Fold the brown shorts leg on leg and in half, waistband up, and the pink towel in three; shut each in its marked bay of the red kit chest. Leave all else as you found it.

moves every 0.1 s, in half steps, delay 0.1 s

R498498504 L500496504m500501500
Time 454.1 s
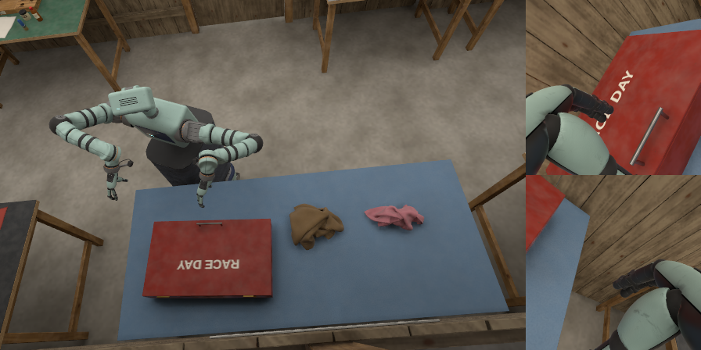C564 R303825394500600500465500406080t513490603i518589604m503590605e246774454 L405826383500600500535500593081t513510603i518411604m503410605e460821448

L498500502498498500500t500494501i500506501m500506500
L496506498494494502500t500489501i500511501m500512500
R500496502 L495512492490490501500t500488501i500512501m500512500
L495520490488488501500t500493500i500505500m500502500
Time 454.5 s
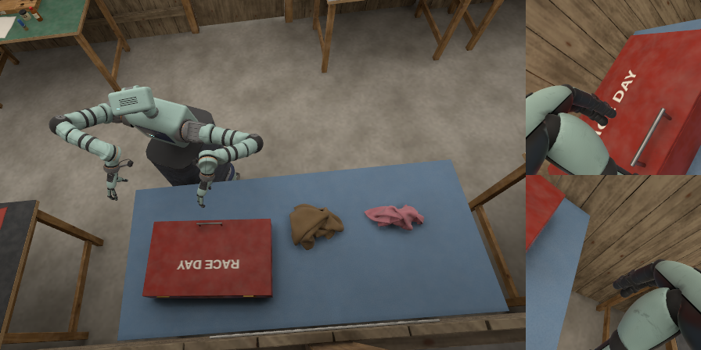C564 R303825394500600500465500406080t513490603i518589604m503590605e246774454 L405828382499600496531504595067t513501605i518421606m503421605e460822448

L493524487486486503500t500489501i500506501m500503500
L493526485484484505500t500498500i500501500m500503500
L493524485484484503500t500498500i500503500m500505500
L493524487484484503500i500501499m500504500
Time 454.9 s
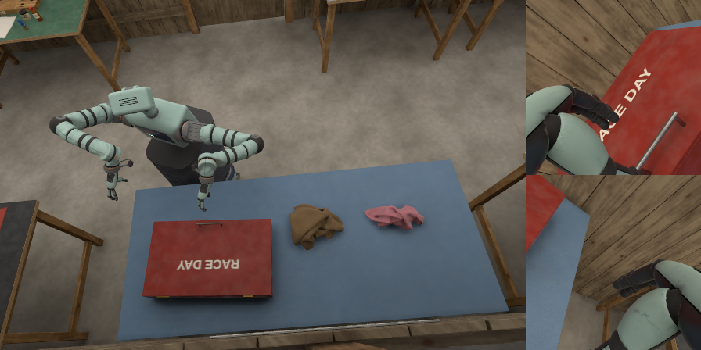C564 R303825394500600500465500406080t513490603i518589604m503590605e246774454 L404835378498599485520515597057t513495605i518425606m503424605e461826450

L493526487484484503500t500495500i500502500
L493526485486484503500t501480498i500511500m500507499
L493524485486484503500t500496500i500503500m500502500
L493524485484484503500t500506499i500498499m500499500
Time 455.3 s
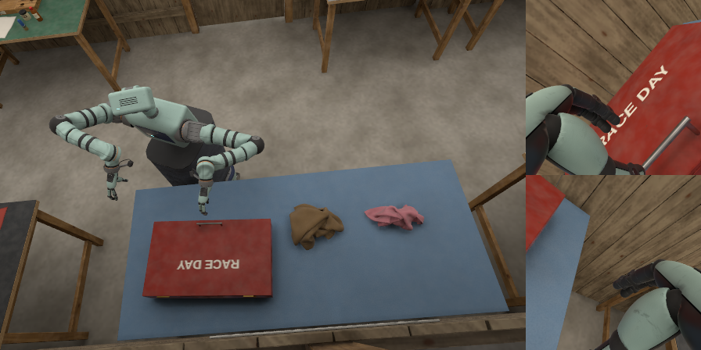C564 R303825394500600500465500406080t513490603i518589604m503590605e246774454 L403840374499597475509525596042t513484604i518432606m504429605e461829450

L493522489486486503500t499511500
L494516494490490501500i500496500
L496506498494494500500t500503500
hold
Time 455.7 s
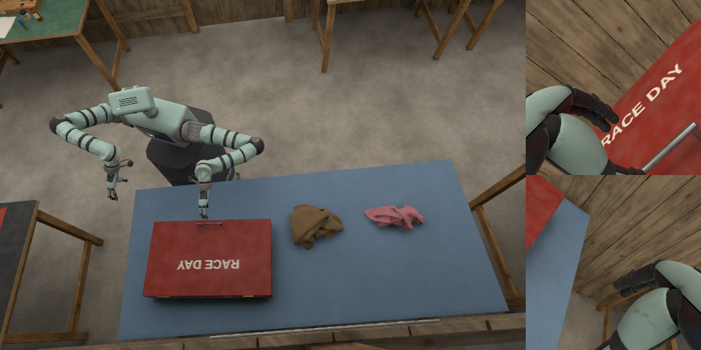C564 R303825394500600500465500406080t513490603i518589604m503590605e246774454 L402845371501594466499534594055t513494604i518427605m503427605e461830449

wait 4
L498494504
hold
L500494504
hold
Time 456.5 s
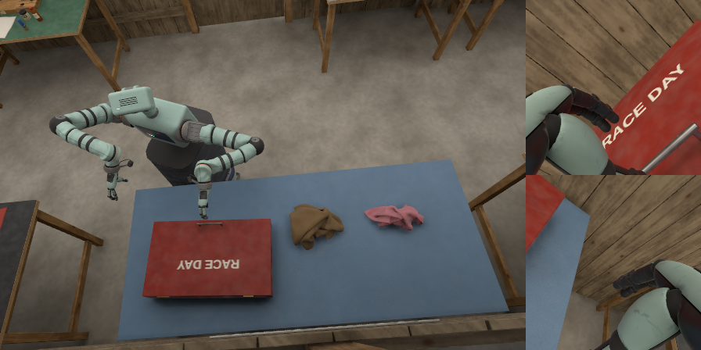C564 R303825394500600500465500406080t513490603i518589604m503590605e246774454 L401845371501594466499534594055t513494604i518426605m503427605e461830449

hold
L498504500t500497500i500502500m500502500
L498514496t500494500i500504500m500505500
L499522492i500504500
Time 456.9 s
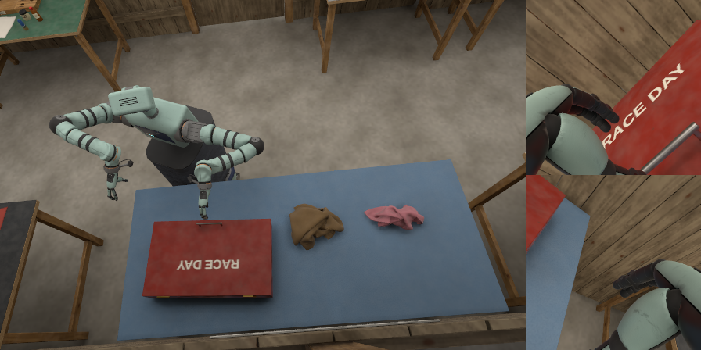C564 R303825394500600500465500406080t513490603i518589604m503590605e246774454 L401846370501594466499534594053t513493604i518427605m503428605e461830449

L499528490i500505500m500505500
L499532488t500496500i500502500m500501500
L499532488t501486498i500509499m500504499
L499532488t500497500i500503500m500501500
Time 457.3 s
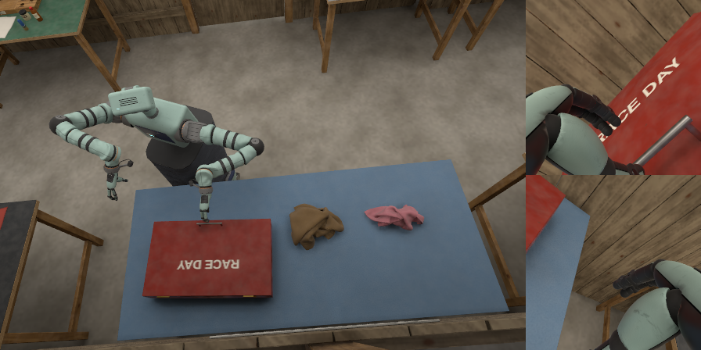C564 R303825394500600500465500406080t513490603i518589604m503590605e246774454 L402852368501594466499534594044t513488604i518432605m504433605e460831449

L499532488t500503500i500499500
L499532488i500497501
L499530490i500498500
L499524492
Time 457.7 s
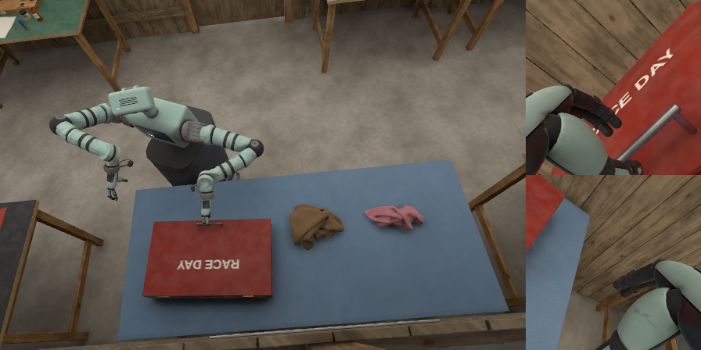C564 R303825394500600500465500406080t513490603i518589604m503590605e246774454 L401861364501594466499534594041t513487604i518433606m504434605e460833447

L500516494
hold
hold
L498496504
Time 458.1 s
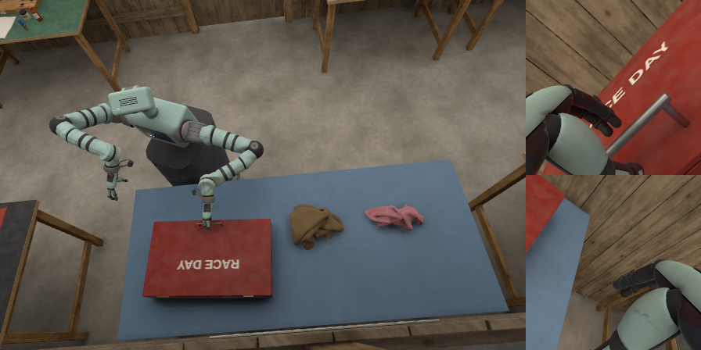C564 R303825394500600500465500406080t513490603i518589604m503590605e246774454 L402865363501594466499534594042t513488604i518433605m504434605e460834447

hold
Lt500497500i500503500m500503500
Lt500495500i500505500m500505500
Lt500495500i500505500
Lt500496500i500505500m500505500
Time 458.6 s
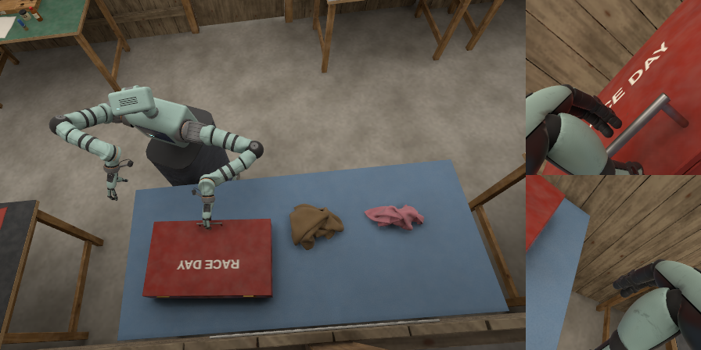C564 R303825394500600500465500406080t513490603i518589604m503590605e246774454 L401865363501594466499534594035t513485604i518437605m504437605e460834447

Lt500496500i500505500m500505500
Li500505500m500505500
L500496502t500497500i500505500m500505500
Lt500497500i500505500m500505500
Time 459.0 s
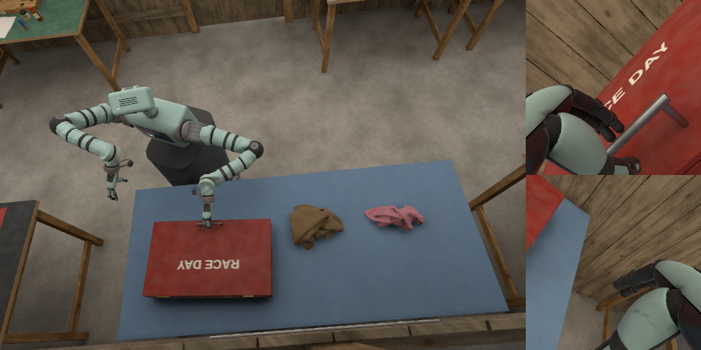C564 R303825394500600500465500406080t513490603i518589604m503590605e246774454 L401865363501594466499534594026t513481604i518443605m504443605e460834447

Lt500496500i500505500m500505500
Li500505500m500505500
Lt499496500i500505500m500505500
Lt499496500i500506500m500505500
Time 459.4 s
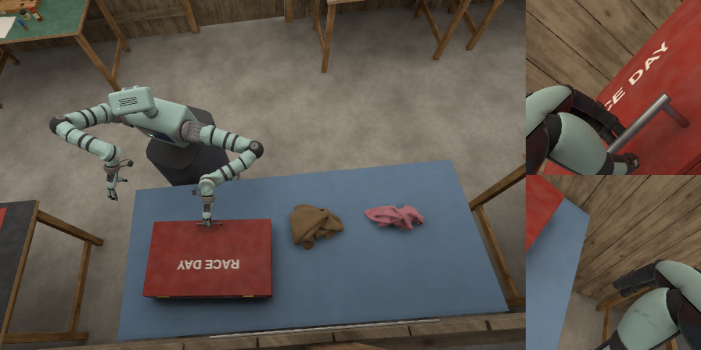C564 R303825394500600500465500406080t513490603i518589604m503590605e246774454 L402865362501594466499534594017t513477604i518448605m504448605e460834447

Lt500496500i500506500m500505500
Lt500496500i500501500m500500499
Lt500496500m500499499
Lt500496500
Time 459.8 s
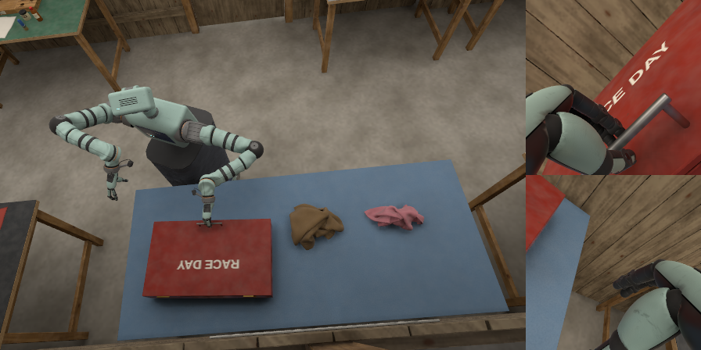C564 R303825394500600500465500406080t513490603i518589604m503590605e246774454 L402865362501594466499534594009t513472604i518452606m504451605e460834447

Lt500496500
Lt500496500
Lt500496500
Lt500495498i500506498m500502499
Lt502482492i499515494m500506497
Lt504471484i498522489m500510495
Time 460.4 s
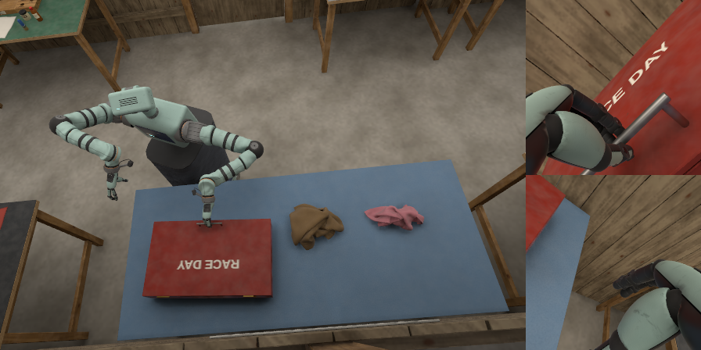C564 R303825394500600500465500406080t513490603i518589604m503590605e246774454 L402865362501594466499534594004t513468604i518452606m504450605e460834447

Lt504469482i498523488m501511495
L498492504498502500500
hold
Lt504475485i498521489
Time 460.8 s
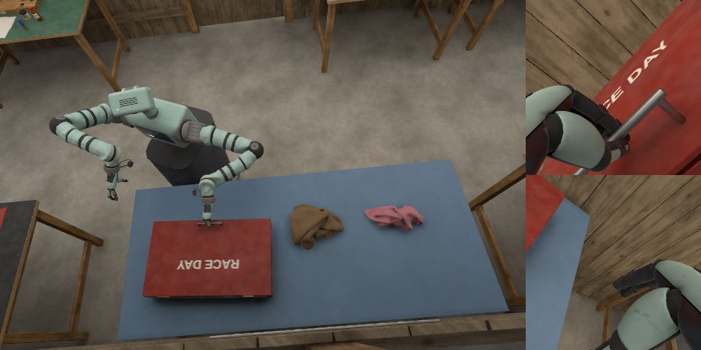C564 R303825394500600500465500406080t513490603i518589604m503590605e246774454 L402865362500594466500534594000t513461602i518456604m505456603e460834447

L500490506500500500500
hold
hold
L498482502
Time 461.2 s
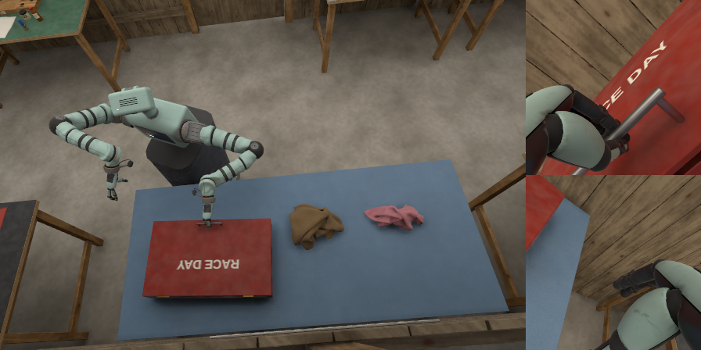C564 R303825394500600500465500406080t513490603i518589604m503590605e246774454 L402865362500594466500534594000t513461602i518455605m505456603e460834447

L498470500t505475485i498522488
L498458496
L499450490
L499446490
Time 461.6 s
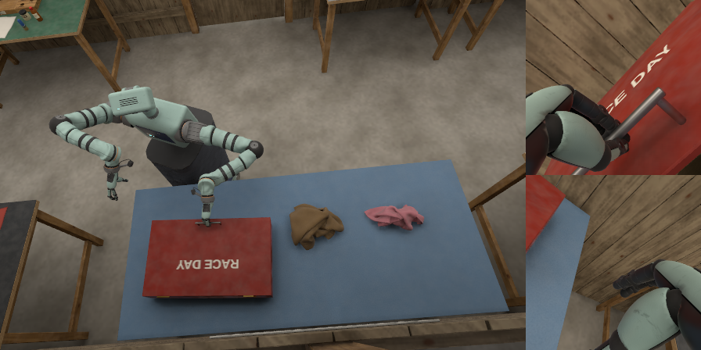C564 R303825394500600500465500406080t513490603i518589604m503590605e246774454 L402858361500594466500534594000t513462602i518456604m505457602e459831445

L499442490
L499442488
L499444488
L499446486m499506497
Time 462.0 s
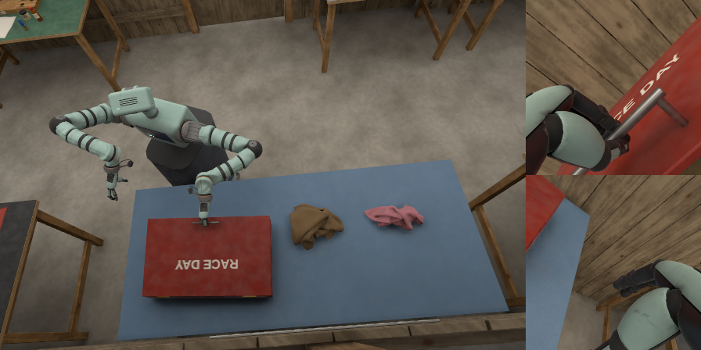C564 R303825394500600500465500406080t513490603i518589604m503590605e246774454 L402848357500594466500534594000t513462602i518456604m505457602e458825442

L497448486t505474485
L497448484
L499448482i498522488
L499448482
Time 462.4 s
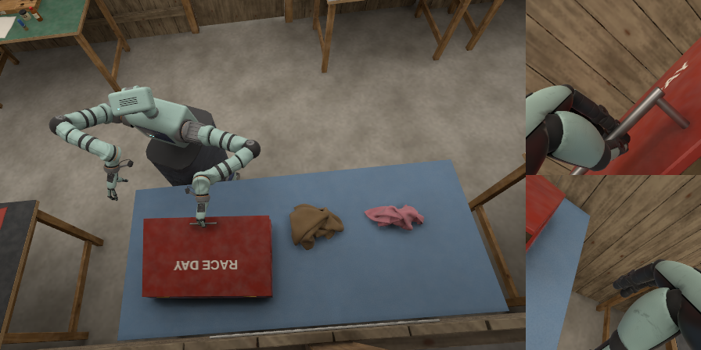C564 R303825394500600500465500406080t513490603i518589604m503590605e246774454 L402838353500594466500534594000t512461602i518456604m503458602e456818439

L499450482498500500500m501506497
L500450480
L500450478i498523487
L498450478
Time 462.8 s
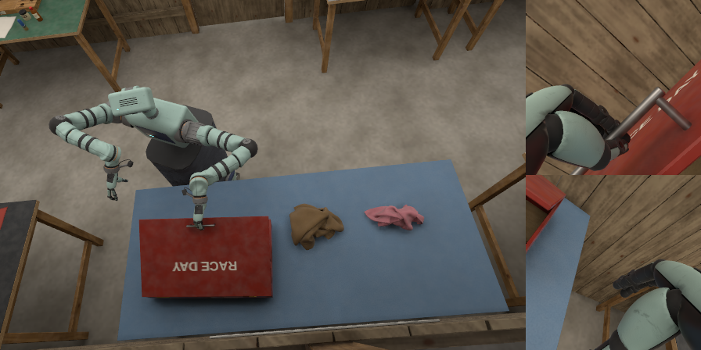C564 R303825394500600500465500406080t513490603i518589604m503590605e246774454 L402829347500594466500534594000t512461602i518456605m503458602e453810436

L498452478500500500500
L500454476502500500500m501506496
L498454474502500500500
L498454474
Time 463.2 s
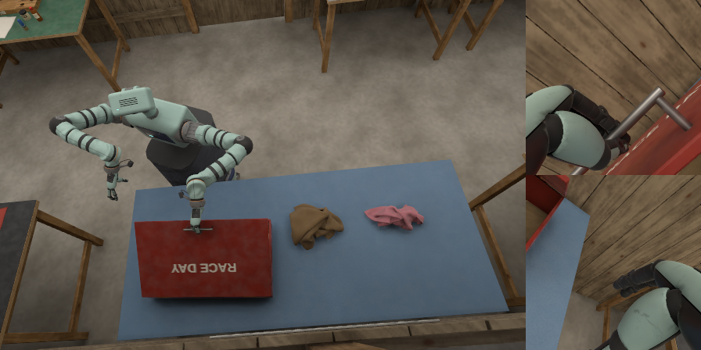C564 R303825394500600500465500406080t513490603i518589604m503590605e246774454 L402822341500595468500532595000t513461602i518456605m504459602e450802434

L500454474502500500500m500505497
L500454472
L498456470500500498500t505473483
L498456470502500498500i498522487
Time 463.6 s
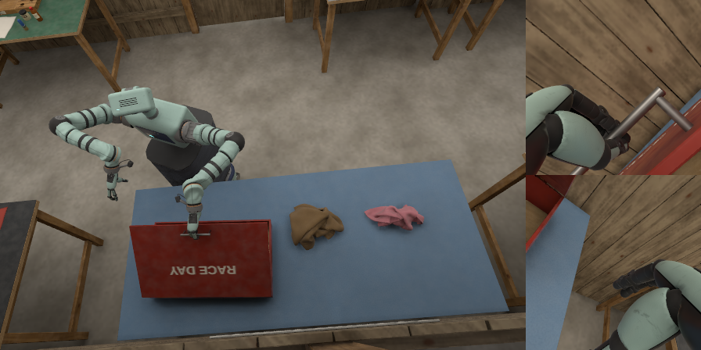C564 R303825394500600500465500406080t513490603i518589604m503590605e246774454 L402814333500595470499530595000t513461602i518456605m504459602e442790433

L498458470502500500500
L498460468
L500460468500500500500i498522488
L501460466502500500500
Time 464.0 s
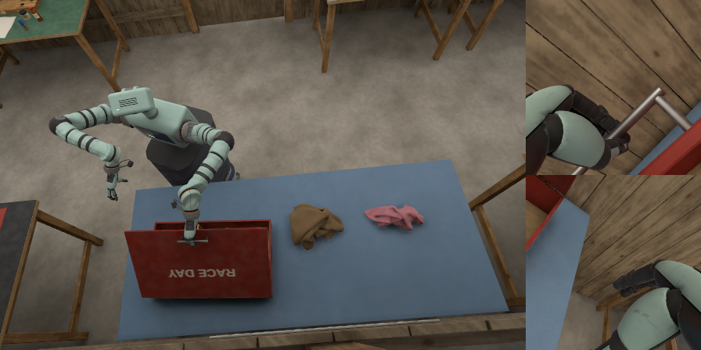C564 R303825394500600500465500406080t513490603i518589604m503590605e246774454 L402807324500596473499527596000t513461602i518456605m504458602e429781427

L499460466
L499462466500500500500i498523487
L500462468500500500500
L500466474e451522458
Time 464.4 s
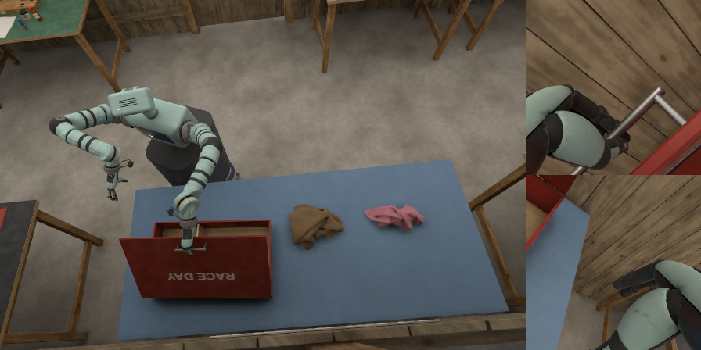C564 R303825394500600500465500406080t513490603i518589604m503590605e246774454 L402802314500597476500524597000t513460602i518455605m504458603e418780419

L499472486498500500500
L500478500
hold
hold
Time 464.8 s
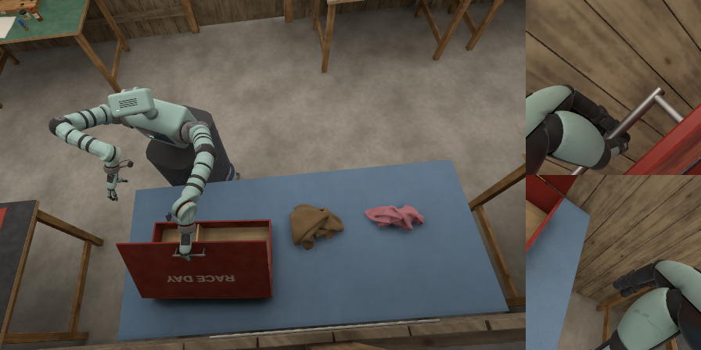C564 R303825394500600500465500406080t513490603i518589604m503590605e246774455 L402801310500597476500524597000t513460602i518455605m504458603e413783415

hold
L499494510498500500500t503479488i498518491m500504497
Lt501493497i499506498m500502499
Lt500501500i500499500m500499500
Lt500501500i499499500m500498500
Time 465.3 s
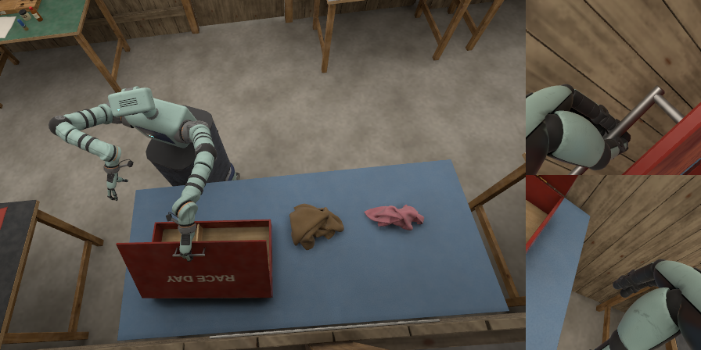C564 R303825394500600500465500406080t513490603i518589604m503590605e246774454 L402801311500597476500524597000t513461602i518454606m504458603e414783415

Lt500501500i500499500m500498500
Lt500501500i500498500m500498500
Lt500505500i500494500m500494501
Lt500513501i500490500m500487501
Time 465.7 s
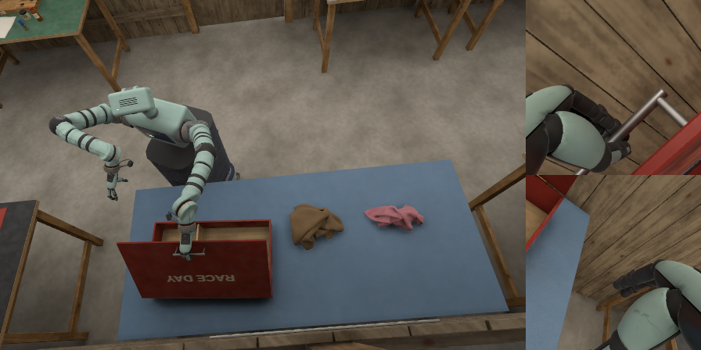C564 R303825394500600500465500406080t513490603i518589604m503590605e246774454 L402800311500597476500524597000t513466603i518452606m504455603e413783415

Lt500515500m500488501
Lt500513500m500493501
Lt499507499
hold
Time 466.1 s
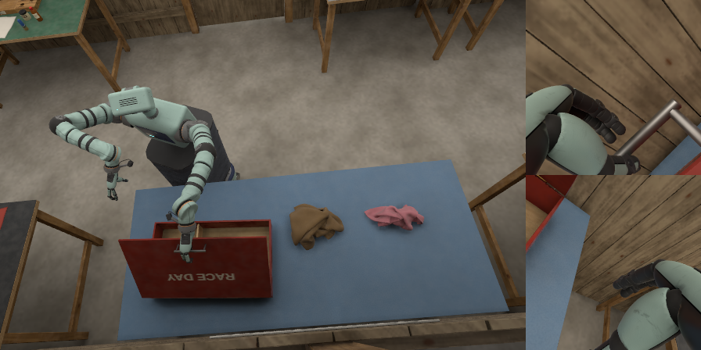C564 R303825394500600500465500406080t513490603i518589604m503590605e246774454 L402801311500597476500524597029t513484604i518443606m504443605e413783415

L500494506t500499500
Lt500496500
Lt500494500
Lt500492500
Lt500491500
Lt500497500i500504500m499502500
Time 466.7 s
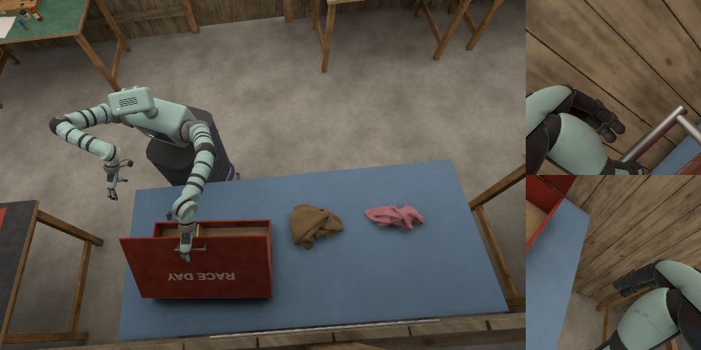C564 R303825394500600500465500406080t513490603i518589604m503590605e246774454 L402800311500597476500524597030t513486605i518443606m504443605e414783415

Lt500499500i500506500m499504501
Li500506500
Li500506500m500505500
Li500506500m500506500
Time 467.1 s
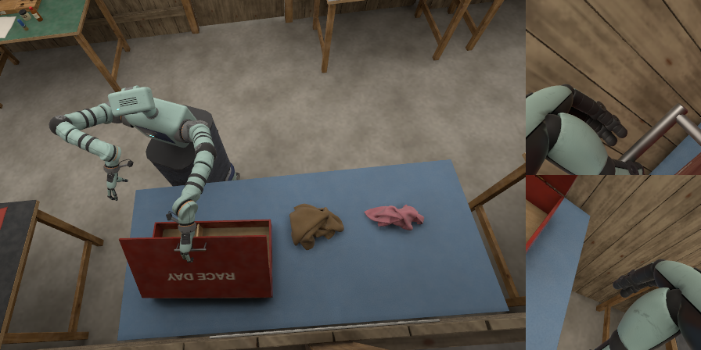C564 R303825394500600500465500406080t513490603i518589604m503590605e246774454 L402800311500597476500524597027t513487605i518449606m503447606e413783415

Li500506500m500506500
Li500507500m500506500
Li500506499m500506499
Lt500495499i500503499m500501499
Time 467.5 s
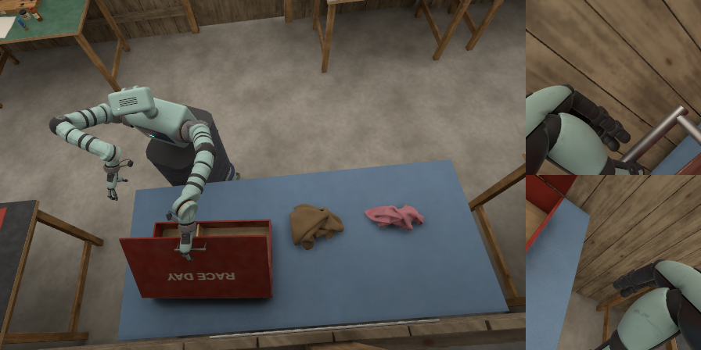C564 R303825394500600500465500406080t513490603i518589604m503590605e246774454 L402800311500597476500524597021t513487605i518455606m503453606e413783415

Lt500486498i499506497m501502498
Lt502474494i499512494m501505497
Lt503463487i498518489m501509495
Lt503467486i499515490m500508495
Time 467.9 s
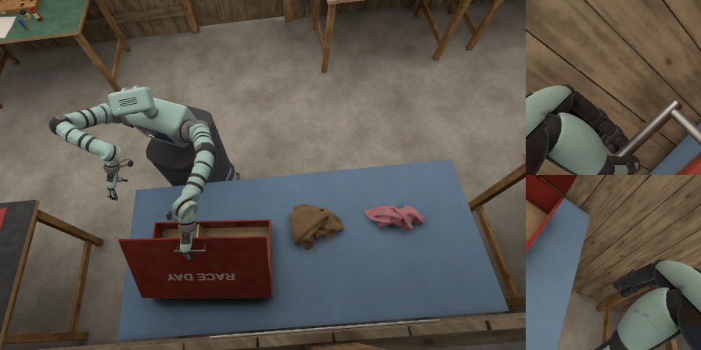C564 R303825394500600500465500406080t513490603i518589604m503590605e246774454 L402801311500597476500524597000t514474603i515464602m504460602e413783415

Lt503472488i500518490m500508497
Lt503476490i498520489m500507498
Lt503478490i497522486
Lt503475488i496524483m500507497
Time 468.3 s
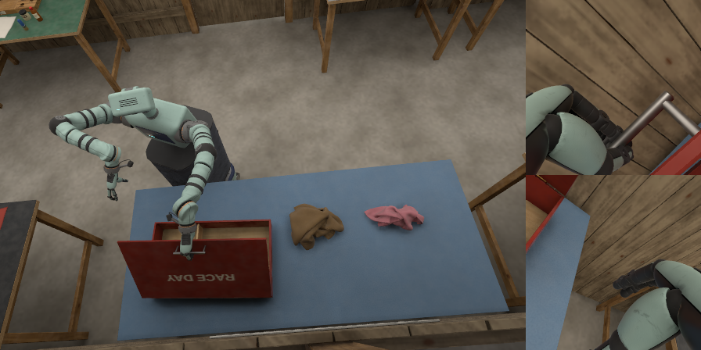C564 R303825394500600500465500406080t513490603i518589604m503590605e246774454 L402801311500597476500524597000t513471603i517463604m505464602e414783415

Lt503472486i496524483m500507497
hold
R498496506
R498492506 L497492508
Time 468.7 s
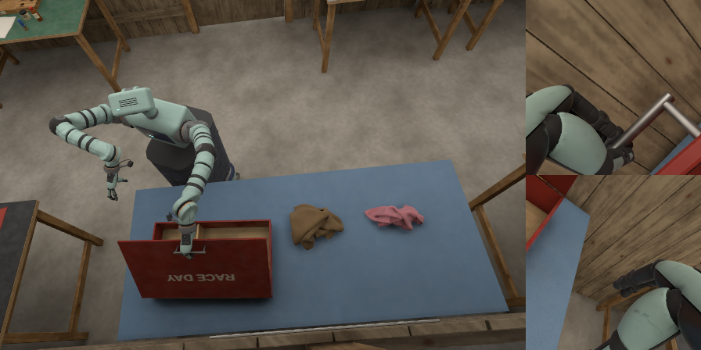C564 R303825394500600500465500406080t513490603i518589604m503590605e246774454 L402801311500597476500524597000t513471603i517464603m504466602e414783415

R499484508e504490500 Le494494496
R500476506498500500500e506480502 Le496486498
R500470506e506474504 L497494510t505470486m501506497e496480500
R497468508e506474504 Le496480500
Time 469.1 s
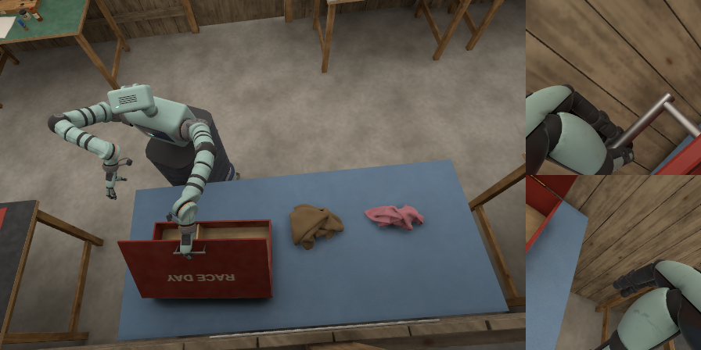C564 R303821394500600500465500406080t513490603i518589604m503590605e246771455 L402801310500597475499525597000t513471603i517465603m504467602e414781415

R498462506e508470505 Le496478498
R498460504e508466505 Le496476498
R498460504e508466505 Le496476498
R498460504e508466505 Le496480496
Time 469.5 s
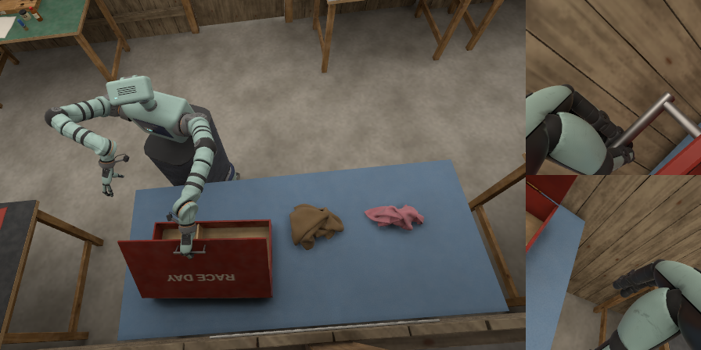C564 R303813395500600500465500406080t513490603i518589604m503590605e248764458 L402801311500597476499524597000t513471603i517464603m504467602e415775417

R498462504e508468503 L497492508e500484496
R498464502e508468503 L497490508e500484496
R498468502e506470500 Le500484496
R496474504e504478500 L497490508e500488496
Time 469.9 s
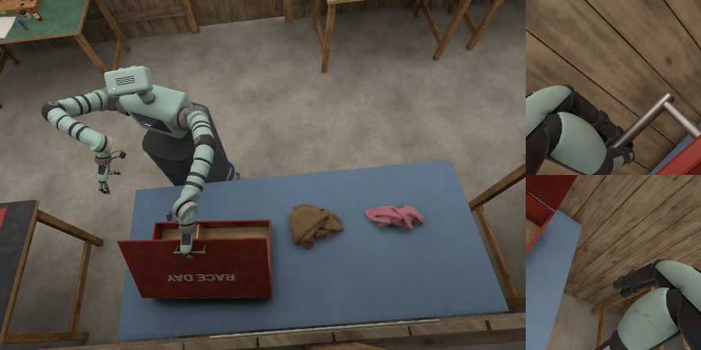C564 R303805394500600500465500406080t513490603i518589604m503590605e249754460 L402801311500597476500524597000t513471603i517465603m504467602e416769417

R496480504e504484498 Le498494496
R496488504 L497488510
R498494504500500500500 L497488508t505470485i496523483
hold
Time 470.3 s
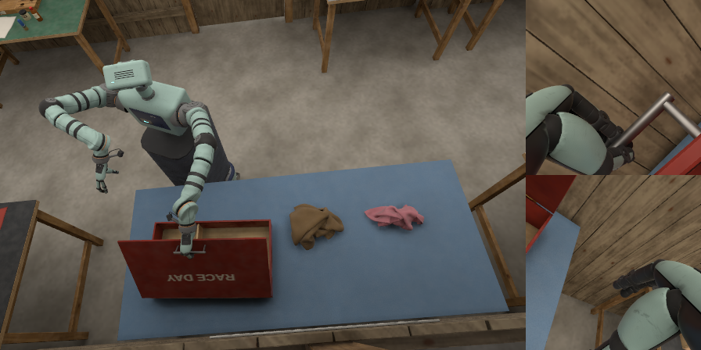C564 R303803394500600500465500407080t513490603i518589604m503590605e249752460 L402801311500597476499524597000t513471603i517465603m504467602e417768417

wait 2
R498494506
L499488510 B500500499
L501488510 B500501498
L503488510500498500500 B499501497
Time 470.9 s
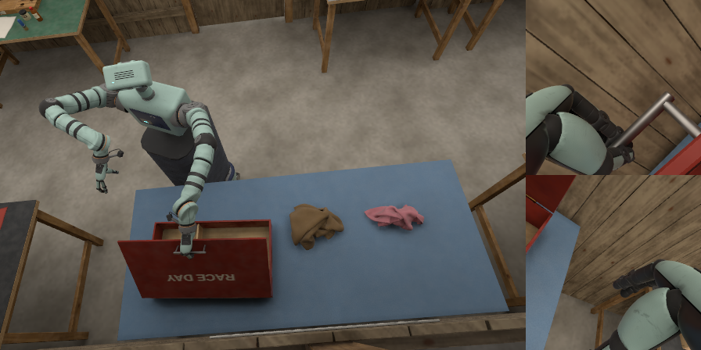C564 R303803394500600500464500407080t513490603i518589604m503590605e249752460 L402801311500597476500524597000t513471603i517465603m504467602e417768417

L505490510 B499501496
L507490513500498500500 B499502495
L509490513i496524482 B498502494
L511488513500498500500 B498502494
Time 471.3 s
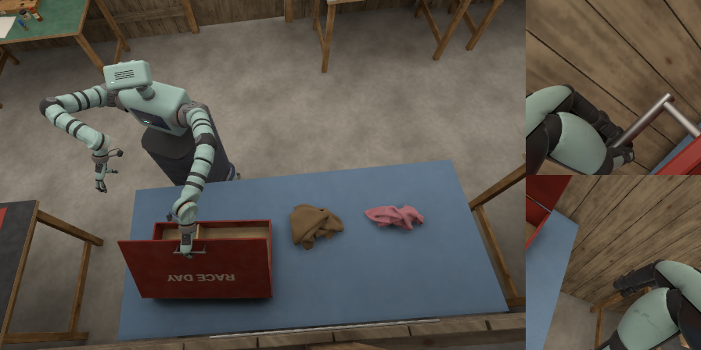C564 R302803395500600500463500407080t513490603i518589604m503590605e250752462 L402801311500597476500524597000t513471603i517465603m504467602e418768417

L511488515500496500500 B498503493
L513488515 B498503492
L517488515500496500500 B498503490
L519488517m501506495 B498504489
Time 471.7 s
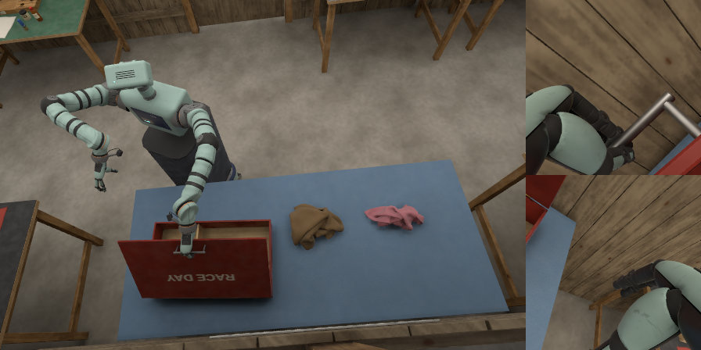C564 R301803396500600500461500408080t513490603i518589604m503590605e250752464 L402801311500597476499524597000t513471603i517465603m504467602e420767417

L519488517500496500500 B497505489
L521488518500494500500 B497504488
L523488518500494498500 B497504487
L523488518500496498500 B497505487
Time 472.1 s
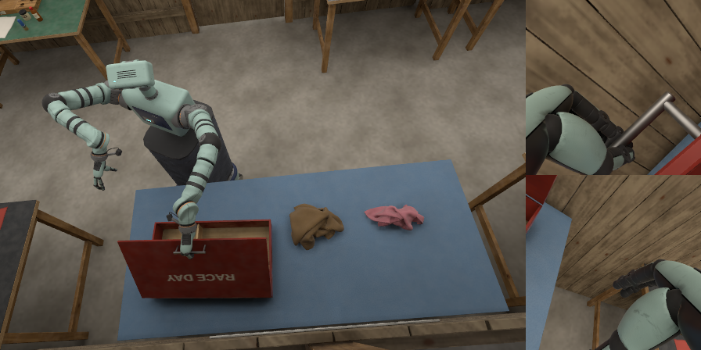C564 R299803398500600500458500409080t513490603i518589604m503590605e251752467 L402801311500597476499524597000t513471603i517465603m504467602e422766416

L525488520500496500500 B497506486
L529488520500494500500 B497506485
L529488520500494500500 B496505484
L531488520500492500500 B496506483
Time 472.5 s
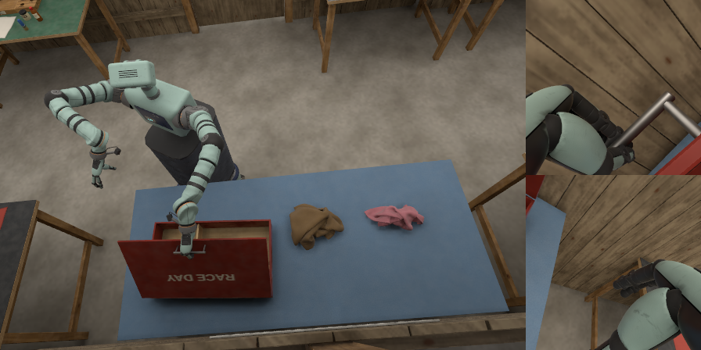C564 R297803400500600500454500411080t513490603i518589604m503590605e252752471 L402801311500597476499524597000t514471603i517465603m504467602e425766416

L532488522500492500500 B496506483
L533488520500494500500t506470485i496525481m501506496 B496506482
L534488523500494500500 B495507481
L534488523500492500500 B495507481
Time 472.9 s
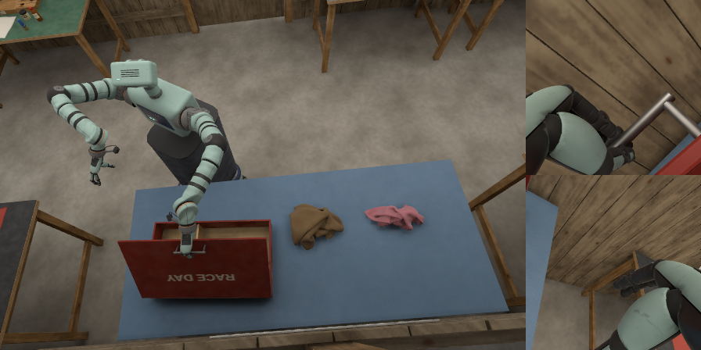C564 R294803403500600500448500414080t513490603i518589604m503590605e254752478 L402801311500597476499524597000t514471603i517465603m504467602e430766414

L538488523500492500500 B496507481
L538488523500492498500 B496508480
L538488523500492498500 B495508479
L542488525500492500500 B495508478
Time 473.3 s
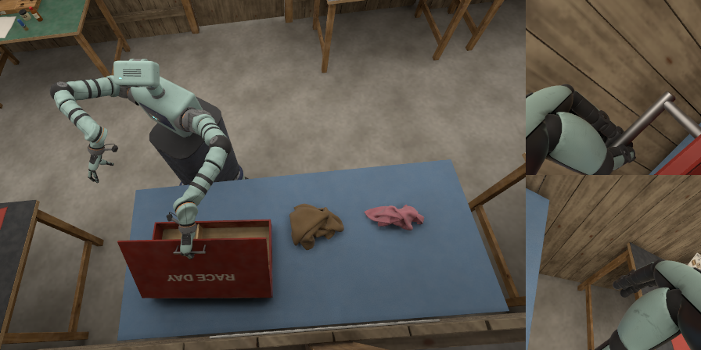C564 R292803406500600500444500417080t513490603i518589604m503590605e255752483 L402801311501597476499524597000t514471603i517465603m504468602e433766413

L542488525500490500500 B495508478
L542488525500490500500 B494508478
L544488525500492500500 B494508477
L544488525500492500500 B495508477
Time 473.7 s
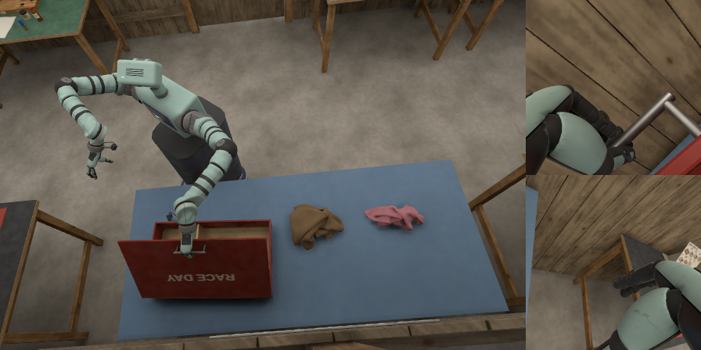C564 R289803411500600500437500422080t513490603i518589604m503590605e259752491 L402801311500597475499525597000t514471603i517465603m504468602e440771410

L544488525502490500500 B495508477
L544488525502490500500 B494509476
L546488526500490500500 B494509476
L546488526500490500500 B495509476
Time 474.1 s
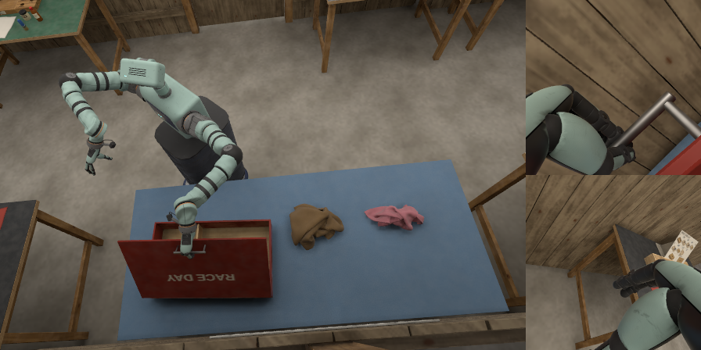C564 R287803416500600500432500427080t513490603i518589604m503590605e262752498 L402801311500597476499524597000t514471603i517465603m504468602e445777406

L546488526500490500500t504471486i496526480 B495509476
L546488526500492498500 B494509475
L548488526500492498500 B494509475
L548488528500490500500 B494509475
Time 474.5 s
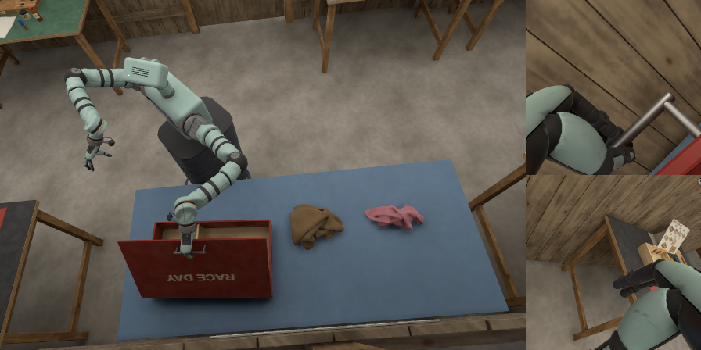C564 R285803420500600500427500431080t513490603i518589604m503590605e265752502 L402801311500597475500525597000t514471603i517465603m504468602e447782402

L548488526500490500500 B494509475
L548488526502490500500 B494509475
L548488526502490500500e519518511 B495509475
L548488526500490500500e521518514 B495509475
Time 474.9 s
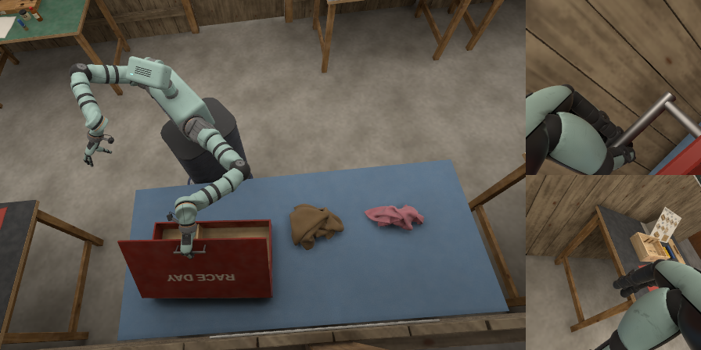C564 R283803425500600500422500437080t513490603i518589604m503590605e270752509 L402801311500597476499524597000t514471603i517465603m504468602e450790397

L546488526500490500500 B494509476
L546488526500490498500 B494509476
L548488526500490498500 B494509475
L548488526500490500500 B494509475
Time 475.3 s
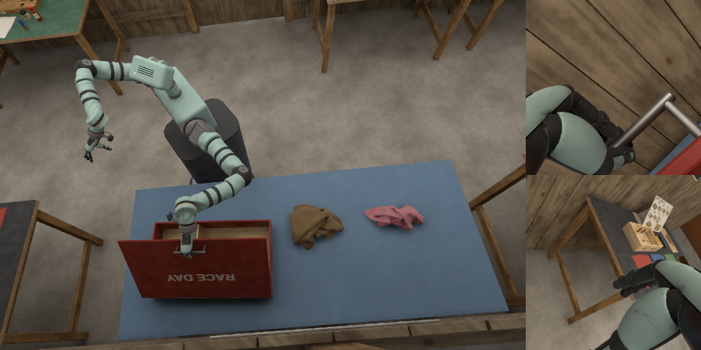C564 R282803431500600500417500444080t513490603i518589604m503590605e276752516 L402801311500597475499525597000t514471603i517465603m504468602e451797391

L546488524500490500500 B495509476
L546488524500490500500 B495508477
L544488523502490500500 B494508477
L544488525502492498500 B494508477
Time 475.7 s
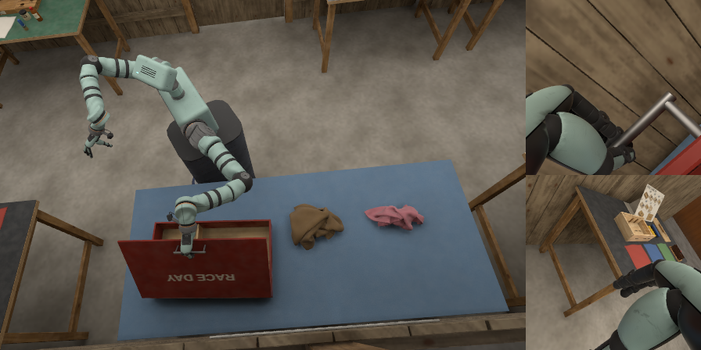C564 R281803436500600500414500450080t513490603i518589604m503590605e280752520 L402801311500597475499525597000t514471603i517465603m504468602e451801388

L546488524500492500500 B495508477
L544488523500490500500 B495508478
L542488523500490500500 B495508478
L542488523500492500500 B495508479
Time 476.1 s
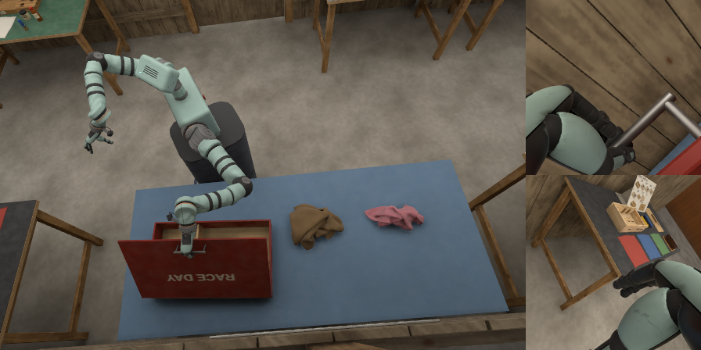C564 R281803441500600500410500456080t513490603i518589604m503590605e285752525 L402801311500597476499524597000t514471603i517465603m504468602e451805385

L543488521500492500500 B495508479
L541488521500492498500i496526479m501506496 B495508480
L539488521500492498500 B496507480
L539488521502492500500 B496507481
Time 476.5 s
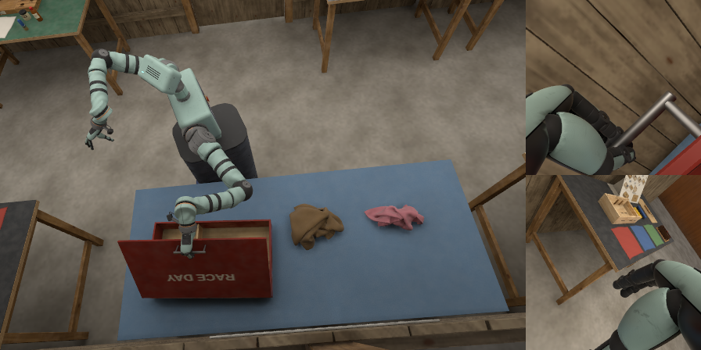C564 R281803445500600500408500461080t513490603i518589604m503590605e291752529 L402801311500597475499525597000t514472603i517465603m504468602e450808381

L537488521502494500500 B495507482
L537488519500494500500 B496506482
L537488519500494500500 B496506482
L533488519500494500500 B496506483
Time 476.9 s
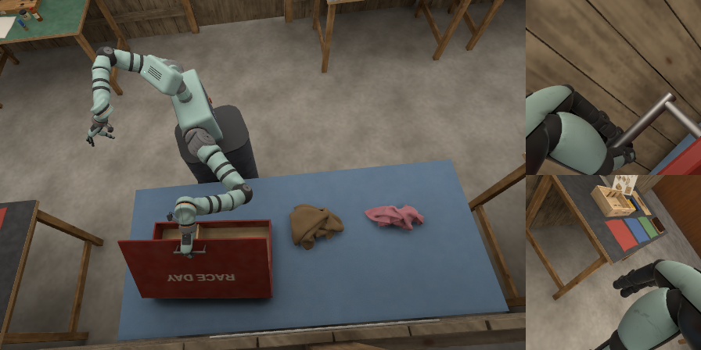C564 R281803449500600500406500467080t513490603i518589604m503590605e296752533 L402801311500597476499524597000t514472603i517465602m504468602e450810379

L533488519500494500500 B496506485
L531488518500494500500 B497505485
L529488516500494500500 B497505486
L527488516500494500500 B497505487
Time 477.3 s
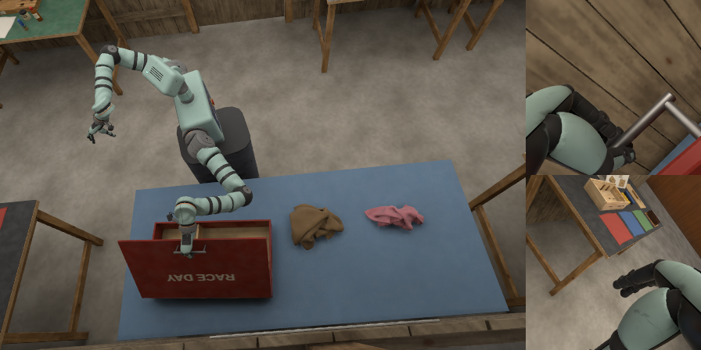C564 R281803453500600500404500472080t513490603i518589604m503590605e301752536 L402801311500597475499525597000t514472603i517466602m504468602e450812376

L527488516500494500500 B497505487
L525488514 B497504488
L523488514500496500500 B497504489
L521488514 B498504490
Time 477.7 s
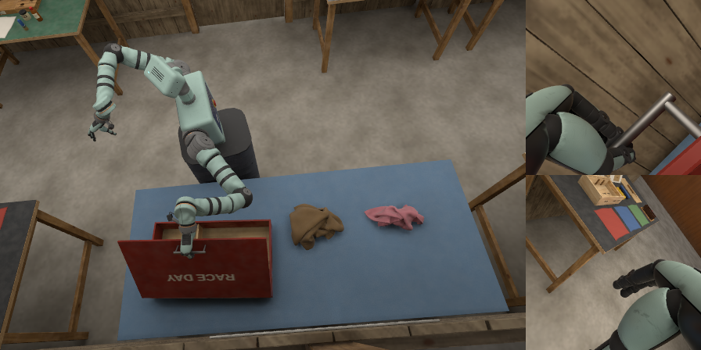C564 R281803456500600500403500475080t513490603i518589604m503590605e304752538 L402801311500597475499525597000t514472603i517466602m504468602e450813375

L519488513500496500500 B498503491
L517488511 B498503492
L517488511500498500500 B498503493
L515488511500498500500 B498502494
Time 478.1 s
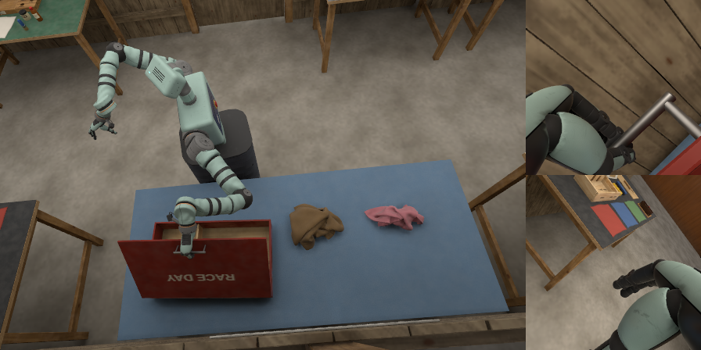C564 R282803457500600500402500478080t513490603i518589604m503590605e307752539 L402801310500597475499525597000t514472604i517466602m504468602e450813374

L513488511502498500500 B499501494
L513488511500498500500 B499501495
L509488511500498500500 B499502496
L507488509
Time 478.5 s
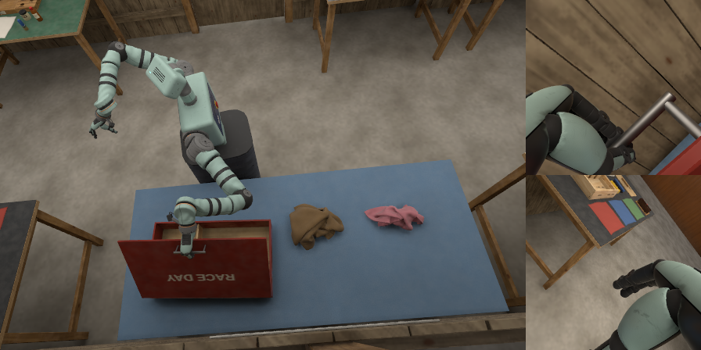C564 R282803458500600500402500479080t513490603i518589604m503590605e308752539 L402801311500597476499524597000t514472604i517466602m504468602e450813374

B500500499
L503488508
L503488508
hold
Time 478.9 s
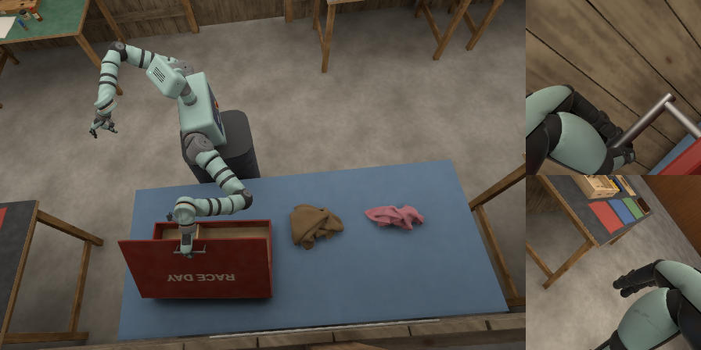C564 R282803459500600500402500480080t513490603i518589604m503590605e308752540 L402801311500597476499524597000t514472604i517466602m504469602e450813373

hold
L502496506
R504492506
R504486504e506484494 Lt507470486i496524481e500498500
R502480502e511474493 Lt506468484i496523483m500503498e502494502
R504476502e510472495 Le504492502
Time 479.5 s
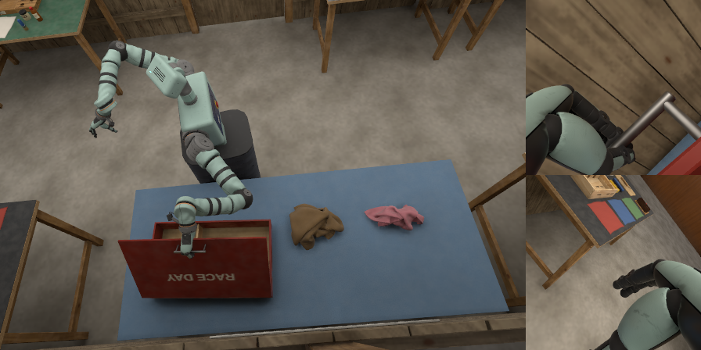C564 R282801459500600500402500479080t513490603i518589604m503590605e310748539 L402802311500597476499524597000t514472604i517466602m504469601e450813374

R504474504e508472495 L504494504i496523482e504492502
R502468504e510466495 Le504492504
R502464504e510462495 Le504490506
R504462504e510460495 Le504488506
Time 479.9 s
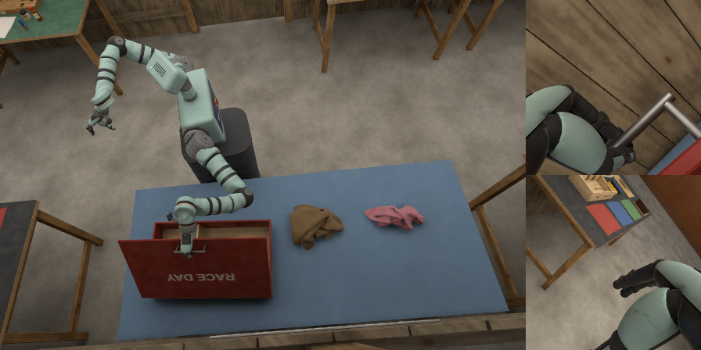C564 R282796459500600500402500480080t513490603i518589604m503590605e311743539 L402802311500597476499524597000t514472604i517466602m504469602e451812375

R502460504e510458495 Le503488508
R502458504e508458495 Le503488510
R502456504e508456497 Le503486510
R502456504e508456495 Le503486512
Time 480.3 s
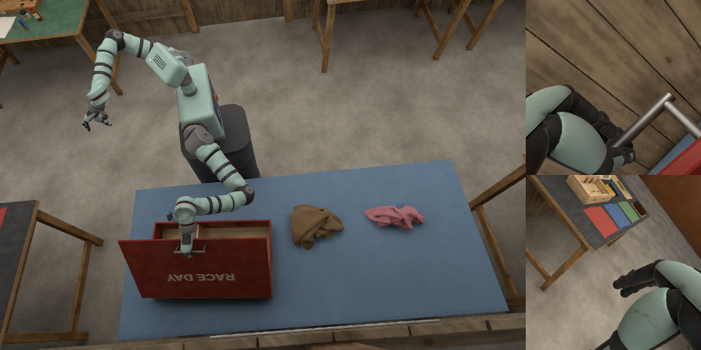C564 R282786459500600500402500480080t513490603i518589604m503590605e314731539 L402802311500597476499524597000t514471604i517466602m504469602e452809378

R502456504e508456495 Le501486512
R502456504e508456495 Le501486512
R504458504e506458494 Le501486514
R504460502e504458494 Lt507468483i496522483m501505496e501484514
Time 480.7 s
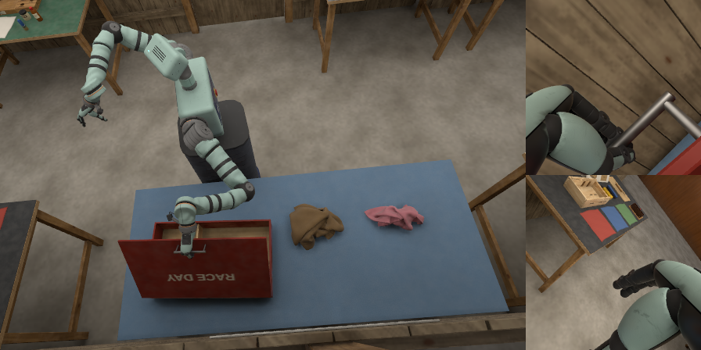C564 R282777459500600500402500480080t513490603i518589604m503590605e316722538 L402802311500597476499524597000t514471604i517466602m504469602e453806380

R502462502e504458494 Lt506468483i496523482m500503497e501484516
R502466504e504462496 Le501484514
R502470506e502468496 Lm500503498e501486512
R502474504e502474496 L504492504e499488508
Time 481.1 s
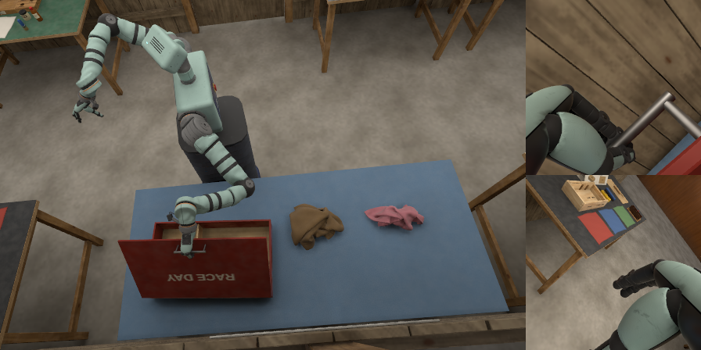C564 R282770459500600500402500480080t513490603i518589604m503590605e317715538 L402802311500597476499524597000t514471603i517466602m504469601e453803383

R502476504e504478496 Lt504468483i496523483m500502499e500490506
R502482504e504484496
R504486504e502490496 Lt507468483i496522483m501505496
Re502494496 Lt507469484i496523483
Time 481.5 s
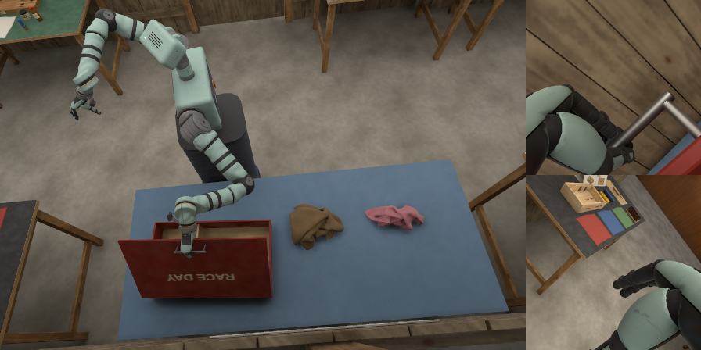C564 R281766459500600500402500480080t513490603i518589604m503590605e317710538 L402802311500597476499524597000t513471603i517465603m504468602e453802385

hold
Li496523482m500503498
Lt505468483
hold
L502490502t504468483i496522483
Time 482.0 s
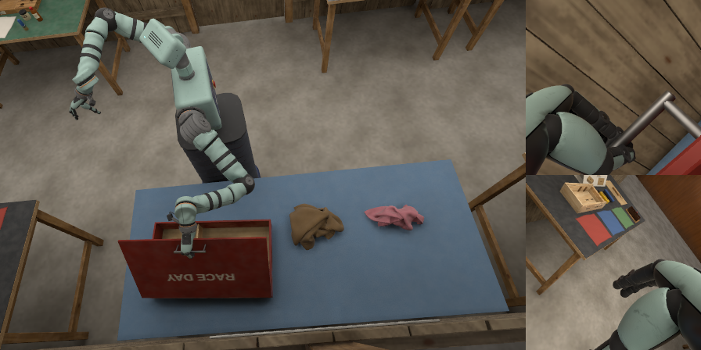C564 R282765459500600500402500480080t513490603i518589604m503590605e317709538 L402802311500597476499524597000t513471603i517466602m504469601e453801385

L502486496t507468484m501505497
L503480490502500500500
R502496504 L503476480t506468484i496523483m500503498
L502472472504500500500m500504497
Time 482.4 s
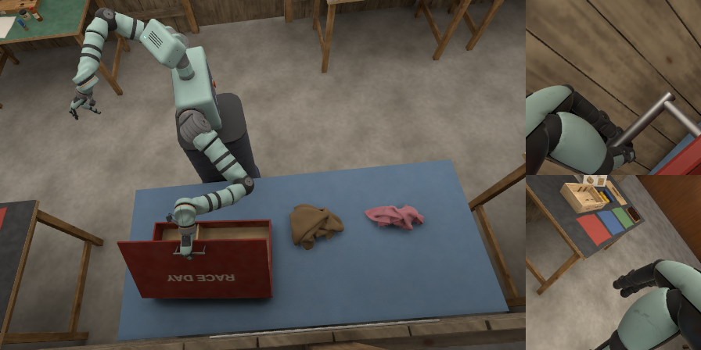C564 R282765459500600500402500480080t513490603i518589604m503590605e317709538 L402800308500597477499523597000t514471604i517465603m504469602e452800383

L502472470506500500500
L502474468504500500500
L502468468504500500500
L502470468506502500500
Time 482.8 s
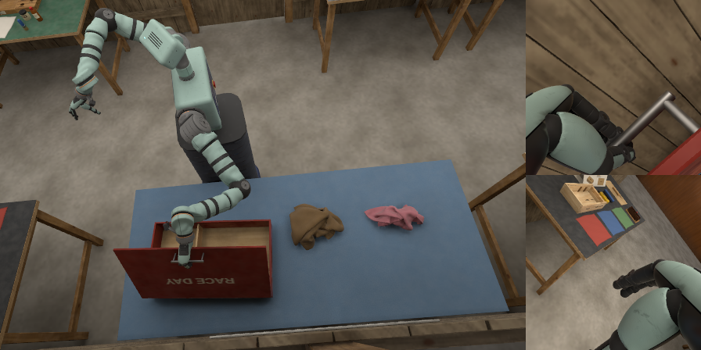C564 R282765458500600500402500480080t513490603i518589604m503590605e317709538 L402798300500598482499518598000t514471604i517464603m504468602e448795377

L502472468506500500500t503468483i497519488m501505496
L502472468506500500500
L502474468506500500500
L502476468506500500500i496521486
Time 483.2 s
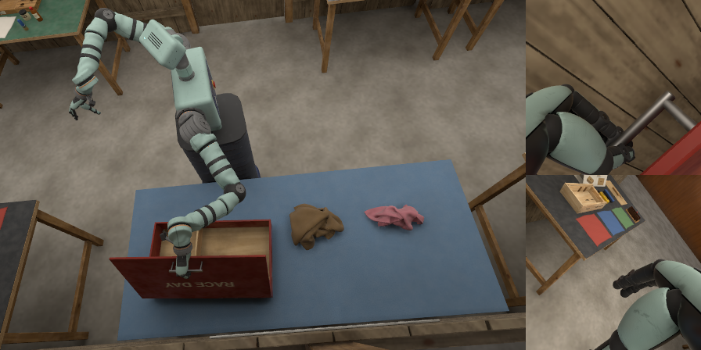C564 R282765458500600500402500480080t513490603i518589604m503590605e317709538 L402796291500599488499512599000t514470604i517463604m504468602e444790371

L503476466506500500500
L505476466506500500500
L505476466506502500500
L503478466506502500500
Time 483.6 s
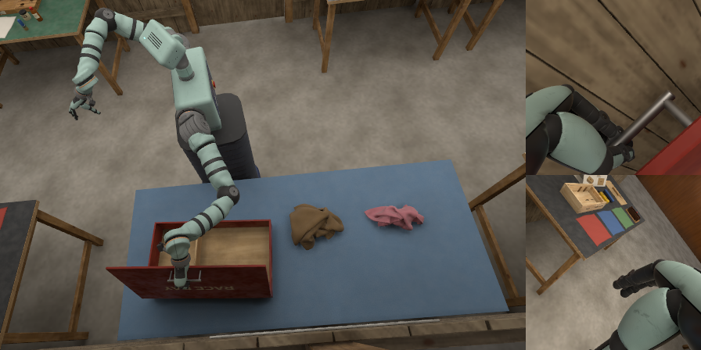C564 R281765458500600500402500480080t513490603i518589604m503590605e317709538 L402795282500600494499506600000t514470603i518463604m504468602e438784366

L503480466506500500500
L503480466506500500500
L503482466506500498500
L503484466506500500500
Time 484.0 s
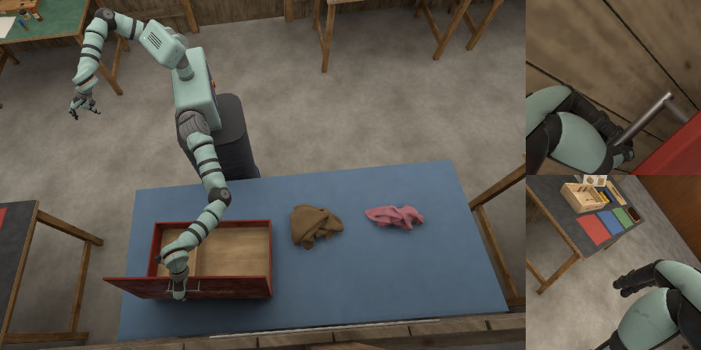C564 R282765459500600500402500480080t513490603i518589604m503590605e317709538 L402795275500600500499500600000t514470603i518463604m504467602e433779362

L501486464506500500500
L501486466506502500500
L502486474504502500500i496520487
L503484482502500500500
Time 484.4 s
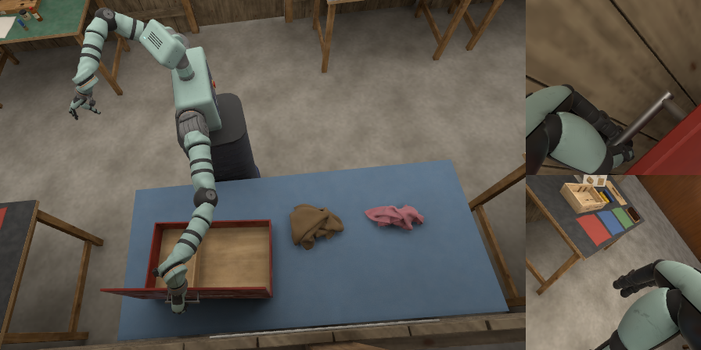C564 R282765458500600500402500480080t513490603i518589604m503590605e317709538 L402796265500600507500493600000t513469603i518463604m504468602e419767356

L504482494
hold
hold
hold
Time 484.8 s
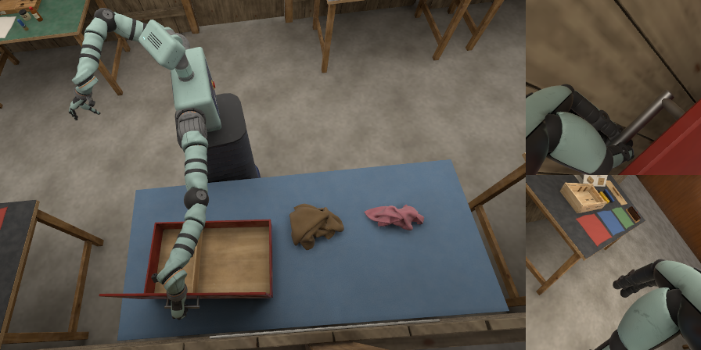C564 R281765458500600500402500480080t513490603i518589604m503590605e317709538 L402796263500600507499493600000t513469603i518462604m504467602e415764356

Lt502484493i498510495m498492505
Lt500501500i501492502m498486506
L501480512500500500500i499492502m500491501
L501484512t500499500i498492502m500491501
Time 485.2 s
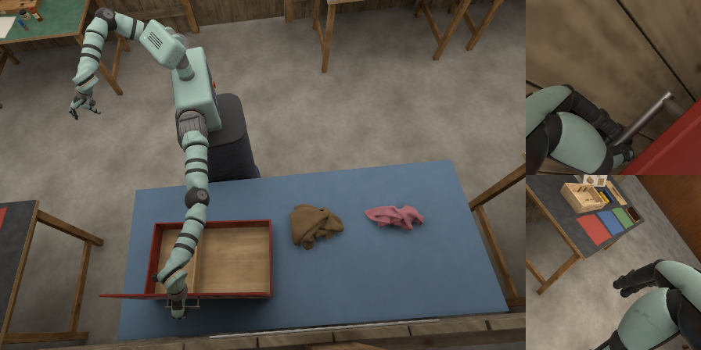C564 R282765459500600500402500480080t513490603i518589604m503590605e317709538 L403795263500600507499493600003t514471604i519455606m502457607e414763356

Li497492501m500490501
Li497492501m499490500
Li500492500m499490500
L504508504i503492500m498487501
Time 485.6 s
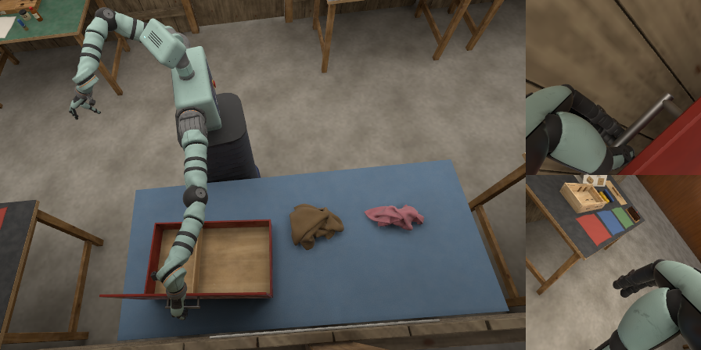C564 R282765459500600500402500480080t513490603i518589604m503590605e317709538 L402794264500600507499493600012t514470604i515446607m502445607e414763356

Li504492500m499492502
Lm500496501
Li500495500m501498499
Li499497499m502498498
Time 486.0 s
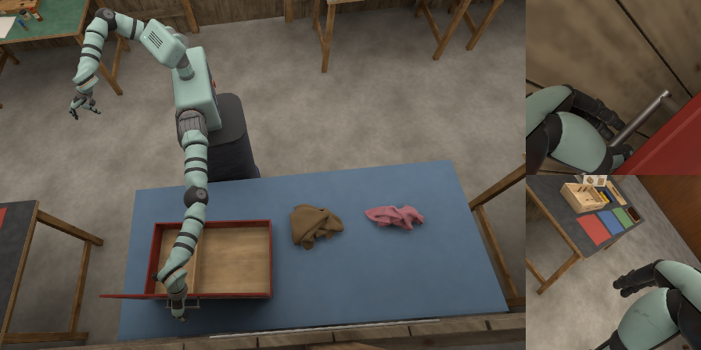C564 R282765459500600500402500480080t513490603i518589604m503590605e317709538 L403795264500600507499493600019t514469603i519438607m502437608e414764356

Li499497499m502498498
L502496506i499498499m501499498
L502494506i500499499
L503492508m500499499
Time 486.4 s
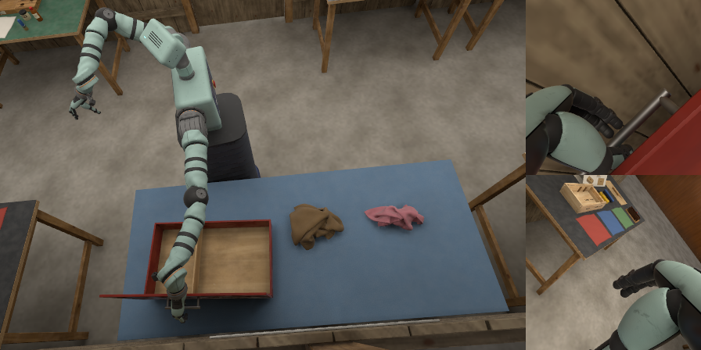C564 R282765459500600500402500480080t513490603i518589604m503590605e317709538 L402795264500600507499493600021t514469603i518435606m503435606e414764356

L503486510
L503478510
L503474510
L501472510498500500500
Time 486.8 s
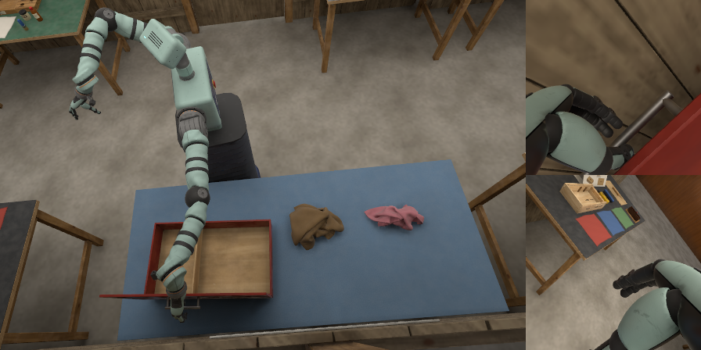C564 R282765459500600500402500480080t513490603i518589604m503590605e317709538 L403792265500600507499493600022t514469603i518435606m503434605e415764356

L501468508496500500500
L501464508494500500500
L501462508494500500500
L504460506494500502500
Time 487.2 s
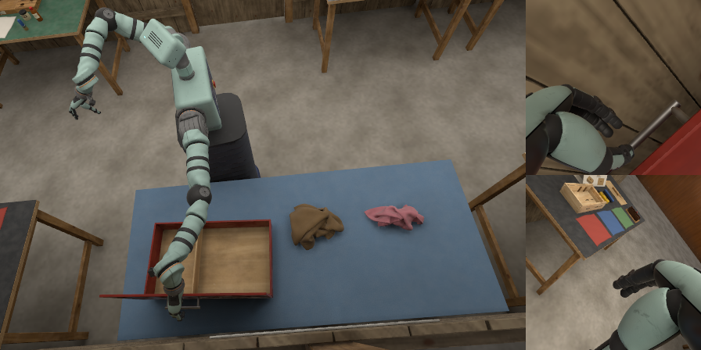C564 R282765459500600500402500480080t513490603i518589604m503590605e317709538 L402785265501600503499497600022t514469603i518435606m503434605e418762356

L503458508492500501500
L501454512488500501500
L501452518484500501500
L502456522484500499500
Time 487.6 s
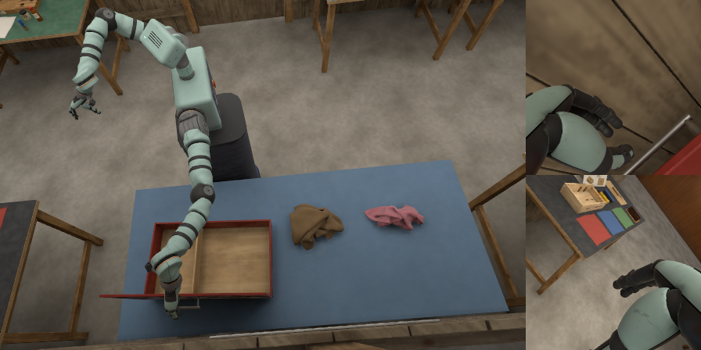C564 R282765459500600500402500480080t513490603i518589604m503590605e317709538 L402776267500600494499506600022t514469603i518435606m503434605e423763357

L502468532488502499500
L499476546490506501500
L495482562492506501500
L494486580494506500500e543544519
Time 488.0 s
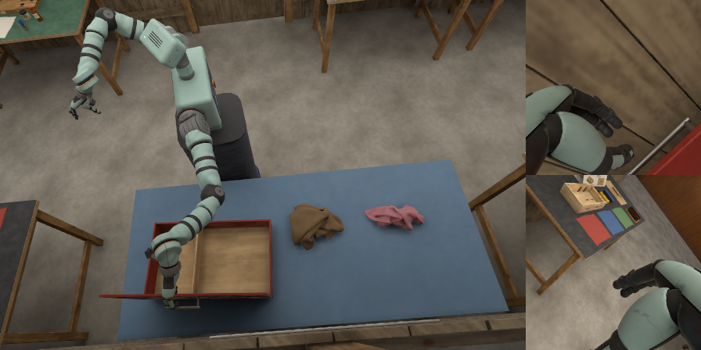C564 R282765459500600500402500480080t513490603i518589604m503590605e317709538 L402770276500599485502515599022t514469603i518435606m503434605e430772360

L491488592494508500500
L489492595494508502500
L485494593498512500500
L482494585504518498500
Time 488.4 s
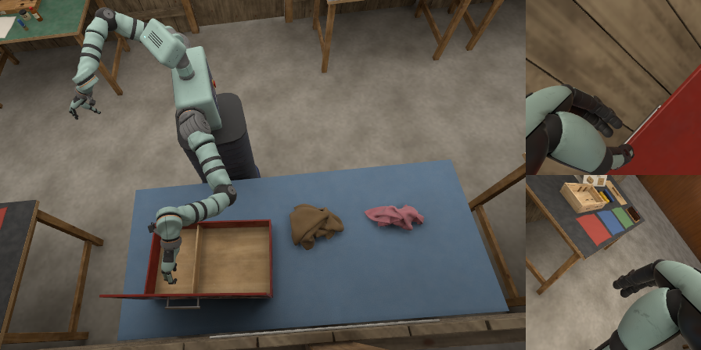C564 R282765459500600500402500480080t513490603i518589604m503590605e317709538 L399769293499598479507521598022t514469603i518435606m503434605e437780364

L474494578508524497500
L462496575510528497500
L452496575512530497500
L444496576512530497500
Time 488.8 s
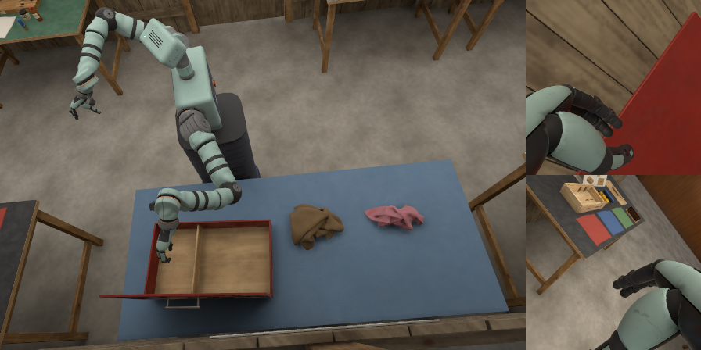C564 R282765459500600500402500480080t513490603i518589604m503590605e317709538 L391768311498599484528516595022t514469603i518435606m503434605e443781367

L438496576512532495500
L434496575512532495500
L432496575512530497500
L430496577512530497500e477468484
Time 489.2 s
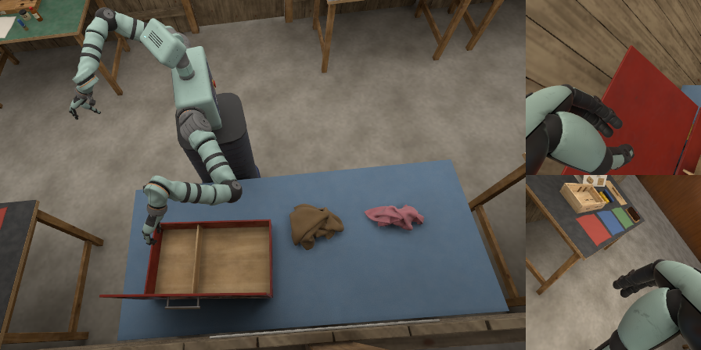C564 R282765459500600500402500480080t513490603i518589604m503590605e317709538 L376768328499600492549508587022t514469603i518435606m503434605e443773366

L430496577512532497500
L434494577512532497500
L436494577510530495500
L438496580508528495500
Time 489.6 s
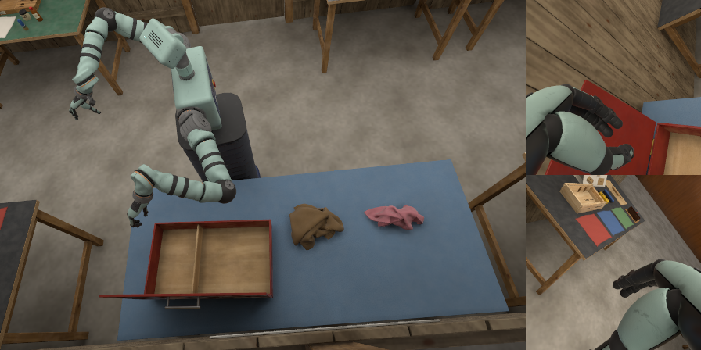C564 R282765459500600500402500480080t513490603i518589604m503590605e317709538 L361768344502600499567500574022t514469603i518435606m503434605e437765362

L440496582506526494500
L442494584507526492500
L442494582507526492500
L440496582507526492500
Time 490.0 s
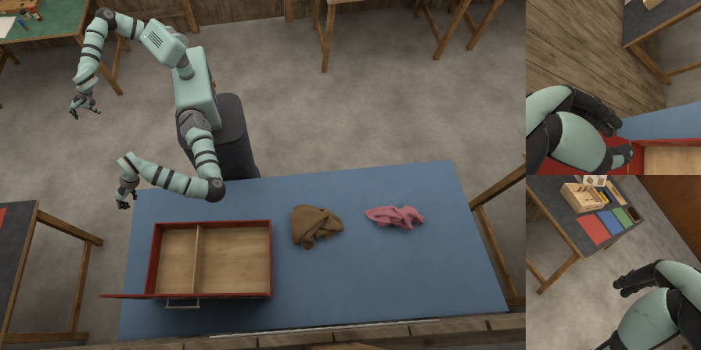C564 R282765459500600500402500480080t513490603i518589604m503590605e317709538 L348767361508600502580493560022t514469603i518435606m503434605e429754360

L440496584507526492500
L440496584507528492500
L440494584506528494500
L440494584506526494500
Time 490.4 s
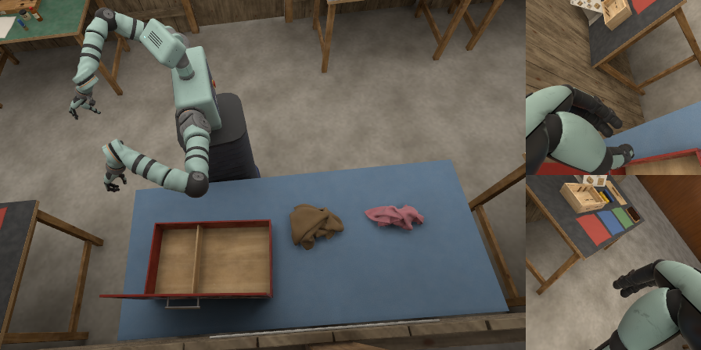C564 R282765459500600500402500480080t513490603i518589604m503590605e317709537 L335767378515599503590485542022t514469603i518435606m503434605e416739360

L440494584505524492500
L437494586504526494500
L437496586506526494500
L437496586506526494500
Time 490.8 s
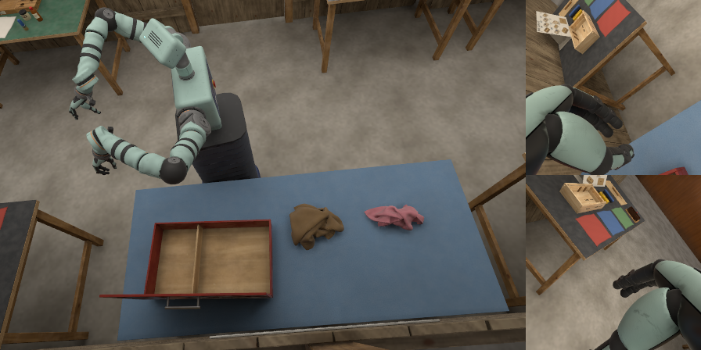C564 R282765459500600500402500480080t513490603i518589604m503590605e317709537 L321767396522598503595478524022t514469603i518435606m503434605e400723368

L444496576506522494500
L457496561504518496500e443476534
L473496538502510498500
L491496517502504500500
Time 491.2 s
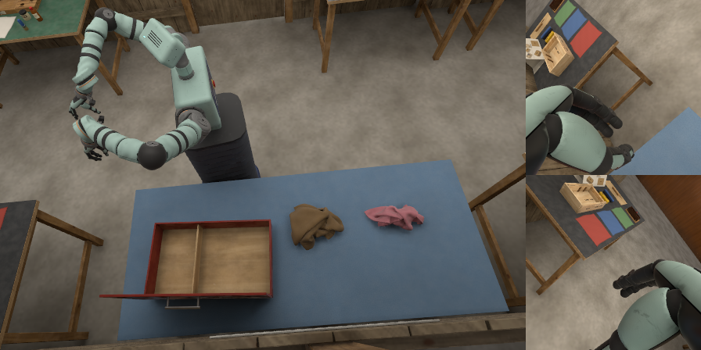C564 R281765459500600500402500480080t513490603i518589604m503590605e318709537 L311767408527596502596473511022t514469603i518435606m503434605e389716374

hold
hold
hold
L500496502 B500500502
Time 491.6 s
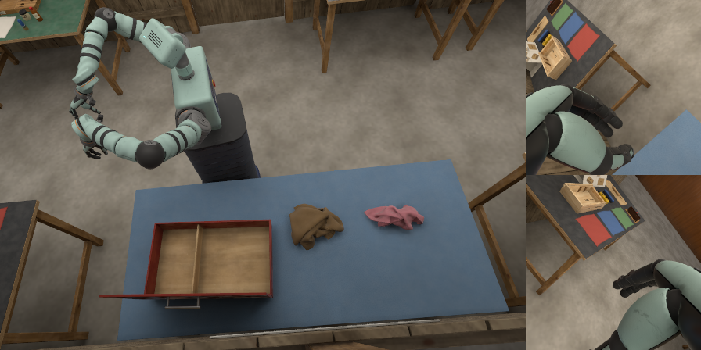C564 R282765459500600500402500480080t513490603i518589604m503590605e318709537 L311767409526596502596474509022t514469603i518435606m503434605e388716376

B499500507
B497500513
B496501521
B495501528
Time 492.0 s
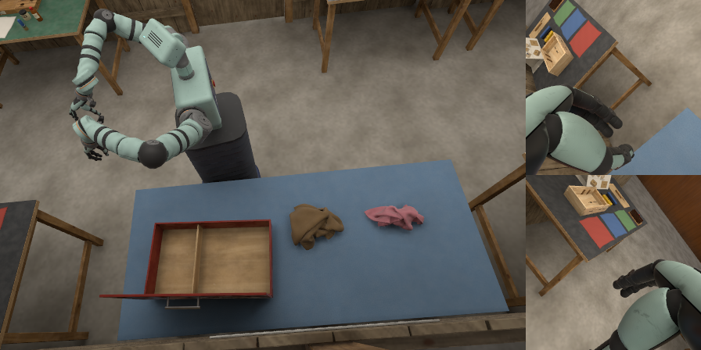C564 R283765455500600500403500476080t513490603i518589604m503590605e317709534 L314767406526596503595473513022t514469603i518435606m503434605e393716375

B493501535
B492501542
B491501548
B490501554
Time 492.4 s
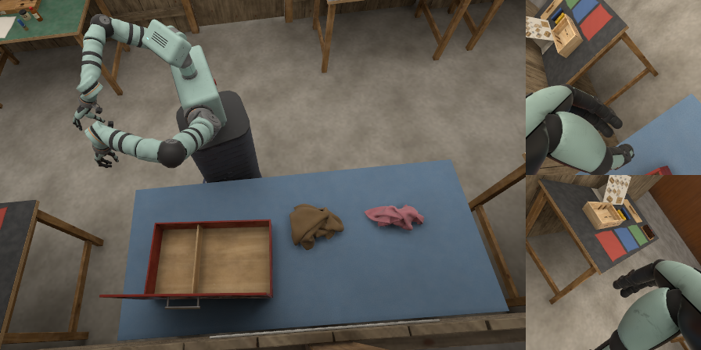C564 R293765441500600500407500464080t513490603i518589604m503590605e315709525 L330767397526596507593474525022t514469603i518435606m503434605e411716376

B489502560
B488502564
B487501568
L504496504 B487501573
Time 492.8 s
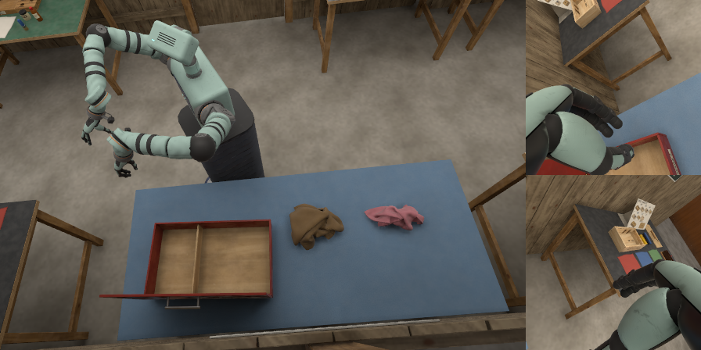C564 R308765425500600500415500448080t513490603i518589604m503590605e315709511 L352767387524596511587474541022t514469603i518435606m503434605e435716382

L498498502 B500500499
R488504497
hold
hold
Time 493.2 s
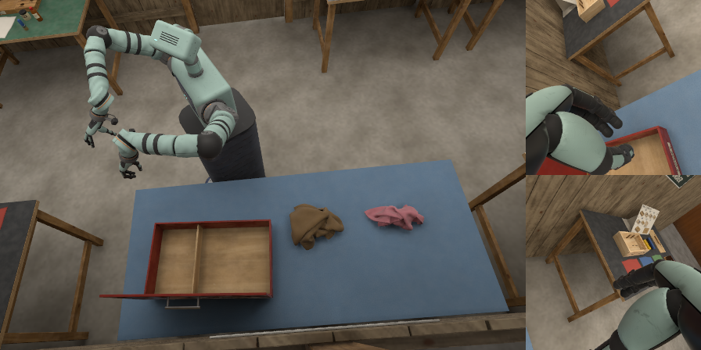C564 R307765425500600500415500448080t513490603i518589604m503590605e315709511 L351767387524596511587473541022t514469603i518435606m503434605e435716382

hold
L508494507
hold
hold
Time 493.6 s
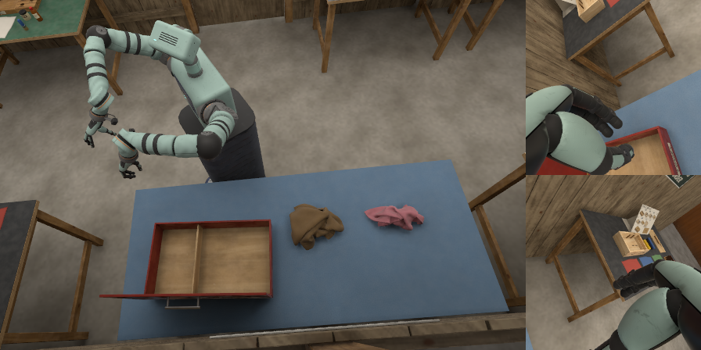C564 R308765425500600500415500448080t513490603i518589604m503590605e315709511 L352767388524596511587474541022t514469603i518435606m503434605e435716382

hold
hold
hold
hold
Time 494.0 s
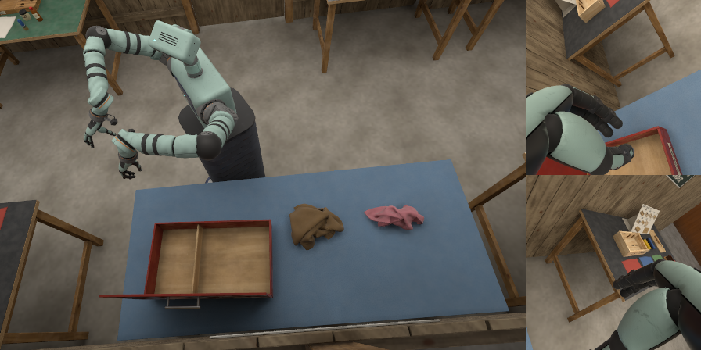C564 R307765425500600500415500448080t513490603i518589604m503590605e315709511 L351767387524596511587473541022t514469603i518435606m503434605e435716382

hold
hold
hold
hold
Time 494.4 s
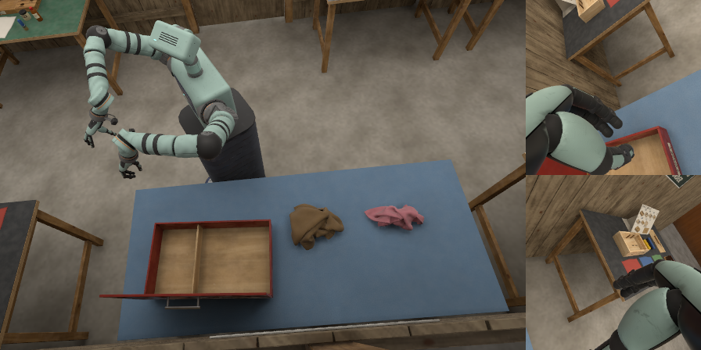C564 R308765425500600500415500448080t513490603i518589604m503590605e315709511 L352767387524596511587474541022t514469603i518435606m503434605e435716382

R500504504 L500504504e497496508
R500516504e500516498 L500514504e499498516
R500528504e502528498 L500526504e499508520
R502538504e500538498 L502538504e499518518
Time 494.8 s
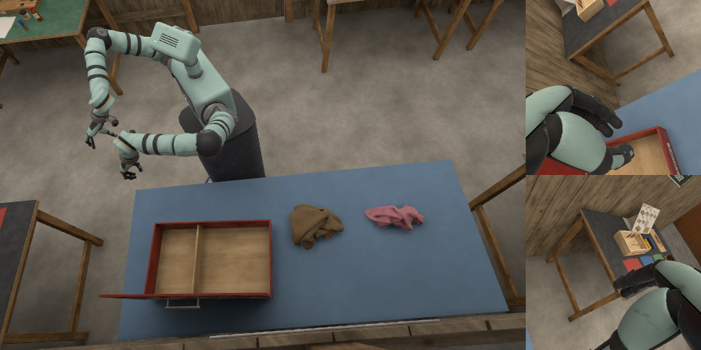C564 R307768425500600500414500448080t513490603i518589604m503590605e315711511 L351770387524596511587474541022t514469603i518435606m503434605e435715383

R502548502e496544496 L502548504e497524516
R500544502e496542496 L500546502e495526514
R500540502e496540498 L500538502e495530510
R500534504e498538500 L500532504e498532506
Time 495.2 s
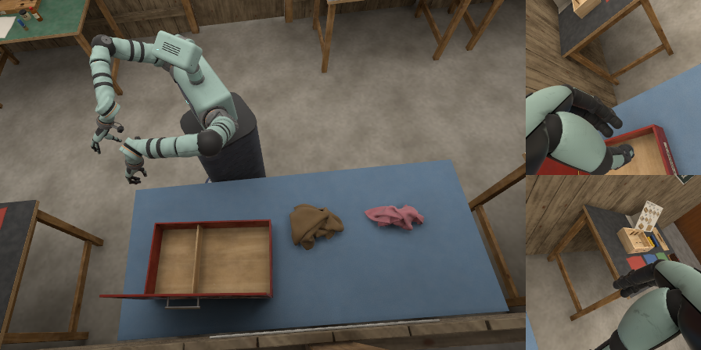C564 R307779425500600500415500448080t513490603i518589604m503590605e315719510 L351781387524596511587474541022t514469603i518435606m503434605e434720387

R502532504e498538500 L502532504e498532506
R502534504e496540498 L502536504e496534506
R502536504e494540498 L502536504e496536504
R500536504e494540498 L500536502e496536504
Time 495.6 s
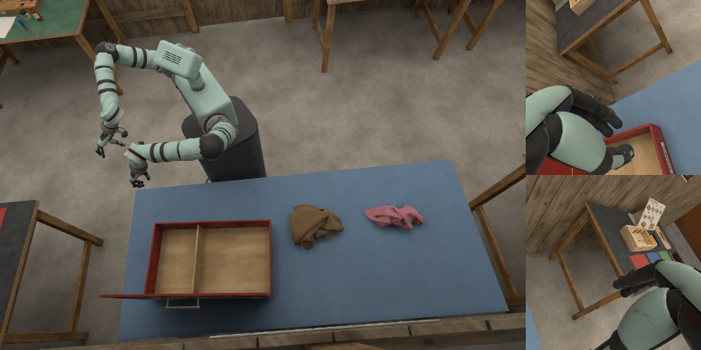C564 R307788425500600500415500448080t513490603i518589604m503590605e314728510 L351789387524596511587474541022t514469603i518435606m503434605e434728388

R500538504e494540498 L500536502e496536504
R500538504e494540498 L502536504e496536502
R502536502e494538498 L502536504e496534502
R502534504e494538498 L502534504e496534504
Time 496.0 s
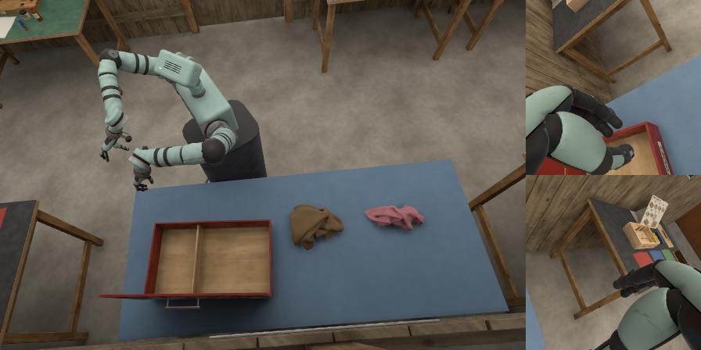C564 R307798425500600500414500448080t513490603i518589604m503590605e312739510 L351799387524596511587474541022t514469603i518435606m503434605e434738388

R502530504e494538500 L502530504e498536504
R504520504e496532500 L502520504e500534504
L504506504e500516506
Le500500506
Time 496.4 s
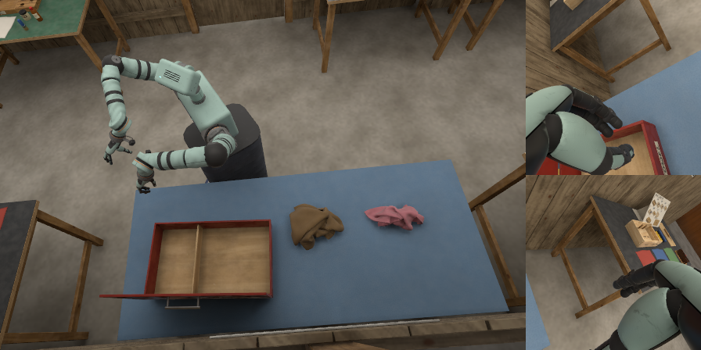C564 R307803425500600500415500448080t513490603i518589604m503590605e312745510 L351804387524596511587474541022t514469603i518435606m503434605e435744389

hold
hold
hold
hold
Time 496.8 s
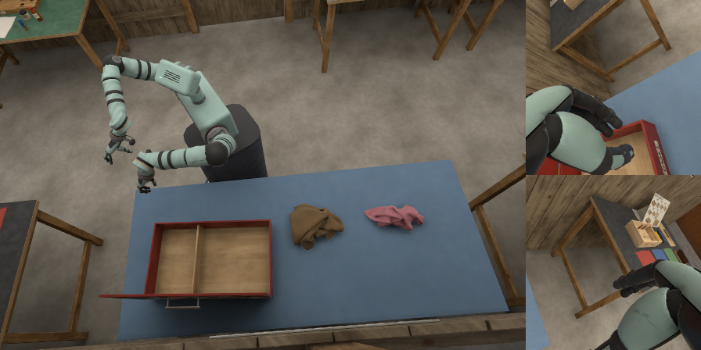C564 R308802425500600500415500448080t513490603i518589604m503590605e312745510 L352804387524596511587474541022t514469603i518435606m503434605e435743390

B496495500
B488485500
B480476500
B478473500
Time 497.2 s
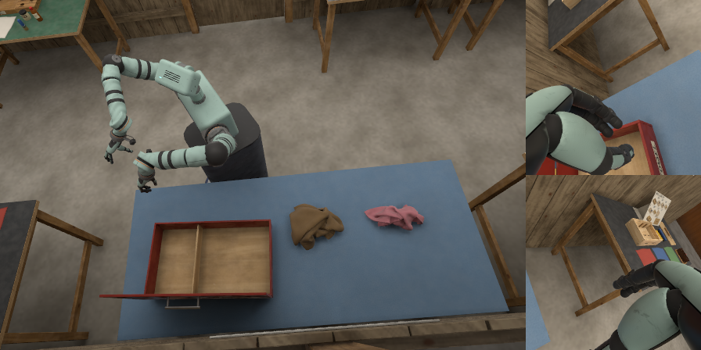C564 R308803428500600501415500448080t513490603i518589604m503590605e312745514 L352805390524596512587473541022t514469603i518435606m503434605e435743394

B483479500
B492490501
B498498505
B499501513
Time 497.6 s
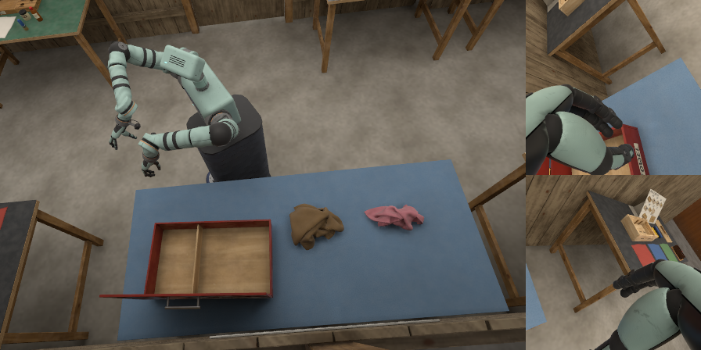C564 R310802444500600498415499448080t513490603i518589604m503590605e314745524 L354803406524597510587474542022t514469603i518435606m503434605e437743405

B498502522
B497502531
B496502540
B494502548
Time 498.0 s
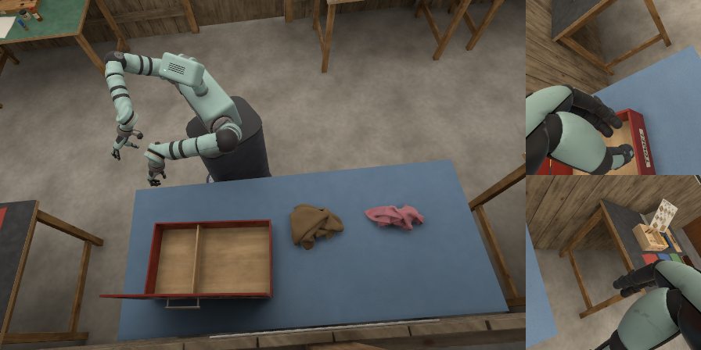C564 R318803430500600500420500440080t513490603i518589604m503590605e314744516 L365804397523596513583474549022t514469603i518435606m503434605e449743408

B493502555
B493502561
B492503567
B491503572
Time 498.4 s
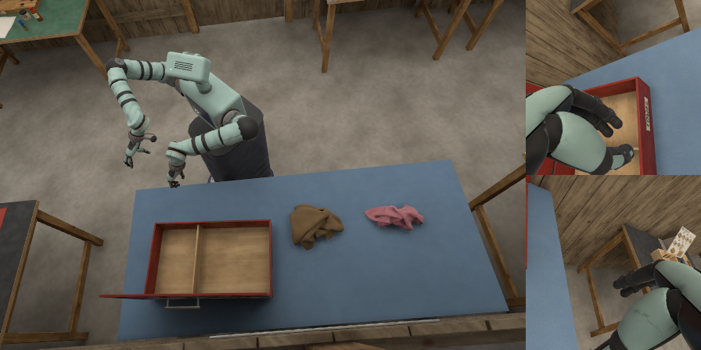C564 R334803419500600500430500428080t513490603i518589604m503590605e316745504 L386804394520596517574474562022t514469603i518435606m503434605e463744415

B491503575
B491503578
B490503579
B490503580
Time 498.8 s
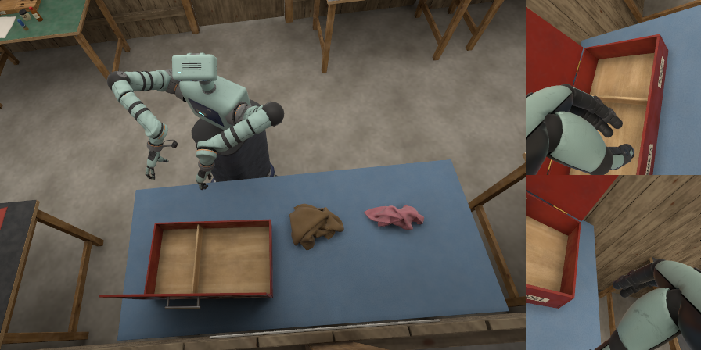C564 R364803405500600500452500412080t513490603i518589604m503590605e325745480 L421804394515596521555474579022t514469603i518435606m503434605e492743437

B490504581
R498498502 B491503579
B491503577
B491503573
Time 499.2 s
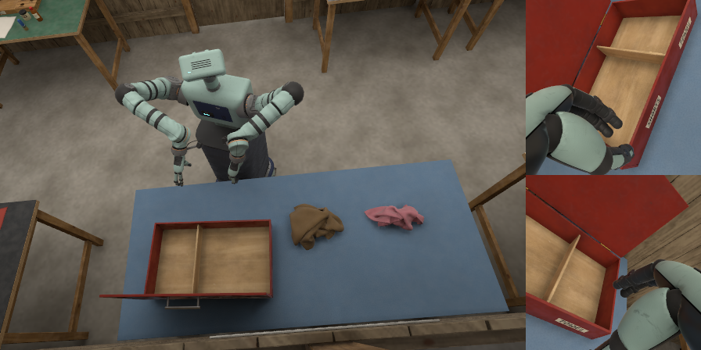C564 R394803398500600500474500403080t513490603i518589604m503590605e338745463 L452804402509596525535474590022t514469603i518435606m503434605e510744461

B492503568
B492502564
B493502557
B494502550
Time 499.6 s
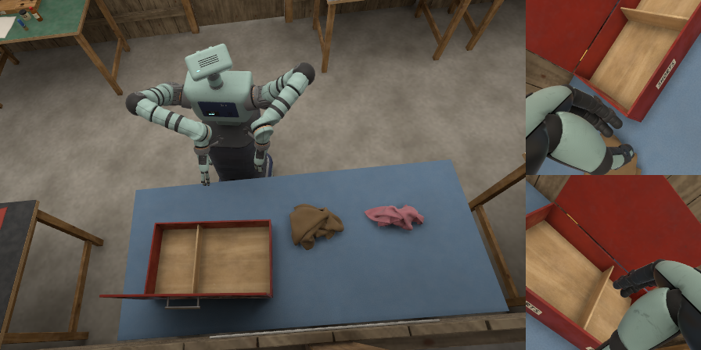C564 R419803400500600500494500400080t513490603i518589604m503590605e352745452 L475804414505596526516474595022t514469603i518435606m503434605e520743484

B495502543
B496502535
B497501526
B498501517
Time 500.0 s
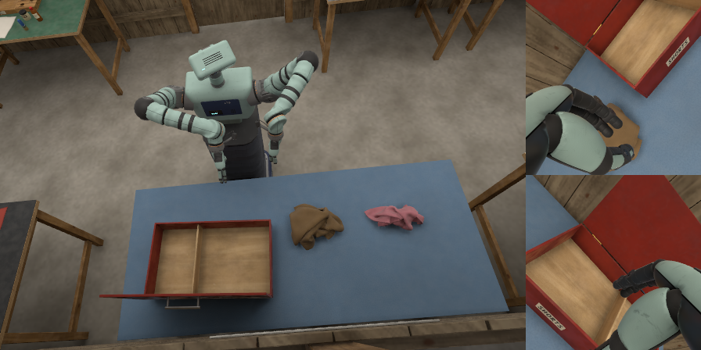C564 R433803402500600500505500400080t513490603i518589604m503590605e360745446 L487804423502596526506474596022t514469603i518435606m503434605e524743497

B499501508
hold
hold
hold
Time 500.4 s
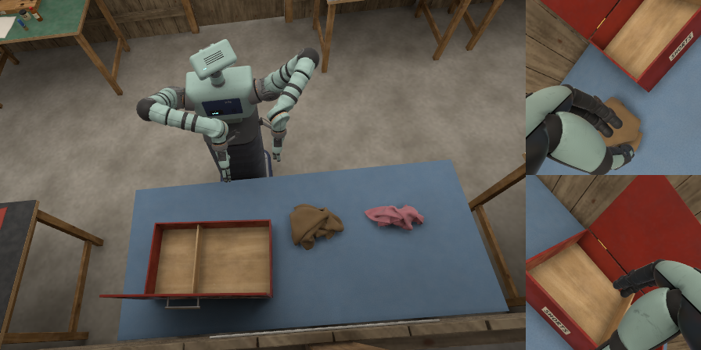C564 R435803403500600500506500400080t513490603i518589604m503590605e361745446 L488804424501596526504474596022t514469603i518435606m503434605e525743499

B500502500
B501508500
B502515500
B502522499
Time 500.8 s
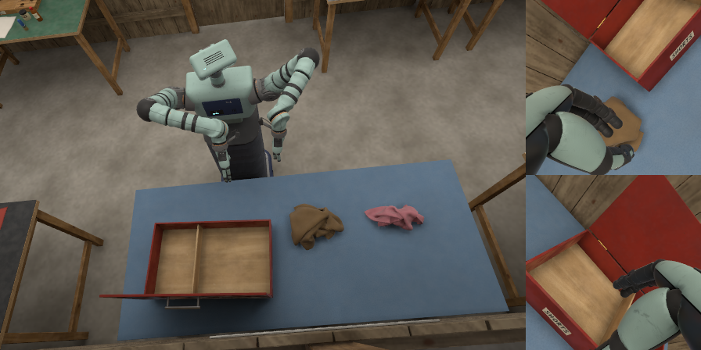C564 R436802403500600500506500400080t513490603i518589604m503590605e365745446 L490804424502596526504474596022t514469603i518435606m503434605e528743499

B503529499
B504536499
B504542498
B504548498
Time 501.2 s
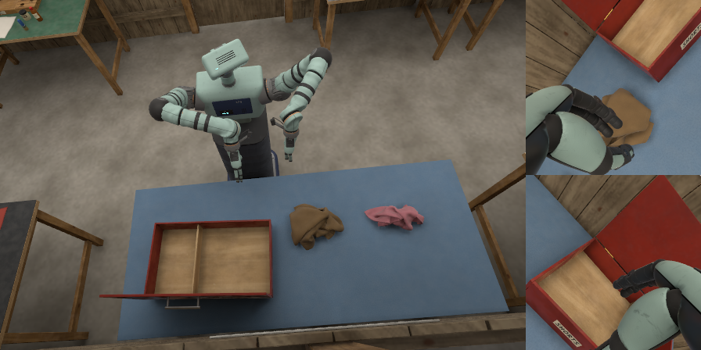C564 R452803402500600500506500400080t513490603i518589604m503590605e380745445 L506804423502596526505474596022t514469603i518435606m503434605e543743498

B505553498
B506557498
B506562498
B507565498
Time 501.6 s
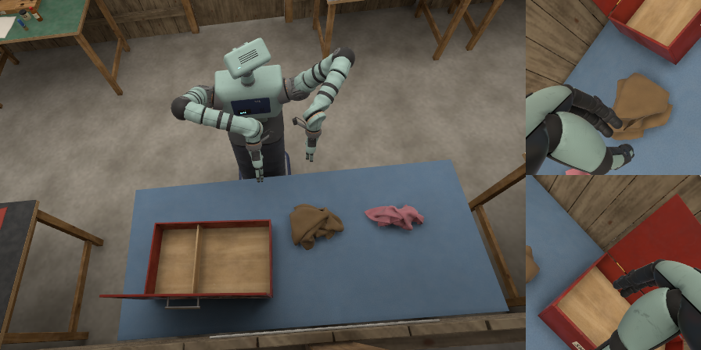C564 R473803401500600500505500400080t513490603i518589604m503590605e397745445 L527804422502596526505474596022t514469603i518435606m503434605e561743496

B507567498
B507570498
B507570497
B507571497
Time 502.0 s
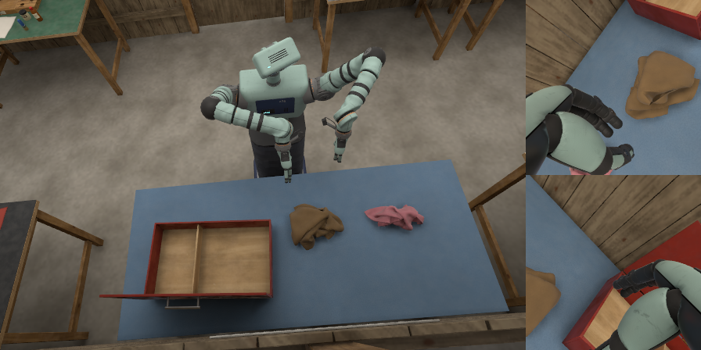C564 R503803399500600500505500400080t513490603i518589604m503590605e427745444 L557804420502596526506474596022t514469603i518435606m503434605e591743494

B507570498
B507569498
B507568497
B507565497
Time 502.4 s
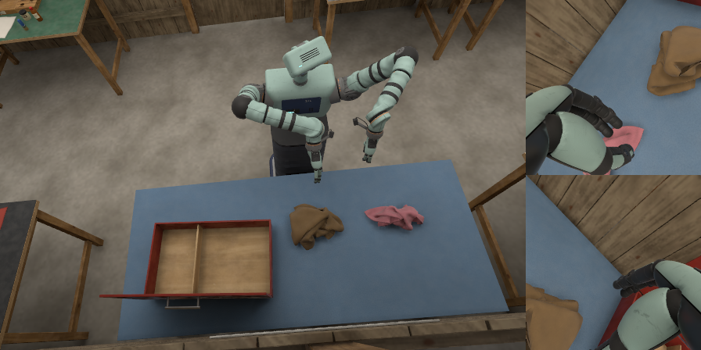C564 R537803397500600500504500400080t513490603i518589604m503590605e465745442 L591804417502596526507474596022t514469603i518435606m503434605e629743491

B506561498
B506557499
B505553498
B505548498
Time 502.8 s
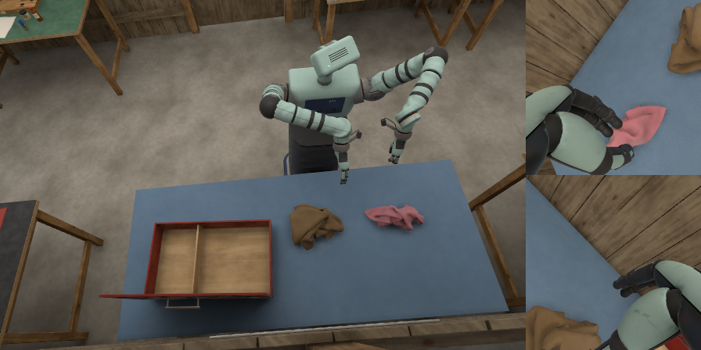C564 R559803396500600500503500400080t513490603i518589604m503590605e484745441 L614804415502596526507474596022t514469603i518435606m503434605e649743489

B504542499
B504535499
B503529499
B502523499
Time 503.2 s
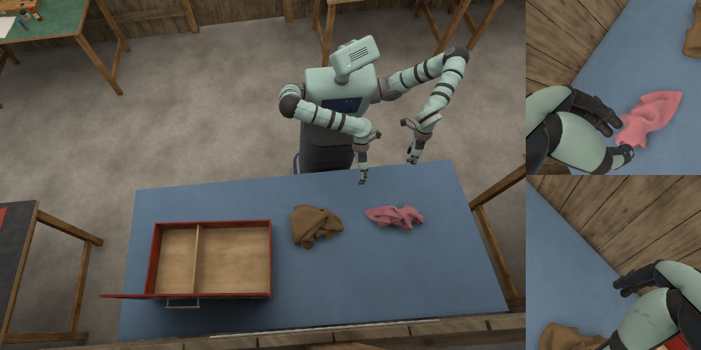C564 R577803394500600500503500400080t513490603i518589604m503590605e502745440 L631804414502596526508474596022t514469603i518435606m503434605e668743487

B501515499
B501507500
hold
hold
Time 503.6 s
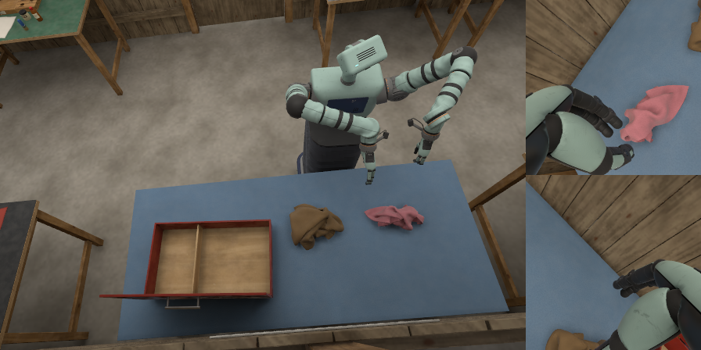C564 R582803394500600500503500400080t513490603i518589604m503590605e509745440 L636804413502596526508474596022t514469603i518435606m503434605e675743487

hold
hold
hold
hold
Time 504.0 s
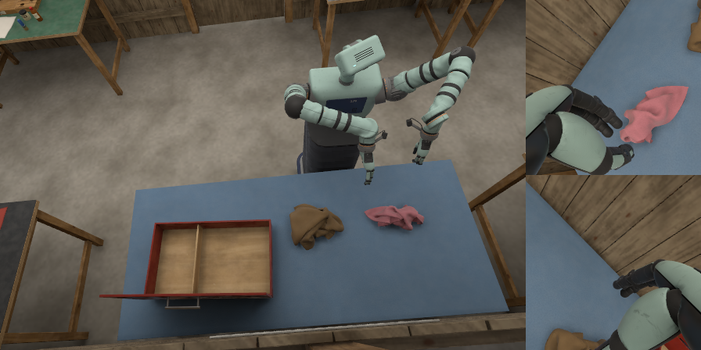C564 R581803394500600500503500400080t513490603i518589604m503590605e510745440 L636804413502596526508474596022t514469603i518435606m503434605e675743487

hold
hold
hold
R498498504
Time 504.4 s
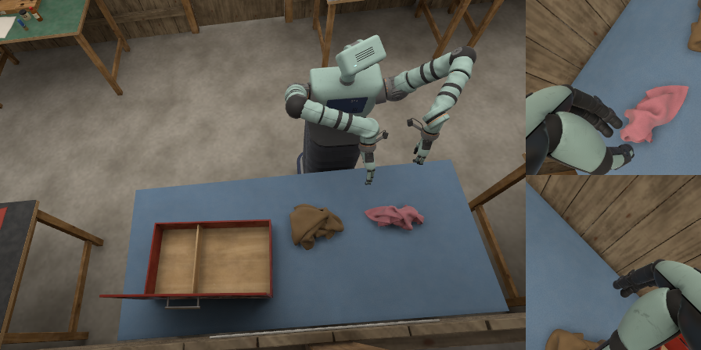C564 R581803394500600500503500400080t513490603i518589604m503590605e510745440 L636804413502596526508474596022t514469603i518435606m503434605e675743487

R502500506504500496500
R509506513511502489500
R514510521518504479500e487512491
R518512531524506470500e481512493
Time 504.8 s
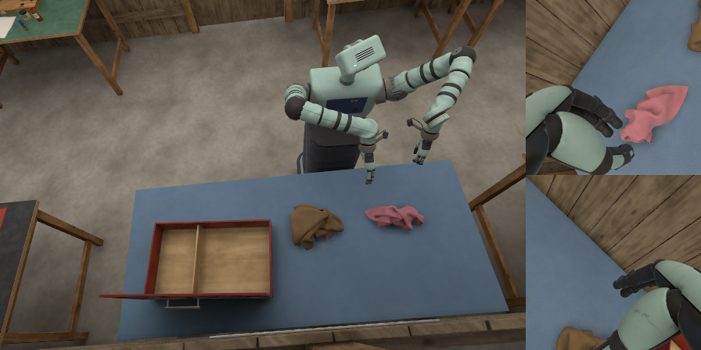C564 R584804397508599508501507400080t513490603i518589604m503590605e508746438 L636804413502596526508474596022t514469603i518435606m503434605e675744487

R523512540533510460500e475518488
R531508546542514453500e469526484
R534498551548518447500e465532481
R538484553557524440500e457538483
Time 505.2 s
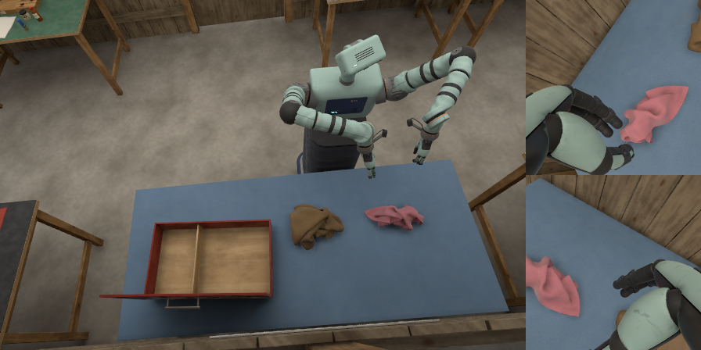C564 R591806405536588530499532405080t513490603i518589604m503590605e504749436 L636804413502596526508474596022t514469603i518435606m503434605e675743487

R538466551565530433500e453542482
R535446543576536429500e447548484
R524424528584542426500e445550488
R511410509592548425500e440554492
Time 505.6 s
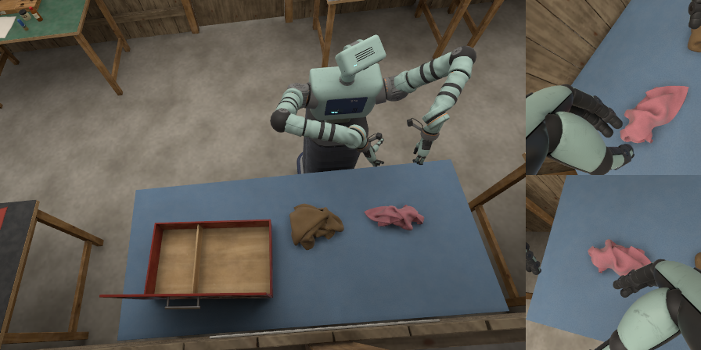C564 R600796416579537549505575434080t513490603i518589604m503590605e495757433 L636804413502596526508474596022t514469603i518435606m503434605e675743487

R493398485600554425500e438558495
R469398460608556426500e436562501
R445408432616558426500e435562507
R421426410622560427500e437560513
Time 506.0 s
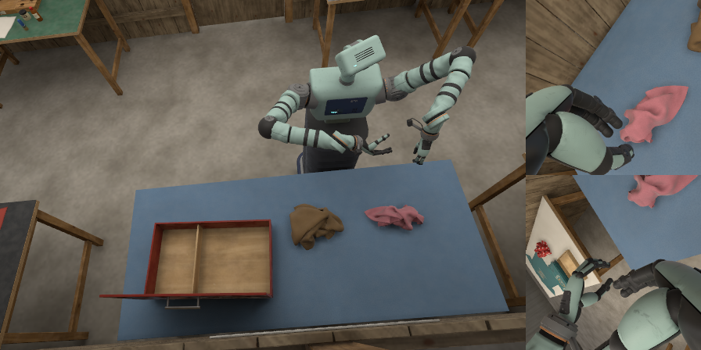C564 R596770406590456498544590504080t513490603i518589604m503590605e478771433 L636804413502596526508474596022t514469603i518435606m503434605e675744487

R398452396624560429500
R378484387624562431500
R362512387621562435500
R347540394617564437500e445546536
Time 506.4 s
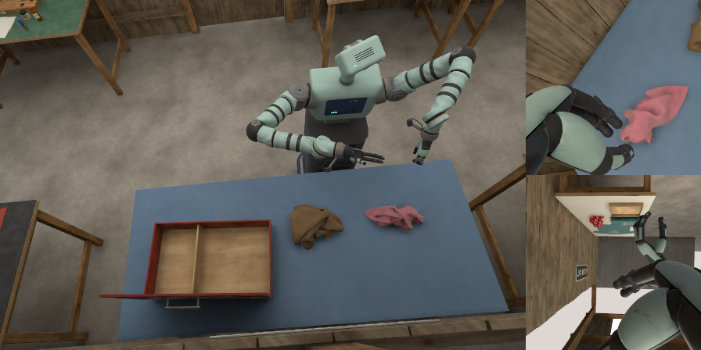C564 R574765382552456427584542535080t513490603i518589604m503590605e468779437 L636804413502596526508474596022t514469603i518435606m503434605e675744487

R336564409611568440500e451544536
R333582429606570446500e457530539
R335590455600570451500e461526539
R345592486593566457500e465522539
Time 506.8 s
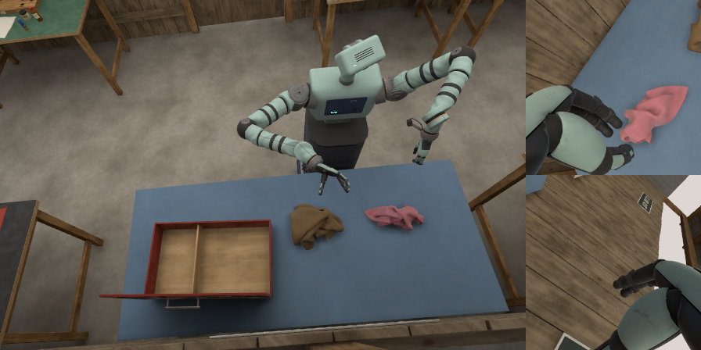C564 R533785361495530405598481489080t513490603i518589604m503590605e454788448 L636804413502596526508474596022t514469603i518435606m503434605e675744487

R359592511589562463500e469512540
R377582535583556466500e473504540
R398572554576548472500e477504534
R415558564570542475500e482504531
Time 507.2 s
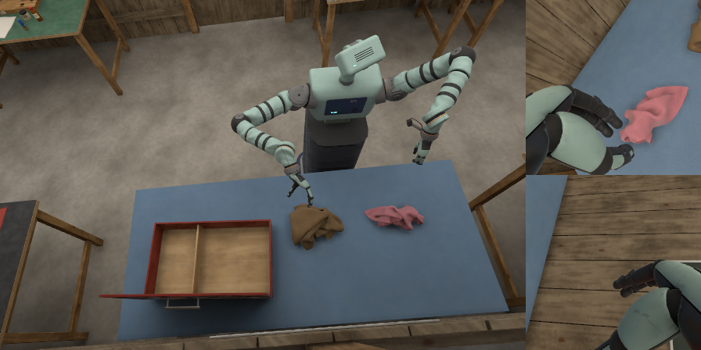C564 R505806369478583448577482439080t513490603i518589604m503590605e448790457 L636804413502596526508474596022t514469603i518435606m503434605e675743487

R431544569564536479500e486502527
R445530568557528482500e488498525
R459522565549522486500e491500519
R468512558541518487500e493502516
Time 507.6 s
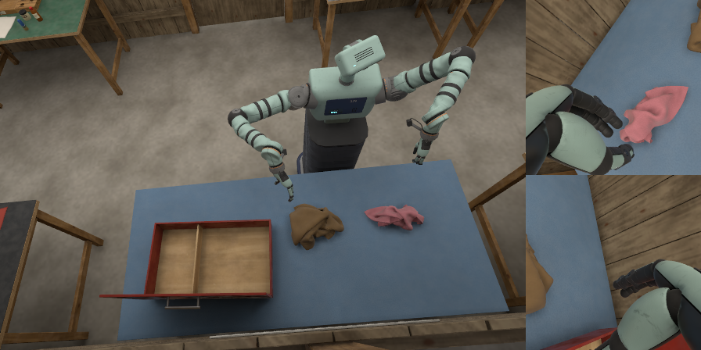C564 R492815384484598491560503420080t513490603i518589604m503590605e444790463 L635804413502596526508474596022t514469603i518435606m503434605e675744487

R474504550533514490500e495500512
R483502541527510494500
R488500531518506495500
R493498519512504497500
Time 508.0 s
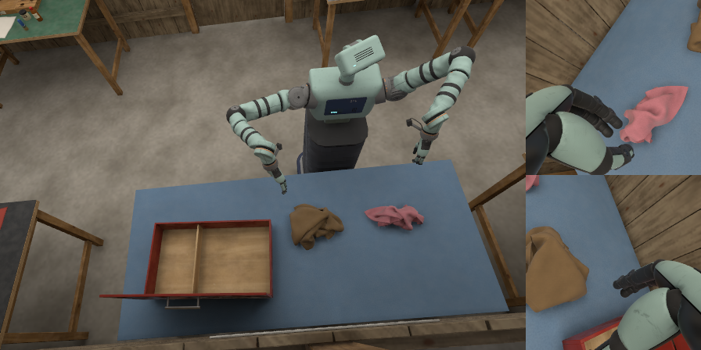C564 R488816393490599512554515417080t513490603i518589604m503590605e443789467 L635804413502596526508474596022t514469603i518435606m503434605e675744487

hold
hold
R502496502
hold
R502496504
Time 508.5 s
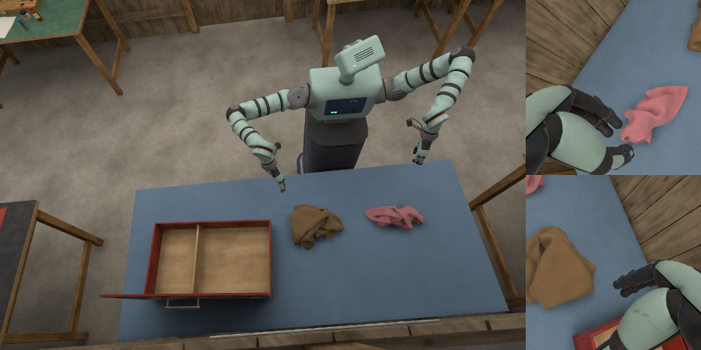C564 R487816394490598515554518417080t513490603i518589604m503590605e443789467 L636804413502596526508474596022t514469603i518435606m503434605e675744487

R504494506
hold
hold
R500496502
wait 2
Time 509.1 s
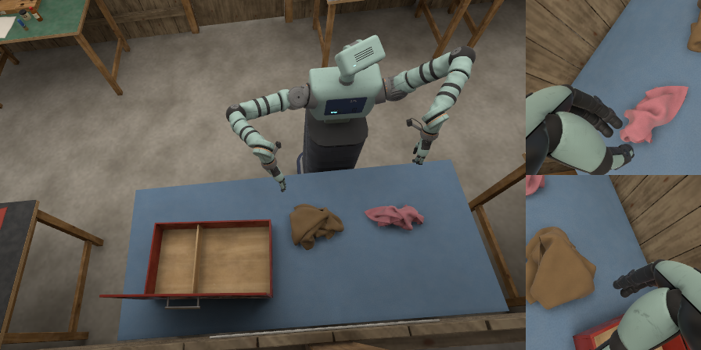C564 R488816395490598515554518418080t513490603i518589604m503590605e443788467 L636804413502596526508474596022t514469603i518435606m503434605e675744487

L504494502498500502500
L512486499494502504500
L524476496489502507500
L537466493483504511500e536522525
L547458491479506514500e546532534
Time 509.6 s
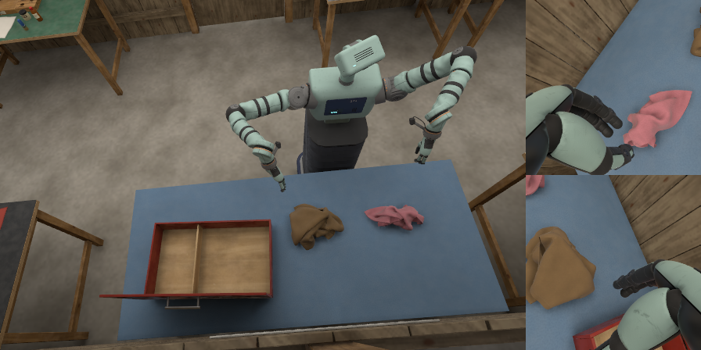C564 R487816395490598515554518418080t513490603i518589604m503590605e443788467 L639801412499598520510480597022t514469603i518435606m503434605e681747491

L553454490475510516500e558550534
L557456486468512520500e566570529
L555462484466516522500e569588521
L546472479464522523500e564604503
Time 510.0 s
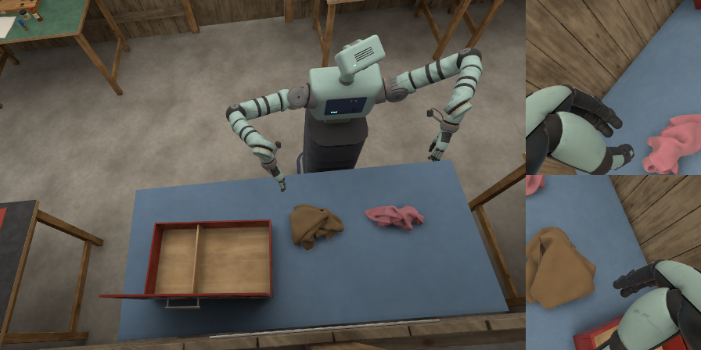C564 R487816395490598515554517418080t513490603i518589604m503590605e443788467 L649792409488599502518500598022t514469603i518435606m503434605e691757496

L528482470462526523500e555616482
L503490460460530523500e541622457
L472496450460536521500e523624430
Re500502498 L436496443459542517500e502622400
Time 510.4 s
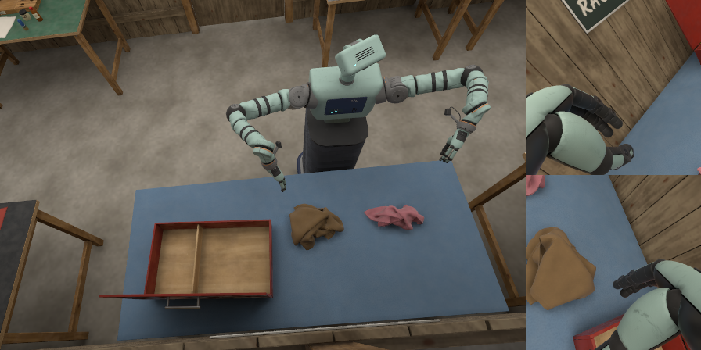C564 R488815395490598515554518417080t513490603i518589604m503590605e443788467 L653788400466591476536536586022t514469603i518435606m503434605e705789488

L396492442457546515500
L360496445467546512500
L333526453496542502500e425552356
L328564465527532484500e408520363
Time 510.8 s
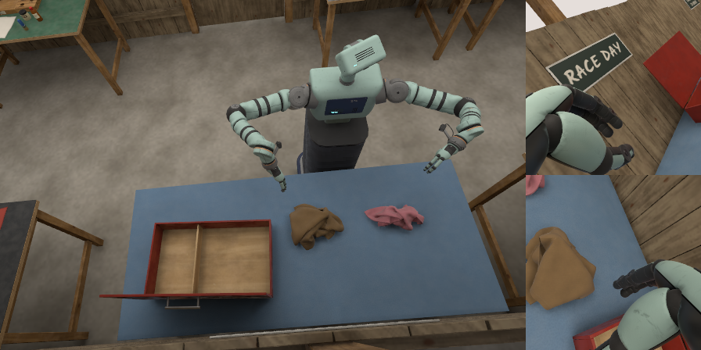C564 R488816394490598515554518417080t513490603i518589604m503590605e443789467 L628788386448580470557558558022t514469603i518435606m503434605e695807459

L341588482545518467500e401492380
L360588497545508455500e403470402
L385578509534502450500e406458421
L409566513522496448500e410454437
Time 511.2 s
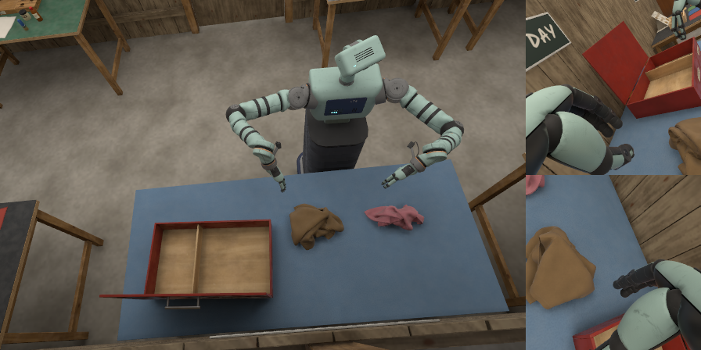C564 R487816394490598515554518418080t513490603i518589604m503590605e443788467 L598805382465594501574527561022t514469603i518435606m503434605e679804440

L433552511514492451500
L455538507505492456500
L472526504501492464500
R504496502 L484516505498494476500
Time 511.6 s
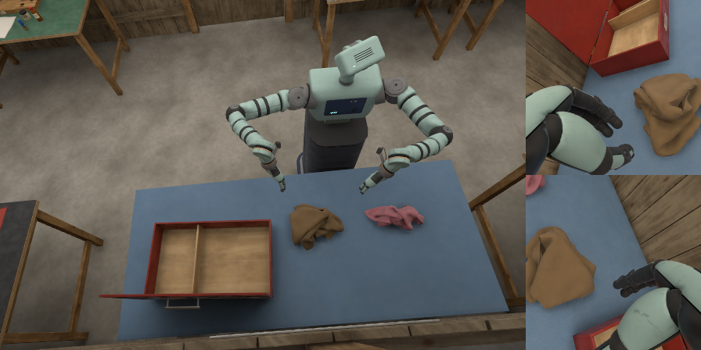C564 R487816395490598515554518418080t513490603i518589604m503590605e443789467 L582819384504599513575488565022t514469603i518435606m503434605e658793428

L494506504497496488500
L500500502498498496500
hold
hold
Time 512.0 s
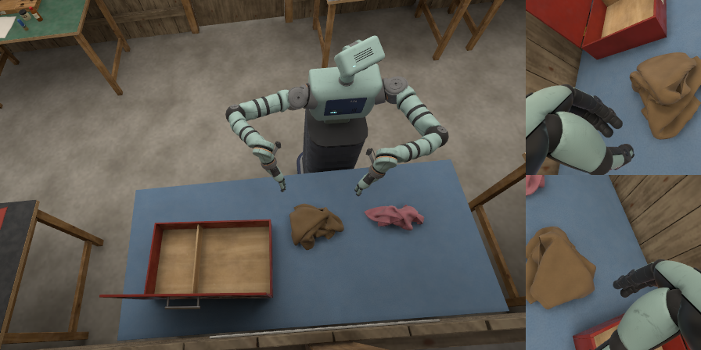C564 R487816395490598515554518417080t513490603i518589604m503590605e443789467 L580821384513598512572483567022t514469603i518435606m503434605e655791427

hold
hold
hold
L506496504
L508498505
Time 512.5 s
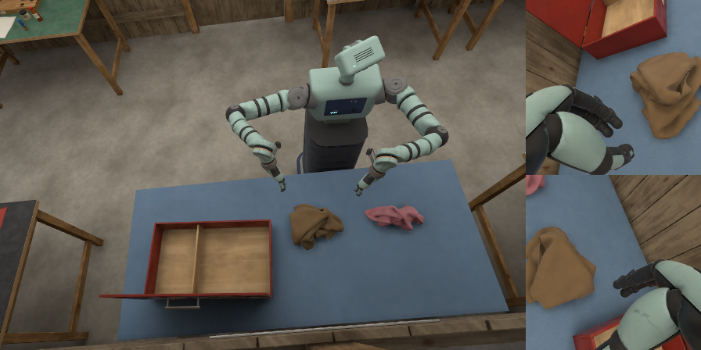C564 R487816395490598515554518417080t513490603i518589604m503590605e443789467 L580821385513598512572483567022t514469603i518435606m503434605e656791427

L506498502
hold
hold
R508518497498498498500t500502501i500498501m500498500
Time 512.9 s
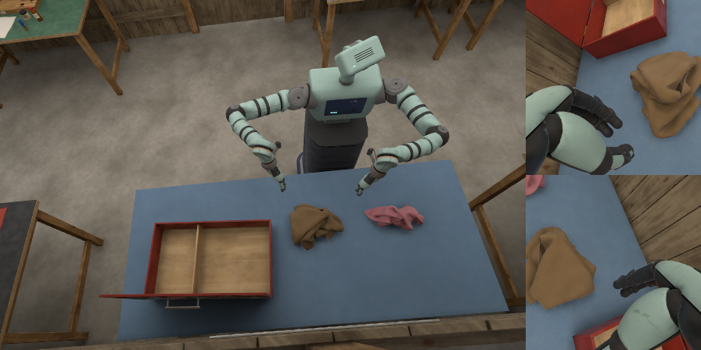C564 R487816395490598515554518418080t513490603i518589604m503590605e443789467 L581821385512598512572483567022t514469603i518435606m503434605e656791427

R517544491496494498500t500507501i500493501m500492500
R523568486494492496500t500511501i500489501m500488500
R528584480494490496500t500512500i500488500m500488500
R530590480492490495500t500505500i500496500m500495500
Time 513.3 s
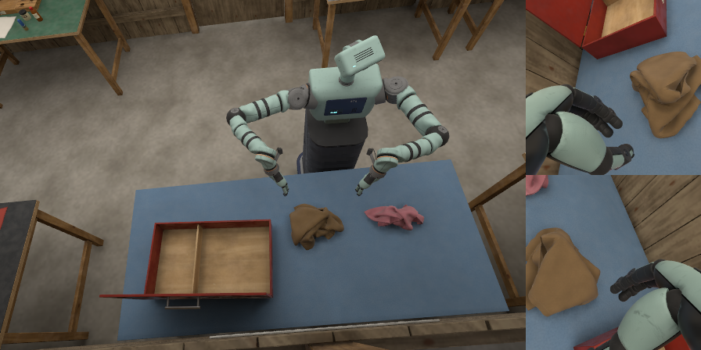C564 R491828392492599512558514420069t513498605i518580606m503580605e443793466 L581821385512598512572483567022t514469603i518435606m503434605e656791427

R529588482492490493500t500502500m500499500e507566483
R527584482492488493500t500509500i500495500m500496500e509568485
R525580484492488495500t500502500i500498500m500498500e513566485
R525576484492490495500t500506500i500497500m500498500
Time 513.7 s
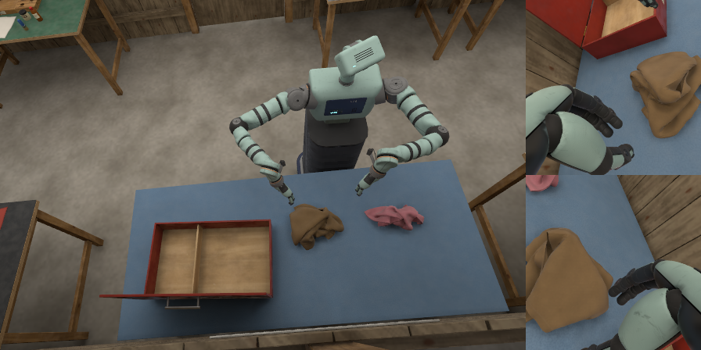C564 R498850386496600506566507425055t513507605i518574605m503575605e445810462 L581821384512598512572483567022t514469603i518435606m503434605e656791427

R523574484490490493500t500497500i500501500
R521570486490490493500
R521568488492490495500t500497500
R519564487494490496500
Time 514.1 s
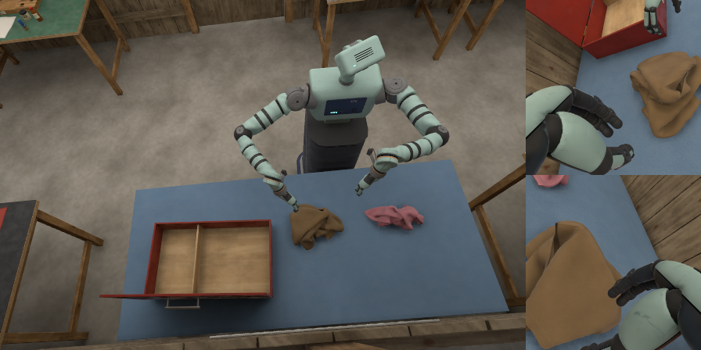C564 R502864383501600501571500430057t513505605i518574606m504575605e447820461 L581821385512598512572483567022t514469603i518435606m503434605e656791427

R519560489494492498500
R517558489
R517554489
R515550491498500500500
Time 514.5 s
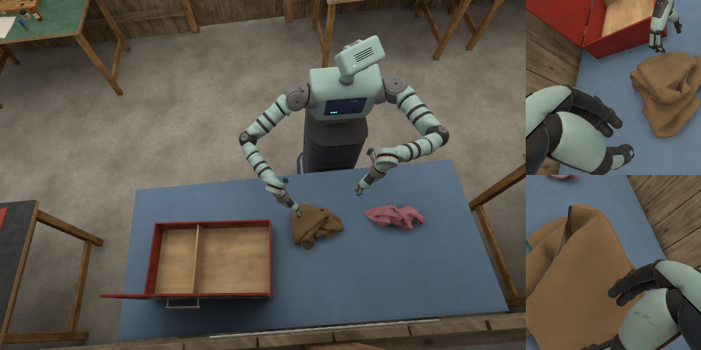C564 R506878379502600498574497433057t513504605i518575605m504575605e452830459 L581821385513598512572483567022t514469603i518435606m503434605e656791427

R513544493
R510534495
R508522497
R504508500
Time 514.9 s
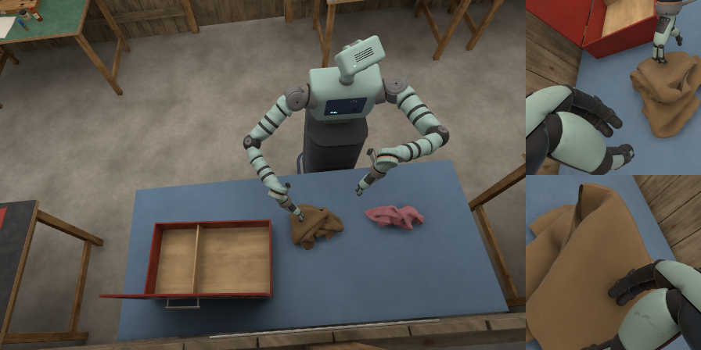C564 R508888378503600498574497433057t513504605i518575605m504575605e456836458 L581821385512598512572483567022t514469603i518435606m503434605e656791427

hold
R502496502
hold
R502498500
R502504502
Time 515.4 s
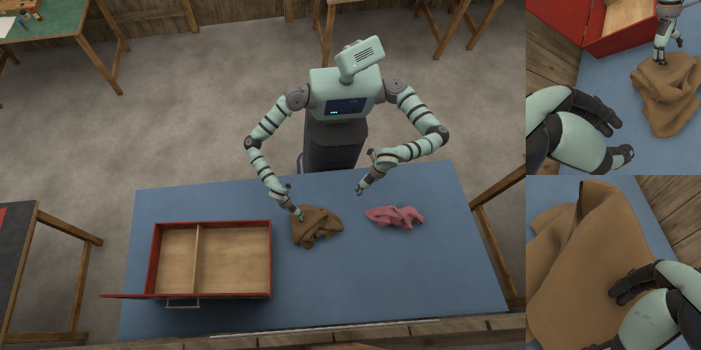C564 R508889377503600498574496433057t513504605i518575605m504575605e457837458 L581821385512598512572483567022t514469603i518435606m503434605e656791427

R500510502
R500518504
R500524504
R498528504
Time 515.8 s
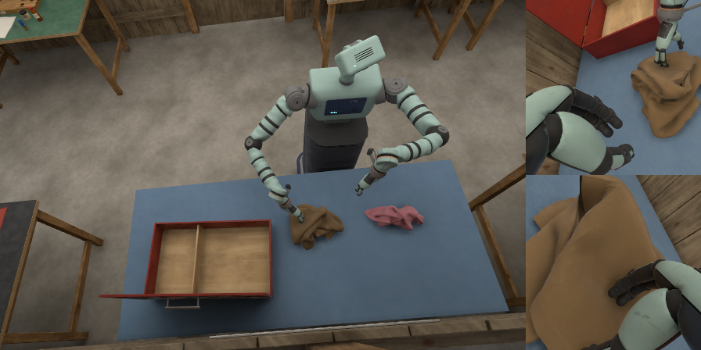C564 R508893378503600498574496433057t513504605i518575605m504575605e458838458 L581821385512598512572483567022t514469603i518435606m503434605e656791427

R498528504
R500524504
R500518504
hold
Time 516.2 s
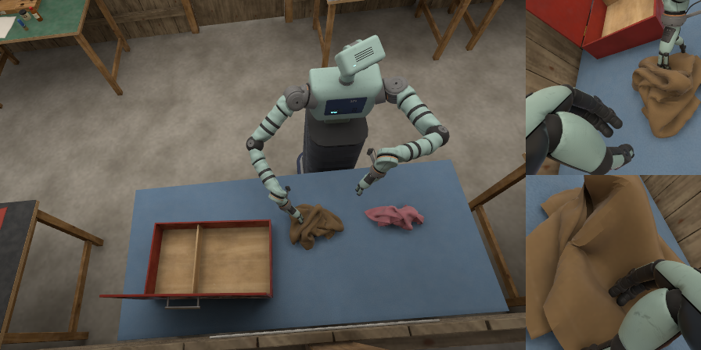C564 R508898378503600497574496433058t513504605i518576605m503575605e459841459 L581821385512599512572483567022t514469603i518435606m503434605e656791427

Ri500498500
hold
Ri500497500
hold
Ri500497500m500499501
Ri500497500
hold
Rt500501500i500495501m500498501
Rt500505500i500493501m500495501
Rm500495500
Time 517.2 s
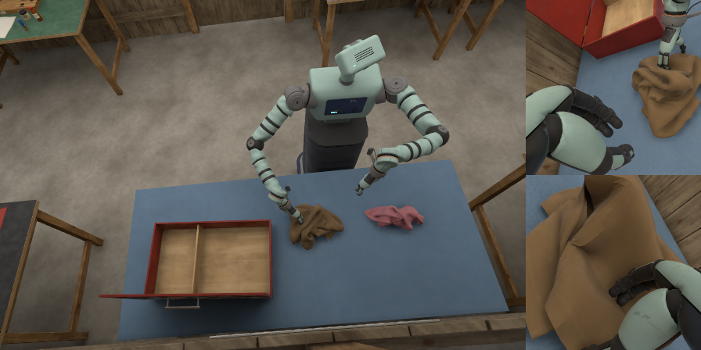C564 R508898378504600496574495433056t513505605i518575605m503574605e460842459 L581821385512599512572483567022t514469603i518435606m503434605e656791427

Ri500495500m500495500
Rt500504500m500495500
Rt500504500i500496500m500495500
Rt500504500i500495500m500495500
Rt500504500i500495500m500495500
Rt500504500i500495500
Ri500495500m500495500
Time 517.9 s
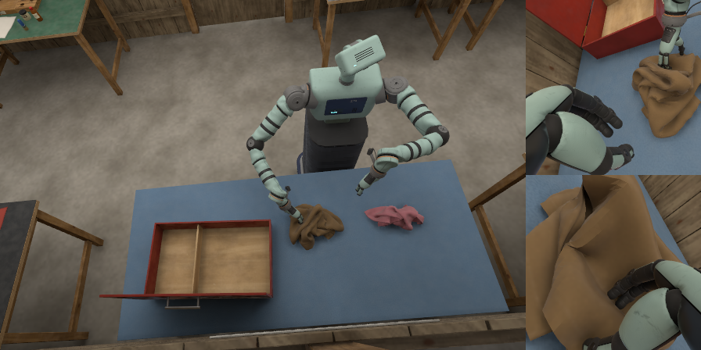C564 R508898378504600496574495433044t513513605i518571605m503570605e460842459 L581821385512599512572483567022t514469603i518435606m503434605e656791427

Rt500504500i500495500
Ri500495500m500495500
Rt500504500i500495500
Rt500504500i500495500m500495500
Ri500495500
Rt499504499i500495500
Rt499504499i500495500m500495500
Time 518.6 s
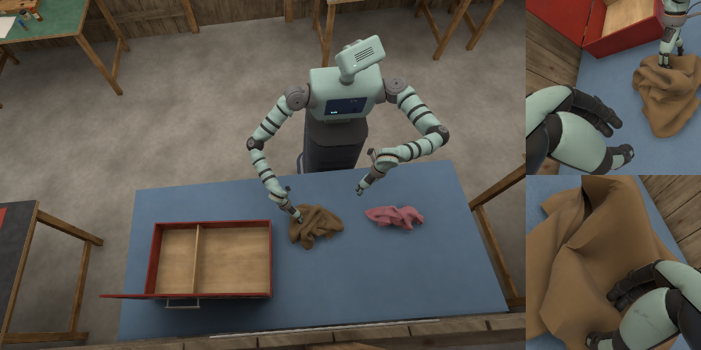C564 R508898378504600496574495433035t513519605i517568605m503566605e460842459 L581821385512599512572483567022t514469603i518435606m503434605e656791427

Rt500504500
Ri501500500
Rm500501500
Rt500504500
Rt500504500
Rt500504500m500500501
Rt500504500i500499501m500500501
Rt500505499
Rt500506499i500499500
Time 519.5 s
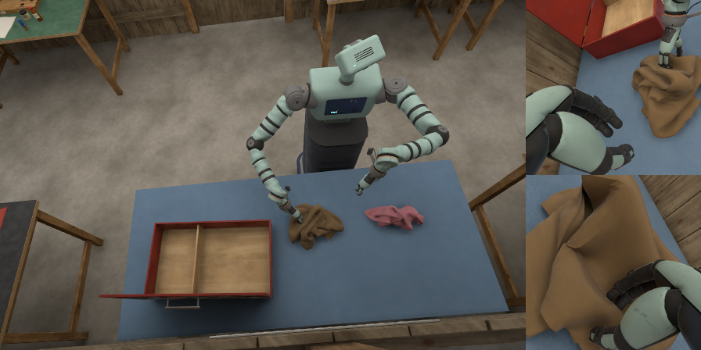C564 R508898378503600496574495433029t512527605i518570606m504568605e460842459 L581821385512599512572483567022t514469603i518435606m503434605e656791427

Ri500500499
hold
Rt500503500
Ri500500501
Rt500503500
Rt500504500
Rt500505500
Rt500505499
Rt500507499
hold
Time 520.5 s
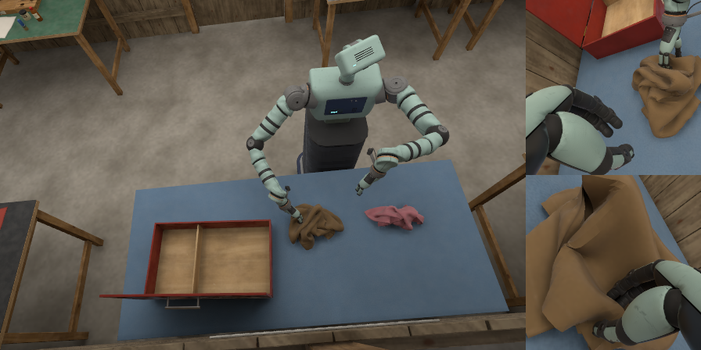C564 R507898378503600496574495433024t512533605i518571605m504568605e460842459 L581821385512599512572483567022t514469603i518435606m503434605e656791427

hold
Rt500506500
Rt501511496i500493500m500496500
Rt503525488i500483498m500490498
Rt505537478i499473494m500484496
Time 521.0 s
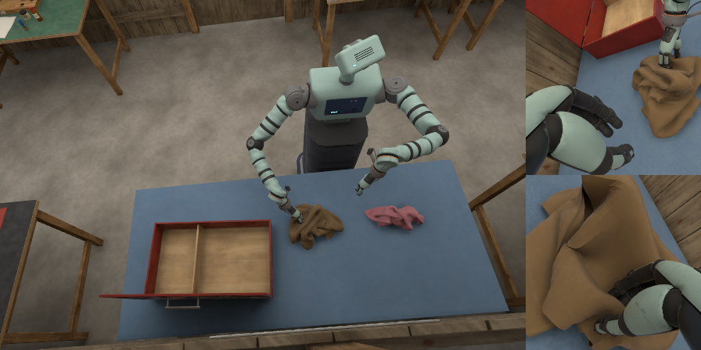C564 R507898378503600496574495433021t512535606i518570605m503568605e459842459 L581821385512599512572483567022t514469603i518435606m503434605e656791427

hold
Rt504526483
hold
hold
hold
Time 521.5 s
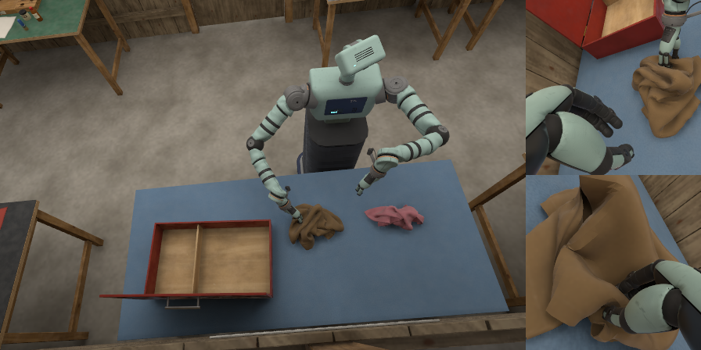C564 R508898378503600496574495433005t513547601i516565605m503565605e460842459 L581821385512599512572483567022t514469603i518435606m503434605e656791427

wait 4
R500502504
R500492504
R500480504
R500468502
R502458502
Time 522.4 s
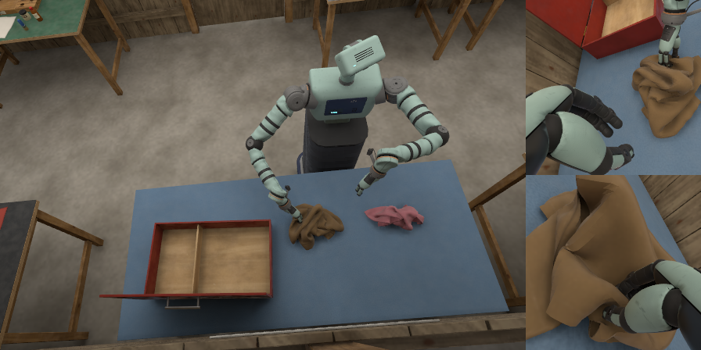C564 R507895378503600497574496433004t513547601i516564605m503564605e458839459 L581821384512598512572483567022t514469603i518435606m503434605e656791427

R502454504i501479494m501488497
R502452504
R502452502500502500500
R500448502500504498500t504525484
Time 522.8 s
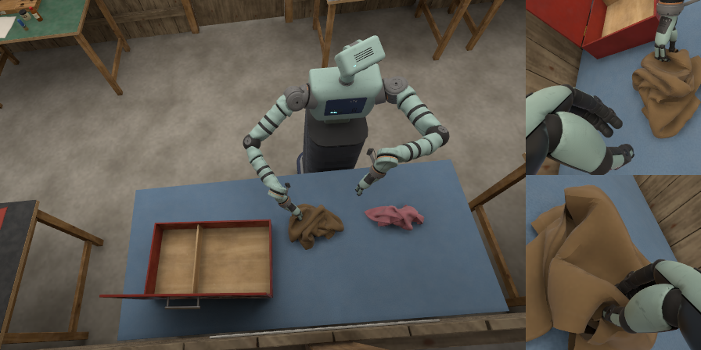C564 R507886378502600497574496433003t514547601i518564605m504564605e455835458 L581821385512598512572483567022t514469603i518435606m503434605e656791427

R498448504500506498500
R498446506498506498500
R495444508498506500500m500487496
R493442510500506500500
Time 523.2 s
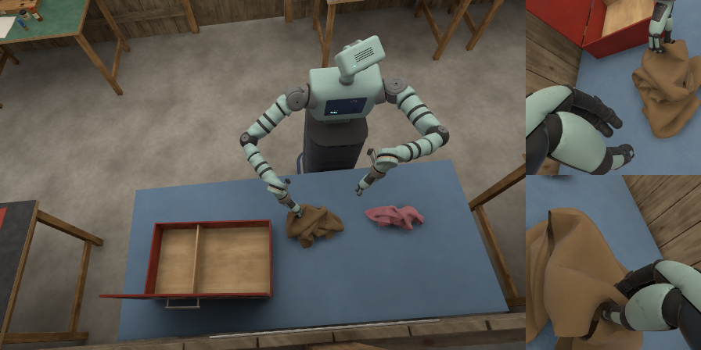C564 R507875379504600496571495430003t514548602i518564605m504564605e451828459 L581821384512598512572483567022t514469603i518435606m503434605e656791427

R493440510500504498500
R493438510498504498500t504525483
R491438511498506498500
R489436511500506498500
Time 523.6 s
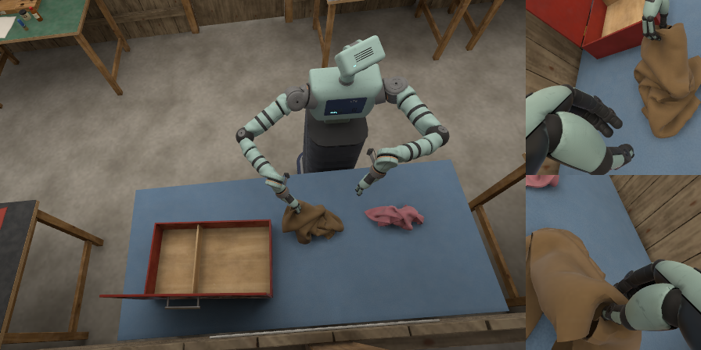C564 R505864380504600495569494427003t514548602i518564605m504564605e449823461 L581821385512598512572483567022t514469603i518435606m503434605e656791427

R489434513500506500500
R487432513498506500500
R487430515498506498500
R487428515
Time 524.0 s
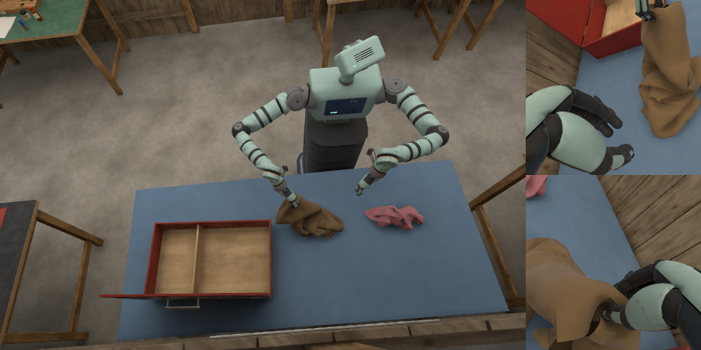C564 R501848383504600494564493424003t514548602i518564605m504564605e444812464 L581821384512598512572483567022t514469603i518435606m503434605e656791427

R487428513500504500500
R489440513500504500500
R491454511498504498500
R496474506
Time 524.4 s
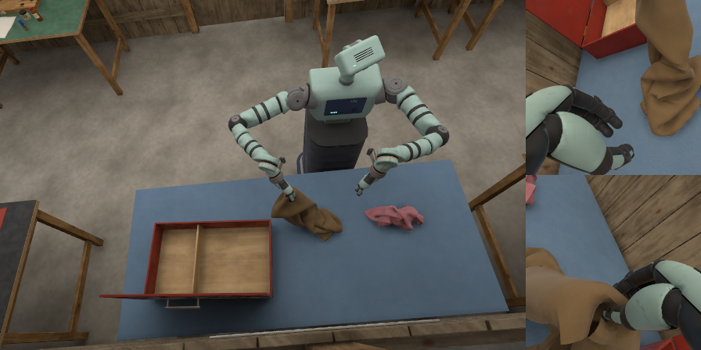C564 R499836385505600494562492422003t513548602i518564605m504564605e443805466 L581821385512598512572483567022t514469603i518435606m503434605e656791427

hold
R502496502
hold
hold
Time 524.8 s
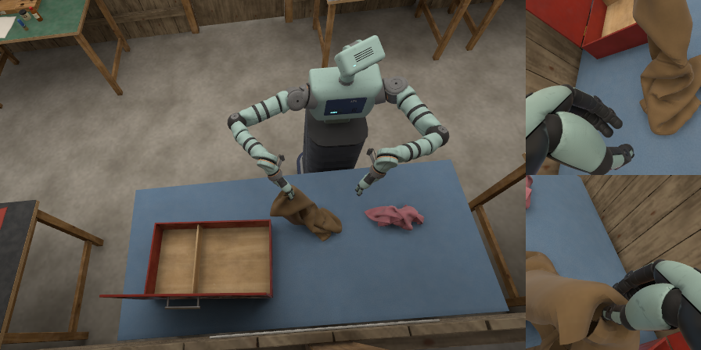C564 R498833385506600493562491422003t513548602i518564605m504564605e442803467 L581821384513598512572483567022t514469603i518435606m503434605e656791427

hold
hold
hold
hold
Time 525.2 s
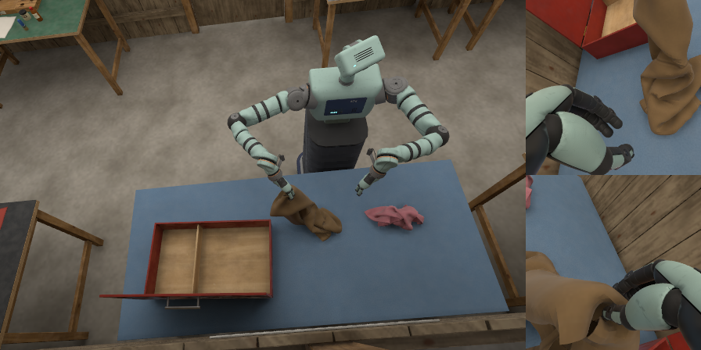C564 R498833385506600493562491422003t513548602i518564605m504564605e442803467 L581821385512598512572483567022t514469603i518435606m503434605e656791427

hold
hold
R508486503 L508498505502498504500t499507501i500504500m500505500
R512476503498500500500 L514500505503494510500t499519501i500499500m500499500
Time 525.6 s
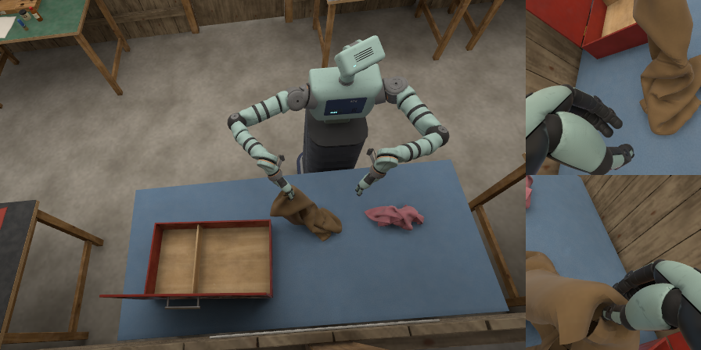C564 R498833385506600493562491422003t513548602i518564605m504564605e442803467 L581821385512599512572483567022t514469603i518435606m503434605e657791428

R518468503 L521502508505490516500t499523501i500493500m500493500
R524460502496500498500 L529502508506488521500t500524500i500486500m500486500
R526456502 L529502508508488523500t500521500i500483500m500483500
R526456502496500498500 L529504508508488523500t500519499i500483499m500482500
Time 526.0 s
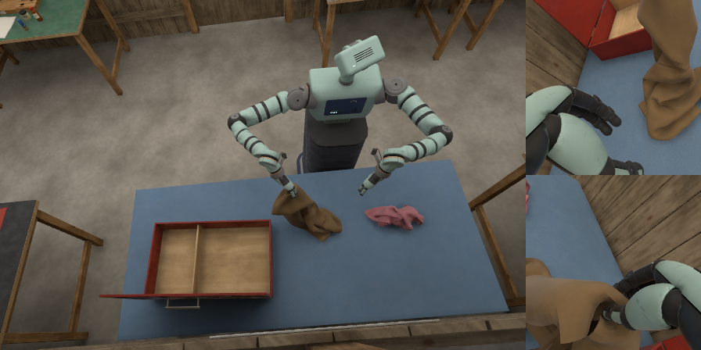C564 R502826385506599491561489422003t513548602i518564605m504564605e443801464 L585822386498599517568489572055t513493605i518427606m503426606e665796431

R524456502496500496500 L529504508506486523500t500514498i500488498m500487499
R524456504496500496500 L527502508506486523500i500493498
R524456504 L527504508508488523500t500503499
R524456502496500498500 L529506508508488523500m500499500
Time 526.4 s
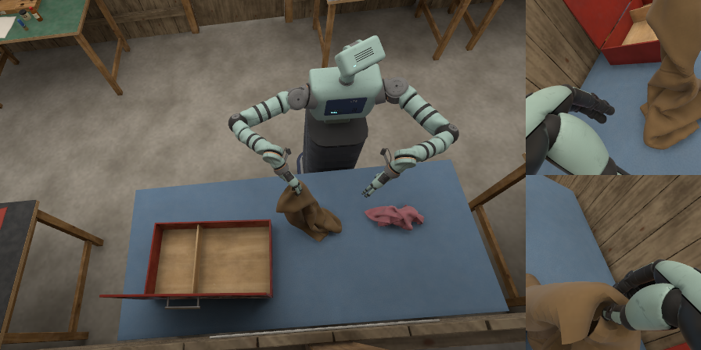C564 R506818385509599489561486422003t513548602i518564605m504564605e444799462 L589823387482596520563496578081t513509603i518412604m503411605e672800435

R524456502 L529504508508488523500
R524456502496500498500 L527504508508488523500
R522456502496500496500 L527504510508486523500
R522458502496500496500 L527504510506486523500
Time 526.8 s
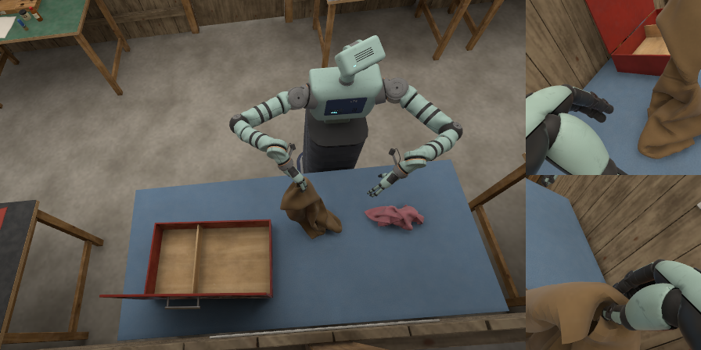C564 R512809385510599487561483422003t513548602i518564605m504564605e447795458 L595824389461589523554502584081t513510603i518411604m503410605e682807444

R524458502496500498500 L527506510506488523500
R524456504496500498500i499479494 L527506510508488523500
R524456504496500498500 L527506508508488523500
R524456502496500498500 L525506508508488523500
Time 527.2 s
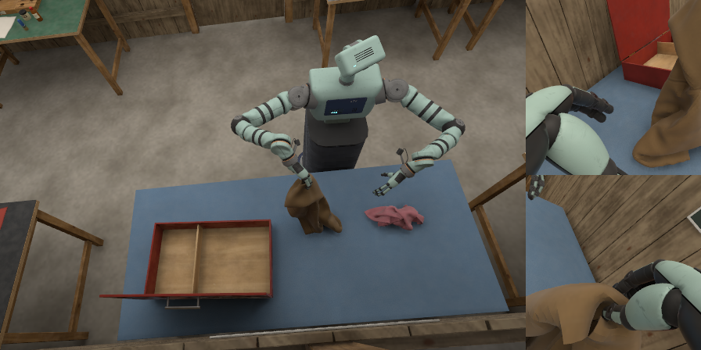C564 R517800385512598485561480423003t513548602i518564605m504564605e449792454 L601825390444580523545506589081t513511603i518411604m503410605e689812452

R522456502496500498500 L525504510506488523500
R522456502496500496500 L525504510506488523500
R522456504 L525506510508486523500
R522456504496500498500 L525506510508486523500
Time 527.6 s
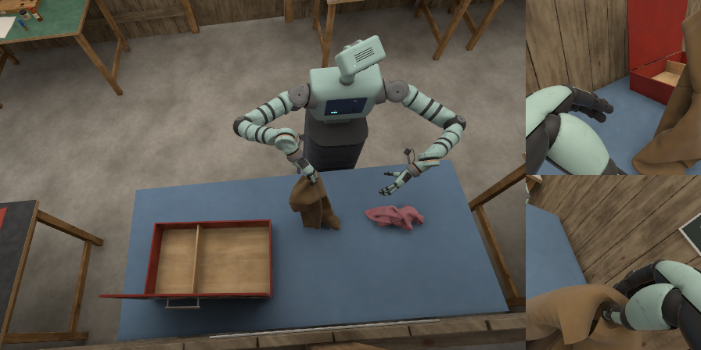C564 R522792384514598483560478423003t513548602i518564605m504564605e452790451 L605827392431569521536508593081t513511603i518411604m503410605e692816458

R522456502496500498500 L525506510508488523500
R522458502496500498500 L525506510506488521500
R518466503496500498500 L519504509505490516500
R512474503 L514502507505494512500
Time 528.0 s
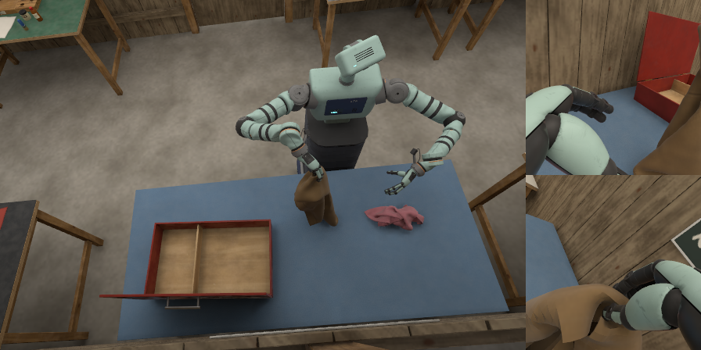C564 R527784384515597481560476424003t513548602i518564605m504564605e455786447 L611828393418555516525508597081t513511603i518411604m503410605e696820466

R506484502498500498500 L506500504
L500498502500498502500
R498496504
hold
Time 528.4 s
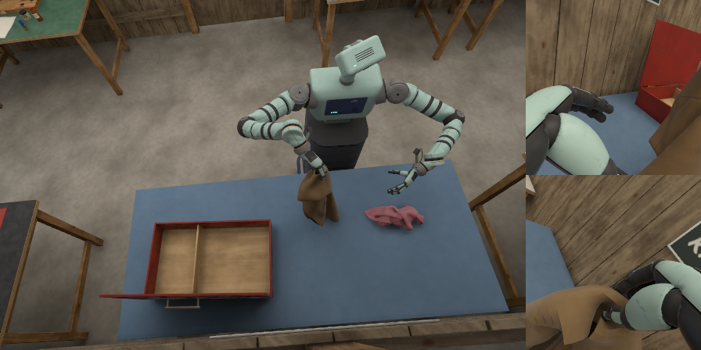C564 R529780384516597480560474424003t513548602i518564605m504564605e457784446 L612828394415550515521507597081t513511603i518411604m503410605e697822469

hold
hold
R498496504 L498498504
hold
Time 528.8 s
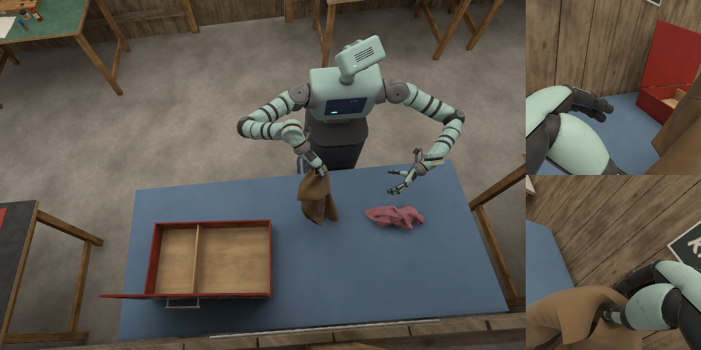C564 R528780384516597480560474424003t513548602i518564605m504564605e457784446 L612828394415550514521507597081t513511603i518411604m503410605e697822469

L498496504
hold
hold
hold
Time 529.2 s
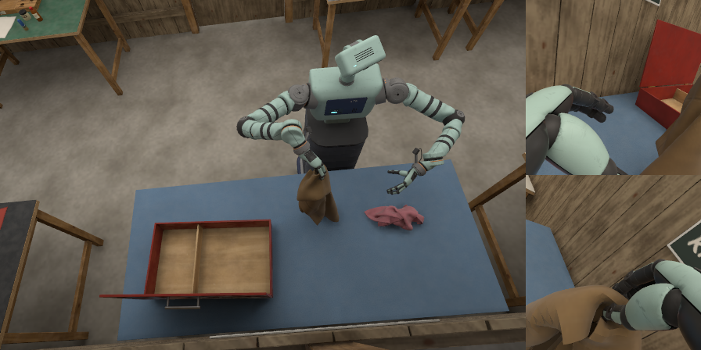C564 R528781384516597480560474424003t513548602i518564605m504564605e456784446 L612828394415550515521507597081t513511603i518411604m503410605e697822469

hold
hold
hold
hold
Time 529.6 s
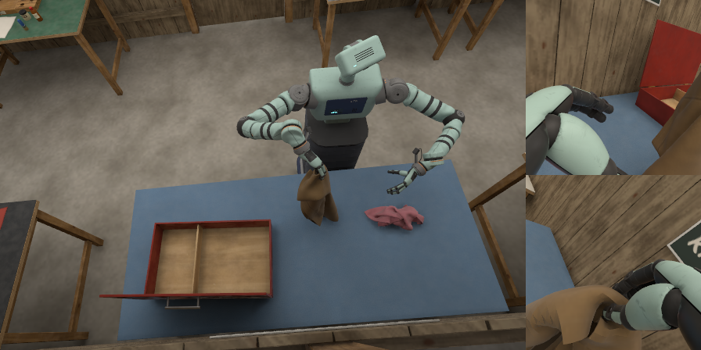C564 R528781384516597480560474424003t513548602i518564605m504564605e456784446 L612828394415550515521507597081t513511603i518411604m503410605e697822469

hold
hold
hold
hold
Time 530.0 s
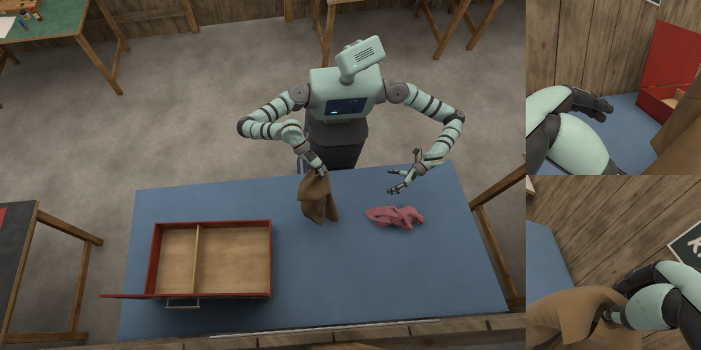C564 R528781384516597480560474424003t513548602i518564605m504564605e456784446 L612828394415550515521507597081t513511603i518411604m503410605e697822469

hold
hold
hold
hold
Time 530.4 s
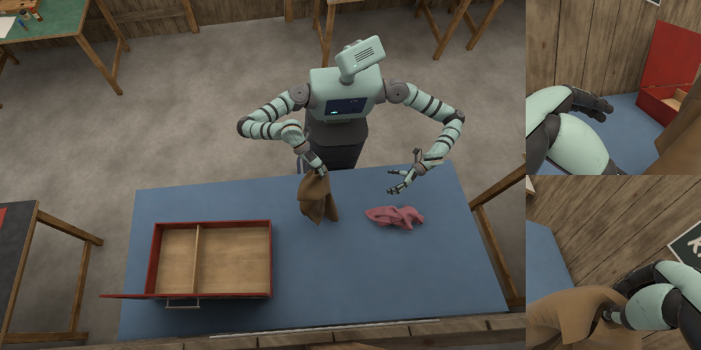C564 R528781384516597480560474424003t513548602i518564605m504564605e456784446 L612828394415550515521507597081t513511603i518411604m503410605e697822469

hold
hold
hold
hold
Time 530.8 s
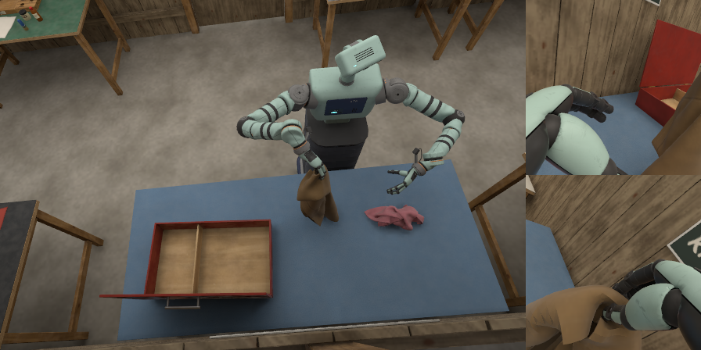C564 R528781384516597480560474424003t513548602i518564605m504564605e456784446 L612828394415550515521507597081t513511603i518411604m503410605e697822469

hold
hold
hold
hold
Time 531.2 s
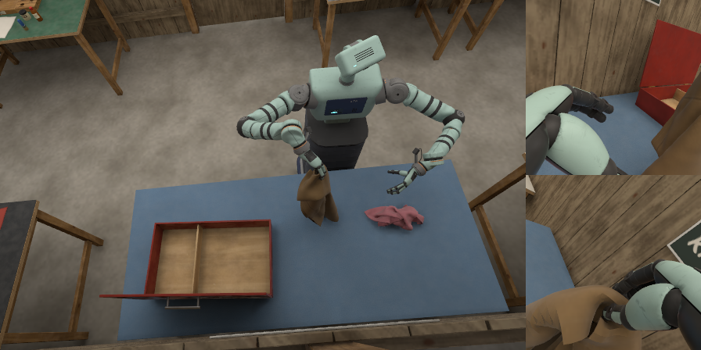C564 R528781384516597480560474424003t513548602i518564605m504564605e456784446 L612828394415550515521507597081t513511603i518411604m503410605e697822469

hold
hold
hold
hold
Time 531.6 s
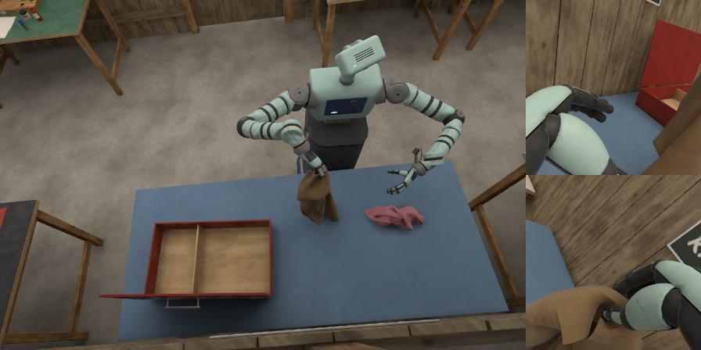C564 R528781384516597480560474424003t513548602i518564605m504564605e456784446 L612828394415550515521507597081t513511603i518411604m503410605e697822469

hold
hold
hold
hold
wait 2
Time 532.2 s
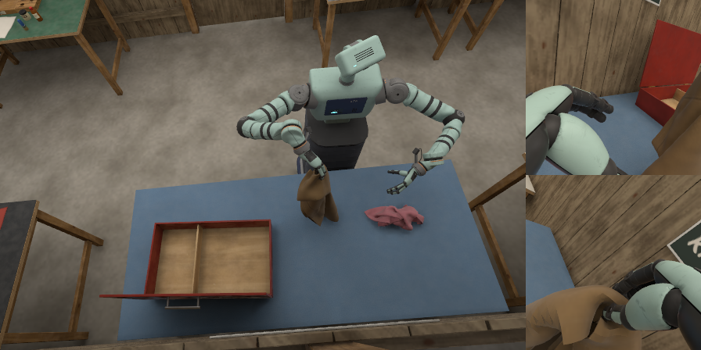C564 R528781384516597480560474424003t513548602i518564605m504564605e456784446 L612828394415550515521507597081t513511603i518411604m503410605e697822469

hold
hold
hold
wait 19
R500496504498498500500 L498502502500502502500
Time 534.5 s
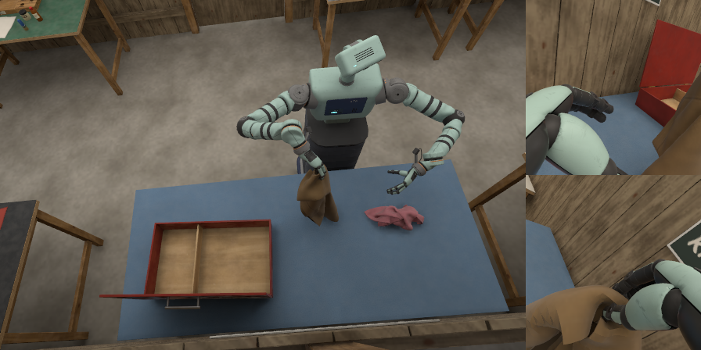C564 R528781384516597480560474424003t513548602i518564605m504564605e456784446 L612828394415550515521507597081t513511603i518411604m503410605e697822469

R502494506498494498500 L496506502
R502490506498490496500 L496510500502500504500
R501488508498488496500 L494514498504498504500
R503488508498486496500 L494514498502500504500
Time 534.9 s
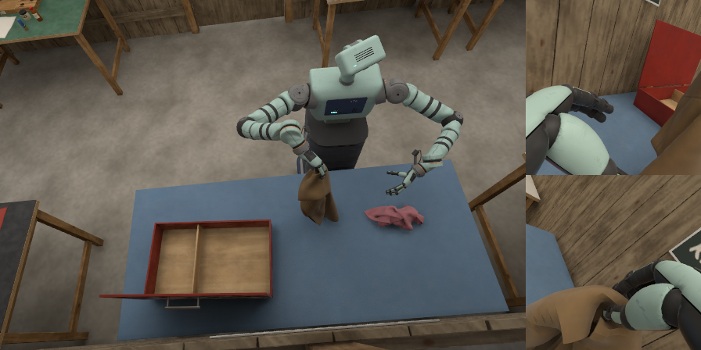C564 R528780385519596480563472428003t513548602i518564605m504564605e456785446 L611831393414548515521507597081t513511603i518411604m503410605e696824469

R503488508498486496500 L494514500502500504500
R503488508498486498500 L494516500502500504500
R503488510498486498500 L494516500502500506500
R503488510496486496500 L494514500504500506500
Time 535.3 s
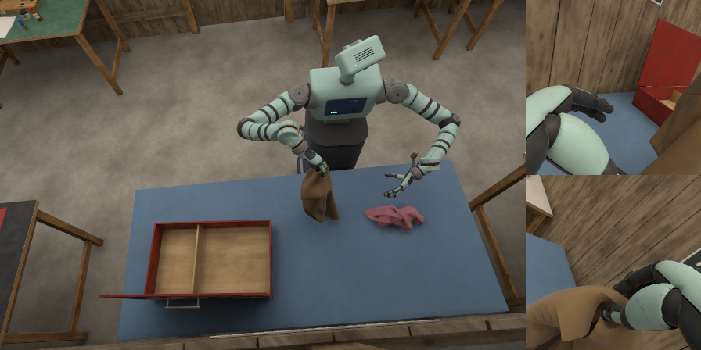C564 R529778386523596481570470435003t514548602i518564605m504564605e456787446 L610835392412545516521506598081t513511603i518411604m503410605e695828468

R503488508496486496500 L494514500
R501488508498486496500 L492516499502500504500
R501488508498486496500 L494516498502500504500
R503488508498486496500e509516487 L494514498502500504500
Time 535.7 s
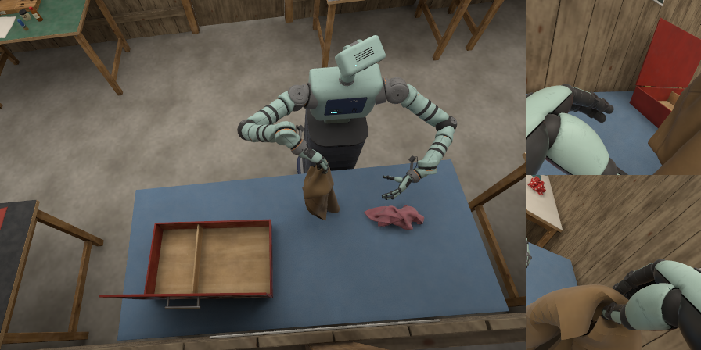C564 R530776388528594482576467445003t514548602i518564605m504564605e457788445 L608839392410541517521505598081t513511603i518411604m503410605e692833468

R503488508498486496500e511512485 L494514500502500504500
R503490508498486496500e504508494 L494516500502500506500
R503488508498486496500e507504492 L494516498502500506500
R503488510498486496500 L494514500502500504500
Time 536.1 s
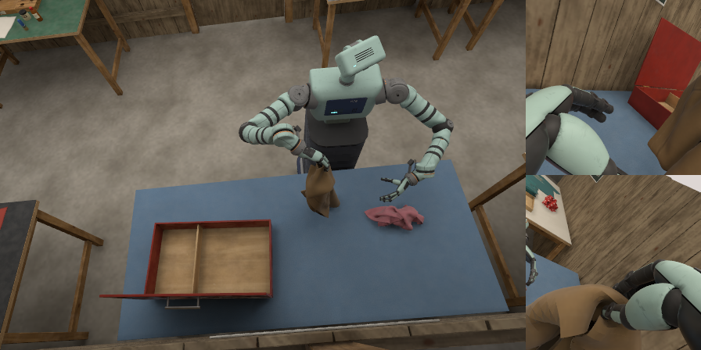C564 R531774389532593485581464454003t514548602i518564605m503564605e458790443 L607843391409537518521505598081t513511603i518411604m503410605e690837468

R503490510498486496500 L494516500504498504500
R503486508498488496500 L494514498
R503488508498486496500 L494516498502500504500
R503488508498486496500 L494516500502500506500
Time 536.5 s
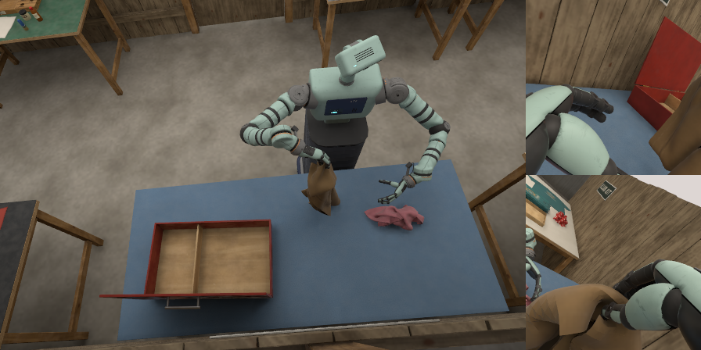C564 R532773390536592487584462461003t515548602i517564605m503563605e459791442 L606846390408534518521503598081t513511603i518411604m503410605e688840468

R503488508498486496500 L494514500502500504500
R503488508496486498500 L494514500502500504500
R503488508496486496500 L494514500502500504500
R503488508498486496500 L494516498504500504500
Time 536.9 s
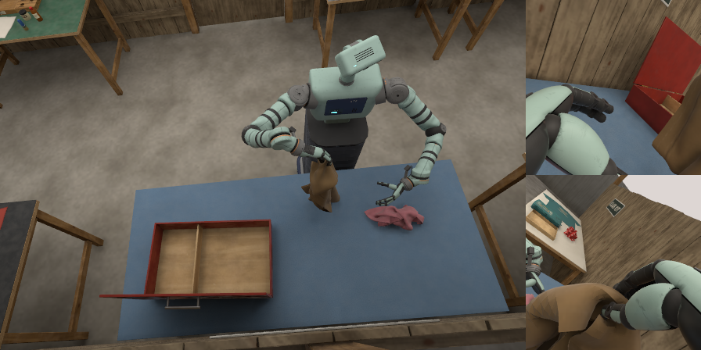C564 R533771391539591489587459471003t515548602i517564605m503563605e461792440 L604850389407530519521503598081t513511603i518411604m503410605e685844468

R503490508498486496500 L494516498504500504500
R503488508498486496500t503526483i500477494m500486496 L494516500502500504500
R503488508498486496500 L494516500502500504500
R503488508498486496500 L494514500502500504500
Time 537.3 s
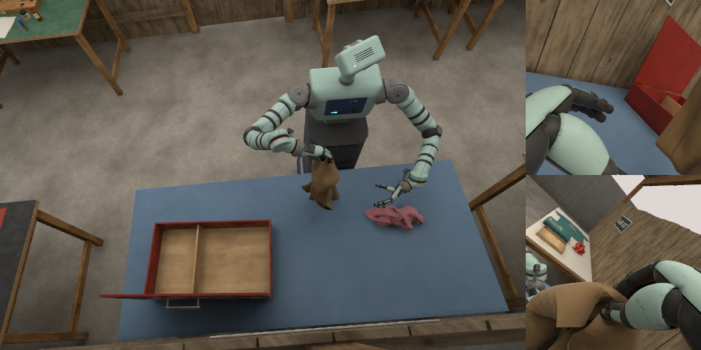C564 R533769393543590492588456481002t516548602i518564605m503563605e463792438 L603854388406526520521501598081t513511603i518411604m503410605e682848468

R503488508498488498500t502527482i499476493 L494514500502500506500
R503488508498488498500 L494514498502500504500
R503490510498486496500m501486495 L494514498502500504500
R503490508498488496500 L496512500502500504500
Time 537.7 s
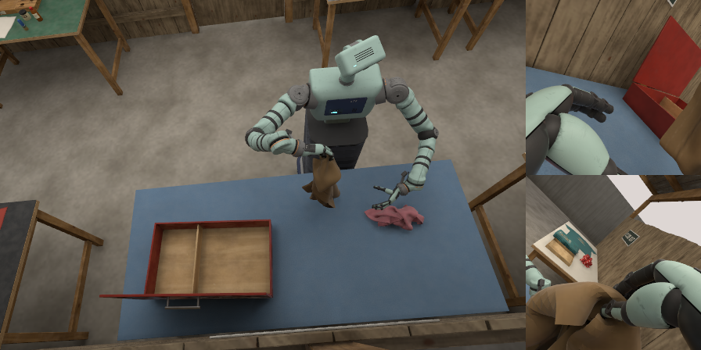C564 R534768394546589496588454492002t516548602i517564606m503562605e466792436 L601858387405522520521500598081t513511603i518411604m503410605e678852468

R502492506498492498500 L496508500
L498502502
hold
hold
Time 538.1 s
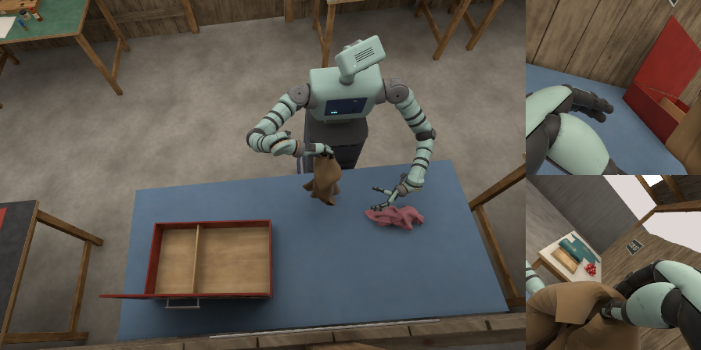C564 R535767395547588497588453496002t516548602i517564606m503562605e466792435 L601860387404521520521500598081t513511603i518411604m503410605e677853468

hold
hold
hold
hold
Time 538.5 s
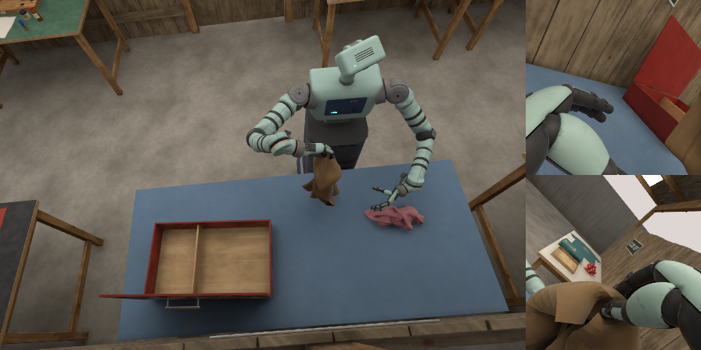C564 R535767395547588497588453495002t516548602i517564606m503562605e466792435 L601860387404521520521500598081t513511603i518411604m503410605e677853468

hold
hold
hold
hold
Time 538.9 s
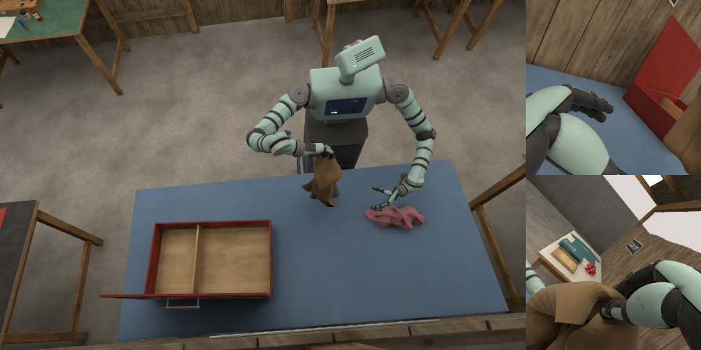C564 R535767395547588497588453495002t516548602i517564606m503562605e466792435 L601860387404521520521500598081t513511603i518411604m503410605e677853468

hold
hold
hold
hold
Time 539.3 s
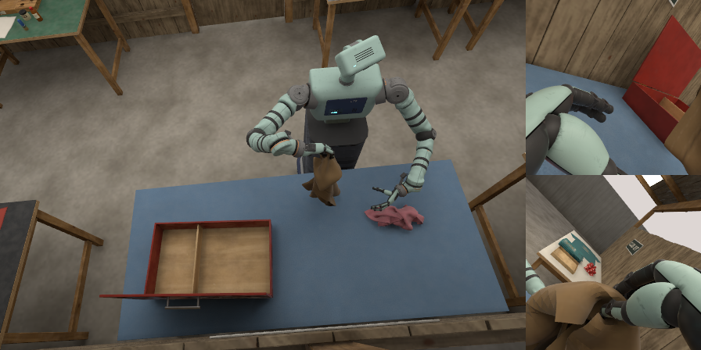C564 R535767395547588497588453495002t516548602i517564606m503562605e466792435 L601860387404521520521500598081t513511603i518411604m503410605e677853468

hold
hold
hold
hold
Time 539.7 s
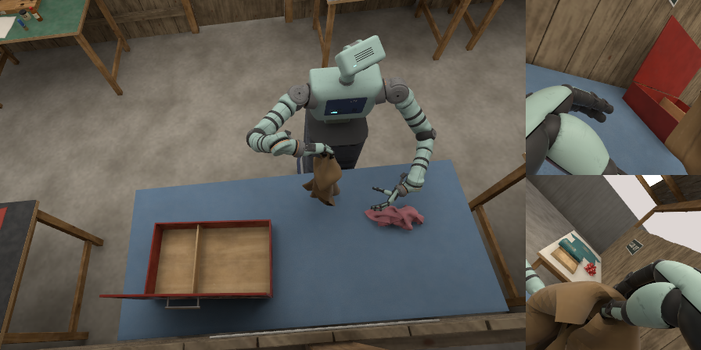C564 R535767395547588497588453495002t516548602i517564606m503562605e466792435 L601860387404521520521500598081t513511603i518411604m503410605e677853468

hold
hold
hold
hold
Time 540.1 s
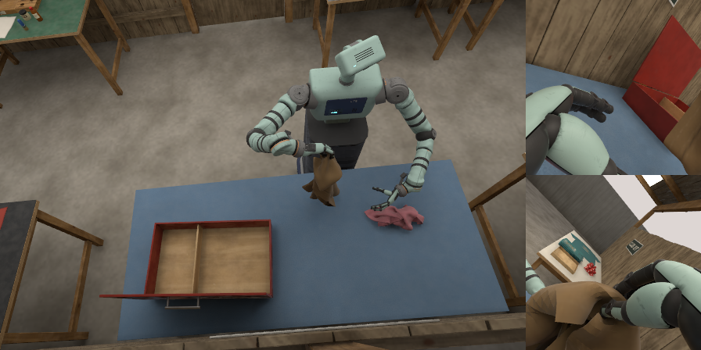C564 R535767395547588497588453495002t516548602i517564606m503562605e466792435 L601860387404521520521500598081t513511603i518411604m503410605e677853468

hold
hold
hold
hold
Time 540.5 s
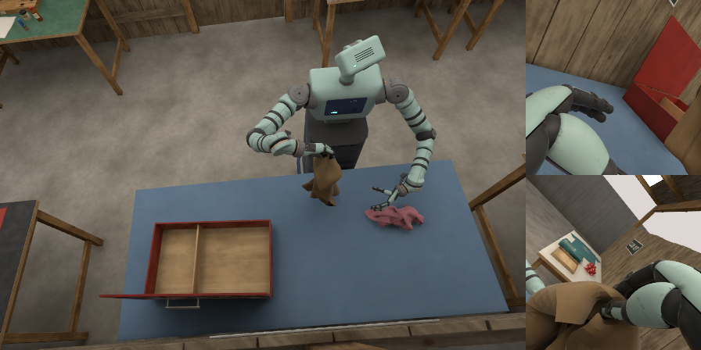C564 R535767395547588497588453495002t516548602i517564606m503562605e466792435 L601860387404521520521500598081t513511603i518411604m503410605e677853468

hold
hold
hold
hold
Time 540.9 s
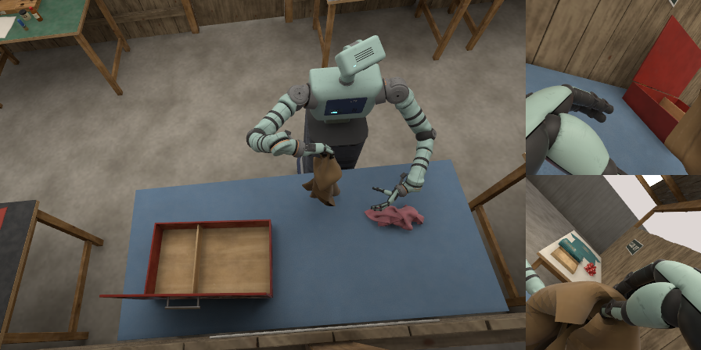C564 R535767395547588497588453495002t516548602i517564606m503562605e466792435 L601860387404521520521500598081t513511603i518411604m503410605e677853468

hold
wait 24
L490496499500504500500t500491501i500509501m500504500
L476498496500510500500m500506500
L463498491500516500500t500493501
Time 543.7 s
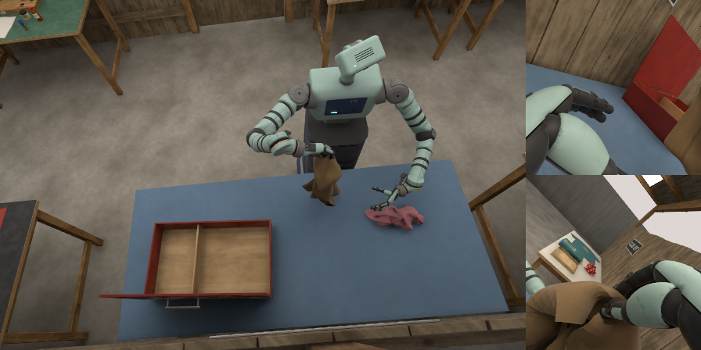C564 R535767395547588497588453495002t516548602i517564606m503562605e466792435 L599860387405521523523500597080t513506604i518416605m503412605e675853466

L455498489498518498500m500506500
L451498486498520498500
L451500486500520498500
L451500488498520498500
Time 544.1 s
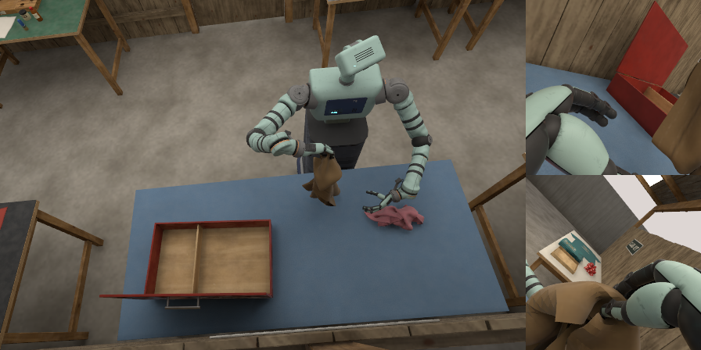C564 R535767395547588497588453495002t516548602i517564606m503562605e466792435 L591860384409522534535500594070t513502604i518420605m503419605e669853458

L451498488498522498500
L451498488498522496500
L449498488498520496500
L449498488498520498500
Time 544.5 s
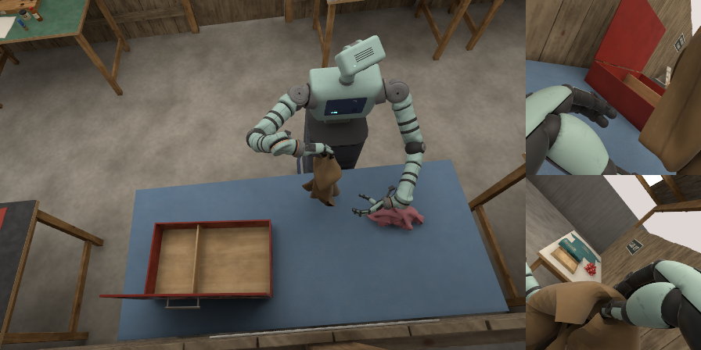C564 R535767395547588497588453495002t516548602i517564606m503562605e466792435 L579861381417524551552500585070t513502604i518420605m503419605e654848445

L451498486498520498500
L451498486498520498500
L453498488498520498500
L460498493498516498500
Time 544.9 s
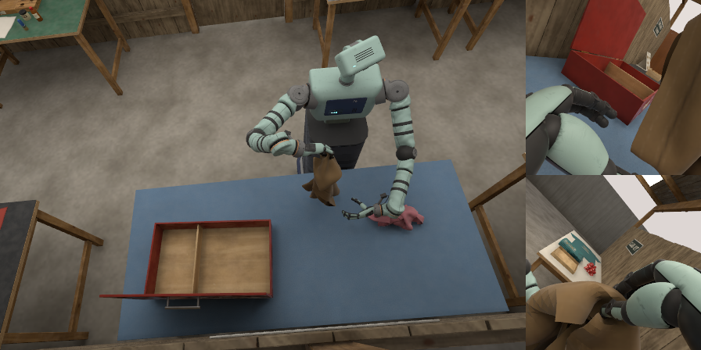C564 R535767395547588497588453495002t516548602i517564606m503562605e466792435 L568862377427524563565501576070t513502604i518420605m503419605e637840434

L472498498498510498500
L486496501498506498500
R504494504
hold
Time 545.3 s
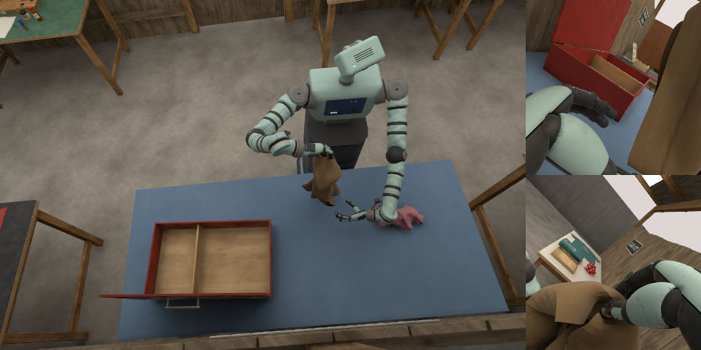C564 R534767395547588497588453495002t516548602i517564606m503562605e466792435 L562862376432526568571500570070t513502604i518420605m503419605e627834431

hold
hold
hold
L504494506
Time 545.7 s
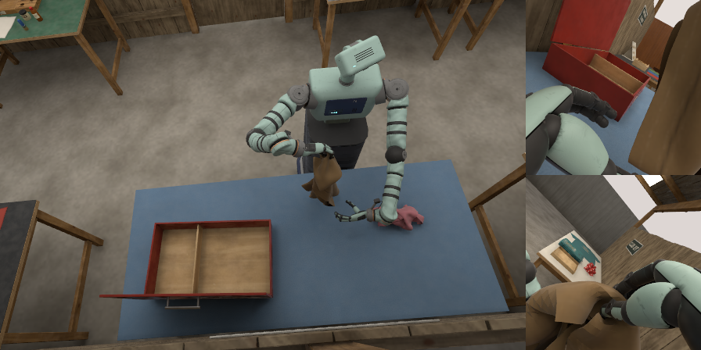C564 R535767395547588497588453495002t516548602i517564606m503562605e466792435 L563862376432526568571500571070t513502604i518420605m503419605e627834431

L506494506
hold
hold
hold
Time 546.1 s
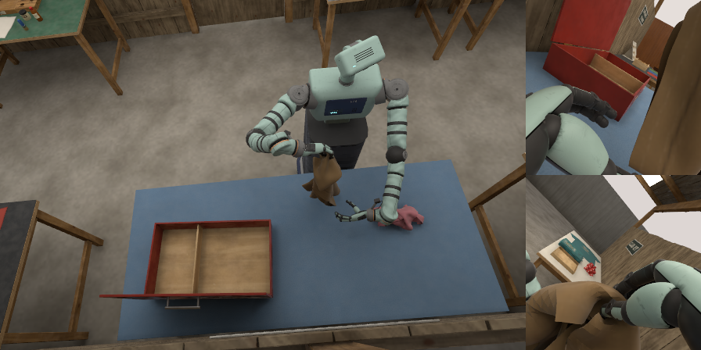C564 R534767395547588497588453495002t516548602i517564606m503562605e466792435 L563862376432526568571500571070t513502604i518420605m503419605e628834431

hold
hold
hold
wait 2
L497496512t500497500i500505500m500503500
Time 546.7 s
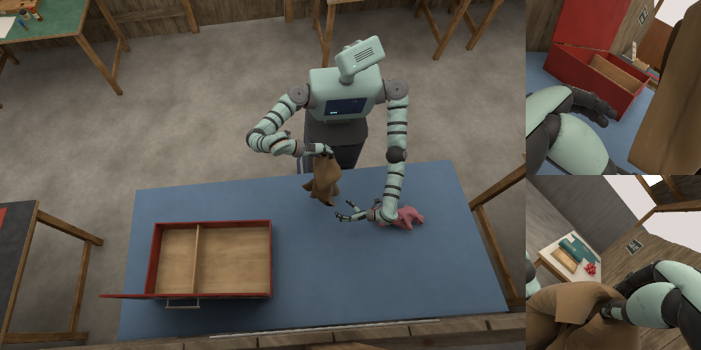C564 R534767395547588497588453495002t516548602i517564606m503562605e466792435 L563862376432526568571500571070t513502604i518420605m503419605e628834431

L491500517t500495501i500505501m500502500
L486502523t500483501i499512501m500506500
L482502527t500498500i500502500m500501500
L482504529t500489500i500508500m500504500
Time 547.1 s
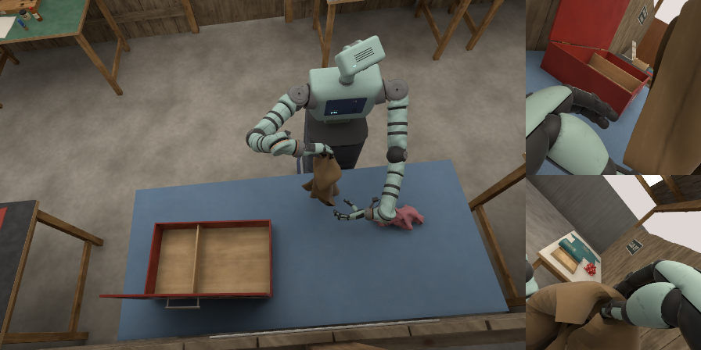C564 R534767395547588497588453495002t516548602i517564606m503562605e466792435 L560863379432526568571500571054t513492605i518428606m503423605e631839434

L482504529t500506499i500496500m500501500
L480504529i500496500
L480504527
L484504523
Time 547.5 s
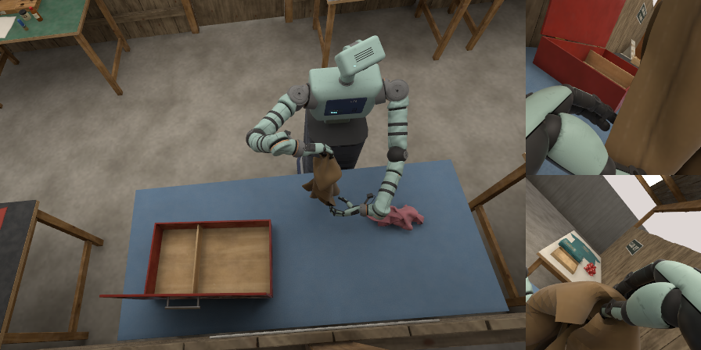C564 R534767395547588497588453495002t516548602i517564606m503562605e466792435 L556864384432526568571500571056t513494605i518427606m503425605e633843436

L489502517t500501500
hold
hold
hold
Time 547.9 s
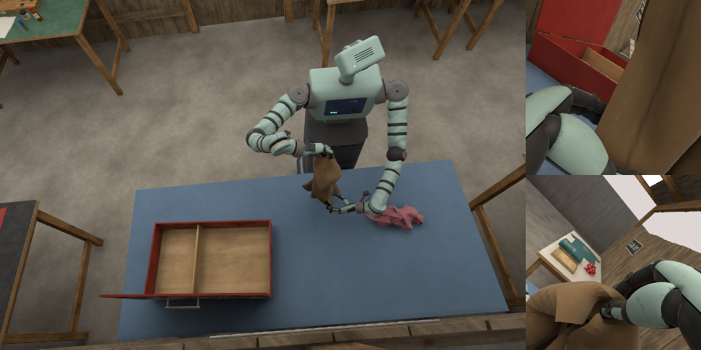C564 R534767395547588497588453495002t516548602i517564606m503562605e466792435 L553865387432526568571500571060t513497605i518425605m503425605e633845438

L502496504
Lm500501500
Lt500496500i500505500m500505500
hold
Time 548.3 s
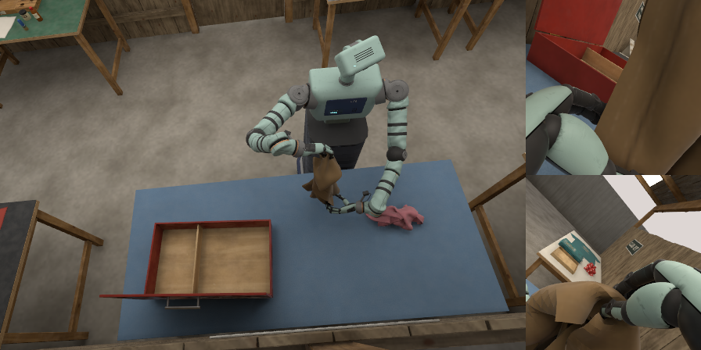C564 R534767395547588497588453495002t516548602i517564606m503562605e466792435 L553865387432526568571500571060t513497605i518425605m503425605e633846438

Lt500496500m500505500
Lt500496500i500505500m500505500
Lt500496500i500505500m500505500
Lt500496500i500505500m500505500
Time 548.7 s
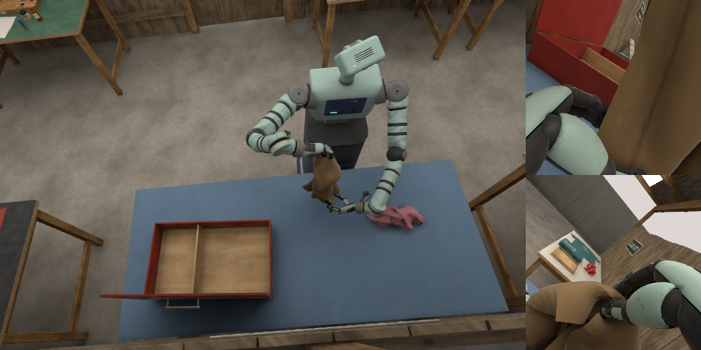C564 R534767395547588497588453495002t516548602i517564606m503562605e466792435 L553865387432526568571500571047t513491605i518432605m503433605e633846438

Lt500496500i500505500m500505500
Lt500496500i500505500m500505500
Lt500496500i500505500m500505500
Lt500496500i500505500m500505500
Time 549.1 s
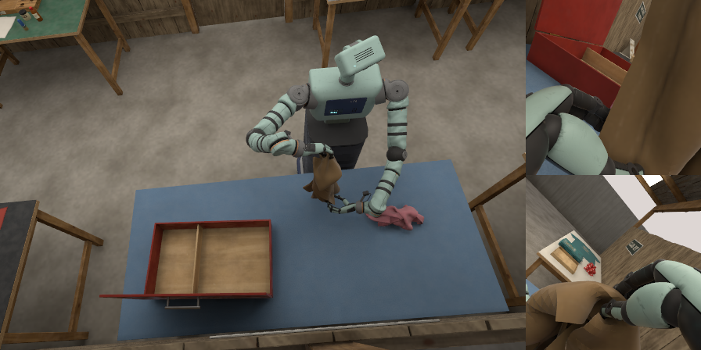C564 R534767395547588497588453495002t516548602i517564606m503562605e466792435 L553865387432526568571500571038t513488605i518437605m503438605e633846438

Lt500496500i500505500m500505500
Lt500495500i500505500m500505500
Lt500495500i500506500m500505500
Lt500495500i500506500m500505500
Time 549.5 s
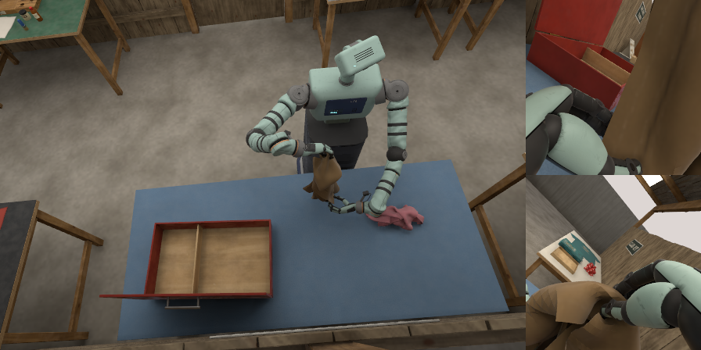C564 R534767395547588497588453495002t516548602i517564606m503562605e466792435 L553865387432526568571500571027t513483605i518443605m503444605e633846438

Lt500495500i500506500m500505500
Lt500495500i500506500m500505500
Lt500495500i500506500m500505500
Lt500495500i500506500m500505500
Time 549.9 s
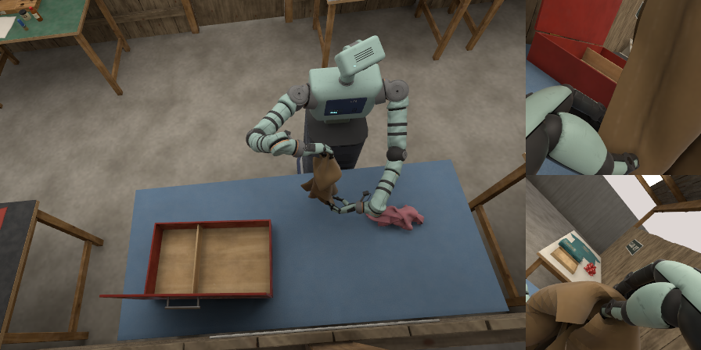C564 R534767395547588497588453495002t516548602i517564606m503562605e466792435 L553865387432526568571500571015t513477605i518451606m503450605e633846438

Lt500494500i500506500m500505500
Lt500494500i500507499m500505500
Lt500494500i500507498m500505500
Lt499494500m500505500
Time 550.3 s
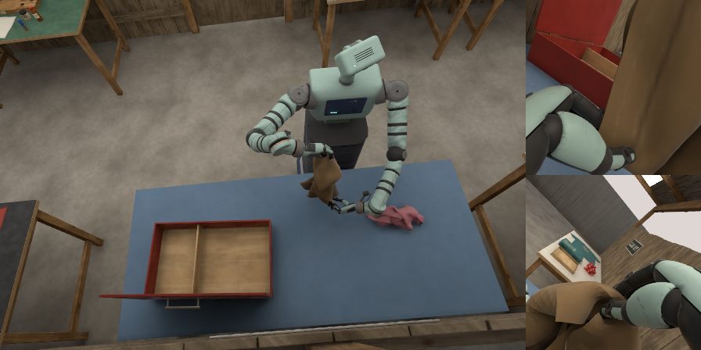C564 R534767395547588497588453495002t516548602i517564606m503562605e466792435 L553865387432526568571500571001t513471605i518458605m503457606e633846438

Lt499493500m500506500
Lt500492500
Lt500493499i499501500m500502499
Lt502479492i498511495m501507496
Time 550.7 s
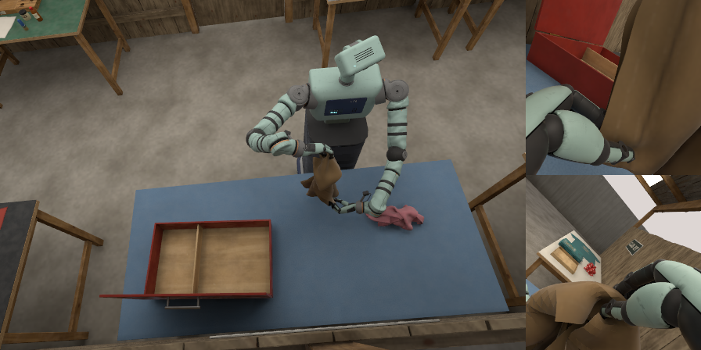C564 R534767395547588497588453495002t516548602i517564606m503562605e466792435 L553865387432526568571500571000t512469606i518458605m503460607e633846438

Lt504465484i496521489m502512493
Lt506458477i496526485m502515491
Lt506459477
hold
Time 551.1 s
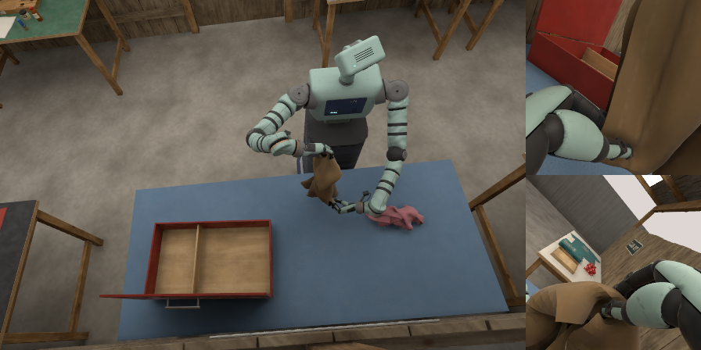C564 R534767395547588497588453495002t516548602i517564606m503562605e466792435 L553865387432526568571500571000t513466606i519458605m503462605e633846438

hold
hold
hold
L502498502
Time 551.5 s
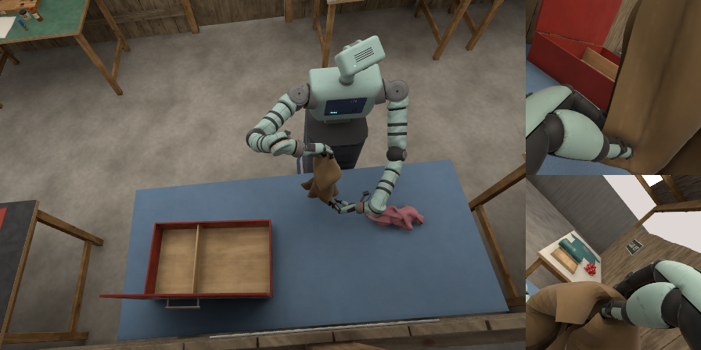C564 R534767395547588497588453495002t516548602i517564606m503562605e466792435 L553865387432526568571500571000t513466606i519458605m503462605e633846438

hold
L502496502
hold
hold
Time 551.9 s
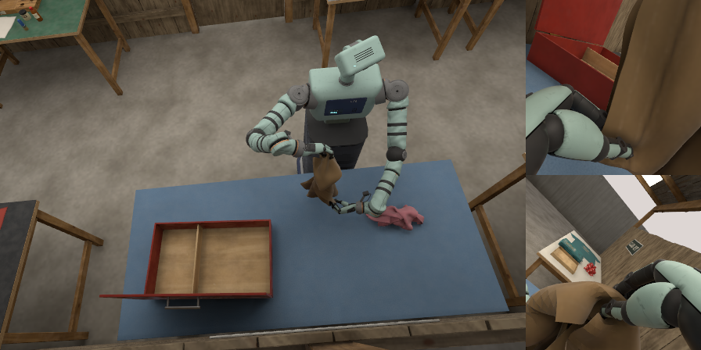C564 R534767395547588497588453495002t516548602i517564606m503562605e466792435 L553866387432526568571500571000t513466606i519458605m503462605e633845438

hold
hold
hold
hold
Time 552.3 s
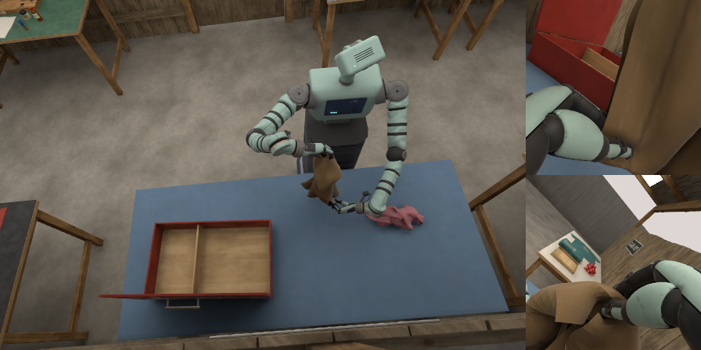C564 R534767395547588497588453495002t516548602i517564606m503562605e466792435 L553866387432526568571500571000t513466606i519458605m503462605e633845438

hold
hold
hold
hold
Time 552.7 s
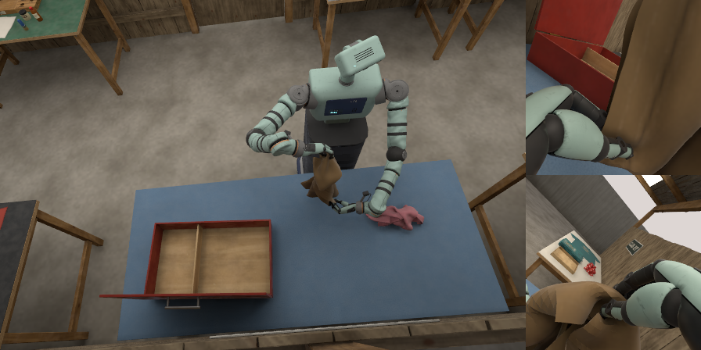C564 R534767395547588497588453495002t516548602i517564606m503562605e466792435 L553866387432526568571500571000t513466606i519458605m503462605e633845438

hold
hold
hold
R496500504500502500500 L508486503498496496500
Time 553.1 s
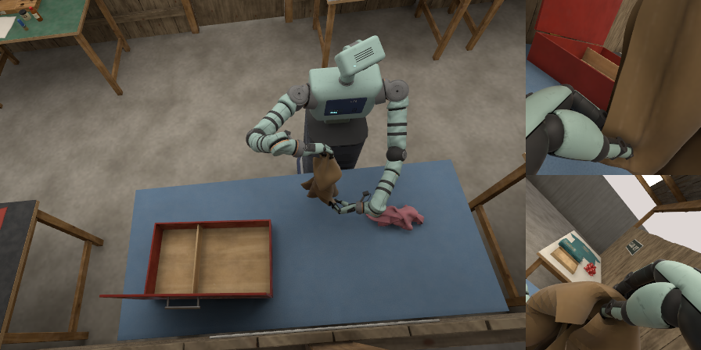C564 R534767395547588497588453495002t516548602i517564606m503562605e466792435 L553866387432526568571500571000t513466606i519458605m503462605e633845438

R486506503500504500500 L516474505496494494500
R476510502500508500500 L521462508493490489500
R470516504502510502500 L523454510491488487500e554498506
R468518504502510502500 L525450510489488487500
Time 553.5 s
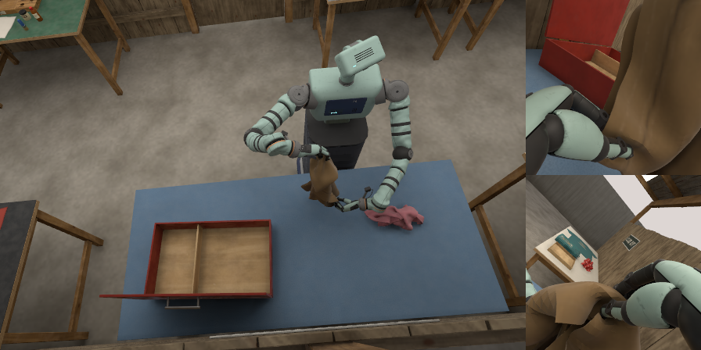C564 R529770394546589495588454490002t516548602i517564606m503562605e462794439 L556859388430535562565498576000t513466606i519458605m503462605e644846439

R468518504500512502500 L525450508489486485500
R470520502500512502500 L525450508491486485500
R472520502500510502500 L523450508491488487500
R472520502500510502500 L521450508491488487500
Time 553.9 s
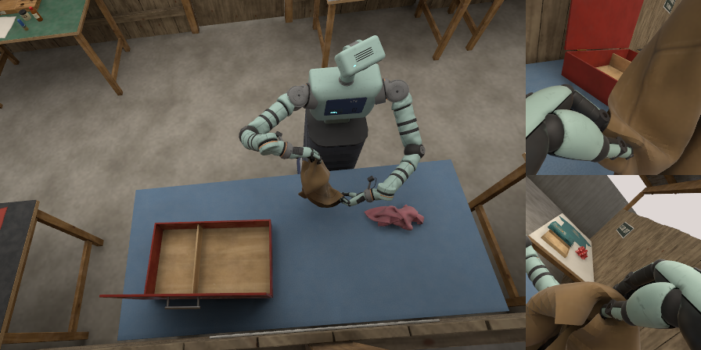C564 R522776394544589491588455483002t516548602i517564606m503562605e456798444 L562849389428547551557497582000t513466606i519458605m503462605e656840439

R474520502502512502500 L521450510491488485500
R476522502502512502500 L519450507489488485500
R478522504500510502500 L517452507489488485500
R480522504500510502500 L516450507491488487500
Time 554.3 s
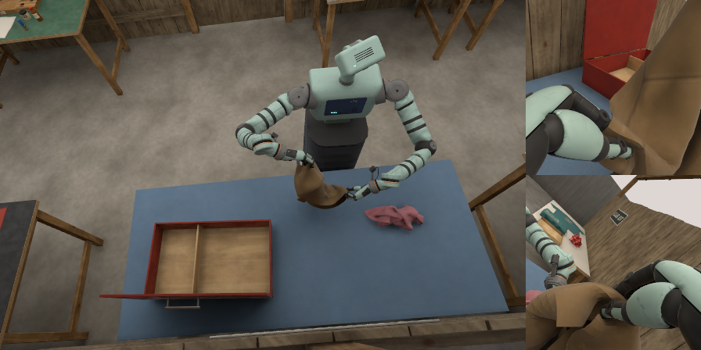C564 R516781394542590488586456475002t516548602i517564606m503562605e452801450 L566839389430559540548498588000t513466606i519458605m503463605e664830438

R484524503500512502500 L514450507491488487500
R488524503500512502500 L512452507489486485500
R490524503502510502500 L512452507489486485500
R492522503502508502500 L510454507489490485500
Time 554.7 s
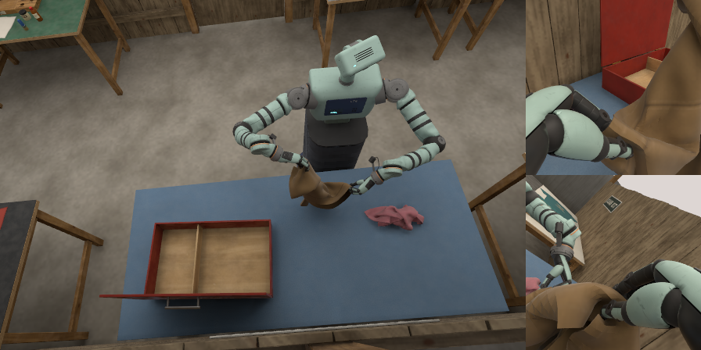C564 R512788394540590485584457467002t515548602i517564606m503562606e448804455 L568829390433569528538500592000t513466606i519458605m503463605e668819436

R494524502500508502500 L506454506487492483500
R496526502500508502500 L506452506487492483500
R496526504502506502500 L506452506487492485500
R496526504502506502500 L506452506485494485500
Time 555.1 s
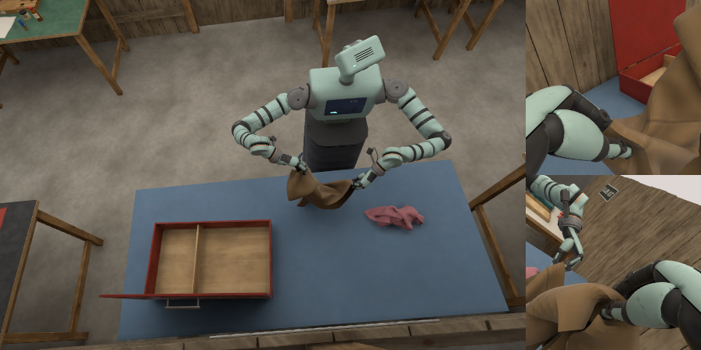C564 R511794393538591484583459462002t515548602i517563606m503562606e446807459 L569820390441579516533504594000t513466606i519458605m503463605e669808434

R496526504500508502500 L506452506485494483500
R496528504500506502500 L504454506487492483500
R496528504502506502500 L504454506487492485500
R498528504502506502500 L504454506485494485500
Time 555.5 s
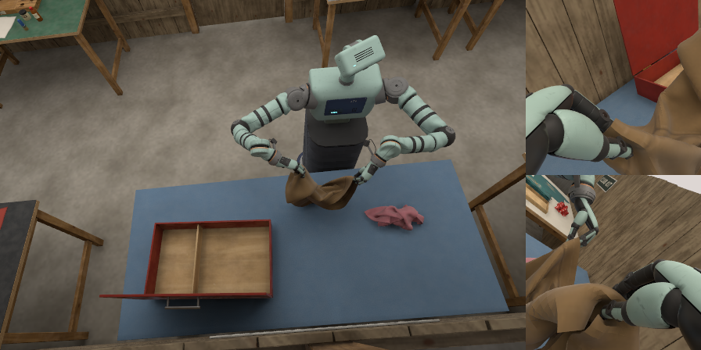C564 R509800393536592482582460459002t515548602i517563606m503562606e445809461 L570812391450586506529510595000t513466606i519458605m503463605e667800432

R498530504502506502500 L506454506485494483500
R498530502500508502500 L506454506485492483500
R498530502500508504500 L504454506485492485500
R498530504502506502500 L503454508487492485500
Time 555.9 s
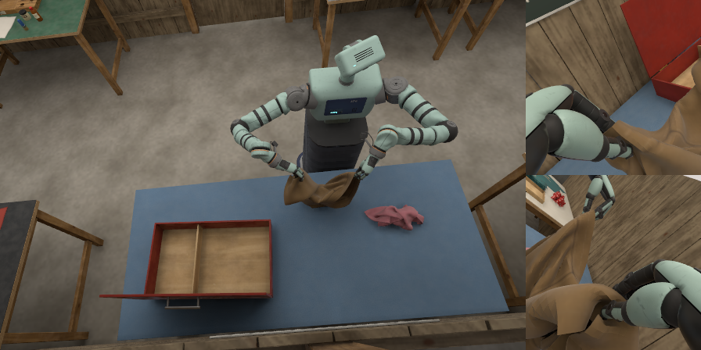C564 R508809393533593481580462453002t515548602i517563606m503562606e444813465 L571802391463592493525518595000t513466606i519458606m503463605e664786431

R500532504502506502500 L504454506487492483500
R500532502500506502500 L502454506485492483500
R500532502500506502500e501526508 L502456506485492485500
R500532504502508502500 L502456506485492485500
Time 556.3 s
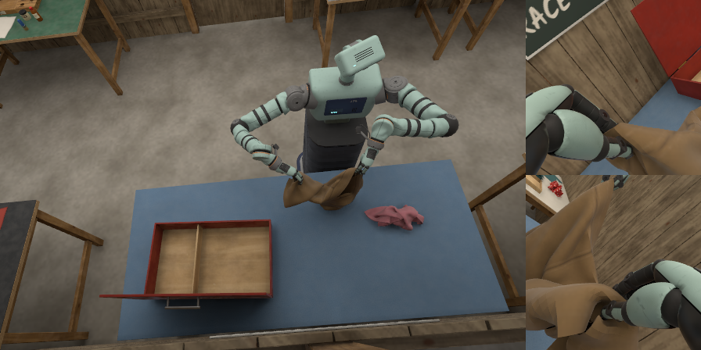C564 R508816393531593480578463450002t515547602i517563606m503562606e443816468 L571794392474595483522524595000t513466606i519458606m503463605e661778432

R500534504502508502500 L502456506487492485500
R502534504500506502500 L502456506487492485500
R502534504500506502500 L502458506485494483500
R502526502502506502500 L502464506487494487500
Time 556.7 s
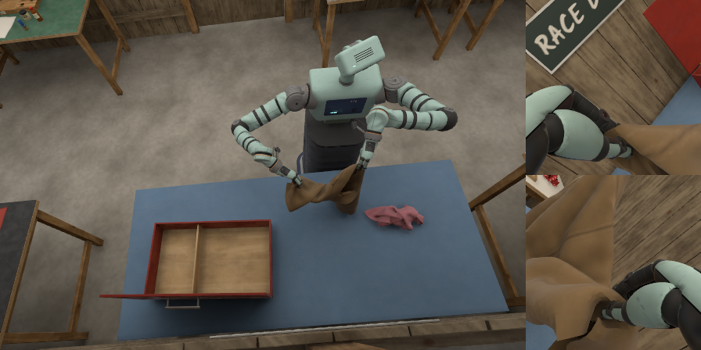C564 R507825393529594480576465445002t515547602i517563606m503562606e443822471 L571784392488595471520531593000t513466606i519458606m503463605e654767433

R502518502 L502474504491496491500
R502508502500502502500 L502486502
hold
hold
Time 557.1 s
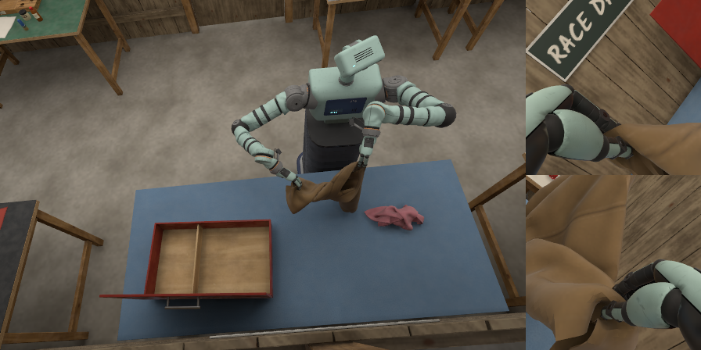C564 R507828393527594480575466443002t515547602i517563606m503562606e443823472 L571781392493594467520534592000t513466606i519458606m503463605e653764434

L504496504
hold
hold
hold
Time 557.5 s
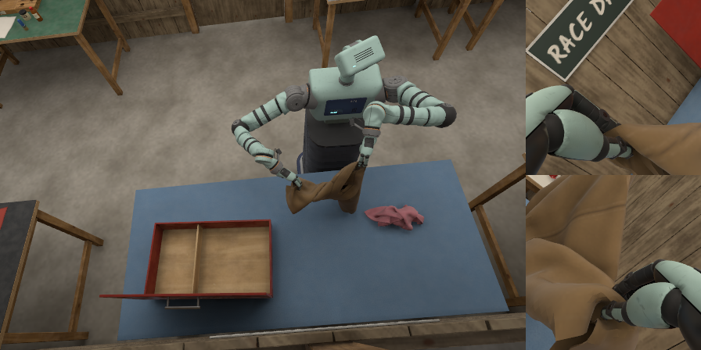C564 R507828393527594480575466443002t515547602i517563606m503562606e443823472 L572781392493594467520534592000t513466606i519458606m503463605e653764434

hold
hold
hold
hold
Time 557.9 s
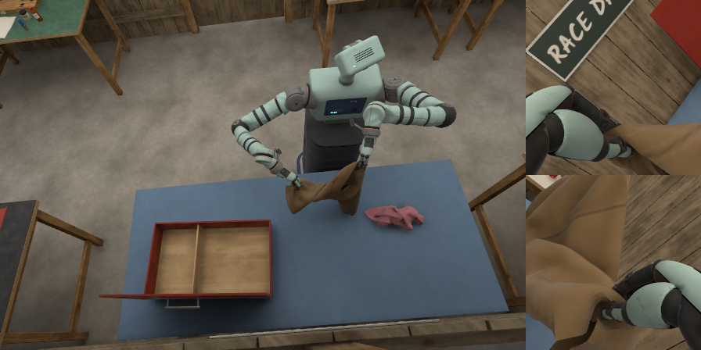C564 R507828393527594480575466443002t515547602i517563606m503562606e443823472 L572781392493594467520534592000t513466606i519458606m503463605e653764434

hold
hold
hold
hold
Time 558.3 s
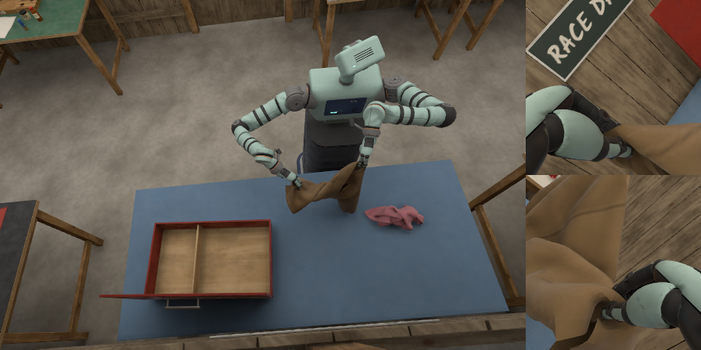C564 R507828393527594480575466443002t515547602i517563606m503562606e443823472 L572781392493594467520534592000t513466606i519458606m503463605e653764434

hold
hold
hold
hold
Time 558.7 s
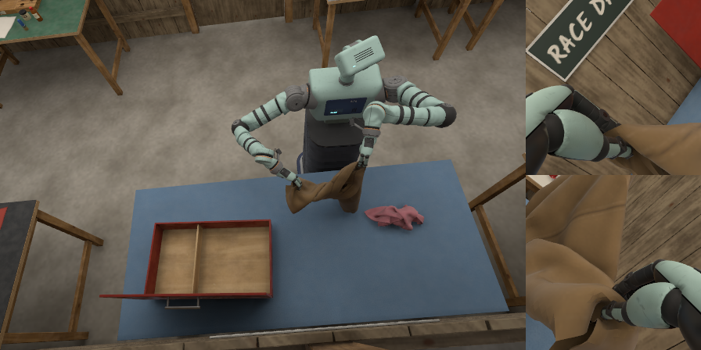C564 R507828393527594480575466443002t515547602i517563606m503562606e443823472 L572781392493594467520534592000t513466606i519458606m503463605e653764434

hold
hold
hold
hold
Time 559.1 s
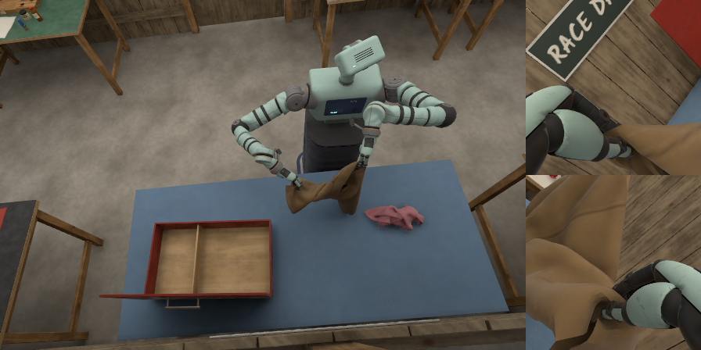C564 R507828393527594480575466443002t515547602i517563606m503562606e443823472 L572781392493594467520534592000t513466606i519458606m503463605e653764434

hold
hold
R504498502t504527482
Rt501512492i500485496m500493497
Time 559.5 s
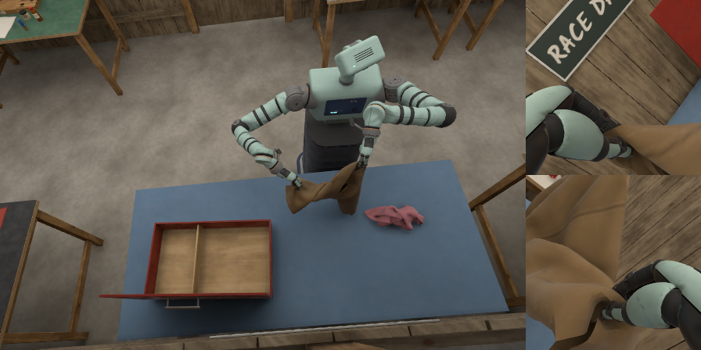C564 R507828393527594480575466443002t515547602i517563606m503562606e443823472 L572781392493594467520534592000t513466606i519458606m503463605e653764434

Rt499485502i500500499m500504499
Rt498463503i500512500m500512500
Rt499458501i500515500m500514500
R502496504t499465499
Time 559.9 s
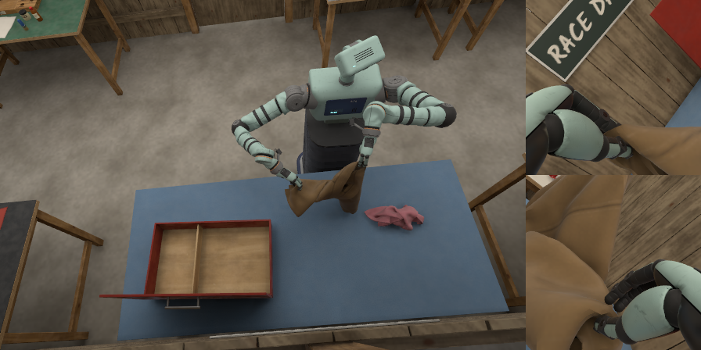C564 R507828393527594480575466443040t513518606i518571606m503572605e443823472 L572781392493594467520534592000t513466606i519458606m503463605e653764434

Rt500484499m500504500
Ri500501500
hold
Rt500501500
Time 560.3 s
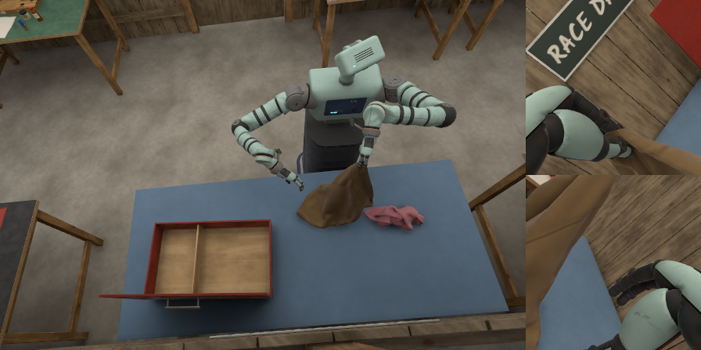C564 R507828393527594480575466443061t513502605i518576605m503576605e443823472 L572781392493594467520534592000t513466606i519458606m503463605e653764434

hold
hold
hold
R502496502
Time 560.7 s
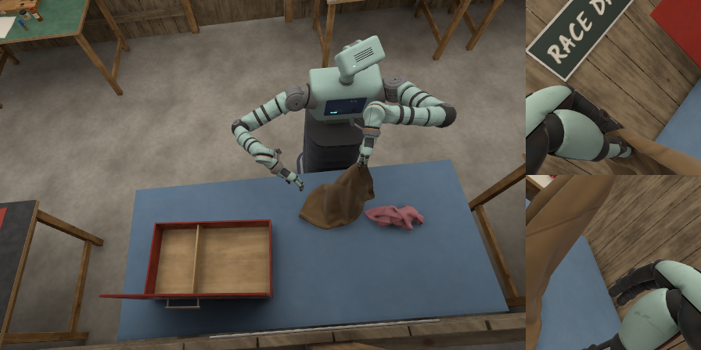C564 R507828393527594480575466443060t513503605i518576605m503576605e443823472 L572781392493594467520534592000t513466606i519458606m503463605e653764434

R504496502
hold
R504496502
hold
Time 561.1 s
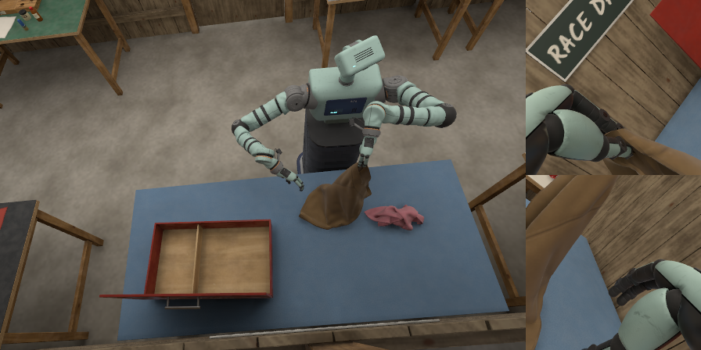C564 R507828393527594480575466443060t513503605i518576605m503576605e443823472 L572781392493594467520534592000t513466606i519458606m503463605e653764434

hold
R502498502502502496500t500498500i500501500m500501500
R502502502507504492500t500493500i500507500m500507500
R504504500511506487500t500493500
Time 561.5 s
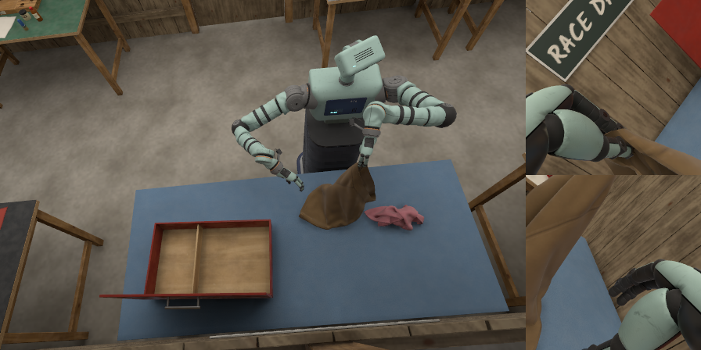C564 R508829393529594481574465442061t513502605i518577605m503576605e443823472 L572781392493594467520534592000t513466606i519458606m503463605e653764434

R506506500515508483500
R506506500515510483500
R504506500515510483500
R504508500515508483500
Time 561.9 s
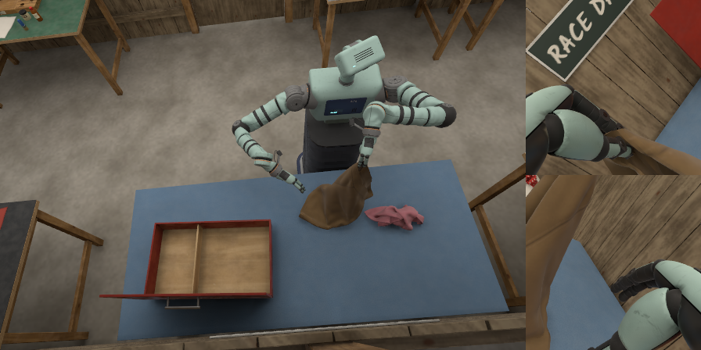C564 R509830393539591489565464434074t513496605i518583605m503583605e444825472 L572781392493594467520534592000t513466606i519458606m503463605e653764434

R506508500515508481500
R506506502515510481500
R504508502515510483500
R504508500515510483500
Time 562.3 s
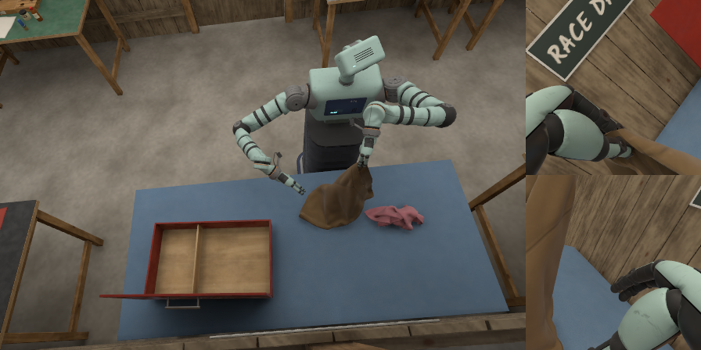C564 R510833393552585498554465424074t513496605i518583605m503583605e444828473 L572781392493594467520534592000t513466606i519458606m503463605e653764434

R506506500515510483500
R506506500515510483500
R504508500515508483500
R504508502515508481500
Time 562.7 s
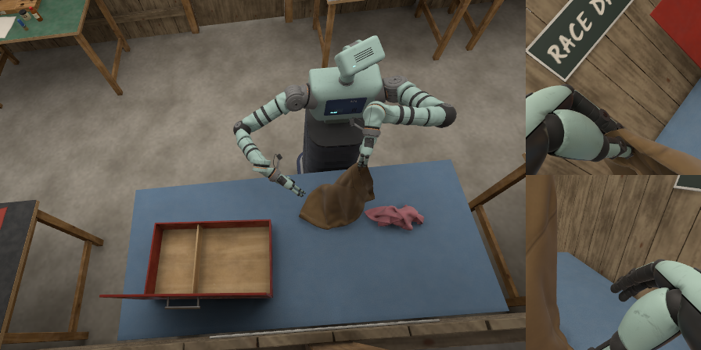C564 R511835393563577504544468416074t513496605i518583605m503583605e445830474 L572781392493594467520534592000t513466606i519458606m503463605e653764434

R506508502517510481500
R506510502515510483500
R506508500515510483500
R506506500515510483500
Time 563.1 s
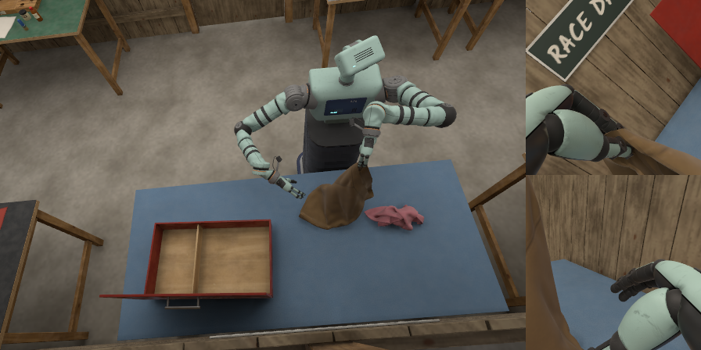C564 R512837393574567508534474409074t513496605i518583605m503583605e445832476 L572781392493594467520534592000t513466606i519458606m503463605e653764434

R506508502515508483500
R506510502515508481500
R504508502515510481500
R504508502515510483500
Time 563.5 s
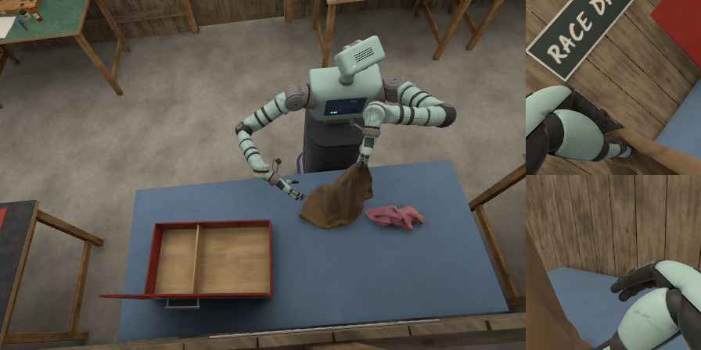C564 R513839392583555510524481405074t513496605i518583605m503583605e446835478 L572781392493594467520534592000t513466606i519458606m503463605e653764434

R506508502515510483500
R508508503515510483500
R506508502515508483500
R506510502515508483500
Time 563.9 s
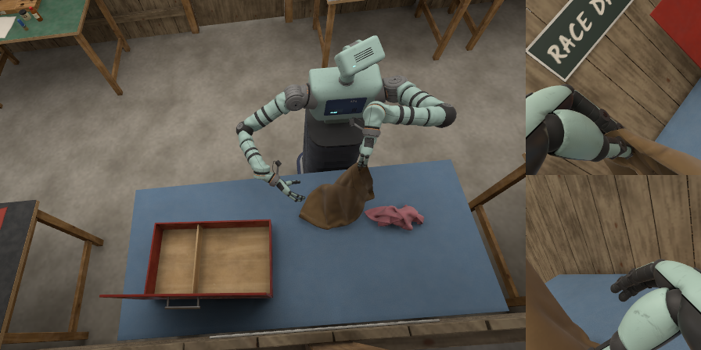C564 R514842393590542510516491402074t513496605i518583605m503583605e447838479 L572781392493594467520534592000t513466606i519458606m503463605e653764434

R506508500515510483500
R506506502513508485500
R504504502509506491500
R504500502504502496500
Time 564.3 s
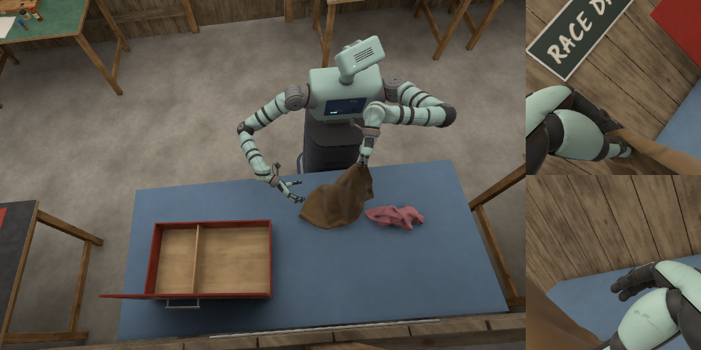C564 R515844392595532508509500400074t513496605i518583605m503583605e448840481 L572781392493594467520534592000t513466606i519458606m503463605e653764434

hold
R502496502500500500500
hold
hold
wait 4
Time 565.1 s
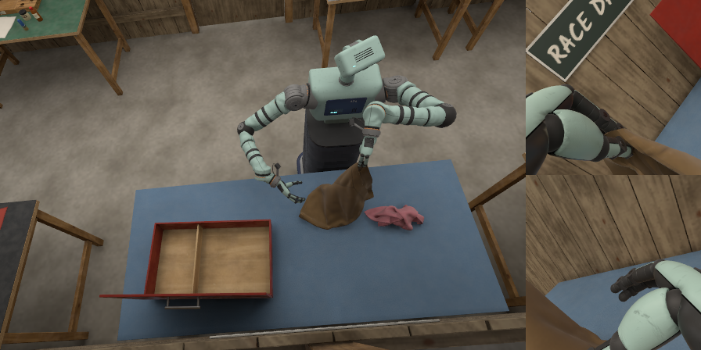C564 R515844392595531509509500400074t513496605i518583605m503583605e448840481 L572781392493594467520534592000t513466606i519458606m503463605e653764434

hold
hold
hold
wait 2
R504496506500502500500 L502492502500496500500
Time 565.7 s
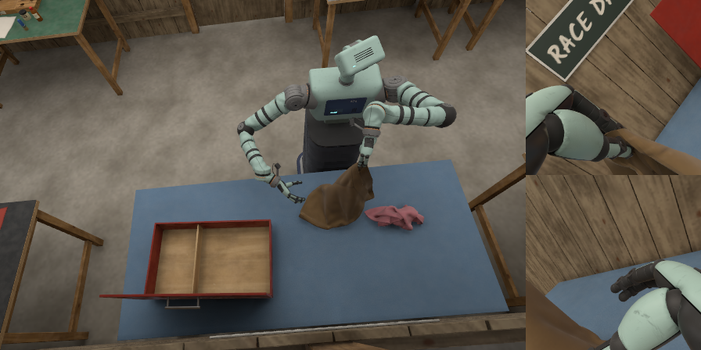C564 R515844392595531509509500400074t513496605i518583605m503583605e448840481 L572781392493594467520534592000t513466606i519458606m503463605e653764434

R505494508500504500500 L504490500500492500500
R507492509500506500500 L504488500498488500500
R507490511500508498500 L504488500498484500500
R507490513498508498500e499500512 L504486500498484500500
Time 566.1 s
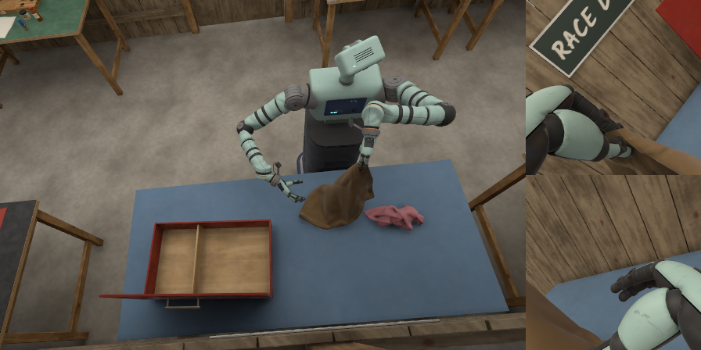C564 R516843393595531505505500400074t513496605i518583605m503583605e446838483 L572780391495594466513535593000t513466606i519458606m503463605e650761435

R509488511498508500500e497498512 L506484498498484500500e482486503
R509488511500508500500 L506484498498484498500e480486502
R509490511500508500500 L504488498498484498500
R509490511500510500500 L504486498498484500500
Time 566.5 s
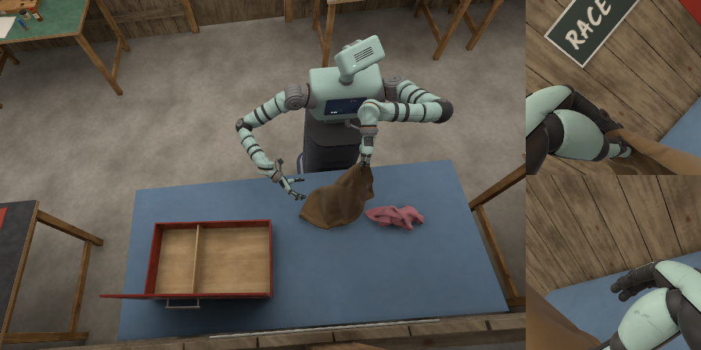C564 R517841395595530499499500400074t513496605i518583605m503583605e445837486 L573777390500594465502535594000t513466606i519458606m503463605e646757436

R509490513500510498500 L504486498498482500500
R509490513500508498500 L504486500498482500500
R509490511500508500500 L506484500498484500500
R509490511500508500500 L506486498498484500500
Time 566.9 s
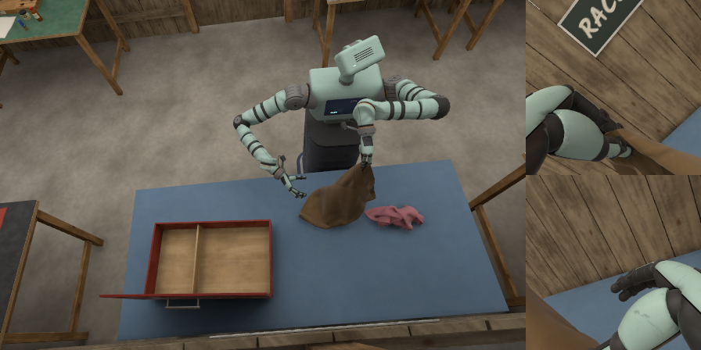C564 R518840397595529493493500400074t513496605i518583605m503583605e443833488 L573776389504593464491536593000t513466606i519458606m503463605e643753437

R509490513498508500500 L504486498498484500500
R509490511498508500500 L504486498496484500500
R509490513500508498500 L506486498496484500500
R511488515500508498500e503510508 L504486498498484500500
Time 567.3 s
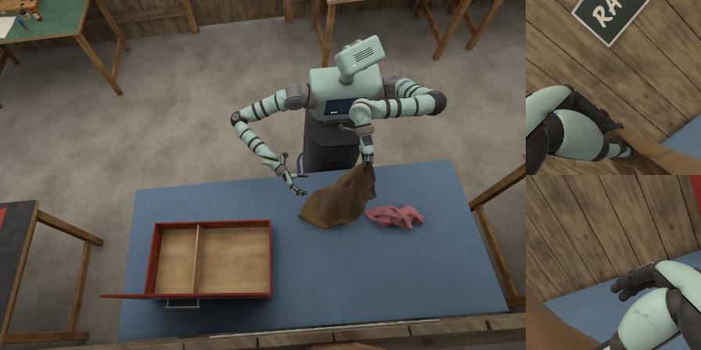C564 R520838399595529486486500401074t513496605i518583605m503583605e440827489 L574773388510593463479538590000t513466606i519458606m503463605e638749440

R511488513500508500500e509526511 L504486500498484500500
R511490511500508500500e513538511 L506486498498484500500
R511490511500508498500 L504484498498484500500
R509490511500508498500 L504486498498484500500
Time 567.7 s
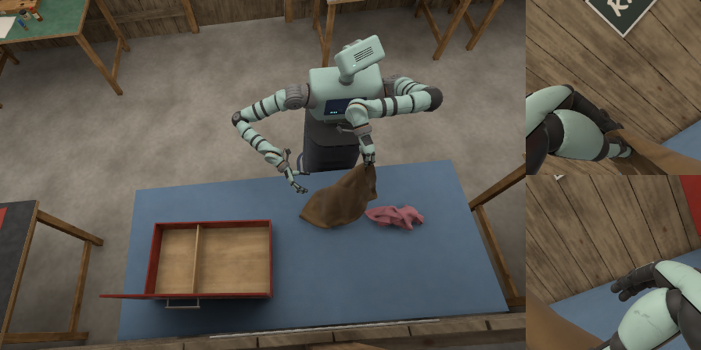C564 R521837401594528480479500402074t513496605i518583605m503583605e443834492 L575771387514592464468539587000t513466606i519458606m503463605e633746442

R509490511498508500500 L504486498498484500500
R509488513498508500500 L504486498498484500500
R509490513500510500500 L506484498498484500500
R511490511500510500500 L506486500498484498500
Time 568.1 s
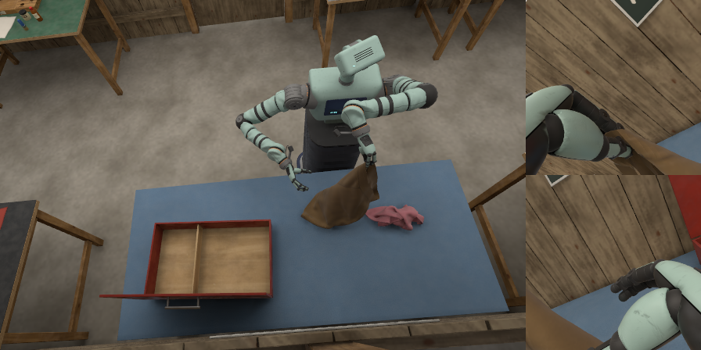C564 R523835402593527475474500403074t513496605i518583605m503583605e446840494 L575769386518592465459540582000t513466606i519458606m503463605e629744444

R511490511500508498500 L504486500498484500500
R509490511500508498500 L504486498498484500500
R509490511498508500500 L504486498498484500500
R509488513498508500500 L504486498498484500500
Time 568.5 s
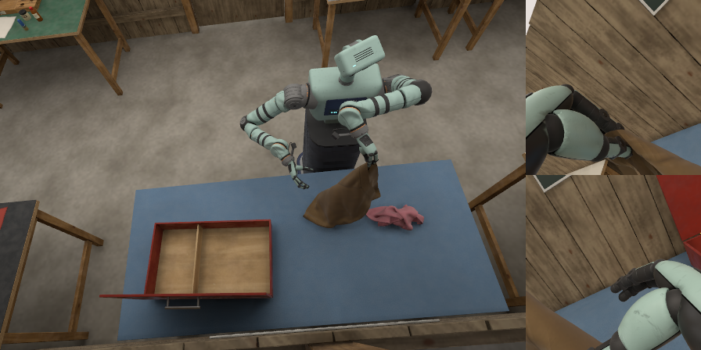C564 R524834404591527468467500406074t513496605i518583605m503583605e450848496 L576767385523591467450540576000t512466606i519458606m503462605e624741446

R509490513500508500500 L504486498498484500500
R509490511500508500500 L506488498498484498500
R509490509500506498500 L506486498496484500500e467494514
R506494506500504500500 L504486500498486500500e471496512
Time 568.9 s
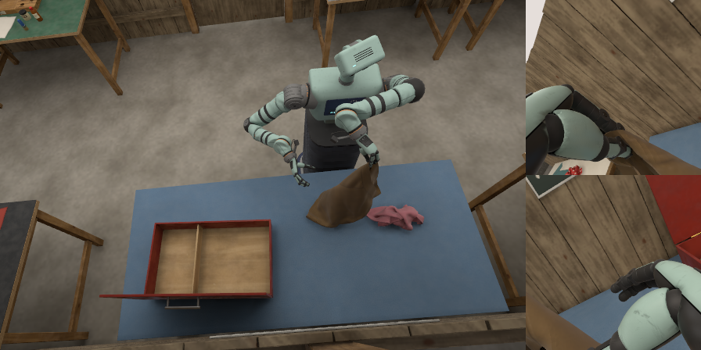C564 R525832406589526463461500408074t513496605i518583605m503583605e454853496 L576765384528591469441541569000t512465606i519458606m503463605e617740448

R504496504e510510501 L504488502498490500500e479500506
Re506506500 Le490500501
hold
hold
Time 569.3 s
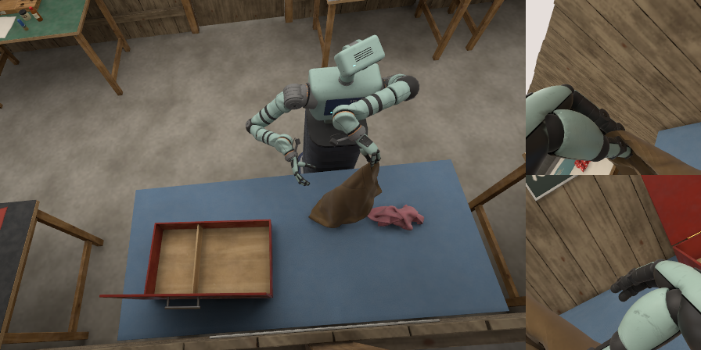C564 R526832406588526461459500409074t513496605i518583605m503583605e457855497 L577763383530591470436542564000t512465606i519458606m503463605e613740450

hold
R502496502
L502498502
hold
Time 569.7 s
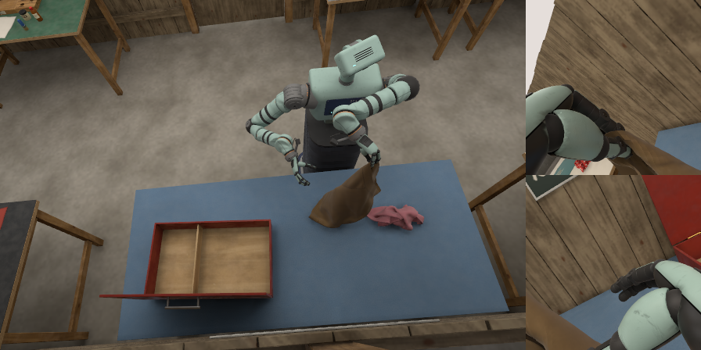C564 R526832406588526461460500409074t513496605i518583605m503583605e456855497 L577763383530591470436542564000t512465606i519458606m503463605e613740450

hold
L504496504
hold
hold
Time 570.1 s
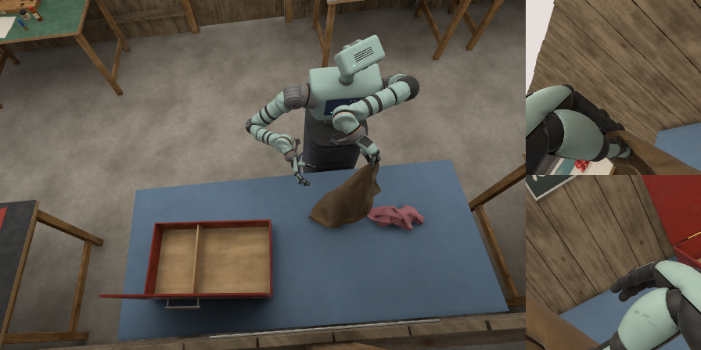C564 R526832406588526461460500409074t513496605i518583605m503583605e456855497 L577763383530591470436542564000t512465606i519458606m503463605e613740450

hold
hold
hold
hold
hold
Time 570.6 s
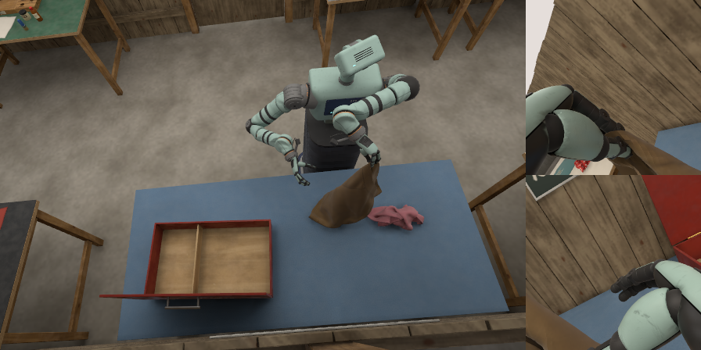C564 R526832406588526461460500409074t513496605i518583605m503583605e456855497 L577763383530591470436542564000t512465606i519458606m503463605e614740450

hold
hold
hold
hold
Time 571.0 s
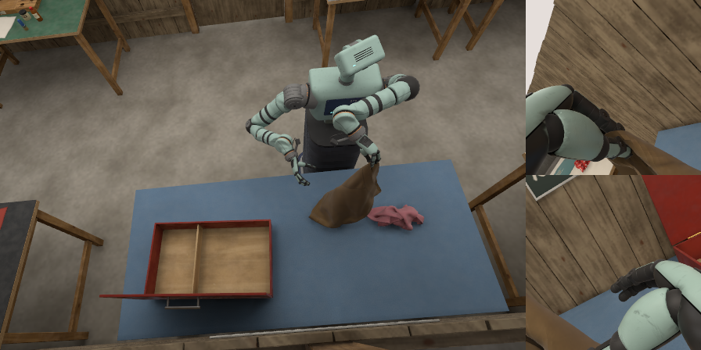C564 R526832406588526461460500409074t513496605i518583605m503583605e456855497 L577763383530591470436542564000t512465606i519458606m503463605e614740450

hold
hold
R504492498 L504488502498502498500
R508486495498498498500 L506480500496504498500
R511478491498496498500 L508472499494506498500
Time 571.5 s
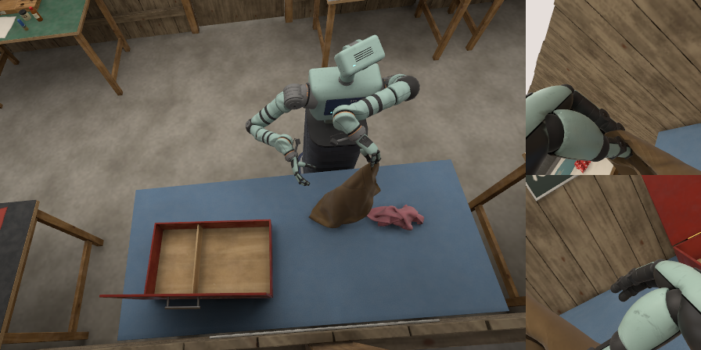C564 R526831406588526461460500409074t513496605i518583605m503583605e456855496 L577763383530590469437543564000t512465606i519458606m503463605e614739450

R513474489500496498500 L510466497492508495500
R515472487500496498500 L510462497492508493500
R515472487498496498500 L508462499492508493500
R513472487498496498500 L508462499492508493500
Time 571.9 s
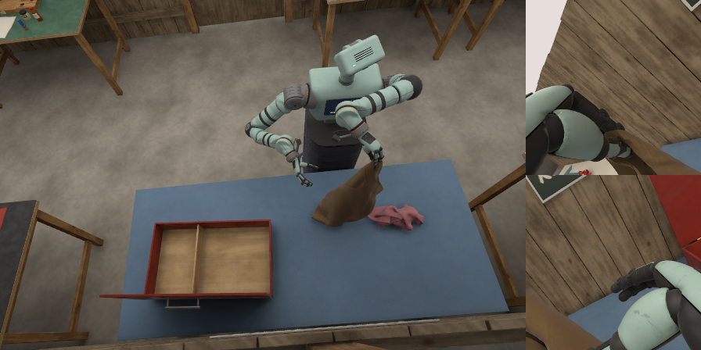C564 R529826403590524464463500407074t513496605i518583605m503583605e456853487 L578755382532587463443549566000t512465606i519458606m503463605e616738450

R513472487498496498500 L510462497490510495500
R515472487498496500500 L510464497490510495500
R515472487498494498500 L510464497492508493500
R515472487 L510464497492508493500
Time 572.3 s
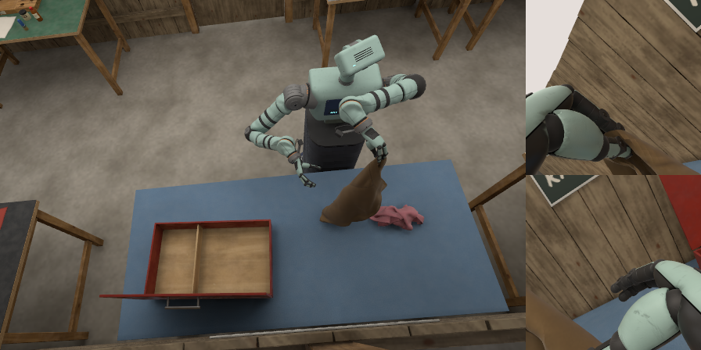C564 R531821400591523466465500406074t513496605i518583605m503583605e456851481 L580749380533584456449555566000t512465606i519458606m503463605e619738450

R513472487500496498500 L508462499490510495500
R513472487500496498500 L508462499490510495500
R513472489498496498500 L510464499490508493500
R513478491498496500500 L508472499492506495500
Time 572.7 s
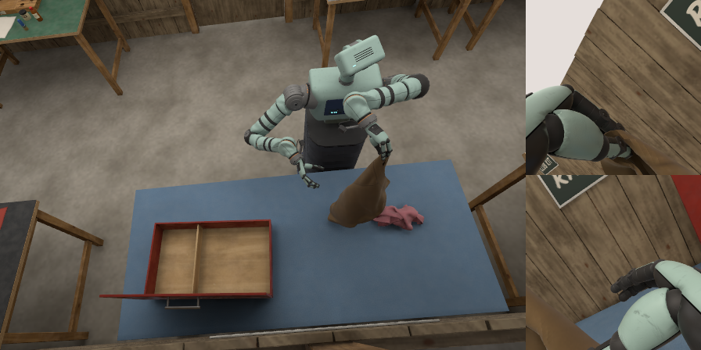C564 R534815396593521470469500405074t513496605i518583605m503583605e456847472 L581740378533579448457561566000t512465606i519458606m503463605e623738450

R510482495 L506478500494506498500
R506488498 L504486502
hold
hold
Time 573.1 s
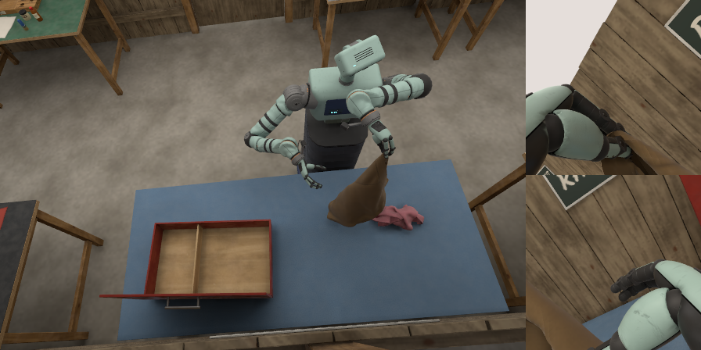C564 R536812394593521471471500404074t513496605i518583605m503583605e456846470 L582737377533577445460564566000t512466606i519458606m503463605e624738450

hold
hold
hold
hold
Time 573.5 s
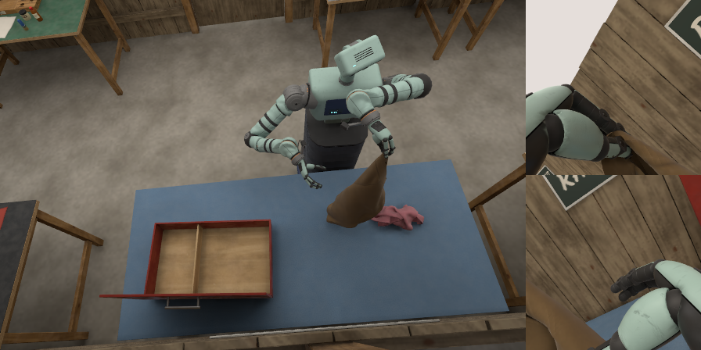C564 R536812394593521471471500404074t513496605i518583605m503583605e456846470 L582737378533577445460564566000t512466606i519458606m503463605e624737450

hold
hold
hold
hold
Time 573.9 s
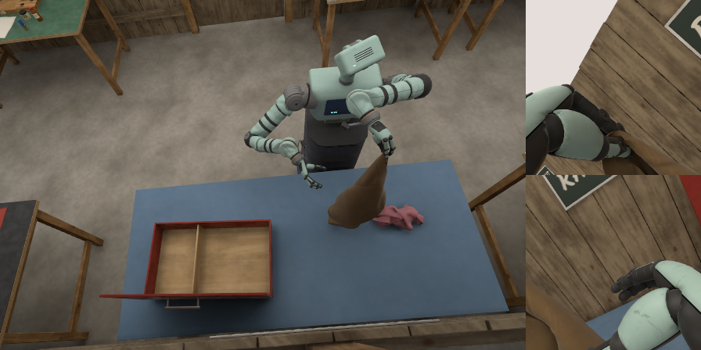C564 R536812394593521471471500404074t513496605i518583605m503583605e456846470 L582737378533577445460564566000t512466606i519458606m503463605e624738450

hold
hold
hold
hold
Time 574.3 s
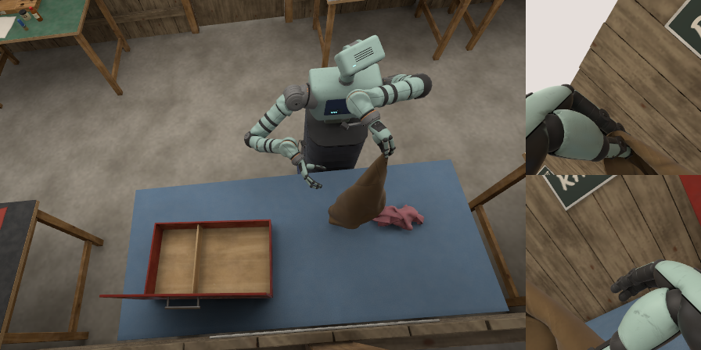C564 R536812394593521471471500404074t513496605i518583605m503583605e456846470 L582737378533577445460564566000t512466606i519458606m503463605e624737450

hold
hold
hold
hold
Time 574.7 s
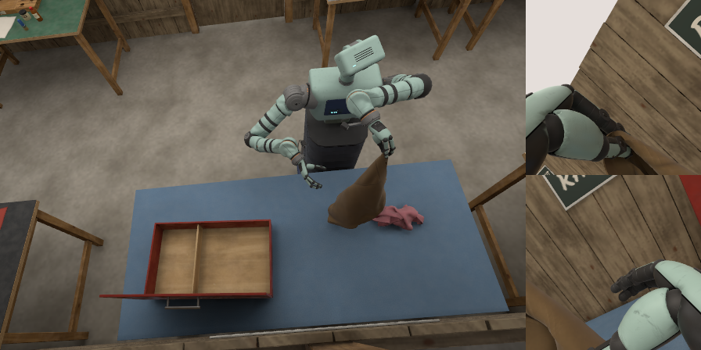C564 R536812394593521471471500404074t513496605i518583605m503583605e456846470 L582737378533577445460564566000t512466606i519458606m503463605e624737450

hold
hold
hold
hold
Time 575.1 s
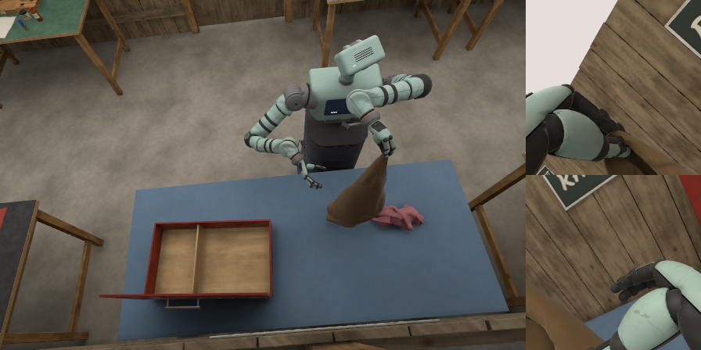C564 R536812394593521471471500404074t513496605i518583605m503583605e456846470 L582737378533577445460564566000t512466606i519458606m503463605e624737450

hold
hold
hold
hold
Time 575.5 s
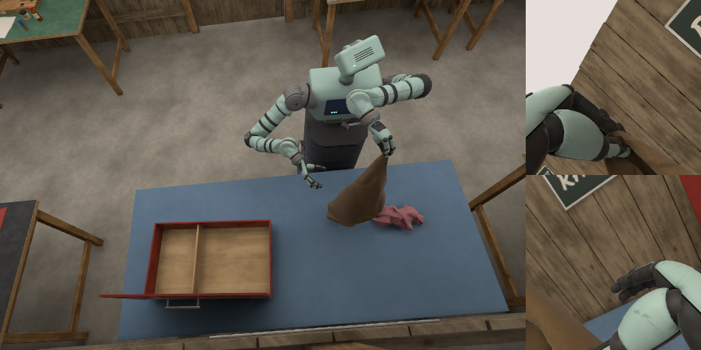C564 R536812394593521471471500404074t513496605i518583605m503583605e456846470 L582737378533577445460564566000t512466606i519458606m503463605e624737450

hold
hold
hold
hold
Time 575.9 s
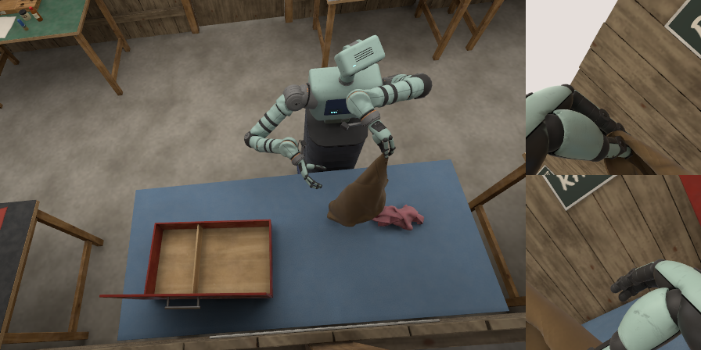C564 R536812394593521471471500404074t513496605i518583605m503583605e456846470 L582737378533577445460564566000t512466606i519458606m503463605e624737450

hold
hold
hold
hold
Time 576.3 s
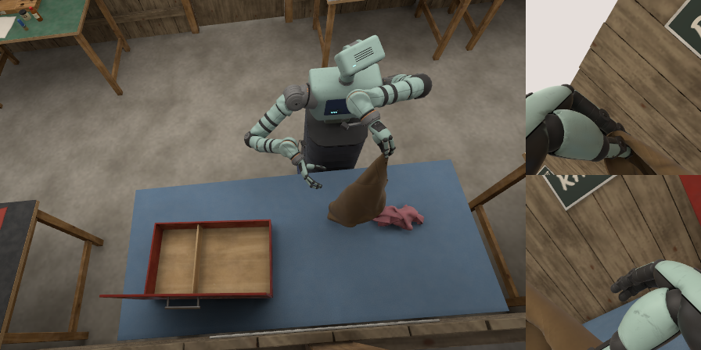C564 R536812394593521471471500404074t513496605i518583605m503583605e456846470 L582737378533577445460564566000t512466606i519458606m503463605e624737450

hold
hold
hold
hold
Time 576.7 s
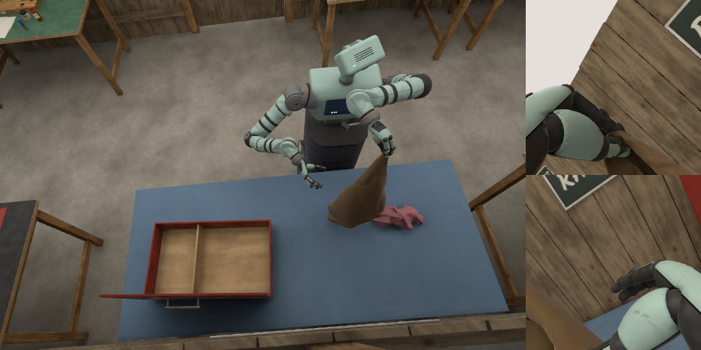C564 R536812394593521471471500404074t513496605i518583605m503583605e456846470 L582737378533577445460564566000t512466606i519458606m503463605e624737450

hold
R500496502500498500500 L504496504500504498500
R498496500 L504496506500508498500
R498496500500496500500 L501496508500512500500
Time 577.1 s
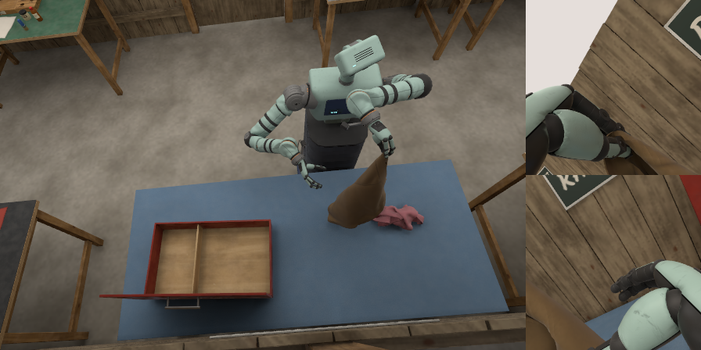C564 R536812394594521472471500404074t513496605i518583605m503583605e456846470 L582737378533576445462564566000t512466606i519458606m503463605e624738450

R496494500 L501498508502516502500
R496494500500496500500 L503498508502518500500
R496496500500494502500 L503496510500518500500
R494494498500494502500 L501496510500518500500
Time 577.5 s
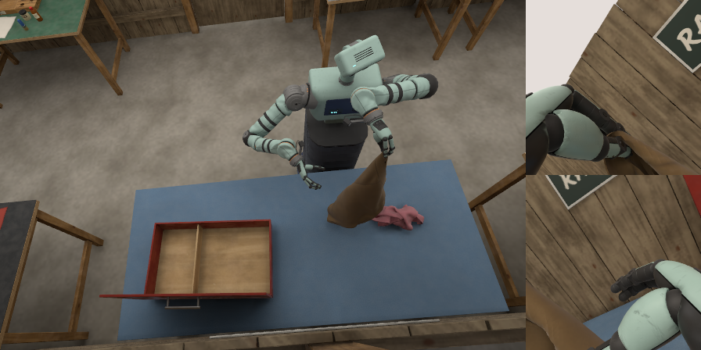C564 R534812394594521474474500403074t513496605i518583605m503583605e454844470 L582737378527577442469564571000t512466606i519458606m503462605e630738449

R494494498500496502500 L501496508502518500500
R496494500500496502500 L501498508502518500500
R496494500500496500500 L503496508500516500500
R496494498498494500500 L503496508500516500500
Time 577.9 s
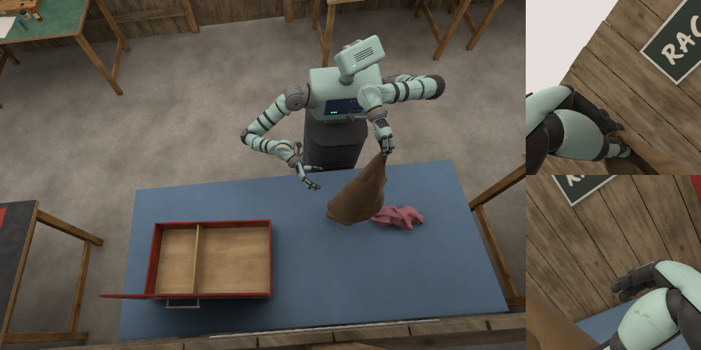C564 R533811393595522479478500402074t513496605i518583605m503583605e452840471 L581738380518577439481564575000t512465606i519458606m503462605e638739449

R496494500498494502500 L501496510502518500500
R494494500500496502500 L501496510502518500500
R494494500500496500500 L503498508500518500500
R496494498500496500500 L503496508500518500500
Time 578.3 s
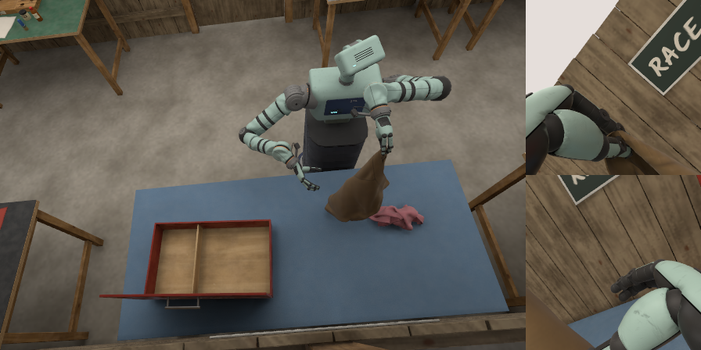C564 R531811392596523482482499402074t513496605i518583605m503583605e450837471 L581738381510578438491563577000t512465606i519458606m503462605e644741448

R496496498500496502500 L503496508502518500500
R496496500500494502500 L501498508502518500500
R496494500500494502500 L501498508500518500500
R494494498500496502500 L503498508500518500500
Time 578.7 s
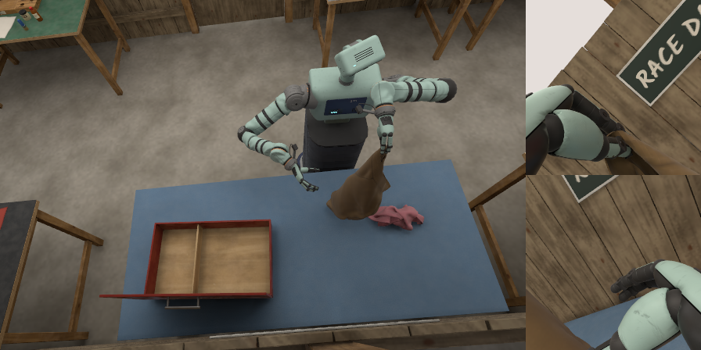C564 R530811391596523486486499401074t513496605i518583605m503583605e448834471 L580738382502578438502562578000t513465606i519458606m503462605e649744447

R496494498500496500500 L503496508502516500500
R496494500500496500500 L503496508502516500500
R494494500500496502500 L501496508500518500500
R496494500500494502500 L501496508500518500500
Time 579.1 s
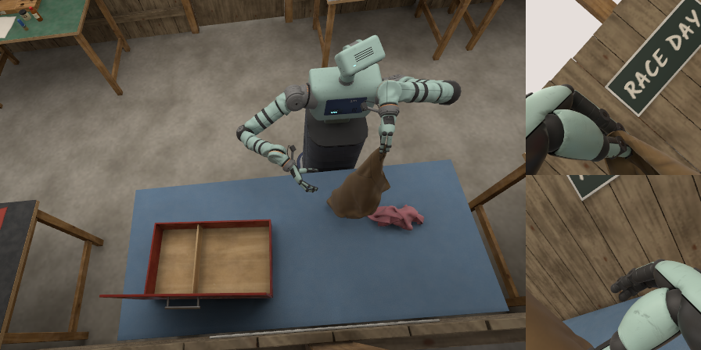C564 R528810390596524489489499401074t513496605i518583605m503583605e447833471 L580738383494579438512562578000t513465606i519458606m503462605e653746446

R496496500500494500500 L501496508502518502500
R496496500500496500500 L501498508502518500500
R496494500500496502500 L503498508500518500500
R494494498500494502500 L501496508500518500500
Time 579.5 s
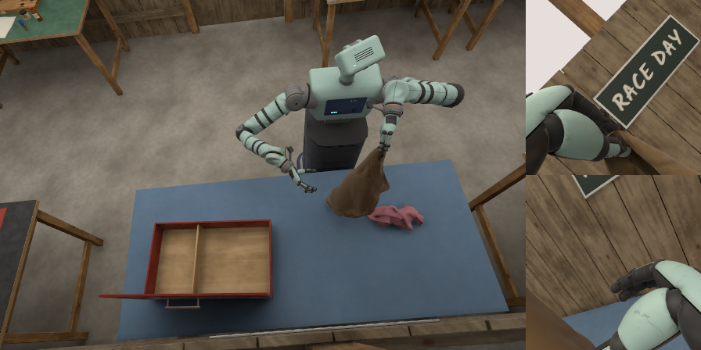C564 R527810390597524493493499400074t513496605i518583605m503583605e447832471 L579738384487579440521561576000t513465606i519458606m503462605e656749446

R494494498 L501496508502518500500
R496494500500496502500 L503496508502518500500
R496494500500494502500 L504496506500518500500
R496494500 L501496508500518500500
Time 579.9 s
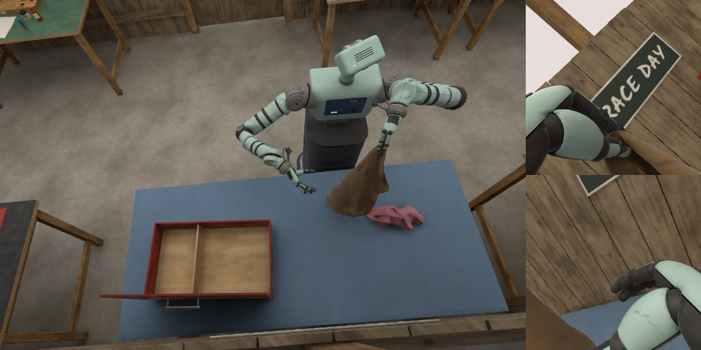C564 R525809389597526497497499400074t513496605i518583605m503583605e447831469 L579738385478580444533561572000t513465606i519458606m503462605e661753445

R494494498500496500500 L501498508502518500500
R494494498500494500500 L501496508502518500500
R496496500500494502500 L502496506500518500500
R496496500500496502500 L501496508500518500500
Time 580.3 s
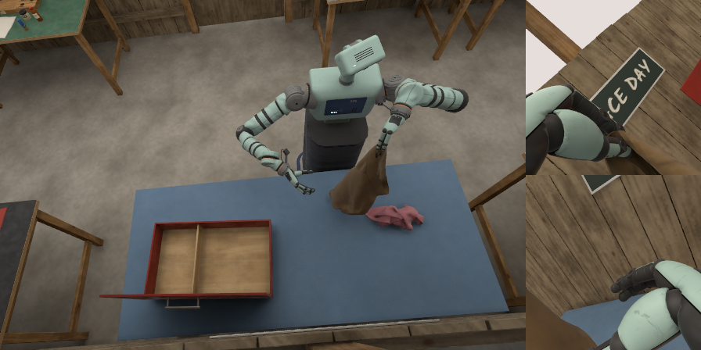C564 R524809388597526500500499400074t513496605i518583605m503583605e448831469 L579739386472580447541560569000t513465606i519458606m503462605e662755444

R496494500500496502500 L501498508502518500500
R496494500498496502500 L501498508502518500500
R494494500500496500500 L502496506500518500500
R494494498500494500500 L502496506500518500500
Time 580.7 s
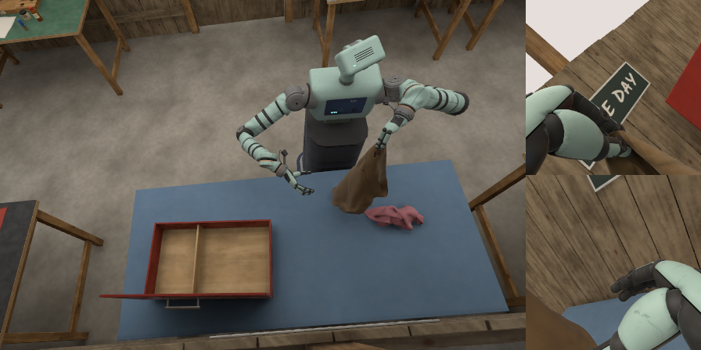C564 R522808387596527504504499400074t513496605i518583605m503583605e448831467 L578739387464581453552559562000t513465606i519458606m503463605e664759443

R494494498500494502500 L501498508502518500500
R496494500500496502500 L501498508502516500500
R496494500500496500500 L502496506500516500500
R496494500500496500500 L501496508500518500500
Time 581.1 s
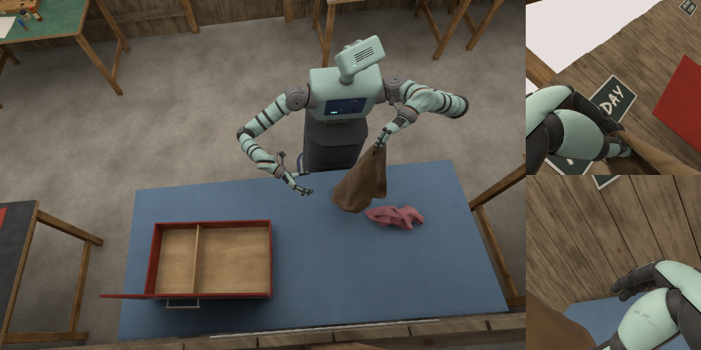C564 R521808387596528507508499400074t513496605i518583605m503583605e449831466 L578739388459581458558559556000t513465606i519458606m503463605e665761441

R494494498500496502500 L501496508502518500500
R494496500500494502500 L500496506502518500500
R496496500 L500496506500518500500
R496494498500496502500 L502498506500518500500
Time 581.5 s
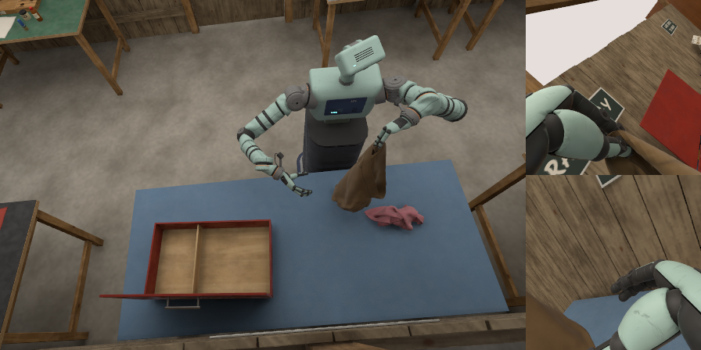C564 R520807386595528511512500401074t513496605i518583605m503583605e449830465 L577739389454581464566558548000t513465606i519458606m503463605e664764439

R496494500500494502500 L501498508500518500500
R494494500 L501498508502518500500
R494494500498496500500 L501496508502518500500
R496494500498494502500 L499496508500518500500
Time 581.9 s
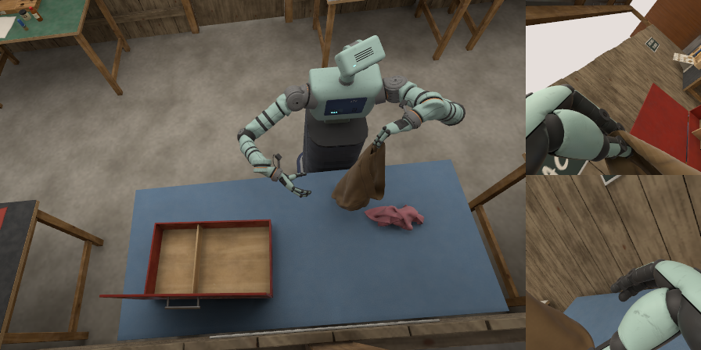C564 R518807385595529514515500401074t513496605i518583605m503583605e450830463 L577739390450582471572558539000t513465606i519458606m503463605e662767437

R496494498500494502500 L500498506500516500500
R496496498 L502498506502516500500
R496496500500496500500 L502496506502518500500
R496494500500494500500 L499496508500518500500
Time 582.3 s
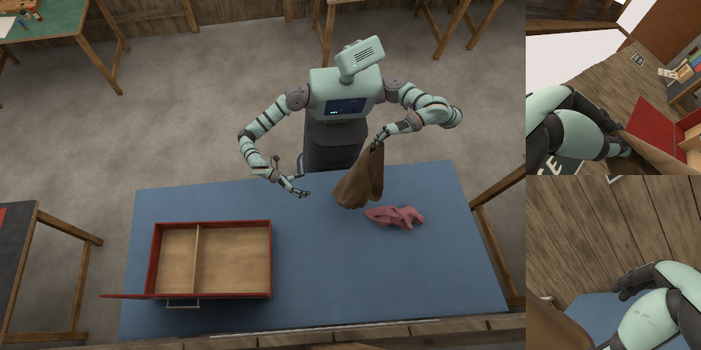C564 R517807384594530517518499402074t513496605i518583605m503583605e450829462 L576740391447582478576557530000t513465606i519458606m503463605e660769435

R494494500500494502500 L499496508500516500500
R496494500 L502498506500514500500
L502496506500510500500
R500496502500498500500 L502496506500506500500
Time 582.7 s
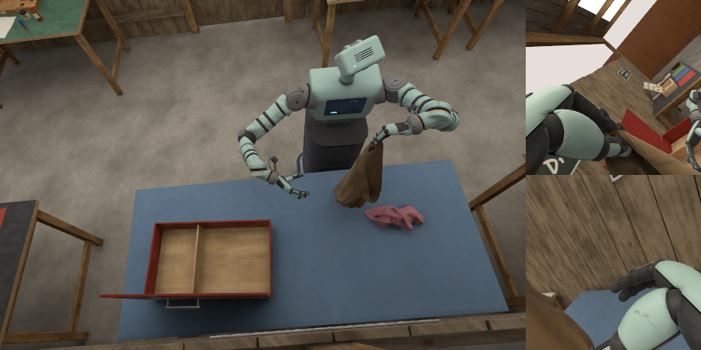C564 R515806384593531521522500402074t513496605i518583605m503583605e451828460 L576740392445582485579557520000t513465606i519458606m503463605e657770433

hold
hold
hold
hold
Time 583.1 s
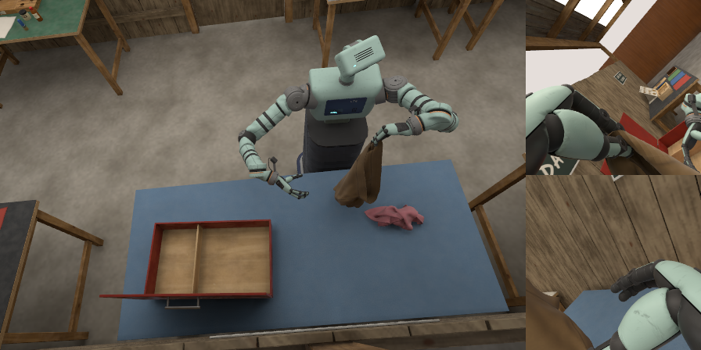C564 R515806383593530522523500403074t513496605i518583605m503583605e451828460 L576740392444582487580557518000t514465606i519458606m503463605e656770433

hold
hold
hold
hold
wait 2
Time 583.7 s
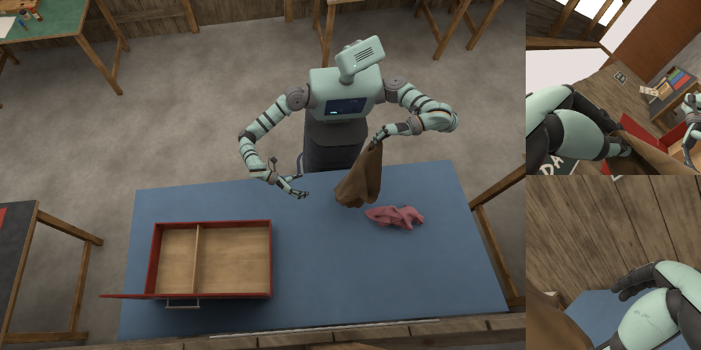C564 R515806383593530522523500403074t513496605i518583605m503583605e451828460 L576740392444582487580557518000t514465606i519458606m503463605e656770433

hold
hold
hold
hold
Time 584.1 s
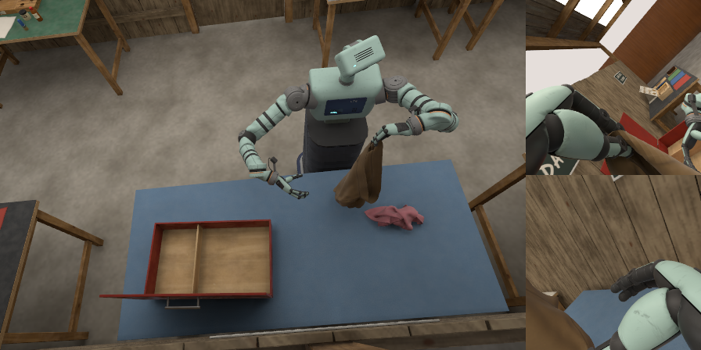C564 R515806383593530522523500403074t513496605i518583605m503583605e451828460 L576740392444582487580557518000t513465606i519458606m503463605e656770433

hold
hold
hold
hold
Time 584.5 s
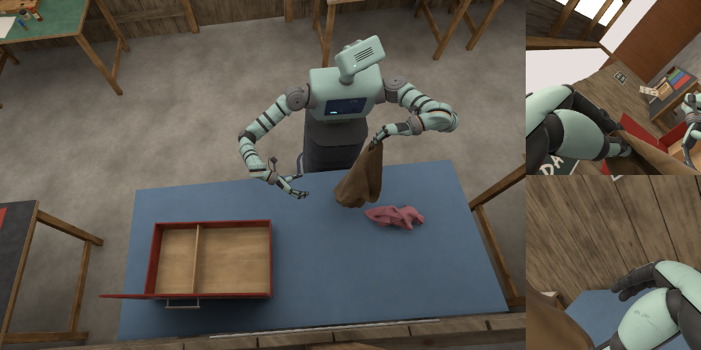C564 R515806383593530522523500403074t513496605i518583605m503583605e451828460 L576740392444582487580557518000t514465606i519458606m503463605e656770433

hold
hold
hold
hold
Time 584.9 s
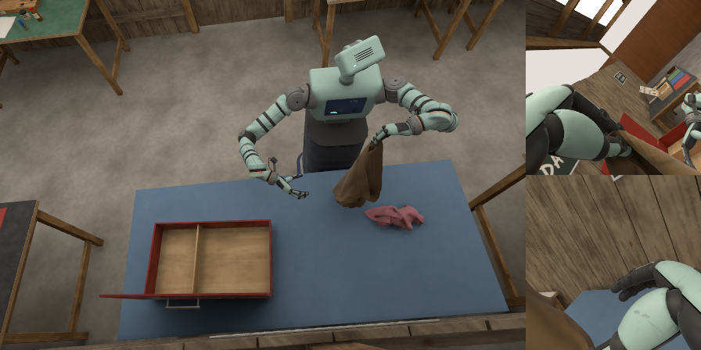C564 R515806383593530522523500403074t513496605i518583605m503583605e451828460 L576740392444582487580557518000t514465606i519458606m503463605e656770433

hold
hold
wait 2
R504496502t500501500i500498500m500498500 L504496506498502500500
R506496500500498502500t500503501i500497501m500499500 L501496508494504498500
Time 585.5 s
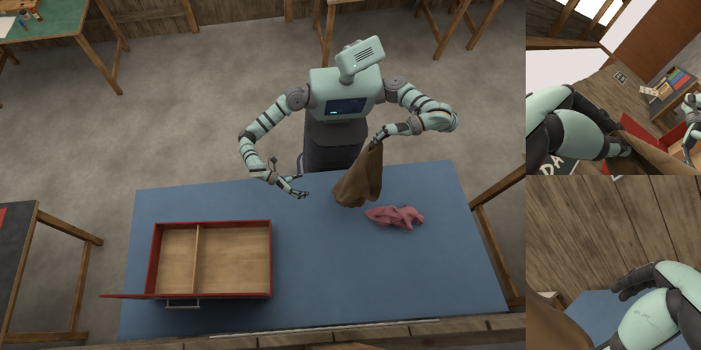C564 R515806383593531522523500403073t513496605i518582605m503582605e451828460 L576740392444582487580557518000t514465606i519458606m503463605e656770433

R508496499498494502500t500514501i500491501m500495500 L501496510490508497500
R508494497498494502500t500502500i500498500m500499500 L501496512488510497500
R508494495498494504500t500510501i500493501m500496500 L501498514488512497500
R508496497500492504500t500494499i500504499m500501500 L501498514486512495500
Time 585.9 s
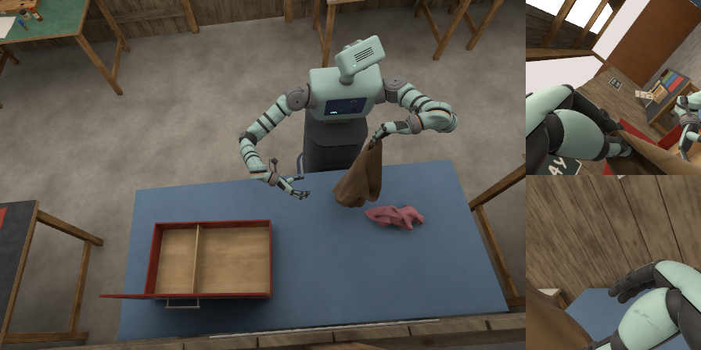C564 R516806382591533526527499404062t513503606i518577606m503579605e453827457 L575740394445582484582556507000t514465606i519458606m503463605e655771432

R510496497500492502500i500504499 L499498514486510495500
R510496497498494502500 L499498516486510497500
R510494497498494504500 L499498516488512497500
R508494497498494504500 L501496514488512495500
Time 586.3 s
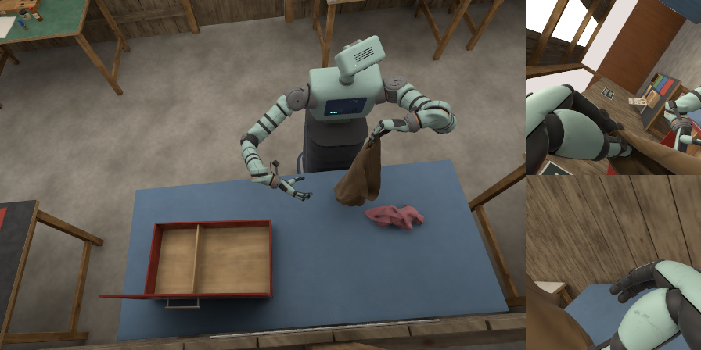C564 R518806381589534530533499406068t513499605i518580605m503580605e455826453 L574740396446582480584554495000t514465606i519458606m503463605e654771431

R508496497498492504500 L501496512486510495500
R508496495500492502500 L499498514486510497500
R508494495500494502500 L499498514486512497500
R508496497498494504500 L501498514486512495500
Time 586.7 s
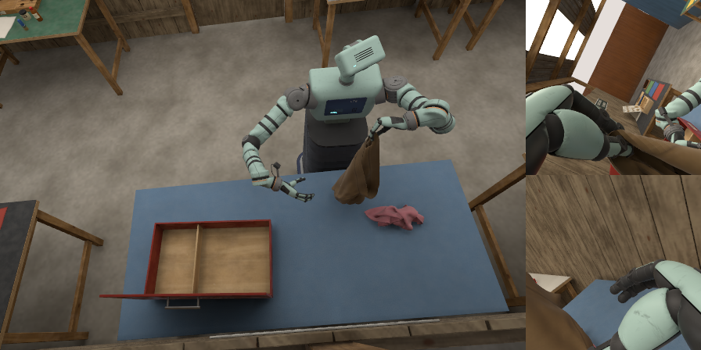C564 R519806380587536535538499407069t513498605i518580605m503580605e457825450 L574741398447582476585550484000t514465606i519458606m503463605e653771431

R510496497498494504500 L501498514486510495500
R510496497498494502500 L501498514488510497500
R508494497498494502500 L499498514488512497500
R508496497498494504500 L499498514486512495500
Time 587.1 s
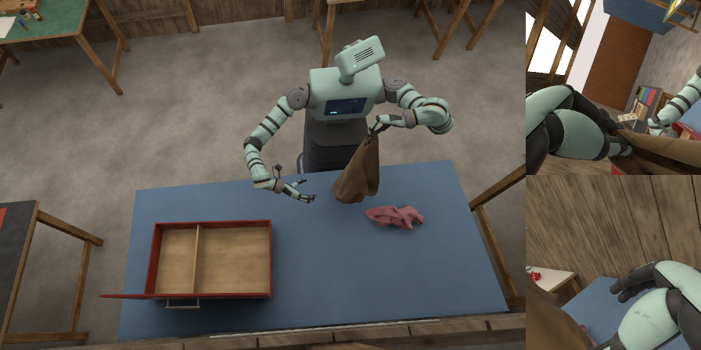C564 R521805378584538538542498409069t513498605i518580605m503580605e459824447 L573741400448581473585545472000t514465606i519458606m503463605e652771431

R510494497498492504500 L501496514486510495500
R508496497500492502500 L501498516486510495500
R508494497500494502500 L499498516486510497500
R510496497498494504500 L499498514486510497500
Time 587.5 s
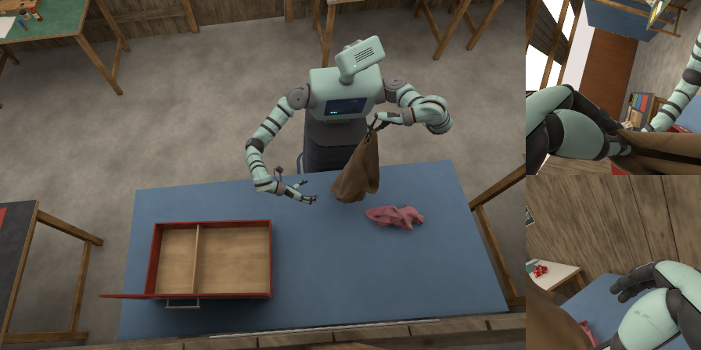C564 R522805377581540543547499412069t513498605i518580605m503580605e461822444 L573741402448580469584539461000t514464605i519458606m503463605e651771430

R510496497498494504500 L501498514486512495500
R508494497498494502500 L501498514488512495500
R508494497498492502500 L499496514488510497500
R508496497500492504500 L499496514486510497500
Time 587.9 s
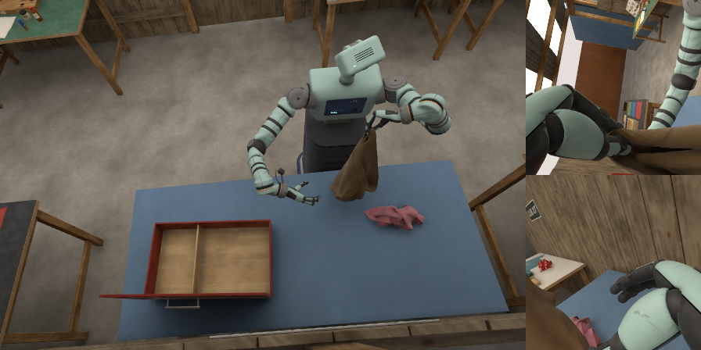C564 R524805376577542547553498415069t513498605i518580605m503580605e465820440 L572742405448578465581531450000t514464605i519458606m503463605e649771430

R510496497500494504500 L501498514486512495500
R510496497498494504500 L501498516486512495500
R510494497498494502500 L501498514486510495500
R508496497498494502500 L501498514486510497500
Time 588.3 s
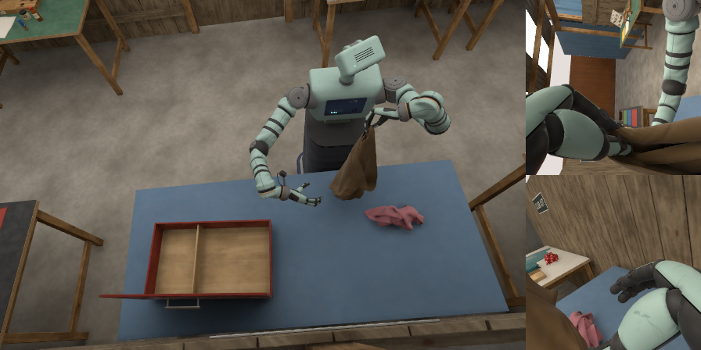C564 R525805374574545550557499418069t513498605i518580605m503580605e467818437 L572742407448576462577524441000t514464605i519458606m503463605e648770430

R508494497498492504500 L499498514486512497500
R508496497498492504500 L499498514488510495500
R508496497 L501498512490508495500
R506496500500498502500 L501498510492506497500
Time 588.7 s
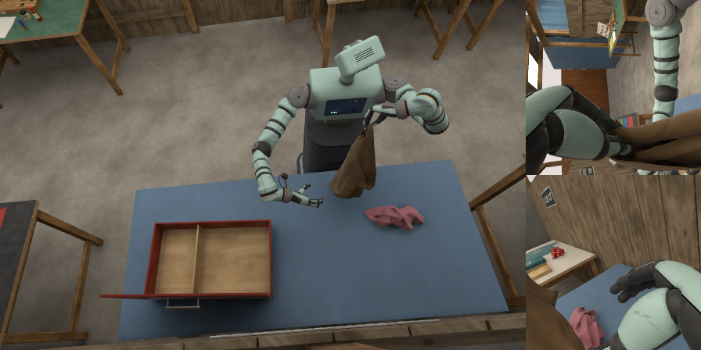C564 R527805373570546554561499421069t513498605i518580605m503580605e471815434 L571742409447574459573515433000t514464605i519458606m503463605e647769430

R504496502
L502496504498502500500
hold
hold
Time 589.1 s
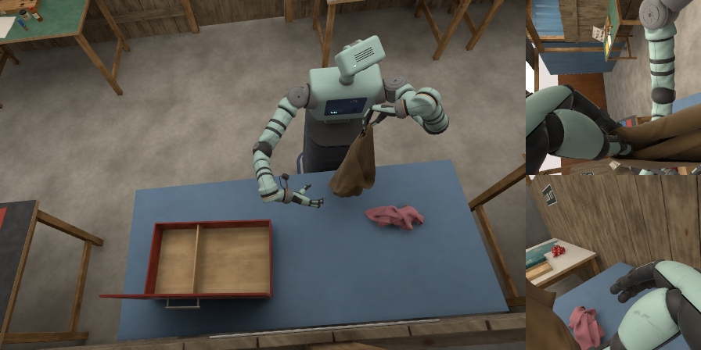C564 R527805373570547554562500421069t513498605i518580605m503580605e471815433 L571742409447573458572513431000t514464605i519458606m503463605e647769430

hold
hold
hold
hold
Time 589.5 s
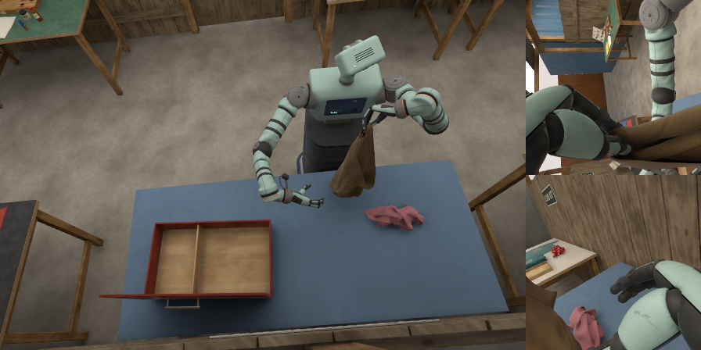C564 R527805373570547554561500421069t513498605i518580605m503580605e471815433 L571742409447573458572513431000t514464605i519458606m503463605e647769430

hold
hold
hold
hold
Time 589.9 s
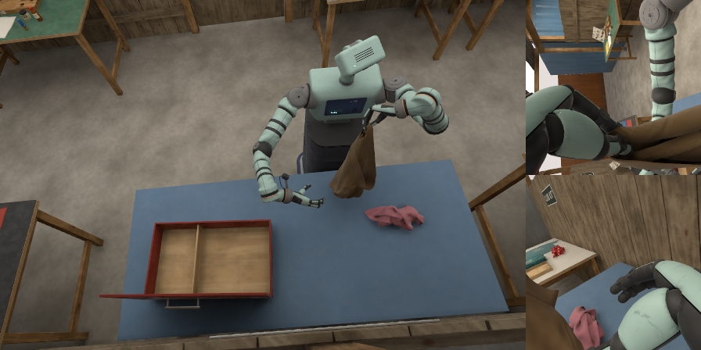C564 R527805373570547554561500421069t513498605i518580605m503580605e471815433 L571742409447573458572513431000t514464605i519458606m503463605e647769430

hold
hold
hold
hold
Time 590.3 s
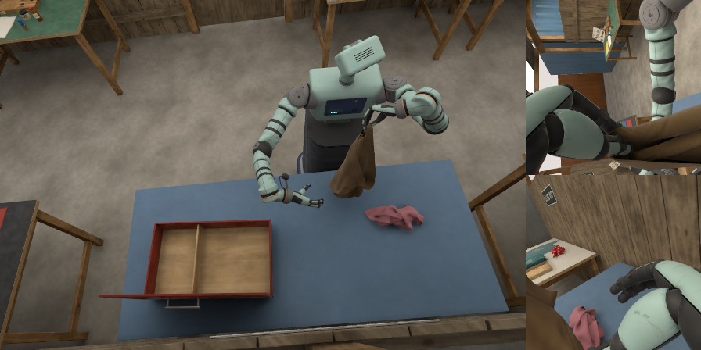C564 R527805373570547554561500421069t513498605i518580605m503580605e471815433 L571742409447573458572513431000t514464605i519458606m503463605e647769430

hold
hold
hold
hold
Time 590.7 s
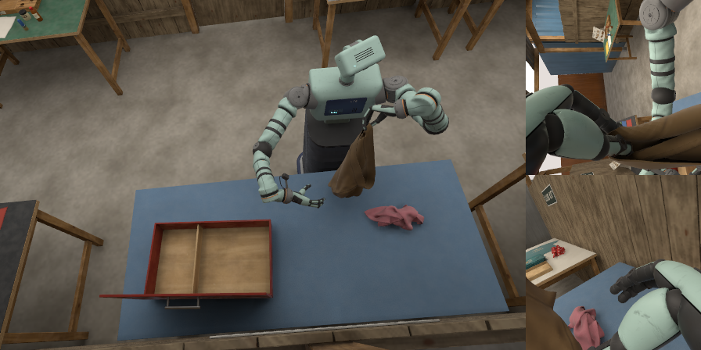C564 R527805373570547554561500421069t513498605i518580605m503580605e471815433 L571742409447573458572513431000t514464605i519458606m503463605e647769430

hold
R510496505498496502500t500497500i500503500m500503500 L504496506
R522496506494492504500t500492499i500505500m500509500 L503496508
R534498505491488507500t500492499i500506500m500509500 L503496510
R540498505489486509500i500506499 L503496510
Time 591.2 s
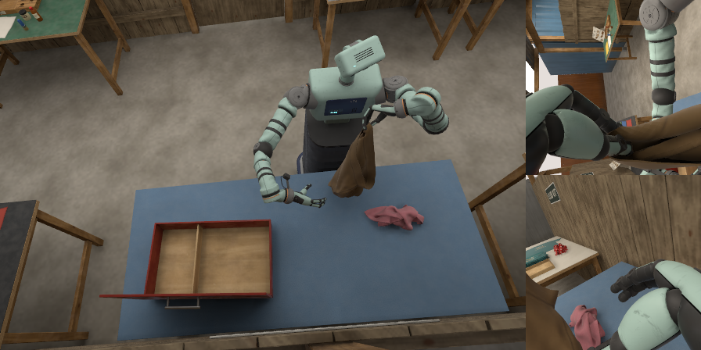C564 R529805373568549555564499423076t513495605i518584605m503584606e473814432 L571742410447573458572513431000t514464605i519458606m503463605e647769430

R544498507489484509500 L503496510
R544498507489484509500 L503496512
R542500507489484509500t500499500 L501496512
R539500509487484509500 L501496512
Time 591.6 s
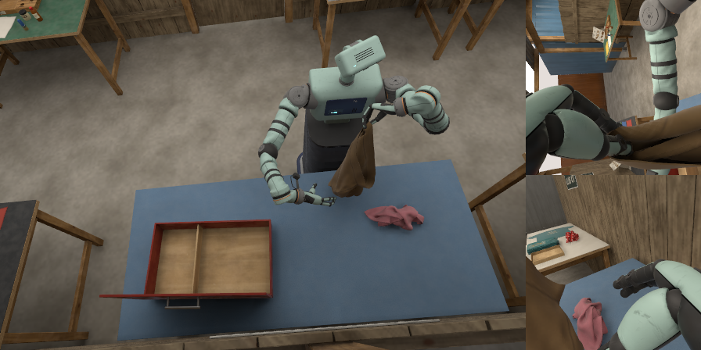C564 R539806374556559559574498432080t513490603i518589604m503590605e480811428 L571742412447573458572513431000t514464605i519458606m503463605e648769430

R539498509487486509500 L501496510
R539500509489486509500 L501496510
R539500509489484509500 L501496510
R538500507489484509500 L501496510
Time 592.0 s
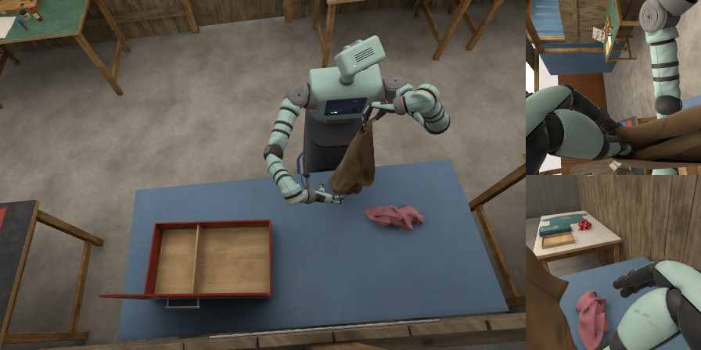C564 R547807375545567559581497442080t513489603i518589604m503590605e487809424 L571742413447573458572513432000t514464605i519458606m503463605e648769430

R538500507489484509500 L501498510
R537502509489484509500 L501498510
R535502511489484509500 L501496510
R535502511487484507500
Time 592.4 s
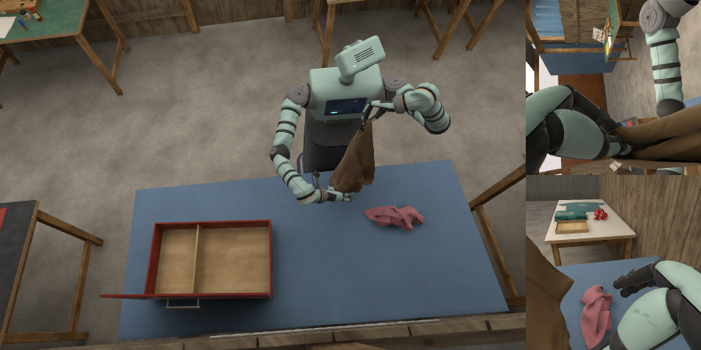C564 R554808376532574558588499453080t513489603i518589604m503590605e494806422 L571742414447573458572513431000t514464605i519458606m503463605e649770430

R533502509490482503500 L501496508
R533502509492482501500 L499496510
R533504511492482501500 L499496510
R531504510490480503500 L501496508
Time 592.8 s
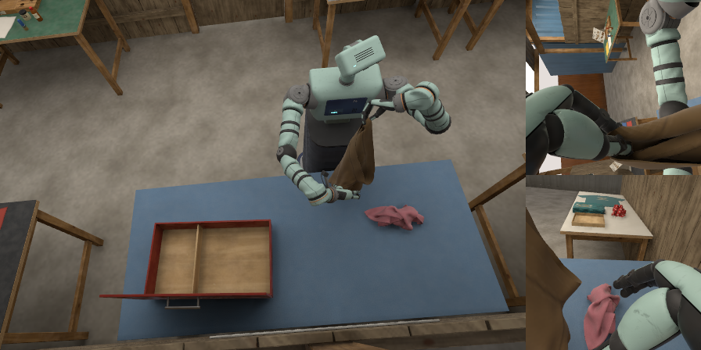C564 R562809378522579556594498465080t513489603i518589604m503590605e502804420 L571742416447573458572513431000t514464605i519458606m503463605e649769430

R531506510490480503500 L501496508
R533504513492482501500 L499496508
R531506512492482501500 L499496508
R529506510490480501500 L499496508
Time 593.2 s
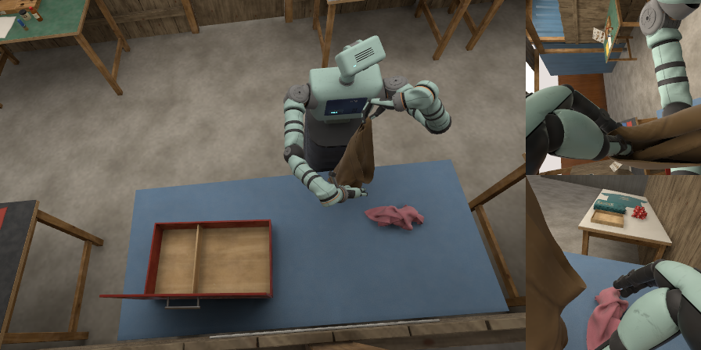C564 R568811379514583554598498478080t513489603i518589604m503590605e508802419 L571742417447573458572513431000t514464605i519458606m503463605e649769430

R527506512490480501500 L499496508
R529506512492482503500 L499498508
R529506512492482503500
R525508512492480501500 L502496506
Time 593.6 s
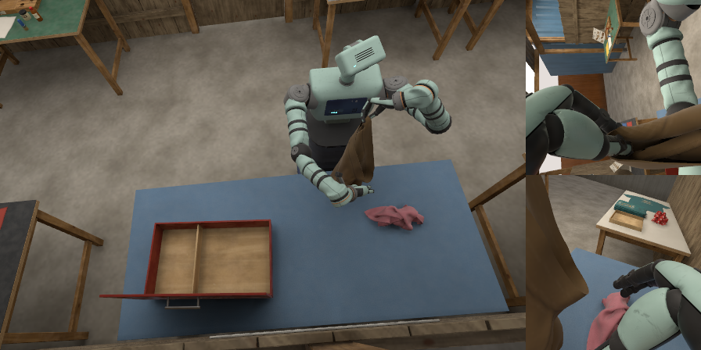C564 R575813381504587549600499495080t513489603i518589604m503590605e518799419 L571742418447573458572513431000t514464605i519458605m503463605e649770430

R521506512492484501500
R515502511494490502500 L500496506
hold
hold
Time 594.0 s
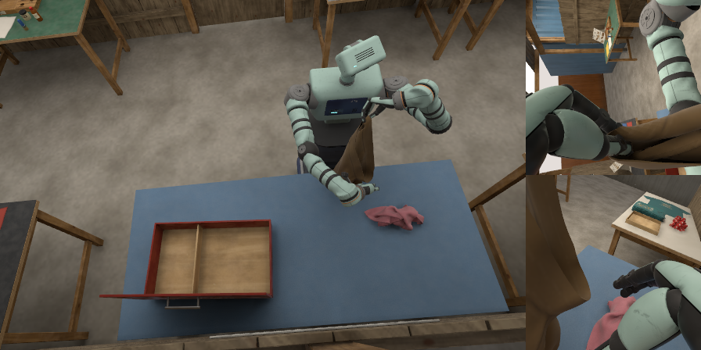C564 R579815382498589545600500505080t513489603i518589604m503590605e523798420 L571742418446573458572513431000t514464605i519458605m503463605e650769430

R498498504
hold
hold
hold
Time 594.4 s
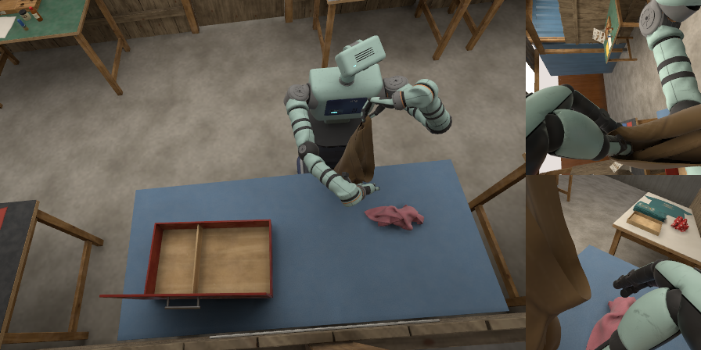C564 R579815382498589545600500505080t513489603i518589604m503590605e523798420 L571742418447573458572513431000t514464605i519458605m503463605e650769430

R496496506 L498496504
L496496504
R496498506
L498496504
hold
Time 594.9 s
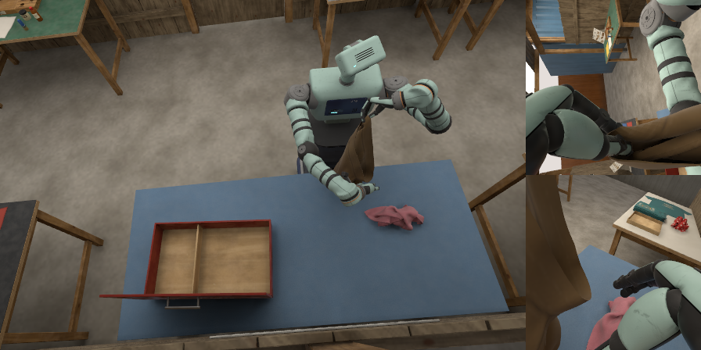C564 R578815383498589545600500505080t513489603i518589604m503590605e522799420 L570742418447573458572513431000t514464605i519458605m503463605e649769430

hold
hold
hold
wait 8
R499498512
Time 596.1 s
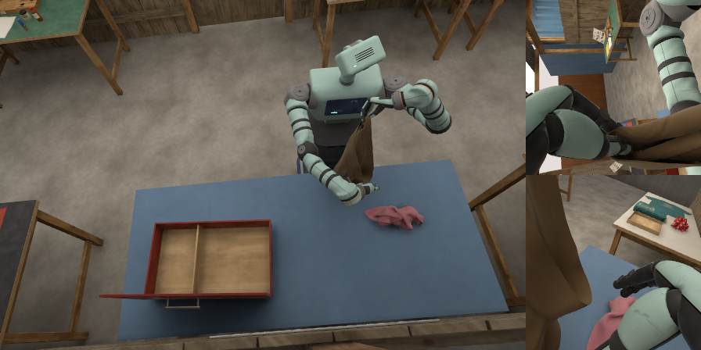C564 R578815383498589545600500505080t513489603i518589604m503590605e522799420 L571742418447573458572513431000t514464605i519458605m503463605e649769430

R500500522
R500504532
R501504538
R501504542
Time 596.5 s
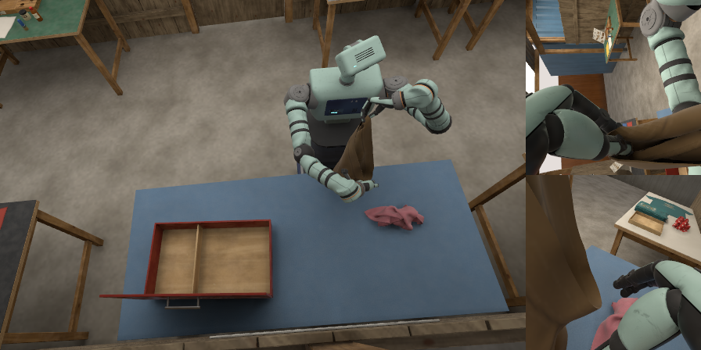C564 R579816388498589545600500505080t513489603i518589604m503590605e516805420 L571742418446573458572513431000t514464605i519458605m503463605e649769430

R501504540
R502504532
R500502524 L500496504
R501500514
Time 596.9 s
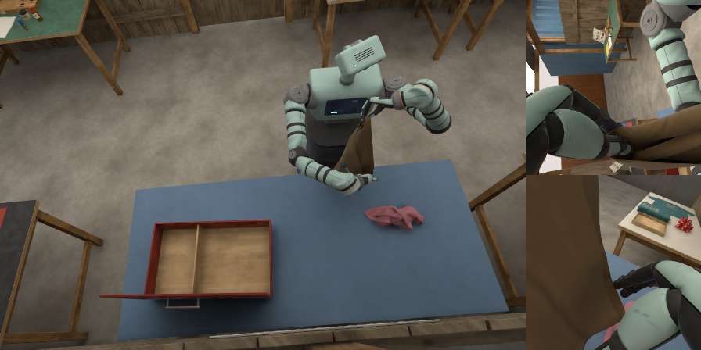C564 R579818394498589545600500505080t513489603i518589604m503590605e512809420 L570742418446573458572513431000t514464605i519458605m503463605e649769430

hold
R500498504500498500500
hold
Rt500501501i500499501m500499500
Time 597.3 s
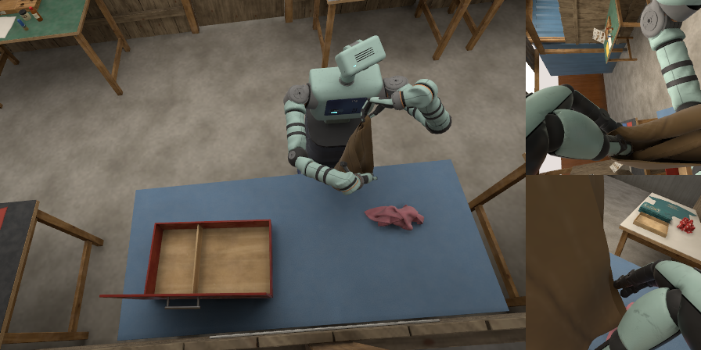C564 R579818395497589545600500506080t513489603i518589604m503590605e511810420 L570742418447573458572513431000t514464605i519458605m503463605e649769430

Rt500505501i500495501m500495500
Ri500495501
Rt500508501i500493501m500495500
Rt500507500i500494500m500495500
Rm500495500
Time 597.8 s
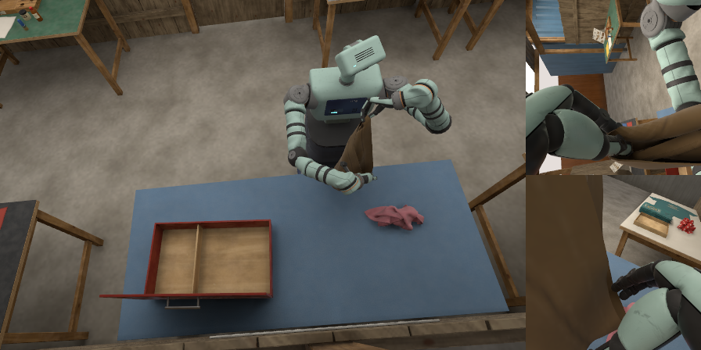C564 R579818395497589545600500506076t513495604i518583605m503585605e511810420 L570742418447573458572513431000t514464605i519458605m503463605e649769430

Rt499505500i500496500m500495500
Rt500506500i500495500m500495500
Rt500506500i500495500m500495500
Rt500506500i500495500m500495500
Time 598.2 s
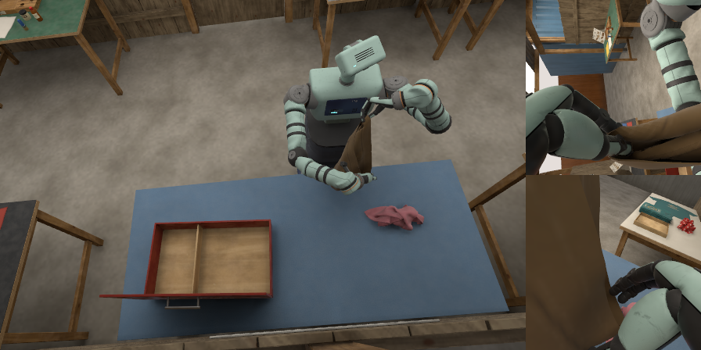C564 R579818395497589545600500506060t513503604i518576605m503578605e511810420 L570742418447573458572513431000t514464605i519458605m503463605e649769430

Rt500505500i500495500m500495500
Rt500505500i500495500m500495500
Rt500505500i500495500m500495500
Rt500505500i500495500m500495500
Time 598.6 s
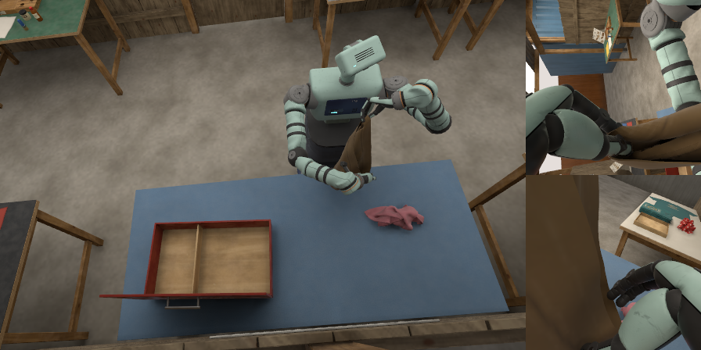C564 R579818395497589545600500506048t513509604i518570605m503572605e511810420 L570742418447573458572513431000t514464605i519458605m503463605e649769430

Ri500495500m500495500
Rt500504500i500495500m500495500
Rt500504500i500495500m500495500
Ri500495500m500495500
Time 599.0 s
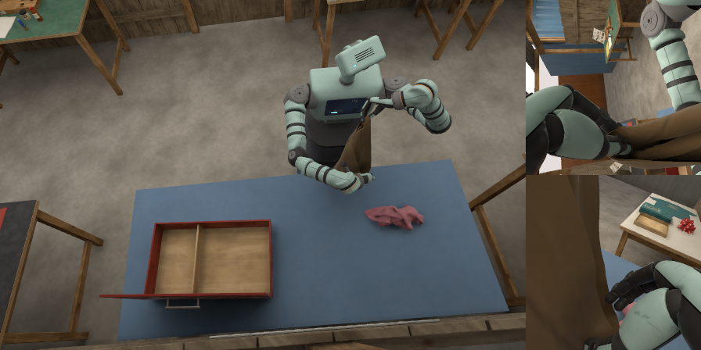C564 R579818395497589545600500506038t513514604i518564605m503566605e511810420 L570742418447573458572513431000t514464605i519458605m503463605e649769430

Rt500504500i500495500m500495500
Rt500504500i500495500m500495500
Rt500504500i500495500m500495500
Rt500504500i500495500m500494500
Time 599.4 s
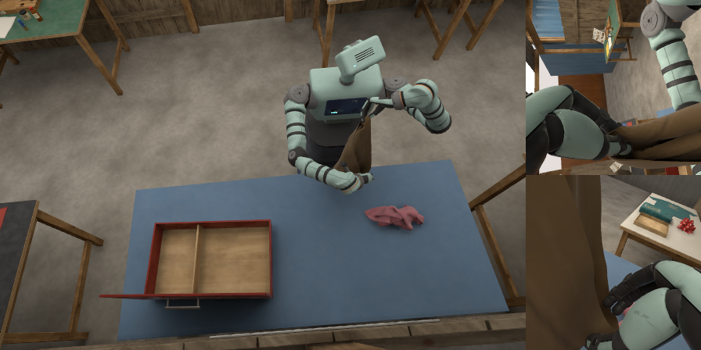C564 R579818395497589545600500506027t513518604i517558605m503560605e511810420 L570742418447573458572513431000t514464605i519458605m503463605e649769430

Rt500504500i500495500m500494500
Rt500504500i500495500m500494500
Rt500504500i500494500m500494500
Rt500504500i500494500m500494500
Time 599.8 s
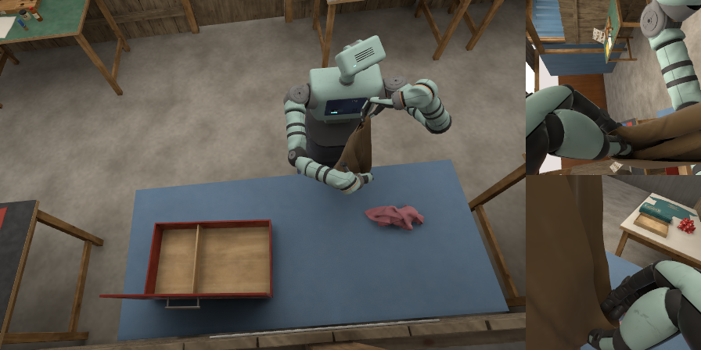C564 R579818395497589545600500506016t513523604i517552606m503553606e511810420 L570742418447573458572513431000t514464605i519458605m503463605e649769430

Rt500504500i500494500m500494500
Rt500505500i500494500m500494500
Rt500505500i500494499m500494499
Rt500505500i500493499m500494500
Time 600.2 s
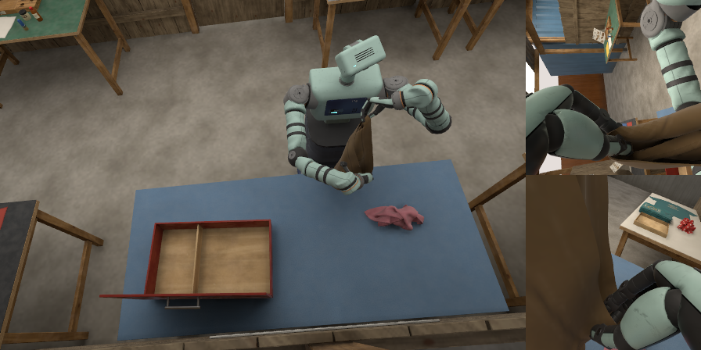C564 R579818395497589545600500506005t513527605i518545606m503546606e511810420 L570742418447573458572513431000t514464605i519458605m503463605e649769430

Rt500505500i500494499m500494500
Rt500506500m500495500
Rt500507500
Rt500506499
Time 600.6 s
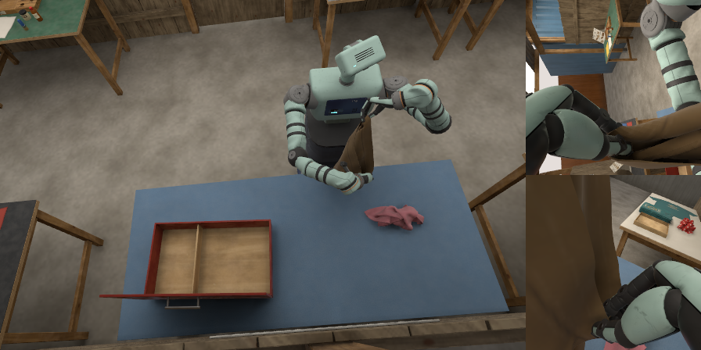C564 R579818395497589545600500506000t513529606i518541605m503540606e511810420 L570742418447573458572513431000t514464605i519458605m503463605e649769430

Rt502521492i498488494m501493496
Rt504533483i497480489m501488493
Rt505539477i496476485m502486491
hold
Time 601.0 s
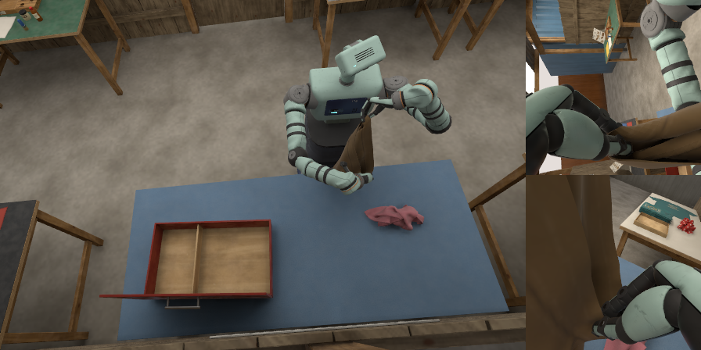C564 R579818395497589545600500506000t513532605i518539605m504538605e511810420 L570742418447573458572513431000t514464605i519458605m503463605e649769430

Rt505537478m501488492
hold
Ri496476485
hold
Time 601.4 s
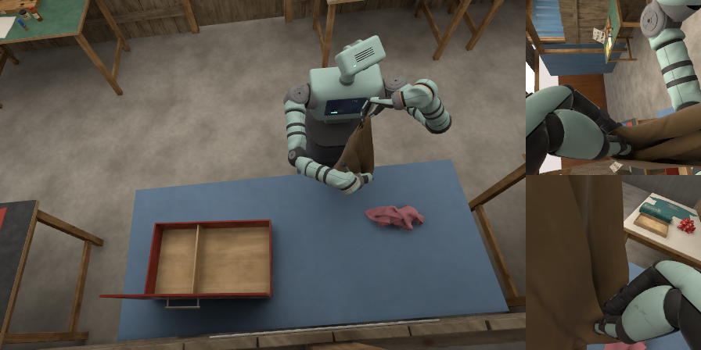C564 R579818395497589545600500506000t513533605i518540605m503537605e511810420 L570742418447573458572513431000t514464605i519458605m503463605e649769430

hold
hold
R500496500
hold
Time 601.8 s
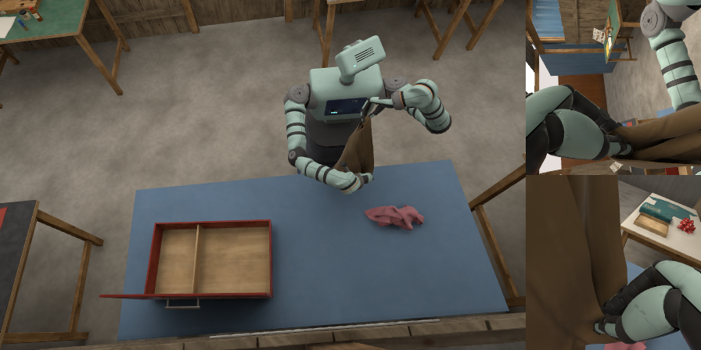C564 R579818395497589545600500506000t513533605i518540605m504537605e511810420 L570742418447573458572513431000t514464605i519458605m503463605e649769430

hold
hold
hold
hold
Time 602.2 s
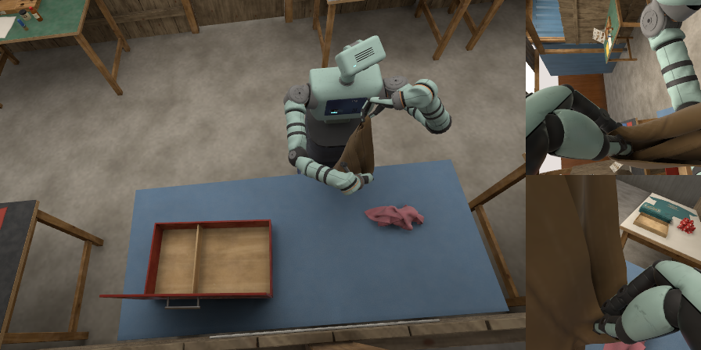C564 R579818395497589545600500506000t513533605i518540605m504537605e512809420 L570742418447573458572513431000t514464605i519458605m503463605e649769430

hold
hold
hold
hold
hold
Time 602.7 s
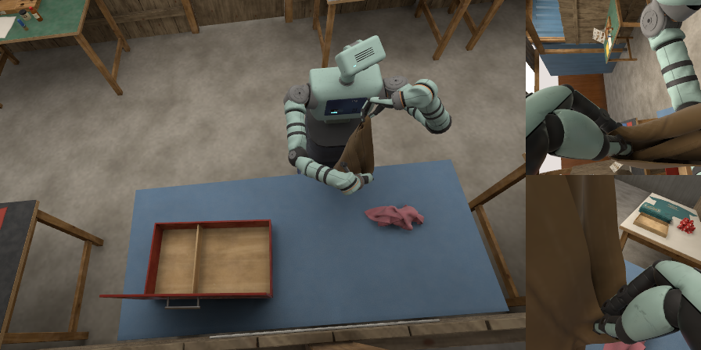C564 R579818395497589545600500506000t513533605i518540605m504537605e512809420 L570742418447573458572513431000t514464605i519458605m503463605e649769430

hold
hold
hold
hold
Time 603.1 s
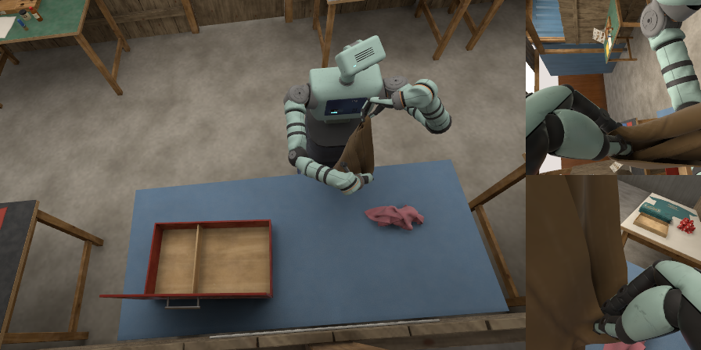C564 R579818395497589545600500506000t513533605i518540605m504537605e512809420 L570742418447573458572513431000t514464605i519458605m503463605e649769430

R492498503498504498500 L502496502500496500500
R484496501496506498500 L502496500502492500500
R476496498494510500500 L504496500506486500500
R470496498492512499500 L506496500508484501500
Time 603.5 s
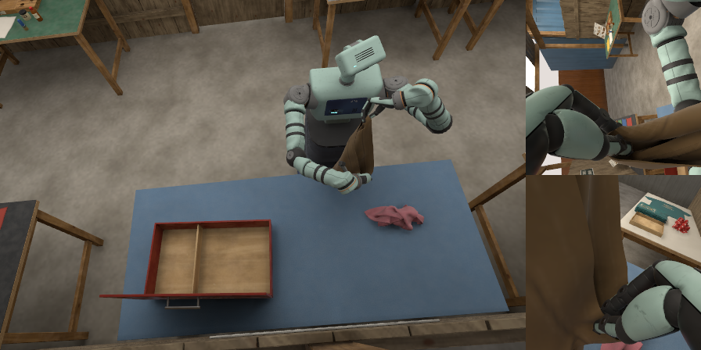C564 R576818394500590543600499501000t513533605i518540605m504537605e508811420 L571742417449574457576515436000t514464605i519458606m503463605e651769431

R470494498492512499500 L506496498508482501500
R470492498492512499500 L506498496508482499500
R470492498492514499500 L506498496508482499500
R470492498492514497500e473516508 L506498498508482501500
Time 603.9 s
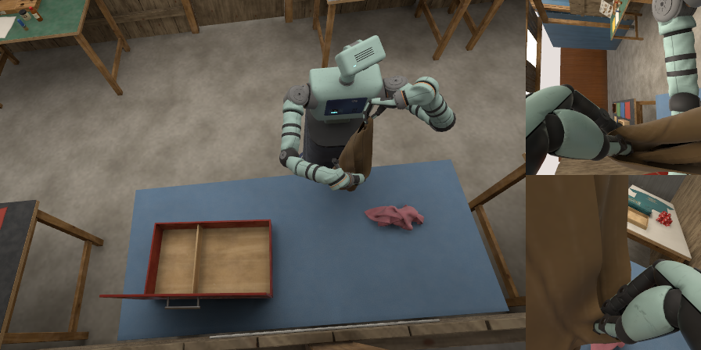C564 R571817393504593537600498493000t513533605i518540605m504537605e502812421 L573743416454577455583518447000t514464605i519458606m503463605e653768432

R470492496492512497500 L506498498506482500500
R470492496492512499500 L508500497508482501500
R472490498492514499500 L508500497508480501500
R474490498492514499500 L506498496508480499500
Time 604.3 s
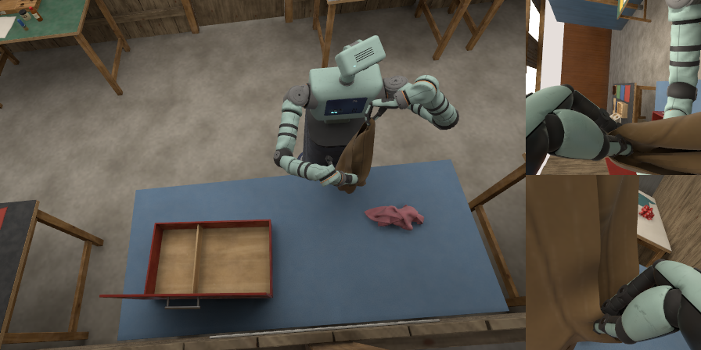C564 R564816391509595531598496483000t513533605i518540605m504536604e495815423 L574743415460579454589522460000t514464605i519458606m503463605e656767434

R474490498490512499500 L506498496508482499500
R472488500490512499500 L508500497508482501500
R472488500492512499500 L508500497508482501500
R474488498492512499500 L506500496508482501500
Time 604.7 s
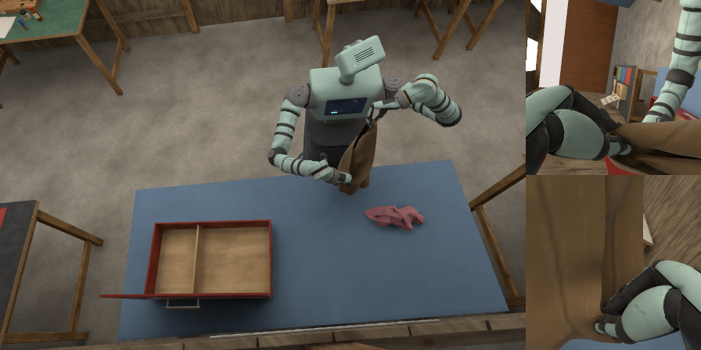C564 R558814390513597523596494473000t513533605i518540605m504536604e489816425 L576744413467582454594523475000t514464605i519458606m503464605e659766436

R476488498492514497500 L506502494508482501500
R476486500492514497500 L508502495508482501500
R476486500492512499500 L508500497508480499500
R476486500492512499500e485508509 L508500497506480498500
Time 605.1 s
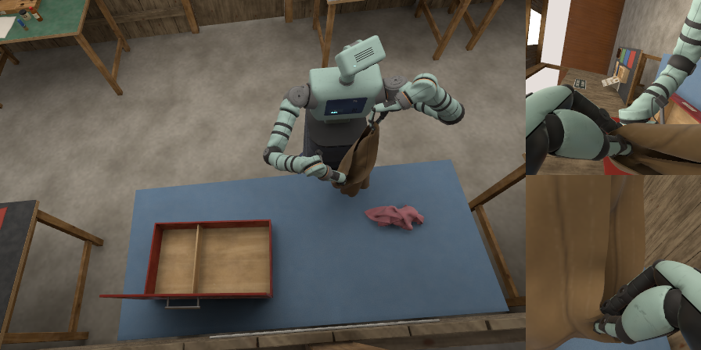C564 R553812389516598514592490463000t513533605i518540605m504536604e482817428 L578745411474586455597525492000t514464605i519458606m503464605e662764438

R476486500492514499500 L506502494506482500500
R478488500492514499500 L508502495508482501500
R478488500490512499500 L508502495508482501500
R478486502490512499500 L508502495508482501500
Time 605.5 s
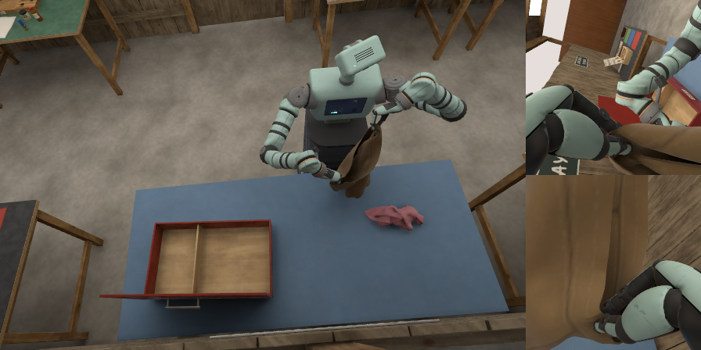C564 R548810388518598507589487455000t513534605i518540605m504536604e479818430 L580747410479588457597525505000t514464605i519458606m503464605e663763439

R480484502492514499500 L506502494508482499500
R480486502492514499500 L506502494508482501500
R480486502492512499500 L508502495508480503500
R482484503494512500500 L508502495506480502500
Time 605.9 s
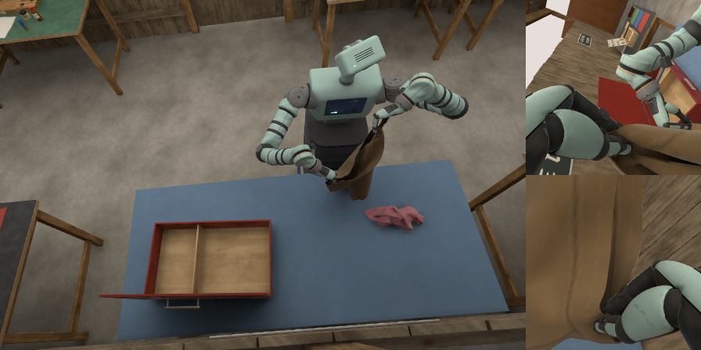C564 R543807388519598498583483447000t513534605i518540605m504536604e473818433 L582748407485591460594525522000t514464605i519458606m503464605e664761442

R482484503496512500500 L508502495504482504500
R482484505496512500500 L510504495504482506500
R482482505494514500500 L510506495502480506500
R482480503494514502500 L508506495502480506500
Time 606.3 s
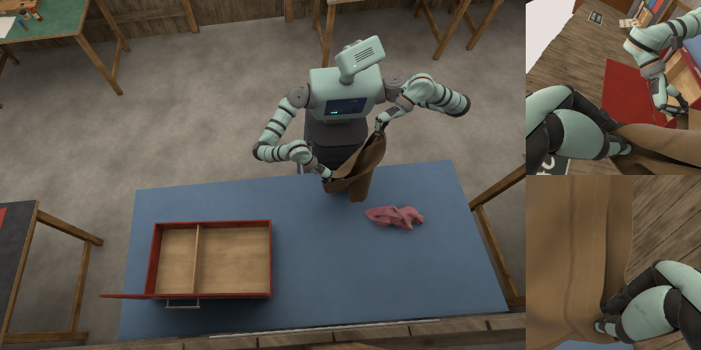C564 R539804388519598493578481441000t513534605i518540605m504536604e471817434 L583750406487591461590527534000t514464605i519458606m504464605e666760443

R482480503496512502500 L508504495504482506500
R482480503496512500500e494494504 L508506495504482506500
R482478503496514500500 L509508493504482506500
R484478503496514502500 L509508493504482506500
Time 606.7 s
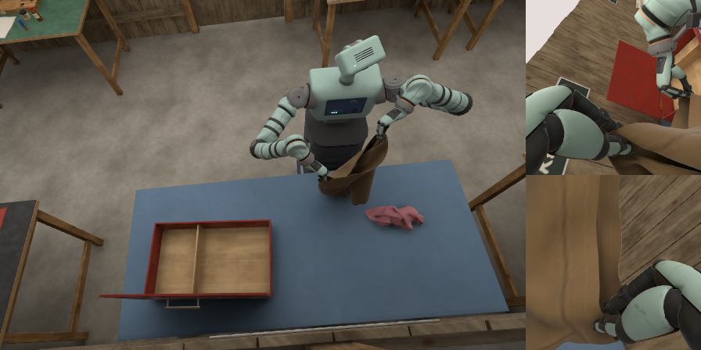C564 R534800387518598487571478433000t514534605i518540605m504536604e467814436 L585752403488591461582531548000t514464605i519458606m504464605e669760445

R484476503496512502500 L511508493504480504500
R484476505494512502500 L511508493504480504500
R484476505494512502500 L508508495504482506500
R484474503496514500500 L508510495504482506500
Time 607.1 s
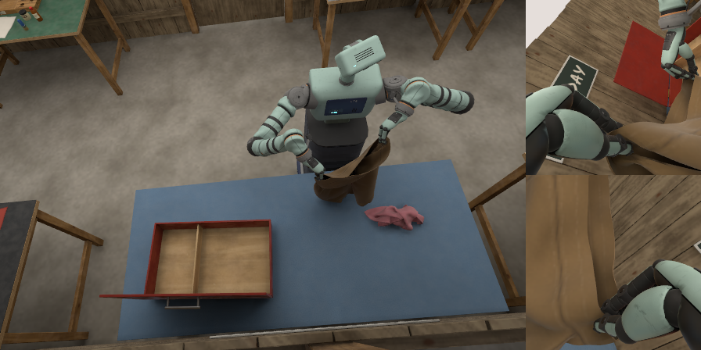C564 R531796387516597483565477428000t514534605i518540605m504535604e465811437 L587755401490592462574533559000t514464605i519458606m504464605e670760446

R486472503496514500500 L509510493502480506500
R486472503496512502500 L509512491502480506500
R486474503496512502500 L511512493504482506500
R486472503494514502500 L511512493504482506500
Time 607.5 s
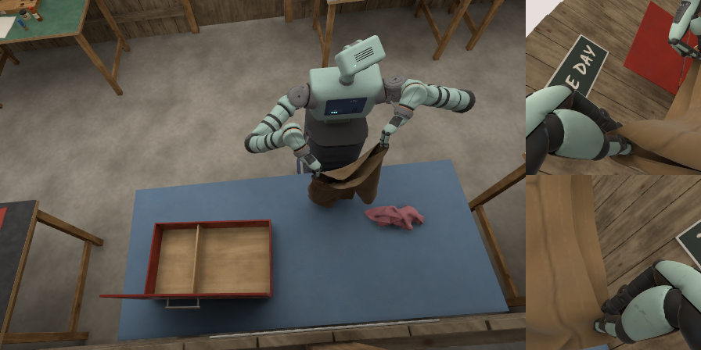C564 R527791387513597479558475423000t514534605i518540605m504536604e462807439 L589758399490592463563535570000t514464605i519457606m504464605e672760447

R486470503494514500500e498488500 L509512493504480506500
R486470503496512500500 L509512493504480506500
R486470503496512502500 L509512491504480506500
R486468503494514502500 L509512491504482504500
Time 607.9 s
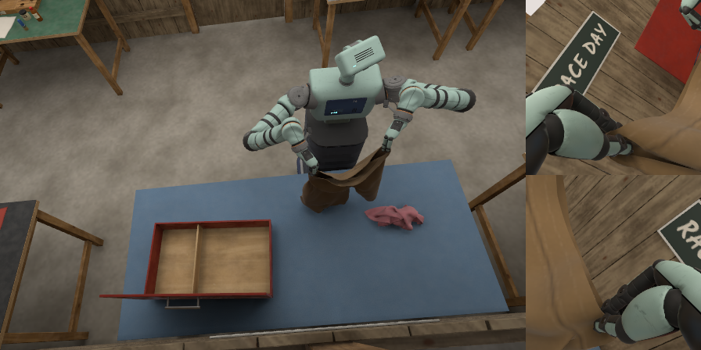C564 R524785387511596474550472418000t514534605i518540605m504536604e461803439 L591762396491593464550535579000t514464605i519457606m504464605e672760448

R488468505494514500500 L509514493504482504500
R488468505496512500500 L511514493502480506500
R490468503496512502500 L511514493502480506500
R490468503494514502500 L511514491504482506500
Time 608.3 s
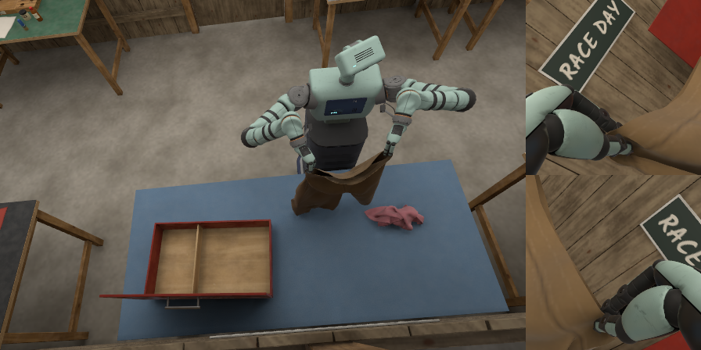C564 R520778387507595469541469414000t514534605i518540605m504536604e460795441 L593766394493593465535535587000t514464605i519457606m504464605e672759448

R490466503494514502500 L509514491504482506500
R490466503496512502500 L509514491502482506500
R492472503496510500500 L506512494502484504500
R496480504496508500500 L506508496502488502500
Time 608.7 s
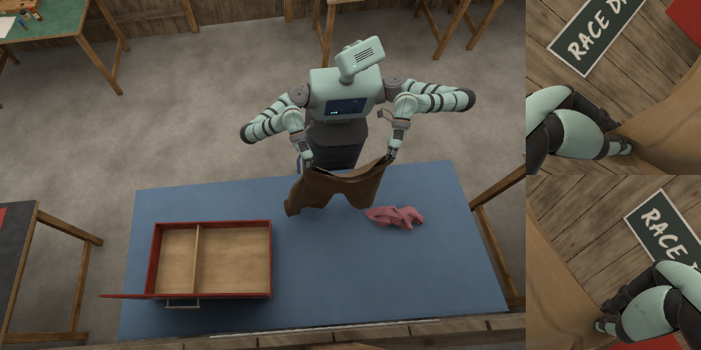C564 R518772387504594466534467412000t514534605i518540605m504535604e459791442 L595770391493594466523535591000t514464605i519457606m504464604e672759448

R498488504
Rm501491494
hold
hold
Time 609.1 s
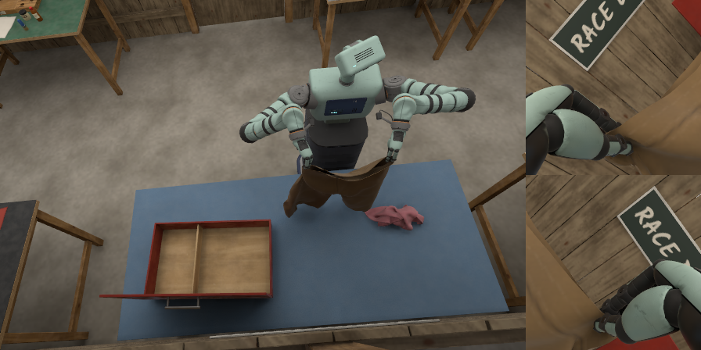C564 R518771387503593464532465412000t514534605i518540605m504535604e459789442 L595771391493594466519534592000t514464605i519457606m504464604e672759448

hold
hold
R502494504
hold
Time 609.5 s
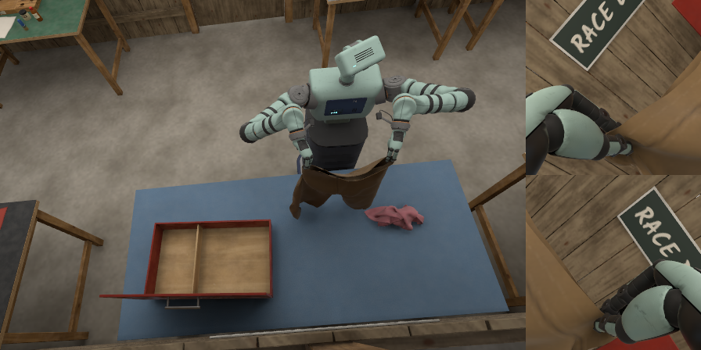C564 R518771387503593464532465412000t514534605i518540605m504535604e459789442 L595771391493594466520534592000t514464605i519457606m504464604e672759448

hold
R502496502
hold
R502496504
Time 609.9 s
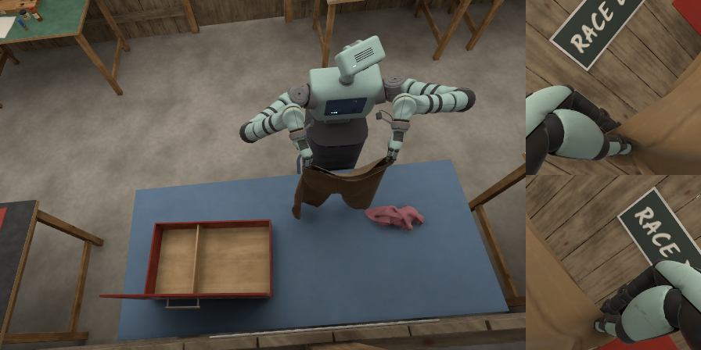C564 R518771387503593464532465412000t514534605i518540605m504535604e459789442 L595771391493594466520534592000t514464605i519457606m504464604e672759448

hold
hold
hold
hold
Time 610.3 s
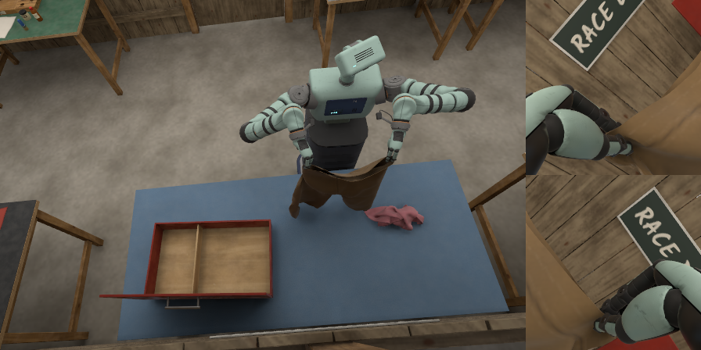C564 R518771387503593464532465412000t514534605i518540605m504535604e459789442 L595771391493594466520534592000t514464605i519457606m504464604e672759448

hold
hold
hold
hold
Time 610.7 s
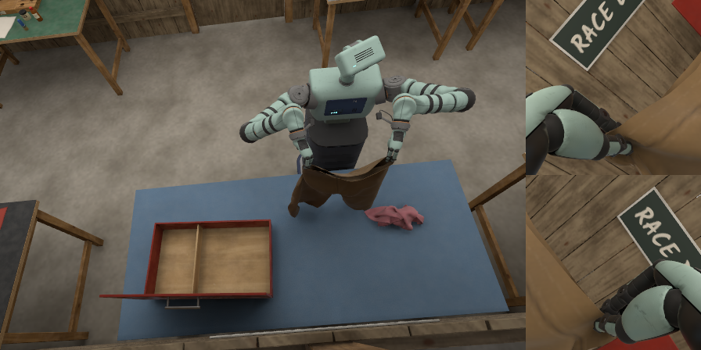C564 R518771387503593464532465412000t514534605i518540605m504535604e459789442 L595771391493594466520534592000t514464605i519457606m504464604e672759448

hold
hold
hold
hold
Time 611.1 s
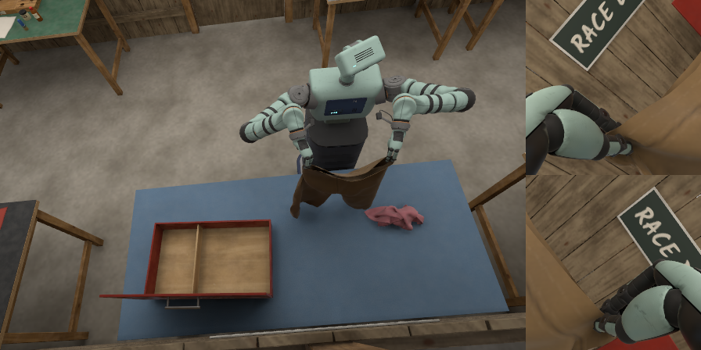C564 R518771387503593464532465412000t514534605i518540605m504535604e459789442 L595771391493594466520534592000t514464605i519457606m504464604e672759448

R504496504 L504496504 B500499500
R508496505 L508496505 B500497500
R510496505 L510496505 B501495501
R510496505 L510496505 B501494501
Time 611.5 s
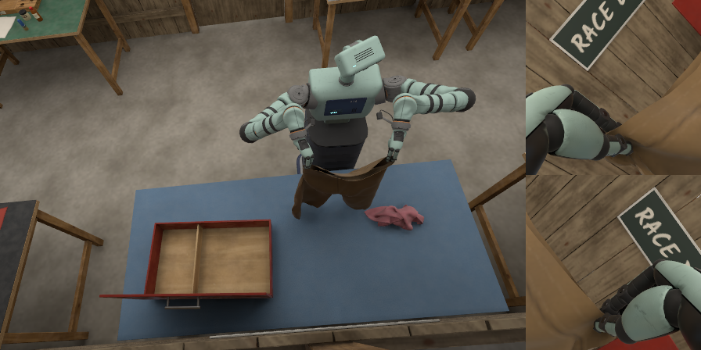C564 R518771387503593464532465412000t514534605i518540605m504535604e459788441 L596771391493594466519534592000t514464605i519457606m504464604e671759449

R512498503e509502491 L512498503 B501493501
R516498505e513502487 L516498503 B501492501
R517496507 L518496505 B501490501
R519496507 L522496506 B501489501
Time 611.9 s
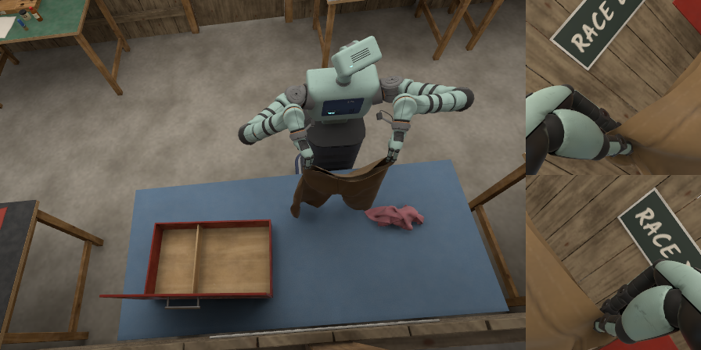C564 R518771386503593465532465412000t514534605i518540605m504535604e457788439 L596771390493594466519534592000t514464605i519457606m504464604e671760450

R521494508 L522496506 B501488501
R523496508500502500500 L524496506 B501487501
R525496508 L524496506500502500500 B501486501
R525496508 L526496506 B501485501
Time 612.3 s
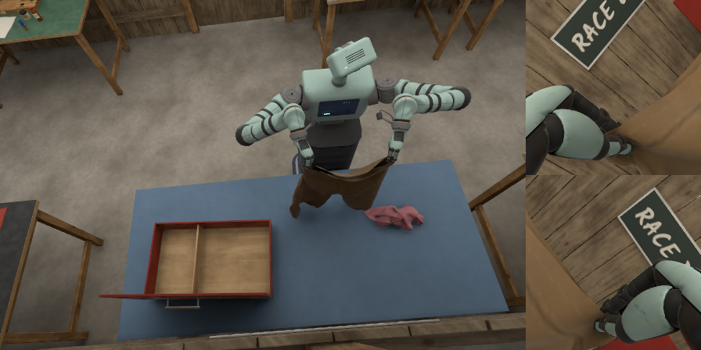C564 R518771387503593465532465412000t514534605i518540605m504535604e455786437 L596771391494594466519534592000t514464605i519457606m504464604e670761452

R527496508 L528496506 B501485502
R527496508 L528496506 B502485502
R529496508 L530496506 B502484501
R530498506 L532496504 B502483501
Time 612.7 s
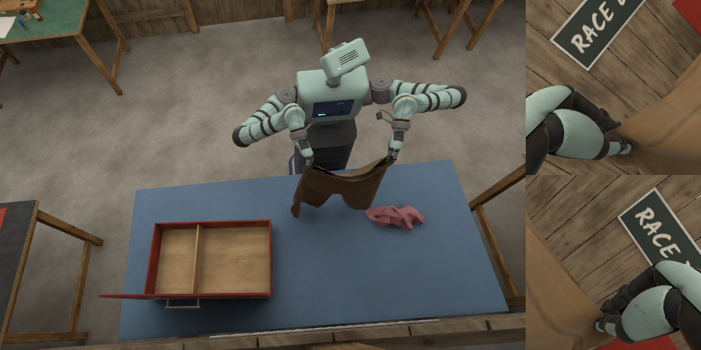C564 R518771387503593465532466412000t514534605i518540605m504535604e451783432 L596771391493594466519535592000t514464605i519457606m504464604e667763456

R529498508 L530496506 B502484502
R527496508500502500500e523494484 L528496506 B501484502
R529494508 L530498506 B501484502
R529496510 L529496508500502500500 B502484502
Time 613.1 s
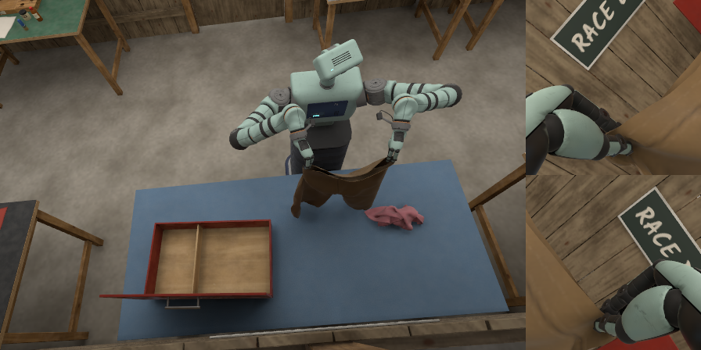C564 R518771387503594465532466412000t514534605i518540605m504535604e449781428 L596771391493594466519534592000t514464605i519457606m504464604e664765460

R527498508 L528496506 B502484501
R526496506 L526496504 B501485501
R524496506 L524496504 B501486502
R523496508 L523496508 B501487502
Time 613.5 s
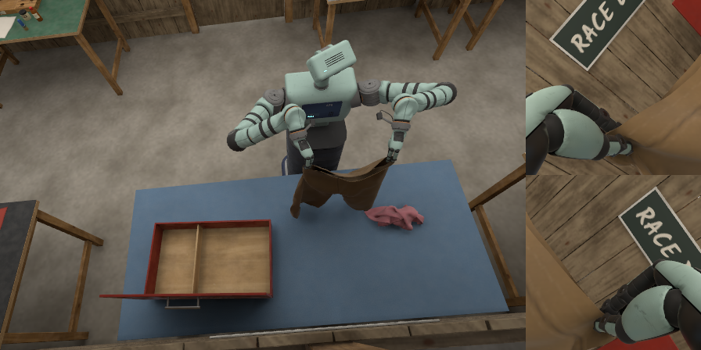C564 R518771387503594465532466412000t514534605i518540605m504535604e448779426 L595771390493594466520534592000t514464605i519457606m504464604e662766463

R521496508 L521496508 B501488501
R519494507 L522496506 B501489501
R518496505500502498500 L518496503 B501490501
R516498505 L516496503 B501491501
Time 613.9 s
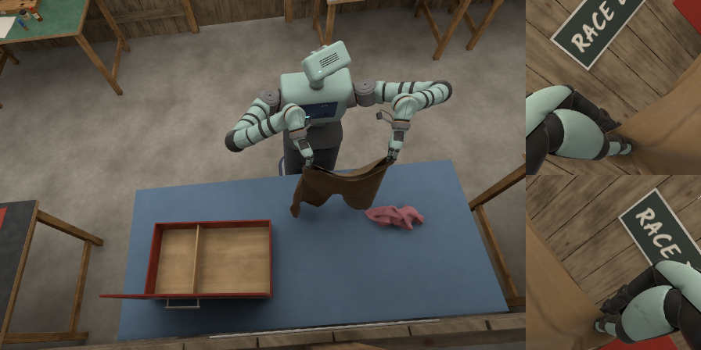C564 R518771387503594465532466412000t514534605i518540605m504535604e446776423 L596771391493594466519534592000t514464605i519457606m504464604e658768467

R514496505 L512496505 B501492501
R510496505 L510498505 B501494500
R506496504 L508498505 B501495500
R506496504 L508496505
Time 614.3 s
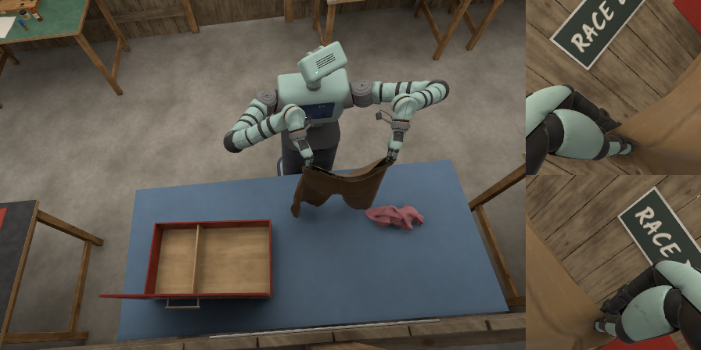C564 R518771386503594465532466412000t514534605i518540605m504535604e445775422 L595771391493594466519534592000t514464605i519457606m504464604e657768468

R504496504 L504496504500502500500 B500498500
hold
hold
hold
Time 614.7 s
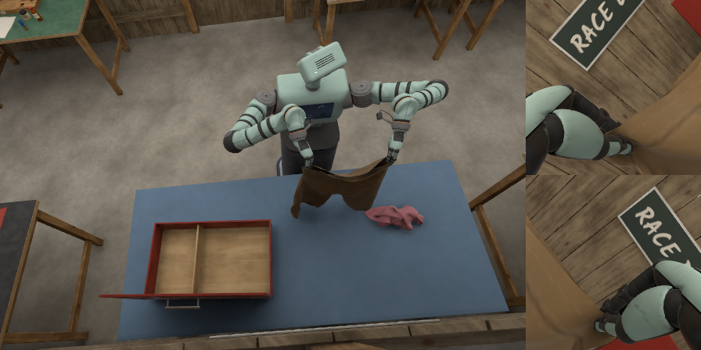C564 R518771387503594465532466412000t514534605i518540605m504535604e445775422 L595771391493594466520534592000t514464605i519457606m504464604e656769469

L498496502
hold
hold
hold
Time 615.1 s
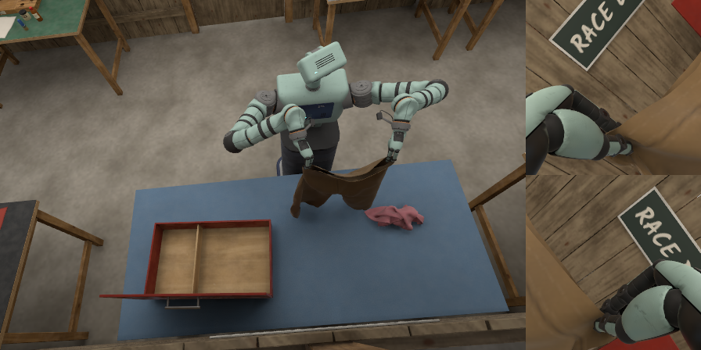C564 R518771386503594465532466412000t514534605i518540605m504535604e445775422 L595771391493594466520534592000t514464605i519457606m504464604e656769469

hold
hold
hold
hold
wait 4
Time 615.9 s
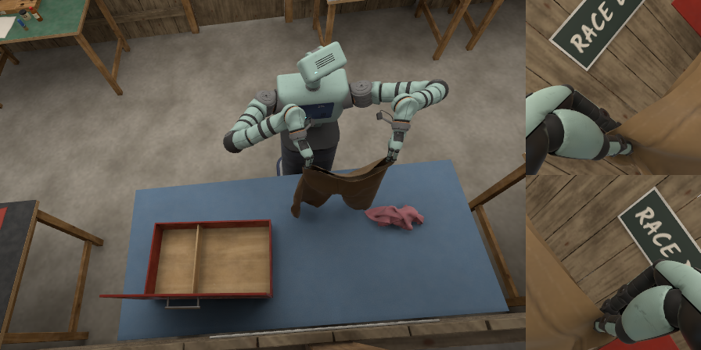C564 R518771387503594465532466412000t514534605i518540605m504535604e445775422 L595771391493594466520534592000t514464605i519457606m504464604e656769469

hold
hold
hold
hold
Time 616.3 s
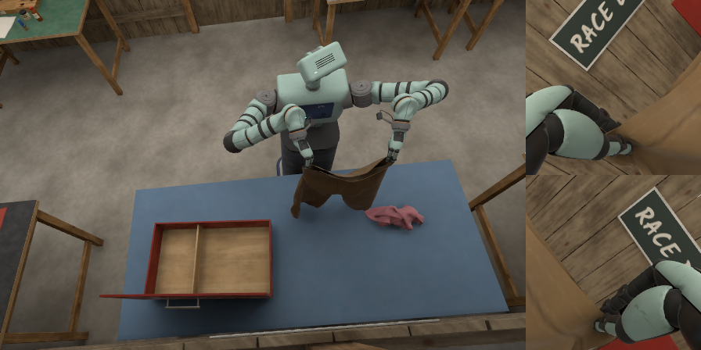C564 R518771387503594465532466412000t514534605i518540605m504535604e445775422 L595771391493594466520534592000t514464605i519457606m504464604e656769469

hold
hold
hold
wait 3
R490496497 L492494497
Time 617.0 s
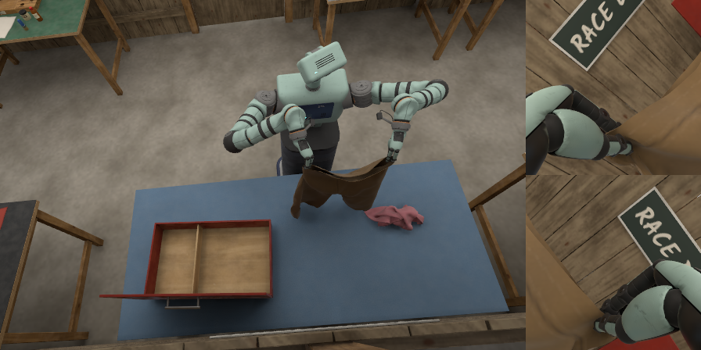C564 R518771387503594465532466412000t514534605i518540605m504535604e445775422 L595771391493594466520534592000t514464605i519457606m504464604e656769469

R481496491498500500500 L485494491498498500500
R471496484496502502500 L475494484496498500500
R466496477494502502500 L468494478496498502500
R464494475494502502500 L466494473496498502500
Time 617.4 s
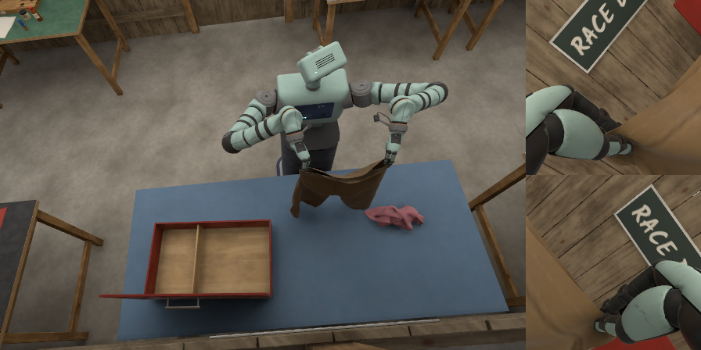C564 R513770382503593462532464412000t514534605i518540605m504535604e442778422 L591770386493593465519536591000t514464605i519457606m504464604e653768464

R464494473496502502500 L468494474494498502500
R466494473496502500500 L472492476494496502500
R470494474494504502500 L474494476494496502500
R472496474494504502500 L476494474
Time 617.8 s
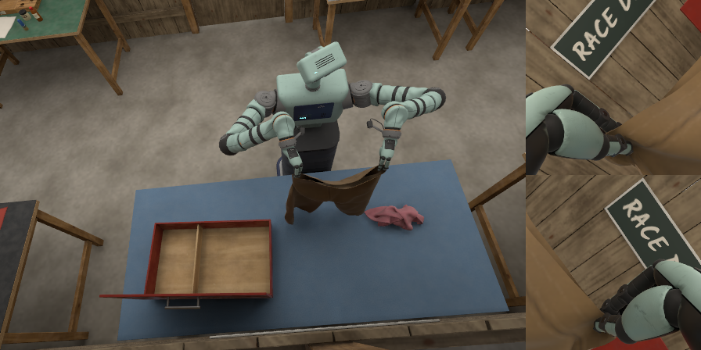C564 R507770376502592460531461413000t514534605i518540605m504535604e439781423 L585770381493592462517539591000t514464605i519457606m504464604e650768458

R476496474494502502500e498524496 L480494472496498502500
R480496472494502502500e505524492 L484496473494498502500
R484496471494502502500 L486496471494498502500
R488496471494502502500 L492496471494498502500
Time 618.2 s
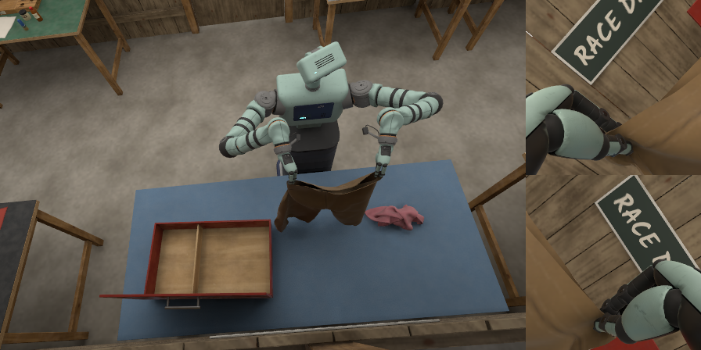C564 R501770368500590456530458414000t514534605i518540605m504535604e438786422 L581769372493591458515542589000t514464605i519457606m504464604e645768450

R492496471494502500500 L496496472494498500500
R496496472494502500500 L498496472494498500500
R496496470494502502500 L498496470494498502500
R496498470494500500500 L498498470494498502500
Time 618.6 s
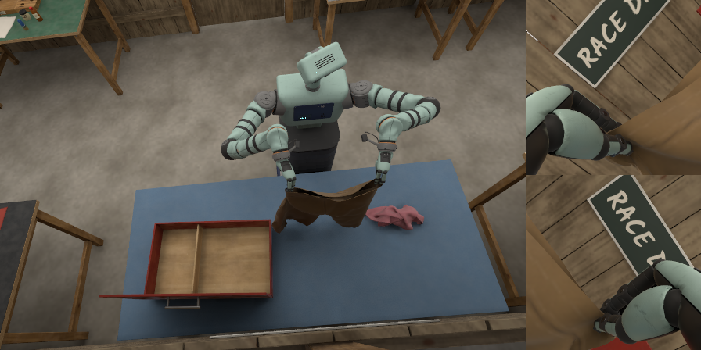C564 R500769361499588453529455415000t514534605i518540605m504535604e440789421 L581769365493589455513546588000t514464605i519458606m504464604e642769447

R498498468494500500500 L498498468492498501500
R496496468492502499500 L498496468492496501500
R496496468492502499500 L498496468494498500500
R498498468494502500500 L501496466494498500500
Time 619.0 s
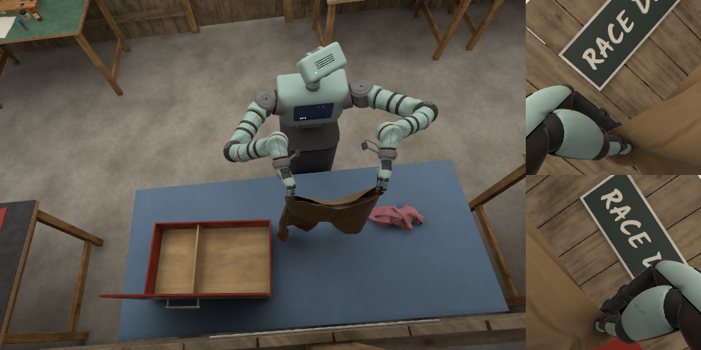C564 R500770354499586449528451417000t514534605i518540605m504535604e442790420 L580769358493587451512549586000t514464605i519458606m504464604e640771444

R498498468494502500500 L501498466494498502500
R499498466492500499500 L501498466492498501500
R499498464492500499500 L501496466492498501500
R497498464494502500500 L501496464494498502500
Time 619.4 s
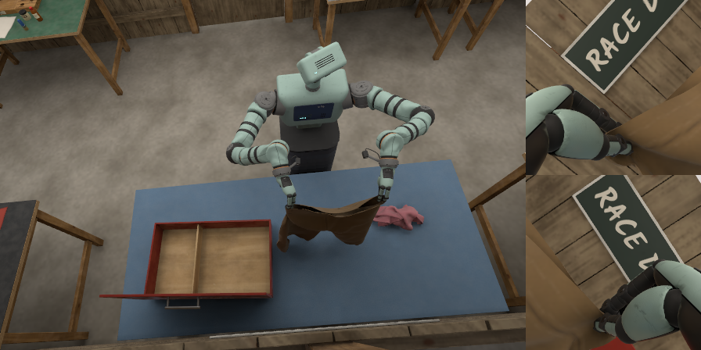C564 R500770344499584445527447419000t514534605i518540605m504535604e446792418 L581770348494585447510553584000t514464605i519458606m504464604e636773439

R499498464494502500500 L499498464494498502500
R499498464492500499500 L499498464492498499500
R499496464492500499500 L501498462492498499500
R499498464492502501500 L501498462494498502500
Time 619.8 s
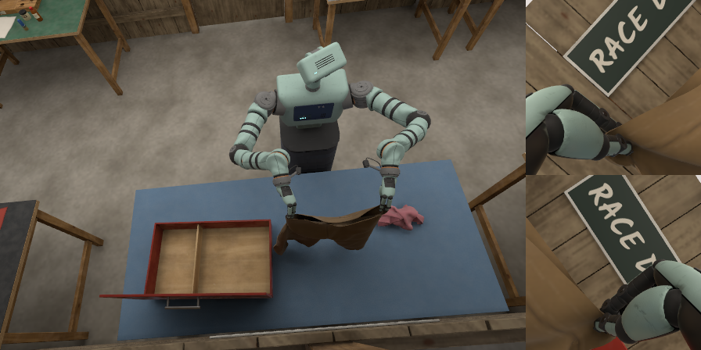C564 R500770336499582442527445421000t514534605i518540605m504535604e448793417 L581770340494583444510556582000t514464605i519458606m504464604e633775436

R499498462 L501498462494498502500
R501498460494500500500 L501498462492496501500e473506482
R501498462492500499500 L501498462e469504482
R500498472494502500500 L500498470494498500500e473504484
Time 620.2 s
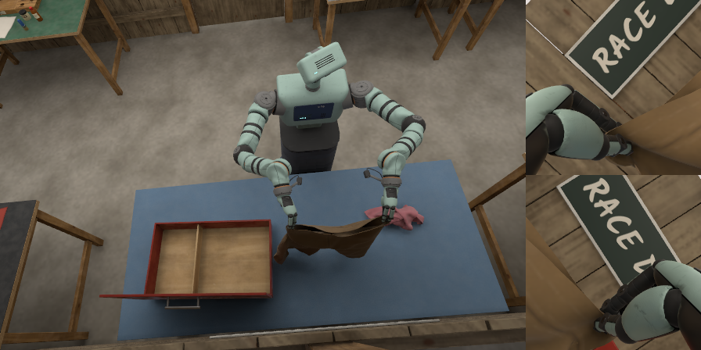C564 R500771326498579439526442423000t514534605i518540605m504535604e453792415 L581770331494580441507560580000t514464605i519458606m504464604e628776432

R500498480496502500500 L500498480
R501496492496500500500 L501496492
hold
hold
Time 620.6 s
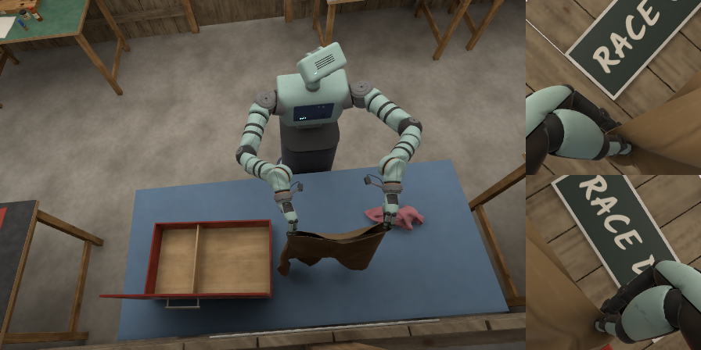C564 R500771322498578437526440425000t514534605i518540605m504535604e455792415 L582771326495579439507561579000t514464605i519458606m504464604e624777429

hold
hold
hold
hold
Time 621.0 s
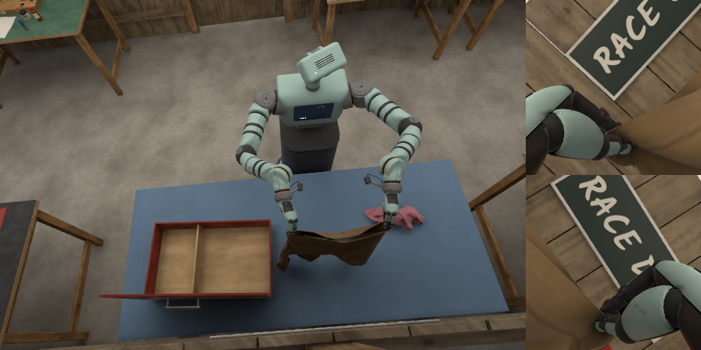C564 R500771322498578437526439425000t514534605i518540605m504535604e455792415 L582771326495579439507561579000t514464605i519458606m504464604e624777429

R498496504
hold
R500494504
hold
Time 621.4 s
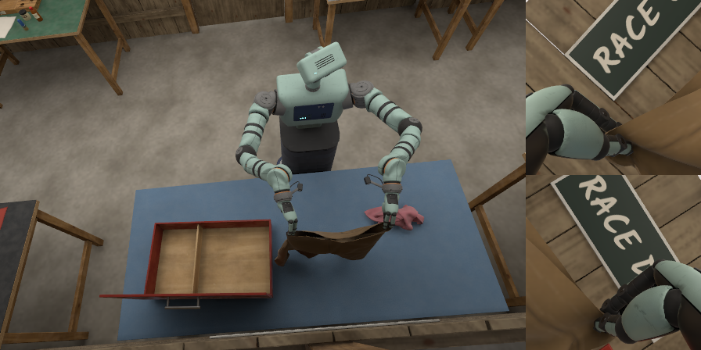C564 R500771322498578437526440425000t514534605i518540605m504535604e455792415 L582771326495579439507561579000t514464605i519458606m504464604e624777429

R500496504
hold
hold
hold
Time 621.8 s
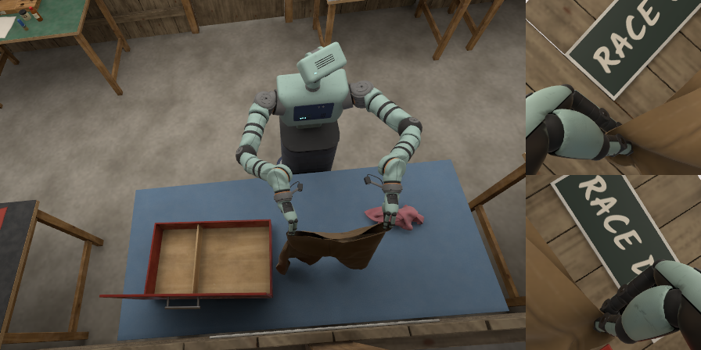C564 R500771322498578437526440425000t514534605i518540605m504535604e455792415 L582771326495579439507561579000t514464605i519458606m504464604e624777429

hold
hold
hold
hold
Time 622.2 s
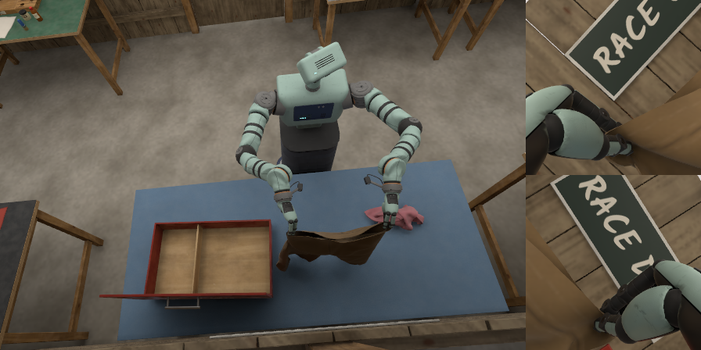C564 R500771322498578437526440425000t514534605i518540605m504535604e455792415 L582771326495579439507561579000t514464605i519458606m504464604e624777429

hold
hold
hold
hold
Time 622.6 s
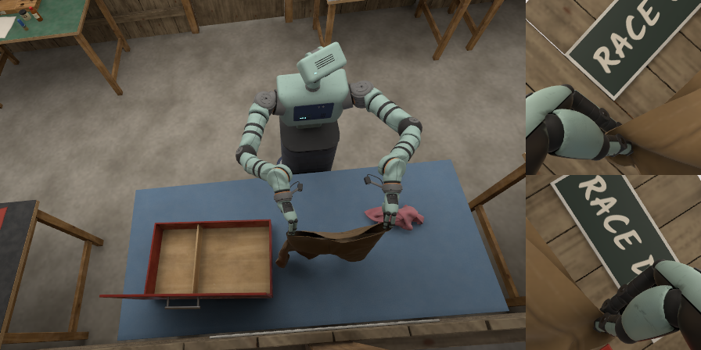C564 R500771322498578437526440425000t514534605i518540605m504535604e455792415 L582771326495579439507561579000t514464605i519458606m504464604e624777429

hold
hold
hold
hold
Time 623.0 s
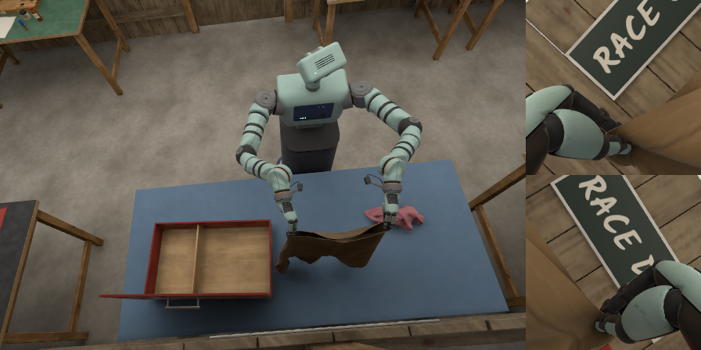C564 R500771322498578437526440425000t514534605i518540605m504535604e455792415 L582771326495579439507561579000t514464605i519458606m504464604e624777429

hold
hold
hold
hold
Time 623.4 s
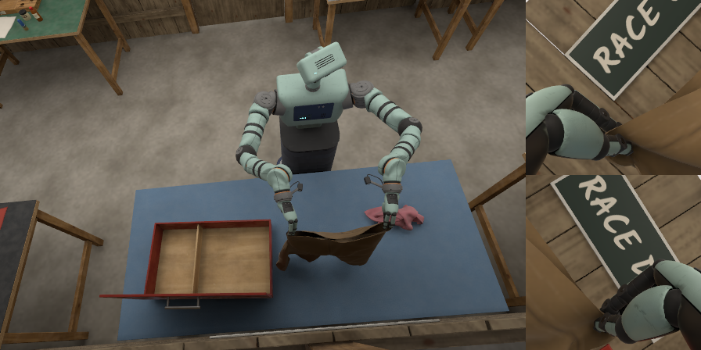C564 R500771322498578437526440425000t514534605i518540605m504535604e455792415 L582771326495579439507561579000t514464605i519458606m504464604e624777429

hold
hold
hold
hold
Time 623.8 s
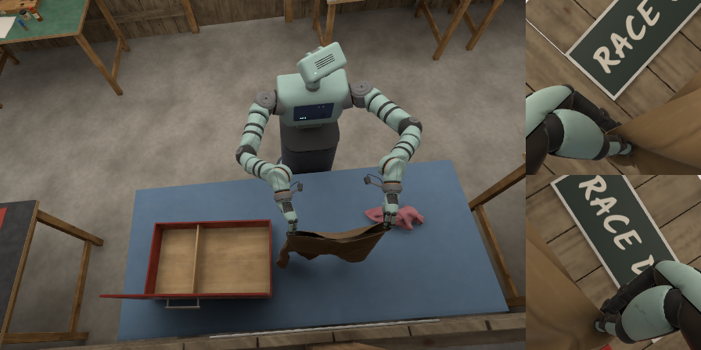C564 R500771322498578437526440425000t514534605i518540605m504535604e455792415 L582771326495579439507561579000t514464605i519458606m504464604e624777429

hold
hold
hold
hold
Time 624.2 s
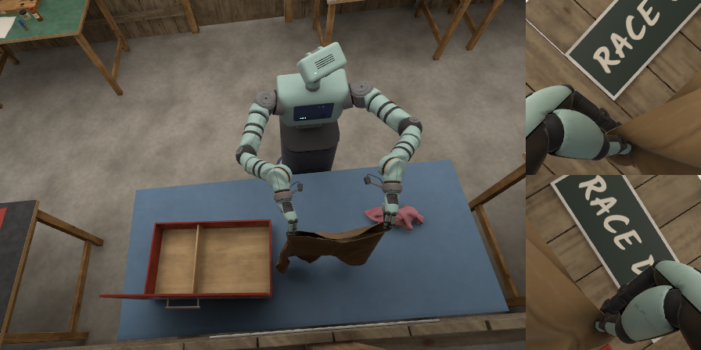C564 R500771322498578437526440425000t514534605i518540605m504535604e455792415 L582771326495579439507561579000t514464605i519458606m504464604e624777429

hold
hold
hold
hold
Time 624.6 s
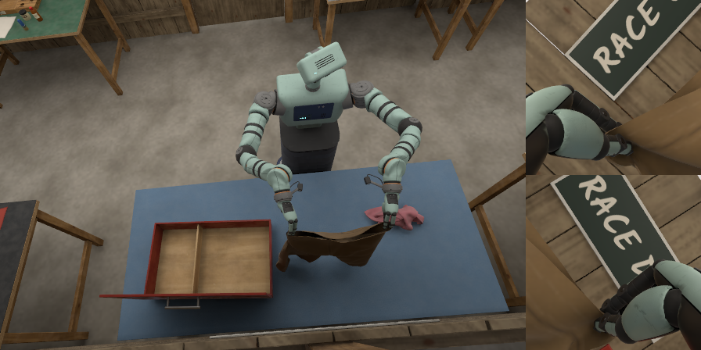C564 R500771322498578437526440425000t514534605i518540605m504535604e455792415 L582771326495579439507561579000t514464605i519458606m504464604e624777429

R500508506 L500508506
R497522508 L502520506
R497536510 L501534510
R497544512 L501544514
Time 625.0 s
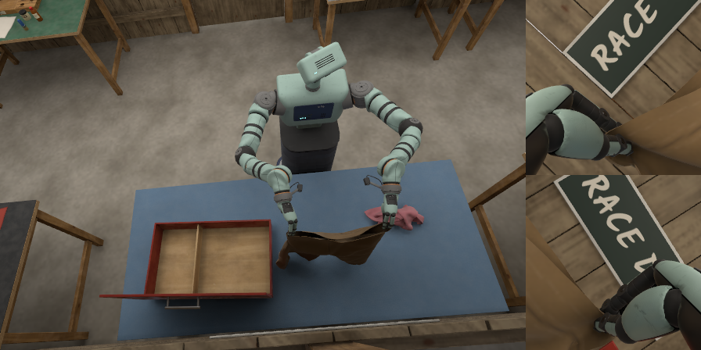C564 R500776322498578437526439425000t514534605i518540605m504535604e453796415 L582776327495579439507561579000t514464605i519458606m504464604e626780430

R497546516 L501546516
R497544520 L501546518
R498542526502498500500 L500542524502502500500
R498540530504498500500 L500538532
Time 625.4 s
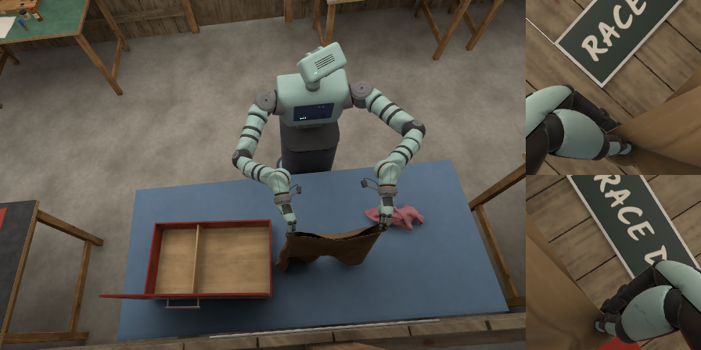C564 R499786325498578437526439425000t514534605i518540605m504535604e450802416 L582785329495579439507561579000t514464605i519458606m504464604e630784431

R497538536504498500500 L499536536504502500500
R499536540504498500500 L497536540504502500500
R499536542504498500500 L499536542504502500500e525514516
R497536542504498500500 L499536544504504500500e525508518
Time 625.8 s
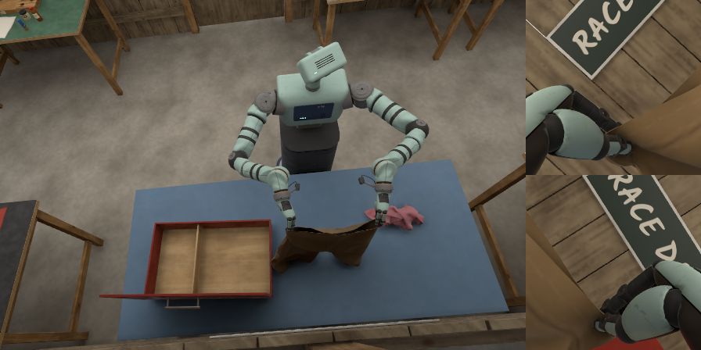C564 R499795333499579439527441424000t514534605i518540605m504535604e444809419 L581794337494580441508560580000t514464605i519458606m504464604e636788434

R497534542504498500500 L499534542504504500500
R499534542504498500500 L499534542504502500500
R499536540504498500500 L497536540504502498500
R497536538504498500500 L497536538504504498500
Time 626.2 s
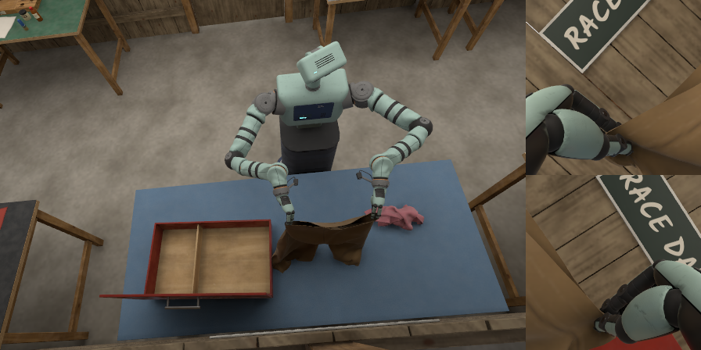C564 R498804343499581441529443423000t514534605i518540605m504536604e437817424 L581804347493582443510558581000t514464605i519458606m504464604e643792440

R497534538506498500500 L499536538506504500500
R497534540506498502500 L499534538506502500500
R499534540504498502500 L499534540504502498500
R499534540504498500500 L499532540504504498500
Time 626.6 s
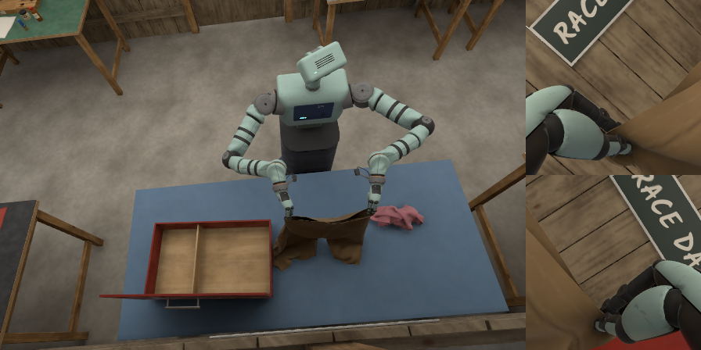C564 R498812350499582443530446421000t514535604i518540605m504536604e434820427 L581812354492584446512555583000t514464605i519458606m504464604e646794442

R499534540504498500500 L497532540504504500500
R499534540504496500500 L497534540504504500500
R497534540504496500500e481512519 L499534540504502498500
R497534540504498502500 L499534540504502498500e511506513
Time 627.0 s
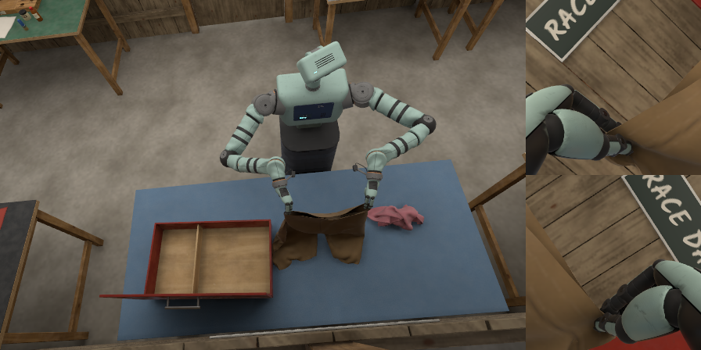C564 R498821359500584445532448421000t514535604i518540605m504536604e429826433 L580821363491585448515553584000t514464605i519458606m504464604e650798447

R497534540506498502500 L499534540506504498500
R499532540 L499532540506504498500
R499534540506498500500 L499534540506504498500
R499532540506496502500 L497534540506504500500
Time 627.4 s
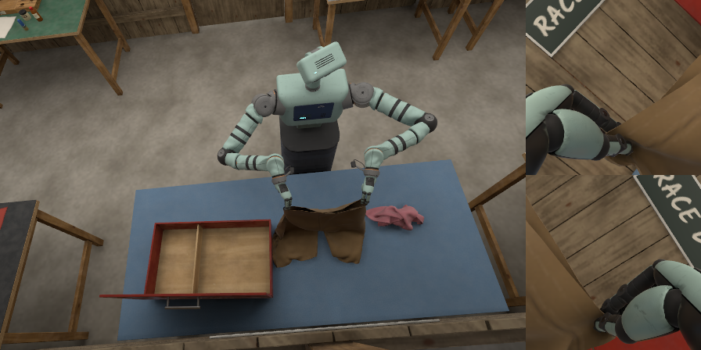C564 R497828367500585448534451420000t514535604i518540605m504536604e426829436 L580828371491587451517550585000t514464605i519457606m504464604e652799450

R497532540506496502500 L497534540506504500500
R497534540506496502500 L499534540506504498500
R499534540506496500500 L499532540504504498500
R499534540506498500500 L497534540504504498500
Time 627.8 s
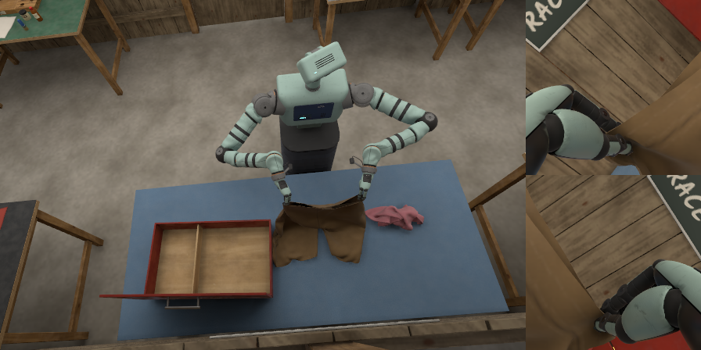C564 R497837376501588452537455419000t514535604i518540605m504536604e422833443 L579837380490589455520546587000t514464605i519457606m504464604e655803454

R499534540506498502500 L497534540506504498500
R499534540506496502500 L499534540506504498500
R497534540506496502500 L499534540506504498500
R497534540506496502500 L499534540506504498500
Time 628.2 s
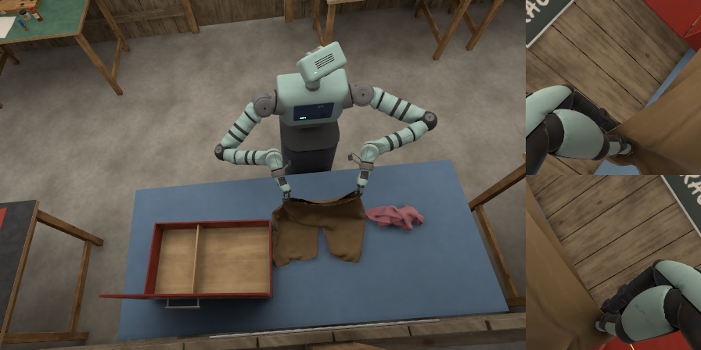C564 R496846385500590455539459418000t514535604i518541605m504536604e420837449 L579846389489591459523542588000t514464605i519457606m504464604e657806457

R499532540 L499532540506506498500
R499532538504498500500 L497532538506506498500e505506510
R498526532506498502500 L498526532
R498516524504498502500 L498518524504502498500
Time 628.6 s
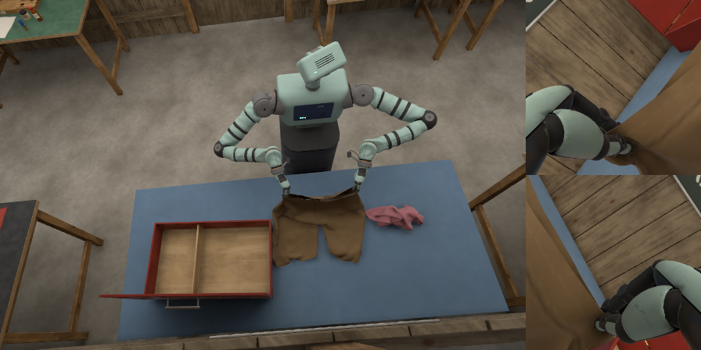C564 R496853392500591458541462417000t514535604i518541605m504536604e418840453 L578852396489592463526539588000t514463605i519457606m504464604e658808460

R499508512 L499508514
hold
R500498502
hold
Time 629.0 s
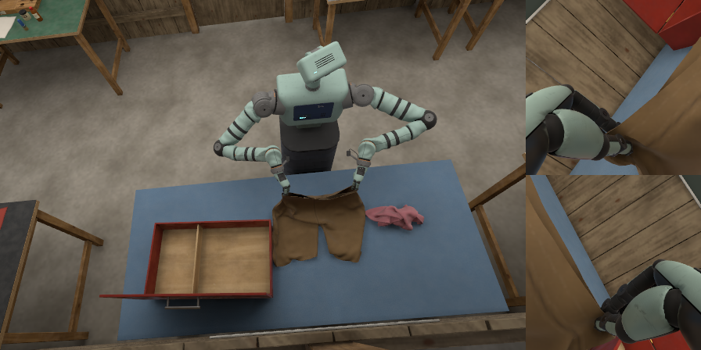C564 R496855394500591459542463417000t514535604i518541605m504536604e417840455 L578854398489593464527538589000t514463605i519457606m504464604e659809460

hold
hold
R500496500 L500496500 B499500500
R500496496 L500498496 B498500500
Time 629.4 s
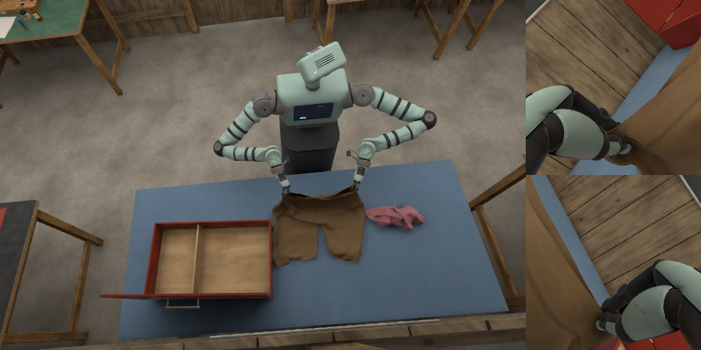C564 R496855394500591459542463417000t514535604i518541605m504536604e417840455 L578854398489593464527537589000t514463605i519457606m504464604e658809461

R500496496 L500498496 B497500500
R500498494 L500496494 B495500500
R501498490 L501496492 B494500500
R499496490 L501496490 B493500500
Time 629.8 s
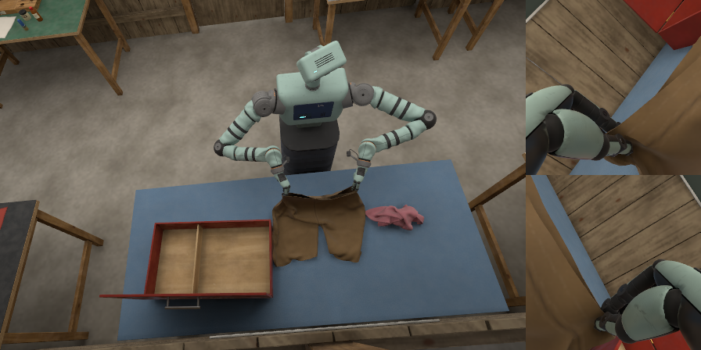C564 R496855394500591459542463417000t514535604i518541605m504536604e418840456 L578854398489593464527537589000t514463605i519457606m504464604e658809462

R499496488 L501496486 B492500500
R499496484 L501496484 B491500500
R501496480 L499496482 B490500499
R501496480 L500496480 B488500499
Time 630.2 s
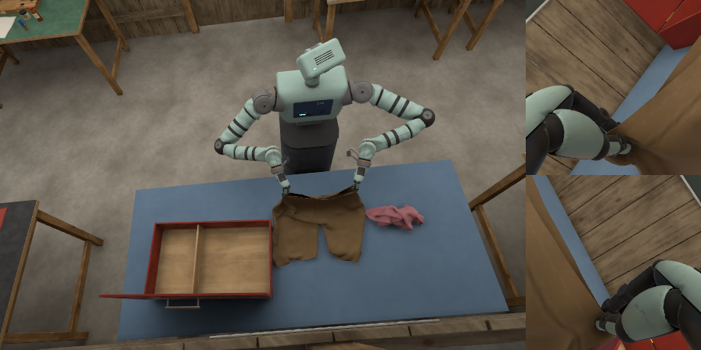C564 R496855394500591459542463417000t514535604i518541605m504536604e419840458 L578854398489593464527537589000t514463605i519457606m504464604e657809464

R500496480 L500496480 B488500500
R500496478 L502496478 B487500500
R502496474 L502498474 B486500500
R502498474e505490484 L502498474 B485500500
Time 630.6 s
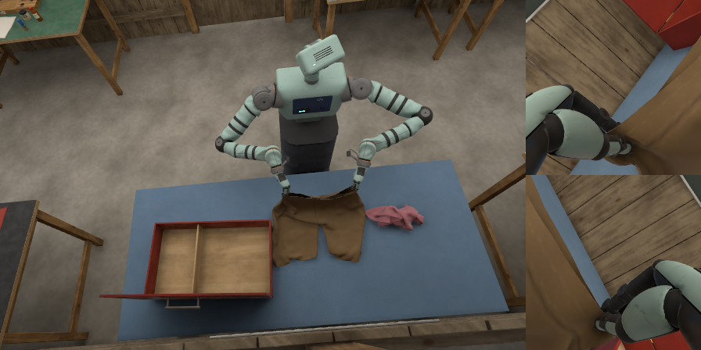C564 R496855394500591459542463417000t514535604i518541605m504536604e419839461 L578854398489593464527537589000t514463605i519457606m504464604e656809467

R500498474e505488484 L500496474 B485500500
R500494472e507494484 L500496472 B485500500
R500496470 L502496470 B484500499
R500496470 L502496470 B484501499
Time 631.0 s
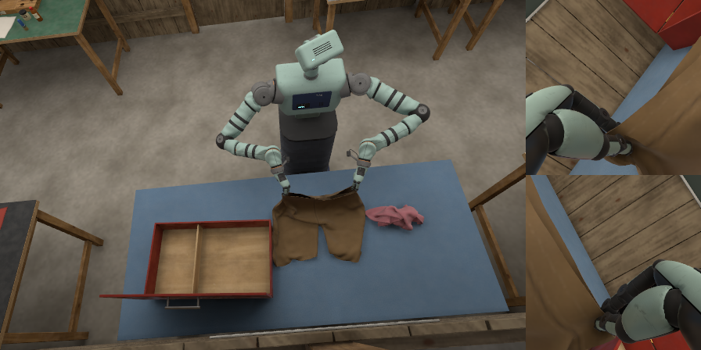C564 R496855394500591459542463417000t514535604i518541605m504536604e421838464 L578855398489593464527537589000t514463605i519457606m504464604e654809470

R500496470500498500500 L500494472 B484501500
R502496468 L502496470e487496483 B483500500
R502496470 L502496470e487496483 B483500500
R500496472 L498496470e487498483 B483500500
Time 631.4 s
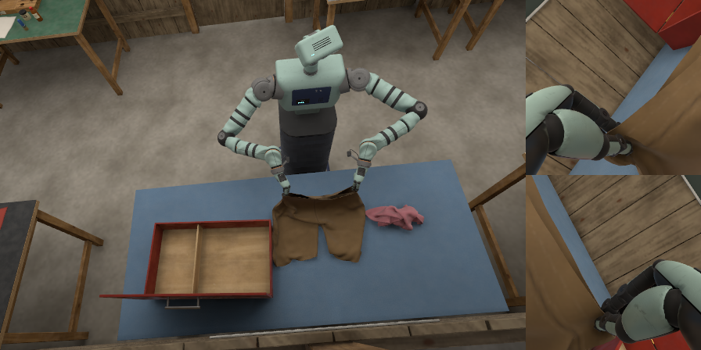C564 R496855394500591460543464417000t514535604i518541605m504536604e423836469 L578854398489593464527537589000t514463605i519457606m504464604e651809476

R500498470 L500498470 B483500499
R500496470 L502494470 B484500499
R500496470 L502496472 B484500500
R502496470 L502498472 B484500500
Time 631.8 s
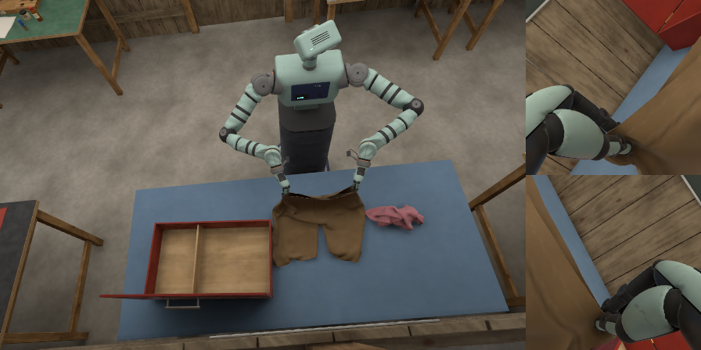C564 R495855394500591460542463417000t514535604i518541605m504536604e425836472 L578854398489593464527537589000t514463605i519457606m504464604e648808478

R502496474 L502496472 B485500500
R500496476 L500494474 B486500500
R500496474 L500496476 B486500500
R502496476 L500496478 B487500500
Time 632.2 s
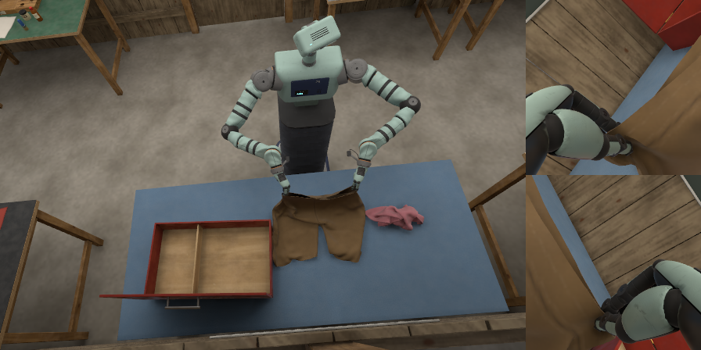C564 R496855394500591460542464417000t514535604i518541605m504536604e428834476 L578854398489593465527537589000t514463605i519457606m504464604e645808483

R501496480 L502496478 B488500499
R500496480 L501496480 B489500499
R499496482 L501496482 B489500500
R499496484 L499496484 B490500500
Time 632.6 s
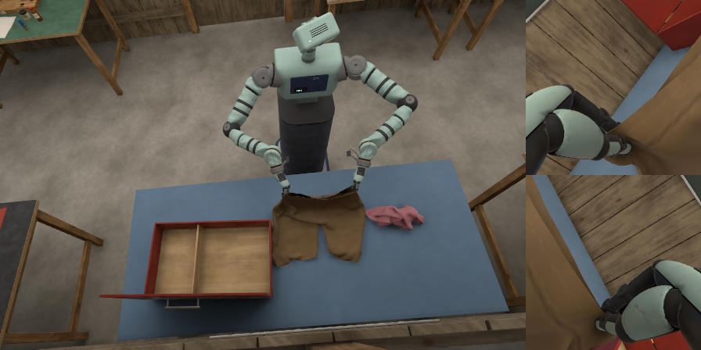C564 R495855394500591460542464417000t514535604i518541605m504536604e430834479 L578854398489593464528537589000t514463605i519457606m504464604e642808485

R501496486 L499496488 B492500500
R501496488 L501496488 B493500500
R499498490 L501498490500498500500 B494500500
R500496494 L500498494 B495500500
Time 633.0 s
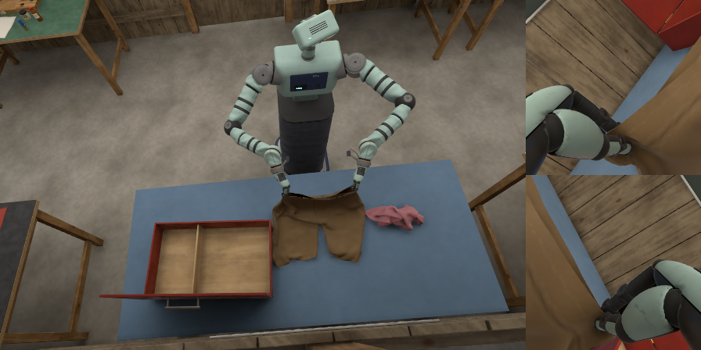C564 R495855394500591460542463417000t514535604i518541605m504536604e431833481 L578854398489593464527537589000t514463605i519457606m504464604e641808487

R500496496 L500496496 B496500500
R500496498 L500496498
R500496500
hold
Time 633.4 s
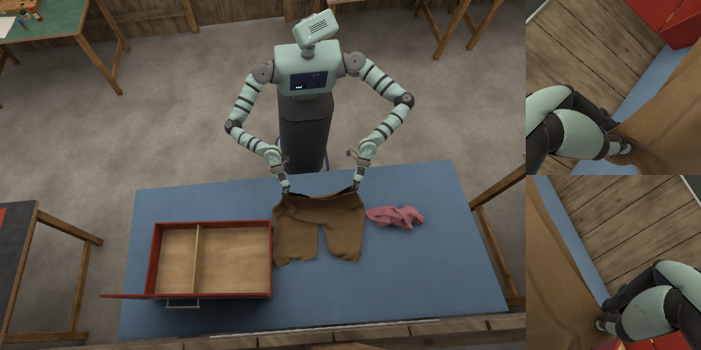C564 R496854394500591459542463417000t514535604i518541605m504536604e432833482 L578854398489593464527538589000t514463605i519457606m504464604e640808488

hold
hold
hold
L500494504
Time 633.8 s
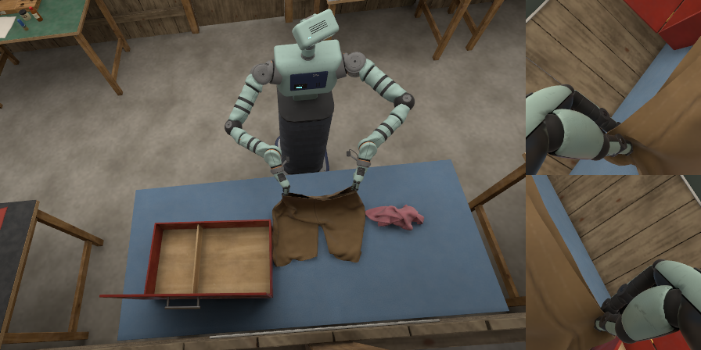C564 R496855394500591459542463417000t514535604i518541605m504536604e432833482 L578854398489593464527537589000t514463605i519457606m504464604e640808488

R500498504 L500496504
R499504510 L499504510
R501512518498500500500 L499512520498500500500
R500520528496500498500 L500520530496498502500
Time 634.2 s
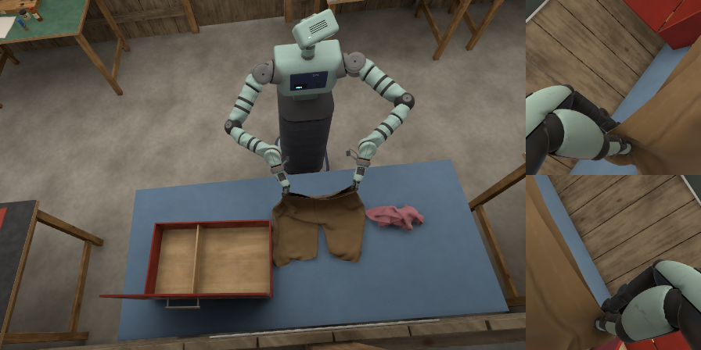C564 R496856395500591459542463417000t514535604i518541605m504536604e432833482 L578855399489593464527538589000t514463605i519457606m504464604e640809488

R499524536496500498500 L499524536496498502500
R497526538496502498500 L499528538496500502500
R497528538496502500500 L499528538496498502500
R499530538496500500500 L497530538496498500500
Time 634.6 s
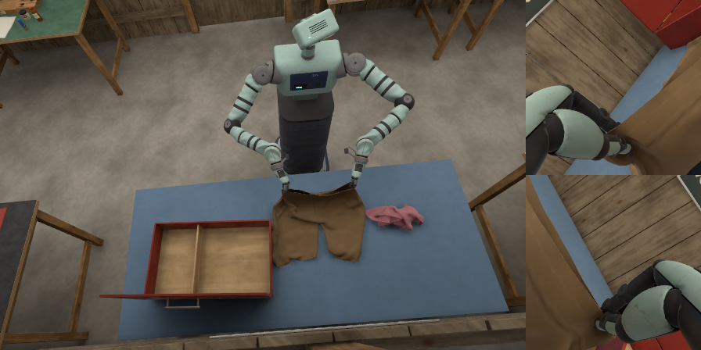C564 R495863403501590456541460418000t514535604i518541605m504536604e429841489 L578862408489591460525541588000t514463605i519457606m504464604e644817494

R499528536496500498500 L497528538496500500500
R499528538496500498500 L499528538496500502500
R499528538 L499528538496498502500
R499528538496500498500 L499528540
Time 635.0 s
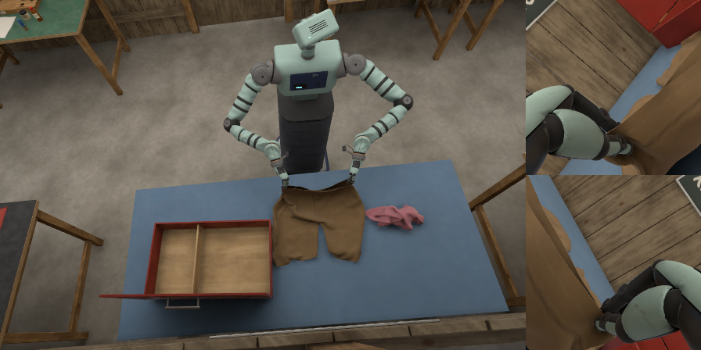C564 R495869411502589454540457419000t514535604i518541605m504536604e427847497 L578869415489590457524544587000t514463605i519457606m504464604e646825500

R499526538 L497526540496500502500e506526523
R499526538496500498500 L497528538496498502500
R497528538496502498500 L499528538496498502500
R497526538494500500500 L499526540496500502500
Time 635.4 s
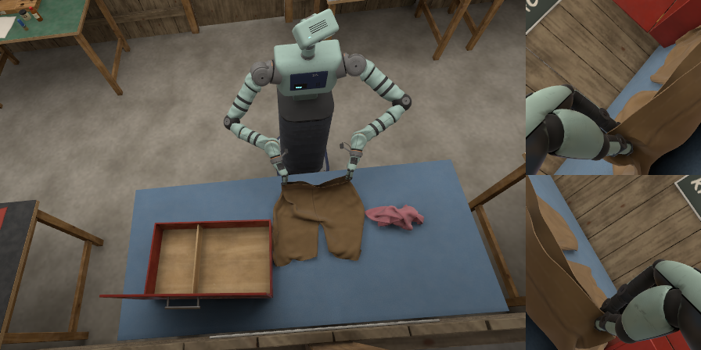C564 R495876419503587451539454420000t514535604i518541605m504536604e426853505 L577876424488588455522547585000t514463605i519457606m504464604e647831505

R497526540494500500500e495518538 L499526540494500502500
R499528540494500498500 L497528540494500502500
R499528540494498498500 L499528540494500502500
R499526540494498498500 L499526540494500502500
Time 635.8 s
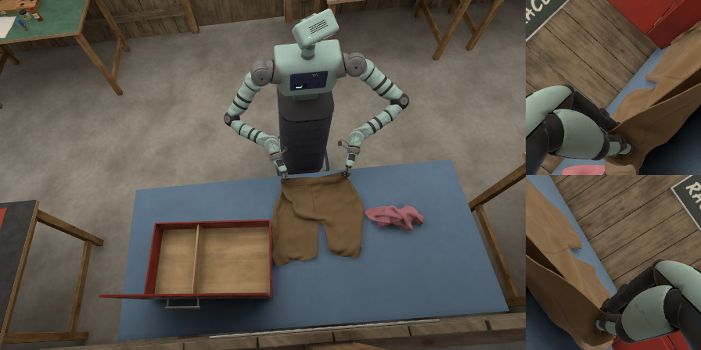C564 R494883427504585447539450423000t514536604i518541605m504536604e425857514 L577882432487586451522551583000t514463605i519457606m504464604e648839513

R497526540494498498500 L497526540494500502500
R497526540494500498500 L499526540494500502500e499526534
R497526540492500497500 L499526540492500501500e499522534
R499526540492498497500 L499524540492500501500
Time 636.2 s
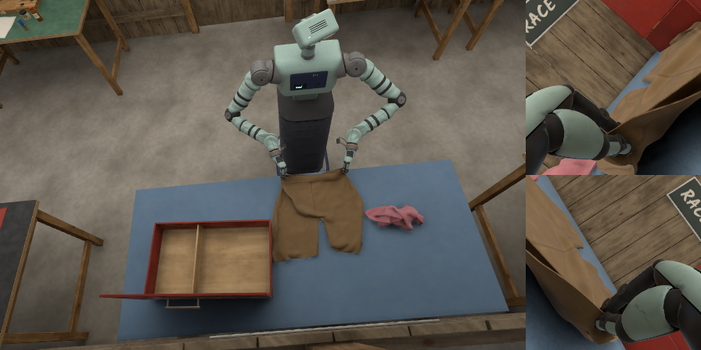C564 R494888435506583444539446425000t514536604i518541605m504536604e425860523 L576888439486584447521554581000t514463605i519457606m504464604e648843519

R499526542494498498500 L497524542494500504500
R497524542494498498500 L497524542492500503500
R497522540492498497500 L499522540492500501500
R499518534492500497500e509510543 L499518534494500502500
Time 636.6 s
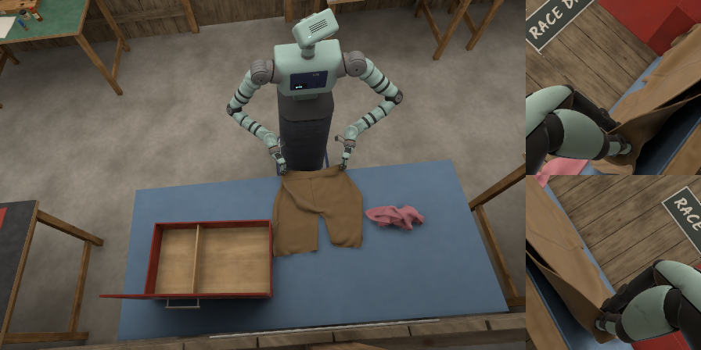C564 R493894444509579439539441429000t514536604i518541605m504536604e427865538 L576894449485580442520560577000t514463605i519458606m504464604e647850531

R498510524e506506529 L498510524496500502500
R499504512 L499504512
hold
hold
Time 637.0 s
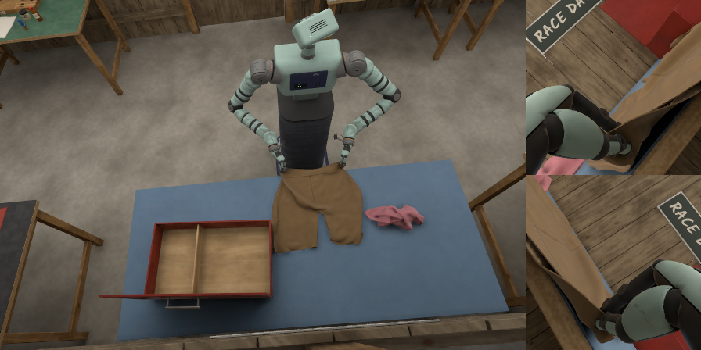C564 R493896447509578438538440430000t514536604i518541605m504536604e427865542 L576896452484579441520561576000t514463605i519457606m504464604e646851534

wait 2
Li496524487
L500498502t503469482i496521488m501505495
Lt500491494i499503497m500490500
Lt499515500i501483501m500478502
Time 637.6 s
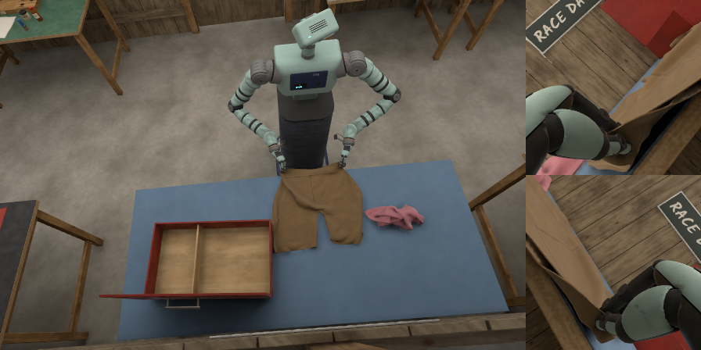C564 R493896447509578438538440430000t514536604i518541605m504536604e427865541 L576896452484579441520561576000t514463605i519457606m503464604e646851534

Lt498524500i500480501m499471503
Lt499527499i498478499m501477500
Lt499515499i498488499m500488499
Lt500505499i499496499m501497499
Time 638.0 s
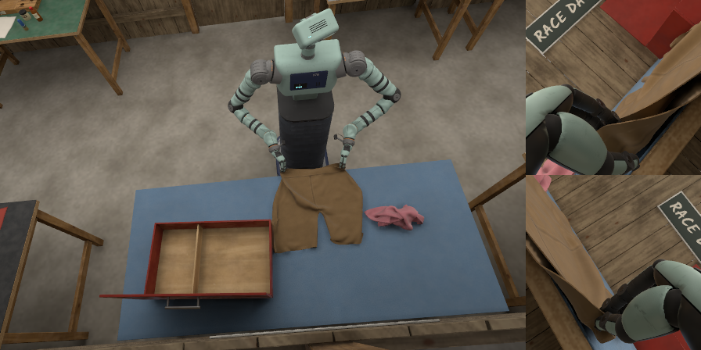C564 R493896447509578438538440430000t514536604i518541605m504536604e427865541 L576896452484579441520561576037t513485604i518436606m503436605e646851534

hold
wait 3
L500496500
hold
hold
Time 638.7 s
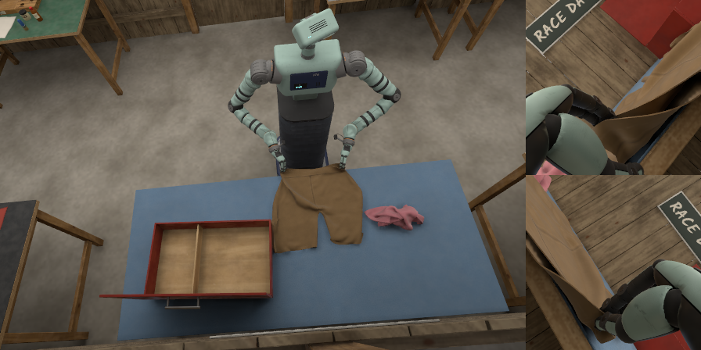C564 R493896447509578438538440430000t514536604i518541605m504536604e427865541 L576896452484579441520561576041t513487604i517434605m504435605e646851533

Li500499500m499499500
L503492508t500506500i500494500m499493500
L509484519t500507500i500493500m500492500
L514476525m500494500
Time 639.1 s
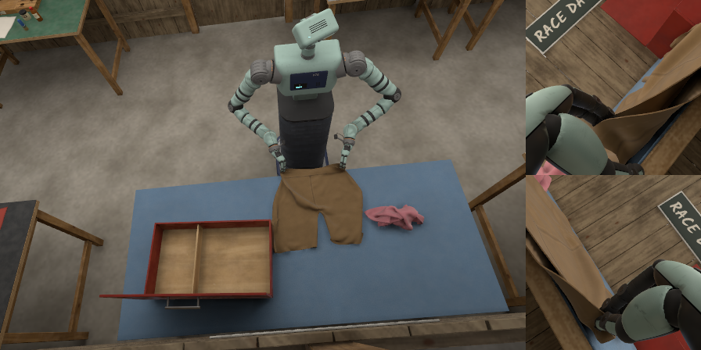C564 R493896447509578438538440430000t514536604i518541605m504536604e427865541 L577895453485579441520561576049t513491604i518430605m503429605e647850535

L516470529
L512464525e523472510
L509460515500502498500
L504454504508508497500
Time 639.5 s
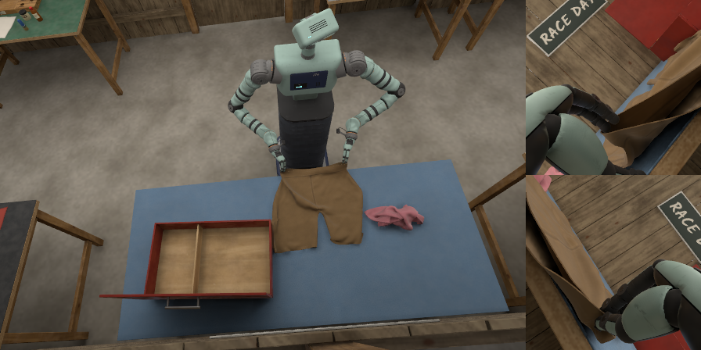C564 R493896447509578438538440430000t514536604i518541605m504536604e427865541 L579889458484579441520561577054t513494604i518427605m503427605e651846537

L500448498517512493500
L500442496519514491500
L500438494521514492500
L498434494521514492500e520408447
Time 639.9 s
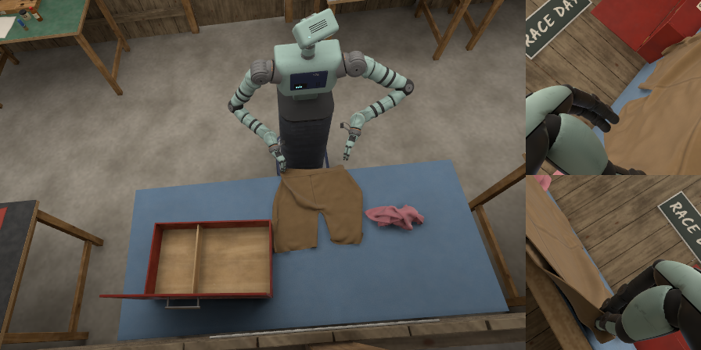C564 R493896447509578438538440430000t514536604i518541605m504536604e427865541 L580876457484587454531548582055t513494604i518427605m503427605e658829529

L499432492521516494500
L499430490521516492500
L499432490519516489500
L497432486517516489500
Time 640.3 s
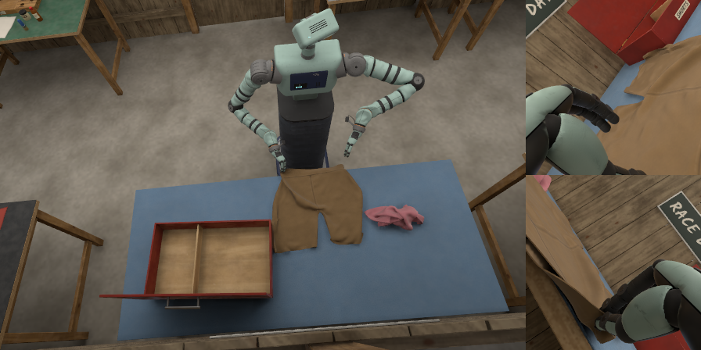C564 R493896447509578438538440430000t514536604i518541605m504536604e428865542 L580862455486594470544534583055t513494604i517427605m503427605e661809520

L494432479517518489500
L490432473515518489500
L486430467515518487500
L485428461515518487500
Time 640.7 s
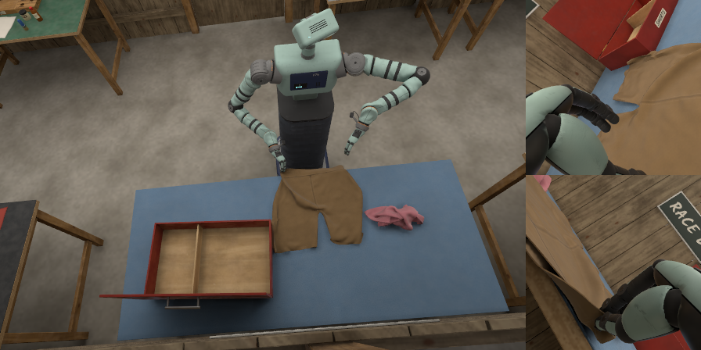C564 R493896447509578438538440430000t514536604i518541605m504536604e428865542 L579850451490598481556522580055t513494604i517427605m503427605e659797515

L481426456515518489500
L478426452515518489500
L476426448515518487500
L474426442513518487500
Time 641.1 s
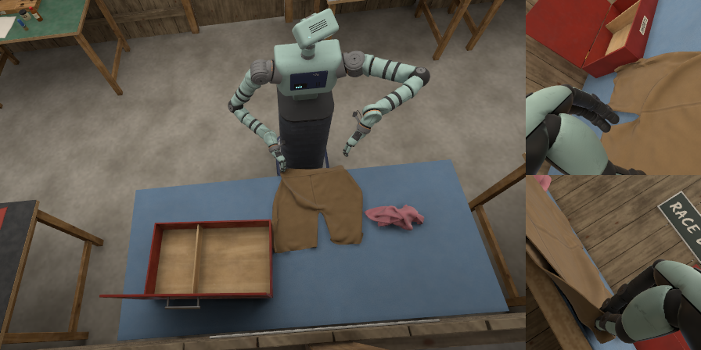C564 R493896447509578438538440430000t514536604i518541605m504536604e427865542 L574832439499600494569505572055t513494604i517427605m503427605e650785501

L473426438513518489500
L471424436515518489500
L469424435513518487500
Rt504533480 L474438446509514489500
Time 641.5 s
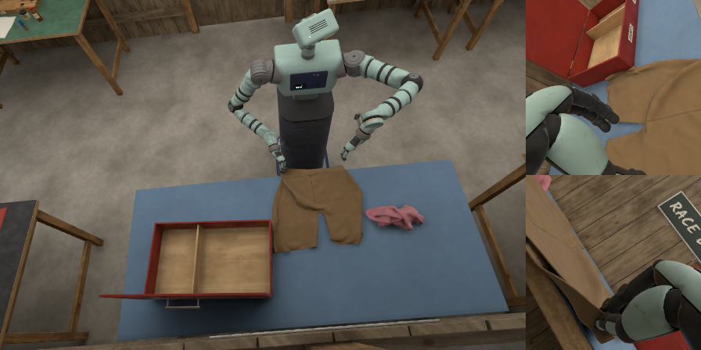C564 R493896447509578438538440430000t514536604i518541605m504536604e427865542 L570818426506600504578492562055t513494604i517427605m503427605e640781490

L483456463507508492500
L491474481502504496500
hold
hold
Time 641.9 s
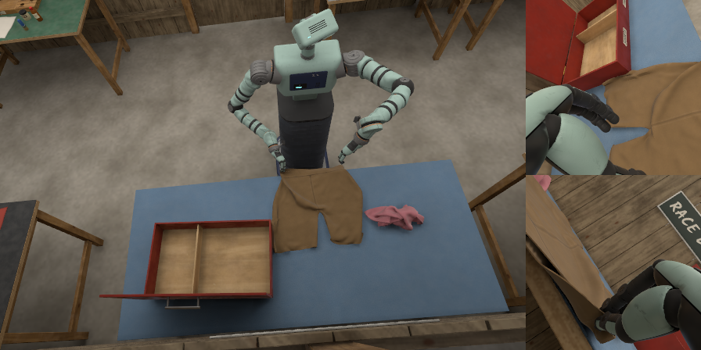C564 R493896447509578438538440430000t514536604i518541605m504536604e427865542 L566810418512599508581486557055t513494604i517427605m503427605e628777481

hold
hold
hold
R504486502498498502500
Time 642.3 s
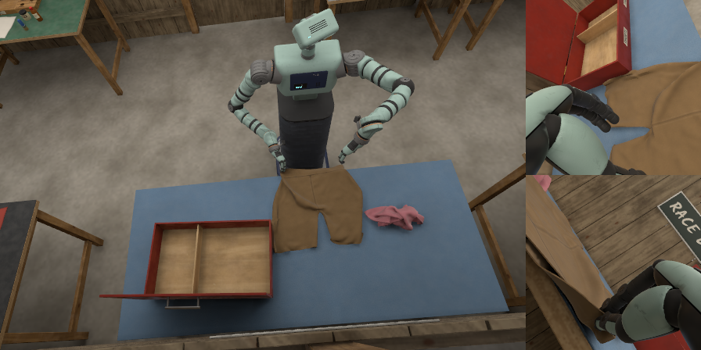C564 R493896447509578438538440430000t514536604i518541605m504536604e427865542 L566811419512599508581486557055t513494604i517427605m503427605e628777481

R508472501496496506500
R514458499495494508500
R518448499495492512500
R522448502495492514500
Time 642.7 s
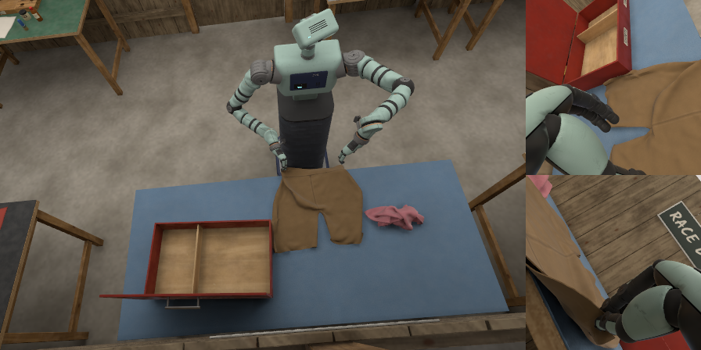C564 R496888447507576436545440434000t514536604i518542605m504536604e425863537 L566811419512599508581486557055t513494604i517427605m503427605e628777481

R522450502493492512500
R522454502493490512500
R524460500495490512500e493488459
R526468502493492514500e499492462
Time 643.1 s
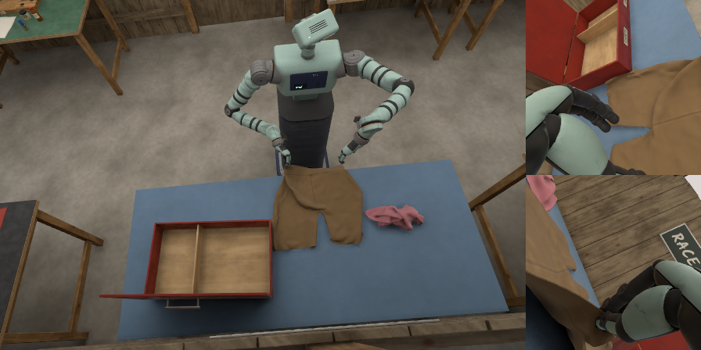C564 R501879446504574433555442440000t514536604i518542605m504536604e423861530 L566811419512599508581486557055t513494604i517427605m503427605e628777482

R526474502491492513500
R528476502489490513500
R530478502487490515500
R530480504485490515500
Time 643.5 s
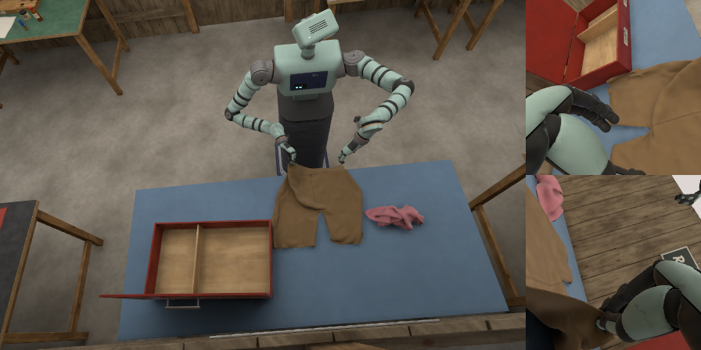C564 R507874446501568427565444448000t514536604i518542605m504536604e425861524 L566811419512599508581486557055t513494604i517427605m503427605e628777482

R532480504485490515500
R532480504487490515500
R534482505487490515500
R534484503487490515500
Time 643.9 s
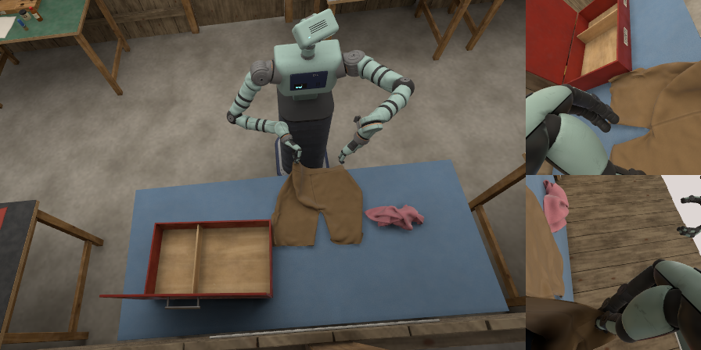C564 R514870447499560420574447460000t514537604i518542605m504536604e428862519 L566811419512599508581486557055t513494604i517427605m503427605e628777482

R534484503487490515500
R536486505487488515500e515496467
R536488505487490515500e515496467
R534490503485490513500
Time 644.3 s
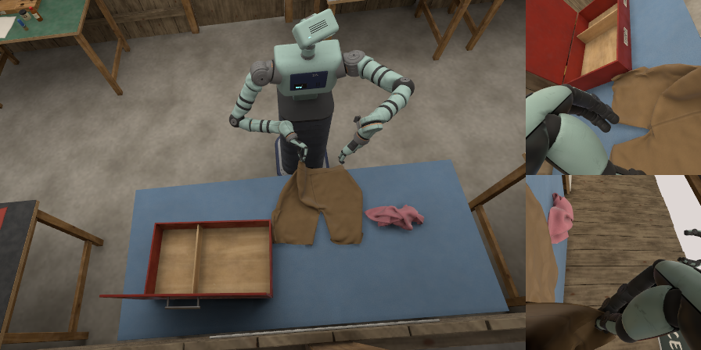C564 R522868447499551414583452471000t514537604i518542605m504536604e432862513 L566811419512599508581486557055t513494604i517427605m503427605e628777482

R536490505485490513500
R536492505487490515500
R534494505487490515500
R534496505487490515500
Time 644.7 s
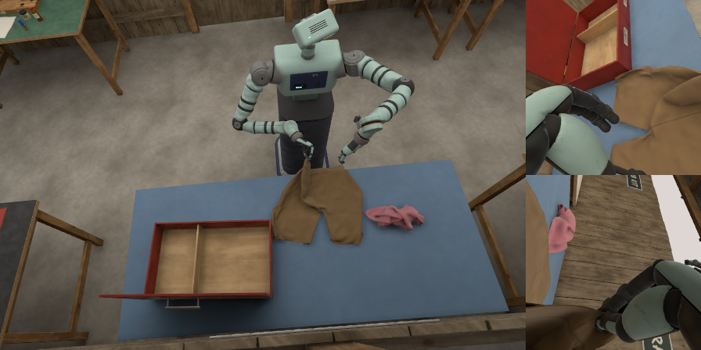C564 R529866447501541409589459482000t514536604i518542605m504536604e437862508 L566811419512599508581486557055t513494604i517427605m503427605e628777482

R534498505487490515500
R534500505485488513500
R534504505485488513500e518492473
R534506505485490513500e520494473
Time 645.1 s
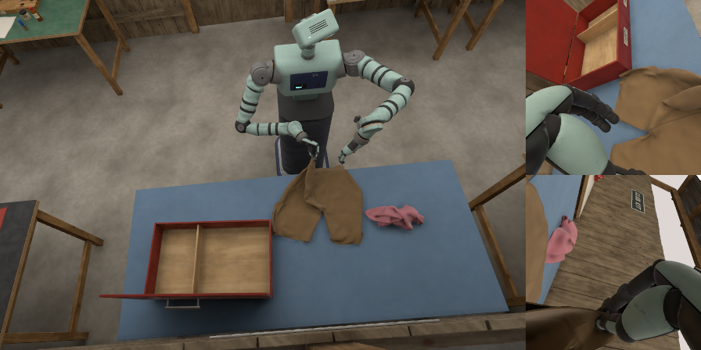C564 R537867448504531405594467493000t514537604i518542605m504536604e441861503 L566811419512599508581486557055t513494604i517427605m503427605e628777482

R534508505485490513500
R534512505485488513500
R536514505485488513500
R536516507487490513500
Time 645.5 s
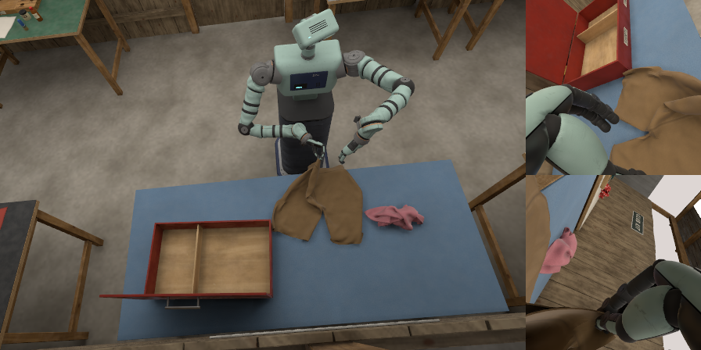C564 R545869448509520402597476504000t514537604i518542605m504536604e446861499 L566811419512599508581486557055t513494604i517427605m503427605e628777482

R534516507487490513500
R534518507485488513500
R534518505485488513500
R534520505485490515500e528492478
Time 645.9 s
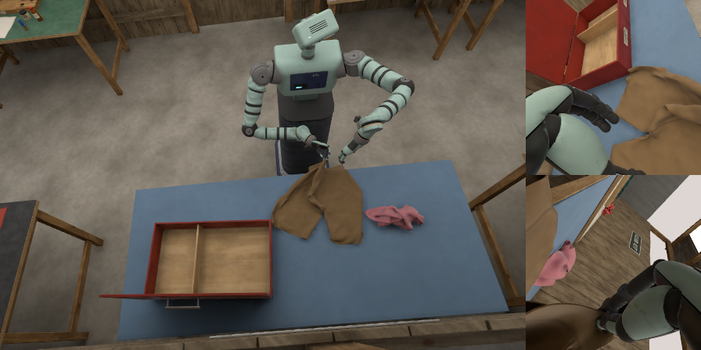C564 R553874449516510402598487514000t514537604i518542605m504536604e451861496 L567811419512599508581486557055t513494604i517427605m503427605e628777482

R534522505485490515500
R532522504487490513500
R530522506487490511500
R530524506487490511500
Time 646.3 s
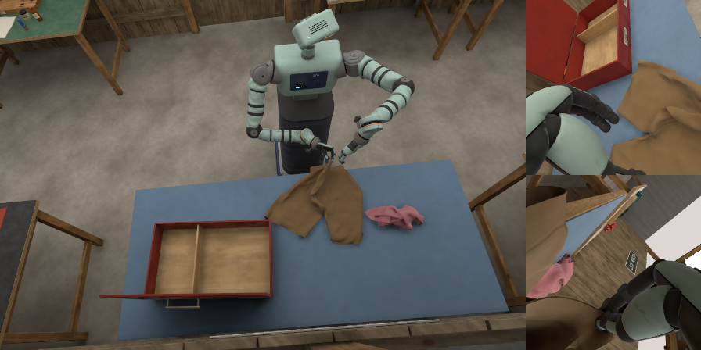C564 R561879450522500402598499522000t514537604i518542605m504536604e457860493 L567811419512599508581486557055t513494604i517427605m503427605e628777482

R532526506489492509500
R530530506489494507500
R528536506489494507500
R527538508489492509500
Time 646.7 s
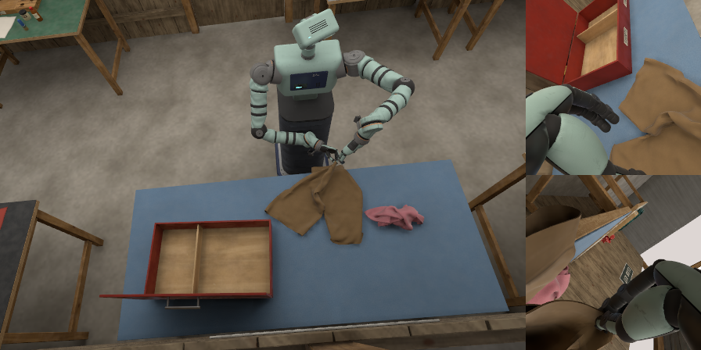C564 R567885451526494404596505526000t514537604i518542605m504536604e463861493 L567811419512599508581486557055t513494604i517427605m503427605e628777482

R527538508491492507500
R522532506494494506500e532498496
R514522505496496506500e524498496
R506510502e512498497
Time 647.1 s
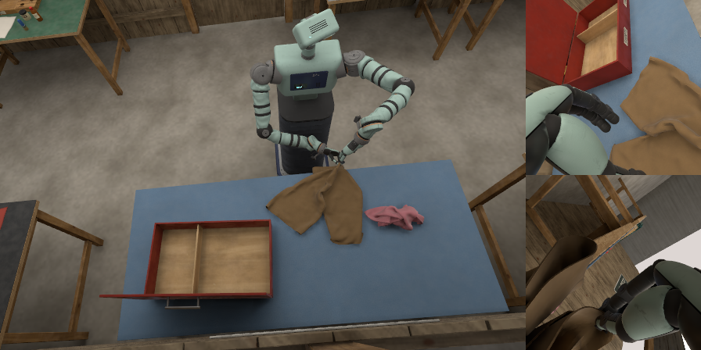C564 R573893452531489406595512530000t514537604i518542605m504536604e470862494 L567811419512599508581486557055t513494604i517427605m503427605e628777482

hold
R500496502
hold
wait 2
R498498502496502504500
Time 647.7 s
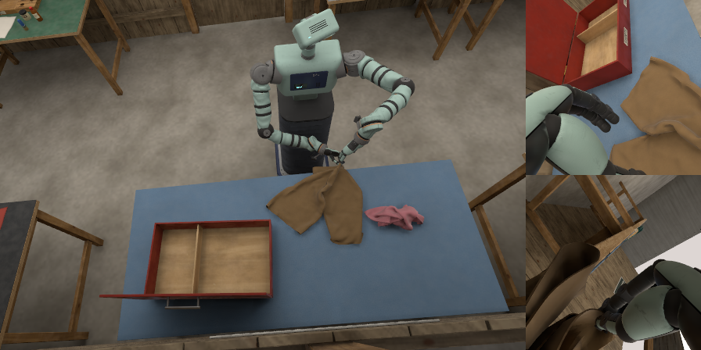C564 R573894452532489406594513531000t514537604i518542605m504536604e472862493 L567811419512599508581486557055t513494604i517427605m503427605e628777482

R498498502493502510500
R500498502491504513500
R500498502487504515500
R500500504487504517500
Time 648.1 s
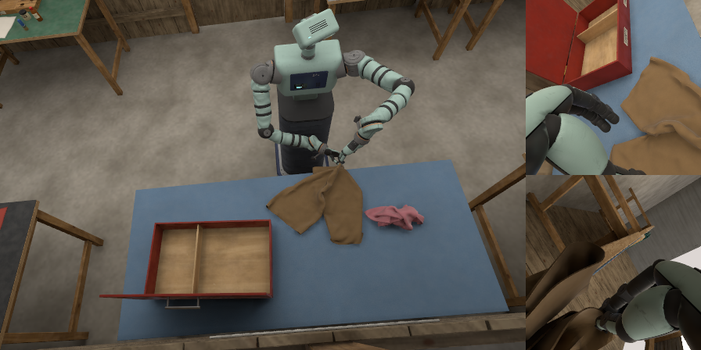C564 R573894452531485406593523527000t514537604i518542605m504536604e472862494 L567811419512599508581486557055t513494604i517427605m503427605e628777482

R500500504487504519500
R500498502487504519500
R500498502487506517500
R500498502487506517500
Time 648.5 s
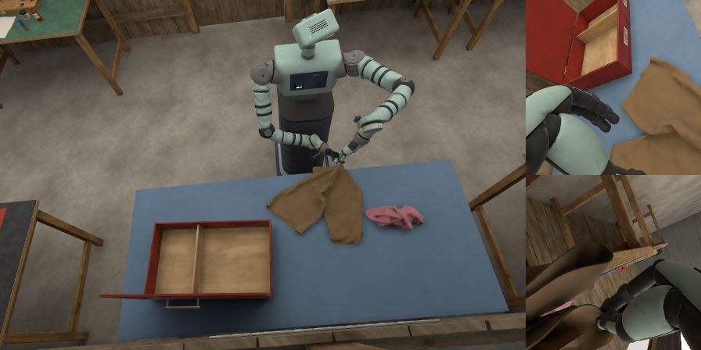C564 R573894452530479407590539520000t514537604i518542605m504536604e474862494 L567811419512599508581486557055t513494604i517427605m503427605e628777482

R500498504487504517500
R500498504487504517500i495474484
R500500502489504517500
R500500502489504519500
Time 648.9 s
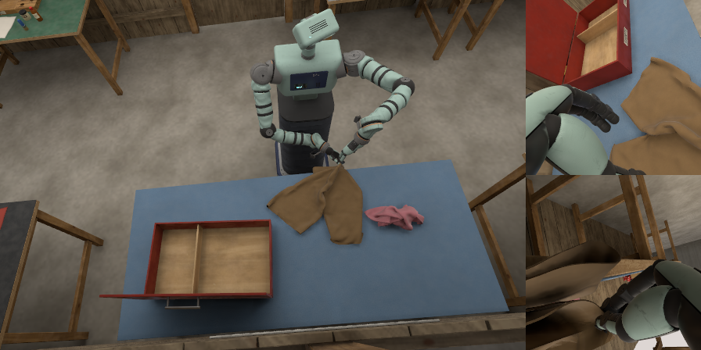C564 R574895453530474408585552513000t514537604i519542605m504536604e475863494 L567811419512599508581486557055t513494604i517427605m503427605e628777482

R500498502487504519500
R500498502487506517500
R500498502487506517500
R500498504487504517500e512496495
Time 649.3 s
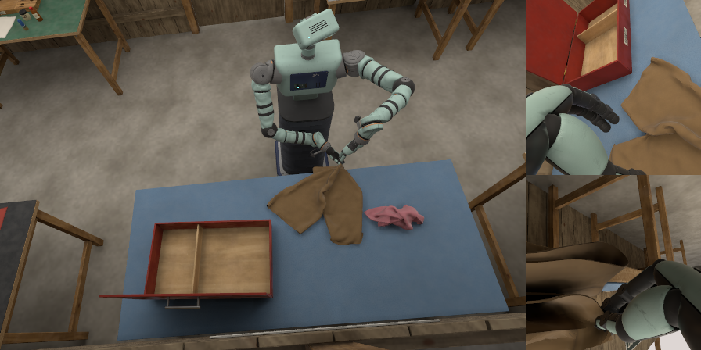C564 R574895453530469410577564504000t514537604i519542605m504536604e477863495 L567811419512599508581486557055t513494604i517427605m503427605e628777482

R500498502487504517500
R500498502487504517500
R498498504487504517500
R498498502489504515500
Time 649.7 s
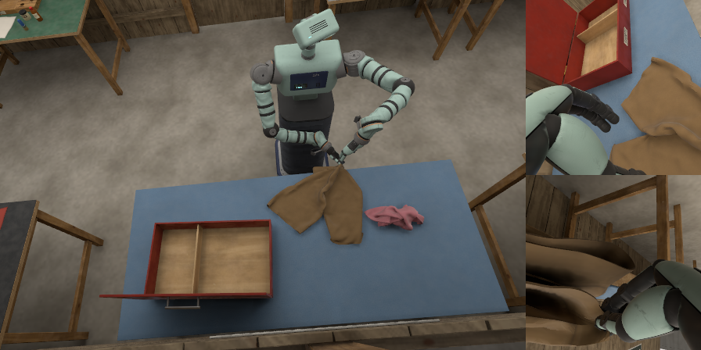C564 R574895453532465412569572496000t514537604i519542606m504536604e479862494 L567811419512599508581486557055t513494604i517427605m503427605e628777482

R498498502493504510500
hold
R500498502500500502500
hold
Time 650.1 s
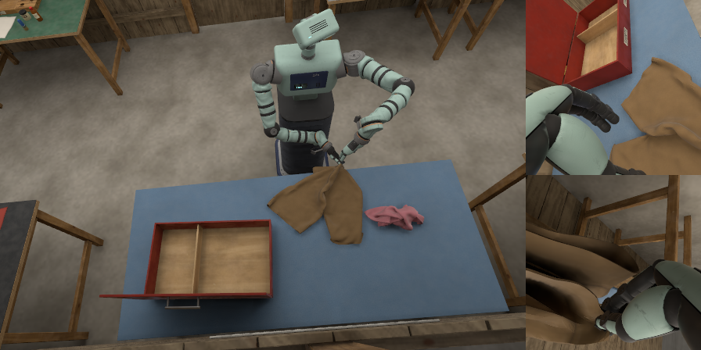C564 R574895453533463413564576492000t514537604i519542606m504536604e480863495 L567811419512599508581486557055t513494604i517427605m503427605e628777482

hold
R498496502
hold
Rt503528483i496477487m501493495
Rt501513493i498490495m500503499
Rt499494499i499506499m500514501
Rt498486501i499513500m500518501
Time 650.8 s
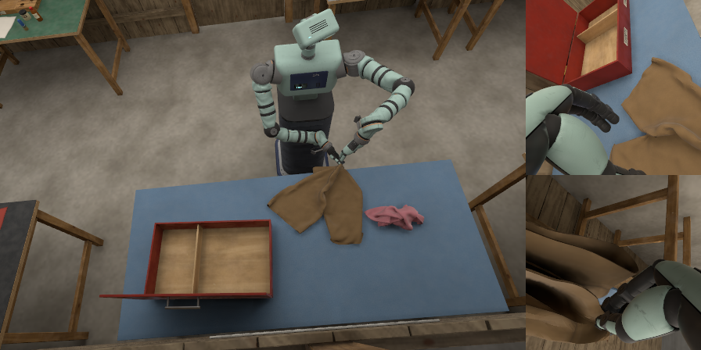C564 R574895453533463413564576492000t514536603i519544606m504540604e480862495 L567811419512599508581486557055t513494604i517427605m503427605e628777482

Rt498484501i499514499m500518501
Ri499510500
Rt500496500i500503500m500504500
hold
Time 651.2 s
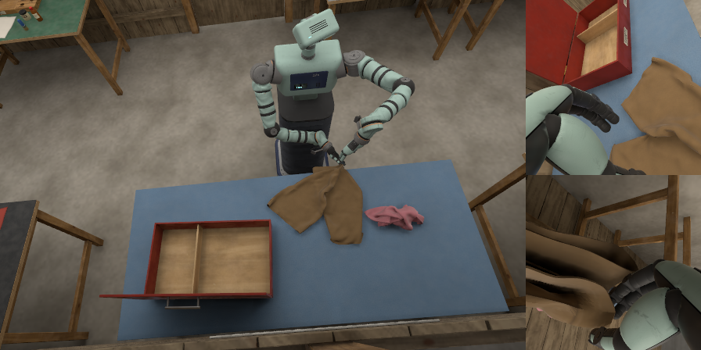C564 R574895453533463413564576492022t512522604i518557605m503557605e480862495 L567811419512599508581486557055t513494604i517427605m503427605e628777482

Rm500499500
Ri500499500
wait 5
R496498500
hold
R498496502
hold
hold
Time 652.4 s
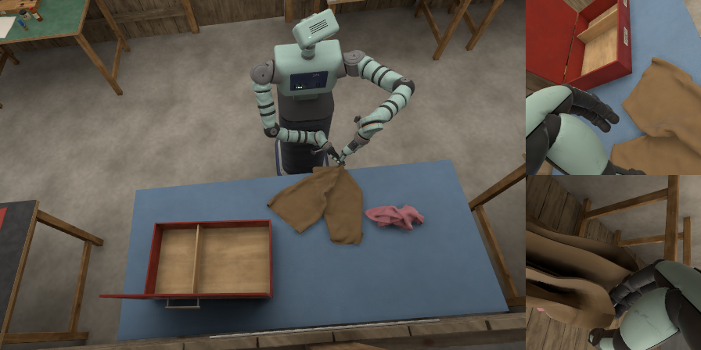C564 R574895453533463413564576492020t513522604i518556605m504556605e480862495 L567811419512599508581486557055t513494604i517427605m503427605e628777482

R495498510
R493498517
R492498527
R489500533
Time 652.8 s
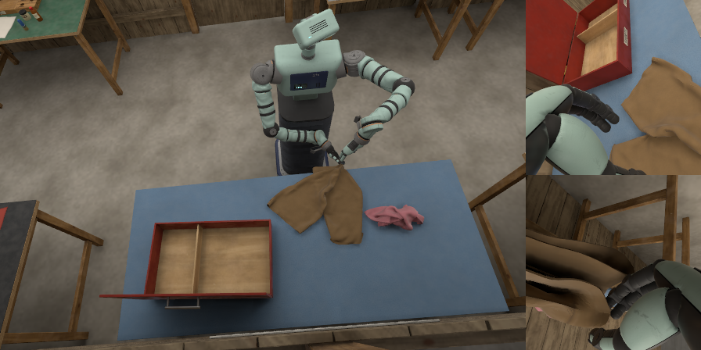C564 R573896456533463413564576492020t513522604i518556605m504556605e479864496 L567811419512599508581486557055t513494604i517427605m503427605e628777482

R487500537
R489500537
R492500529
R492498521
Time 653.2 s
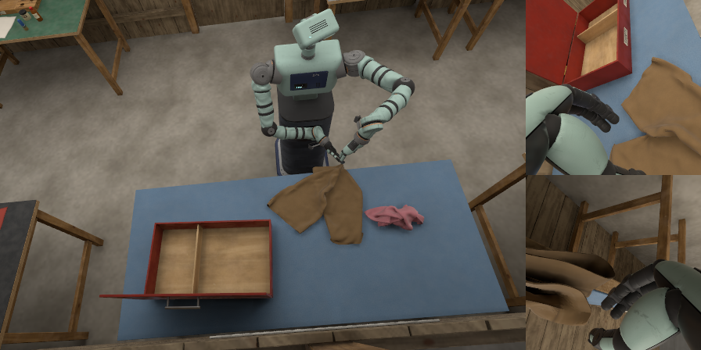C564 R571896464533463413564576492020t513522604i518556605m504556605e476866500 L567811419512599508581486557055t513494604i517427605m503427605e628777482

R495498512
hold
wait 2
R498496502500500498500t500499500i500502500m500502500 Lm500501500
R496496504502500494500t500493500i500507500m500507500 L503500508498500502500t500505500i500495500m500495500
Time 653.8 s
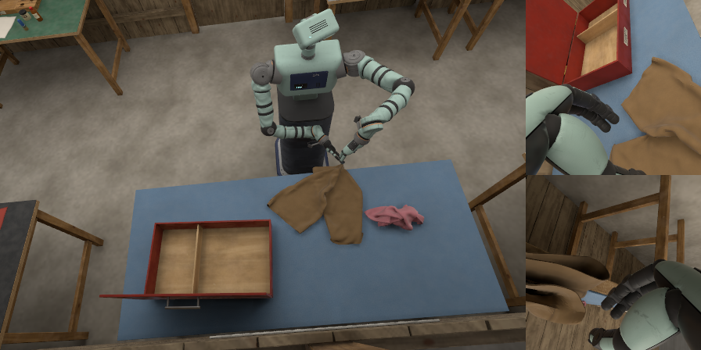C564 R570896465533463413564576492020t513522604i518556605m504556605e475867501 L567811419512599508581486557055t513494604i517427605m503427605e628777482

R494498506507500488500t500488500i500513500m500512500 L509506513498498506500t500511500i500489500m500489500
R490496505511500483500t500485500i500515500m500515500 L515512517495498510500t500515499i500488500m500484500
R487496507514500477500 L520518524491498509500t500512499i500491499
R487498509516500475500e486502501 L522520526491496509500i500494499
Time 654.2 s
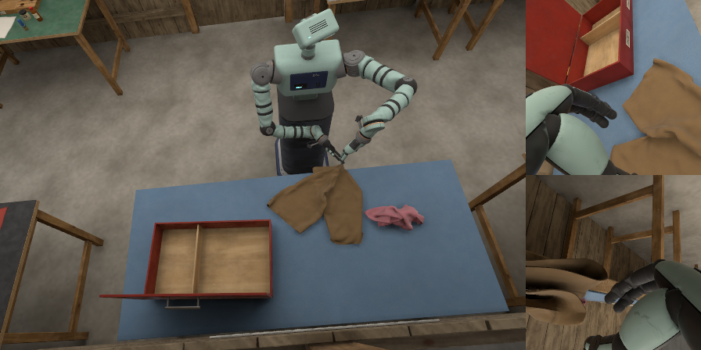C564 R569896465530465411570571496042t513512604i518567605m503567605e474867501 L569813421507600505581491558075t513504604i518417606m503417605e633779484

R487496509516500475500 L520520526493496512500
R485496507514500475500 L520522524493496512500
R486496505514500475500 L518522523491496511500
R486496505516498477500 L516524525491498511500e535514535
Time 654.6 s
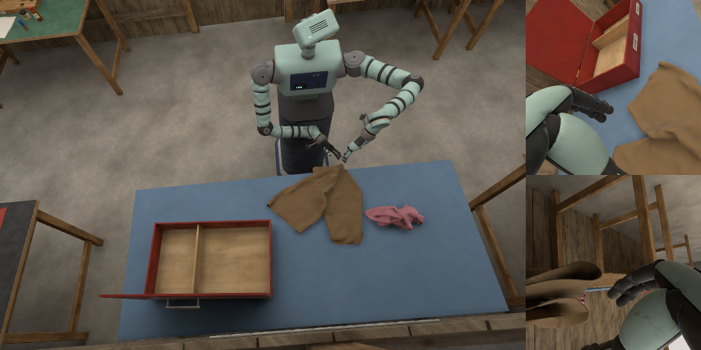C564 R566896467523472407583555504054t513506604i518573605m503573605e469868503 L574819426498600498579503561081t513511603i518411604m503411605e645784494

R485496507516498475500 L516524525493498512500
R484498505516500475500 L516526525493496512500
R484496503514500475500 L516526525491496511500
R484496505514500475500 L514528525491496511500
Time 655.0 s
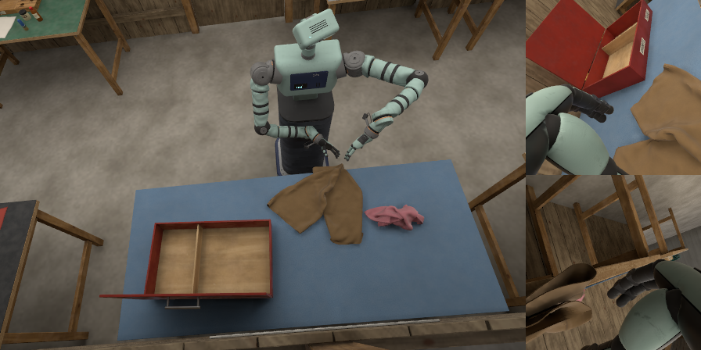C564 R563896467519481404592538511054t513506604i518573605m503573605e465869504 L578825431490599491577514563081t513511603i518411604m503411605e652787503

R484498505516500477500 L512528527493496512500
R484496503516500475500 L510530527493498512500
R484496501516500475500 L510530525491498509500
R482496501516500477500 L508532525491496509500
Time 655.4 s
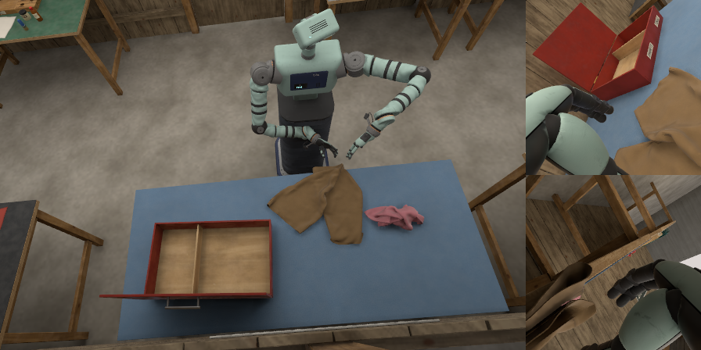C564 R559897468517489402597518515054t513506604i518573605m503573605e461870506 L581832436482597484573524563081t513511603i518411604m503411605e657790511

R482496501518500477500 L508534529491496509500
R480496500520500479500e480496499 L508536531491496511500
R480496500520500479500 L508536531489496511500
R480498499520500479500 L508538533489496509500
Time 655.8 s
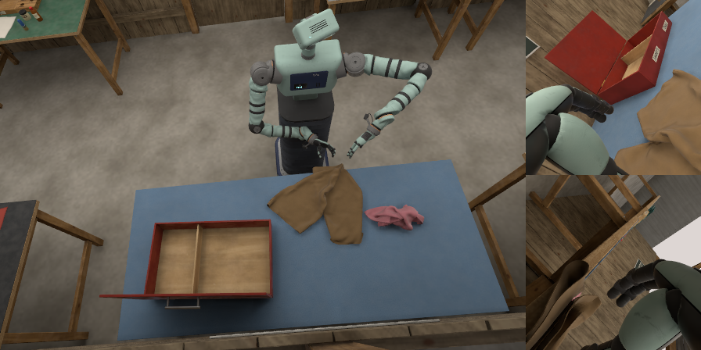C564 R556897467516502401599500516054t513506604i518573605m503573605e456869507 L583840442475594476569535564081t513511603i518411604m503411605e660792518

R480498499518500477500 L505540535491498509500
R478496500518500477500 L503542534491498509500
R478496498520498479500 L503544534489498509500
R478498498520500479500 L503544534489496511500
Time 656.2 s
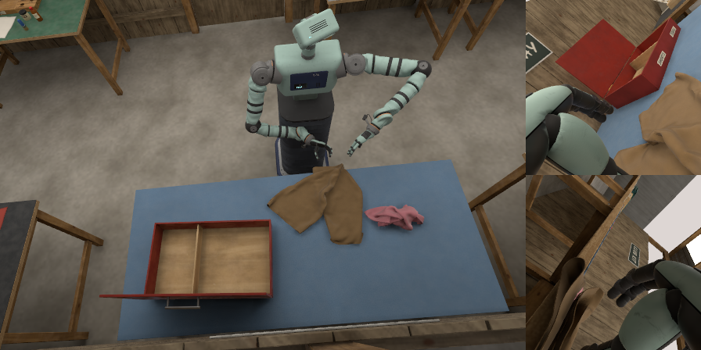C564 R552897467517512402597483515054t513506604i518573605m503573605e452869508 L584848448469590469565543562081t513511603i518411604m503411605e662796524

R478498498520500477500 L506544533491496511500
R478498498520500479500 L506544531491496509500
R478498496518500479500 L504544528489496509500
R478498496518500477500 L504544526489496509500
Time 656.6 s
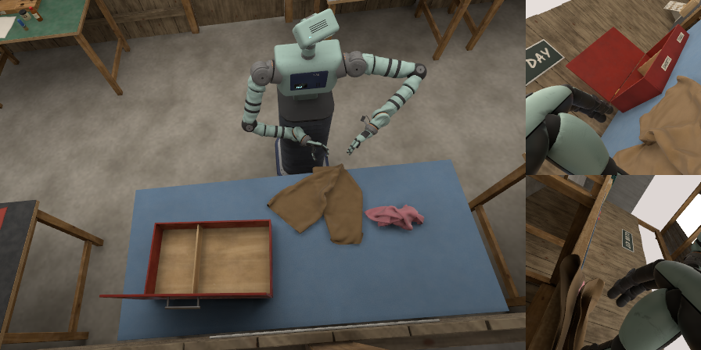C564 R547898466521526406593464511054t513506604i518573605m503573605e446867510 L585859455462584461559554560081t513511603i518411604m503411605e664816537

R480498499520500477500 L504544522489496509500
R480498497520500479500e482490499 L503544518489496509500
R480498497520500479500 L501542518491496509500
R480498497520500477500 L499540514491496509500
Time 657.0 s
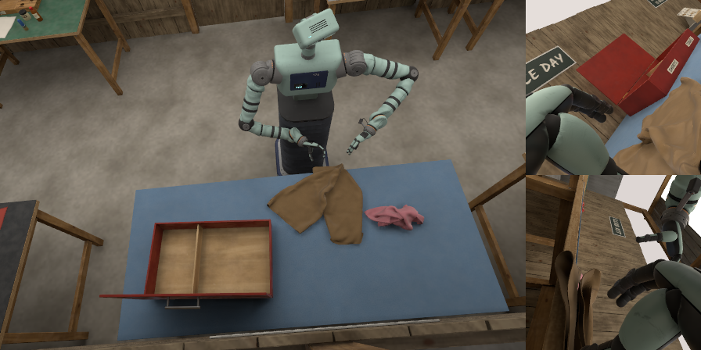C564 R544898465526535410587450505054t513506604i518573605m503573605e443866510 L586868459458578454553562557081t513511603i518411604m503411605e661827545

R480498497518498477500 L499540510491498509500
R482498497518498479500 L498538506491498507500
R482500495520500479500 L496538506492498505500
R483498493518500477500 L496536506492498505500
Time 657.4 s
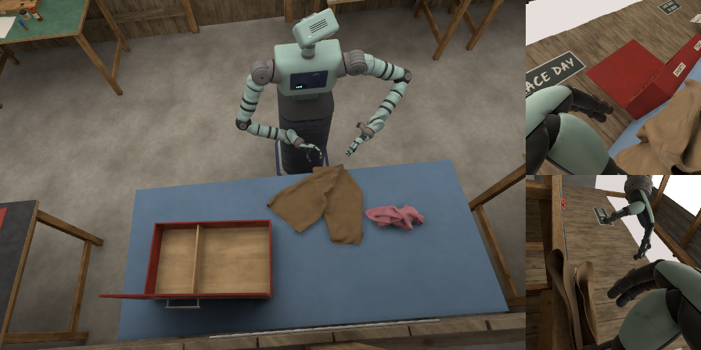C564 R540899464534545417576435496054t513506604i518573605m503573605e439865511 L586878460454571447547570553081t513511603i518411604m503411605e656839551

R483498493518500477500 L496536506493498508500
R483500493518500477500 L496536506493498508500
R485500491518500477500 L494536506492498505500
R485498489518498477500 L494536506492496505500
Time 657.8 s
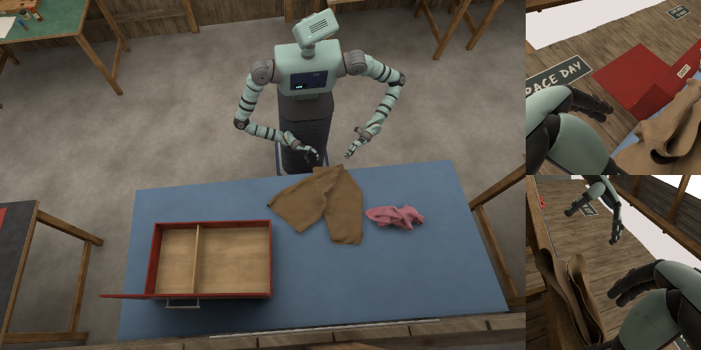C564 R536899462542550424564424486054t513506604i518573605m503573605e436863511 L585887461451565443543576549081t513511603i518411604m503411605e651846553

R485498489520498477500 L492536505494496506500
R485500489520500477500 L492534503493498508500
R485500489518500479500 L490534503491498507500
R485500489518500479500 L490534503492498505500
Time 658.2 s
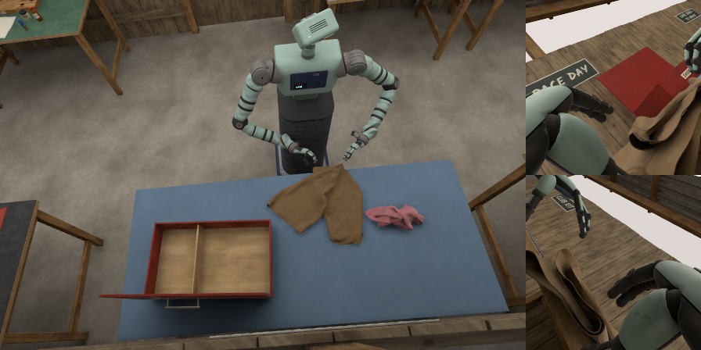C564 R534900460551553432551418474054t513506604i518573605m503573605e435862510 L583895461448559438538581545081t513511603i518411604m503411605e645854553

R487498491518500479500 L490532503494498506500
R488500493515500481500 L492526501494498504500
R490500493511500487500 L494518502496500504500
L496508502498500502500
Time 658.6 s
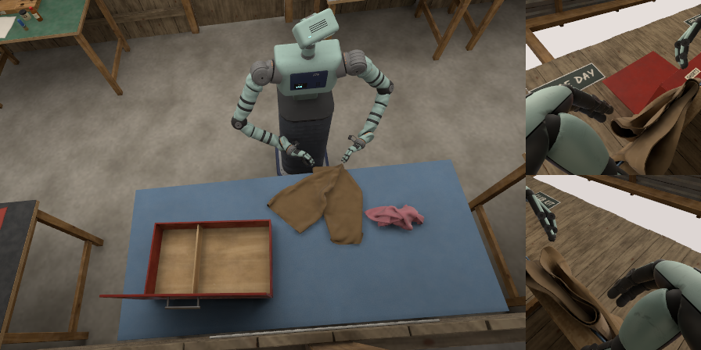C564 R531900458559553439539415464054t513506604i518573605m503573605e434861510 L581902461447553434534585541081t513511603i518411604m503411605e641859552

L498500502
hold
hold
hold
R502496500 L498490498
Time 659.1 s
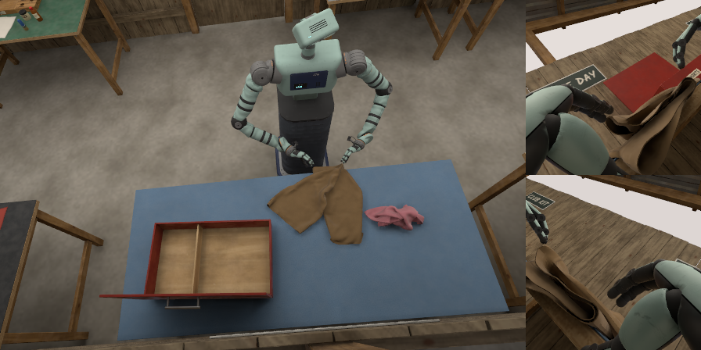C564 R531900457560553440538415463054t513506604i518573605m503573605e434861510 L581903462447553434533585541081t513511603i518411604m503411605e640859552

R504496496 L494484496
R507496492 L493482491
R509494491 L491482489
R511494491 L489488487
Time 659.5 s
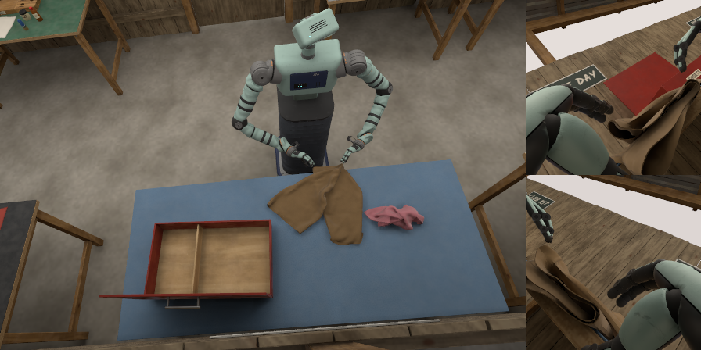C564 R532900456560553440538415463054t513506604i518573605m503573605e435862509 L580900460447553434533585541081t513511603i518411604m503411605e640859551

R511494491 L487498485
R511496491 L487506485
R511498489 L487512487
R511498489 L487516489
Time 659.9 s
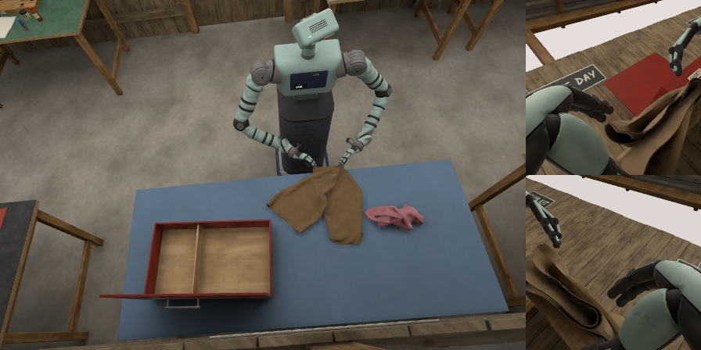C564 R535900453560553440538415463054t513506604i518573605m503573605e438862507 L577901456447553434533585541081t513511603i518411604m503411605e638861548

R511496491 L487516489
R513496491 L489514487
R513496489 L491512487
R513494489 L489504485
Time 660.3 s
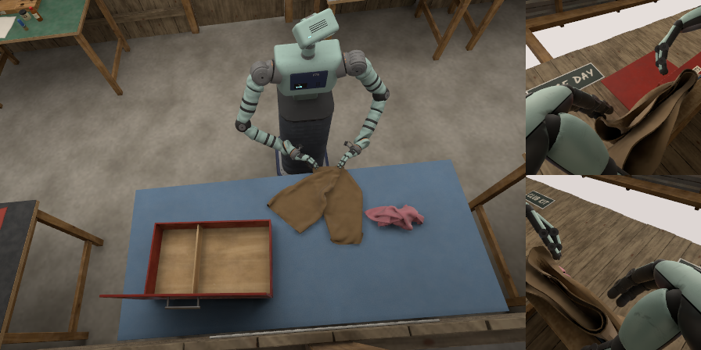C564 R537900451560553440538415463054t513506604i518573605m503573605e440863506 L575904453447553434533585541081t513511603i518411604m503411605e636863545

R511494491 L487498485
R509496493 L491496485
R506496494 L493494489
R504496498 L494494496
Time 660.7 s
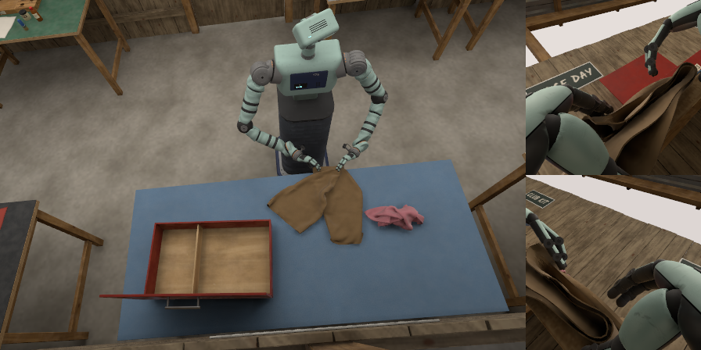C564 R540899449560553440538415463054t513506604i518573605m503573605e443863504 L573905450447553434533585541081t513511603i518411604m503411605e634864542

hold
hold
hold
Rt500506500i500495500m500495500 L500494502t500490501i500504501m500505500
L500492502
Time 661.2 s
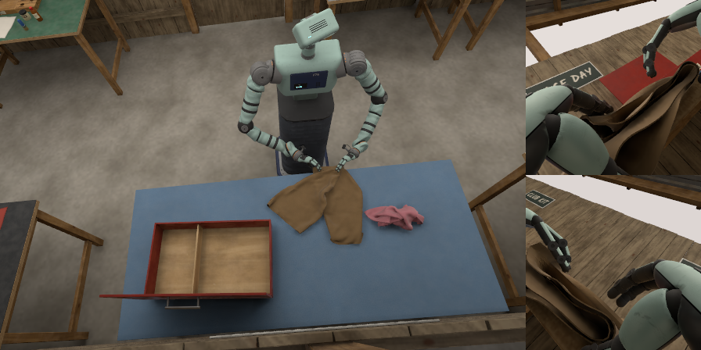C564 R541899448560553440538415463054t513506604i518573605m503573605e443863504 L573905449447553434533585541081t513511603i518411604m503411605e633864541

Rt500506500i500495500m500495500 L500492502i500506501m500505500
Rt500505500i500495500m500495500 L500492502t500494500i500505500m500505500
R498496500t500504500i500495500m500495500 L500492502t500493500i500505500m500505500
Rt500504500i500495500m500495500 L498490500t500493500i500504500m500505500
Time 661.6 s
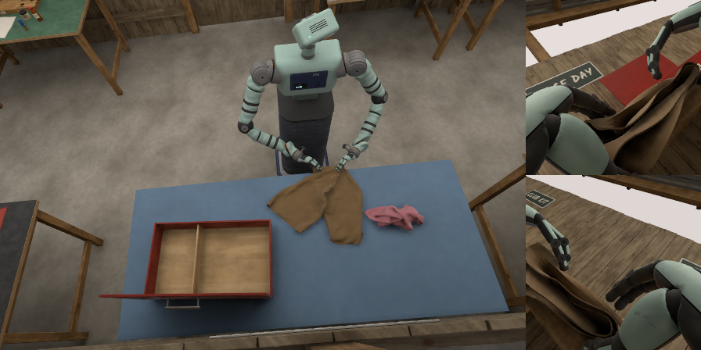C564 R541899448560553440538415463040t513513604i518566605m504566605e443863504 L573904449447553434533585541069t513500604i518419606m503417605e634864542

Rt500504500i500495500m500496500 L498490500t500493500i500504500m500505500
R500496502t500504500i500495500m500496500 L500492502t500493500i500504500m500505500
Ri500495500m500496500 L500492502t500494500i500504500m500505500
Rt500503500i500495500m500496500 L498490502t500494500i500504500m500505500
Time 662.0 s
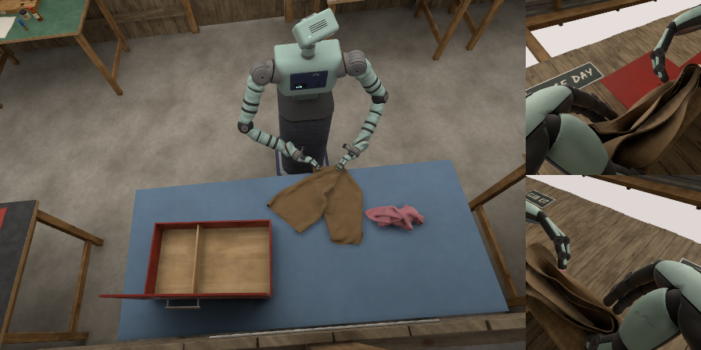C564 R541899448560553440538415463030t513517604i518560605m504561605e443863504 L573902449447553434533585541056t513492604i517424605m503423605e635863542

Rt500504500i500495500m500496500 L498490502i500504500m500505500
Rt500504500i500495500m500496500 L500492502t500496500i500504500m500505500
Rt500504500i500495500m500496500 L500492502t500497500i500504500m500505500
R500496500t500504500i500495500m500496500 L500490502t500497500i500505500m500505500
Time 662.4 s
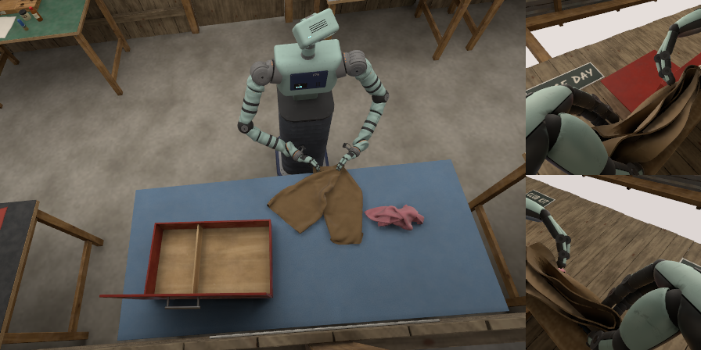C564 R541899448560553440538415463021t513521604i518554605m504556605e443863504 L573901449447553434533585541045t513487604i517428605m503429605e635863542

Rt500504500i500495500m500496500 L500490502t500497500i500505500m500505500
Rt500504500i500495500m500496500 L498492502t500497500i500505500m500505500
R498496502t500504500i500495500m500496500 L498492502t500497500i500505500m500505500
Rt500504500i500494500m500496500 L500490500t500497500i500505500m500505500
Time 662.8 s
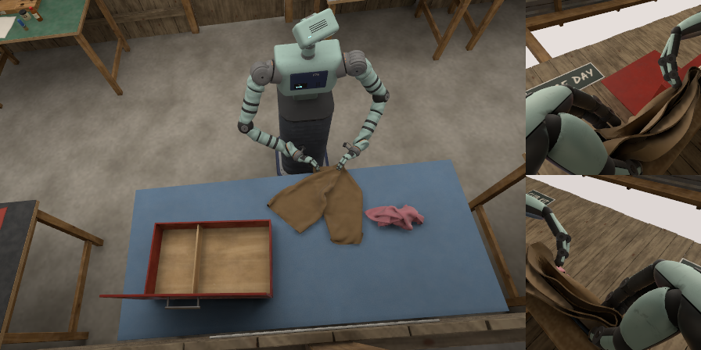C564 R541899448560553440538415463012t513525604i518548606m504551605e443863504 L573900449447553434533585541037t513484604i517434605m504435605e636863543

Rt500505500i500494500m500496500 L500490500t500497500i500505500m500505500
R500496502t500505500i500493499m500496500e501496492 L500492502t500497500i500505500m500505500
Rt500505500i500493498m500495500 L500494502t500497500i500506500m500505500
Rt500507500m500495500 Lt500497500i500506500m500505500
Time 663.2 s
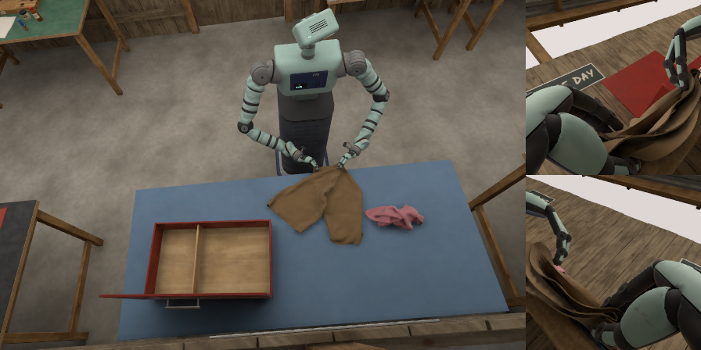C564 R541899448560553440538415463005t513527605i518544606m504547605e443862503 L573898449447553434533585541028t513481604i517440605m504441605e636862543

Rt500503499i499497499m500495500 Lt500496500i500506500m500505500
Rm500494499 Li500506500m500505500
Rm500493499 Lt500496500i500506500m500506500
Rt501515496i499493497m500497498 Lt500496500i500506500m500506500
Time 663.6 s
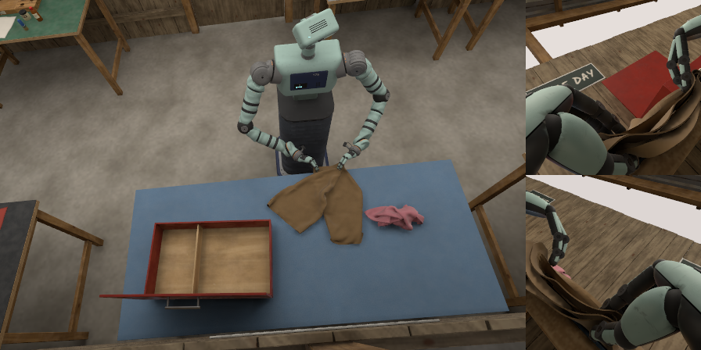C564 R541899448560553440538415463004t513526606i518542606m503543606e443862503 L573898449447553434533585541018t513478604i517447606m504446606e636862543

Rt502528490i498484493m501494496 Lt500496500i500506500m500506500
Rt505539481i497477488m501490493 Lt500496500i500507499m500506499
Rt505540478i497476486m501488492 Lt500495500i500507499m500506499
Rt505540478 Lt500495500i500507499m500506500
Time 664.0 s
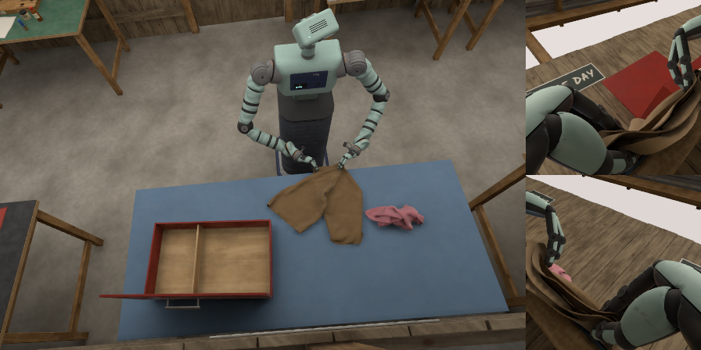C564 R541899448560553440538415463001t513527605i518541605m504543606e443862503 L573898449447553434533585541009t513474605i517453606m504452606e636862543

Lt499494500i500506499m500505500
Lt499493499i500507498m500506499
Lt500493498i500506498m500503498
R498494500 L498494502t502478492i498515494m501508496
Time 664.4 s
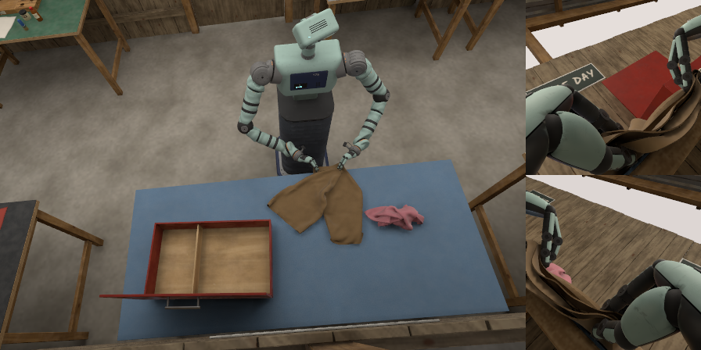C564 R541899448560553440538415463001t513528605i518541605m503542605e443862503 L573898449447553434533585541004t513473606i518457606m503457606e636862543

R498484498502502502500 L498484498502498498500t504466484i497522489m501512493
R496470494506504504500 L498472494506496496500t505461479i496525486m501514492
R495456490508504507500 L499458490509494493500
R495448488510506507500 L497448488509494491500i496525485
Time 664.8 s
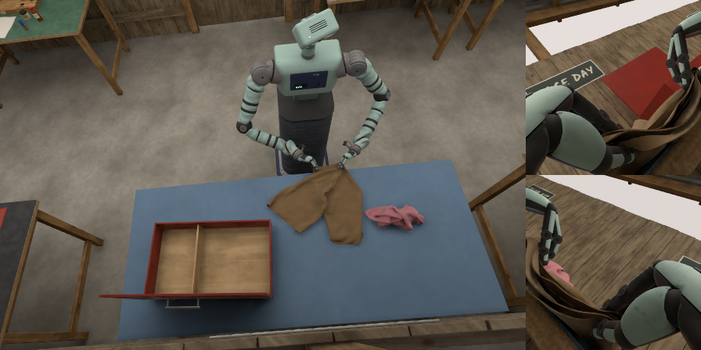C564 R540893446557557441540418459001t513528605i518541605m503542605e440861503 L573893447450557435535582545001t513472605i518458606m504459605e638861544

R495444486509508509500 L497446488511494493500
R493444483507506509500 L497446486511494493500m501513492
R493446483508504507500 L497446484509494493500i496526485
R491448481508504507500e485464461 L497446482506496494500
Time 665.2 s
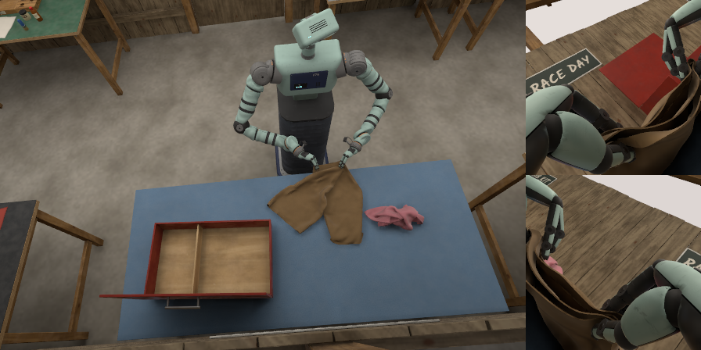C564 R539883443551564442542423452001t513528605i518541605m503542605e438859501 L572884444456564437537577552000t513471605i518457606m504459605e639860544

R489448481508502507500e485458457 L495446482506498494500
R490448479506502506500e487456461 L496448480506498494500
R490446477506502506500e489454463 L496448480506498494500
R488448477506502506500e489452463 L494448477506498494500
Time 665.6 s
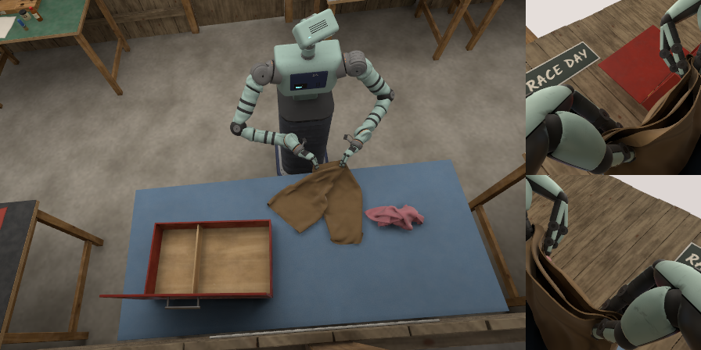C564 R538873438547569445545428447001t513528605i518541605m503542605e435850493 L571873440459569440538572557000t514471605i518457606m503459605e641858539

R486448477506504504500e489450465 L492448475506498494500
R486448475506504504500 L492448475506498494500
R484448473506502506500 L492450475506496494500
R484448473508502507500 L492450475506496494500
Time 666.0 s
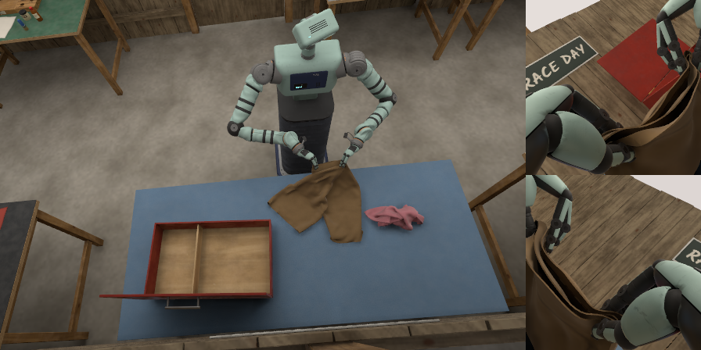C564 R536862433544573448546432443001t513528605i518541605m503542605e434840485 L569863434462573444540568561000t514471605i518457606m503459605e641856531

R484448473508504507500 L492448475506498494500
R484448473506504506500 L492448475507498492500
R486448473506504506500 L492448475507498492500
R486448473506504506500e496434476 L492448475506498494500
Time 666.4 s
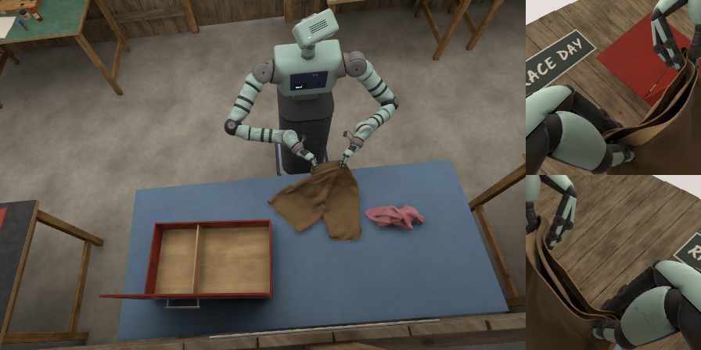C564 R534852427540578451548437439001t513528605i518541605m503542605e432829479 L567852428466578447542563566000t514471605i519456606m504460605e641852520

R486448473506502506500 L494448473506498494500
R484448473508502507500 L494448475506498494500
R486446475508504507500 L494446477506496494500
R486446475506504506500 L494446477508496495500
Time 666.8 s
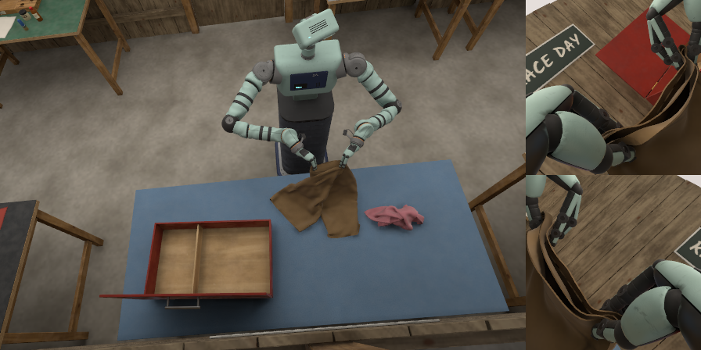C564 R532842421536582455550443436001t513528605i518541605m503542605e432815475 L565842423469581451543558569000t514471605i519456606m504460605e640845509

R488446477506504506500 L494446477506498494500
R488446479506504504500 L496448480506498494500
R488444479504504504500 L497446482504498494500
R488444479504504504500e504440496 L497446482504498494500
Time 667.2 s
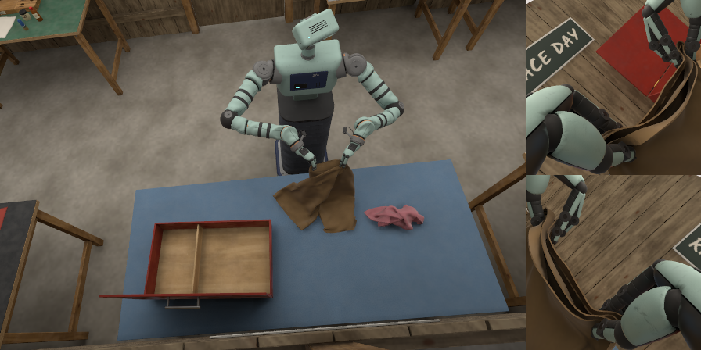C564 R530832417533585459551447432001t513528605i518541605m503542605e433803472 L563831418472585455543553573000t514471605i519456606m504460605e639836499

R488444479504504504500e506438498 L497444482504498496500
R488444477504504504500 L499444482504498496500
R488444479504502504500 L499444482504498496500
R487446481504502504500 L497446482504496496500
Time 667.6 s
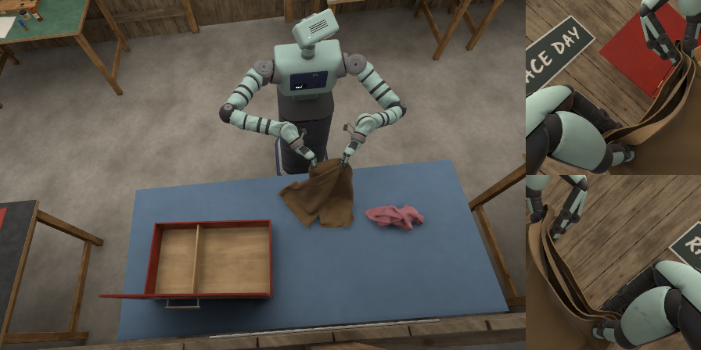C564 R529819412530587462552451430001t513528605i518541605m503542605e434789472 L562819413475587458544549576000t514471605i519456606m504460605e636824490

R488444479504504504500 L497444482504496496500
R488442479 L499444482504498496500
R488444479502504504500 L499444482502498496500
R487444481504504504500 L499444482502498496500
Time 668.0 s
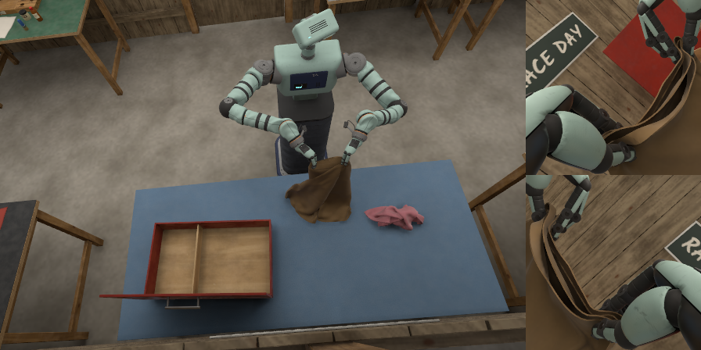C564 R528809408528589463552454428001t513528605i518541605m503542605e436782472 L561809410477589461543545578000t515471605i519456606m504460605e634817485

R489444481504504504500 L499444484504498496500
R489442481504504504500 L499444484504498496500
R487442483504504504500 L499442484504498496500
R487444483502504504500 L499442486504498496500
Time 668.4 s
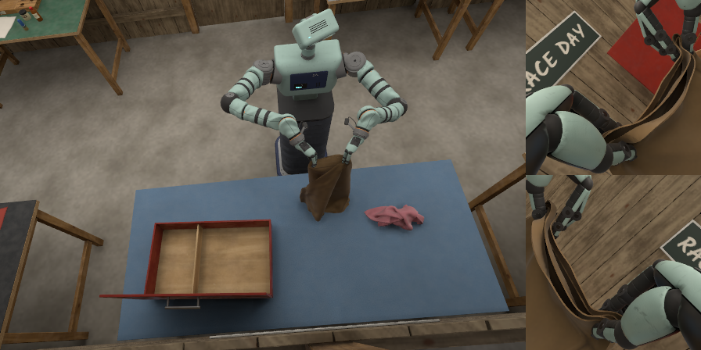C564 R527797404525591467552459426001t513528605i518541605m503542605e440773473 L560797405480591464544541580000t515470605i519456606m504460605e629805479

R489442481502504504500 L501442486502496496500
R489442483504504504500 L501442484502496496500
R489442483504504504500 L501442486504498496500
R489442483504504504500 L501442486504498496500
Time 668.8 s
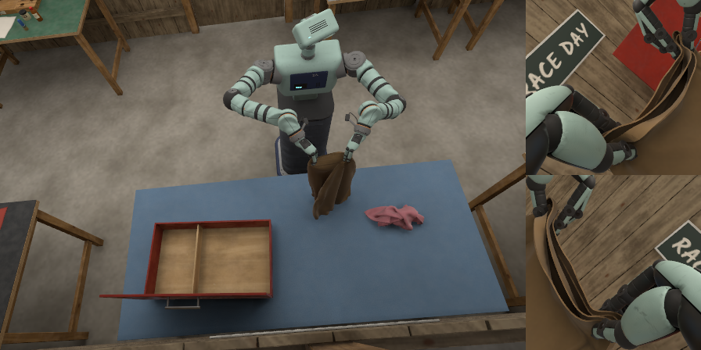C564 R526785400522592469552462424001t513528605i518541605m503542605e444768473 L560785402482593467543538582000t516470605i519456606m504460605e623795476

R489442485504504504500 L501442486
R489446485502504504500e530476500 L501444488502498498500
R491456489502504504500 L503454492502498496500
R490468493 L502468494
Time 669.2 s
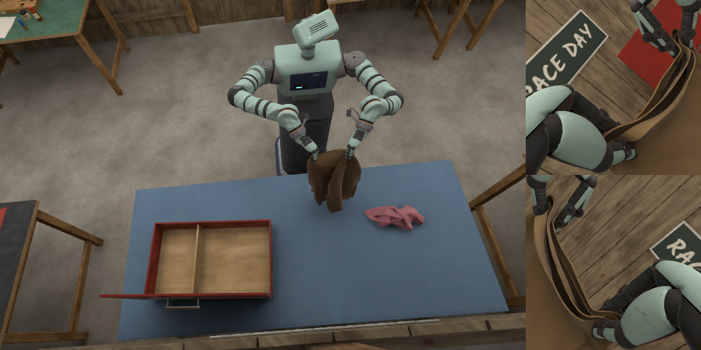C564 R526775397520594472552465422001t513528605i518541605m503542605e450763473 L559775399484594470543534583000t516470605i519456606m504460605e617787474

R492480495 L504480498500498500500
hold
hold
hold
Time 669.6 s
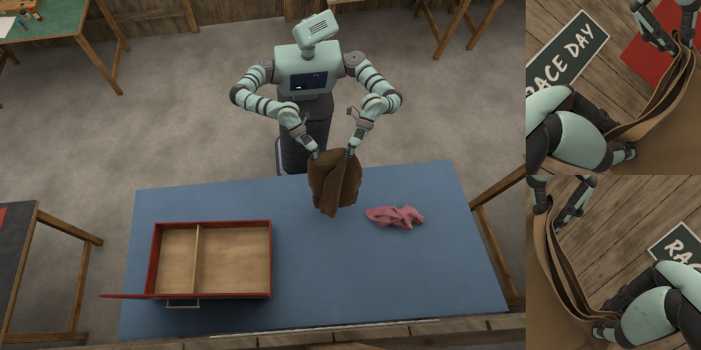C564 R526773397520594472552466422001t513528605i518541605m503542605e451762473 L559773399484594470543534584000t516470605i519456606m504460605e616785473

hold
hold
hold
hold
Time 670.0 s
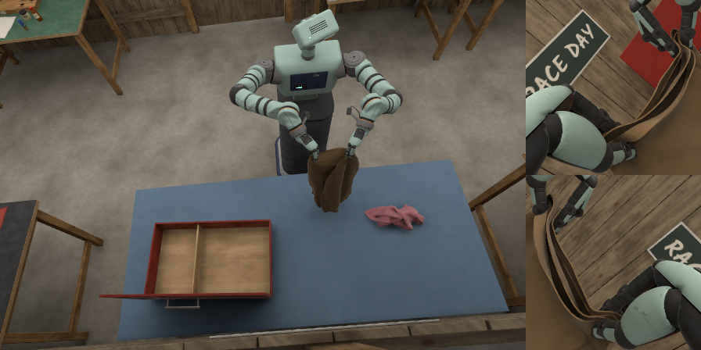C564 R526773397520594472552465422001t513528605i518541605m503542605e451762473 L559773399484594470543534584000t516470605i519456606m504460605e616785473

hold
hold
hold
hold
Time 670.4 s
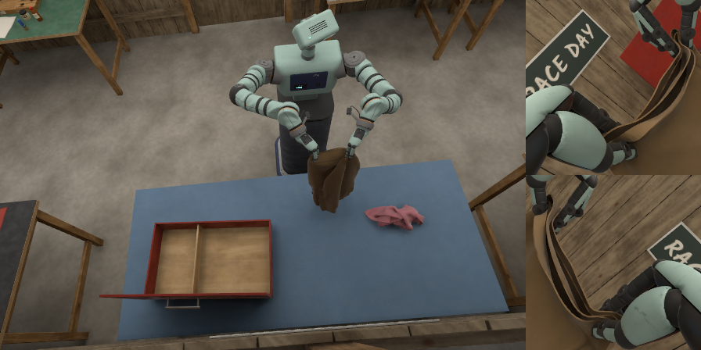C564 R526773397520594472552465422001t513528605i518541605m503542605e451762473 L559773399484594470543534584000t516470605i519456606m504460605e616785473

hold
hold
hold
hold
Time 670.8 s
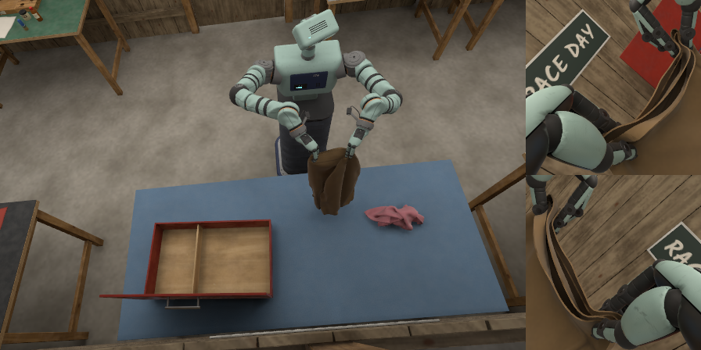C564 R526773397520594472552465422001t513528605i518541605m503542605e451762473 L559773399484594470543534584000t516470605i519456606m504460605e616785473

hold
hold
hold
hold
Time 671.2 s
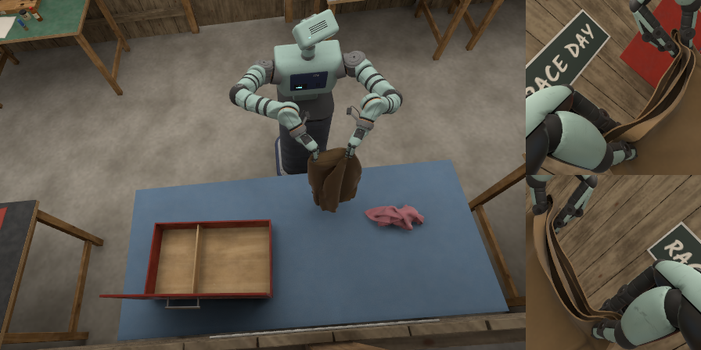C564 R526773397520594472552465422001t513528605i518541605m503542605e451762473 L559773399484594470543534584000t516470605i519456606m504460605e616785473

hold
hold
hold
hold
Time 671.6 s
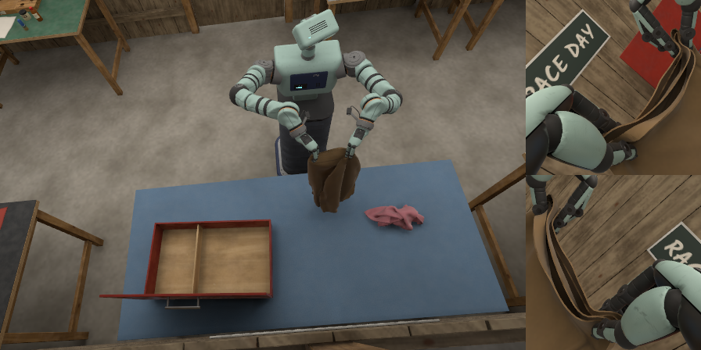C564 R526773397520594472552465422001t513528605i518541605m503542605e451762473 L559773399484594470543534584000t516470605i519456606m504460605e616785473

hold
hold
hold
hold
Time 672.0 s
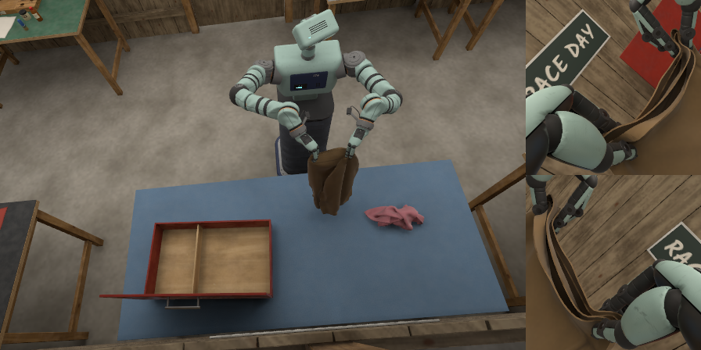C564 R526773397520594472552465422001t513528605i518541605m503542605e451762473 L559773399484594470543534584000t516470605i519456606m504460605e616785473

hold
hold
hold
hold
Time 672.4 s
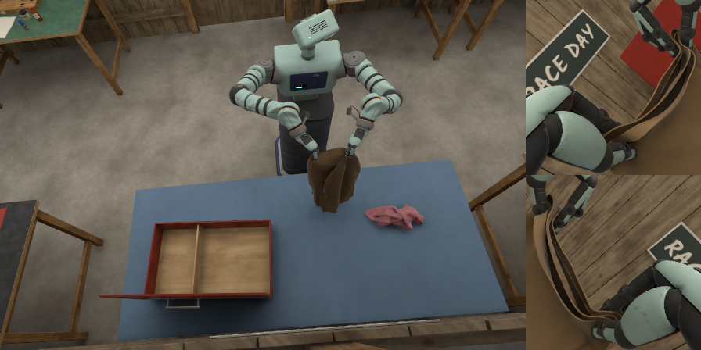C564 R526773397520594472552465422001t513528605i518541605m503542605e451762473 L559773399484594470543534584000t516470605i519456606m504460605e616785473

hold
hold
hold
hold
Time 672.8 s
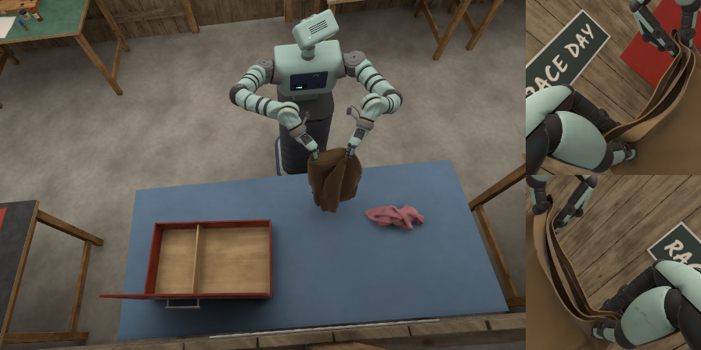C564 R526773397520594472552465422001t513528605i518541605m503542605e451762473 L559773399484594470543534584000t516470605i519456606m504460605e616785473

B506500500
B517499500
B528498501
B538497501
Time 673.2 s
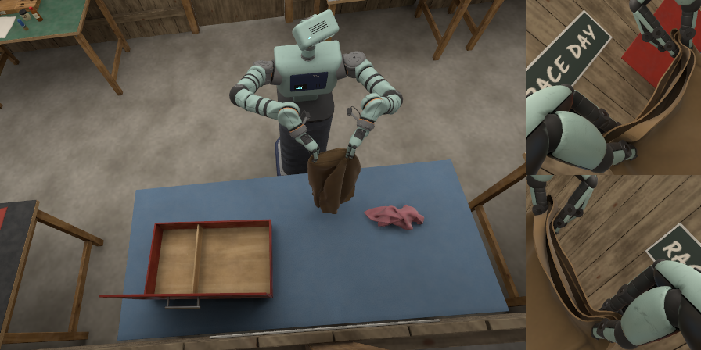C564 R526772392520594471552465422001t513528605i518541605m503542605e451763466 L559772394484594469543535583000t516470605i519456606m504460605e616785467

L503504484 B546497501
B551497501
B553497501
B553497501
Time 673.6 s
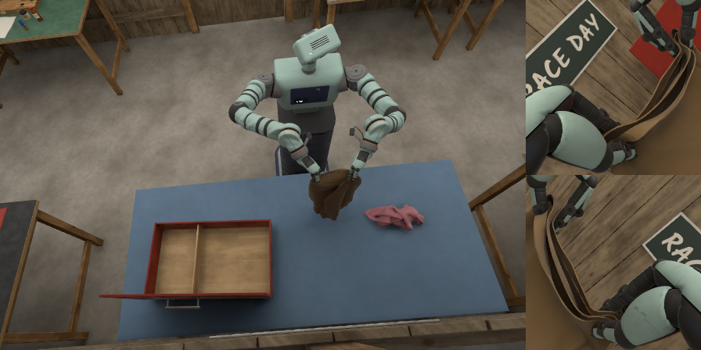C564 R526774367520594472552466422001t513528605i518541605m503542605e451763444 L559774369484594470542534584000t516470605i519456606m504460605e616785445

B549497501
B543497501
B535497501
B525498500
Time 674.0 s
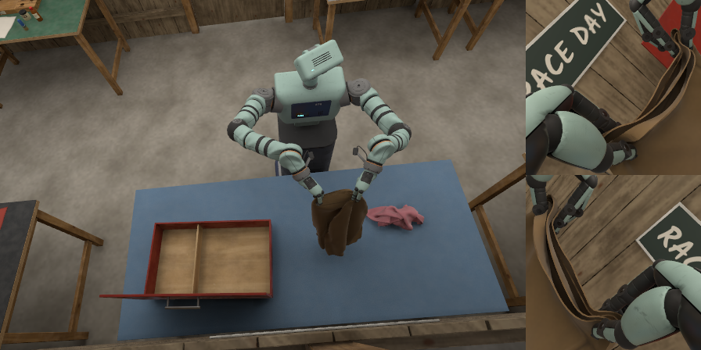C564 R526773350520594472553466422001t513528605i518541605m503542605e451762429 L560774352484594470542534584000t516470605i519456606m504460605e616785430

B513499500
hold
hold
hold
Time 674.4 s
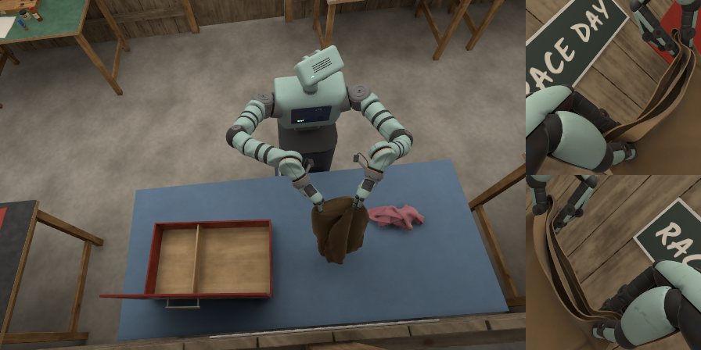C564 R526773346520594472553465422001t513528605i518541605m503542605e450762422 L559773348484594470542534584000t516470605i519456606m504460605e617785423

hold
hold
hold
hold
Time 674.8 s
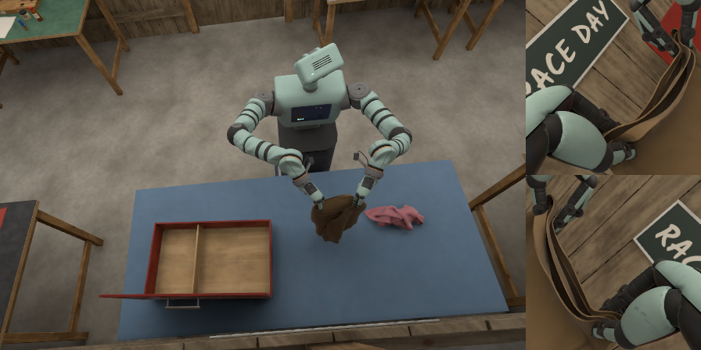C564 R526773345520594472553466422001t513528605i518541605m503542605e451762422 L559774348484594470542534584000t516470605i519456606m504461605e616785423

hold
R492494505
R500496506500500500500 L500496506500500500500
L500498502
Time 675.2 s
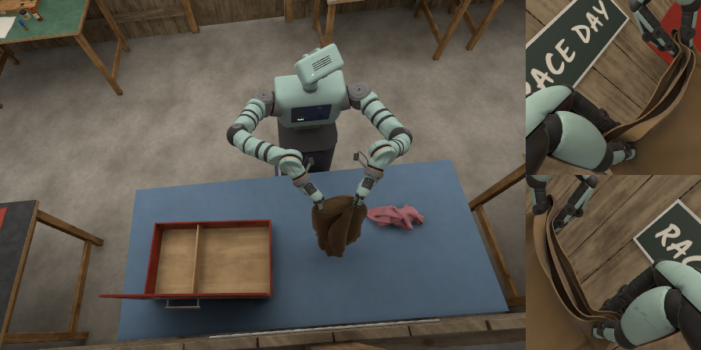C564 R526773347520594472553465423001t513528605i518541605m503542605e451762422 L559773349484594470542534584000t516470605i518456606m504461605e616785423

R496500496498502500500 L500498496498500500500
R493500489496502498500 L499498492496500502500
R491502485492502495500 L497500486492498503500
R490502479488504495500 L496502480490498505500
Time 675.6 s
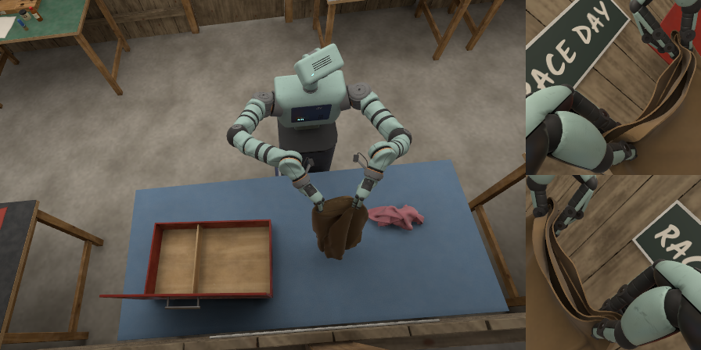C564 R526774344522593469552462424001t512528605i518541605m503542605e450764421 L559774346483593467541537583000t516470605i518456606m504461605e616787423

R490504475488504495500 L494504475488498505500
R490506471488504493500 L494506473485498507500
R490506471486504493500 L494506473485500507500
R490508473486502493500 L496504474486500505500
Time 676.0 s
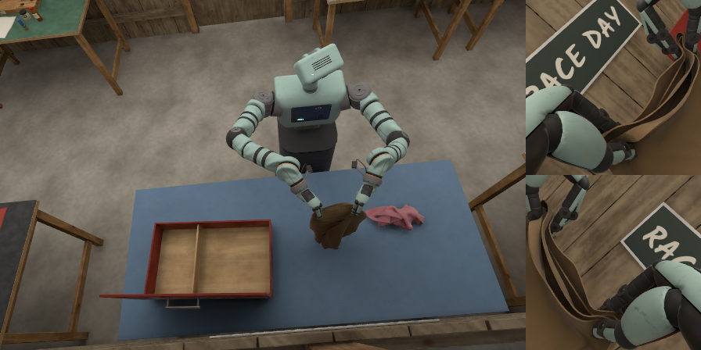C564 R525775337526588461548453426001t512528605i518541605m503542605e449767420 L557776339479588458539547579000t516470605i518456606m504461605e614791422

R492506473486502493500 L496504474486498505500
R492506473486504493500 L494504475485498507500
R492504475486502493500 L494506475485498507500
R492506475486502493500 L494506475487498507500
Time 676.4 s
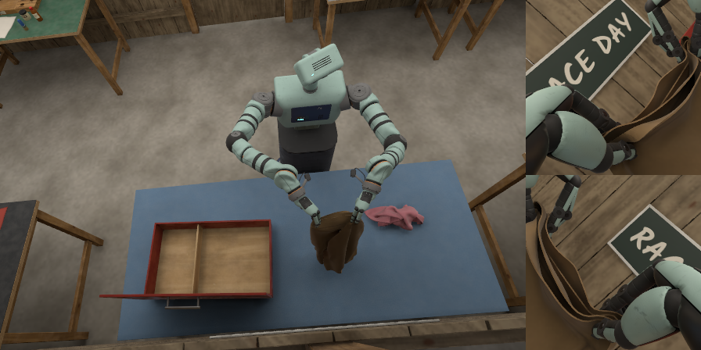C564 R523777331530583452544444430001t512529605i518541605m503542605e449772418 L556777332476583449536556574000t516470605i518456606m504461605e613795421

R492506475486502493500 L494504475487498507500
R492506475486502493500 L494504475485500507500
R494504479488502493500 L494504477488500505500
R495504486490502495500 L495502484490498503500
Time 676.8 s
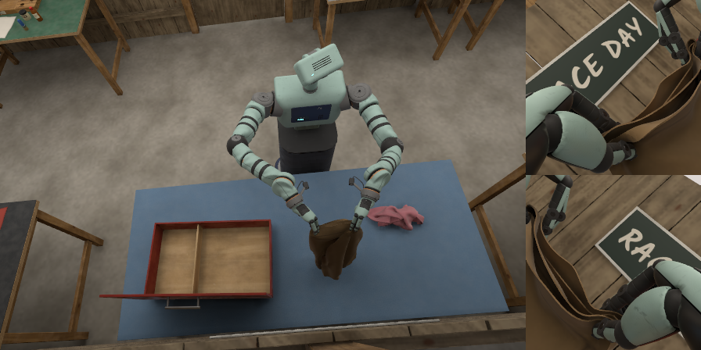C564 R522779325533577446541436435001t512529605i518542605m503542605e449775417 L555779327473577442533564570000t516470605i518456606m504461605e611798420

R497500492494502496500 L498498494
L500496502496500502500
R502496504498500500500
R502496506
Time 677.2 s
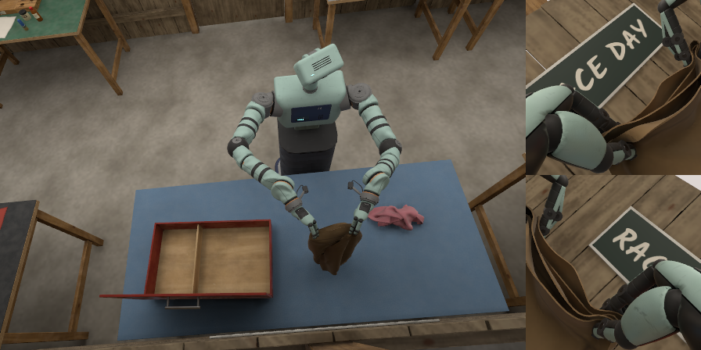C564 R522779322535574443539433437001t512529605i518542605m503542605e449777416 L555779324472574439531567567000t516470605i518456606m504461605e609800420

L500496504
hold
hold
hold
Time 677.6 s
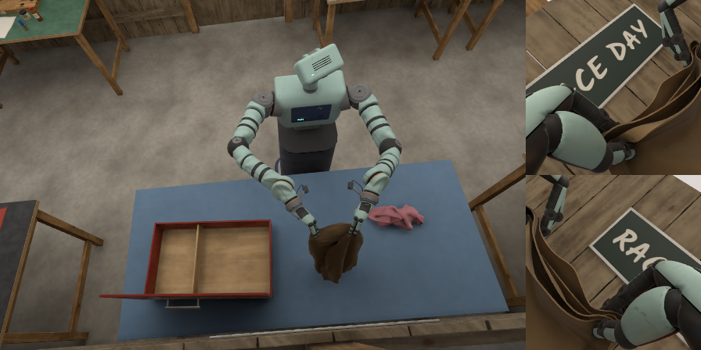C564 R522779322535574443539433437001t512529605i518542605m503542605e449777416 L554780324472574439531567567000t516470605i518456606m504461605e609800420

hold
hold
hold
hold
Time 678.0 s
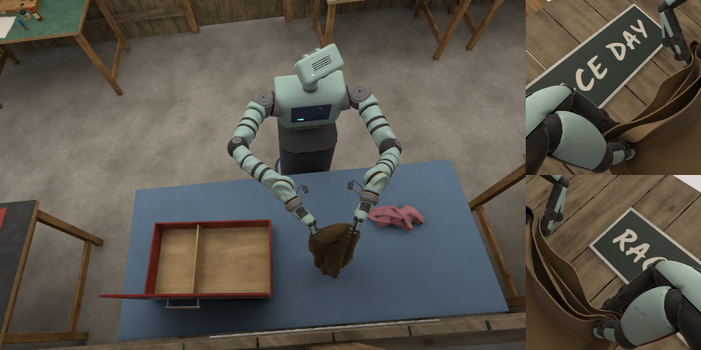C564 R522779322535574443539433437001t512529605i518542605m503542605e449777416 L554780324472574439531567567000t516470605i518456606m504461605e609800420

hold
hold
hold
hold
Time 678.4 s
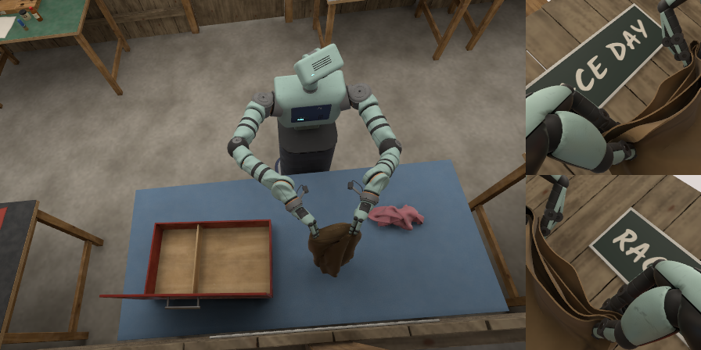C564 R522779322535574443539433437001t512529605i518542605m503542605e449777416 L554780324472574439531567567000t516470605i518456606m504461605e609800420

hold
hold
hold
hold
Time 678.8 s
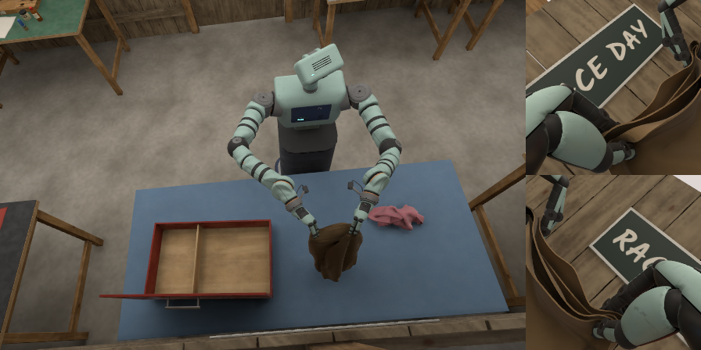C564 R522779322535574443539433437001t512529605i518542605m503542605e449777416 L554780324472574439531567567000t516470605i518456606m504461605e609800420

hold
hold
hold
hold
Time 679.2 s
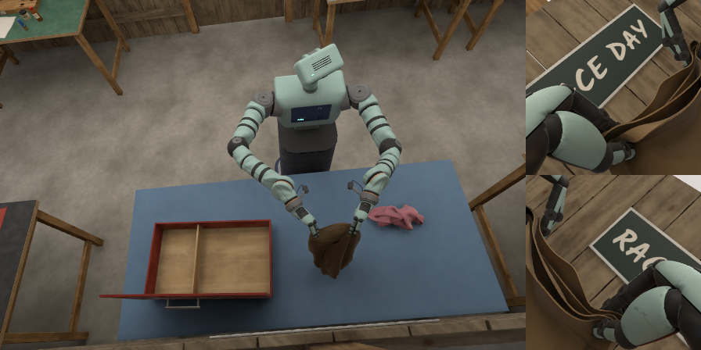C564 R522779322535574443539433437001t512529605i518542605m503542605e449777416 L554780324472574439531567567000t516470605i518456606m504461605e609800420

hold
hold
R499504510 L499504510
R499514518 L501512518502500500500
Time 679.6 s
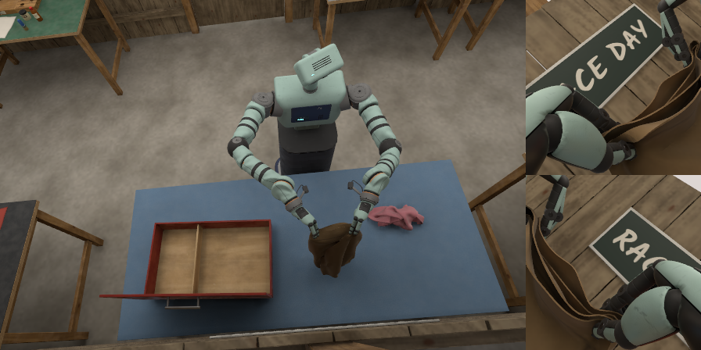C564 R521780323535574443539433437001t512529605i518542605m503542605e448778417 L554780325472574439531567567000t516470605i518456606m504461605e610800420

R498522524502500502500e486502505 L500520524
R500528530504500502500e482506505 L500526530502500498500
R499528536 L499528534
R499528536502500502500 L499528536504500498500
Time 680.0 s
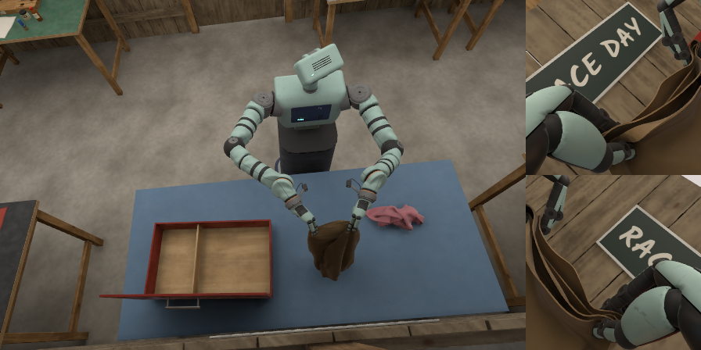C564 R521786328534575444539434436001t512529605i518542605m503542605e443780418 L554786330473575440531566568000t516470605i518456606m504461605e614806422

R499526536504500502500 L499526536504502498500
R497524536504498502500 L499522536504502498500
R497520540504498502500 L499518540504502498500
R499518542504498502500 L499518542504502498500
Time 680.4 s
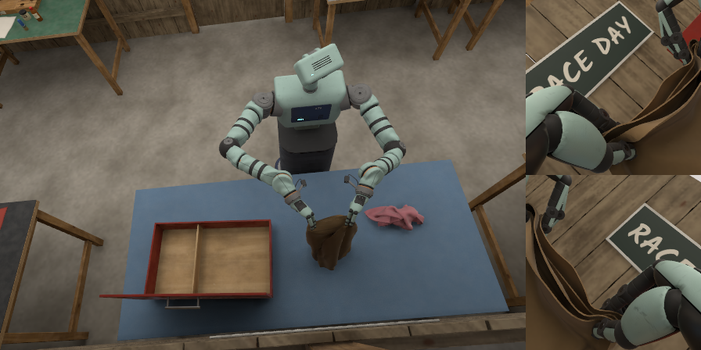C564 R521792336533577446541436434001t512529605i518542605m503542605e438782420 L554792338473577443533563570000t516470605i518456606m504461605e619811424

R497516544504498502500 L499516544504504498500
R499516544504498502500 L499514542504504498500
R499516542504498502500 L499514542504502498500
R497516542504498502500 L499516542504502498500
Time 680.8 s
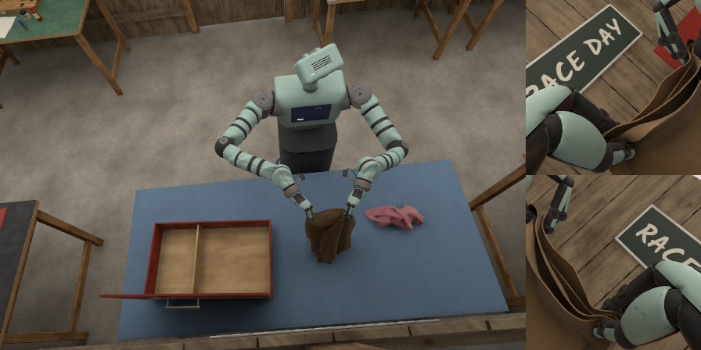C564 R520797345532579448542439433001t512529605i518542605m503542605e433784422 L553797347473579445535561571000t516470605i518456606m504461605e623814427

R499518542506496502500 L499518542504502496500
R499520540e487496509 L499518540506502496500
R497522538504500504500e487498509 L499520538506502496500
R497522536506500504500 L499522536504502496500
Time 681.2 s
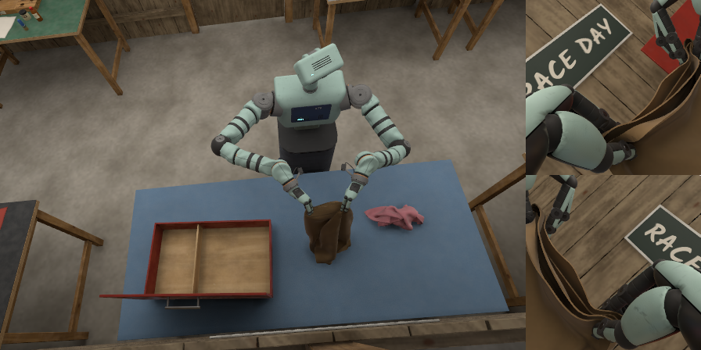C564 R520801352532581451544441432001t512529605i518542605m503542605e430784424 L553801354474581448537558573000t516470605i518456606m504461605e626816429

R499522536506500504500 L499524536506500498500
R499526536506500504500 L499526536506500498500
R497526534506500502500 L499526534506500496500
R497528534506500502500 L499526534506500496500
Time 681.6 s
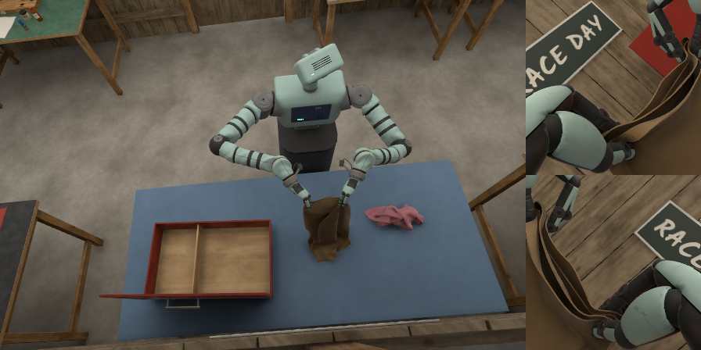C564 R519807360530584454546445430001t512529605i518542605m503542605e427785425 L553807362475584451538555575000t516470605i518456606m504461605e629819432

R497528534506500504500 L499526534506500496500
R499528534506500504500 L499528534506500496500
R499528534506500504500 L499528534504502496500
R498528532506500504500 L499530534504502496500
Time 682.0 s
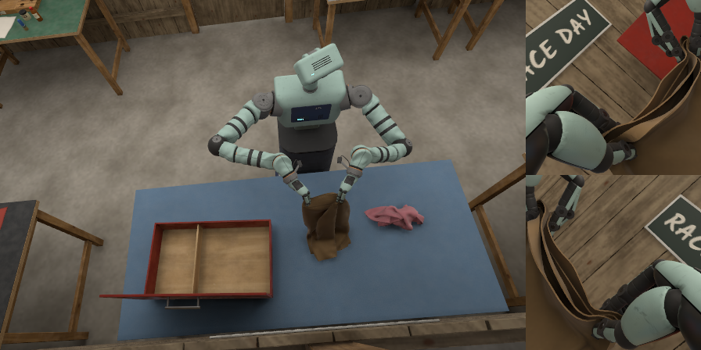C564 R519815368528586458547449428001t512529605i518542605m503542605e425788427 L552815370477586455539551577000t516470605i518456606m504461605e631823435

R498528532506500504500 L500528532506500496500
R497528534506498504500 L500528532506500496500
R497528534506498504500 L499526534506502496500
R497528534508498505500 L499526534508502495500
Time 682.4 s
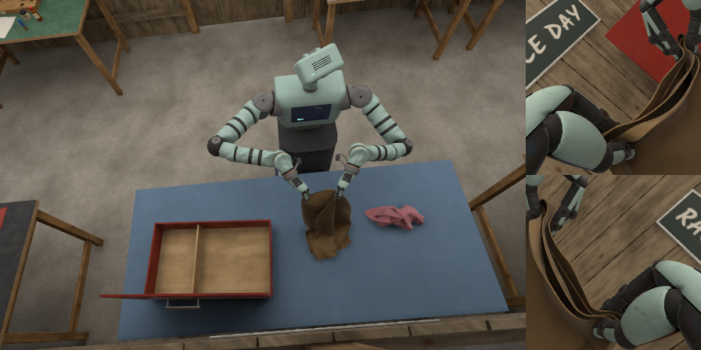C564 R518822375526589461549453426001t512529605i518541605m503542605e423790427 L552822377479588459540547579000t516470605i518456606m504461605e633826438

R497528534508498507500 L499528534508502495500
R498528532508498507500 L499528534508502495500m501511493
R498528532508498507500 L500526532508504495500
R497528534510496507500 L500526532508504495500
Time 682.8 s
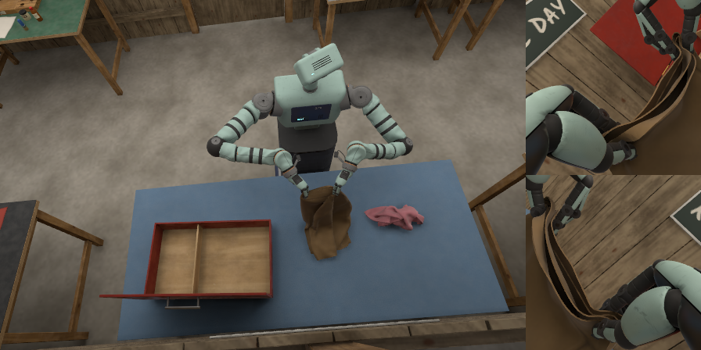C564 R518829382523591466552459425001t512529605i518541605m503542605e423792428 L551829384481591464543541580000t516470605i518456606m504461605e635828440

R497528534510496507500e502496500 L499528534508502495500
R498528532508498507500 L499528534510502495500
R498526532508498507500 L500526532510504495500
R498526532508498505500 L500526532508504495500
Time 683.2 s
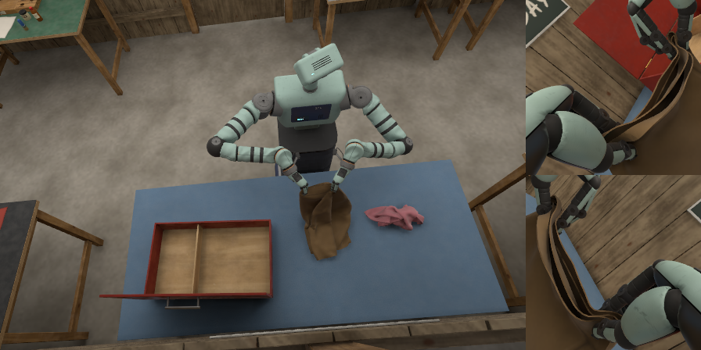C564 R518835388520594472555465424000t512529605i518541605m503542605e423792428 L551835390483594470546534582000t516470605i518456606m504461605e635829441

R497528534508496507500 L502528532509502493500
R498528532508496507500 L502528532509502493500
R498522526508498505500 L500520526506504494500
R499514518506498504500 L501514518504502496500
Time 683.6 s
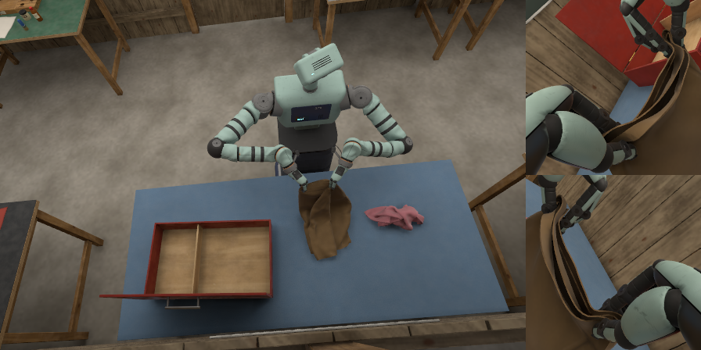C564 R518842395517596478558472423000t512529605i518541605m503542605e423795428 L550842397486596476549528583000t516470605i518456606m504461605e636831443

R497506510 L501508512
hold
R498498502
L502496500
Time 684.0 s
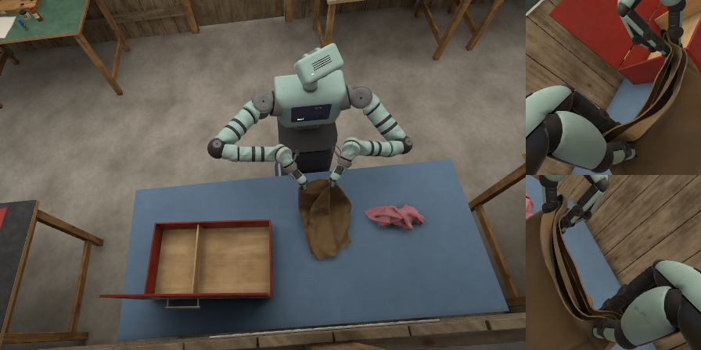C564 R517843396516596479559473423000t512529605i518541605m503542605e423795427 L550843399487596477549527583000t516470605i518456606m504461605e636832443

hold
hold
R498498500 L502496498
R498498496 L502496496 B498500500
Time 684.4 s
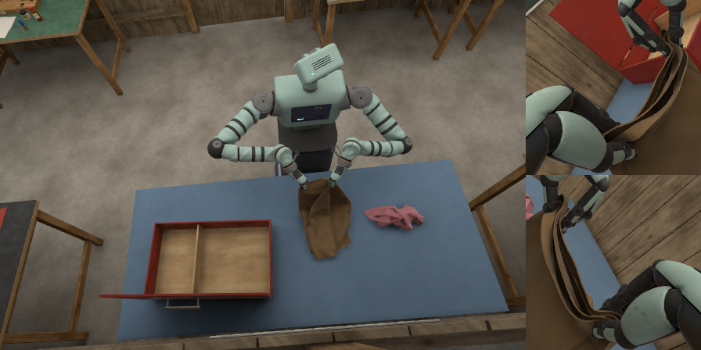C564 R517843396516596479559473423000t512529605i518541605m503542605e423795427 L550843398487596477549526583000t516470605i518456606m504461605e636832443

R498498494 L502496494 B496500500
R498496494 L502496494 B495500500
R499496492 L503496492 B494500500
R499496488 L503496486 B493500500
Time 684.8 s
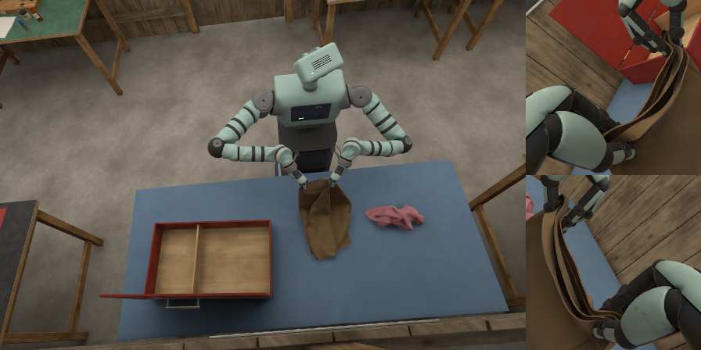C564 R517843396516596479559474423000t512529605i518541605m503542605e423795429 L550843398486596477549526583000t516470605i518456606m504461605e636832444

R499496484 L503496484 B492500500
R500496480 L501496482 B491500500
R500496480 L501496480 B489500500
R498496480 L504496478 B488500500
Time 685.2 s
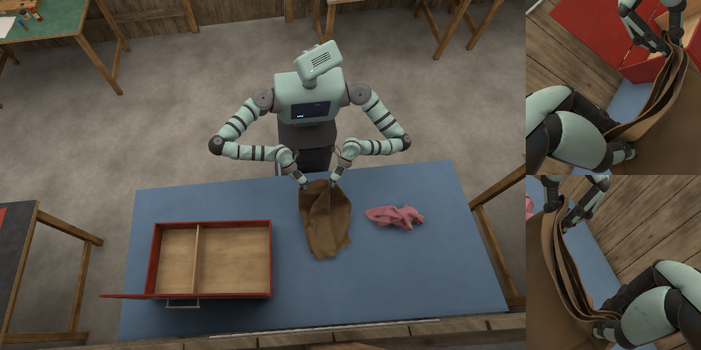C564 R518843396516597479559474423000t512529605i518541605m503542605e423795433 L550843398487597477549526583000t516470605i518456606m504461605e635831448

R498496478 L504496478 B488500500
R498496474 L502496476 B487500500
R500498472 L502498472 B486500500
R500498472 L504496470 B486500500
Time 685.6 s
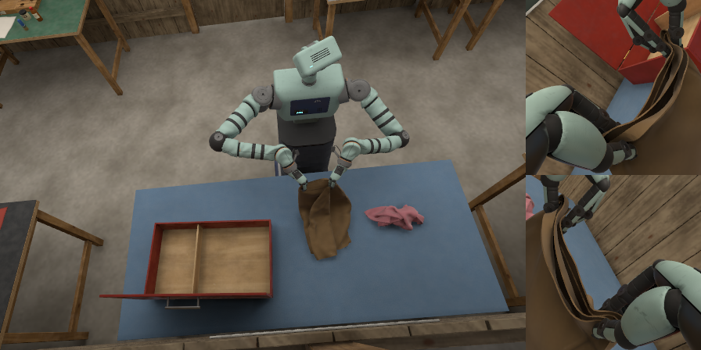C564 R518843396516597479559474423000t512529605i518541605m503542605e424796438 L550843398487597477549526583000t516470605i518456606m504461605e633831453

R500496472 L504496470 B485500500
R498496470 L502496470 B484500500
R498496468 L502496470 B484500500
R498494468 L504496470 B484500500
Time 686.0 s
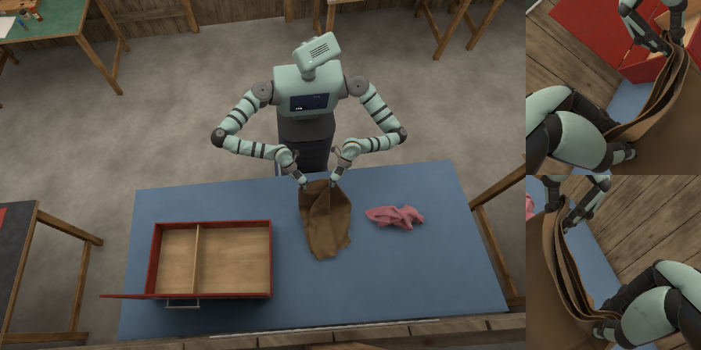C564 R518843396516597479559474423000t512529605i518541605m503542605e426796443 L550843398487597477549526583000t516470605i518456606m504461605e631830458

R498496468 L504496468 B483500500
R500498468e517492489 L503496466500500500500 B483500500
R498496468e515492491 L502496468 B483500500
R498494468 L504496468 B484499500
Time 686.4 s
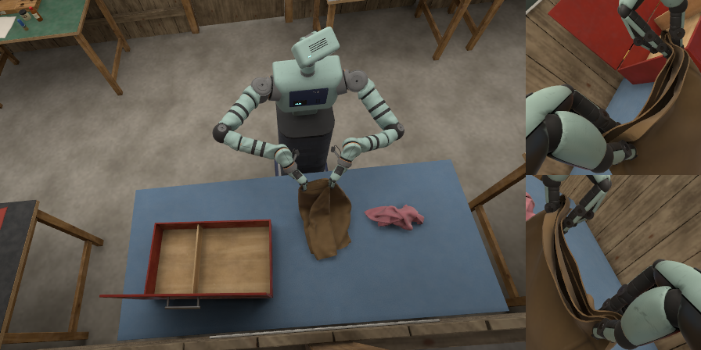C564 R518843397516597479559474423000t512529605i518541605m503542605e427795447 L550843398486597478549526583000t516470605i518456606m504461605e630830462

R498496468 L504496468 B484499500
R498498468 L502496468 B484500500
R498496468 L502496468 B484500500
R500496470 L504496470 B484500500
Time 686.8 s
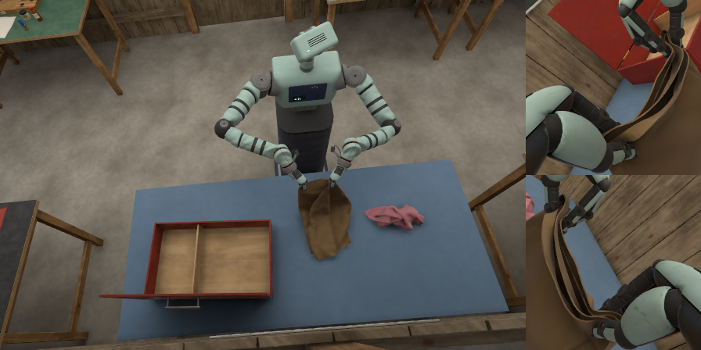C564 R517843396516597479559474423000t512529605i518541605m503542605e430795454 L550843398486597478549526583000t516470605i518456606m504461605e626828468

R500496472 L504496472 B485500500
R498496474 L504496474 B486500500
R498496474 L502496474 B487500501
R498496474 L502496474 B487500500
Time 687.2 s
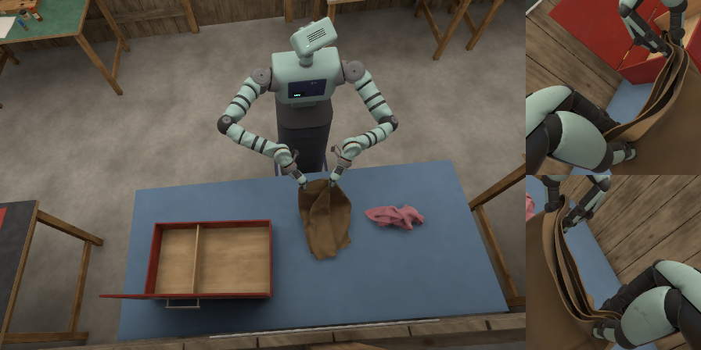C564 R517843397516597479559474423000t512529605i518541605m503542605e432795459 L550843399486597478549526583000t516470605i518456606m504461605e623827472

R498496476 L504496476 B488500500
R500494480 L503496480 B489500500
R499496482 L503496482 B490500500
R497496484 L503496484 B491500500
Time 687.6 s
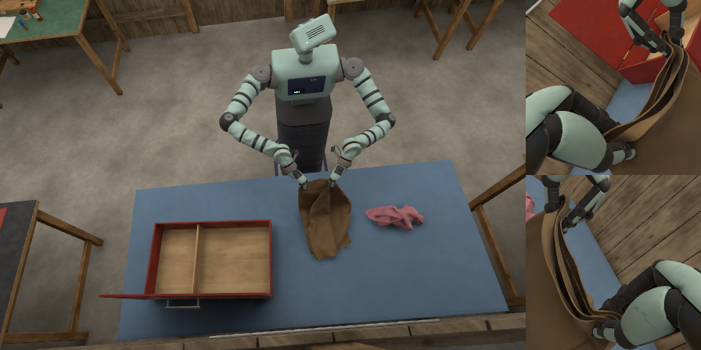C564 R517843397516597479559474423000t512529605i518541605m503542605e434795462 L550843398486597478549526583000t516470605i518456606m504461605e621827475

R497496484 L503496486 B493500500
R499498488500502502500 L503498488 B494500500
R499498490 L503498490 B495500500
R498496494 L503496492 B496500500
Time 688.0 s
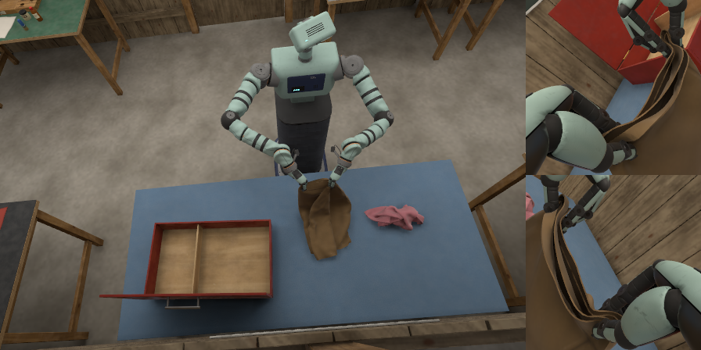C564 R517843397516597480558474423000t512529605i518541605m503542605e436795465 L550843398486597478549526583000t516470605i518456606m504461605e619826477

R496494496 B497500500
R496496498
L502496500
hold
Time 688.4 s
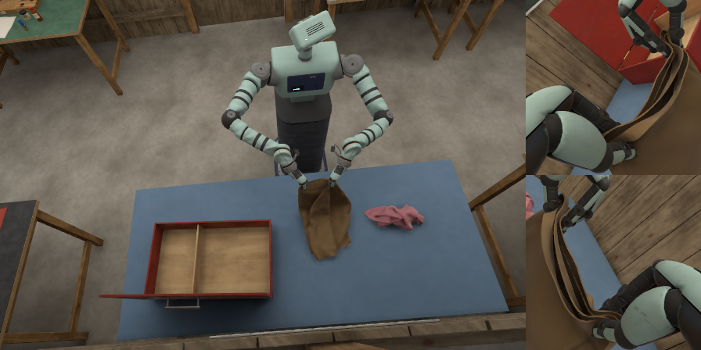C564 R517843397516597479558474423000t512529605i518541605m503542605e436795465 L550843399486596477549526583000t516470605i518456606m504461605e618826478

hold
hold
hold
R499504512498500500500 L499504512498500502500
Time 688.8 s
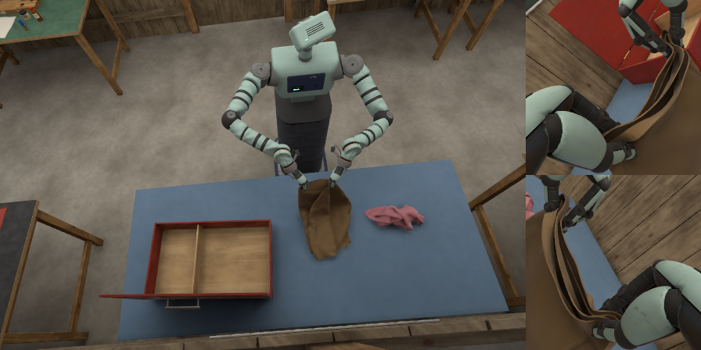C564 R517843397516597479558474423000t512529605i518541605m503542605e436795465 L550843398486596478549526583000t516470605i518456606m504461605e618826478

R499514518496500498500 L501514518496500502500
R496522526494500496500 L502522526494502504500
R498528532492498495500 L500528532494502504500
R497532536492498495500 L501532534492502503500
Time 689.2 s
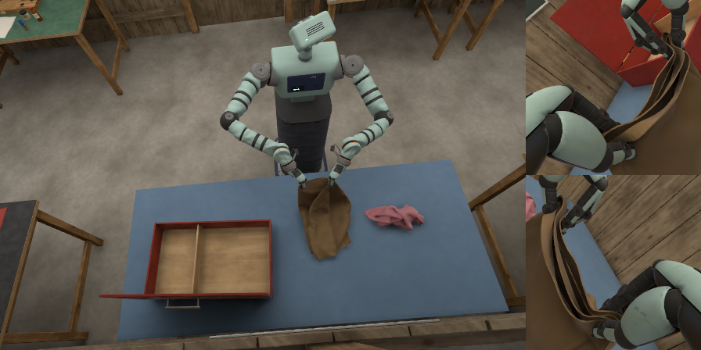C564 R517849401518595476558469424000t512529605i518541605m503542605e432801467 L550848403484595474549531581000t516470605i518456606m504461605e621831482

R495534536492498493500 L501534536492502505500
R495534536492498493500 L501534536492502505500
R497534536492498495500 L501532534492502505500
R497534534492500495500 L501534534492502505500
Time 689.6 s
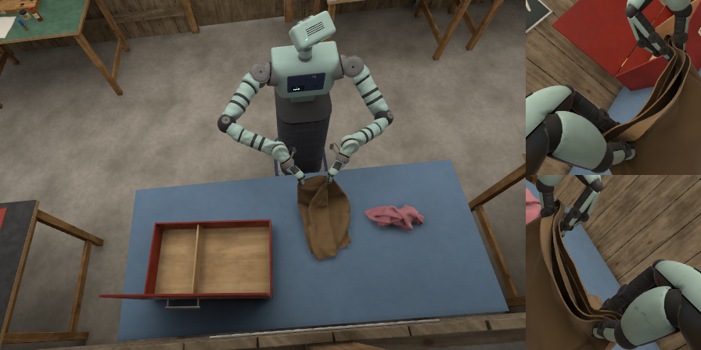C564 R517856409523593471557463427000t512529605i518541605m503542605e427811471 L550856410479592468549538579000t516470605i518456606m504461605e625840490

R497534536490500493500 L499534536492502503500
R497534536490498493500 L499534536492502503500
R497534536492498493500 L499534536492502505500
R497532536492498493500 L499534536492500505500
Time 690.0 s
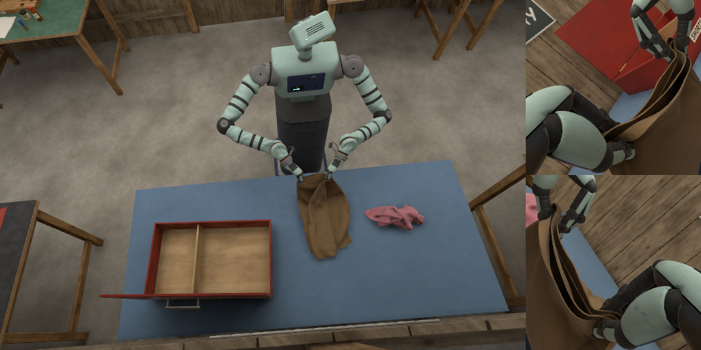C564 R516864416528590465556455430000t512529605i518541605m503542605e424823477 L549864418476589462548545575000t516470605i518456606m504461605e626849499

R497534536492498495500 L499532536492502505500
R497534536490498493500 L501532536492502505500
R497534536490498493500e491550537 L501534536492502505500
R497536536490498493500e493550542 L499536536491504507500
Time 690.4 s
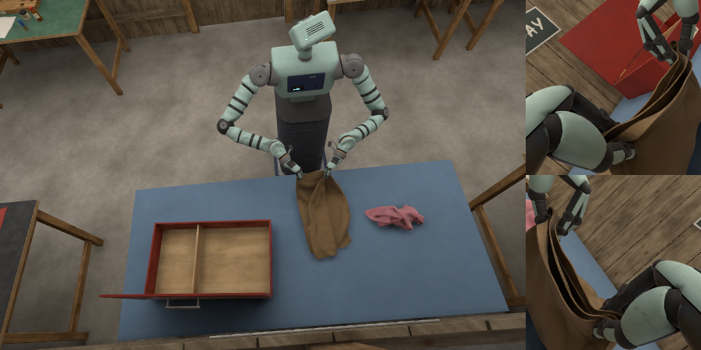C564 R516872423533586460554448434000t512529605i518542605m503542605e421835485 L549872425472586457547552572000t516470605i518456606m504461605e627856510

R497536536491496491500e496554548 L499536536489504507500
R497536538489496491500e498556554 L499536538489504507500
R499538538489496491500 L499536538489504507500
R499536536489496491500 L501536536489504509500
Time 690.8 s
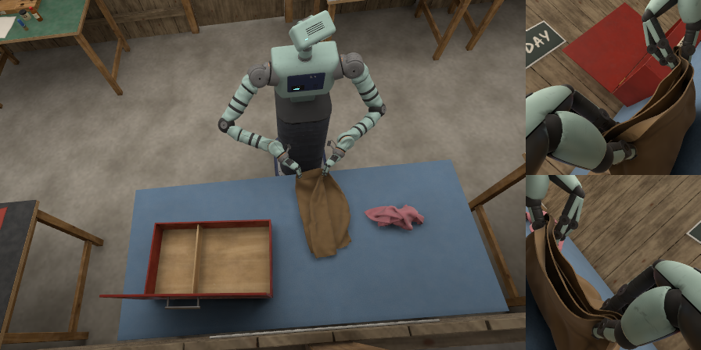C564 R515879430538581455553441439000t512529605i518542605m503542605e420844494 L548880432467581452546559567000t516470605i518456606m504461605e626861518

R497534536489496491500 L501536536489504509500
R497532536491496491500 L499534536489504507500
R499532534491498491500 L499530534487504507500
R500528532489498489500 L500528532487504509500
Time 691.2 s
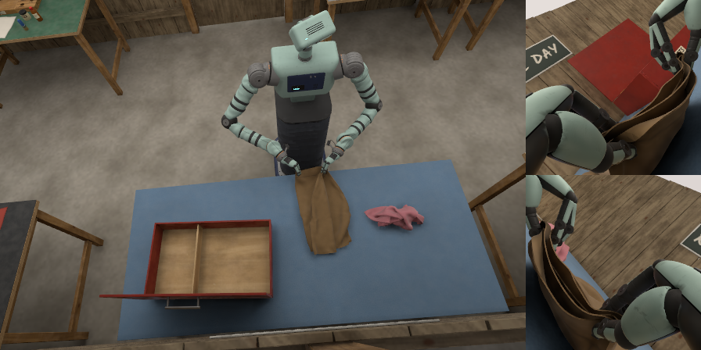C564 R515888438546574450550433445000t512529605i518542605m503542605e423859512 L548888440460573445544568559000t516470605i518456606m504461605e624867533

R500524530487496489500 L500526532489504509500
R500522528487496489500 L500524530489502509500
R498522528487498489500 L500522528487502511500
R498522526487498489500 L500520526485504511500i496528484
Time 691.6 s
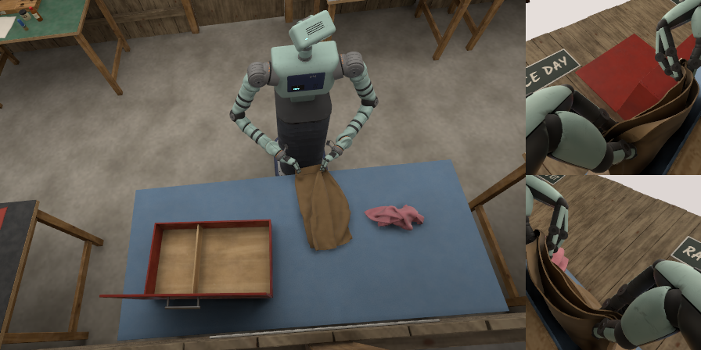C564 R515894444553565445545424453000t512529605i518542605m503542605e434871533 L548894446454565440539576551000t516469605i518456606m504461605e620870542

R498520524487498489500 L500518524487504511500
R499514520489498489500 L501514518489502509500
R499508514492498493500 L499508514494502506500
R500502506496500496500 L499502508496502504500
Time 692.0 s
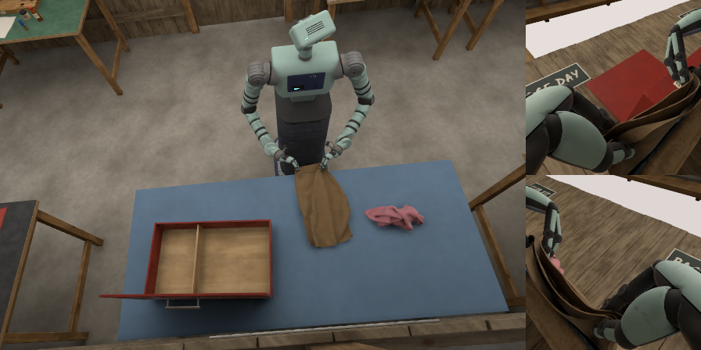C564 R514897448558557442540418460000t512529605i518542605m503542605e447875545 L548897450448557436535583544000t516469605i518456606m503461605e617872546

hold
hold
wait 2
R502496502
hold
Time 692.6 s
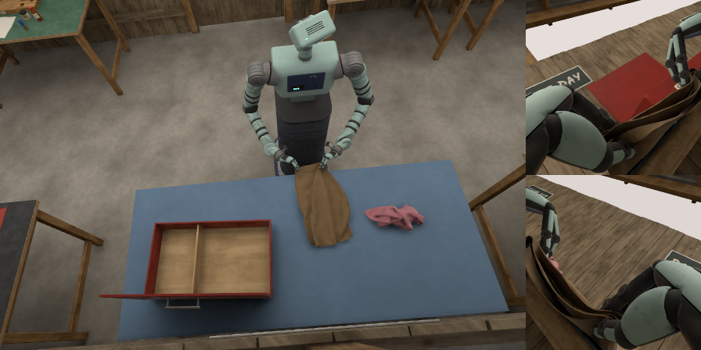C564 R514897448558556441539417460000t512529605i518542605m503542605e448876545 L548897450448555435535583543000t516469605i518456606m503461605e617872546

hold
hold
Rt505534482i497479488m501491494 Lt501468483i497524487m501508494
Rt502517493i499495497m501503499 Lt498487494i499505497m500495499
Rt501494499i500514501m501512500 Lt497510500i500486501m500483501
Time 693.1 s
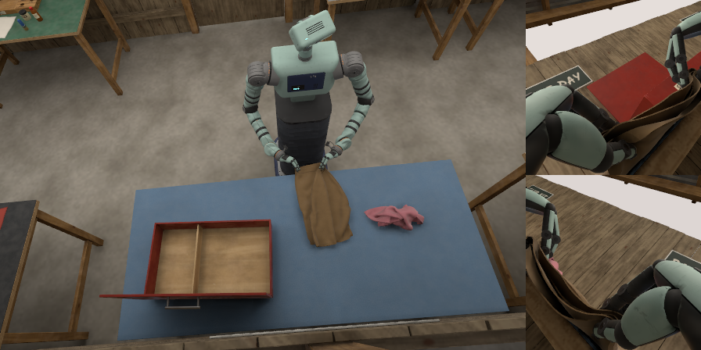C564 R515897448558556441539417460001t512530605i518543606m502544605e448876545 L548897450448556435535583543000t516469604i518454606m503459605e617872546

Rt501486499i500519500m500518500 Lt497519500i500484499m500480501
Rt501482500i500520499m501519500 Lt497521500i499481498m501482500
Rt500488500i500513499m501512500 Lt499514500m501487500
Rt500495500i500505499m501504500 Lt500504500i500494500
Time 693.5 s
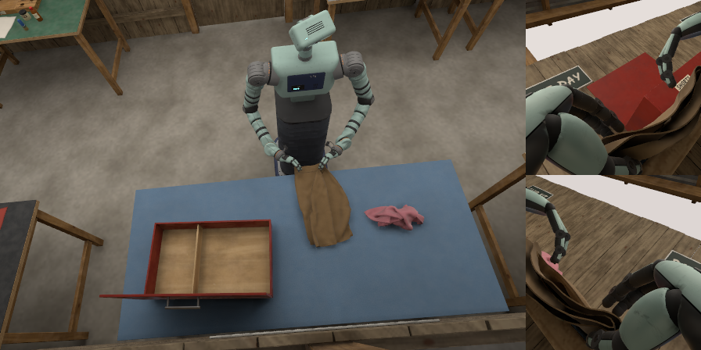C564 R515897448559556441539417460036t513515604i518563605m503564605e448876545 L548897450448555435535583543039t513487604i517435605m504437605e617872546

Rt500500501 Lm500497500
Rt500501500i500499500
Lt500499500
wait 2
R493496510t500494500i500506500m500506500 L505496510t500505500i500495500m500495500
R486496521t500490500i500510500m500510500 L510496523t500507500i500493500m500493500
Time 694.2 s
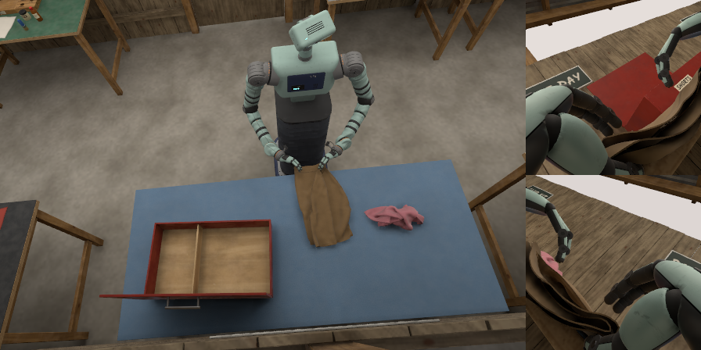C564 R515897448559556441539417460036t513515604i518564605m504564605e447875546 L548897450448555435535583543041t513487604i518434606m504434605e617871546

R480496533 L518498533
R473498538t500495500 L525498538
R470498532i500501500m500501500 L528496534
R470496522500498500500 L528496526502500498500m500499500
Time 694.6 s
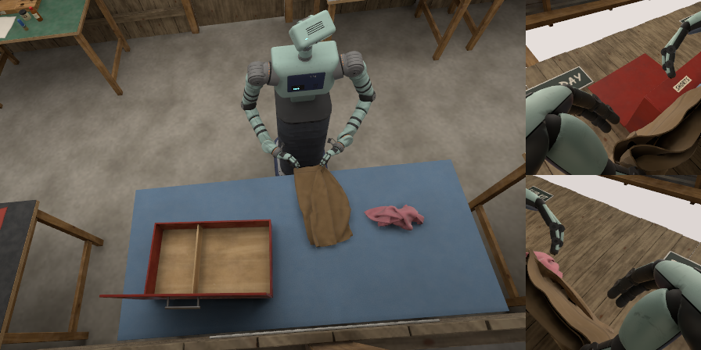C564 R509897455558556441539417460054t513506604i518573605m504573605e444874553 L552897457448556435535583543054t513494604i518427606m504428605e621869553

R469490510508498507500e461486507 L527490514507500492500
R470482502513500513500e429474487 L528482504513500489500
R468468498517500517500e389452458 L526468498517500485500
R466452495519500517500e358420419 L526452498519500483500
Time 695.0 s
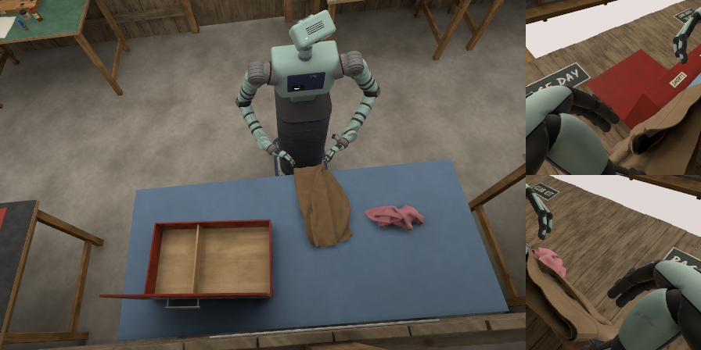C564 R504896457556562445544421456054t513505604i518573605m504573605e435870552 L558896460451562439539579548055t513494604i518427606m504427605e627866555

R466438495517500517500 L526440498521500484500
R468432498517500517500 L526432498519500485500
R470430496519500517500 L528428498519500483500
R476428494519500517500 L526428498519500483500
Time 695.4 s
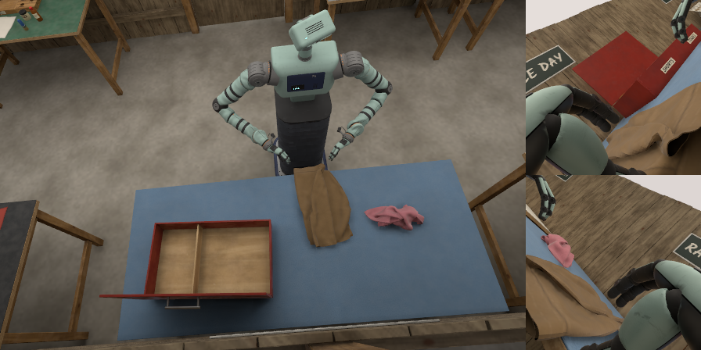C564 R496884456546576454554434447054t513505604i518573605m504573605e406847529 L564884460459576449547565559055t513494604i518427606m504427605e641854549

R484430497519502517500 L524430498519500483500
R492434497521502518500 L524434500519502483500
R499436492521506516500 L522436496517502485500
R501438486519510515500 L521438488517502485500
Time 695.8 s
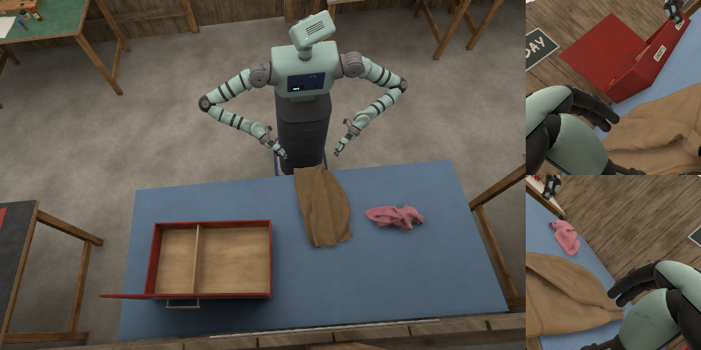C564 R492868455533588466561453436054t513505604i518573605m504573605e398814507 L570868460471588463556547568055t513494604i518427606m504427605e655832535

R503440482519510513500 L519440481517502485500
R506438476519510513500 L522438476517502485500
R506438470519510513500 L522438470519502485500
R509438467521510514500 L521438465519502485500
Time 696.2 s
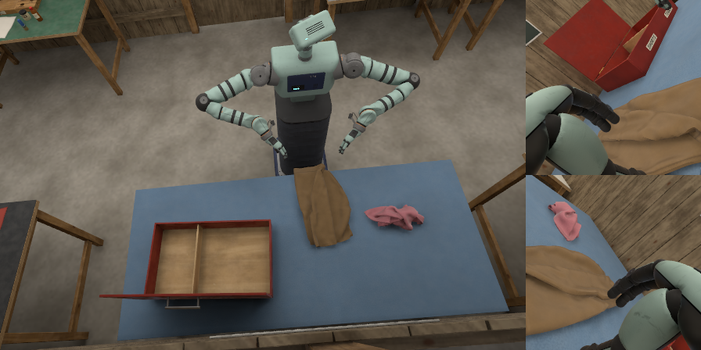C564 R493855450520595477559469426054t513505604i518573605m504573605e401800497 L576856455481595476561531573055t513494604i518427606m504427605e658811523

R511436461521510514500 L519436461517502485500
R513436457519510513500 L519436457517502485500
R518434453519512513500e542446449 L518434453517502485500
R520434451519512513500 L516434451517502485500
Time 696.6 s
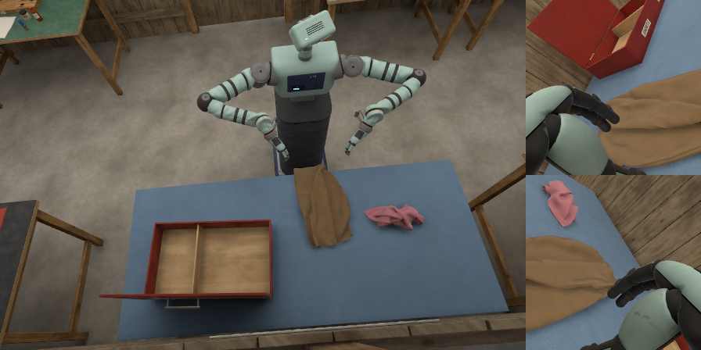C564 R495842441509599490555487418054t513505604i518573605m504573605e409789487 L581843446492599490565513575055t513494604i518427606m504427605e656799513

R522434448519512513500 L516434449517502485500
R524438448519510513500 L514436449517502485500
R521446457515508509500 L511446457513502487500
R516460471510506507500 L506460468509502491500
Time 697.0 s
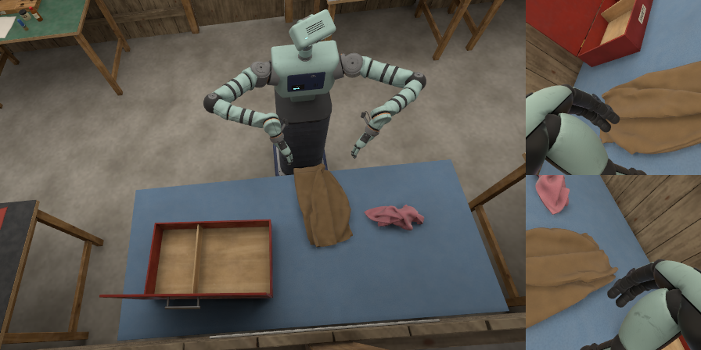C564 R500829430498600505549505413054t513505604i518573605m504573605e421780477 L585829435503600503567496575055t513494604i518427606m504427605e650794501

R509478487504504504500 L503478486504500494500
L500490500
hold
hold
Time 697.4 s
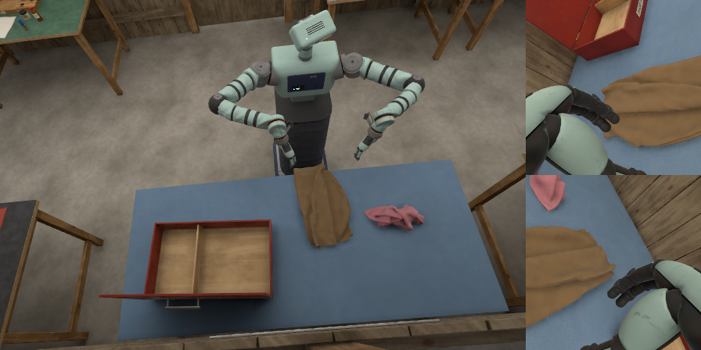C564 R501826427496600508547509412054t513505604i518573605m504573605e424778475 L586826432506600506567491574055t513494604i518427606m504427605e648792499

hold
hold
L500500500
R498498502
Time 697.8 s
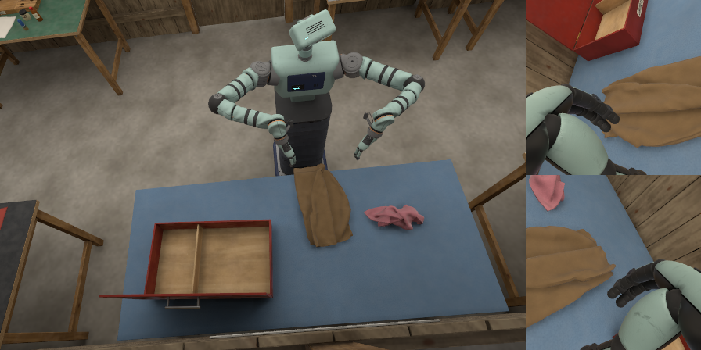C564 R501826427496600508547509412054t513505604i518573605m504573605e424778475 L586826432506600506567491574055t513494604i518427606m504427605e648793499

hold
hold
hold
B503499500
B513496500
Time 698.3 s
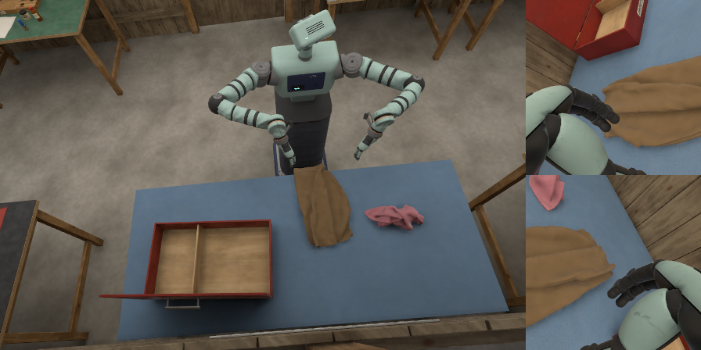C564 R501826427496600508547509412054t513505604i518573605m504573605e424778475 L586826432506600506567491574055t513494604i518427606m504427605e648793498

B526492500
L495502490502500500500 B537488499
B546485499
B552483500
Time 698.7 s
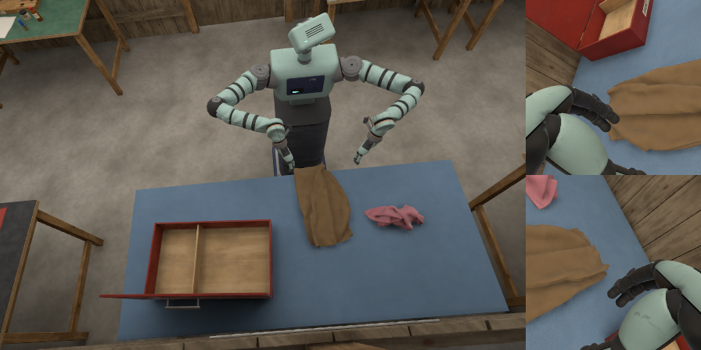C564 R498825415496600507546508412054t513505604i518573605m504573605e420779460 L583825420506600506567492574055t513494604i518427606m504427605e643793482

B553483500
B550485499
B543487499
B532489500
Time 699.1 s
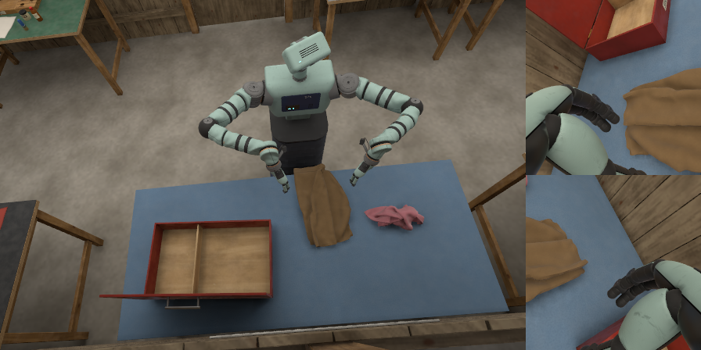C564 R491826390496600508546509412054t513505604i518573605m504573605e414778438 L576826394506600507567491574055t513494604i518427606m504427605e638793461

B520493500
hold
hold
hold
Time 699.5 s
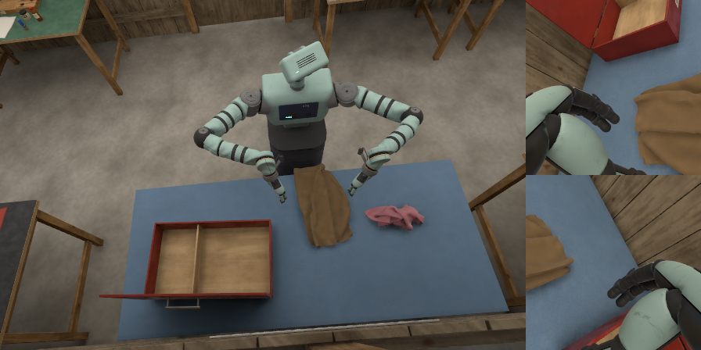C564 R489826383496600508546509412054t513505604i518573605m504573605e412778433 L574826387506600507567491574055t513494604i518427606m504427605e637792456

hold
hold
hold
hold
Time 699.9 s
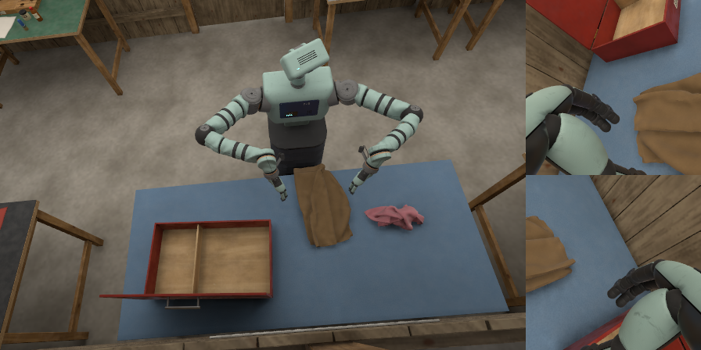C564 R490826384496600508546509412054t513505604i518573605m504573605e413778433 L574826388506600506567491574055t513494604i518427606m504427605e636793455

hold
hold
hold
R500500502 L500500502
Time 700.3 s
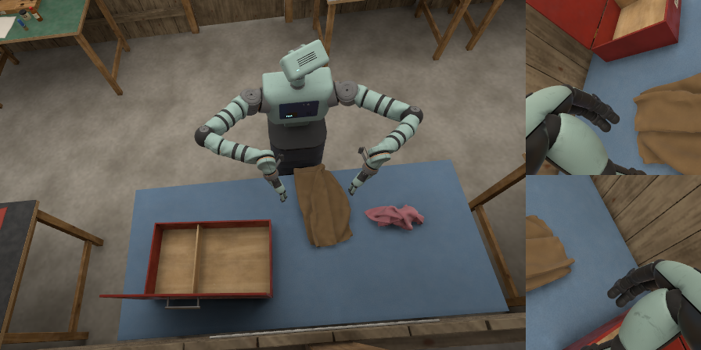C564 R489826384496600508546509412054t513505604i518573605m504573605e412778433 L574826388506600506567491574055t513494604i518427606m504427605e637793455

R500512498e500520494 L498512498e498516494
R498528498e499540490 L498528498e501532492
R498544500502500500500e497554488 L500542500502500500500e503546490
R498552500e497560486 L500550500e505550490
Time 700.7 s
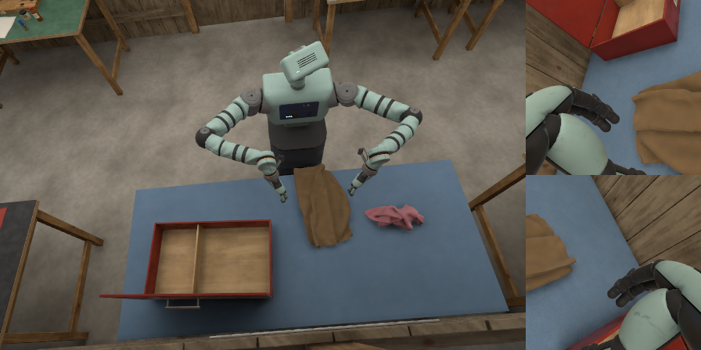C564 R490829384496600508546509412054t513505604i518573605m504573605e412782432 L574830388506600507567491574055t513494604i518427606m504427605e637796455

R500552502e495560486 L500552502e505552492
R500542504e497550488 L500542504e505544492
R500536504e497546488 L500536504e505542492
R500536504e497548488 L498534504e505544490
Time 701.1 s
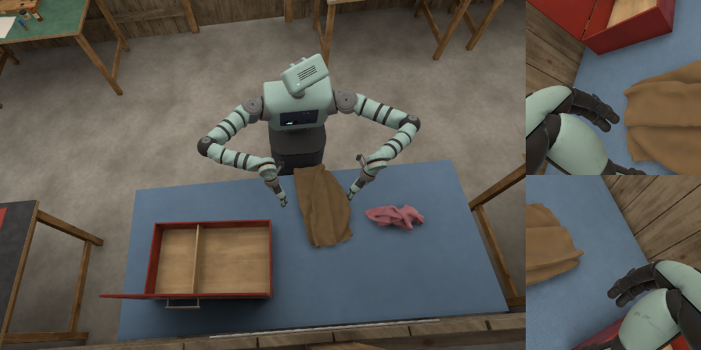C564 R490841383496600509546510412054t513505604i518573605m504573605e411795429 L574841388506600507567491574055t513494604i518427606m504427605e638807454

R498532504e497548488 L498530504e505542490
R498520504e497542488 L498522504e505538490
R500504504498500500500e499524492 L500506504498500500500e500518494
Le500506498
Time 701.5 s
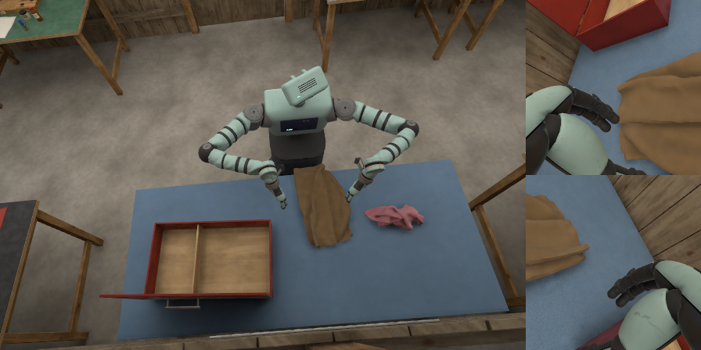C564 R489849384496600508546509412054t513505604i518573605m504573605e410806427 L574849388506600507567491574055t513494604i518427606m504427605e640816452

L500492506
R500500506
hold
L500502498t500498500m500502500
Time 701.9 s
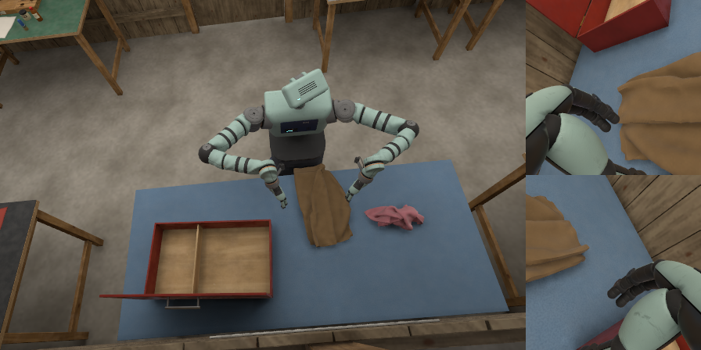C564 R490848385496600507546508412054t513505604i518573605m504573605e410805427 L574848389506600506567492574055t513494604i518427606m504427605e640816453

L501508488500496500500t500495500i500504500m500505500
L500518474498488500500
L501530458498480500500i500504500m500504500
L502540444498474500500t500494500i500503500
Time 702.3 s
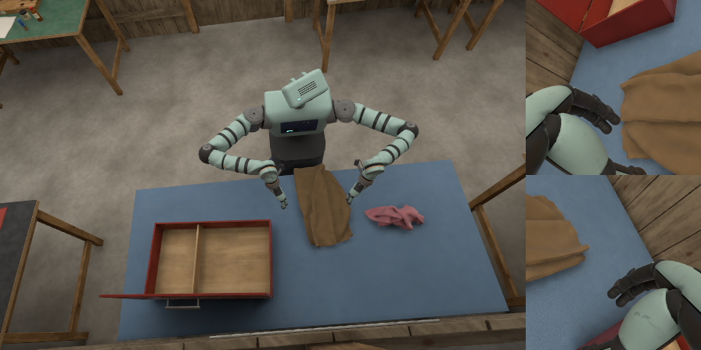C564 R490848384496600508546509412054t513505604i518573605m504573605e410805427 L574851384505600506562492578047t513490604i518431606m504431605e638818449

L501546440496472502500t500499500i500501500
L500548442496470502500i500501500
L502546448496470500500
L502546452494470500500
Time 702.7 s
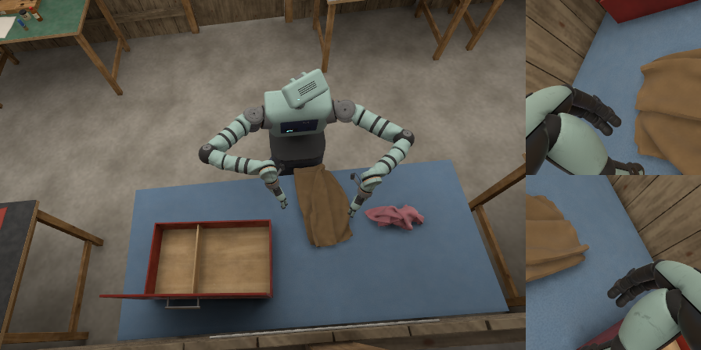C564 R490848384496600508546509412054t513505604i518573605m504573605e410805427 L575862371503600506544493590044t513488604i518432606m504432605e634824443

L501544456494470502500
L501546462496470502500
L500546468496470500500
L502544472494472500500
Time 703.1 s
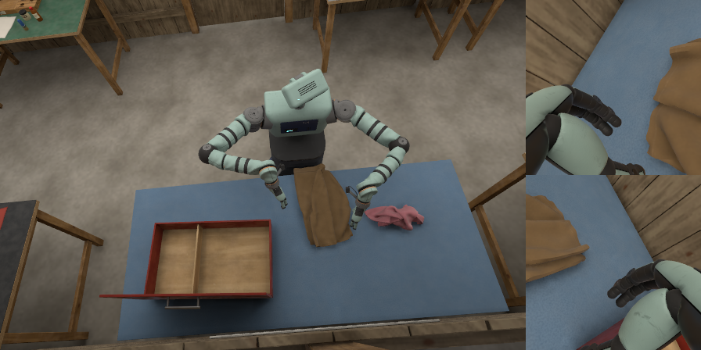C564 R490848384496600508546509412054t513505604i518573605m504573605e410805427 L576872361501600504523495597044t513489604i518433606m504433605e629830438

L500542476496478500500
L499544482498486500500
L499546486
L497544488
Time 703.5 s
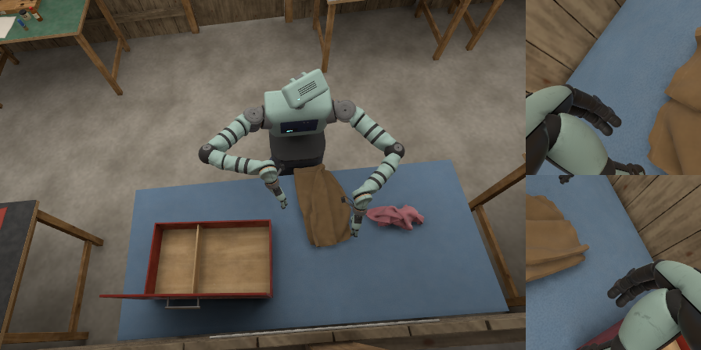C564 R489848384496600508546509412054t513505604i518573605m504573605e410805427 L576881356501600503509497600044t513489604i518433606m504433605e626835436

L497542490498500500500
L497540492
L498536496
L498534500
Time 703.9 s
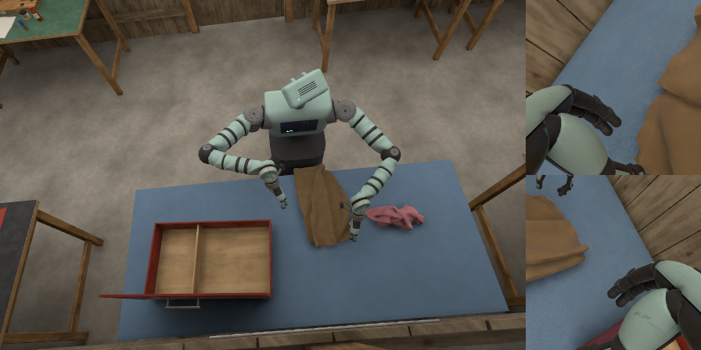C564 R490848384496600508546509412054t513505604i518573605m504573605e410805427 L575891353501600503509497600044t513489604i518433606m504433605e623840435

L500530502
L498526504
L500520504
L500512502
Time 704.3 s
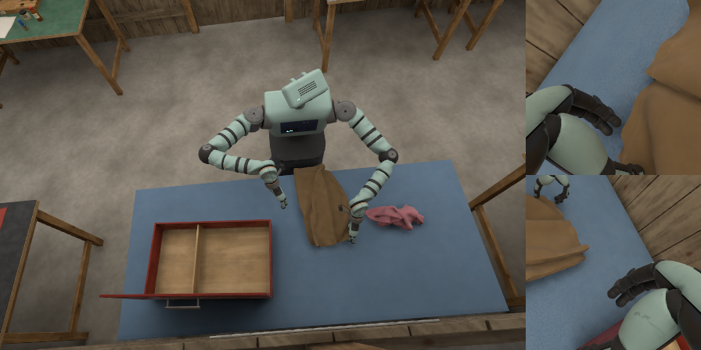C564 R489848384496600508546509412054t513505604i518573605m504573605e410805427 L575900353501600502509497600044t513489604i518433606m504433605e622845435

L500504502
hold
hold
L500502500t500498500i500502500m500502500
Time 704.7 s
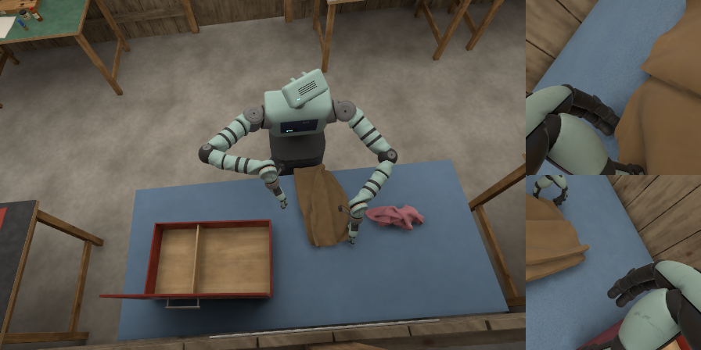C564 R489848384496600508546509412054t513505604i518573605m504573605e410805427 L575901353501600502509498600044t513489604i518432606m504433605e622845435

L500504498t500495500i500505500m500505500
L500504498i500505500m500505500
L500506498i500505500m500505500
L500506500t500495500i500506500m500505500
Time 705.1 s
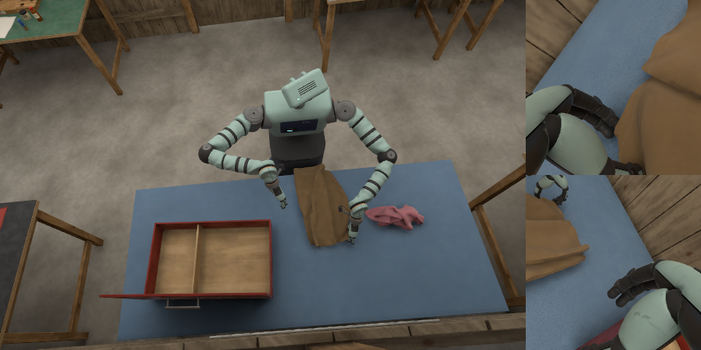C564 R489848384496600508546509412054t513505604i518573605m504573605e410805427 L575901352500600502509498600038t513487605i518436606m504438605e621845434

Li500506500m500505500
Lt500495500i500506500m500505500
Lt500495500i500507500m500505500
Lt500495500i500508499m500505500
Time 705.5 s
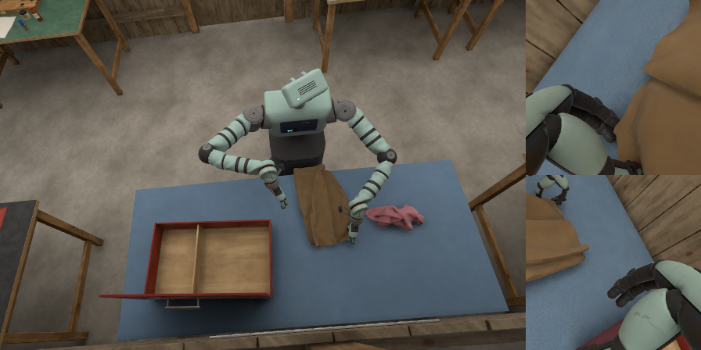C564 R489848384496600508546509412054t513505604i518573605m504573605e410805427 L575900352500600502509498600033t512485605i518438606m504443605e621845434

Lt500494500i500508499m500505500
Li500509499m500505500
Lt501494500m500505500
Lt501494500i500505500m500505500
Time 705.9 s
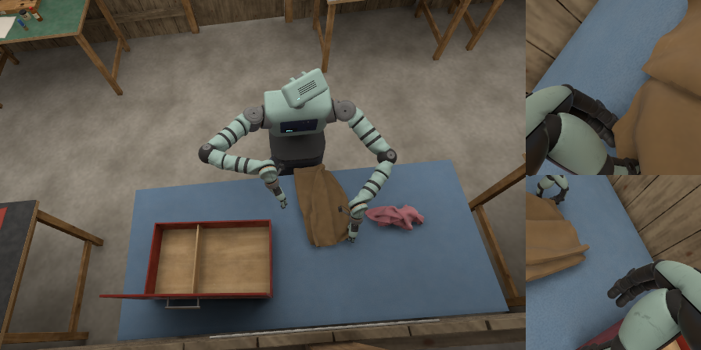C564 R489848384496600508546509412054t513505604i518573605m504573605e410805427 L575901353501600502509498600023t512483605i518446605m504449605e621845434

Lt501498500i500505500m500505500
Li500505500m500506499
Li500505500m500506499
Li500505500m500505500
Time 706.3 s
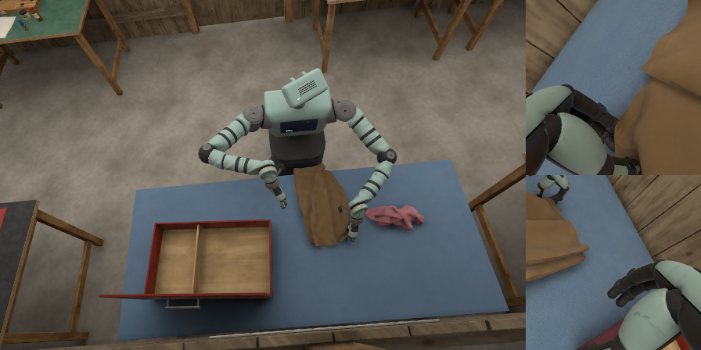C564 R489848384496600508546509412054t513505604i518573605m504573605e410805427 L575901353501600503509497600017t512483605i518452605m504455605e621845434

L502502502i500505500m500505500
L502500502i500506499m500505500
Li500506499
Li500505499
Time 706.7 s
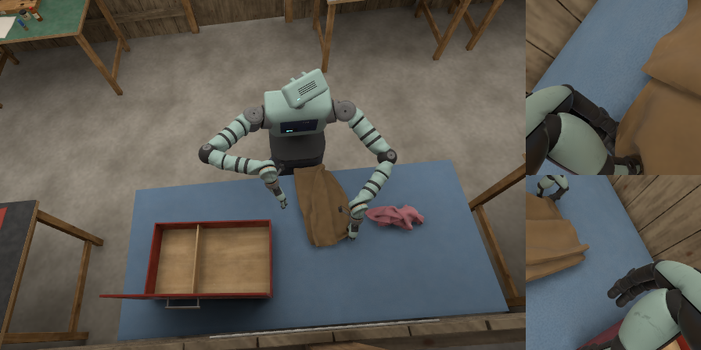C564 R489848384496600508546509412054t513505604i518573605m504573605e410805427 L575900352501600503509497600011t513483605i518459605m504461606e621845434

Lt501481496i499507497m500504497
L500500502t503468489i498515492m501509494
Lt504460482i497520488m501512493
L502492500
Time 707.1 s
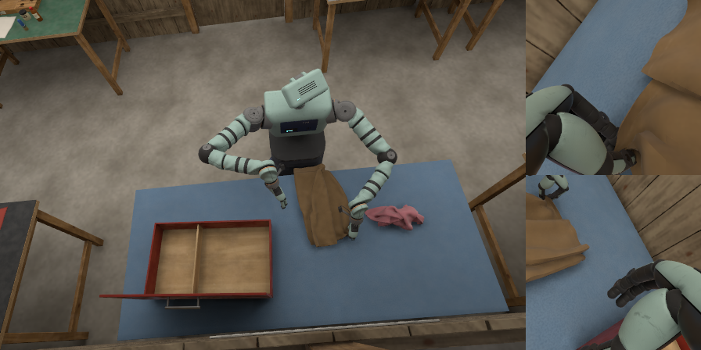C564 R489848384496600508546509412054t513505604i518573605m504573605e410805427 L575901352501600503509497600000t513473604i517464603m504464604e621845434

L504484498
L504478494t505467483i497520487
L509476491t505466483
L511482487504500500500
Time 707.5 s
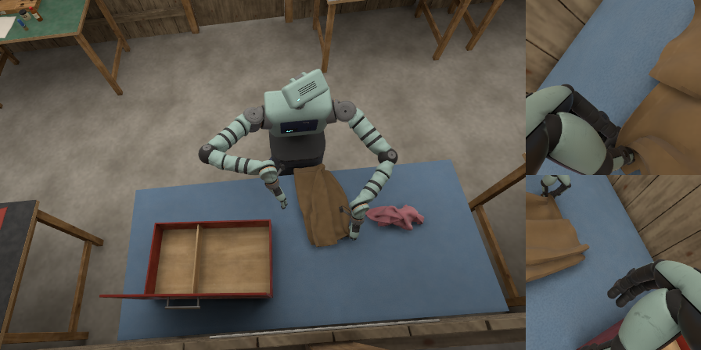C564 R489848384496600508546509412054t513505604i518573605m504573605e410805427 L577897351501600502509498600000t513472604i517463604m504464604e621844434

L511492483508500499500
L512496479510500499500m501510493
L512498477510500499500t505466482
L514500473510500499500
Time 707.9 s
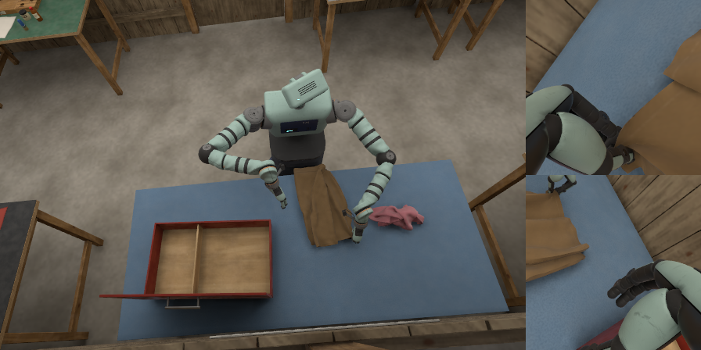C564 R489848384496600508546509412054t513505604i518573605m504573605e410805427 L579897346501600510509490599000t513472604i518463604m504464604e617842430

L516502469510498499500
L514502473508500499500
L509502481506500498500
L505500490504500498500
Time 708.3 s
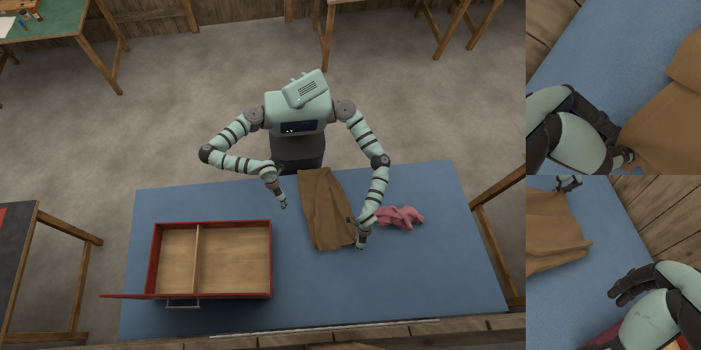C564 R489848384496600508546509412054t513505604i518573605m504573605e410805427 L582898341501599516509484598000t513471604i518463604m504464604e611842426

hold
hold
hold
hold
hold
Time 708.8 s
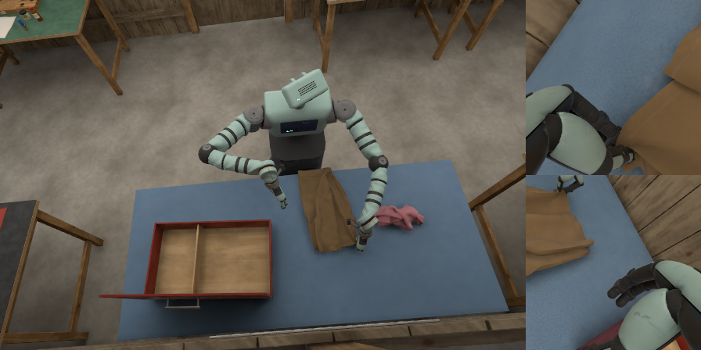C564 R489848384496600508546509412054t513505604i518573605m504573605e410805427 L583898340502598518509482598000t513471604i518463604m504464604e608842425

L502494502
hold
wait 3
L507500511490500501500
L517504517480500502500
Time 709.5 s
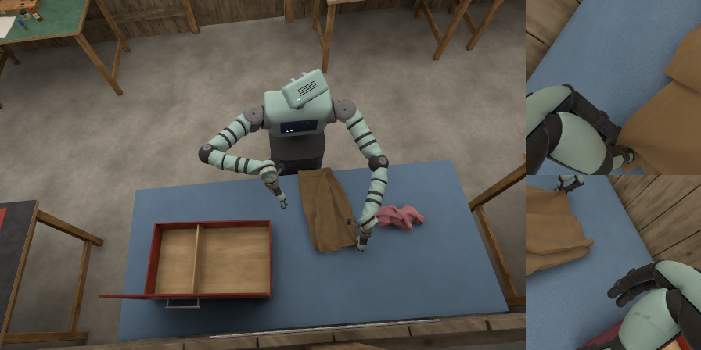C564 R489848384496600508546509412054t513505604i518573605m504573605e410805427 L583898340502599517509483598000t513471604i518463604m504464604e611842426

L522506522478500502500
L520506522480500502500
L511504513488500503500
L504500506496500502500
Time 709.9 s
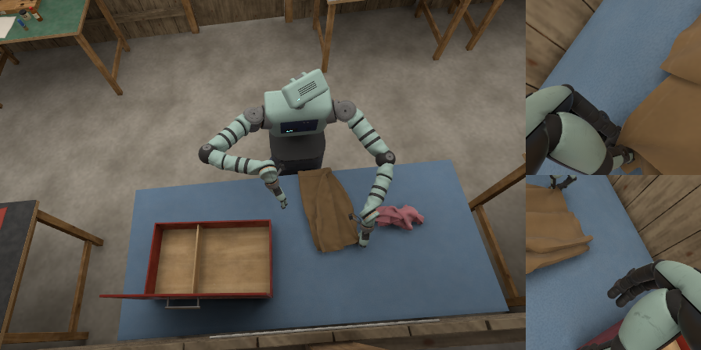C564 R490848384496600508546509412054t513505604i518573605m504573605e410805427 L587900343501600501509499600000t513471604i518463604m504464604e620845433

hold
hold
hold
Lt504472487i498515491m501505496
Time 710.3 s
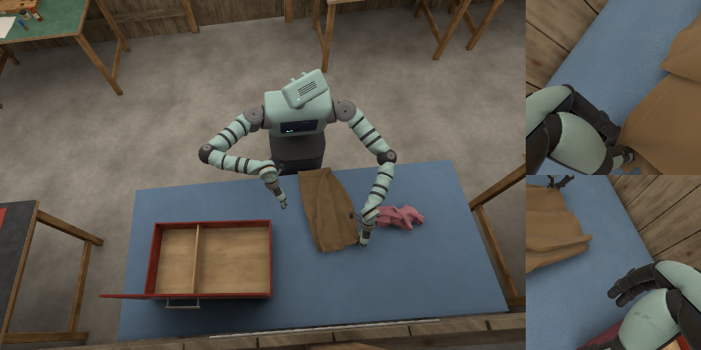C564 R489848384496600508546509412054t513505604i518573605m504573605e410805427 L587900343500600500509500600000t513471604i518463604m504464604e620845433

Lt502489496i500498499m500491500
Lt500506500i500483502m499479501
Lt500512501i500480502m501478502
Lt500515502i500478501m501483501
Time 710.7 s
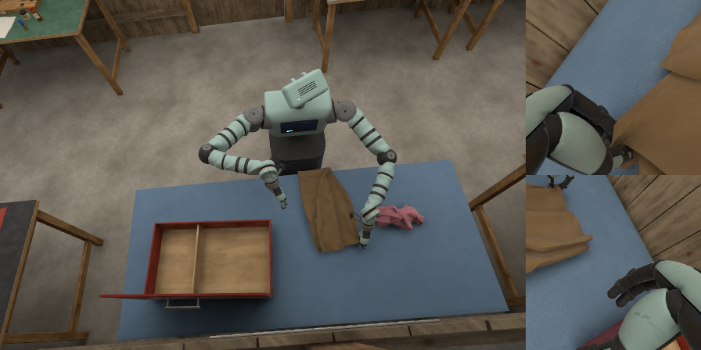C564 R489848384496600508546509412054t513505604i518573605m504573605e410805427 L587900343500600500509500600013t513474603i518450605m503447605e620845433

Lt500509501i500488500m501492500
Lt500503500i500496499
hold
Li500501500
hold
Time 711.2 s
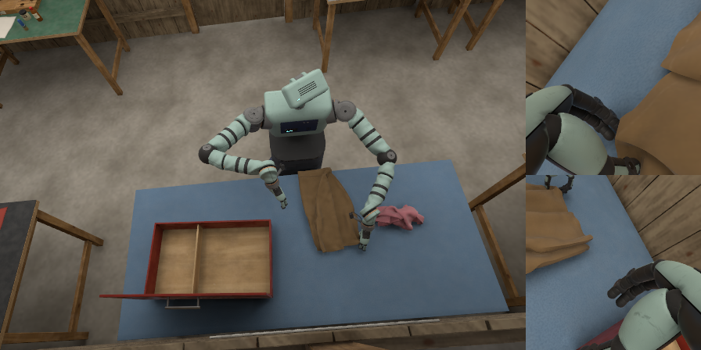C564 R490848384496600508546509412054t513505604i518573605m504573605e410805427 L587900343500600500509500600031t513483604i518439605m504439605e620845433

hold
L500488502t500504500i500496500m500496500
L498478502500502500500t500509500i500490500m500490500
L498466502500504500500t500509500m500491500e500480494
L498456502500504500500
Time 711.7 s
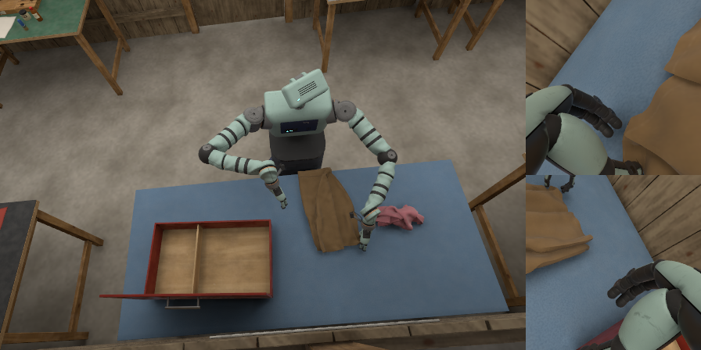C564 R490848384496600508546509412054t513505604i518573605m504573605e410805427 L587896343500600500510500599046t512489604i518431605m504431605e621842433

L500452502500506500500
L500450504502510500500
L497446508504518498500
L497444514504526496500
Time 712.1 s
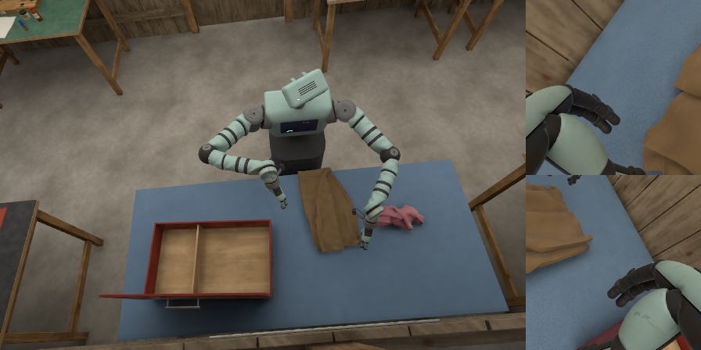C564 R490848384496600508546509412054t513505604i518573605m504573605e410805427 L587887344501600501516499599050t512492604i518430605m504429605e622838433

L494444522506530498500
L494442530506530498500
L493440538506530496500
L491438543506530496500
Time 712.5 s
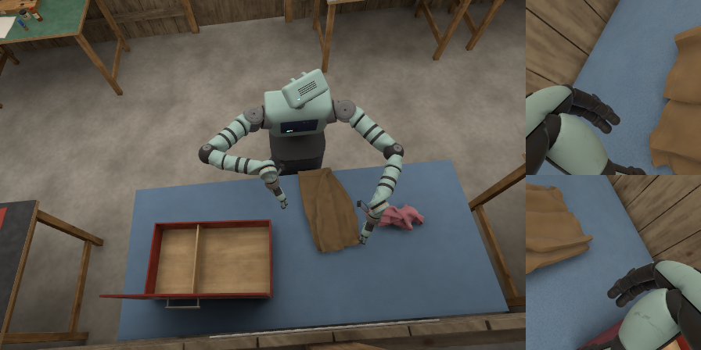C564 R490848384496600508546509412054t513505604i518573605m504573605e410805427 L586873350504600505540494591050t513492604i518429605m504429605e626831435

L488436551506530498500
L488434557508530499500
L487432561508530497500
L487434563508530497500
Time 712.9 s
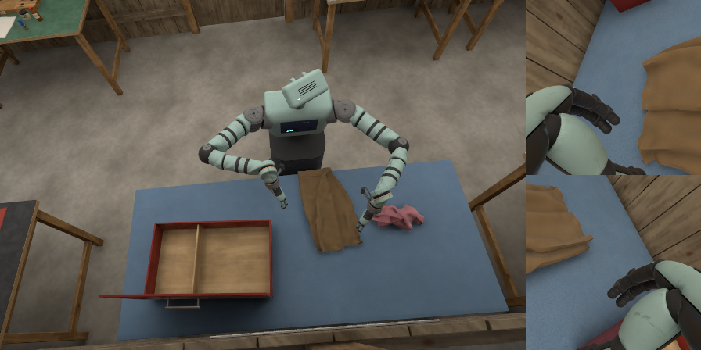C564 R490848384496600508546509412054t513505604i518573605m504573605e410805427 L583860361508599508560489579050t513492604i518429605m504429605e630824439

L490444555506524498500
L493458542506518498500
L494476524
L497492510502502500500
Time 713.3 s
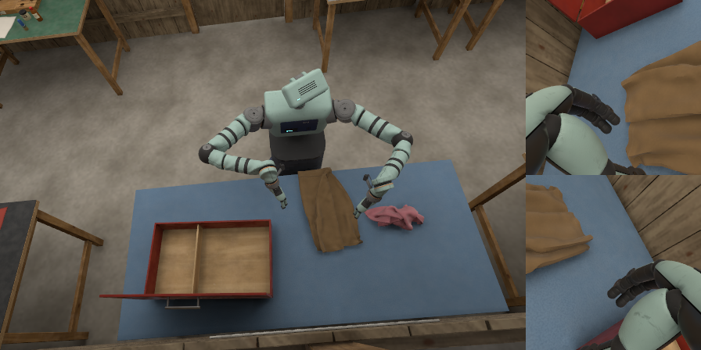C564 R490848384496600508546509412054t513505604i518573605m504573605e410805427 L582851370511599510570486570050t513492604i518429605m504429605e632819441

hold
L500498502
L498498500t500498500i500502500m500502500
L484506495498502502500t500494500i500503500
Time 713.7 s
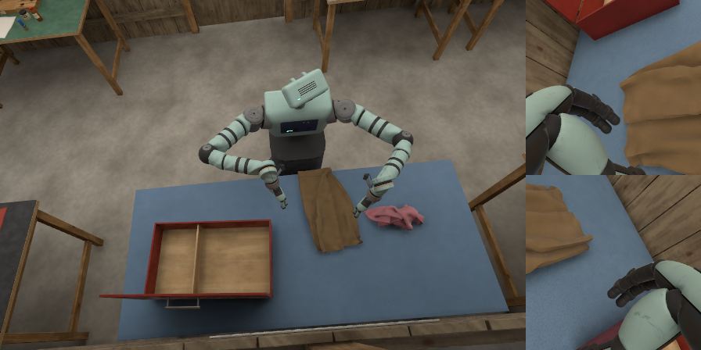C564 R490848384496600508546509412054t513505604i518573605m504573605e410805427 L582851370510599510570486570050t513492604i518429605m504429605e633819442

L467516485496502504500t500498500i500502500
L452526476496504506500
L440534469493506510500
L436538467491506509500
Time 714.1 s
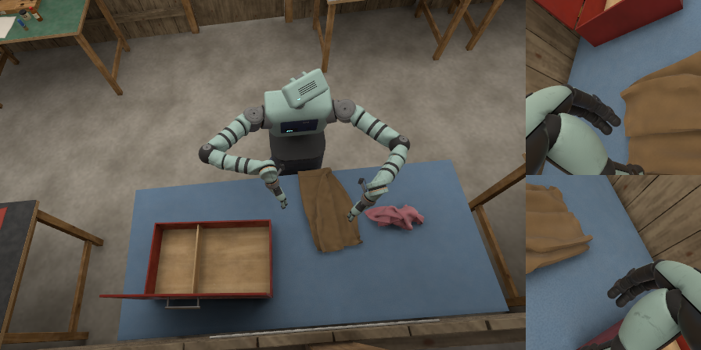C564 R490848384496600508546509412054t513505604i518573605m504573605e410805427 L572857365506600507573491568046t513489604i518432605m504431605e627825436

L440536467491506509500
L444536472491506509500
L446536474491506509500
L450536474491506509500
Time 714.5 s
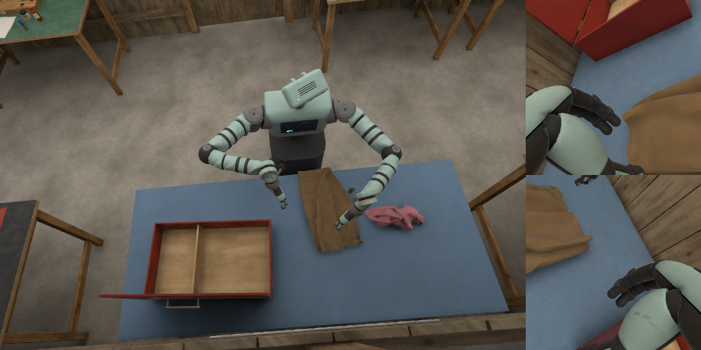C564 R489848384496600508546509412054t513505604i518573605m504573605e410805427 L559866357499600501576500565046t512489604i518432605m504431605e619833430

L452536474491506509500
L456536477489506509500
L461536479489506509500
L465534481491506509500
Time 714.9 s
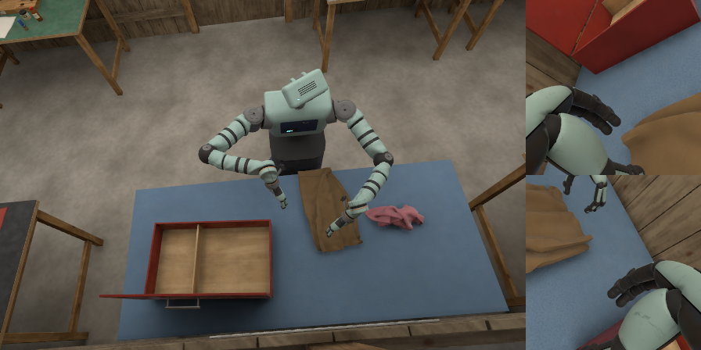C564 R489848384496600508546509412054t513505604i518573605m504573605e410805427 L550874352493600496579508561046t512490604i518432605m504431605e613839427

L467534481493506508500
L469534482
L471536482
L473534484
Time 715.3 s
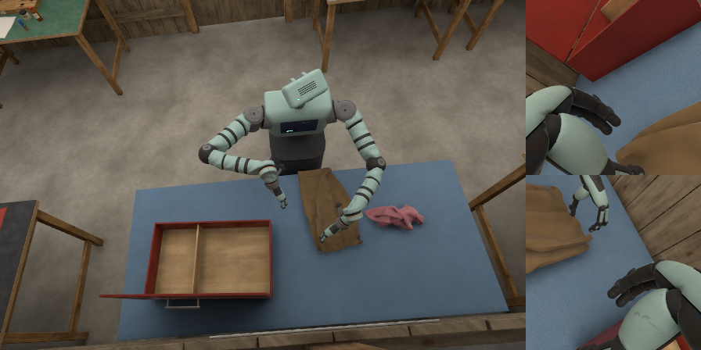C564 R489848384496600508546509412054t513505604i518573605m504573605e410805427 L543882347489599493580513558046t512490604i518432605m504431605e606845425

L477532488
L486530493
L494528498
L498526502
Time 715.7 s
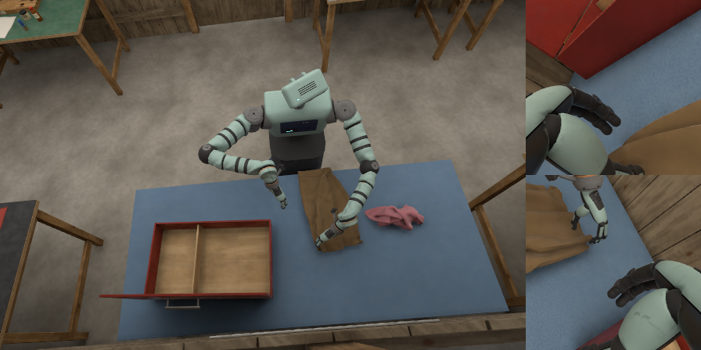C564 R489848384496600508546509412054t513505604i518573605m504573605e410805427 L538891344489599493580513558046t512490604i518432605m504431605e598849423

L500524502
L502518502498500500500
L502512504
hold
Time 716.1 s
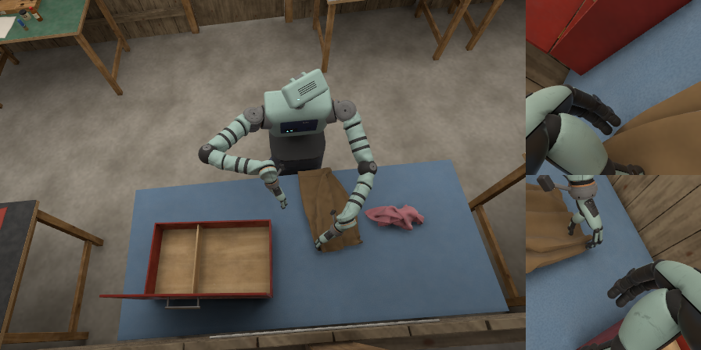C564 R489848384496600508546509412054t513505604i518573605m504573605e410805427 L538895344489599492580513558046t512489604i518432605m504431605e597851423

hold
L500496502
hold
Lt500497500i500503500m500503500
L502498504t500495500i500505500m500505500
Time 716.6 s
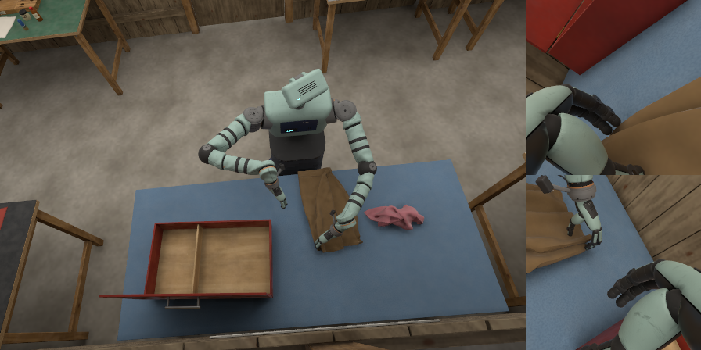C564 R489848384496600508546509412054t513505604i518573605m504573605e410805427 L538896344489599492580513558046t512489604i518432605m504431605e597852424

Li500505500m500505500
L504496504t500496500i500505500m500505500
Lt500496500i500505500m500505500
Lt500496500i500505500m500505500
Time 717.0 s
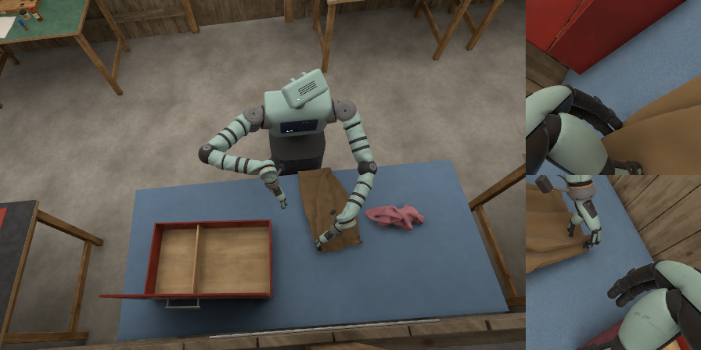C564 R489848384496600508546509412054t513505604i518573605m504573605e410805427 L539896344489599492580513558035t513485604i518438605m504437605e597852424

L502498504t500496500i500505500m500505500
L504498504t500496500i500505500m500505500
Lt500496500i500505500m500505500
L502496504t500496500i500505500m500505500
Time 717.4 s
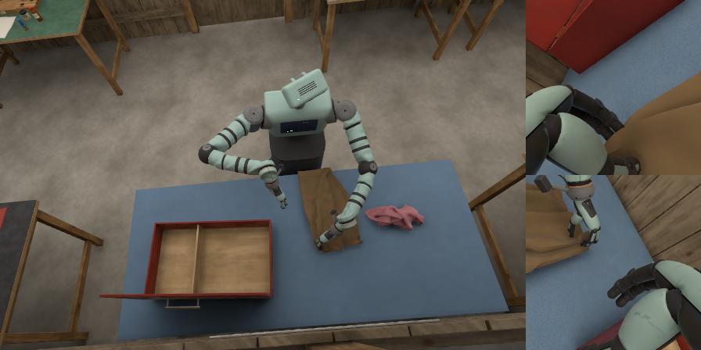C564 R489848384496600508546509412054t513505604i518573605m504573605e410805427 L539896344489599492580513558026t513481604i518443605m504443605e598852424

L502498504t500496500i500505500m500505500
L504498504t500496500i500505500m500505500
Lt500496500i500505500m500505500
Lt500495500i500505500m500505500
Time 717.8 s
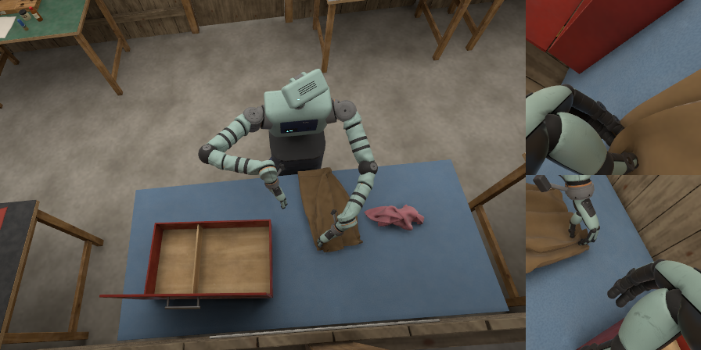C564 R489848384496600508546509412054t513505604i518573605m504573605e410805427 L540896344489599492580513558014t513476605i518450605m504449605e598852424

L502498504t500495500i500506500m500505500
Lt500495500i500506500m500505500
L504496504t500495500i500506499m500505500
Lt500495500i500507498m500506500
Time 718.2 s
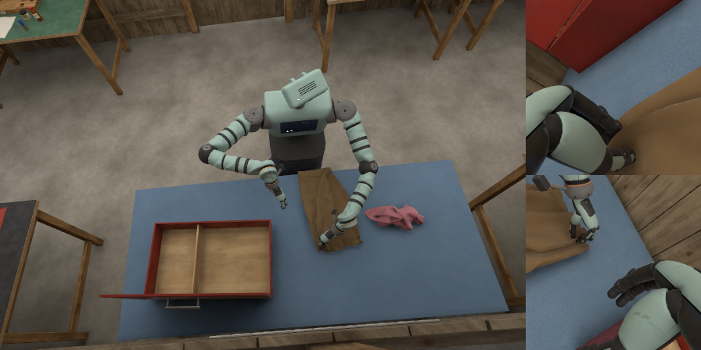C564 R489848384496600508546509412054t513505604i518573605m504573605e410805427 L540896345489599492580513558004t513471605i518455606m504454606e599852425

L502498504t500494500m500506500
Lt500493499m500505499
Lt501489497i499506498m500504498
Lt502475489i498515493m501509494
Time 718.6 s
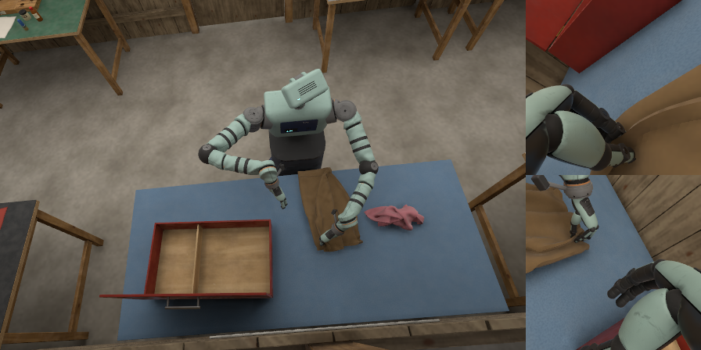C564 R489848384496600508546509412054t513505604i518573605m504573605e410805427 L540896345489599492580513558000t513470606i518457606m503459607e599852425

Lt505464480i496524487m501513491
Lt505462478i497525485m500514491
hold
Lt506464479i497524486
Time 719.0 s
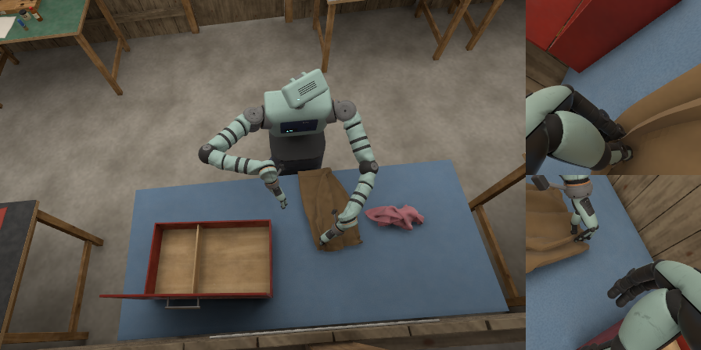C564 R489848384496600508546509412054t513505604i518573605m504573605e410805427 L540896345489599492580513558000t511467605i518459605m504459606e599852425

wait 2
L502486502
L504476502
L506466500500502500500e505480492
L510458501500504500500e505476492
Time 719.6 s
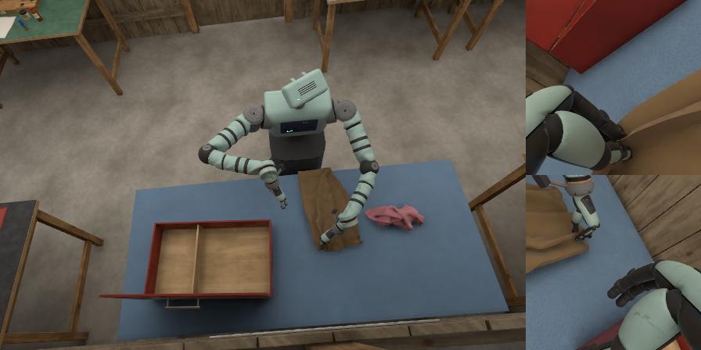C564 R489848384496600508546509412054t513505604i518573605m504573605e410805427 L541894345489599492580513558000t511467605i518460605m504459606e600850424

L512456503500504500500e504480494
L514458501500504502500e504482496
L514462501500504500500
L516464503500504500500
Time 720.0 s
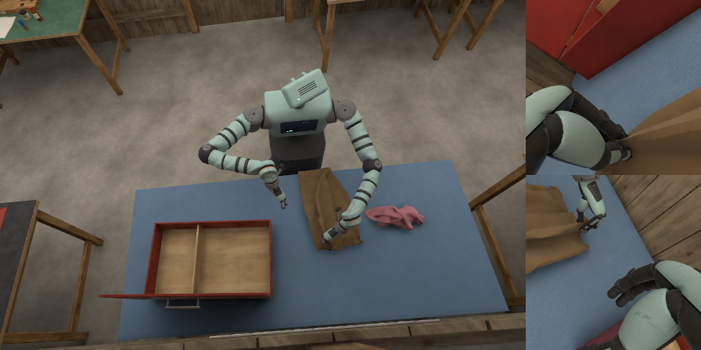C564 R489848384496600508546509412054t513505604i518573605m504573605e410805427 L543886344489599492582514556000t511467605i518460605m504459606e602847424

L520468503500504502500
L522468504498506504500
L526468504498506506500
L532470504498504506500
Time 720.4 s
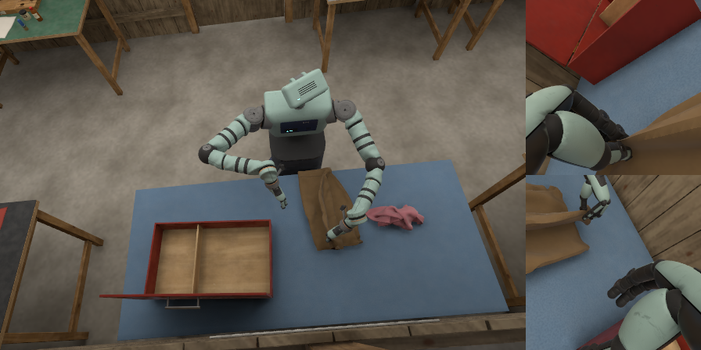C564 R489848384496600508546509412054t513505604i518573605m504573605e410805427 L548878345487599492584516552000t511467605i518460605m504459606e606844425

L534472505498504506500
L536474505496506506500
L538476505496506506500
L540478505498506506500
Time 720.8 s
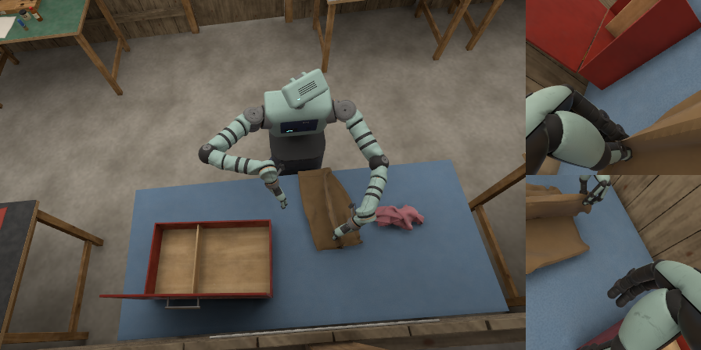C564 R489848384496600508546509412054t513505604i518573605m504573605e410805427 L555873345482598490585521548000t511467605i518460605m504459606e611843427

L538482505498506506500
L538486505498504506500
L538494507498504506500
L538500507496504506500
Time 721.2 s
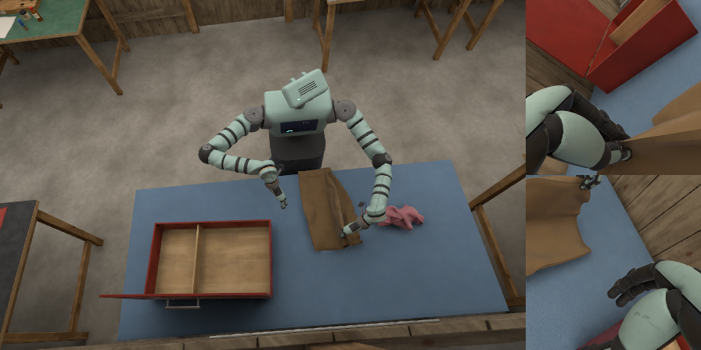C564 R489848384496600508546509412054t513505604i518573605m504573605e410805427 L564870346477597489586526545000t511467605i518460605m504459606e614843429

L538504505495504508500
L538510505497504510500
L538516505497504510500
L538520505495504508500
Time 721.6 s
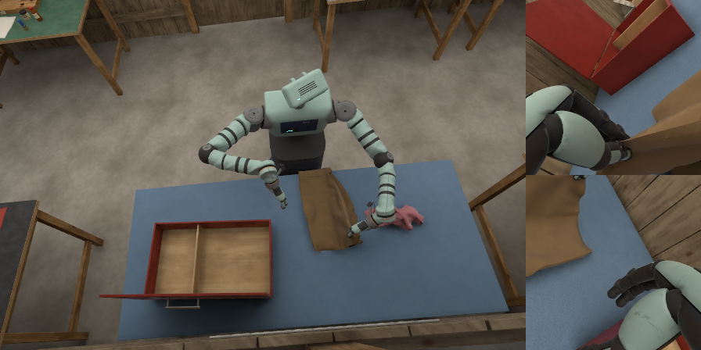C564 R490848384496600508546509412054t513505604i518573605m504573605e410805427 L572872347471595487585532541000t511468605i518460605m504459606e616847432

L536522505495504508500
L534522507495504510500
L530522506495504510500
L526524504495504508500m501514492
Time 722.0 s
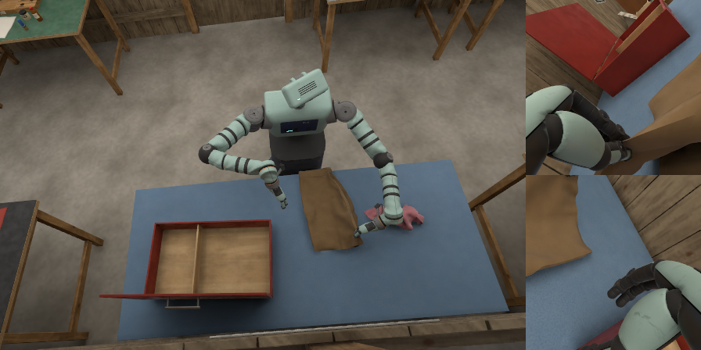C564 R490848384496600508546509412054t513505604i518573605m504573605e410805427 L580878347463592484584540537000t511468605i518460605m504459606e616850433

L522526504497504508500
L522526506497502508500
L520528505498502506500
L518530505496502506500
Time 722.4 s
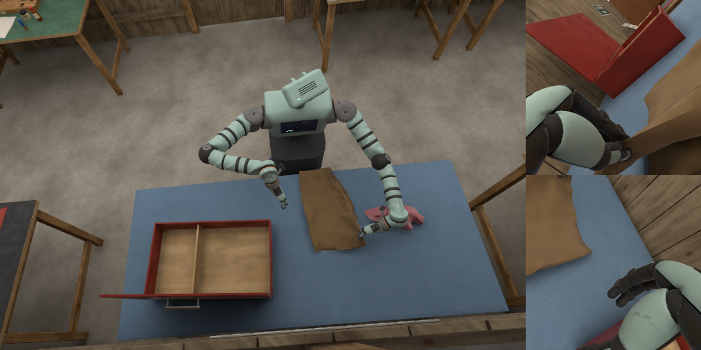C564 R490848384496600508546509412054t513505604i518573605m504573605e410805427 L585884348457589483582546534000t511468605i518460605m503459606e614852432

L518532505495502508500
L516534505497502508500
L510528505498502504500
L502518506498500502500
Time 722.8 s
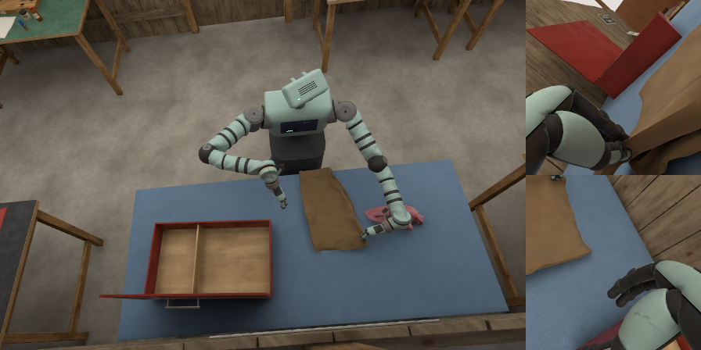C564 R490848384496600508546509412054t513505604i518573605m504573605e410805427 L588891348452586482580551531000t511468605i518460605m503459606e609852429

L497506508500500502500
hold
L497496508
hold
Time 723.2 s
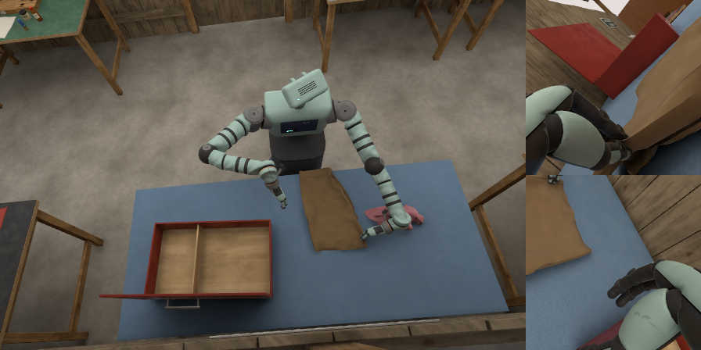C564 R489848384496600508546509412054t513505604i518573605m504573605e410805427 L589894348450585481579553531000t511468605i518460605m503459606e605849426

Li497522487
Lt505474487i498514493m501506495
Lt503494496i500495500m500493499
Lt502510500i500484501m501487500
Lt501513500i500482500m501487499
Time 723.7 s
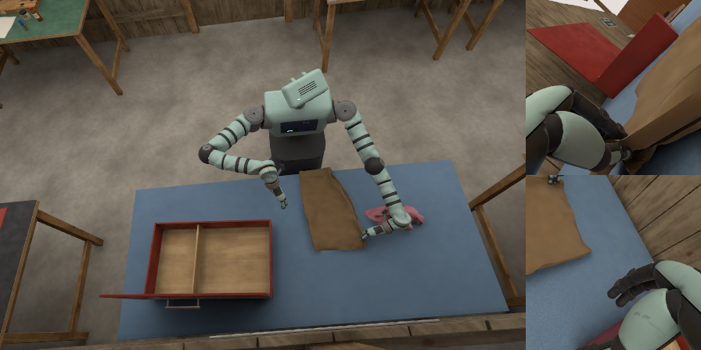C564 R490848384496600508546509412054t513505604i518573605m504573605e410805427 L589894348451585481579553531001t512467603i518455605m503453605e605849426

Lt501515501i499484499m501487500
Lt500507500i500493499m500493500
Lt500501500i500499500m500497501
hold
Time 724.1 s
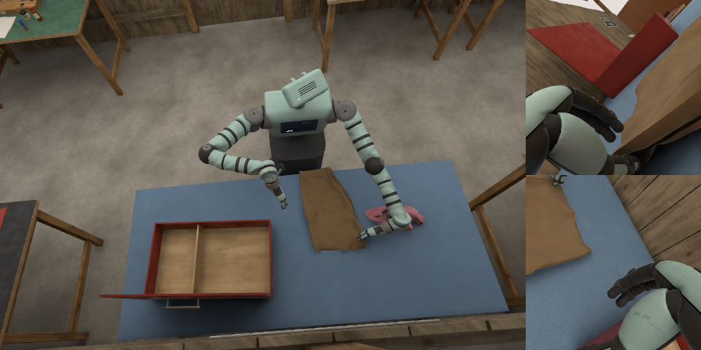C564 R490848384496600508546509412054t513505604i518573605m504573605e410805427 L589894348451585481579553531025t513479604i518442605m504442606e605849426

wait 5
Le502506502
hold
hold
L497494508
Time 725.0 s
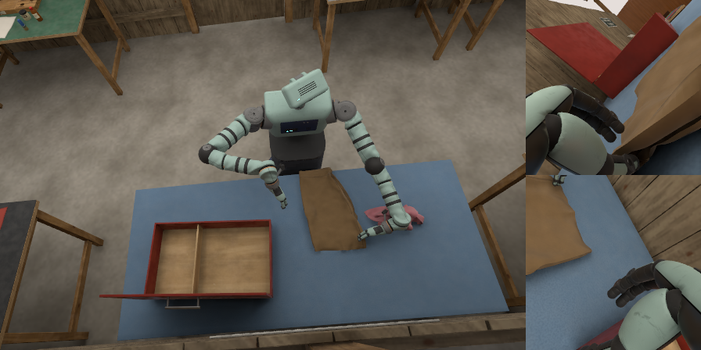C564 R490848384496600508546509412054t513505604i518573605m504573605e410805427 L589894348451585481579553531025t513479604i518442605m504442606e606850426

hold
L501494508t500506500i500495500m500495500
L507492509t500511500i500489500m500489500
L517488509t500512500i500488500m500488500e489474485
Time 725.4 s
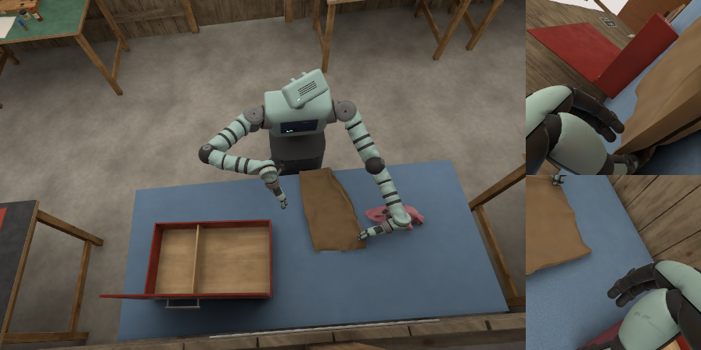C564 R490848384496600508546509412054t513505604i518573605m504573605e410805427 L589894348451585481579553531030t513481604i518439605m504439606e607850427

L523482512i500492500e495474488
L521476514e517504511
L519472517
L514466521502498496500
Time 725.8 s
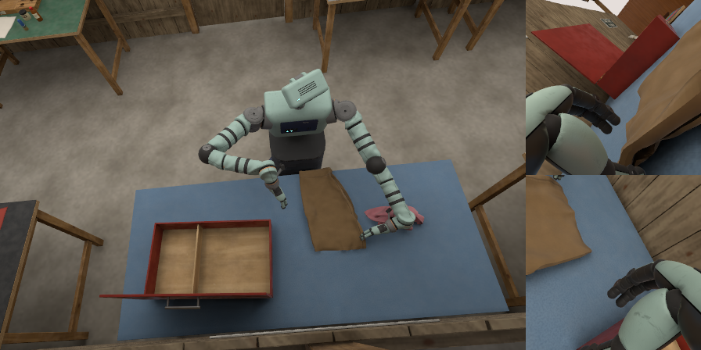C564 R489848384496600508546509412054t513505604i518573605m504573605e410805427 L594891349451585481579553531049t512491604i518430605m504429606e608848427

L502460524505492488500
L496454528507488483500
L494448532507488483500
L491442535509488483500
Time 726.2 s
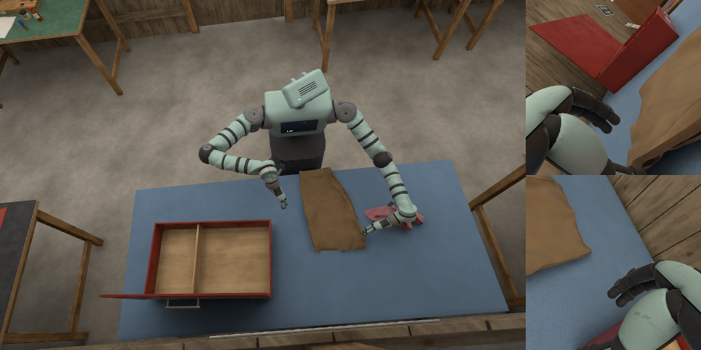C564 R490848384496600508546509412054t513505604i518573605m504573605e410805427 L596883355461591483582542538050t513492604i518429605m504429606e623856442

L491436539509488481500
L493436542509488481500
L495436542509490483500
L495436542511494483500
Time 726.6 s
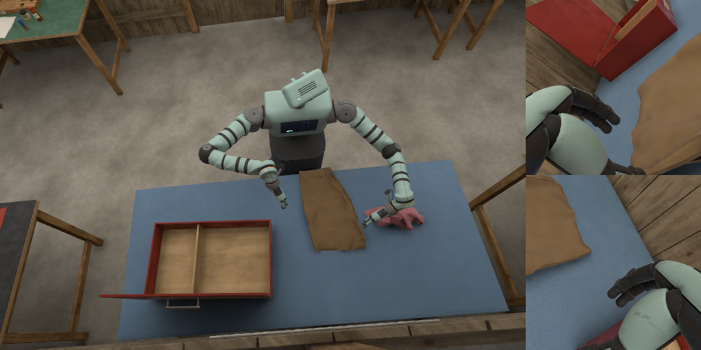C564 R490848384496600508546509412054t513505604i518573605m504573605e410805427 L594870363477596486583527549050t513492604i518429605m504429606e633849449

L495436544513496481500
L495436546513498481500
L494434550513498481500
L496432552513498481500
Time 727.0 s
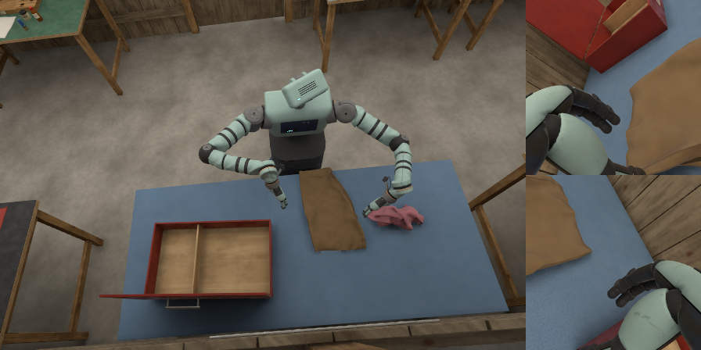C564 R490848384496600508546509412054t513505604i518573605m504573605e410805427 L594859372490599494584512553050t513492604i518429605m504429606e638840451

L496430554513498483500
L494428558513498483500
L494428560513498481500
L493428562513498481500
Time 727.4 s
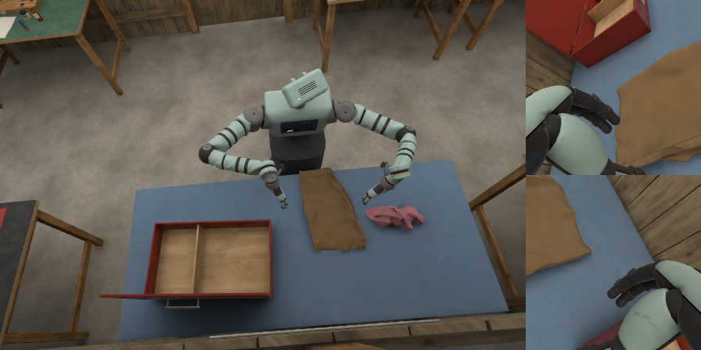C564 R490848384496600508546509412054t513505604i518573605m504573605e410805427 L593844384504600503583495555050t513492604i518429605m504429606e641826454

L495426566511498481500
L496432560511498483500
L496446548509498487500
L498464530507498492500
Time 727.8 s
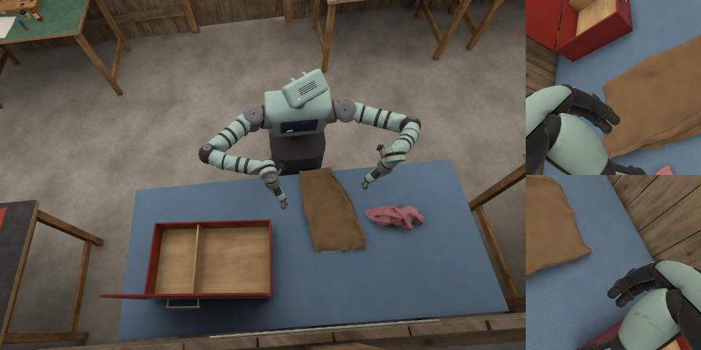C564 R490848384496600508546509412054t513505604i518573605m504573605e410805427 L592830397518598512580478555050t513492604i518429605m504429606e642812457

L499482512
hold
hold
hold
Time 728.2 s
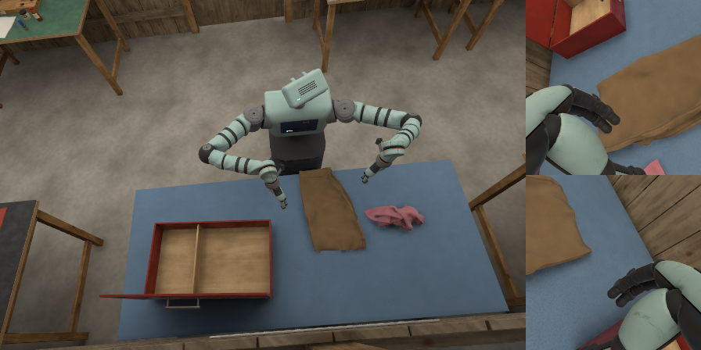C564 R490848384496600508546509412054t513505604i518573605m504573605e410805427 L592826401521597515579474556050t513492604i518429605m504429606e642809458

hold
hold
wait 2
B497501500
L498498502 B488505500
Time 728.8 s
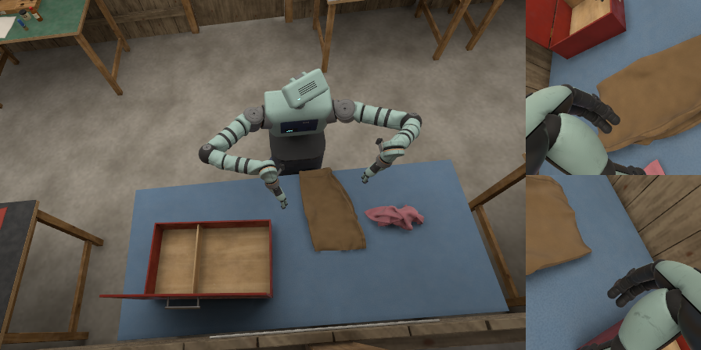C564 R490849384496600508546509412054t513505604i518573605m504573605e410805427 L592826401521597515579474555050t513492604i518429605m504429606e642808459

B475511500
B463515500
B454519500
B447522500
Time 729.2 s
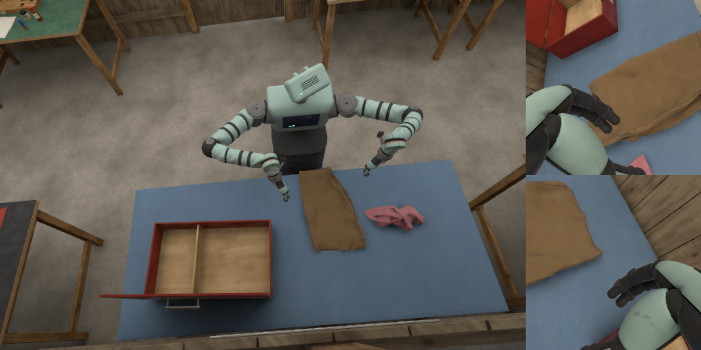C564 R495848400496600508546509412054t513505604i518573605m504573605e415805443 L597826417521597515579474555050t513492604i518429605m504429606e647808475

B445523500
L500500496 B447522500
B452520500
B459517500
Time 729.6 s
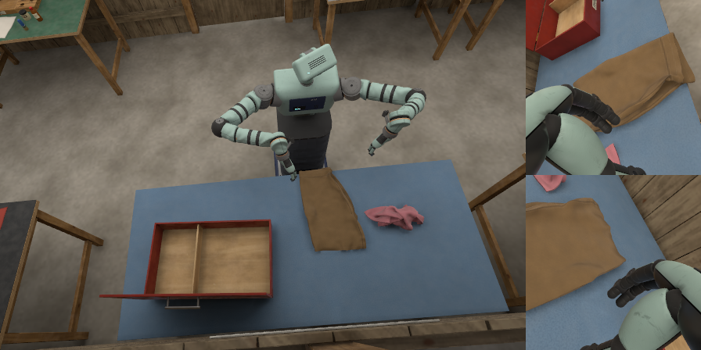C564 R503848422496600507546509412054t513505604i518573605m504573605e422805461 L605826438521597515579474555050t513492604i518429605m504429606e654809492

B470512500
B483507500
hold
hold
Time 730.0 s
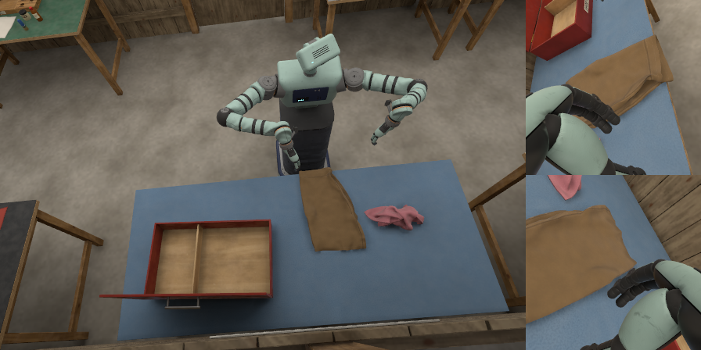C564 R507848433496600507546508412054t513505604i518573605m504573605e427806475 L610825450521597515579474556050t513492604i518429605m504429606e658809505

hold
hold
hold
hold
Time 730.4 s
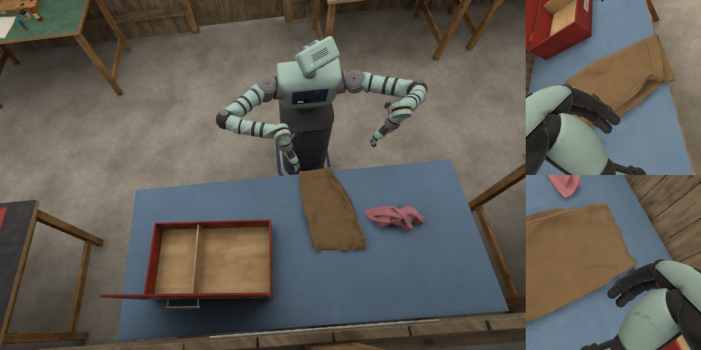C564 R507848432496600508546509412054t513505604i518573605m504573605e427805475 L609826449521597515579474555050t513492604i518429605m504429606e659809506

hold
hold
R500508504498498498500 L486514501498498502500t500502500i500499500m500499500
R501518514496498498500 L471532508496496506500t500507500i500493500m500493500
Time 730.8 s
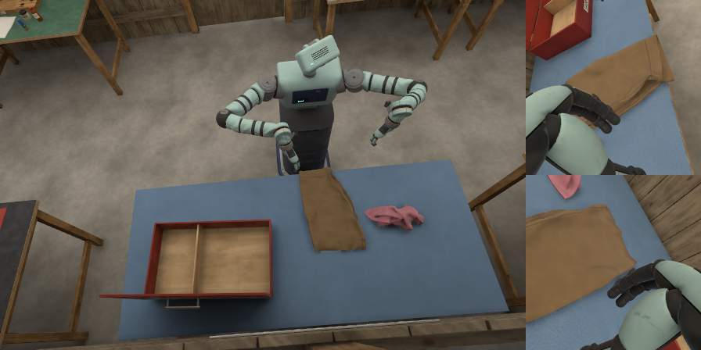C564 R507849432496600507547508412054t513505604i518573605m504573605e427806475 L608827449521597515579475556051t513492604i518429605m504429606e659809506

R502528522494496498500 L459550513491494509500t500510500i500490500m500490500
R504534524492494495500 L449564512489492511500
R504538524490494493500 L447570512489490511500
R502540524492494493500 L447570510489490513500
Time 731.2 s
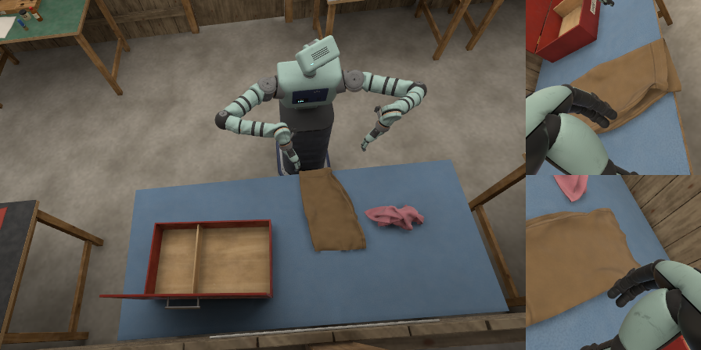C564 R508857437500600501550501414054t513505604i518573605m504573605e424811476 L598841450513599509577484562069t513501604i518420605m504419606e661816508

R502540524492494495500 L447568510489492513500
R504538522492494495500 L451566510489492513500
R504536522492494493500 L453562513489490513500
R502536524492494493500 L455560513489490513500
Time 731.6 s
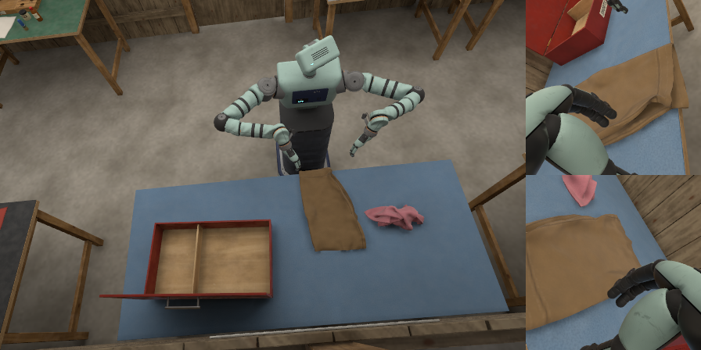C564 R509866441504600496554494416054t513505604i518573605m504573605e421817478 L587856452504600501573496568070t513502604i518419605m504419606e661825508

R502534524490494495500 L457558511487492513500e494562498
R502534522490494495500 L461554509487492511500e494564500
R502534520492494493500 L465550509489492511500e492564503
R503532518492494493500 L469548510489490513500
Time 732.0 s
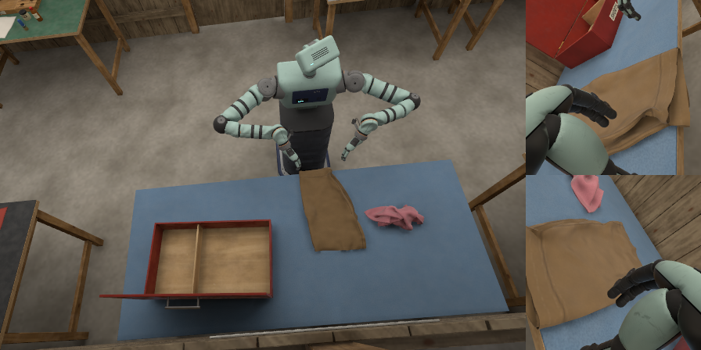C564 R509874445508599489557486419054t513505604i518573605m504573605e419825480 L578869453495600493568509573070t513502604i518419605m504419606e660838509

R501532518490494495500 L473546510489490513500
R500532520490494495500 L475544510489492511500
R501530518487496489500 L479540508485492511500
R499530518481496485500 L481538509483494515500
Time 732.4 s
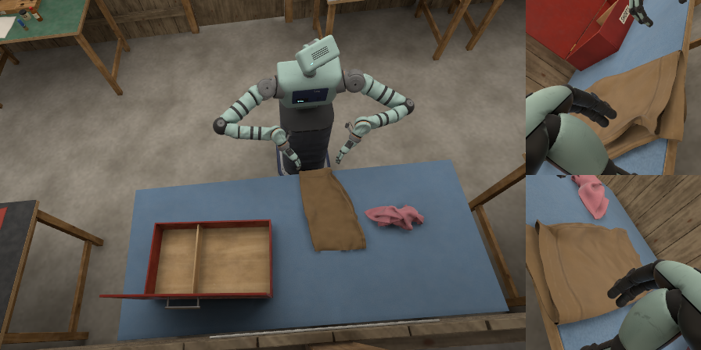C564 R510881449515597482560477423054t513505604i518573605m504573605e416833484 L572879454486598483561522576070t513502604i518419605m504419606e657852513

R499530518479496482500 L481536509481494515500
R499530518477496480500 L483534509479494514500
R499528518475496480500 L483534509479496514500
R499528518475498480500 L485534509479496512500
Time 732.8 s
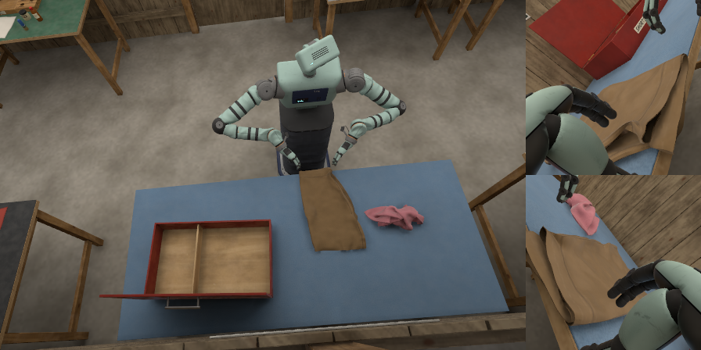C564 R510887451527591469558459429054t513505604i518573605m504573605e413842491 L568886455477593470556537574070t513502604i518419605m504419606e655864522

R499528516475498480500e492558556 L487532507479494514500
R499528516475496480500 L487528507479494514500
R499526514475496480500 L489526507479494514500
R499526514475498480500 L492526505481494515500
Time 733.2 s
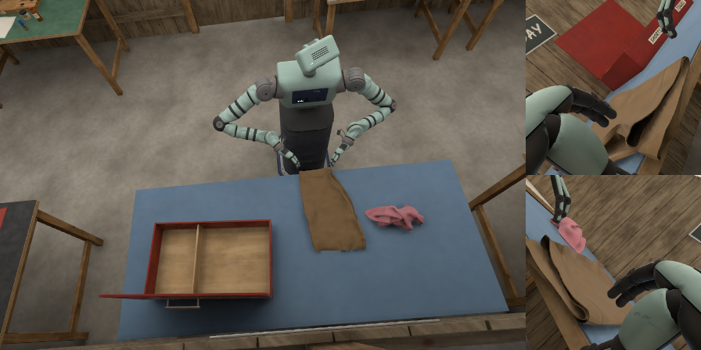C564 R510893454541579455551439440054t513505604i518573605m504573605e410855504 L565893456469584455548554569070t513502604i518419605m504419606e648877536

R499524514475498480500 L494524506481496515500
R499522512475496480500 L495520508481496515500
R499520510479498484500e523554566 L498514506483496511500
R499516508487498491500e519534542 L500510504487496507500
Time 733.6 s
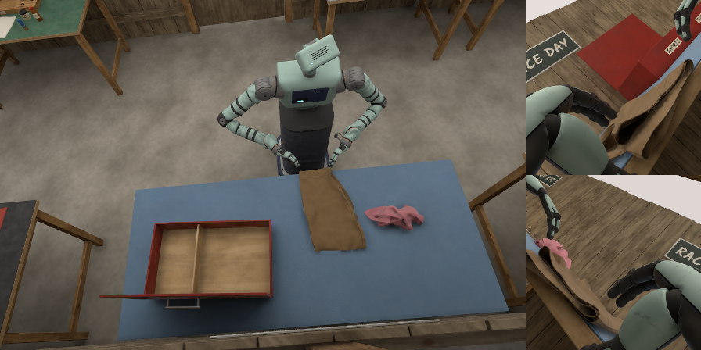C564 R510899457553563444542423453054t513505604i518573605m504573605e412870522 L564898457463573443539568561070t513502604i518419605m504419606e639885549

R500506504492498495500e510518521
hold
hold
hold
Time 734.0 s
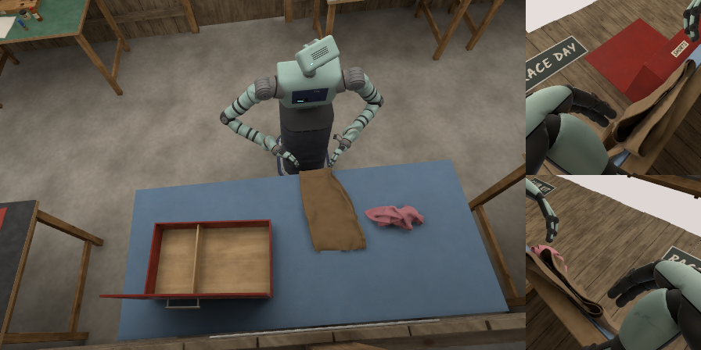C564 R510900457555559441540419457054t513505604i518573605m504573605e415874528 L564899457462570439537571559070t513502604i518419605m504419606e636887553

hold
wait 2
R502496502
hold
L502498502
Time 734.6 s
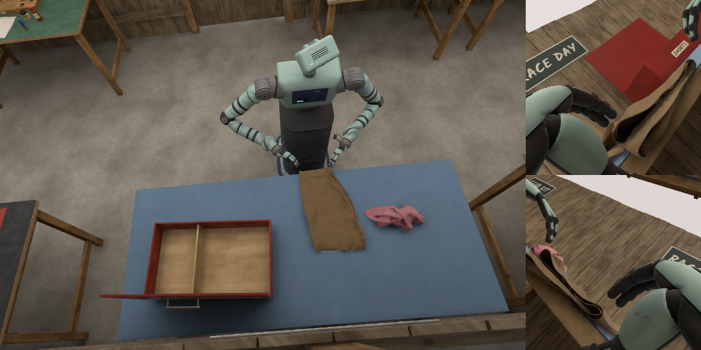C564 R510900457555559441540419457054t513505604i518573605m504573605e415874528 L564899457462570439537571559070t513502604i518419605m504419606e636887553

hold
hold
L494498494
L491498487
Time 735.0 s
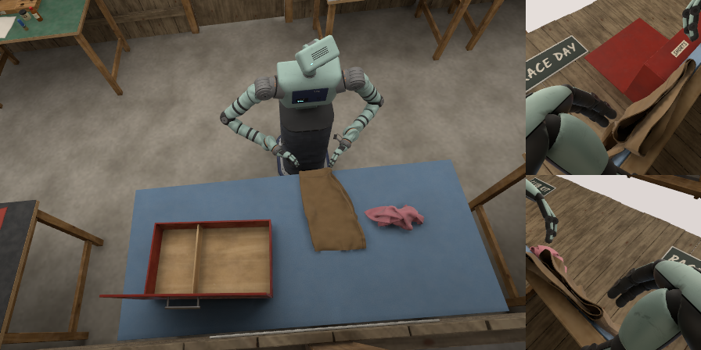C564 R510900457555559441540419457054t513505604i518573605m504573605e415874528 L563899456462570439537571559070t513502604i518419605m504419606e635888552

L486500479
L482500473
L480498470
L480498472
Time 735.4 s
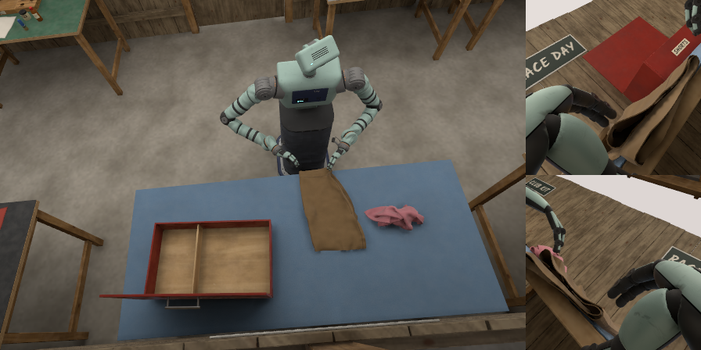C564 R510900457555559441540419457054t513505604i518573605m504573605e415874528 L560900451462570439537571559070t513502604i518419605m504419606e633890548

L484498477
L489498485
L494498494
hold
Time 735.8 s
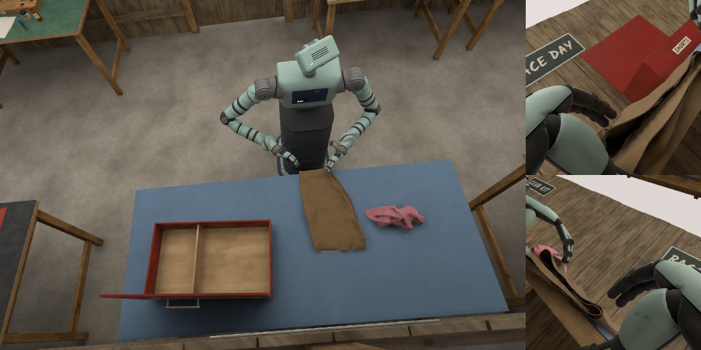C564 R510900457555559441540419457054t513505604i518573605m504573605e415874528 L557900446462570440537571559070t513502604i518419605m504419606e630892542

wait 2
L502496500t500495500i500506500m500504500
L502494500
L500492500t500495500i500506500m500504500
L500492500t500495500i500506500m500505500
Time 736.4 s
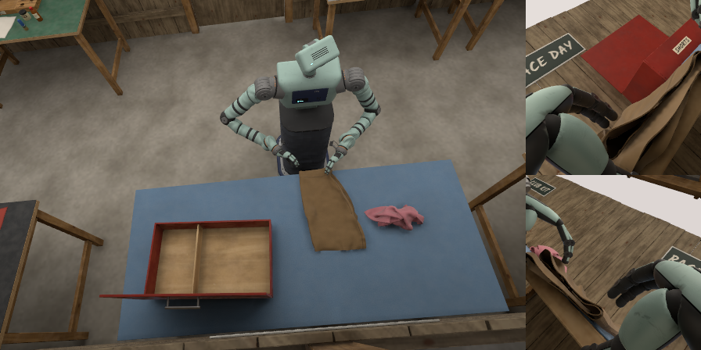C564 R510900457555559441540419457054t513505604i518573605m504573605e415874528 L557900446462570439537571559062t513498604i518425605m504422606e630892541

L500492500t500495500i500506500m500505500
Lt500495500i500506500m500505500
L500494500t500495500i500505500m500505500
L502492500t500495500i500505500m500505500
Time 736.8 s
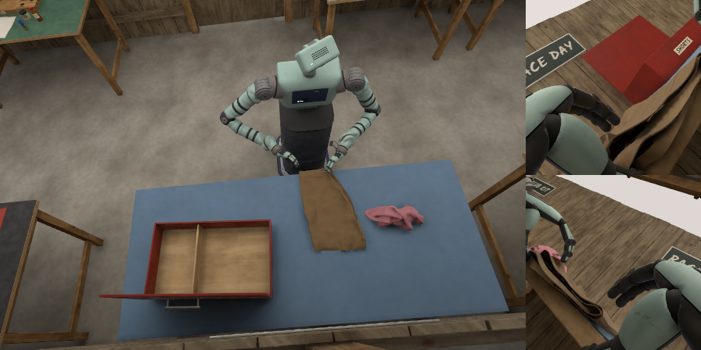C564 R510900457555559441540419457054t513505604i518573605m504573605e415874528 L557899445462570439537571559051t513493604i518431605m504428606e631891540

L502492500i500505500m500505500
L500494500t500495500i500505500m500505500
L500494500i500505500m500505500
L500492500t499495500i500505500m500506500
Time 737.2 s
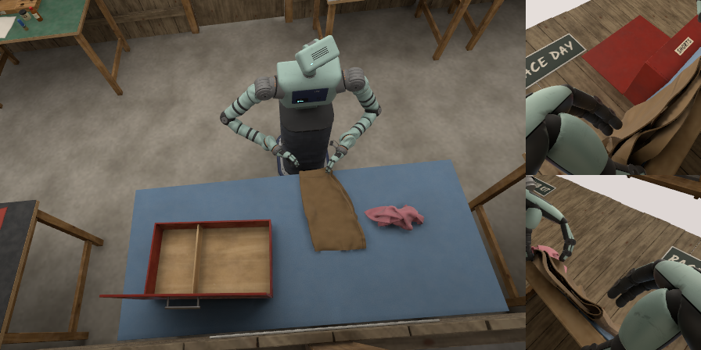C564 R510900457555559441540419457054t513505604i518573605m504573605e415874528 L557898445462570439537571559043t513490605i518437605m504433606e631891540

Li500505500m500506500
L500494500t500496500i500505500m500506500
L500492498t499500500i500505500m500506500
L500492498i500505500m500506500
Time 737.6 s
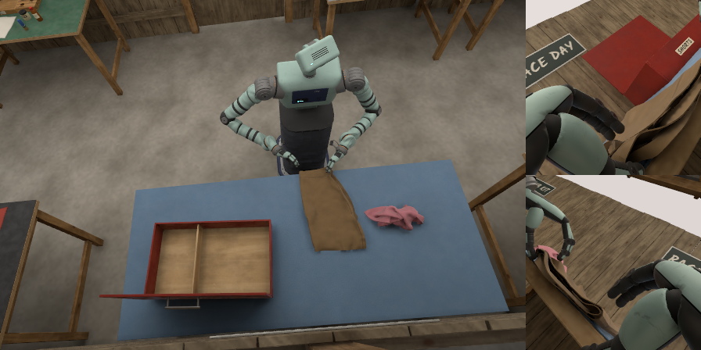C564 R510900457555559441540419457054t513505604i518573605m504573605e415874528 L557897445462570440537571559033t513488605i518444605m504441606e631891539

L500492500i500505500m500506500
L500492500t499499500i500505500m500506500
L500492500i500505500m499506500
L500494500i500505500m499506500
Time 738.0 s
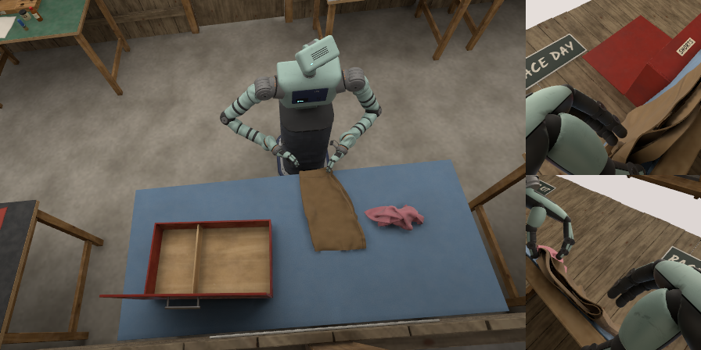C564 R510900457555559441540419457054t513505604i518573605m504573605e415874528 L557896444462570439537571559027t513488605i518449605m504448606e631891538

Li500505500m500506499
Li500505500m500507499
L502496502i500506500m500506500
Li500506499m500505500
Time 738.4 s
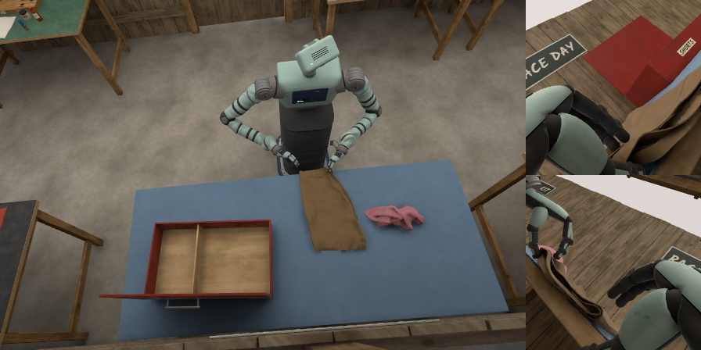C564 R510900457555559441540419457054t513505604i518573605m504573605e415874528 L557895444462570439537571559021t513488605i518454606m503454605e631891538

Li500506499m500506500
Lt500488498i499504498m500503498
Lt502473494i498512494m501507496
Lt503462487i497518489m501511493
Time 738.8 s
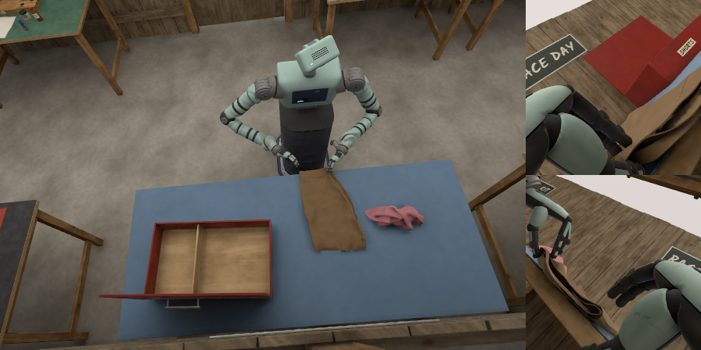C564 R510900457555559441540419457054t513505604i518573605m504573605e415874528 L557895444462570439537571559008t513483604i517463604m503461605e632891538

Lt504465485i497519488m501511494
Lt504465485m501511494
hold
Lt503465484i496520487
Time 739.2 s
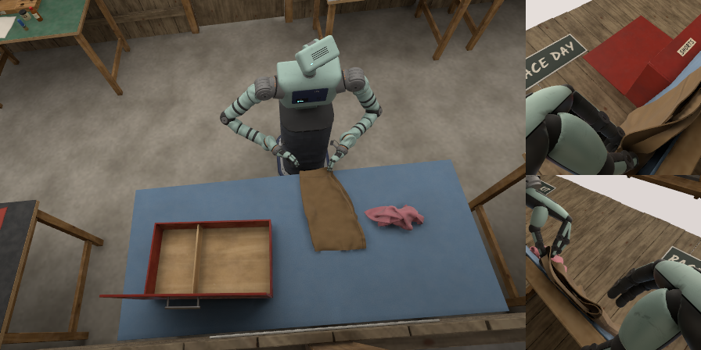C564 R510900457555559441540419457054t513505604i518573605m504573605e415874528 L557895444462570439537571559001t514476604i517463604m504463604e632891538

L500498502
L499500512t504465483
L498502524
L500502532
L500504532t503465483
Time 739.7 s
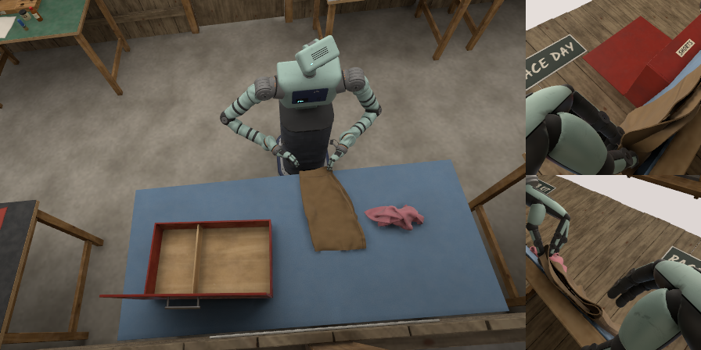C564 R510900457555559441540419457054t513505604i518573605m504573605e415874528 L557896447462570439537571559001t514476604i518463604m503463605e631891543

L500502522
hold
hold
L500498502
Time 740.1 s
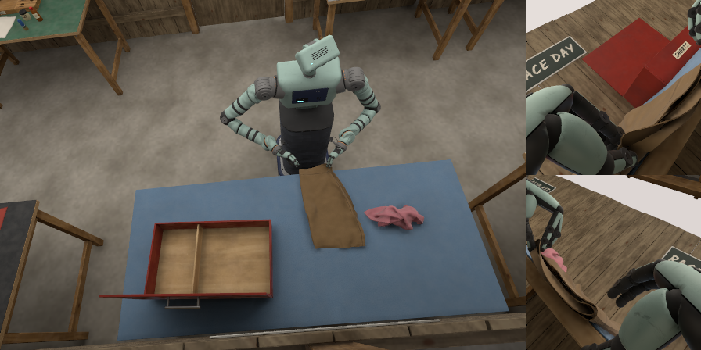C564 R510900457555559441540419457054t513505604i518573605m504573605e415874528 L557897451462570439537571559001t514476604i518463604m503463605e631891545

R504496496
R511496491
R519496481
R526496472
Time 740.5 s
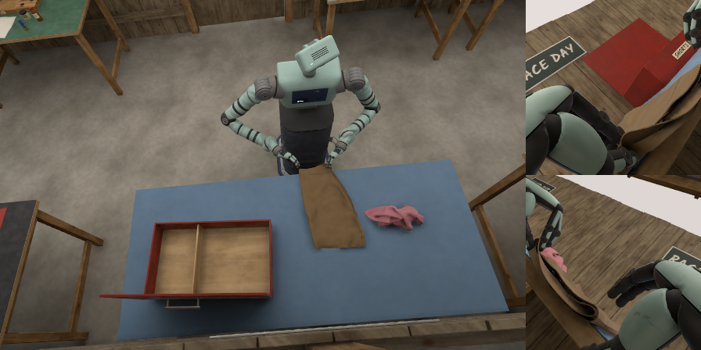C564 R513900455555559441540419457054t513505604i518573605m504573605e417876526 L557897451462570439537571559000t514476604i518463604m503463605e631891545

R530496468
R533496466
R528496470
R522496480
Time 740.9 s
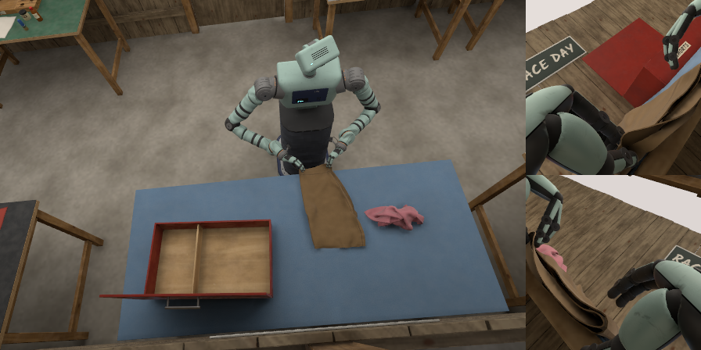C564 R519900447555559441540419457054t513505604i518573605m504573605e423880518 L557897451462570439537571559000t514476604i518463604m503463605e631891545

R513498489
hold
hold
R500496502
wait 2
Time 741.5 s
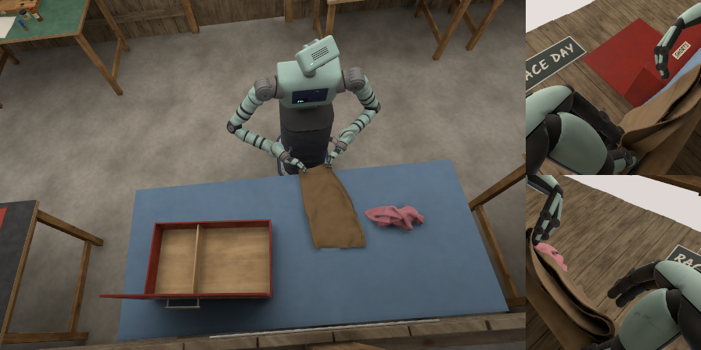C564 R521900446555559441540419457054t513505604i518573605m504573605e424881516 L557897451462570439537571559000t514476604i518463604m503463605e631891545

R500496500t500506500i500494500m500495500
R500494500
R500492502t500506500i500494500m500495500
R500492502t500505500i500495500m500495500
Rt500504500i500495500m500495500
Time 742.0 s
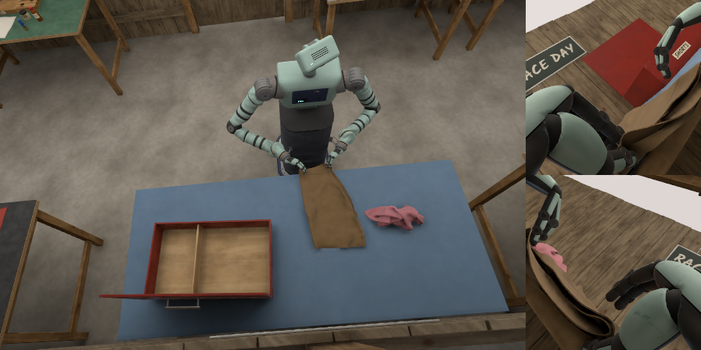C564 R521899445555559441540419457043t513511604i518567605m504568605e424880516 L557897451462570439537571559000t514476604i518463604m503463605e631891545

R502492500t500504500i500495500m500495500
Rt500504500i500496500m500495500
R500492502t500504500i500496500m500495500
R500492502t500504500i500496500m500495500
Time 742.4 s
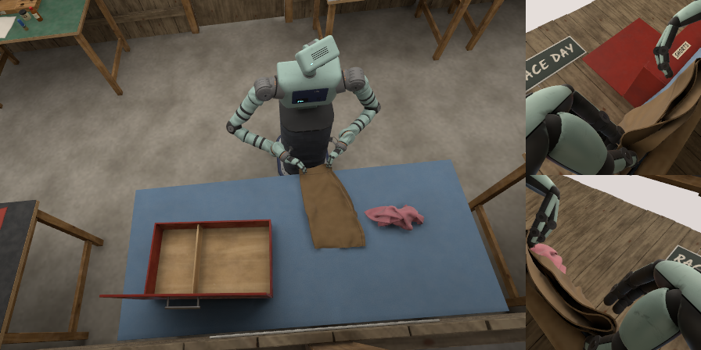C564 R521898445555559441540419457032t513516604i518561605m504561605e423880515 L557897451462570439537571559000t514476604i518463604m503463605e631891545

R500492500t499504500i500496500m500495500
R500494500t499504500i500496500m500495500
R502494500t500504500i500496500m500495500
Rt500504500i500496500m500495500
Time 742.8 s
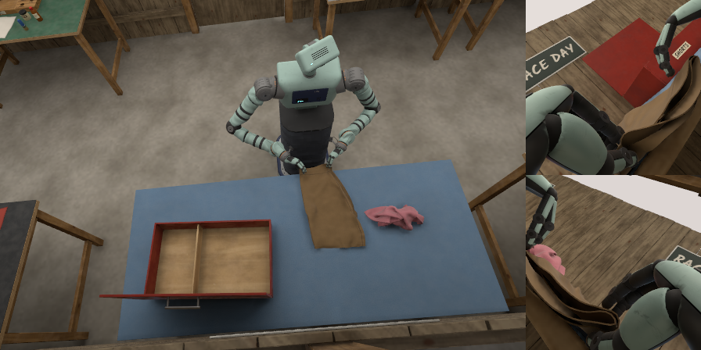C564 R521897445555559441540419457023t513520604i518556605m504555605e423880514 L557897451462570439537571559000t514476604i518463604m503463605e631891545

R500496502t500504500i500496500m500495500
Rt500505500i500496500m500495500
Rt500505500i500496500m500495500
Rt500505500i500496500m500495500
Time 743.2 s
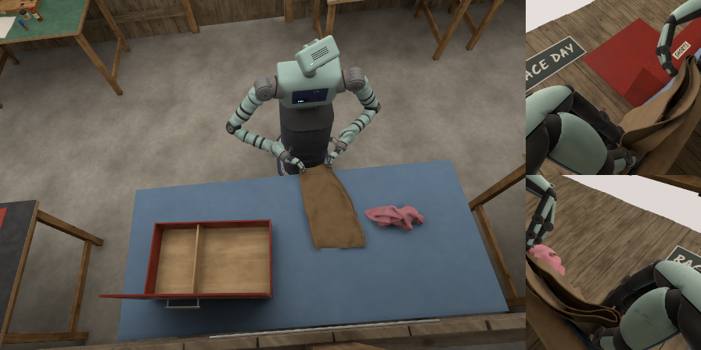C564 R521897445555559441540419457013t513525605i518551605m504549605e423880514 L557897451462570439537571559000t514476604i518463604m503463605e631891545

Rt500505500i500495500m500495500
Rt500505500i500495500m500495500
Rt500505500i500495500m500494500
Rt500507500i500494500m500493499
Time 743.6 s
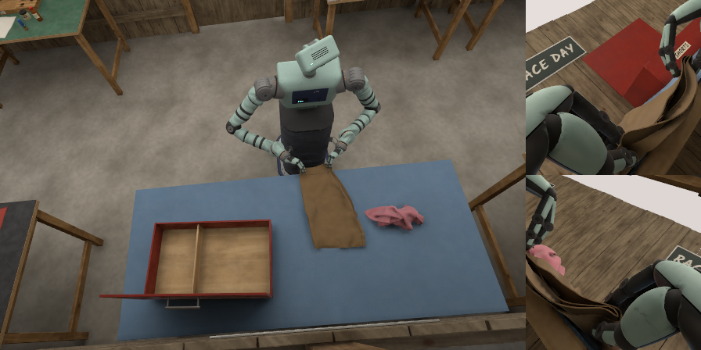C564 R521897445555559441540419457005t513528605i518547606m504545606e423880514 L557897451462570439537571559000t514476604i518463604m503463605e631891545

Rt500505499i500494499m500493498
Rt500503499i500493498
Rt500513496i499493497m500494497
Rt502528490i498485494m501490495
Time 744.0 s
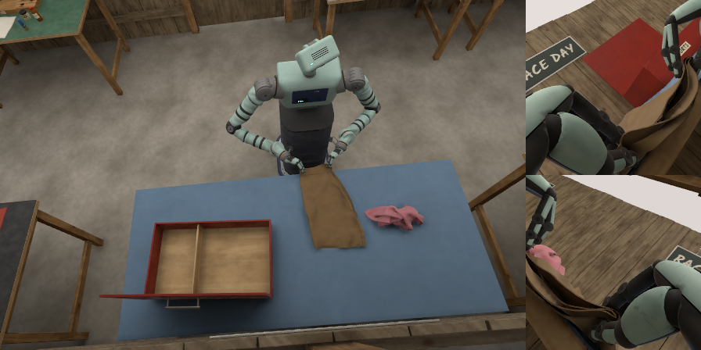C564 R521897445555559441540419457004t513526606i518543606m503543607e423880514 L557897451462570439537571559000t514476604i518463604m503463605e631891545

Rt504539481i497479489m501486492
Rt505541477i498475486m501484490
hold
hold
B497500500
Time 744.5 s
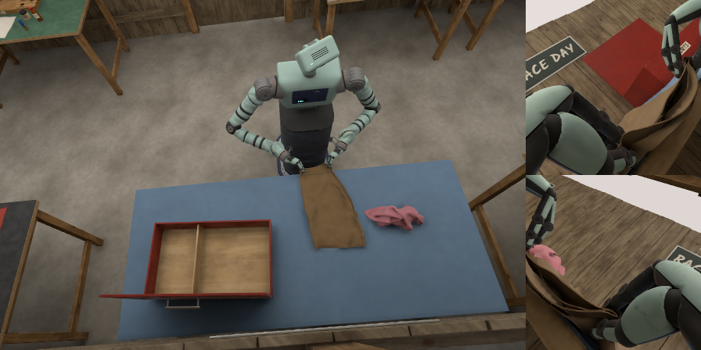C564 R521897445555559441540419457002t513528606i517543606m504544607e423880514 L557897451462570439537571559000t514476604i518463604m503463605e631891545

B486500500
B471500500
B459500500
B453500500
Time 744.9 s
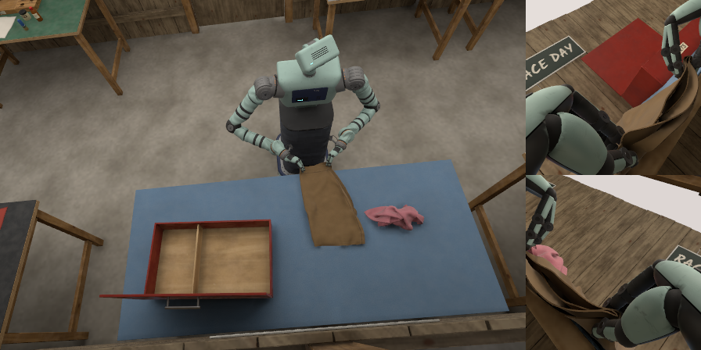C564 R521898453555559441540419457002t513529606i517543606m504544607e422879526 L556897459462570440537571560000t514476604i518463604m503463605e630891557

B455500500
B465500500
B481500500
hold
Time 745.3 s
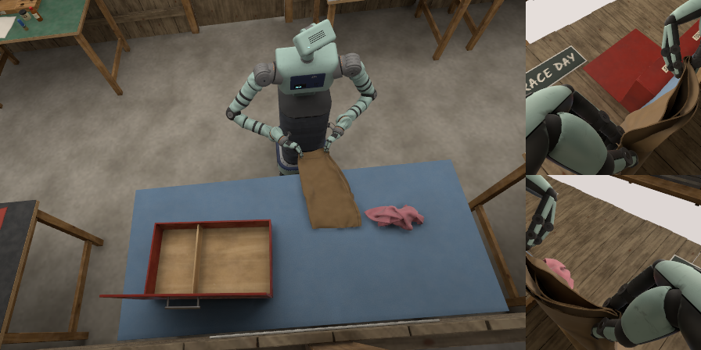C564 R520896471555558441540419458002t513529606i517543606m504544607e422880539 L555896477462569439537572559000t514476604i518463604m503463605e629891570

hold
hold
hold
hold
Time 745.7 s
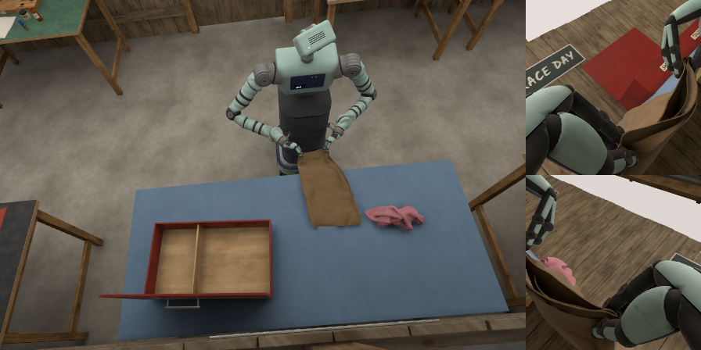C564 R520897470555559441540419457002t513529606i517543606m504544607e422880541 L555897476462570440537571560000t514476604i518463604m503463605e629891572

hold
hold
R500496498
R500486500504502502500 L500490500502500498500
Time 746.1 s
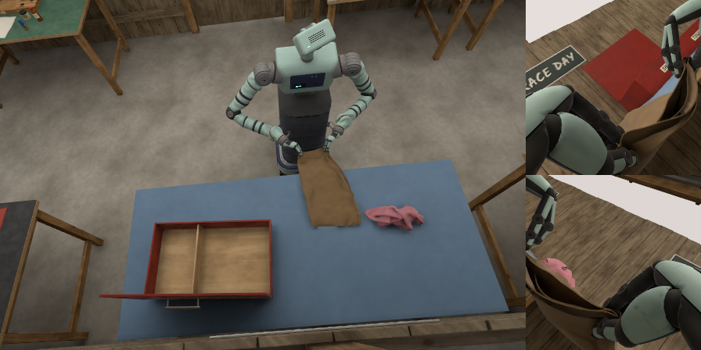C564 R520897471555559441540419457002t513529606i517543606m504544607e422880541 L555897477462570439537571559000t514476604i518463604m503463605e629891572

R502478500510504507500 L500478500506498496500
R504468500515508513500 L500468498510498495500
R502458498521510518500 L500460494513498491500
R502454498523510518500 L500456494515498491500
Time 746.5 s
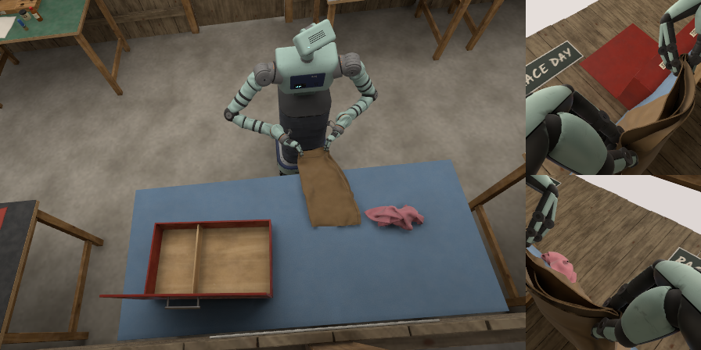C564 R520892471548567444543426448002t513528606i517543606m504544607e419870529 L555892476465575443539567564000t514476604i518463604m503463605e632890565

R502454498523510518500 L498454494515496491500
R502452500525508518500 L498450496515496491500
R502448502525506518500 L498448498517498489500
R502446500523506518500 L500446498519498487500
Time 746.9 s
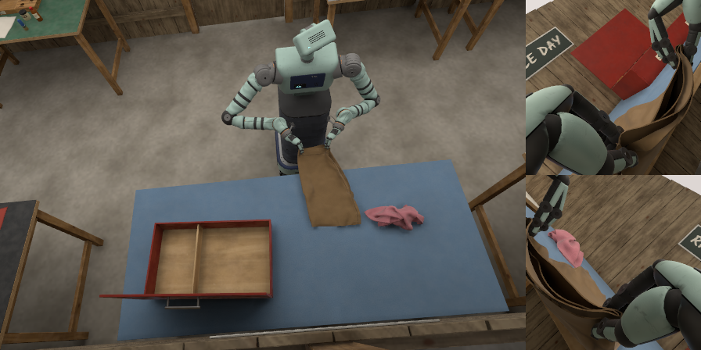C564 R520884470536580453548440435002t513528606i517542605m504544607e420862519 L555884475471582450541558571000t514476604i518463604m503463605e632889556

R502444500523504516500e516436441 L500444496521498488500
R502442500523502516500e516428443 L498442496523498488500
R502440500523502516500e518426447 L498440498523498486500t503465483
R502436500523502516500 L500438498523498484500
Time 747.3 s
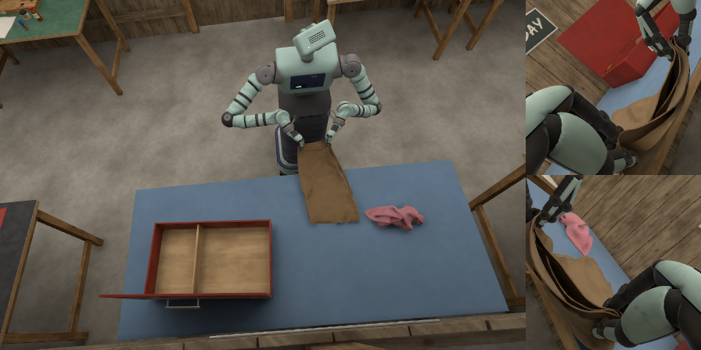C564 R520873470524591466552458426001t513528606i517542605m504543607e423849507 L555873474479591464544542579000t514476604i518463604m503463605e630884537

R502438500521502516500 L500438498523498486500
R502448502517502511500 L500446498519498487500
R500460504513502509500 L500460500513498491500
R500476504 L500476502
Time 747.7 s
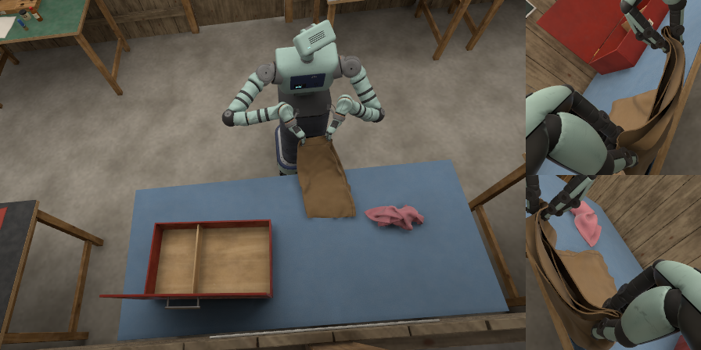C564 R520860470513597480554476419001t513528606i517542605m504543607e428832497 L555860474489597480546523586000t514476604i518463604m503463605e628867515

L502490504502500498500
R500496502502500500500
hold
hold
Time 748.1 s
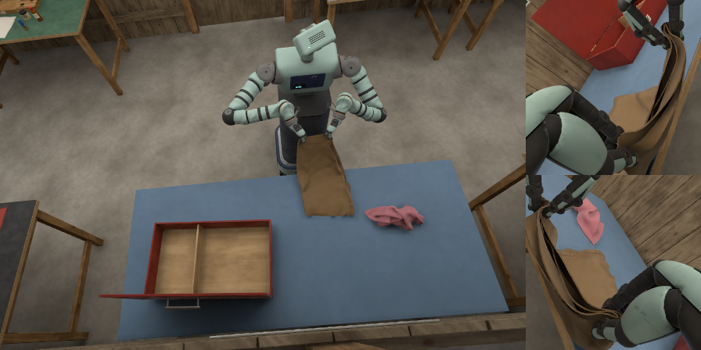C564 R520858470512598483554479419001t513528606i517542605m504543607e428830497 L556858474490598481546521586000t514476604i518463604m503463605e628866514

hold
hold
hold
R500484502502500502500 L500482502502500498500
R500468502504500502500 L500466502504498498500
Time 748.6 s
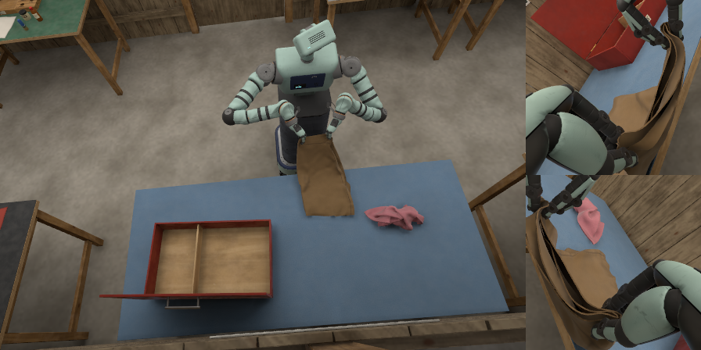C564 R520858470512598483555480419001t513528606i517542605m504543607e428830497 L556858474490598482546521586000t514476604i518463604m503463605e628866514

R500452500506502504500 L500454500506498496500
R500444500508502507500 L500446498508500495500
R500446500508502507500 L500444498508500495500e499432466
R500454500510502505500 L500452498508498495500e496442474
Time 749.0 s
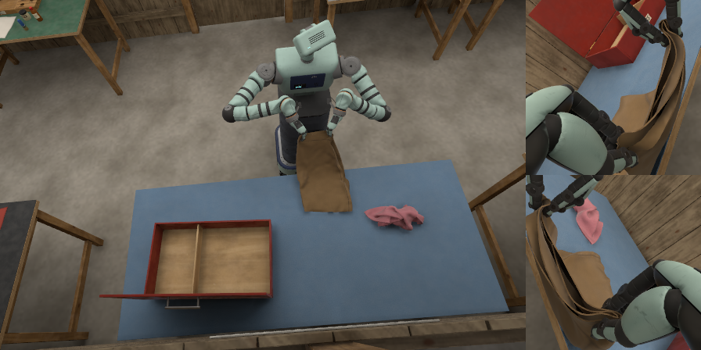C564 R520848470508599488554485417001t513528606i517542605m504543607e430822495 L555848473493599487546515587000t514476604i518463604m503463605e629854506

R500462498510500505500 L500462494508498495500
R501470492508500507500 L501468488508500497500
R502476476506500504500 L502476472508500497500
R501480462506500504500 L503482456506500496500
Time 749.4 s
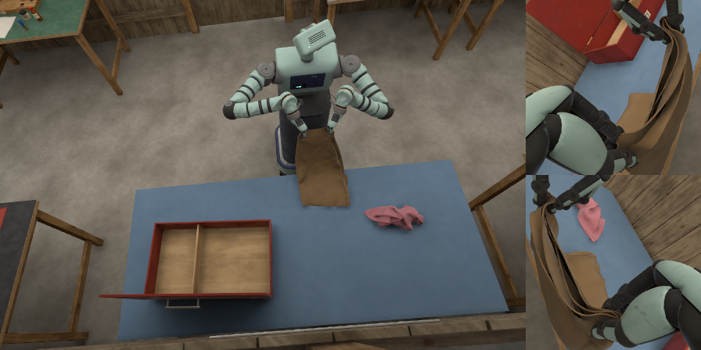C564 R521841467504600495555493416001t513528606i517541605m504543607e433814494 L556841470497600494546507589000t514476604i518463604m503463605e628841501

R501488456506500504500 L502488450506500496500e477502486
R501496456 L502496452e475512488
R501502456502500502500 L503502456502500498500e477516492
R503508458502500502500 L503506458502500498500e476520494
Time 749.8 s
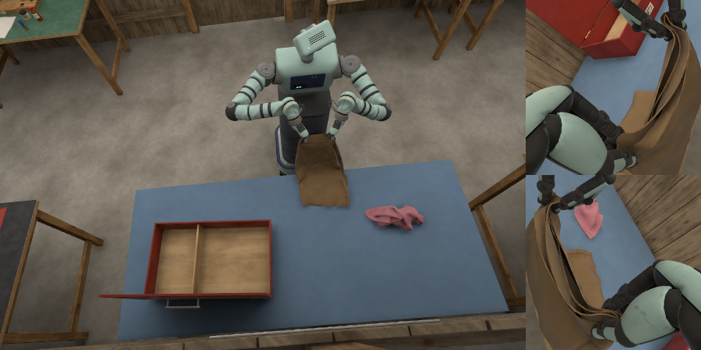C564 R521840457502600498555498416001t513528606i517541605m504543607e437815491 L556840459499600499546502589000t514476604i518463604m503463605e624842498

R503514460502502502500 L503514458
R501520460 L503520460500500498500
R501518466500500502500 L505520466
R502516476 L504516476500500498500
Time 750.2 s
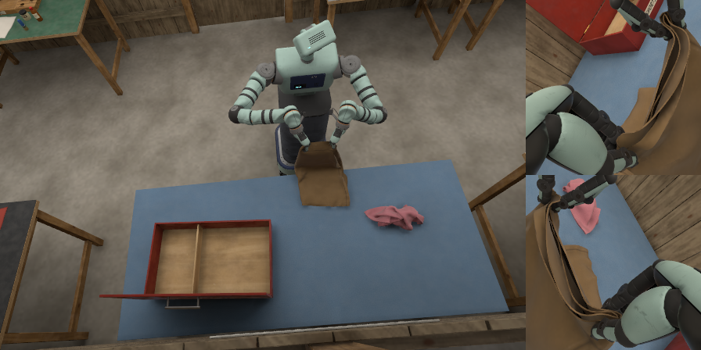C564 R522844448501600500554500416001t513528606i517541605m504543607e440818489 L557844450499600500546500589000t514476604i518463604m503463605e619846498

R501510488 L503508490
hold
hold
hold
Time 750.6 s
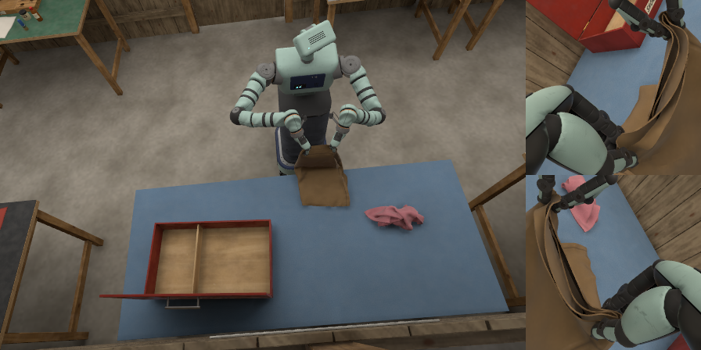C564 R522845447500600500554500416001t513528606i517541605m504543607e441819489 L557845448500600500546500589000t514476604i518463604m503463605e619847498

hold
hold
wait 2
R498502494 L500502494
R499506484502500502500 L501506482
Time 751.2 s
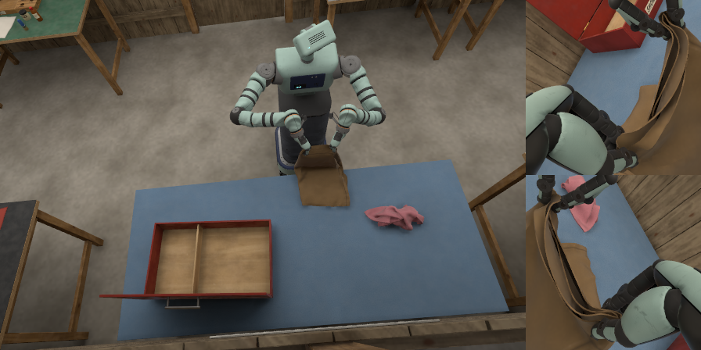C564 R522846446500600500554500416001t513528606i517541605m504543607e441820489 L557846448500600500546500589000t514476604i518463604m503463605e618847498

R500514472 L502512470502500498500
R501518462 L503516462e474516496
R501520460502500502500 L503520458e472518498
R501522462 L503522460500500498500e474514498
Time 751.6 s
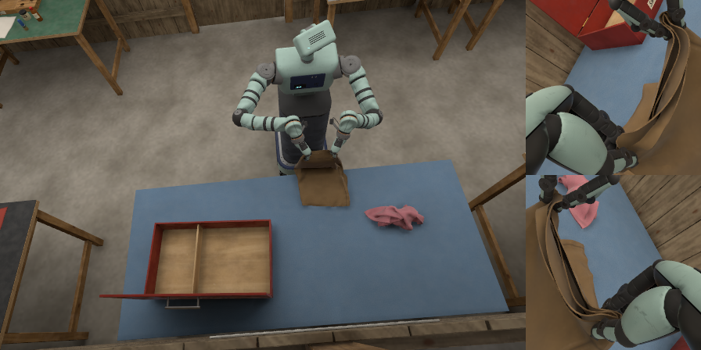C564 R523849439499600501554502416001t513528606i517541605m504543607e443822488 L558849441500600502546498589000t514476604i518463604m503463605e615848497

R503522464 L505522462500500498500
R501524466500500502500 L505522462500500498500
R501524466 L503524462500500498500
R501524464500500502500 L503524462
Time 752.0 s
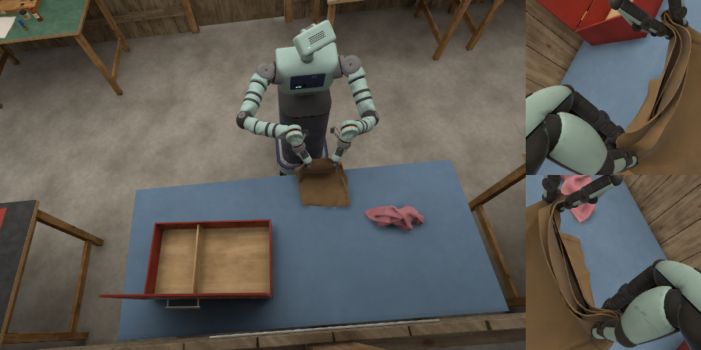C564 R523854431498600503554503416001t513528606i517541605m504543607e448825486 L558854432501600503546497589000t514476604i518463604m503463605e611850496

R501526466 L503526464500500498500
R500528468500500500500 L503526464
R498528468 L505528466
R500530468 L505530466
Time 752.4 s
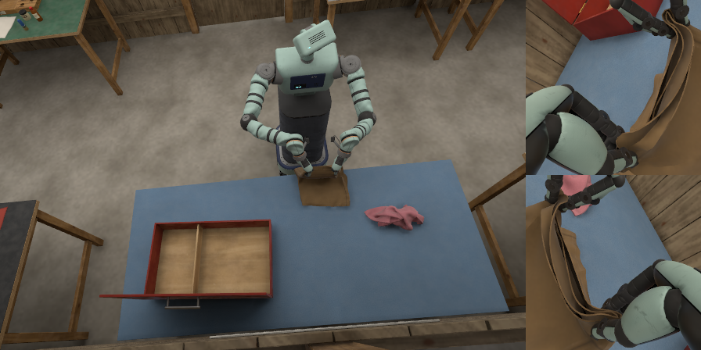C564 R524861422498600504555504416001t513528606i517541605m504543607e454829485 L559861422502600504546495589000t514476604i518463604m503463605e606850495

R500532470500500502500 L505530466
R500532472 L504532468500500498500
R500532472 L502532470
R500532472 L502532470
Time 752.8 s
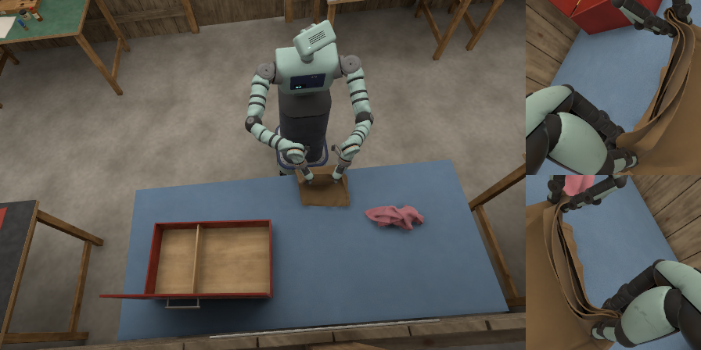C564 R524867416498600505555505416001t513528606i517541605m504543607e458832484 L559867416502600505546495589001t514476604i518463604m503463605e603849494

R500534474 L504534470
R500536476 L502534472
R498536476 L502536474
R498538478 L504538474
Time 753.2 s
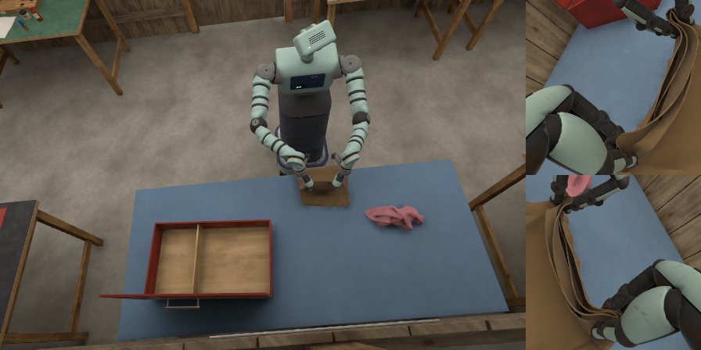C564 R525875410498600505555505416001t513528606i517541605m504543607e464835483 L560875409502600505546495589001t514476604i518463604m503463605e598847493

R500540480500502502500 L502538476
R499540482 L502538478
R499540486498500502500 L503540482
R499540490 L503540486
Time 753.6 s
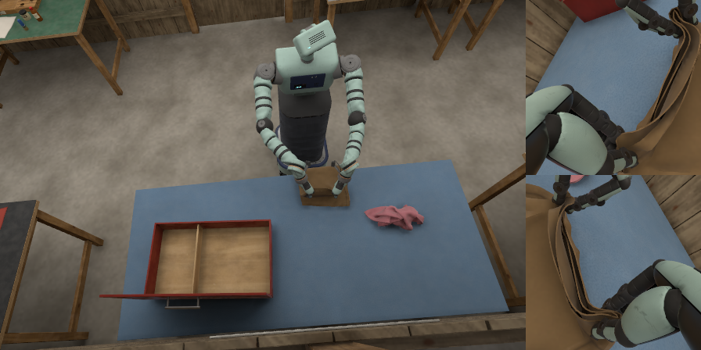C564 R525884404498600505554506416001t513528606i517541605m504543607e472837483 L560884402502600505546495589001t514476604i518463604m503463605e592843491

R498534494 L500534494500500500500
R496524498 L502524502500500498500e442444498
R496512502 L503510508e462464499
Le486490503
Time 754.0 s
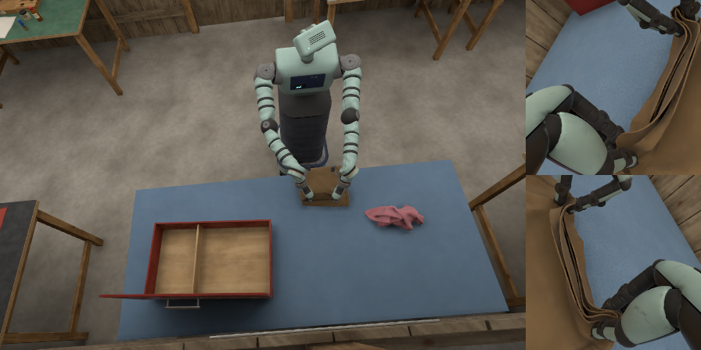C564 R525891402497600505554505416001t513528606i517541605m504543607e478839484 L560891400502600506546494589001t514476604i518463604m503463605e581834489

L503498508498500498500
hold
hold
R498496506t505540479i498478488m500485491 L503494510t503465484i496520487e512510501
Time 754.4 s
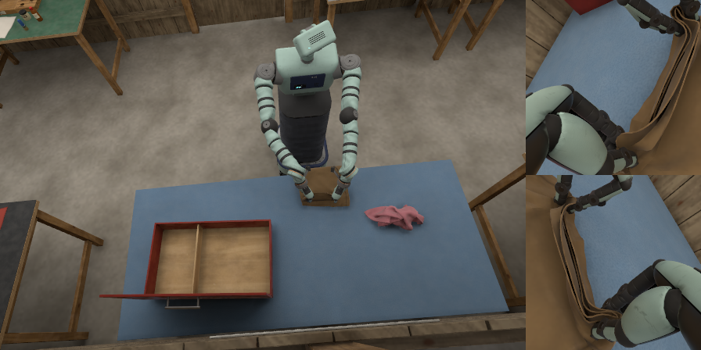C564 R525891402497600504554505416001t513528606i517541605m504543607e478840484 L560891400502600505546495589001t514476604i518463604m503463605e579832489

R498494506t503526489i499491495m499497496 L503494510500500500500t501476492i499507496m500498499e518516501
Rt500495500i501518503m499521501 L503494510t499505501i501480504m499474503e514514501
R500494506t500472499i500533501m499535499 Lt499524501i501460502m500460501e508510501
Rt500465499i501537499m501531499 L501494510t499531500i499463501m501466499
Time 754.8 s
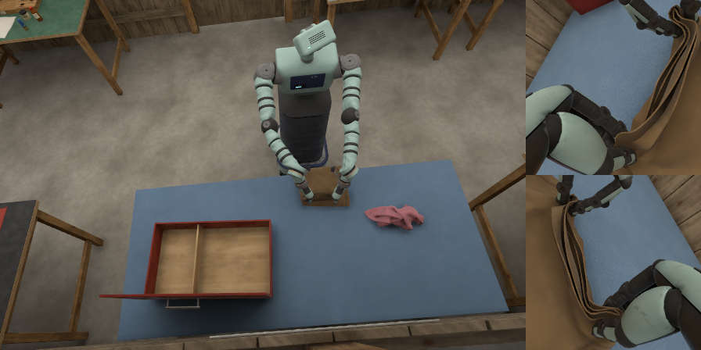C564 R525891402497600504554505416022t513523606i518557608m503561608e479839484 L560890400502600505546495589024t513480605i521445608m502441608e582834489

R500492506t500472498i500527497m501517498 L501492510i498473498m501481498
Rt500488498i500512498m500509498 L499492510t500511498i497488497m501490498
R500492506 L499492510i498495498m500495499
R500492506 L501492510t500501500i499499500
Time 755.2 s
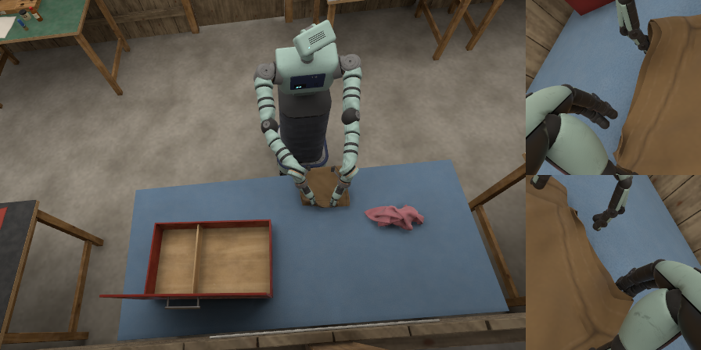C564 R525890402497600504554505416071t513497604i518582605m503580605e478839484 L560890400503600505546495589071t513503604i518419605m504420605e582834489

Ri500499500m500501500 L501492510
R500492506
L501494510
hold
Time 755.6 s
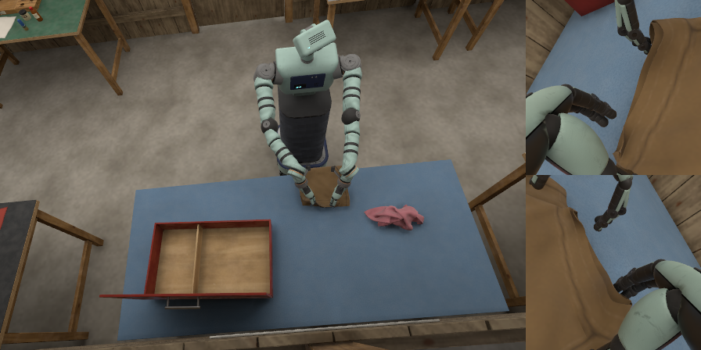C564 R525889402497600504554505416072t513497604i518581605m503582605e478839484 L560889399502600505546495589073t513504604i518419606m503418605e582834489

L501494510
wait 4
R499494508
R497494510
R497496510
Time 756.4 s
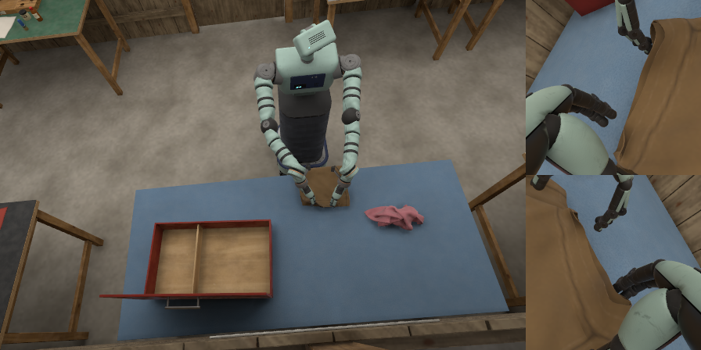C564 R525889402497600504554505416071t513497604i518581605m503582605e477839484 L560889399502600505546495589073t513503604i518419606m503418605e582834489

hold
hold
R498494506 L501492510
R500482506 L501482510498500502500
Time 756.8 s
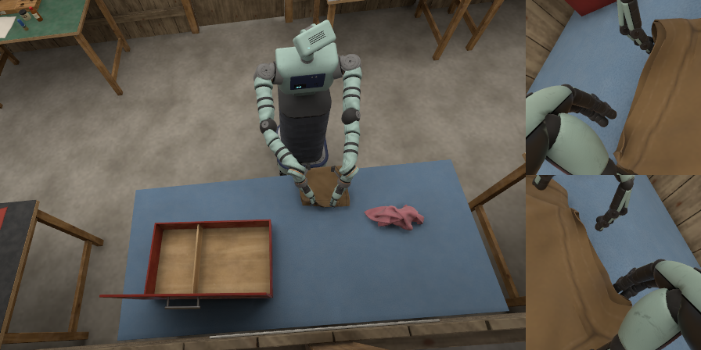C564 R525889403497600504554505416072t513497604i518581605m503582605e477839484 L560889399502600505546495589073t513503604i518419606m503418605e582834489

R500468506498500498500 L501468510496500502500
R499454508494500498500 L503456510496500502500
R499446510494500496500 L501446512494500504500
R497448512492500495500 L501446516492500505500e542510501
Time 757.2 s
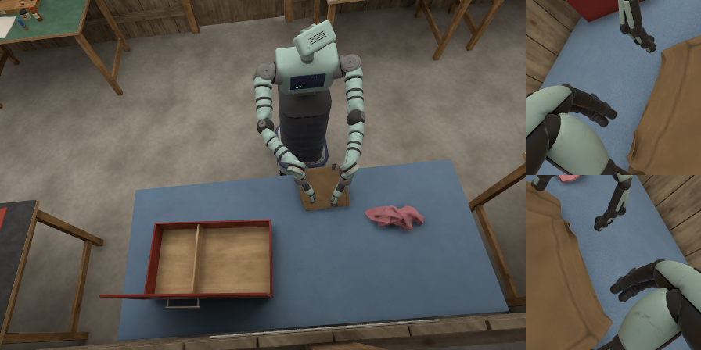C564 R525880403499600501554502416072t513497604i518581605m503582605e471837483 L560880400501600501546499589073t513503604i518419606m503418605e592840490

R499452516492500495500 L502452520492500505500e544510503
R500454526490500493500 L506454531492500505500
R501456536491500491500 L509456543489500507500
R501462544490500493500 L510462553489500507500
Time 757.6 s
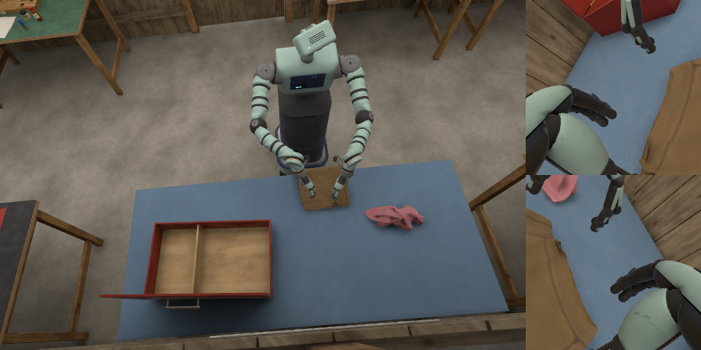C564 R525871408504600494554493416072t513497604i518581605m503582605e461836484 L561871406497600493545507589073t513503604i518419606m503418605e605845493

R502472548488500493500 L512470557489500507500
R502484548489500491500e453508515 L510484557487500507500
R500494548489502491500 L508494553487498507500
R498498548486502493500 L508498551487498509500
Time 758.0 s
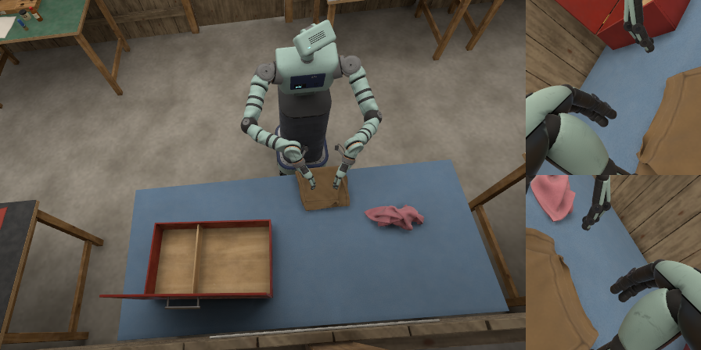C564 R525867418509598484552482417072t513497604i518581605m503582605e449838487 L563867417493598483544518588073t513503604i518419606m503418605e618854500

R498500550486504493500 L508500553485496509500
R500502550487504491500 L508502555485496507500
R500504552485504491500 L508502557485496507500
R498506554485504491500 L508504557485496509500
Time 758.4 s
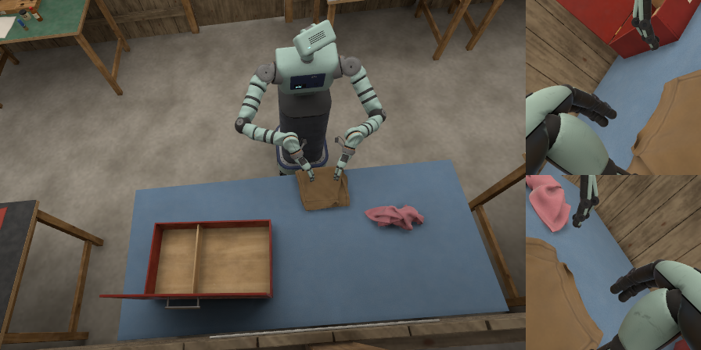C564 R525868428515595473548469418072t513497604i518581605m503582605e441844492 L564868429488595471540531586073t513503604i518419606m503418605e626863510

R500508556487504491500 L508508557485496509500
R500510556487504491500 L506512557485496507500
R498514556486504493500 L506514557485496507500
R499514546488502495500 L504514548490498505500
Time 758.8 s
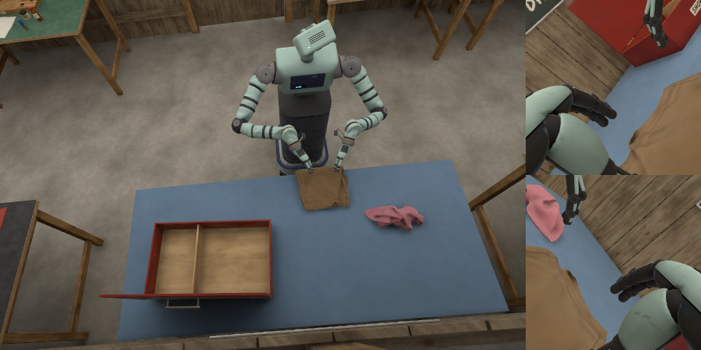C564 R525870438520591463543458420071t513497604i518581605m503582605e437851497 L565870439484591461535542584073t513503604i518419606m503418605e630870519

R499510534492502495500 L503512534492498503500
R499506518 L503506518
R500500506
R500498502
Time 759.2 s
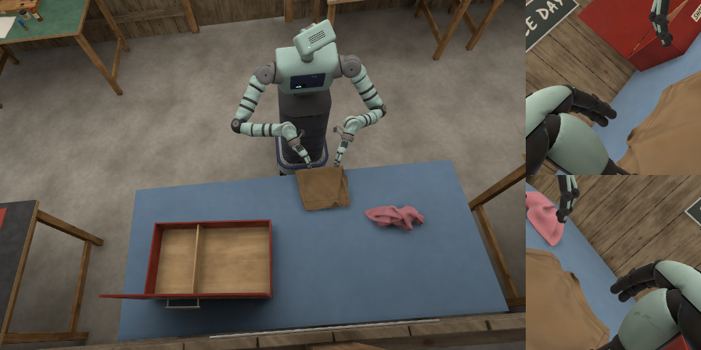C564 R525872444522588459541453422071t513497604i518581605m503582605e435857501 L566872446483588456533547582073t513503604i518419606m503418605e633876528

hold
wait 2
R500498500
R500498498
hold
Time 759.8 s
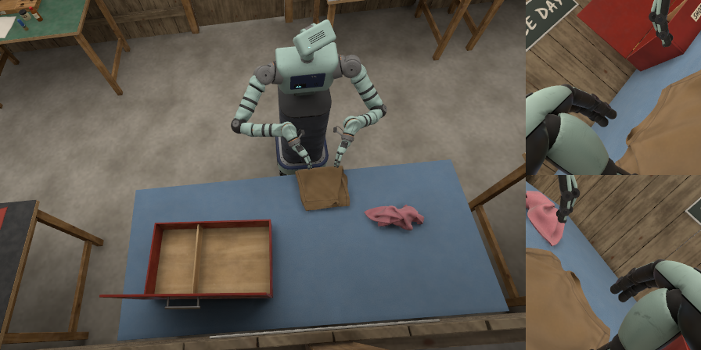C564 R525872444522589459541454422071t513497604i518581605m503582605e435857501 L566872445483588457533547582073t513503604i518419606m503418605e633875527

hold
hold
R499500510496500498500 L499500512494500504500
R497506518492502497500 L502506520488498505500
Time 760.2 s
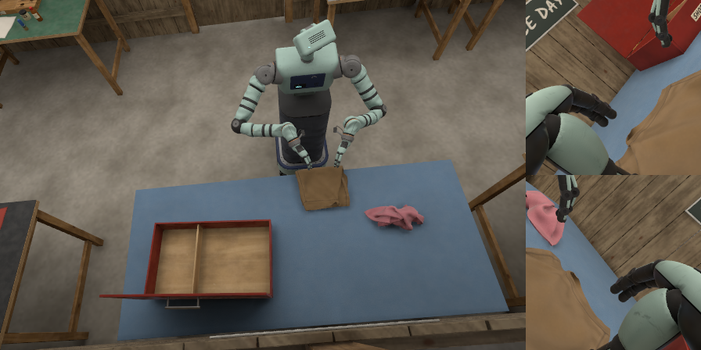C564 R525872444522588459541453422071t513497604i518581605m503582605e435857501 L566872446482588456533547582073t513503604i518419606m503418605e633875527

R496510526488504495500 L504510530481496507500
R498514532484506493500e496538530 L505514536477494508500
R498518530483506493500 L505520535475494510500
R498522526483506493500 L504524530473494510500
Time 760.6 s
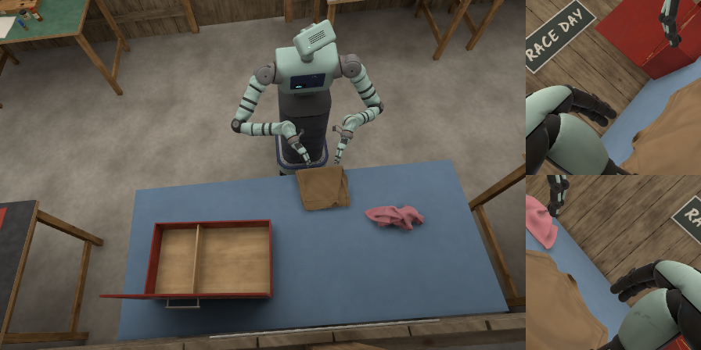C564 R524876449524582448535443426072t513497604i518581605m503582605e434866508 L567876452479578441526563573073t513503604i518419606m503418605e631885543

R498524522484506493500 L504526524473494510500
R497526516484506493500 L505526516473492510500
R497526508483508493500 L505528510473492508500
R498528504483508493500 L504530506473494508500
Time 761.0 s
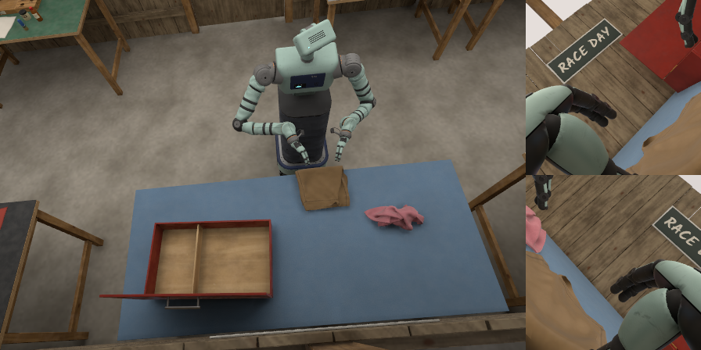C564 R524881452526575439529434431072t513497604i518581605m503582605e434873515 L568881455478565427519576562073t513503604i518419606m503418605e626892556

R498530502483506493500e508530529 L504534504473494508500
R498534502482506495500e510528529 L504538502473492508500
R498536500480508495500e516530529 L504540500473492506500
R498536498480508495500 L504540502473494506500
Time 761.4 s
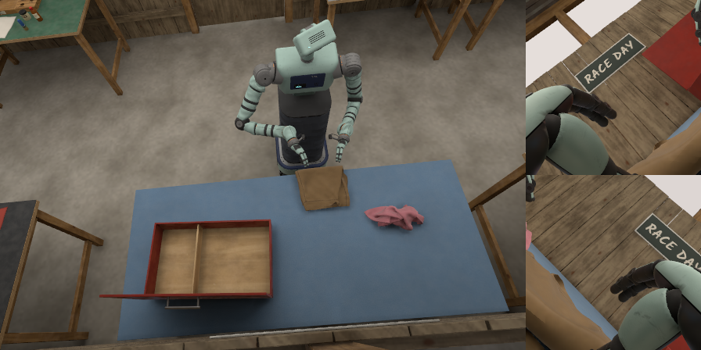C564 R523889452526563427521422441072t513497604i518581605m503582605e437882524 L569889455479546413511589544073t513503604i518419606m503418605e604901572

R498530498486504495500 L502534502479496506500
R498522498490502495500 L502526502486496505500
R500510500494502498500 L502512500
R502500500
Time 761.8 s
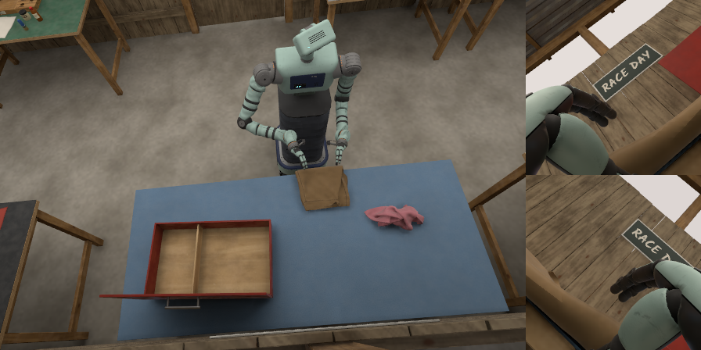C564 R523894451526556422517417446072t513497604i518581605m503582605e439885527 L570895455480535408507594534073t513503604i518419606m503418605e590902575

L500496502498500500500
hold
hold
R505502488
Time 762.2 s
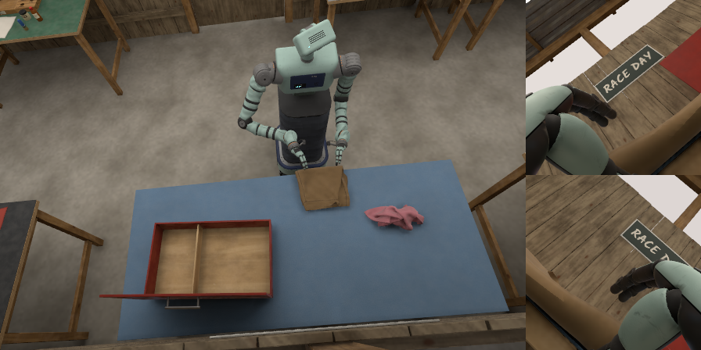C564 R523894451526556421517417447072t513497604i518581605m503582605e439886527 L570895455480534408507594533073t513503604i518419606m503418605e589902575

R510508473
R512510469
R512510471
R507504483
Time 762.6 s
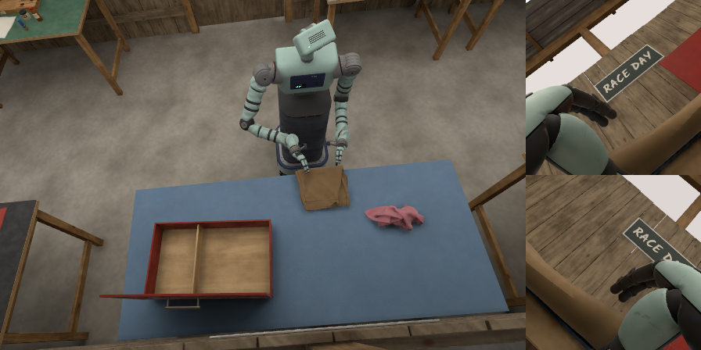C564 R526897444526556421517417447072t513497604i518581605m503582605e443886524 L570895455480534408507594533073t513503604i518419606m503418605e589902575

hold
hold
Rt500504500i500497500m500497500
Rt500507500i500495500m500495500
Ri500495500m500495500
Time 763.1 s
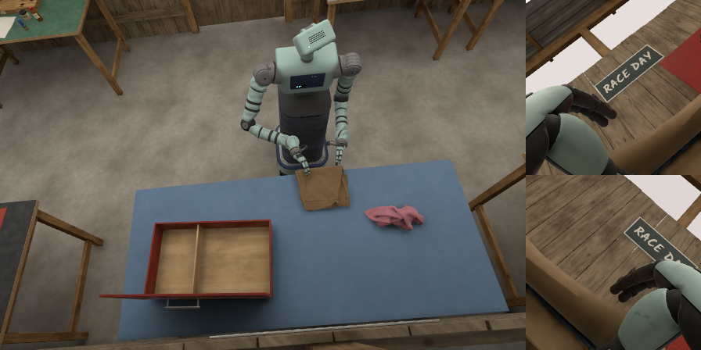C564 R526897443526556421517417447066t513500604i518579605m503579605e444886523 L570895455480534408508594533073t513503604i518419606m503418605e589902575

Rt500506500i500495500m500495500
Rt500506500i500495500m500495500
Rt500506500i500495500m500495500
Rt500505500i500495500m500495500
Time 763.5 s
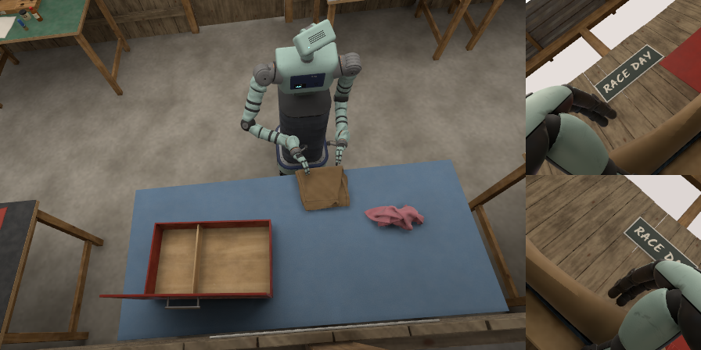C564 R526897443526556421517417447054t513506604i517573605m503574605e444886523 L570895455480534408508594533073t513503604i518419606m503418605e589902575

Rt500505500i500495500m500495500
Rt500505500i500495500m500495500
Ri500495500m500495500
Rt500504500i500495500m500495500
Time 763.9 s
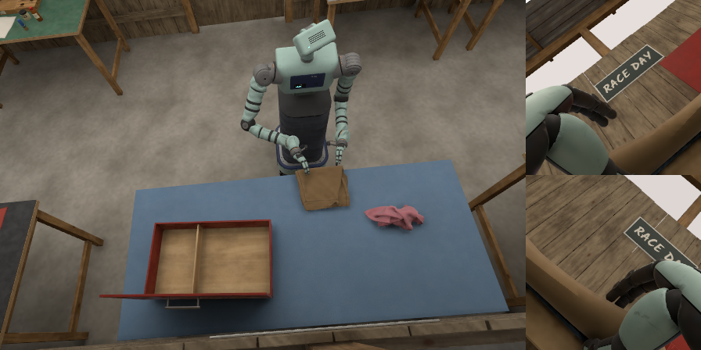C564 R526897443526556421517417447041t513512604i517566605m503567605e444886523 L570895455480534408507594533073t513503604i518419606m503418605e589902575

Rt500500501i500495500m500495500
Rt500498500i500495500m500495500
Ri500495500m500495500
Ri500495500m500495500
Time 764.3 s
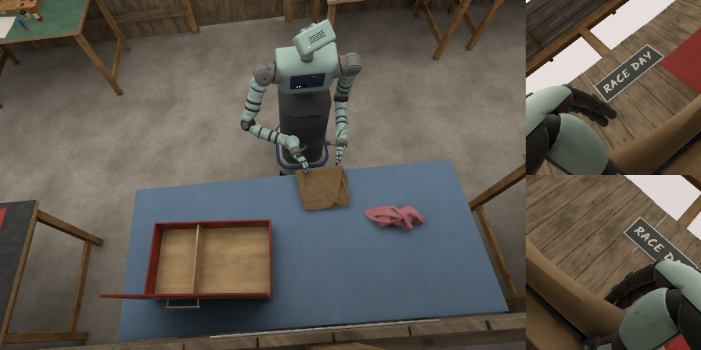C564 R526897443526556421517417447036t513512605i517561605m503562605e444886523 L570895455480534408507594533073t513503604i518419606m503418605e589902575

Ri500495500m500495500
Ri500495500m500495500
Ri500495500m500495500
Ri500495500m500495500
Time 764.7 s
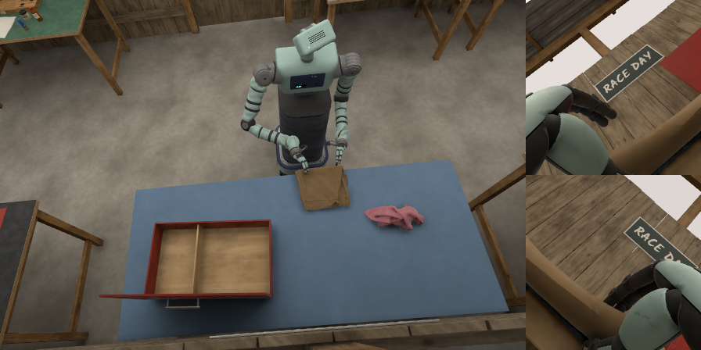C564 R526897443526556421517417447031t513511604i517554605m503555605e444886523 L570895455480534408507594533073t513503604i518419606m503418605e589902575

Ri500495500m500495500
Ri500495500m500494500
Ri500495500m500494500
Ri500495500m500494499
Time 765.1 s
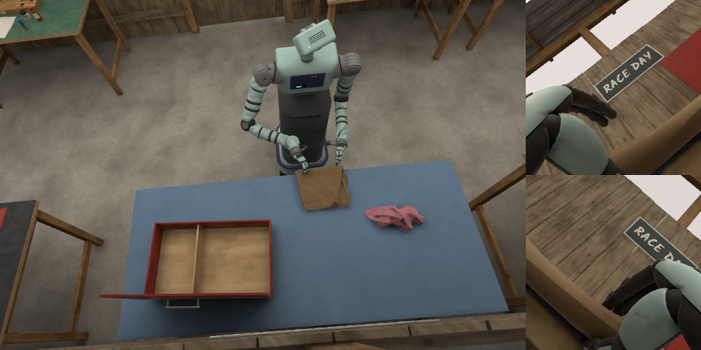C564 R526897443526556421517417447025t513511604i517548605m503549606e444886523 L570895455480534408507594533073t513503604i518419606m503418605e589902575

Ri500494500m500494499
Ri500494499m500494499
Ri500494499m500495500
Ri500495499m500495500
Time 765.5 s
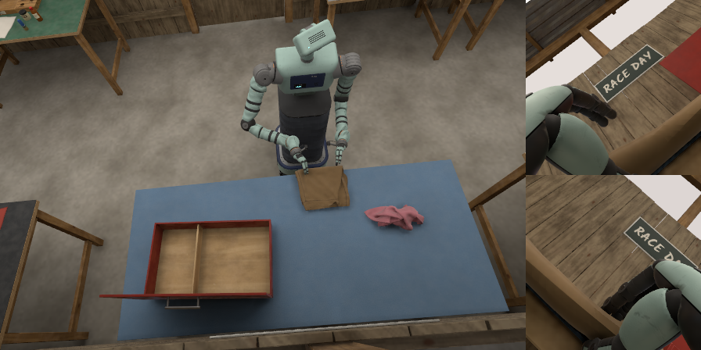C564 R526897443526556421517417447020t513511604i517543605m503544605e444886523 L570895455480534408507594533073t513503604i518419606m503418605e589902575

Ri500496499m500494500
Rt501518498i499493497m500495497
Rt502532492i498485492m501491494
Rt503537488i498481489m501490493
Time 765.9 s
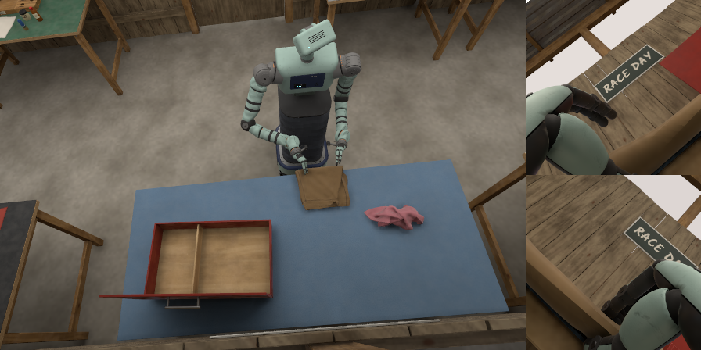C564 R526898444526556422517417446007t513517604i517536603m503538604e444886524 L570895455480534408507594533073t513503604i518419606m503418605e589902575

Rt502529491i498487493m501493496
Rt501522494i499490495m501495498
Rt501518496i499492496
Rt500513498i499495498m499496499
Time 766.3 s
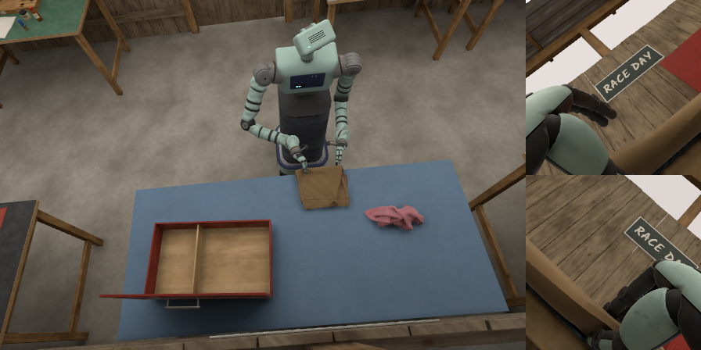C564 R526897444526556422517417446005t513519604i517536603m505538604e444886524 L570895455480534408508594533073t513503604i518419606m503418605e589902575

Rt500509499i500497499m498498500
R500496496t500510499
R500494496
R500494496t500511498
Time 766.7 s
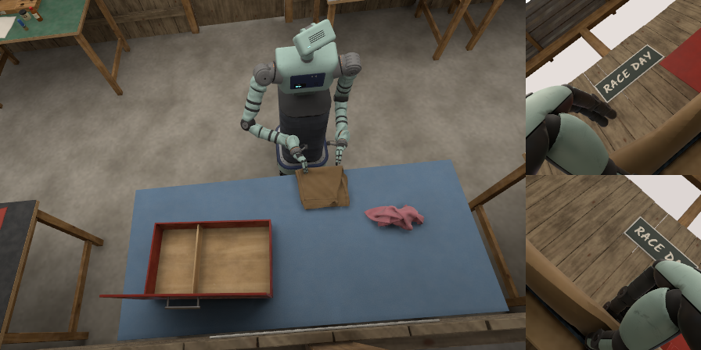C564 R526897444526557422517418446007t513518605i518537604m503538605e444886523 L570895455480534408508594533073t513503604i518419606m503418605e589902575

R500494496t500512498
R500494494
R500492494
R498492494
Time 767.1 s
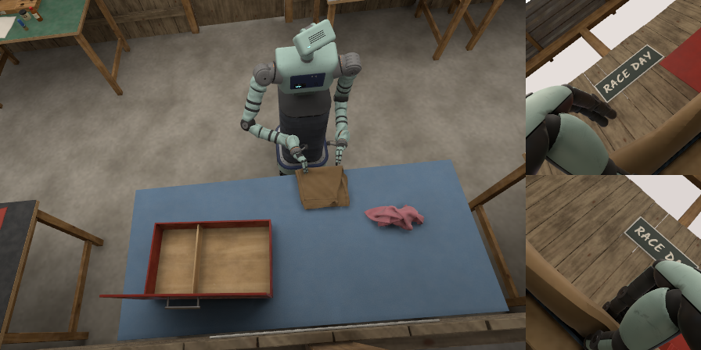C564 R526897444526557422517418446007t513516605i518536603m503537605e444886523 L570895455480534408508594533073t513503604i518419606m503418605e589902575

R500494496t500512498
R500494500t500512497i499495498m501497498
R500492502t500513497
R500492502t500514497i499494497
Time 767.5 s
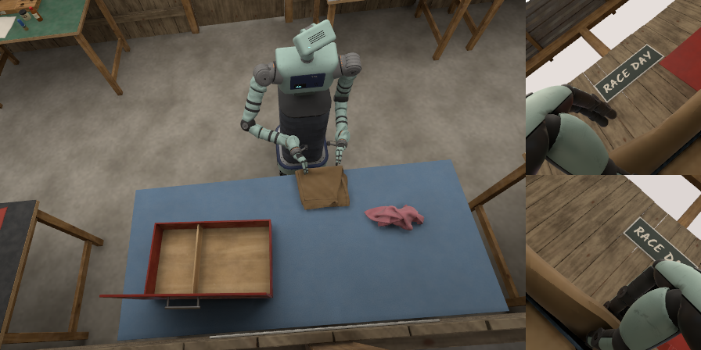C564 R526896443526556421517417446005t513520605i518538604m504538605e444885523 L570895455480534408507594533073t513503604i518419606m503418605e589902575

R500494500t500515497i499493497m500496498e499494492
R500494500t501516496i499492496m500495497
Rt501517495
Rt501518495i498490495
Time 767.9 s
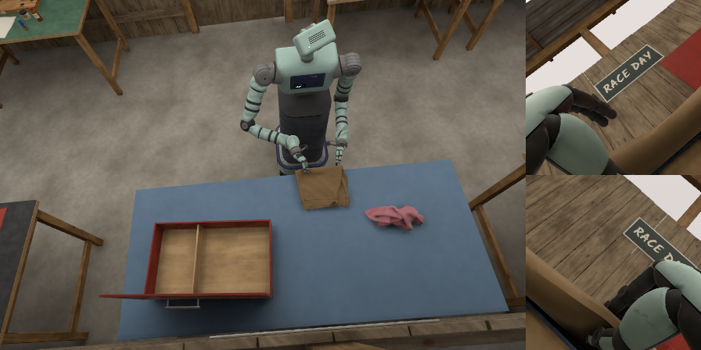C564 R526895442526556421517417447004t513521605i517538604m504538605e443885522 L570895455480534408507594533073t513503604i518419606m503418605e589902575

Rt501519495m500494497
Ri500489495
Rt501520494
hold
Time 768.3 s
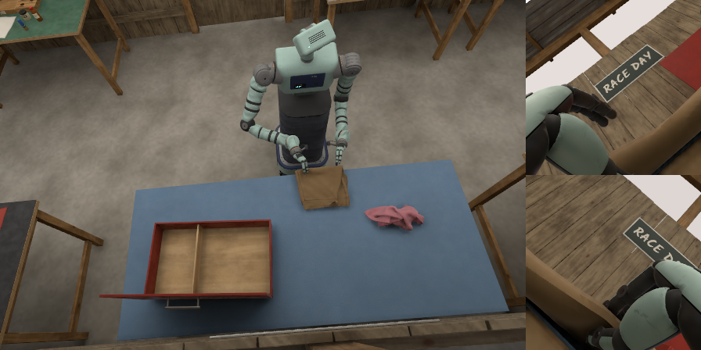C564 R526895443526556421517417447004t513521605i517538604m502538605e443885522 L570895455480534408507594533073t513503604i518419606m503418605e589902575

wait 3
R493496512
R486496523
R484496527
R484498525
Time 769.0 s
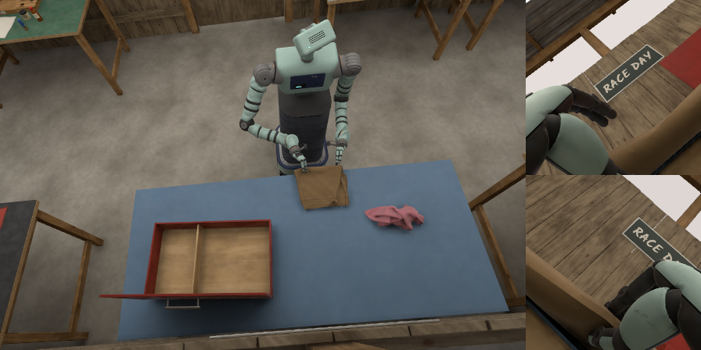C564 R524895445526556421517417446004t513521605i517538604m502538606e440885525 L570895455480534408507594533073t513503604i518419606m503418605e589902575

R491498517
hold
R500496502
hold
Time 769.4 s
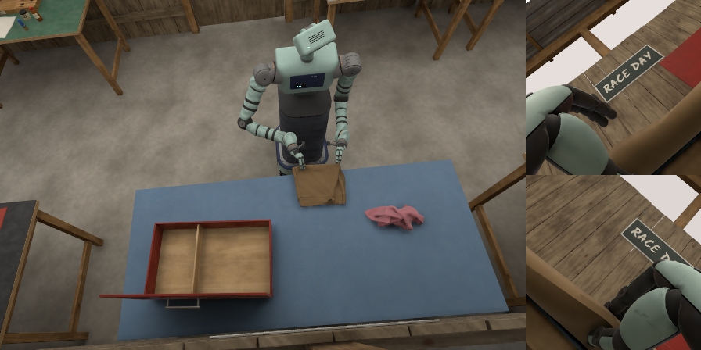C564 R522895448526556421517417447004t513521605i517538604m502538606e439885526 L570895455480534408508594533073t513503604i518419606m503418605e589902575

hold
L498498500
L494500494
L489502487
L485504483e492500479
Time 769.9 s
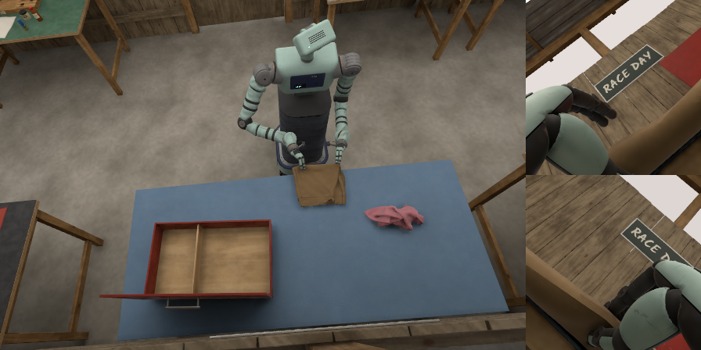C564 R522895448526556421517417447004t513521605i517538604m502538606e439885526 L569896454480534408508594533073t513503604i518419606m503418605e588902573

L483504481e496500476
L481506481e496500476
L485504485e496500480
L491502489e497500486
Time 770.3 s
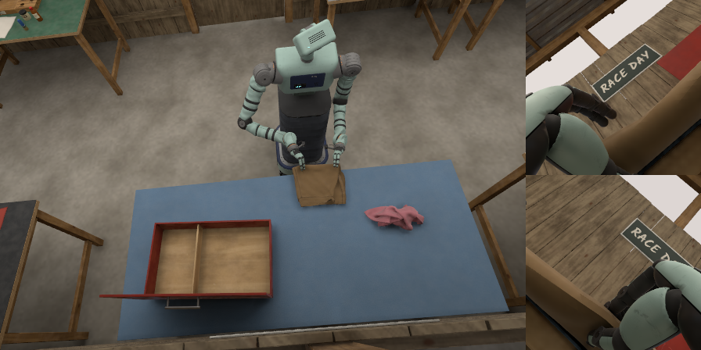C564 R522895448526556421517417447004t513521605i517538604m502538606e439885526 L566897450480534408507594533073t513503604i518419606m503418605e587902569

L494500494e499500490
Le500500496
hold
hold
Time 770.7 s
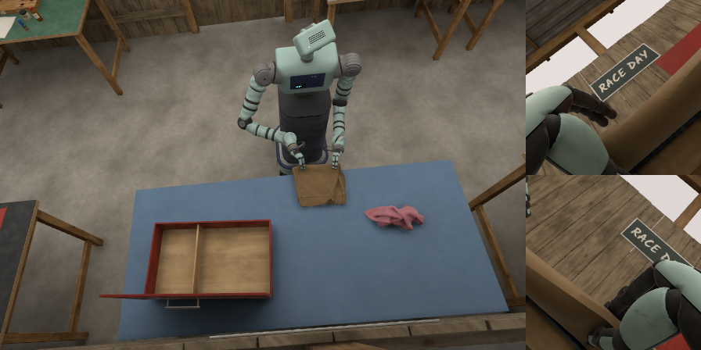C564 R522895448526556421517417447004t513521605i517538604m502538606e439885526 L564898448480534408507594533073t513503604i518419606m503418605e586902567

Lt500496500i500502499m500504500
Lt500495500i500503499m500505500
Lt500495500i500504500m500505500
Lt500495500i500506500m500505500
L500496502t500495500i500506500m500505500
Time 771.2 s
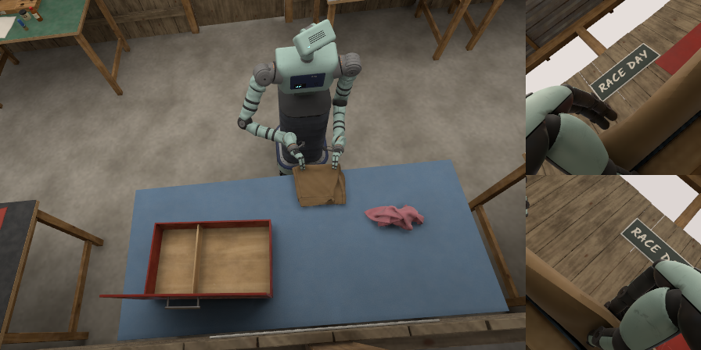C564 R522895448526556421517417447004t513521605i517538604m502538606e439885526 L564898448480534408508594533063t513498604i518423605m504423605e586902567

Lt500495500i500505500m500505500
Lt500495500i500506500m500505500
Lt500495500i500506500m500505500
Lt500495500i500505500m500505500
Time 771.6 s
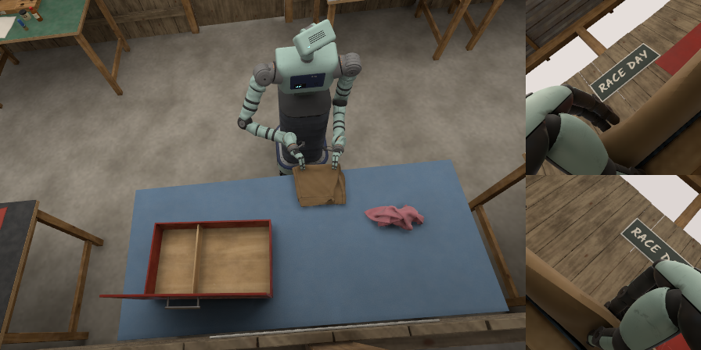C564 R522895448526556421517417447004t513521605i517538604m502538606e439885526 L564898448480534408508594533051t513493604i517430605m504429605e586902567

Lt500496500i500505500m500505500
Lt500496500i500505500m500505500
Lt500496500i500505500m500505500
Lt500496500i500505500m500505500
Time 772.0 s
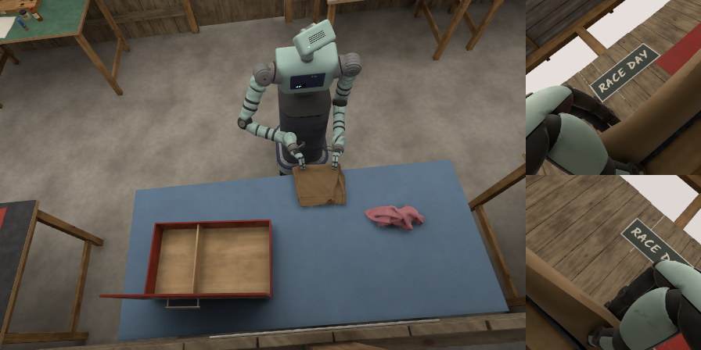C564 R522895448526556421517417447004t513521605i517538604m502538606e439885526 L564898448480534408508594533038t513487604i517437605m504436605e586902567

Lt500496500i500505500m500505500
Lt500496500i500505500m500505500
Lt500496500i500505500m500505500
Lt499495500i500505500m500505500
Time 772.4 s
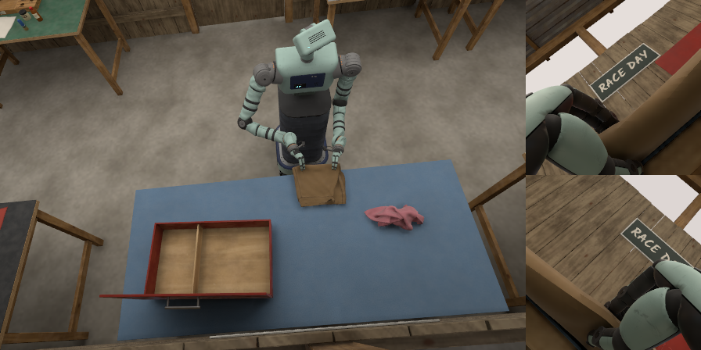C564 R522895448526556421517417447004t513521605i517538604m502538606e439885526 L564898448480534408508594533029t513484605i517443605m504442605e586902568

Lt499495500i500505500m500505500
Lt499494500i500505500m500505500
Lt500493500i500505500m500505500
Lt500492499i500505500m500505500
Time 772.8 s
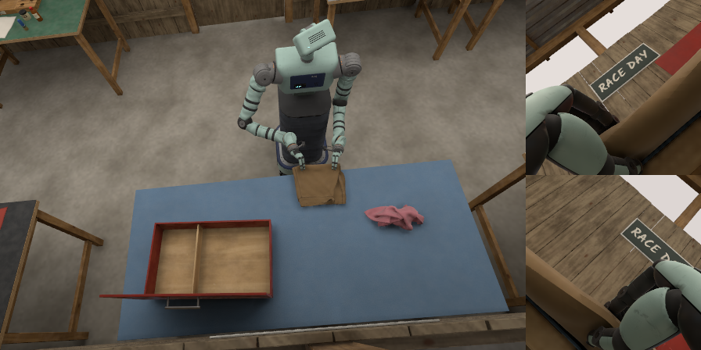C564 R522895448526556421517417447004t513521605i517538604m502538606e439885526 L564898448480534408507594533022t513483605i517449605m504448605e586902568

Lt500491499i500505500m500505500
Lt500490499i500506500m500505500
Li500506500m500506500
Lt499490499i500506499m500506499
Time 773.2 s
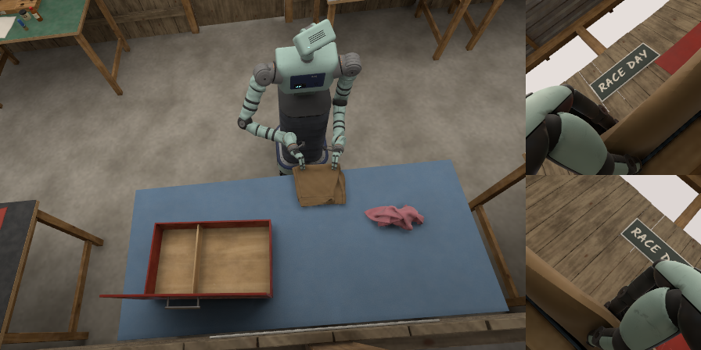C564 R522895448526556421517417447004t513521605i517538604m502538606e439885526 L564898448480534408507594534016t513481606i517454606m504452606e587902568

Lt499489499i500507498m500507499
Lt499488499m500507499
Lt499487499m500506500
Lt499485498m500505499
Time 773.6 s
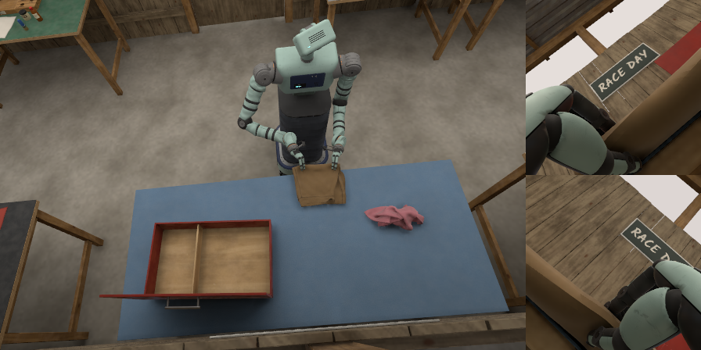C564 R522895448526556421517417447004t513521605i517538604m502538606e439885526 L564898449480535408507594534010t513480606i518459605m503457606e587902568

Lt500486497i500501500
Lt501472491i499510495m501509495
Lt503460483i497519490m501513492
Lt504454477i496522487m502515491
Lt504456477m501514491
hold
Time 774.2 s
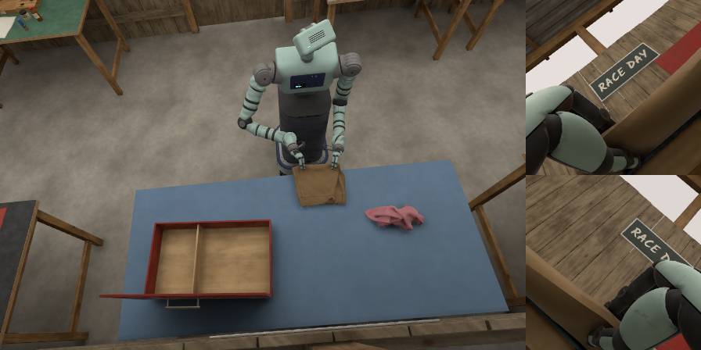C564 R522895448526556421517417447004t513521605i517538604m502538606e439885526 L564898449480535408507594534004t514477606i518460605m503460606e587902568

hold
Li497522487
Lm502514491
hold
L500496498t504458478
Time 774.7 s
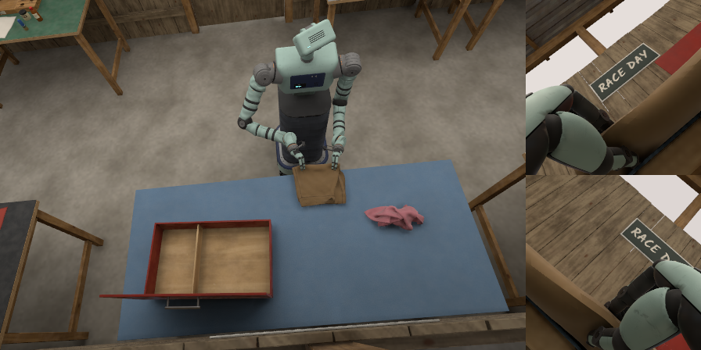C564 R522895448526556421517417447004t513521605i517538604m502538606e439885526 L564898448480534408508594533004t514476606i518460605m503460606e587902567

Lt503464484i498518490m501511493
L502494502t501472490i498513494m501509495e508502497
L502492502t501474492i499511495m501508496e508502497
Le504500496
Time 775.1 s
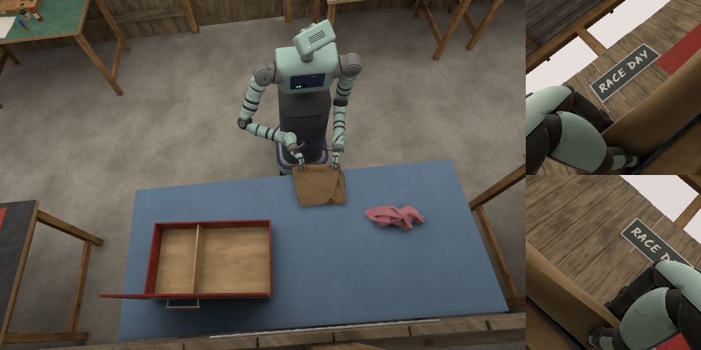C564 R522895448526556421517417447004t513521605i517538604m502538606e439885526 L564898448480534408507594533004t514476606i518459605m504459606e587902567

L500494502
L500492502t501474491
Li501512495
L500494500
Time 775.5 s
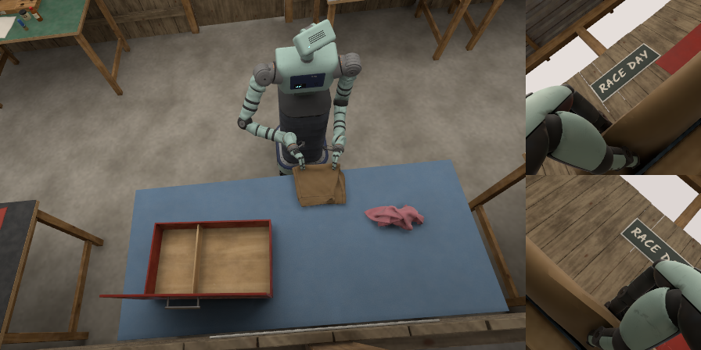C564 R522895448526556421517417447004t513521605i517538604m502538606e439885526 L564897448480534408508594533004t514476606i515459605m506460606e588902567

L500494500
L500492502
L500492502
Li495510495
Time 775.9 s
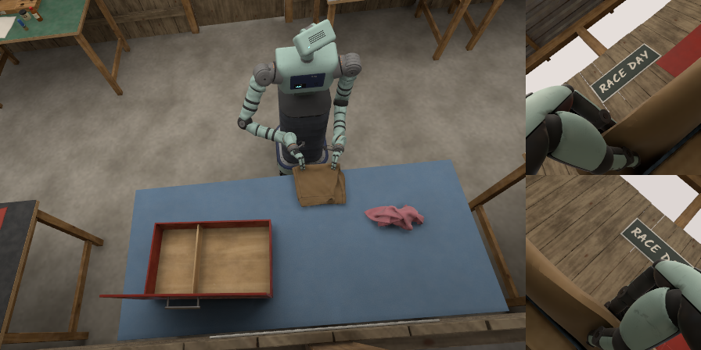C564 R522895448526556421517417447004t513521605i517538604m502538606e439885526 L564896448480534408507594533004t514476606i521460605m507459607e588902567

L500494502
hold
hold
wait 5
R500486500 L500484498504500500500
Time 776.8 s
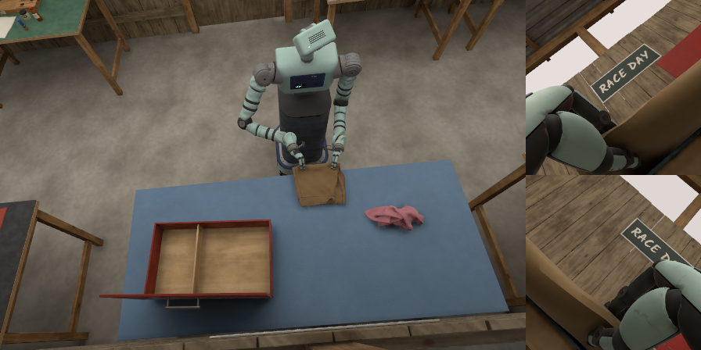C564 R522895448526556421517417447004t513521605i517538604m502538606e439885526 L564895448480534408507594533004t514477606i521462604m507459607e588902567

R500472496498500500500 L500470496508500499500
R501458492e497488482 L501456492514500497500
R501450490496500500500e496484478 L501444488516500495500
R501446488e498484478 L503440486518500495500t501471490i495510496m497510495
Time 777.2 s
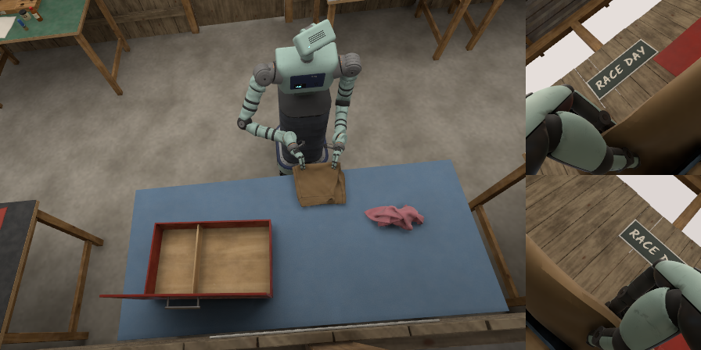C564 R522889446526555421517417447004t513521605i517538604m502538606e438883523 L564889446481542411509591541004t514477606i521462604m507459607e594902563

R501444486496500498500e500484476 L501440486518500497500t501467488i495512495m497511494
R501444482498500498500e500480472 L501442484514500497500t502464485i495515492m497512493
R500446480502500500500 L499442482510500497500t503462482i497519489m498513492
R500446478504500502500 L500444480508500497500t503465485i498517491m499512493
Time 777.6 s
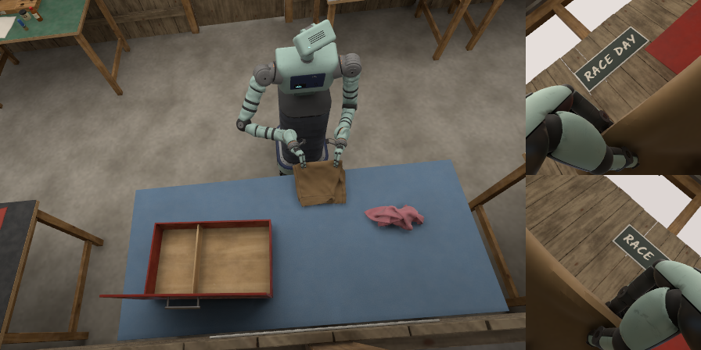C564 R522879443526554420516416449004t513521605i517538604m502538606e438880519 L564879443482552417511585551004t513476606i517460605m505459607e601900555

R502446478504500502500 L502448478506500498500t502468487i498515492m500510494
R502448474504500502500 L502446474506500498500t502472490i498513494m500509495
R500448472506500502500e505466460 L502446472506500498500t501473491i498512495
R500448470506502502500t501522493i498489494m502494496e505462460 L502448470504500498500t502470489i498514493
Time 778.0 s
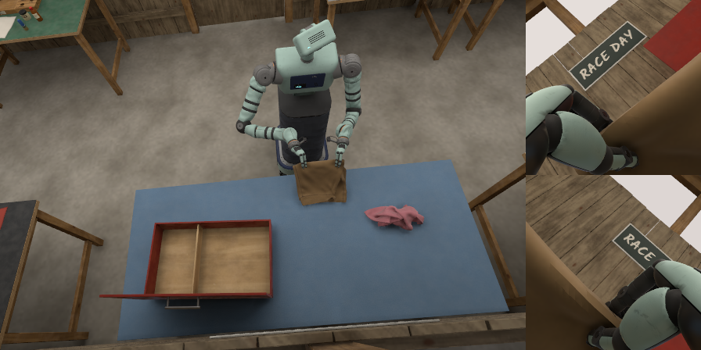C564 R523866436525557422518418446004t513521605i517538604m502537605e439872510 L565866436483558420512582556004t514476606i519459605m504459607e605895540

R500448470506500502500e507462462 L502448470504500498500t501471490i496513494
R500446472506500500500e507462466 L502448472504500498500
R502446474504500500500t501525492i497487493m502493496e507462466 L500448474506500498500t502468487i497516492m499511494
R502448472502500502500t502528489i496485491m502492495e508460469 L500448472t502465485i496517491m499512493
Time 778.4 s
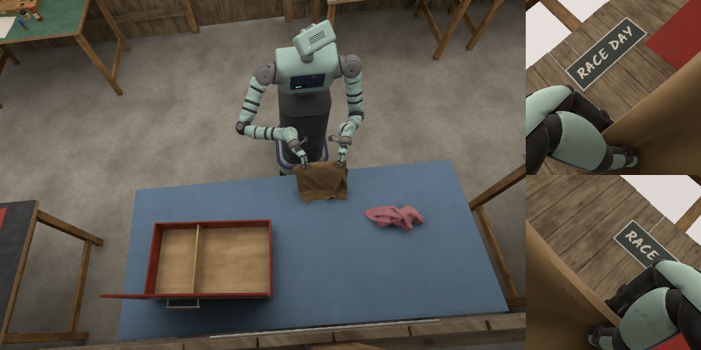C564 R523856429525561425518421442004t514521605i519538604m502537605e440864502 L565856429483561422513579559004t514476606i519460605m505459607e605889528

R500448470502500502500t502527490i497485492e508462471 L502448470t503461482i496519489m500513492
R500448470502500500500t502528490e510462473 L502448470502500500500t504459479i496522487m501514491
R500450470502500500500t502531488i497482490m501491494e510462473 L502448470t505456477i496524486m502515491
R500448472502500500500t503534485i497480488m501490493e510460475 L502448472m502515491
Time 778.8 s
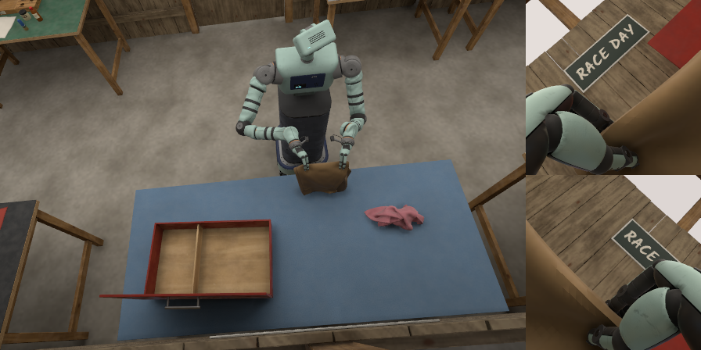C564 R523847423524562426519422441003t514521605i518538604m504537605e442858498 L565847423483563424514578561004t513476606i518460605m503460606e605884520

R500448474t503537482i496478486m501489492 L500448474502498500500t504459479i496522487m502514491
R502446476502500500500 L500446476t504457478i496522486
R500446480t503535485i497480488m501490494 L501446480502500498500t505456477i496523486m502514491
R499444484t504538482i496478486m501489492 L501444484
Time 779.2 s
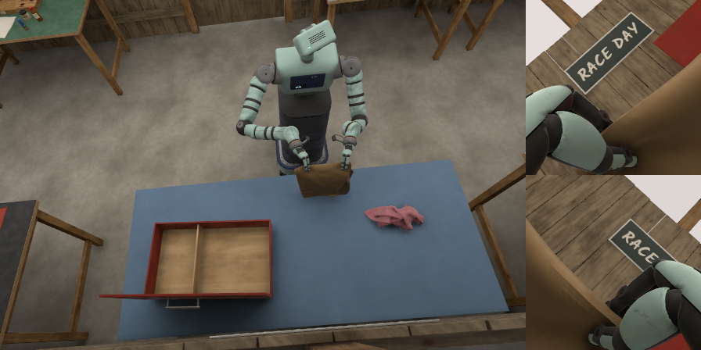C564 R524835416524564427519423439003t514522605i518538604m504537605e445848492 L565835416484564425513577563004t513476606i518460605m503460606e604873509

R501444488500500502500t502532487i497482490m501491494 L501444488
R501442490t501525492i498487493m501493496e509458485 L501442490t504458479i496522487
R501440492t501520494i498490495m501495497e509458485 L503440492t503461482i497520489m502512493
R501440492m501495497e509460487 L500440494t502468488i497515493m501510495
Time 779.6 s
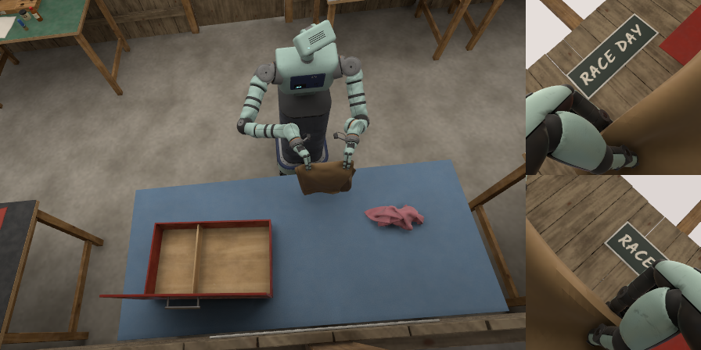C564 R524823412524564427520423439003t514521605i518538604m503537605e446839489 L566823412484565425514576563004t513476606i518460605m503460606e603865502

R500442494 L500442494t501473491i498512495m501508496
R500450498t501522493i497488494m499494496 L500450498
R500464502t500521494i497490495m499494497 L500464502
R500480504 L500478504i497512494
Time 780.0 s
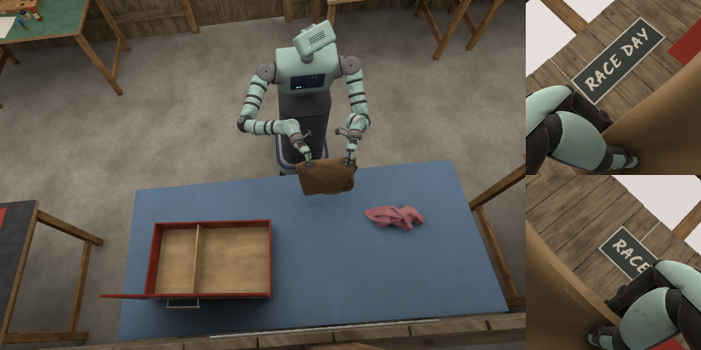C564 R524813410524564427520424439004t514521605i518538604m505538605e448833487 L566813411484565425514576563004t513476607i519460605m502460607e602858498

R500492504
hold
R500496502i498489495
hold
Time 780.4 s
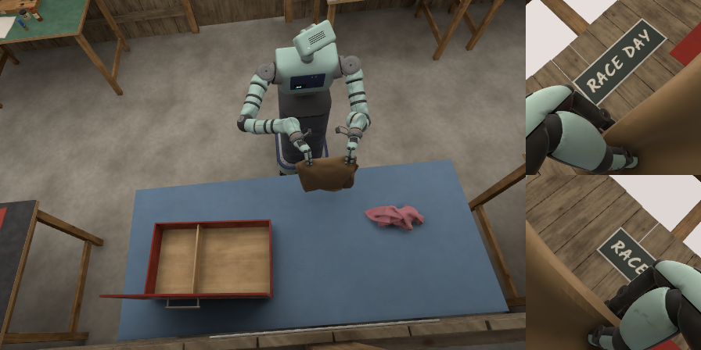C564 R524811410524564427520423439004t514521605i518538604m502537605e448832487 L566811411484565425514576563004t514476607i520460605m501460607e602857497

R500496504
B503496500
B508490499
B514483499
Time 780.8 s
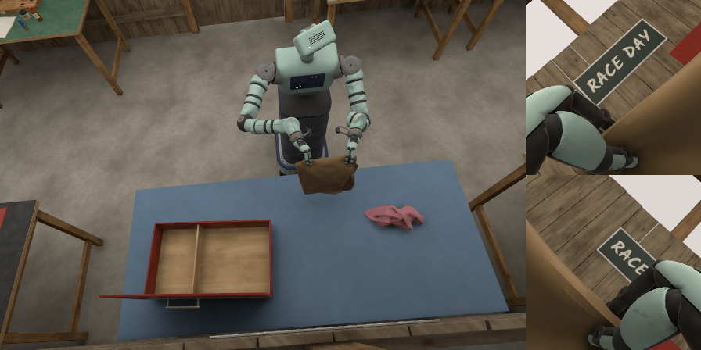C564 R524811410523564427520423439004t513521605i517538604m502537605e446832485 L565811410484564425514577563004t514476607i520460605m502460607e600857496

B519477498
B523471498
B527466497
B531461497
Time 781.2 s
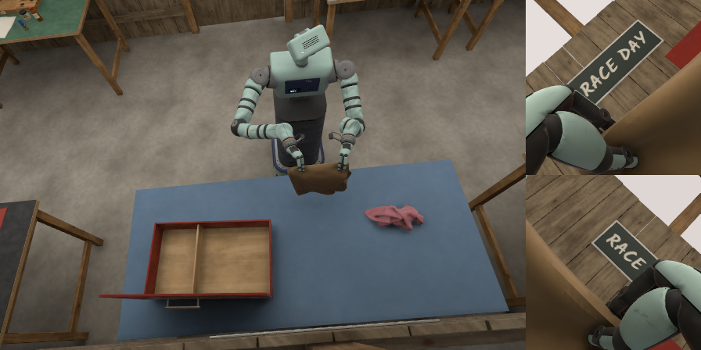C564 R511812400523564427520424439004t513521605i517538604m502537606e434832475 L553811400484565425514576563004t514476607i520460605m502460607e587857485

B535457497
B538453497
B540450496
B542448496
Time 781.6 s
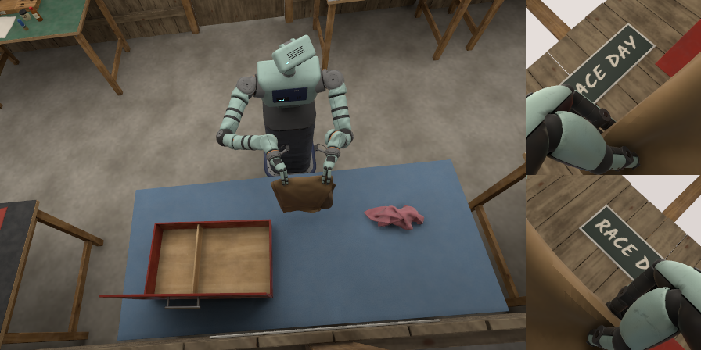C564 R491811384522564427519423439004t513521605i517538604m502537606e413832459 L533811383483564426515576563004t514476607i520460605m502460607e567857467

L498494504 B544446496
B544445496
B544445495
B543447495
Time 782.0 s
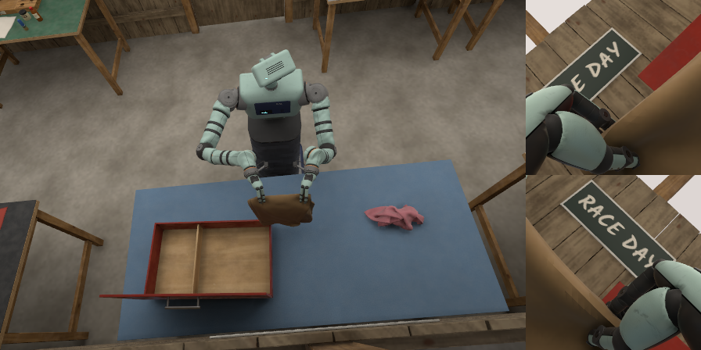C564 R465811364522564427518423438004t513521605i517538604m502537606e388832440 L507811363482565426516576563004t514476607i520460605m502460607e543857446

B542448496
B540450497
B537454497
B534458496
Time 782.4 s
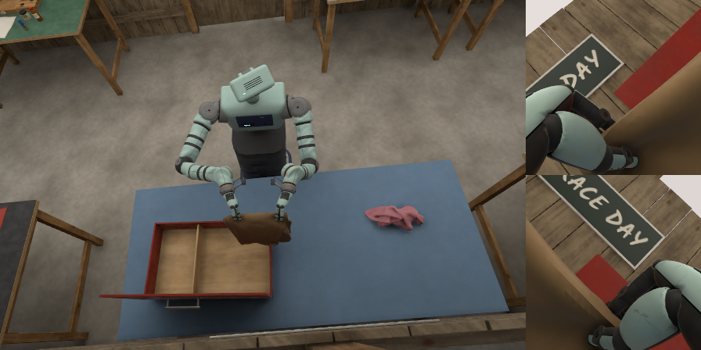C564 R441811345521564426517423438004t513521605i517538604m502537606e366832423 L483811343481565426516576562004t514476607i520460605m502460607e520857427

B531462497
B527466498
B523472498
B518478498
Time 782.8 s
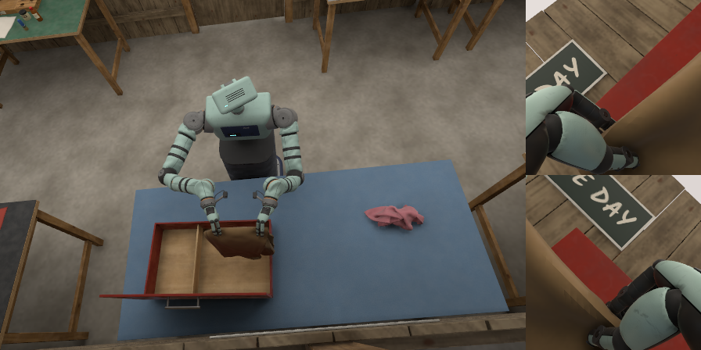C564 R423812332520564426517423438004t513521605i517538604m502537606e350832411 L465811330481565426517576562004t514476607i520460605m502460607e504857414

B513484499
B507490499
hold
hold
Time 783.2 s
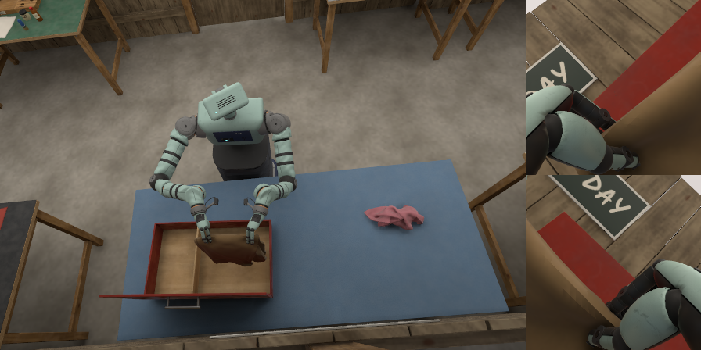C564 R416812327520564426517423438004t513521605i517538604m502537606e345832408 L458811325480565426517576562004t514476607i520460605m502460607e499857410

hold
hold
hold
hold
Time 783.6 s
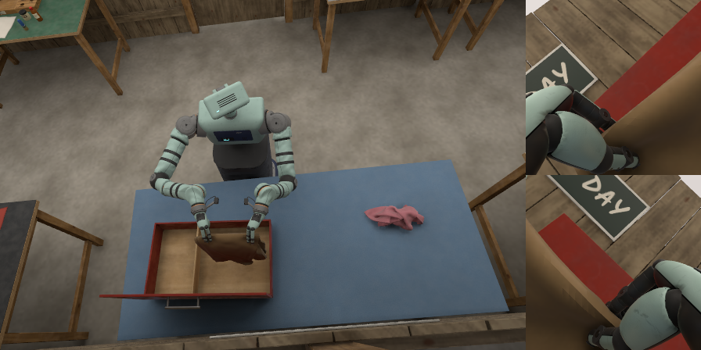C564 R417811328520564426517423438004t513521605i517538604m502537606e345832408 L459811326480564426517576562004t514476607i520460605m502460607e499857410

hold
hold
hold
hold
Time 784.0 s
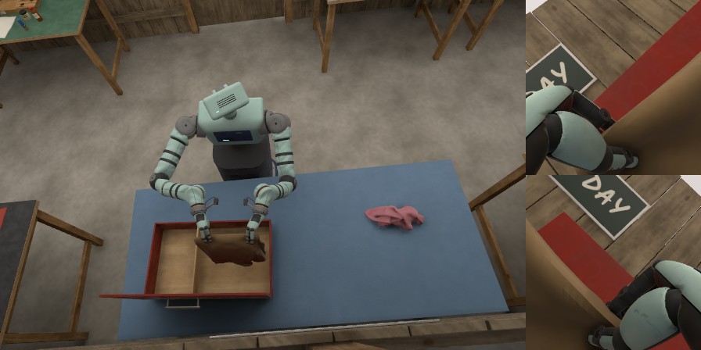C564 R417811328520564426517423438004t513521605i517538604m502537606e345832408 L459811326480564426517576562004t514476607i520460605m502460607e499857410

hold
hold
hold
hold
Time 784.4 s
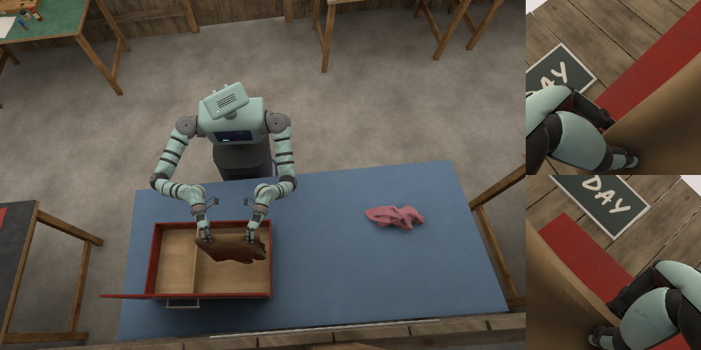C564 R417811327520564426517423438004t513521605i517538604m502537606e345832408 L459811325480565426517576562004t514476607i520460605m502460607e499857410

hold
hold
hold
hold
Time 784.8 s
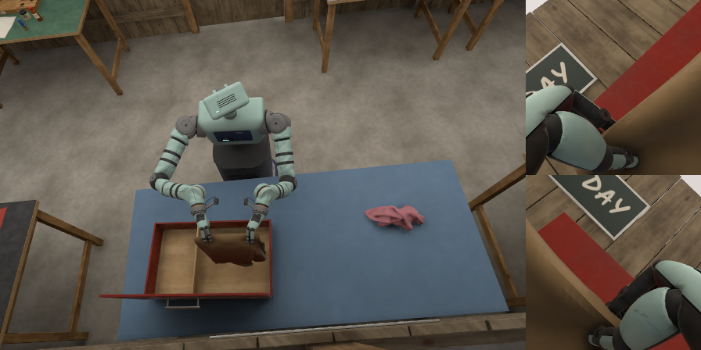C564 R417811328520564426517423438004t513521605i517538604m502537606e345832408 L459811325480565426517576562004t514476607i520460605m502460607e499857410

hold
hold
hold
hold
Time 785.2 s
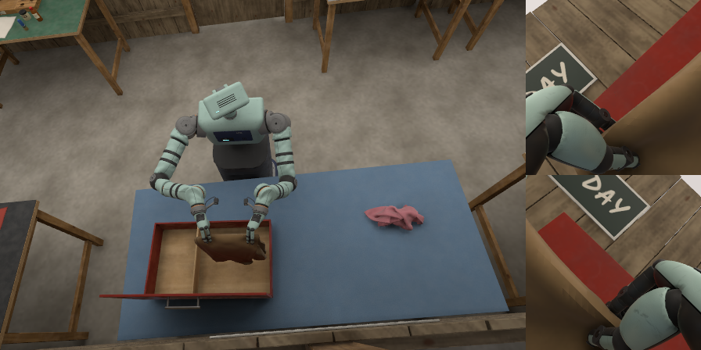C564 R417811328520564426517423438004t513521605i517538604m502537606e345832408 L459811325480565426517576562004t514476607i520460605m502460607e499857410

hold
hold
R500496502 L500496502
R495500492 L495500492
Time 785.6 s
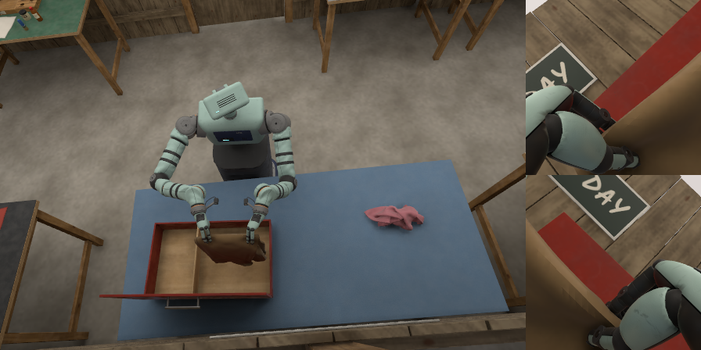C564 R417811327520564426517423438004t513521605i517538604m502537606e345832408 L459811325480565426517576562004t514476607i520460605m502460607e499857410

R488506479 L487506481
R480514466498500500500 L482512469498500500500
R475518456 L477518458
R475520454 L477522458498500502500t501468488i496514493m503509494
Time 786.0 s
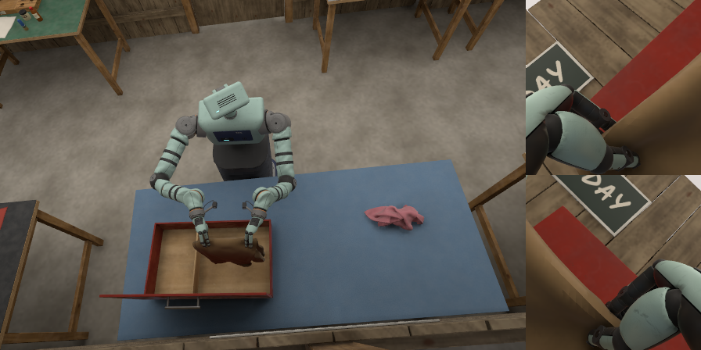C564 R414813323520564426517423438004t513521605i517538604m502537606e345833408 L456813321480564426517577562004t514476607i520460605m502460607e498856409

R477520458496500500500t501524492i499487493m502494496 L479522460496500502500t502465486i496516492m503511494
R481522464t502528490i498485492m502493495 L483522465t502462483i496518490m503512493
R484522467498502500500t503531488i498483490m502491494 L484524469t503460481i496522488
R488524469498502500500t503534486i497481489m502490494 L488524471498500502500t504457478i496524486m503514491
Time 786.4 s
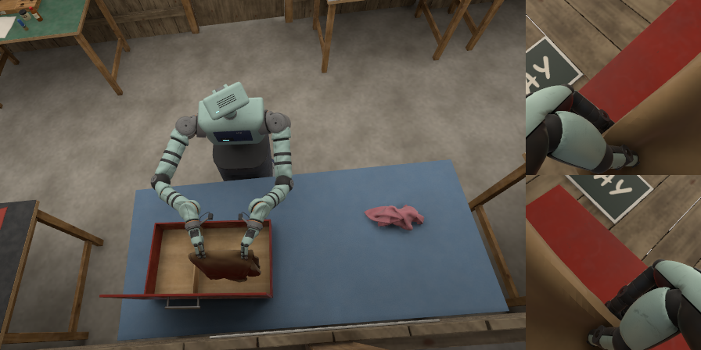C564 R409819312520563425517422439003t513521605i517538604m503537605e346834408 L452819311480563425517578561004t514475606i518459605m502460607e494854408

R492526473t503537483i496479487m502489493 L490524473496500502500t504456476i496525485m502515490
R494526477498500500500t503535484i496480488m501489493 L494526477
R497526482t502528489i497484491m501492494 L499528482
R499530484t501520494i498489495m501494497 L501530484t503458479i496522487m502514492
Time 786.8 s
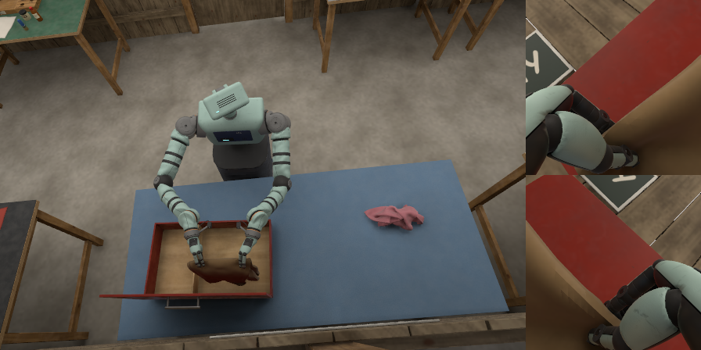C564 R407826304520562424516422440003t514522605i518538604m503538605e349838407 L449826303479562424516579560003t514475606i518460605m503460606e492853408

R501532484e518510495 L501532484t503461482i497520489m502512493
R501534486e518512497 L501534486t502466486i497517491m501511494
R499534488t501522493i498488494m500493496e520516498 L501534488t502463484i497519490m502512493
R501532492t501521494i498489495m500494496e520516500 L501532492t501470489i498515493m501510495
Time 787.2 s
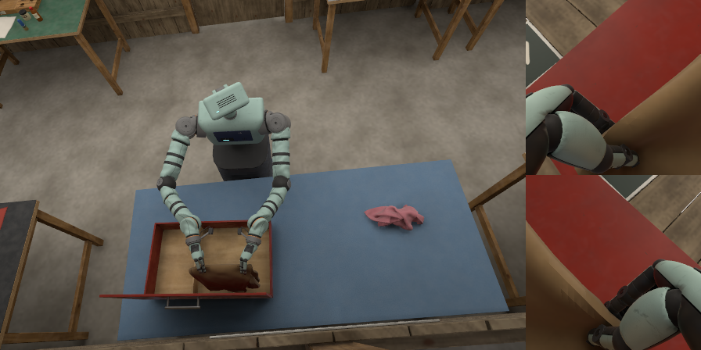C564 R407834301520562424516422440004t514521605i518538604m504538606e352840407 L449834299479562424516579559004t514475606i518459605m503460607e491854408

R500530496e516516499 L500530496t500473491i498513494m501509495
R500526500e512512499 L500526500502500500500
R500522504504500500500e508508501 L502524504504500498500
R499518510506500500500e502504500 L501520512506500496500t501470490i498514494
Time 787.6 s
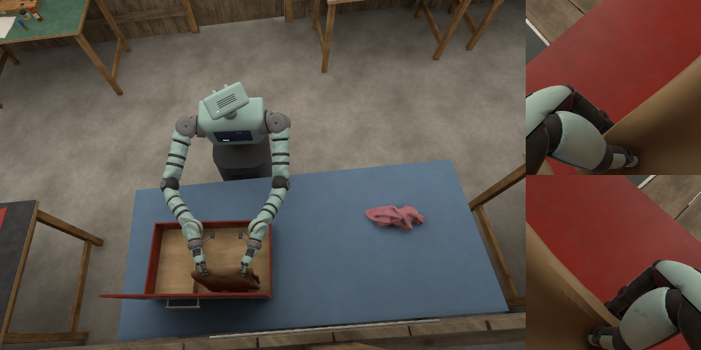C564 R407842299520562424516422440004t514521605i518538604m505538606e354844407 L449842297479562425516578560004t514476607i518460605m507460607e491856409

R501518516508500503500 L501518518508500497500t501472490i498513494
R500516520510500503500 L500514520508500499500
R500512524510500503500t501524492i498487494m499493496 L500512522508500499500t501469488i497514493m497510494
R502510528510500503500t502528490i497485492m499492495 L502510526510500497500t501472490i497511494m497508495
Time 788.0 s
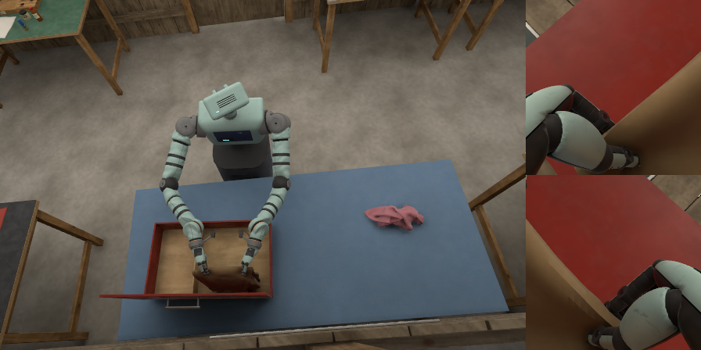C564 R407847302519567429517426435004t514521605i518538604m505538605e351845408 L449847301481567428518574565004t514476607i519460605m507459607e492859411

R502510532512500503500t502531487i497483490m500491494 L502508532510500497500t501470489i497513494m497509495
R501510534512500503500t503534485i497482489m500490493 L501510534512500497500t501467487i496516492m499511494
R501510536512500503500t504537483i496480488m501489493 L501508536512500497500t502464485i496518491m502512493
R501510536512500503500t504538481i496478486m502489492 L501510536512500497500t503461482i496520489m503512493
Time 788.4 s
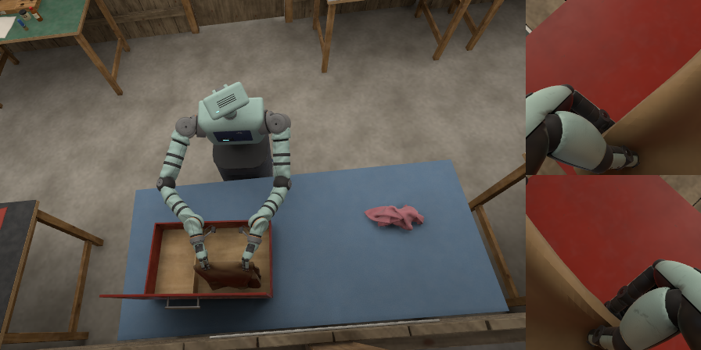C564 R407850308517573434518432429003t514521605i518538604m504537605e347845410 L449850307482573434519568571004t514476607i518460605m502460607e493864413

R501512534514500505500 L499512534512500497500t504458479i496522487m503514491
R501516534516500505500 L499516534514500495500t504455476i496524485m502515490
R501518534516500503500t504538482m502489493 L501518534516500495500m502515491
R501520534516500503500 L501520534516500495500
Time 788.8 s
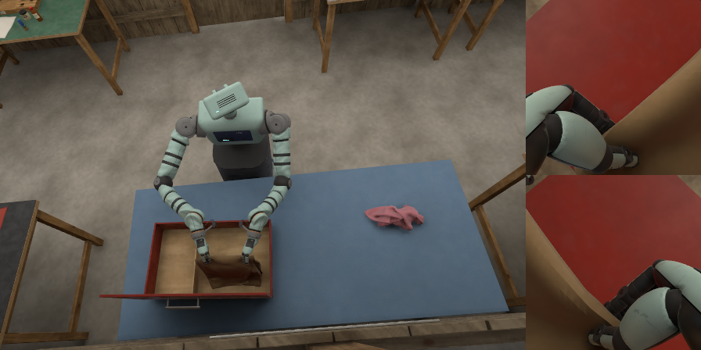C564 R407854316515580442520440422003t514521605i518537604m503537605e343845411 L449854315485580442521560577003t514476607i518460605m503460606e493868416

R501522534518500505500 L502522532516500495500
R501524534518500505500e492492501 L502524532516500495500e504508506
R502524532516500505500e492494501 L502526532516500495500e514504503
R500518526512500503500 L502520528512500497500e516500501
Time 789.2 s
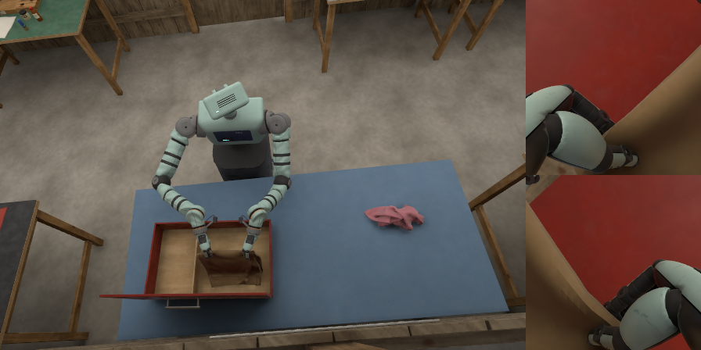C564 R407861323512587452522451416003t514521605i518537604m503537605e341845412 L449860322487587452522549584003t514475606i518460605m503460606e494870418

R500514520510500503500 L502514520508500497500e512498499
R501506512 L501506512506502498500
hold
L502496502500500500500
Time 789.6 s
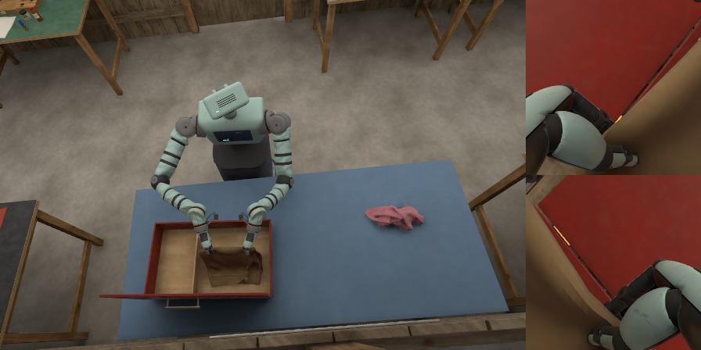C564 R407864326511590457523456413003t513521605i518537604m503537605e340845413 L449864325488590457524544587003t514475606i518460605m503460606e496871418

Rt503536484i497481488m502490493 Lt503461482i497520489m501512493
Rt502531488i497484491m501492495 Lt501469488i498515493m501509495
Rt503534485i497482489m501491494 Lt501473491i498512495m501508496
Rt502531488i497484491m501492495
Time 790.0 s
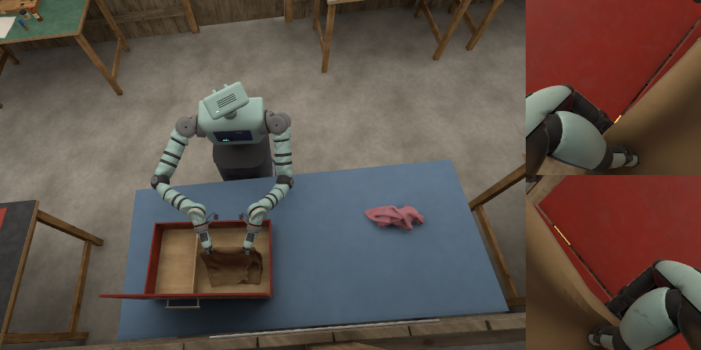C564 R407864326511590457523456413003t513521605i518537604m504537605e340845413 L449864325488590457524544587004t514476607i518460605m504460607e496871418

Rt501523492i498489494m500494496
Rt501521494i498490495m500495497
hold
Ri498490495
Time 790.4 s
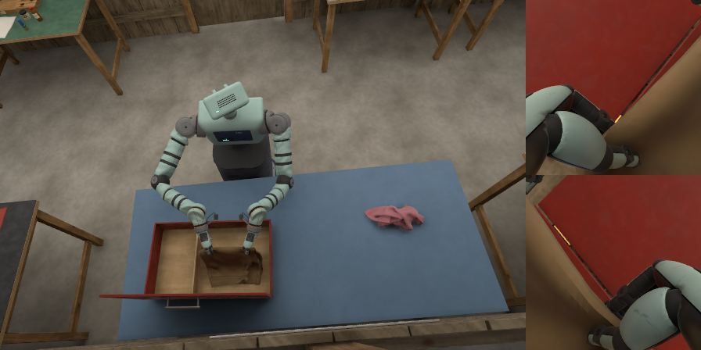C564 R407864326511590457523456413004t514521605i518538604m503538605e340845413 L449864325488590457524544587004t515476607i519460605m507460607e496871418

hold
hold
hold
R500486500498502500500 L500486500498498500500
R500476498496504498500 L500476498496496502500
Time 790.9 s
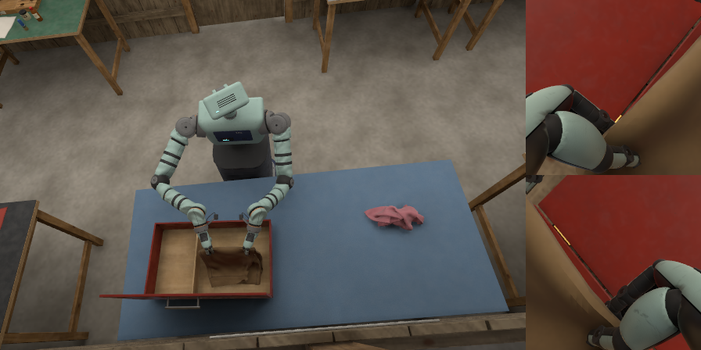C564 R407864326511590457523456413004t513521605i518538604m503537605e340845413 L449864325488590457523544587004t515476607i519460605m507460607e496871418

R500468494494506498500 L500468494494494504500
R501462490492506497500 L501462490494494504500
R501460488492508495500 L501460488492492505500
R499460486492508495500 L501460486492492505500
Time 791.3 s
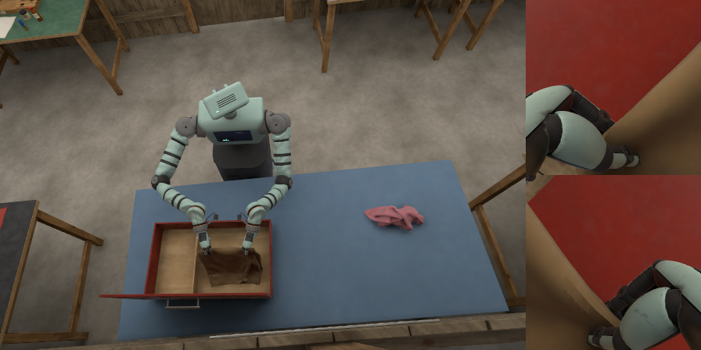C564 R407856323511587452516451415004t513521605i518538604m502537605e342843412 L449856322488587452517550585004t515476607i519460605m507460607e494868416

R499462486490508497500 L501460484492492503500
R499462484490508497500 L501462484490492503500
R499462482490508495500 L501464482490492505500
R500464480488510495500 L501464480490490505500
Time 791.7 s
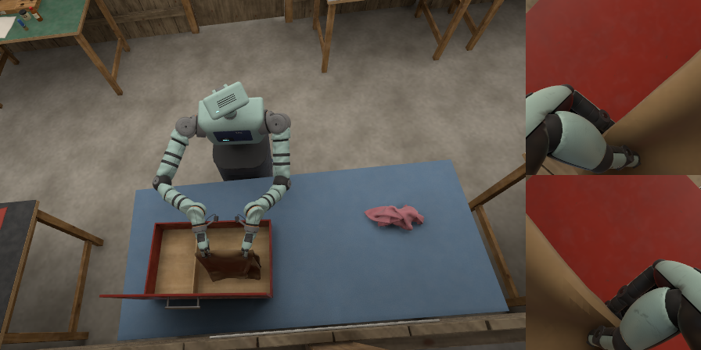C564 R407848319511583446510445417004t513521605i518538604m502538605e345842410 L449848317488583446510556582004t515476607i519460605m507459607e491864413

R500466478488510495500 L501464480490490505500
R500466478490510495500 L500464478490492505500
R500468476490510495500 L500468474490490505500e499470484
R500472474488510495500 L502472474490490505500t501470490i497513494m497509495e501468484
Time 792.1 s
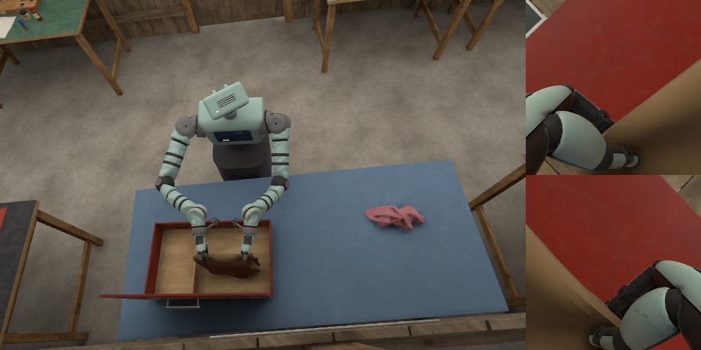C564 R407842313510579439501439421004t513521605i518538604m502538605e350841408 L449842311490579439502562579004t514476607i519460605m507459607e490859411

R500476472488508495500 L502476472490492505500e501468484
R500478470490506497500 L500480470490494505500t501467487i497516492m499511493e497470486
R498482468490508499500t502524492i498487493m502493496 L500482468490494503500t503464484i497518490m502512492
R498484468488508499500t503528490i497485492m502492495 L500482468490492501500t504461482i497521489m503513492
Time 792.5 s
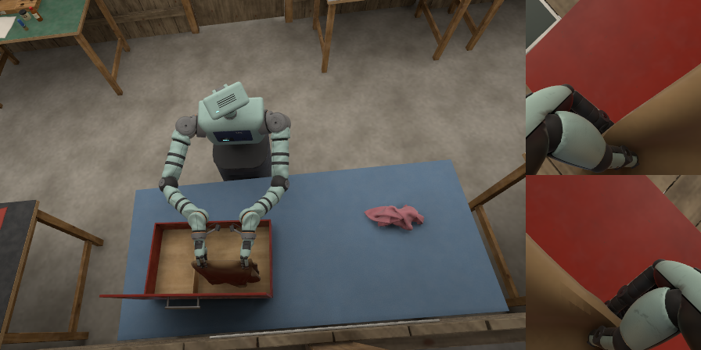C564 R407838305508574433495433426004t513521605i518538604m502538605e355839406 L450838304491573433496567574003t513475607i518459605m502460607e489853408

R500488474490506499500t503531488i497483490m502491494 L502488474492494501500t504459479i497523487m503514492
R499490482494504500500t504534485i497481488m502490493 L501492484494496502500t505456476i496525485m503515490
Rt504537483i496479487m502488492 L500492494
R500494502498500500500t505538482i496478486
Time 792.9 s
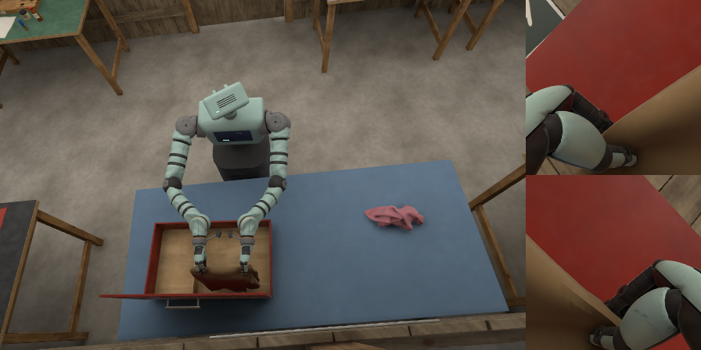C564 R407837300507571430493430429003t512522605i518538604m503538606e359838405 L450837299492571430493570571003t513475606i518459605m503459607e486849406

L502496504498500500500
R500496504 L502496504
Rt504534485i496480488m502489493 Lt504459479i496522487m502514491
Rt505537482i496478486m502488492 Lt505457476i496524485m502515490
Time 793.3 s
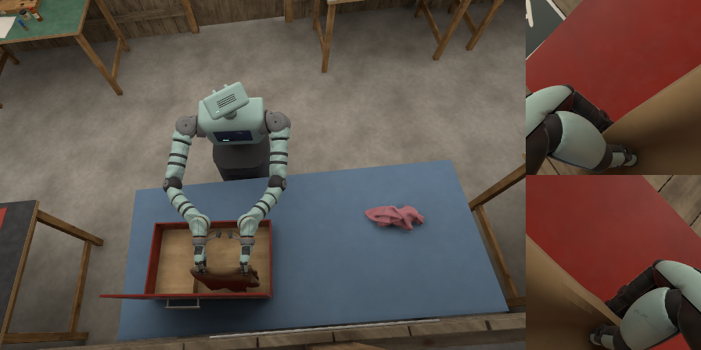C564 R407836300507570429493430429003t512522605i518538604m503538606e359838405 L450836299492570429493571571003t514474606i518459605m503459607e487849406

hold
Rt504533486i496481489m502489493 Lt504458478i496524486m502515491
Rt503525491i497485492m501492495 Lt503461481i496522488m501514492
Rt502519494i498489494m501494496 Lt502468487i497517492m501511494
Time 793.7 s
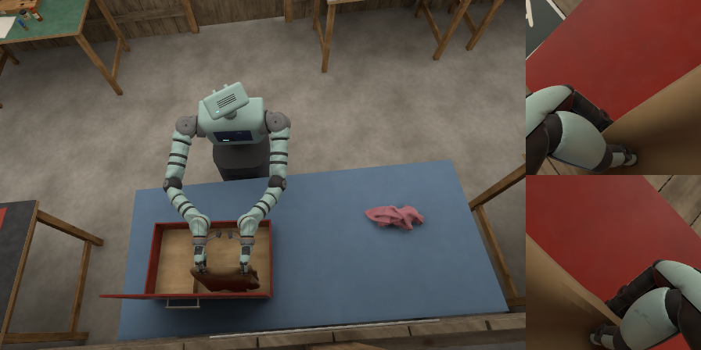C564 R407837300507570429493430429003t513522605i518539604m503538606e359838405 L450836299492570429493571571003t514474606i518459605m503459607e487849406

Lt502471489i497515493m501510494
Rt502520494 Lt501474491i498513494m501509495
hold
hold
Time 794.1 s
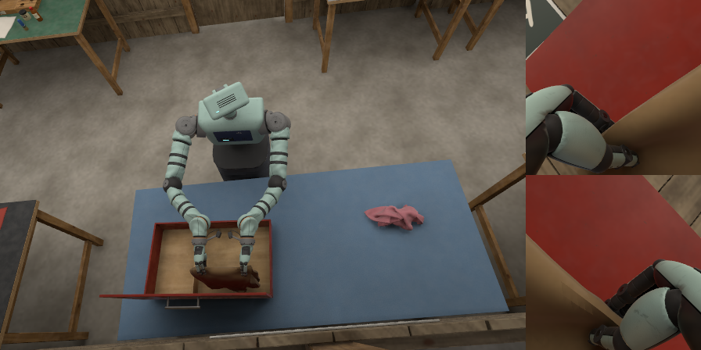C564 R407837300507570429493430429004t513522605i518539604m505539606e359838405 L450837298493570429493570571004t514475607i518459605m507458607e487849406

hold
hold
hold
hold
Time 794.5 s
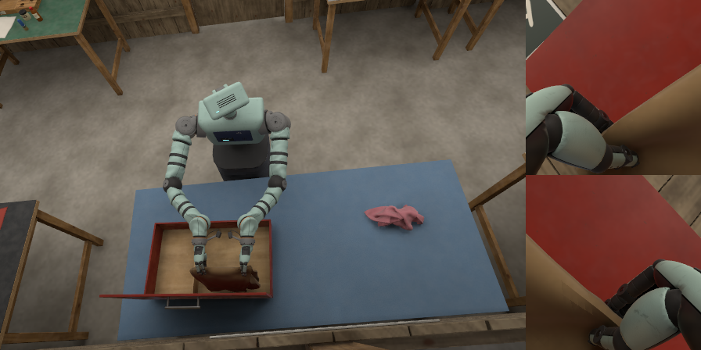C564 R407837300507570429493430429004t513522605i518539604m505539606e359838405 L450837299493570429493570571004t514475607i517459605m507459607e486849406

hold
hold
hold
hold
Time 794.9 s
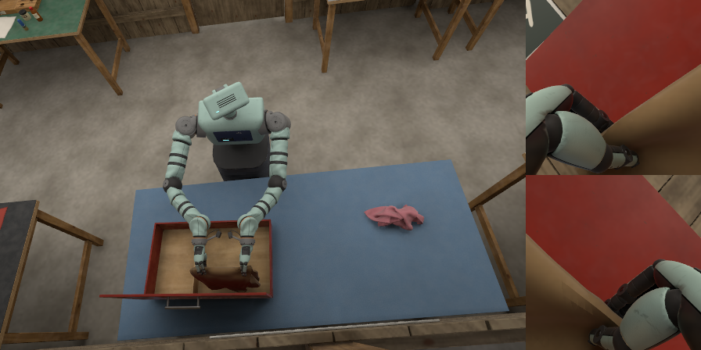C564 R407837300507570429493430429004t513522605i518539604m505539606e359838405 L450836299493570429493570571004t514475607i517459605m507458607e486849406

hold
hold
hold
hold
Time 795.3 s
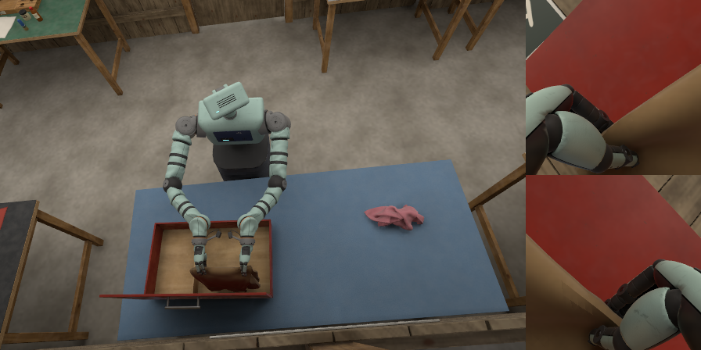C564 R407837300507570429493430429004t513522605i518539604m505539606e359838405 L450837299493570429493570571004t514475607i517459605m507458607e486849406

hold
hold
hold
hold
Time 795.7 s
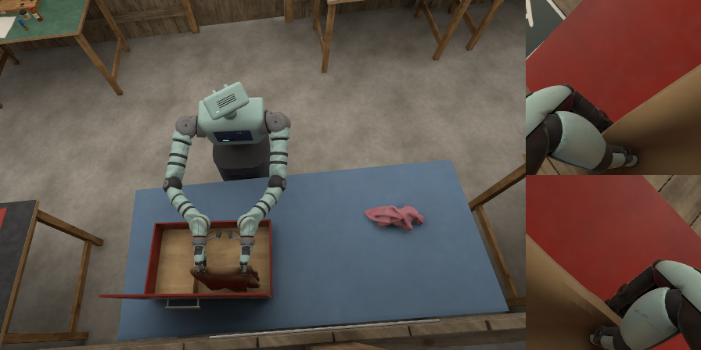C564 R407837300507570429493430429004t513522605i518539604m505539606e359838405 L450836299493570429493570571004t514475607i517459605m507458607e486849406

hold
hold
hold
R500498500 L502498500
R500504498 L502504496
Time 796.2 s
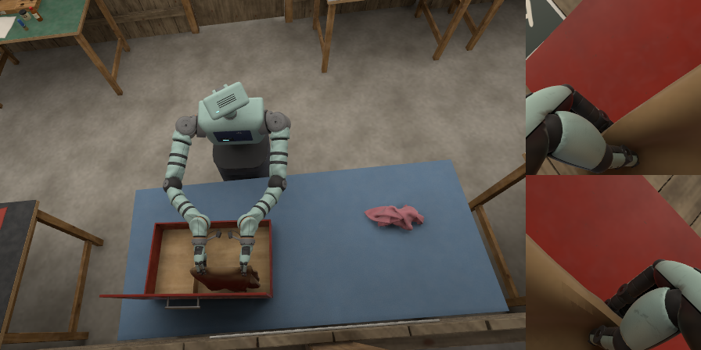C564 R407837300507570429493430429004t513522605i518539604m505539606e359838405 L450837299493570429493570571004t514475607i517459605m507458607e486849406

R500508494 L500508494t501471489i499515493m497510494
R499512492 L501510492t502468487i498517492m497511494
R499512492t502523492i498486493m500492495 L501512492t502465485i498519490m497512493
R499512492t502522493i498487494m500492496 L501512492t503461482i497521489m498514492
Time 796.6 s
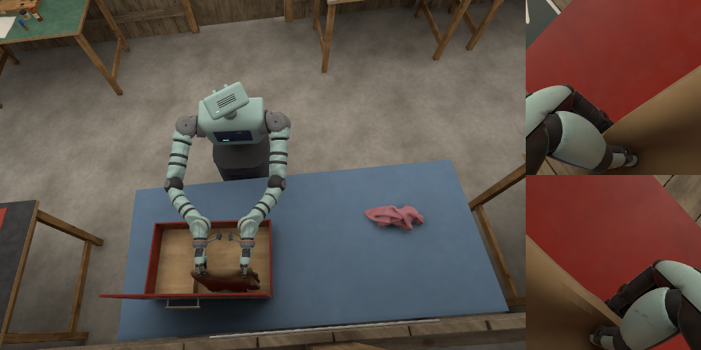C564 R407839298507570429493430429004t513522605i518539604m505539606e361838404 L450839296493570429493570571004t514475607i518459605m507458607e486848406

R500508494 L502508494t504459479i496522487m499515491
R500504496t503525491i498485492 L502504496t504456476i496524485m500516490
Rt503529489i497484491m502491494 L502500500
Rt504532487i497482490m503490494
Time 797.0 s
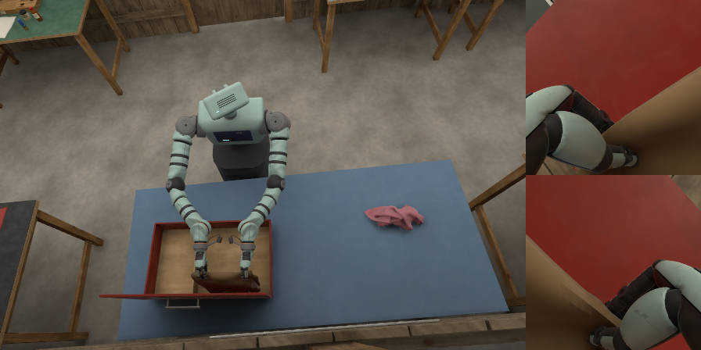C564 R407842295507570429493430429003t512522605i518538604m502538606e363839404 L450842294492570429493570571003t514475606i518459605m504459607e485847406

Rt503531488m502490494 Lt504459479i496523487m501514491
Rt502523492i498487493m501493495 Lt502466485i497518490m501512493
R499498508t502520494i498490495m501494496e500494498 L501496508t501473491i498513494m501509495
R502512552508500499500e465516509 L502512552510500501500t501474491
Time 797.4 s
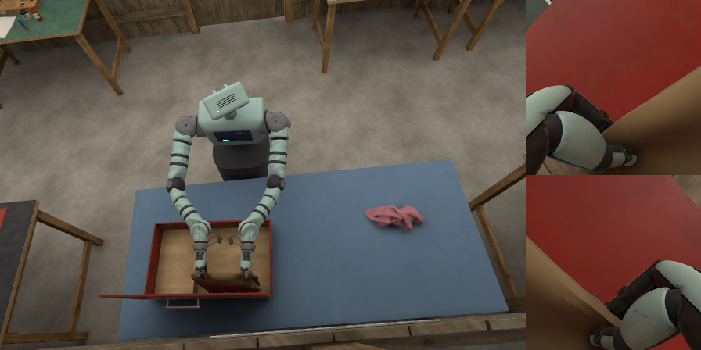C564 R407842295507570429493430429003t512522605i518538604m502538606e363838404 L450842294492570429493571571003t514475606i518459605m503459607e485847406

R502530608520498500500t502523492i498487493m502493496e432546527 L504532609520502500500e539588535
R501562641536496499500t503527490i497485492m502491495e429560537 L503562641534504501500t501471489i498515493e543596545
R503600649552496500500t503531488i497483490m502490494e445558538 L501600648552506500500t501468487i497517492m497511494e534584551
R504628637562494501500t504534486i496481489m502489494e463554535 L502628637562506499500t502465485i497519490m498512493e518570550
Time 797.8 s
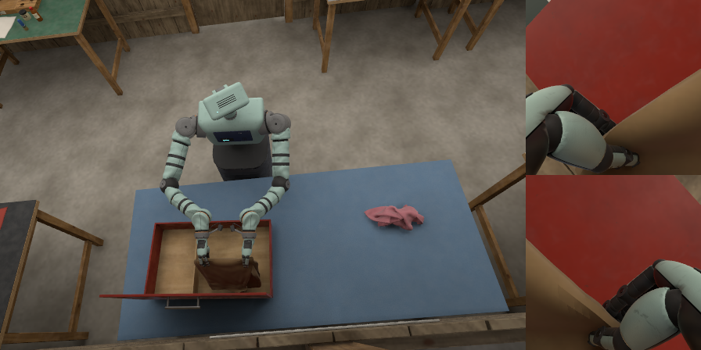C564 R407851314509580440493441420003t512522605i518538604m503538606e351847409 L450851313491580440494560580004t514475607i518459605m507459607e491863413

R506634613564492499500t504537483i496479487m502488492e480546531 L502634612562506497500t503461482i497521488m498513492e517550539
R504616585556494500500t505538482e490534521 L500616584556506498500t503458479i496522487m500514491e510532527
R503582560542496501500i496479487e499520512 L500582558544506499500t504456476i496524485m502514491e499520518
R501548538528498500500 L499548538528504498500
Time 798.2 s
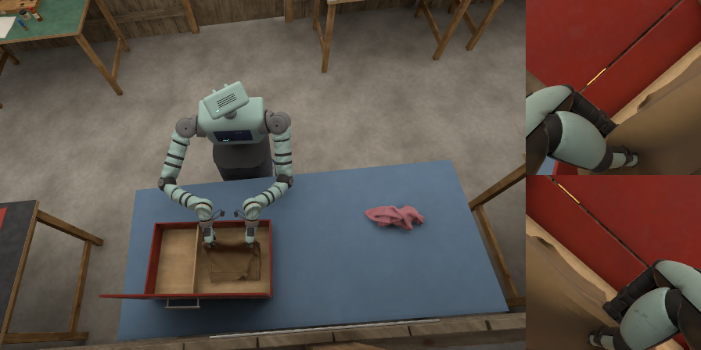C564 R407878340510597479497479402003t512521605i518537604m503537605e344857416 L450879339490597478498522598003t514475607i518460605m503460606e496876422

hold
R500500506t505536484i497482489m502490494 L500500506504500500500t503458479i496522487m502513492
Rt503529489i498487492m501492495 Lt502465485i497517491m502510494
Rt502522493i498491495m501495497 L502498502502500500500t500473490i498512494m501508496
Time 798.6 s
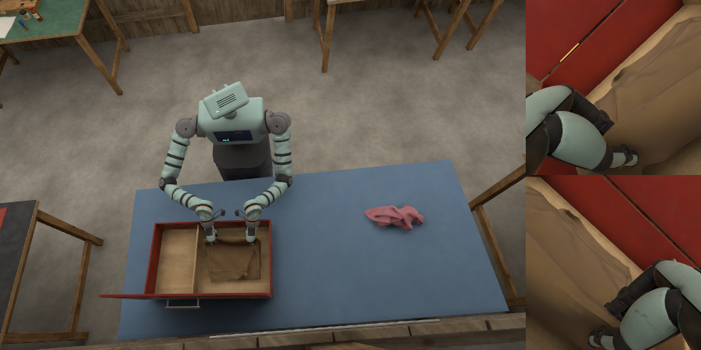C564 R407885345510599491498491400003t512521605i517536603m503537605e344859417 L449885344490599491500509600003t514475606i518460605m503460606e495878424

Rt502521494 Lt500473491
Ri498490495
hold
R502500504 L500498504
R502508506 L500506506
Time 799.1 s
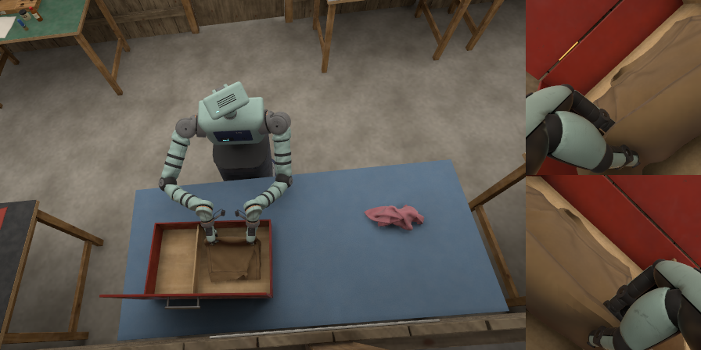C564 R407885345510599491498491400004t512521605i518537604m503538605e344859417 L450885344490599491500509600003t514476607i518459605m502460606e495878424

R501514510 L499516508
R501518510 L501518510
R501516508 L501516510
R502506506
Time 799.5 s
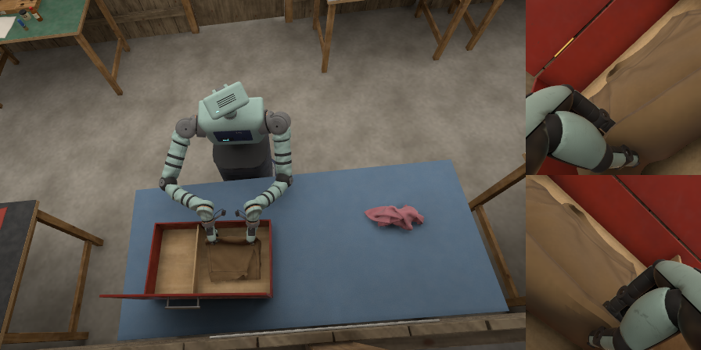C564 R407889347510599491498491400004t512521605i518537604m503538605e344861419 L449889345490599491500509600003t514476607i518459605m502460606e495880426

hold
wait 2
Rt501516496i499497499m500501499 L500496502t500479493i499506497m502501498
R500494502t501500499i501516503m499519502 L500494502t499499498i500487502m500485501
R500492500t500485500i502534503m500532502 Lt498518499i501471502m500467501
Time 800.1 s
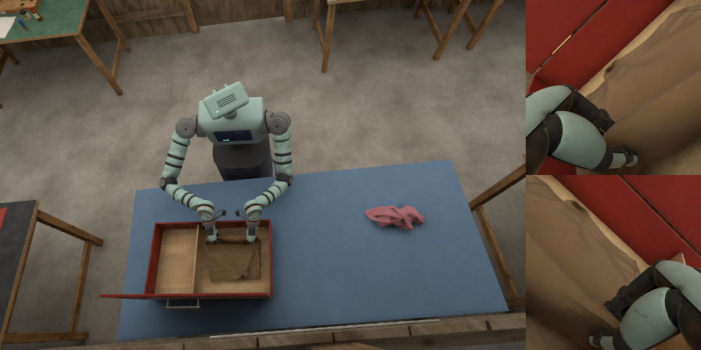C564 R407890347510599491498491400005t512521605i518538604m503540605e344861419 L449890346490599491500509600004t514475606i519458605m502458606e495880426

Rt500479500i500533501m500531500 L502494502t498524498i499468499m501468499
R502494502t500481499i498522499 L502494500t499523498i498475498
R502494502t500491499i498513498m501511498 L500492500t500511499i498488498m501490498
R500494502i499506499
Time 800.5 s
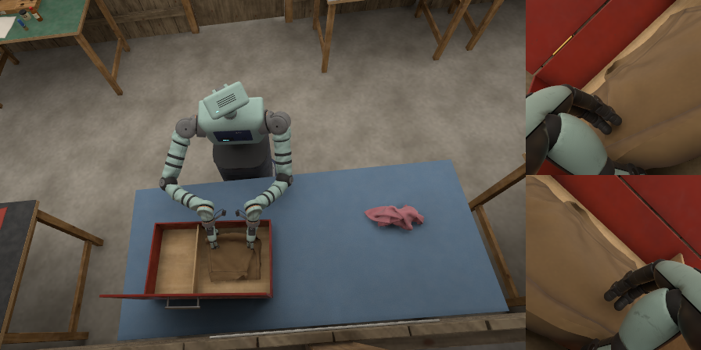C564 R408889347510599491498491400056t513503605i518572606m503573606e344861418 L449889345490599491500509600059t513496605i518425605m503425606e495879426

R500494502 L500494502i500499500
R500494502m500501500 L500494502
R500494500 L502494502
R500494500 L502494500
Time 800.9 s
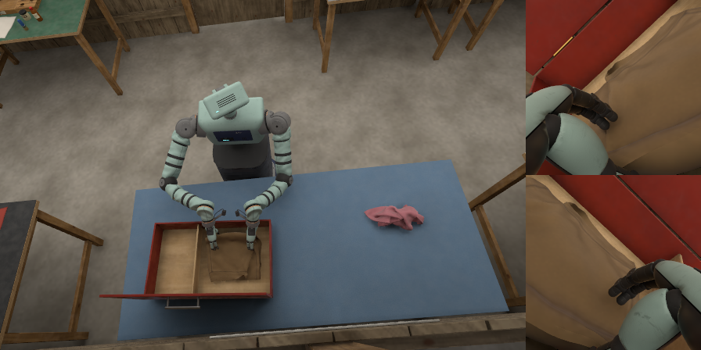C564 R407889347510599491498491400062t512501604i518576605m504576605e344861418 L449889345490599491500509600063t513499605i517423605m503423606e495879426

Rt500501500
hold
hold
R502484502502498500500 L500484502
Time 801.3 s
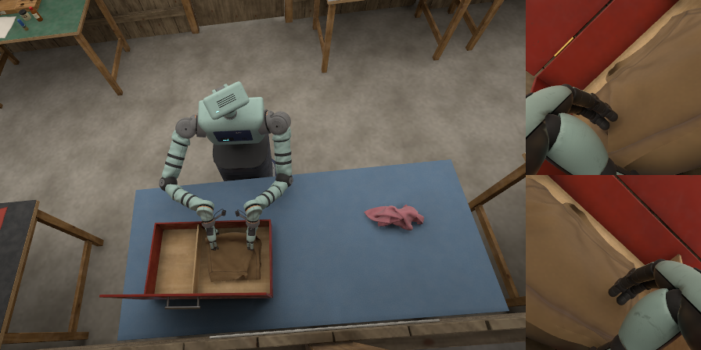C564 R407888346510599491498491400062t512502604i518576605m504577605e344861418 L449888345490599491500509600063t513499605i517423605m503423606e495879426

R500472500 L500472500500502500500
R500460498502496500500 L500460500502504500500e506476476
R500450498504496500500 L500452500504504500500e506470472
R500446500504496500500 L502446498504504500500e504466470
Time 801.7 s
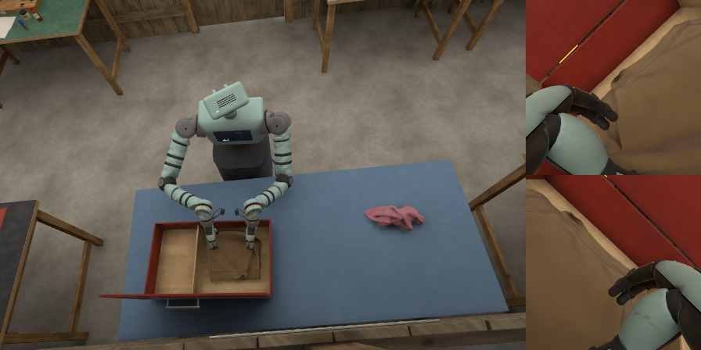C564 R407881346510599493501493400061t512502604i518576605m504577605e344856416 L449881345489599493502507600063t513499605i517423605m503423606e495875422

R500446502504494500500 L502444500504506498500e500468472
R500444504504492502500 L504446504504508496500e494470475
R498444506504488504500 L504446506504512496500
R495446510504486504500 L505446508504514494500
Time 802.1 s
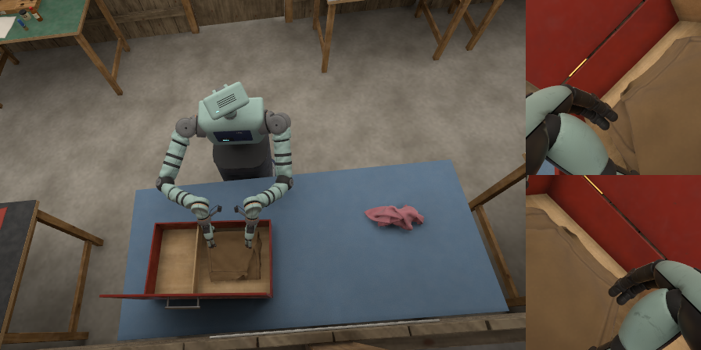C564 R407871346509599496506496400061t512502604i518576605m504577605e344852414 L450871345491599496507504600063t513498605i517423605m503423606e495870418

R493446512506486506500 L507446511504514494500
R493448512506486506500 L509446513504514494500
R491448513506484506500 L511448513504514494500
R491450515506482506500 L513450515507518492500
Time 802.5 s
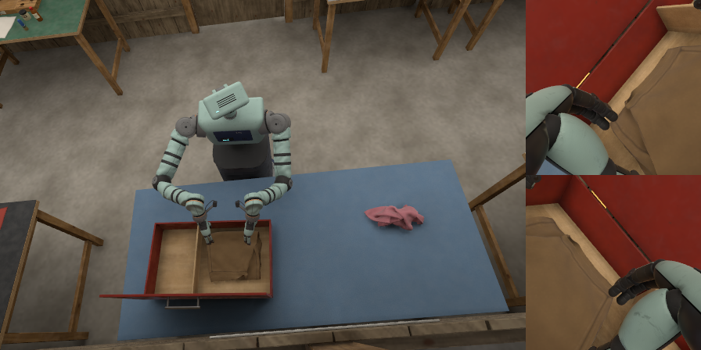C564 R405858349504600501519500402061t512502604i518576605m504577605e342842411 L452858347495600501519500598063t513498605i517423605m503423606e494863413

R489452519508482507500 L515452519507518492500
R484452521508482507500 L516454521507518492500
R482454523506482506500 L518456521507520492500e519466483
R484464521506484504500 L517462519504516494500e531466484
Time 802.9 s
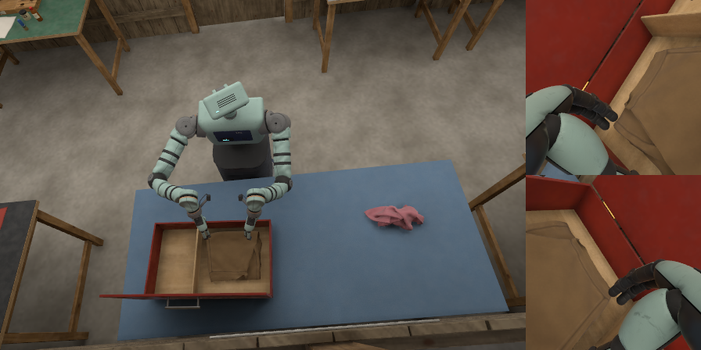C564 R401849353499600506532506405061t512502604i518576605m504577605e339835411 L455849351501600506533494594063t513498605i518423605m503423606e495856409

R489474515504488502500 L515472517504510496500e527472490
R495486508502494502500 Le514484495
R500492504
hold
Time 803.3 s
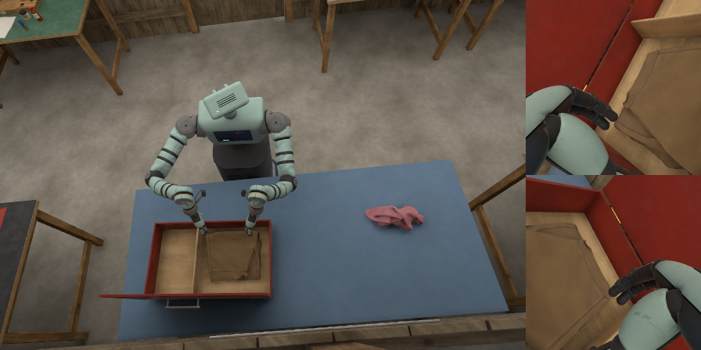C564 R400846355497600508537508408061t512502604i518576605m504577605e338833411 L457846353504600508537492592063t513498605i518423605m503423606e500853408

hold
hold
L502494504 B500503500
B499508500
B497514501
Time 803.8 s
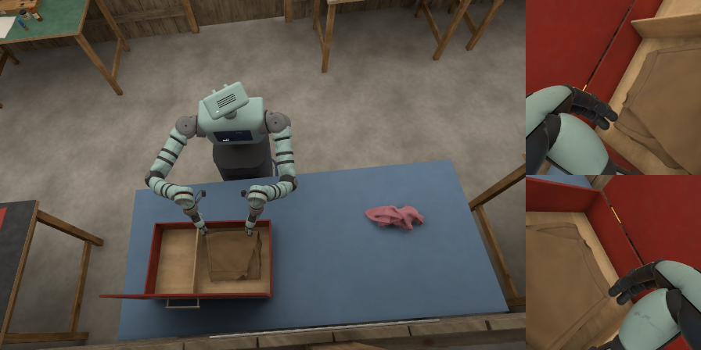C564 R400846354497600508537508408061t512502604i518576605m504577605e339833411 L457846353504600508537491592063t513498605i518423605m503423606e500853408

B496520501
B495526501
B494531501
B493536501
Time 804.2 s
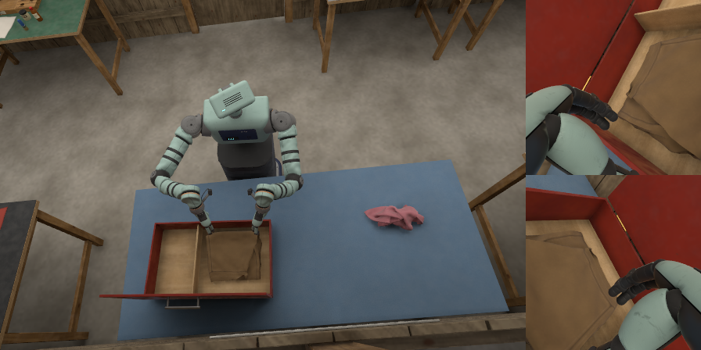C564 R409846356497600508537508408061t512502604i518576605m504577605e347833412 L466846355504600508537491592063t513498605i518423605m503423606e509852410

B493541502
B492546502
B491551502
B490555502
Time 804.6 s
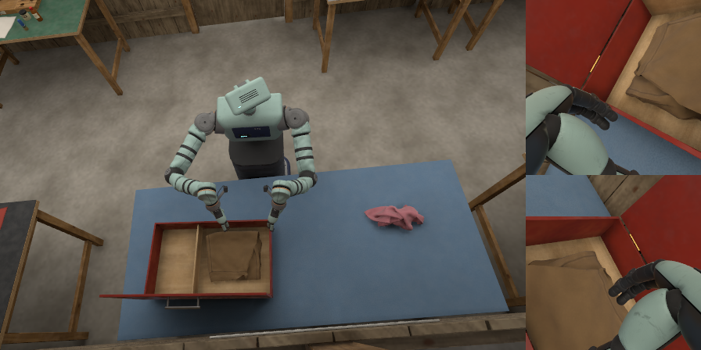C564 R430846359497600508538508408061t512502604i518576605m504577605e372833416 L487846359504600508537491593063t513498605i518423605m503423606e533852415

R504496504 B489558503
B489561503
B488564503
L502498502 B488567503
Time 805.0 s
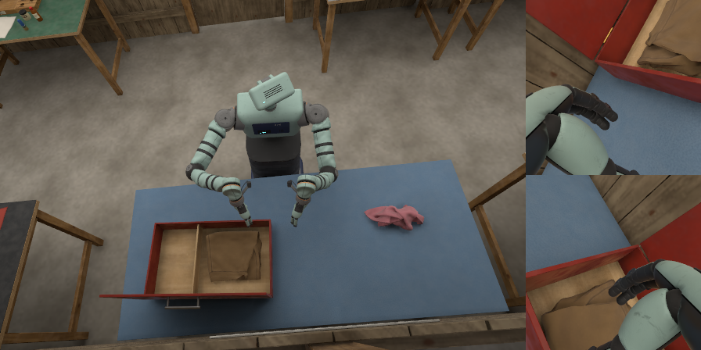C564 R454846364497600508539508408061t512502604i518576605m504577605e391833419 L511846363503600508536492593063t513498605i518423605m503423606e553852419

B487569503
B487569503
B487571503
B487571503
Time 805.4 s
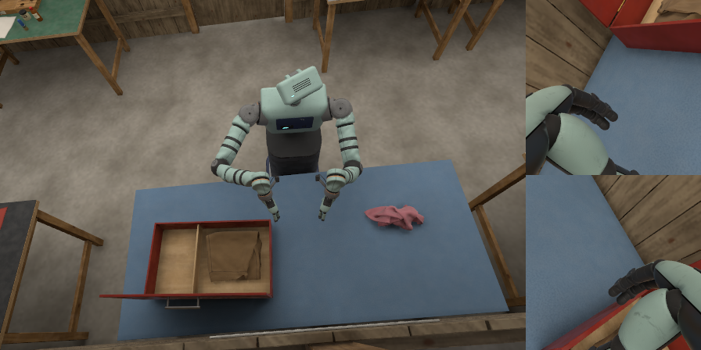C564 R489846370496600508539508408061t512502604i518576605m504577605e430833426 L547846370503600508535492593063t513498605i518423605m503423606e592853427

B487571503
B487571503
B487570503
B487568503
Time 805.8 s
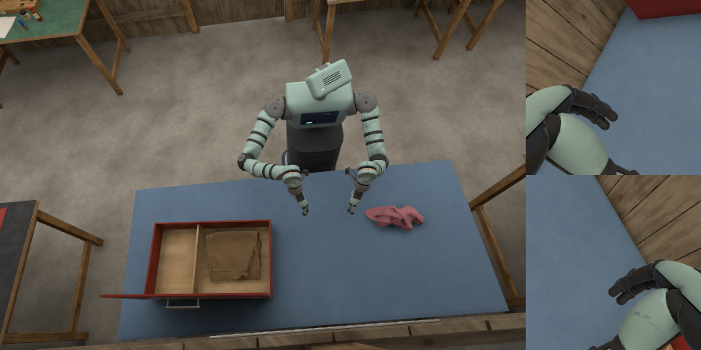C564 R522846377496600508540508409061t512502604i518576605m504577605e462833432 L580846377503600508534491594063t513498605i518423605m503423606e624853434

B488567503
B489564502
B489561502
B489558503
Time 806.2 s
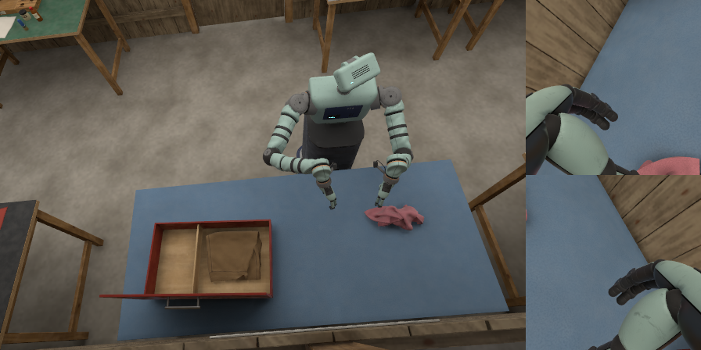C564 R549846382496600507541508409061t512502604i518576605m504577605e485833436 L606846383503600508534492594063t513498605i518423605m503423606e646853440

B490554503
B491550502
B492546501
B492541501
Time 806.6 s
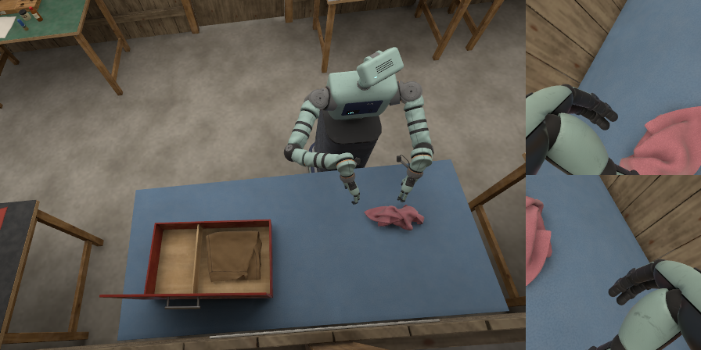C564 R574846387496600507542508409061t512502604i518576605m504577605e509833441 L632846389503600508533492594063t513498605i518423605m503423606e671853446

B493536502
B494531502
B495526501
B497520501
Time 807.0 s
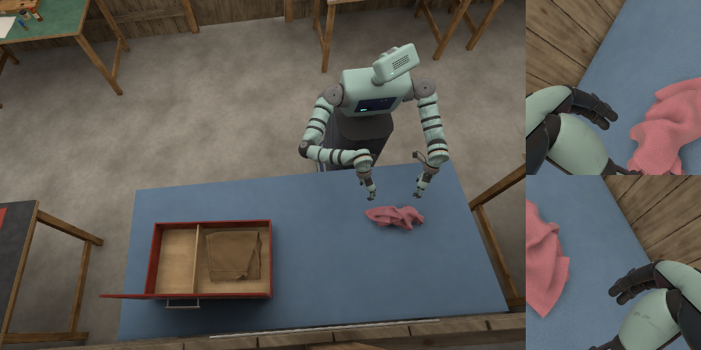C564 R592846391496600507542508410061t512502604i518576605m504577605e529833445 L650846393503600508532492594063t513498605i518423605m503423606e690853450

B498514500
B498508500
hold
hold
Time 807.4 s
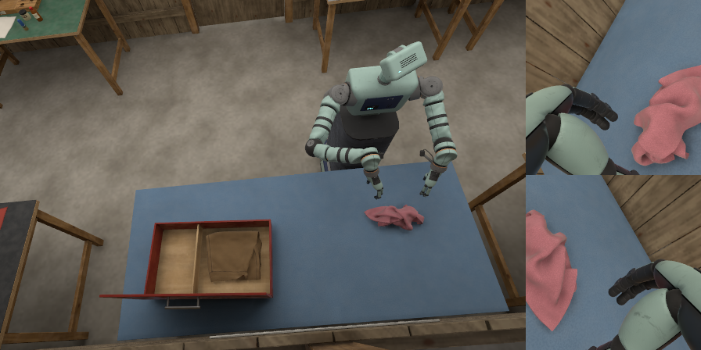C564 R598846392496600508542509410061t512502604i518576605m504577605e533833446 L655846394503600508532492594063t513498605i518423605m503423606e694853451

hold
hold
hold
hold
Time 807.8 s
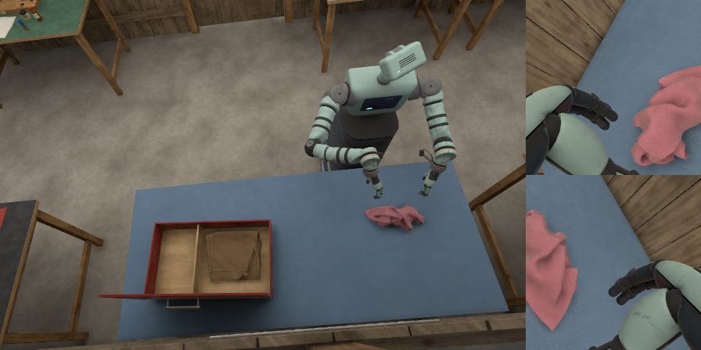C564 R597846393496600507542508410061t512502604i518576605m504577605e533833446 L655846394503600508532491594063t513498605i518423605m503423606e694853451

hold
hold
R498508506496498498500t500505500i500497500m500496500 L503506508494502502500t500498500i500504500m500504500
R495522510492494495500t500506500i500496500m500495500 L509516513490502505500t500492500i500505500m500505500
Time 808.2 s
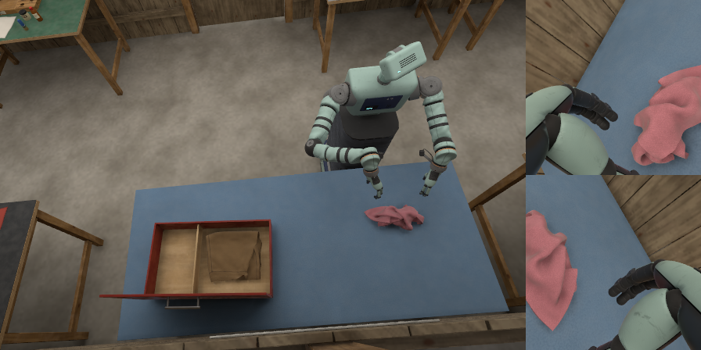C564 R597846393496600507542508410061t512502604i518576605m504576605e532834446 L655846394503600507532492594063t513498605i518423605m503423606e694854452

R493536514486492493500t500506500i500496500m500495500 L517526515483504507500t500491500i500505500m500505500
R491546515483490491500t500505500i500495500m500495500 L519532517477506508500t500497500i500505500m500505500
R491550515483488489500t500504500i500495500m500496500 L519538517475506510500t500498500i500505500m500505500
R493550514483488489500i500498500m500499500 L517540515475504510500t500498500i500502500m500501500
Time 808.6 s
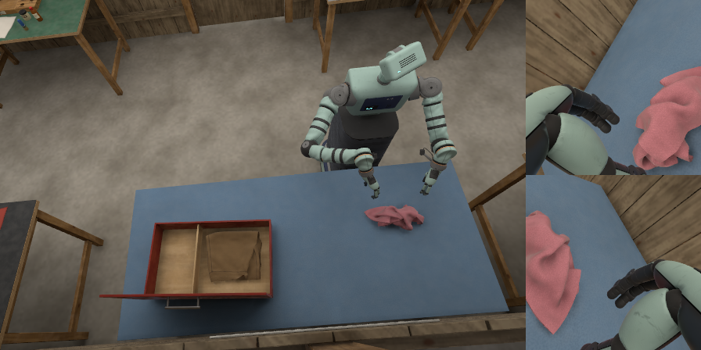C564 R596855395502600496549496413048t513509604i518571605m504570606e526846453 L658853397497600493536508593050t513492605i517430605m503429606e697868461

R495552512481488489500t501514499i500492499m500495499 L515540513477504510500t501486498i500509499m500504499e510566559
R495552510481488489500t500503500i500497500m500498500 L513542511477506510500t500498500i500501500m500501500e507562561
R495552508483490489500t500498500i500499500m500499500 L511542509475506510500t500491498i500507499m500505499
R498552506483490489500i500503500 L508544507475506510500t499505500i500497500m501500500
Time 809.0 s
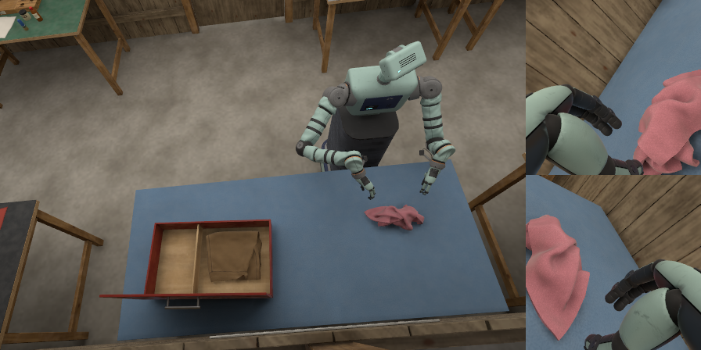C564 R594867396512598483555479419036t513516604i518565605m504567605e521861463 L661862399489596475538528588039t513485604i517435605m503433605e699882475

R500550502481488487500i500502500e502564552 L506544502475504512500m500499500
R502552500481488485500 L506546500475504512500
R502552498481490485500 L504546498477504512500
R504552496481490485500 L502548496477504512500
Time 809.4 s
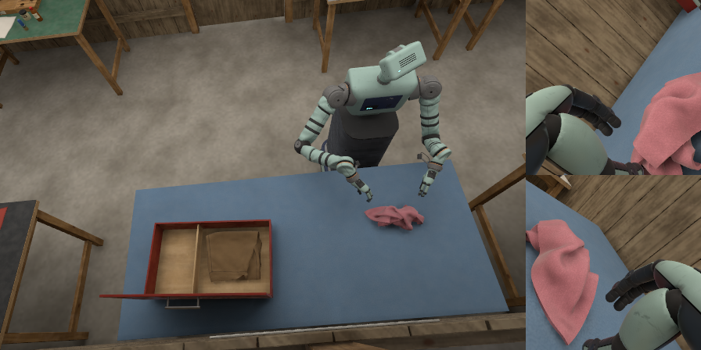C564 R595877396523594473558465427043t513511604i518567605m504567605e521871472 L662871398481590460538544581043t512488604i517433605m503432605e700889486

R507552492481490485500 L502548494475504512500
R507550492481490485500 L503546492475504512500
R507540492483492487500 L503538492481502511500
R504526494489494491500 L504526494485500507500
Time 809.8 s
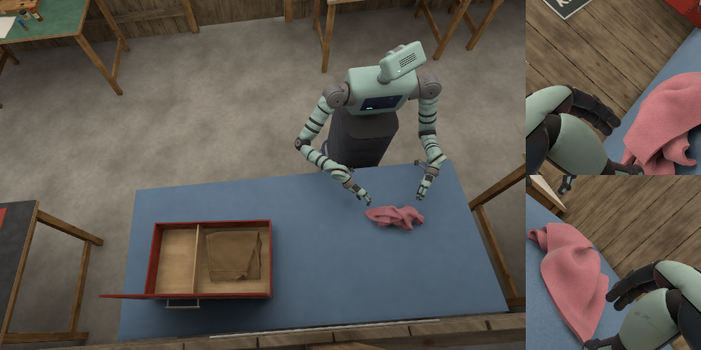C564 R596890394537585462558447439043t513511604i518567605m504567605e523879481 L662883396472578444535563570044t512489604i517433605m503432605e701895500

R502512498494498496500 L502514498492500505500
hold
hold
hold
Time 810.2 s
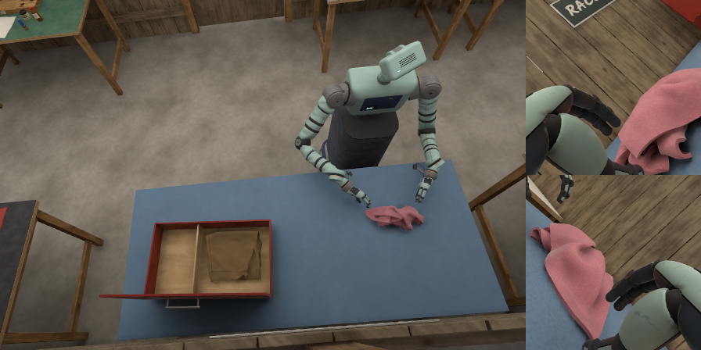C564 R597893393541582459558443442043t513511604i518567605m504567605e523880482 L662886395470574440533567566044t512489604i517433605m503432605e701896501

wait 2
R502496500
hold
R502498502
hold
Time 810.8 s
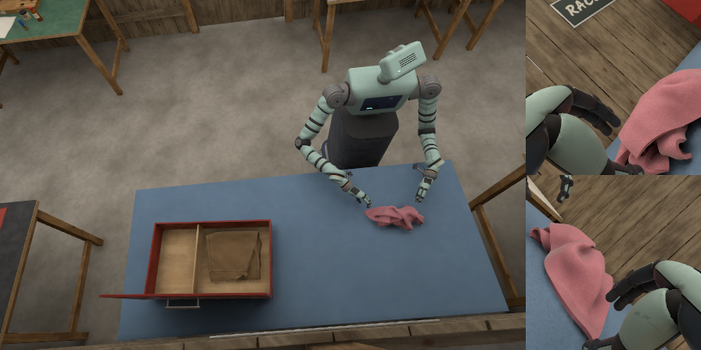C564 R597893393541582459558443442043t513511604i518567605m504567605e523880482 L662886395469574440533567566044t512489604i517433605m503432605e701896501

hold
R504496498502502502500 L498496500t500503500i500497500m500498500
R508496495504506502500 L496498496t500508500i500492500m500492500
R511496491506510504500 L495500492t500514500i500486500m500487500
R513496489508514505500 L493500489498498500500t500516500i500485500m500485500
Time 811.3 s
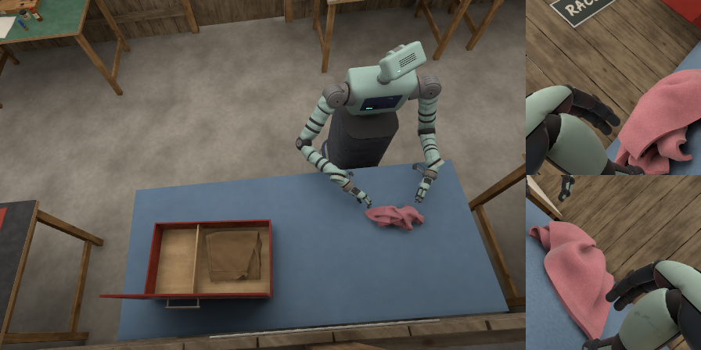C564 R598893392538583460557445439043t513511604i518567605m504567605e526881481 L662886394469574440533567566053t512493604i517428605m503427605e701896500

R513496487508516505500 L493500489
R513498487508516507500 L491498489
R511498489508516507500 L491498489498498502500
R511500491508516507500 L493500487
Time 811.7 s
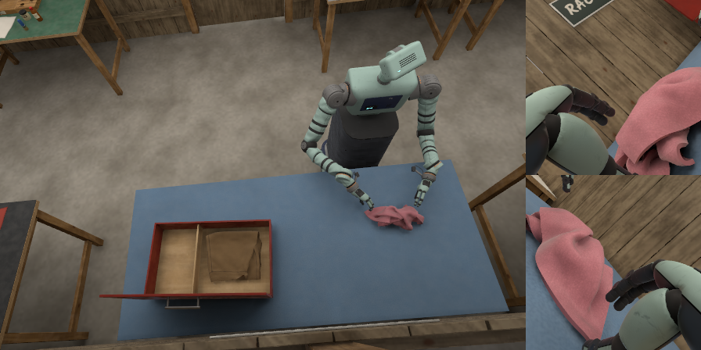C564 R601893388530587461551451429043t513511604i518567605m504567605e534885478 L660887391470574439533568566080t512507604i518415605m503415605e698896498

R511500491508514507500 L493500487
R511500491510514507500 L491500487498498500500
R509500491510516507500 L491500487
R507500492508516507500 L491498487
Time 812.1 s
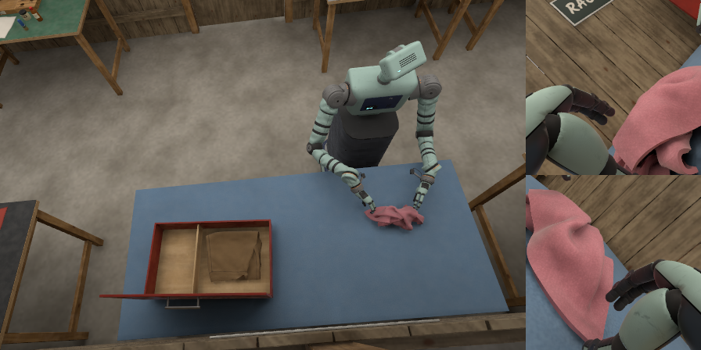C564 R603894386522591465545459421043t513511604i518567605m504567605e542886476 L658887388470573438531569566080t512507604i518415605m503415605e696895496

R506500494508514505500 L491498487e501494484
R506502494508514505500 L491498485498498502500e505492482
R506502494504510504500 L491500485
R504502496502504502500 L491498485
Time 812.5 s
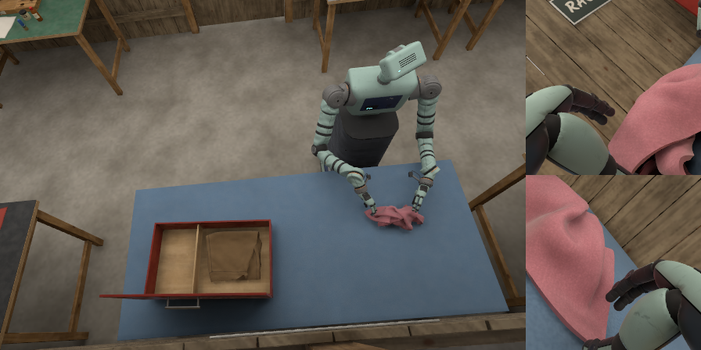C564 R604895384515594468537465414043t513511604i518567605m504567605e548887474 L656888384470572437530569565080t512507604i518415605m503415605e696894493

R502504498 L491498485
R502506498 L491498485
R502508498 L491498485
R502508498 L493500485
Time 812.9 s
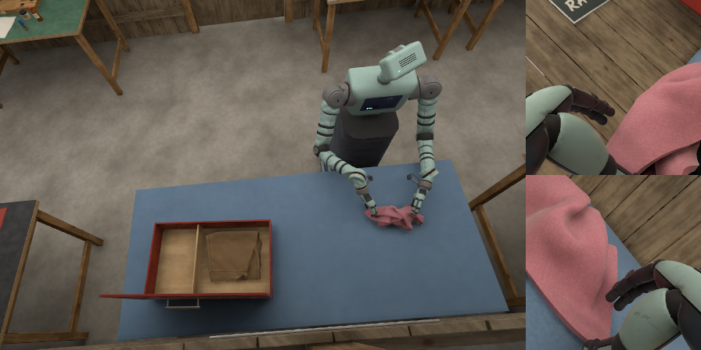C564 R605897383514594469537466414043t513511604i518567605m504567605e549887474 L654888380470572437530570565080t512507604i518415605m503415605e695893489

R500508500 L493498487
R500504502 L495496492
L498498496
R500504500
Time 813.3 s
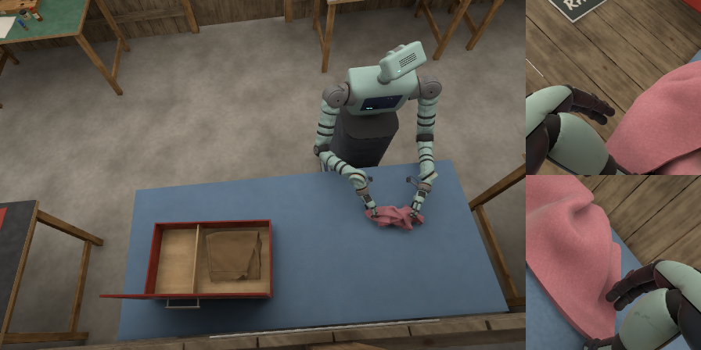C564 R605898383514594469537466414042t513512604i518567605m504567605e549887474 L653888378470572437530570565080t512507604i518415605m503415605e694892487

hold
Rt500498501
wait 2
L498496500
hold
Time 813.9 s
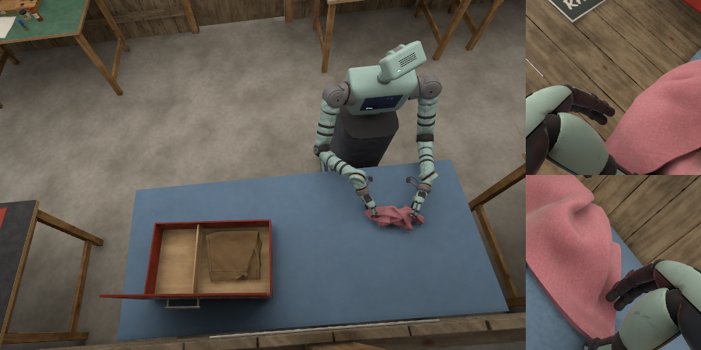C564 R605898383514594469537466413042t512512605i518567605m504567605e549887474 L653888377470572437530570565080t512507604i518415605m503415605e694891487

Rt500497500 L500498500
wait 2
L500496500
R500504500502500502500t501497500
R500504498506500502500
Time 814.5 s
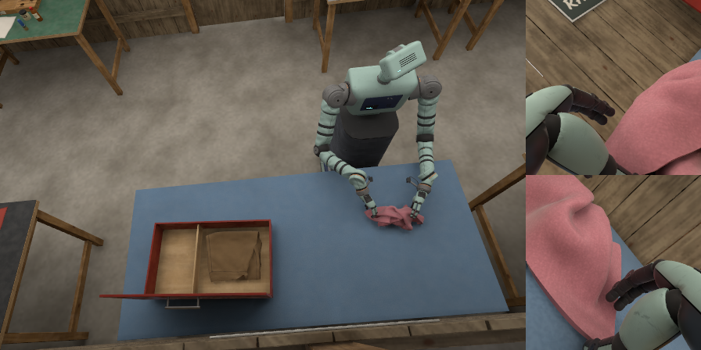C564 R605898383513594470537467413043t513512604i518567605m504567605e549886473 L653888377470572437530570565080t512507604i518415605m503415605e694891487

R500504498508500503500
R502502498510500505500
R502502500t500497500
R500500502502500502500
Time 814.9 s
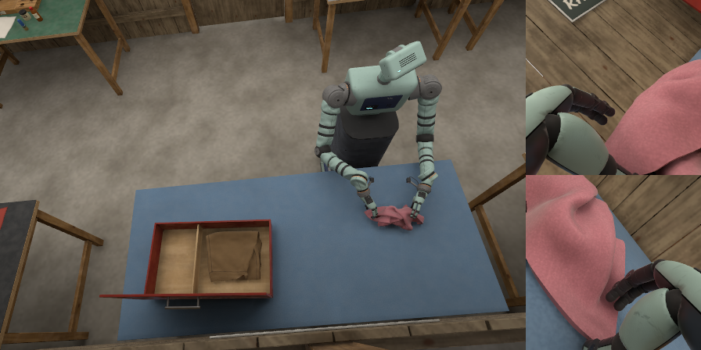C564 R605899382511596476538474411043t513511604i518567605m504567605e550885471 L653888377470572437530570565080t512507604i518415605m503415605e694891487

hold
R500500502
hold
Rt500504501i500495500m500495500 L500496504t500494500i500506500m500505500
Rt500505500 L502494504
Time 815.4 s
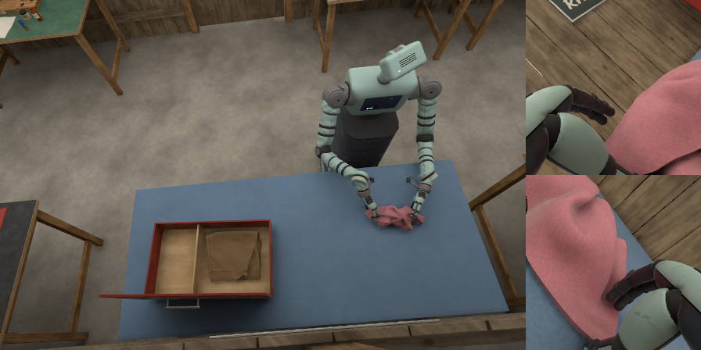C564 R605899383510597476538474411043t513511604i518567605m504567605e550885470 L653888377470572437530570565080t512507604i518415605m503415605e694891487

Ri500495500m500495500 L502492504i500506500m500505500
Rt500505500i500495500m500495500 L502492504t500496500i500506500m500505500
Rt500504500i500495500m500495500 L502492504t500495500i500506500m500505500
Rt500504500i500495500m500495500 L502490504t500494500i500506500m500505500
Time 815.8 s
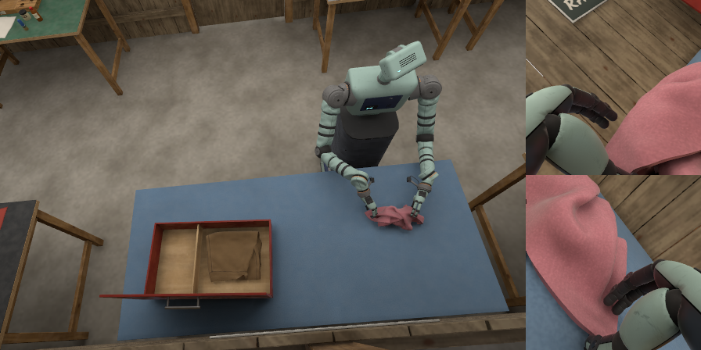C564 R605899383510597476538474411030t513517604i518560605m504560605e550885471 L653887378471572437530570565063t512499604i517425605m503423605e694892487

Rt500504500i500495500m500495500 L500490504t500495500i500506500m500505500
Rt500504500i500495500m500495500 L500492504t500495500i500506500m500505500
R500496502t500504500i500495500m500495500 L500492504t500495500i500505500m500505500
Rt500504500i500495500m500495500 L502492504t500495500i500505500m500505500
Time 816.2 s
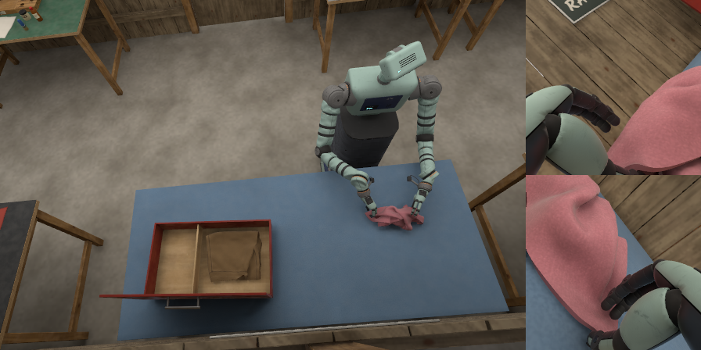C564 R605899383510597476538474411020t513521604i518554605m504554605e550885471 L653886378471572437530569565051t512493604i517432605m503429605e694892487

Rt500505500i500495500m500495500 Lt500495500i500505500m500505500
R500496502t500505500i500495500m500495500 L500494504t500495500i500505500m500505500
Rt500505500i500495500m500495500 L500494504t500495500i500505500m500505500
Rt500505500i500494500m500495500 Lt500496500i500504500m500505500
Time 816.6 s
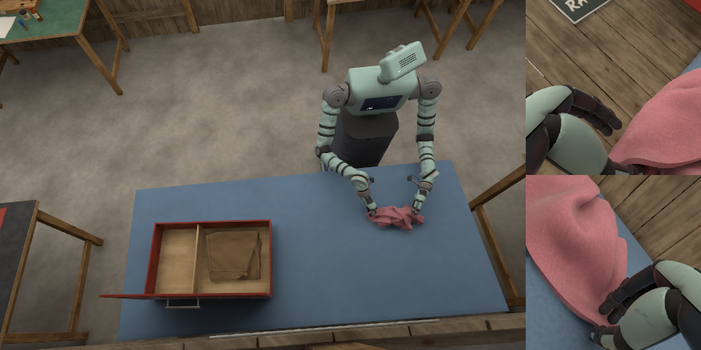C564 R605899383510597476538474411010t513525605i518549606m504548606e550885471 L654885379470572437530570565041t512488604i517437605m503434605e694892488

R500496502t500505500i500494500m500494500 L502496504t500496500i500504500m500505500
Rt500505500i500494499m500494500 Lt500496500i500504500m500505500
Rt500505500i500494498m500494499 L500498506t500496500i500504500m500505500
R500496502t500506499i500494498m500495499 L500498506t500496500i500504500m500505500
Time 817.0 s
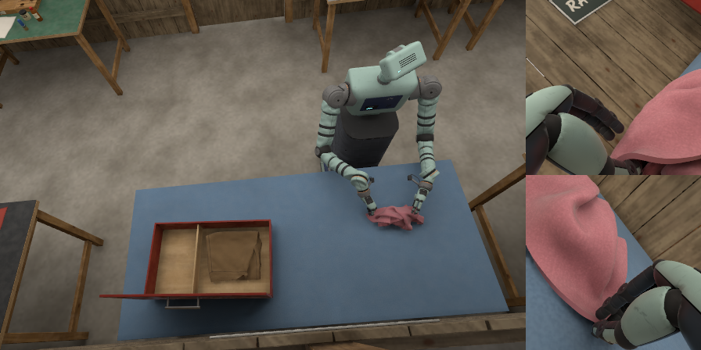C564 R605899383510597476538474411000t513529605i518542605m504542606e550885471 L654885379470572437530570565029t512483604i517443605m503441605e694892488

Rt500508499 L502498506t500496500i500504500m500505500
Rt500509497i499498499 Lt500495500i500504500m500505500
Rt502521491i498489495m500494496 L502498504t500495500i500504500m500505500
Rt504532482i497481489m501489493 L502498506t500495500i500504500m500505500
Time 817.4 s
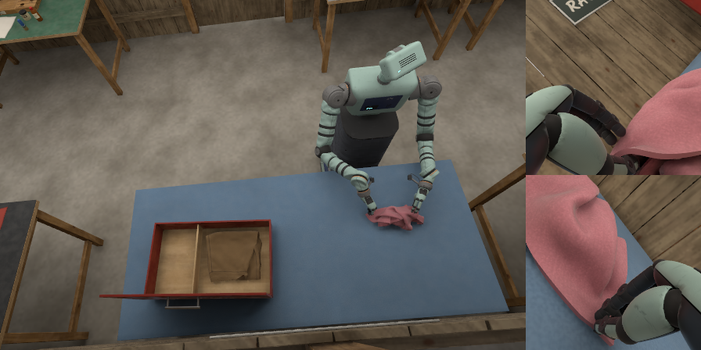C564 R605899383510597476538474411000t512535604i518541605m503539605e550885471 L654885380470572437530570565019t512478605i517447605m503447605e695892489

Rt505533480i497478487m501488493 L500498506t500495500i500504500m500505500
R500496502 L500500504t500495500i500505500m500505500
Rt506528482i497480488 L502500504t500495500i500505500m500505500
Rm501489493 L502500506t500495500i500505500m500505500
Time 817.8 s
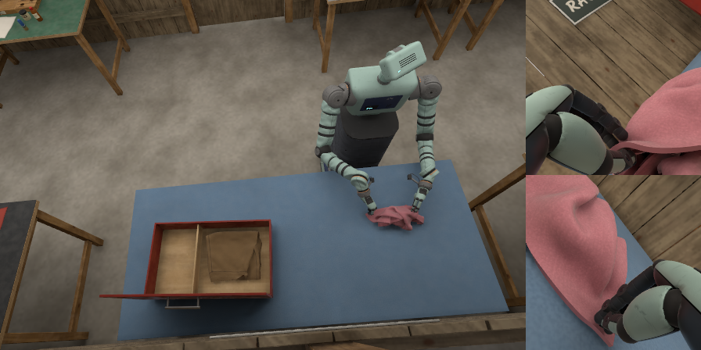C564 R605899383510597476538474411000t511540603i518538604m504538605e550885471 L654886380470572437530570565009t513473605i517452605m503452605e695893489

Lt500495500i500505500m500505500
L500498504t500495500i500505500m500506500
L502498504t500494500i500506499m500506500
Rt504520489i498487493m501495495 Lt500492499i500507498m500506499
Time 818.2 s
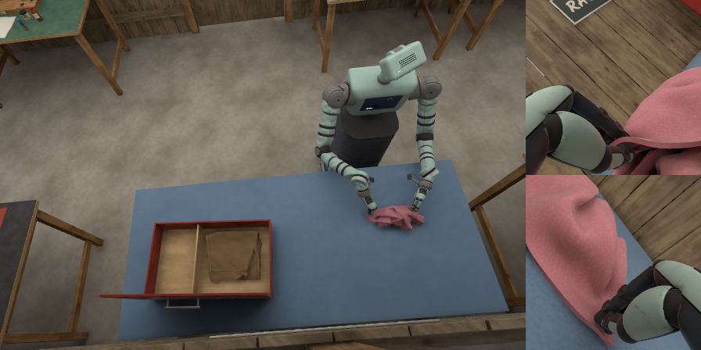C564 R605899382510597476538474411000t511539603i518538604m504538605e550885471 L654886381470572437530570565002t513471606i518456606m503458607e695893490

Rt503514493i499492496m500498497 Lt501489496i500508497m500505497
Rt502509495i500495498m499499499 Lt503474489i498517492m501510494
Rt501502498i502498500m499500501 Lt505463480i496525486m502514491
Rt501497499i503500500m500502501 Lt505460478i496526485m502515491
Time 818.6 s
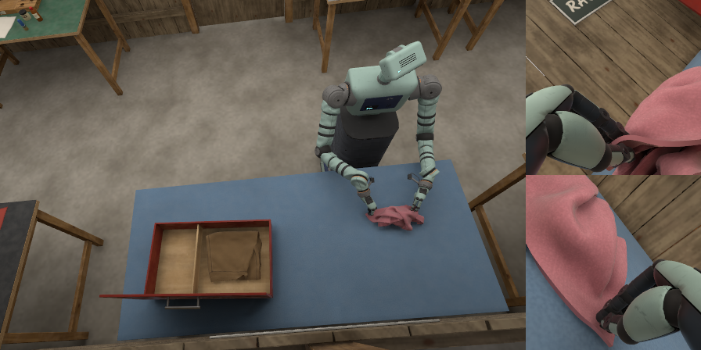C564 R605899382510597476538474411000t511539602i519541605m502540605e550885471 L655886381470572437530570565000t513470605i519457606m502460606e695893490

Rt499496500i501501500m500502501
Rt499498500
Li496527485
hold
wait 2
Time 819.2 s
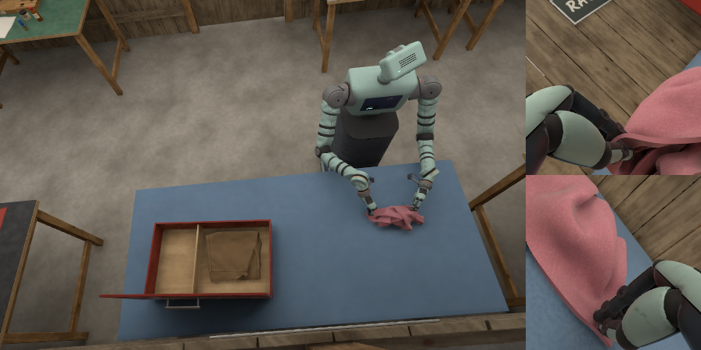C564 R605899383510597476538474411000t510535602i519539604m502542606e550885471 L655886381470572437530570565000t513469605i518456606m504461605e695893490

hold
Rt501501500i500502501m500499500
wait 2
Rt501503500i500499500m501496499
Rt503516494i498490496m502491496
Rt505527485i497482490m502488493
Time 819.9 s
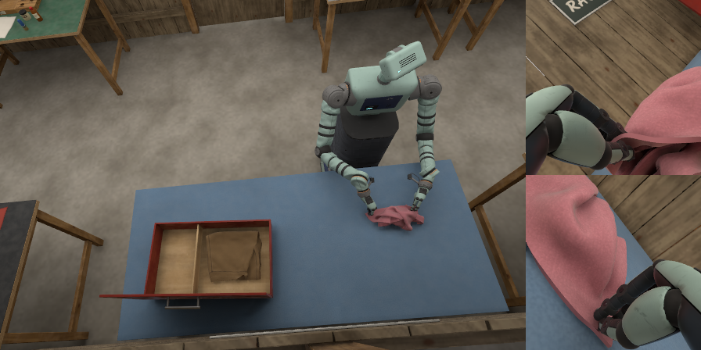C564 R605899382510597476538474411000t511536603i520540605m503540606e550885471 L655886381470572437530570565000t513469605i518456606m504461605e695893490

Rt505529482i495481489m502487492
Rt505527483i496485491
Ri498484490m501487492
Rt506525485i498483490m502487492
R500492502t505515492i499493495m501496496 L500492502
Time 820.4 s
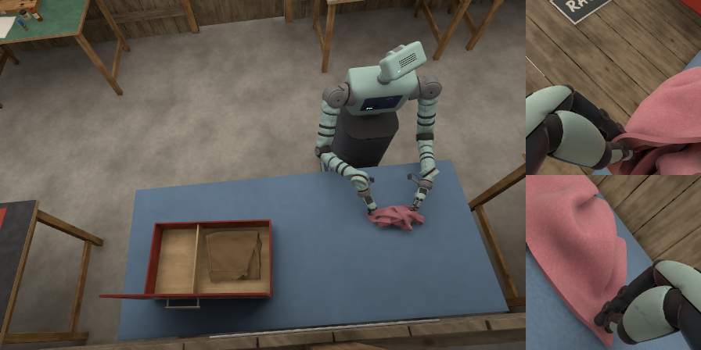C564 R605899382510597476538474411000t511542601i517536603m503540606e550885471 L655886381470572437530570565000t513469605i518456606m504461605e695893490

R500486504496500498500t502490502i501515504m499516502 L500486502
R498480506494498498500t502471504i502532503m499527500 L500480504
R495476508494496498500t502469504m499528501 L500476504
R495476508492496495500t502473502i499522499m501516498 L500470504
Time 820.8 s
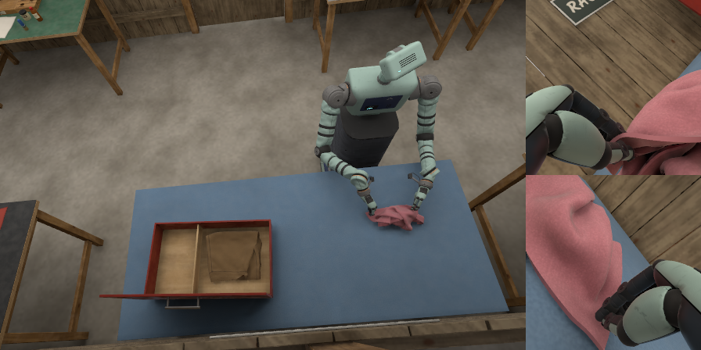C564 R605896383511596473539471412016t512527604i519555607m502558607e549885471 L655884381470572437530570565000t513469605i518456606m504461605e695893489

R497480510492498495500i499510499m502508499 L500468504
R497486512492496495500i499504499 L500466504502500498500
R495488512490496495500 L500464504502498498500e511488481
R493490514488496495500 L500462506504498498500e513486481
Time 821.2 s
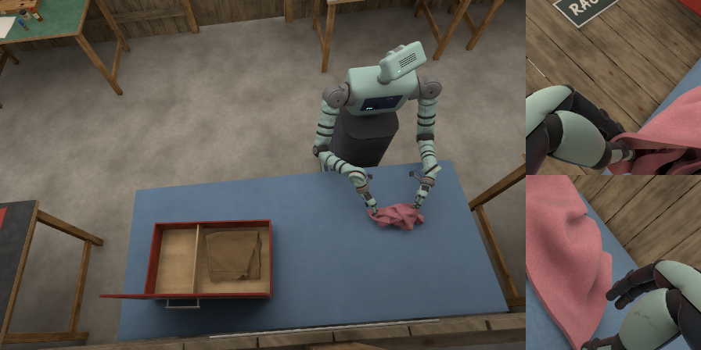C564 R604892385516593468540464416048t513509605i518570606m504571606e546886474 L655877382471573438531569566000t513469605i518456606m504461605e696891487

R495494514488494495500 L500460506506498496500
R495494518488494493500 L500458506506498496500
R493494519488494493500 L500458506506498498500
R491494519488494493500 L499454508506498498500
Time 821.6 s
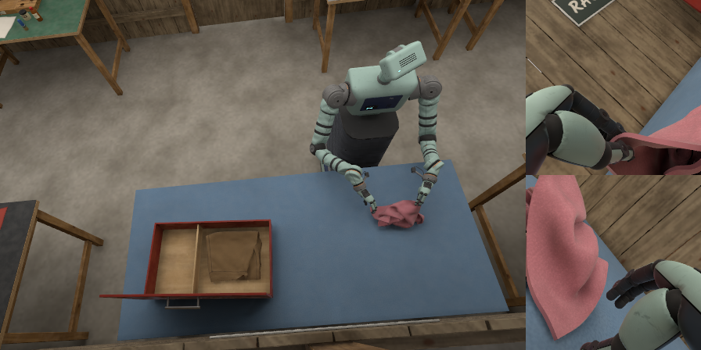C564 R603891387521589461541455421049t513508605i518570605m504571606e542888479 L655869383473576440531565569000t513469605i518456606m504461605e696889483

R492494521488494493500 L499452508506498496500
R492496523488494495500 L499450508506498496500
R490496525488494495500 L499448510504498496500
R490496527488494493500 L501448510504498496500
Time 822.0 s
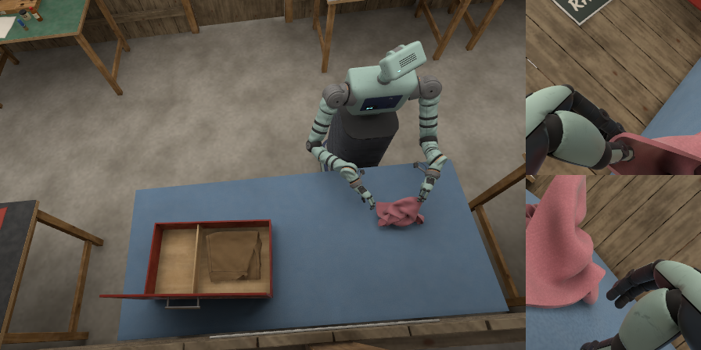C564 R601891392527585454543447427049t513508605i518570605m504571606e537890485 L654859384476579444531561573000t513469605i518456606m504461605e695885477

R490496527488494493500 L501448510506496496500
R492496523490494495500 L499454510506498498500
R495498518492496495500 L499464508
R497498512 L500478504
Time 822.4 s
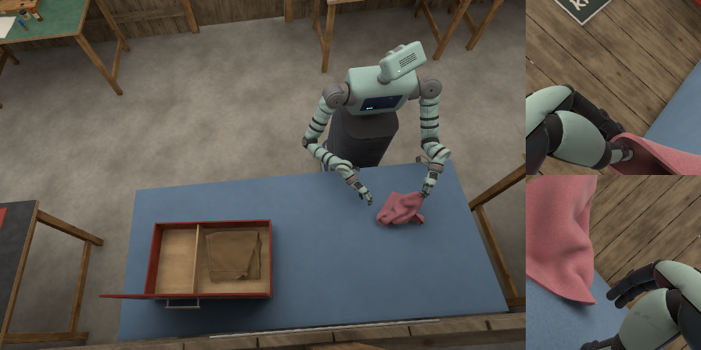C564 R599890397533580449543439433049t513508605i518570605m504571606e532890491 L654850386478582447531558576000t513469605i518456606m504461605e694880471

hold
hold
hold
hold
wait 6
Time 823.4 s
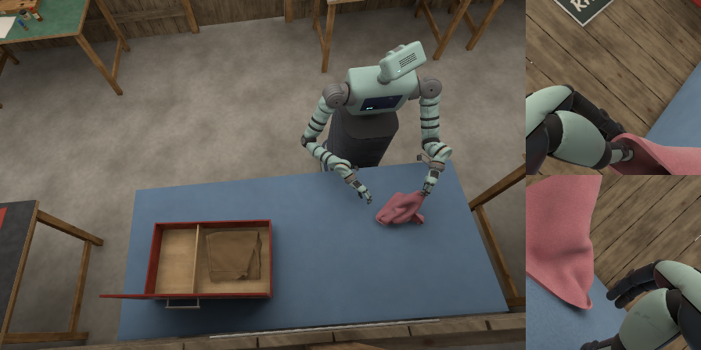C564 R599890397533579448543438434049t513508605i518570605m504571606e532890492 L654848386478582447531558576000t513469606i518456606m504461605e694880471

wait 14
R502496502 L502496502500498498500
R504494504 L502488502502494500500
R505490508 L502480502502488500500
R507484515 L504470502502482500500e487486481
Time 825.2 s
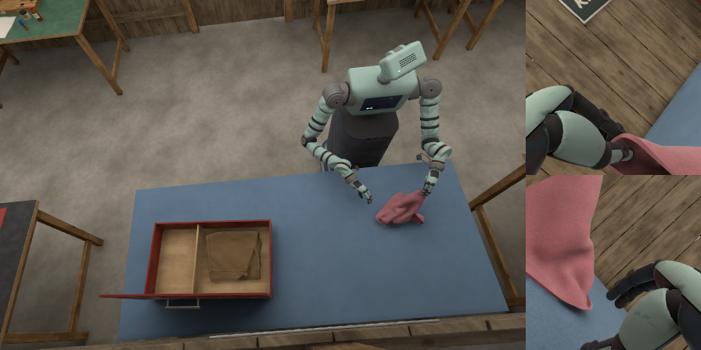C564 R599890398533579448543439434049t513508605i518570605m504571606e532891492 L655846386481582446527557578000t513469606i518456606m504461605e692879469

R509480519 L504462502502476500500e494476475
R509480519502502502500 L504458500502474498500e488472471
R509480519 L504458500504474498500e488468471
R509480519 L504460500504474500500e490466471
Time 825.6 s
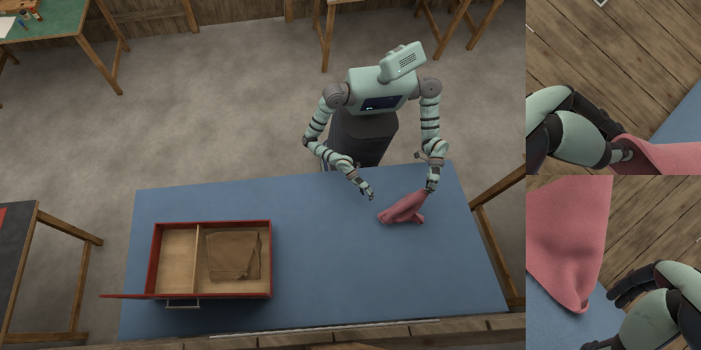C564 R601886401532580449543439433049t513508605i518570605m504571606e534892493 L656840386490583446514555582000t513469605i518456606m504462605e691875465

R509480519502502500500 L504460500502474500500e482468473
R509480519 L504460500502474498500e480466472
R509478519 L504460500504474498500e486460471
R509480519 L504460500504474500500e488458471
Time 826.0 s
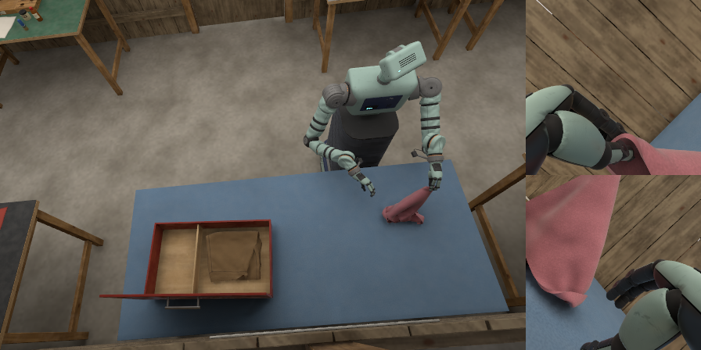C564 R603882406532580449542440432049t513508605i518570605m504571606e536893494 L657830385502585447496553585000t513469605i518456606m504462605e687865457

R509480519500502500500 L504458502502474500500e488456473
R509480519502502500500 L504458500502474500500e486454475
R509480519 L506460500504474500500e484454477
R509482517500500502500 L504468500504480498500e485464483
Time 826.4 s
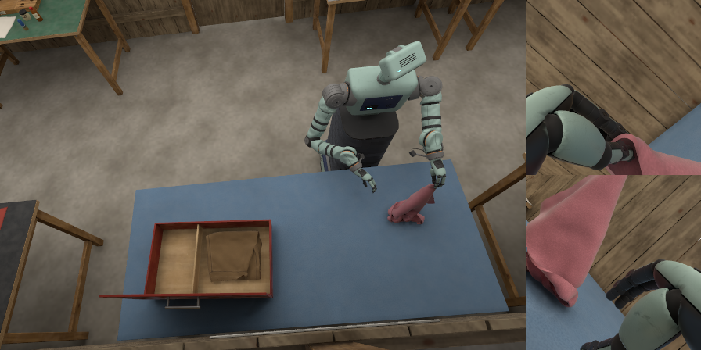C564 R604878409531581450541441431049t513508605i518570605m504571606e538894495 L658822385512586451479550584000t513469605i518457606m504462605e683856452

R507486511 L502476500502486498500e491474487
R504492506 L502486502500492500500
hold
hold
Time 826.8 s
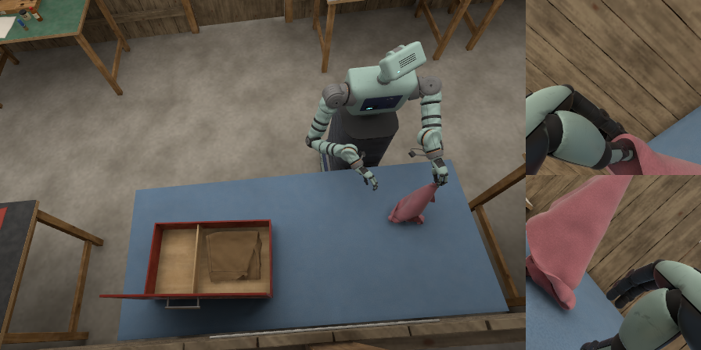C564 R605877411530581449542441431049t513508605i518570605m504571606e539894494 L659820385515587453473550583000t513469605i518457606m504462605e681853450

hold
L502496502
hold
L502496504
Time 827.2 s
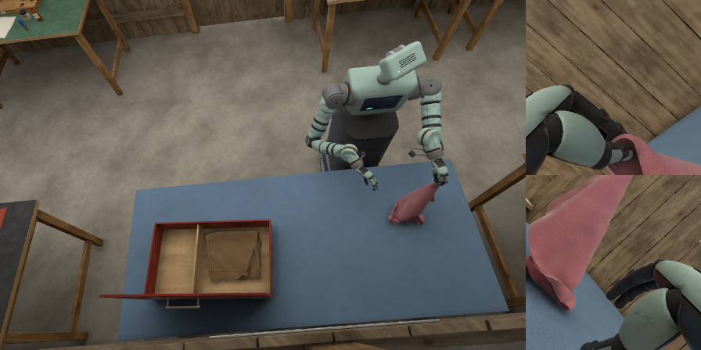C564 R605877411530581449542441431049t513508605i518570605m504571606e539894494 L659819385515587453473550582000t513469605i518457606m504462605e682853450

hold
L502496504
hold
hold
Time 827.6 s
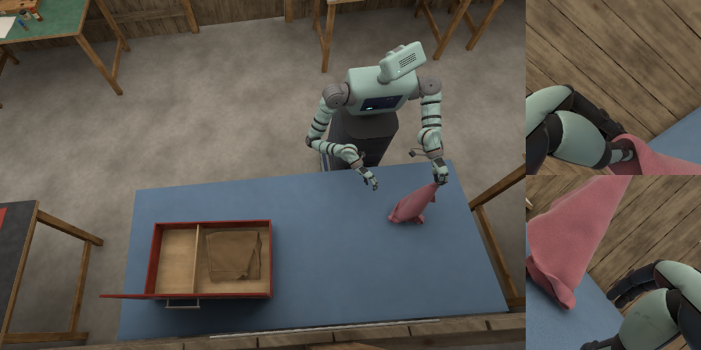C564 R605877411530581449542441431049t513508605i518570605m504571606e539894494 L659819385515587453473550582000t513469605i518457606m504462605e681853450

hold
hold
R502494502 L502494502
R502488502e504492498 L502486504e492496505
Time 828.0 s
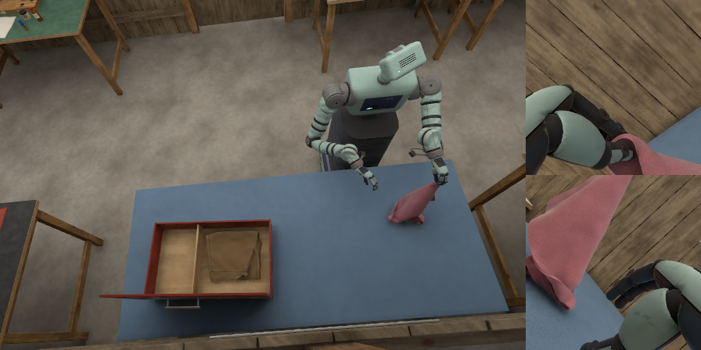C564 R605877411530581449542441431049t513508605i518570605m504571606e539894494 L659819385515587453473550582000t513469605i518457606m504462605e681852450

R502478502e502478500 L502478504e479490512
R500468504e498466502 L500468506498500500500e479478516
R500460504e496456504 L500460506e483468519
R502454504e496448502 L500452506e483458519
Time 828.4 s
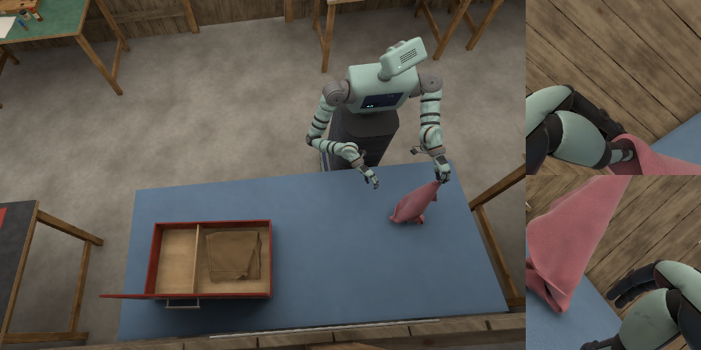C564 R605872411530581449542441431049t513508605i518570605m504571606e539890494 L659814385515586452473550582000t513469605i518457606m504462605e677850452

R502446502e496446500 L500446504e481452517
R500444502e498446496 L502446502e481450515
R502452502e498450500 L502452502e487454515
R502458502e498452504 L500458502e493456516
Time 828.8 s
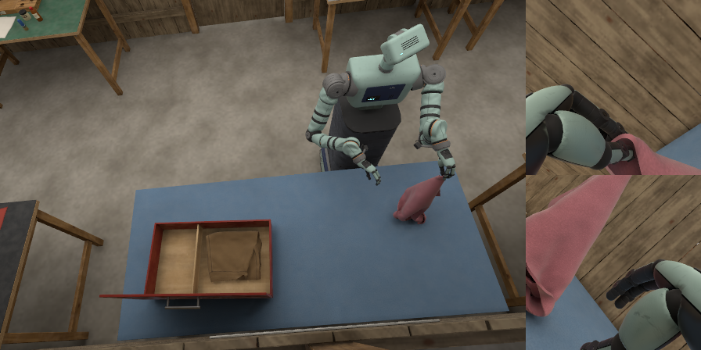C564 R605859411530581449542441431049t513508605i518570605m504571606e539876494 L659801386515586452473550582000t513469605i518457606m504462605e672837457

R500458502e498452504 L502458502e495456514
R500456502e498452502 L502456502e493456514
R502458502e498454504 L502458502e495458512
R502458502e498454502 L502458502e495456512
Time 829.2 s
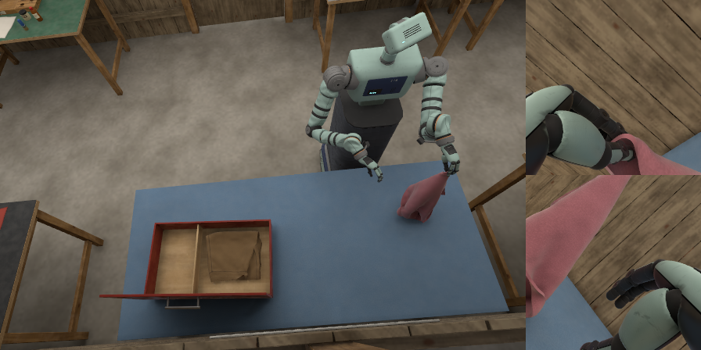C564 R605850411530581449542441431049t513508605i518570605m504571606e538866495 L659792385516586452473551582000t513469605i518457606m504462605e670827460

R502458502e498454502 L500460502e495458512
R502456502e498454502 L500458502e493456512
R500458502e500454504 L502458502e493456512
R500458502e500454504 L504458502e493456510
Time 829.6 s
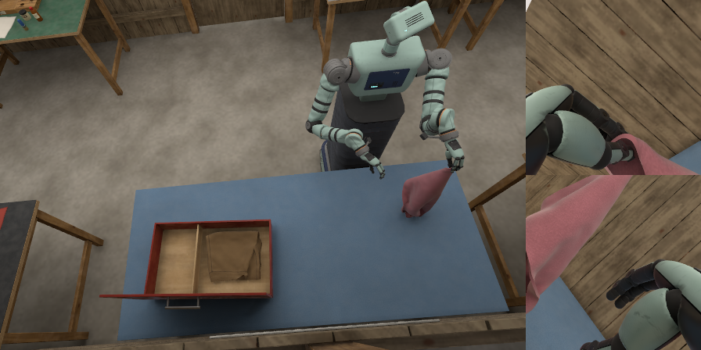C564 R605842411530581449542441431049t513508605i518570605m504571606e538858496 L659785385515586452473551582000t513469605i518457606m504462605e669820462

R502456502e498454500 L502456502e493456510
R502460502e498454502 L500458504e493458508
R502460502e498454502 L500460502e493458508
R500460502e500454502 L502460502e493458508
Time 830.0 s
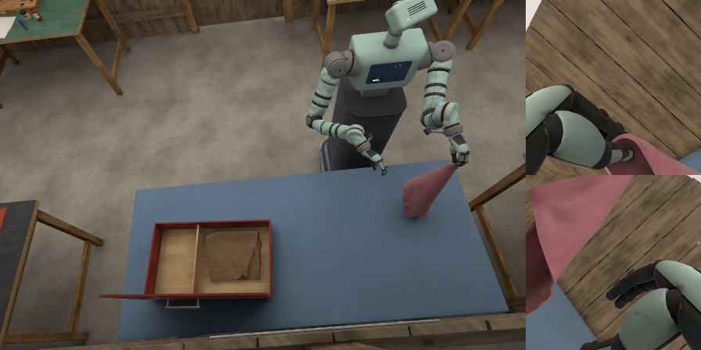C564 R605834411530581449542441431049t513508605i518570605m504571606e538848496 L659776385515586452474551582000t513469605i518457606m504462605e667811464

R500456502e500454500 L502458502e491456507
R502456502e500454500 L502456502e489454507
R502458502e498454500 L502458502e489456507
R502460502e498456500 L502460502e489458507
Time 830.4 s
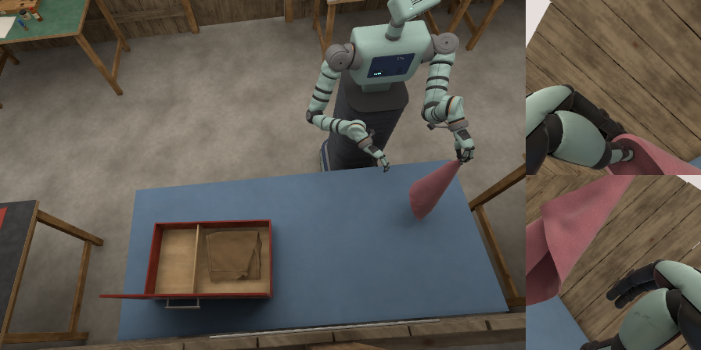C564 R605824411530581449542441431049t513508605i518570605m504571606e537835497 L659766385515586452473550582000t513469605i518457606m504462605e664799466

R502460502e500456500 L502460502e489458507
R500462502e500456502 L502462502e487460507
R502466502e500458504 L502466502e487462509
R502476502e500466502 L502474504e487472509
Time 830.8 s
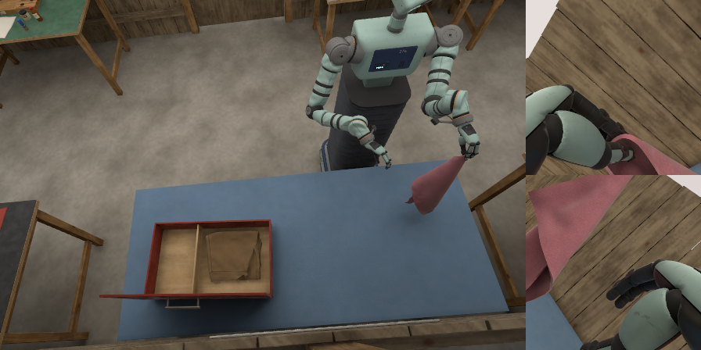C564 R605816411530581449542441431049t513508605i518570605m504571606e537826498 L659758385515586452473550582000t513469605i518457606m504462605e661790468

R502484502e498480500 L502484504e485482507
Re498494498 Le488494503
hold
hold
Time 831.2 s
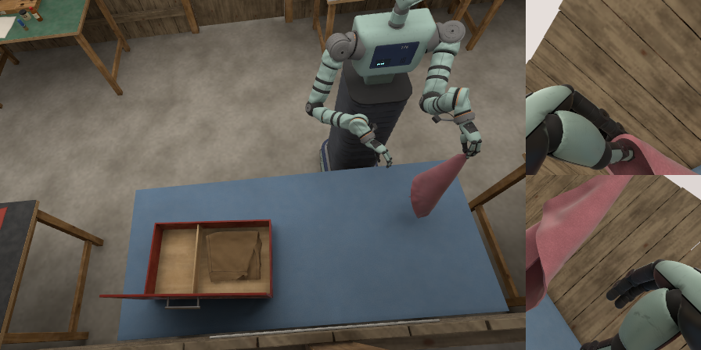C564 R605815411530581449542441431049t513508605i518570605m504571606e537824498 L659757385515586452473550582000t513469605i518457606m504462605e659789469

hold
hold
hold
L502494504502500500500
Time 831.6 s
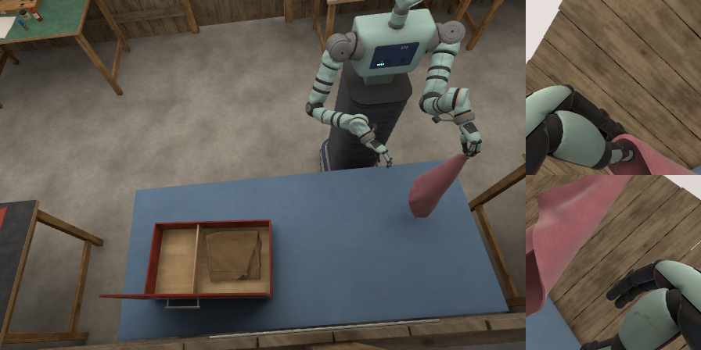C564 R605815410530581449542441431049t513508605i518570605m504571606e537824498 L659757385515586452473550582000t513469605i518457606m504462605e659789469

hold
hold
hold
hold
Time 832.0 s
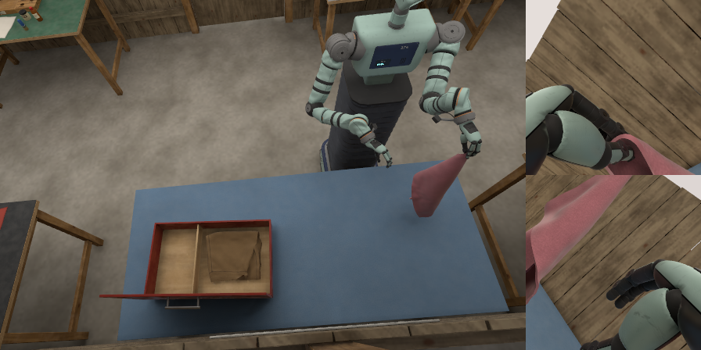C564 R605815410530581449542441431049t513508605i518570605m504571606e537824498 L659757385515587453473550583000t513469605i518457606m504462605e659788469

hold
hold
hold
hold
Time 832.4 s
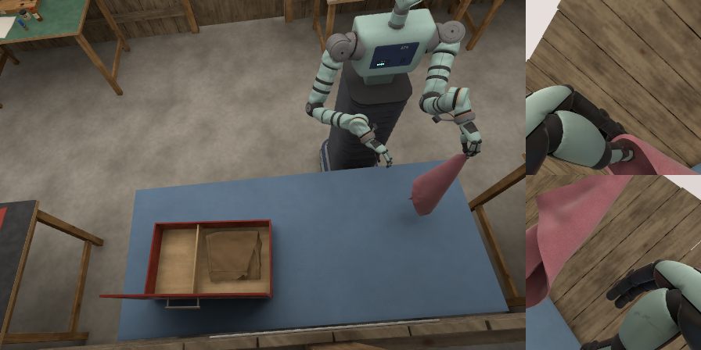C564 R605815410530581449542441431049t513508605i518570605m504571606e537824498 L659757385515587453473550583000t513469605i518457606m504462605e659788469

hold
hold
hold
hold
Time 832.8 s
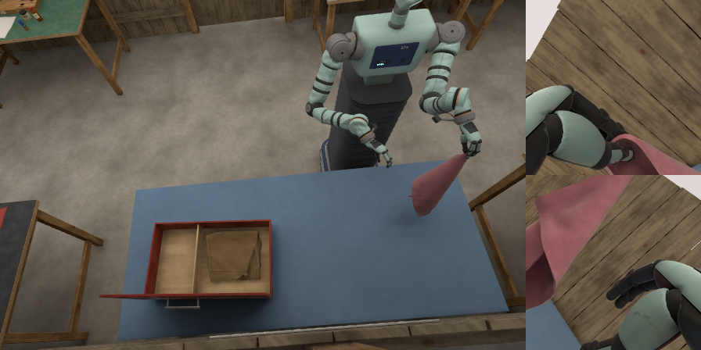C564 R605815410530581449542441431049t513508605i518570605m504571606e537824498 L659757385515587453473550583000t513469605i518457606m504462605e659788469

hold
hold
hold
hold
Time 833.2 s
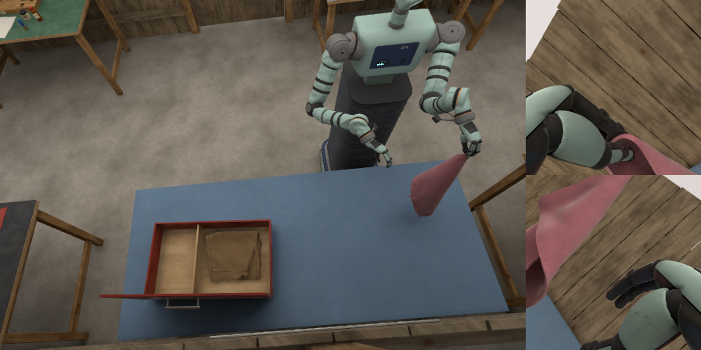C564 R605815410530581449542441431049t513508605i518570605m504571606e537824498 L659757385515587453473550583000t513469606i518457606m504462605e659788469

hold
hold
hold
hold
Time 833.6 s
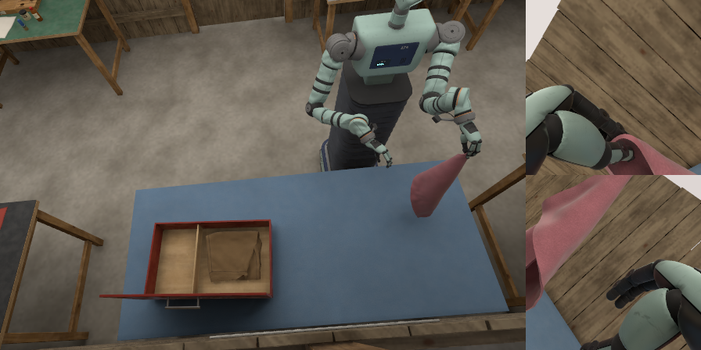C564 R605815410530581449542441431049t513508605i518570605m504571606e537824498 L659757385515587453473550583000t513469606i518457606m504462605e659788469

R506498506496500504500t500495500i500505500m500505500 L502496504500498500500
R511498509491498511500 L504496506500494500500e508500497
R519498511487496517500 L503496508500492500500e508498495
R523498514482494521500i500502500 L505496508502490502500e504496496
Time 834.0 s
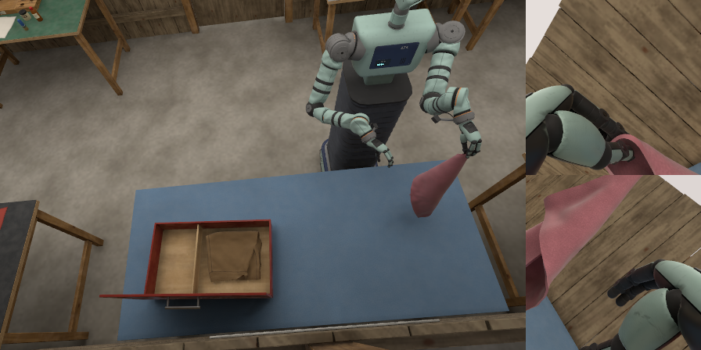C564 R607815412525580445547440435058t513504605i518575605m504575606e538824498 L659757385517587454470550582000t513469605i518457606m504462605e659788468

R525500514482492523500 L503496508502488502500e502492496
R527500514482492525500 L503496508502488500500e502492496
R527500514480494525500 L504496506502488500500e502492496
R527502512480494523500 L502496506502488502500
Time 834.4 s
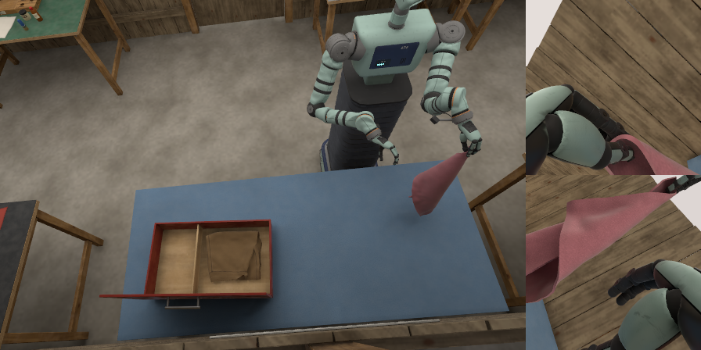C564 R612815414514574434561441447059t513503605i518575605m504576606e539825498 L660757386521588457463548579000t513469605i518457606m504462605e660787468

R529504512482492523500 L503496508502488502500e502492496
R529504514482492523500 L501496508502488500500e506494496
R529502512480494523500 L502496506502488500500e502492496
R531502512480494525500 L504496506502488500500
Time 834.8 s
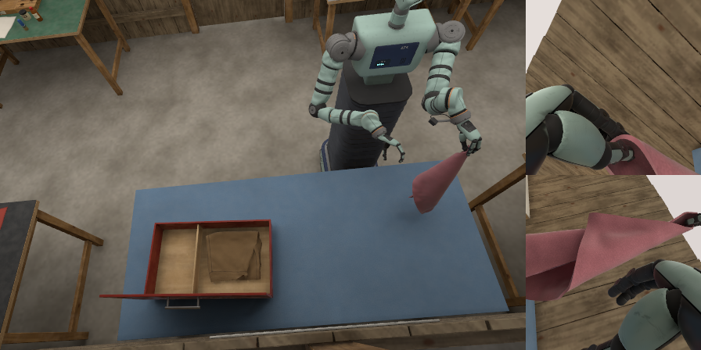C564 R617816416507567426572445457059t513503605i518575605m504576606e541825497 L660757387523588459456547577000t513469605i518457606m504462605e660785467

R531504512482492525500 L504496506502488500500e500492498
R531504512482492523500 L502496506500490502500
R531504510480494523500 L502496506500490502500e500490496
R531504510480494523500 L502496506502488500500
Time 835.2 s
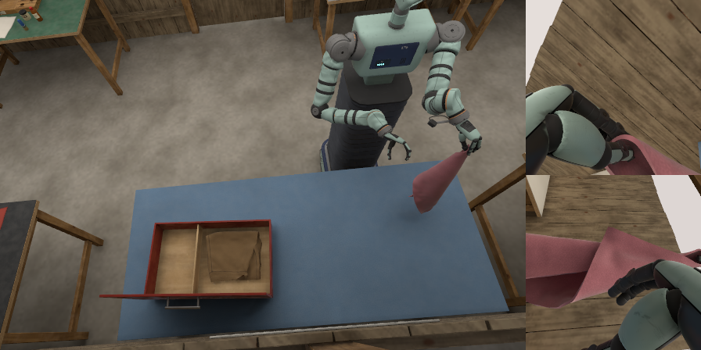C564 R624818418499554416584455470059t513503605i518575605m504576606e544825496 L660757388526589462449546572000t513469605i518457606m504462605e659783466

R533504511482492523500 L502496506502484500500e498484494
R533506511482492523500 L500498504502482502500
R533506511480494525500 L500496504504482504500e494476494
R535504511480494525500 L500494506504482504500e499474492
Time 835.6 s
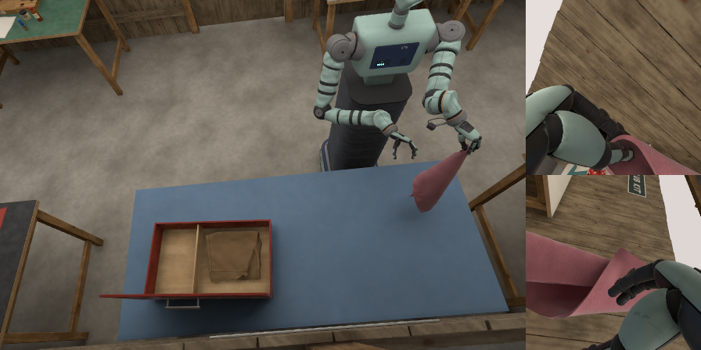C564 R631819419495540409592467480059t513503605i518575605m504576606e548825494 L660757389529590468439543566000t513469605i518457606m504462605e658779465

R535506509482492523500 L502496506502480502500
R537508509482492523500 L502496504502480502500e496474494
R537508509482494523500 L500496504504480504500
R537508509482494523500 L502496504504480504500e496470496
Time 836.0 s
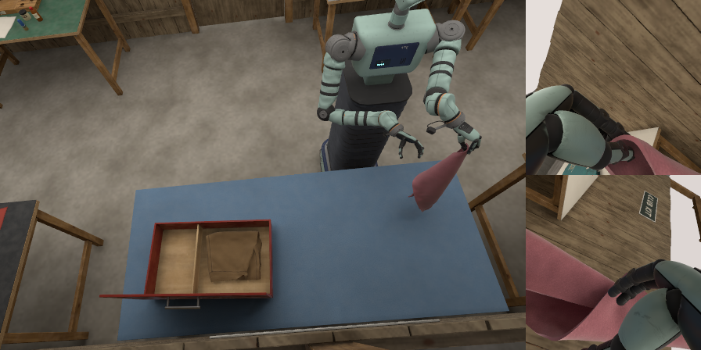C564 R639821421494526404598482489059t513503605i518575605m504576606e552824491 L660757389532591475428540557000t513469605i518457606m504462605e657774464

R539508509480492523500 L500496504502480504500
R539508509480492523500 L502496504502482502500e501468492
R532506506487494519500 L500498504502486502500
R524502506491496513500 L502496504502488502500
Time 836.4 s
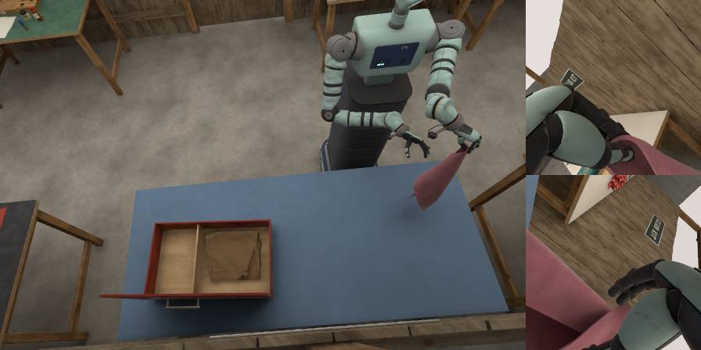C564 R647822422496511401600497495059t513503605i518575605m504576606e557823488 L660757390533592481421538547000t513469605i518457606m504462605e656768463

R512502505495498508500
hold
hold
hold
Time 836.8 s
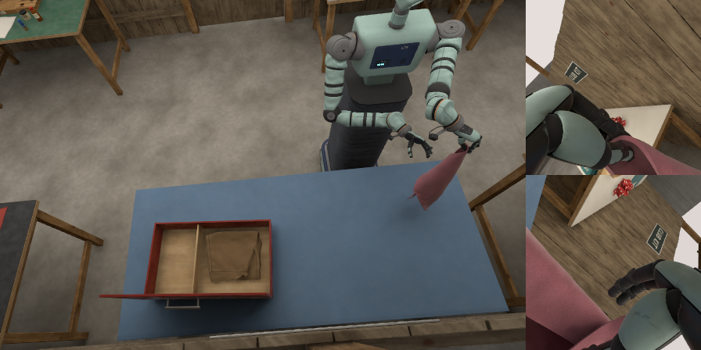C564 R649823422496509401600500496059t513503605i518575605m504576606e558823487 L660757390533593482419537545000t513469605i518457606m504462605e655767463

hold
hold
hold
hold
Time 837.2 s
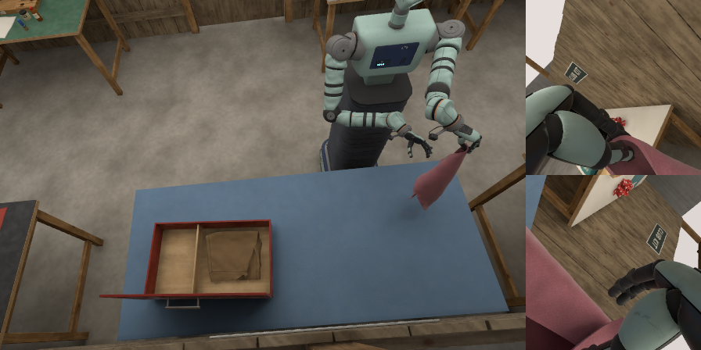C564 R649823422496509401600500496059t513503605i518575605m504576606e558823487 L660757390533593482419537545000t513469606i518457606m504462605e655767463

hold
hold
hold
hold
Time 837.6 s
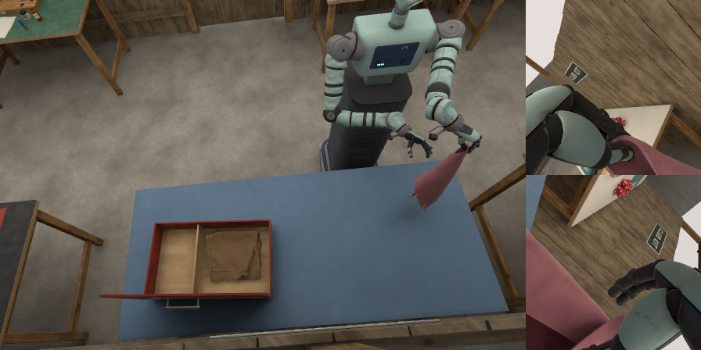C564 R649823422496509401600500496059t513503605i518575605m504576606e558823487 L660757390533593482419537545000t513469605i518457606m504462605e655767463

hold
hold
hold
hold
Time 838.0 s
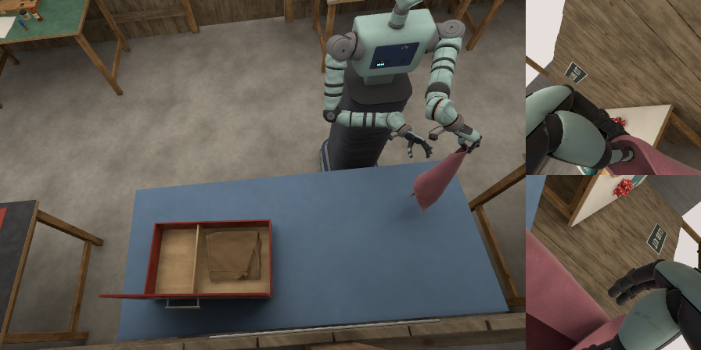C564 R649823422496509401600500496059t513503605i518575605m504576606e557823487 L660757390533593482419537545000t513469605i518457606m504462605e655767463

hold
hold
hold
hold
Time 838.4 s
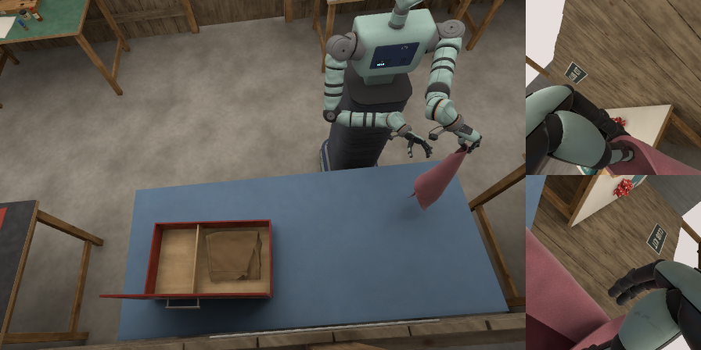C564 R649823422496509401600500496059t513503605i518575605m504576606e557823487 L660757390533593482419537545000t513469605i518457606m504462605e655767463

hold
hold
hold
hold
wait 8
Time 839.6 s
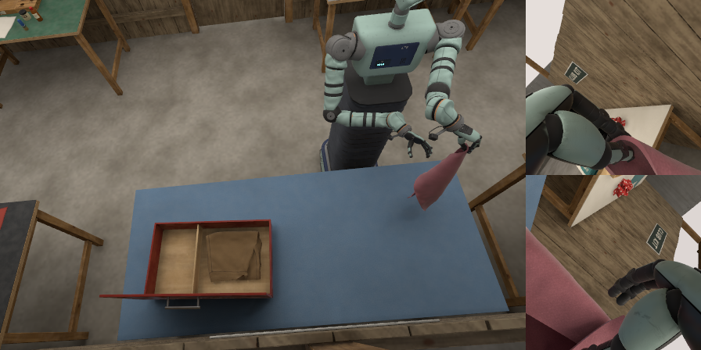C564 R649823422496509401600500496059t513503605i518575605m504576606e557823487 L660757390533593482419537545000t513469605i518457606m504462605e655767463

hold
hold
hold
hold
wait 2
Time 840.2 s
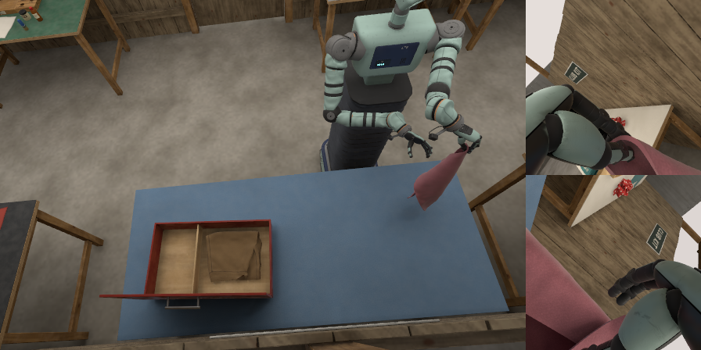C564 R649823422496509401600500496059t513503605i518575605m504576606e557823487 L660757390533593482419537545000t513469605i518457606m504462605e655767463

hold
hold
hold
hold
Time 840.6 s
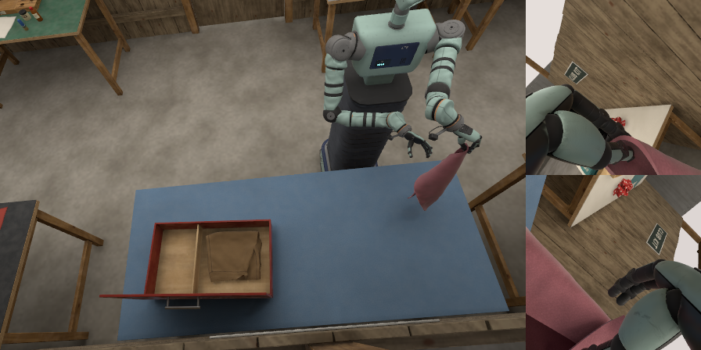C564 R649823422496509401600500496059t513503605i518575605m504576606e557823487 L660757390533593482419537545000t513469605i518457606m504462605e655767463

hold
hold
hold
hold
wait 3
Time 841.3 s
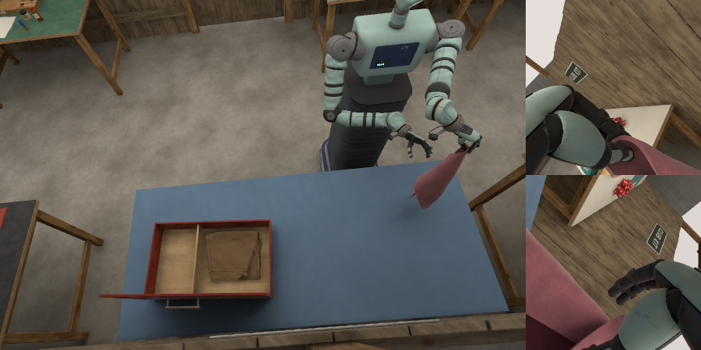C564 R649823422496509401600500496059t513503605i518575605m504576606e558823487 L660757390533593482419537545000t513469606i518457606m504462605e655767463

hold
hold
hold
hold
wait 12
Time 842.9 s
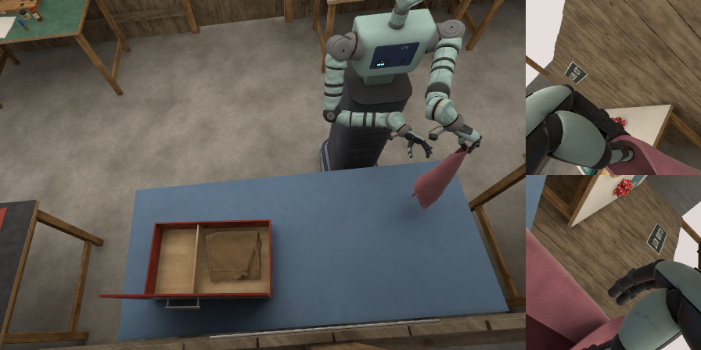C564 R649823422496509401600500496059t513503605i518575605m504576606e558823487 L660757390533593482419537545000t513469606i518457606m504462605e655767463

hold
hold
hold
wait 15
R514490503500504500500t500501500i500499500m500499500
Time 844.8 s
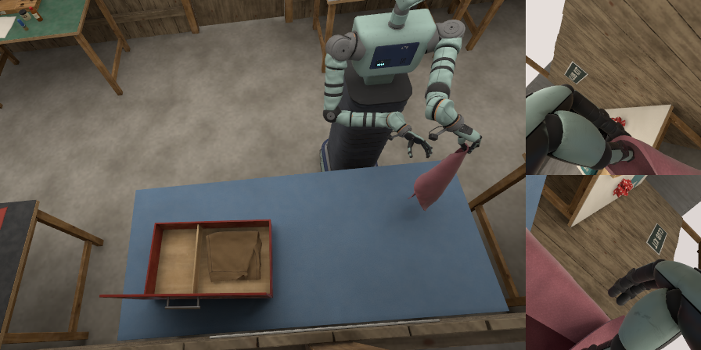C564 R649823422496509401600500496059t513503605i518575605m504576606e558823487 L660757390533593482419537545000t513469605i518457606m504462605e655767463

R528482502500508500500t500505500i500494500m500493500
R542472501500512500500i500490500m500490500
R552466502502516500500t500505500i500496500m500495500e574494498
R552468500502518500500t500504500i500495500m500496500e578490498
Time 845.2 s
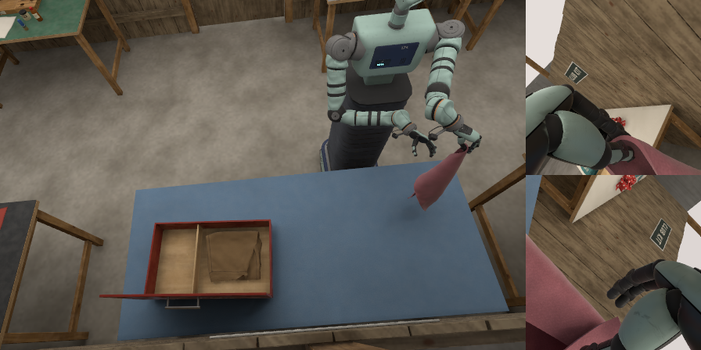C564 R654820422491509401600500491050t513507605i518570605m504570606e565823488 L660757390533593482419537545000t513469606i518457606m504462605e655767463

R548470498502516498500t500504500e573482493
R540472497502516498500t499500500i499500500m500499500e563476487
R532474496502518500500t500508499i500495499m500496499e557470484
R527478494502518500500t500502500i500499500m500499500e551472488
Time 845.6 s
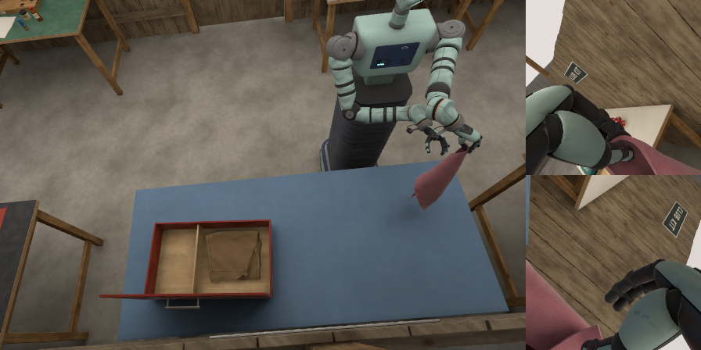C564 R665813421476511404597500476043t513510605i518566605m504566606e584818486 L660757390533593482419537545000t513469606i518457606m504462605e655767463

R521478492502516500500t500506500i500496500m500498500e545474491
R515482487502514500500t500499500i500502500m500501500e537472487
R510482479502514498500e530466480
R508484473502512498500e526462476
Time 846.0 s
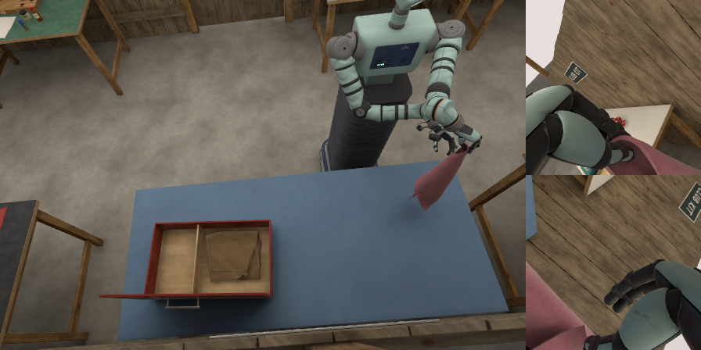C564 R668810419465512407594501465036t513515604i518563605m504565605e591813484 L660757390533593482419537545000t513469606i518457606m504462605e655767463

R507488466502512500500e524458474
R504490468502512500500e522458476
R502492472500508498500e518464477
R498494478500504498500e505472480
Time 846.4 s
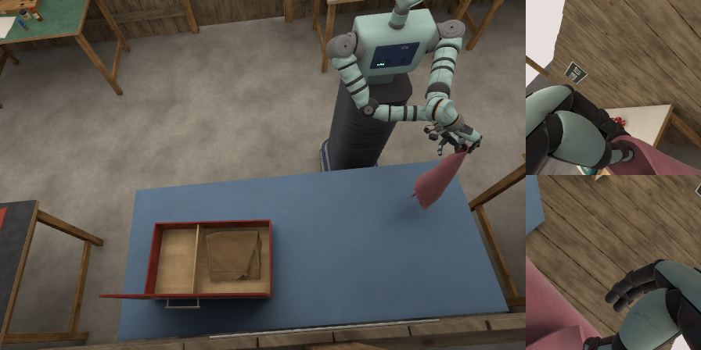C564 R670808411456514411590501456039t513513604i518566605m504566605e597804479 L660757390533593482419537545000t513469606i518457606m504462605e655767463

R491496481e495482482
R485496483e489486481
R481496483e483488481
R477496484e480488478
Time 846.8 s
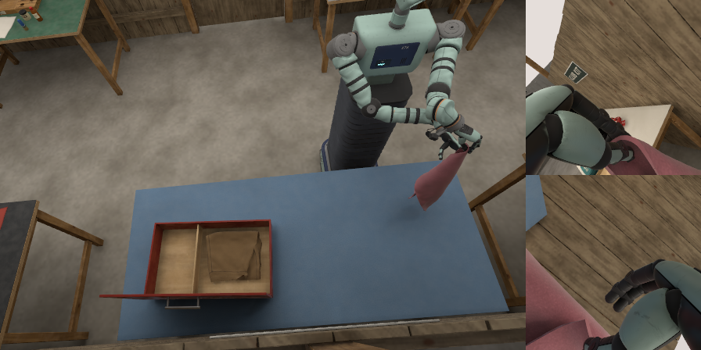C564 R668807406455514412589500454039t513513604i518566605m504566605e597800475 L660757390533593482419537545000t513469606i518457606m504462605e655767463

R475498486e476488476
R479496490e477488480
R482496497e483494487
R490496501e493494491
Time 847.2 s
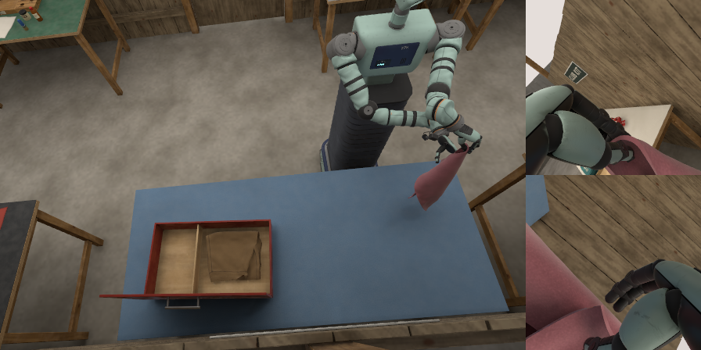C564 R663807402455514412589500455039t513513604i518566605m504566605e591798470 L660757390533593482419537545000t513469606i518457606m504462605e655767463

hold
hold
hold
hold
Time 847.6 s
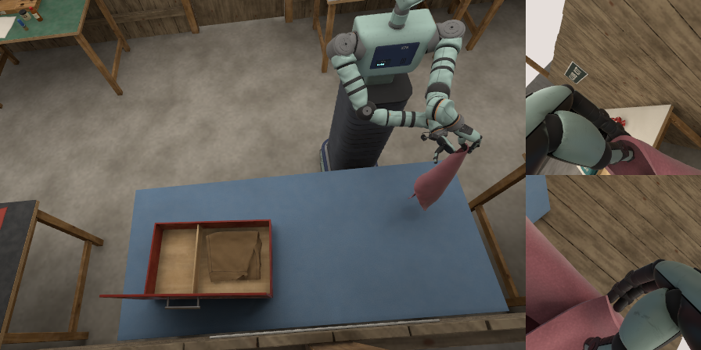C564 R663807402455514412589500454039t513513604i518566605m504566605e591797470 L660757390533593482419537545000t513469606i518457606m504462605e655767463

hold
hold
hold
hold
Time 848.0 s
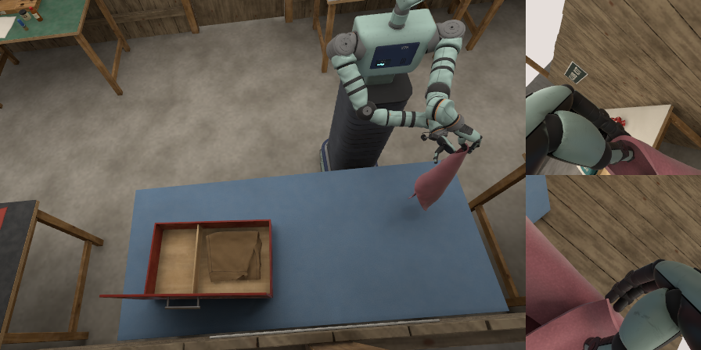C564 R663807402455514412589500454039t513513604i518566605m504566605e591797470 L660757390533593482419537545000t513469606i518457606m504462605e655767463

hold
hold
hold
hold
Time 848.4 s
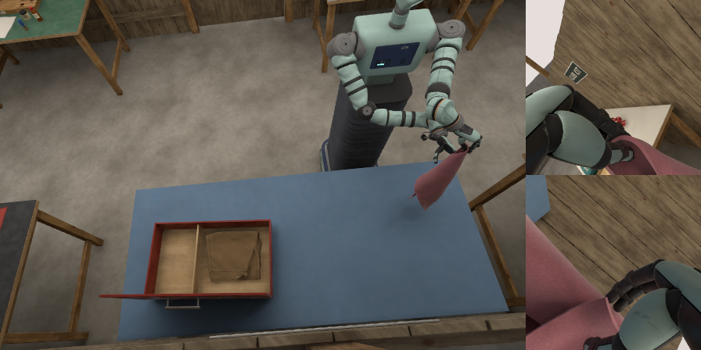C564 R663807402455514412589500454039t513513604i518566605m504566605e591797470 L660757390533593482419537545000t513469606i518457606m504461605e655767463

hold
hold
hold
hold
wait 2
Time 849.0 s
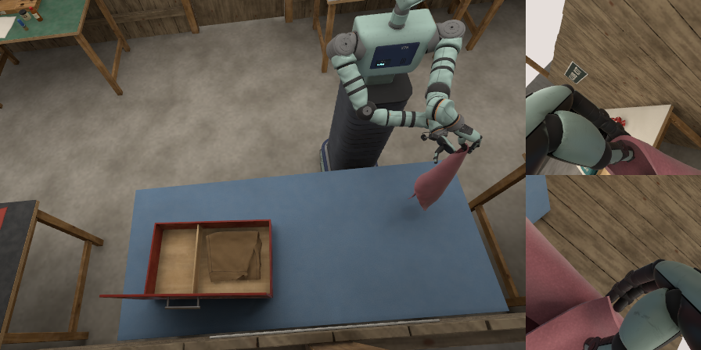C564 R663807402455514412589500454039t513513604i518566605m504566605e591797470 L660757390533593482419537545000t513469606i518457606m504461605e655767463

hold
hold
hold
hold
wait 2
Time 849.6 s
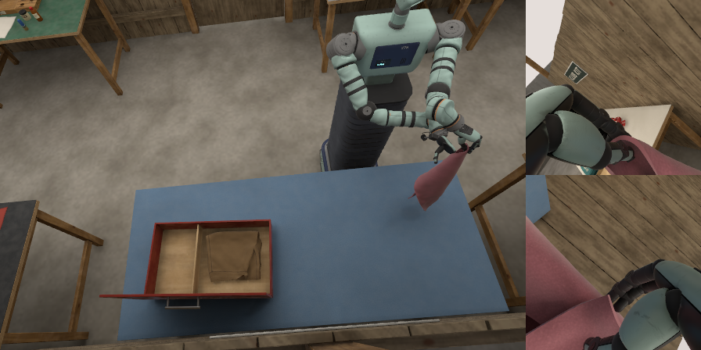C564 R663807402455514412589500454039t513513604i518566605m504566605e591797470 L660757390533593482419537545000t513469606i518457606m504461605e655767463

hold
hold
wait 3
Rt500505500i500495500m500495500
hold
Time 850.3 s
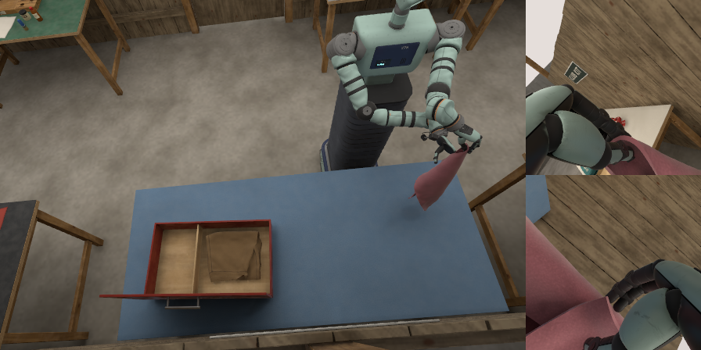C564 R663807402455514412589500454038t513514604i518565605m504565605e591797470 L660757390533593482419537545000t513469606i518457606m504461605e655767463

Rm500495500
Rt500504500i500496500m500495500
Ri500496500m500495500
Rt500504500i500496500m500495500
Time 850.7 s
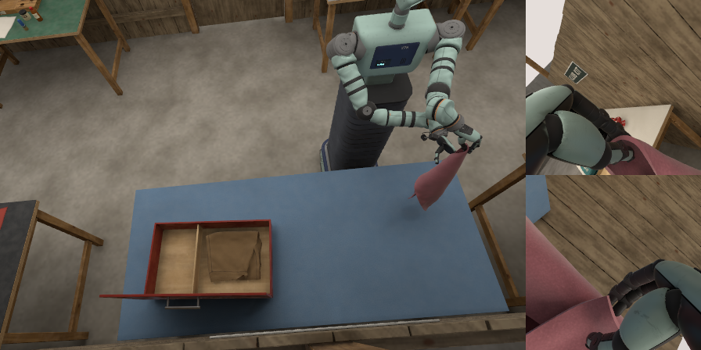C564 R663807402455514412589500454028t513519604i518560605m504559605e591797470 L660757390533593482419537545000t513469606i518457606m504461605e655767463

Rt500504500i500496500m499495500
Rt500504500i500496500m499495500
Rt500504500i500496500m500495500
Rt500504500i500496500m500495500
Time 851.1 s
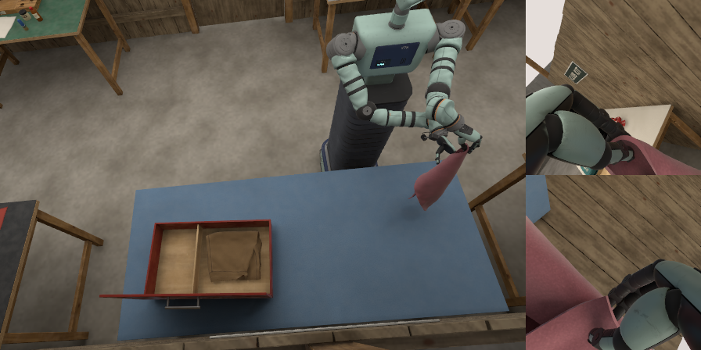C564 R663807402455514412589500454018t513523604i518555605m503553605e591797470 L660757390533593482419537545000t513469606i518457606m504461605e655767463

Rt500504500i500496500m500495500
Rt500504500i500496500m500495500
Rt500504500i500496500m500495500
Rt500504500i500495500m500495500
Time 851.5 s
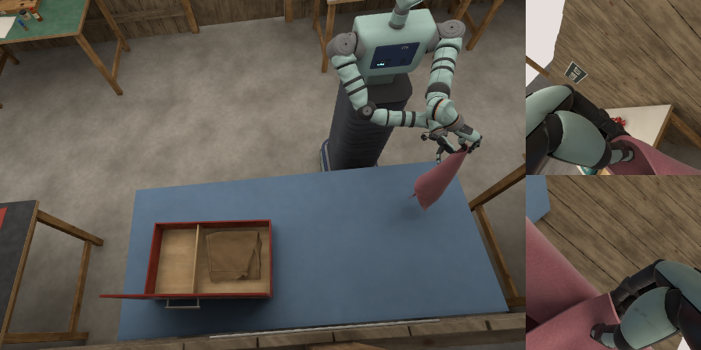C564 R663807402455514412589500454008t513527604i518550605m503547605e591797470 L660757390533593482419537545000t513469606i518457606m504461605e655767463

Rt499504500i500495500m500495500
Rt499504500i500495500m500494500
Rt500505500i500495500m500495500
Rt500506500i500495499
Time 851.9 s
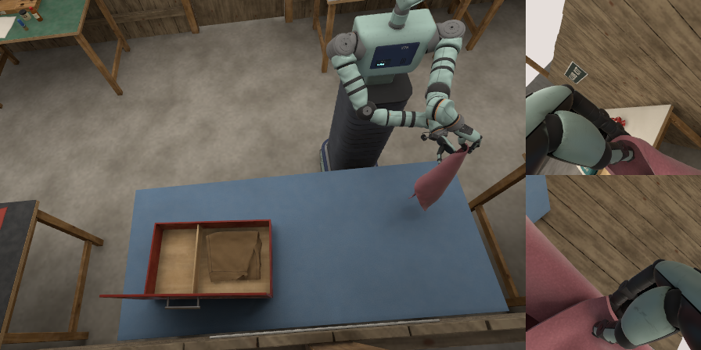C564 R663807402455514412589500454001t513530605i518545606m503542607e591797470 L660757390533593482419537545000t513469606i518457606m504461605e655767463

Rt500508499i500494498
Rt501510497i499494498m501494497
Rt502524490i498485494m502489494
Rt504535481i497477488m502485491
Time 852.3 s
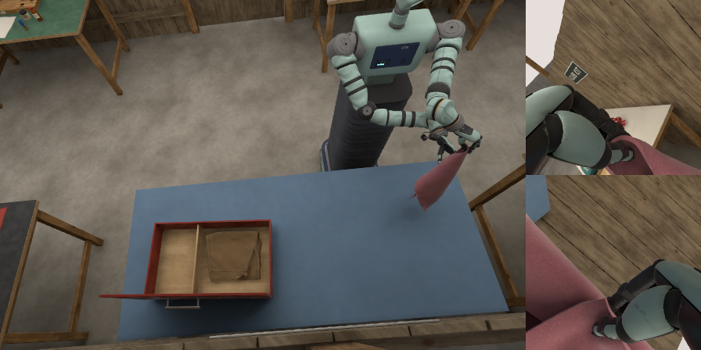C564 R663807402455514412589500454000t513531606i518543606m503541607e591797470 L660757390533593482419537545000t513469606i518457606m504461605e655767463

Rt505538478i497475486m503485490
hold
hold
hold
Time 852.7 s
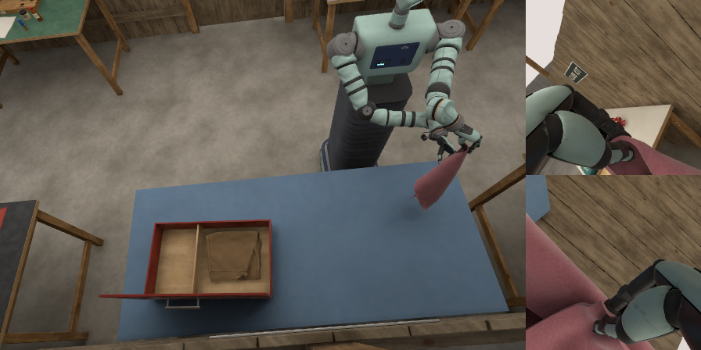C564 R663807402455514412589500454000t513532605i518541605m503540606e591797470 L660757390533593482419537545000t513469606i518457606m504461605e655767463

R498498502
Le510494495
Le527492490
Le529486486
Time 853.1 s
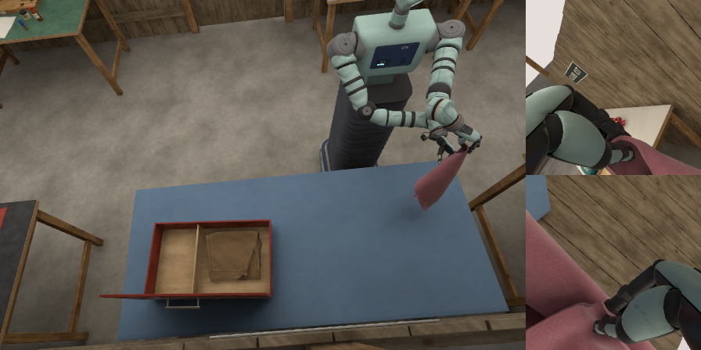C564 R662808402455514412589500454000t513532605i518541605m503540606e591797470 L660757390533593482419537545000t513469606i518457606m504461605e656767463

Le527484488
L500494504500500502500e527482490
Le527484492
R497496510502500500500 L500498504500504500500
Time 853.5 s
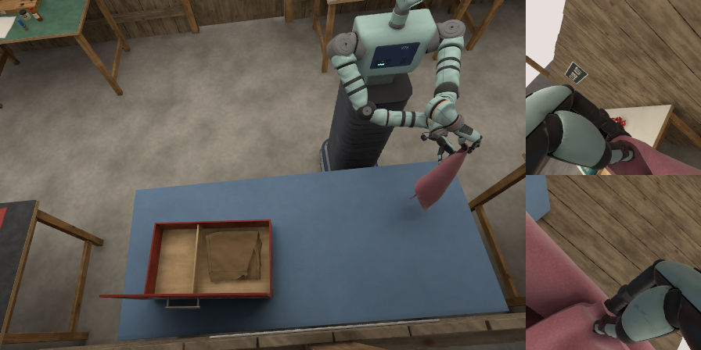C564 R663808402455514412589500454000t513532605i518541605m503540606e591797470 L660757390533593482419537545000t513469606i518457606m504461605e662764461

R497492516506500498500e492498495 L500498506502510500500
R496490524510498495500e487494489 L497498508504520500500e526510496
R494488530514496495500e483492489 L497500508506526500500e538512495
R494486532516496495500e483490489 L497502508506528500500e540512495
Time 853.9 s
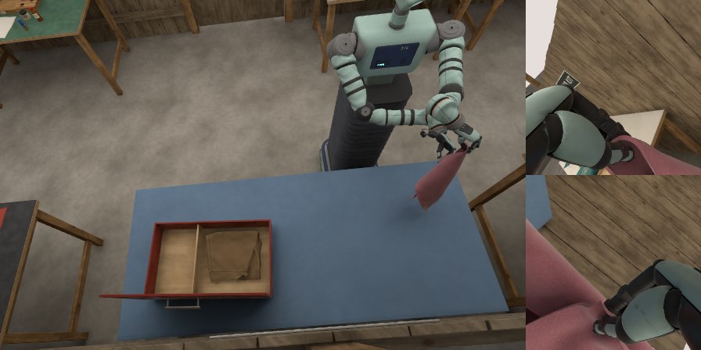C564 R662807406456521412590501456000t513532605i518541605m503540606e589797469 L660757390531593481424537554000t513469606i518457606m504461605e667766460

R495486534519498493500e488496493 L497504508508530501500e540512497
R495486534519498493500 L499502508508530501500e542508497
R496486532518496495500 L499500508506530500500e540506497
R496484532516496495500 L497500508506530500500
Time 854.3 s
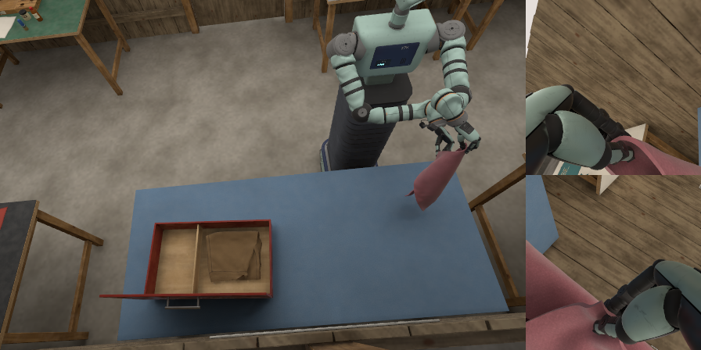C564 R661805413460534415591503459000t513533605i518541605m503540606e586797467 L660758391527594479439533572000t513469606i518457606m504461605e676769459

R494486532517498493500e496504502 L497504508506530500500
R494484530519498493500e492492493 L497502508506530498500
R494482530518496495500e494492494 L497502508506530498500e542494501
R494482530518496495500 L499502508508528501500e544492501
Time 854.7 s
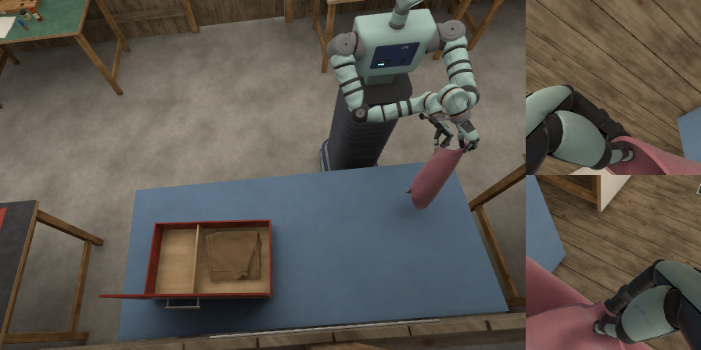C564 R660802419464547419592505462000t513533605i518541605m503540606e584798467 L659760392522595477457530585000t513469606i518457606m504461605e684770460

R494482528519498493500 L499500508508528501500
R494482528517498493500e502500500 L497500508506530500500
R494480528516496495500e497488492 L497500508506530500500
R494480526518496495500e495482486 L498502506506530500500
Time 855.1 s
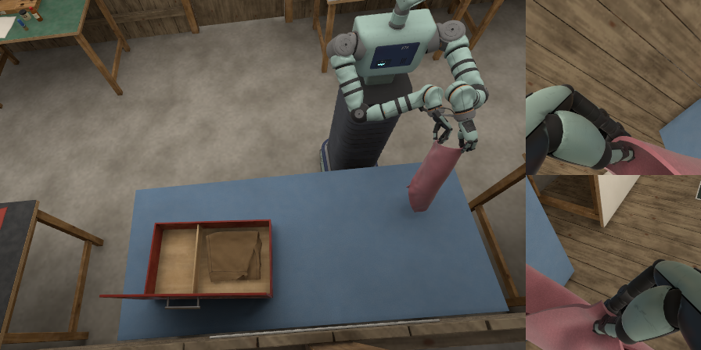C564 R659799425469559426594506465000t513533605i518541605m503540606e584799468 L659761393518596478478526594000t513469605i518456606m504461605e692770460

R494480526519498493500e493480485 L498502506506530500500i496527485
R494478526519498493500e493478485 L498502506506530500500
R494476524519496493500e491474483 L495500508506530500500
R492478523516496495500e489472481 L497502508508528501500
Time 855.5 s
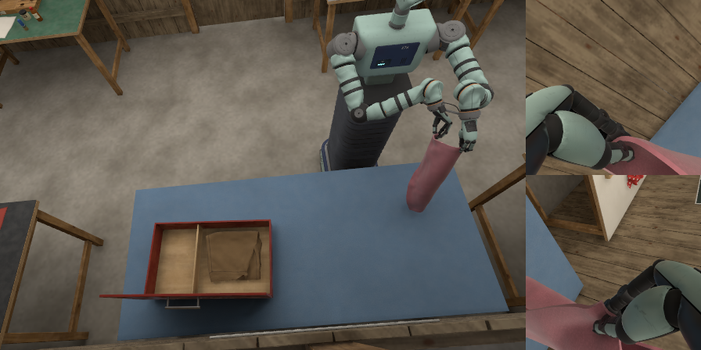C564 R659795431474572435595506469000t513533605i518541605m503540606e583793464 L659762394512597479503521598000t513469606i518456606m504461605e699771462

R492478523516496495500e487470481 L497502508508530501500
R494478524519496493500e487468481 L498502506506530500500
R492476521519498493500e485464481 L498502506506530498500
R493476519519498493500e484458479 L498502506506530498500
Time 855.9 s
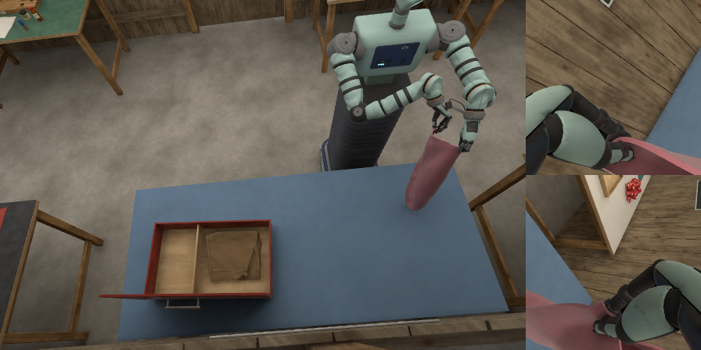C564 R658792436478579443596506473000t513533605i518541605m503540606e581788461 L658764395508598481522517596000t513469606i518456606m504461605e701772463

R492476521519496493500e481458481 L496502506506530500500
R492476521518496495500e481460483 L495502508506528500500
R493474519519496493500e479454482 L497500508506528498500
R495474518519496493500e485468489 L498502506506530498500
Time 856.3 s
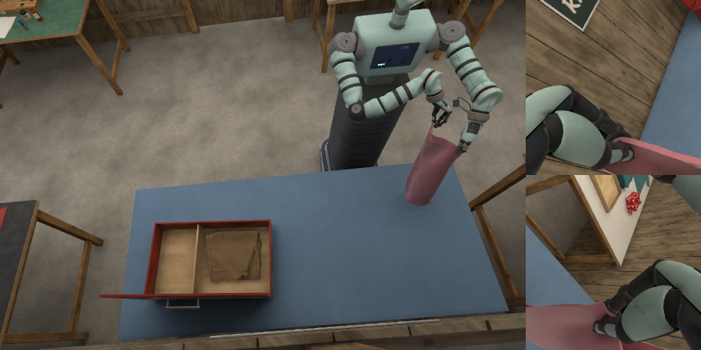C564 R657787440483587454597506476000t513533605i518541605m503540606e577779457 L658765395505599484543512589000t513469605i518456606m504462605e703772463

R493476517519496493500e492484495 L496502506506530500500
R493474516519496493500 L495502508506530500500
R493474516518496495500 L495502508506530498500
R493474514518496495500 L496502506506530498500
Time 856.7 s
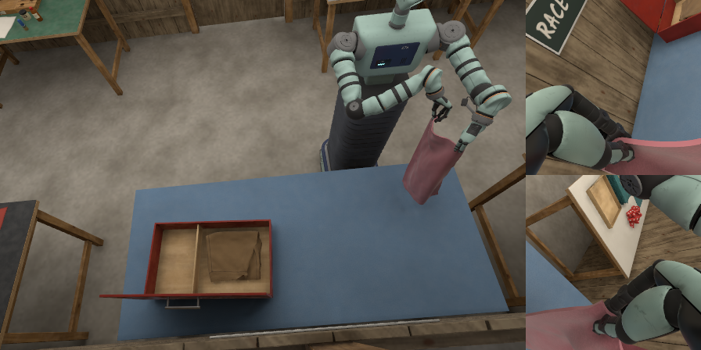C564 R656782444488593466598505480000t513533605i518541605m503540606e574774455 L657766396502599488563508577000t513469605i518456606m504462605e703772463

R493474514519498493500 L498502506506530498500
R493474514519498493500 L498502506506530498500
R493474514517496493500 L496502506506528500500
R493472512517496493500 L495502508506528500500
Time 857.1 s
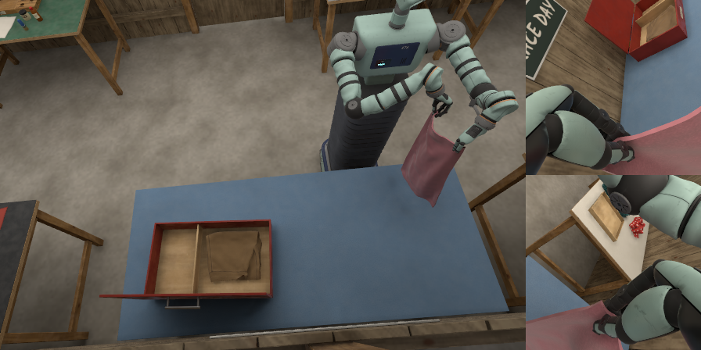C564 R655777447494598481599503483000t513533605i518541605m503540606e572771454 L657767397500600493580504559000t513469605i518456606m504462605e702770462

R493472512518496495500 L497502508506530498500
R493472512518496495500 L498502506506530498500
R493472510519496493500 L496502506506528498500
R495476508517498493500 L496500506506524498500
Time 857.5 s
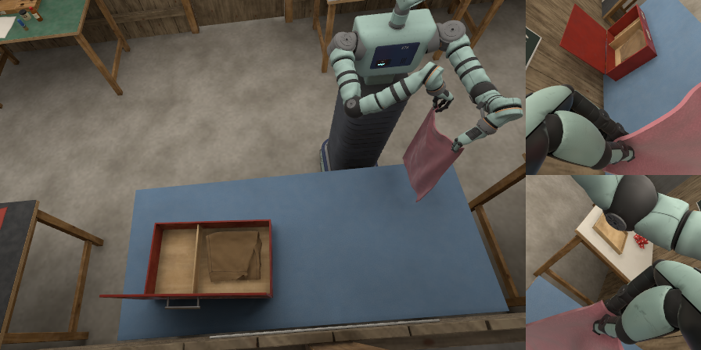C564 R654771449498600495599501486000t513533605i518541605m503539606e571768453 L657769398500600498592501540000t513469606i518456606m504461605e699767461

R495482508510498497500 L498500506504520500500
R496488506506498498500 L498498506502512500500
hold
hold
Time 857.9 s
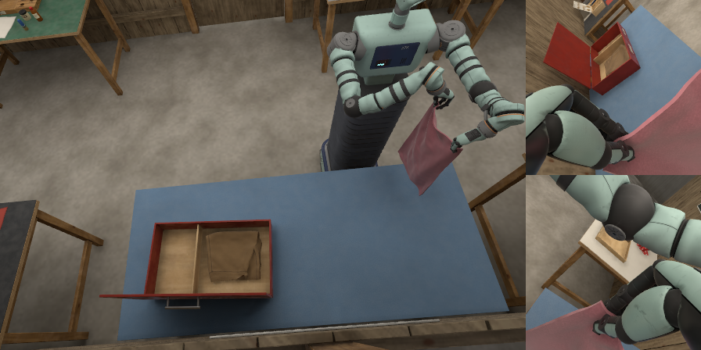C564 R653769450500600500599500488000t513533605i518541605m503539606e571767453 L656769398500600501595500531000t513469606i518456606m504461605e698765461

hold
hold
hold
R498496502 L496498504
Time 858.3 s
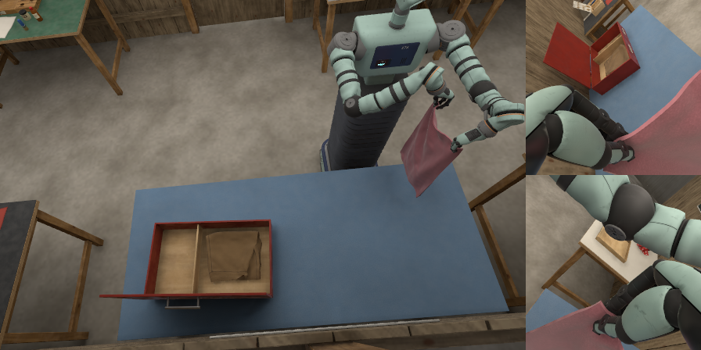C564 R653769450500600500599500488000t513533605i518541605m503539606e571767453 L656769398500600501595500531000t513469606i518456606m504461605e698765461

hold
hold
hold
hold
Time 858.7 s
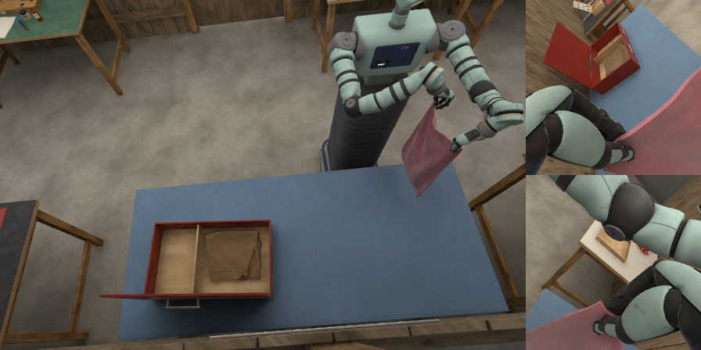C564 R653769450500600500599500488000t513533605i518541605m503539606e571767453 L656769399500600501595500531000t513469606i518456606m504461605e698765461

B500502500
B500509500
B500521500
B500533500
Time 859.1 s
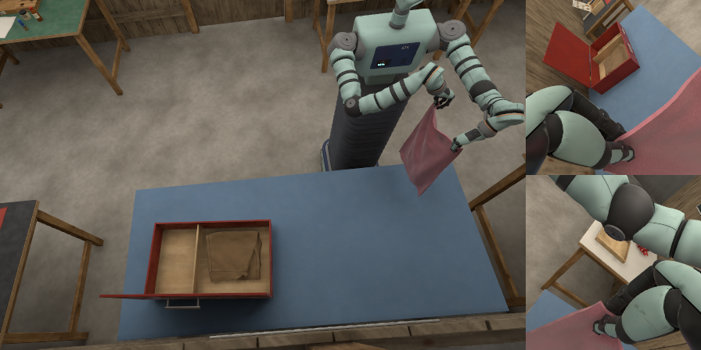C564 R655769450501600500599499488000t513533605i518541605m503539606e575767453 L658769399501600501595499531000t513469606i518456606m504461605e702765461

B500543500
B501552500
B501558499
B501561499
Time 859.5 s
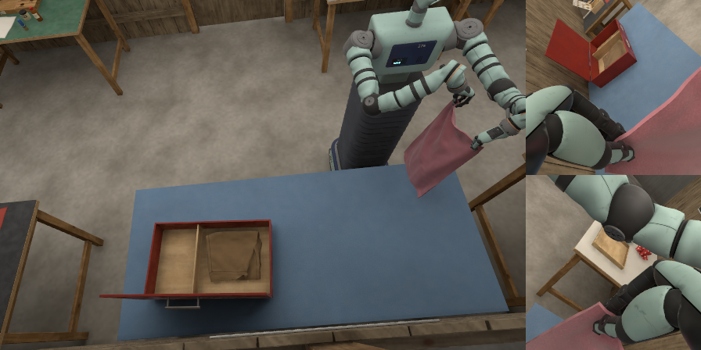C564 R680769451500600500599500487000t513533605i518541605m503539606e598767454 L683769400500600501595500531000t513469605i518456606m504461605e724765462

B500561500
B500559500
R492496505 B501554499
B501547499
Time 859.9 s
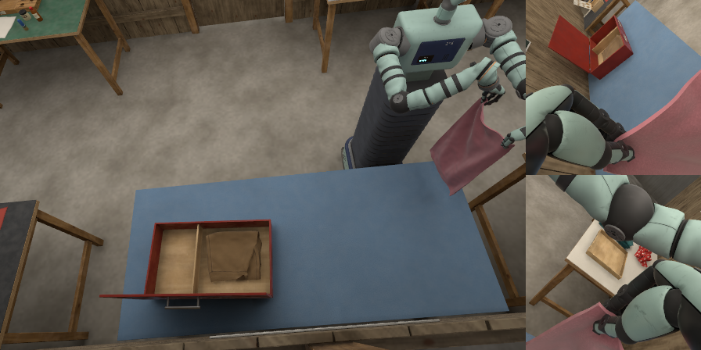C564 R703769452500600500599500487000t513533605i518541605m503539606e617767455 L706769401499600501595500531000t513469605i518456606m504461605e744765463

B500537500
B500527500
B500515500
hold
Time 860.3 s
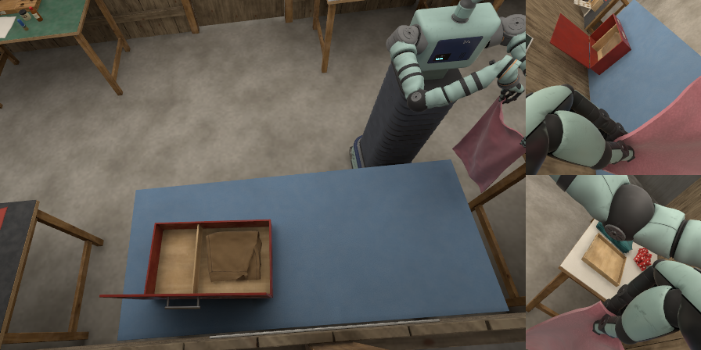C564 R719769453499600500599501487000t513533605i518541605m503539606e634767456 L722769401499600501595501531000t513469605i518456606m504461605e761765463

hold
hold
hold
hold
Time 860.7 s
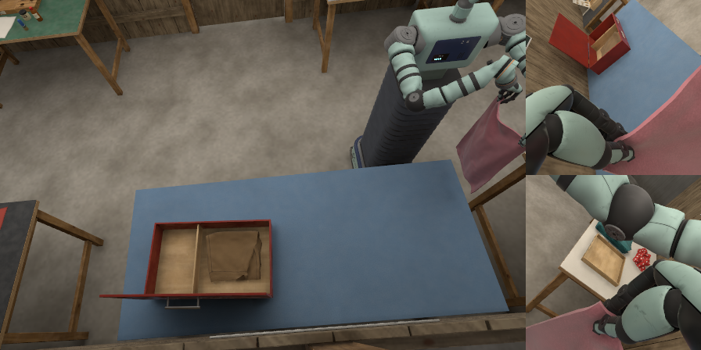C564 R716769453500600500599500487000t513533605i518541605m503539606e635767456 L718769401500600501595500531000t513469605i518456606m504461605e761765463

hold
hold
hold
hold
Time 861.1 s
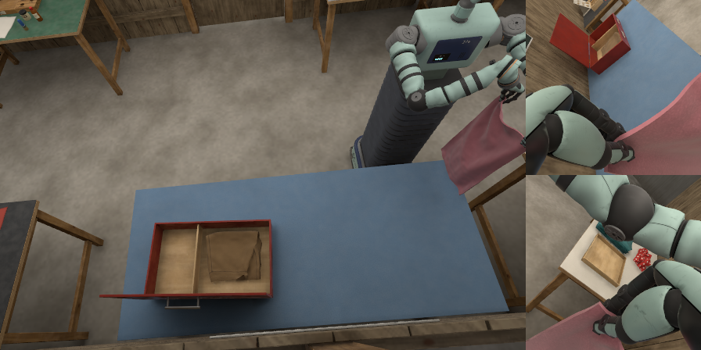C564 R718769453500600500599501487000t513533605i518541605m503539606e635767456 L721769401499600501595500531000t513469605i518456606m504461605e762765463

hold
R502496504 L502496504498500500500
R514498505498500500500 L514496505496500500500
R523498508496498500500 L524496504494502500500
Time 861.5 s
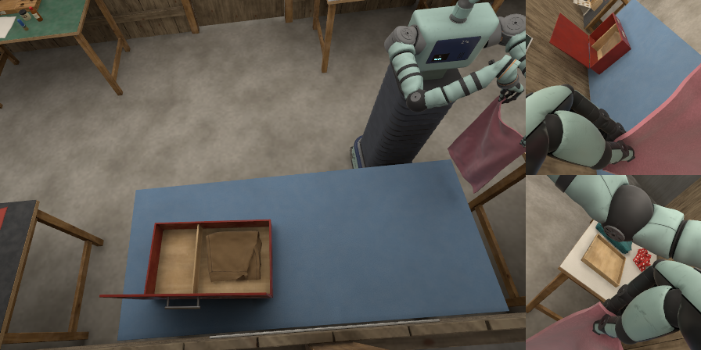C564 R718769453500600500599500487000t513533605i518541605m503539606e635767456 L720769401500600500595500531000t513469605i518456606m504461605e762765463

R529496510496498500500 L530496504492502499500
R529496510494500500500 L530498504492502499500
R527498510494500500500e520490501 L530498504490502499500
R525498508496498500500e514482501 L528496504490502499500
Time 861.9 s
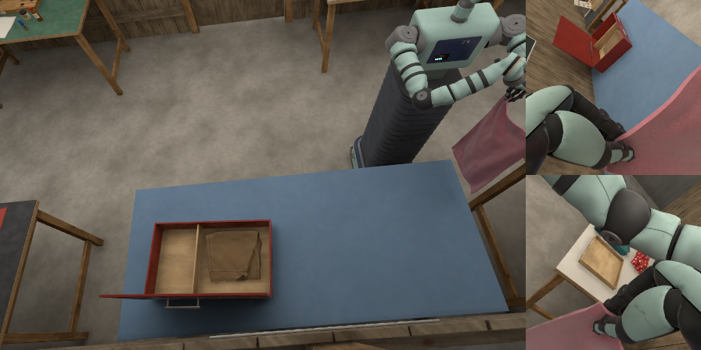C564 R725769454500600496599500488000t513533605i518541605m503539606e641765456 L728769401500600493596502529000t513469605i518456606m504461605e767768465

R525496508496498498500e510470499 L526496506492502497500
R525496510494498498500e506468498 L526494504492502497500
R525498510494498500500e512476501 L526500504492502499500
R525494508e514472501 L528496504492502499500
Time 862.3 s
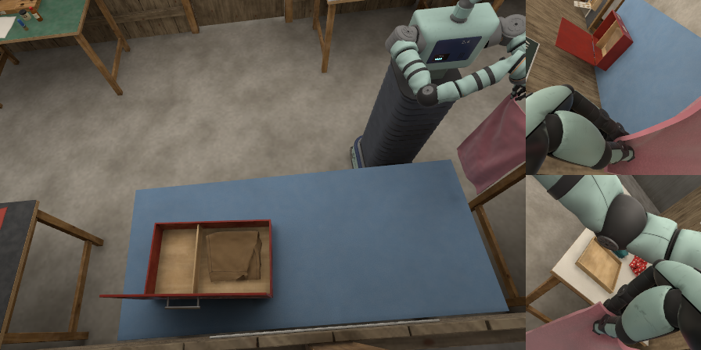C564 R731769455500600493599499490000t513533605i518541605m503539606e642760456 L734769402501599487596503528000t513469605i518456606m504462605e770770466

R527496508496500498500e510468501 L528494504490502499500
R527500510494500498500e512476503 L528498504492502499500
R525490510494498498500e520478505 L528490504492500497500
R523498510496498500500 L526500506492500497500
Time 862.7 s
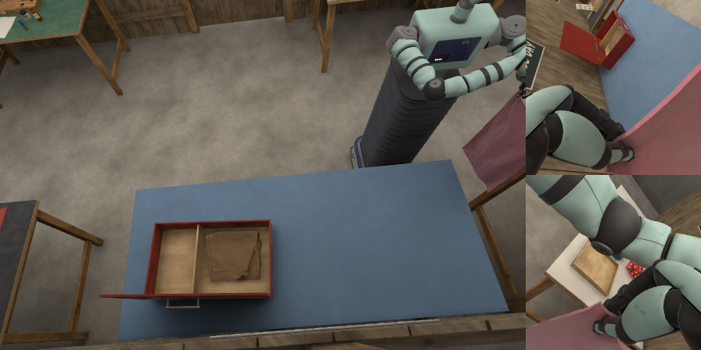C564 R738769457501599489600498490000t513533605i518541605m503539606e646753457 L741768402501598481596504526000t513469605i518456606m504462605e774772468

R523502510496498500500 L524502504492502499500
R521492508496498498500 L520490501492502499500
R514496507496500498500 L516496503494502500500
hold
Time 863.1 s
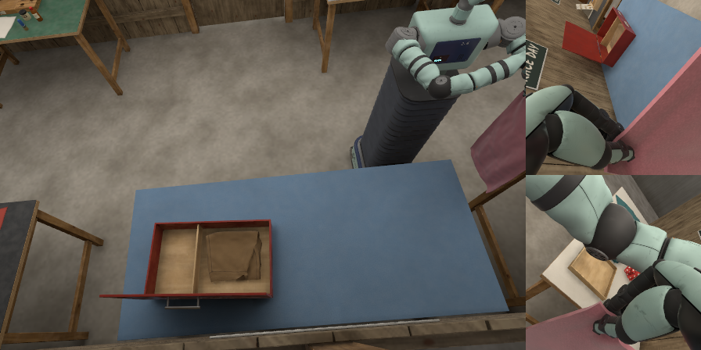C564 R743769458501599487600498492000t513533605i518541605m503540606e650751459 L746769402501597475597505525000t513469605i518456606m504462605e777774470

R498496504
R496496504
hold
hold
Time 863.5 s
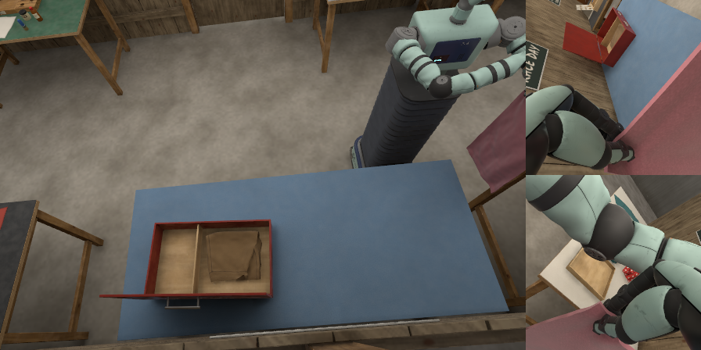C564 R744769458501599486600497491000t513533605i518541605m503540606e651751459 L746769402501597474597505525000t513469605i518456606m504462605e778774470

R498498504
hold
hold
hold
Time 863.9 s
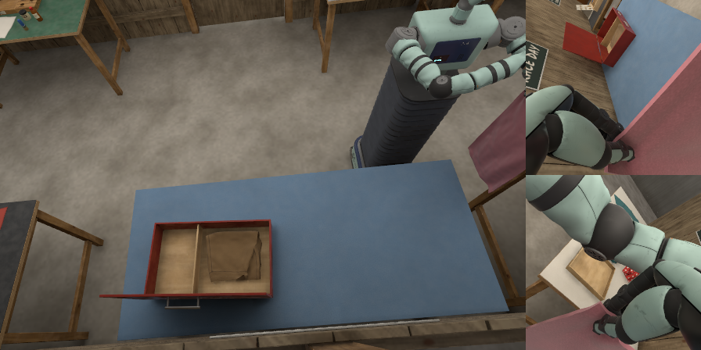C564 R744769458501599486600497491000t513533605i518541605m503540606e651751459 L747769402501597474597505525000t513469605i518456606m504462605e778774470

hold
hold
hold
hold
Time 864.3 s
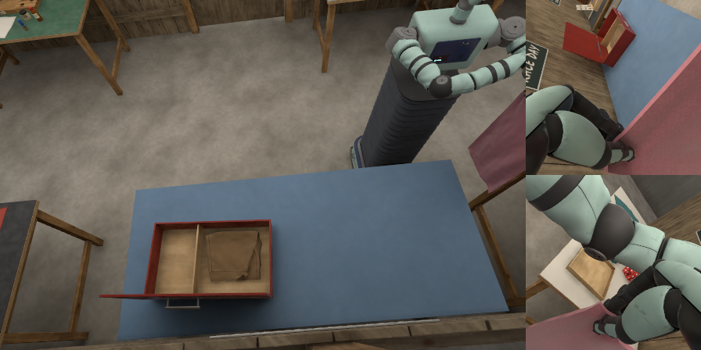C564 R744769458501599486600497491000t513533605i518541605m503540606e651751459 L747769402501597474597505525000t513469605i518456606m504462605e778774470

hold
L498498502
R498504504e500502500 L498504502e506500502
R498514504e498506500 L496512502e516504505
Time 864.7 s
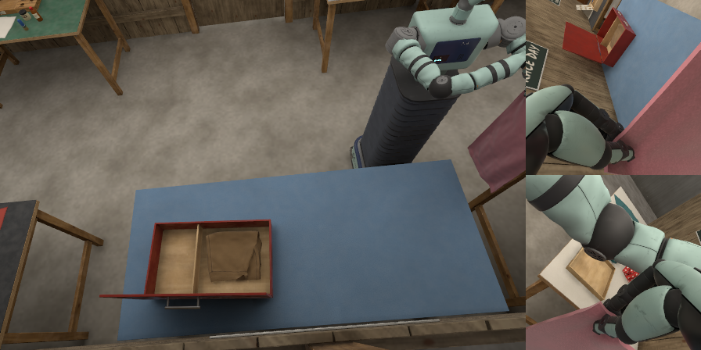C564 R744770458501599486600497491000t513533605i518541605m503540606e651751459 L747770402501597474597505525000t513469605i518456606m504462605e779774470

R496522504e496514500 L496524502e518514503
R496532504e498526498 L498534502e518526503
R496540502e498534498 L498540502e516534503
R496548502e498540496 L498548502e516540503
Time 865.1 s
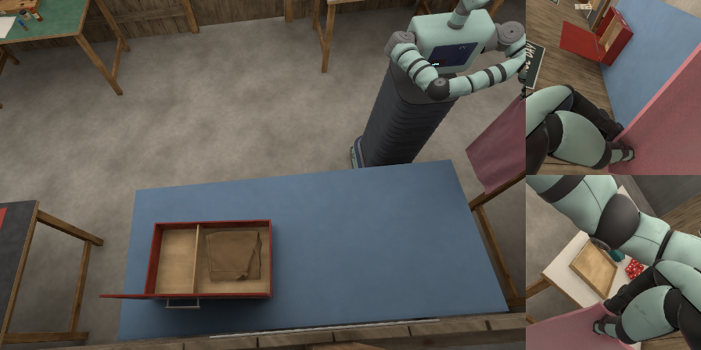C564 R744778458501599486600497491000t513533605i518541605m503540606e650756458 L747778402501597474597505525000t513469605i518456606m504462605e783780472

R496552504e498544496 L498552502e514542503
R498540504e500536496 L498542502e510536501
R498530504e500530496 L496532502e508530499
R496534504e500534496 L496534504e506532496
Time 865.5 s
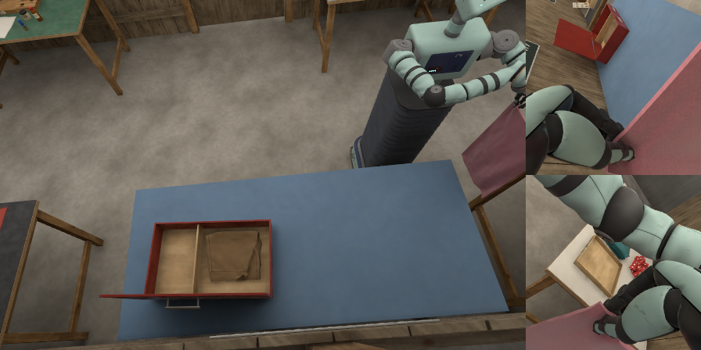C564 R744788458501599486600497491000t513533605i518541605m503540606e649764457 L747788401501597474597505525000t513469605i518456606m504462605e786788472

R496536504e500534494 L498534502e506534496
R498536504502500500500e500534494 L498536502e508534497
R498536502e502536494 L496538502e508536497
R498532502e500534494 L498534502e506534494
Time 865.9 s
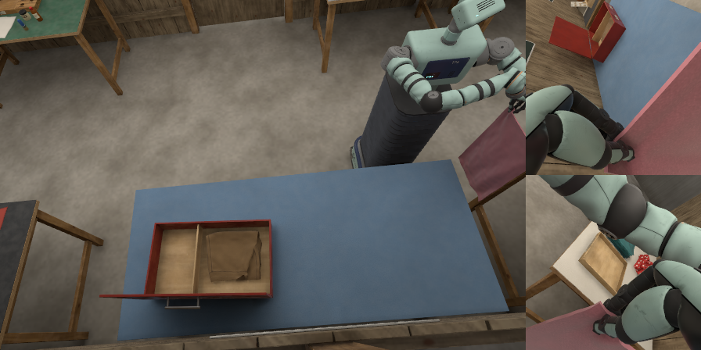C564 R744796458501599487600498492000t513533605i518541605m503540606e649770456 L747796402501597474597505525000t513469605i518456606m504462605e788794472

R496532504e501534492 L498532502e506534494
R496534504e501536492 L496534502e508534495
R498538504e503538490 L496536502e508536495
R498538504e503538490 L498538502502500500500e508538495
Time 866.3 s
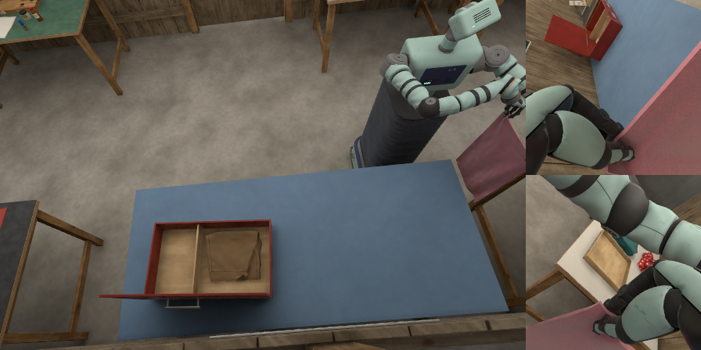C564 R744806457501599487600498492000t513533605i518541605m503540606e649780454 L747806401501597474597505525000t513469605i518456606m504462605e791804472

R498538504e501538490 L498538502e508538495
R498536502e501536490 L498536502e508538495
R498532504e501534490 L498534502e510536495
R496536506e501536488 L496536504e512536495
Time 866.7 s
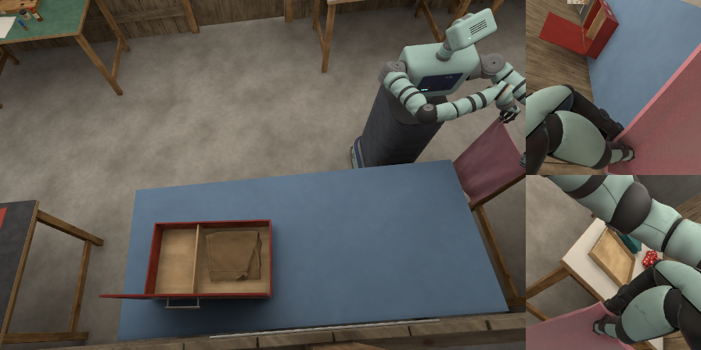C564 R744815457501599487600498492000t513533605i518541605m503540606e649787452 L747815401501597475597505525000t513469605i518456606m504462605e793813471

R496538506e501536488 L496536504e514536495
R498532504e503532488 L498530504498500500500e512534495
R498522504e503524490 L498520504e511528493
R498512506498500500500e500510496 L498510504e508512497
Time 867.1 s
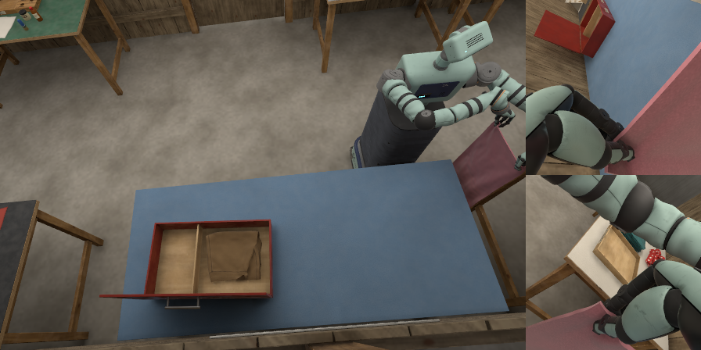C564 R744822458501599487600498492000t513533605i518541605m503540606e649794449 L747822401501597474597505525000t513469605i518456606m504462605e797819470

L498500504e504500500
hold
L496498506
hold
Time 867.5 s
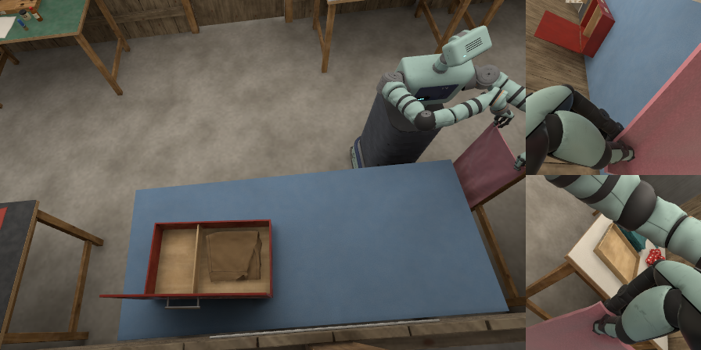C564 R744822458501599486600498492000t513533605i518541605m503540606e649793449 L747822402501597474597505525000t513469605i518456606m504462605e798819471

hold
hold
R498498502
hold
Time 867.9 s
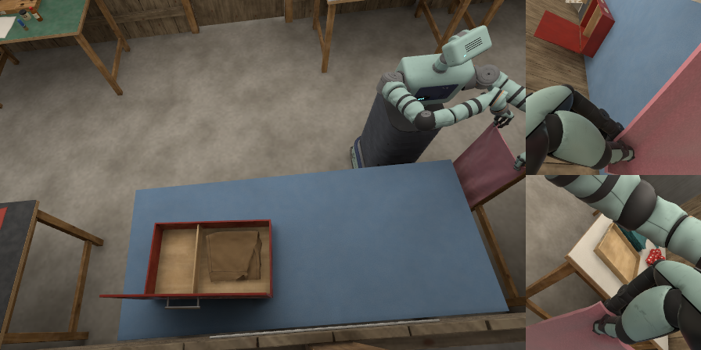C564 R744823458501599486600498492000t513533605i518541605m503540606e649793449 L747823402501597474597505525000t513469605i518456606m504462605e798819471

hold
hold
hold
hold
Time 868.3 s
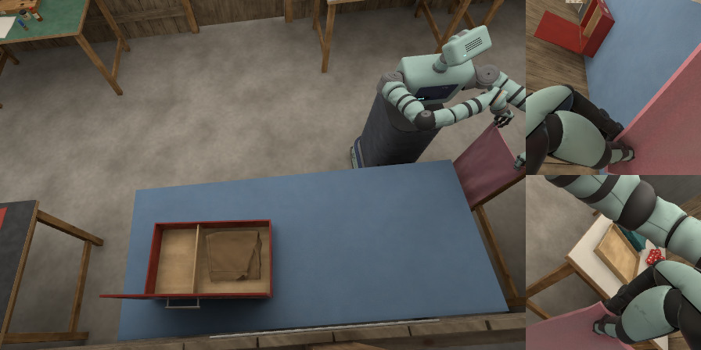C564 R744823458501599486600498492000t513533605i518541605m503540606e649793449 L747822402501597474597505525000t513469605i518456606m504462605e798819471

hold
hold
hold
hold
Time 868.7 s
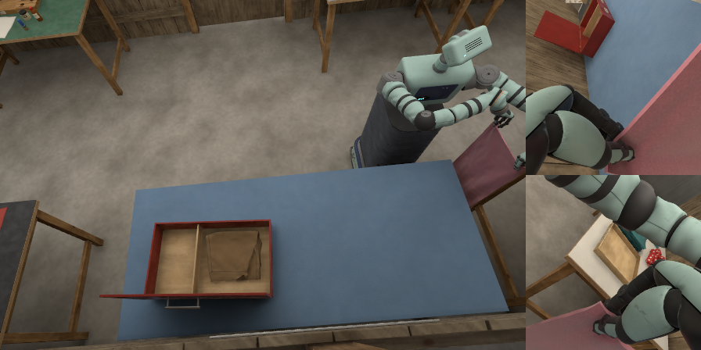C564 R744823458501599486600498492000t513533605i518541605m503540606e649793449 L747823402501597474597505525000t513469605i518456606m504462605e798819471

R488504503500500498500 L488504501500500498500
R478512502500500496500 L478512500500500496500
R468516500500500494500 L466518499501500492500
R460520501503500492500 L458522497501500492500
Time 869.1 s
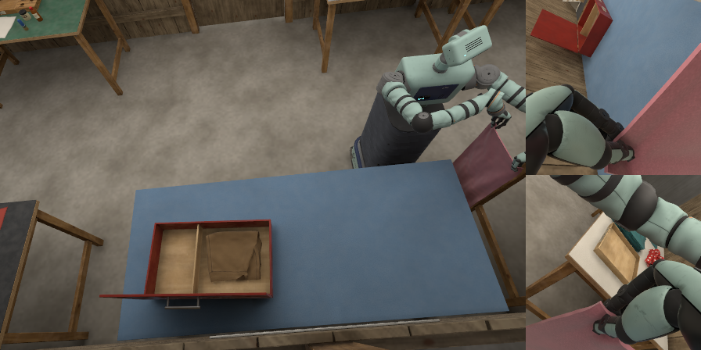C564 R740825458504599486600495492000t513533605i518541605m503540606e645796447 L743825402504597475597502525000t513469605i518456606m504462605e796820469

R454524501503500492500 L454524497499500492500
R456524501501500492500 L456524499499500490500
R458522501501500492500 L456524501501500492500
R456522501501500492500 L456524501501500492500
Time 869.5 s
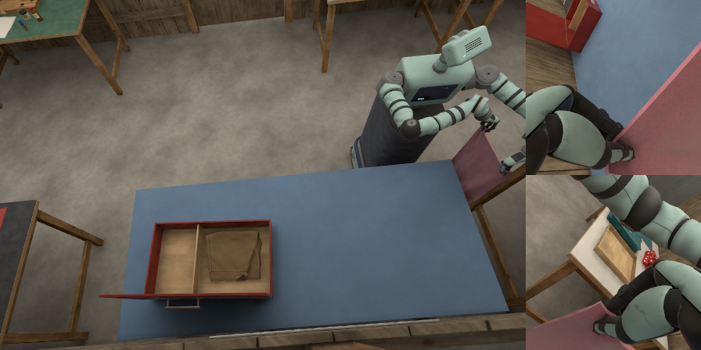C564 R731831457511599487599488492000t513533605i518541605m503540606e633803444 L734831401511596475597496525000t513469605i518456606m504462605e792821465

R456522503500500494500 L456522499501500492500
R456522503502502494500 L456522499501500492500
R456522501502500496500 L456522501498500494500
R456522503500500496500 L454522501
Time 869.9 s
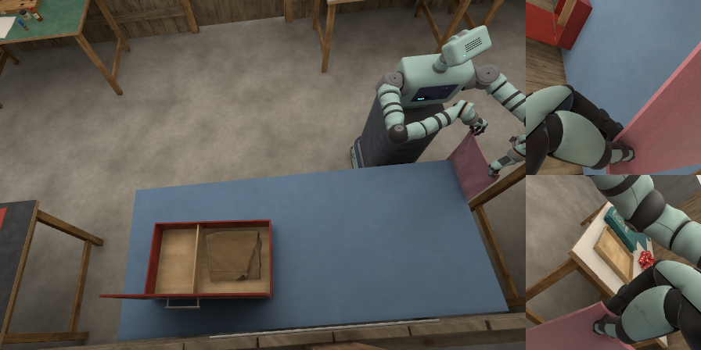C564 R723836457515598487598484491000t513533605i518541605m503540606e625808444 L726836400516596476596491525000t513469606i518456606m504462605e787822462

R456522503 L454522501500500498500
R456522501500500498500 L456522501500500496500
R456522501 L456520499
R454520503502500498500 L456520499500500498500
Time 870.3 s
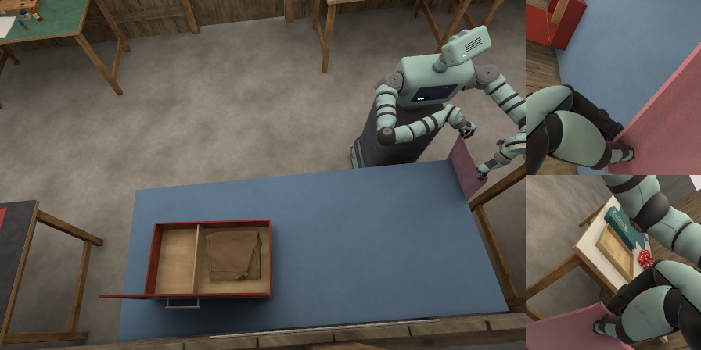C564 R712842456518598487598481491000t513533605i518541605m503540606e611816446 L715842400518595476596488525000t513469606i518456606m504462605e780825458

R454520503 L456520501
R456522501500500498500 L456520501498500498500
R458520501500500498500 L456520499498500496500
R456520503500500498500 L456520499
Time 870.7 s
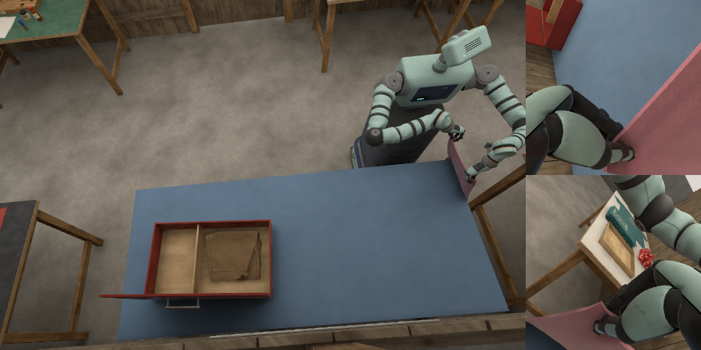C564 R702847456520597487597479492000t513533605i518541605m503540606e600821449 L705847399520595476596486526000t513469606i518456606m504462605e773826456

R456520501500500498500 L456520501500500498500
R456520501500500498500 L458520501500500498500
R456520501 L458520499
R458520501 L458518499
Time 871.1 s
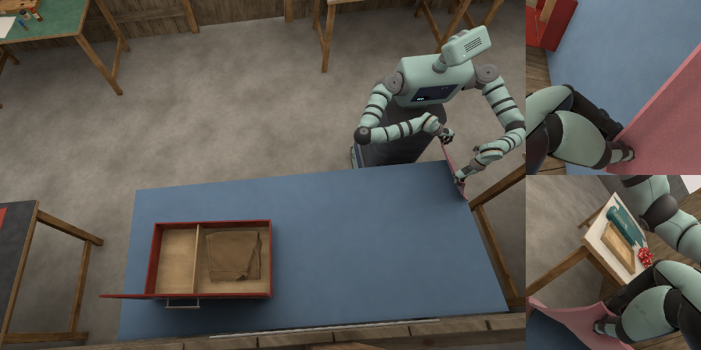C564 R694851455522597487597477492000t513533605i518541605m503540606e591824454 L697852399521595476596485525000t513469606i518456606m504462605e767828454

R458520503e457518533 L458520501
R456522503 L458520501
R456520501 L458520501
R458520501 L458520499
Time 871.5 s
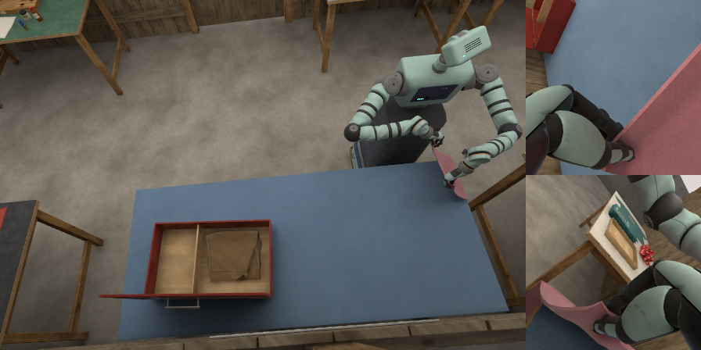C564 R683857455521597487597477492000t513533605i518541605m503540606e579828464 L686857398521595476596485525000t513469606i518456606m504462605e757830452

R458520501 L458520499
R458520501 L458518501498502500500
R458518501 L458518501
R456518501 L458518501
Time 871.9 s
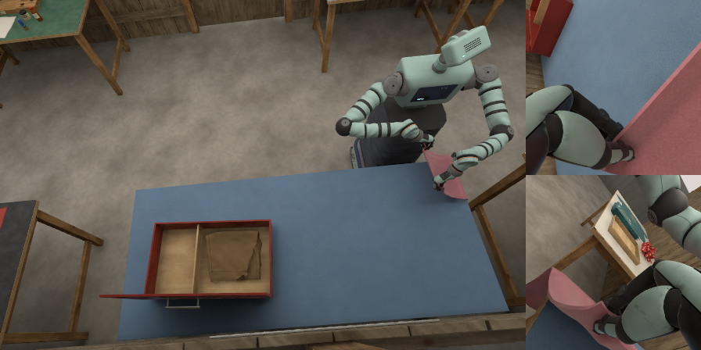C564 R675861454522597487597477492000t513533605i518541605m503540606e572828470 L677862398522595476596484525000t513469606i518456606m504462605e751831451

R456518501 L458516499
R458518501 L460516499
R458518501 L460516501
R456516501502502502500 L458516501498500502500
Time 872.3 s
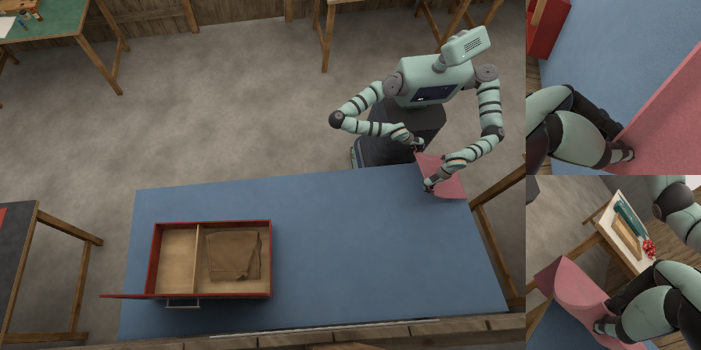C564 R664866454522597487597477492000t513533605i518541605m503540606e563825482 L667867397522595476596484525000t513469606i518456606m504462605e739832452

R456516501502502504500 L458516499498500504500
R456516501500500504500 L458514499500500504500
R456516501500500504500 L458514499
R458514501 L460514501498500502500
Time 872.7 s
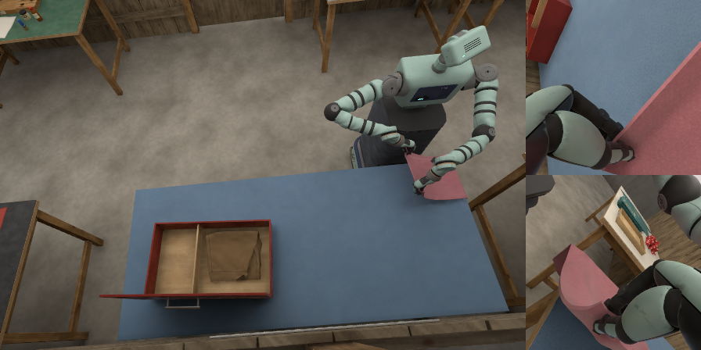C564 R654870453519597487597479491000t513533605i518541605m503540606e558820491 L656871396520595476596486525000t513469606i518456606m504462605e729832453

R466510499 L468510502498500504500
R476506500 L478506500
R488502501500500502500 L492502499
hold
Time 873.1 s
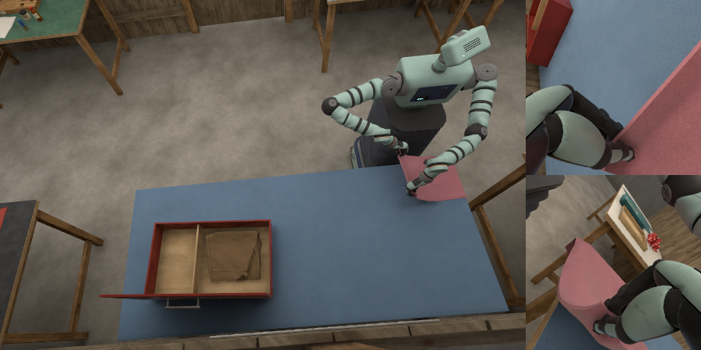C564 R648872453519597487598480492000t513533605i518541605m503540606e556817495 L651873396519595476596488525000t513469606i518456606m504462605e723832455

hold
hold
hold
hold
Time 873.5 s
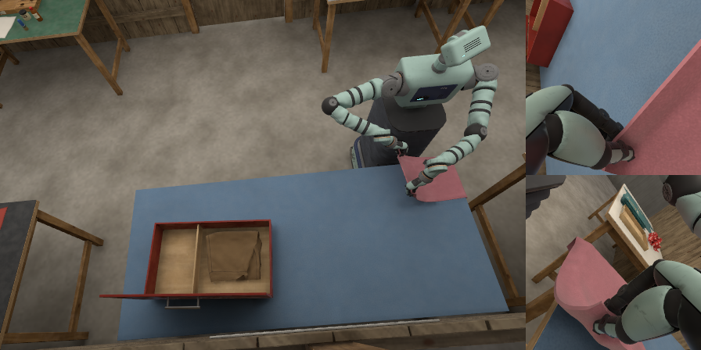C564 R648872453518597487598480492000t513533605i518541605m503540606e556817495 L651873396519595475596488525000t513469606i518456606m504462605e723832455

hold
hold
hold
hold
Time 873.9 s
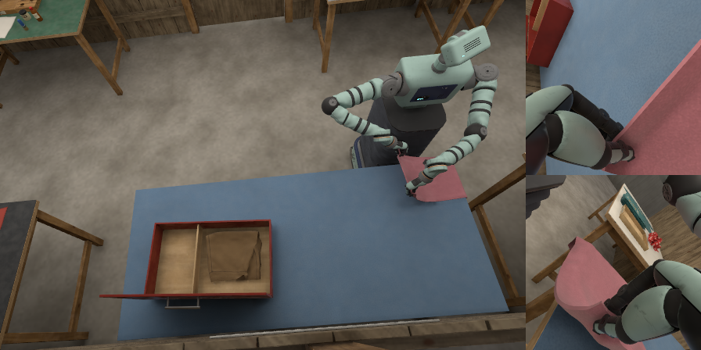C564 R648872453518597487598480492000t513533605i518541605m503540606e556817495 L651873396519595475596488525000t513469606i518456606m504462605e723832455

hold
hold
hold
hold
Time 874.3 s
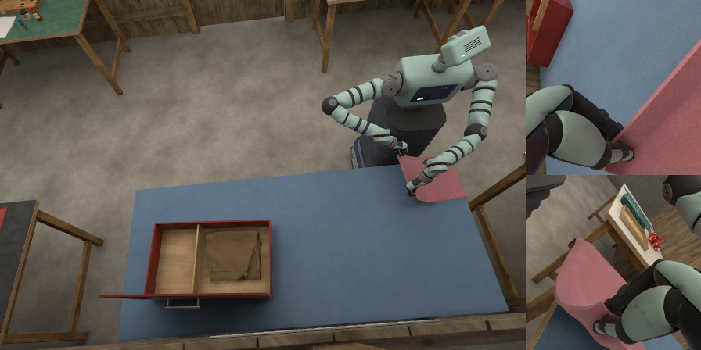C564 R648872453518597487598480492000t513533605i518541605m503540606e556817495 L651873396519595475596488525000t513469606i518456606m504462605e723832455

hold
hold
hold
hold
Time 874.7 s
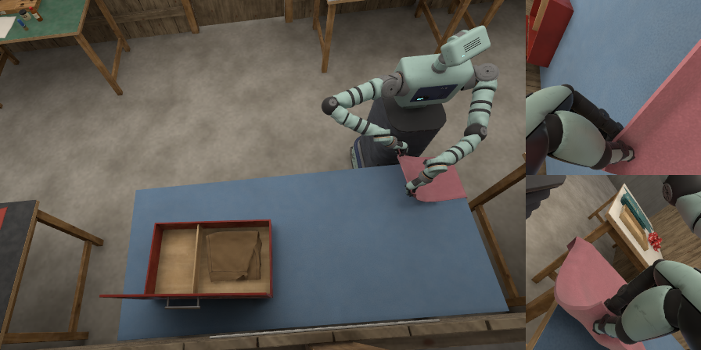C564 R648872453518597487598480492000t513533605i518541605m503540606e556817495 L651873396519595475596488525000t513469606i518456606m504462605e723832455

hold
hold
hold
hold
hold
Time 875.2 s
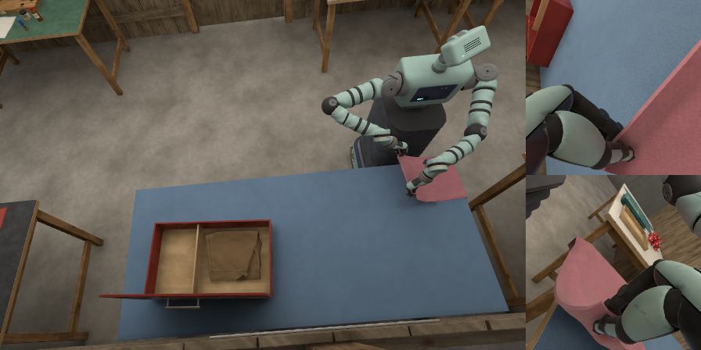C564 R648872453518597487598480492000t513533605i518541605m503540606e556817495 L651873396519595475596488525000t513469605i518456606m504462605e723832455

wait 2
R500490502500500502500 L504488500
R500484500 L502480498500500502500
R500476498500500504500 L502474498500500504500
R500468498 L502468496
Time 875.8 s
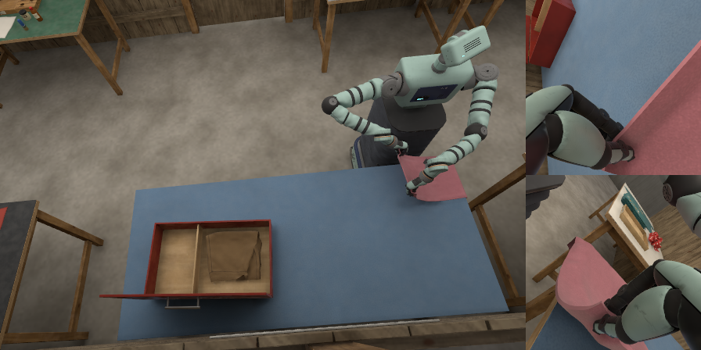C564 R647869452517598487598482492000t513533605i518541605m503540606e556815495 L650870396517595475596489525000t513469605i518456606m504462605e723831455

R500464498502500504500 L502464496500500504500
R500464498 L502464496
R500464496500502504500 L502462496500500504500
R498466498500502504500 L500462496500500504500
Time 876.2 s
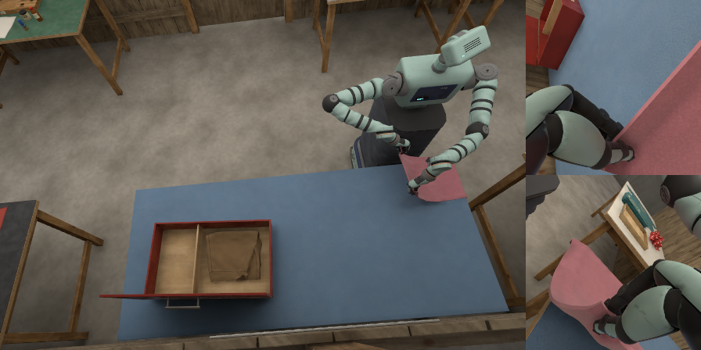C564 R647862451514598487598485491000t513533605i518541605m503540606e557811495 L650863395515596475596491525000t513469605i518456606m504462605e723827454

R498464498500500504500 L502464496500500504500
R500466498500500504500 L502466498498500504500
R500472498 L502470498498500504500
R500478500500500502500 L502478498
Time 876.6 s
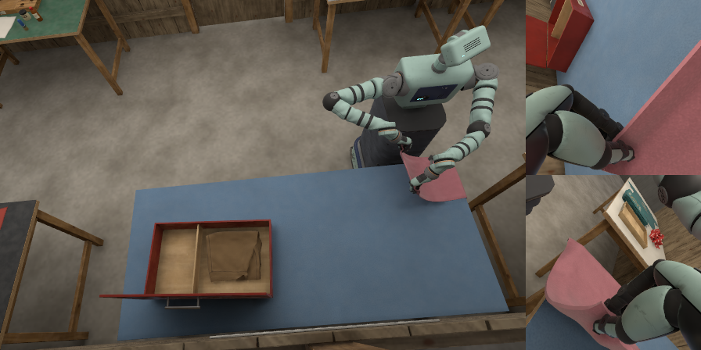C564 R646856450512598487599487491000t513533605i518541605m503540606e557808495 L649857394512596475597494525000t513469605i518456606m504462605e723824454

R502486500 L504486500
R502492502
hold
hold
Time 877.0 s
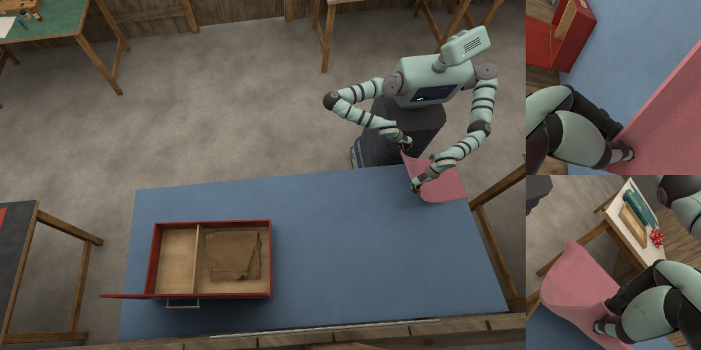C564 R646855450511599487599488492000t513533605i518541605m503540606e557807495 L649856394512596475597494525000t513469605i518456606m504462605e723824454

hold
hold
hold
hold
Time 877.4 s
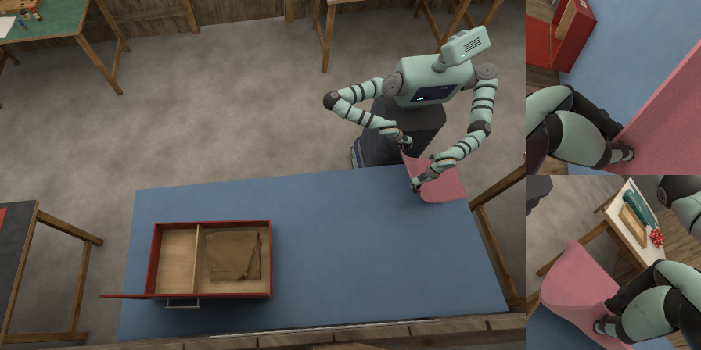C564 R646855450511599487599488492000t513533605i518541605m503540606e557807495 L649856394512596475597494525000t513469605i518456606m504462605e723824454

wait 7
R508502503500500502500 L510502503500500502500
R514508503500500504500 L516508503500500504500
R522514504500500506500 L522514504499500508500
R526520506499500508500 L528520504499500508500
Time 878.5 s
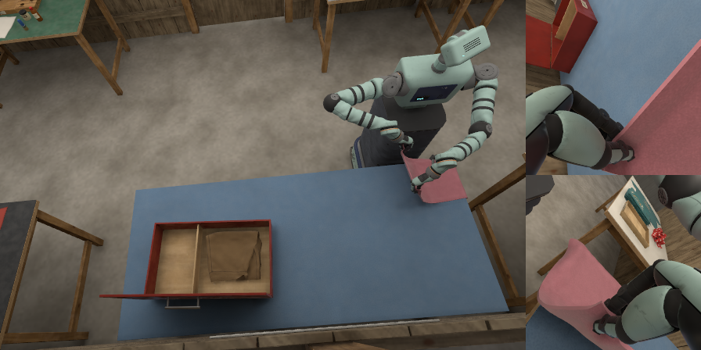C564 R647857450509599487599490492000t513533605i518541605m503540606e558809493 L650857394510596475597496525000t513469605i518456606m504462605e725826453

R530522506499500508500 L532522504501500508500
R530522506499502508500 L532522506501500508500
R530520506499502508500 L532522506499500510500
R530520506499500508500 L532520504499500510500
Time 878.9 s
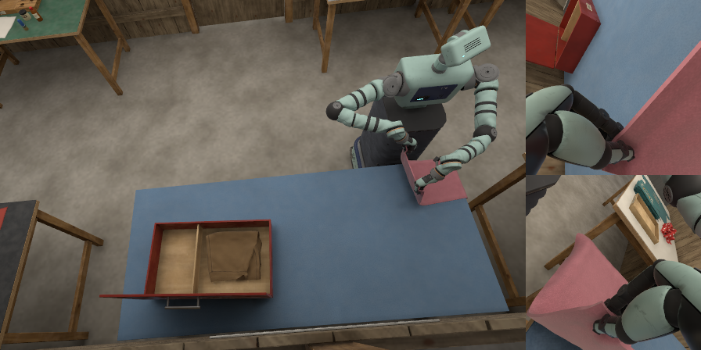C564 R654863451503599486600496491000t513533605i518541605m503540606e562816483 L657863395503597474597503525000t513469605i518456606m504462605e736835453

R532518506499500510500 L534518505499500508500
R532518506499500510500 L536518505499500508500
R534518507499500508500 L536518505501500508500
R534518507499500508500 L536518505501500508500
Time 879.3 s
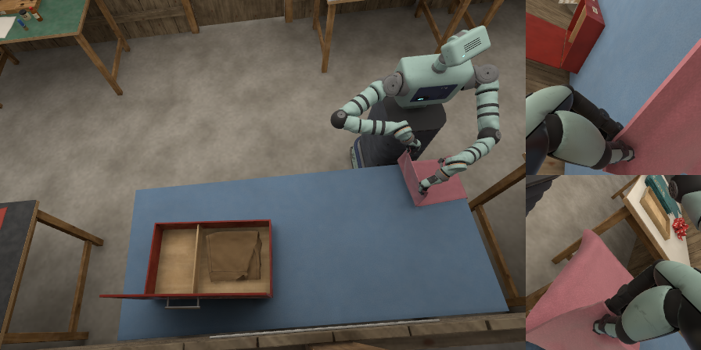C564 R660868452496599486600502492000t513533605i518541605m503540606e568822474 L663868396497597474596509525000t513469605i518456606m504462605e744841454

R534516507499500508500 L536518505499500508500
R534516507501500508500 L536516505499500508500
R534518507499500508500 L536518503499500508500
R534518505499502508500 L534518503499500508500
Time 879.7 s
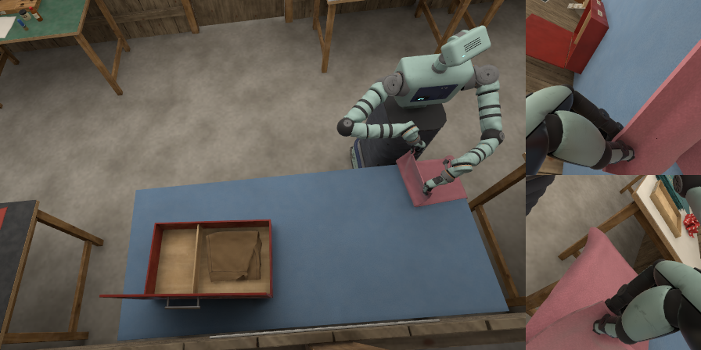C564 R667872453491599486599508492000t513533605i518541605m503540606e575827466 L670873396492596474596515525000t513469605i518456606m504462605e752847457

R532520504499502508500 L532520504499500508500
R530522506499500508500 L532522504499500508500
R528522506499500508500 L530522504499500508500
R528522506499500508500 L530524504499500508500
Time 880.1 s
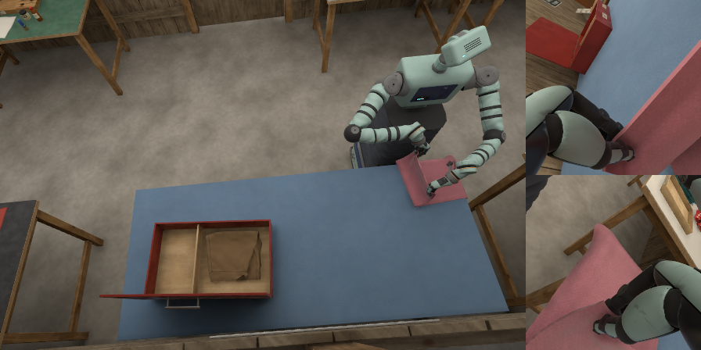C564 R673877454485598486599514491000t513533605i518541605m503540606e583831460 L676878397486595473594521525000t513469605i518456606m504462605e758853461

R526526506499500510500 L528526504499500508500
R526526506499500510500 L526526504499500508500
R526526506499500508500 L526526504499500508500
R522528506499500508500 L524528504499500508500
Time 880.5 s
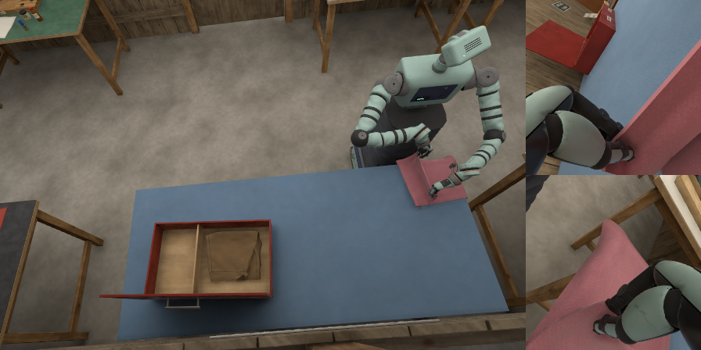C564 R678884455478597485598520492000t513533605i518541605m503540606e592835456 L681884398480594473593527525000t513469605i518456606m504462605e762858465

R520530505499500508500 L522528504499500508500
R518530505499500508500 L520528503499500508500
R518530505499500508500 L518530501499500508500
R516530503500500506500 L516530501499500508500
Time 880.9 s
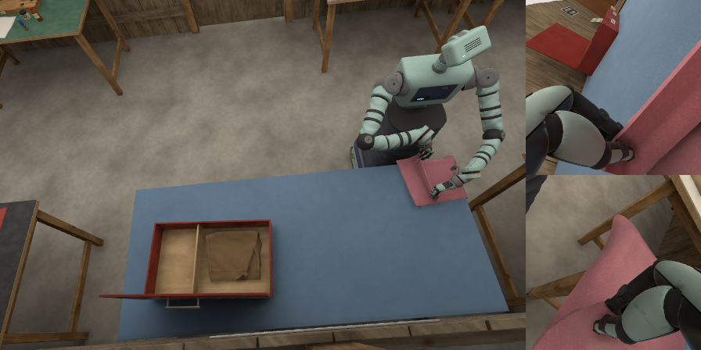C564 R681891455473595485596526492000t513533605i518541605m503540606e598839454 L684891398475593473591532525000t513469605i518456606m504462605e764863469

R512524505500502504500 L514524503500500506500
R508516505500502504500 L510516503
R504508504 L504508502500500502500
hold
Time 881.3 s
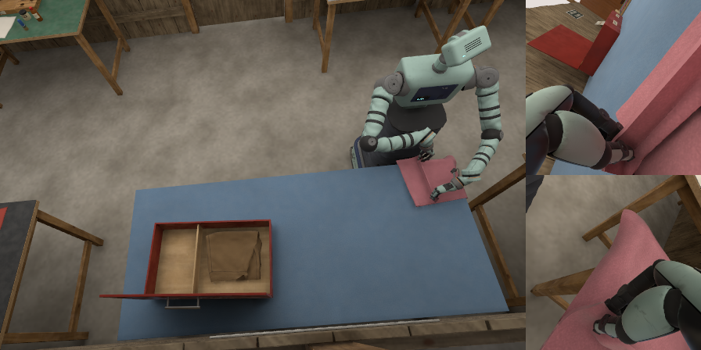C564 R683895455470594485595529491000t513533605i518541605m503540606e601841454 L686896399472592473591534525000t513469605i518456606m504462605e765866471

R500498502
hold
R500496502 L502494500
R496488502500500498500 L498486500500500498500
R492478501500500496500 L492476499498500496500
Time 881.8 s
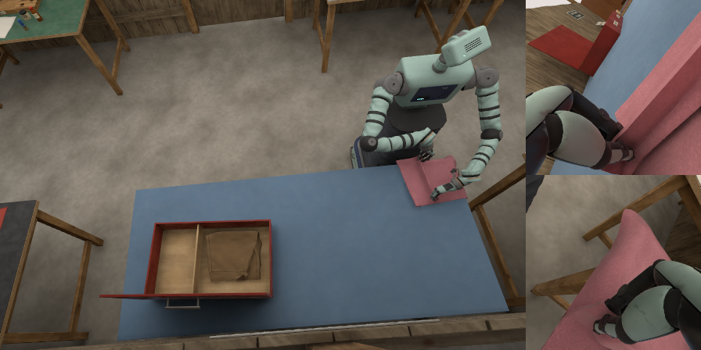C564 R683894455471595485596528491000t513533605i518541605m503540606e600841454 L686895399472592473591534525000t513469605i518456606m504462605e765865471

R484468501500500494500 L484464499499500492500
R478460498501500492500 L480456499501500490500
R476456498501500490500 L478454498501500490500
R476456498501500490500 L476454498501500490500
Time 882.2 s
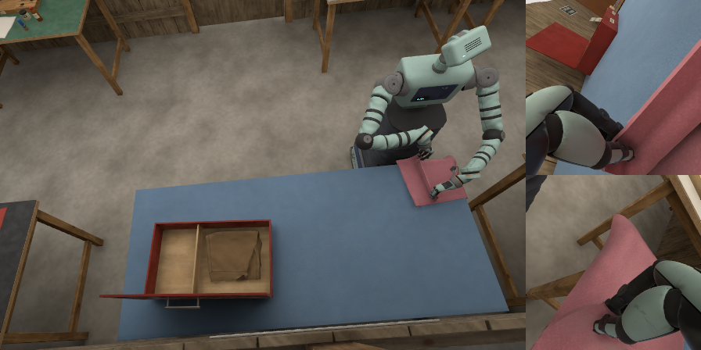C564 R679888455476596485597523492000t513533605i518541605m503540606e596838455 L682888398478594473592529525000t513469605i518456606m504462605e764862468

R476456498501500492500 L476454496499500490500
R476458498501502492500 L476456496499500490500
R474458498501502490500 L474456498501500492500
R472460500501500490500 L472458498501500492500
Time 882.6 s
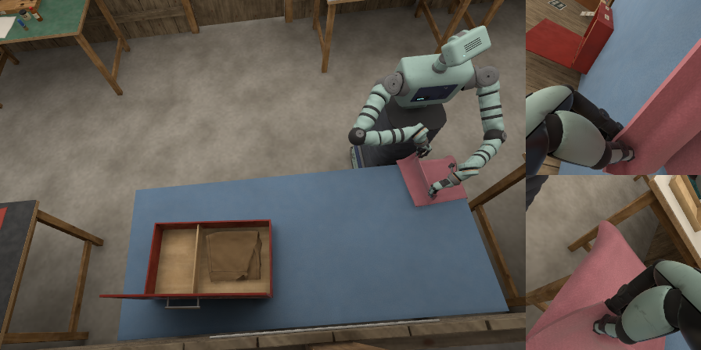C564 R673878454484598486599514491000t513533605i518541605m503540606e584830460 L676879397485595474594521525000t513469605i518456606m504462605e758853461

R470462500501500492500 L472460498499500490500
R470462498501500492500 L472460498499500490500
R468462498501500490500 L470460498501500490500
R468462498501500490500 L468460496501500490500
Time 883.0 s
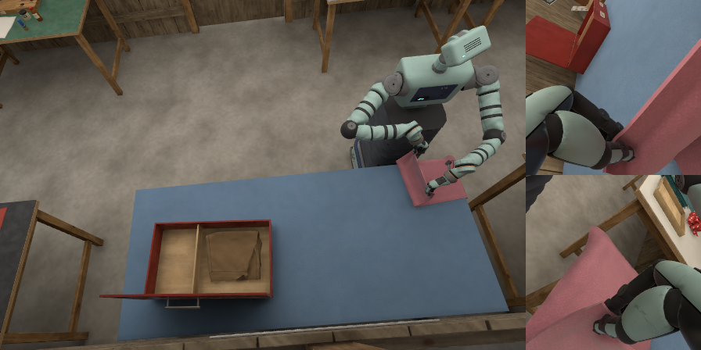C564 R666870453492599486599507492000t513533605i518541605m503540606e575824467 L670871396492596474596514525000t513469606i518456606m504462605e752845456

R468462496501502492500 L468460496499500492500
R468464498501502492500 L468462498499500492500
R468464498501500492500 L468462498501500490500
R468462498501500490500 L470460496501500490500
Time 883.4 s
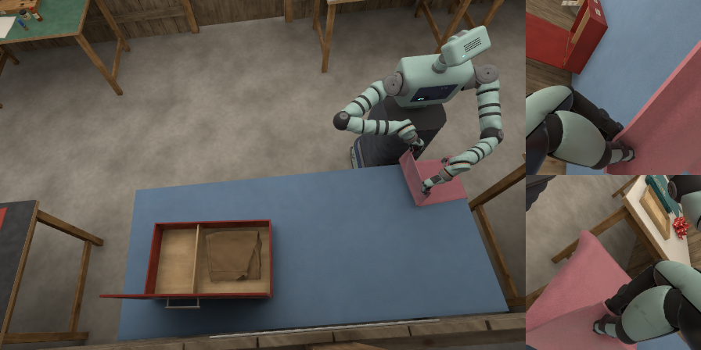C564 R659863452498599486600501492000t513533605i518541605m503540606e566817476 L662864395499597475597507525000t513469606i518457606m504462605e742837453

R468462498501500492500 L472460498499500492500
R470462498500500494500 L472460498498500494500
R472460498500500494500 L472460498498500496500
R472460498500500494500 L472460498498500496500
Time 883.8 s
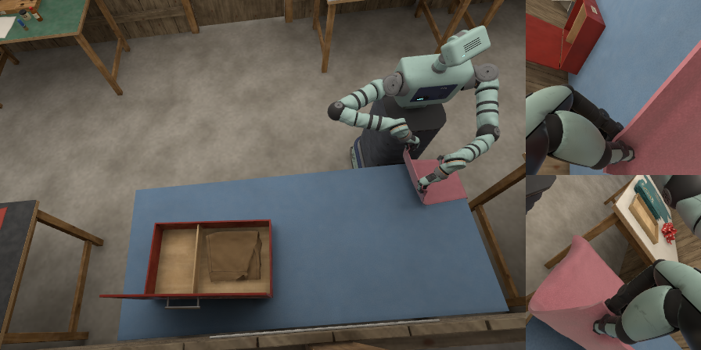C564 R652855451504599486600495492000t513533605i518541605m503540606e561810485 L655856394504597475597503525000t513469606i518457606m504462605e733829452

R470462498 L472462498500500494500
R472464498502500496500 L474462498500500494500
R478468498500500496500 L478468498
R484476501500502496500 L486476499498500498500
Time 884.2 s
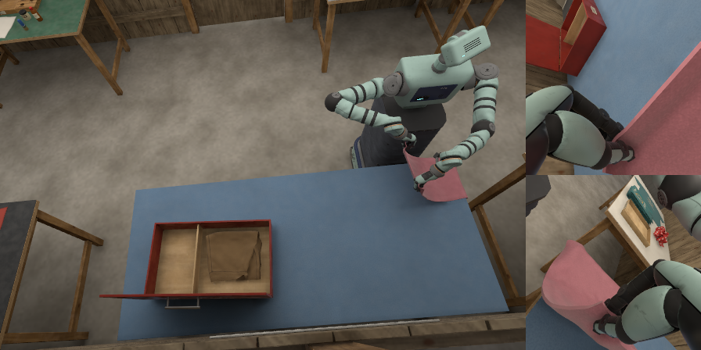C564 R646848450507599487599492492000t513533605i518541605m503540606e558804493 L649849393508597475597499525000t513469606i518457606m504462605e724821453

R494486502 L494486502
R500494502
hold
hold
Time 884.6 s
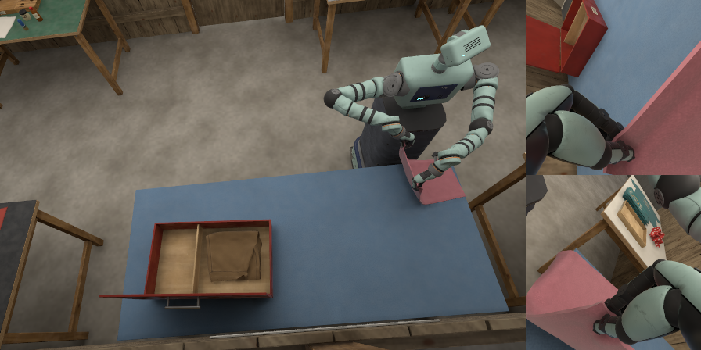C564 R645846449508599487599491491000t513533605i518541605m503540606e558803495 L648847393508596475597498525000t513469606i518457606m504462605e722819453

R502506504500500502500 L504504504
R504516506 L506516504500498502500
R506526506500500504500 L508526505500500504500
R510534507500500506500 L512534505500500504500
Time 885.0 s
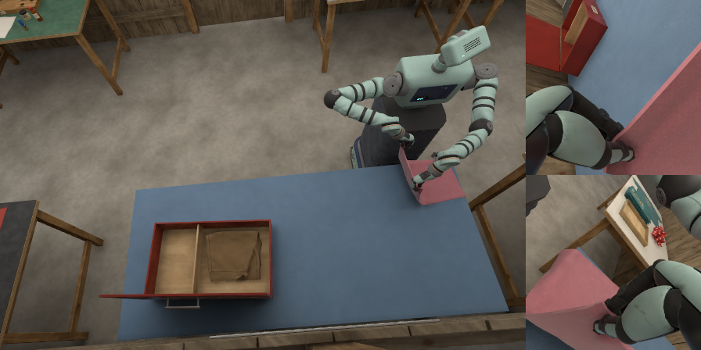C564 R645850450506599487599493491000t513533605i518541605m503540606e558805494 L648851393507597475597499525000t513469606i518457606m504462605e724822453

R512536507500500506500 L514536507500500506500
R514536507500500504500 L514536507500500506500
R516534507500500504500 L516534507500500506500
R516530507500500506500 L518532505500500506500
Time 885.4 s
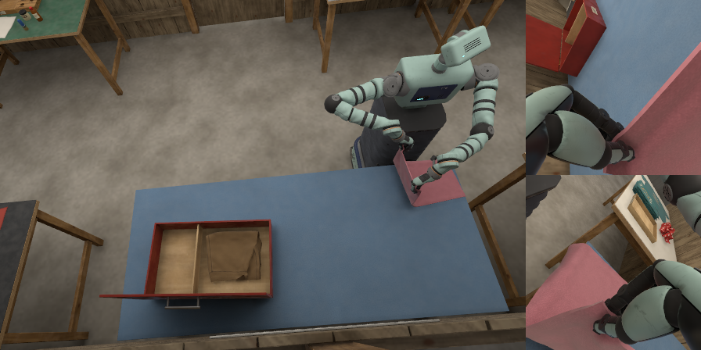C564 R647858450503599487600495492000t513533605i518541605m503540606e558808491 L650858394504597475597503525000t513469606i518457606m504462605e728828453

R517528507499500508500 L520528505500500506500
R521526508499500508500 L524526506500500506500
R528524506499500508500 L528526506499500508500
R532522506499500508500 L532524504499500508500
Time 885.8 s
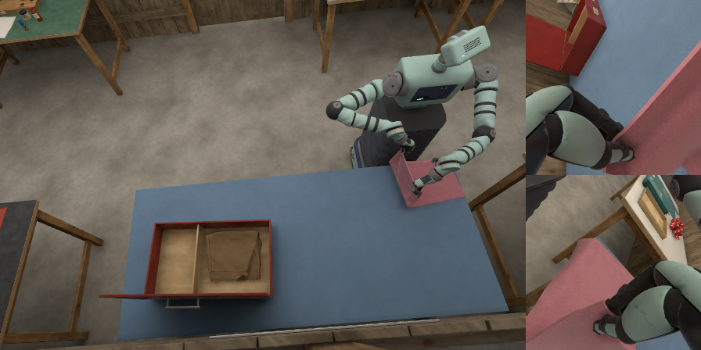C564 R651865451497599486600501492000t513533605i518541605m503540606e562815483 L654866395499597474596508525000t513469606i518457606m504462605e736837453

R536520507499502508500 L538522505499500508500
R538520507499502508500 L540520505499500508500
R540520507499500508500 L540520505501500508500
R538520507499500508500 L538520505501500508500
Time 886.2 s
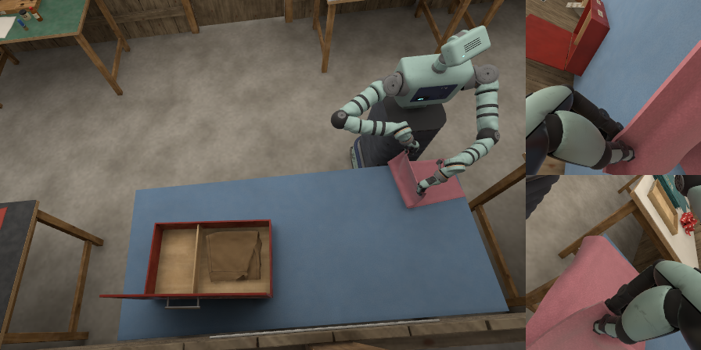C564 R659870452492599486599507492000t513533605i518541605m503540606e568822474 L662871396493596474596514526000t513469606i518456606m504462605e745844455

R536522507499500508500 L536522505499500508500
R534522507499500508500 L534524505499502508500
R532524506499500508500 L534526505499500508500
R532526506499500508500 L532526504499500508500
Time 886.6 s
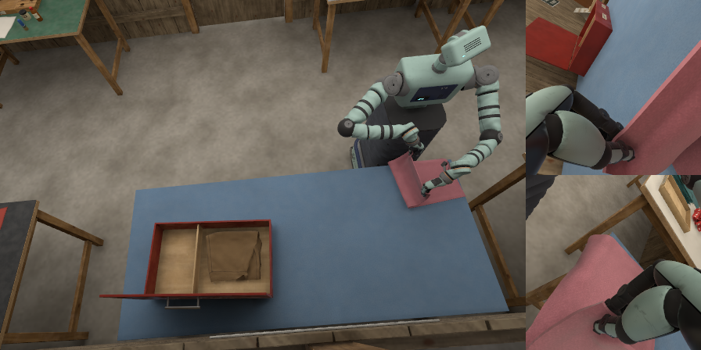C564 R665876453486598486599513492000t513533605i518541605m503540606e576827466 L668876396487596474595520525000t513469605i518456606m504462605e752850458

R532526506499500510500 L530528504499500510500
R530528506499500510500 L528528504499500510500
R528528506499502508500 L528530504499500508500
R526528506499502508500 L528530504499500508500
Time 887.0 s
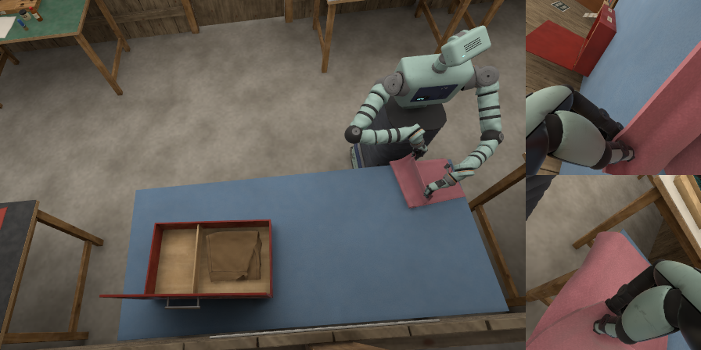C564 R671882454479597486598520492000t513533605i518541605m503540606e584833460 L674883397481594473593526525000t513469605i518456606m504462605e757856462

R522530506497500508500 L524530504499500510500
R522532506497500508500 L522532504499500510500
R520534505499500508500 L520534503499500508500
R518532505499500508500 L518532503500500506500
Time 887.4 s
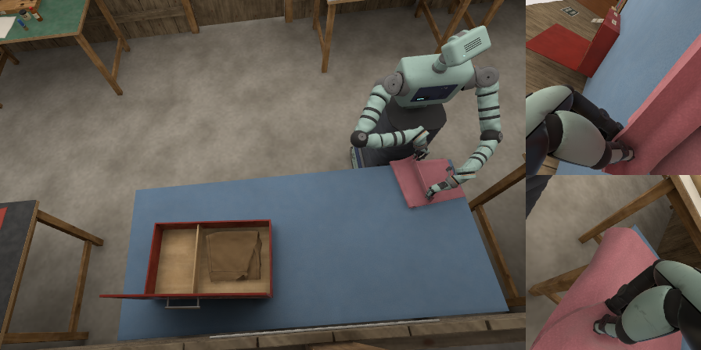C564 R675890454473595485596526492000t513533605i518541605m503540606e591838457 L678890397475593473591532525000t513469605i518456606m504462605e760862467

R512526505500500506500 L514526503500500506500
R508518505500500504500 L510518503
R506508504 L504508502
hold
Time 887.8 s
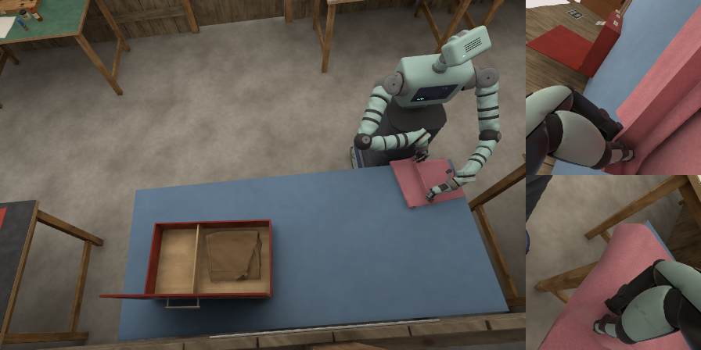C564 R677894454470594485595529492000t513533605i518541605m503540606e595841456 L680895398472592473591534525000t513469605i518456606m504462605e761864469

L502498502
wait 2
R498500504 L506498502
R494502504 L508500503
R492502503 L510500503
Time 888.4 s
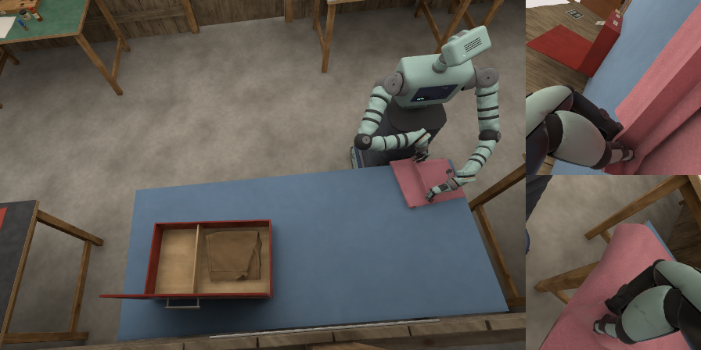C564 R676895454470594485595529492000t513533605i518541605m503540606e594841457 L680895398472592473591534525000t513469605i518456606m504462605e761864469

R492502505 L510498503
hold
hold
L502498502
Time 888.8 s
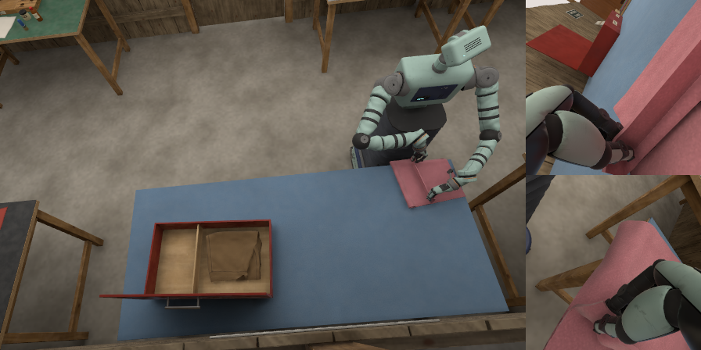C564 R675895455470594485595529492000t513533605i518541605m503540606e593841457 L682896398472592473591534525000t513469605i518456606m504462605e762865469

hold
Rt505535479i497478487m502486492 Lt505462478i496526485m501511493
R502496504t502522489i499490495m501498497 L502494502t502476489i498513494m500499498
R504494502t500491500i500517502m500521501 L502492502t500506499i500487501m499476502
R504492502t499469500i499534501m500535500 L504492502t499529500i500471501m500463502
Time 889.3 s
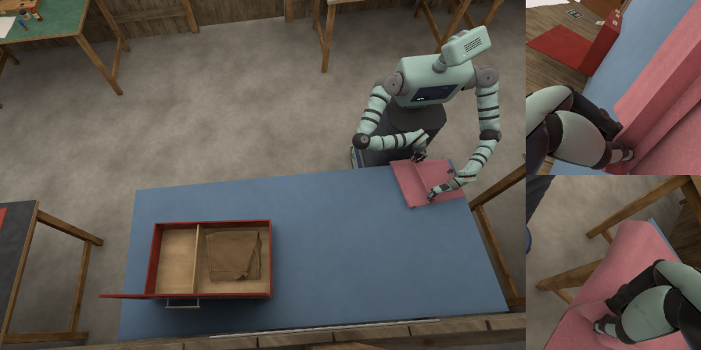C564 R675895455470594485595529492000t514533605i519541605m503541606e593841457 L682896398472592473591534525000t513469605i519456606m504461605e762865470

R504492502t499464499i496535499m501530499 L504492502500500502500t499534499i500466499m500469500
R504492502t500472499i497525498m501517498 L502492502t500527499i499475498
R504492502t500489498i499510498m501509498 L502492502t500511498i499489498m500491498
Rt500498500 L502492504
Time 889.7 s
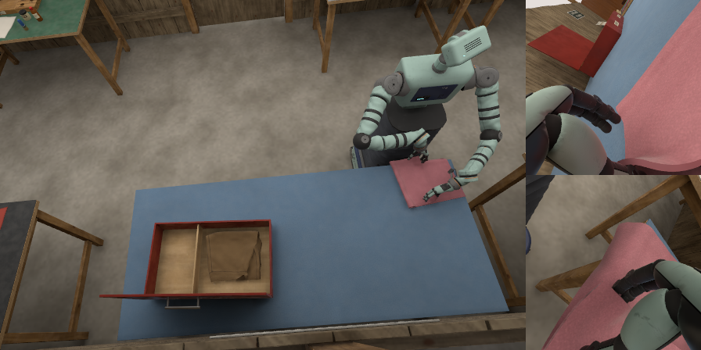C564 R675894455470594485595529492063t513501604i518578605m504575606e594840457 L682894398472592473590535525063t513499605i518423606m503425606e763864470

R502494502m500503500 L502492504
R504492502 L504492502
R504492502 L504492502
R502492502 L504492502
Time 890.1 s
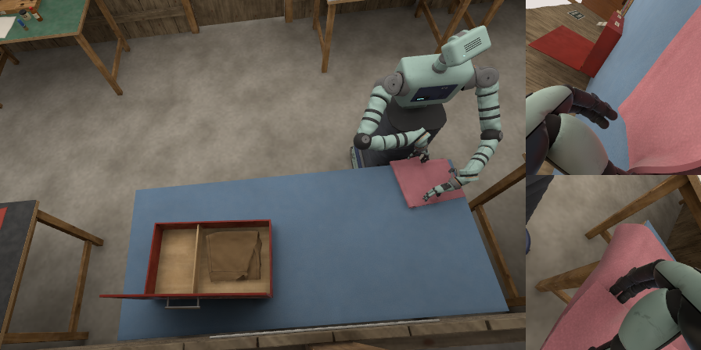C564 R676893455470594485595529492065t513500605i518579605m504579605e594840456 L683893398472592473590535525066t513500604i518421605m503421605e764864469

R502492502 L502492502
hold
hold
hold
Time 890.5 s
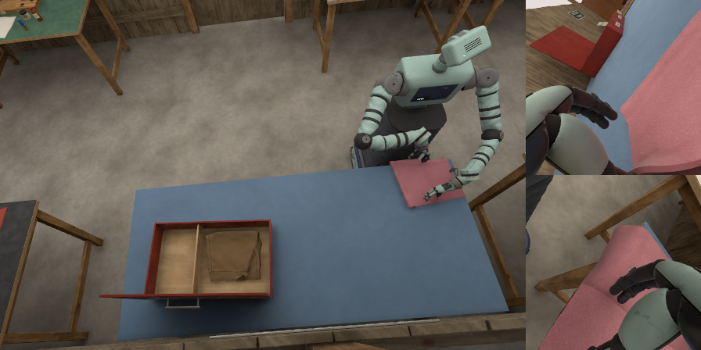C564 R676893455470594485595529492065t513500605i518579605m504579605e594839456 L683893398472592473590535525066t513500604i518421605m503421605e764864469

hold
L502496502
R502498500
L502496502
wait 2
R506486502500500502500 L506486502
R514474501500500504500 L512474505500500502500
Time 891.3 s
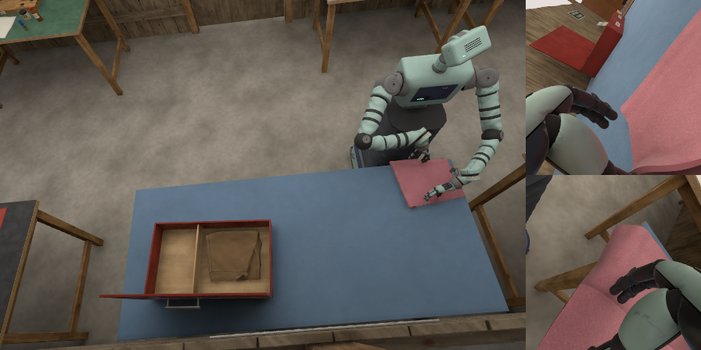C564 R676893455470594485595529492065t513500605i518579605m504579605e595839456 L683893398472592473590535525066t513500604i518421605m503421605e764864469

R522464500502500506500 L520464505500502506500
R528458500502500506500 L526460506499502508500
R532462500501498508500 L530464506502502506500
R534472499501498508500e548482480 L532474506502504506500
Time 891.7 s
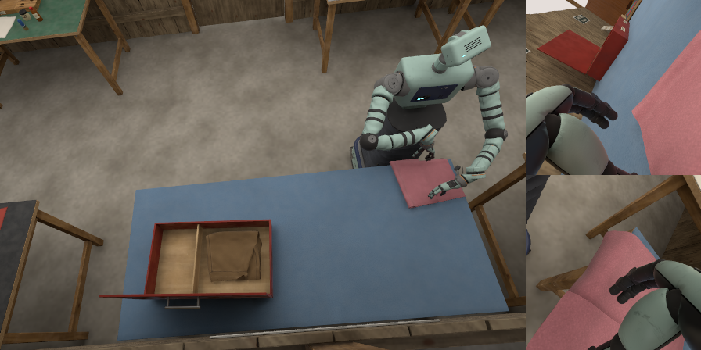C564 R681886454467593486594532492065t513500605i518579605m504579605e601833451 L687886399468591473589538524066t513500604i518421605m503421605e769862470

R536486499501500508500 L534486507501504508500
R540494499501500508500 L538496507501504510500
R544500499503498510500 L544500507501504510500
R548502500503498510500 L548502508501504510500
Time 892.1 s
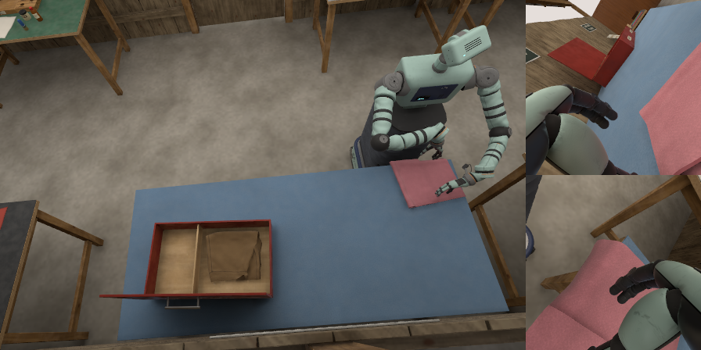C564 R689883454461591487592539493065t513500605i518579605m504579605e613830447 L695883400462589475587543522066t513500604i518421605m503421605e774862473

R550502500501500510500 L548502508501504510500
R550502500499500510500 L550504508501504510500
R550506500501498510500 L548504508501504510500
R550506500501498508500 L548504508501504508500
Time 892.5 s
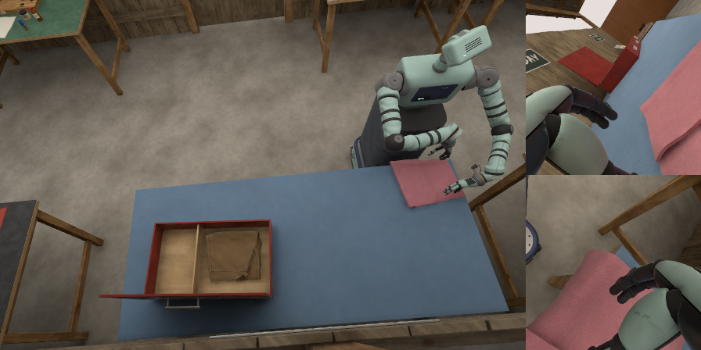C564 R701884454452587488588548495065t513500605i518579605m504579605e632827445 L707884402454586477584551520066t513500604i518421605m503421605e780865479

R546506499501500508500 L546508507503504508500
R544508499501500508500 L542508507501502510500
R540510499499498508500 L540510507501502508500
R536512501499498508500 L535512509501502508500
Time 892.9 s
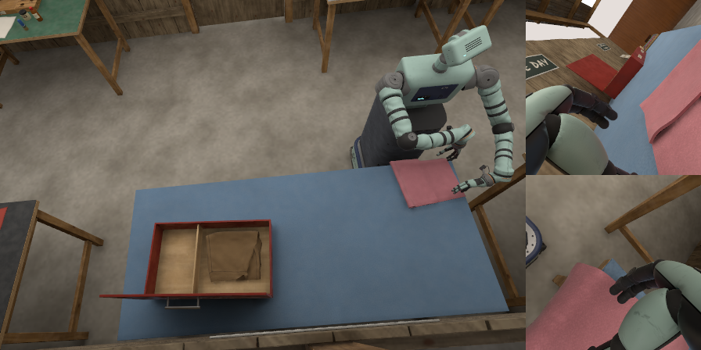C564 R710886453446584489584554496065t513500605i518579605m504579605e643827446 L716886403448583479581556519066t513500604i518421605m503421605e782867482

R534516501500500506500 L533518511499502508500
R532522498500500504500 L531524510500500506500
R530530498498500504500 L529530510500500504500
R528534500498500506500 L527532510500500506500
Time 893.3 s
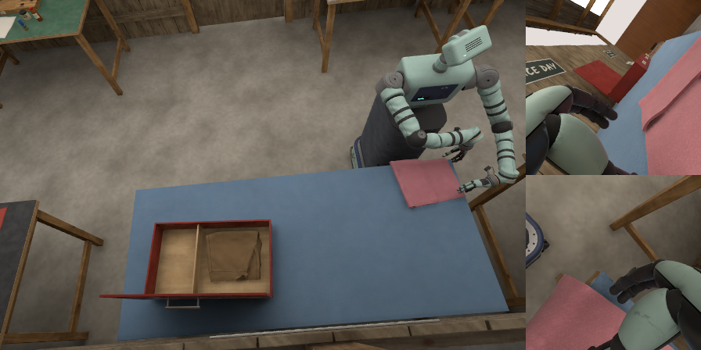C564 R719891453441580489581559496065t513500605i518579605m504579605e656830450 L724891405442579479577561518066t513500604i518421605m503421605e783870487

R526538500500500506500 L527538512500500506500
R524540500500500504500 L525540512500500506500
R518532499498500504500e533514520 L519532509
R512522501e525502514 L512522507500500502500
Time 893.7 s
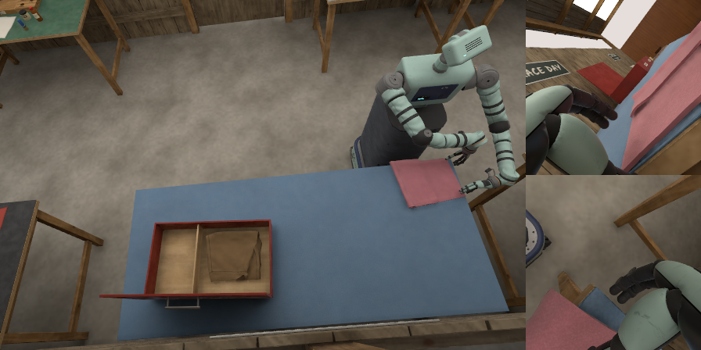C564 R725900452437577489577563496065t513500605i518579605m504579605e664834456 L730900407438576479574565517066t513500604i518421605m503421605e782873489

R506510502 L504510504
hold
hold
hold
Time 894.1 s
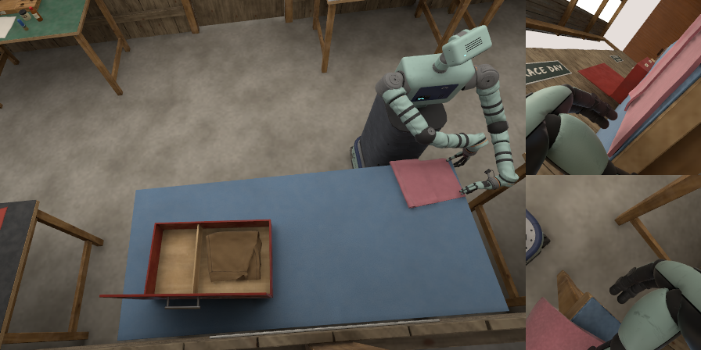C564 R727902452436576489577564495065t513500605i518579605m504579605e666834457 L732903407438576479574565517066t513500604i518421605m503421605e782873489

hold
R498498500
hold
R496496502
hold
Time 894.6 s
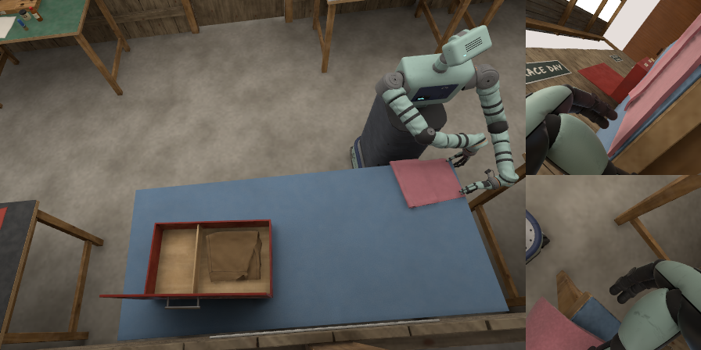C564 R726902452437576489577563495065t513500605i518579605m504579605e666834456 L732903407438576479574565517066t513500604i518421605m503421605e782873489

hold
L498496502
R498498502 L498498502
R498502502 L498500502
R496506502 L498504502
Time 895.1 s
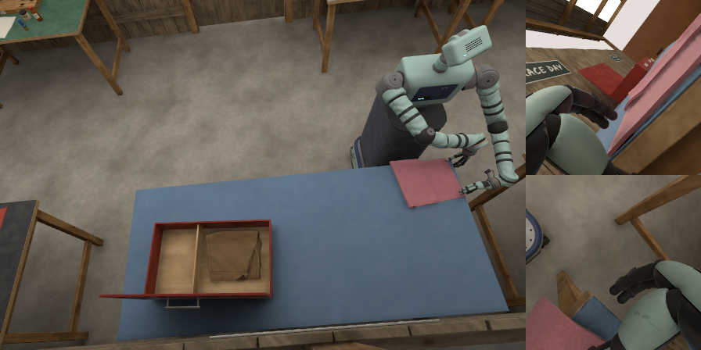C564 R726903452437576488577563495065t513500605i518579605m504579605e666834456 L731903407438576479574565517066t513500604i518421605m503421605e781873489

R496510502 L496508502
R496510502 L496512502
R496510502 L496512502
R496510502 L498508502
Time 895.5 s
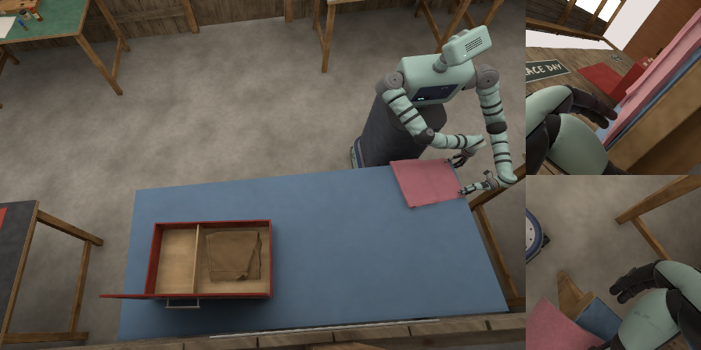C564 R726906452436576488577563495065t513500605i518579605m504579605e665836457 L731906407438576479574565517066t513500604i518421605m503421605e780874489

R496508504 L498506502
hold
L498500502
Li500501500
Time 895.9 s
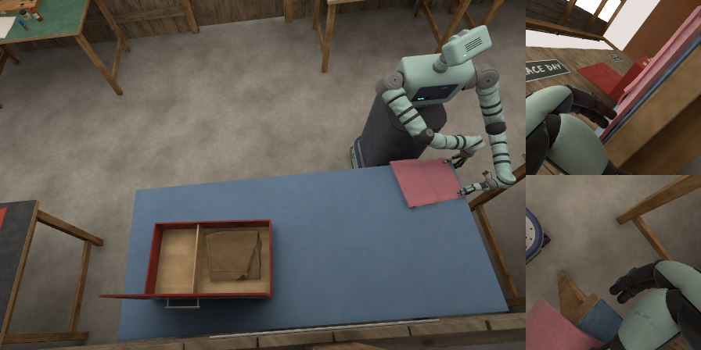C564 R725907452436576488577564495066t512499605i518579605m504579605e665837457 L731907407438575479574565517067t513500604i518420605m503420605e779874488

hold
Rt501501500 Li500502500m500501500
R498498500
R500498500 L500498500
R504498498 L502498498i500503501m500502501
R508498497t501502500 L504498498
R510498497 L506498498
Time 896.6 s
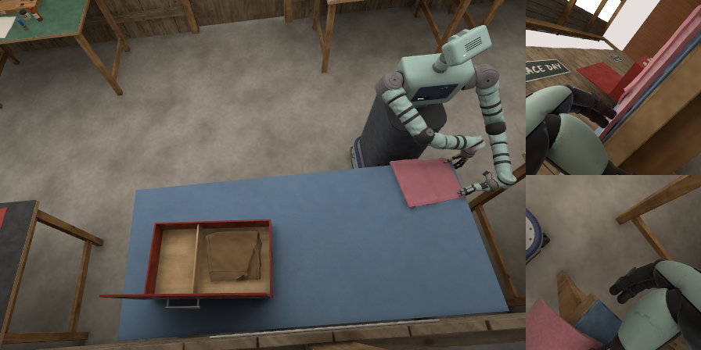C564 R727907451436576489577564495067t513498604i518579605m504579605e667837458 L732907407438575479574565517067t513500604i518420605m503420605e779873488

R512498497t500503500 L506498496
R512498497 L506498496i499504500
R512498497t500504501 L506498496
R512498497 L506498496
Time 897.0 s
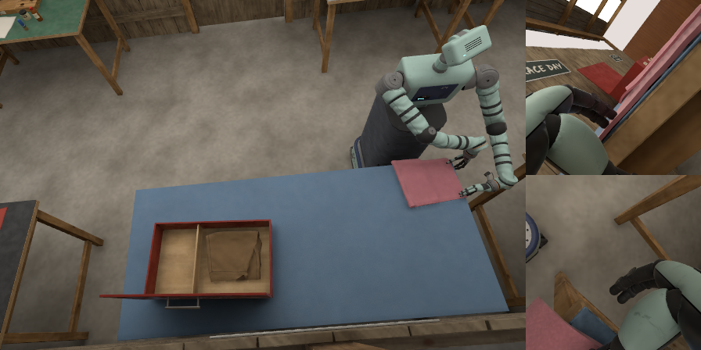C564 R730907451436576489577564495067t513499604i518579605m504579605e670838460 L733907406438575479574566517067t513500604i517421605m503421606e779873487

R510498497 L506498496
R510498499 L506500496m501503499
R506498498t500505500 L506500496
L506498496
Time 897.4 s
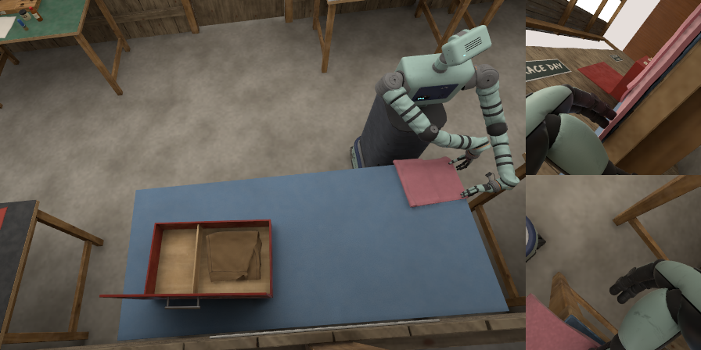C564 R732907450436576489577564495067t513498604i518579605m504579605e672838462 L735907405438575479574566517067t513500604i517421605m504421605e779872486

R500498500t500505500 Li500504501
Rt500505501 Lm499502500
hold
hold
R496498502t500505501 L498500502
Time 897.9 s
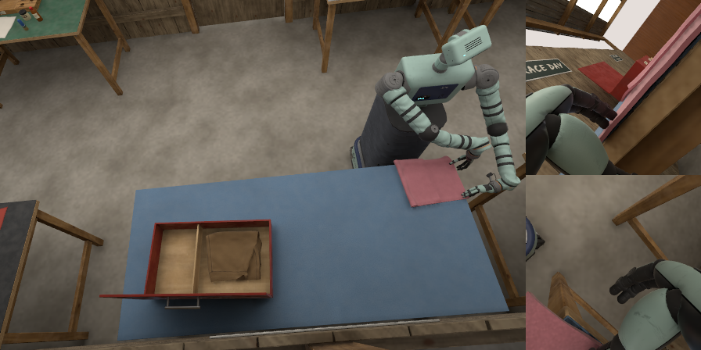C564 R732907450436576488577564495066t512499605i518579605m504579605e673838463 L735907404438575479574565517066t513500604i518421606m503422605e779871485

R492498501 L494500502 B500502500
R486498501t501505500 L486500501m500501501 B500506500
R480500500 L482500501i500503500m500501501 B500509501
R476500498 L478500500 B500510501
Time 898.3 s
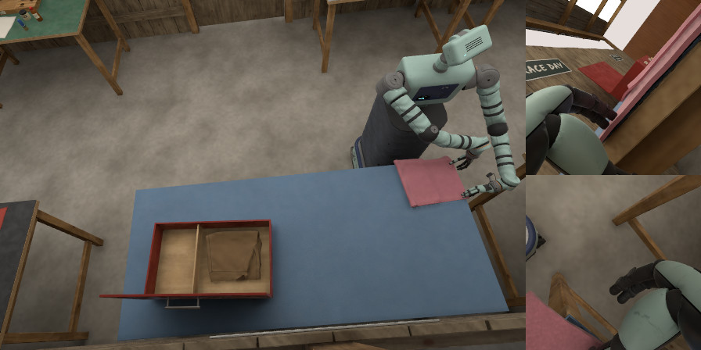C564 R732907450437576488577563495065t512500604i518579605m504579605e673838461 L735907404438575479574565517066t513500604i518421606m503422605e780872485

R474498500 L474500500 B500512501
R470498500 L468500500 B500514501
R468500500 L468500500 B500514500
R470500500 L470500502 B500514500
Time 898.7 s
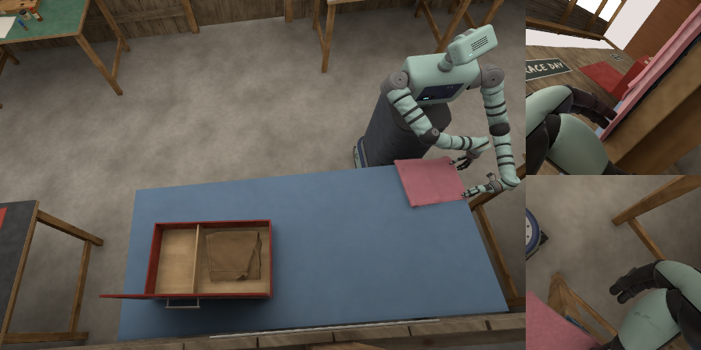C564 R732907450437576488577563495065t513500604i518579605m504579605e672837457 L735907404438575479574566517066t513500604i518421605m503421606e784873485

R470498500 L472500500 B500513501
R474498500 L476500500 B500511501
R480498500 L480498500 B500508501
R486498501t501504501 L486498501m500502500 B500506500
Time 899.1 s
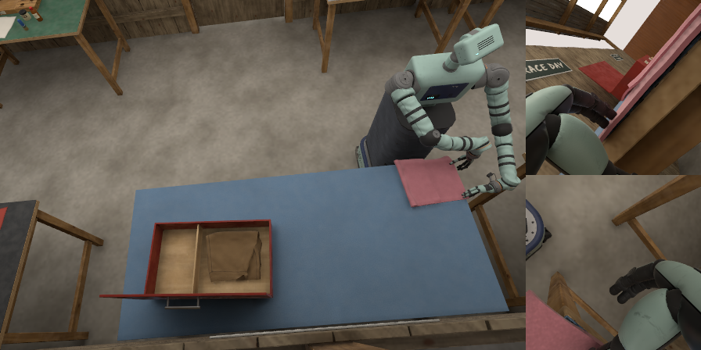C564 R733907450437576488577563496065t513500604i518579605m504579605e672837454 L736907404438575479573566518067t513500604i518421605m503421606e786874485

R490500501
hold
Rt500504501
hold
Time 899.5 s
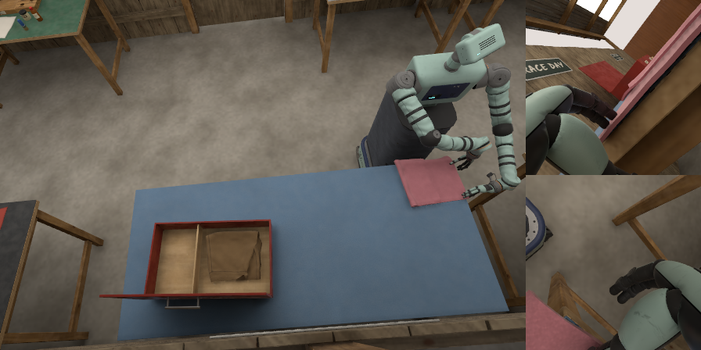C564 R733907449436576488577564496065t513500605i518579605m504579605e672837454 L736907404438575479574565518066t513500604i518421605m503421606e787874485

L498500502m500502499
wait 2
R500498500500500500500 L500496500500500500500
R504498498t501504500 L502496500
R508498499 L504498500m500501501
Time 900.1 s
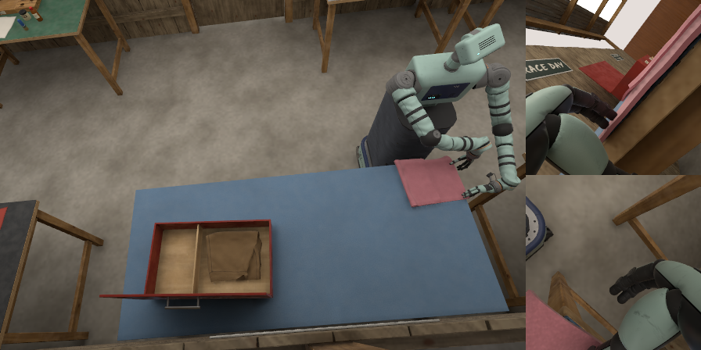C564 R733907449436576488577564496065t513500605i518579605m504579605e673837454 L736907404438575479573566518066t513500604i518422605m503422605e787874485

R510498499 L506498500
R512498499 L506498498
R512498499 L506498498m500501500
R510498499 L506498498i500502501
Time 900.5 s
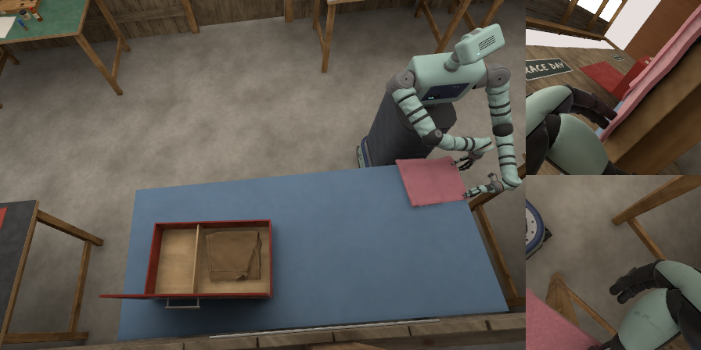C564 R736907449436576488577564496065t513500605i518579605m504579605e676837456 L737907404438575479573566518066t513500604i518422605m503422605e787873485

R506498498t500503500
R502498500 Lm500501500
hold
Rt500502500
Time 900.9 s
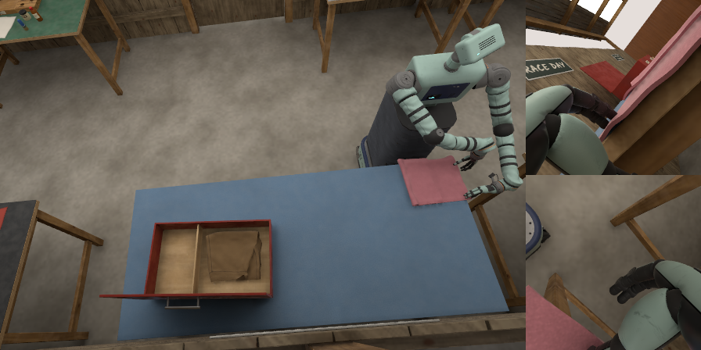C564 R737907448436576488577564496064t513502604i518579605m504579605e677837457 L738907403438575479573566518066t513500604i518422606m503422605e787873484

Rt500501500 Li500502500
Rt500504500i500496500m500497500 Lt500495501m500503500
R498496502t500509500i500490500m500492500 L498496502t500490500i500506499m500508500
R498494502t500513500i500486500m500488500 L498494502t500487500i500510500m500512500
R496492504t500512500i500487500m500488500 L498492502t500489500i500511500m500512500
R494492504t500510500i500495500m500493500 L496492502t500496500i500512500m500512500
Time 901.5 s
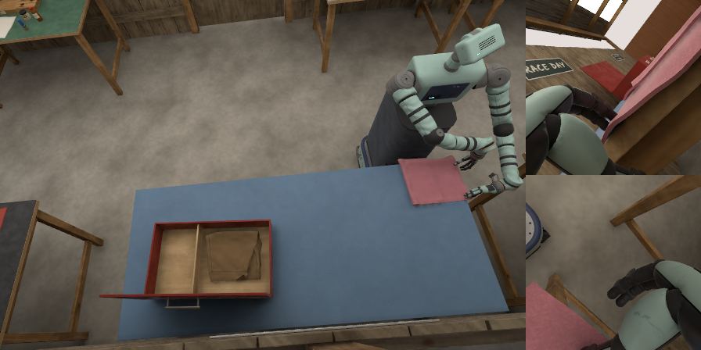C564 R737906448436576488577564496051t513507604i518570605m504572605e677837457 L738906403438575479573566518054t513492604i518425605m503426605e787873485

R494492504t500504500i500496500m500495500 L494494502t500497500i500510500m500505500
R494492506t500503500m500497500 L494494502t500498500i500505500m500506500
R491492507 L494492502t500497500i500505500
R487492507t501513498i500491499m500495499 L492492501t500498500i500503500m500502500
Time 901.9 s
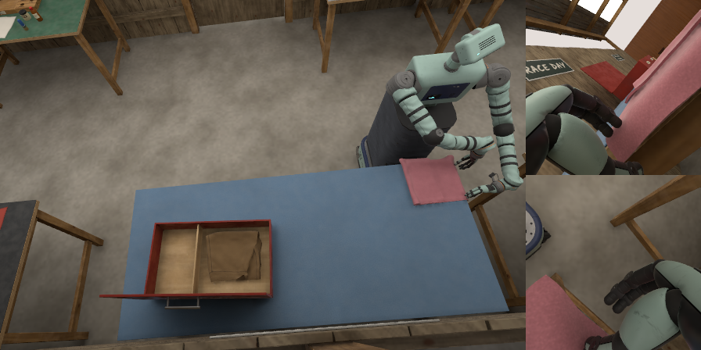C564 R736905449436576488577564496035t512515604i518562605m504563605e676836456 L737905403438575479573566518039t513486604i518434606m503435606e788873485

R485492507t501501500i500499500m500499500 L488492501t501486497i499510498m500506498
R485492509i500502500 L486492501t500498500i500503500m500502500
R483492509 L486492501t501489498i500509498m500505499
R481492509t501495501 L486492501t499505501i500497500m500498500
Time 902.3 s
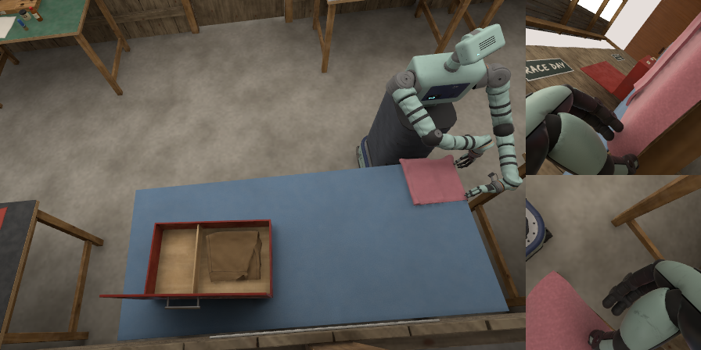C564 R733904450436576488577564496029t512519604i518561605m504561605e673835454 L735904403438575479573566518026t513478604i518441605m503440605e787873484

R481494511 L484492501i500496501
R479494510t500499500 L484492501i500493501
R483494509t500501500 L486494501i500498501
R488496505 L490494503
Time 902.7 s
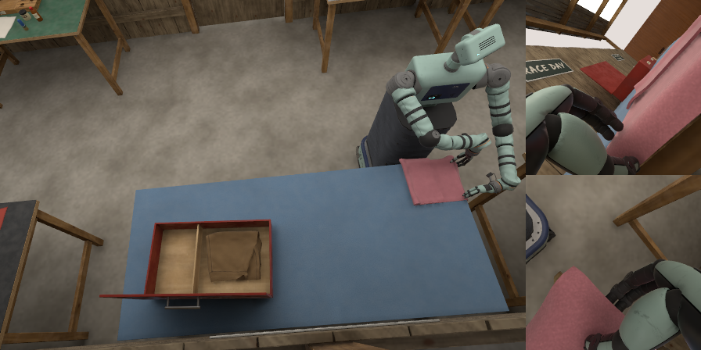C564 R729903452436576488577564496033t513516605i518562605m504561605e669834452 L732903402438575479573566518032t512482604i518437605m503438605e786873484

R492496503 L494496504i500501500
R496496504
L498496502
hold
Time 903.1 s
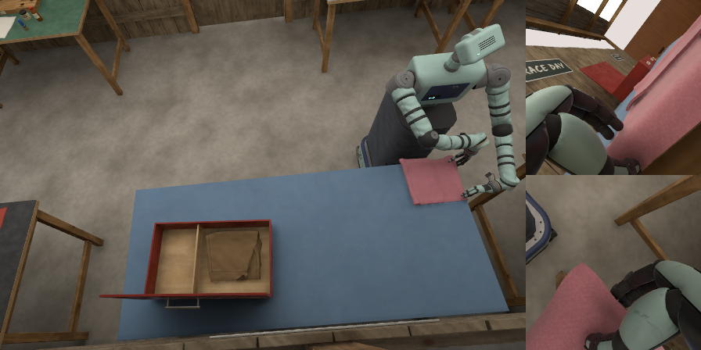C564 R728903453436576488577564496032t513517605i518562605m504561605e668834451 L731903403438575479573566518032t512483604i518438606m503438605e786873484

Rt500502500m500498500 Lt500502500i500498500m500499501
R498494502t500506500i500496501m500495500 L500496502t500508500i500493500m500493501
R500492502m500495500 L502496502t500513500i500488500m500488500
R500490502t500505500i500495500m500495500 L502496502t501513500i500487500m500487500
R500488502t499505500i500493500m500495500 L502498502
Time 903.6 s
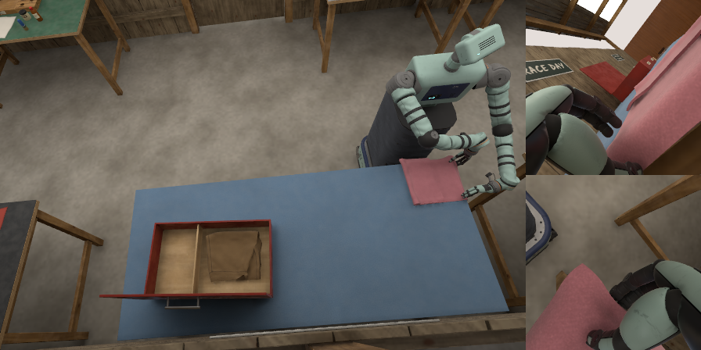C564 R728902453436576488577564496023t513522605i518559606m504557605e668833451 L732903402438575479573566518050t512491605i518429606m503429605e786873484

R500488502t499504500i500493500m500495500 L504498502
R500488502t500505500i500494500m500495500 L504496502t500502500
R500488502t500505500i500493500m500494500 L502496502
R500488502t500505500i500493500m500494500 L502496502
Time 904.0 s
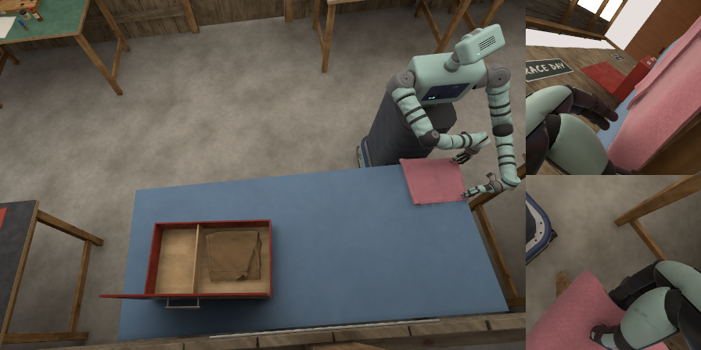C564 R729900453436576488577564496011t513527605i518551606m504551606e669832451 L733903402438575479573566518062t513498604i518423606m503423606e787873484

R498488502t500505500i500493500m500494500 L502498502
R498488504t500506500i500492499m500494500 L500502504
Rt500506500i500492498m500494500 L500502504
Rt500507500m500494500 L500502502
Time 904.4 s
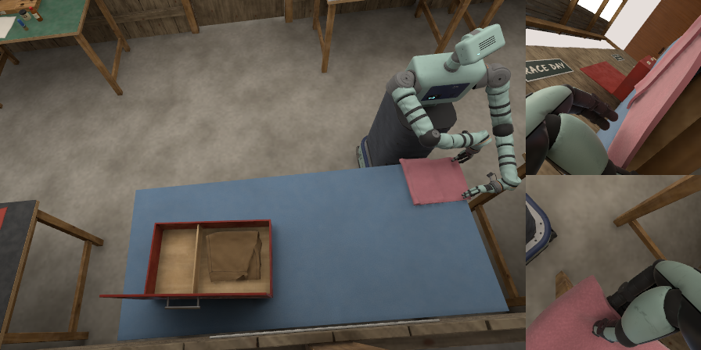C564 R729898453436576488577564496001t513531605i518545606m504544606e669831451 L733903403438575479573566518063t513498604i518423606m503423606e787873484

Rt500508498m500497498 L500502502
Rt502523490i498485493m500492495 L498502502
Rt504538482i496476487m501486492 L500504502
Rt505543477i496473484m502484491 L500502502
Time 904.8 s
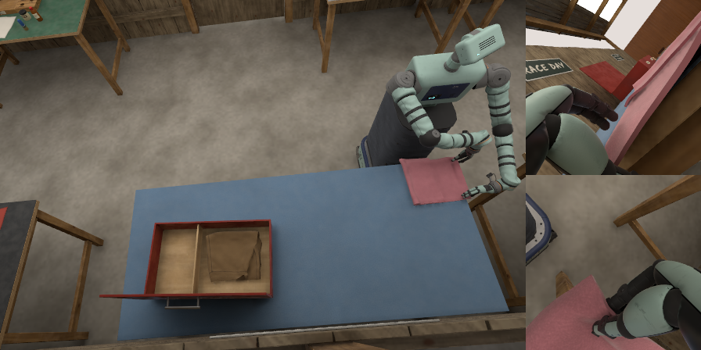C564 R729898453436576488577564496000t512532606i518543606m503542606e669831451 L734905403438575479573566518063t513498604i518423606m503423606e786873484

Rt506542477m502485492
L498498502
hold
hold
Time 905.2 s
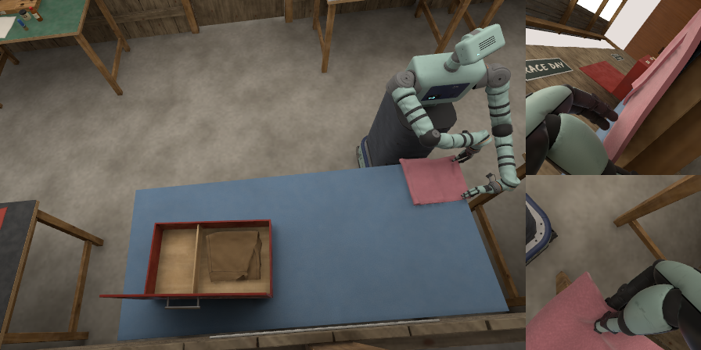C564 R729898453436576488577564496000t513535606i519543606m503541606e669831451 L734906403438575479573566518063t513498604i518423606m503423606e786873484

hold
L496496504
L492496503
L490494505
L488494505
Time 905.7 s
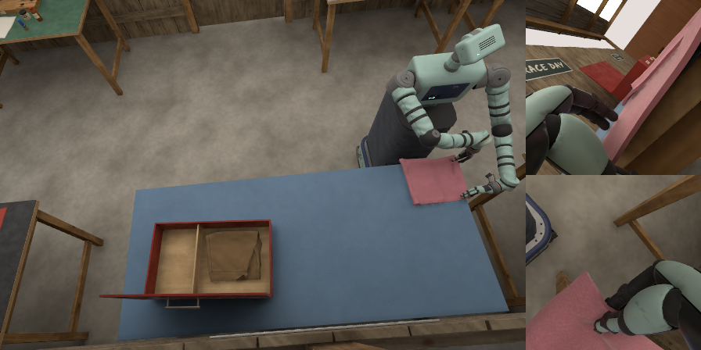C564 R729898453436576488577564496000t513535606i519543606m503541606e669831451 L732905403438575479573566518063t513498604i518423606m503423606e786874484

L486496505
L484496505
L485496507
L485494507
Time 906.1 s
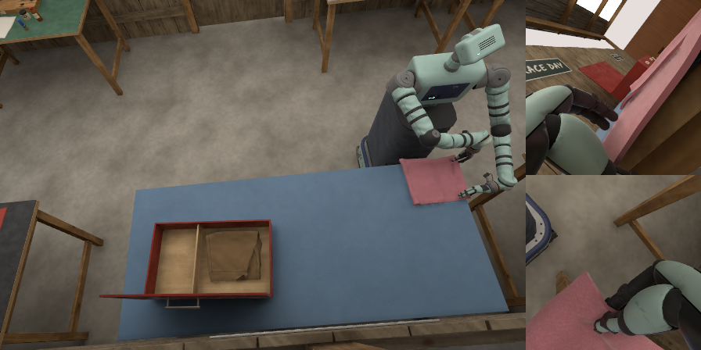C564 R729898453436576488577564496000t513535606i519543606m503541606e669831451 L730905403438575479573566518063t513498604i518423606m503423606e785874485

L488496505
L490496503
hold
hold
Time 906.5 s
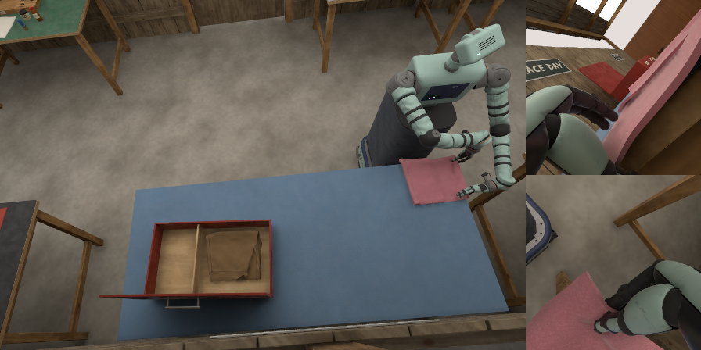C564 R729898453436576488577564496000t513535606i519543606m503541606e669831451 L728905404438575479573566518063t513498604i518423606m503423606e784875485

hold
L500492502t500495500i500504500m500505500
L502490502
L504490502t500495500m500505500
L504490502t500495500i500504500m500505500
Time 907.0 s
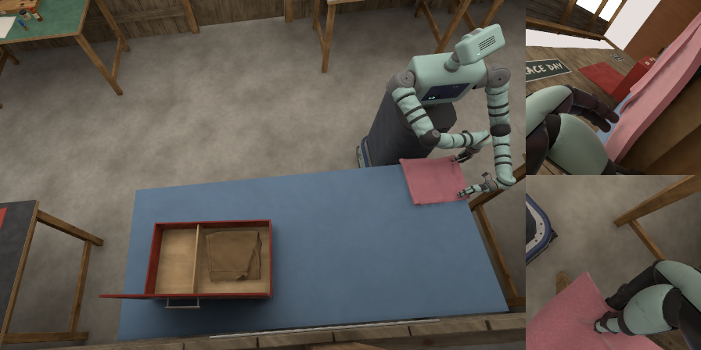C564 R729898453436576488577564496000t513535606i519543606m503541606e669831451 L728904404438575479573566518055t513494604i518426606m503427606e785875485

L504488504t500495500i500504500m500505500
L502488504i500504500m500505500
L502490502t500496500i500504500m500505500
L504490502t500496500i500504500m500506500
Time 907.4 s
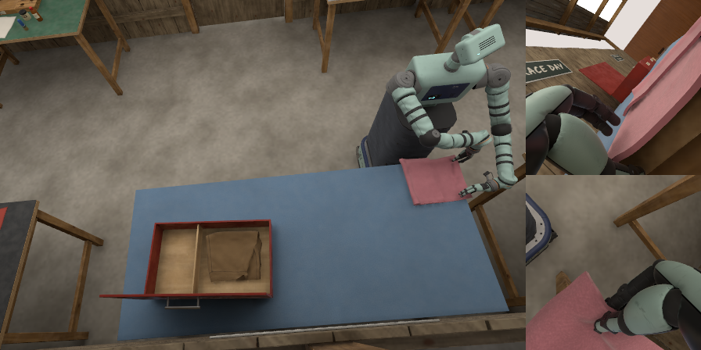C564 R729898453436576488577564496000t513535606i519543606m503541606e669831451 L729902404438575479573566518044t513489604i518431606m503434606e786875486

L504490502t500496500i500505500m500506500
L502490504t500496500i500505500m500506500
L502490504t500496500i500506500m500506500
L502492502t500496500i500506500m500506500
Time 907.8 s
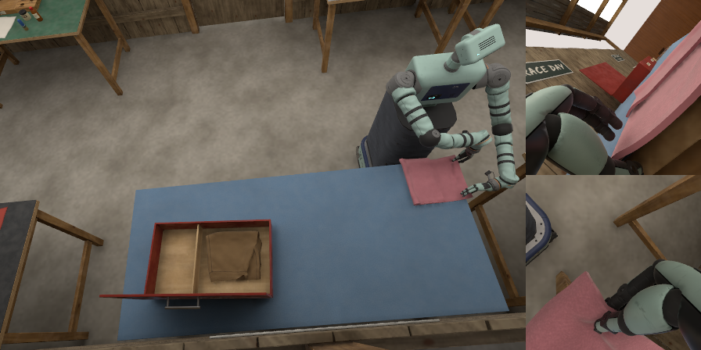C564 R729898453436576488577564496000t513535606i519543606m503541606e669831451 L730901404438575479573566518033t513484604i518437606m503441606e787874486

L504492502t500496500i500506500m500506500
L504492502t500496500i500506500m500506500
L502492502t500496500i500506500m500506500
L502492502t500495500i500506500m500506500
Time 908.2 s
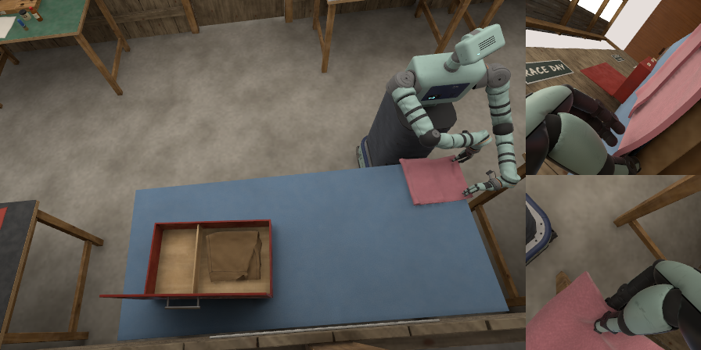C564 R729898453436576488577564496000t513535606i519543606m503541606e669831451 L731900404438575479573566518023t513481605i518444606m503448606e788874486

L502494502t500495500i500506500m500506500
L502494502t500495500i500507500m500506500
Lt500495500i500507500m500506500
L500494502t499495500i500507500m500506500
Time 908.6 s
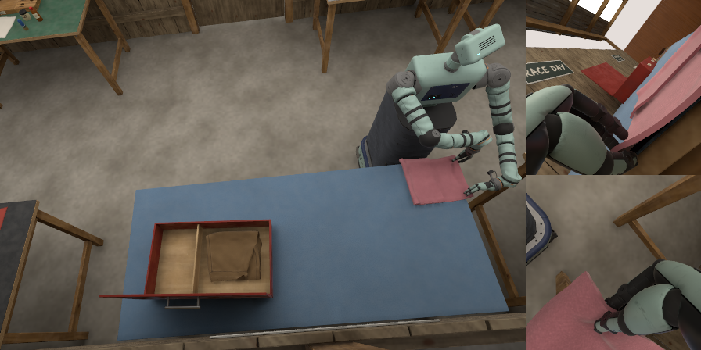C564 R729898453436576488577564496000t513535606i519543606m503541606e669831451 L732899404438575479573566518008t513474605i518452606m503456606e789874486

L500494502t499495500i500507499m500506499
L500494504t500495500i500507498m500505499
L500494504t500494500i500506498
L500494502
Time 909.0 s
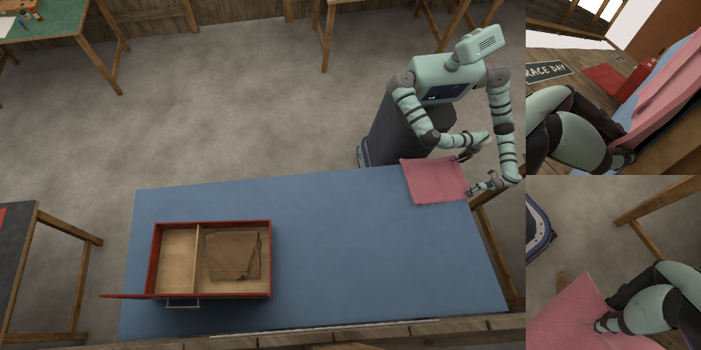C564 R729898453436576488577564496000t513535606i519543606m503541606e669831451 L733899405438575479573566518001t512472606i518458606m503460606e789874487

Lt501483494i499510496m501507496
L500496502t503470486i497519490m502511493
Lt505462478i496525485m502515491
hold
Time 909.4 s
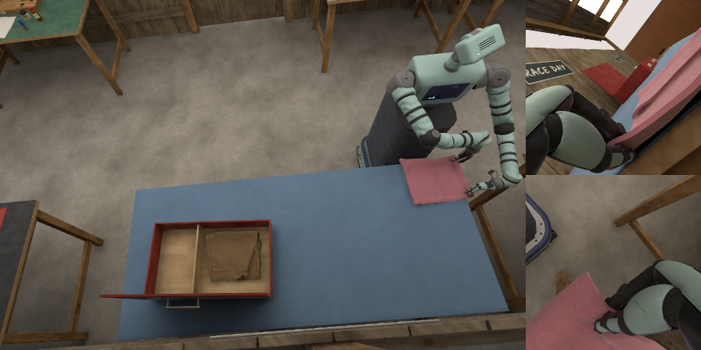C564 R729898453436576488577564496000t513535606i519543606m503541606e669831451 L733898405438575479573566518000t512470605i518459605m503461606e789874487

L498496502m502513492
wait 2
R500496500 L500496500
R500494498 L502494500
R500494498 L504492498
R498494496 L504492496
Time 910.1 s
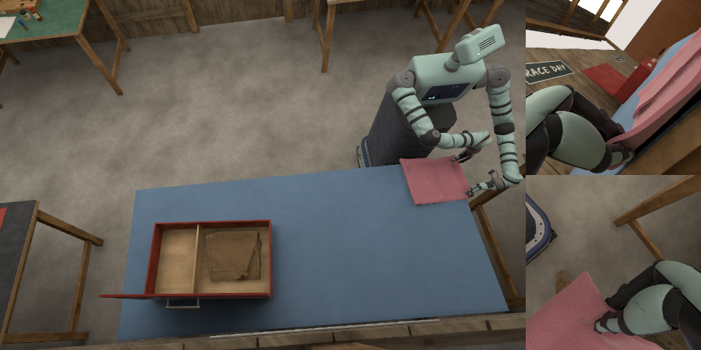C564 R729898453436576488577564496000t513535606i519543606m503541606e669830451 L733898404438575479573566518000t512470605i518458605m504461606e789873486

R498492496 L506492496
R500492496 L506492496
R500494496 L506492496
R500494496 L506492496
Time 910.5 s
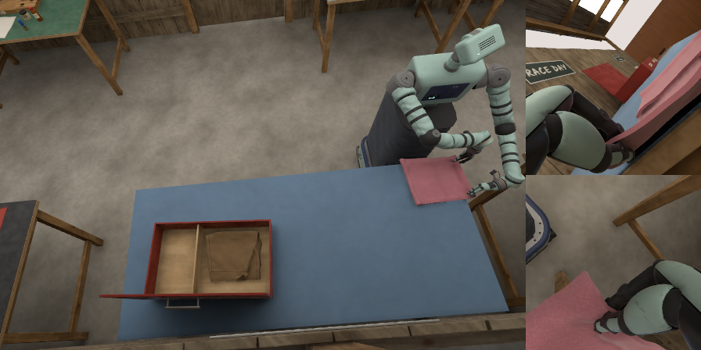C564 R730897451436576488577564496000t513535606i519543606m503541606e669830451 L735897403438575479573566518000t512470605i518458605m504461606e790872485

R500494498 L504492496
R500494500 L502494498
hold
L500496502
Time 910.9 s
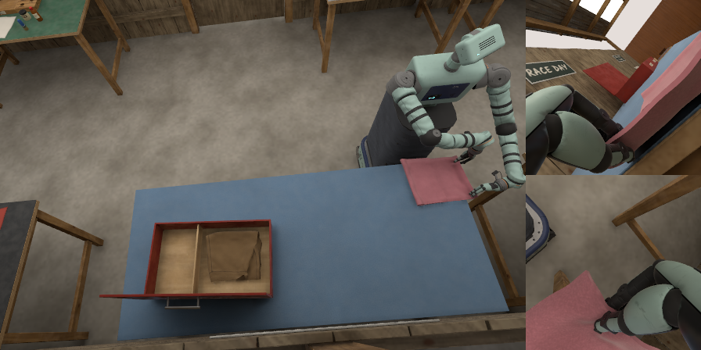C564 R730896451436576488577564496000t513535606i519543606m503541606e669830451 L736897402438575479573566518000t512470605i518458605m504461606e790872484

hold
hold
R496488502500500496500 L496488502500500496500
R492478501500500494500 L492478501500500494500
R488468501499500490500 L486468503501500490500
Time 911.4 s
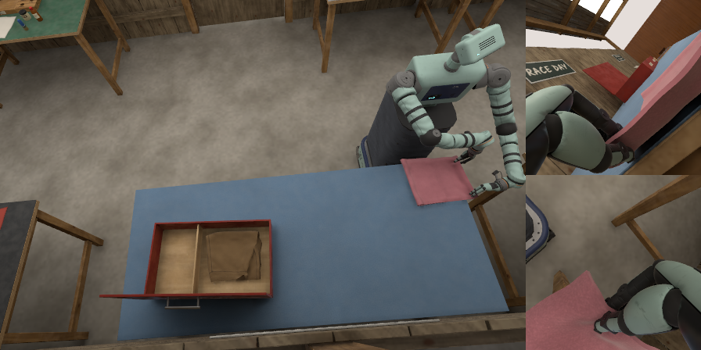C564 R730896450437577488578563496000t513535606i519543606m503541606e668829450 L736896402439576479574565518000t512470605i518458605m504461606e790871484

R484462503499500488500 L484460503499500488500
R482460503501500488500 L482458501499500488500e519476485
R482462503501500486500 L480460500501500486500e515474481
R480464502501500486500 L478462500501500486500e509476483
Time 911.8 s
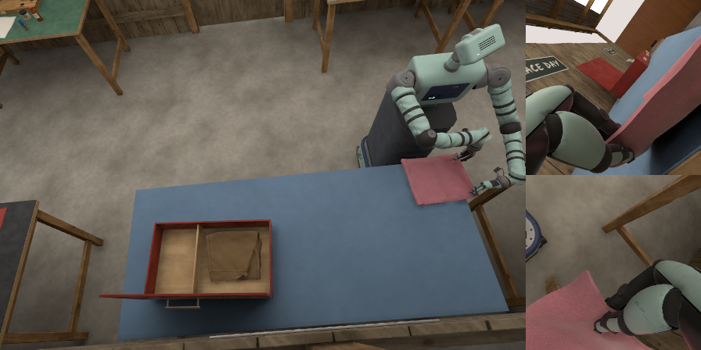C564 R727888450445583488583555496000t513535606i519543606m503541606e659825447 L733888402446582479580557518000t512470605i518458605m504461606e795867482

R478464500501500488500 L476462500501500488500
R476468500501500488500 L476466502501500486500
R474468502501500486500 L476468502501500484500
R472468502501500484500 L472466502501500484500
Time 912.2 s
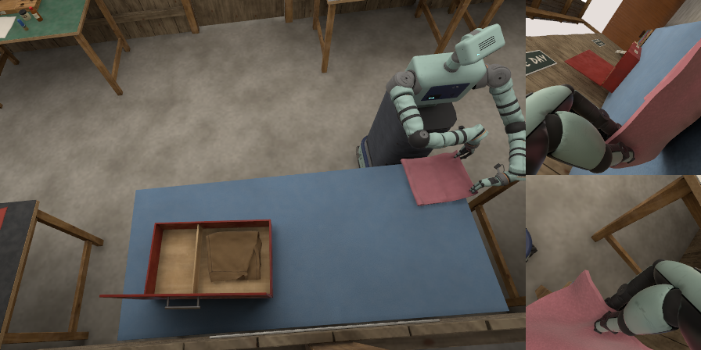C564 R722881450454588488589546496000t512535606i519543606m503541606e648823445 L728881402456587480586548519000t513470605i518459605m504461606e797861478

R472468500501500482500 L470466502499500484500
R470468500501500482500 L468466500499500482500
R466468501501500484500 L464468499501500482500
R464472501501500484500 L462470501501500482500
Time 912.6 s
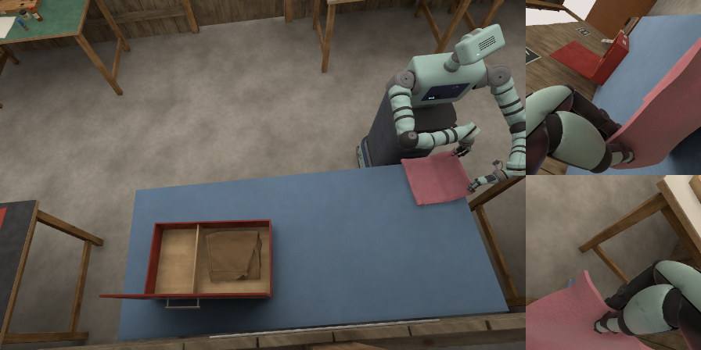C564 R717874450466594489594533497000t512535606i519542606m503541606e635822445 L722875401467592480591536519000t513470605i518459605m504461606e796854472

R464476499501500482500 L462472501501500482500
R466480499501500482500 L464478501501500482500
R464486501501500484500 L464484501499500482500
R464492501501500484500 L462490501499500484500
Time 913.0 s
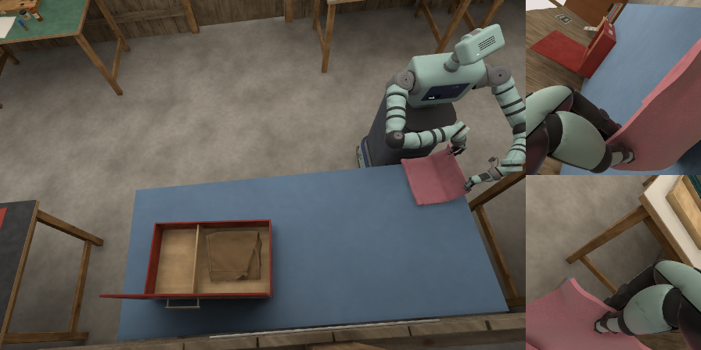C564 R710870449478597490598522497000t512535606i519542606m503541606e625824447 L716870401479596481595525520000t513470605i518459605m504461606e792848467

R464498501501500484500 L462496501501502484500
R464504501501500484500 L460500501501500484500
R462506499501500484500e441536536 L460504501499500484500
R462508499501500484500 L460508501499500484500
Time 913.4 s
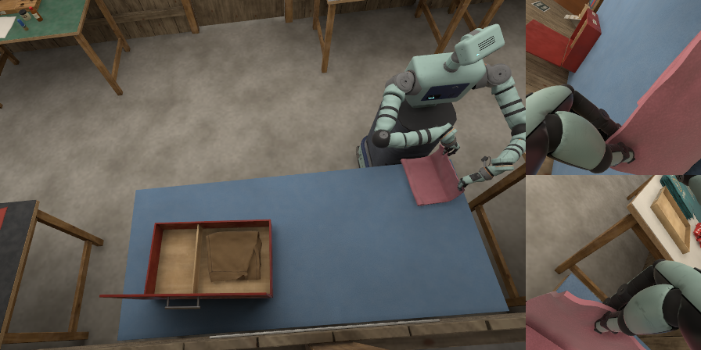C564 R702870449492599491600508497000t512535606i519542606m503541606e608831454 L706870400492598482597511520000t513470605i518459605m504461606e783842460

R462512501501500484500 L460510501501500484500
R464514501501500486500 L462512501501500484500
R466514501501500486500 L462512501499500484500
R468516500501502484500 L466514501499500484500
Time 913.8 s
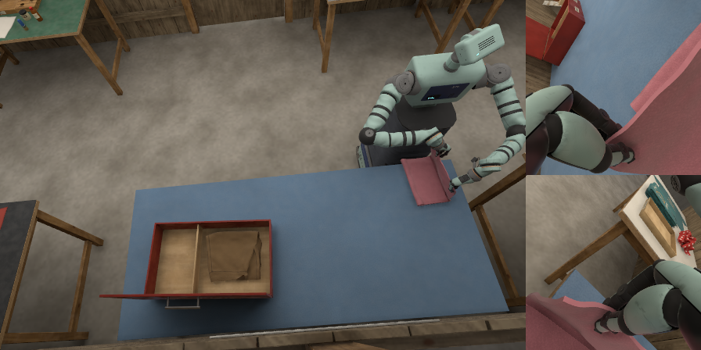C564 R694873449503600492600496498000t512535606i519542605m503541606e596836463 L698874400504598483598499520000t513471605i518459605m504462606e773839456

R470518500501500486500 L468514500499500486500
R472520502499500488500 L470518500499500488500
R474522502499500488500 L472522502501500488500
R476526502501500488500 L474524502501500488500
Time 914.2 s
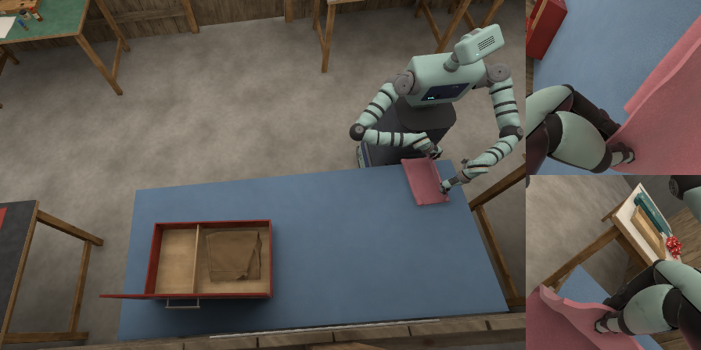C564 R688877448513599492599487497000t512535606i519542605m503541606e590840470 L692877399514598483598490519000t513471605i518459605m504462606e765838454

R476528500501500488500 L476526502499500490500
R478528500501500490500 L478528502499500490500
R482528501501500490500 L478528502499500488500
R482530501501500488500 L480530500499500488500
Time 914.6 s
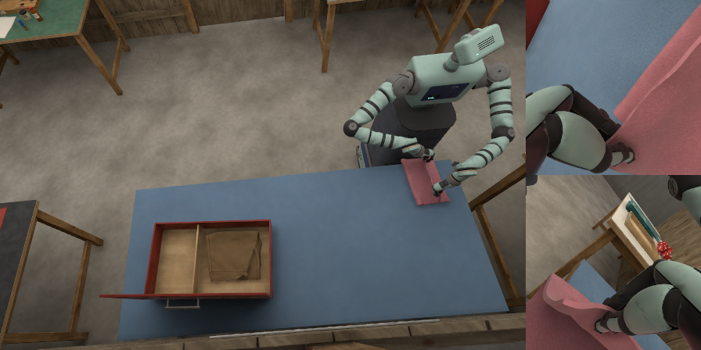C564 R682885448523597493597477497000t512535606i518542605m503541606e583844480 L685885399523596484596480519000t513471605i518459605m504462606e753838454

R484530503501500488500 L482528501499500488500
R488524503499500490500 L488522503501500490500
R494518502498502494500 L494516504500500494500
hold
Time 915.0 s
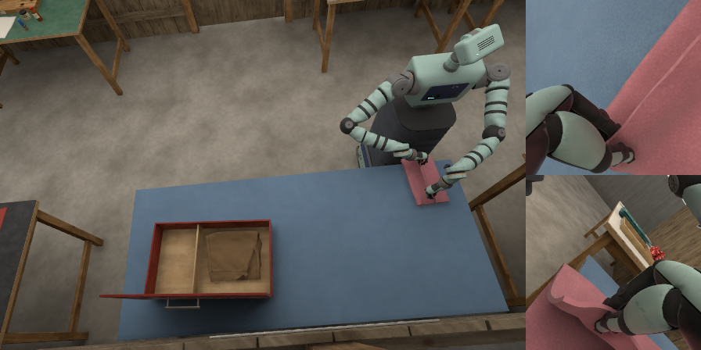C564 R679891448530595493595470497000t512535606i518542605m503541606e581847485 L682891399530594485594473519000t513471605i518459605m504462606e746838455

R502500502500500500500 L502500502
hold
hold
hold
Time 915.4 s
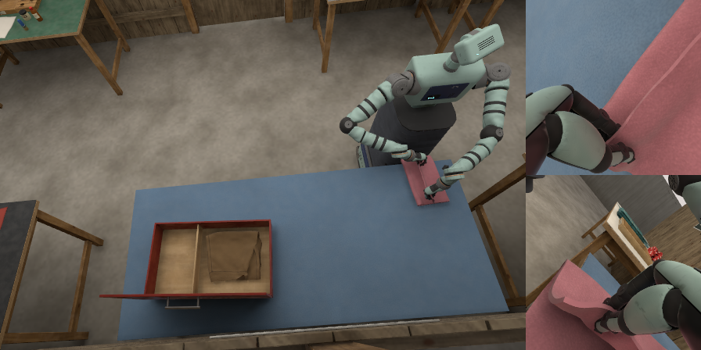C564 R679892448531595493595469497000t512535606i518542605m503541606e581848486 L682892399531594485594472519000t513471605i518459605m504462606e745838456

hold
R504496502 L504496504
R506496504
hold
hold
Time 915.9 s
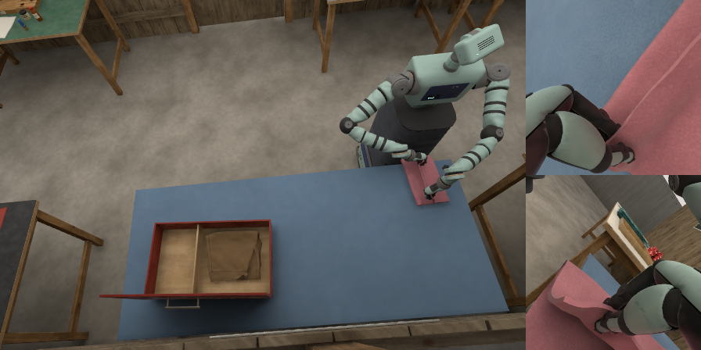C564 R679892448531595493595469497000t512535606i518542605m503541606e581848486 L682892399531594485594472519000t513471605i518459605m504462606e745838456

hold
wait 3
R500496502t505537480i496477487m501488493 L502494502t505465481i497521488m501510493
R500494502t502516493i499495497m500504498 L500492502t502484493i499504498m500494499
R498492502t500485500i500521502m500521501 L498492504t500513500i500477502m499472501
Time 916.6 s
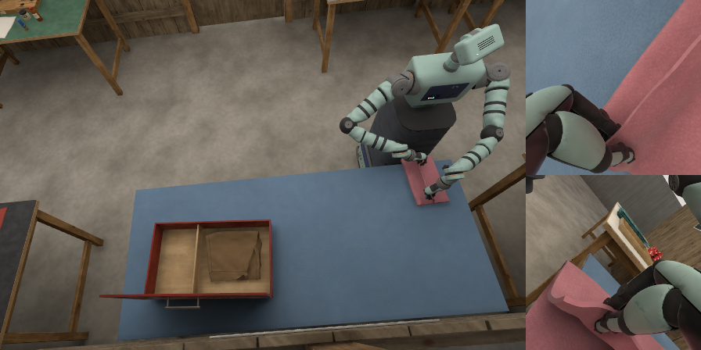C564 R679892448531595493595469497000t512535606i518542605m503541606e581848486 L682892399531594485594472519000t513471605i518459605m504462606e745838456

R498492502t501470500i501536500m500532500 L498492504t500528500i500467501m500462501
R498494502t502465499i499534498m500533498 L498492502t500534499i500469499m500469499
R498494502t500475498i498520497m500519498 L498492502t500521499i500480498
R500492502t499489498i499506499 L498492502t500508499
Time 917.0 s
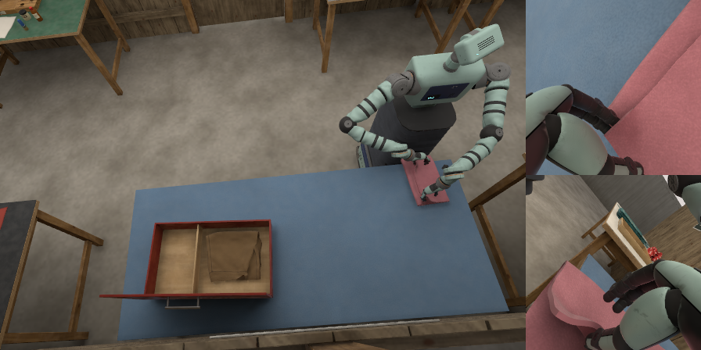C564 R678891448531595493595469497046t513512606i519572607m503570606e581847486 L681891399531594485594472519050t513492606i518431607m503427607e744838456

R500492502m500501500 L500492504t500501500i500497500m500499500
R498494502t500499500 L500492504
R498494502i500499500 L500492502
R498492502 L498492502
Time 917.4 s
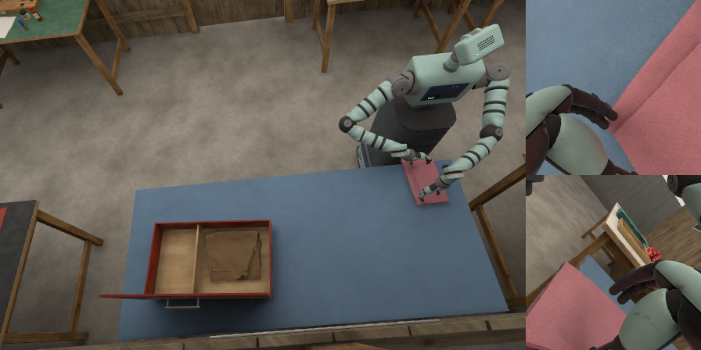C564 R677890448531595493595469497064t513501604i518578605m503578605e580846487 L680890399531594485594472519065t513499605i518422606m503422605e743837456

R498492502 L498494502
hold
L502496504
hold
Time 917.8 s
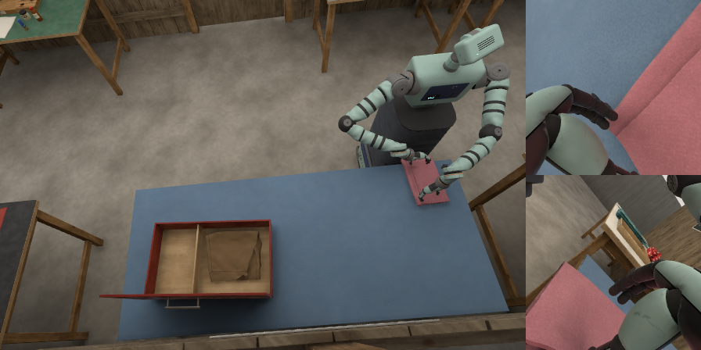C564 R677889448531595493595469497064t513501604i518578605m503578605e580846487 L679889399531594485594472519065t513499605i518422606m503422605e743836456

hold
R500484502500500504500 L504482502500500504500
R498468502499500508500 L504468502499500508500
R498456502499500512500 L504454502499500512500
R498448502501500514500 L504446504499500514500
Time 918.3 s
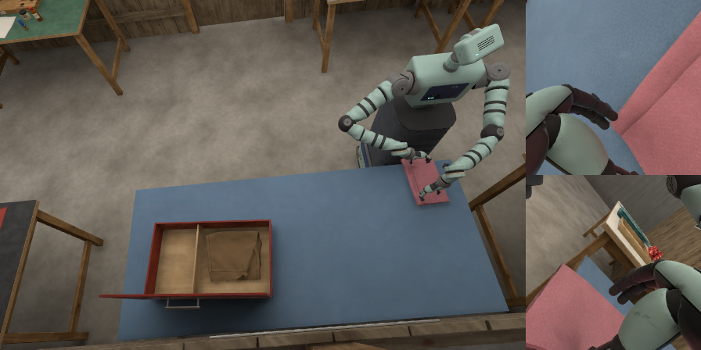C564 R676885448527596492596473497064t513501604i518578605m503578605e579840485 L679885399528595484595476519065t513499605i518422606m503422605e747835454

R500452502501502514500 L506452504499498516500
R502462502499506510500 L508464503499494516500
R502472500500512504500 L514474505501488516500
R504476498502518500500 L519478509501484518500
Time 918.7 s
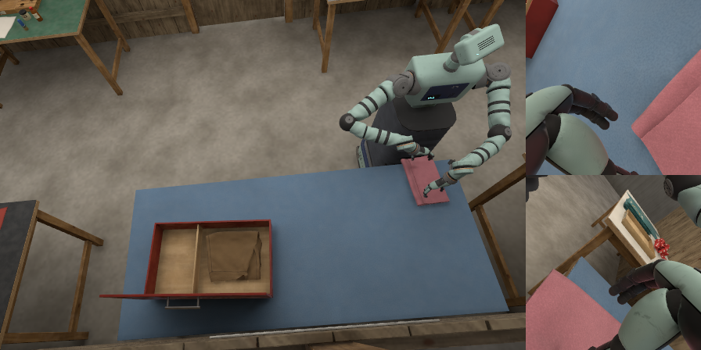C564 R675877448519598492598481495064t513501604i518578605m503578605e579834482 L680877399518597484597486521065t513499605i518422606m503422605e752835454

R506480496502522496500 L529482514499482518500
R507482492500522496500 L539484519501480516500
R507482490500522496500 L548484524501480516500
R505482488500522496500 L554486526501482516500
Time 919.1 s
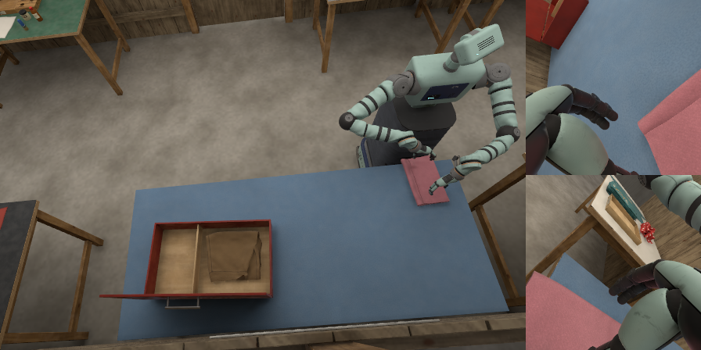C564 R676872446519598490595479477064t513501604i518578605m503578605e578832482 L686873402506599485593499537065t513499605i518422606m503422605e769839455

R507486486502522496500 L556488530501482516500
R509488485502524496500 L560488531501482516500
R509488485500524496500 L562490531501482516500
R509488485500522498500 L560492533501480516500
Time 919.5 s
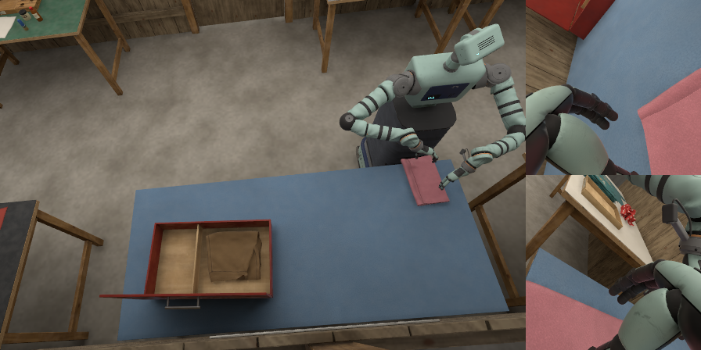C564 R677870442520597488589476461064t513501604i518578605m503578605e579834481 L698871408496599485586511549065t513499605i518422606m503422605e786844462

R511490483500522498500 L558492534501480516500
R511492483500522496500 L556494534501482516500
R509494485500522496500 L550496532501482516500
R511496485498522496500 L542498529501480516500
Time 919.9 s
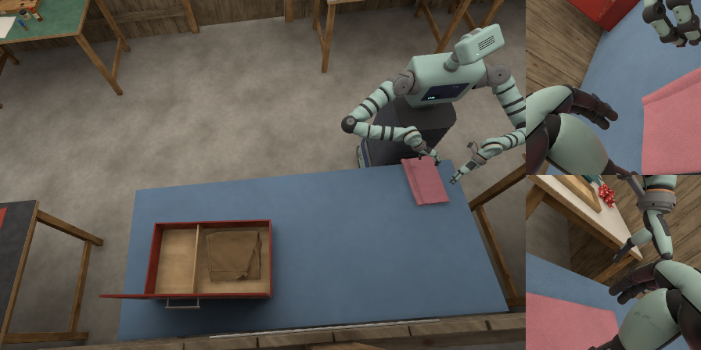C564 R680868438521597486580475446064t513501604i518578605m503578605e582838479 L710869416486597483576522561065t513499605i518422606m503422605e799849471

R513500485494522494500 L536502531495480516500
R513504485489520489500 L532504532487480513500
R515508485485518487500 L528506534485478511500
R519512485483520487500 L526510534485478511500
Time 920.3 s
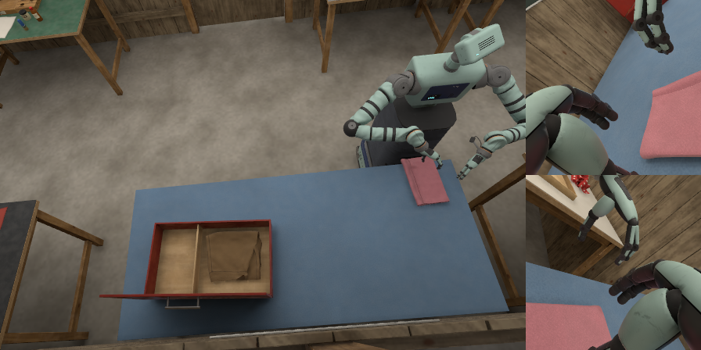C564 R682869434524594477569467436064t513501604i518578605m503578605e586848479 L718870422478594474562534570065t513499605i518422606m503422605e806857483

R521516486483520487500 L524516534485478513500
R523518486485518487500 L522516534485480513500
R519516487489516491500 L518514527487484509500
R513512491490512493500 L510510521492486505500
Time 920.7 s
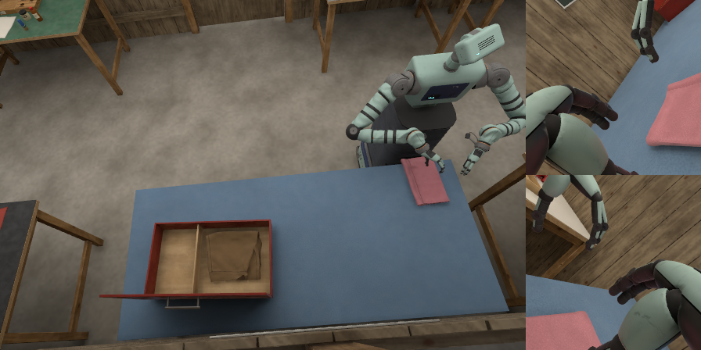C564 R687873430529589464555454431064t513501604i518578605m503578605e593863484 L723873429475588460547547575065t513499605i518422606m503422605e807868498

R506506496 L505504512
hold
L500498500498500500500
hold
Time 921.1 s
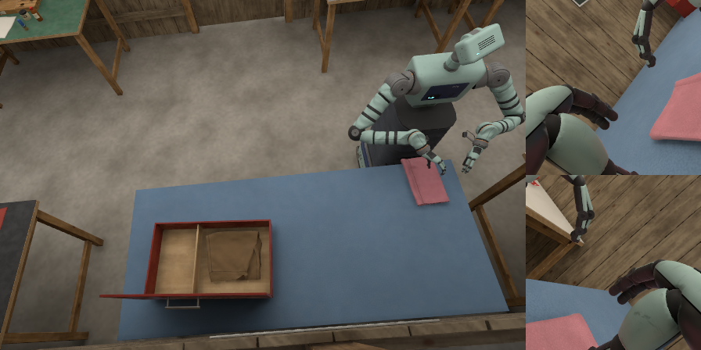C564 R688874428530587460552450430064t513501604i518578605m503578605e595866485 L724874430476587457543550575065t513499605i518422606m503422605e807871501

R502498502 L500498502
hold
B494494500
B483485500
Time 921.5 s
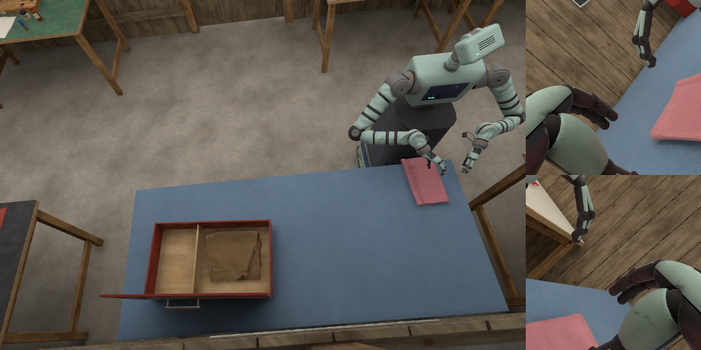C564 R689875428529587460552450430064t513501604i518578605m503578605e595866485 L724875430475586456543550575065t513499605i518422606m503422605e807871501

B472475500
B464468501
B460464501
B461465500
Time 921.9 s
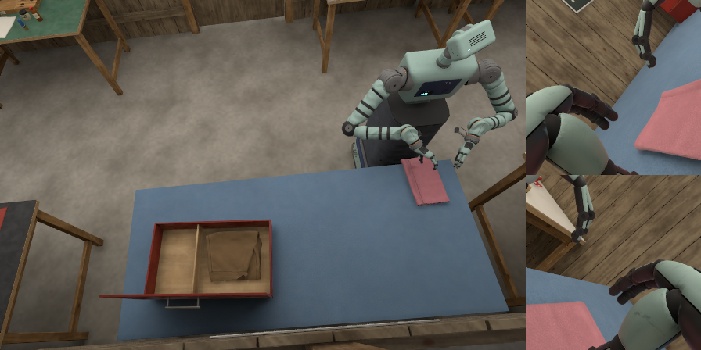C564 R676874441530587460552450431064t513501604i518578605m503578605e580866500 L711874443476586456543550575065t513499605i518422606m503422605e792871516

B465469500
B473476500
B484486500
hold
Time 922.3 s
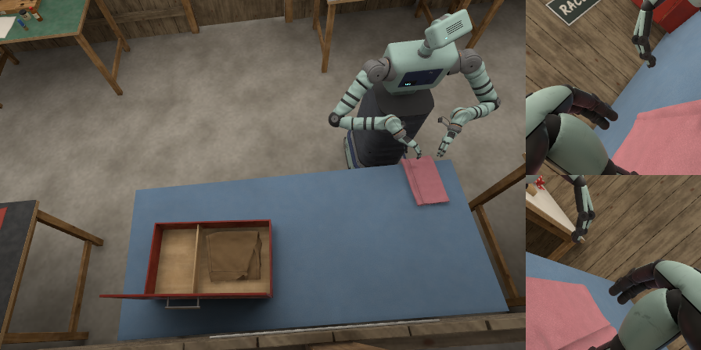C564 R662874454530587460552450431064t513501604i518578605m503578605e570866511 L697874457476586456543550575065t513499605i518422606m503422605e781871527

hold
hold
hold
L495494508500500500500
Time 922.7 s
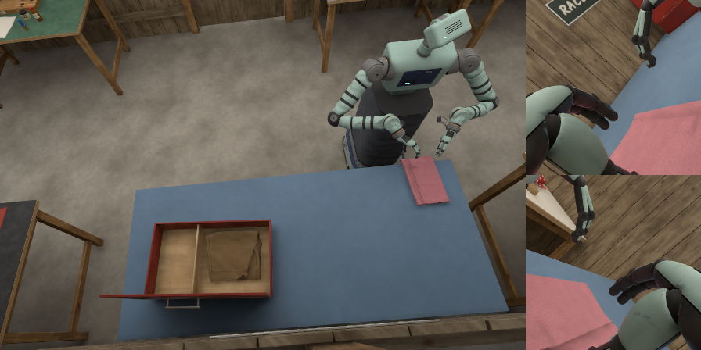C564 R663875454529587460552451430064t513501604i518578605m503578605e569866511 L699875456475587456543550575065t513499605i518422606m503422605e781871527

hold
hold
hold
R507504509496502496500t500498500i500502500m500502500 L499504508496498504500t500503500i500497500m500497500
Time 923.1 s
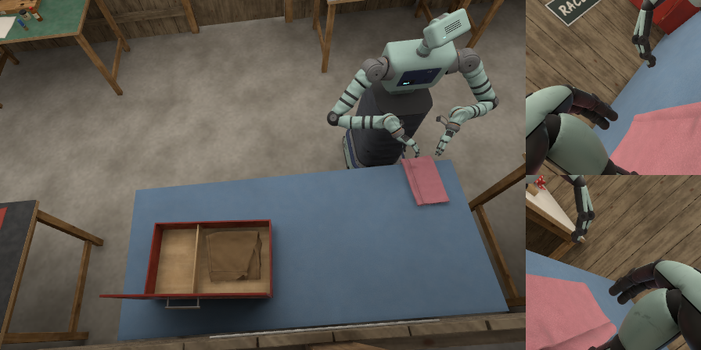C564 R663874455530587460552450431064t513501604i518578605m503578605e569866511 L698875457475587456543550575065t513499605i518422606m503422605e781871527

R513512519493504491500t500496500i500504500m500504500 L497512520491494507500i500496500m500496500
R516520529489508487500 L496520530487490513500t500503500
R520528534485510481500 L493528534485486517500
R520534532484510479500 L493534534483486519500
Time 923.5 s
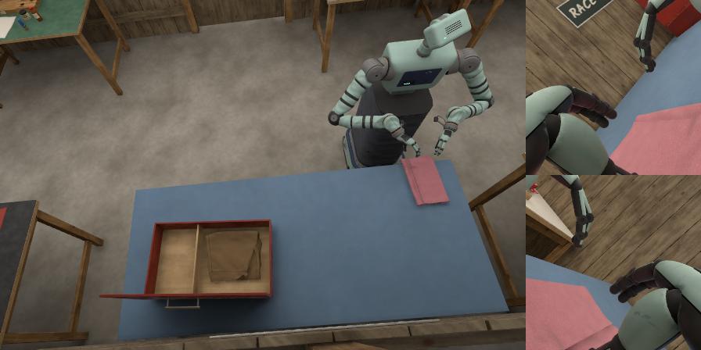C564 R666878458535582454545442432071t513497604i518581605m503581605e574876523 L697878460472581449534558574072t513503605i518419606m503419605e776880541

R518536525483510481500 L494536528481486517500
R517538519485512481500 L493538519481486517500
R513542513485512481500 L493542514483486517500
R512546507485510483500e554532582 L491548507483488515500
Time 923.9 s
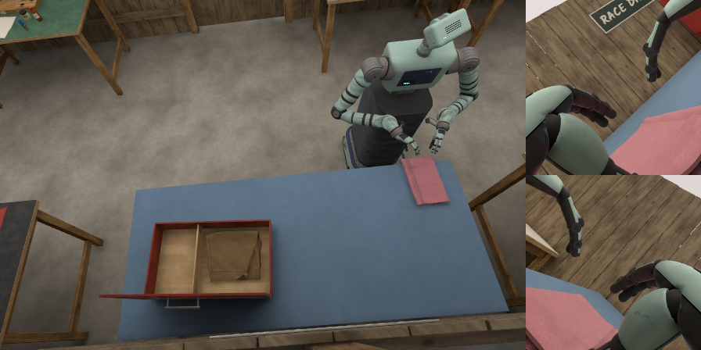C564 R670886463542570442529429436072t513497604i518582605m503582605e583887543 L695886465468569435518571568072t513503605i518418606m503419605e763888562

R510550503485508487500 L492550501485492511500
R508548501485506487500 L492550499485494509500
R506544498487506489500e619518599 L492548497485494509500
R502534496490504495500e593508565 L496534496492496505500
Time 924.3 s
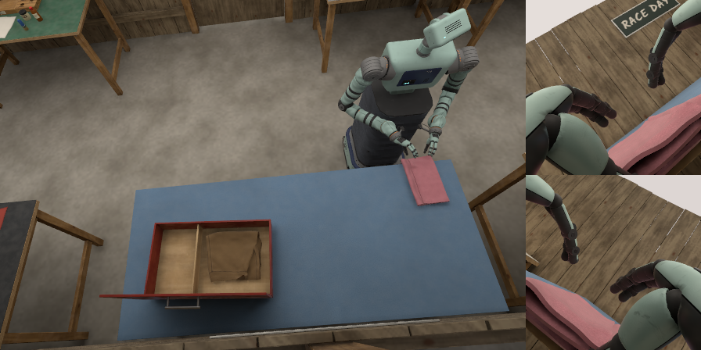C564 R672897463546558433517420443072t513497604i518582605m503582605e602892562 L694898465467558426508580560072t513503605i518418606m503419605e738891578

R503520492496502500500e539502515 L499518492496498502500
R503510482e505504482 L500506480
R500504472e492506467 L500502472
R500500474e490504467 L502500474
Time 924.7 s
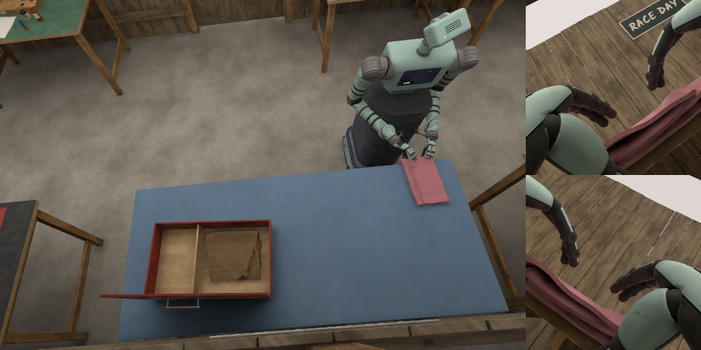C564 R673902460545556430515418444072t513497604i518582605m503582605e606893561 L693902461467555424505582557072t513503605i518418606m503419605e732892576

R501498482e492502473 L501498482
R501496492 L501496492
hold
hold
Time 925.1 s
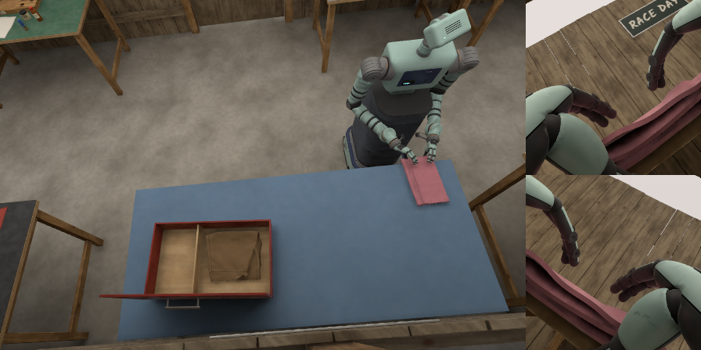C564 R673902456545556430515418444072t513497604i518582605m503582605e605893558 L694902458467555424505582557072t513503605i518418606m503419605e732893573

hold
hold
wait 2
R498498500 L498498502
hold
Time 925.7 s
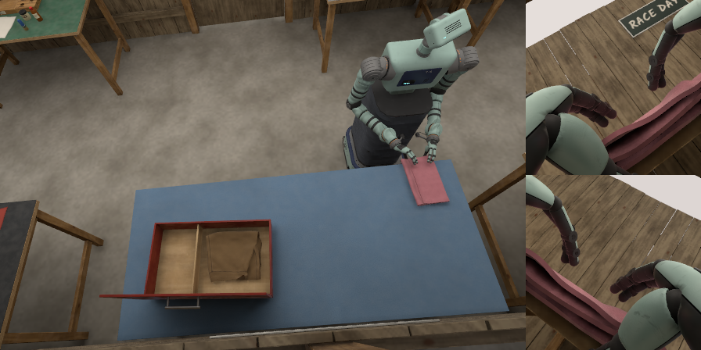C564 R673902456545556430515418444072t513497604i518582605m503582605e605893557 L694902458467555424505582557072t513503605i518418606m503419605e732893573

hold
R500496502
hold
R500496502498500500500t500506500i500494500m500494500 L500496500498500502500t500495500i500504500m500505500
R500496500496500498500t500511500i500489500m500489500e489498491 L500496500496500502500t500489500i500510500m500511500
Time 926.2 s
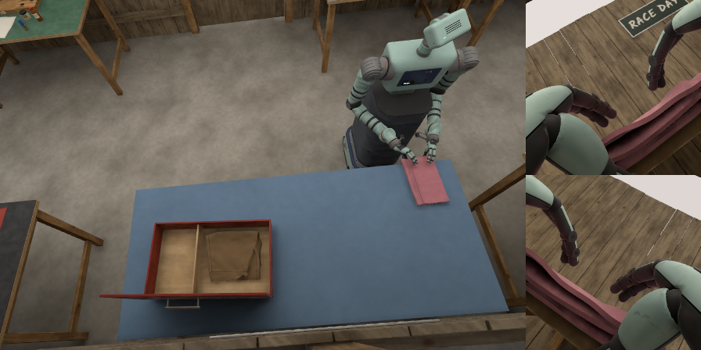C564 R673902456545556430515418445071t513497604i518581605m503582605e605893557 L693902458467555424505582557072t513503605i518419606m503419605e732893573

R500496498494500498500t500509501i500495501m500497500e483498485 L500496500494500502500t500496500i500502500m500501500
R500494500492500497500t500501500i500499500m500499500e478498478 L500496500492500499500t501484500i500509500m500505500
R500496500492500497500t500503500i500497500m500497500e476498478 L500496498492498499500t500498500i500502500m500504500
R500496498494500500500t500511499i500492499m500494499e478496478 L500494498494498502500t500498500m500505500
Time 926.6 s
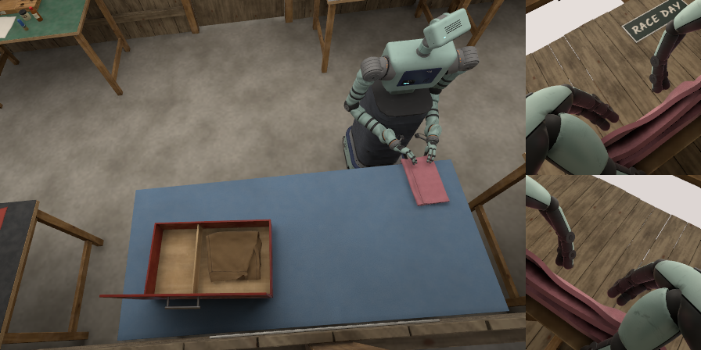C564 R673902455546551427513415449056t513505605i518574606m503575605e600893553 L693902457467551420505585552050t513489605i518428606m503427606e724892574

R500496498494500500500t500500499i500500499m500498500e480496478 L500494500494500502500t500497499i500502499e488498499
R500494500492500497500t500503500i500498500m500498500e483496481 L500496500492500499500t501483498i500510499m500505499e494500498
Rt500497500i500501500e487498485 L502498500494500500500t500501500i500499500m500501500e492500497
R500496502498500500500m500499500 L502496500i500498500
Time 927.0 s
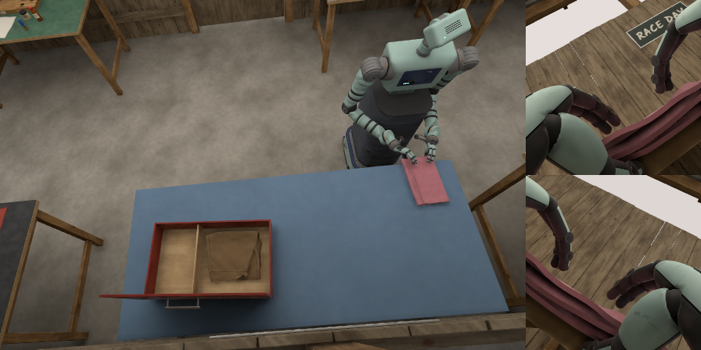C564 R672901455547547425512413453048t513510604i518570605m503571605e597892549 L694901456467547418504587548037t514482604i518433605m503431605e722891574

Lm500498500
hold
hold
R502496502t500505500i500495500m500495500 L500494502t500495500i500505500m500505500
R502492502 L500492504
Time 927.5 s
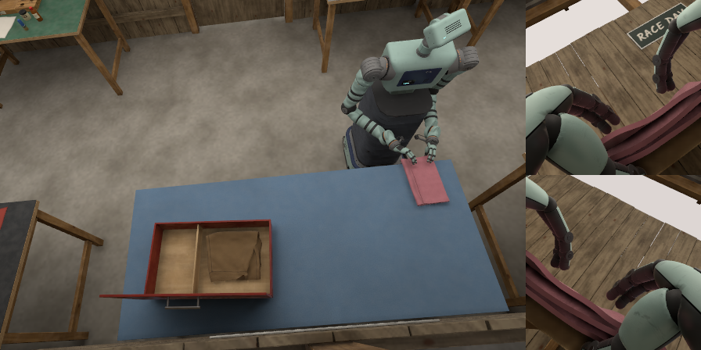C564 R672901455547547425512413453049t513509604i518570605m503571605e597892549 L694901456467547418504587548049t513491605i518430605m503430605e722892574

R500490502t500505500i500495500m500495500 L500490504t500495500i500505500m500505500e512502501
R500490504t500504500i500495500m500495500 L500490504t500495500i500505500m500505500e516502499
R502492504t500504500i500495500m500495500 L500492502i500505500m500505500e512502499
R500492504t500504500i500495500m500495500 L502492502t500496500i500505500m500505500e510500499
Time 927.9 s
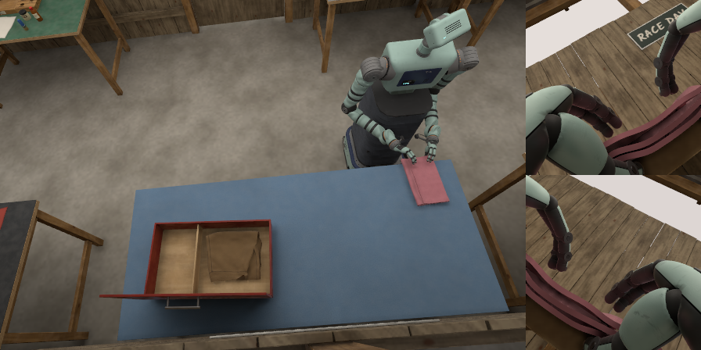C564 R672900455547547425512413453038t513514604i518564605m503565605e597892550 L693900457467547418504587548038t513486605i518435605m503435605e724892574

R500492502t500504500i500495500m500495500 L502492502t500495500i500505500m500505500e508502499
Rt500504500i500495500m500495500 L500492502t500495500i500505500m500505500e506502498
R500494502t500504500i500495500m500495500 Lt500495500i500505500m500505500e508502499
Rt500504500i500495500m500495500 L500494500t500494500i500505500m500505500
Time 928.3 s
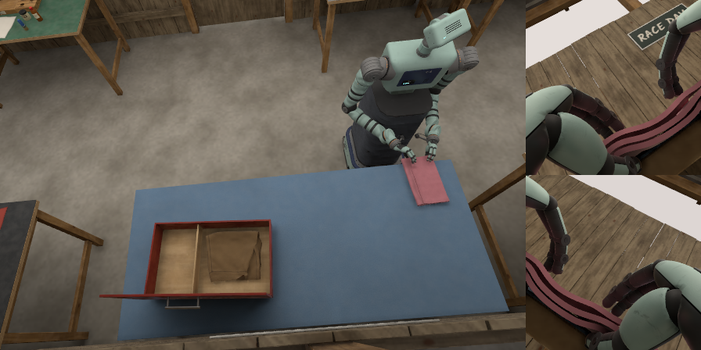C564 R672899455547547425512413453026t513519605i518557605m503558605e597892550 L693899457467547418504587548025t513480605i518442605m503443605e726892574

R502494500t499504500i500495500m500495500 Lt499495500i500505500m500505500
R502494500t499505500i500495500m500495500 L500494502t499495500i500505500m500505500
R500494500t500505500i500495500m500495500 L500494502t500494500i500505500m500505500
Rt500505500i500495500m500495500 Lt500494500i500505500m500505500e510502497
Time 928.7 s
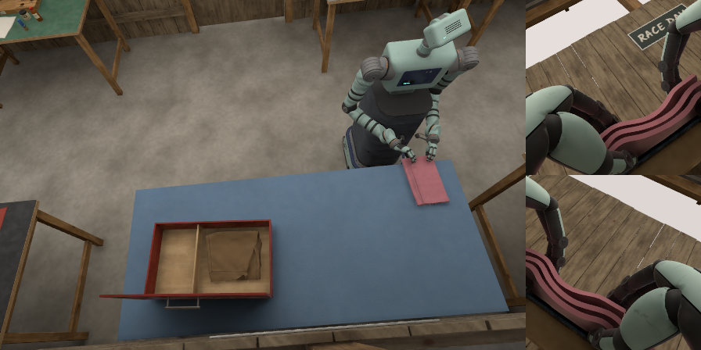C564 R673898455547547425513413453016t513523605i518551605m503552605e598892551 L693898457467547418504587548014t513474605i518448605m503449605e727892574

R500494500t500506500i500495500m500495500 L500496500t500494500i500505500m500505500
Rt500507499i500495500m500495500 Lt500493500i500506500m500506500
Rt500507500i500494500m500495500 Lt500492499i500507499m500506499
Rt500507499i500494499m500494499 Lt500496499i500508499m500507499
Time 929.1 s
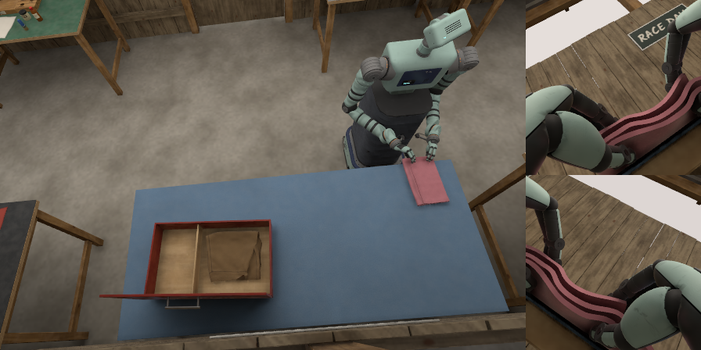C564 R673898455547547425512413453007t513526605i518547606m503547606e598893551 L693898456467547418504587548008t513471606i518451606m503452606e728892573

Rt500508499i500492498m500494499 Li500506498m500508498
Rt500503499m500493499 Lt500495498i499504498m501508498
Rt500507499i499496499m500498499 Lt501484496i499509497m501504498
R500498502t501521493i498488495m501493496 Lt503469489i498516493m501508495
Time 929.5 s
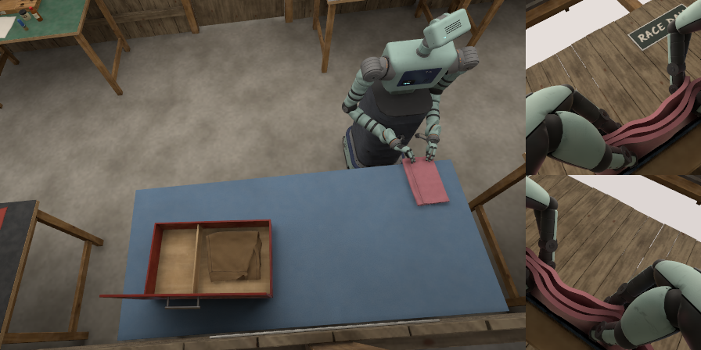C564 R673898455547547425512413453005t513526606i519544606m503544607e598893551 L693898457467547418504587548006t512475606i518456606m503457607e728892573

Rt503535485i497480490m501489493 Lt505458480i498523488m501512492
Rt505541477i496474485m501486491 Lt506456476i497525486m501514491
Rt505540478i496475486e487496487
R500496502m498486492e480494478 L502496502
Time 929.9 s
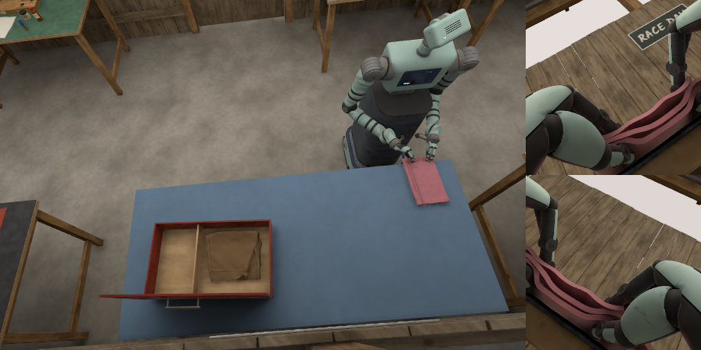C564 R672898455547547425512413453002t513528606i518543606m507543606e598893551 L693898456467547418504587548003t513472606i518456606m503456606e728892573

R500488500502500500500e494498494 L500488500502500500500
R502478496504500502500e515504511 L500478498504500500500
R502466494506500502500e531506520 L502464494506500500500
R501454492508500503500e518504505 L503454490508500499500
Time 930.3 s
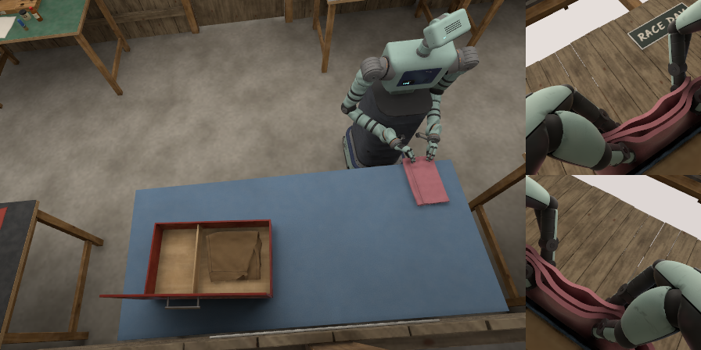C564 R673895454546549426513414451001t513529605i518543606m503543606e599893551 L693895456467549419504586550003t513471606i518456606m504456606e733893572

R501446488508500501500 L501450488510500499500
R501448484508500503500 L501448484510500499500
R500448480510500503500 L500446480508500499500
R500444478510500503500 L500444478508500499500
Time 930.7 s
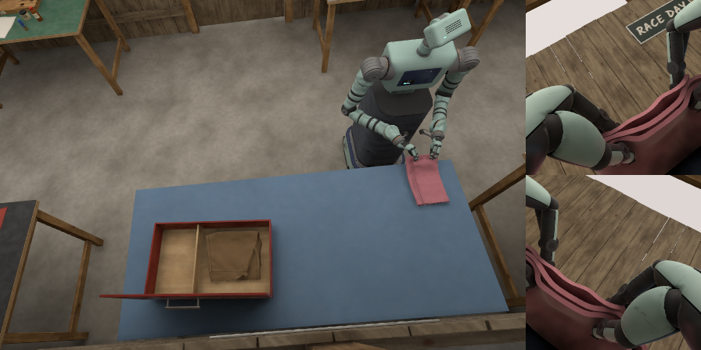C564 R673886451545553429514417447001t513528605i518543606m503543606e595891543 L694886453467554423505583556003t513471606i518456606m504456606e742894565

R502442476510500503500 L502440474508502499500
R504440472510500503500 L504438470508502499500
R504438468508500503500 L504438468508500499500
R503438466508502503500e497470428 L503438466508500499500e516484421
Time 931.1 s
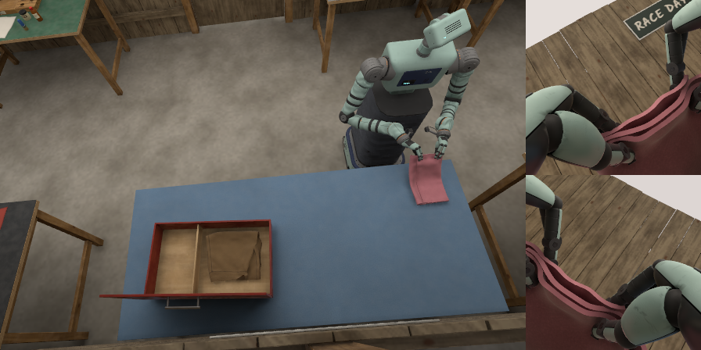C564 R673874445544560433516421440001t513528605i518543606m503543606e590887528 L694874447467559427506579561003t513471606i518456606m504456606e750892550

R501440466510502501500 L501438466508500499500e512480421
R501440466508500501500 L503438466508500499500
R503440466506500502500 L503440464508500501500
R503440466506502502500 L503440464508500501500
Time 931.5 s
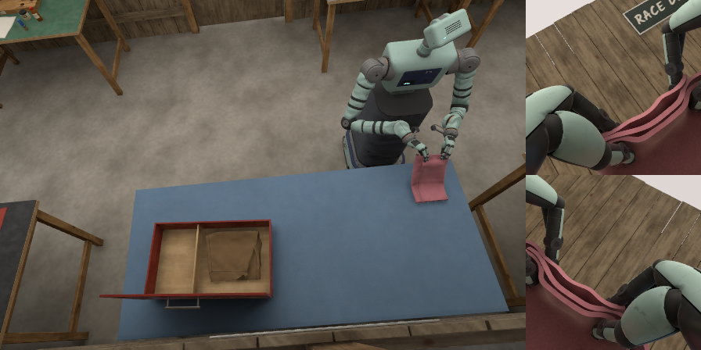C564 R674860436543565437517426435001t513528605i518543606m503543606e592879509 L695860438467565431507574567003t513472606i518456606m504457606e752887529

R501440464508502503500 L505440462506502498500
R503442462 L503442462506502498500
R503442462506502500500e512456445 L503442462506500498500
R501442466508502501500 L503442464506500498500
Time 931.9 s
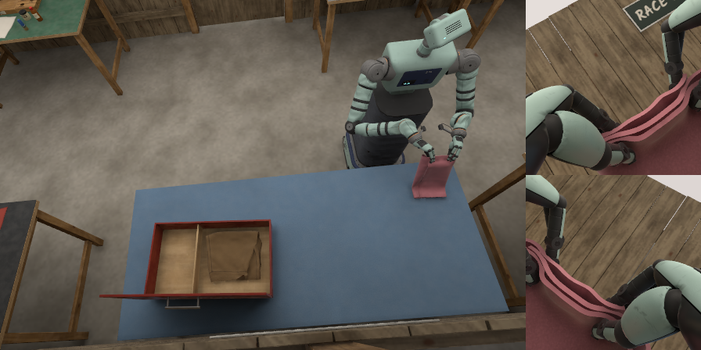C564 R675848428542568440517429431001t513528605i518543606m503542606e595870497 L696848429467569435508570571003t512472606i518456606m504457606e752879514

R500442472506502502500 L502442472506500498500
R502442476504500502500 L502442478506500500500
R501442482504500500500 L501442482e499460454
R499442488 L501442486e501462460
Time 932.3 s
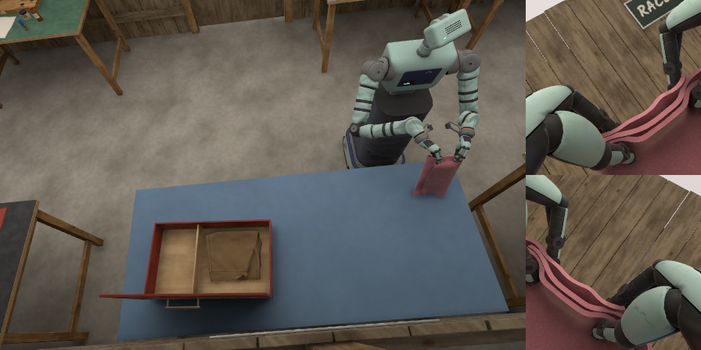C564 R675836421540572443518433428001t512528605i518542606m503542606e598862488 L696836423467572439508567574003t512472606i518456606m504457606e750871503

R499442490 L503444490e495464464
R499444490 L503444492e492466467
R501444492 L501444492
R500446496 L500446494
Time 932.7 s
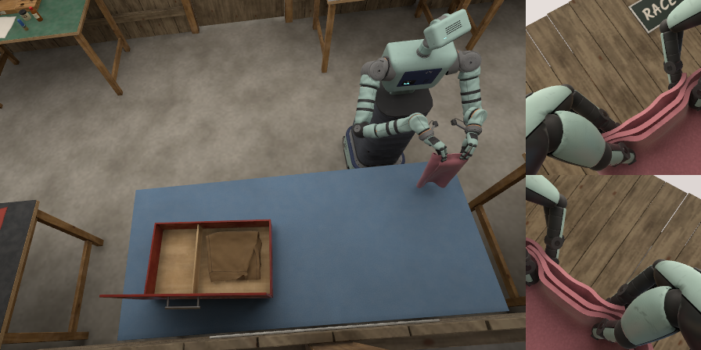C564 R675826419540572444517433427001t512528605i518542606m503542606e600856484 L696826420467572439508567574003t512472606i518456606m504457606e750865497

R498456500 L500456498
R500466502 L500466502
R500480502 L502480504
hold
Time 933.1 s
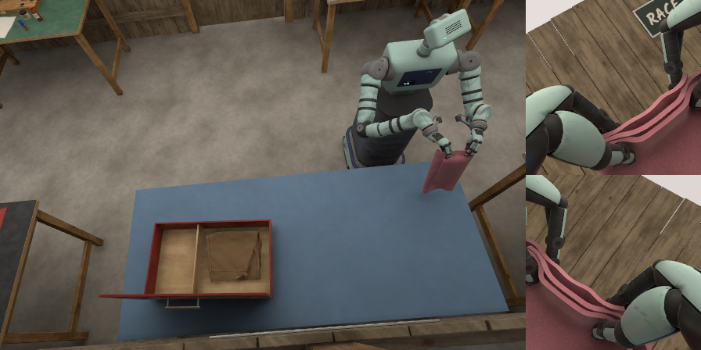C564 R675817418540572444517433428001t512528605i518542606m503542606e602850480 L696817419467572439508567574003t512472606i518456606m504457606e748859492

hold
L500498502
hold
hold
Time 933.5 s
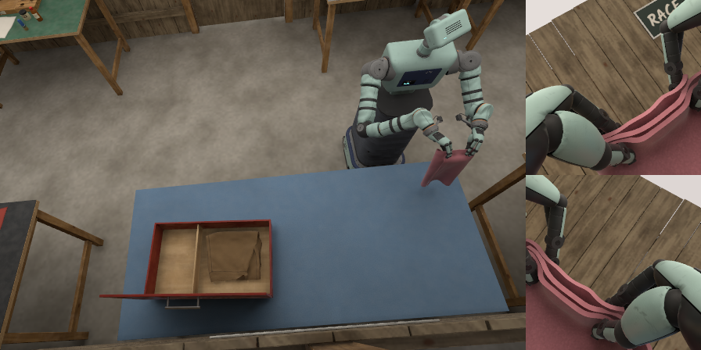C564 R675816417540572443517433428001t512528605i518542606m503542606e602850480 L696816419467571438508567574003t512472606i518456606m504457606e748859492

hold
hold
hold
hold
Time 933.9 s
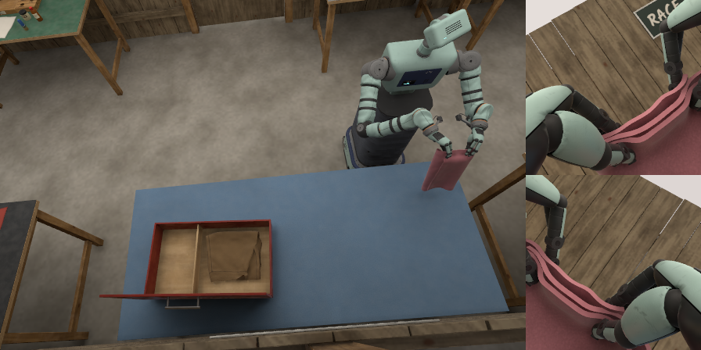C564 R675816417540572443517433428001t512528605i518542606m503542606e602850480 L696816419467571438508567574003t512472606i518456606m504457606e748859492

hold
hold
hold
hold
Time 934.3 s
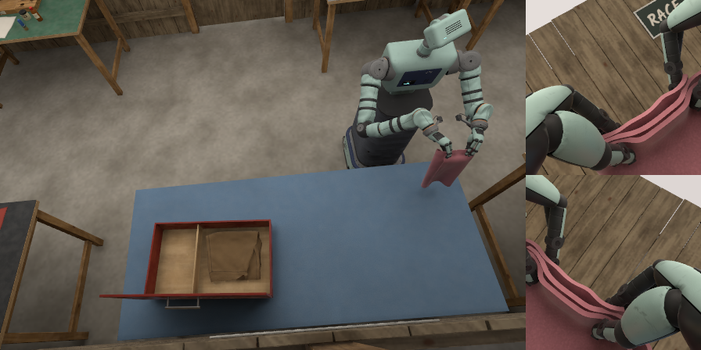C564 R675816417540572443517433428001t512528605i518542606m503542606e602850480 L696816419467571438508567574003t512472606i518456606m504457606e748859492

hold
hold
hold
hold
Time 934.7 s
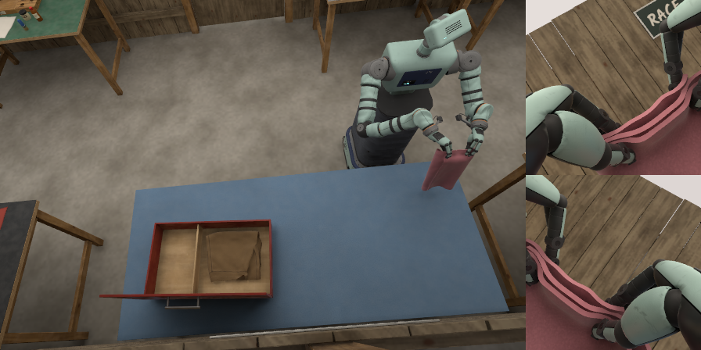C564 R675816417540572443517433428001t512528605i518542606m503542606e602850480 L696816419467571438508567574003t512472606i518456606m504457606e748859492

hold
hold
hold
hold
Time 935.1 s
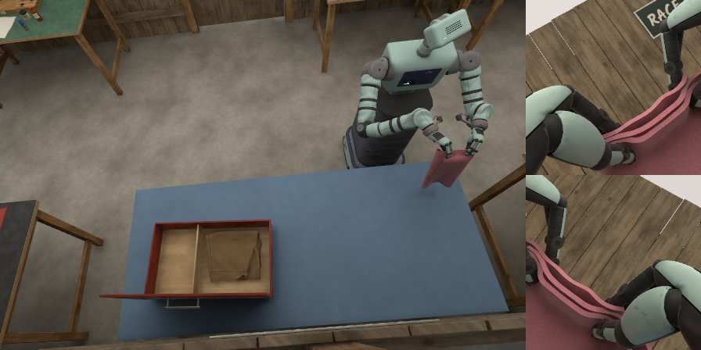C564 R675816417540572443517433428001t512528605i518542606m503542606e602850480 L696816419467571438508567574003t512472606i518456606m504457606e748859492

hold
hold
hold
hold
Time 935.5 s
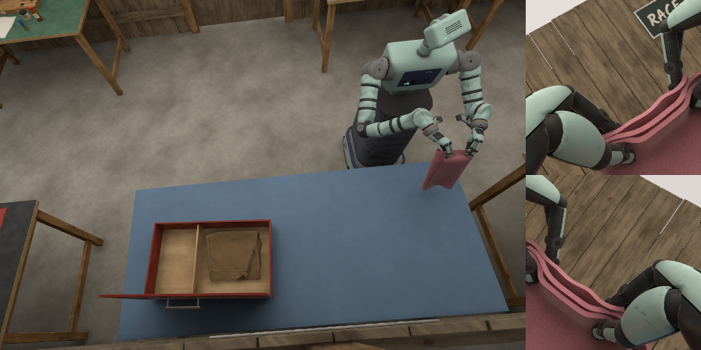C564 R675816417540572443517433428001t512528605i518542606m503542606e602850480 L696816419467571438508567574003t512472606i518456606m504457606e748859492

R498488500 L500488500
R498478496 L498478496
R497468492 L497468492
R495460490 L495460490
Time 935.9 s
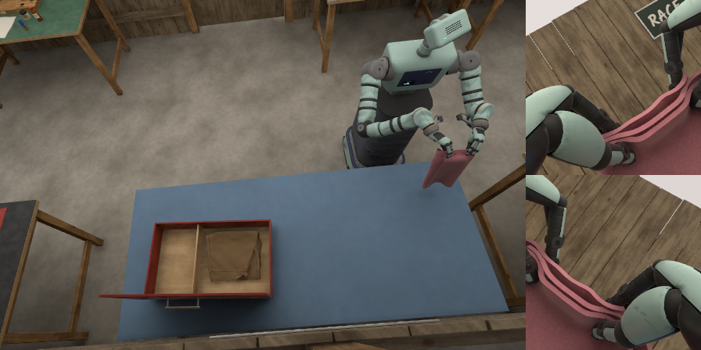C564 R675814417540572443517433428001t512528605i518542606m503542606e603848479 L696814418467571438508567574003t512472606i518456606m504457606e747857491

R495456488 L495456488
R495458488 L497456488
R495464492 L497466492
R496472496 L498474496
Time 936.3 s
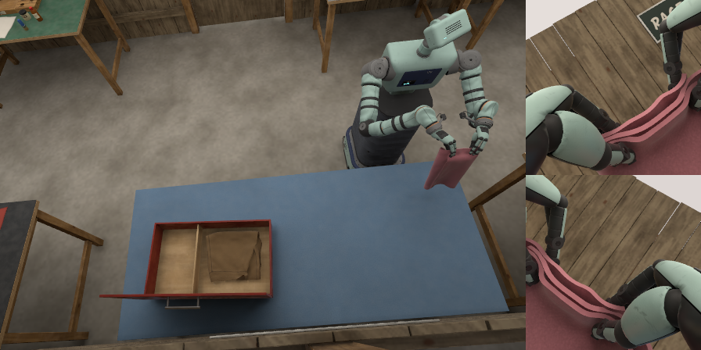C564 R674805413540572444517433427001t512528605i518542606m503542606e604841476 L695805414467572439508567574003t512472606i518456606m504457606e745849486

L500484500
R500492502
hold
hold
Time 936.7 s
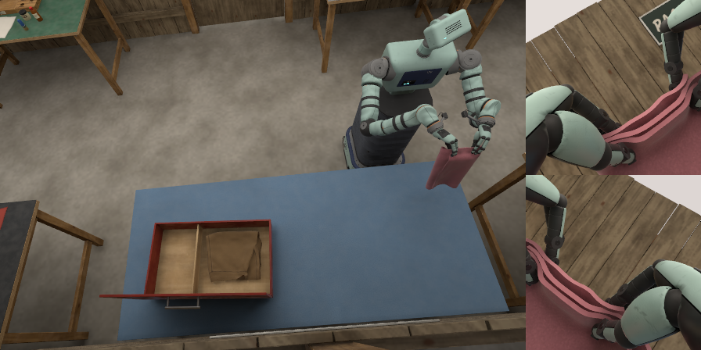C564 R674803412540572443517433428001t512528605i518542606m503542606e604839475 L695803414467571438508567574003t512472606i518456606m504457606e745847485

hold
B500498500
B501495500
B502492500
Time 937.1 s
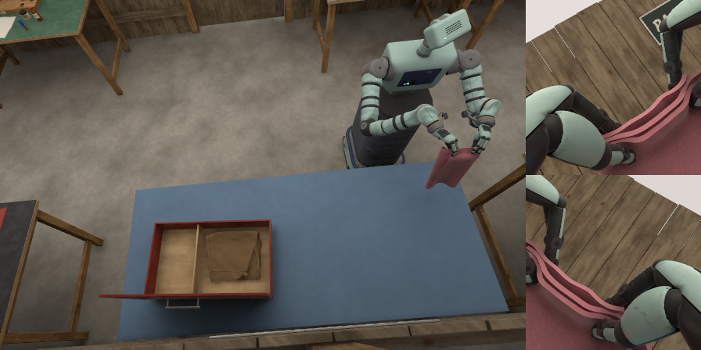C564 R674803412540572443517433428001t512528605i518542606m503542606e603839475 L695803414466571438508567574003t512472606i518456606m504457606e744848485

B502488500
B503484499
B504480499
B504477499
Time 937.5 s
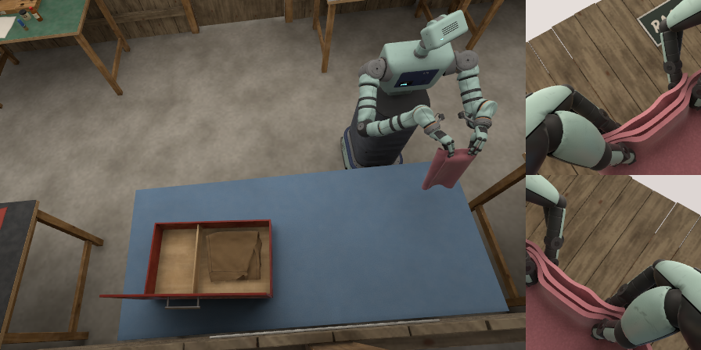C564 R668803411540572443517433428001t512528605i518542606m503542606e596839473 L689803412466571438508567574003t512472606i518456606m504457606e737848483

L496496502 B505474500
B506470499
B506466499
B507463499
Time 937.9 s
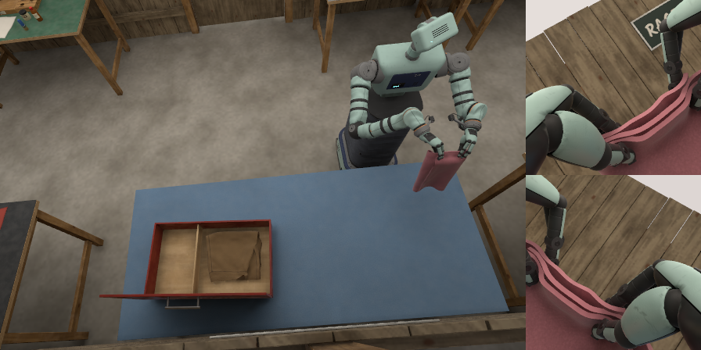C564 R657803408540572443517433428001t512528605i518542606m503542606e587839471 L678803409466571439508567574003t512472606i518456606m504457606e728847481

B508459499
B508456499
B509454499
B510451498
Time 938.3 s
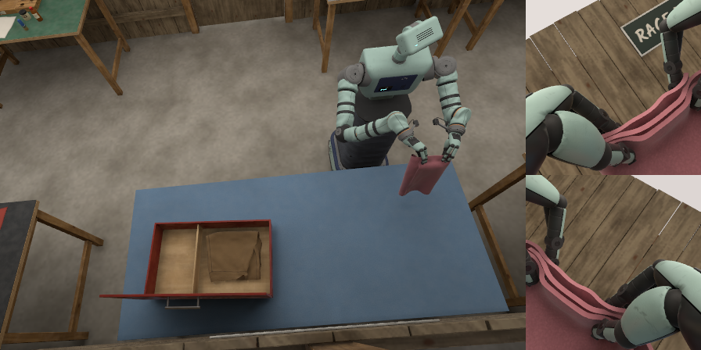C564 R639803404540572443517433427001t512528605i518542606m503542606e569839467 L660803405466571439508567574003t512472606i518456606m504457606e710847476

B510447498
B510445499
B511443499
B511441498
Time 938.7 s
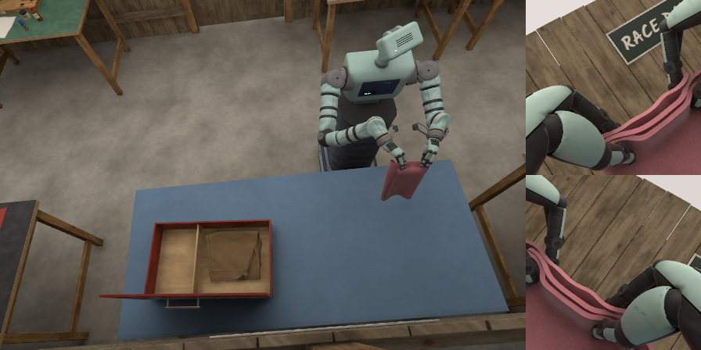C564 R613803398540572443517433427001t512528605i518542606m503542606e540839460 L634803399466571439509567574003t513472606i518456606m504457606e680847469

B512439498
B512436498
B512434498
B513433499
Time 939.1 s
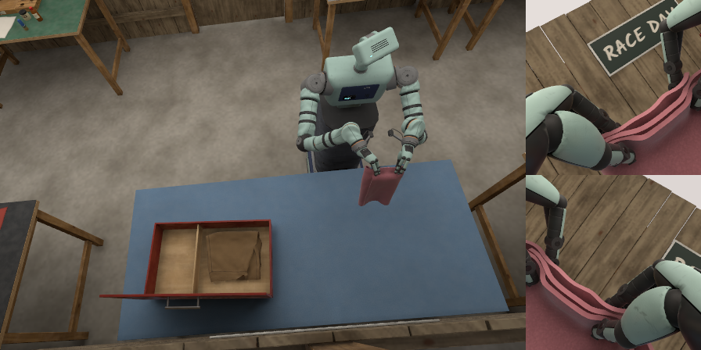C564 R588803392539572443516433427001t512528605i518542606m503542606e519839456 L609803393466571439509567574003t513472606i518456606m504457606e660847464

B513432499
B513430498
B514429498
B514428498
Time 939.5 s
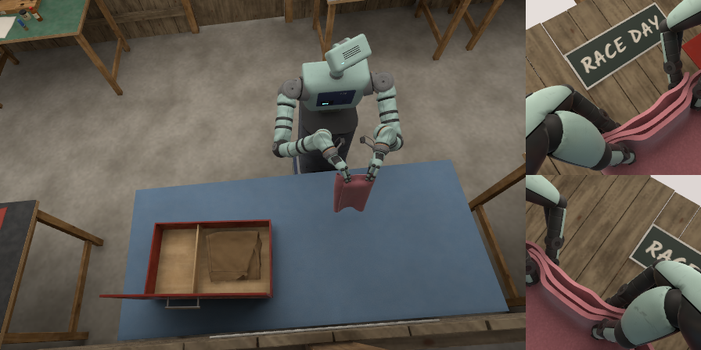C564 R553803384539572443516433427001t512528605i518542606m503542606e481839448 L574803385465571439509567573003t513472606i518456606m504457606e621847454

B513427498
B514426498
R498496506 B514426498
B514426498
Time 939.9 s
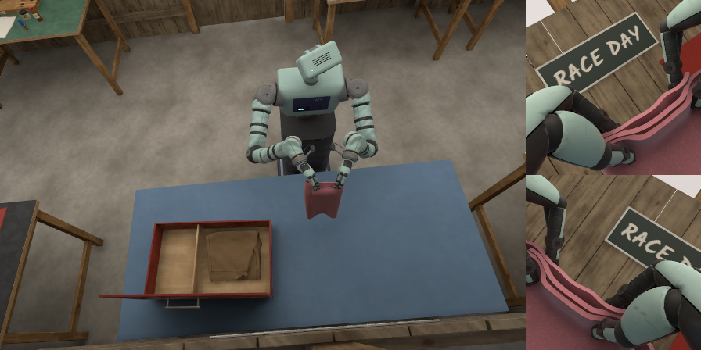C564 R524803378539572442515433427001t512528605i518542606m503542606e456839443 L545803379465571439510567573003t513472606i518456606m504457606e597847449

B514427498
B514427498
B514427498
B514428498
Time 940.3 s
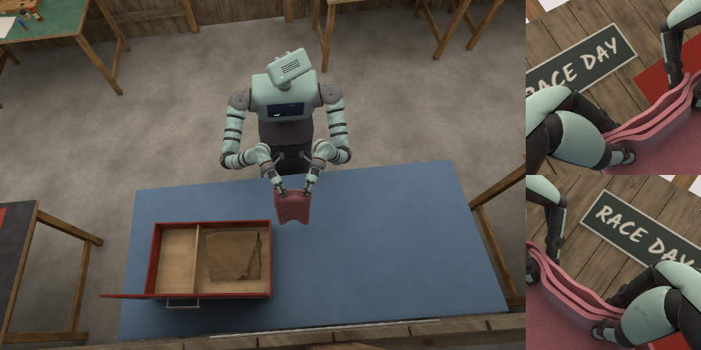C564 R487803370538572442515433427001t512528605i518542606m503542606e415840434 L508803370465571440510567573003t513472606i518456606m504457606e556847439

B513428498
B513429498
B513431498
B513433498
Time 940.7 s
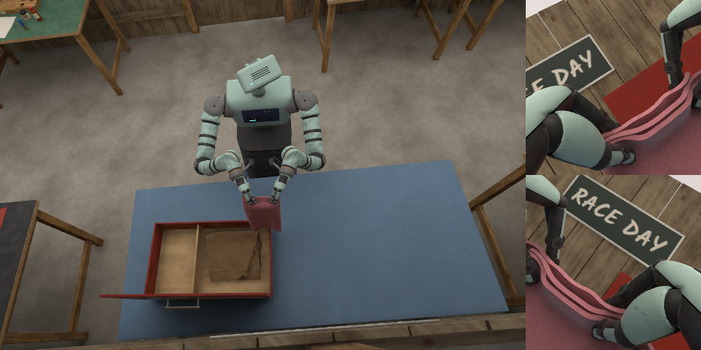C564 R458803364538572442514433427001t512528605i518542606m503542606e391840430 L479803365464571440511567573003t513472606i518456606m504457606e532847434

B513434498
B512435498
B512437499
B512440499
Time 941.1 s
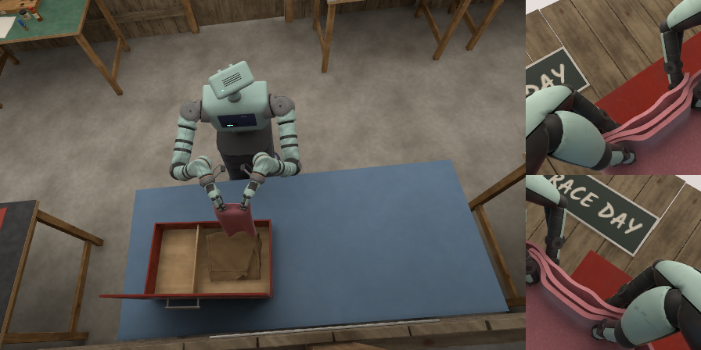C564 R424803357538572442514433427001t512528605i518542606m503542606e354840423 L445803357464571440511567573003t513472606i518456606m504457606e495847426

B511442498
B510444498
B510446499
B510449499
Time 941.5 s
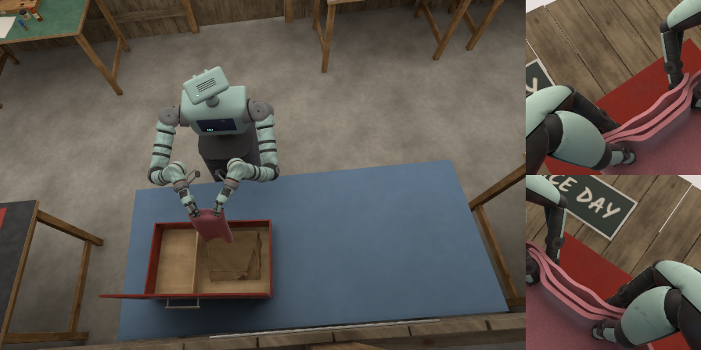C564 R398803352538572441514433427001t512528605i518542606m503542606e329840418 L419803352464571440512567573003t513472606i518456606m504457606e470847421

B509452499
B508455499
B508458499
B508462499
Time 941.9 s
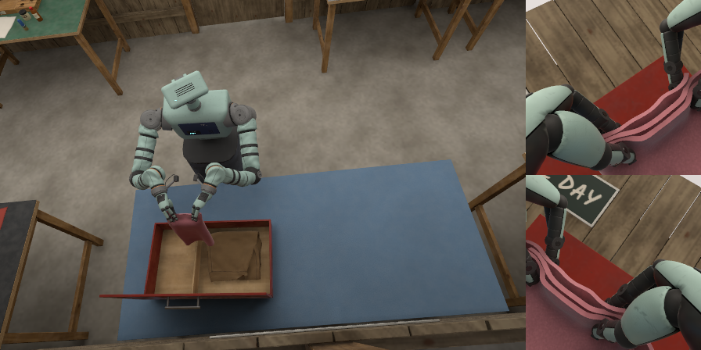C564 R377803348537572441513433427001t512528605i518542606m503542606e308840414 L397803348464571440512567573003t513472606i518456606m504457606e449847417

B507465499
B506468499
B505472499
B505475499
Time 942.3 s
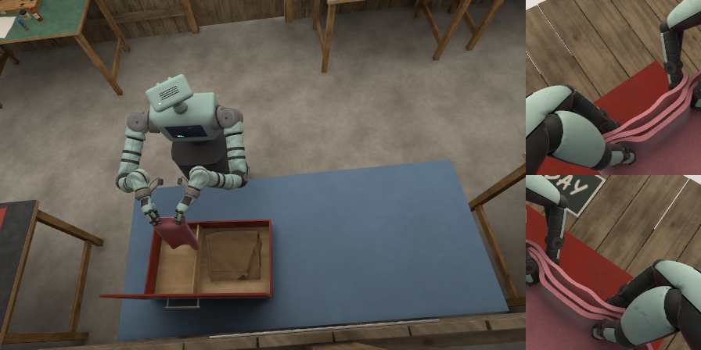C564 R361803345537572441513433427001t512528605i518542606m503542606e294840412 L382803345463571440512567573003t513472606i518456606m504457606e435847414

B504478499
B503482500
B503486500
B502490500
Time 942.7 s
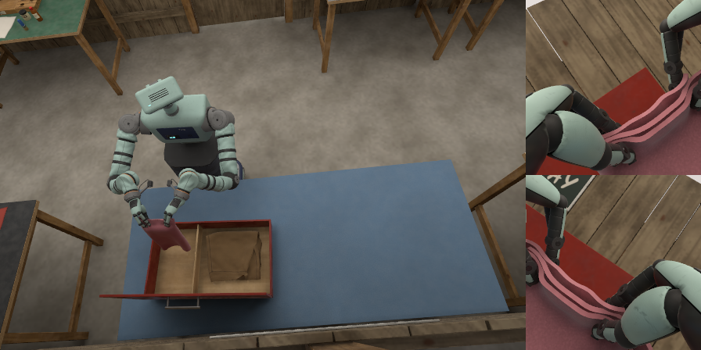C564 R352803344537572441513433427001t512528605i518542606m503542606e285840410 L373803344463571440512567573003t513472606i518456606m504457606e426847412

B501494500
hold
hold
hold
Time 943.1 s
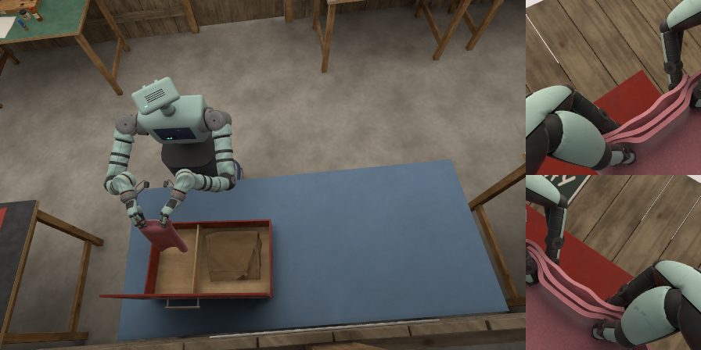C564 R350803343537572441513433427001t512528605i518542606m503542606e284840410 L371803343463571440512567573003t513472606i518456606m504457606e425847412

hold
hold
hold
hold
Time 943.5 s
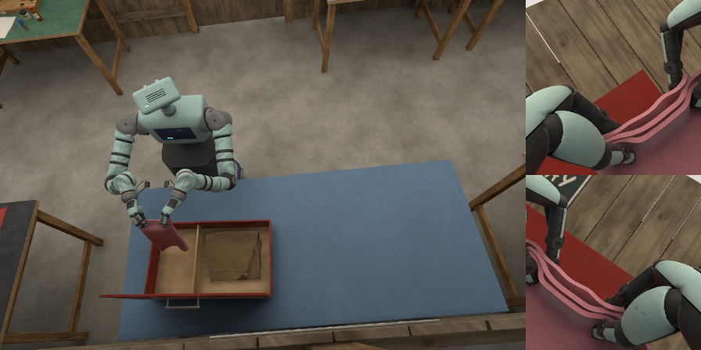C564 R350803343537572441513433427001t512528605i518542606m503542606e284840410 L371803343463571440512567573003t513472606i518456606m504457606e425847412

hold
hold
hold
hold
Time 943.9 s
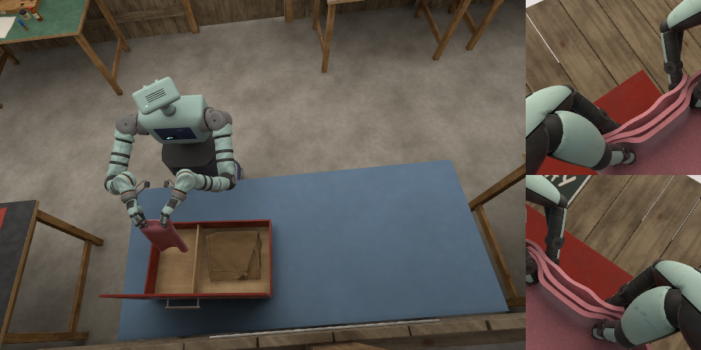C564 R350803343537572441513433427001t512528605i518542606m503542606e284840410 L371803343463571440512567573003t513472606i518456606m504457606e425847412

hold
hold
hold
hold
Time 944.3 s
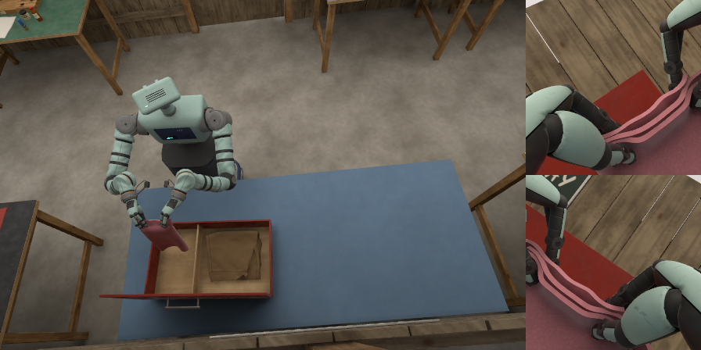C564 R350803343537572441513433427001t512528605i518542606m503542606e284840410 L371803343463571440512567573003t513472606i518456606m504457606e425847412

R499496488 L499496488
R496496472 L496496472
R493498455498500500500 L493498455498500500500
R490500443 L492498443
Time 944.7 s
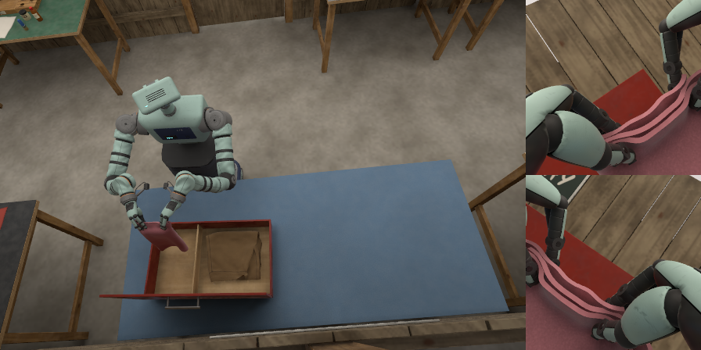C564 R350803340537572441513433427001t512528605i518542606m503542606e284838410 L370803340463571441512567573003t513472606i518457606m504457606e424846411

R491498439 L493498439498500500500
R490498441496502500500 L492498441
R492498447 L494498447496500500500
R494498451 L496498452
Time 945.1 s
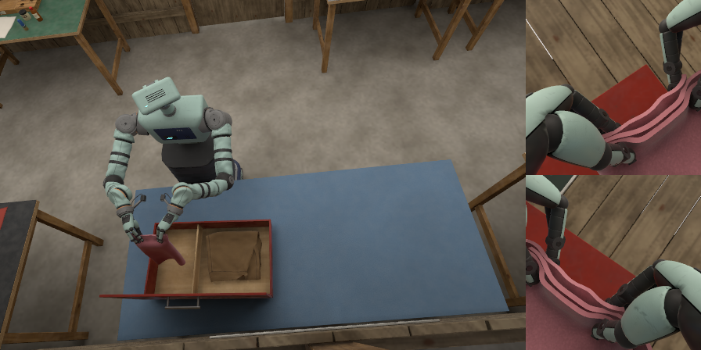C564 R348803325537571440513432428001t512528605i518542606m503542606e287834408 L369804325463571440512568573003t513472606i518456606m504457606e422839408

R493498453496500500500 L495498454
R495500456 L495498456498500502500
R495500458 L497500458496500500500
R497502462498502500500 L499502462496500500500
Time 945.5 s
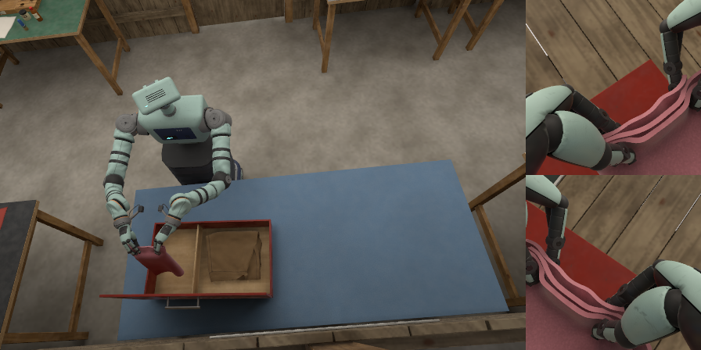C564 R347804314537570439513431429001t512528605i518542606m503542606e290829406 L368804314463570439512569572003t513472606i518456606m504457606e419833406

R499504464 L501502464
R499506466496500498500 L501506466
R498508468 L500510468498500500500
R498512468 L498512470
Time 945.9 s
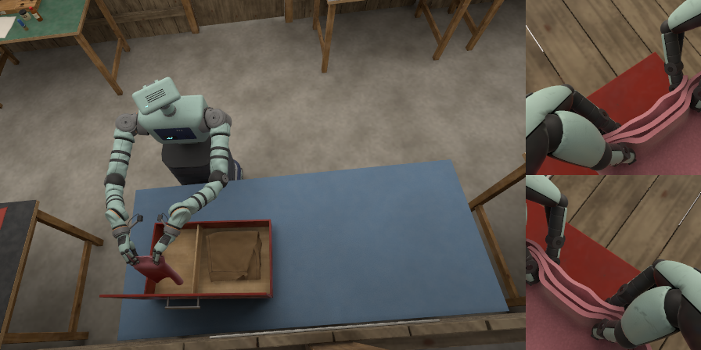C564 R347806306537569438512430429001t512528605i518542606m503542606e293826405 L368806306463569438512570571003t513472606i518456606m504457606e417829405

R500514474 L500514474498500500500
R499516482498502500500 L501516482
R499516490 L501516490498500502500
R500516498 L500516496
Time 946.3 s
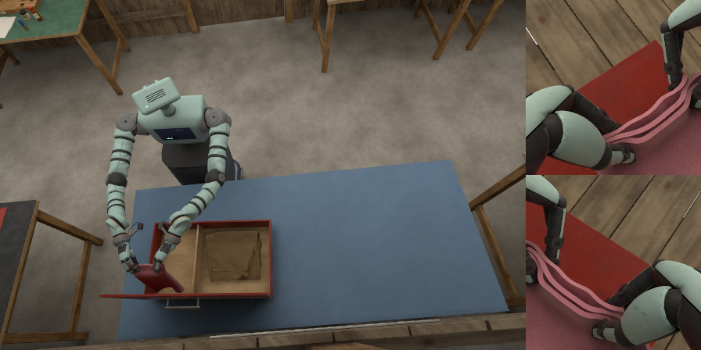C564 R347810299537568437512429430001t512528605i518542606m503543606e297823405 L368810299463569438513570570003t513472606i518456606m504457606e414825405

R500518502 L500516502
R500520502 L500518504
R500518502 L500520502
R500518502 L500520502
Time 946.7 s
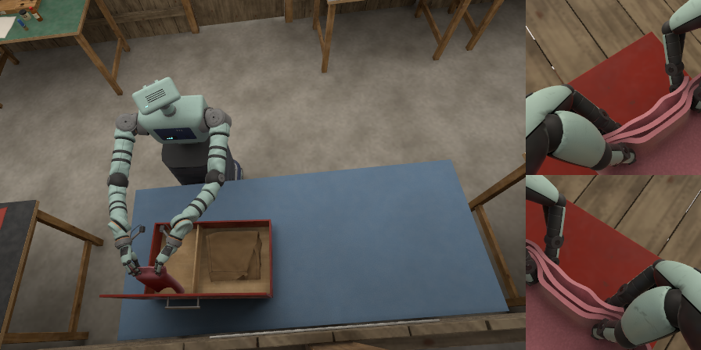C564 R347815298537568437511429430001t512528605i518542606m503543606e298825405 L367815298462568437512571569003t513472606i518456606m504457606e414827405

R500518502 L500516502
R500516500 L500514500
R500514500 L500516500
R500514500 L502514500
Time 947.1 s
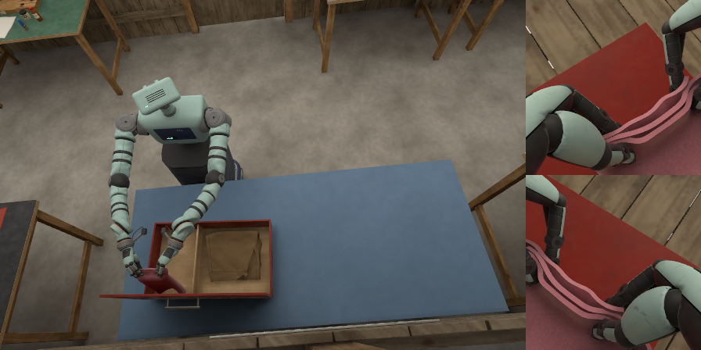C564 R347819297537568437511429430001t512528605i518542606m503543606e298827405 L367819297462568437512571569003t513472606i518456606m504457606e414828405

R500514498 L502514498
R500512498 L500514498
R500510500 L500510498
R500506500 L500504500
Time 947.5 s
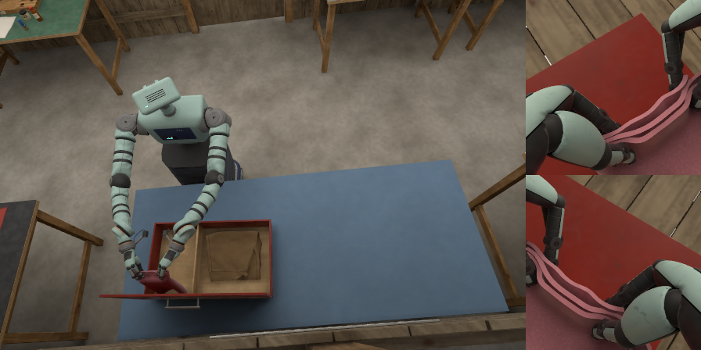C564 R347823295537568437512429430001t512528605i518542606m503543606e299827405 L368823295462568437512571570003t513472606i518456606m504457606e413828405

hold
hold
L501496508
hold
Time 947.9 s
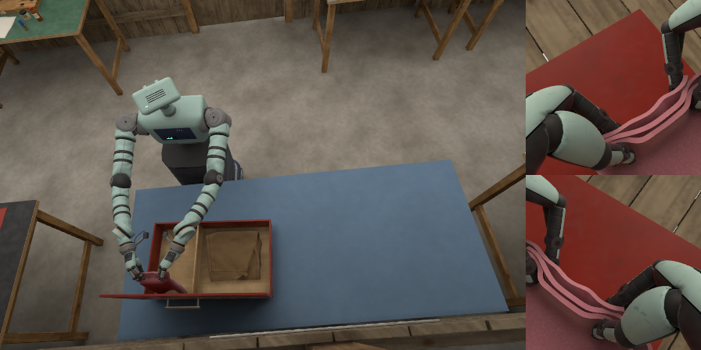C564 R347824294537568437512429430001t512528605i518542606m503543606e300826405 L367824294462568437512571570003t513472606i518456606m504457606e413827405

hold
hold
R499496510 L499496508
R499496512 L501496510
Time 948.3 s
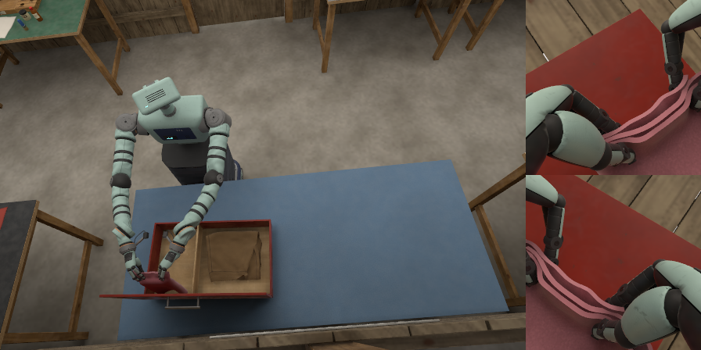C564 R347824295537568437511429430001t512528605i518542606m503543606e300826405 L368824294462568437512571570003t513472606i518456606m504457606e413827405

L501496510
hold
hold
hold
hold
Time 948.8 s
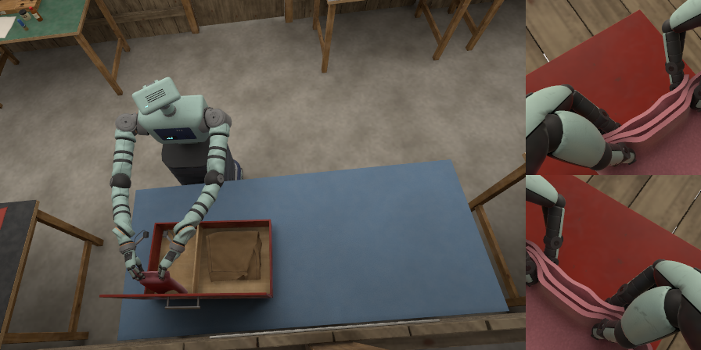C564 R347824295537568437511429430001t512528605i518542606m503543606e299827405 L368824295462568437512571570003t513472606i518456606m504457606e413828405

hold
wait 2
R501502514502498502500 L499502514502500498500
R504534552510498503500 L498532552510500497500
R503564592518500503500 L501566592518500495500
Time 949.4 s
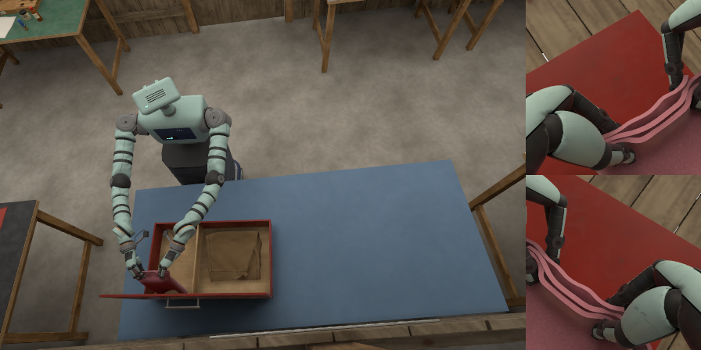C564 R347825297537570439513431429001t512528605i518542606m503542606e299828405 L367825297463569438513570571003t513472606i518456606m504457606e413829405

R500594602526500504500 L504596603526500496500
R502638586536500505500 L502638586535500493500
R504666577544500507500e483570539 L500666578545502491500
R503658589550500508500 L501656590549502492500
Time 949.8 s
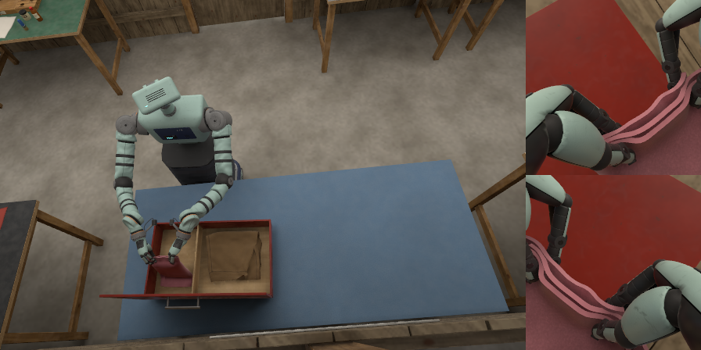C564 R347856319533584458514452414001t512528606i518542605m503542606e289854415 L368856319466585459515548586003t512472606i518457606m504457606e420858417

R502628602550498508500 L500628602549500490500
R502598604546498507500 L500600602545500489500e511546537
R501574590538500507500 L501574590539502493500e522526524
R503556570530500506500 L503556570531502494500e521516518
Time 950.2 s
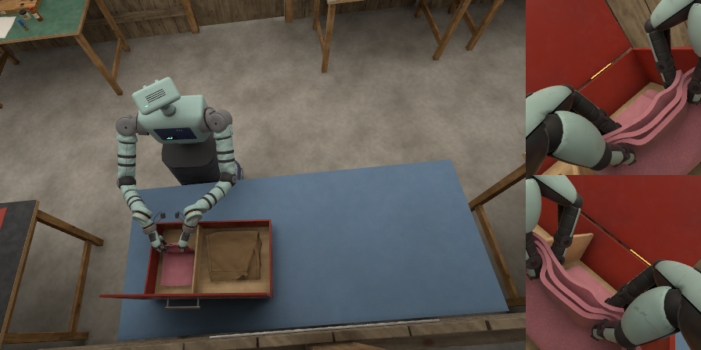C564 R347880341529595487516481403001t512528606i518542605m503542605e285865424 L368880341471595487517518597003t512472606i518457606m504457605e423869426

R502538550522498504500 L502538548520500496500e509512513
R500518526 L500518524t506457476
L499502508
hold
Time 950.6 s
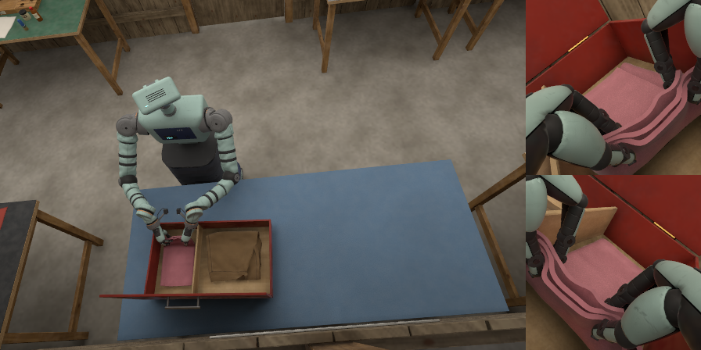C564 R347885348528596495517490402001t512528606i518542605m503542605e285868426 L368885347473596495517510598003t512472606i518457606m504457605e425871429

hold
R499502508 L501502510502502500500
R499506514502500502500 L501506516
R499508518 L501508516502500498500
R501508518502500500500 L501508516
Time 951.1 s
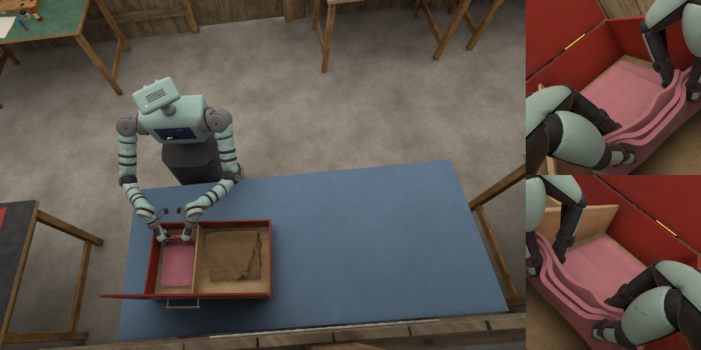C564 R347886349527596496517492402001t512528606i518542605m503542605e284869428 L368886349473596496518509598003t512472606i518457606m504457605e425873430

R501508516 L501508518502500500500
R501506516502500500500 L501506516
R499502512 L501502510502500500500
hold
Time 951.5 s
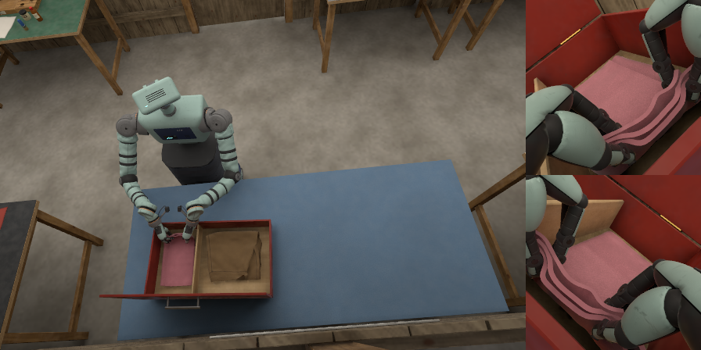C564 R347888352527596497517492402001t512528606i518542605m503542605e284870429 L368888352473596497517508598003t512472606i518457606m504457605e425874432

hold
hold
R500496500t505536482i497480489m501491494 Lt505462480i498521489m500509494
Rt502514494i499500498m500507499 L502494500t502484494i500500499m500494500
R500494500502500500500t501487500i500523501m500521501 Lt501511499i500478501m500477501
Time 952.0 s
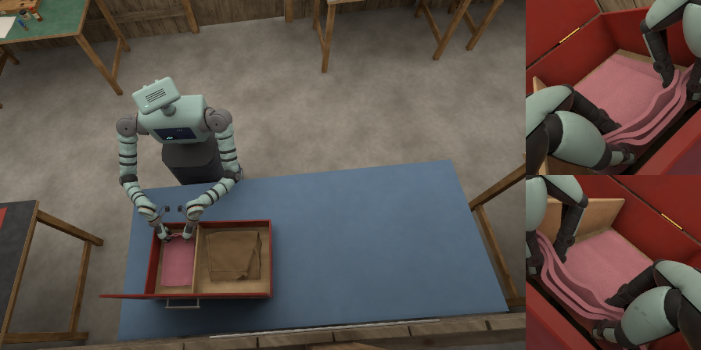C564 R347889352527596497517493402001t512528606i518542605m503542605e284870429 L368889352473596498517507598003t512472606i518457606m503457605e425874432

Rt500477499i500529500m500528500 L500494500t501523499i500470500m501474500
R500494500t501474499i499527499m500524500 L500494500t500527499i499474498m502477499
R500494500t500484499i500515498 L500494500t500517499i500487498m501488499
R500494500t500495499i500505499m500505499 L500494500t500506499i500497499
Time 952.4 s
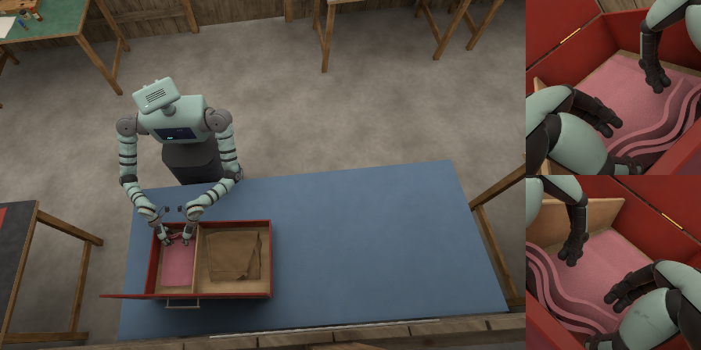C564 R347888352527596498517494402045t513511605i518568606m503568606e284870429 L368888352473596498517507598046t513489605i518430606m503432606e425874432

R500494500i501500500 L500494500502500500500m500499500
R500494500t500501500i500499500 L500494500t500499500i500501500
R500494500 L500494500
R500494500 L500494500
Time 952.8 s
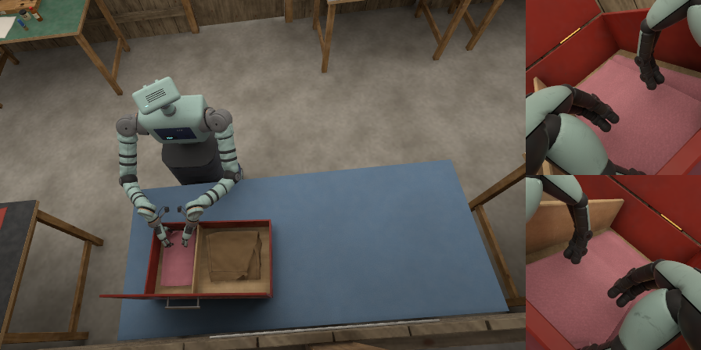C564 R347888352527596498517494402054t513506604i518573605m503573605e284869428 L368887351473596499517506598055t513495604i518427605m504427605e425873431

R500494500502500500500
R500494500 L500494500
L500494500500500498500
R500494500 L500494500
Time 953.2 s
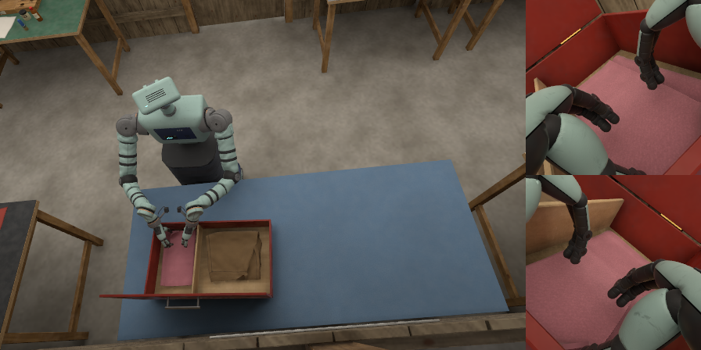C564 R347887351527596499517495402054t513506604i518573605m503573605e284869428 L368887351473596499517506598055t513494605i518427605m504427605e425873430

R500494500
hold
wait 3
R500496498 L500496498
hold
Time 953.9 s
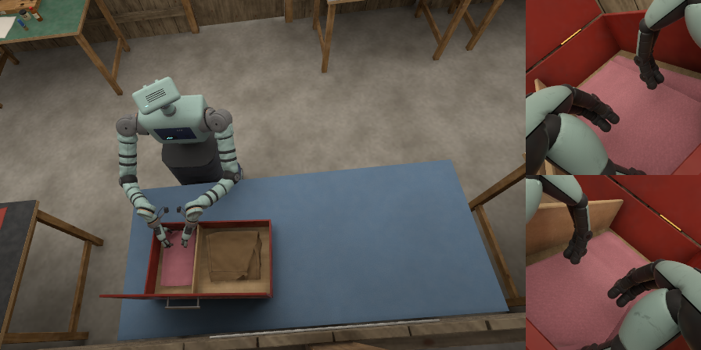C564 R347887351527596499517495402054t513506604i518573605m503573605e284869427 L368887351474597499518506598055t513494605i518427605m504427605e425873430

hold
hold
R500492504 L500492504
R500486504 L500486504
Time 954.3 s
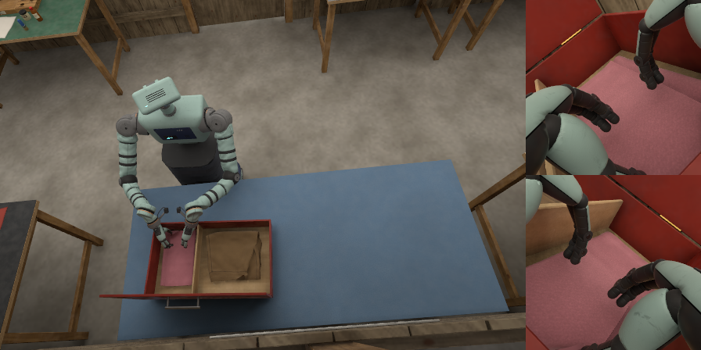C564 R347886350527596499517495402054t513506604i518573605m503573605e284868427 L368886350474597499518506598055t513494605i518427605m504427605e424872429

R500476504 L500476504
R500468504 L500468504
R502462504 L502462504
R502458502 L500456502
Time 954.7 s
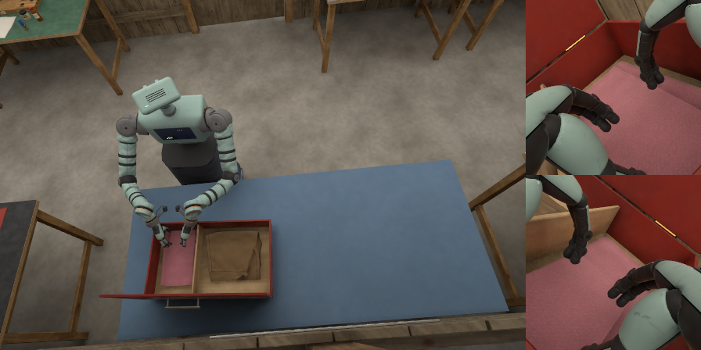C564 R347882351527596499517495402054t513506604i518573605m503573605e284867426 L368881351474597499517506598055t513494605i518427605m504427605e424871428

R500452498 L500452498
R498446494 L500448496
R501442490 L499440492
R501438488 L499436486
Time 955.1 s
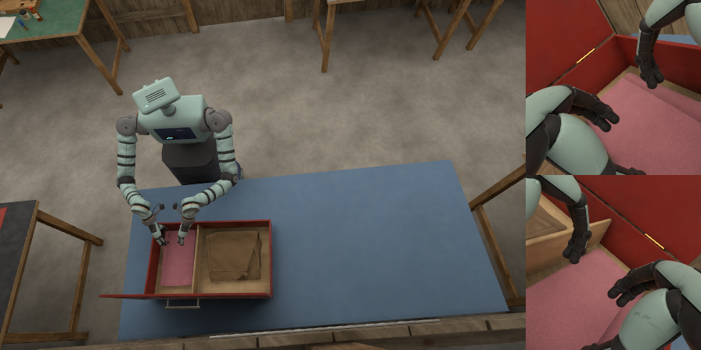C564 R347870349527596499517495402054t513506604i518573605m503573605e285861421 L368869349474597499518506598055t513494605i518427605m504427605e423866423

R497434488500500504500 L503436484500500496500
R495434490499500508500 L509436487501498492500
R491436491499498512500 L517436485499496490500
R486434493499498514500 L525434484499498488500
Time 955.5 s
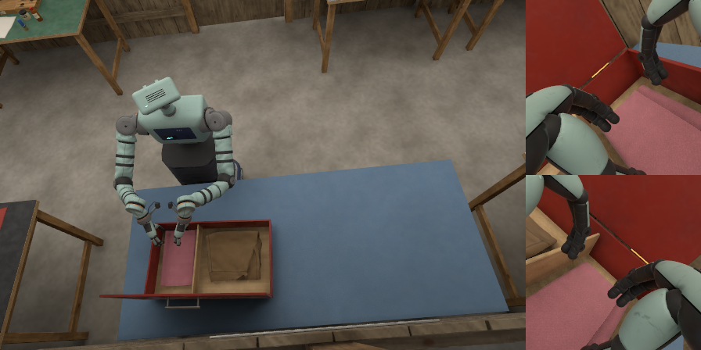C564 R346858346523597499517495402054t513506604i518573605m503573605e287855416 L369858346478597499517505598055t513494605i518427605m504427605e421859418

R480432495499500512500 L535432485499498488500
R476434494499500512500 L541434485499498488500
R480446497499500510500 L537446487499498490500
R484460499499500508500 L529460490499498492500
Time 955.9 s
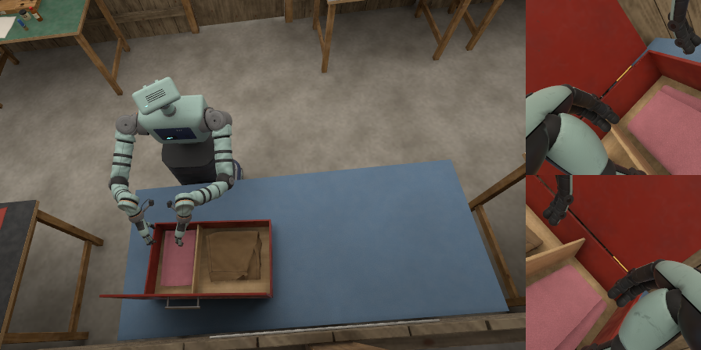C564 R341844344514599499519496402054t513506604i518573605m503573605e287844411 L377844342486599499516504599055t513494605i518427605m504427605e421849412

R490478499 L514478497
L504490500
R500496504
hold
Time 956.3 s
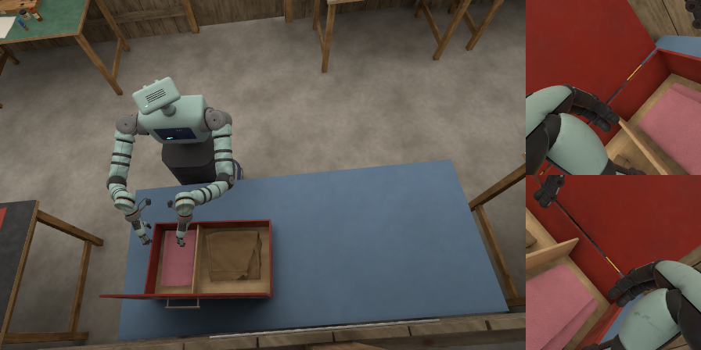C564 R340841344511599499519497402054t513506604i518573605m503573605e286840410 L380840341489599498515503599055t513494605i518427605m504427605e422845410

Rt500498500i500502500m500502500 L502498504t500497500i500503500m500503500
R495496514t500492500i500508500m500507500 L510496499498498498500t500492500i500509500m500508500
R486494529 L521494494496494498500t500488500i500512500m500512500
R479490545500502500500 L531492488494492496500t500491500i500505500m500503500
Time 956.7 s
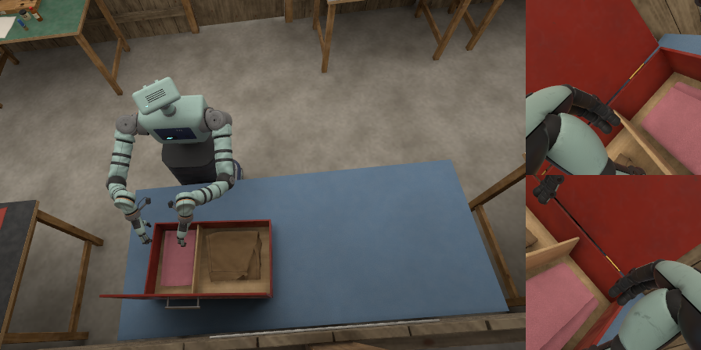C564 R338840347511599498519496402066t513500604i518579605m503579605e284841411 L382840339490599497513505599041t513488605i518435605m504434605e423845410

R472488554500504500500t500498500 L539490485492492493500t500501500i500501500m500501500
R470488558 L543488483492490493500t500498500i500502500m500503500
R469490560502504500500 L541490483492490493500t500491498i500508499m500505499
R469488560 L544490481492490493500t502476494i500516496m500509498
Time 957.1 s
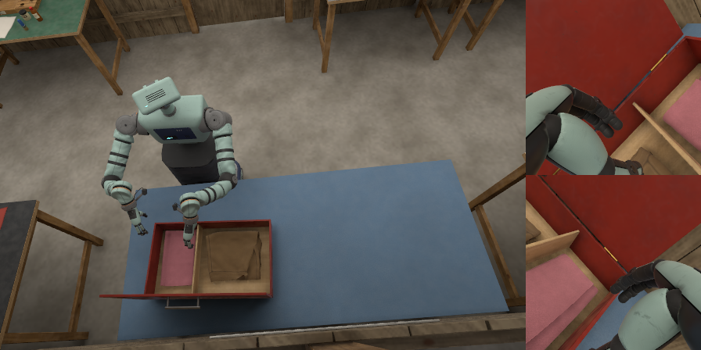C564 R332839359511599497516496401069t513498604i518581605m503580605e275843414 L392839335495599491507509599032t513483604i518439605m504438605e428843410

R470488556502502500500 L542490481492490495500t500499500i500501500m499500500
R476490546502502500500 L535492487492492495500i500495501m500499501
R483492535 L525494492494494496500
R491494519 L512496497
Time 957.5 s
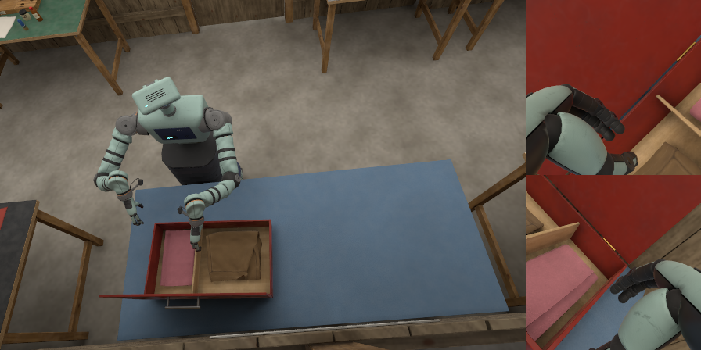C564 R326837368511599498514496401069t513498604i518581605m503580605e266841417 L399838331500599486501514599027t513480604i518441605m504439605e431842410

L504496500
Lt500501500
hold
hold
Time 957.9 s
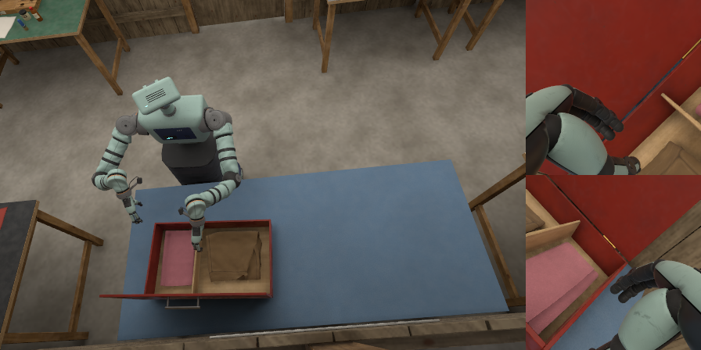C564 R326837369511599498514497401069t513498604i518581605m503580605e265841417 L400838331500599486501514599030t513481604i518440605m504439605e431842410

R500488504e494484502 L500488504
R500478506e479454506 L500478504e496478504
R502468506498502500500e475434512 L500466506e493466508
R502458506e481428515 L502458506e491456509
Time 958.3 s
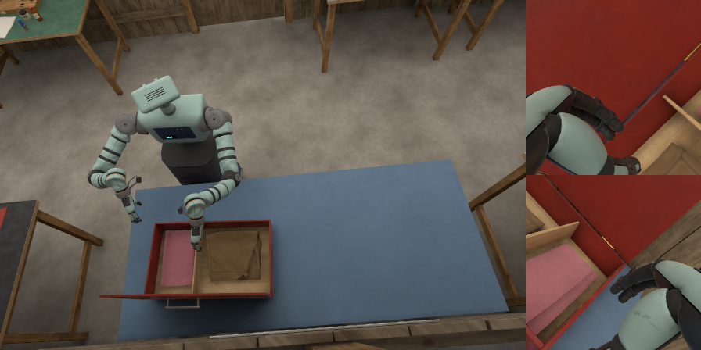C564 R326833369511599498514496401069t513498604i518581605m503580605e261832419 L400834331500599486501514599030t513482604i518440605m504439605e430838411

R500450504e485424515 L502450506498500500500e491448509
R500444502e487420513 L500444504e489444509
R500448502e493428512 L500450502e489444507
R500456502e495442512 L502456502e493448510
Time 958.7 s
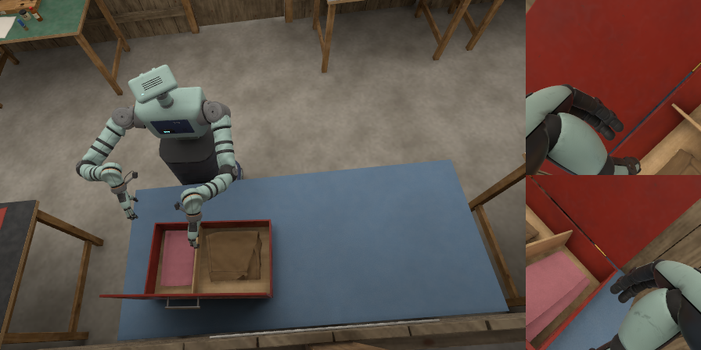C564 R326822369511599497513496401069t513498604i518581605m503580605e258814422 L400822332500599485501515599030t513482604i518440605m504439605e428827413

R502458502e499448512 L502458502e493450510
R502454502e499444510 L500456502e493448508
R500456502e499446510 L500458502e493450508
R500458502e499450508 L500458502e493450508
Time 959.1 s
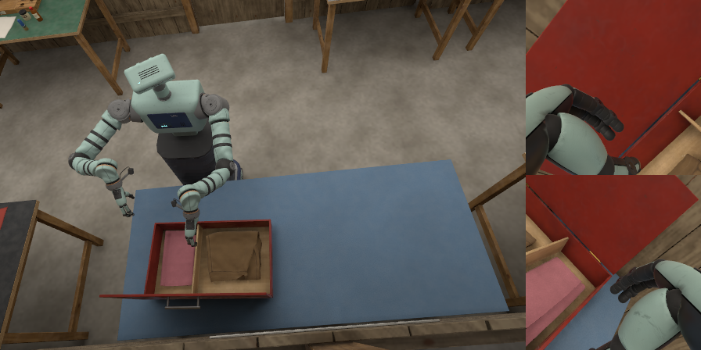C564 R326814369511599497514496401069t513498604i518581605m503580605e257804424 L400814331500599485501515599030t513482604i518440605m504439605e427818415

R500456502e501448508 L502456502e494450506
R500460502e501452508 L502460504e496452506
R500458502e502452506 L502460504e496452506
R502458502e502450506 L500458502e494450506
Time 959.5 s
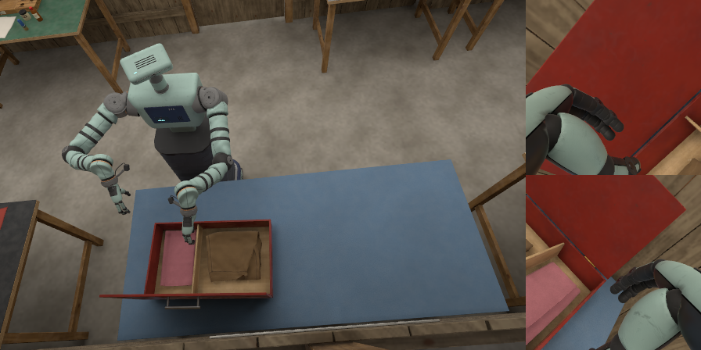C564 R326804369511599497513496401069t513498604i518581605m503580605e257790427 L400804331500599485501515599030t513482604i518440605m504439605e426805417

R502456502e502446506 L500456502500500500500e492448503
R502456502e502448506 L500456502e494450504
R500458502e502450504 L502458502e494452504
R500456502e500448504 L502458502e492454503
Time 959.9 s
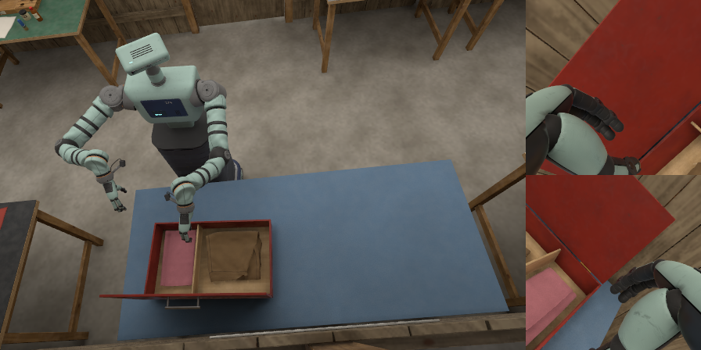C564 R326796369511599497514496401069t513498604i518581605m503580605e257781428 L400796331500599485501515599030t513482604i518440605m504439605e425797418

R500456502e500448504 L500456504e492454503
R502458502e500448502 L500458504e494454504
R502462502e500448502 L502462502e494456504
R502468502e500456502 L502470502e494462504
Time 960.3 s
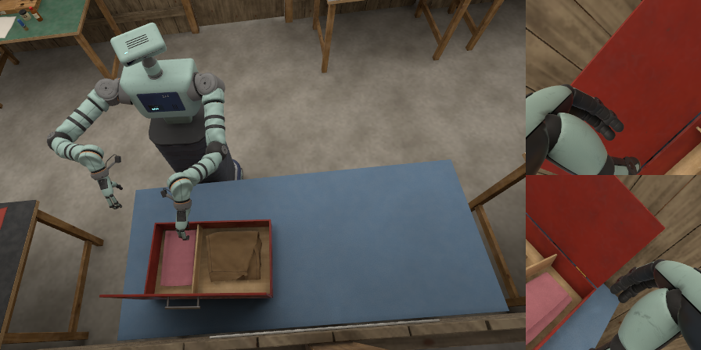C564 R326786369511599497513496401069t513498604i518581605m503580605e256766429 L400786331500599485501515599030t513482604i518440605m504439605e423785419

R500480502e500468502 L502480504e494476500
Re500482500 Le492490499
R502498504502500500500 L500498502502500500500
hold
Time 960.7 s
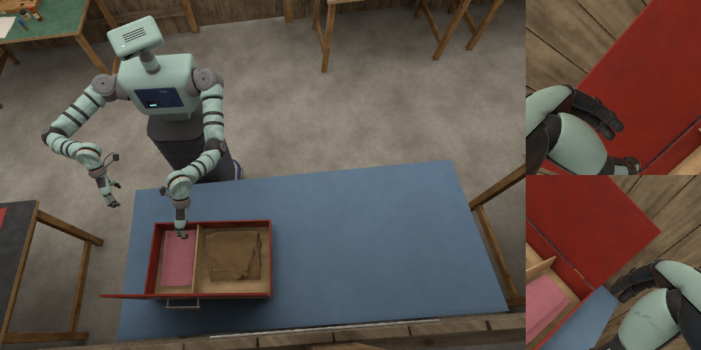C564 R326784369511599498514497401069t513498604i518581605m503580605e255761430 L400785331500599486500514599030t513482604i518440605m504439605e423783419

R500492502
hold
hold
L504496504
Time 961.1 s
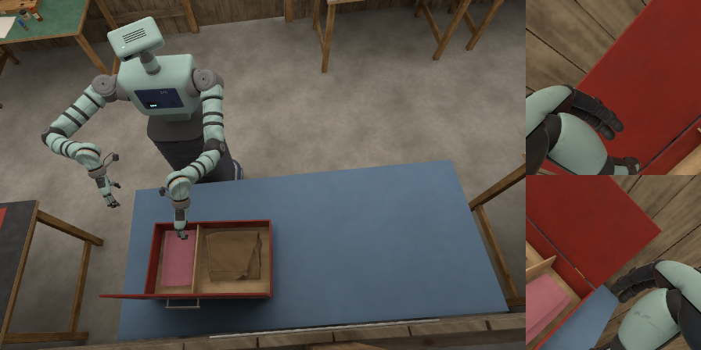C564 R326784369511599498513497401069t513498604i518581605m503580605e255761430 L400784331500599486500514599030t513482604i518440605m504439605e423783419

L506496504 B500500499
L506496504500498500500 B500500498
L506496504 B500500498
L508496505 B499500497
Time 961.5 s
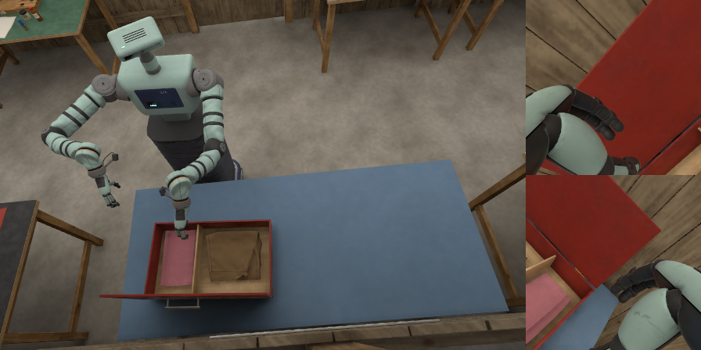C564 R325784369511599498513497401069t513498604i518581605m503580605e255761430 L400785331500599486500514599030t513482604i518440605m504439605e423783419

L510496505498498500500 B499500496
L510494505 B499501495
L512494505500498500500 B499501495
L516496505 B499500494
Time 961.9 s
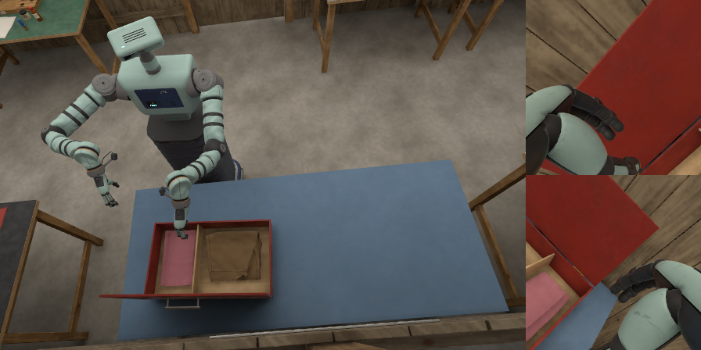C564 R324784370511599498512497401069t513498604i518581605m503580605e255761431 L400784331500599486500514599030t513482604i518440605m504439605e423784419

L516496505500498500500 B499500493
L516496505500496500500 B499501493
L518496505500496500500 B499501492
L522496506500496500500 B499501491
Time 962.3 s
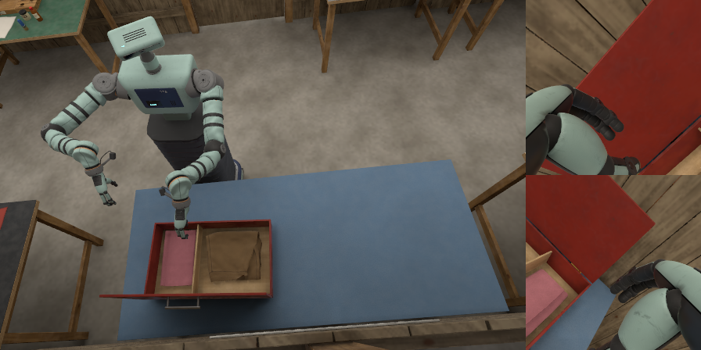C564 R321784371511599498509497400069t513498604i518581605m503580605e253761435 L400784331500599486500514599030t513482604i518440605m504439605e423784418

L522496506500496500500 B499501491
L524496506500496500500 B499501490
L524496506500496500500 B498501489
L524496506500496500500 B498501489
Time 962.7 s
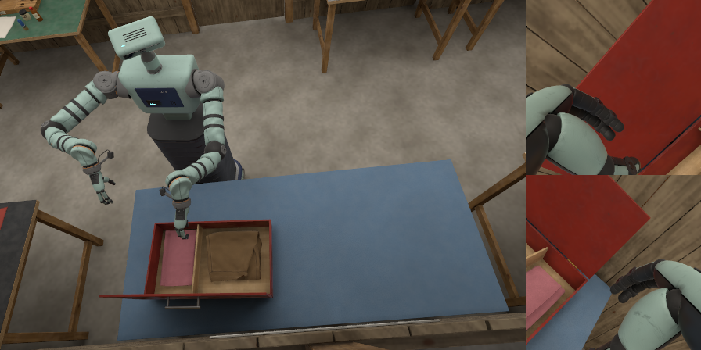C564 R318784373511599498506497400069t513498604i518581605m503580605e252761439 L400784331500599486500514599030t513482604i518440605m504439605e423785417

L525496508500494500500 B498501488
L530496506500494500500 B498501487
L530498506500494500500 B498501487
L530498506500494500500 B498501487
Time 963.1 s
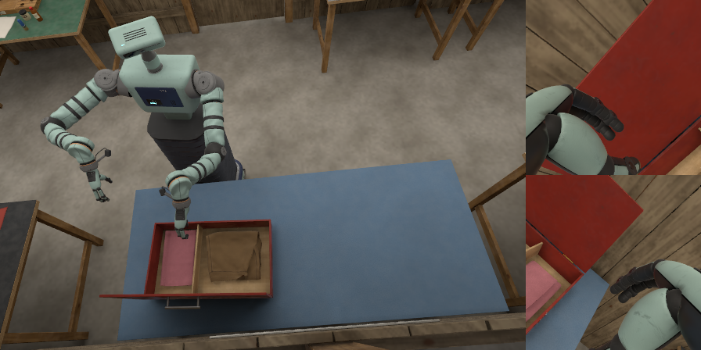C564 R314784375511599497503497400069t513498604i518581605m503580605e250761442 L400784331500599486500514599030t513482604i518440605m504439605e423786417

L532496506500494500500 B498501486
L533496509500494500500 B498502485
L535498509500494500500 B498502484
L536496507500494500500 B497501484
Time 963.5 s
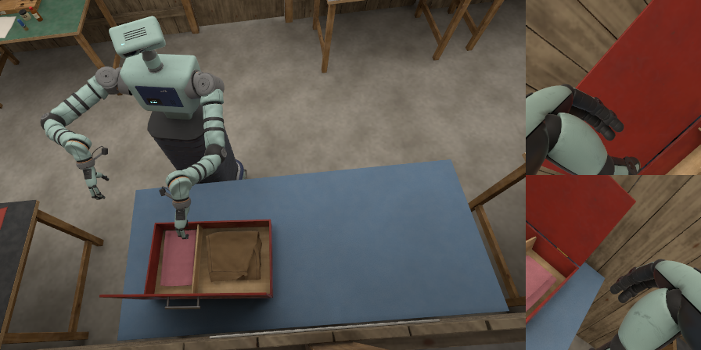C564 R308784379511599497498497400069t513498604i518581605m503580605e248761450 L400785331500599486500514599030t513482604i518440605m504439605e423788415

L538496507500494500500 B497501483
L537496509500494498500 B498502483
L537496509500492498500 B498502482
L540498507500492500500 B497502482
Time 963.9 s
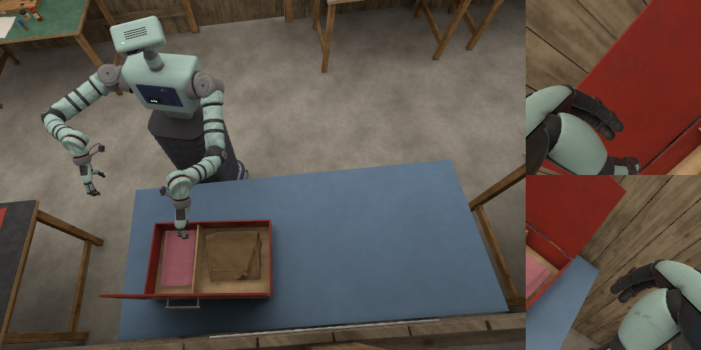C564 R303784382511599496493497400069t513498604i518581605m503580605e247761455 L400784331500599486500514599030t513482604i518440605m504439605e423789414

L542498507500492500500 B497502482
L543496509500492500500 B497502481
L543496509500492500500 B497501480
L543496509500492500500 B497501480
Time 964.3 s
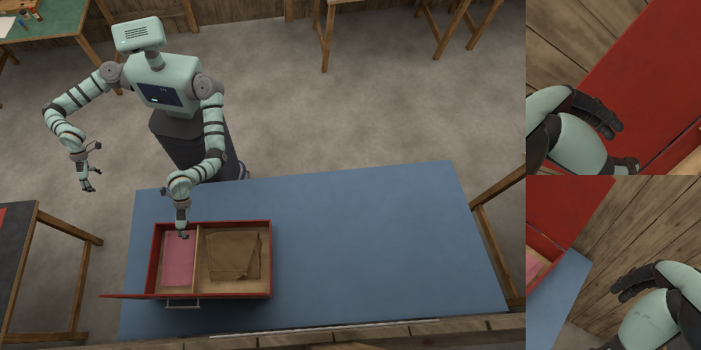C564 R298784387510599496488497401069t513498604i518581605m503580605e246761462 L401784331500599486500514599030t513482604i518440605m504439605e423791413

L541496509500492500500 B497502480
R500498502 L543496509500492500500 B497502479
L547498510500492500500 B497502478
L550498508500490500500 B497502478
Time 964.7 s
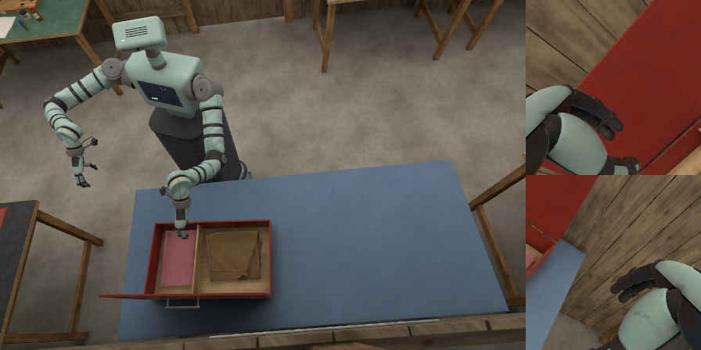C564 R291784393510599495481497402069t513498604i518581605m503580605e244761473 L400784331499599486500514599030t513482604i518440605m504439605e422794411

L547496510500490498500 B496502478
L547496510500490498500 B496502478
L547496512500492500500 B497502477
L549496510500492500500 B497502477
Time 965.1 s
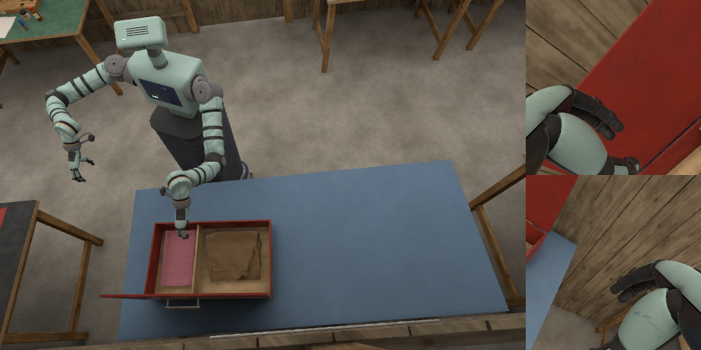C564 R285784398510599494475497403069t513498604i518581605m503580605e244761480 L400784331500599486500514599030t513482604i518440605m504439605e421795410

L550498508500490500500 B496502477
L552498508500490500500 B496503477
L553496510500490498500 B497503476
L553496510500490498500 B497502476
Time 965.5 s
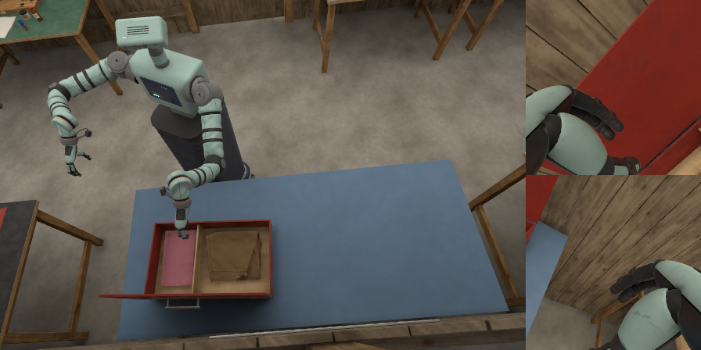C564 R279784406509599493467497406069t513498604i518581605m503580605e244761493 L401784331500599486500514599030t513482604i518440605m504439605e420797407

L551498510500490500500e526504504 B496502476
L551496512500490500500e528504504 B496502476
L553494512500490500500 B496502475
L553496512500490500500 B496502475
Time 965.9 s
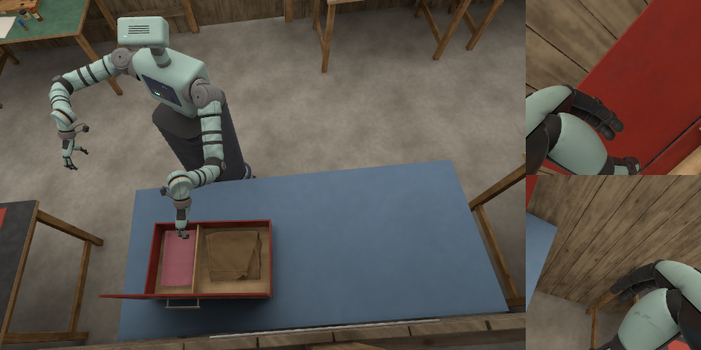C564 R273784414509599493460497408069t513498604i518581605m503580605e245761503 L401784331500599486500514599030t513482604i518440605m504439605e420799406

L553498510500490500500 B496503475
L553496510500490498500 B497503475
L554496508500490498500 B497502475
L554498508502488500500 B496502475
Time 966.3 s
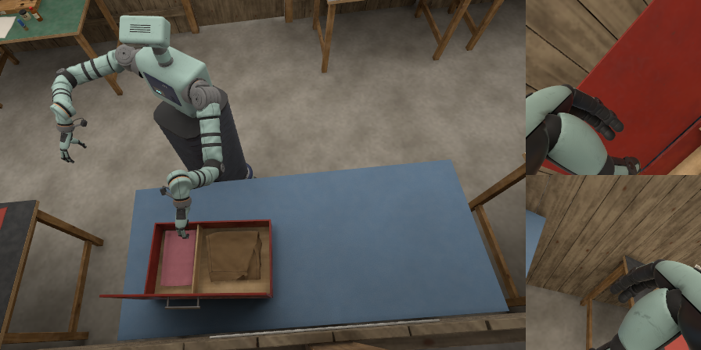C564 R269784422508599492454497411069t513498604i518581605m503580605e246761511 L401784331500599486500514599030t513482604i518440605m504439605e419800404

L553496512500488500500 B496502475
L553496512500490500500 B496502475
L555496512500490498500 B496503475
L555496512500490498500 B496503475
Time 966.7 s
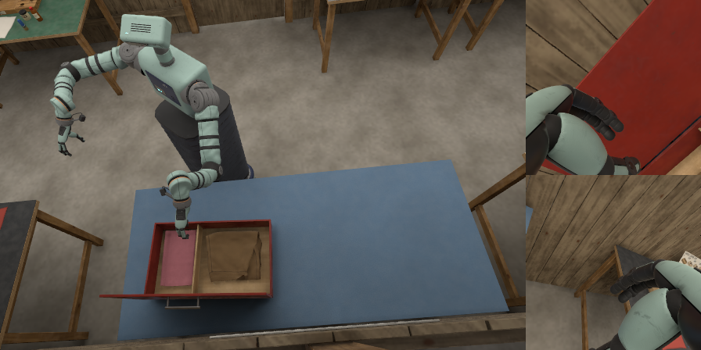C564 R263784432507599491446497416069t513498604i518581605m503580605e249761524 L401784331500599486500514599030t513482604i518440605m504439605e416802402

L555498510500490500500e526504504 B496502475
L554498508500490500500 B496502475
L553496510500490500500 B497502475
L553494512500490500500 B497502475
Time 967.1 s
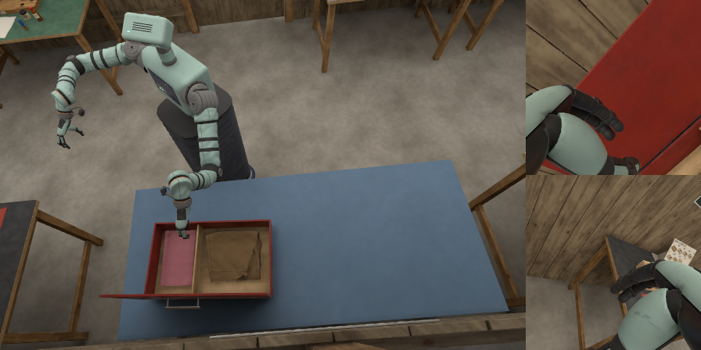C564 R260784440507599491441497420069t513498604i518581605m503580605e251761531 L401785331500599486500514599030t513482604i518440605m504439605e416803401

L551496510500490498500 B496503475
L551496510500490498500 B496503475
L555496510500490500500 B496502476
L555498510500488500500 B496502476
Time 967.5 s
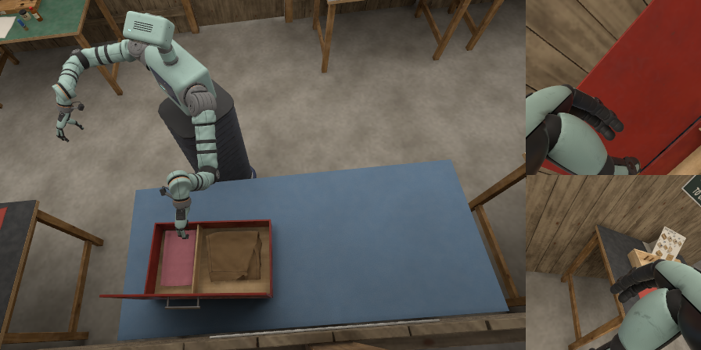C564 R257784449506599491435497424069t513498604i518581605m503580605e255761541 L401784331500599486500514599030t513482604i518440605m504439605e413805399

L551496512500490498500e522504504 B497502476
L549496512500490498500e522502502 B497502476
L549496510500490500500e518504503 B496502476
L551496510500490500500e518504503 B496502476
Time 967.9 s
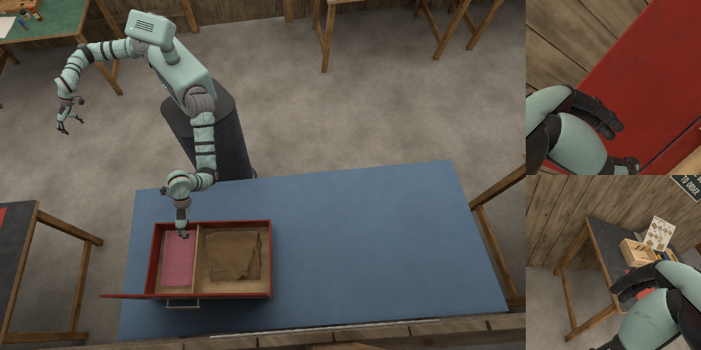C564 R254784459505599490429497430069t513498604i518581605m503580605e261761552 L400785331500599486500514599030t513482604i518440605m504439605e410806398

L551496510500490500500 B497502477
L549496510500490500500 B497503478
L547498510500490498500 B496503478
L548498508500492498500 B496502477
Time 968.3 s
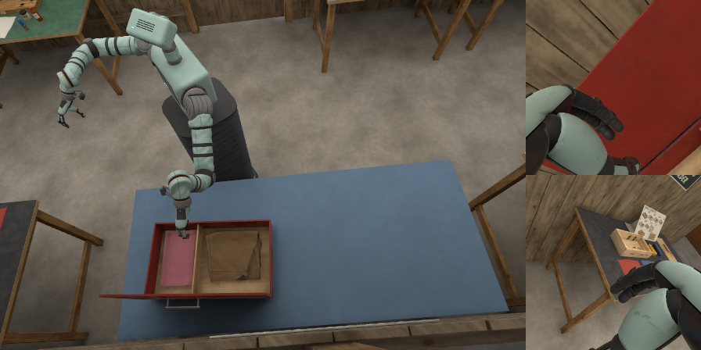C564 R253784468505599490424497435069t513498604i518581605m503580605e266761560 L401785331500599486499514599030t513482604i518440605m504439605e408807396

L549496510500492500500 B497502478
L547494512500490500500 B497502479
L543496509500490498500 B497502479
L543496509500492498500e518502501 B497502479
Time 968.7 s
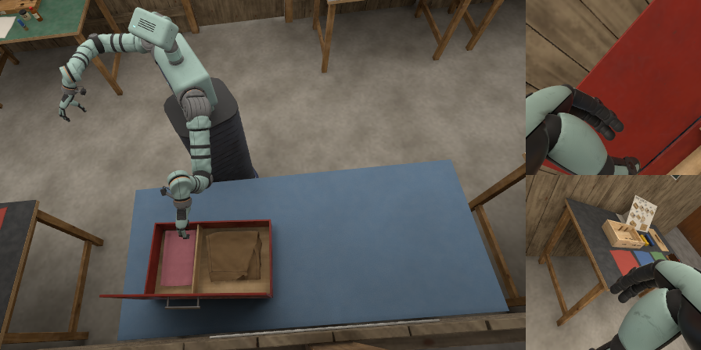C564 R252784477504599489420497440069t513498604i518581605m503580605e271761568 L401784331500599486499514599030t513482604i518440605m504439605e404808395

L545496509500492500500e518502501 B497502480
L543496509500492500500e514502501 B497502480
L543496509500492500500e512502501 B497501480
L541496509500492500500e512502501 B497501481
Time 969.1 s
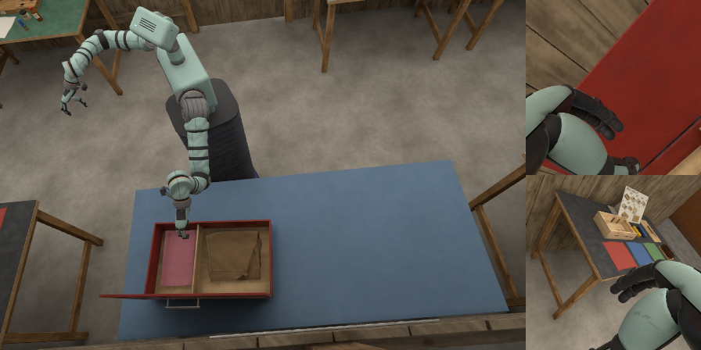C564 R252784485503599489416497446069t513498604i518581605m503580605e276761575 L401785331500599486500514599030t513482604i518440605m504439605e402808394

L539496509500492500500 B497502482
L539496509500492498500 B497502482
L540496507500492498500 B498502483
L538496507500494500500 B498502483
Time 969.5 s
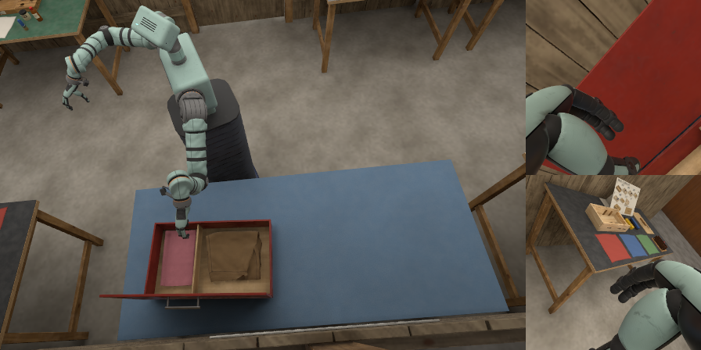C564 R252784492503599489413497450069t513498604i518581605m503580605e281761580 L401784331500599486499514599030t513482604i518440605m504439605e399808393

L534498507500494500500 B497501484
L533498509500494500500 B497501484
L535494511500494500500 B498501485
L533494509500494500500 B498501485
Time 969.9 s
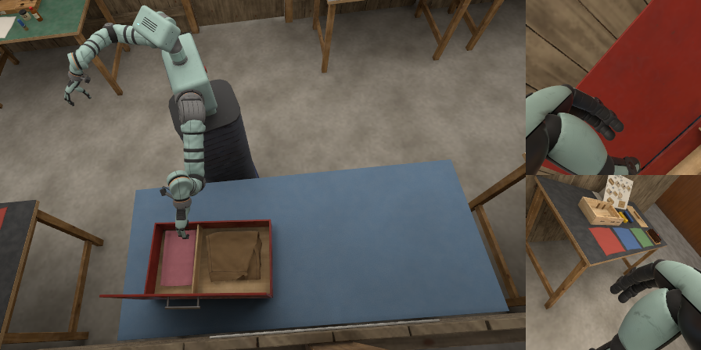C564 R252784498502599489411497455069t513498604i518581605m503580605e286761585 L401784331500599486500514599030t513482604i518440605m504439605e396808392

L530496506500494498500e518502499 B498502486
L530498506500494498500 B498502487
L530498504500494500500 B498501487
L528496504500494500500 B498501487
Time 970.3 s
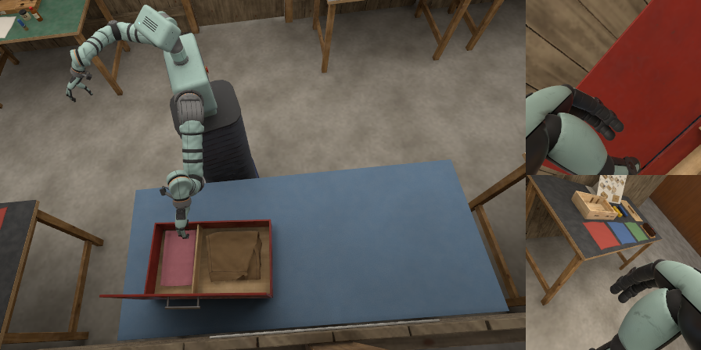C564 R253784503502599489409497458069t513498604i518581605m503580605e291761589 L400785331500599486500514599030t513482604i518440605m504439605e395809391

L527496508 B498501488
L525496508500496500500 B498501489
L524496506500494500500 B499501490
L522496506 B499501491
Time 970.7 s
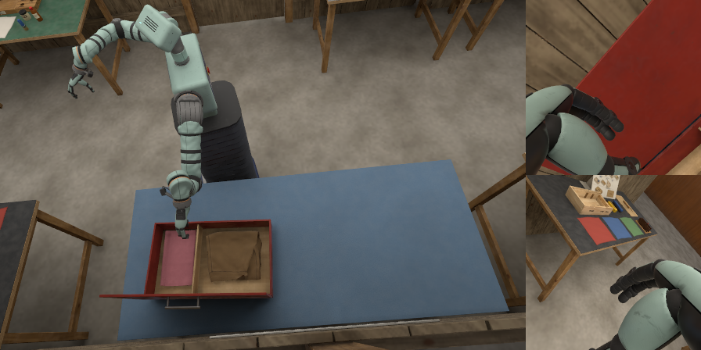C564 R254784508501599489408497461069t513498604i518581605m503580605e293761591 L400784331500599486500514599030t513482604i518440605m504439605e393809391

L520496505500496500500 B499501491
L520496503 B499501492
L518496503500498500500 B499500492
L516496505500498500500 B499500493
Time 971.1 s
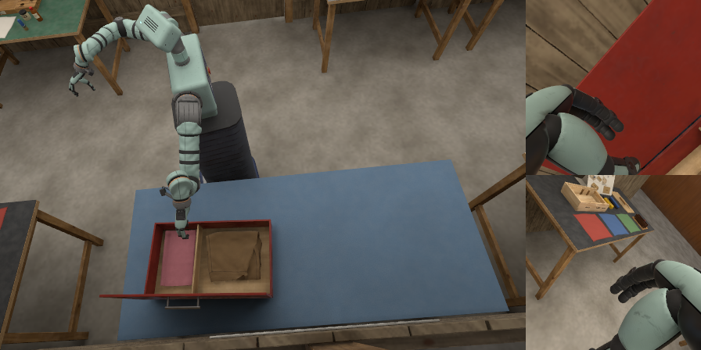C564 R254784511501599489407497464069t513498604i518581605m503580605e297761594 L400785331500599486500514599030t513482604i518440605m504439605e391808390

L516496507498496500500 B499501494
L514496505 B499501495
L512498503500498500500 B499500495
L512498503 B499500496
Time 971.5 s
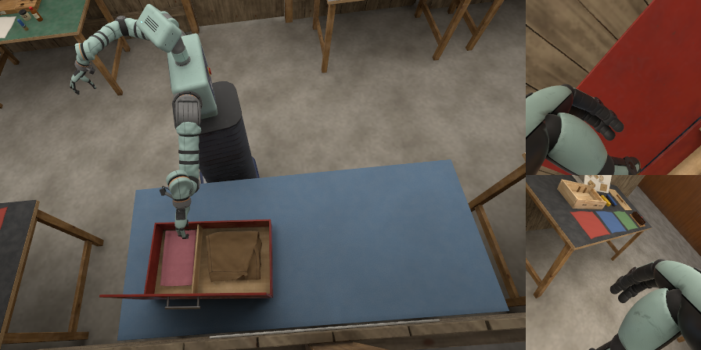C564 R255784513501599489406497466069t513498604i518581605m503580605e299761595 L400785331500599486500514599030t513482604i518440605m504439605e390809390

L510496505500498500500 B499500496
L508496505
L506496504 B500501498
hold
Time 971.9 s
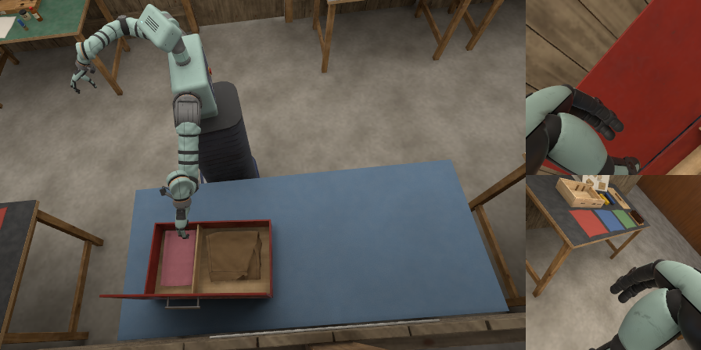C564 R255784515501599489406497466069t513498604i518581605m503580605e300761596 L400784331500599486500514599030t513482604i518440605m504439605e390809390

L504496502
hold
hold
L502496504
hold
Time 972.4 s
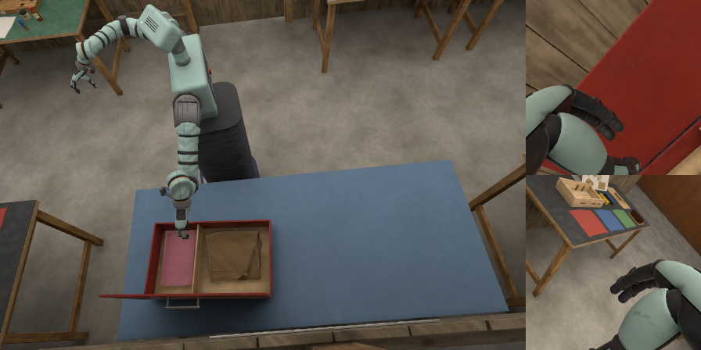C564 R255784514501599489406497466069t513498604i518581605m503580605e300761596 L401784331500599486500514599030t513482604i518440605m504439605e389808390

hold
hold
hold
B500507500
B500521499
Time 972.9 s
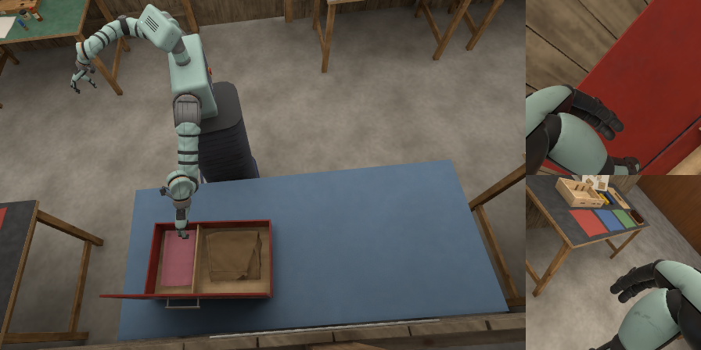C564 R255784514501599489406497466069t513498604i518581605m503580605e300761595 L400784331500599486500514599030t513482604i518440605m504439605e390808389

B500534499
B500540499
B500537499
B500526499
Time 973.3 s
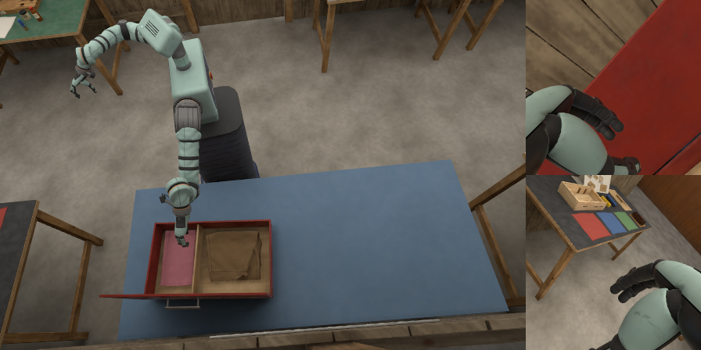C564 R258784500501599489406497467069t513498604i518581605m503580605e303761579 L403784317500599486500514599030t513482604i518440605m504439605e393809373

B500511500
hold
hold
hold
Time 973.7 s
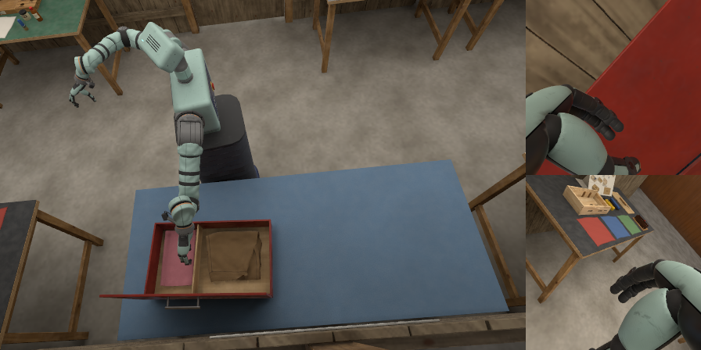C564 R259783494500599489406497467069t513498604i518581605m503580605e305761578 L404786310500599486500514599030t513482604i518440605m504439605e391808371

hold
hold
hold
hold
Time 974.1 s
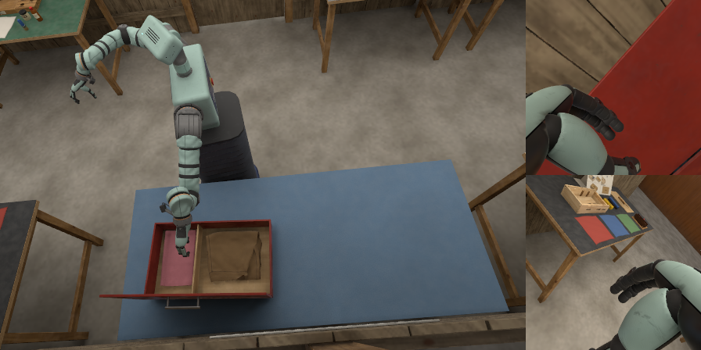C564 R259784496501599489406497467069t513498604i518581605m503580605e304761577 L404784313500599486500514599030t513482604i518440605m504439605e393808371

hold
hold
L498478502500500500500t500497500i500503500m500503500
L498468480504500500500t501492498i500505499m500503499
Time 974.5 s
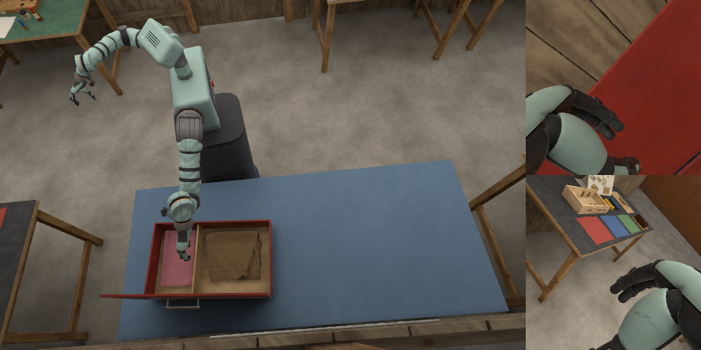C564 R259784496501599489406497467069t513498604i518581605m503580605e304761578 L404784312500599486500514599030t513482604i518440605m504439605e392807370

R504496494 L499460460506500500500t500498500i500501500m500502500
L498452448508500501500t500493499i500504499m500503499
L496452446508500501500t501485496i500510498m500506499
L496458452506498498500t500498500i500501500m500501500
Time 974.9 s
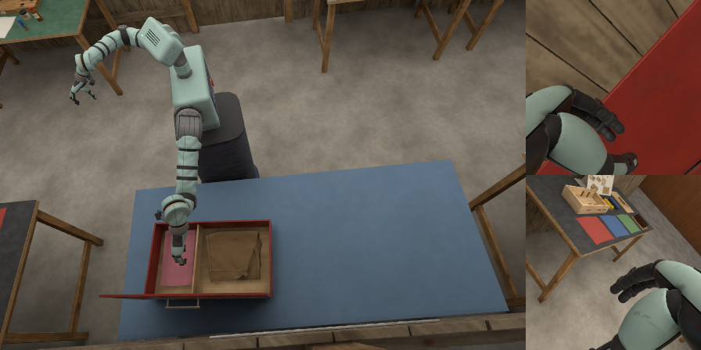C564 R259784496501599489406497467069t513498604i518581605m503580605e304761577 L403775303500600492500508600019t513475604i518444604m504443605e394794362

L495470458504498500500t499507502i500496501m500498501e544458479
L495480460504500500500
L497488458504502500500
L499494454504500500500
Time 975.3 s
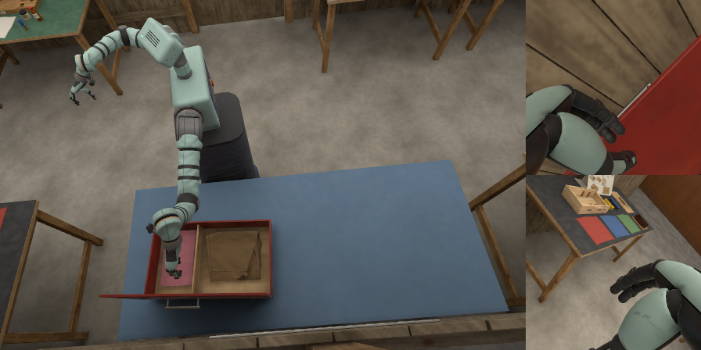C564 R259784496501599489406497467069t513498604i518581605m503580605e304761577 L402770294501600497499503600021t513477604i518444605m504443605e400787359

L500500452504500500500
L497504454502500502500
L499504456502500502500
L499506458504500500500
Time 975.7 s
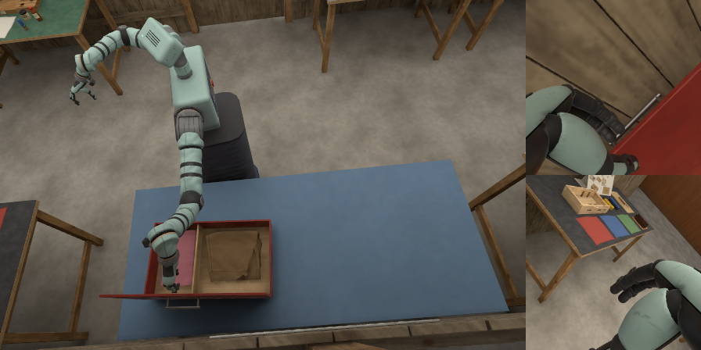C564 R259784496501599489406497467069t513498604i518581605m503580605e304761577 L401771283500600502500498600024t512479605i518443605m504442605e406778357

L499510458504500500500
L501514460502500500500
L502514468
L504512476500500502500
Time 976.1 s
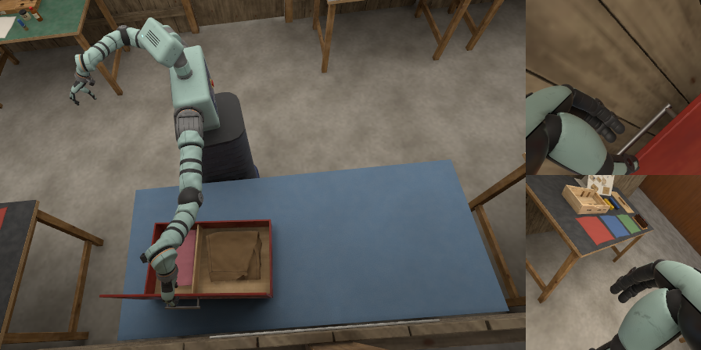C564 R259784496501599489406497467069t513498604i518581605m503580605e304761577 L401774272501600507499493600024t512479605i518443605m504442605e408765356

L503506488
hold
hold
hold
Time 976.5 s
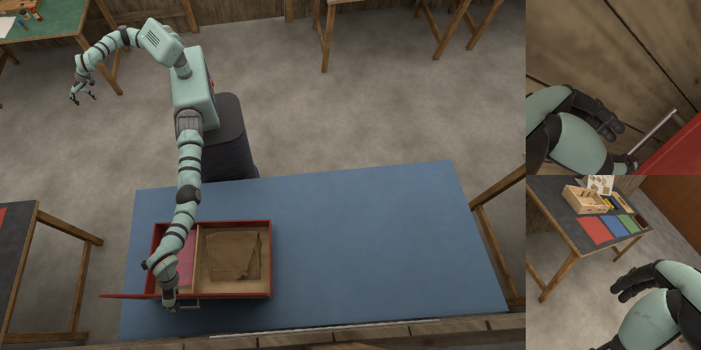C564 R259784496501599489406497467069t513498604i518581605m503580605e304761577 L401776270500600507499493600024t512479605i518443605m504442605e408762356

hold
hold
hold
L502496506
hold
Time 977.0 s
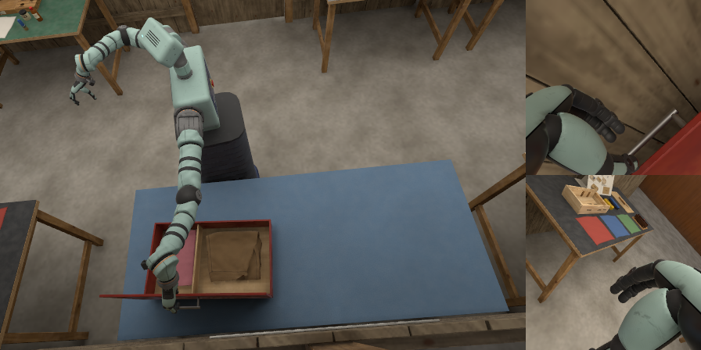C564 R259784496501599489406497467069t513498604i518581605m503580605e304761577 L401776270500600507499493600024t512479605i518443605m504442605e408763356

hold
hold
L502500496t501496499m500501500
L503506486t501492498i500503499m500502499
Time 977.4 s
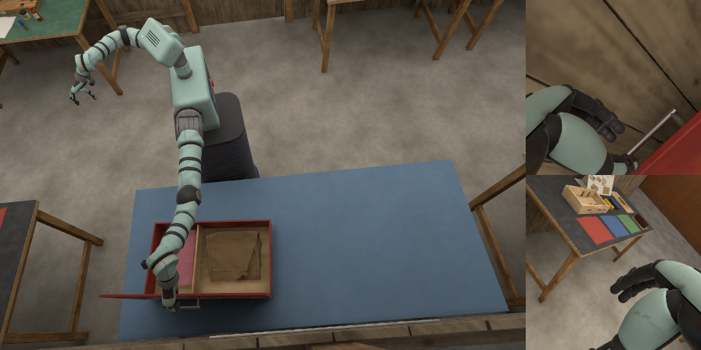C564 R259784496501599489406497467069t513498604i518581605m503580605e304761577 L401776269500600507499493600024t512478605i518443605m504442605e408762356

L503512480t500498500i500501500m500502500
L504516478t500496500i500502500m500501500
L505518482t501491497i500505499m500503499
L505520490498500500500t502482494i499511497m500506498
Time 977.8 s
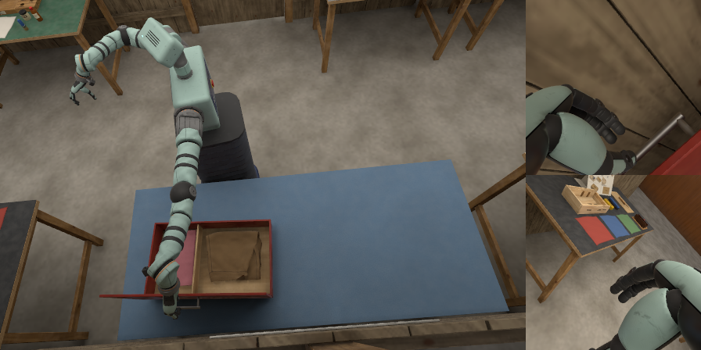C564 R259784496501599489406497467069t513498604i518581605m503580605e304761577 L401780265500600507499493600017t513474604i518444605m504444605e405754356

L504522496t500505501i500500501m500500501
L504524498m500498501e502520500
L502526500e512536499
L502526502e512538497
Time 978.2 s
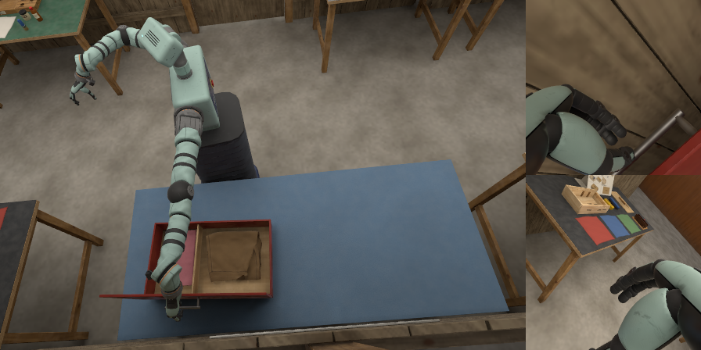C564 R259783496501599489406497467069t513498604i518581605m503580605e304761577 L402786263500600506499494600017t513475604i518446605m504445605e404755356

L502528504i500499500e512536499
L502526506
L502518506
L502520506
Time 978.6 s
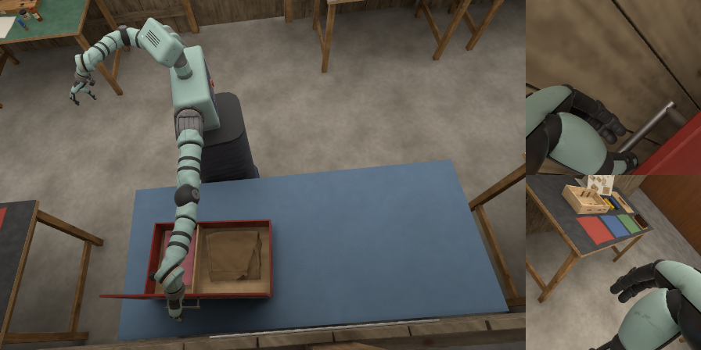C564 R259784496501599489406497467069t513498604i518581605m503580605e304761577 L402793263500600507499493600019t513477605i518445606m504445605e407762355

L504514506
L504510506
hold
L502500504
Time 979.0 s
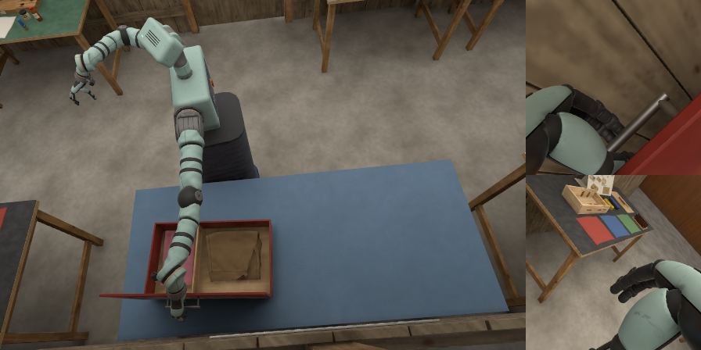C564 R259784496501599489406497467069t513498604i518581605m503580605e304761577 L402796264500600507499493600019t513477605i518445606m504445605e408766356

hold
hold
Lt500496500i500503500m500503500
Lt500494500i500506500m500505500
L502496506
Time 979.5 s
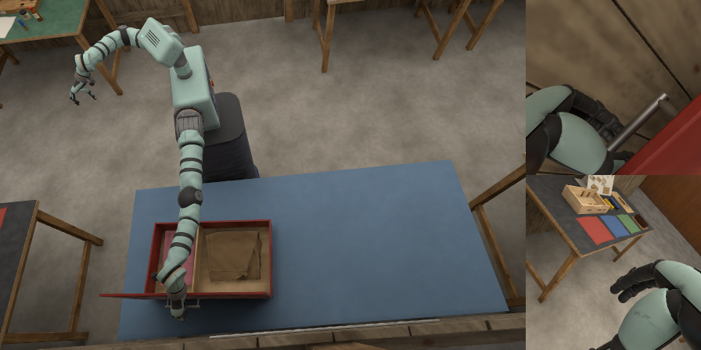C564 R259784496501599489406497467069t513498604i518581605m503580605e304761577 L402796264500600507499493600014t513474605i518448606m504447605e408766356

Lt500495500i500506500m500505500
Lt500495500i500506500m500505500
Lt500495500i500506500m500505500
Lt500495500i500506500m500505500
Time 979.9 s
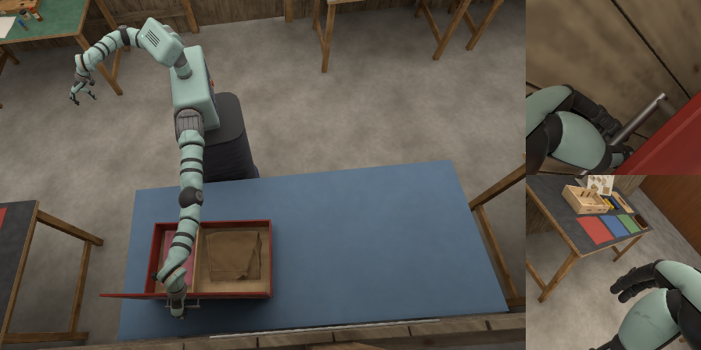C564 R259784496501599489406497467069t513498604i518581605m503580605e304761577 L402796264500600507499493600002t513468605i518454606m504453605e409766356

Lt500497500m500505500
Lt500493497i499506497m500502499
Lt502479490i498515493m500504496
Lt504468481i498522488m500508494
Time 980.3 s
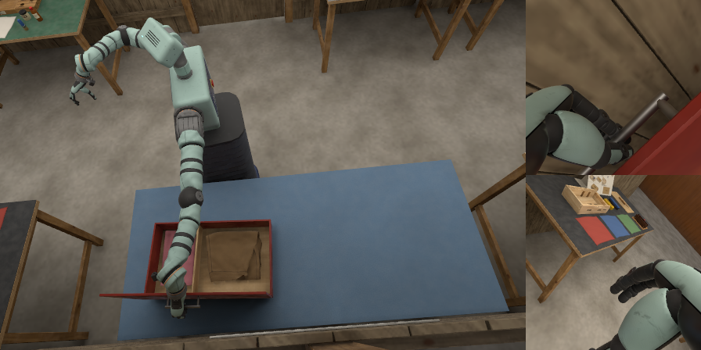C564 R259784496501599489406497467069t513498604i518581605m503580605e304761577 L402796264500600507499493600000t513467605i519457606m504458604e409766356

L501494508t505465479i497522487m500508495
Lt505467480
Li497522487
L501490508t506470482m501504498
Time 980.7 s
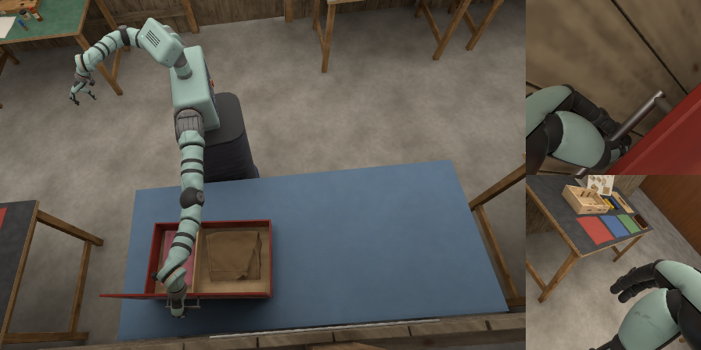C564 R259784496501599489406497467069t513498604i518581605m503580605e304761577 L402797264500600507499493600000t512463603i518458605m503462601e409768356

hold
L503490508
Li497524487
Lt505471483i497524486
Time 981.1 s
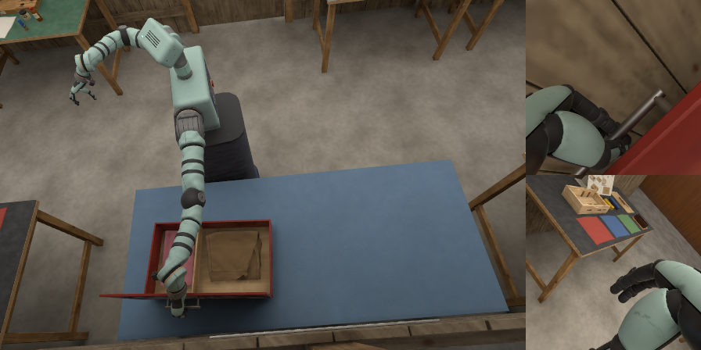C564 R259784495501599489406497467069t513498604i518581605m503580605e304761577 L402797264500600507499493600000t513462603i518457606m504461601e410769356

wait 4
L501488508
L503486510
hold
hold
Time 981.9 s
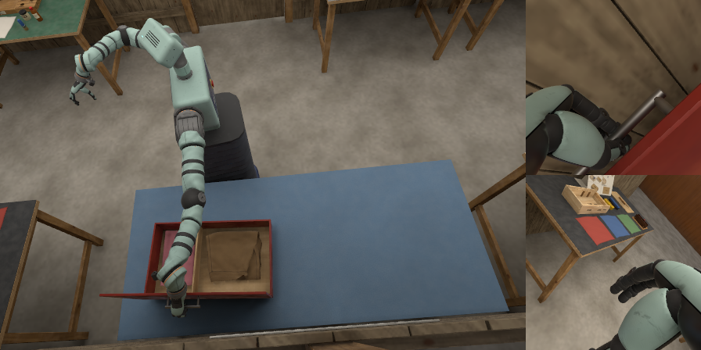C564 R259784495501599489406497467069t513498604i518581605m503580605e304761578 L402797265500600507499493600000t513463603i518458605m504462602e410770356

L501486514498502500500
L502484524496502500500
L502484532496502500500
L501482538496500500500
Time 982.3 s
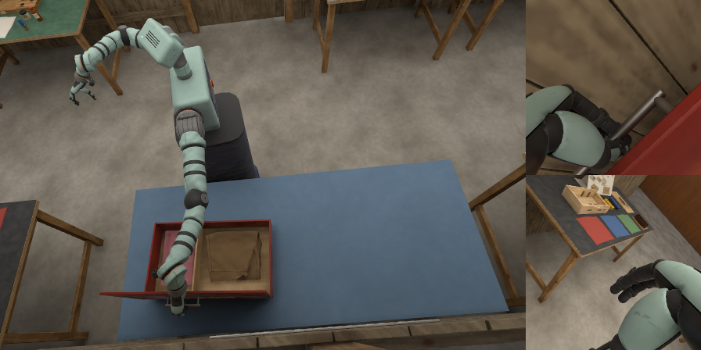C564 R259784495501599489406497467069t513498604i518581605m503580605e304761578 L402796267501600505500495600000t513463603i518458605m504462602e414776358

L503482542494500502500
L503484546494500502500
L502484548494502502500
L502484552492502499500
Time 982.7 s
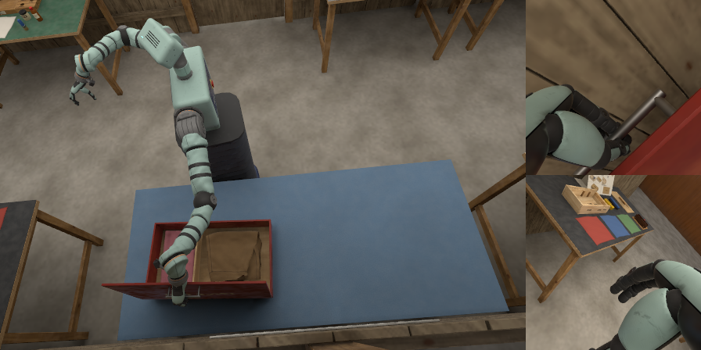C564 R259784495501599489406497467069t513498604i518581605m503580605e304761578 L402795275500600500499500600000t512463603i518458605m504461602e419788362

L502486556492500499500t506470482i497524486
L504488558494500502500
L504488558494500502500
L503480560492500499500
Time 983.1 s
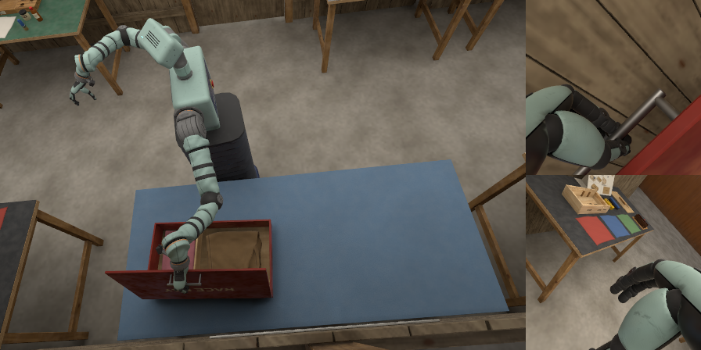C564 R259784495501599489406497467069t513498604i518581605m503580605e304761578 L402795284500600494500506600000t513463603i518458605m504462602e421797366

L503482560492502499500
L503486560492502501500t505469481i497523487
L503488562492500501500
L503484562494500500500
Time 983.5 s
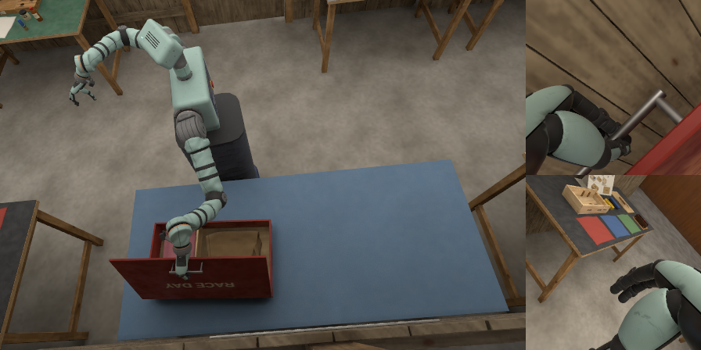C564 R259784495501599489406497467069t513498604i518581605m503580605e304761578 L402796295500599487500513599000t513463603i518458605m504461602e423807373

L503486560494500500500
L504492556494500502500
L502496550494502502500
L503496544496502500500
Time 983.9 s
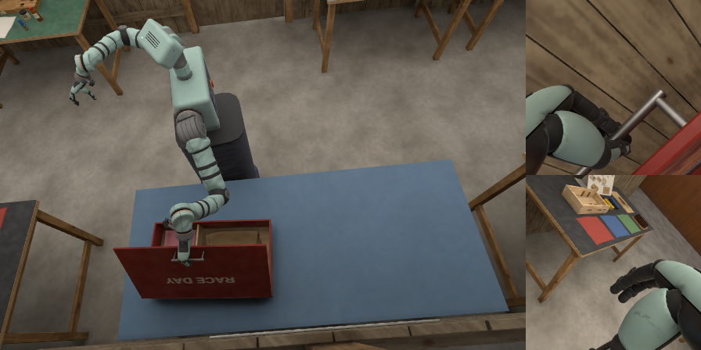C564 R259784495501599489406497467069t513498604i518581605m503580605e304761578 L402798307500598481500519598000t513463603i518458605m503461602e424816382

L503494540498500500500
L503492534498500500500
L502488526
L502486522
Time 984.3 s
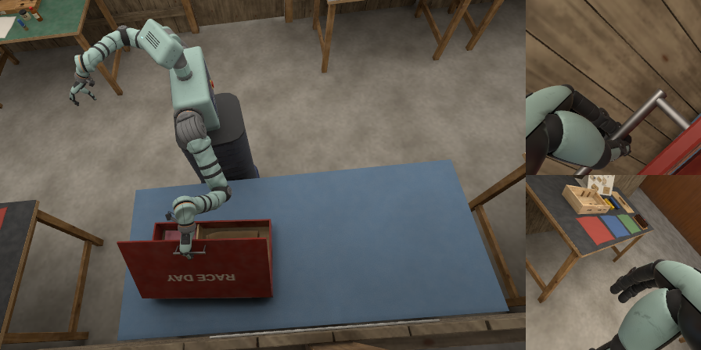C564 R259784495501599489406497467069t513498604i518581605m503580605e304761578 L402801313501598479500521598000t513463603i518458605m503461602e425820386

hold
hold
hold
hold
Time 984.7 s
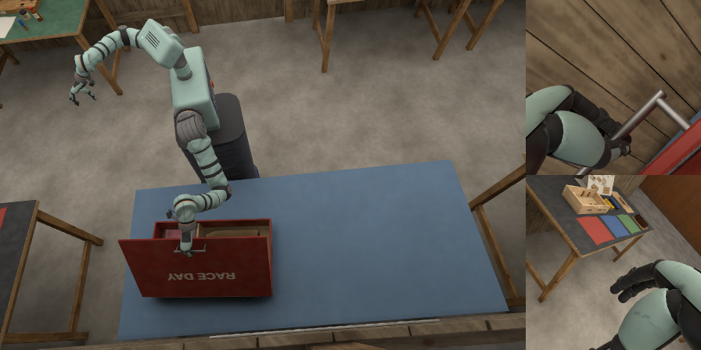C564 R259784495501599489406497467069t513498604i518581605m503580605e304761578 L402801314501598479500521598000t513464603i518458605m503461602e425820387

L502482506 B500499500
L502482500 B499496500
L502482496 B499494500
L502482494 B499492500
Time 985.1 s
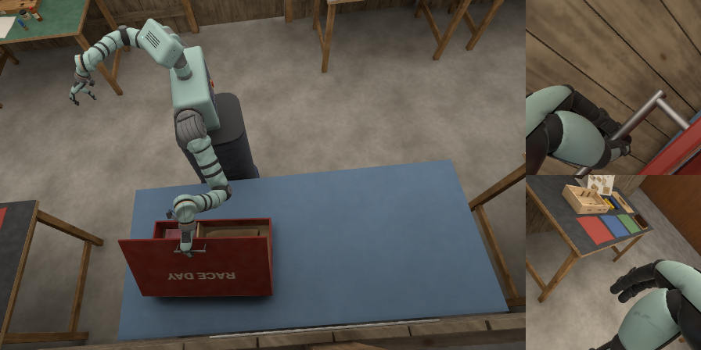C564 R259784496501599489406497467069t513498604i518581605m503580605e304761579 L402801314501598479500521598000t513463603i518458605m503461602e425819387

L503482490 B499490500
L503482486 B498489500
L503482484 B498488500
L503482482 B498486500
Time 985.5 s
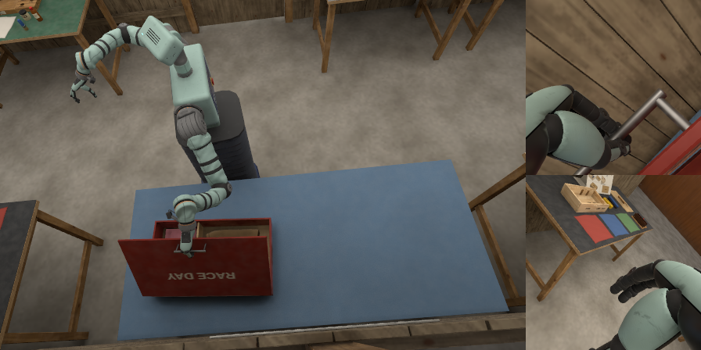C564 R259784500501599489406497467069t513498604i518581605m503580605e304761583 L402801314501598480500520598000t513463603i518458605m503461602e425818389

L503482480 B498485500
L503482480 B498485501
L504482478 B498484501
L504482478 B498484500
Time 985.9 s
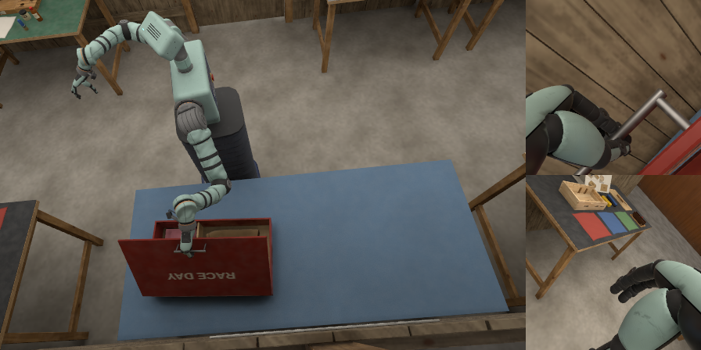C564 R258784506501599489406497467069t513498604i518581605m503580605e304761589 L402801314501598480500520598000t513463603i518458605m503461602e425815392

L505482480 B498485500
L503482480 B498486500
L503482480 B498486500
L503482484 B498487500
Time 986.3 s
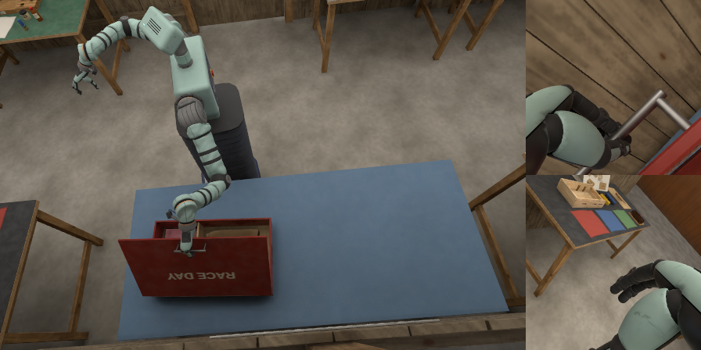C564 R258784514501599489406497467069t513498604i518581605m503580605e303761597 L402801314501598480500520598000t513463603i518458605m503461602e424811397

L503482488 B499489500
L503480490 B499491500
L503480492 B499492500
L502480496 B499494500
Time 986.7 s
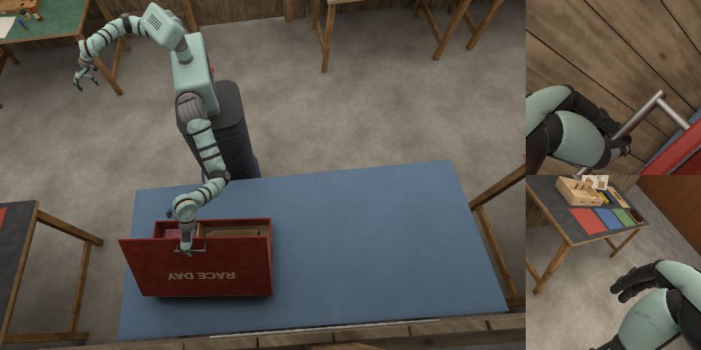C564 R257784518501599489406497467069t513498604i518581605m503580605e303761601 L402801314501598480500520598000t513463603i518458605m503461602e424810399

L502480502 B499496500
L502482504
hold
hold
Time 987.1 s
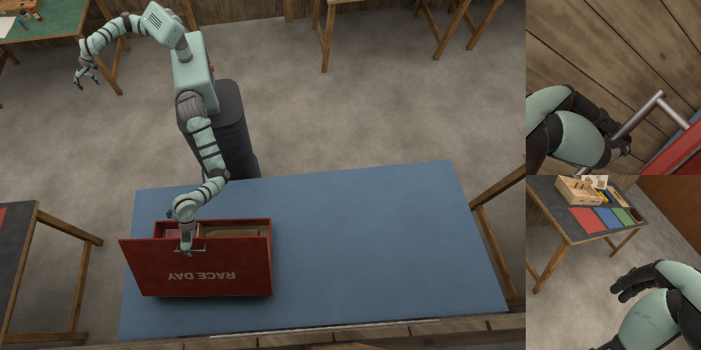C564 R257784520501599489406497467069t513498604i518581605m503580605e303761603 L402801314501598480500520598000t513463603i518458605m503461602e424809400

L501484518
L500488530498500502500
L501492540496500502500
L501496546
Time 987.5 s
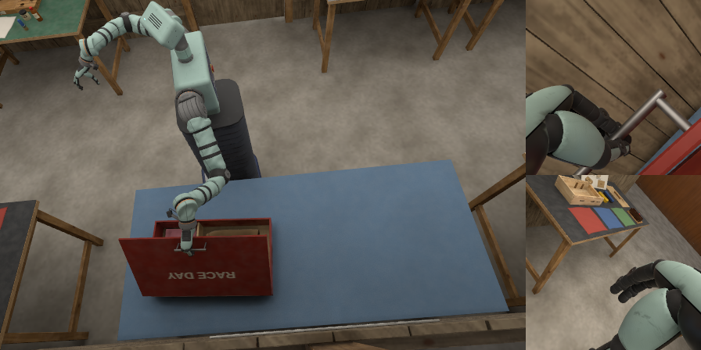C564 R257784519501599489406497467069t513498604i518581605m503580605e303761603 L402803316500598478499522598000t513463603i518458605m503461602e424812403

L500502552496500500500
L500506556
L502510558496502502500
L502514558
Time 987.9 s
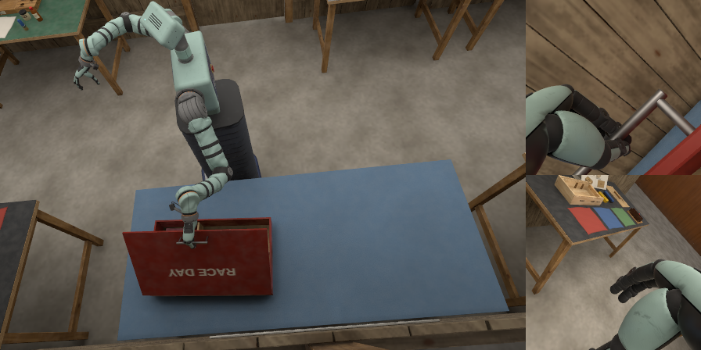C564 R257784520501599489406497467069t513498604i518581605m503580605e303761603 L402807326500597476499524597000t513463603i518458605m503461602e426819411

L502520558496500500500
L500522558
L500524556498500500500
L500526554496502500500
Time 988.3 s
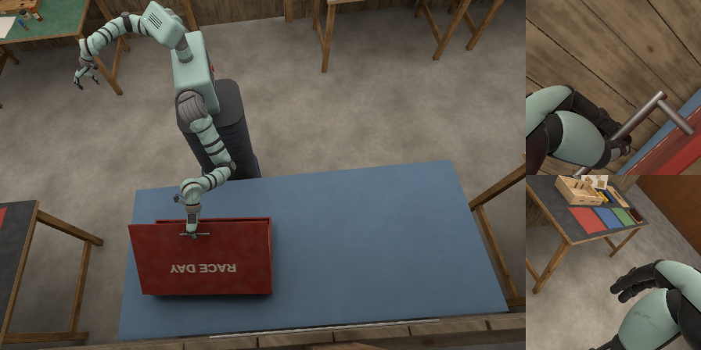C564 R257784520501599489406497467069t513498604i518581605m503580605e303761602 L402813335500596473499527596000t513463603i518458605m503461602e427824420

L500530552
L500532550498500500500
L500534548498500500500
L500536548498502500500
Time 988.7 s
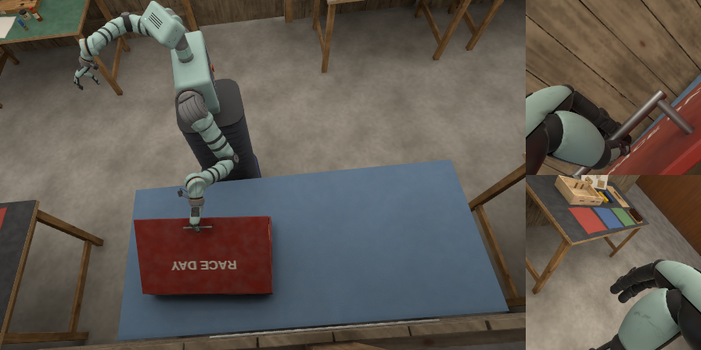C564 R257784520501599489406497467069t513498604i518581605m503580605e302761602 L402823345500595470499530595000t512463603i518458605m503461602e430831437

L501538546
L501540544
L499542542e510504557
L499544538e508502555
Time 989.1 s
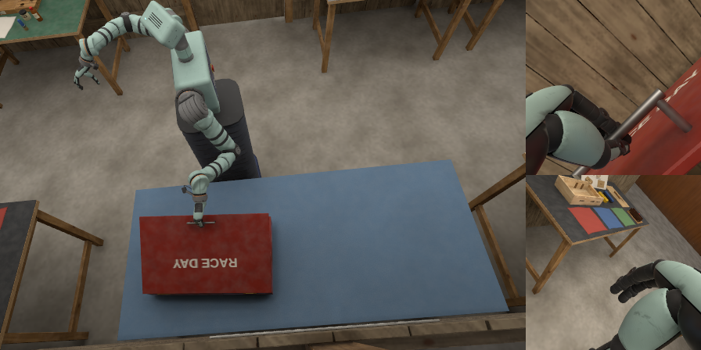C564 R257784520501599489406497467069t513498604i518581605m503580605e302761602 L401833353500595469499531595000t512463603i518458605m504461602e431832450

L499544536e504502552
L499546534e502502548
L500546532e513496539
L500544528e526490528
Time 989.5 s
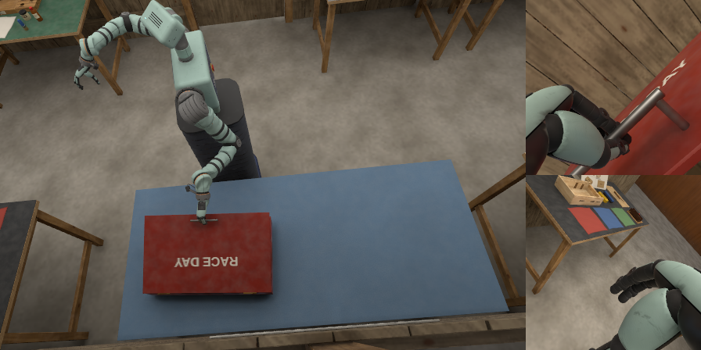C564 R258784520501599489406497467069t513498604i518581605m503580605e302761602 L401843358500595469499531595000t512462603i518457605m504462602e431832458

L500542524e529486520
L500540524e527486514
L499536520e525486508
L499532518t505472483i497525486e524488502
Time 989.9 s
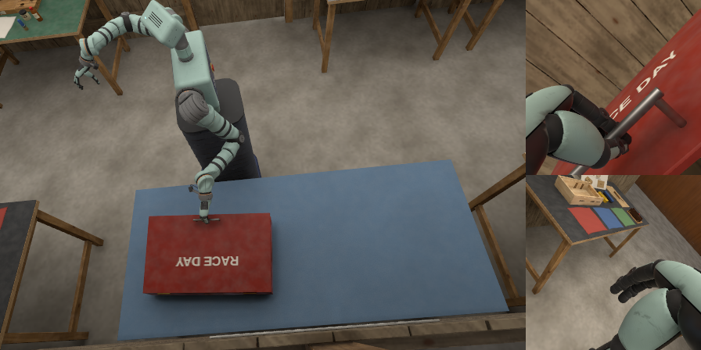C564 R258784520501599489406497467069t513498604i518581605m503580605e302761602 L401854362500595469499531595000t512461603i518458605m504462601e437829463

L499526516e520490501
L499524514e514492501
L499520512e510492499
L499516510e510494497
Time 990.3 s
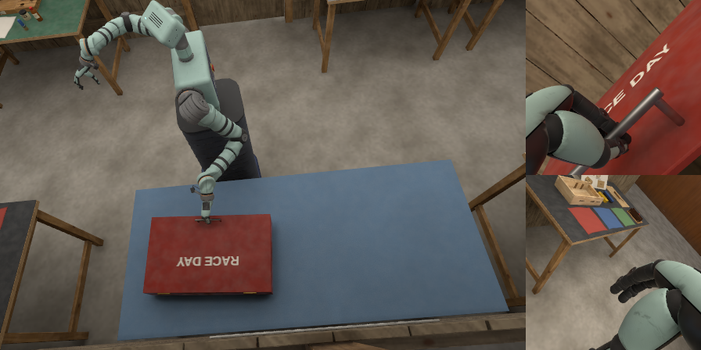C564 R258784520500599489406497467069t513498604i518581605m503580605e302761602 L401861364500595469499531595000t512461603i518457606m504462601e441828463

L499512510e510494495
L499508508e511494493
L499506508e511494493
L499504508e511494493
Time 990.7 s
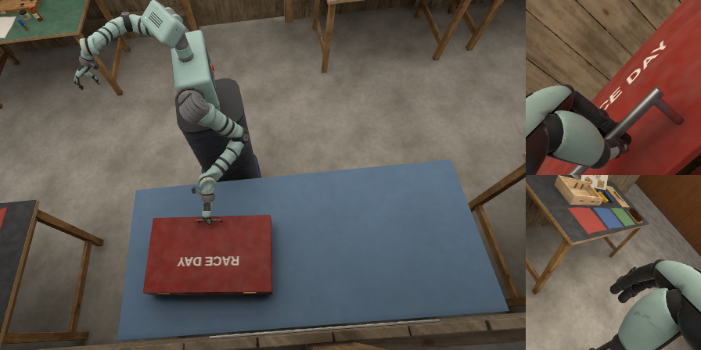C564 R258784520500599489406497467069t513498604i518581605m503580605e302761602 L401864364500595469499531595000t512461603i518457606m504462601e443827462

Le506496494
hold
hold
L500502506e504496496
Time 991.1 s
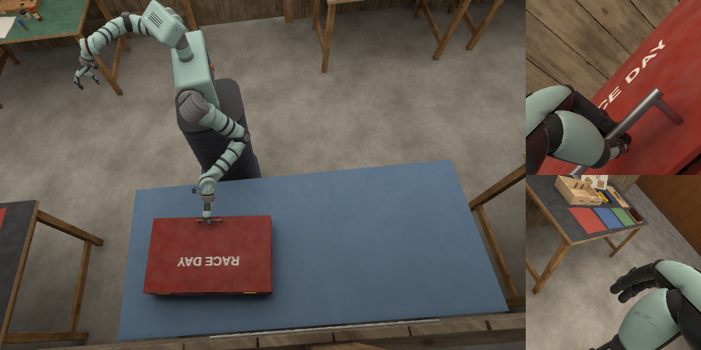C564 R258784520500599489406497467069t513498604i518581605m503580605e302761602 L401865364500595469499531595000t512461603i518457606m504462601e444826462

L499506508e507494492
L499508508e509494493
L499508508e509494491
L500504506e509494491
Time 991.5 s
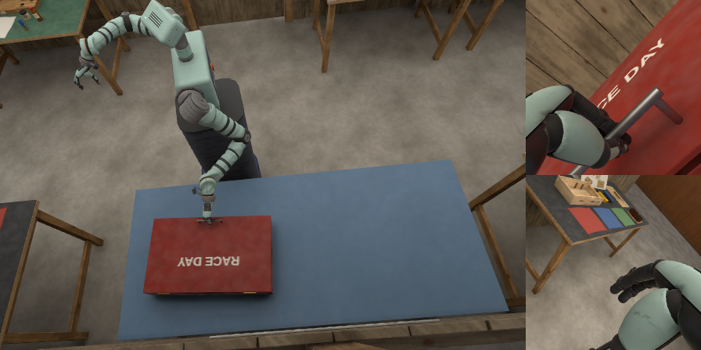C564 R258784520501599489406497467069t513498604i518581605m503580605e302761602 L401866365500595469499531595000t512461603i518457606m504462601e445825461

L500502506e509494491
L500502506e509494489
L500502506e509494489
Le507494492
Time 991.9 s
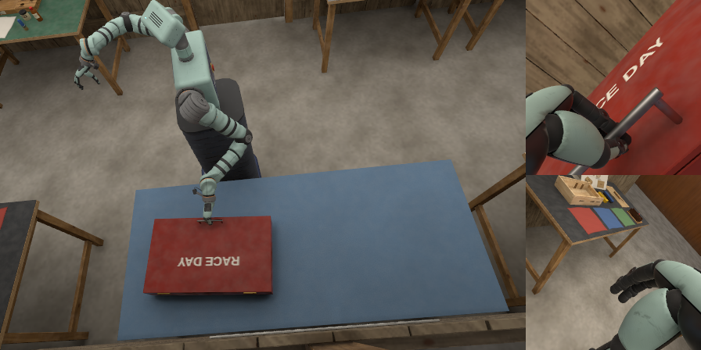C564 R258784520500599489406497467069t513498604i518581605m503580605e302761602 L401868365500595469499531595000t512461603i518458605m504462601e448824459

hold
hold
hold
L500510504t504479489i498520490
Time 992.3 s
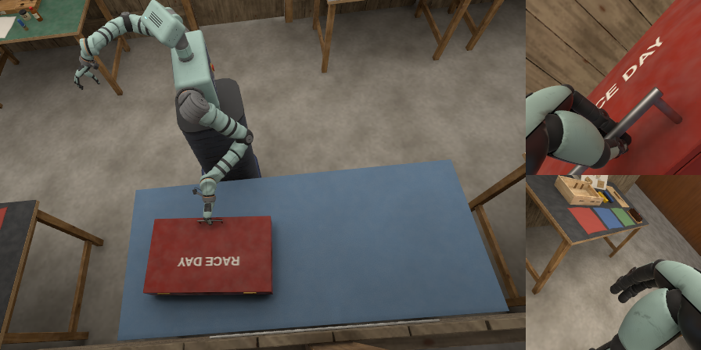C564 R258784520500599489406497467069t513498604i518581605m503580605e302761602 L401868365500595469499531595000t512461603i518458605m504462601e448823458

Lt501492497i499507497m500501499e502498494
Lt500501500i500499500m500499500
Lt500502500m500499500e506496494
Lt500503500i500499499m500498500
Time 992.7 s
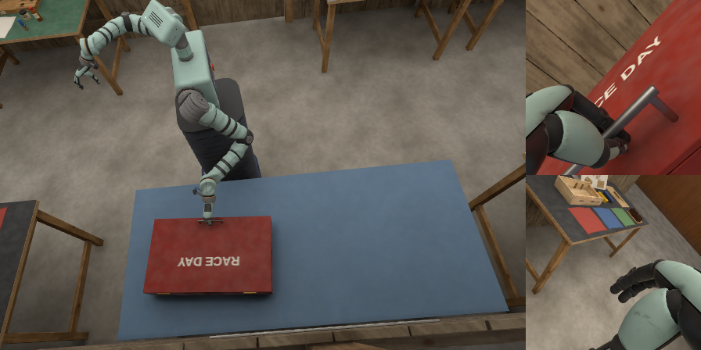C564 R257784521501599489406497467069t513498604i518581605m503580605e302761602 L401869365500595469499531595000t512462603i518455606m503460602e449823457

Lt500503500i500499499m500497500
Lt500506500i500493499m500493501
Lt500514502i500488500m499487503
Lt500519502i500484500m500484503
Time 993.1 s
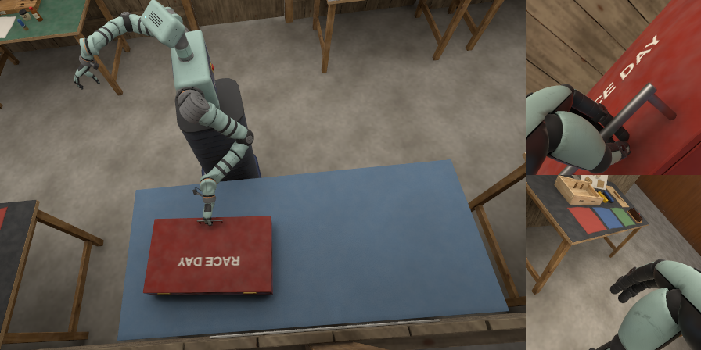C564 R257784521501599489406497467069t513498604i518581605m503580605e302761602 L401869365500595469500531595005t513468603i518449605m503454603e449823457

Lt500520501i500484500m500482502
Lt500513500m500486501
Lt500511500m500491501
Lt500510500
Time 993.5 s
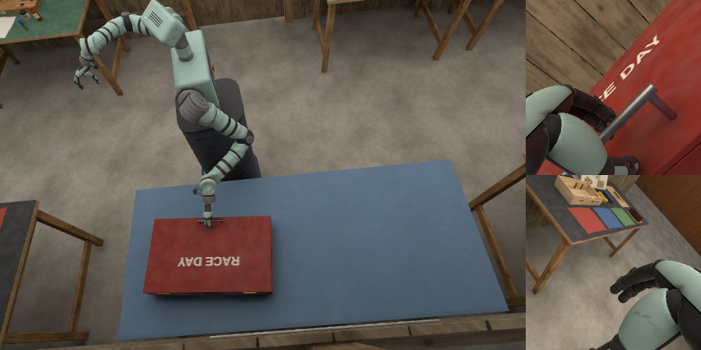C564 R257784521501599489406497467069t513498604i518581605m503580605e302761602 L401869365500595469500531595034t513482604i518434605m503436605e449823457

Lt500511500
Lt500511501
Lt500510501
Lt500510501
Lt500510501e502496498
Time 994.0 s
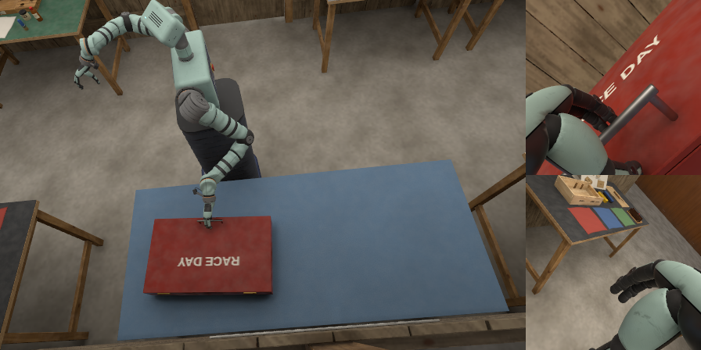C564 R257784521501599489406497467069t513498604i518581605m503580605e302761602 L401869365500595469500531595040t513486604i518433605m503434605e449823457

Lt500510501e507494492
L500502502t500511501e509492491
Le509494491
L500502500t499511500e509494491
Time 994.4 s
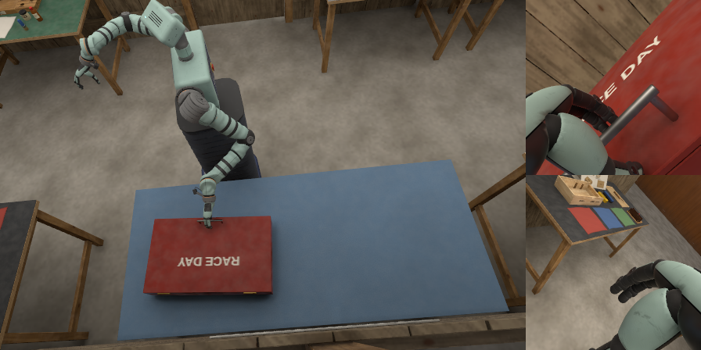C564 R257784521501599489406497467069t513498604i518581605m503580605e302761602 L401869365500595469499531595041t513487604i518433605m503434605e451821455

Le509494491
Le509492491
L502502502
Le504496496
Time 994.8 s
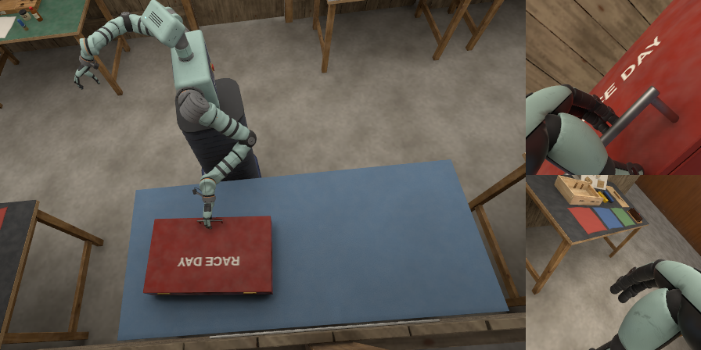C564 R257784521501599489406497467069t513498604i518581605m503580605e302761602 L401869365500595469499531595042t513488605i518433605m503434605e453819453

hold
hold
hold
L502494502t499516499i500494500m500493500
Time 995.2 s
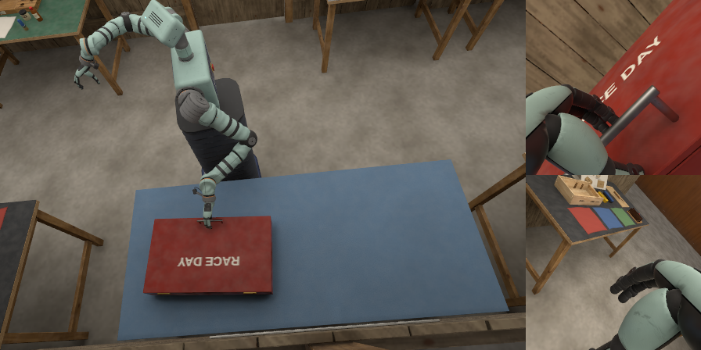C564 R257784521501599489406497467069t513498604i518581605m503580605e302761602 L401868365500595469499531595043t513489605i518433605m503434605e453819452

L502482506t500523497i500489500m500488500
L501468510t500522496i500484500m500483500
L501458512t501511498i500484499m500482500
L501456516t500502500e514486505
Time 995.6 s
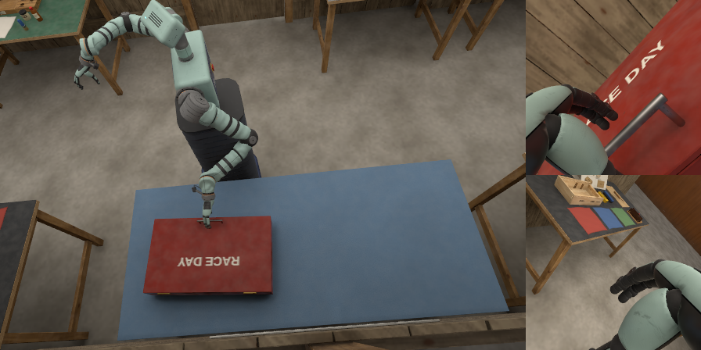C564 R257784521501599489406497467069t513498604i518581605m503580605e302761602 L401863367500595469499531595081t513513602i518417605m503417606e455817454

L499454518498502500500i500494499
L489452519498512500500
L474450520498524500500t500499501
L460450521498528500500
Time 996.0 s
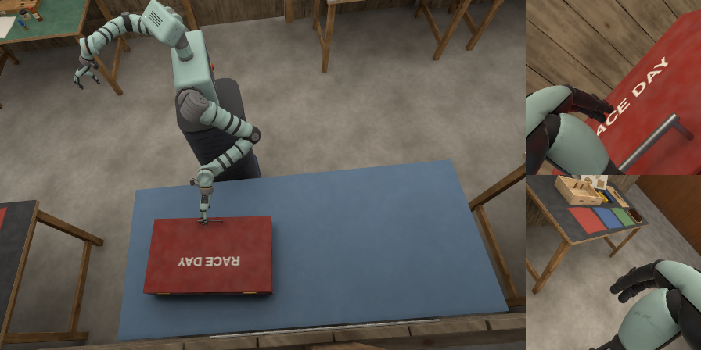C564 R257784521501599489406497467069t513498604i518581605m503580605e302761602 L398852371497595468508532594081t512511603i518410604m503410606e460813454

L448450522498530502500
L442456524496530502500e513480467
L440462526496528502500e509484465
L442468528498526502500
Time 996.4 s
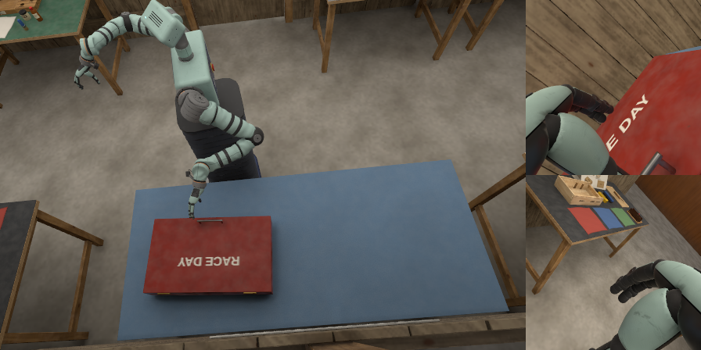C564 R258784521501599489406497467069t513498604i518581605m503580605e302761602 L387844376491594467526534590081t513511603i518411604m503410606e462809449

L444472530496524504500
L445478532496524504500
L445478534496524504500
L443480536496524504500
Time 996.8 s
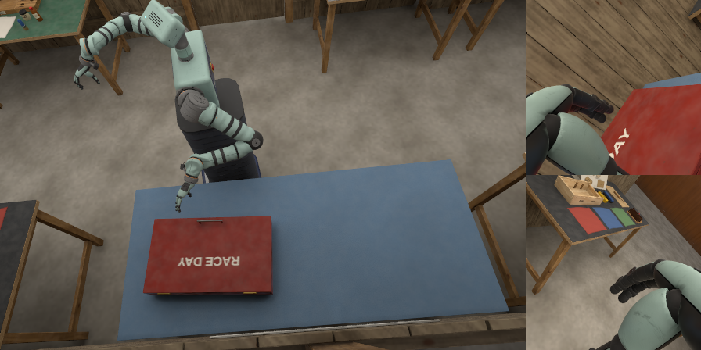C564 R257784521501599489406497467069t513498604i518581605m503580605e302761602 L373838383482592466543538582081t513511603i518411604m503410606e461809443

L443484536498522502500
L454488531498518502500e484508475
L464490523498514502500e495486454
L468494520500512502500e502444400
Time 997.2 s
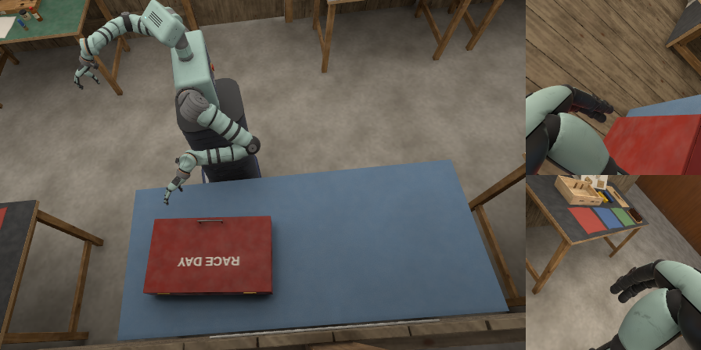C564 R257784521501599489406497467069t513498604i518581605m503580605e302761602 L363836389477592467553540575081t513511603i518411604m503410606e458811439

L470496520500510502500e487384333
L470496520498510502500e445348303
L471496518498512502500e441404377
L479496512
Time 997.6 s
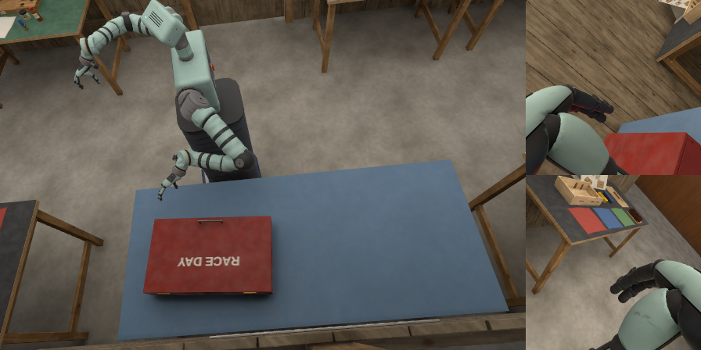C564 R258784521500599489406497467069t513498604i518581605m503580605e302761602 L356836393473590467558543569081t513511603i518411604m503410606e453790407

hold
hold
hold
hold
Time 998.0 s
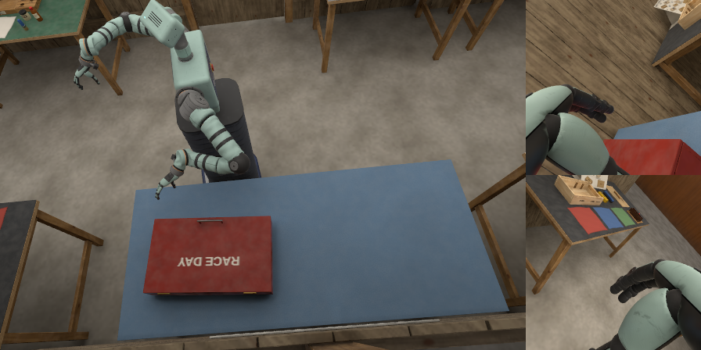C564 R257784521501599489406497467069t513498604i518581605m503580605e302761602 L354835394472591468560542568081t513511603i518411604m503410606e449787403

hold
L500500500
L500502498
L500500498
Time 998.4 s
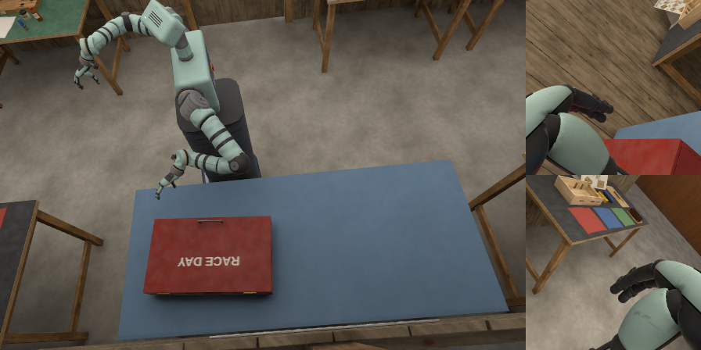C564 R257784520501599489406497467069t513498604i518581605m503580605e302761602 L354836394472591468560542568081t513511603i518411604m503410606e449788403

hold
hold
hold
hold
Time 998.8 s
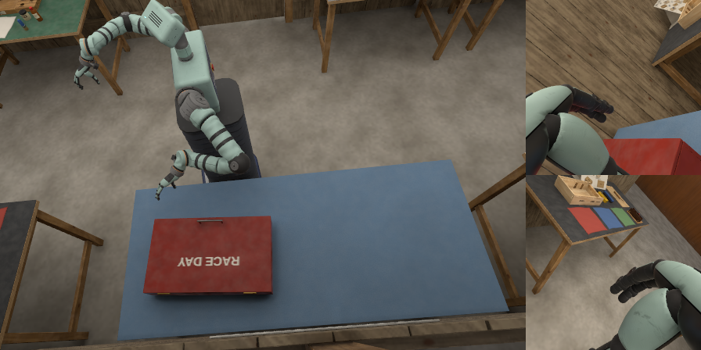C564 R257784521501599489406497467069t513498604i518581605m503580605e302761602 L354836394472591468560542568081t513511603i518411604m503410606e449788403

hold
hold
hold
hold
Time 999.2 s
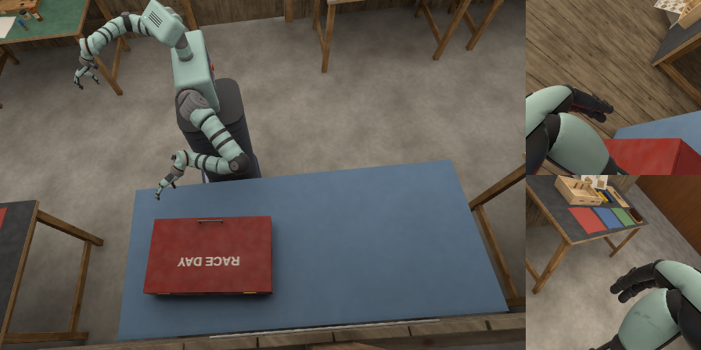C564 R257784521501599489406497467069t513498604i518581605m503580605e302761602 L354836394472591468560542568081t513511603i518411604m503410606e449788403

L502498502
done
